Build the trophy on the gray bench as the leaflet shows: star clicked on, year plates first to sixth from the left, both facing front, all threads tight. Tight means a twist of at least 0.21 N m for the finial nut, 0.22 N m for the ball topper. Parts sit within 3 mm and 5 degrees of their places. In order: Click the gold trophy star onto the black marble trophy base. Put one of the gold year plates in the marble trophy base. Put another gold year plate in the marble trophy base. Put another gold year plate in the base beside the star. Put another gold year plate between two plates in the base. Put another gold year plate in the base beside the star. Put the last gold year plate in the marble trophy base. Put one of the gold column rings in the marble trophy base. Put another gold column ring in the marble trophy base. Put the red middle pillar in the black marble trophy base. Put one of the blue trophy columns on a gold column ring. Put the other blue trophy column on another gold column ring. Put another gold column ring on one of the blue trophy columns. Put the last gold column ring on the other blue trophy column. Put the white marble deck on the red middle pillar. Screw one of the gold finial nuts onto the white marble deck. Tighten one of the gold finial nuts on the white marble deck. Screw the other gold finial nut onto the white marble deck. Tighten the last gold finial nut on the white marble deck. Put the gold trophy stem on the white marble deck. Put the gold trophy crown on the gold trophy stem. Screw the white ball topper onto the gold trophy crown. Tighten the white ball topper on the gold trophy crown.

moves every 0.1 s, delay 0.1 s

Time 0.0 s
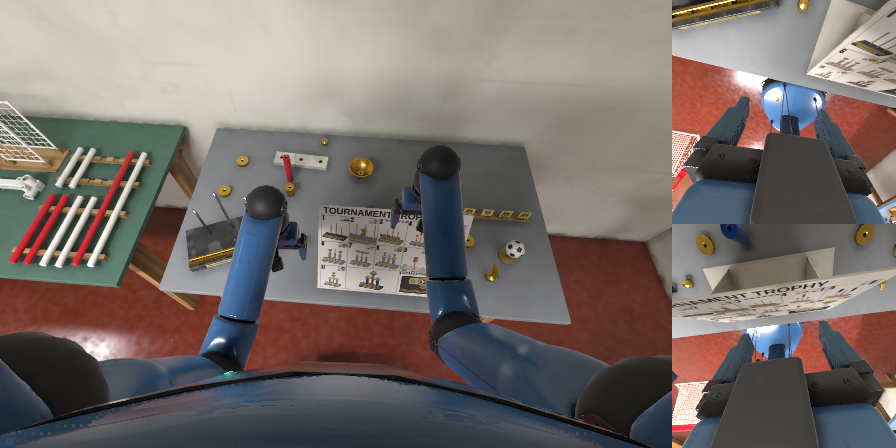C560 R547680358500600500600500497094e550644281 L464690341500600500600500496094e447649265

hold
R504500502501497499500 L506499506501497501500
R510500505503493498500 L516497516502492502500
R514497506504489497500 L523493524502488503500
R516494505505486496500 L527490526502485502477
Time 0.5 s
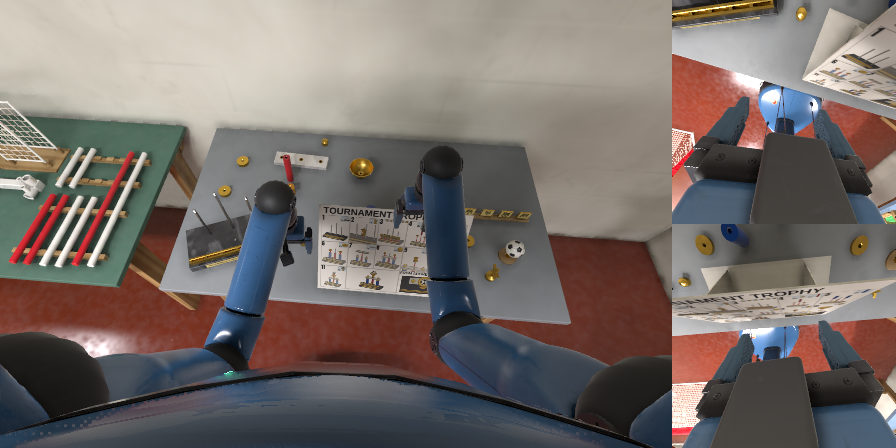C560 R550679360503600504600497507094e551645281 L470688347497600502600503507094e450648272

R515491503506484495500 L527488524502483500500
R512488499505484494500 L525487521501482499500
R508485497505484494500 L523487518500482498500
R507485496505484495500 L522488516500482497500
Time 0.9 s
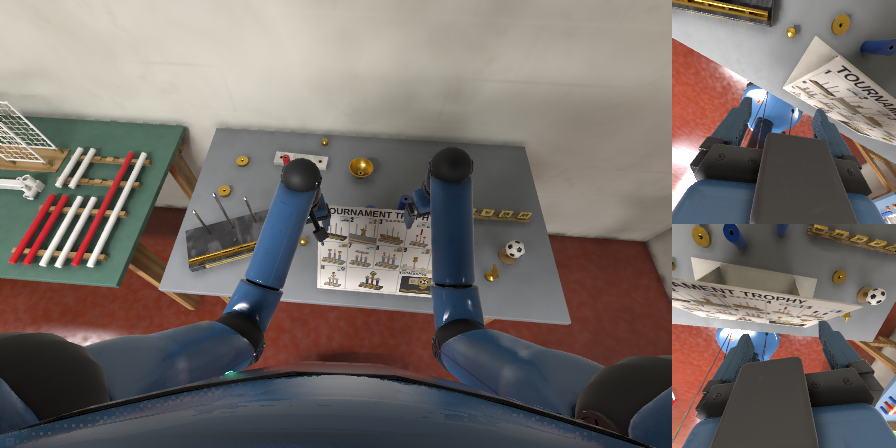C560 R555674360509599514595488530094e551646277 L481683357497600502594502534073e455644283

R507486496504484495500 L521489515499482497500
R507486496504484494500 L523490514499483498500
R508487496504484494500 L524490514499483499500
R509487496504484494460 L524491513498482500500
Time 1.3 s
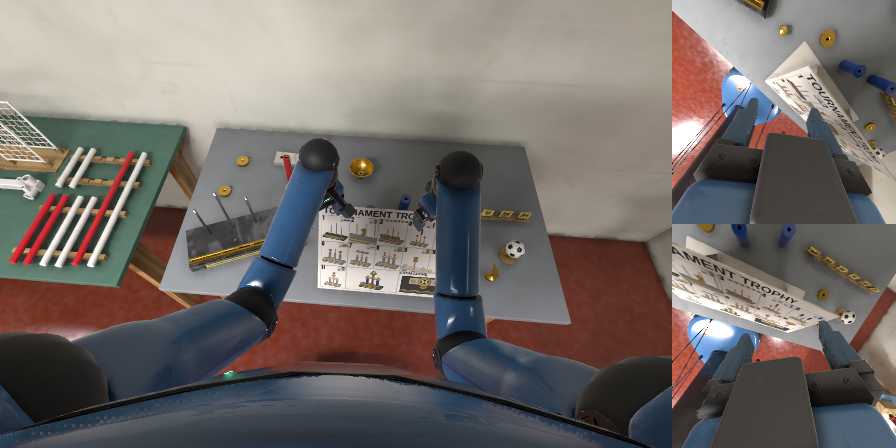C560 R559668358512597523583477552094e552647273 L491679364499600500581500558071e461639292

R509486496504485494460 L526492512498482501500
R509486496504485494460 L528493512499483502500
R511485496504484494500 L529494512500484502500
R512485495504484495500 L528496511500486503500
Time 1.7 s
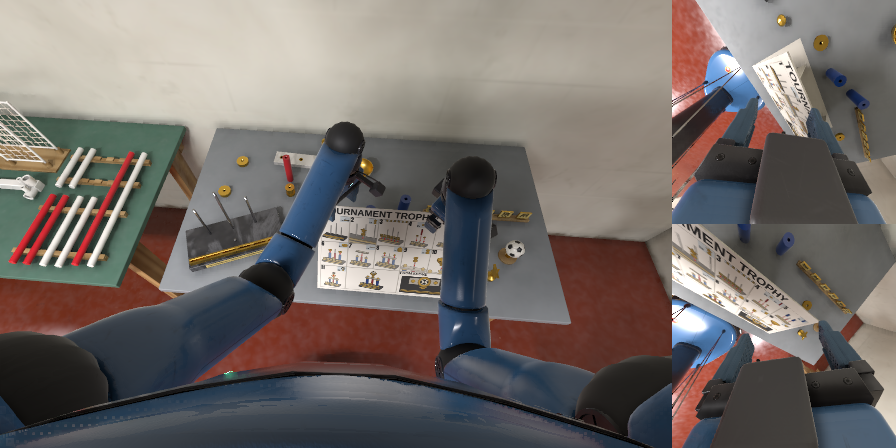C560 R563662356514594532565467568080e552648269 L503676369497600498563504578071e469632301

R514485495504484495460 L521497508500491502500
R516483496505484495461 L511498503500496501500
R516483495504485496500 L503500501
R516484494503487497500
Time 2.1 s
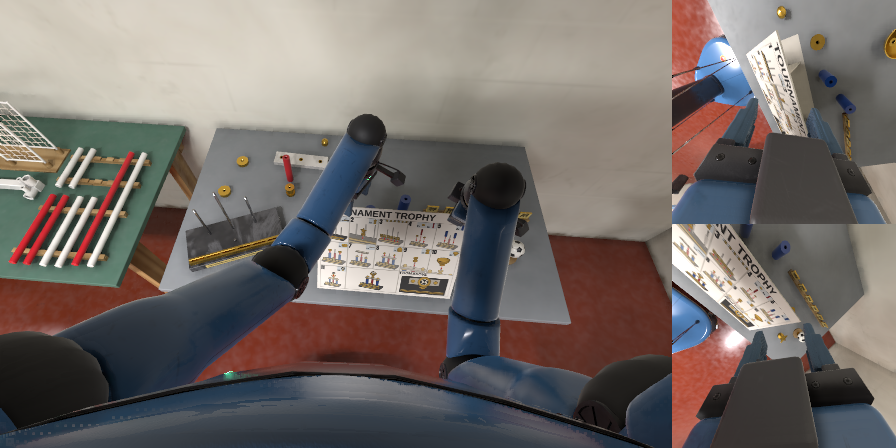C560 R570655354512590541545458579046e554649266 L509675371494600497556506583071e473628304

R512488496503491499500 L499499500
R506494499
R502498500500499500500
hold
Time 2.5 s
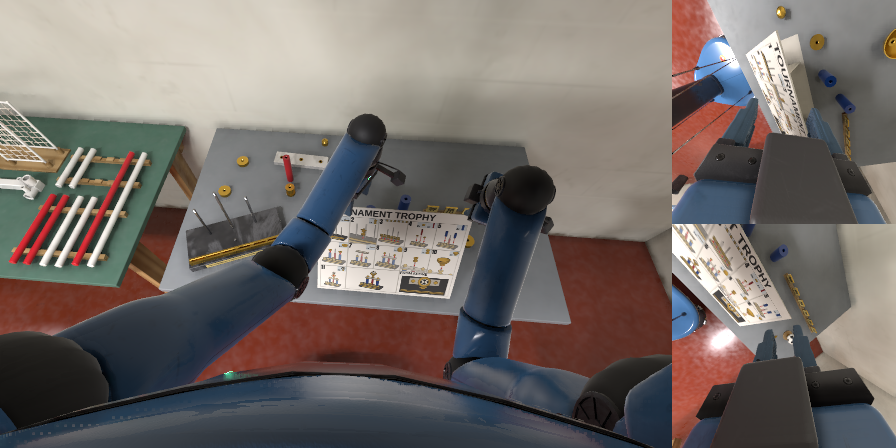C560 R573651353509589544537456582026e555649266 L509675372494600497556506583071e473628305

hold
hold
hold
B501498498
B505495494
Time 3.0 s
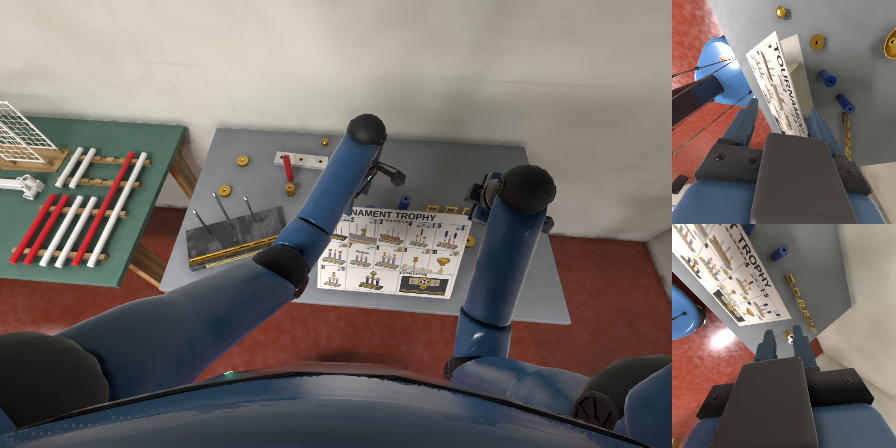C560 R574651353509589544537456582026e556649266 L509675372495600497556505583071e474628305

B510489489
R503501502500500500500 B515483483
B519478477
B523474472
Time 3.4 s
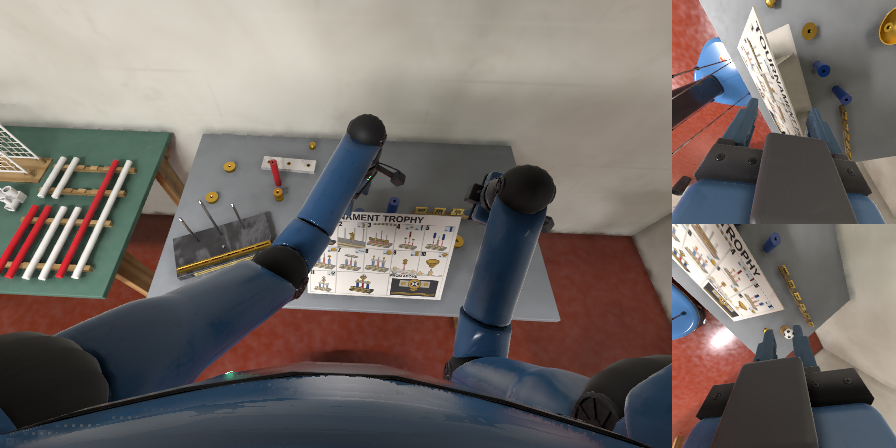C560 R574651353510589544537455581026e556649267 L510675372495600497556505583071e474628305

B526470468
B528467465
B530465463
B531464462
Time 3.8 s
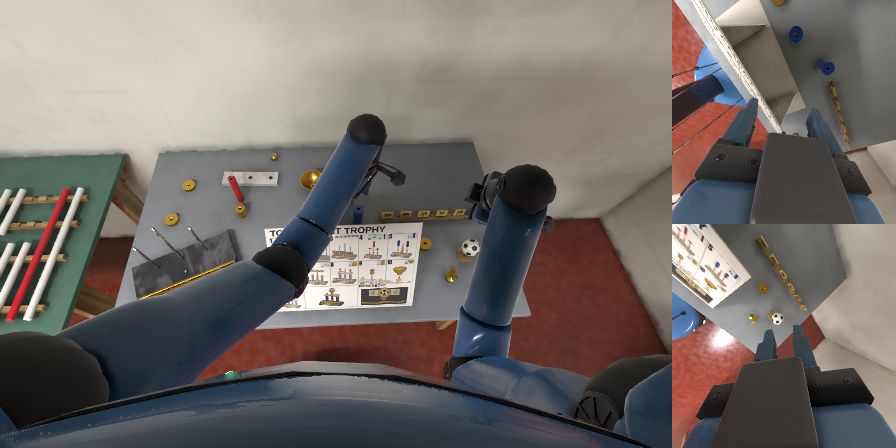C560 R574651353509589544537456582026e553649265 L509675372495600497556505583071e470628302

B531463461
B531463461
B531464462
B529466464
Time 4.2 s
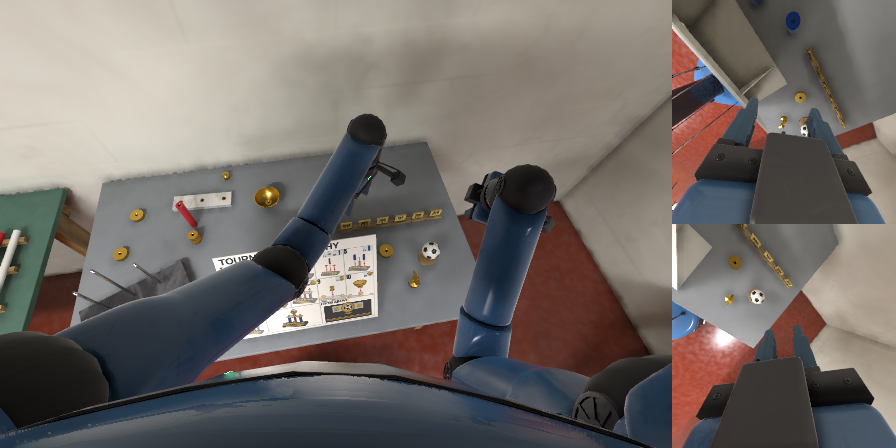C560 R574652353509589544537456582026e555649266 L509675371494600497556506583071e473628304

B526469468
B523473472
B520478476
B516483480
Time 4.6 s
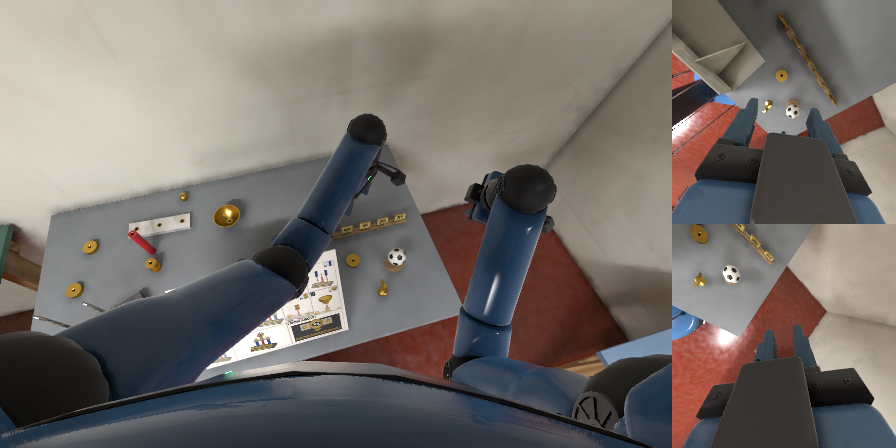C560 R573652353509589544537456582026e554649265 L509675371494600497556506583071e472628304

B511488486
B506493492
hold
hold
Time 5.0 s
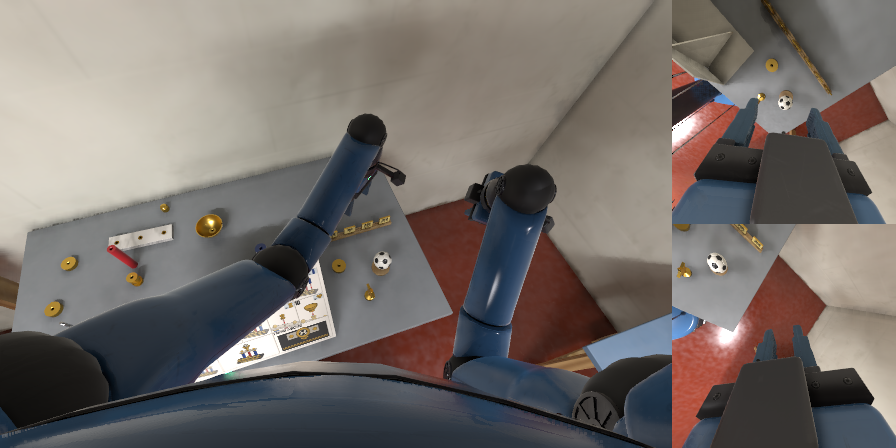C560 R573652353509589544537456582026e554649265 L509675371494600497556506583071e472628304

hold
hold
hold
hold
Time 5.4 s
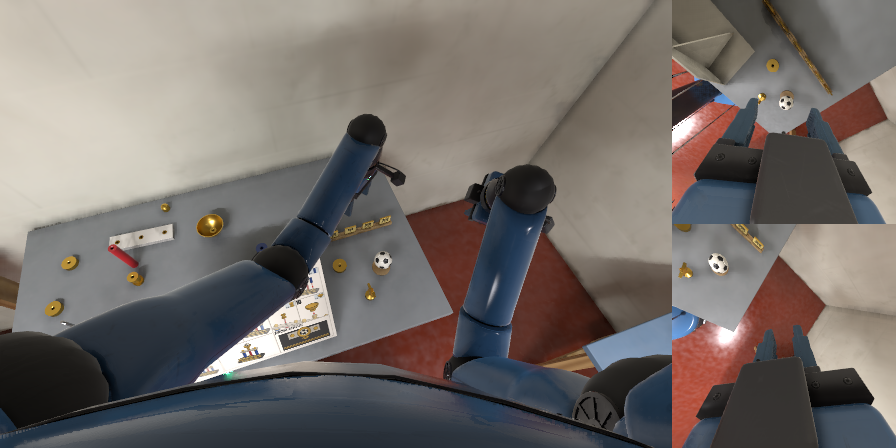C560 R574651353509589544537456582026e556649266 L509675372495600497556505583071e474628305

R501502501 L501502500
R500507500e500507500 L500507500e500507500
R499514499e500516500 L499514499e500516500
R499521499e500521499 L499521499e500521500
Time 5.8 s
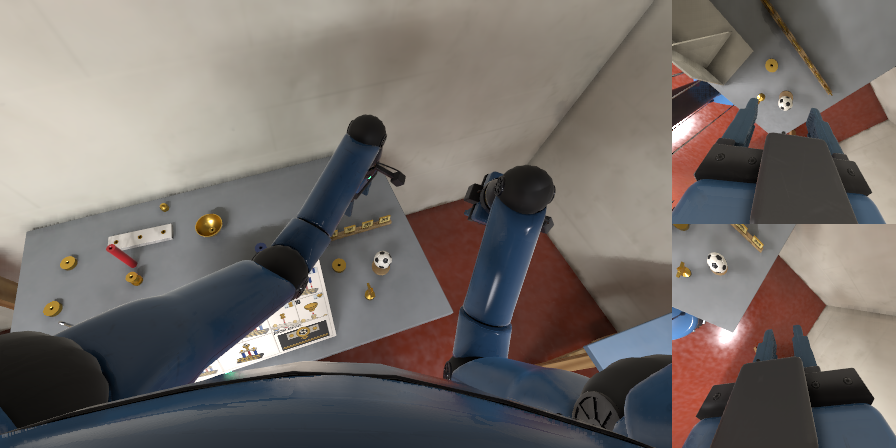C560 R574652353509589544537456582026e555649266 L509675372494600497556506583071e473628305

R500525500e499521497 L500525500e500521500
R500524500e499521497 L500524500e500520500
R500520500e500520500 L500520500e500520500
R500517500e500520502 L500517500e500520500
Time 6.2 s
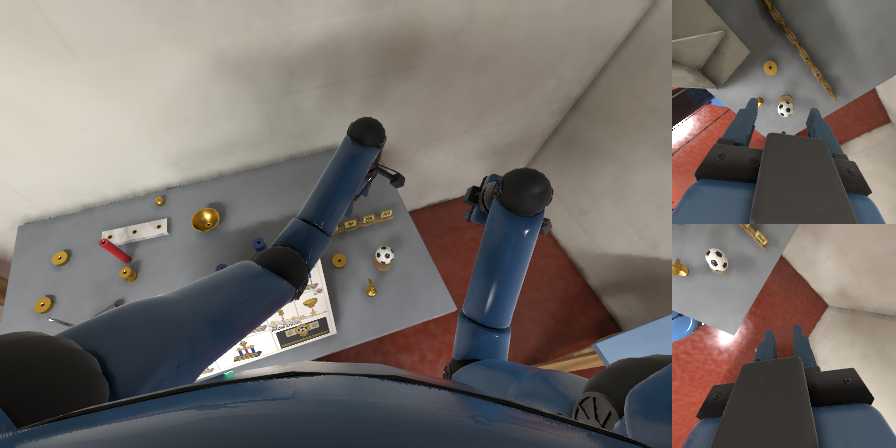C560 R573653353509589544537456582026e555649265 L509677371494600497556506583071e473628304

R500512499e501519505 L500513500e500519501
R500505499
hold
R500500500
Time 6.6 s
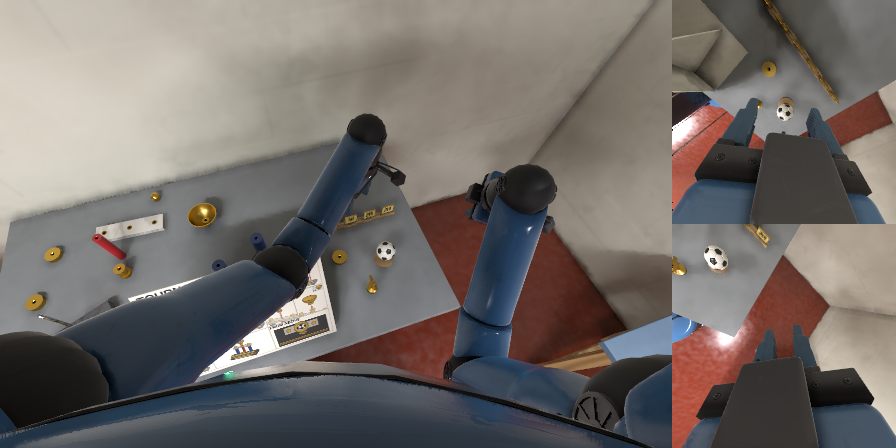C560 R574651353509589544537456581026e555649266 L509675372495600497556505583071e473628304

hold
hold
L505508490500495501500
L510516481500490502500
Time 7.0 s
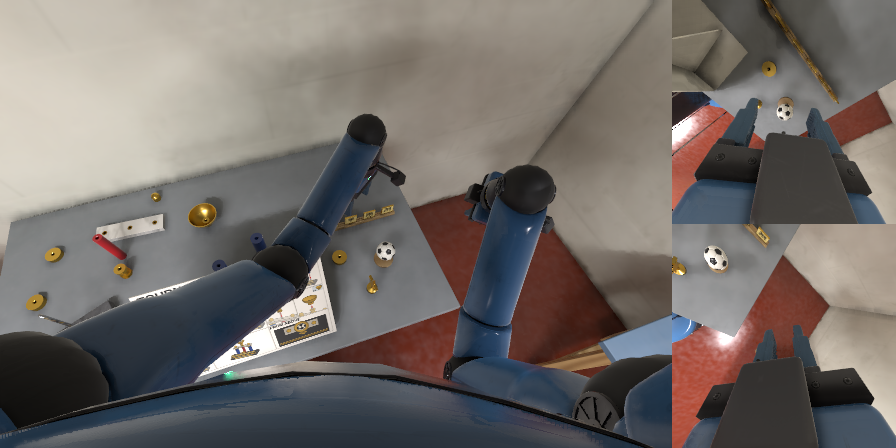C560 R574652353509589544537456582026e555649266 L510676370494600497553506585071e473629303

L512519476501486502500
L513518475501483502500
L513517475501482502500
L512516477501483503500
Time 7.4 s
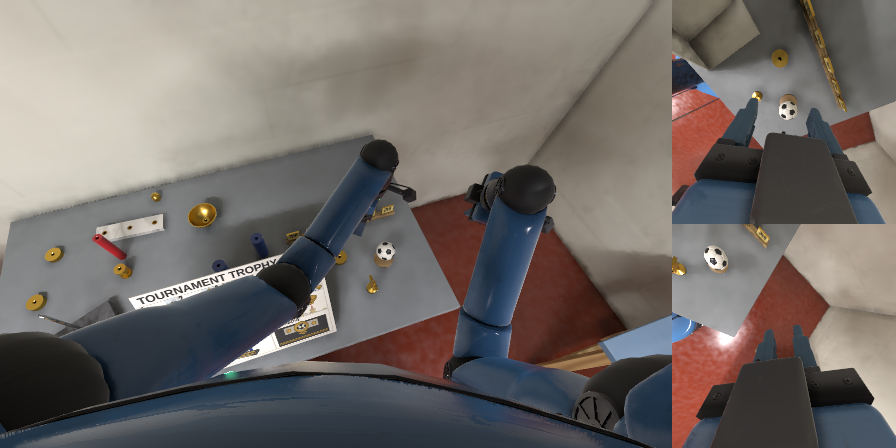C560 R574652353509589544537456582026e555649266 L516685359492600496531506595071e475633297

L511516478501483503500
L511516479501483502500
L511516479501483502500
L511516479501482503500
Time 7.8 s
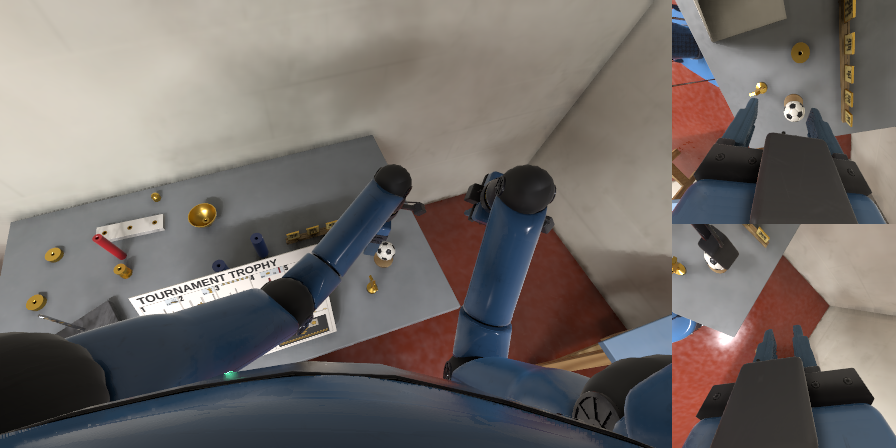C560 R574652353509589544537456582026e555649266 L521692350488599495505505600071e476635291

L511517479501482503500
L510519479502483502500
L509522479502483502500
L508525479501483503500
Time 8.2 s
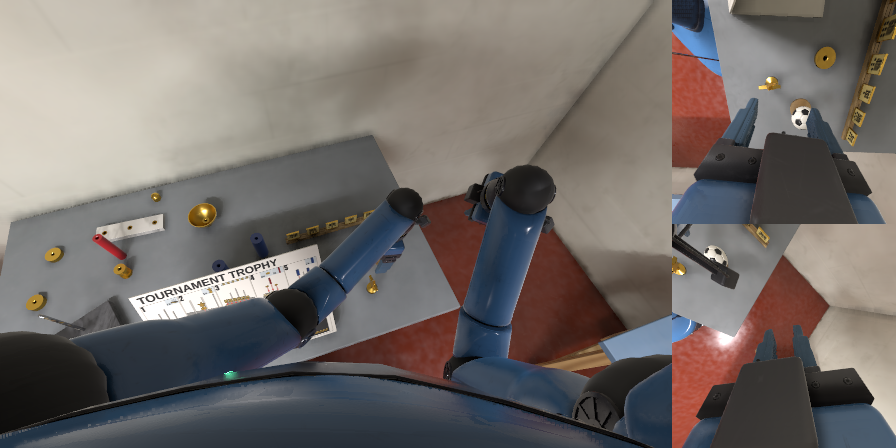C560 R574652353509589544537456582026e555649266 L525701340486599494478502597071e478636287

L505525485501486503500
L501524491502489502500
L500515495
L500505498500498500500
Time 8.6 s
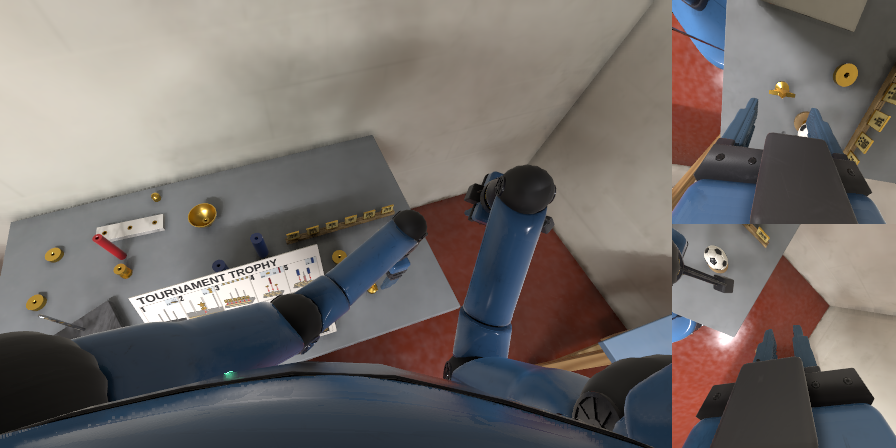C560 R574652353509589544537456582026e555649266 L526710336483598494462499592071e479636286

hold
hold
hold
hold
L498508498500500499500
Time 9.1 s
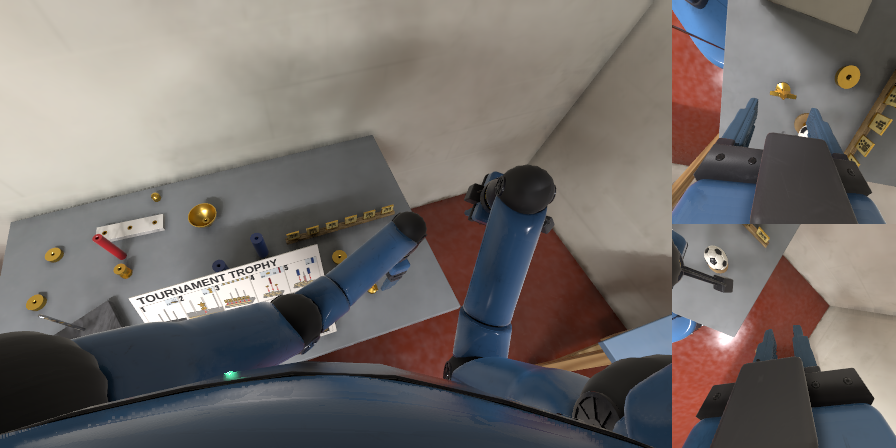C560 R574652353509589544537456582026e555649266 L526710336483598493461500592071e479636286

L496517497
L495521498
L496521498
L497519498
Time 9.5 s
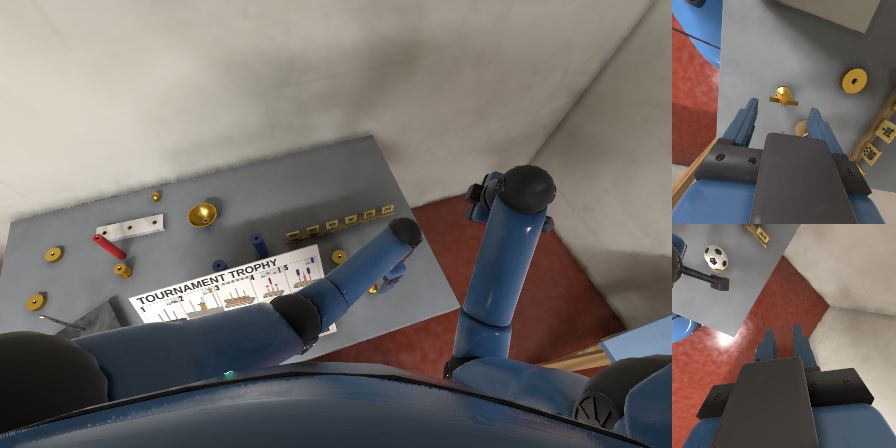C560 R574652353509589544537456582026e555649266 L525718335484598493461500592071e479636286

L498517499
L498514499
L498511499
L499506500
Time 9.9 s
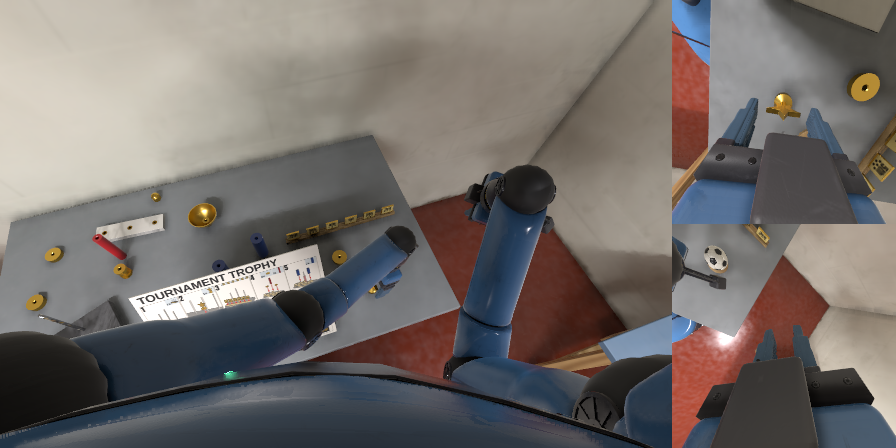C560 R574652353509589544537456582026e555649266 L523725334484598493461500592071e480635288

L500502500
hold
hold
L500500500501500500460
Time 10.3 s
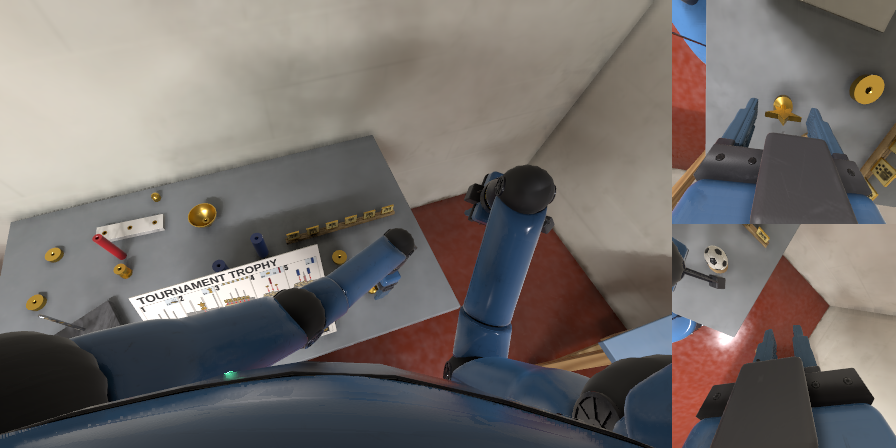C560 R574652353509589544537456582026e555649266 L523726334484598493461500592071e480635288

L500500500501500500460
L500500500500500500460
L500499500500500500460
L500499500500500500460
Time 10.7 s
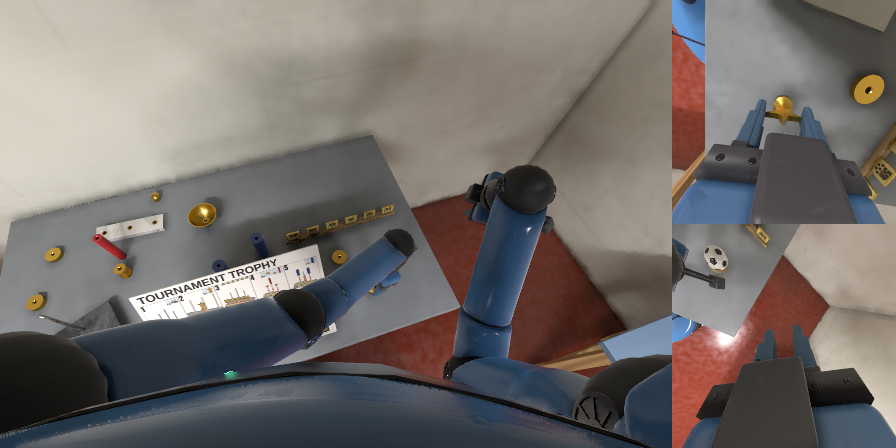C560 R574652353509589544537456582026e555649266 L524726334484599494461500592048e480635288

L500500500500500500490
L500498500500500500490
L500490500500500499490
L498480501
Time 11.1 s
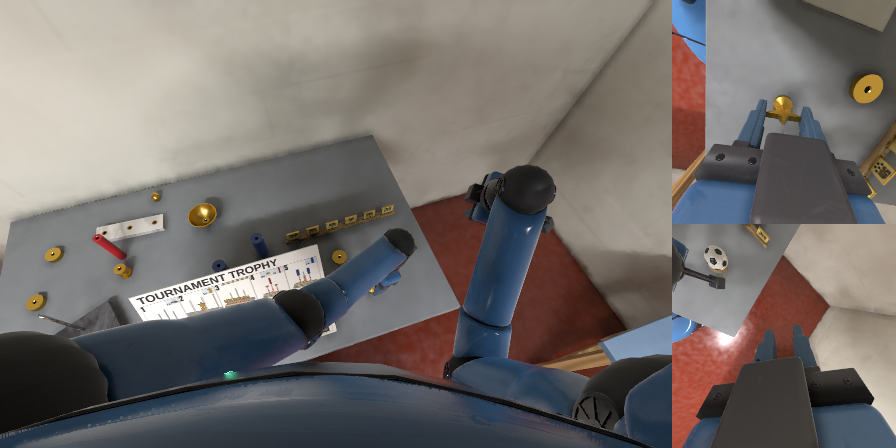C560 R574652353509589544537456582026e555649266 L524724334485599494461500592048e479636287

L494469506501501500500
L489461514502501499500
L482460521504502498500
L476461526505503498500
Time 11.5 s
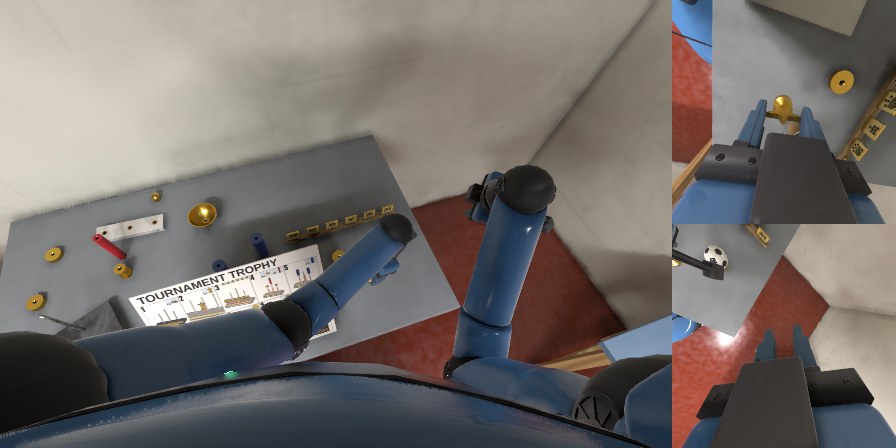C560 R574652353509589544537456582026e555649266 L519709340487599498463497593048e472640283

L471463529506503498500
L468465529508503498500
L465467527509504498500
L463468526509505498500
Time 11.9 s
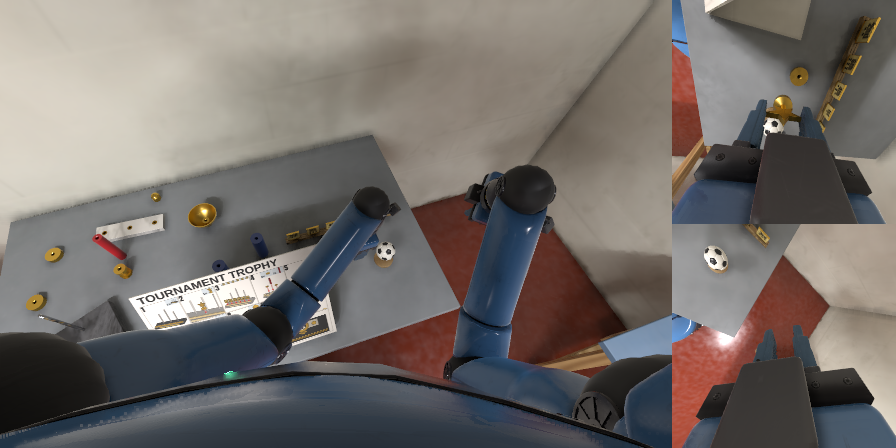C560 R574652353509589544537456582026e555649266 L505693352492599510467488594048e464643282

L460469523510505497500
L458470520511505497500
L456472517511506498500
L454473514511506499500
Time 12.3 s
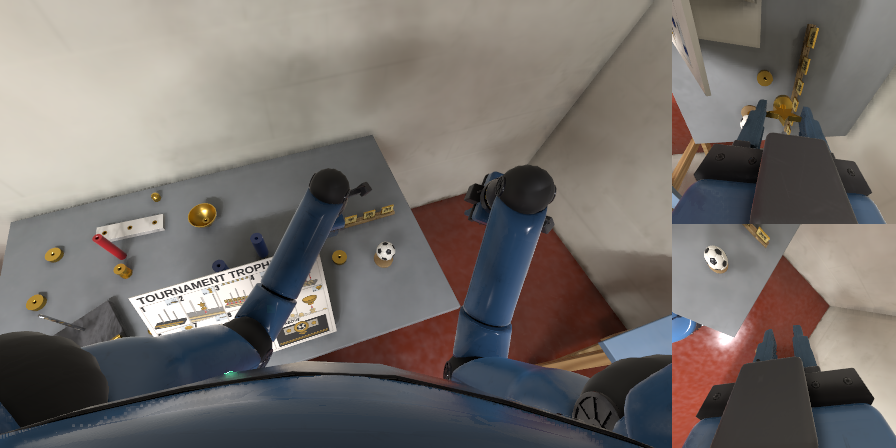C560 R574652353509589544537456582026e555649266 L487680361498597526475475593048e455646277

L453474510511506500500
L452475505511507500500
L451477501511507500500
L451479498511506501500
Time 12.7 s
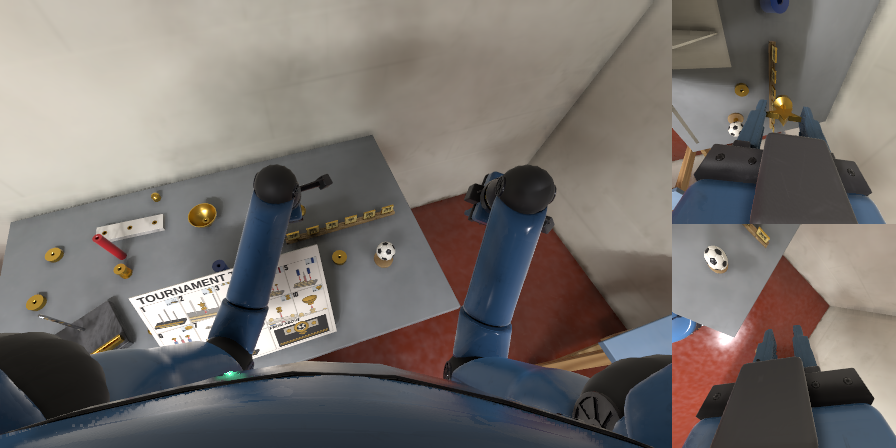C560 R574652353509589544537456582026e555649266 L466668364502591542484459590048e448649269

L451480495511506503500
L450482492510506504500
L450485488509506504500
L450486485508506505500
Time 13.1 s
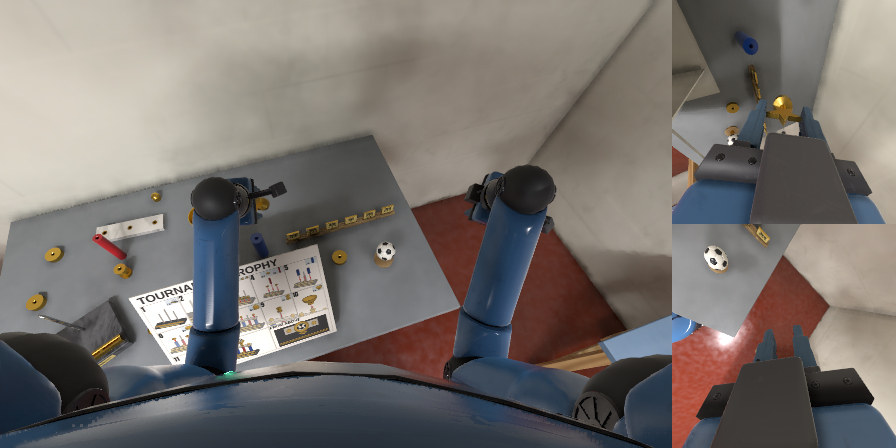C560 R574652353509589544537456582026e555649266 L444660360503583555495445584048e444650258

L450488483507506506500
L450490481506506506500
L451492479505506507500
L452494477504505508500
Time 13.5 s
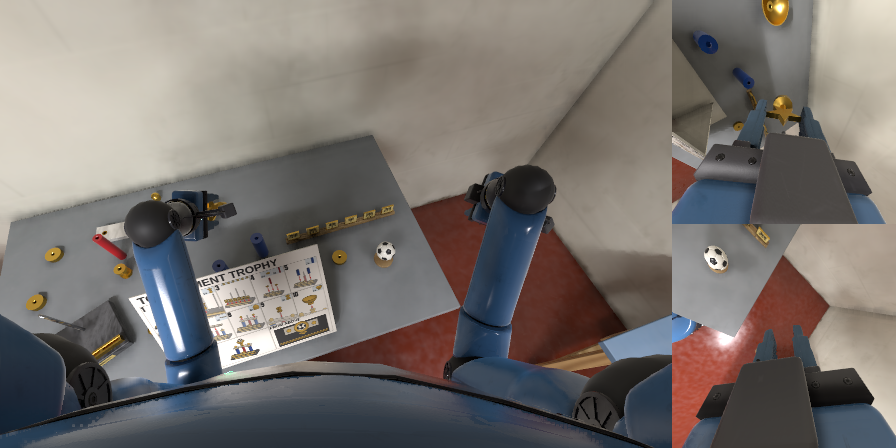C560 R574652353509589544537456582026e555649266 L422656352502578563508437578048e445650251

L452497475502505509500
L452498474501505510500
L453500473500505510500
L453503472499505510500
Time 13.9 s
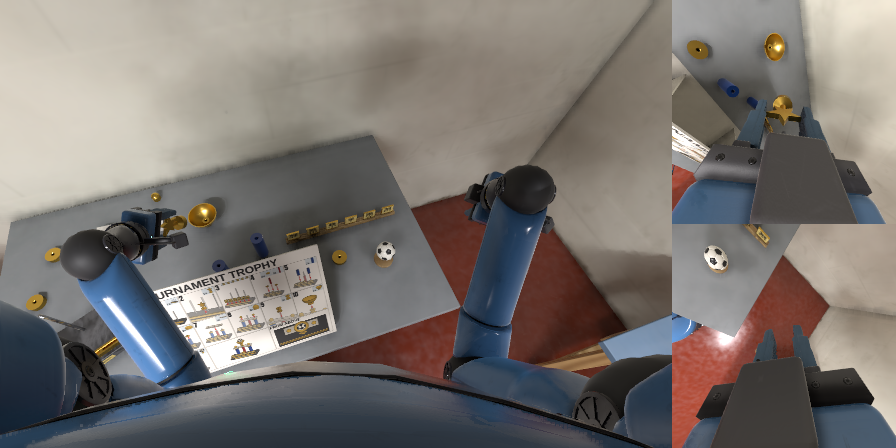C560 R574652353509589544537456582026e555649266 L400654340496576565523437574048e447650249

L453505471498505510500
L453506470496505510500
L453508469495504510500
L454510469494504510500
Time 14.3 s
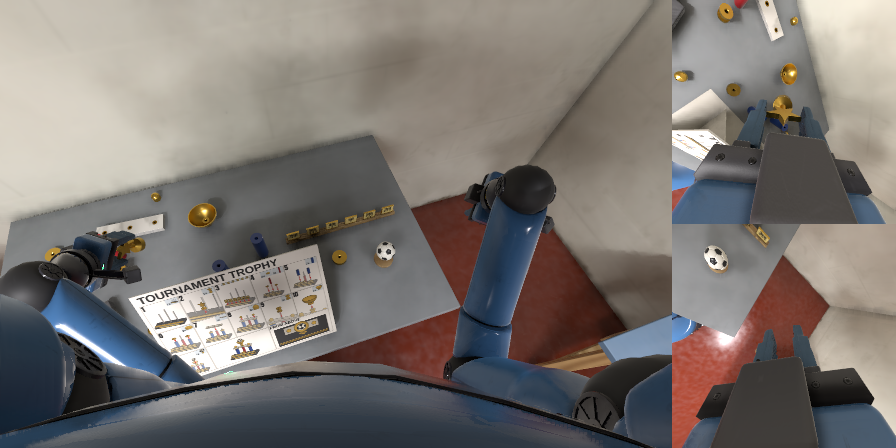C560 R574652353509589544537456582026e555649266 L380657327490577563538445574048e444650252

L455512468493505509500
L456514468492505509500
L456516468491505508500
L457518469490505508500
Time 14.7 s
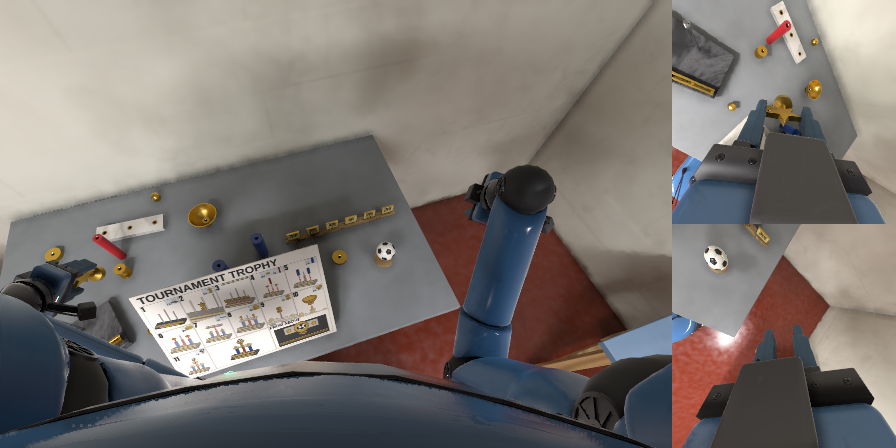C560 R574652353509589544537456582026e555649266 L360663313484582555551459576048e437650255

L458521469490505507500
L459523469489505506500
L459525470489506506500
L460528471488506505500
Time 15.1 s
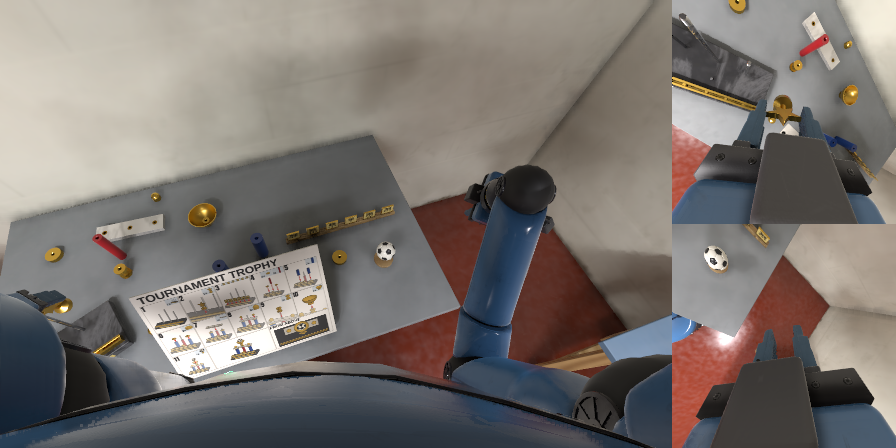C560 R574652353509589544537456582026e555649266 L342673299480587544561476576048e427649256

L463531472488506503500
L465534474488506502500
L467538477488506501500
L470542480488506500500
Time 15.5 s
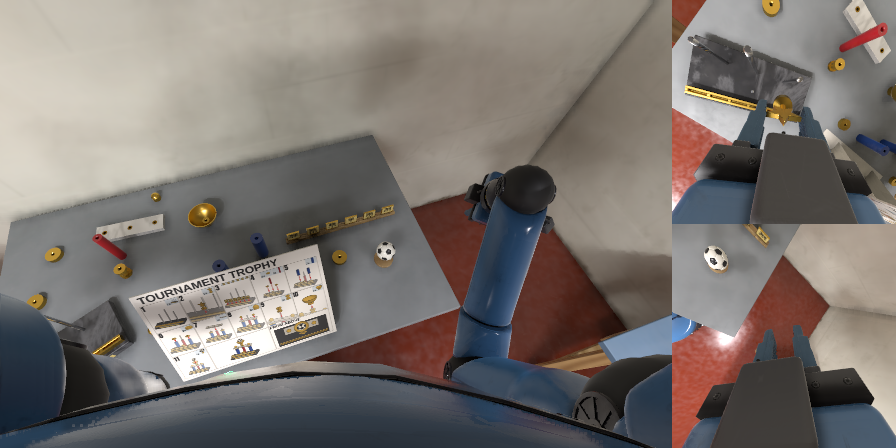C560 R574652353509589544537456582026e555649266 L326688287481593530569490572048e416646257

L475546483489506498500
L481547487489506497500
L488542492490505497500
L495534496492504497500
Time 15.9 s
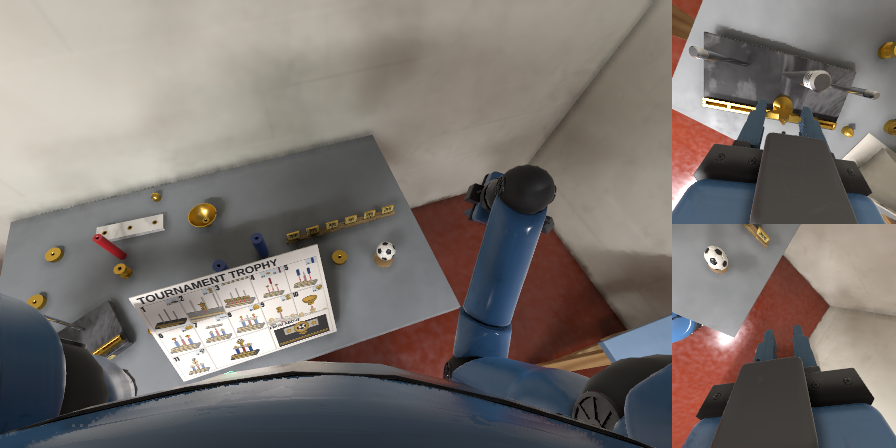C560 R574651353509589544537456582026e555649266 L318708281487598517575498566048e404641259

L499520499
hold
L500500501500501500500
L500500500
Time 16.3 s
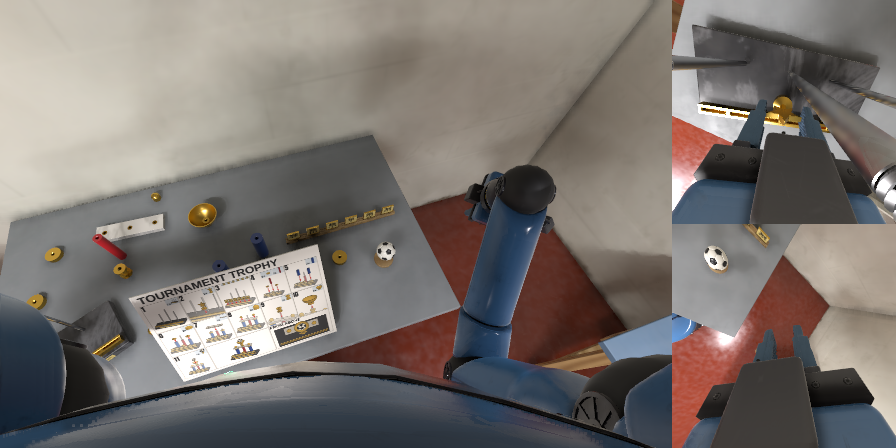C560 R574652353509589544537456582026e555649266 L317713280489598514576499565048e401639260

L500500500
hold
hold
L501503501
L502506501
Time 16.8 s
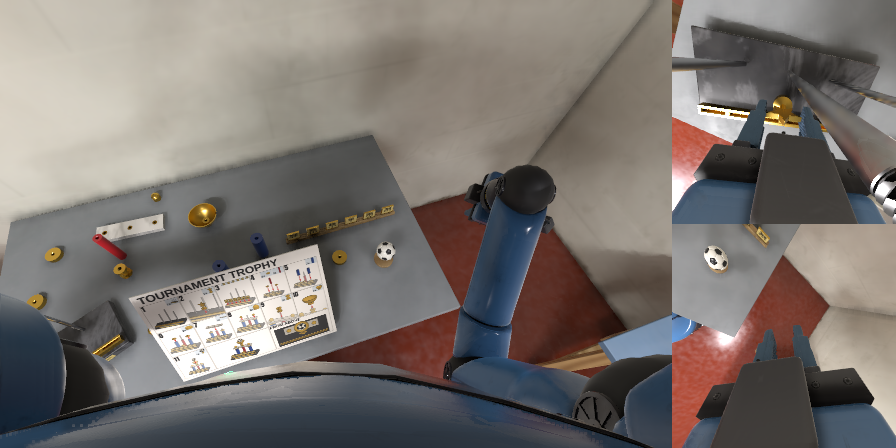C560 R574652353509589544537456582026e555649266 L317713280489598514576499565048e401639260

L502507501
L501507500
L500508500
L500507500500499500500
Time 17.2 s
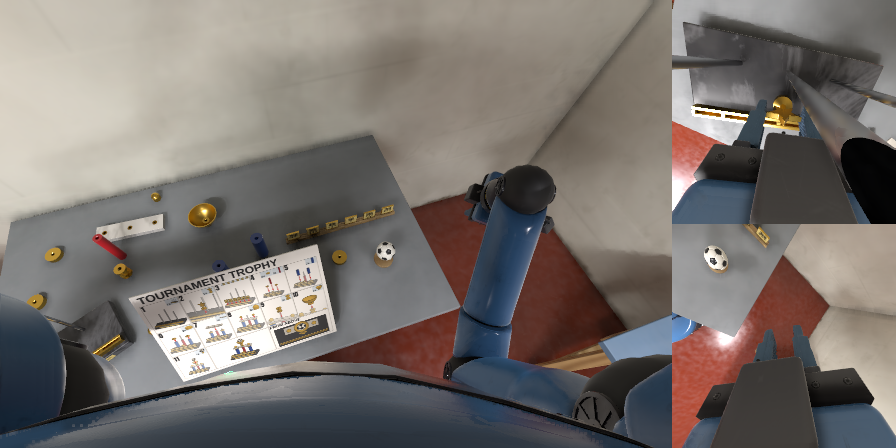C560 R574652353509589544537456582026e555649266 L318717281489598514576499564048e400639260

L500504500
hold
hold
hold
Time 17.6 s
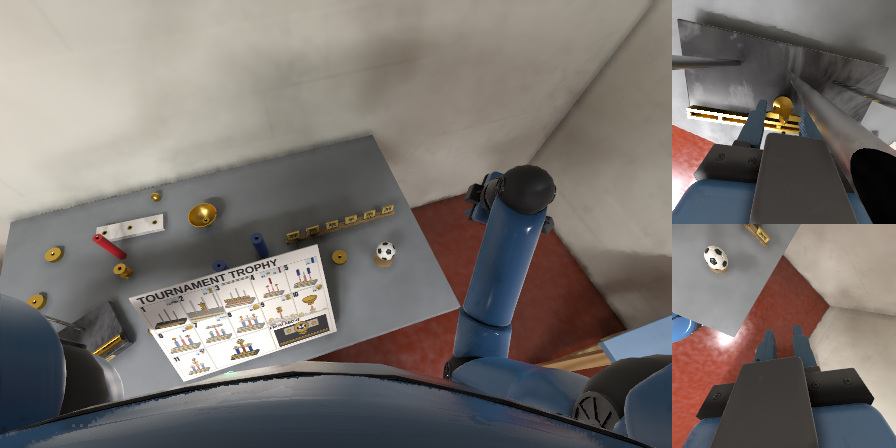C560 R574652353509589544537456582026e555649266 L318718281489598514576499565048e400639260

L501504499
L501507499
L501508499
L501511500
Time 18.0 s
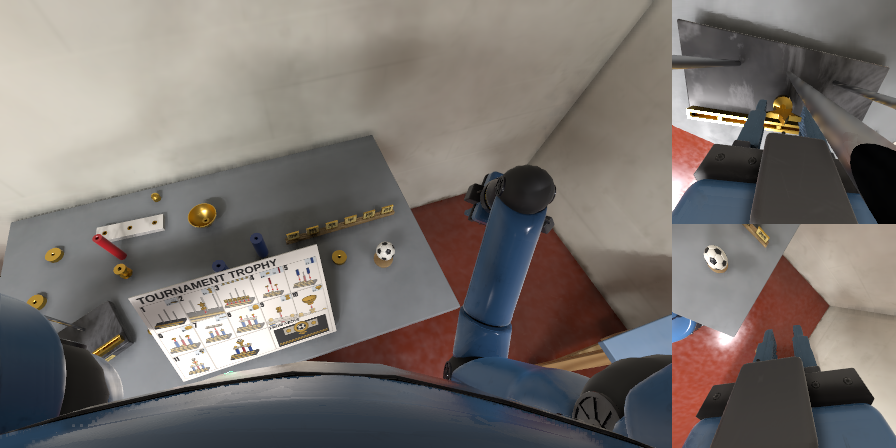C560 R573652353509589544537456582026e554649266 L317719281489598514576499565048e399638260

hold
L501512499
L501511499
hold
hold
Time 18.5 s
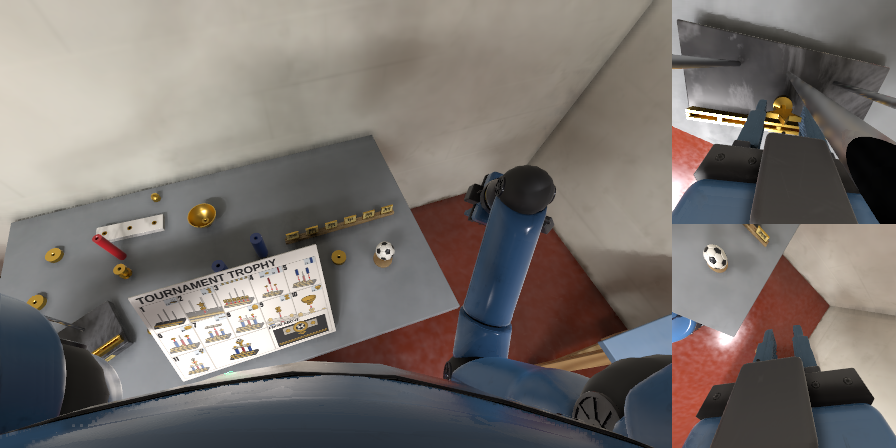C560 R573652353509589544537456582026e554649266 L316719281488598515576499565048e398638260

L501506499
L501501499
L501499499
L501497499
hold
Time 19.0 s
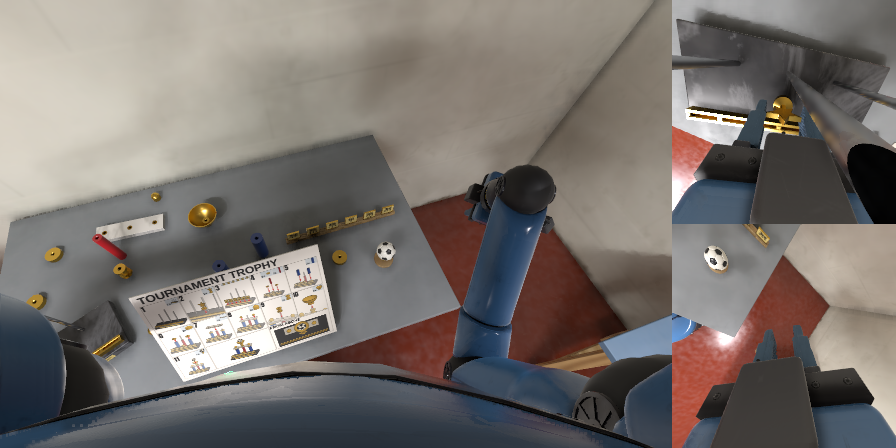C560 R574651353509589544537456582026e556649266 L318719281489598514576499565048e401639260

hold
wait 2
L502498499
L503499499
L504500499500500500500
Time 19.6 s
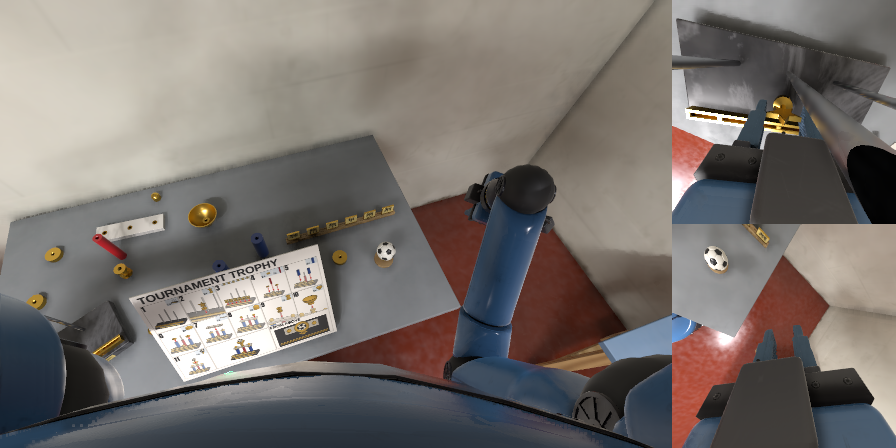C560 R574651353509589544537456582026e556649266 L318719281489598514576500565048e401639260

hold
hold
L504500499500500500515
hold
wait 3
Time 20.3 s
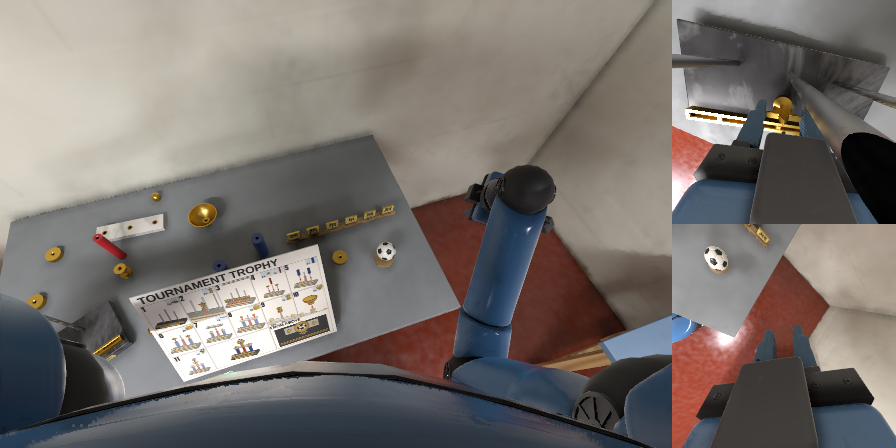C560 R574651353509589544537456582026e555649266 L319719281489598514576499565063e402640260

hold
L500493499
L501481497
L505468497498502500500
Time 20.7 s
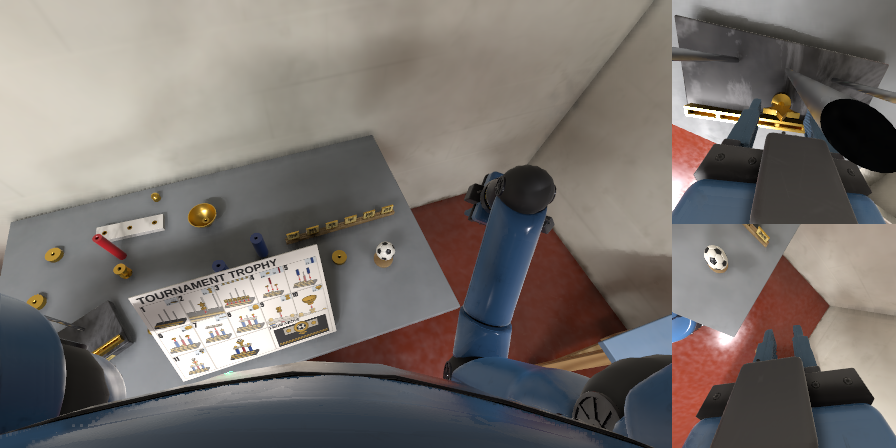C560 R574652353509589544537456582026e555649266 L319716280488598514576500565063e403640259

L510459501497504501500
L516457509496506501464
L523460518494508501500
L528467525493509501500
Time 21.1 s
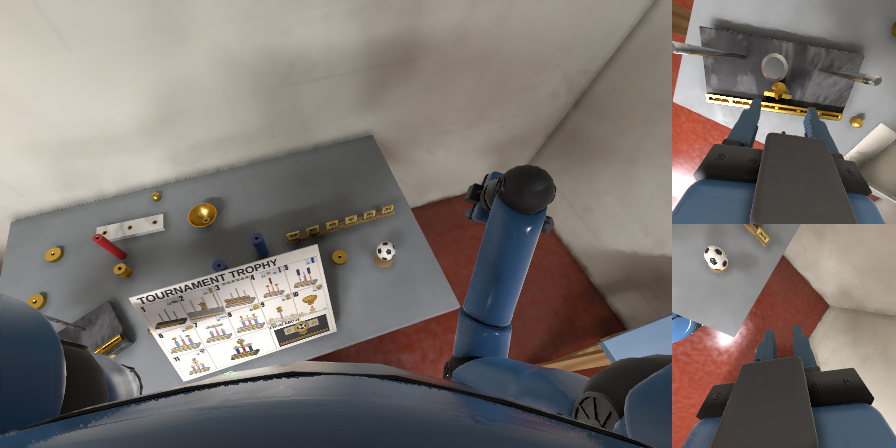C560 R574651353509589544537456581026e555649266 L324699283488599510580504560063e411644261

L532475531493510501500
L535482534493512501500
L536487534493513502500
L538491534493513502500
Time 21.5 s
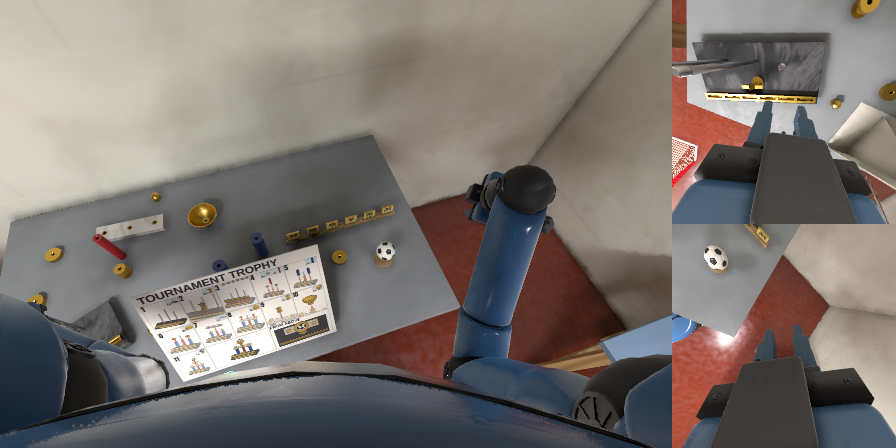C560 R574652353509589544537456582026e555649266 L339689296486599501589512545027e420646264

L539494535493514501500
L539497535494515501500
L539500534494516501500
L540502533495517501500
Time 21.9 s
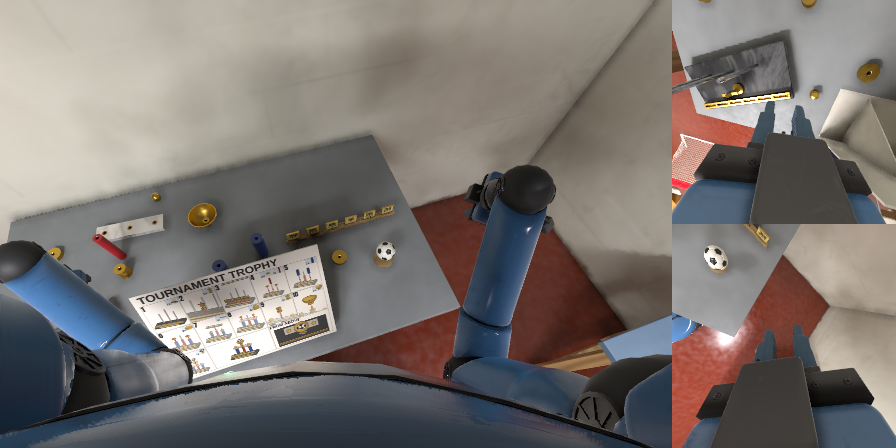C560 R574652353509589544537456582026e555649266 L356686311482598494596519523027e428648266

L540503533496517502500
L540504533496517502500
L540505532497518501500
L540507531497518500500
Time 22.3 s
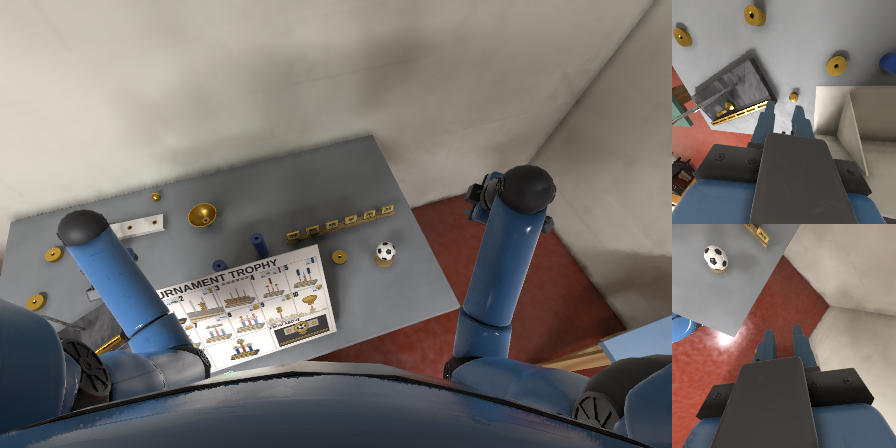C560 R574652353509589544537456582026e555649266 L374688326477597493597523496027e434649268

L540507531498518501500
L540507531498518501500
L540508529498518500500
L541509529499518500500
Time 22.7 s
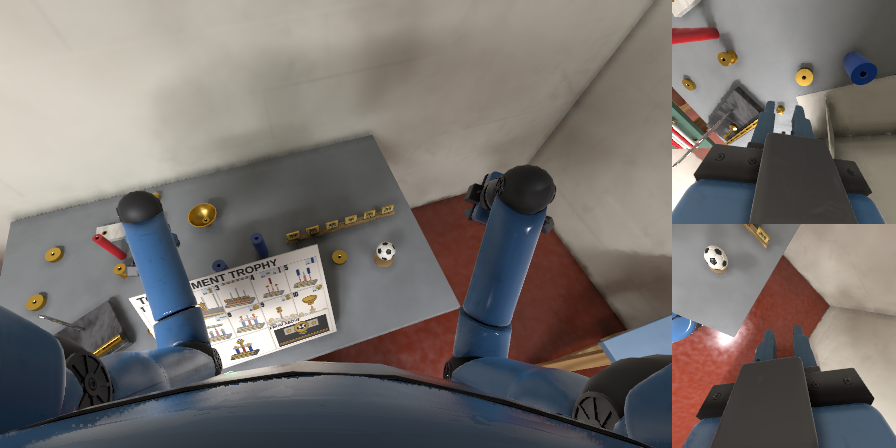C560 R574652353509589544537456582026e555649266 L392691340474596495592523468027e437648270

L542509529499518500500
L543509528499518500500
L543510528499518499500
L544511527498518498500
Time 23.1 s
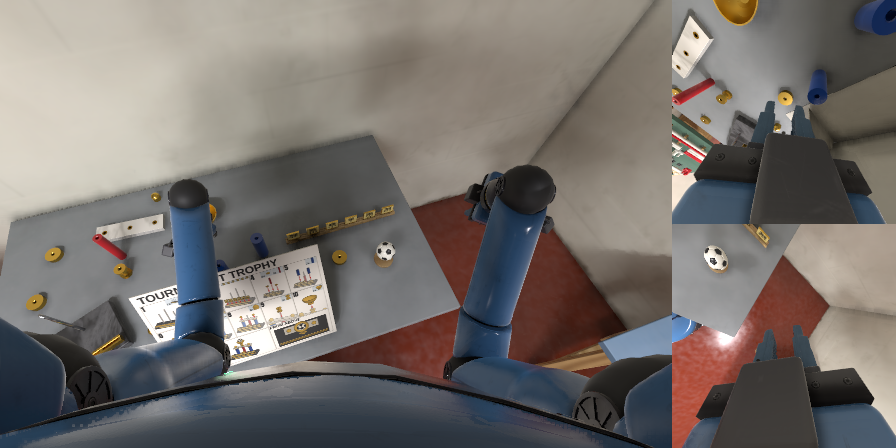C560 R574652353509589544537456582026e555649266 L410695352472596500579523443027e441648275

L545511527498518498500
L546511526497517497500
L547511524497517496500
L547511523497516496500
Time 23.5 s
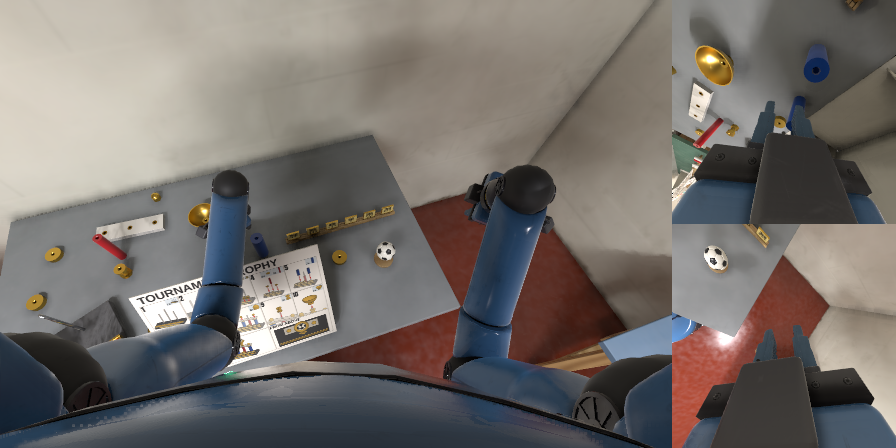C560 R574652353509589544537456582026e555649266 L431700364476597503562518423027e445645283

L547512521496515495500
L548512519495515494500
L549513517495514493500
L544515513495512493500
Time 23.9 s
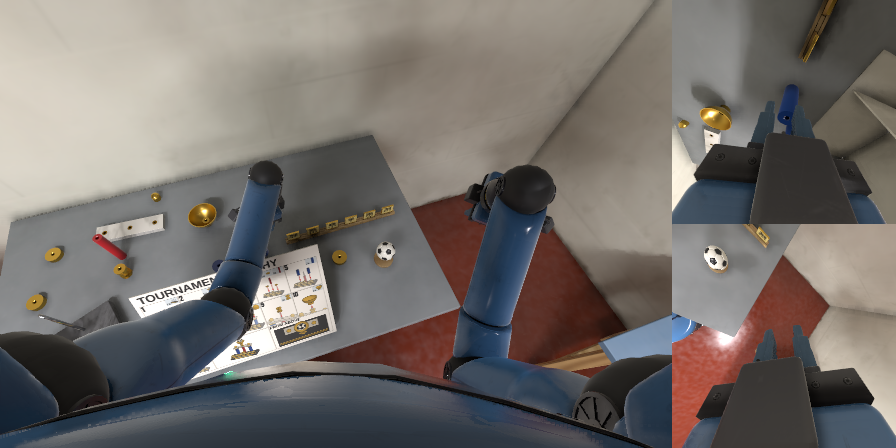C560 R574652353509589544537456582026e555649266 L452706373484599501543508410027e451639295

L534518508496510493500
L521515504498507495500
L508507501499503497500
L501501500
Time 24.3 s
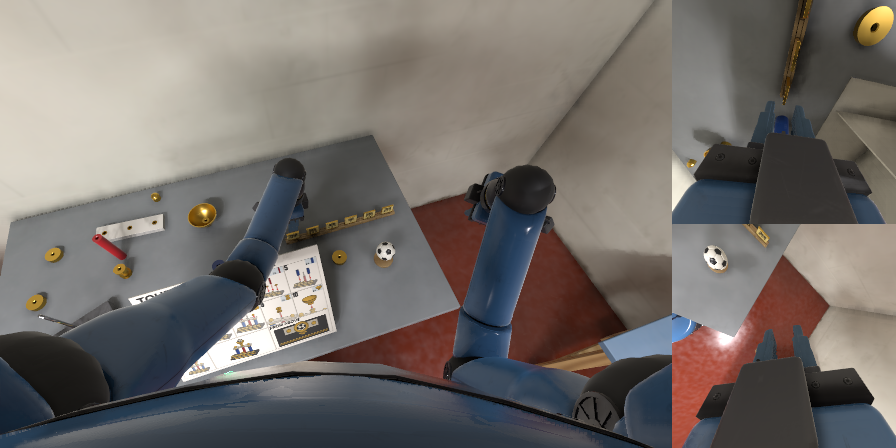C560 R574652353509589544537456582026e555649266 L465713376491600497531500405027e454635302

hold
hold
hold
L498509499
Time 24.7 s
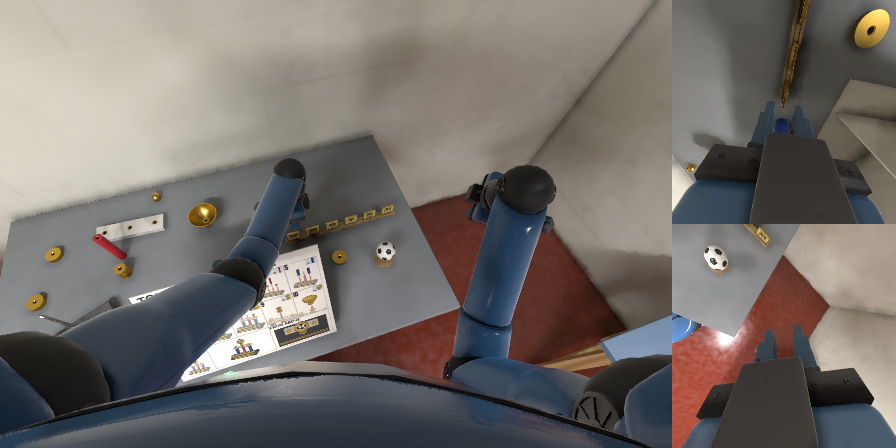C560 R574652353509589544537456582026e555649266 L465713376492600497531500405027e454635302

L496519497500499501500
L496522497
L497522499501500500500
L498520499
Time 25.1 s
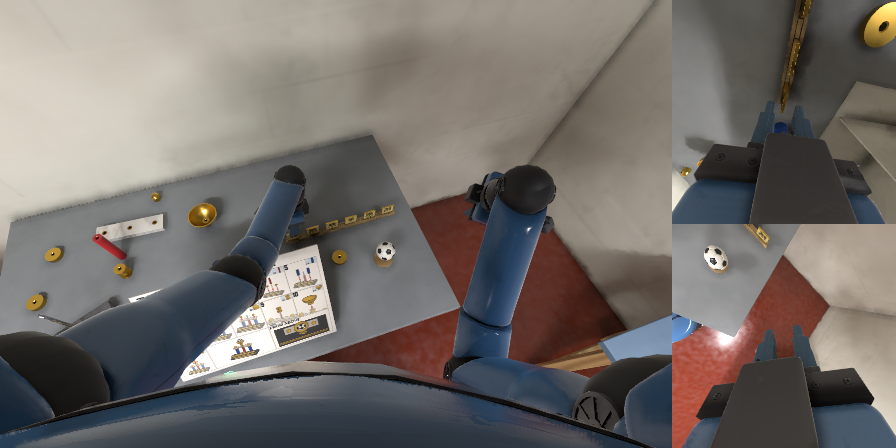C560 R574652353509589544537456582026e555649266 L464721375491600497532500405027e454633304

L499517499
L499514500
L499511500
L499505500
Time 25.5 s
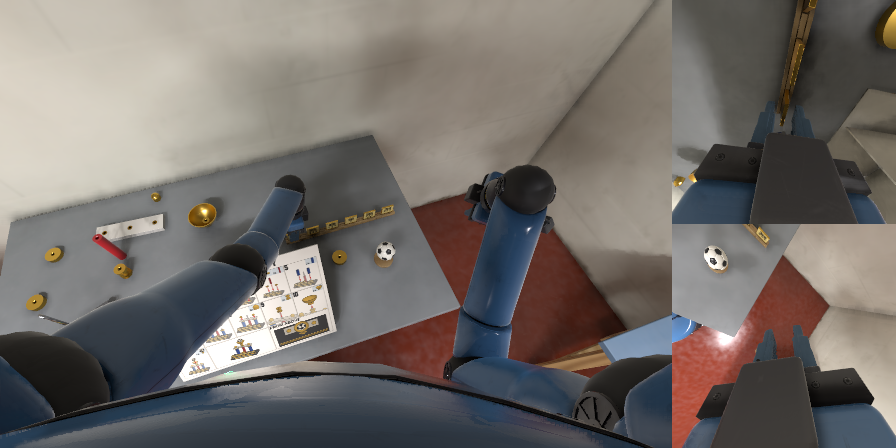C560 R574652353509589544537456582026e555649266 L463728375491600497532500405027e455630309

hold
L500500500
hold
hold
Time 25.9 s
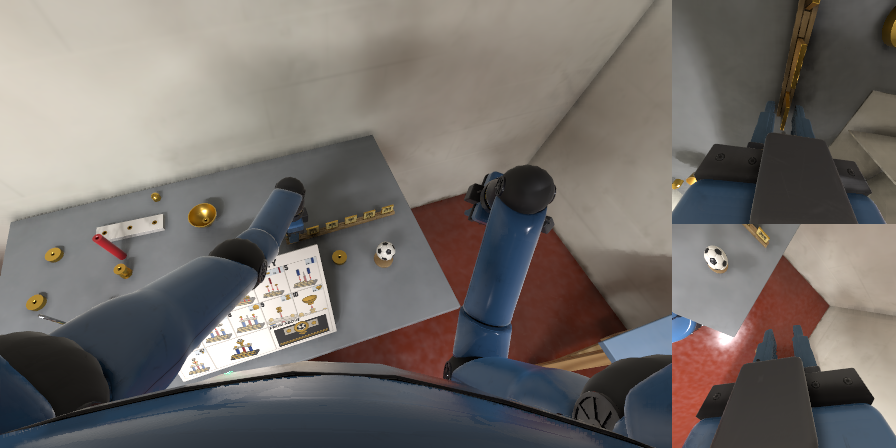C560 R574652353509589544537456582026e555649266 L463729375492600497532500405027e455630309

L500499500500500500473
hold
hold
hold
hold
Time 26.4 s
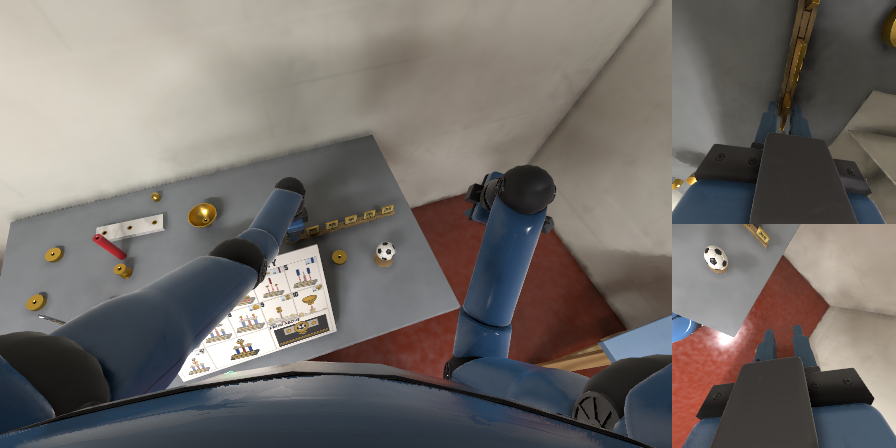C560 R574652353509589544537456582026e555649266 L463729375492600497532500405007e455630309

hold
hold
L500497501
L500493501
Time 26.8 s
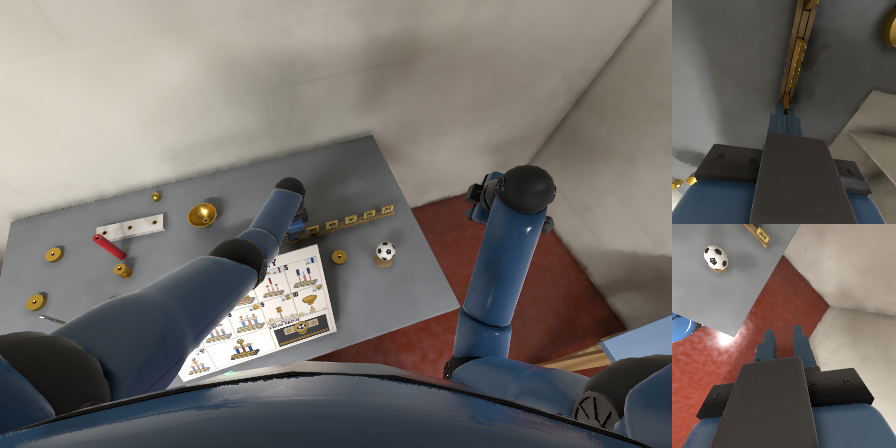C560 R574652353509589544537456582026e555649266 L463729375492600497531500405004e455630309

L500489501
L500486500
L499479499501499501500
L496471498501498502500
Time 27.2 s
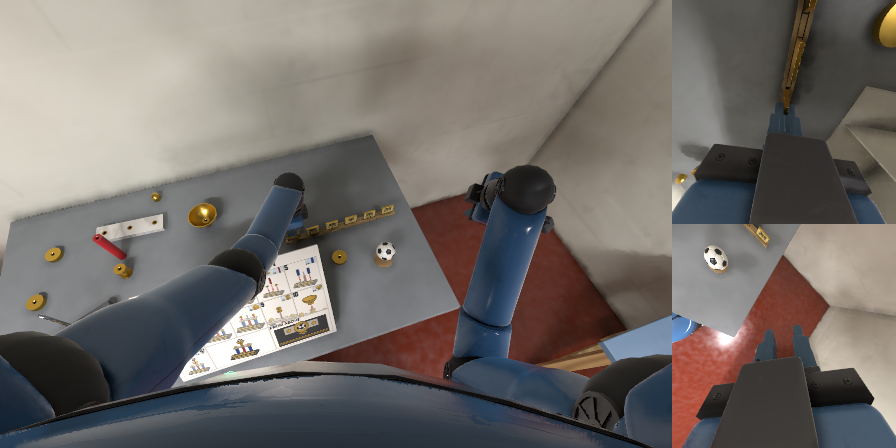C560 R574652353509589544537456582026e555649266 L463722375491600498532501405004e454634303

L489462495501496502500
L482456491501495502500
L474456487502494502500
L467460483502494502500
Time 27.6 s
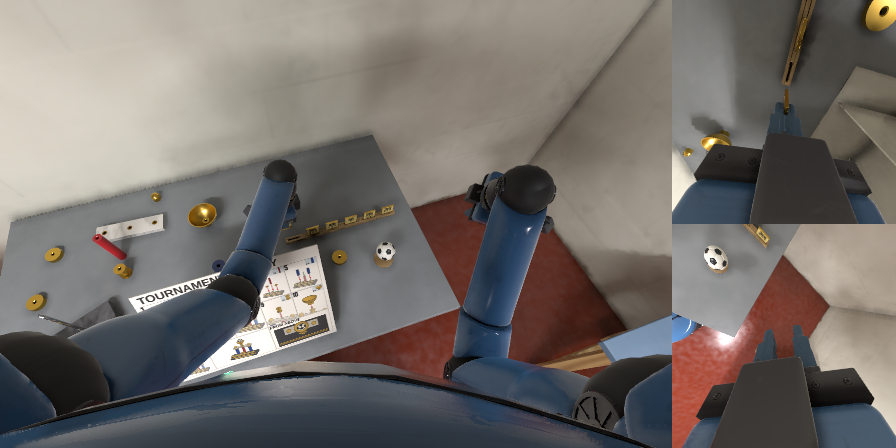C560 R574652353509589544537456582026e555649266 L455704372488599501539505408004e450641293

L462466481502494501500
L459470480501494501500
L456475478501494500500
L455480476502495499500
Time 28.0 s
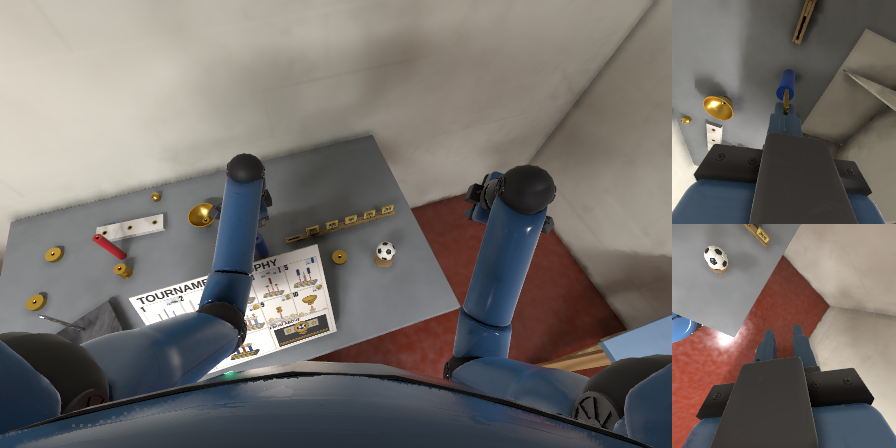C560 R574652353509589544537456582026e555649266 L438690363488599503547508412004e444645283

L455484475502495499500
L454487474501495498500
L453490473501495498500
L454493472501495498500
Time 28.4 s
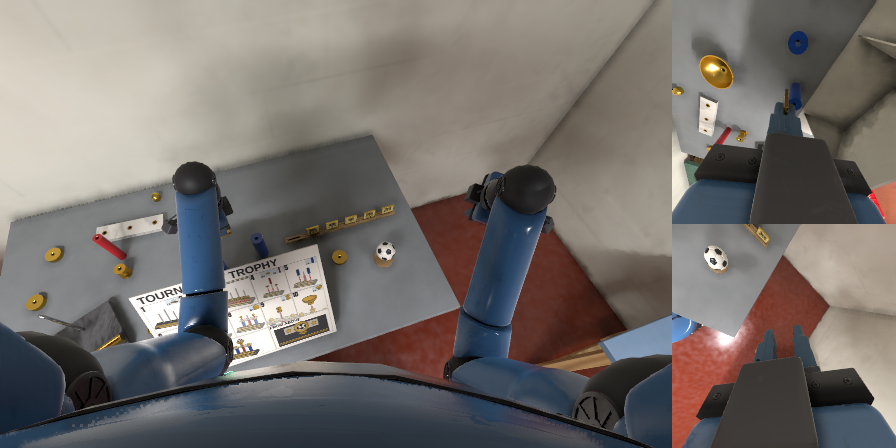C560 R574652353509589544537456582026e555649266 L418684352491599505553509416004e439648274

L454496472501496497500
L455498471501496497500
L455499470500496497500
L456501469500497497500
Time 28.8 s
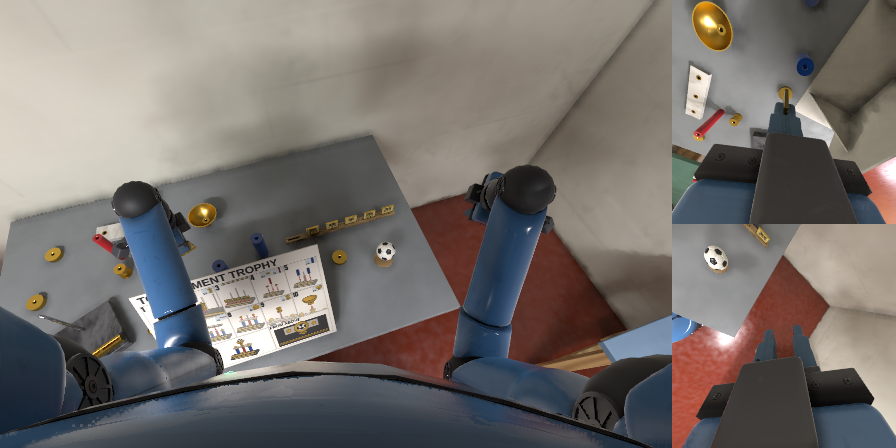C560 R574652353509589544537456582026e555649266 L398683339496600506559507419004e436649268

L456503468500497497500
L457504468499497497500
L457505468499497497500
L458506467499498498500
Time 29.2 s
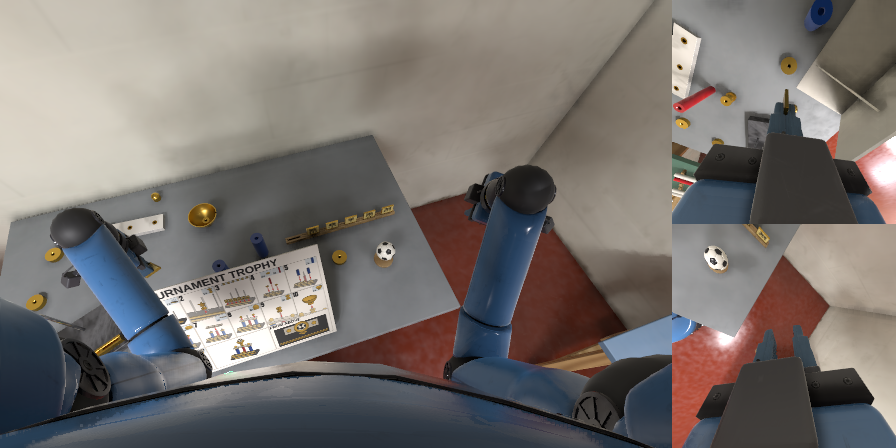C560 R574652353509589544537456582026e555649266 L379684325501600506562504422004e431648266

L458507466499498499500
L458508465498498499500
L459509464
L460510464498499500500
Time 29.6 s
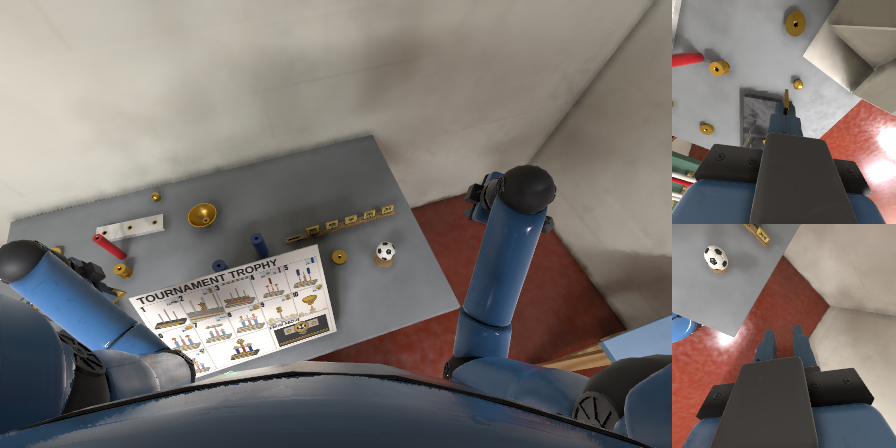C560 R574652353509589544537456582026e555649266 L360688309503600504564501423004e424647265

L460510464498499501500
L460511463497500502500
L461512462497500502500
L462513462497500502500
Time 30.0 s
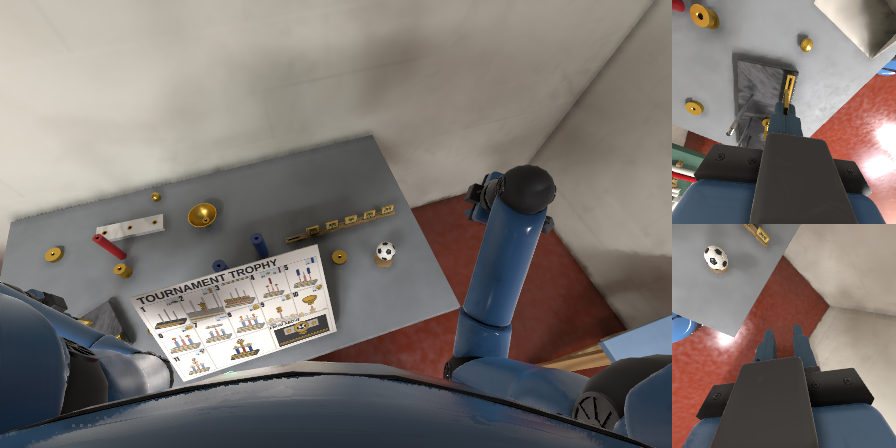C560 R574652353509589544537456582026e555649266 L343693293502600501565499424004e416645263

L463514462497500503500
L464514462498500504500
L464516461498500504500
L465518460497500503500
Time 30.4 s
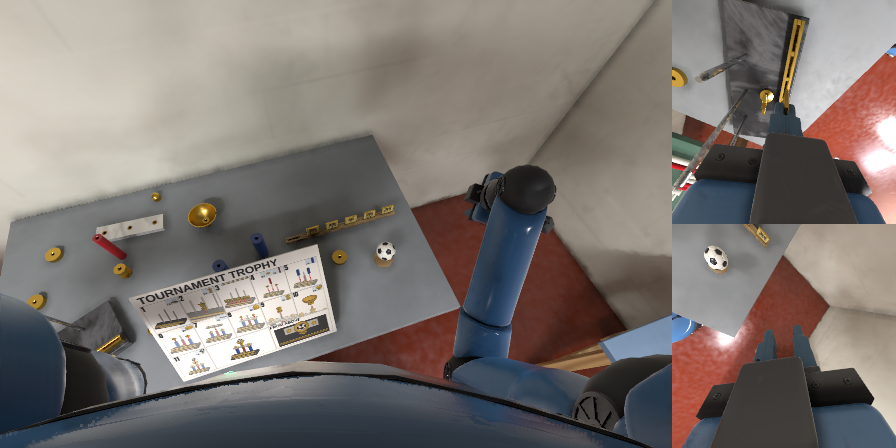C560 R574652353509589544537456582026e555649266 L327700275498600498565500424004e406642260

L467521461497501503500
L470523464498501504500
L477525472498500503500
L485524481498500502500
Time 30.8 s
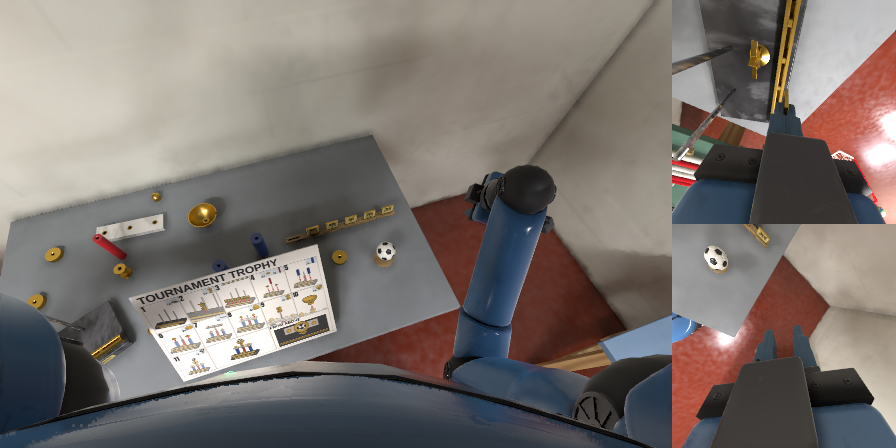C560 R574651353509589544537456582026e555649266 L315710260495600495565500424004e396637257

L492515491
L497505498
L500501501500500501500
L501500501
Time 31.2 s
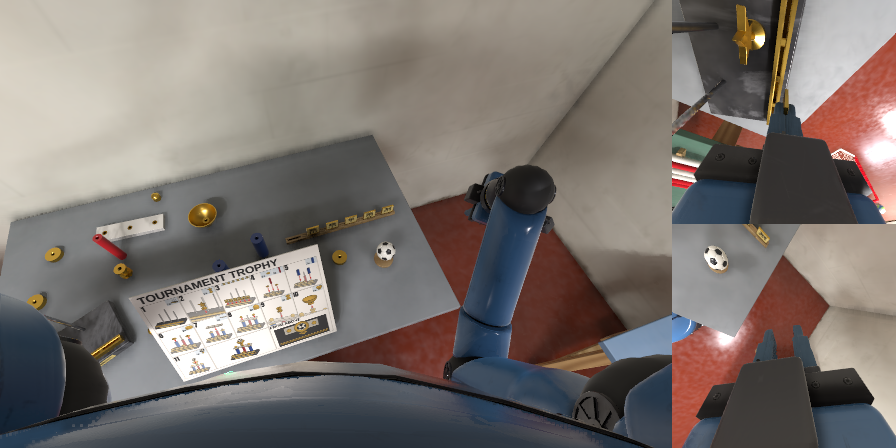C560 R574652353509589544537456582026e555649266 L313714258494600494564500423004e393635256

hold
hold
hold
L495503505
L492507509
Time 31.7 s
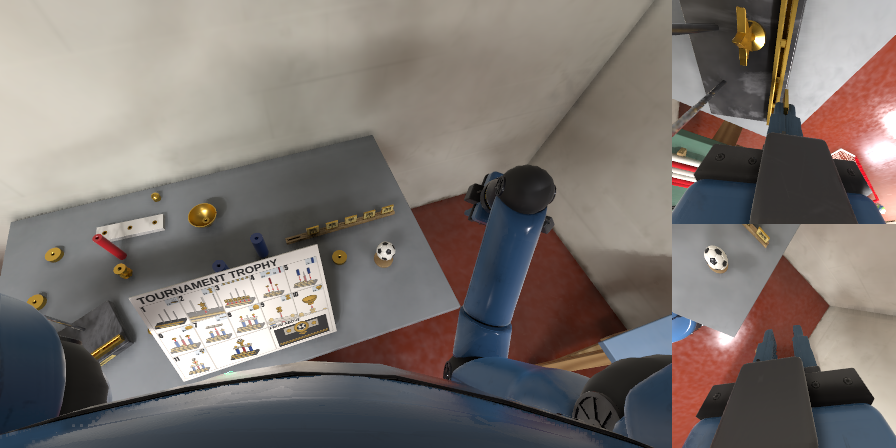C560 R574652353509589544537456582026e555649266 L312715258493600494564500424004e392634256

L493508507
L497508503
L499507501
L500507500
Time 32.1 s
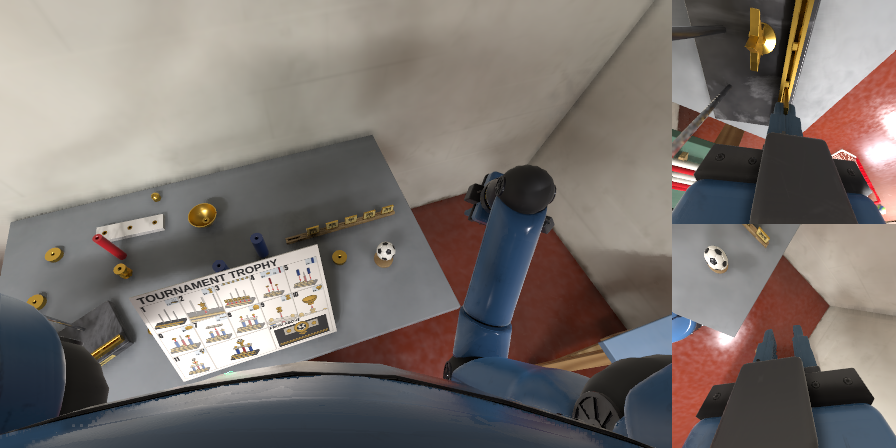C560 R574652353509589544537456582026e555649266 L310718260494600494564500424004e388631257

L500507500
L501507500
L500504500
hold
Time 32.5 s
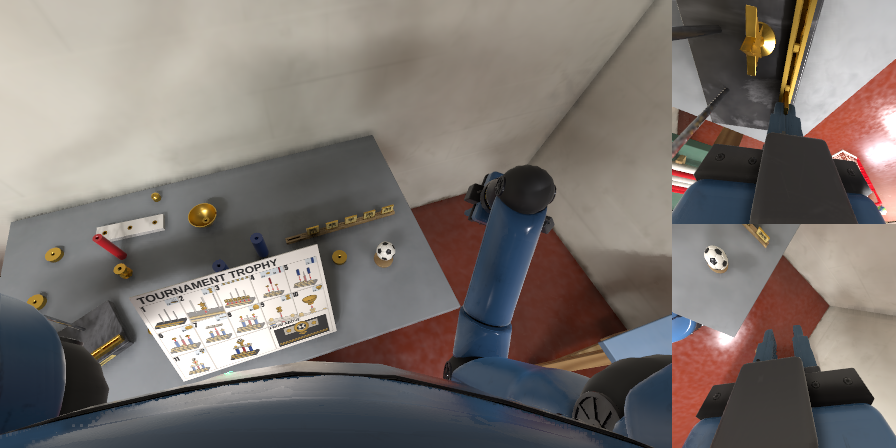C560 R574652353509589544537456582026e555649266 L310721260493600494564500423004e386630258

L500500500
hold
L500500500500500500515
hold
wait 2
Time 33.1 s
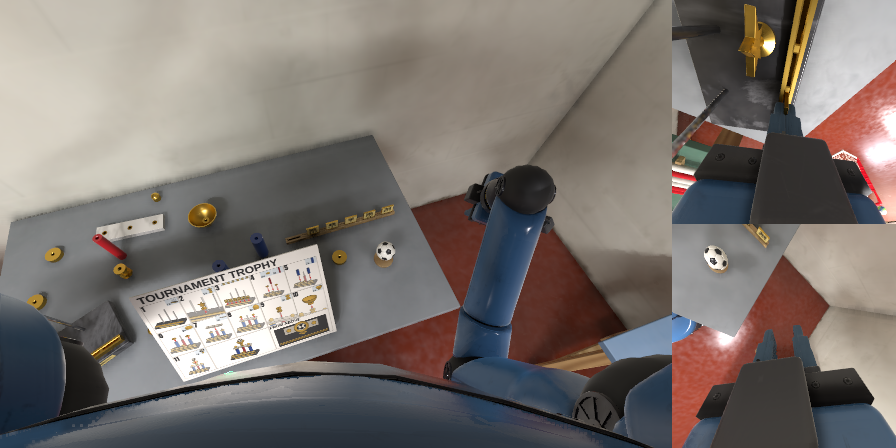C560 R574652353509589544537456582026e555649266 L310722260493600494564500424010e386630258

hold
hold
L500497500
L501486501
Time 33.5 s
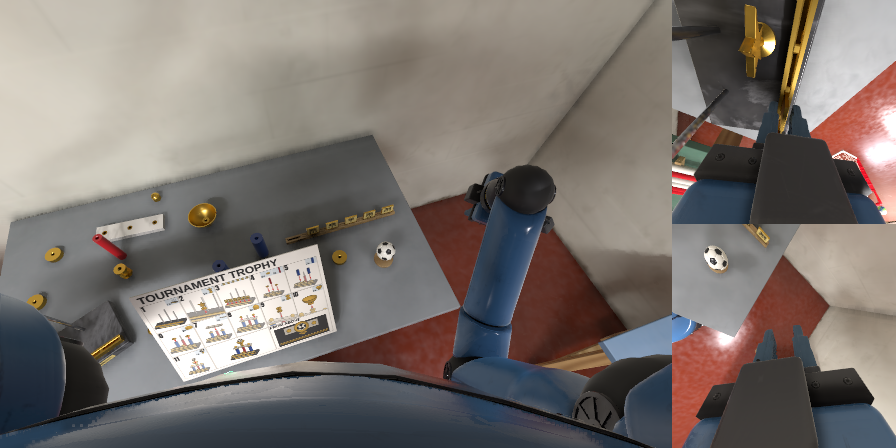C560 R574652353509589544537456582026e555649266 L310721260493600494564500424019e386630258

L503473503
L510464510501500499500
L518460518502501499508
L525464527502501499500
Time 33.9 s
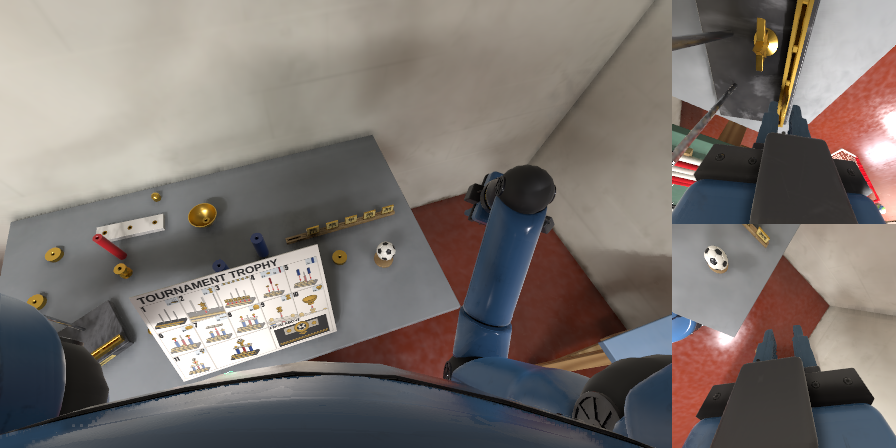C560 R574651353509589544537456582026e555649266 L313709264494600495564500423019e396637258

L530470534502500498500
L533477538502501498500
L535482539502501498500
L537486540502501498500
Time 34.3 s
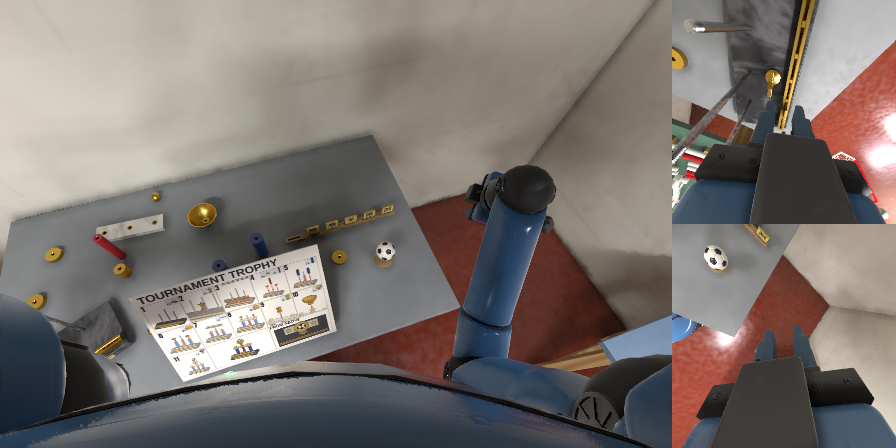C560 R574652353509589544537456582026e555649266 L326696279495600498563502423027e408642262

L538489540502502497500
L539492540502502497500
L539494540
L540496540501502497500
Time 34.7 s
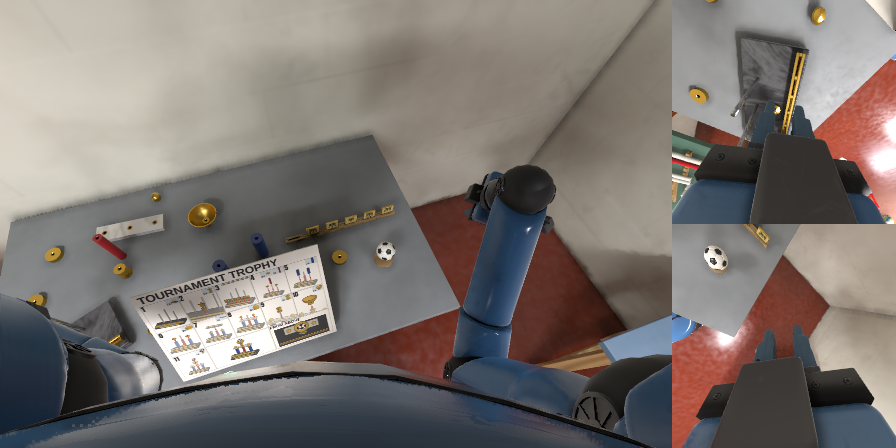C560 R574652353509589544537456582026e555649266 L342692296497600501562502421027e418646265

L541497539501502497500
L541499539501502497500
L541501538501503497500
L542502537501503496500
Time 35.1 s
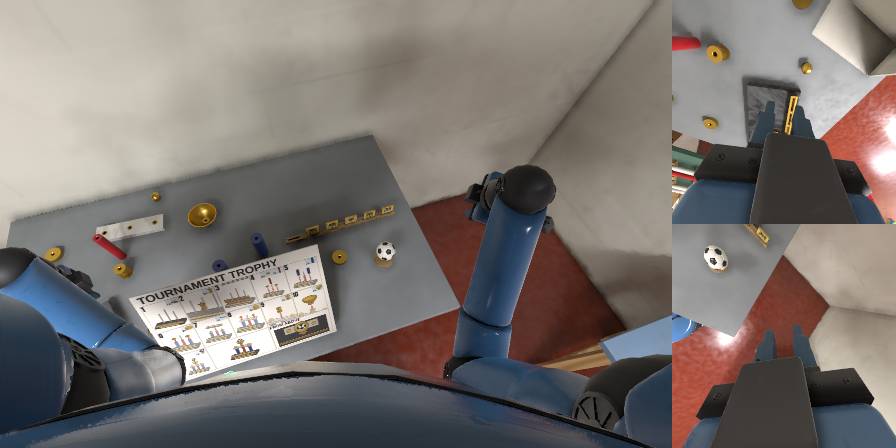C560 R574652353509589544537456582026e555649266 L360691313501600502559501419027e424647267

L542503537501503496500
L543504537501503497500
L543505536501503497500
L544506534501504496500
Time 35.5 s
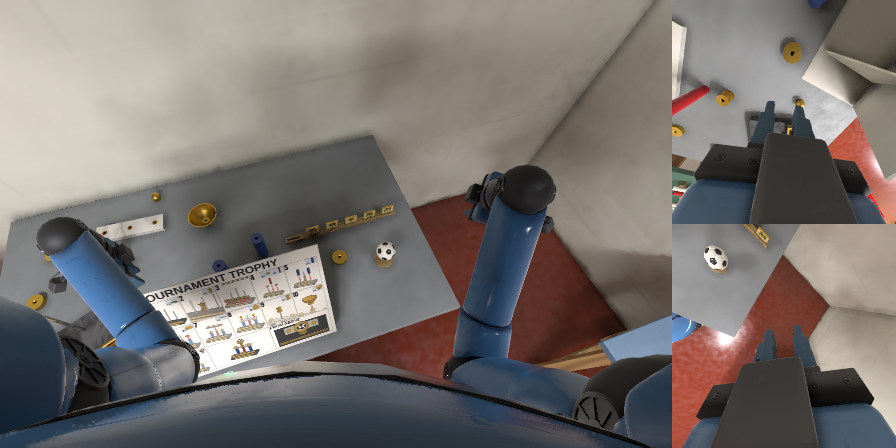C560 R574652353509589544537456582026e555649266 L379692330505600502555499417027e429647270

L544506534501504496500
L545507533501504497500
L545507532501504497500
L546507531501504496500
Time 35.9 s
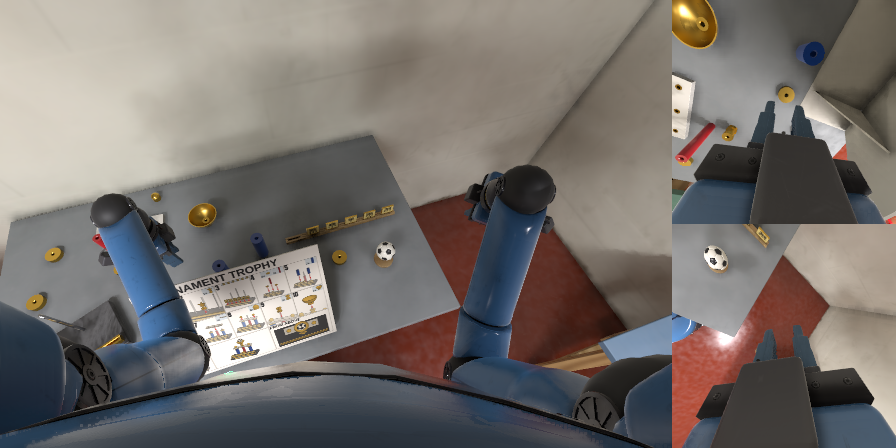C560 R574652353509589544537456582026e555649266 L399695344510600502550497413027e432647275

L547508530501504496500
L547509529502504496500
L548509528502504496500
L548508527502504497500
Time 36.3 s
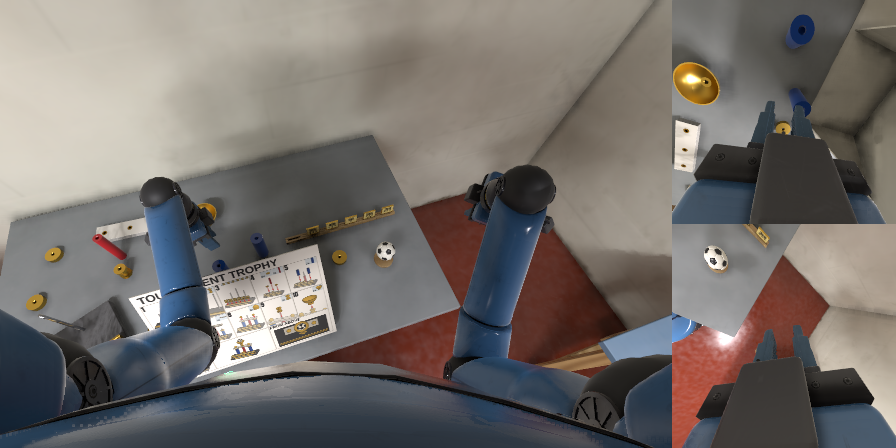C560 R574652353509589544537456582026e555649266 L419699357515599503544496411027e435646280

L549509526502504497500
L550509525502504497500
L550509523503504497500
L551509521503504497500
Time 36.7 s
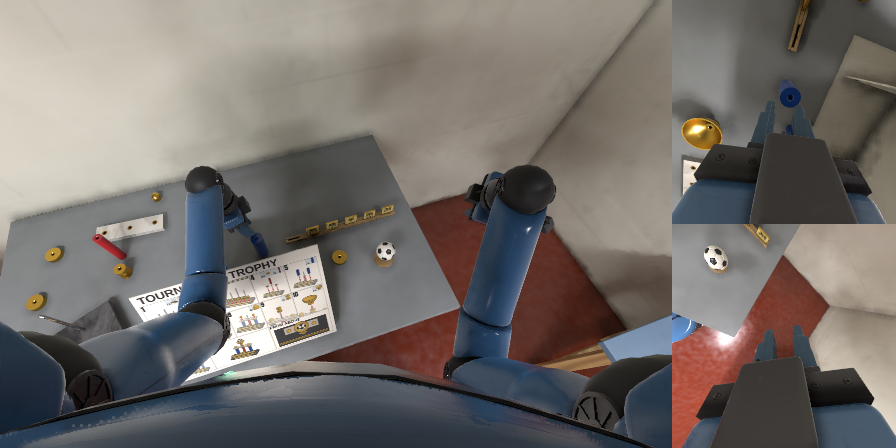C560 R574652353509589544537456582026e555649266 L441703368519598504539497408027e440643287

L551510519502504497500
L552510517503503497500
L551512514503503498500
L543514510502503498500
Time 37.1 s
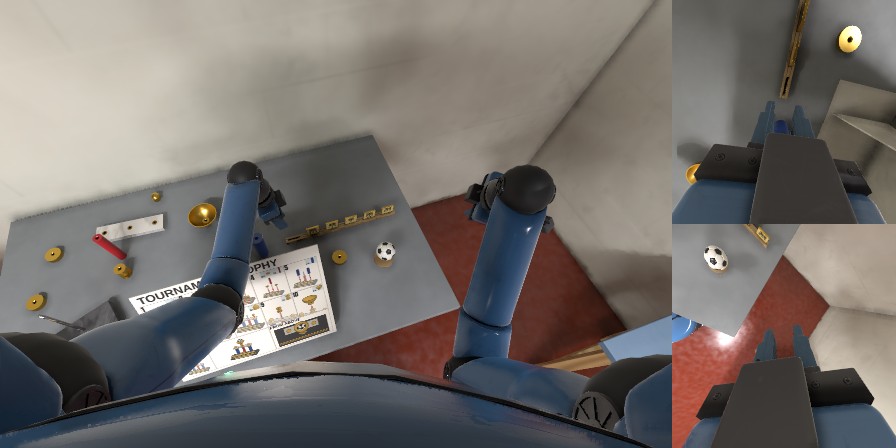C560 R574652353509589544537456582026e555649266 L464708376523597507534498406027e447640294

L532514507502502498500
L517509504
L505503502
hold
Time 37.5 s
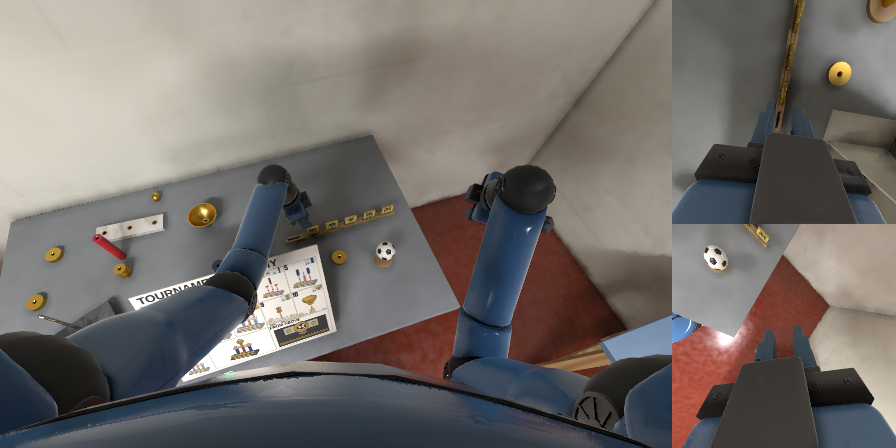C560 R574652353509589544537456582026e555649266 L475712379525597508531500405027e450638297

hold
hold
hold
L502509500
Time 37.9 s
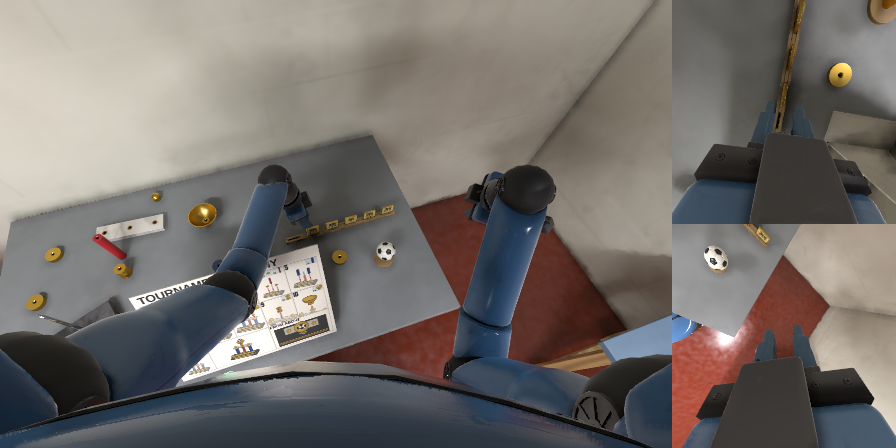C560 R574652353509589544537456582026e555649266 L475712379525597508531500405027e450638297

L504518500500500501500
L505521501
L506521502
L506520501
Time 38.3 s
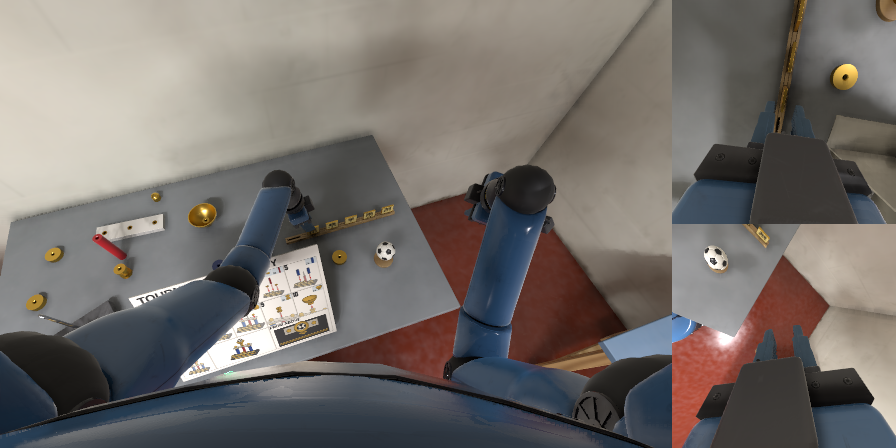C560 R574652353509589544537456582026e555649266 L477720380524597508531500405027e451636301

L504517501
L503513501
L503510501
L502505501
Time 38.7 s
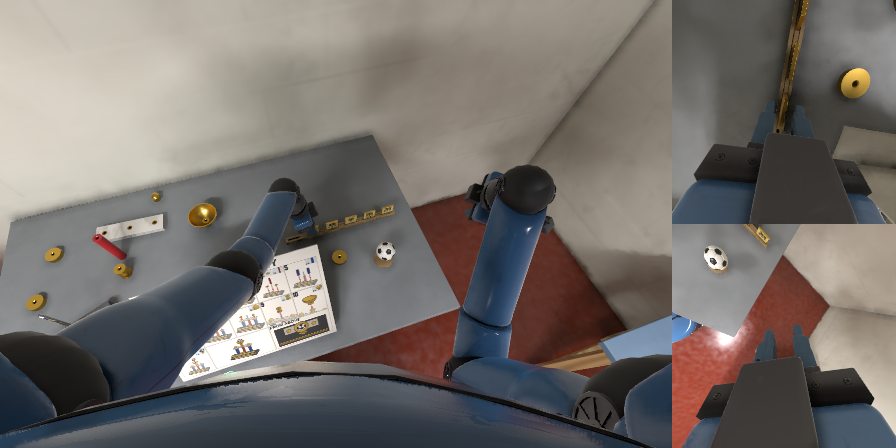C560 R574652353509589544537456582026e555649266 L479727380524597508531500405027e453632307

hold
hold
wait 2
L499500500500500500473
hold
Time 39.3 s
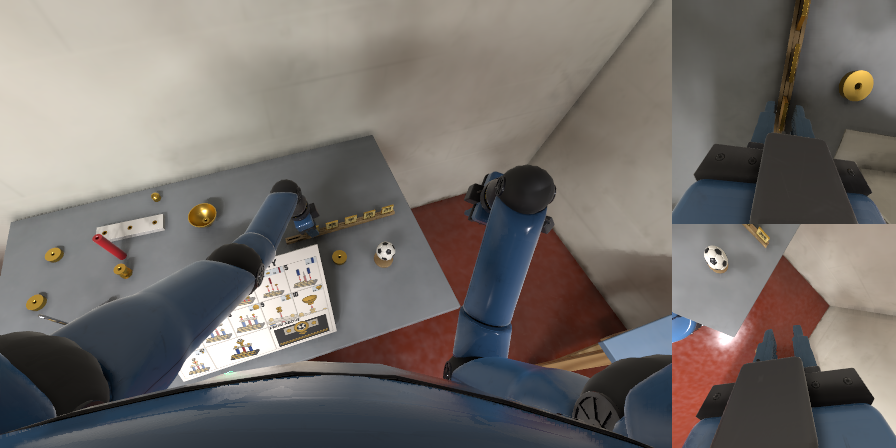C560 R574652353509589544537456582026e555649266 L479728380524597508531500405027e453631307

hold
hold
hold
hold
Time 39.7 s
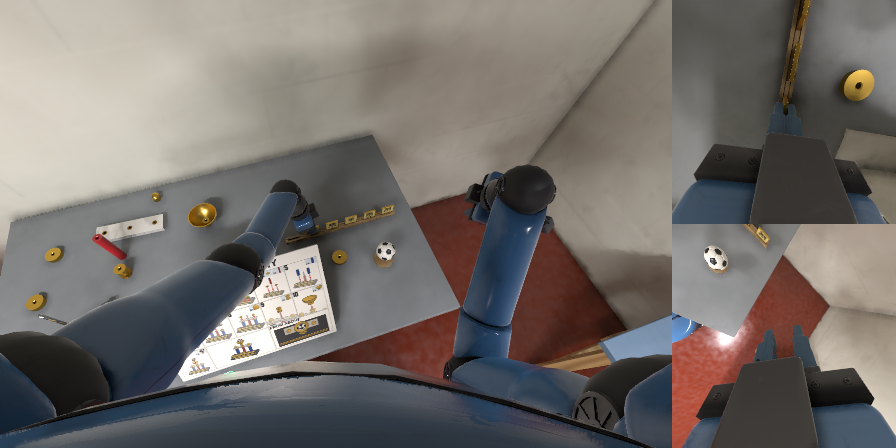C560 R574652353509589544537456582026e555649266 L479728380524597508531500405004e453631307

L500498500
L500494500
L500491499
L500490499
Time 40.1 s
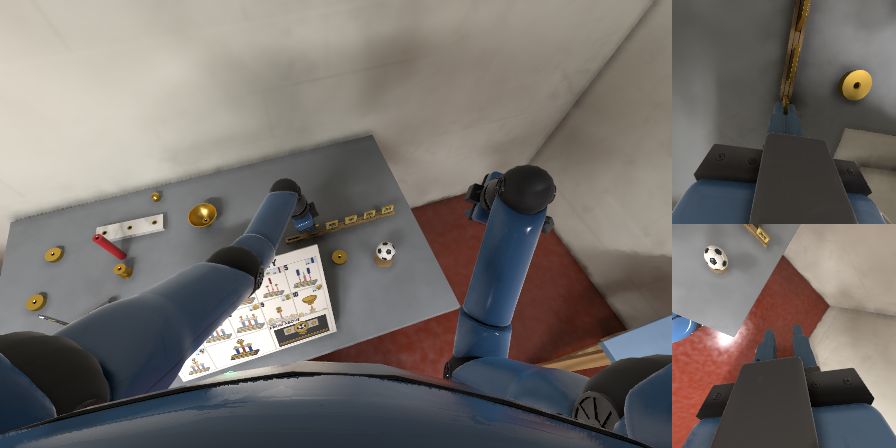C560 R574652353509589544537456582026e555649266 L479726380524597508531500405004e453633305

L498486501
L495480502
L483478504500499500500
L467478507501497500500
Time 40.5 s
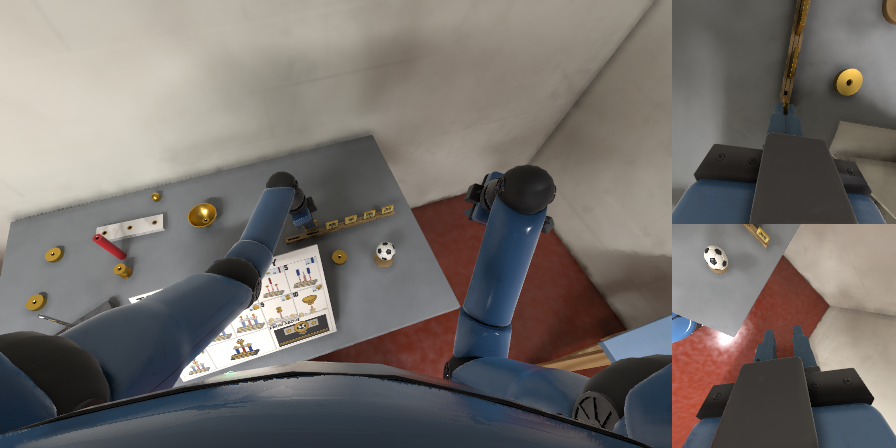C560 R574652353509589544537456582026e555649266 L475718381524597509532501405004e450636301

L456481506501497500500
L451485503500497500500
L449488498500496500500
L449490494501496500500
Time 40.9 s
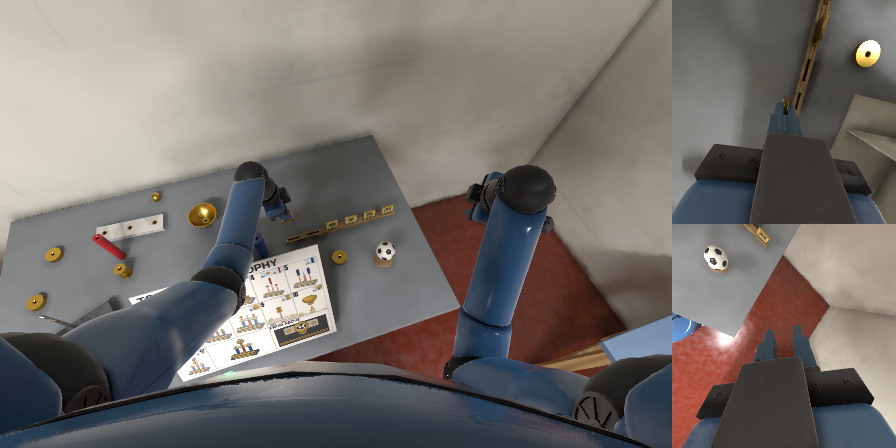C560 R574652353509589544537456582026e555649266 L455711382524597511537501407004e443638298

L451492490501496500500
L452493485501496500500
L452493482500496499500
L453494479500495499500
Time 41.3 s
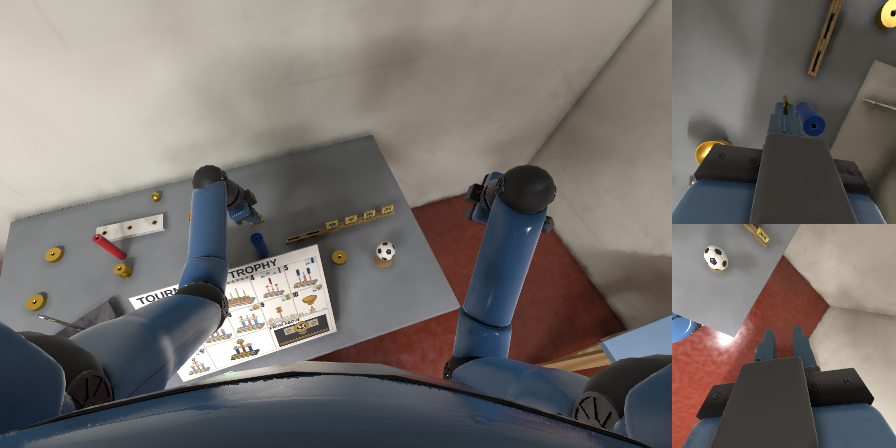C560 R574652353509589544537456582026e555649266 L433708376524596513543502410004e435641291

L455495476500495499500
L457496473500496498500
L458496470500496498500
L459497468500496498500
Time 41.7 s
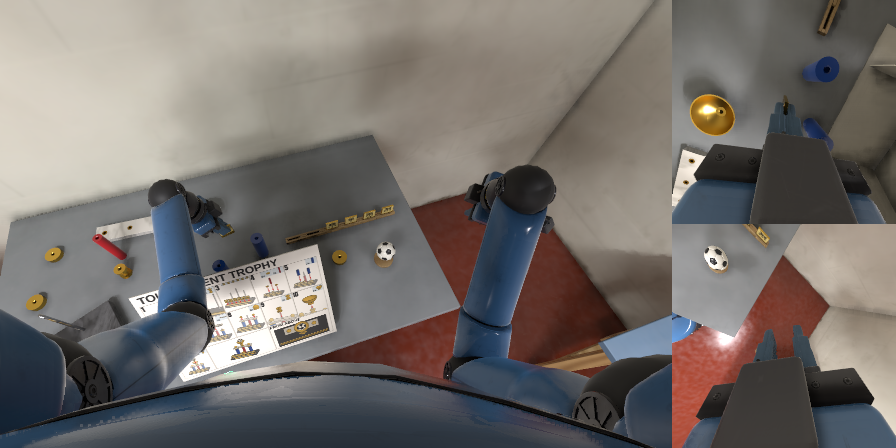C560 R574652353509589544537456582026e555649266 L413706364526595516549501413004e430644282

L461498467499496498500
L462498465499496498500
L463498464499496498500
L465499463499497498500
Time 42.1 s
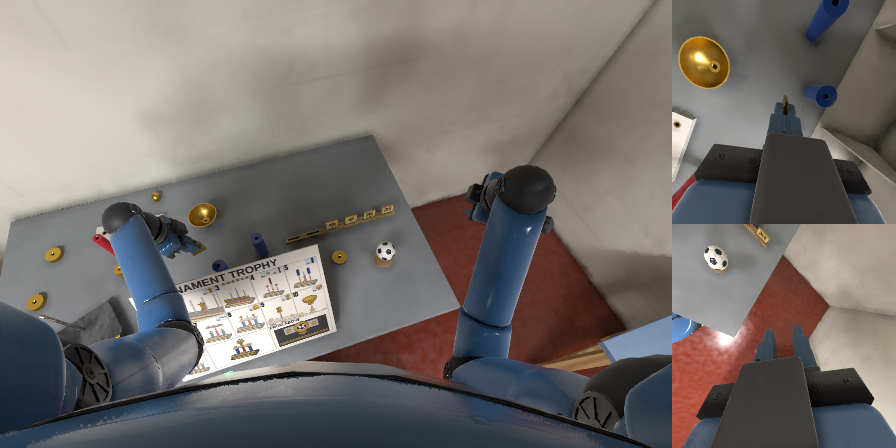C560 R574652353509589544537456582026e555649266 L396705349528594517554499416004e427646275

L465499462499497499500
L466500461499497499500
L467500460499497500500
L468501459499497500500
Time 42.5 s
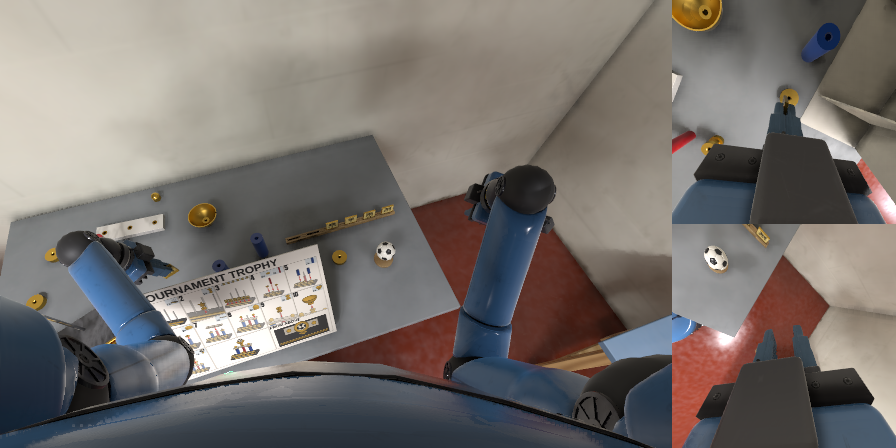C560 R574652353509589544537456582026e555649266 L381704332529594518558497419004e424647269

L469502458498497501500
L469503457
L470503457499498502500
L470504457499497503500
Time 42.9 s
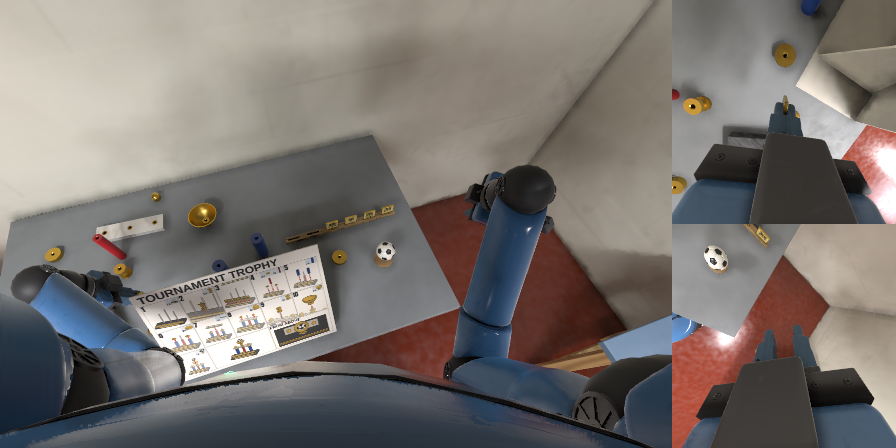C560 R574652353509589544537456582026e555649266 L367706313527595518561497421004e421647265

L470507457498498503500
L471509458499498504500
L475513463499498504500
L481517472499499503500
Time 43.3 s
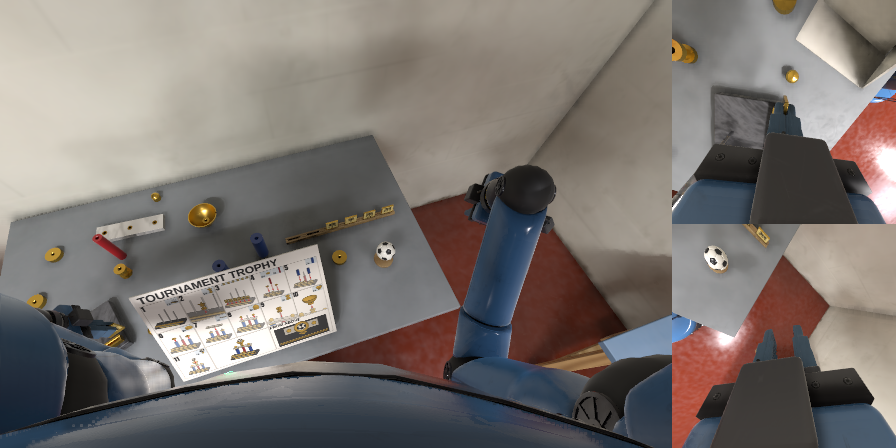C560 R574652353509589544537456582026e555649266 L355710295522596518564499423004e418646261

L488515483499499503500
L495508493
hold
hold
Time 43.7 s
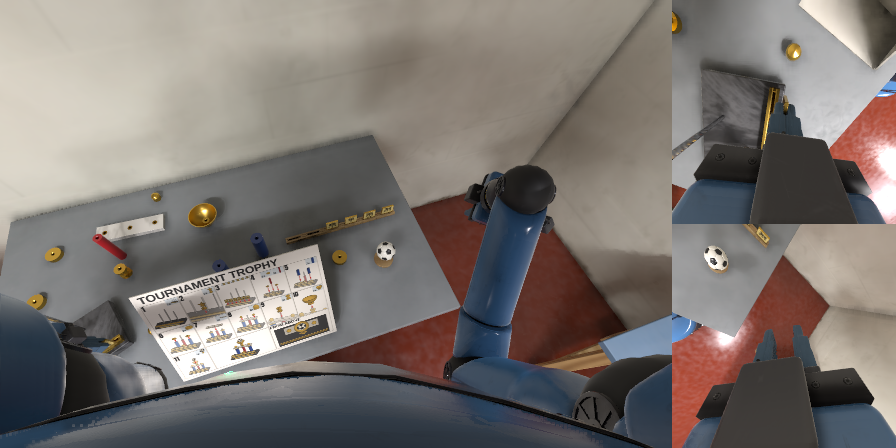C560 R574652353509589544537456582026e555649266 L352714290520597517565500424004e417646260

L500499501
hold
hold
hold
L496502504
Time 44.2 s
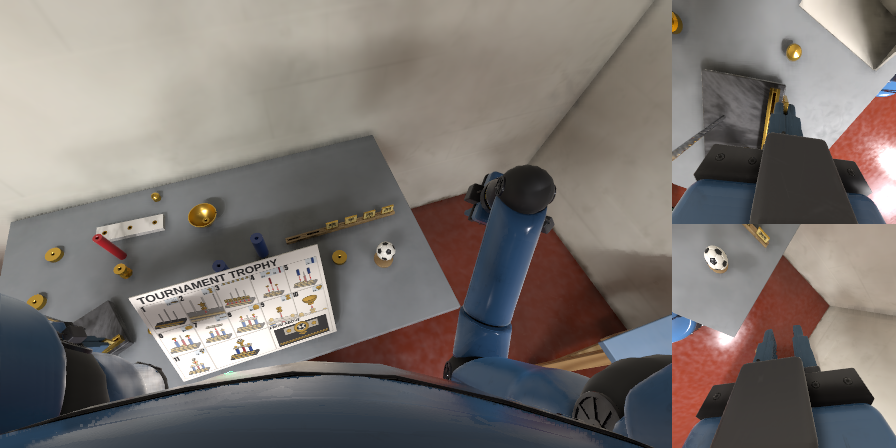C560 R574652353509589544537456582026e555649266 L352714290520597517565500424004e417646260

L492504507
L492505507500501500500
L494506506
L498506503
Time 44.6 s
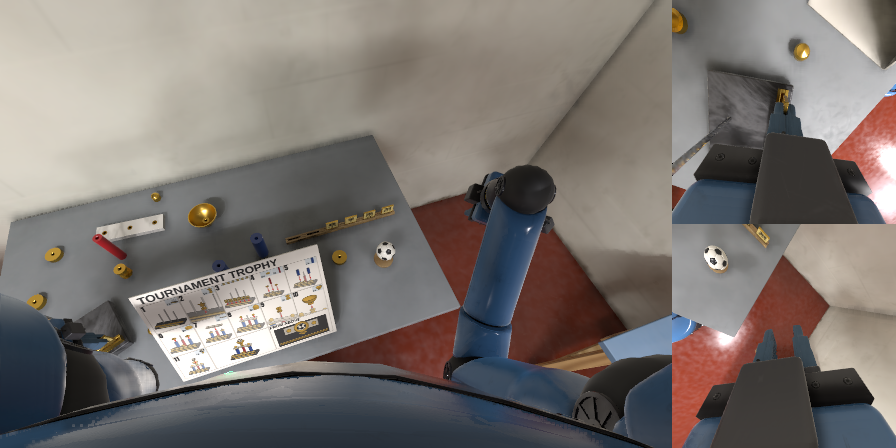C560 R574652353509589544537456582026e555649266 L349716293520597517564500423004e412644262

L500506501
L500506500
L500505500
L500506500
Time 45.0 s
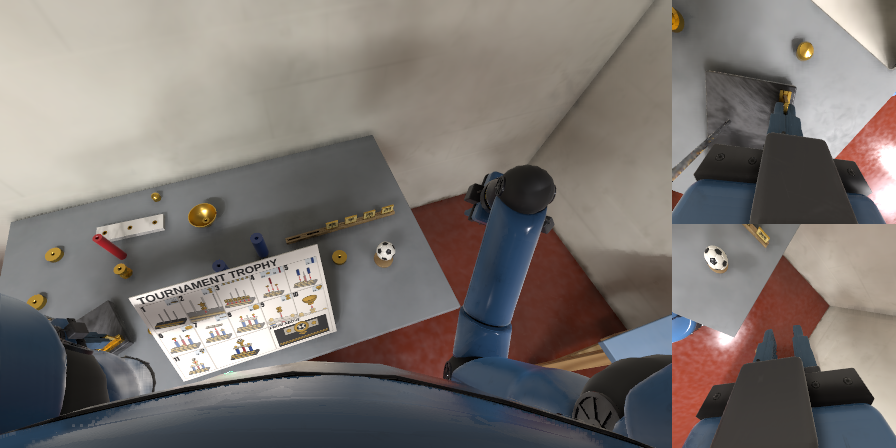C560 R574652353509589544537456582026e555649266 L349719293520597517564500423004e411644262

L499506500
L499504500
L500501500
hold
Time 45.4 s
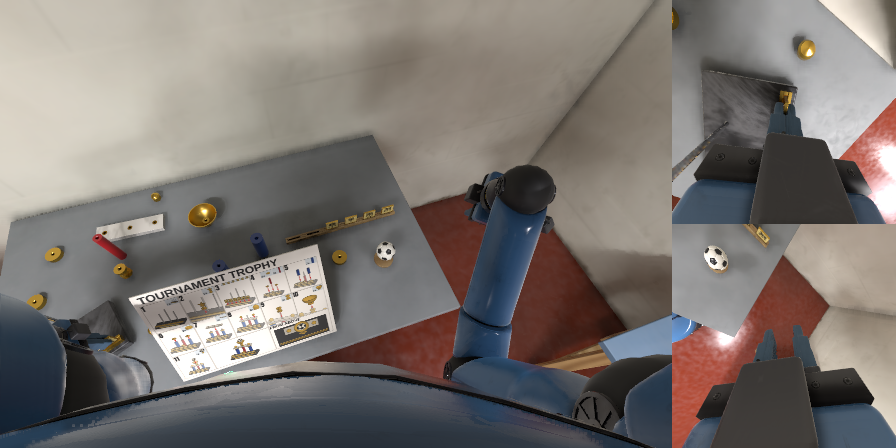C560 R574652353509589544537456582026e555649266 L349721293520597517564500423004e411644262

hold
L500500500500500500515
hold
hold
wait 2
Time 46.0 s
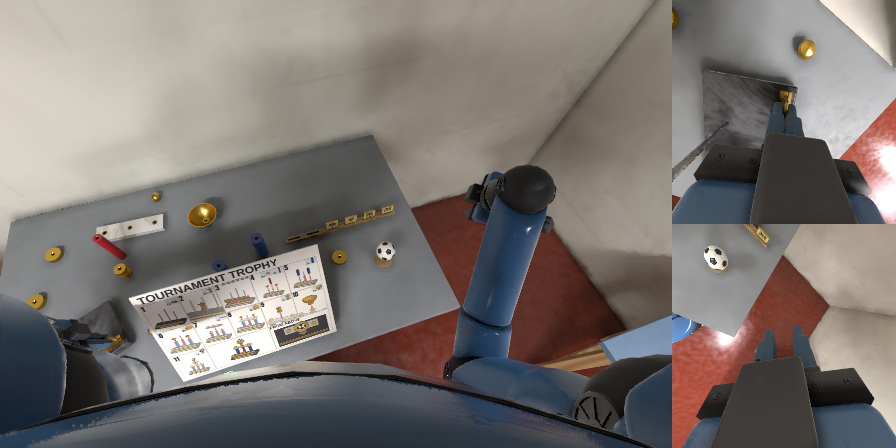C560 R574652353509589544537456582026e555649266 L349721293520597517564500423019e411644262

hold
L499493499
L496481497
L500474503498501500500
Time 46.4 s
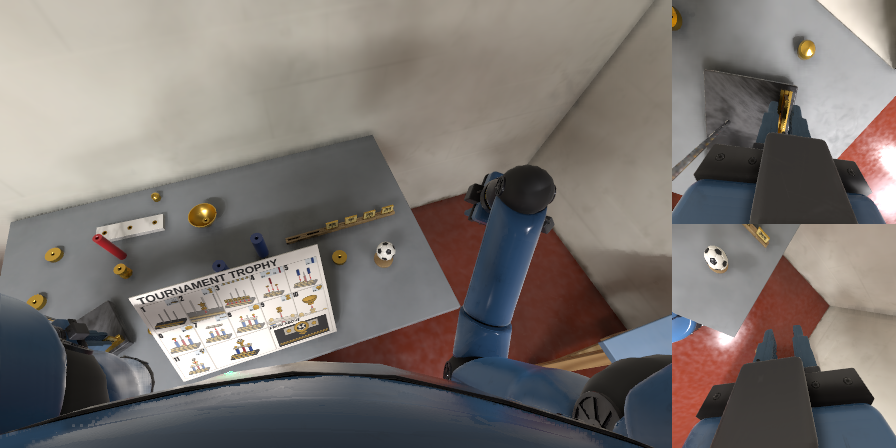C560 R574652353509589544537456582026e555649266 L348717293520597517564500423019e412644262

L510474517494502501500
L520478529491503502508
L528484535491504502500
L533489536492505503500
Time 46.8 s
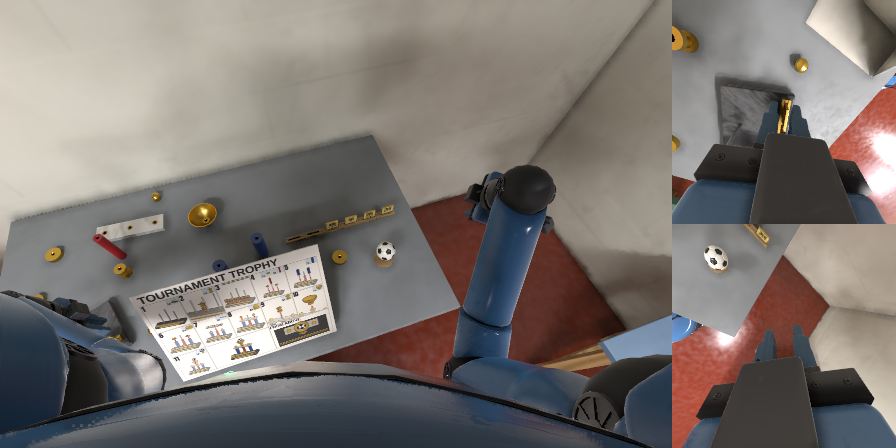C560 R574652353509589544537456582026e555649266 L356707304517598505561493421019e417645266

L534490535492504504500
L536490533493504505500
L537489531496504505500
L539489529498504505500
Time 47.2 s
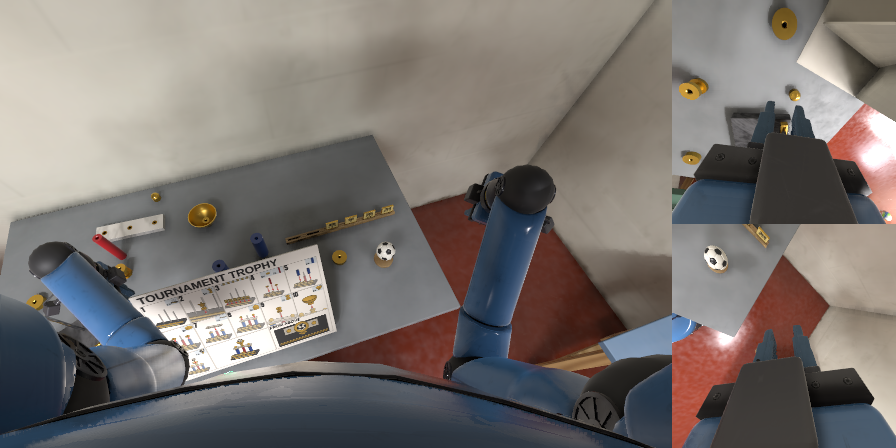C560 R574652353509589544537456582026e555649266 L371703319510599494556489418027e425647269

L540489528499504505500
L542489527499504504500
L543488525501503503500
L542490521502502502500
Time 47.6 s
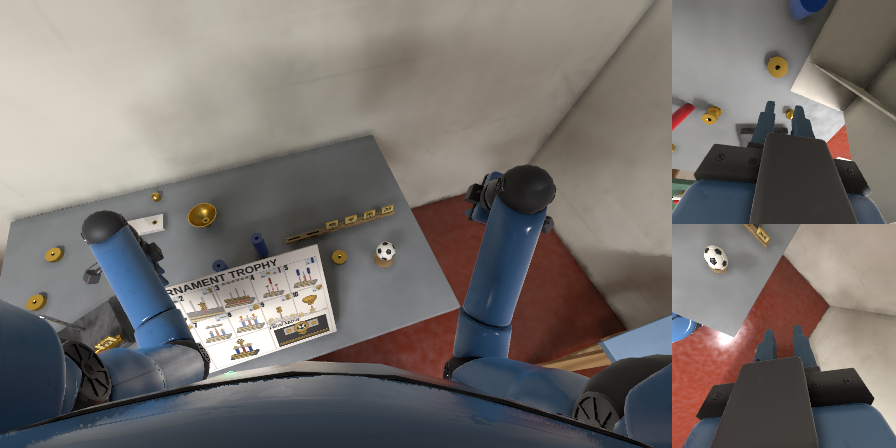C560 R574652353509589544537456582026e555649266 L390698331502600492552493415027e433648269

L538493516502502501500
L527495511
L513498505
hold
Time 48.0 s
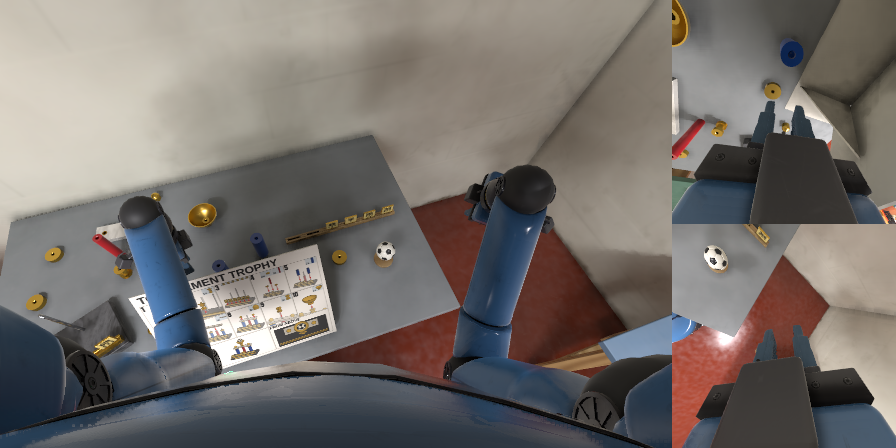C560 R574652353509589544537456582026e555649266 L402695336500600494551495414027e436649268

L500500500
L500500500500500500500
hold
hold
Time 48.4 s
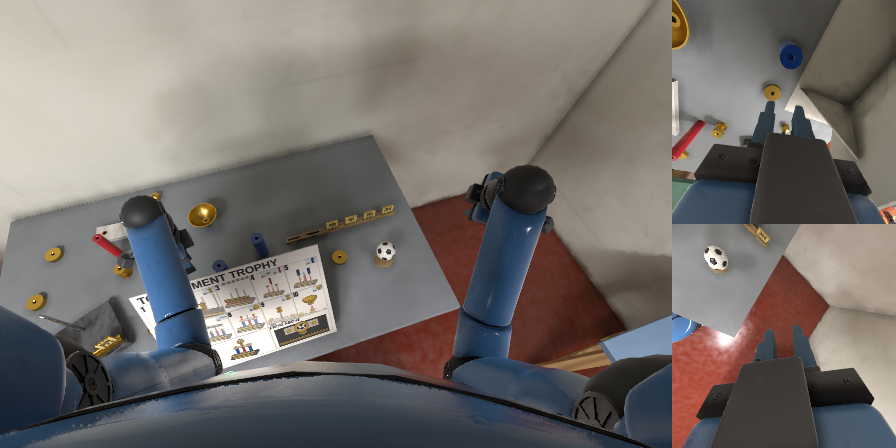C560 R574652353509589544537456582026e555649266 L402696336500600494551495414027e436649268

B502498500
B507493500
B515486500
B523479499
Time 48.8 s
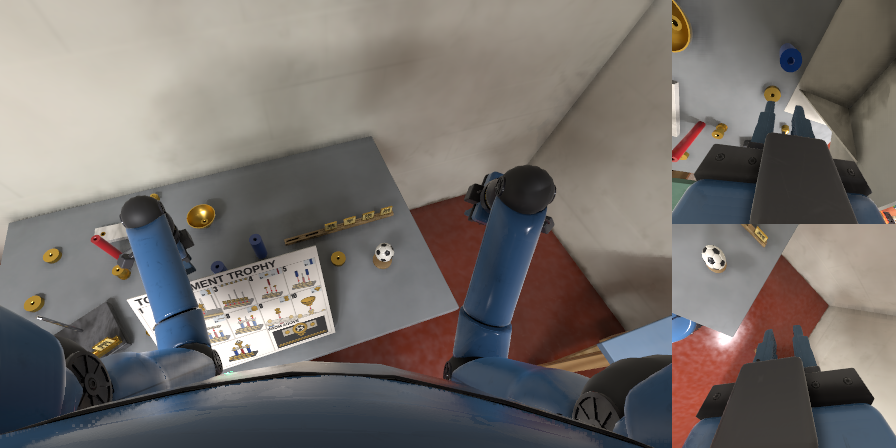C560 R574651354510589545537455581026e557649267 L403696337501600494551495414027e438649270

B528474499
B531471499
B531471499
B528474499
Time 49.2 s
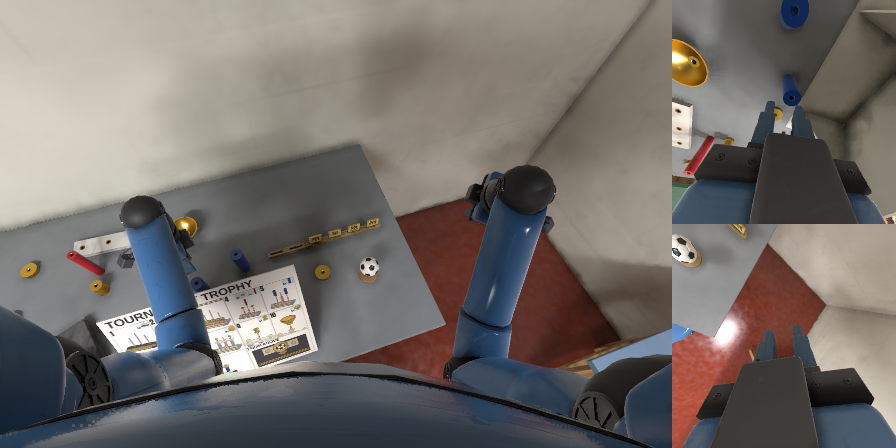C560 R573652353509589544537456582026e554649265 L402696335500600494551495414027e435649267

B523478500
B517484500
B509491500
hold
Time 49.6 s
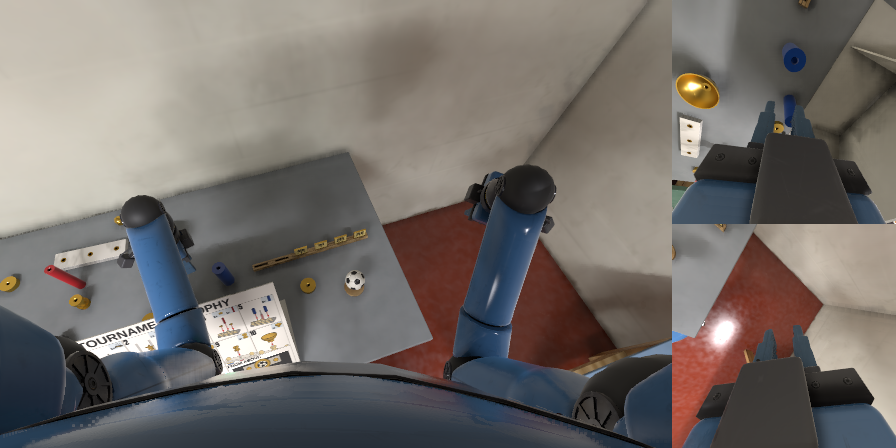C560 R573652353509589544537456582026e554649265 L402696335500600494551495414027e435649267

hold
hold
hold
hold
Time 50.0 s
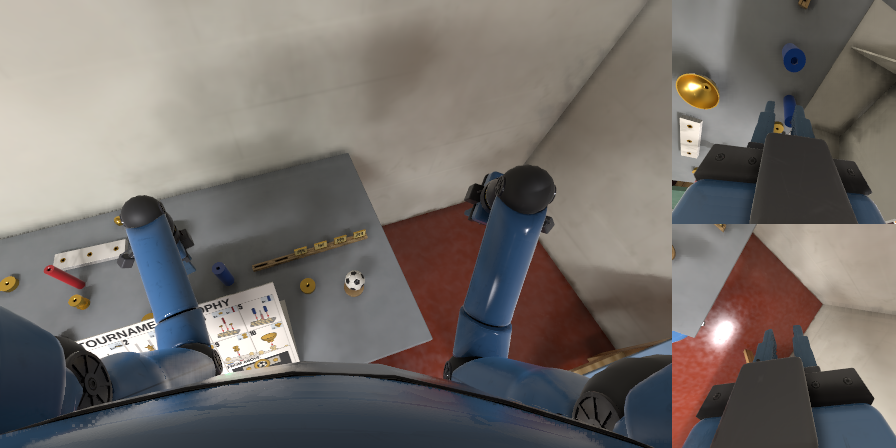C560 R574651354509589544537455581026e556649267 L402696336500600494551495414027e437649269

hold
L514502506500501501500
L528504510500502503500
L539505513499503504500
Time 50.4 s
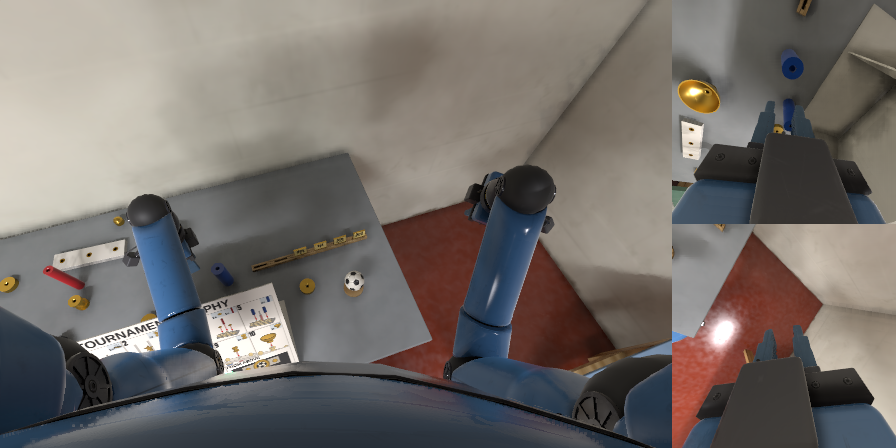C560 R574652353509589544537456582026e555649266 L408697338498600494550496413027e438649268

L545505516499503505500
L547505518499504506500
L547505519499504506500
L547505518498504506500
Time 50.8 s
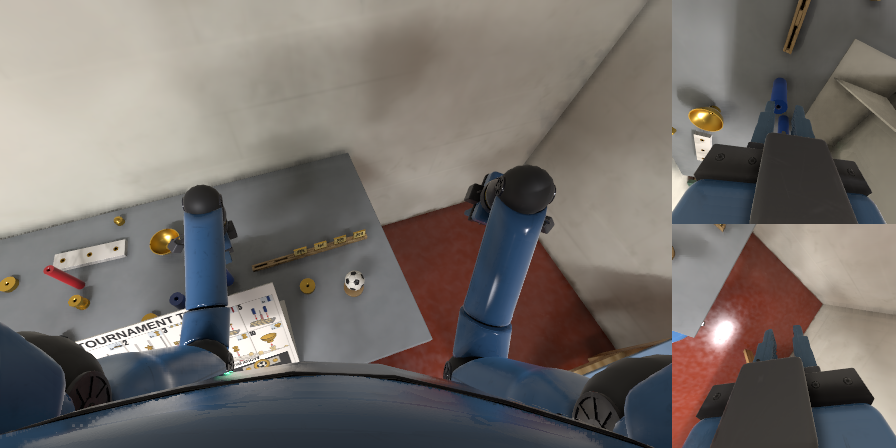C560 R574652353509589544537456582026e555649266 L428699346488599492545498411027e442648271

L548505517498505506500
L547505518498505506500
L547505518498504506500
L547506517498504506500
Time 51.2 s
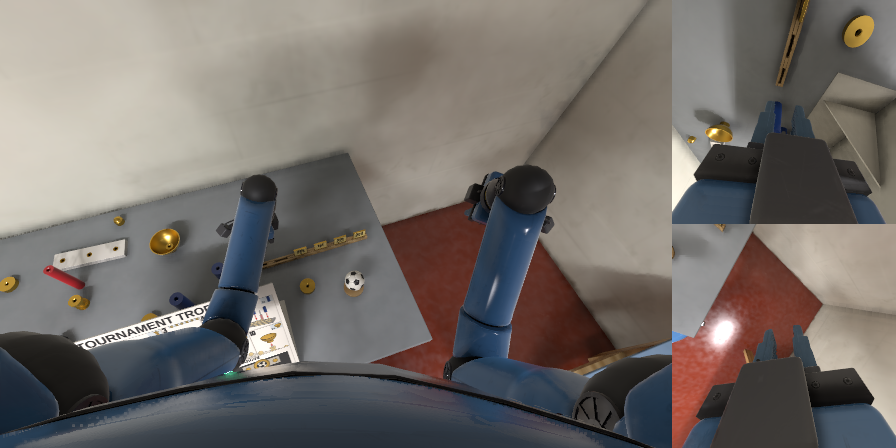C560 R574651353509589544537456582026e555649266 L449701354478597490539499408027e449646281

L547507517498505506500
L546510518499504505500
L543513517499504504500
L531518512499503503500
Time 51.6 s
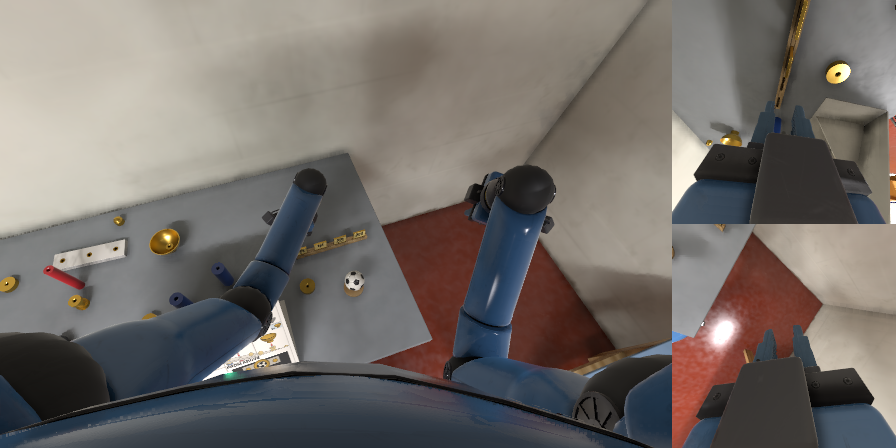C560 R574652353509589544537456582026e555649266 L470706361468594489533500406027e460639294

L517521506499502502500
L506515502
L501505501
hold
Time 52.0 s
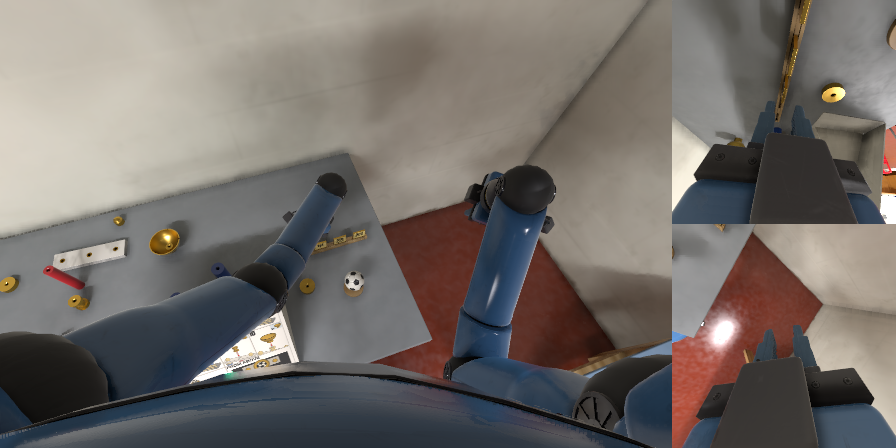C560 R574652353509589544537456582026e555649266 L474712363466593488531500405027e464635299

hold
hold
hold
L497509499
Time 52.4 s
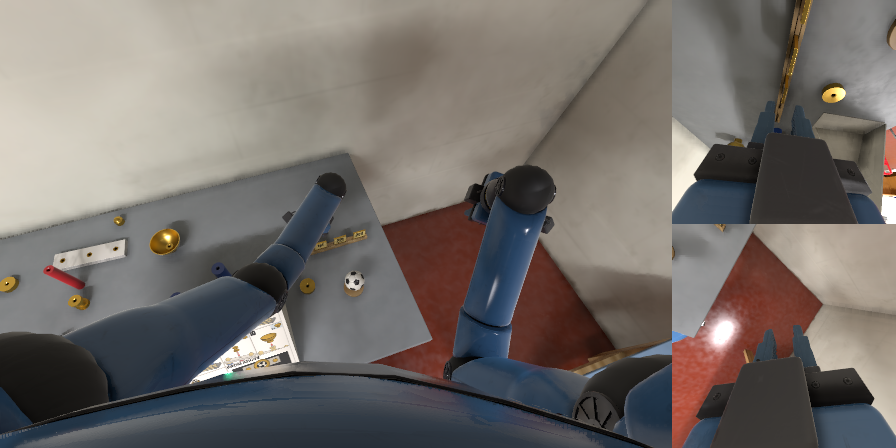C560 R574652353509589544537456582026e555649266 L474712363466593489531500405027e464635299

L494518497500500501500
L492521497
L492520497
L493519497
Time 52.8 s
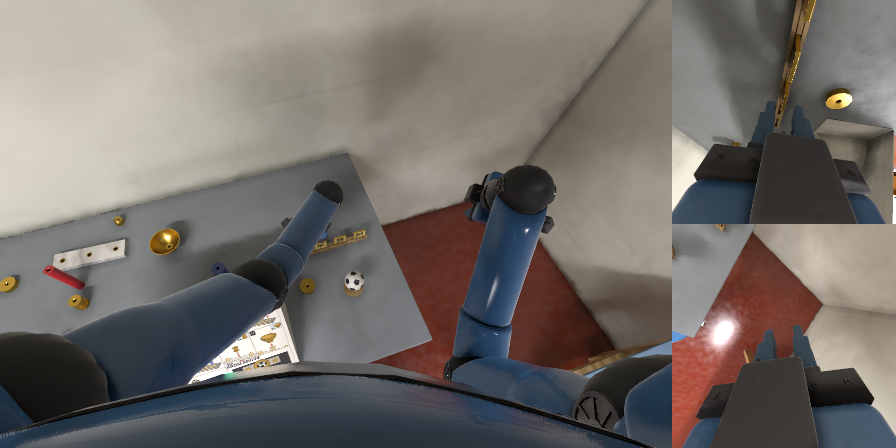C560 R574652353509589544537456582026e555649266 L471721362465593488531500405027e464634301

L494517498
L495513499
L496510499
L498505499
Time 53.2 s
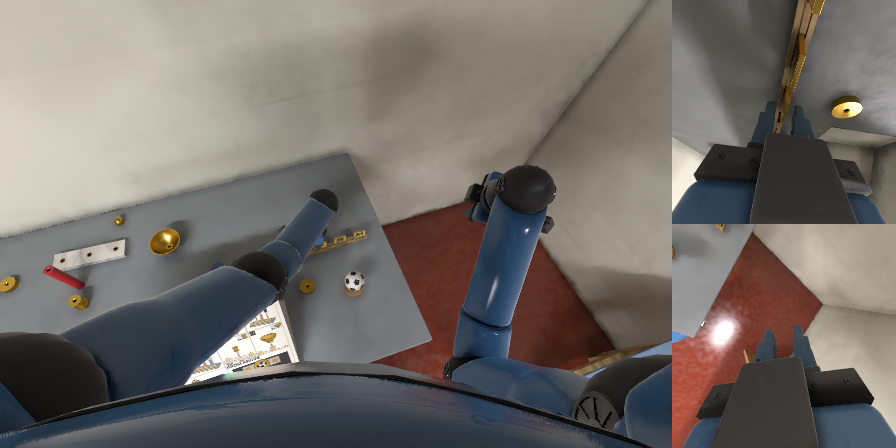C560 R574652353509589544537456582026e555649266 L469728361465593488531500405027e464631304

hold
hold
L500500499500500500473
hold
hold
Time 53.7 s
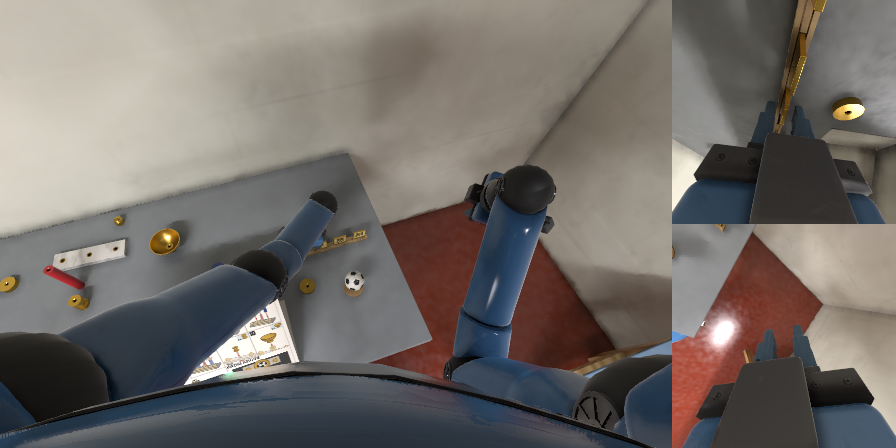C560 R574652353509589544537456582026e555649266 L469728361466593488531500405027e464632304

hold
hold
hold
L500499500
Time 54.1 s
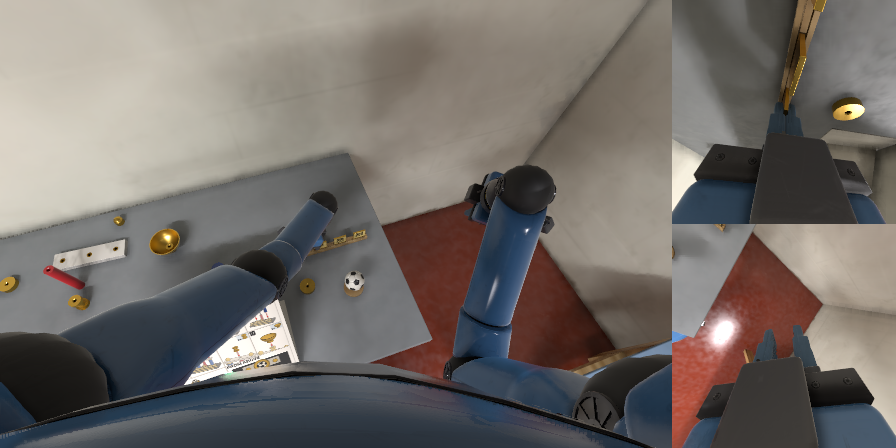C560 R574652353509589544537456582026e555649266 L469728361466593489531500405004e464632304

L500496500
L500493500
L500490500
L500486500
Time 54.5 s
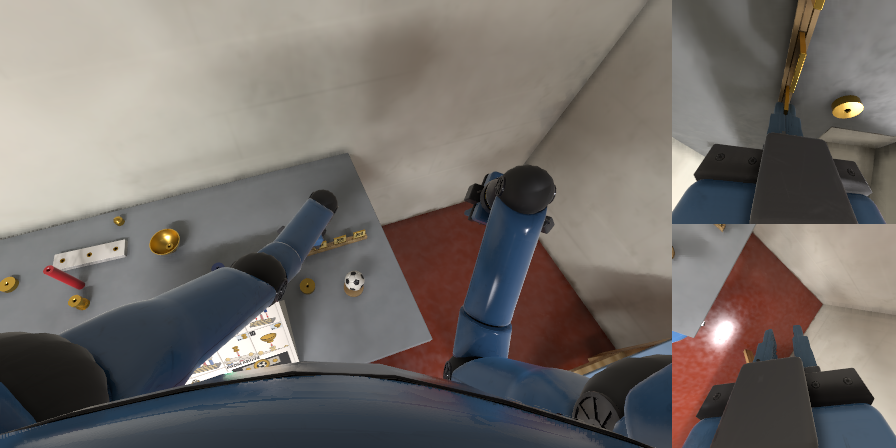C560 R574652353509589544537456582026e555649266 L469726361466593489531500405004e463633302

L497479500
L492473499500501500500
L479468498
L465466497500500500500
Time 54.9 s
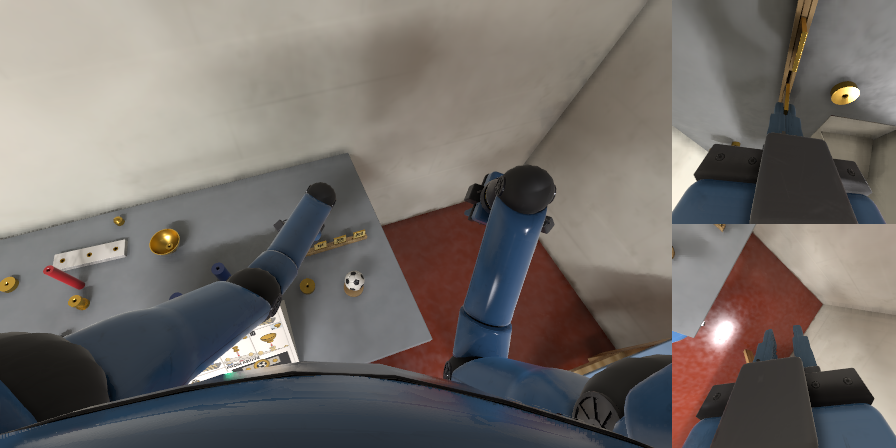C560 R574652353509589544537456582026e555649266 L466716361466593489530500405004e458639294

L455469494
L451475492
L450480489
L449482487
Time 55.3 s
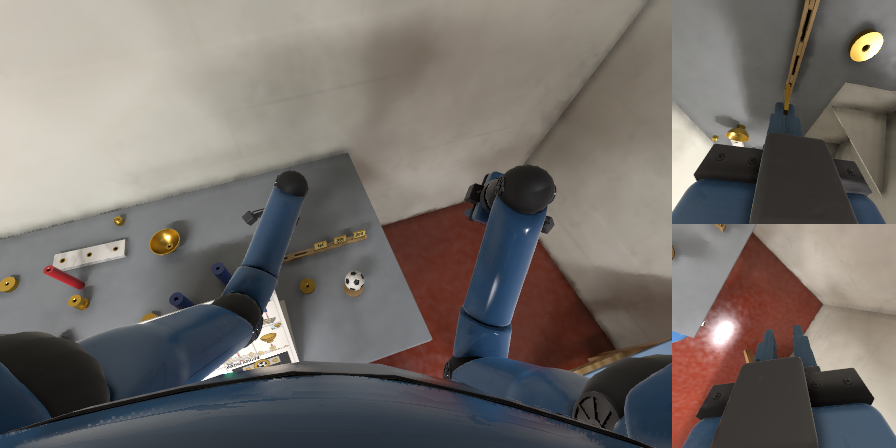C560 R574652353509589544537456582026e555649266 L447703358467594489530500405004e450644285

L449485485
L449487483
L449489481
L449491480500499500500
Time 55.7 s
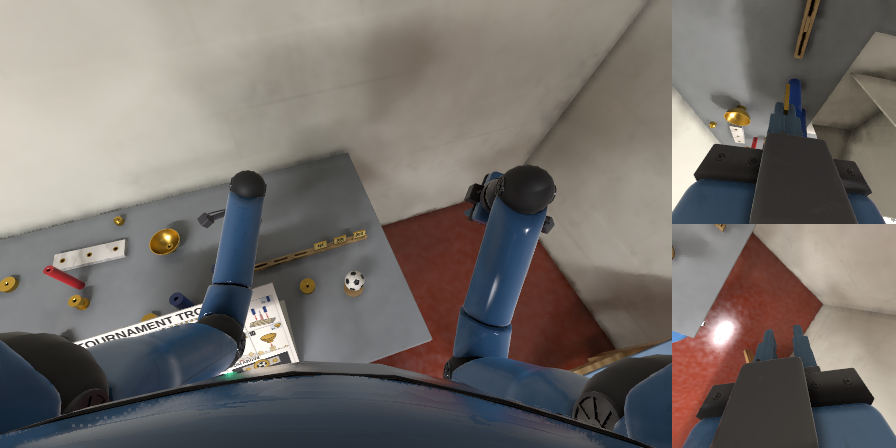C560 R574652353509589544537456582026e555649266 L424697351467594489531500405004e443647277

L449492479499498500500
L450493477
L451494476499499501500
L452496474499498501500
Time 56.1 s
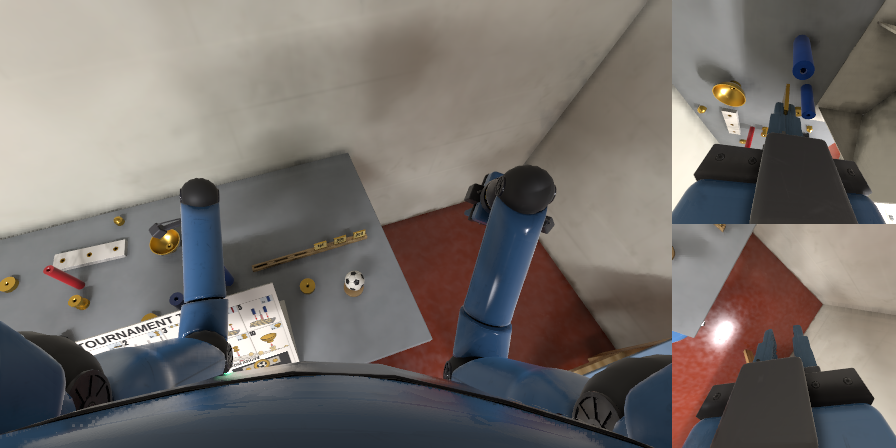C560 R574652353509589544537456582026e555649266 L402693342467594488532499405004e439648271

L453496473499497501500
L453497472499497501500
L453498471499498501500
L454499470499497501500
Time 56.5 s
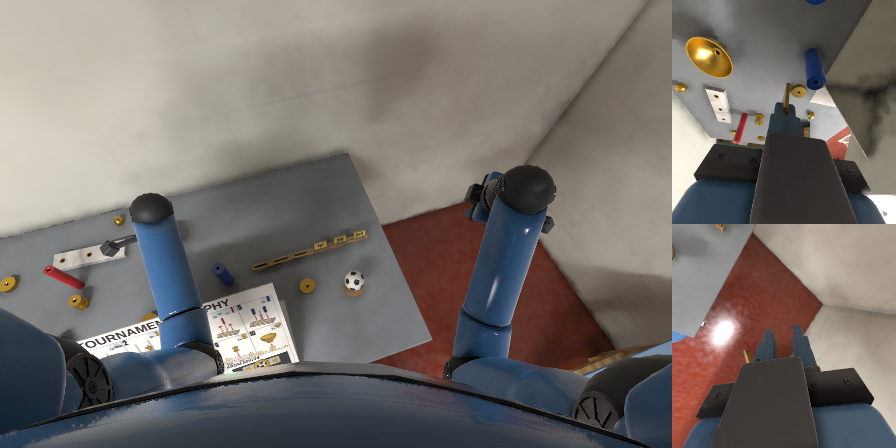C560 R574652353509589544537456582026e555649266 L381692329468593485536498407004e436649267

L455500469499496501500
L455501468499496501500
L456501467499497501500
L457502466499496501500
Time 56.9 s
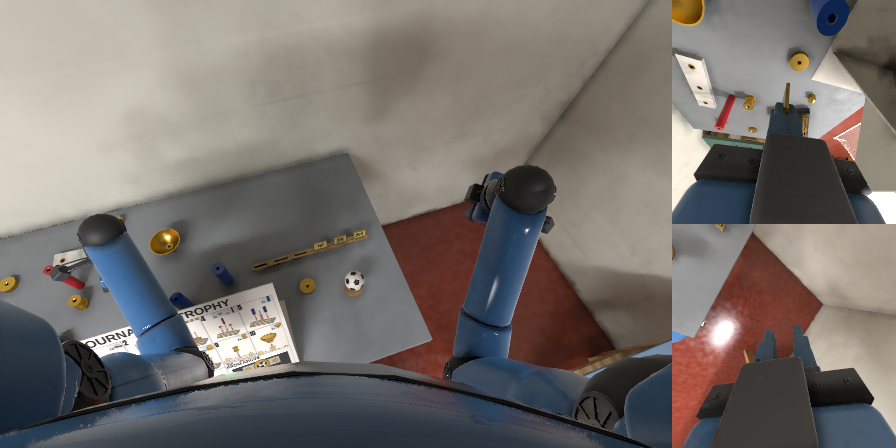C560 R574652353509589544537456582026e555649266 L361692315468593482541497409004e432649266

L458503464500495501500
L458503463500495500500
L459504463500496501500
L461505462500496501500
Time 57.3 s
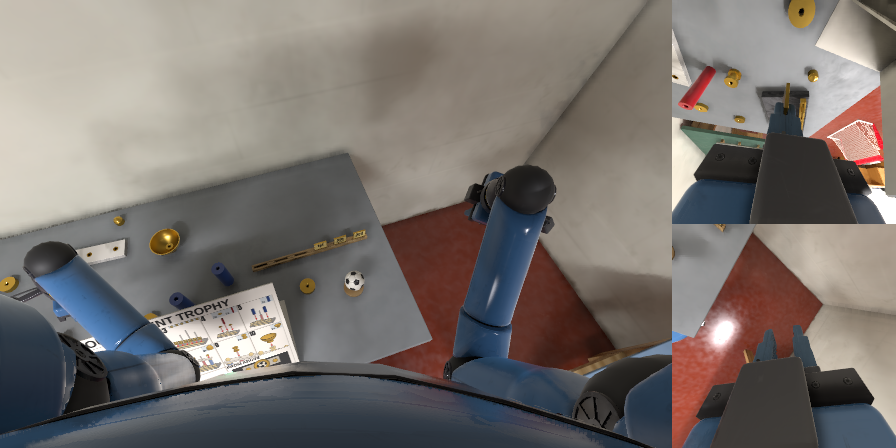C560 R574652353509589544537456582026e555649266 L343693299469593480547497412004e425648265

L462506461500495501500
L463507460500494501500
L465509459500495501500
L466510458500495501500
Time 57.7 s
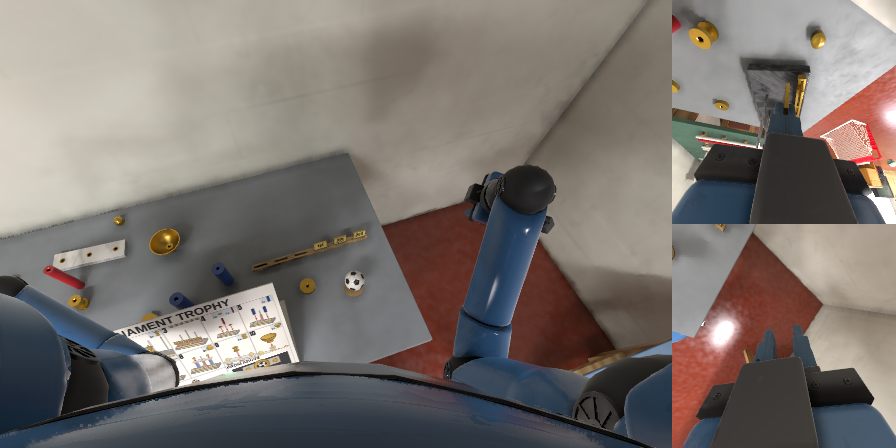C560 R574652353509589544537456582026e555649266 L327697282470593478554497416004e417646263

L468511457501495501500
L470514457501495500500
L473518456501495500500
L476521458501495501500
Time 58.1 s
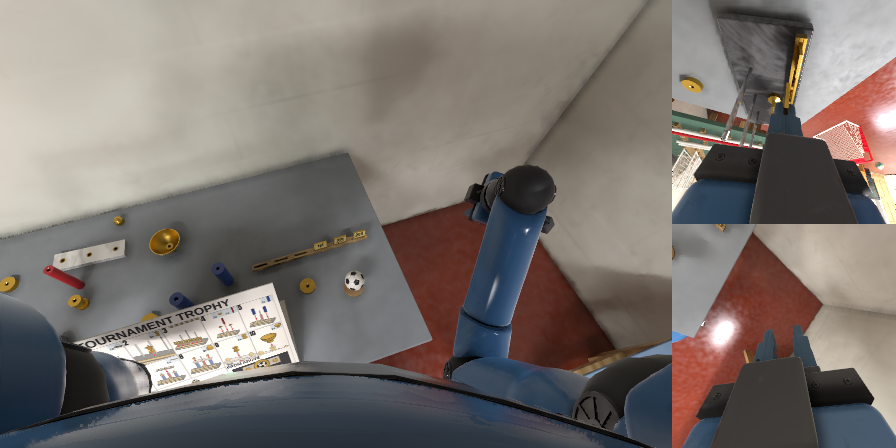C560 R574652353509589544537456582026e555649266 L313702263472593477560498420004e406642259

L484525468501496501500
L491525480501497501500
L496516491
L499506498
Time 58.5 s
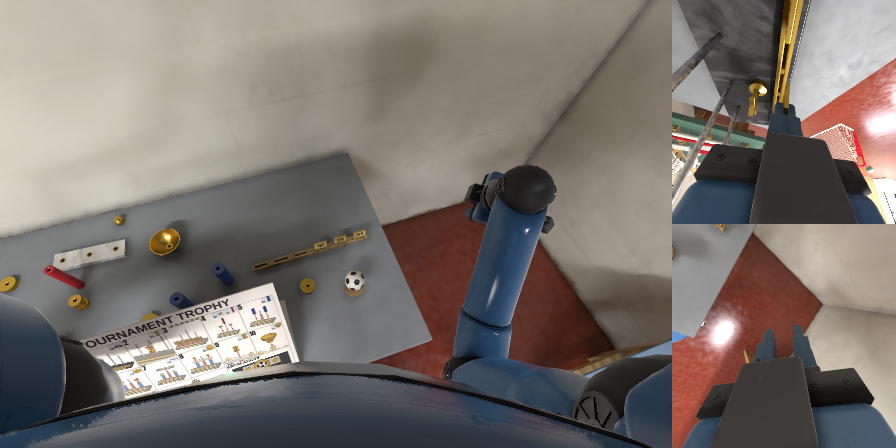C560 R574651353509589544537456582026e555649266 L307713250473593477564500423004e401639257

hold
hold
hold
L499500500
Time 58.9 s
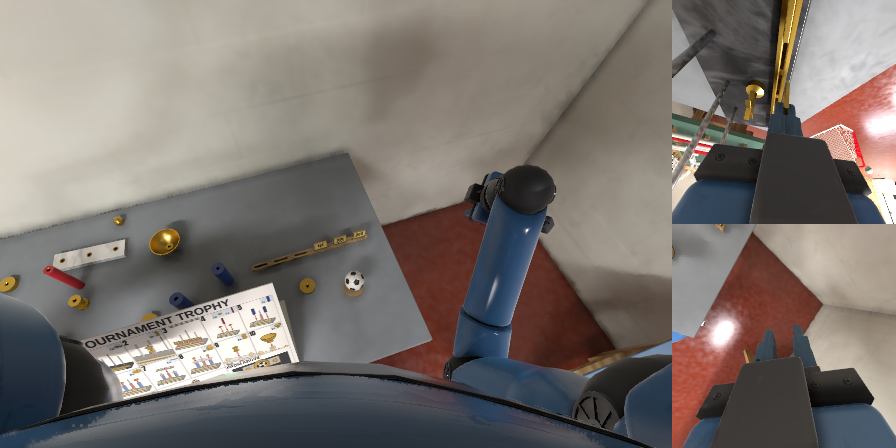C560 R574652353509589544537456582026e555649266 L307713250472593477564500423004e400639256

hold
hold
L496503504501499499500
L493506507
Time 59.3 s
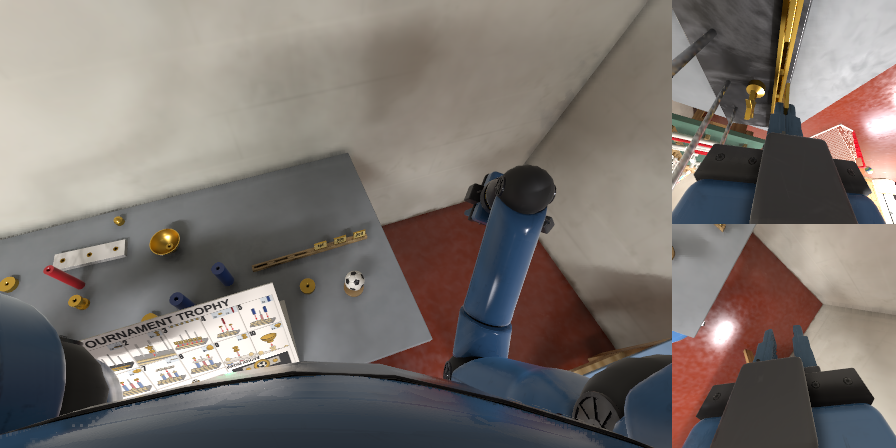C560 R574652353509589544537456582026e555649266 L307714250472593477564500423004e399638257

L495507505500499499500
L498508502
L500507500
L500506500
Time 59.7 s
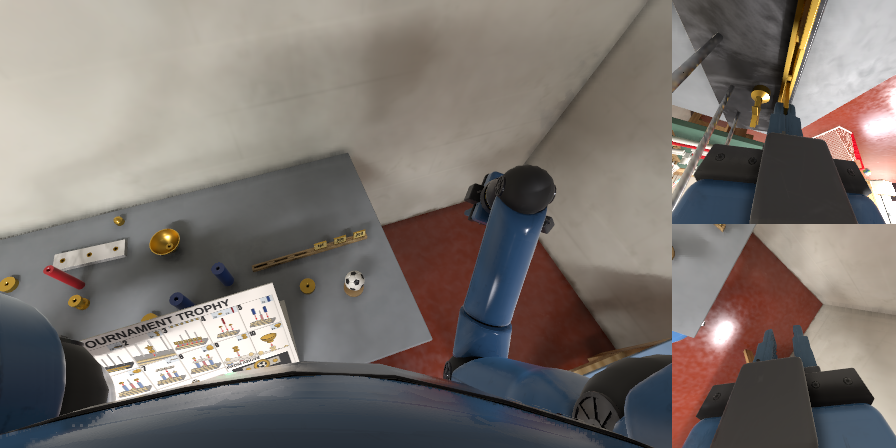C560 R574652353509589544537456582026e555649266 L305717252474594477565499424004e395636258

L500507500
L500507500
L500504500
hold
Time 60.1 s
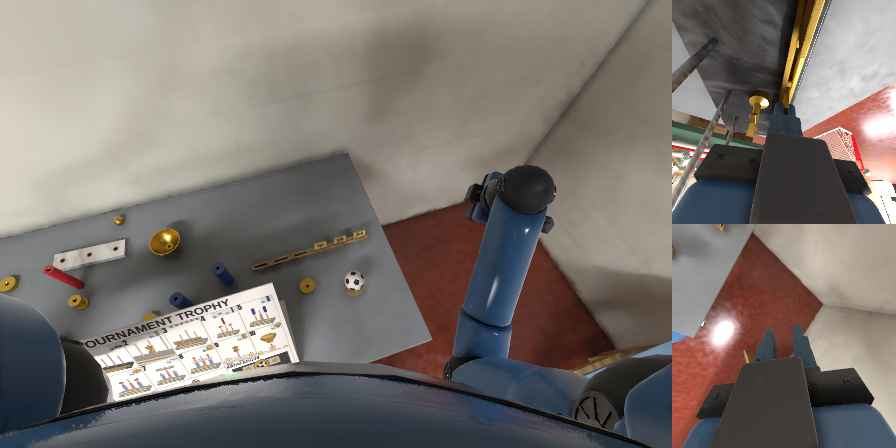C560 R574652353509589544537456582026e555649266 L304720252474594477565500424004e393635258

hold
L500502500500500500515
hold
hold
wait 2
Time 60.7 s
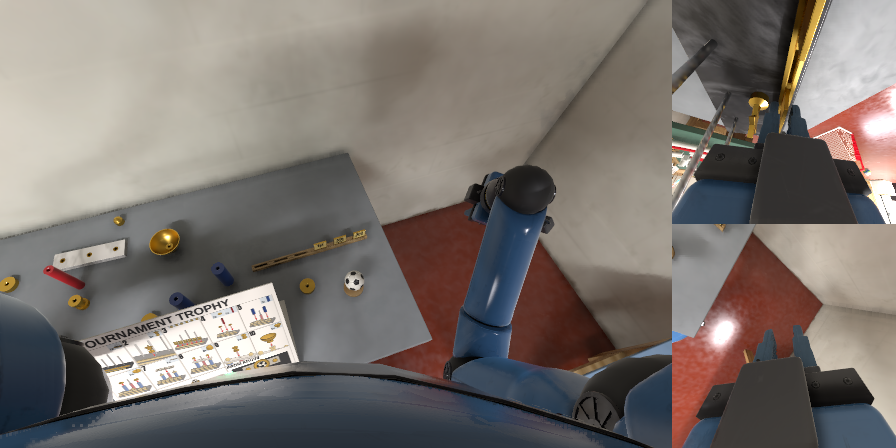C560 R574652353509589544537456582026e555649266 L305720252474594477565499424019e394635258

hold
L503492501
L506480505
L513475515501501499500
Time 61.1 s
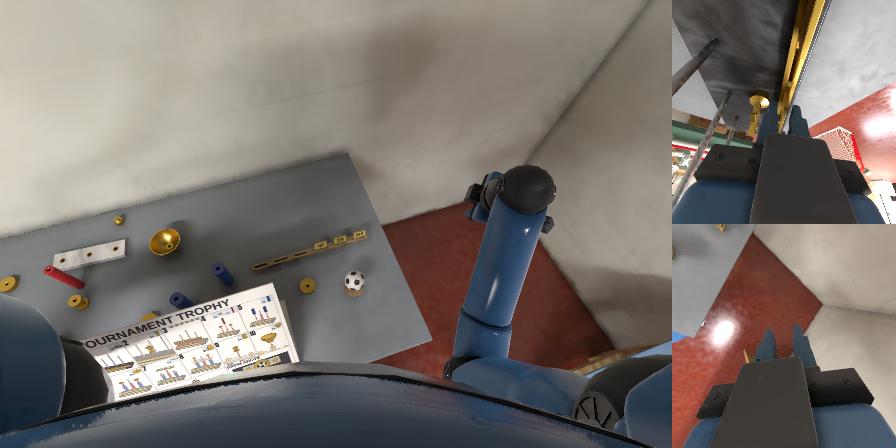C560 R574651353509589544537456582026e555649266 L306716253474594477565500424019e397637258

L520478529501502497500
L527484539501502496508
L532489543501503496500
L536492543501503495500
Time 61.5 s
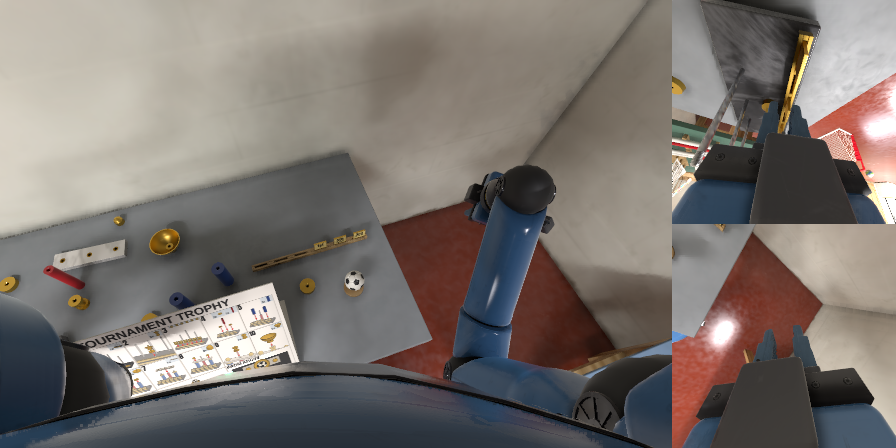C560 R574652353509589544537456582026e555649266 L317709268477595479562498422025e407642262

L538494541501503494500
L540495540502503494500
L542495539502503495500
L542495538502503495500
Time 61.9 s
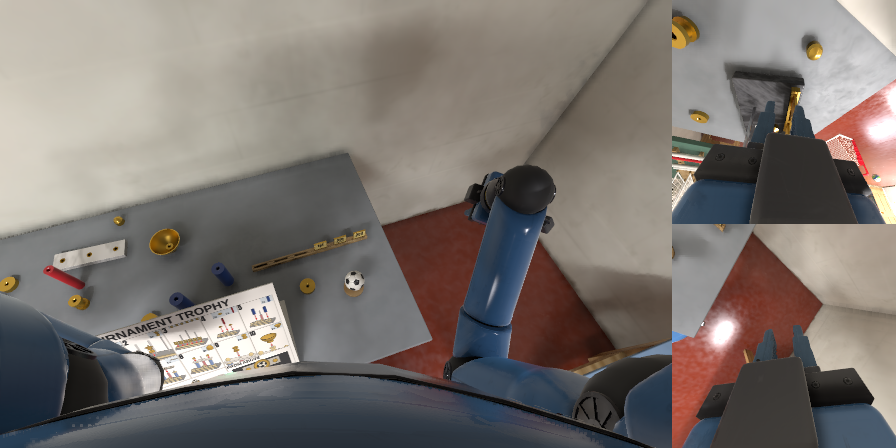C560 R574652353509589544537456582026e555649266 L334706286483597482558495419027e417646264

L543496537502503494500
L545496536503503494500
L546497534503504494500
L546497533503504494500
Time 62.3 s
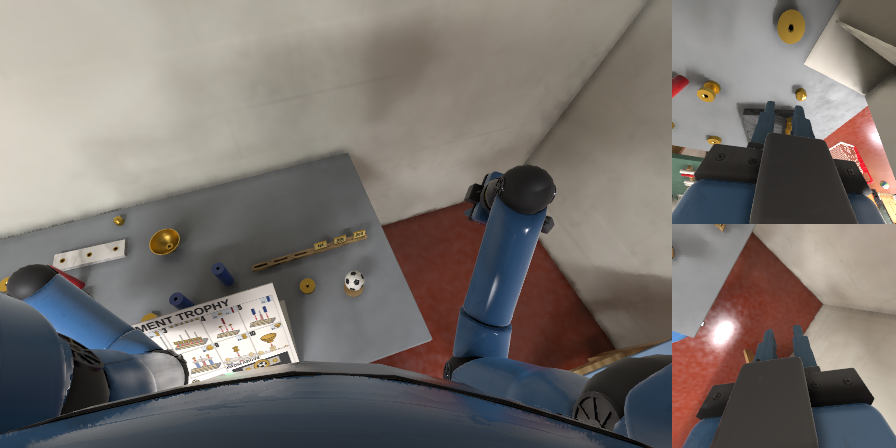C560 R574652353509589544537456582026e555649266 L353704301490599486554494416027e426648265

L547496532503503494500
L548497532503503493500
L548497531504503494500
L549497530504503494500
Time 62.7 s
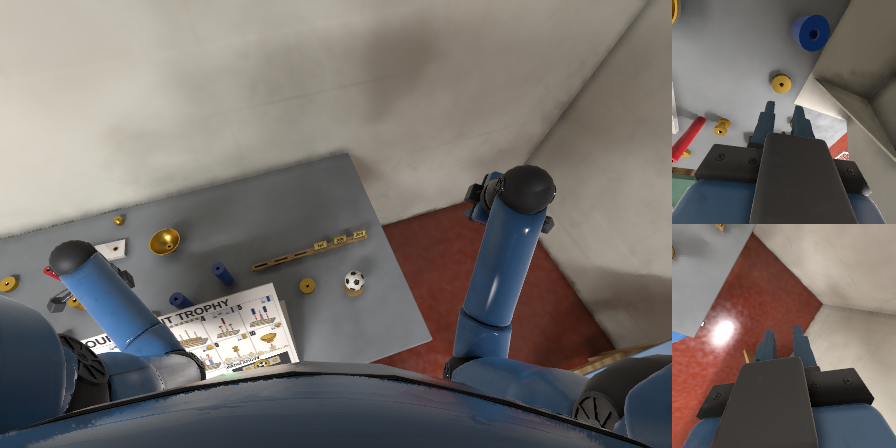C560 R574652353509589544537456582026e555649266 L374702315498600491549494413027e432649264

L550497529503503494500
L550497529503503494500
L550498528504503494500
L551498527504503495500
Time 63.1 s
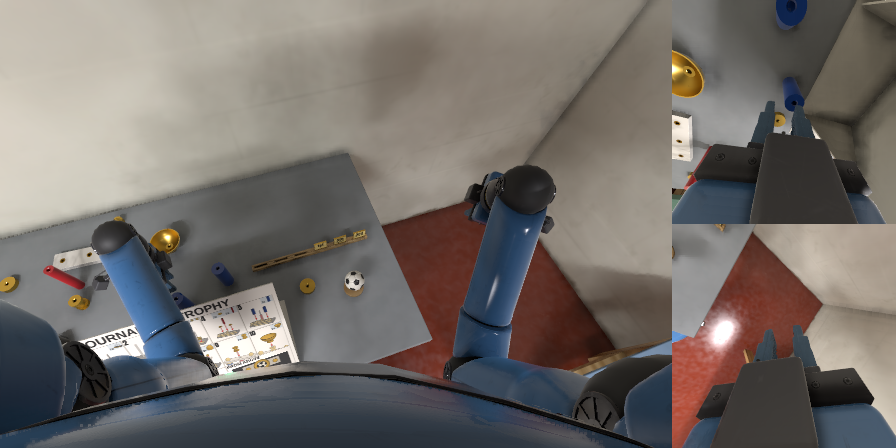C560 R574652353509589544537456582026e555649266 L396701328505600496544494411027e436649264

L551498526503503495500
L551498526503503495500
L552498526503502495500
L552499525503502495500
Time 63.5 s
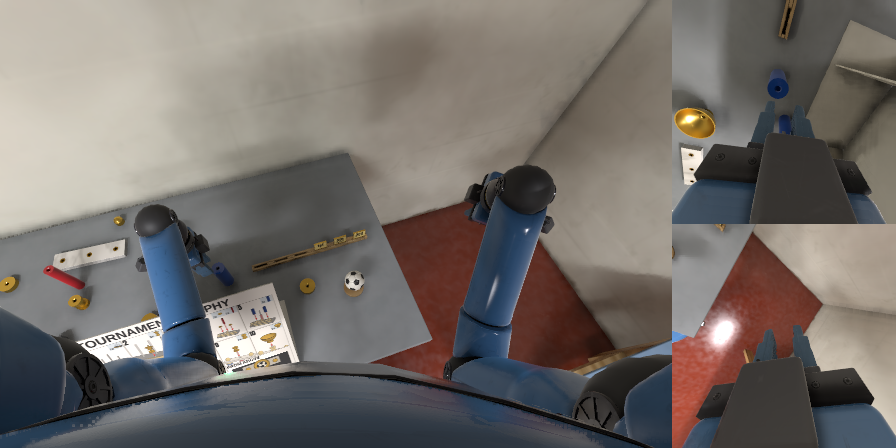C560 R574652353509589544537456582026e555649266 L418700339511599500540496409027e439649265

L552499524504502495500
L552499524503502495500
L552500523503502496500
L552501523503502496500
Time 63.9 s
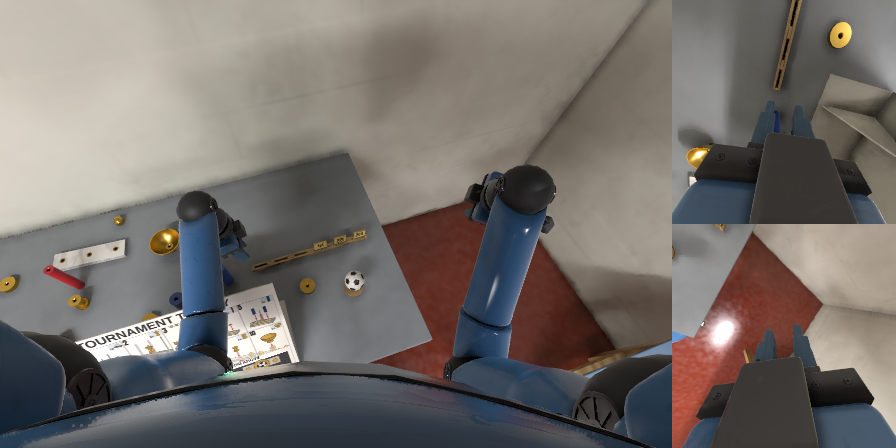C560 R574652353509589544537456582026e555649266 L441700350517599504537497407027e442649269

L552501522503502497500
L553501522502502497500
L553503521502502497500
L553505521502501497500
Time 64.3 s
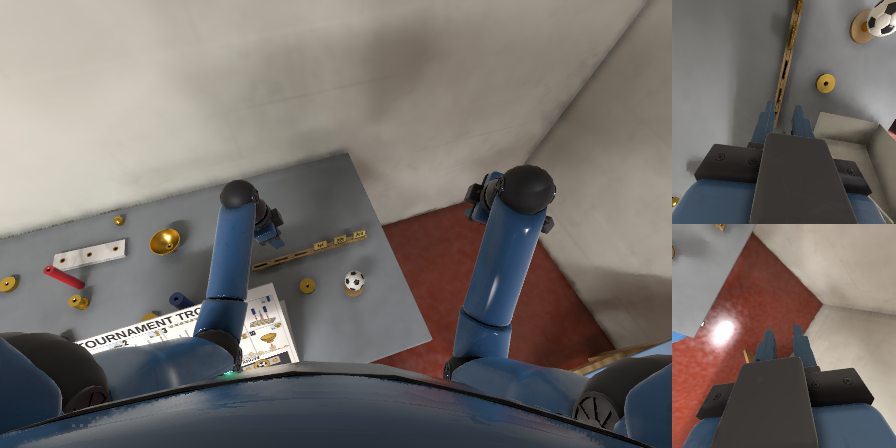C560 R574652353509589544537456582026e555649266 L463701359521598506534499406027e445647276

L552506521502501497500
L552508520
L551512519501501498500
L545516516501501498500
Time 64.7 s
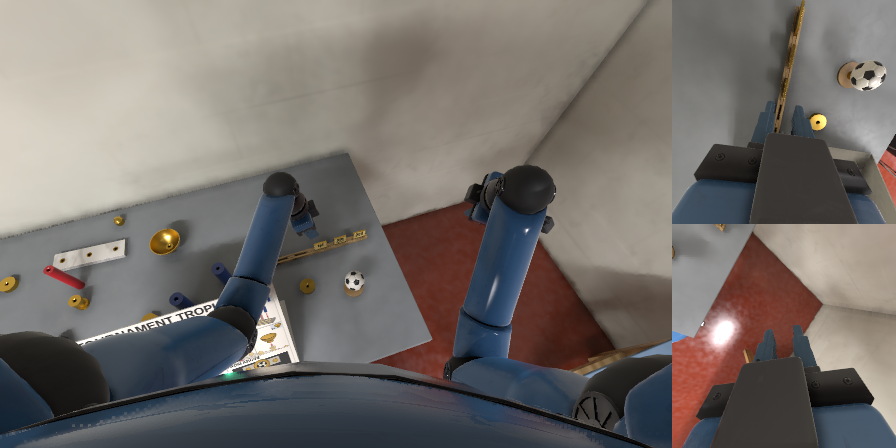C560 R574652353509589544537456582026e555649266 L486705368523597508532500405027e452644286

L535520513
L522517508501500499500
L509508503
hold
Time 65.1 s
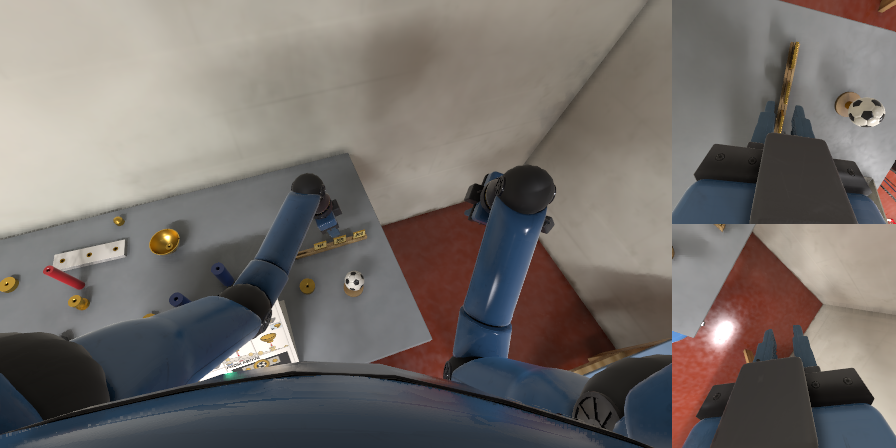C560 R574652353509589544537456582026e555649266 L496711371525597508532500405027e457640292

L500500500
hold
hold
L502505500
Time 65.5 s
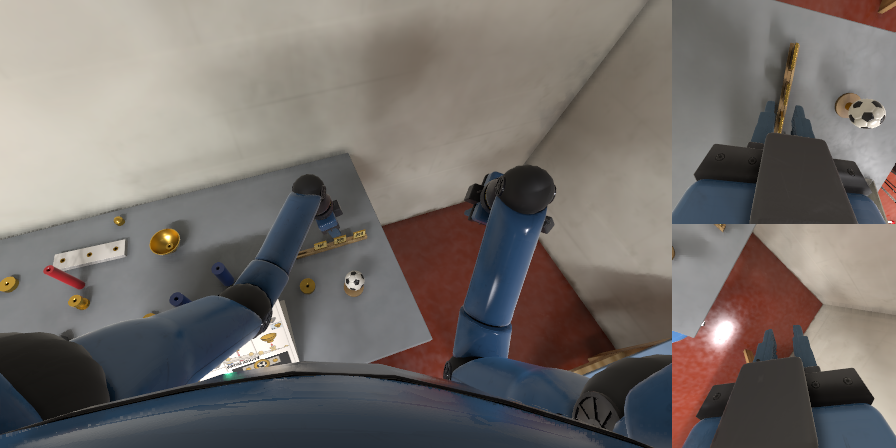C560 R574652353509589544537456582026e555649266 L496711372525596509532500405027e457640292

L503510499500501500500
L504512498
L504512498
L504514499
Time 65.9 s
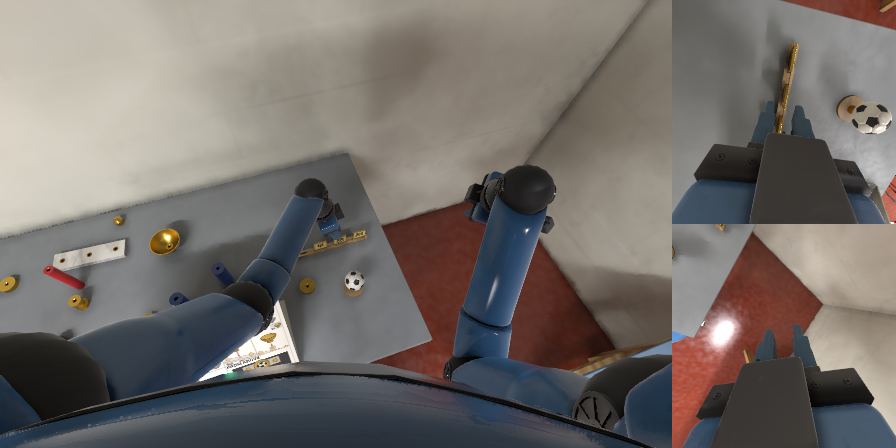C560 R574652353509589544537456582026e555649266 L498716371525597508531500405027e458640293

L504516500
L505518501
L506520502
L505517502
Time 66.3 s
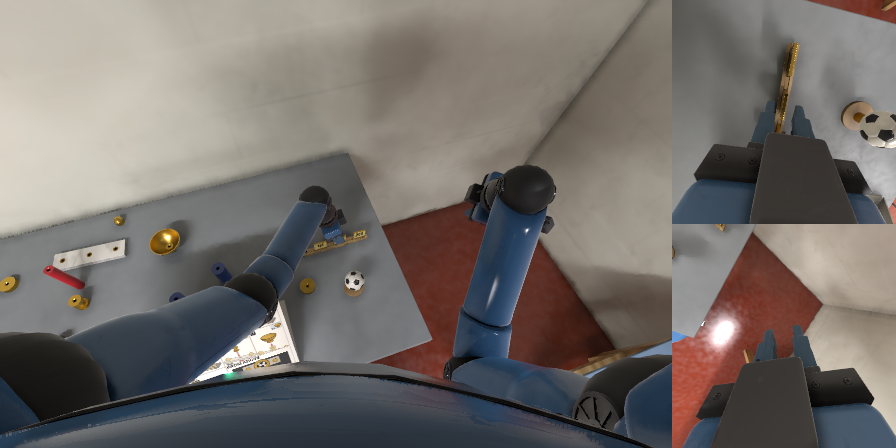C560 R574652353509589544537456582026e555649266 L500725372525597508531500405027e460637298

L503512501
L501506500
hold
L500500500
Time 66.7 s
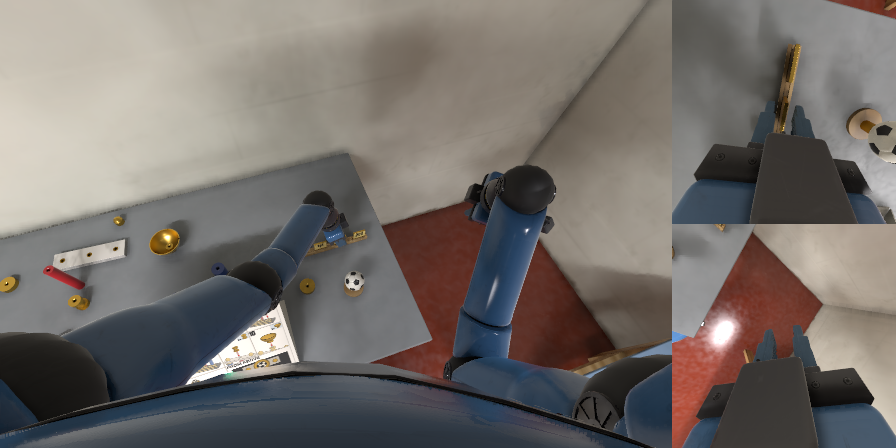C560 R574652353509589544537456582026e555649266 L501728372525596508531500405027e461635300

hold
hold
L500499500500500500473
hold
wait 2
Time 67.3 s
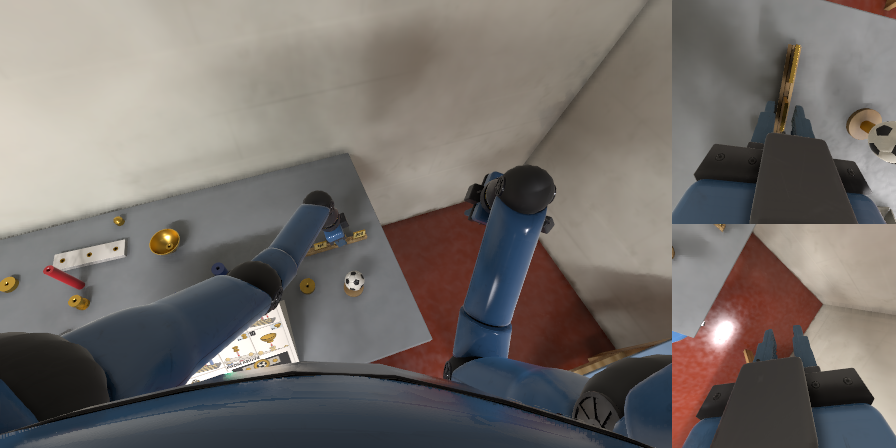C560 R574652353509589544537456582026e555649266 L501728372525596508531500405022e461635300

hold
hold
hold
L500497500
L500493500
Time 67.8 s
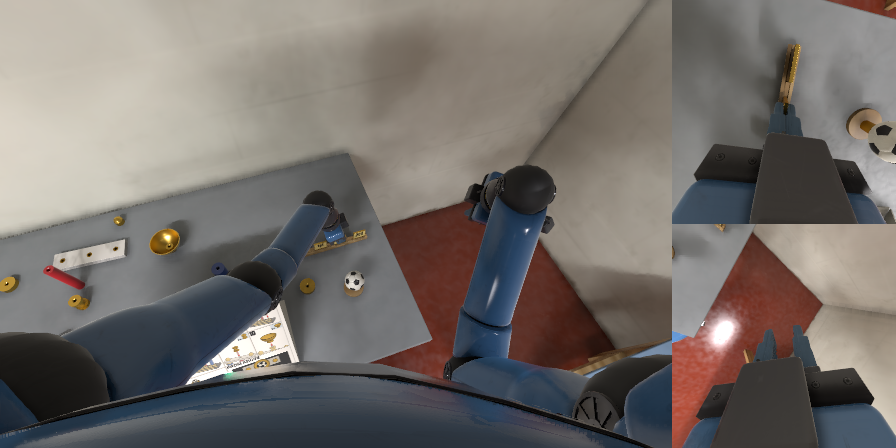C560 R574652353509589544537456582026e555649266 L501728372525596508531500405004e461635300

L500490500
L500487500
L499480500
L496471500499499500500
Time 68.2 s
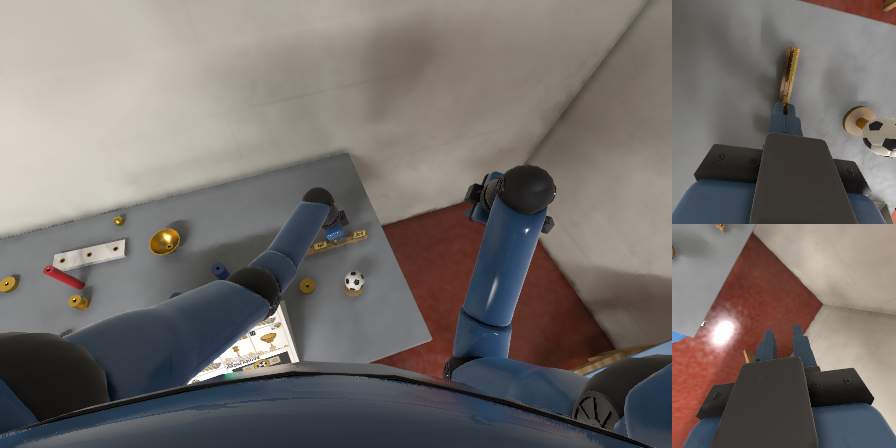C560 R574652353509589544537456582026e555649266 L501723372525596508531500405004e460637296

L485464498499497500500
L473460497499496500500
L464464494499495500500
L457469492499495500500
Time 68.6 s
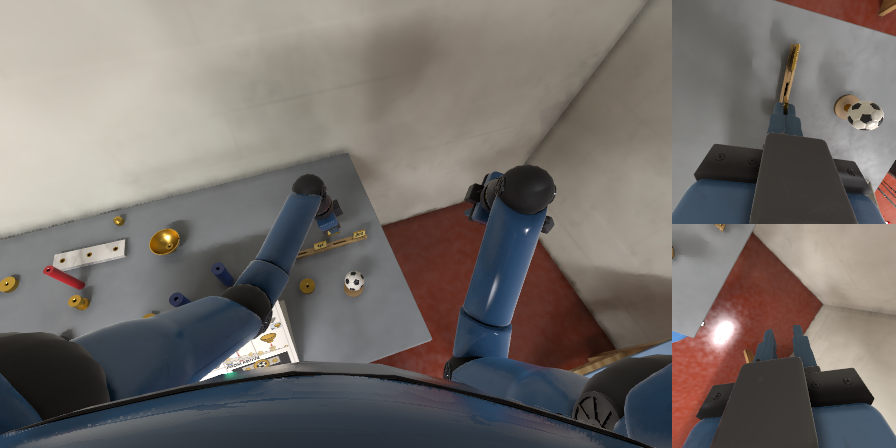C560 R574652353509589544537456582026e555649266 L492707371525597509536500407004e454642289

L454474489500495500500
L453478488500495501500
L451480486500494501500
L451481485500494501500
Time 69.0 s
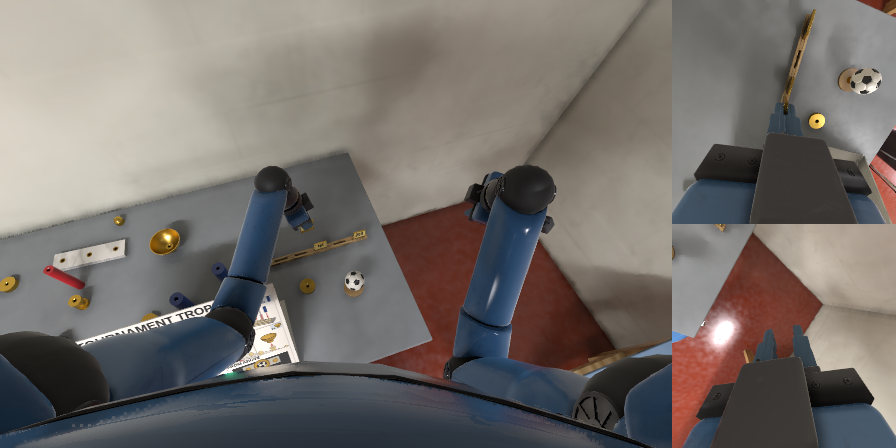C560 R574652353509589544537456582026e555649266 L472696366523597511543500410004e447646280

L451483484500494502500
L450485483500494502500
L450486482501495502500
L450487481501495503500
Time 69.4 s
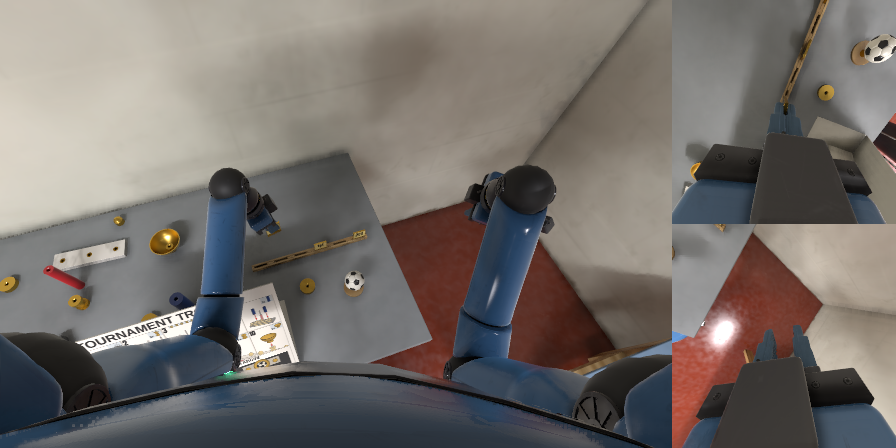C560 R574652353509589544537456582026e555649266 L450688359520597514551502414004e442648272

L450488480501494503500
L450488479502494503500
L450488479502495504500
L451490477502496504500
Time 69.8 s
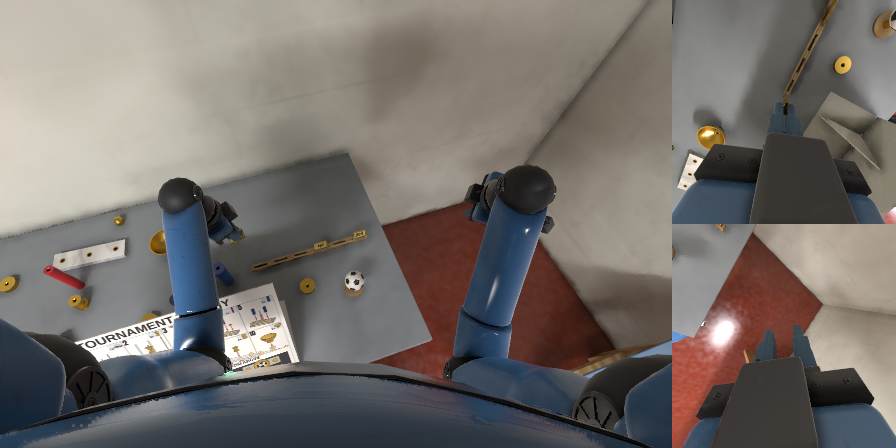C560 R574652353509589544537456582026e555649266 L428682350515597518558506419004e440649265

L451490476502496504500
L451491475502496504500
L451491475502496505500
L452492474501496505500
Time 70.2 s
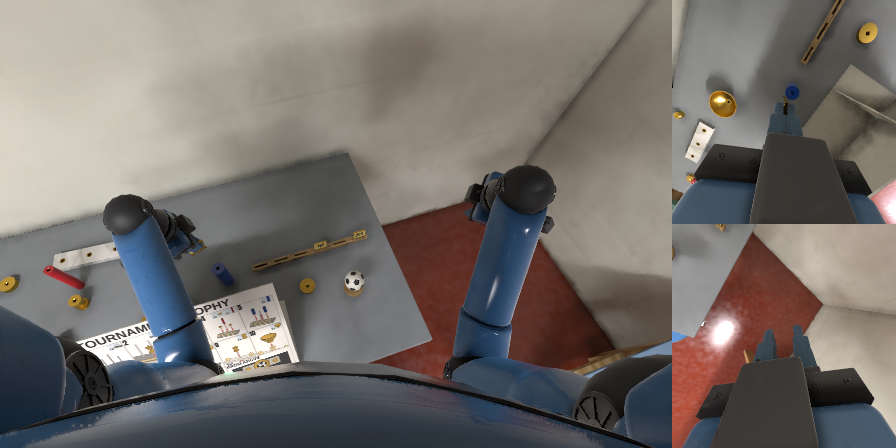C560 R574652353509589544537456582026e555649266 L407678339509597523562512423004e439650261

L453492472501497505500
L453493470501497505500
L454494469501498505500
L455494468501498505500
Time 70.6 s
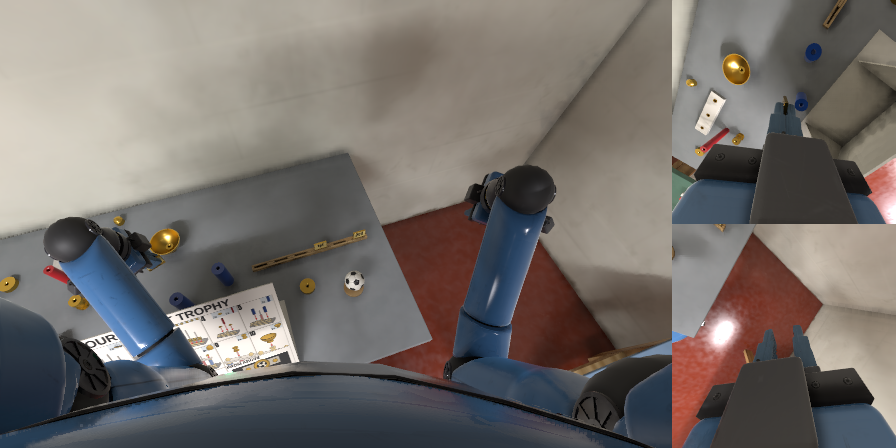C560 R574652353509589544537456582026e555649266 L387674327501597525565518426004e437650259

L455494466500498505500
L456495465499499506500
L458496463499499506500
L460497461499499505500
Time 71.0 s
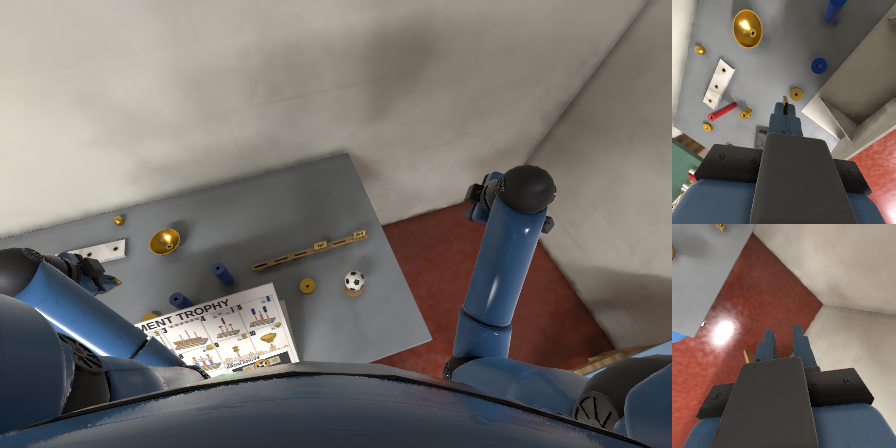C560 R574652353509589544537456582026e555649266 L368672312493596526565524428004e433649259

L463498458498500505500
L465499456497500505500
L468500454497500504500
L472501452497500504500
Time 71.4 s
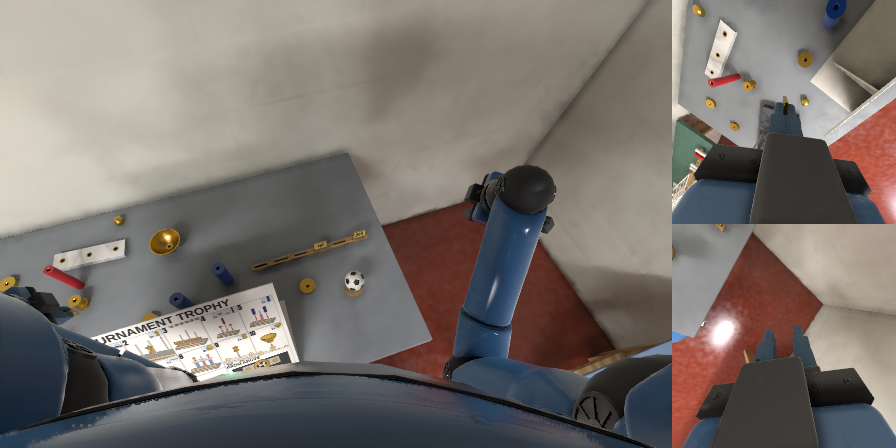C560 R574652353509589544537456582026e555649266 L352671293487596523563526427004e428649257

L476502450497501504500
L481504449496501504500
L487504453496500504500
L492504461497500503500
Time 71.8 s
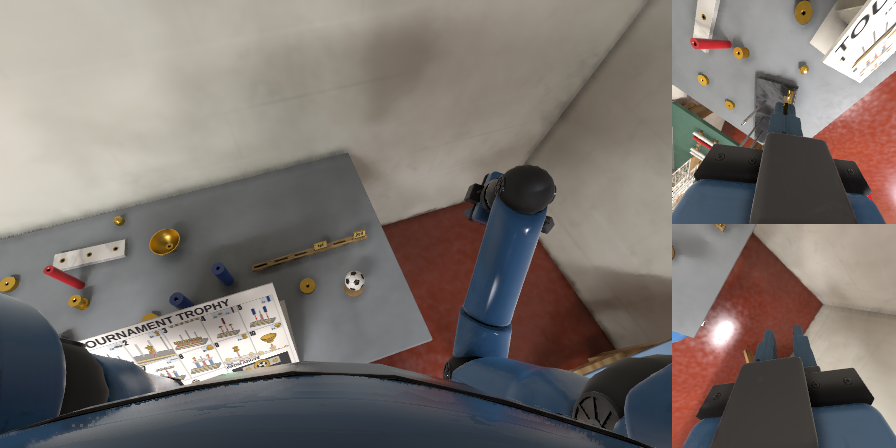C560 R574652353509589544537456582026e555649266 L343672271482596519561526425004e426649254

L496503475
L498502490
L499501498
L500500500
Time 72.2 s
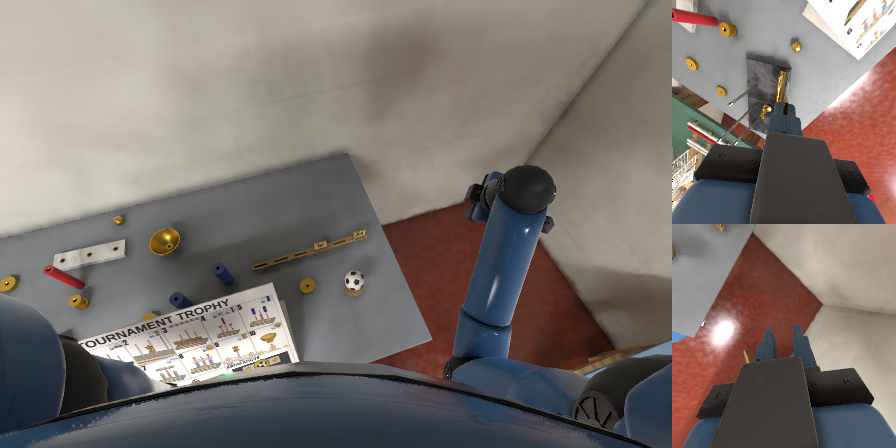C560 R574652353509589544537456582026e555649266 L341673263480596517561526425004e426649253

hold
hold
hold
R500503500e500503500 L500503500e500503500
R500509500e500509500 L500509500e500509500
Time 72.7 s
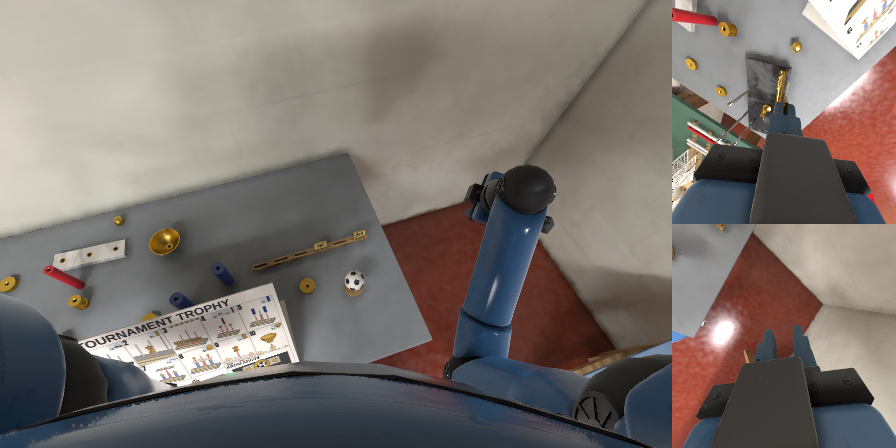C560 R574652353509589544537456582026e555649266 L341673263480596517561526425004e426649253

R500516500e500516500 L500516500e500516500
R500521500e500520499 L500521500e501520500
R500525500e499521497 L500525500e502521500
R500523500e500521498 L500523500e501520500
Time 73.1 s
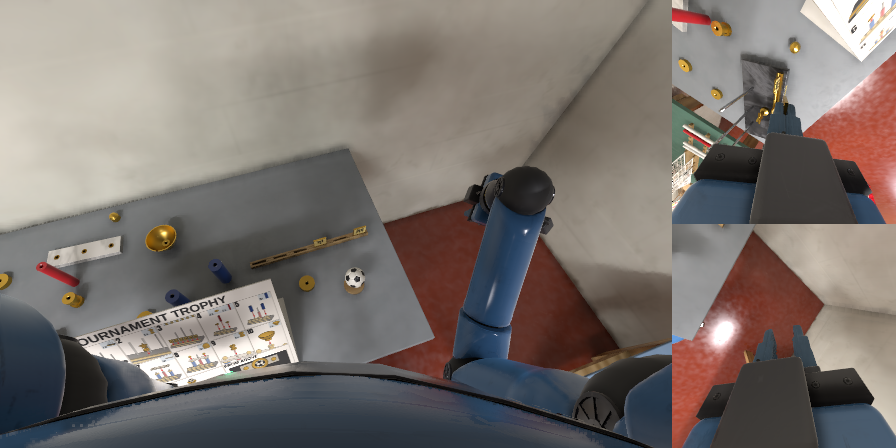C560 R574653353509589544537456582026e555649265 L341675263480596517561526425004e427649253

R500521500e500520499 L500521500e501520500
R500519500e500520500 L500518500e500520500
R500519500e500520500 L500518500e499520500
R500519500e500520500 L500519500e500520500
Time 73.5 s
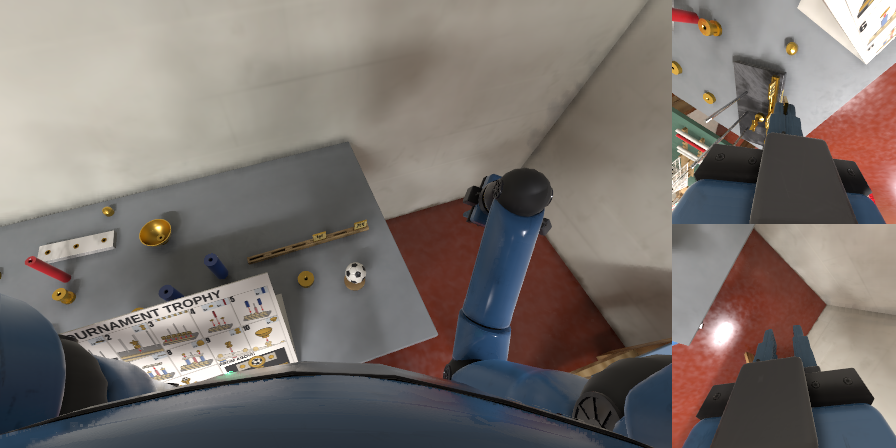C560 R574653353509589544537456582026e555649265 L341675263480596517561526425004e427649253

R500519500e500520500 L500520500e500520500
R500519500e500520500 L500519500e500520500
R500520500e500520500 L500519499e500520500
R500520500e500520500 L500519499e500520500
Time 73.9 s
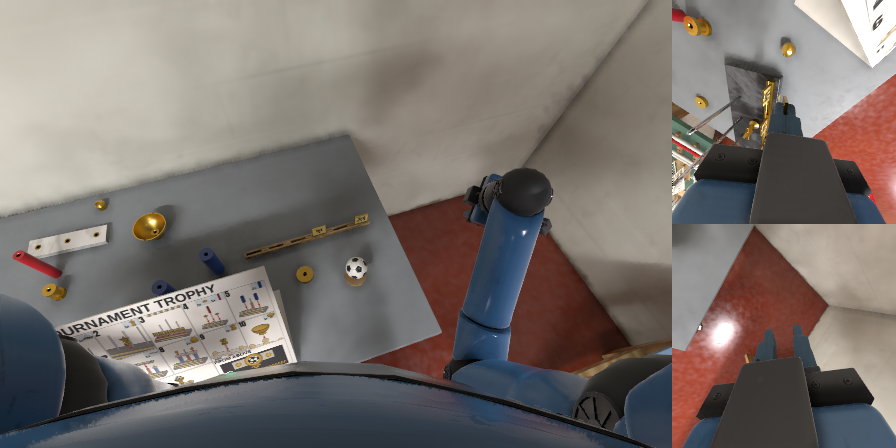C560 R574653353509589544537456582026e555649265 L341675263480596517561526425004e427649253

R500520499e500520500 L500520500e500520500
R500519500e500520500 L500520500e500520500
R501517500e501520502 L500517500e499520500
R501511500e501518505 L500511500e497518500
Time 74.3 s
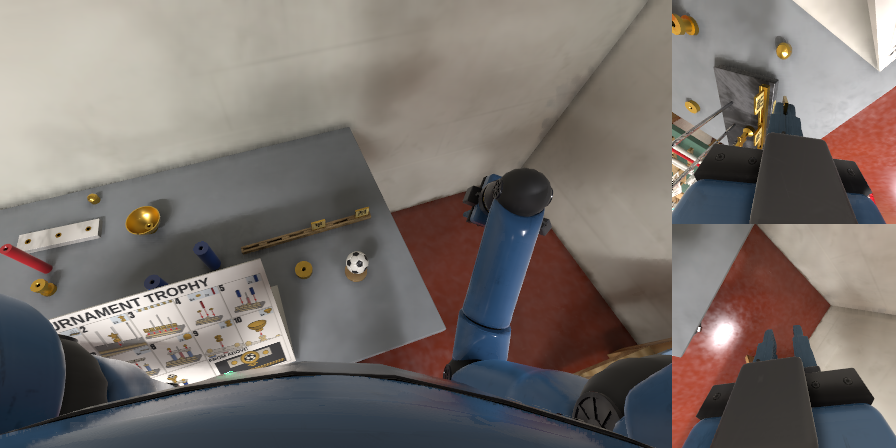C560 R574653353509589544537456582026e555649265 L341675262480596517561526425004e427649253

R500504500 L500504500
hold
hold
hold
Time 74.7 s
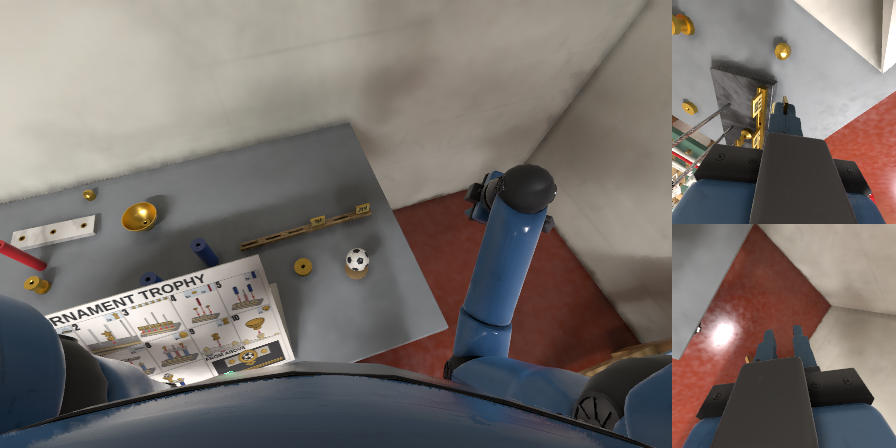C560 R574651353509589544537456582026e555649266 L341673262480596517561526425004e426649253

hold
R500501500 L488506496500500502500
L475507493500499505500
L470488494499497508500
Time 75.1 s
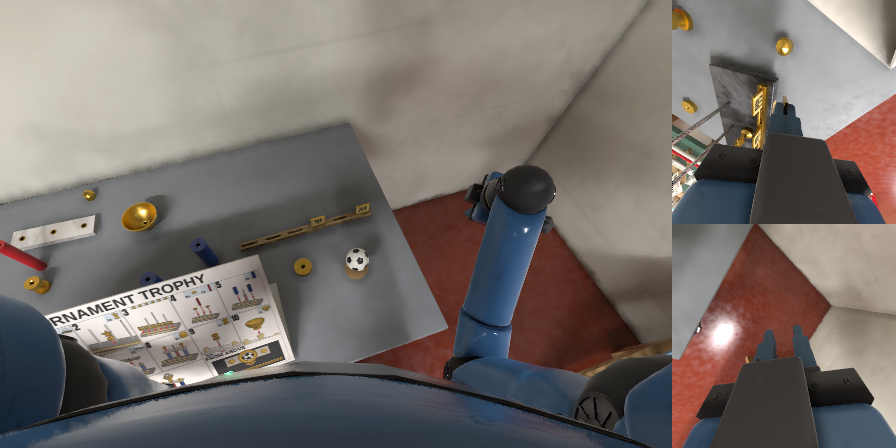C560 R574652353509589544537456582026e555649266 L336675261477596517560528425004e423648252

L471466497498496511500
L476455500495496513500
L481451502492495513500
L484451503489494511500
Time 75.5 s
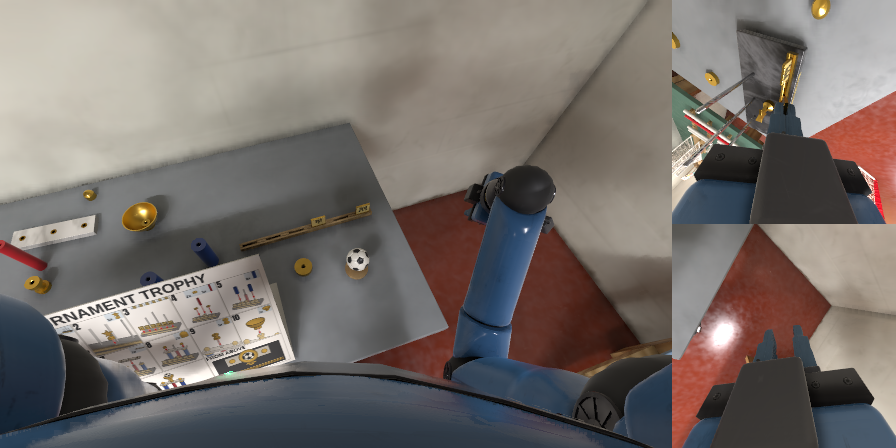C560 R574652353509589544537456582026e555649266 L325657261459591508560533427004e417646254

L485455501486494508500
L482462498485495504500
L480474496485495500500
L485505493486496494500
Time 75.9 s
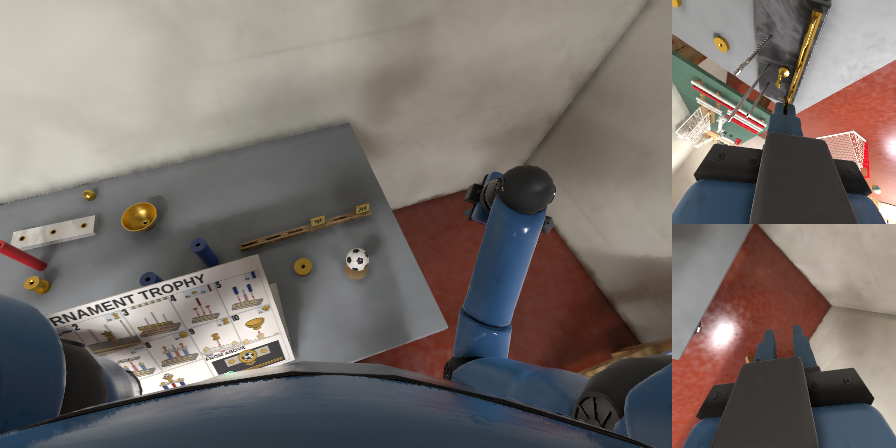C560 R574652353509589544537456582026e555649266 L317641260453587485564521426004e405641259

L492533492489497489500
L497541493495498486500
L500537495501499484500
L502531498506500484500
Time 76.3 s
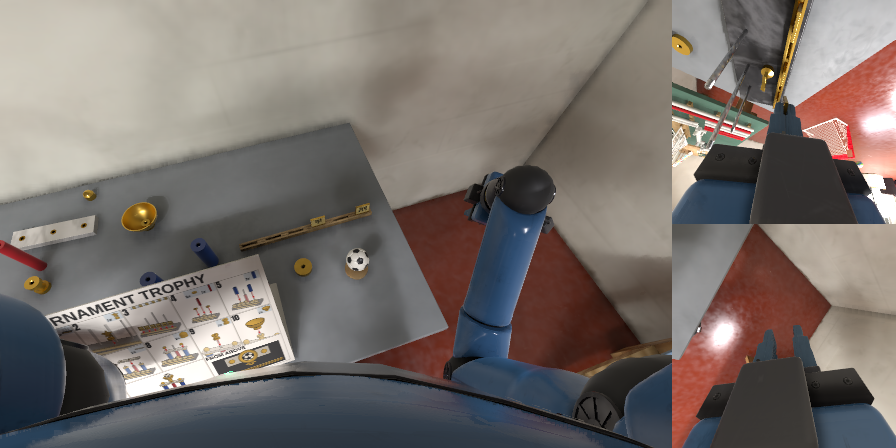C560 R574652353509589544537456582026e555649266 L315656257473593475568501427004e401639260

L502526499508501485500
L503523501510501485500
L503519501511501486500
L503517502512501487500
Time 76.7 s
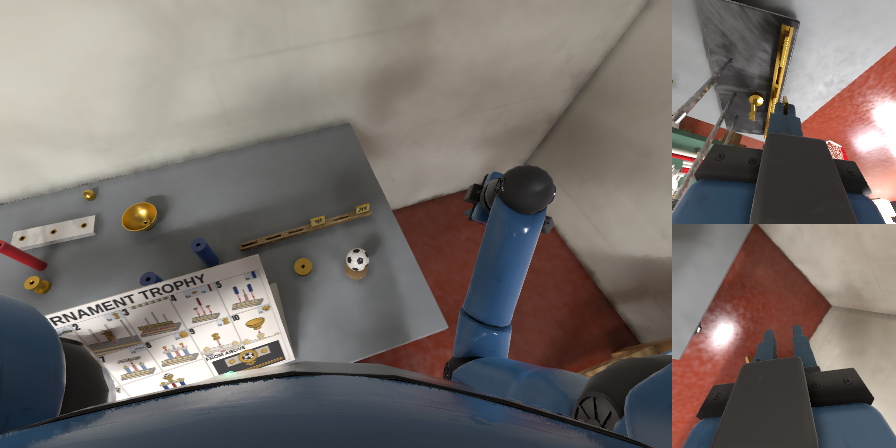C560 R574652353509589544537456582026e555649266 L316667257495599489567496426004e394635257

L503516502512501488500
L503515502512501489500
L502514503512501489500
L502510503511501491500
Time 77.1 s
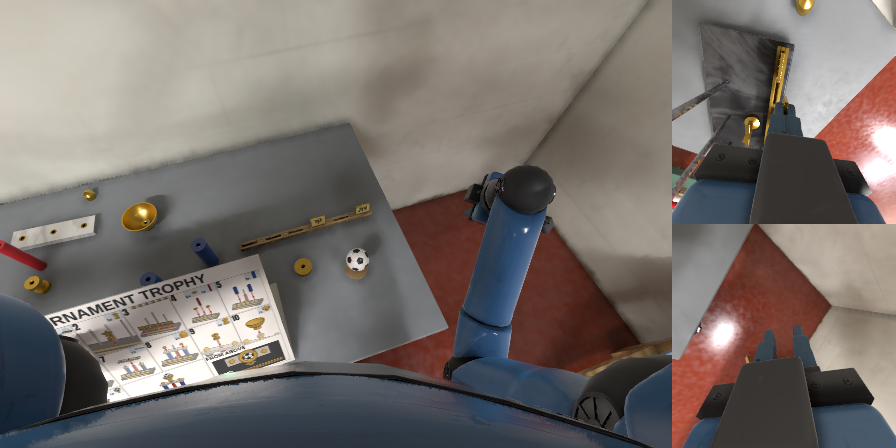C560 R574652353509589544537456582026e555649266 L317674259513599508565497424004e388631253

L502507502509500493500
L501504501505500496500
L500501500502500499500
hold
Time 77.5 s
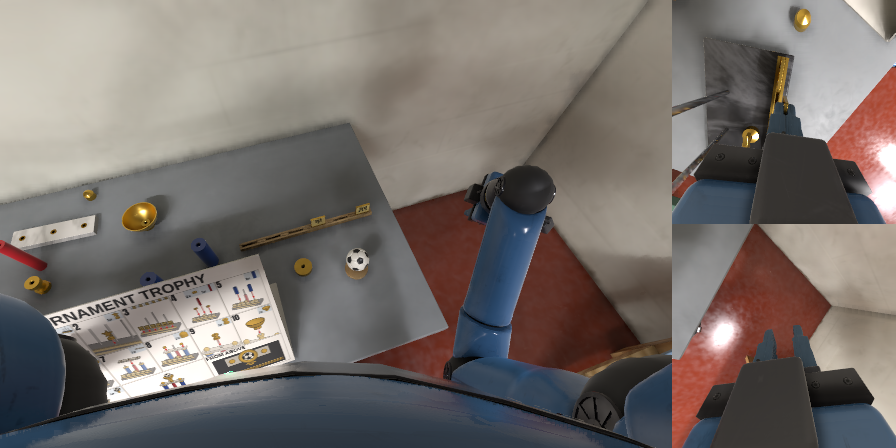C560 R574652353509589544537456582026e555649266 L318676259520597516564500424004e385629251

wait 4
L500499499
hold
hold
hold
L497503505
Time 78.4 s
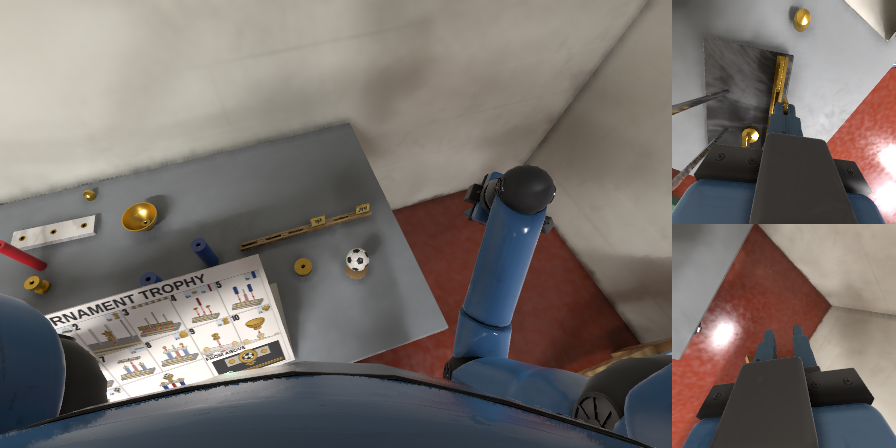C560 R574652353509589544537456582026e555649266 L318676259520597516564500424004e385629251

L494507508
L496508506
L498508502500499500500
L500507500
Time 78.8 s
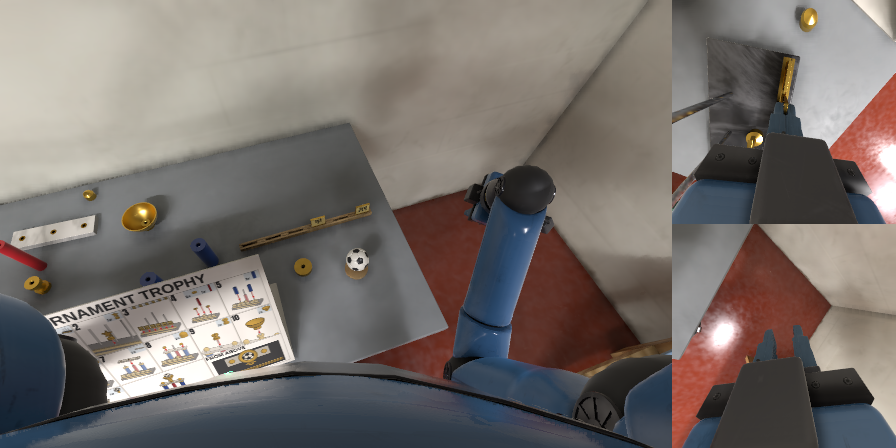C560 R574652353509589544537456582026e555649266 L316679261520597516565500424004e384628252

L500506500
L500507500
L501508500
hold
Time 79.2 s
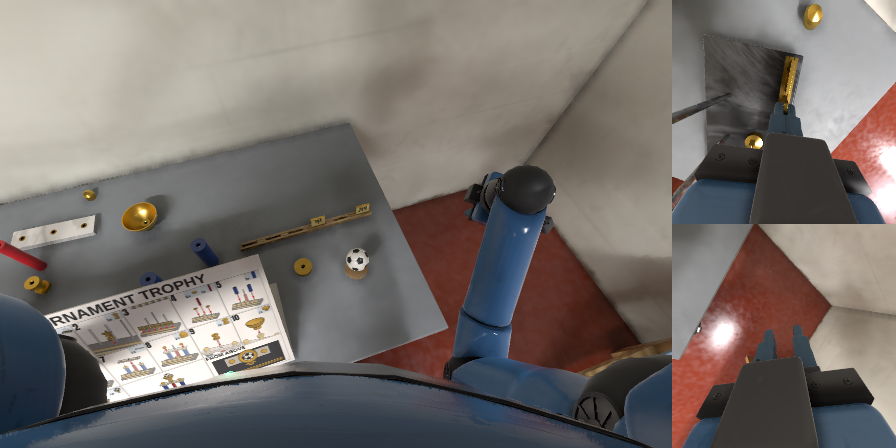C560 R574652353509589544537456582026e555649266 L316682261520597517565500424004e384628252

L500501499
hold
hold
L501500500500500500515
hold
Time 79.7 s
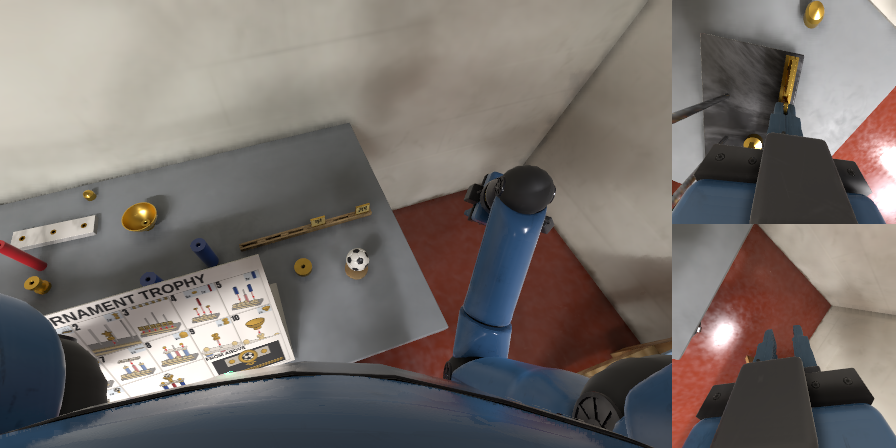C560 R574652353509589544537456582026e555649266 L316683261519597517565500424004e384628252

hold
hold
L499497499
L497486498
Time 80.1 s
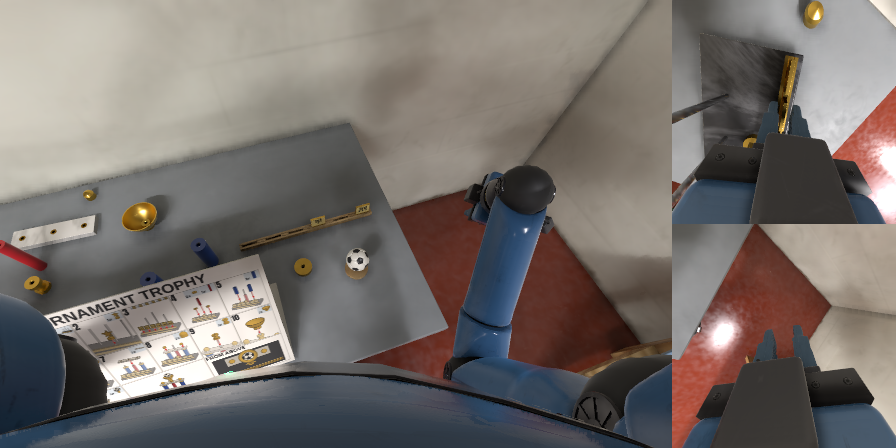C560 R574652353509589544537456582026e555649266 L316683261520597517565500424019e384628252

L495475499500501502500
L495473513502502508500
L497475528504504513500
L502478536505505516500
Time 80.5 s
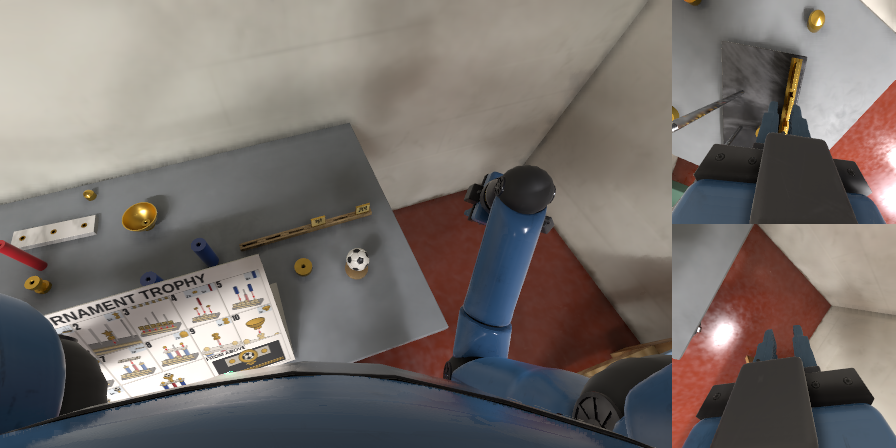C560 R574652353509589544537456581026e555649266 L314672267509598519562509422019e387630254

L505479536505505517508
L507480535505505517500
L508480533505505517500
L510481531504505517500
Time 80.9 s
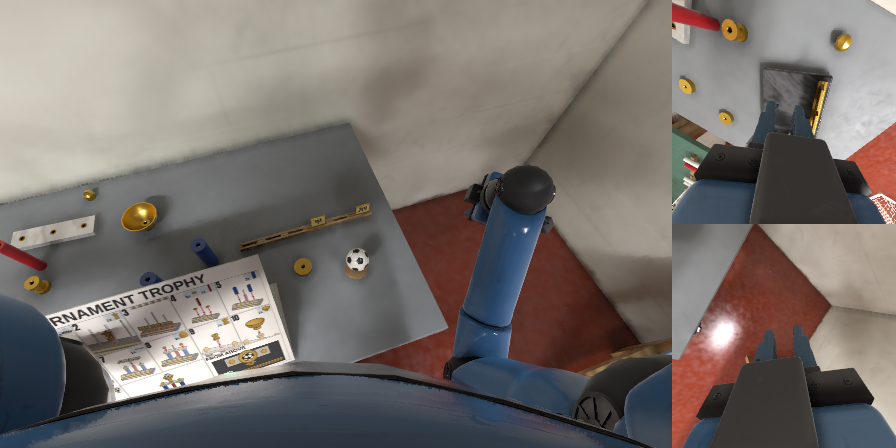C560 R574652353509589544537456582026e555649266 L317663282485595526550530419027e398638258

L511480529504505517500
L512480528504505517500
L513479527504505518500
L514479526504505518500
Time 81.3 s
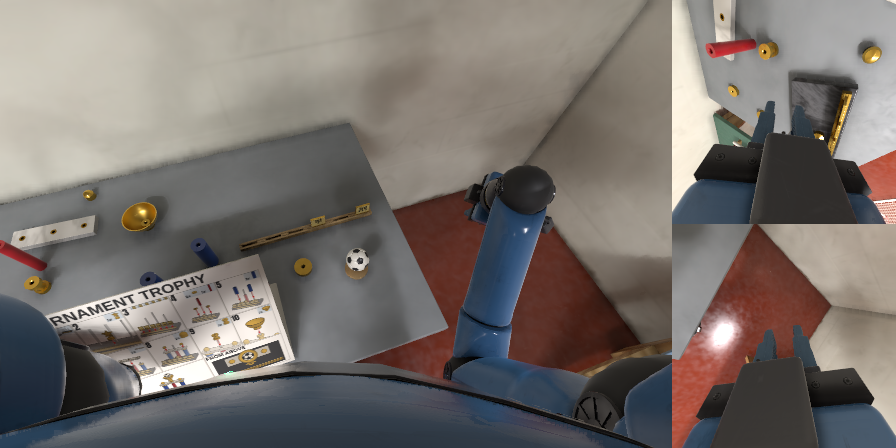C560 R574652353509589544537456582026e555649266 L322654294462587533534546418027e411644260

L515479524503505517500
L516478523503505517500
L517478524503505518500
L519477523503505518500
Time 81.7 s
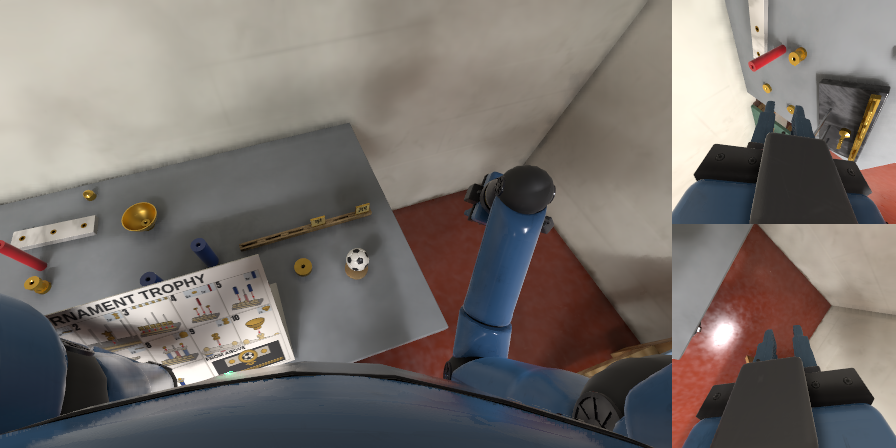C560 R574652353509589544537456582026e555649266 L329644305443572540514556418027e424648260

L520477523503504518500
L521476522502504518500
L522476522502504518500
L524476522502504518500
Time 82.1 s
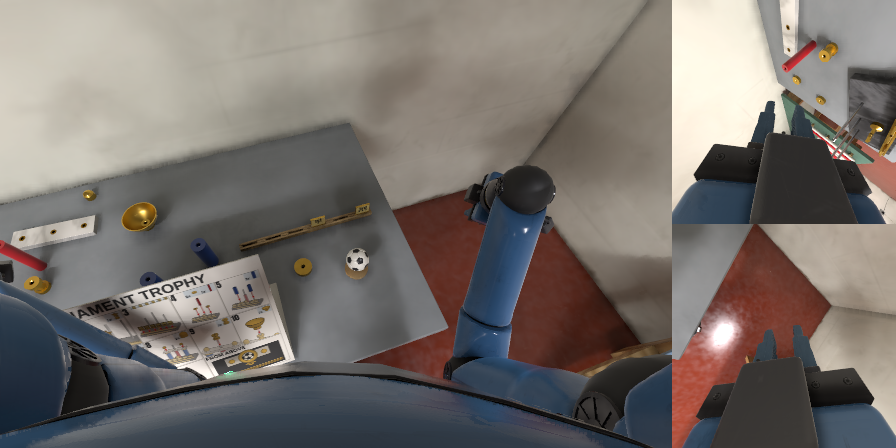C560 R574652353509589544537456582026e555649266 L339633315429553546493559420027e436650257

L526475522503504518500
L529474522503504518500
L531474522502504518500
L535473523502503519500
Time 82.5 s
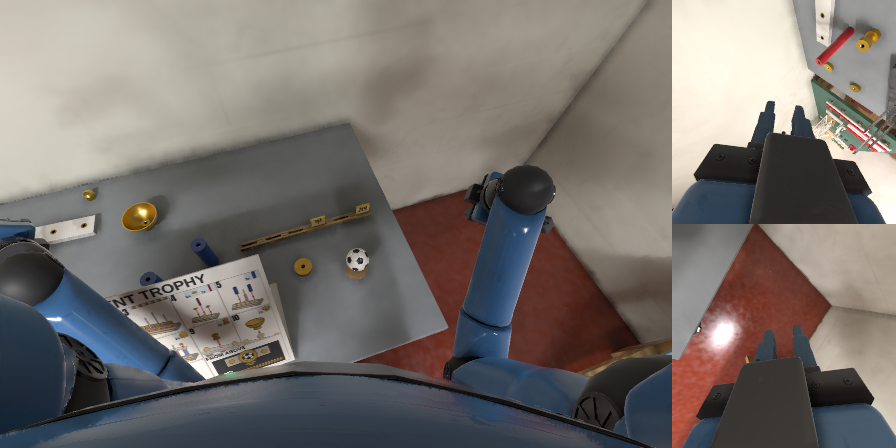C560 R574652353509589544537456582026e555649266 L351622325420530551472557423027e446650251

L538472523503503518500
L540472523503504517500
L542473523503504516500
L544474522503503514500
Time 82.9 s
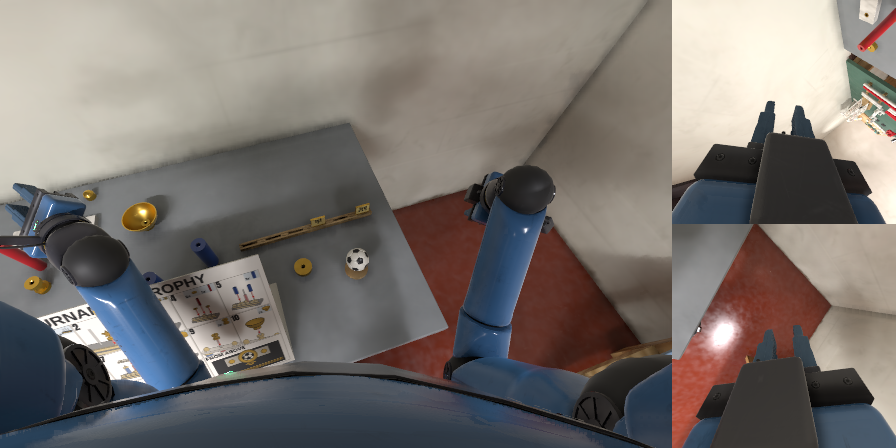C560 R574652353509589544537456582026e555649266 L369609335417506556454550427027e449650243

L545476521503503512500
L545478521502503510500
L546480521502504508500
L548482520502504506500
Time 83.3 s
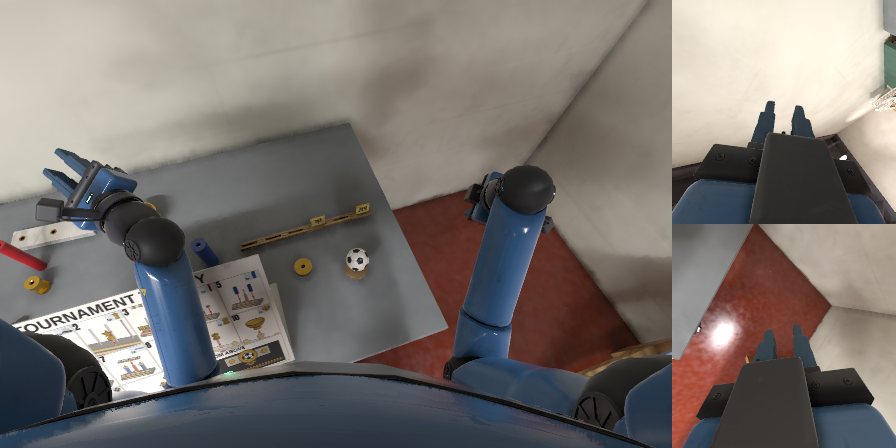C560 R574652353509589544537456582026e555649266 L390599344420491560443544431027e445650244

L548484519502504504500
L549487519502504502500
L550489519501504500500
L550492519500504498500
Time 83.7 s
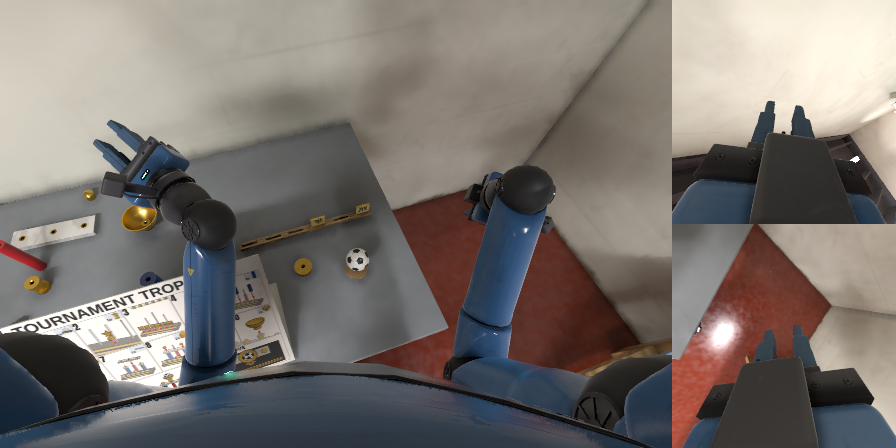C560 R574652353509589544537456582026e555649266 L412593352425486564437544436027e444650253

L550495518499504496500
L551498518499505494500
L552501518499505493500
L552504517498504491500
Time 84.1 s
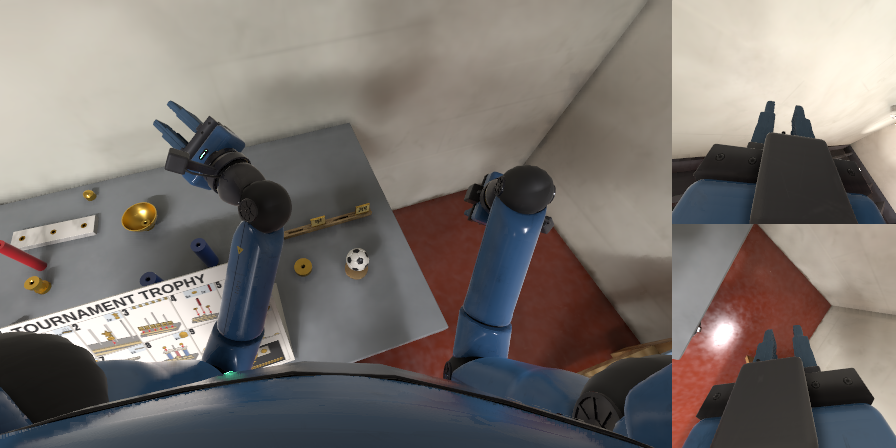C560 R574652353509589544537456582026e555649266 L435591360428492569436548440027e450649266

L551507517497504489500
L551510516496504487500
L551514516495504486500
L551518515494503485500
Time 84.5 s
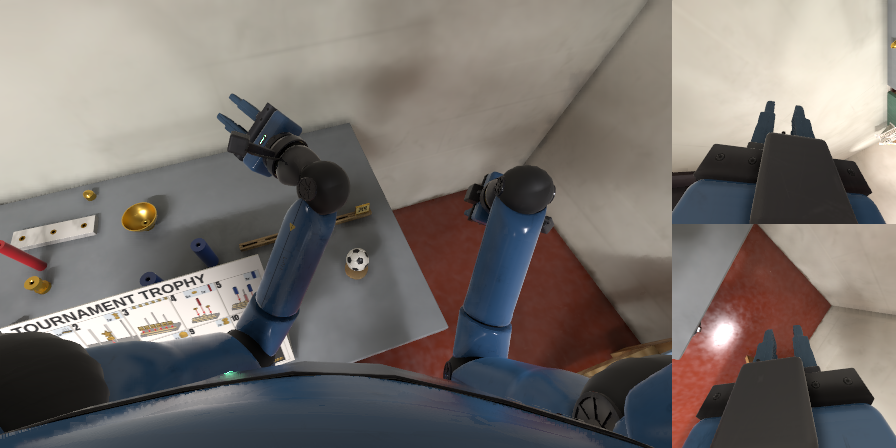C560 R574652353509589544537456582026e555649266 L458596367432509573443556440027e462645277

L550521514493503483500
L547523512493502483500
L544525511493501483500
L542527510492500483500
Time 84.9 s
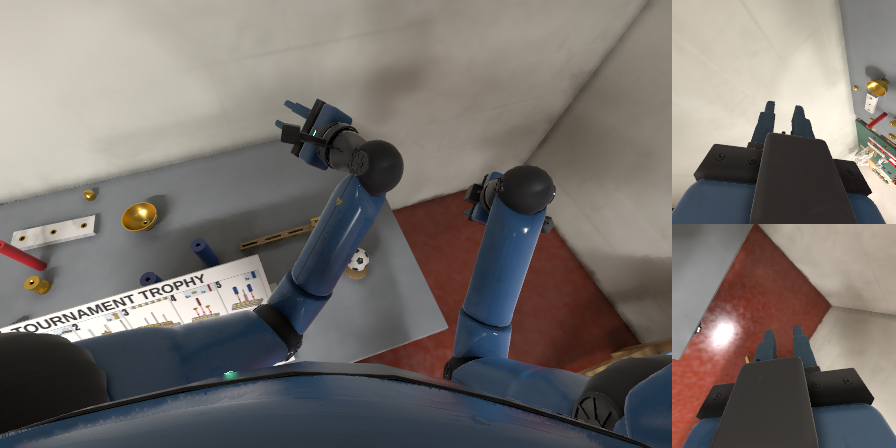C560 R574652353509589544537456582026e555649266 L479606373439532573456563436027e474639285

L539529509491499483500
L536530508490498483500
L532531508490497484500
L530532506490497484500
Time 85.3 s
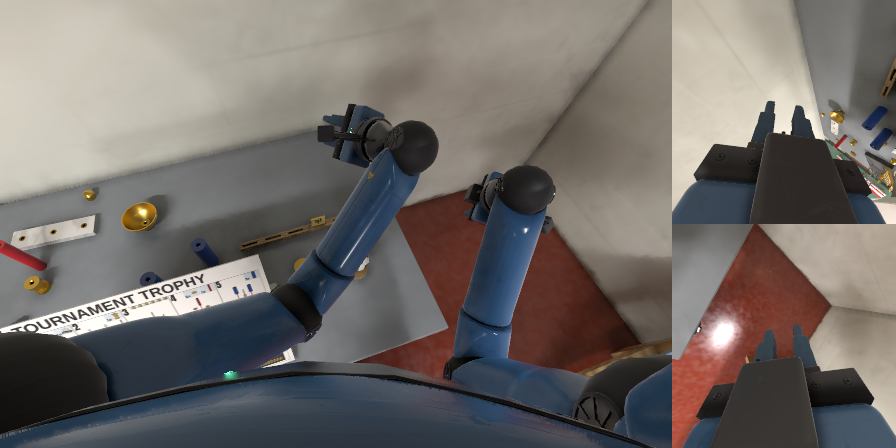C560 R574652353509589544537456582026e555649266 L495620377448556564475562426027e481633292

L528533505489496485500
L525534504488495485500
L523535503488495486500
L521535503488495487500
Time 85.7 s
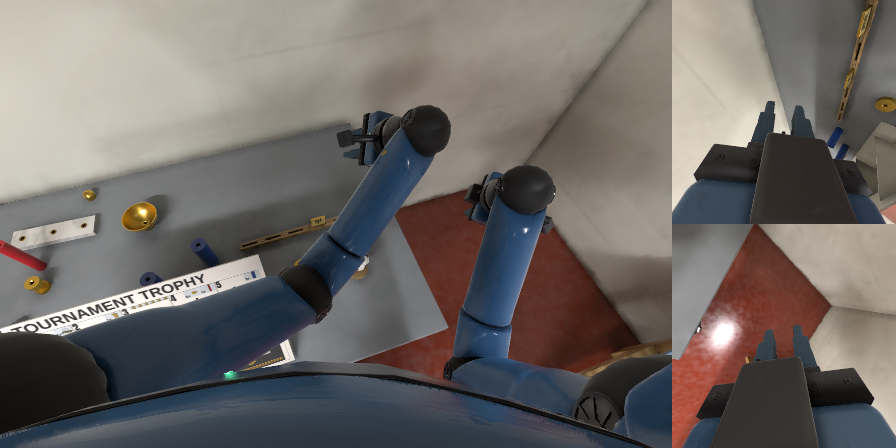C560 R574652353509589544537456582026e555649266 L507635378458576549493552415027e484628297

L519535502488494487500
L516536501487493488500
L514537500487493489500
L512537500487493489500
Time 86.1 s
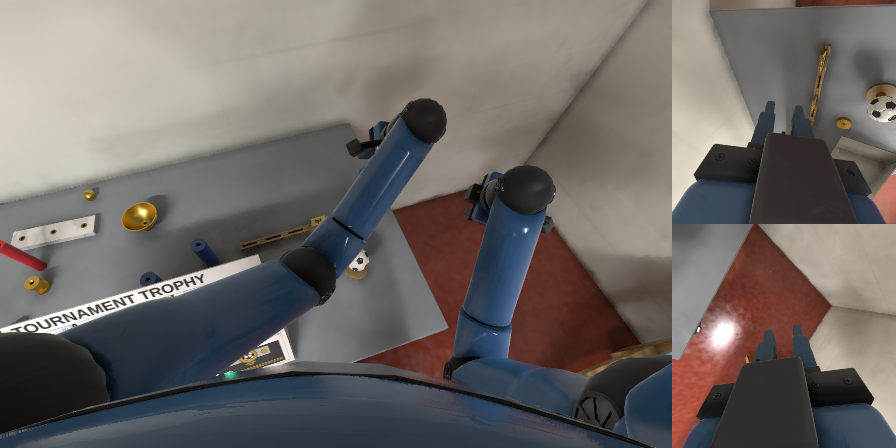C560 R574652353509589544537456582026e555649266 L515651379468590529511534406027e485623303

L509537499486492490500
L506537498486492491500
L504537497486492492500
L501531497487493493500
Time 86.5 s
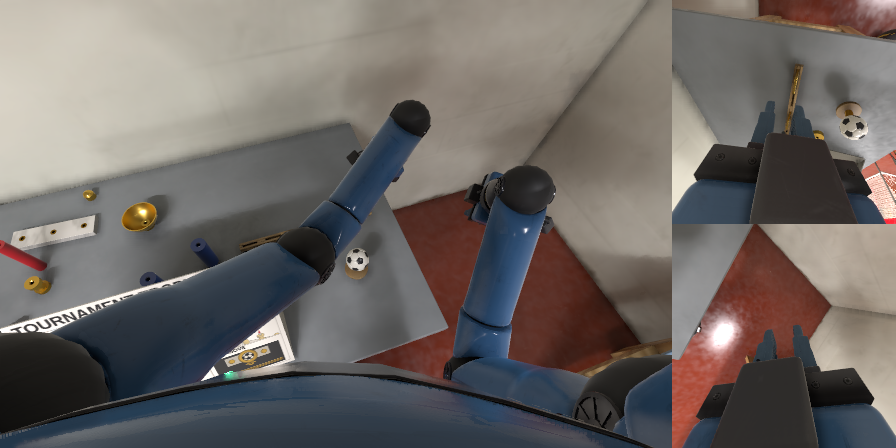C560 R574652353509589544537456582026e555649266 L518668378479598505526511404027e484617310

L500523497490495495500
L499513498495497497500
hold
L500500499
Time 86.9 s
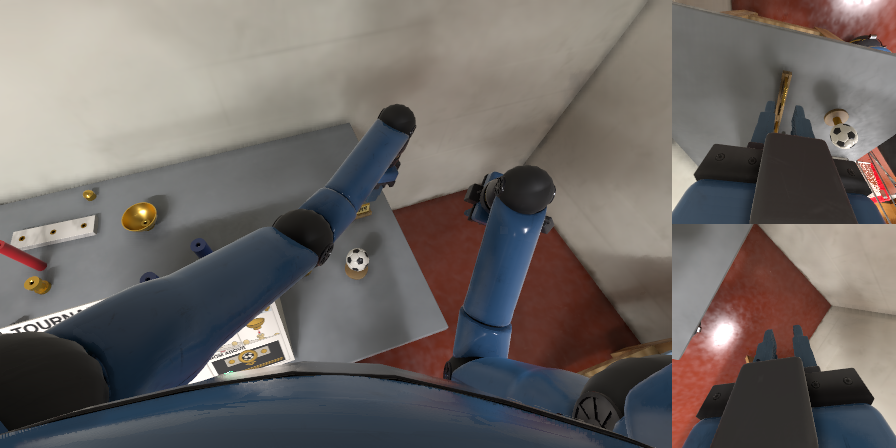C560 R574652353509589544537456582026e555649266 L518675377484598494531500405027e484614313

hold
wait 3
L499500500
hold
L499500500
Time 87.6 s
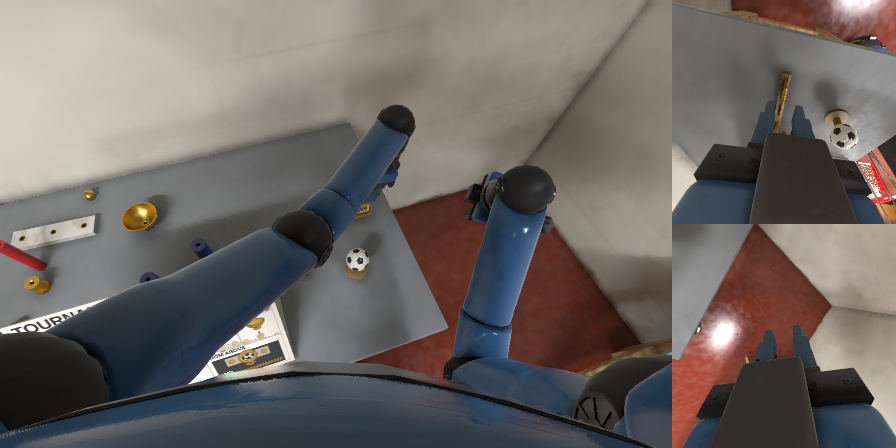C560 R574652353509589544537456582026e555649266 L517675377484599495531500405027e483614313

hold
hold
L498509500
L497519500
L496523499499500500500
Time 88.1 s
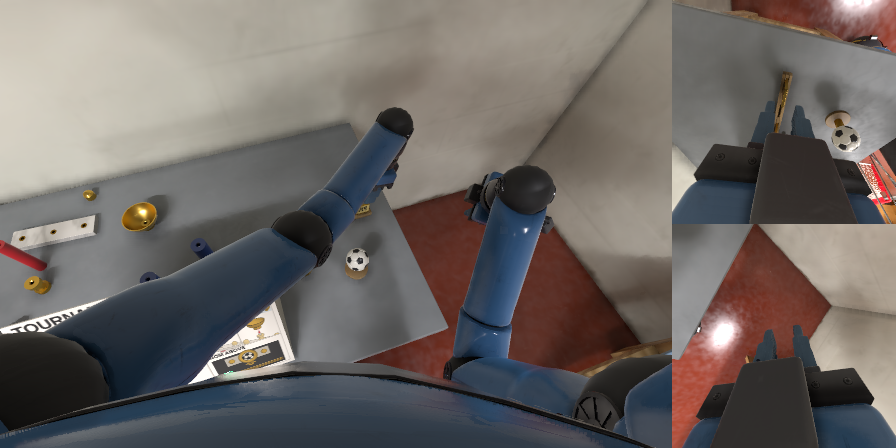C560 R574652353509589544537456582026e555649266 L517679377483598495531500405027e483615314

L496522499
L496520499
L497517498
L498514498
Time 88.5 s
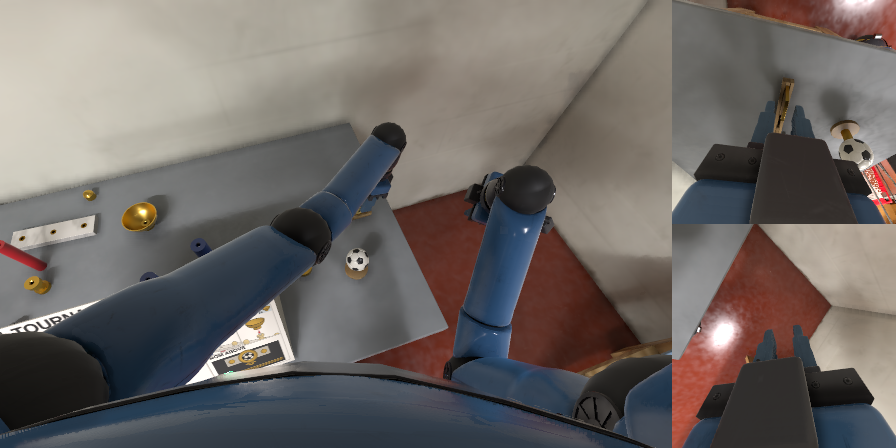C560 R574652353509589544537456582026e555649266 L515688377483598494531499405027e483614314

L498511499
L499505500
L500501500
hold
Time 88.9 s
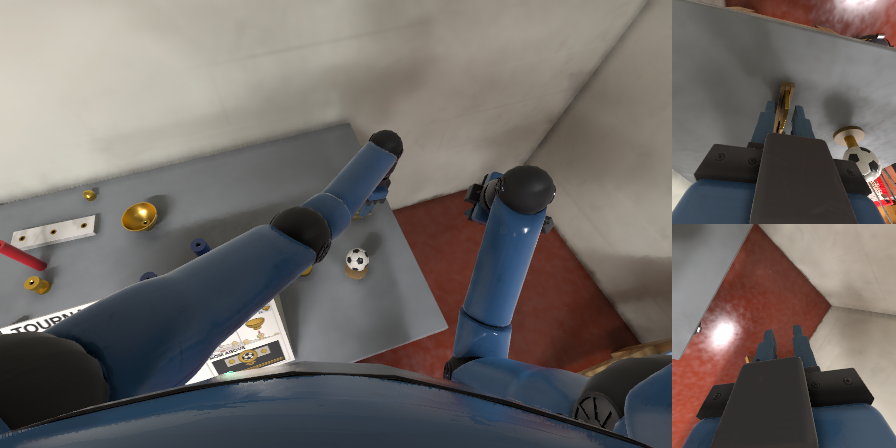C560 R574652353509589544537456582026e555649266 L515691376484598494531499405027e483613315

hold
L500499500500500500473
hold
hold
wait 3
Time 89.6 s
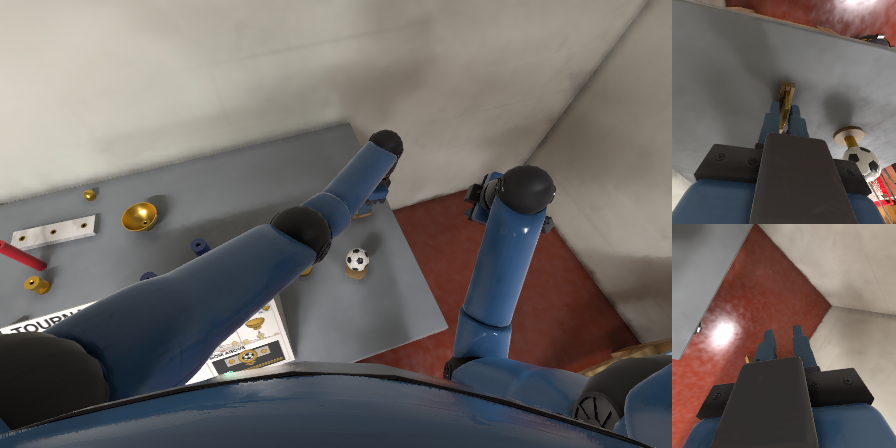C560 R574652353509589544537456582026e555649266 L515691376484598494531499405005e483613315

hold
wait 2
L500497500
L500493500
L500489500
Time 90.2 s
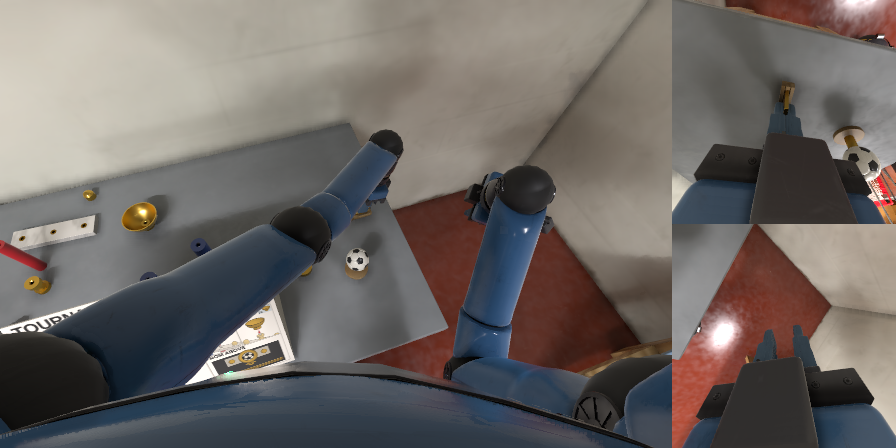C560 R574652353509589544537456582026e555649266 L515690376484598494531499405004e483614314

L500487500501500500500
L499484500503500502500
L497480500506500503500
L494474498511499505500
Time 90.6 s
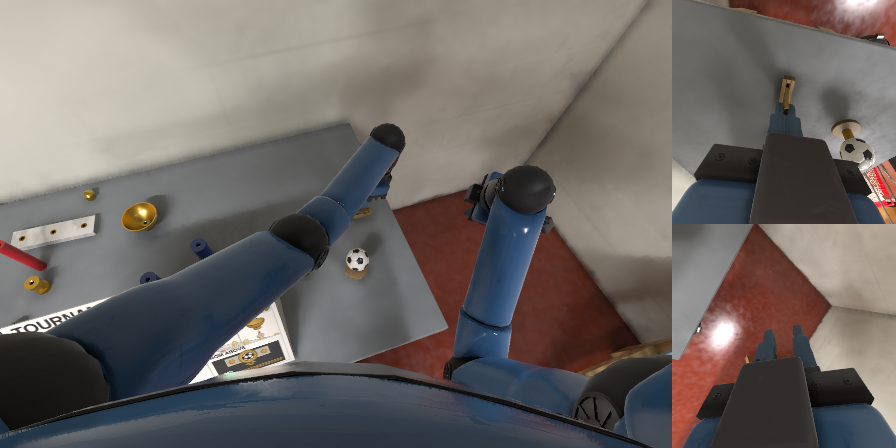C560 R574652353509589544537456582026e555649266 L514684377482598497531503405004e481619310

L489470496515498508500
L484469494516498510500
L480470492516498510500
L476471490515498510500
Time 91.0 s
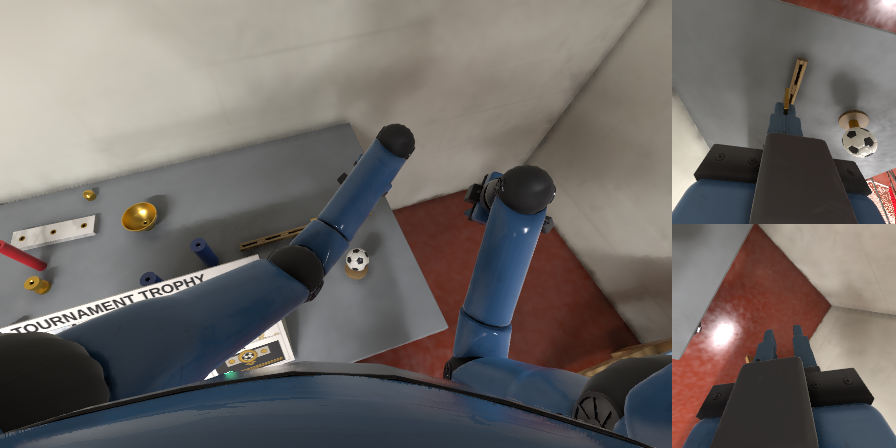C560 R574652353509589544537456582026e555649266 L509671375471594518531528409004e478630299

L473471488515497511500
L471471486515497512500
R498500500 L469471485515497512500
R486503503499498500500 L467471484514497513500
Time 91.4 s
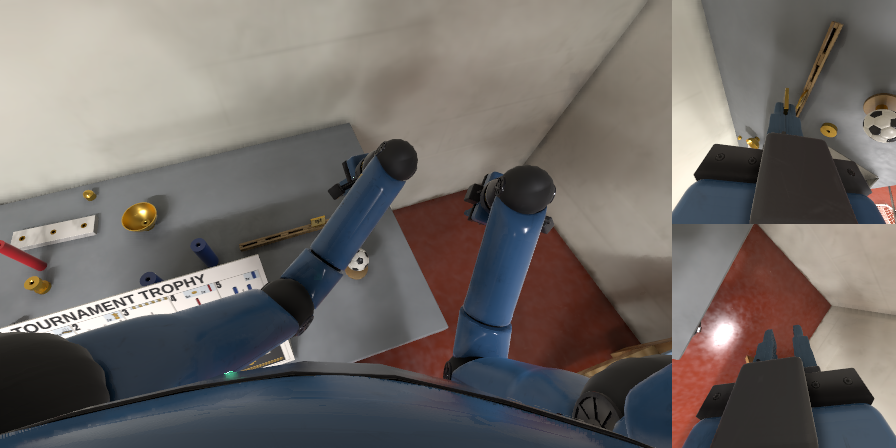C560 R574652353509589544537456582026e555649266 L497658369456582537528552419004e474638288

R472507508497495501500 L464471483513496514500
R461510510495492501500 L460471481512495514500
R454513510494490501500 L458471480511495515500
R451513509494489500500 L456471479510494516500
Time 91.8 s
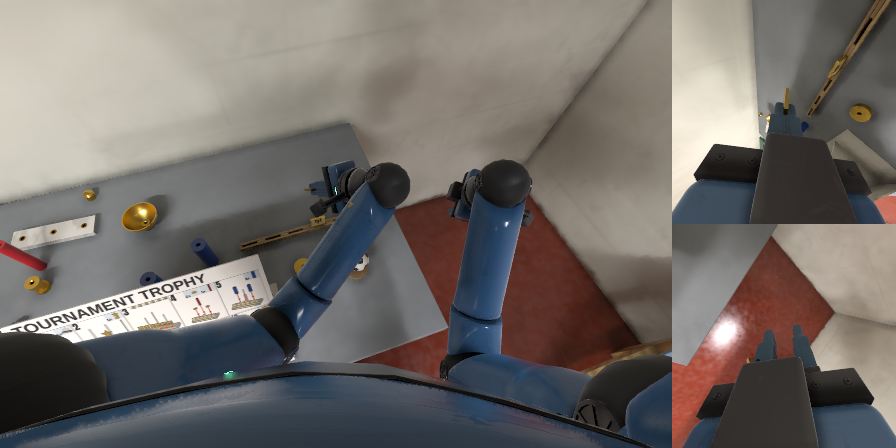C560 R560655357505592540530461587026e552648269 L481645361440563549521571433004e467644278

R450513508494488500500 L454471477508493516500
R450513506494487500500 L454473476506493515500
R451513505493487499500 L453474476504493515500
R451512505493487498500 L452476476502492515500
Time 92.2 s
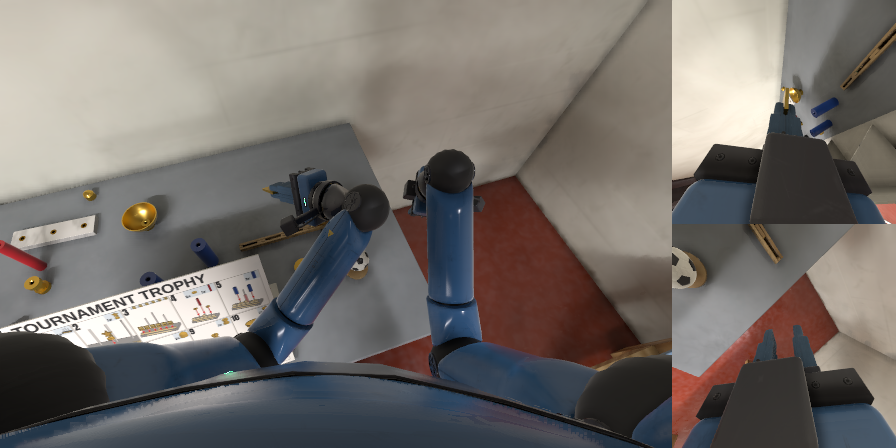C560 R538662360499595531513469594026e547646275 L461633351423543548509581443004e458648270

R450511506493487498500 L453478476501491514500
R450510505492487498500 L452479476499491513500
R451509505492487498500 L452480475497491512500
R451508505492488498500 L452482475497490512500
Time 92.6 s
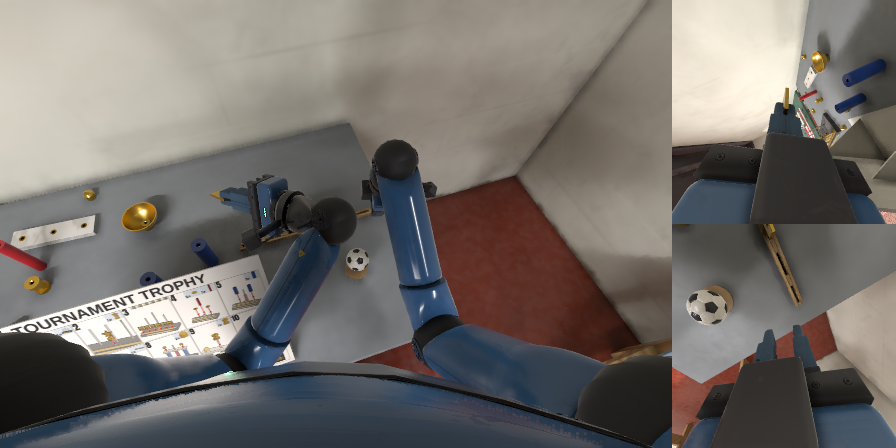C560 R516667362498598519493481598026e539642284 L440623340411527538501582443004e451650262

R451507505492488498500 L452483475496490511500
R451507506492489498500 L451485474494490510500
R453508507492491499500 L451487474493490509500
R463512505493493499500 L451489474493490507500
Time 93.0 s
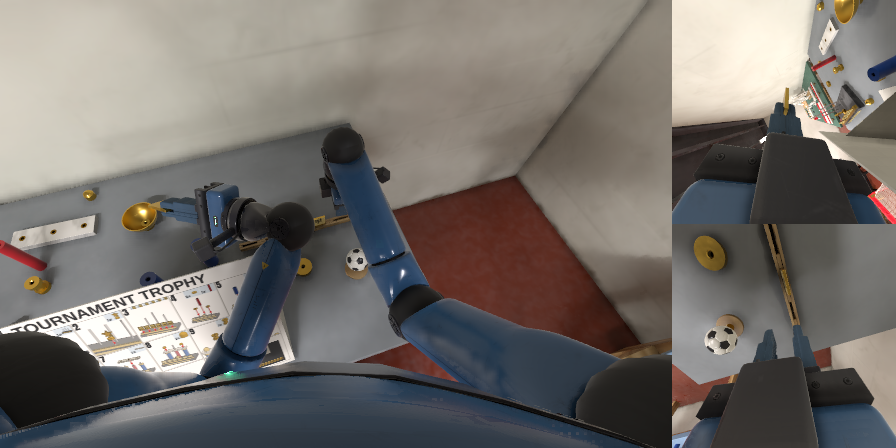C560 R494670365500600506475494597026e528634295 L418616329404515522497578437004e444650254

R475514504495495500500 L452490474493490506500
R488509502 L453492474492491504500
R497503501500499501500 L452494473492491503500
L452496473492491501500
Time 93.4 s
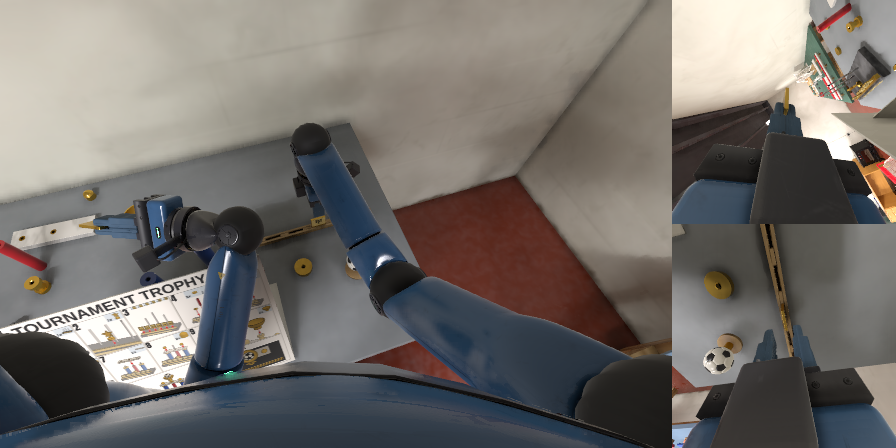C560 R485675366500600500469500595026e524631298 L397613317401510507502570429004e443650246

L453499473492491500500
L453502473492492498500
L452504473492493496500
L453506472493493494500
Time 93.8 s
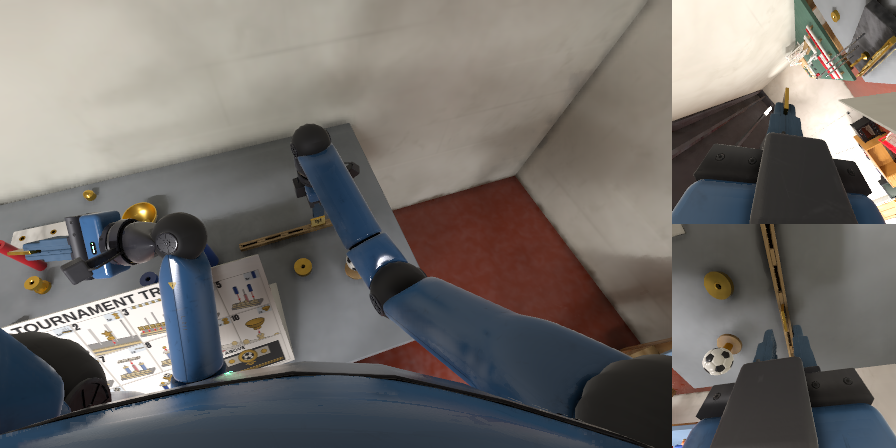C560 R485675367500600500469500595026e524631298 L376613305401512493513561422004e446650244

L454508471494493492500
L455510471494494490500
L456513471495495489500
L457515471496495487500
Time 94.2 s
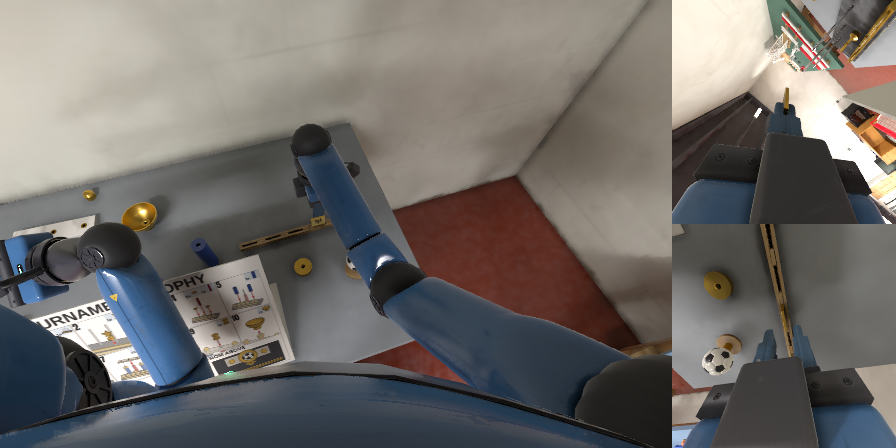C560 R485675367499600500469500595026e524631298 L356616292405523482528551419004e446650250

L457517470497495485500
L458519470498496484500
L460521470499497483500
L462523470500498482500
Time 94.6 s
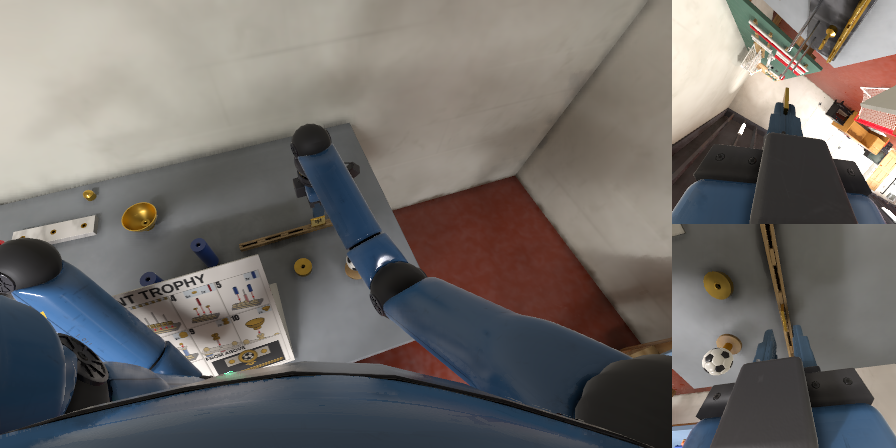C560 R485675367499600500469500595026e524631298 L337624279414543474544540419004e436650258

L464524471501498481500
L466525471502498481500
L468525472503499481500
L470526473503499482500
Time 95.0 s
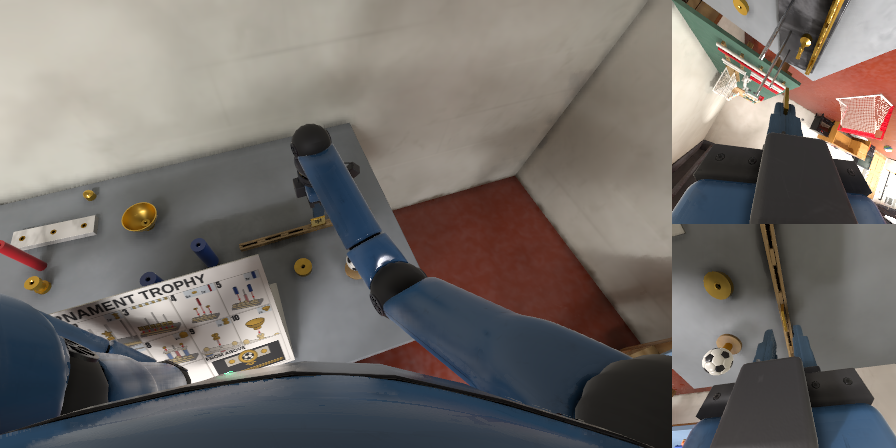C560 R485675367499600500469500595026e524631298 L322635266430566473555527421004e419646261

L472527474503499482500
L474529474504500482500
L476530474505500482500
L477533474506500482500
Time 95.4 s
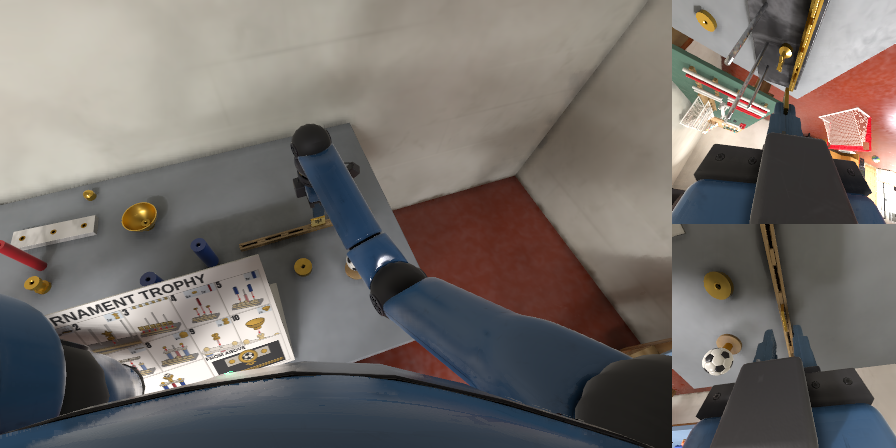C560 R485675367499600500469500595026e524631298 L310648255451584477562515423004e403640258

L478536475506500483500
L481540477505500484500
L484543480505500485500
L489540487505500488500
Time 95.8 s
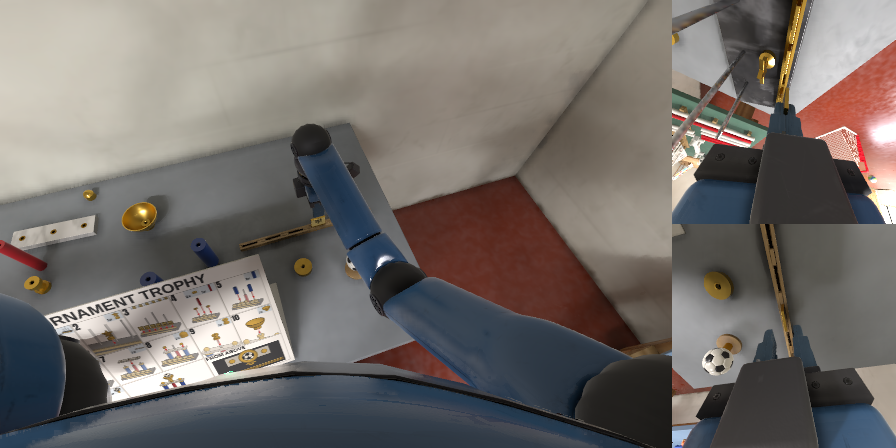C560 R485675367499600500469500595026e524631298 L300665244476596485565504424004e389632252

L495533494504500491500
L499519498
hold
L501500500500500500500
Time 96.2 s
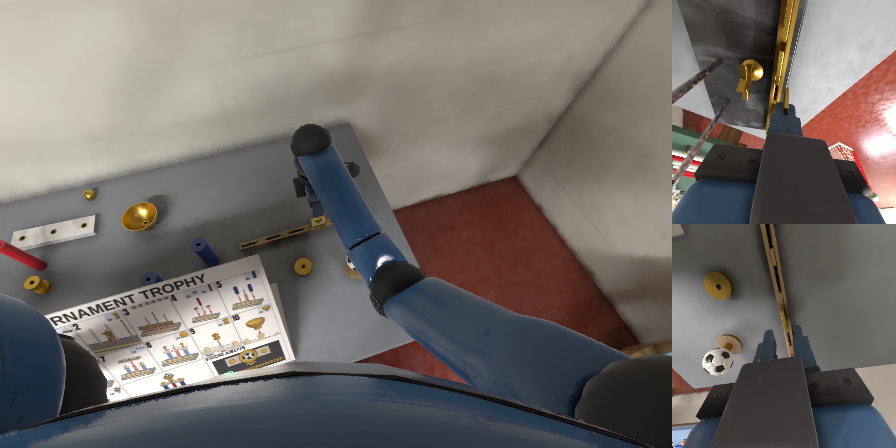C560 R485675367500600500469500595026e524631298 L298677241487599489565501424004e386629250

hold
L500500500
hold
hold
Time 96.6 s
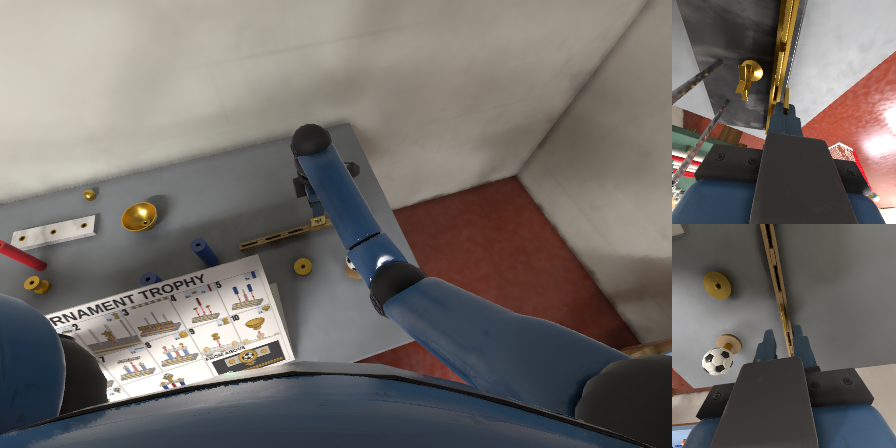C560 R485675367500600500469500595026e524631298 L298677241487599489565501424004e385629250

hold
R501509500500501500500 L496503505
R501519501 L492507509499501500500
R500523501 L493508508
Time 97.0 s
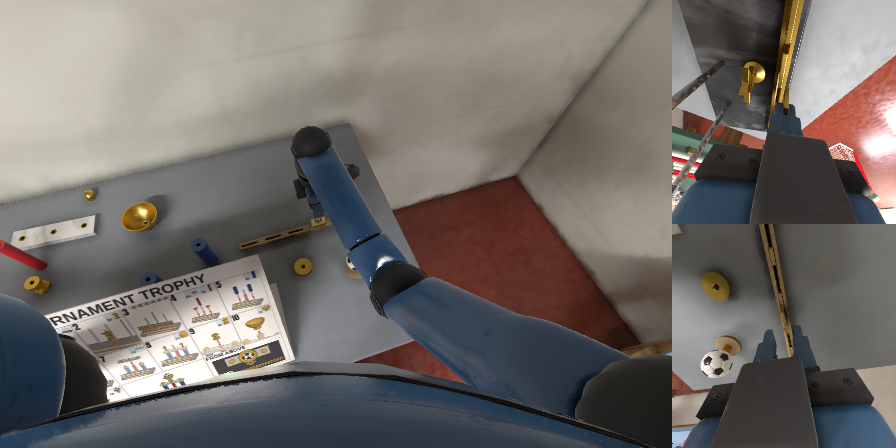C560 R485679367500600500470500595026e524631298 L296679243487599489565500424004e384628252

R500522500 L496507504500500500500
R500520500 L499507501
R500517500501500500500 L501507499
R500513500 L501508500
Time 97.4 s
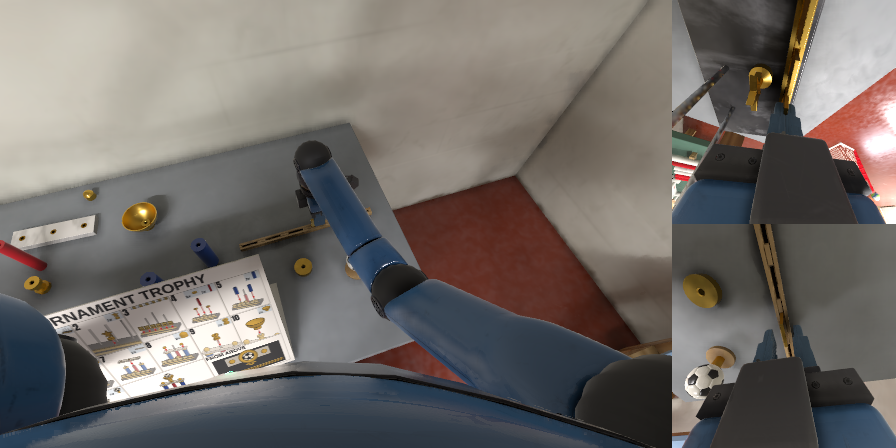C560 R485688367500600500470500595026e524632297 L296682244487598489565500424004e383627252

R500511499 L500508500
R500506500 L500505500
hold
hold
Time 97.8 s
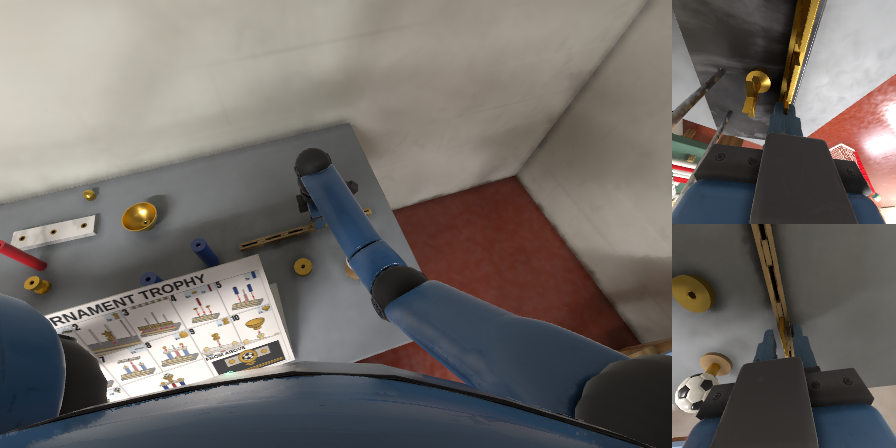C560 R485692367500600500470500595026e524632297 L295684244487598489565500424004e383627252

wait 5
R499499500
hold
hold
hold
R500500500500500500473 L500501500500500500515
hold
hold
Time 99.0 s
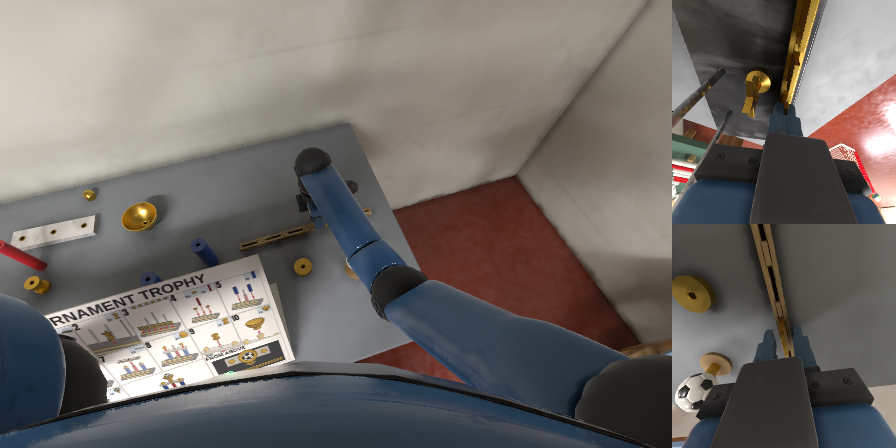C560 R485691367500600500470500595026e524632297 L295684244487598489565500424004e383627252

L500501500
hold
hold
hold
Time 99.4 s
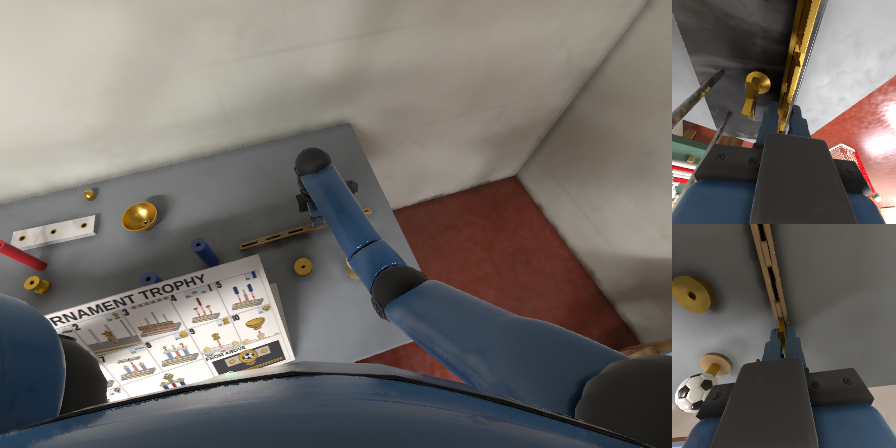C560 R485691367500600500470500595004e525632297 L296684244487598489565500424019e383627252

hold
R500498500 L501493501500500500540
R500495500 L502482502500500500540
R500492500 L502473502500500500540
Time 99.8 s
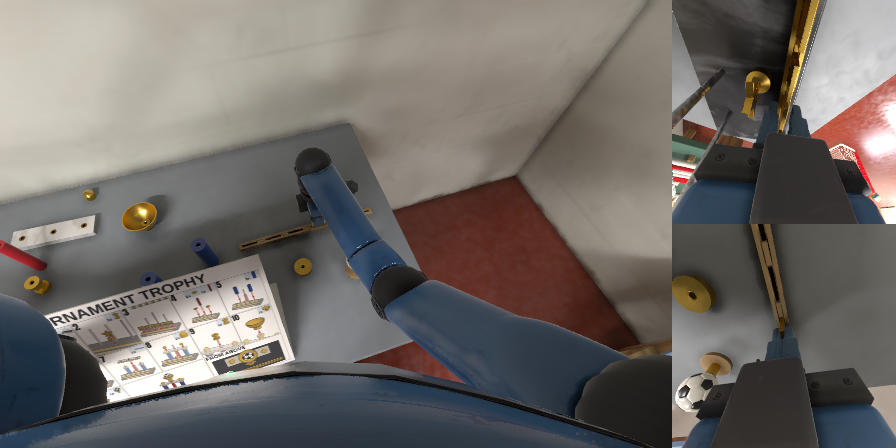C560 R485691367500600500470500595004e525632297 L296682245487598489565500424019e384628252

R500489500 L502470501500500500540
R499484500500501500500 L501475500500500499531
R498477500500501500500 L500487500
R492469502502501501500
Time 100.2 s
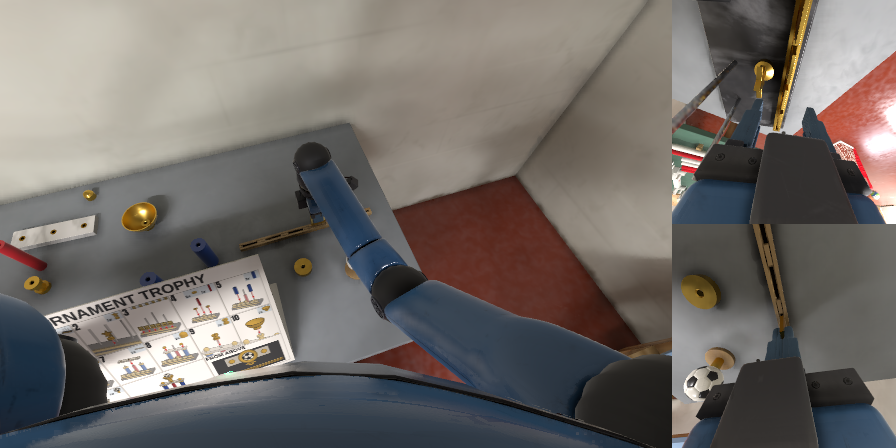C560 R484685367500600500470500596004e524631297 L296671245487598489565500424068e383627252

R484460504503502502500 L500500500500500500500
R476456506503504503500
R471457507503504504500
R468459507504504504500
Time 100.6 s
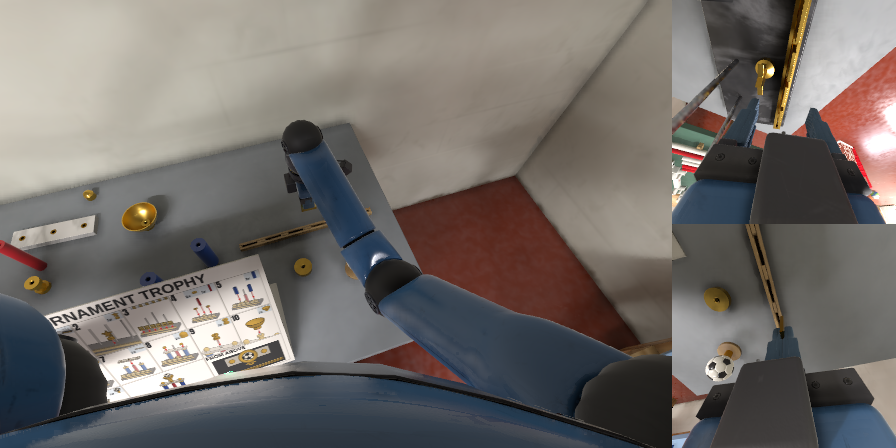C560 R476667369496600505475494597004e519627301 L296670245487599489565500424068e383627252

R466459507505505504500
R465459508505505504500
R465460508504504504500
R468463507503503504500
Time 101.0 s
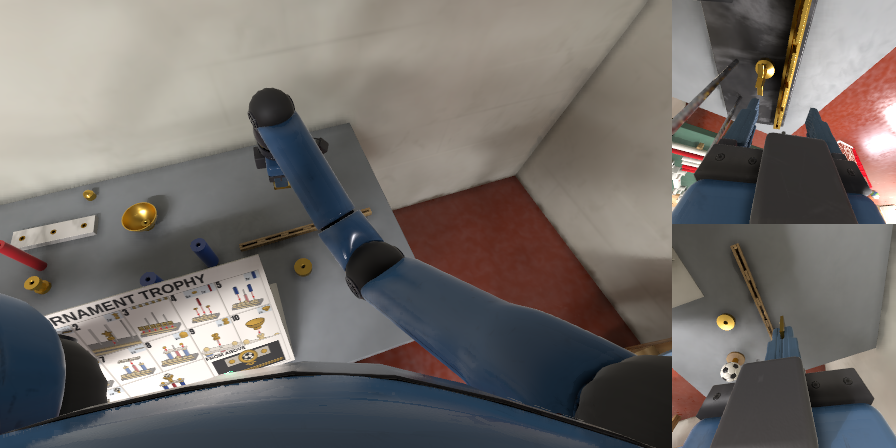C560 R461649372491599512482486597004e510618305 L297671245487599489565500424068e383627252

R473467507503502503500
R481476505502501502500
R491487502
hold
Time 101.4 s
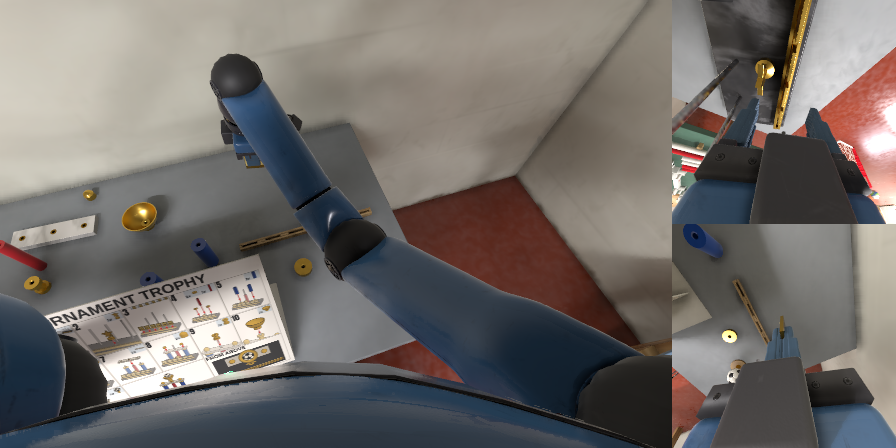C560 R451637375488598516485482597004e504610308 L297671245487599489565500424068e383627252

hold
hold
hold
hold
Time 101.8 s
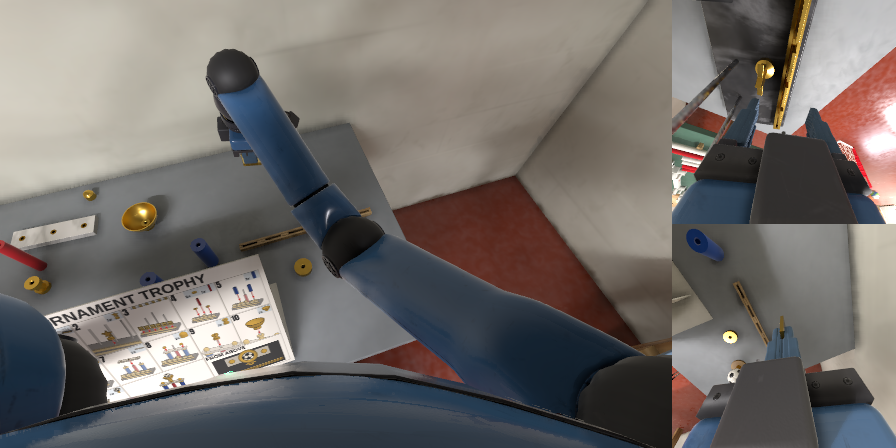C560 R451636375487598516485482597004e504610308 L297671245487599489565500424068e383627252

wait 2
B499502501
B498505504
R500500499 B497510508
B495516512
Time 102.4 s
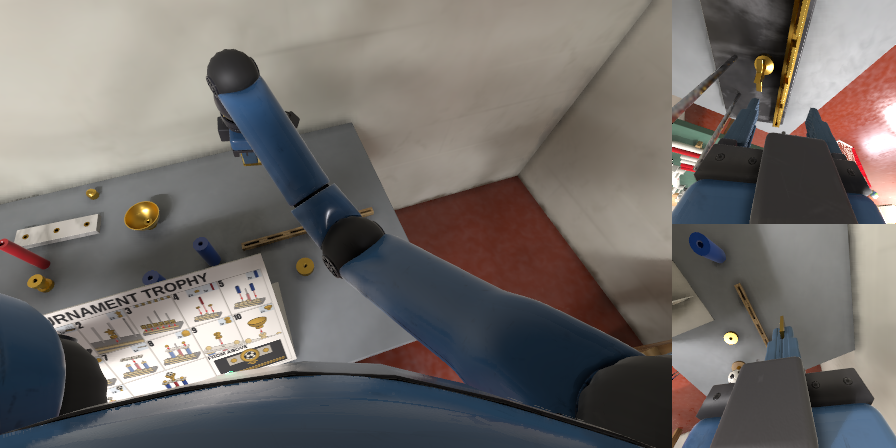C560 R450636375487598516485482597004e503610308 L296670245487598489565500424068e382627252

B494522516
B492526519
B491529522
R499499499500501500500 B489533525
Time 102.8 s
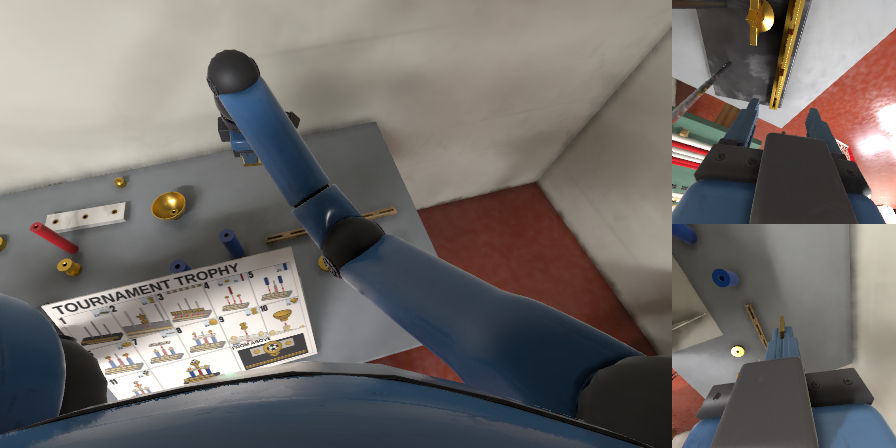C560 R451637375487598516485482597004e504610308 L297671245487599489565500424068e383627252

L500499499 B488536528
R500499499 B488538529
B488539530
B487540531
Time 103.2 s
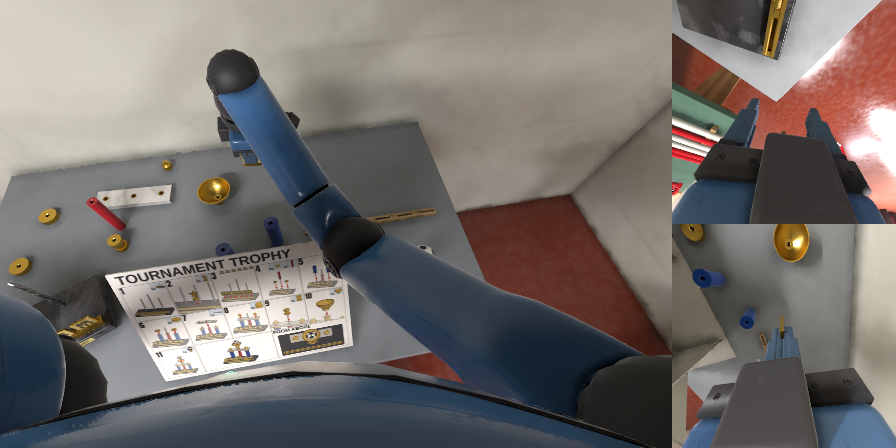C560 R451636375488598516486482597004e508610308 L296671245487599489565500424068e385627254

B486540531
B487540530
B488538529
B489535528
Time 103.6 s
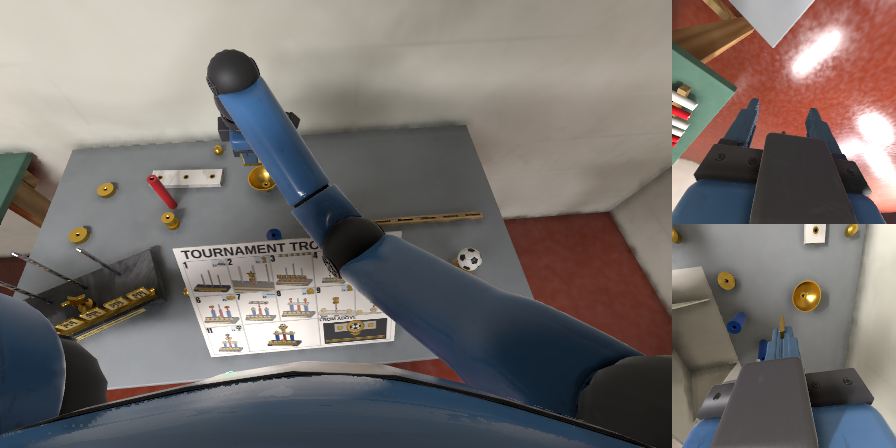C560 R451636375488598516486482597004e505610308 L297671245487599489565500424068e383627252

R501500501 B489532525
B491529522
B492525519
B494520516
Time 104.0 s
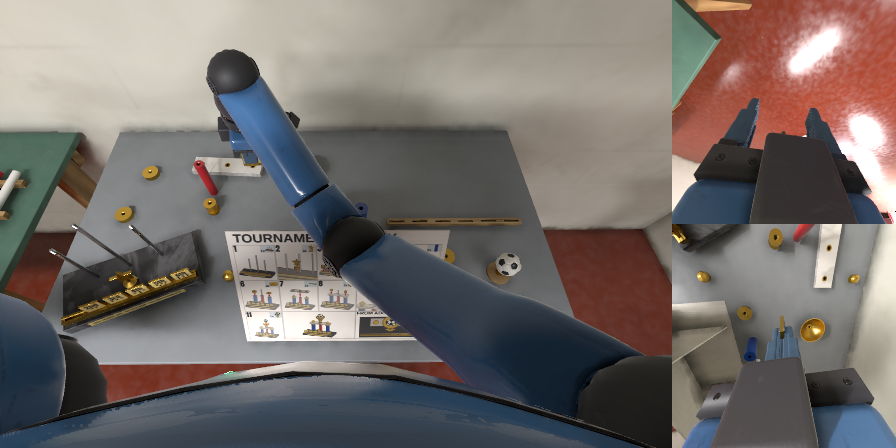C560 R451637375488598516486482597004e505610308 L297671245487599489565500424068e383627252

B495515512
B497510508
B499505503
B500504502
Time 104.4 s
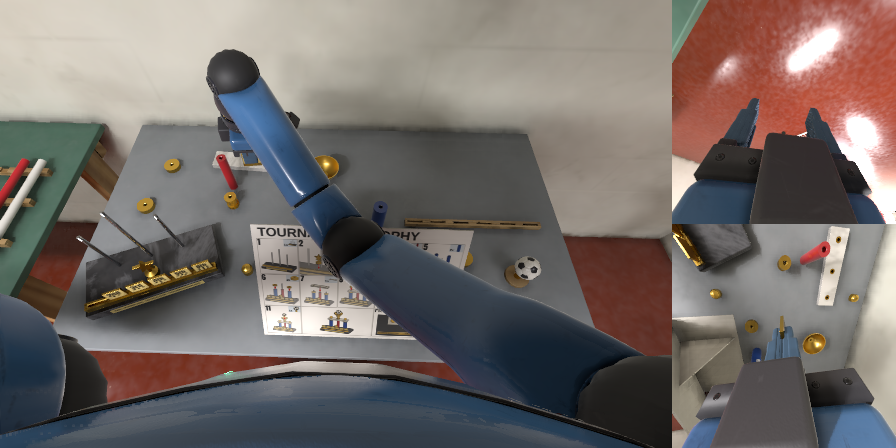C560 R451636375488598516486482597004e505610308 L297671245487599489565500424068e383627252

B501508506
B501516512
B501524517
B501530521
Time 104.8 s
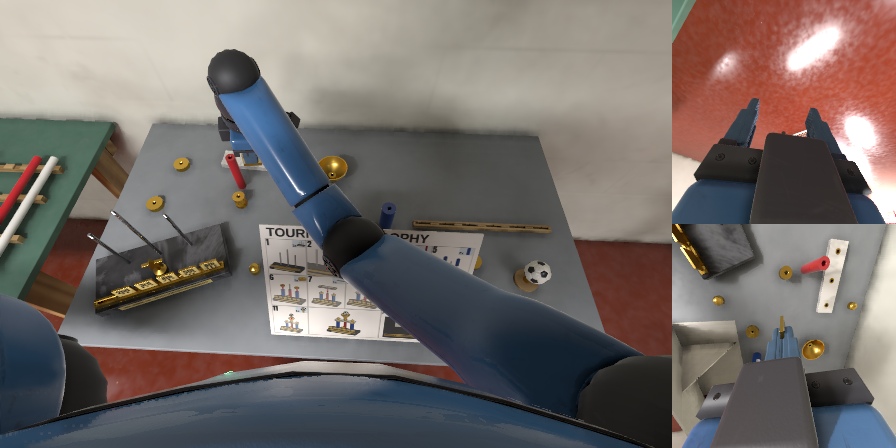C560 R450636375487598516486482597004e503610308 L296670245487598489565500424068e381627252

B501535525
B501540528
B502543531
B502545533
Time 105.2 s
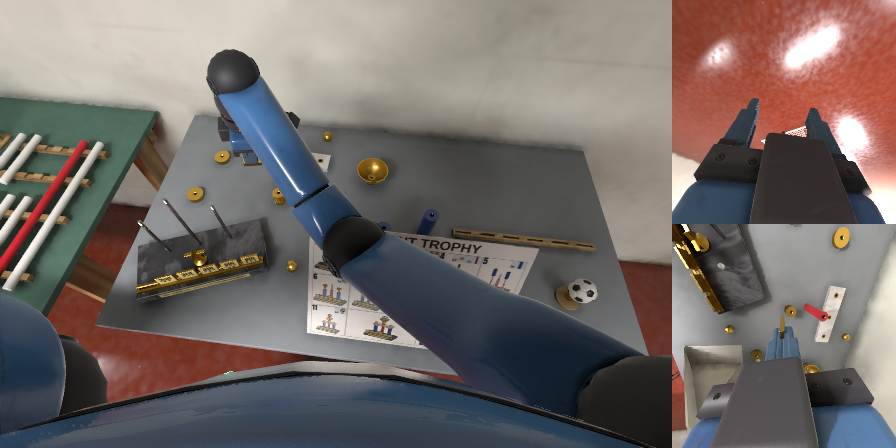C560 R451636375487598516486482597004e504610308 L296670245487599489565500424068e382627252

B501547534
B501548534
B501547534
B502545533
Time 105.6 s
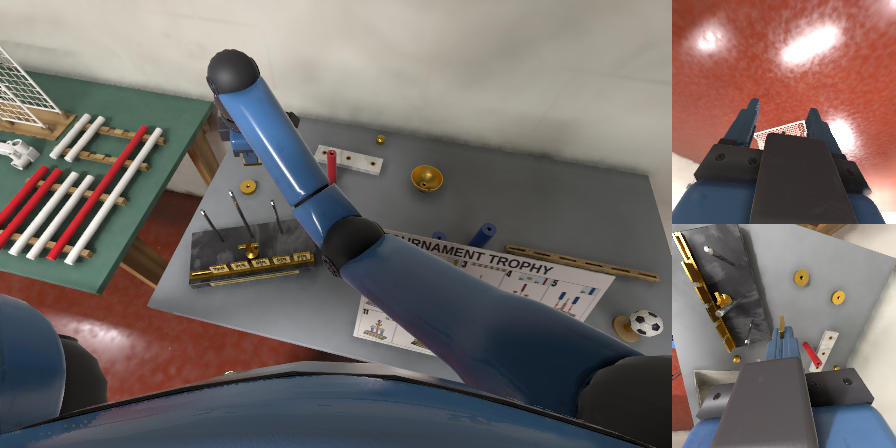C560 R451637375488598516486482597004e505610308 L297671245487599489565500424068e383627252

B502542530
B501538527
B501533524
B501527520
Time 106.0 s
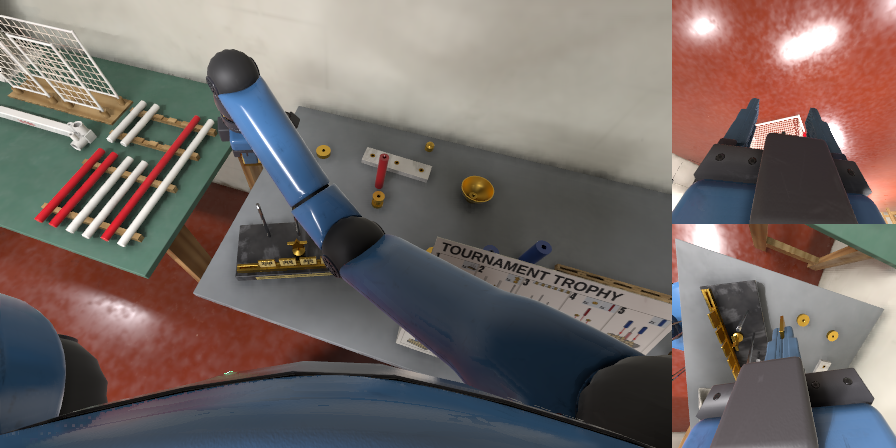C560 R451637375488598516486482597004e505610308 L297671245487599489565500424068e383627252

B501520515
B501513509
B501506504
hold
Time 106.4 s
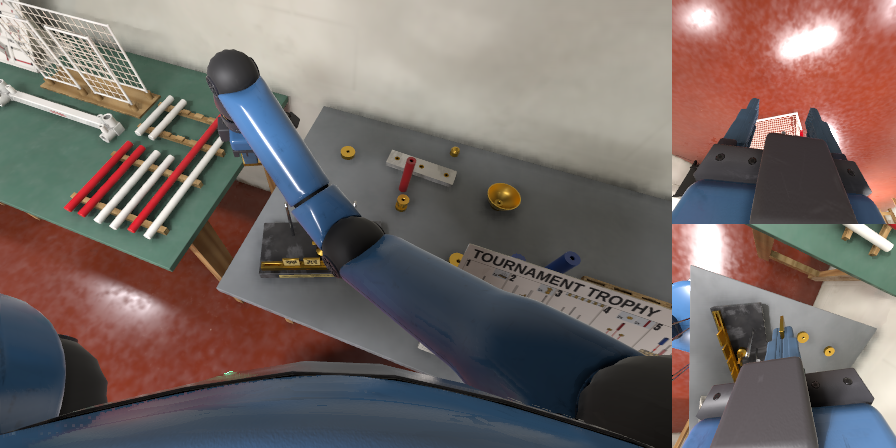C560 R451637375488598516486482597004e505610308 L297671245487599489565500424068e384627252

hold
hold
hold
hold
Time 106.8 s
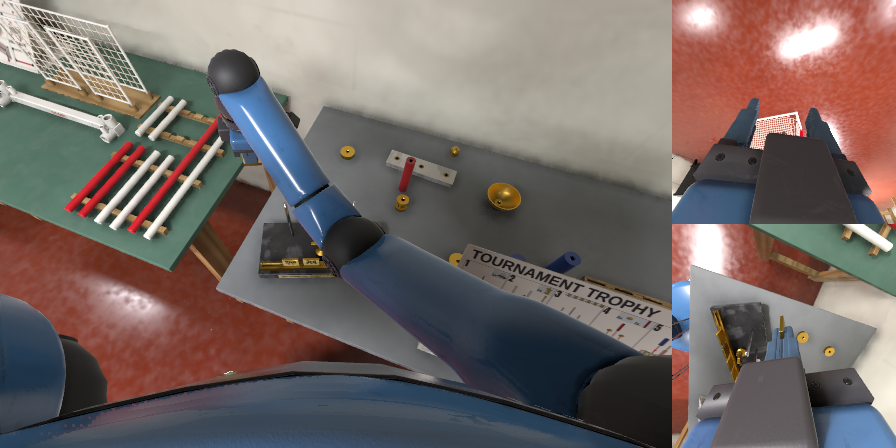C560 R451636375487598516486482597004e504610308 L296670245487599489565500424068e382627252

hold
hold
hold
R498511489498501500500
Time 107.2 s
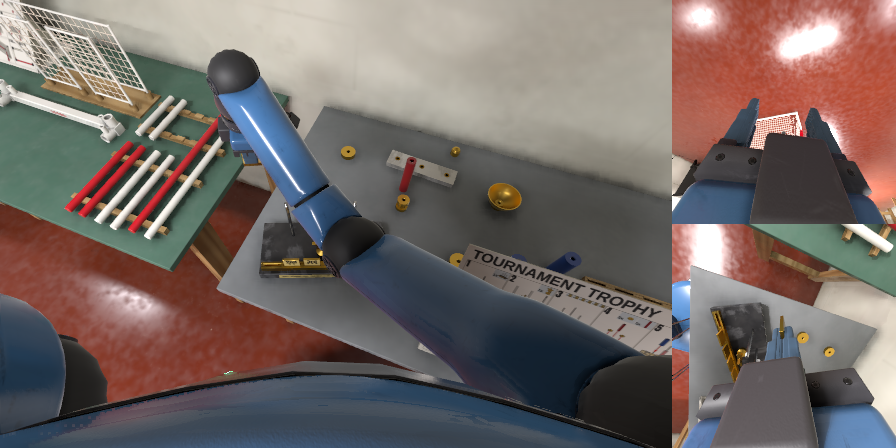C560 R451637375487598516486482597004e504610308 L296670245487599489565500424068e383627252

R495523477495502500500
R492531468494503500500
R491534464494504501500
R493536461495504502500
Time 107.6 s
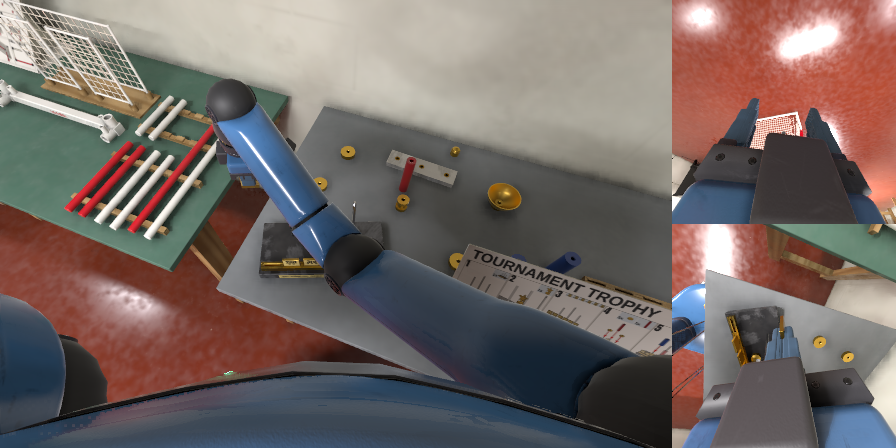C560 R448649362488599509491490599004e506618301 L297671245487599489565500424068e383627252

R497535460496504503500
R503533459496504501500
R510531458497504499500
R517529458497503495500
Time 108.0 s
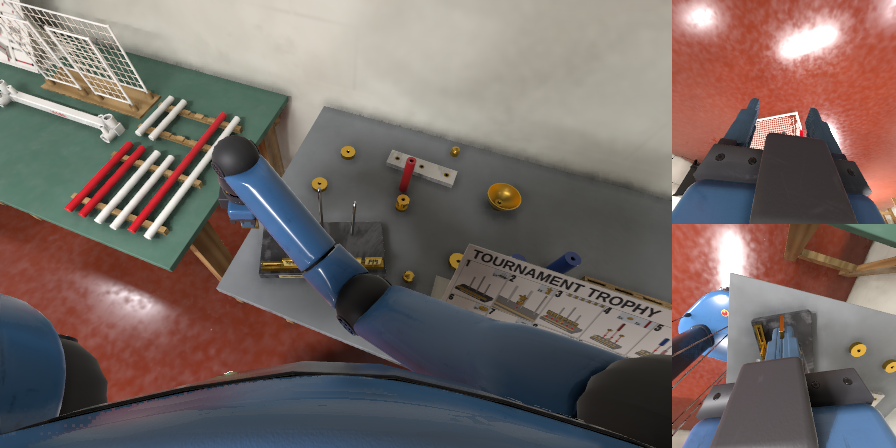C560 R449664344486599504497495600004e511631288 L296670245487599489565500424068e383627252

R522527460497502492500
R520526470497501491500
R515524481497501492500
R508515491498501495500
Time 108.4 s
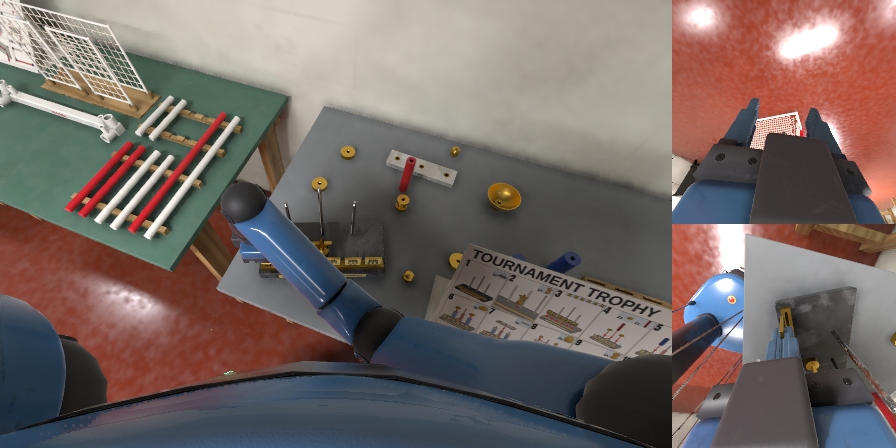C560 R457676330498600500499500600004e516638280 L296670245487599489565500424068e383627252

R503505497499500498500
hold
hold
hold
R500502507
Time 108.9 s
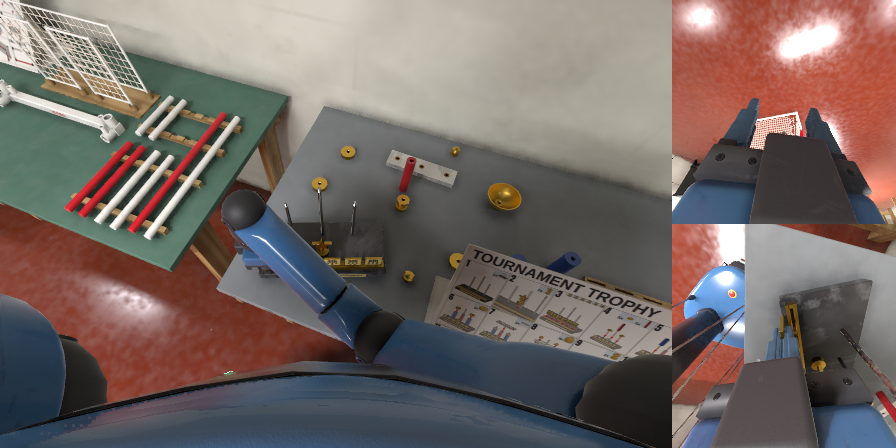C560 R458677329500600500499500600004e517638279 L296670245487599489565500424068e383627252

R499505513501499501500
R499507510
R499507504
R500507501
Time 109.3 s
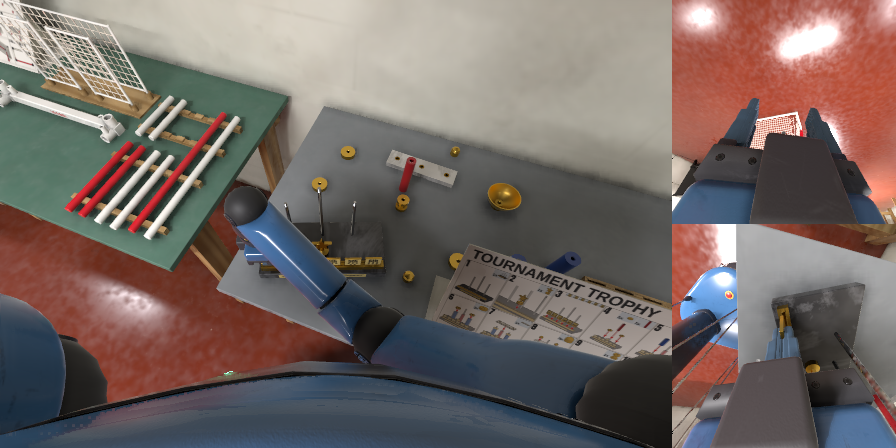C560 R457680333500600500498500600004e516637281 L296671245487599489565500424068e383627252

R500507500
R500507500
R500507500
hold
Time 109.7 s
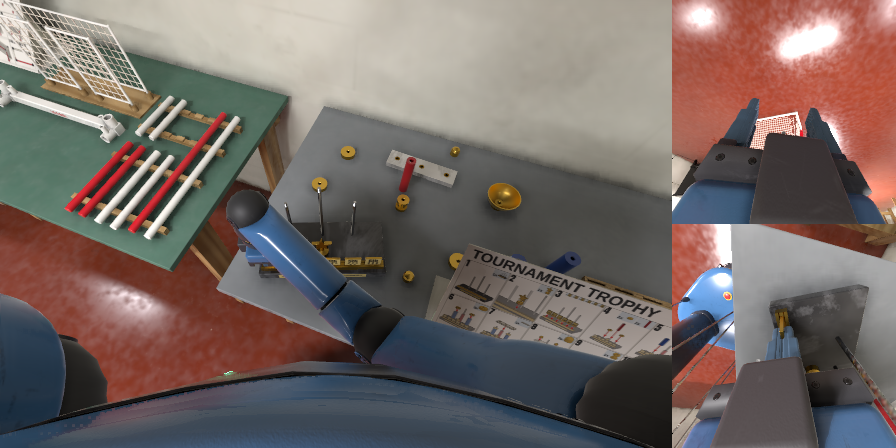C560 R457683334499600500498500600004e516637281 L296670245487599489565500424068e383627252

hold
R500500500
hold
R500500500500500500515
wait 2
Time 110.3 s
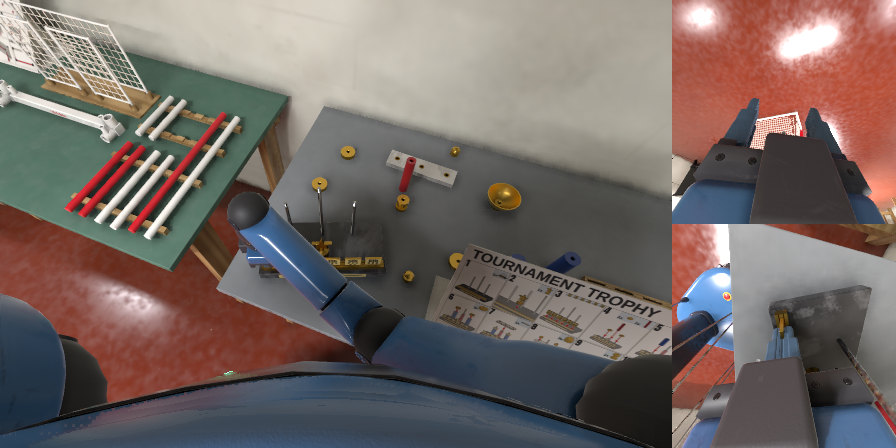C560 R457684334499600500498500600004e516637281 L296670245487599489565500424068e383627252

hold
R500497500 L501500502
R501486500 L508501514
R502475500501501501500 L515503528500501501500
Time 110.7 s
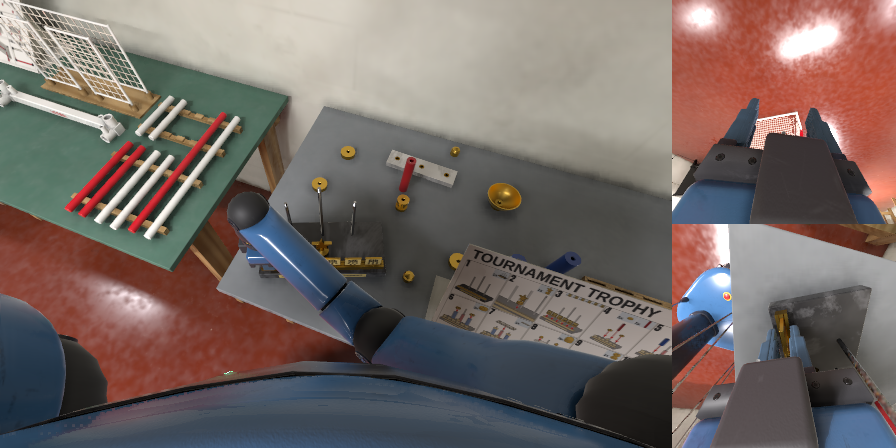C560 R457683333499600500498500600019e516637281 L297671246487599489565500424068e384628253

R508470502503506505500 L523504537500501502500
R517470505506510509540 L529503542500502502500
R527473506507512510540 L534502542500502502500
R535476507507514510540 L537501539500502503500
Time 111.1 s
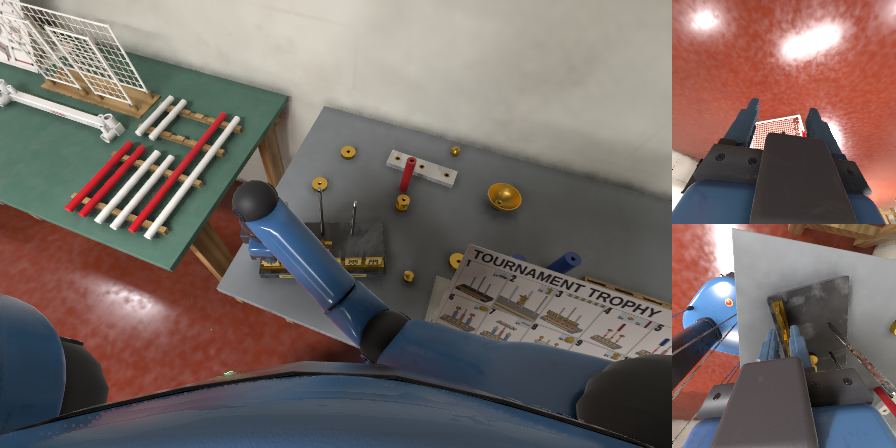C560 R463670335490599508509493599019e523641277 L308672263484598489563501422068e396636260

R540478507507515510540 L540502536500503503500
R542479508506515510528 L541501534500504503500
R545481508506515509500 L543500531501504503500
R548482508505515508500 L545500529501504503500
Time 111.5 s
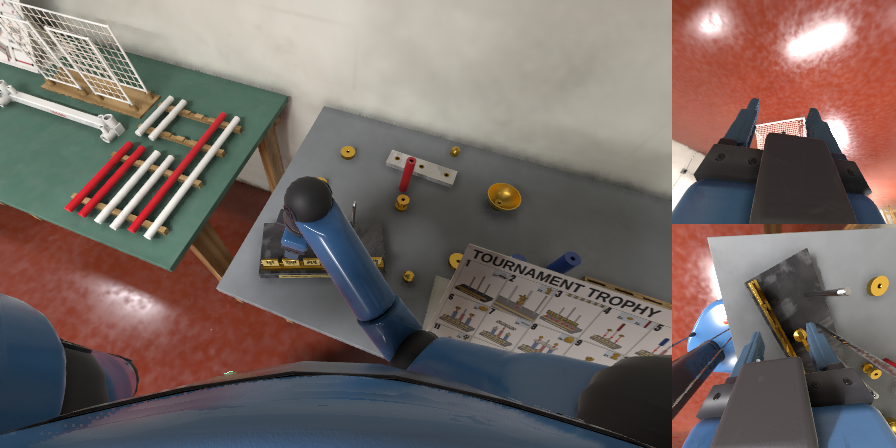C560 R480660338478595521532487594068e536646271 L326672279478597490559505419068e412644263

R550482507505515507500 L546500527501504503500
R551483507505516506500 L547499524501504503500
R551484507504516505500 L549499522501505502500
R552484506504515504500 L549499521501505502500
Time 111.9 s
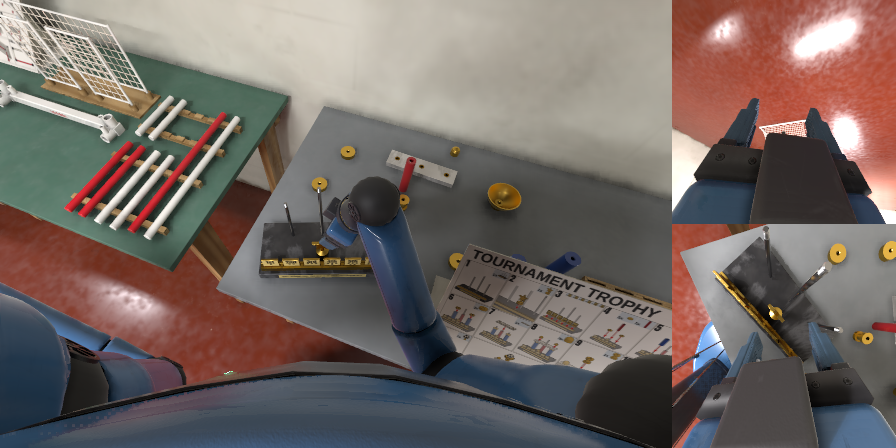C560 R502652341474591534555485582068e545649264 L346672290472596492553509416068e429649261

R553485506504514503500 L549499520501506502500
R553486506504514503500 L550499519502506501500
R553486505504515502500 L551499518502506500500
R554487505503515500500 L552498517502506500500
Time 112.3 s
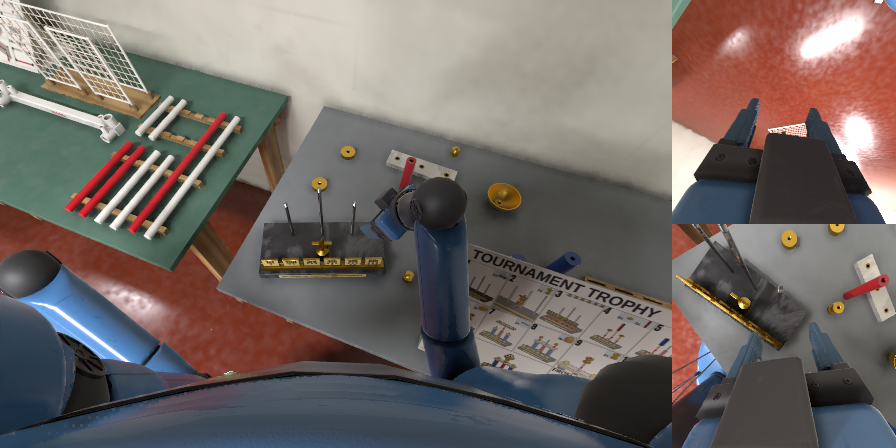C560 R525645344477587544572484568068e550650260 L369671299469595497545512412068e443650253

R555487504503514500500 L552498516503506499500
R555487504504513499500 L552499516503507499500
R555488503503513499500 L553499515503507498500
R555488503503513499500 L554499514503507497500
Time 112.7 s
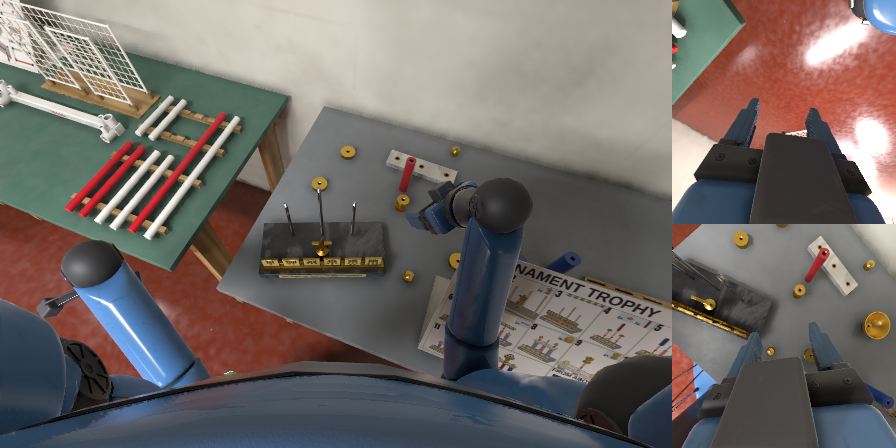C560 R549640345487584552584481551068e553649261 L392670306469595503536515408068e450650243

R555489503504512498500 L554499514504507496500
R556489502504512497500 L554499513504508495500
R556489501503511497500 L555500513504508495500
R556490500503511498500 L555500513504508494500
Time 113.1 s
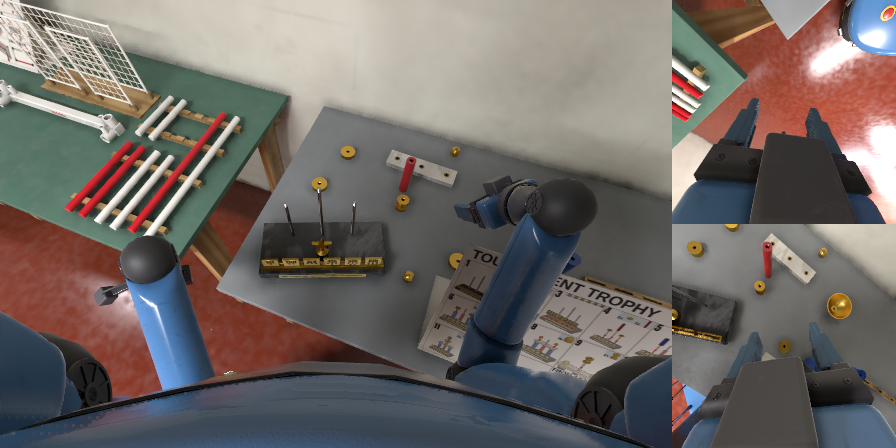C560 R573635346499581558591477533068e558649265 L416670312474596512527519405068e447648234

R556490500504510498500 L556500513504508493500
R556491499504509498500 L556500512504508492500
R557492498503509498500 L557500512503508492500
R556492498503509498500 L557499512503508491500
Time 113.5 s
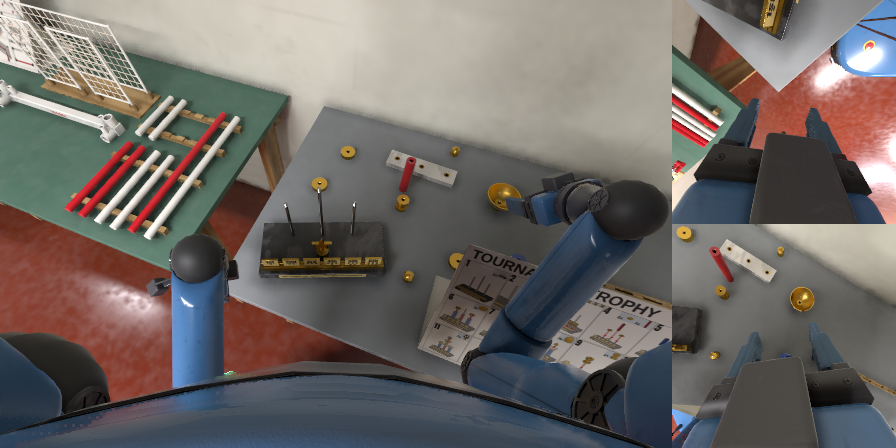C560 R598630345509578562595474519068e566647269 L440669317485597520517522404068e441649235

R555493497503508499500 L557500512503508490500
R555493495504507500500 L557500512503508490500
R555494494504506500500 L557501511503509490500
R555495493503506500500 L558501511502509490500
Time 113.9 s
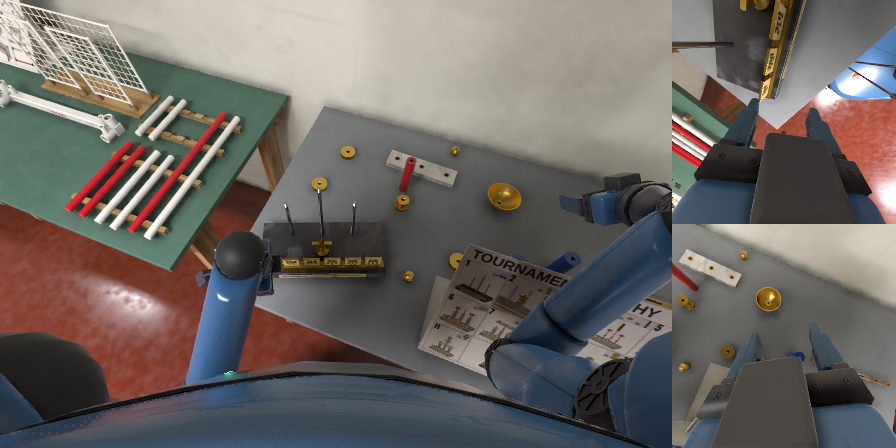C560 R622627343516574565596473507068e576644271 L465669322500597525509525404068e439650242

R554496491502506500500 L558501511501508489500
R553498490502505501500 L558501511501508489500
R552500488502504502500 L558502511500508488500
R552501486502503502500 L558502511499508488500
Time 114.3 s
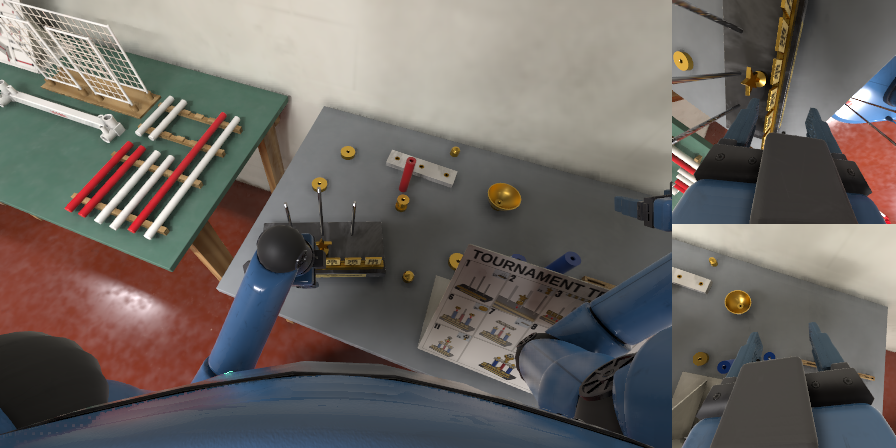C560 R646626339520573566597475499068e588640271 L490670326518595526501526404068e443650251

R551503484502503502500 L557502511499509489500
R550505482502503503500 L557503511498509489500
R548509479502502504500 L557504512496508488500
R546512476501501504500 L557504512495508488500
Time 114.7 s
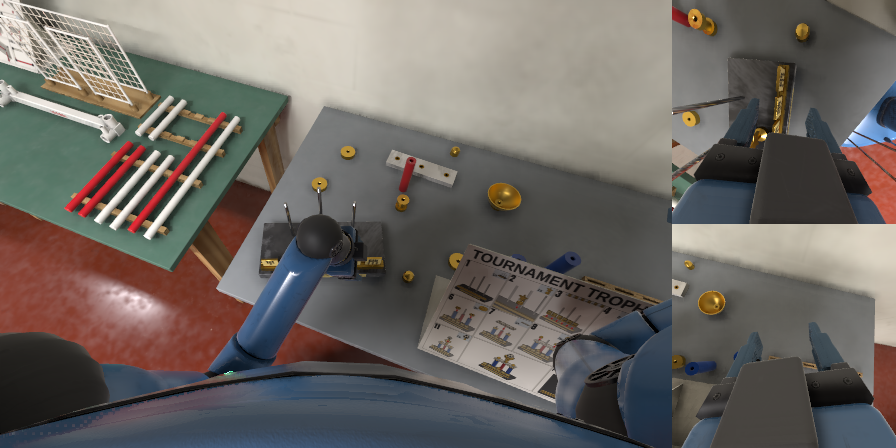C560 R669628332519571567598479494068e600634268 L515671330536591520492524403068e451650262

R542516472501501504500 L557505512494508488500
R537520469501501504500 L556506513494508489500
R530525466501501504500 L554507513493509489500
R523528464501501504500 L553509514491509489500
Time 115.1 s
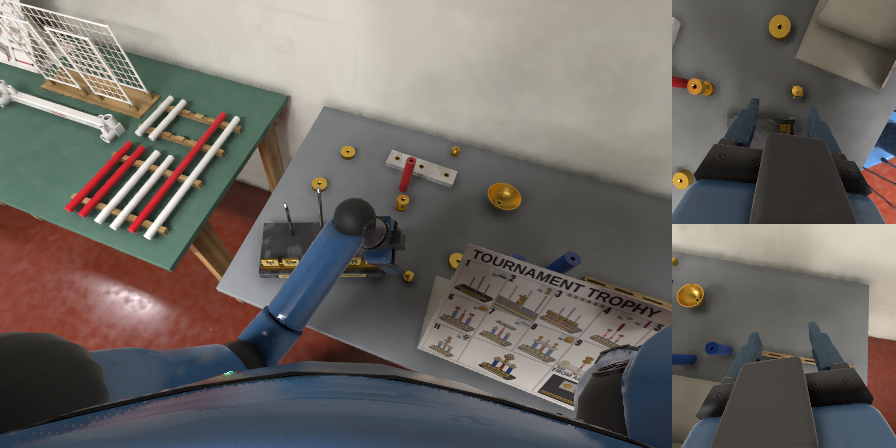C560 R687636319515572568599486493068e609629262 L540674335552585506483517403068e462646274

R515532462501500504500 L552512515489508489500
R507535461500499504500 L550514515489508490500
R499538462500500504500 L541515511490507491500
R493539464500500504500 L531514507492506493500
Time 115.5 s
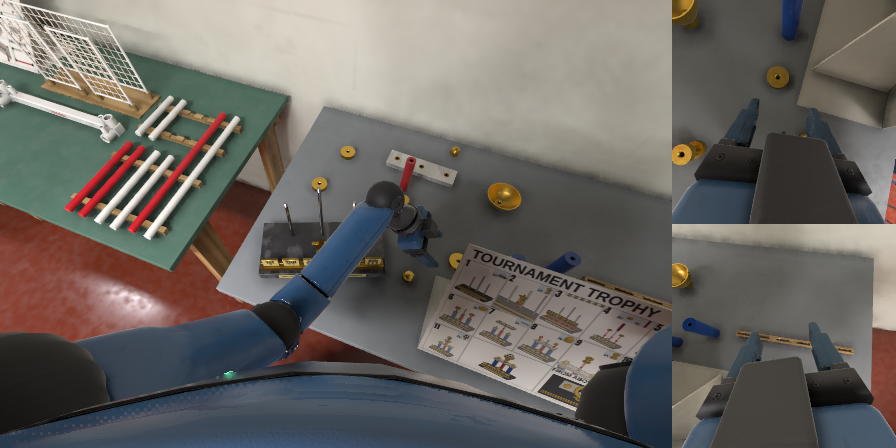C560 R692651302510571569600493494068e609630254 L562680340563576485472504404068e475637289

R488539466500500504500 L516509505495503496500
R484539468500499503500 L505502503
R480540470500499502500
R478539474500500502500
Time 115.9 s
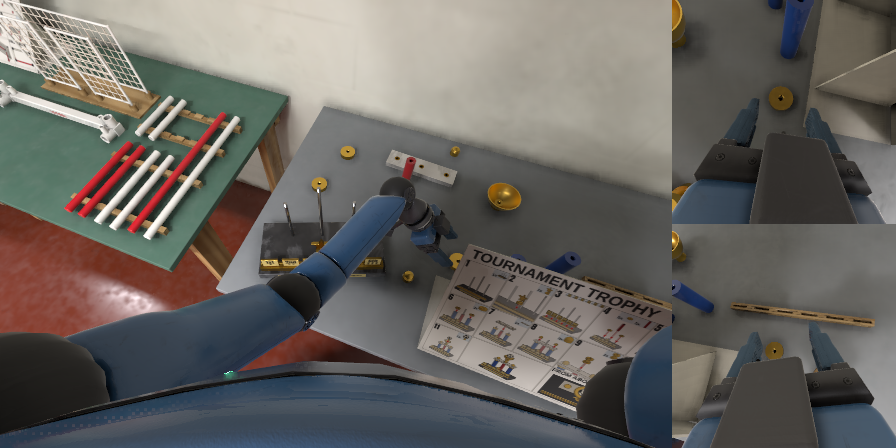C560 R686669288505571570600498494068e603635247 L568684341566572477468499405068e478633294

R481535484
R486530493
R492518498
hold
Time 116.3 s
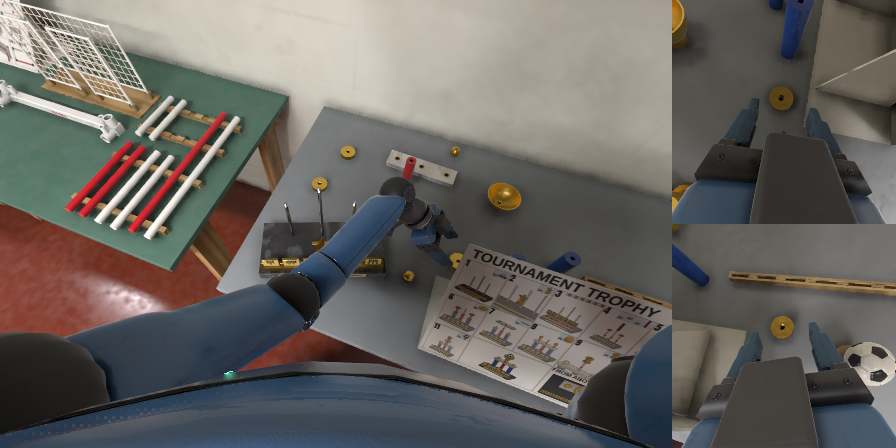C560 R679684282504571570600500494068e597638246 L568684342566572478469500405068e478633294

hold
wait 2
R500500500
L501501500
L506507499
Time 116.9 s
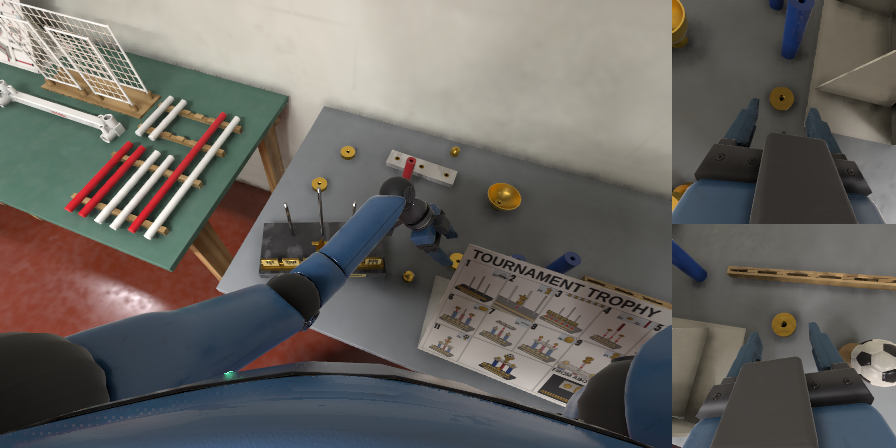C560 R679684282504572570600500494068e597638246 L568684342566572478469500405068e478633294

L511513498
L513516496501500500500
L514515495
L513515495
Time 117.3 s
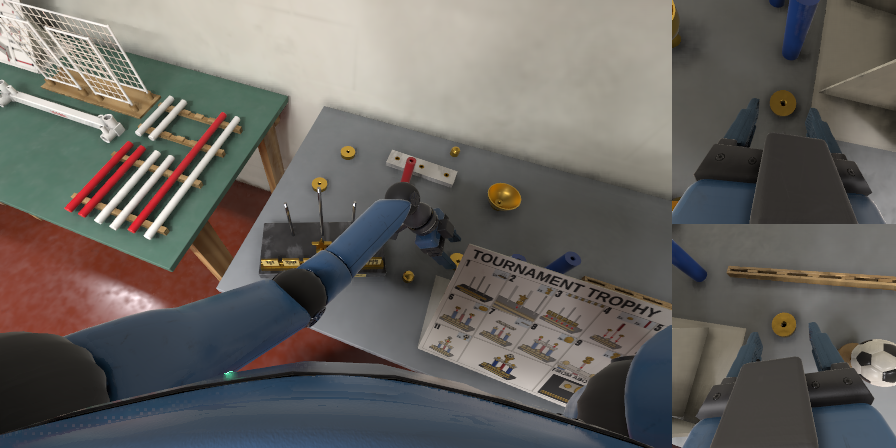C560 R679684282504572570600500494068e597638246 L573690340566572478468500405068e483630295

L512512497500500500500
L510510497
L507507498
L504505498
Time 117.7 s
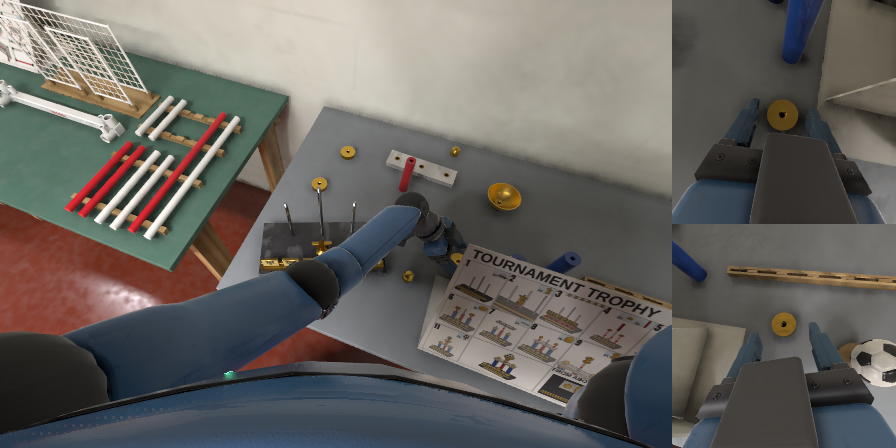C560 R679684282504572570600500494068e597638246 L578695339566572478468500405068e487625298

L502502499
hold
hold
L500500500500500500460
L500500500500500500460
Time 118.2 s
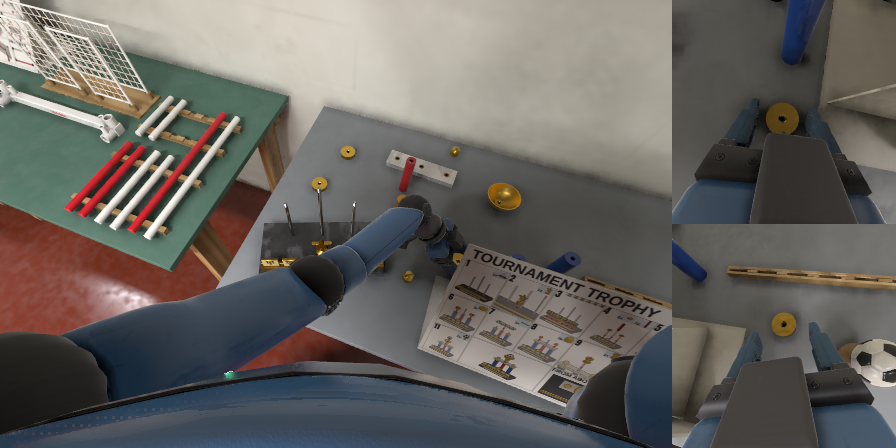C560 R679684282504572570600500494068e597638246 L579696339566572478468500405068e488624298

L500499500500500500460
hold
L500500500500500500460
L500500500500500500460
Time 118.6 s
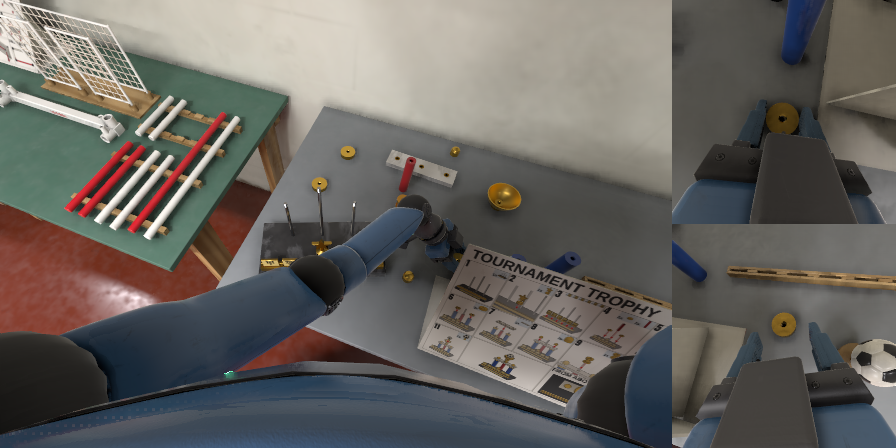C560 R679684282504572570600500494068e597638246 L579696339566572478468500405045e488624298

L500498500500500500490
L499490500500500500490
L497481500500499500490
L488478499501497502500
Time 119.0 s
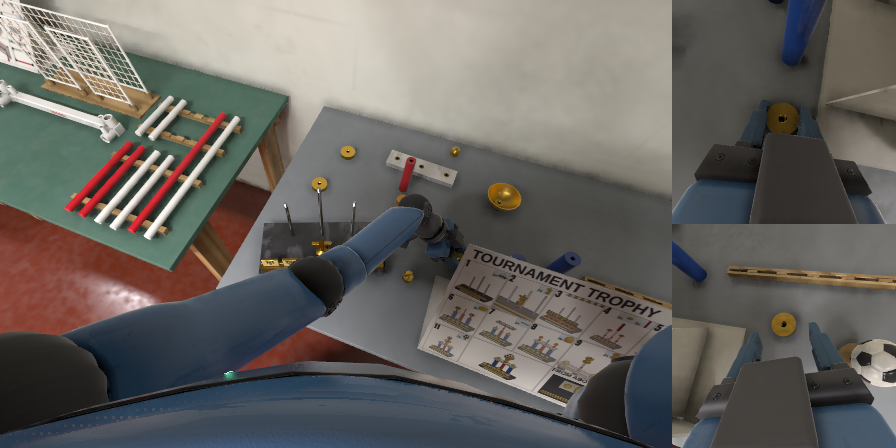C560 R679684281504572570600500494068e597638246 L579693339566572478469500405044e486627296

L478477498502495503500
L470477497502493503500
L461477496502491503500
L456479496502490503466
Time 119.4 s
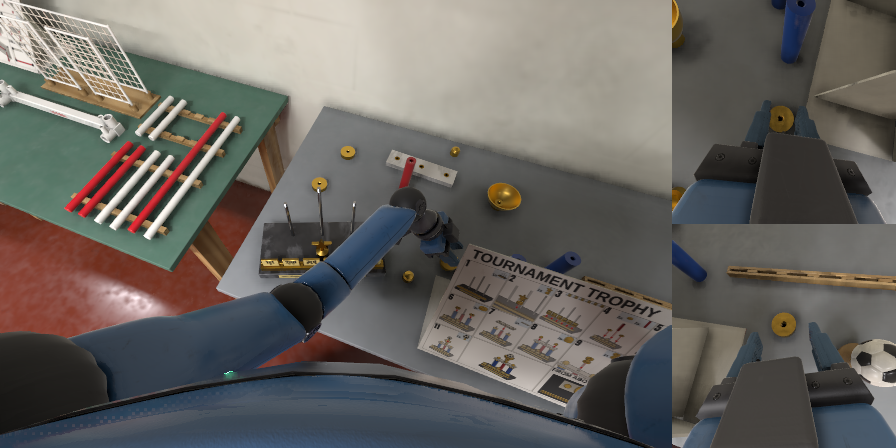C560 R679684282504572570600500494068e597638246 L568682338564575487477502403034e474639286

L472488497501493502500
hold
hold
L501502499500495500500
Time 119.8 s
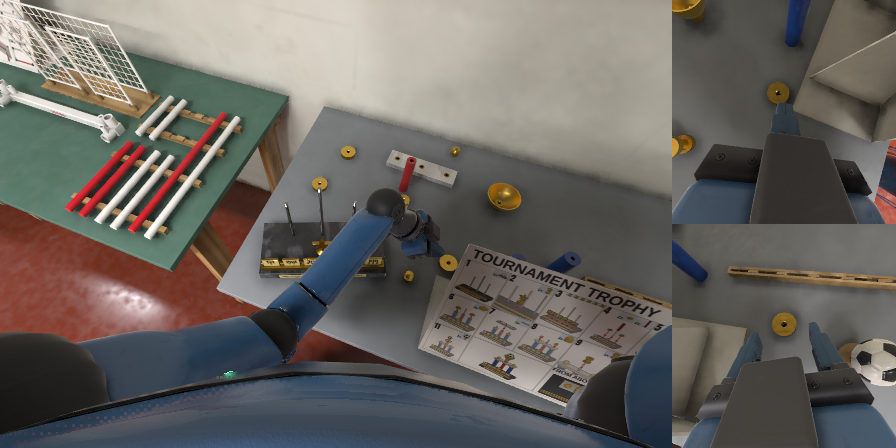C560 R679684282504572570600499494068e597638246 L559678337563577493486503401000e469642282

L501504497500489500500
L500505495500485500500
L500505496500482500500
L501506496500482499500
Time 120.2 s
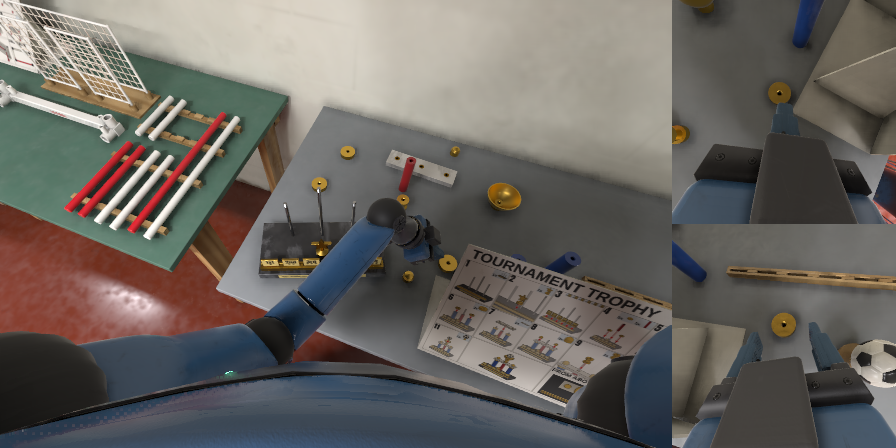C560 R679684282504572570600500494068e597638246 L559680335563577505504503400000e466645275

L501505497500482497500
L501505498500482496500
L502506497499483496540
L503506498500485496540
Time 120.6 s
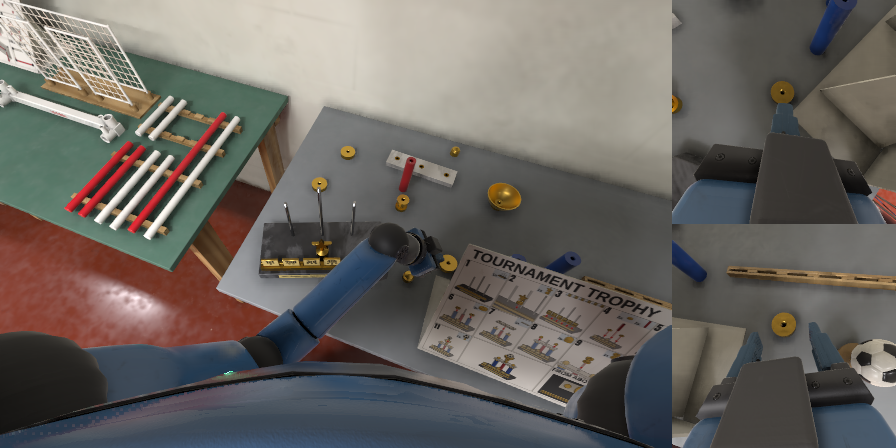C560 R679684282504572570600500494068e597638246 L559682334563574522531502405000e462647268

L503504501500488497540
L502503501500494498540
L501501501500498499540
L500501500500499500540
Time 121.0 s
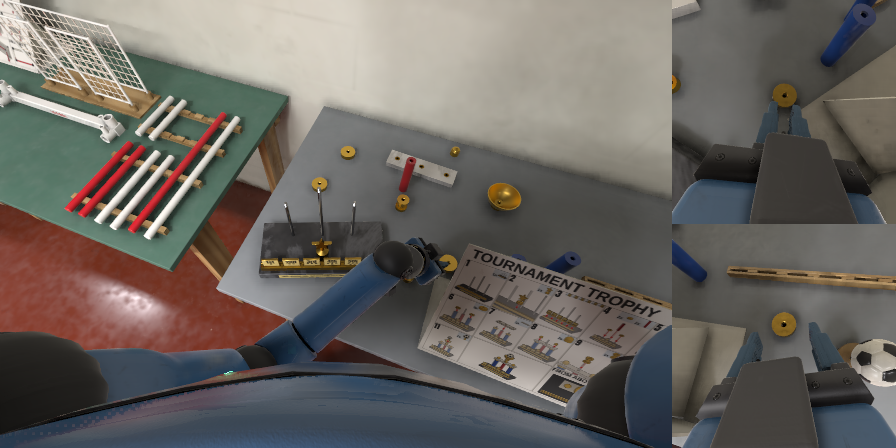C560 R679684282504572570600500494068e597638246 L561684334562572531544500410034e462647267

L500500500500500500527
hold
hold
L504502501
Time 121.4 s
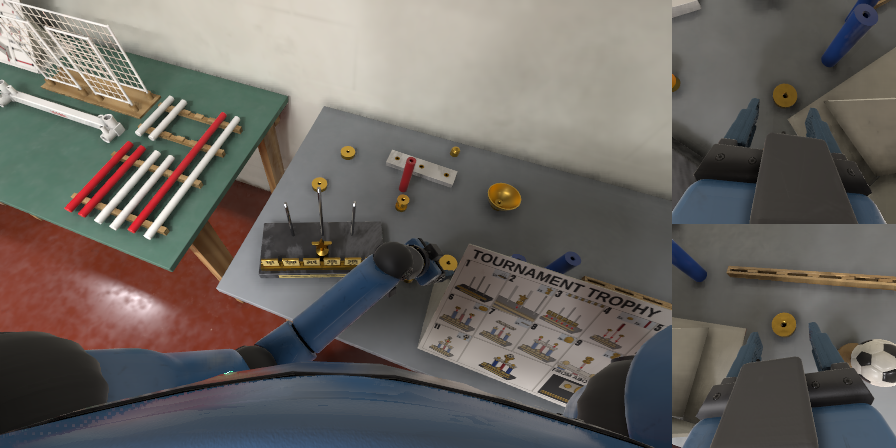C560 R679684282504572570600500494068e597638246 L561684334562572531545500410068e462647267

L508505502
L509507503
L509507503
L510508504501500500500
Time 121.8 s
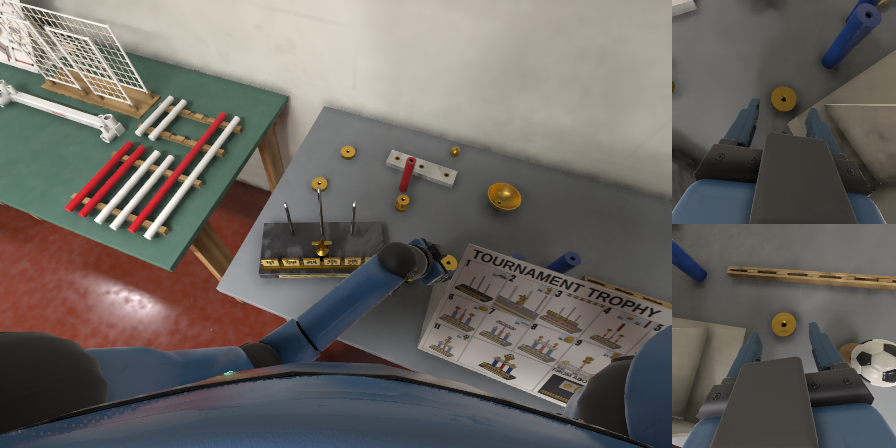C560 R679684282504572570600500494068e597638246 L564687335562572531545500410068e465646269

L510511504
L512513505
L512514506
L510512506
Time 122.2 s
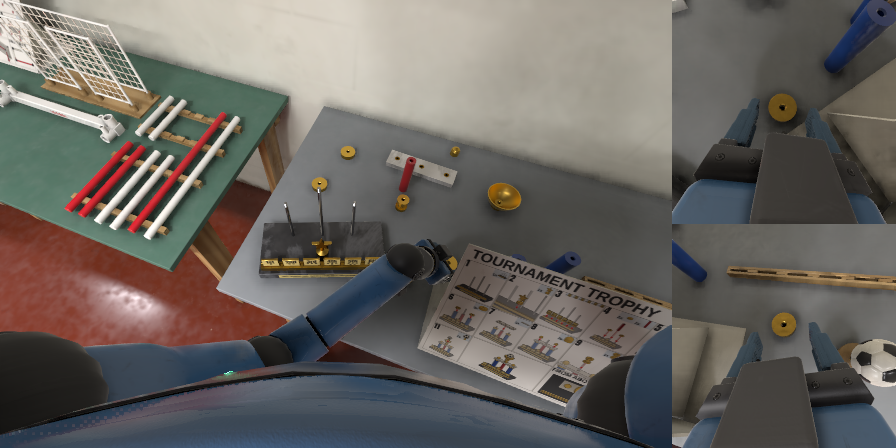C560 R679684282504572570600499494068e597638246 L569692338562572531545501410068e469644272

L508509504
L505505502
L502502501
hold
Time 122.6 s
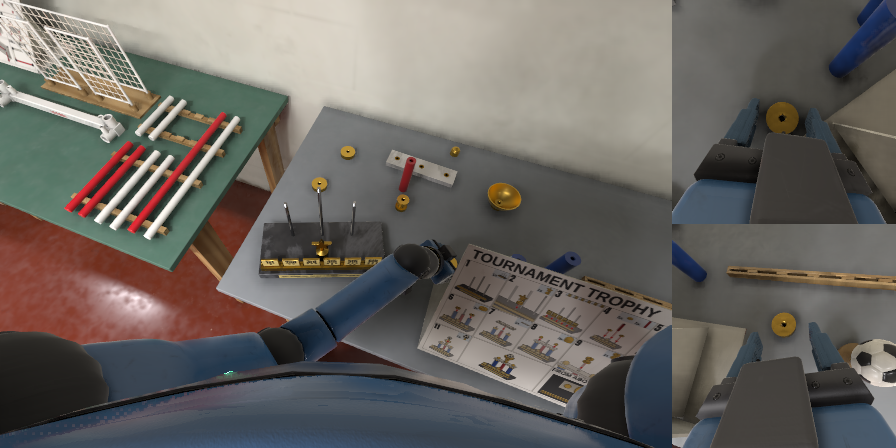C560 R679684282504572570600500494068e597638246 L572696339562572531545500410068e472643274

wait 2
L500500500500500500460
L500500500500500500460
L500500500500500500460
hold
L500499500500500500460
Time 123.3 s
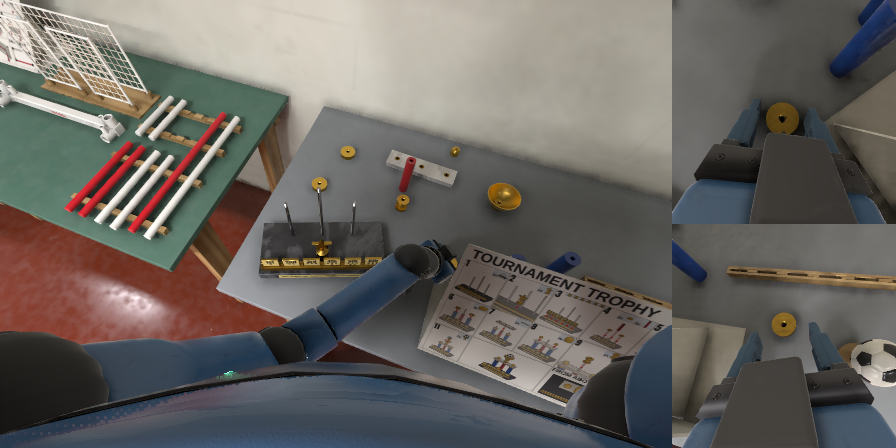C560 R679684282504572570600500494068e597638246 L572696339562572531545500410050e472643274

L499499499500500500460
L499500500500500500490
L500500500500500500490
L500494500500500500490
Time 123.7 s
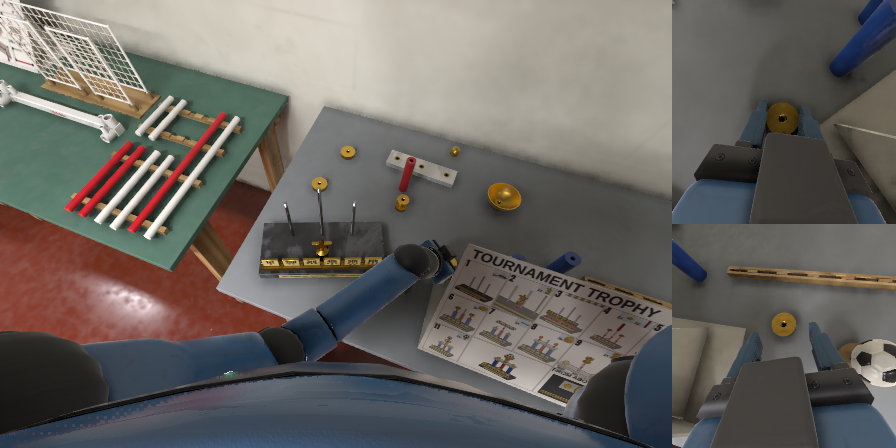C560 R679684282504572570600500494068e597638246 L572696339562572531545500410045e472643274

L500486500
L493478500499499499500
L482471499497498498500
L470470499496496497500
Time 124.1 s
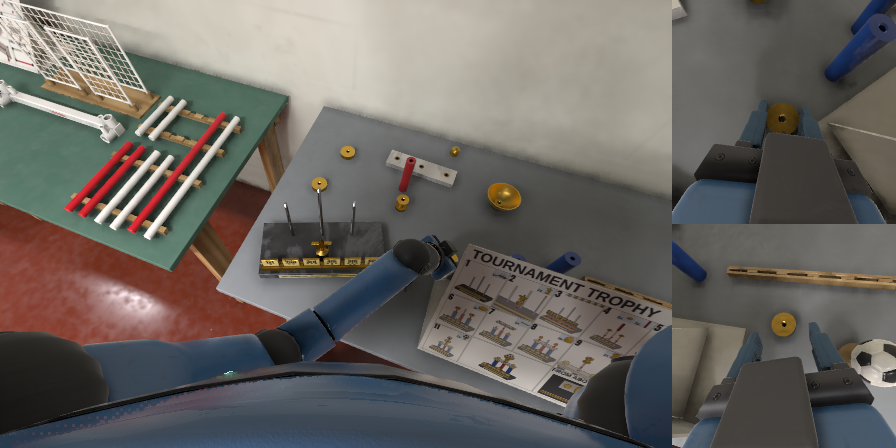C560 R679684282504572570600500494068e596638246 L568687339563572531546498411045e468645272

L461471498495495497500
L456473497496494498500
L454476497497492500500
L454478498497490502500
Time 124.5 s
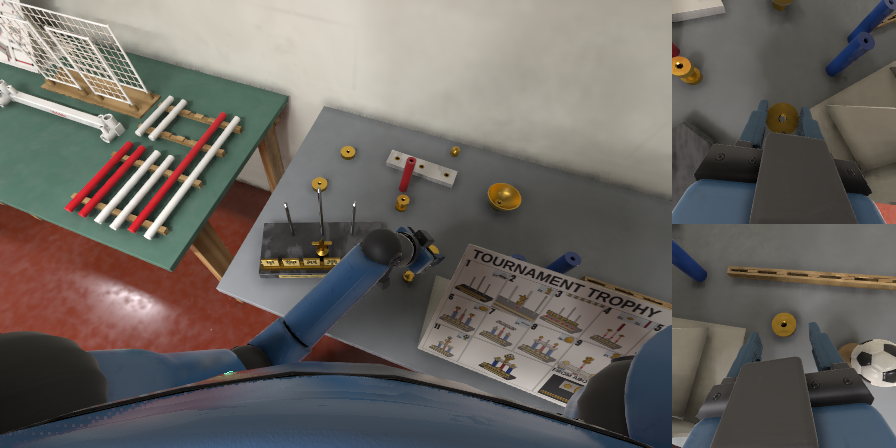C560 R679684282504572570600500494068e597638246 L550675338562572532554492416045e457649265

L453478499498489503500
L452478499499488504500
L451479500501487505500
L450479502502486505500
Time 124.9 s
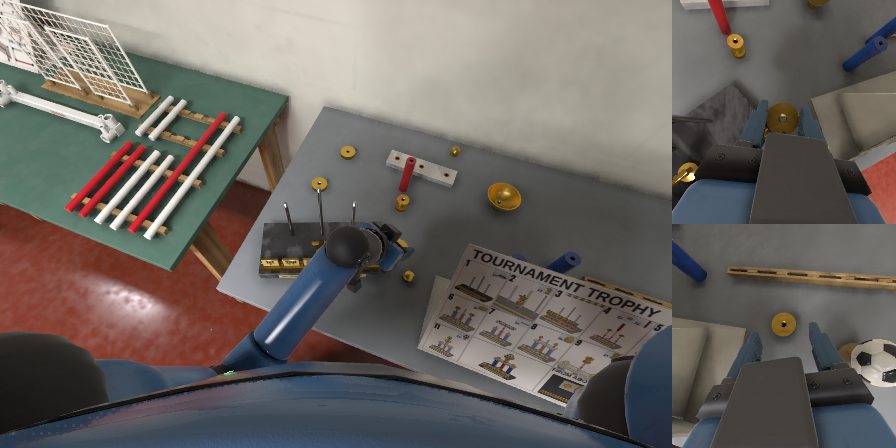C560 R679684282504572570600500494068e597638246 L529665337551575542568494427045e449650258

L450479503502485505500
L450479504502485505500
L450479506503485505500
L450479509504485503500
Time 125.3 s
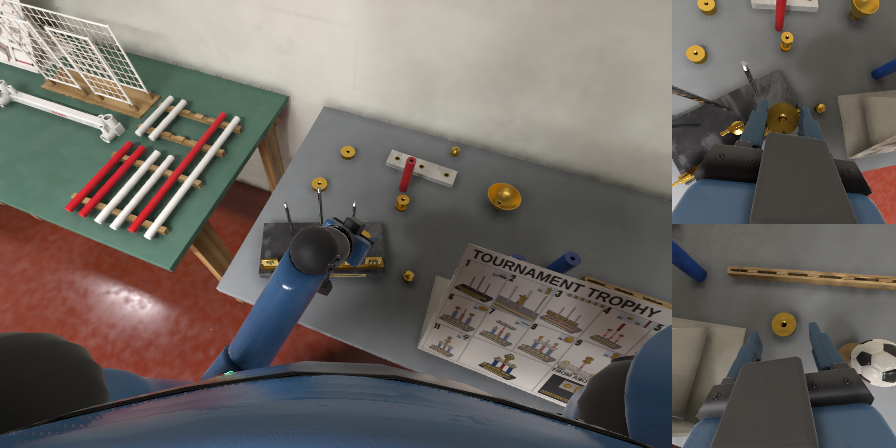C560 R679684282504572570600500494068e597638246 L507655339536576554583501444045e444650252

L450480511504485502500
L451480514503486501500
L453480519502487500500
L455483524502488499500
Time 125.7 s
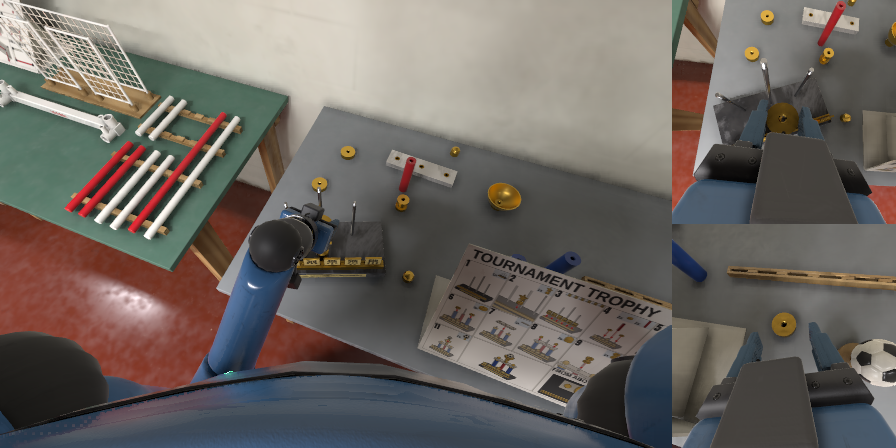C560 R679684282504572570600500494068e597638246 L486646345523574563592504462045e443650251

L458487530502489498500
L465494531501491497500
L476504527501494498500
L486508519501496499500
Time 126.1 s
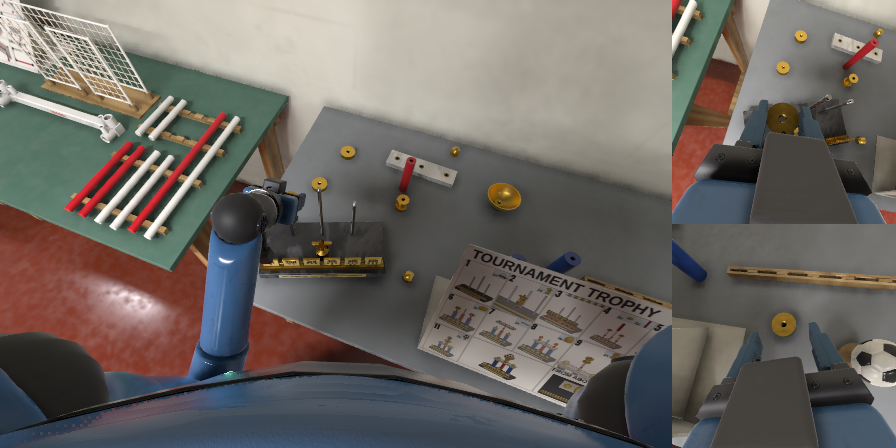C560 R679684281504572570600500494068e597638246 L471644357518572567597501474045e445650256

L494505508500498499500
hold
hold
hold
hold
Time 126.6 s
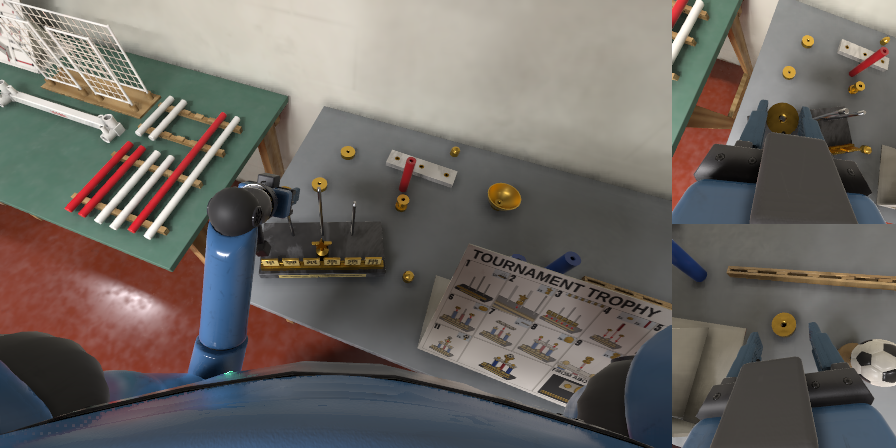C560 R679684282504572570600500494068e597638246 L469645359517572567597500476045e445650257

R499509507 L500504499
R499518514 L500508498
R500521517 L500508498
R501519517499500500500 L500507499
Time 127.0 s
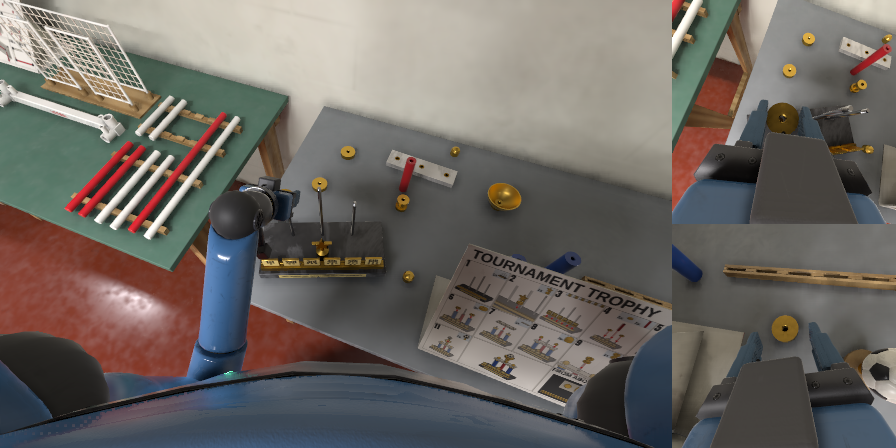C560 R679690287504572570600500494068e597638248 L469648358517572567597500476045e444650255

R501515514 L500507500
R500510510500500500500 L500508500
R500506506 L500510499
L500513499
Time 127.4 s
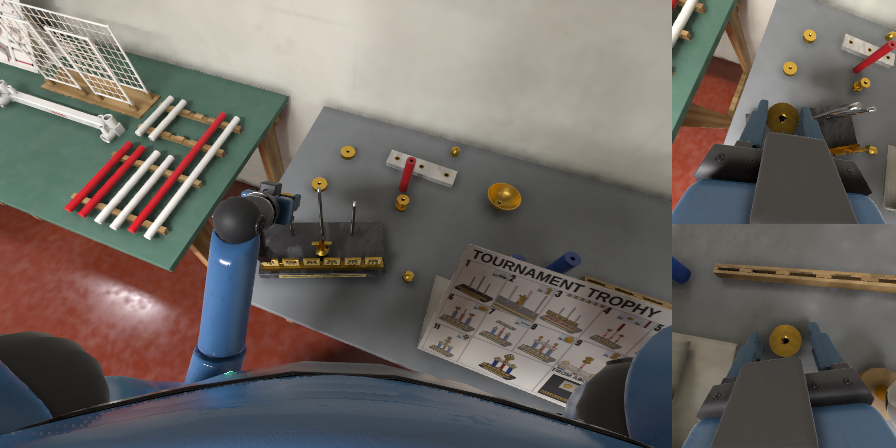C560 R679696291504572569600500495068e599637250 L469652358517572567597500476045e444650252

R500500500 L500520500
L500528499
L500530499
L500530499
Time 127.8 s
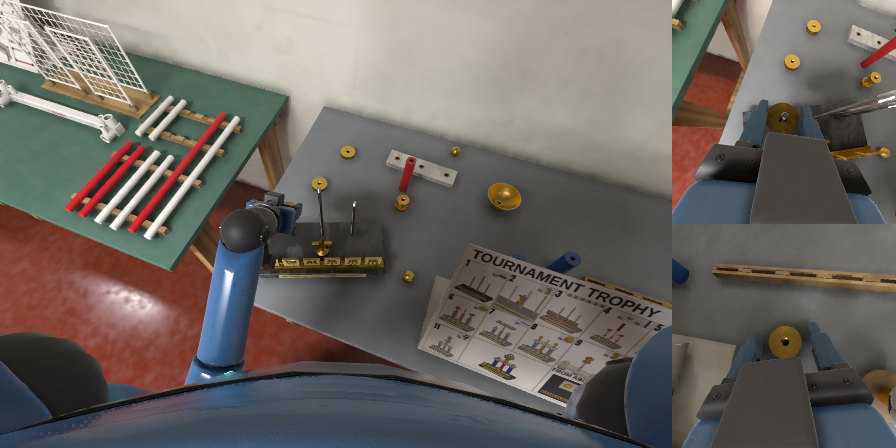C560 R679696292504572569600500495068e599637250 L469663359517572567597500476045e442650247

L500530499
L500529499
L500529499
L499530499
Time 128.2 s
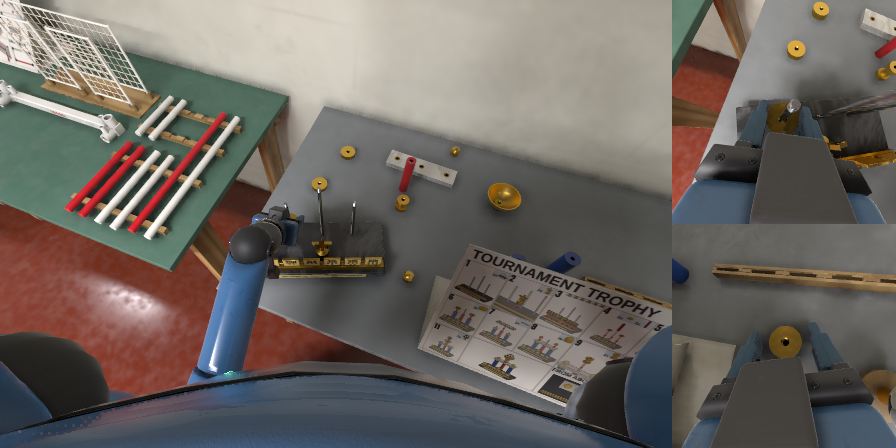C560 R679696292504572569600500495068e598637250 L469676359517572567597500476045e441650243

L499528499
L500525499
L500518499
L500510499
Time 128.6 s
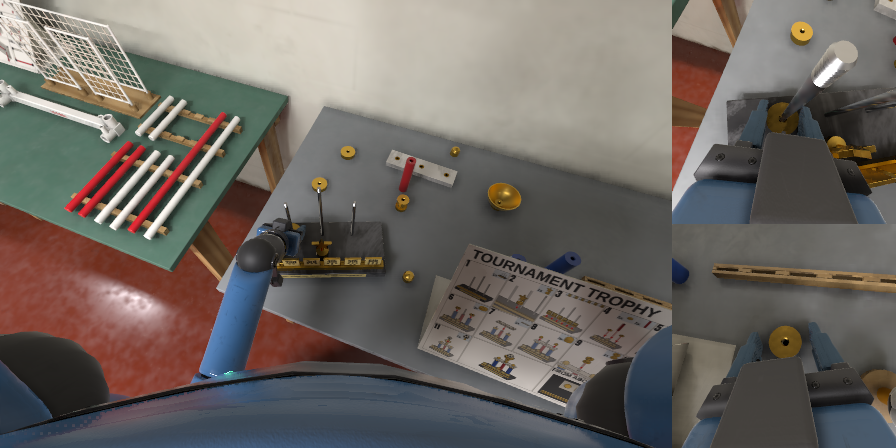C560 R679696292504572569600500495068e598637250 L469687358517572567597500476045e441650241

L500504499
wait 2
R500500500500500500460 L500501499499500500515
R500500500500500500460
R500499500500500500460
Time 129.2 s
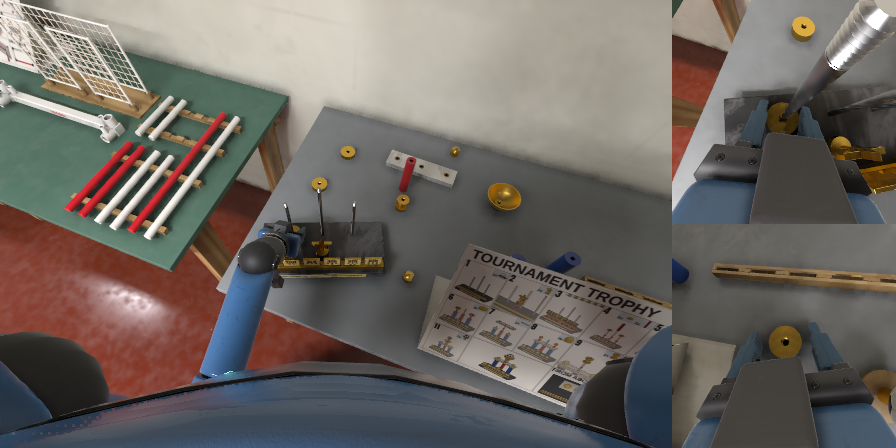C560 R679696292504572569600500495068e599637250 L469688359517572567597500476045e441650241

hold
R500500500500500500460 L500500500500500500500
R500500500500500500460
R500500500500500500490
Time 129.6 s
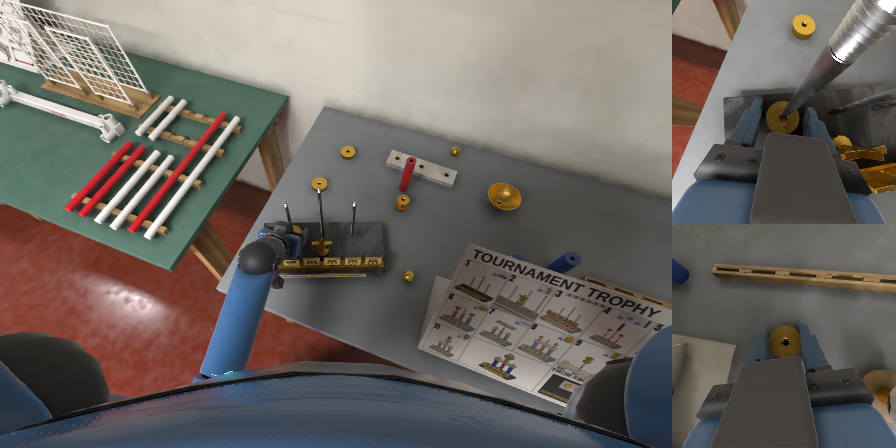C560 R679696292504572569600500495043e599637250 L469689358517572567597500476060e441650241

R500500500500500500490
R500495500500500500490 L499494496
R500485500 L496485487
R500473503501499498500 L495474480501500503500
R502462506502497496500 L495464478502499507500
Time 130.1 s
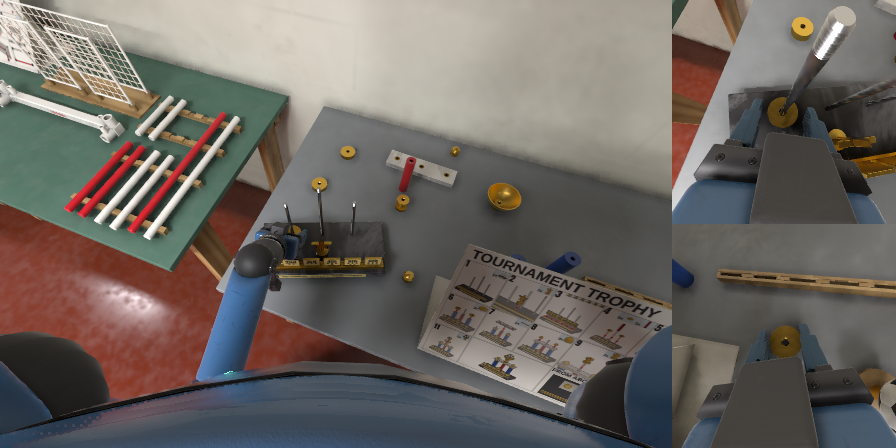C560 R679689292504572570600499495043e597638250 L468682353515572568597502476060e440649236

R503455512503495494500 L496455482502499510488
R504452519504494493500 L498450491503498512500
R504452525505494492500 L500448500504497512500
R502453529505494491500 L501447508505497512500
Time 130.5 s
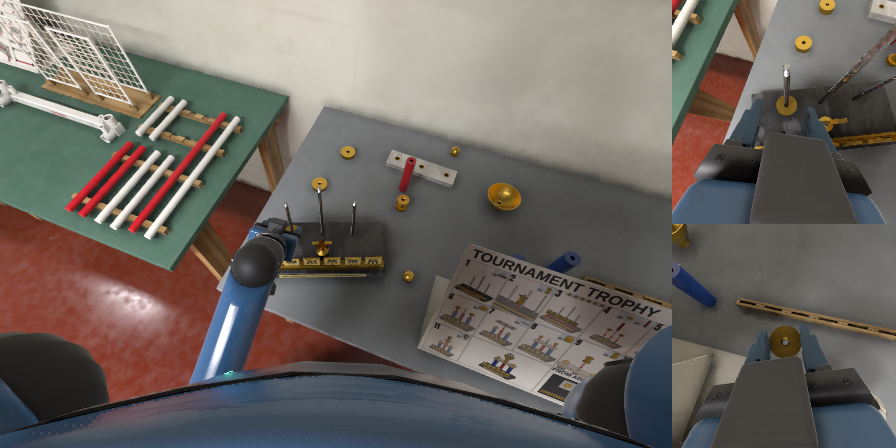C560 R681669300506567574599488502043e598638252 L467661349502570571596519479056e438649238

R498455532504493490500 L501447514506497512500
R494458533504493489500 L501447518506496511500
R490460535505493488500 L501448522506496509500
R485463536504493488500 L500451525505497507500
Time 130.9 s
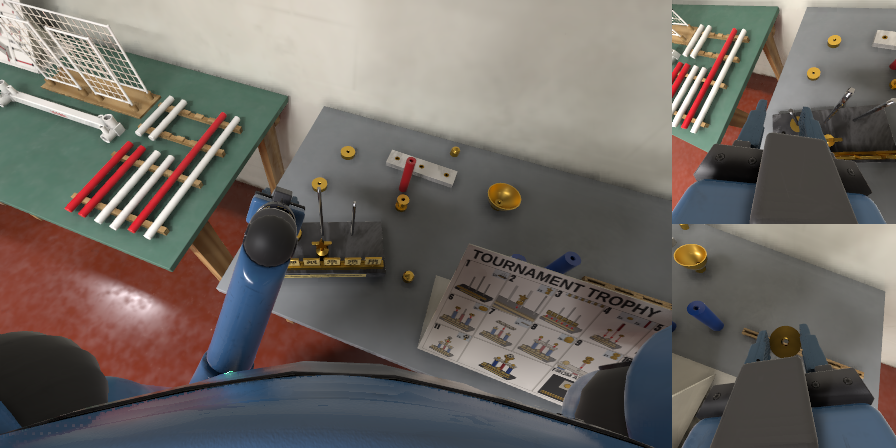C560 R678650314509561578595471511043e598637256 L467638356487562577592536487048e445650255

R479466536503494488500 L500453528504497504500
R474469536503494488500 L499455531503498501500
R470472535503494488500 L497460535502499498500
R466475533502494488500 L496466539501499494500
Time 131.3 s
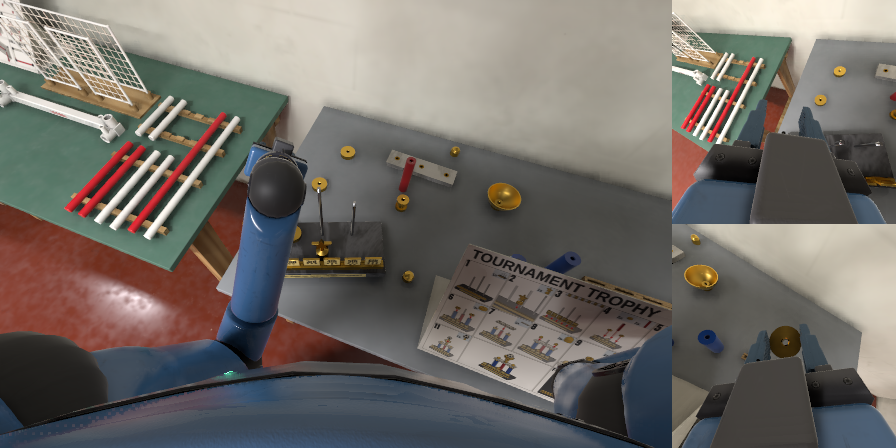C560 R667636330513556582587453518043e592640261 L467618370483559579592538491048e455646278

R462479531502494488500 L494486533498500491500
R459482529501495488500 L491517520496501488500
R456485526500495489500 L492540504495501486500
R454486523500495490500 L494549489493502484500
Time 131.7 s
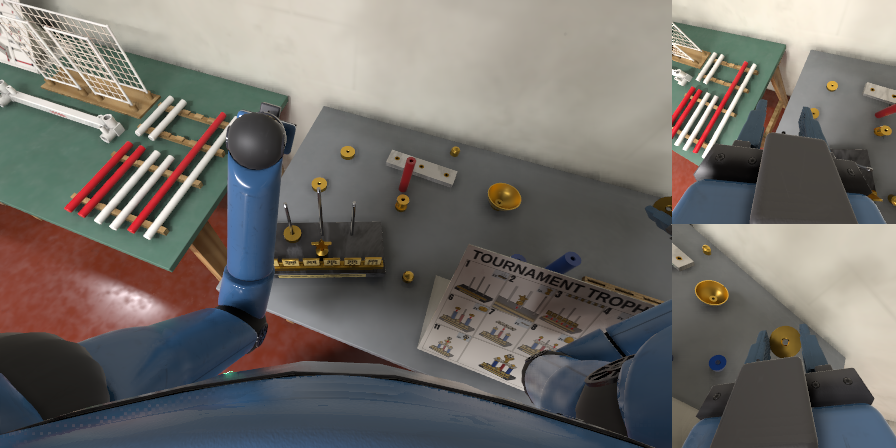C560 R649628343516553583575438525043e582644264 L464623379494565576597522489048e453644283

R453489520499496492500 L497547481493503485500
R452492519498497493500 L499540481494502487500
R450495518498497493500 L500528486495501491500
R450497516498497495500 L500514493497501496500
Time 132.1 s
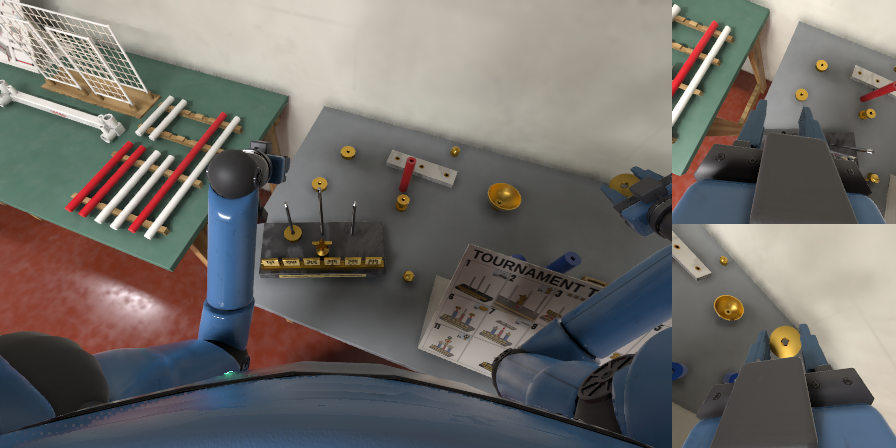C560 R628624352519553583565430529043e571647266 L463640372509571569599502485048e447649271

R449498515497497496500 L500505498
R448498513497498498500
R448500511497498499500
R448501509496499500500
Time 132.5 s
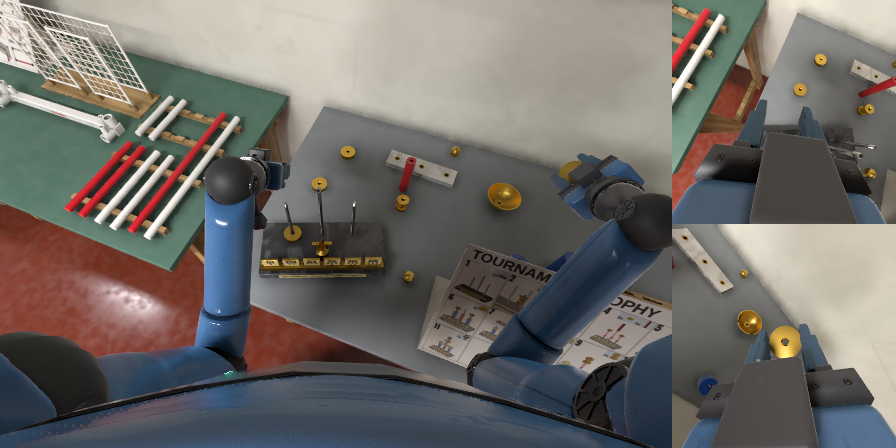C560 R605624358519556581562429535043e562648265 L463642372510572569599501484048e447649269

R447502508496499502500 L500499500500500499500
R447503508496500504500
R447504507496500506500 L500500500
R446505505496501507500
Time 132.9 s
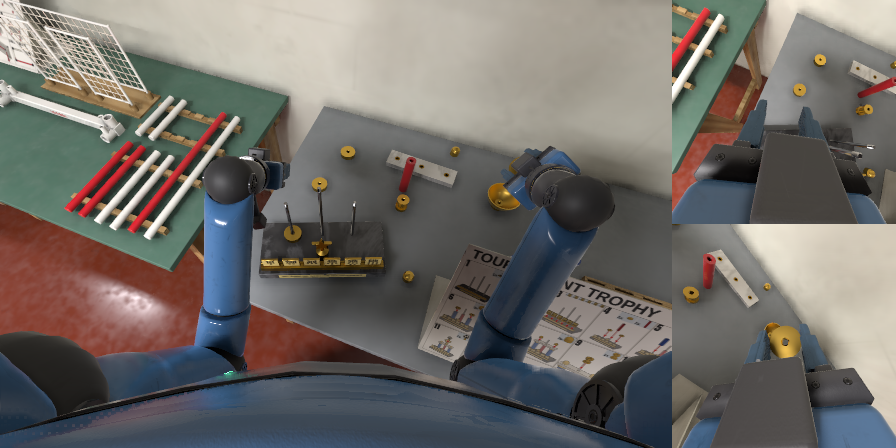C560 R581625361516562577565435539043e557649265 L463641372511572569599500485048e447649270

R446506503496501508500
R446506502497501510500
R446506502497502512500
R446507501497503513500
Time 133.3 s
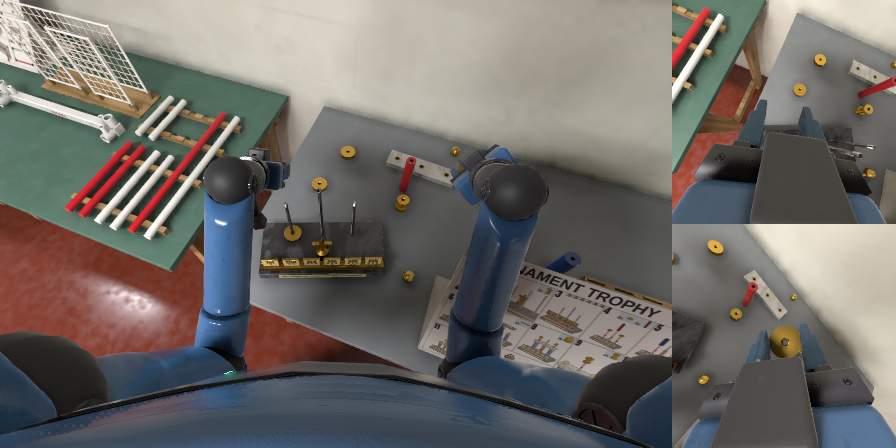C560 R557628363509567574575447539043e552649267 L463641372511572569599500484048e447649270

R446509500497504513500
R445510499497504514500
R445510498497504516500
R446511497497504517500
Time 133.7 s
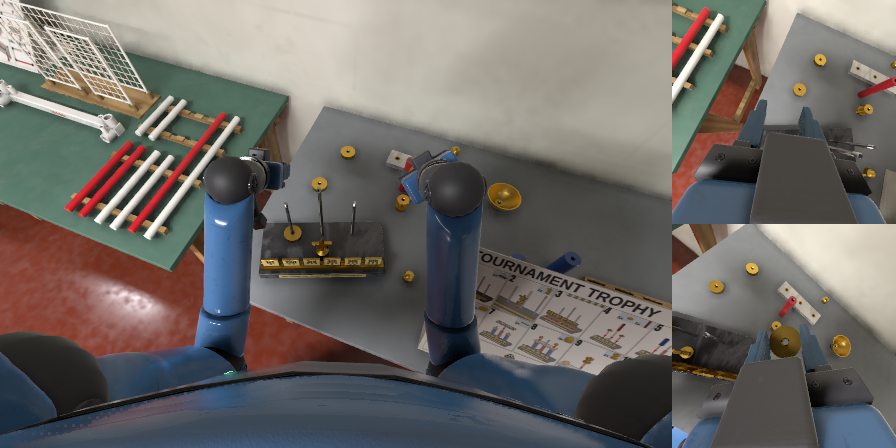C560 R533632362499571570587466536043e547648268 L463642372511572569599500484048e447649269

R448514496497504518500
R450517495497505518500
R458521494497505516500
R471524495498504514500
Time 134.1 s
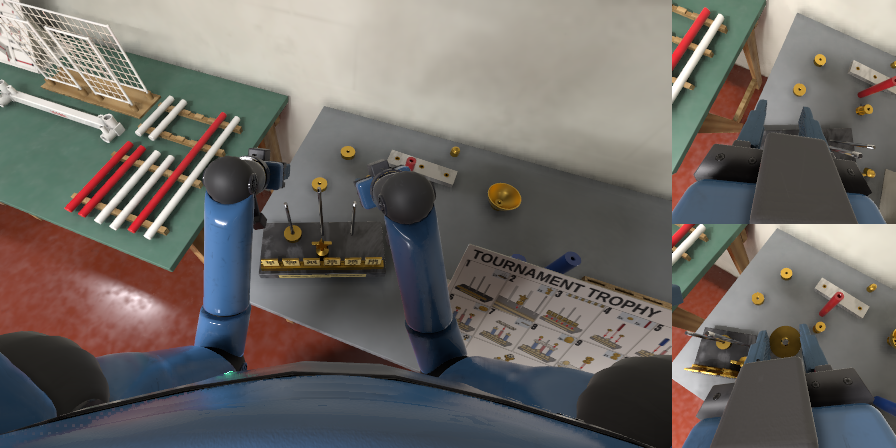C560 R511640360486573567595491529043e545649265 L463642372511572569599500484048e447649269

R484520497499502510500
R494509499
R500502500
hold
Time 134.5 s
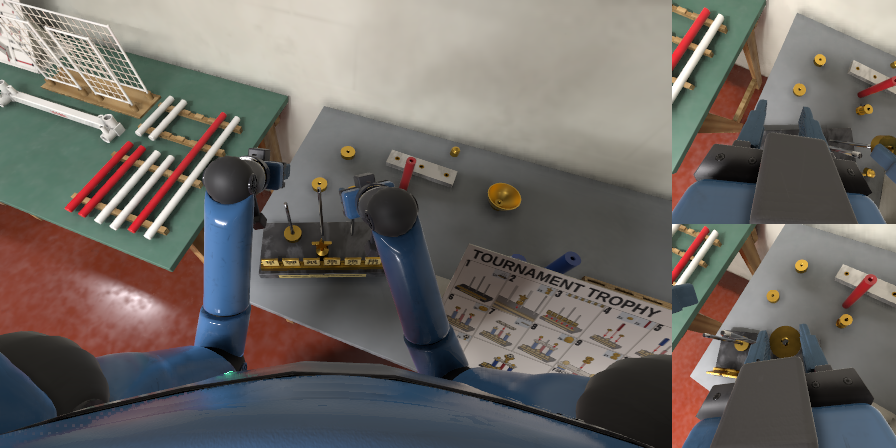C560 R507645359481572567596500527043e546649261 L463641372511572569599500484048e446649270

hold
hold
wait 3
L501499500
R500499500
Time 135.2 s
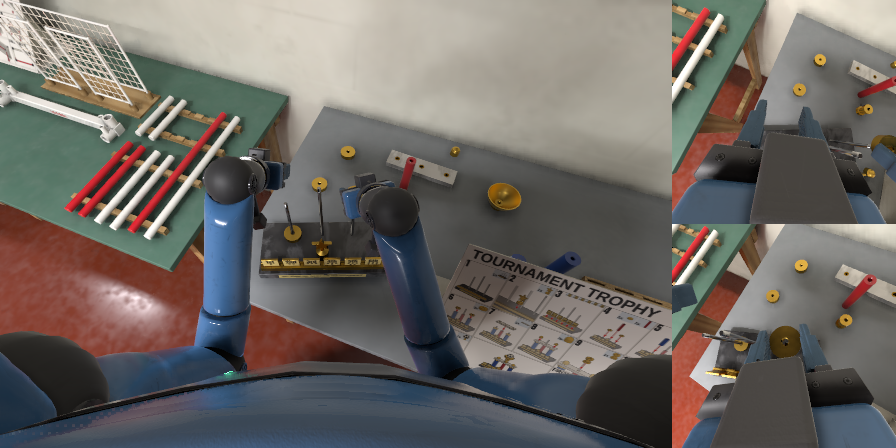C560 R507645359481572567596500527043e546649261 L463641372511572569599500484048e447649270

hold
hold
hold
R500504500500500501500
R500509499
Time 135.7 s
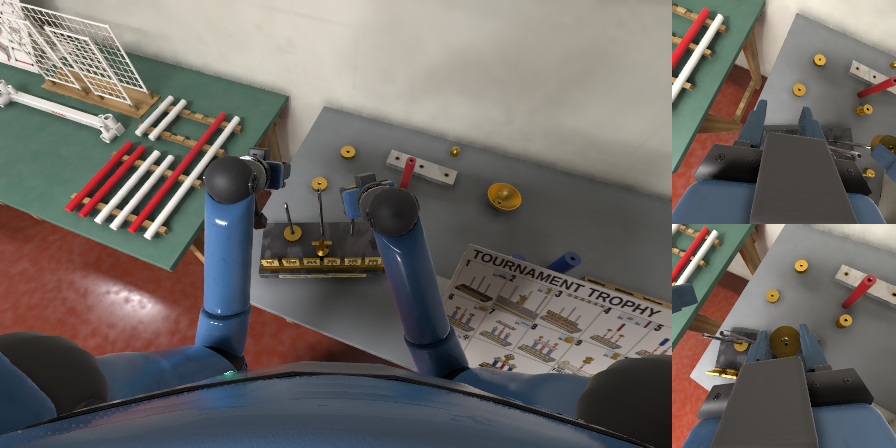C560 R507646359481572567596500528043e546649261 L463641372511572569599500484048e447649270

R500510499
R500509499
R500508500
R500508500
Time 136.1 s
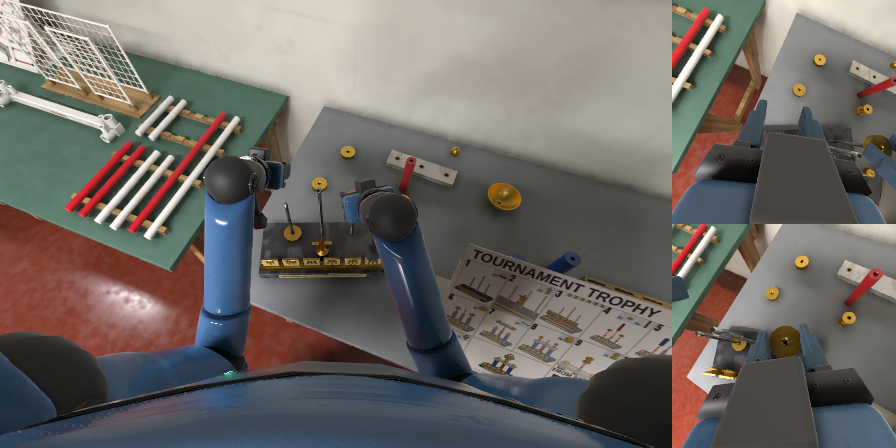C560 R507650359481572567596500527043e547650258 L463641372511572569599500484048e447649270

R500515500
R500523499
R500529499
R500532500
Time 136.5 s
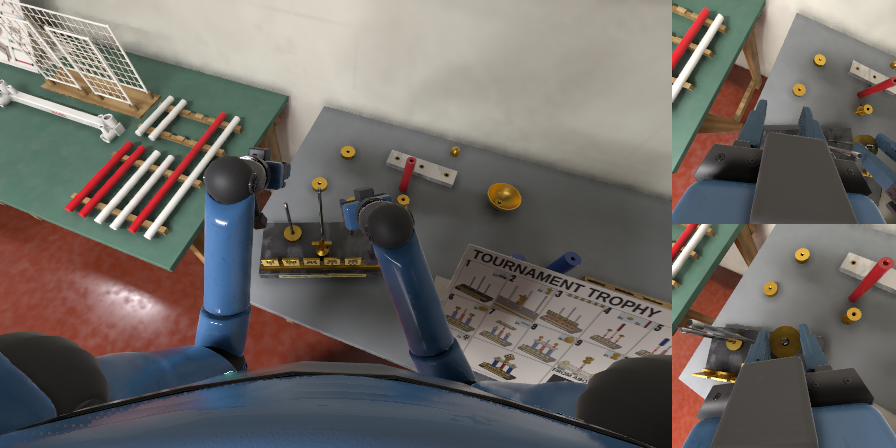C560 R507659359481572567596500527043e549650254 L463641372511572569599500484048e447649270

R500533500
R500533500
R500533499
R500532499
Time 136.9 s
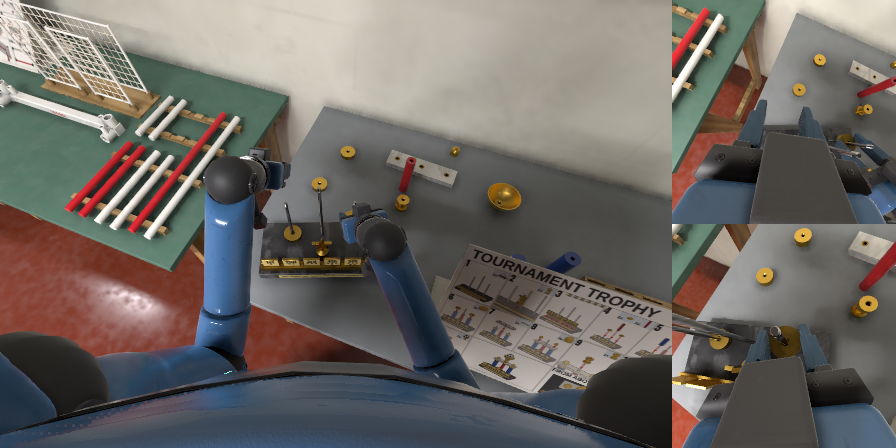C560 R507674359481572567596500527043e552650249 L463641372511572569599500484048e447649270

R500532500
R500529500
R500521499
R500513499
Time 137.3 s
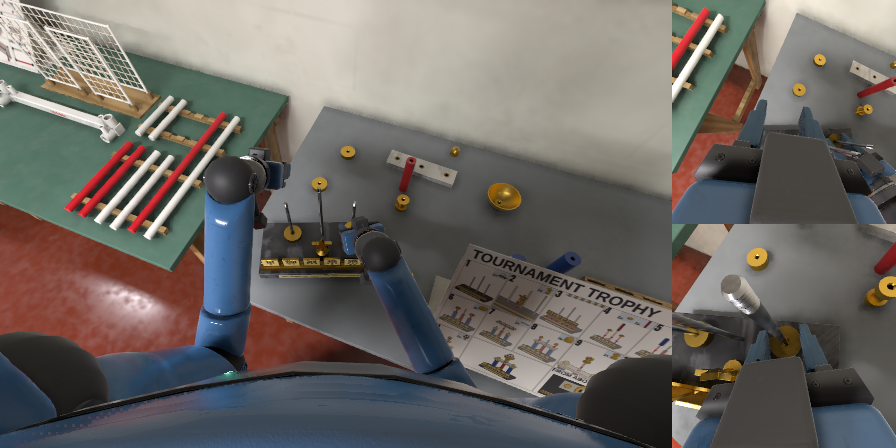C560 R507687359481571567596500528043e552650247 L463641372511572569599500484048e447649270

hold
R500501500
hold
hold
R500500500500500500516
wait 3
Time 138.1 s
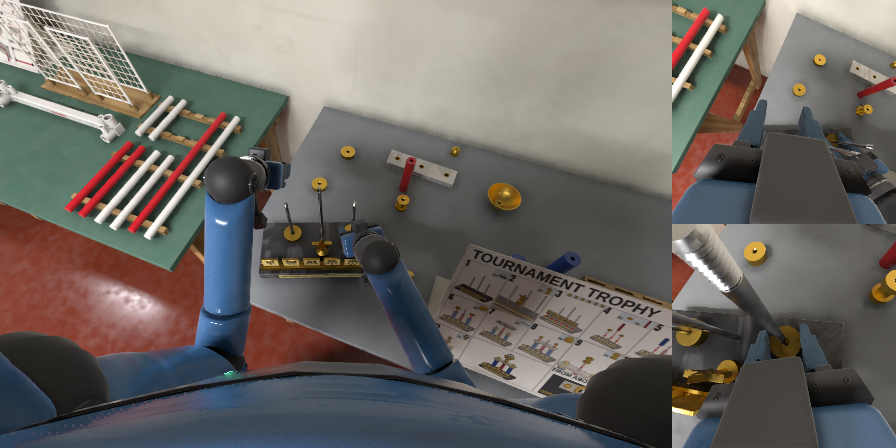C560 R507688359481571567596500528043e552650247 L463641372511572569599500484048e447649270

hold
hold
R501494495 L508499502499501500500
R504485486 L522498506498503500500
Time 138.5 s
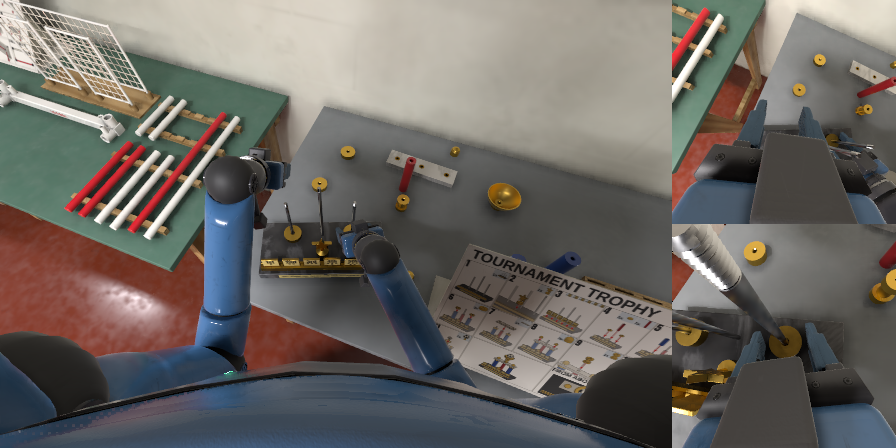C560 R507688359481572567596500528059e553650247 L464641372511572568599500484048e447648271

R510476479498501498500 L536498509498505499500
R518467477497503494500 L546499511497506499500
R526462480496504490500 L551501512497508499500
R533461484496505488500 L552504512498509499500
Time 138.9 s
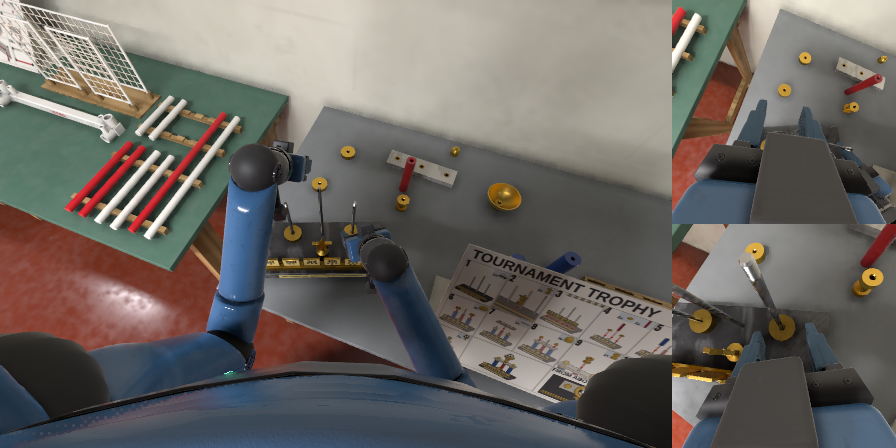C560 R513676350487574565597495525059e555650242 L481641376517575564597498477048e453646280

R538461489496506486500 L551507511498509500500
R541461493495506485500 L551510510499509500500
R543462496495506484500 L551512509500509500500
R545463499496507484500 L550513509501510500500
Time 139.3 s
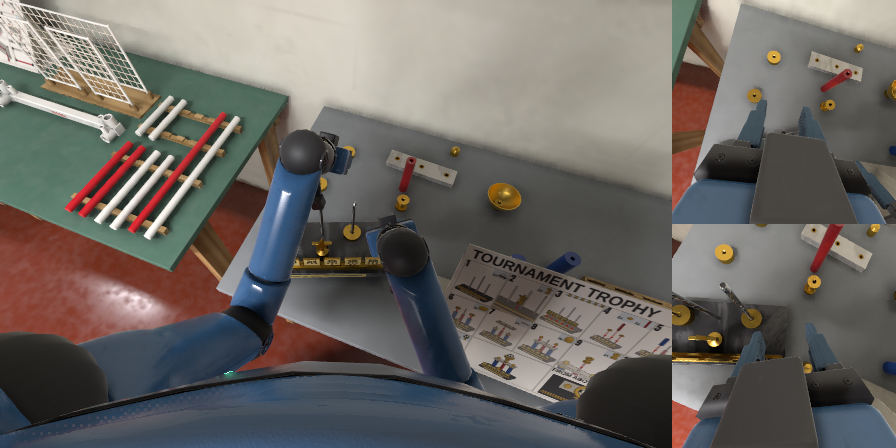C560 R530659345508579561595477518059e553650246 L504645381525576560593498464048e460642286

R547464501497507483500 L550514509502510500500
R548465502498507483500 L550516510503509500500
R549466503499507484500 L548517511503508499500
R550468504499507484500 L547519512503507499500
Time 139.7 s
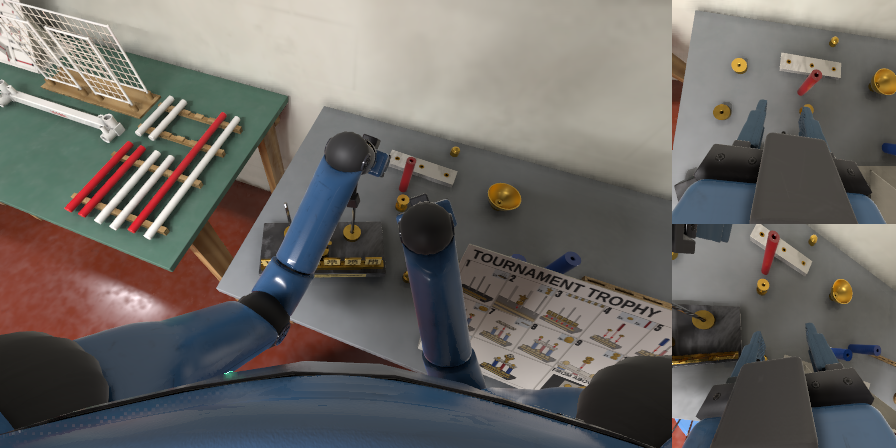C560 R550643345532576556589455511059e550650256 L526652386533575558587499451048e468639290

R550469504500506484500 L541520513503506499500
R551469505501505485500 L530519514502504499500
R552470505503505487500 L518514511501502499500
R552472505504504488500 L507506505501501499500
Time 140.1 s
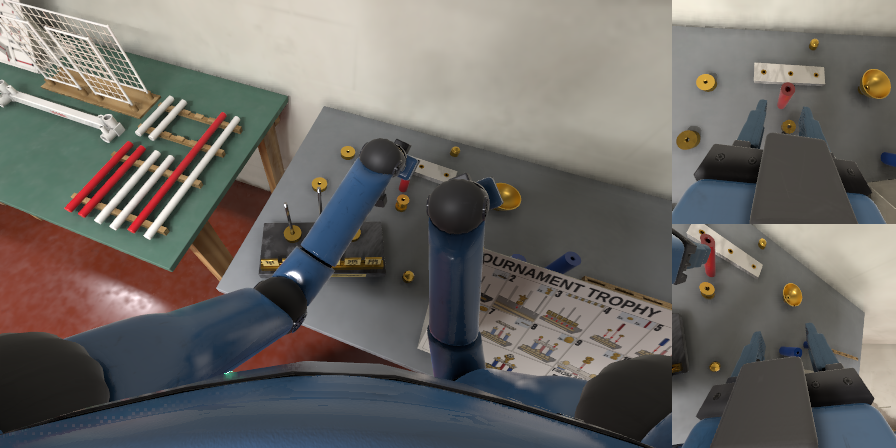C560 R572630347552567553577437504059e550649263 L542660391538573557583500445048e474634295

R552474504504503489500 L501501501
R552476503504503490500
R553479503505502492500
R554482502505501494500
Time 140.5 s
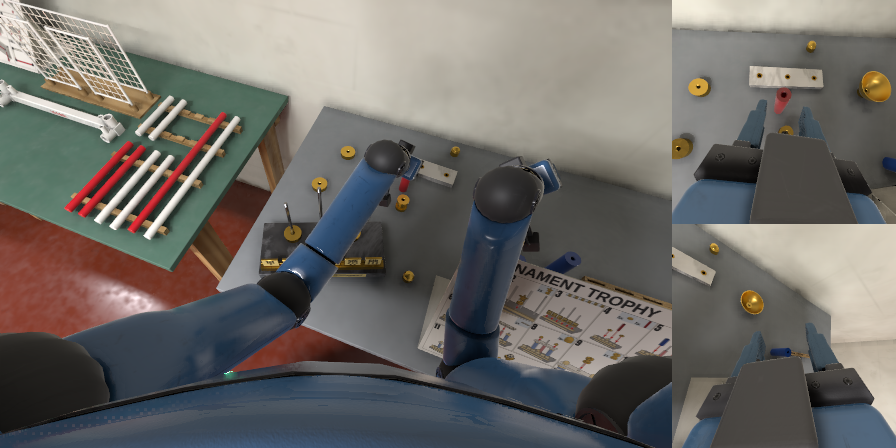C560 R595619349563555554567426496059e554649267 L543661392539572558583500444048e474634295

R555484500505501496500
R555487498505500497500
R554491496504499499500
R554495493504499500500
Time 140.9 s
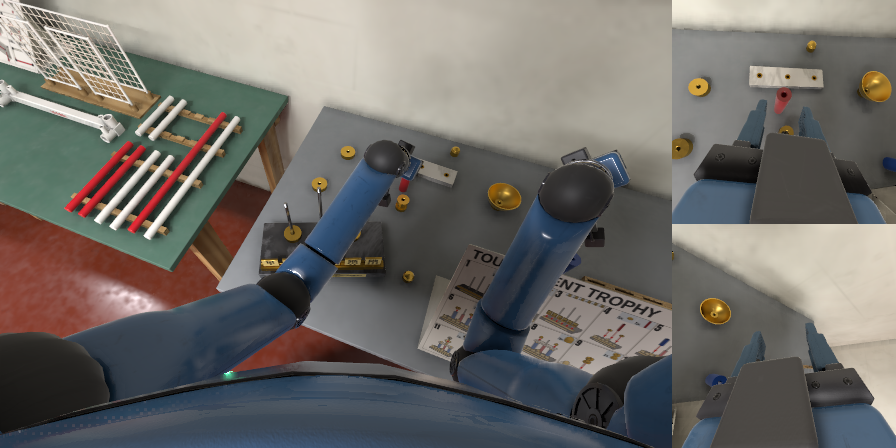C560 R619613349566548558564423491059e561647269 L543661392539572558583500444048e474634295

R554499490503499502500
R553503487502498504500
R551507484502498505500
R549512480500498507500
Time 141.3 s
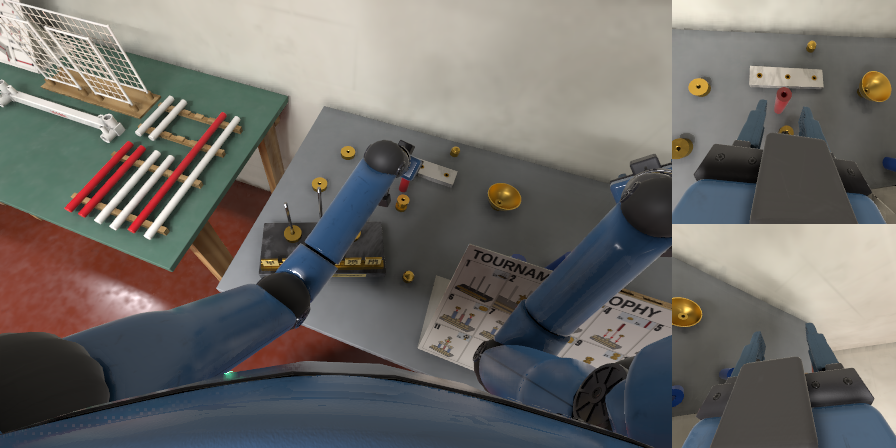C560 R642614344562549562568427490059e572646269 L543661392539572558583500444048e474634295

R546515476498498508500
R542519474497498509500
R539522472496498511500
R536525469494498512500
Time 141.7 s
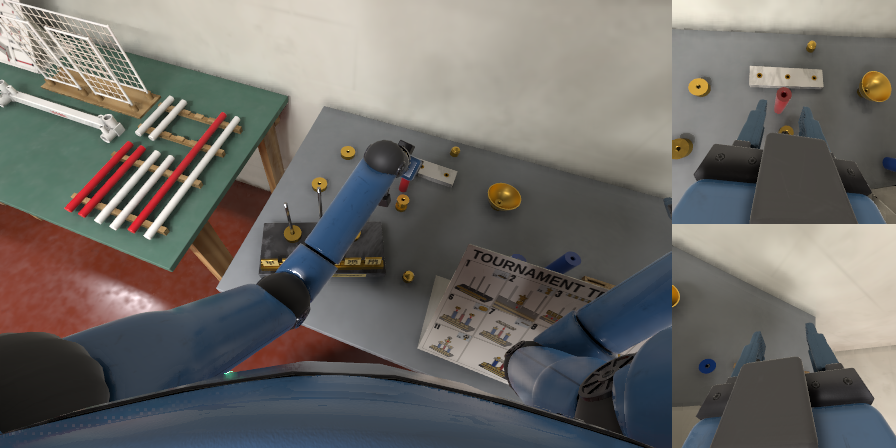C560 R662622334552559562577436495059e583643267 L543661392539572558583500444048e474634295

R533527466492498512500
R531529464490498512500
R528529464489498513500
R525530463487499513500
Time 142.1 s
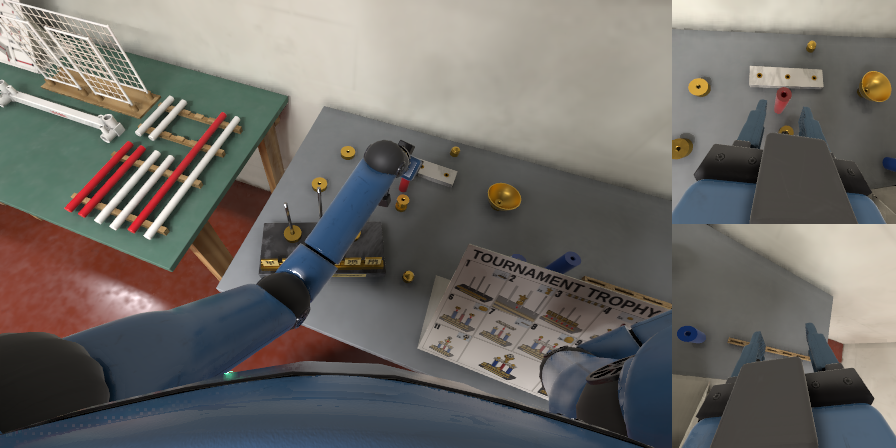C560 R676634319538575555588452505059e596637264 L543661392539572558583500444048e474634295

R521530464486499513500
R518529464486499512500
R516526467486500511500
R513522471487500509500
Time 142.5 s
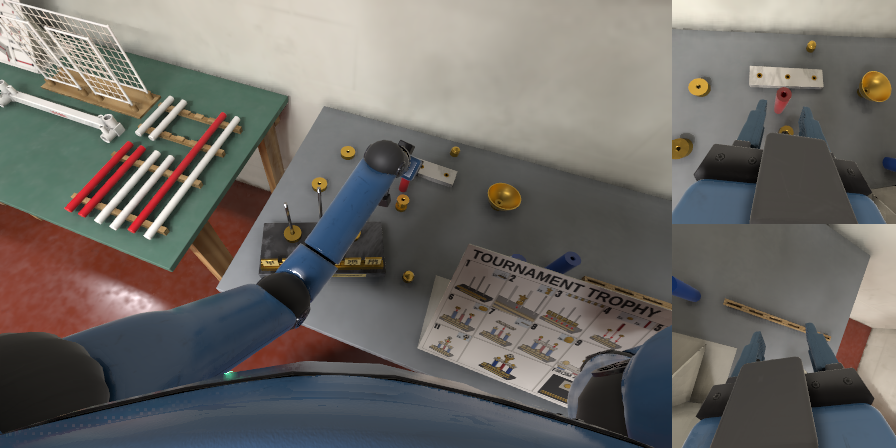C560 R685648303520590539595472515059e606631263 L543661392539572558583500444048e474634295

R508515480491500506500
R504507490496500503500
R501502496498500501500
R500499499
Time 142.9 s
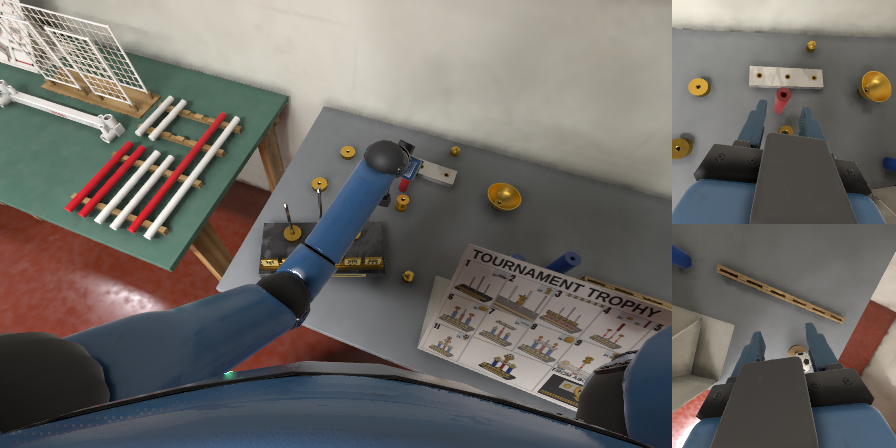C560 R689654296512595529597482517059e609628262 L543661392539572558583500444048e474634295

hold
hold
hold
L503506505
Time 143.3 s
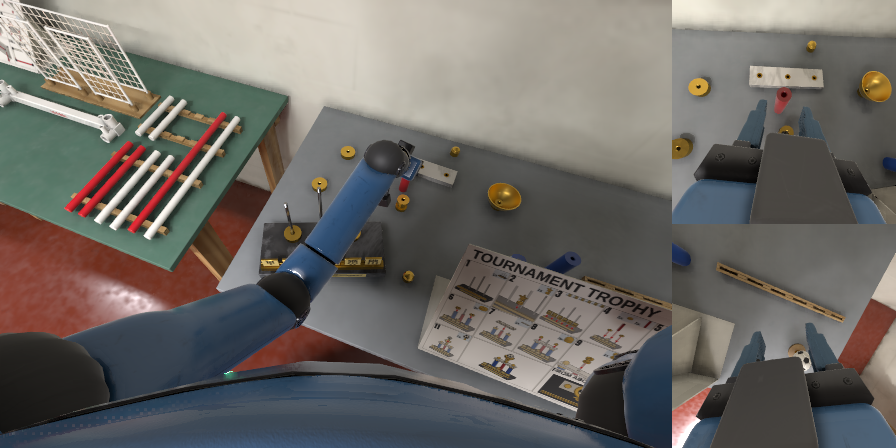C560 R689653296513595528597482517059e609628263 L543661392539572558583500444048e474634295

L506513511
L507515513
L507515513
L507514511
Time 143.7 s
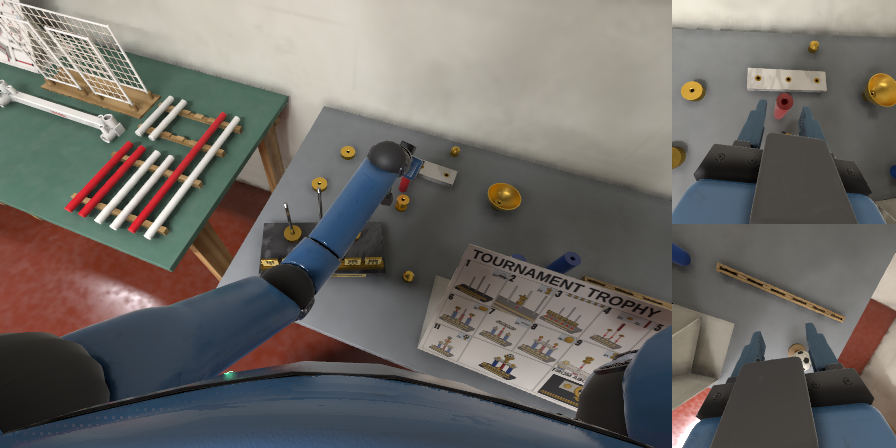C560 R689653296513595528597482517059e609628262 L546667397538572558583500444048e477631299

L507511510
L506509508
L504507505
L502504503
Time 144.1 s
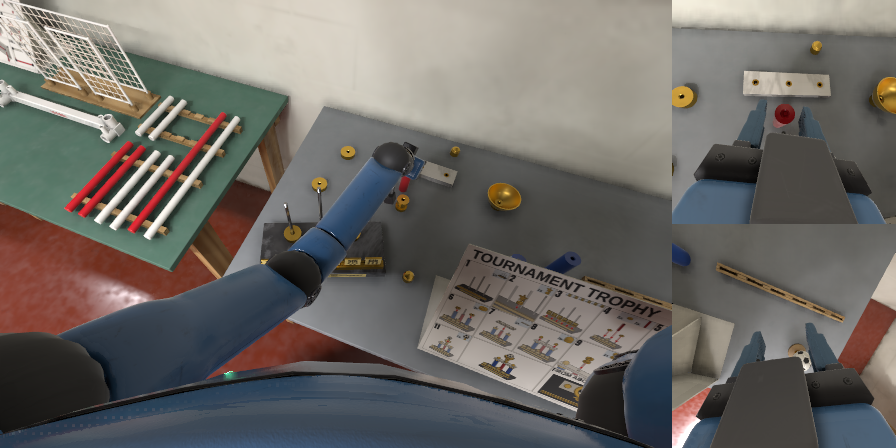C560 R689653296513595528597482517059e609628263 L548672401539572558583500444048e479627302

L501502502
L500500501
hold
hold
hold
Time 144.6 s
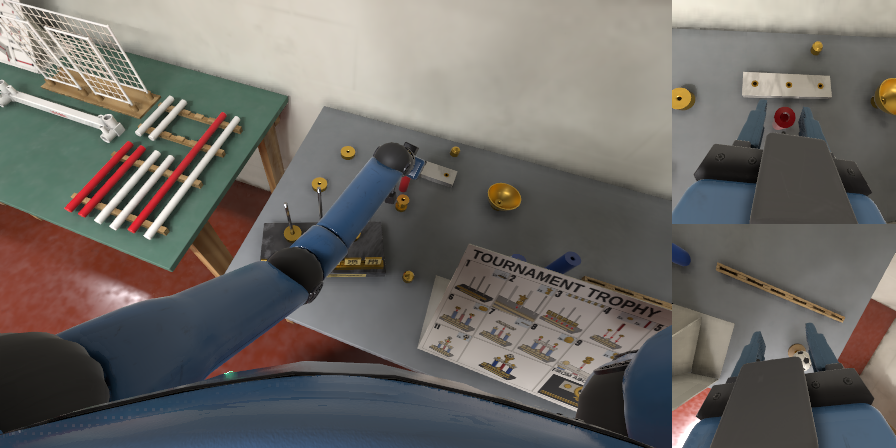C560 R689653296513595528597482517059e609628263 L549672402539572558583500444048e479626303

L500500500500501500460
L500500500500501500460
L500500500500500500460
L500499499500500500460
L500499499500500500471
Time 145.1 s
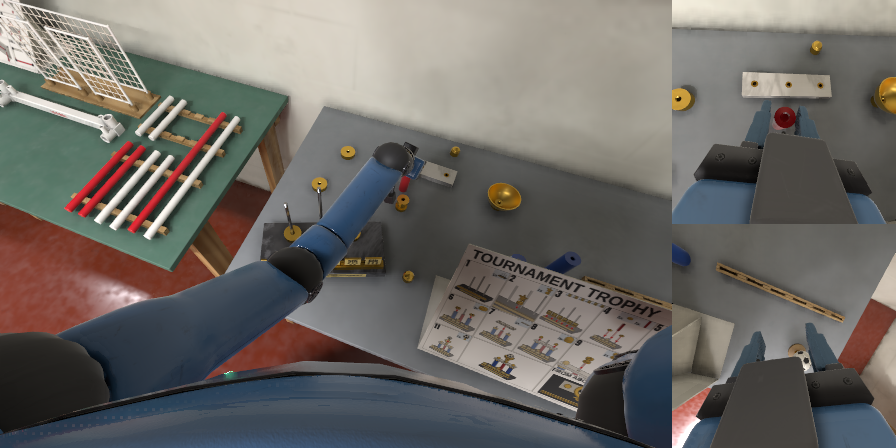C560 R689653296513595528597482517059e609628263 L549673402539572558583500444025e479626303

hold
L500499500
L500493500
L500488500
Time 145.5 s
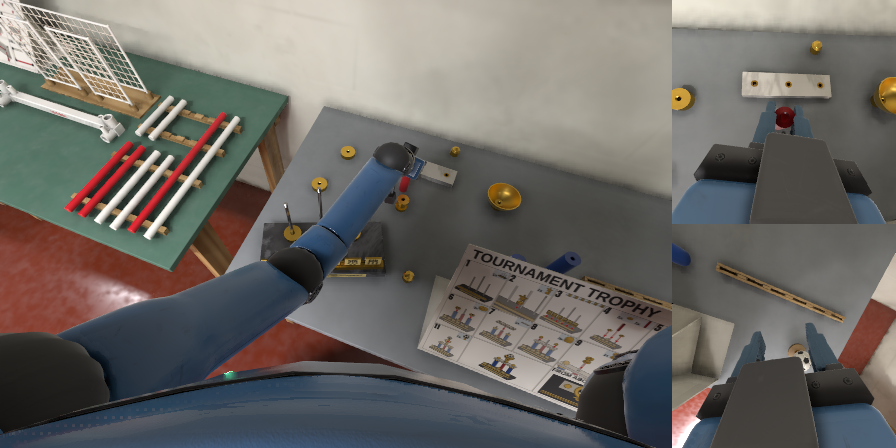C560 R689653296513595528597482517059e609628262 L549671402539572557583500444025e479626303

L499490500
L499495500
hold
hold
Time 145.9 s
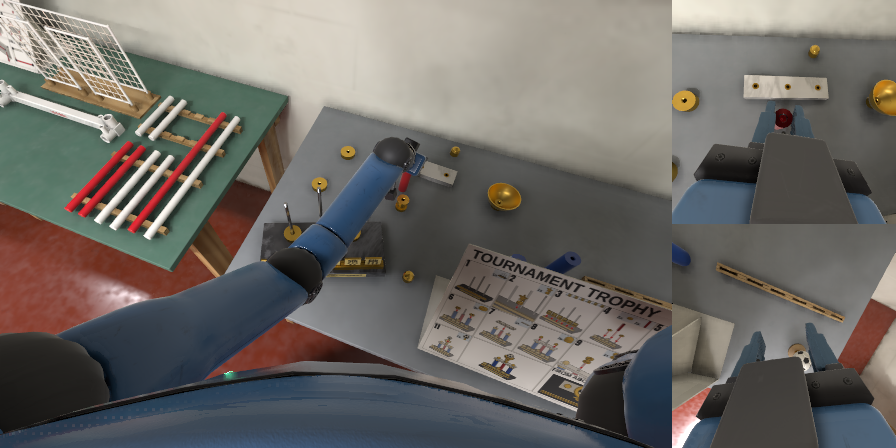C560 R689653296513595528597482517059e609628263 L549669402539572557583500444025e479627303

hold
R500499500 L500498500
R500495500e500495500 L500494500e500495500
R500489500e500489500 L500489500e500489500
R500483499e500483500 L500484499e500483500
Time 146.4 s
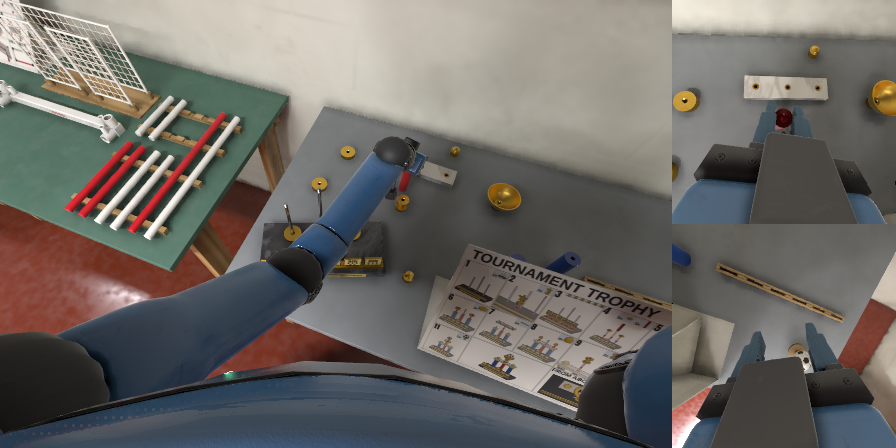C560 R689653296513595528597482517059e609627262 L549668402539572558583500444025e479626303

R499479499e500480500 L500480499e500480500
R499475499e501478500 L500475500e500479500
R500475500e501478500 L500474500e500480500
R500477500e501479500 L500477500e500480500
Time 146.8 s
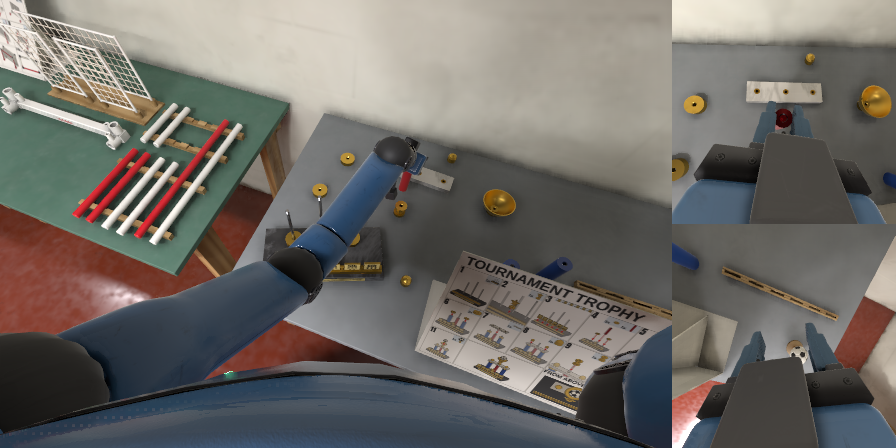C560 R689652296513595528597482517059e610627263 L549667402539572558583500444025e479625303

R500480500e500480500 L500480500e500480500
R500480500e500480500 L500480500e500480500
R500479500e500480500 L499479500e500480500
R500480500e500480500 L499480499e500480500
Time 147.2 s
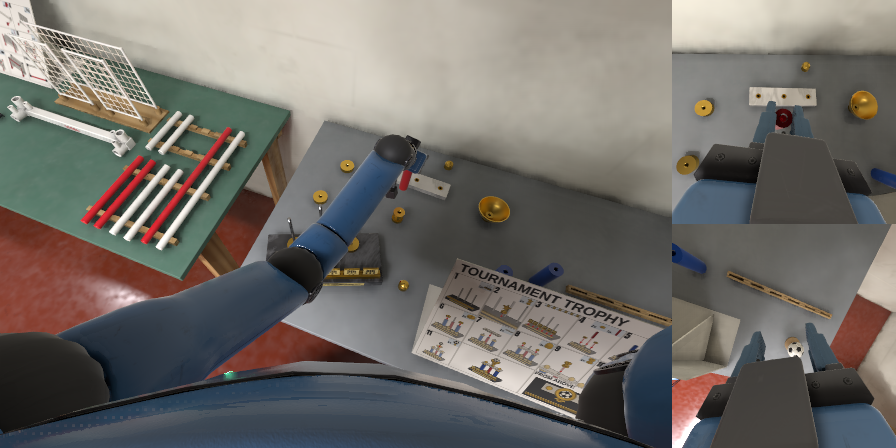C560 R689652296513595528597482517059e610627263 L549667402539572557583500444025e479625303

R499480500e500480500 L500480499e500480500
R499479499e500480500 L500479500e500480500
R500480499e500480500 L500480500e500480500
R500481500e500480500 L500480500e500480500
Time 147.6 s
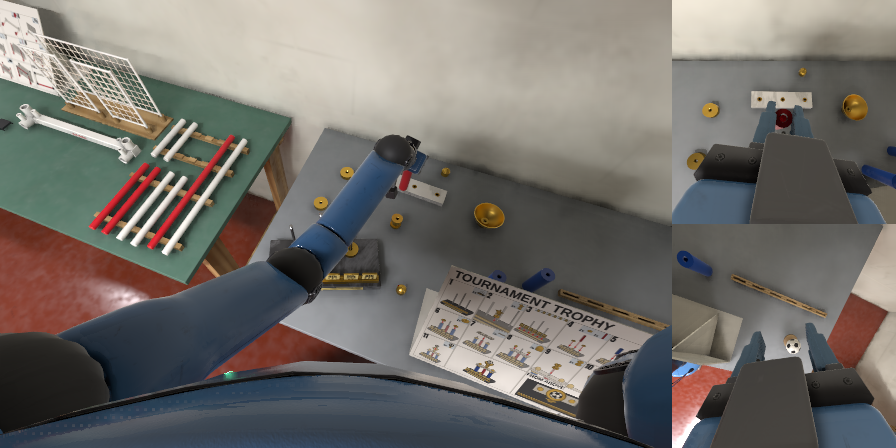C560 R689651296513595528597482517059e610627263 L549667402539572557583500444025e479625303

R500480500e500480500 L500480500e500480500
R500479500e500480500 L500479500e500480500
R500480500e500480500 L499480500e500480500
R500479500e500480500 L499479499e500480500
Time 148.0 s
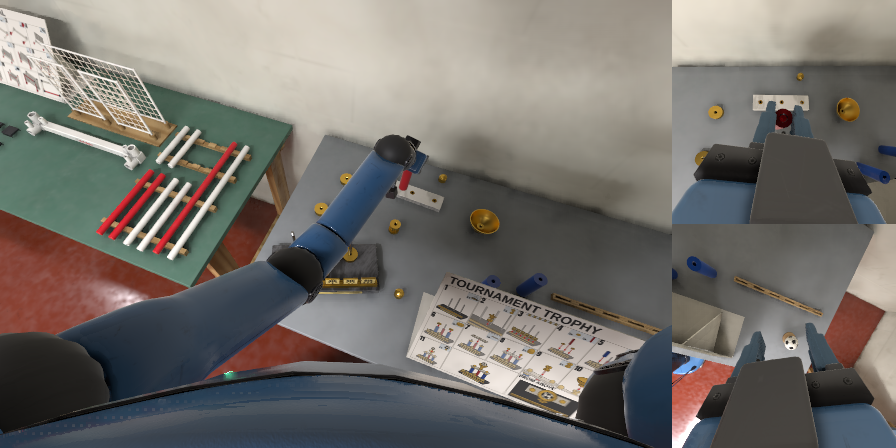C560 R689652296513595528597482517059e610627263 L549667402539572558583500444025e479625303

R499480499e500480500 L500479499e500480500
R500480499e500480500 L500480500e500480500
R500482500e499481500 L500482500e500480500
R500486500e498482500 L500486500e500480500
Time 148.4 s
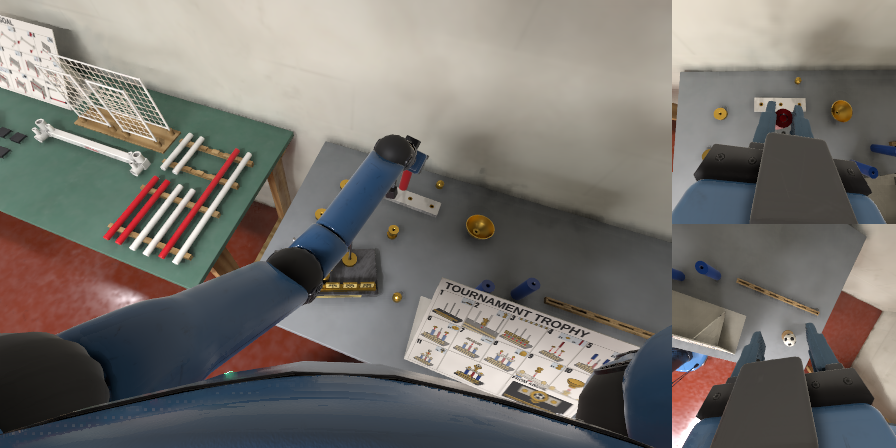C560 R689652296513595528597482517059e610627263 L549667402539572558583500444025e479625303

R499493500e498489499 L500492500e500487500
hold
R500499500
L500499500
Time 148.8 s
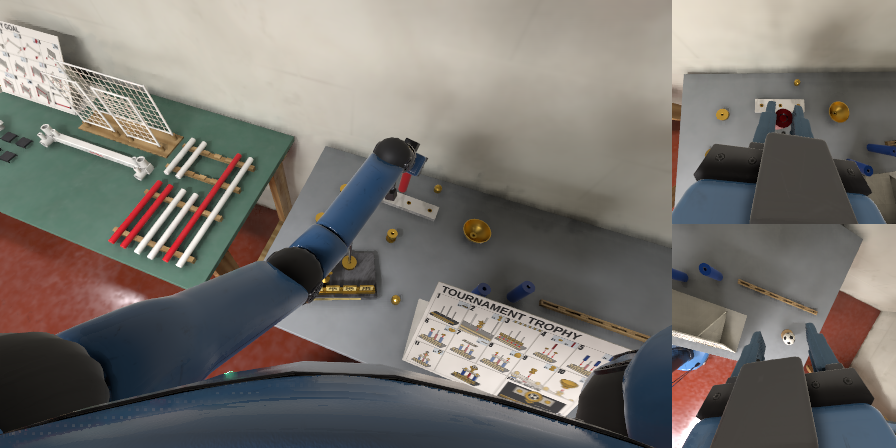C560 R689654296513595528597482517059e609628263 L549669402539572557583500444025e479626303

hold
hold
R491508505499501501500 L499490499
R481518512 L498481497
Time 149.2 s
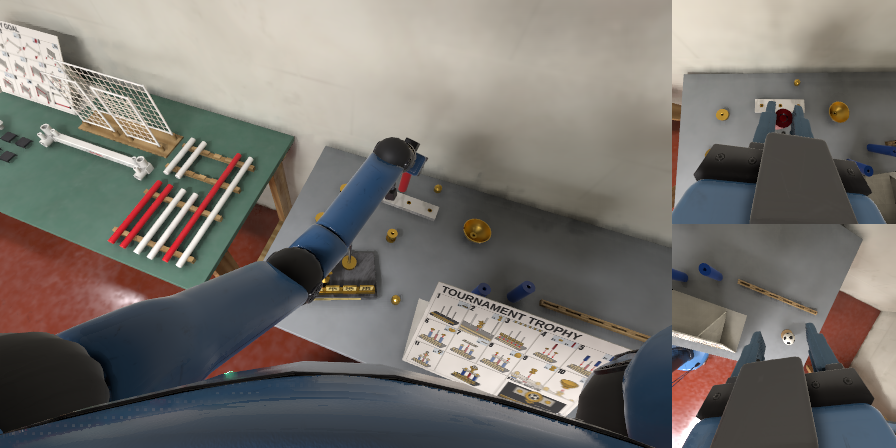C560 R688654296513595528597482517059e608629263 L549669402539572557583500444025e479627303

R474525517498502502500 L492477489
R470529520496503503500 L485477479500499500500
R467530521496504503500 L478482469
R467530521496505503500 L473488463500499500500
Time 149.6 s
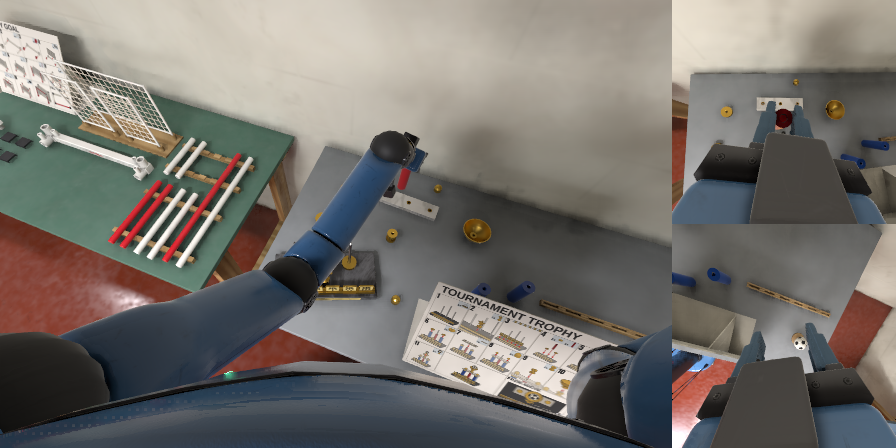C560 R676666304510597523598487514059e598636266 L544659395538572558583500445025e474634295

R467530521496505503500 L471493459500499500500
R468529521495504503500 L471496458500499500500
R468530520495504503500 L471498459500498500500
R468531521495505503500 L471499460
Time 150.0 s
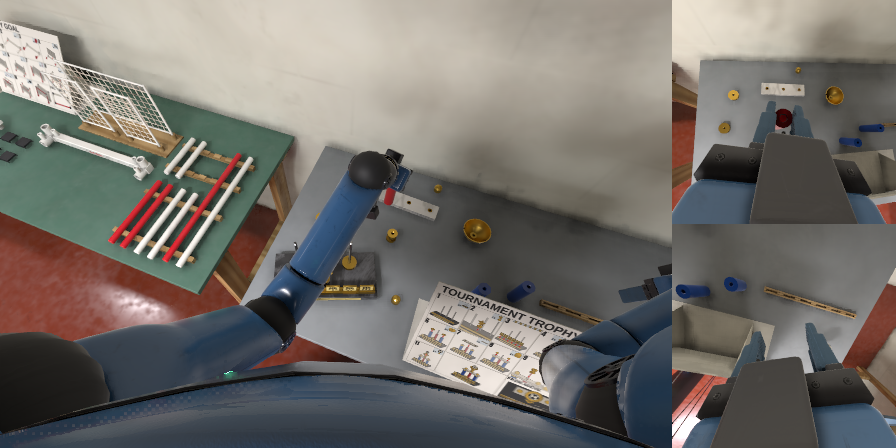C560 R662679314507599515599492508059e588640269 L531656377538572559584500446025e464644281

R468531521495505503500 L471500460
R469530520496505503500 L471500459499499501500
R469532519496504503500 L470500459499498501500
R470532519495504503500 L470500459500498500500
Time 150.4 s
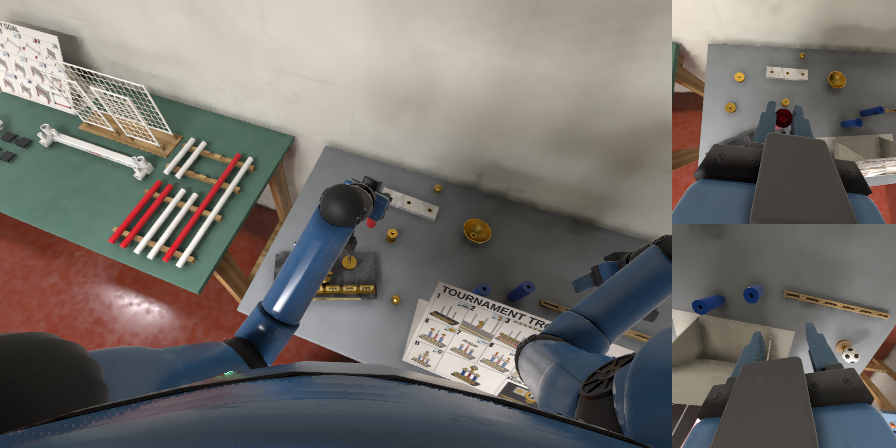C560 R648694322503600508600497501059e581642271 L518655359536572559585500448025e453649265

R472534519496504502500 L471500459
R474535517497504502500 L471500459500499500500
R481533511497503502500 L471500459500498500500
R490527507 L472500460
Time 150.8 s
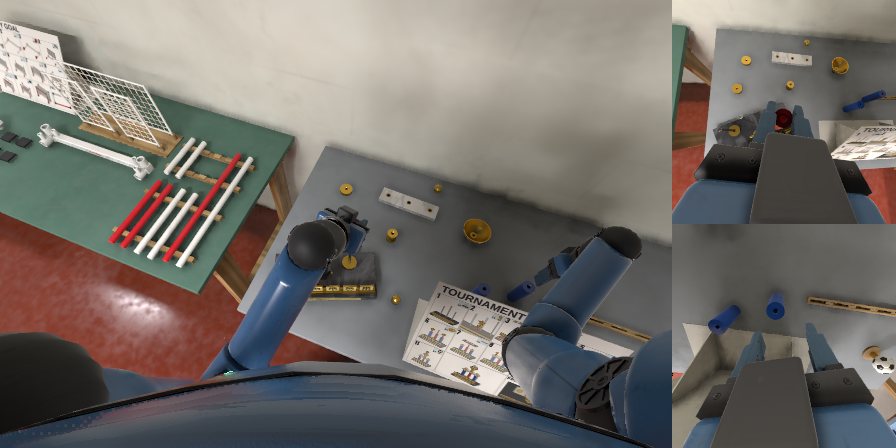C560 R636709330500600501600500495059e579642275 L505655341535572560586500450025e440650248

R496515503500501500500 L476499466
L481498473
R500500500500500500500 L489499485
hold
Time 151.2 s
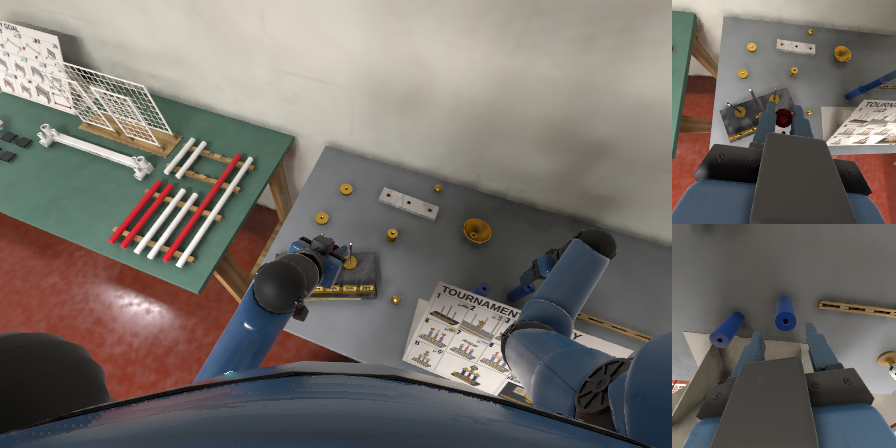C560 R634715332500600500600500493059e579642276 L496655328535572560587500450025e430648236

L500500500
hold
hold
hold
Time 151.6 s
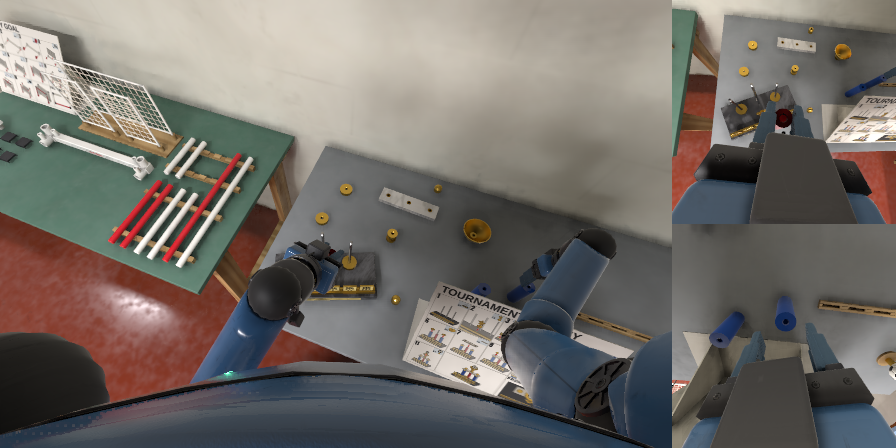C560 R634715331499600500600501494059e579642276 L495655327534572560587500450025e430648236

hold
hold
L497500514
L494499530
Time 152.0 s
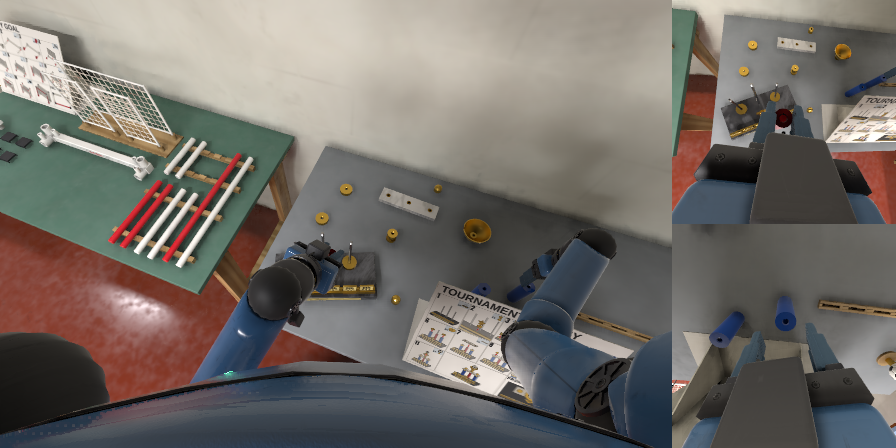C560 R635715332499600500600501494059e579642276 L496655328535572560587500450025e432648237

L493499538
L492499541500499500500
L491498541
L492498538
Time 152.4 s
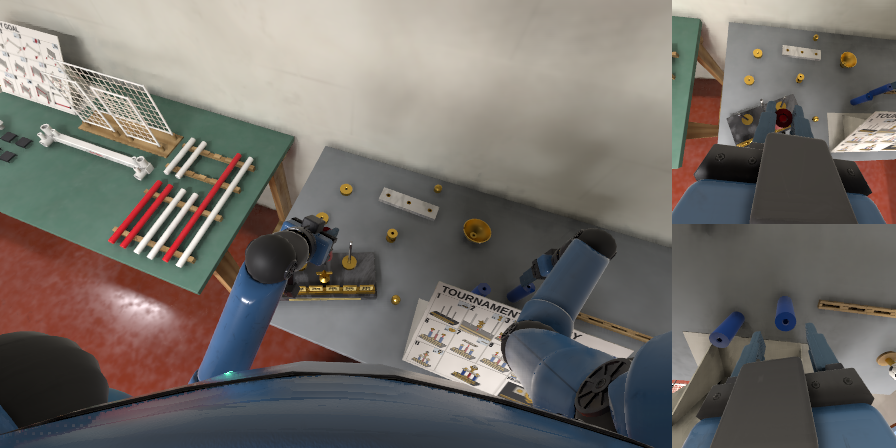C560 R634715331499600500600501494059e579642276 L492655345534572560587500451025e441650248

L494499528
L496501517
L497503511
L498504508500500500500
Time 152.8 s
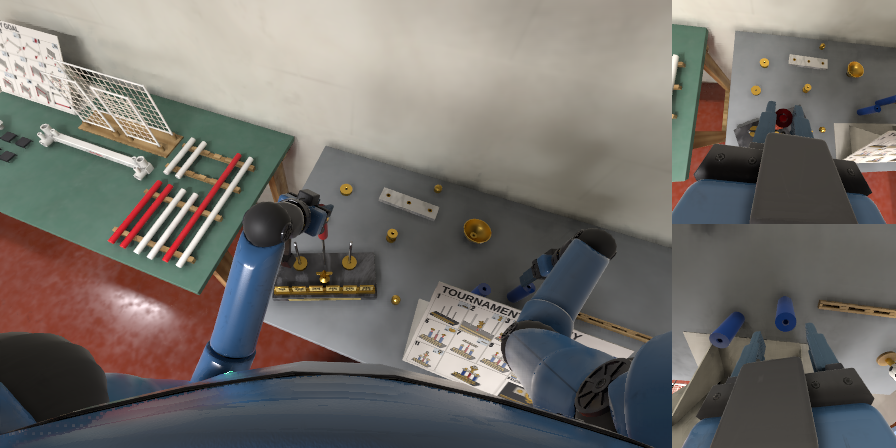C560 R634715331499600500600501494059e579642276 L490655356534572560587500451025e445650255

L498506506
L499507503
L500508501
L500507500
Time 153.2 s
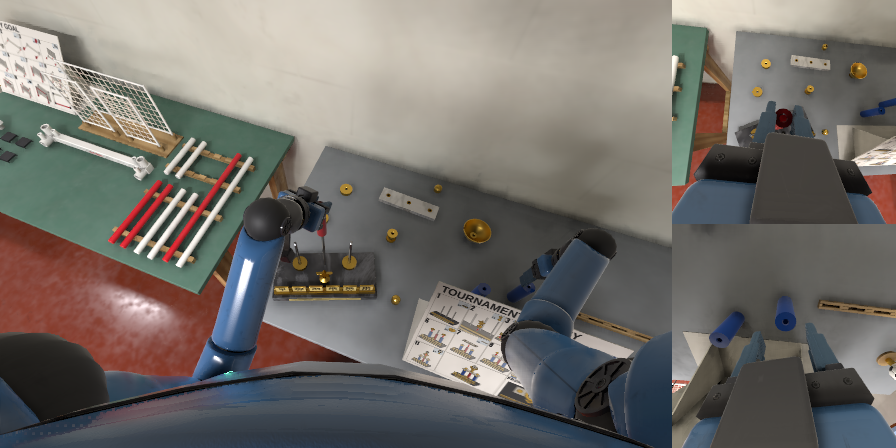C560 R634715331499600500600501494059e579642276 L489658358534572560587500451025e445650255

L500507499
L500508499
L500505499
hold
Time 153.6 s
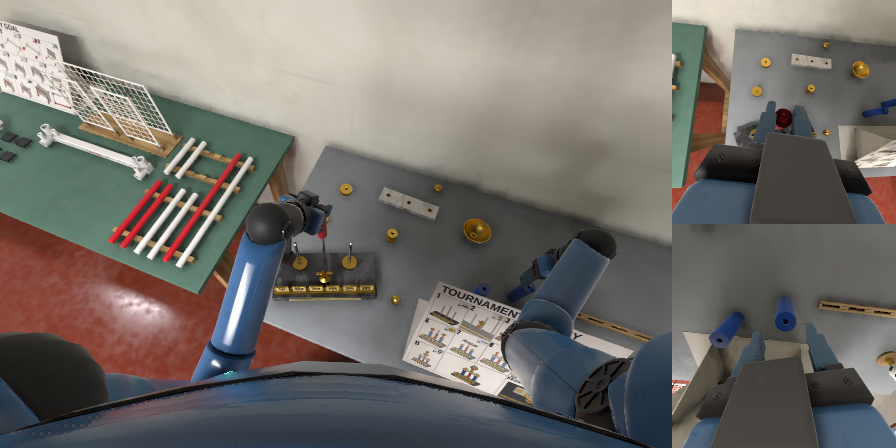C560 R634715332499600500600501494059e579642276 L489661358534572561587500451025e444650254

hold
L499512499
L499525499
L499530499
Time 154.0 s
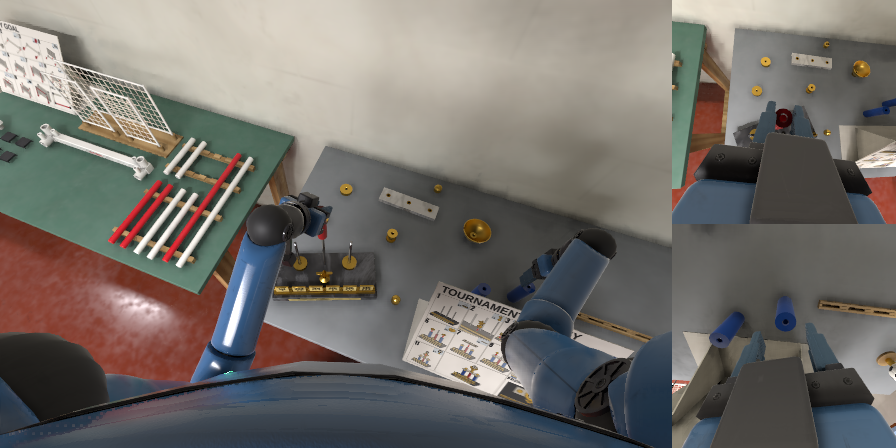C560 R634715331499600500600501494059e579642276 L489665358534572561587500451025e443650251

L500531499
L500532499499500501500
L499532499
L499532499
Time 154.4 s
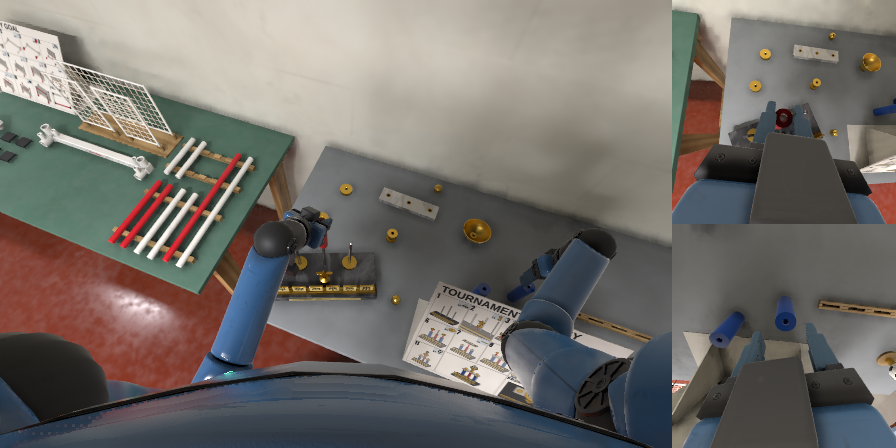C560 R634715332499600500600501494059e579642276 L489679358534572561587500451025e442650249

L499532499
L499532499
L499532499
L499531499
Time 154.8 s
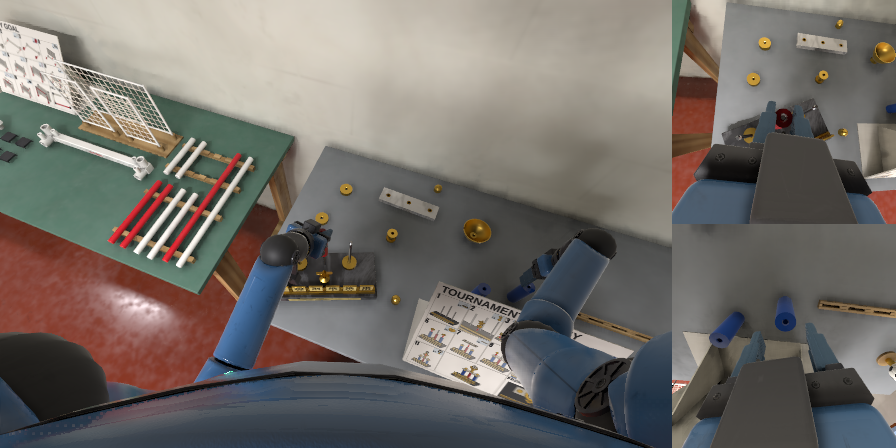C560 R634715331499600500600501494059e579642276 L489694358534572560587500451025e442650248

L499531499
L499530499
L499527499
L499520499
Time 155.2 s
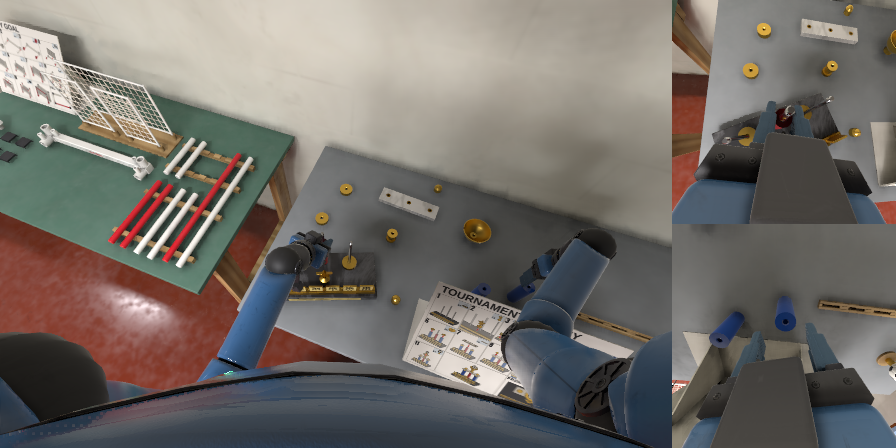C560 R634715331499600500600501494059e579642276 L489707358534572560587500451025e443650249

L499512498
hold
hold
hold
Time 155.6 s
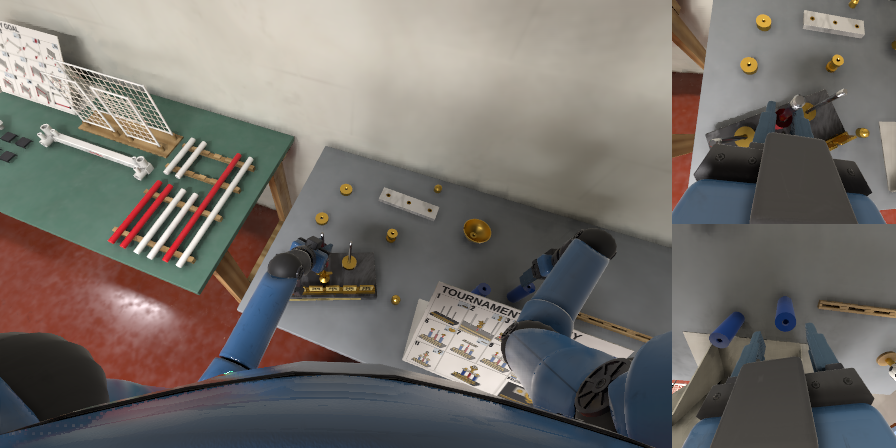C560 R634715331499600500600501494059e579642276 L489711358534572560587500451025e443650250

R501510501
R502522501
R501527500500500499500
R500525500
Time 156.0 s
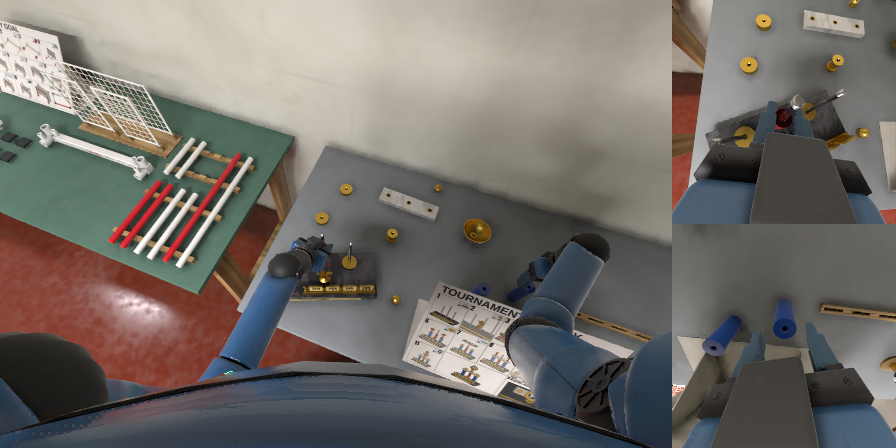C560 R635723332500600500600500494059e581640278 L489711358534572560587500451025e443650250

R500520500
R500514500
R500507500
R499503499
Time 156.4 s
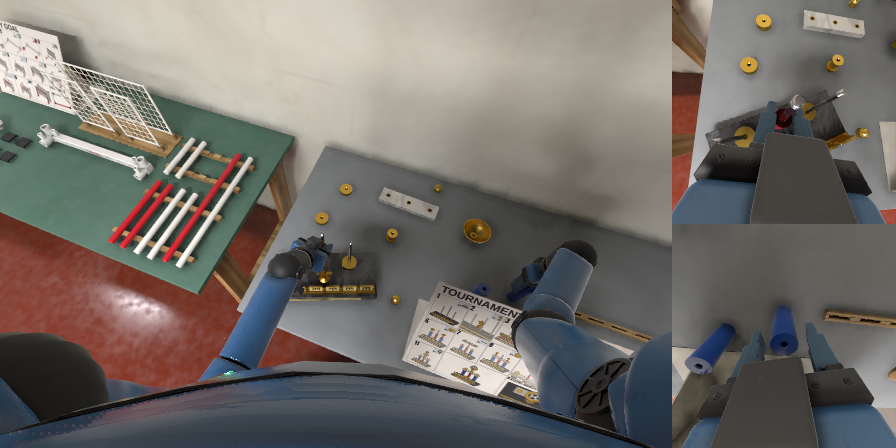C560 R635730332500600500600500494059e583638281 L489711358534572560587500451025e443650250

hold
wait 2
R500499500500500500460 L499502499500500500516
R500499500500500500460
R500500500500500500460
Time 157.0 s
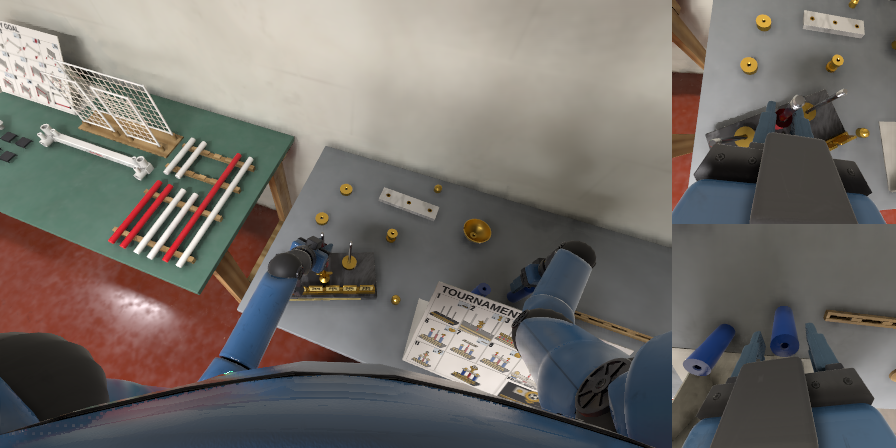C560 R635730332500600500600500494059e583638281 L489711359534572561587500451025e443650250

hold
hold
R500499500500500500460
R500499500500500500465
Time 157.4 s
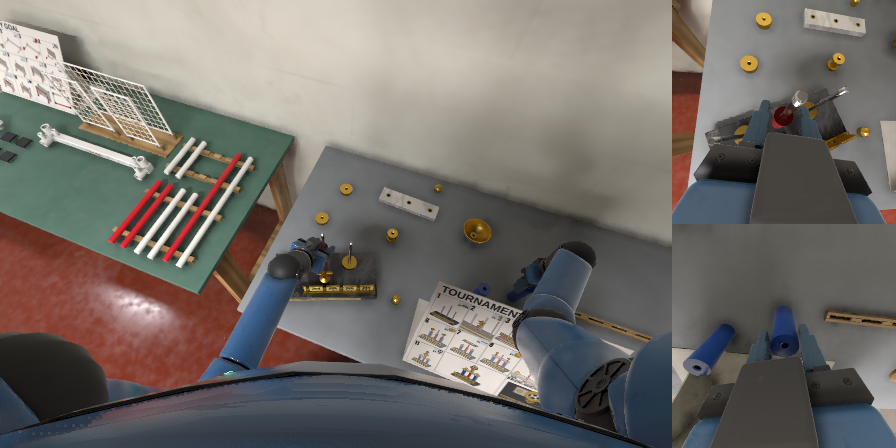C560 R635730332500600500600500494034e583638281 L489712358534572560587500451041e443650250

hold
R499494500 L497494495
R499485500 L493484487
R491479505 L491475483
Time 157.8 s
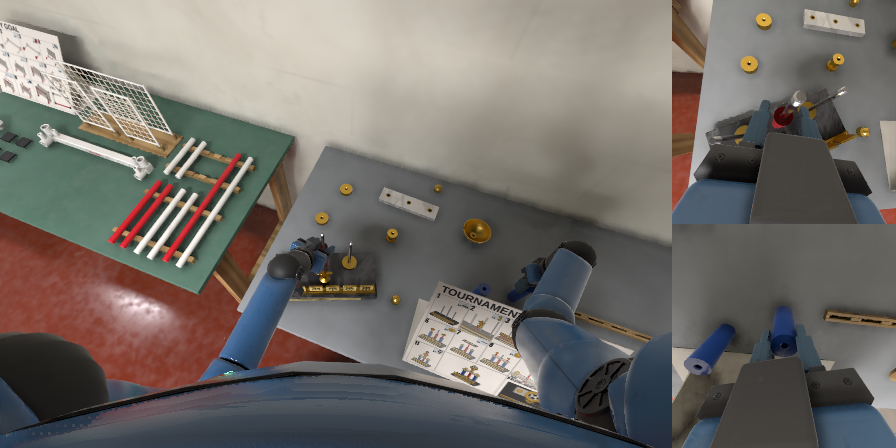C560 R635728332500600500600500494034e582640279 L488710357534572560587500451041e441650246

R479476515 L491468482501499499500
R467478522500499500500 L494460490502499499528
R460481525 L497453504502498500500
R455485525500499501500 L497450515502498500500
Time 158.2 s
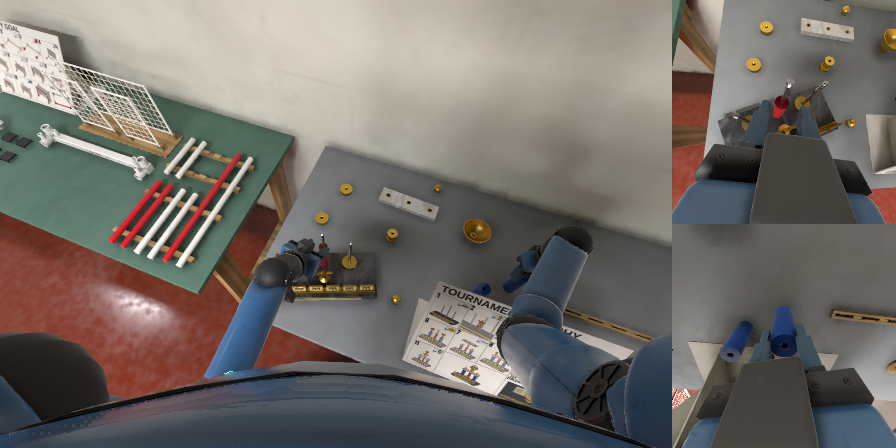C560 R624719340501600500600499494034e574642279 L485694352534571562588500452042e439649240

R454486525 L495450521502498500500
R453487523501499501500 L492451524501498501500
R452487522501499502500 L490451525500498501500
R451487520501499502500 L488452525499498501500
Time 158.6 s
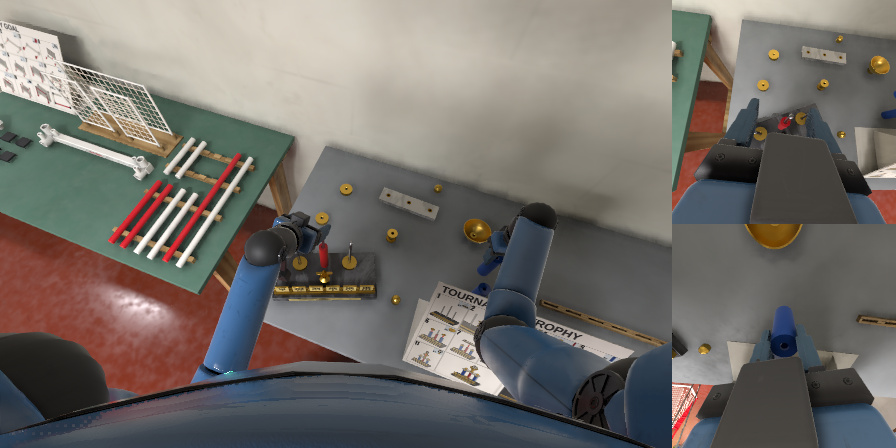C560 R604712350500600501600500496034e566644279 L482672360531570565589502455069e443650249

R451487518502499502500 L487454525499498502500
R451487517502499502500 L486454525499498503500
R450487517502499502500 L485454526499498503500
R449488516503498503500 L484455527499498502500
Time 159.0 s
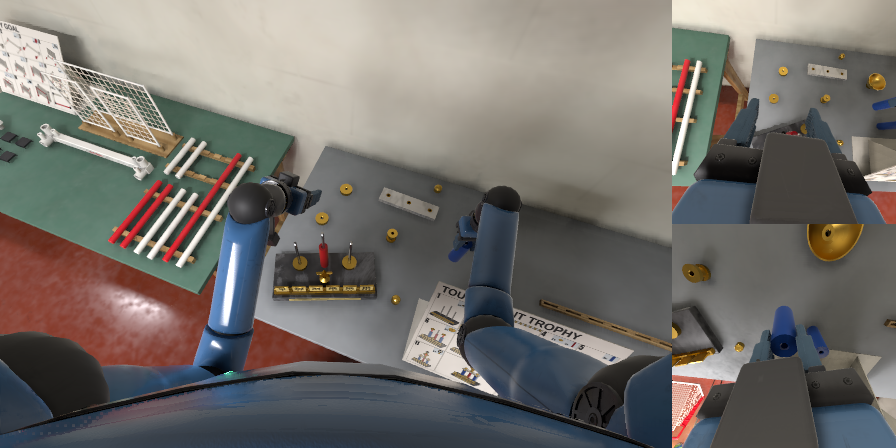C560 R582707358498600503600502497034e560645280 L476651371527572564590504457069e447649269

R449488515503498503500 L484455527499498502500
R449487513503499503500 L485455526499498502500
R449487512503499503500 L485455526
R448487511504499503500 L485455527500499502500
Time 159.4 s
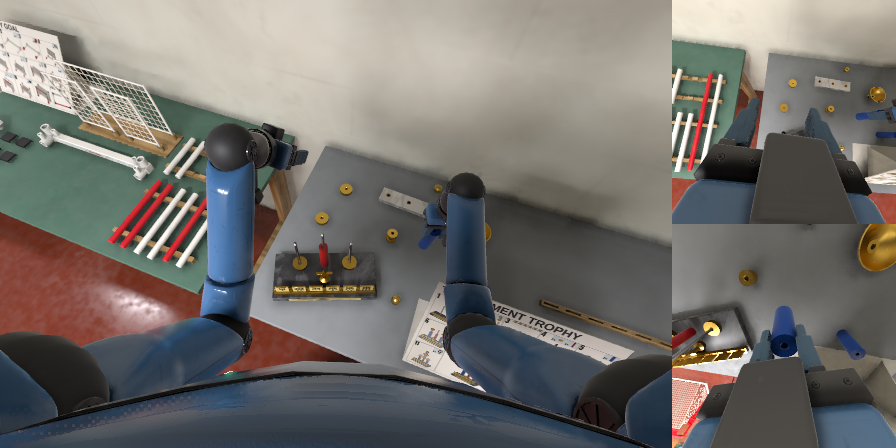C560 R559701364494600507600506499034e554645280 L469632383524573564591506460069e448642290

R448486510504499503500 L486454527501499502500
R448486509503499503500 L489456525
R448486508503499503500 L492462522501499501500
R448486506503499503500 L494472516
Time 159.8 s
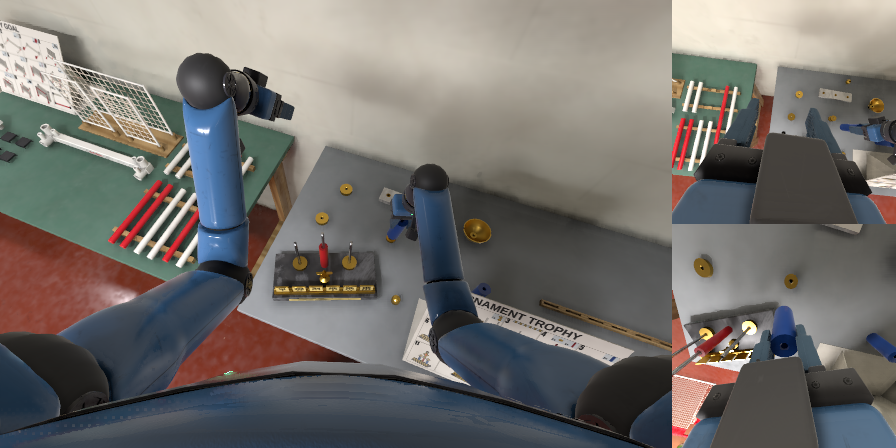C560 R536695369490599512600510501034e548644282 L464612395521573565592508461069e448631309

R448486504502499502500 L497486507
R448486501 L500495501
R448485499
R449485498
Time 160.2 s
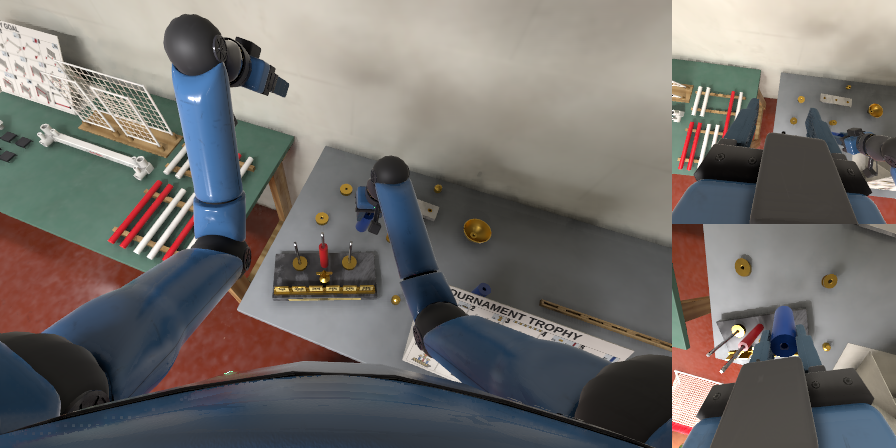C560 R512689370488598515599512503034e540642286 L463607398521573565592509461069e448628312

R449485496499500500500
R450485492497500499500
R451484489496499497500
R452485485495500496500
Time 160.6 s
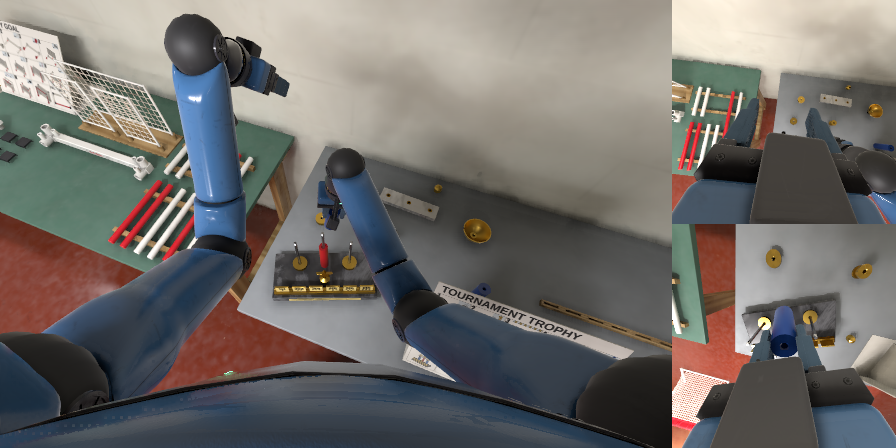C560 R490683368490599512599510502034e529637291 L463607398520573565592509461069e448628312

R453486479494500495500
R461491476494500495500
R473500476494500495500
R485504482496500497500
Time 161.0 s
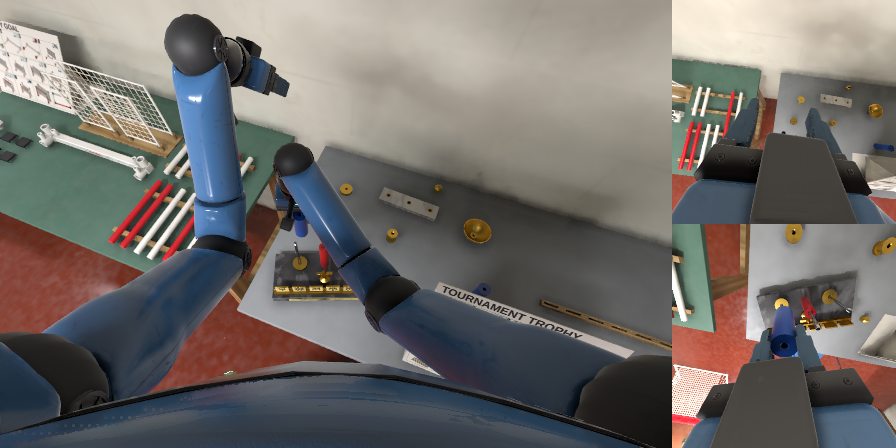C560 R471679359498600503600502502034e519632293 L463607398521573565592509461069e448628312

R495503492498500499500
L501500500
hold
hold
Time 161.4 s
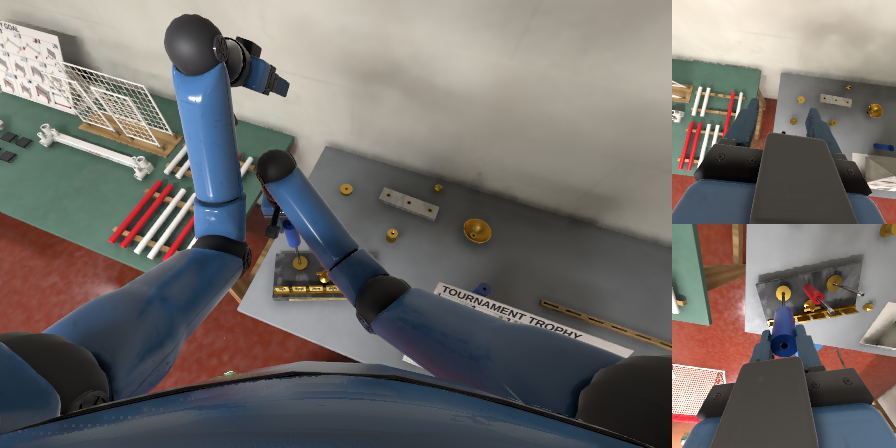C560 R469680355500600500600500502034e518632292 L463607398521573565592509461069e448628312

hold
hold
hold
R500503502
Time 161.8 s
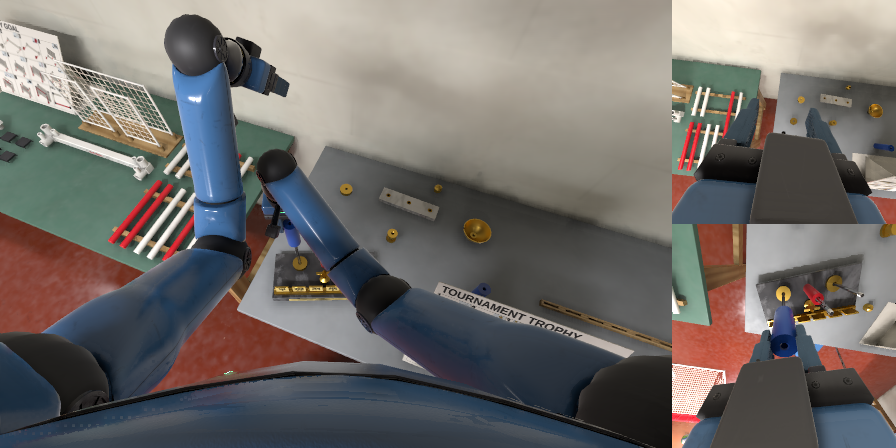C560 R469680355500600500600500502034e518632292 L463607398521573565592509461069e448628312

R500507504
R500508503
R500507501
R500507499
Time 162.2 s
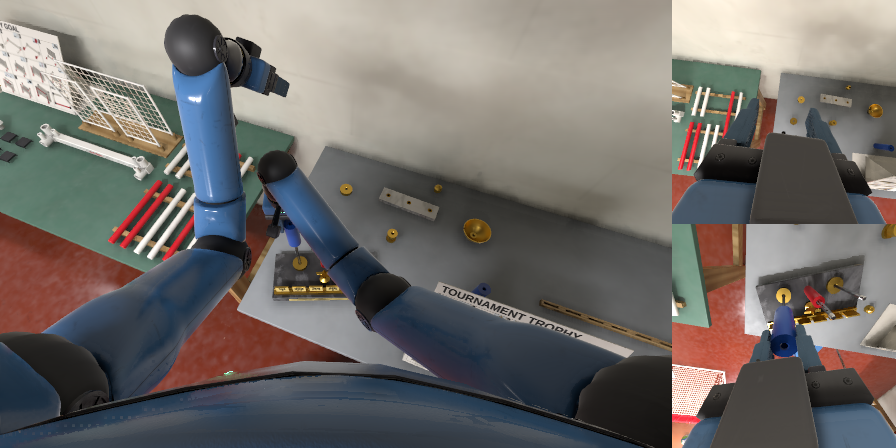C560 R469683356500600500600500502034e517631293 L463607398521573565592509461069e448628312

R500508499
R500512499
R500517499
R500524500
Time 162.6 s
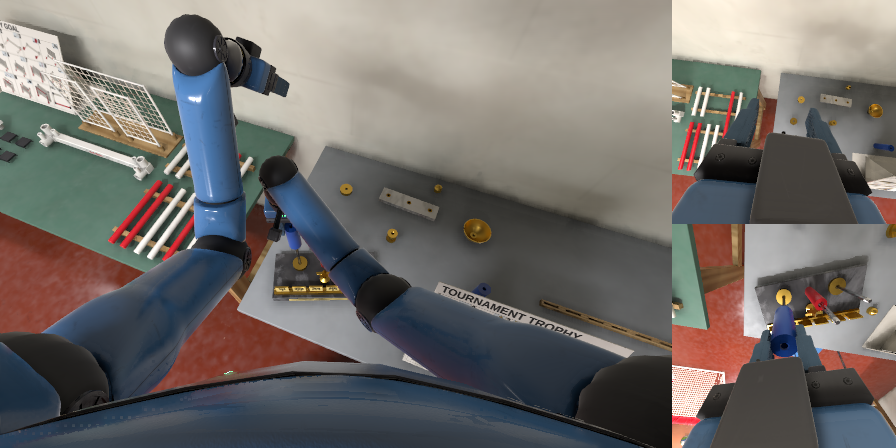C560 R469689356500600500600500502034e518632293 L463607398521573565592509461069e448628312

R500529500
R500531500
R500531500
R500531500
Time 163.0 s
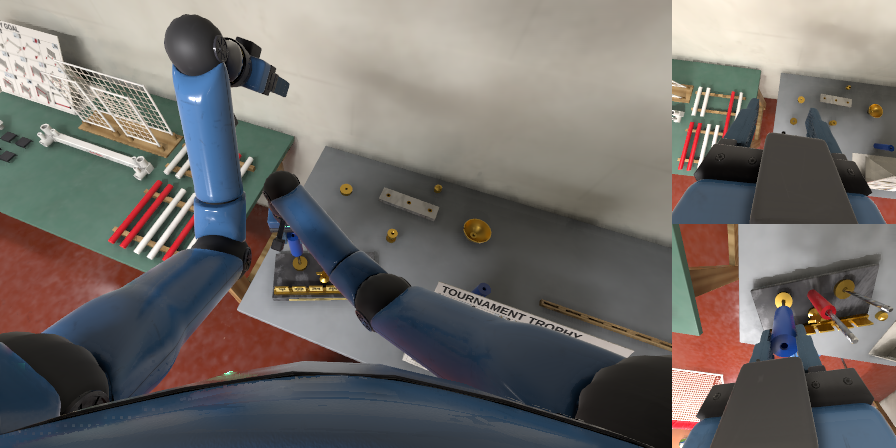C560 R469701356500600500600500502034e517631294 L463607398521573565592509461069e448628312

R500531499
R500529500
R500526500
R500519500
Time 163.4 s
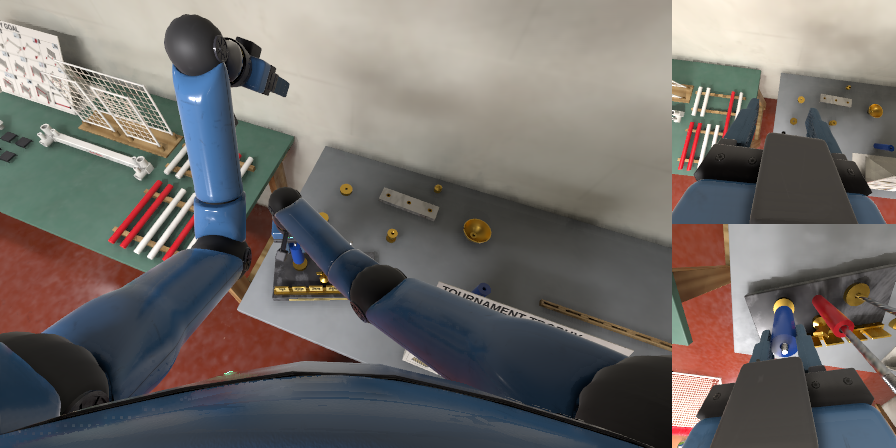C560 R469715356500600500600500502034e514626298 L463607398520573565592509461069e448628312

R500512500
hold
R500500499
hold
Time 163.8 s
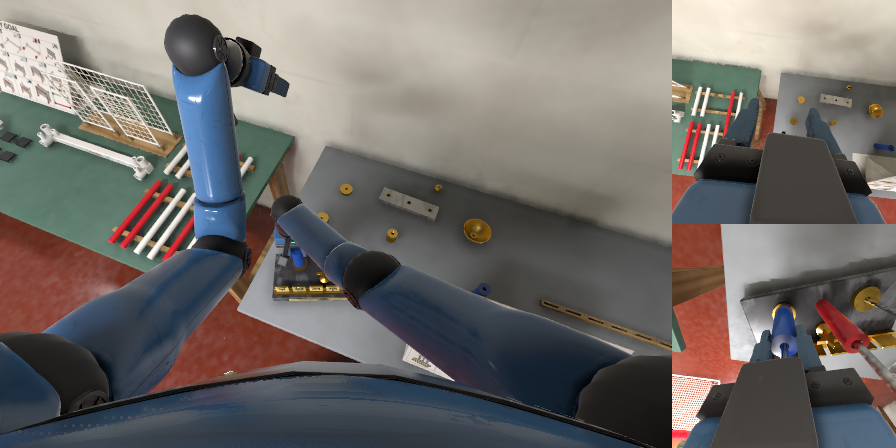C560 R469719356500600500600500502034e512624300 L463607398521573565592509461069e448628312

hold
R500500500500500500516
hold
hold
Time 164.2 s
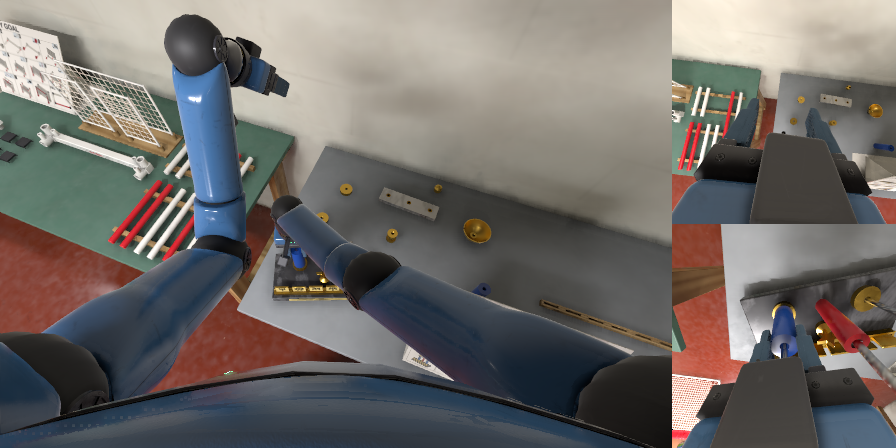C560 R469719356500600500600500502036e512624300 L463607398521573565592509461069e448628312

hold
R500499500
hold
R500498500
R500487500
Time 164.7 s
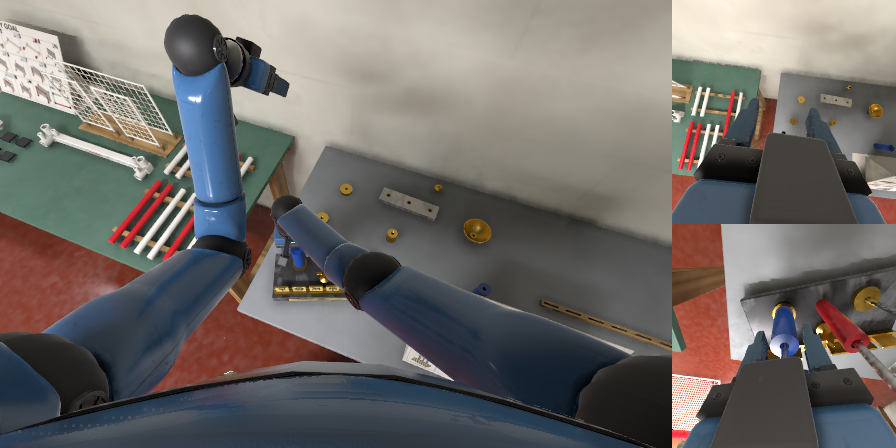C560 R469719356500600500600500502050e512624300 L463607398521573565592509461069e448628312

R500474500
R500465502499500500500
R500460506498500500508
R503458516
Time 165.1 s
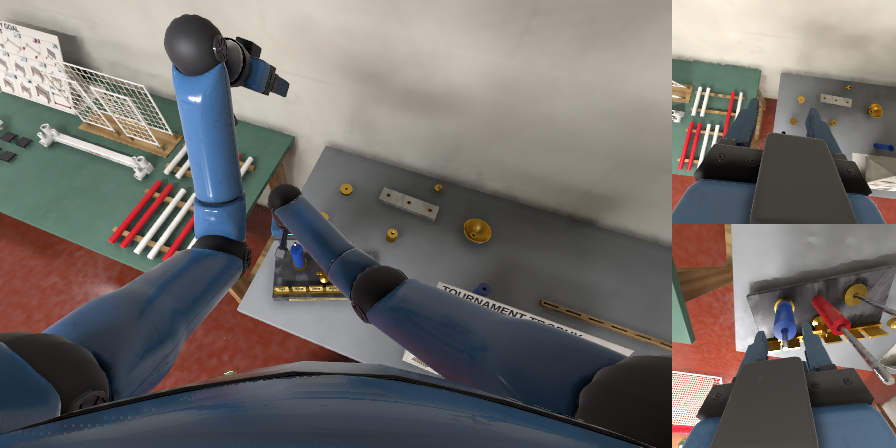C560 R468705358499600499600501502050e516629296 L463607398521573565592509461069e448628312

R510461524498499499500
R524470526497499500500
R537481523
R546491516498499501500
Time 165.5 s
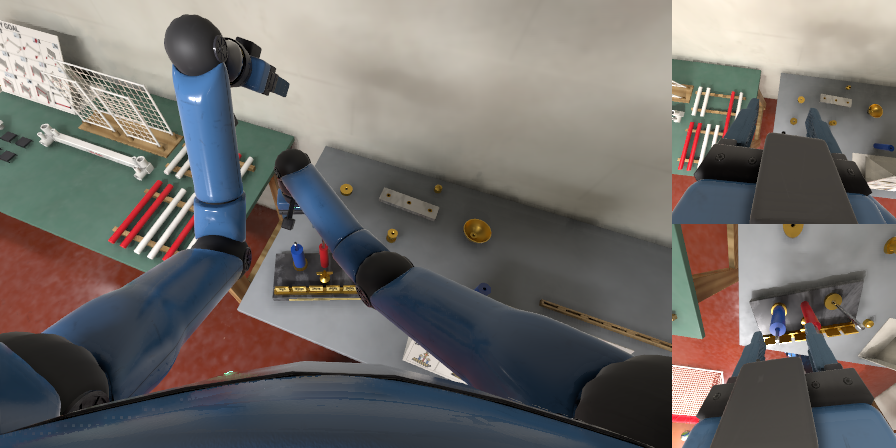C560 R479692368499600496600501503058e520626301 L463607398521573565592509461069e448628312

R551499508
R552505502500500501500
R551507499
R550508496500501501500
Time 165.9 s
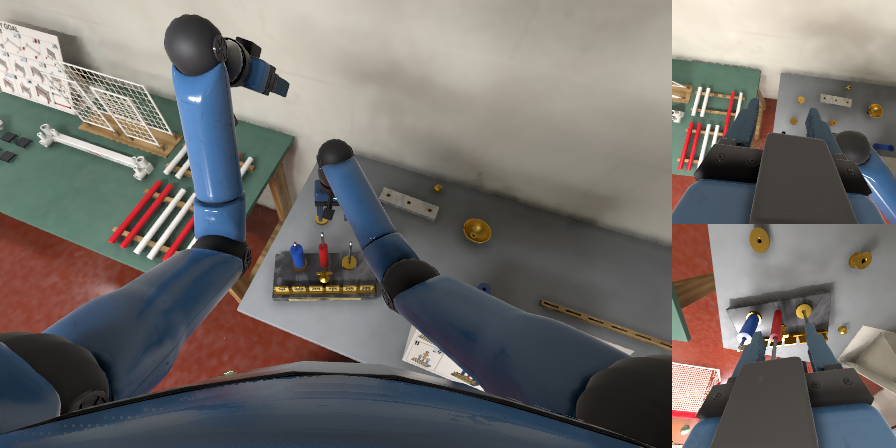C560 R501693370497600496600503503058e532633299 L463607398521573565592509461069e447628312

R550509494500501502500
R550510493501501502500
R550510491501502502500
R549511489501503502500
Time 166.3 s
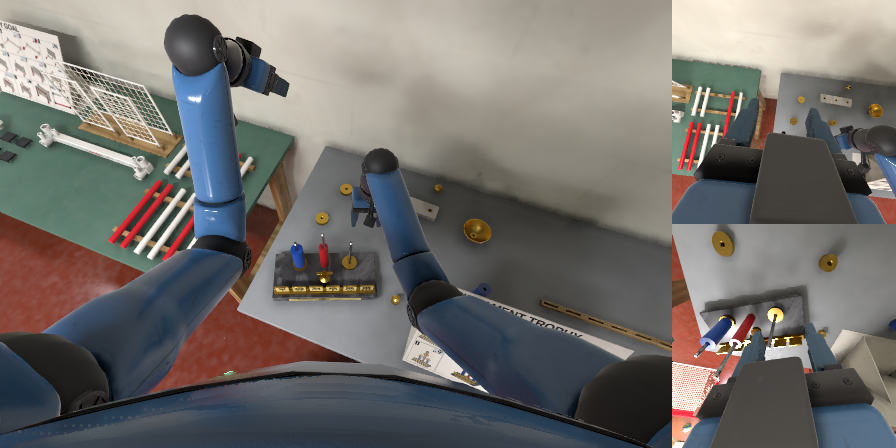C560 R523697367493600497600507501058e543640291 L463607398521573565592509461069e448628312

R549511488501503502500
R549510488501504502500
R548510487500504502500
R548511485498505502500
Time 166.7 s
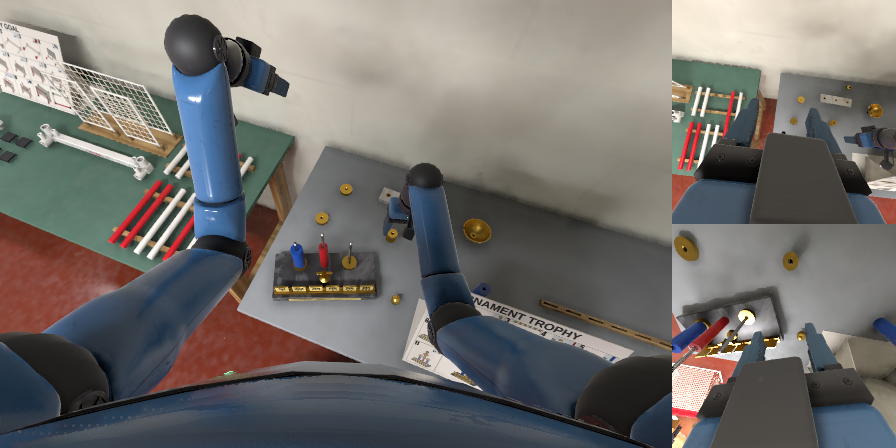C560 R545702362489599498599511496058e551644283 L463607398521573565592509461069e448628312

R548510484497505501500
R548509483497505501500
R548509482496506501500
R547509481494506500500
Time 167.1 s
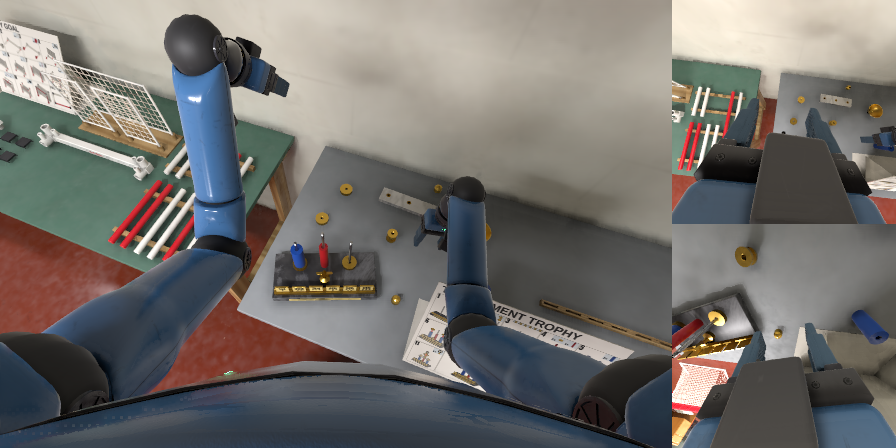C560 R567706354486599494598513487058e558645279 L463607398521573565592509461069e448628312

R547509480492506499500
R547508478491506498500
R547507477490506498500
R547507476489506497500
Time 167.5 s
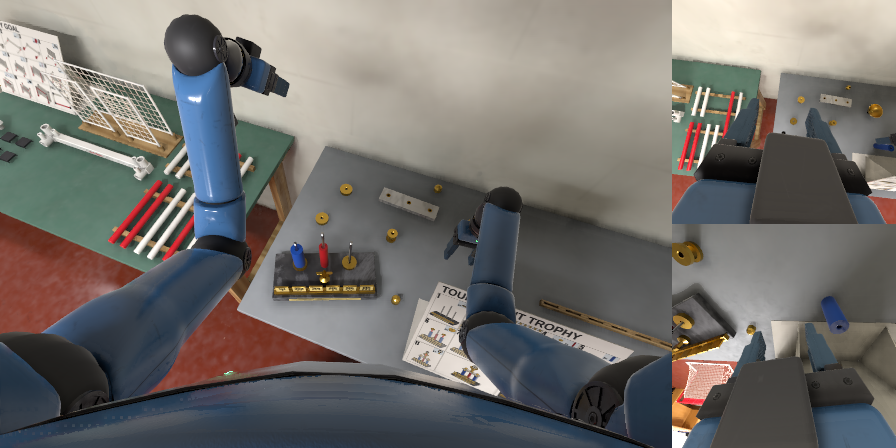C560 R588710345487598482597509476058e565643282 L463607398521573565592509461069e448628312

R544508474489506497500
R535510476490505497500
R524511480491503497500
R512507489
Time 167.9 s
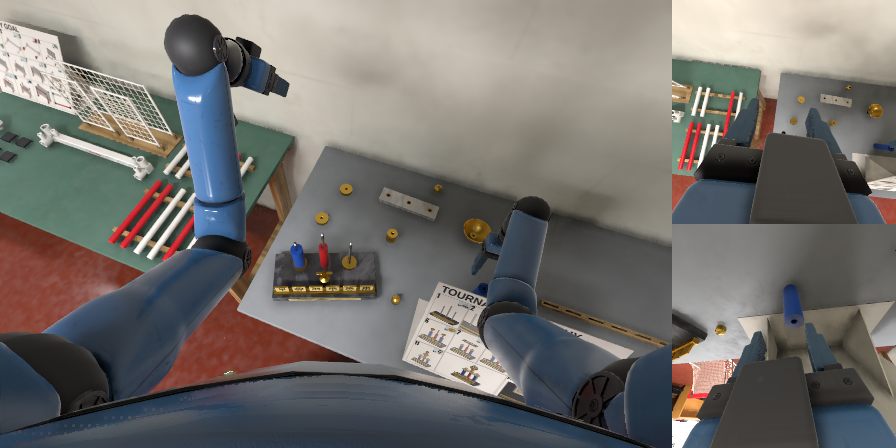C560 R603715334488594469595501468058e572640285 L463607398521573565592509461069e447628312

R503502497
hold
hold
hold
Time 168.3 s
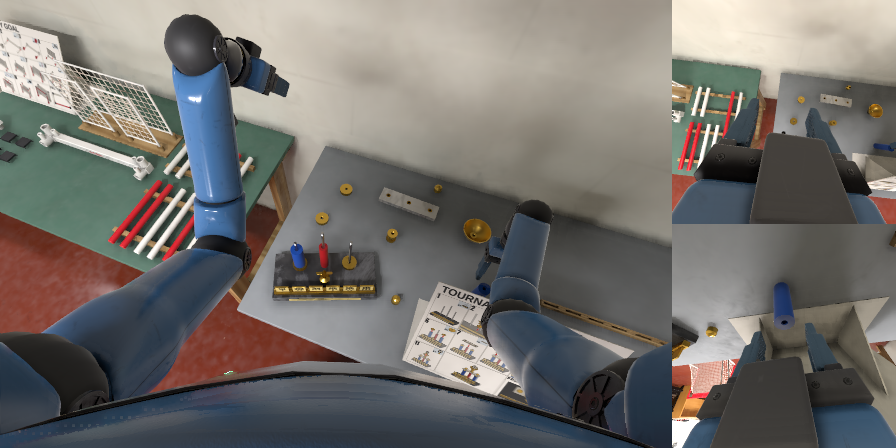C560 R604715333489594468595500468058e572640285 L463607398521573565592509461069e448628312

hold
R500509498
R499517496
R499520494
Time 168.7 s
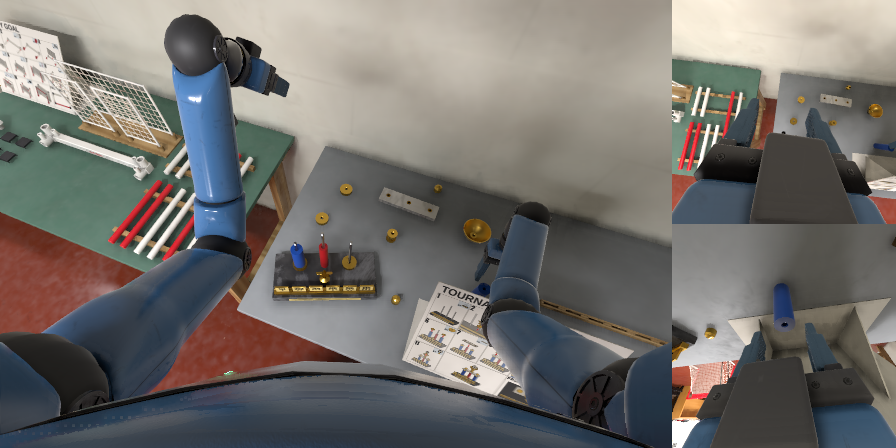C560 R604719333489594467595500468058e572640285 L463607398521573565592509461069e448628312

R498520493500500499500
R498519493
R498517494
R499513495
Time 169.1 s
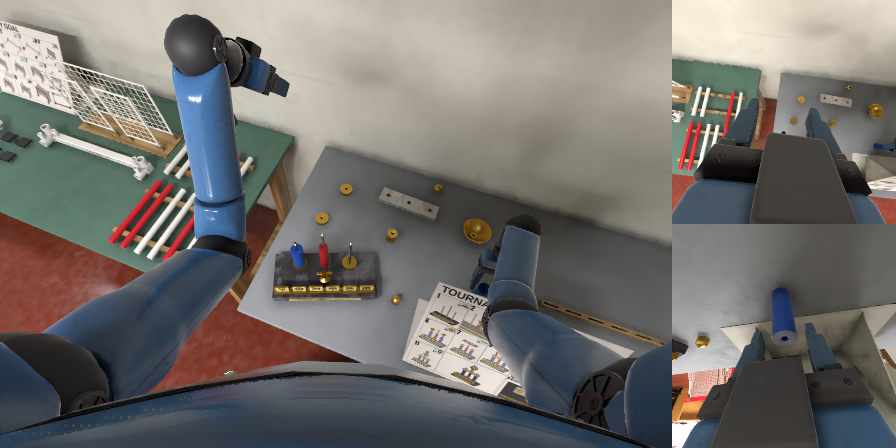C560 R603728330490594467595500468058e573640286 L463607398521573565592509461069e448628312

R499510496
R499506498
hold
R500500500
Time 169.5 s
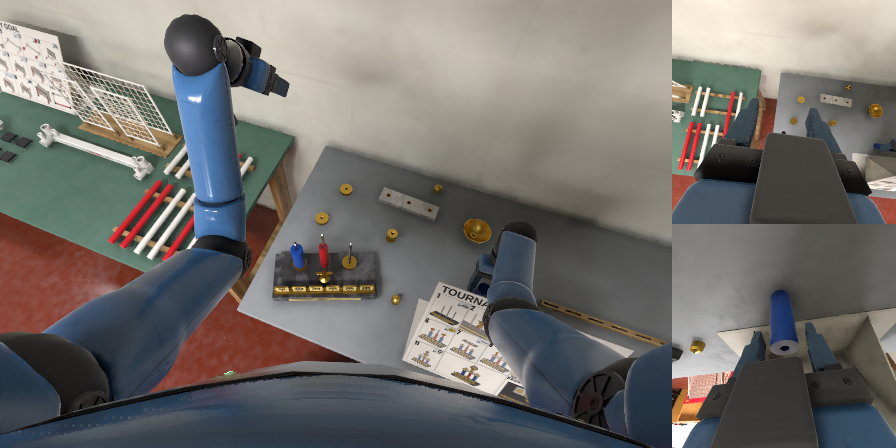C560 R603731329490594467595499468058e573640286 L463607398521573565592509461069e448628312

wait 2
R500500500500500500460
R500500500500500500460
R500500500500500500460
hold
R500499500500500500460
R500499500500500500462
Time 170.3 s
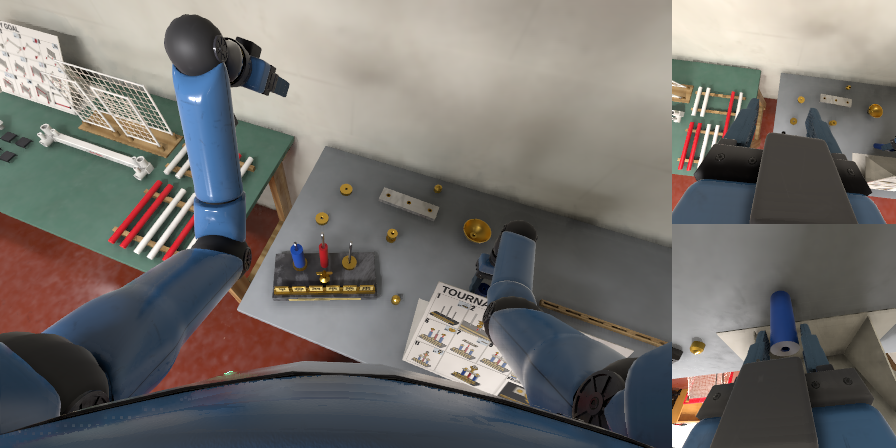C560 R603731329490594467595499468035e573640286 L463607398521573565592509461069e448628312

hold
hold
R500498499
R500490499
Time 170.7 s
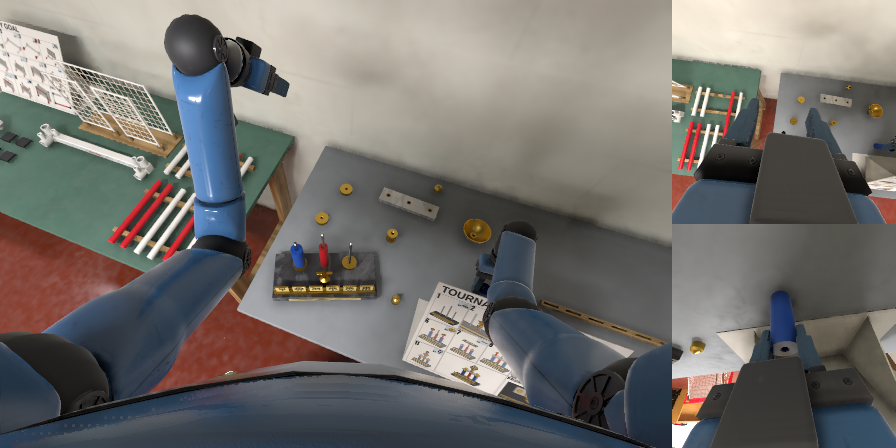C560 R603730329490594467595499468034e573640286 L463607398521573565592509461069e448628312

R497481500
R483476502500502500500
R467475505500503500500
R457476509499505499500
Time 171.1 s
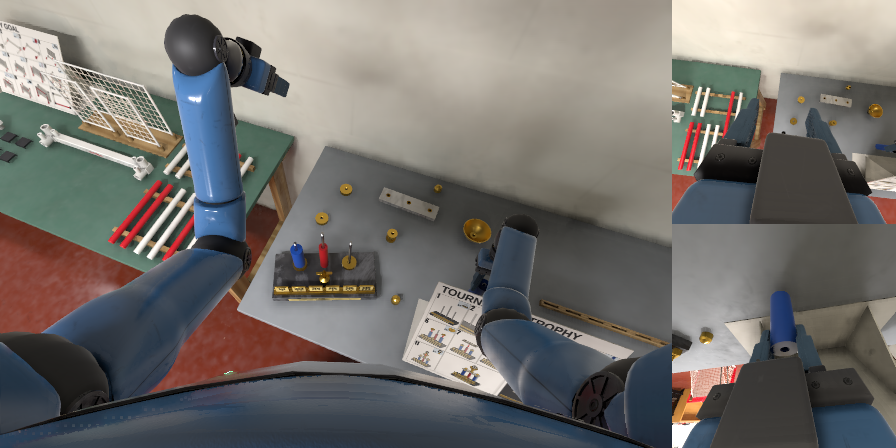C560 R595721330489594468594499466034e567644280 L463607398520573565592509461069e447628312

R453478513500507499500
R451478516501509500500
R452477517502511501500
R453476519504513503500
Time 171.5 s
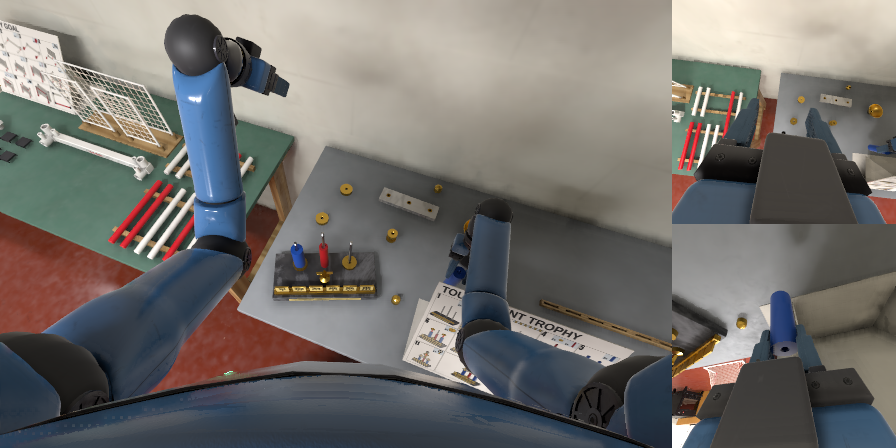C560 R575711336487595471589499454034e560645277 L463607398521573565592509461069e448628312

R453475519505514504500
R453474519506515506500
R452473519507515507500
R452473519507515508500
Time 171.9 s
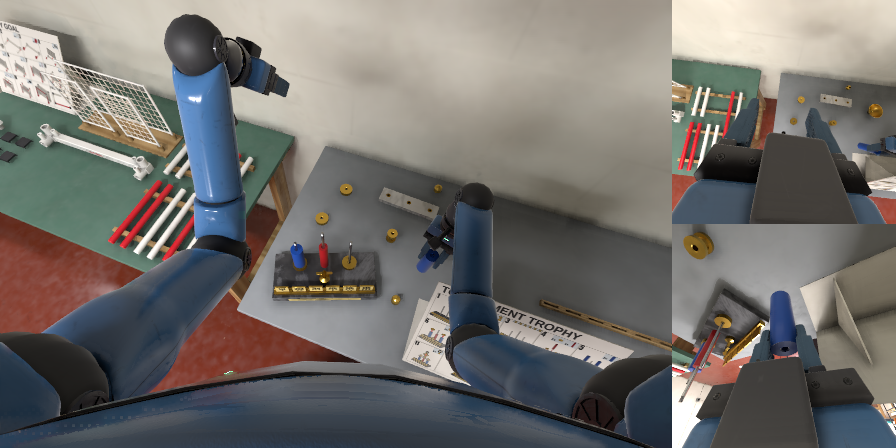C560 R554699345475596484577510436034e556646275 L463607398520573565592509461069e448628312

R452473519507515509500
R452473517505514509500
R452473516503513508500
R451474514500511505500
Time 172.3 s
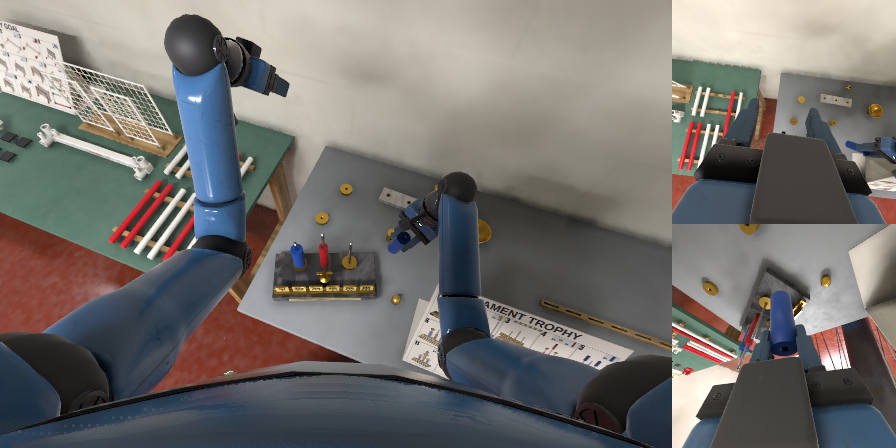C560 R533688352462593498560523423034e552647275 L463607398520573565592509461069e448628312

R451476512496509502500
R452479509492507498500
R455484506488505494500
R466494502488502493500
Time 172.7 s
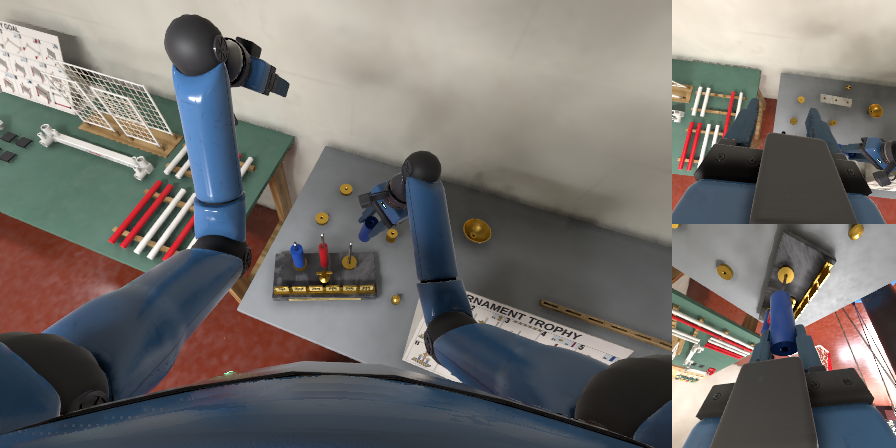C560 R512679356465593491551511415034e546643285 L463607398520573565592509461069e448628312

R478502500490501494500
R490503499494500497500
R498501500
R501500499500500500500
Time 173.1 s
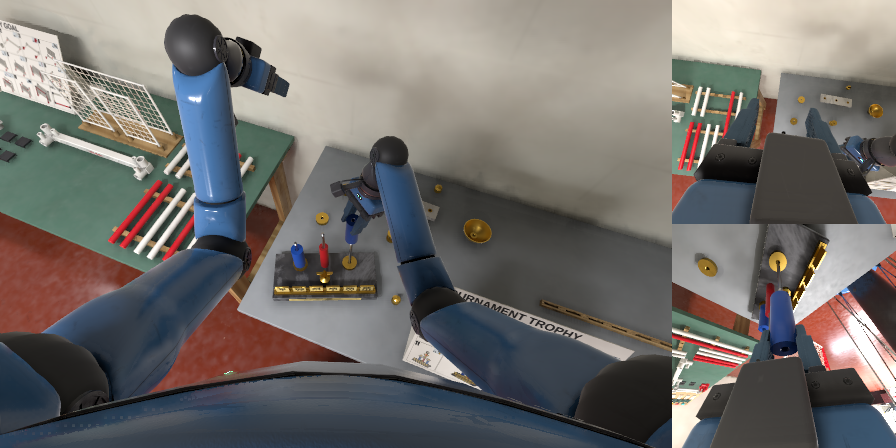C560 R506680356470594482551500414034e542640290 L463607398521573565592509461069e448628312

hold
hold
hold
hold
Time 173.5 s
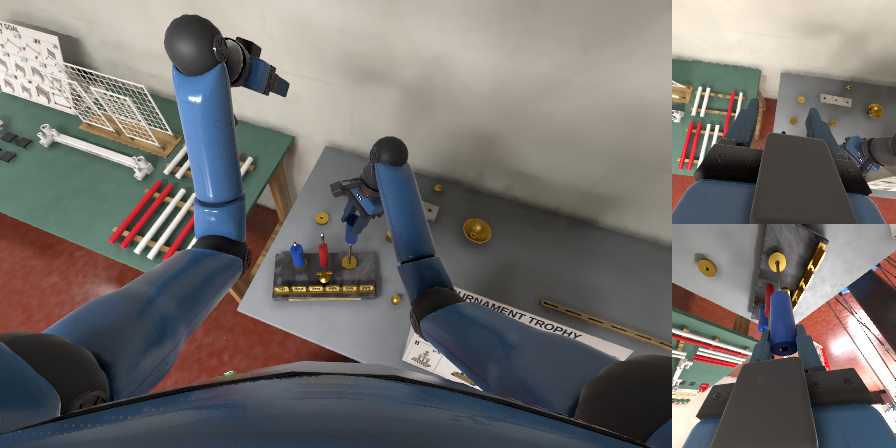C560 R506680356470594482551500414034e542640290 L463607398521573565592509461069e448628312

hold
R500504500
R499508499500500499500
R499509499
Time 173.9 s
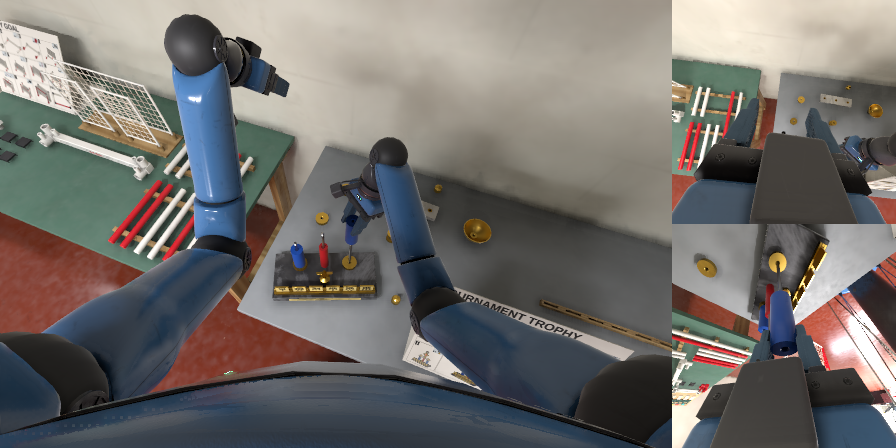C560 R506682356471594482551500414034e542640290 L463607398521573565592509461069e448628312

R499508500
R500508500
R500508500
R500511500
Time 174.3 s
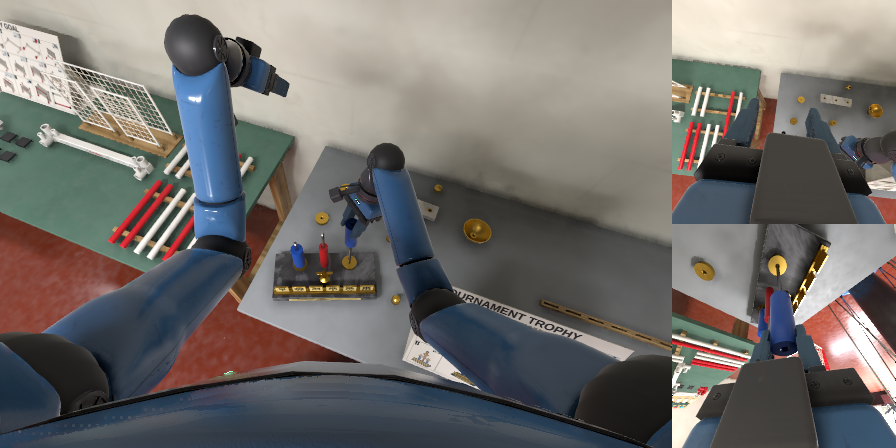C560 R506686356471594482551499414034e542640290 L463607398521573565592509461069e448628312

R500516500
R500523500
R500529500
R500532500
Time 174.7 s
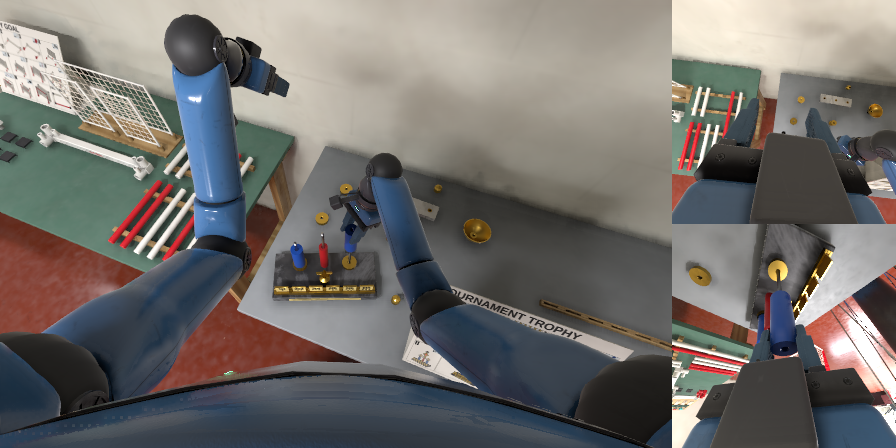C560 R506696356471594482551499414034e542640289 L463607398521573565592509461069e448628312

R500532500501500500500
R500531500
R500531500
R500530500
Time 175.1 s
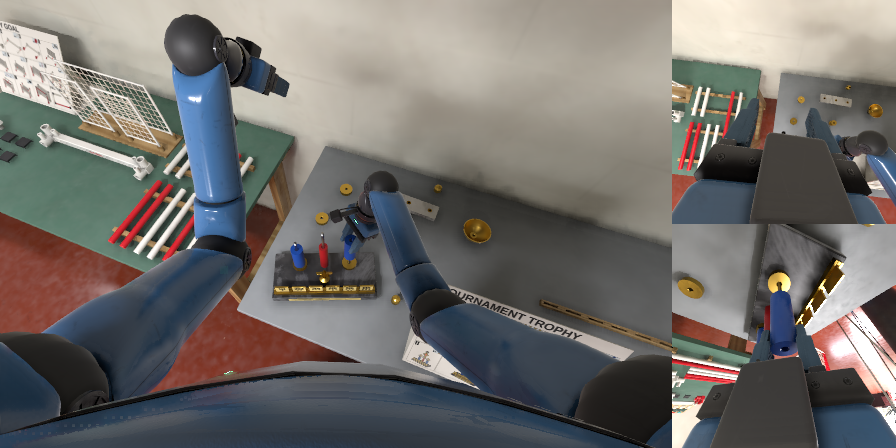C560 R506710356471594482551500414034e541640290 L463607398520573565592509461069e448628312

R500528500
R500520500
R500511500
R500505500
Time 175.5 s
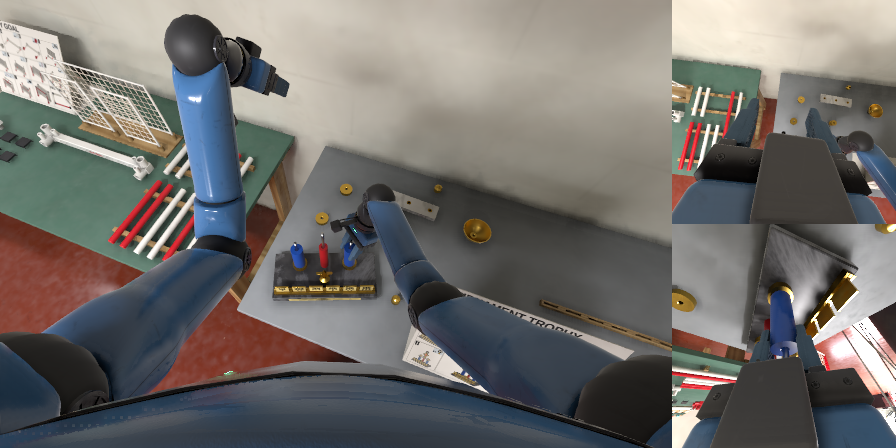C560 R506720356471594483551500414034e541638293 L463607398520573565592509461069e448628312

hold
hold
hold
R500500500500500500516
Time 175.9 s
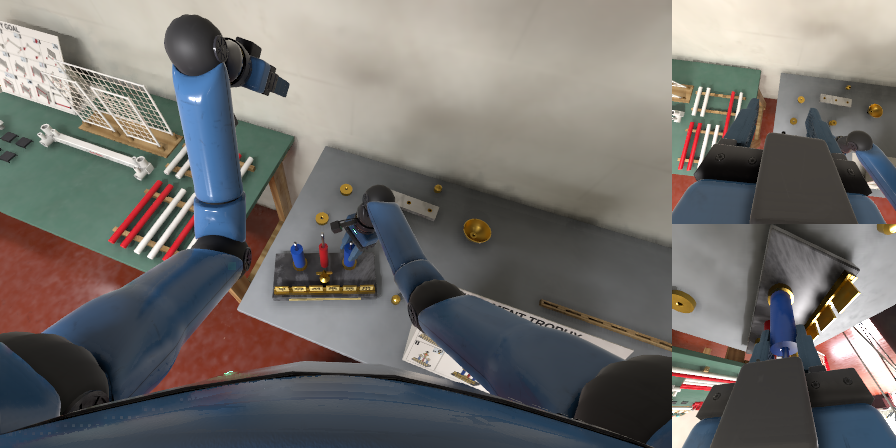C560 R506720356471594483551500414034e541638293 L463607398521573565592509461069e448628312

hold
hold
hold
R500498500
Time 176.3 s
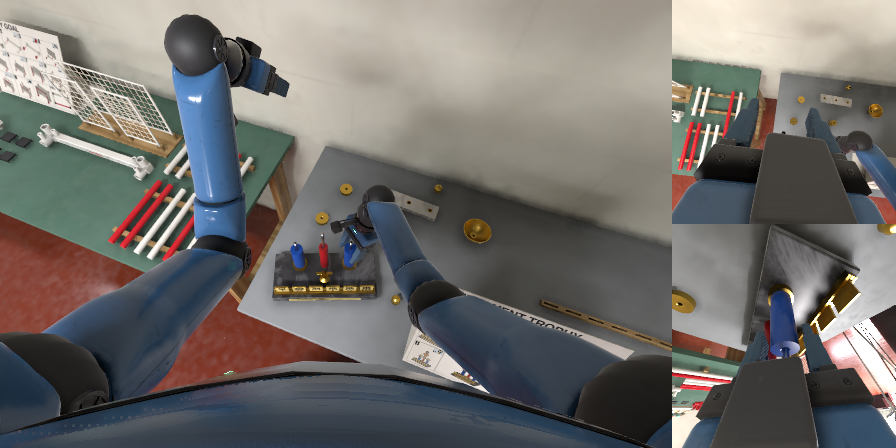C560 R506720356471594483551500414050e541638293 L463607398521573565592509461069e448628312

R504487502
R508476505
R512469511502500498500
R516468519504500496518
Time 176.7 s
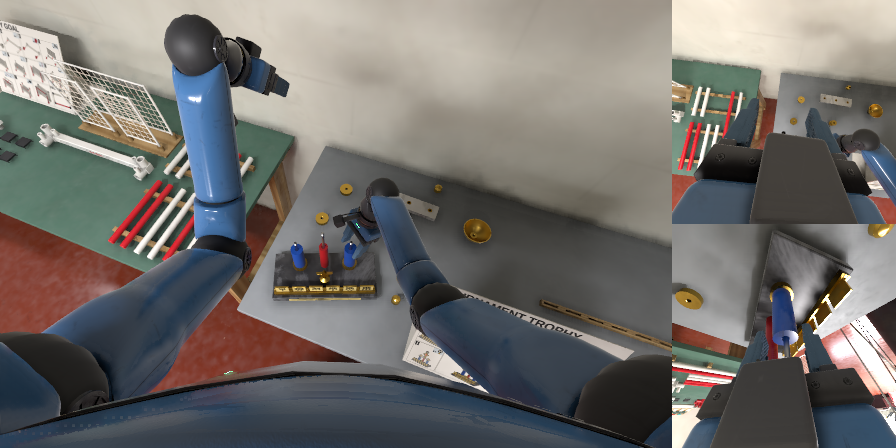C560 R509711359472595484551501414050e542639292 L463607398521573565592509461069e448628312

R521474531506499493500
R524482542508498490500
R525488549509498489500
R525492551509499489500
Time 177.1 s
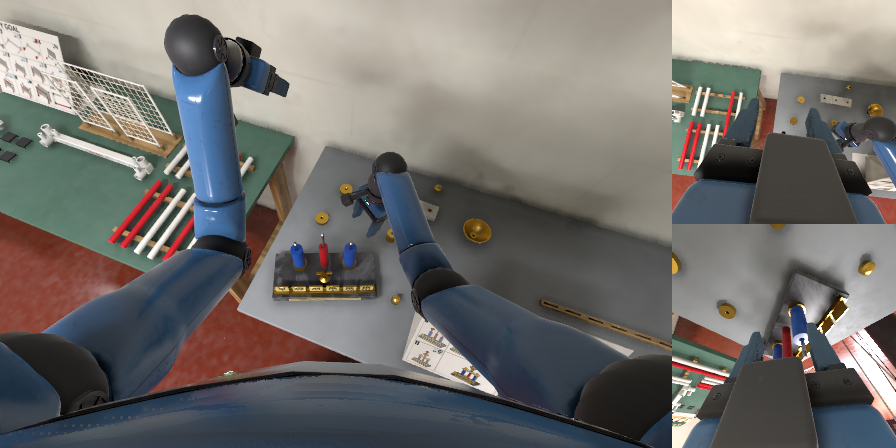C560 R520702376485599495553504415068e542633301 L463607398521573565592509461069e448628312

R525493551509499489500
R524494549509498489500
R521494543508499491500
R517494535506499494500
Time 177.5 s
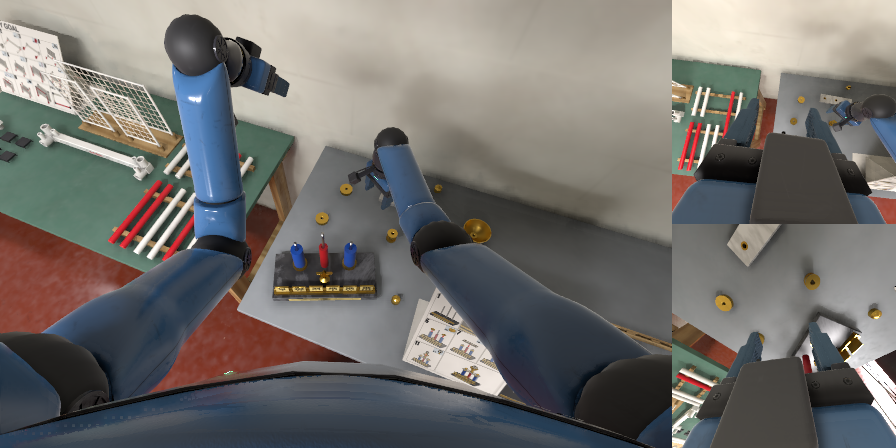C560 R530700397500600507555505417068e541619317 L463607398520573565592509461069e448628312

R510495522504499496500
R504497509
hold
hold
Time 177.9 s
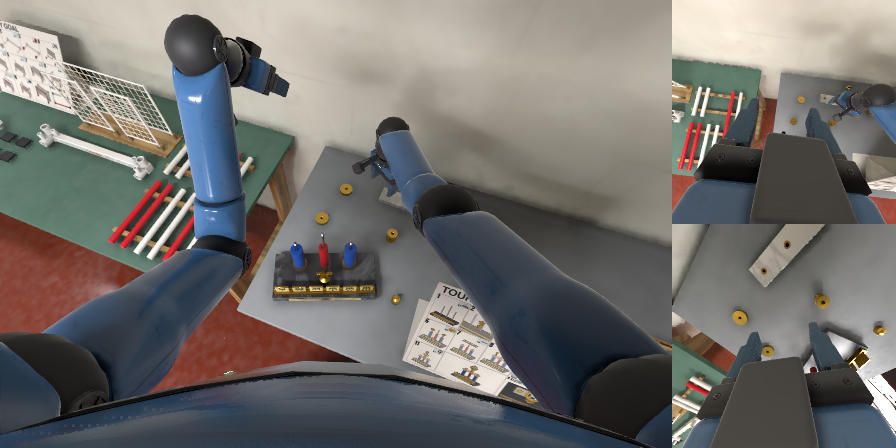C560 R533698403504599510556506418068e541611323 L463607398521573565592509461069e448628312

hold
R500500500
hold
hold
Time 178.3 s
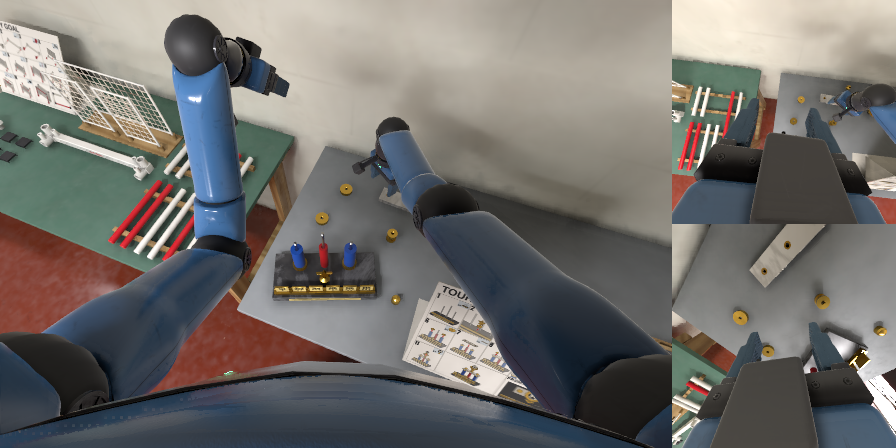C560 R533698403504599510556506418068e541610324 L463607398521573565592509461069e448628312

hold
B503501506
B508503517
B514506530
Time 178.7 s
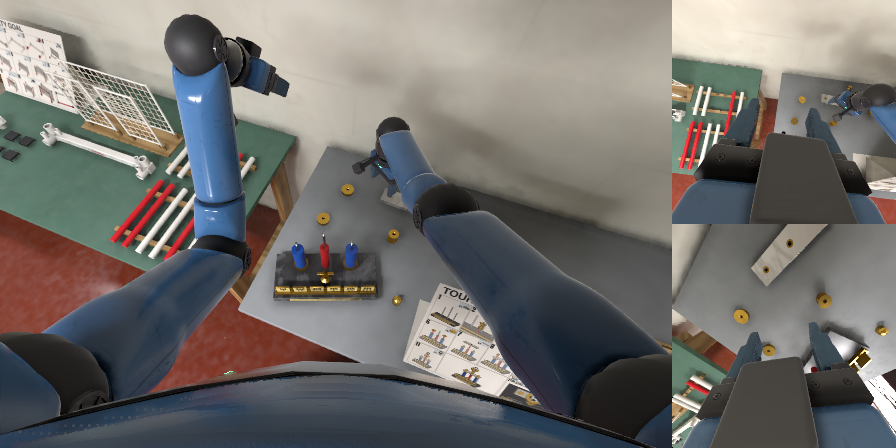C560 R532698404503599510556507418068e540611325 L463606398520573566592509461069e447628313

B520508540
B524509548
B525510552
B525510553
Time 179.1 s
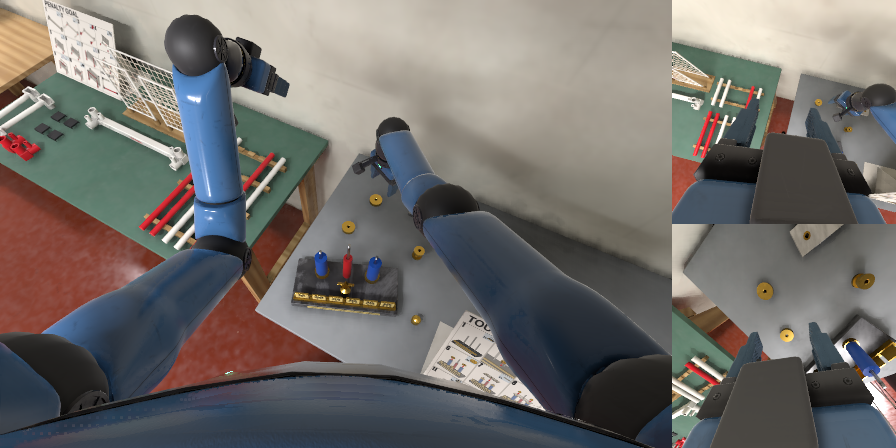C560 R533699403504599510556506418068e541610323 L463607398520573565592509461069e448628311

B523510549
B520508543
B515506534
B510504522
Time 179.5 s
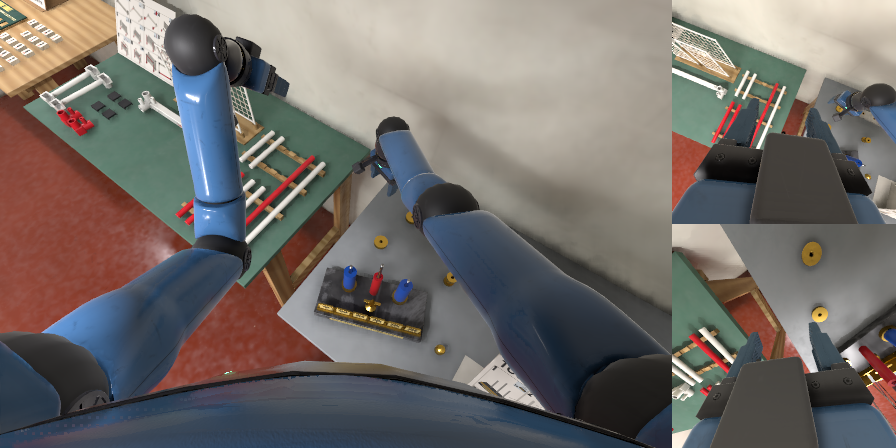C560 R533699403504599510556506418068e542610323 L463607398521573565592508461069e448628312

B504502509
hold
hold
hold
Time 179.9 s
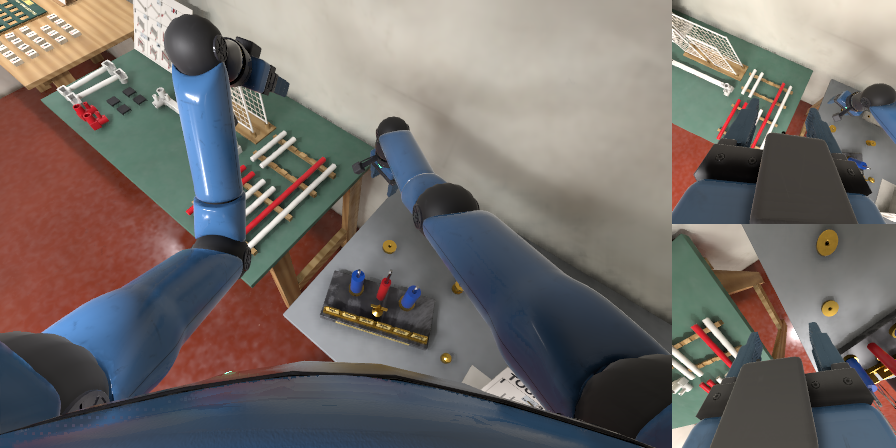C560 R533698403504599510556506418068e541610324 L463607398521573565592509461069e448628312

hold
hold
hold
hold
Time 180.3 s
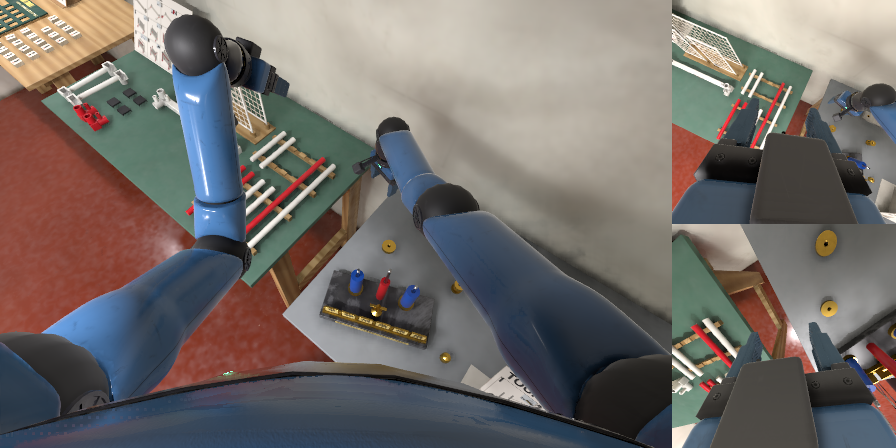C560 R533698403504599510556506418068e541610323 L463607398521573565592509461069e448628312

hold
hold
hold
R500503500e500503500 L500503500e500503500
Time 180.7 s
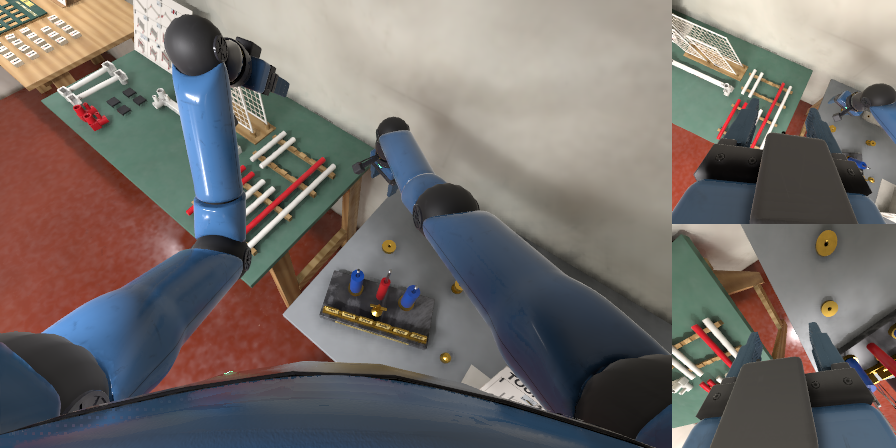C560 R533698403504599510556506418068e541610324 L463607398521573565592509461069e447628312

R500509500e500509500 L499509500e500509500
R500515500e500516500 L499515500e500515500
R500520500e500517502 L500520500e500520499
R500525500e499510507 L501525500e500523497
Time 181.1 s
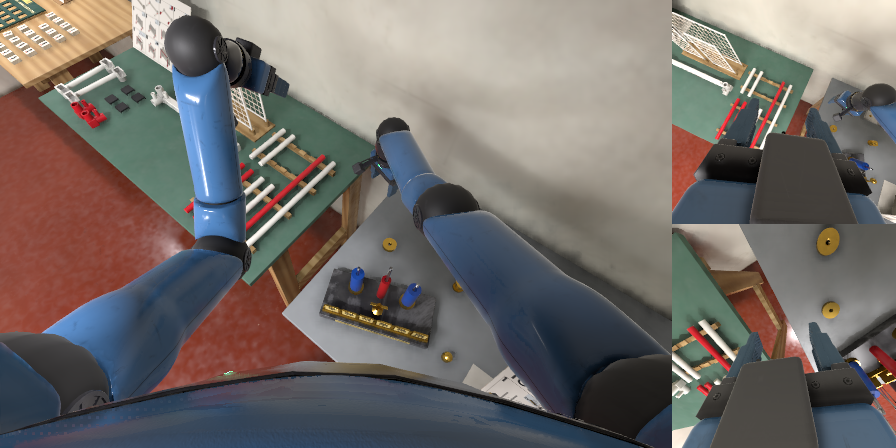C560 R533699403504599510556506418068e541610324 L463607398521573565592509461069e448628312

R500524500e499509507 L501524500e500522498
R500520500e499515503 L500520500e500520499
R500519500e500517501 L499519499e500520500
R500519500e500518501 L499520499e500520500
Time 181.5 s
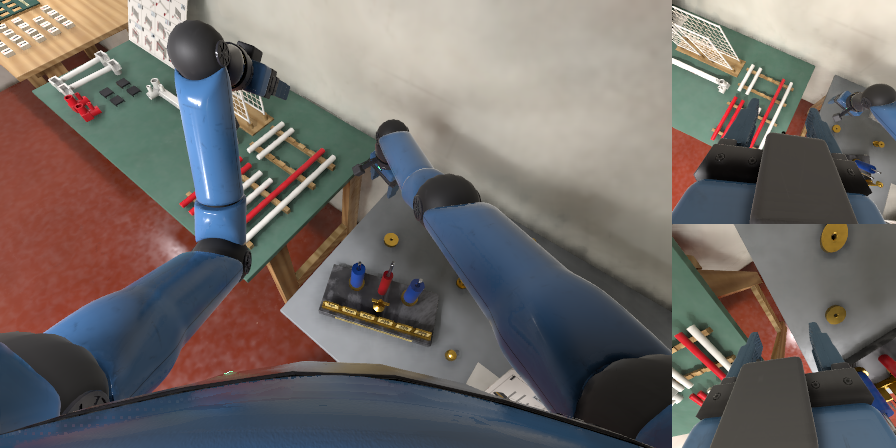C560 R533700403504599510556506418068e541607326 L463609398520573565592509461069e448629311

R499518500e500522499 L500518500e500519501
R500519500e500521499 L501518500e500519501
R500520500e500519500 L501519499e500520500
R500519500e500520500 L500520499e500520500
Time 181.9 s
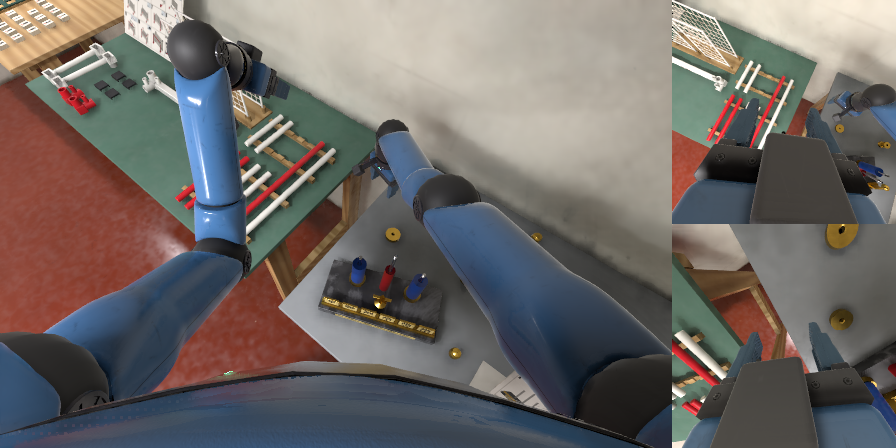C560 R533700403504599510556506418068e541607326 L463608398521573565592509461069e448629311

R500518500e500522499 L500519500e500520501
R500519500e500522499 L500519500e500520501
R500521500e500518501 L500521500e500521500
R500521500e500520501 L500520500e500521500
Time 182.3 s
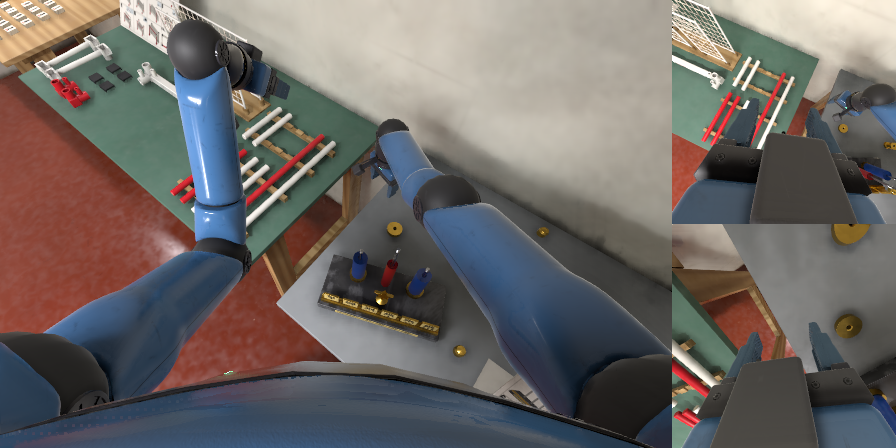C560 R533700403504599510556506418068e541607326 L463608398521573565592509461069e448629311

R500518500e501528495 L500518500e500520502
R500514500e501535491 L500513499e500517504
R500508499e501522494 L500507499e500510503
hold
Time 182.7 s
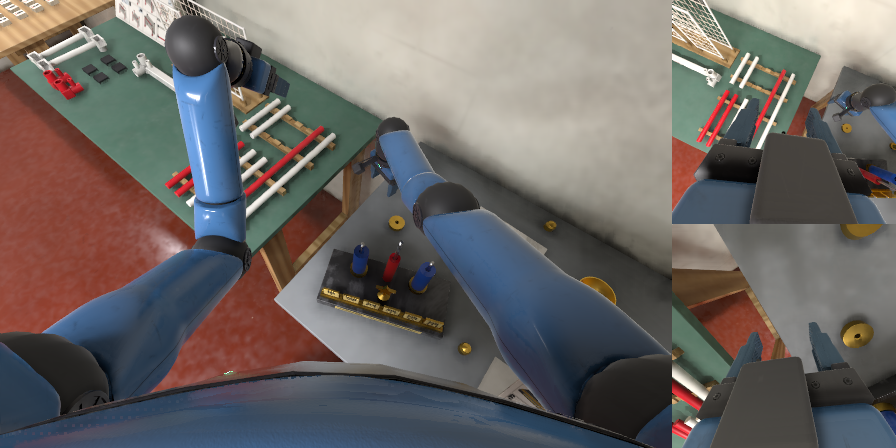C560 R533698403504599510556506418068e541611323 L463606398521573565592509461069e448628312

hold
hold
hold
hold
R505491501502496499500
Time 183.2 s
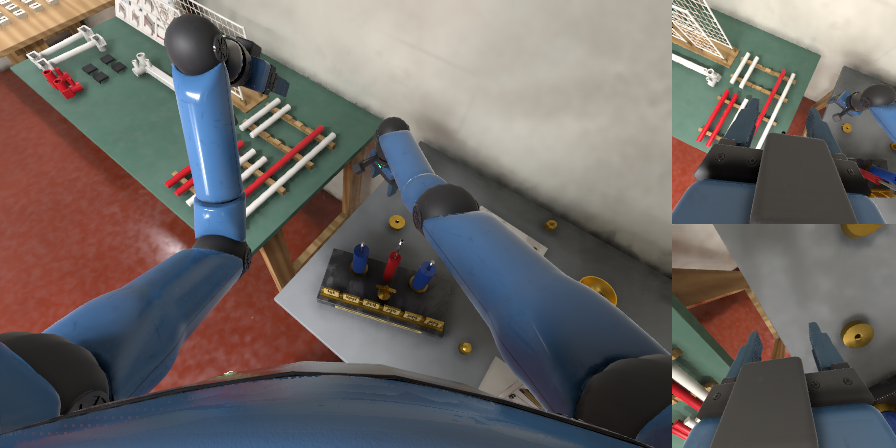C560 R533698403504599510556506418068e541611324 L463607398521573565592509461069e448628312

R511482501504491498500
R519484500505488496500
R526489500506486495500
R527494499506485495500
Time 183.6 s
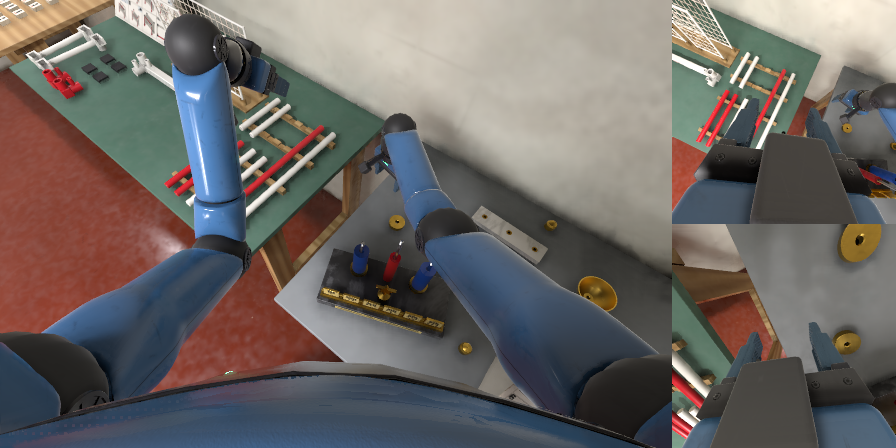C560 R539692404506598517568508427068e545622314 L463607398521573565592509461069e448628312

R526496498506485495500
R525496496507486494500
R524496494507486494500
R522496492506485494500
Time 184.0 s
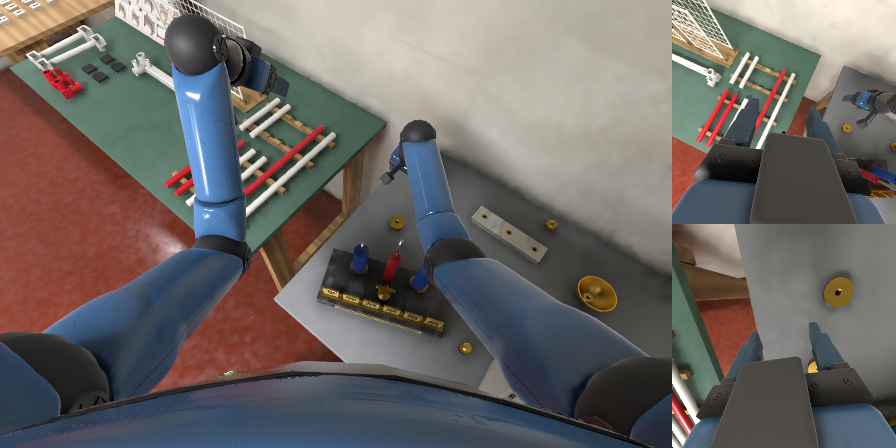C560 R550690402509595528583509445068e549631304 L463607398521573565592509461069e448628312

R522496490506486494500
R523497488507486494500
R523497487506486494500
R524498484506485494500
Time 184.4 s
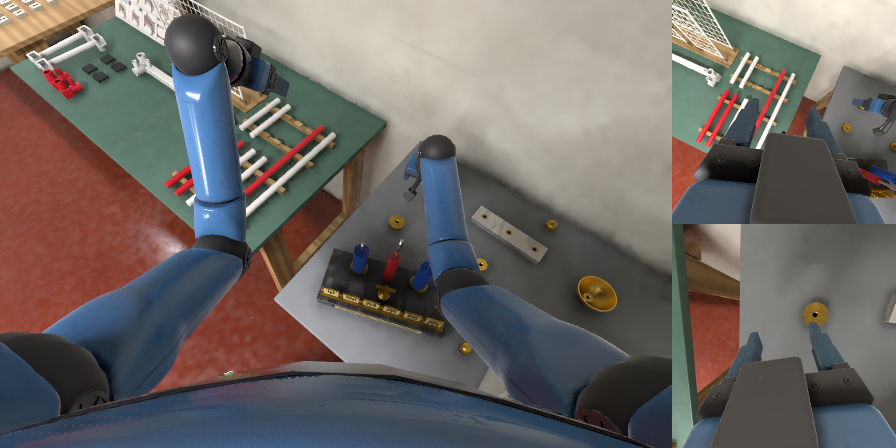C560 R560689398510591540594505466068e553639293 L463607398521573565592509461069e448628312

R525500483506485495500
R521507488505488496500
R516512495504491497500
R508510499502495499500
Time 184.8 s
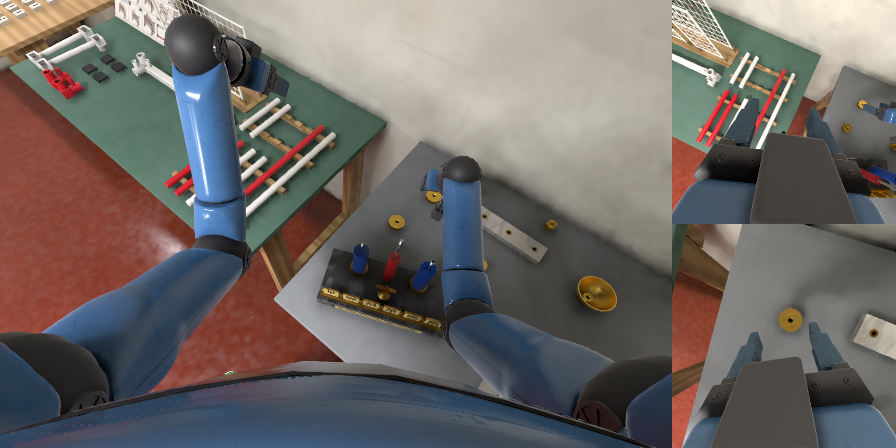C560 R570690392507587549599500486068e556643284 L463607398521573565592509461069e448628312

R502504501
hold
hold
hold
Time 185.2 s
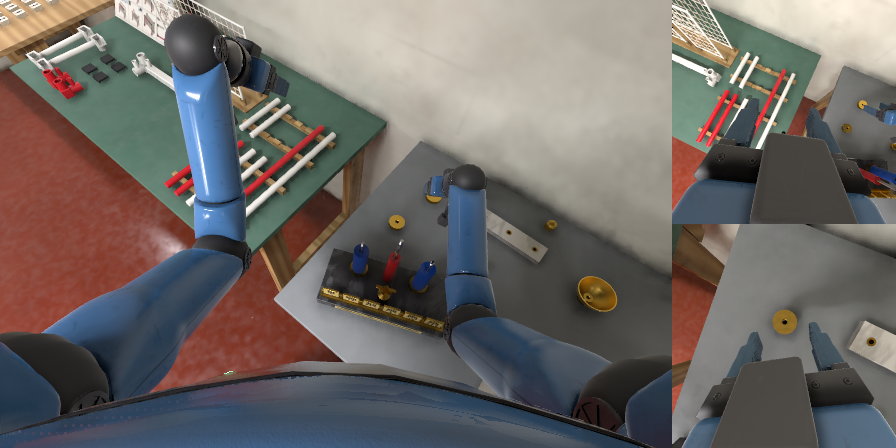C560 R571692392506587550599500489068e557643284 L463607398521573565592509461069e448628312

R501507504
R501516509
R501519511
R501519510
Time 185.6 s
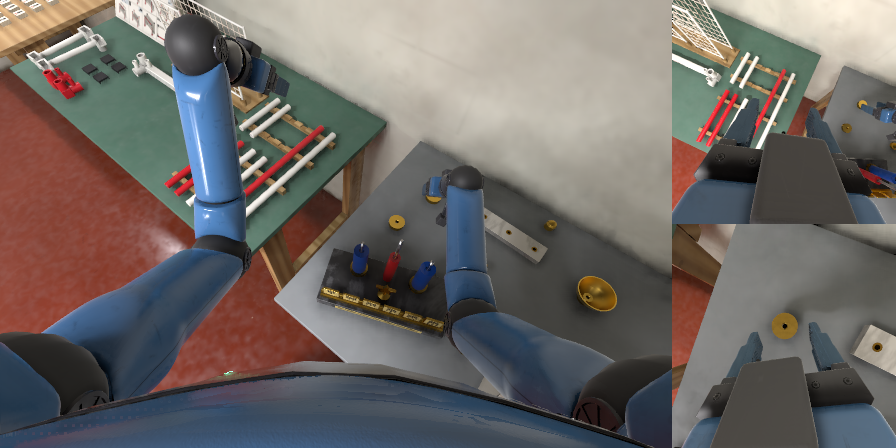C560 R572698395506587550599500488068e557642287 L463607398521573565592509461069e448628312

R501517509
R501515508
R501511507
R501509505
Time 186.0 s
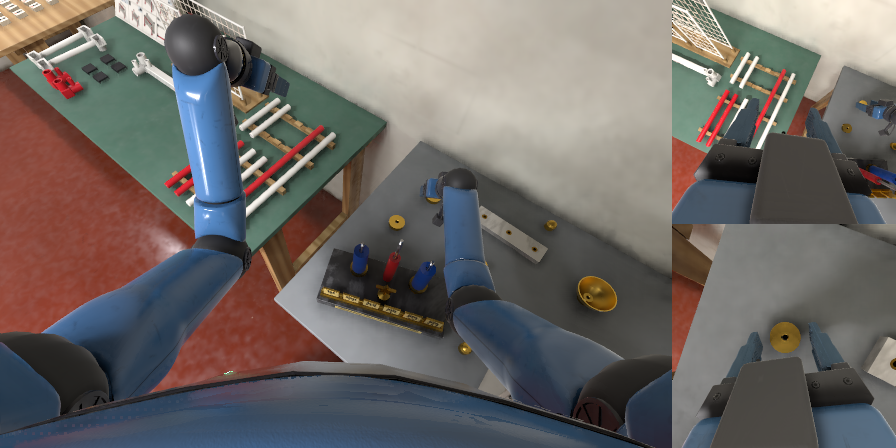C560 R572705399506587550599500488068e558639292 L463607398521573565592509461069e448628312

R500505503
R500502501
hold
hold
R500500500500499500460
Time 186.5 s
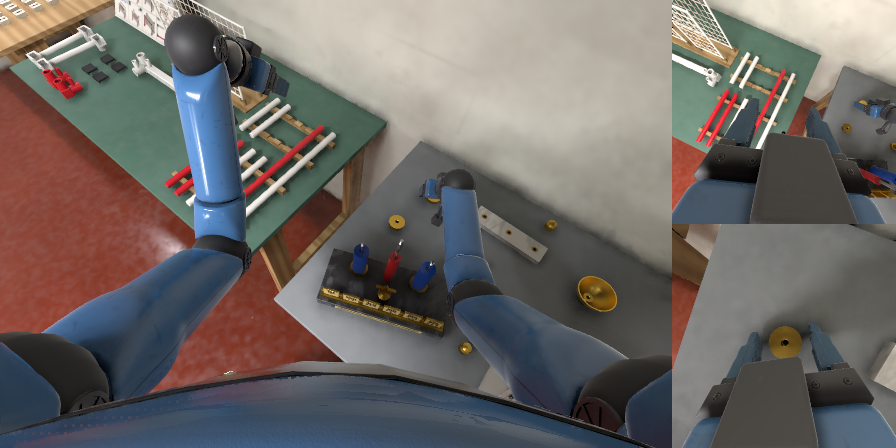C560 R572706400506587550599500488068e558638293 L463607398521573565592509461069e448628312

R500500500500499500460
R500500500500500500460
hold
R500499499500500500460
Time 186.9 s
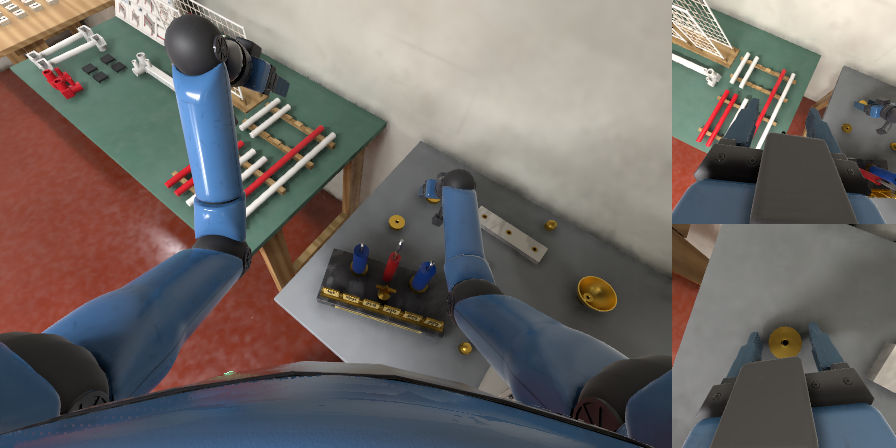C560 R572706400506587550599500489054e558638294 L463607398521573565592509461069e448628312

R500499499500500500460
R500498500500500500490 L501502499
R500491500500500500490 L510512496499502501500
R499482499500500501490 L521524493498505502500
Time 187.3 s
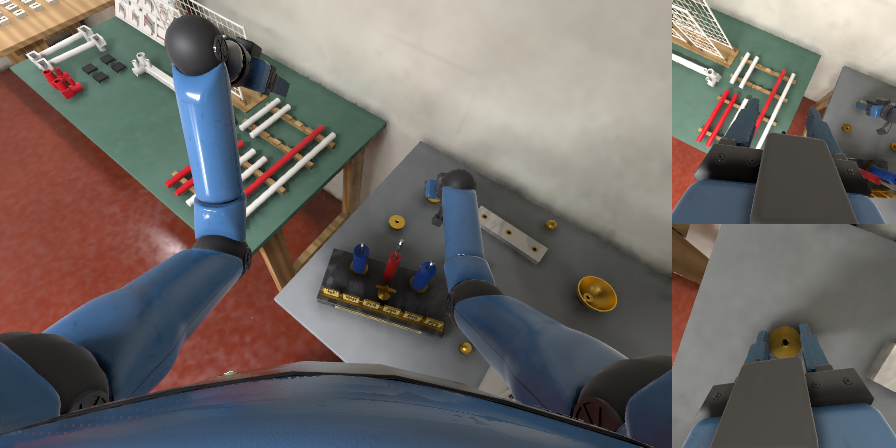C560 R572705400506587550599500489044e558639293 L464608398521573565592509461069e449629311

R493475491500501502500 L529533490496508503500
R487470482500501502500 L534538488495511504500
R488467473499501502500 L535540486495513504500
R492466466497502501500 L535540486495513504500
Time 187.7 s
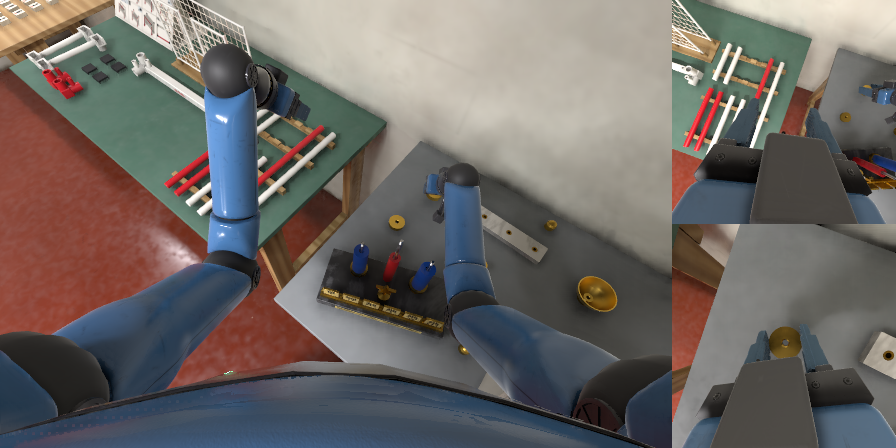C560 R569694395504587550599502488044e556643284 L477623393525578557585511448069e453634303

R495467463496504499500 L536540486495514504500
R497468462496506496500 L536540487495515503500
R497469461495507494500 L535541487495516503500
R495470460494508493500 L535540486495517503500
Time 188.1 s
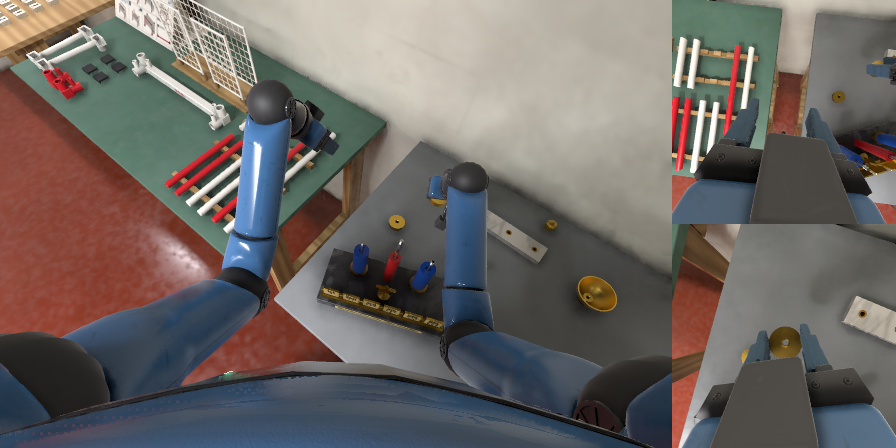C560 R567679378510589545598498481044e553647274 L493641388532584544571510430069e457637298

R494471459495509491500 L536540486496517501500
R493472458496510491500 L535540487496517501500
R492473457497511492500 L535540487496517500500
R490474457499511494500 L536539487497516499500
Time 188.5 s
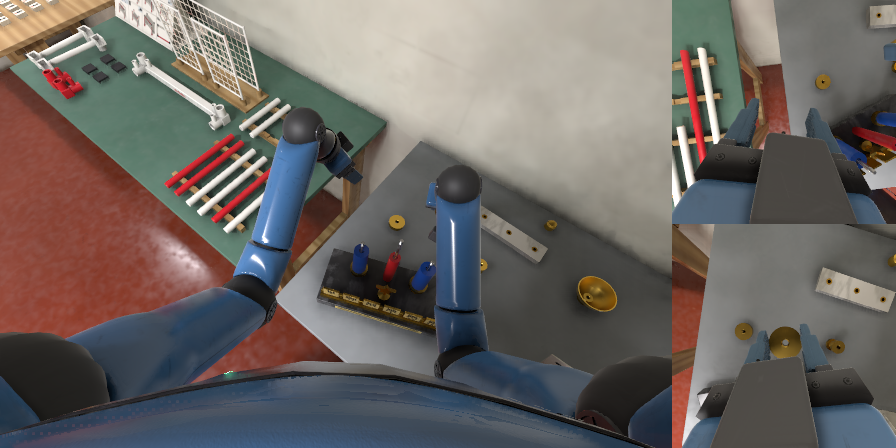C560 R564666360527589537594485468044e551649265 L509660382539587529549507413069e460638295

R488477457502510497500 L535539487497515499500
R486480457504509500500 L534539488497515499500
R483484456505508504500 L534539489498514498500
R481488458507507508500 L533539490499512498500
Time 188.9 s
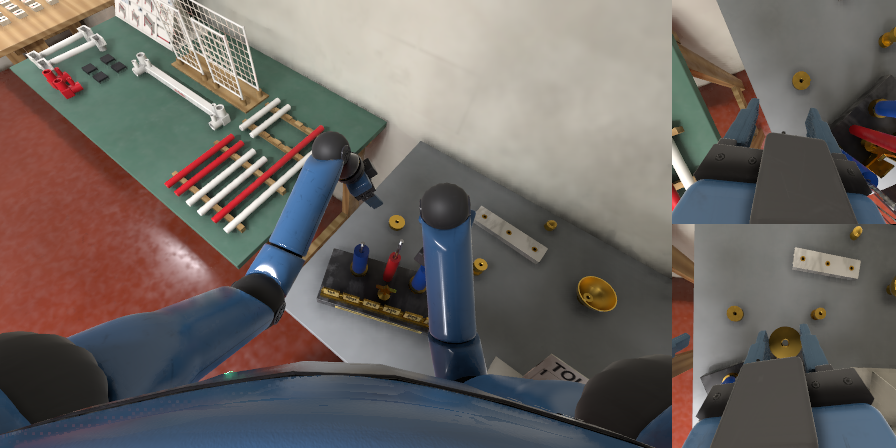C560 R558656341534587536587484454044e551650253 L524678376546588515528502404069e465636296

R483496465507505509500 L528535494499509498500
R486504474506503508500 L521527497499507499500
R492505487 L511515499
R497502496501500502500
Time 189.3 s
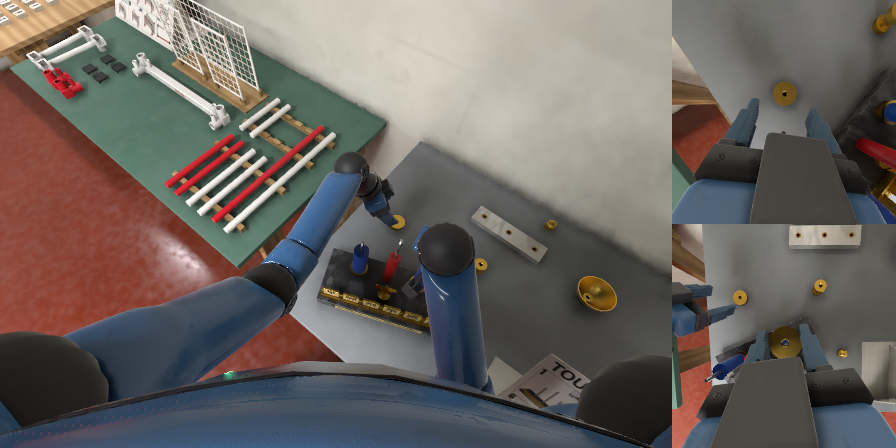C560 R552655327527586542585499448044e555650239 L535692374549587507515499401069e469633300

R499501500 L500500501
hold
hold
hold
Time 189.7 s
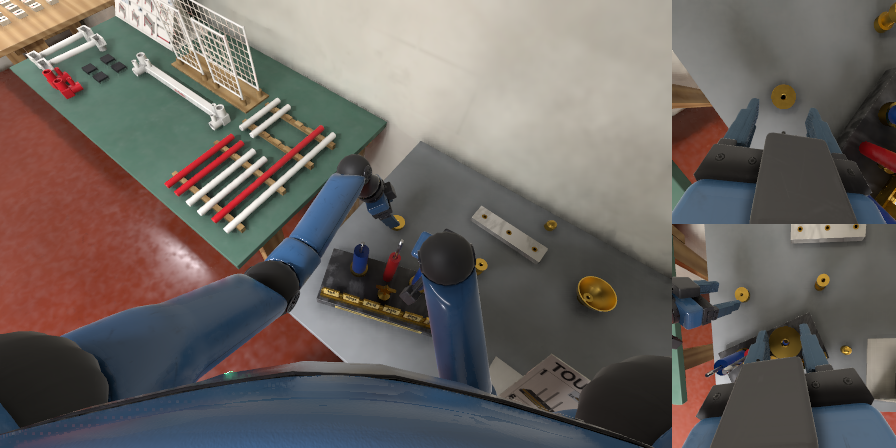C560 R551656327526587543585500448044e555650238 L536692374549587507515500401069e469633300

R499503500 L505507501501501499500
R498507500 L509515502
R498508500 L511518502
R499507500 L511517502
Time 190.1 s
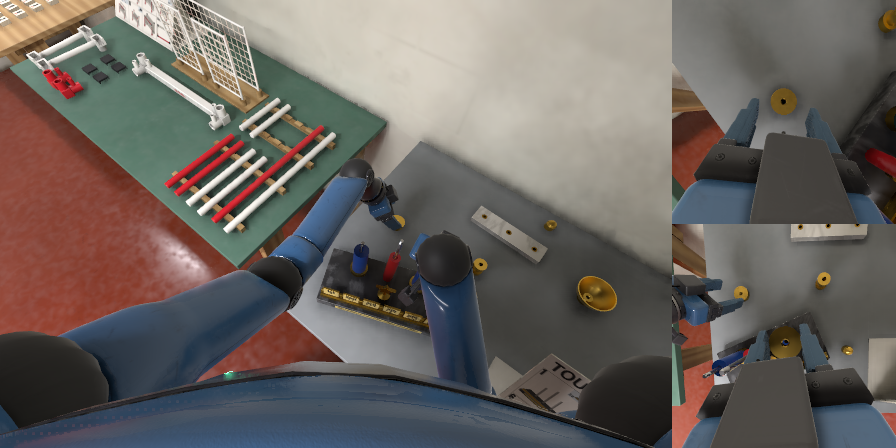C560 R551658327526587543585500448044e555649237 L539698374549587507514500401069e472631302

R500507499 L510516501
R500507499 L509514501
R500508500 L507512501
R500511500 L505509501
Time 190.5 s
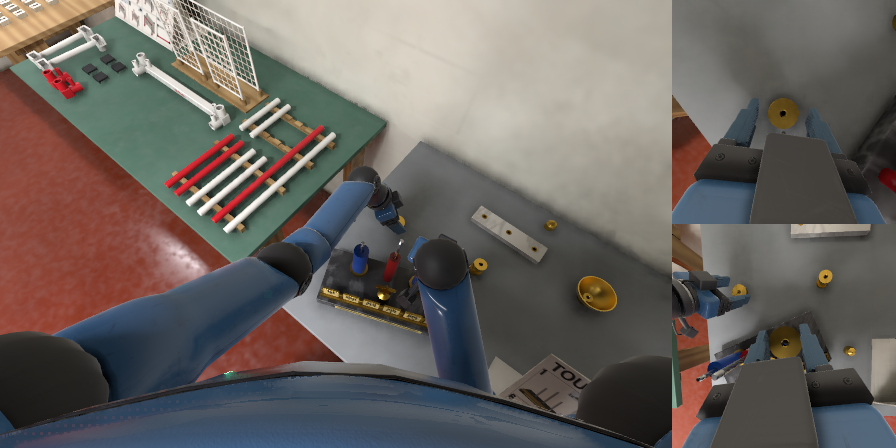C560 R551662327526587543585500448044e556649235 L543704375549587507514500401069e476625307

R500516500 L503505501
R500520499 L501502500
R500516499
R499509500
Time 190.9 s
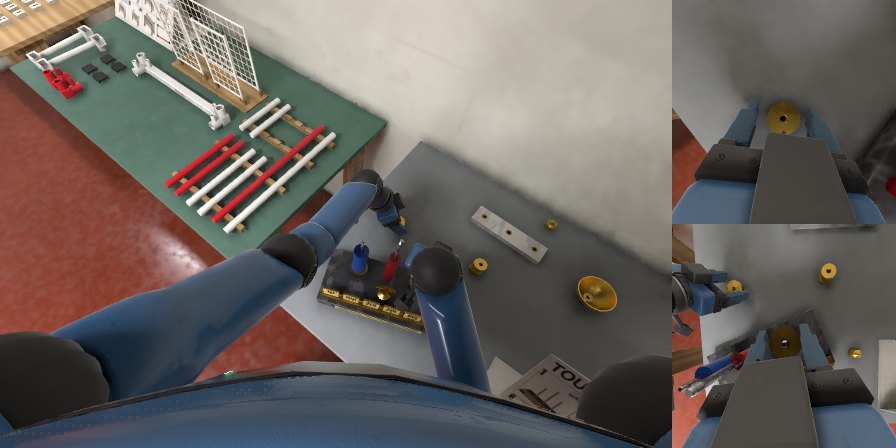C560 R551669327526587543585500448044e557648231 L544706375549587507514500401069e477624308

R499504500
hold
L500500500500500499500
hold
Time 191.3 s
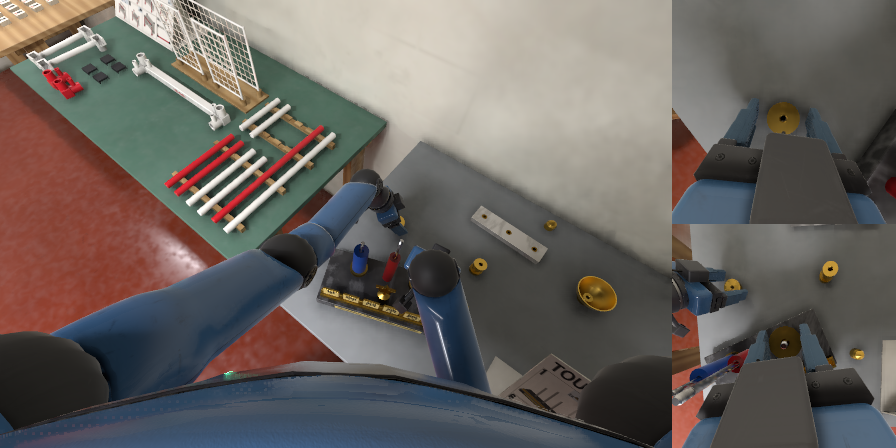C560 R551670327526587543585500448044e557648231 L544706375550586507514500401069e477624308

hold
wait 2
R500500500499500500516 L500499500500500500460
L500499500500500500460
L500500500500500500460
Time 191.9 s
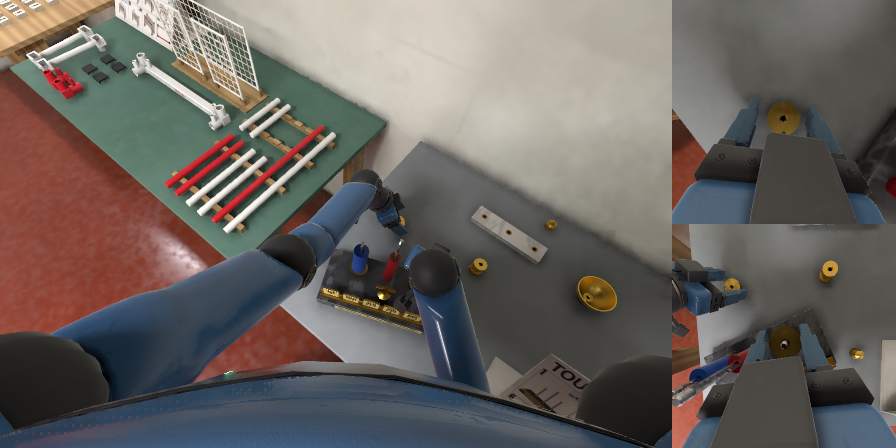C560 R551670327526587542585500448044e557648231 L544706375550586507514500401065e477624308

L500500500500500500460
L500500500500500500460
L500500500500500500490
R498493497 L500495500500500500490
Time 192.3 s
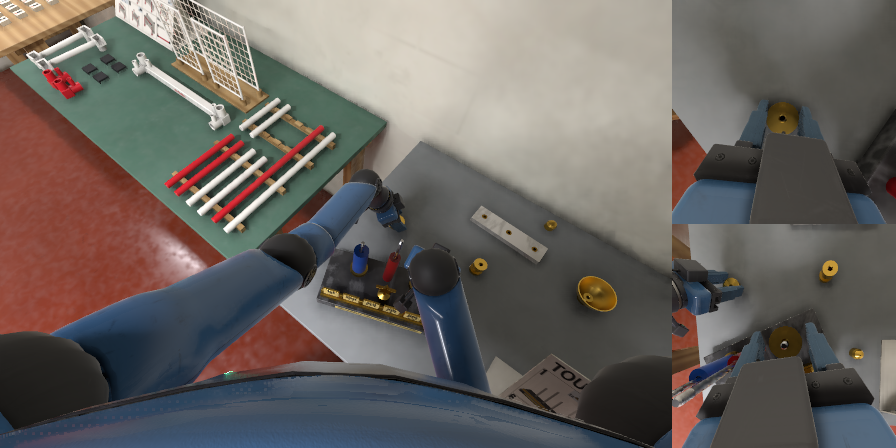C560 R551670327526587542585500448060e557648231 L544706375550586507514500401045e477624308

R495482491 L500486500500500500490
R499478496499497499500 L498478495500499500500
R512480510497491498500 L495472486499497499500
R522485522495487497500 L491468480499496499500
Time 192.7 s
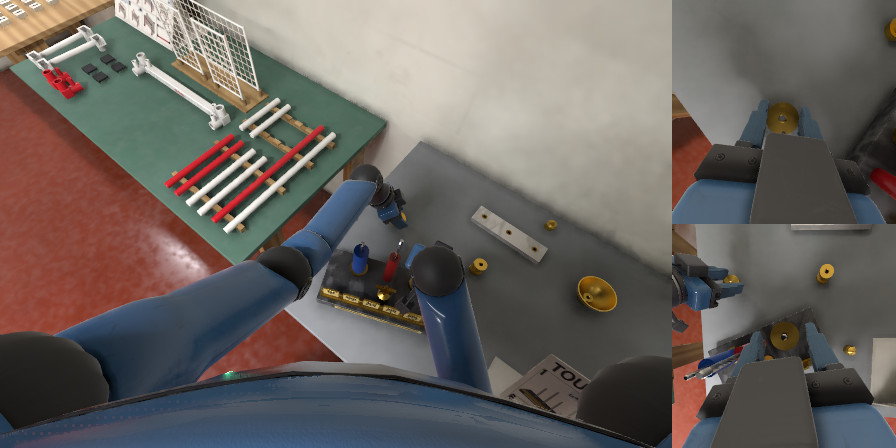C560 R552662327525587542588498453060e555649235 L543697373550586508516500401045e473631301

R527494528493485496500 L487463477499495499500
R528501529492484495518 L485460477499493498500
R527504528492484496500 L484458478499492498500
R525505526491485496500 L483457479499492499500
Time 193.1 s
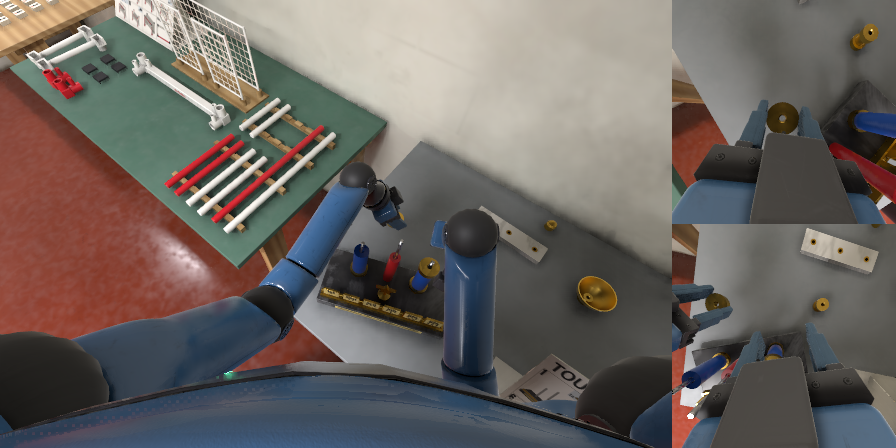C560 R564662339520591537597488477060e552650250 L536680363551585513527499404045e465641287

R524506524491485495500 L481458479500492499500
R524507522491485495500 L479460478500492500500
R524507521490486496500 L477463476500492500500
R523507520490486496500 L475467473500493501500
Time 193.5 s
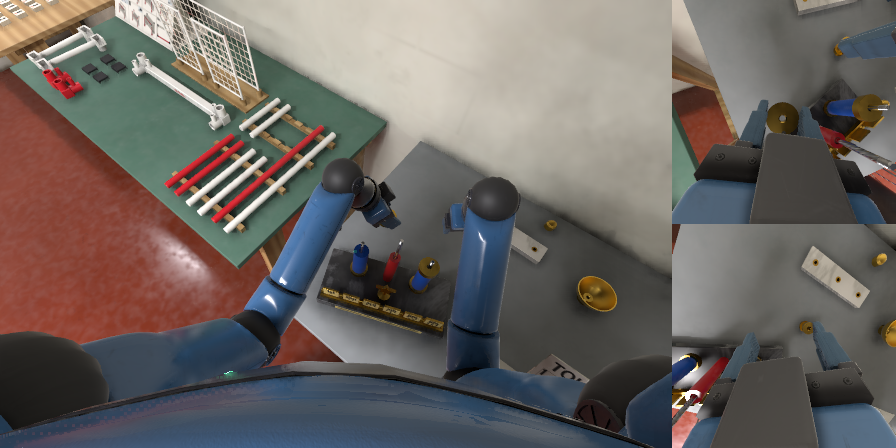C560 R575665350519594527598480501078e554649265 L527662353550584520539499408045e460645279

R522508520490486496500 L473473469500494502500
R522508519489486496500 L474482468499494503500
R523508518488487497500 L479496472499496503500
R523509518488487497500 L485506480499498502500
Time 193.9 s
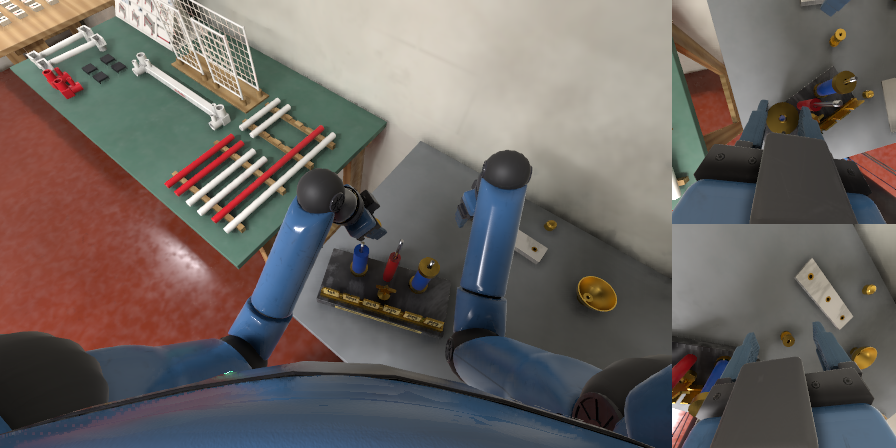C560 R585669358519597515594478526078e558645279 L516654340545586524546501411045e455648270

R524510518488487497500 L493506491499499501500
R525511518488487498500 L499502498
R526512517488487498500
R528513516488487498500
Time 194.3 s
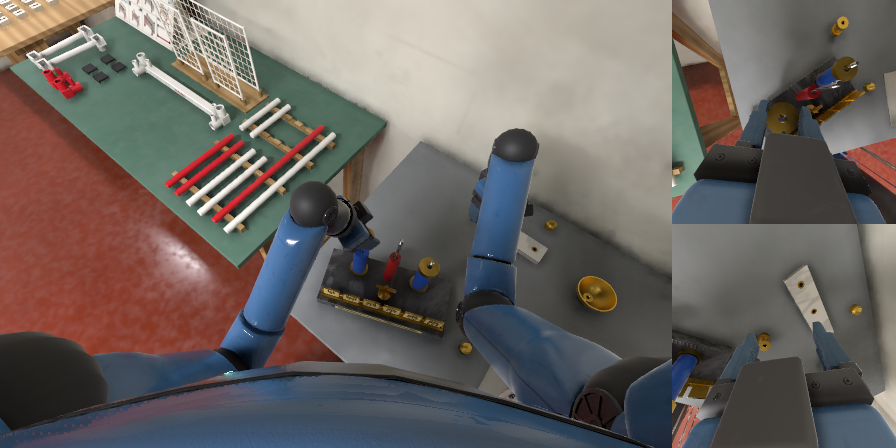C560 R596674366521598500586482548078e563639292 L514656338544587524547500412045e453649267

R529514516488488499500
R531517513488488499500
R535522507487488499500
R534525499488489499500
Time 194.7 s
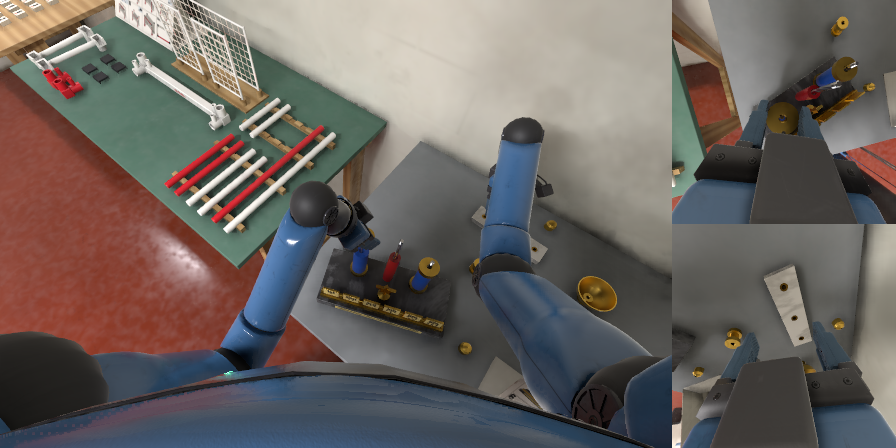C560 R610682371523596484575493566078e571628305 L514655338544587524547500412045e453649267

R525526492491491500500
R515522489494494500500
R506511493
R501502497
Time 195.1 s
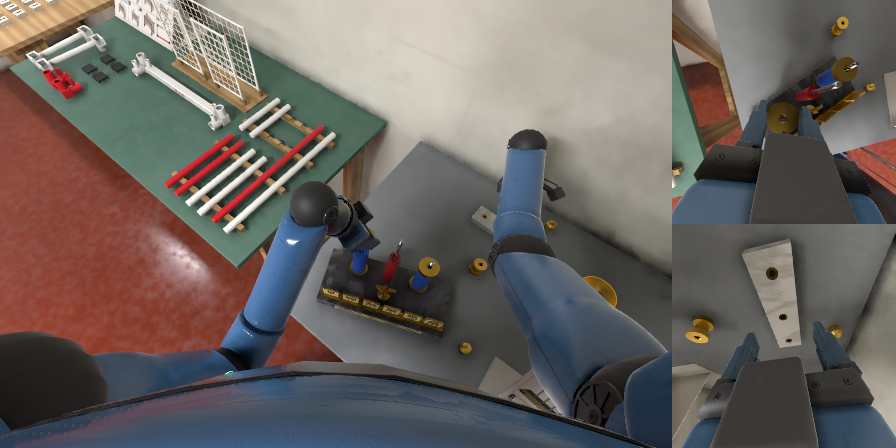C560 R618691368525594476568501573078e574624308 L514656338544587524547500412045e453649267

hold
hold
hold
hold
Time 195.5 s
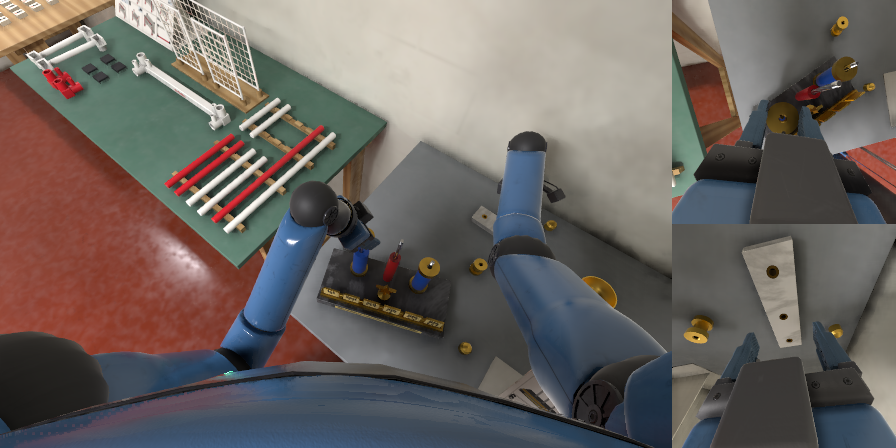C560 R618691368525594477568500573078e574625308 L514656338544587524547500412045e453649267

hold
hold
R499500500
hold
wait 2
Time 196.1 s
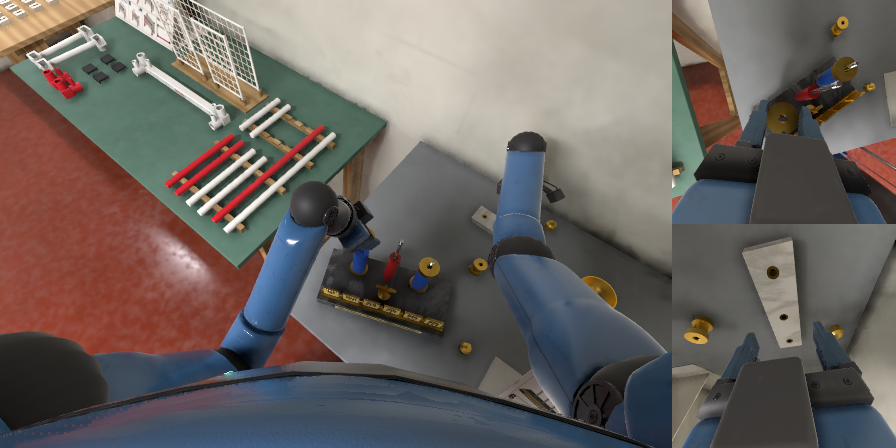C560 R618691368525594477568500573078e574625308 L514656338544587524547500412045e453649267

R502508498 L500503499
R504516496500499500500 L499507498
R505520494 L499508499500500499500
R506520494 L500508500
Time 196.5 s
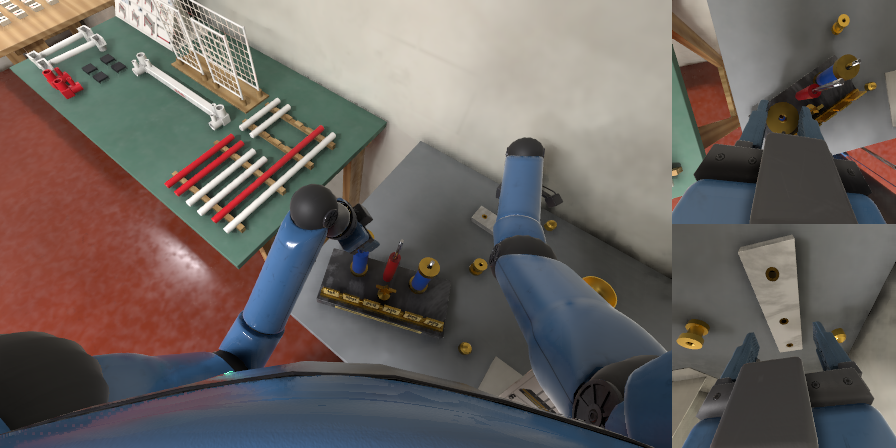C560 R619697367525594477567500574078e575625308 L514658337544586524547500412045e452649266

R505519495 L500507500
R504516496 L500507500
R504513497 L500509500
R503510498 L500511499
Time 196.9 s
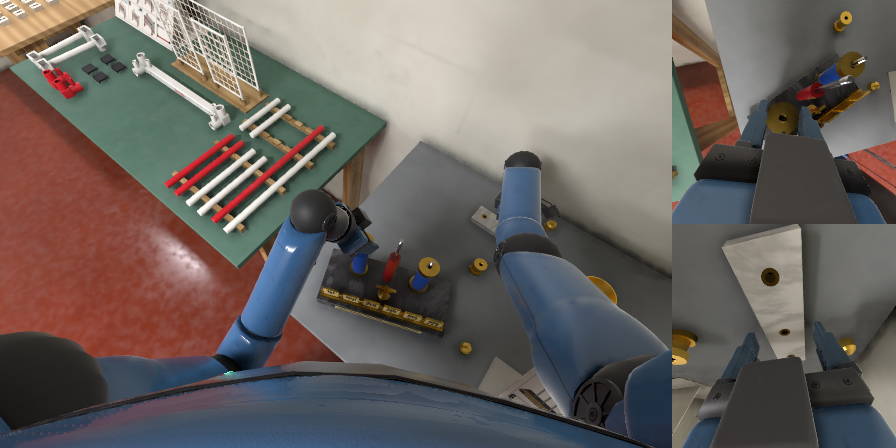C560 R621705365525594477567500574078e577623309 L514662337544586524547500412045e451649264

R502506498 L500515499
R501502499 L500519500
L499516500
L499510500
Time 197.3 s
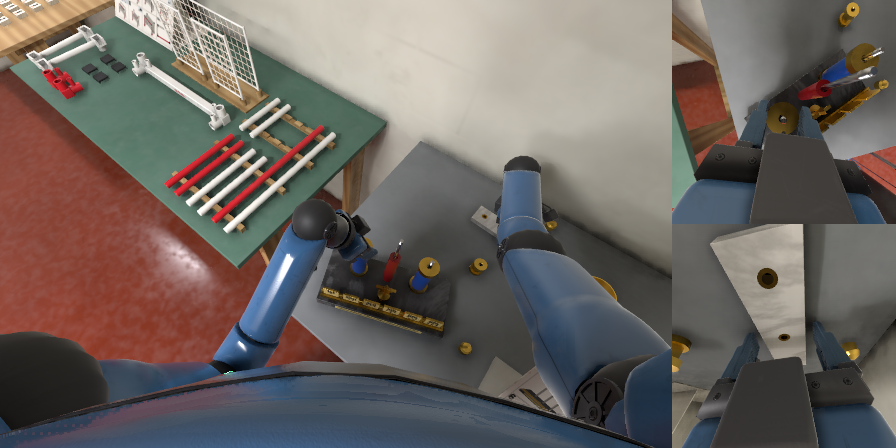C560 R622707364525594477567500574078e577622309 L514669337544586524547500412045e449650261

L500505499
hold
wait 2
R500500500500500500460 L500501500499500500516
R500500500500500500460
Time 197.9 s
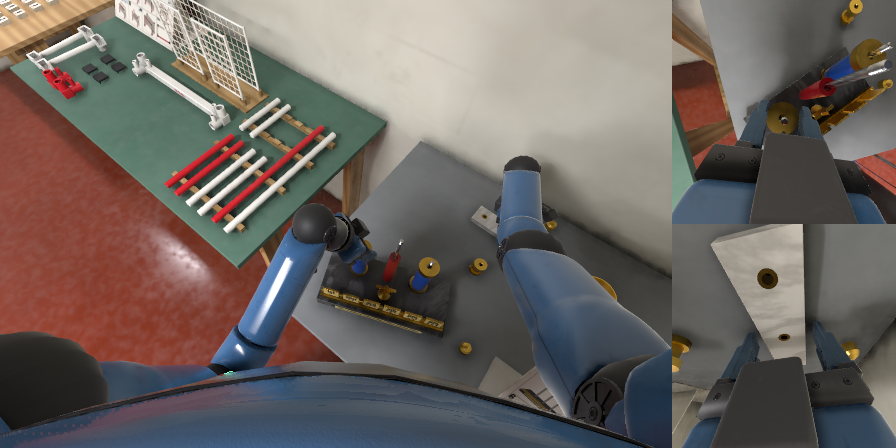C560 R622707364525594477567500574078e577622309 L514670337545586524547500412045e449650261

R500499500500500500460
hold
hold
R500500500500500500460
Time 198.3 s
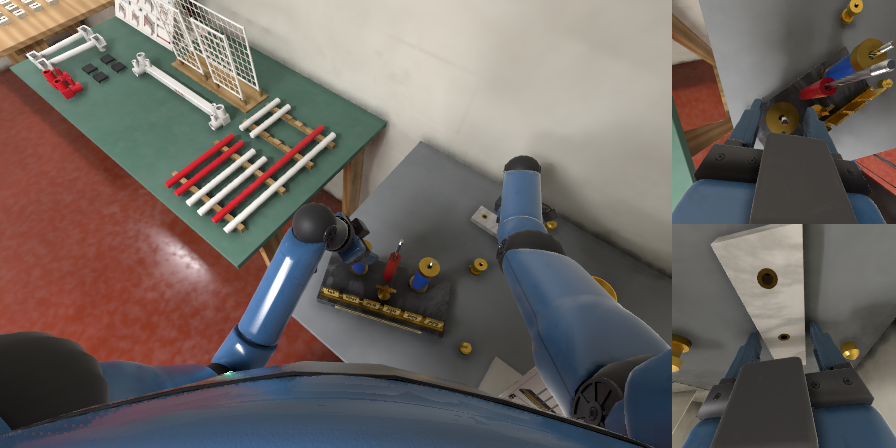C560 R622706364525594477567500574057e577623309 L514670337545586523547499412061e449650261

R500500500500500500490
R500500500500500500490
R500497500500500500490 L497493498
R500490500 L491482495
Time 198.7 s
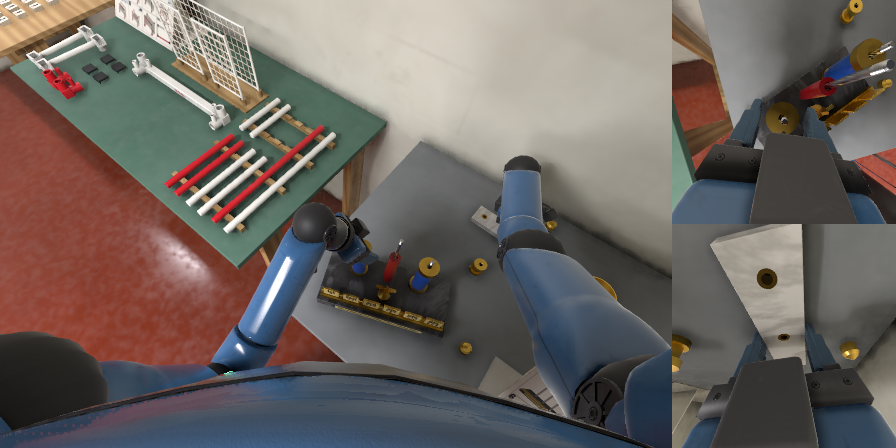C560 R622706364525594477567500574056e577623309 L514670337545586523547499412061e449650261

R500487500 L482474498501498501500
R499490499 L471470505503495502500
R499493500 L463470513504492502490
L458473519505490502500
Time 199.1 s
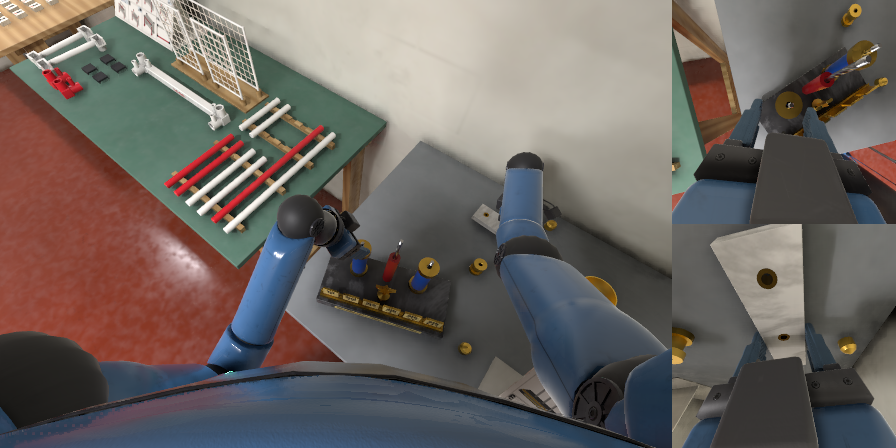C560 R621703364525594477567500574056e576625307 L504658338542586528552503414061e448650262

L457475522507488502500
L456475523508486502500
L455475523508485502500
L453475522508484501500
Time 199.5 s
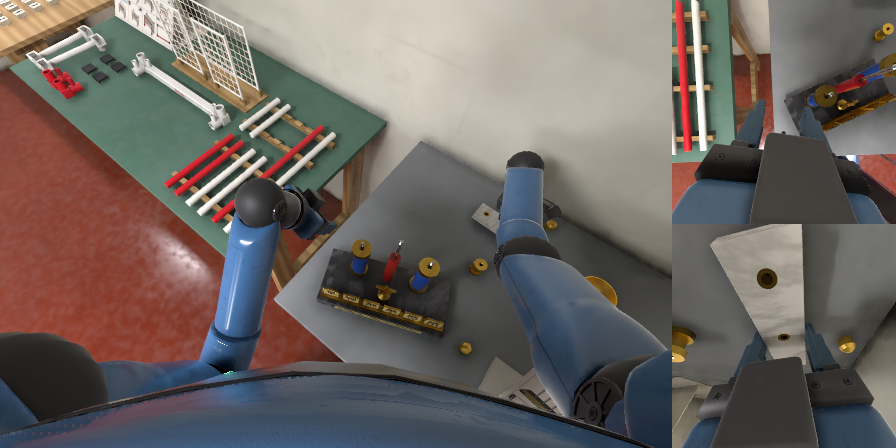C560 R621703364525594477567500574056e576624307 L485647347533584544567512426051e447650264

L452475521508484501500
L453476520507484500500
L452477519507484500500
L451477518507484500500
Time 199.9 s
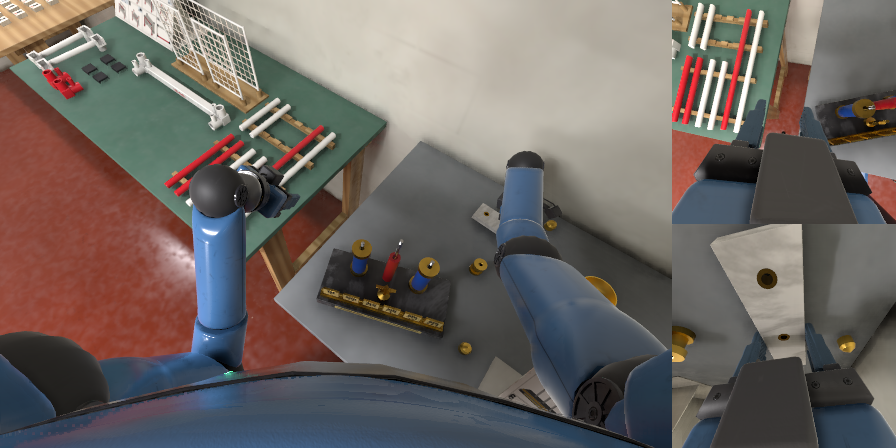C560 R622703364525594477567500574056e576625307 L465637357521578559582519446051e445649268

L451478516506484499500
L450478515505485498500
L450480514503486498500
L449482513502487498500
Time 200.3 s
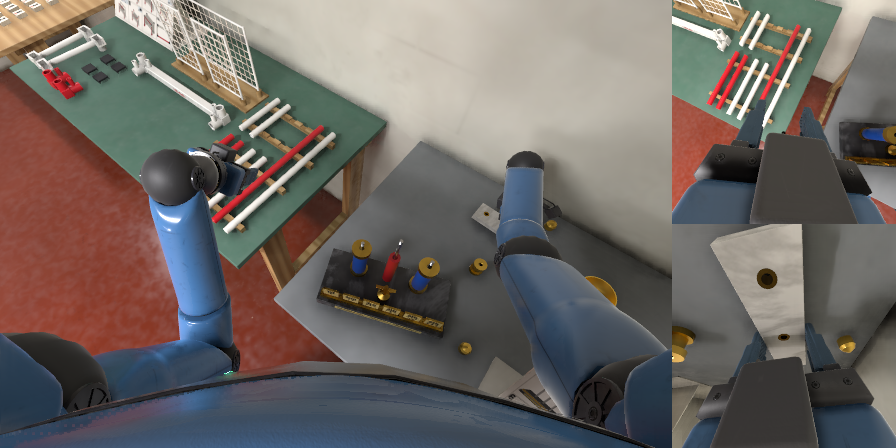C560 R621703364525594477567500574056e576625307 L443627364508573568592521468051e441647276

L448484511502488499500
L448487509501489499500
L448489507500490498500
L446492505500491498500
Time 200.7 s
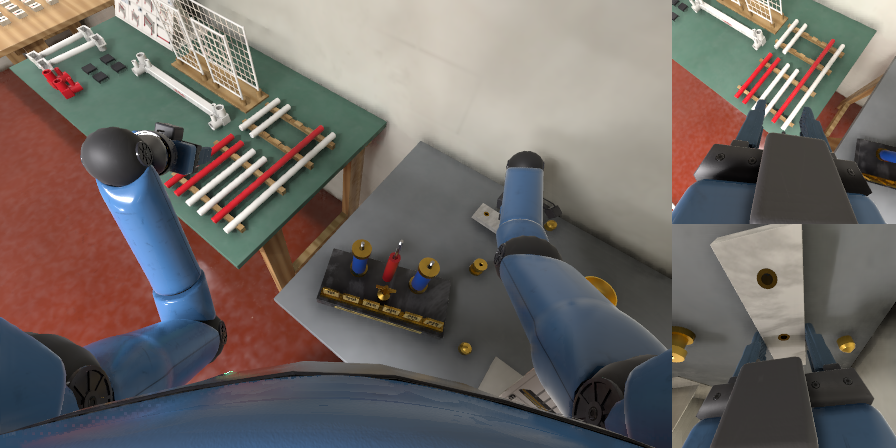C560 R621703364525594477567500574056e576624307 L420621368498572570597518484051e433644284

L450496503499493499500
L457500501499494499500
L469501500499496499500
L485500499
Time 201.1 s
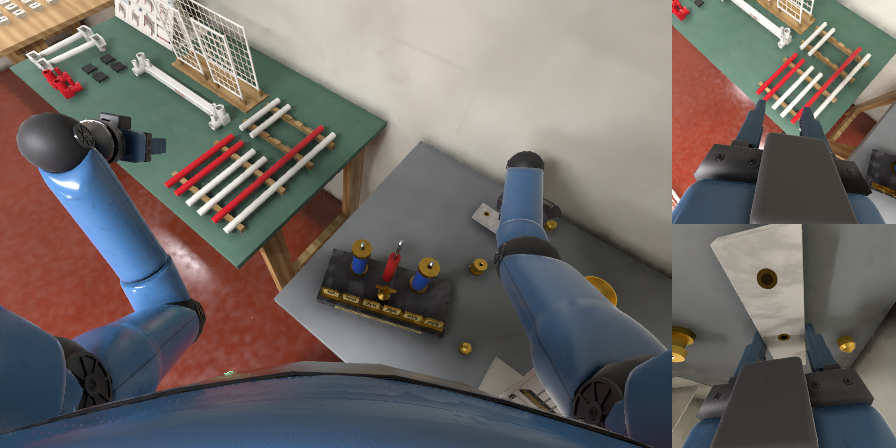C560 R622703364525594477567500574056e577624307 L400620370493573568599516494051e425641288

L496500499500499500500
hold
hold
R500497500 L499498499
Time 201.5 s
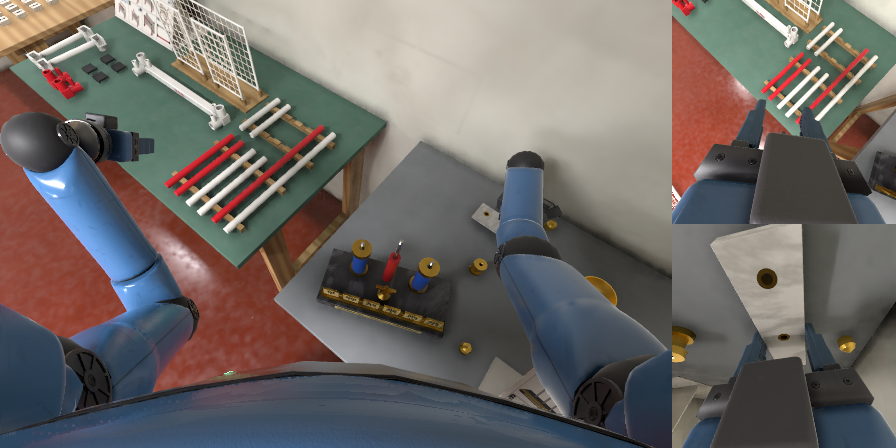C560 R621703364525594477567500574056e576625307 L398620370492573568599515495051e425641288

R500492500e500494501 L499494499e500494500
R499486499e500487501 L499488499e501488499
R499480499e500481500 L500482499e501482499
R500475499e500480500 L500477499e500479501
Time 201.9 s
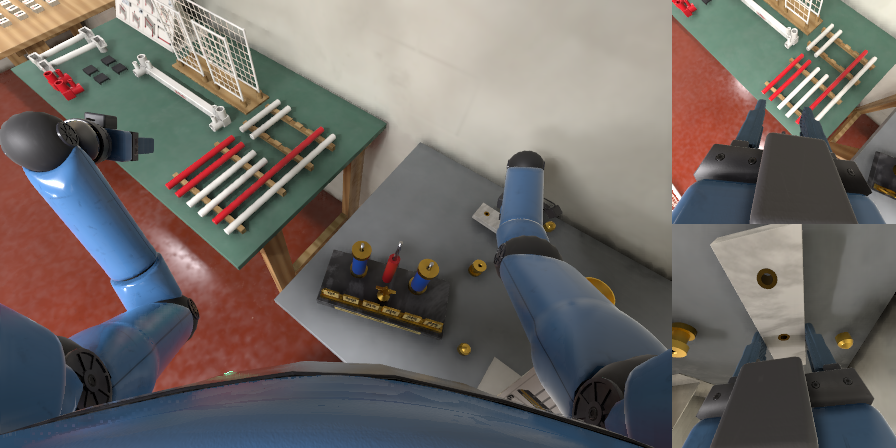C560 R622703364525594477567500574056e576623307 L398620370492573568599515495051e425640287

R500471500e499480499 L500472499e498477505
R499474499e499480499 L499475499e499478503
R499476499e500479500 L499478500e500479501
R500477500e500478501 L499479500e500479500
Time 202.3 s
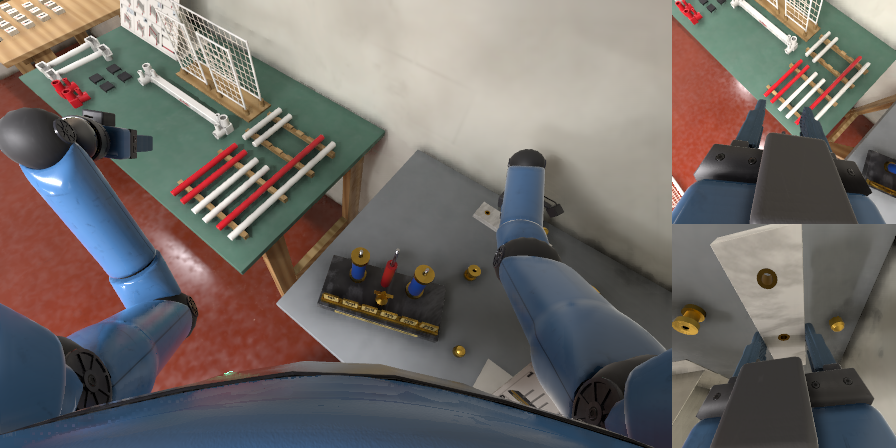C560 R621701364525594477567500574056e576624307 L398618370492573568599515495051e424639289

R500477500e500478501 L500479499e500479500
R500476500e500479500 L500478499e500479501
R499476500e500480500 L500478499e500479501
R499478499e500479500 L499479499e500480500
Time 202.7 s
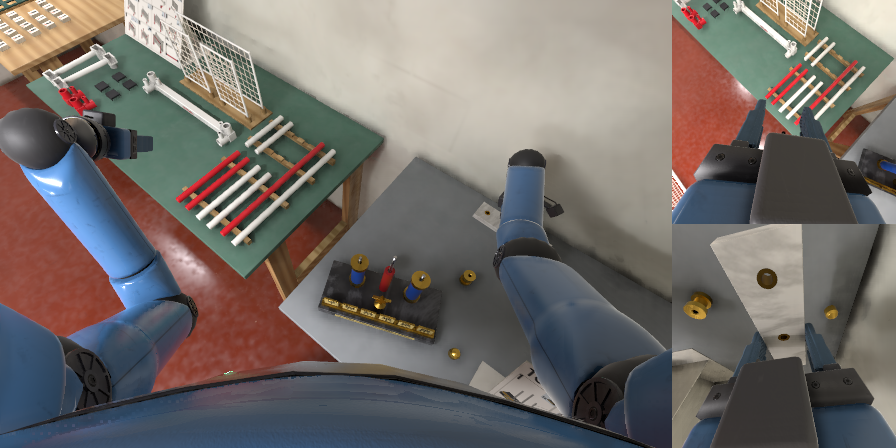C560 R622701364525594477567500574056e576624307 L398618370492573568599515495051e424639289

R499478499e500479500 L499479499e500479499
R500478500e500478501 L499480499e501479499
R500477500e500479501 L500479499e500479500
R500477500e500479500 L500479499e500479501
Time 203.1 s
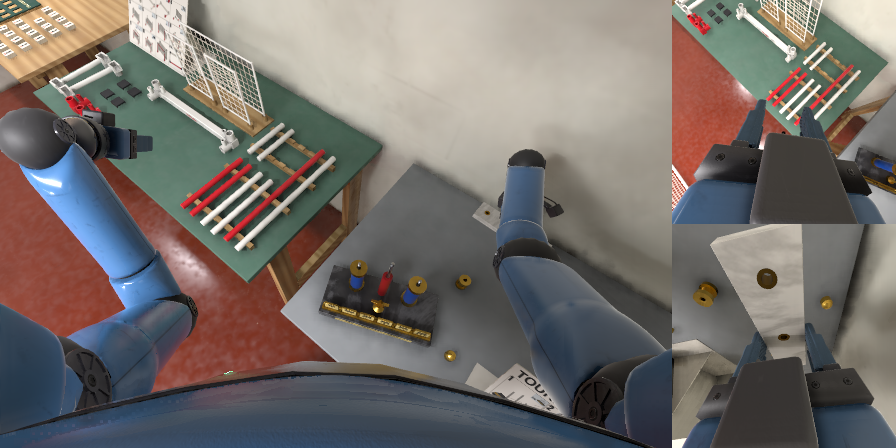C560 R622701364525594477567500574056e576624307 L398618370492573568599515495051e424639289

R500480499e500479501 L500481499e501481499
R499485499e501478503 L499487499e503484495
L499494500
hold
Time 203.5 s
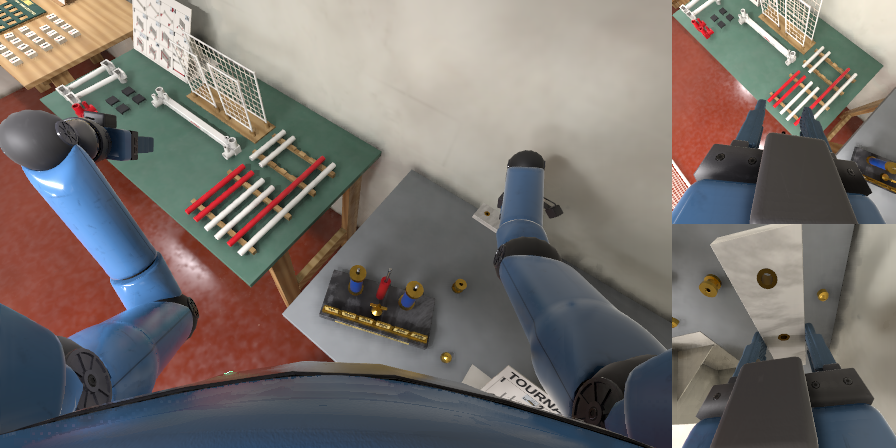C560 R621703364525594477567500574056e576624307 L398620370492573568599515495051e425641287

R500498500
hold
hold
R499489500500501500500
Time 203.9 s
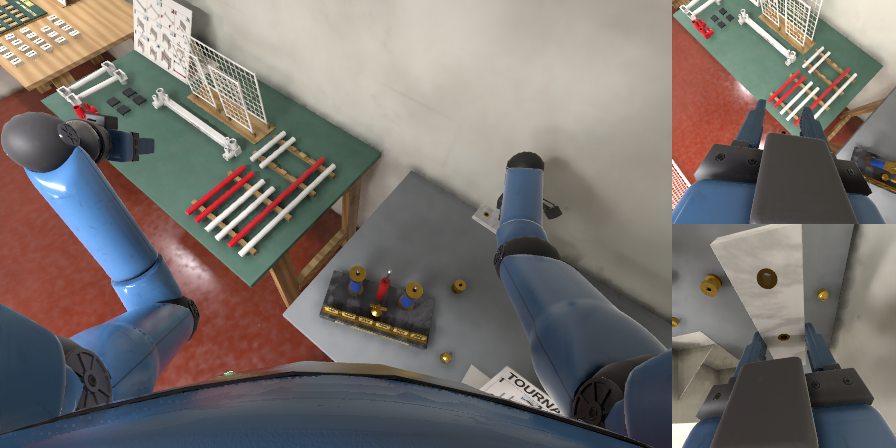C560 R622703364525594477567500574056e576625307 L398620370492573568599515495051e425641287

R499481499500503500500
R496480497500508500500
R493484494500514500500
R489489493501517500500
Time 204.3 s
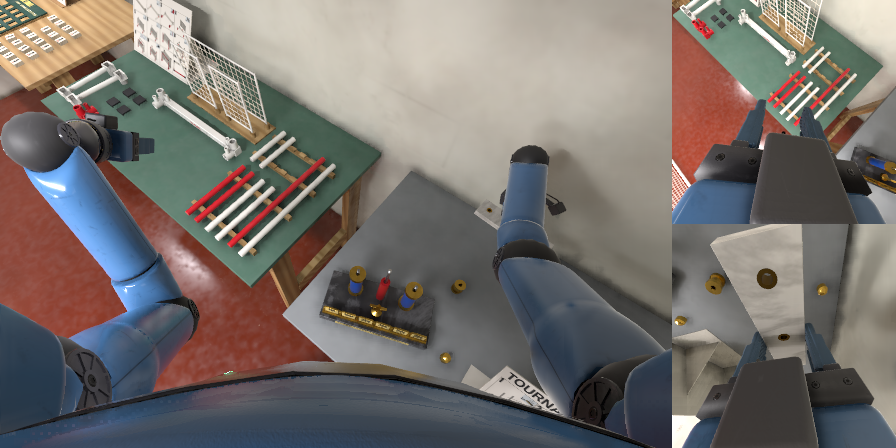C560 R621697364523594475574500567056e576626306 L398620370492573568599515495051e425641288

R485493492501518500500
R484495492501519500500
R484497492502519501500
R484498493502518501500
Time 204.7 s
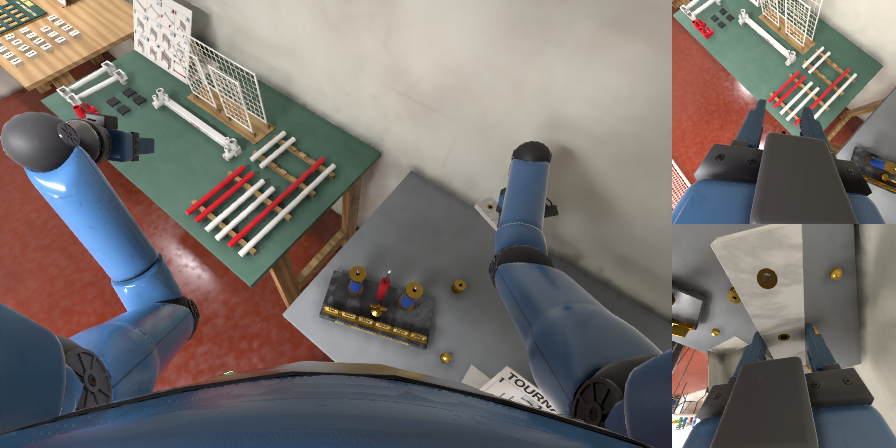C560 R614695360515595472590499544056e574629303 L398620370492573568599515495051e425641287

R484498494502518500500
R484498494501518500500
R485498495501519500500
R485498496502519500500
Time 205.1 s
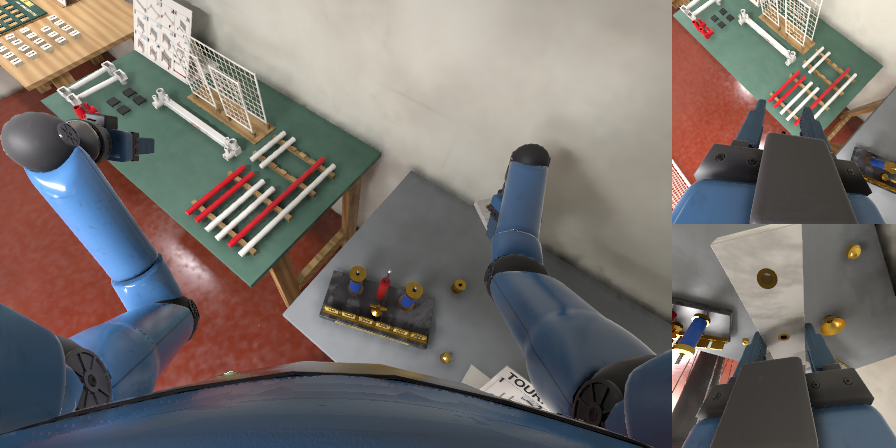C560 R607695358506595471599499516056e573631301 L398620370492573568599515495051e425641288

R485499495502518500500
R485498496502518500500
R485498496502518501500
R485498497501518501500
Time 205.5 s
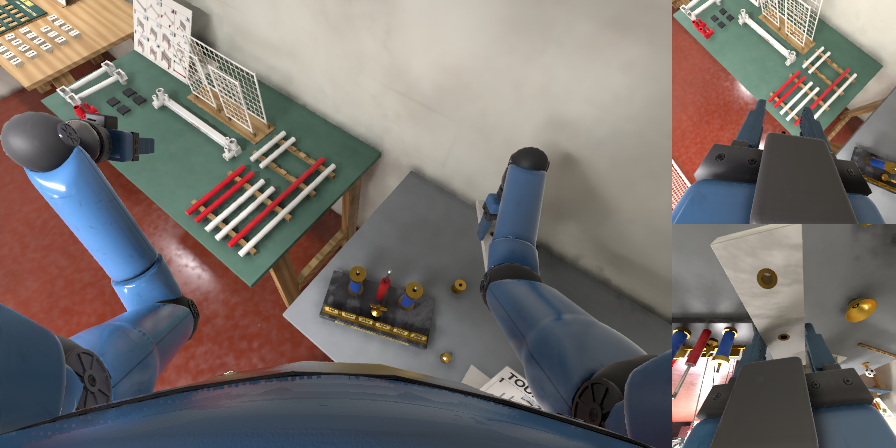C560 R601695356498596473599498487056e571634297 L398620370492573568599515495051e425641288

R486497497501518501500
R485497497502518501500
R485497497502519501500
R486497497501519501500
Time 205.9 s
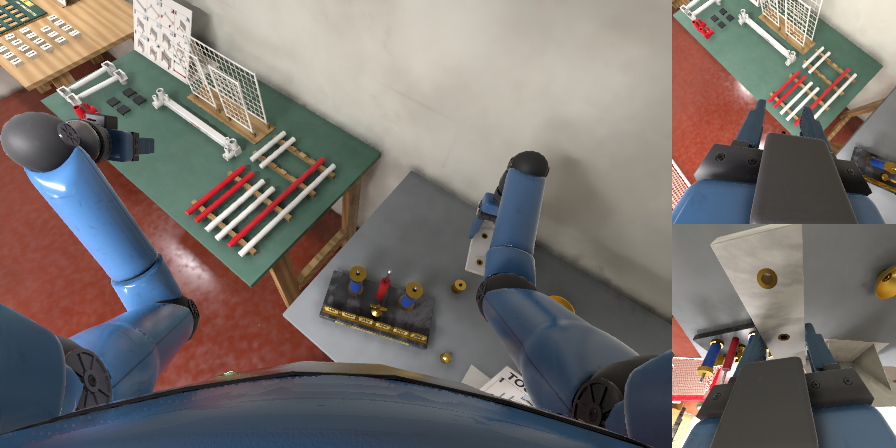C560 R594695355490597478592501460056e570637293 L398620370492573568599515495051e425641288

R486496497501518501500
R486496497500518501500
R485496497500518501500
R485496498501518501500
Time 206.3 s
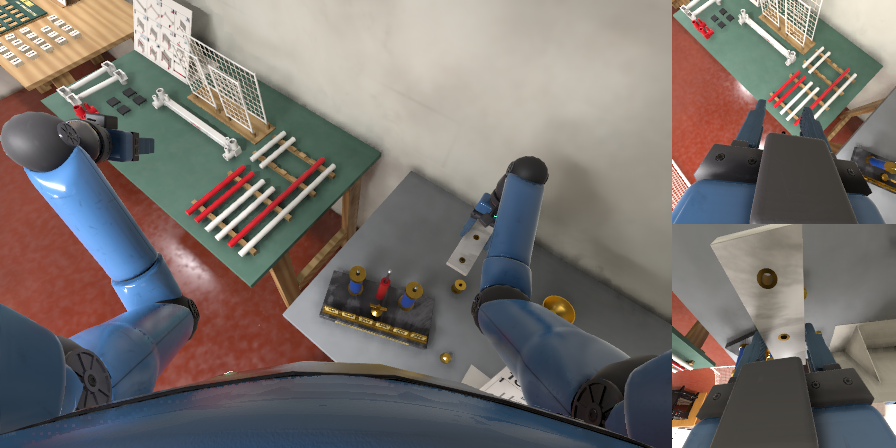C560 R588694354483597483576502435056e568639289 L398620370492573568599515495051e425641288

R486496497501518501500
R486495497500519502500
R485494497500519502500
R485494497500518502500
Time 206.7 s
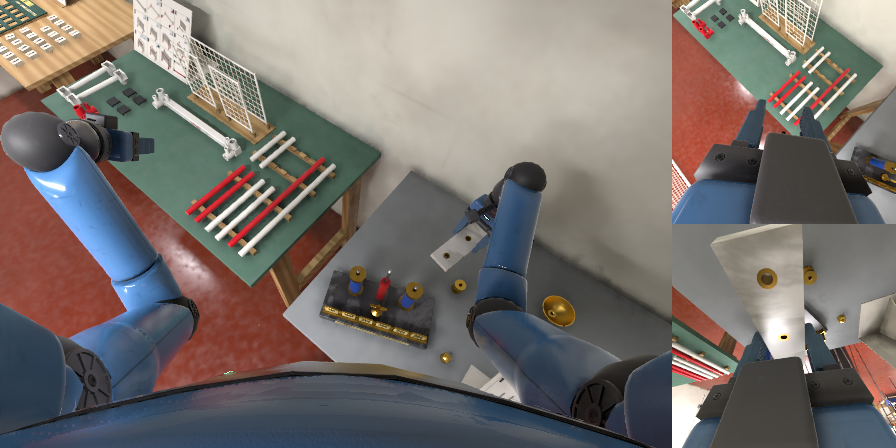C560 R582692353476597489554504416056e565642284 L398620370492573568599515495051e425641288

R485494497500518502500
R485493496499518502500
R485492496499518502500
R485492495499518502500
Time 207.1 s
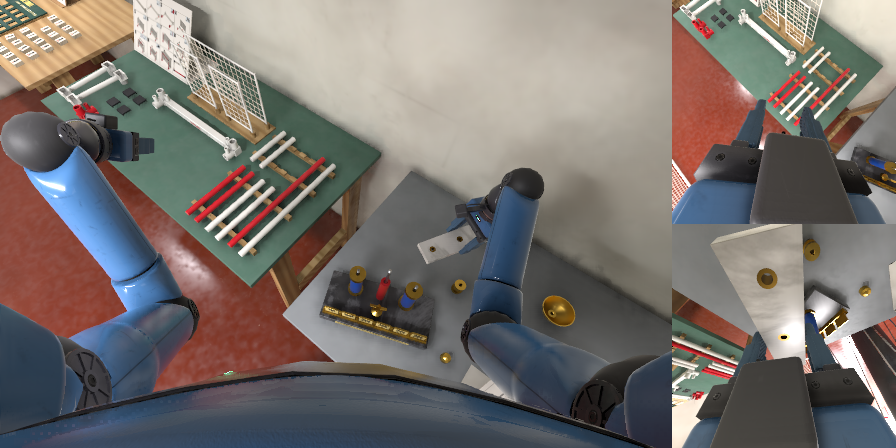C560 R575690351472596496528504404056e563645279 L398620370492573568599515495051e425641288

R484491495499518502500
R484490494499518502500
R483489493499518503500
R482486492498519503500
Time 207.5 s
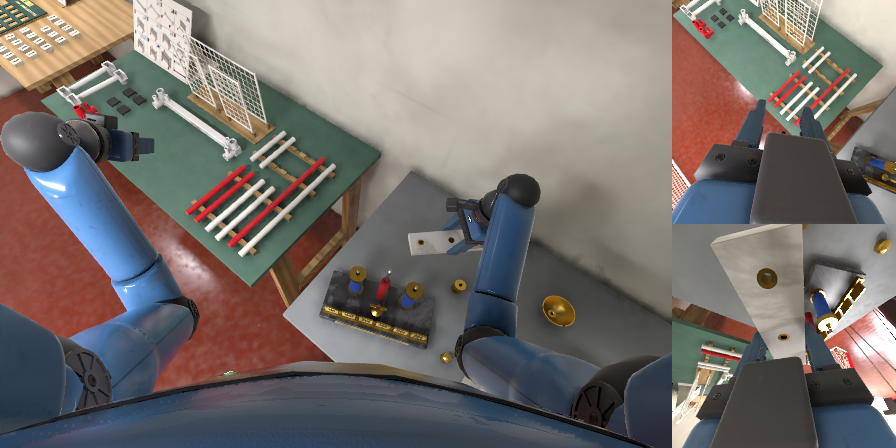C560 R568687349469595503500504400056e560647272 L398620370492573568599515495051e425641288

R482484490498518502500
R484484489498515502500
R486485490498512502500
R492489494499507501500
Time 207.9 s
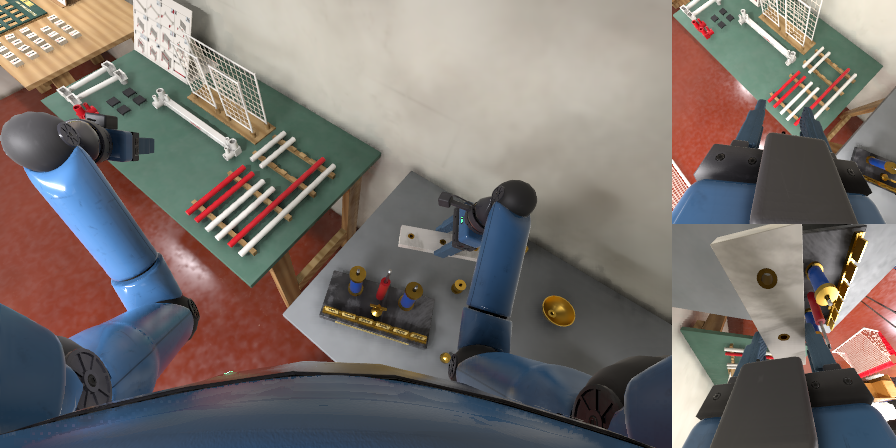C560 R560681345467594509474500403056e557649266 L398620370492573568599515495051e425641288

R497495497
hold
hold
hold
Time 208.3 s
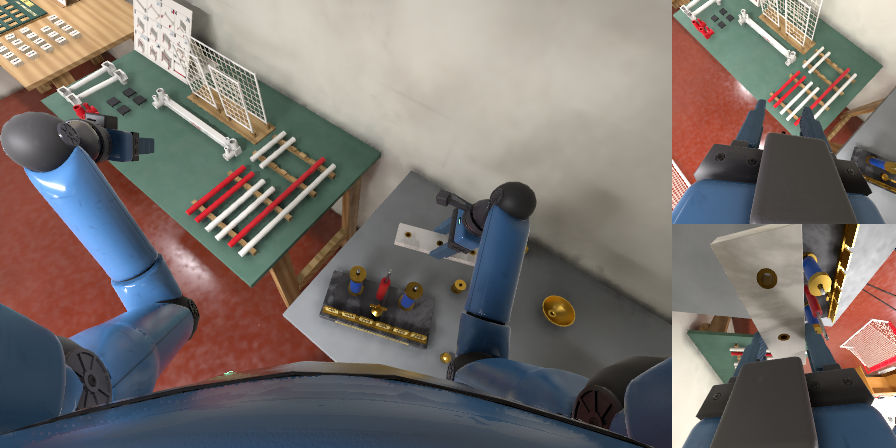C560 R559679344467594510470499404056e556649265 L398620370492573568599515495051e425641288

hold
hold
R487499494
R474500488
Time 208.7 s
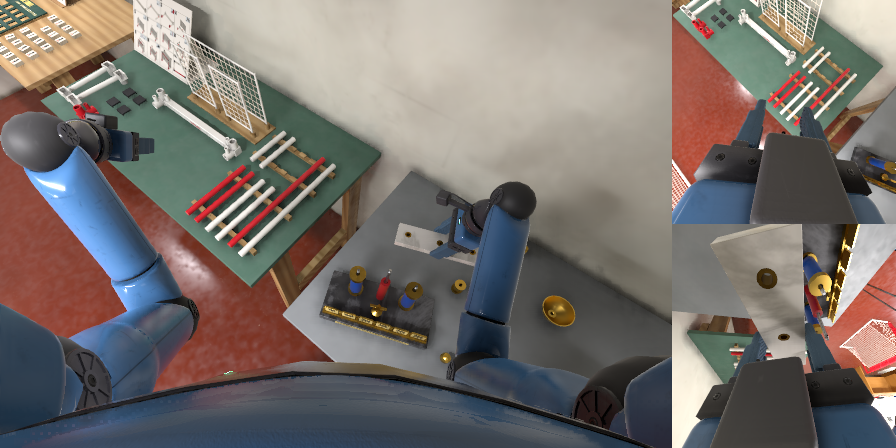C560 R556679343467594510471500404056e555649264 L398620370492573568599515495051e425641288

R467501485
R464501483
R463502482
R464502483501499501500
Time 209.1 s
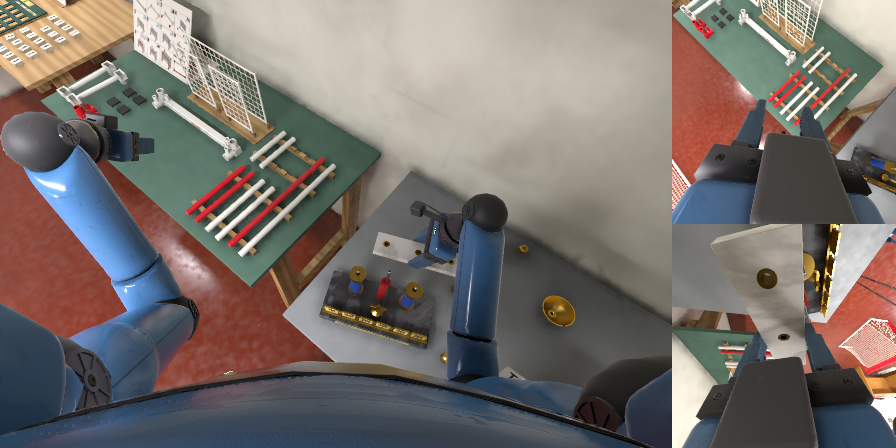C560 R541681336468594510470500404056e552650255 L398620370492573568599515495051e425641288

R472502488
R481502492
R488502494
R492503496
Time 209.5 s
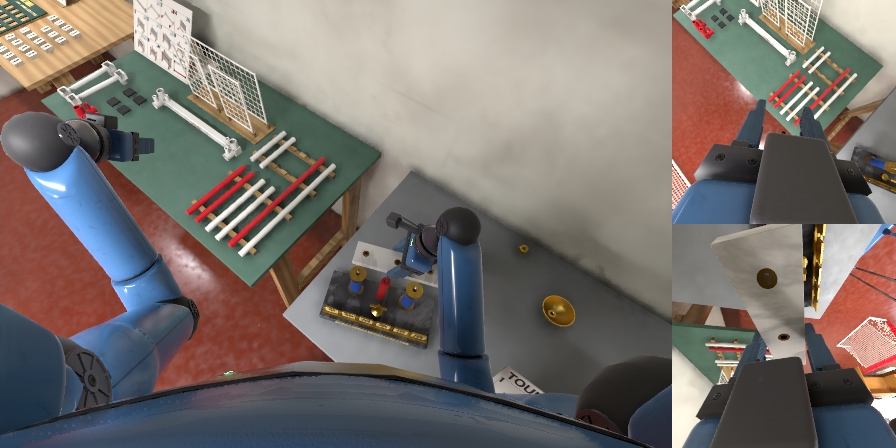C560 R531682332467594510471500404056e552650249 L398620370492573568599515495051e425641288

R494504497
R496505497
R498505498
R499506499
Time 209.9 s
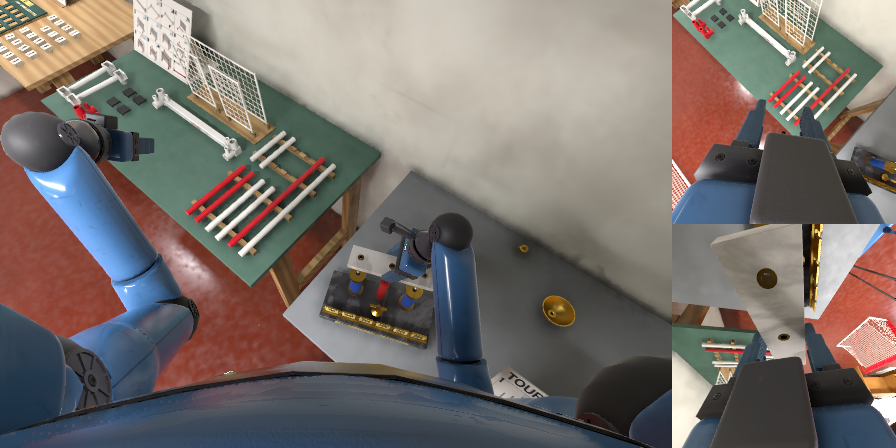C560 R529685331467594510471500404056e552650247 L398620370492573568599515495051e425641288

R500506500
R501506500
R501511500
R500517499
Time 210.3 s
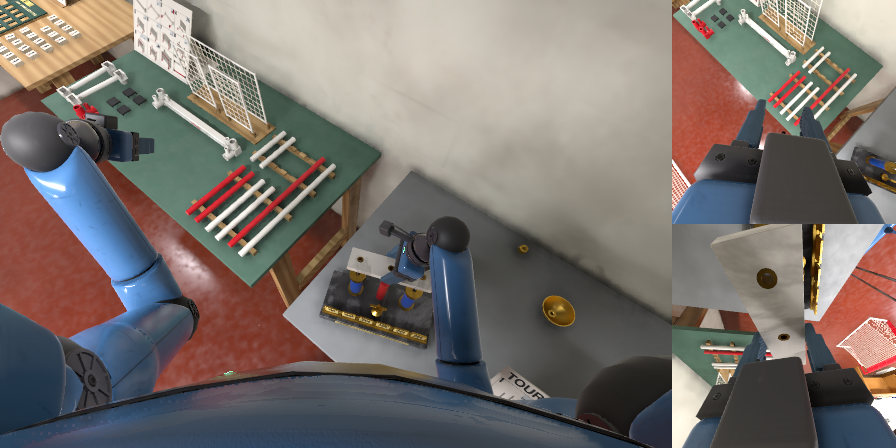C560 R529690331467594510471500404056e552650247 L398620370492573568599515495051e425641288

R500523500
R500528500
R501527500
R501524499
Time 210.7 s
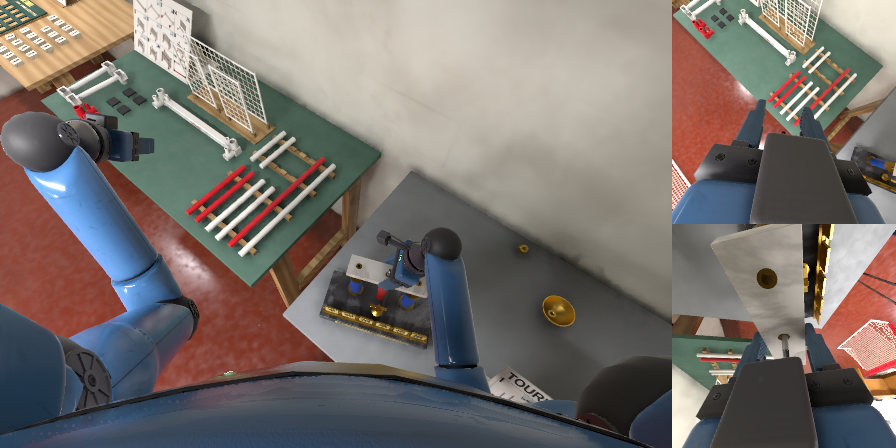C560 R529702331467594510471500404056e552650245 L398620370492573568599515495051e425641288

R500516499
R500509500
R500503500
hold
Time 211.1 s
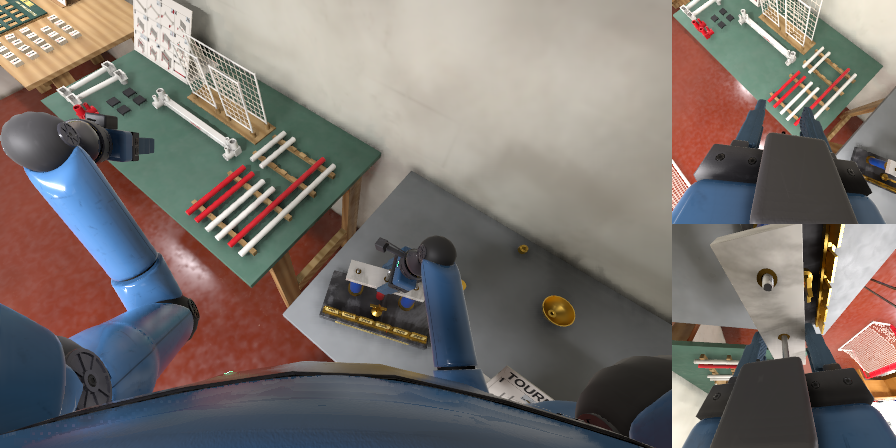C560 R529708331467594510471500404056e552650245 L398620370492573568599515495051e425641288

hold
R500500500500500500514
hold
hold
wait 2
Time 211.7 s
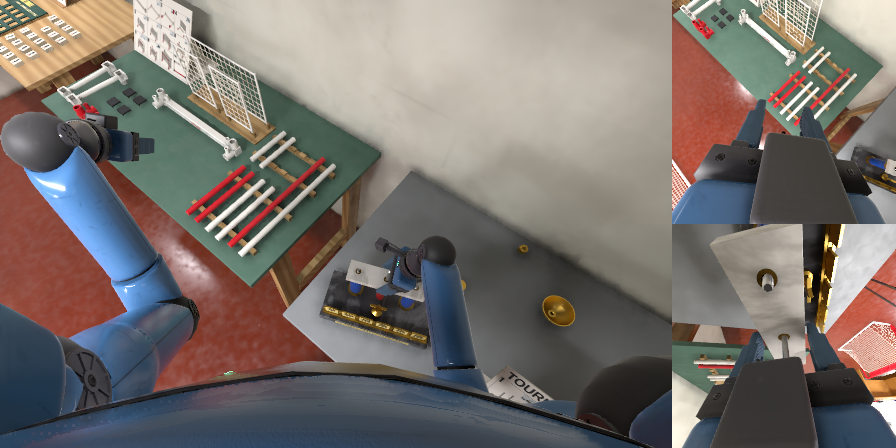C560 R529708331467594510471500404070e552650245 L398620370492573568599515495051e425641288

hold
R503493498
R507480497
R519475497500498498500 L500499499
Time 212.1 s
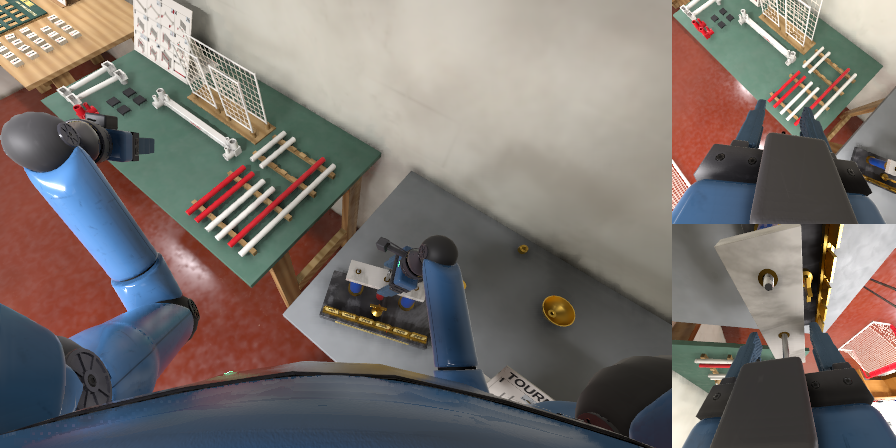C560 R531703331467594510471501404070e552650244 L398620370492573568599515495051e425641288

R535477498501494495500
R547482499501492493480
R553488500501490493500
R555492501502489493500
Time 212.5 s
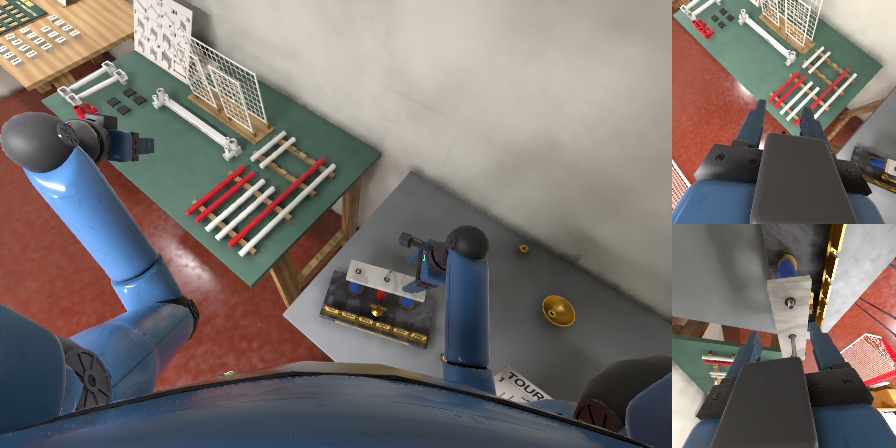C560 R550695330474596509482504402070e551650247 L398620370492573568599515495051e425641288

R556493501502488492500
R556493501501487492500
R556493501501486493500
R556492502502486493500
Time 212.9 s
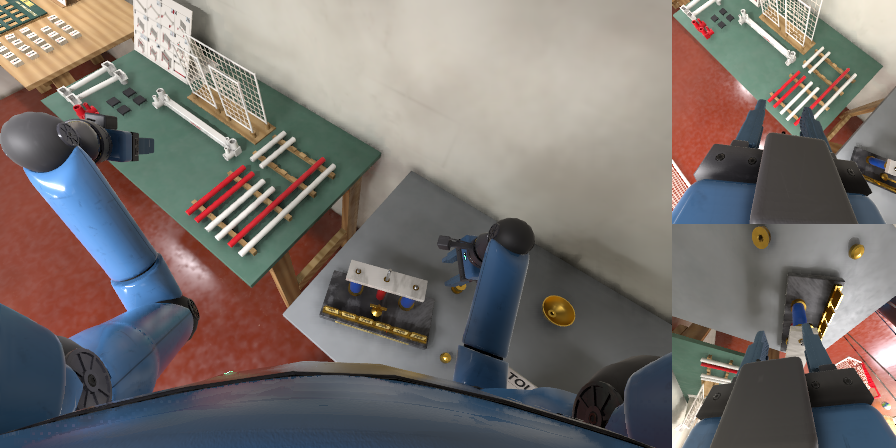C560 R574692331482598508502508400050e554650254 L398620370492573568599515495051e425641288

R556492502502485493500
R556492503501485494500
R556491503500485494500
R556490502500484494500
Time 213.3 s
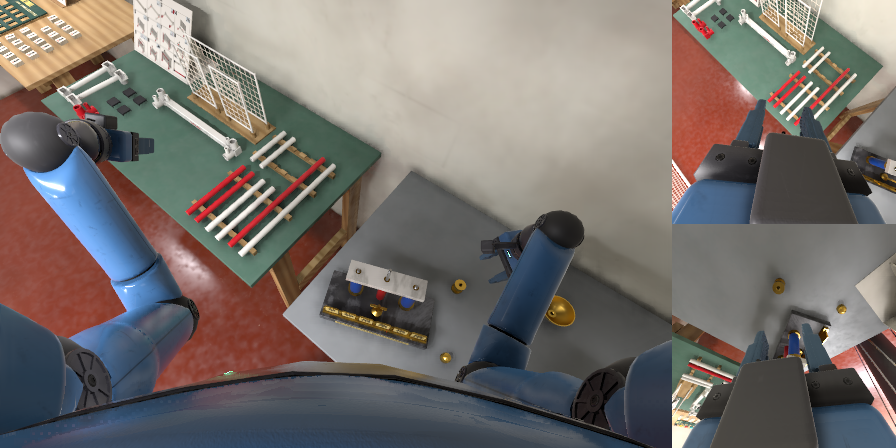C560 R598688332489599507525509404050e561649264 L398620370492573568599515495051e425641288

R556490502500484495500
R555490503500485496500
R555489503500485496500
R555488502499486496500
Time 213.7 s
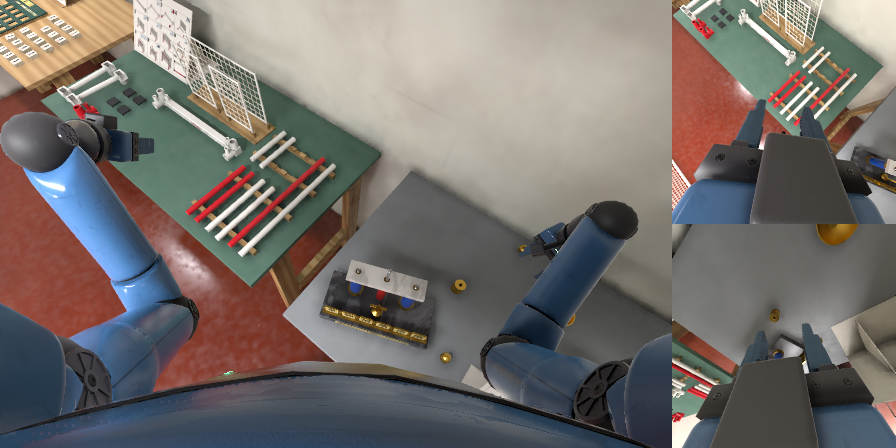C560 R623684333493600505548507412050e574644273 L398620370492573568599515495051e425641288

R554488502499487496500
R554488503499487496500
R554487503499488496500
R550488502498491497500
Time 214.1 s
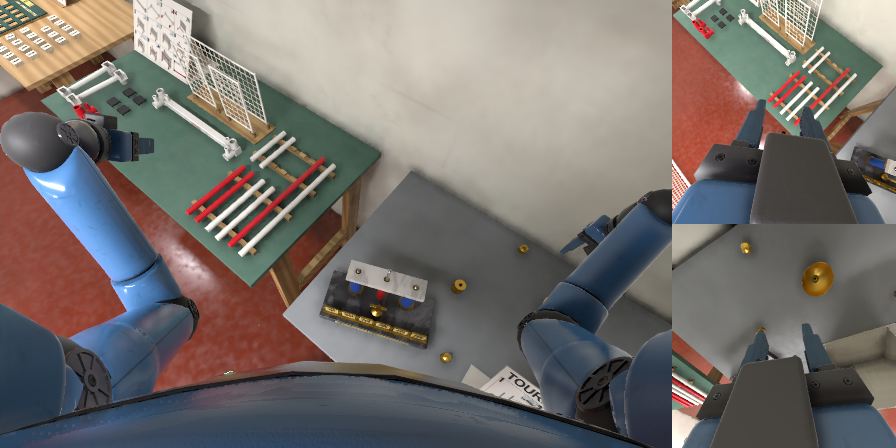C560 R647679334498600502564503423050e589636281 L398620370492573568599515495051e425641288

R543489502498493498500
R531491502499495498500
R515495501
R504499500
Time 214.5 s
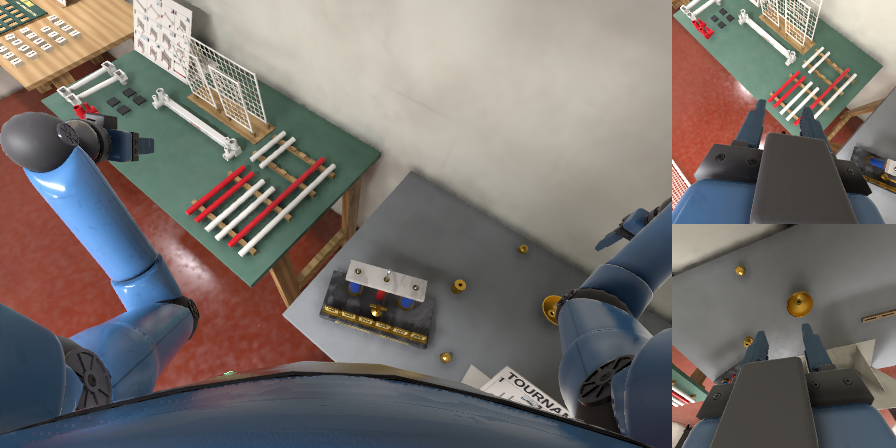C560 R660675335499600500570500428050e598628286 L398620370492573568599515495051e425641288

hold
hold
hold
hold
B500500504
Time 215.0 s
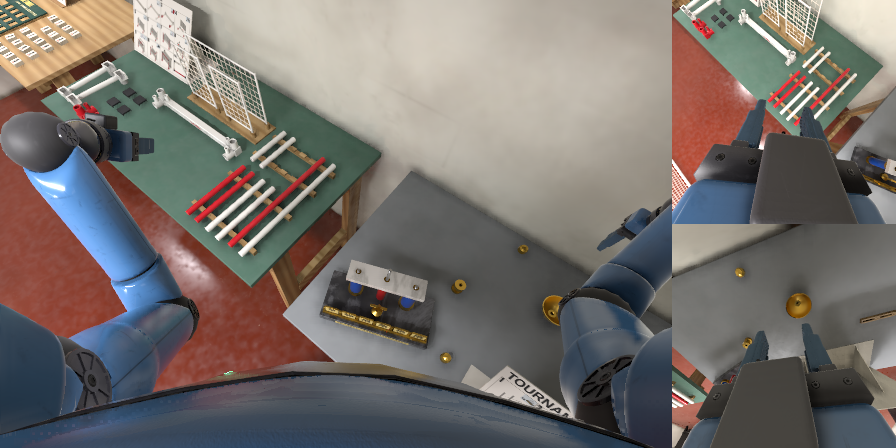C560 R661675335500600500570500428050e599628286 L398620370492573568599515495051e425641288

B498498517
B495495534
B493493548
B492493558
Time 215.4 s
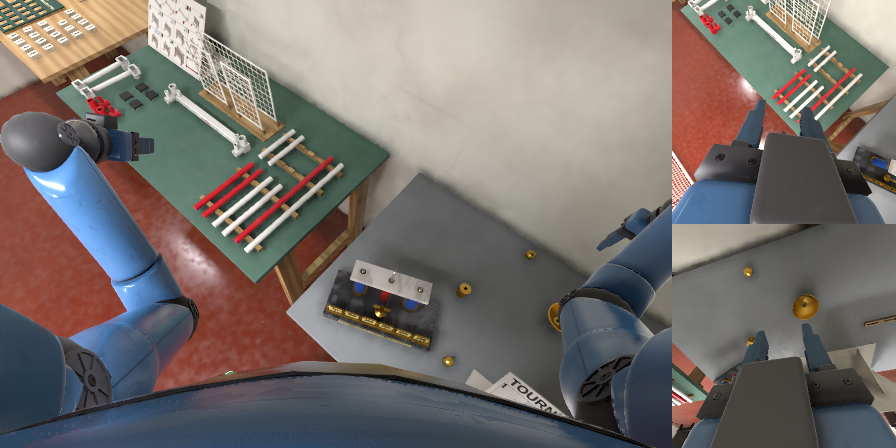C560 R661676335500600500570500428050e598628287 L398620370492573568599515495051e424641285

B492492563
B492492562
B493493555
R501500500 B494494544
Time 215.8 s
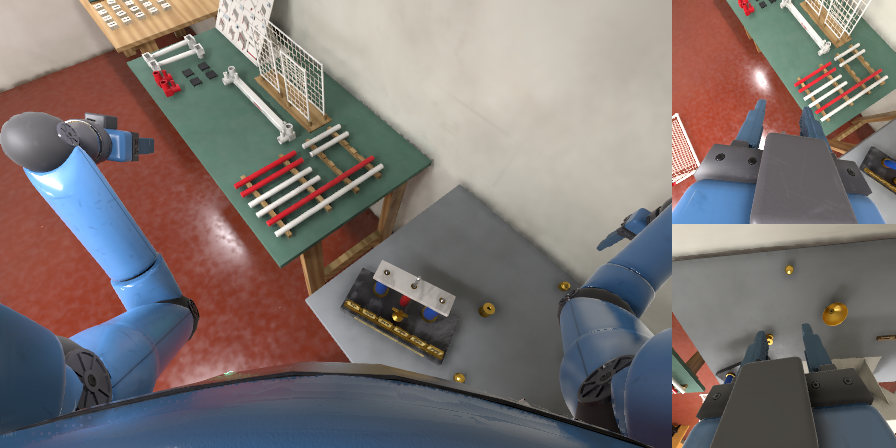C560 R661675335500600500570500428050e598628288 L398620370492573568599515495051e424641286

B496496528
B499499511
hold
hold
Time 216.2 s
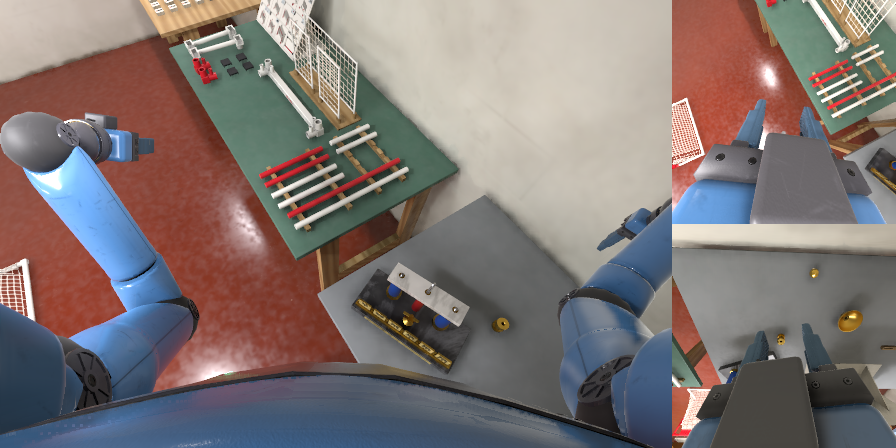C560 R661675335500600500570500428050e598628286 L398620370492573568599515495051e425641288

hold
hold
hold
hold
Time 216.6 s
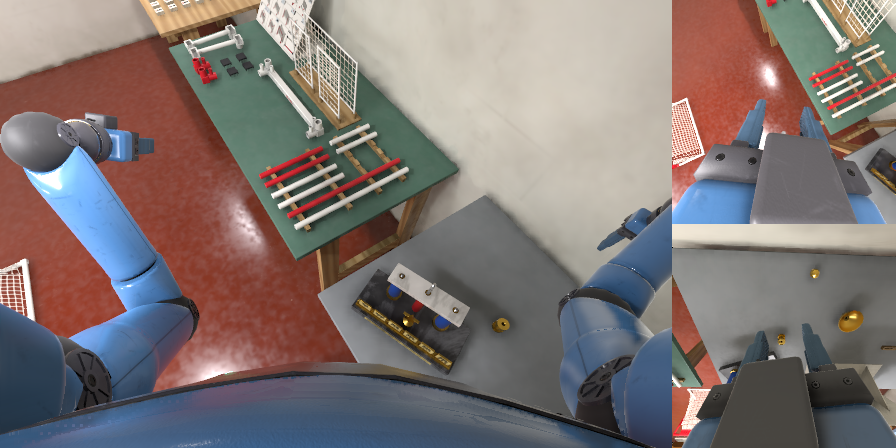C560 R661675335500600500570500428050e599628286 L398620370492573568599515495051e425641288

R500501500 L500501499
R500504500e500505500 L500505500e500505500
R500509500e500510500 L500509501e500510501
R500514500e500514500 L500513500e499514501
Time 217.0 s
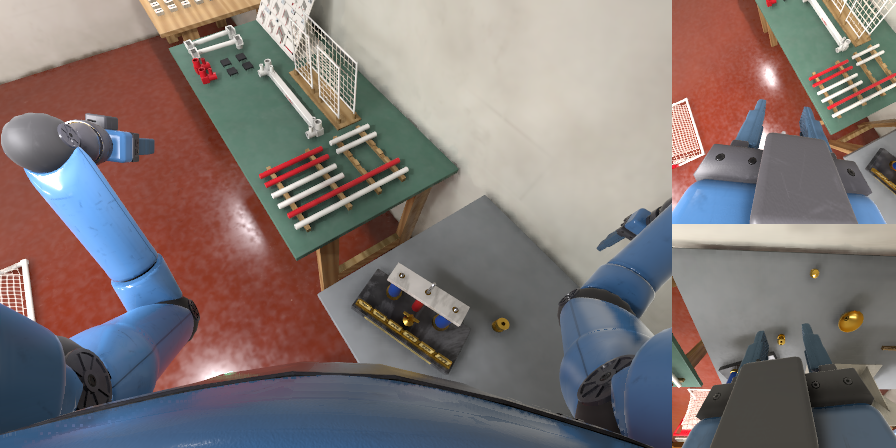C560 R661675335500600500570500428050e598629286 L398620370492573568599515495051e425642288

R500517500e500518500 L500517500e500518500
R500521500e500520500 L500521500e500521499
R500525500e500521500 L500525500e502522497
R500525500e499521500 L500525499e502522496
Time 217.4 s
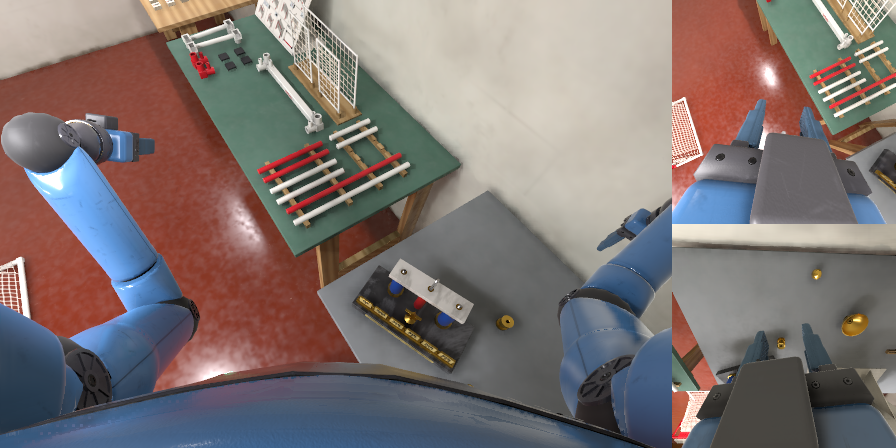C560 R661676335500600500570500428050e598629286 L398620370492573568599515495051e425643287

R500521500e500521500 L500522499e501521498
R500519500e500521500 L500519500e500520501
R500519500e500521500 L500519500e499520501
R500520499e500521500 L500520500e500520500
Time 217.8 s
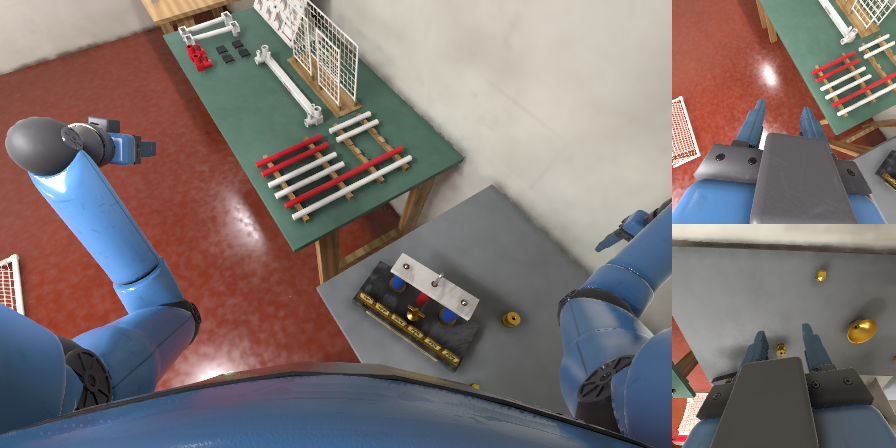C560 R661677335500600500570500428050e598629286 L398621370492573568599515495051e426643287

R500519499e500520500 L500519500e500520500
R500520500e500520500 L500520500e500520500
R500520500e500520500 L500520500e500520500
R500520500e500520500 L500520500e500520500
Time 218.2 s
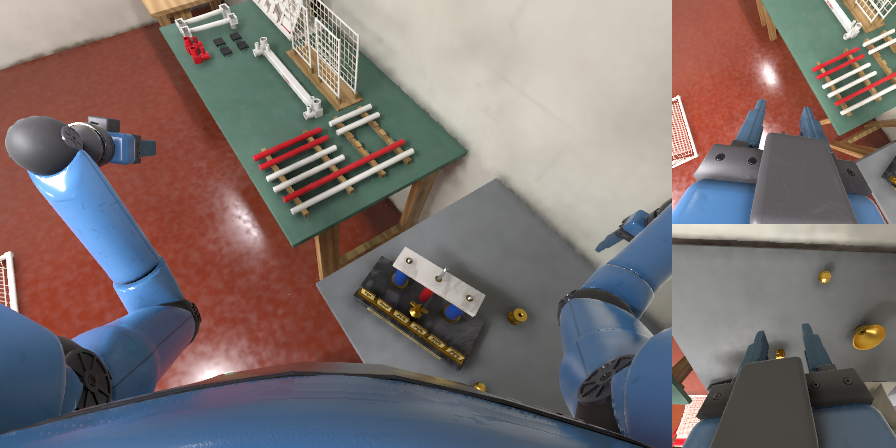C560 R661677335500600500570500428050e598629286 L398622370492573568599515495051e426643287

R500519500e500520500 L499519500e500520500
R500518500e500520500 L499519499e499520501
R500519500e500521500 L500519499e500520500
R500521500e500520500 L500520500e500520500
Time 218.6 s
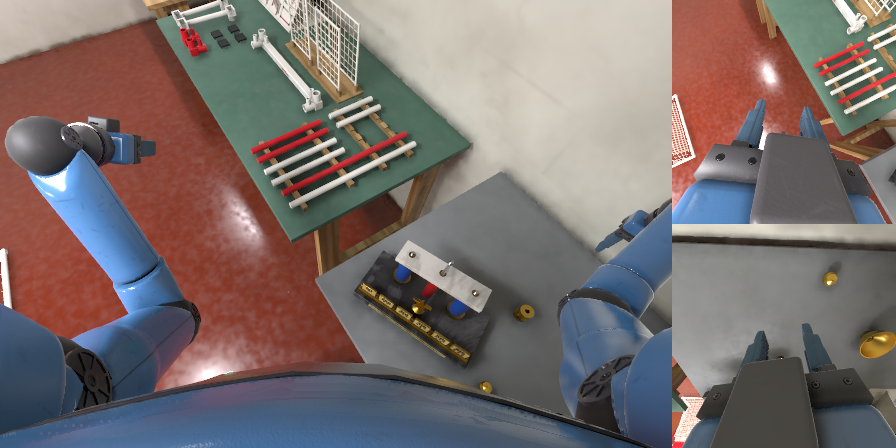C560 R661677335500600500570500428050e598629286 L398621370492573568599515495051e426643287

R500520500e500520500 L500519500e500520500
R500519500e500520500 L500519500e500520500
R500518500e500520500 L500519500e500520500
R500520499e500520500 L500521500e500520499
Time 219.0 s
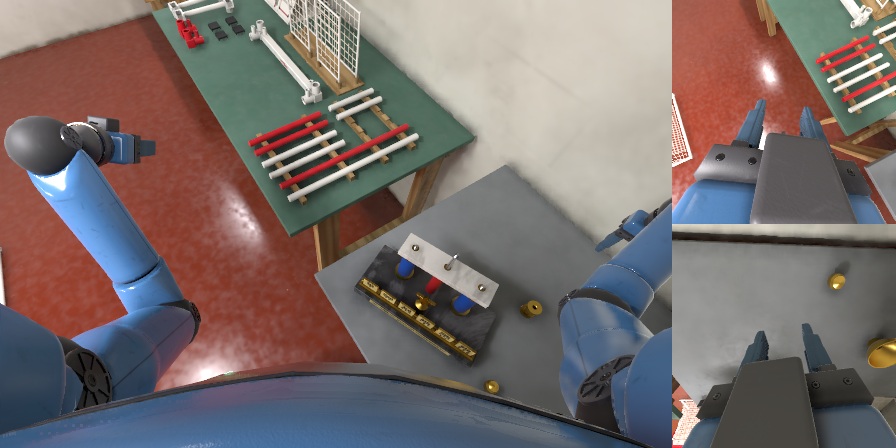C560 R661677335500600500570500428050e598629286 L398621370492573568599515495051e425643287

R500519499e500520500 L500520500e500520500
R500520500e500520500 L500519499e500520500
R500520500e500520500 L500519499e500520500
R499519500e500520500 L500519500e500520500
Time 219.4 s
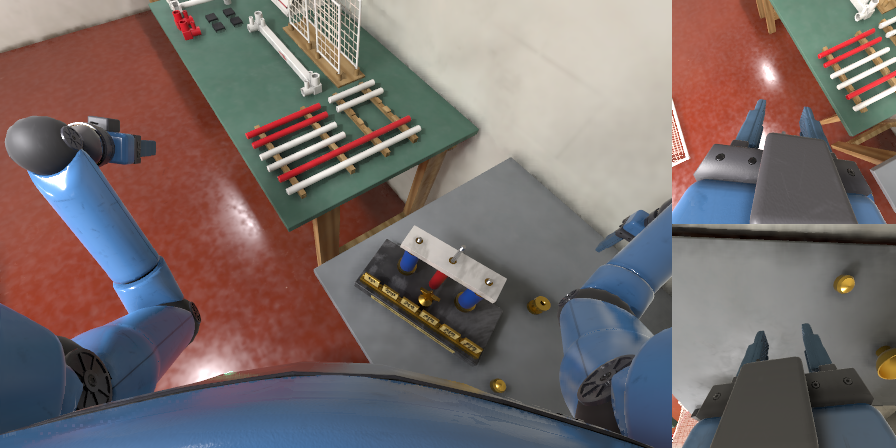C560 R661677335500600500570500428050e598629286 L398621370492573568599515495051e426643287

R500518500e500520500 L500518500e499519501
R500515500e500520500 L500515500e498518503
R500511500e501517500 L500511500e498515504
R500506500e500509500 L500506500e499509502
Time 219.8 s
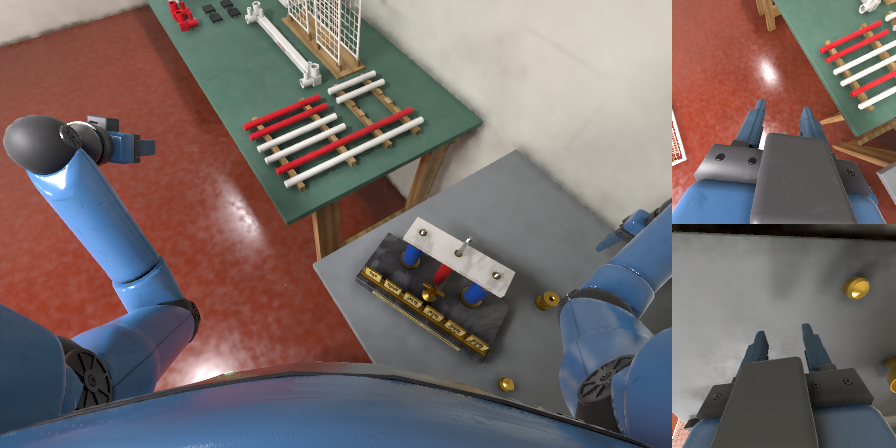C560 R661676335500600500570500428050e598629286 L398620370492573568599515495051e425642288

hold
hold
L500501499
hold
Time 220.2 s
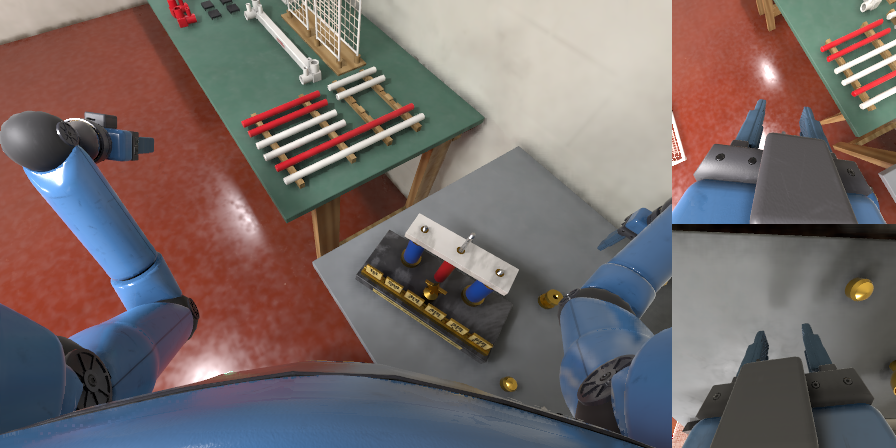C560 R661675335500600500570500428050e599628286 L398619370492573568599515495051e425641288

hold
R506488497500499500500
R514477492500498500500
R526475486500497500500
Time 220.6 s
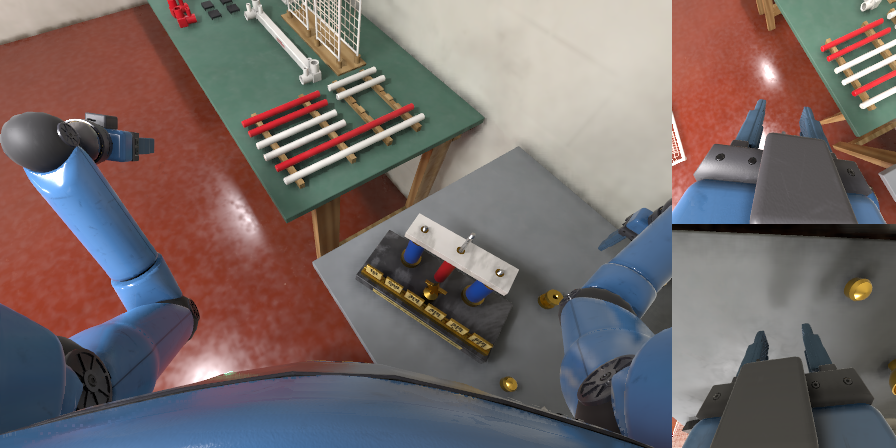C560 R663671334500600500570500429050e601626286 L398620370492573568599515495051e425641288

R535480481500496500500
R542486478500496500500
R542493478500496500500 L500500500
R532504483500497500500
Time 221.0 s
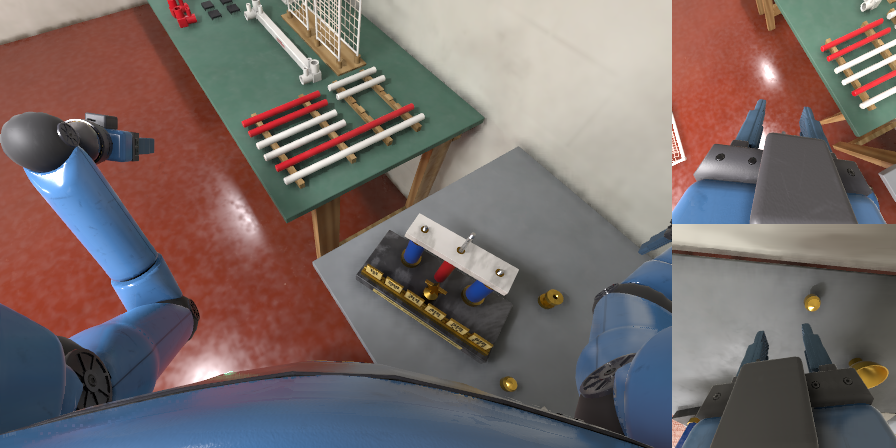C560 R679664325500600500574500433050e613617285 L398620370492573568599515495051e425641288

R520513489
R509511495500499499500
R503504499
hold
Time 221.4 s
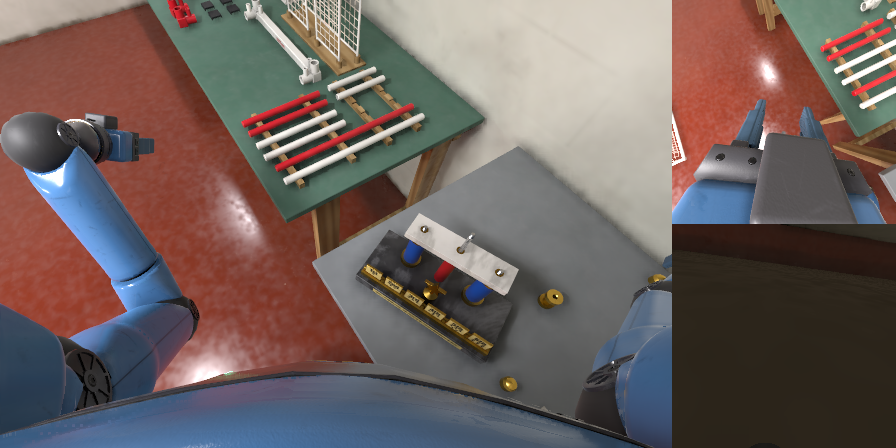C560 R686668321500600500576500435050e616613284 L398620370492573568599515495051e425641288

hold
hold
R499509500
R499518501
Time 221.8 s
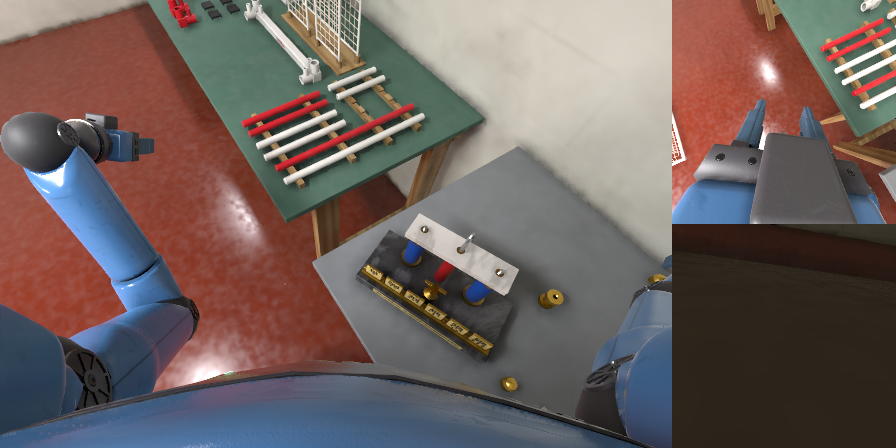C560 R686669321500600500576500435050e616614284 L398620370492573568599515495051e425641288

R499522501
R500521500500500500500
R500519499
R500517500500500500500
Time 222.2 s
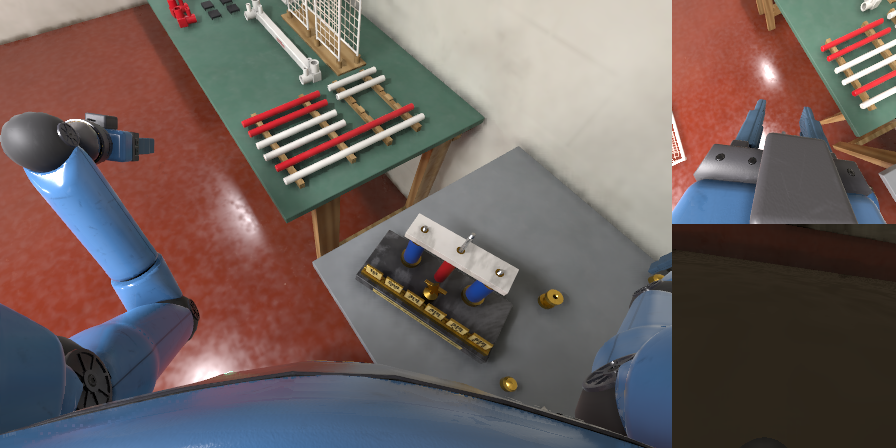C560 R686679321500600500576500435050e616613284 L398620370492573568599515495051e425641288

R500514500
R500510500
R500506500
R500503500
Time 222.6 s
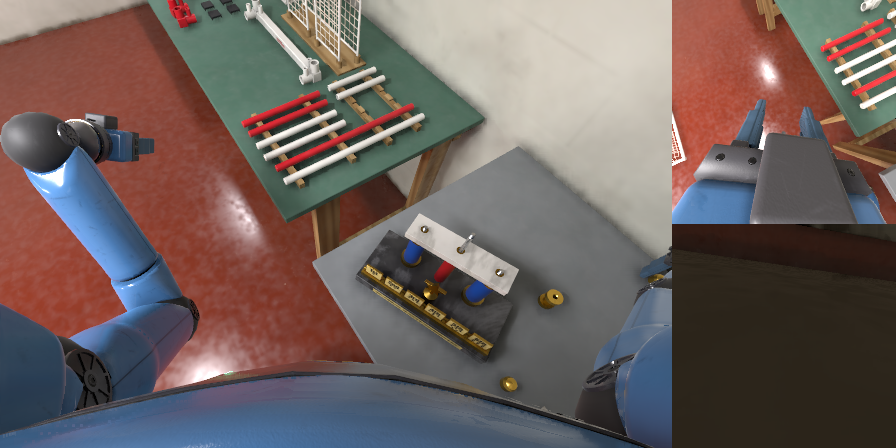C560 R686683322500600500576500435050e617612284 L398620370492573568599515495051e425641288

hold
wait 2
R500500500500500500460
R500500500500500500460
R500499500500500500460
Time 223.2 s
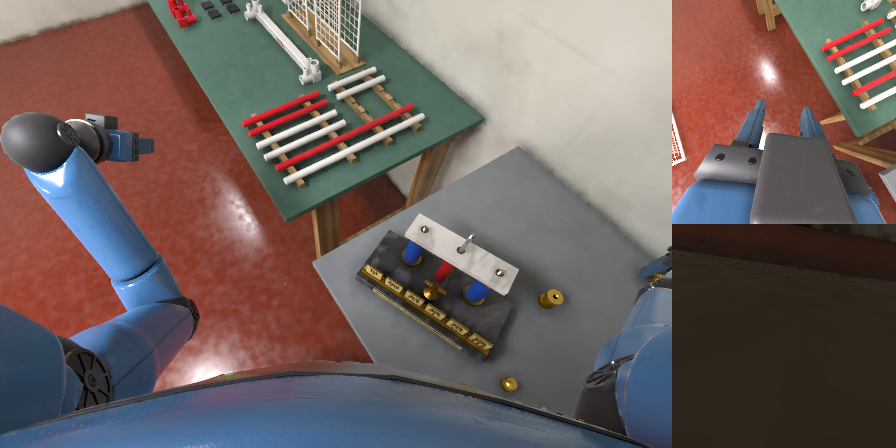C560 R686684322500600500576500435049e617612284 L398620370492573568599515495051e425641288

R500499500500500500460
R500500500500500500472
hold
R500494500
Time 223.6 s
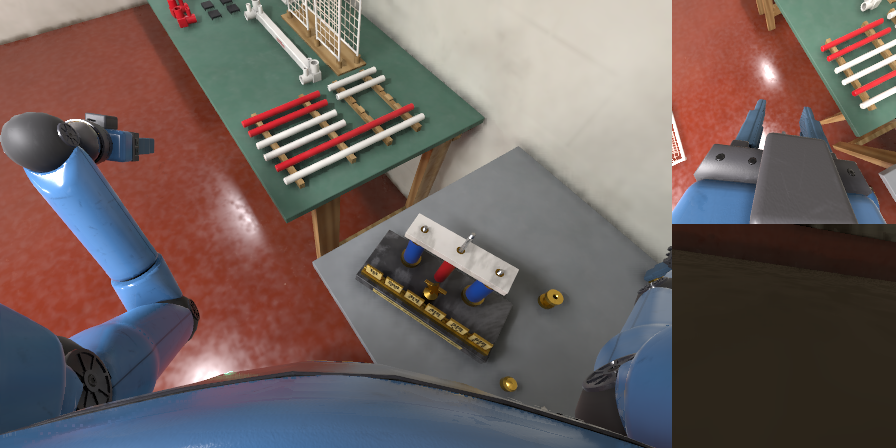C560 R686684322500600500576500435026e617612284 L398620370492573568599515495051e425641288

R500485500501499500500
R499474501503496499500
R498464503505491498500
R494459507508487496500
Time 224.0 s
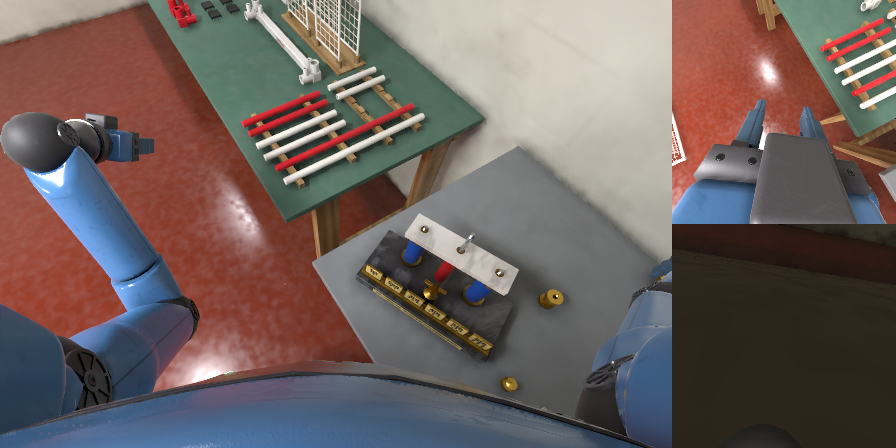C560 R686675322501600503579501439026e614616282 L398620370492573568599515495051e425641288

R489457511509485495500
R483459514509485495500
R479463516510485495500
R474467517510485494500
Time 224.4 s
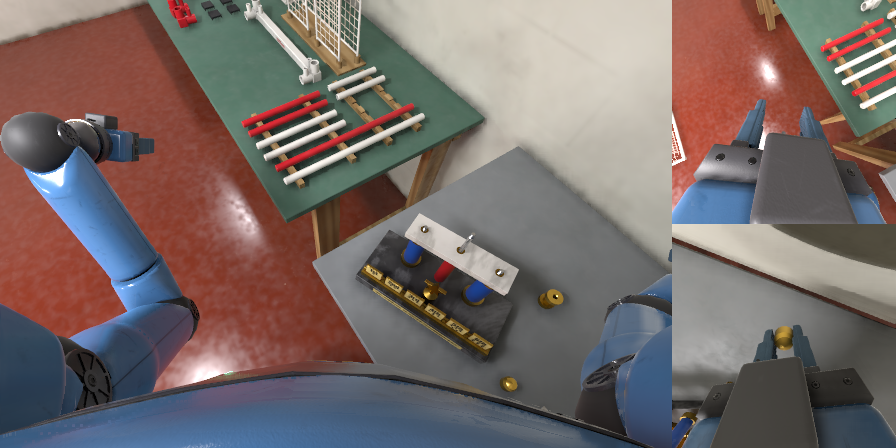C560 R680657327507598518591501458026e608623280 L398620370492573568599515495051e425641288

R471470518510485493500
R469473519510485493500
R468476520510486493500
R467479519510486492500
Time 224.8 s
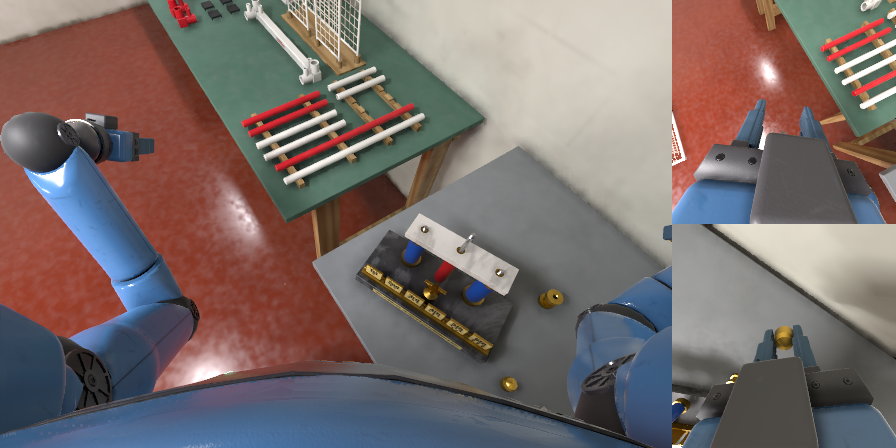C560 R668644335512593534598495479026e600630279 L398620370492573568599515495051e425641288

R465481518510486491500
R463482519510487491500
R463483518509487491500
R462484518509487490500
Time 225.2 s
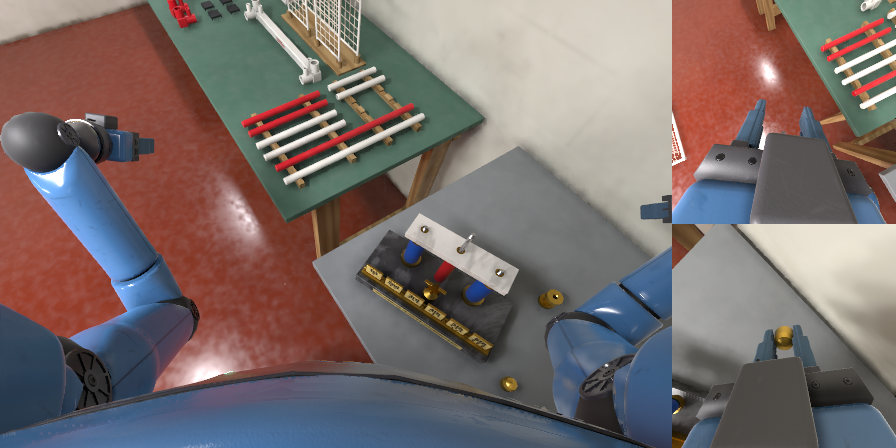C560 R652636343516585550599483497026e590636278 L398620370492573568599515495051e425641288

R460486518509487490500
R458487517509488489500
R456488517509488489500
R454489517509488488500
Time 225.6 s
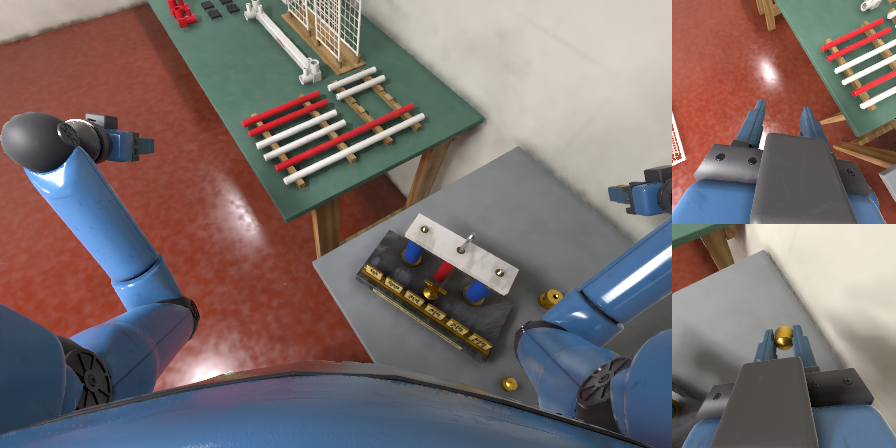C560 R634630351518574564593466513026e579642275 L398620370492573568599515495051e425641288

R452490517508488488500
R450491516507489488500
R449492515506489488500
R448494514505489488500
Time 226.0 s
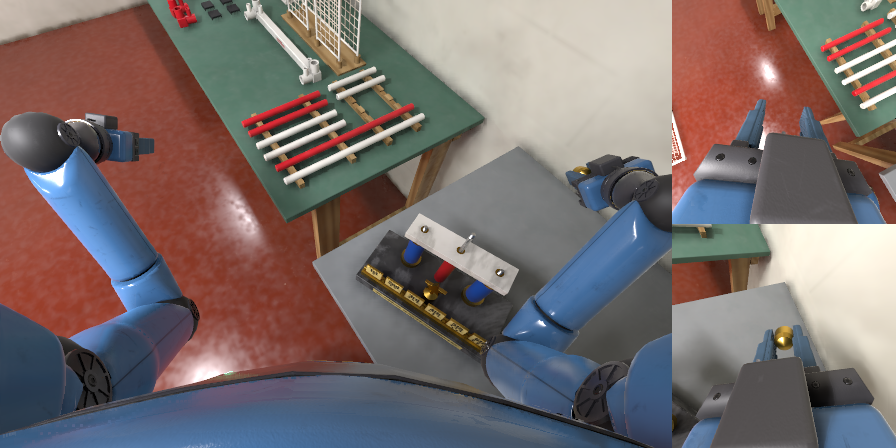C560 R612625358519563575582448523026e566647270 L398620370492573568599515495051e425641288

R447496514504490488500
R447498513503491489500
R447500511501491491500
R446501509499491491500
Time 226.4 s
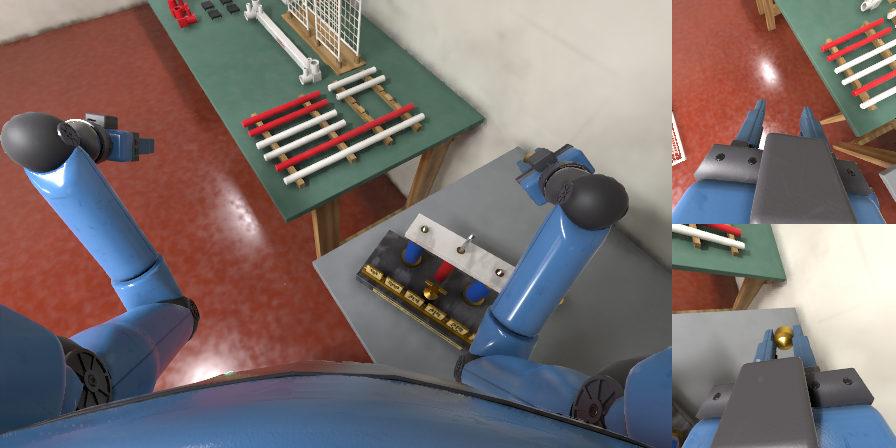C560 R588624364518556581567433531026e557649265 L398620370492573568599515495051e425641288

R446503508498492492500
R446505507497492493500
R446507506495492494500
R446509504493492495500
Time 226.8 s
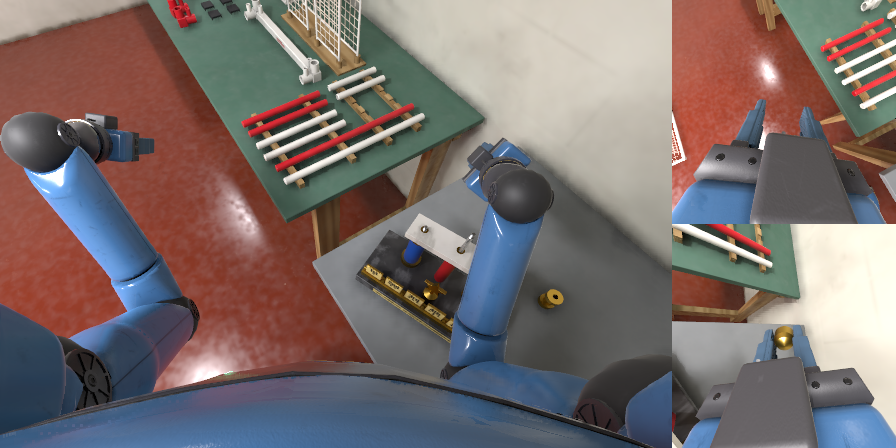C560 R564626368515557581554427542026e552649265 L398620370492573568599515495051e425641288

R446510503491492497500
R446511501490493498500
R446514499488493498500
R446516497487492499500
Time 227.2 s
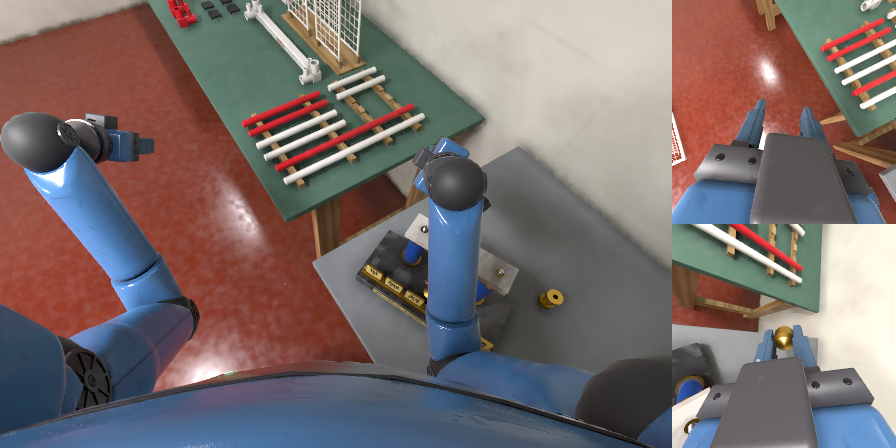C560 R540631369510567573545431557026e546647271 L398620370492573568599515495051e425641288

R447517495487492500500
R448519492486493501500
R448521490485493502500
R449522488485493502500
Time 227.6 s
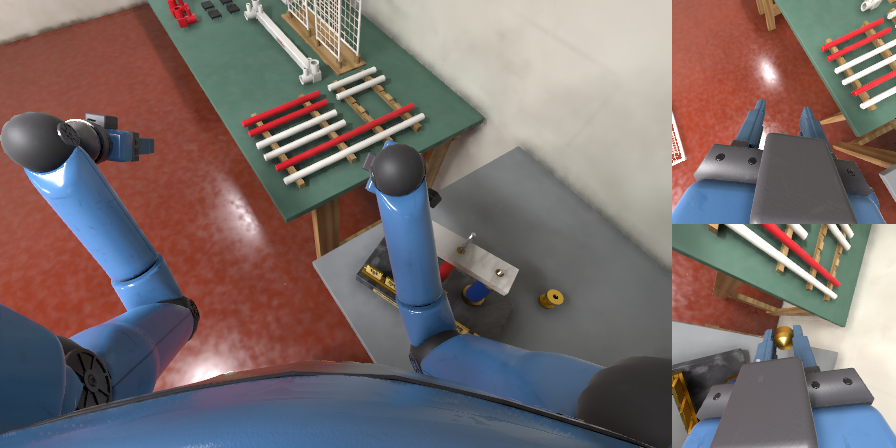C560 R516639366503581559537445574026e538644278 L398620370492573568599515495051e425641288

R451524486485494503500
R452525483485494504500
R454527481485494504500
R456528479486495504500
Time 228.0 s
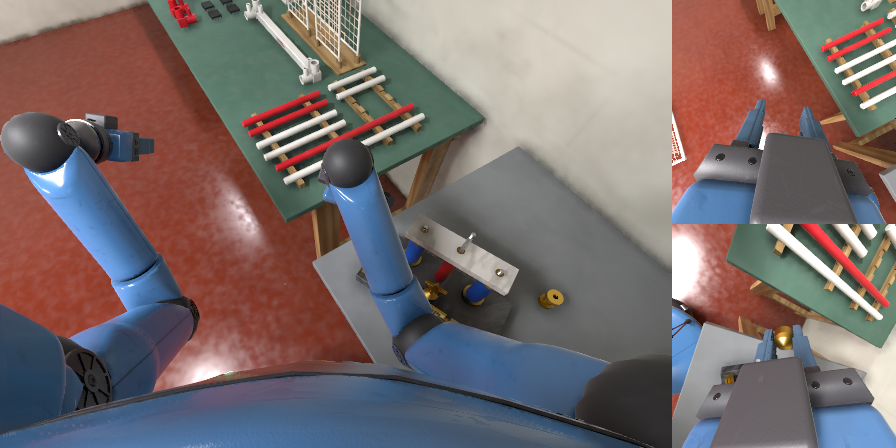C560 R495650359495592539531465588026e531642281 L398620370492573568599515495051e425641288

R458529477487496504500
R462529477488496504500
R469526479491497503500
R479518484494498502500
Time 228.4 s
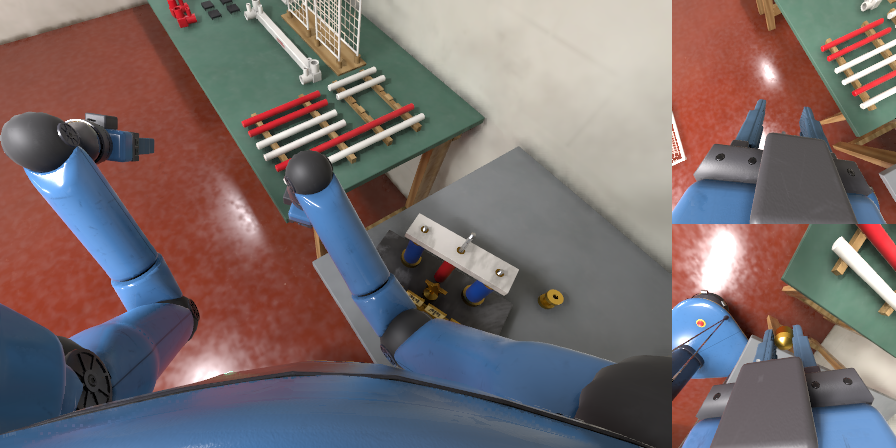C560 R477663350489597520527484595026e527641281 L398620370492573568599515495051e425641288

R490509492
R497502498
hold
R500500500
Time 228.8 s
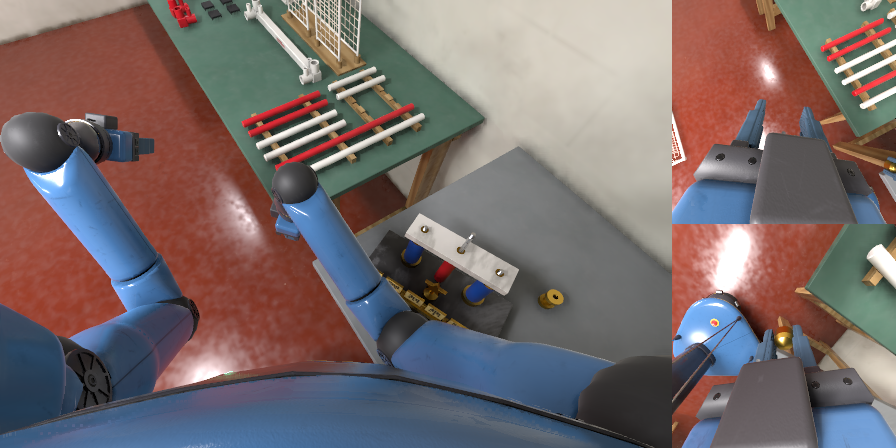C560 R472667347487598516526487596026e526641280 L398620370492573568599515495051e425641288

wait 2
R501498500 L500498500
R501494500e500495500 L500495500e500495500
R500489500e500489500 L500489500e500490499
R500485500e500484500 L500484499e500484499
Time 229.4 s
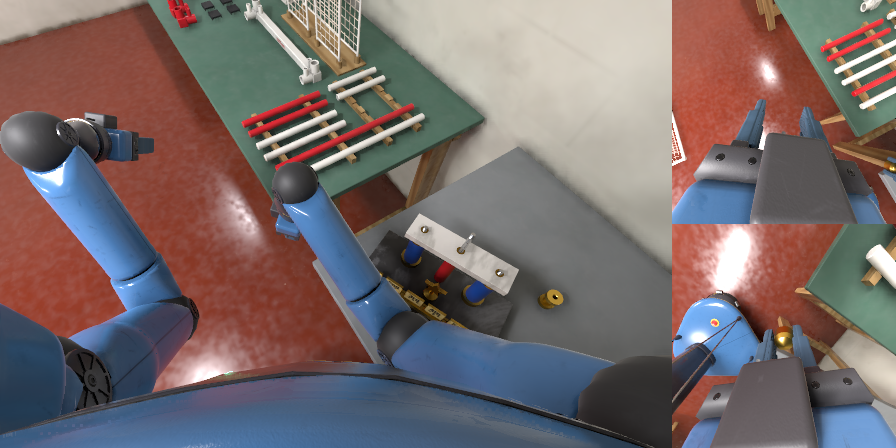C560 R473666346487598516526487596026e526640280 L398620370492573568599515495051e425640288

R500481499e500481500 L500480499e500481500
R500476499e500479501 L500476500e499478502
R500473500e499478502 L500474500e498477504
R500476500e499479502 L501476500e499478502
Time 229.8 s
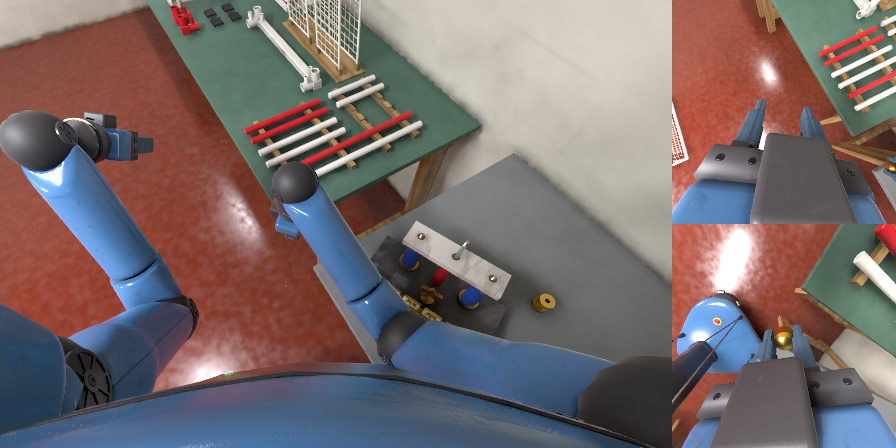C560 R473666347487598516526487596026e526640280 L398619370492573568599515495051e424639289

R500479500e500480501 L500479500e500480500
R500480500e500480500 L500480500e500480500
R500479500e500480500 L500479499e500480500
R500480500e501480500 L500480499e500480499
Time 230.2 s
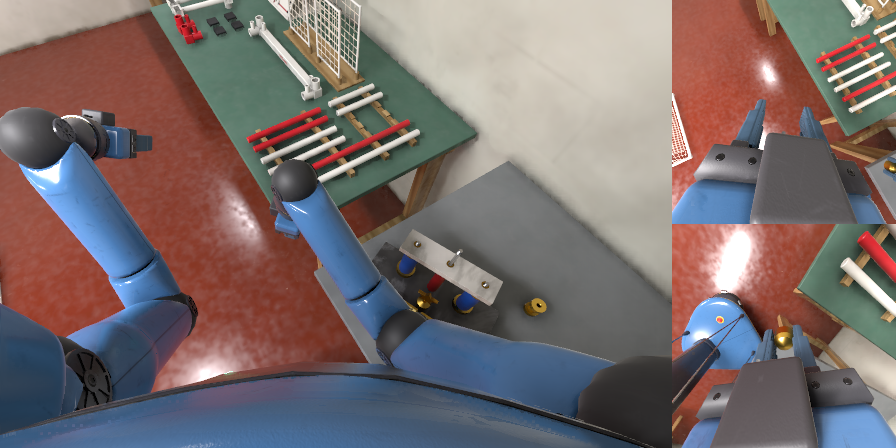C560 R473665347487598516526487596026e526640281 L398618370492573568599515495051e424639289

R500480499e501480500 L500480500e500480499
R500479499e500480500 L500480500e500480500
R500480500e500480500 L500480500e500480500
R500480500e500480500 L500480500e500480500
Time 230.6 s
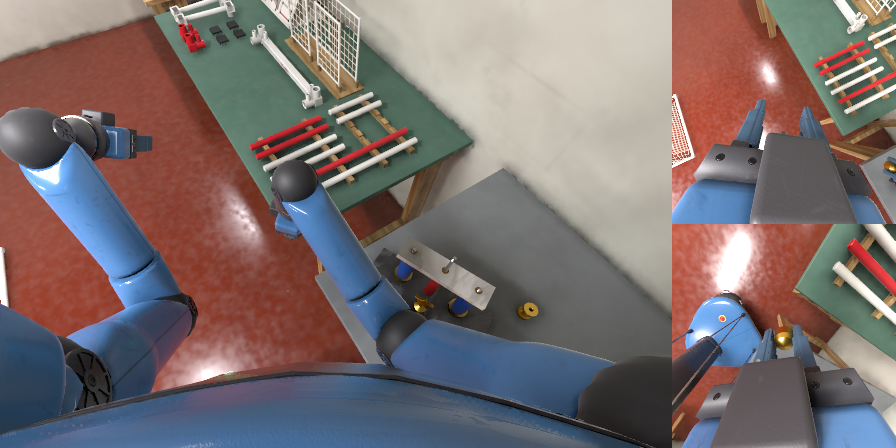C560 R473665346487598516526487596026e526640281 L398618370492573568599515495051e424639289

R500480500e500480500 L500480500e500480500
R500480500e500480500 L500480500e500480500
R500479500e500480500 L500479499e500480500
R500481500e501480500 L501480499e501481499
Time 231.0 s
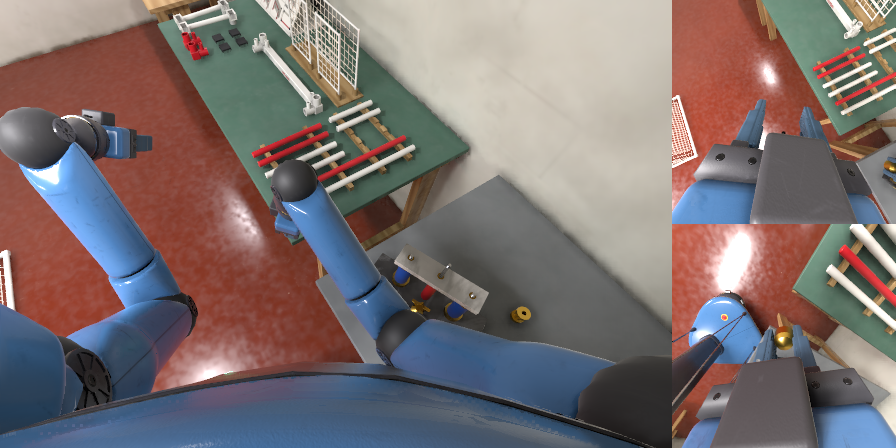C560 R473665347487598516526487596026e526640281 L398618370492573568599515495051e424639289

R500480500e501480500 L500480500e501480499
R501480499e501480500 L500480500e500480500
R500480499e501480500 L500480500e500480500
R500483500e501480499 L500483500e502481497
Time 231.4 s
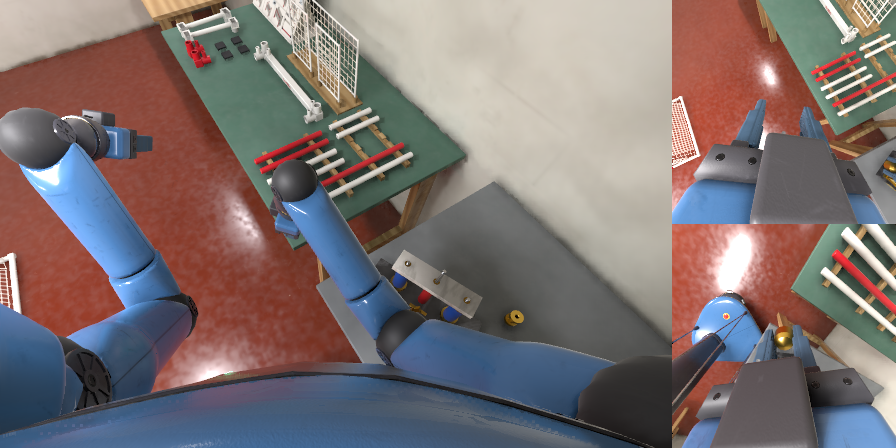C560 R473665346487598516526487596026e526640280 L398618370492573568599515495051e424639289

R500488500e502483499 L500488500e503485495
R500494500 L500494499e502492497
hold
hold
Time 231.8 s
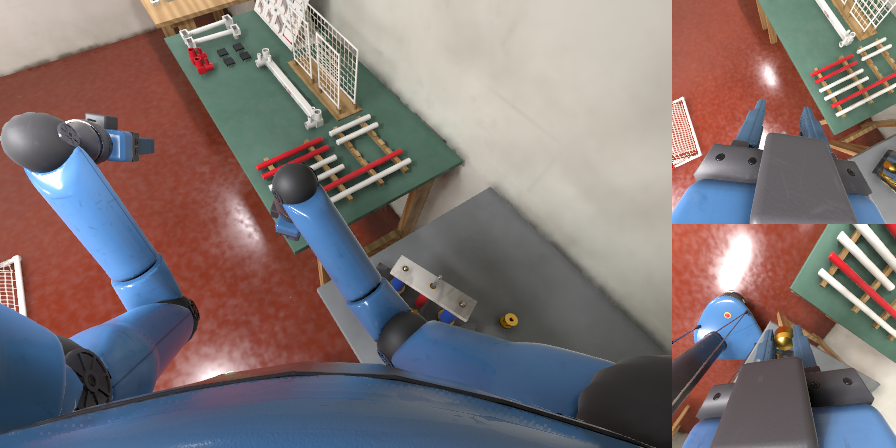C560 R473667347487598516526487596026e526641280 L398620370492573568599515495051e425641288

R500499500
hold
hold
B498498496
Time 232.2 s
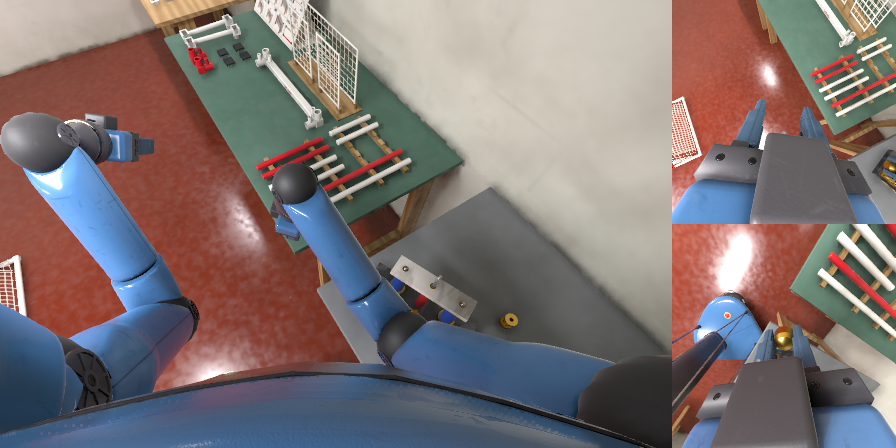C560 R473667346487598516526487596026e526641280 L398620370492573568599515495051e425641287

B492493483
B484487466
R504498498500500501500 B477481452
B472478442
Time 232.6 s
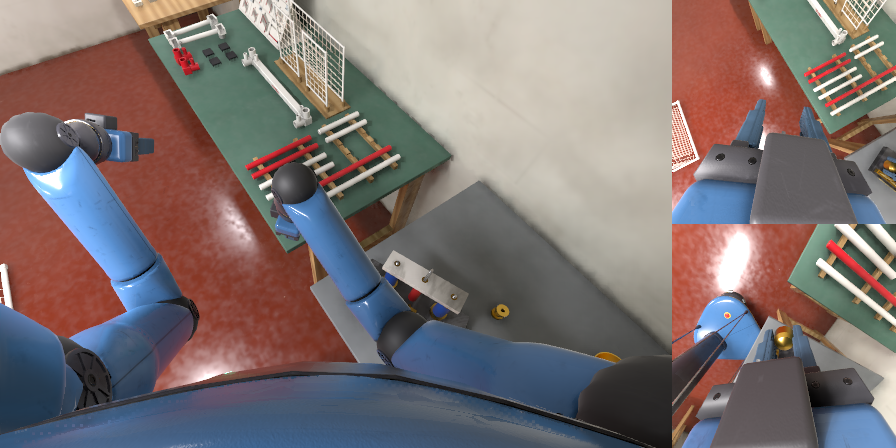C560 R473667346488598516526488596026e531641277 L398621369493573568599515495051e429641286

B470476437
B471477439
B475480447
B482486460
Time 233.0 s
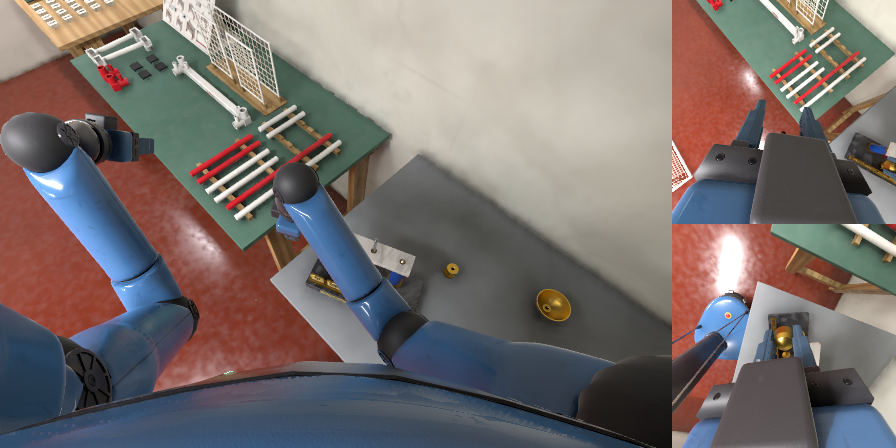C560 R472667347486598516526488596026e527641279 L397619370492573568599516495051e425641288

B490492477
R496501502 B496496489
B495492484
B490483468
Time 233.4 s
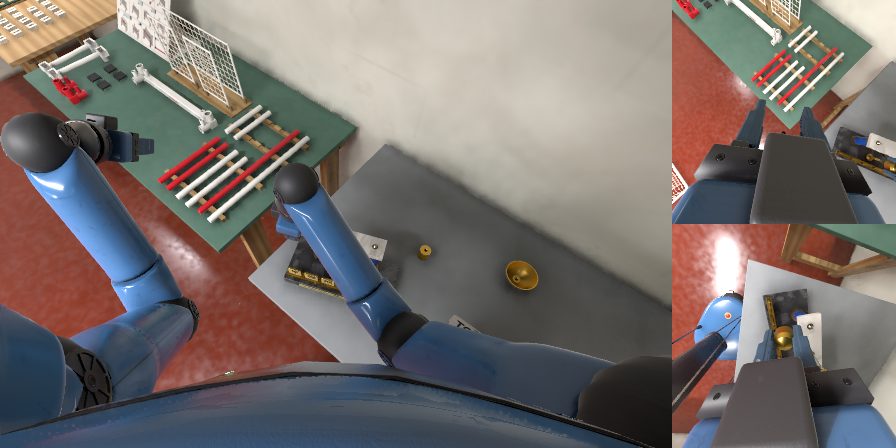C560 R473667347487598516526488596026e528641280 L398620370492573568599515495051e427641288

B485475453
B481470443
B479467437
B480468439
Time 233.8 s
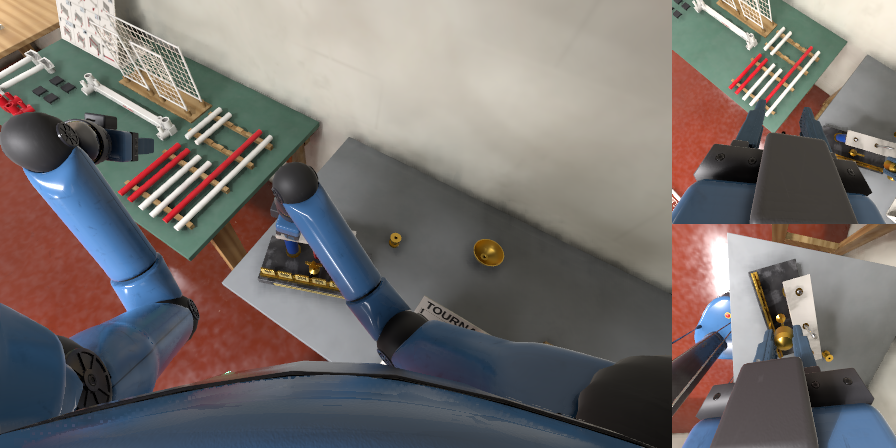C560 R473667346487598516526488596026e530641277 L398620370492573568599515495051e428641288

B483473446
B487480459
B492488475
hold
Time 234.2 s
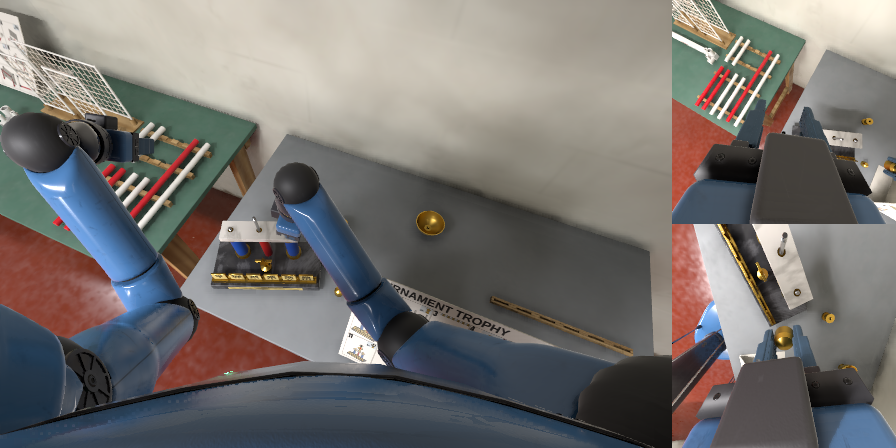C560 R472667347486598516526488596026e526641280 L397619370492573568599516495051e424641288

hold
hold
hold
hold
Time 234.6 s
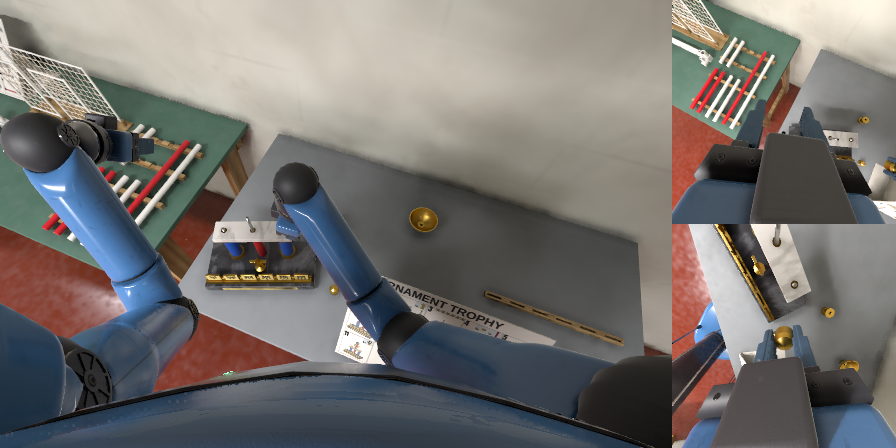C560 R473667346487598516526488596026e527641280 L398620370492573568599515495051e426641287

hold
hold
L500500500
hold
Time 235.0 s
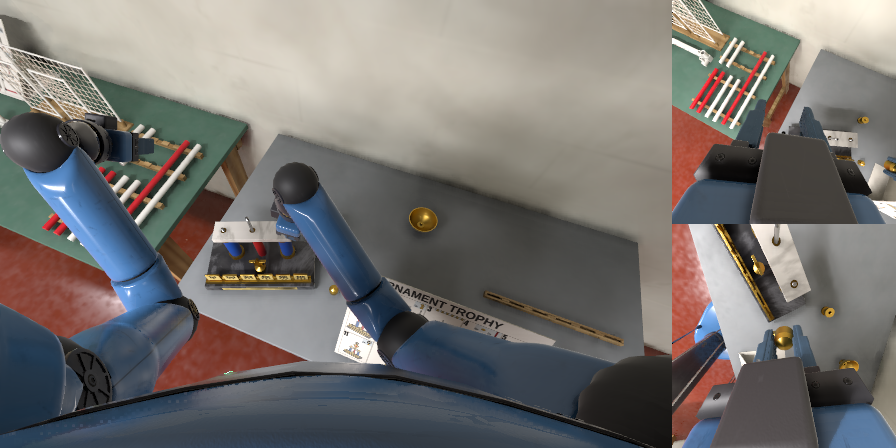C560 R472667347487598516526488596026e526641280 L398620370492573568599515495051e425641288

hold
R494506507499498498500
R489512514497495497500
R484515520496492495500
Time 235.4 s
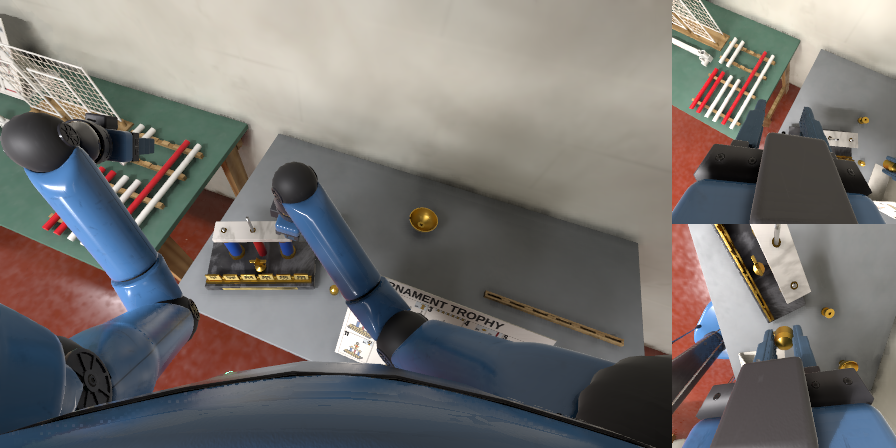C560 R471669349489598514524489596026e524639283 L398620370492573568599515495051e425641288

R481518524495490494500
R481521524494489494500
R483523522494489494500
R489522514495491496500
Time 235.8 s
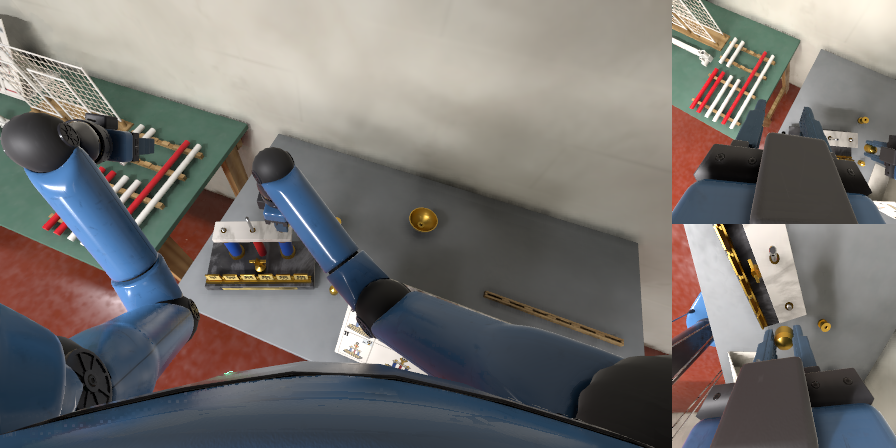C560 R463678358496600504508496600026e514627296 L398620370492573568599515495051e425641288

R494520507497494497500
R498512502499497499500
R500503500
hold
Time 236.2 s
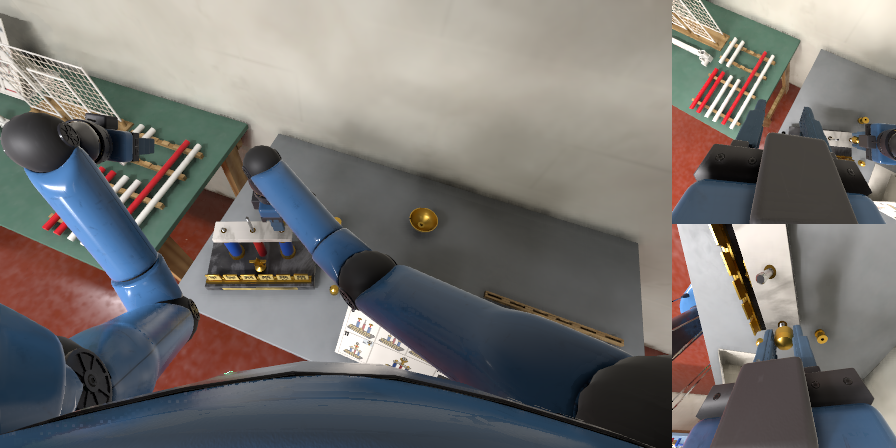C560 R461685362500600500500500600026e511623299 L398620370492573568599515495051e425641288

hold
hold
hold
hold
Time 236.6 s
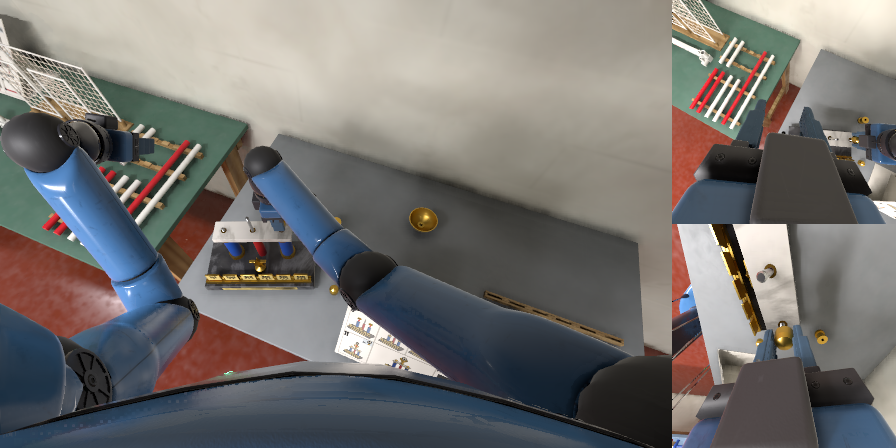C560 R461685362500600500500500600026e511623299 L398620370492573568599515495051e425641288

hold
R501500500
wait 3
R499503498
R498506497
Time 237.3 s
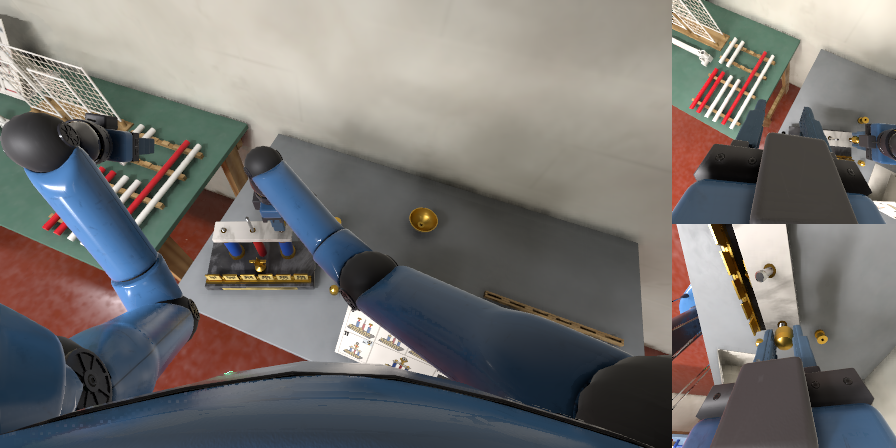C560 R461686361500600500500500600026e511623299 L398620370492573568599515495051e425641288

R499507498
R500507499
R500507499
R500506500
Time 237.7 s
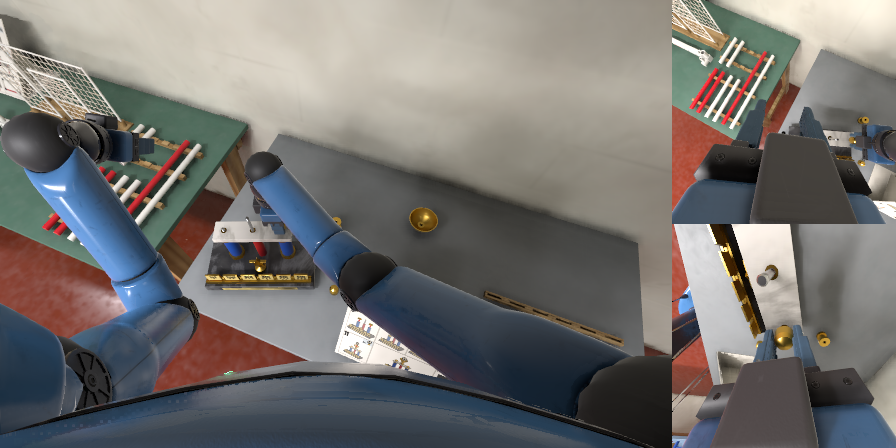C560 R460689361500600500500500600026e511623299 L398620370492573568599515495051e425641288

R500505500
R500506500
hold
R500503500501500500500
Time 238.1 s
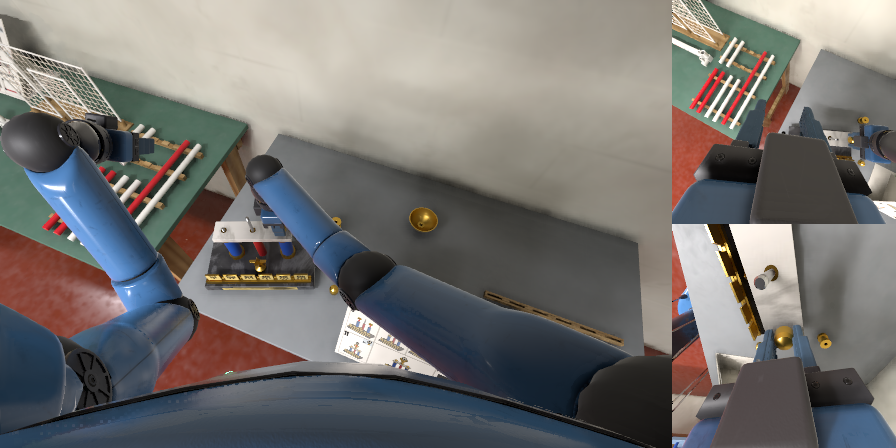C560 R460691361500600500500500600026e510623300 L398620370492573568599515495051e425641288

hold
hold
R500503500500521500500
R500503500500542500500
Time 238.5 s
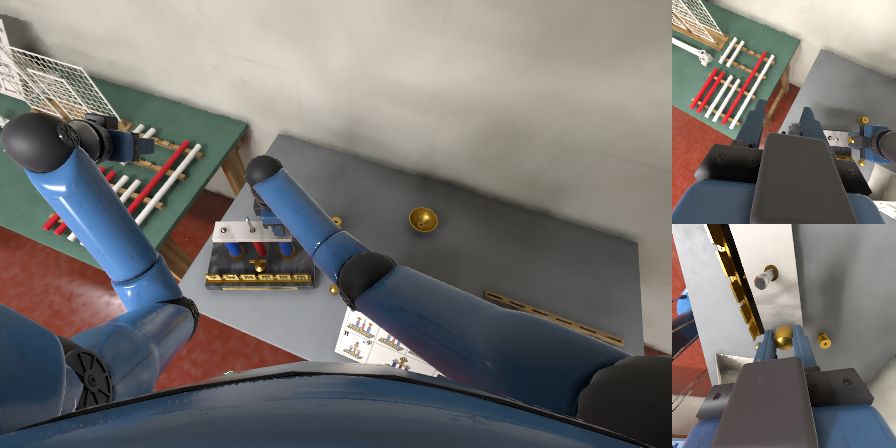C560 R460691361500600500513500599026e510623300 L398620370492573568599515495051e425641288

R500503500500549500500
R500503500500550500500
R500503500500550500500
R500503500500550500500
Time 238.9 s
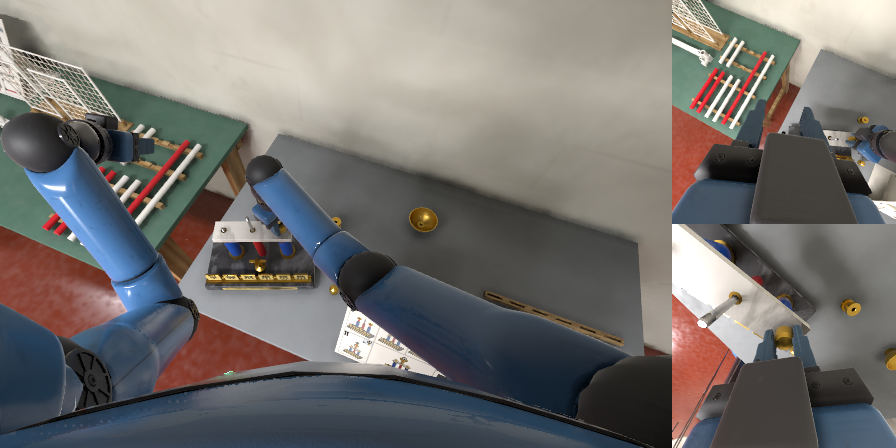C560 R460691361500600500577500564026e510623300 L398620370492573568599515495051e425641288

R500503500500551500500
R500503500500551500500
R500503500500550500500
R500503500500550500500
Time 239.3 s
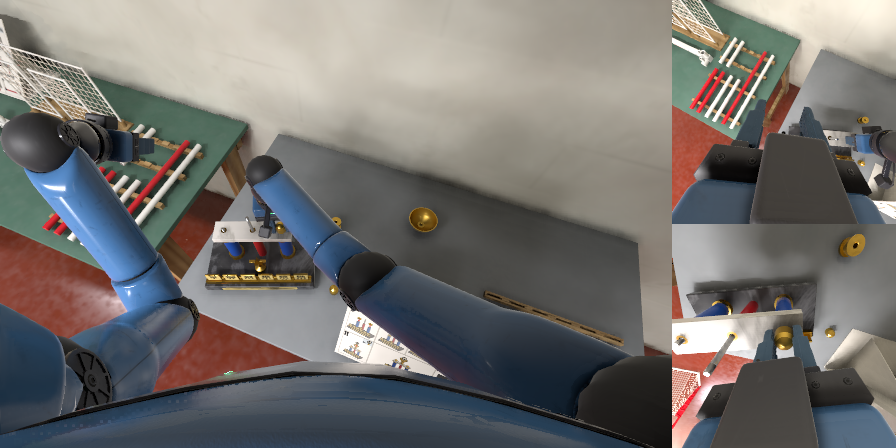C560 R460691361500600500600500493026e510623300 L398620370492573568599515495051e425641288

R499503500500551500500
R499503500500551500500
R499503500500550500500
R499503500500550500500
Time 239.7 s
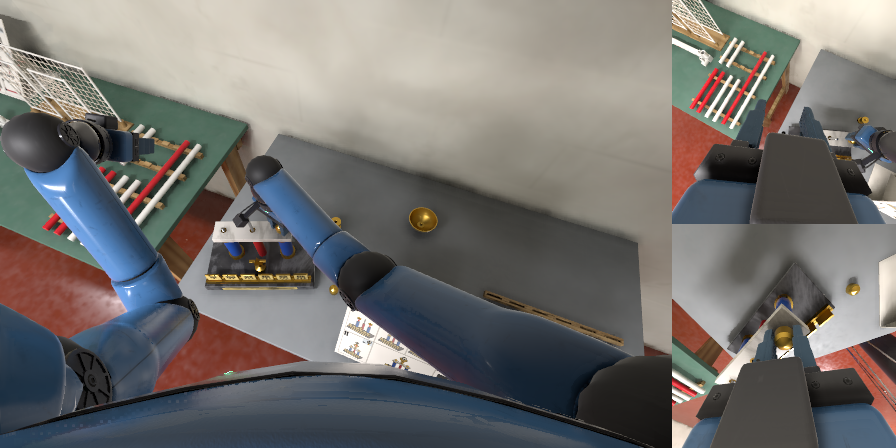C560 R460691361500600500567500426026e510623300 L398620370492573568599515495051e425641288

R499503500500551500500
R499503500500551500500
R499503500500550500500
R499503500500550500500
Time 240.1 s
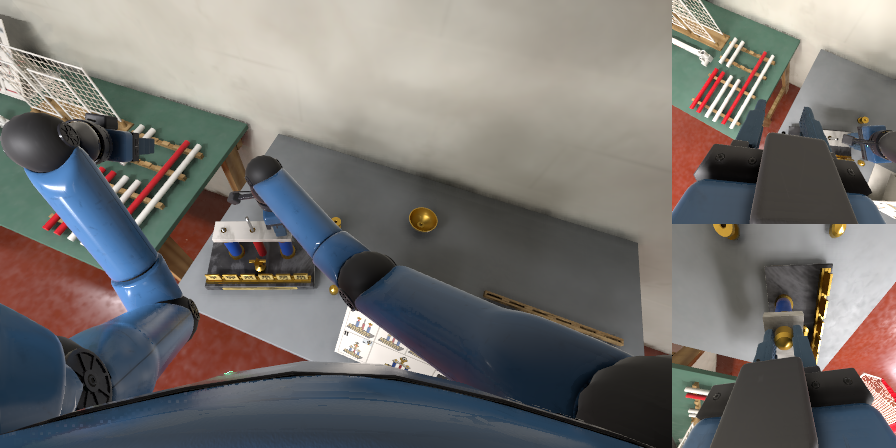C560 R460691361500600500497500400026e510623300 L398620370492573568599515495051e425641288

R499503500500550500500
R499503500500547500500
R499503501500530500500
hold
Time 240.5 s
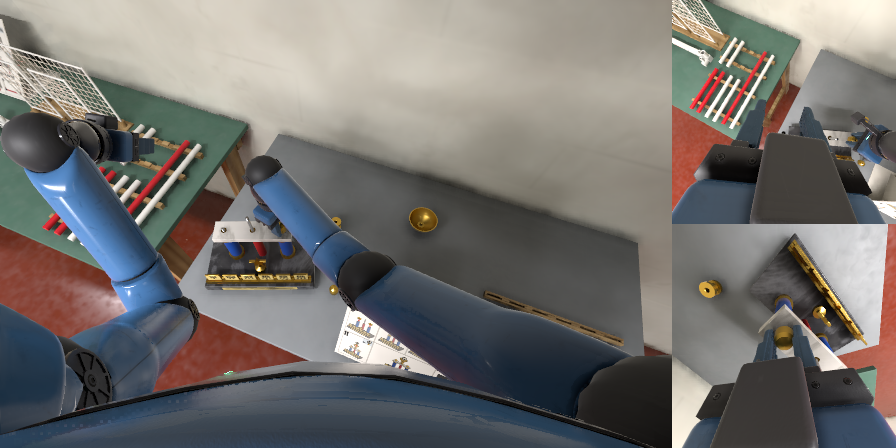C560 R460691361500600500439500421026e510623300 L398620370492573568599515495051e425641288

hold
hold
R499503501500500500512
hold
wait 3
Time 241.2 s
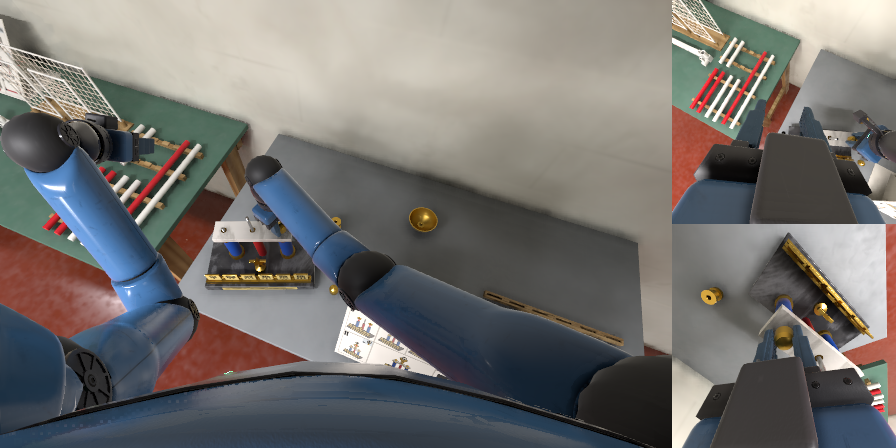C560 R460691361500600500438500422037e510623300 L398620370492573568599515495051e425641288

hold
R500499499500488500500
R500499499500466500500
R500499499500450501500
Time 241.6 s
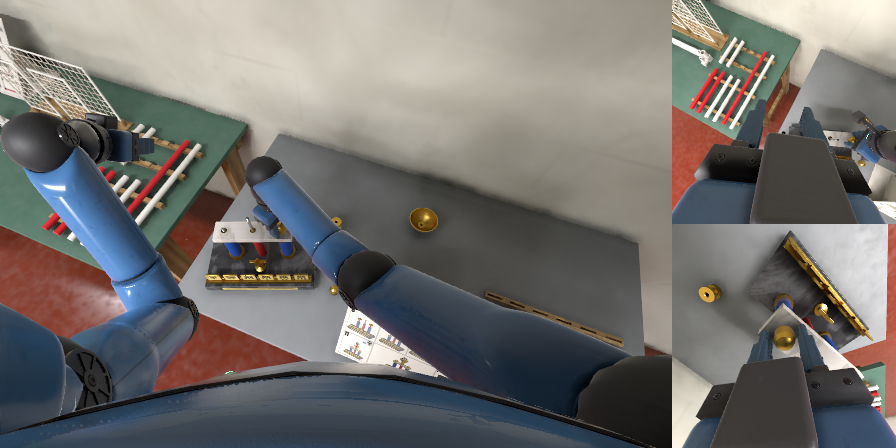C560 R460692361501600500450500413038e510623300 L398620370492573568599515495051e425641288

R500499500500446501500
R501500500500446500500
R501500500500445500500
R500500500500445500500
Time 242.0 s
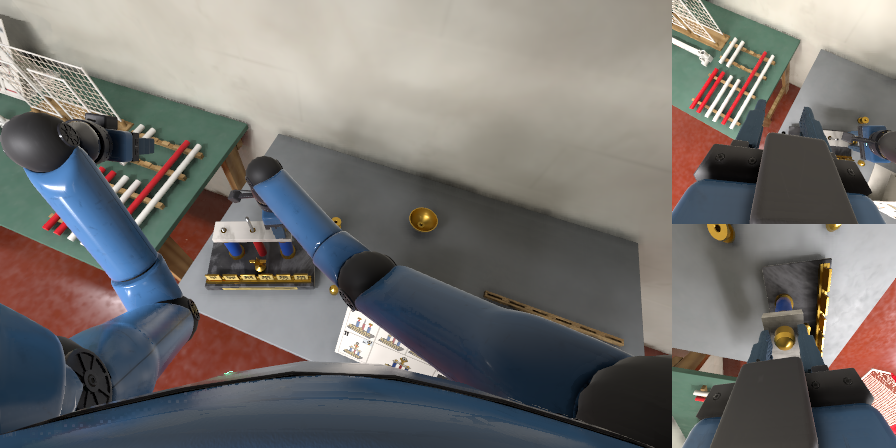C560 R460692361500600500529500404038e511623299 L398620370492573568599515495051e425641288

R500500499500445500500
R500500499500446500500
R500500500500446500500
R500500500500445500500
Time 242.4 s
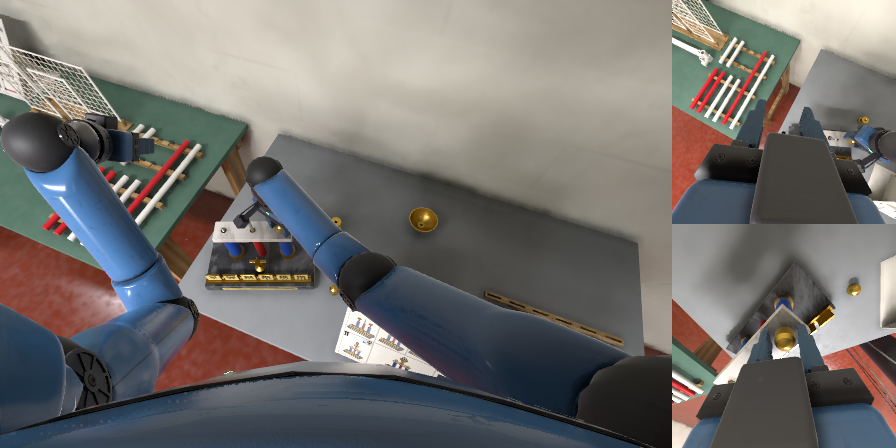C560 R460692361500600500591500458038e510623299 L398620370492573568599515495051e425641288

R500500500500445500500
R500500500500446500500
R500499500500446500500
R501499499500445499500
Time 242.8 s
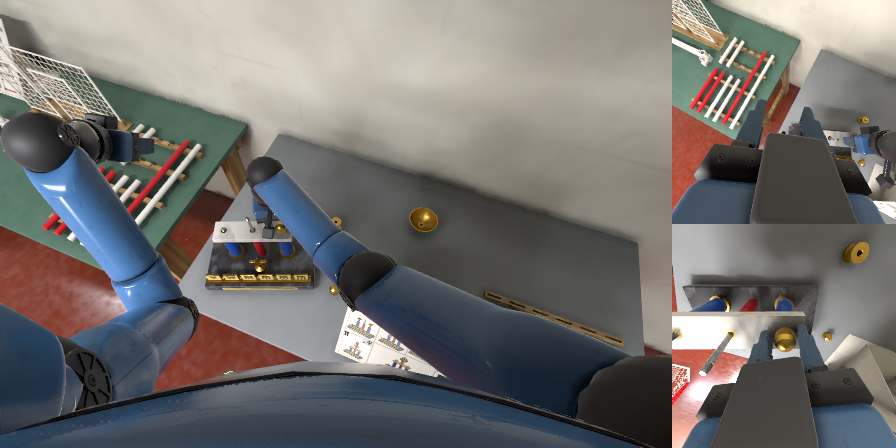C560 R460692361500600500592500539038e511623299 L398620370492573568599515495051e425641288

R500500499500445500500
R500500500500446500500
R501500500500446500500
R500500500500445500500
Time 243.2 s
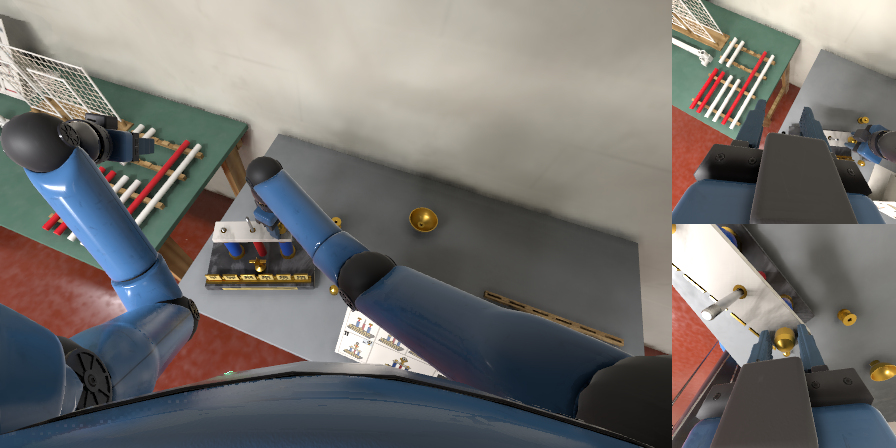C560 R460692361500600500533500595038e511623299 L398620370492573568599515495051e425641288

R500500500500445500500
R500499500500445500500
R500499500500446500500
R500500500500446500500
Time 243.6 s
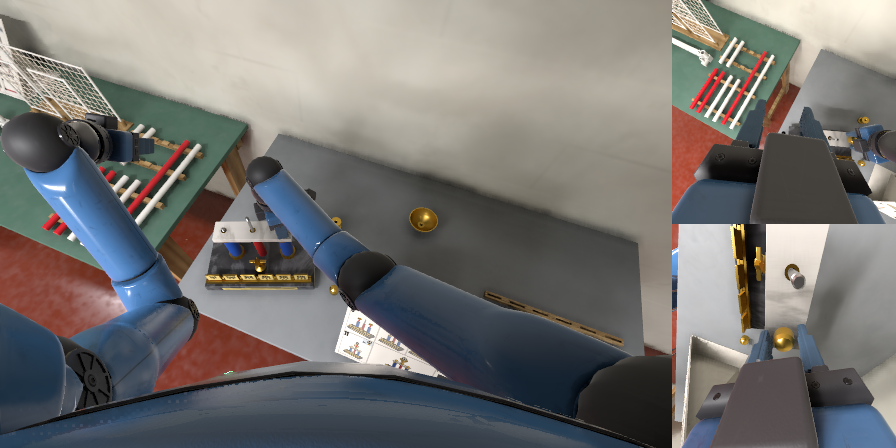C560 R460692361500600500451500587038e510623300 L398620370492573568599515495051e425641288

R500500499500445500500
R500499500500445500500
R500499500500446500500
R500500500500446500500
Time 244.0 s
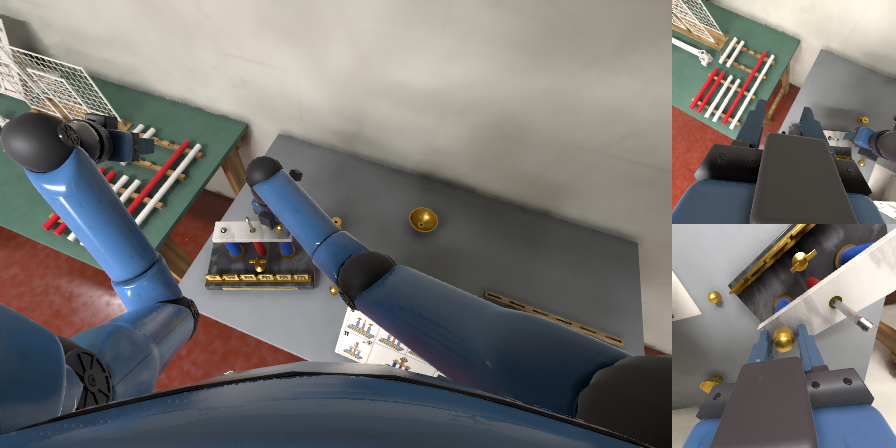C560 R460692361500600500403500522038e510623300 L398620370492573568599515495051e425641288

R500500499500445500500
R500500500500458500500
R500500500500480500500
hold
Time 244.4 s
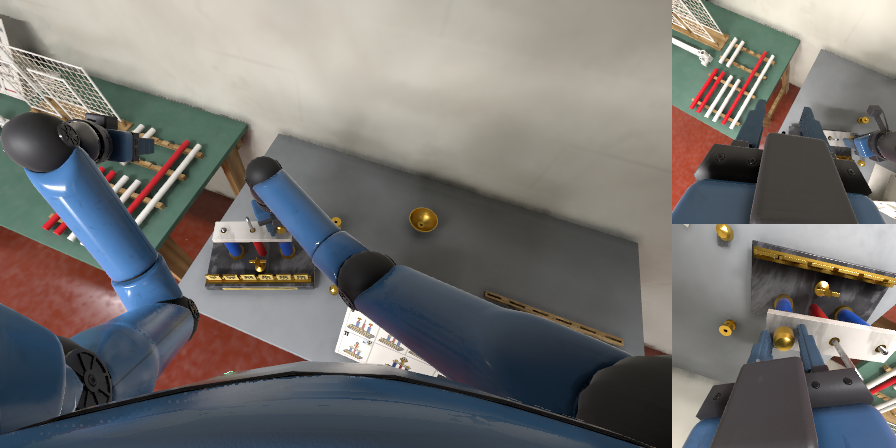C560 R460692361501600500410501456038e510623300 L398620370492573568599515495051e425641288

hold
R500499500500500500462
hold
hold
hold
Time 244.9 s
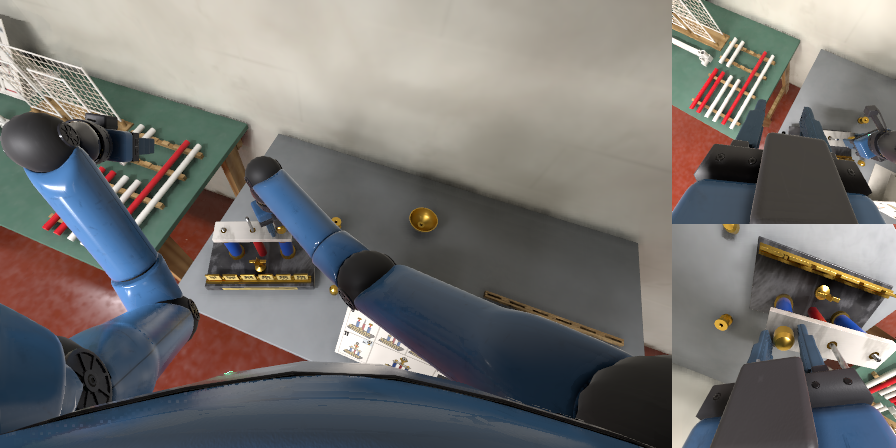C560 R460692361501600500411501454033e510623300 L398620370492573568599515495051e425641288

R500500499
hold
R500500499500513501500
R500500499500535501500
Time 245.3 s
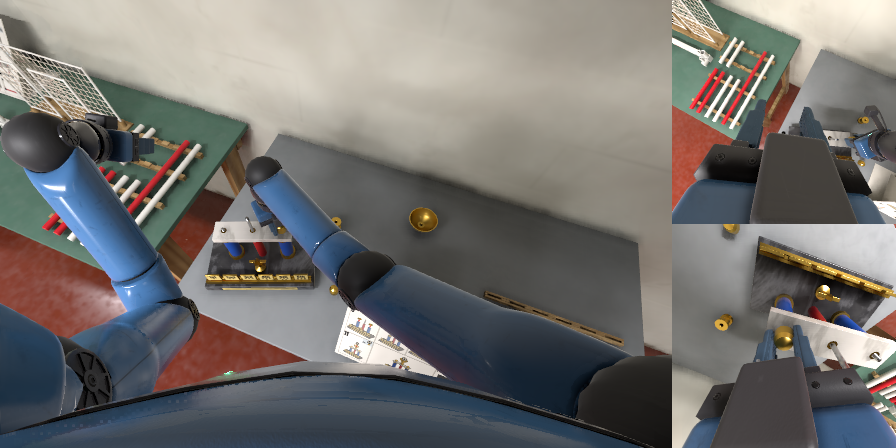C560 R460692361501600500410501457026e510623299 L398620370492573568599515495051e425641288

R500500499500550500500
R500500499500554500500
R499500499500554500500
R499500499500555500500
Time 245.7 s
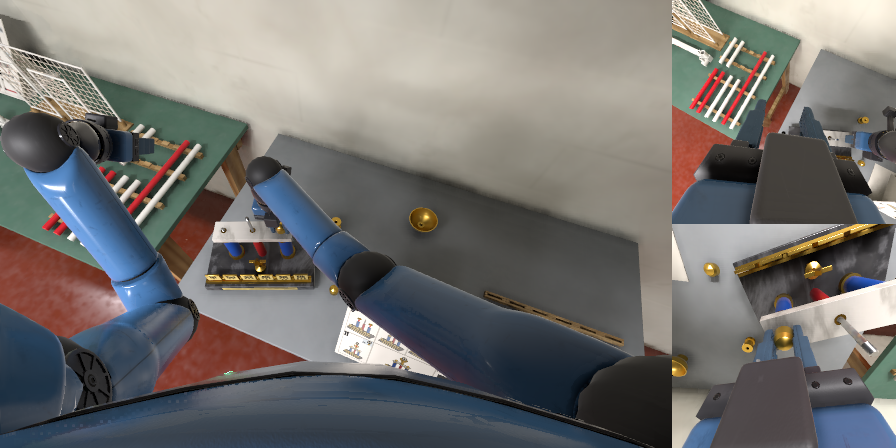C560 R460692361500600500404500529026e510623299 L398620370492573568599515495051e425641288

R499500499500555500500
R499500499500554500500
R499500500500554500500
R499500500500555500500
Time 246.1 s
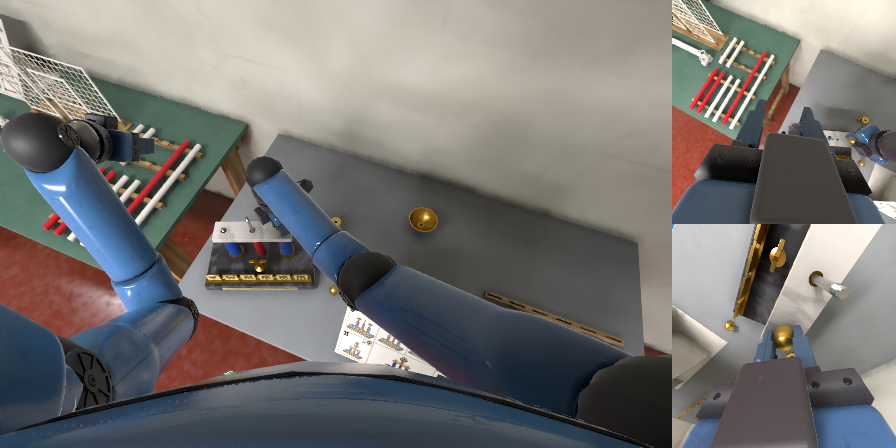C560 R460692361500600500457500590026e510623299 L398620370492573568599515495051e425641288

R498500500500555500500
R498500500500555500500
R498500500501555500500
R498500501501554500500
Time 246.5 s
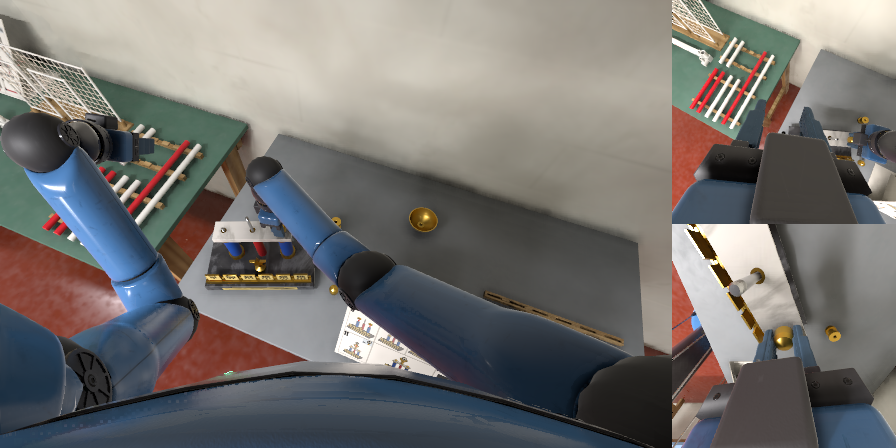C560 R460692361501600500539500592026e510623300 L398620370492573568599515495051e425641288

R498500501500554500500
R499500501500555501500
R499500501501555500500
R499500501501555500500
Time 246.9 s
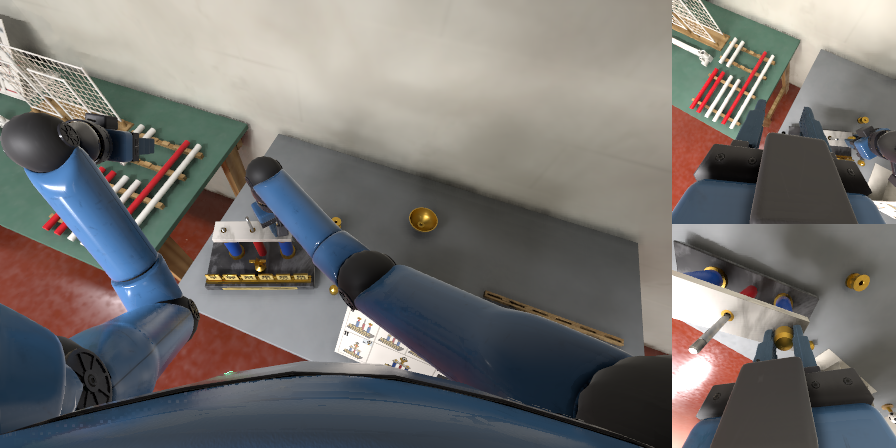C560 R460692361500600500594500533026e510623300 L398620370492573568599515495051e425641288

R499500501501554500500
R499500501501554500500
R499500501501555500500
R500500501501555500500
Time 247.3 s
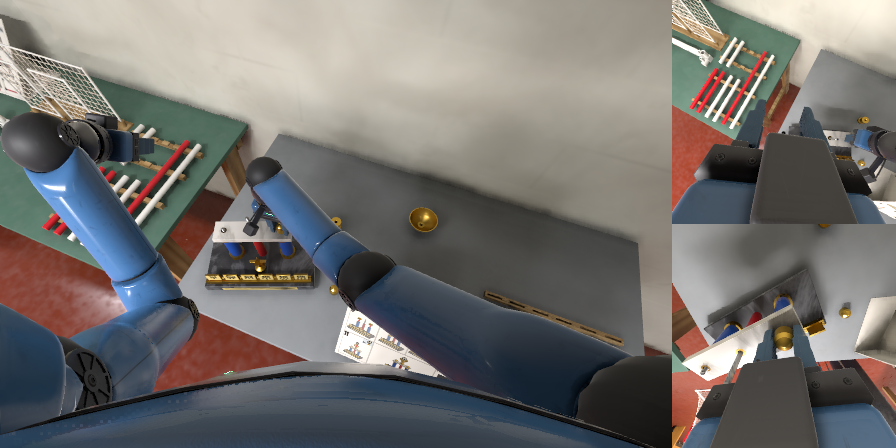C560 R460692361500600500588500452026e510623300 L398620370492573568599515495051e425641288

R500500501500555500500
R500500501500555500500
R500500501501554500500
R500500501501554500500
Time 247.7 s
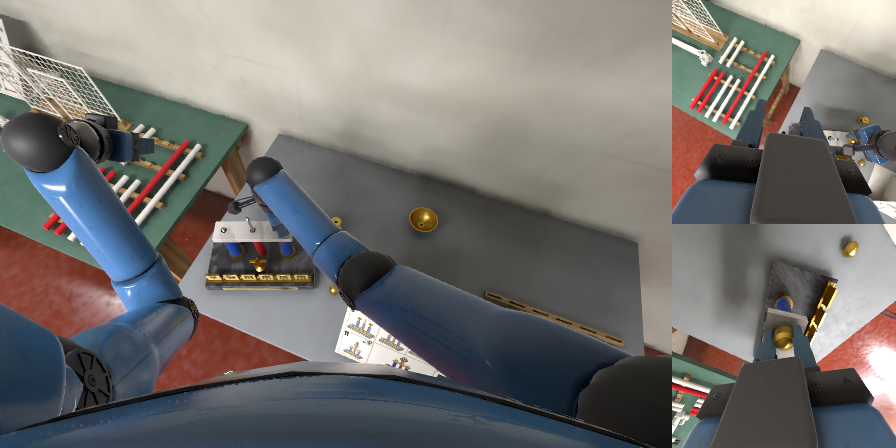C560 R460692361500600500523500403026e510623300 L398620370492573568599515495051e425641288

R500500500500555500500
R500500500500555500500
R500500500500542500500
R500500500500520500500
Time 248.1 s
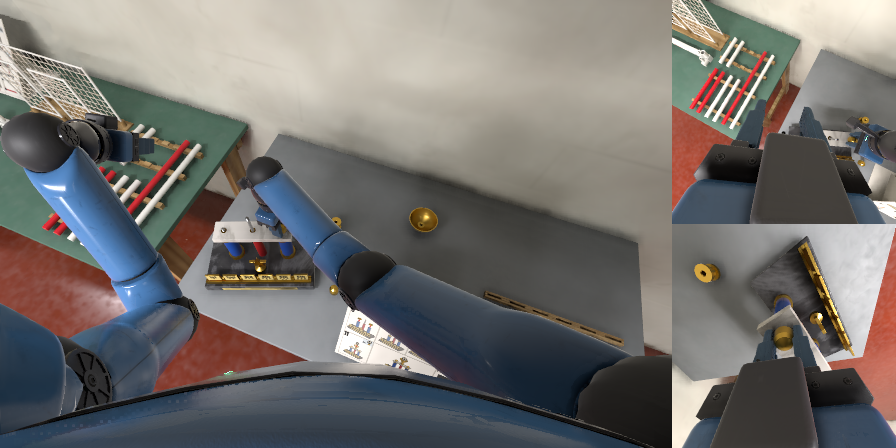C560 R460692361500600500446500416026e510623300 L398620370492573568599515495051e425641288

hold
hold
R500500500500500500511
hold
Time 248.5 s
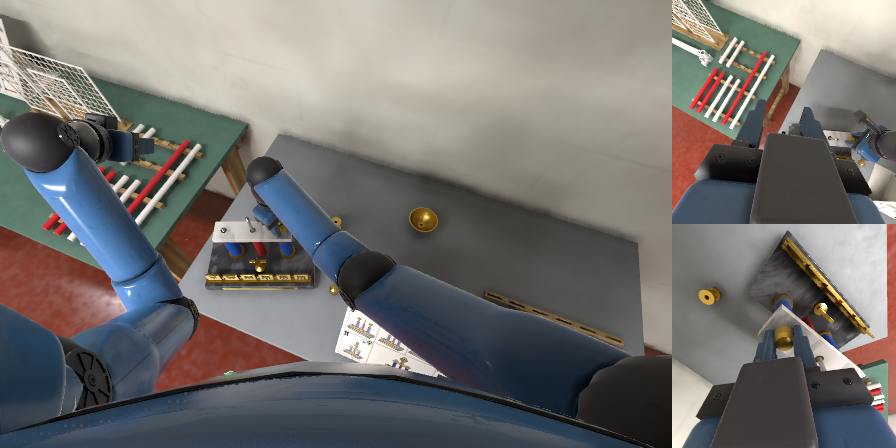C560 R460692361500600500438500422026e510623300 L398620370492573568599515495051e425641288

hold
hold
R500499500500496500500
R500499500500477500500
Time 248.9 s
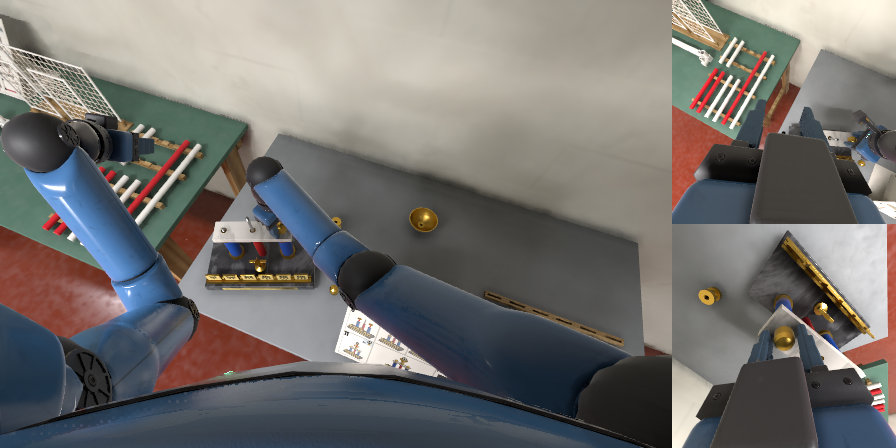C560 R460692361500600500440500420037e510623300 L398620370492573568599515495051e425641288

R500500500500456500500
R500500499500447500500
R500499499500446500500
R501500500500445500500
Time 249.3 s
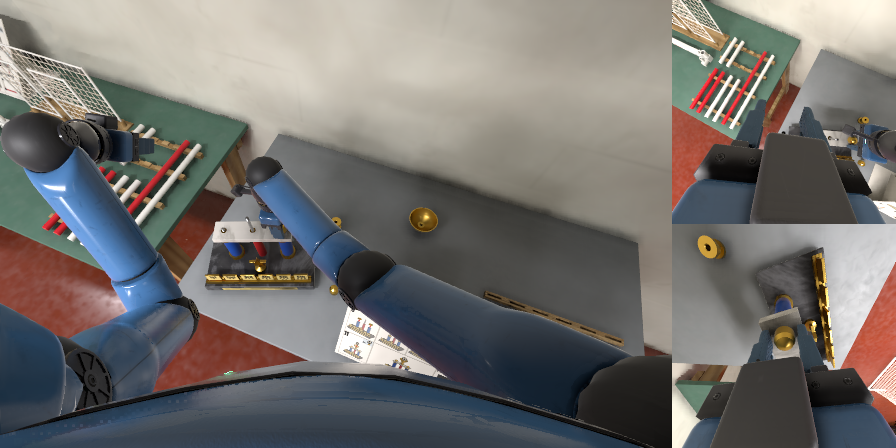C560 R460692361500600500509500400037e510623300 L398620370492573568599515495051e425641288

R501500500500445500500
R500500500500446500500
R500499500500446500500
R500499500500445500500
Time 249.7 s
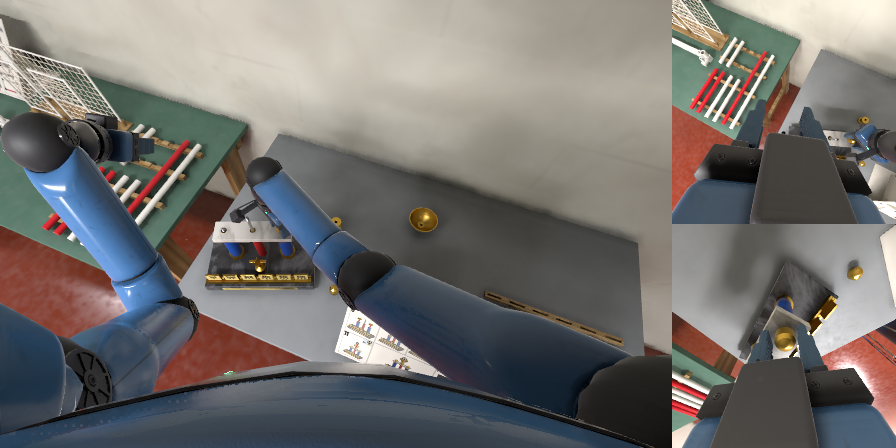C560 R460692361500600500580500440037e510623299 L398620370492573568599515495051e425641288

R500500499500445500500
R500500499500446500500
R500500500500445500500
R500500500499445500500
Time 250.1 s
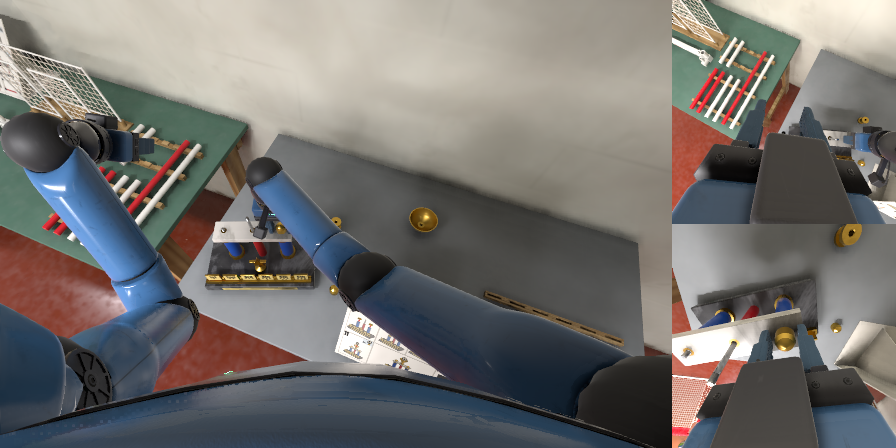C560 R460692361500600501598500520037e510623299 L398620370492573568599515495051e425641288

R500500500499446500500
R500499500500446500500
R500499500501445500500
R500500499500445500500
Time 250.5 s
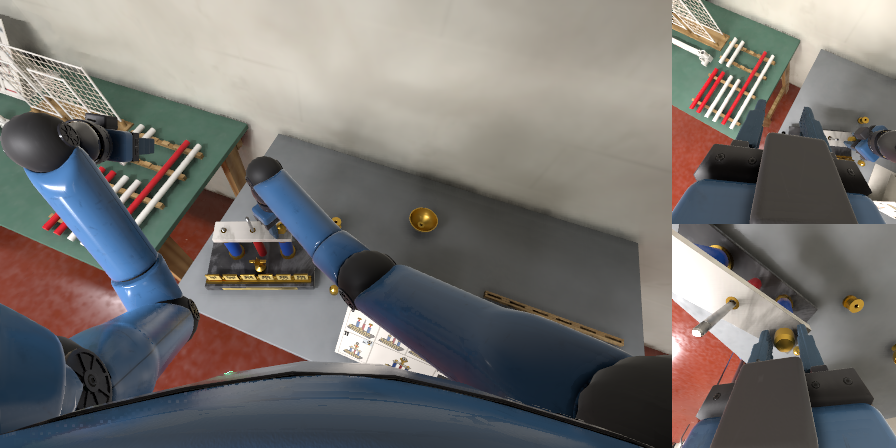C560 R460692361500600500551500586037e510623299 L398620370492573568599515495051e425641288

R501500499500446500500
R500499500500446500500
R500500500500445500500
R500500500500445500500
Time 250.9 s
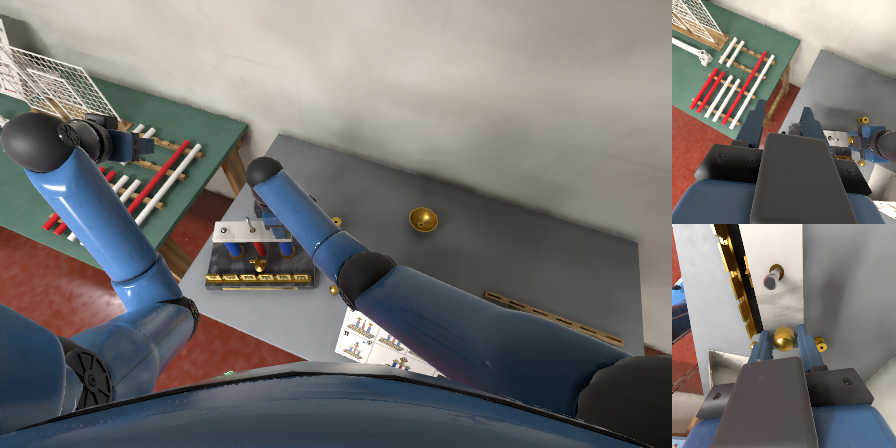C560 R460692361500600500470500596037e510623300 L398620370492573568599515495051e425641288

R500500500500446500500
R500499500500446500500
R500499500500445500500
R500500500500445500500
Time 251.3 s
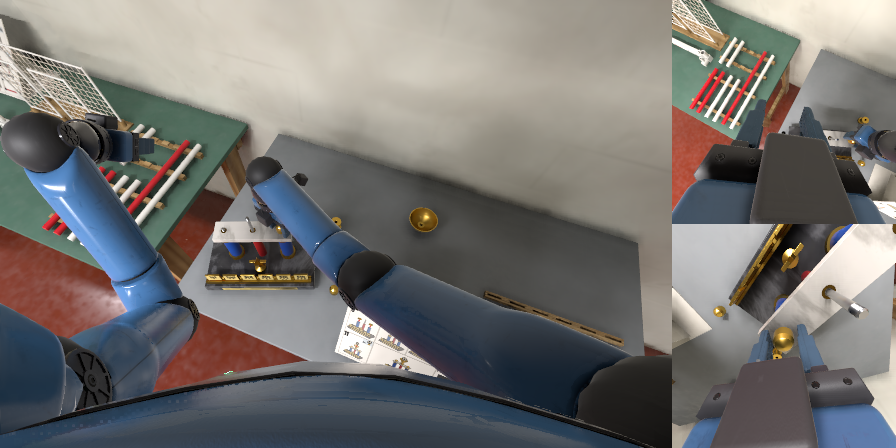C560 R460692361500600500409500542037e510623300 L398620370492573568599515495051e425641288

R500500500500445500500
R500499500500446500500
R500499500500450500500
R500500499500469500500
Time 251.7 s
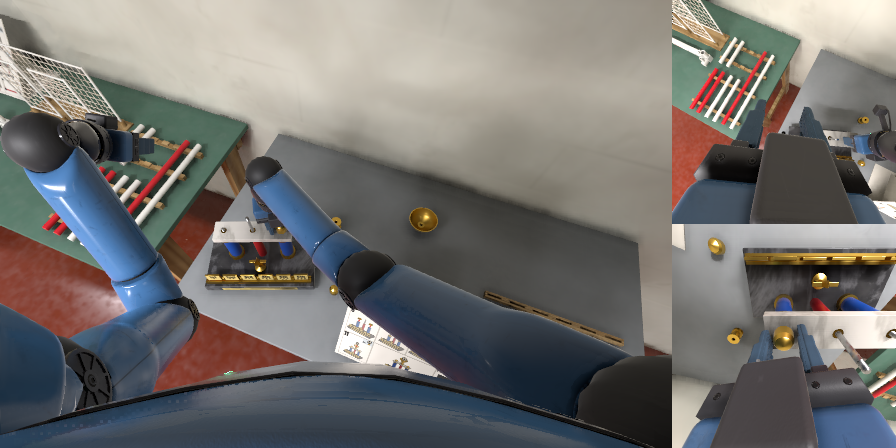C560 R460692361501600500407501463037e510623300 L398620370492573568599515495051e425641288

R500500499500489500500
hold
R500500500500500500462
hold
hold
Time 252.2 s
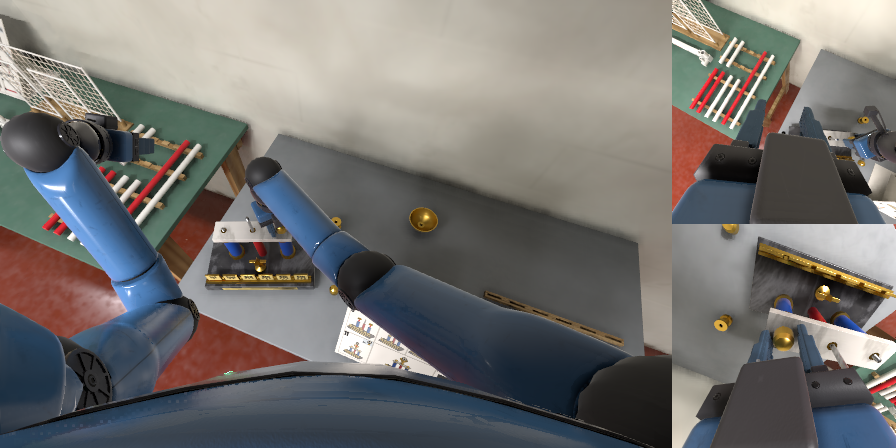C560 R460692361501600500411501454037e510623300 L398620370492573568599515495051e425641288

hold
R500499500
hold
R500499500500504501500
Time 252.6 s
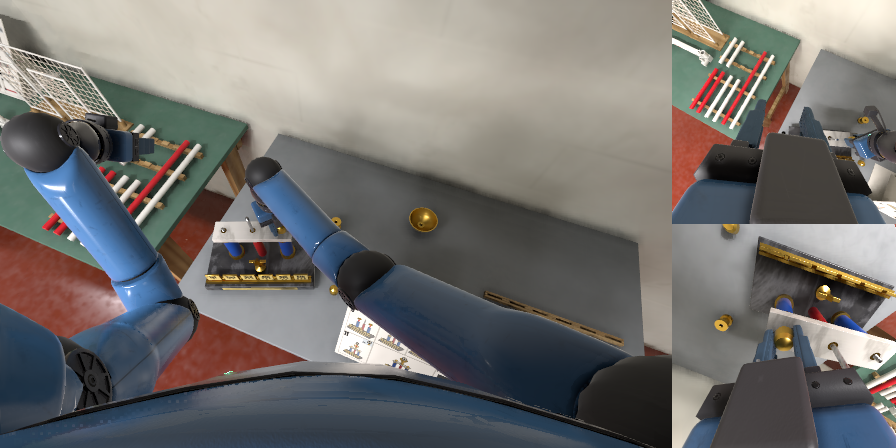C560 R460692361501600500411501454027e510623300 L398620370492573568599515495051e425641288

R500499500500523501500
R500499500500544500500
R500499499500553500500
R500499499500554500500
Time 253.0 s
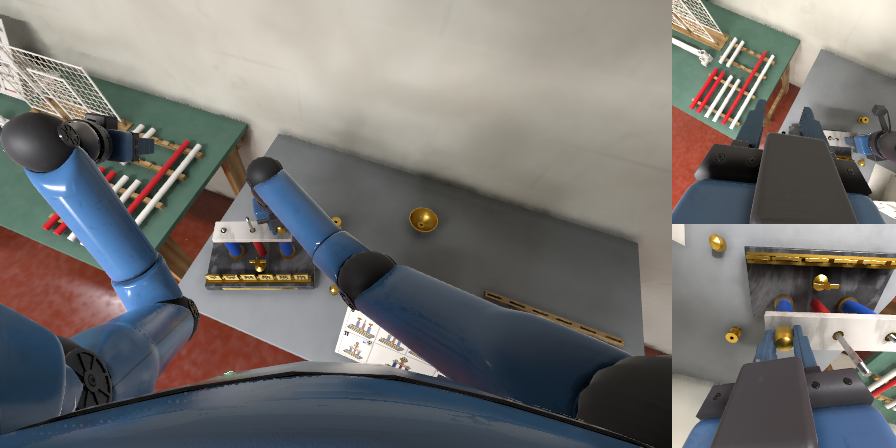C560 R460692361500600500400500498027e510623299 L398620370492573568599515495051e425641288

R499499499500555500500
R499499499500555500500
R499499500500555500500
R499499500500554500500
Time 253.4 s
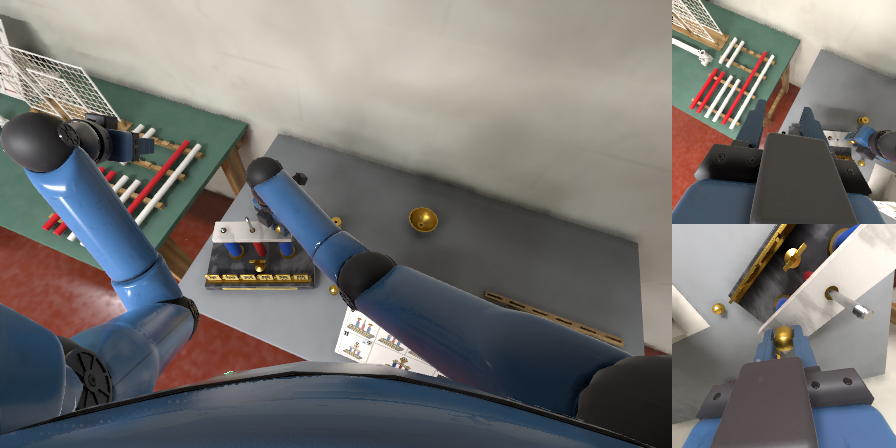C560 R460692361500600500432500573027e510623299 L398620370492573568599515495051e425641288

R499499500500554500500
R499499500500555500500
R499499500500555500500
R499499500500554500500
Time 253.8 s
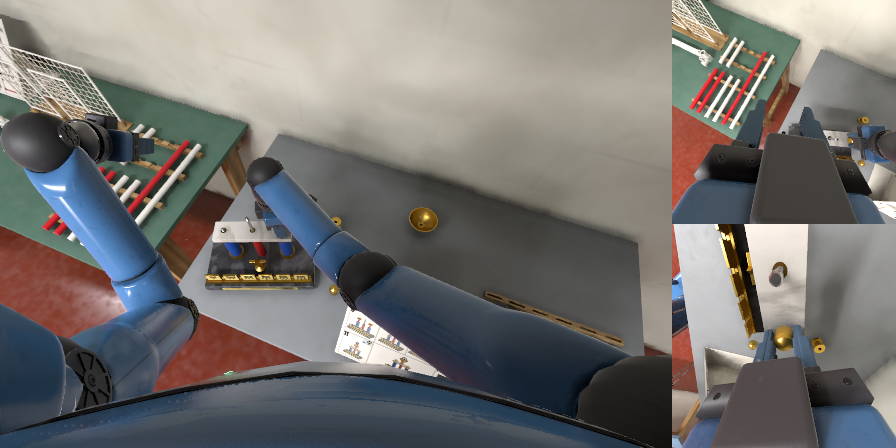C560 R461692361500600500508500600027e510623299 L398620370492573568599515495051e425641288

R499499500500554500500
R499499501500555500500
R499499501500555500500
R499499501500555500500
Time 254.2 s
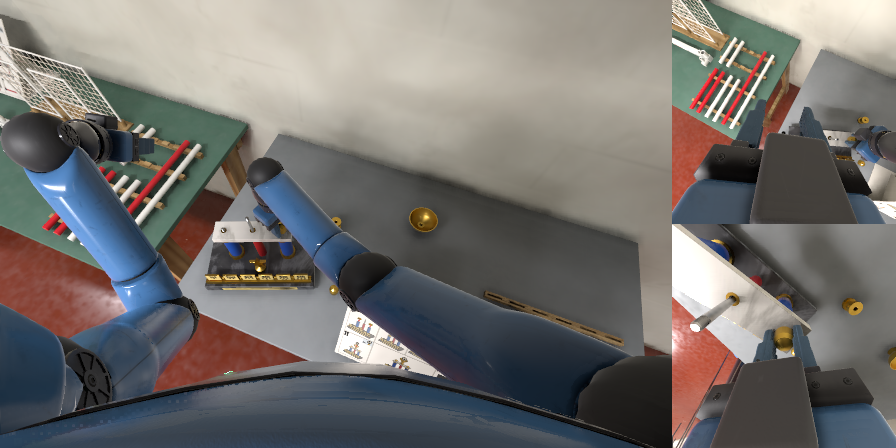C560 R461692361500600500579500561027e511623299 L398620370492573568599515495051e425641288

R499499501500555500500
R499499501500555500500
R499499501500555500500
R499499501500554500500
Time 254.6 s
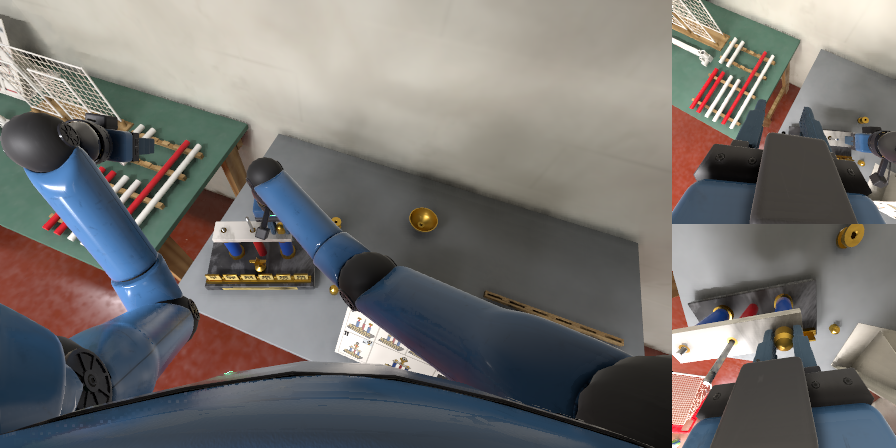C560 R460692361500600500598500481027e510623299 L398620370492573568599515495051e425641288

R500499501500554499500
R500499501500555499500
R500499501500555500500
R500499501500555500500
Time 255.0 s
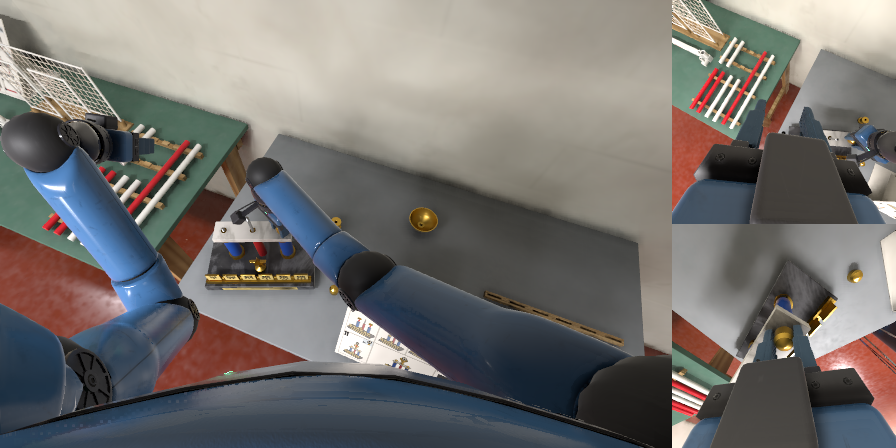C560 R460692361500600500552500415027e510623299 L398620370492573568599515495051e425641288

R500499501500555500500
R500499501500554500500
R500499500500554499500
R500499500500551499500
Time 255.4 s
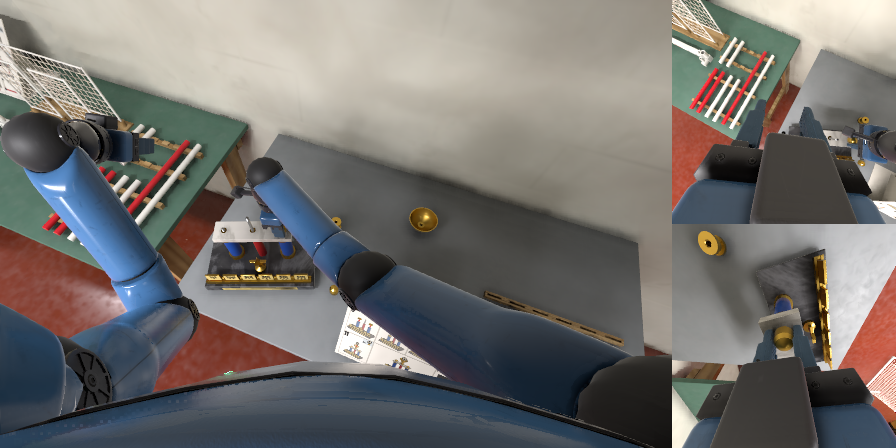C560 R460692361500600500472500404027e510623300 L398620370492573568599515495051e425641288

R500499500500532500500
hold
hold
R500498500500500500500
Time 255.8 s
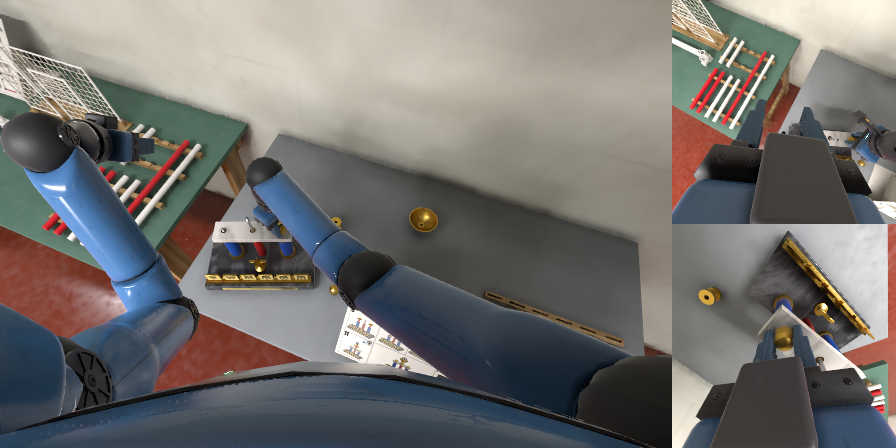C560 R460692361500600500438500422027e510623300 L398620370492573568599515495051e425641288

hold
R500498500500500500511
hold
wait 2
R501500499500496500500
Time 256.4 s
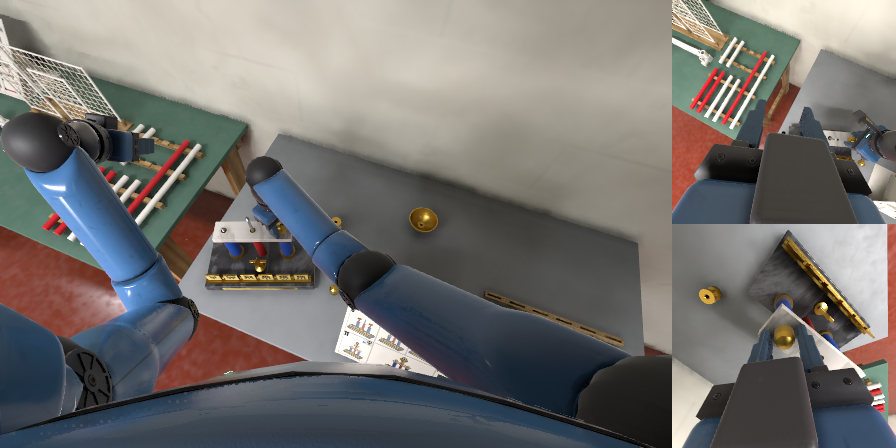C560 R460692361500600500438500422038e510623300 L398620370492573568599515495051e425641288

R501501499500477500500
R500501499500457500500
R500500500500447500500
R500500500500445500500
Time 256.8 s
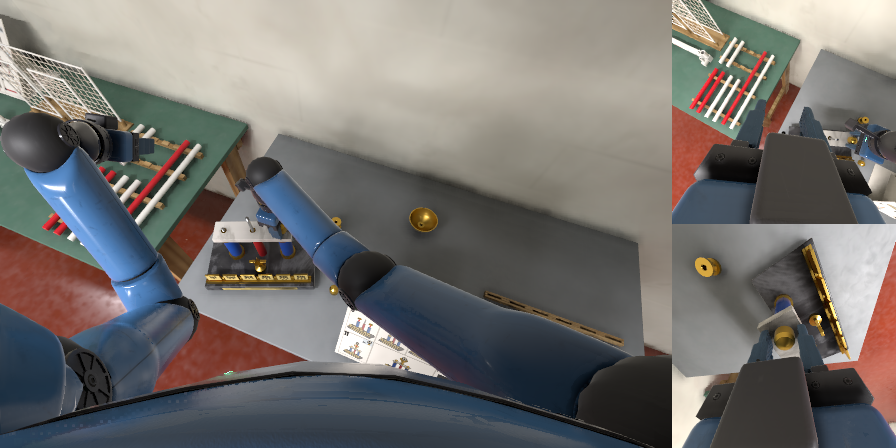C560 R460692361500600500488500401038e510623299 L398620370492573568599515495051e425641288

R500500500500445500500
R500500499500446500500
R500499499500446500500
R500499500500445500500
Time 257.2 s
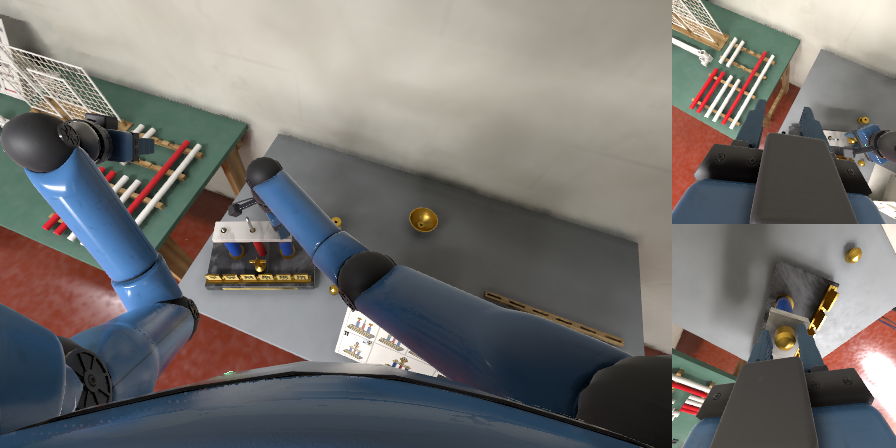C560 R460692361500600500566500425038e510623299 L398620370492573568599515495051e425641288

R501500500500445500500
R501500500500446500500
R500500499500446500500
R500500500500445500500
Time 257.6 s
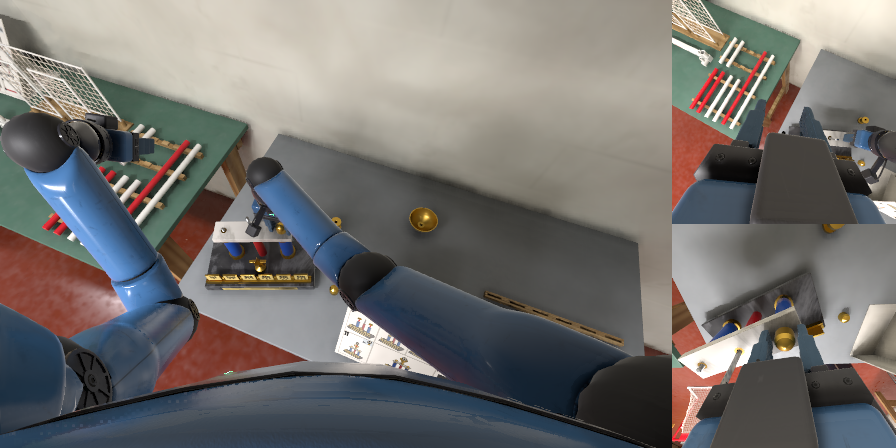C560 R460692361500600500600500499038e511623299 L398620370492573568599515495051e425641288

R500500500500445499500
R500499500500446499500
R500499499499446500500
R500500500499445500500
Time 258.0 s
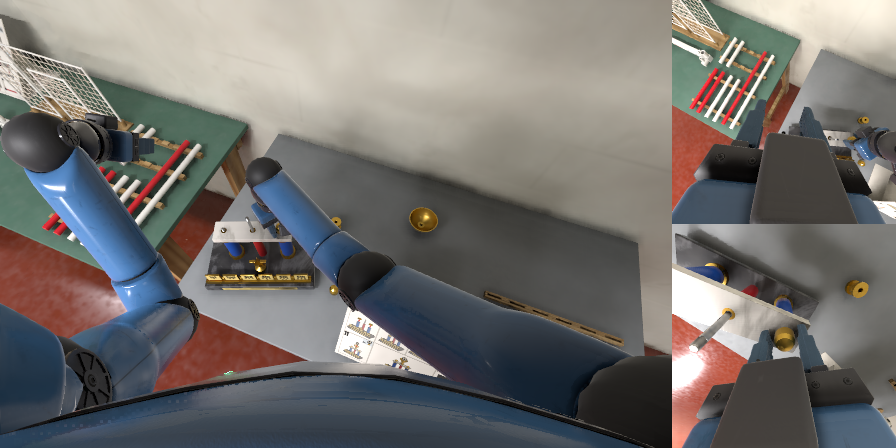C560 R460692361500600500568500573038e510623300 L398620370492573568599515495051e425641288

R500500500500445500500
R500499500500446500500
R500499500500446500500
R500499500500445500500
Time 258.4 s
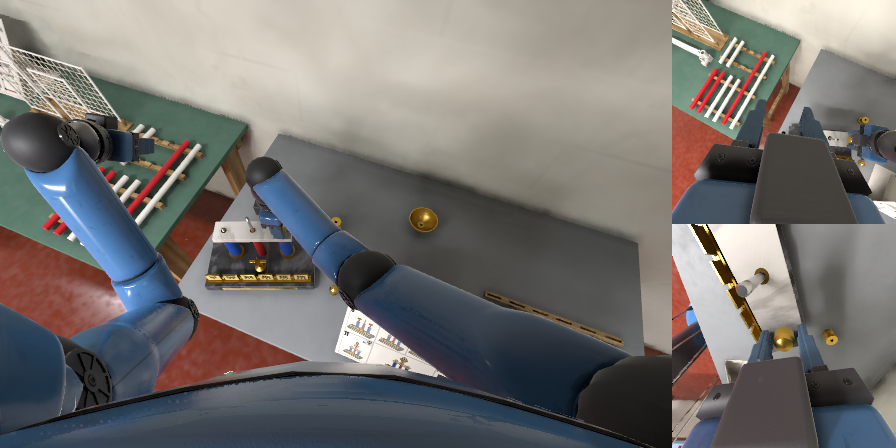C560 R460692361500600500491500600038e510623300 L398620370492573568599515495051e425641288

R500500500500445500500
R500500499500446500500
R500500500500446501500
R500500500500445500500
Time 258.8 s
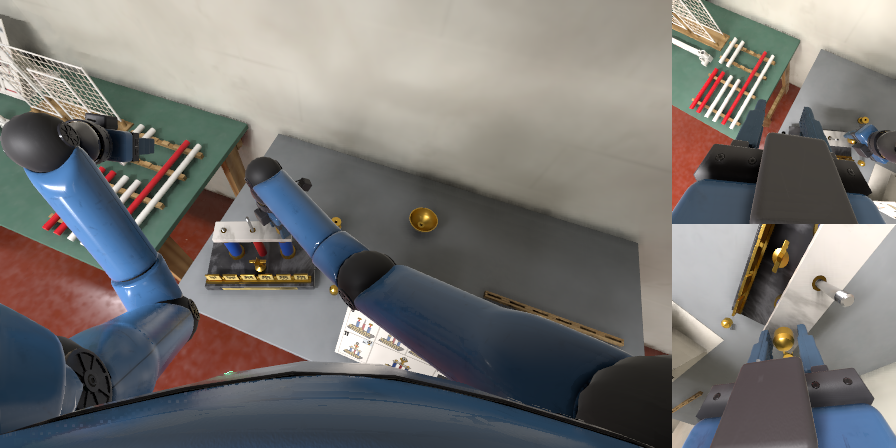C560 R460692361500600500420500560038e510623300 L398620370492573568599515495051e425641288

R501499500500445500500
R500499499500446500500
R500500500500446500500
R500500500500449500500
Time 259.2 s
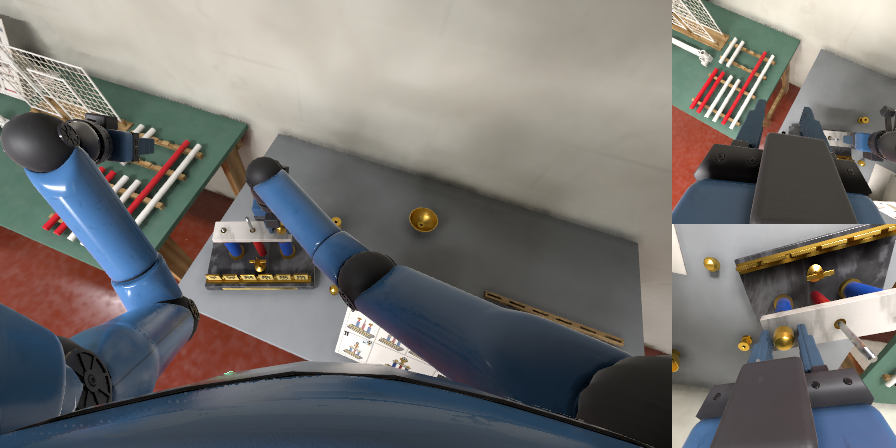C560 R460692361500600500402500481038e510623300 L398620370492573568599515495051e425641288

R500500500500469500500
R500500499500489500500
hold
R500499500500500500462
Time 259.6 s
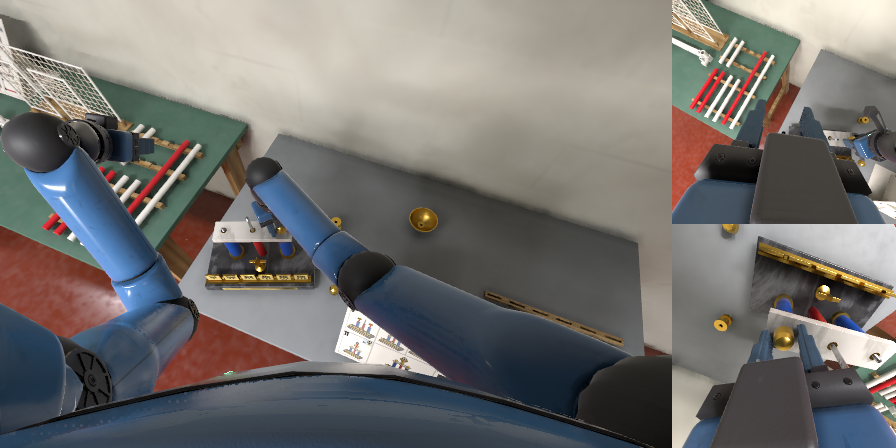C560 R460692361500600500411500454038e510623299 L398620370492573568599515495051e425641288

hold
hold
hold
hold
hold
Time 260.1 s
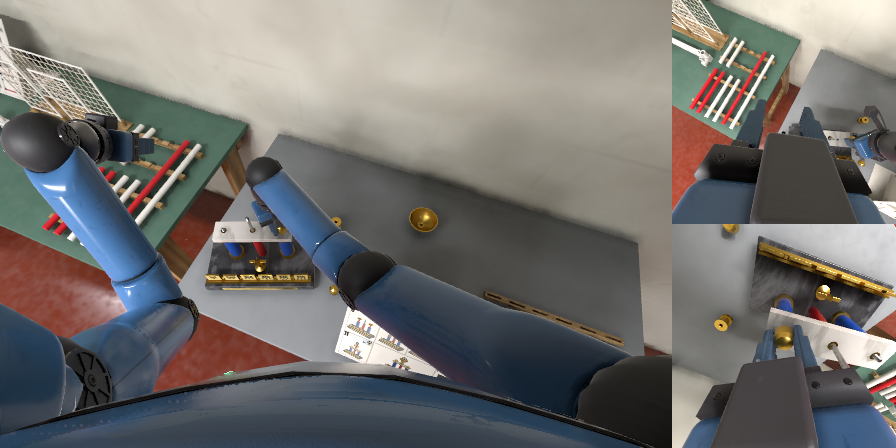C560 R460692361500600500411501454027e510623299 L398620370492573568599515495051e425641288

R500500499500504500500
R500500499500524500500
R500500499500544500500
R500500499500552500500
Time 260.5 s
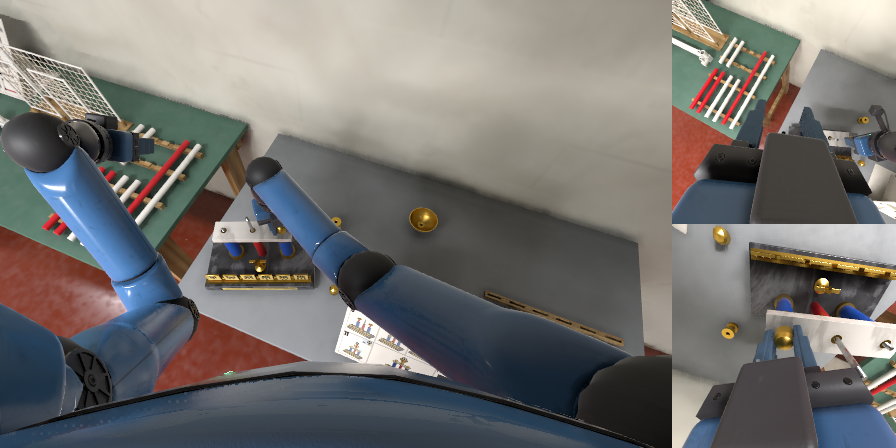C560 R460692361500600500401500488027e510623299 L398620370492573568599515495051e425641288

R500500499500554500500
R499500499500555500500
R499500499500555500500
R499500500500555500500
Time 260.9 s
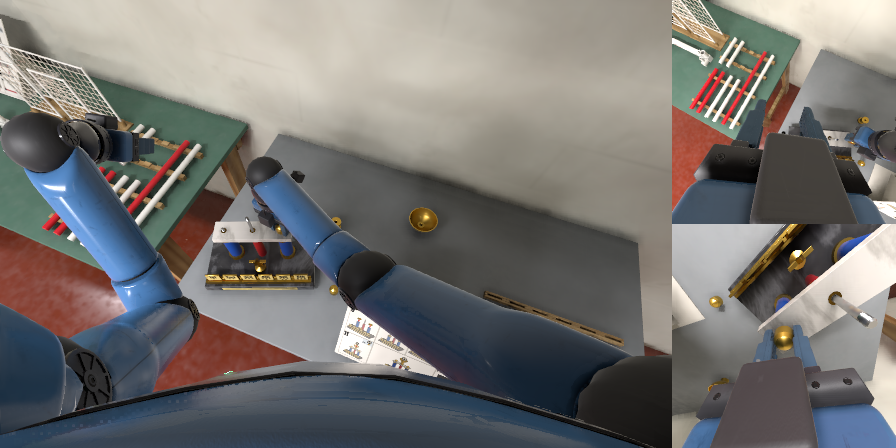C560 R460692361500600500424500565027e510623300 L398620370492573568599515495051e425641288

R499500500500554500500
R499500500501554500500
R499500500501555500500
R499500500500555500500
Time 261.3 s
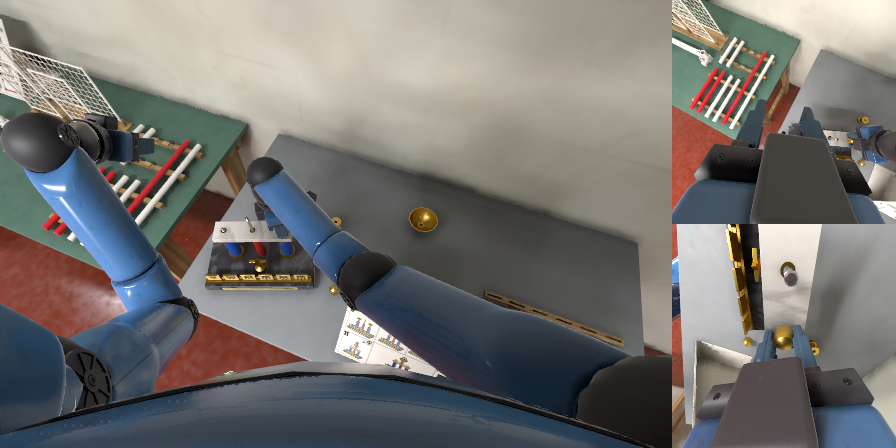C560 R461692361500600500498500600027e510623299 L398620370492573568599515495051e425641288

R498500500500555500500
R498500500500555500500
R499500501500554500500
R499500501500554500500
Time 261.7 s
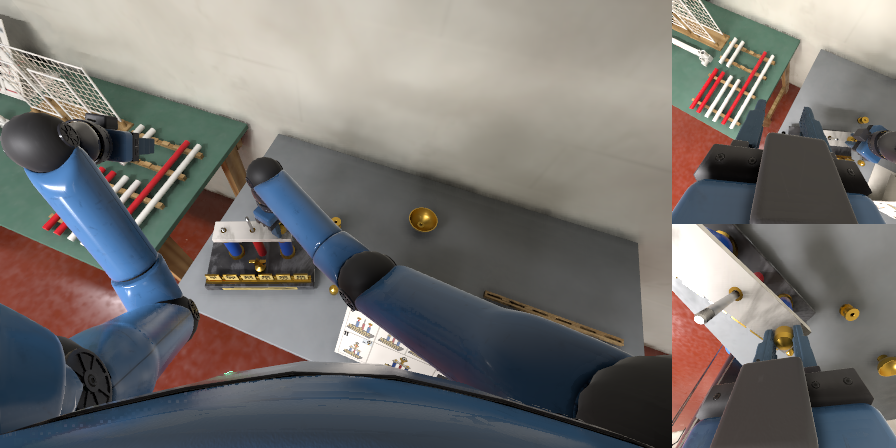C560 R460692361500600500572500569027e510623300 L398620370492573568599515495051e425641288

R499500501500555500500
R499500501501555500500
R499500501501555500500
R499500501500555500500
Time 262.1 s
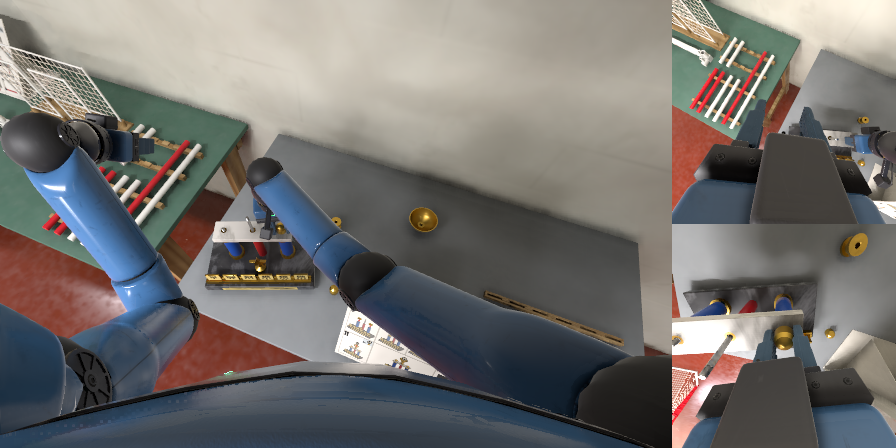C560 R460692361500600500600500492027e510623299 L398620370492573568599515495051e425641288

R499500501500554500500
R500500501500554500500
R500500501500555500500
R500500501500555500500
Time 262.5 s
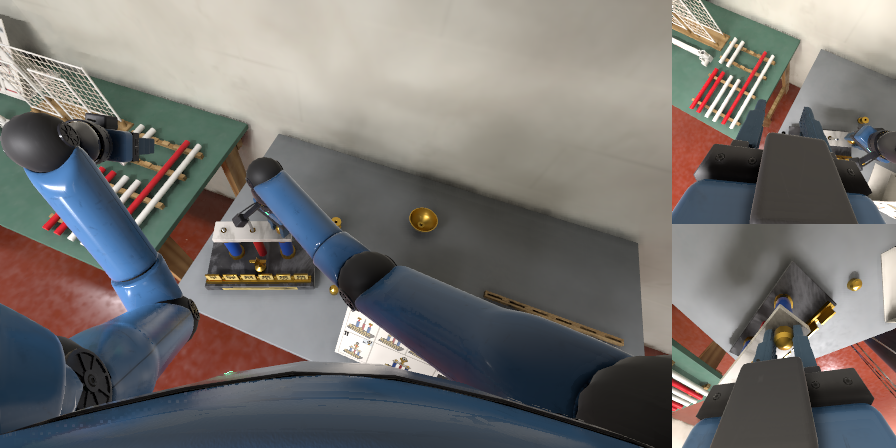C560 R460692361500600500561500421027e511623299 L398620370492573568599515495051e425641288

R500500501500555499500
R500500501500555499500
R500500501500555500500
R500500500500554500500
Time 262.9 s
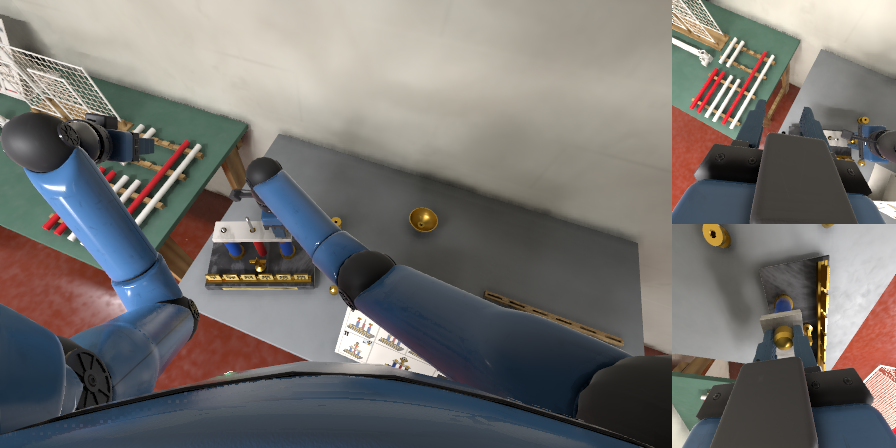C560 R460692361500600500482500402027e510623300 L398620370492573568599515495051e425641288

R500500500500550500500
R500500500500532500500
hold
hold
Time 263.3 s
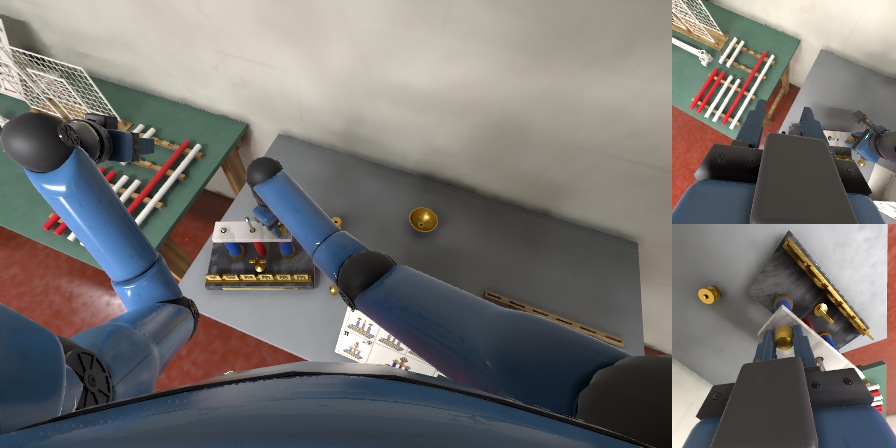C560 R460692361500600500438500422027e510623300 L398620370492573568599515495051e425641288

hold
R500500500500500500511
hold
hold
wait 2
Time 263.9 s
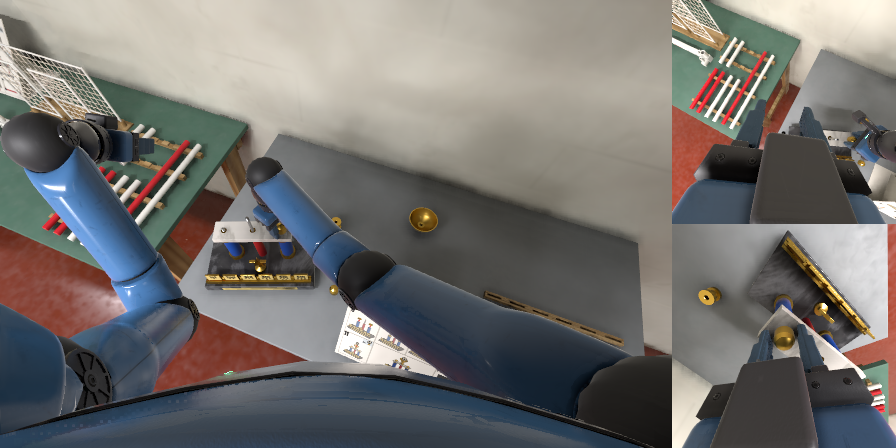C560 R460692361500600500438500422038e510623300 L398620370492573568599515495051e425641288

hold
R500499500500488500500
R500499500500466500500
R500500499500452500500
R500500499500448500500
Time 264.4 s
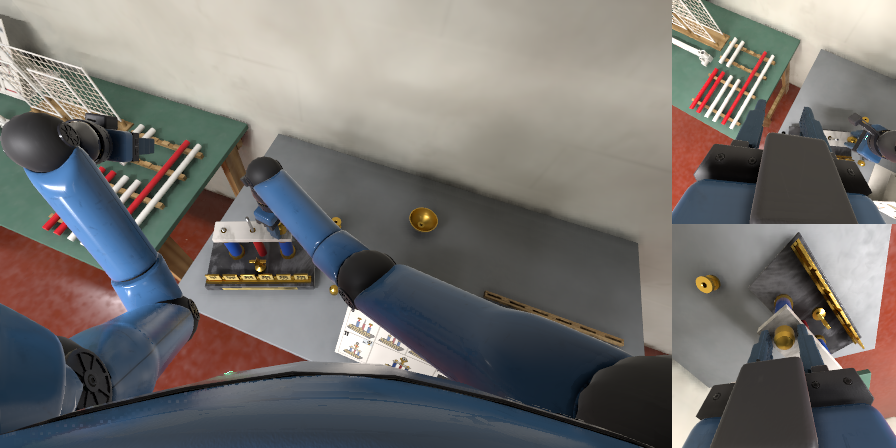C560 R460692361500600500467500405038e510623300 L398620370492573568599515495051e425641288

R501500500500447500500
R501500500500447500500
R500500500500447500500
R500499500500447500500
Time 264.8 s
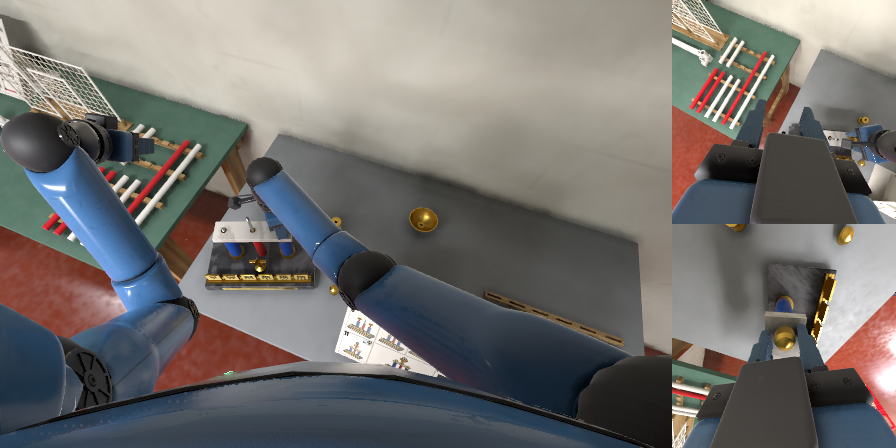C560 R460692361500600500546500411038e510623300 L398620370492573568599515495051e425641288

R500499500500447500500
R500500499500447500500
R500500499500447500500
R500500500499447500500
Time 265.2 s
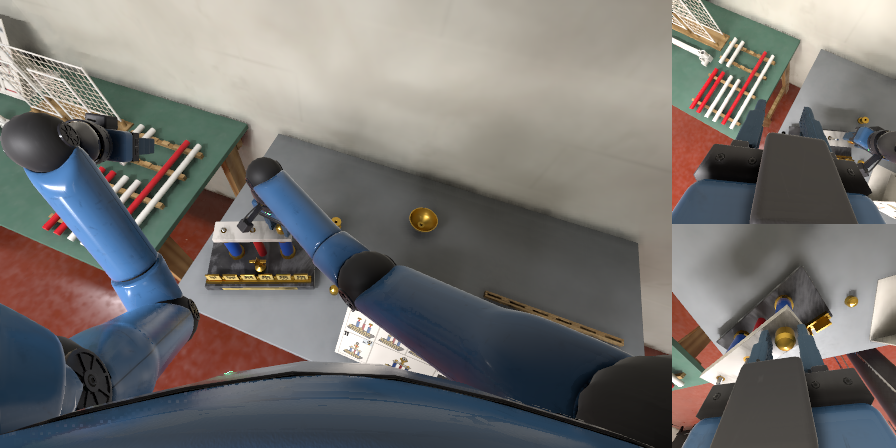C560 R460692361500600501596500472038e510623299 L398620370492573568599515495051e425641288

R500500500499447500500
R500499500500447500500
R500499500500447500500
R500500500500447500500
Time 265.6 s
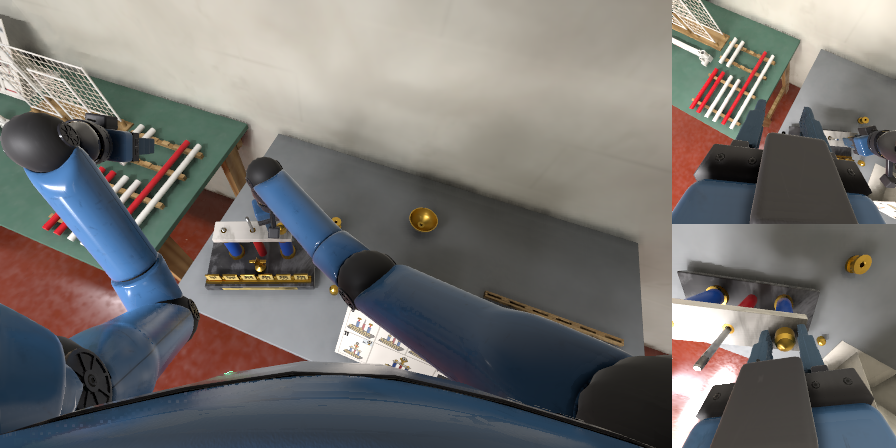C560 R460692361500600500586500551038e510623300 L398620370492573568599515495051e425641288

R500500500500447500500
R501500499500447500500
R500499500500447500500
R500500500500447500500
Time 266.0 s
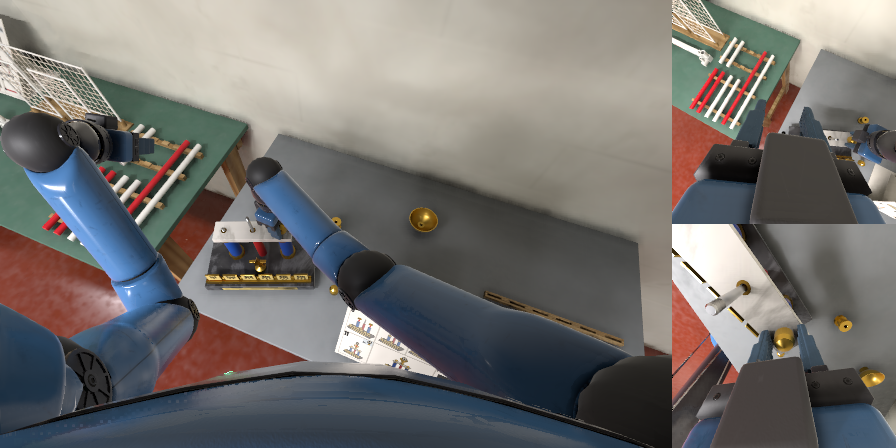C560 R460692361500600500522500597038e510623300 L398620370492573568599515495051e425641288

R500500500500447500500
R500500499500447500500
R500499500500447500500
R500499500500447500500
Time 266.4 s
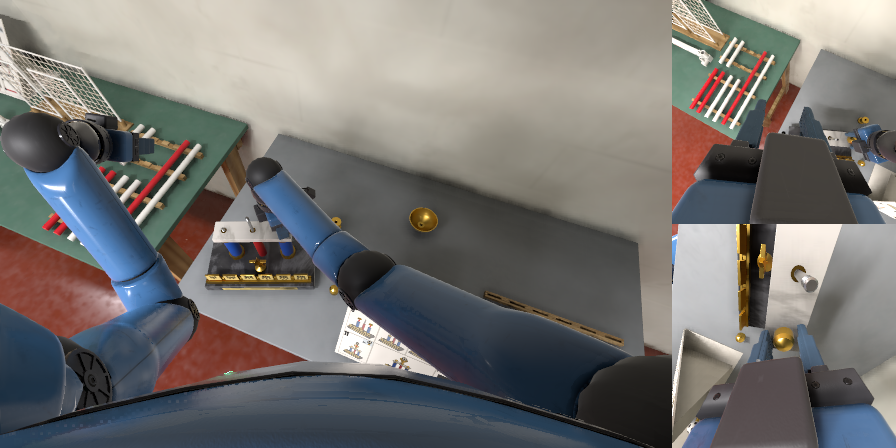C560 R460692361500600500444500583038e510623300 L398620370492573568599515495051e425641288

R500499500500447500500
R500500500500447500500
R500500500500459500500
R500500500500481500500
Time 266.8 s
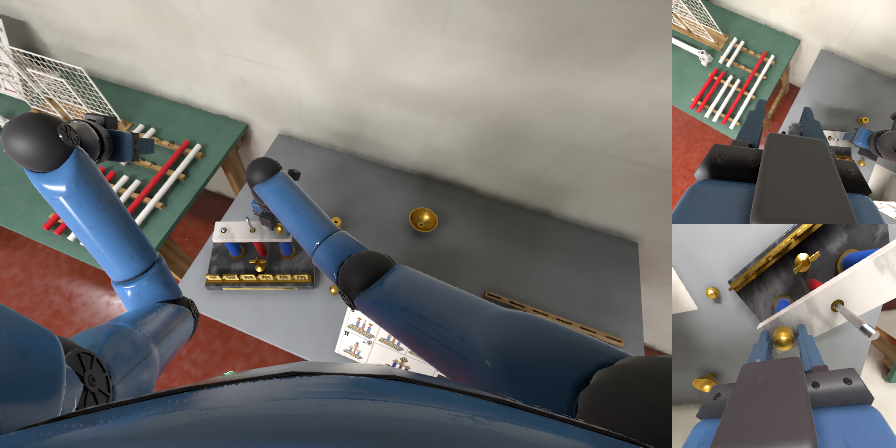C560 R460692361500600500402500519038e510623300 L398620370492573568599515495051e425641288

hold
hold
R500499499500500500462
hold
hold
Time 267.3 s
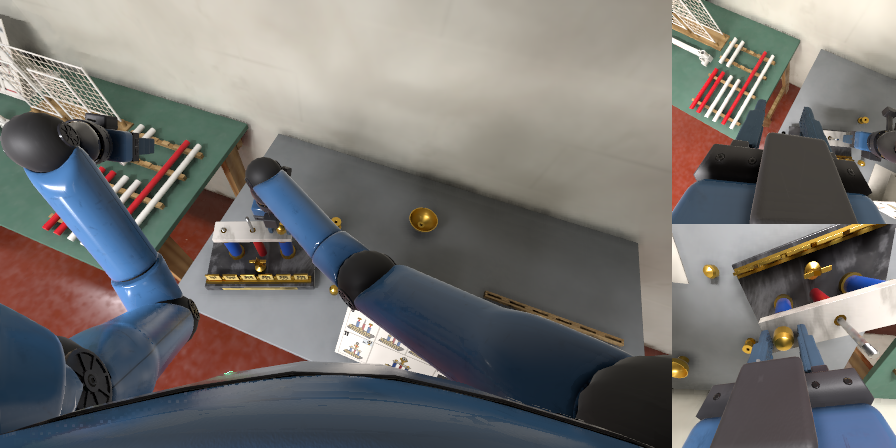C560 R460692361501600500400501510038e510623300 L398620370492573568599515495051e425641288

hold
hold
hold
hold
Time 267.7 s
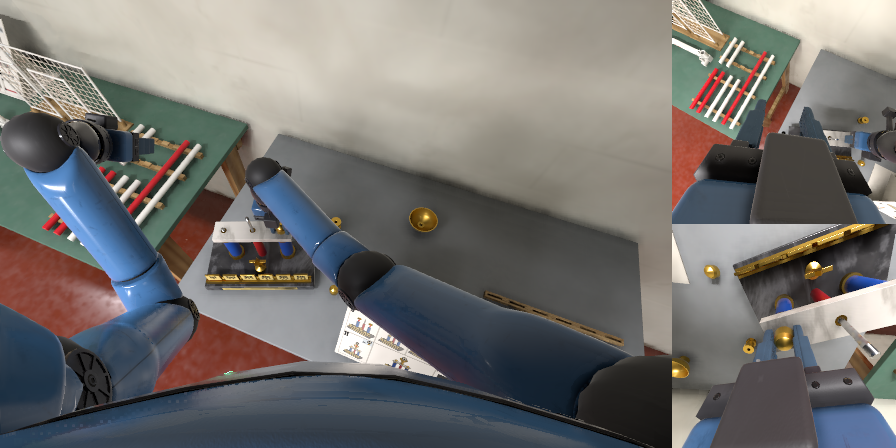C560 R460692361501600500401501510027e510623300 L398620370492573568599515495051e425641288

hold
R500500500500512501500
R500500500500534501500
R500500500500548500500
R499500500500552500500
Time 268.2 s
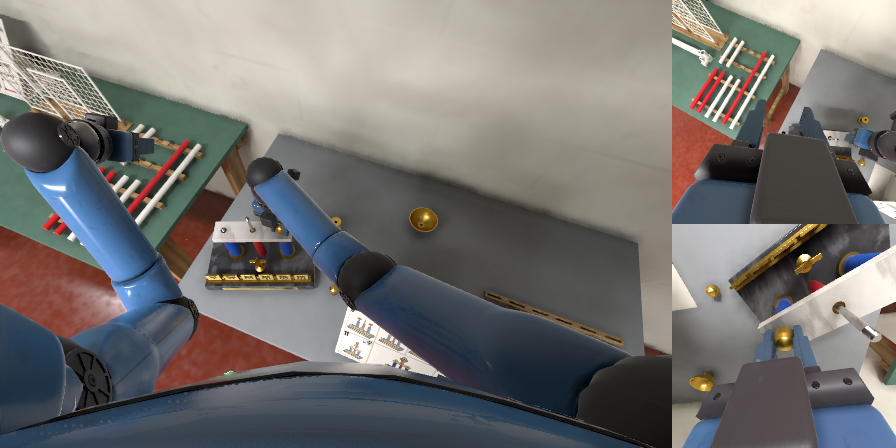C560 R460692361500600500414500551027e510623300 L398620370492573568599515495051e425641288

R499500500500553500500
R499500500500553500500
R499500500501553500500
R500500500501553500500
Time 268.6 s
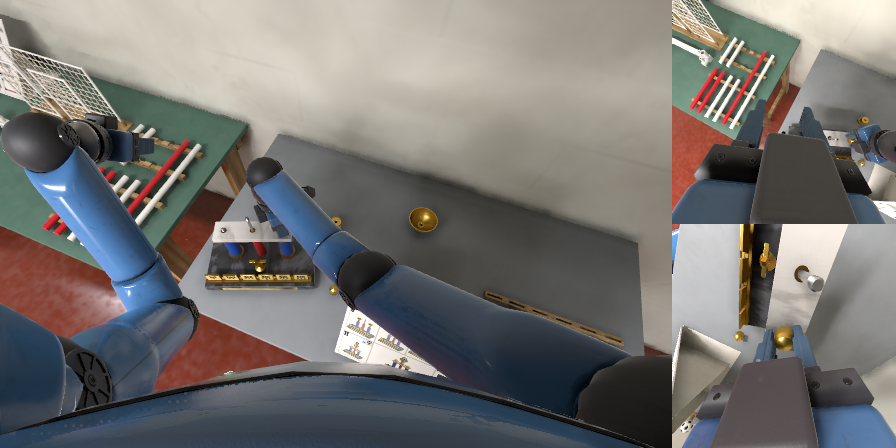C560 R460692361500600500478500598027e510623299 L398620370492573568599515495051e425641288

R500500500500553500500
R500500500500553500500
R499500500500553500500
R499500500500553500500
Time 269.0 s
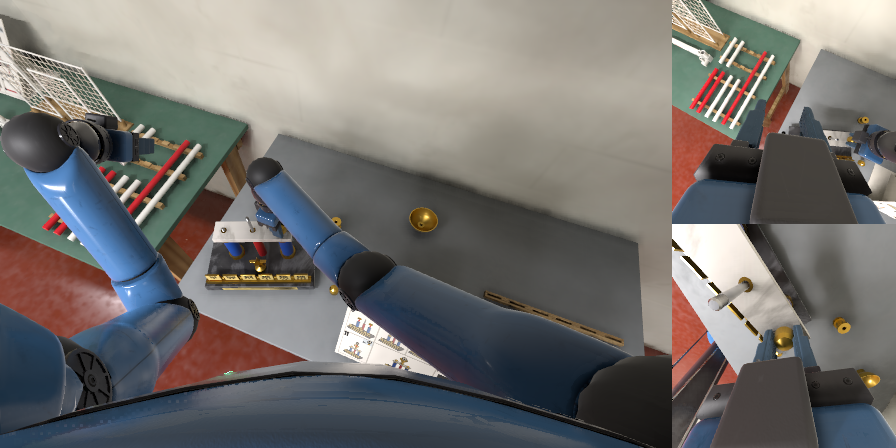C560 R460692361500600500556500583027e510623300 L398620370492573568599515495051e425641288

R499500500500553500500
R500500500500553500500
R500500500500553500500
R500500500500553500500
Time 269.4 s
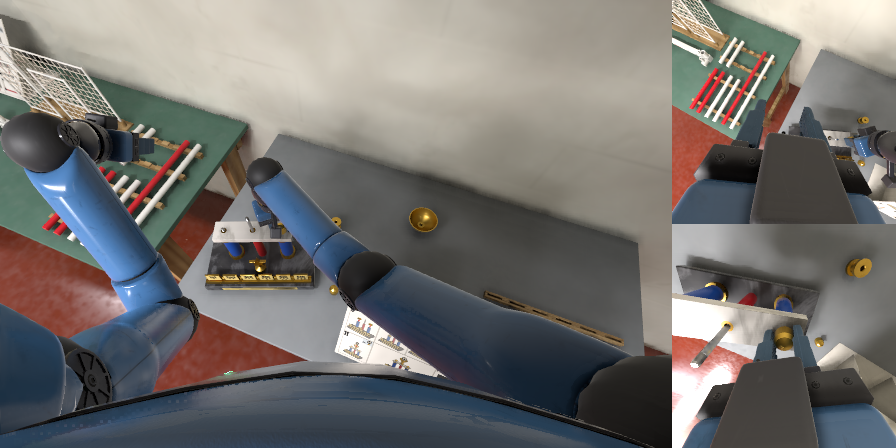C560 R460692361500600500599500517027e510623299 L398620370492573568599515495051e425641288

R499500500500553500500
R499500500500553500500
R499500500500553500500
R500500500500553500500
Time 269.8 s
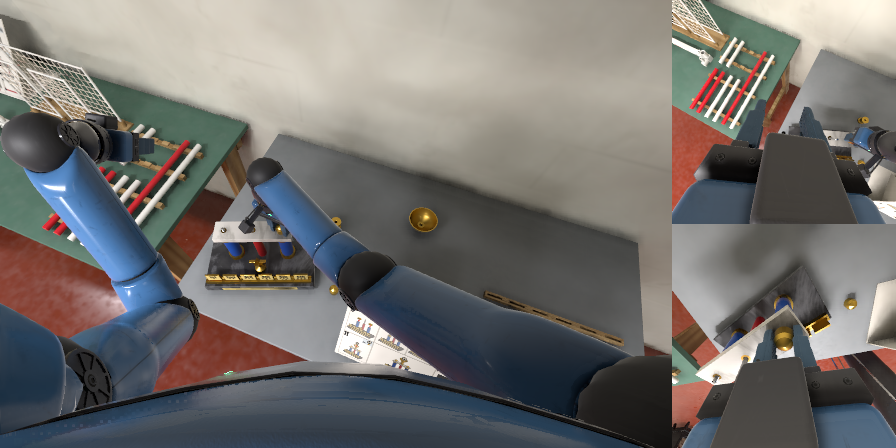C560 R460692361500600500580500440027e510623299 L398620370492573568599515495051e425641288

R500500500500553499500
R500500500500553499500
R499500500500553500500
R499500500500553500500
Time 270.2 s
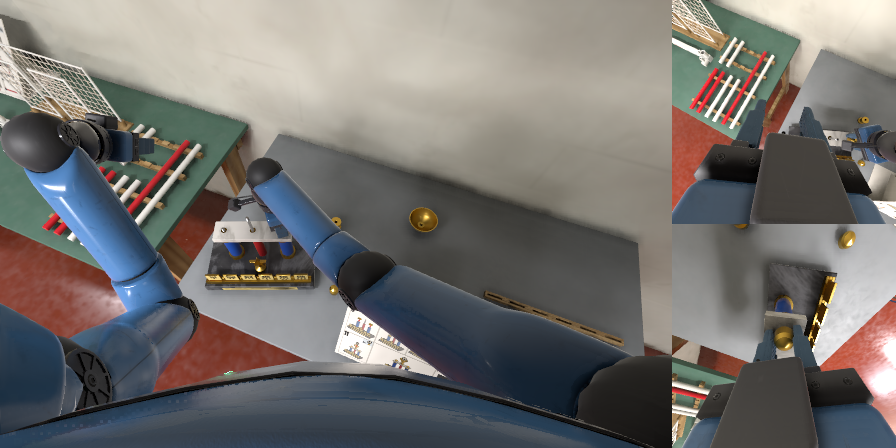C560 R460693361500600500512500401027e510623300 L398620370492573568599515495051e425641288

R500500501500542500500
R501500500500521500500
hold
hold
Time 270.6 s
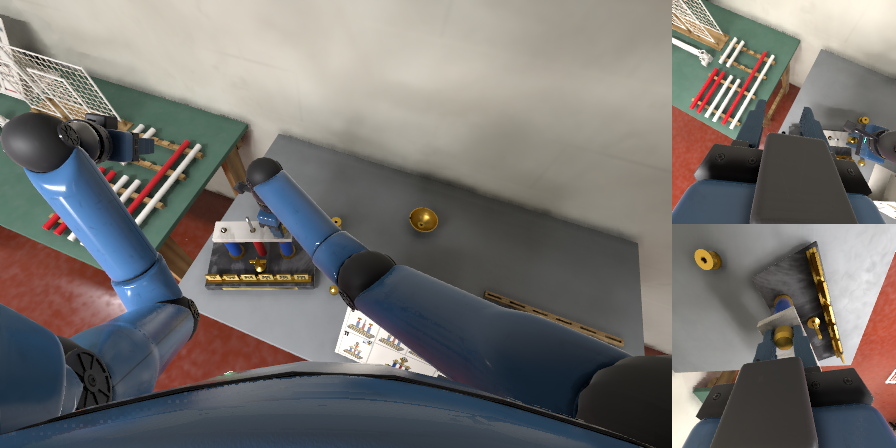C560 R460693361500600500475500403027e510623300 L398620370492573568599515495051e425641288

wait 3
R501500500
hold
hold
R501500500500520500500
R501500500500536500500
R501500500500526500500
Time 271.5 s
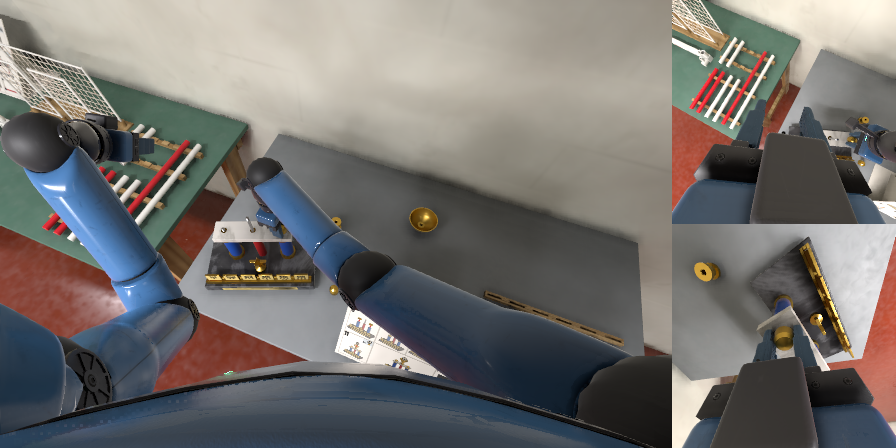C560 R460693361500600500450500414027e510623300 L398620370492573568599515495051e425641288

R500500500500509500500
hold
hold
R500500501500501500511
hold
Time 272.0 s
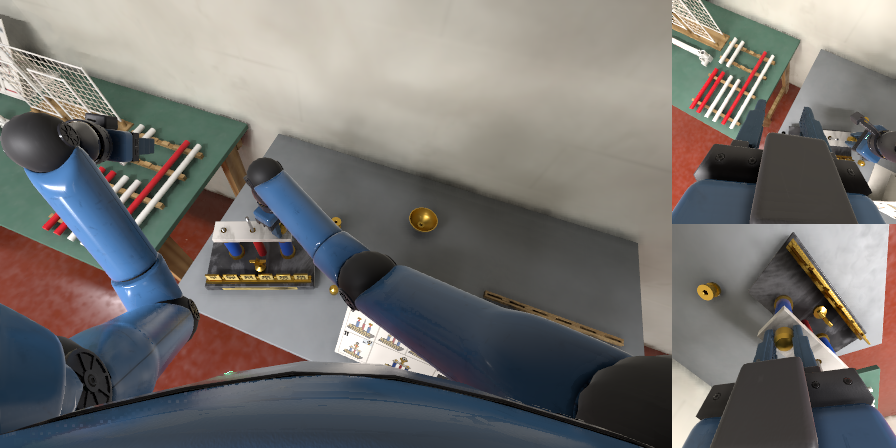C560 R460693361500600500443500418026e510623300 L398620370492573568599515495051e425641288

hold
hold
R500499500500488500500
R500499499500467500500
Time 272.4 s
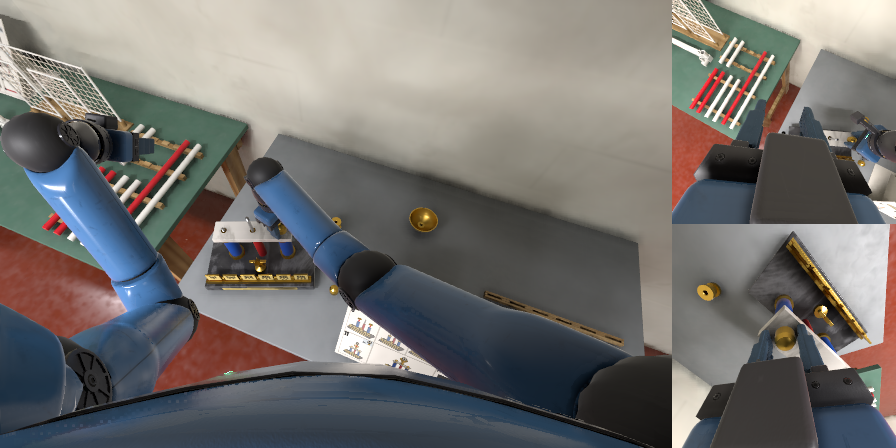C560 R461693361500600500449500414037e510623300 L398620370492573568599515495051e425641288

R500499499500452500500
R500500499500448500500
R500500500500448500500
R500500500500448500500
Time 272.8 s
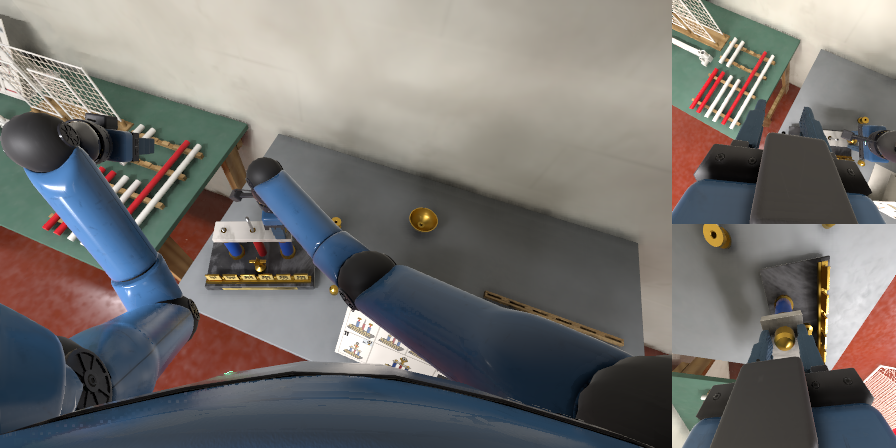C560 R461693361500600500522500403037e510623300 L398620370492573568599515495051e425641288

R500500500500448500500
R500500500500448500500
R500499500500448500500
R500499499500448500500
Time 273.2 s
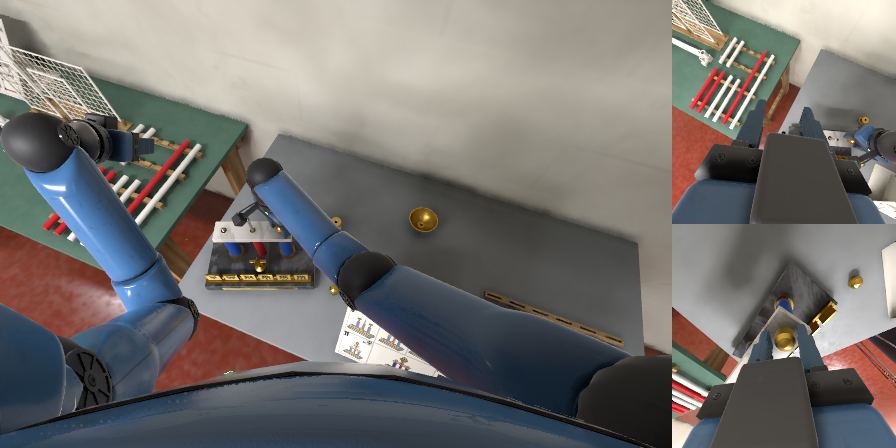C560 R460693361500600500585500448037e510623299 L398620370492573568599515495051e425641288

R501500499500460500500
R501500500499481500500
R500500500
R500500500500500500500
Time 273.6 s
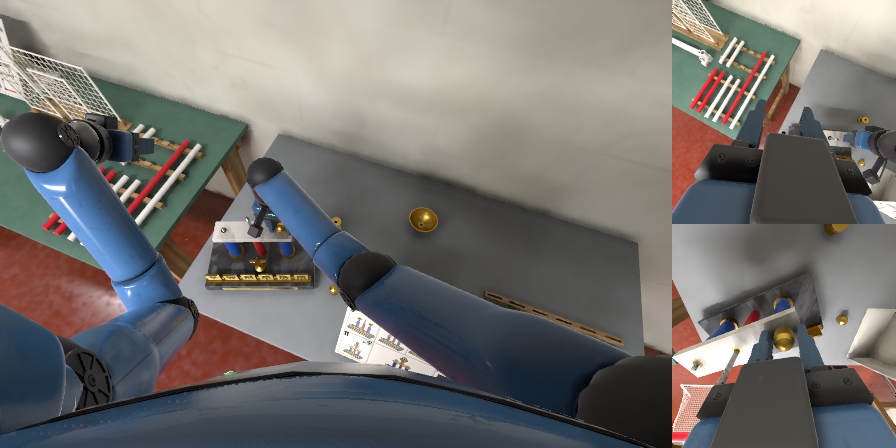C560 R461693361500600500598500482037e510623300 L398620370492573568599515495051e425641288

R500500500500500500462
hold
R500499500
hold
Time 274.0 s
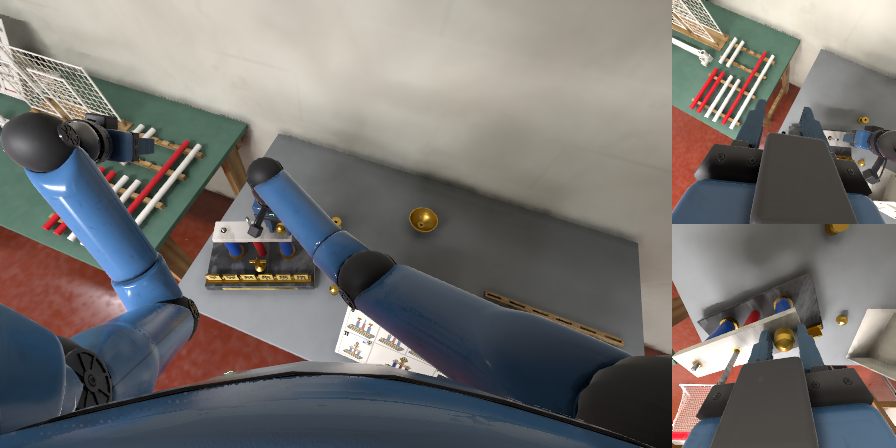C560 R461693361500600500598500482033e510623300 L398620370492573568599515495051e425641288

hold
hold
R500500499500512500500
R500500499501534500500
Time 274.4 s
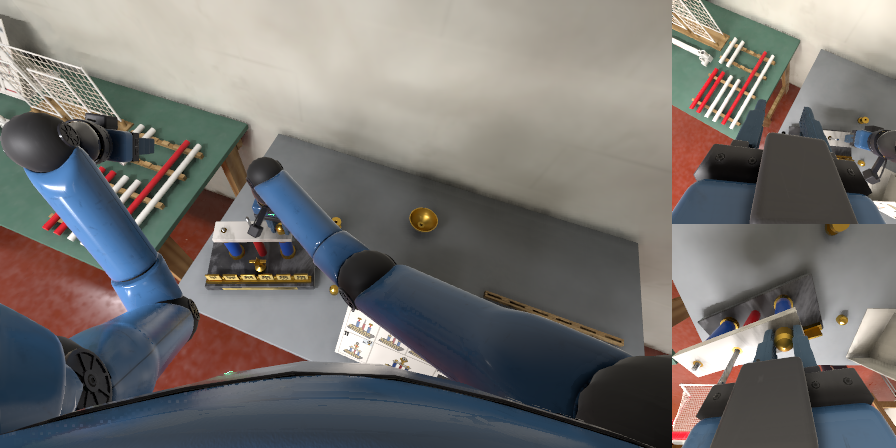C560 R461693361500600500597500476027e510623300 L398620370492573568599515495051e425641288

R500500500501550500500
R500500500500555500500
R500500500500555500500
R500500500500555500500
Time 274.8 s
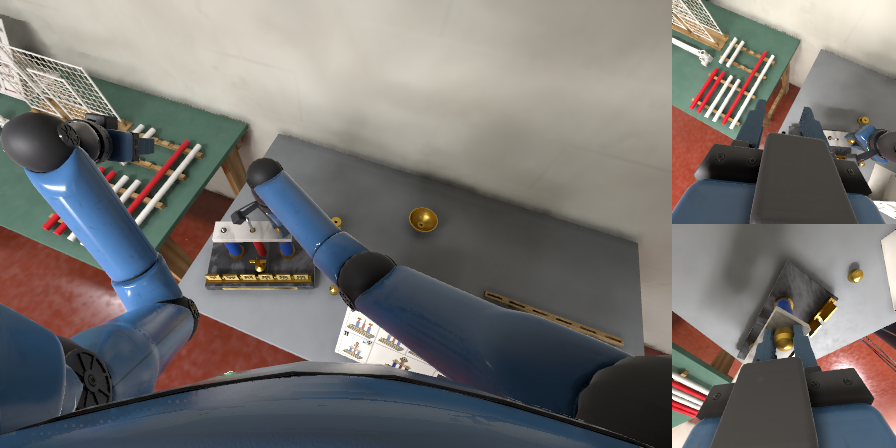C560 R461693361500600500551500414027e510623300 L398620370492573568599515495051e425641288

R500499500500555500500
R500499500500555500500
R500500500500543500500
R500500500500521500500
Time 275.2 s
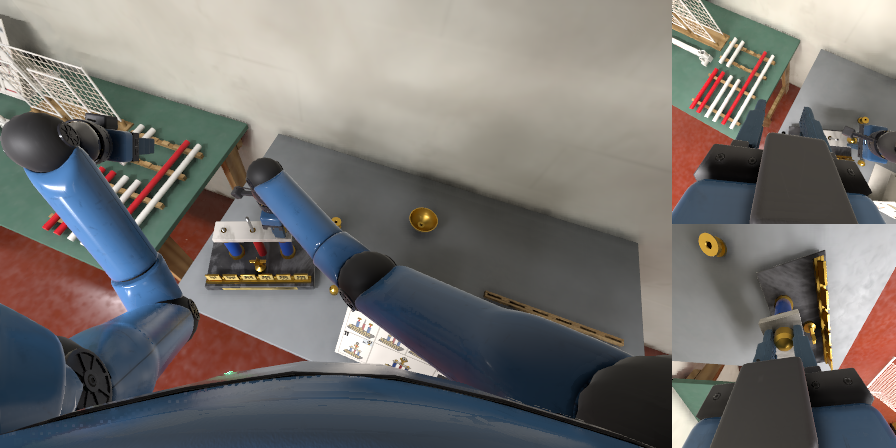C560 R460693361500600500479500402027e510623299 L398620370492573568599515495051e425641288

hold
hold
R500500500500501500515
hold
hold
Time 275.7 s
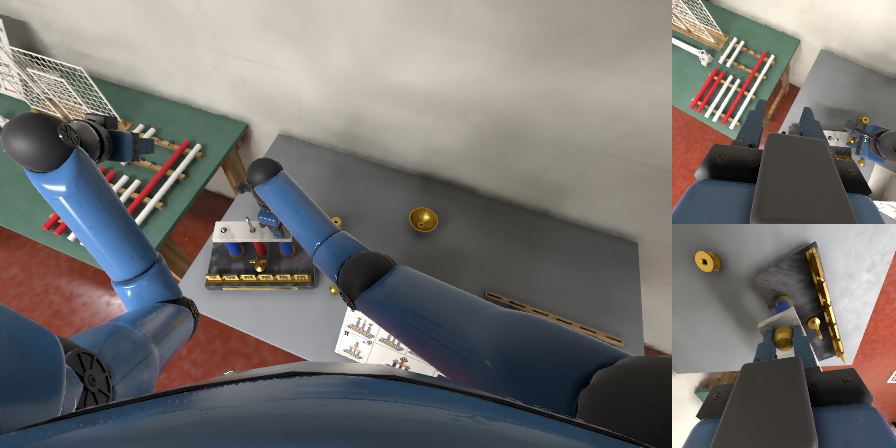C560 R460693361500600500474500403027e510623300 L398620370492573568599515495051e425641288

hold
hold
hold
R500497500 L502501499
R500485500 L511508493
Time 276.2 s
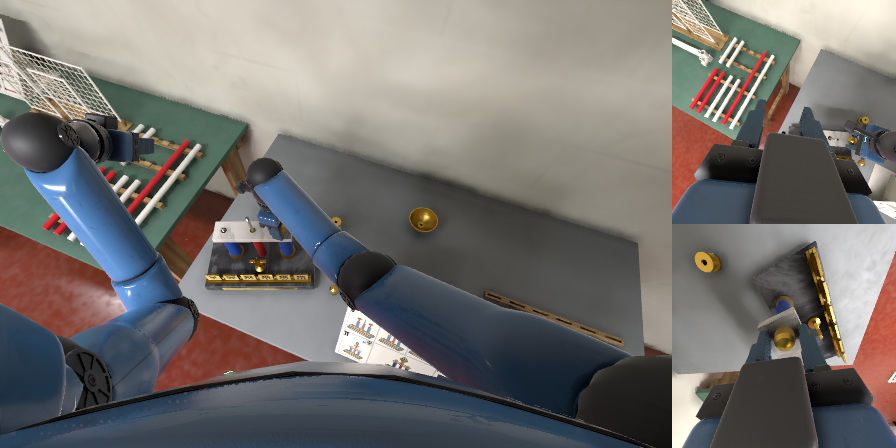C560 R461693361500600500474500404042e510623299 L398620370492573568599515495051e425641287

R504474500500498500500 L522516487499500500500
R521476503501494499500 L531523483497500501500
R539483507502490499540 L537528481496499501500
R550494510502487498540 L539531482495499501500
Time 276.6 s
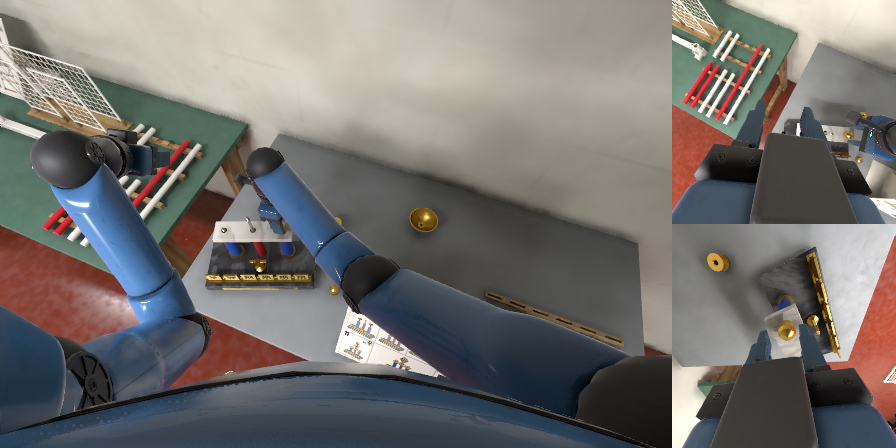C560 R467683362501600501480501402042e516628297 L409628364491575566599516495051e435647276

R555503511502484497540 L538533483493499501500
R555508512502483497540 L537535484492500501500
R553510512502482497540 L536536485491500500500
R551510511503482496531 L535537486489500499500
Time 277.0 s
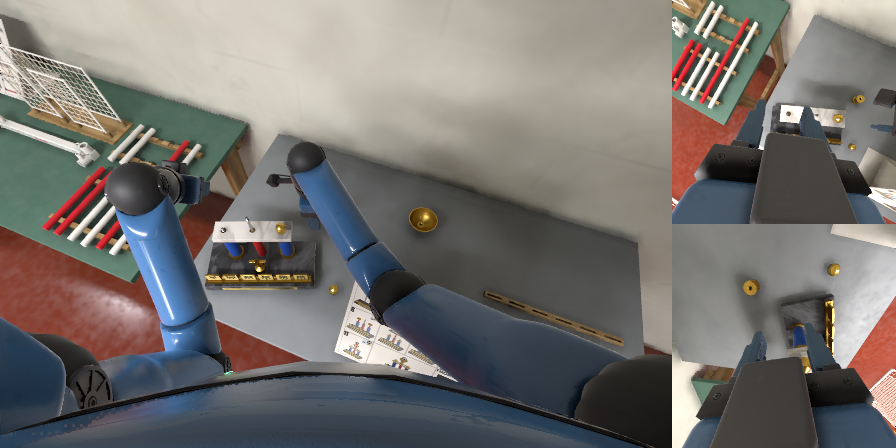C560 R490685367503600505504505400070e527635294 L425643357489581557598517495051e442650263

R550510510503482496500 L535538487488500499500
R549511510502482496500 L535539487487501499500
R548511511502482495500 L535539487486501498500
R547511511502482495500 L535539488485502498500
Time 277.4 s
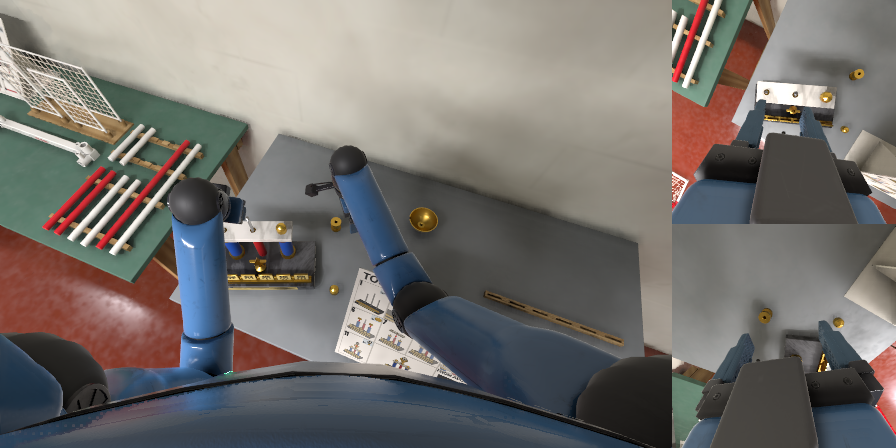C560 R512689372507599510532508406094e537639291 L441661351490591541599514491051e444650259

R548512510502481495500 L536538489485502497500
R549513510502481495500 L536538489486502497500
R549514511501482495500 L535538488486503497500
R550515511501483495500 L535537488487504496500
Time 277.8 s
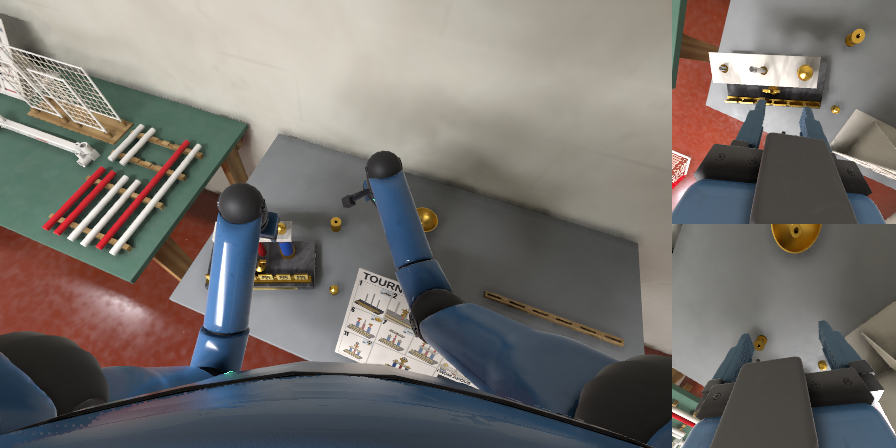C560 R534695377510598515558507419094e544641289 L457678346494598521599509486051e446650261

R551516511501483495500 L536537489488504496500
R550519511501484494500 L536537489489504497500
R547521513501486495500 L537536490491504497500
R537522511501489496500 L537535489494505497500
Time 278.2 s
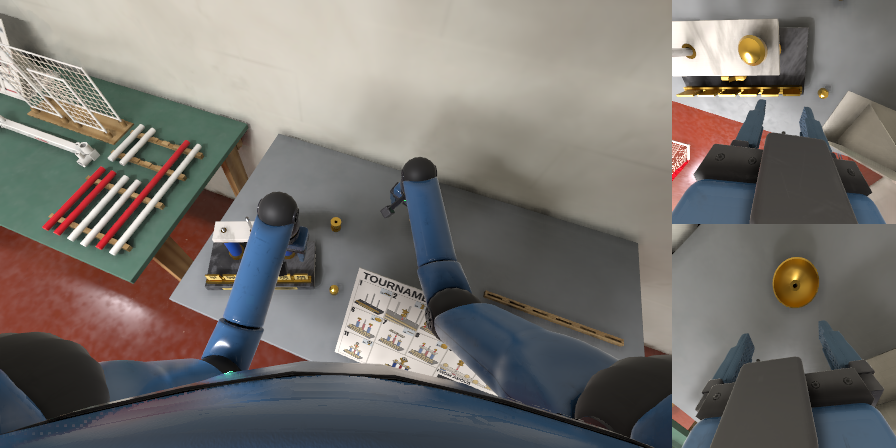C560 R556703382513597519577502436094e551640292 L473695341499600503598501479051e448649265

R525522508501492497500 L537534488496505498500
R512513505501495498500 L537533487498505499500
R504504502 L535532487500505499500
R500500500 L527529488502505500500
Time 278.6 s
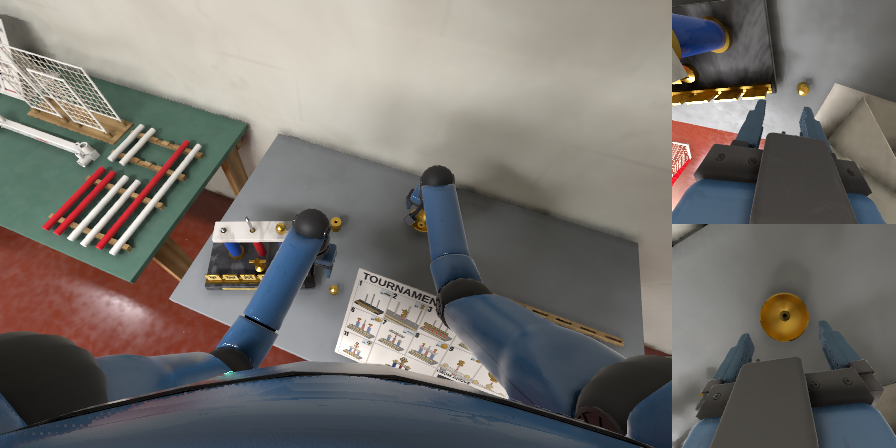C560 R565711385514597521583500445094e553638294 L489710335501600497596499472051e451649267

L518524492503504500500
L509514496
L503505499
L500501500501500500500
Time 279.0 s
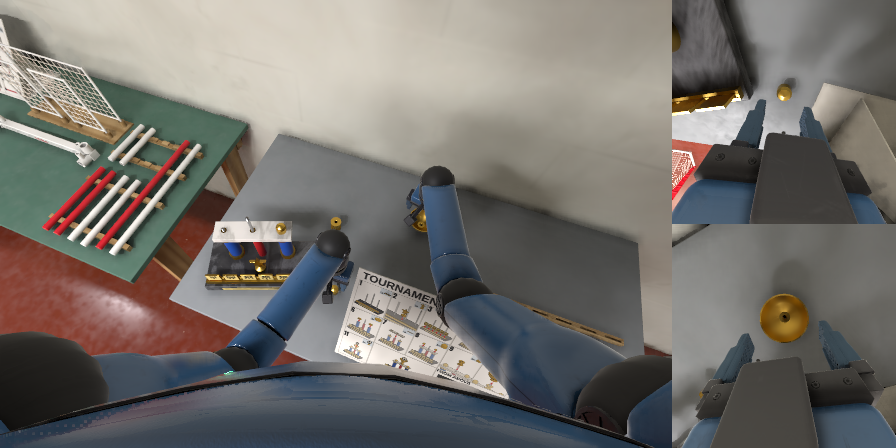C560 R565711385515597522583500445094e553638294 L496719332500600499595500468051e453649266

hold
hold
hold
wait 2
R499499500
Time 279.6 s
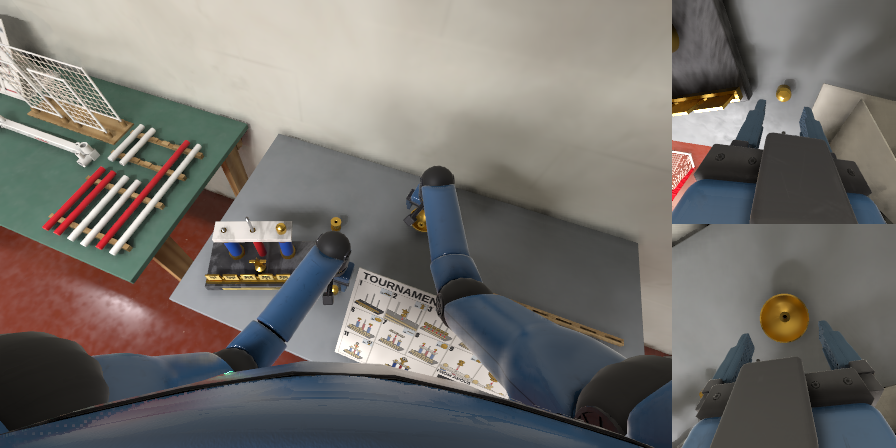C560 R565711385515597522583500445094e553638294 L496719332500600500595500468051e453649266

hold
hold
hold
L500508501
L499517501
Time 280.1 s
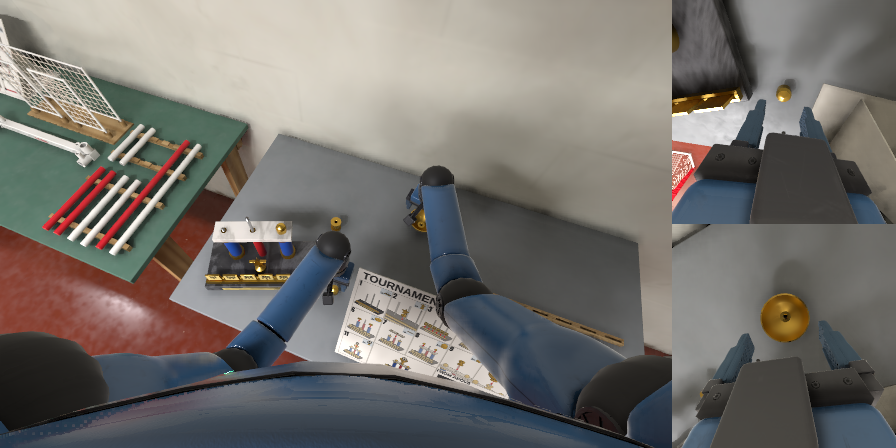C560 R565711385515597522583500445094e553638294 L496720332500600500595500468051e453649266

L499521501
L500521500
L500520500
L500517500
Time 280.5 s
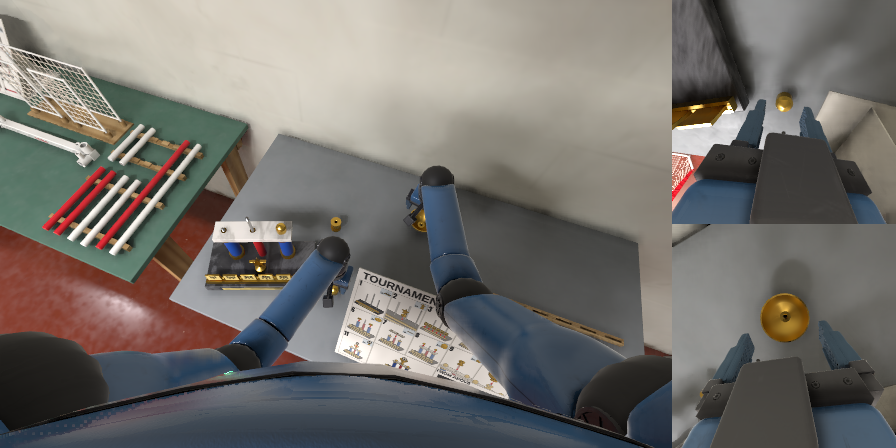C560 R565711385515597522583500445094e553638294 L496729333500600500595500468051e454648269

L500513500
L500510499
L500506500
L500503500
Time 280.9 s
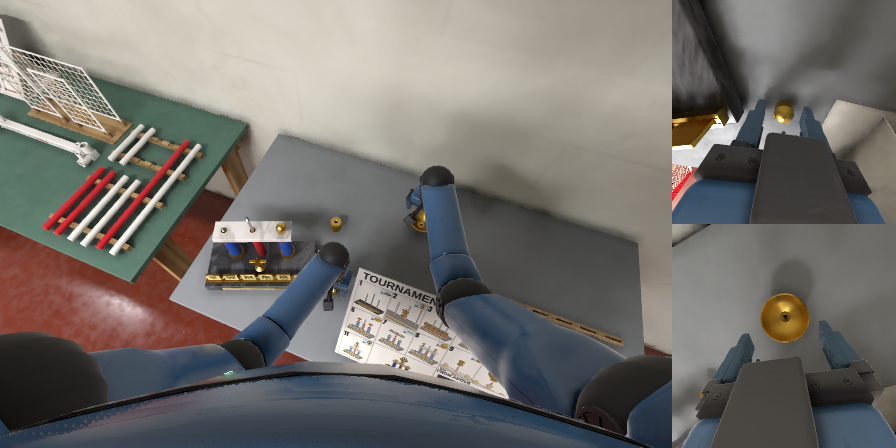C560 R565711385515597522583500445094e553638294 L496735333500600500595500468051e455648270

hold
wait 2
L500500499500500500460
L500500500500500500460
L500500500500500500460
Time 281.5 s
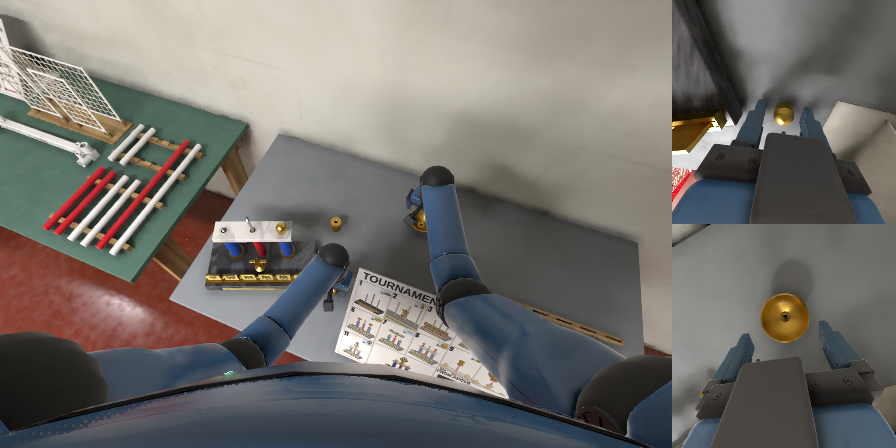C560 R565711385515597522583500445094e553638294 L496735333500600500595500468044e455648270

L500499500500500500460
L500500500500500500471
L500500500
L500495499
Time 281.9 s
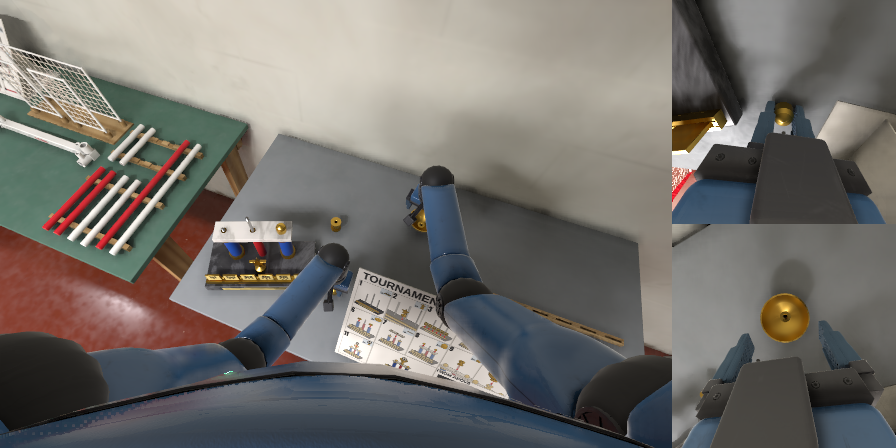C560 R565711385515597522583500445094e553638294 L496735333500600500595500468027e455648270

L499486499
L494478496501498499500
L484474489502495498500
L473473484502492497500
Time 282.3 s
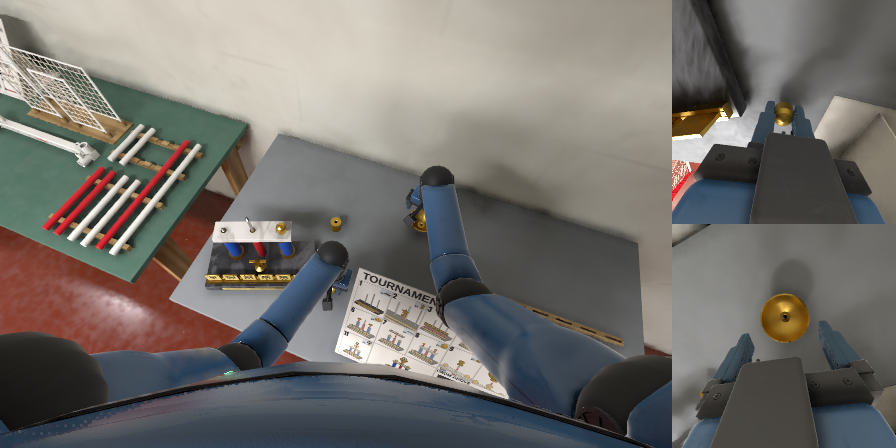C560 R565711385514597522583500445094e553638294 L494728331501600501595499470027e450649263

L465472484503489496500
L460473488504487496500
L458473493504485497500
L458472499503484497500
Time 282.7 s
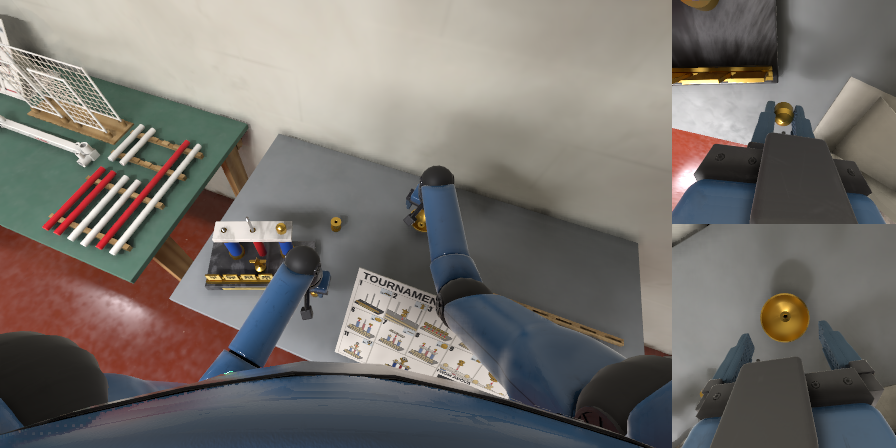C560 R565710385515597522583500445094e554638294 L478716326507600507599494487027e442650247

L458472504503483497500
L459472509502483498500
L460473514502482499500
L461473518501482500500
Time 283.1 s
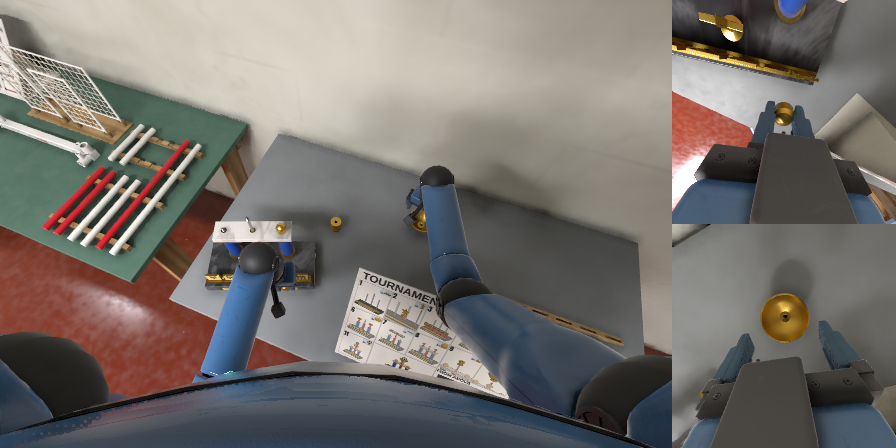C560 R565711385514597522583500445094e553638294 L460704328509599513599490512027e442650242

L463474521500482500500
L464474524499482500500
L465475526497482500500
L466477529496483501500
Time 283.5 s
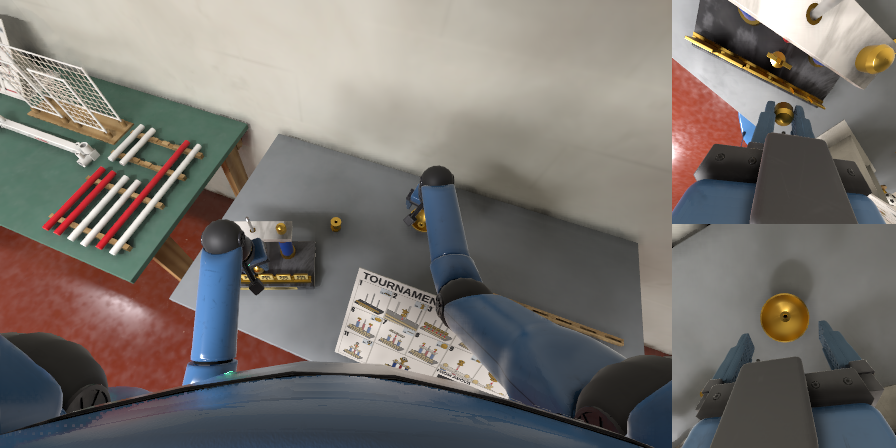C560 R565711385515597522583500445094e553638294 L444692337506599514592489538027e444650253

L466478532495483501500
L467481534494484501500
L468485536493485502500
L472493533493487502500
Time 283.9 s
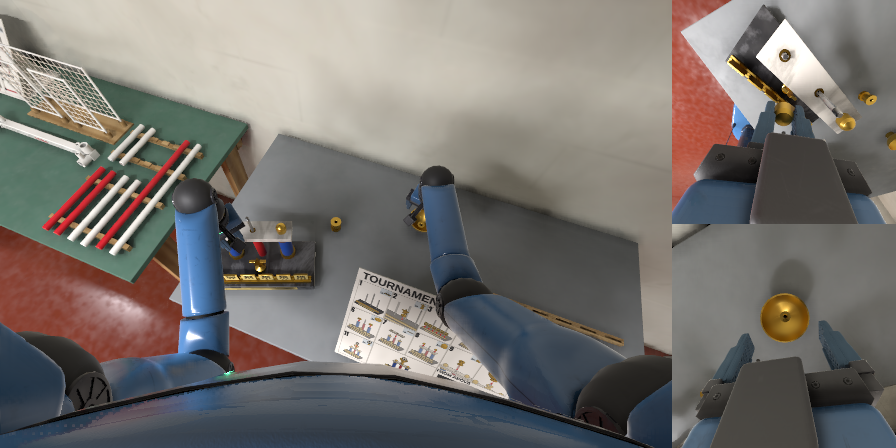C560 R565711385515597522583500445094e553638294 L429684352502600507579494561027e440647275

L480505525495490501500
L489510514497493501500
L496505505
hold
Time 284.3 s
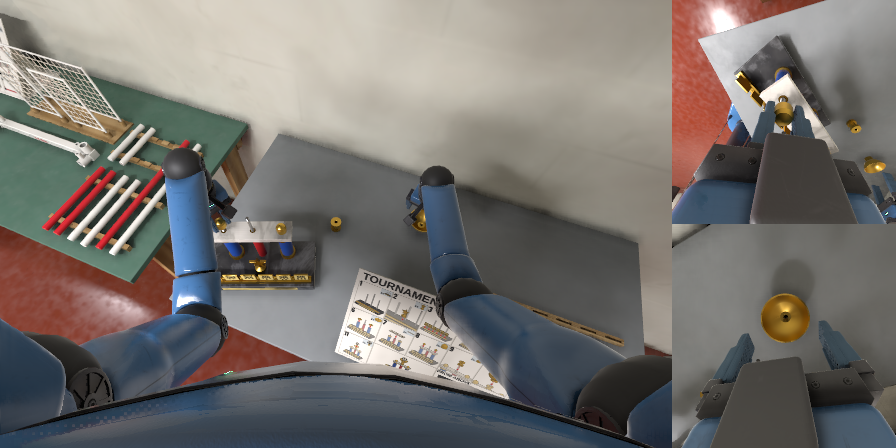C560 R565711385515597522583500445094e553638293 L422685361500600499570500571027e437644284

hold
hold
R500500500
hold
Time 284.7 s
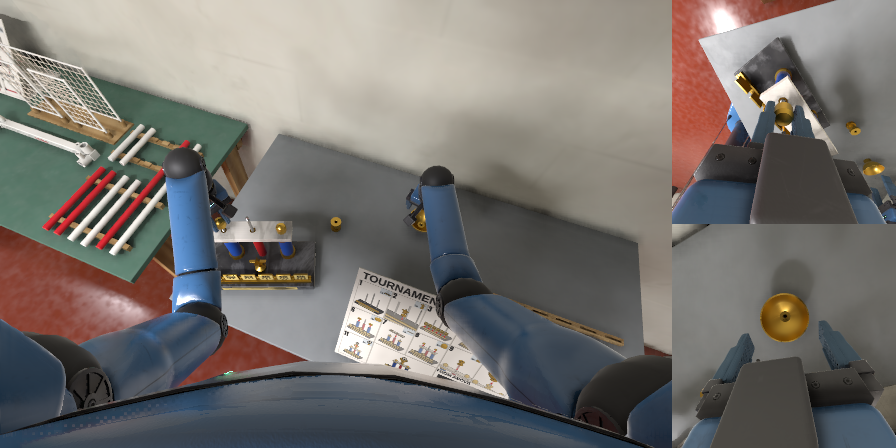C560 R565711385515597522583500445094e553638294 L422685361500600500570500571027e437644285

L500500500
hold
L500501499
L499504499
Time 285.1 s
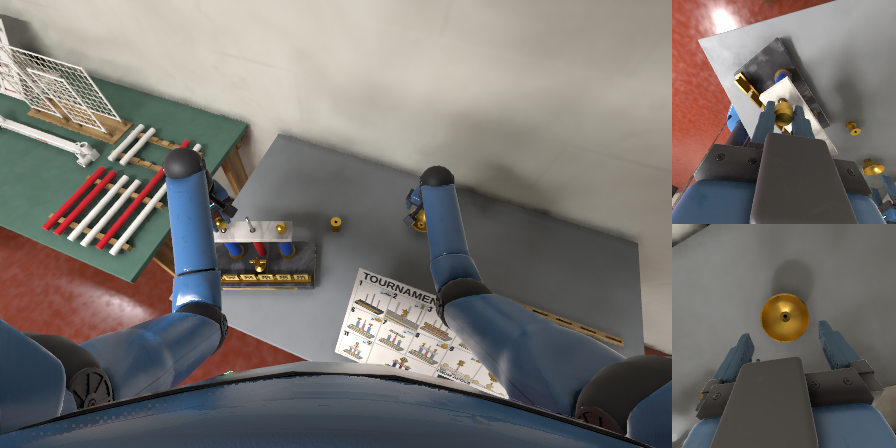C560 R565711385515597522583500445094e553638294 L422686361500600500570500571027e437644285

L499507499
L500507499
L500506499
L500506499
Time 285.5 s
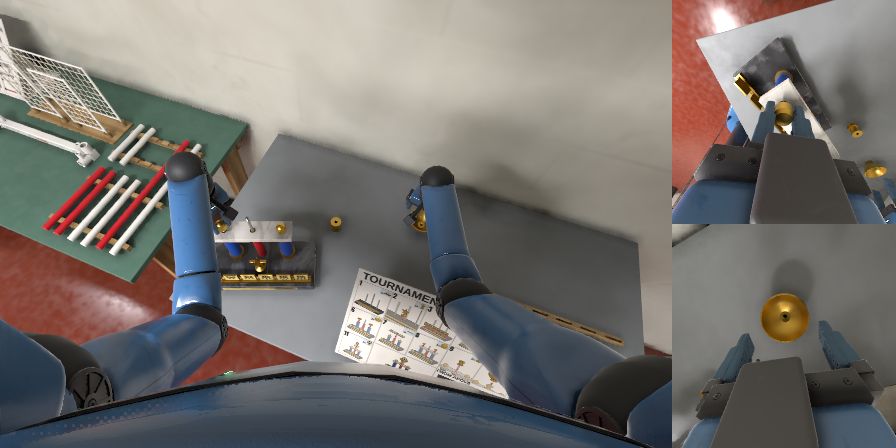C560 R565711385515597522583500445094e553638294 L421689361500600500570500571027e437645284

L500506500
L500506500
L500504500
hold
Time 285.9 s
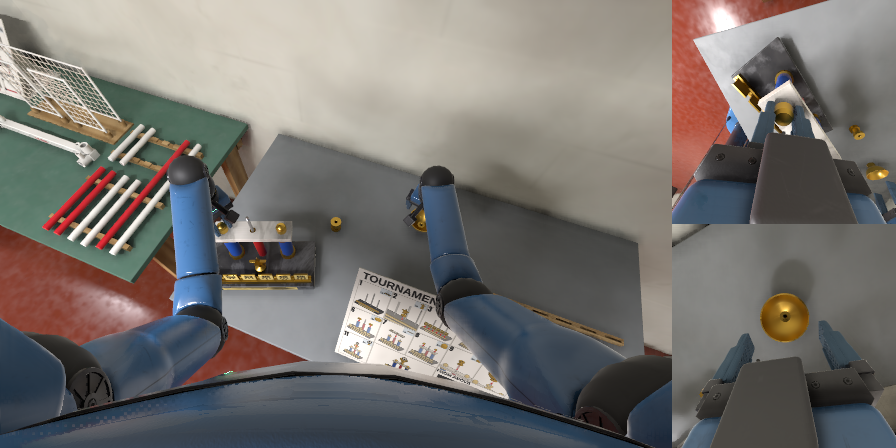C560 R565711385515597522583500445094e553639294 L421691361500600500570500571027e437645284

hold
L500502500500522500500
L500502500500543500500
L500502500500550500500
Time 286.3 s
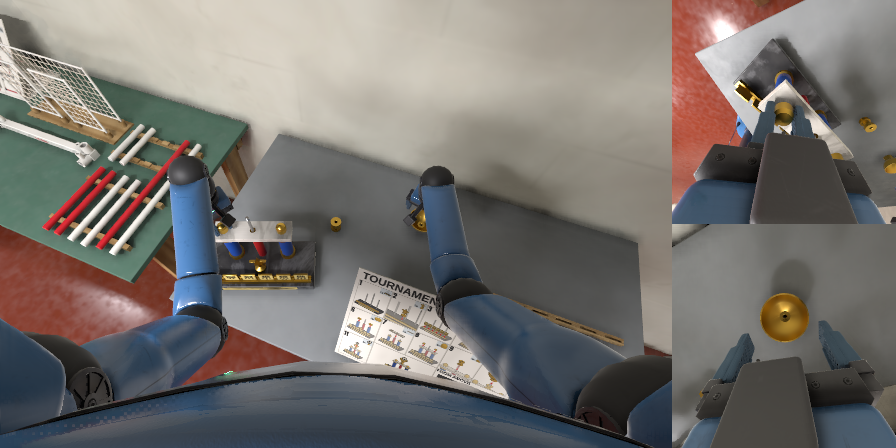C560 R565711385515597522583500445094e553639294 L421691361500600500589500545027e437645284

L500502500500552500500
L500502500500552500500
L500502500500551500500
L500502500500552500500
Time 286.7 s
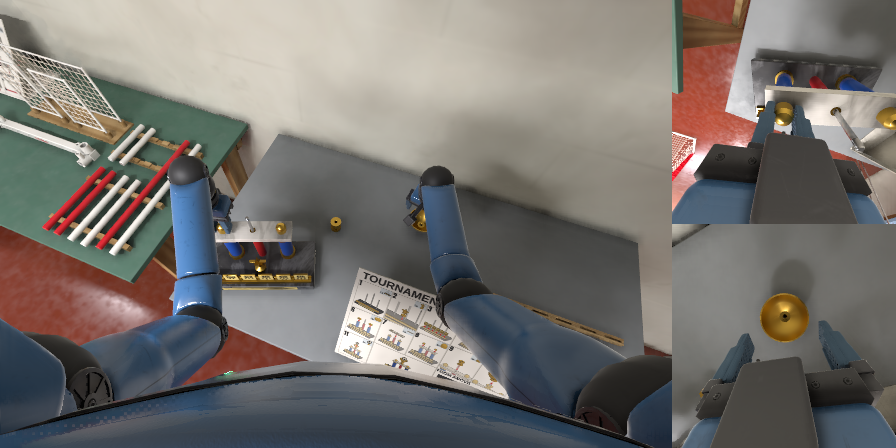C560 R565711385515597522583500445094e553638294 L421691361500600500595500470027e437645284

L500502500500552500500
L500502500500552500500
L500502501500552500500
L499502501500551500500
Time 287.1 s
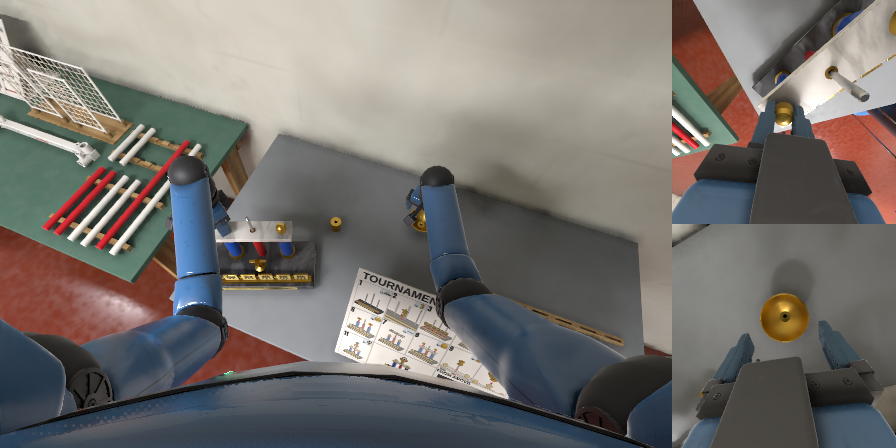C560 R565711385515597522583500445094e553639294 L421691361500600500546500411027e437645284

L499502501500551500500
L499502501500552500500
L499502501500552500500
L499502501500552500500
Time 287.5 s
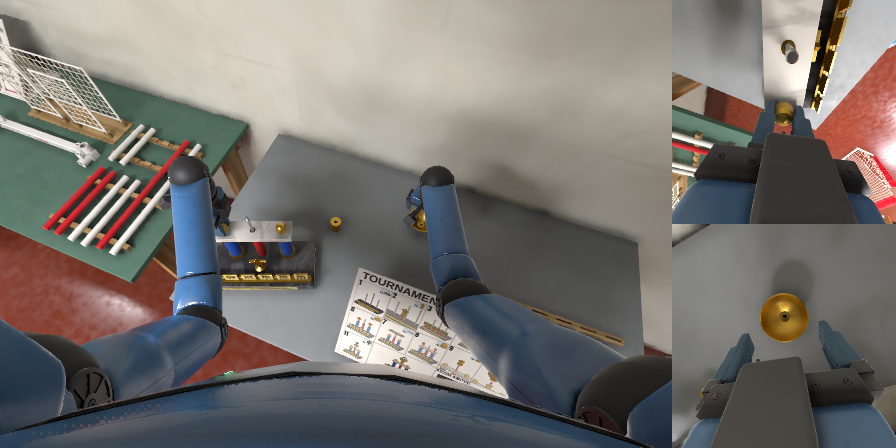C560 R565711385514597522583500445094e553639294 L421691361500600500471500404027e437645284

L499502501500552500500
L499502501500552500500
L499502501500548500500
L499502501500530500500
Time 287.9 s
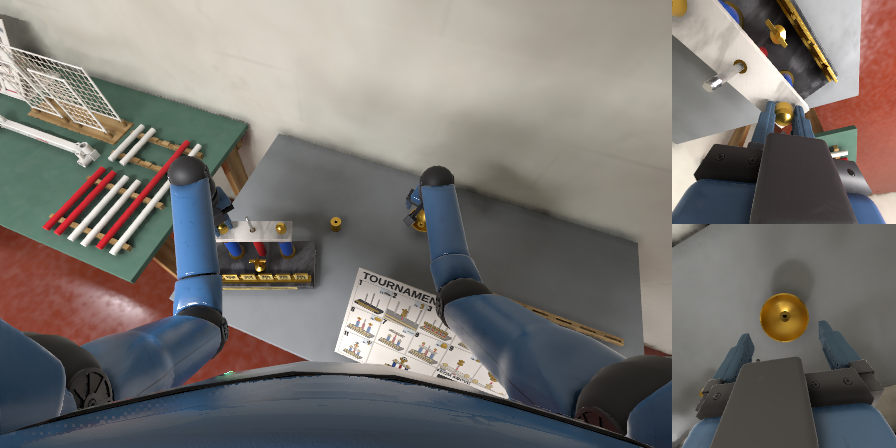C560 R565711385515597522583500445094e553639294 L421691361500600500413500451027e437645284

hold
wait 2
L500502501500500500511
hold
hold
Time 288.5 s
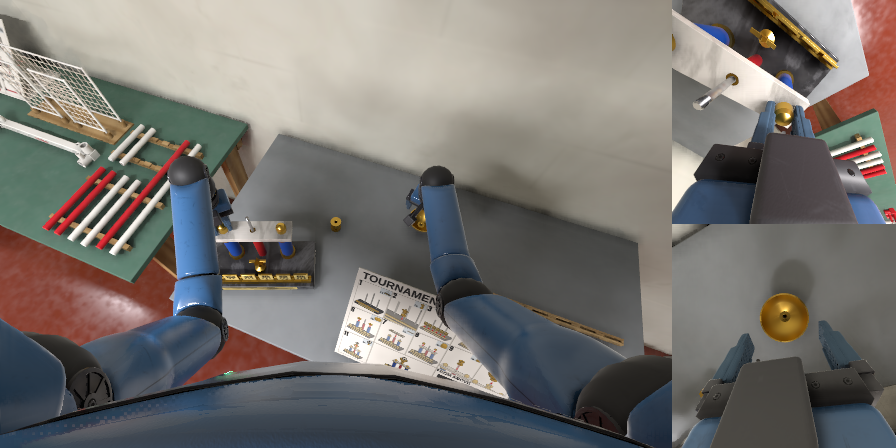C560 R565711385515597522583500445094e553639294 L421691361500600500409500459027e437645284

hold
hold
L500500500
L500499500500488500500
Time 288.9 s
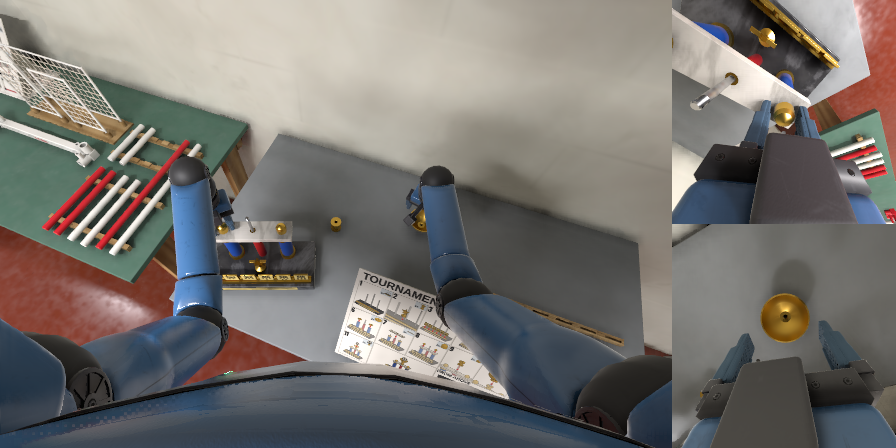C560 R565711385515597522583500445094e553638294 L421692360500600500409500459038e438645283

L500499499500466500500
L500500499500451500500
L500500500500446500500
L500500500500445500500
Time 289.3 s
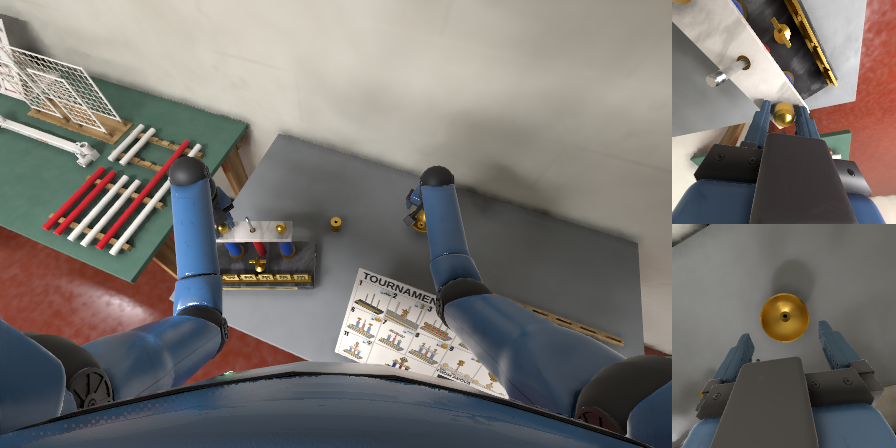C560 R565711385515597522583500445094e553638294 L421692361500600500443500418038e437645283

L500500500500445500500
L500500500500445500500
L500499500500446500500
L500499500500446500500
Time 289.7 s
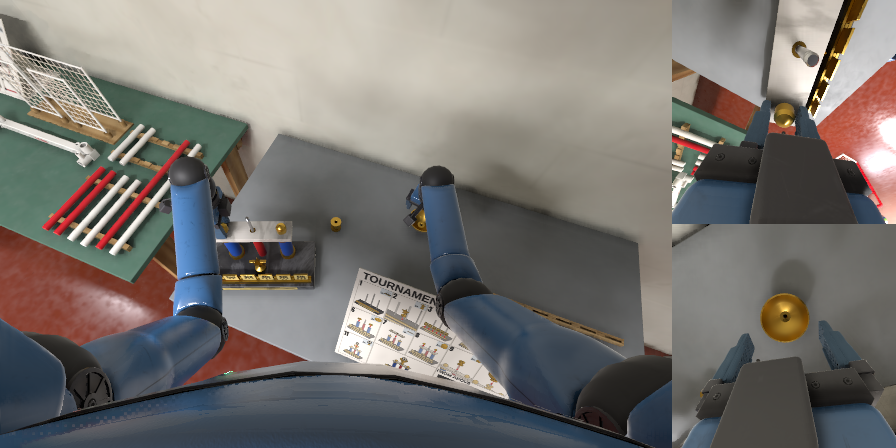C560 R565711385515597522583500445094e553638294 L421692361500600500524500403038e437645283

L500500500500445500500
L500500500500445500500
L500500499500446500500
L500500499500446500500
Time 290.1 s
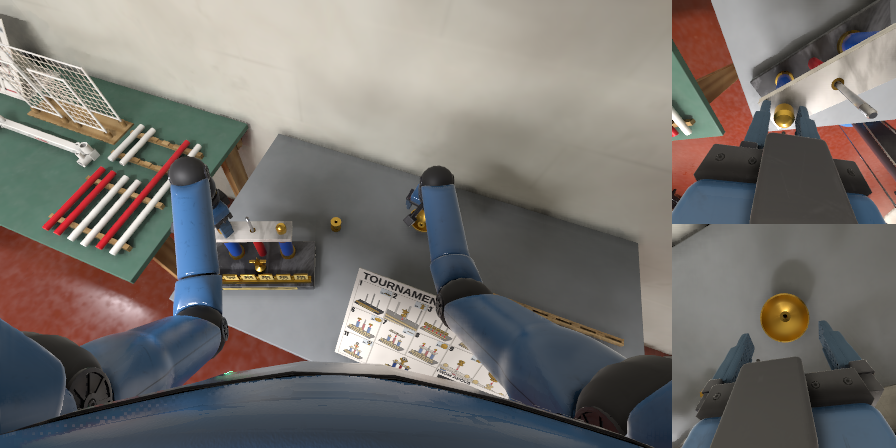C560 R565711385515597522583500445094e553638294 L421692361500600500588500452038e437645283

L500500500500445500500
L500499500500445500500
L500499500500445500500
L500500500500446500500
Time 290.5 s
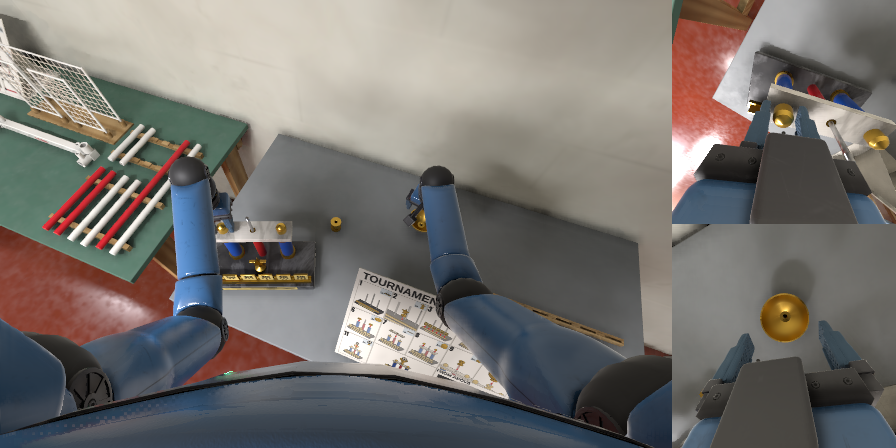C560 R565711385515597522583500445094e553638294 L421691361500600500594500534038e437645283

L500500500500446500500
L500500500500445500500
L500500499500445500500
L500499499500446500500
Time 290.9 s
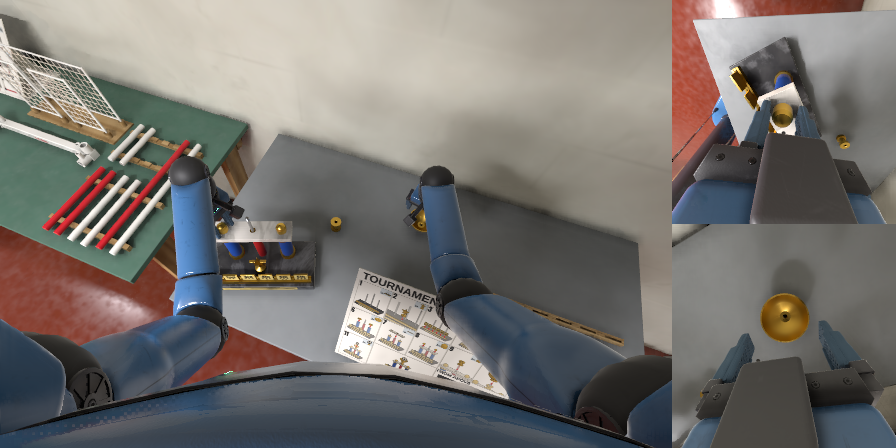C560 R565711385515597522583500445094e553638294 L421692361500600500538500593038e437645283

L500499500500446500500
L500500500500445500500
L500500500500445500500
L500500500501445500500
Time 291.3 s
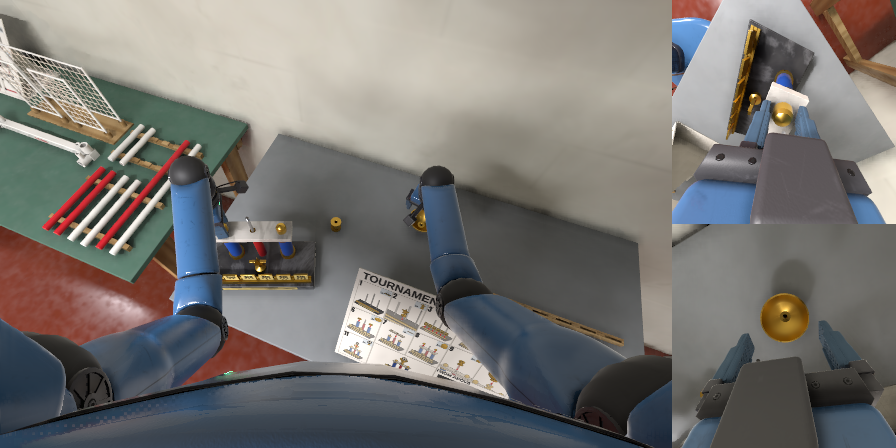C560 R565711385515597522583500445094e553638294 L421692361500600499457501590038e437645284

L500500500501446500500
L500500499500446500500
L500499500500445500500
L500499500500458500500
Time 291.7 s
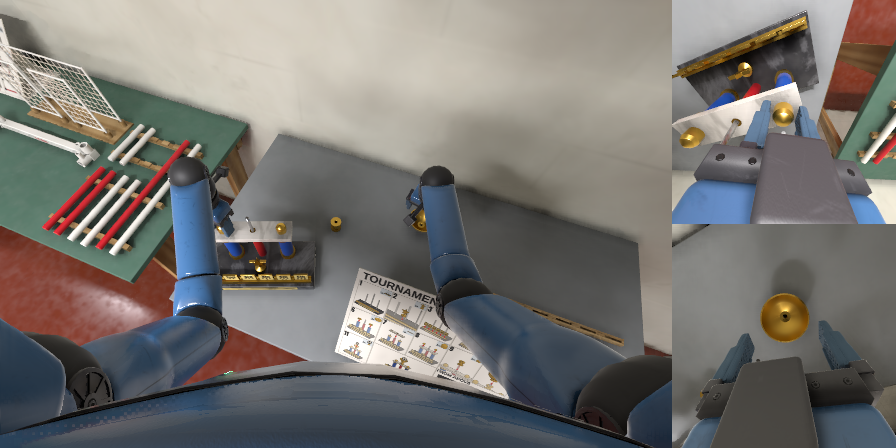C560 R565711385515597522583500445094e553638294 L421692361500600500404500529038e437645283

L500500500500480500500
hold
hold
L500499500500501500463
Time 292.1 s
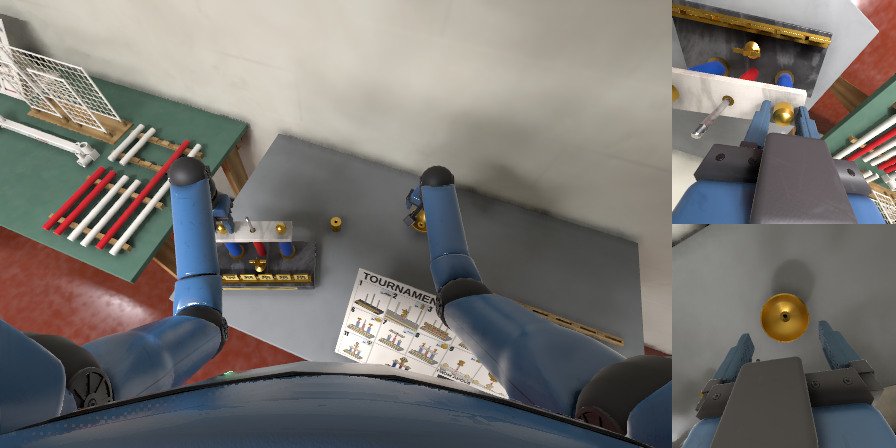C560 R565711385515597522583500445094e553638294 L421692361500600500400500501038e437645283

hold
L500500500500500500500
L500500499
hold
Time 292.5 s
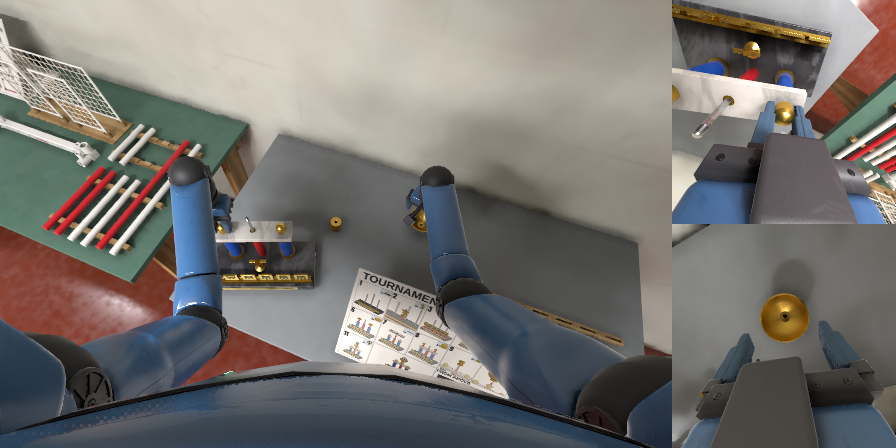C560 R565711385515597522583500445094e553638294 L421692361500600500400500501027e437645283

hold
L500500499500512500500
L500500499500535500500
L500500499500550500500
L500500500500554500500
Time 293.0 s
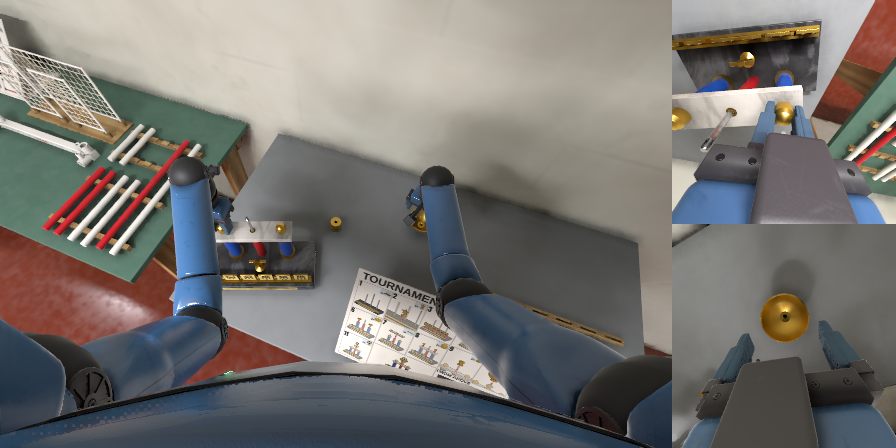C560 R565711385515597522583500445094e553638294 L421692361500600500411500545027e437645283

L499500500500554500500
L499500500500554500500
L499500500500555500500
L499500500500555500500
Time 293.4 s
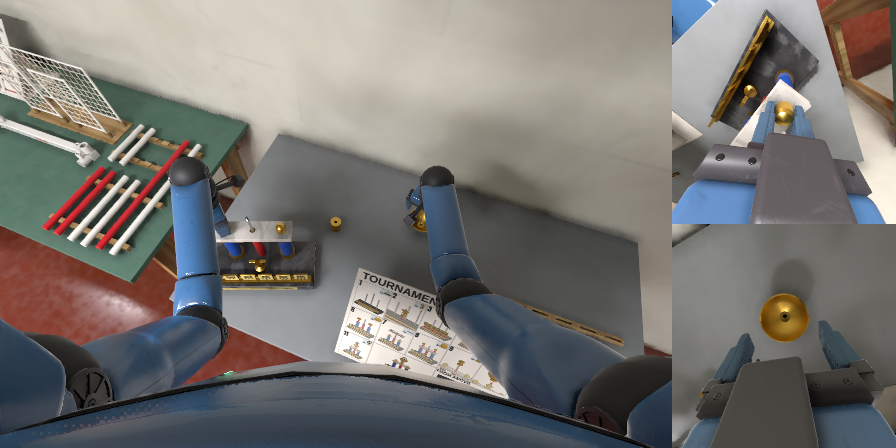C560 R565711385514597522583500445094e553638294 L421692361500600500473500596027e437645283

L498500500500554500500
L498500501500554500500
L498500501500555500500
L498500501500555500500
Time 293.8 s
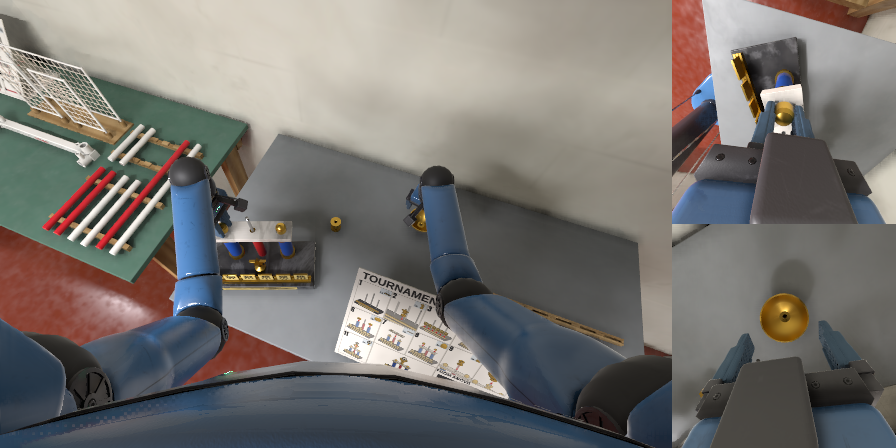C560 R565711385514597522583500445094e553638294 L421692360500600500554500584027e437645283

L499500502500554500500
L499500502500554500500
L499500502500555500500
L499500502500555500500
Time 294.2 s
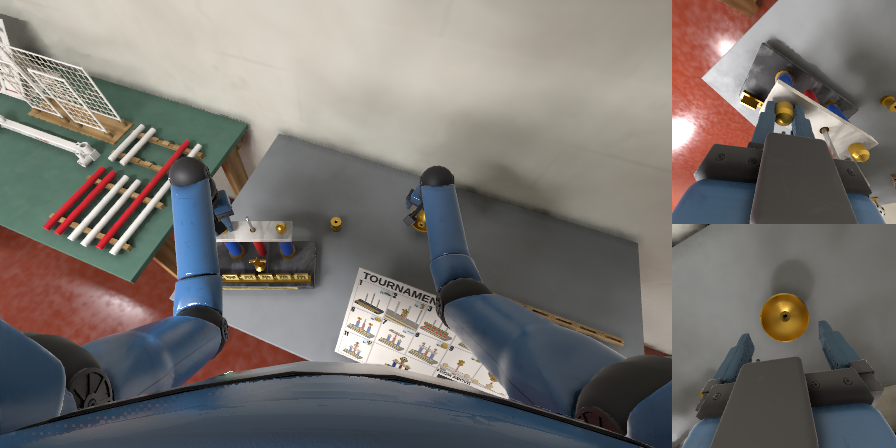C560 R565711385515597522583500445094e553639294 L422692360500600500599500517027e437645283

L499500502500555500500
L500500502501555500500
L500500502501554500500
L500500502500554500500
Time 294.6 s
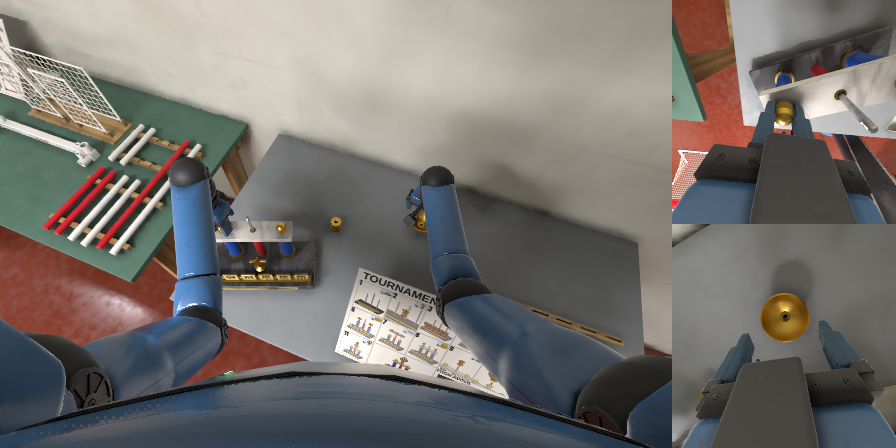C560 R565711385515597522583500445094e553638294 L421692360500600500579500438027e438645283

L500500502500555499500
L501500502500555499500
L501500502500555500500
L501500501500555500500
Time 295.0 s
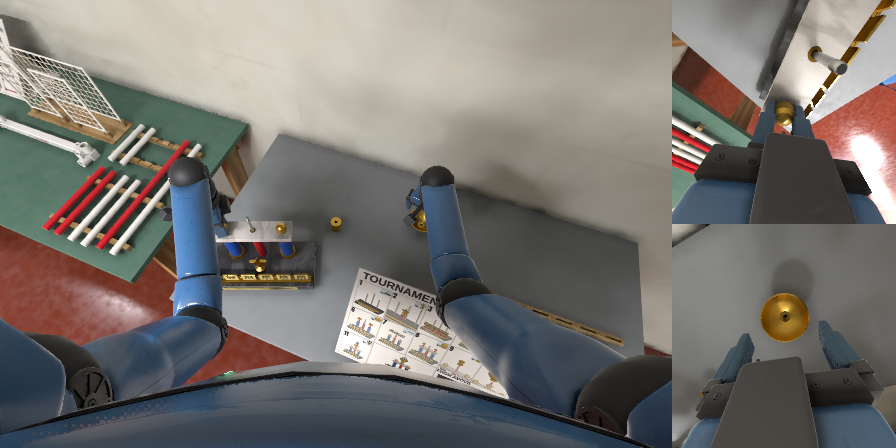C560 R565711385515597522583500445094e553638294 L421692361500600500507500400027e438645283

L501500501500555499500
L501500501500555500500
L501500500500554500500
L501500500500554500500
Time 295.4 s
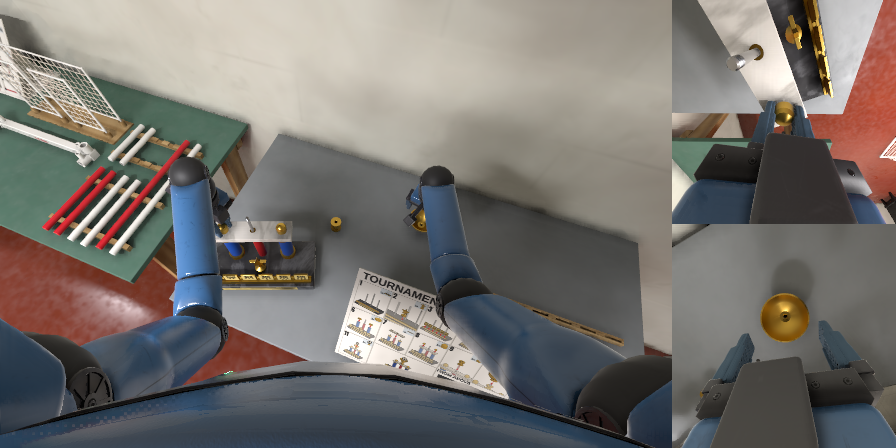C560 R565711385515597522583500445094e553638294 L421692361500600500431500428027e438645283

L501500500500542500500
L501500500500520500500
hold
L501500500500501500500
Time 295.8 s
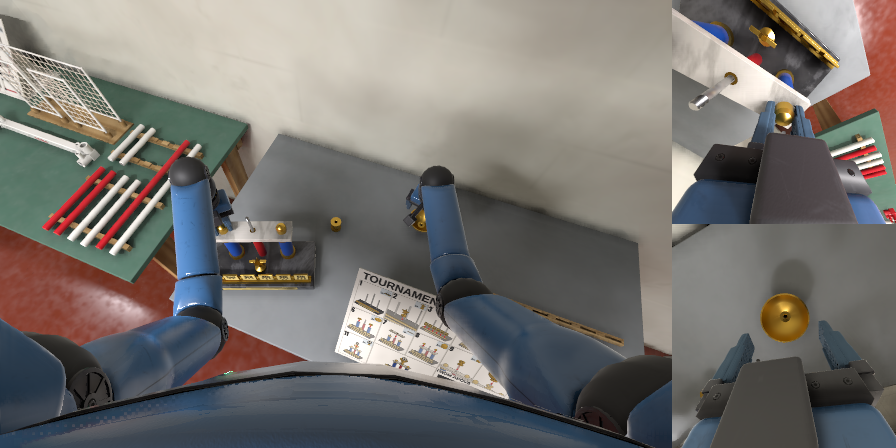C560 R565711385515597522583500445094e553638294 L421692361500600500409500459027e438645283

hold
hold
L500500499500500500512
hold
hold
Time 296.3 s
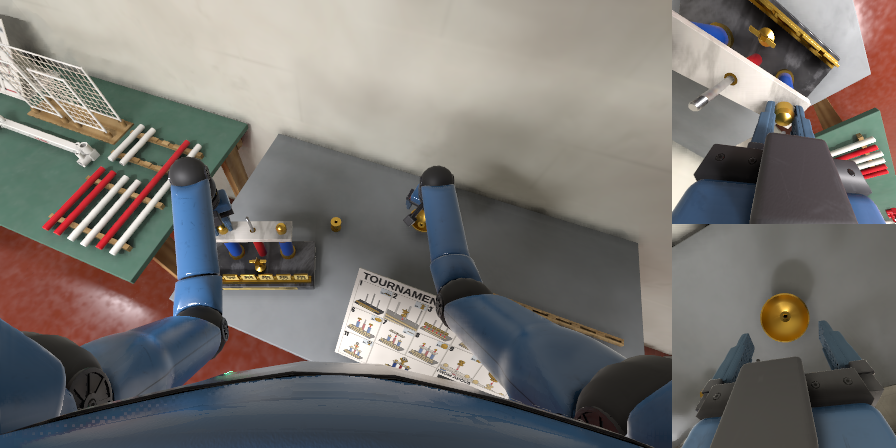C560 R565711385515597522583500445094e553638294 L421692361500600500408500460032e438645283

hold
L500499500
hold
L500499501500487500500
L500500500500465500500
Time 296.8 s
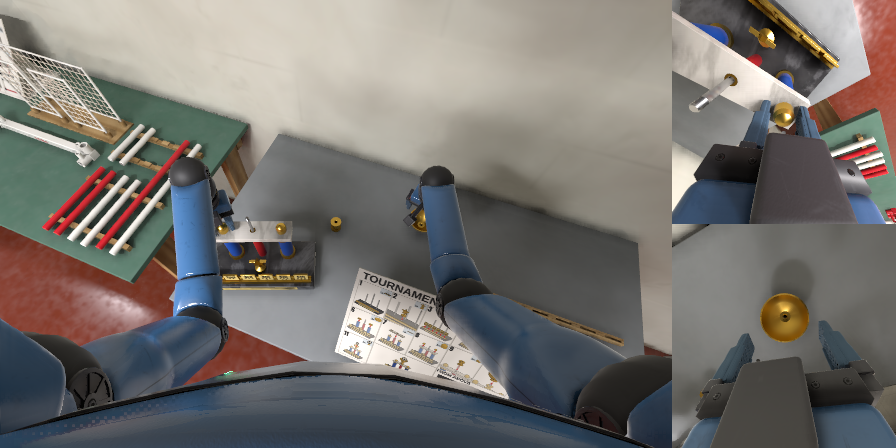C560 R565711385515597522583500445094e553638294 L421692361500600500412500453039e438645283

L500500500500450500500
L500500500500446500500
L500499500500446500500
L500499499500445500500
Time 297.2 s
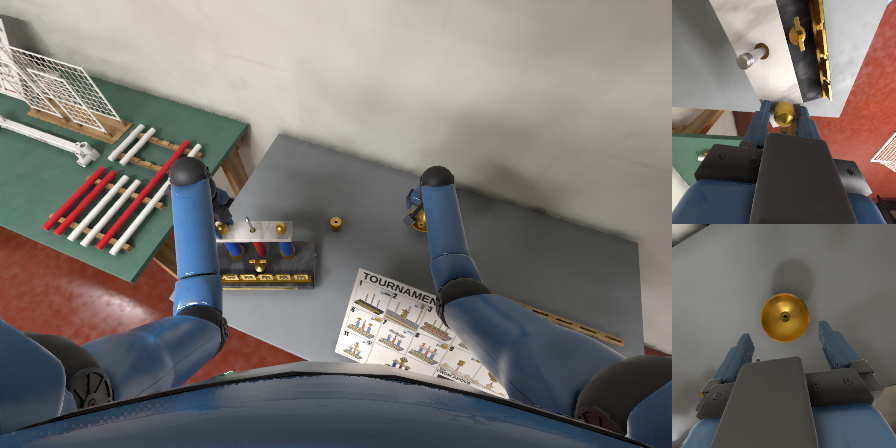C560 R565711385515597522583500445094e553638294 L421692361500600500472500404039e437645283

L500500500500445500500
L500500500500446500500
L500500500500446500500
L500500499500445500500
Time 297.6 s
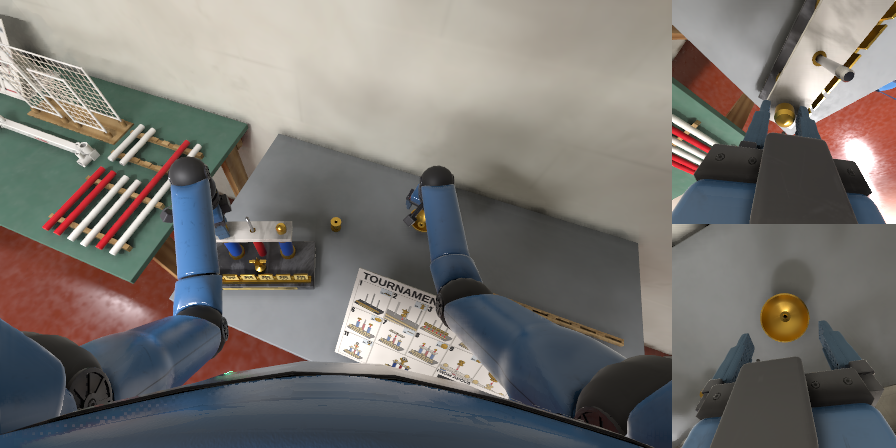C560 R565711385515597522583500445094e553638294 L421692361500600500552500415039e437645283

L500500499500445500500
L500499500500446500500
L500499500500446500500
L500500500500445500500
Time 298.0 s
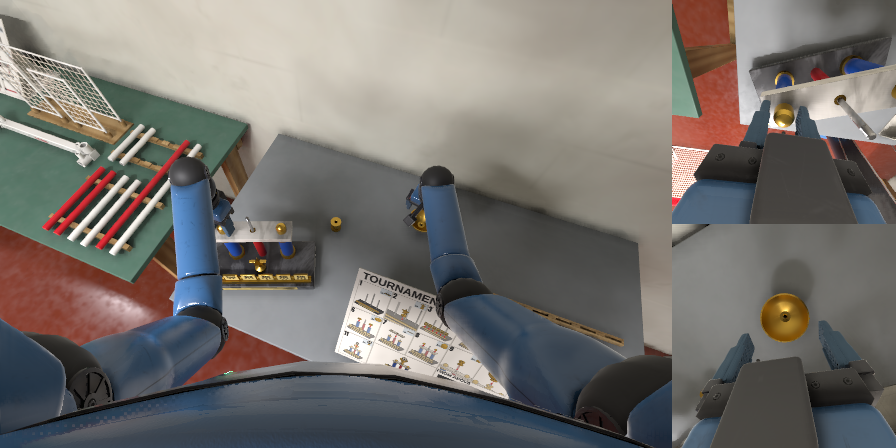C560 R565711385515597522583500445094e553638294 L421692361500600500598500482039e437645283

L500500500500445500500
L500500500500445500500
L500499500500446500500
L500499500500446500500
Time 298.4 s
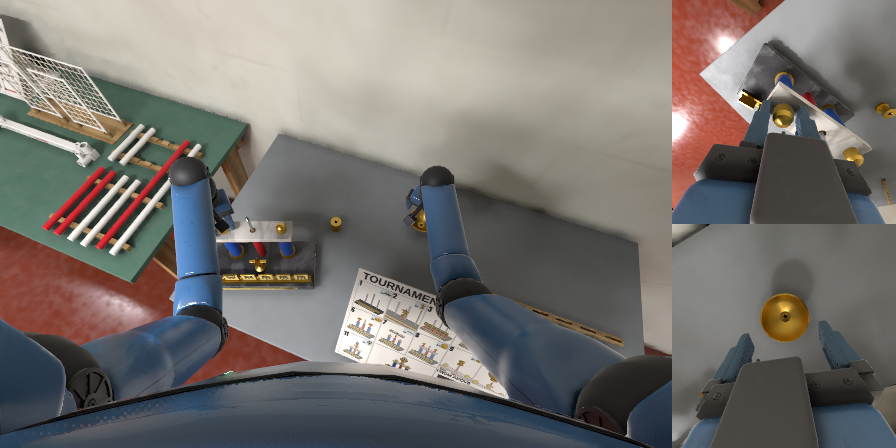C560 R565711385515597522583500445094e553638294 L421692361500600500579500561039e437645283

L500500500500445500500
L500500499500445500500
L500500499500446500500
L500500500500446500500
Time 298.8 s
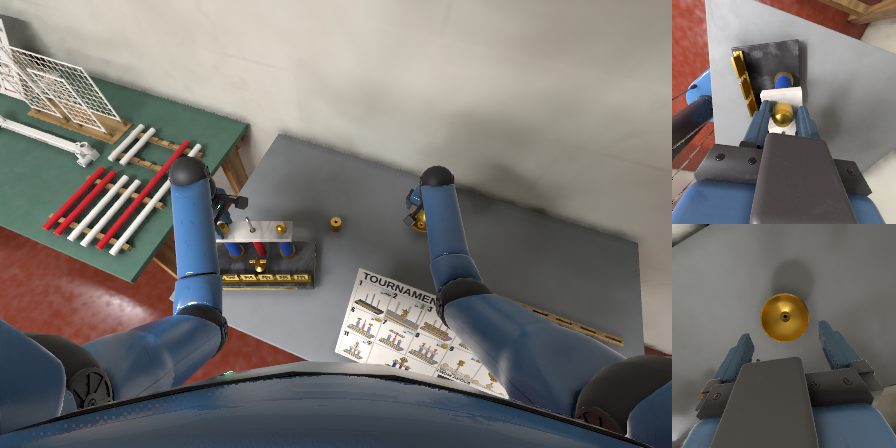C560 R565711385515597522583500445094e553638294 L421692361500600500508500600039e437645283

L500500500500445500500
L500499500500445500500
L500499499500446500500
L500500500500446500500
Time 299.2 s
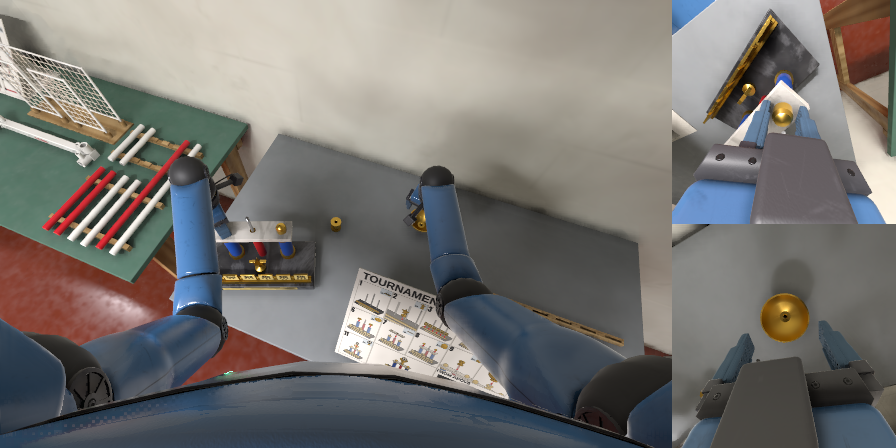C560 R565711385515597522583500445094e553638294 L421692361500600500431500573039e437645283

L500500500500445500500
L500499500500445501500
L500500499500458501500
L500500499500480500500
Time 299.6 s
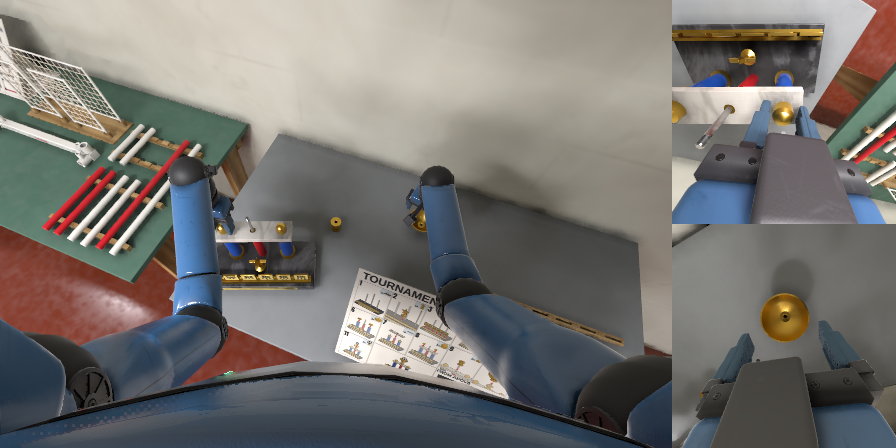C560 R565711385515597522583500445094e553638294 L421692361500600500400500505039e437645283

hold
hold
L500500500500501500462
hold
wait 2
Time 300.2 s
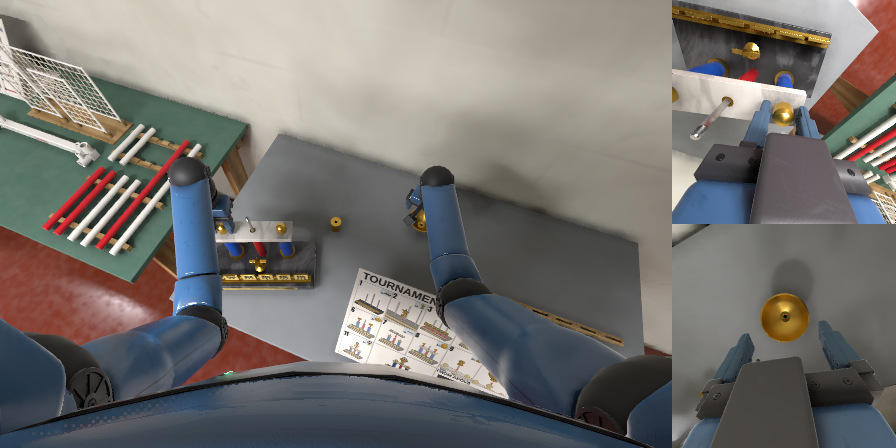C560 R565711385515597522583500445094e553638294 L421692361500600500400500501032e437645283

L500499500
hold
L500499500500512500500
L500499500500534500500
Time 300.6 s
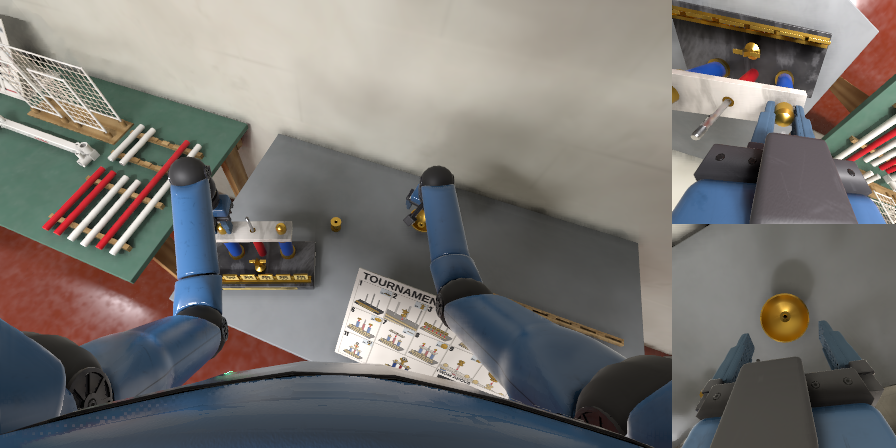C560 R565711385515597522583500445094e553638294 L421692361500600500400500504027e437645283

L500499500500550500500
L500499500501554500500
L499499500501554500500
L499499500500555500500
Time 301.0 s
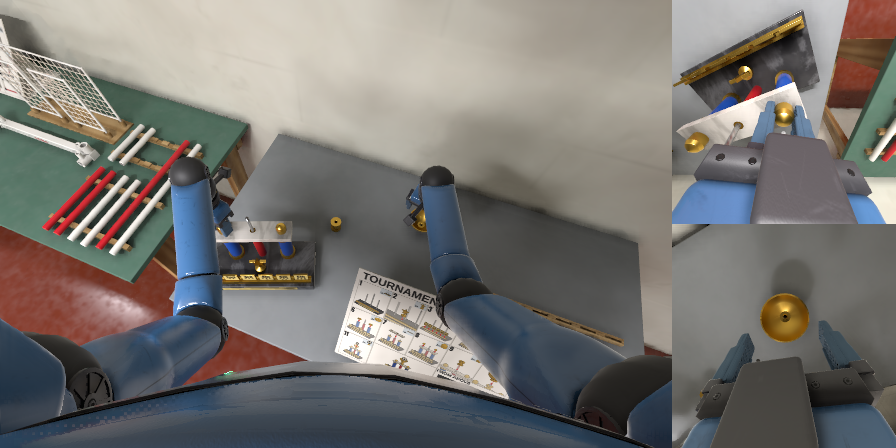C560 R565711385515597522583500445094e553638294 L422692360500600500428500570027e437645283

L499499500500555500500
L499499501500554500500
L499499501500554500500
L499499501500555500500
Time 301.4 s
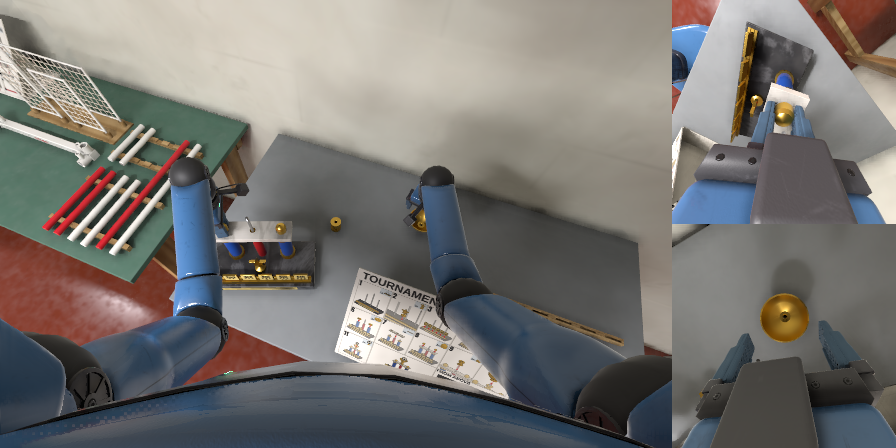C560 R565711385515597522583500445094e553638294 L421692361500600500504500600027e437645283

L499499501500555500500
L499499501500555500500
L499499501500555500500
L499499501500554500500
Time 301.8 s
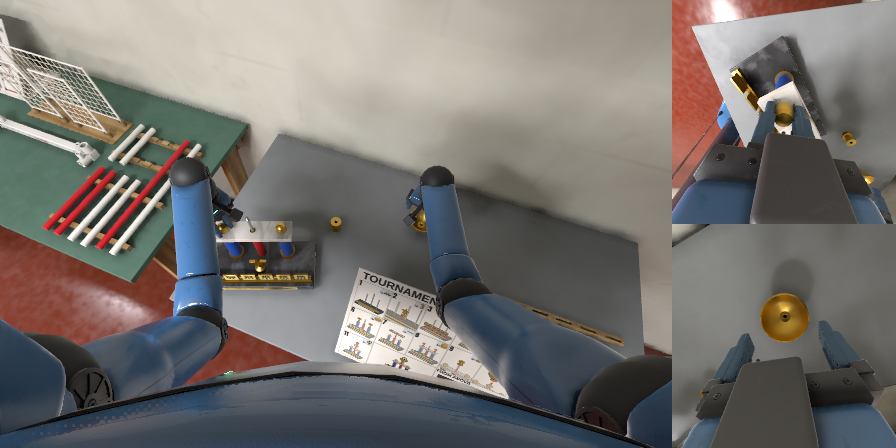C560 R565711385515597522583500445094e553638294 L421692360500600500577500564027e437645283

L499499501500554500500
L499499502500555500500
L500499502500555500500
L500499502501555500500
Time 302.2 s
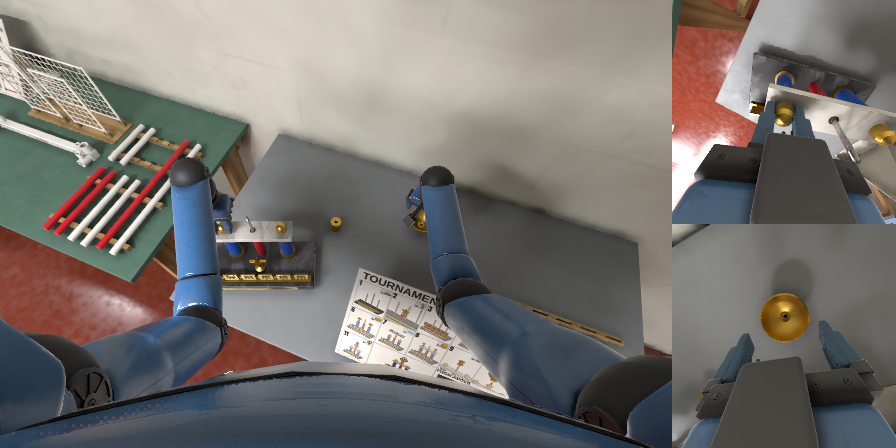C560 R565711385515597522583500445094e553638294 L421692360500600499599500486027e437645283

L500499502501555499500
L500499502500554499500
L500499501500554500500
L500499501501555500500
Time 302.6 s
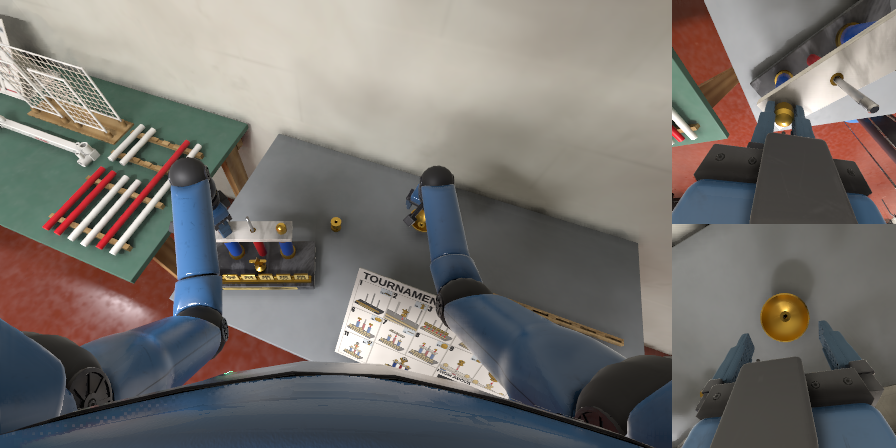C560 R565711385515597522583500445094e553638294 L421692360500600500556500417027e437645283

L500499501500555500500
L500499501500555500500
L501499501500555500500
L501499501500554499500
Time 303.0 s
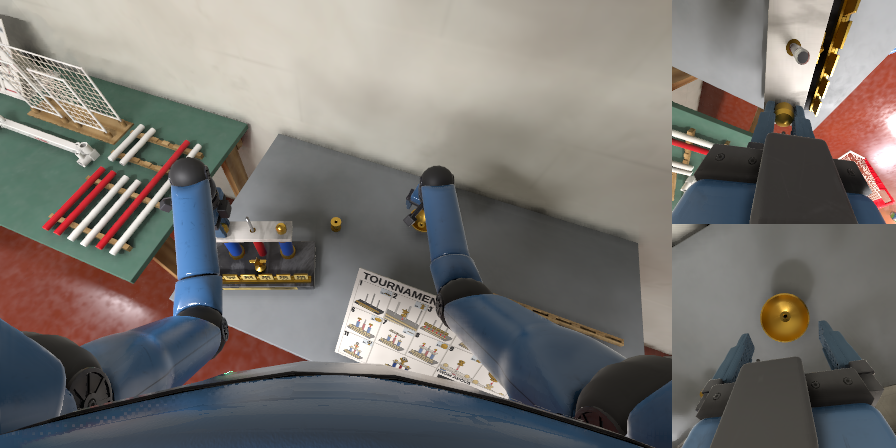C560 R565711385515597522583500445094e553638294 L421692361500600500475500403027e438645283

L501499501500554499500
L500499501500555500500
L500499500501543500500
L500499500501520500500
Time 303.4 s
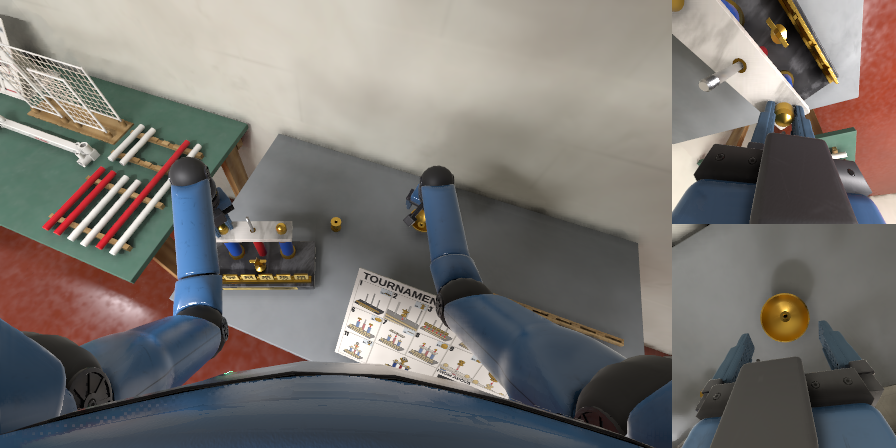C560 R565711385515597522583500445094e553638294 L421692361500600500413500451027e437645283

hold
hold
L500499500500500500511
hold
hold
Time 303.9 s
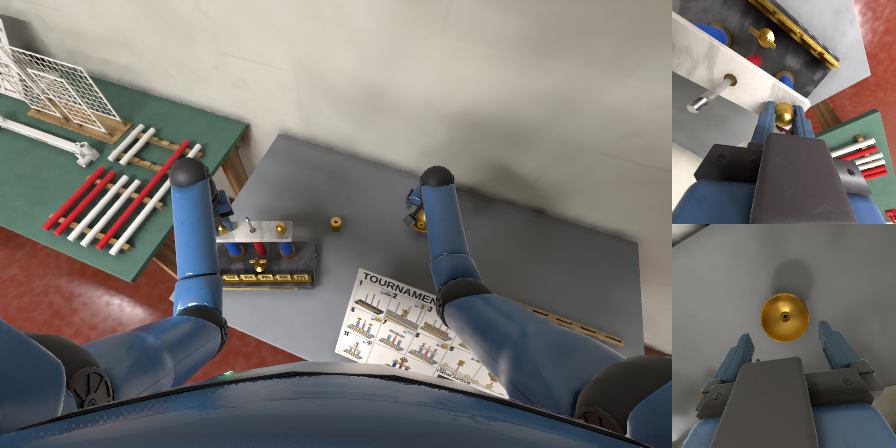C560 R565711385515597522583500445094e553638294 L421692361500600500408500460027e438645283

hold
L500499500500496500500
L500499500500477500500
L500500500500456500500
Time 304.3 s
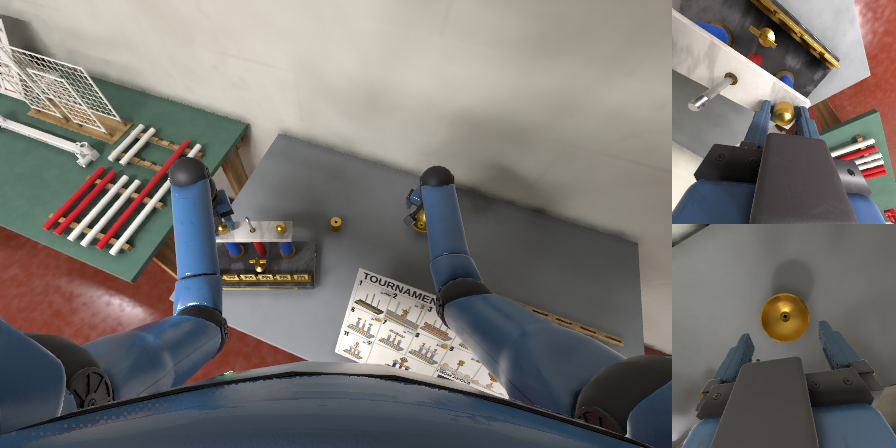C560 R565711385515597522583500445094e553638294 L421692361500600500412500453038e437645283

L500500499500447500500
L500500499500446500500
L500500499500445500500
L500500500500445500500
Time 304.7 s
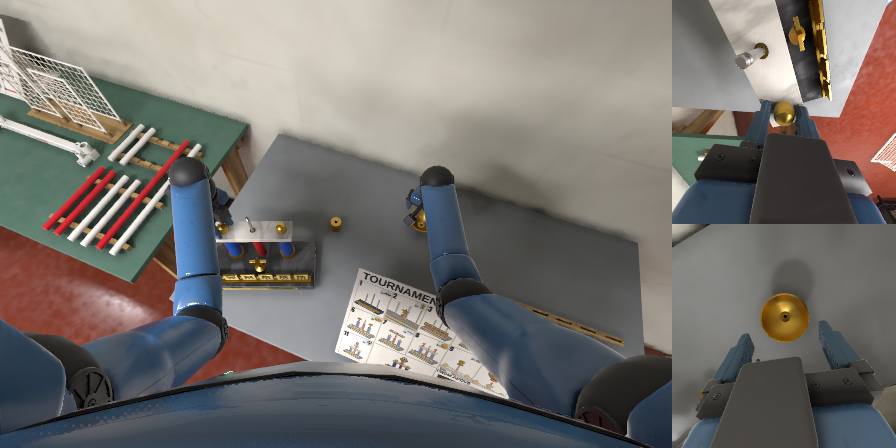C560 R565711385515597522583500445094e553638294 L421692361500600500472500404038e437645283

L500500500500446500500
L500499500500446500500
L500499500500445500500
L500500500500445500500
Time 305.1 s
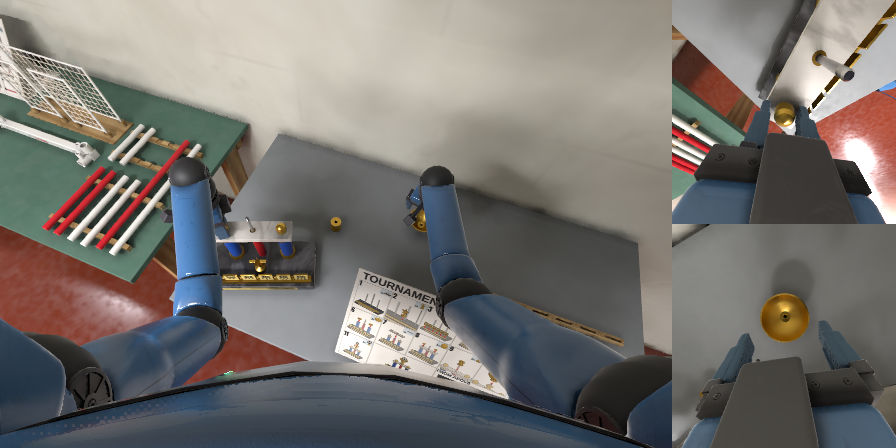C560 R565711385515597522583500445094e553638294 L421692361500600500552500415038e437645283

L501500500500446500500
L500500500500446500500
L500500499500445500500
L500499499500445500500
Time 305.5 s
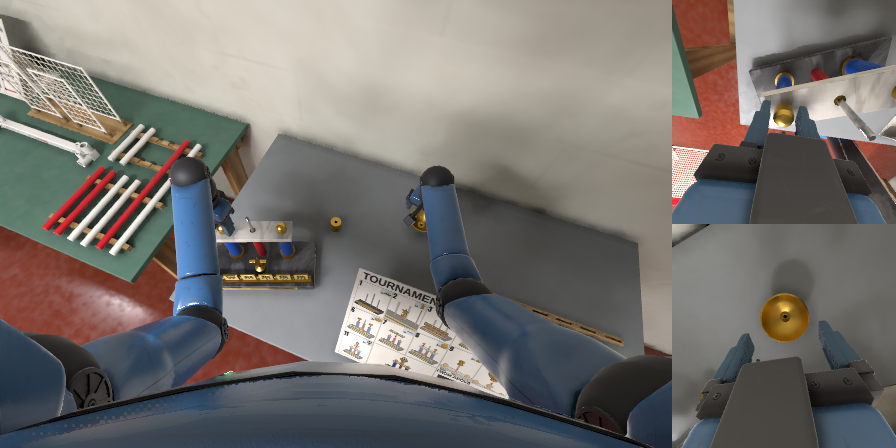C560 R565711385515597522583500445094e553638294 L421692361500600500598500482038e437645283

L500499500500446500500
L500500500500446500500
L500500500500445500500
L500500500500445500500
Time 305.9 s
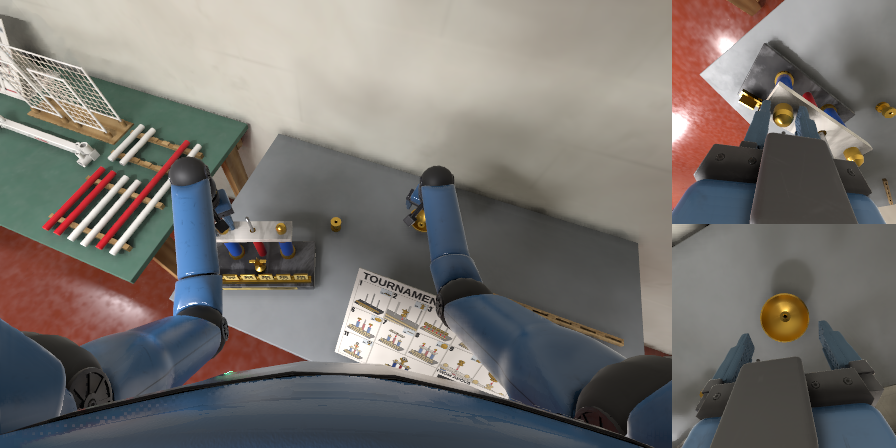C560 R565711385515597522583500445094e553638294 L421692361500600500579500561038e437645283

L500499500500445500500
L500499499500446500500
L500500500501446500500
L500500500500445500500
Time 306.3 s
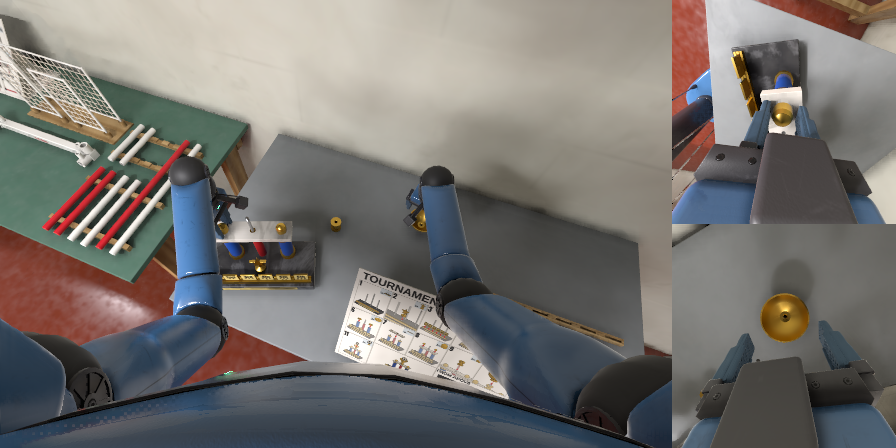C560 R565711385515597522583500445094e553638294 L421692361500600500508500600038e437645283

L500500500500445500500
L500500500500446500500
L500500499500446500500
L500499499500445500500
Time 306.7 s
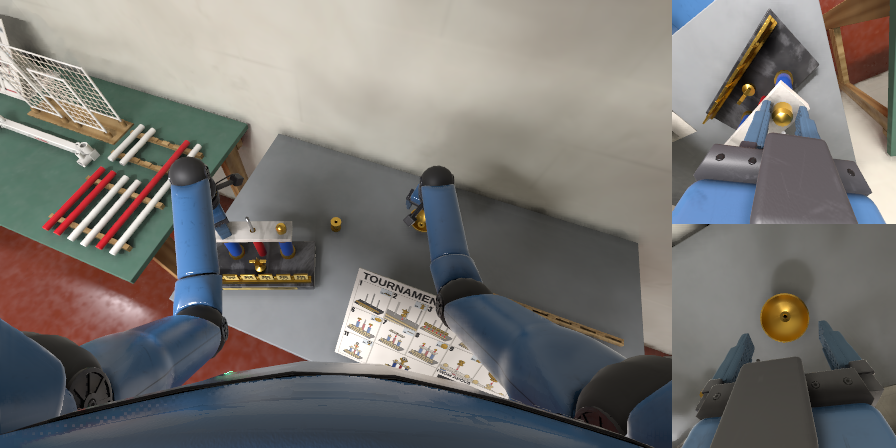C560 R565711385515597522583500445094e553638294 L421692361500600500431500573038e437645283

L500499500500445500500
L500500500500449500500
L500500500500469500500
L500500500500490500500
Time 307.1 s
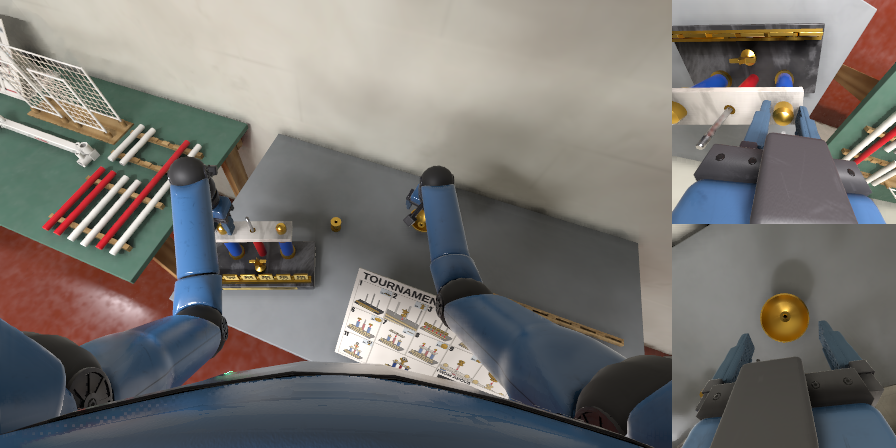C560 R565711385515597522583500445094e553638294 L421692361500600500400500505038e437645283

hold
L500499500500500500462
hold
hold
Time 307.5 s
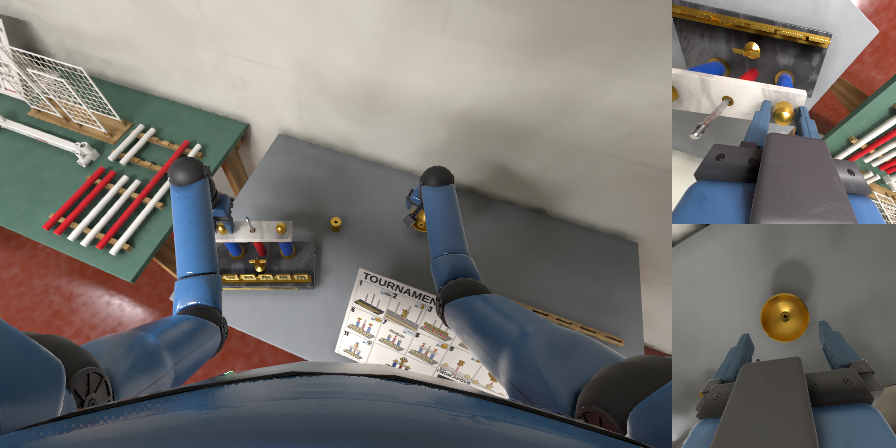C560 R565711385515597522583500445094e553638294 L421692361500600500400500501036e437645283

hold
hold
hold
L500500499500504501500
L500500499500523501500
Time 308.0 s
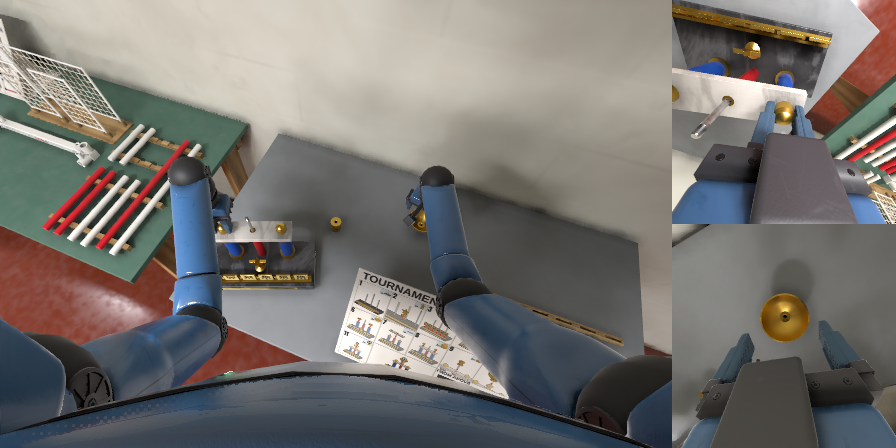C560 R565711385515597522583500445094e553638294 L421692361500600500400500502027e437645283

L500500499500544500500
L500500499500553500500
L499500499500554500500
L499500500500555500500
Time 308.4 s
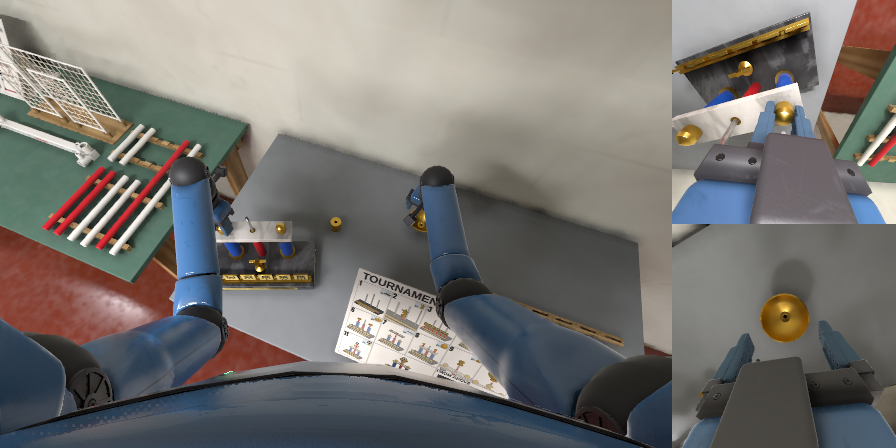C560 R565711385514597522583500445094e553638294 L421692361500600500428500570027e437645283

L499500500500555500500
L499500500500554500500
L499500500500554500500
L498500501500555500500
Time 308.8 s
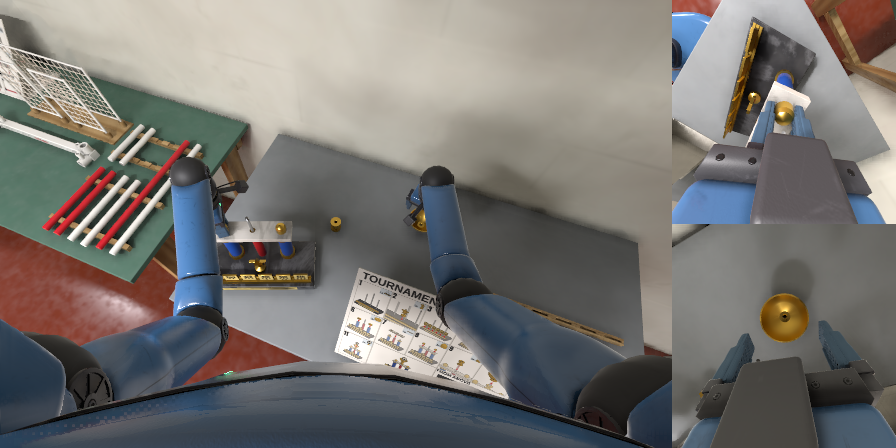C560 R565711385514597522583500445094e553638294 L422692361500600500493500600027e437645283

L498500501500555500500
L498500501500555500500
L498500501500554500500
L499500502500554500500
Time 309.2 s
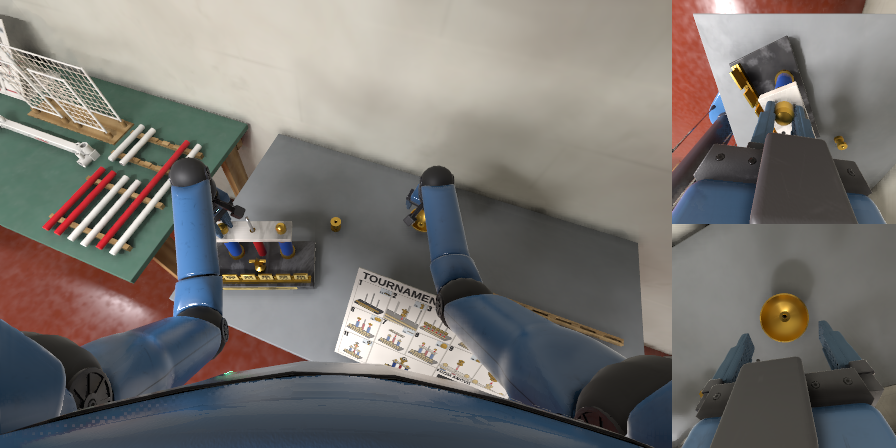C560 R565711385514597522583500445094e553638294 L421692360500600500570500571027e437645283

L499500502500555500500
L499500502500555500500
L499500502500554500500
L499500502500554500500
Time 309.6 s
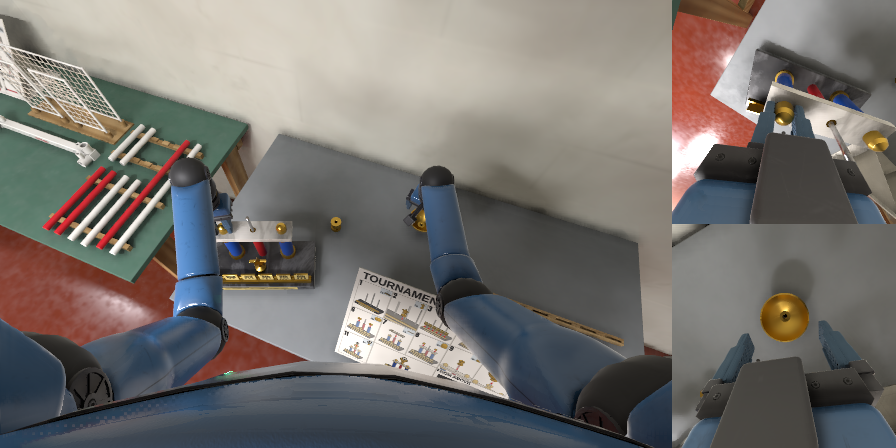C560 R565711385515597522583500445094e553639294 L421692360500600500600500496027e437645283

L500500502500555500500
L500500502500555500500
L500500502500555499500
L501500502500555499500
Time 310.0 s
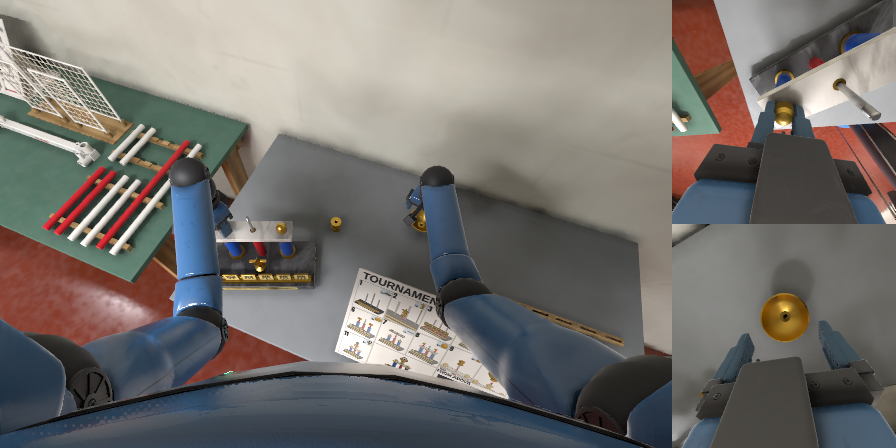C560 R565711385515597522583500445094e553638294 L421692360500600500564500423027e438645283

L501500502500554500500
L501500501500555500500
L501500501500555499500
L501500501500554499500
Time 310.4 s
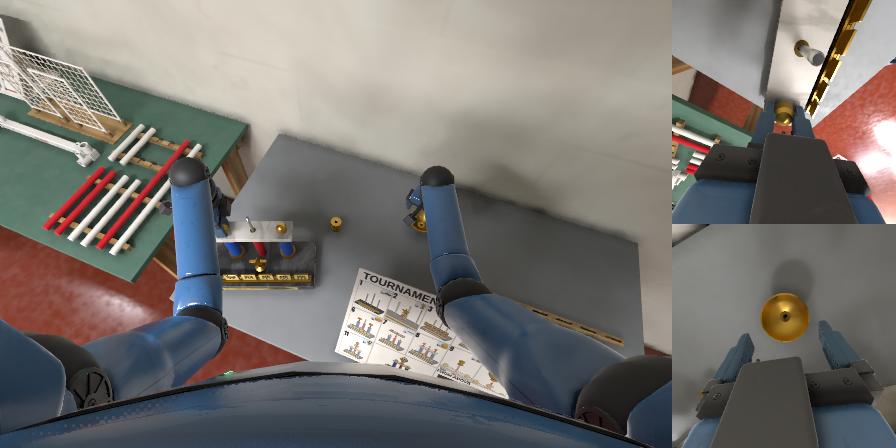C560 R565711385515597522583500445094e553638294 L421692360500600500486500401027e438645283

L501500501500555500500
L501500500500555500500
L501500500500551500500
L501500500500531500500
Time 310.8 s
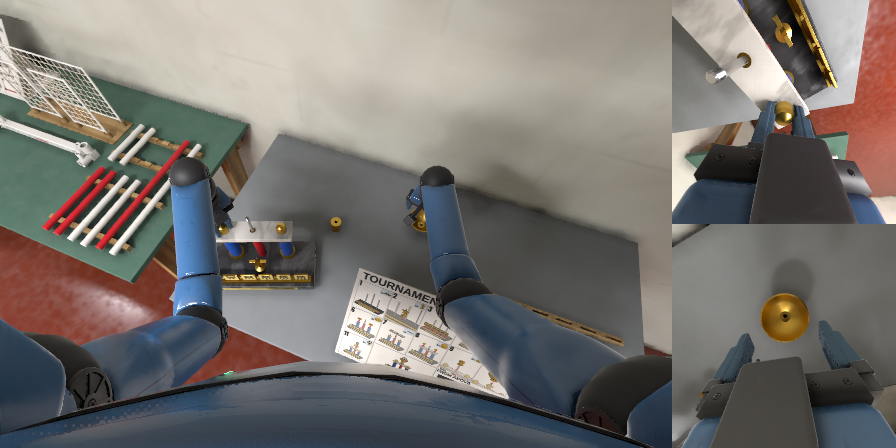C560 R565711385515597522583500445094e553638294 L421692361500600500418500443027e438645283

L501500500500511500500
hold
hold
L500500500500500500511
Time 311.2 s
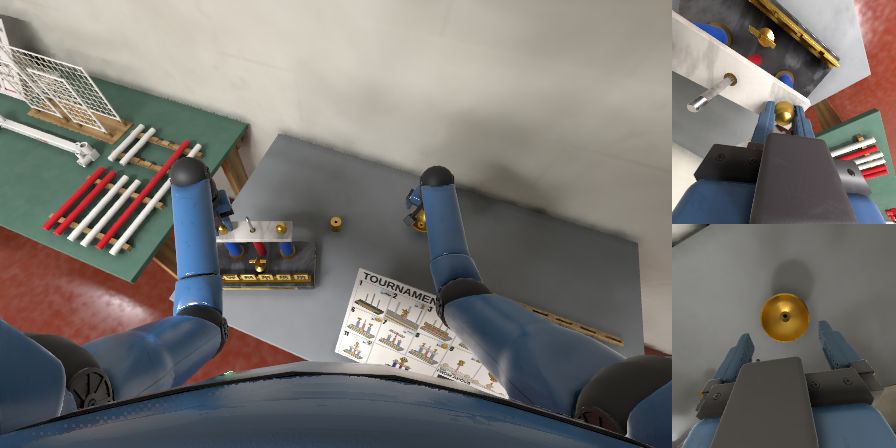C560 R565711385515597522583500445094e553638294 L421692361500600500408500460027e438645283

hold
hold
hold
L500499499500496500500
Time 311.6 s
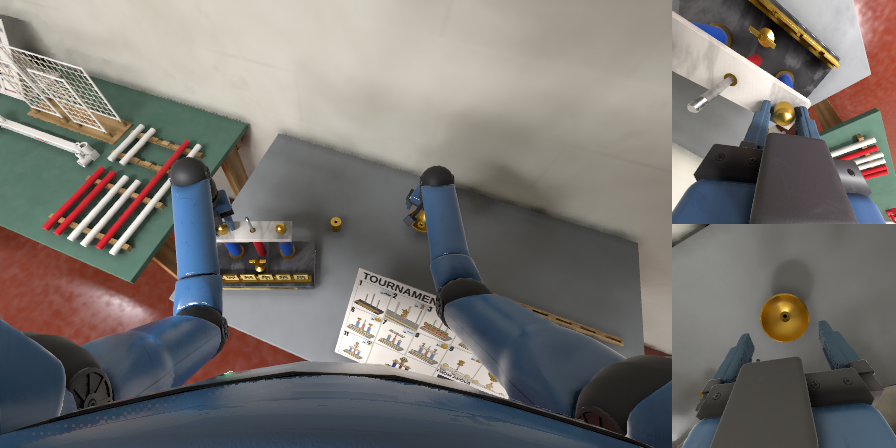C560 R565711385515597522583500445094e553638294 L421692361500600500408500460038e437645283

L500499499500477500500
L500500500500458500500
L500500500500450500500
L500500500500448500500
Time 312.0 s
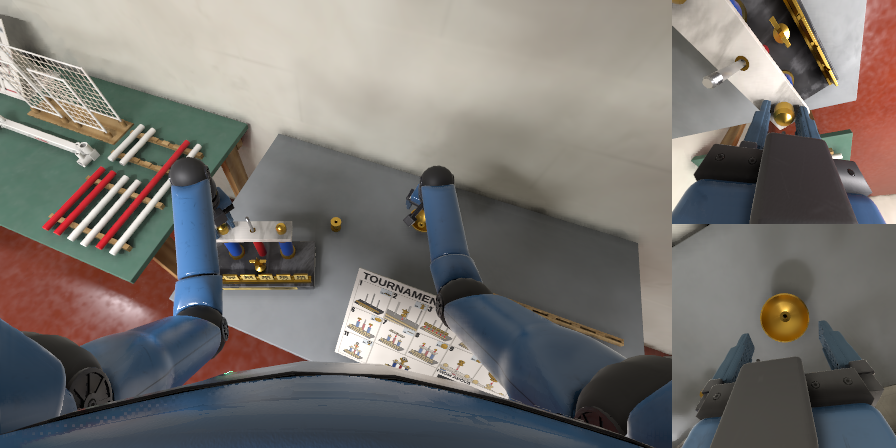C560 R565711385515597522583500445094e553638294 L421692361500600500441500419038e437645283

L500500500500448500500
L500499500500448500500
L500499500500448500500
L500500500500448500500
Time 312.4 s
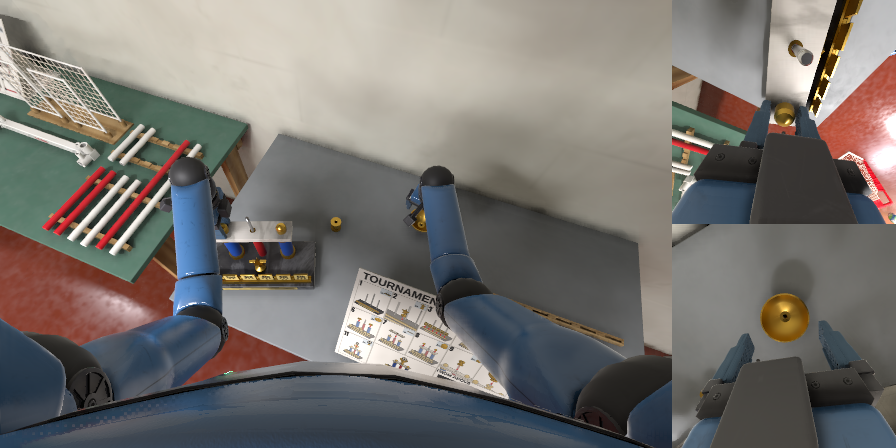C560 R565711385515597522583500445094e553638294 L421692361500600500517500401038e437645283

L500500499500448500500
L500499499500448500500
L500500500500448500500
L500500500500448500500
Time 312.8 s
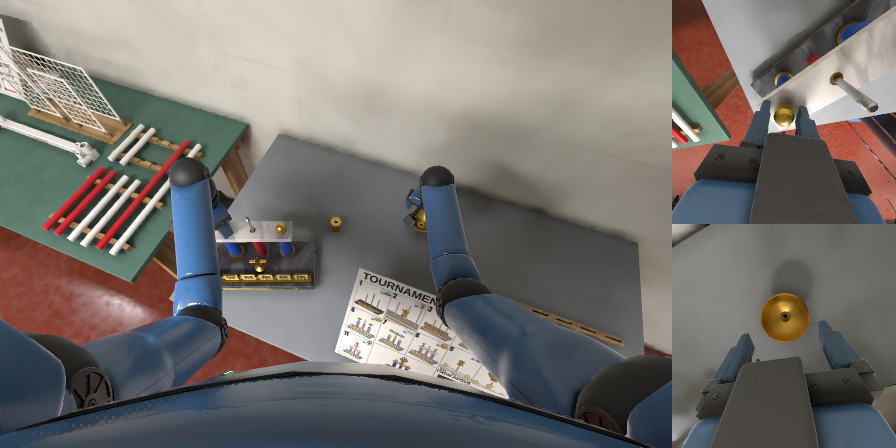C560 R565711385515597522583500445094e553638294 L421692361500600500583500444038e437645283

L500500500500448500500
L500499500500448500500
L500499500500448500500
L500500500500448500500
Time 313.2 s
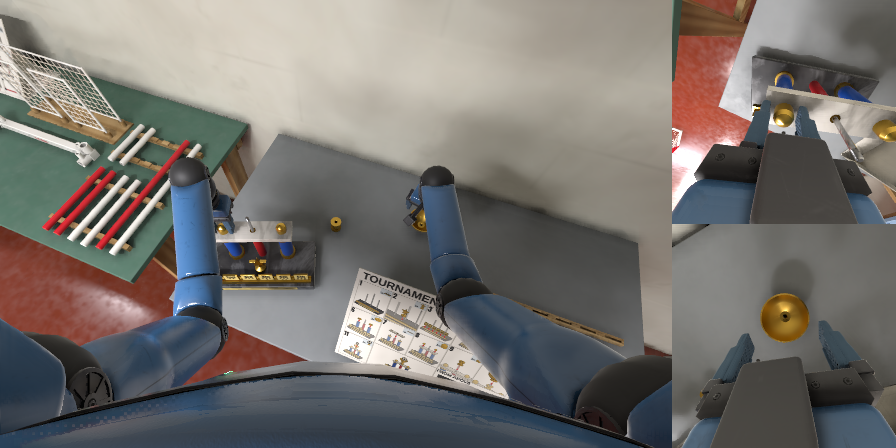C560 R565711385515597522583500445094e553638294 L421692361500600500598500520038e437645283

L500500500500448500500
L500500500500448500500
L500499500500448500500
L500499499500448500500
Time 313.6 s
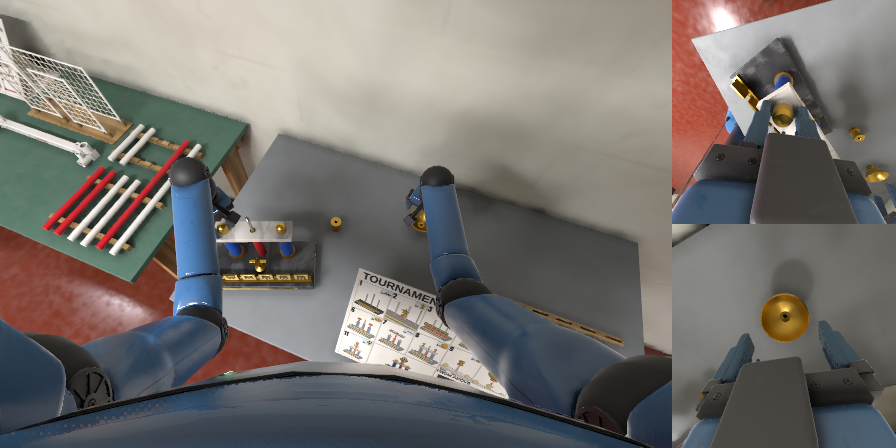C560 R565711385515597522583500445094e553638294 L421692361500600500554500584038e437645283

L500500499500448500500
L500500500500448500500
L500500500500448500500
L500500500500448500500
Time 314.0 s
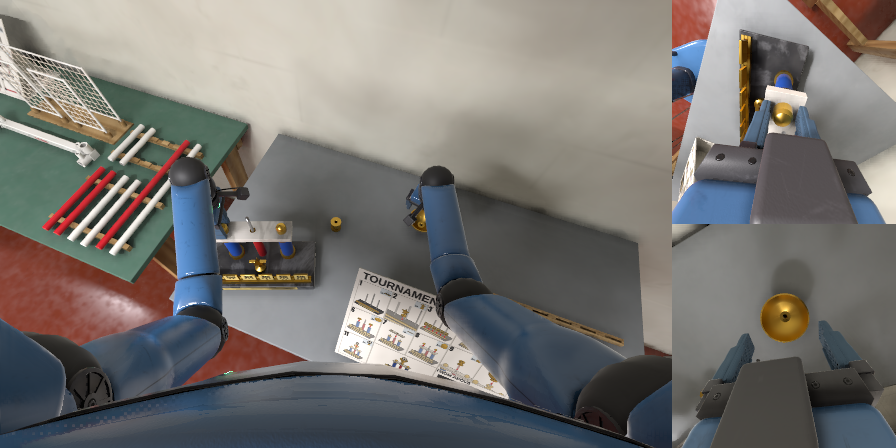C560 R565711385515597522583500445094e553638294 L421692361500600500477500597038e437645283

L500500499500448500500
L500499500500448500500
L500499500500448500500
L500500500500451500500
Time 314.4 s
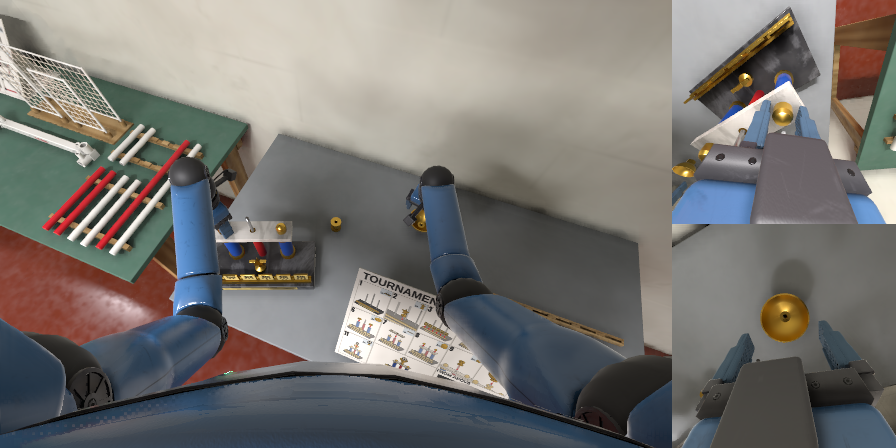C560 R565711385515597522583500445094e553638294 L421692361500600500414500552038e437645283

L500500499500470500500
L500500499500490500500
hold
L500500500500500500462
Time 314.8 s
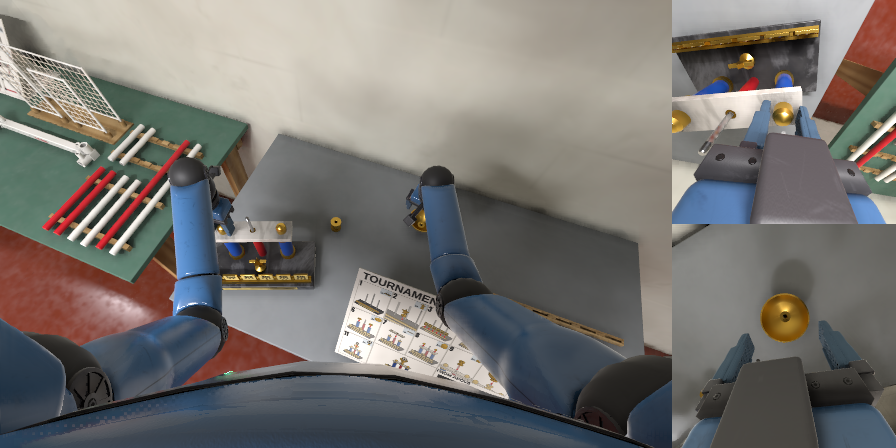C560 R565711385515597522583500445094e553638294 L421692361500600500404500527038e437645283

hold
hold
L500499500
hold
hold
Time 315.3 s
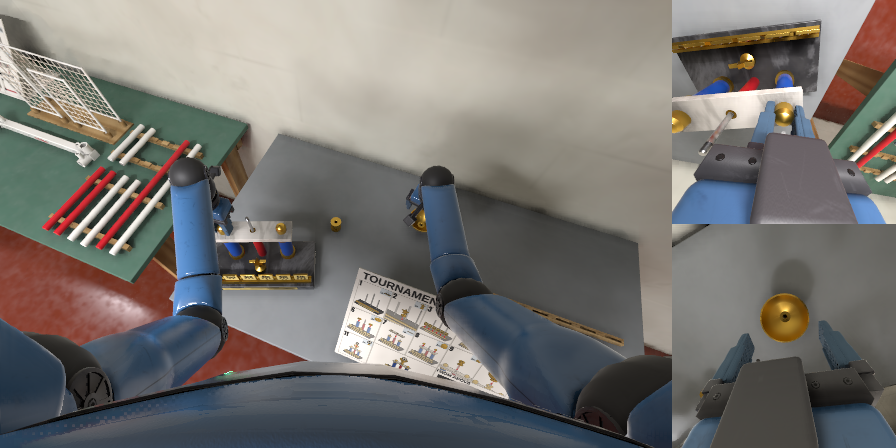C560 R565711385515597522583500445094e553638294 L421692361500600500404501527027e437645283

L500499500500504501500
L500499500500522501500
L500499500501542500500
L500499500501550500500
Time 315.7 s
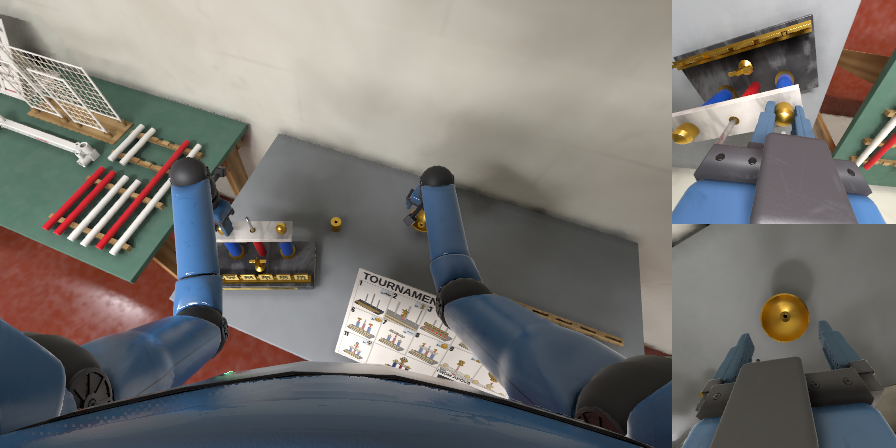C560 R565711385515597522583500445094e553638294 L422692360500600500418500557027e438645283

L499499500500551500500
L499499500500552500500
L499499501500552500500
L499499501500552500500
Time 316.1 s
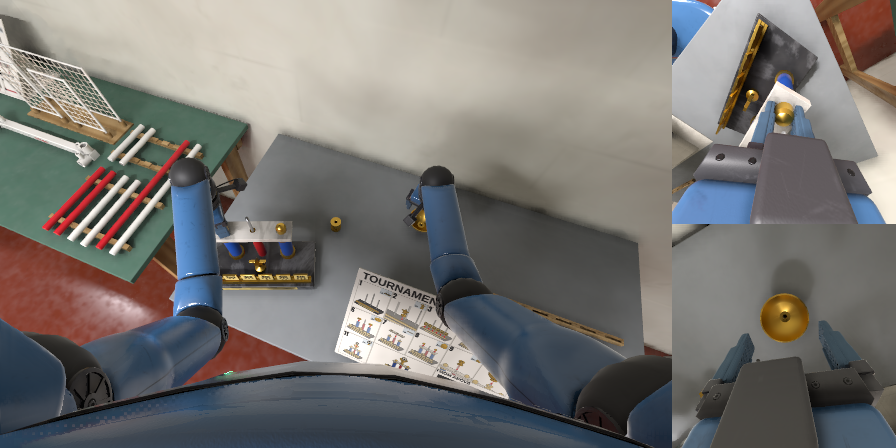C560 R565711385515597522583500445094e553638294 L421692360500600500483500599027e437645283

L499499501500552500500
L499499501500552500500
L499499501500552500500
L499499501500552500500
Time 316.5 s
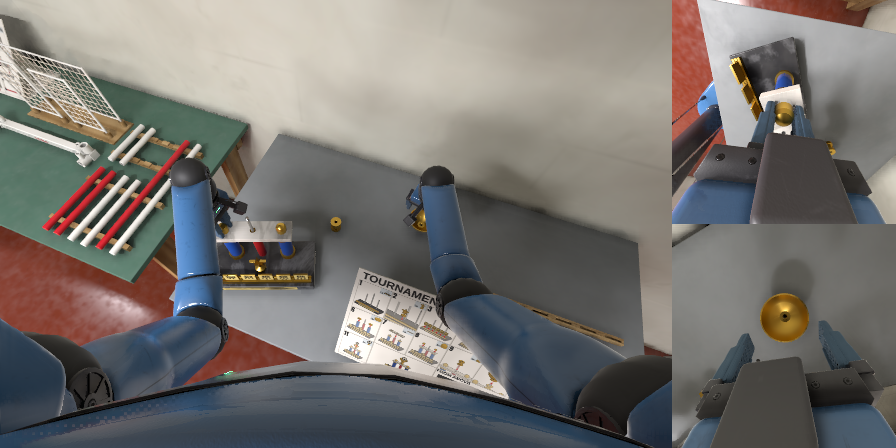C560 R565711385515597522583500445094e553638294 L421692360500600500566500575027e437645283

L499499501500552500500
L499499501500552500500
L499499501500552500500
L500499501500552500500
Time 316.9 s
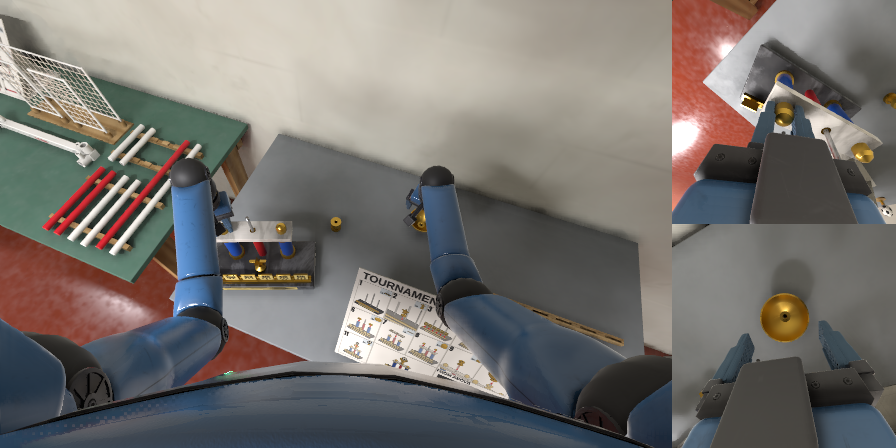C560 R565711385515597522583500445094e553638294 L421692360500600500599500515027e437645283

L500499502500552500500
L500499502500552500500
L500499501500552500500
L500499501500552499500
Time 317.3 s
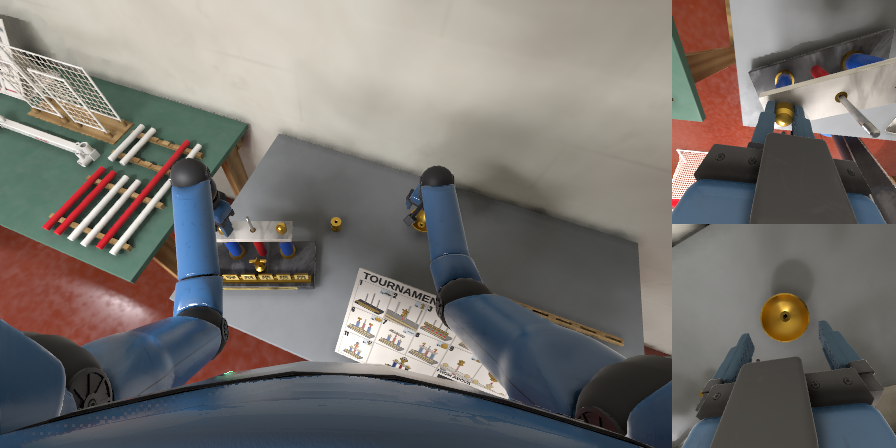C560 R565711385515597522583500445094e553638294 L421693360500600500580500440027e438645283

L500499501500552499500
L500499501500552500500
L500499501500552500500
L500499501500552500500
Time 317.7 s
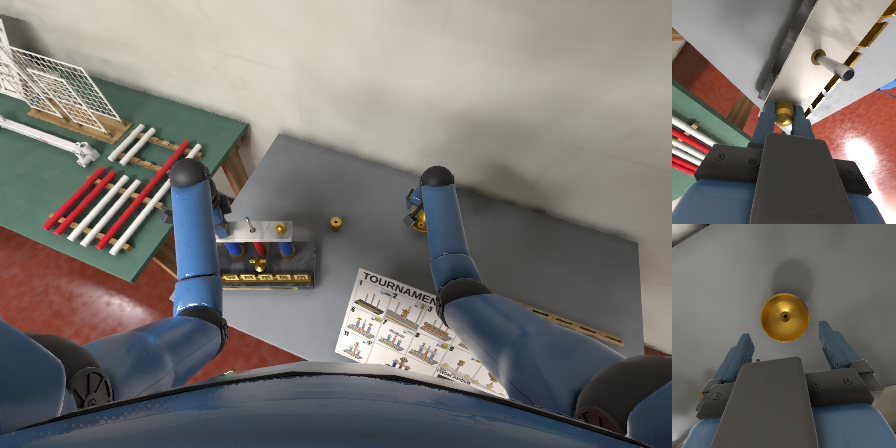C560 R565711385515597522583500445094e553638294 L421693360500600500513500401027e438645283

L501499501500552500500
L501499501500553500500
L500499501500550500500
L500499501500531500500
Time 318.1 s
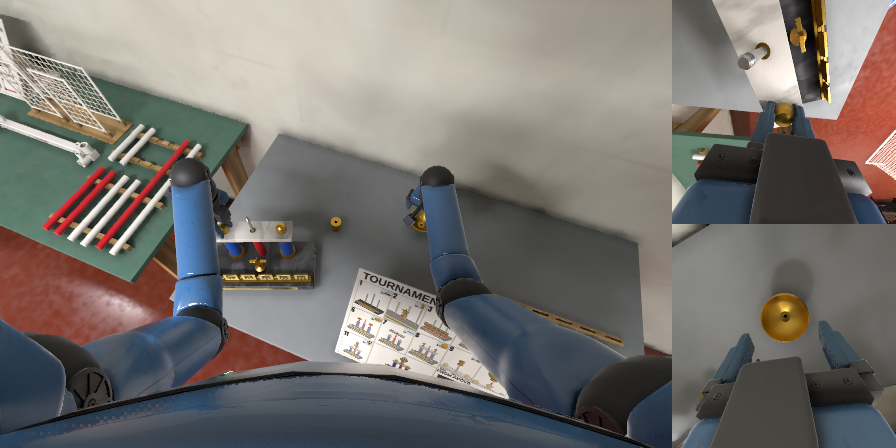C560 R565711385515597522583500445094e553638294 L421693361500600500441500420028e438645283

L500499500500511500500
hold
hold
L501499500500520500500
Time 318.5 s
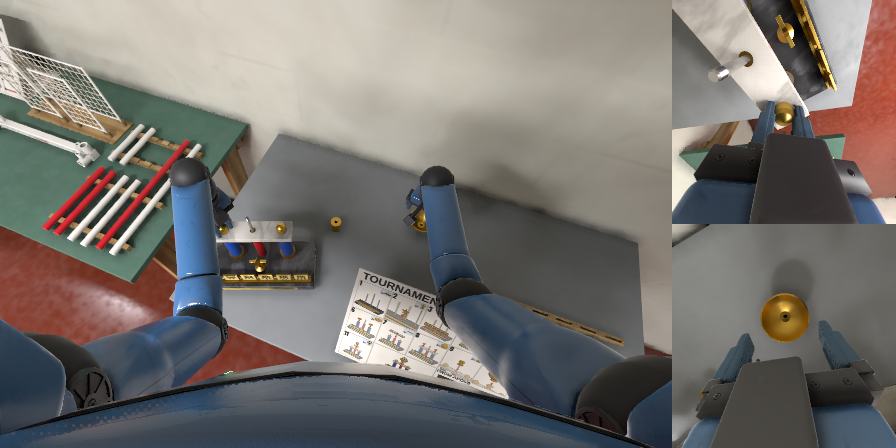C560 R565711385515597522583500445094e553638294 L421692360500600500433500426027e438645283

L501499500500536500500
L500500500500526500500
hold
L500500500
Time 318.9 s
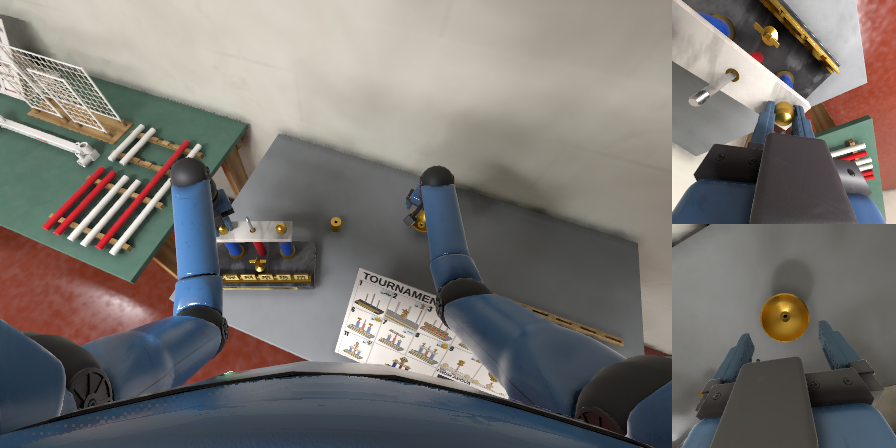C560 R565711385515597522583500445094e553639294 L421692361500600500412500452027e438645283

hold
L500500500500501500515
hold
hold
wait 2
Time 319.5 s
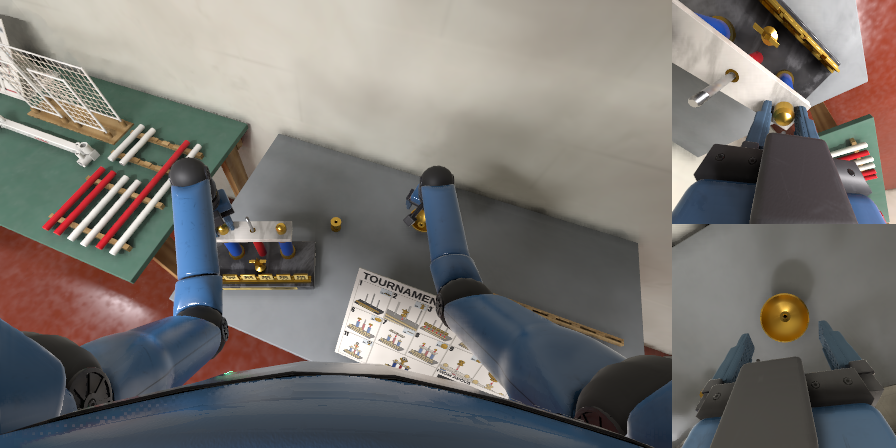C560 R565711385515597522583500445094e553638294 L421692361500600500412500453042e437645283

hold
L500497500
L500487499
L502478501500499499500
L511475510500497497500
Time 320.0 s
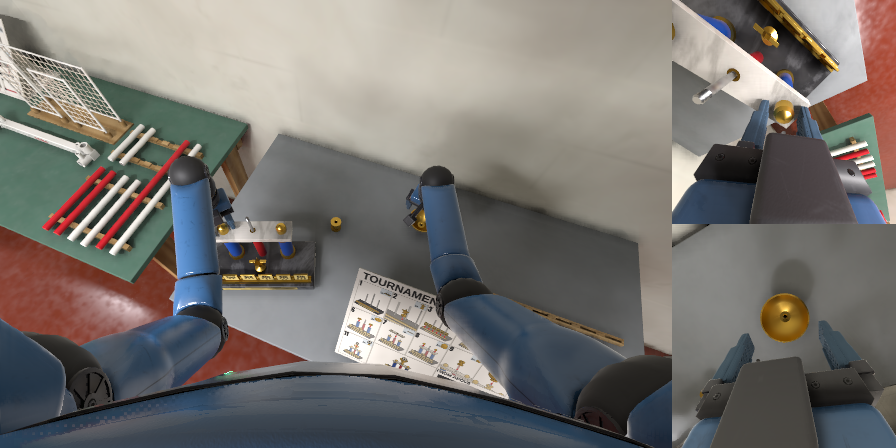C560 R565711385515597522583500445094e553638294 L421689361500600500412500453042e437644284

L521477519499495496500
L530484526500491495500
L536490529502488495496
L540492525504486497500
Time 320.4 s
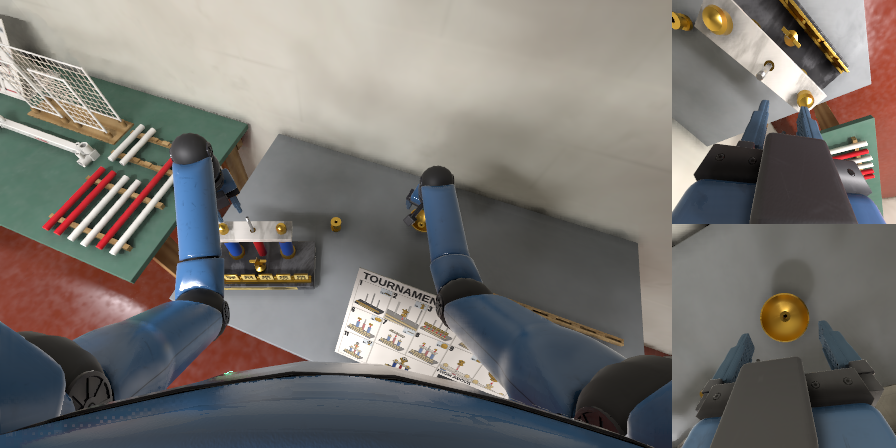C560 R565711385515597522583500445094e553638294 L432680370506600501418506444042e439641293

L542493518505485499500
L542493503505485501500
L539493489504484502500
L533497475500484502500
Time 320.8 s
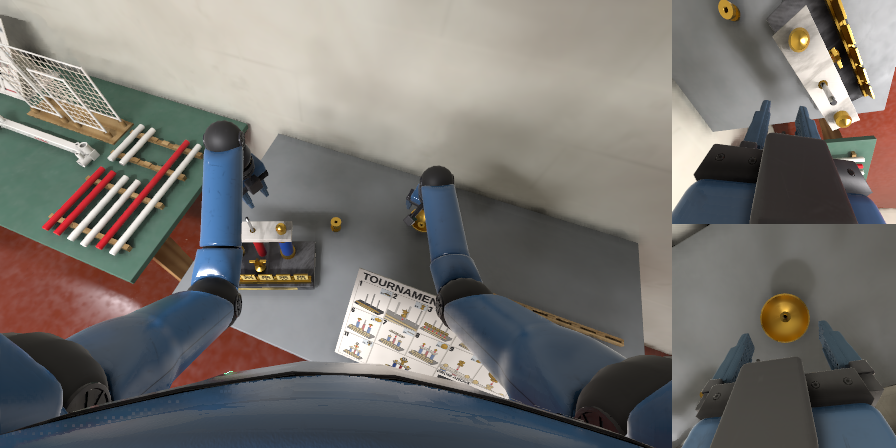C560 R565711385515597522583500445094e553638294 L450677374505599509432510427038e446642291

L525503467496486502500
L516511471493489502500
L509516480492492501500
L503512489495495500500
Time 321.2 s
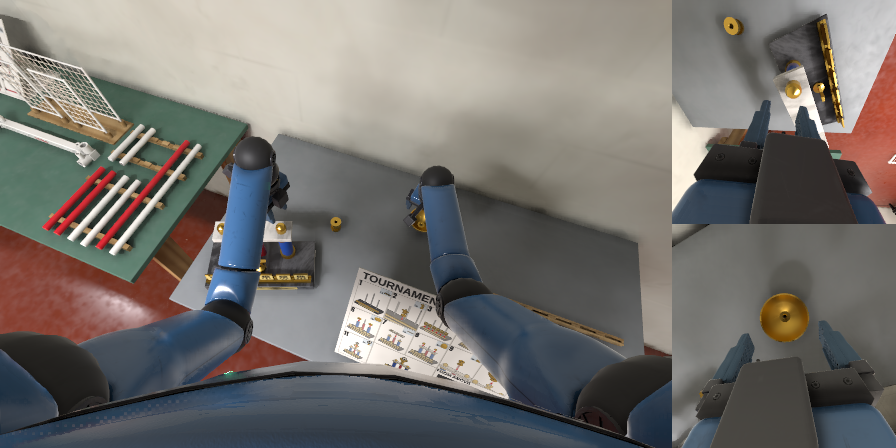C560 R565711385515597522583500445094e553638294 L460680363500600503448503415038e449644285

L501505497498498500500
hold
hold
hold
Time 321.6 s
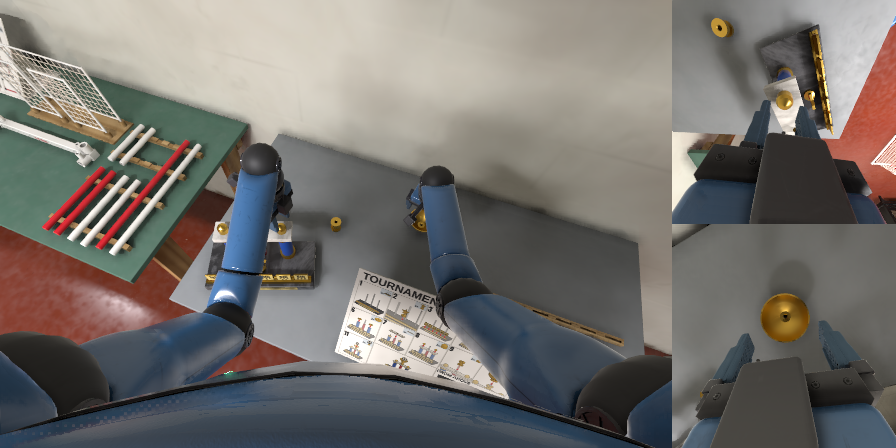C560 R565711385515597522583500445094e553638294 L460682361500600500451500413038e449644285

L500504499
L500510499
L499514499
L500515499
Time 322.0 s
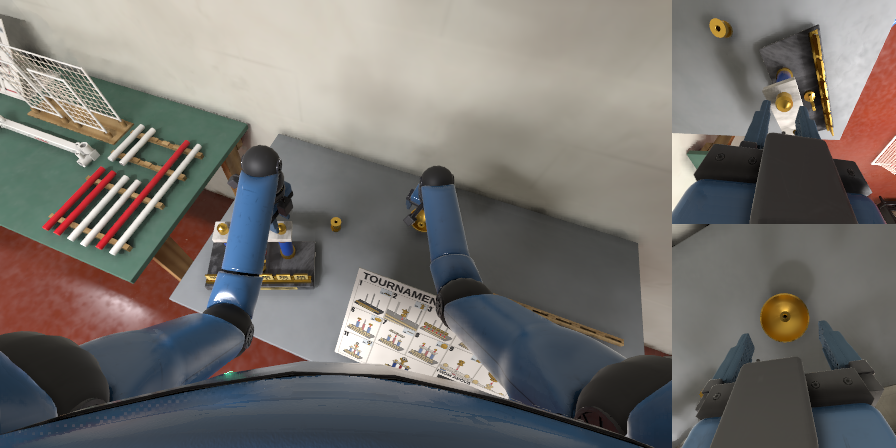C560 R565711385515597522583500445094e553638294 L460685361500600500451500413038e448645284

L500516499
L500514500
L500509500
hold
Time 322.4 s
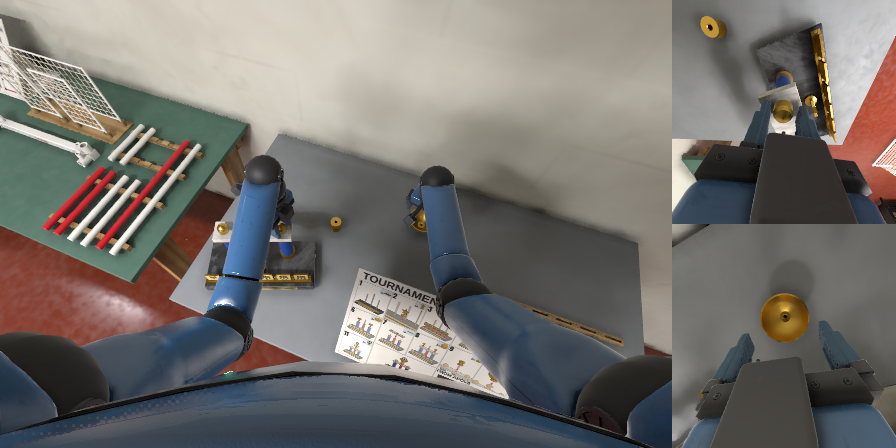C560 R565711385515597522583500445094e553638294 L460692361500600500451500413038e448645283

hold
hold
L500499499500500500462
hold
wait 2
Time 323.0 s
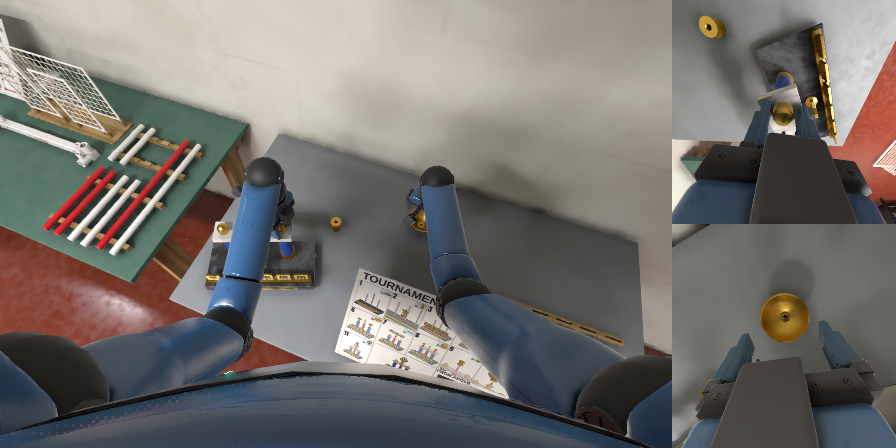C560 R565711385515597522583500445094e553638294 L460692360500600500451500413033e448645282

hold
hold
L499500500500512500500
L500500500500534500500
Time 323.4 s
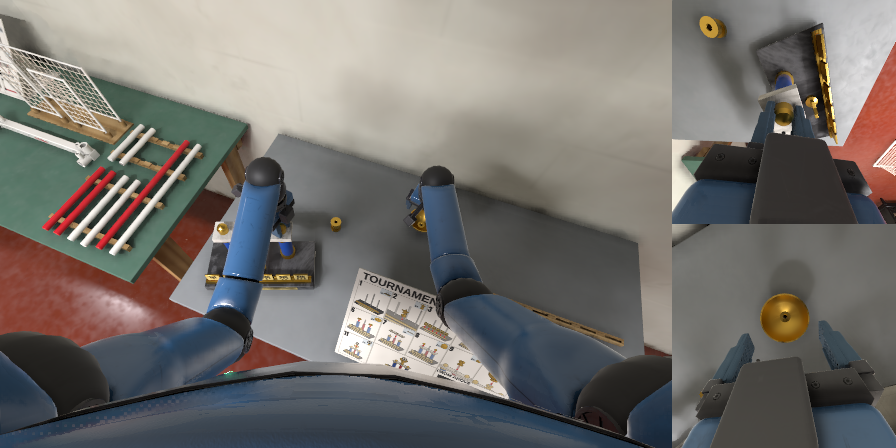C560 R565711385515597522583500445094e553638294 L460692361500600500444500417027e448645282

L500500499500549500500
L500501499500554500500
L500501499500542500500
L500500499500520500500
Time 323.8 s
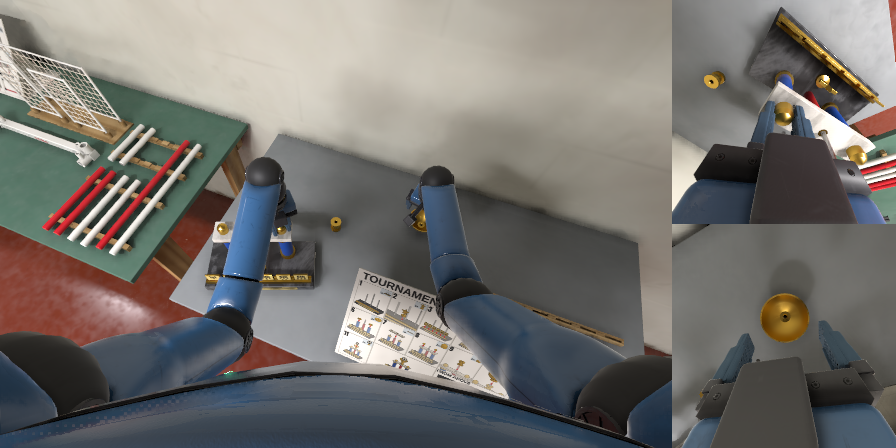C560 R565711385515597522583500445094e553638294 L460692361500600500404500472028e448645283

hold
L500500500500502500500
hold
hold
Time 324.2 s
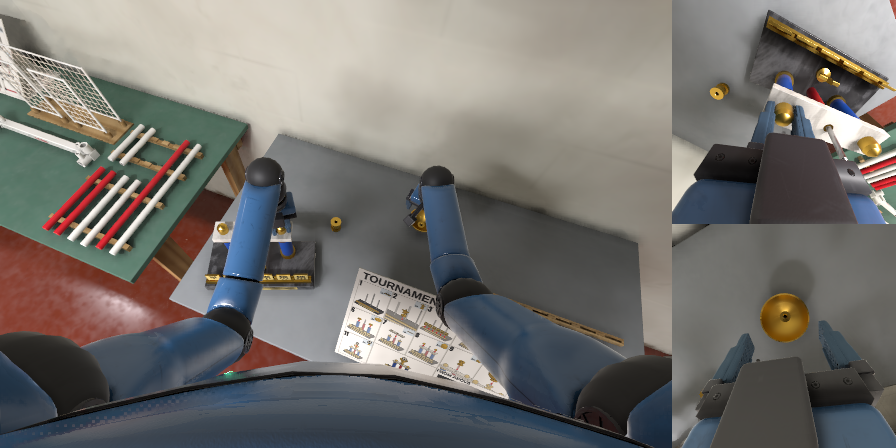C560 R565711385515597522583500445094e553638294 L460692361500600500403500476027e448645283

L500500500500501500515
hold
hold
hold
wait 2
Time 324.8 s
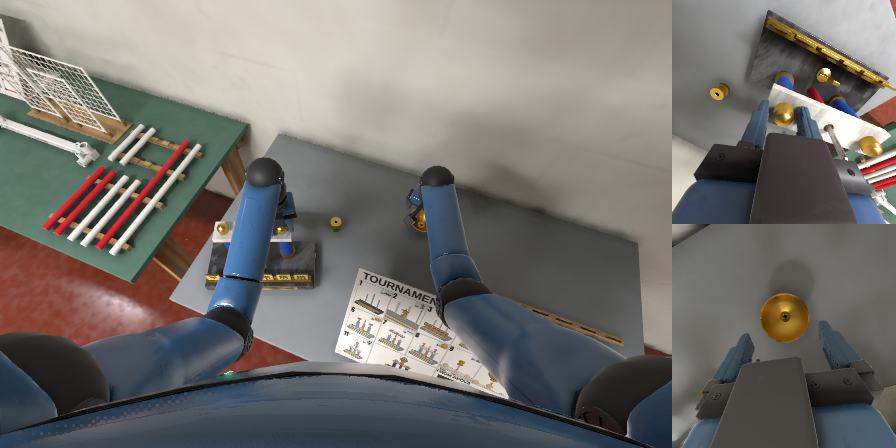C560 R565711385515597522583500445094e553638294 L460692361500600500403500477042e448645282

L500493500
L500481500500499500500
L500477500501496497500
L501482498501490494500
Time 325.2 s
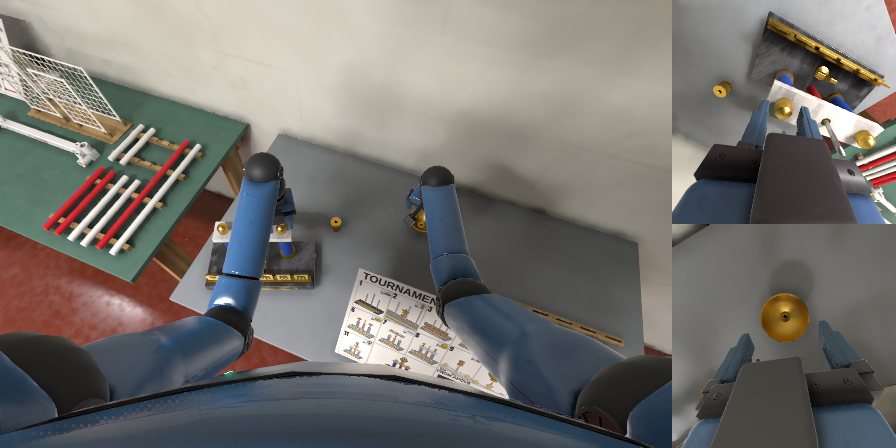C560 R565711385515597522583500445094e553638294 L461686361502600501403502475042e448645283

L502487496501486492500
L504488496501485491500
L505488495501484490500
L505488494501484491500
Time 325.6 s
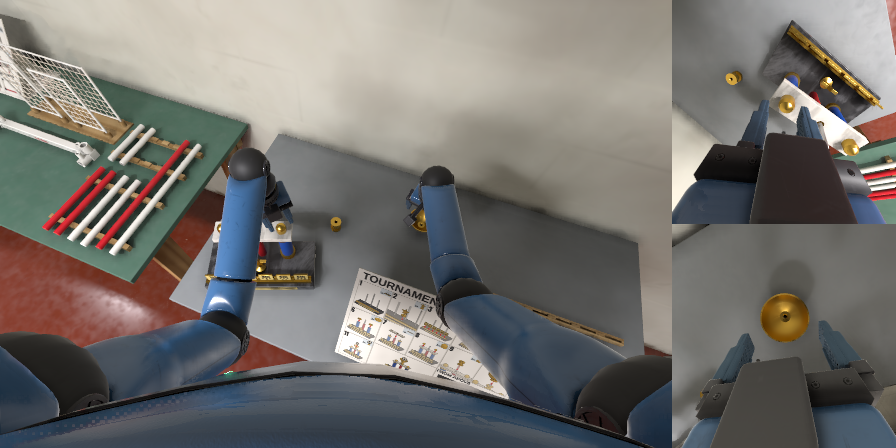C560 R565711385515597522583500445094e553638294 L462680359515599504413515454042e446646280

L505487495501484492500
L506487496500483492500
L507487497500483492500
L507486499500483493500
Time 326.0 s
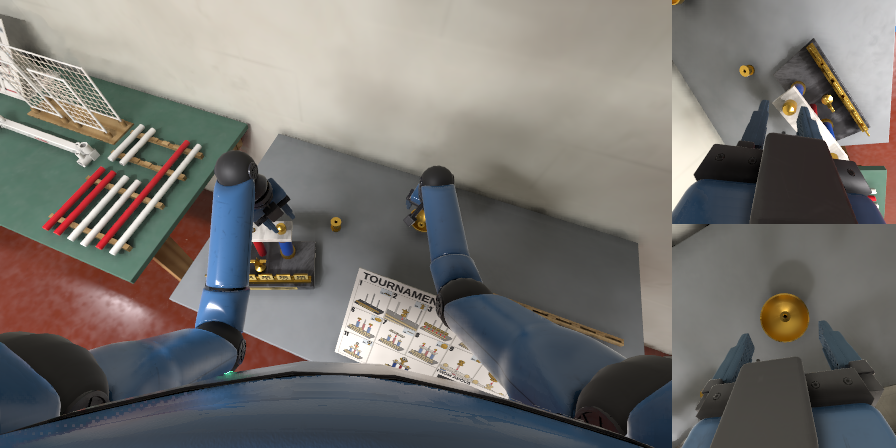C560 R565711385515597522583500445094e553638294 L465674357525596510430525433042e445647277

L507486499499483494514
L508486499499483494500
L509486501500483494500
L509485502500483495500
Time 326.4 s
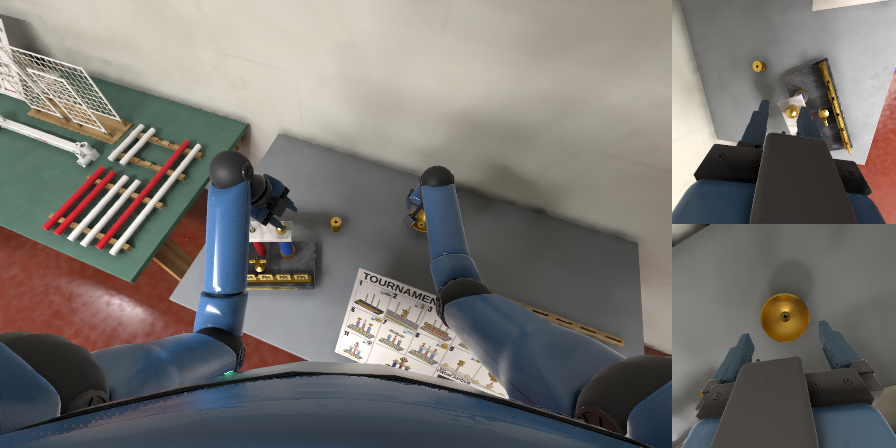C560 R565711385515597522583500445094e553638294 L468668357530594517453530417042e445648275

L509485503499483495500
L510486504499482495500
L511488505500482495500
L513491507500482496500
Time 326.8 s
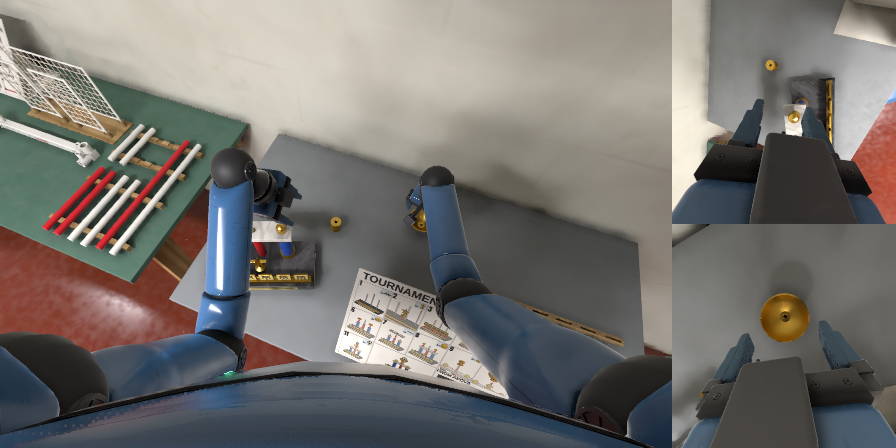C560 R565711385515597522583500445094e553638294 L473662359531592525479532408056e446648275

L514495509500482496500
L514500510500483496500
L512507510500483497500
L511512510500482497500
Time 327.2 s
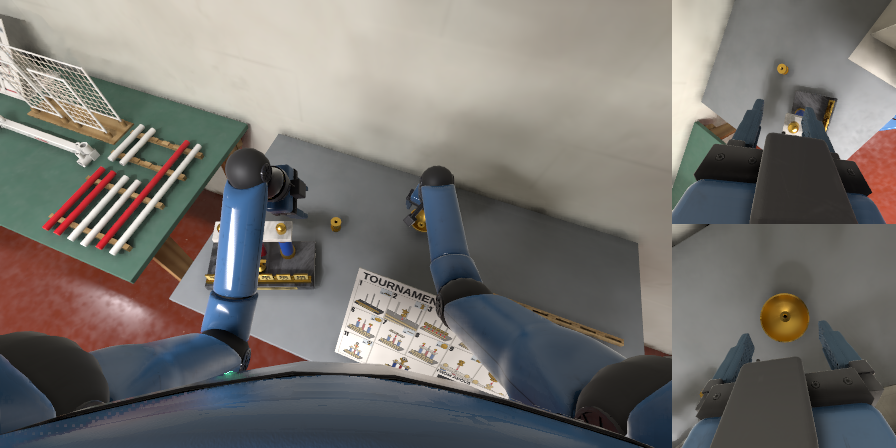C560 R565711385515597522583500445094e553638294 L479662363528590533507532406056e448647275

L509515509500482496500
L508517509500482496500
L507519509500482496500
L506521508500482496500
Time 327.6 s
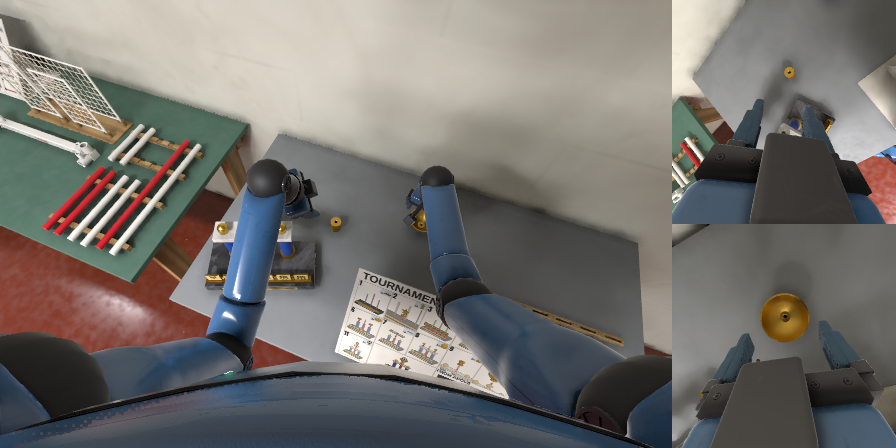C560 R565711385515597522583500445094e553638294 L482670368523589540535531411056e449648273

L506523508500483495500
L506525508500483494500
L506527508499483493500
L507529508498484492500
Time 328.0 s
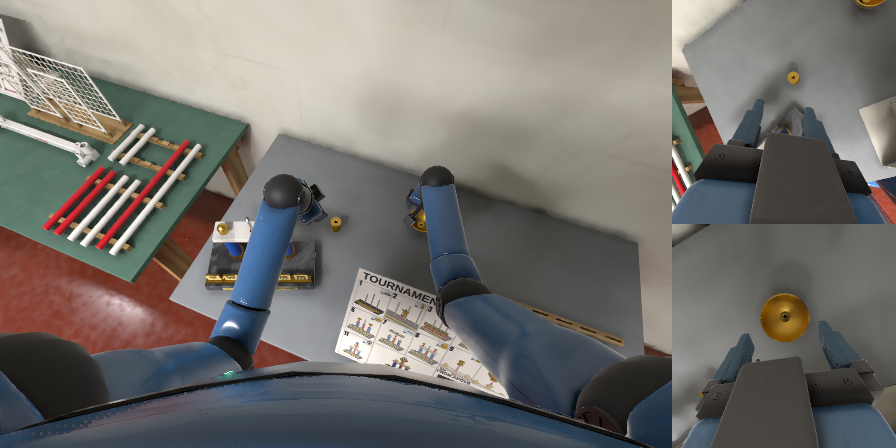C560 R565711385515597522583500445094e553638294 L485682371520587544560525424056e450648271

L508532510497485491500
L509536511496485490500
L510541512495487489500
L511545513495490489500
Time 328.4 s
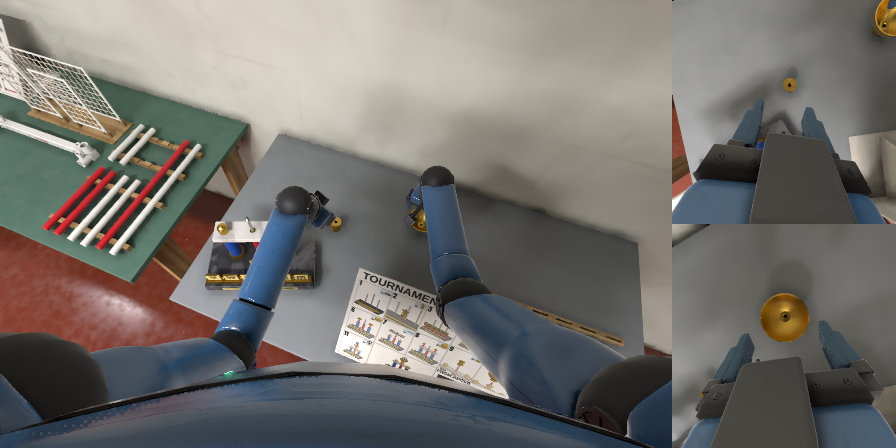C560 R565711385515597522583500445094e553639294 L489698376523587544578510438056e451647275

L511542514496493491500
L510535513497496494500
L507524510
L504510504500500499500
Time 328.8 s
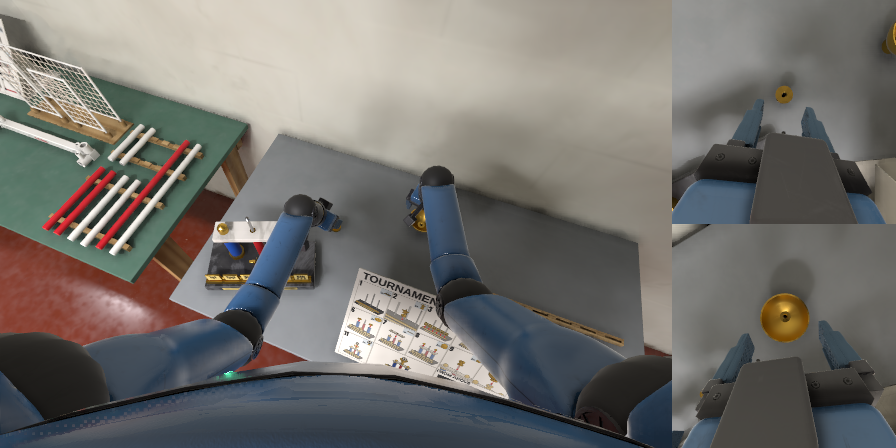C560 R565711385515597522583500445094e553638294 L493714382528587541583500444056e454644283

L501501500
hold
hold
L500500500
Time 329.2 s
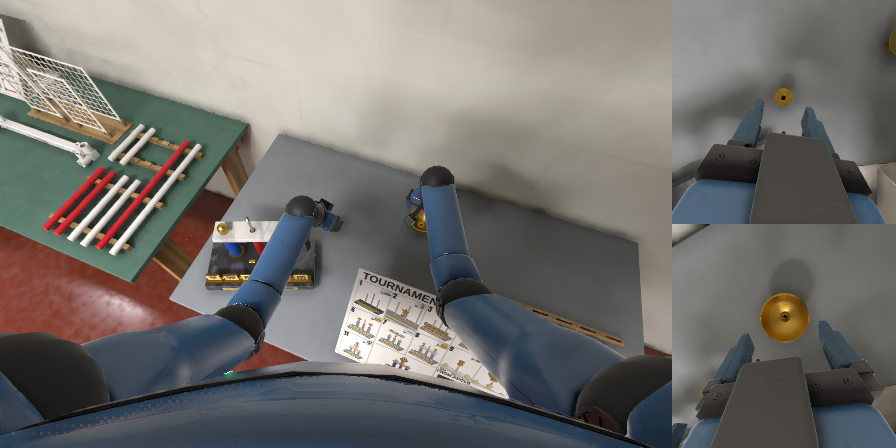C560 R565711385515597522583500445094e553638294 L494714382528586541583500444056e454644284

hold
hold
hold
L503507504
L505515508500499500500
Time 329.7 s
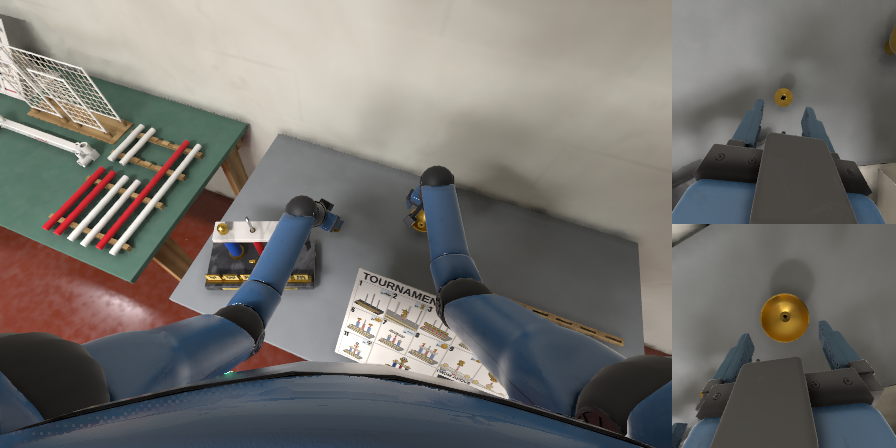C560 R565711385515597522583500445094e553638294 L494715382528587541583500444056e454644285

L506518509
L507519509
L506517508
L505515507
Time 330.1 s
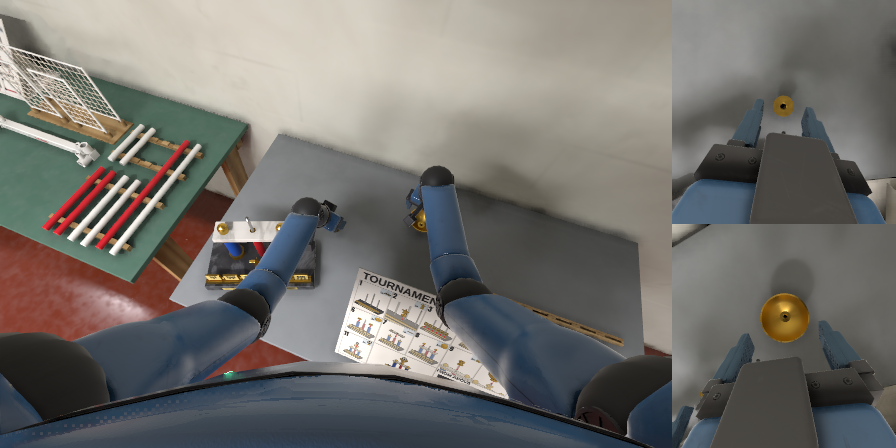C560 R565711385515597522583500445094e553638294 L497723386528587542583500444056e457639293

L504512505
L502508504
L501505502
L501502502
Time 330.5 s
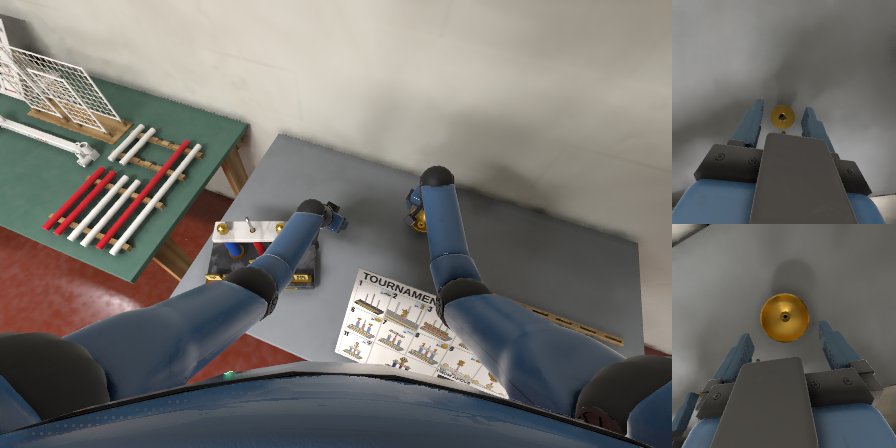C560 R565711385515597522583500445094e553638294 L498728389528587542583500444056e460635300

hold
hold
hold
L500500499500500500460
L500500500500500500460
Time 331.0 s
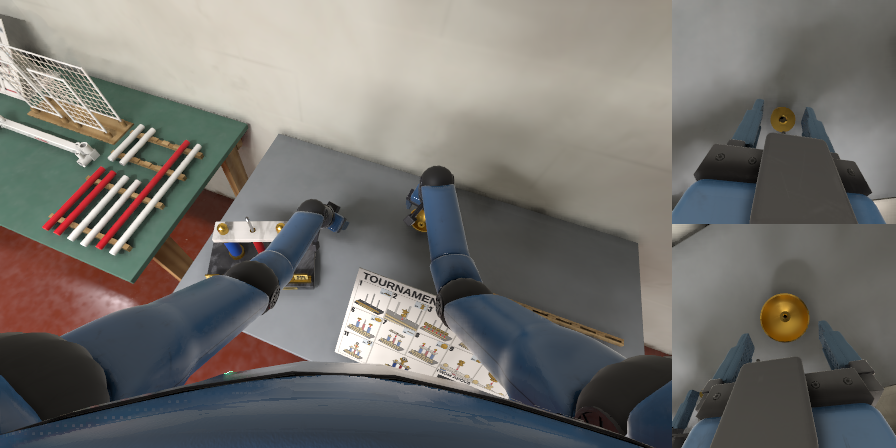C560 R565711385515597522583500445094e553638294 L499728389528587542583500444056e460635300

L500499500500500500460
L500499500500500500460
L500500500500500500464
hold
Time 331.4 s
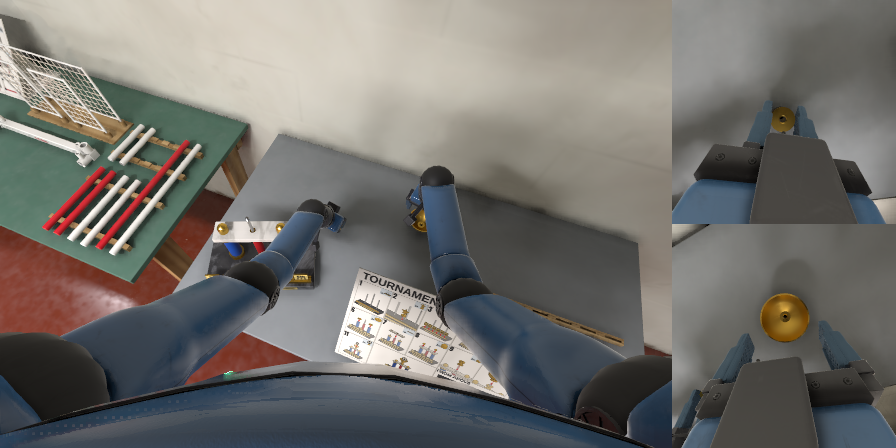C560 R565711385515597522583500445094e553638294 L499728389528587542583500444033e460635300

L500495500
L500485500
L497473499501498501500
L493462497502496501500
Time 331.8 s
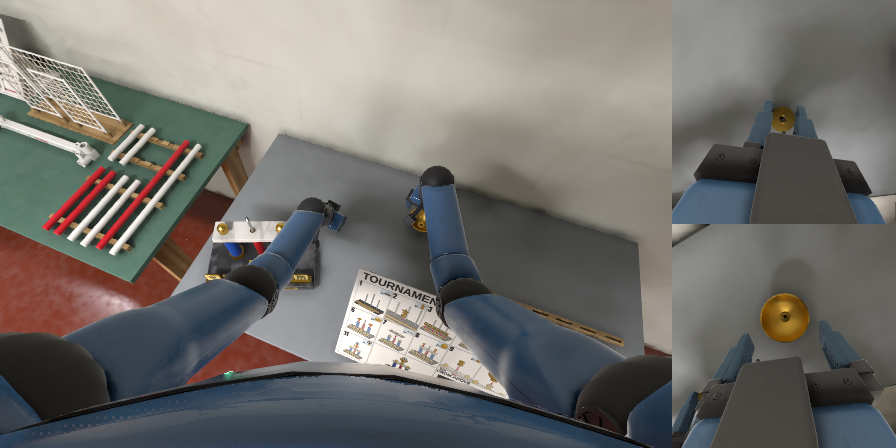C560 R565711385515597522583500445094e553638294 L498724389527587542583500445033e458639295

L487456495502494500500
L480453494502493500500
L473454492502493499500
L468457491501493499500
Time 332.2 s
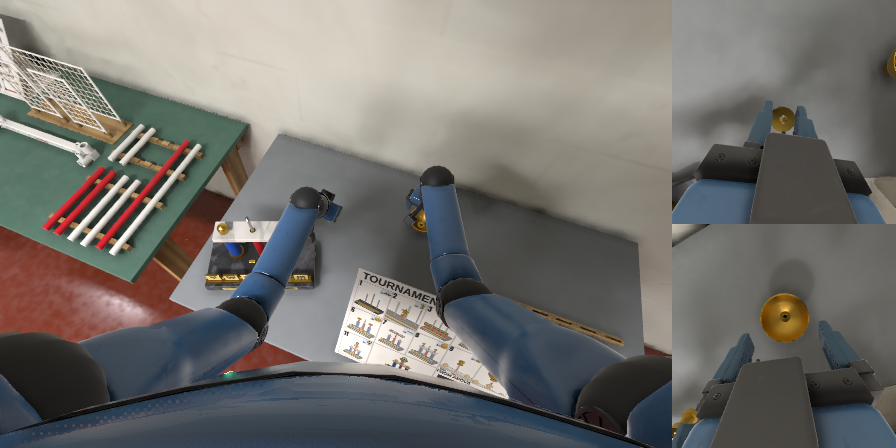C560 R565711385514597522583500445094e553638294 L491704387523585547588502453033e453645282

L464460489500493499500
L462462487500493498500
L460464486500493498500
L459466485499494499500
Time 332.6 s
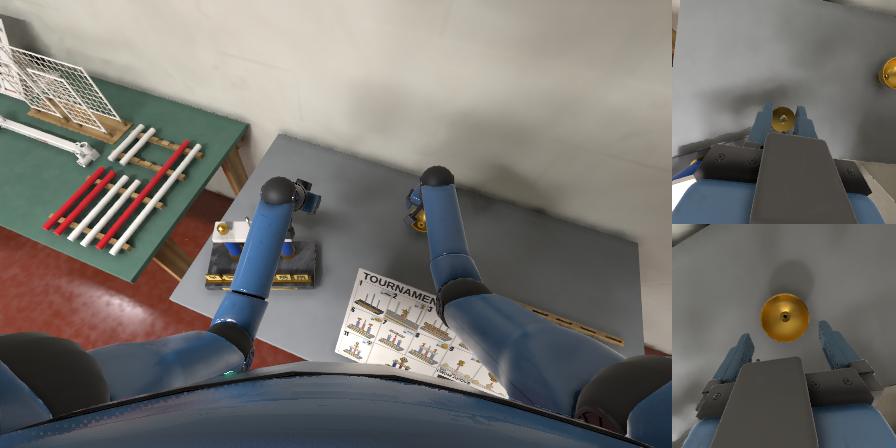C560 R565711385514597522583500445094e553638294 L475686381520584550593500462033e447648273

L459467483498494500500
L459468481498494501500
L459469480498495501500
L460470478498496501500
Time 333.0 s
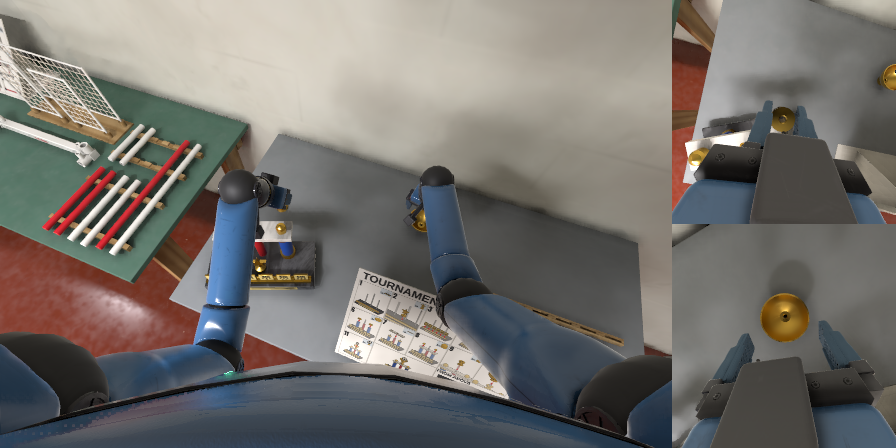C560 R565711385514597522583500445094e553638294 L457672373516585550596499471033e444649268

L463476477498497501500
L470488479498498501500
L480496485499498501500
L491500493
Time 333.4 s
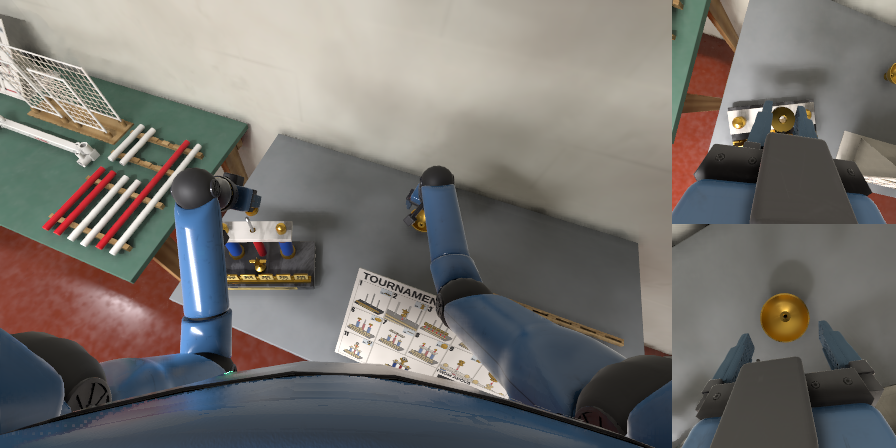C560 R565711385515597522583500445094e553638294 L443663364513586549597500475033e443650265

hold
hold
hold
hold
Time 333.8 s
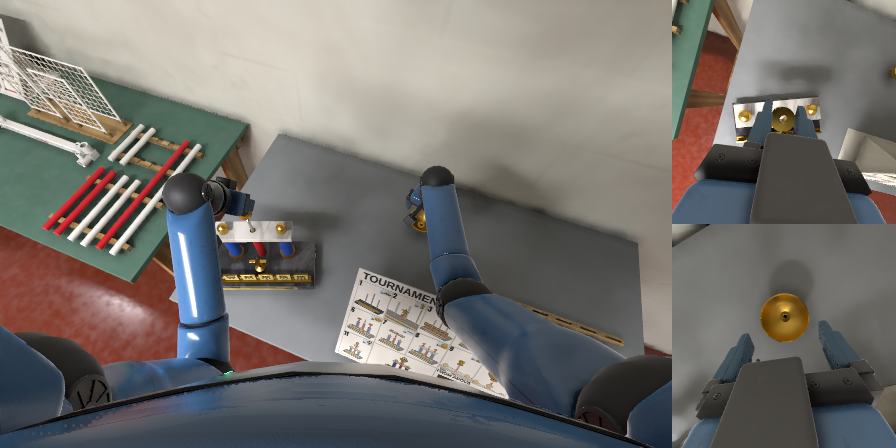C560 R565711385515597522583500445094e553638294 L442664363512587548597500475033e442650264

hold
R501505500 L499503501
R501510501 L499507502
R502511502 L499509501
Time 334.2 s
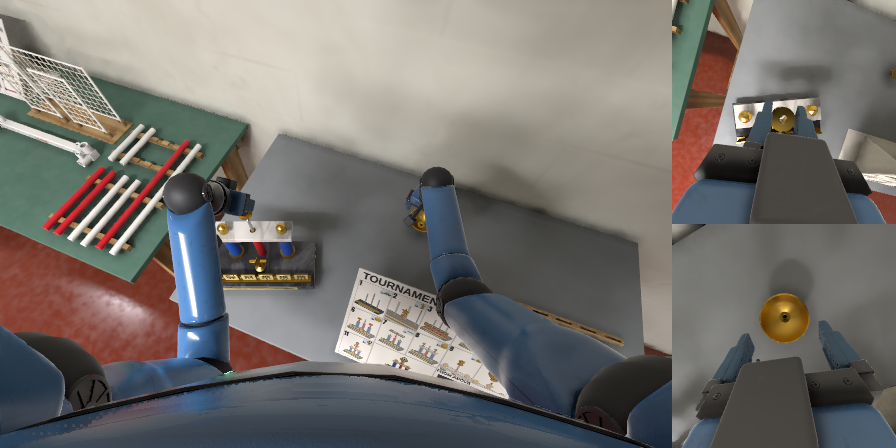C560 R565713385515597522583500445094e553638295 L441665364512587549597500475033e443650264

R502511502500501500500 L500508500
R502511502 L500507500
R502511502 L500507499
R502511502 L500508499
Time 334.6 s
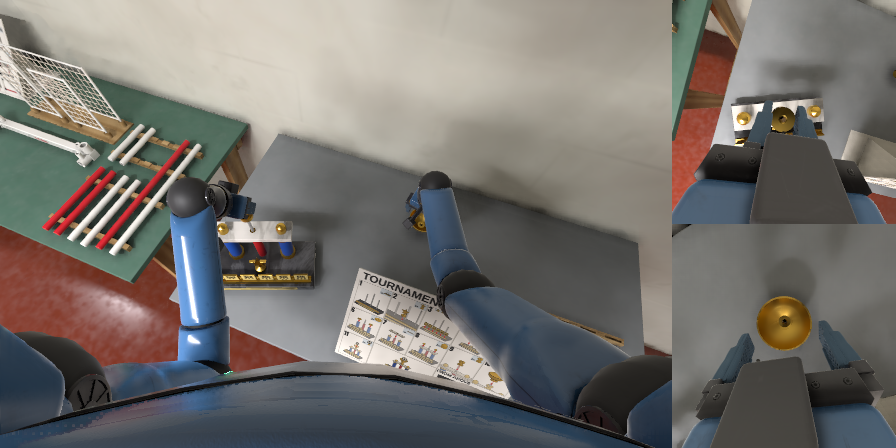C560 R566718386515597521583500444094e554636298 L441668363513587548597500475033e443650262

R501512503 L500512500
R501512503 L500519500
R502511503 L499525500
R502511502 L499527500
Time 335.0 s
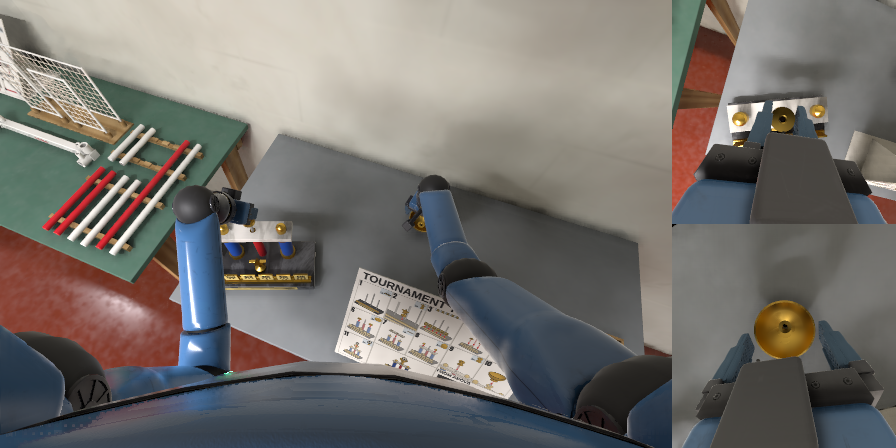C560 R567724387515597521583500444094e554633302 L441677363513587548597500475033e443650259

R501510503 L499524500
R501507502 L499517501
R501503501 L500510501
L500504501
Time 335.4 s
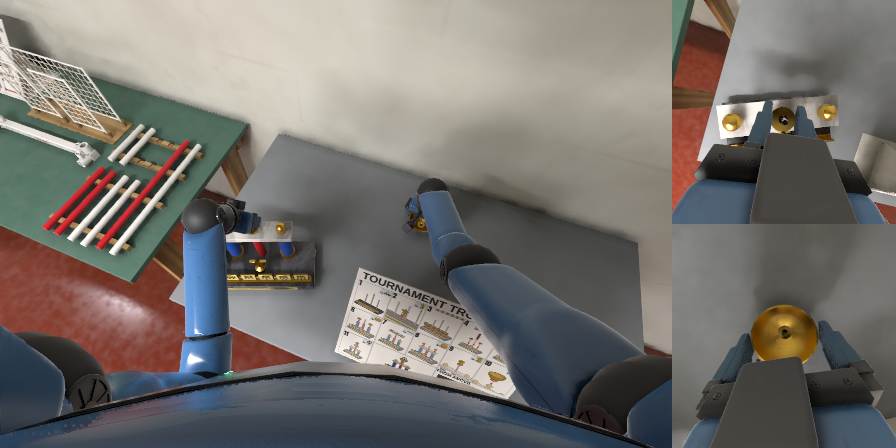C560 R567727388515597521583500444094e555630307 L441685363513587548597500475033e443650257

hold
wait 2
R499500500500500500460 L499501501500500500516
R499500500500500500460
R500500500500500500460
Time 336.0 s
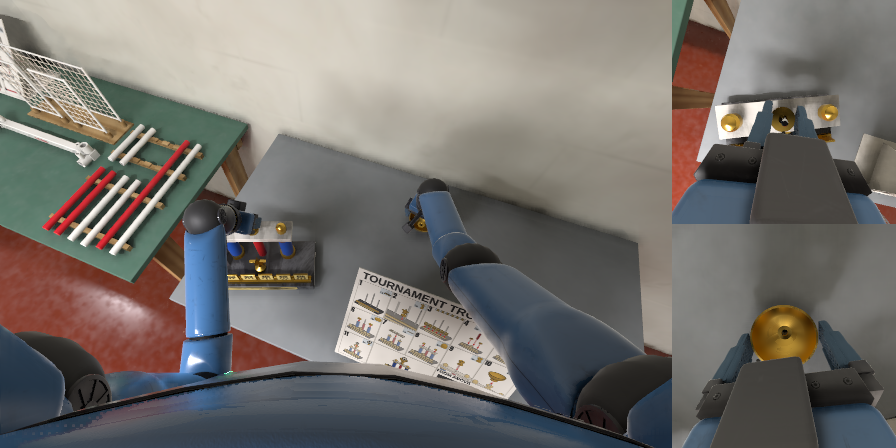C560 R567727388515597522583500444094e555630307 L441685363513587549597500475033e443650257

R500500501
R500500501500500500460
R500500500500500500490 L500500500
R500500500500500500490
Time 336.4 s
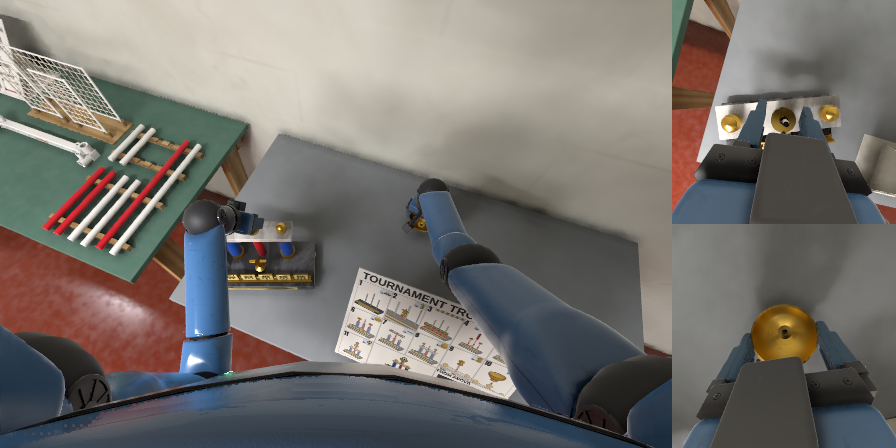C560 R568727388515597521583500444087e555630306 L441685363513587548597500475049e443650257

R500500500500500500490
R500495500 L500494496
R499486500500499500500 L498484491
R493477498500497500500 L495475486500499500500
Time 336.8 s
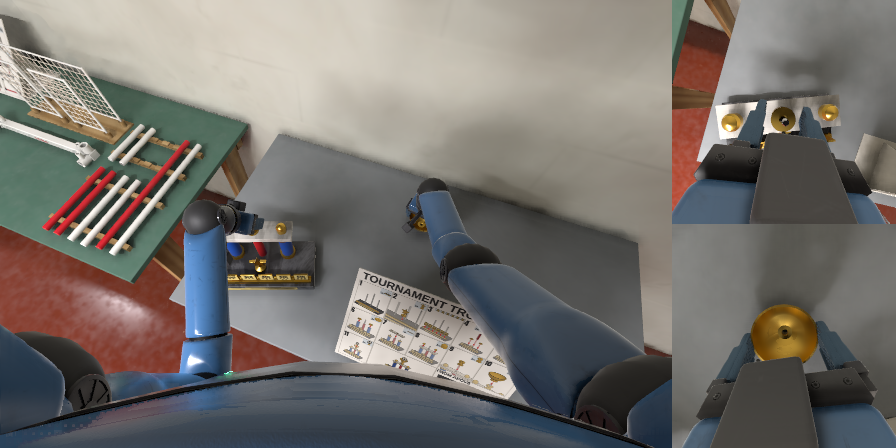C560 R567725388515597521583500444086e555632304 L441683362512587548597500475049e443650256

R481470495499494500500 L492471482499498500500
R470468493498492500500 L483474478499494500540
R462469492498489500500 L470480475499490500540
R457471491498488501500 L460488473498487500540
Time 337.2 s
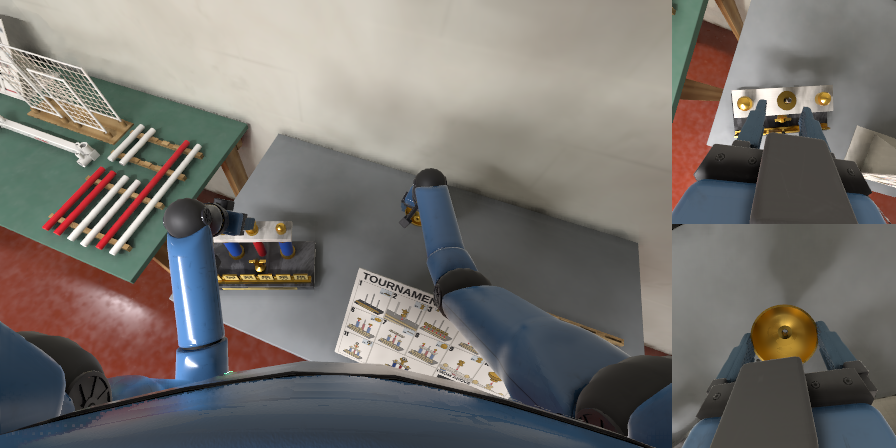C560 R558712386513597521588499453086e550638295 L435672354509587548598500482049e444650252

R454473490498487501500 L455494474498484501540
R454475490498485501500 L454498475498483501540
R454476490498485501500 L454499476499483501530
R453476490498484500500 L454500475500482501500
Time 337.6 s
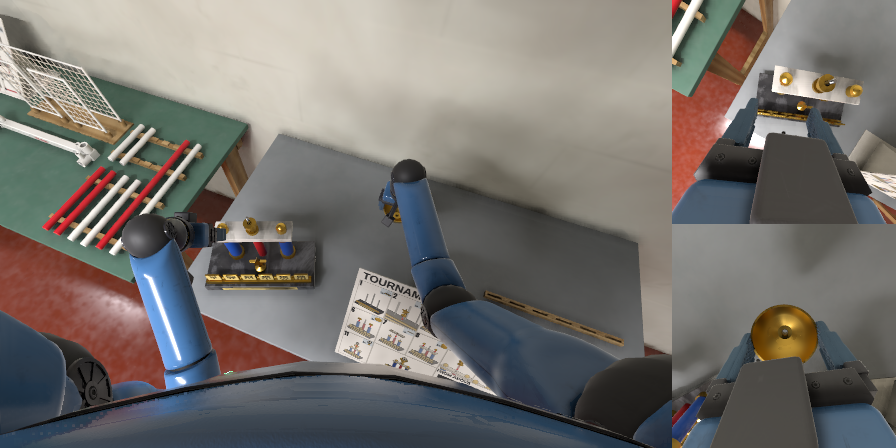C560 R538700382507597521596499472086e545640290 L416669342498588547600500505086e446650247

R453476490499484500500 L453500475500482501500
R453476490499484501500 L452501476501483501500
R452477490499483501500 L452501476501484501500
R452477491499483501500 L456501477501487501500
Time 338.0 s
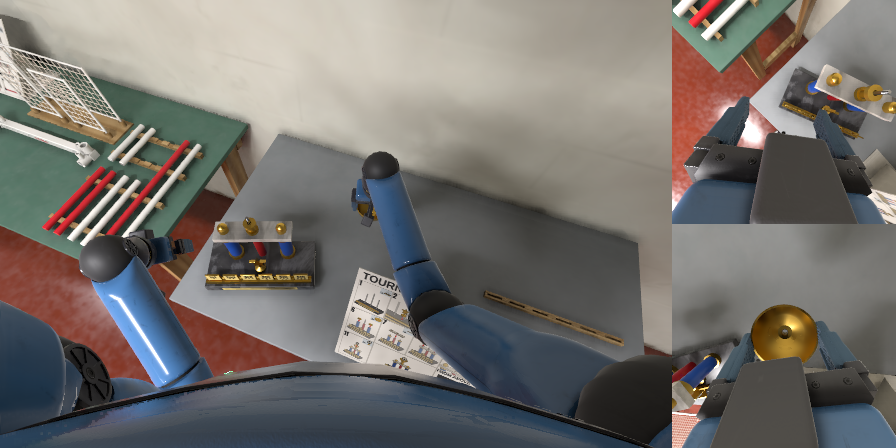C560 R517690377502598521600499496086e539640289 L395669332485587546595500531094e449650247

R453477491499483501500 L463500480501490501500
R453477490500483501500 L474500486501493501500
R453478490500483501500 L487499493
R453478490500483501500 L495499498
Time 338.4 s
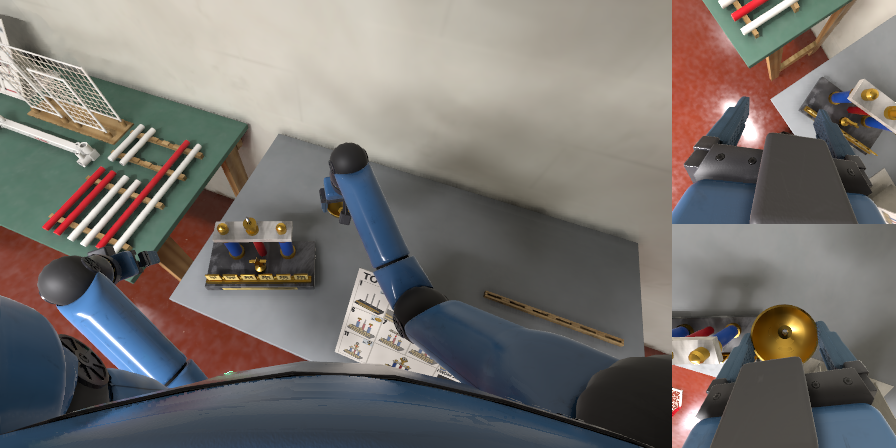C560 R496680373495598520597500523086e531638291 L382669324479587545590500543094e449650248

R453478490501483501500 L498499500500499500500
R453479490501484501500
R453479490501485501500 L500500500
R452479490501485502500
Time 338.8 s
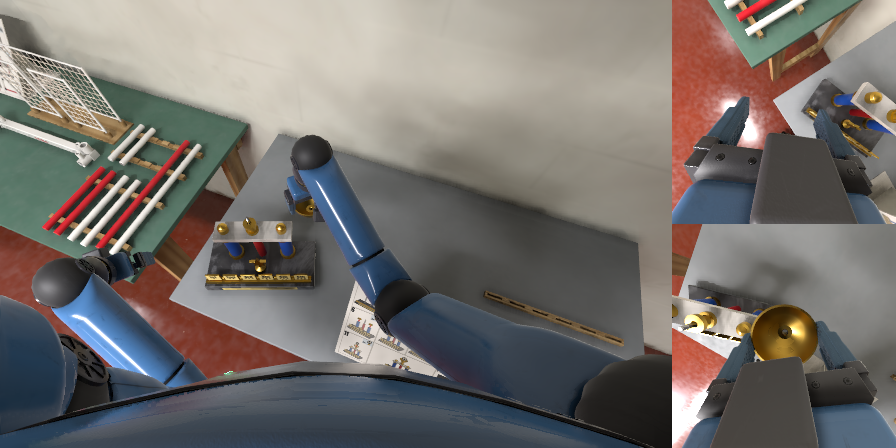C560 R475670368490598519589500546086e522633293 L381669324478587545590500544094e448650249

R452480489501486502500
R452482489502487501500
R451484489502488501500
R456490490502490501500
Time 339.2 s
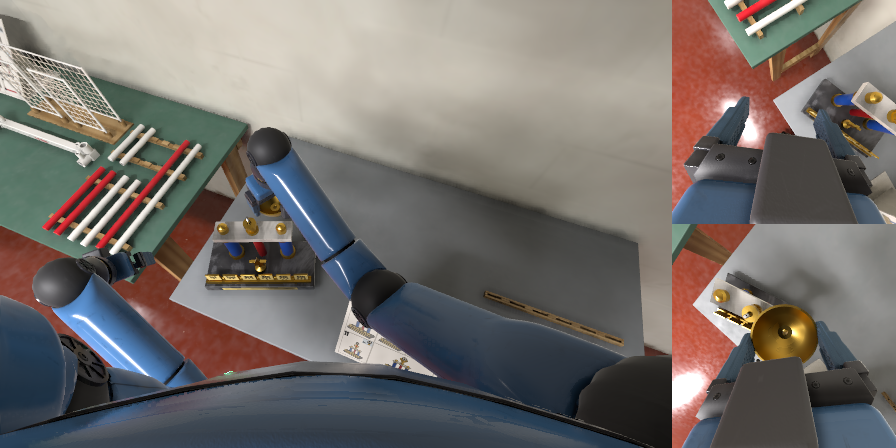C560 R454662364484597518577500564086e511627295 L381669324478587545590500544094e448650249

R465500493501492501500
R478505496501495501500
R492503498
R500501499
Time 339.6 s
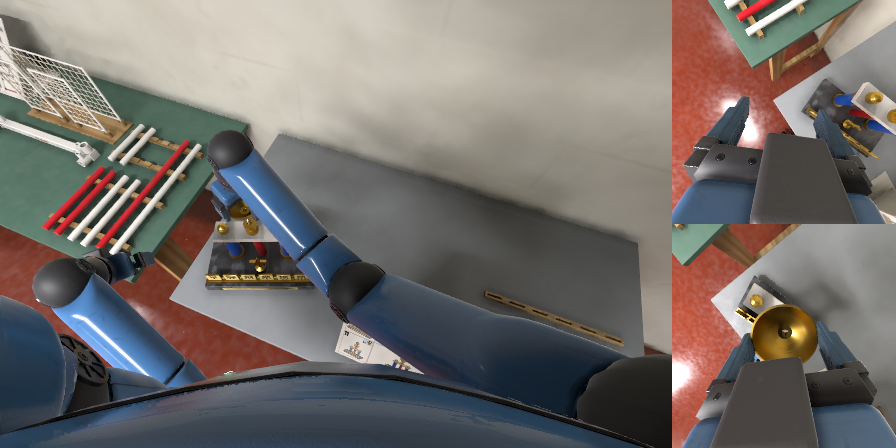C560 R441662361481597518570500572086e507624295 L381669324478587545590500544094e449650249

hold
hold
R500500500
hold
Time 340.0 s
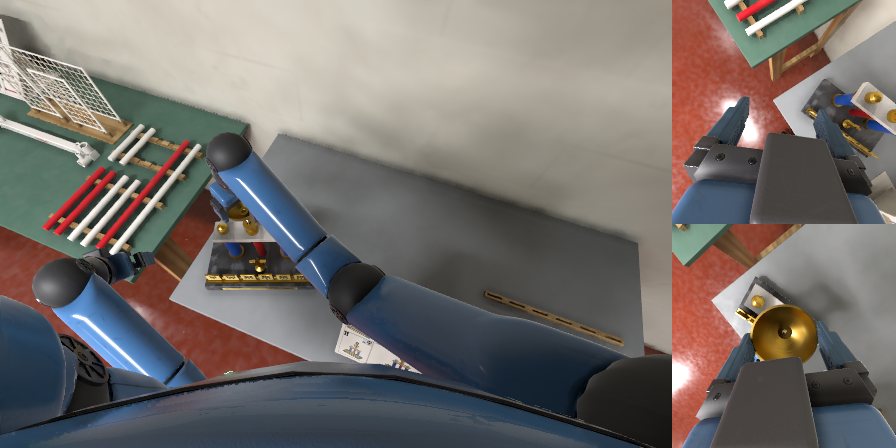C560 R440662361481596518570500571086e506624295 L381669324478587545590500544094e448650249

hold
hold
R500503500
R500507501
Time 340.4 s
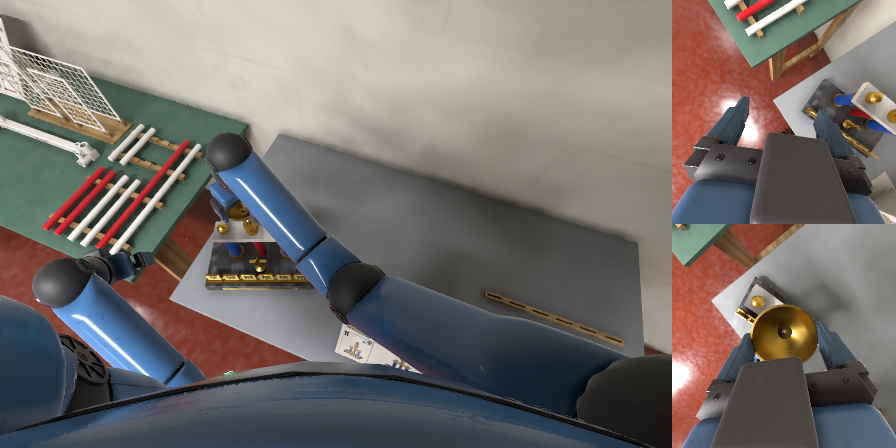C560 R441663361481596518570500571086e506624295 L381669324478587545590500544094e448650249

R500509501
R500508500
R501507499
R500507500
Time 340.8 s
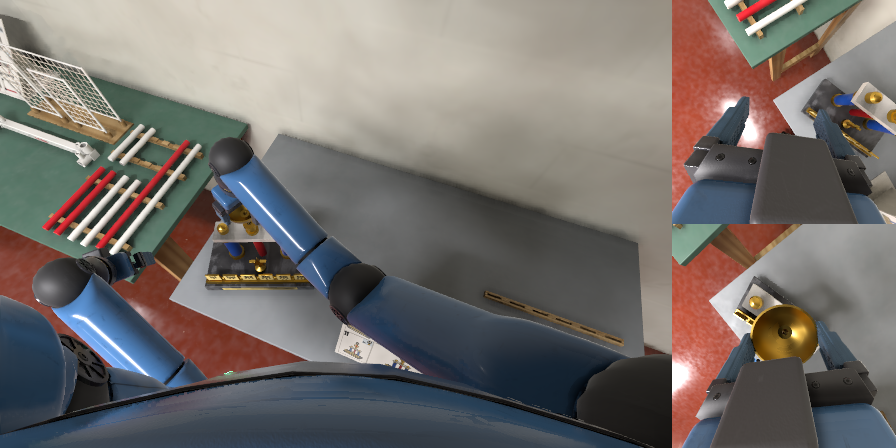C560 R441666361481596518570500571086e507624294 L381669324478587545590500544094e448650249

R500511500
R500513500
R500513500
R500509500
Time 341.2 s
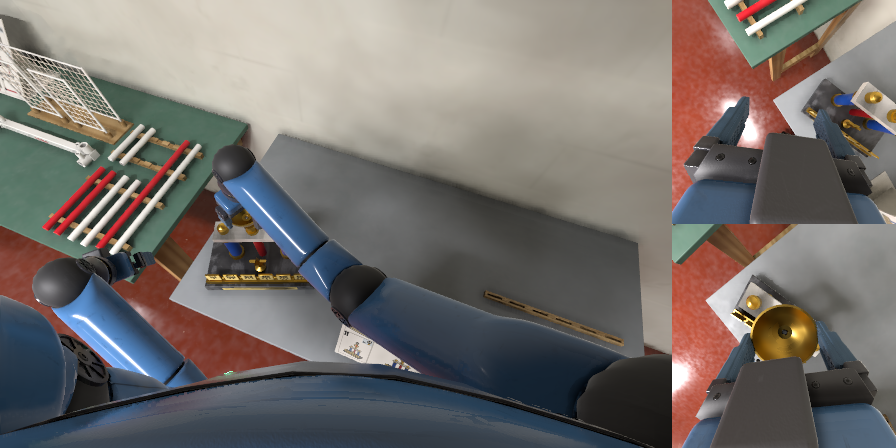C560 R440671361481596518570500571086e507625294 L381669324478587545590500544094e448650249

R500505500
hold
hold
R500501500500500500510
hold
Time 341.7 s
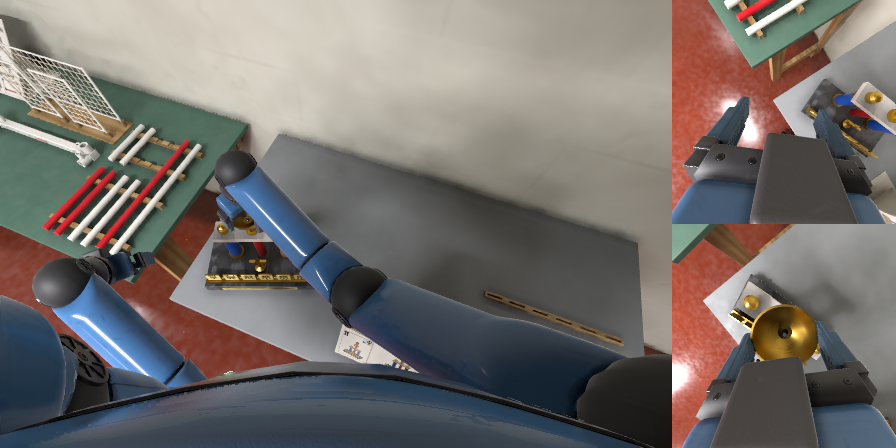C560 R441673361481596519570500571086e507625294 L381669324478587545590500544094e448650249

hold
hold
hold
hold
R502492498
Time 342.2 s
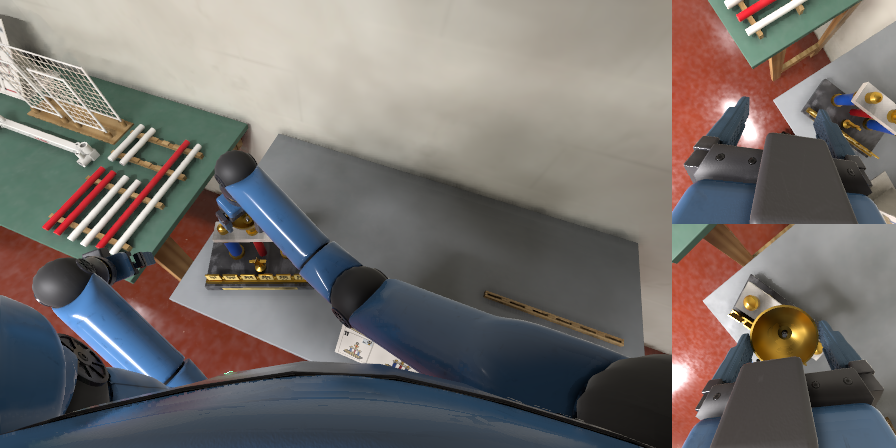C560 R441674361481596518570500571094e507625294 L381669324478587545590500544094e448650248

R504480496
R515475495500501499500
R532478494501503497500
R545485494501504496484
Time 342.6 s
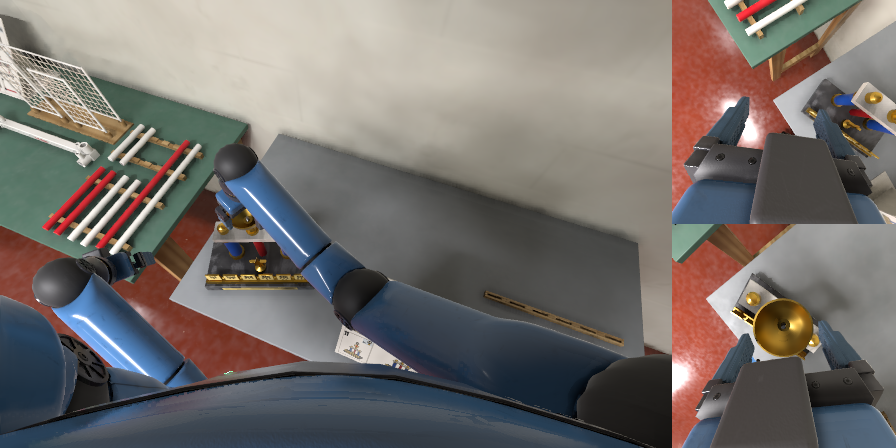C560 R446665360482597519571499571094e511629292 L381669324478587545590500544094e449650249

R552493495501505496500
R555498495501506496500
R556502494500506496500
R555504493500506495500
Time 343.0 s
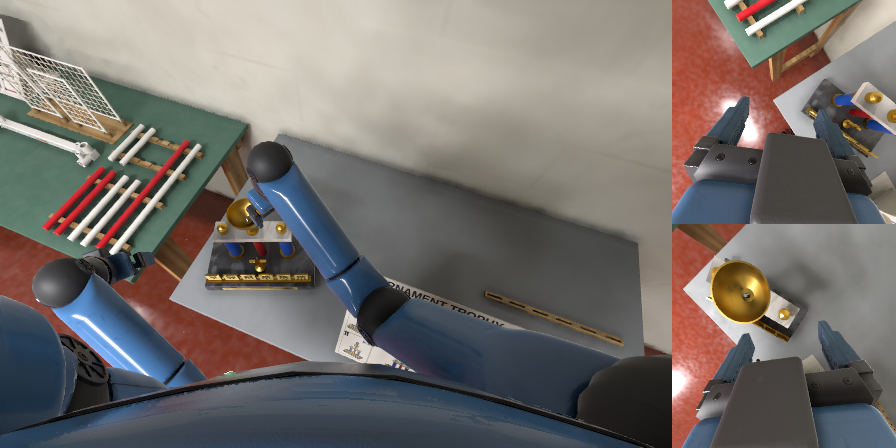C560 R468662357489597522576494565079e522637286 L381669324478587545590500543094e448650249

R554506492500506495500
R554507491500506496500
R555508491500506497500
R555508491500506497500
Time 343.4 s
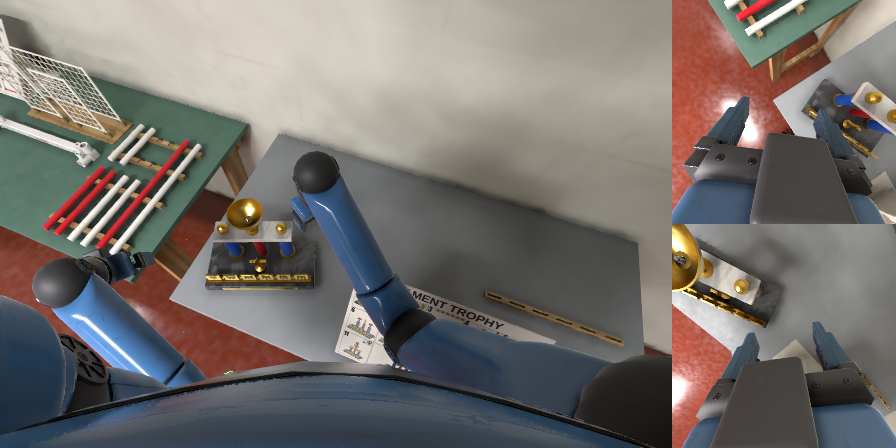C560 R492665353496597523581489558078e534644278 L381669324478587545590500544094e449650249

R554509490499506497500
R553510488498506498500
R552510488498506498500
R552510487498506498500
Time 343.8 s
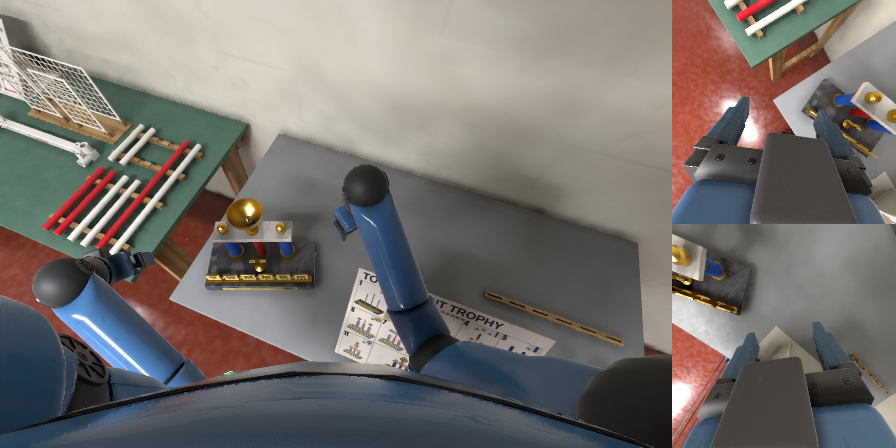C560 R515669349501598521585488551078e544648269 L381669324478587545590500543094e448650249

R552510486498506499500
R551510485498506500500
R551511485497506500500
R551511484497505500500
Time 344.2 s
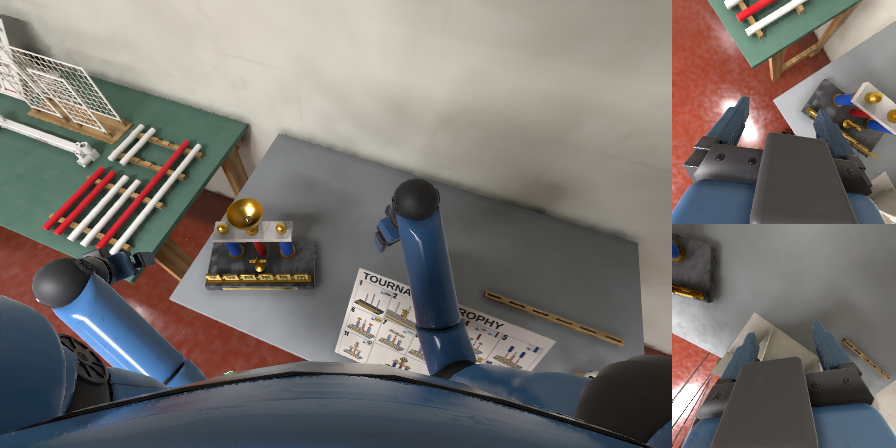C560 R538673342503598518590489543078e550650260 L381669324478587545590500543094e448650249

R550511483496505500500
R549511483496505500500
R549512482496505500500
R549512481496505500500
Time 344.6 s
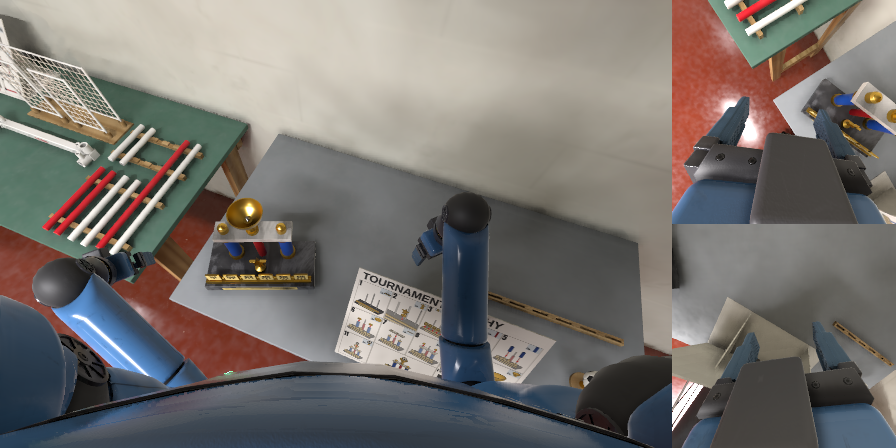C560 R560678335503599512593493537078e552650253 L381669324478587545590500543094e448650249

R549511480496504500500
R549511479496504501500
R548512478496504501500
R548512477496504500500
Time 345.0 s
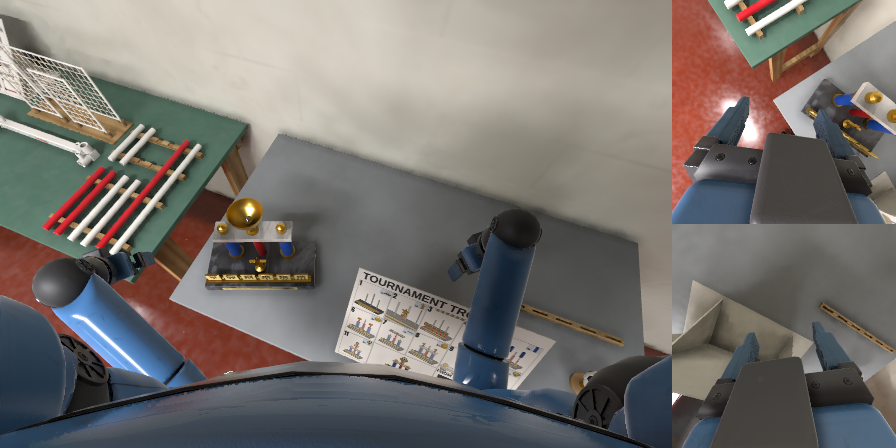C560 R582683326501600506595497531078e553650252 L381669324478587545590500543094e448650249

R548511477497503500500
R547511476497503501500
R546511474497503501500
R546511474497503500500
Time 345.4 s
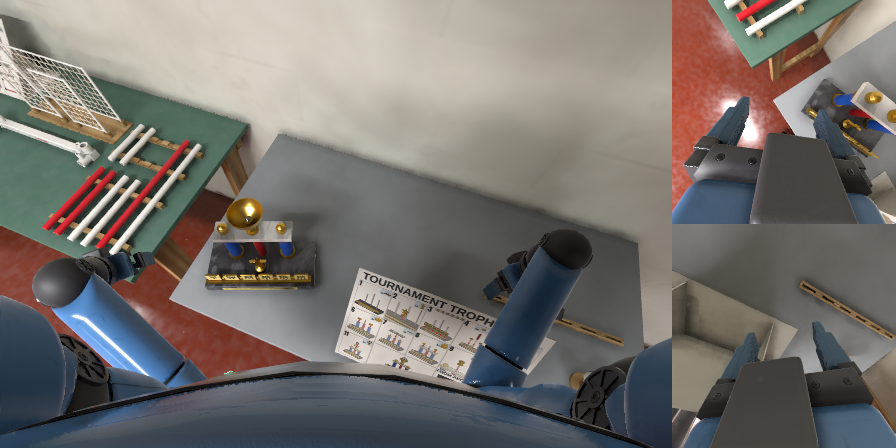C560 R602688315499600502596501526078e555650254 L381669324478587545590500543094e448650249

R546511473497502499500
R545511471498502499500
R545511471498502500500
R544511470
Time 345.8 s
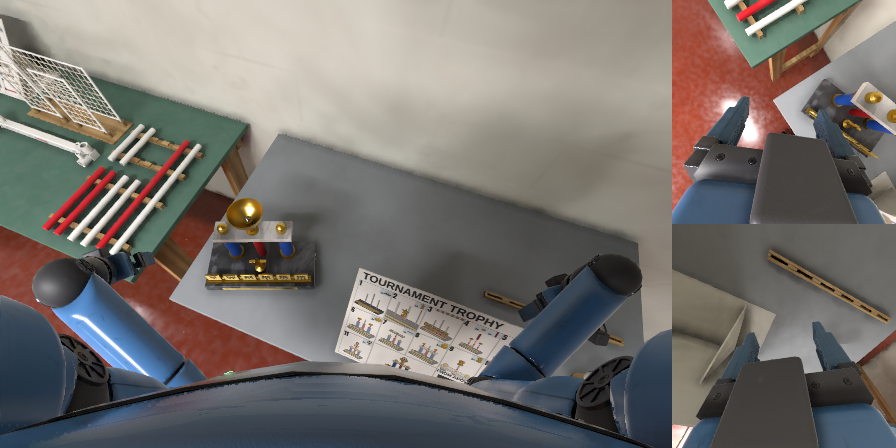C560 R622694302498600499597502523078e561649256 L381669324478587545590500543094e448650249

R543510469499501499500
R542510467
R541510466500501499500
R539511464501501499500
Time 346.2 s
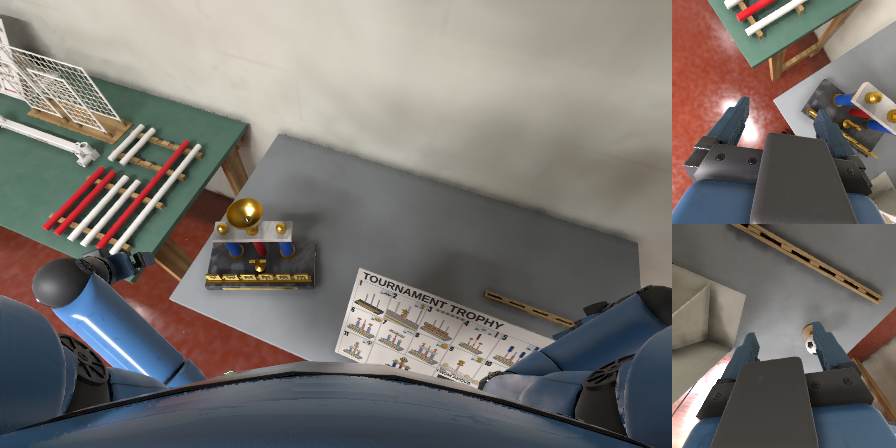C560 R640698288498600498598502521078e570648257 L381669324478587545590500543094e448650249

R538512463501501498500
R533514466
R524515472
R515512482500500499500
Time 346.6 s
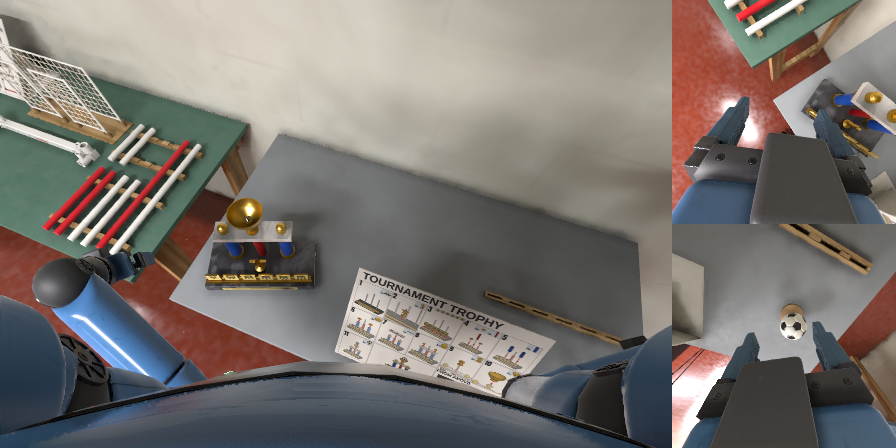C560 R655704273499600499598501520078e578646255 L381669324478587545590500543094e448650249

R507506492
R502502499500500499500
hold
hold
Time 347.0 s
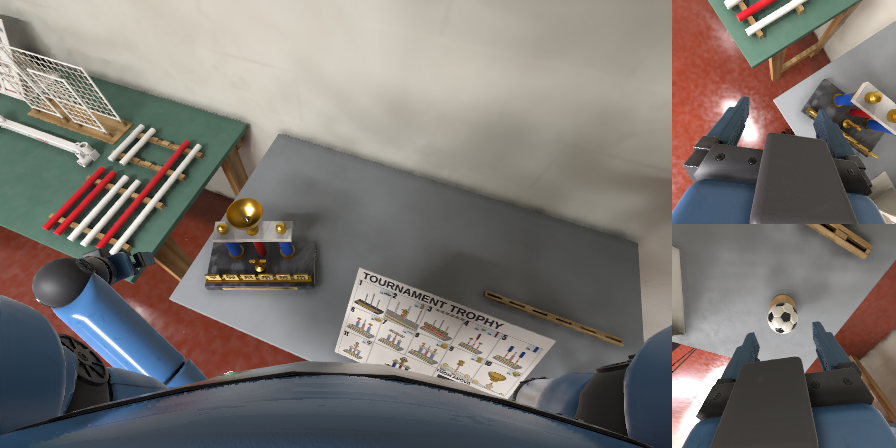C560 R658707270500600500598500520078e580646255 L381669324478587545590500544094e448650249

hold
hold
R499509499
R498518499501501500500
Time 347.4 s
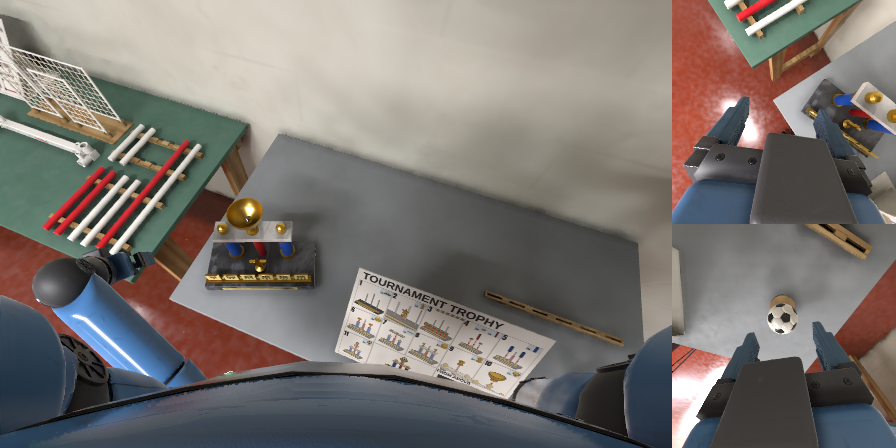C560 R658708270500600499598500520078e579646255 L381669324478587545590500544094e448650249

R498522499
R499522499
R500521500
R500519500
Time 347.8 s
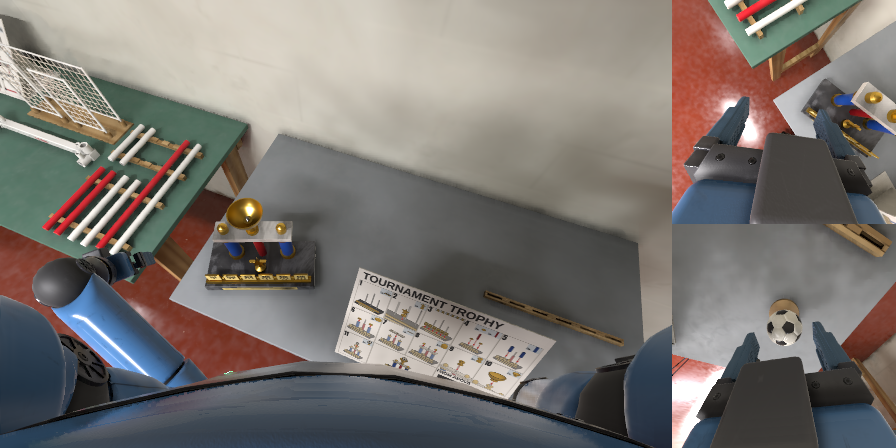C560 R657718269500600500598500519078e580646255 L381669324478587545590500544094e448650249

R500515500
R500511500
R500506500
R500502500
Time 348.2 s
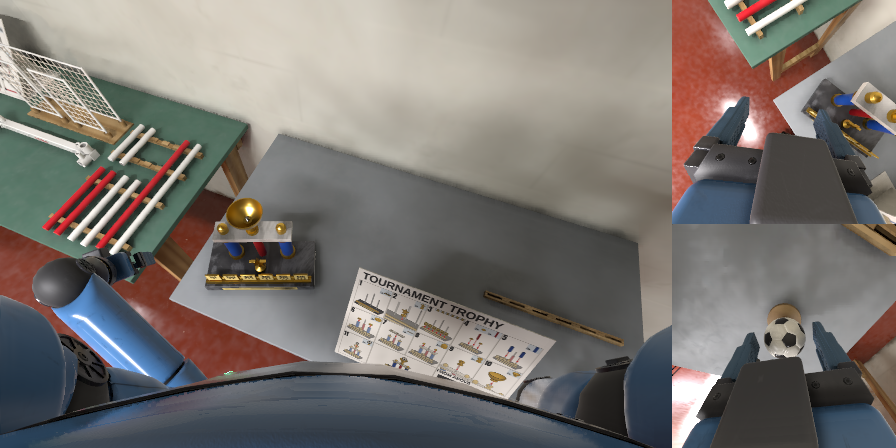C560 R657724269500600500598500519078e581645255 L381669324478587545590500544094e448650249

R500500500
hold
R500500500
hold
R500500500500500500460
R500500500500500500460
R500499500500500500460
hold
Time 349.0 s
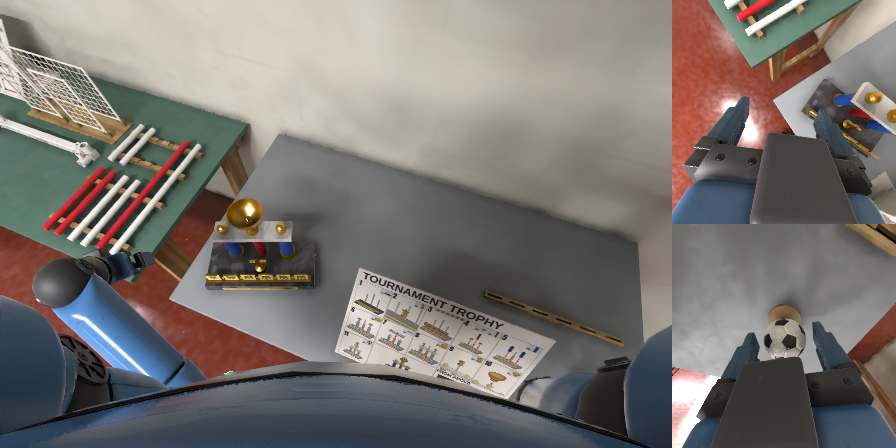C560 R657724270500600500598500519074e581645255 L381669324478587545590500544094e448650249

R500500500500500500460
R500500500500500500460
R500499500500500500490
R500491500500500500490
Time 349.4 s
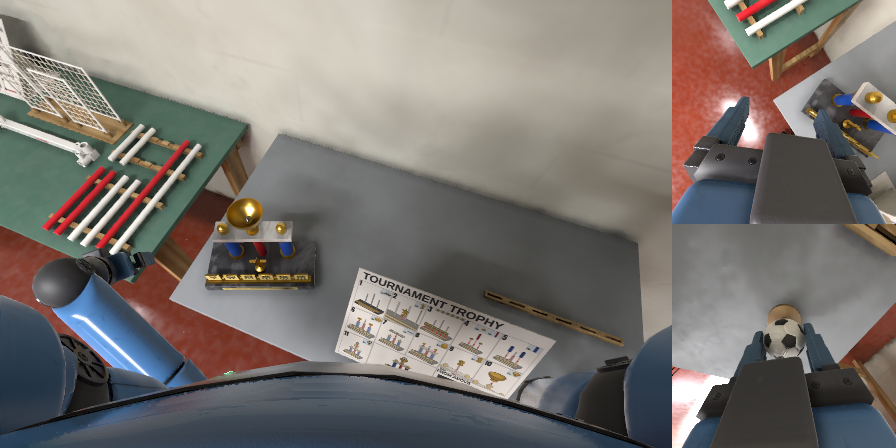C560 R657724270500600500598500519054e581645255 L381669324478587545590500544094e448650249

R500481500500500500490
R498476502
R494475507500499500500
R485475519499498499500
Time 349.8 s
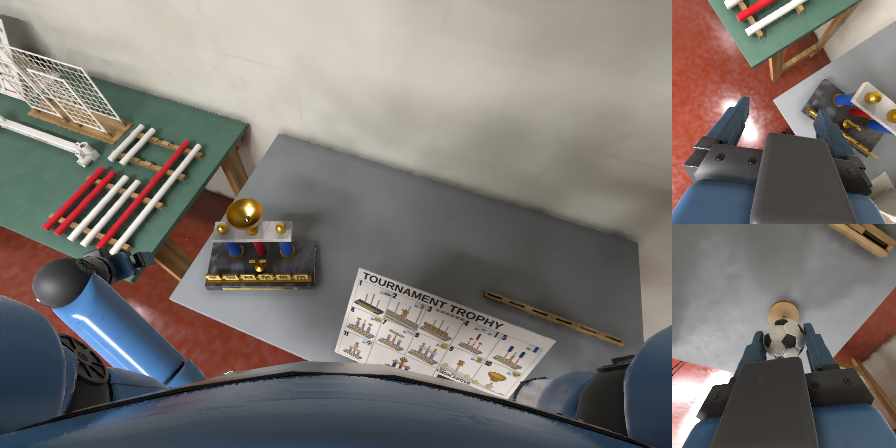C560 R657716270500600500598500520054e578646255 L381669324478587545590500544094e448650249

R475476530499497498500
R468478535499496498500
R465480536499495498500
R464482536500495499500
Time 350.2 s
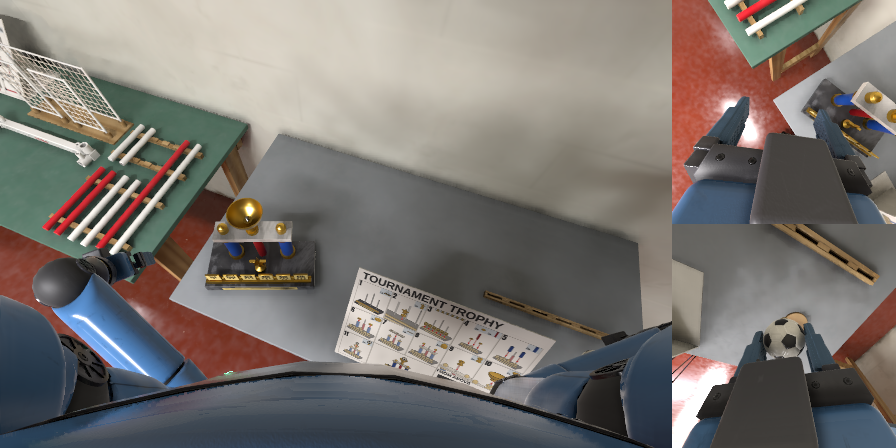C560 R645705283504600499597497525054e567649256 L381669324478587545590500544094e448650249

R462483535500495499500
R461484534500495499500
R460485534501494499500
R459485533501494499500
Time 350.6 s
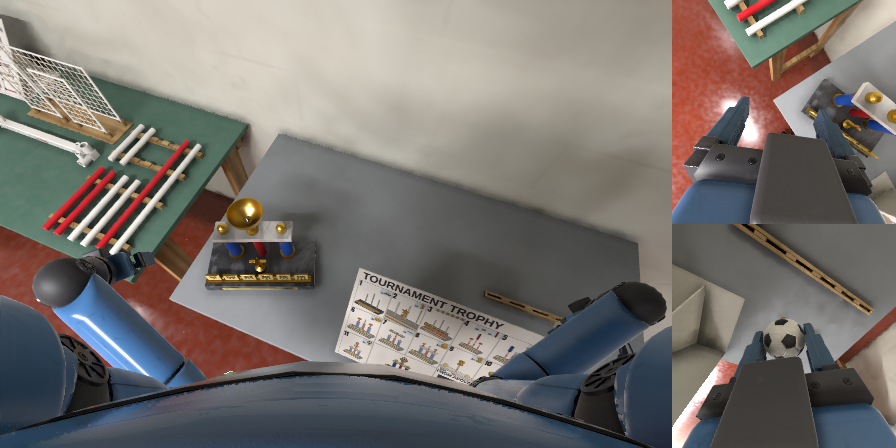C560 R628698299507600499595494532054e559650254 L381669324478587545590500544094e448650249

R458485532501494499500
R457486531502493500500
R456486530503493500500
R455486529503493500500
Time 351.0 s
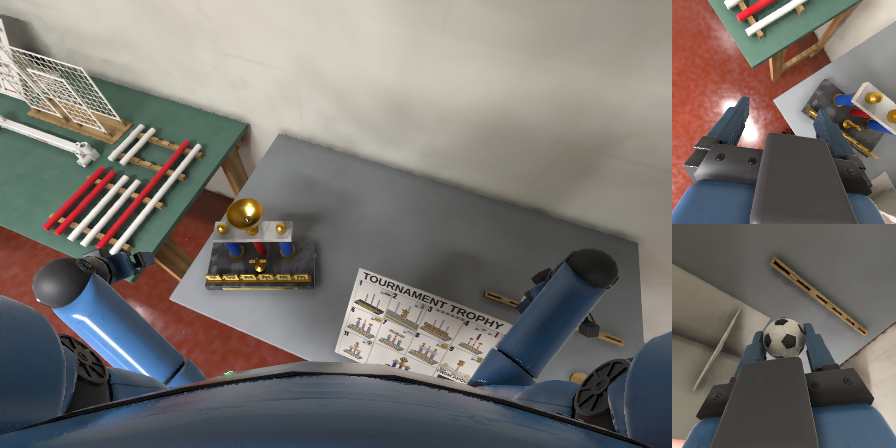C560 R610691313509600501591492541054e554650252 L381669324478587545590500544094e448650249

R454486529503492501500
R454487528503492501500
R453487527504492501500
R452486526504492501500
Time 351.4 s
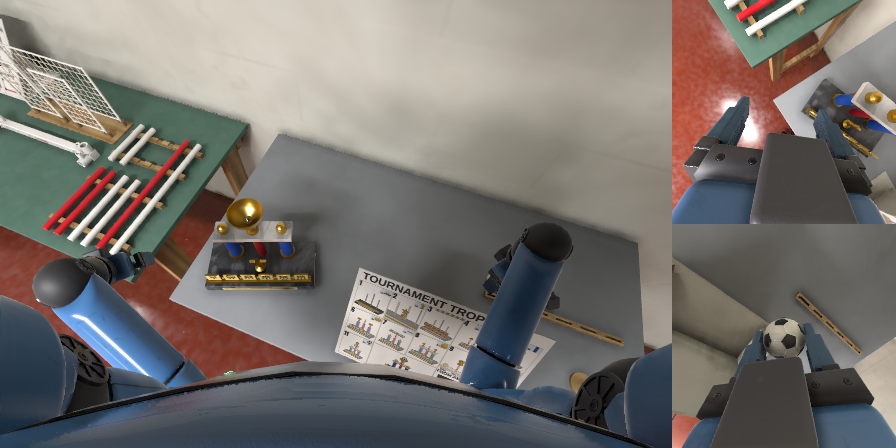C560 R590685325509599506585489551054e553650252 L381669324478587545590500544094e448650249

R452486525504492501500
R451486524505492502500
R451487524505491502500
R450487523504491502500
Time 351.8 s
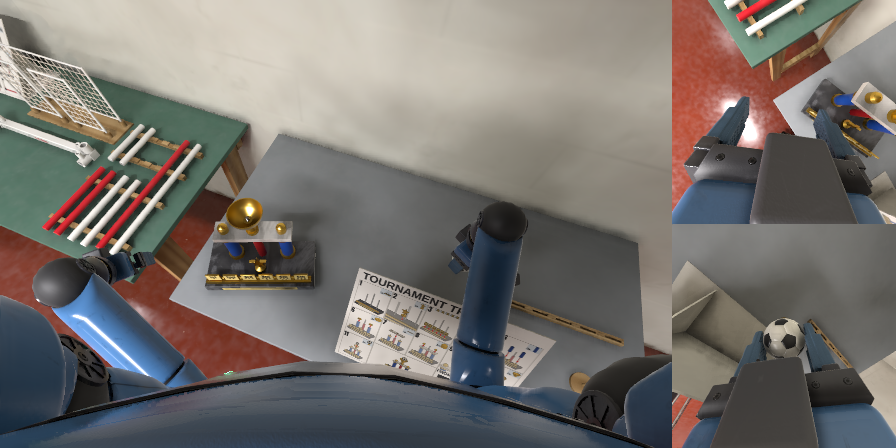C560 R568679336506599514579487560054e552650255 L381669324478587545590500544094e448650249

R449487522504491502500
R449487521505491501500
R449486520505491501500
R449486518504492501500
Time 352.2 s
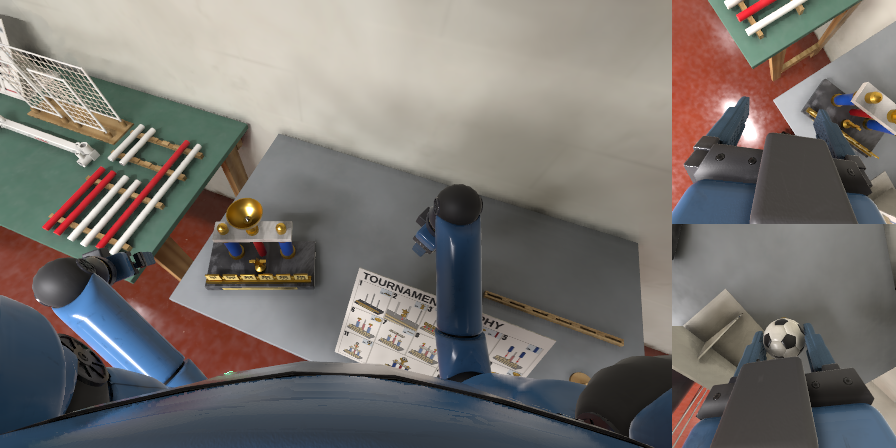C560 R546673345503598521570483570054e550649261 L381669324478587545590500544094e448650248

R448487517503492501500
R447487517502491501500
R447487516502491501500
R447488514501491501500
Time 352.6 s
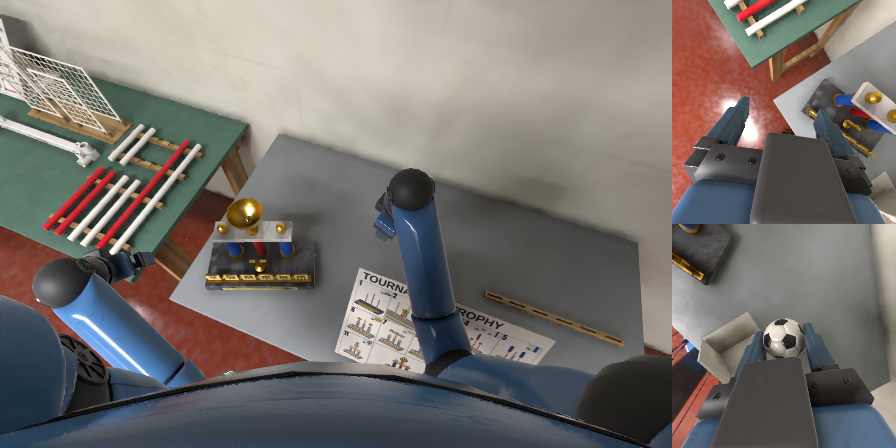C560 R523667352499597525561481577054e544647271 L381669324478587545590500544094e448650249

R447488513500492500500
R447487512500492500500
R447487510499492500500
R447488508498492499500
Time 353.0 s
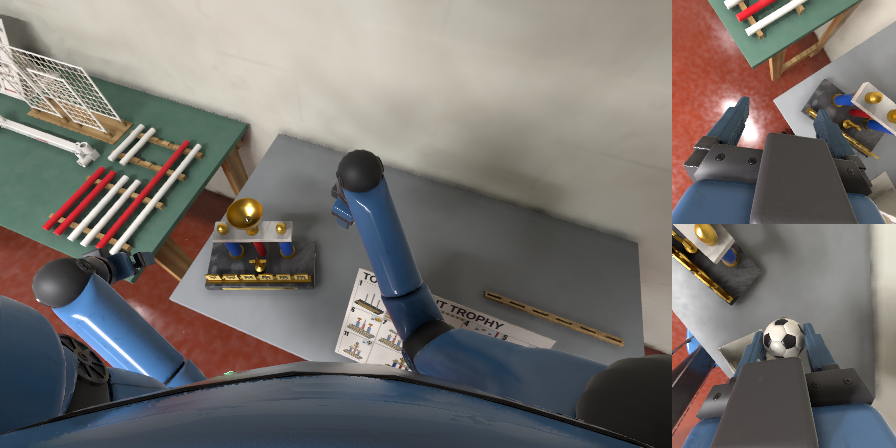C560 R500662357497597524550480584054e533642282 L381669324478587545590500544094e448650249

R447489507497492499500
R446489506496492499500
R446489505495493499500
R447489504494493499500
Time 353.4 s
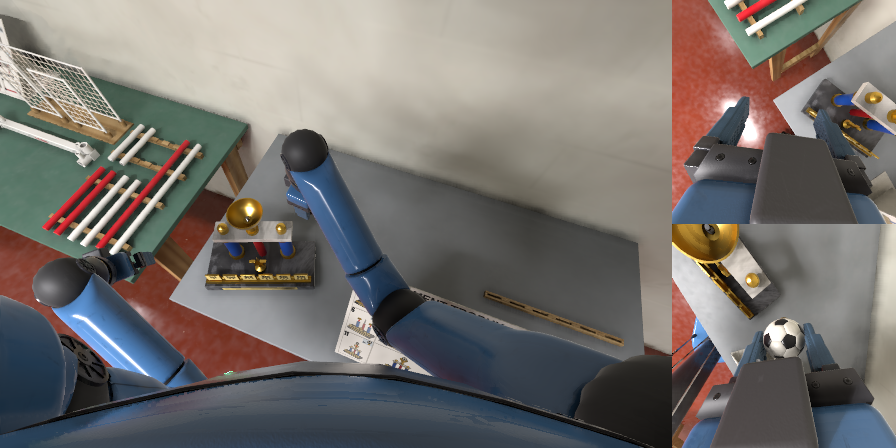C560 R476658360497598518540484590054e519632292 L381669324478587545590500544094e448650249

R447490503493493498500
R447492501493493498500
R448495500492494499500
R456501499493495499500
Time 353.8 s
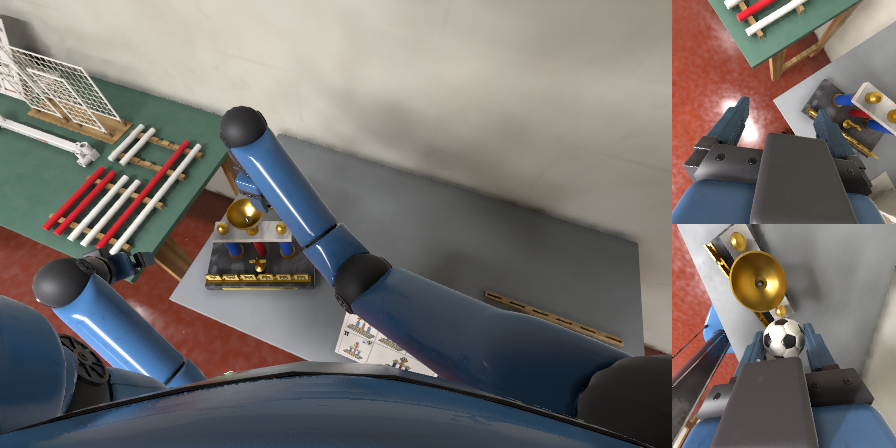C560 R452654361499600507529494595054e503616301 L381669324478587545590500544094e448650248

R467506498495496499500
R483506499497498500500
hold
hold
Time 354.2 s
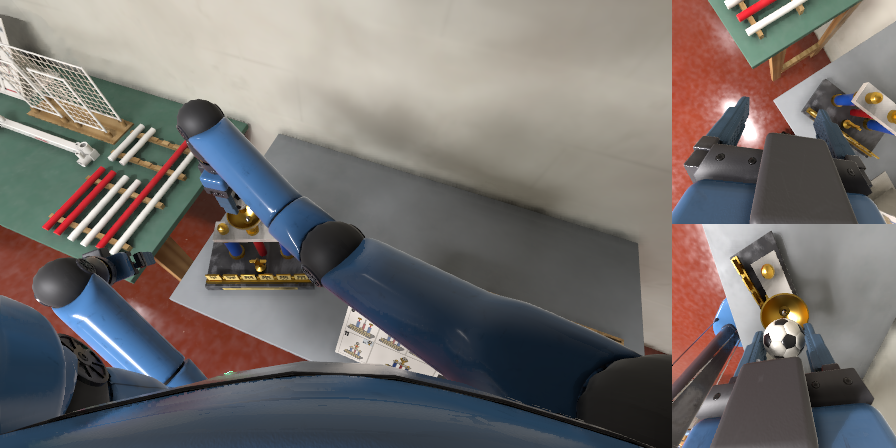C560 R441656360500600500525500597054e497606304 L381669324478587545590500544094e449650249

R502500500
hold
hold
hold
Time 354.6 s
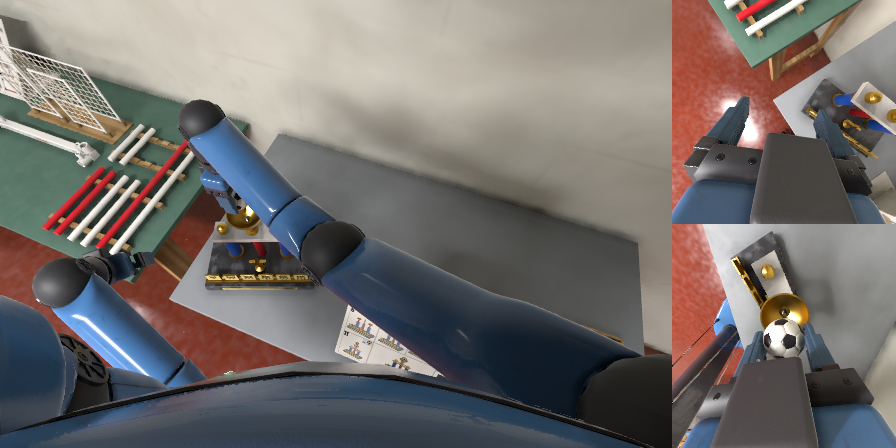C560 R441656361500600500525500597054e497607304 L381669324478587545590500544094e448650249

R500505500
R501511501500500499500
R502514501
R501514500
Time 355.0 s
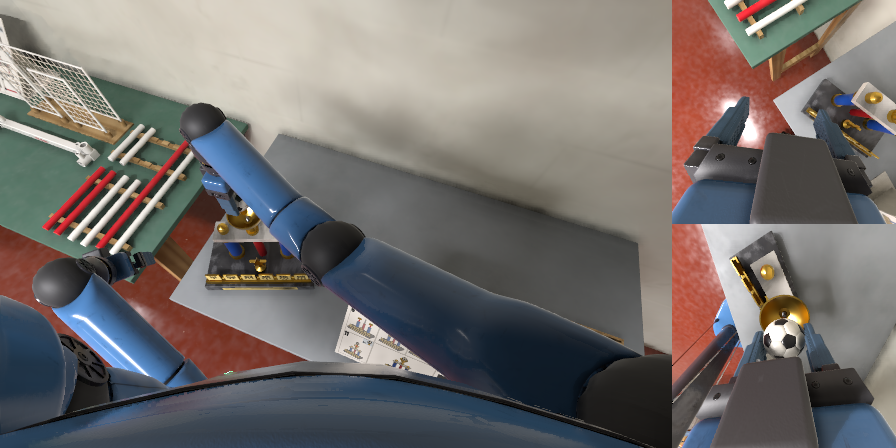C560 R441660361501600500525500597054e497607304 L381669324478587545590500544094e448650249

R500512500
R500509500
R500506499
R500506499
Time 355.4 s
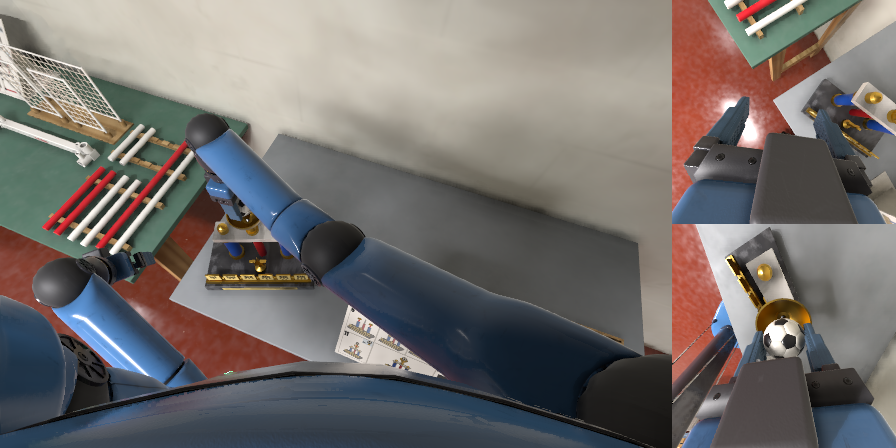C560 R441665361501600500525500597054e497607304 L381669324478587545590500544094e448650249

R500506500
R500506500
R500503500
hold
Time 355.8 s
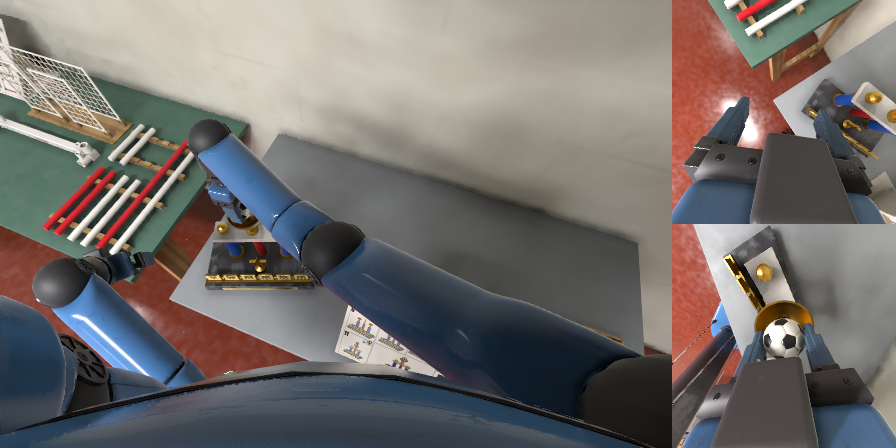C560 R441667361501600500525500597054e497607304 L381669324478587545590500544094e448650249

hold
R500502500500521500500
R500502500500543500500 L500500500
R500502500500550500500
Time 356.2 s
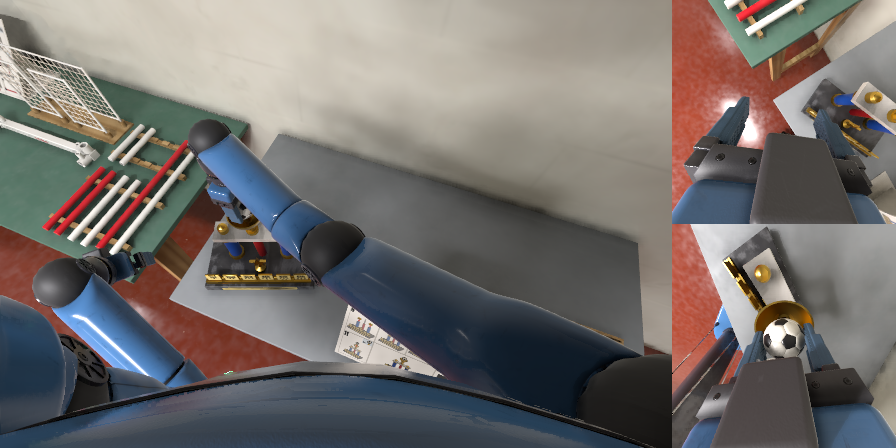C560 R441667361501600500546500589054e497607304 L381669324478587545590500544094e448650249

R500502500500551500500
R500502500500551500500
R500502500500551500500
R500502500500551500500
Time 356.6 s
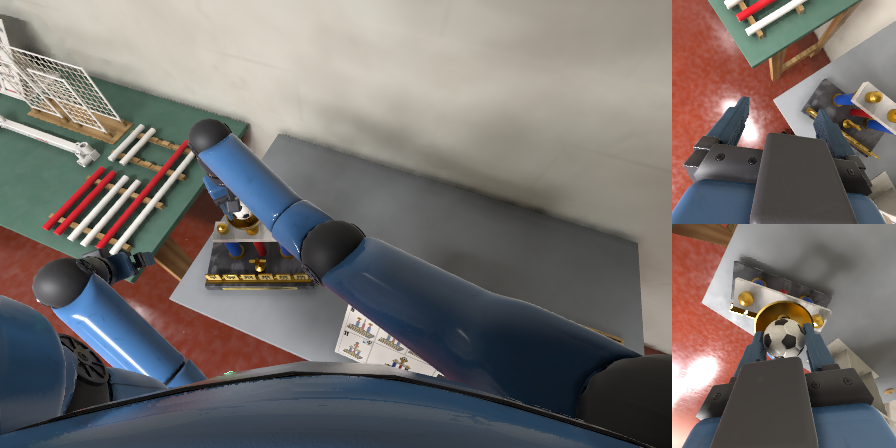C560 R441667361500600500595500532054e497607304 L381669324478587545590500544094e448650249

R500502500500551500500
R500502500500551499500
R500502500500551499500
R500502500500551499500
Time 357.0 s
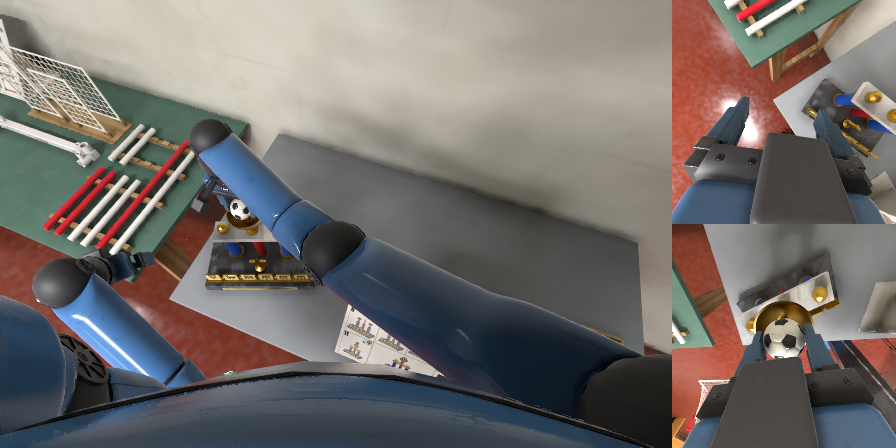C560 R441667361500600500590500457054e497607304 L381669324478587545590500544094e448650249

R500502500500551499500
R500502500500551499500
R500502500500551499500
R500502500500551499500
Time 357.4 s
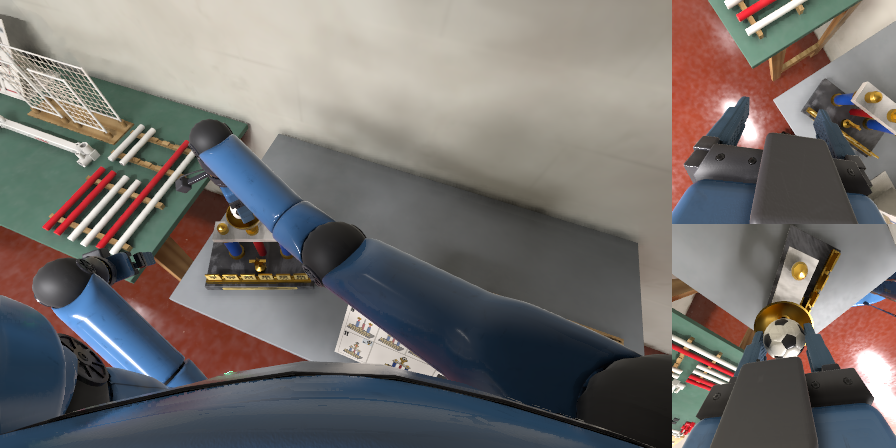C560 R441667361500600500535500406054e497607304 L381669324478587545590500544094e448650249

R500502500500550500500
R500501500500551500500
R500501500500548500500
R500501500500529500500
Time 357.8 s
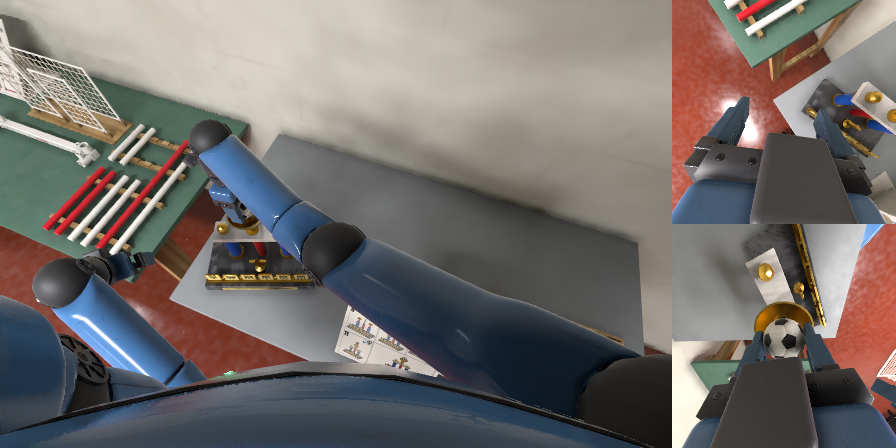C560 R441667361500600500460500408054e497607304 L381669324478587545590500544094e448650249

R500501500500510500500
hold
hold
R500502500500500500511
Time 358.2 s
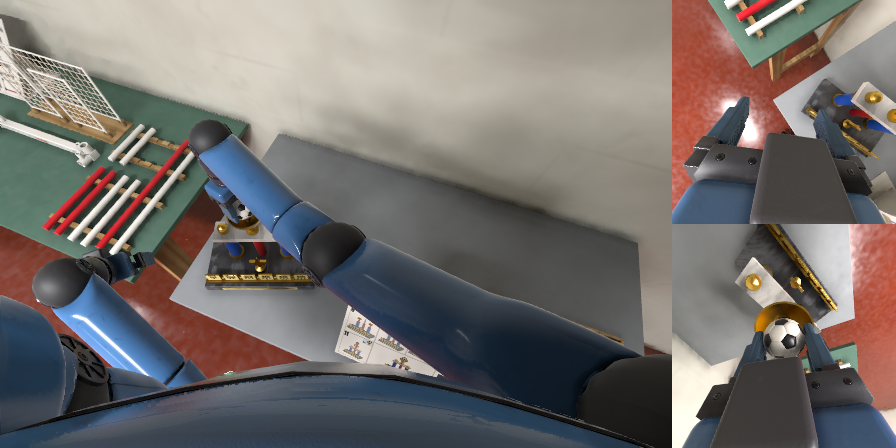C560 R441667361500600500445500417054e497607304 L381669324478587545590500544094e448650249

hold
hold
hold
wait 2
R500499500500496500500
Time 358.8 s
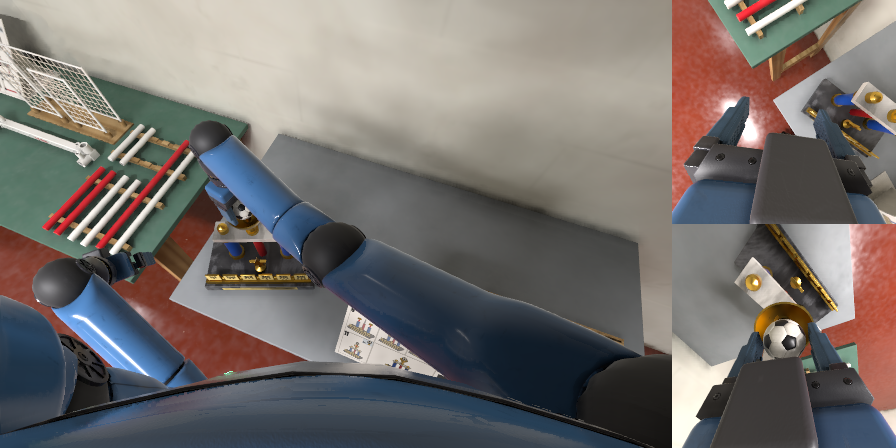C560 R441668361500600500445500416065e497607304 L381669324478587545590500544094e449650248

R500499500500476500500
R500499500500456500500
R500500500500447500500
R500500500500446500500
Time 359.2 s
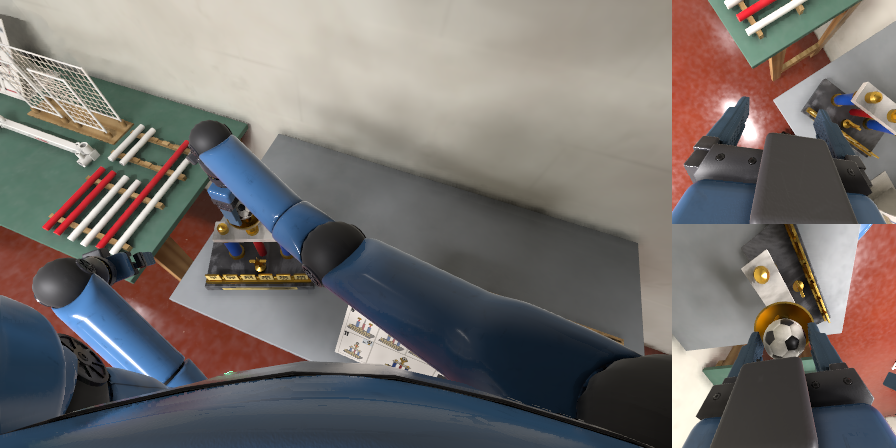C560 R441668361500600500487500401065e497607304 L381669324478587545590500544094e448650249

R500500499499446500500
R501499499499445500500
R501499500500445500500
R500500500500446500500
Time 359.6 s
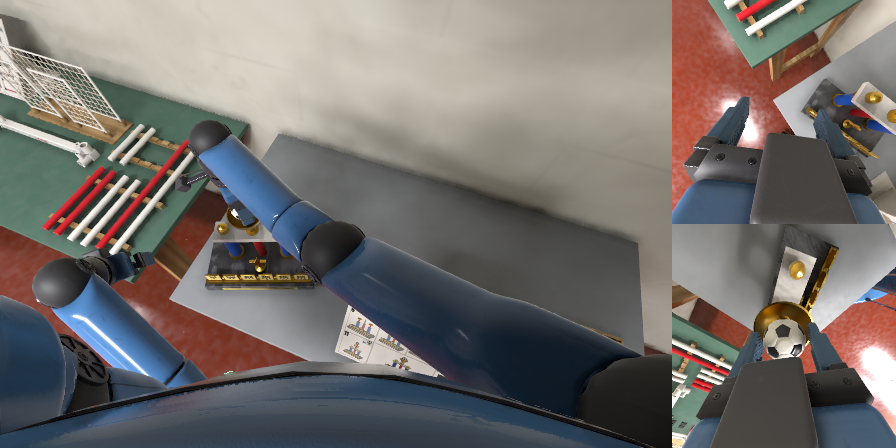C560 R441668361500600500565500424065e497607304 L381669324478587545590500544094e449650249

R500500500500446500500
R500500500500445500500
R500500500499445500500
R500500500499446500500
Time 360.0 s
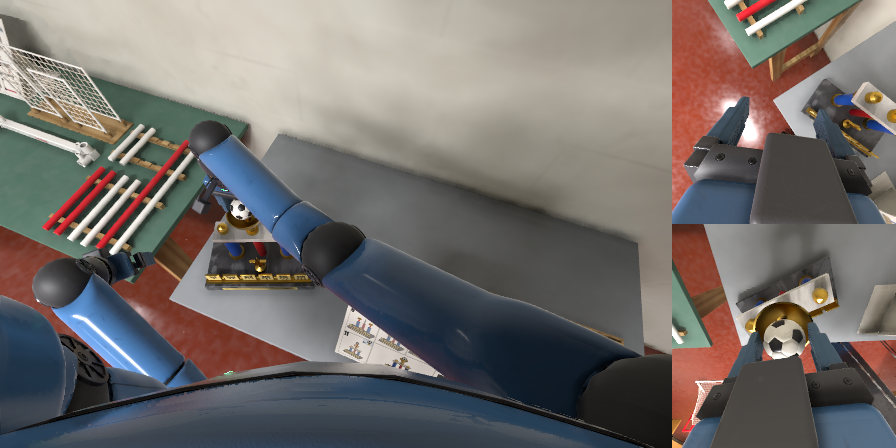C560 R441668361501600500600499498065e497607304 L381669324478587545590500544094e448650249

R500499500500446501500
R500499499500445501500
R501500499500445500500
R500500500500446500500
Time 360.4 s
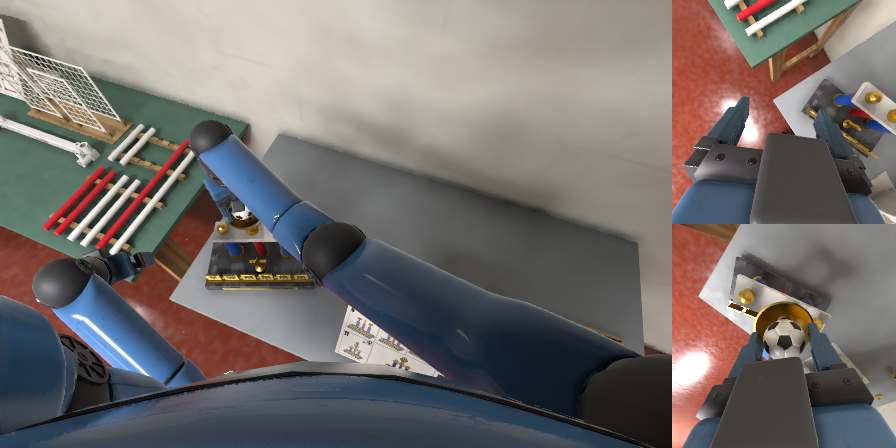C560 R441668361500600500568500573065e497607304 L381669324478587545590500544094e448650249

R500500500500446500500
R500499500500445500500
R500500500500445500500
R500500500500446500500
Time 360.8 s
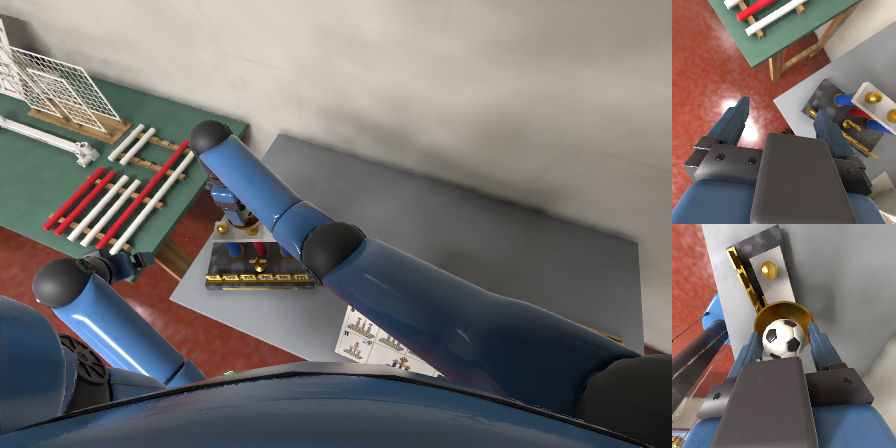C560 R441668361500600500492500600065e497607304 L381669324478587545590500544094e449650249

R500500500500446500500
R500499500500446500500
R500499500500445500500
R500500499500445500500
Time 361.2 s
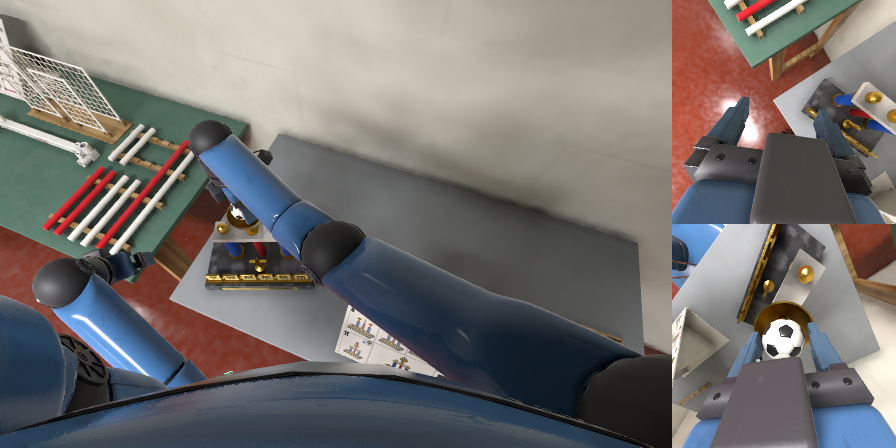C560 R441668361500600500421500561065e497607304 L381669324478587545590500544094e448650249

R500500499500446500500
R500500500500446500500
R500500500500445501500
R501499500499449501500
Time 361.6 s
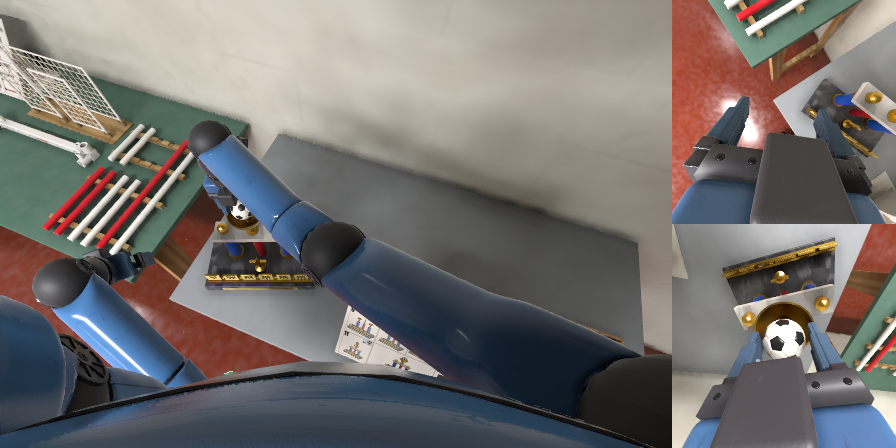C560 R441668361501600500402501482065e497607304 L381669324478587545590500544094e448650249

R501500500500469500500
R500500500500490500500
hold
R500499500500500500460
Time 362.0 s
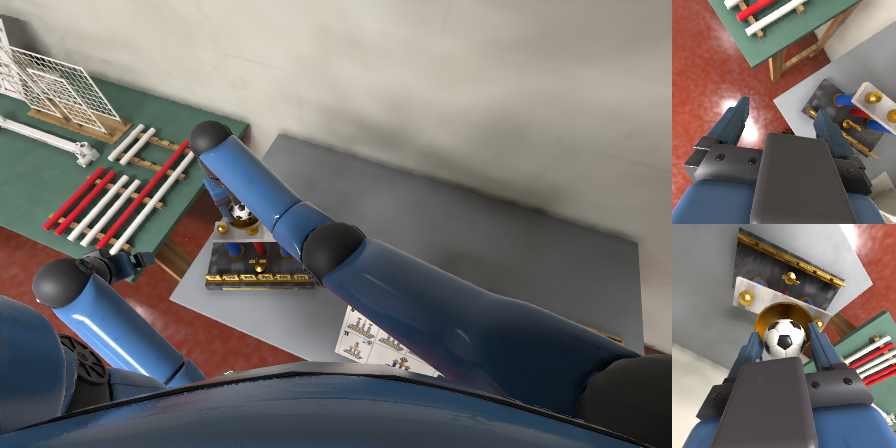C560 R441668361500600500416500446065e497607304 L381669324478587545590500544094e448650249

R500499500500500500460
R500500500500500500460
hold
hold
R500499500500500500460
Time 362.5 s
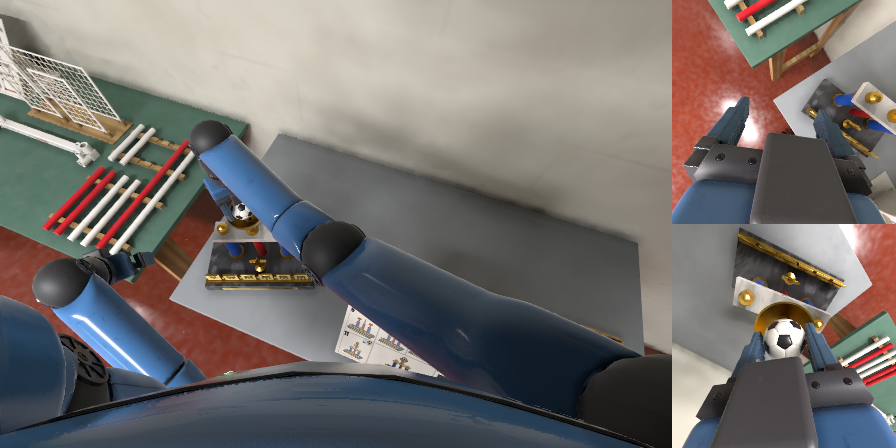C560 R441668361500600500416500446055e497607304 L381669324478587545590500544094e448650249

R500499500500504500490
R500499500500523500490
R500499500500544500490
R500499500500553500500
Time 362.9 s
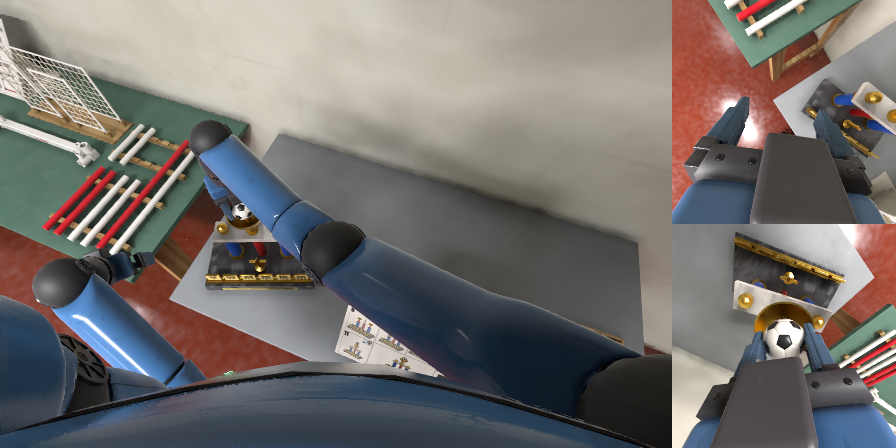C560 R441668361500600499405500468054e497607304 L381669324478587545590500544094e448650248

R500499500500554499500
R500499500500554499500
R500499500500555499500
R500499500500555499500
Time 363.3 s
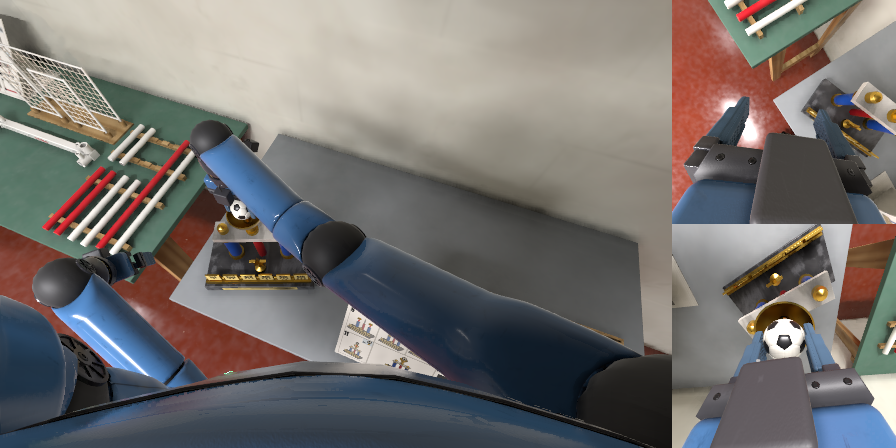C560 R441668361500600500413500549054e497607304 L381669324478587545590500544094e448650249

R500499500500555499500
R500499500500555499500
R500499500500554499500
R500499500500554499500
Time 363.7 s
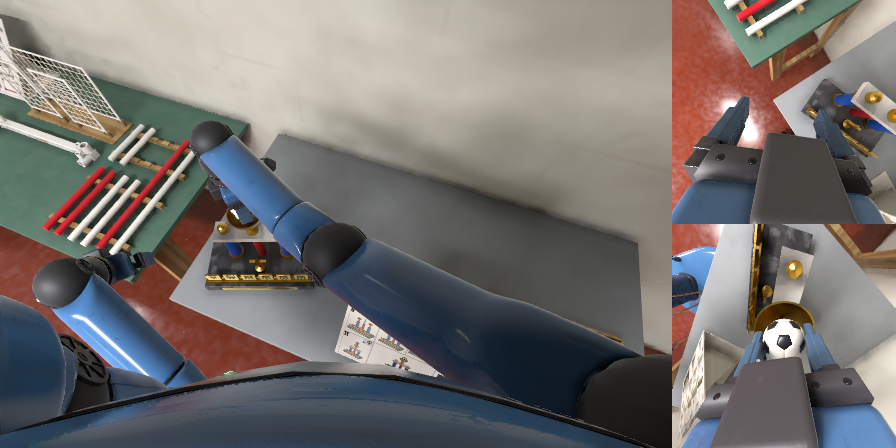C560 R441668361500600500478500598054e497608304 L381669324478587545590500544094e448650249

R500499500500555500500
R500499500500555500500
R500499500500555500500
R500499500500554500500
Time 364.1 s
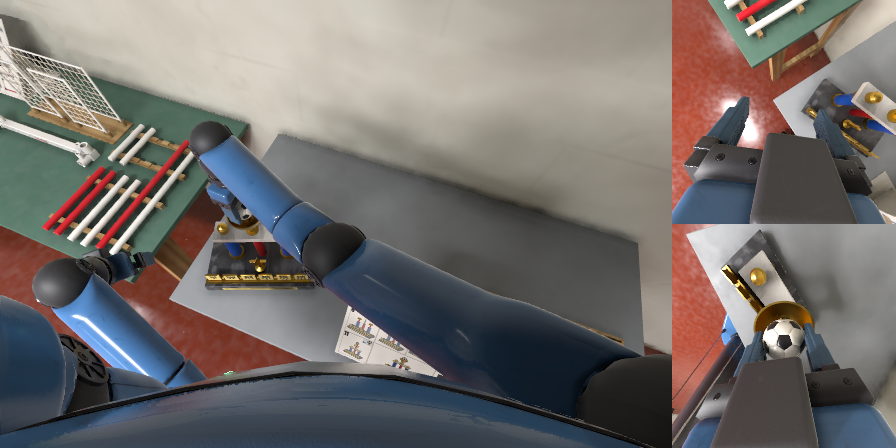C560 R441668361500600500558500582054e497607304 L381669324478587545590500544094e449650249

R500499500500554500500
R500499501500555500500
R500499501500555500500
R500499501500554500500
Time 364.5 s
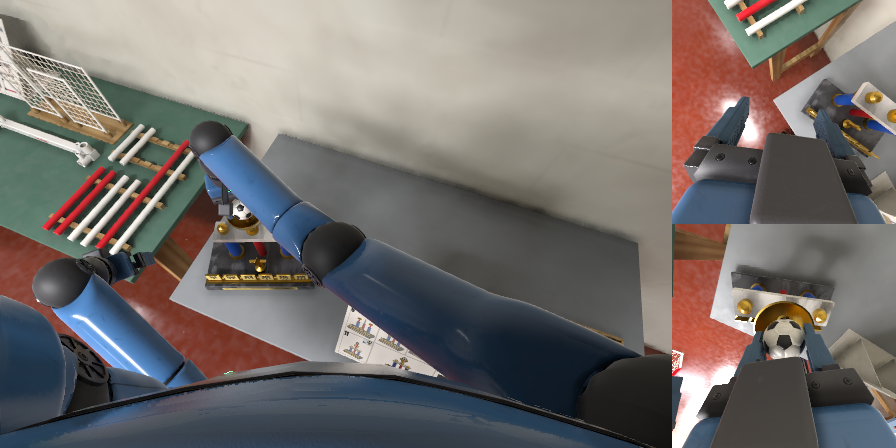C560 R441668361500600500599500512054e497607304 L381669324478587545590500544094e448650249

R500499501500555500500
R500499501500555499500
R500499501500554499500
R500499500500554499500
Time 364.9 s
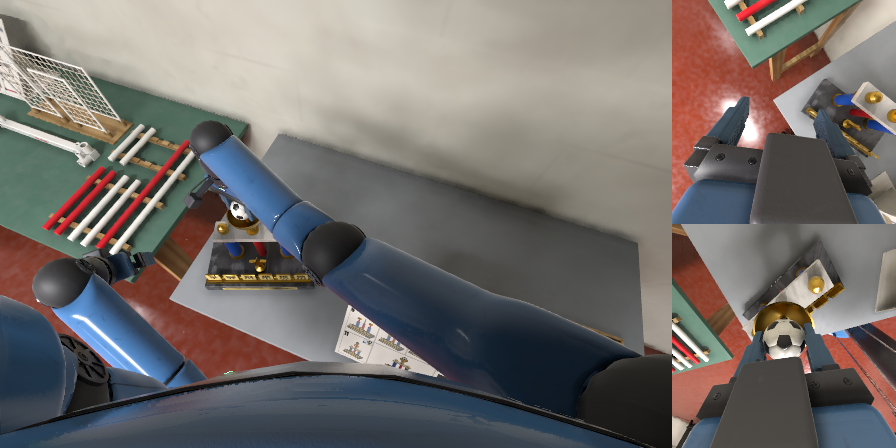C560 R441668361500600500575500434054e497607304 L381669324478587545590500544094e448650249

R501499500500555499500
R501499500500555499500
R501499500500555499500
R501499500500554499500
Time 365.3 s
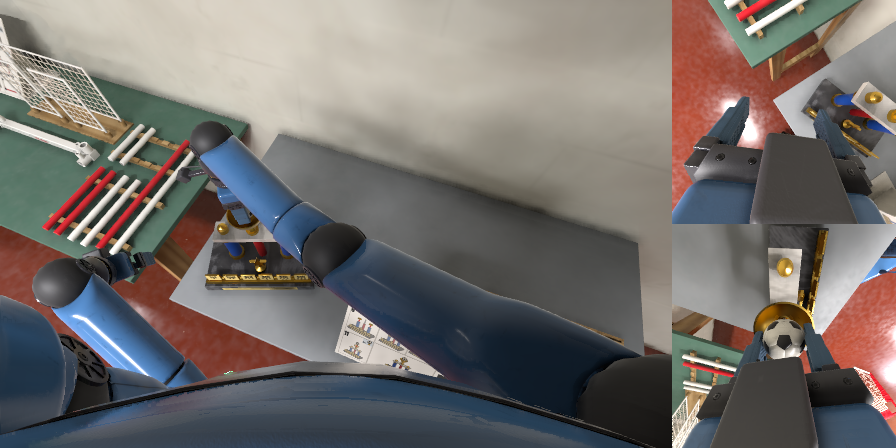C560 R441668361500600500502500400054e497607304 L381669324478587545590500544094e449650248

R500499500500550500500
R500499500500532500500
hold
hold
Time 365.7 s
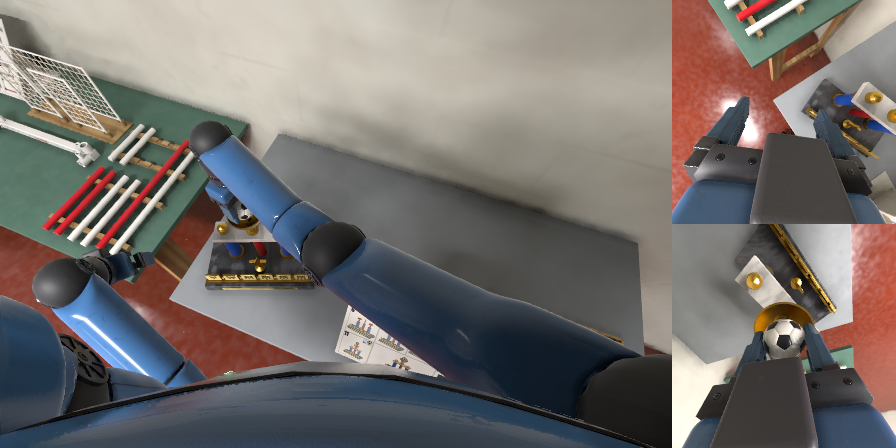C560 R441668361500600500446500416054e497607304 L381669324478587545590500544094e448650249

R501499500500500500500
hold
R501499500500500500511
hold
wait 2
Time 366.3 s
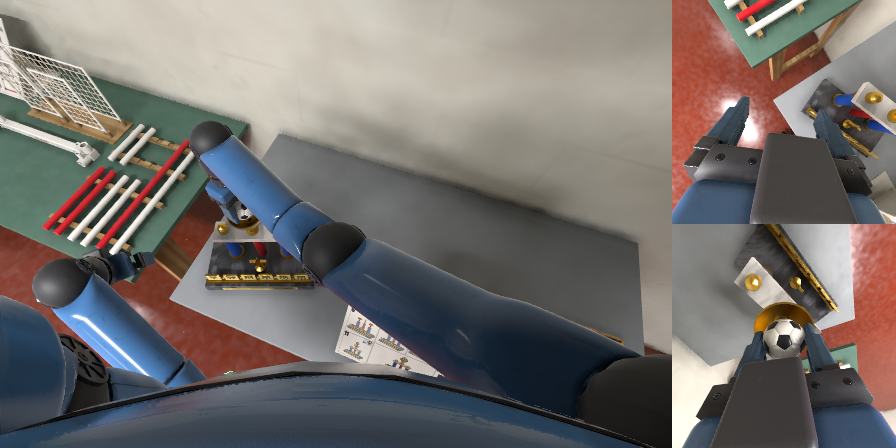C560 R441668361500600500445500416057e497607304 L381669324478587545590500544094e449650249

hold
hold
R499500499500496500500
R499500499500477500500
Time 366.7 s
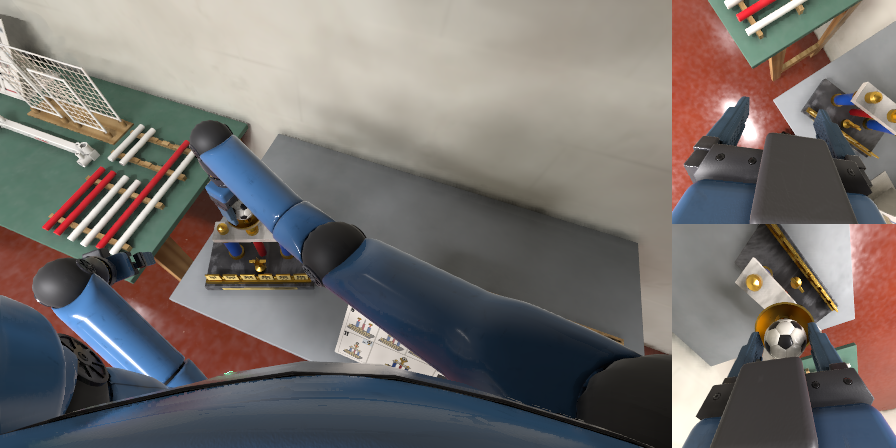C560 R441668361500600500446500416065e497607304 L381669324478587545590500544094e448650249

R500499500500456500500
R500499500500447500500
R500500500500446500500
R500500500500445500500
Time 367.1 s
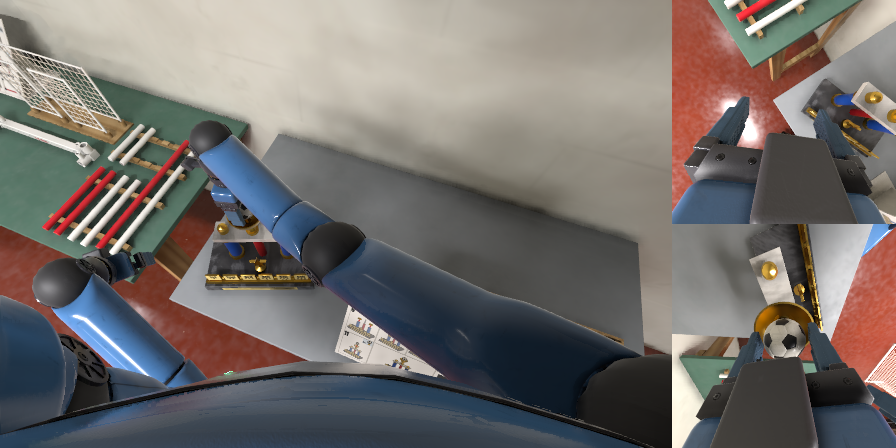C560 R441668361500600500508500400065e497607304 L381669324478587545590500544094e449650249

R501500500499445500500
R501500500499446500500
R500499500500446500500
R500499500500445501500
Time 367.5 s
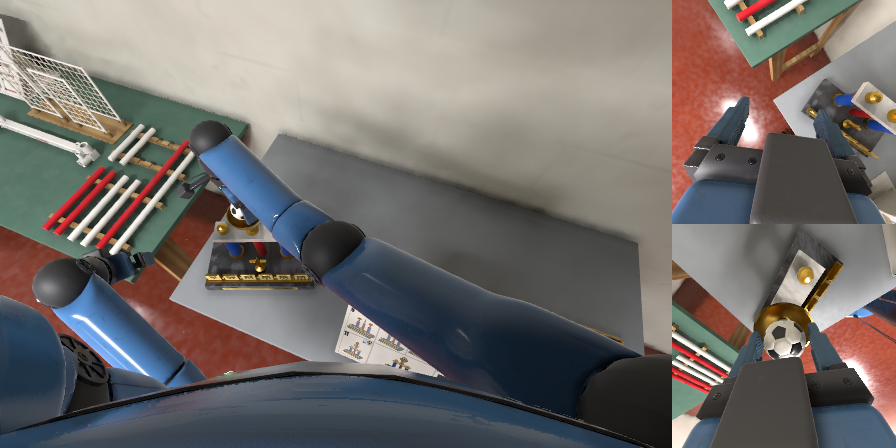C560 R441668361501600500580499439065e497607304 L381669324478587545590500544094e449650249

R500500499500445500500
R500500499500446500500
R500500500500446500500
R500500500500446500500
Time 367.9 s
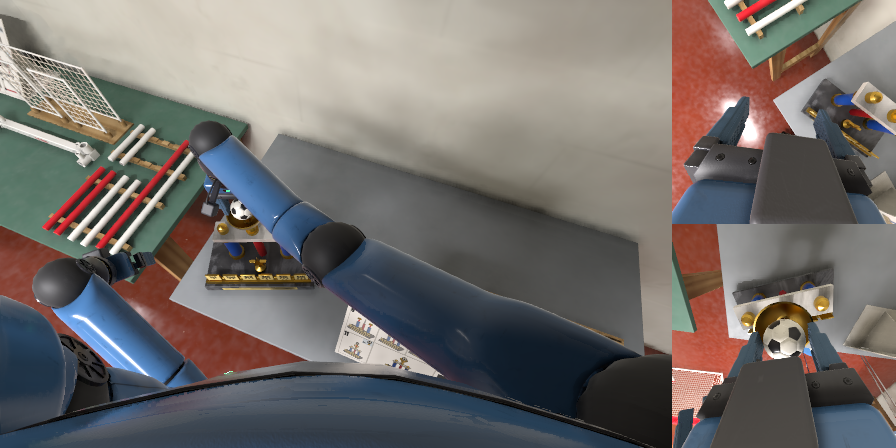C560 R441668361500600500598500519065e497607304 L381669324478587545590500544094e448650249

R500500500499445500500
R500499500499445500500
R500499500500446500500
R500499500500446500500
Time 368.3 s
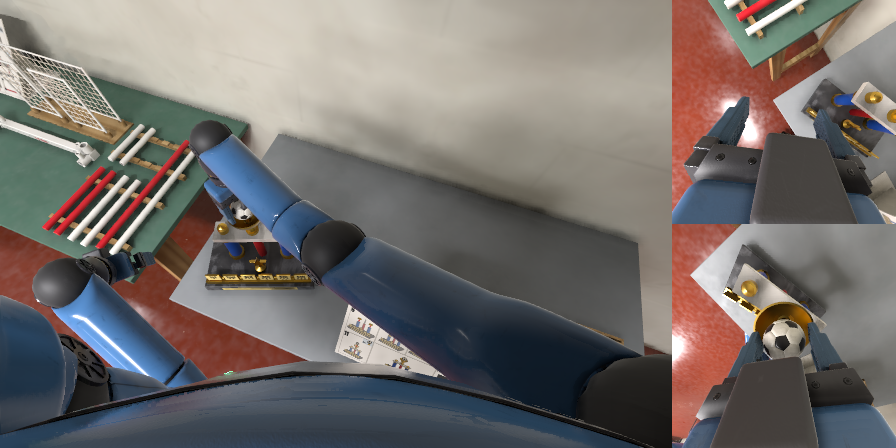C560 R441668361500600499552500585065e497607304 L381669324478587545590500544094e448650248

R500500499500445500500
R500500500500445501500
R500500500500446500500
R501499500500446500500
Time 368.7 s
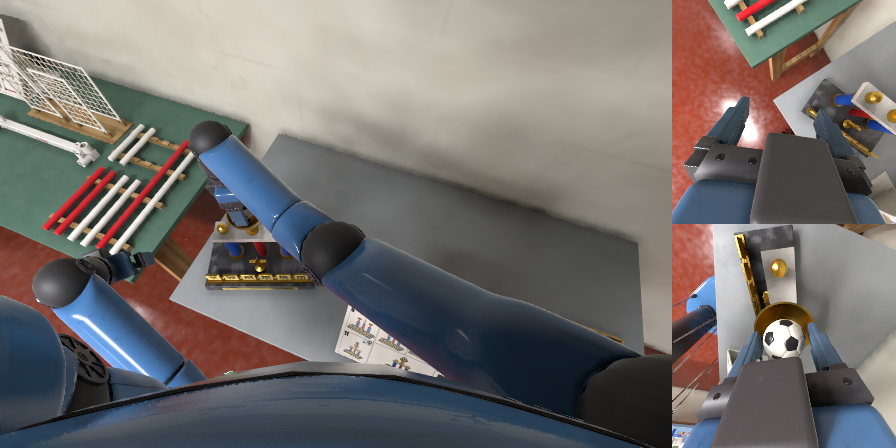C560 R441668361500600500471500596065e497607304 L381669324478587545590500544094e449650249

R500499499500445500500
R500500500500445500500
R500500500500446500500
R500500500500446500500
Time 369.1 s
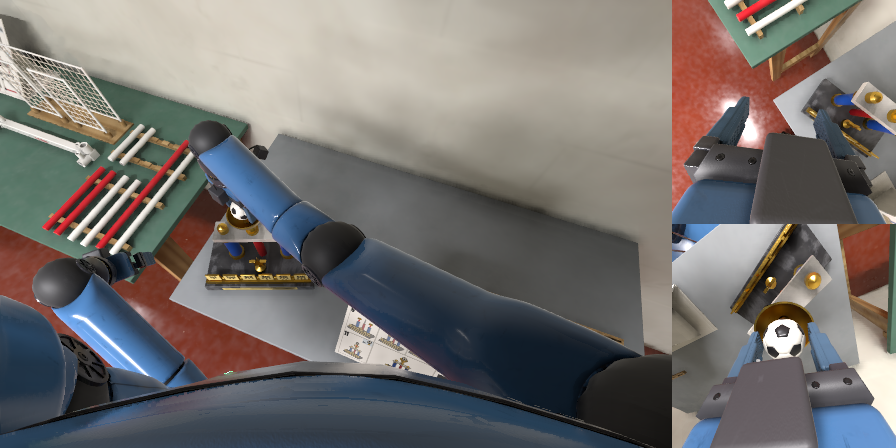C560 R441668361501600500410501543065e497607304 L381669324478587545590500544094e448650249

R500500500500445500500
R500500500499445500500
R500499500499450501500
R500499500500469501500
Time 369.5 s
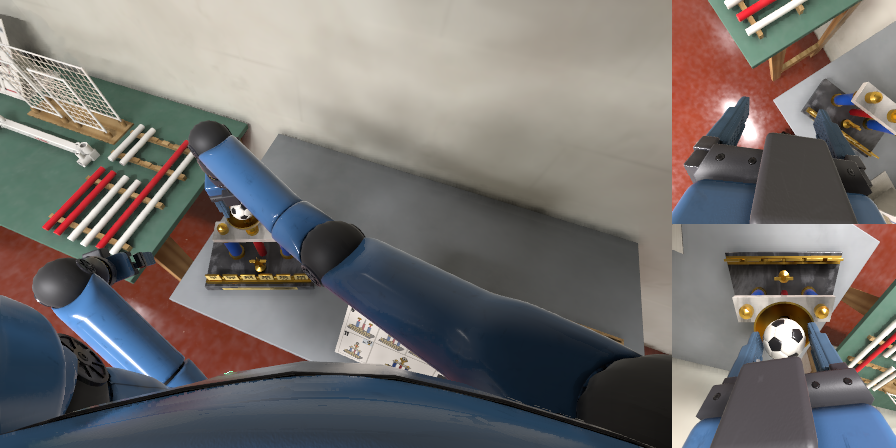C560 R441668361501600499407500462065e497607304 L381669324478587545590500544094e448650249

hold
hold
R501500499500500500460
R501500500500500500460
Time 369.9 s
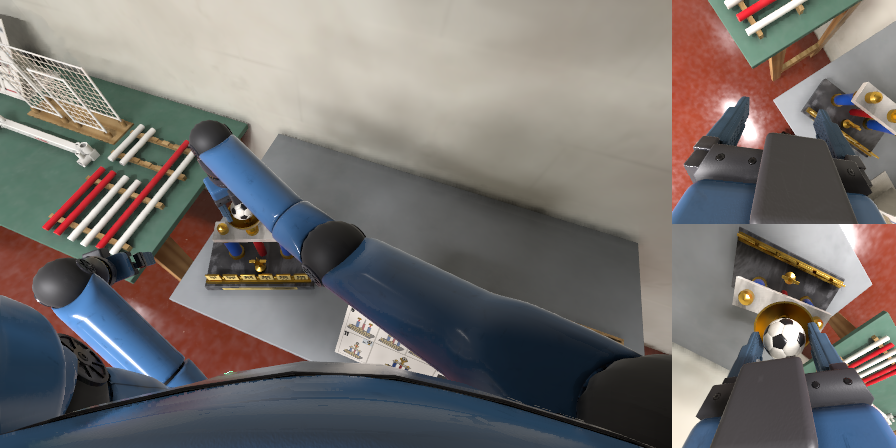C560 R441668361500600500416500446065e497607304 L381669324478587545590500544094e448650249

R500500500500500500460
hold
R500500500500500500460
R500499500500500500490
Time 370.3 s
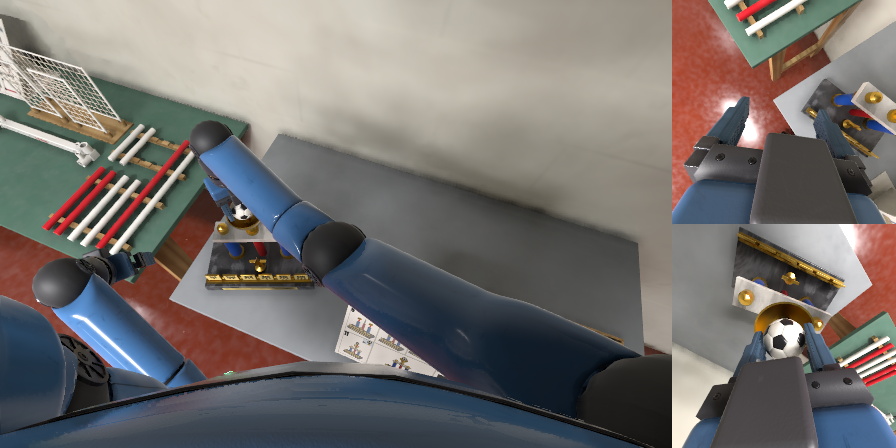C560 R441668361500600500416500446054e497607304 L381669324478587545590500544094e448650249

R500499500500504500490
R500500500500524500490
R500500500500544500500
R500500500500552500500
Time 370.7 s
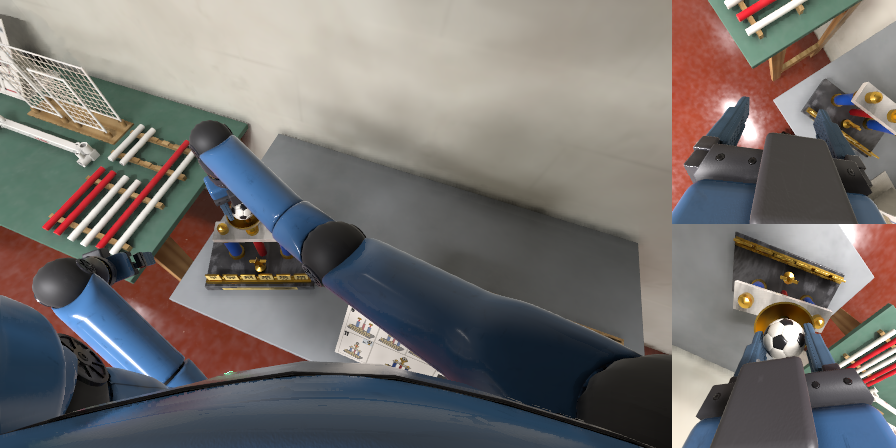C560 R441668361500600500405500469054e497607304 L381669324478587545590500544094e448650249

R500500500500554499500
R500500500500555499500
R500500500500555499500
R500499500500554499500
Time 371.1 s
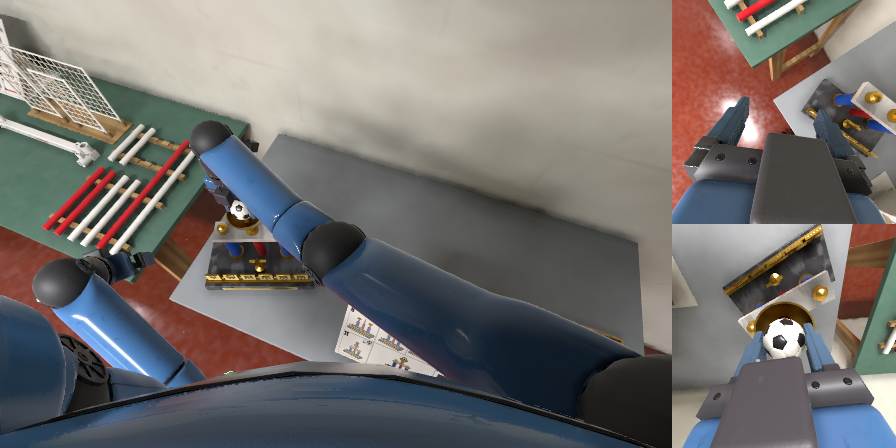C560 R441668361500600500413500549054e497607304 L381669324478587545590500544094e448650249

R500499500500554499500
R500499500500555499500
R500499500500555499500
R500499500500555500500
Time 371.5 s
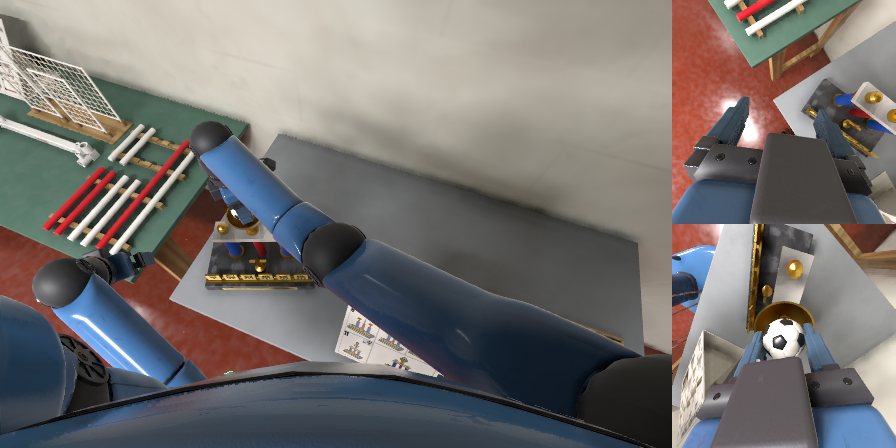C560 R441668361500600500478500598054e497607304 L381669324478587545590500544094e448650249

R500499500500555500500
R500499500500554500500
R500499500500554500500
R500499500500555500500
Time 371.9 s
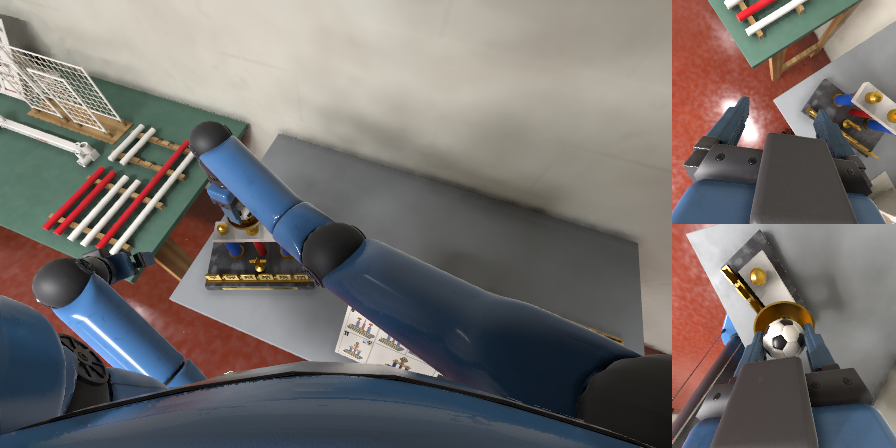C560 R441668361500600500557500582054e497607304 L381669324478587545590500544094e448650249

R500499500500555500500
R500499500500555500500
R500499501500554500500
R500499501500554500500
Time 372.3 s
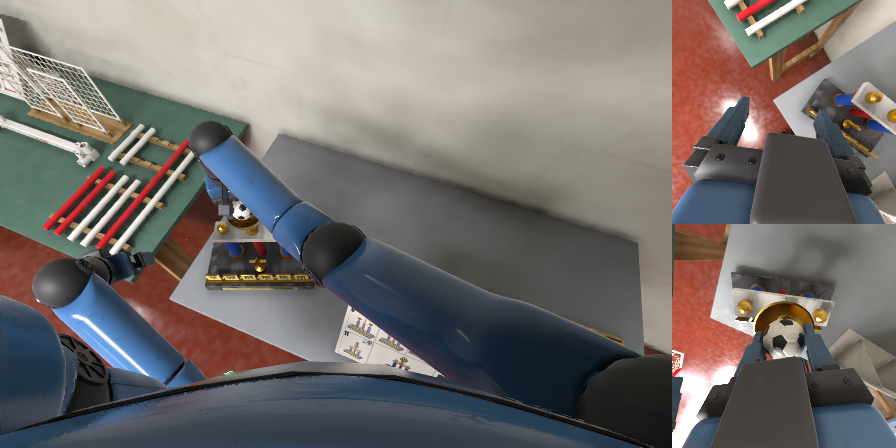C560 R441668361500600500599500512054e497607304 L381669324478587545590500544094e449650249

R500499501500555500500
R500499501500555499500
R500499500500554499500
R500499500500554499500
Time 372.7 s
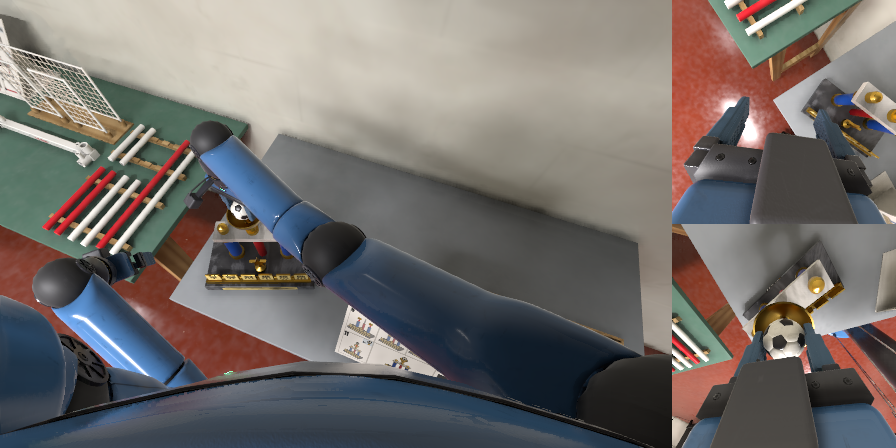C560 R441668361500600500575500434054e497607304 L381669324478587545590500544094e448650249

R501499500500555499500
R501499500500555499500
R501499500500555499500
R500499500500555500500
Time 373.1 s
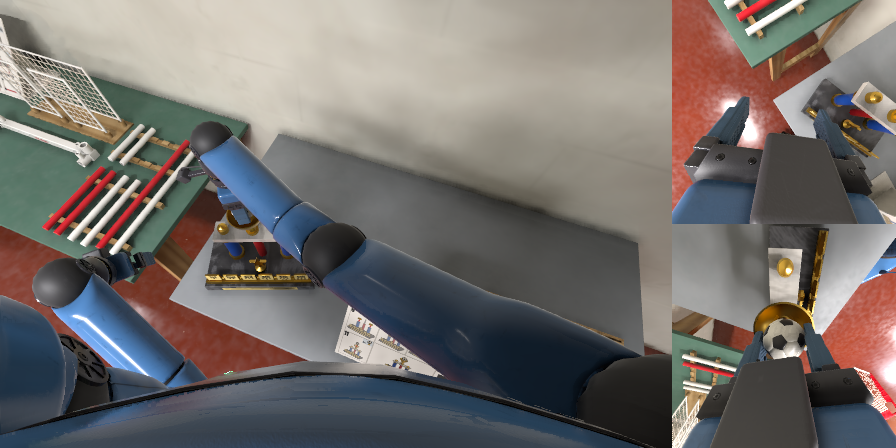C560 R441668361500600500502500400054e497607304 L381669324478587545590500544094e449650249

R500499500500551500500
R500499500500531500500
R500499500500510500500
hold
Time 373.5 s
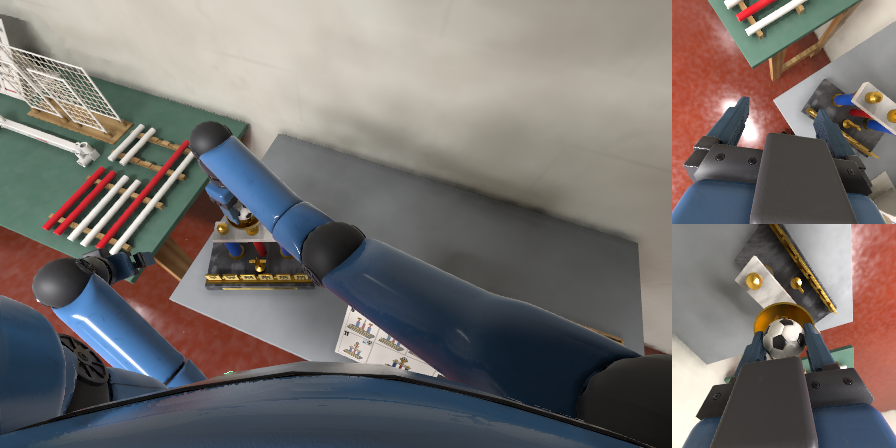C560 R441668361500600500446500416054e497607304 L381669324478587545590500544094e448650249

hold
R501499500500500500511
hold
hold
hold
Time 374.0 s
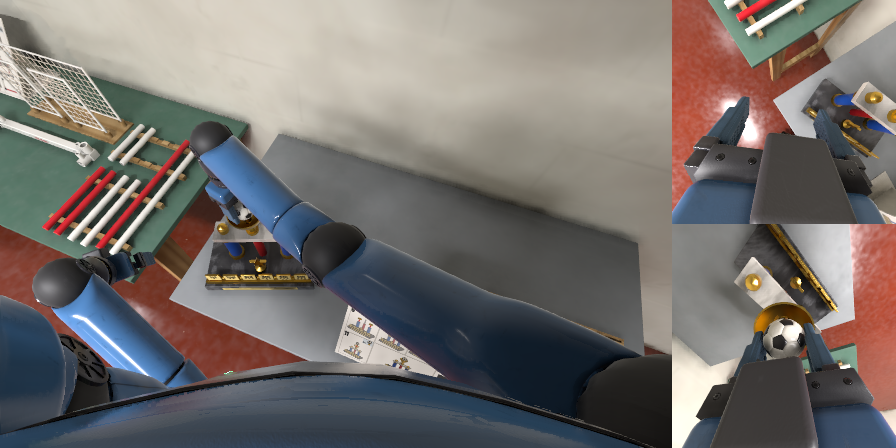C560 R441668361500600500446500416065e497607304 L381669324478587545590500544094e449650248

hold
hold
R499500500500488500500
R499500500500466500500
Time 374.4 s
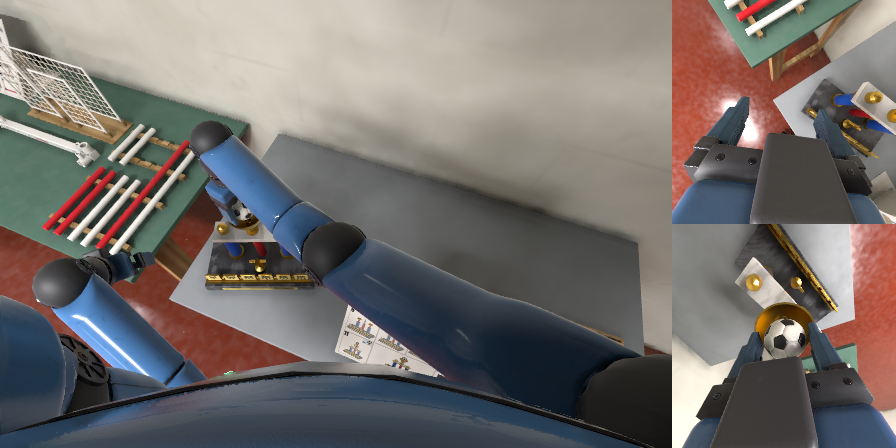C560 R441668361500600500452500412065e497607304 L381669324478587545590500544094e448650249

R500500499500450500500
R501500499500446500500
R501500500500446500500
R500500500499445500500
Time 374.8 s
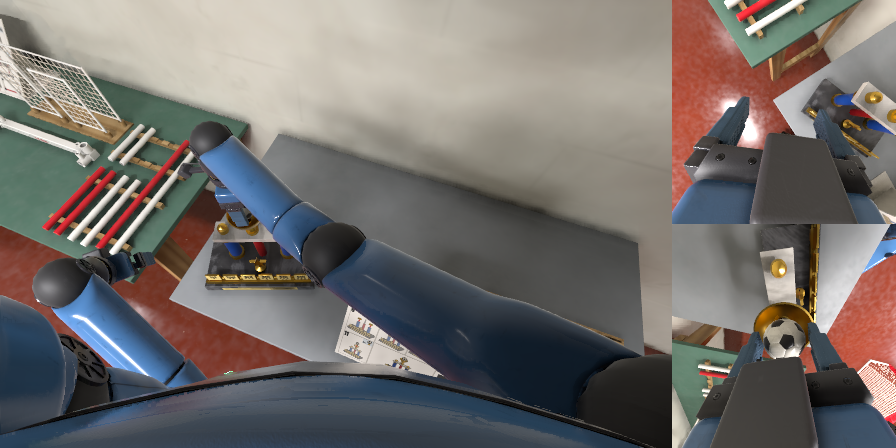C560 R441668361500600500529500404065e497607304 L381669324478587545590500544094e448650249

R500500500499445500500
R500499500500445500500
R500499500500446500500
R500500499500446500500
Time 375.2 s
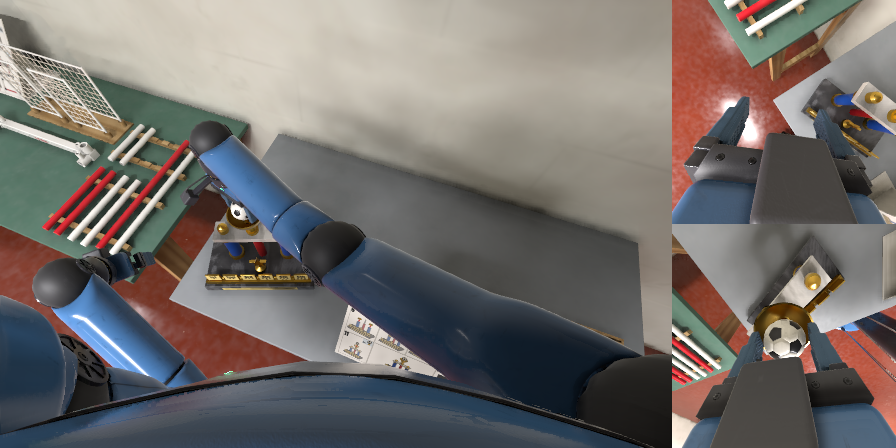C560 R441668361501600500590499457065e497607304 L381669324478587545590500544094e449650248

R500500500500445501500
R500500500499445500500
R500499500500446500500
R500499500500446500500
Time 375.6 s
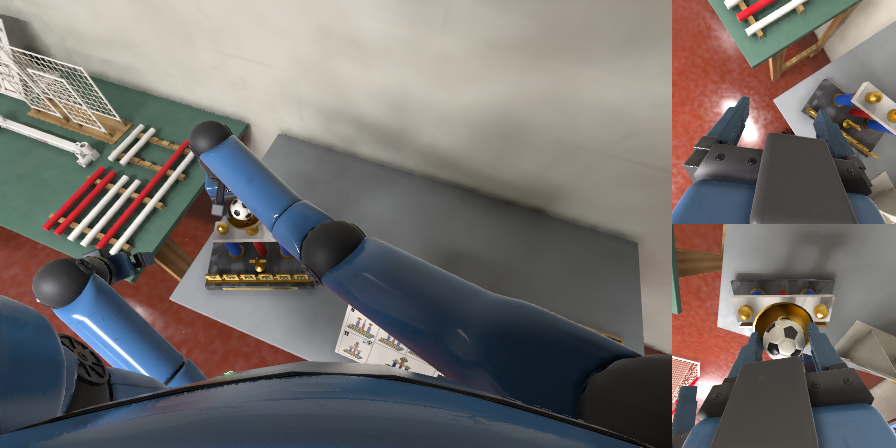C560 R441668361500600500592500539065e497607304 L381669324478587545590500544094e448650249

R500500499500445500500
R500500499500445500500
R501500500500446500500
R501499500500446500500
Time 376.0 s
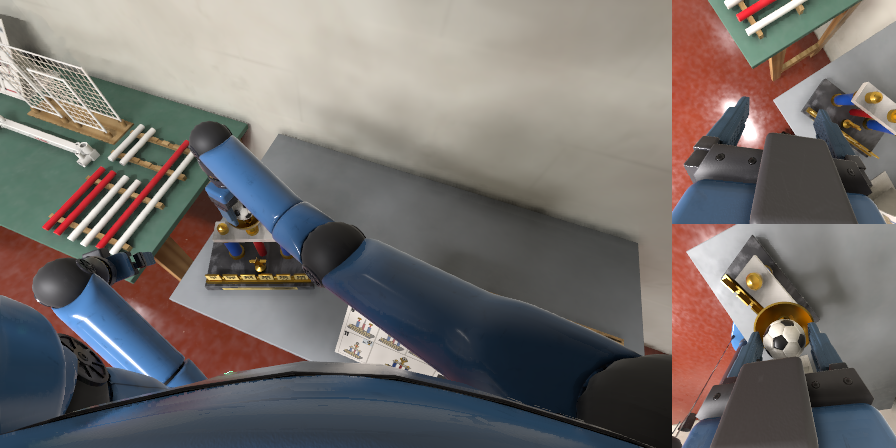C560 R441668361500600500533500594065e497607304 L381669324478587545590500544094e449650249

R500500500500445500500
R500500500500445500500
R500499500500446500500
R500500500499446500500
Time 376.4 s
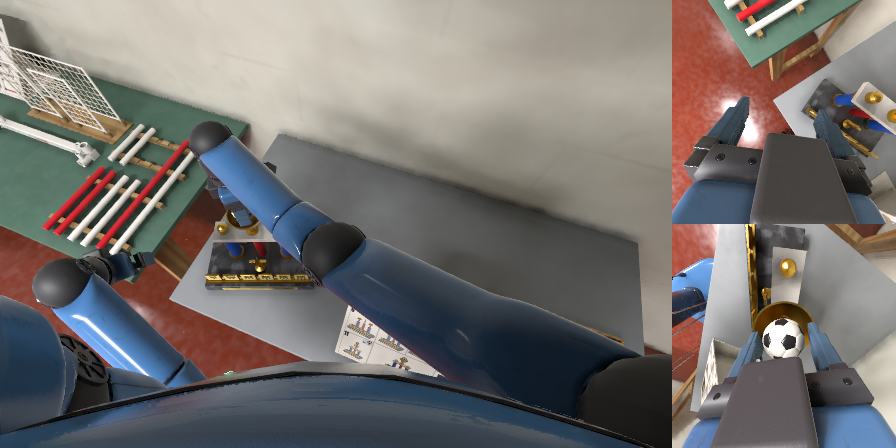C560 R441668361500600500452500588065e497607304 L381669324478587545590500544094e448650248

R500500500500445500500
R500499500500445500500
R500499499500446500500
R500500500500446500500
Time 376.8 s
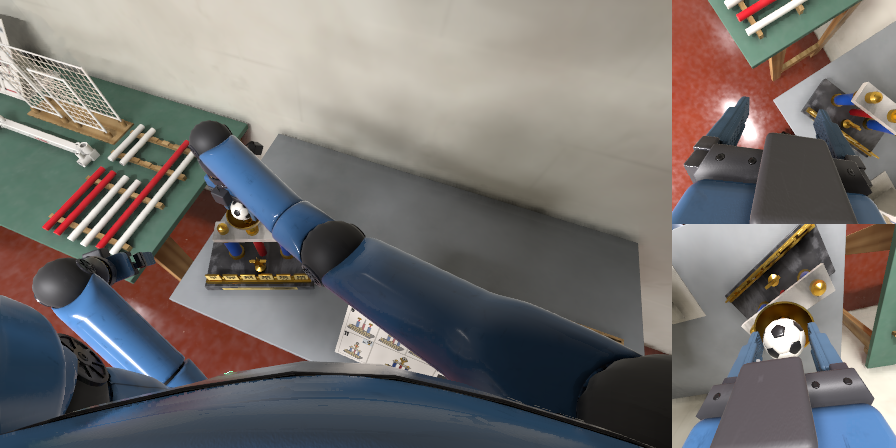C560 R441668361501600500403501523065e497607304 L381669324478587545590500544094e448650249

R500500500500446500500
R500499500500445501500
R500500499499458501500
R501500500500480500500
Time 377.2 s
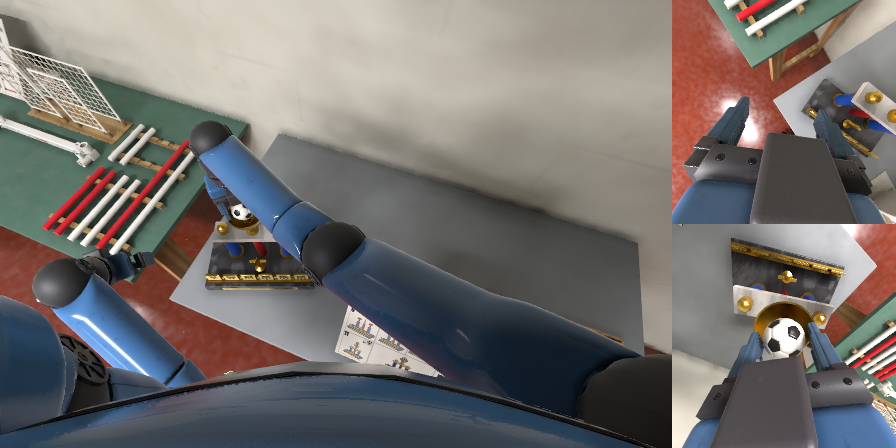C560 R441668361500600500414500450065e497607304 L381669324478587545590500544094e449650249

hold
R500500499
R500500499500501500460
R500500500500500500460
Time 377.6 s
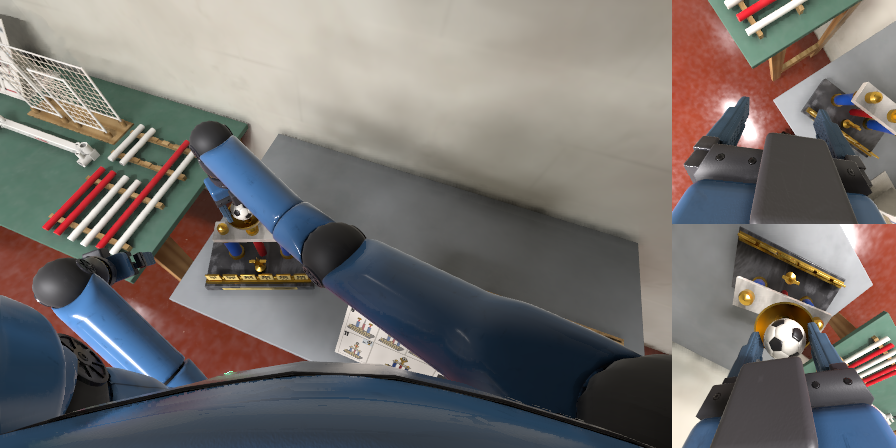C560 R441668361500600500416500446065e497608304 L381669324478587545590500544094e448650249

R500500500500500500460
hold
hold
R500499500500500500460
R500499500500500500490
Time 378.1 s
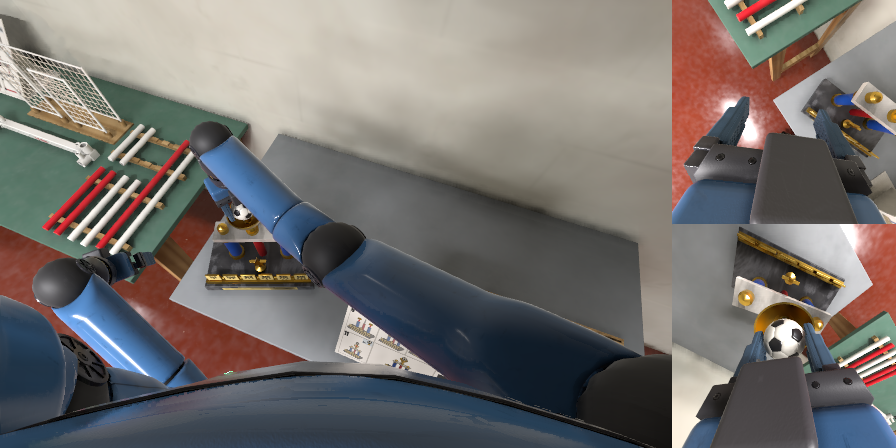C560 R441668361500600500416500446054e497607304 L381669324478587545590500544094e449650249

R500499500500500500490
R500499500500513500490
R500499500500535500500
R500499500500549500500
R500499500500554500500
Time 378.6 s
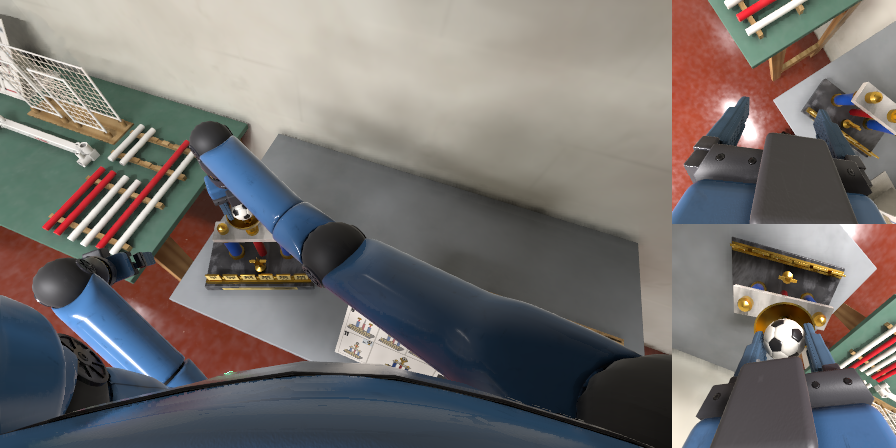C560 R441668361500600500402500478054e497607304 L381669324478587545590500544094e448650249

R500499500500555500500
R500499500500555500500
R500499500500554499500
R500499500500554499500
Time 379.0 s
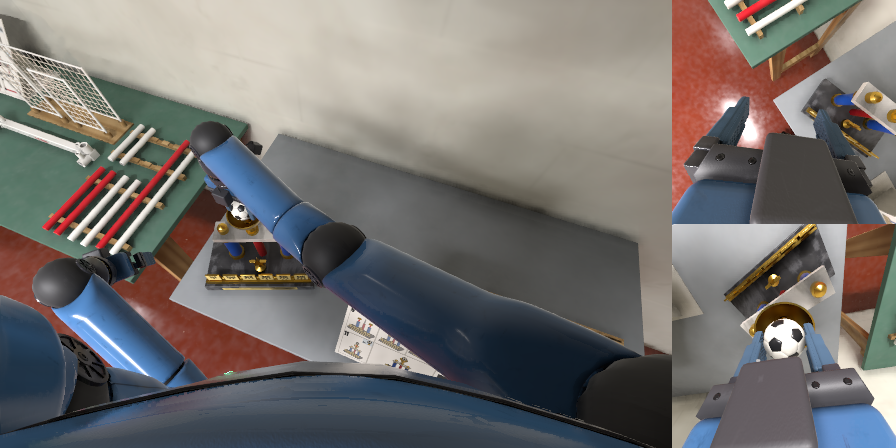C560 R441668361500600500418500558054e497607304 L381669324478587545590500544094e448650249

R500499500500555499500
R500499500500555499500
R500499500500554500500
R500499500500554500500
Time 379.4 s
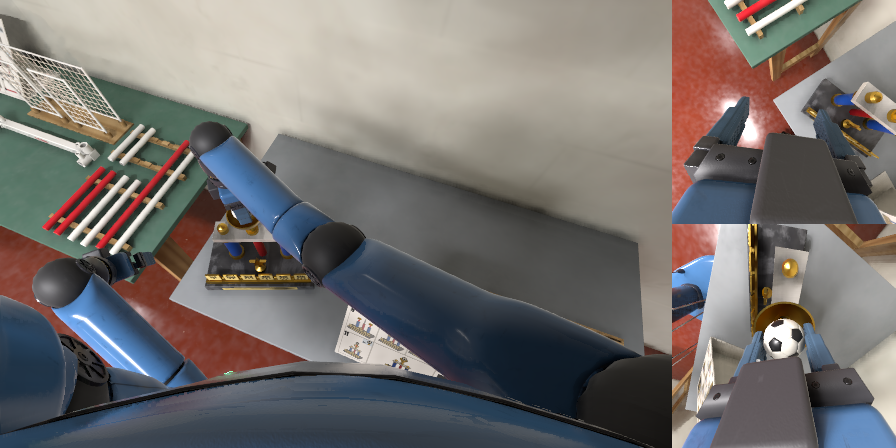C560 R441668361500600500488500599054e497607304 L381669324478587545590500544094e448650249

R500499500500555500500
R500499500500555500500
R500499500500555500500
R500499500500555500500
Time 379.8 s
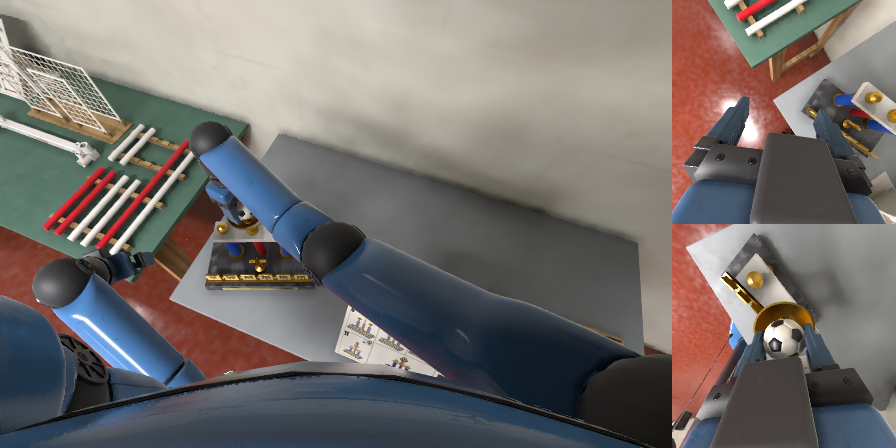C560 R441668361500600500566500575054e497607304 L381669324478587545590500544094e448650249

R500499500500554500500
R500499500500554500500
R500499500500555500500
R500499500500555499500
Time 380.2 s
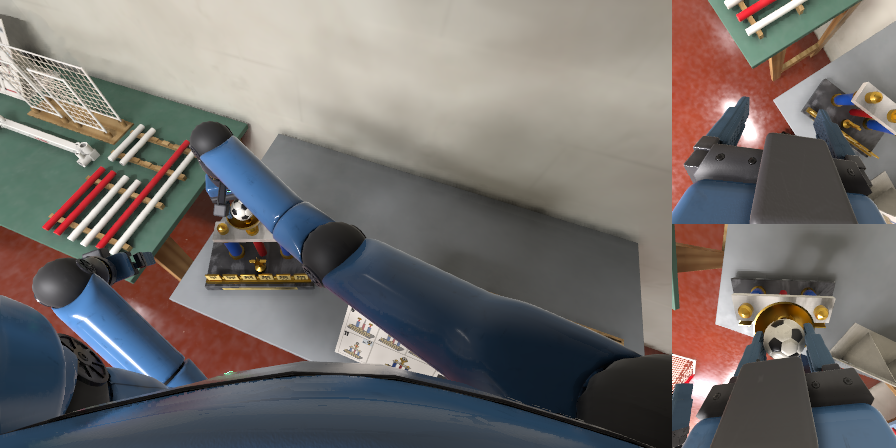C560 R441668361500600500600500502054e497607304 L381669324478587545590500544094e448650249

R500499500500554499500
R500499500500554499500
R500499500500555499500
R500499500500555499500
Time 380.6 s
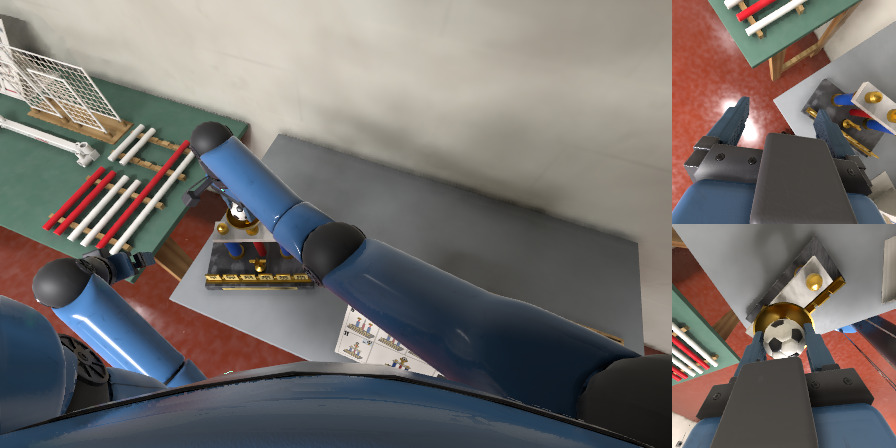C560 R441668361500600500568500427054e497608304 L381669324478587545590500544094e448650249

R500499500500555499500
R500499500500555499500
R500499500500554500500
R500499500500554500500
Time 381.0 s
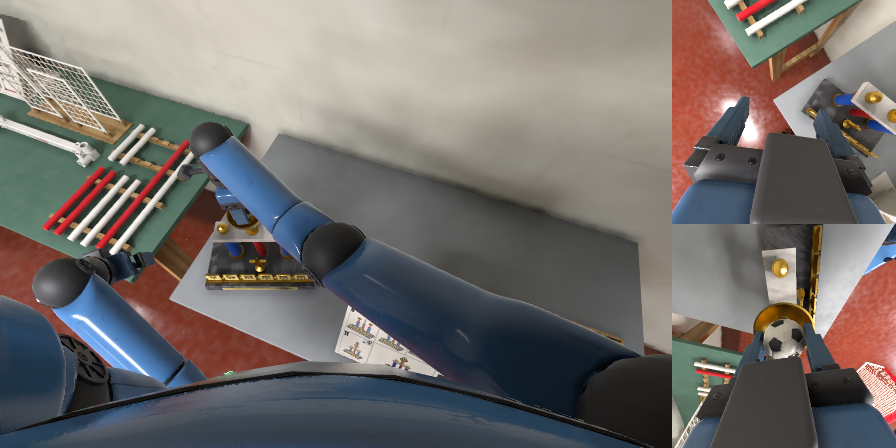C560 R441668361500600500491500400054e497607304 L381669324478587545590500544094e448650249

R500499500500542500500
R500499500500520500500
hold
hold
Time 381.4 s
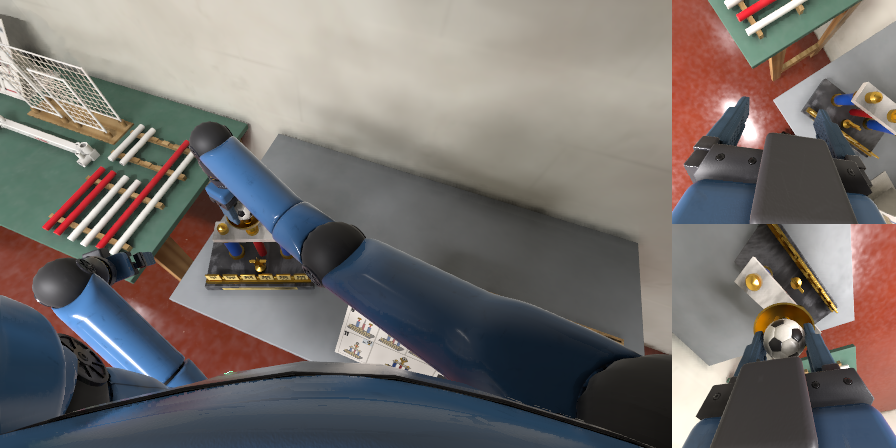C560 R441668361500600500445500416054e497607304 L381669324478587545590500544094e448650249

R500499500500500500511
hold
hold
hold
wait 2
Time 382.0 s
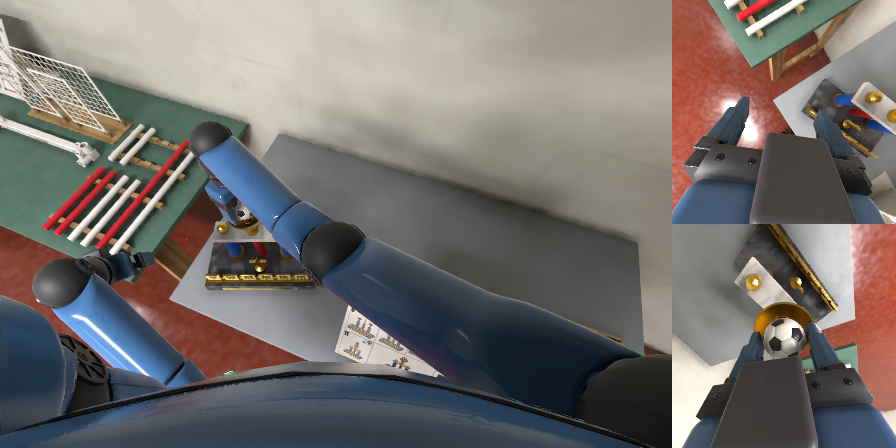C560 R441668361500600500445500416065e497607304 L381669324478587545590500544094e448650249

R501501500500496500500
R501500500500478500500
R500500499500458500500
R500500499500449500500
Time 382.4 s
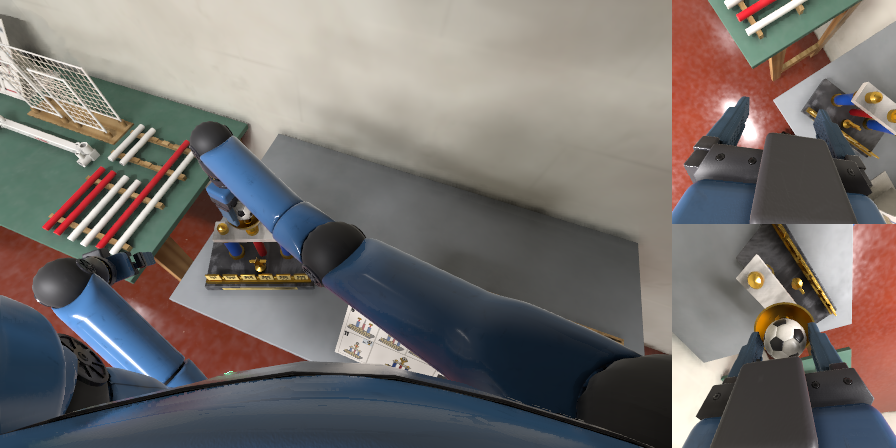C560 R441668361500600500466500406065e497607304 L381669324478587545590500544094e448650249

R500500500499447500500
R500500500499448500500
R500499500500448500500
R500499500500447501500
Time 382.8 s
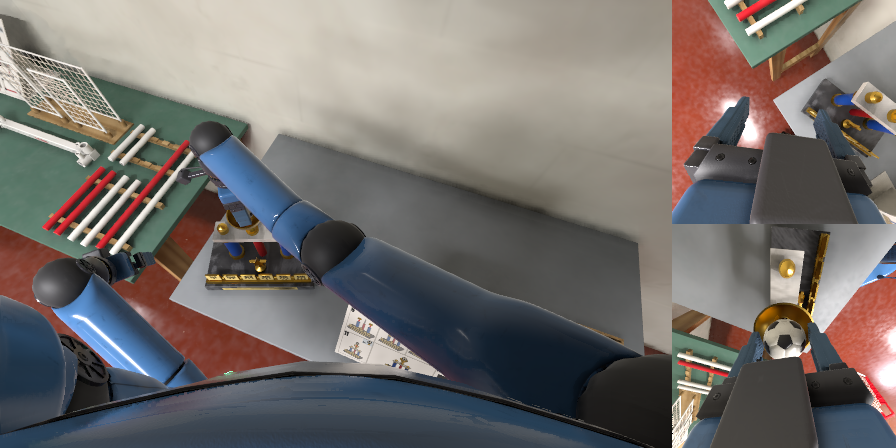C560 R441669361501600500544499410065e497607304 L381669324478587545590500544094e449650249

R500500500500447500500
R501500500500448500500
R500499499500448500500
R500500499500448500500
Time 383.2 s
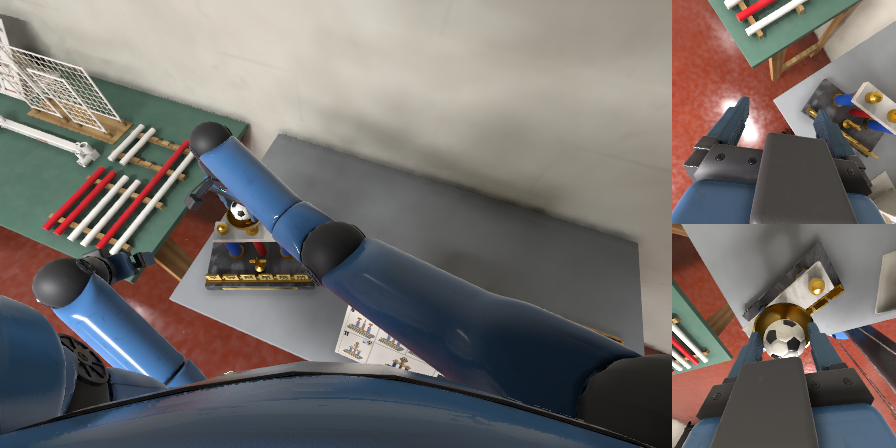C560 R441668361500600500595500470065e497607304 L381669324478587545590500544094e448650249

R500500500499447500500
R500500500499447500500
R500499500500448500500
R500499500500448500500
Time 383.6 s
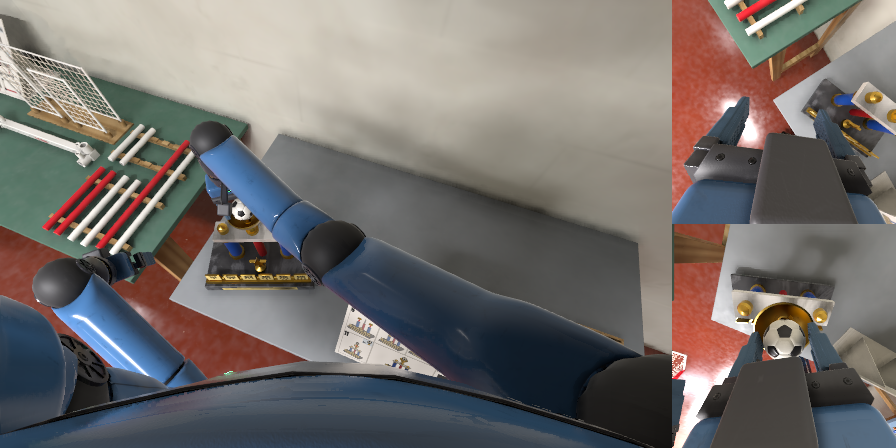C560 R441668361500600500588500548065e497607304 L381669324478587545590500544094e448650249

R500500500500447500500
R500500500500447500500
R500499499500448500500
R500499500500448500500
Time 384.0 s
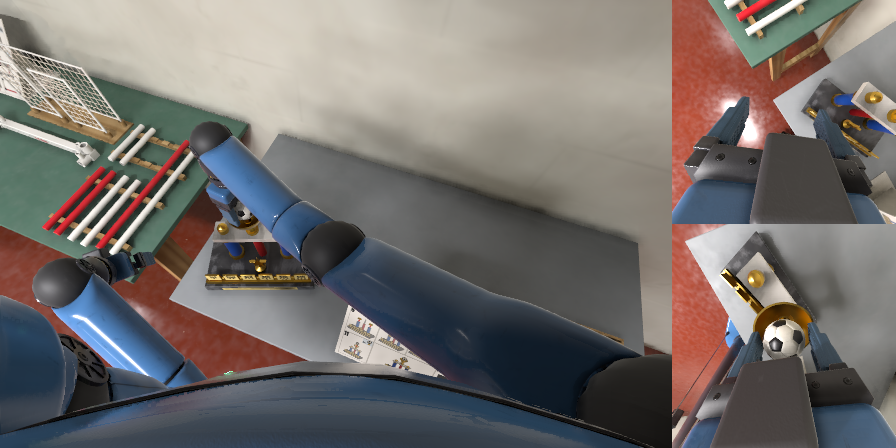C560 R441668361501600500526500597065e497607304 L381669324478587545590500544094e448650249

R500500500500447500500
R501500500499447500500
R501500500499448500500
R500499500500448501500
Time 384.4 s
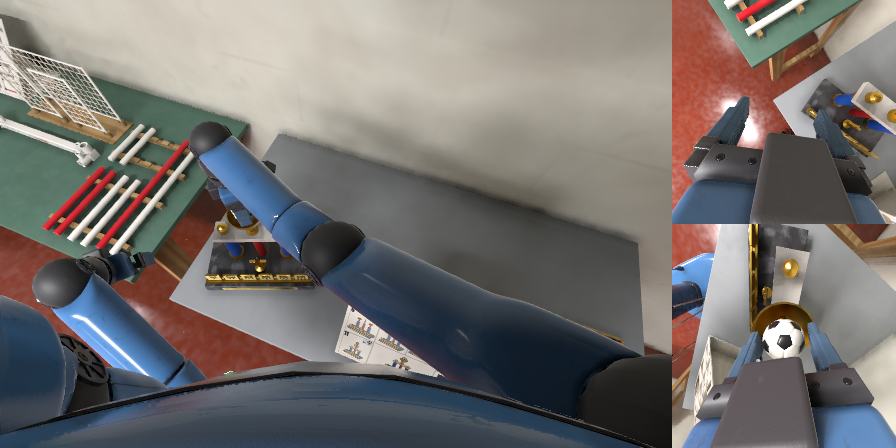C560 R441668361501600499448501586065e497607304 L381669324478587545590500544094e448650249

R500499500500447501500
R500500499500447500500
R500500499500448500500
R500500500500448500500
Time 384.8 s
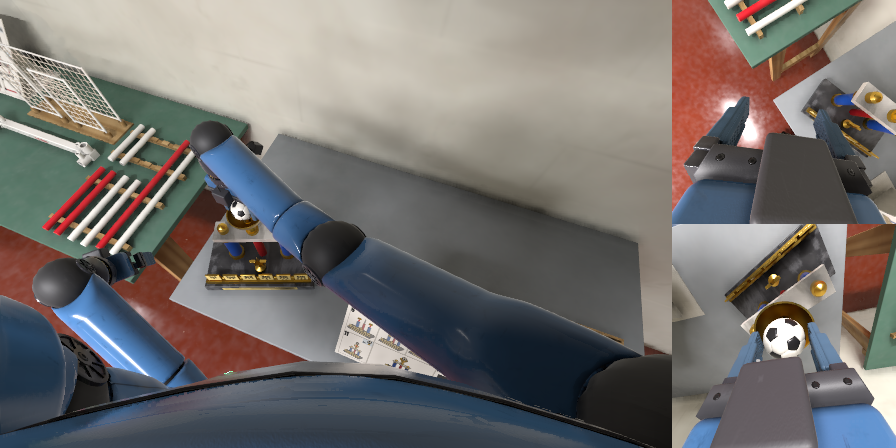C560 R441668361500600500402501522065e497607304 L381669324478587545590500544094e448650249

R500500500500451500500
R500500500500470500500
R500500500500490500500
R500499500
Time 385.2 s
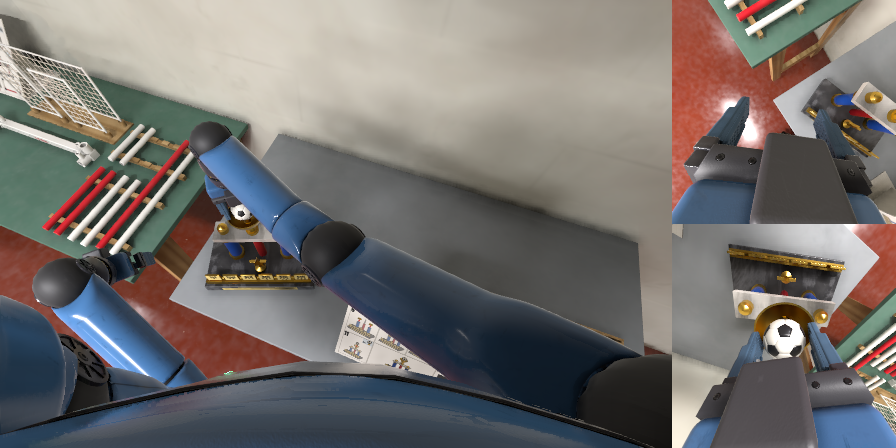C560 R441669361501600500406501466065e497607304 L381669324478587545590500544094e449650249

R500499500500500501495
hold
hold
hold
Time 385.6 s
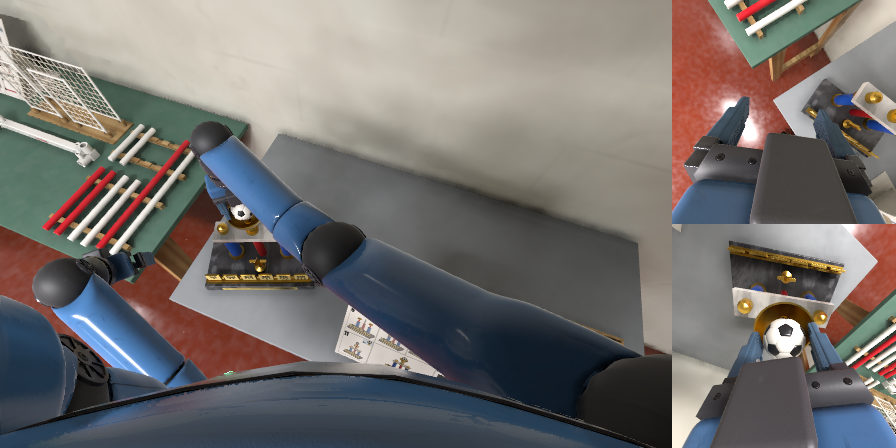C560 R441668361500600500406500465060e497607304 L381669324478587545590500544094e448650249

R500500500500500500495
hold
R500500500500500500495
hold
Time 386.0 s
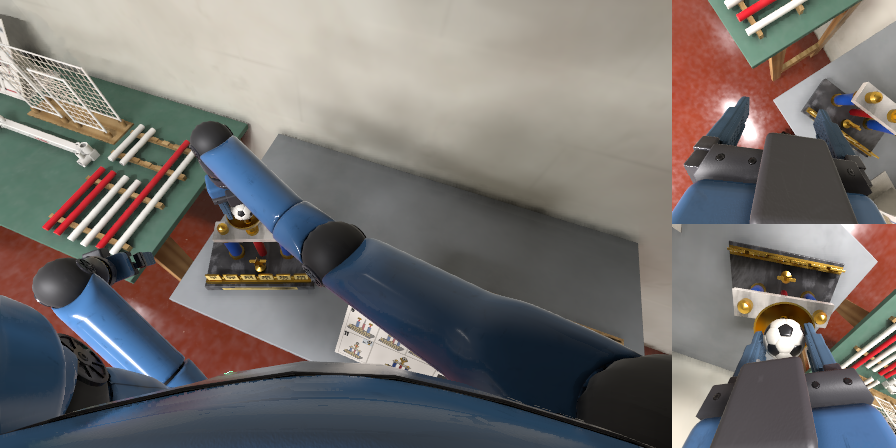C560 R441668361500600500406500465055e497607304 L381669324478587545590500544094e448650249

R500500500500504500500
R500500500500522499500
R500500500500542499500
R500500500500551499500
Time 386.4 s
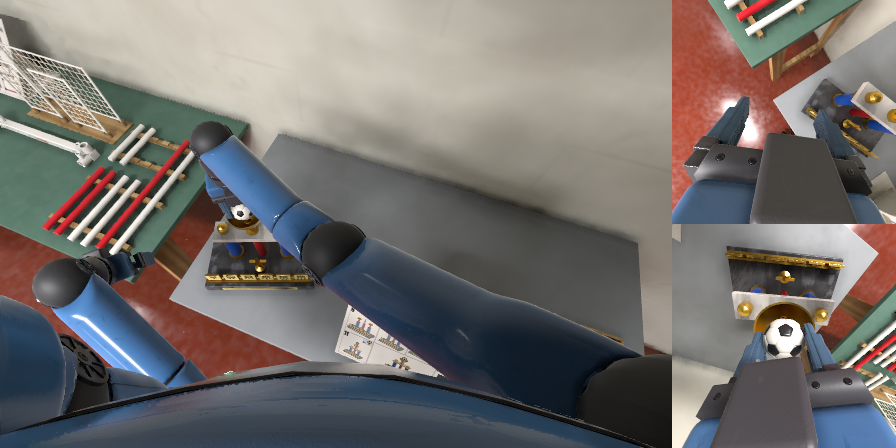C560 R441668361500600500401500488055e497607304 L381669324478587545590500544094e448650249

R500500500500552499500
R500500500500552499500
R500500500500553499500
R500500500500553499500
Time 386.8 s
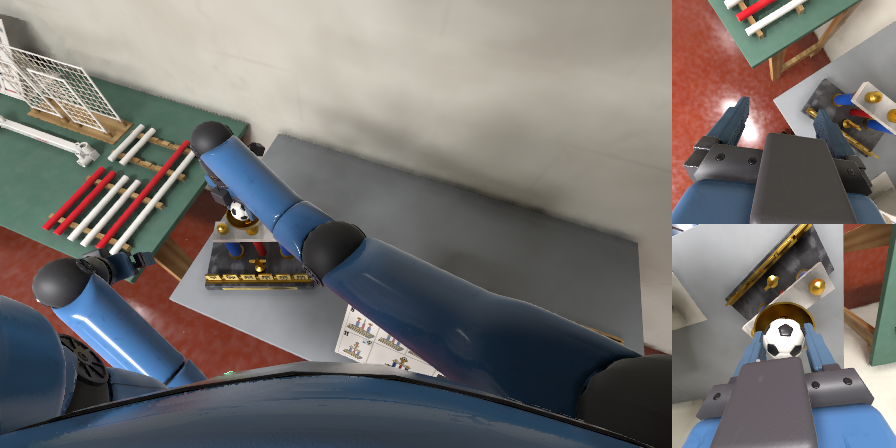C560 R441668361500600500423500563055e497607304 L381669324478587545590500544094e448650249

R500500500500552499500
R500500500500552499500
R500500500500552500500
R500500500500552500500
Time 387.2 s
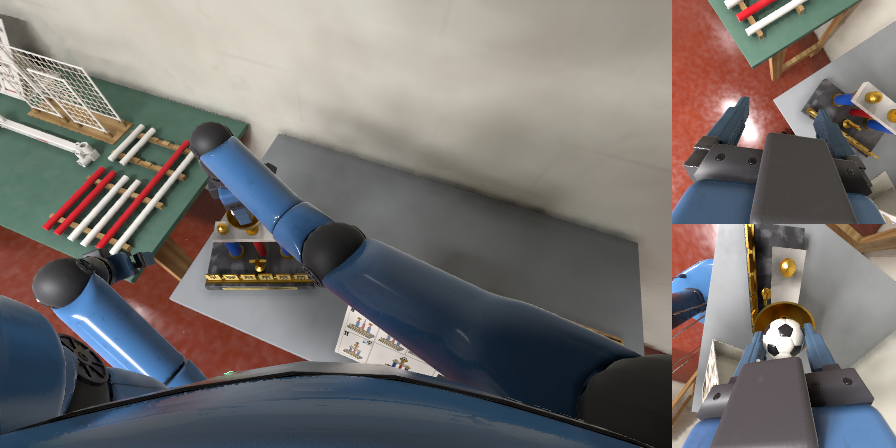C560 R441668361500600500492500600055e497608304 L381669324478587545590500544094e448650249

R500500500500553500500
R499500500500553500500
R499500500500552500500
R500500501500552500500
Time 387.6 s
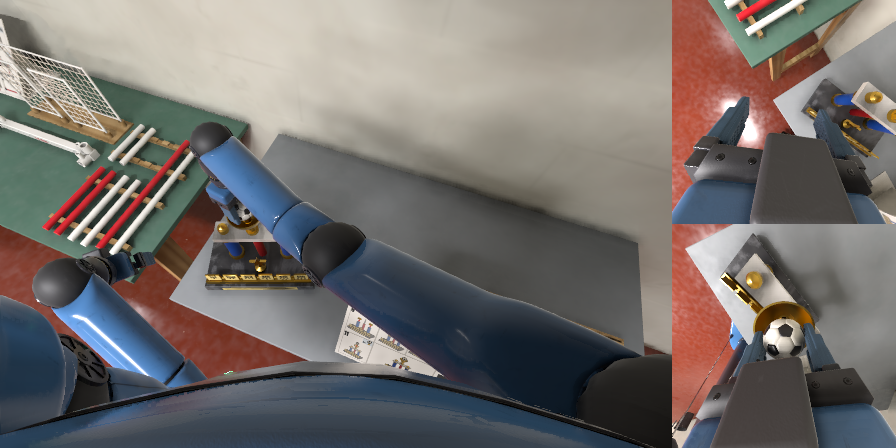C560 R441668361500600500566500575055e497607304 L381669324478587545590500544094e448650249

R500500501500552500500
R500500501500553500500
R500500501500553500500
R500500501500552500500
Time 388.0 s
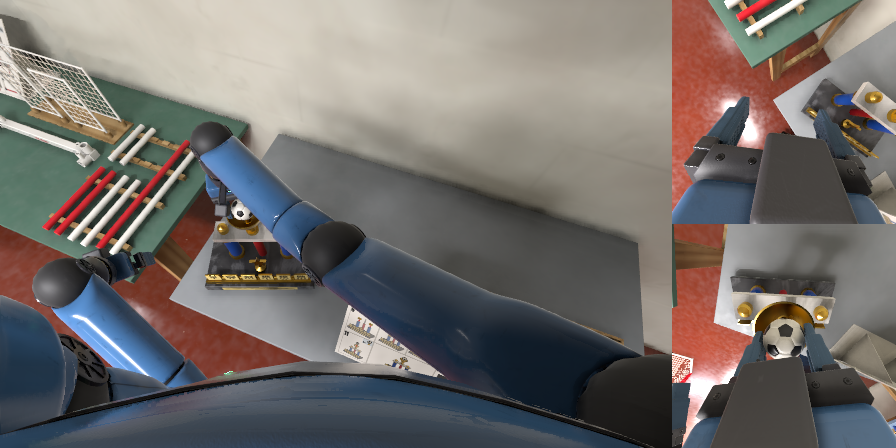C560 R441669361500600499600500504055e497607304 L381669324478587545590500544094e448650249

R500500501501552499500
R500500501501553499500
R500500501500553499500
R501500501500552500500
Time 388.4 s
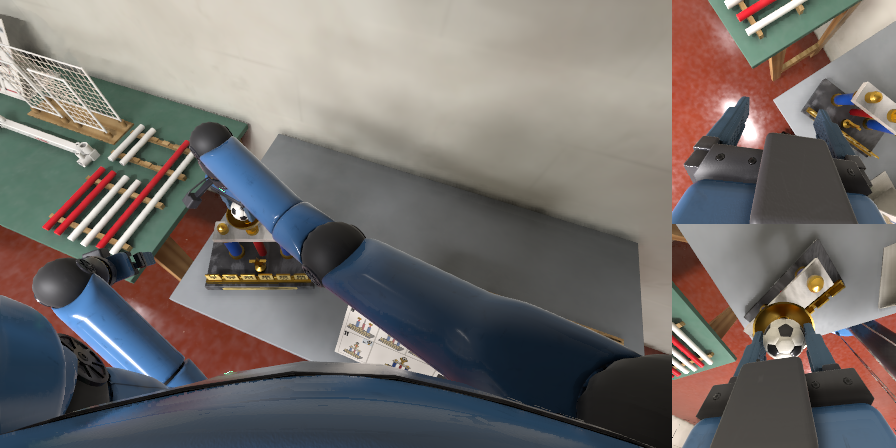C560 R441669361500600500573500431055e497607304 L381669324478587545590500544094e448650249

R501500500500552500500
R501500500500553500500
R500500500500550500500
R500500500500532500500
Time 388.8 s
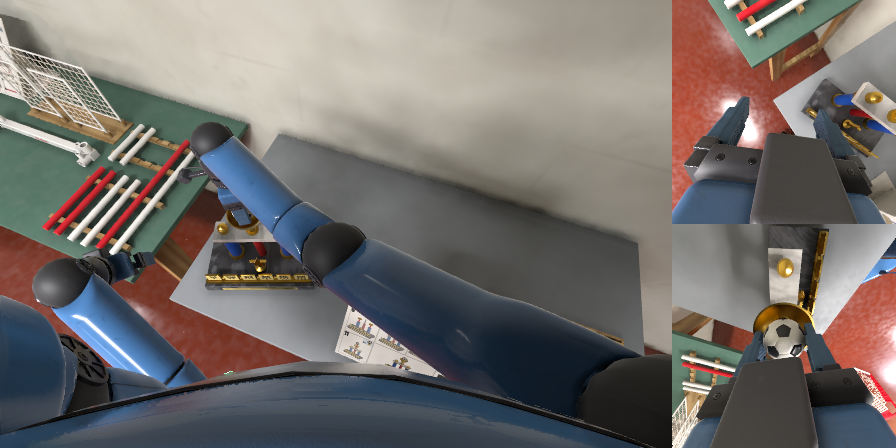C560 R441669361500600500495500400056e497607304 L381669324478587545590500544094e448650248

R500499500500513500500
hold
hold
R500500500500501500515
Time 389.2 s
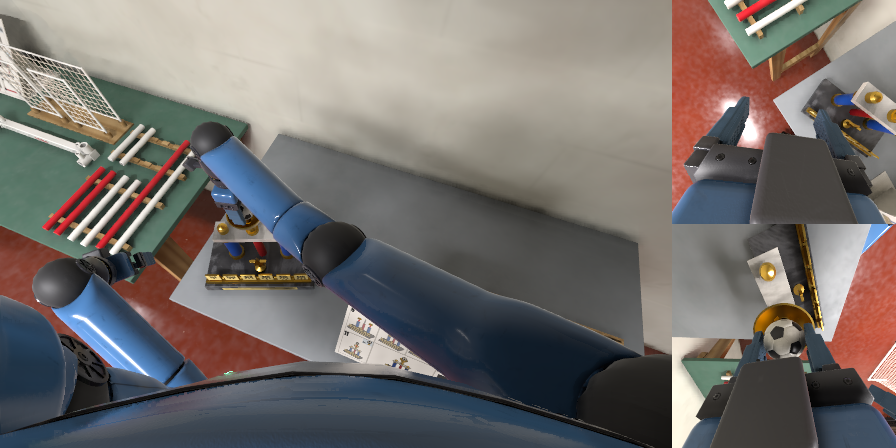C560 R441669361500600500485500401055e497607304 L381669324478587545590500544094e449650249

hold
hold
hold
hold
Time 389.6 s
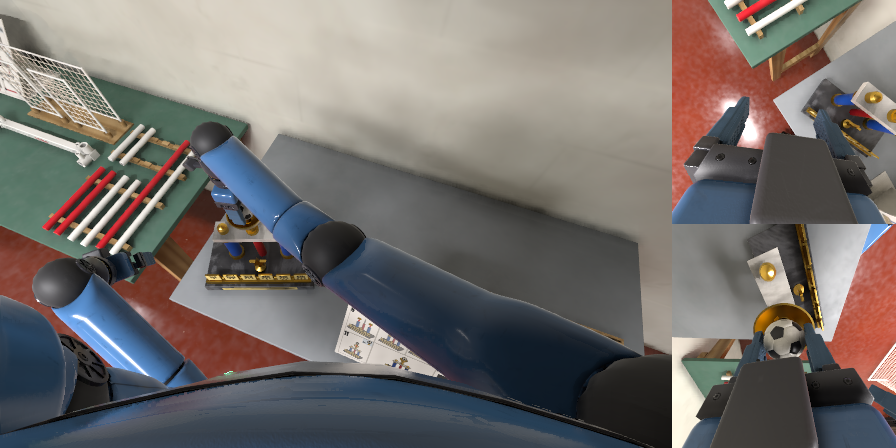C560 R441669361500600500485500401063e497607304 L381669324478587545590500544094e448650249

hold
R500498500
R500488500
R500477500
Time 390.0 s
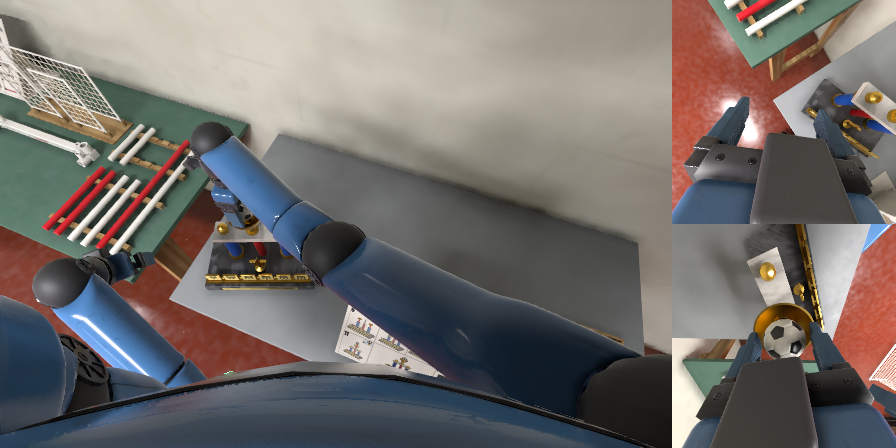C560 R441668361500600499484499401070e497607304 L381669324478587545590500544094e448650248

R500469501501500500500
R500464503501501500524
R499459507502501500500
R499457511502501500500
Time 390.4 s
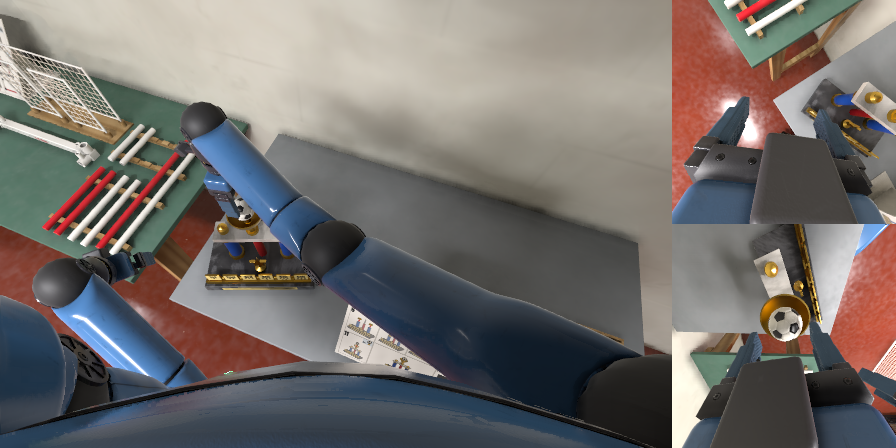C560 R441653362500600501483501401070e496605305 L381669324478587545590500544094e448650249

R500457513502502500500
R500458514502502499500
R500464513502501499500
R500471510501501500500
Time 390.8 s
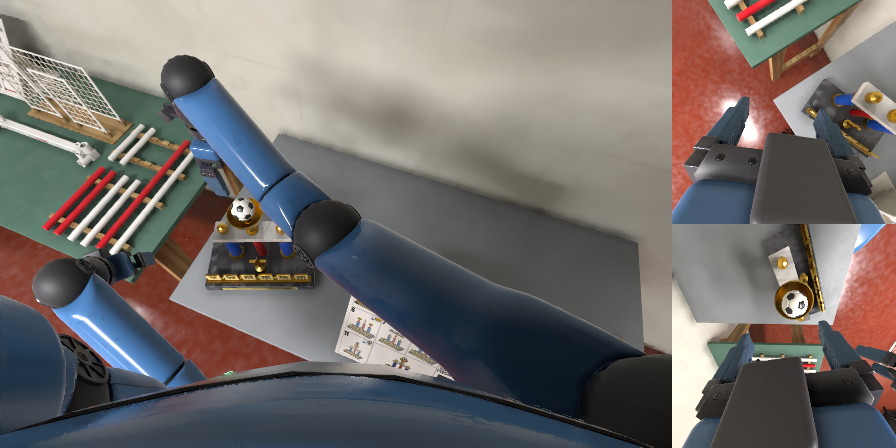C560 R441635368500600505481505402094e494595310 L381669324478587545590500544094e448650248

R500483505
R500493502
R500499500
hold
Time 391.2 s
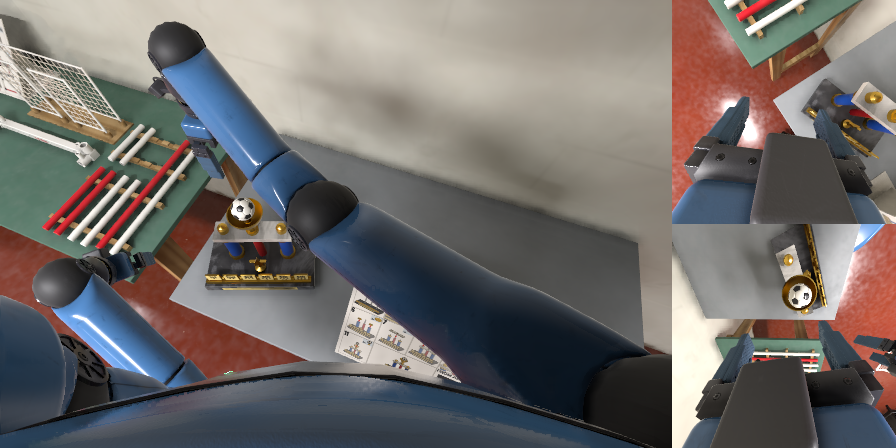C560 R441628370500600505480505402094e493592311 L381669324478587545590500544094e448650249

hold
hold
hold
hold
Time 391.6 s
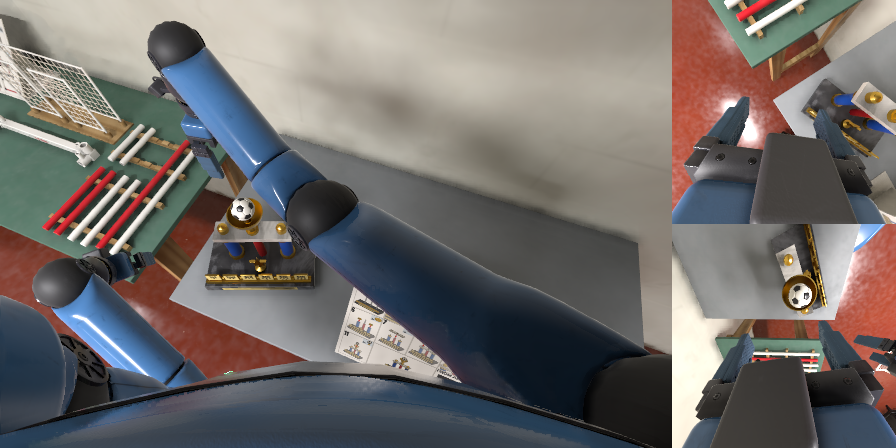C560 R441629370500600505480505402094e493592311 L381669324478587545590500544094e449650249

hold
hold
hold
hold
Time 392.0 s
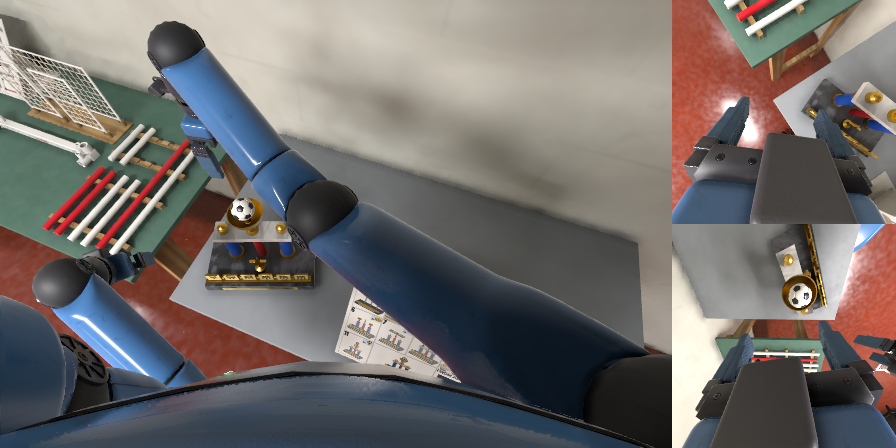C560 R440629370500600505480505402094e493592311 L381669324478587545590500544094e448650249

done
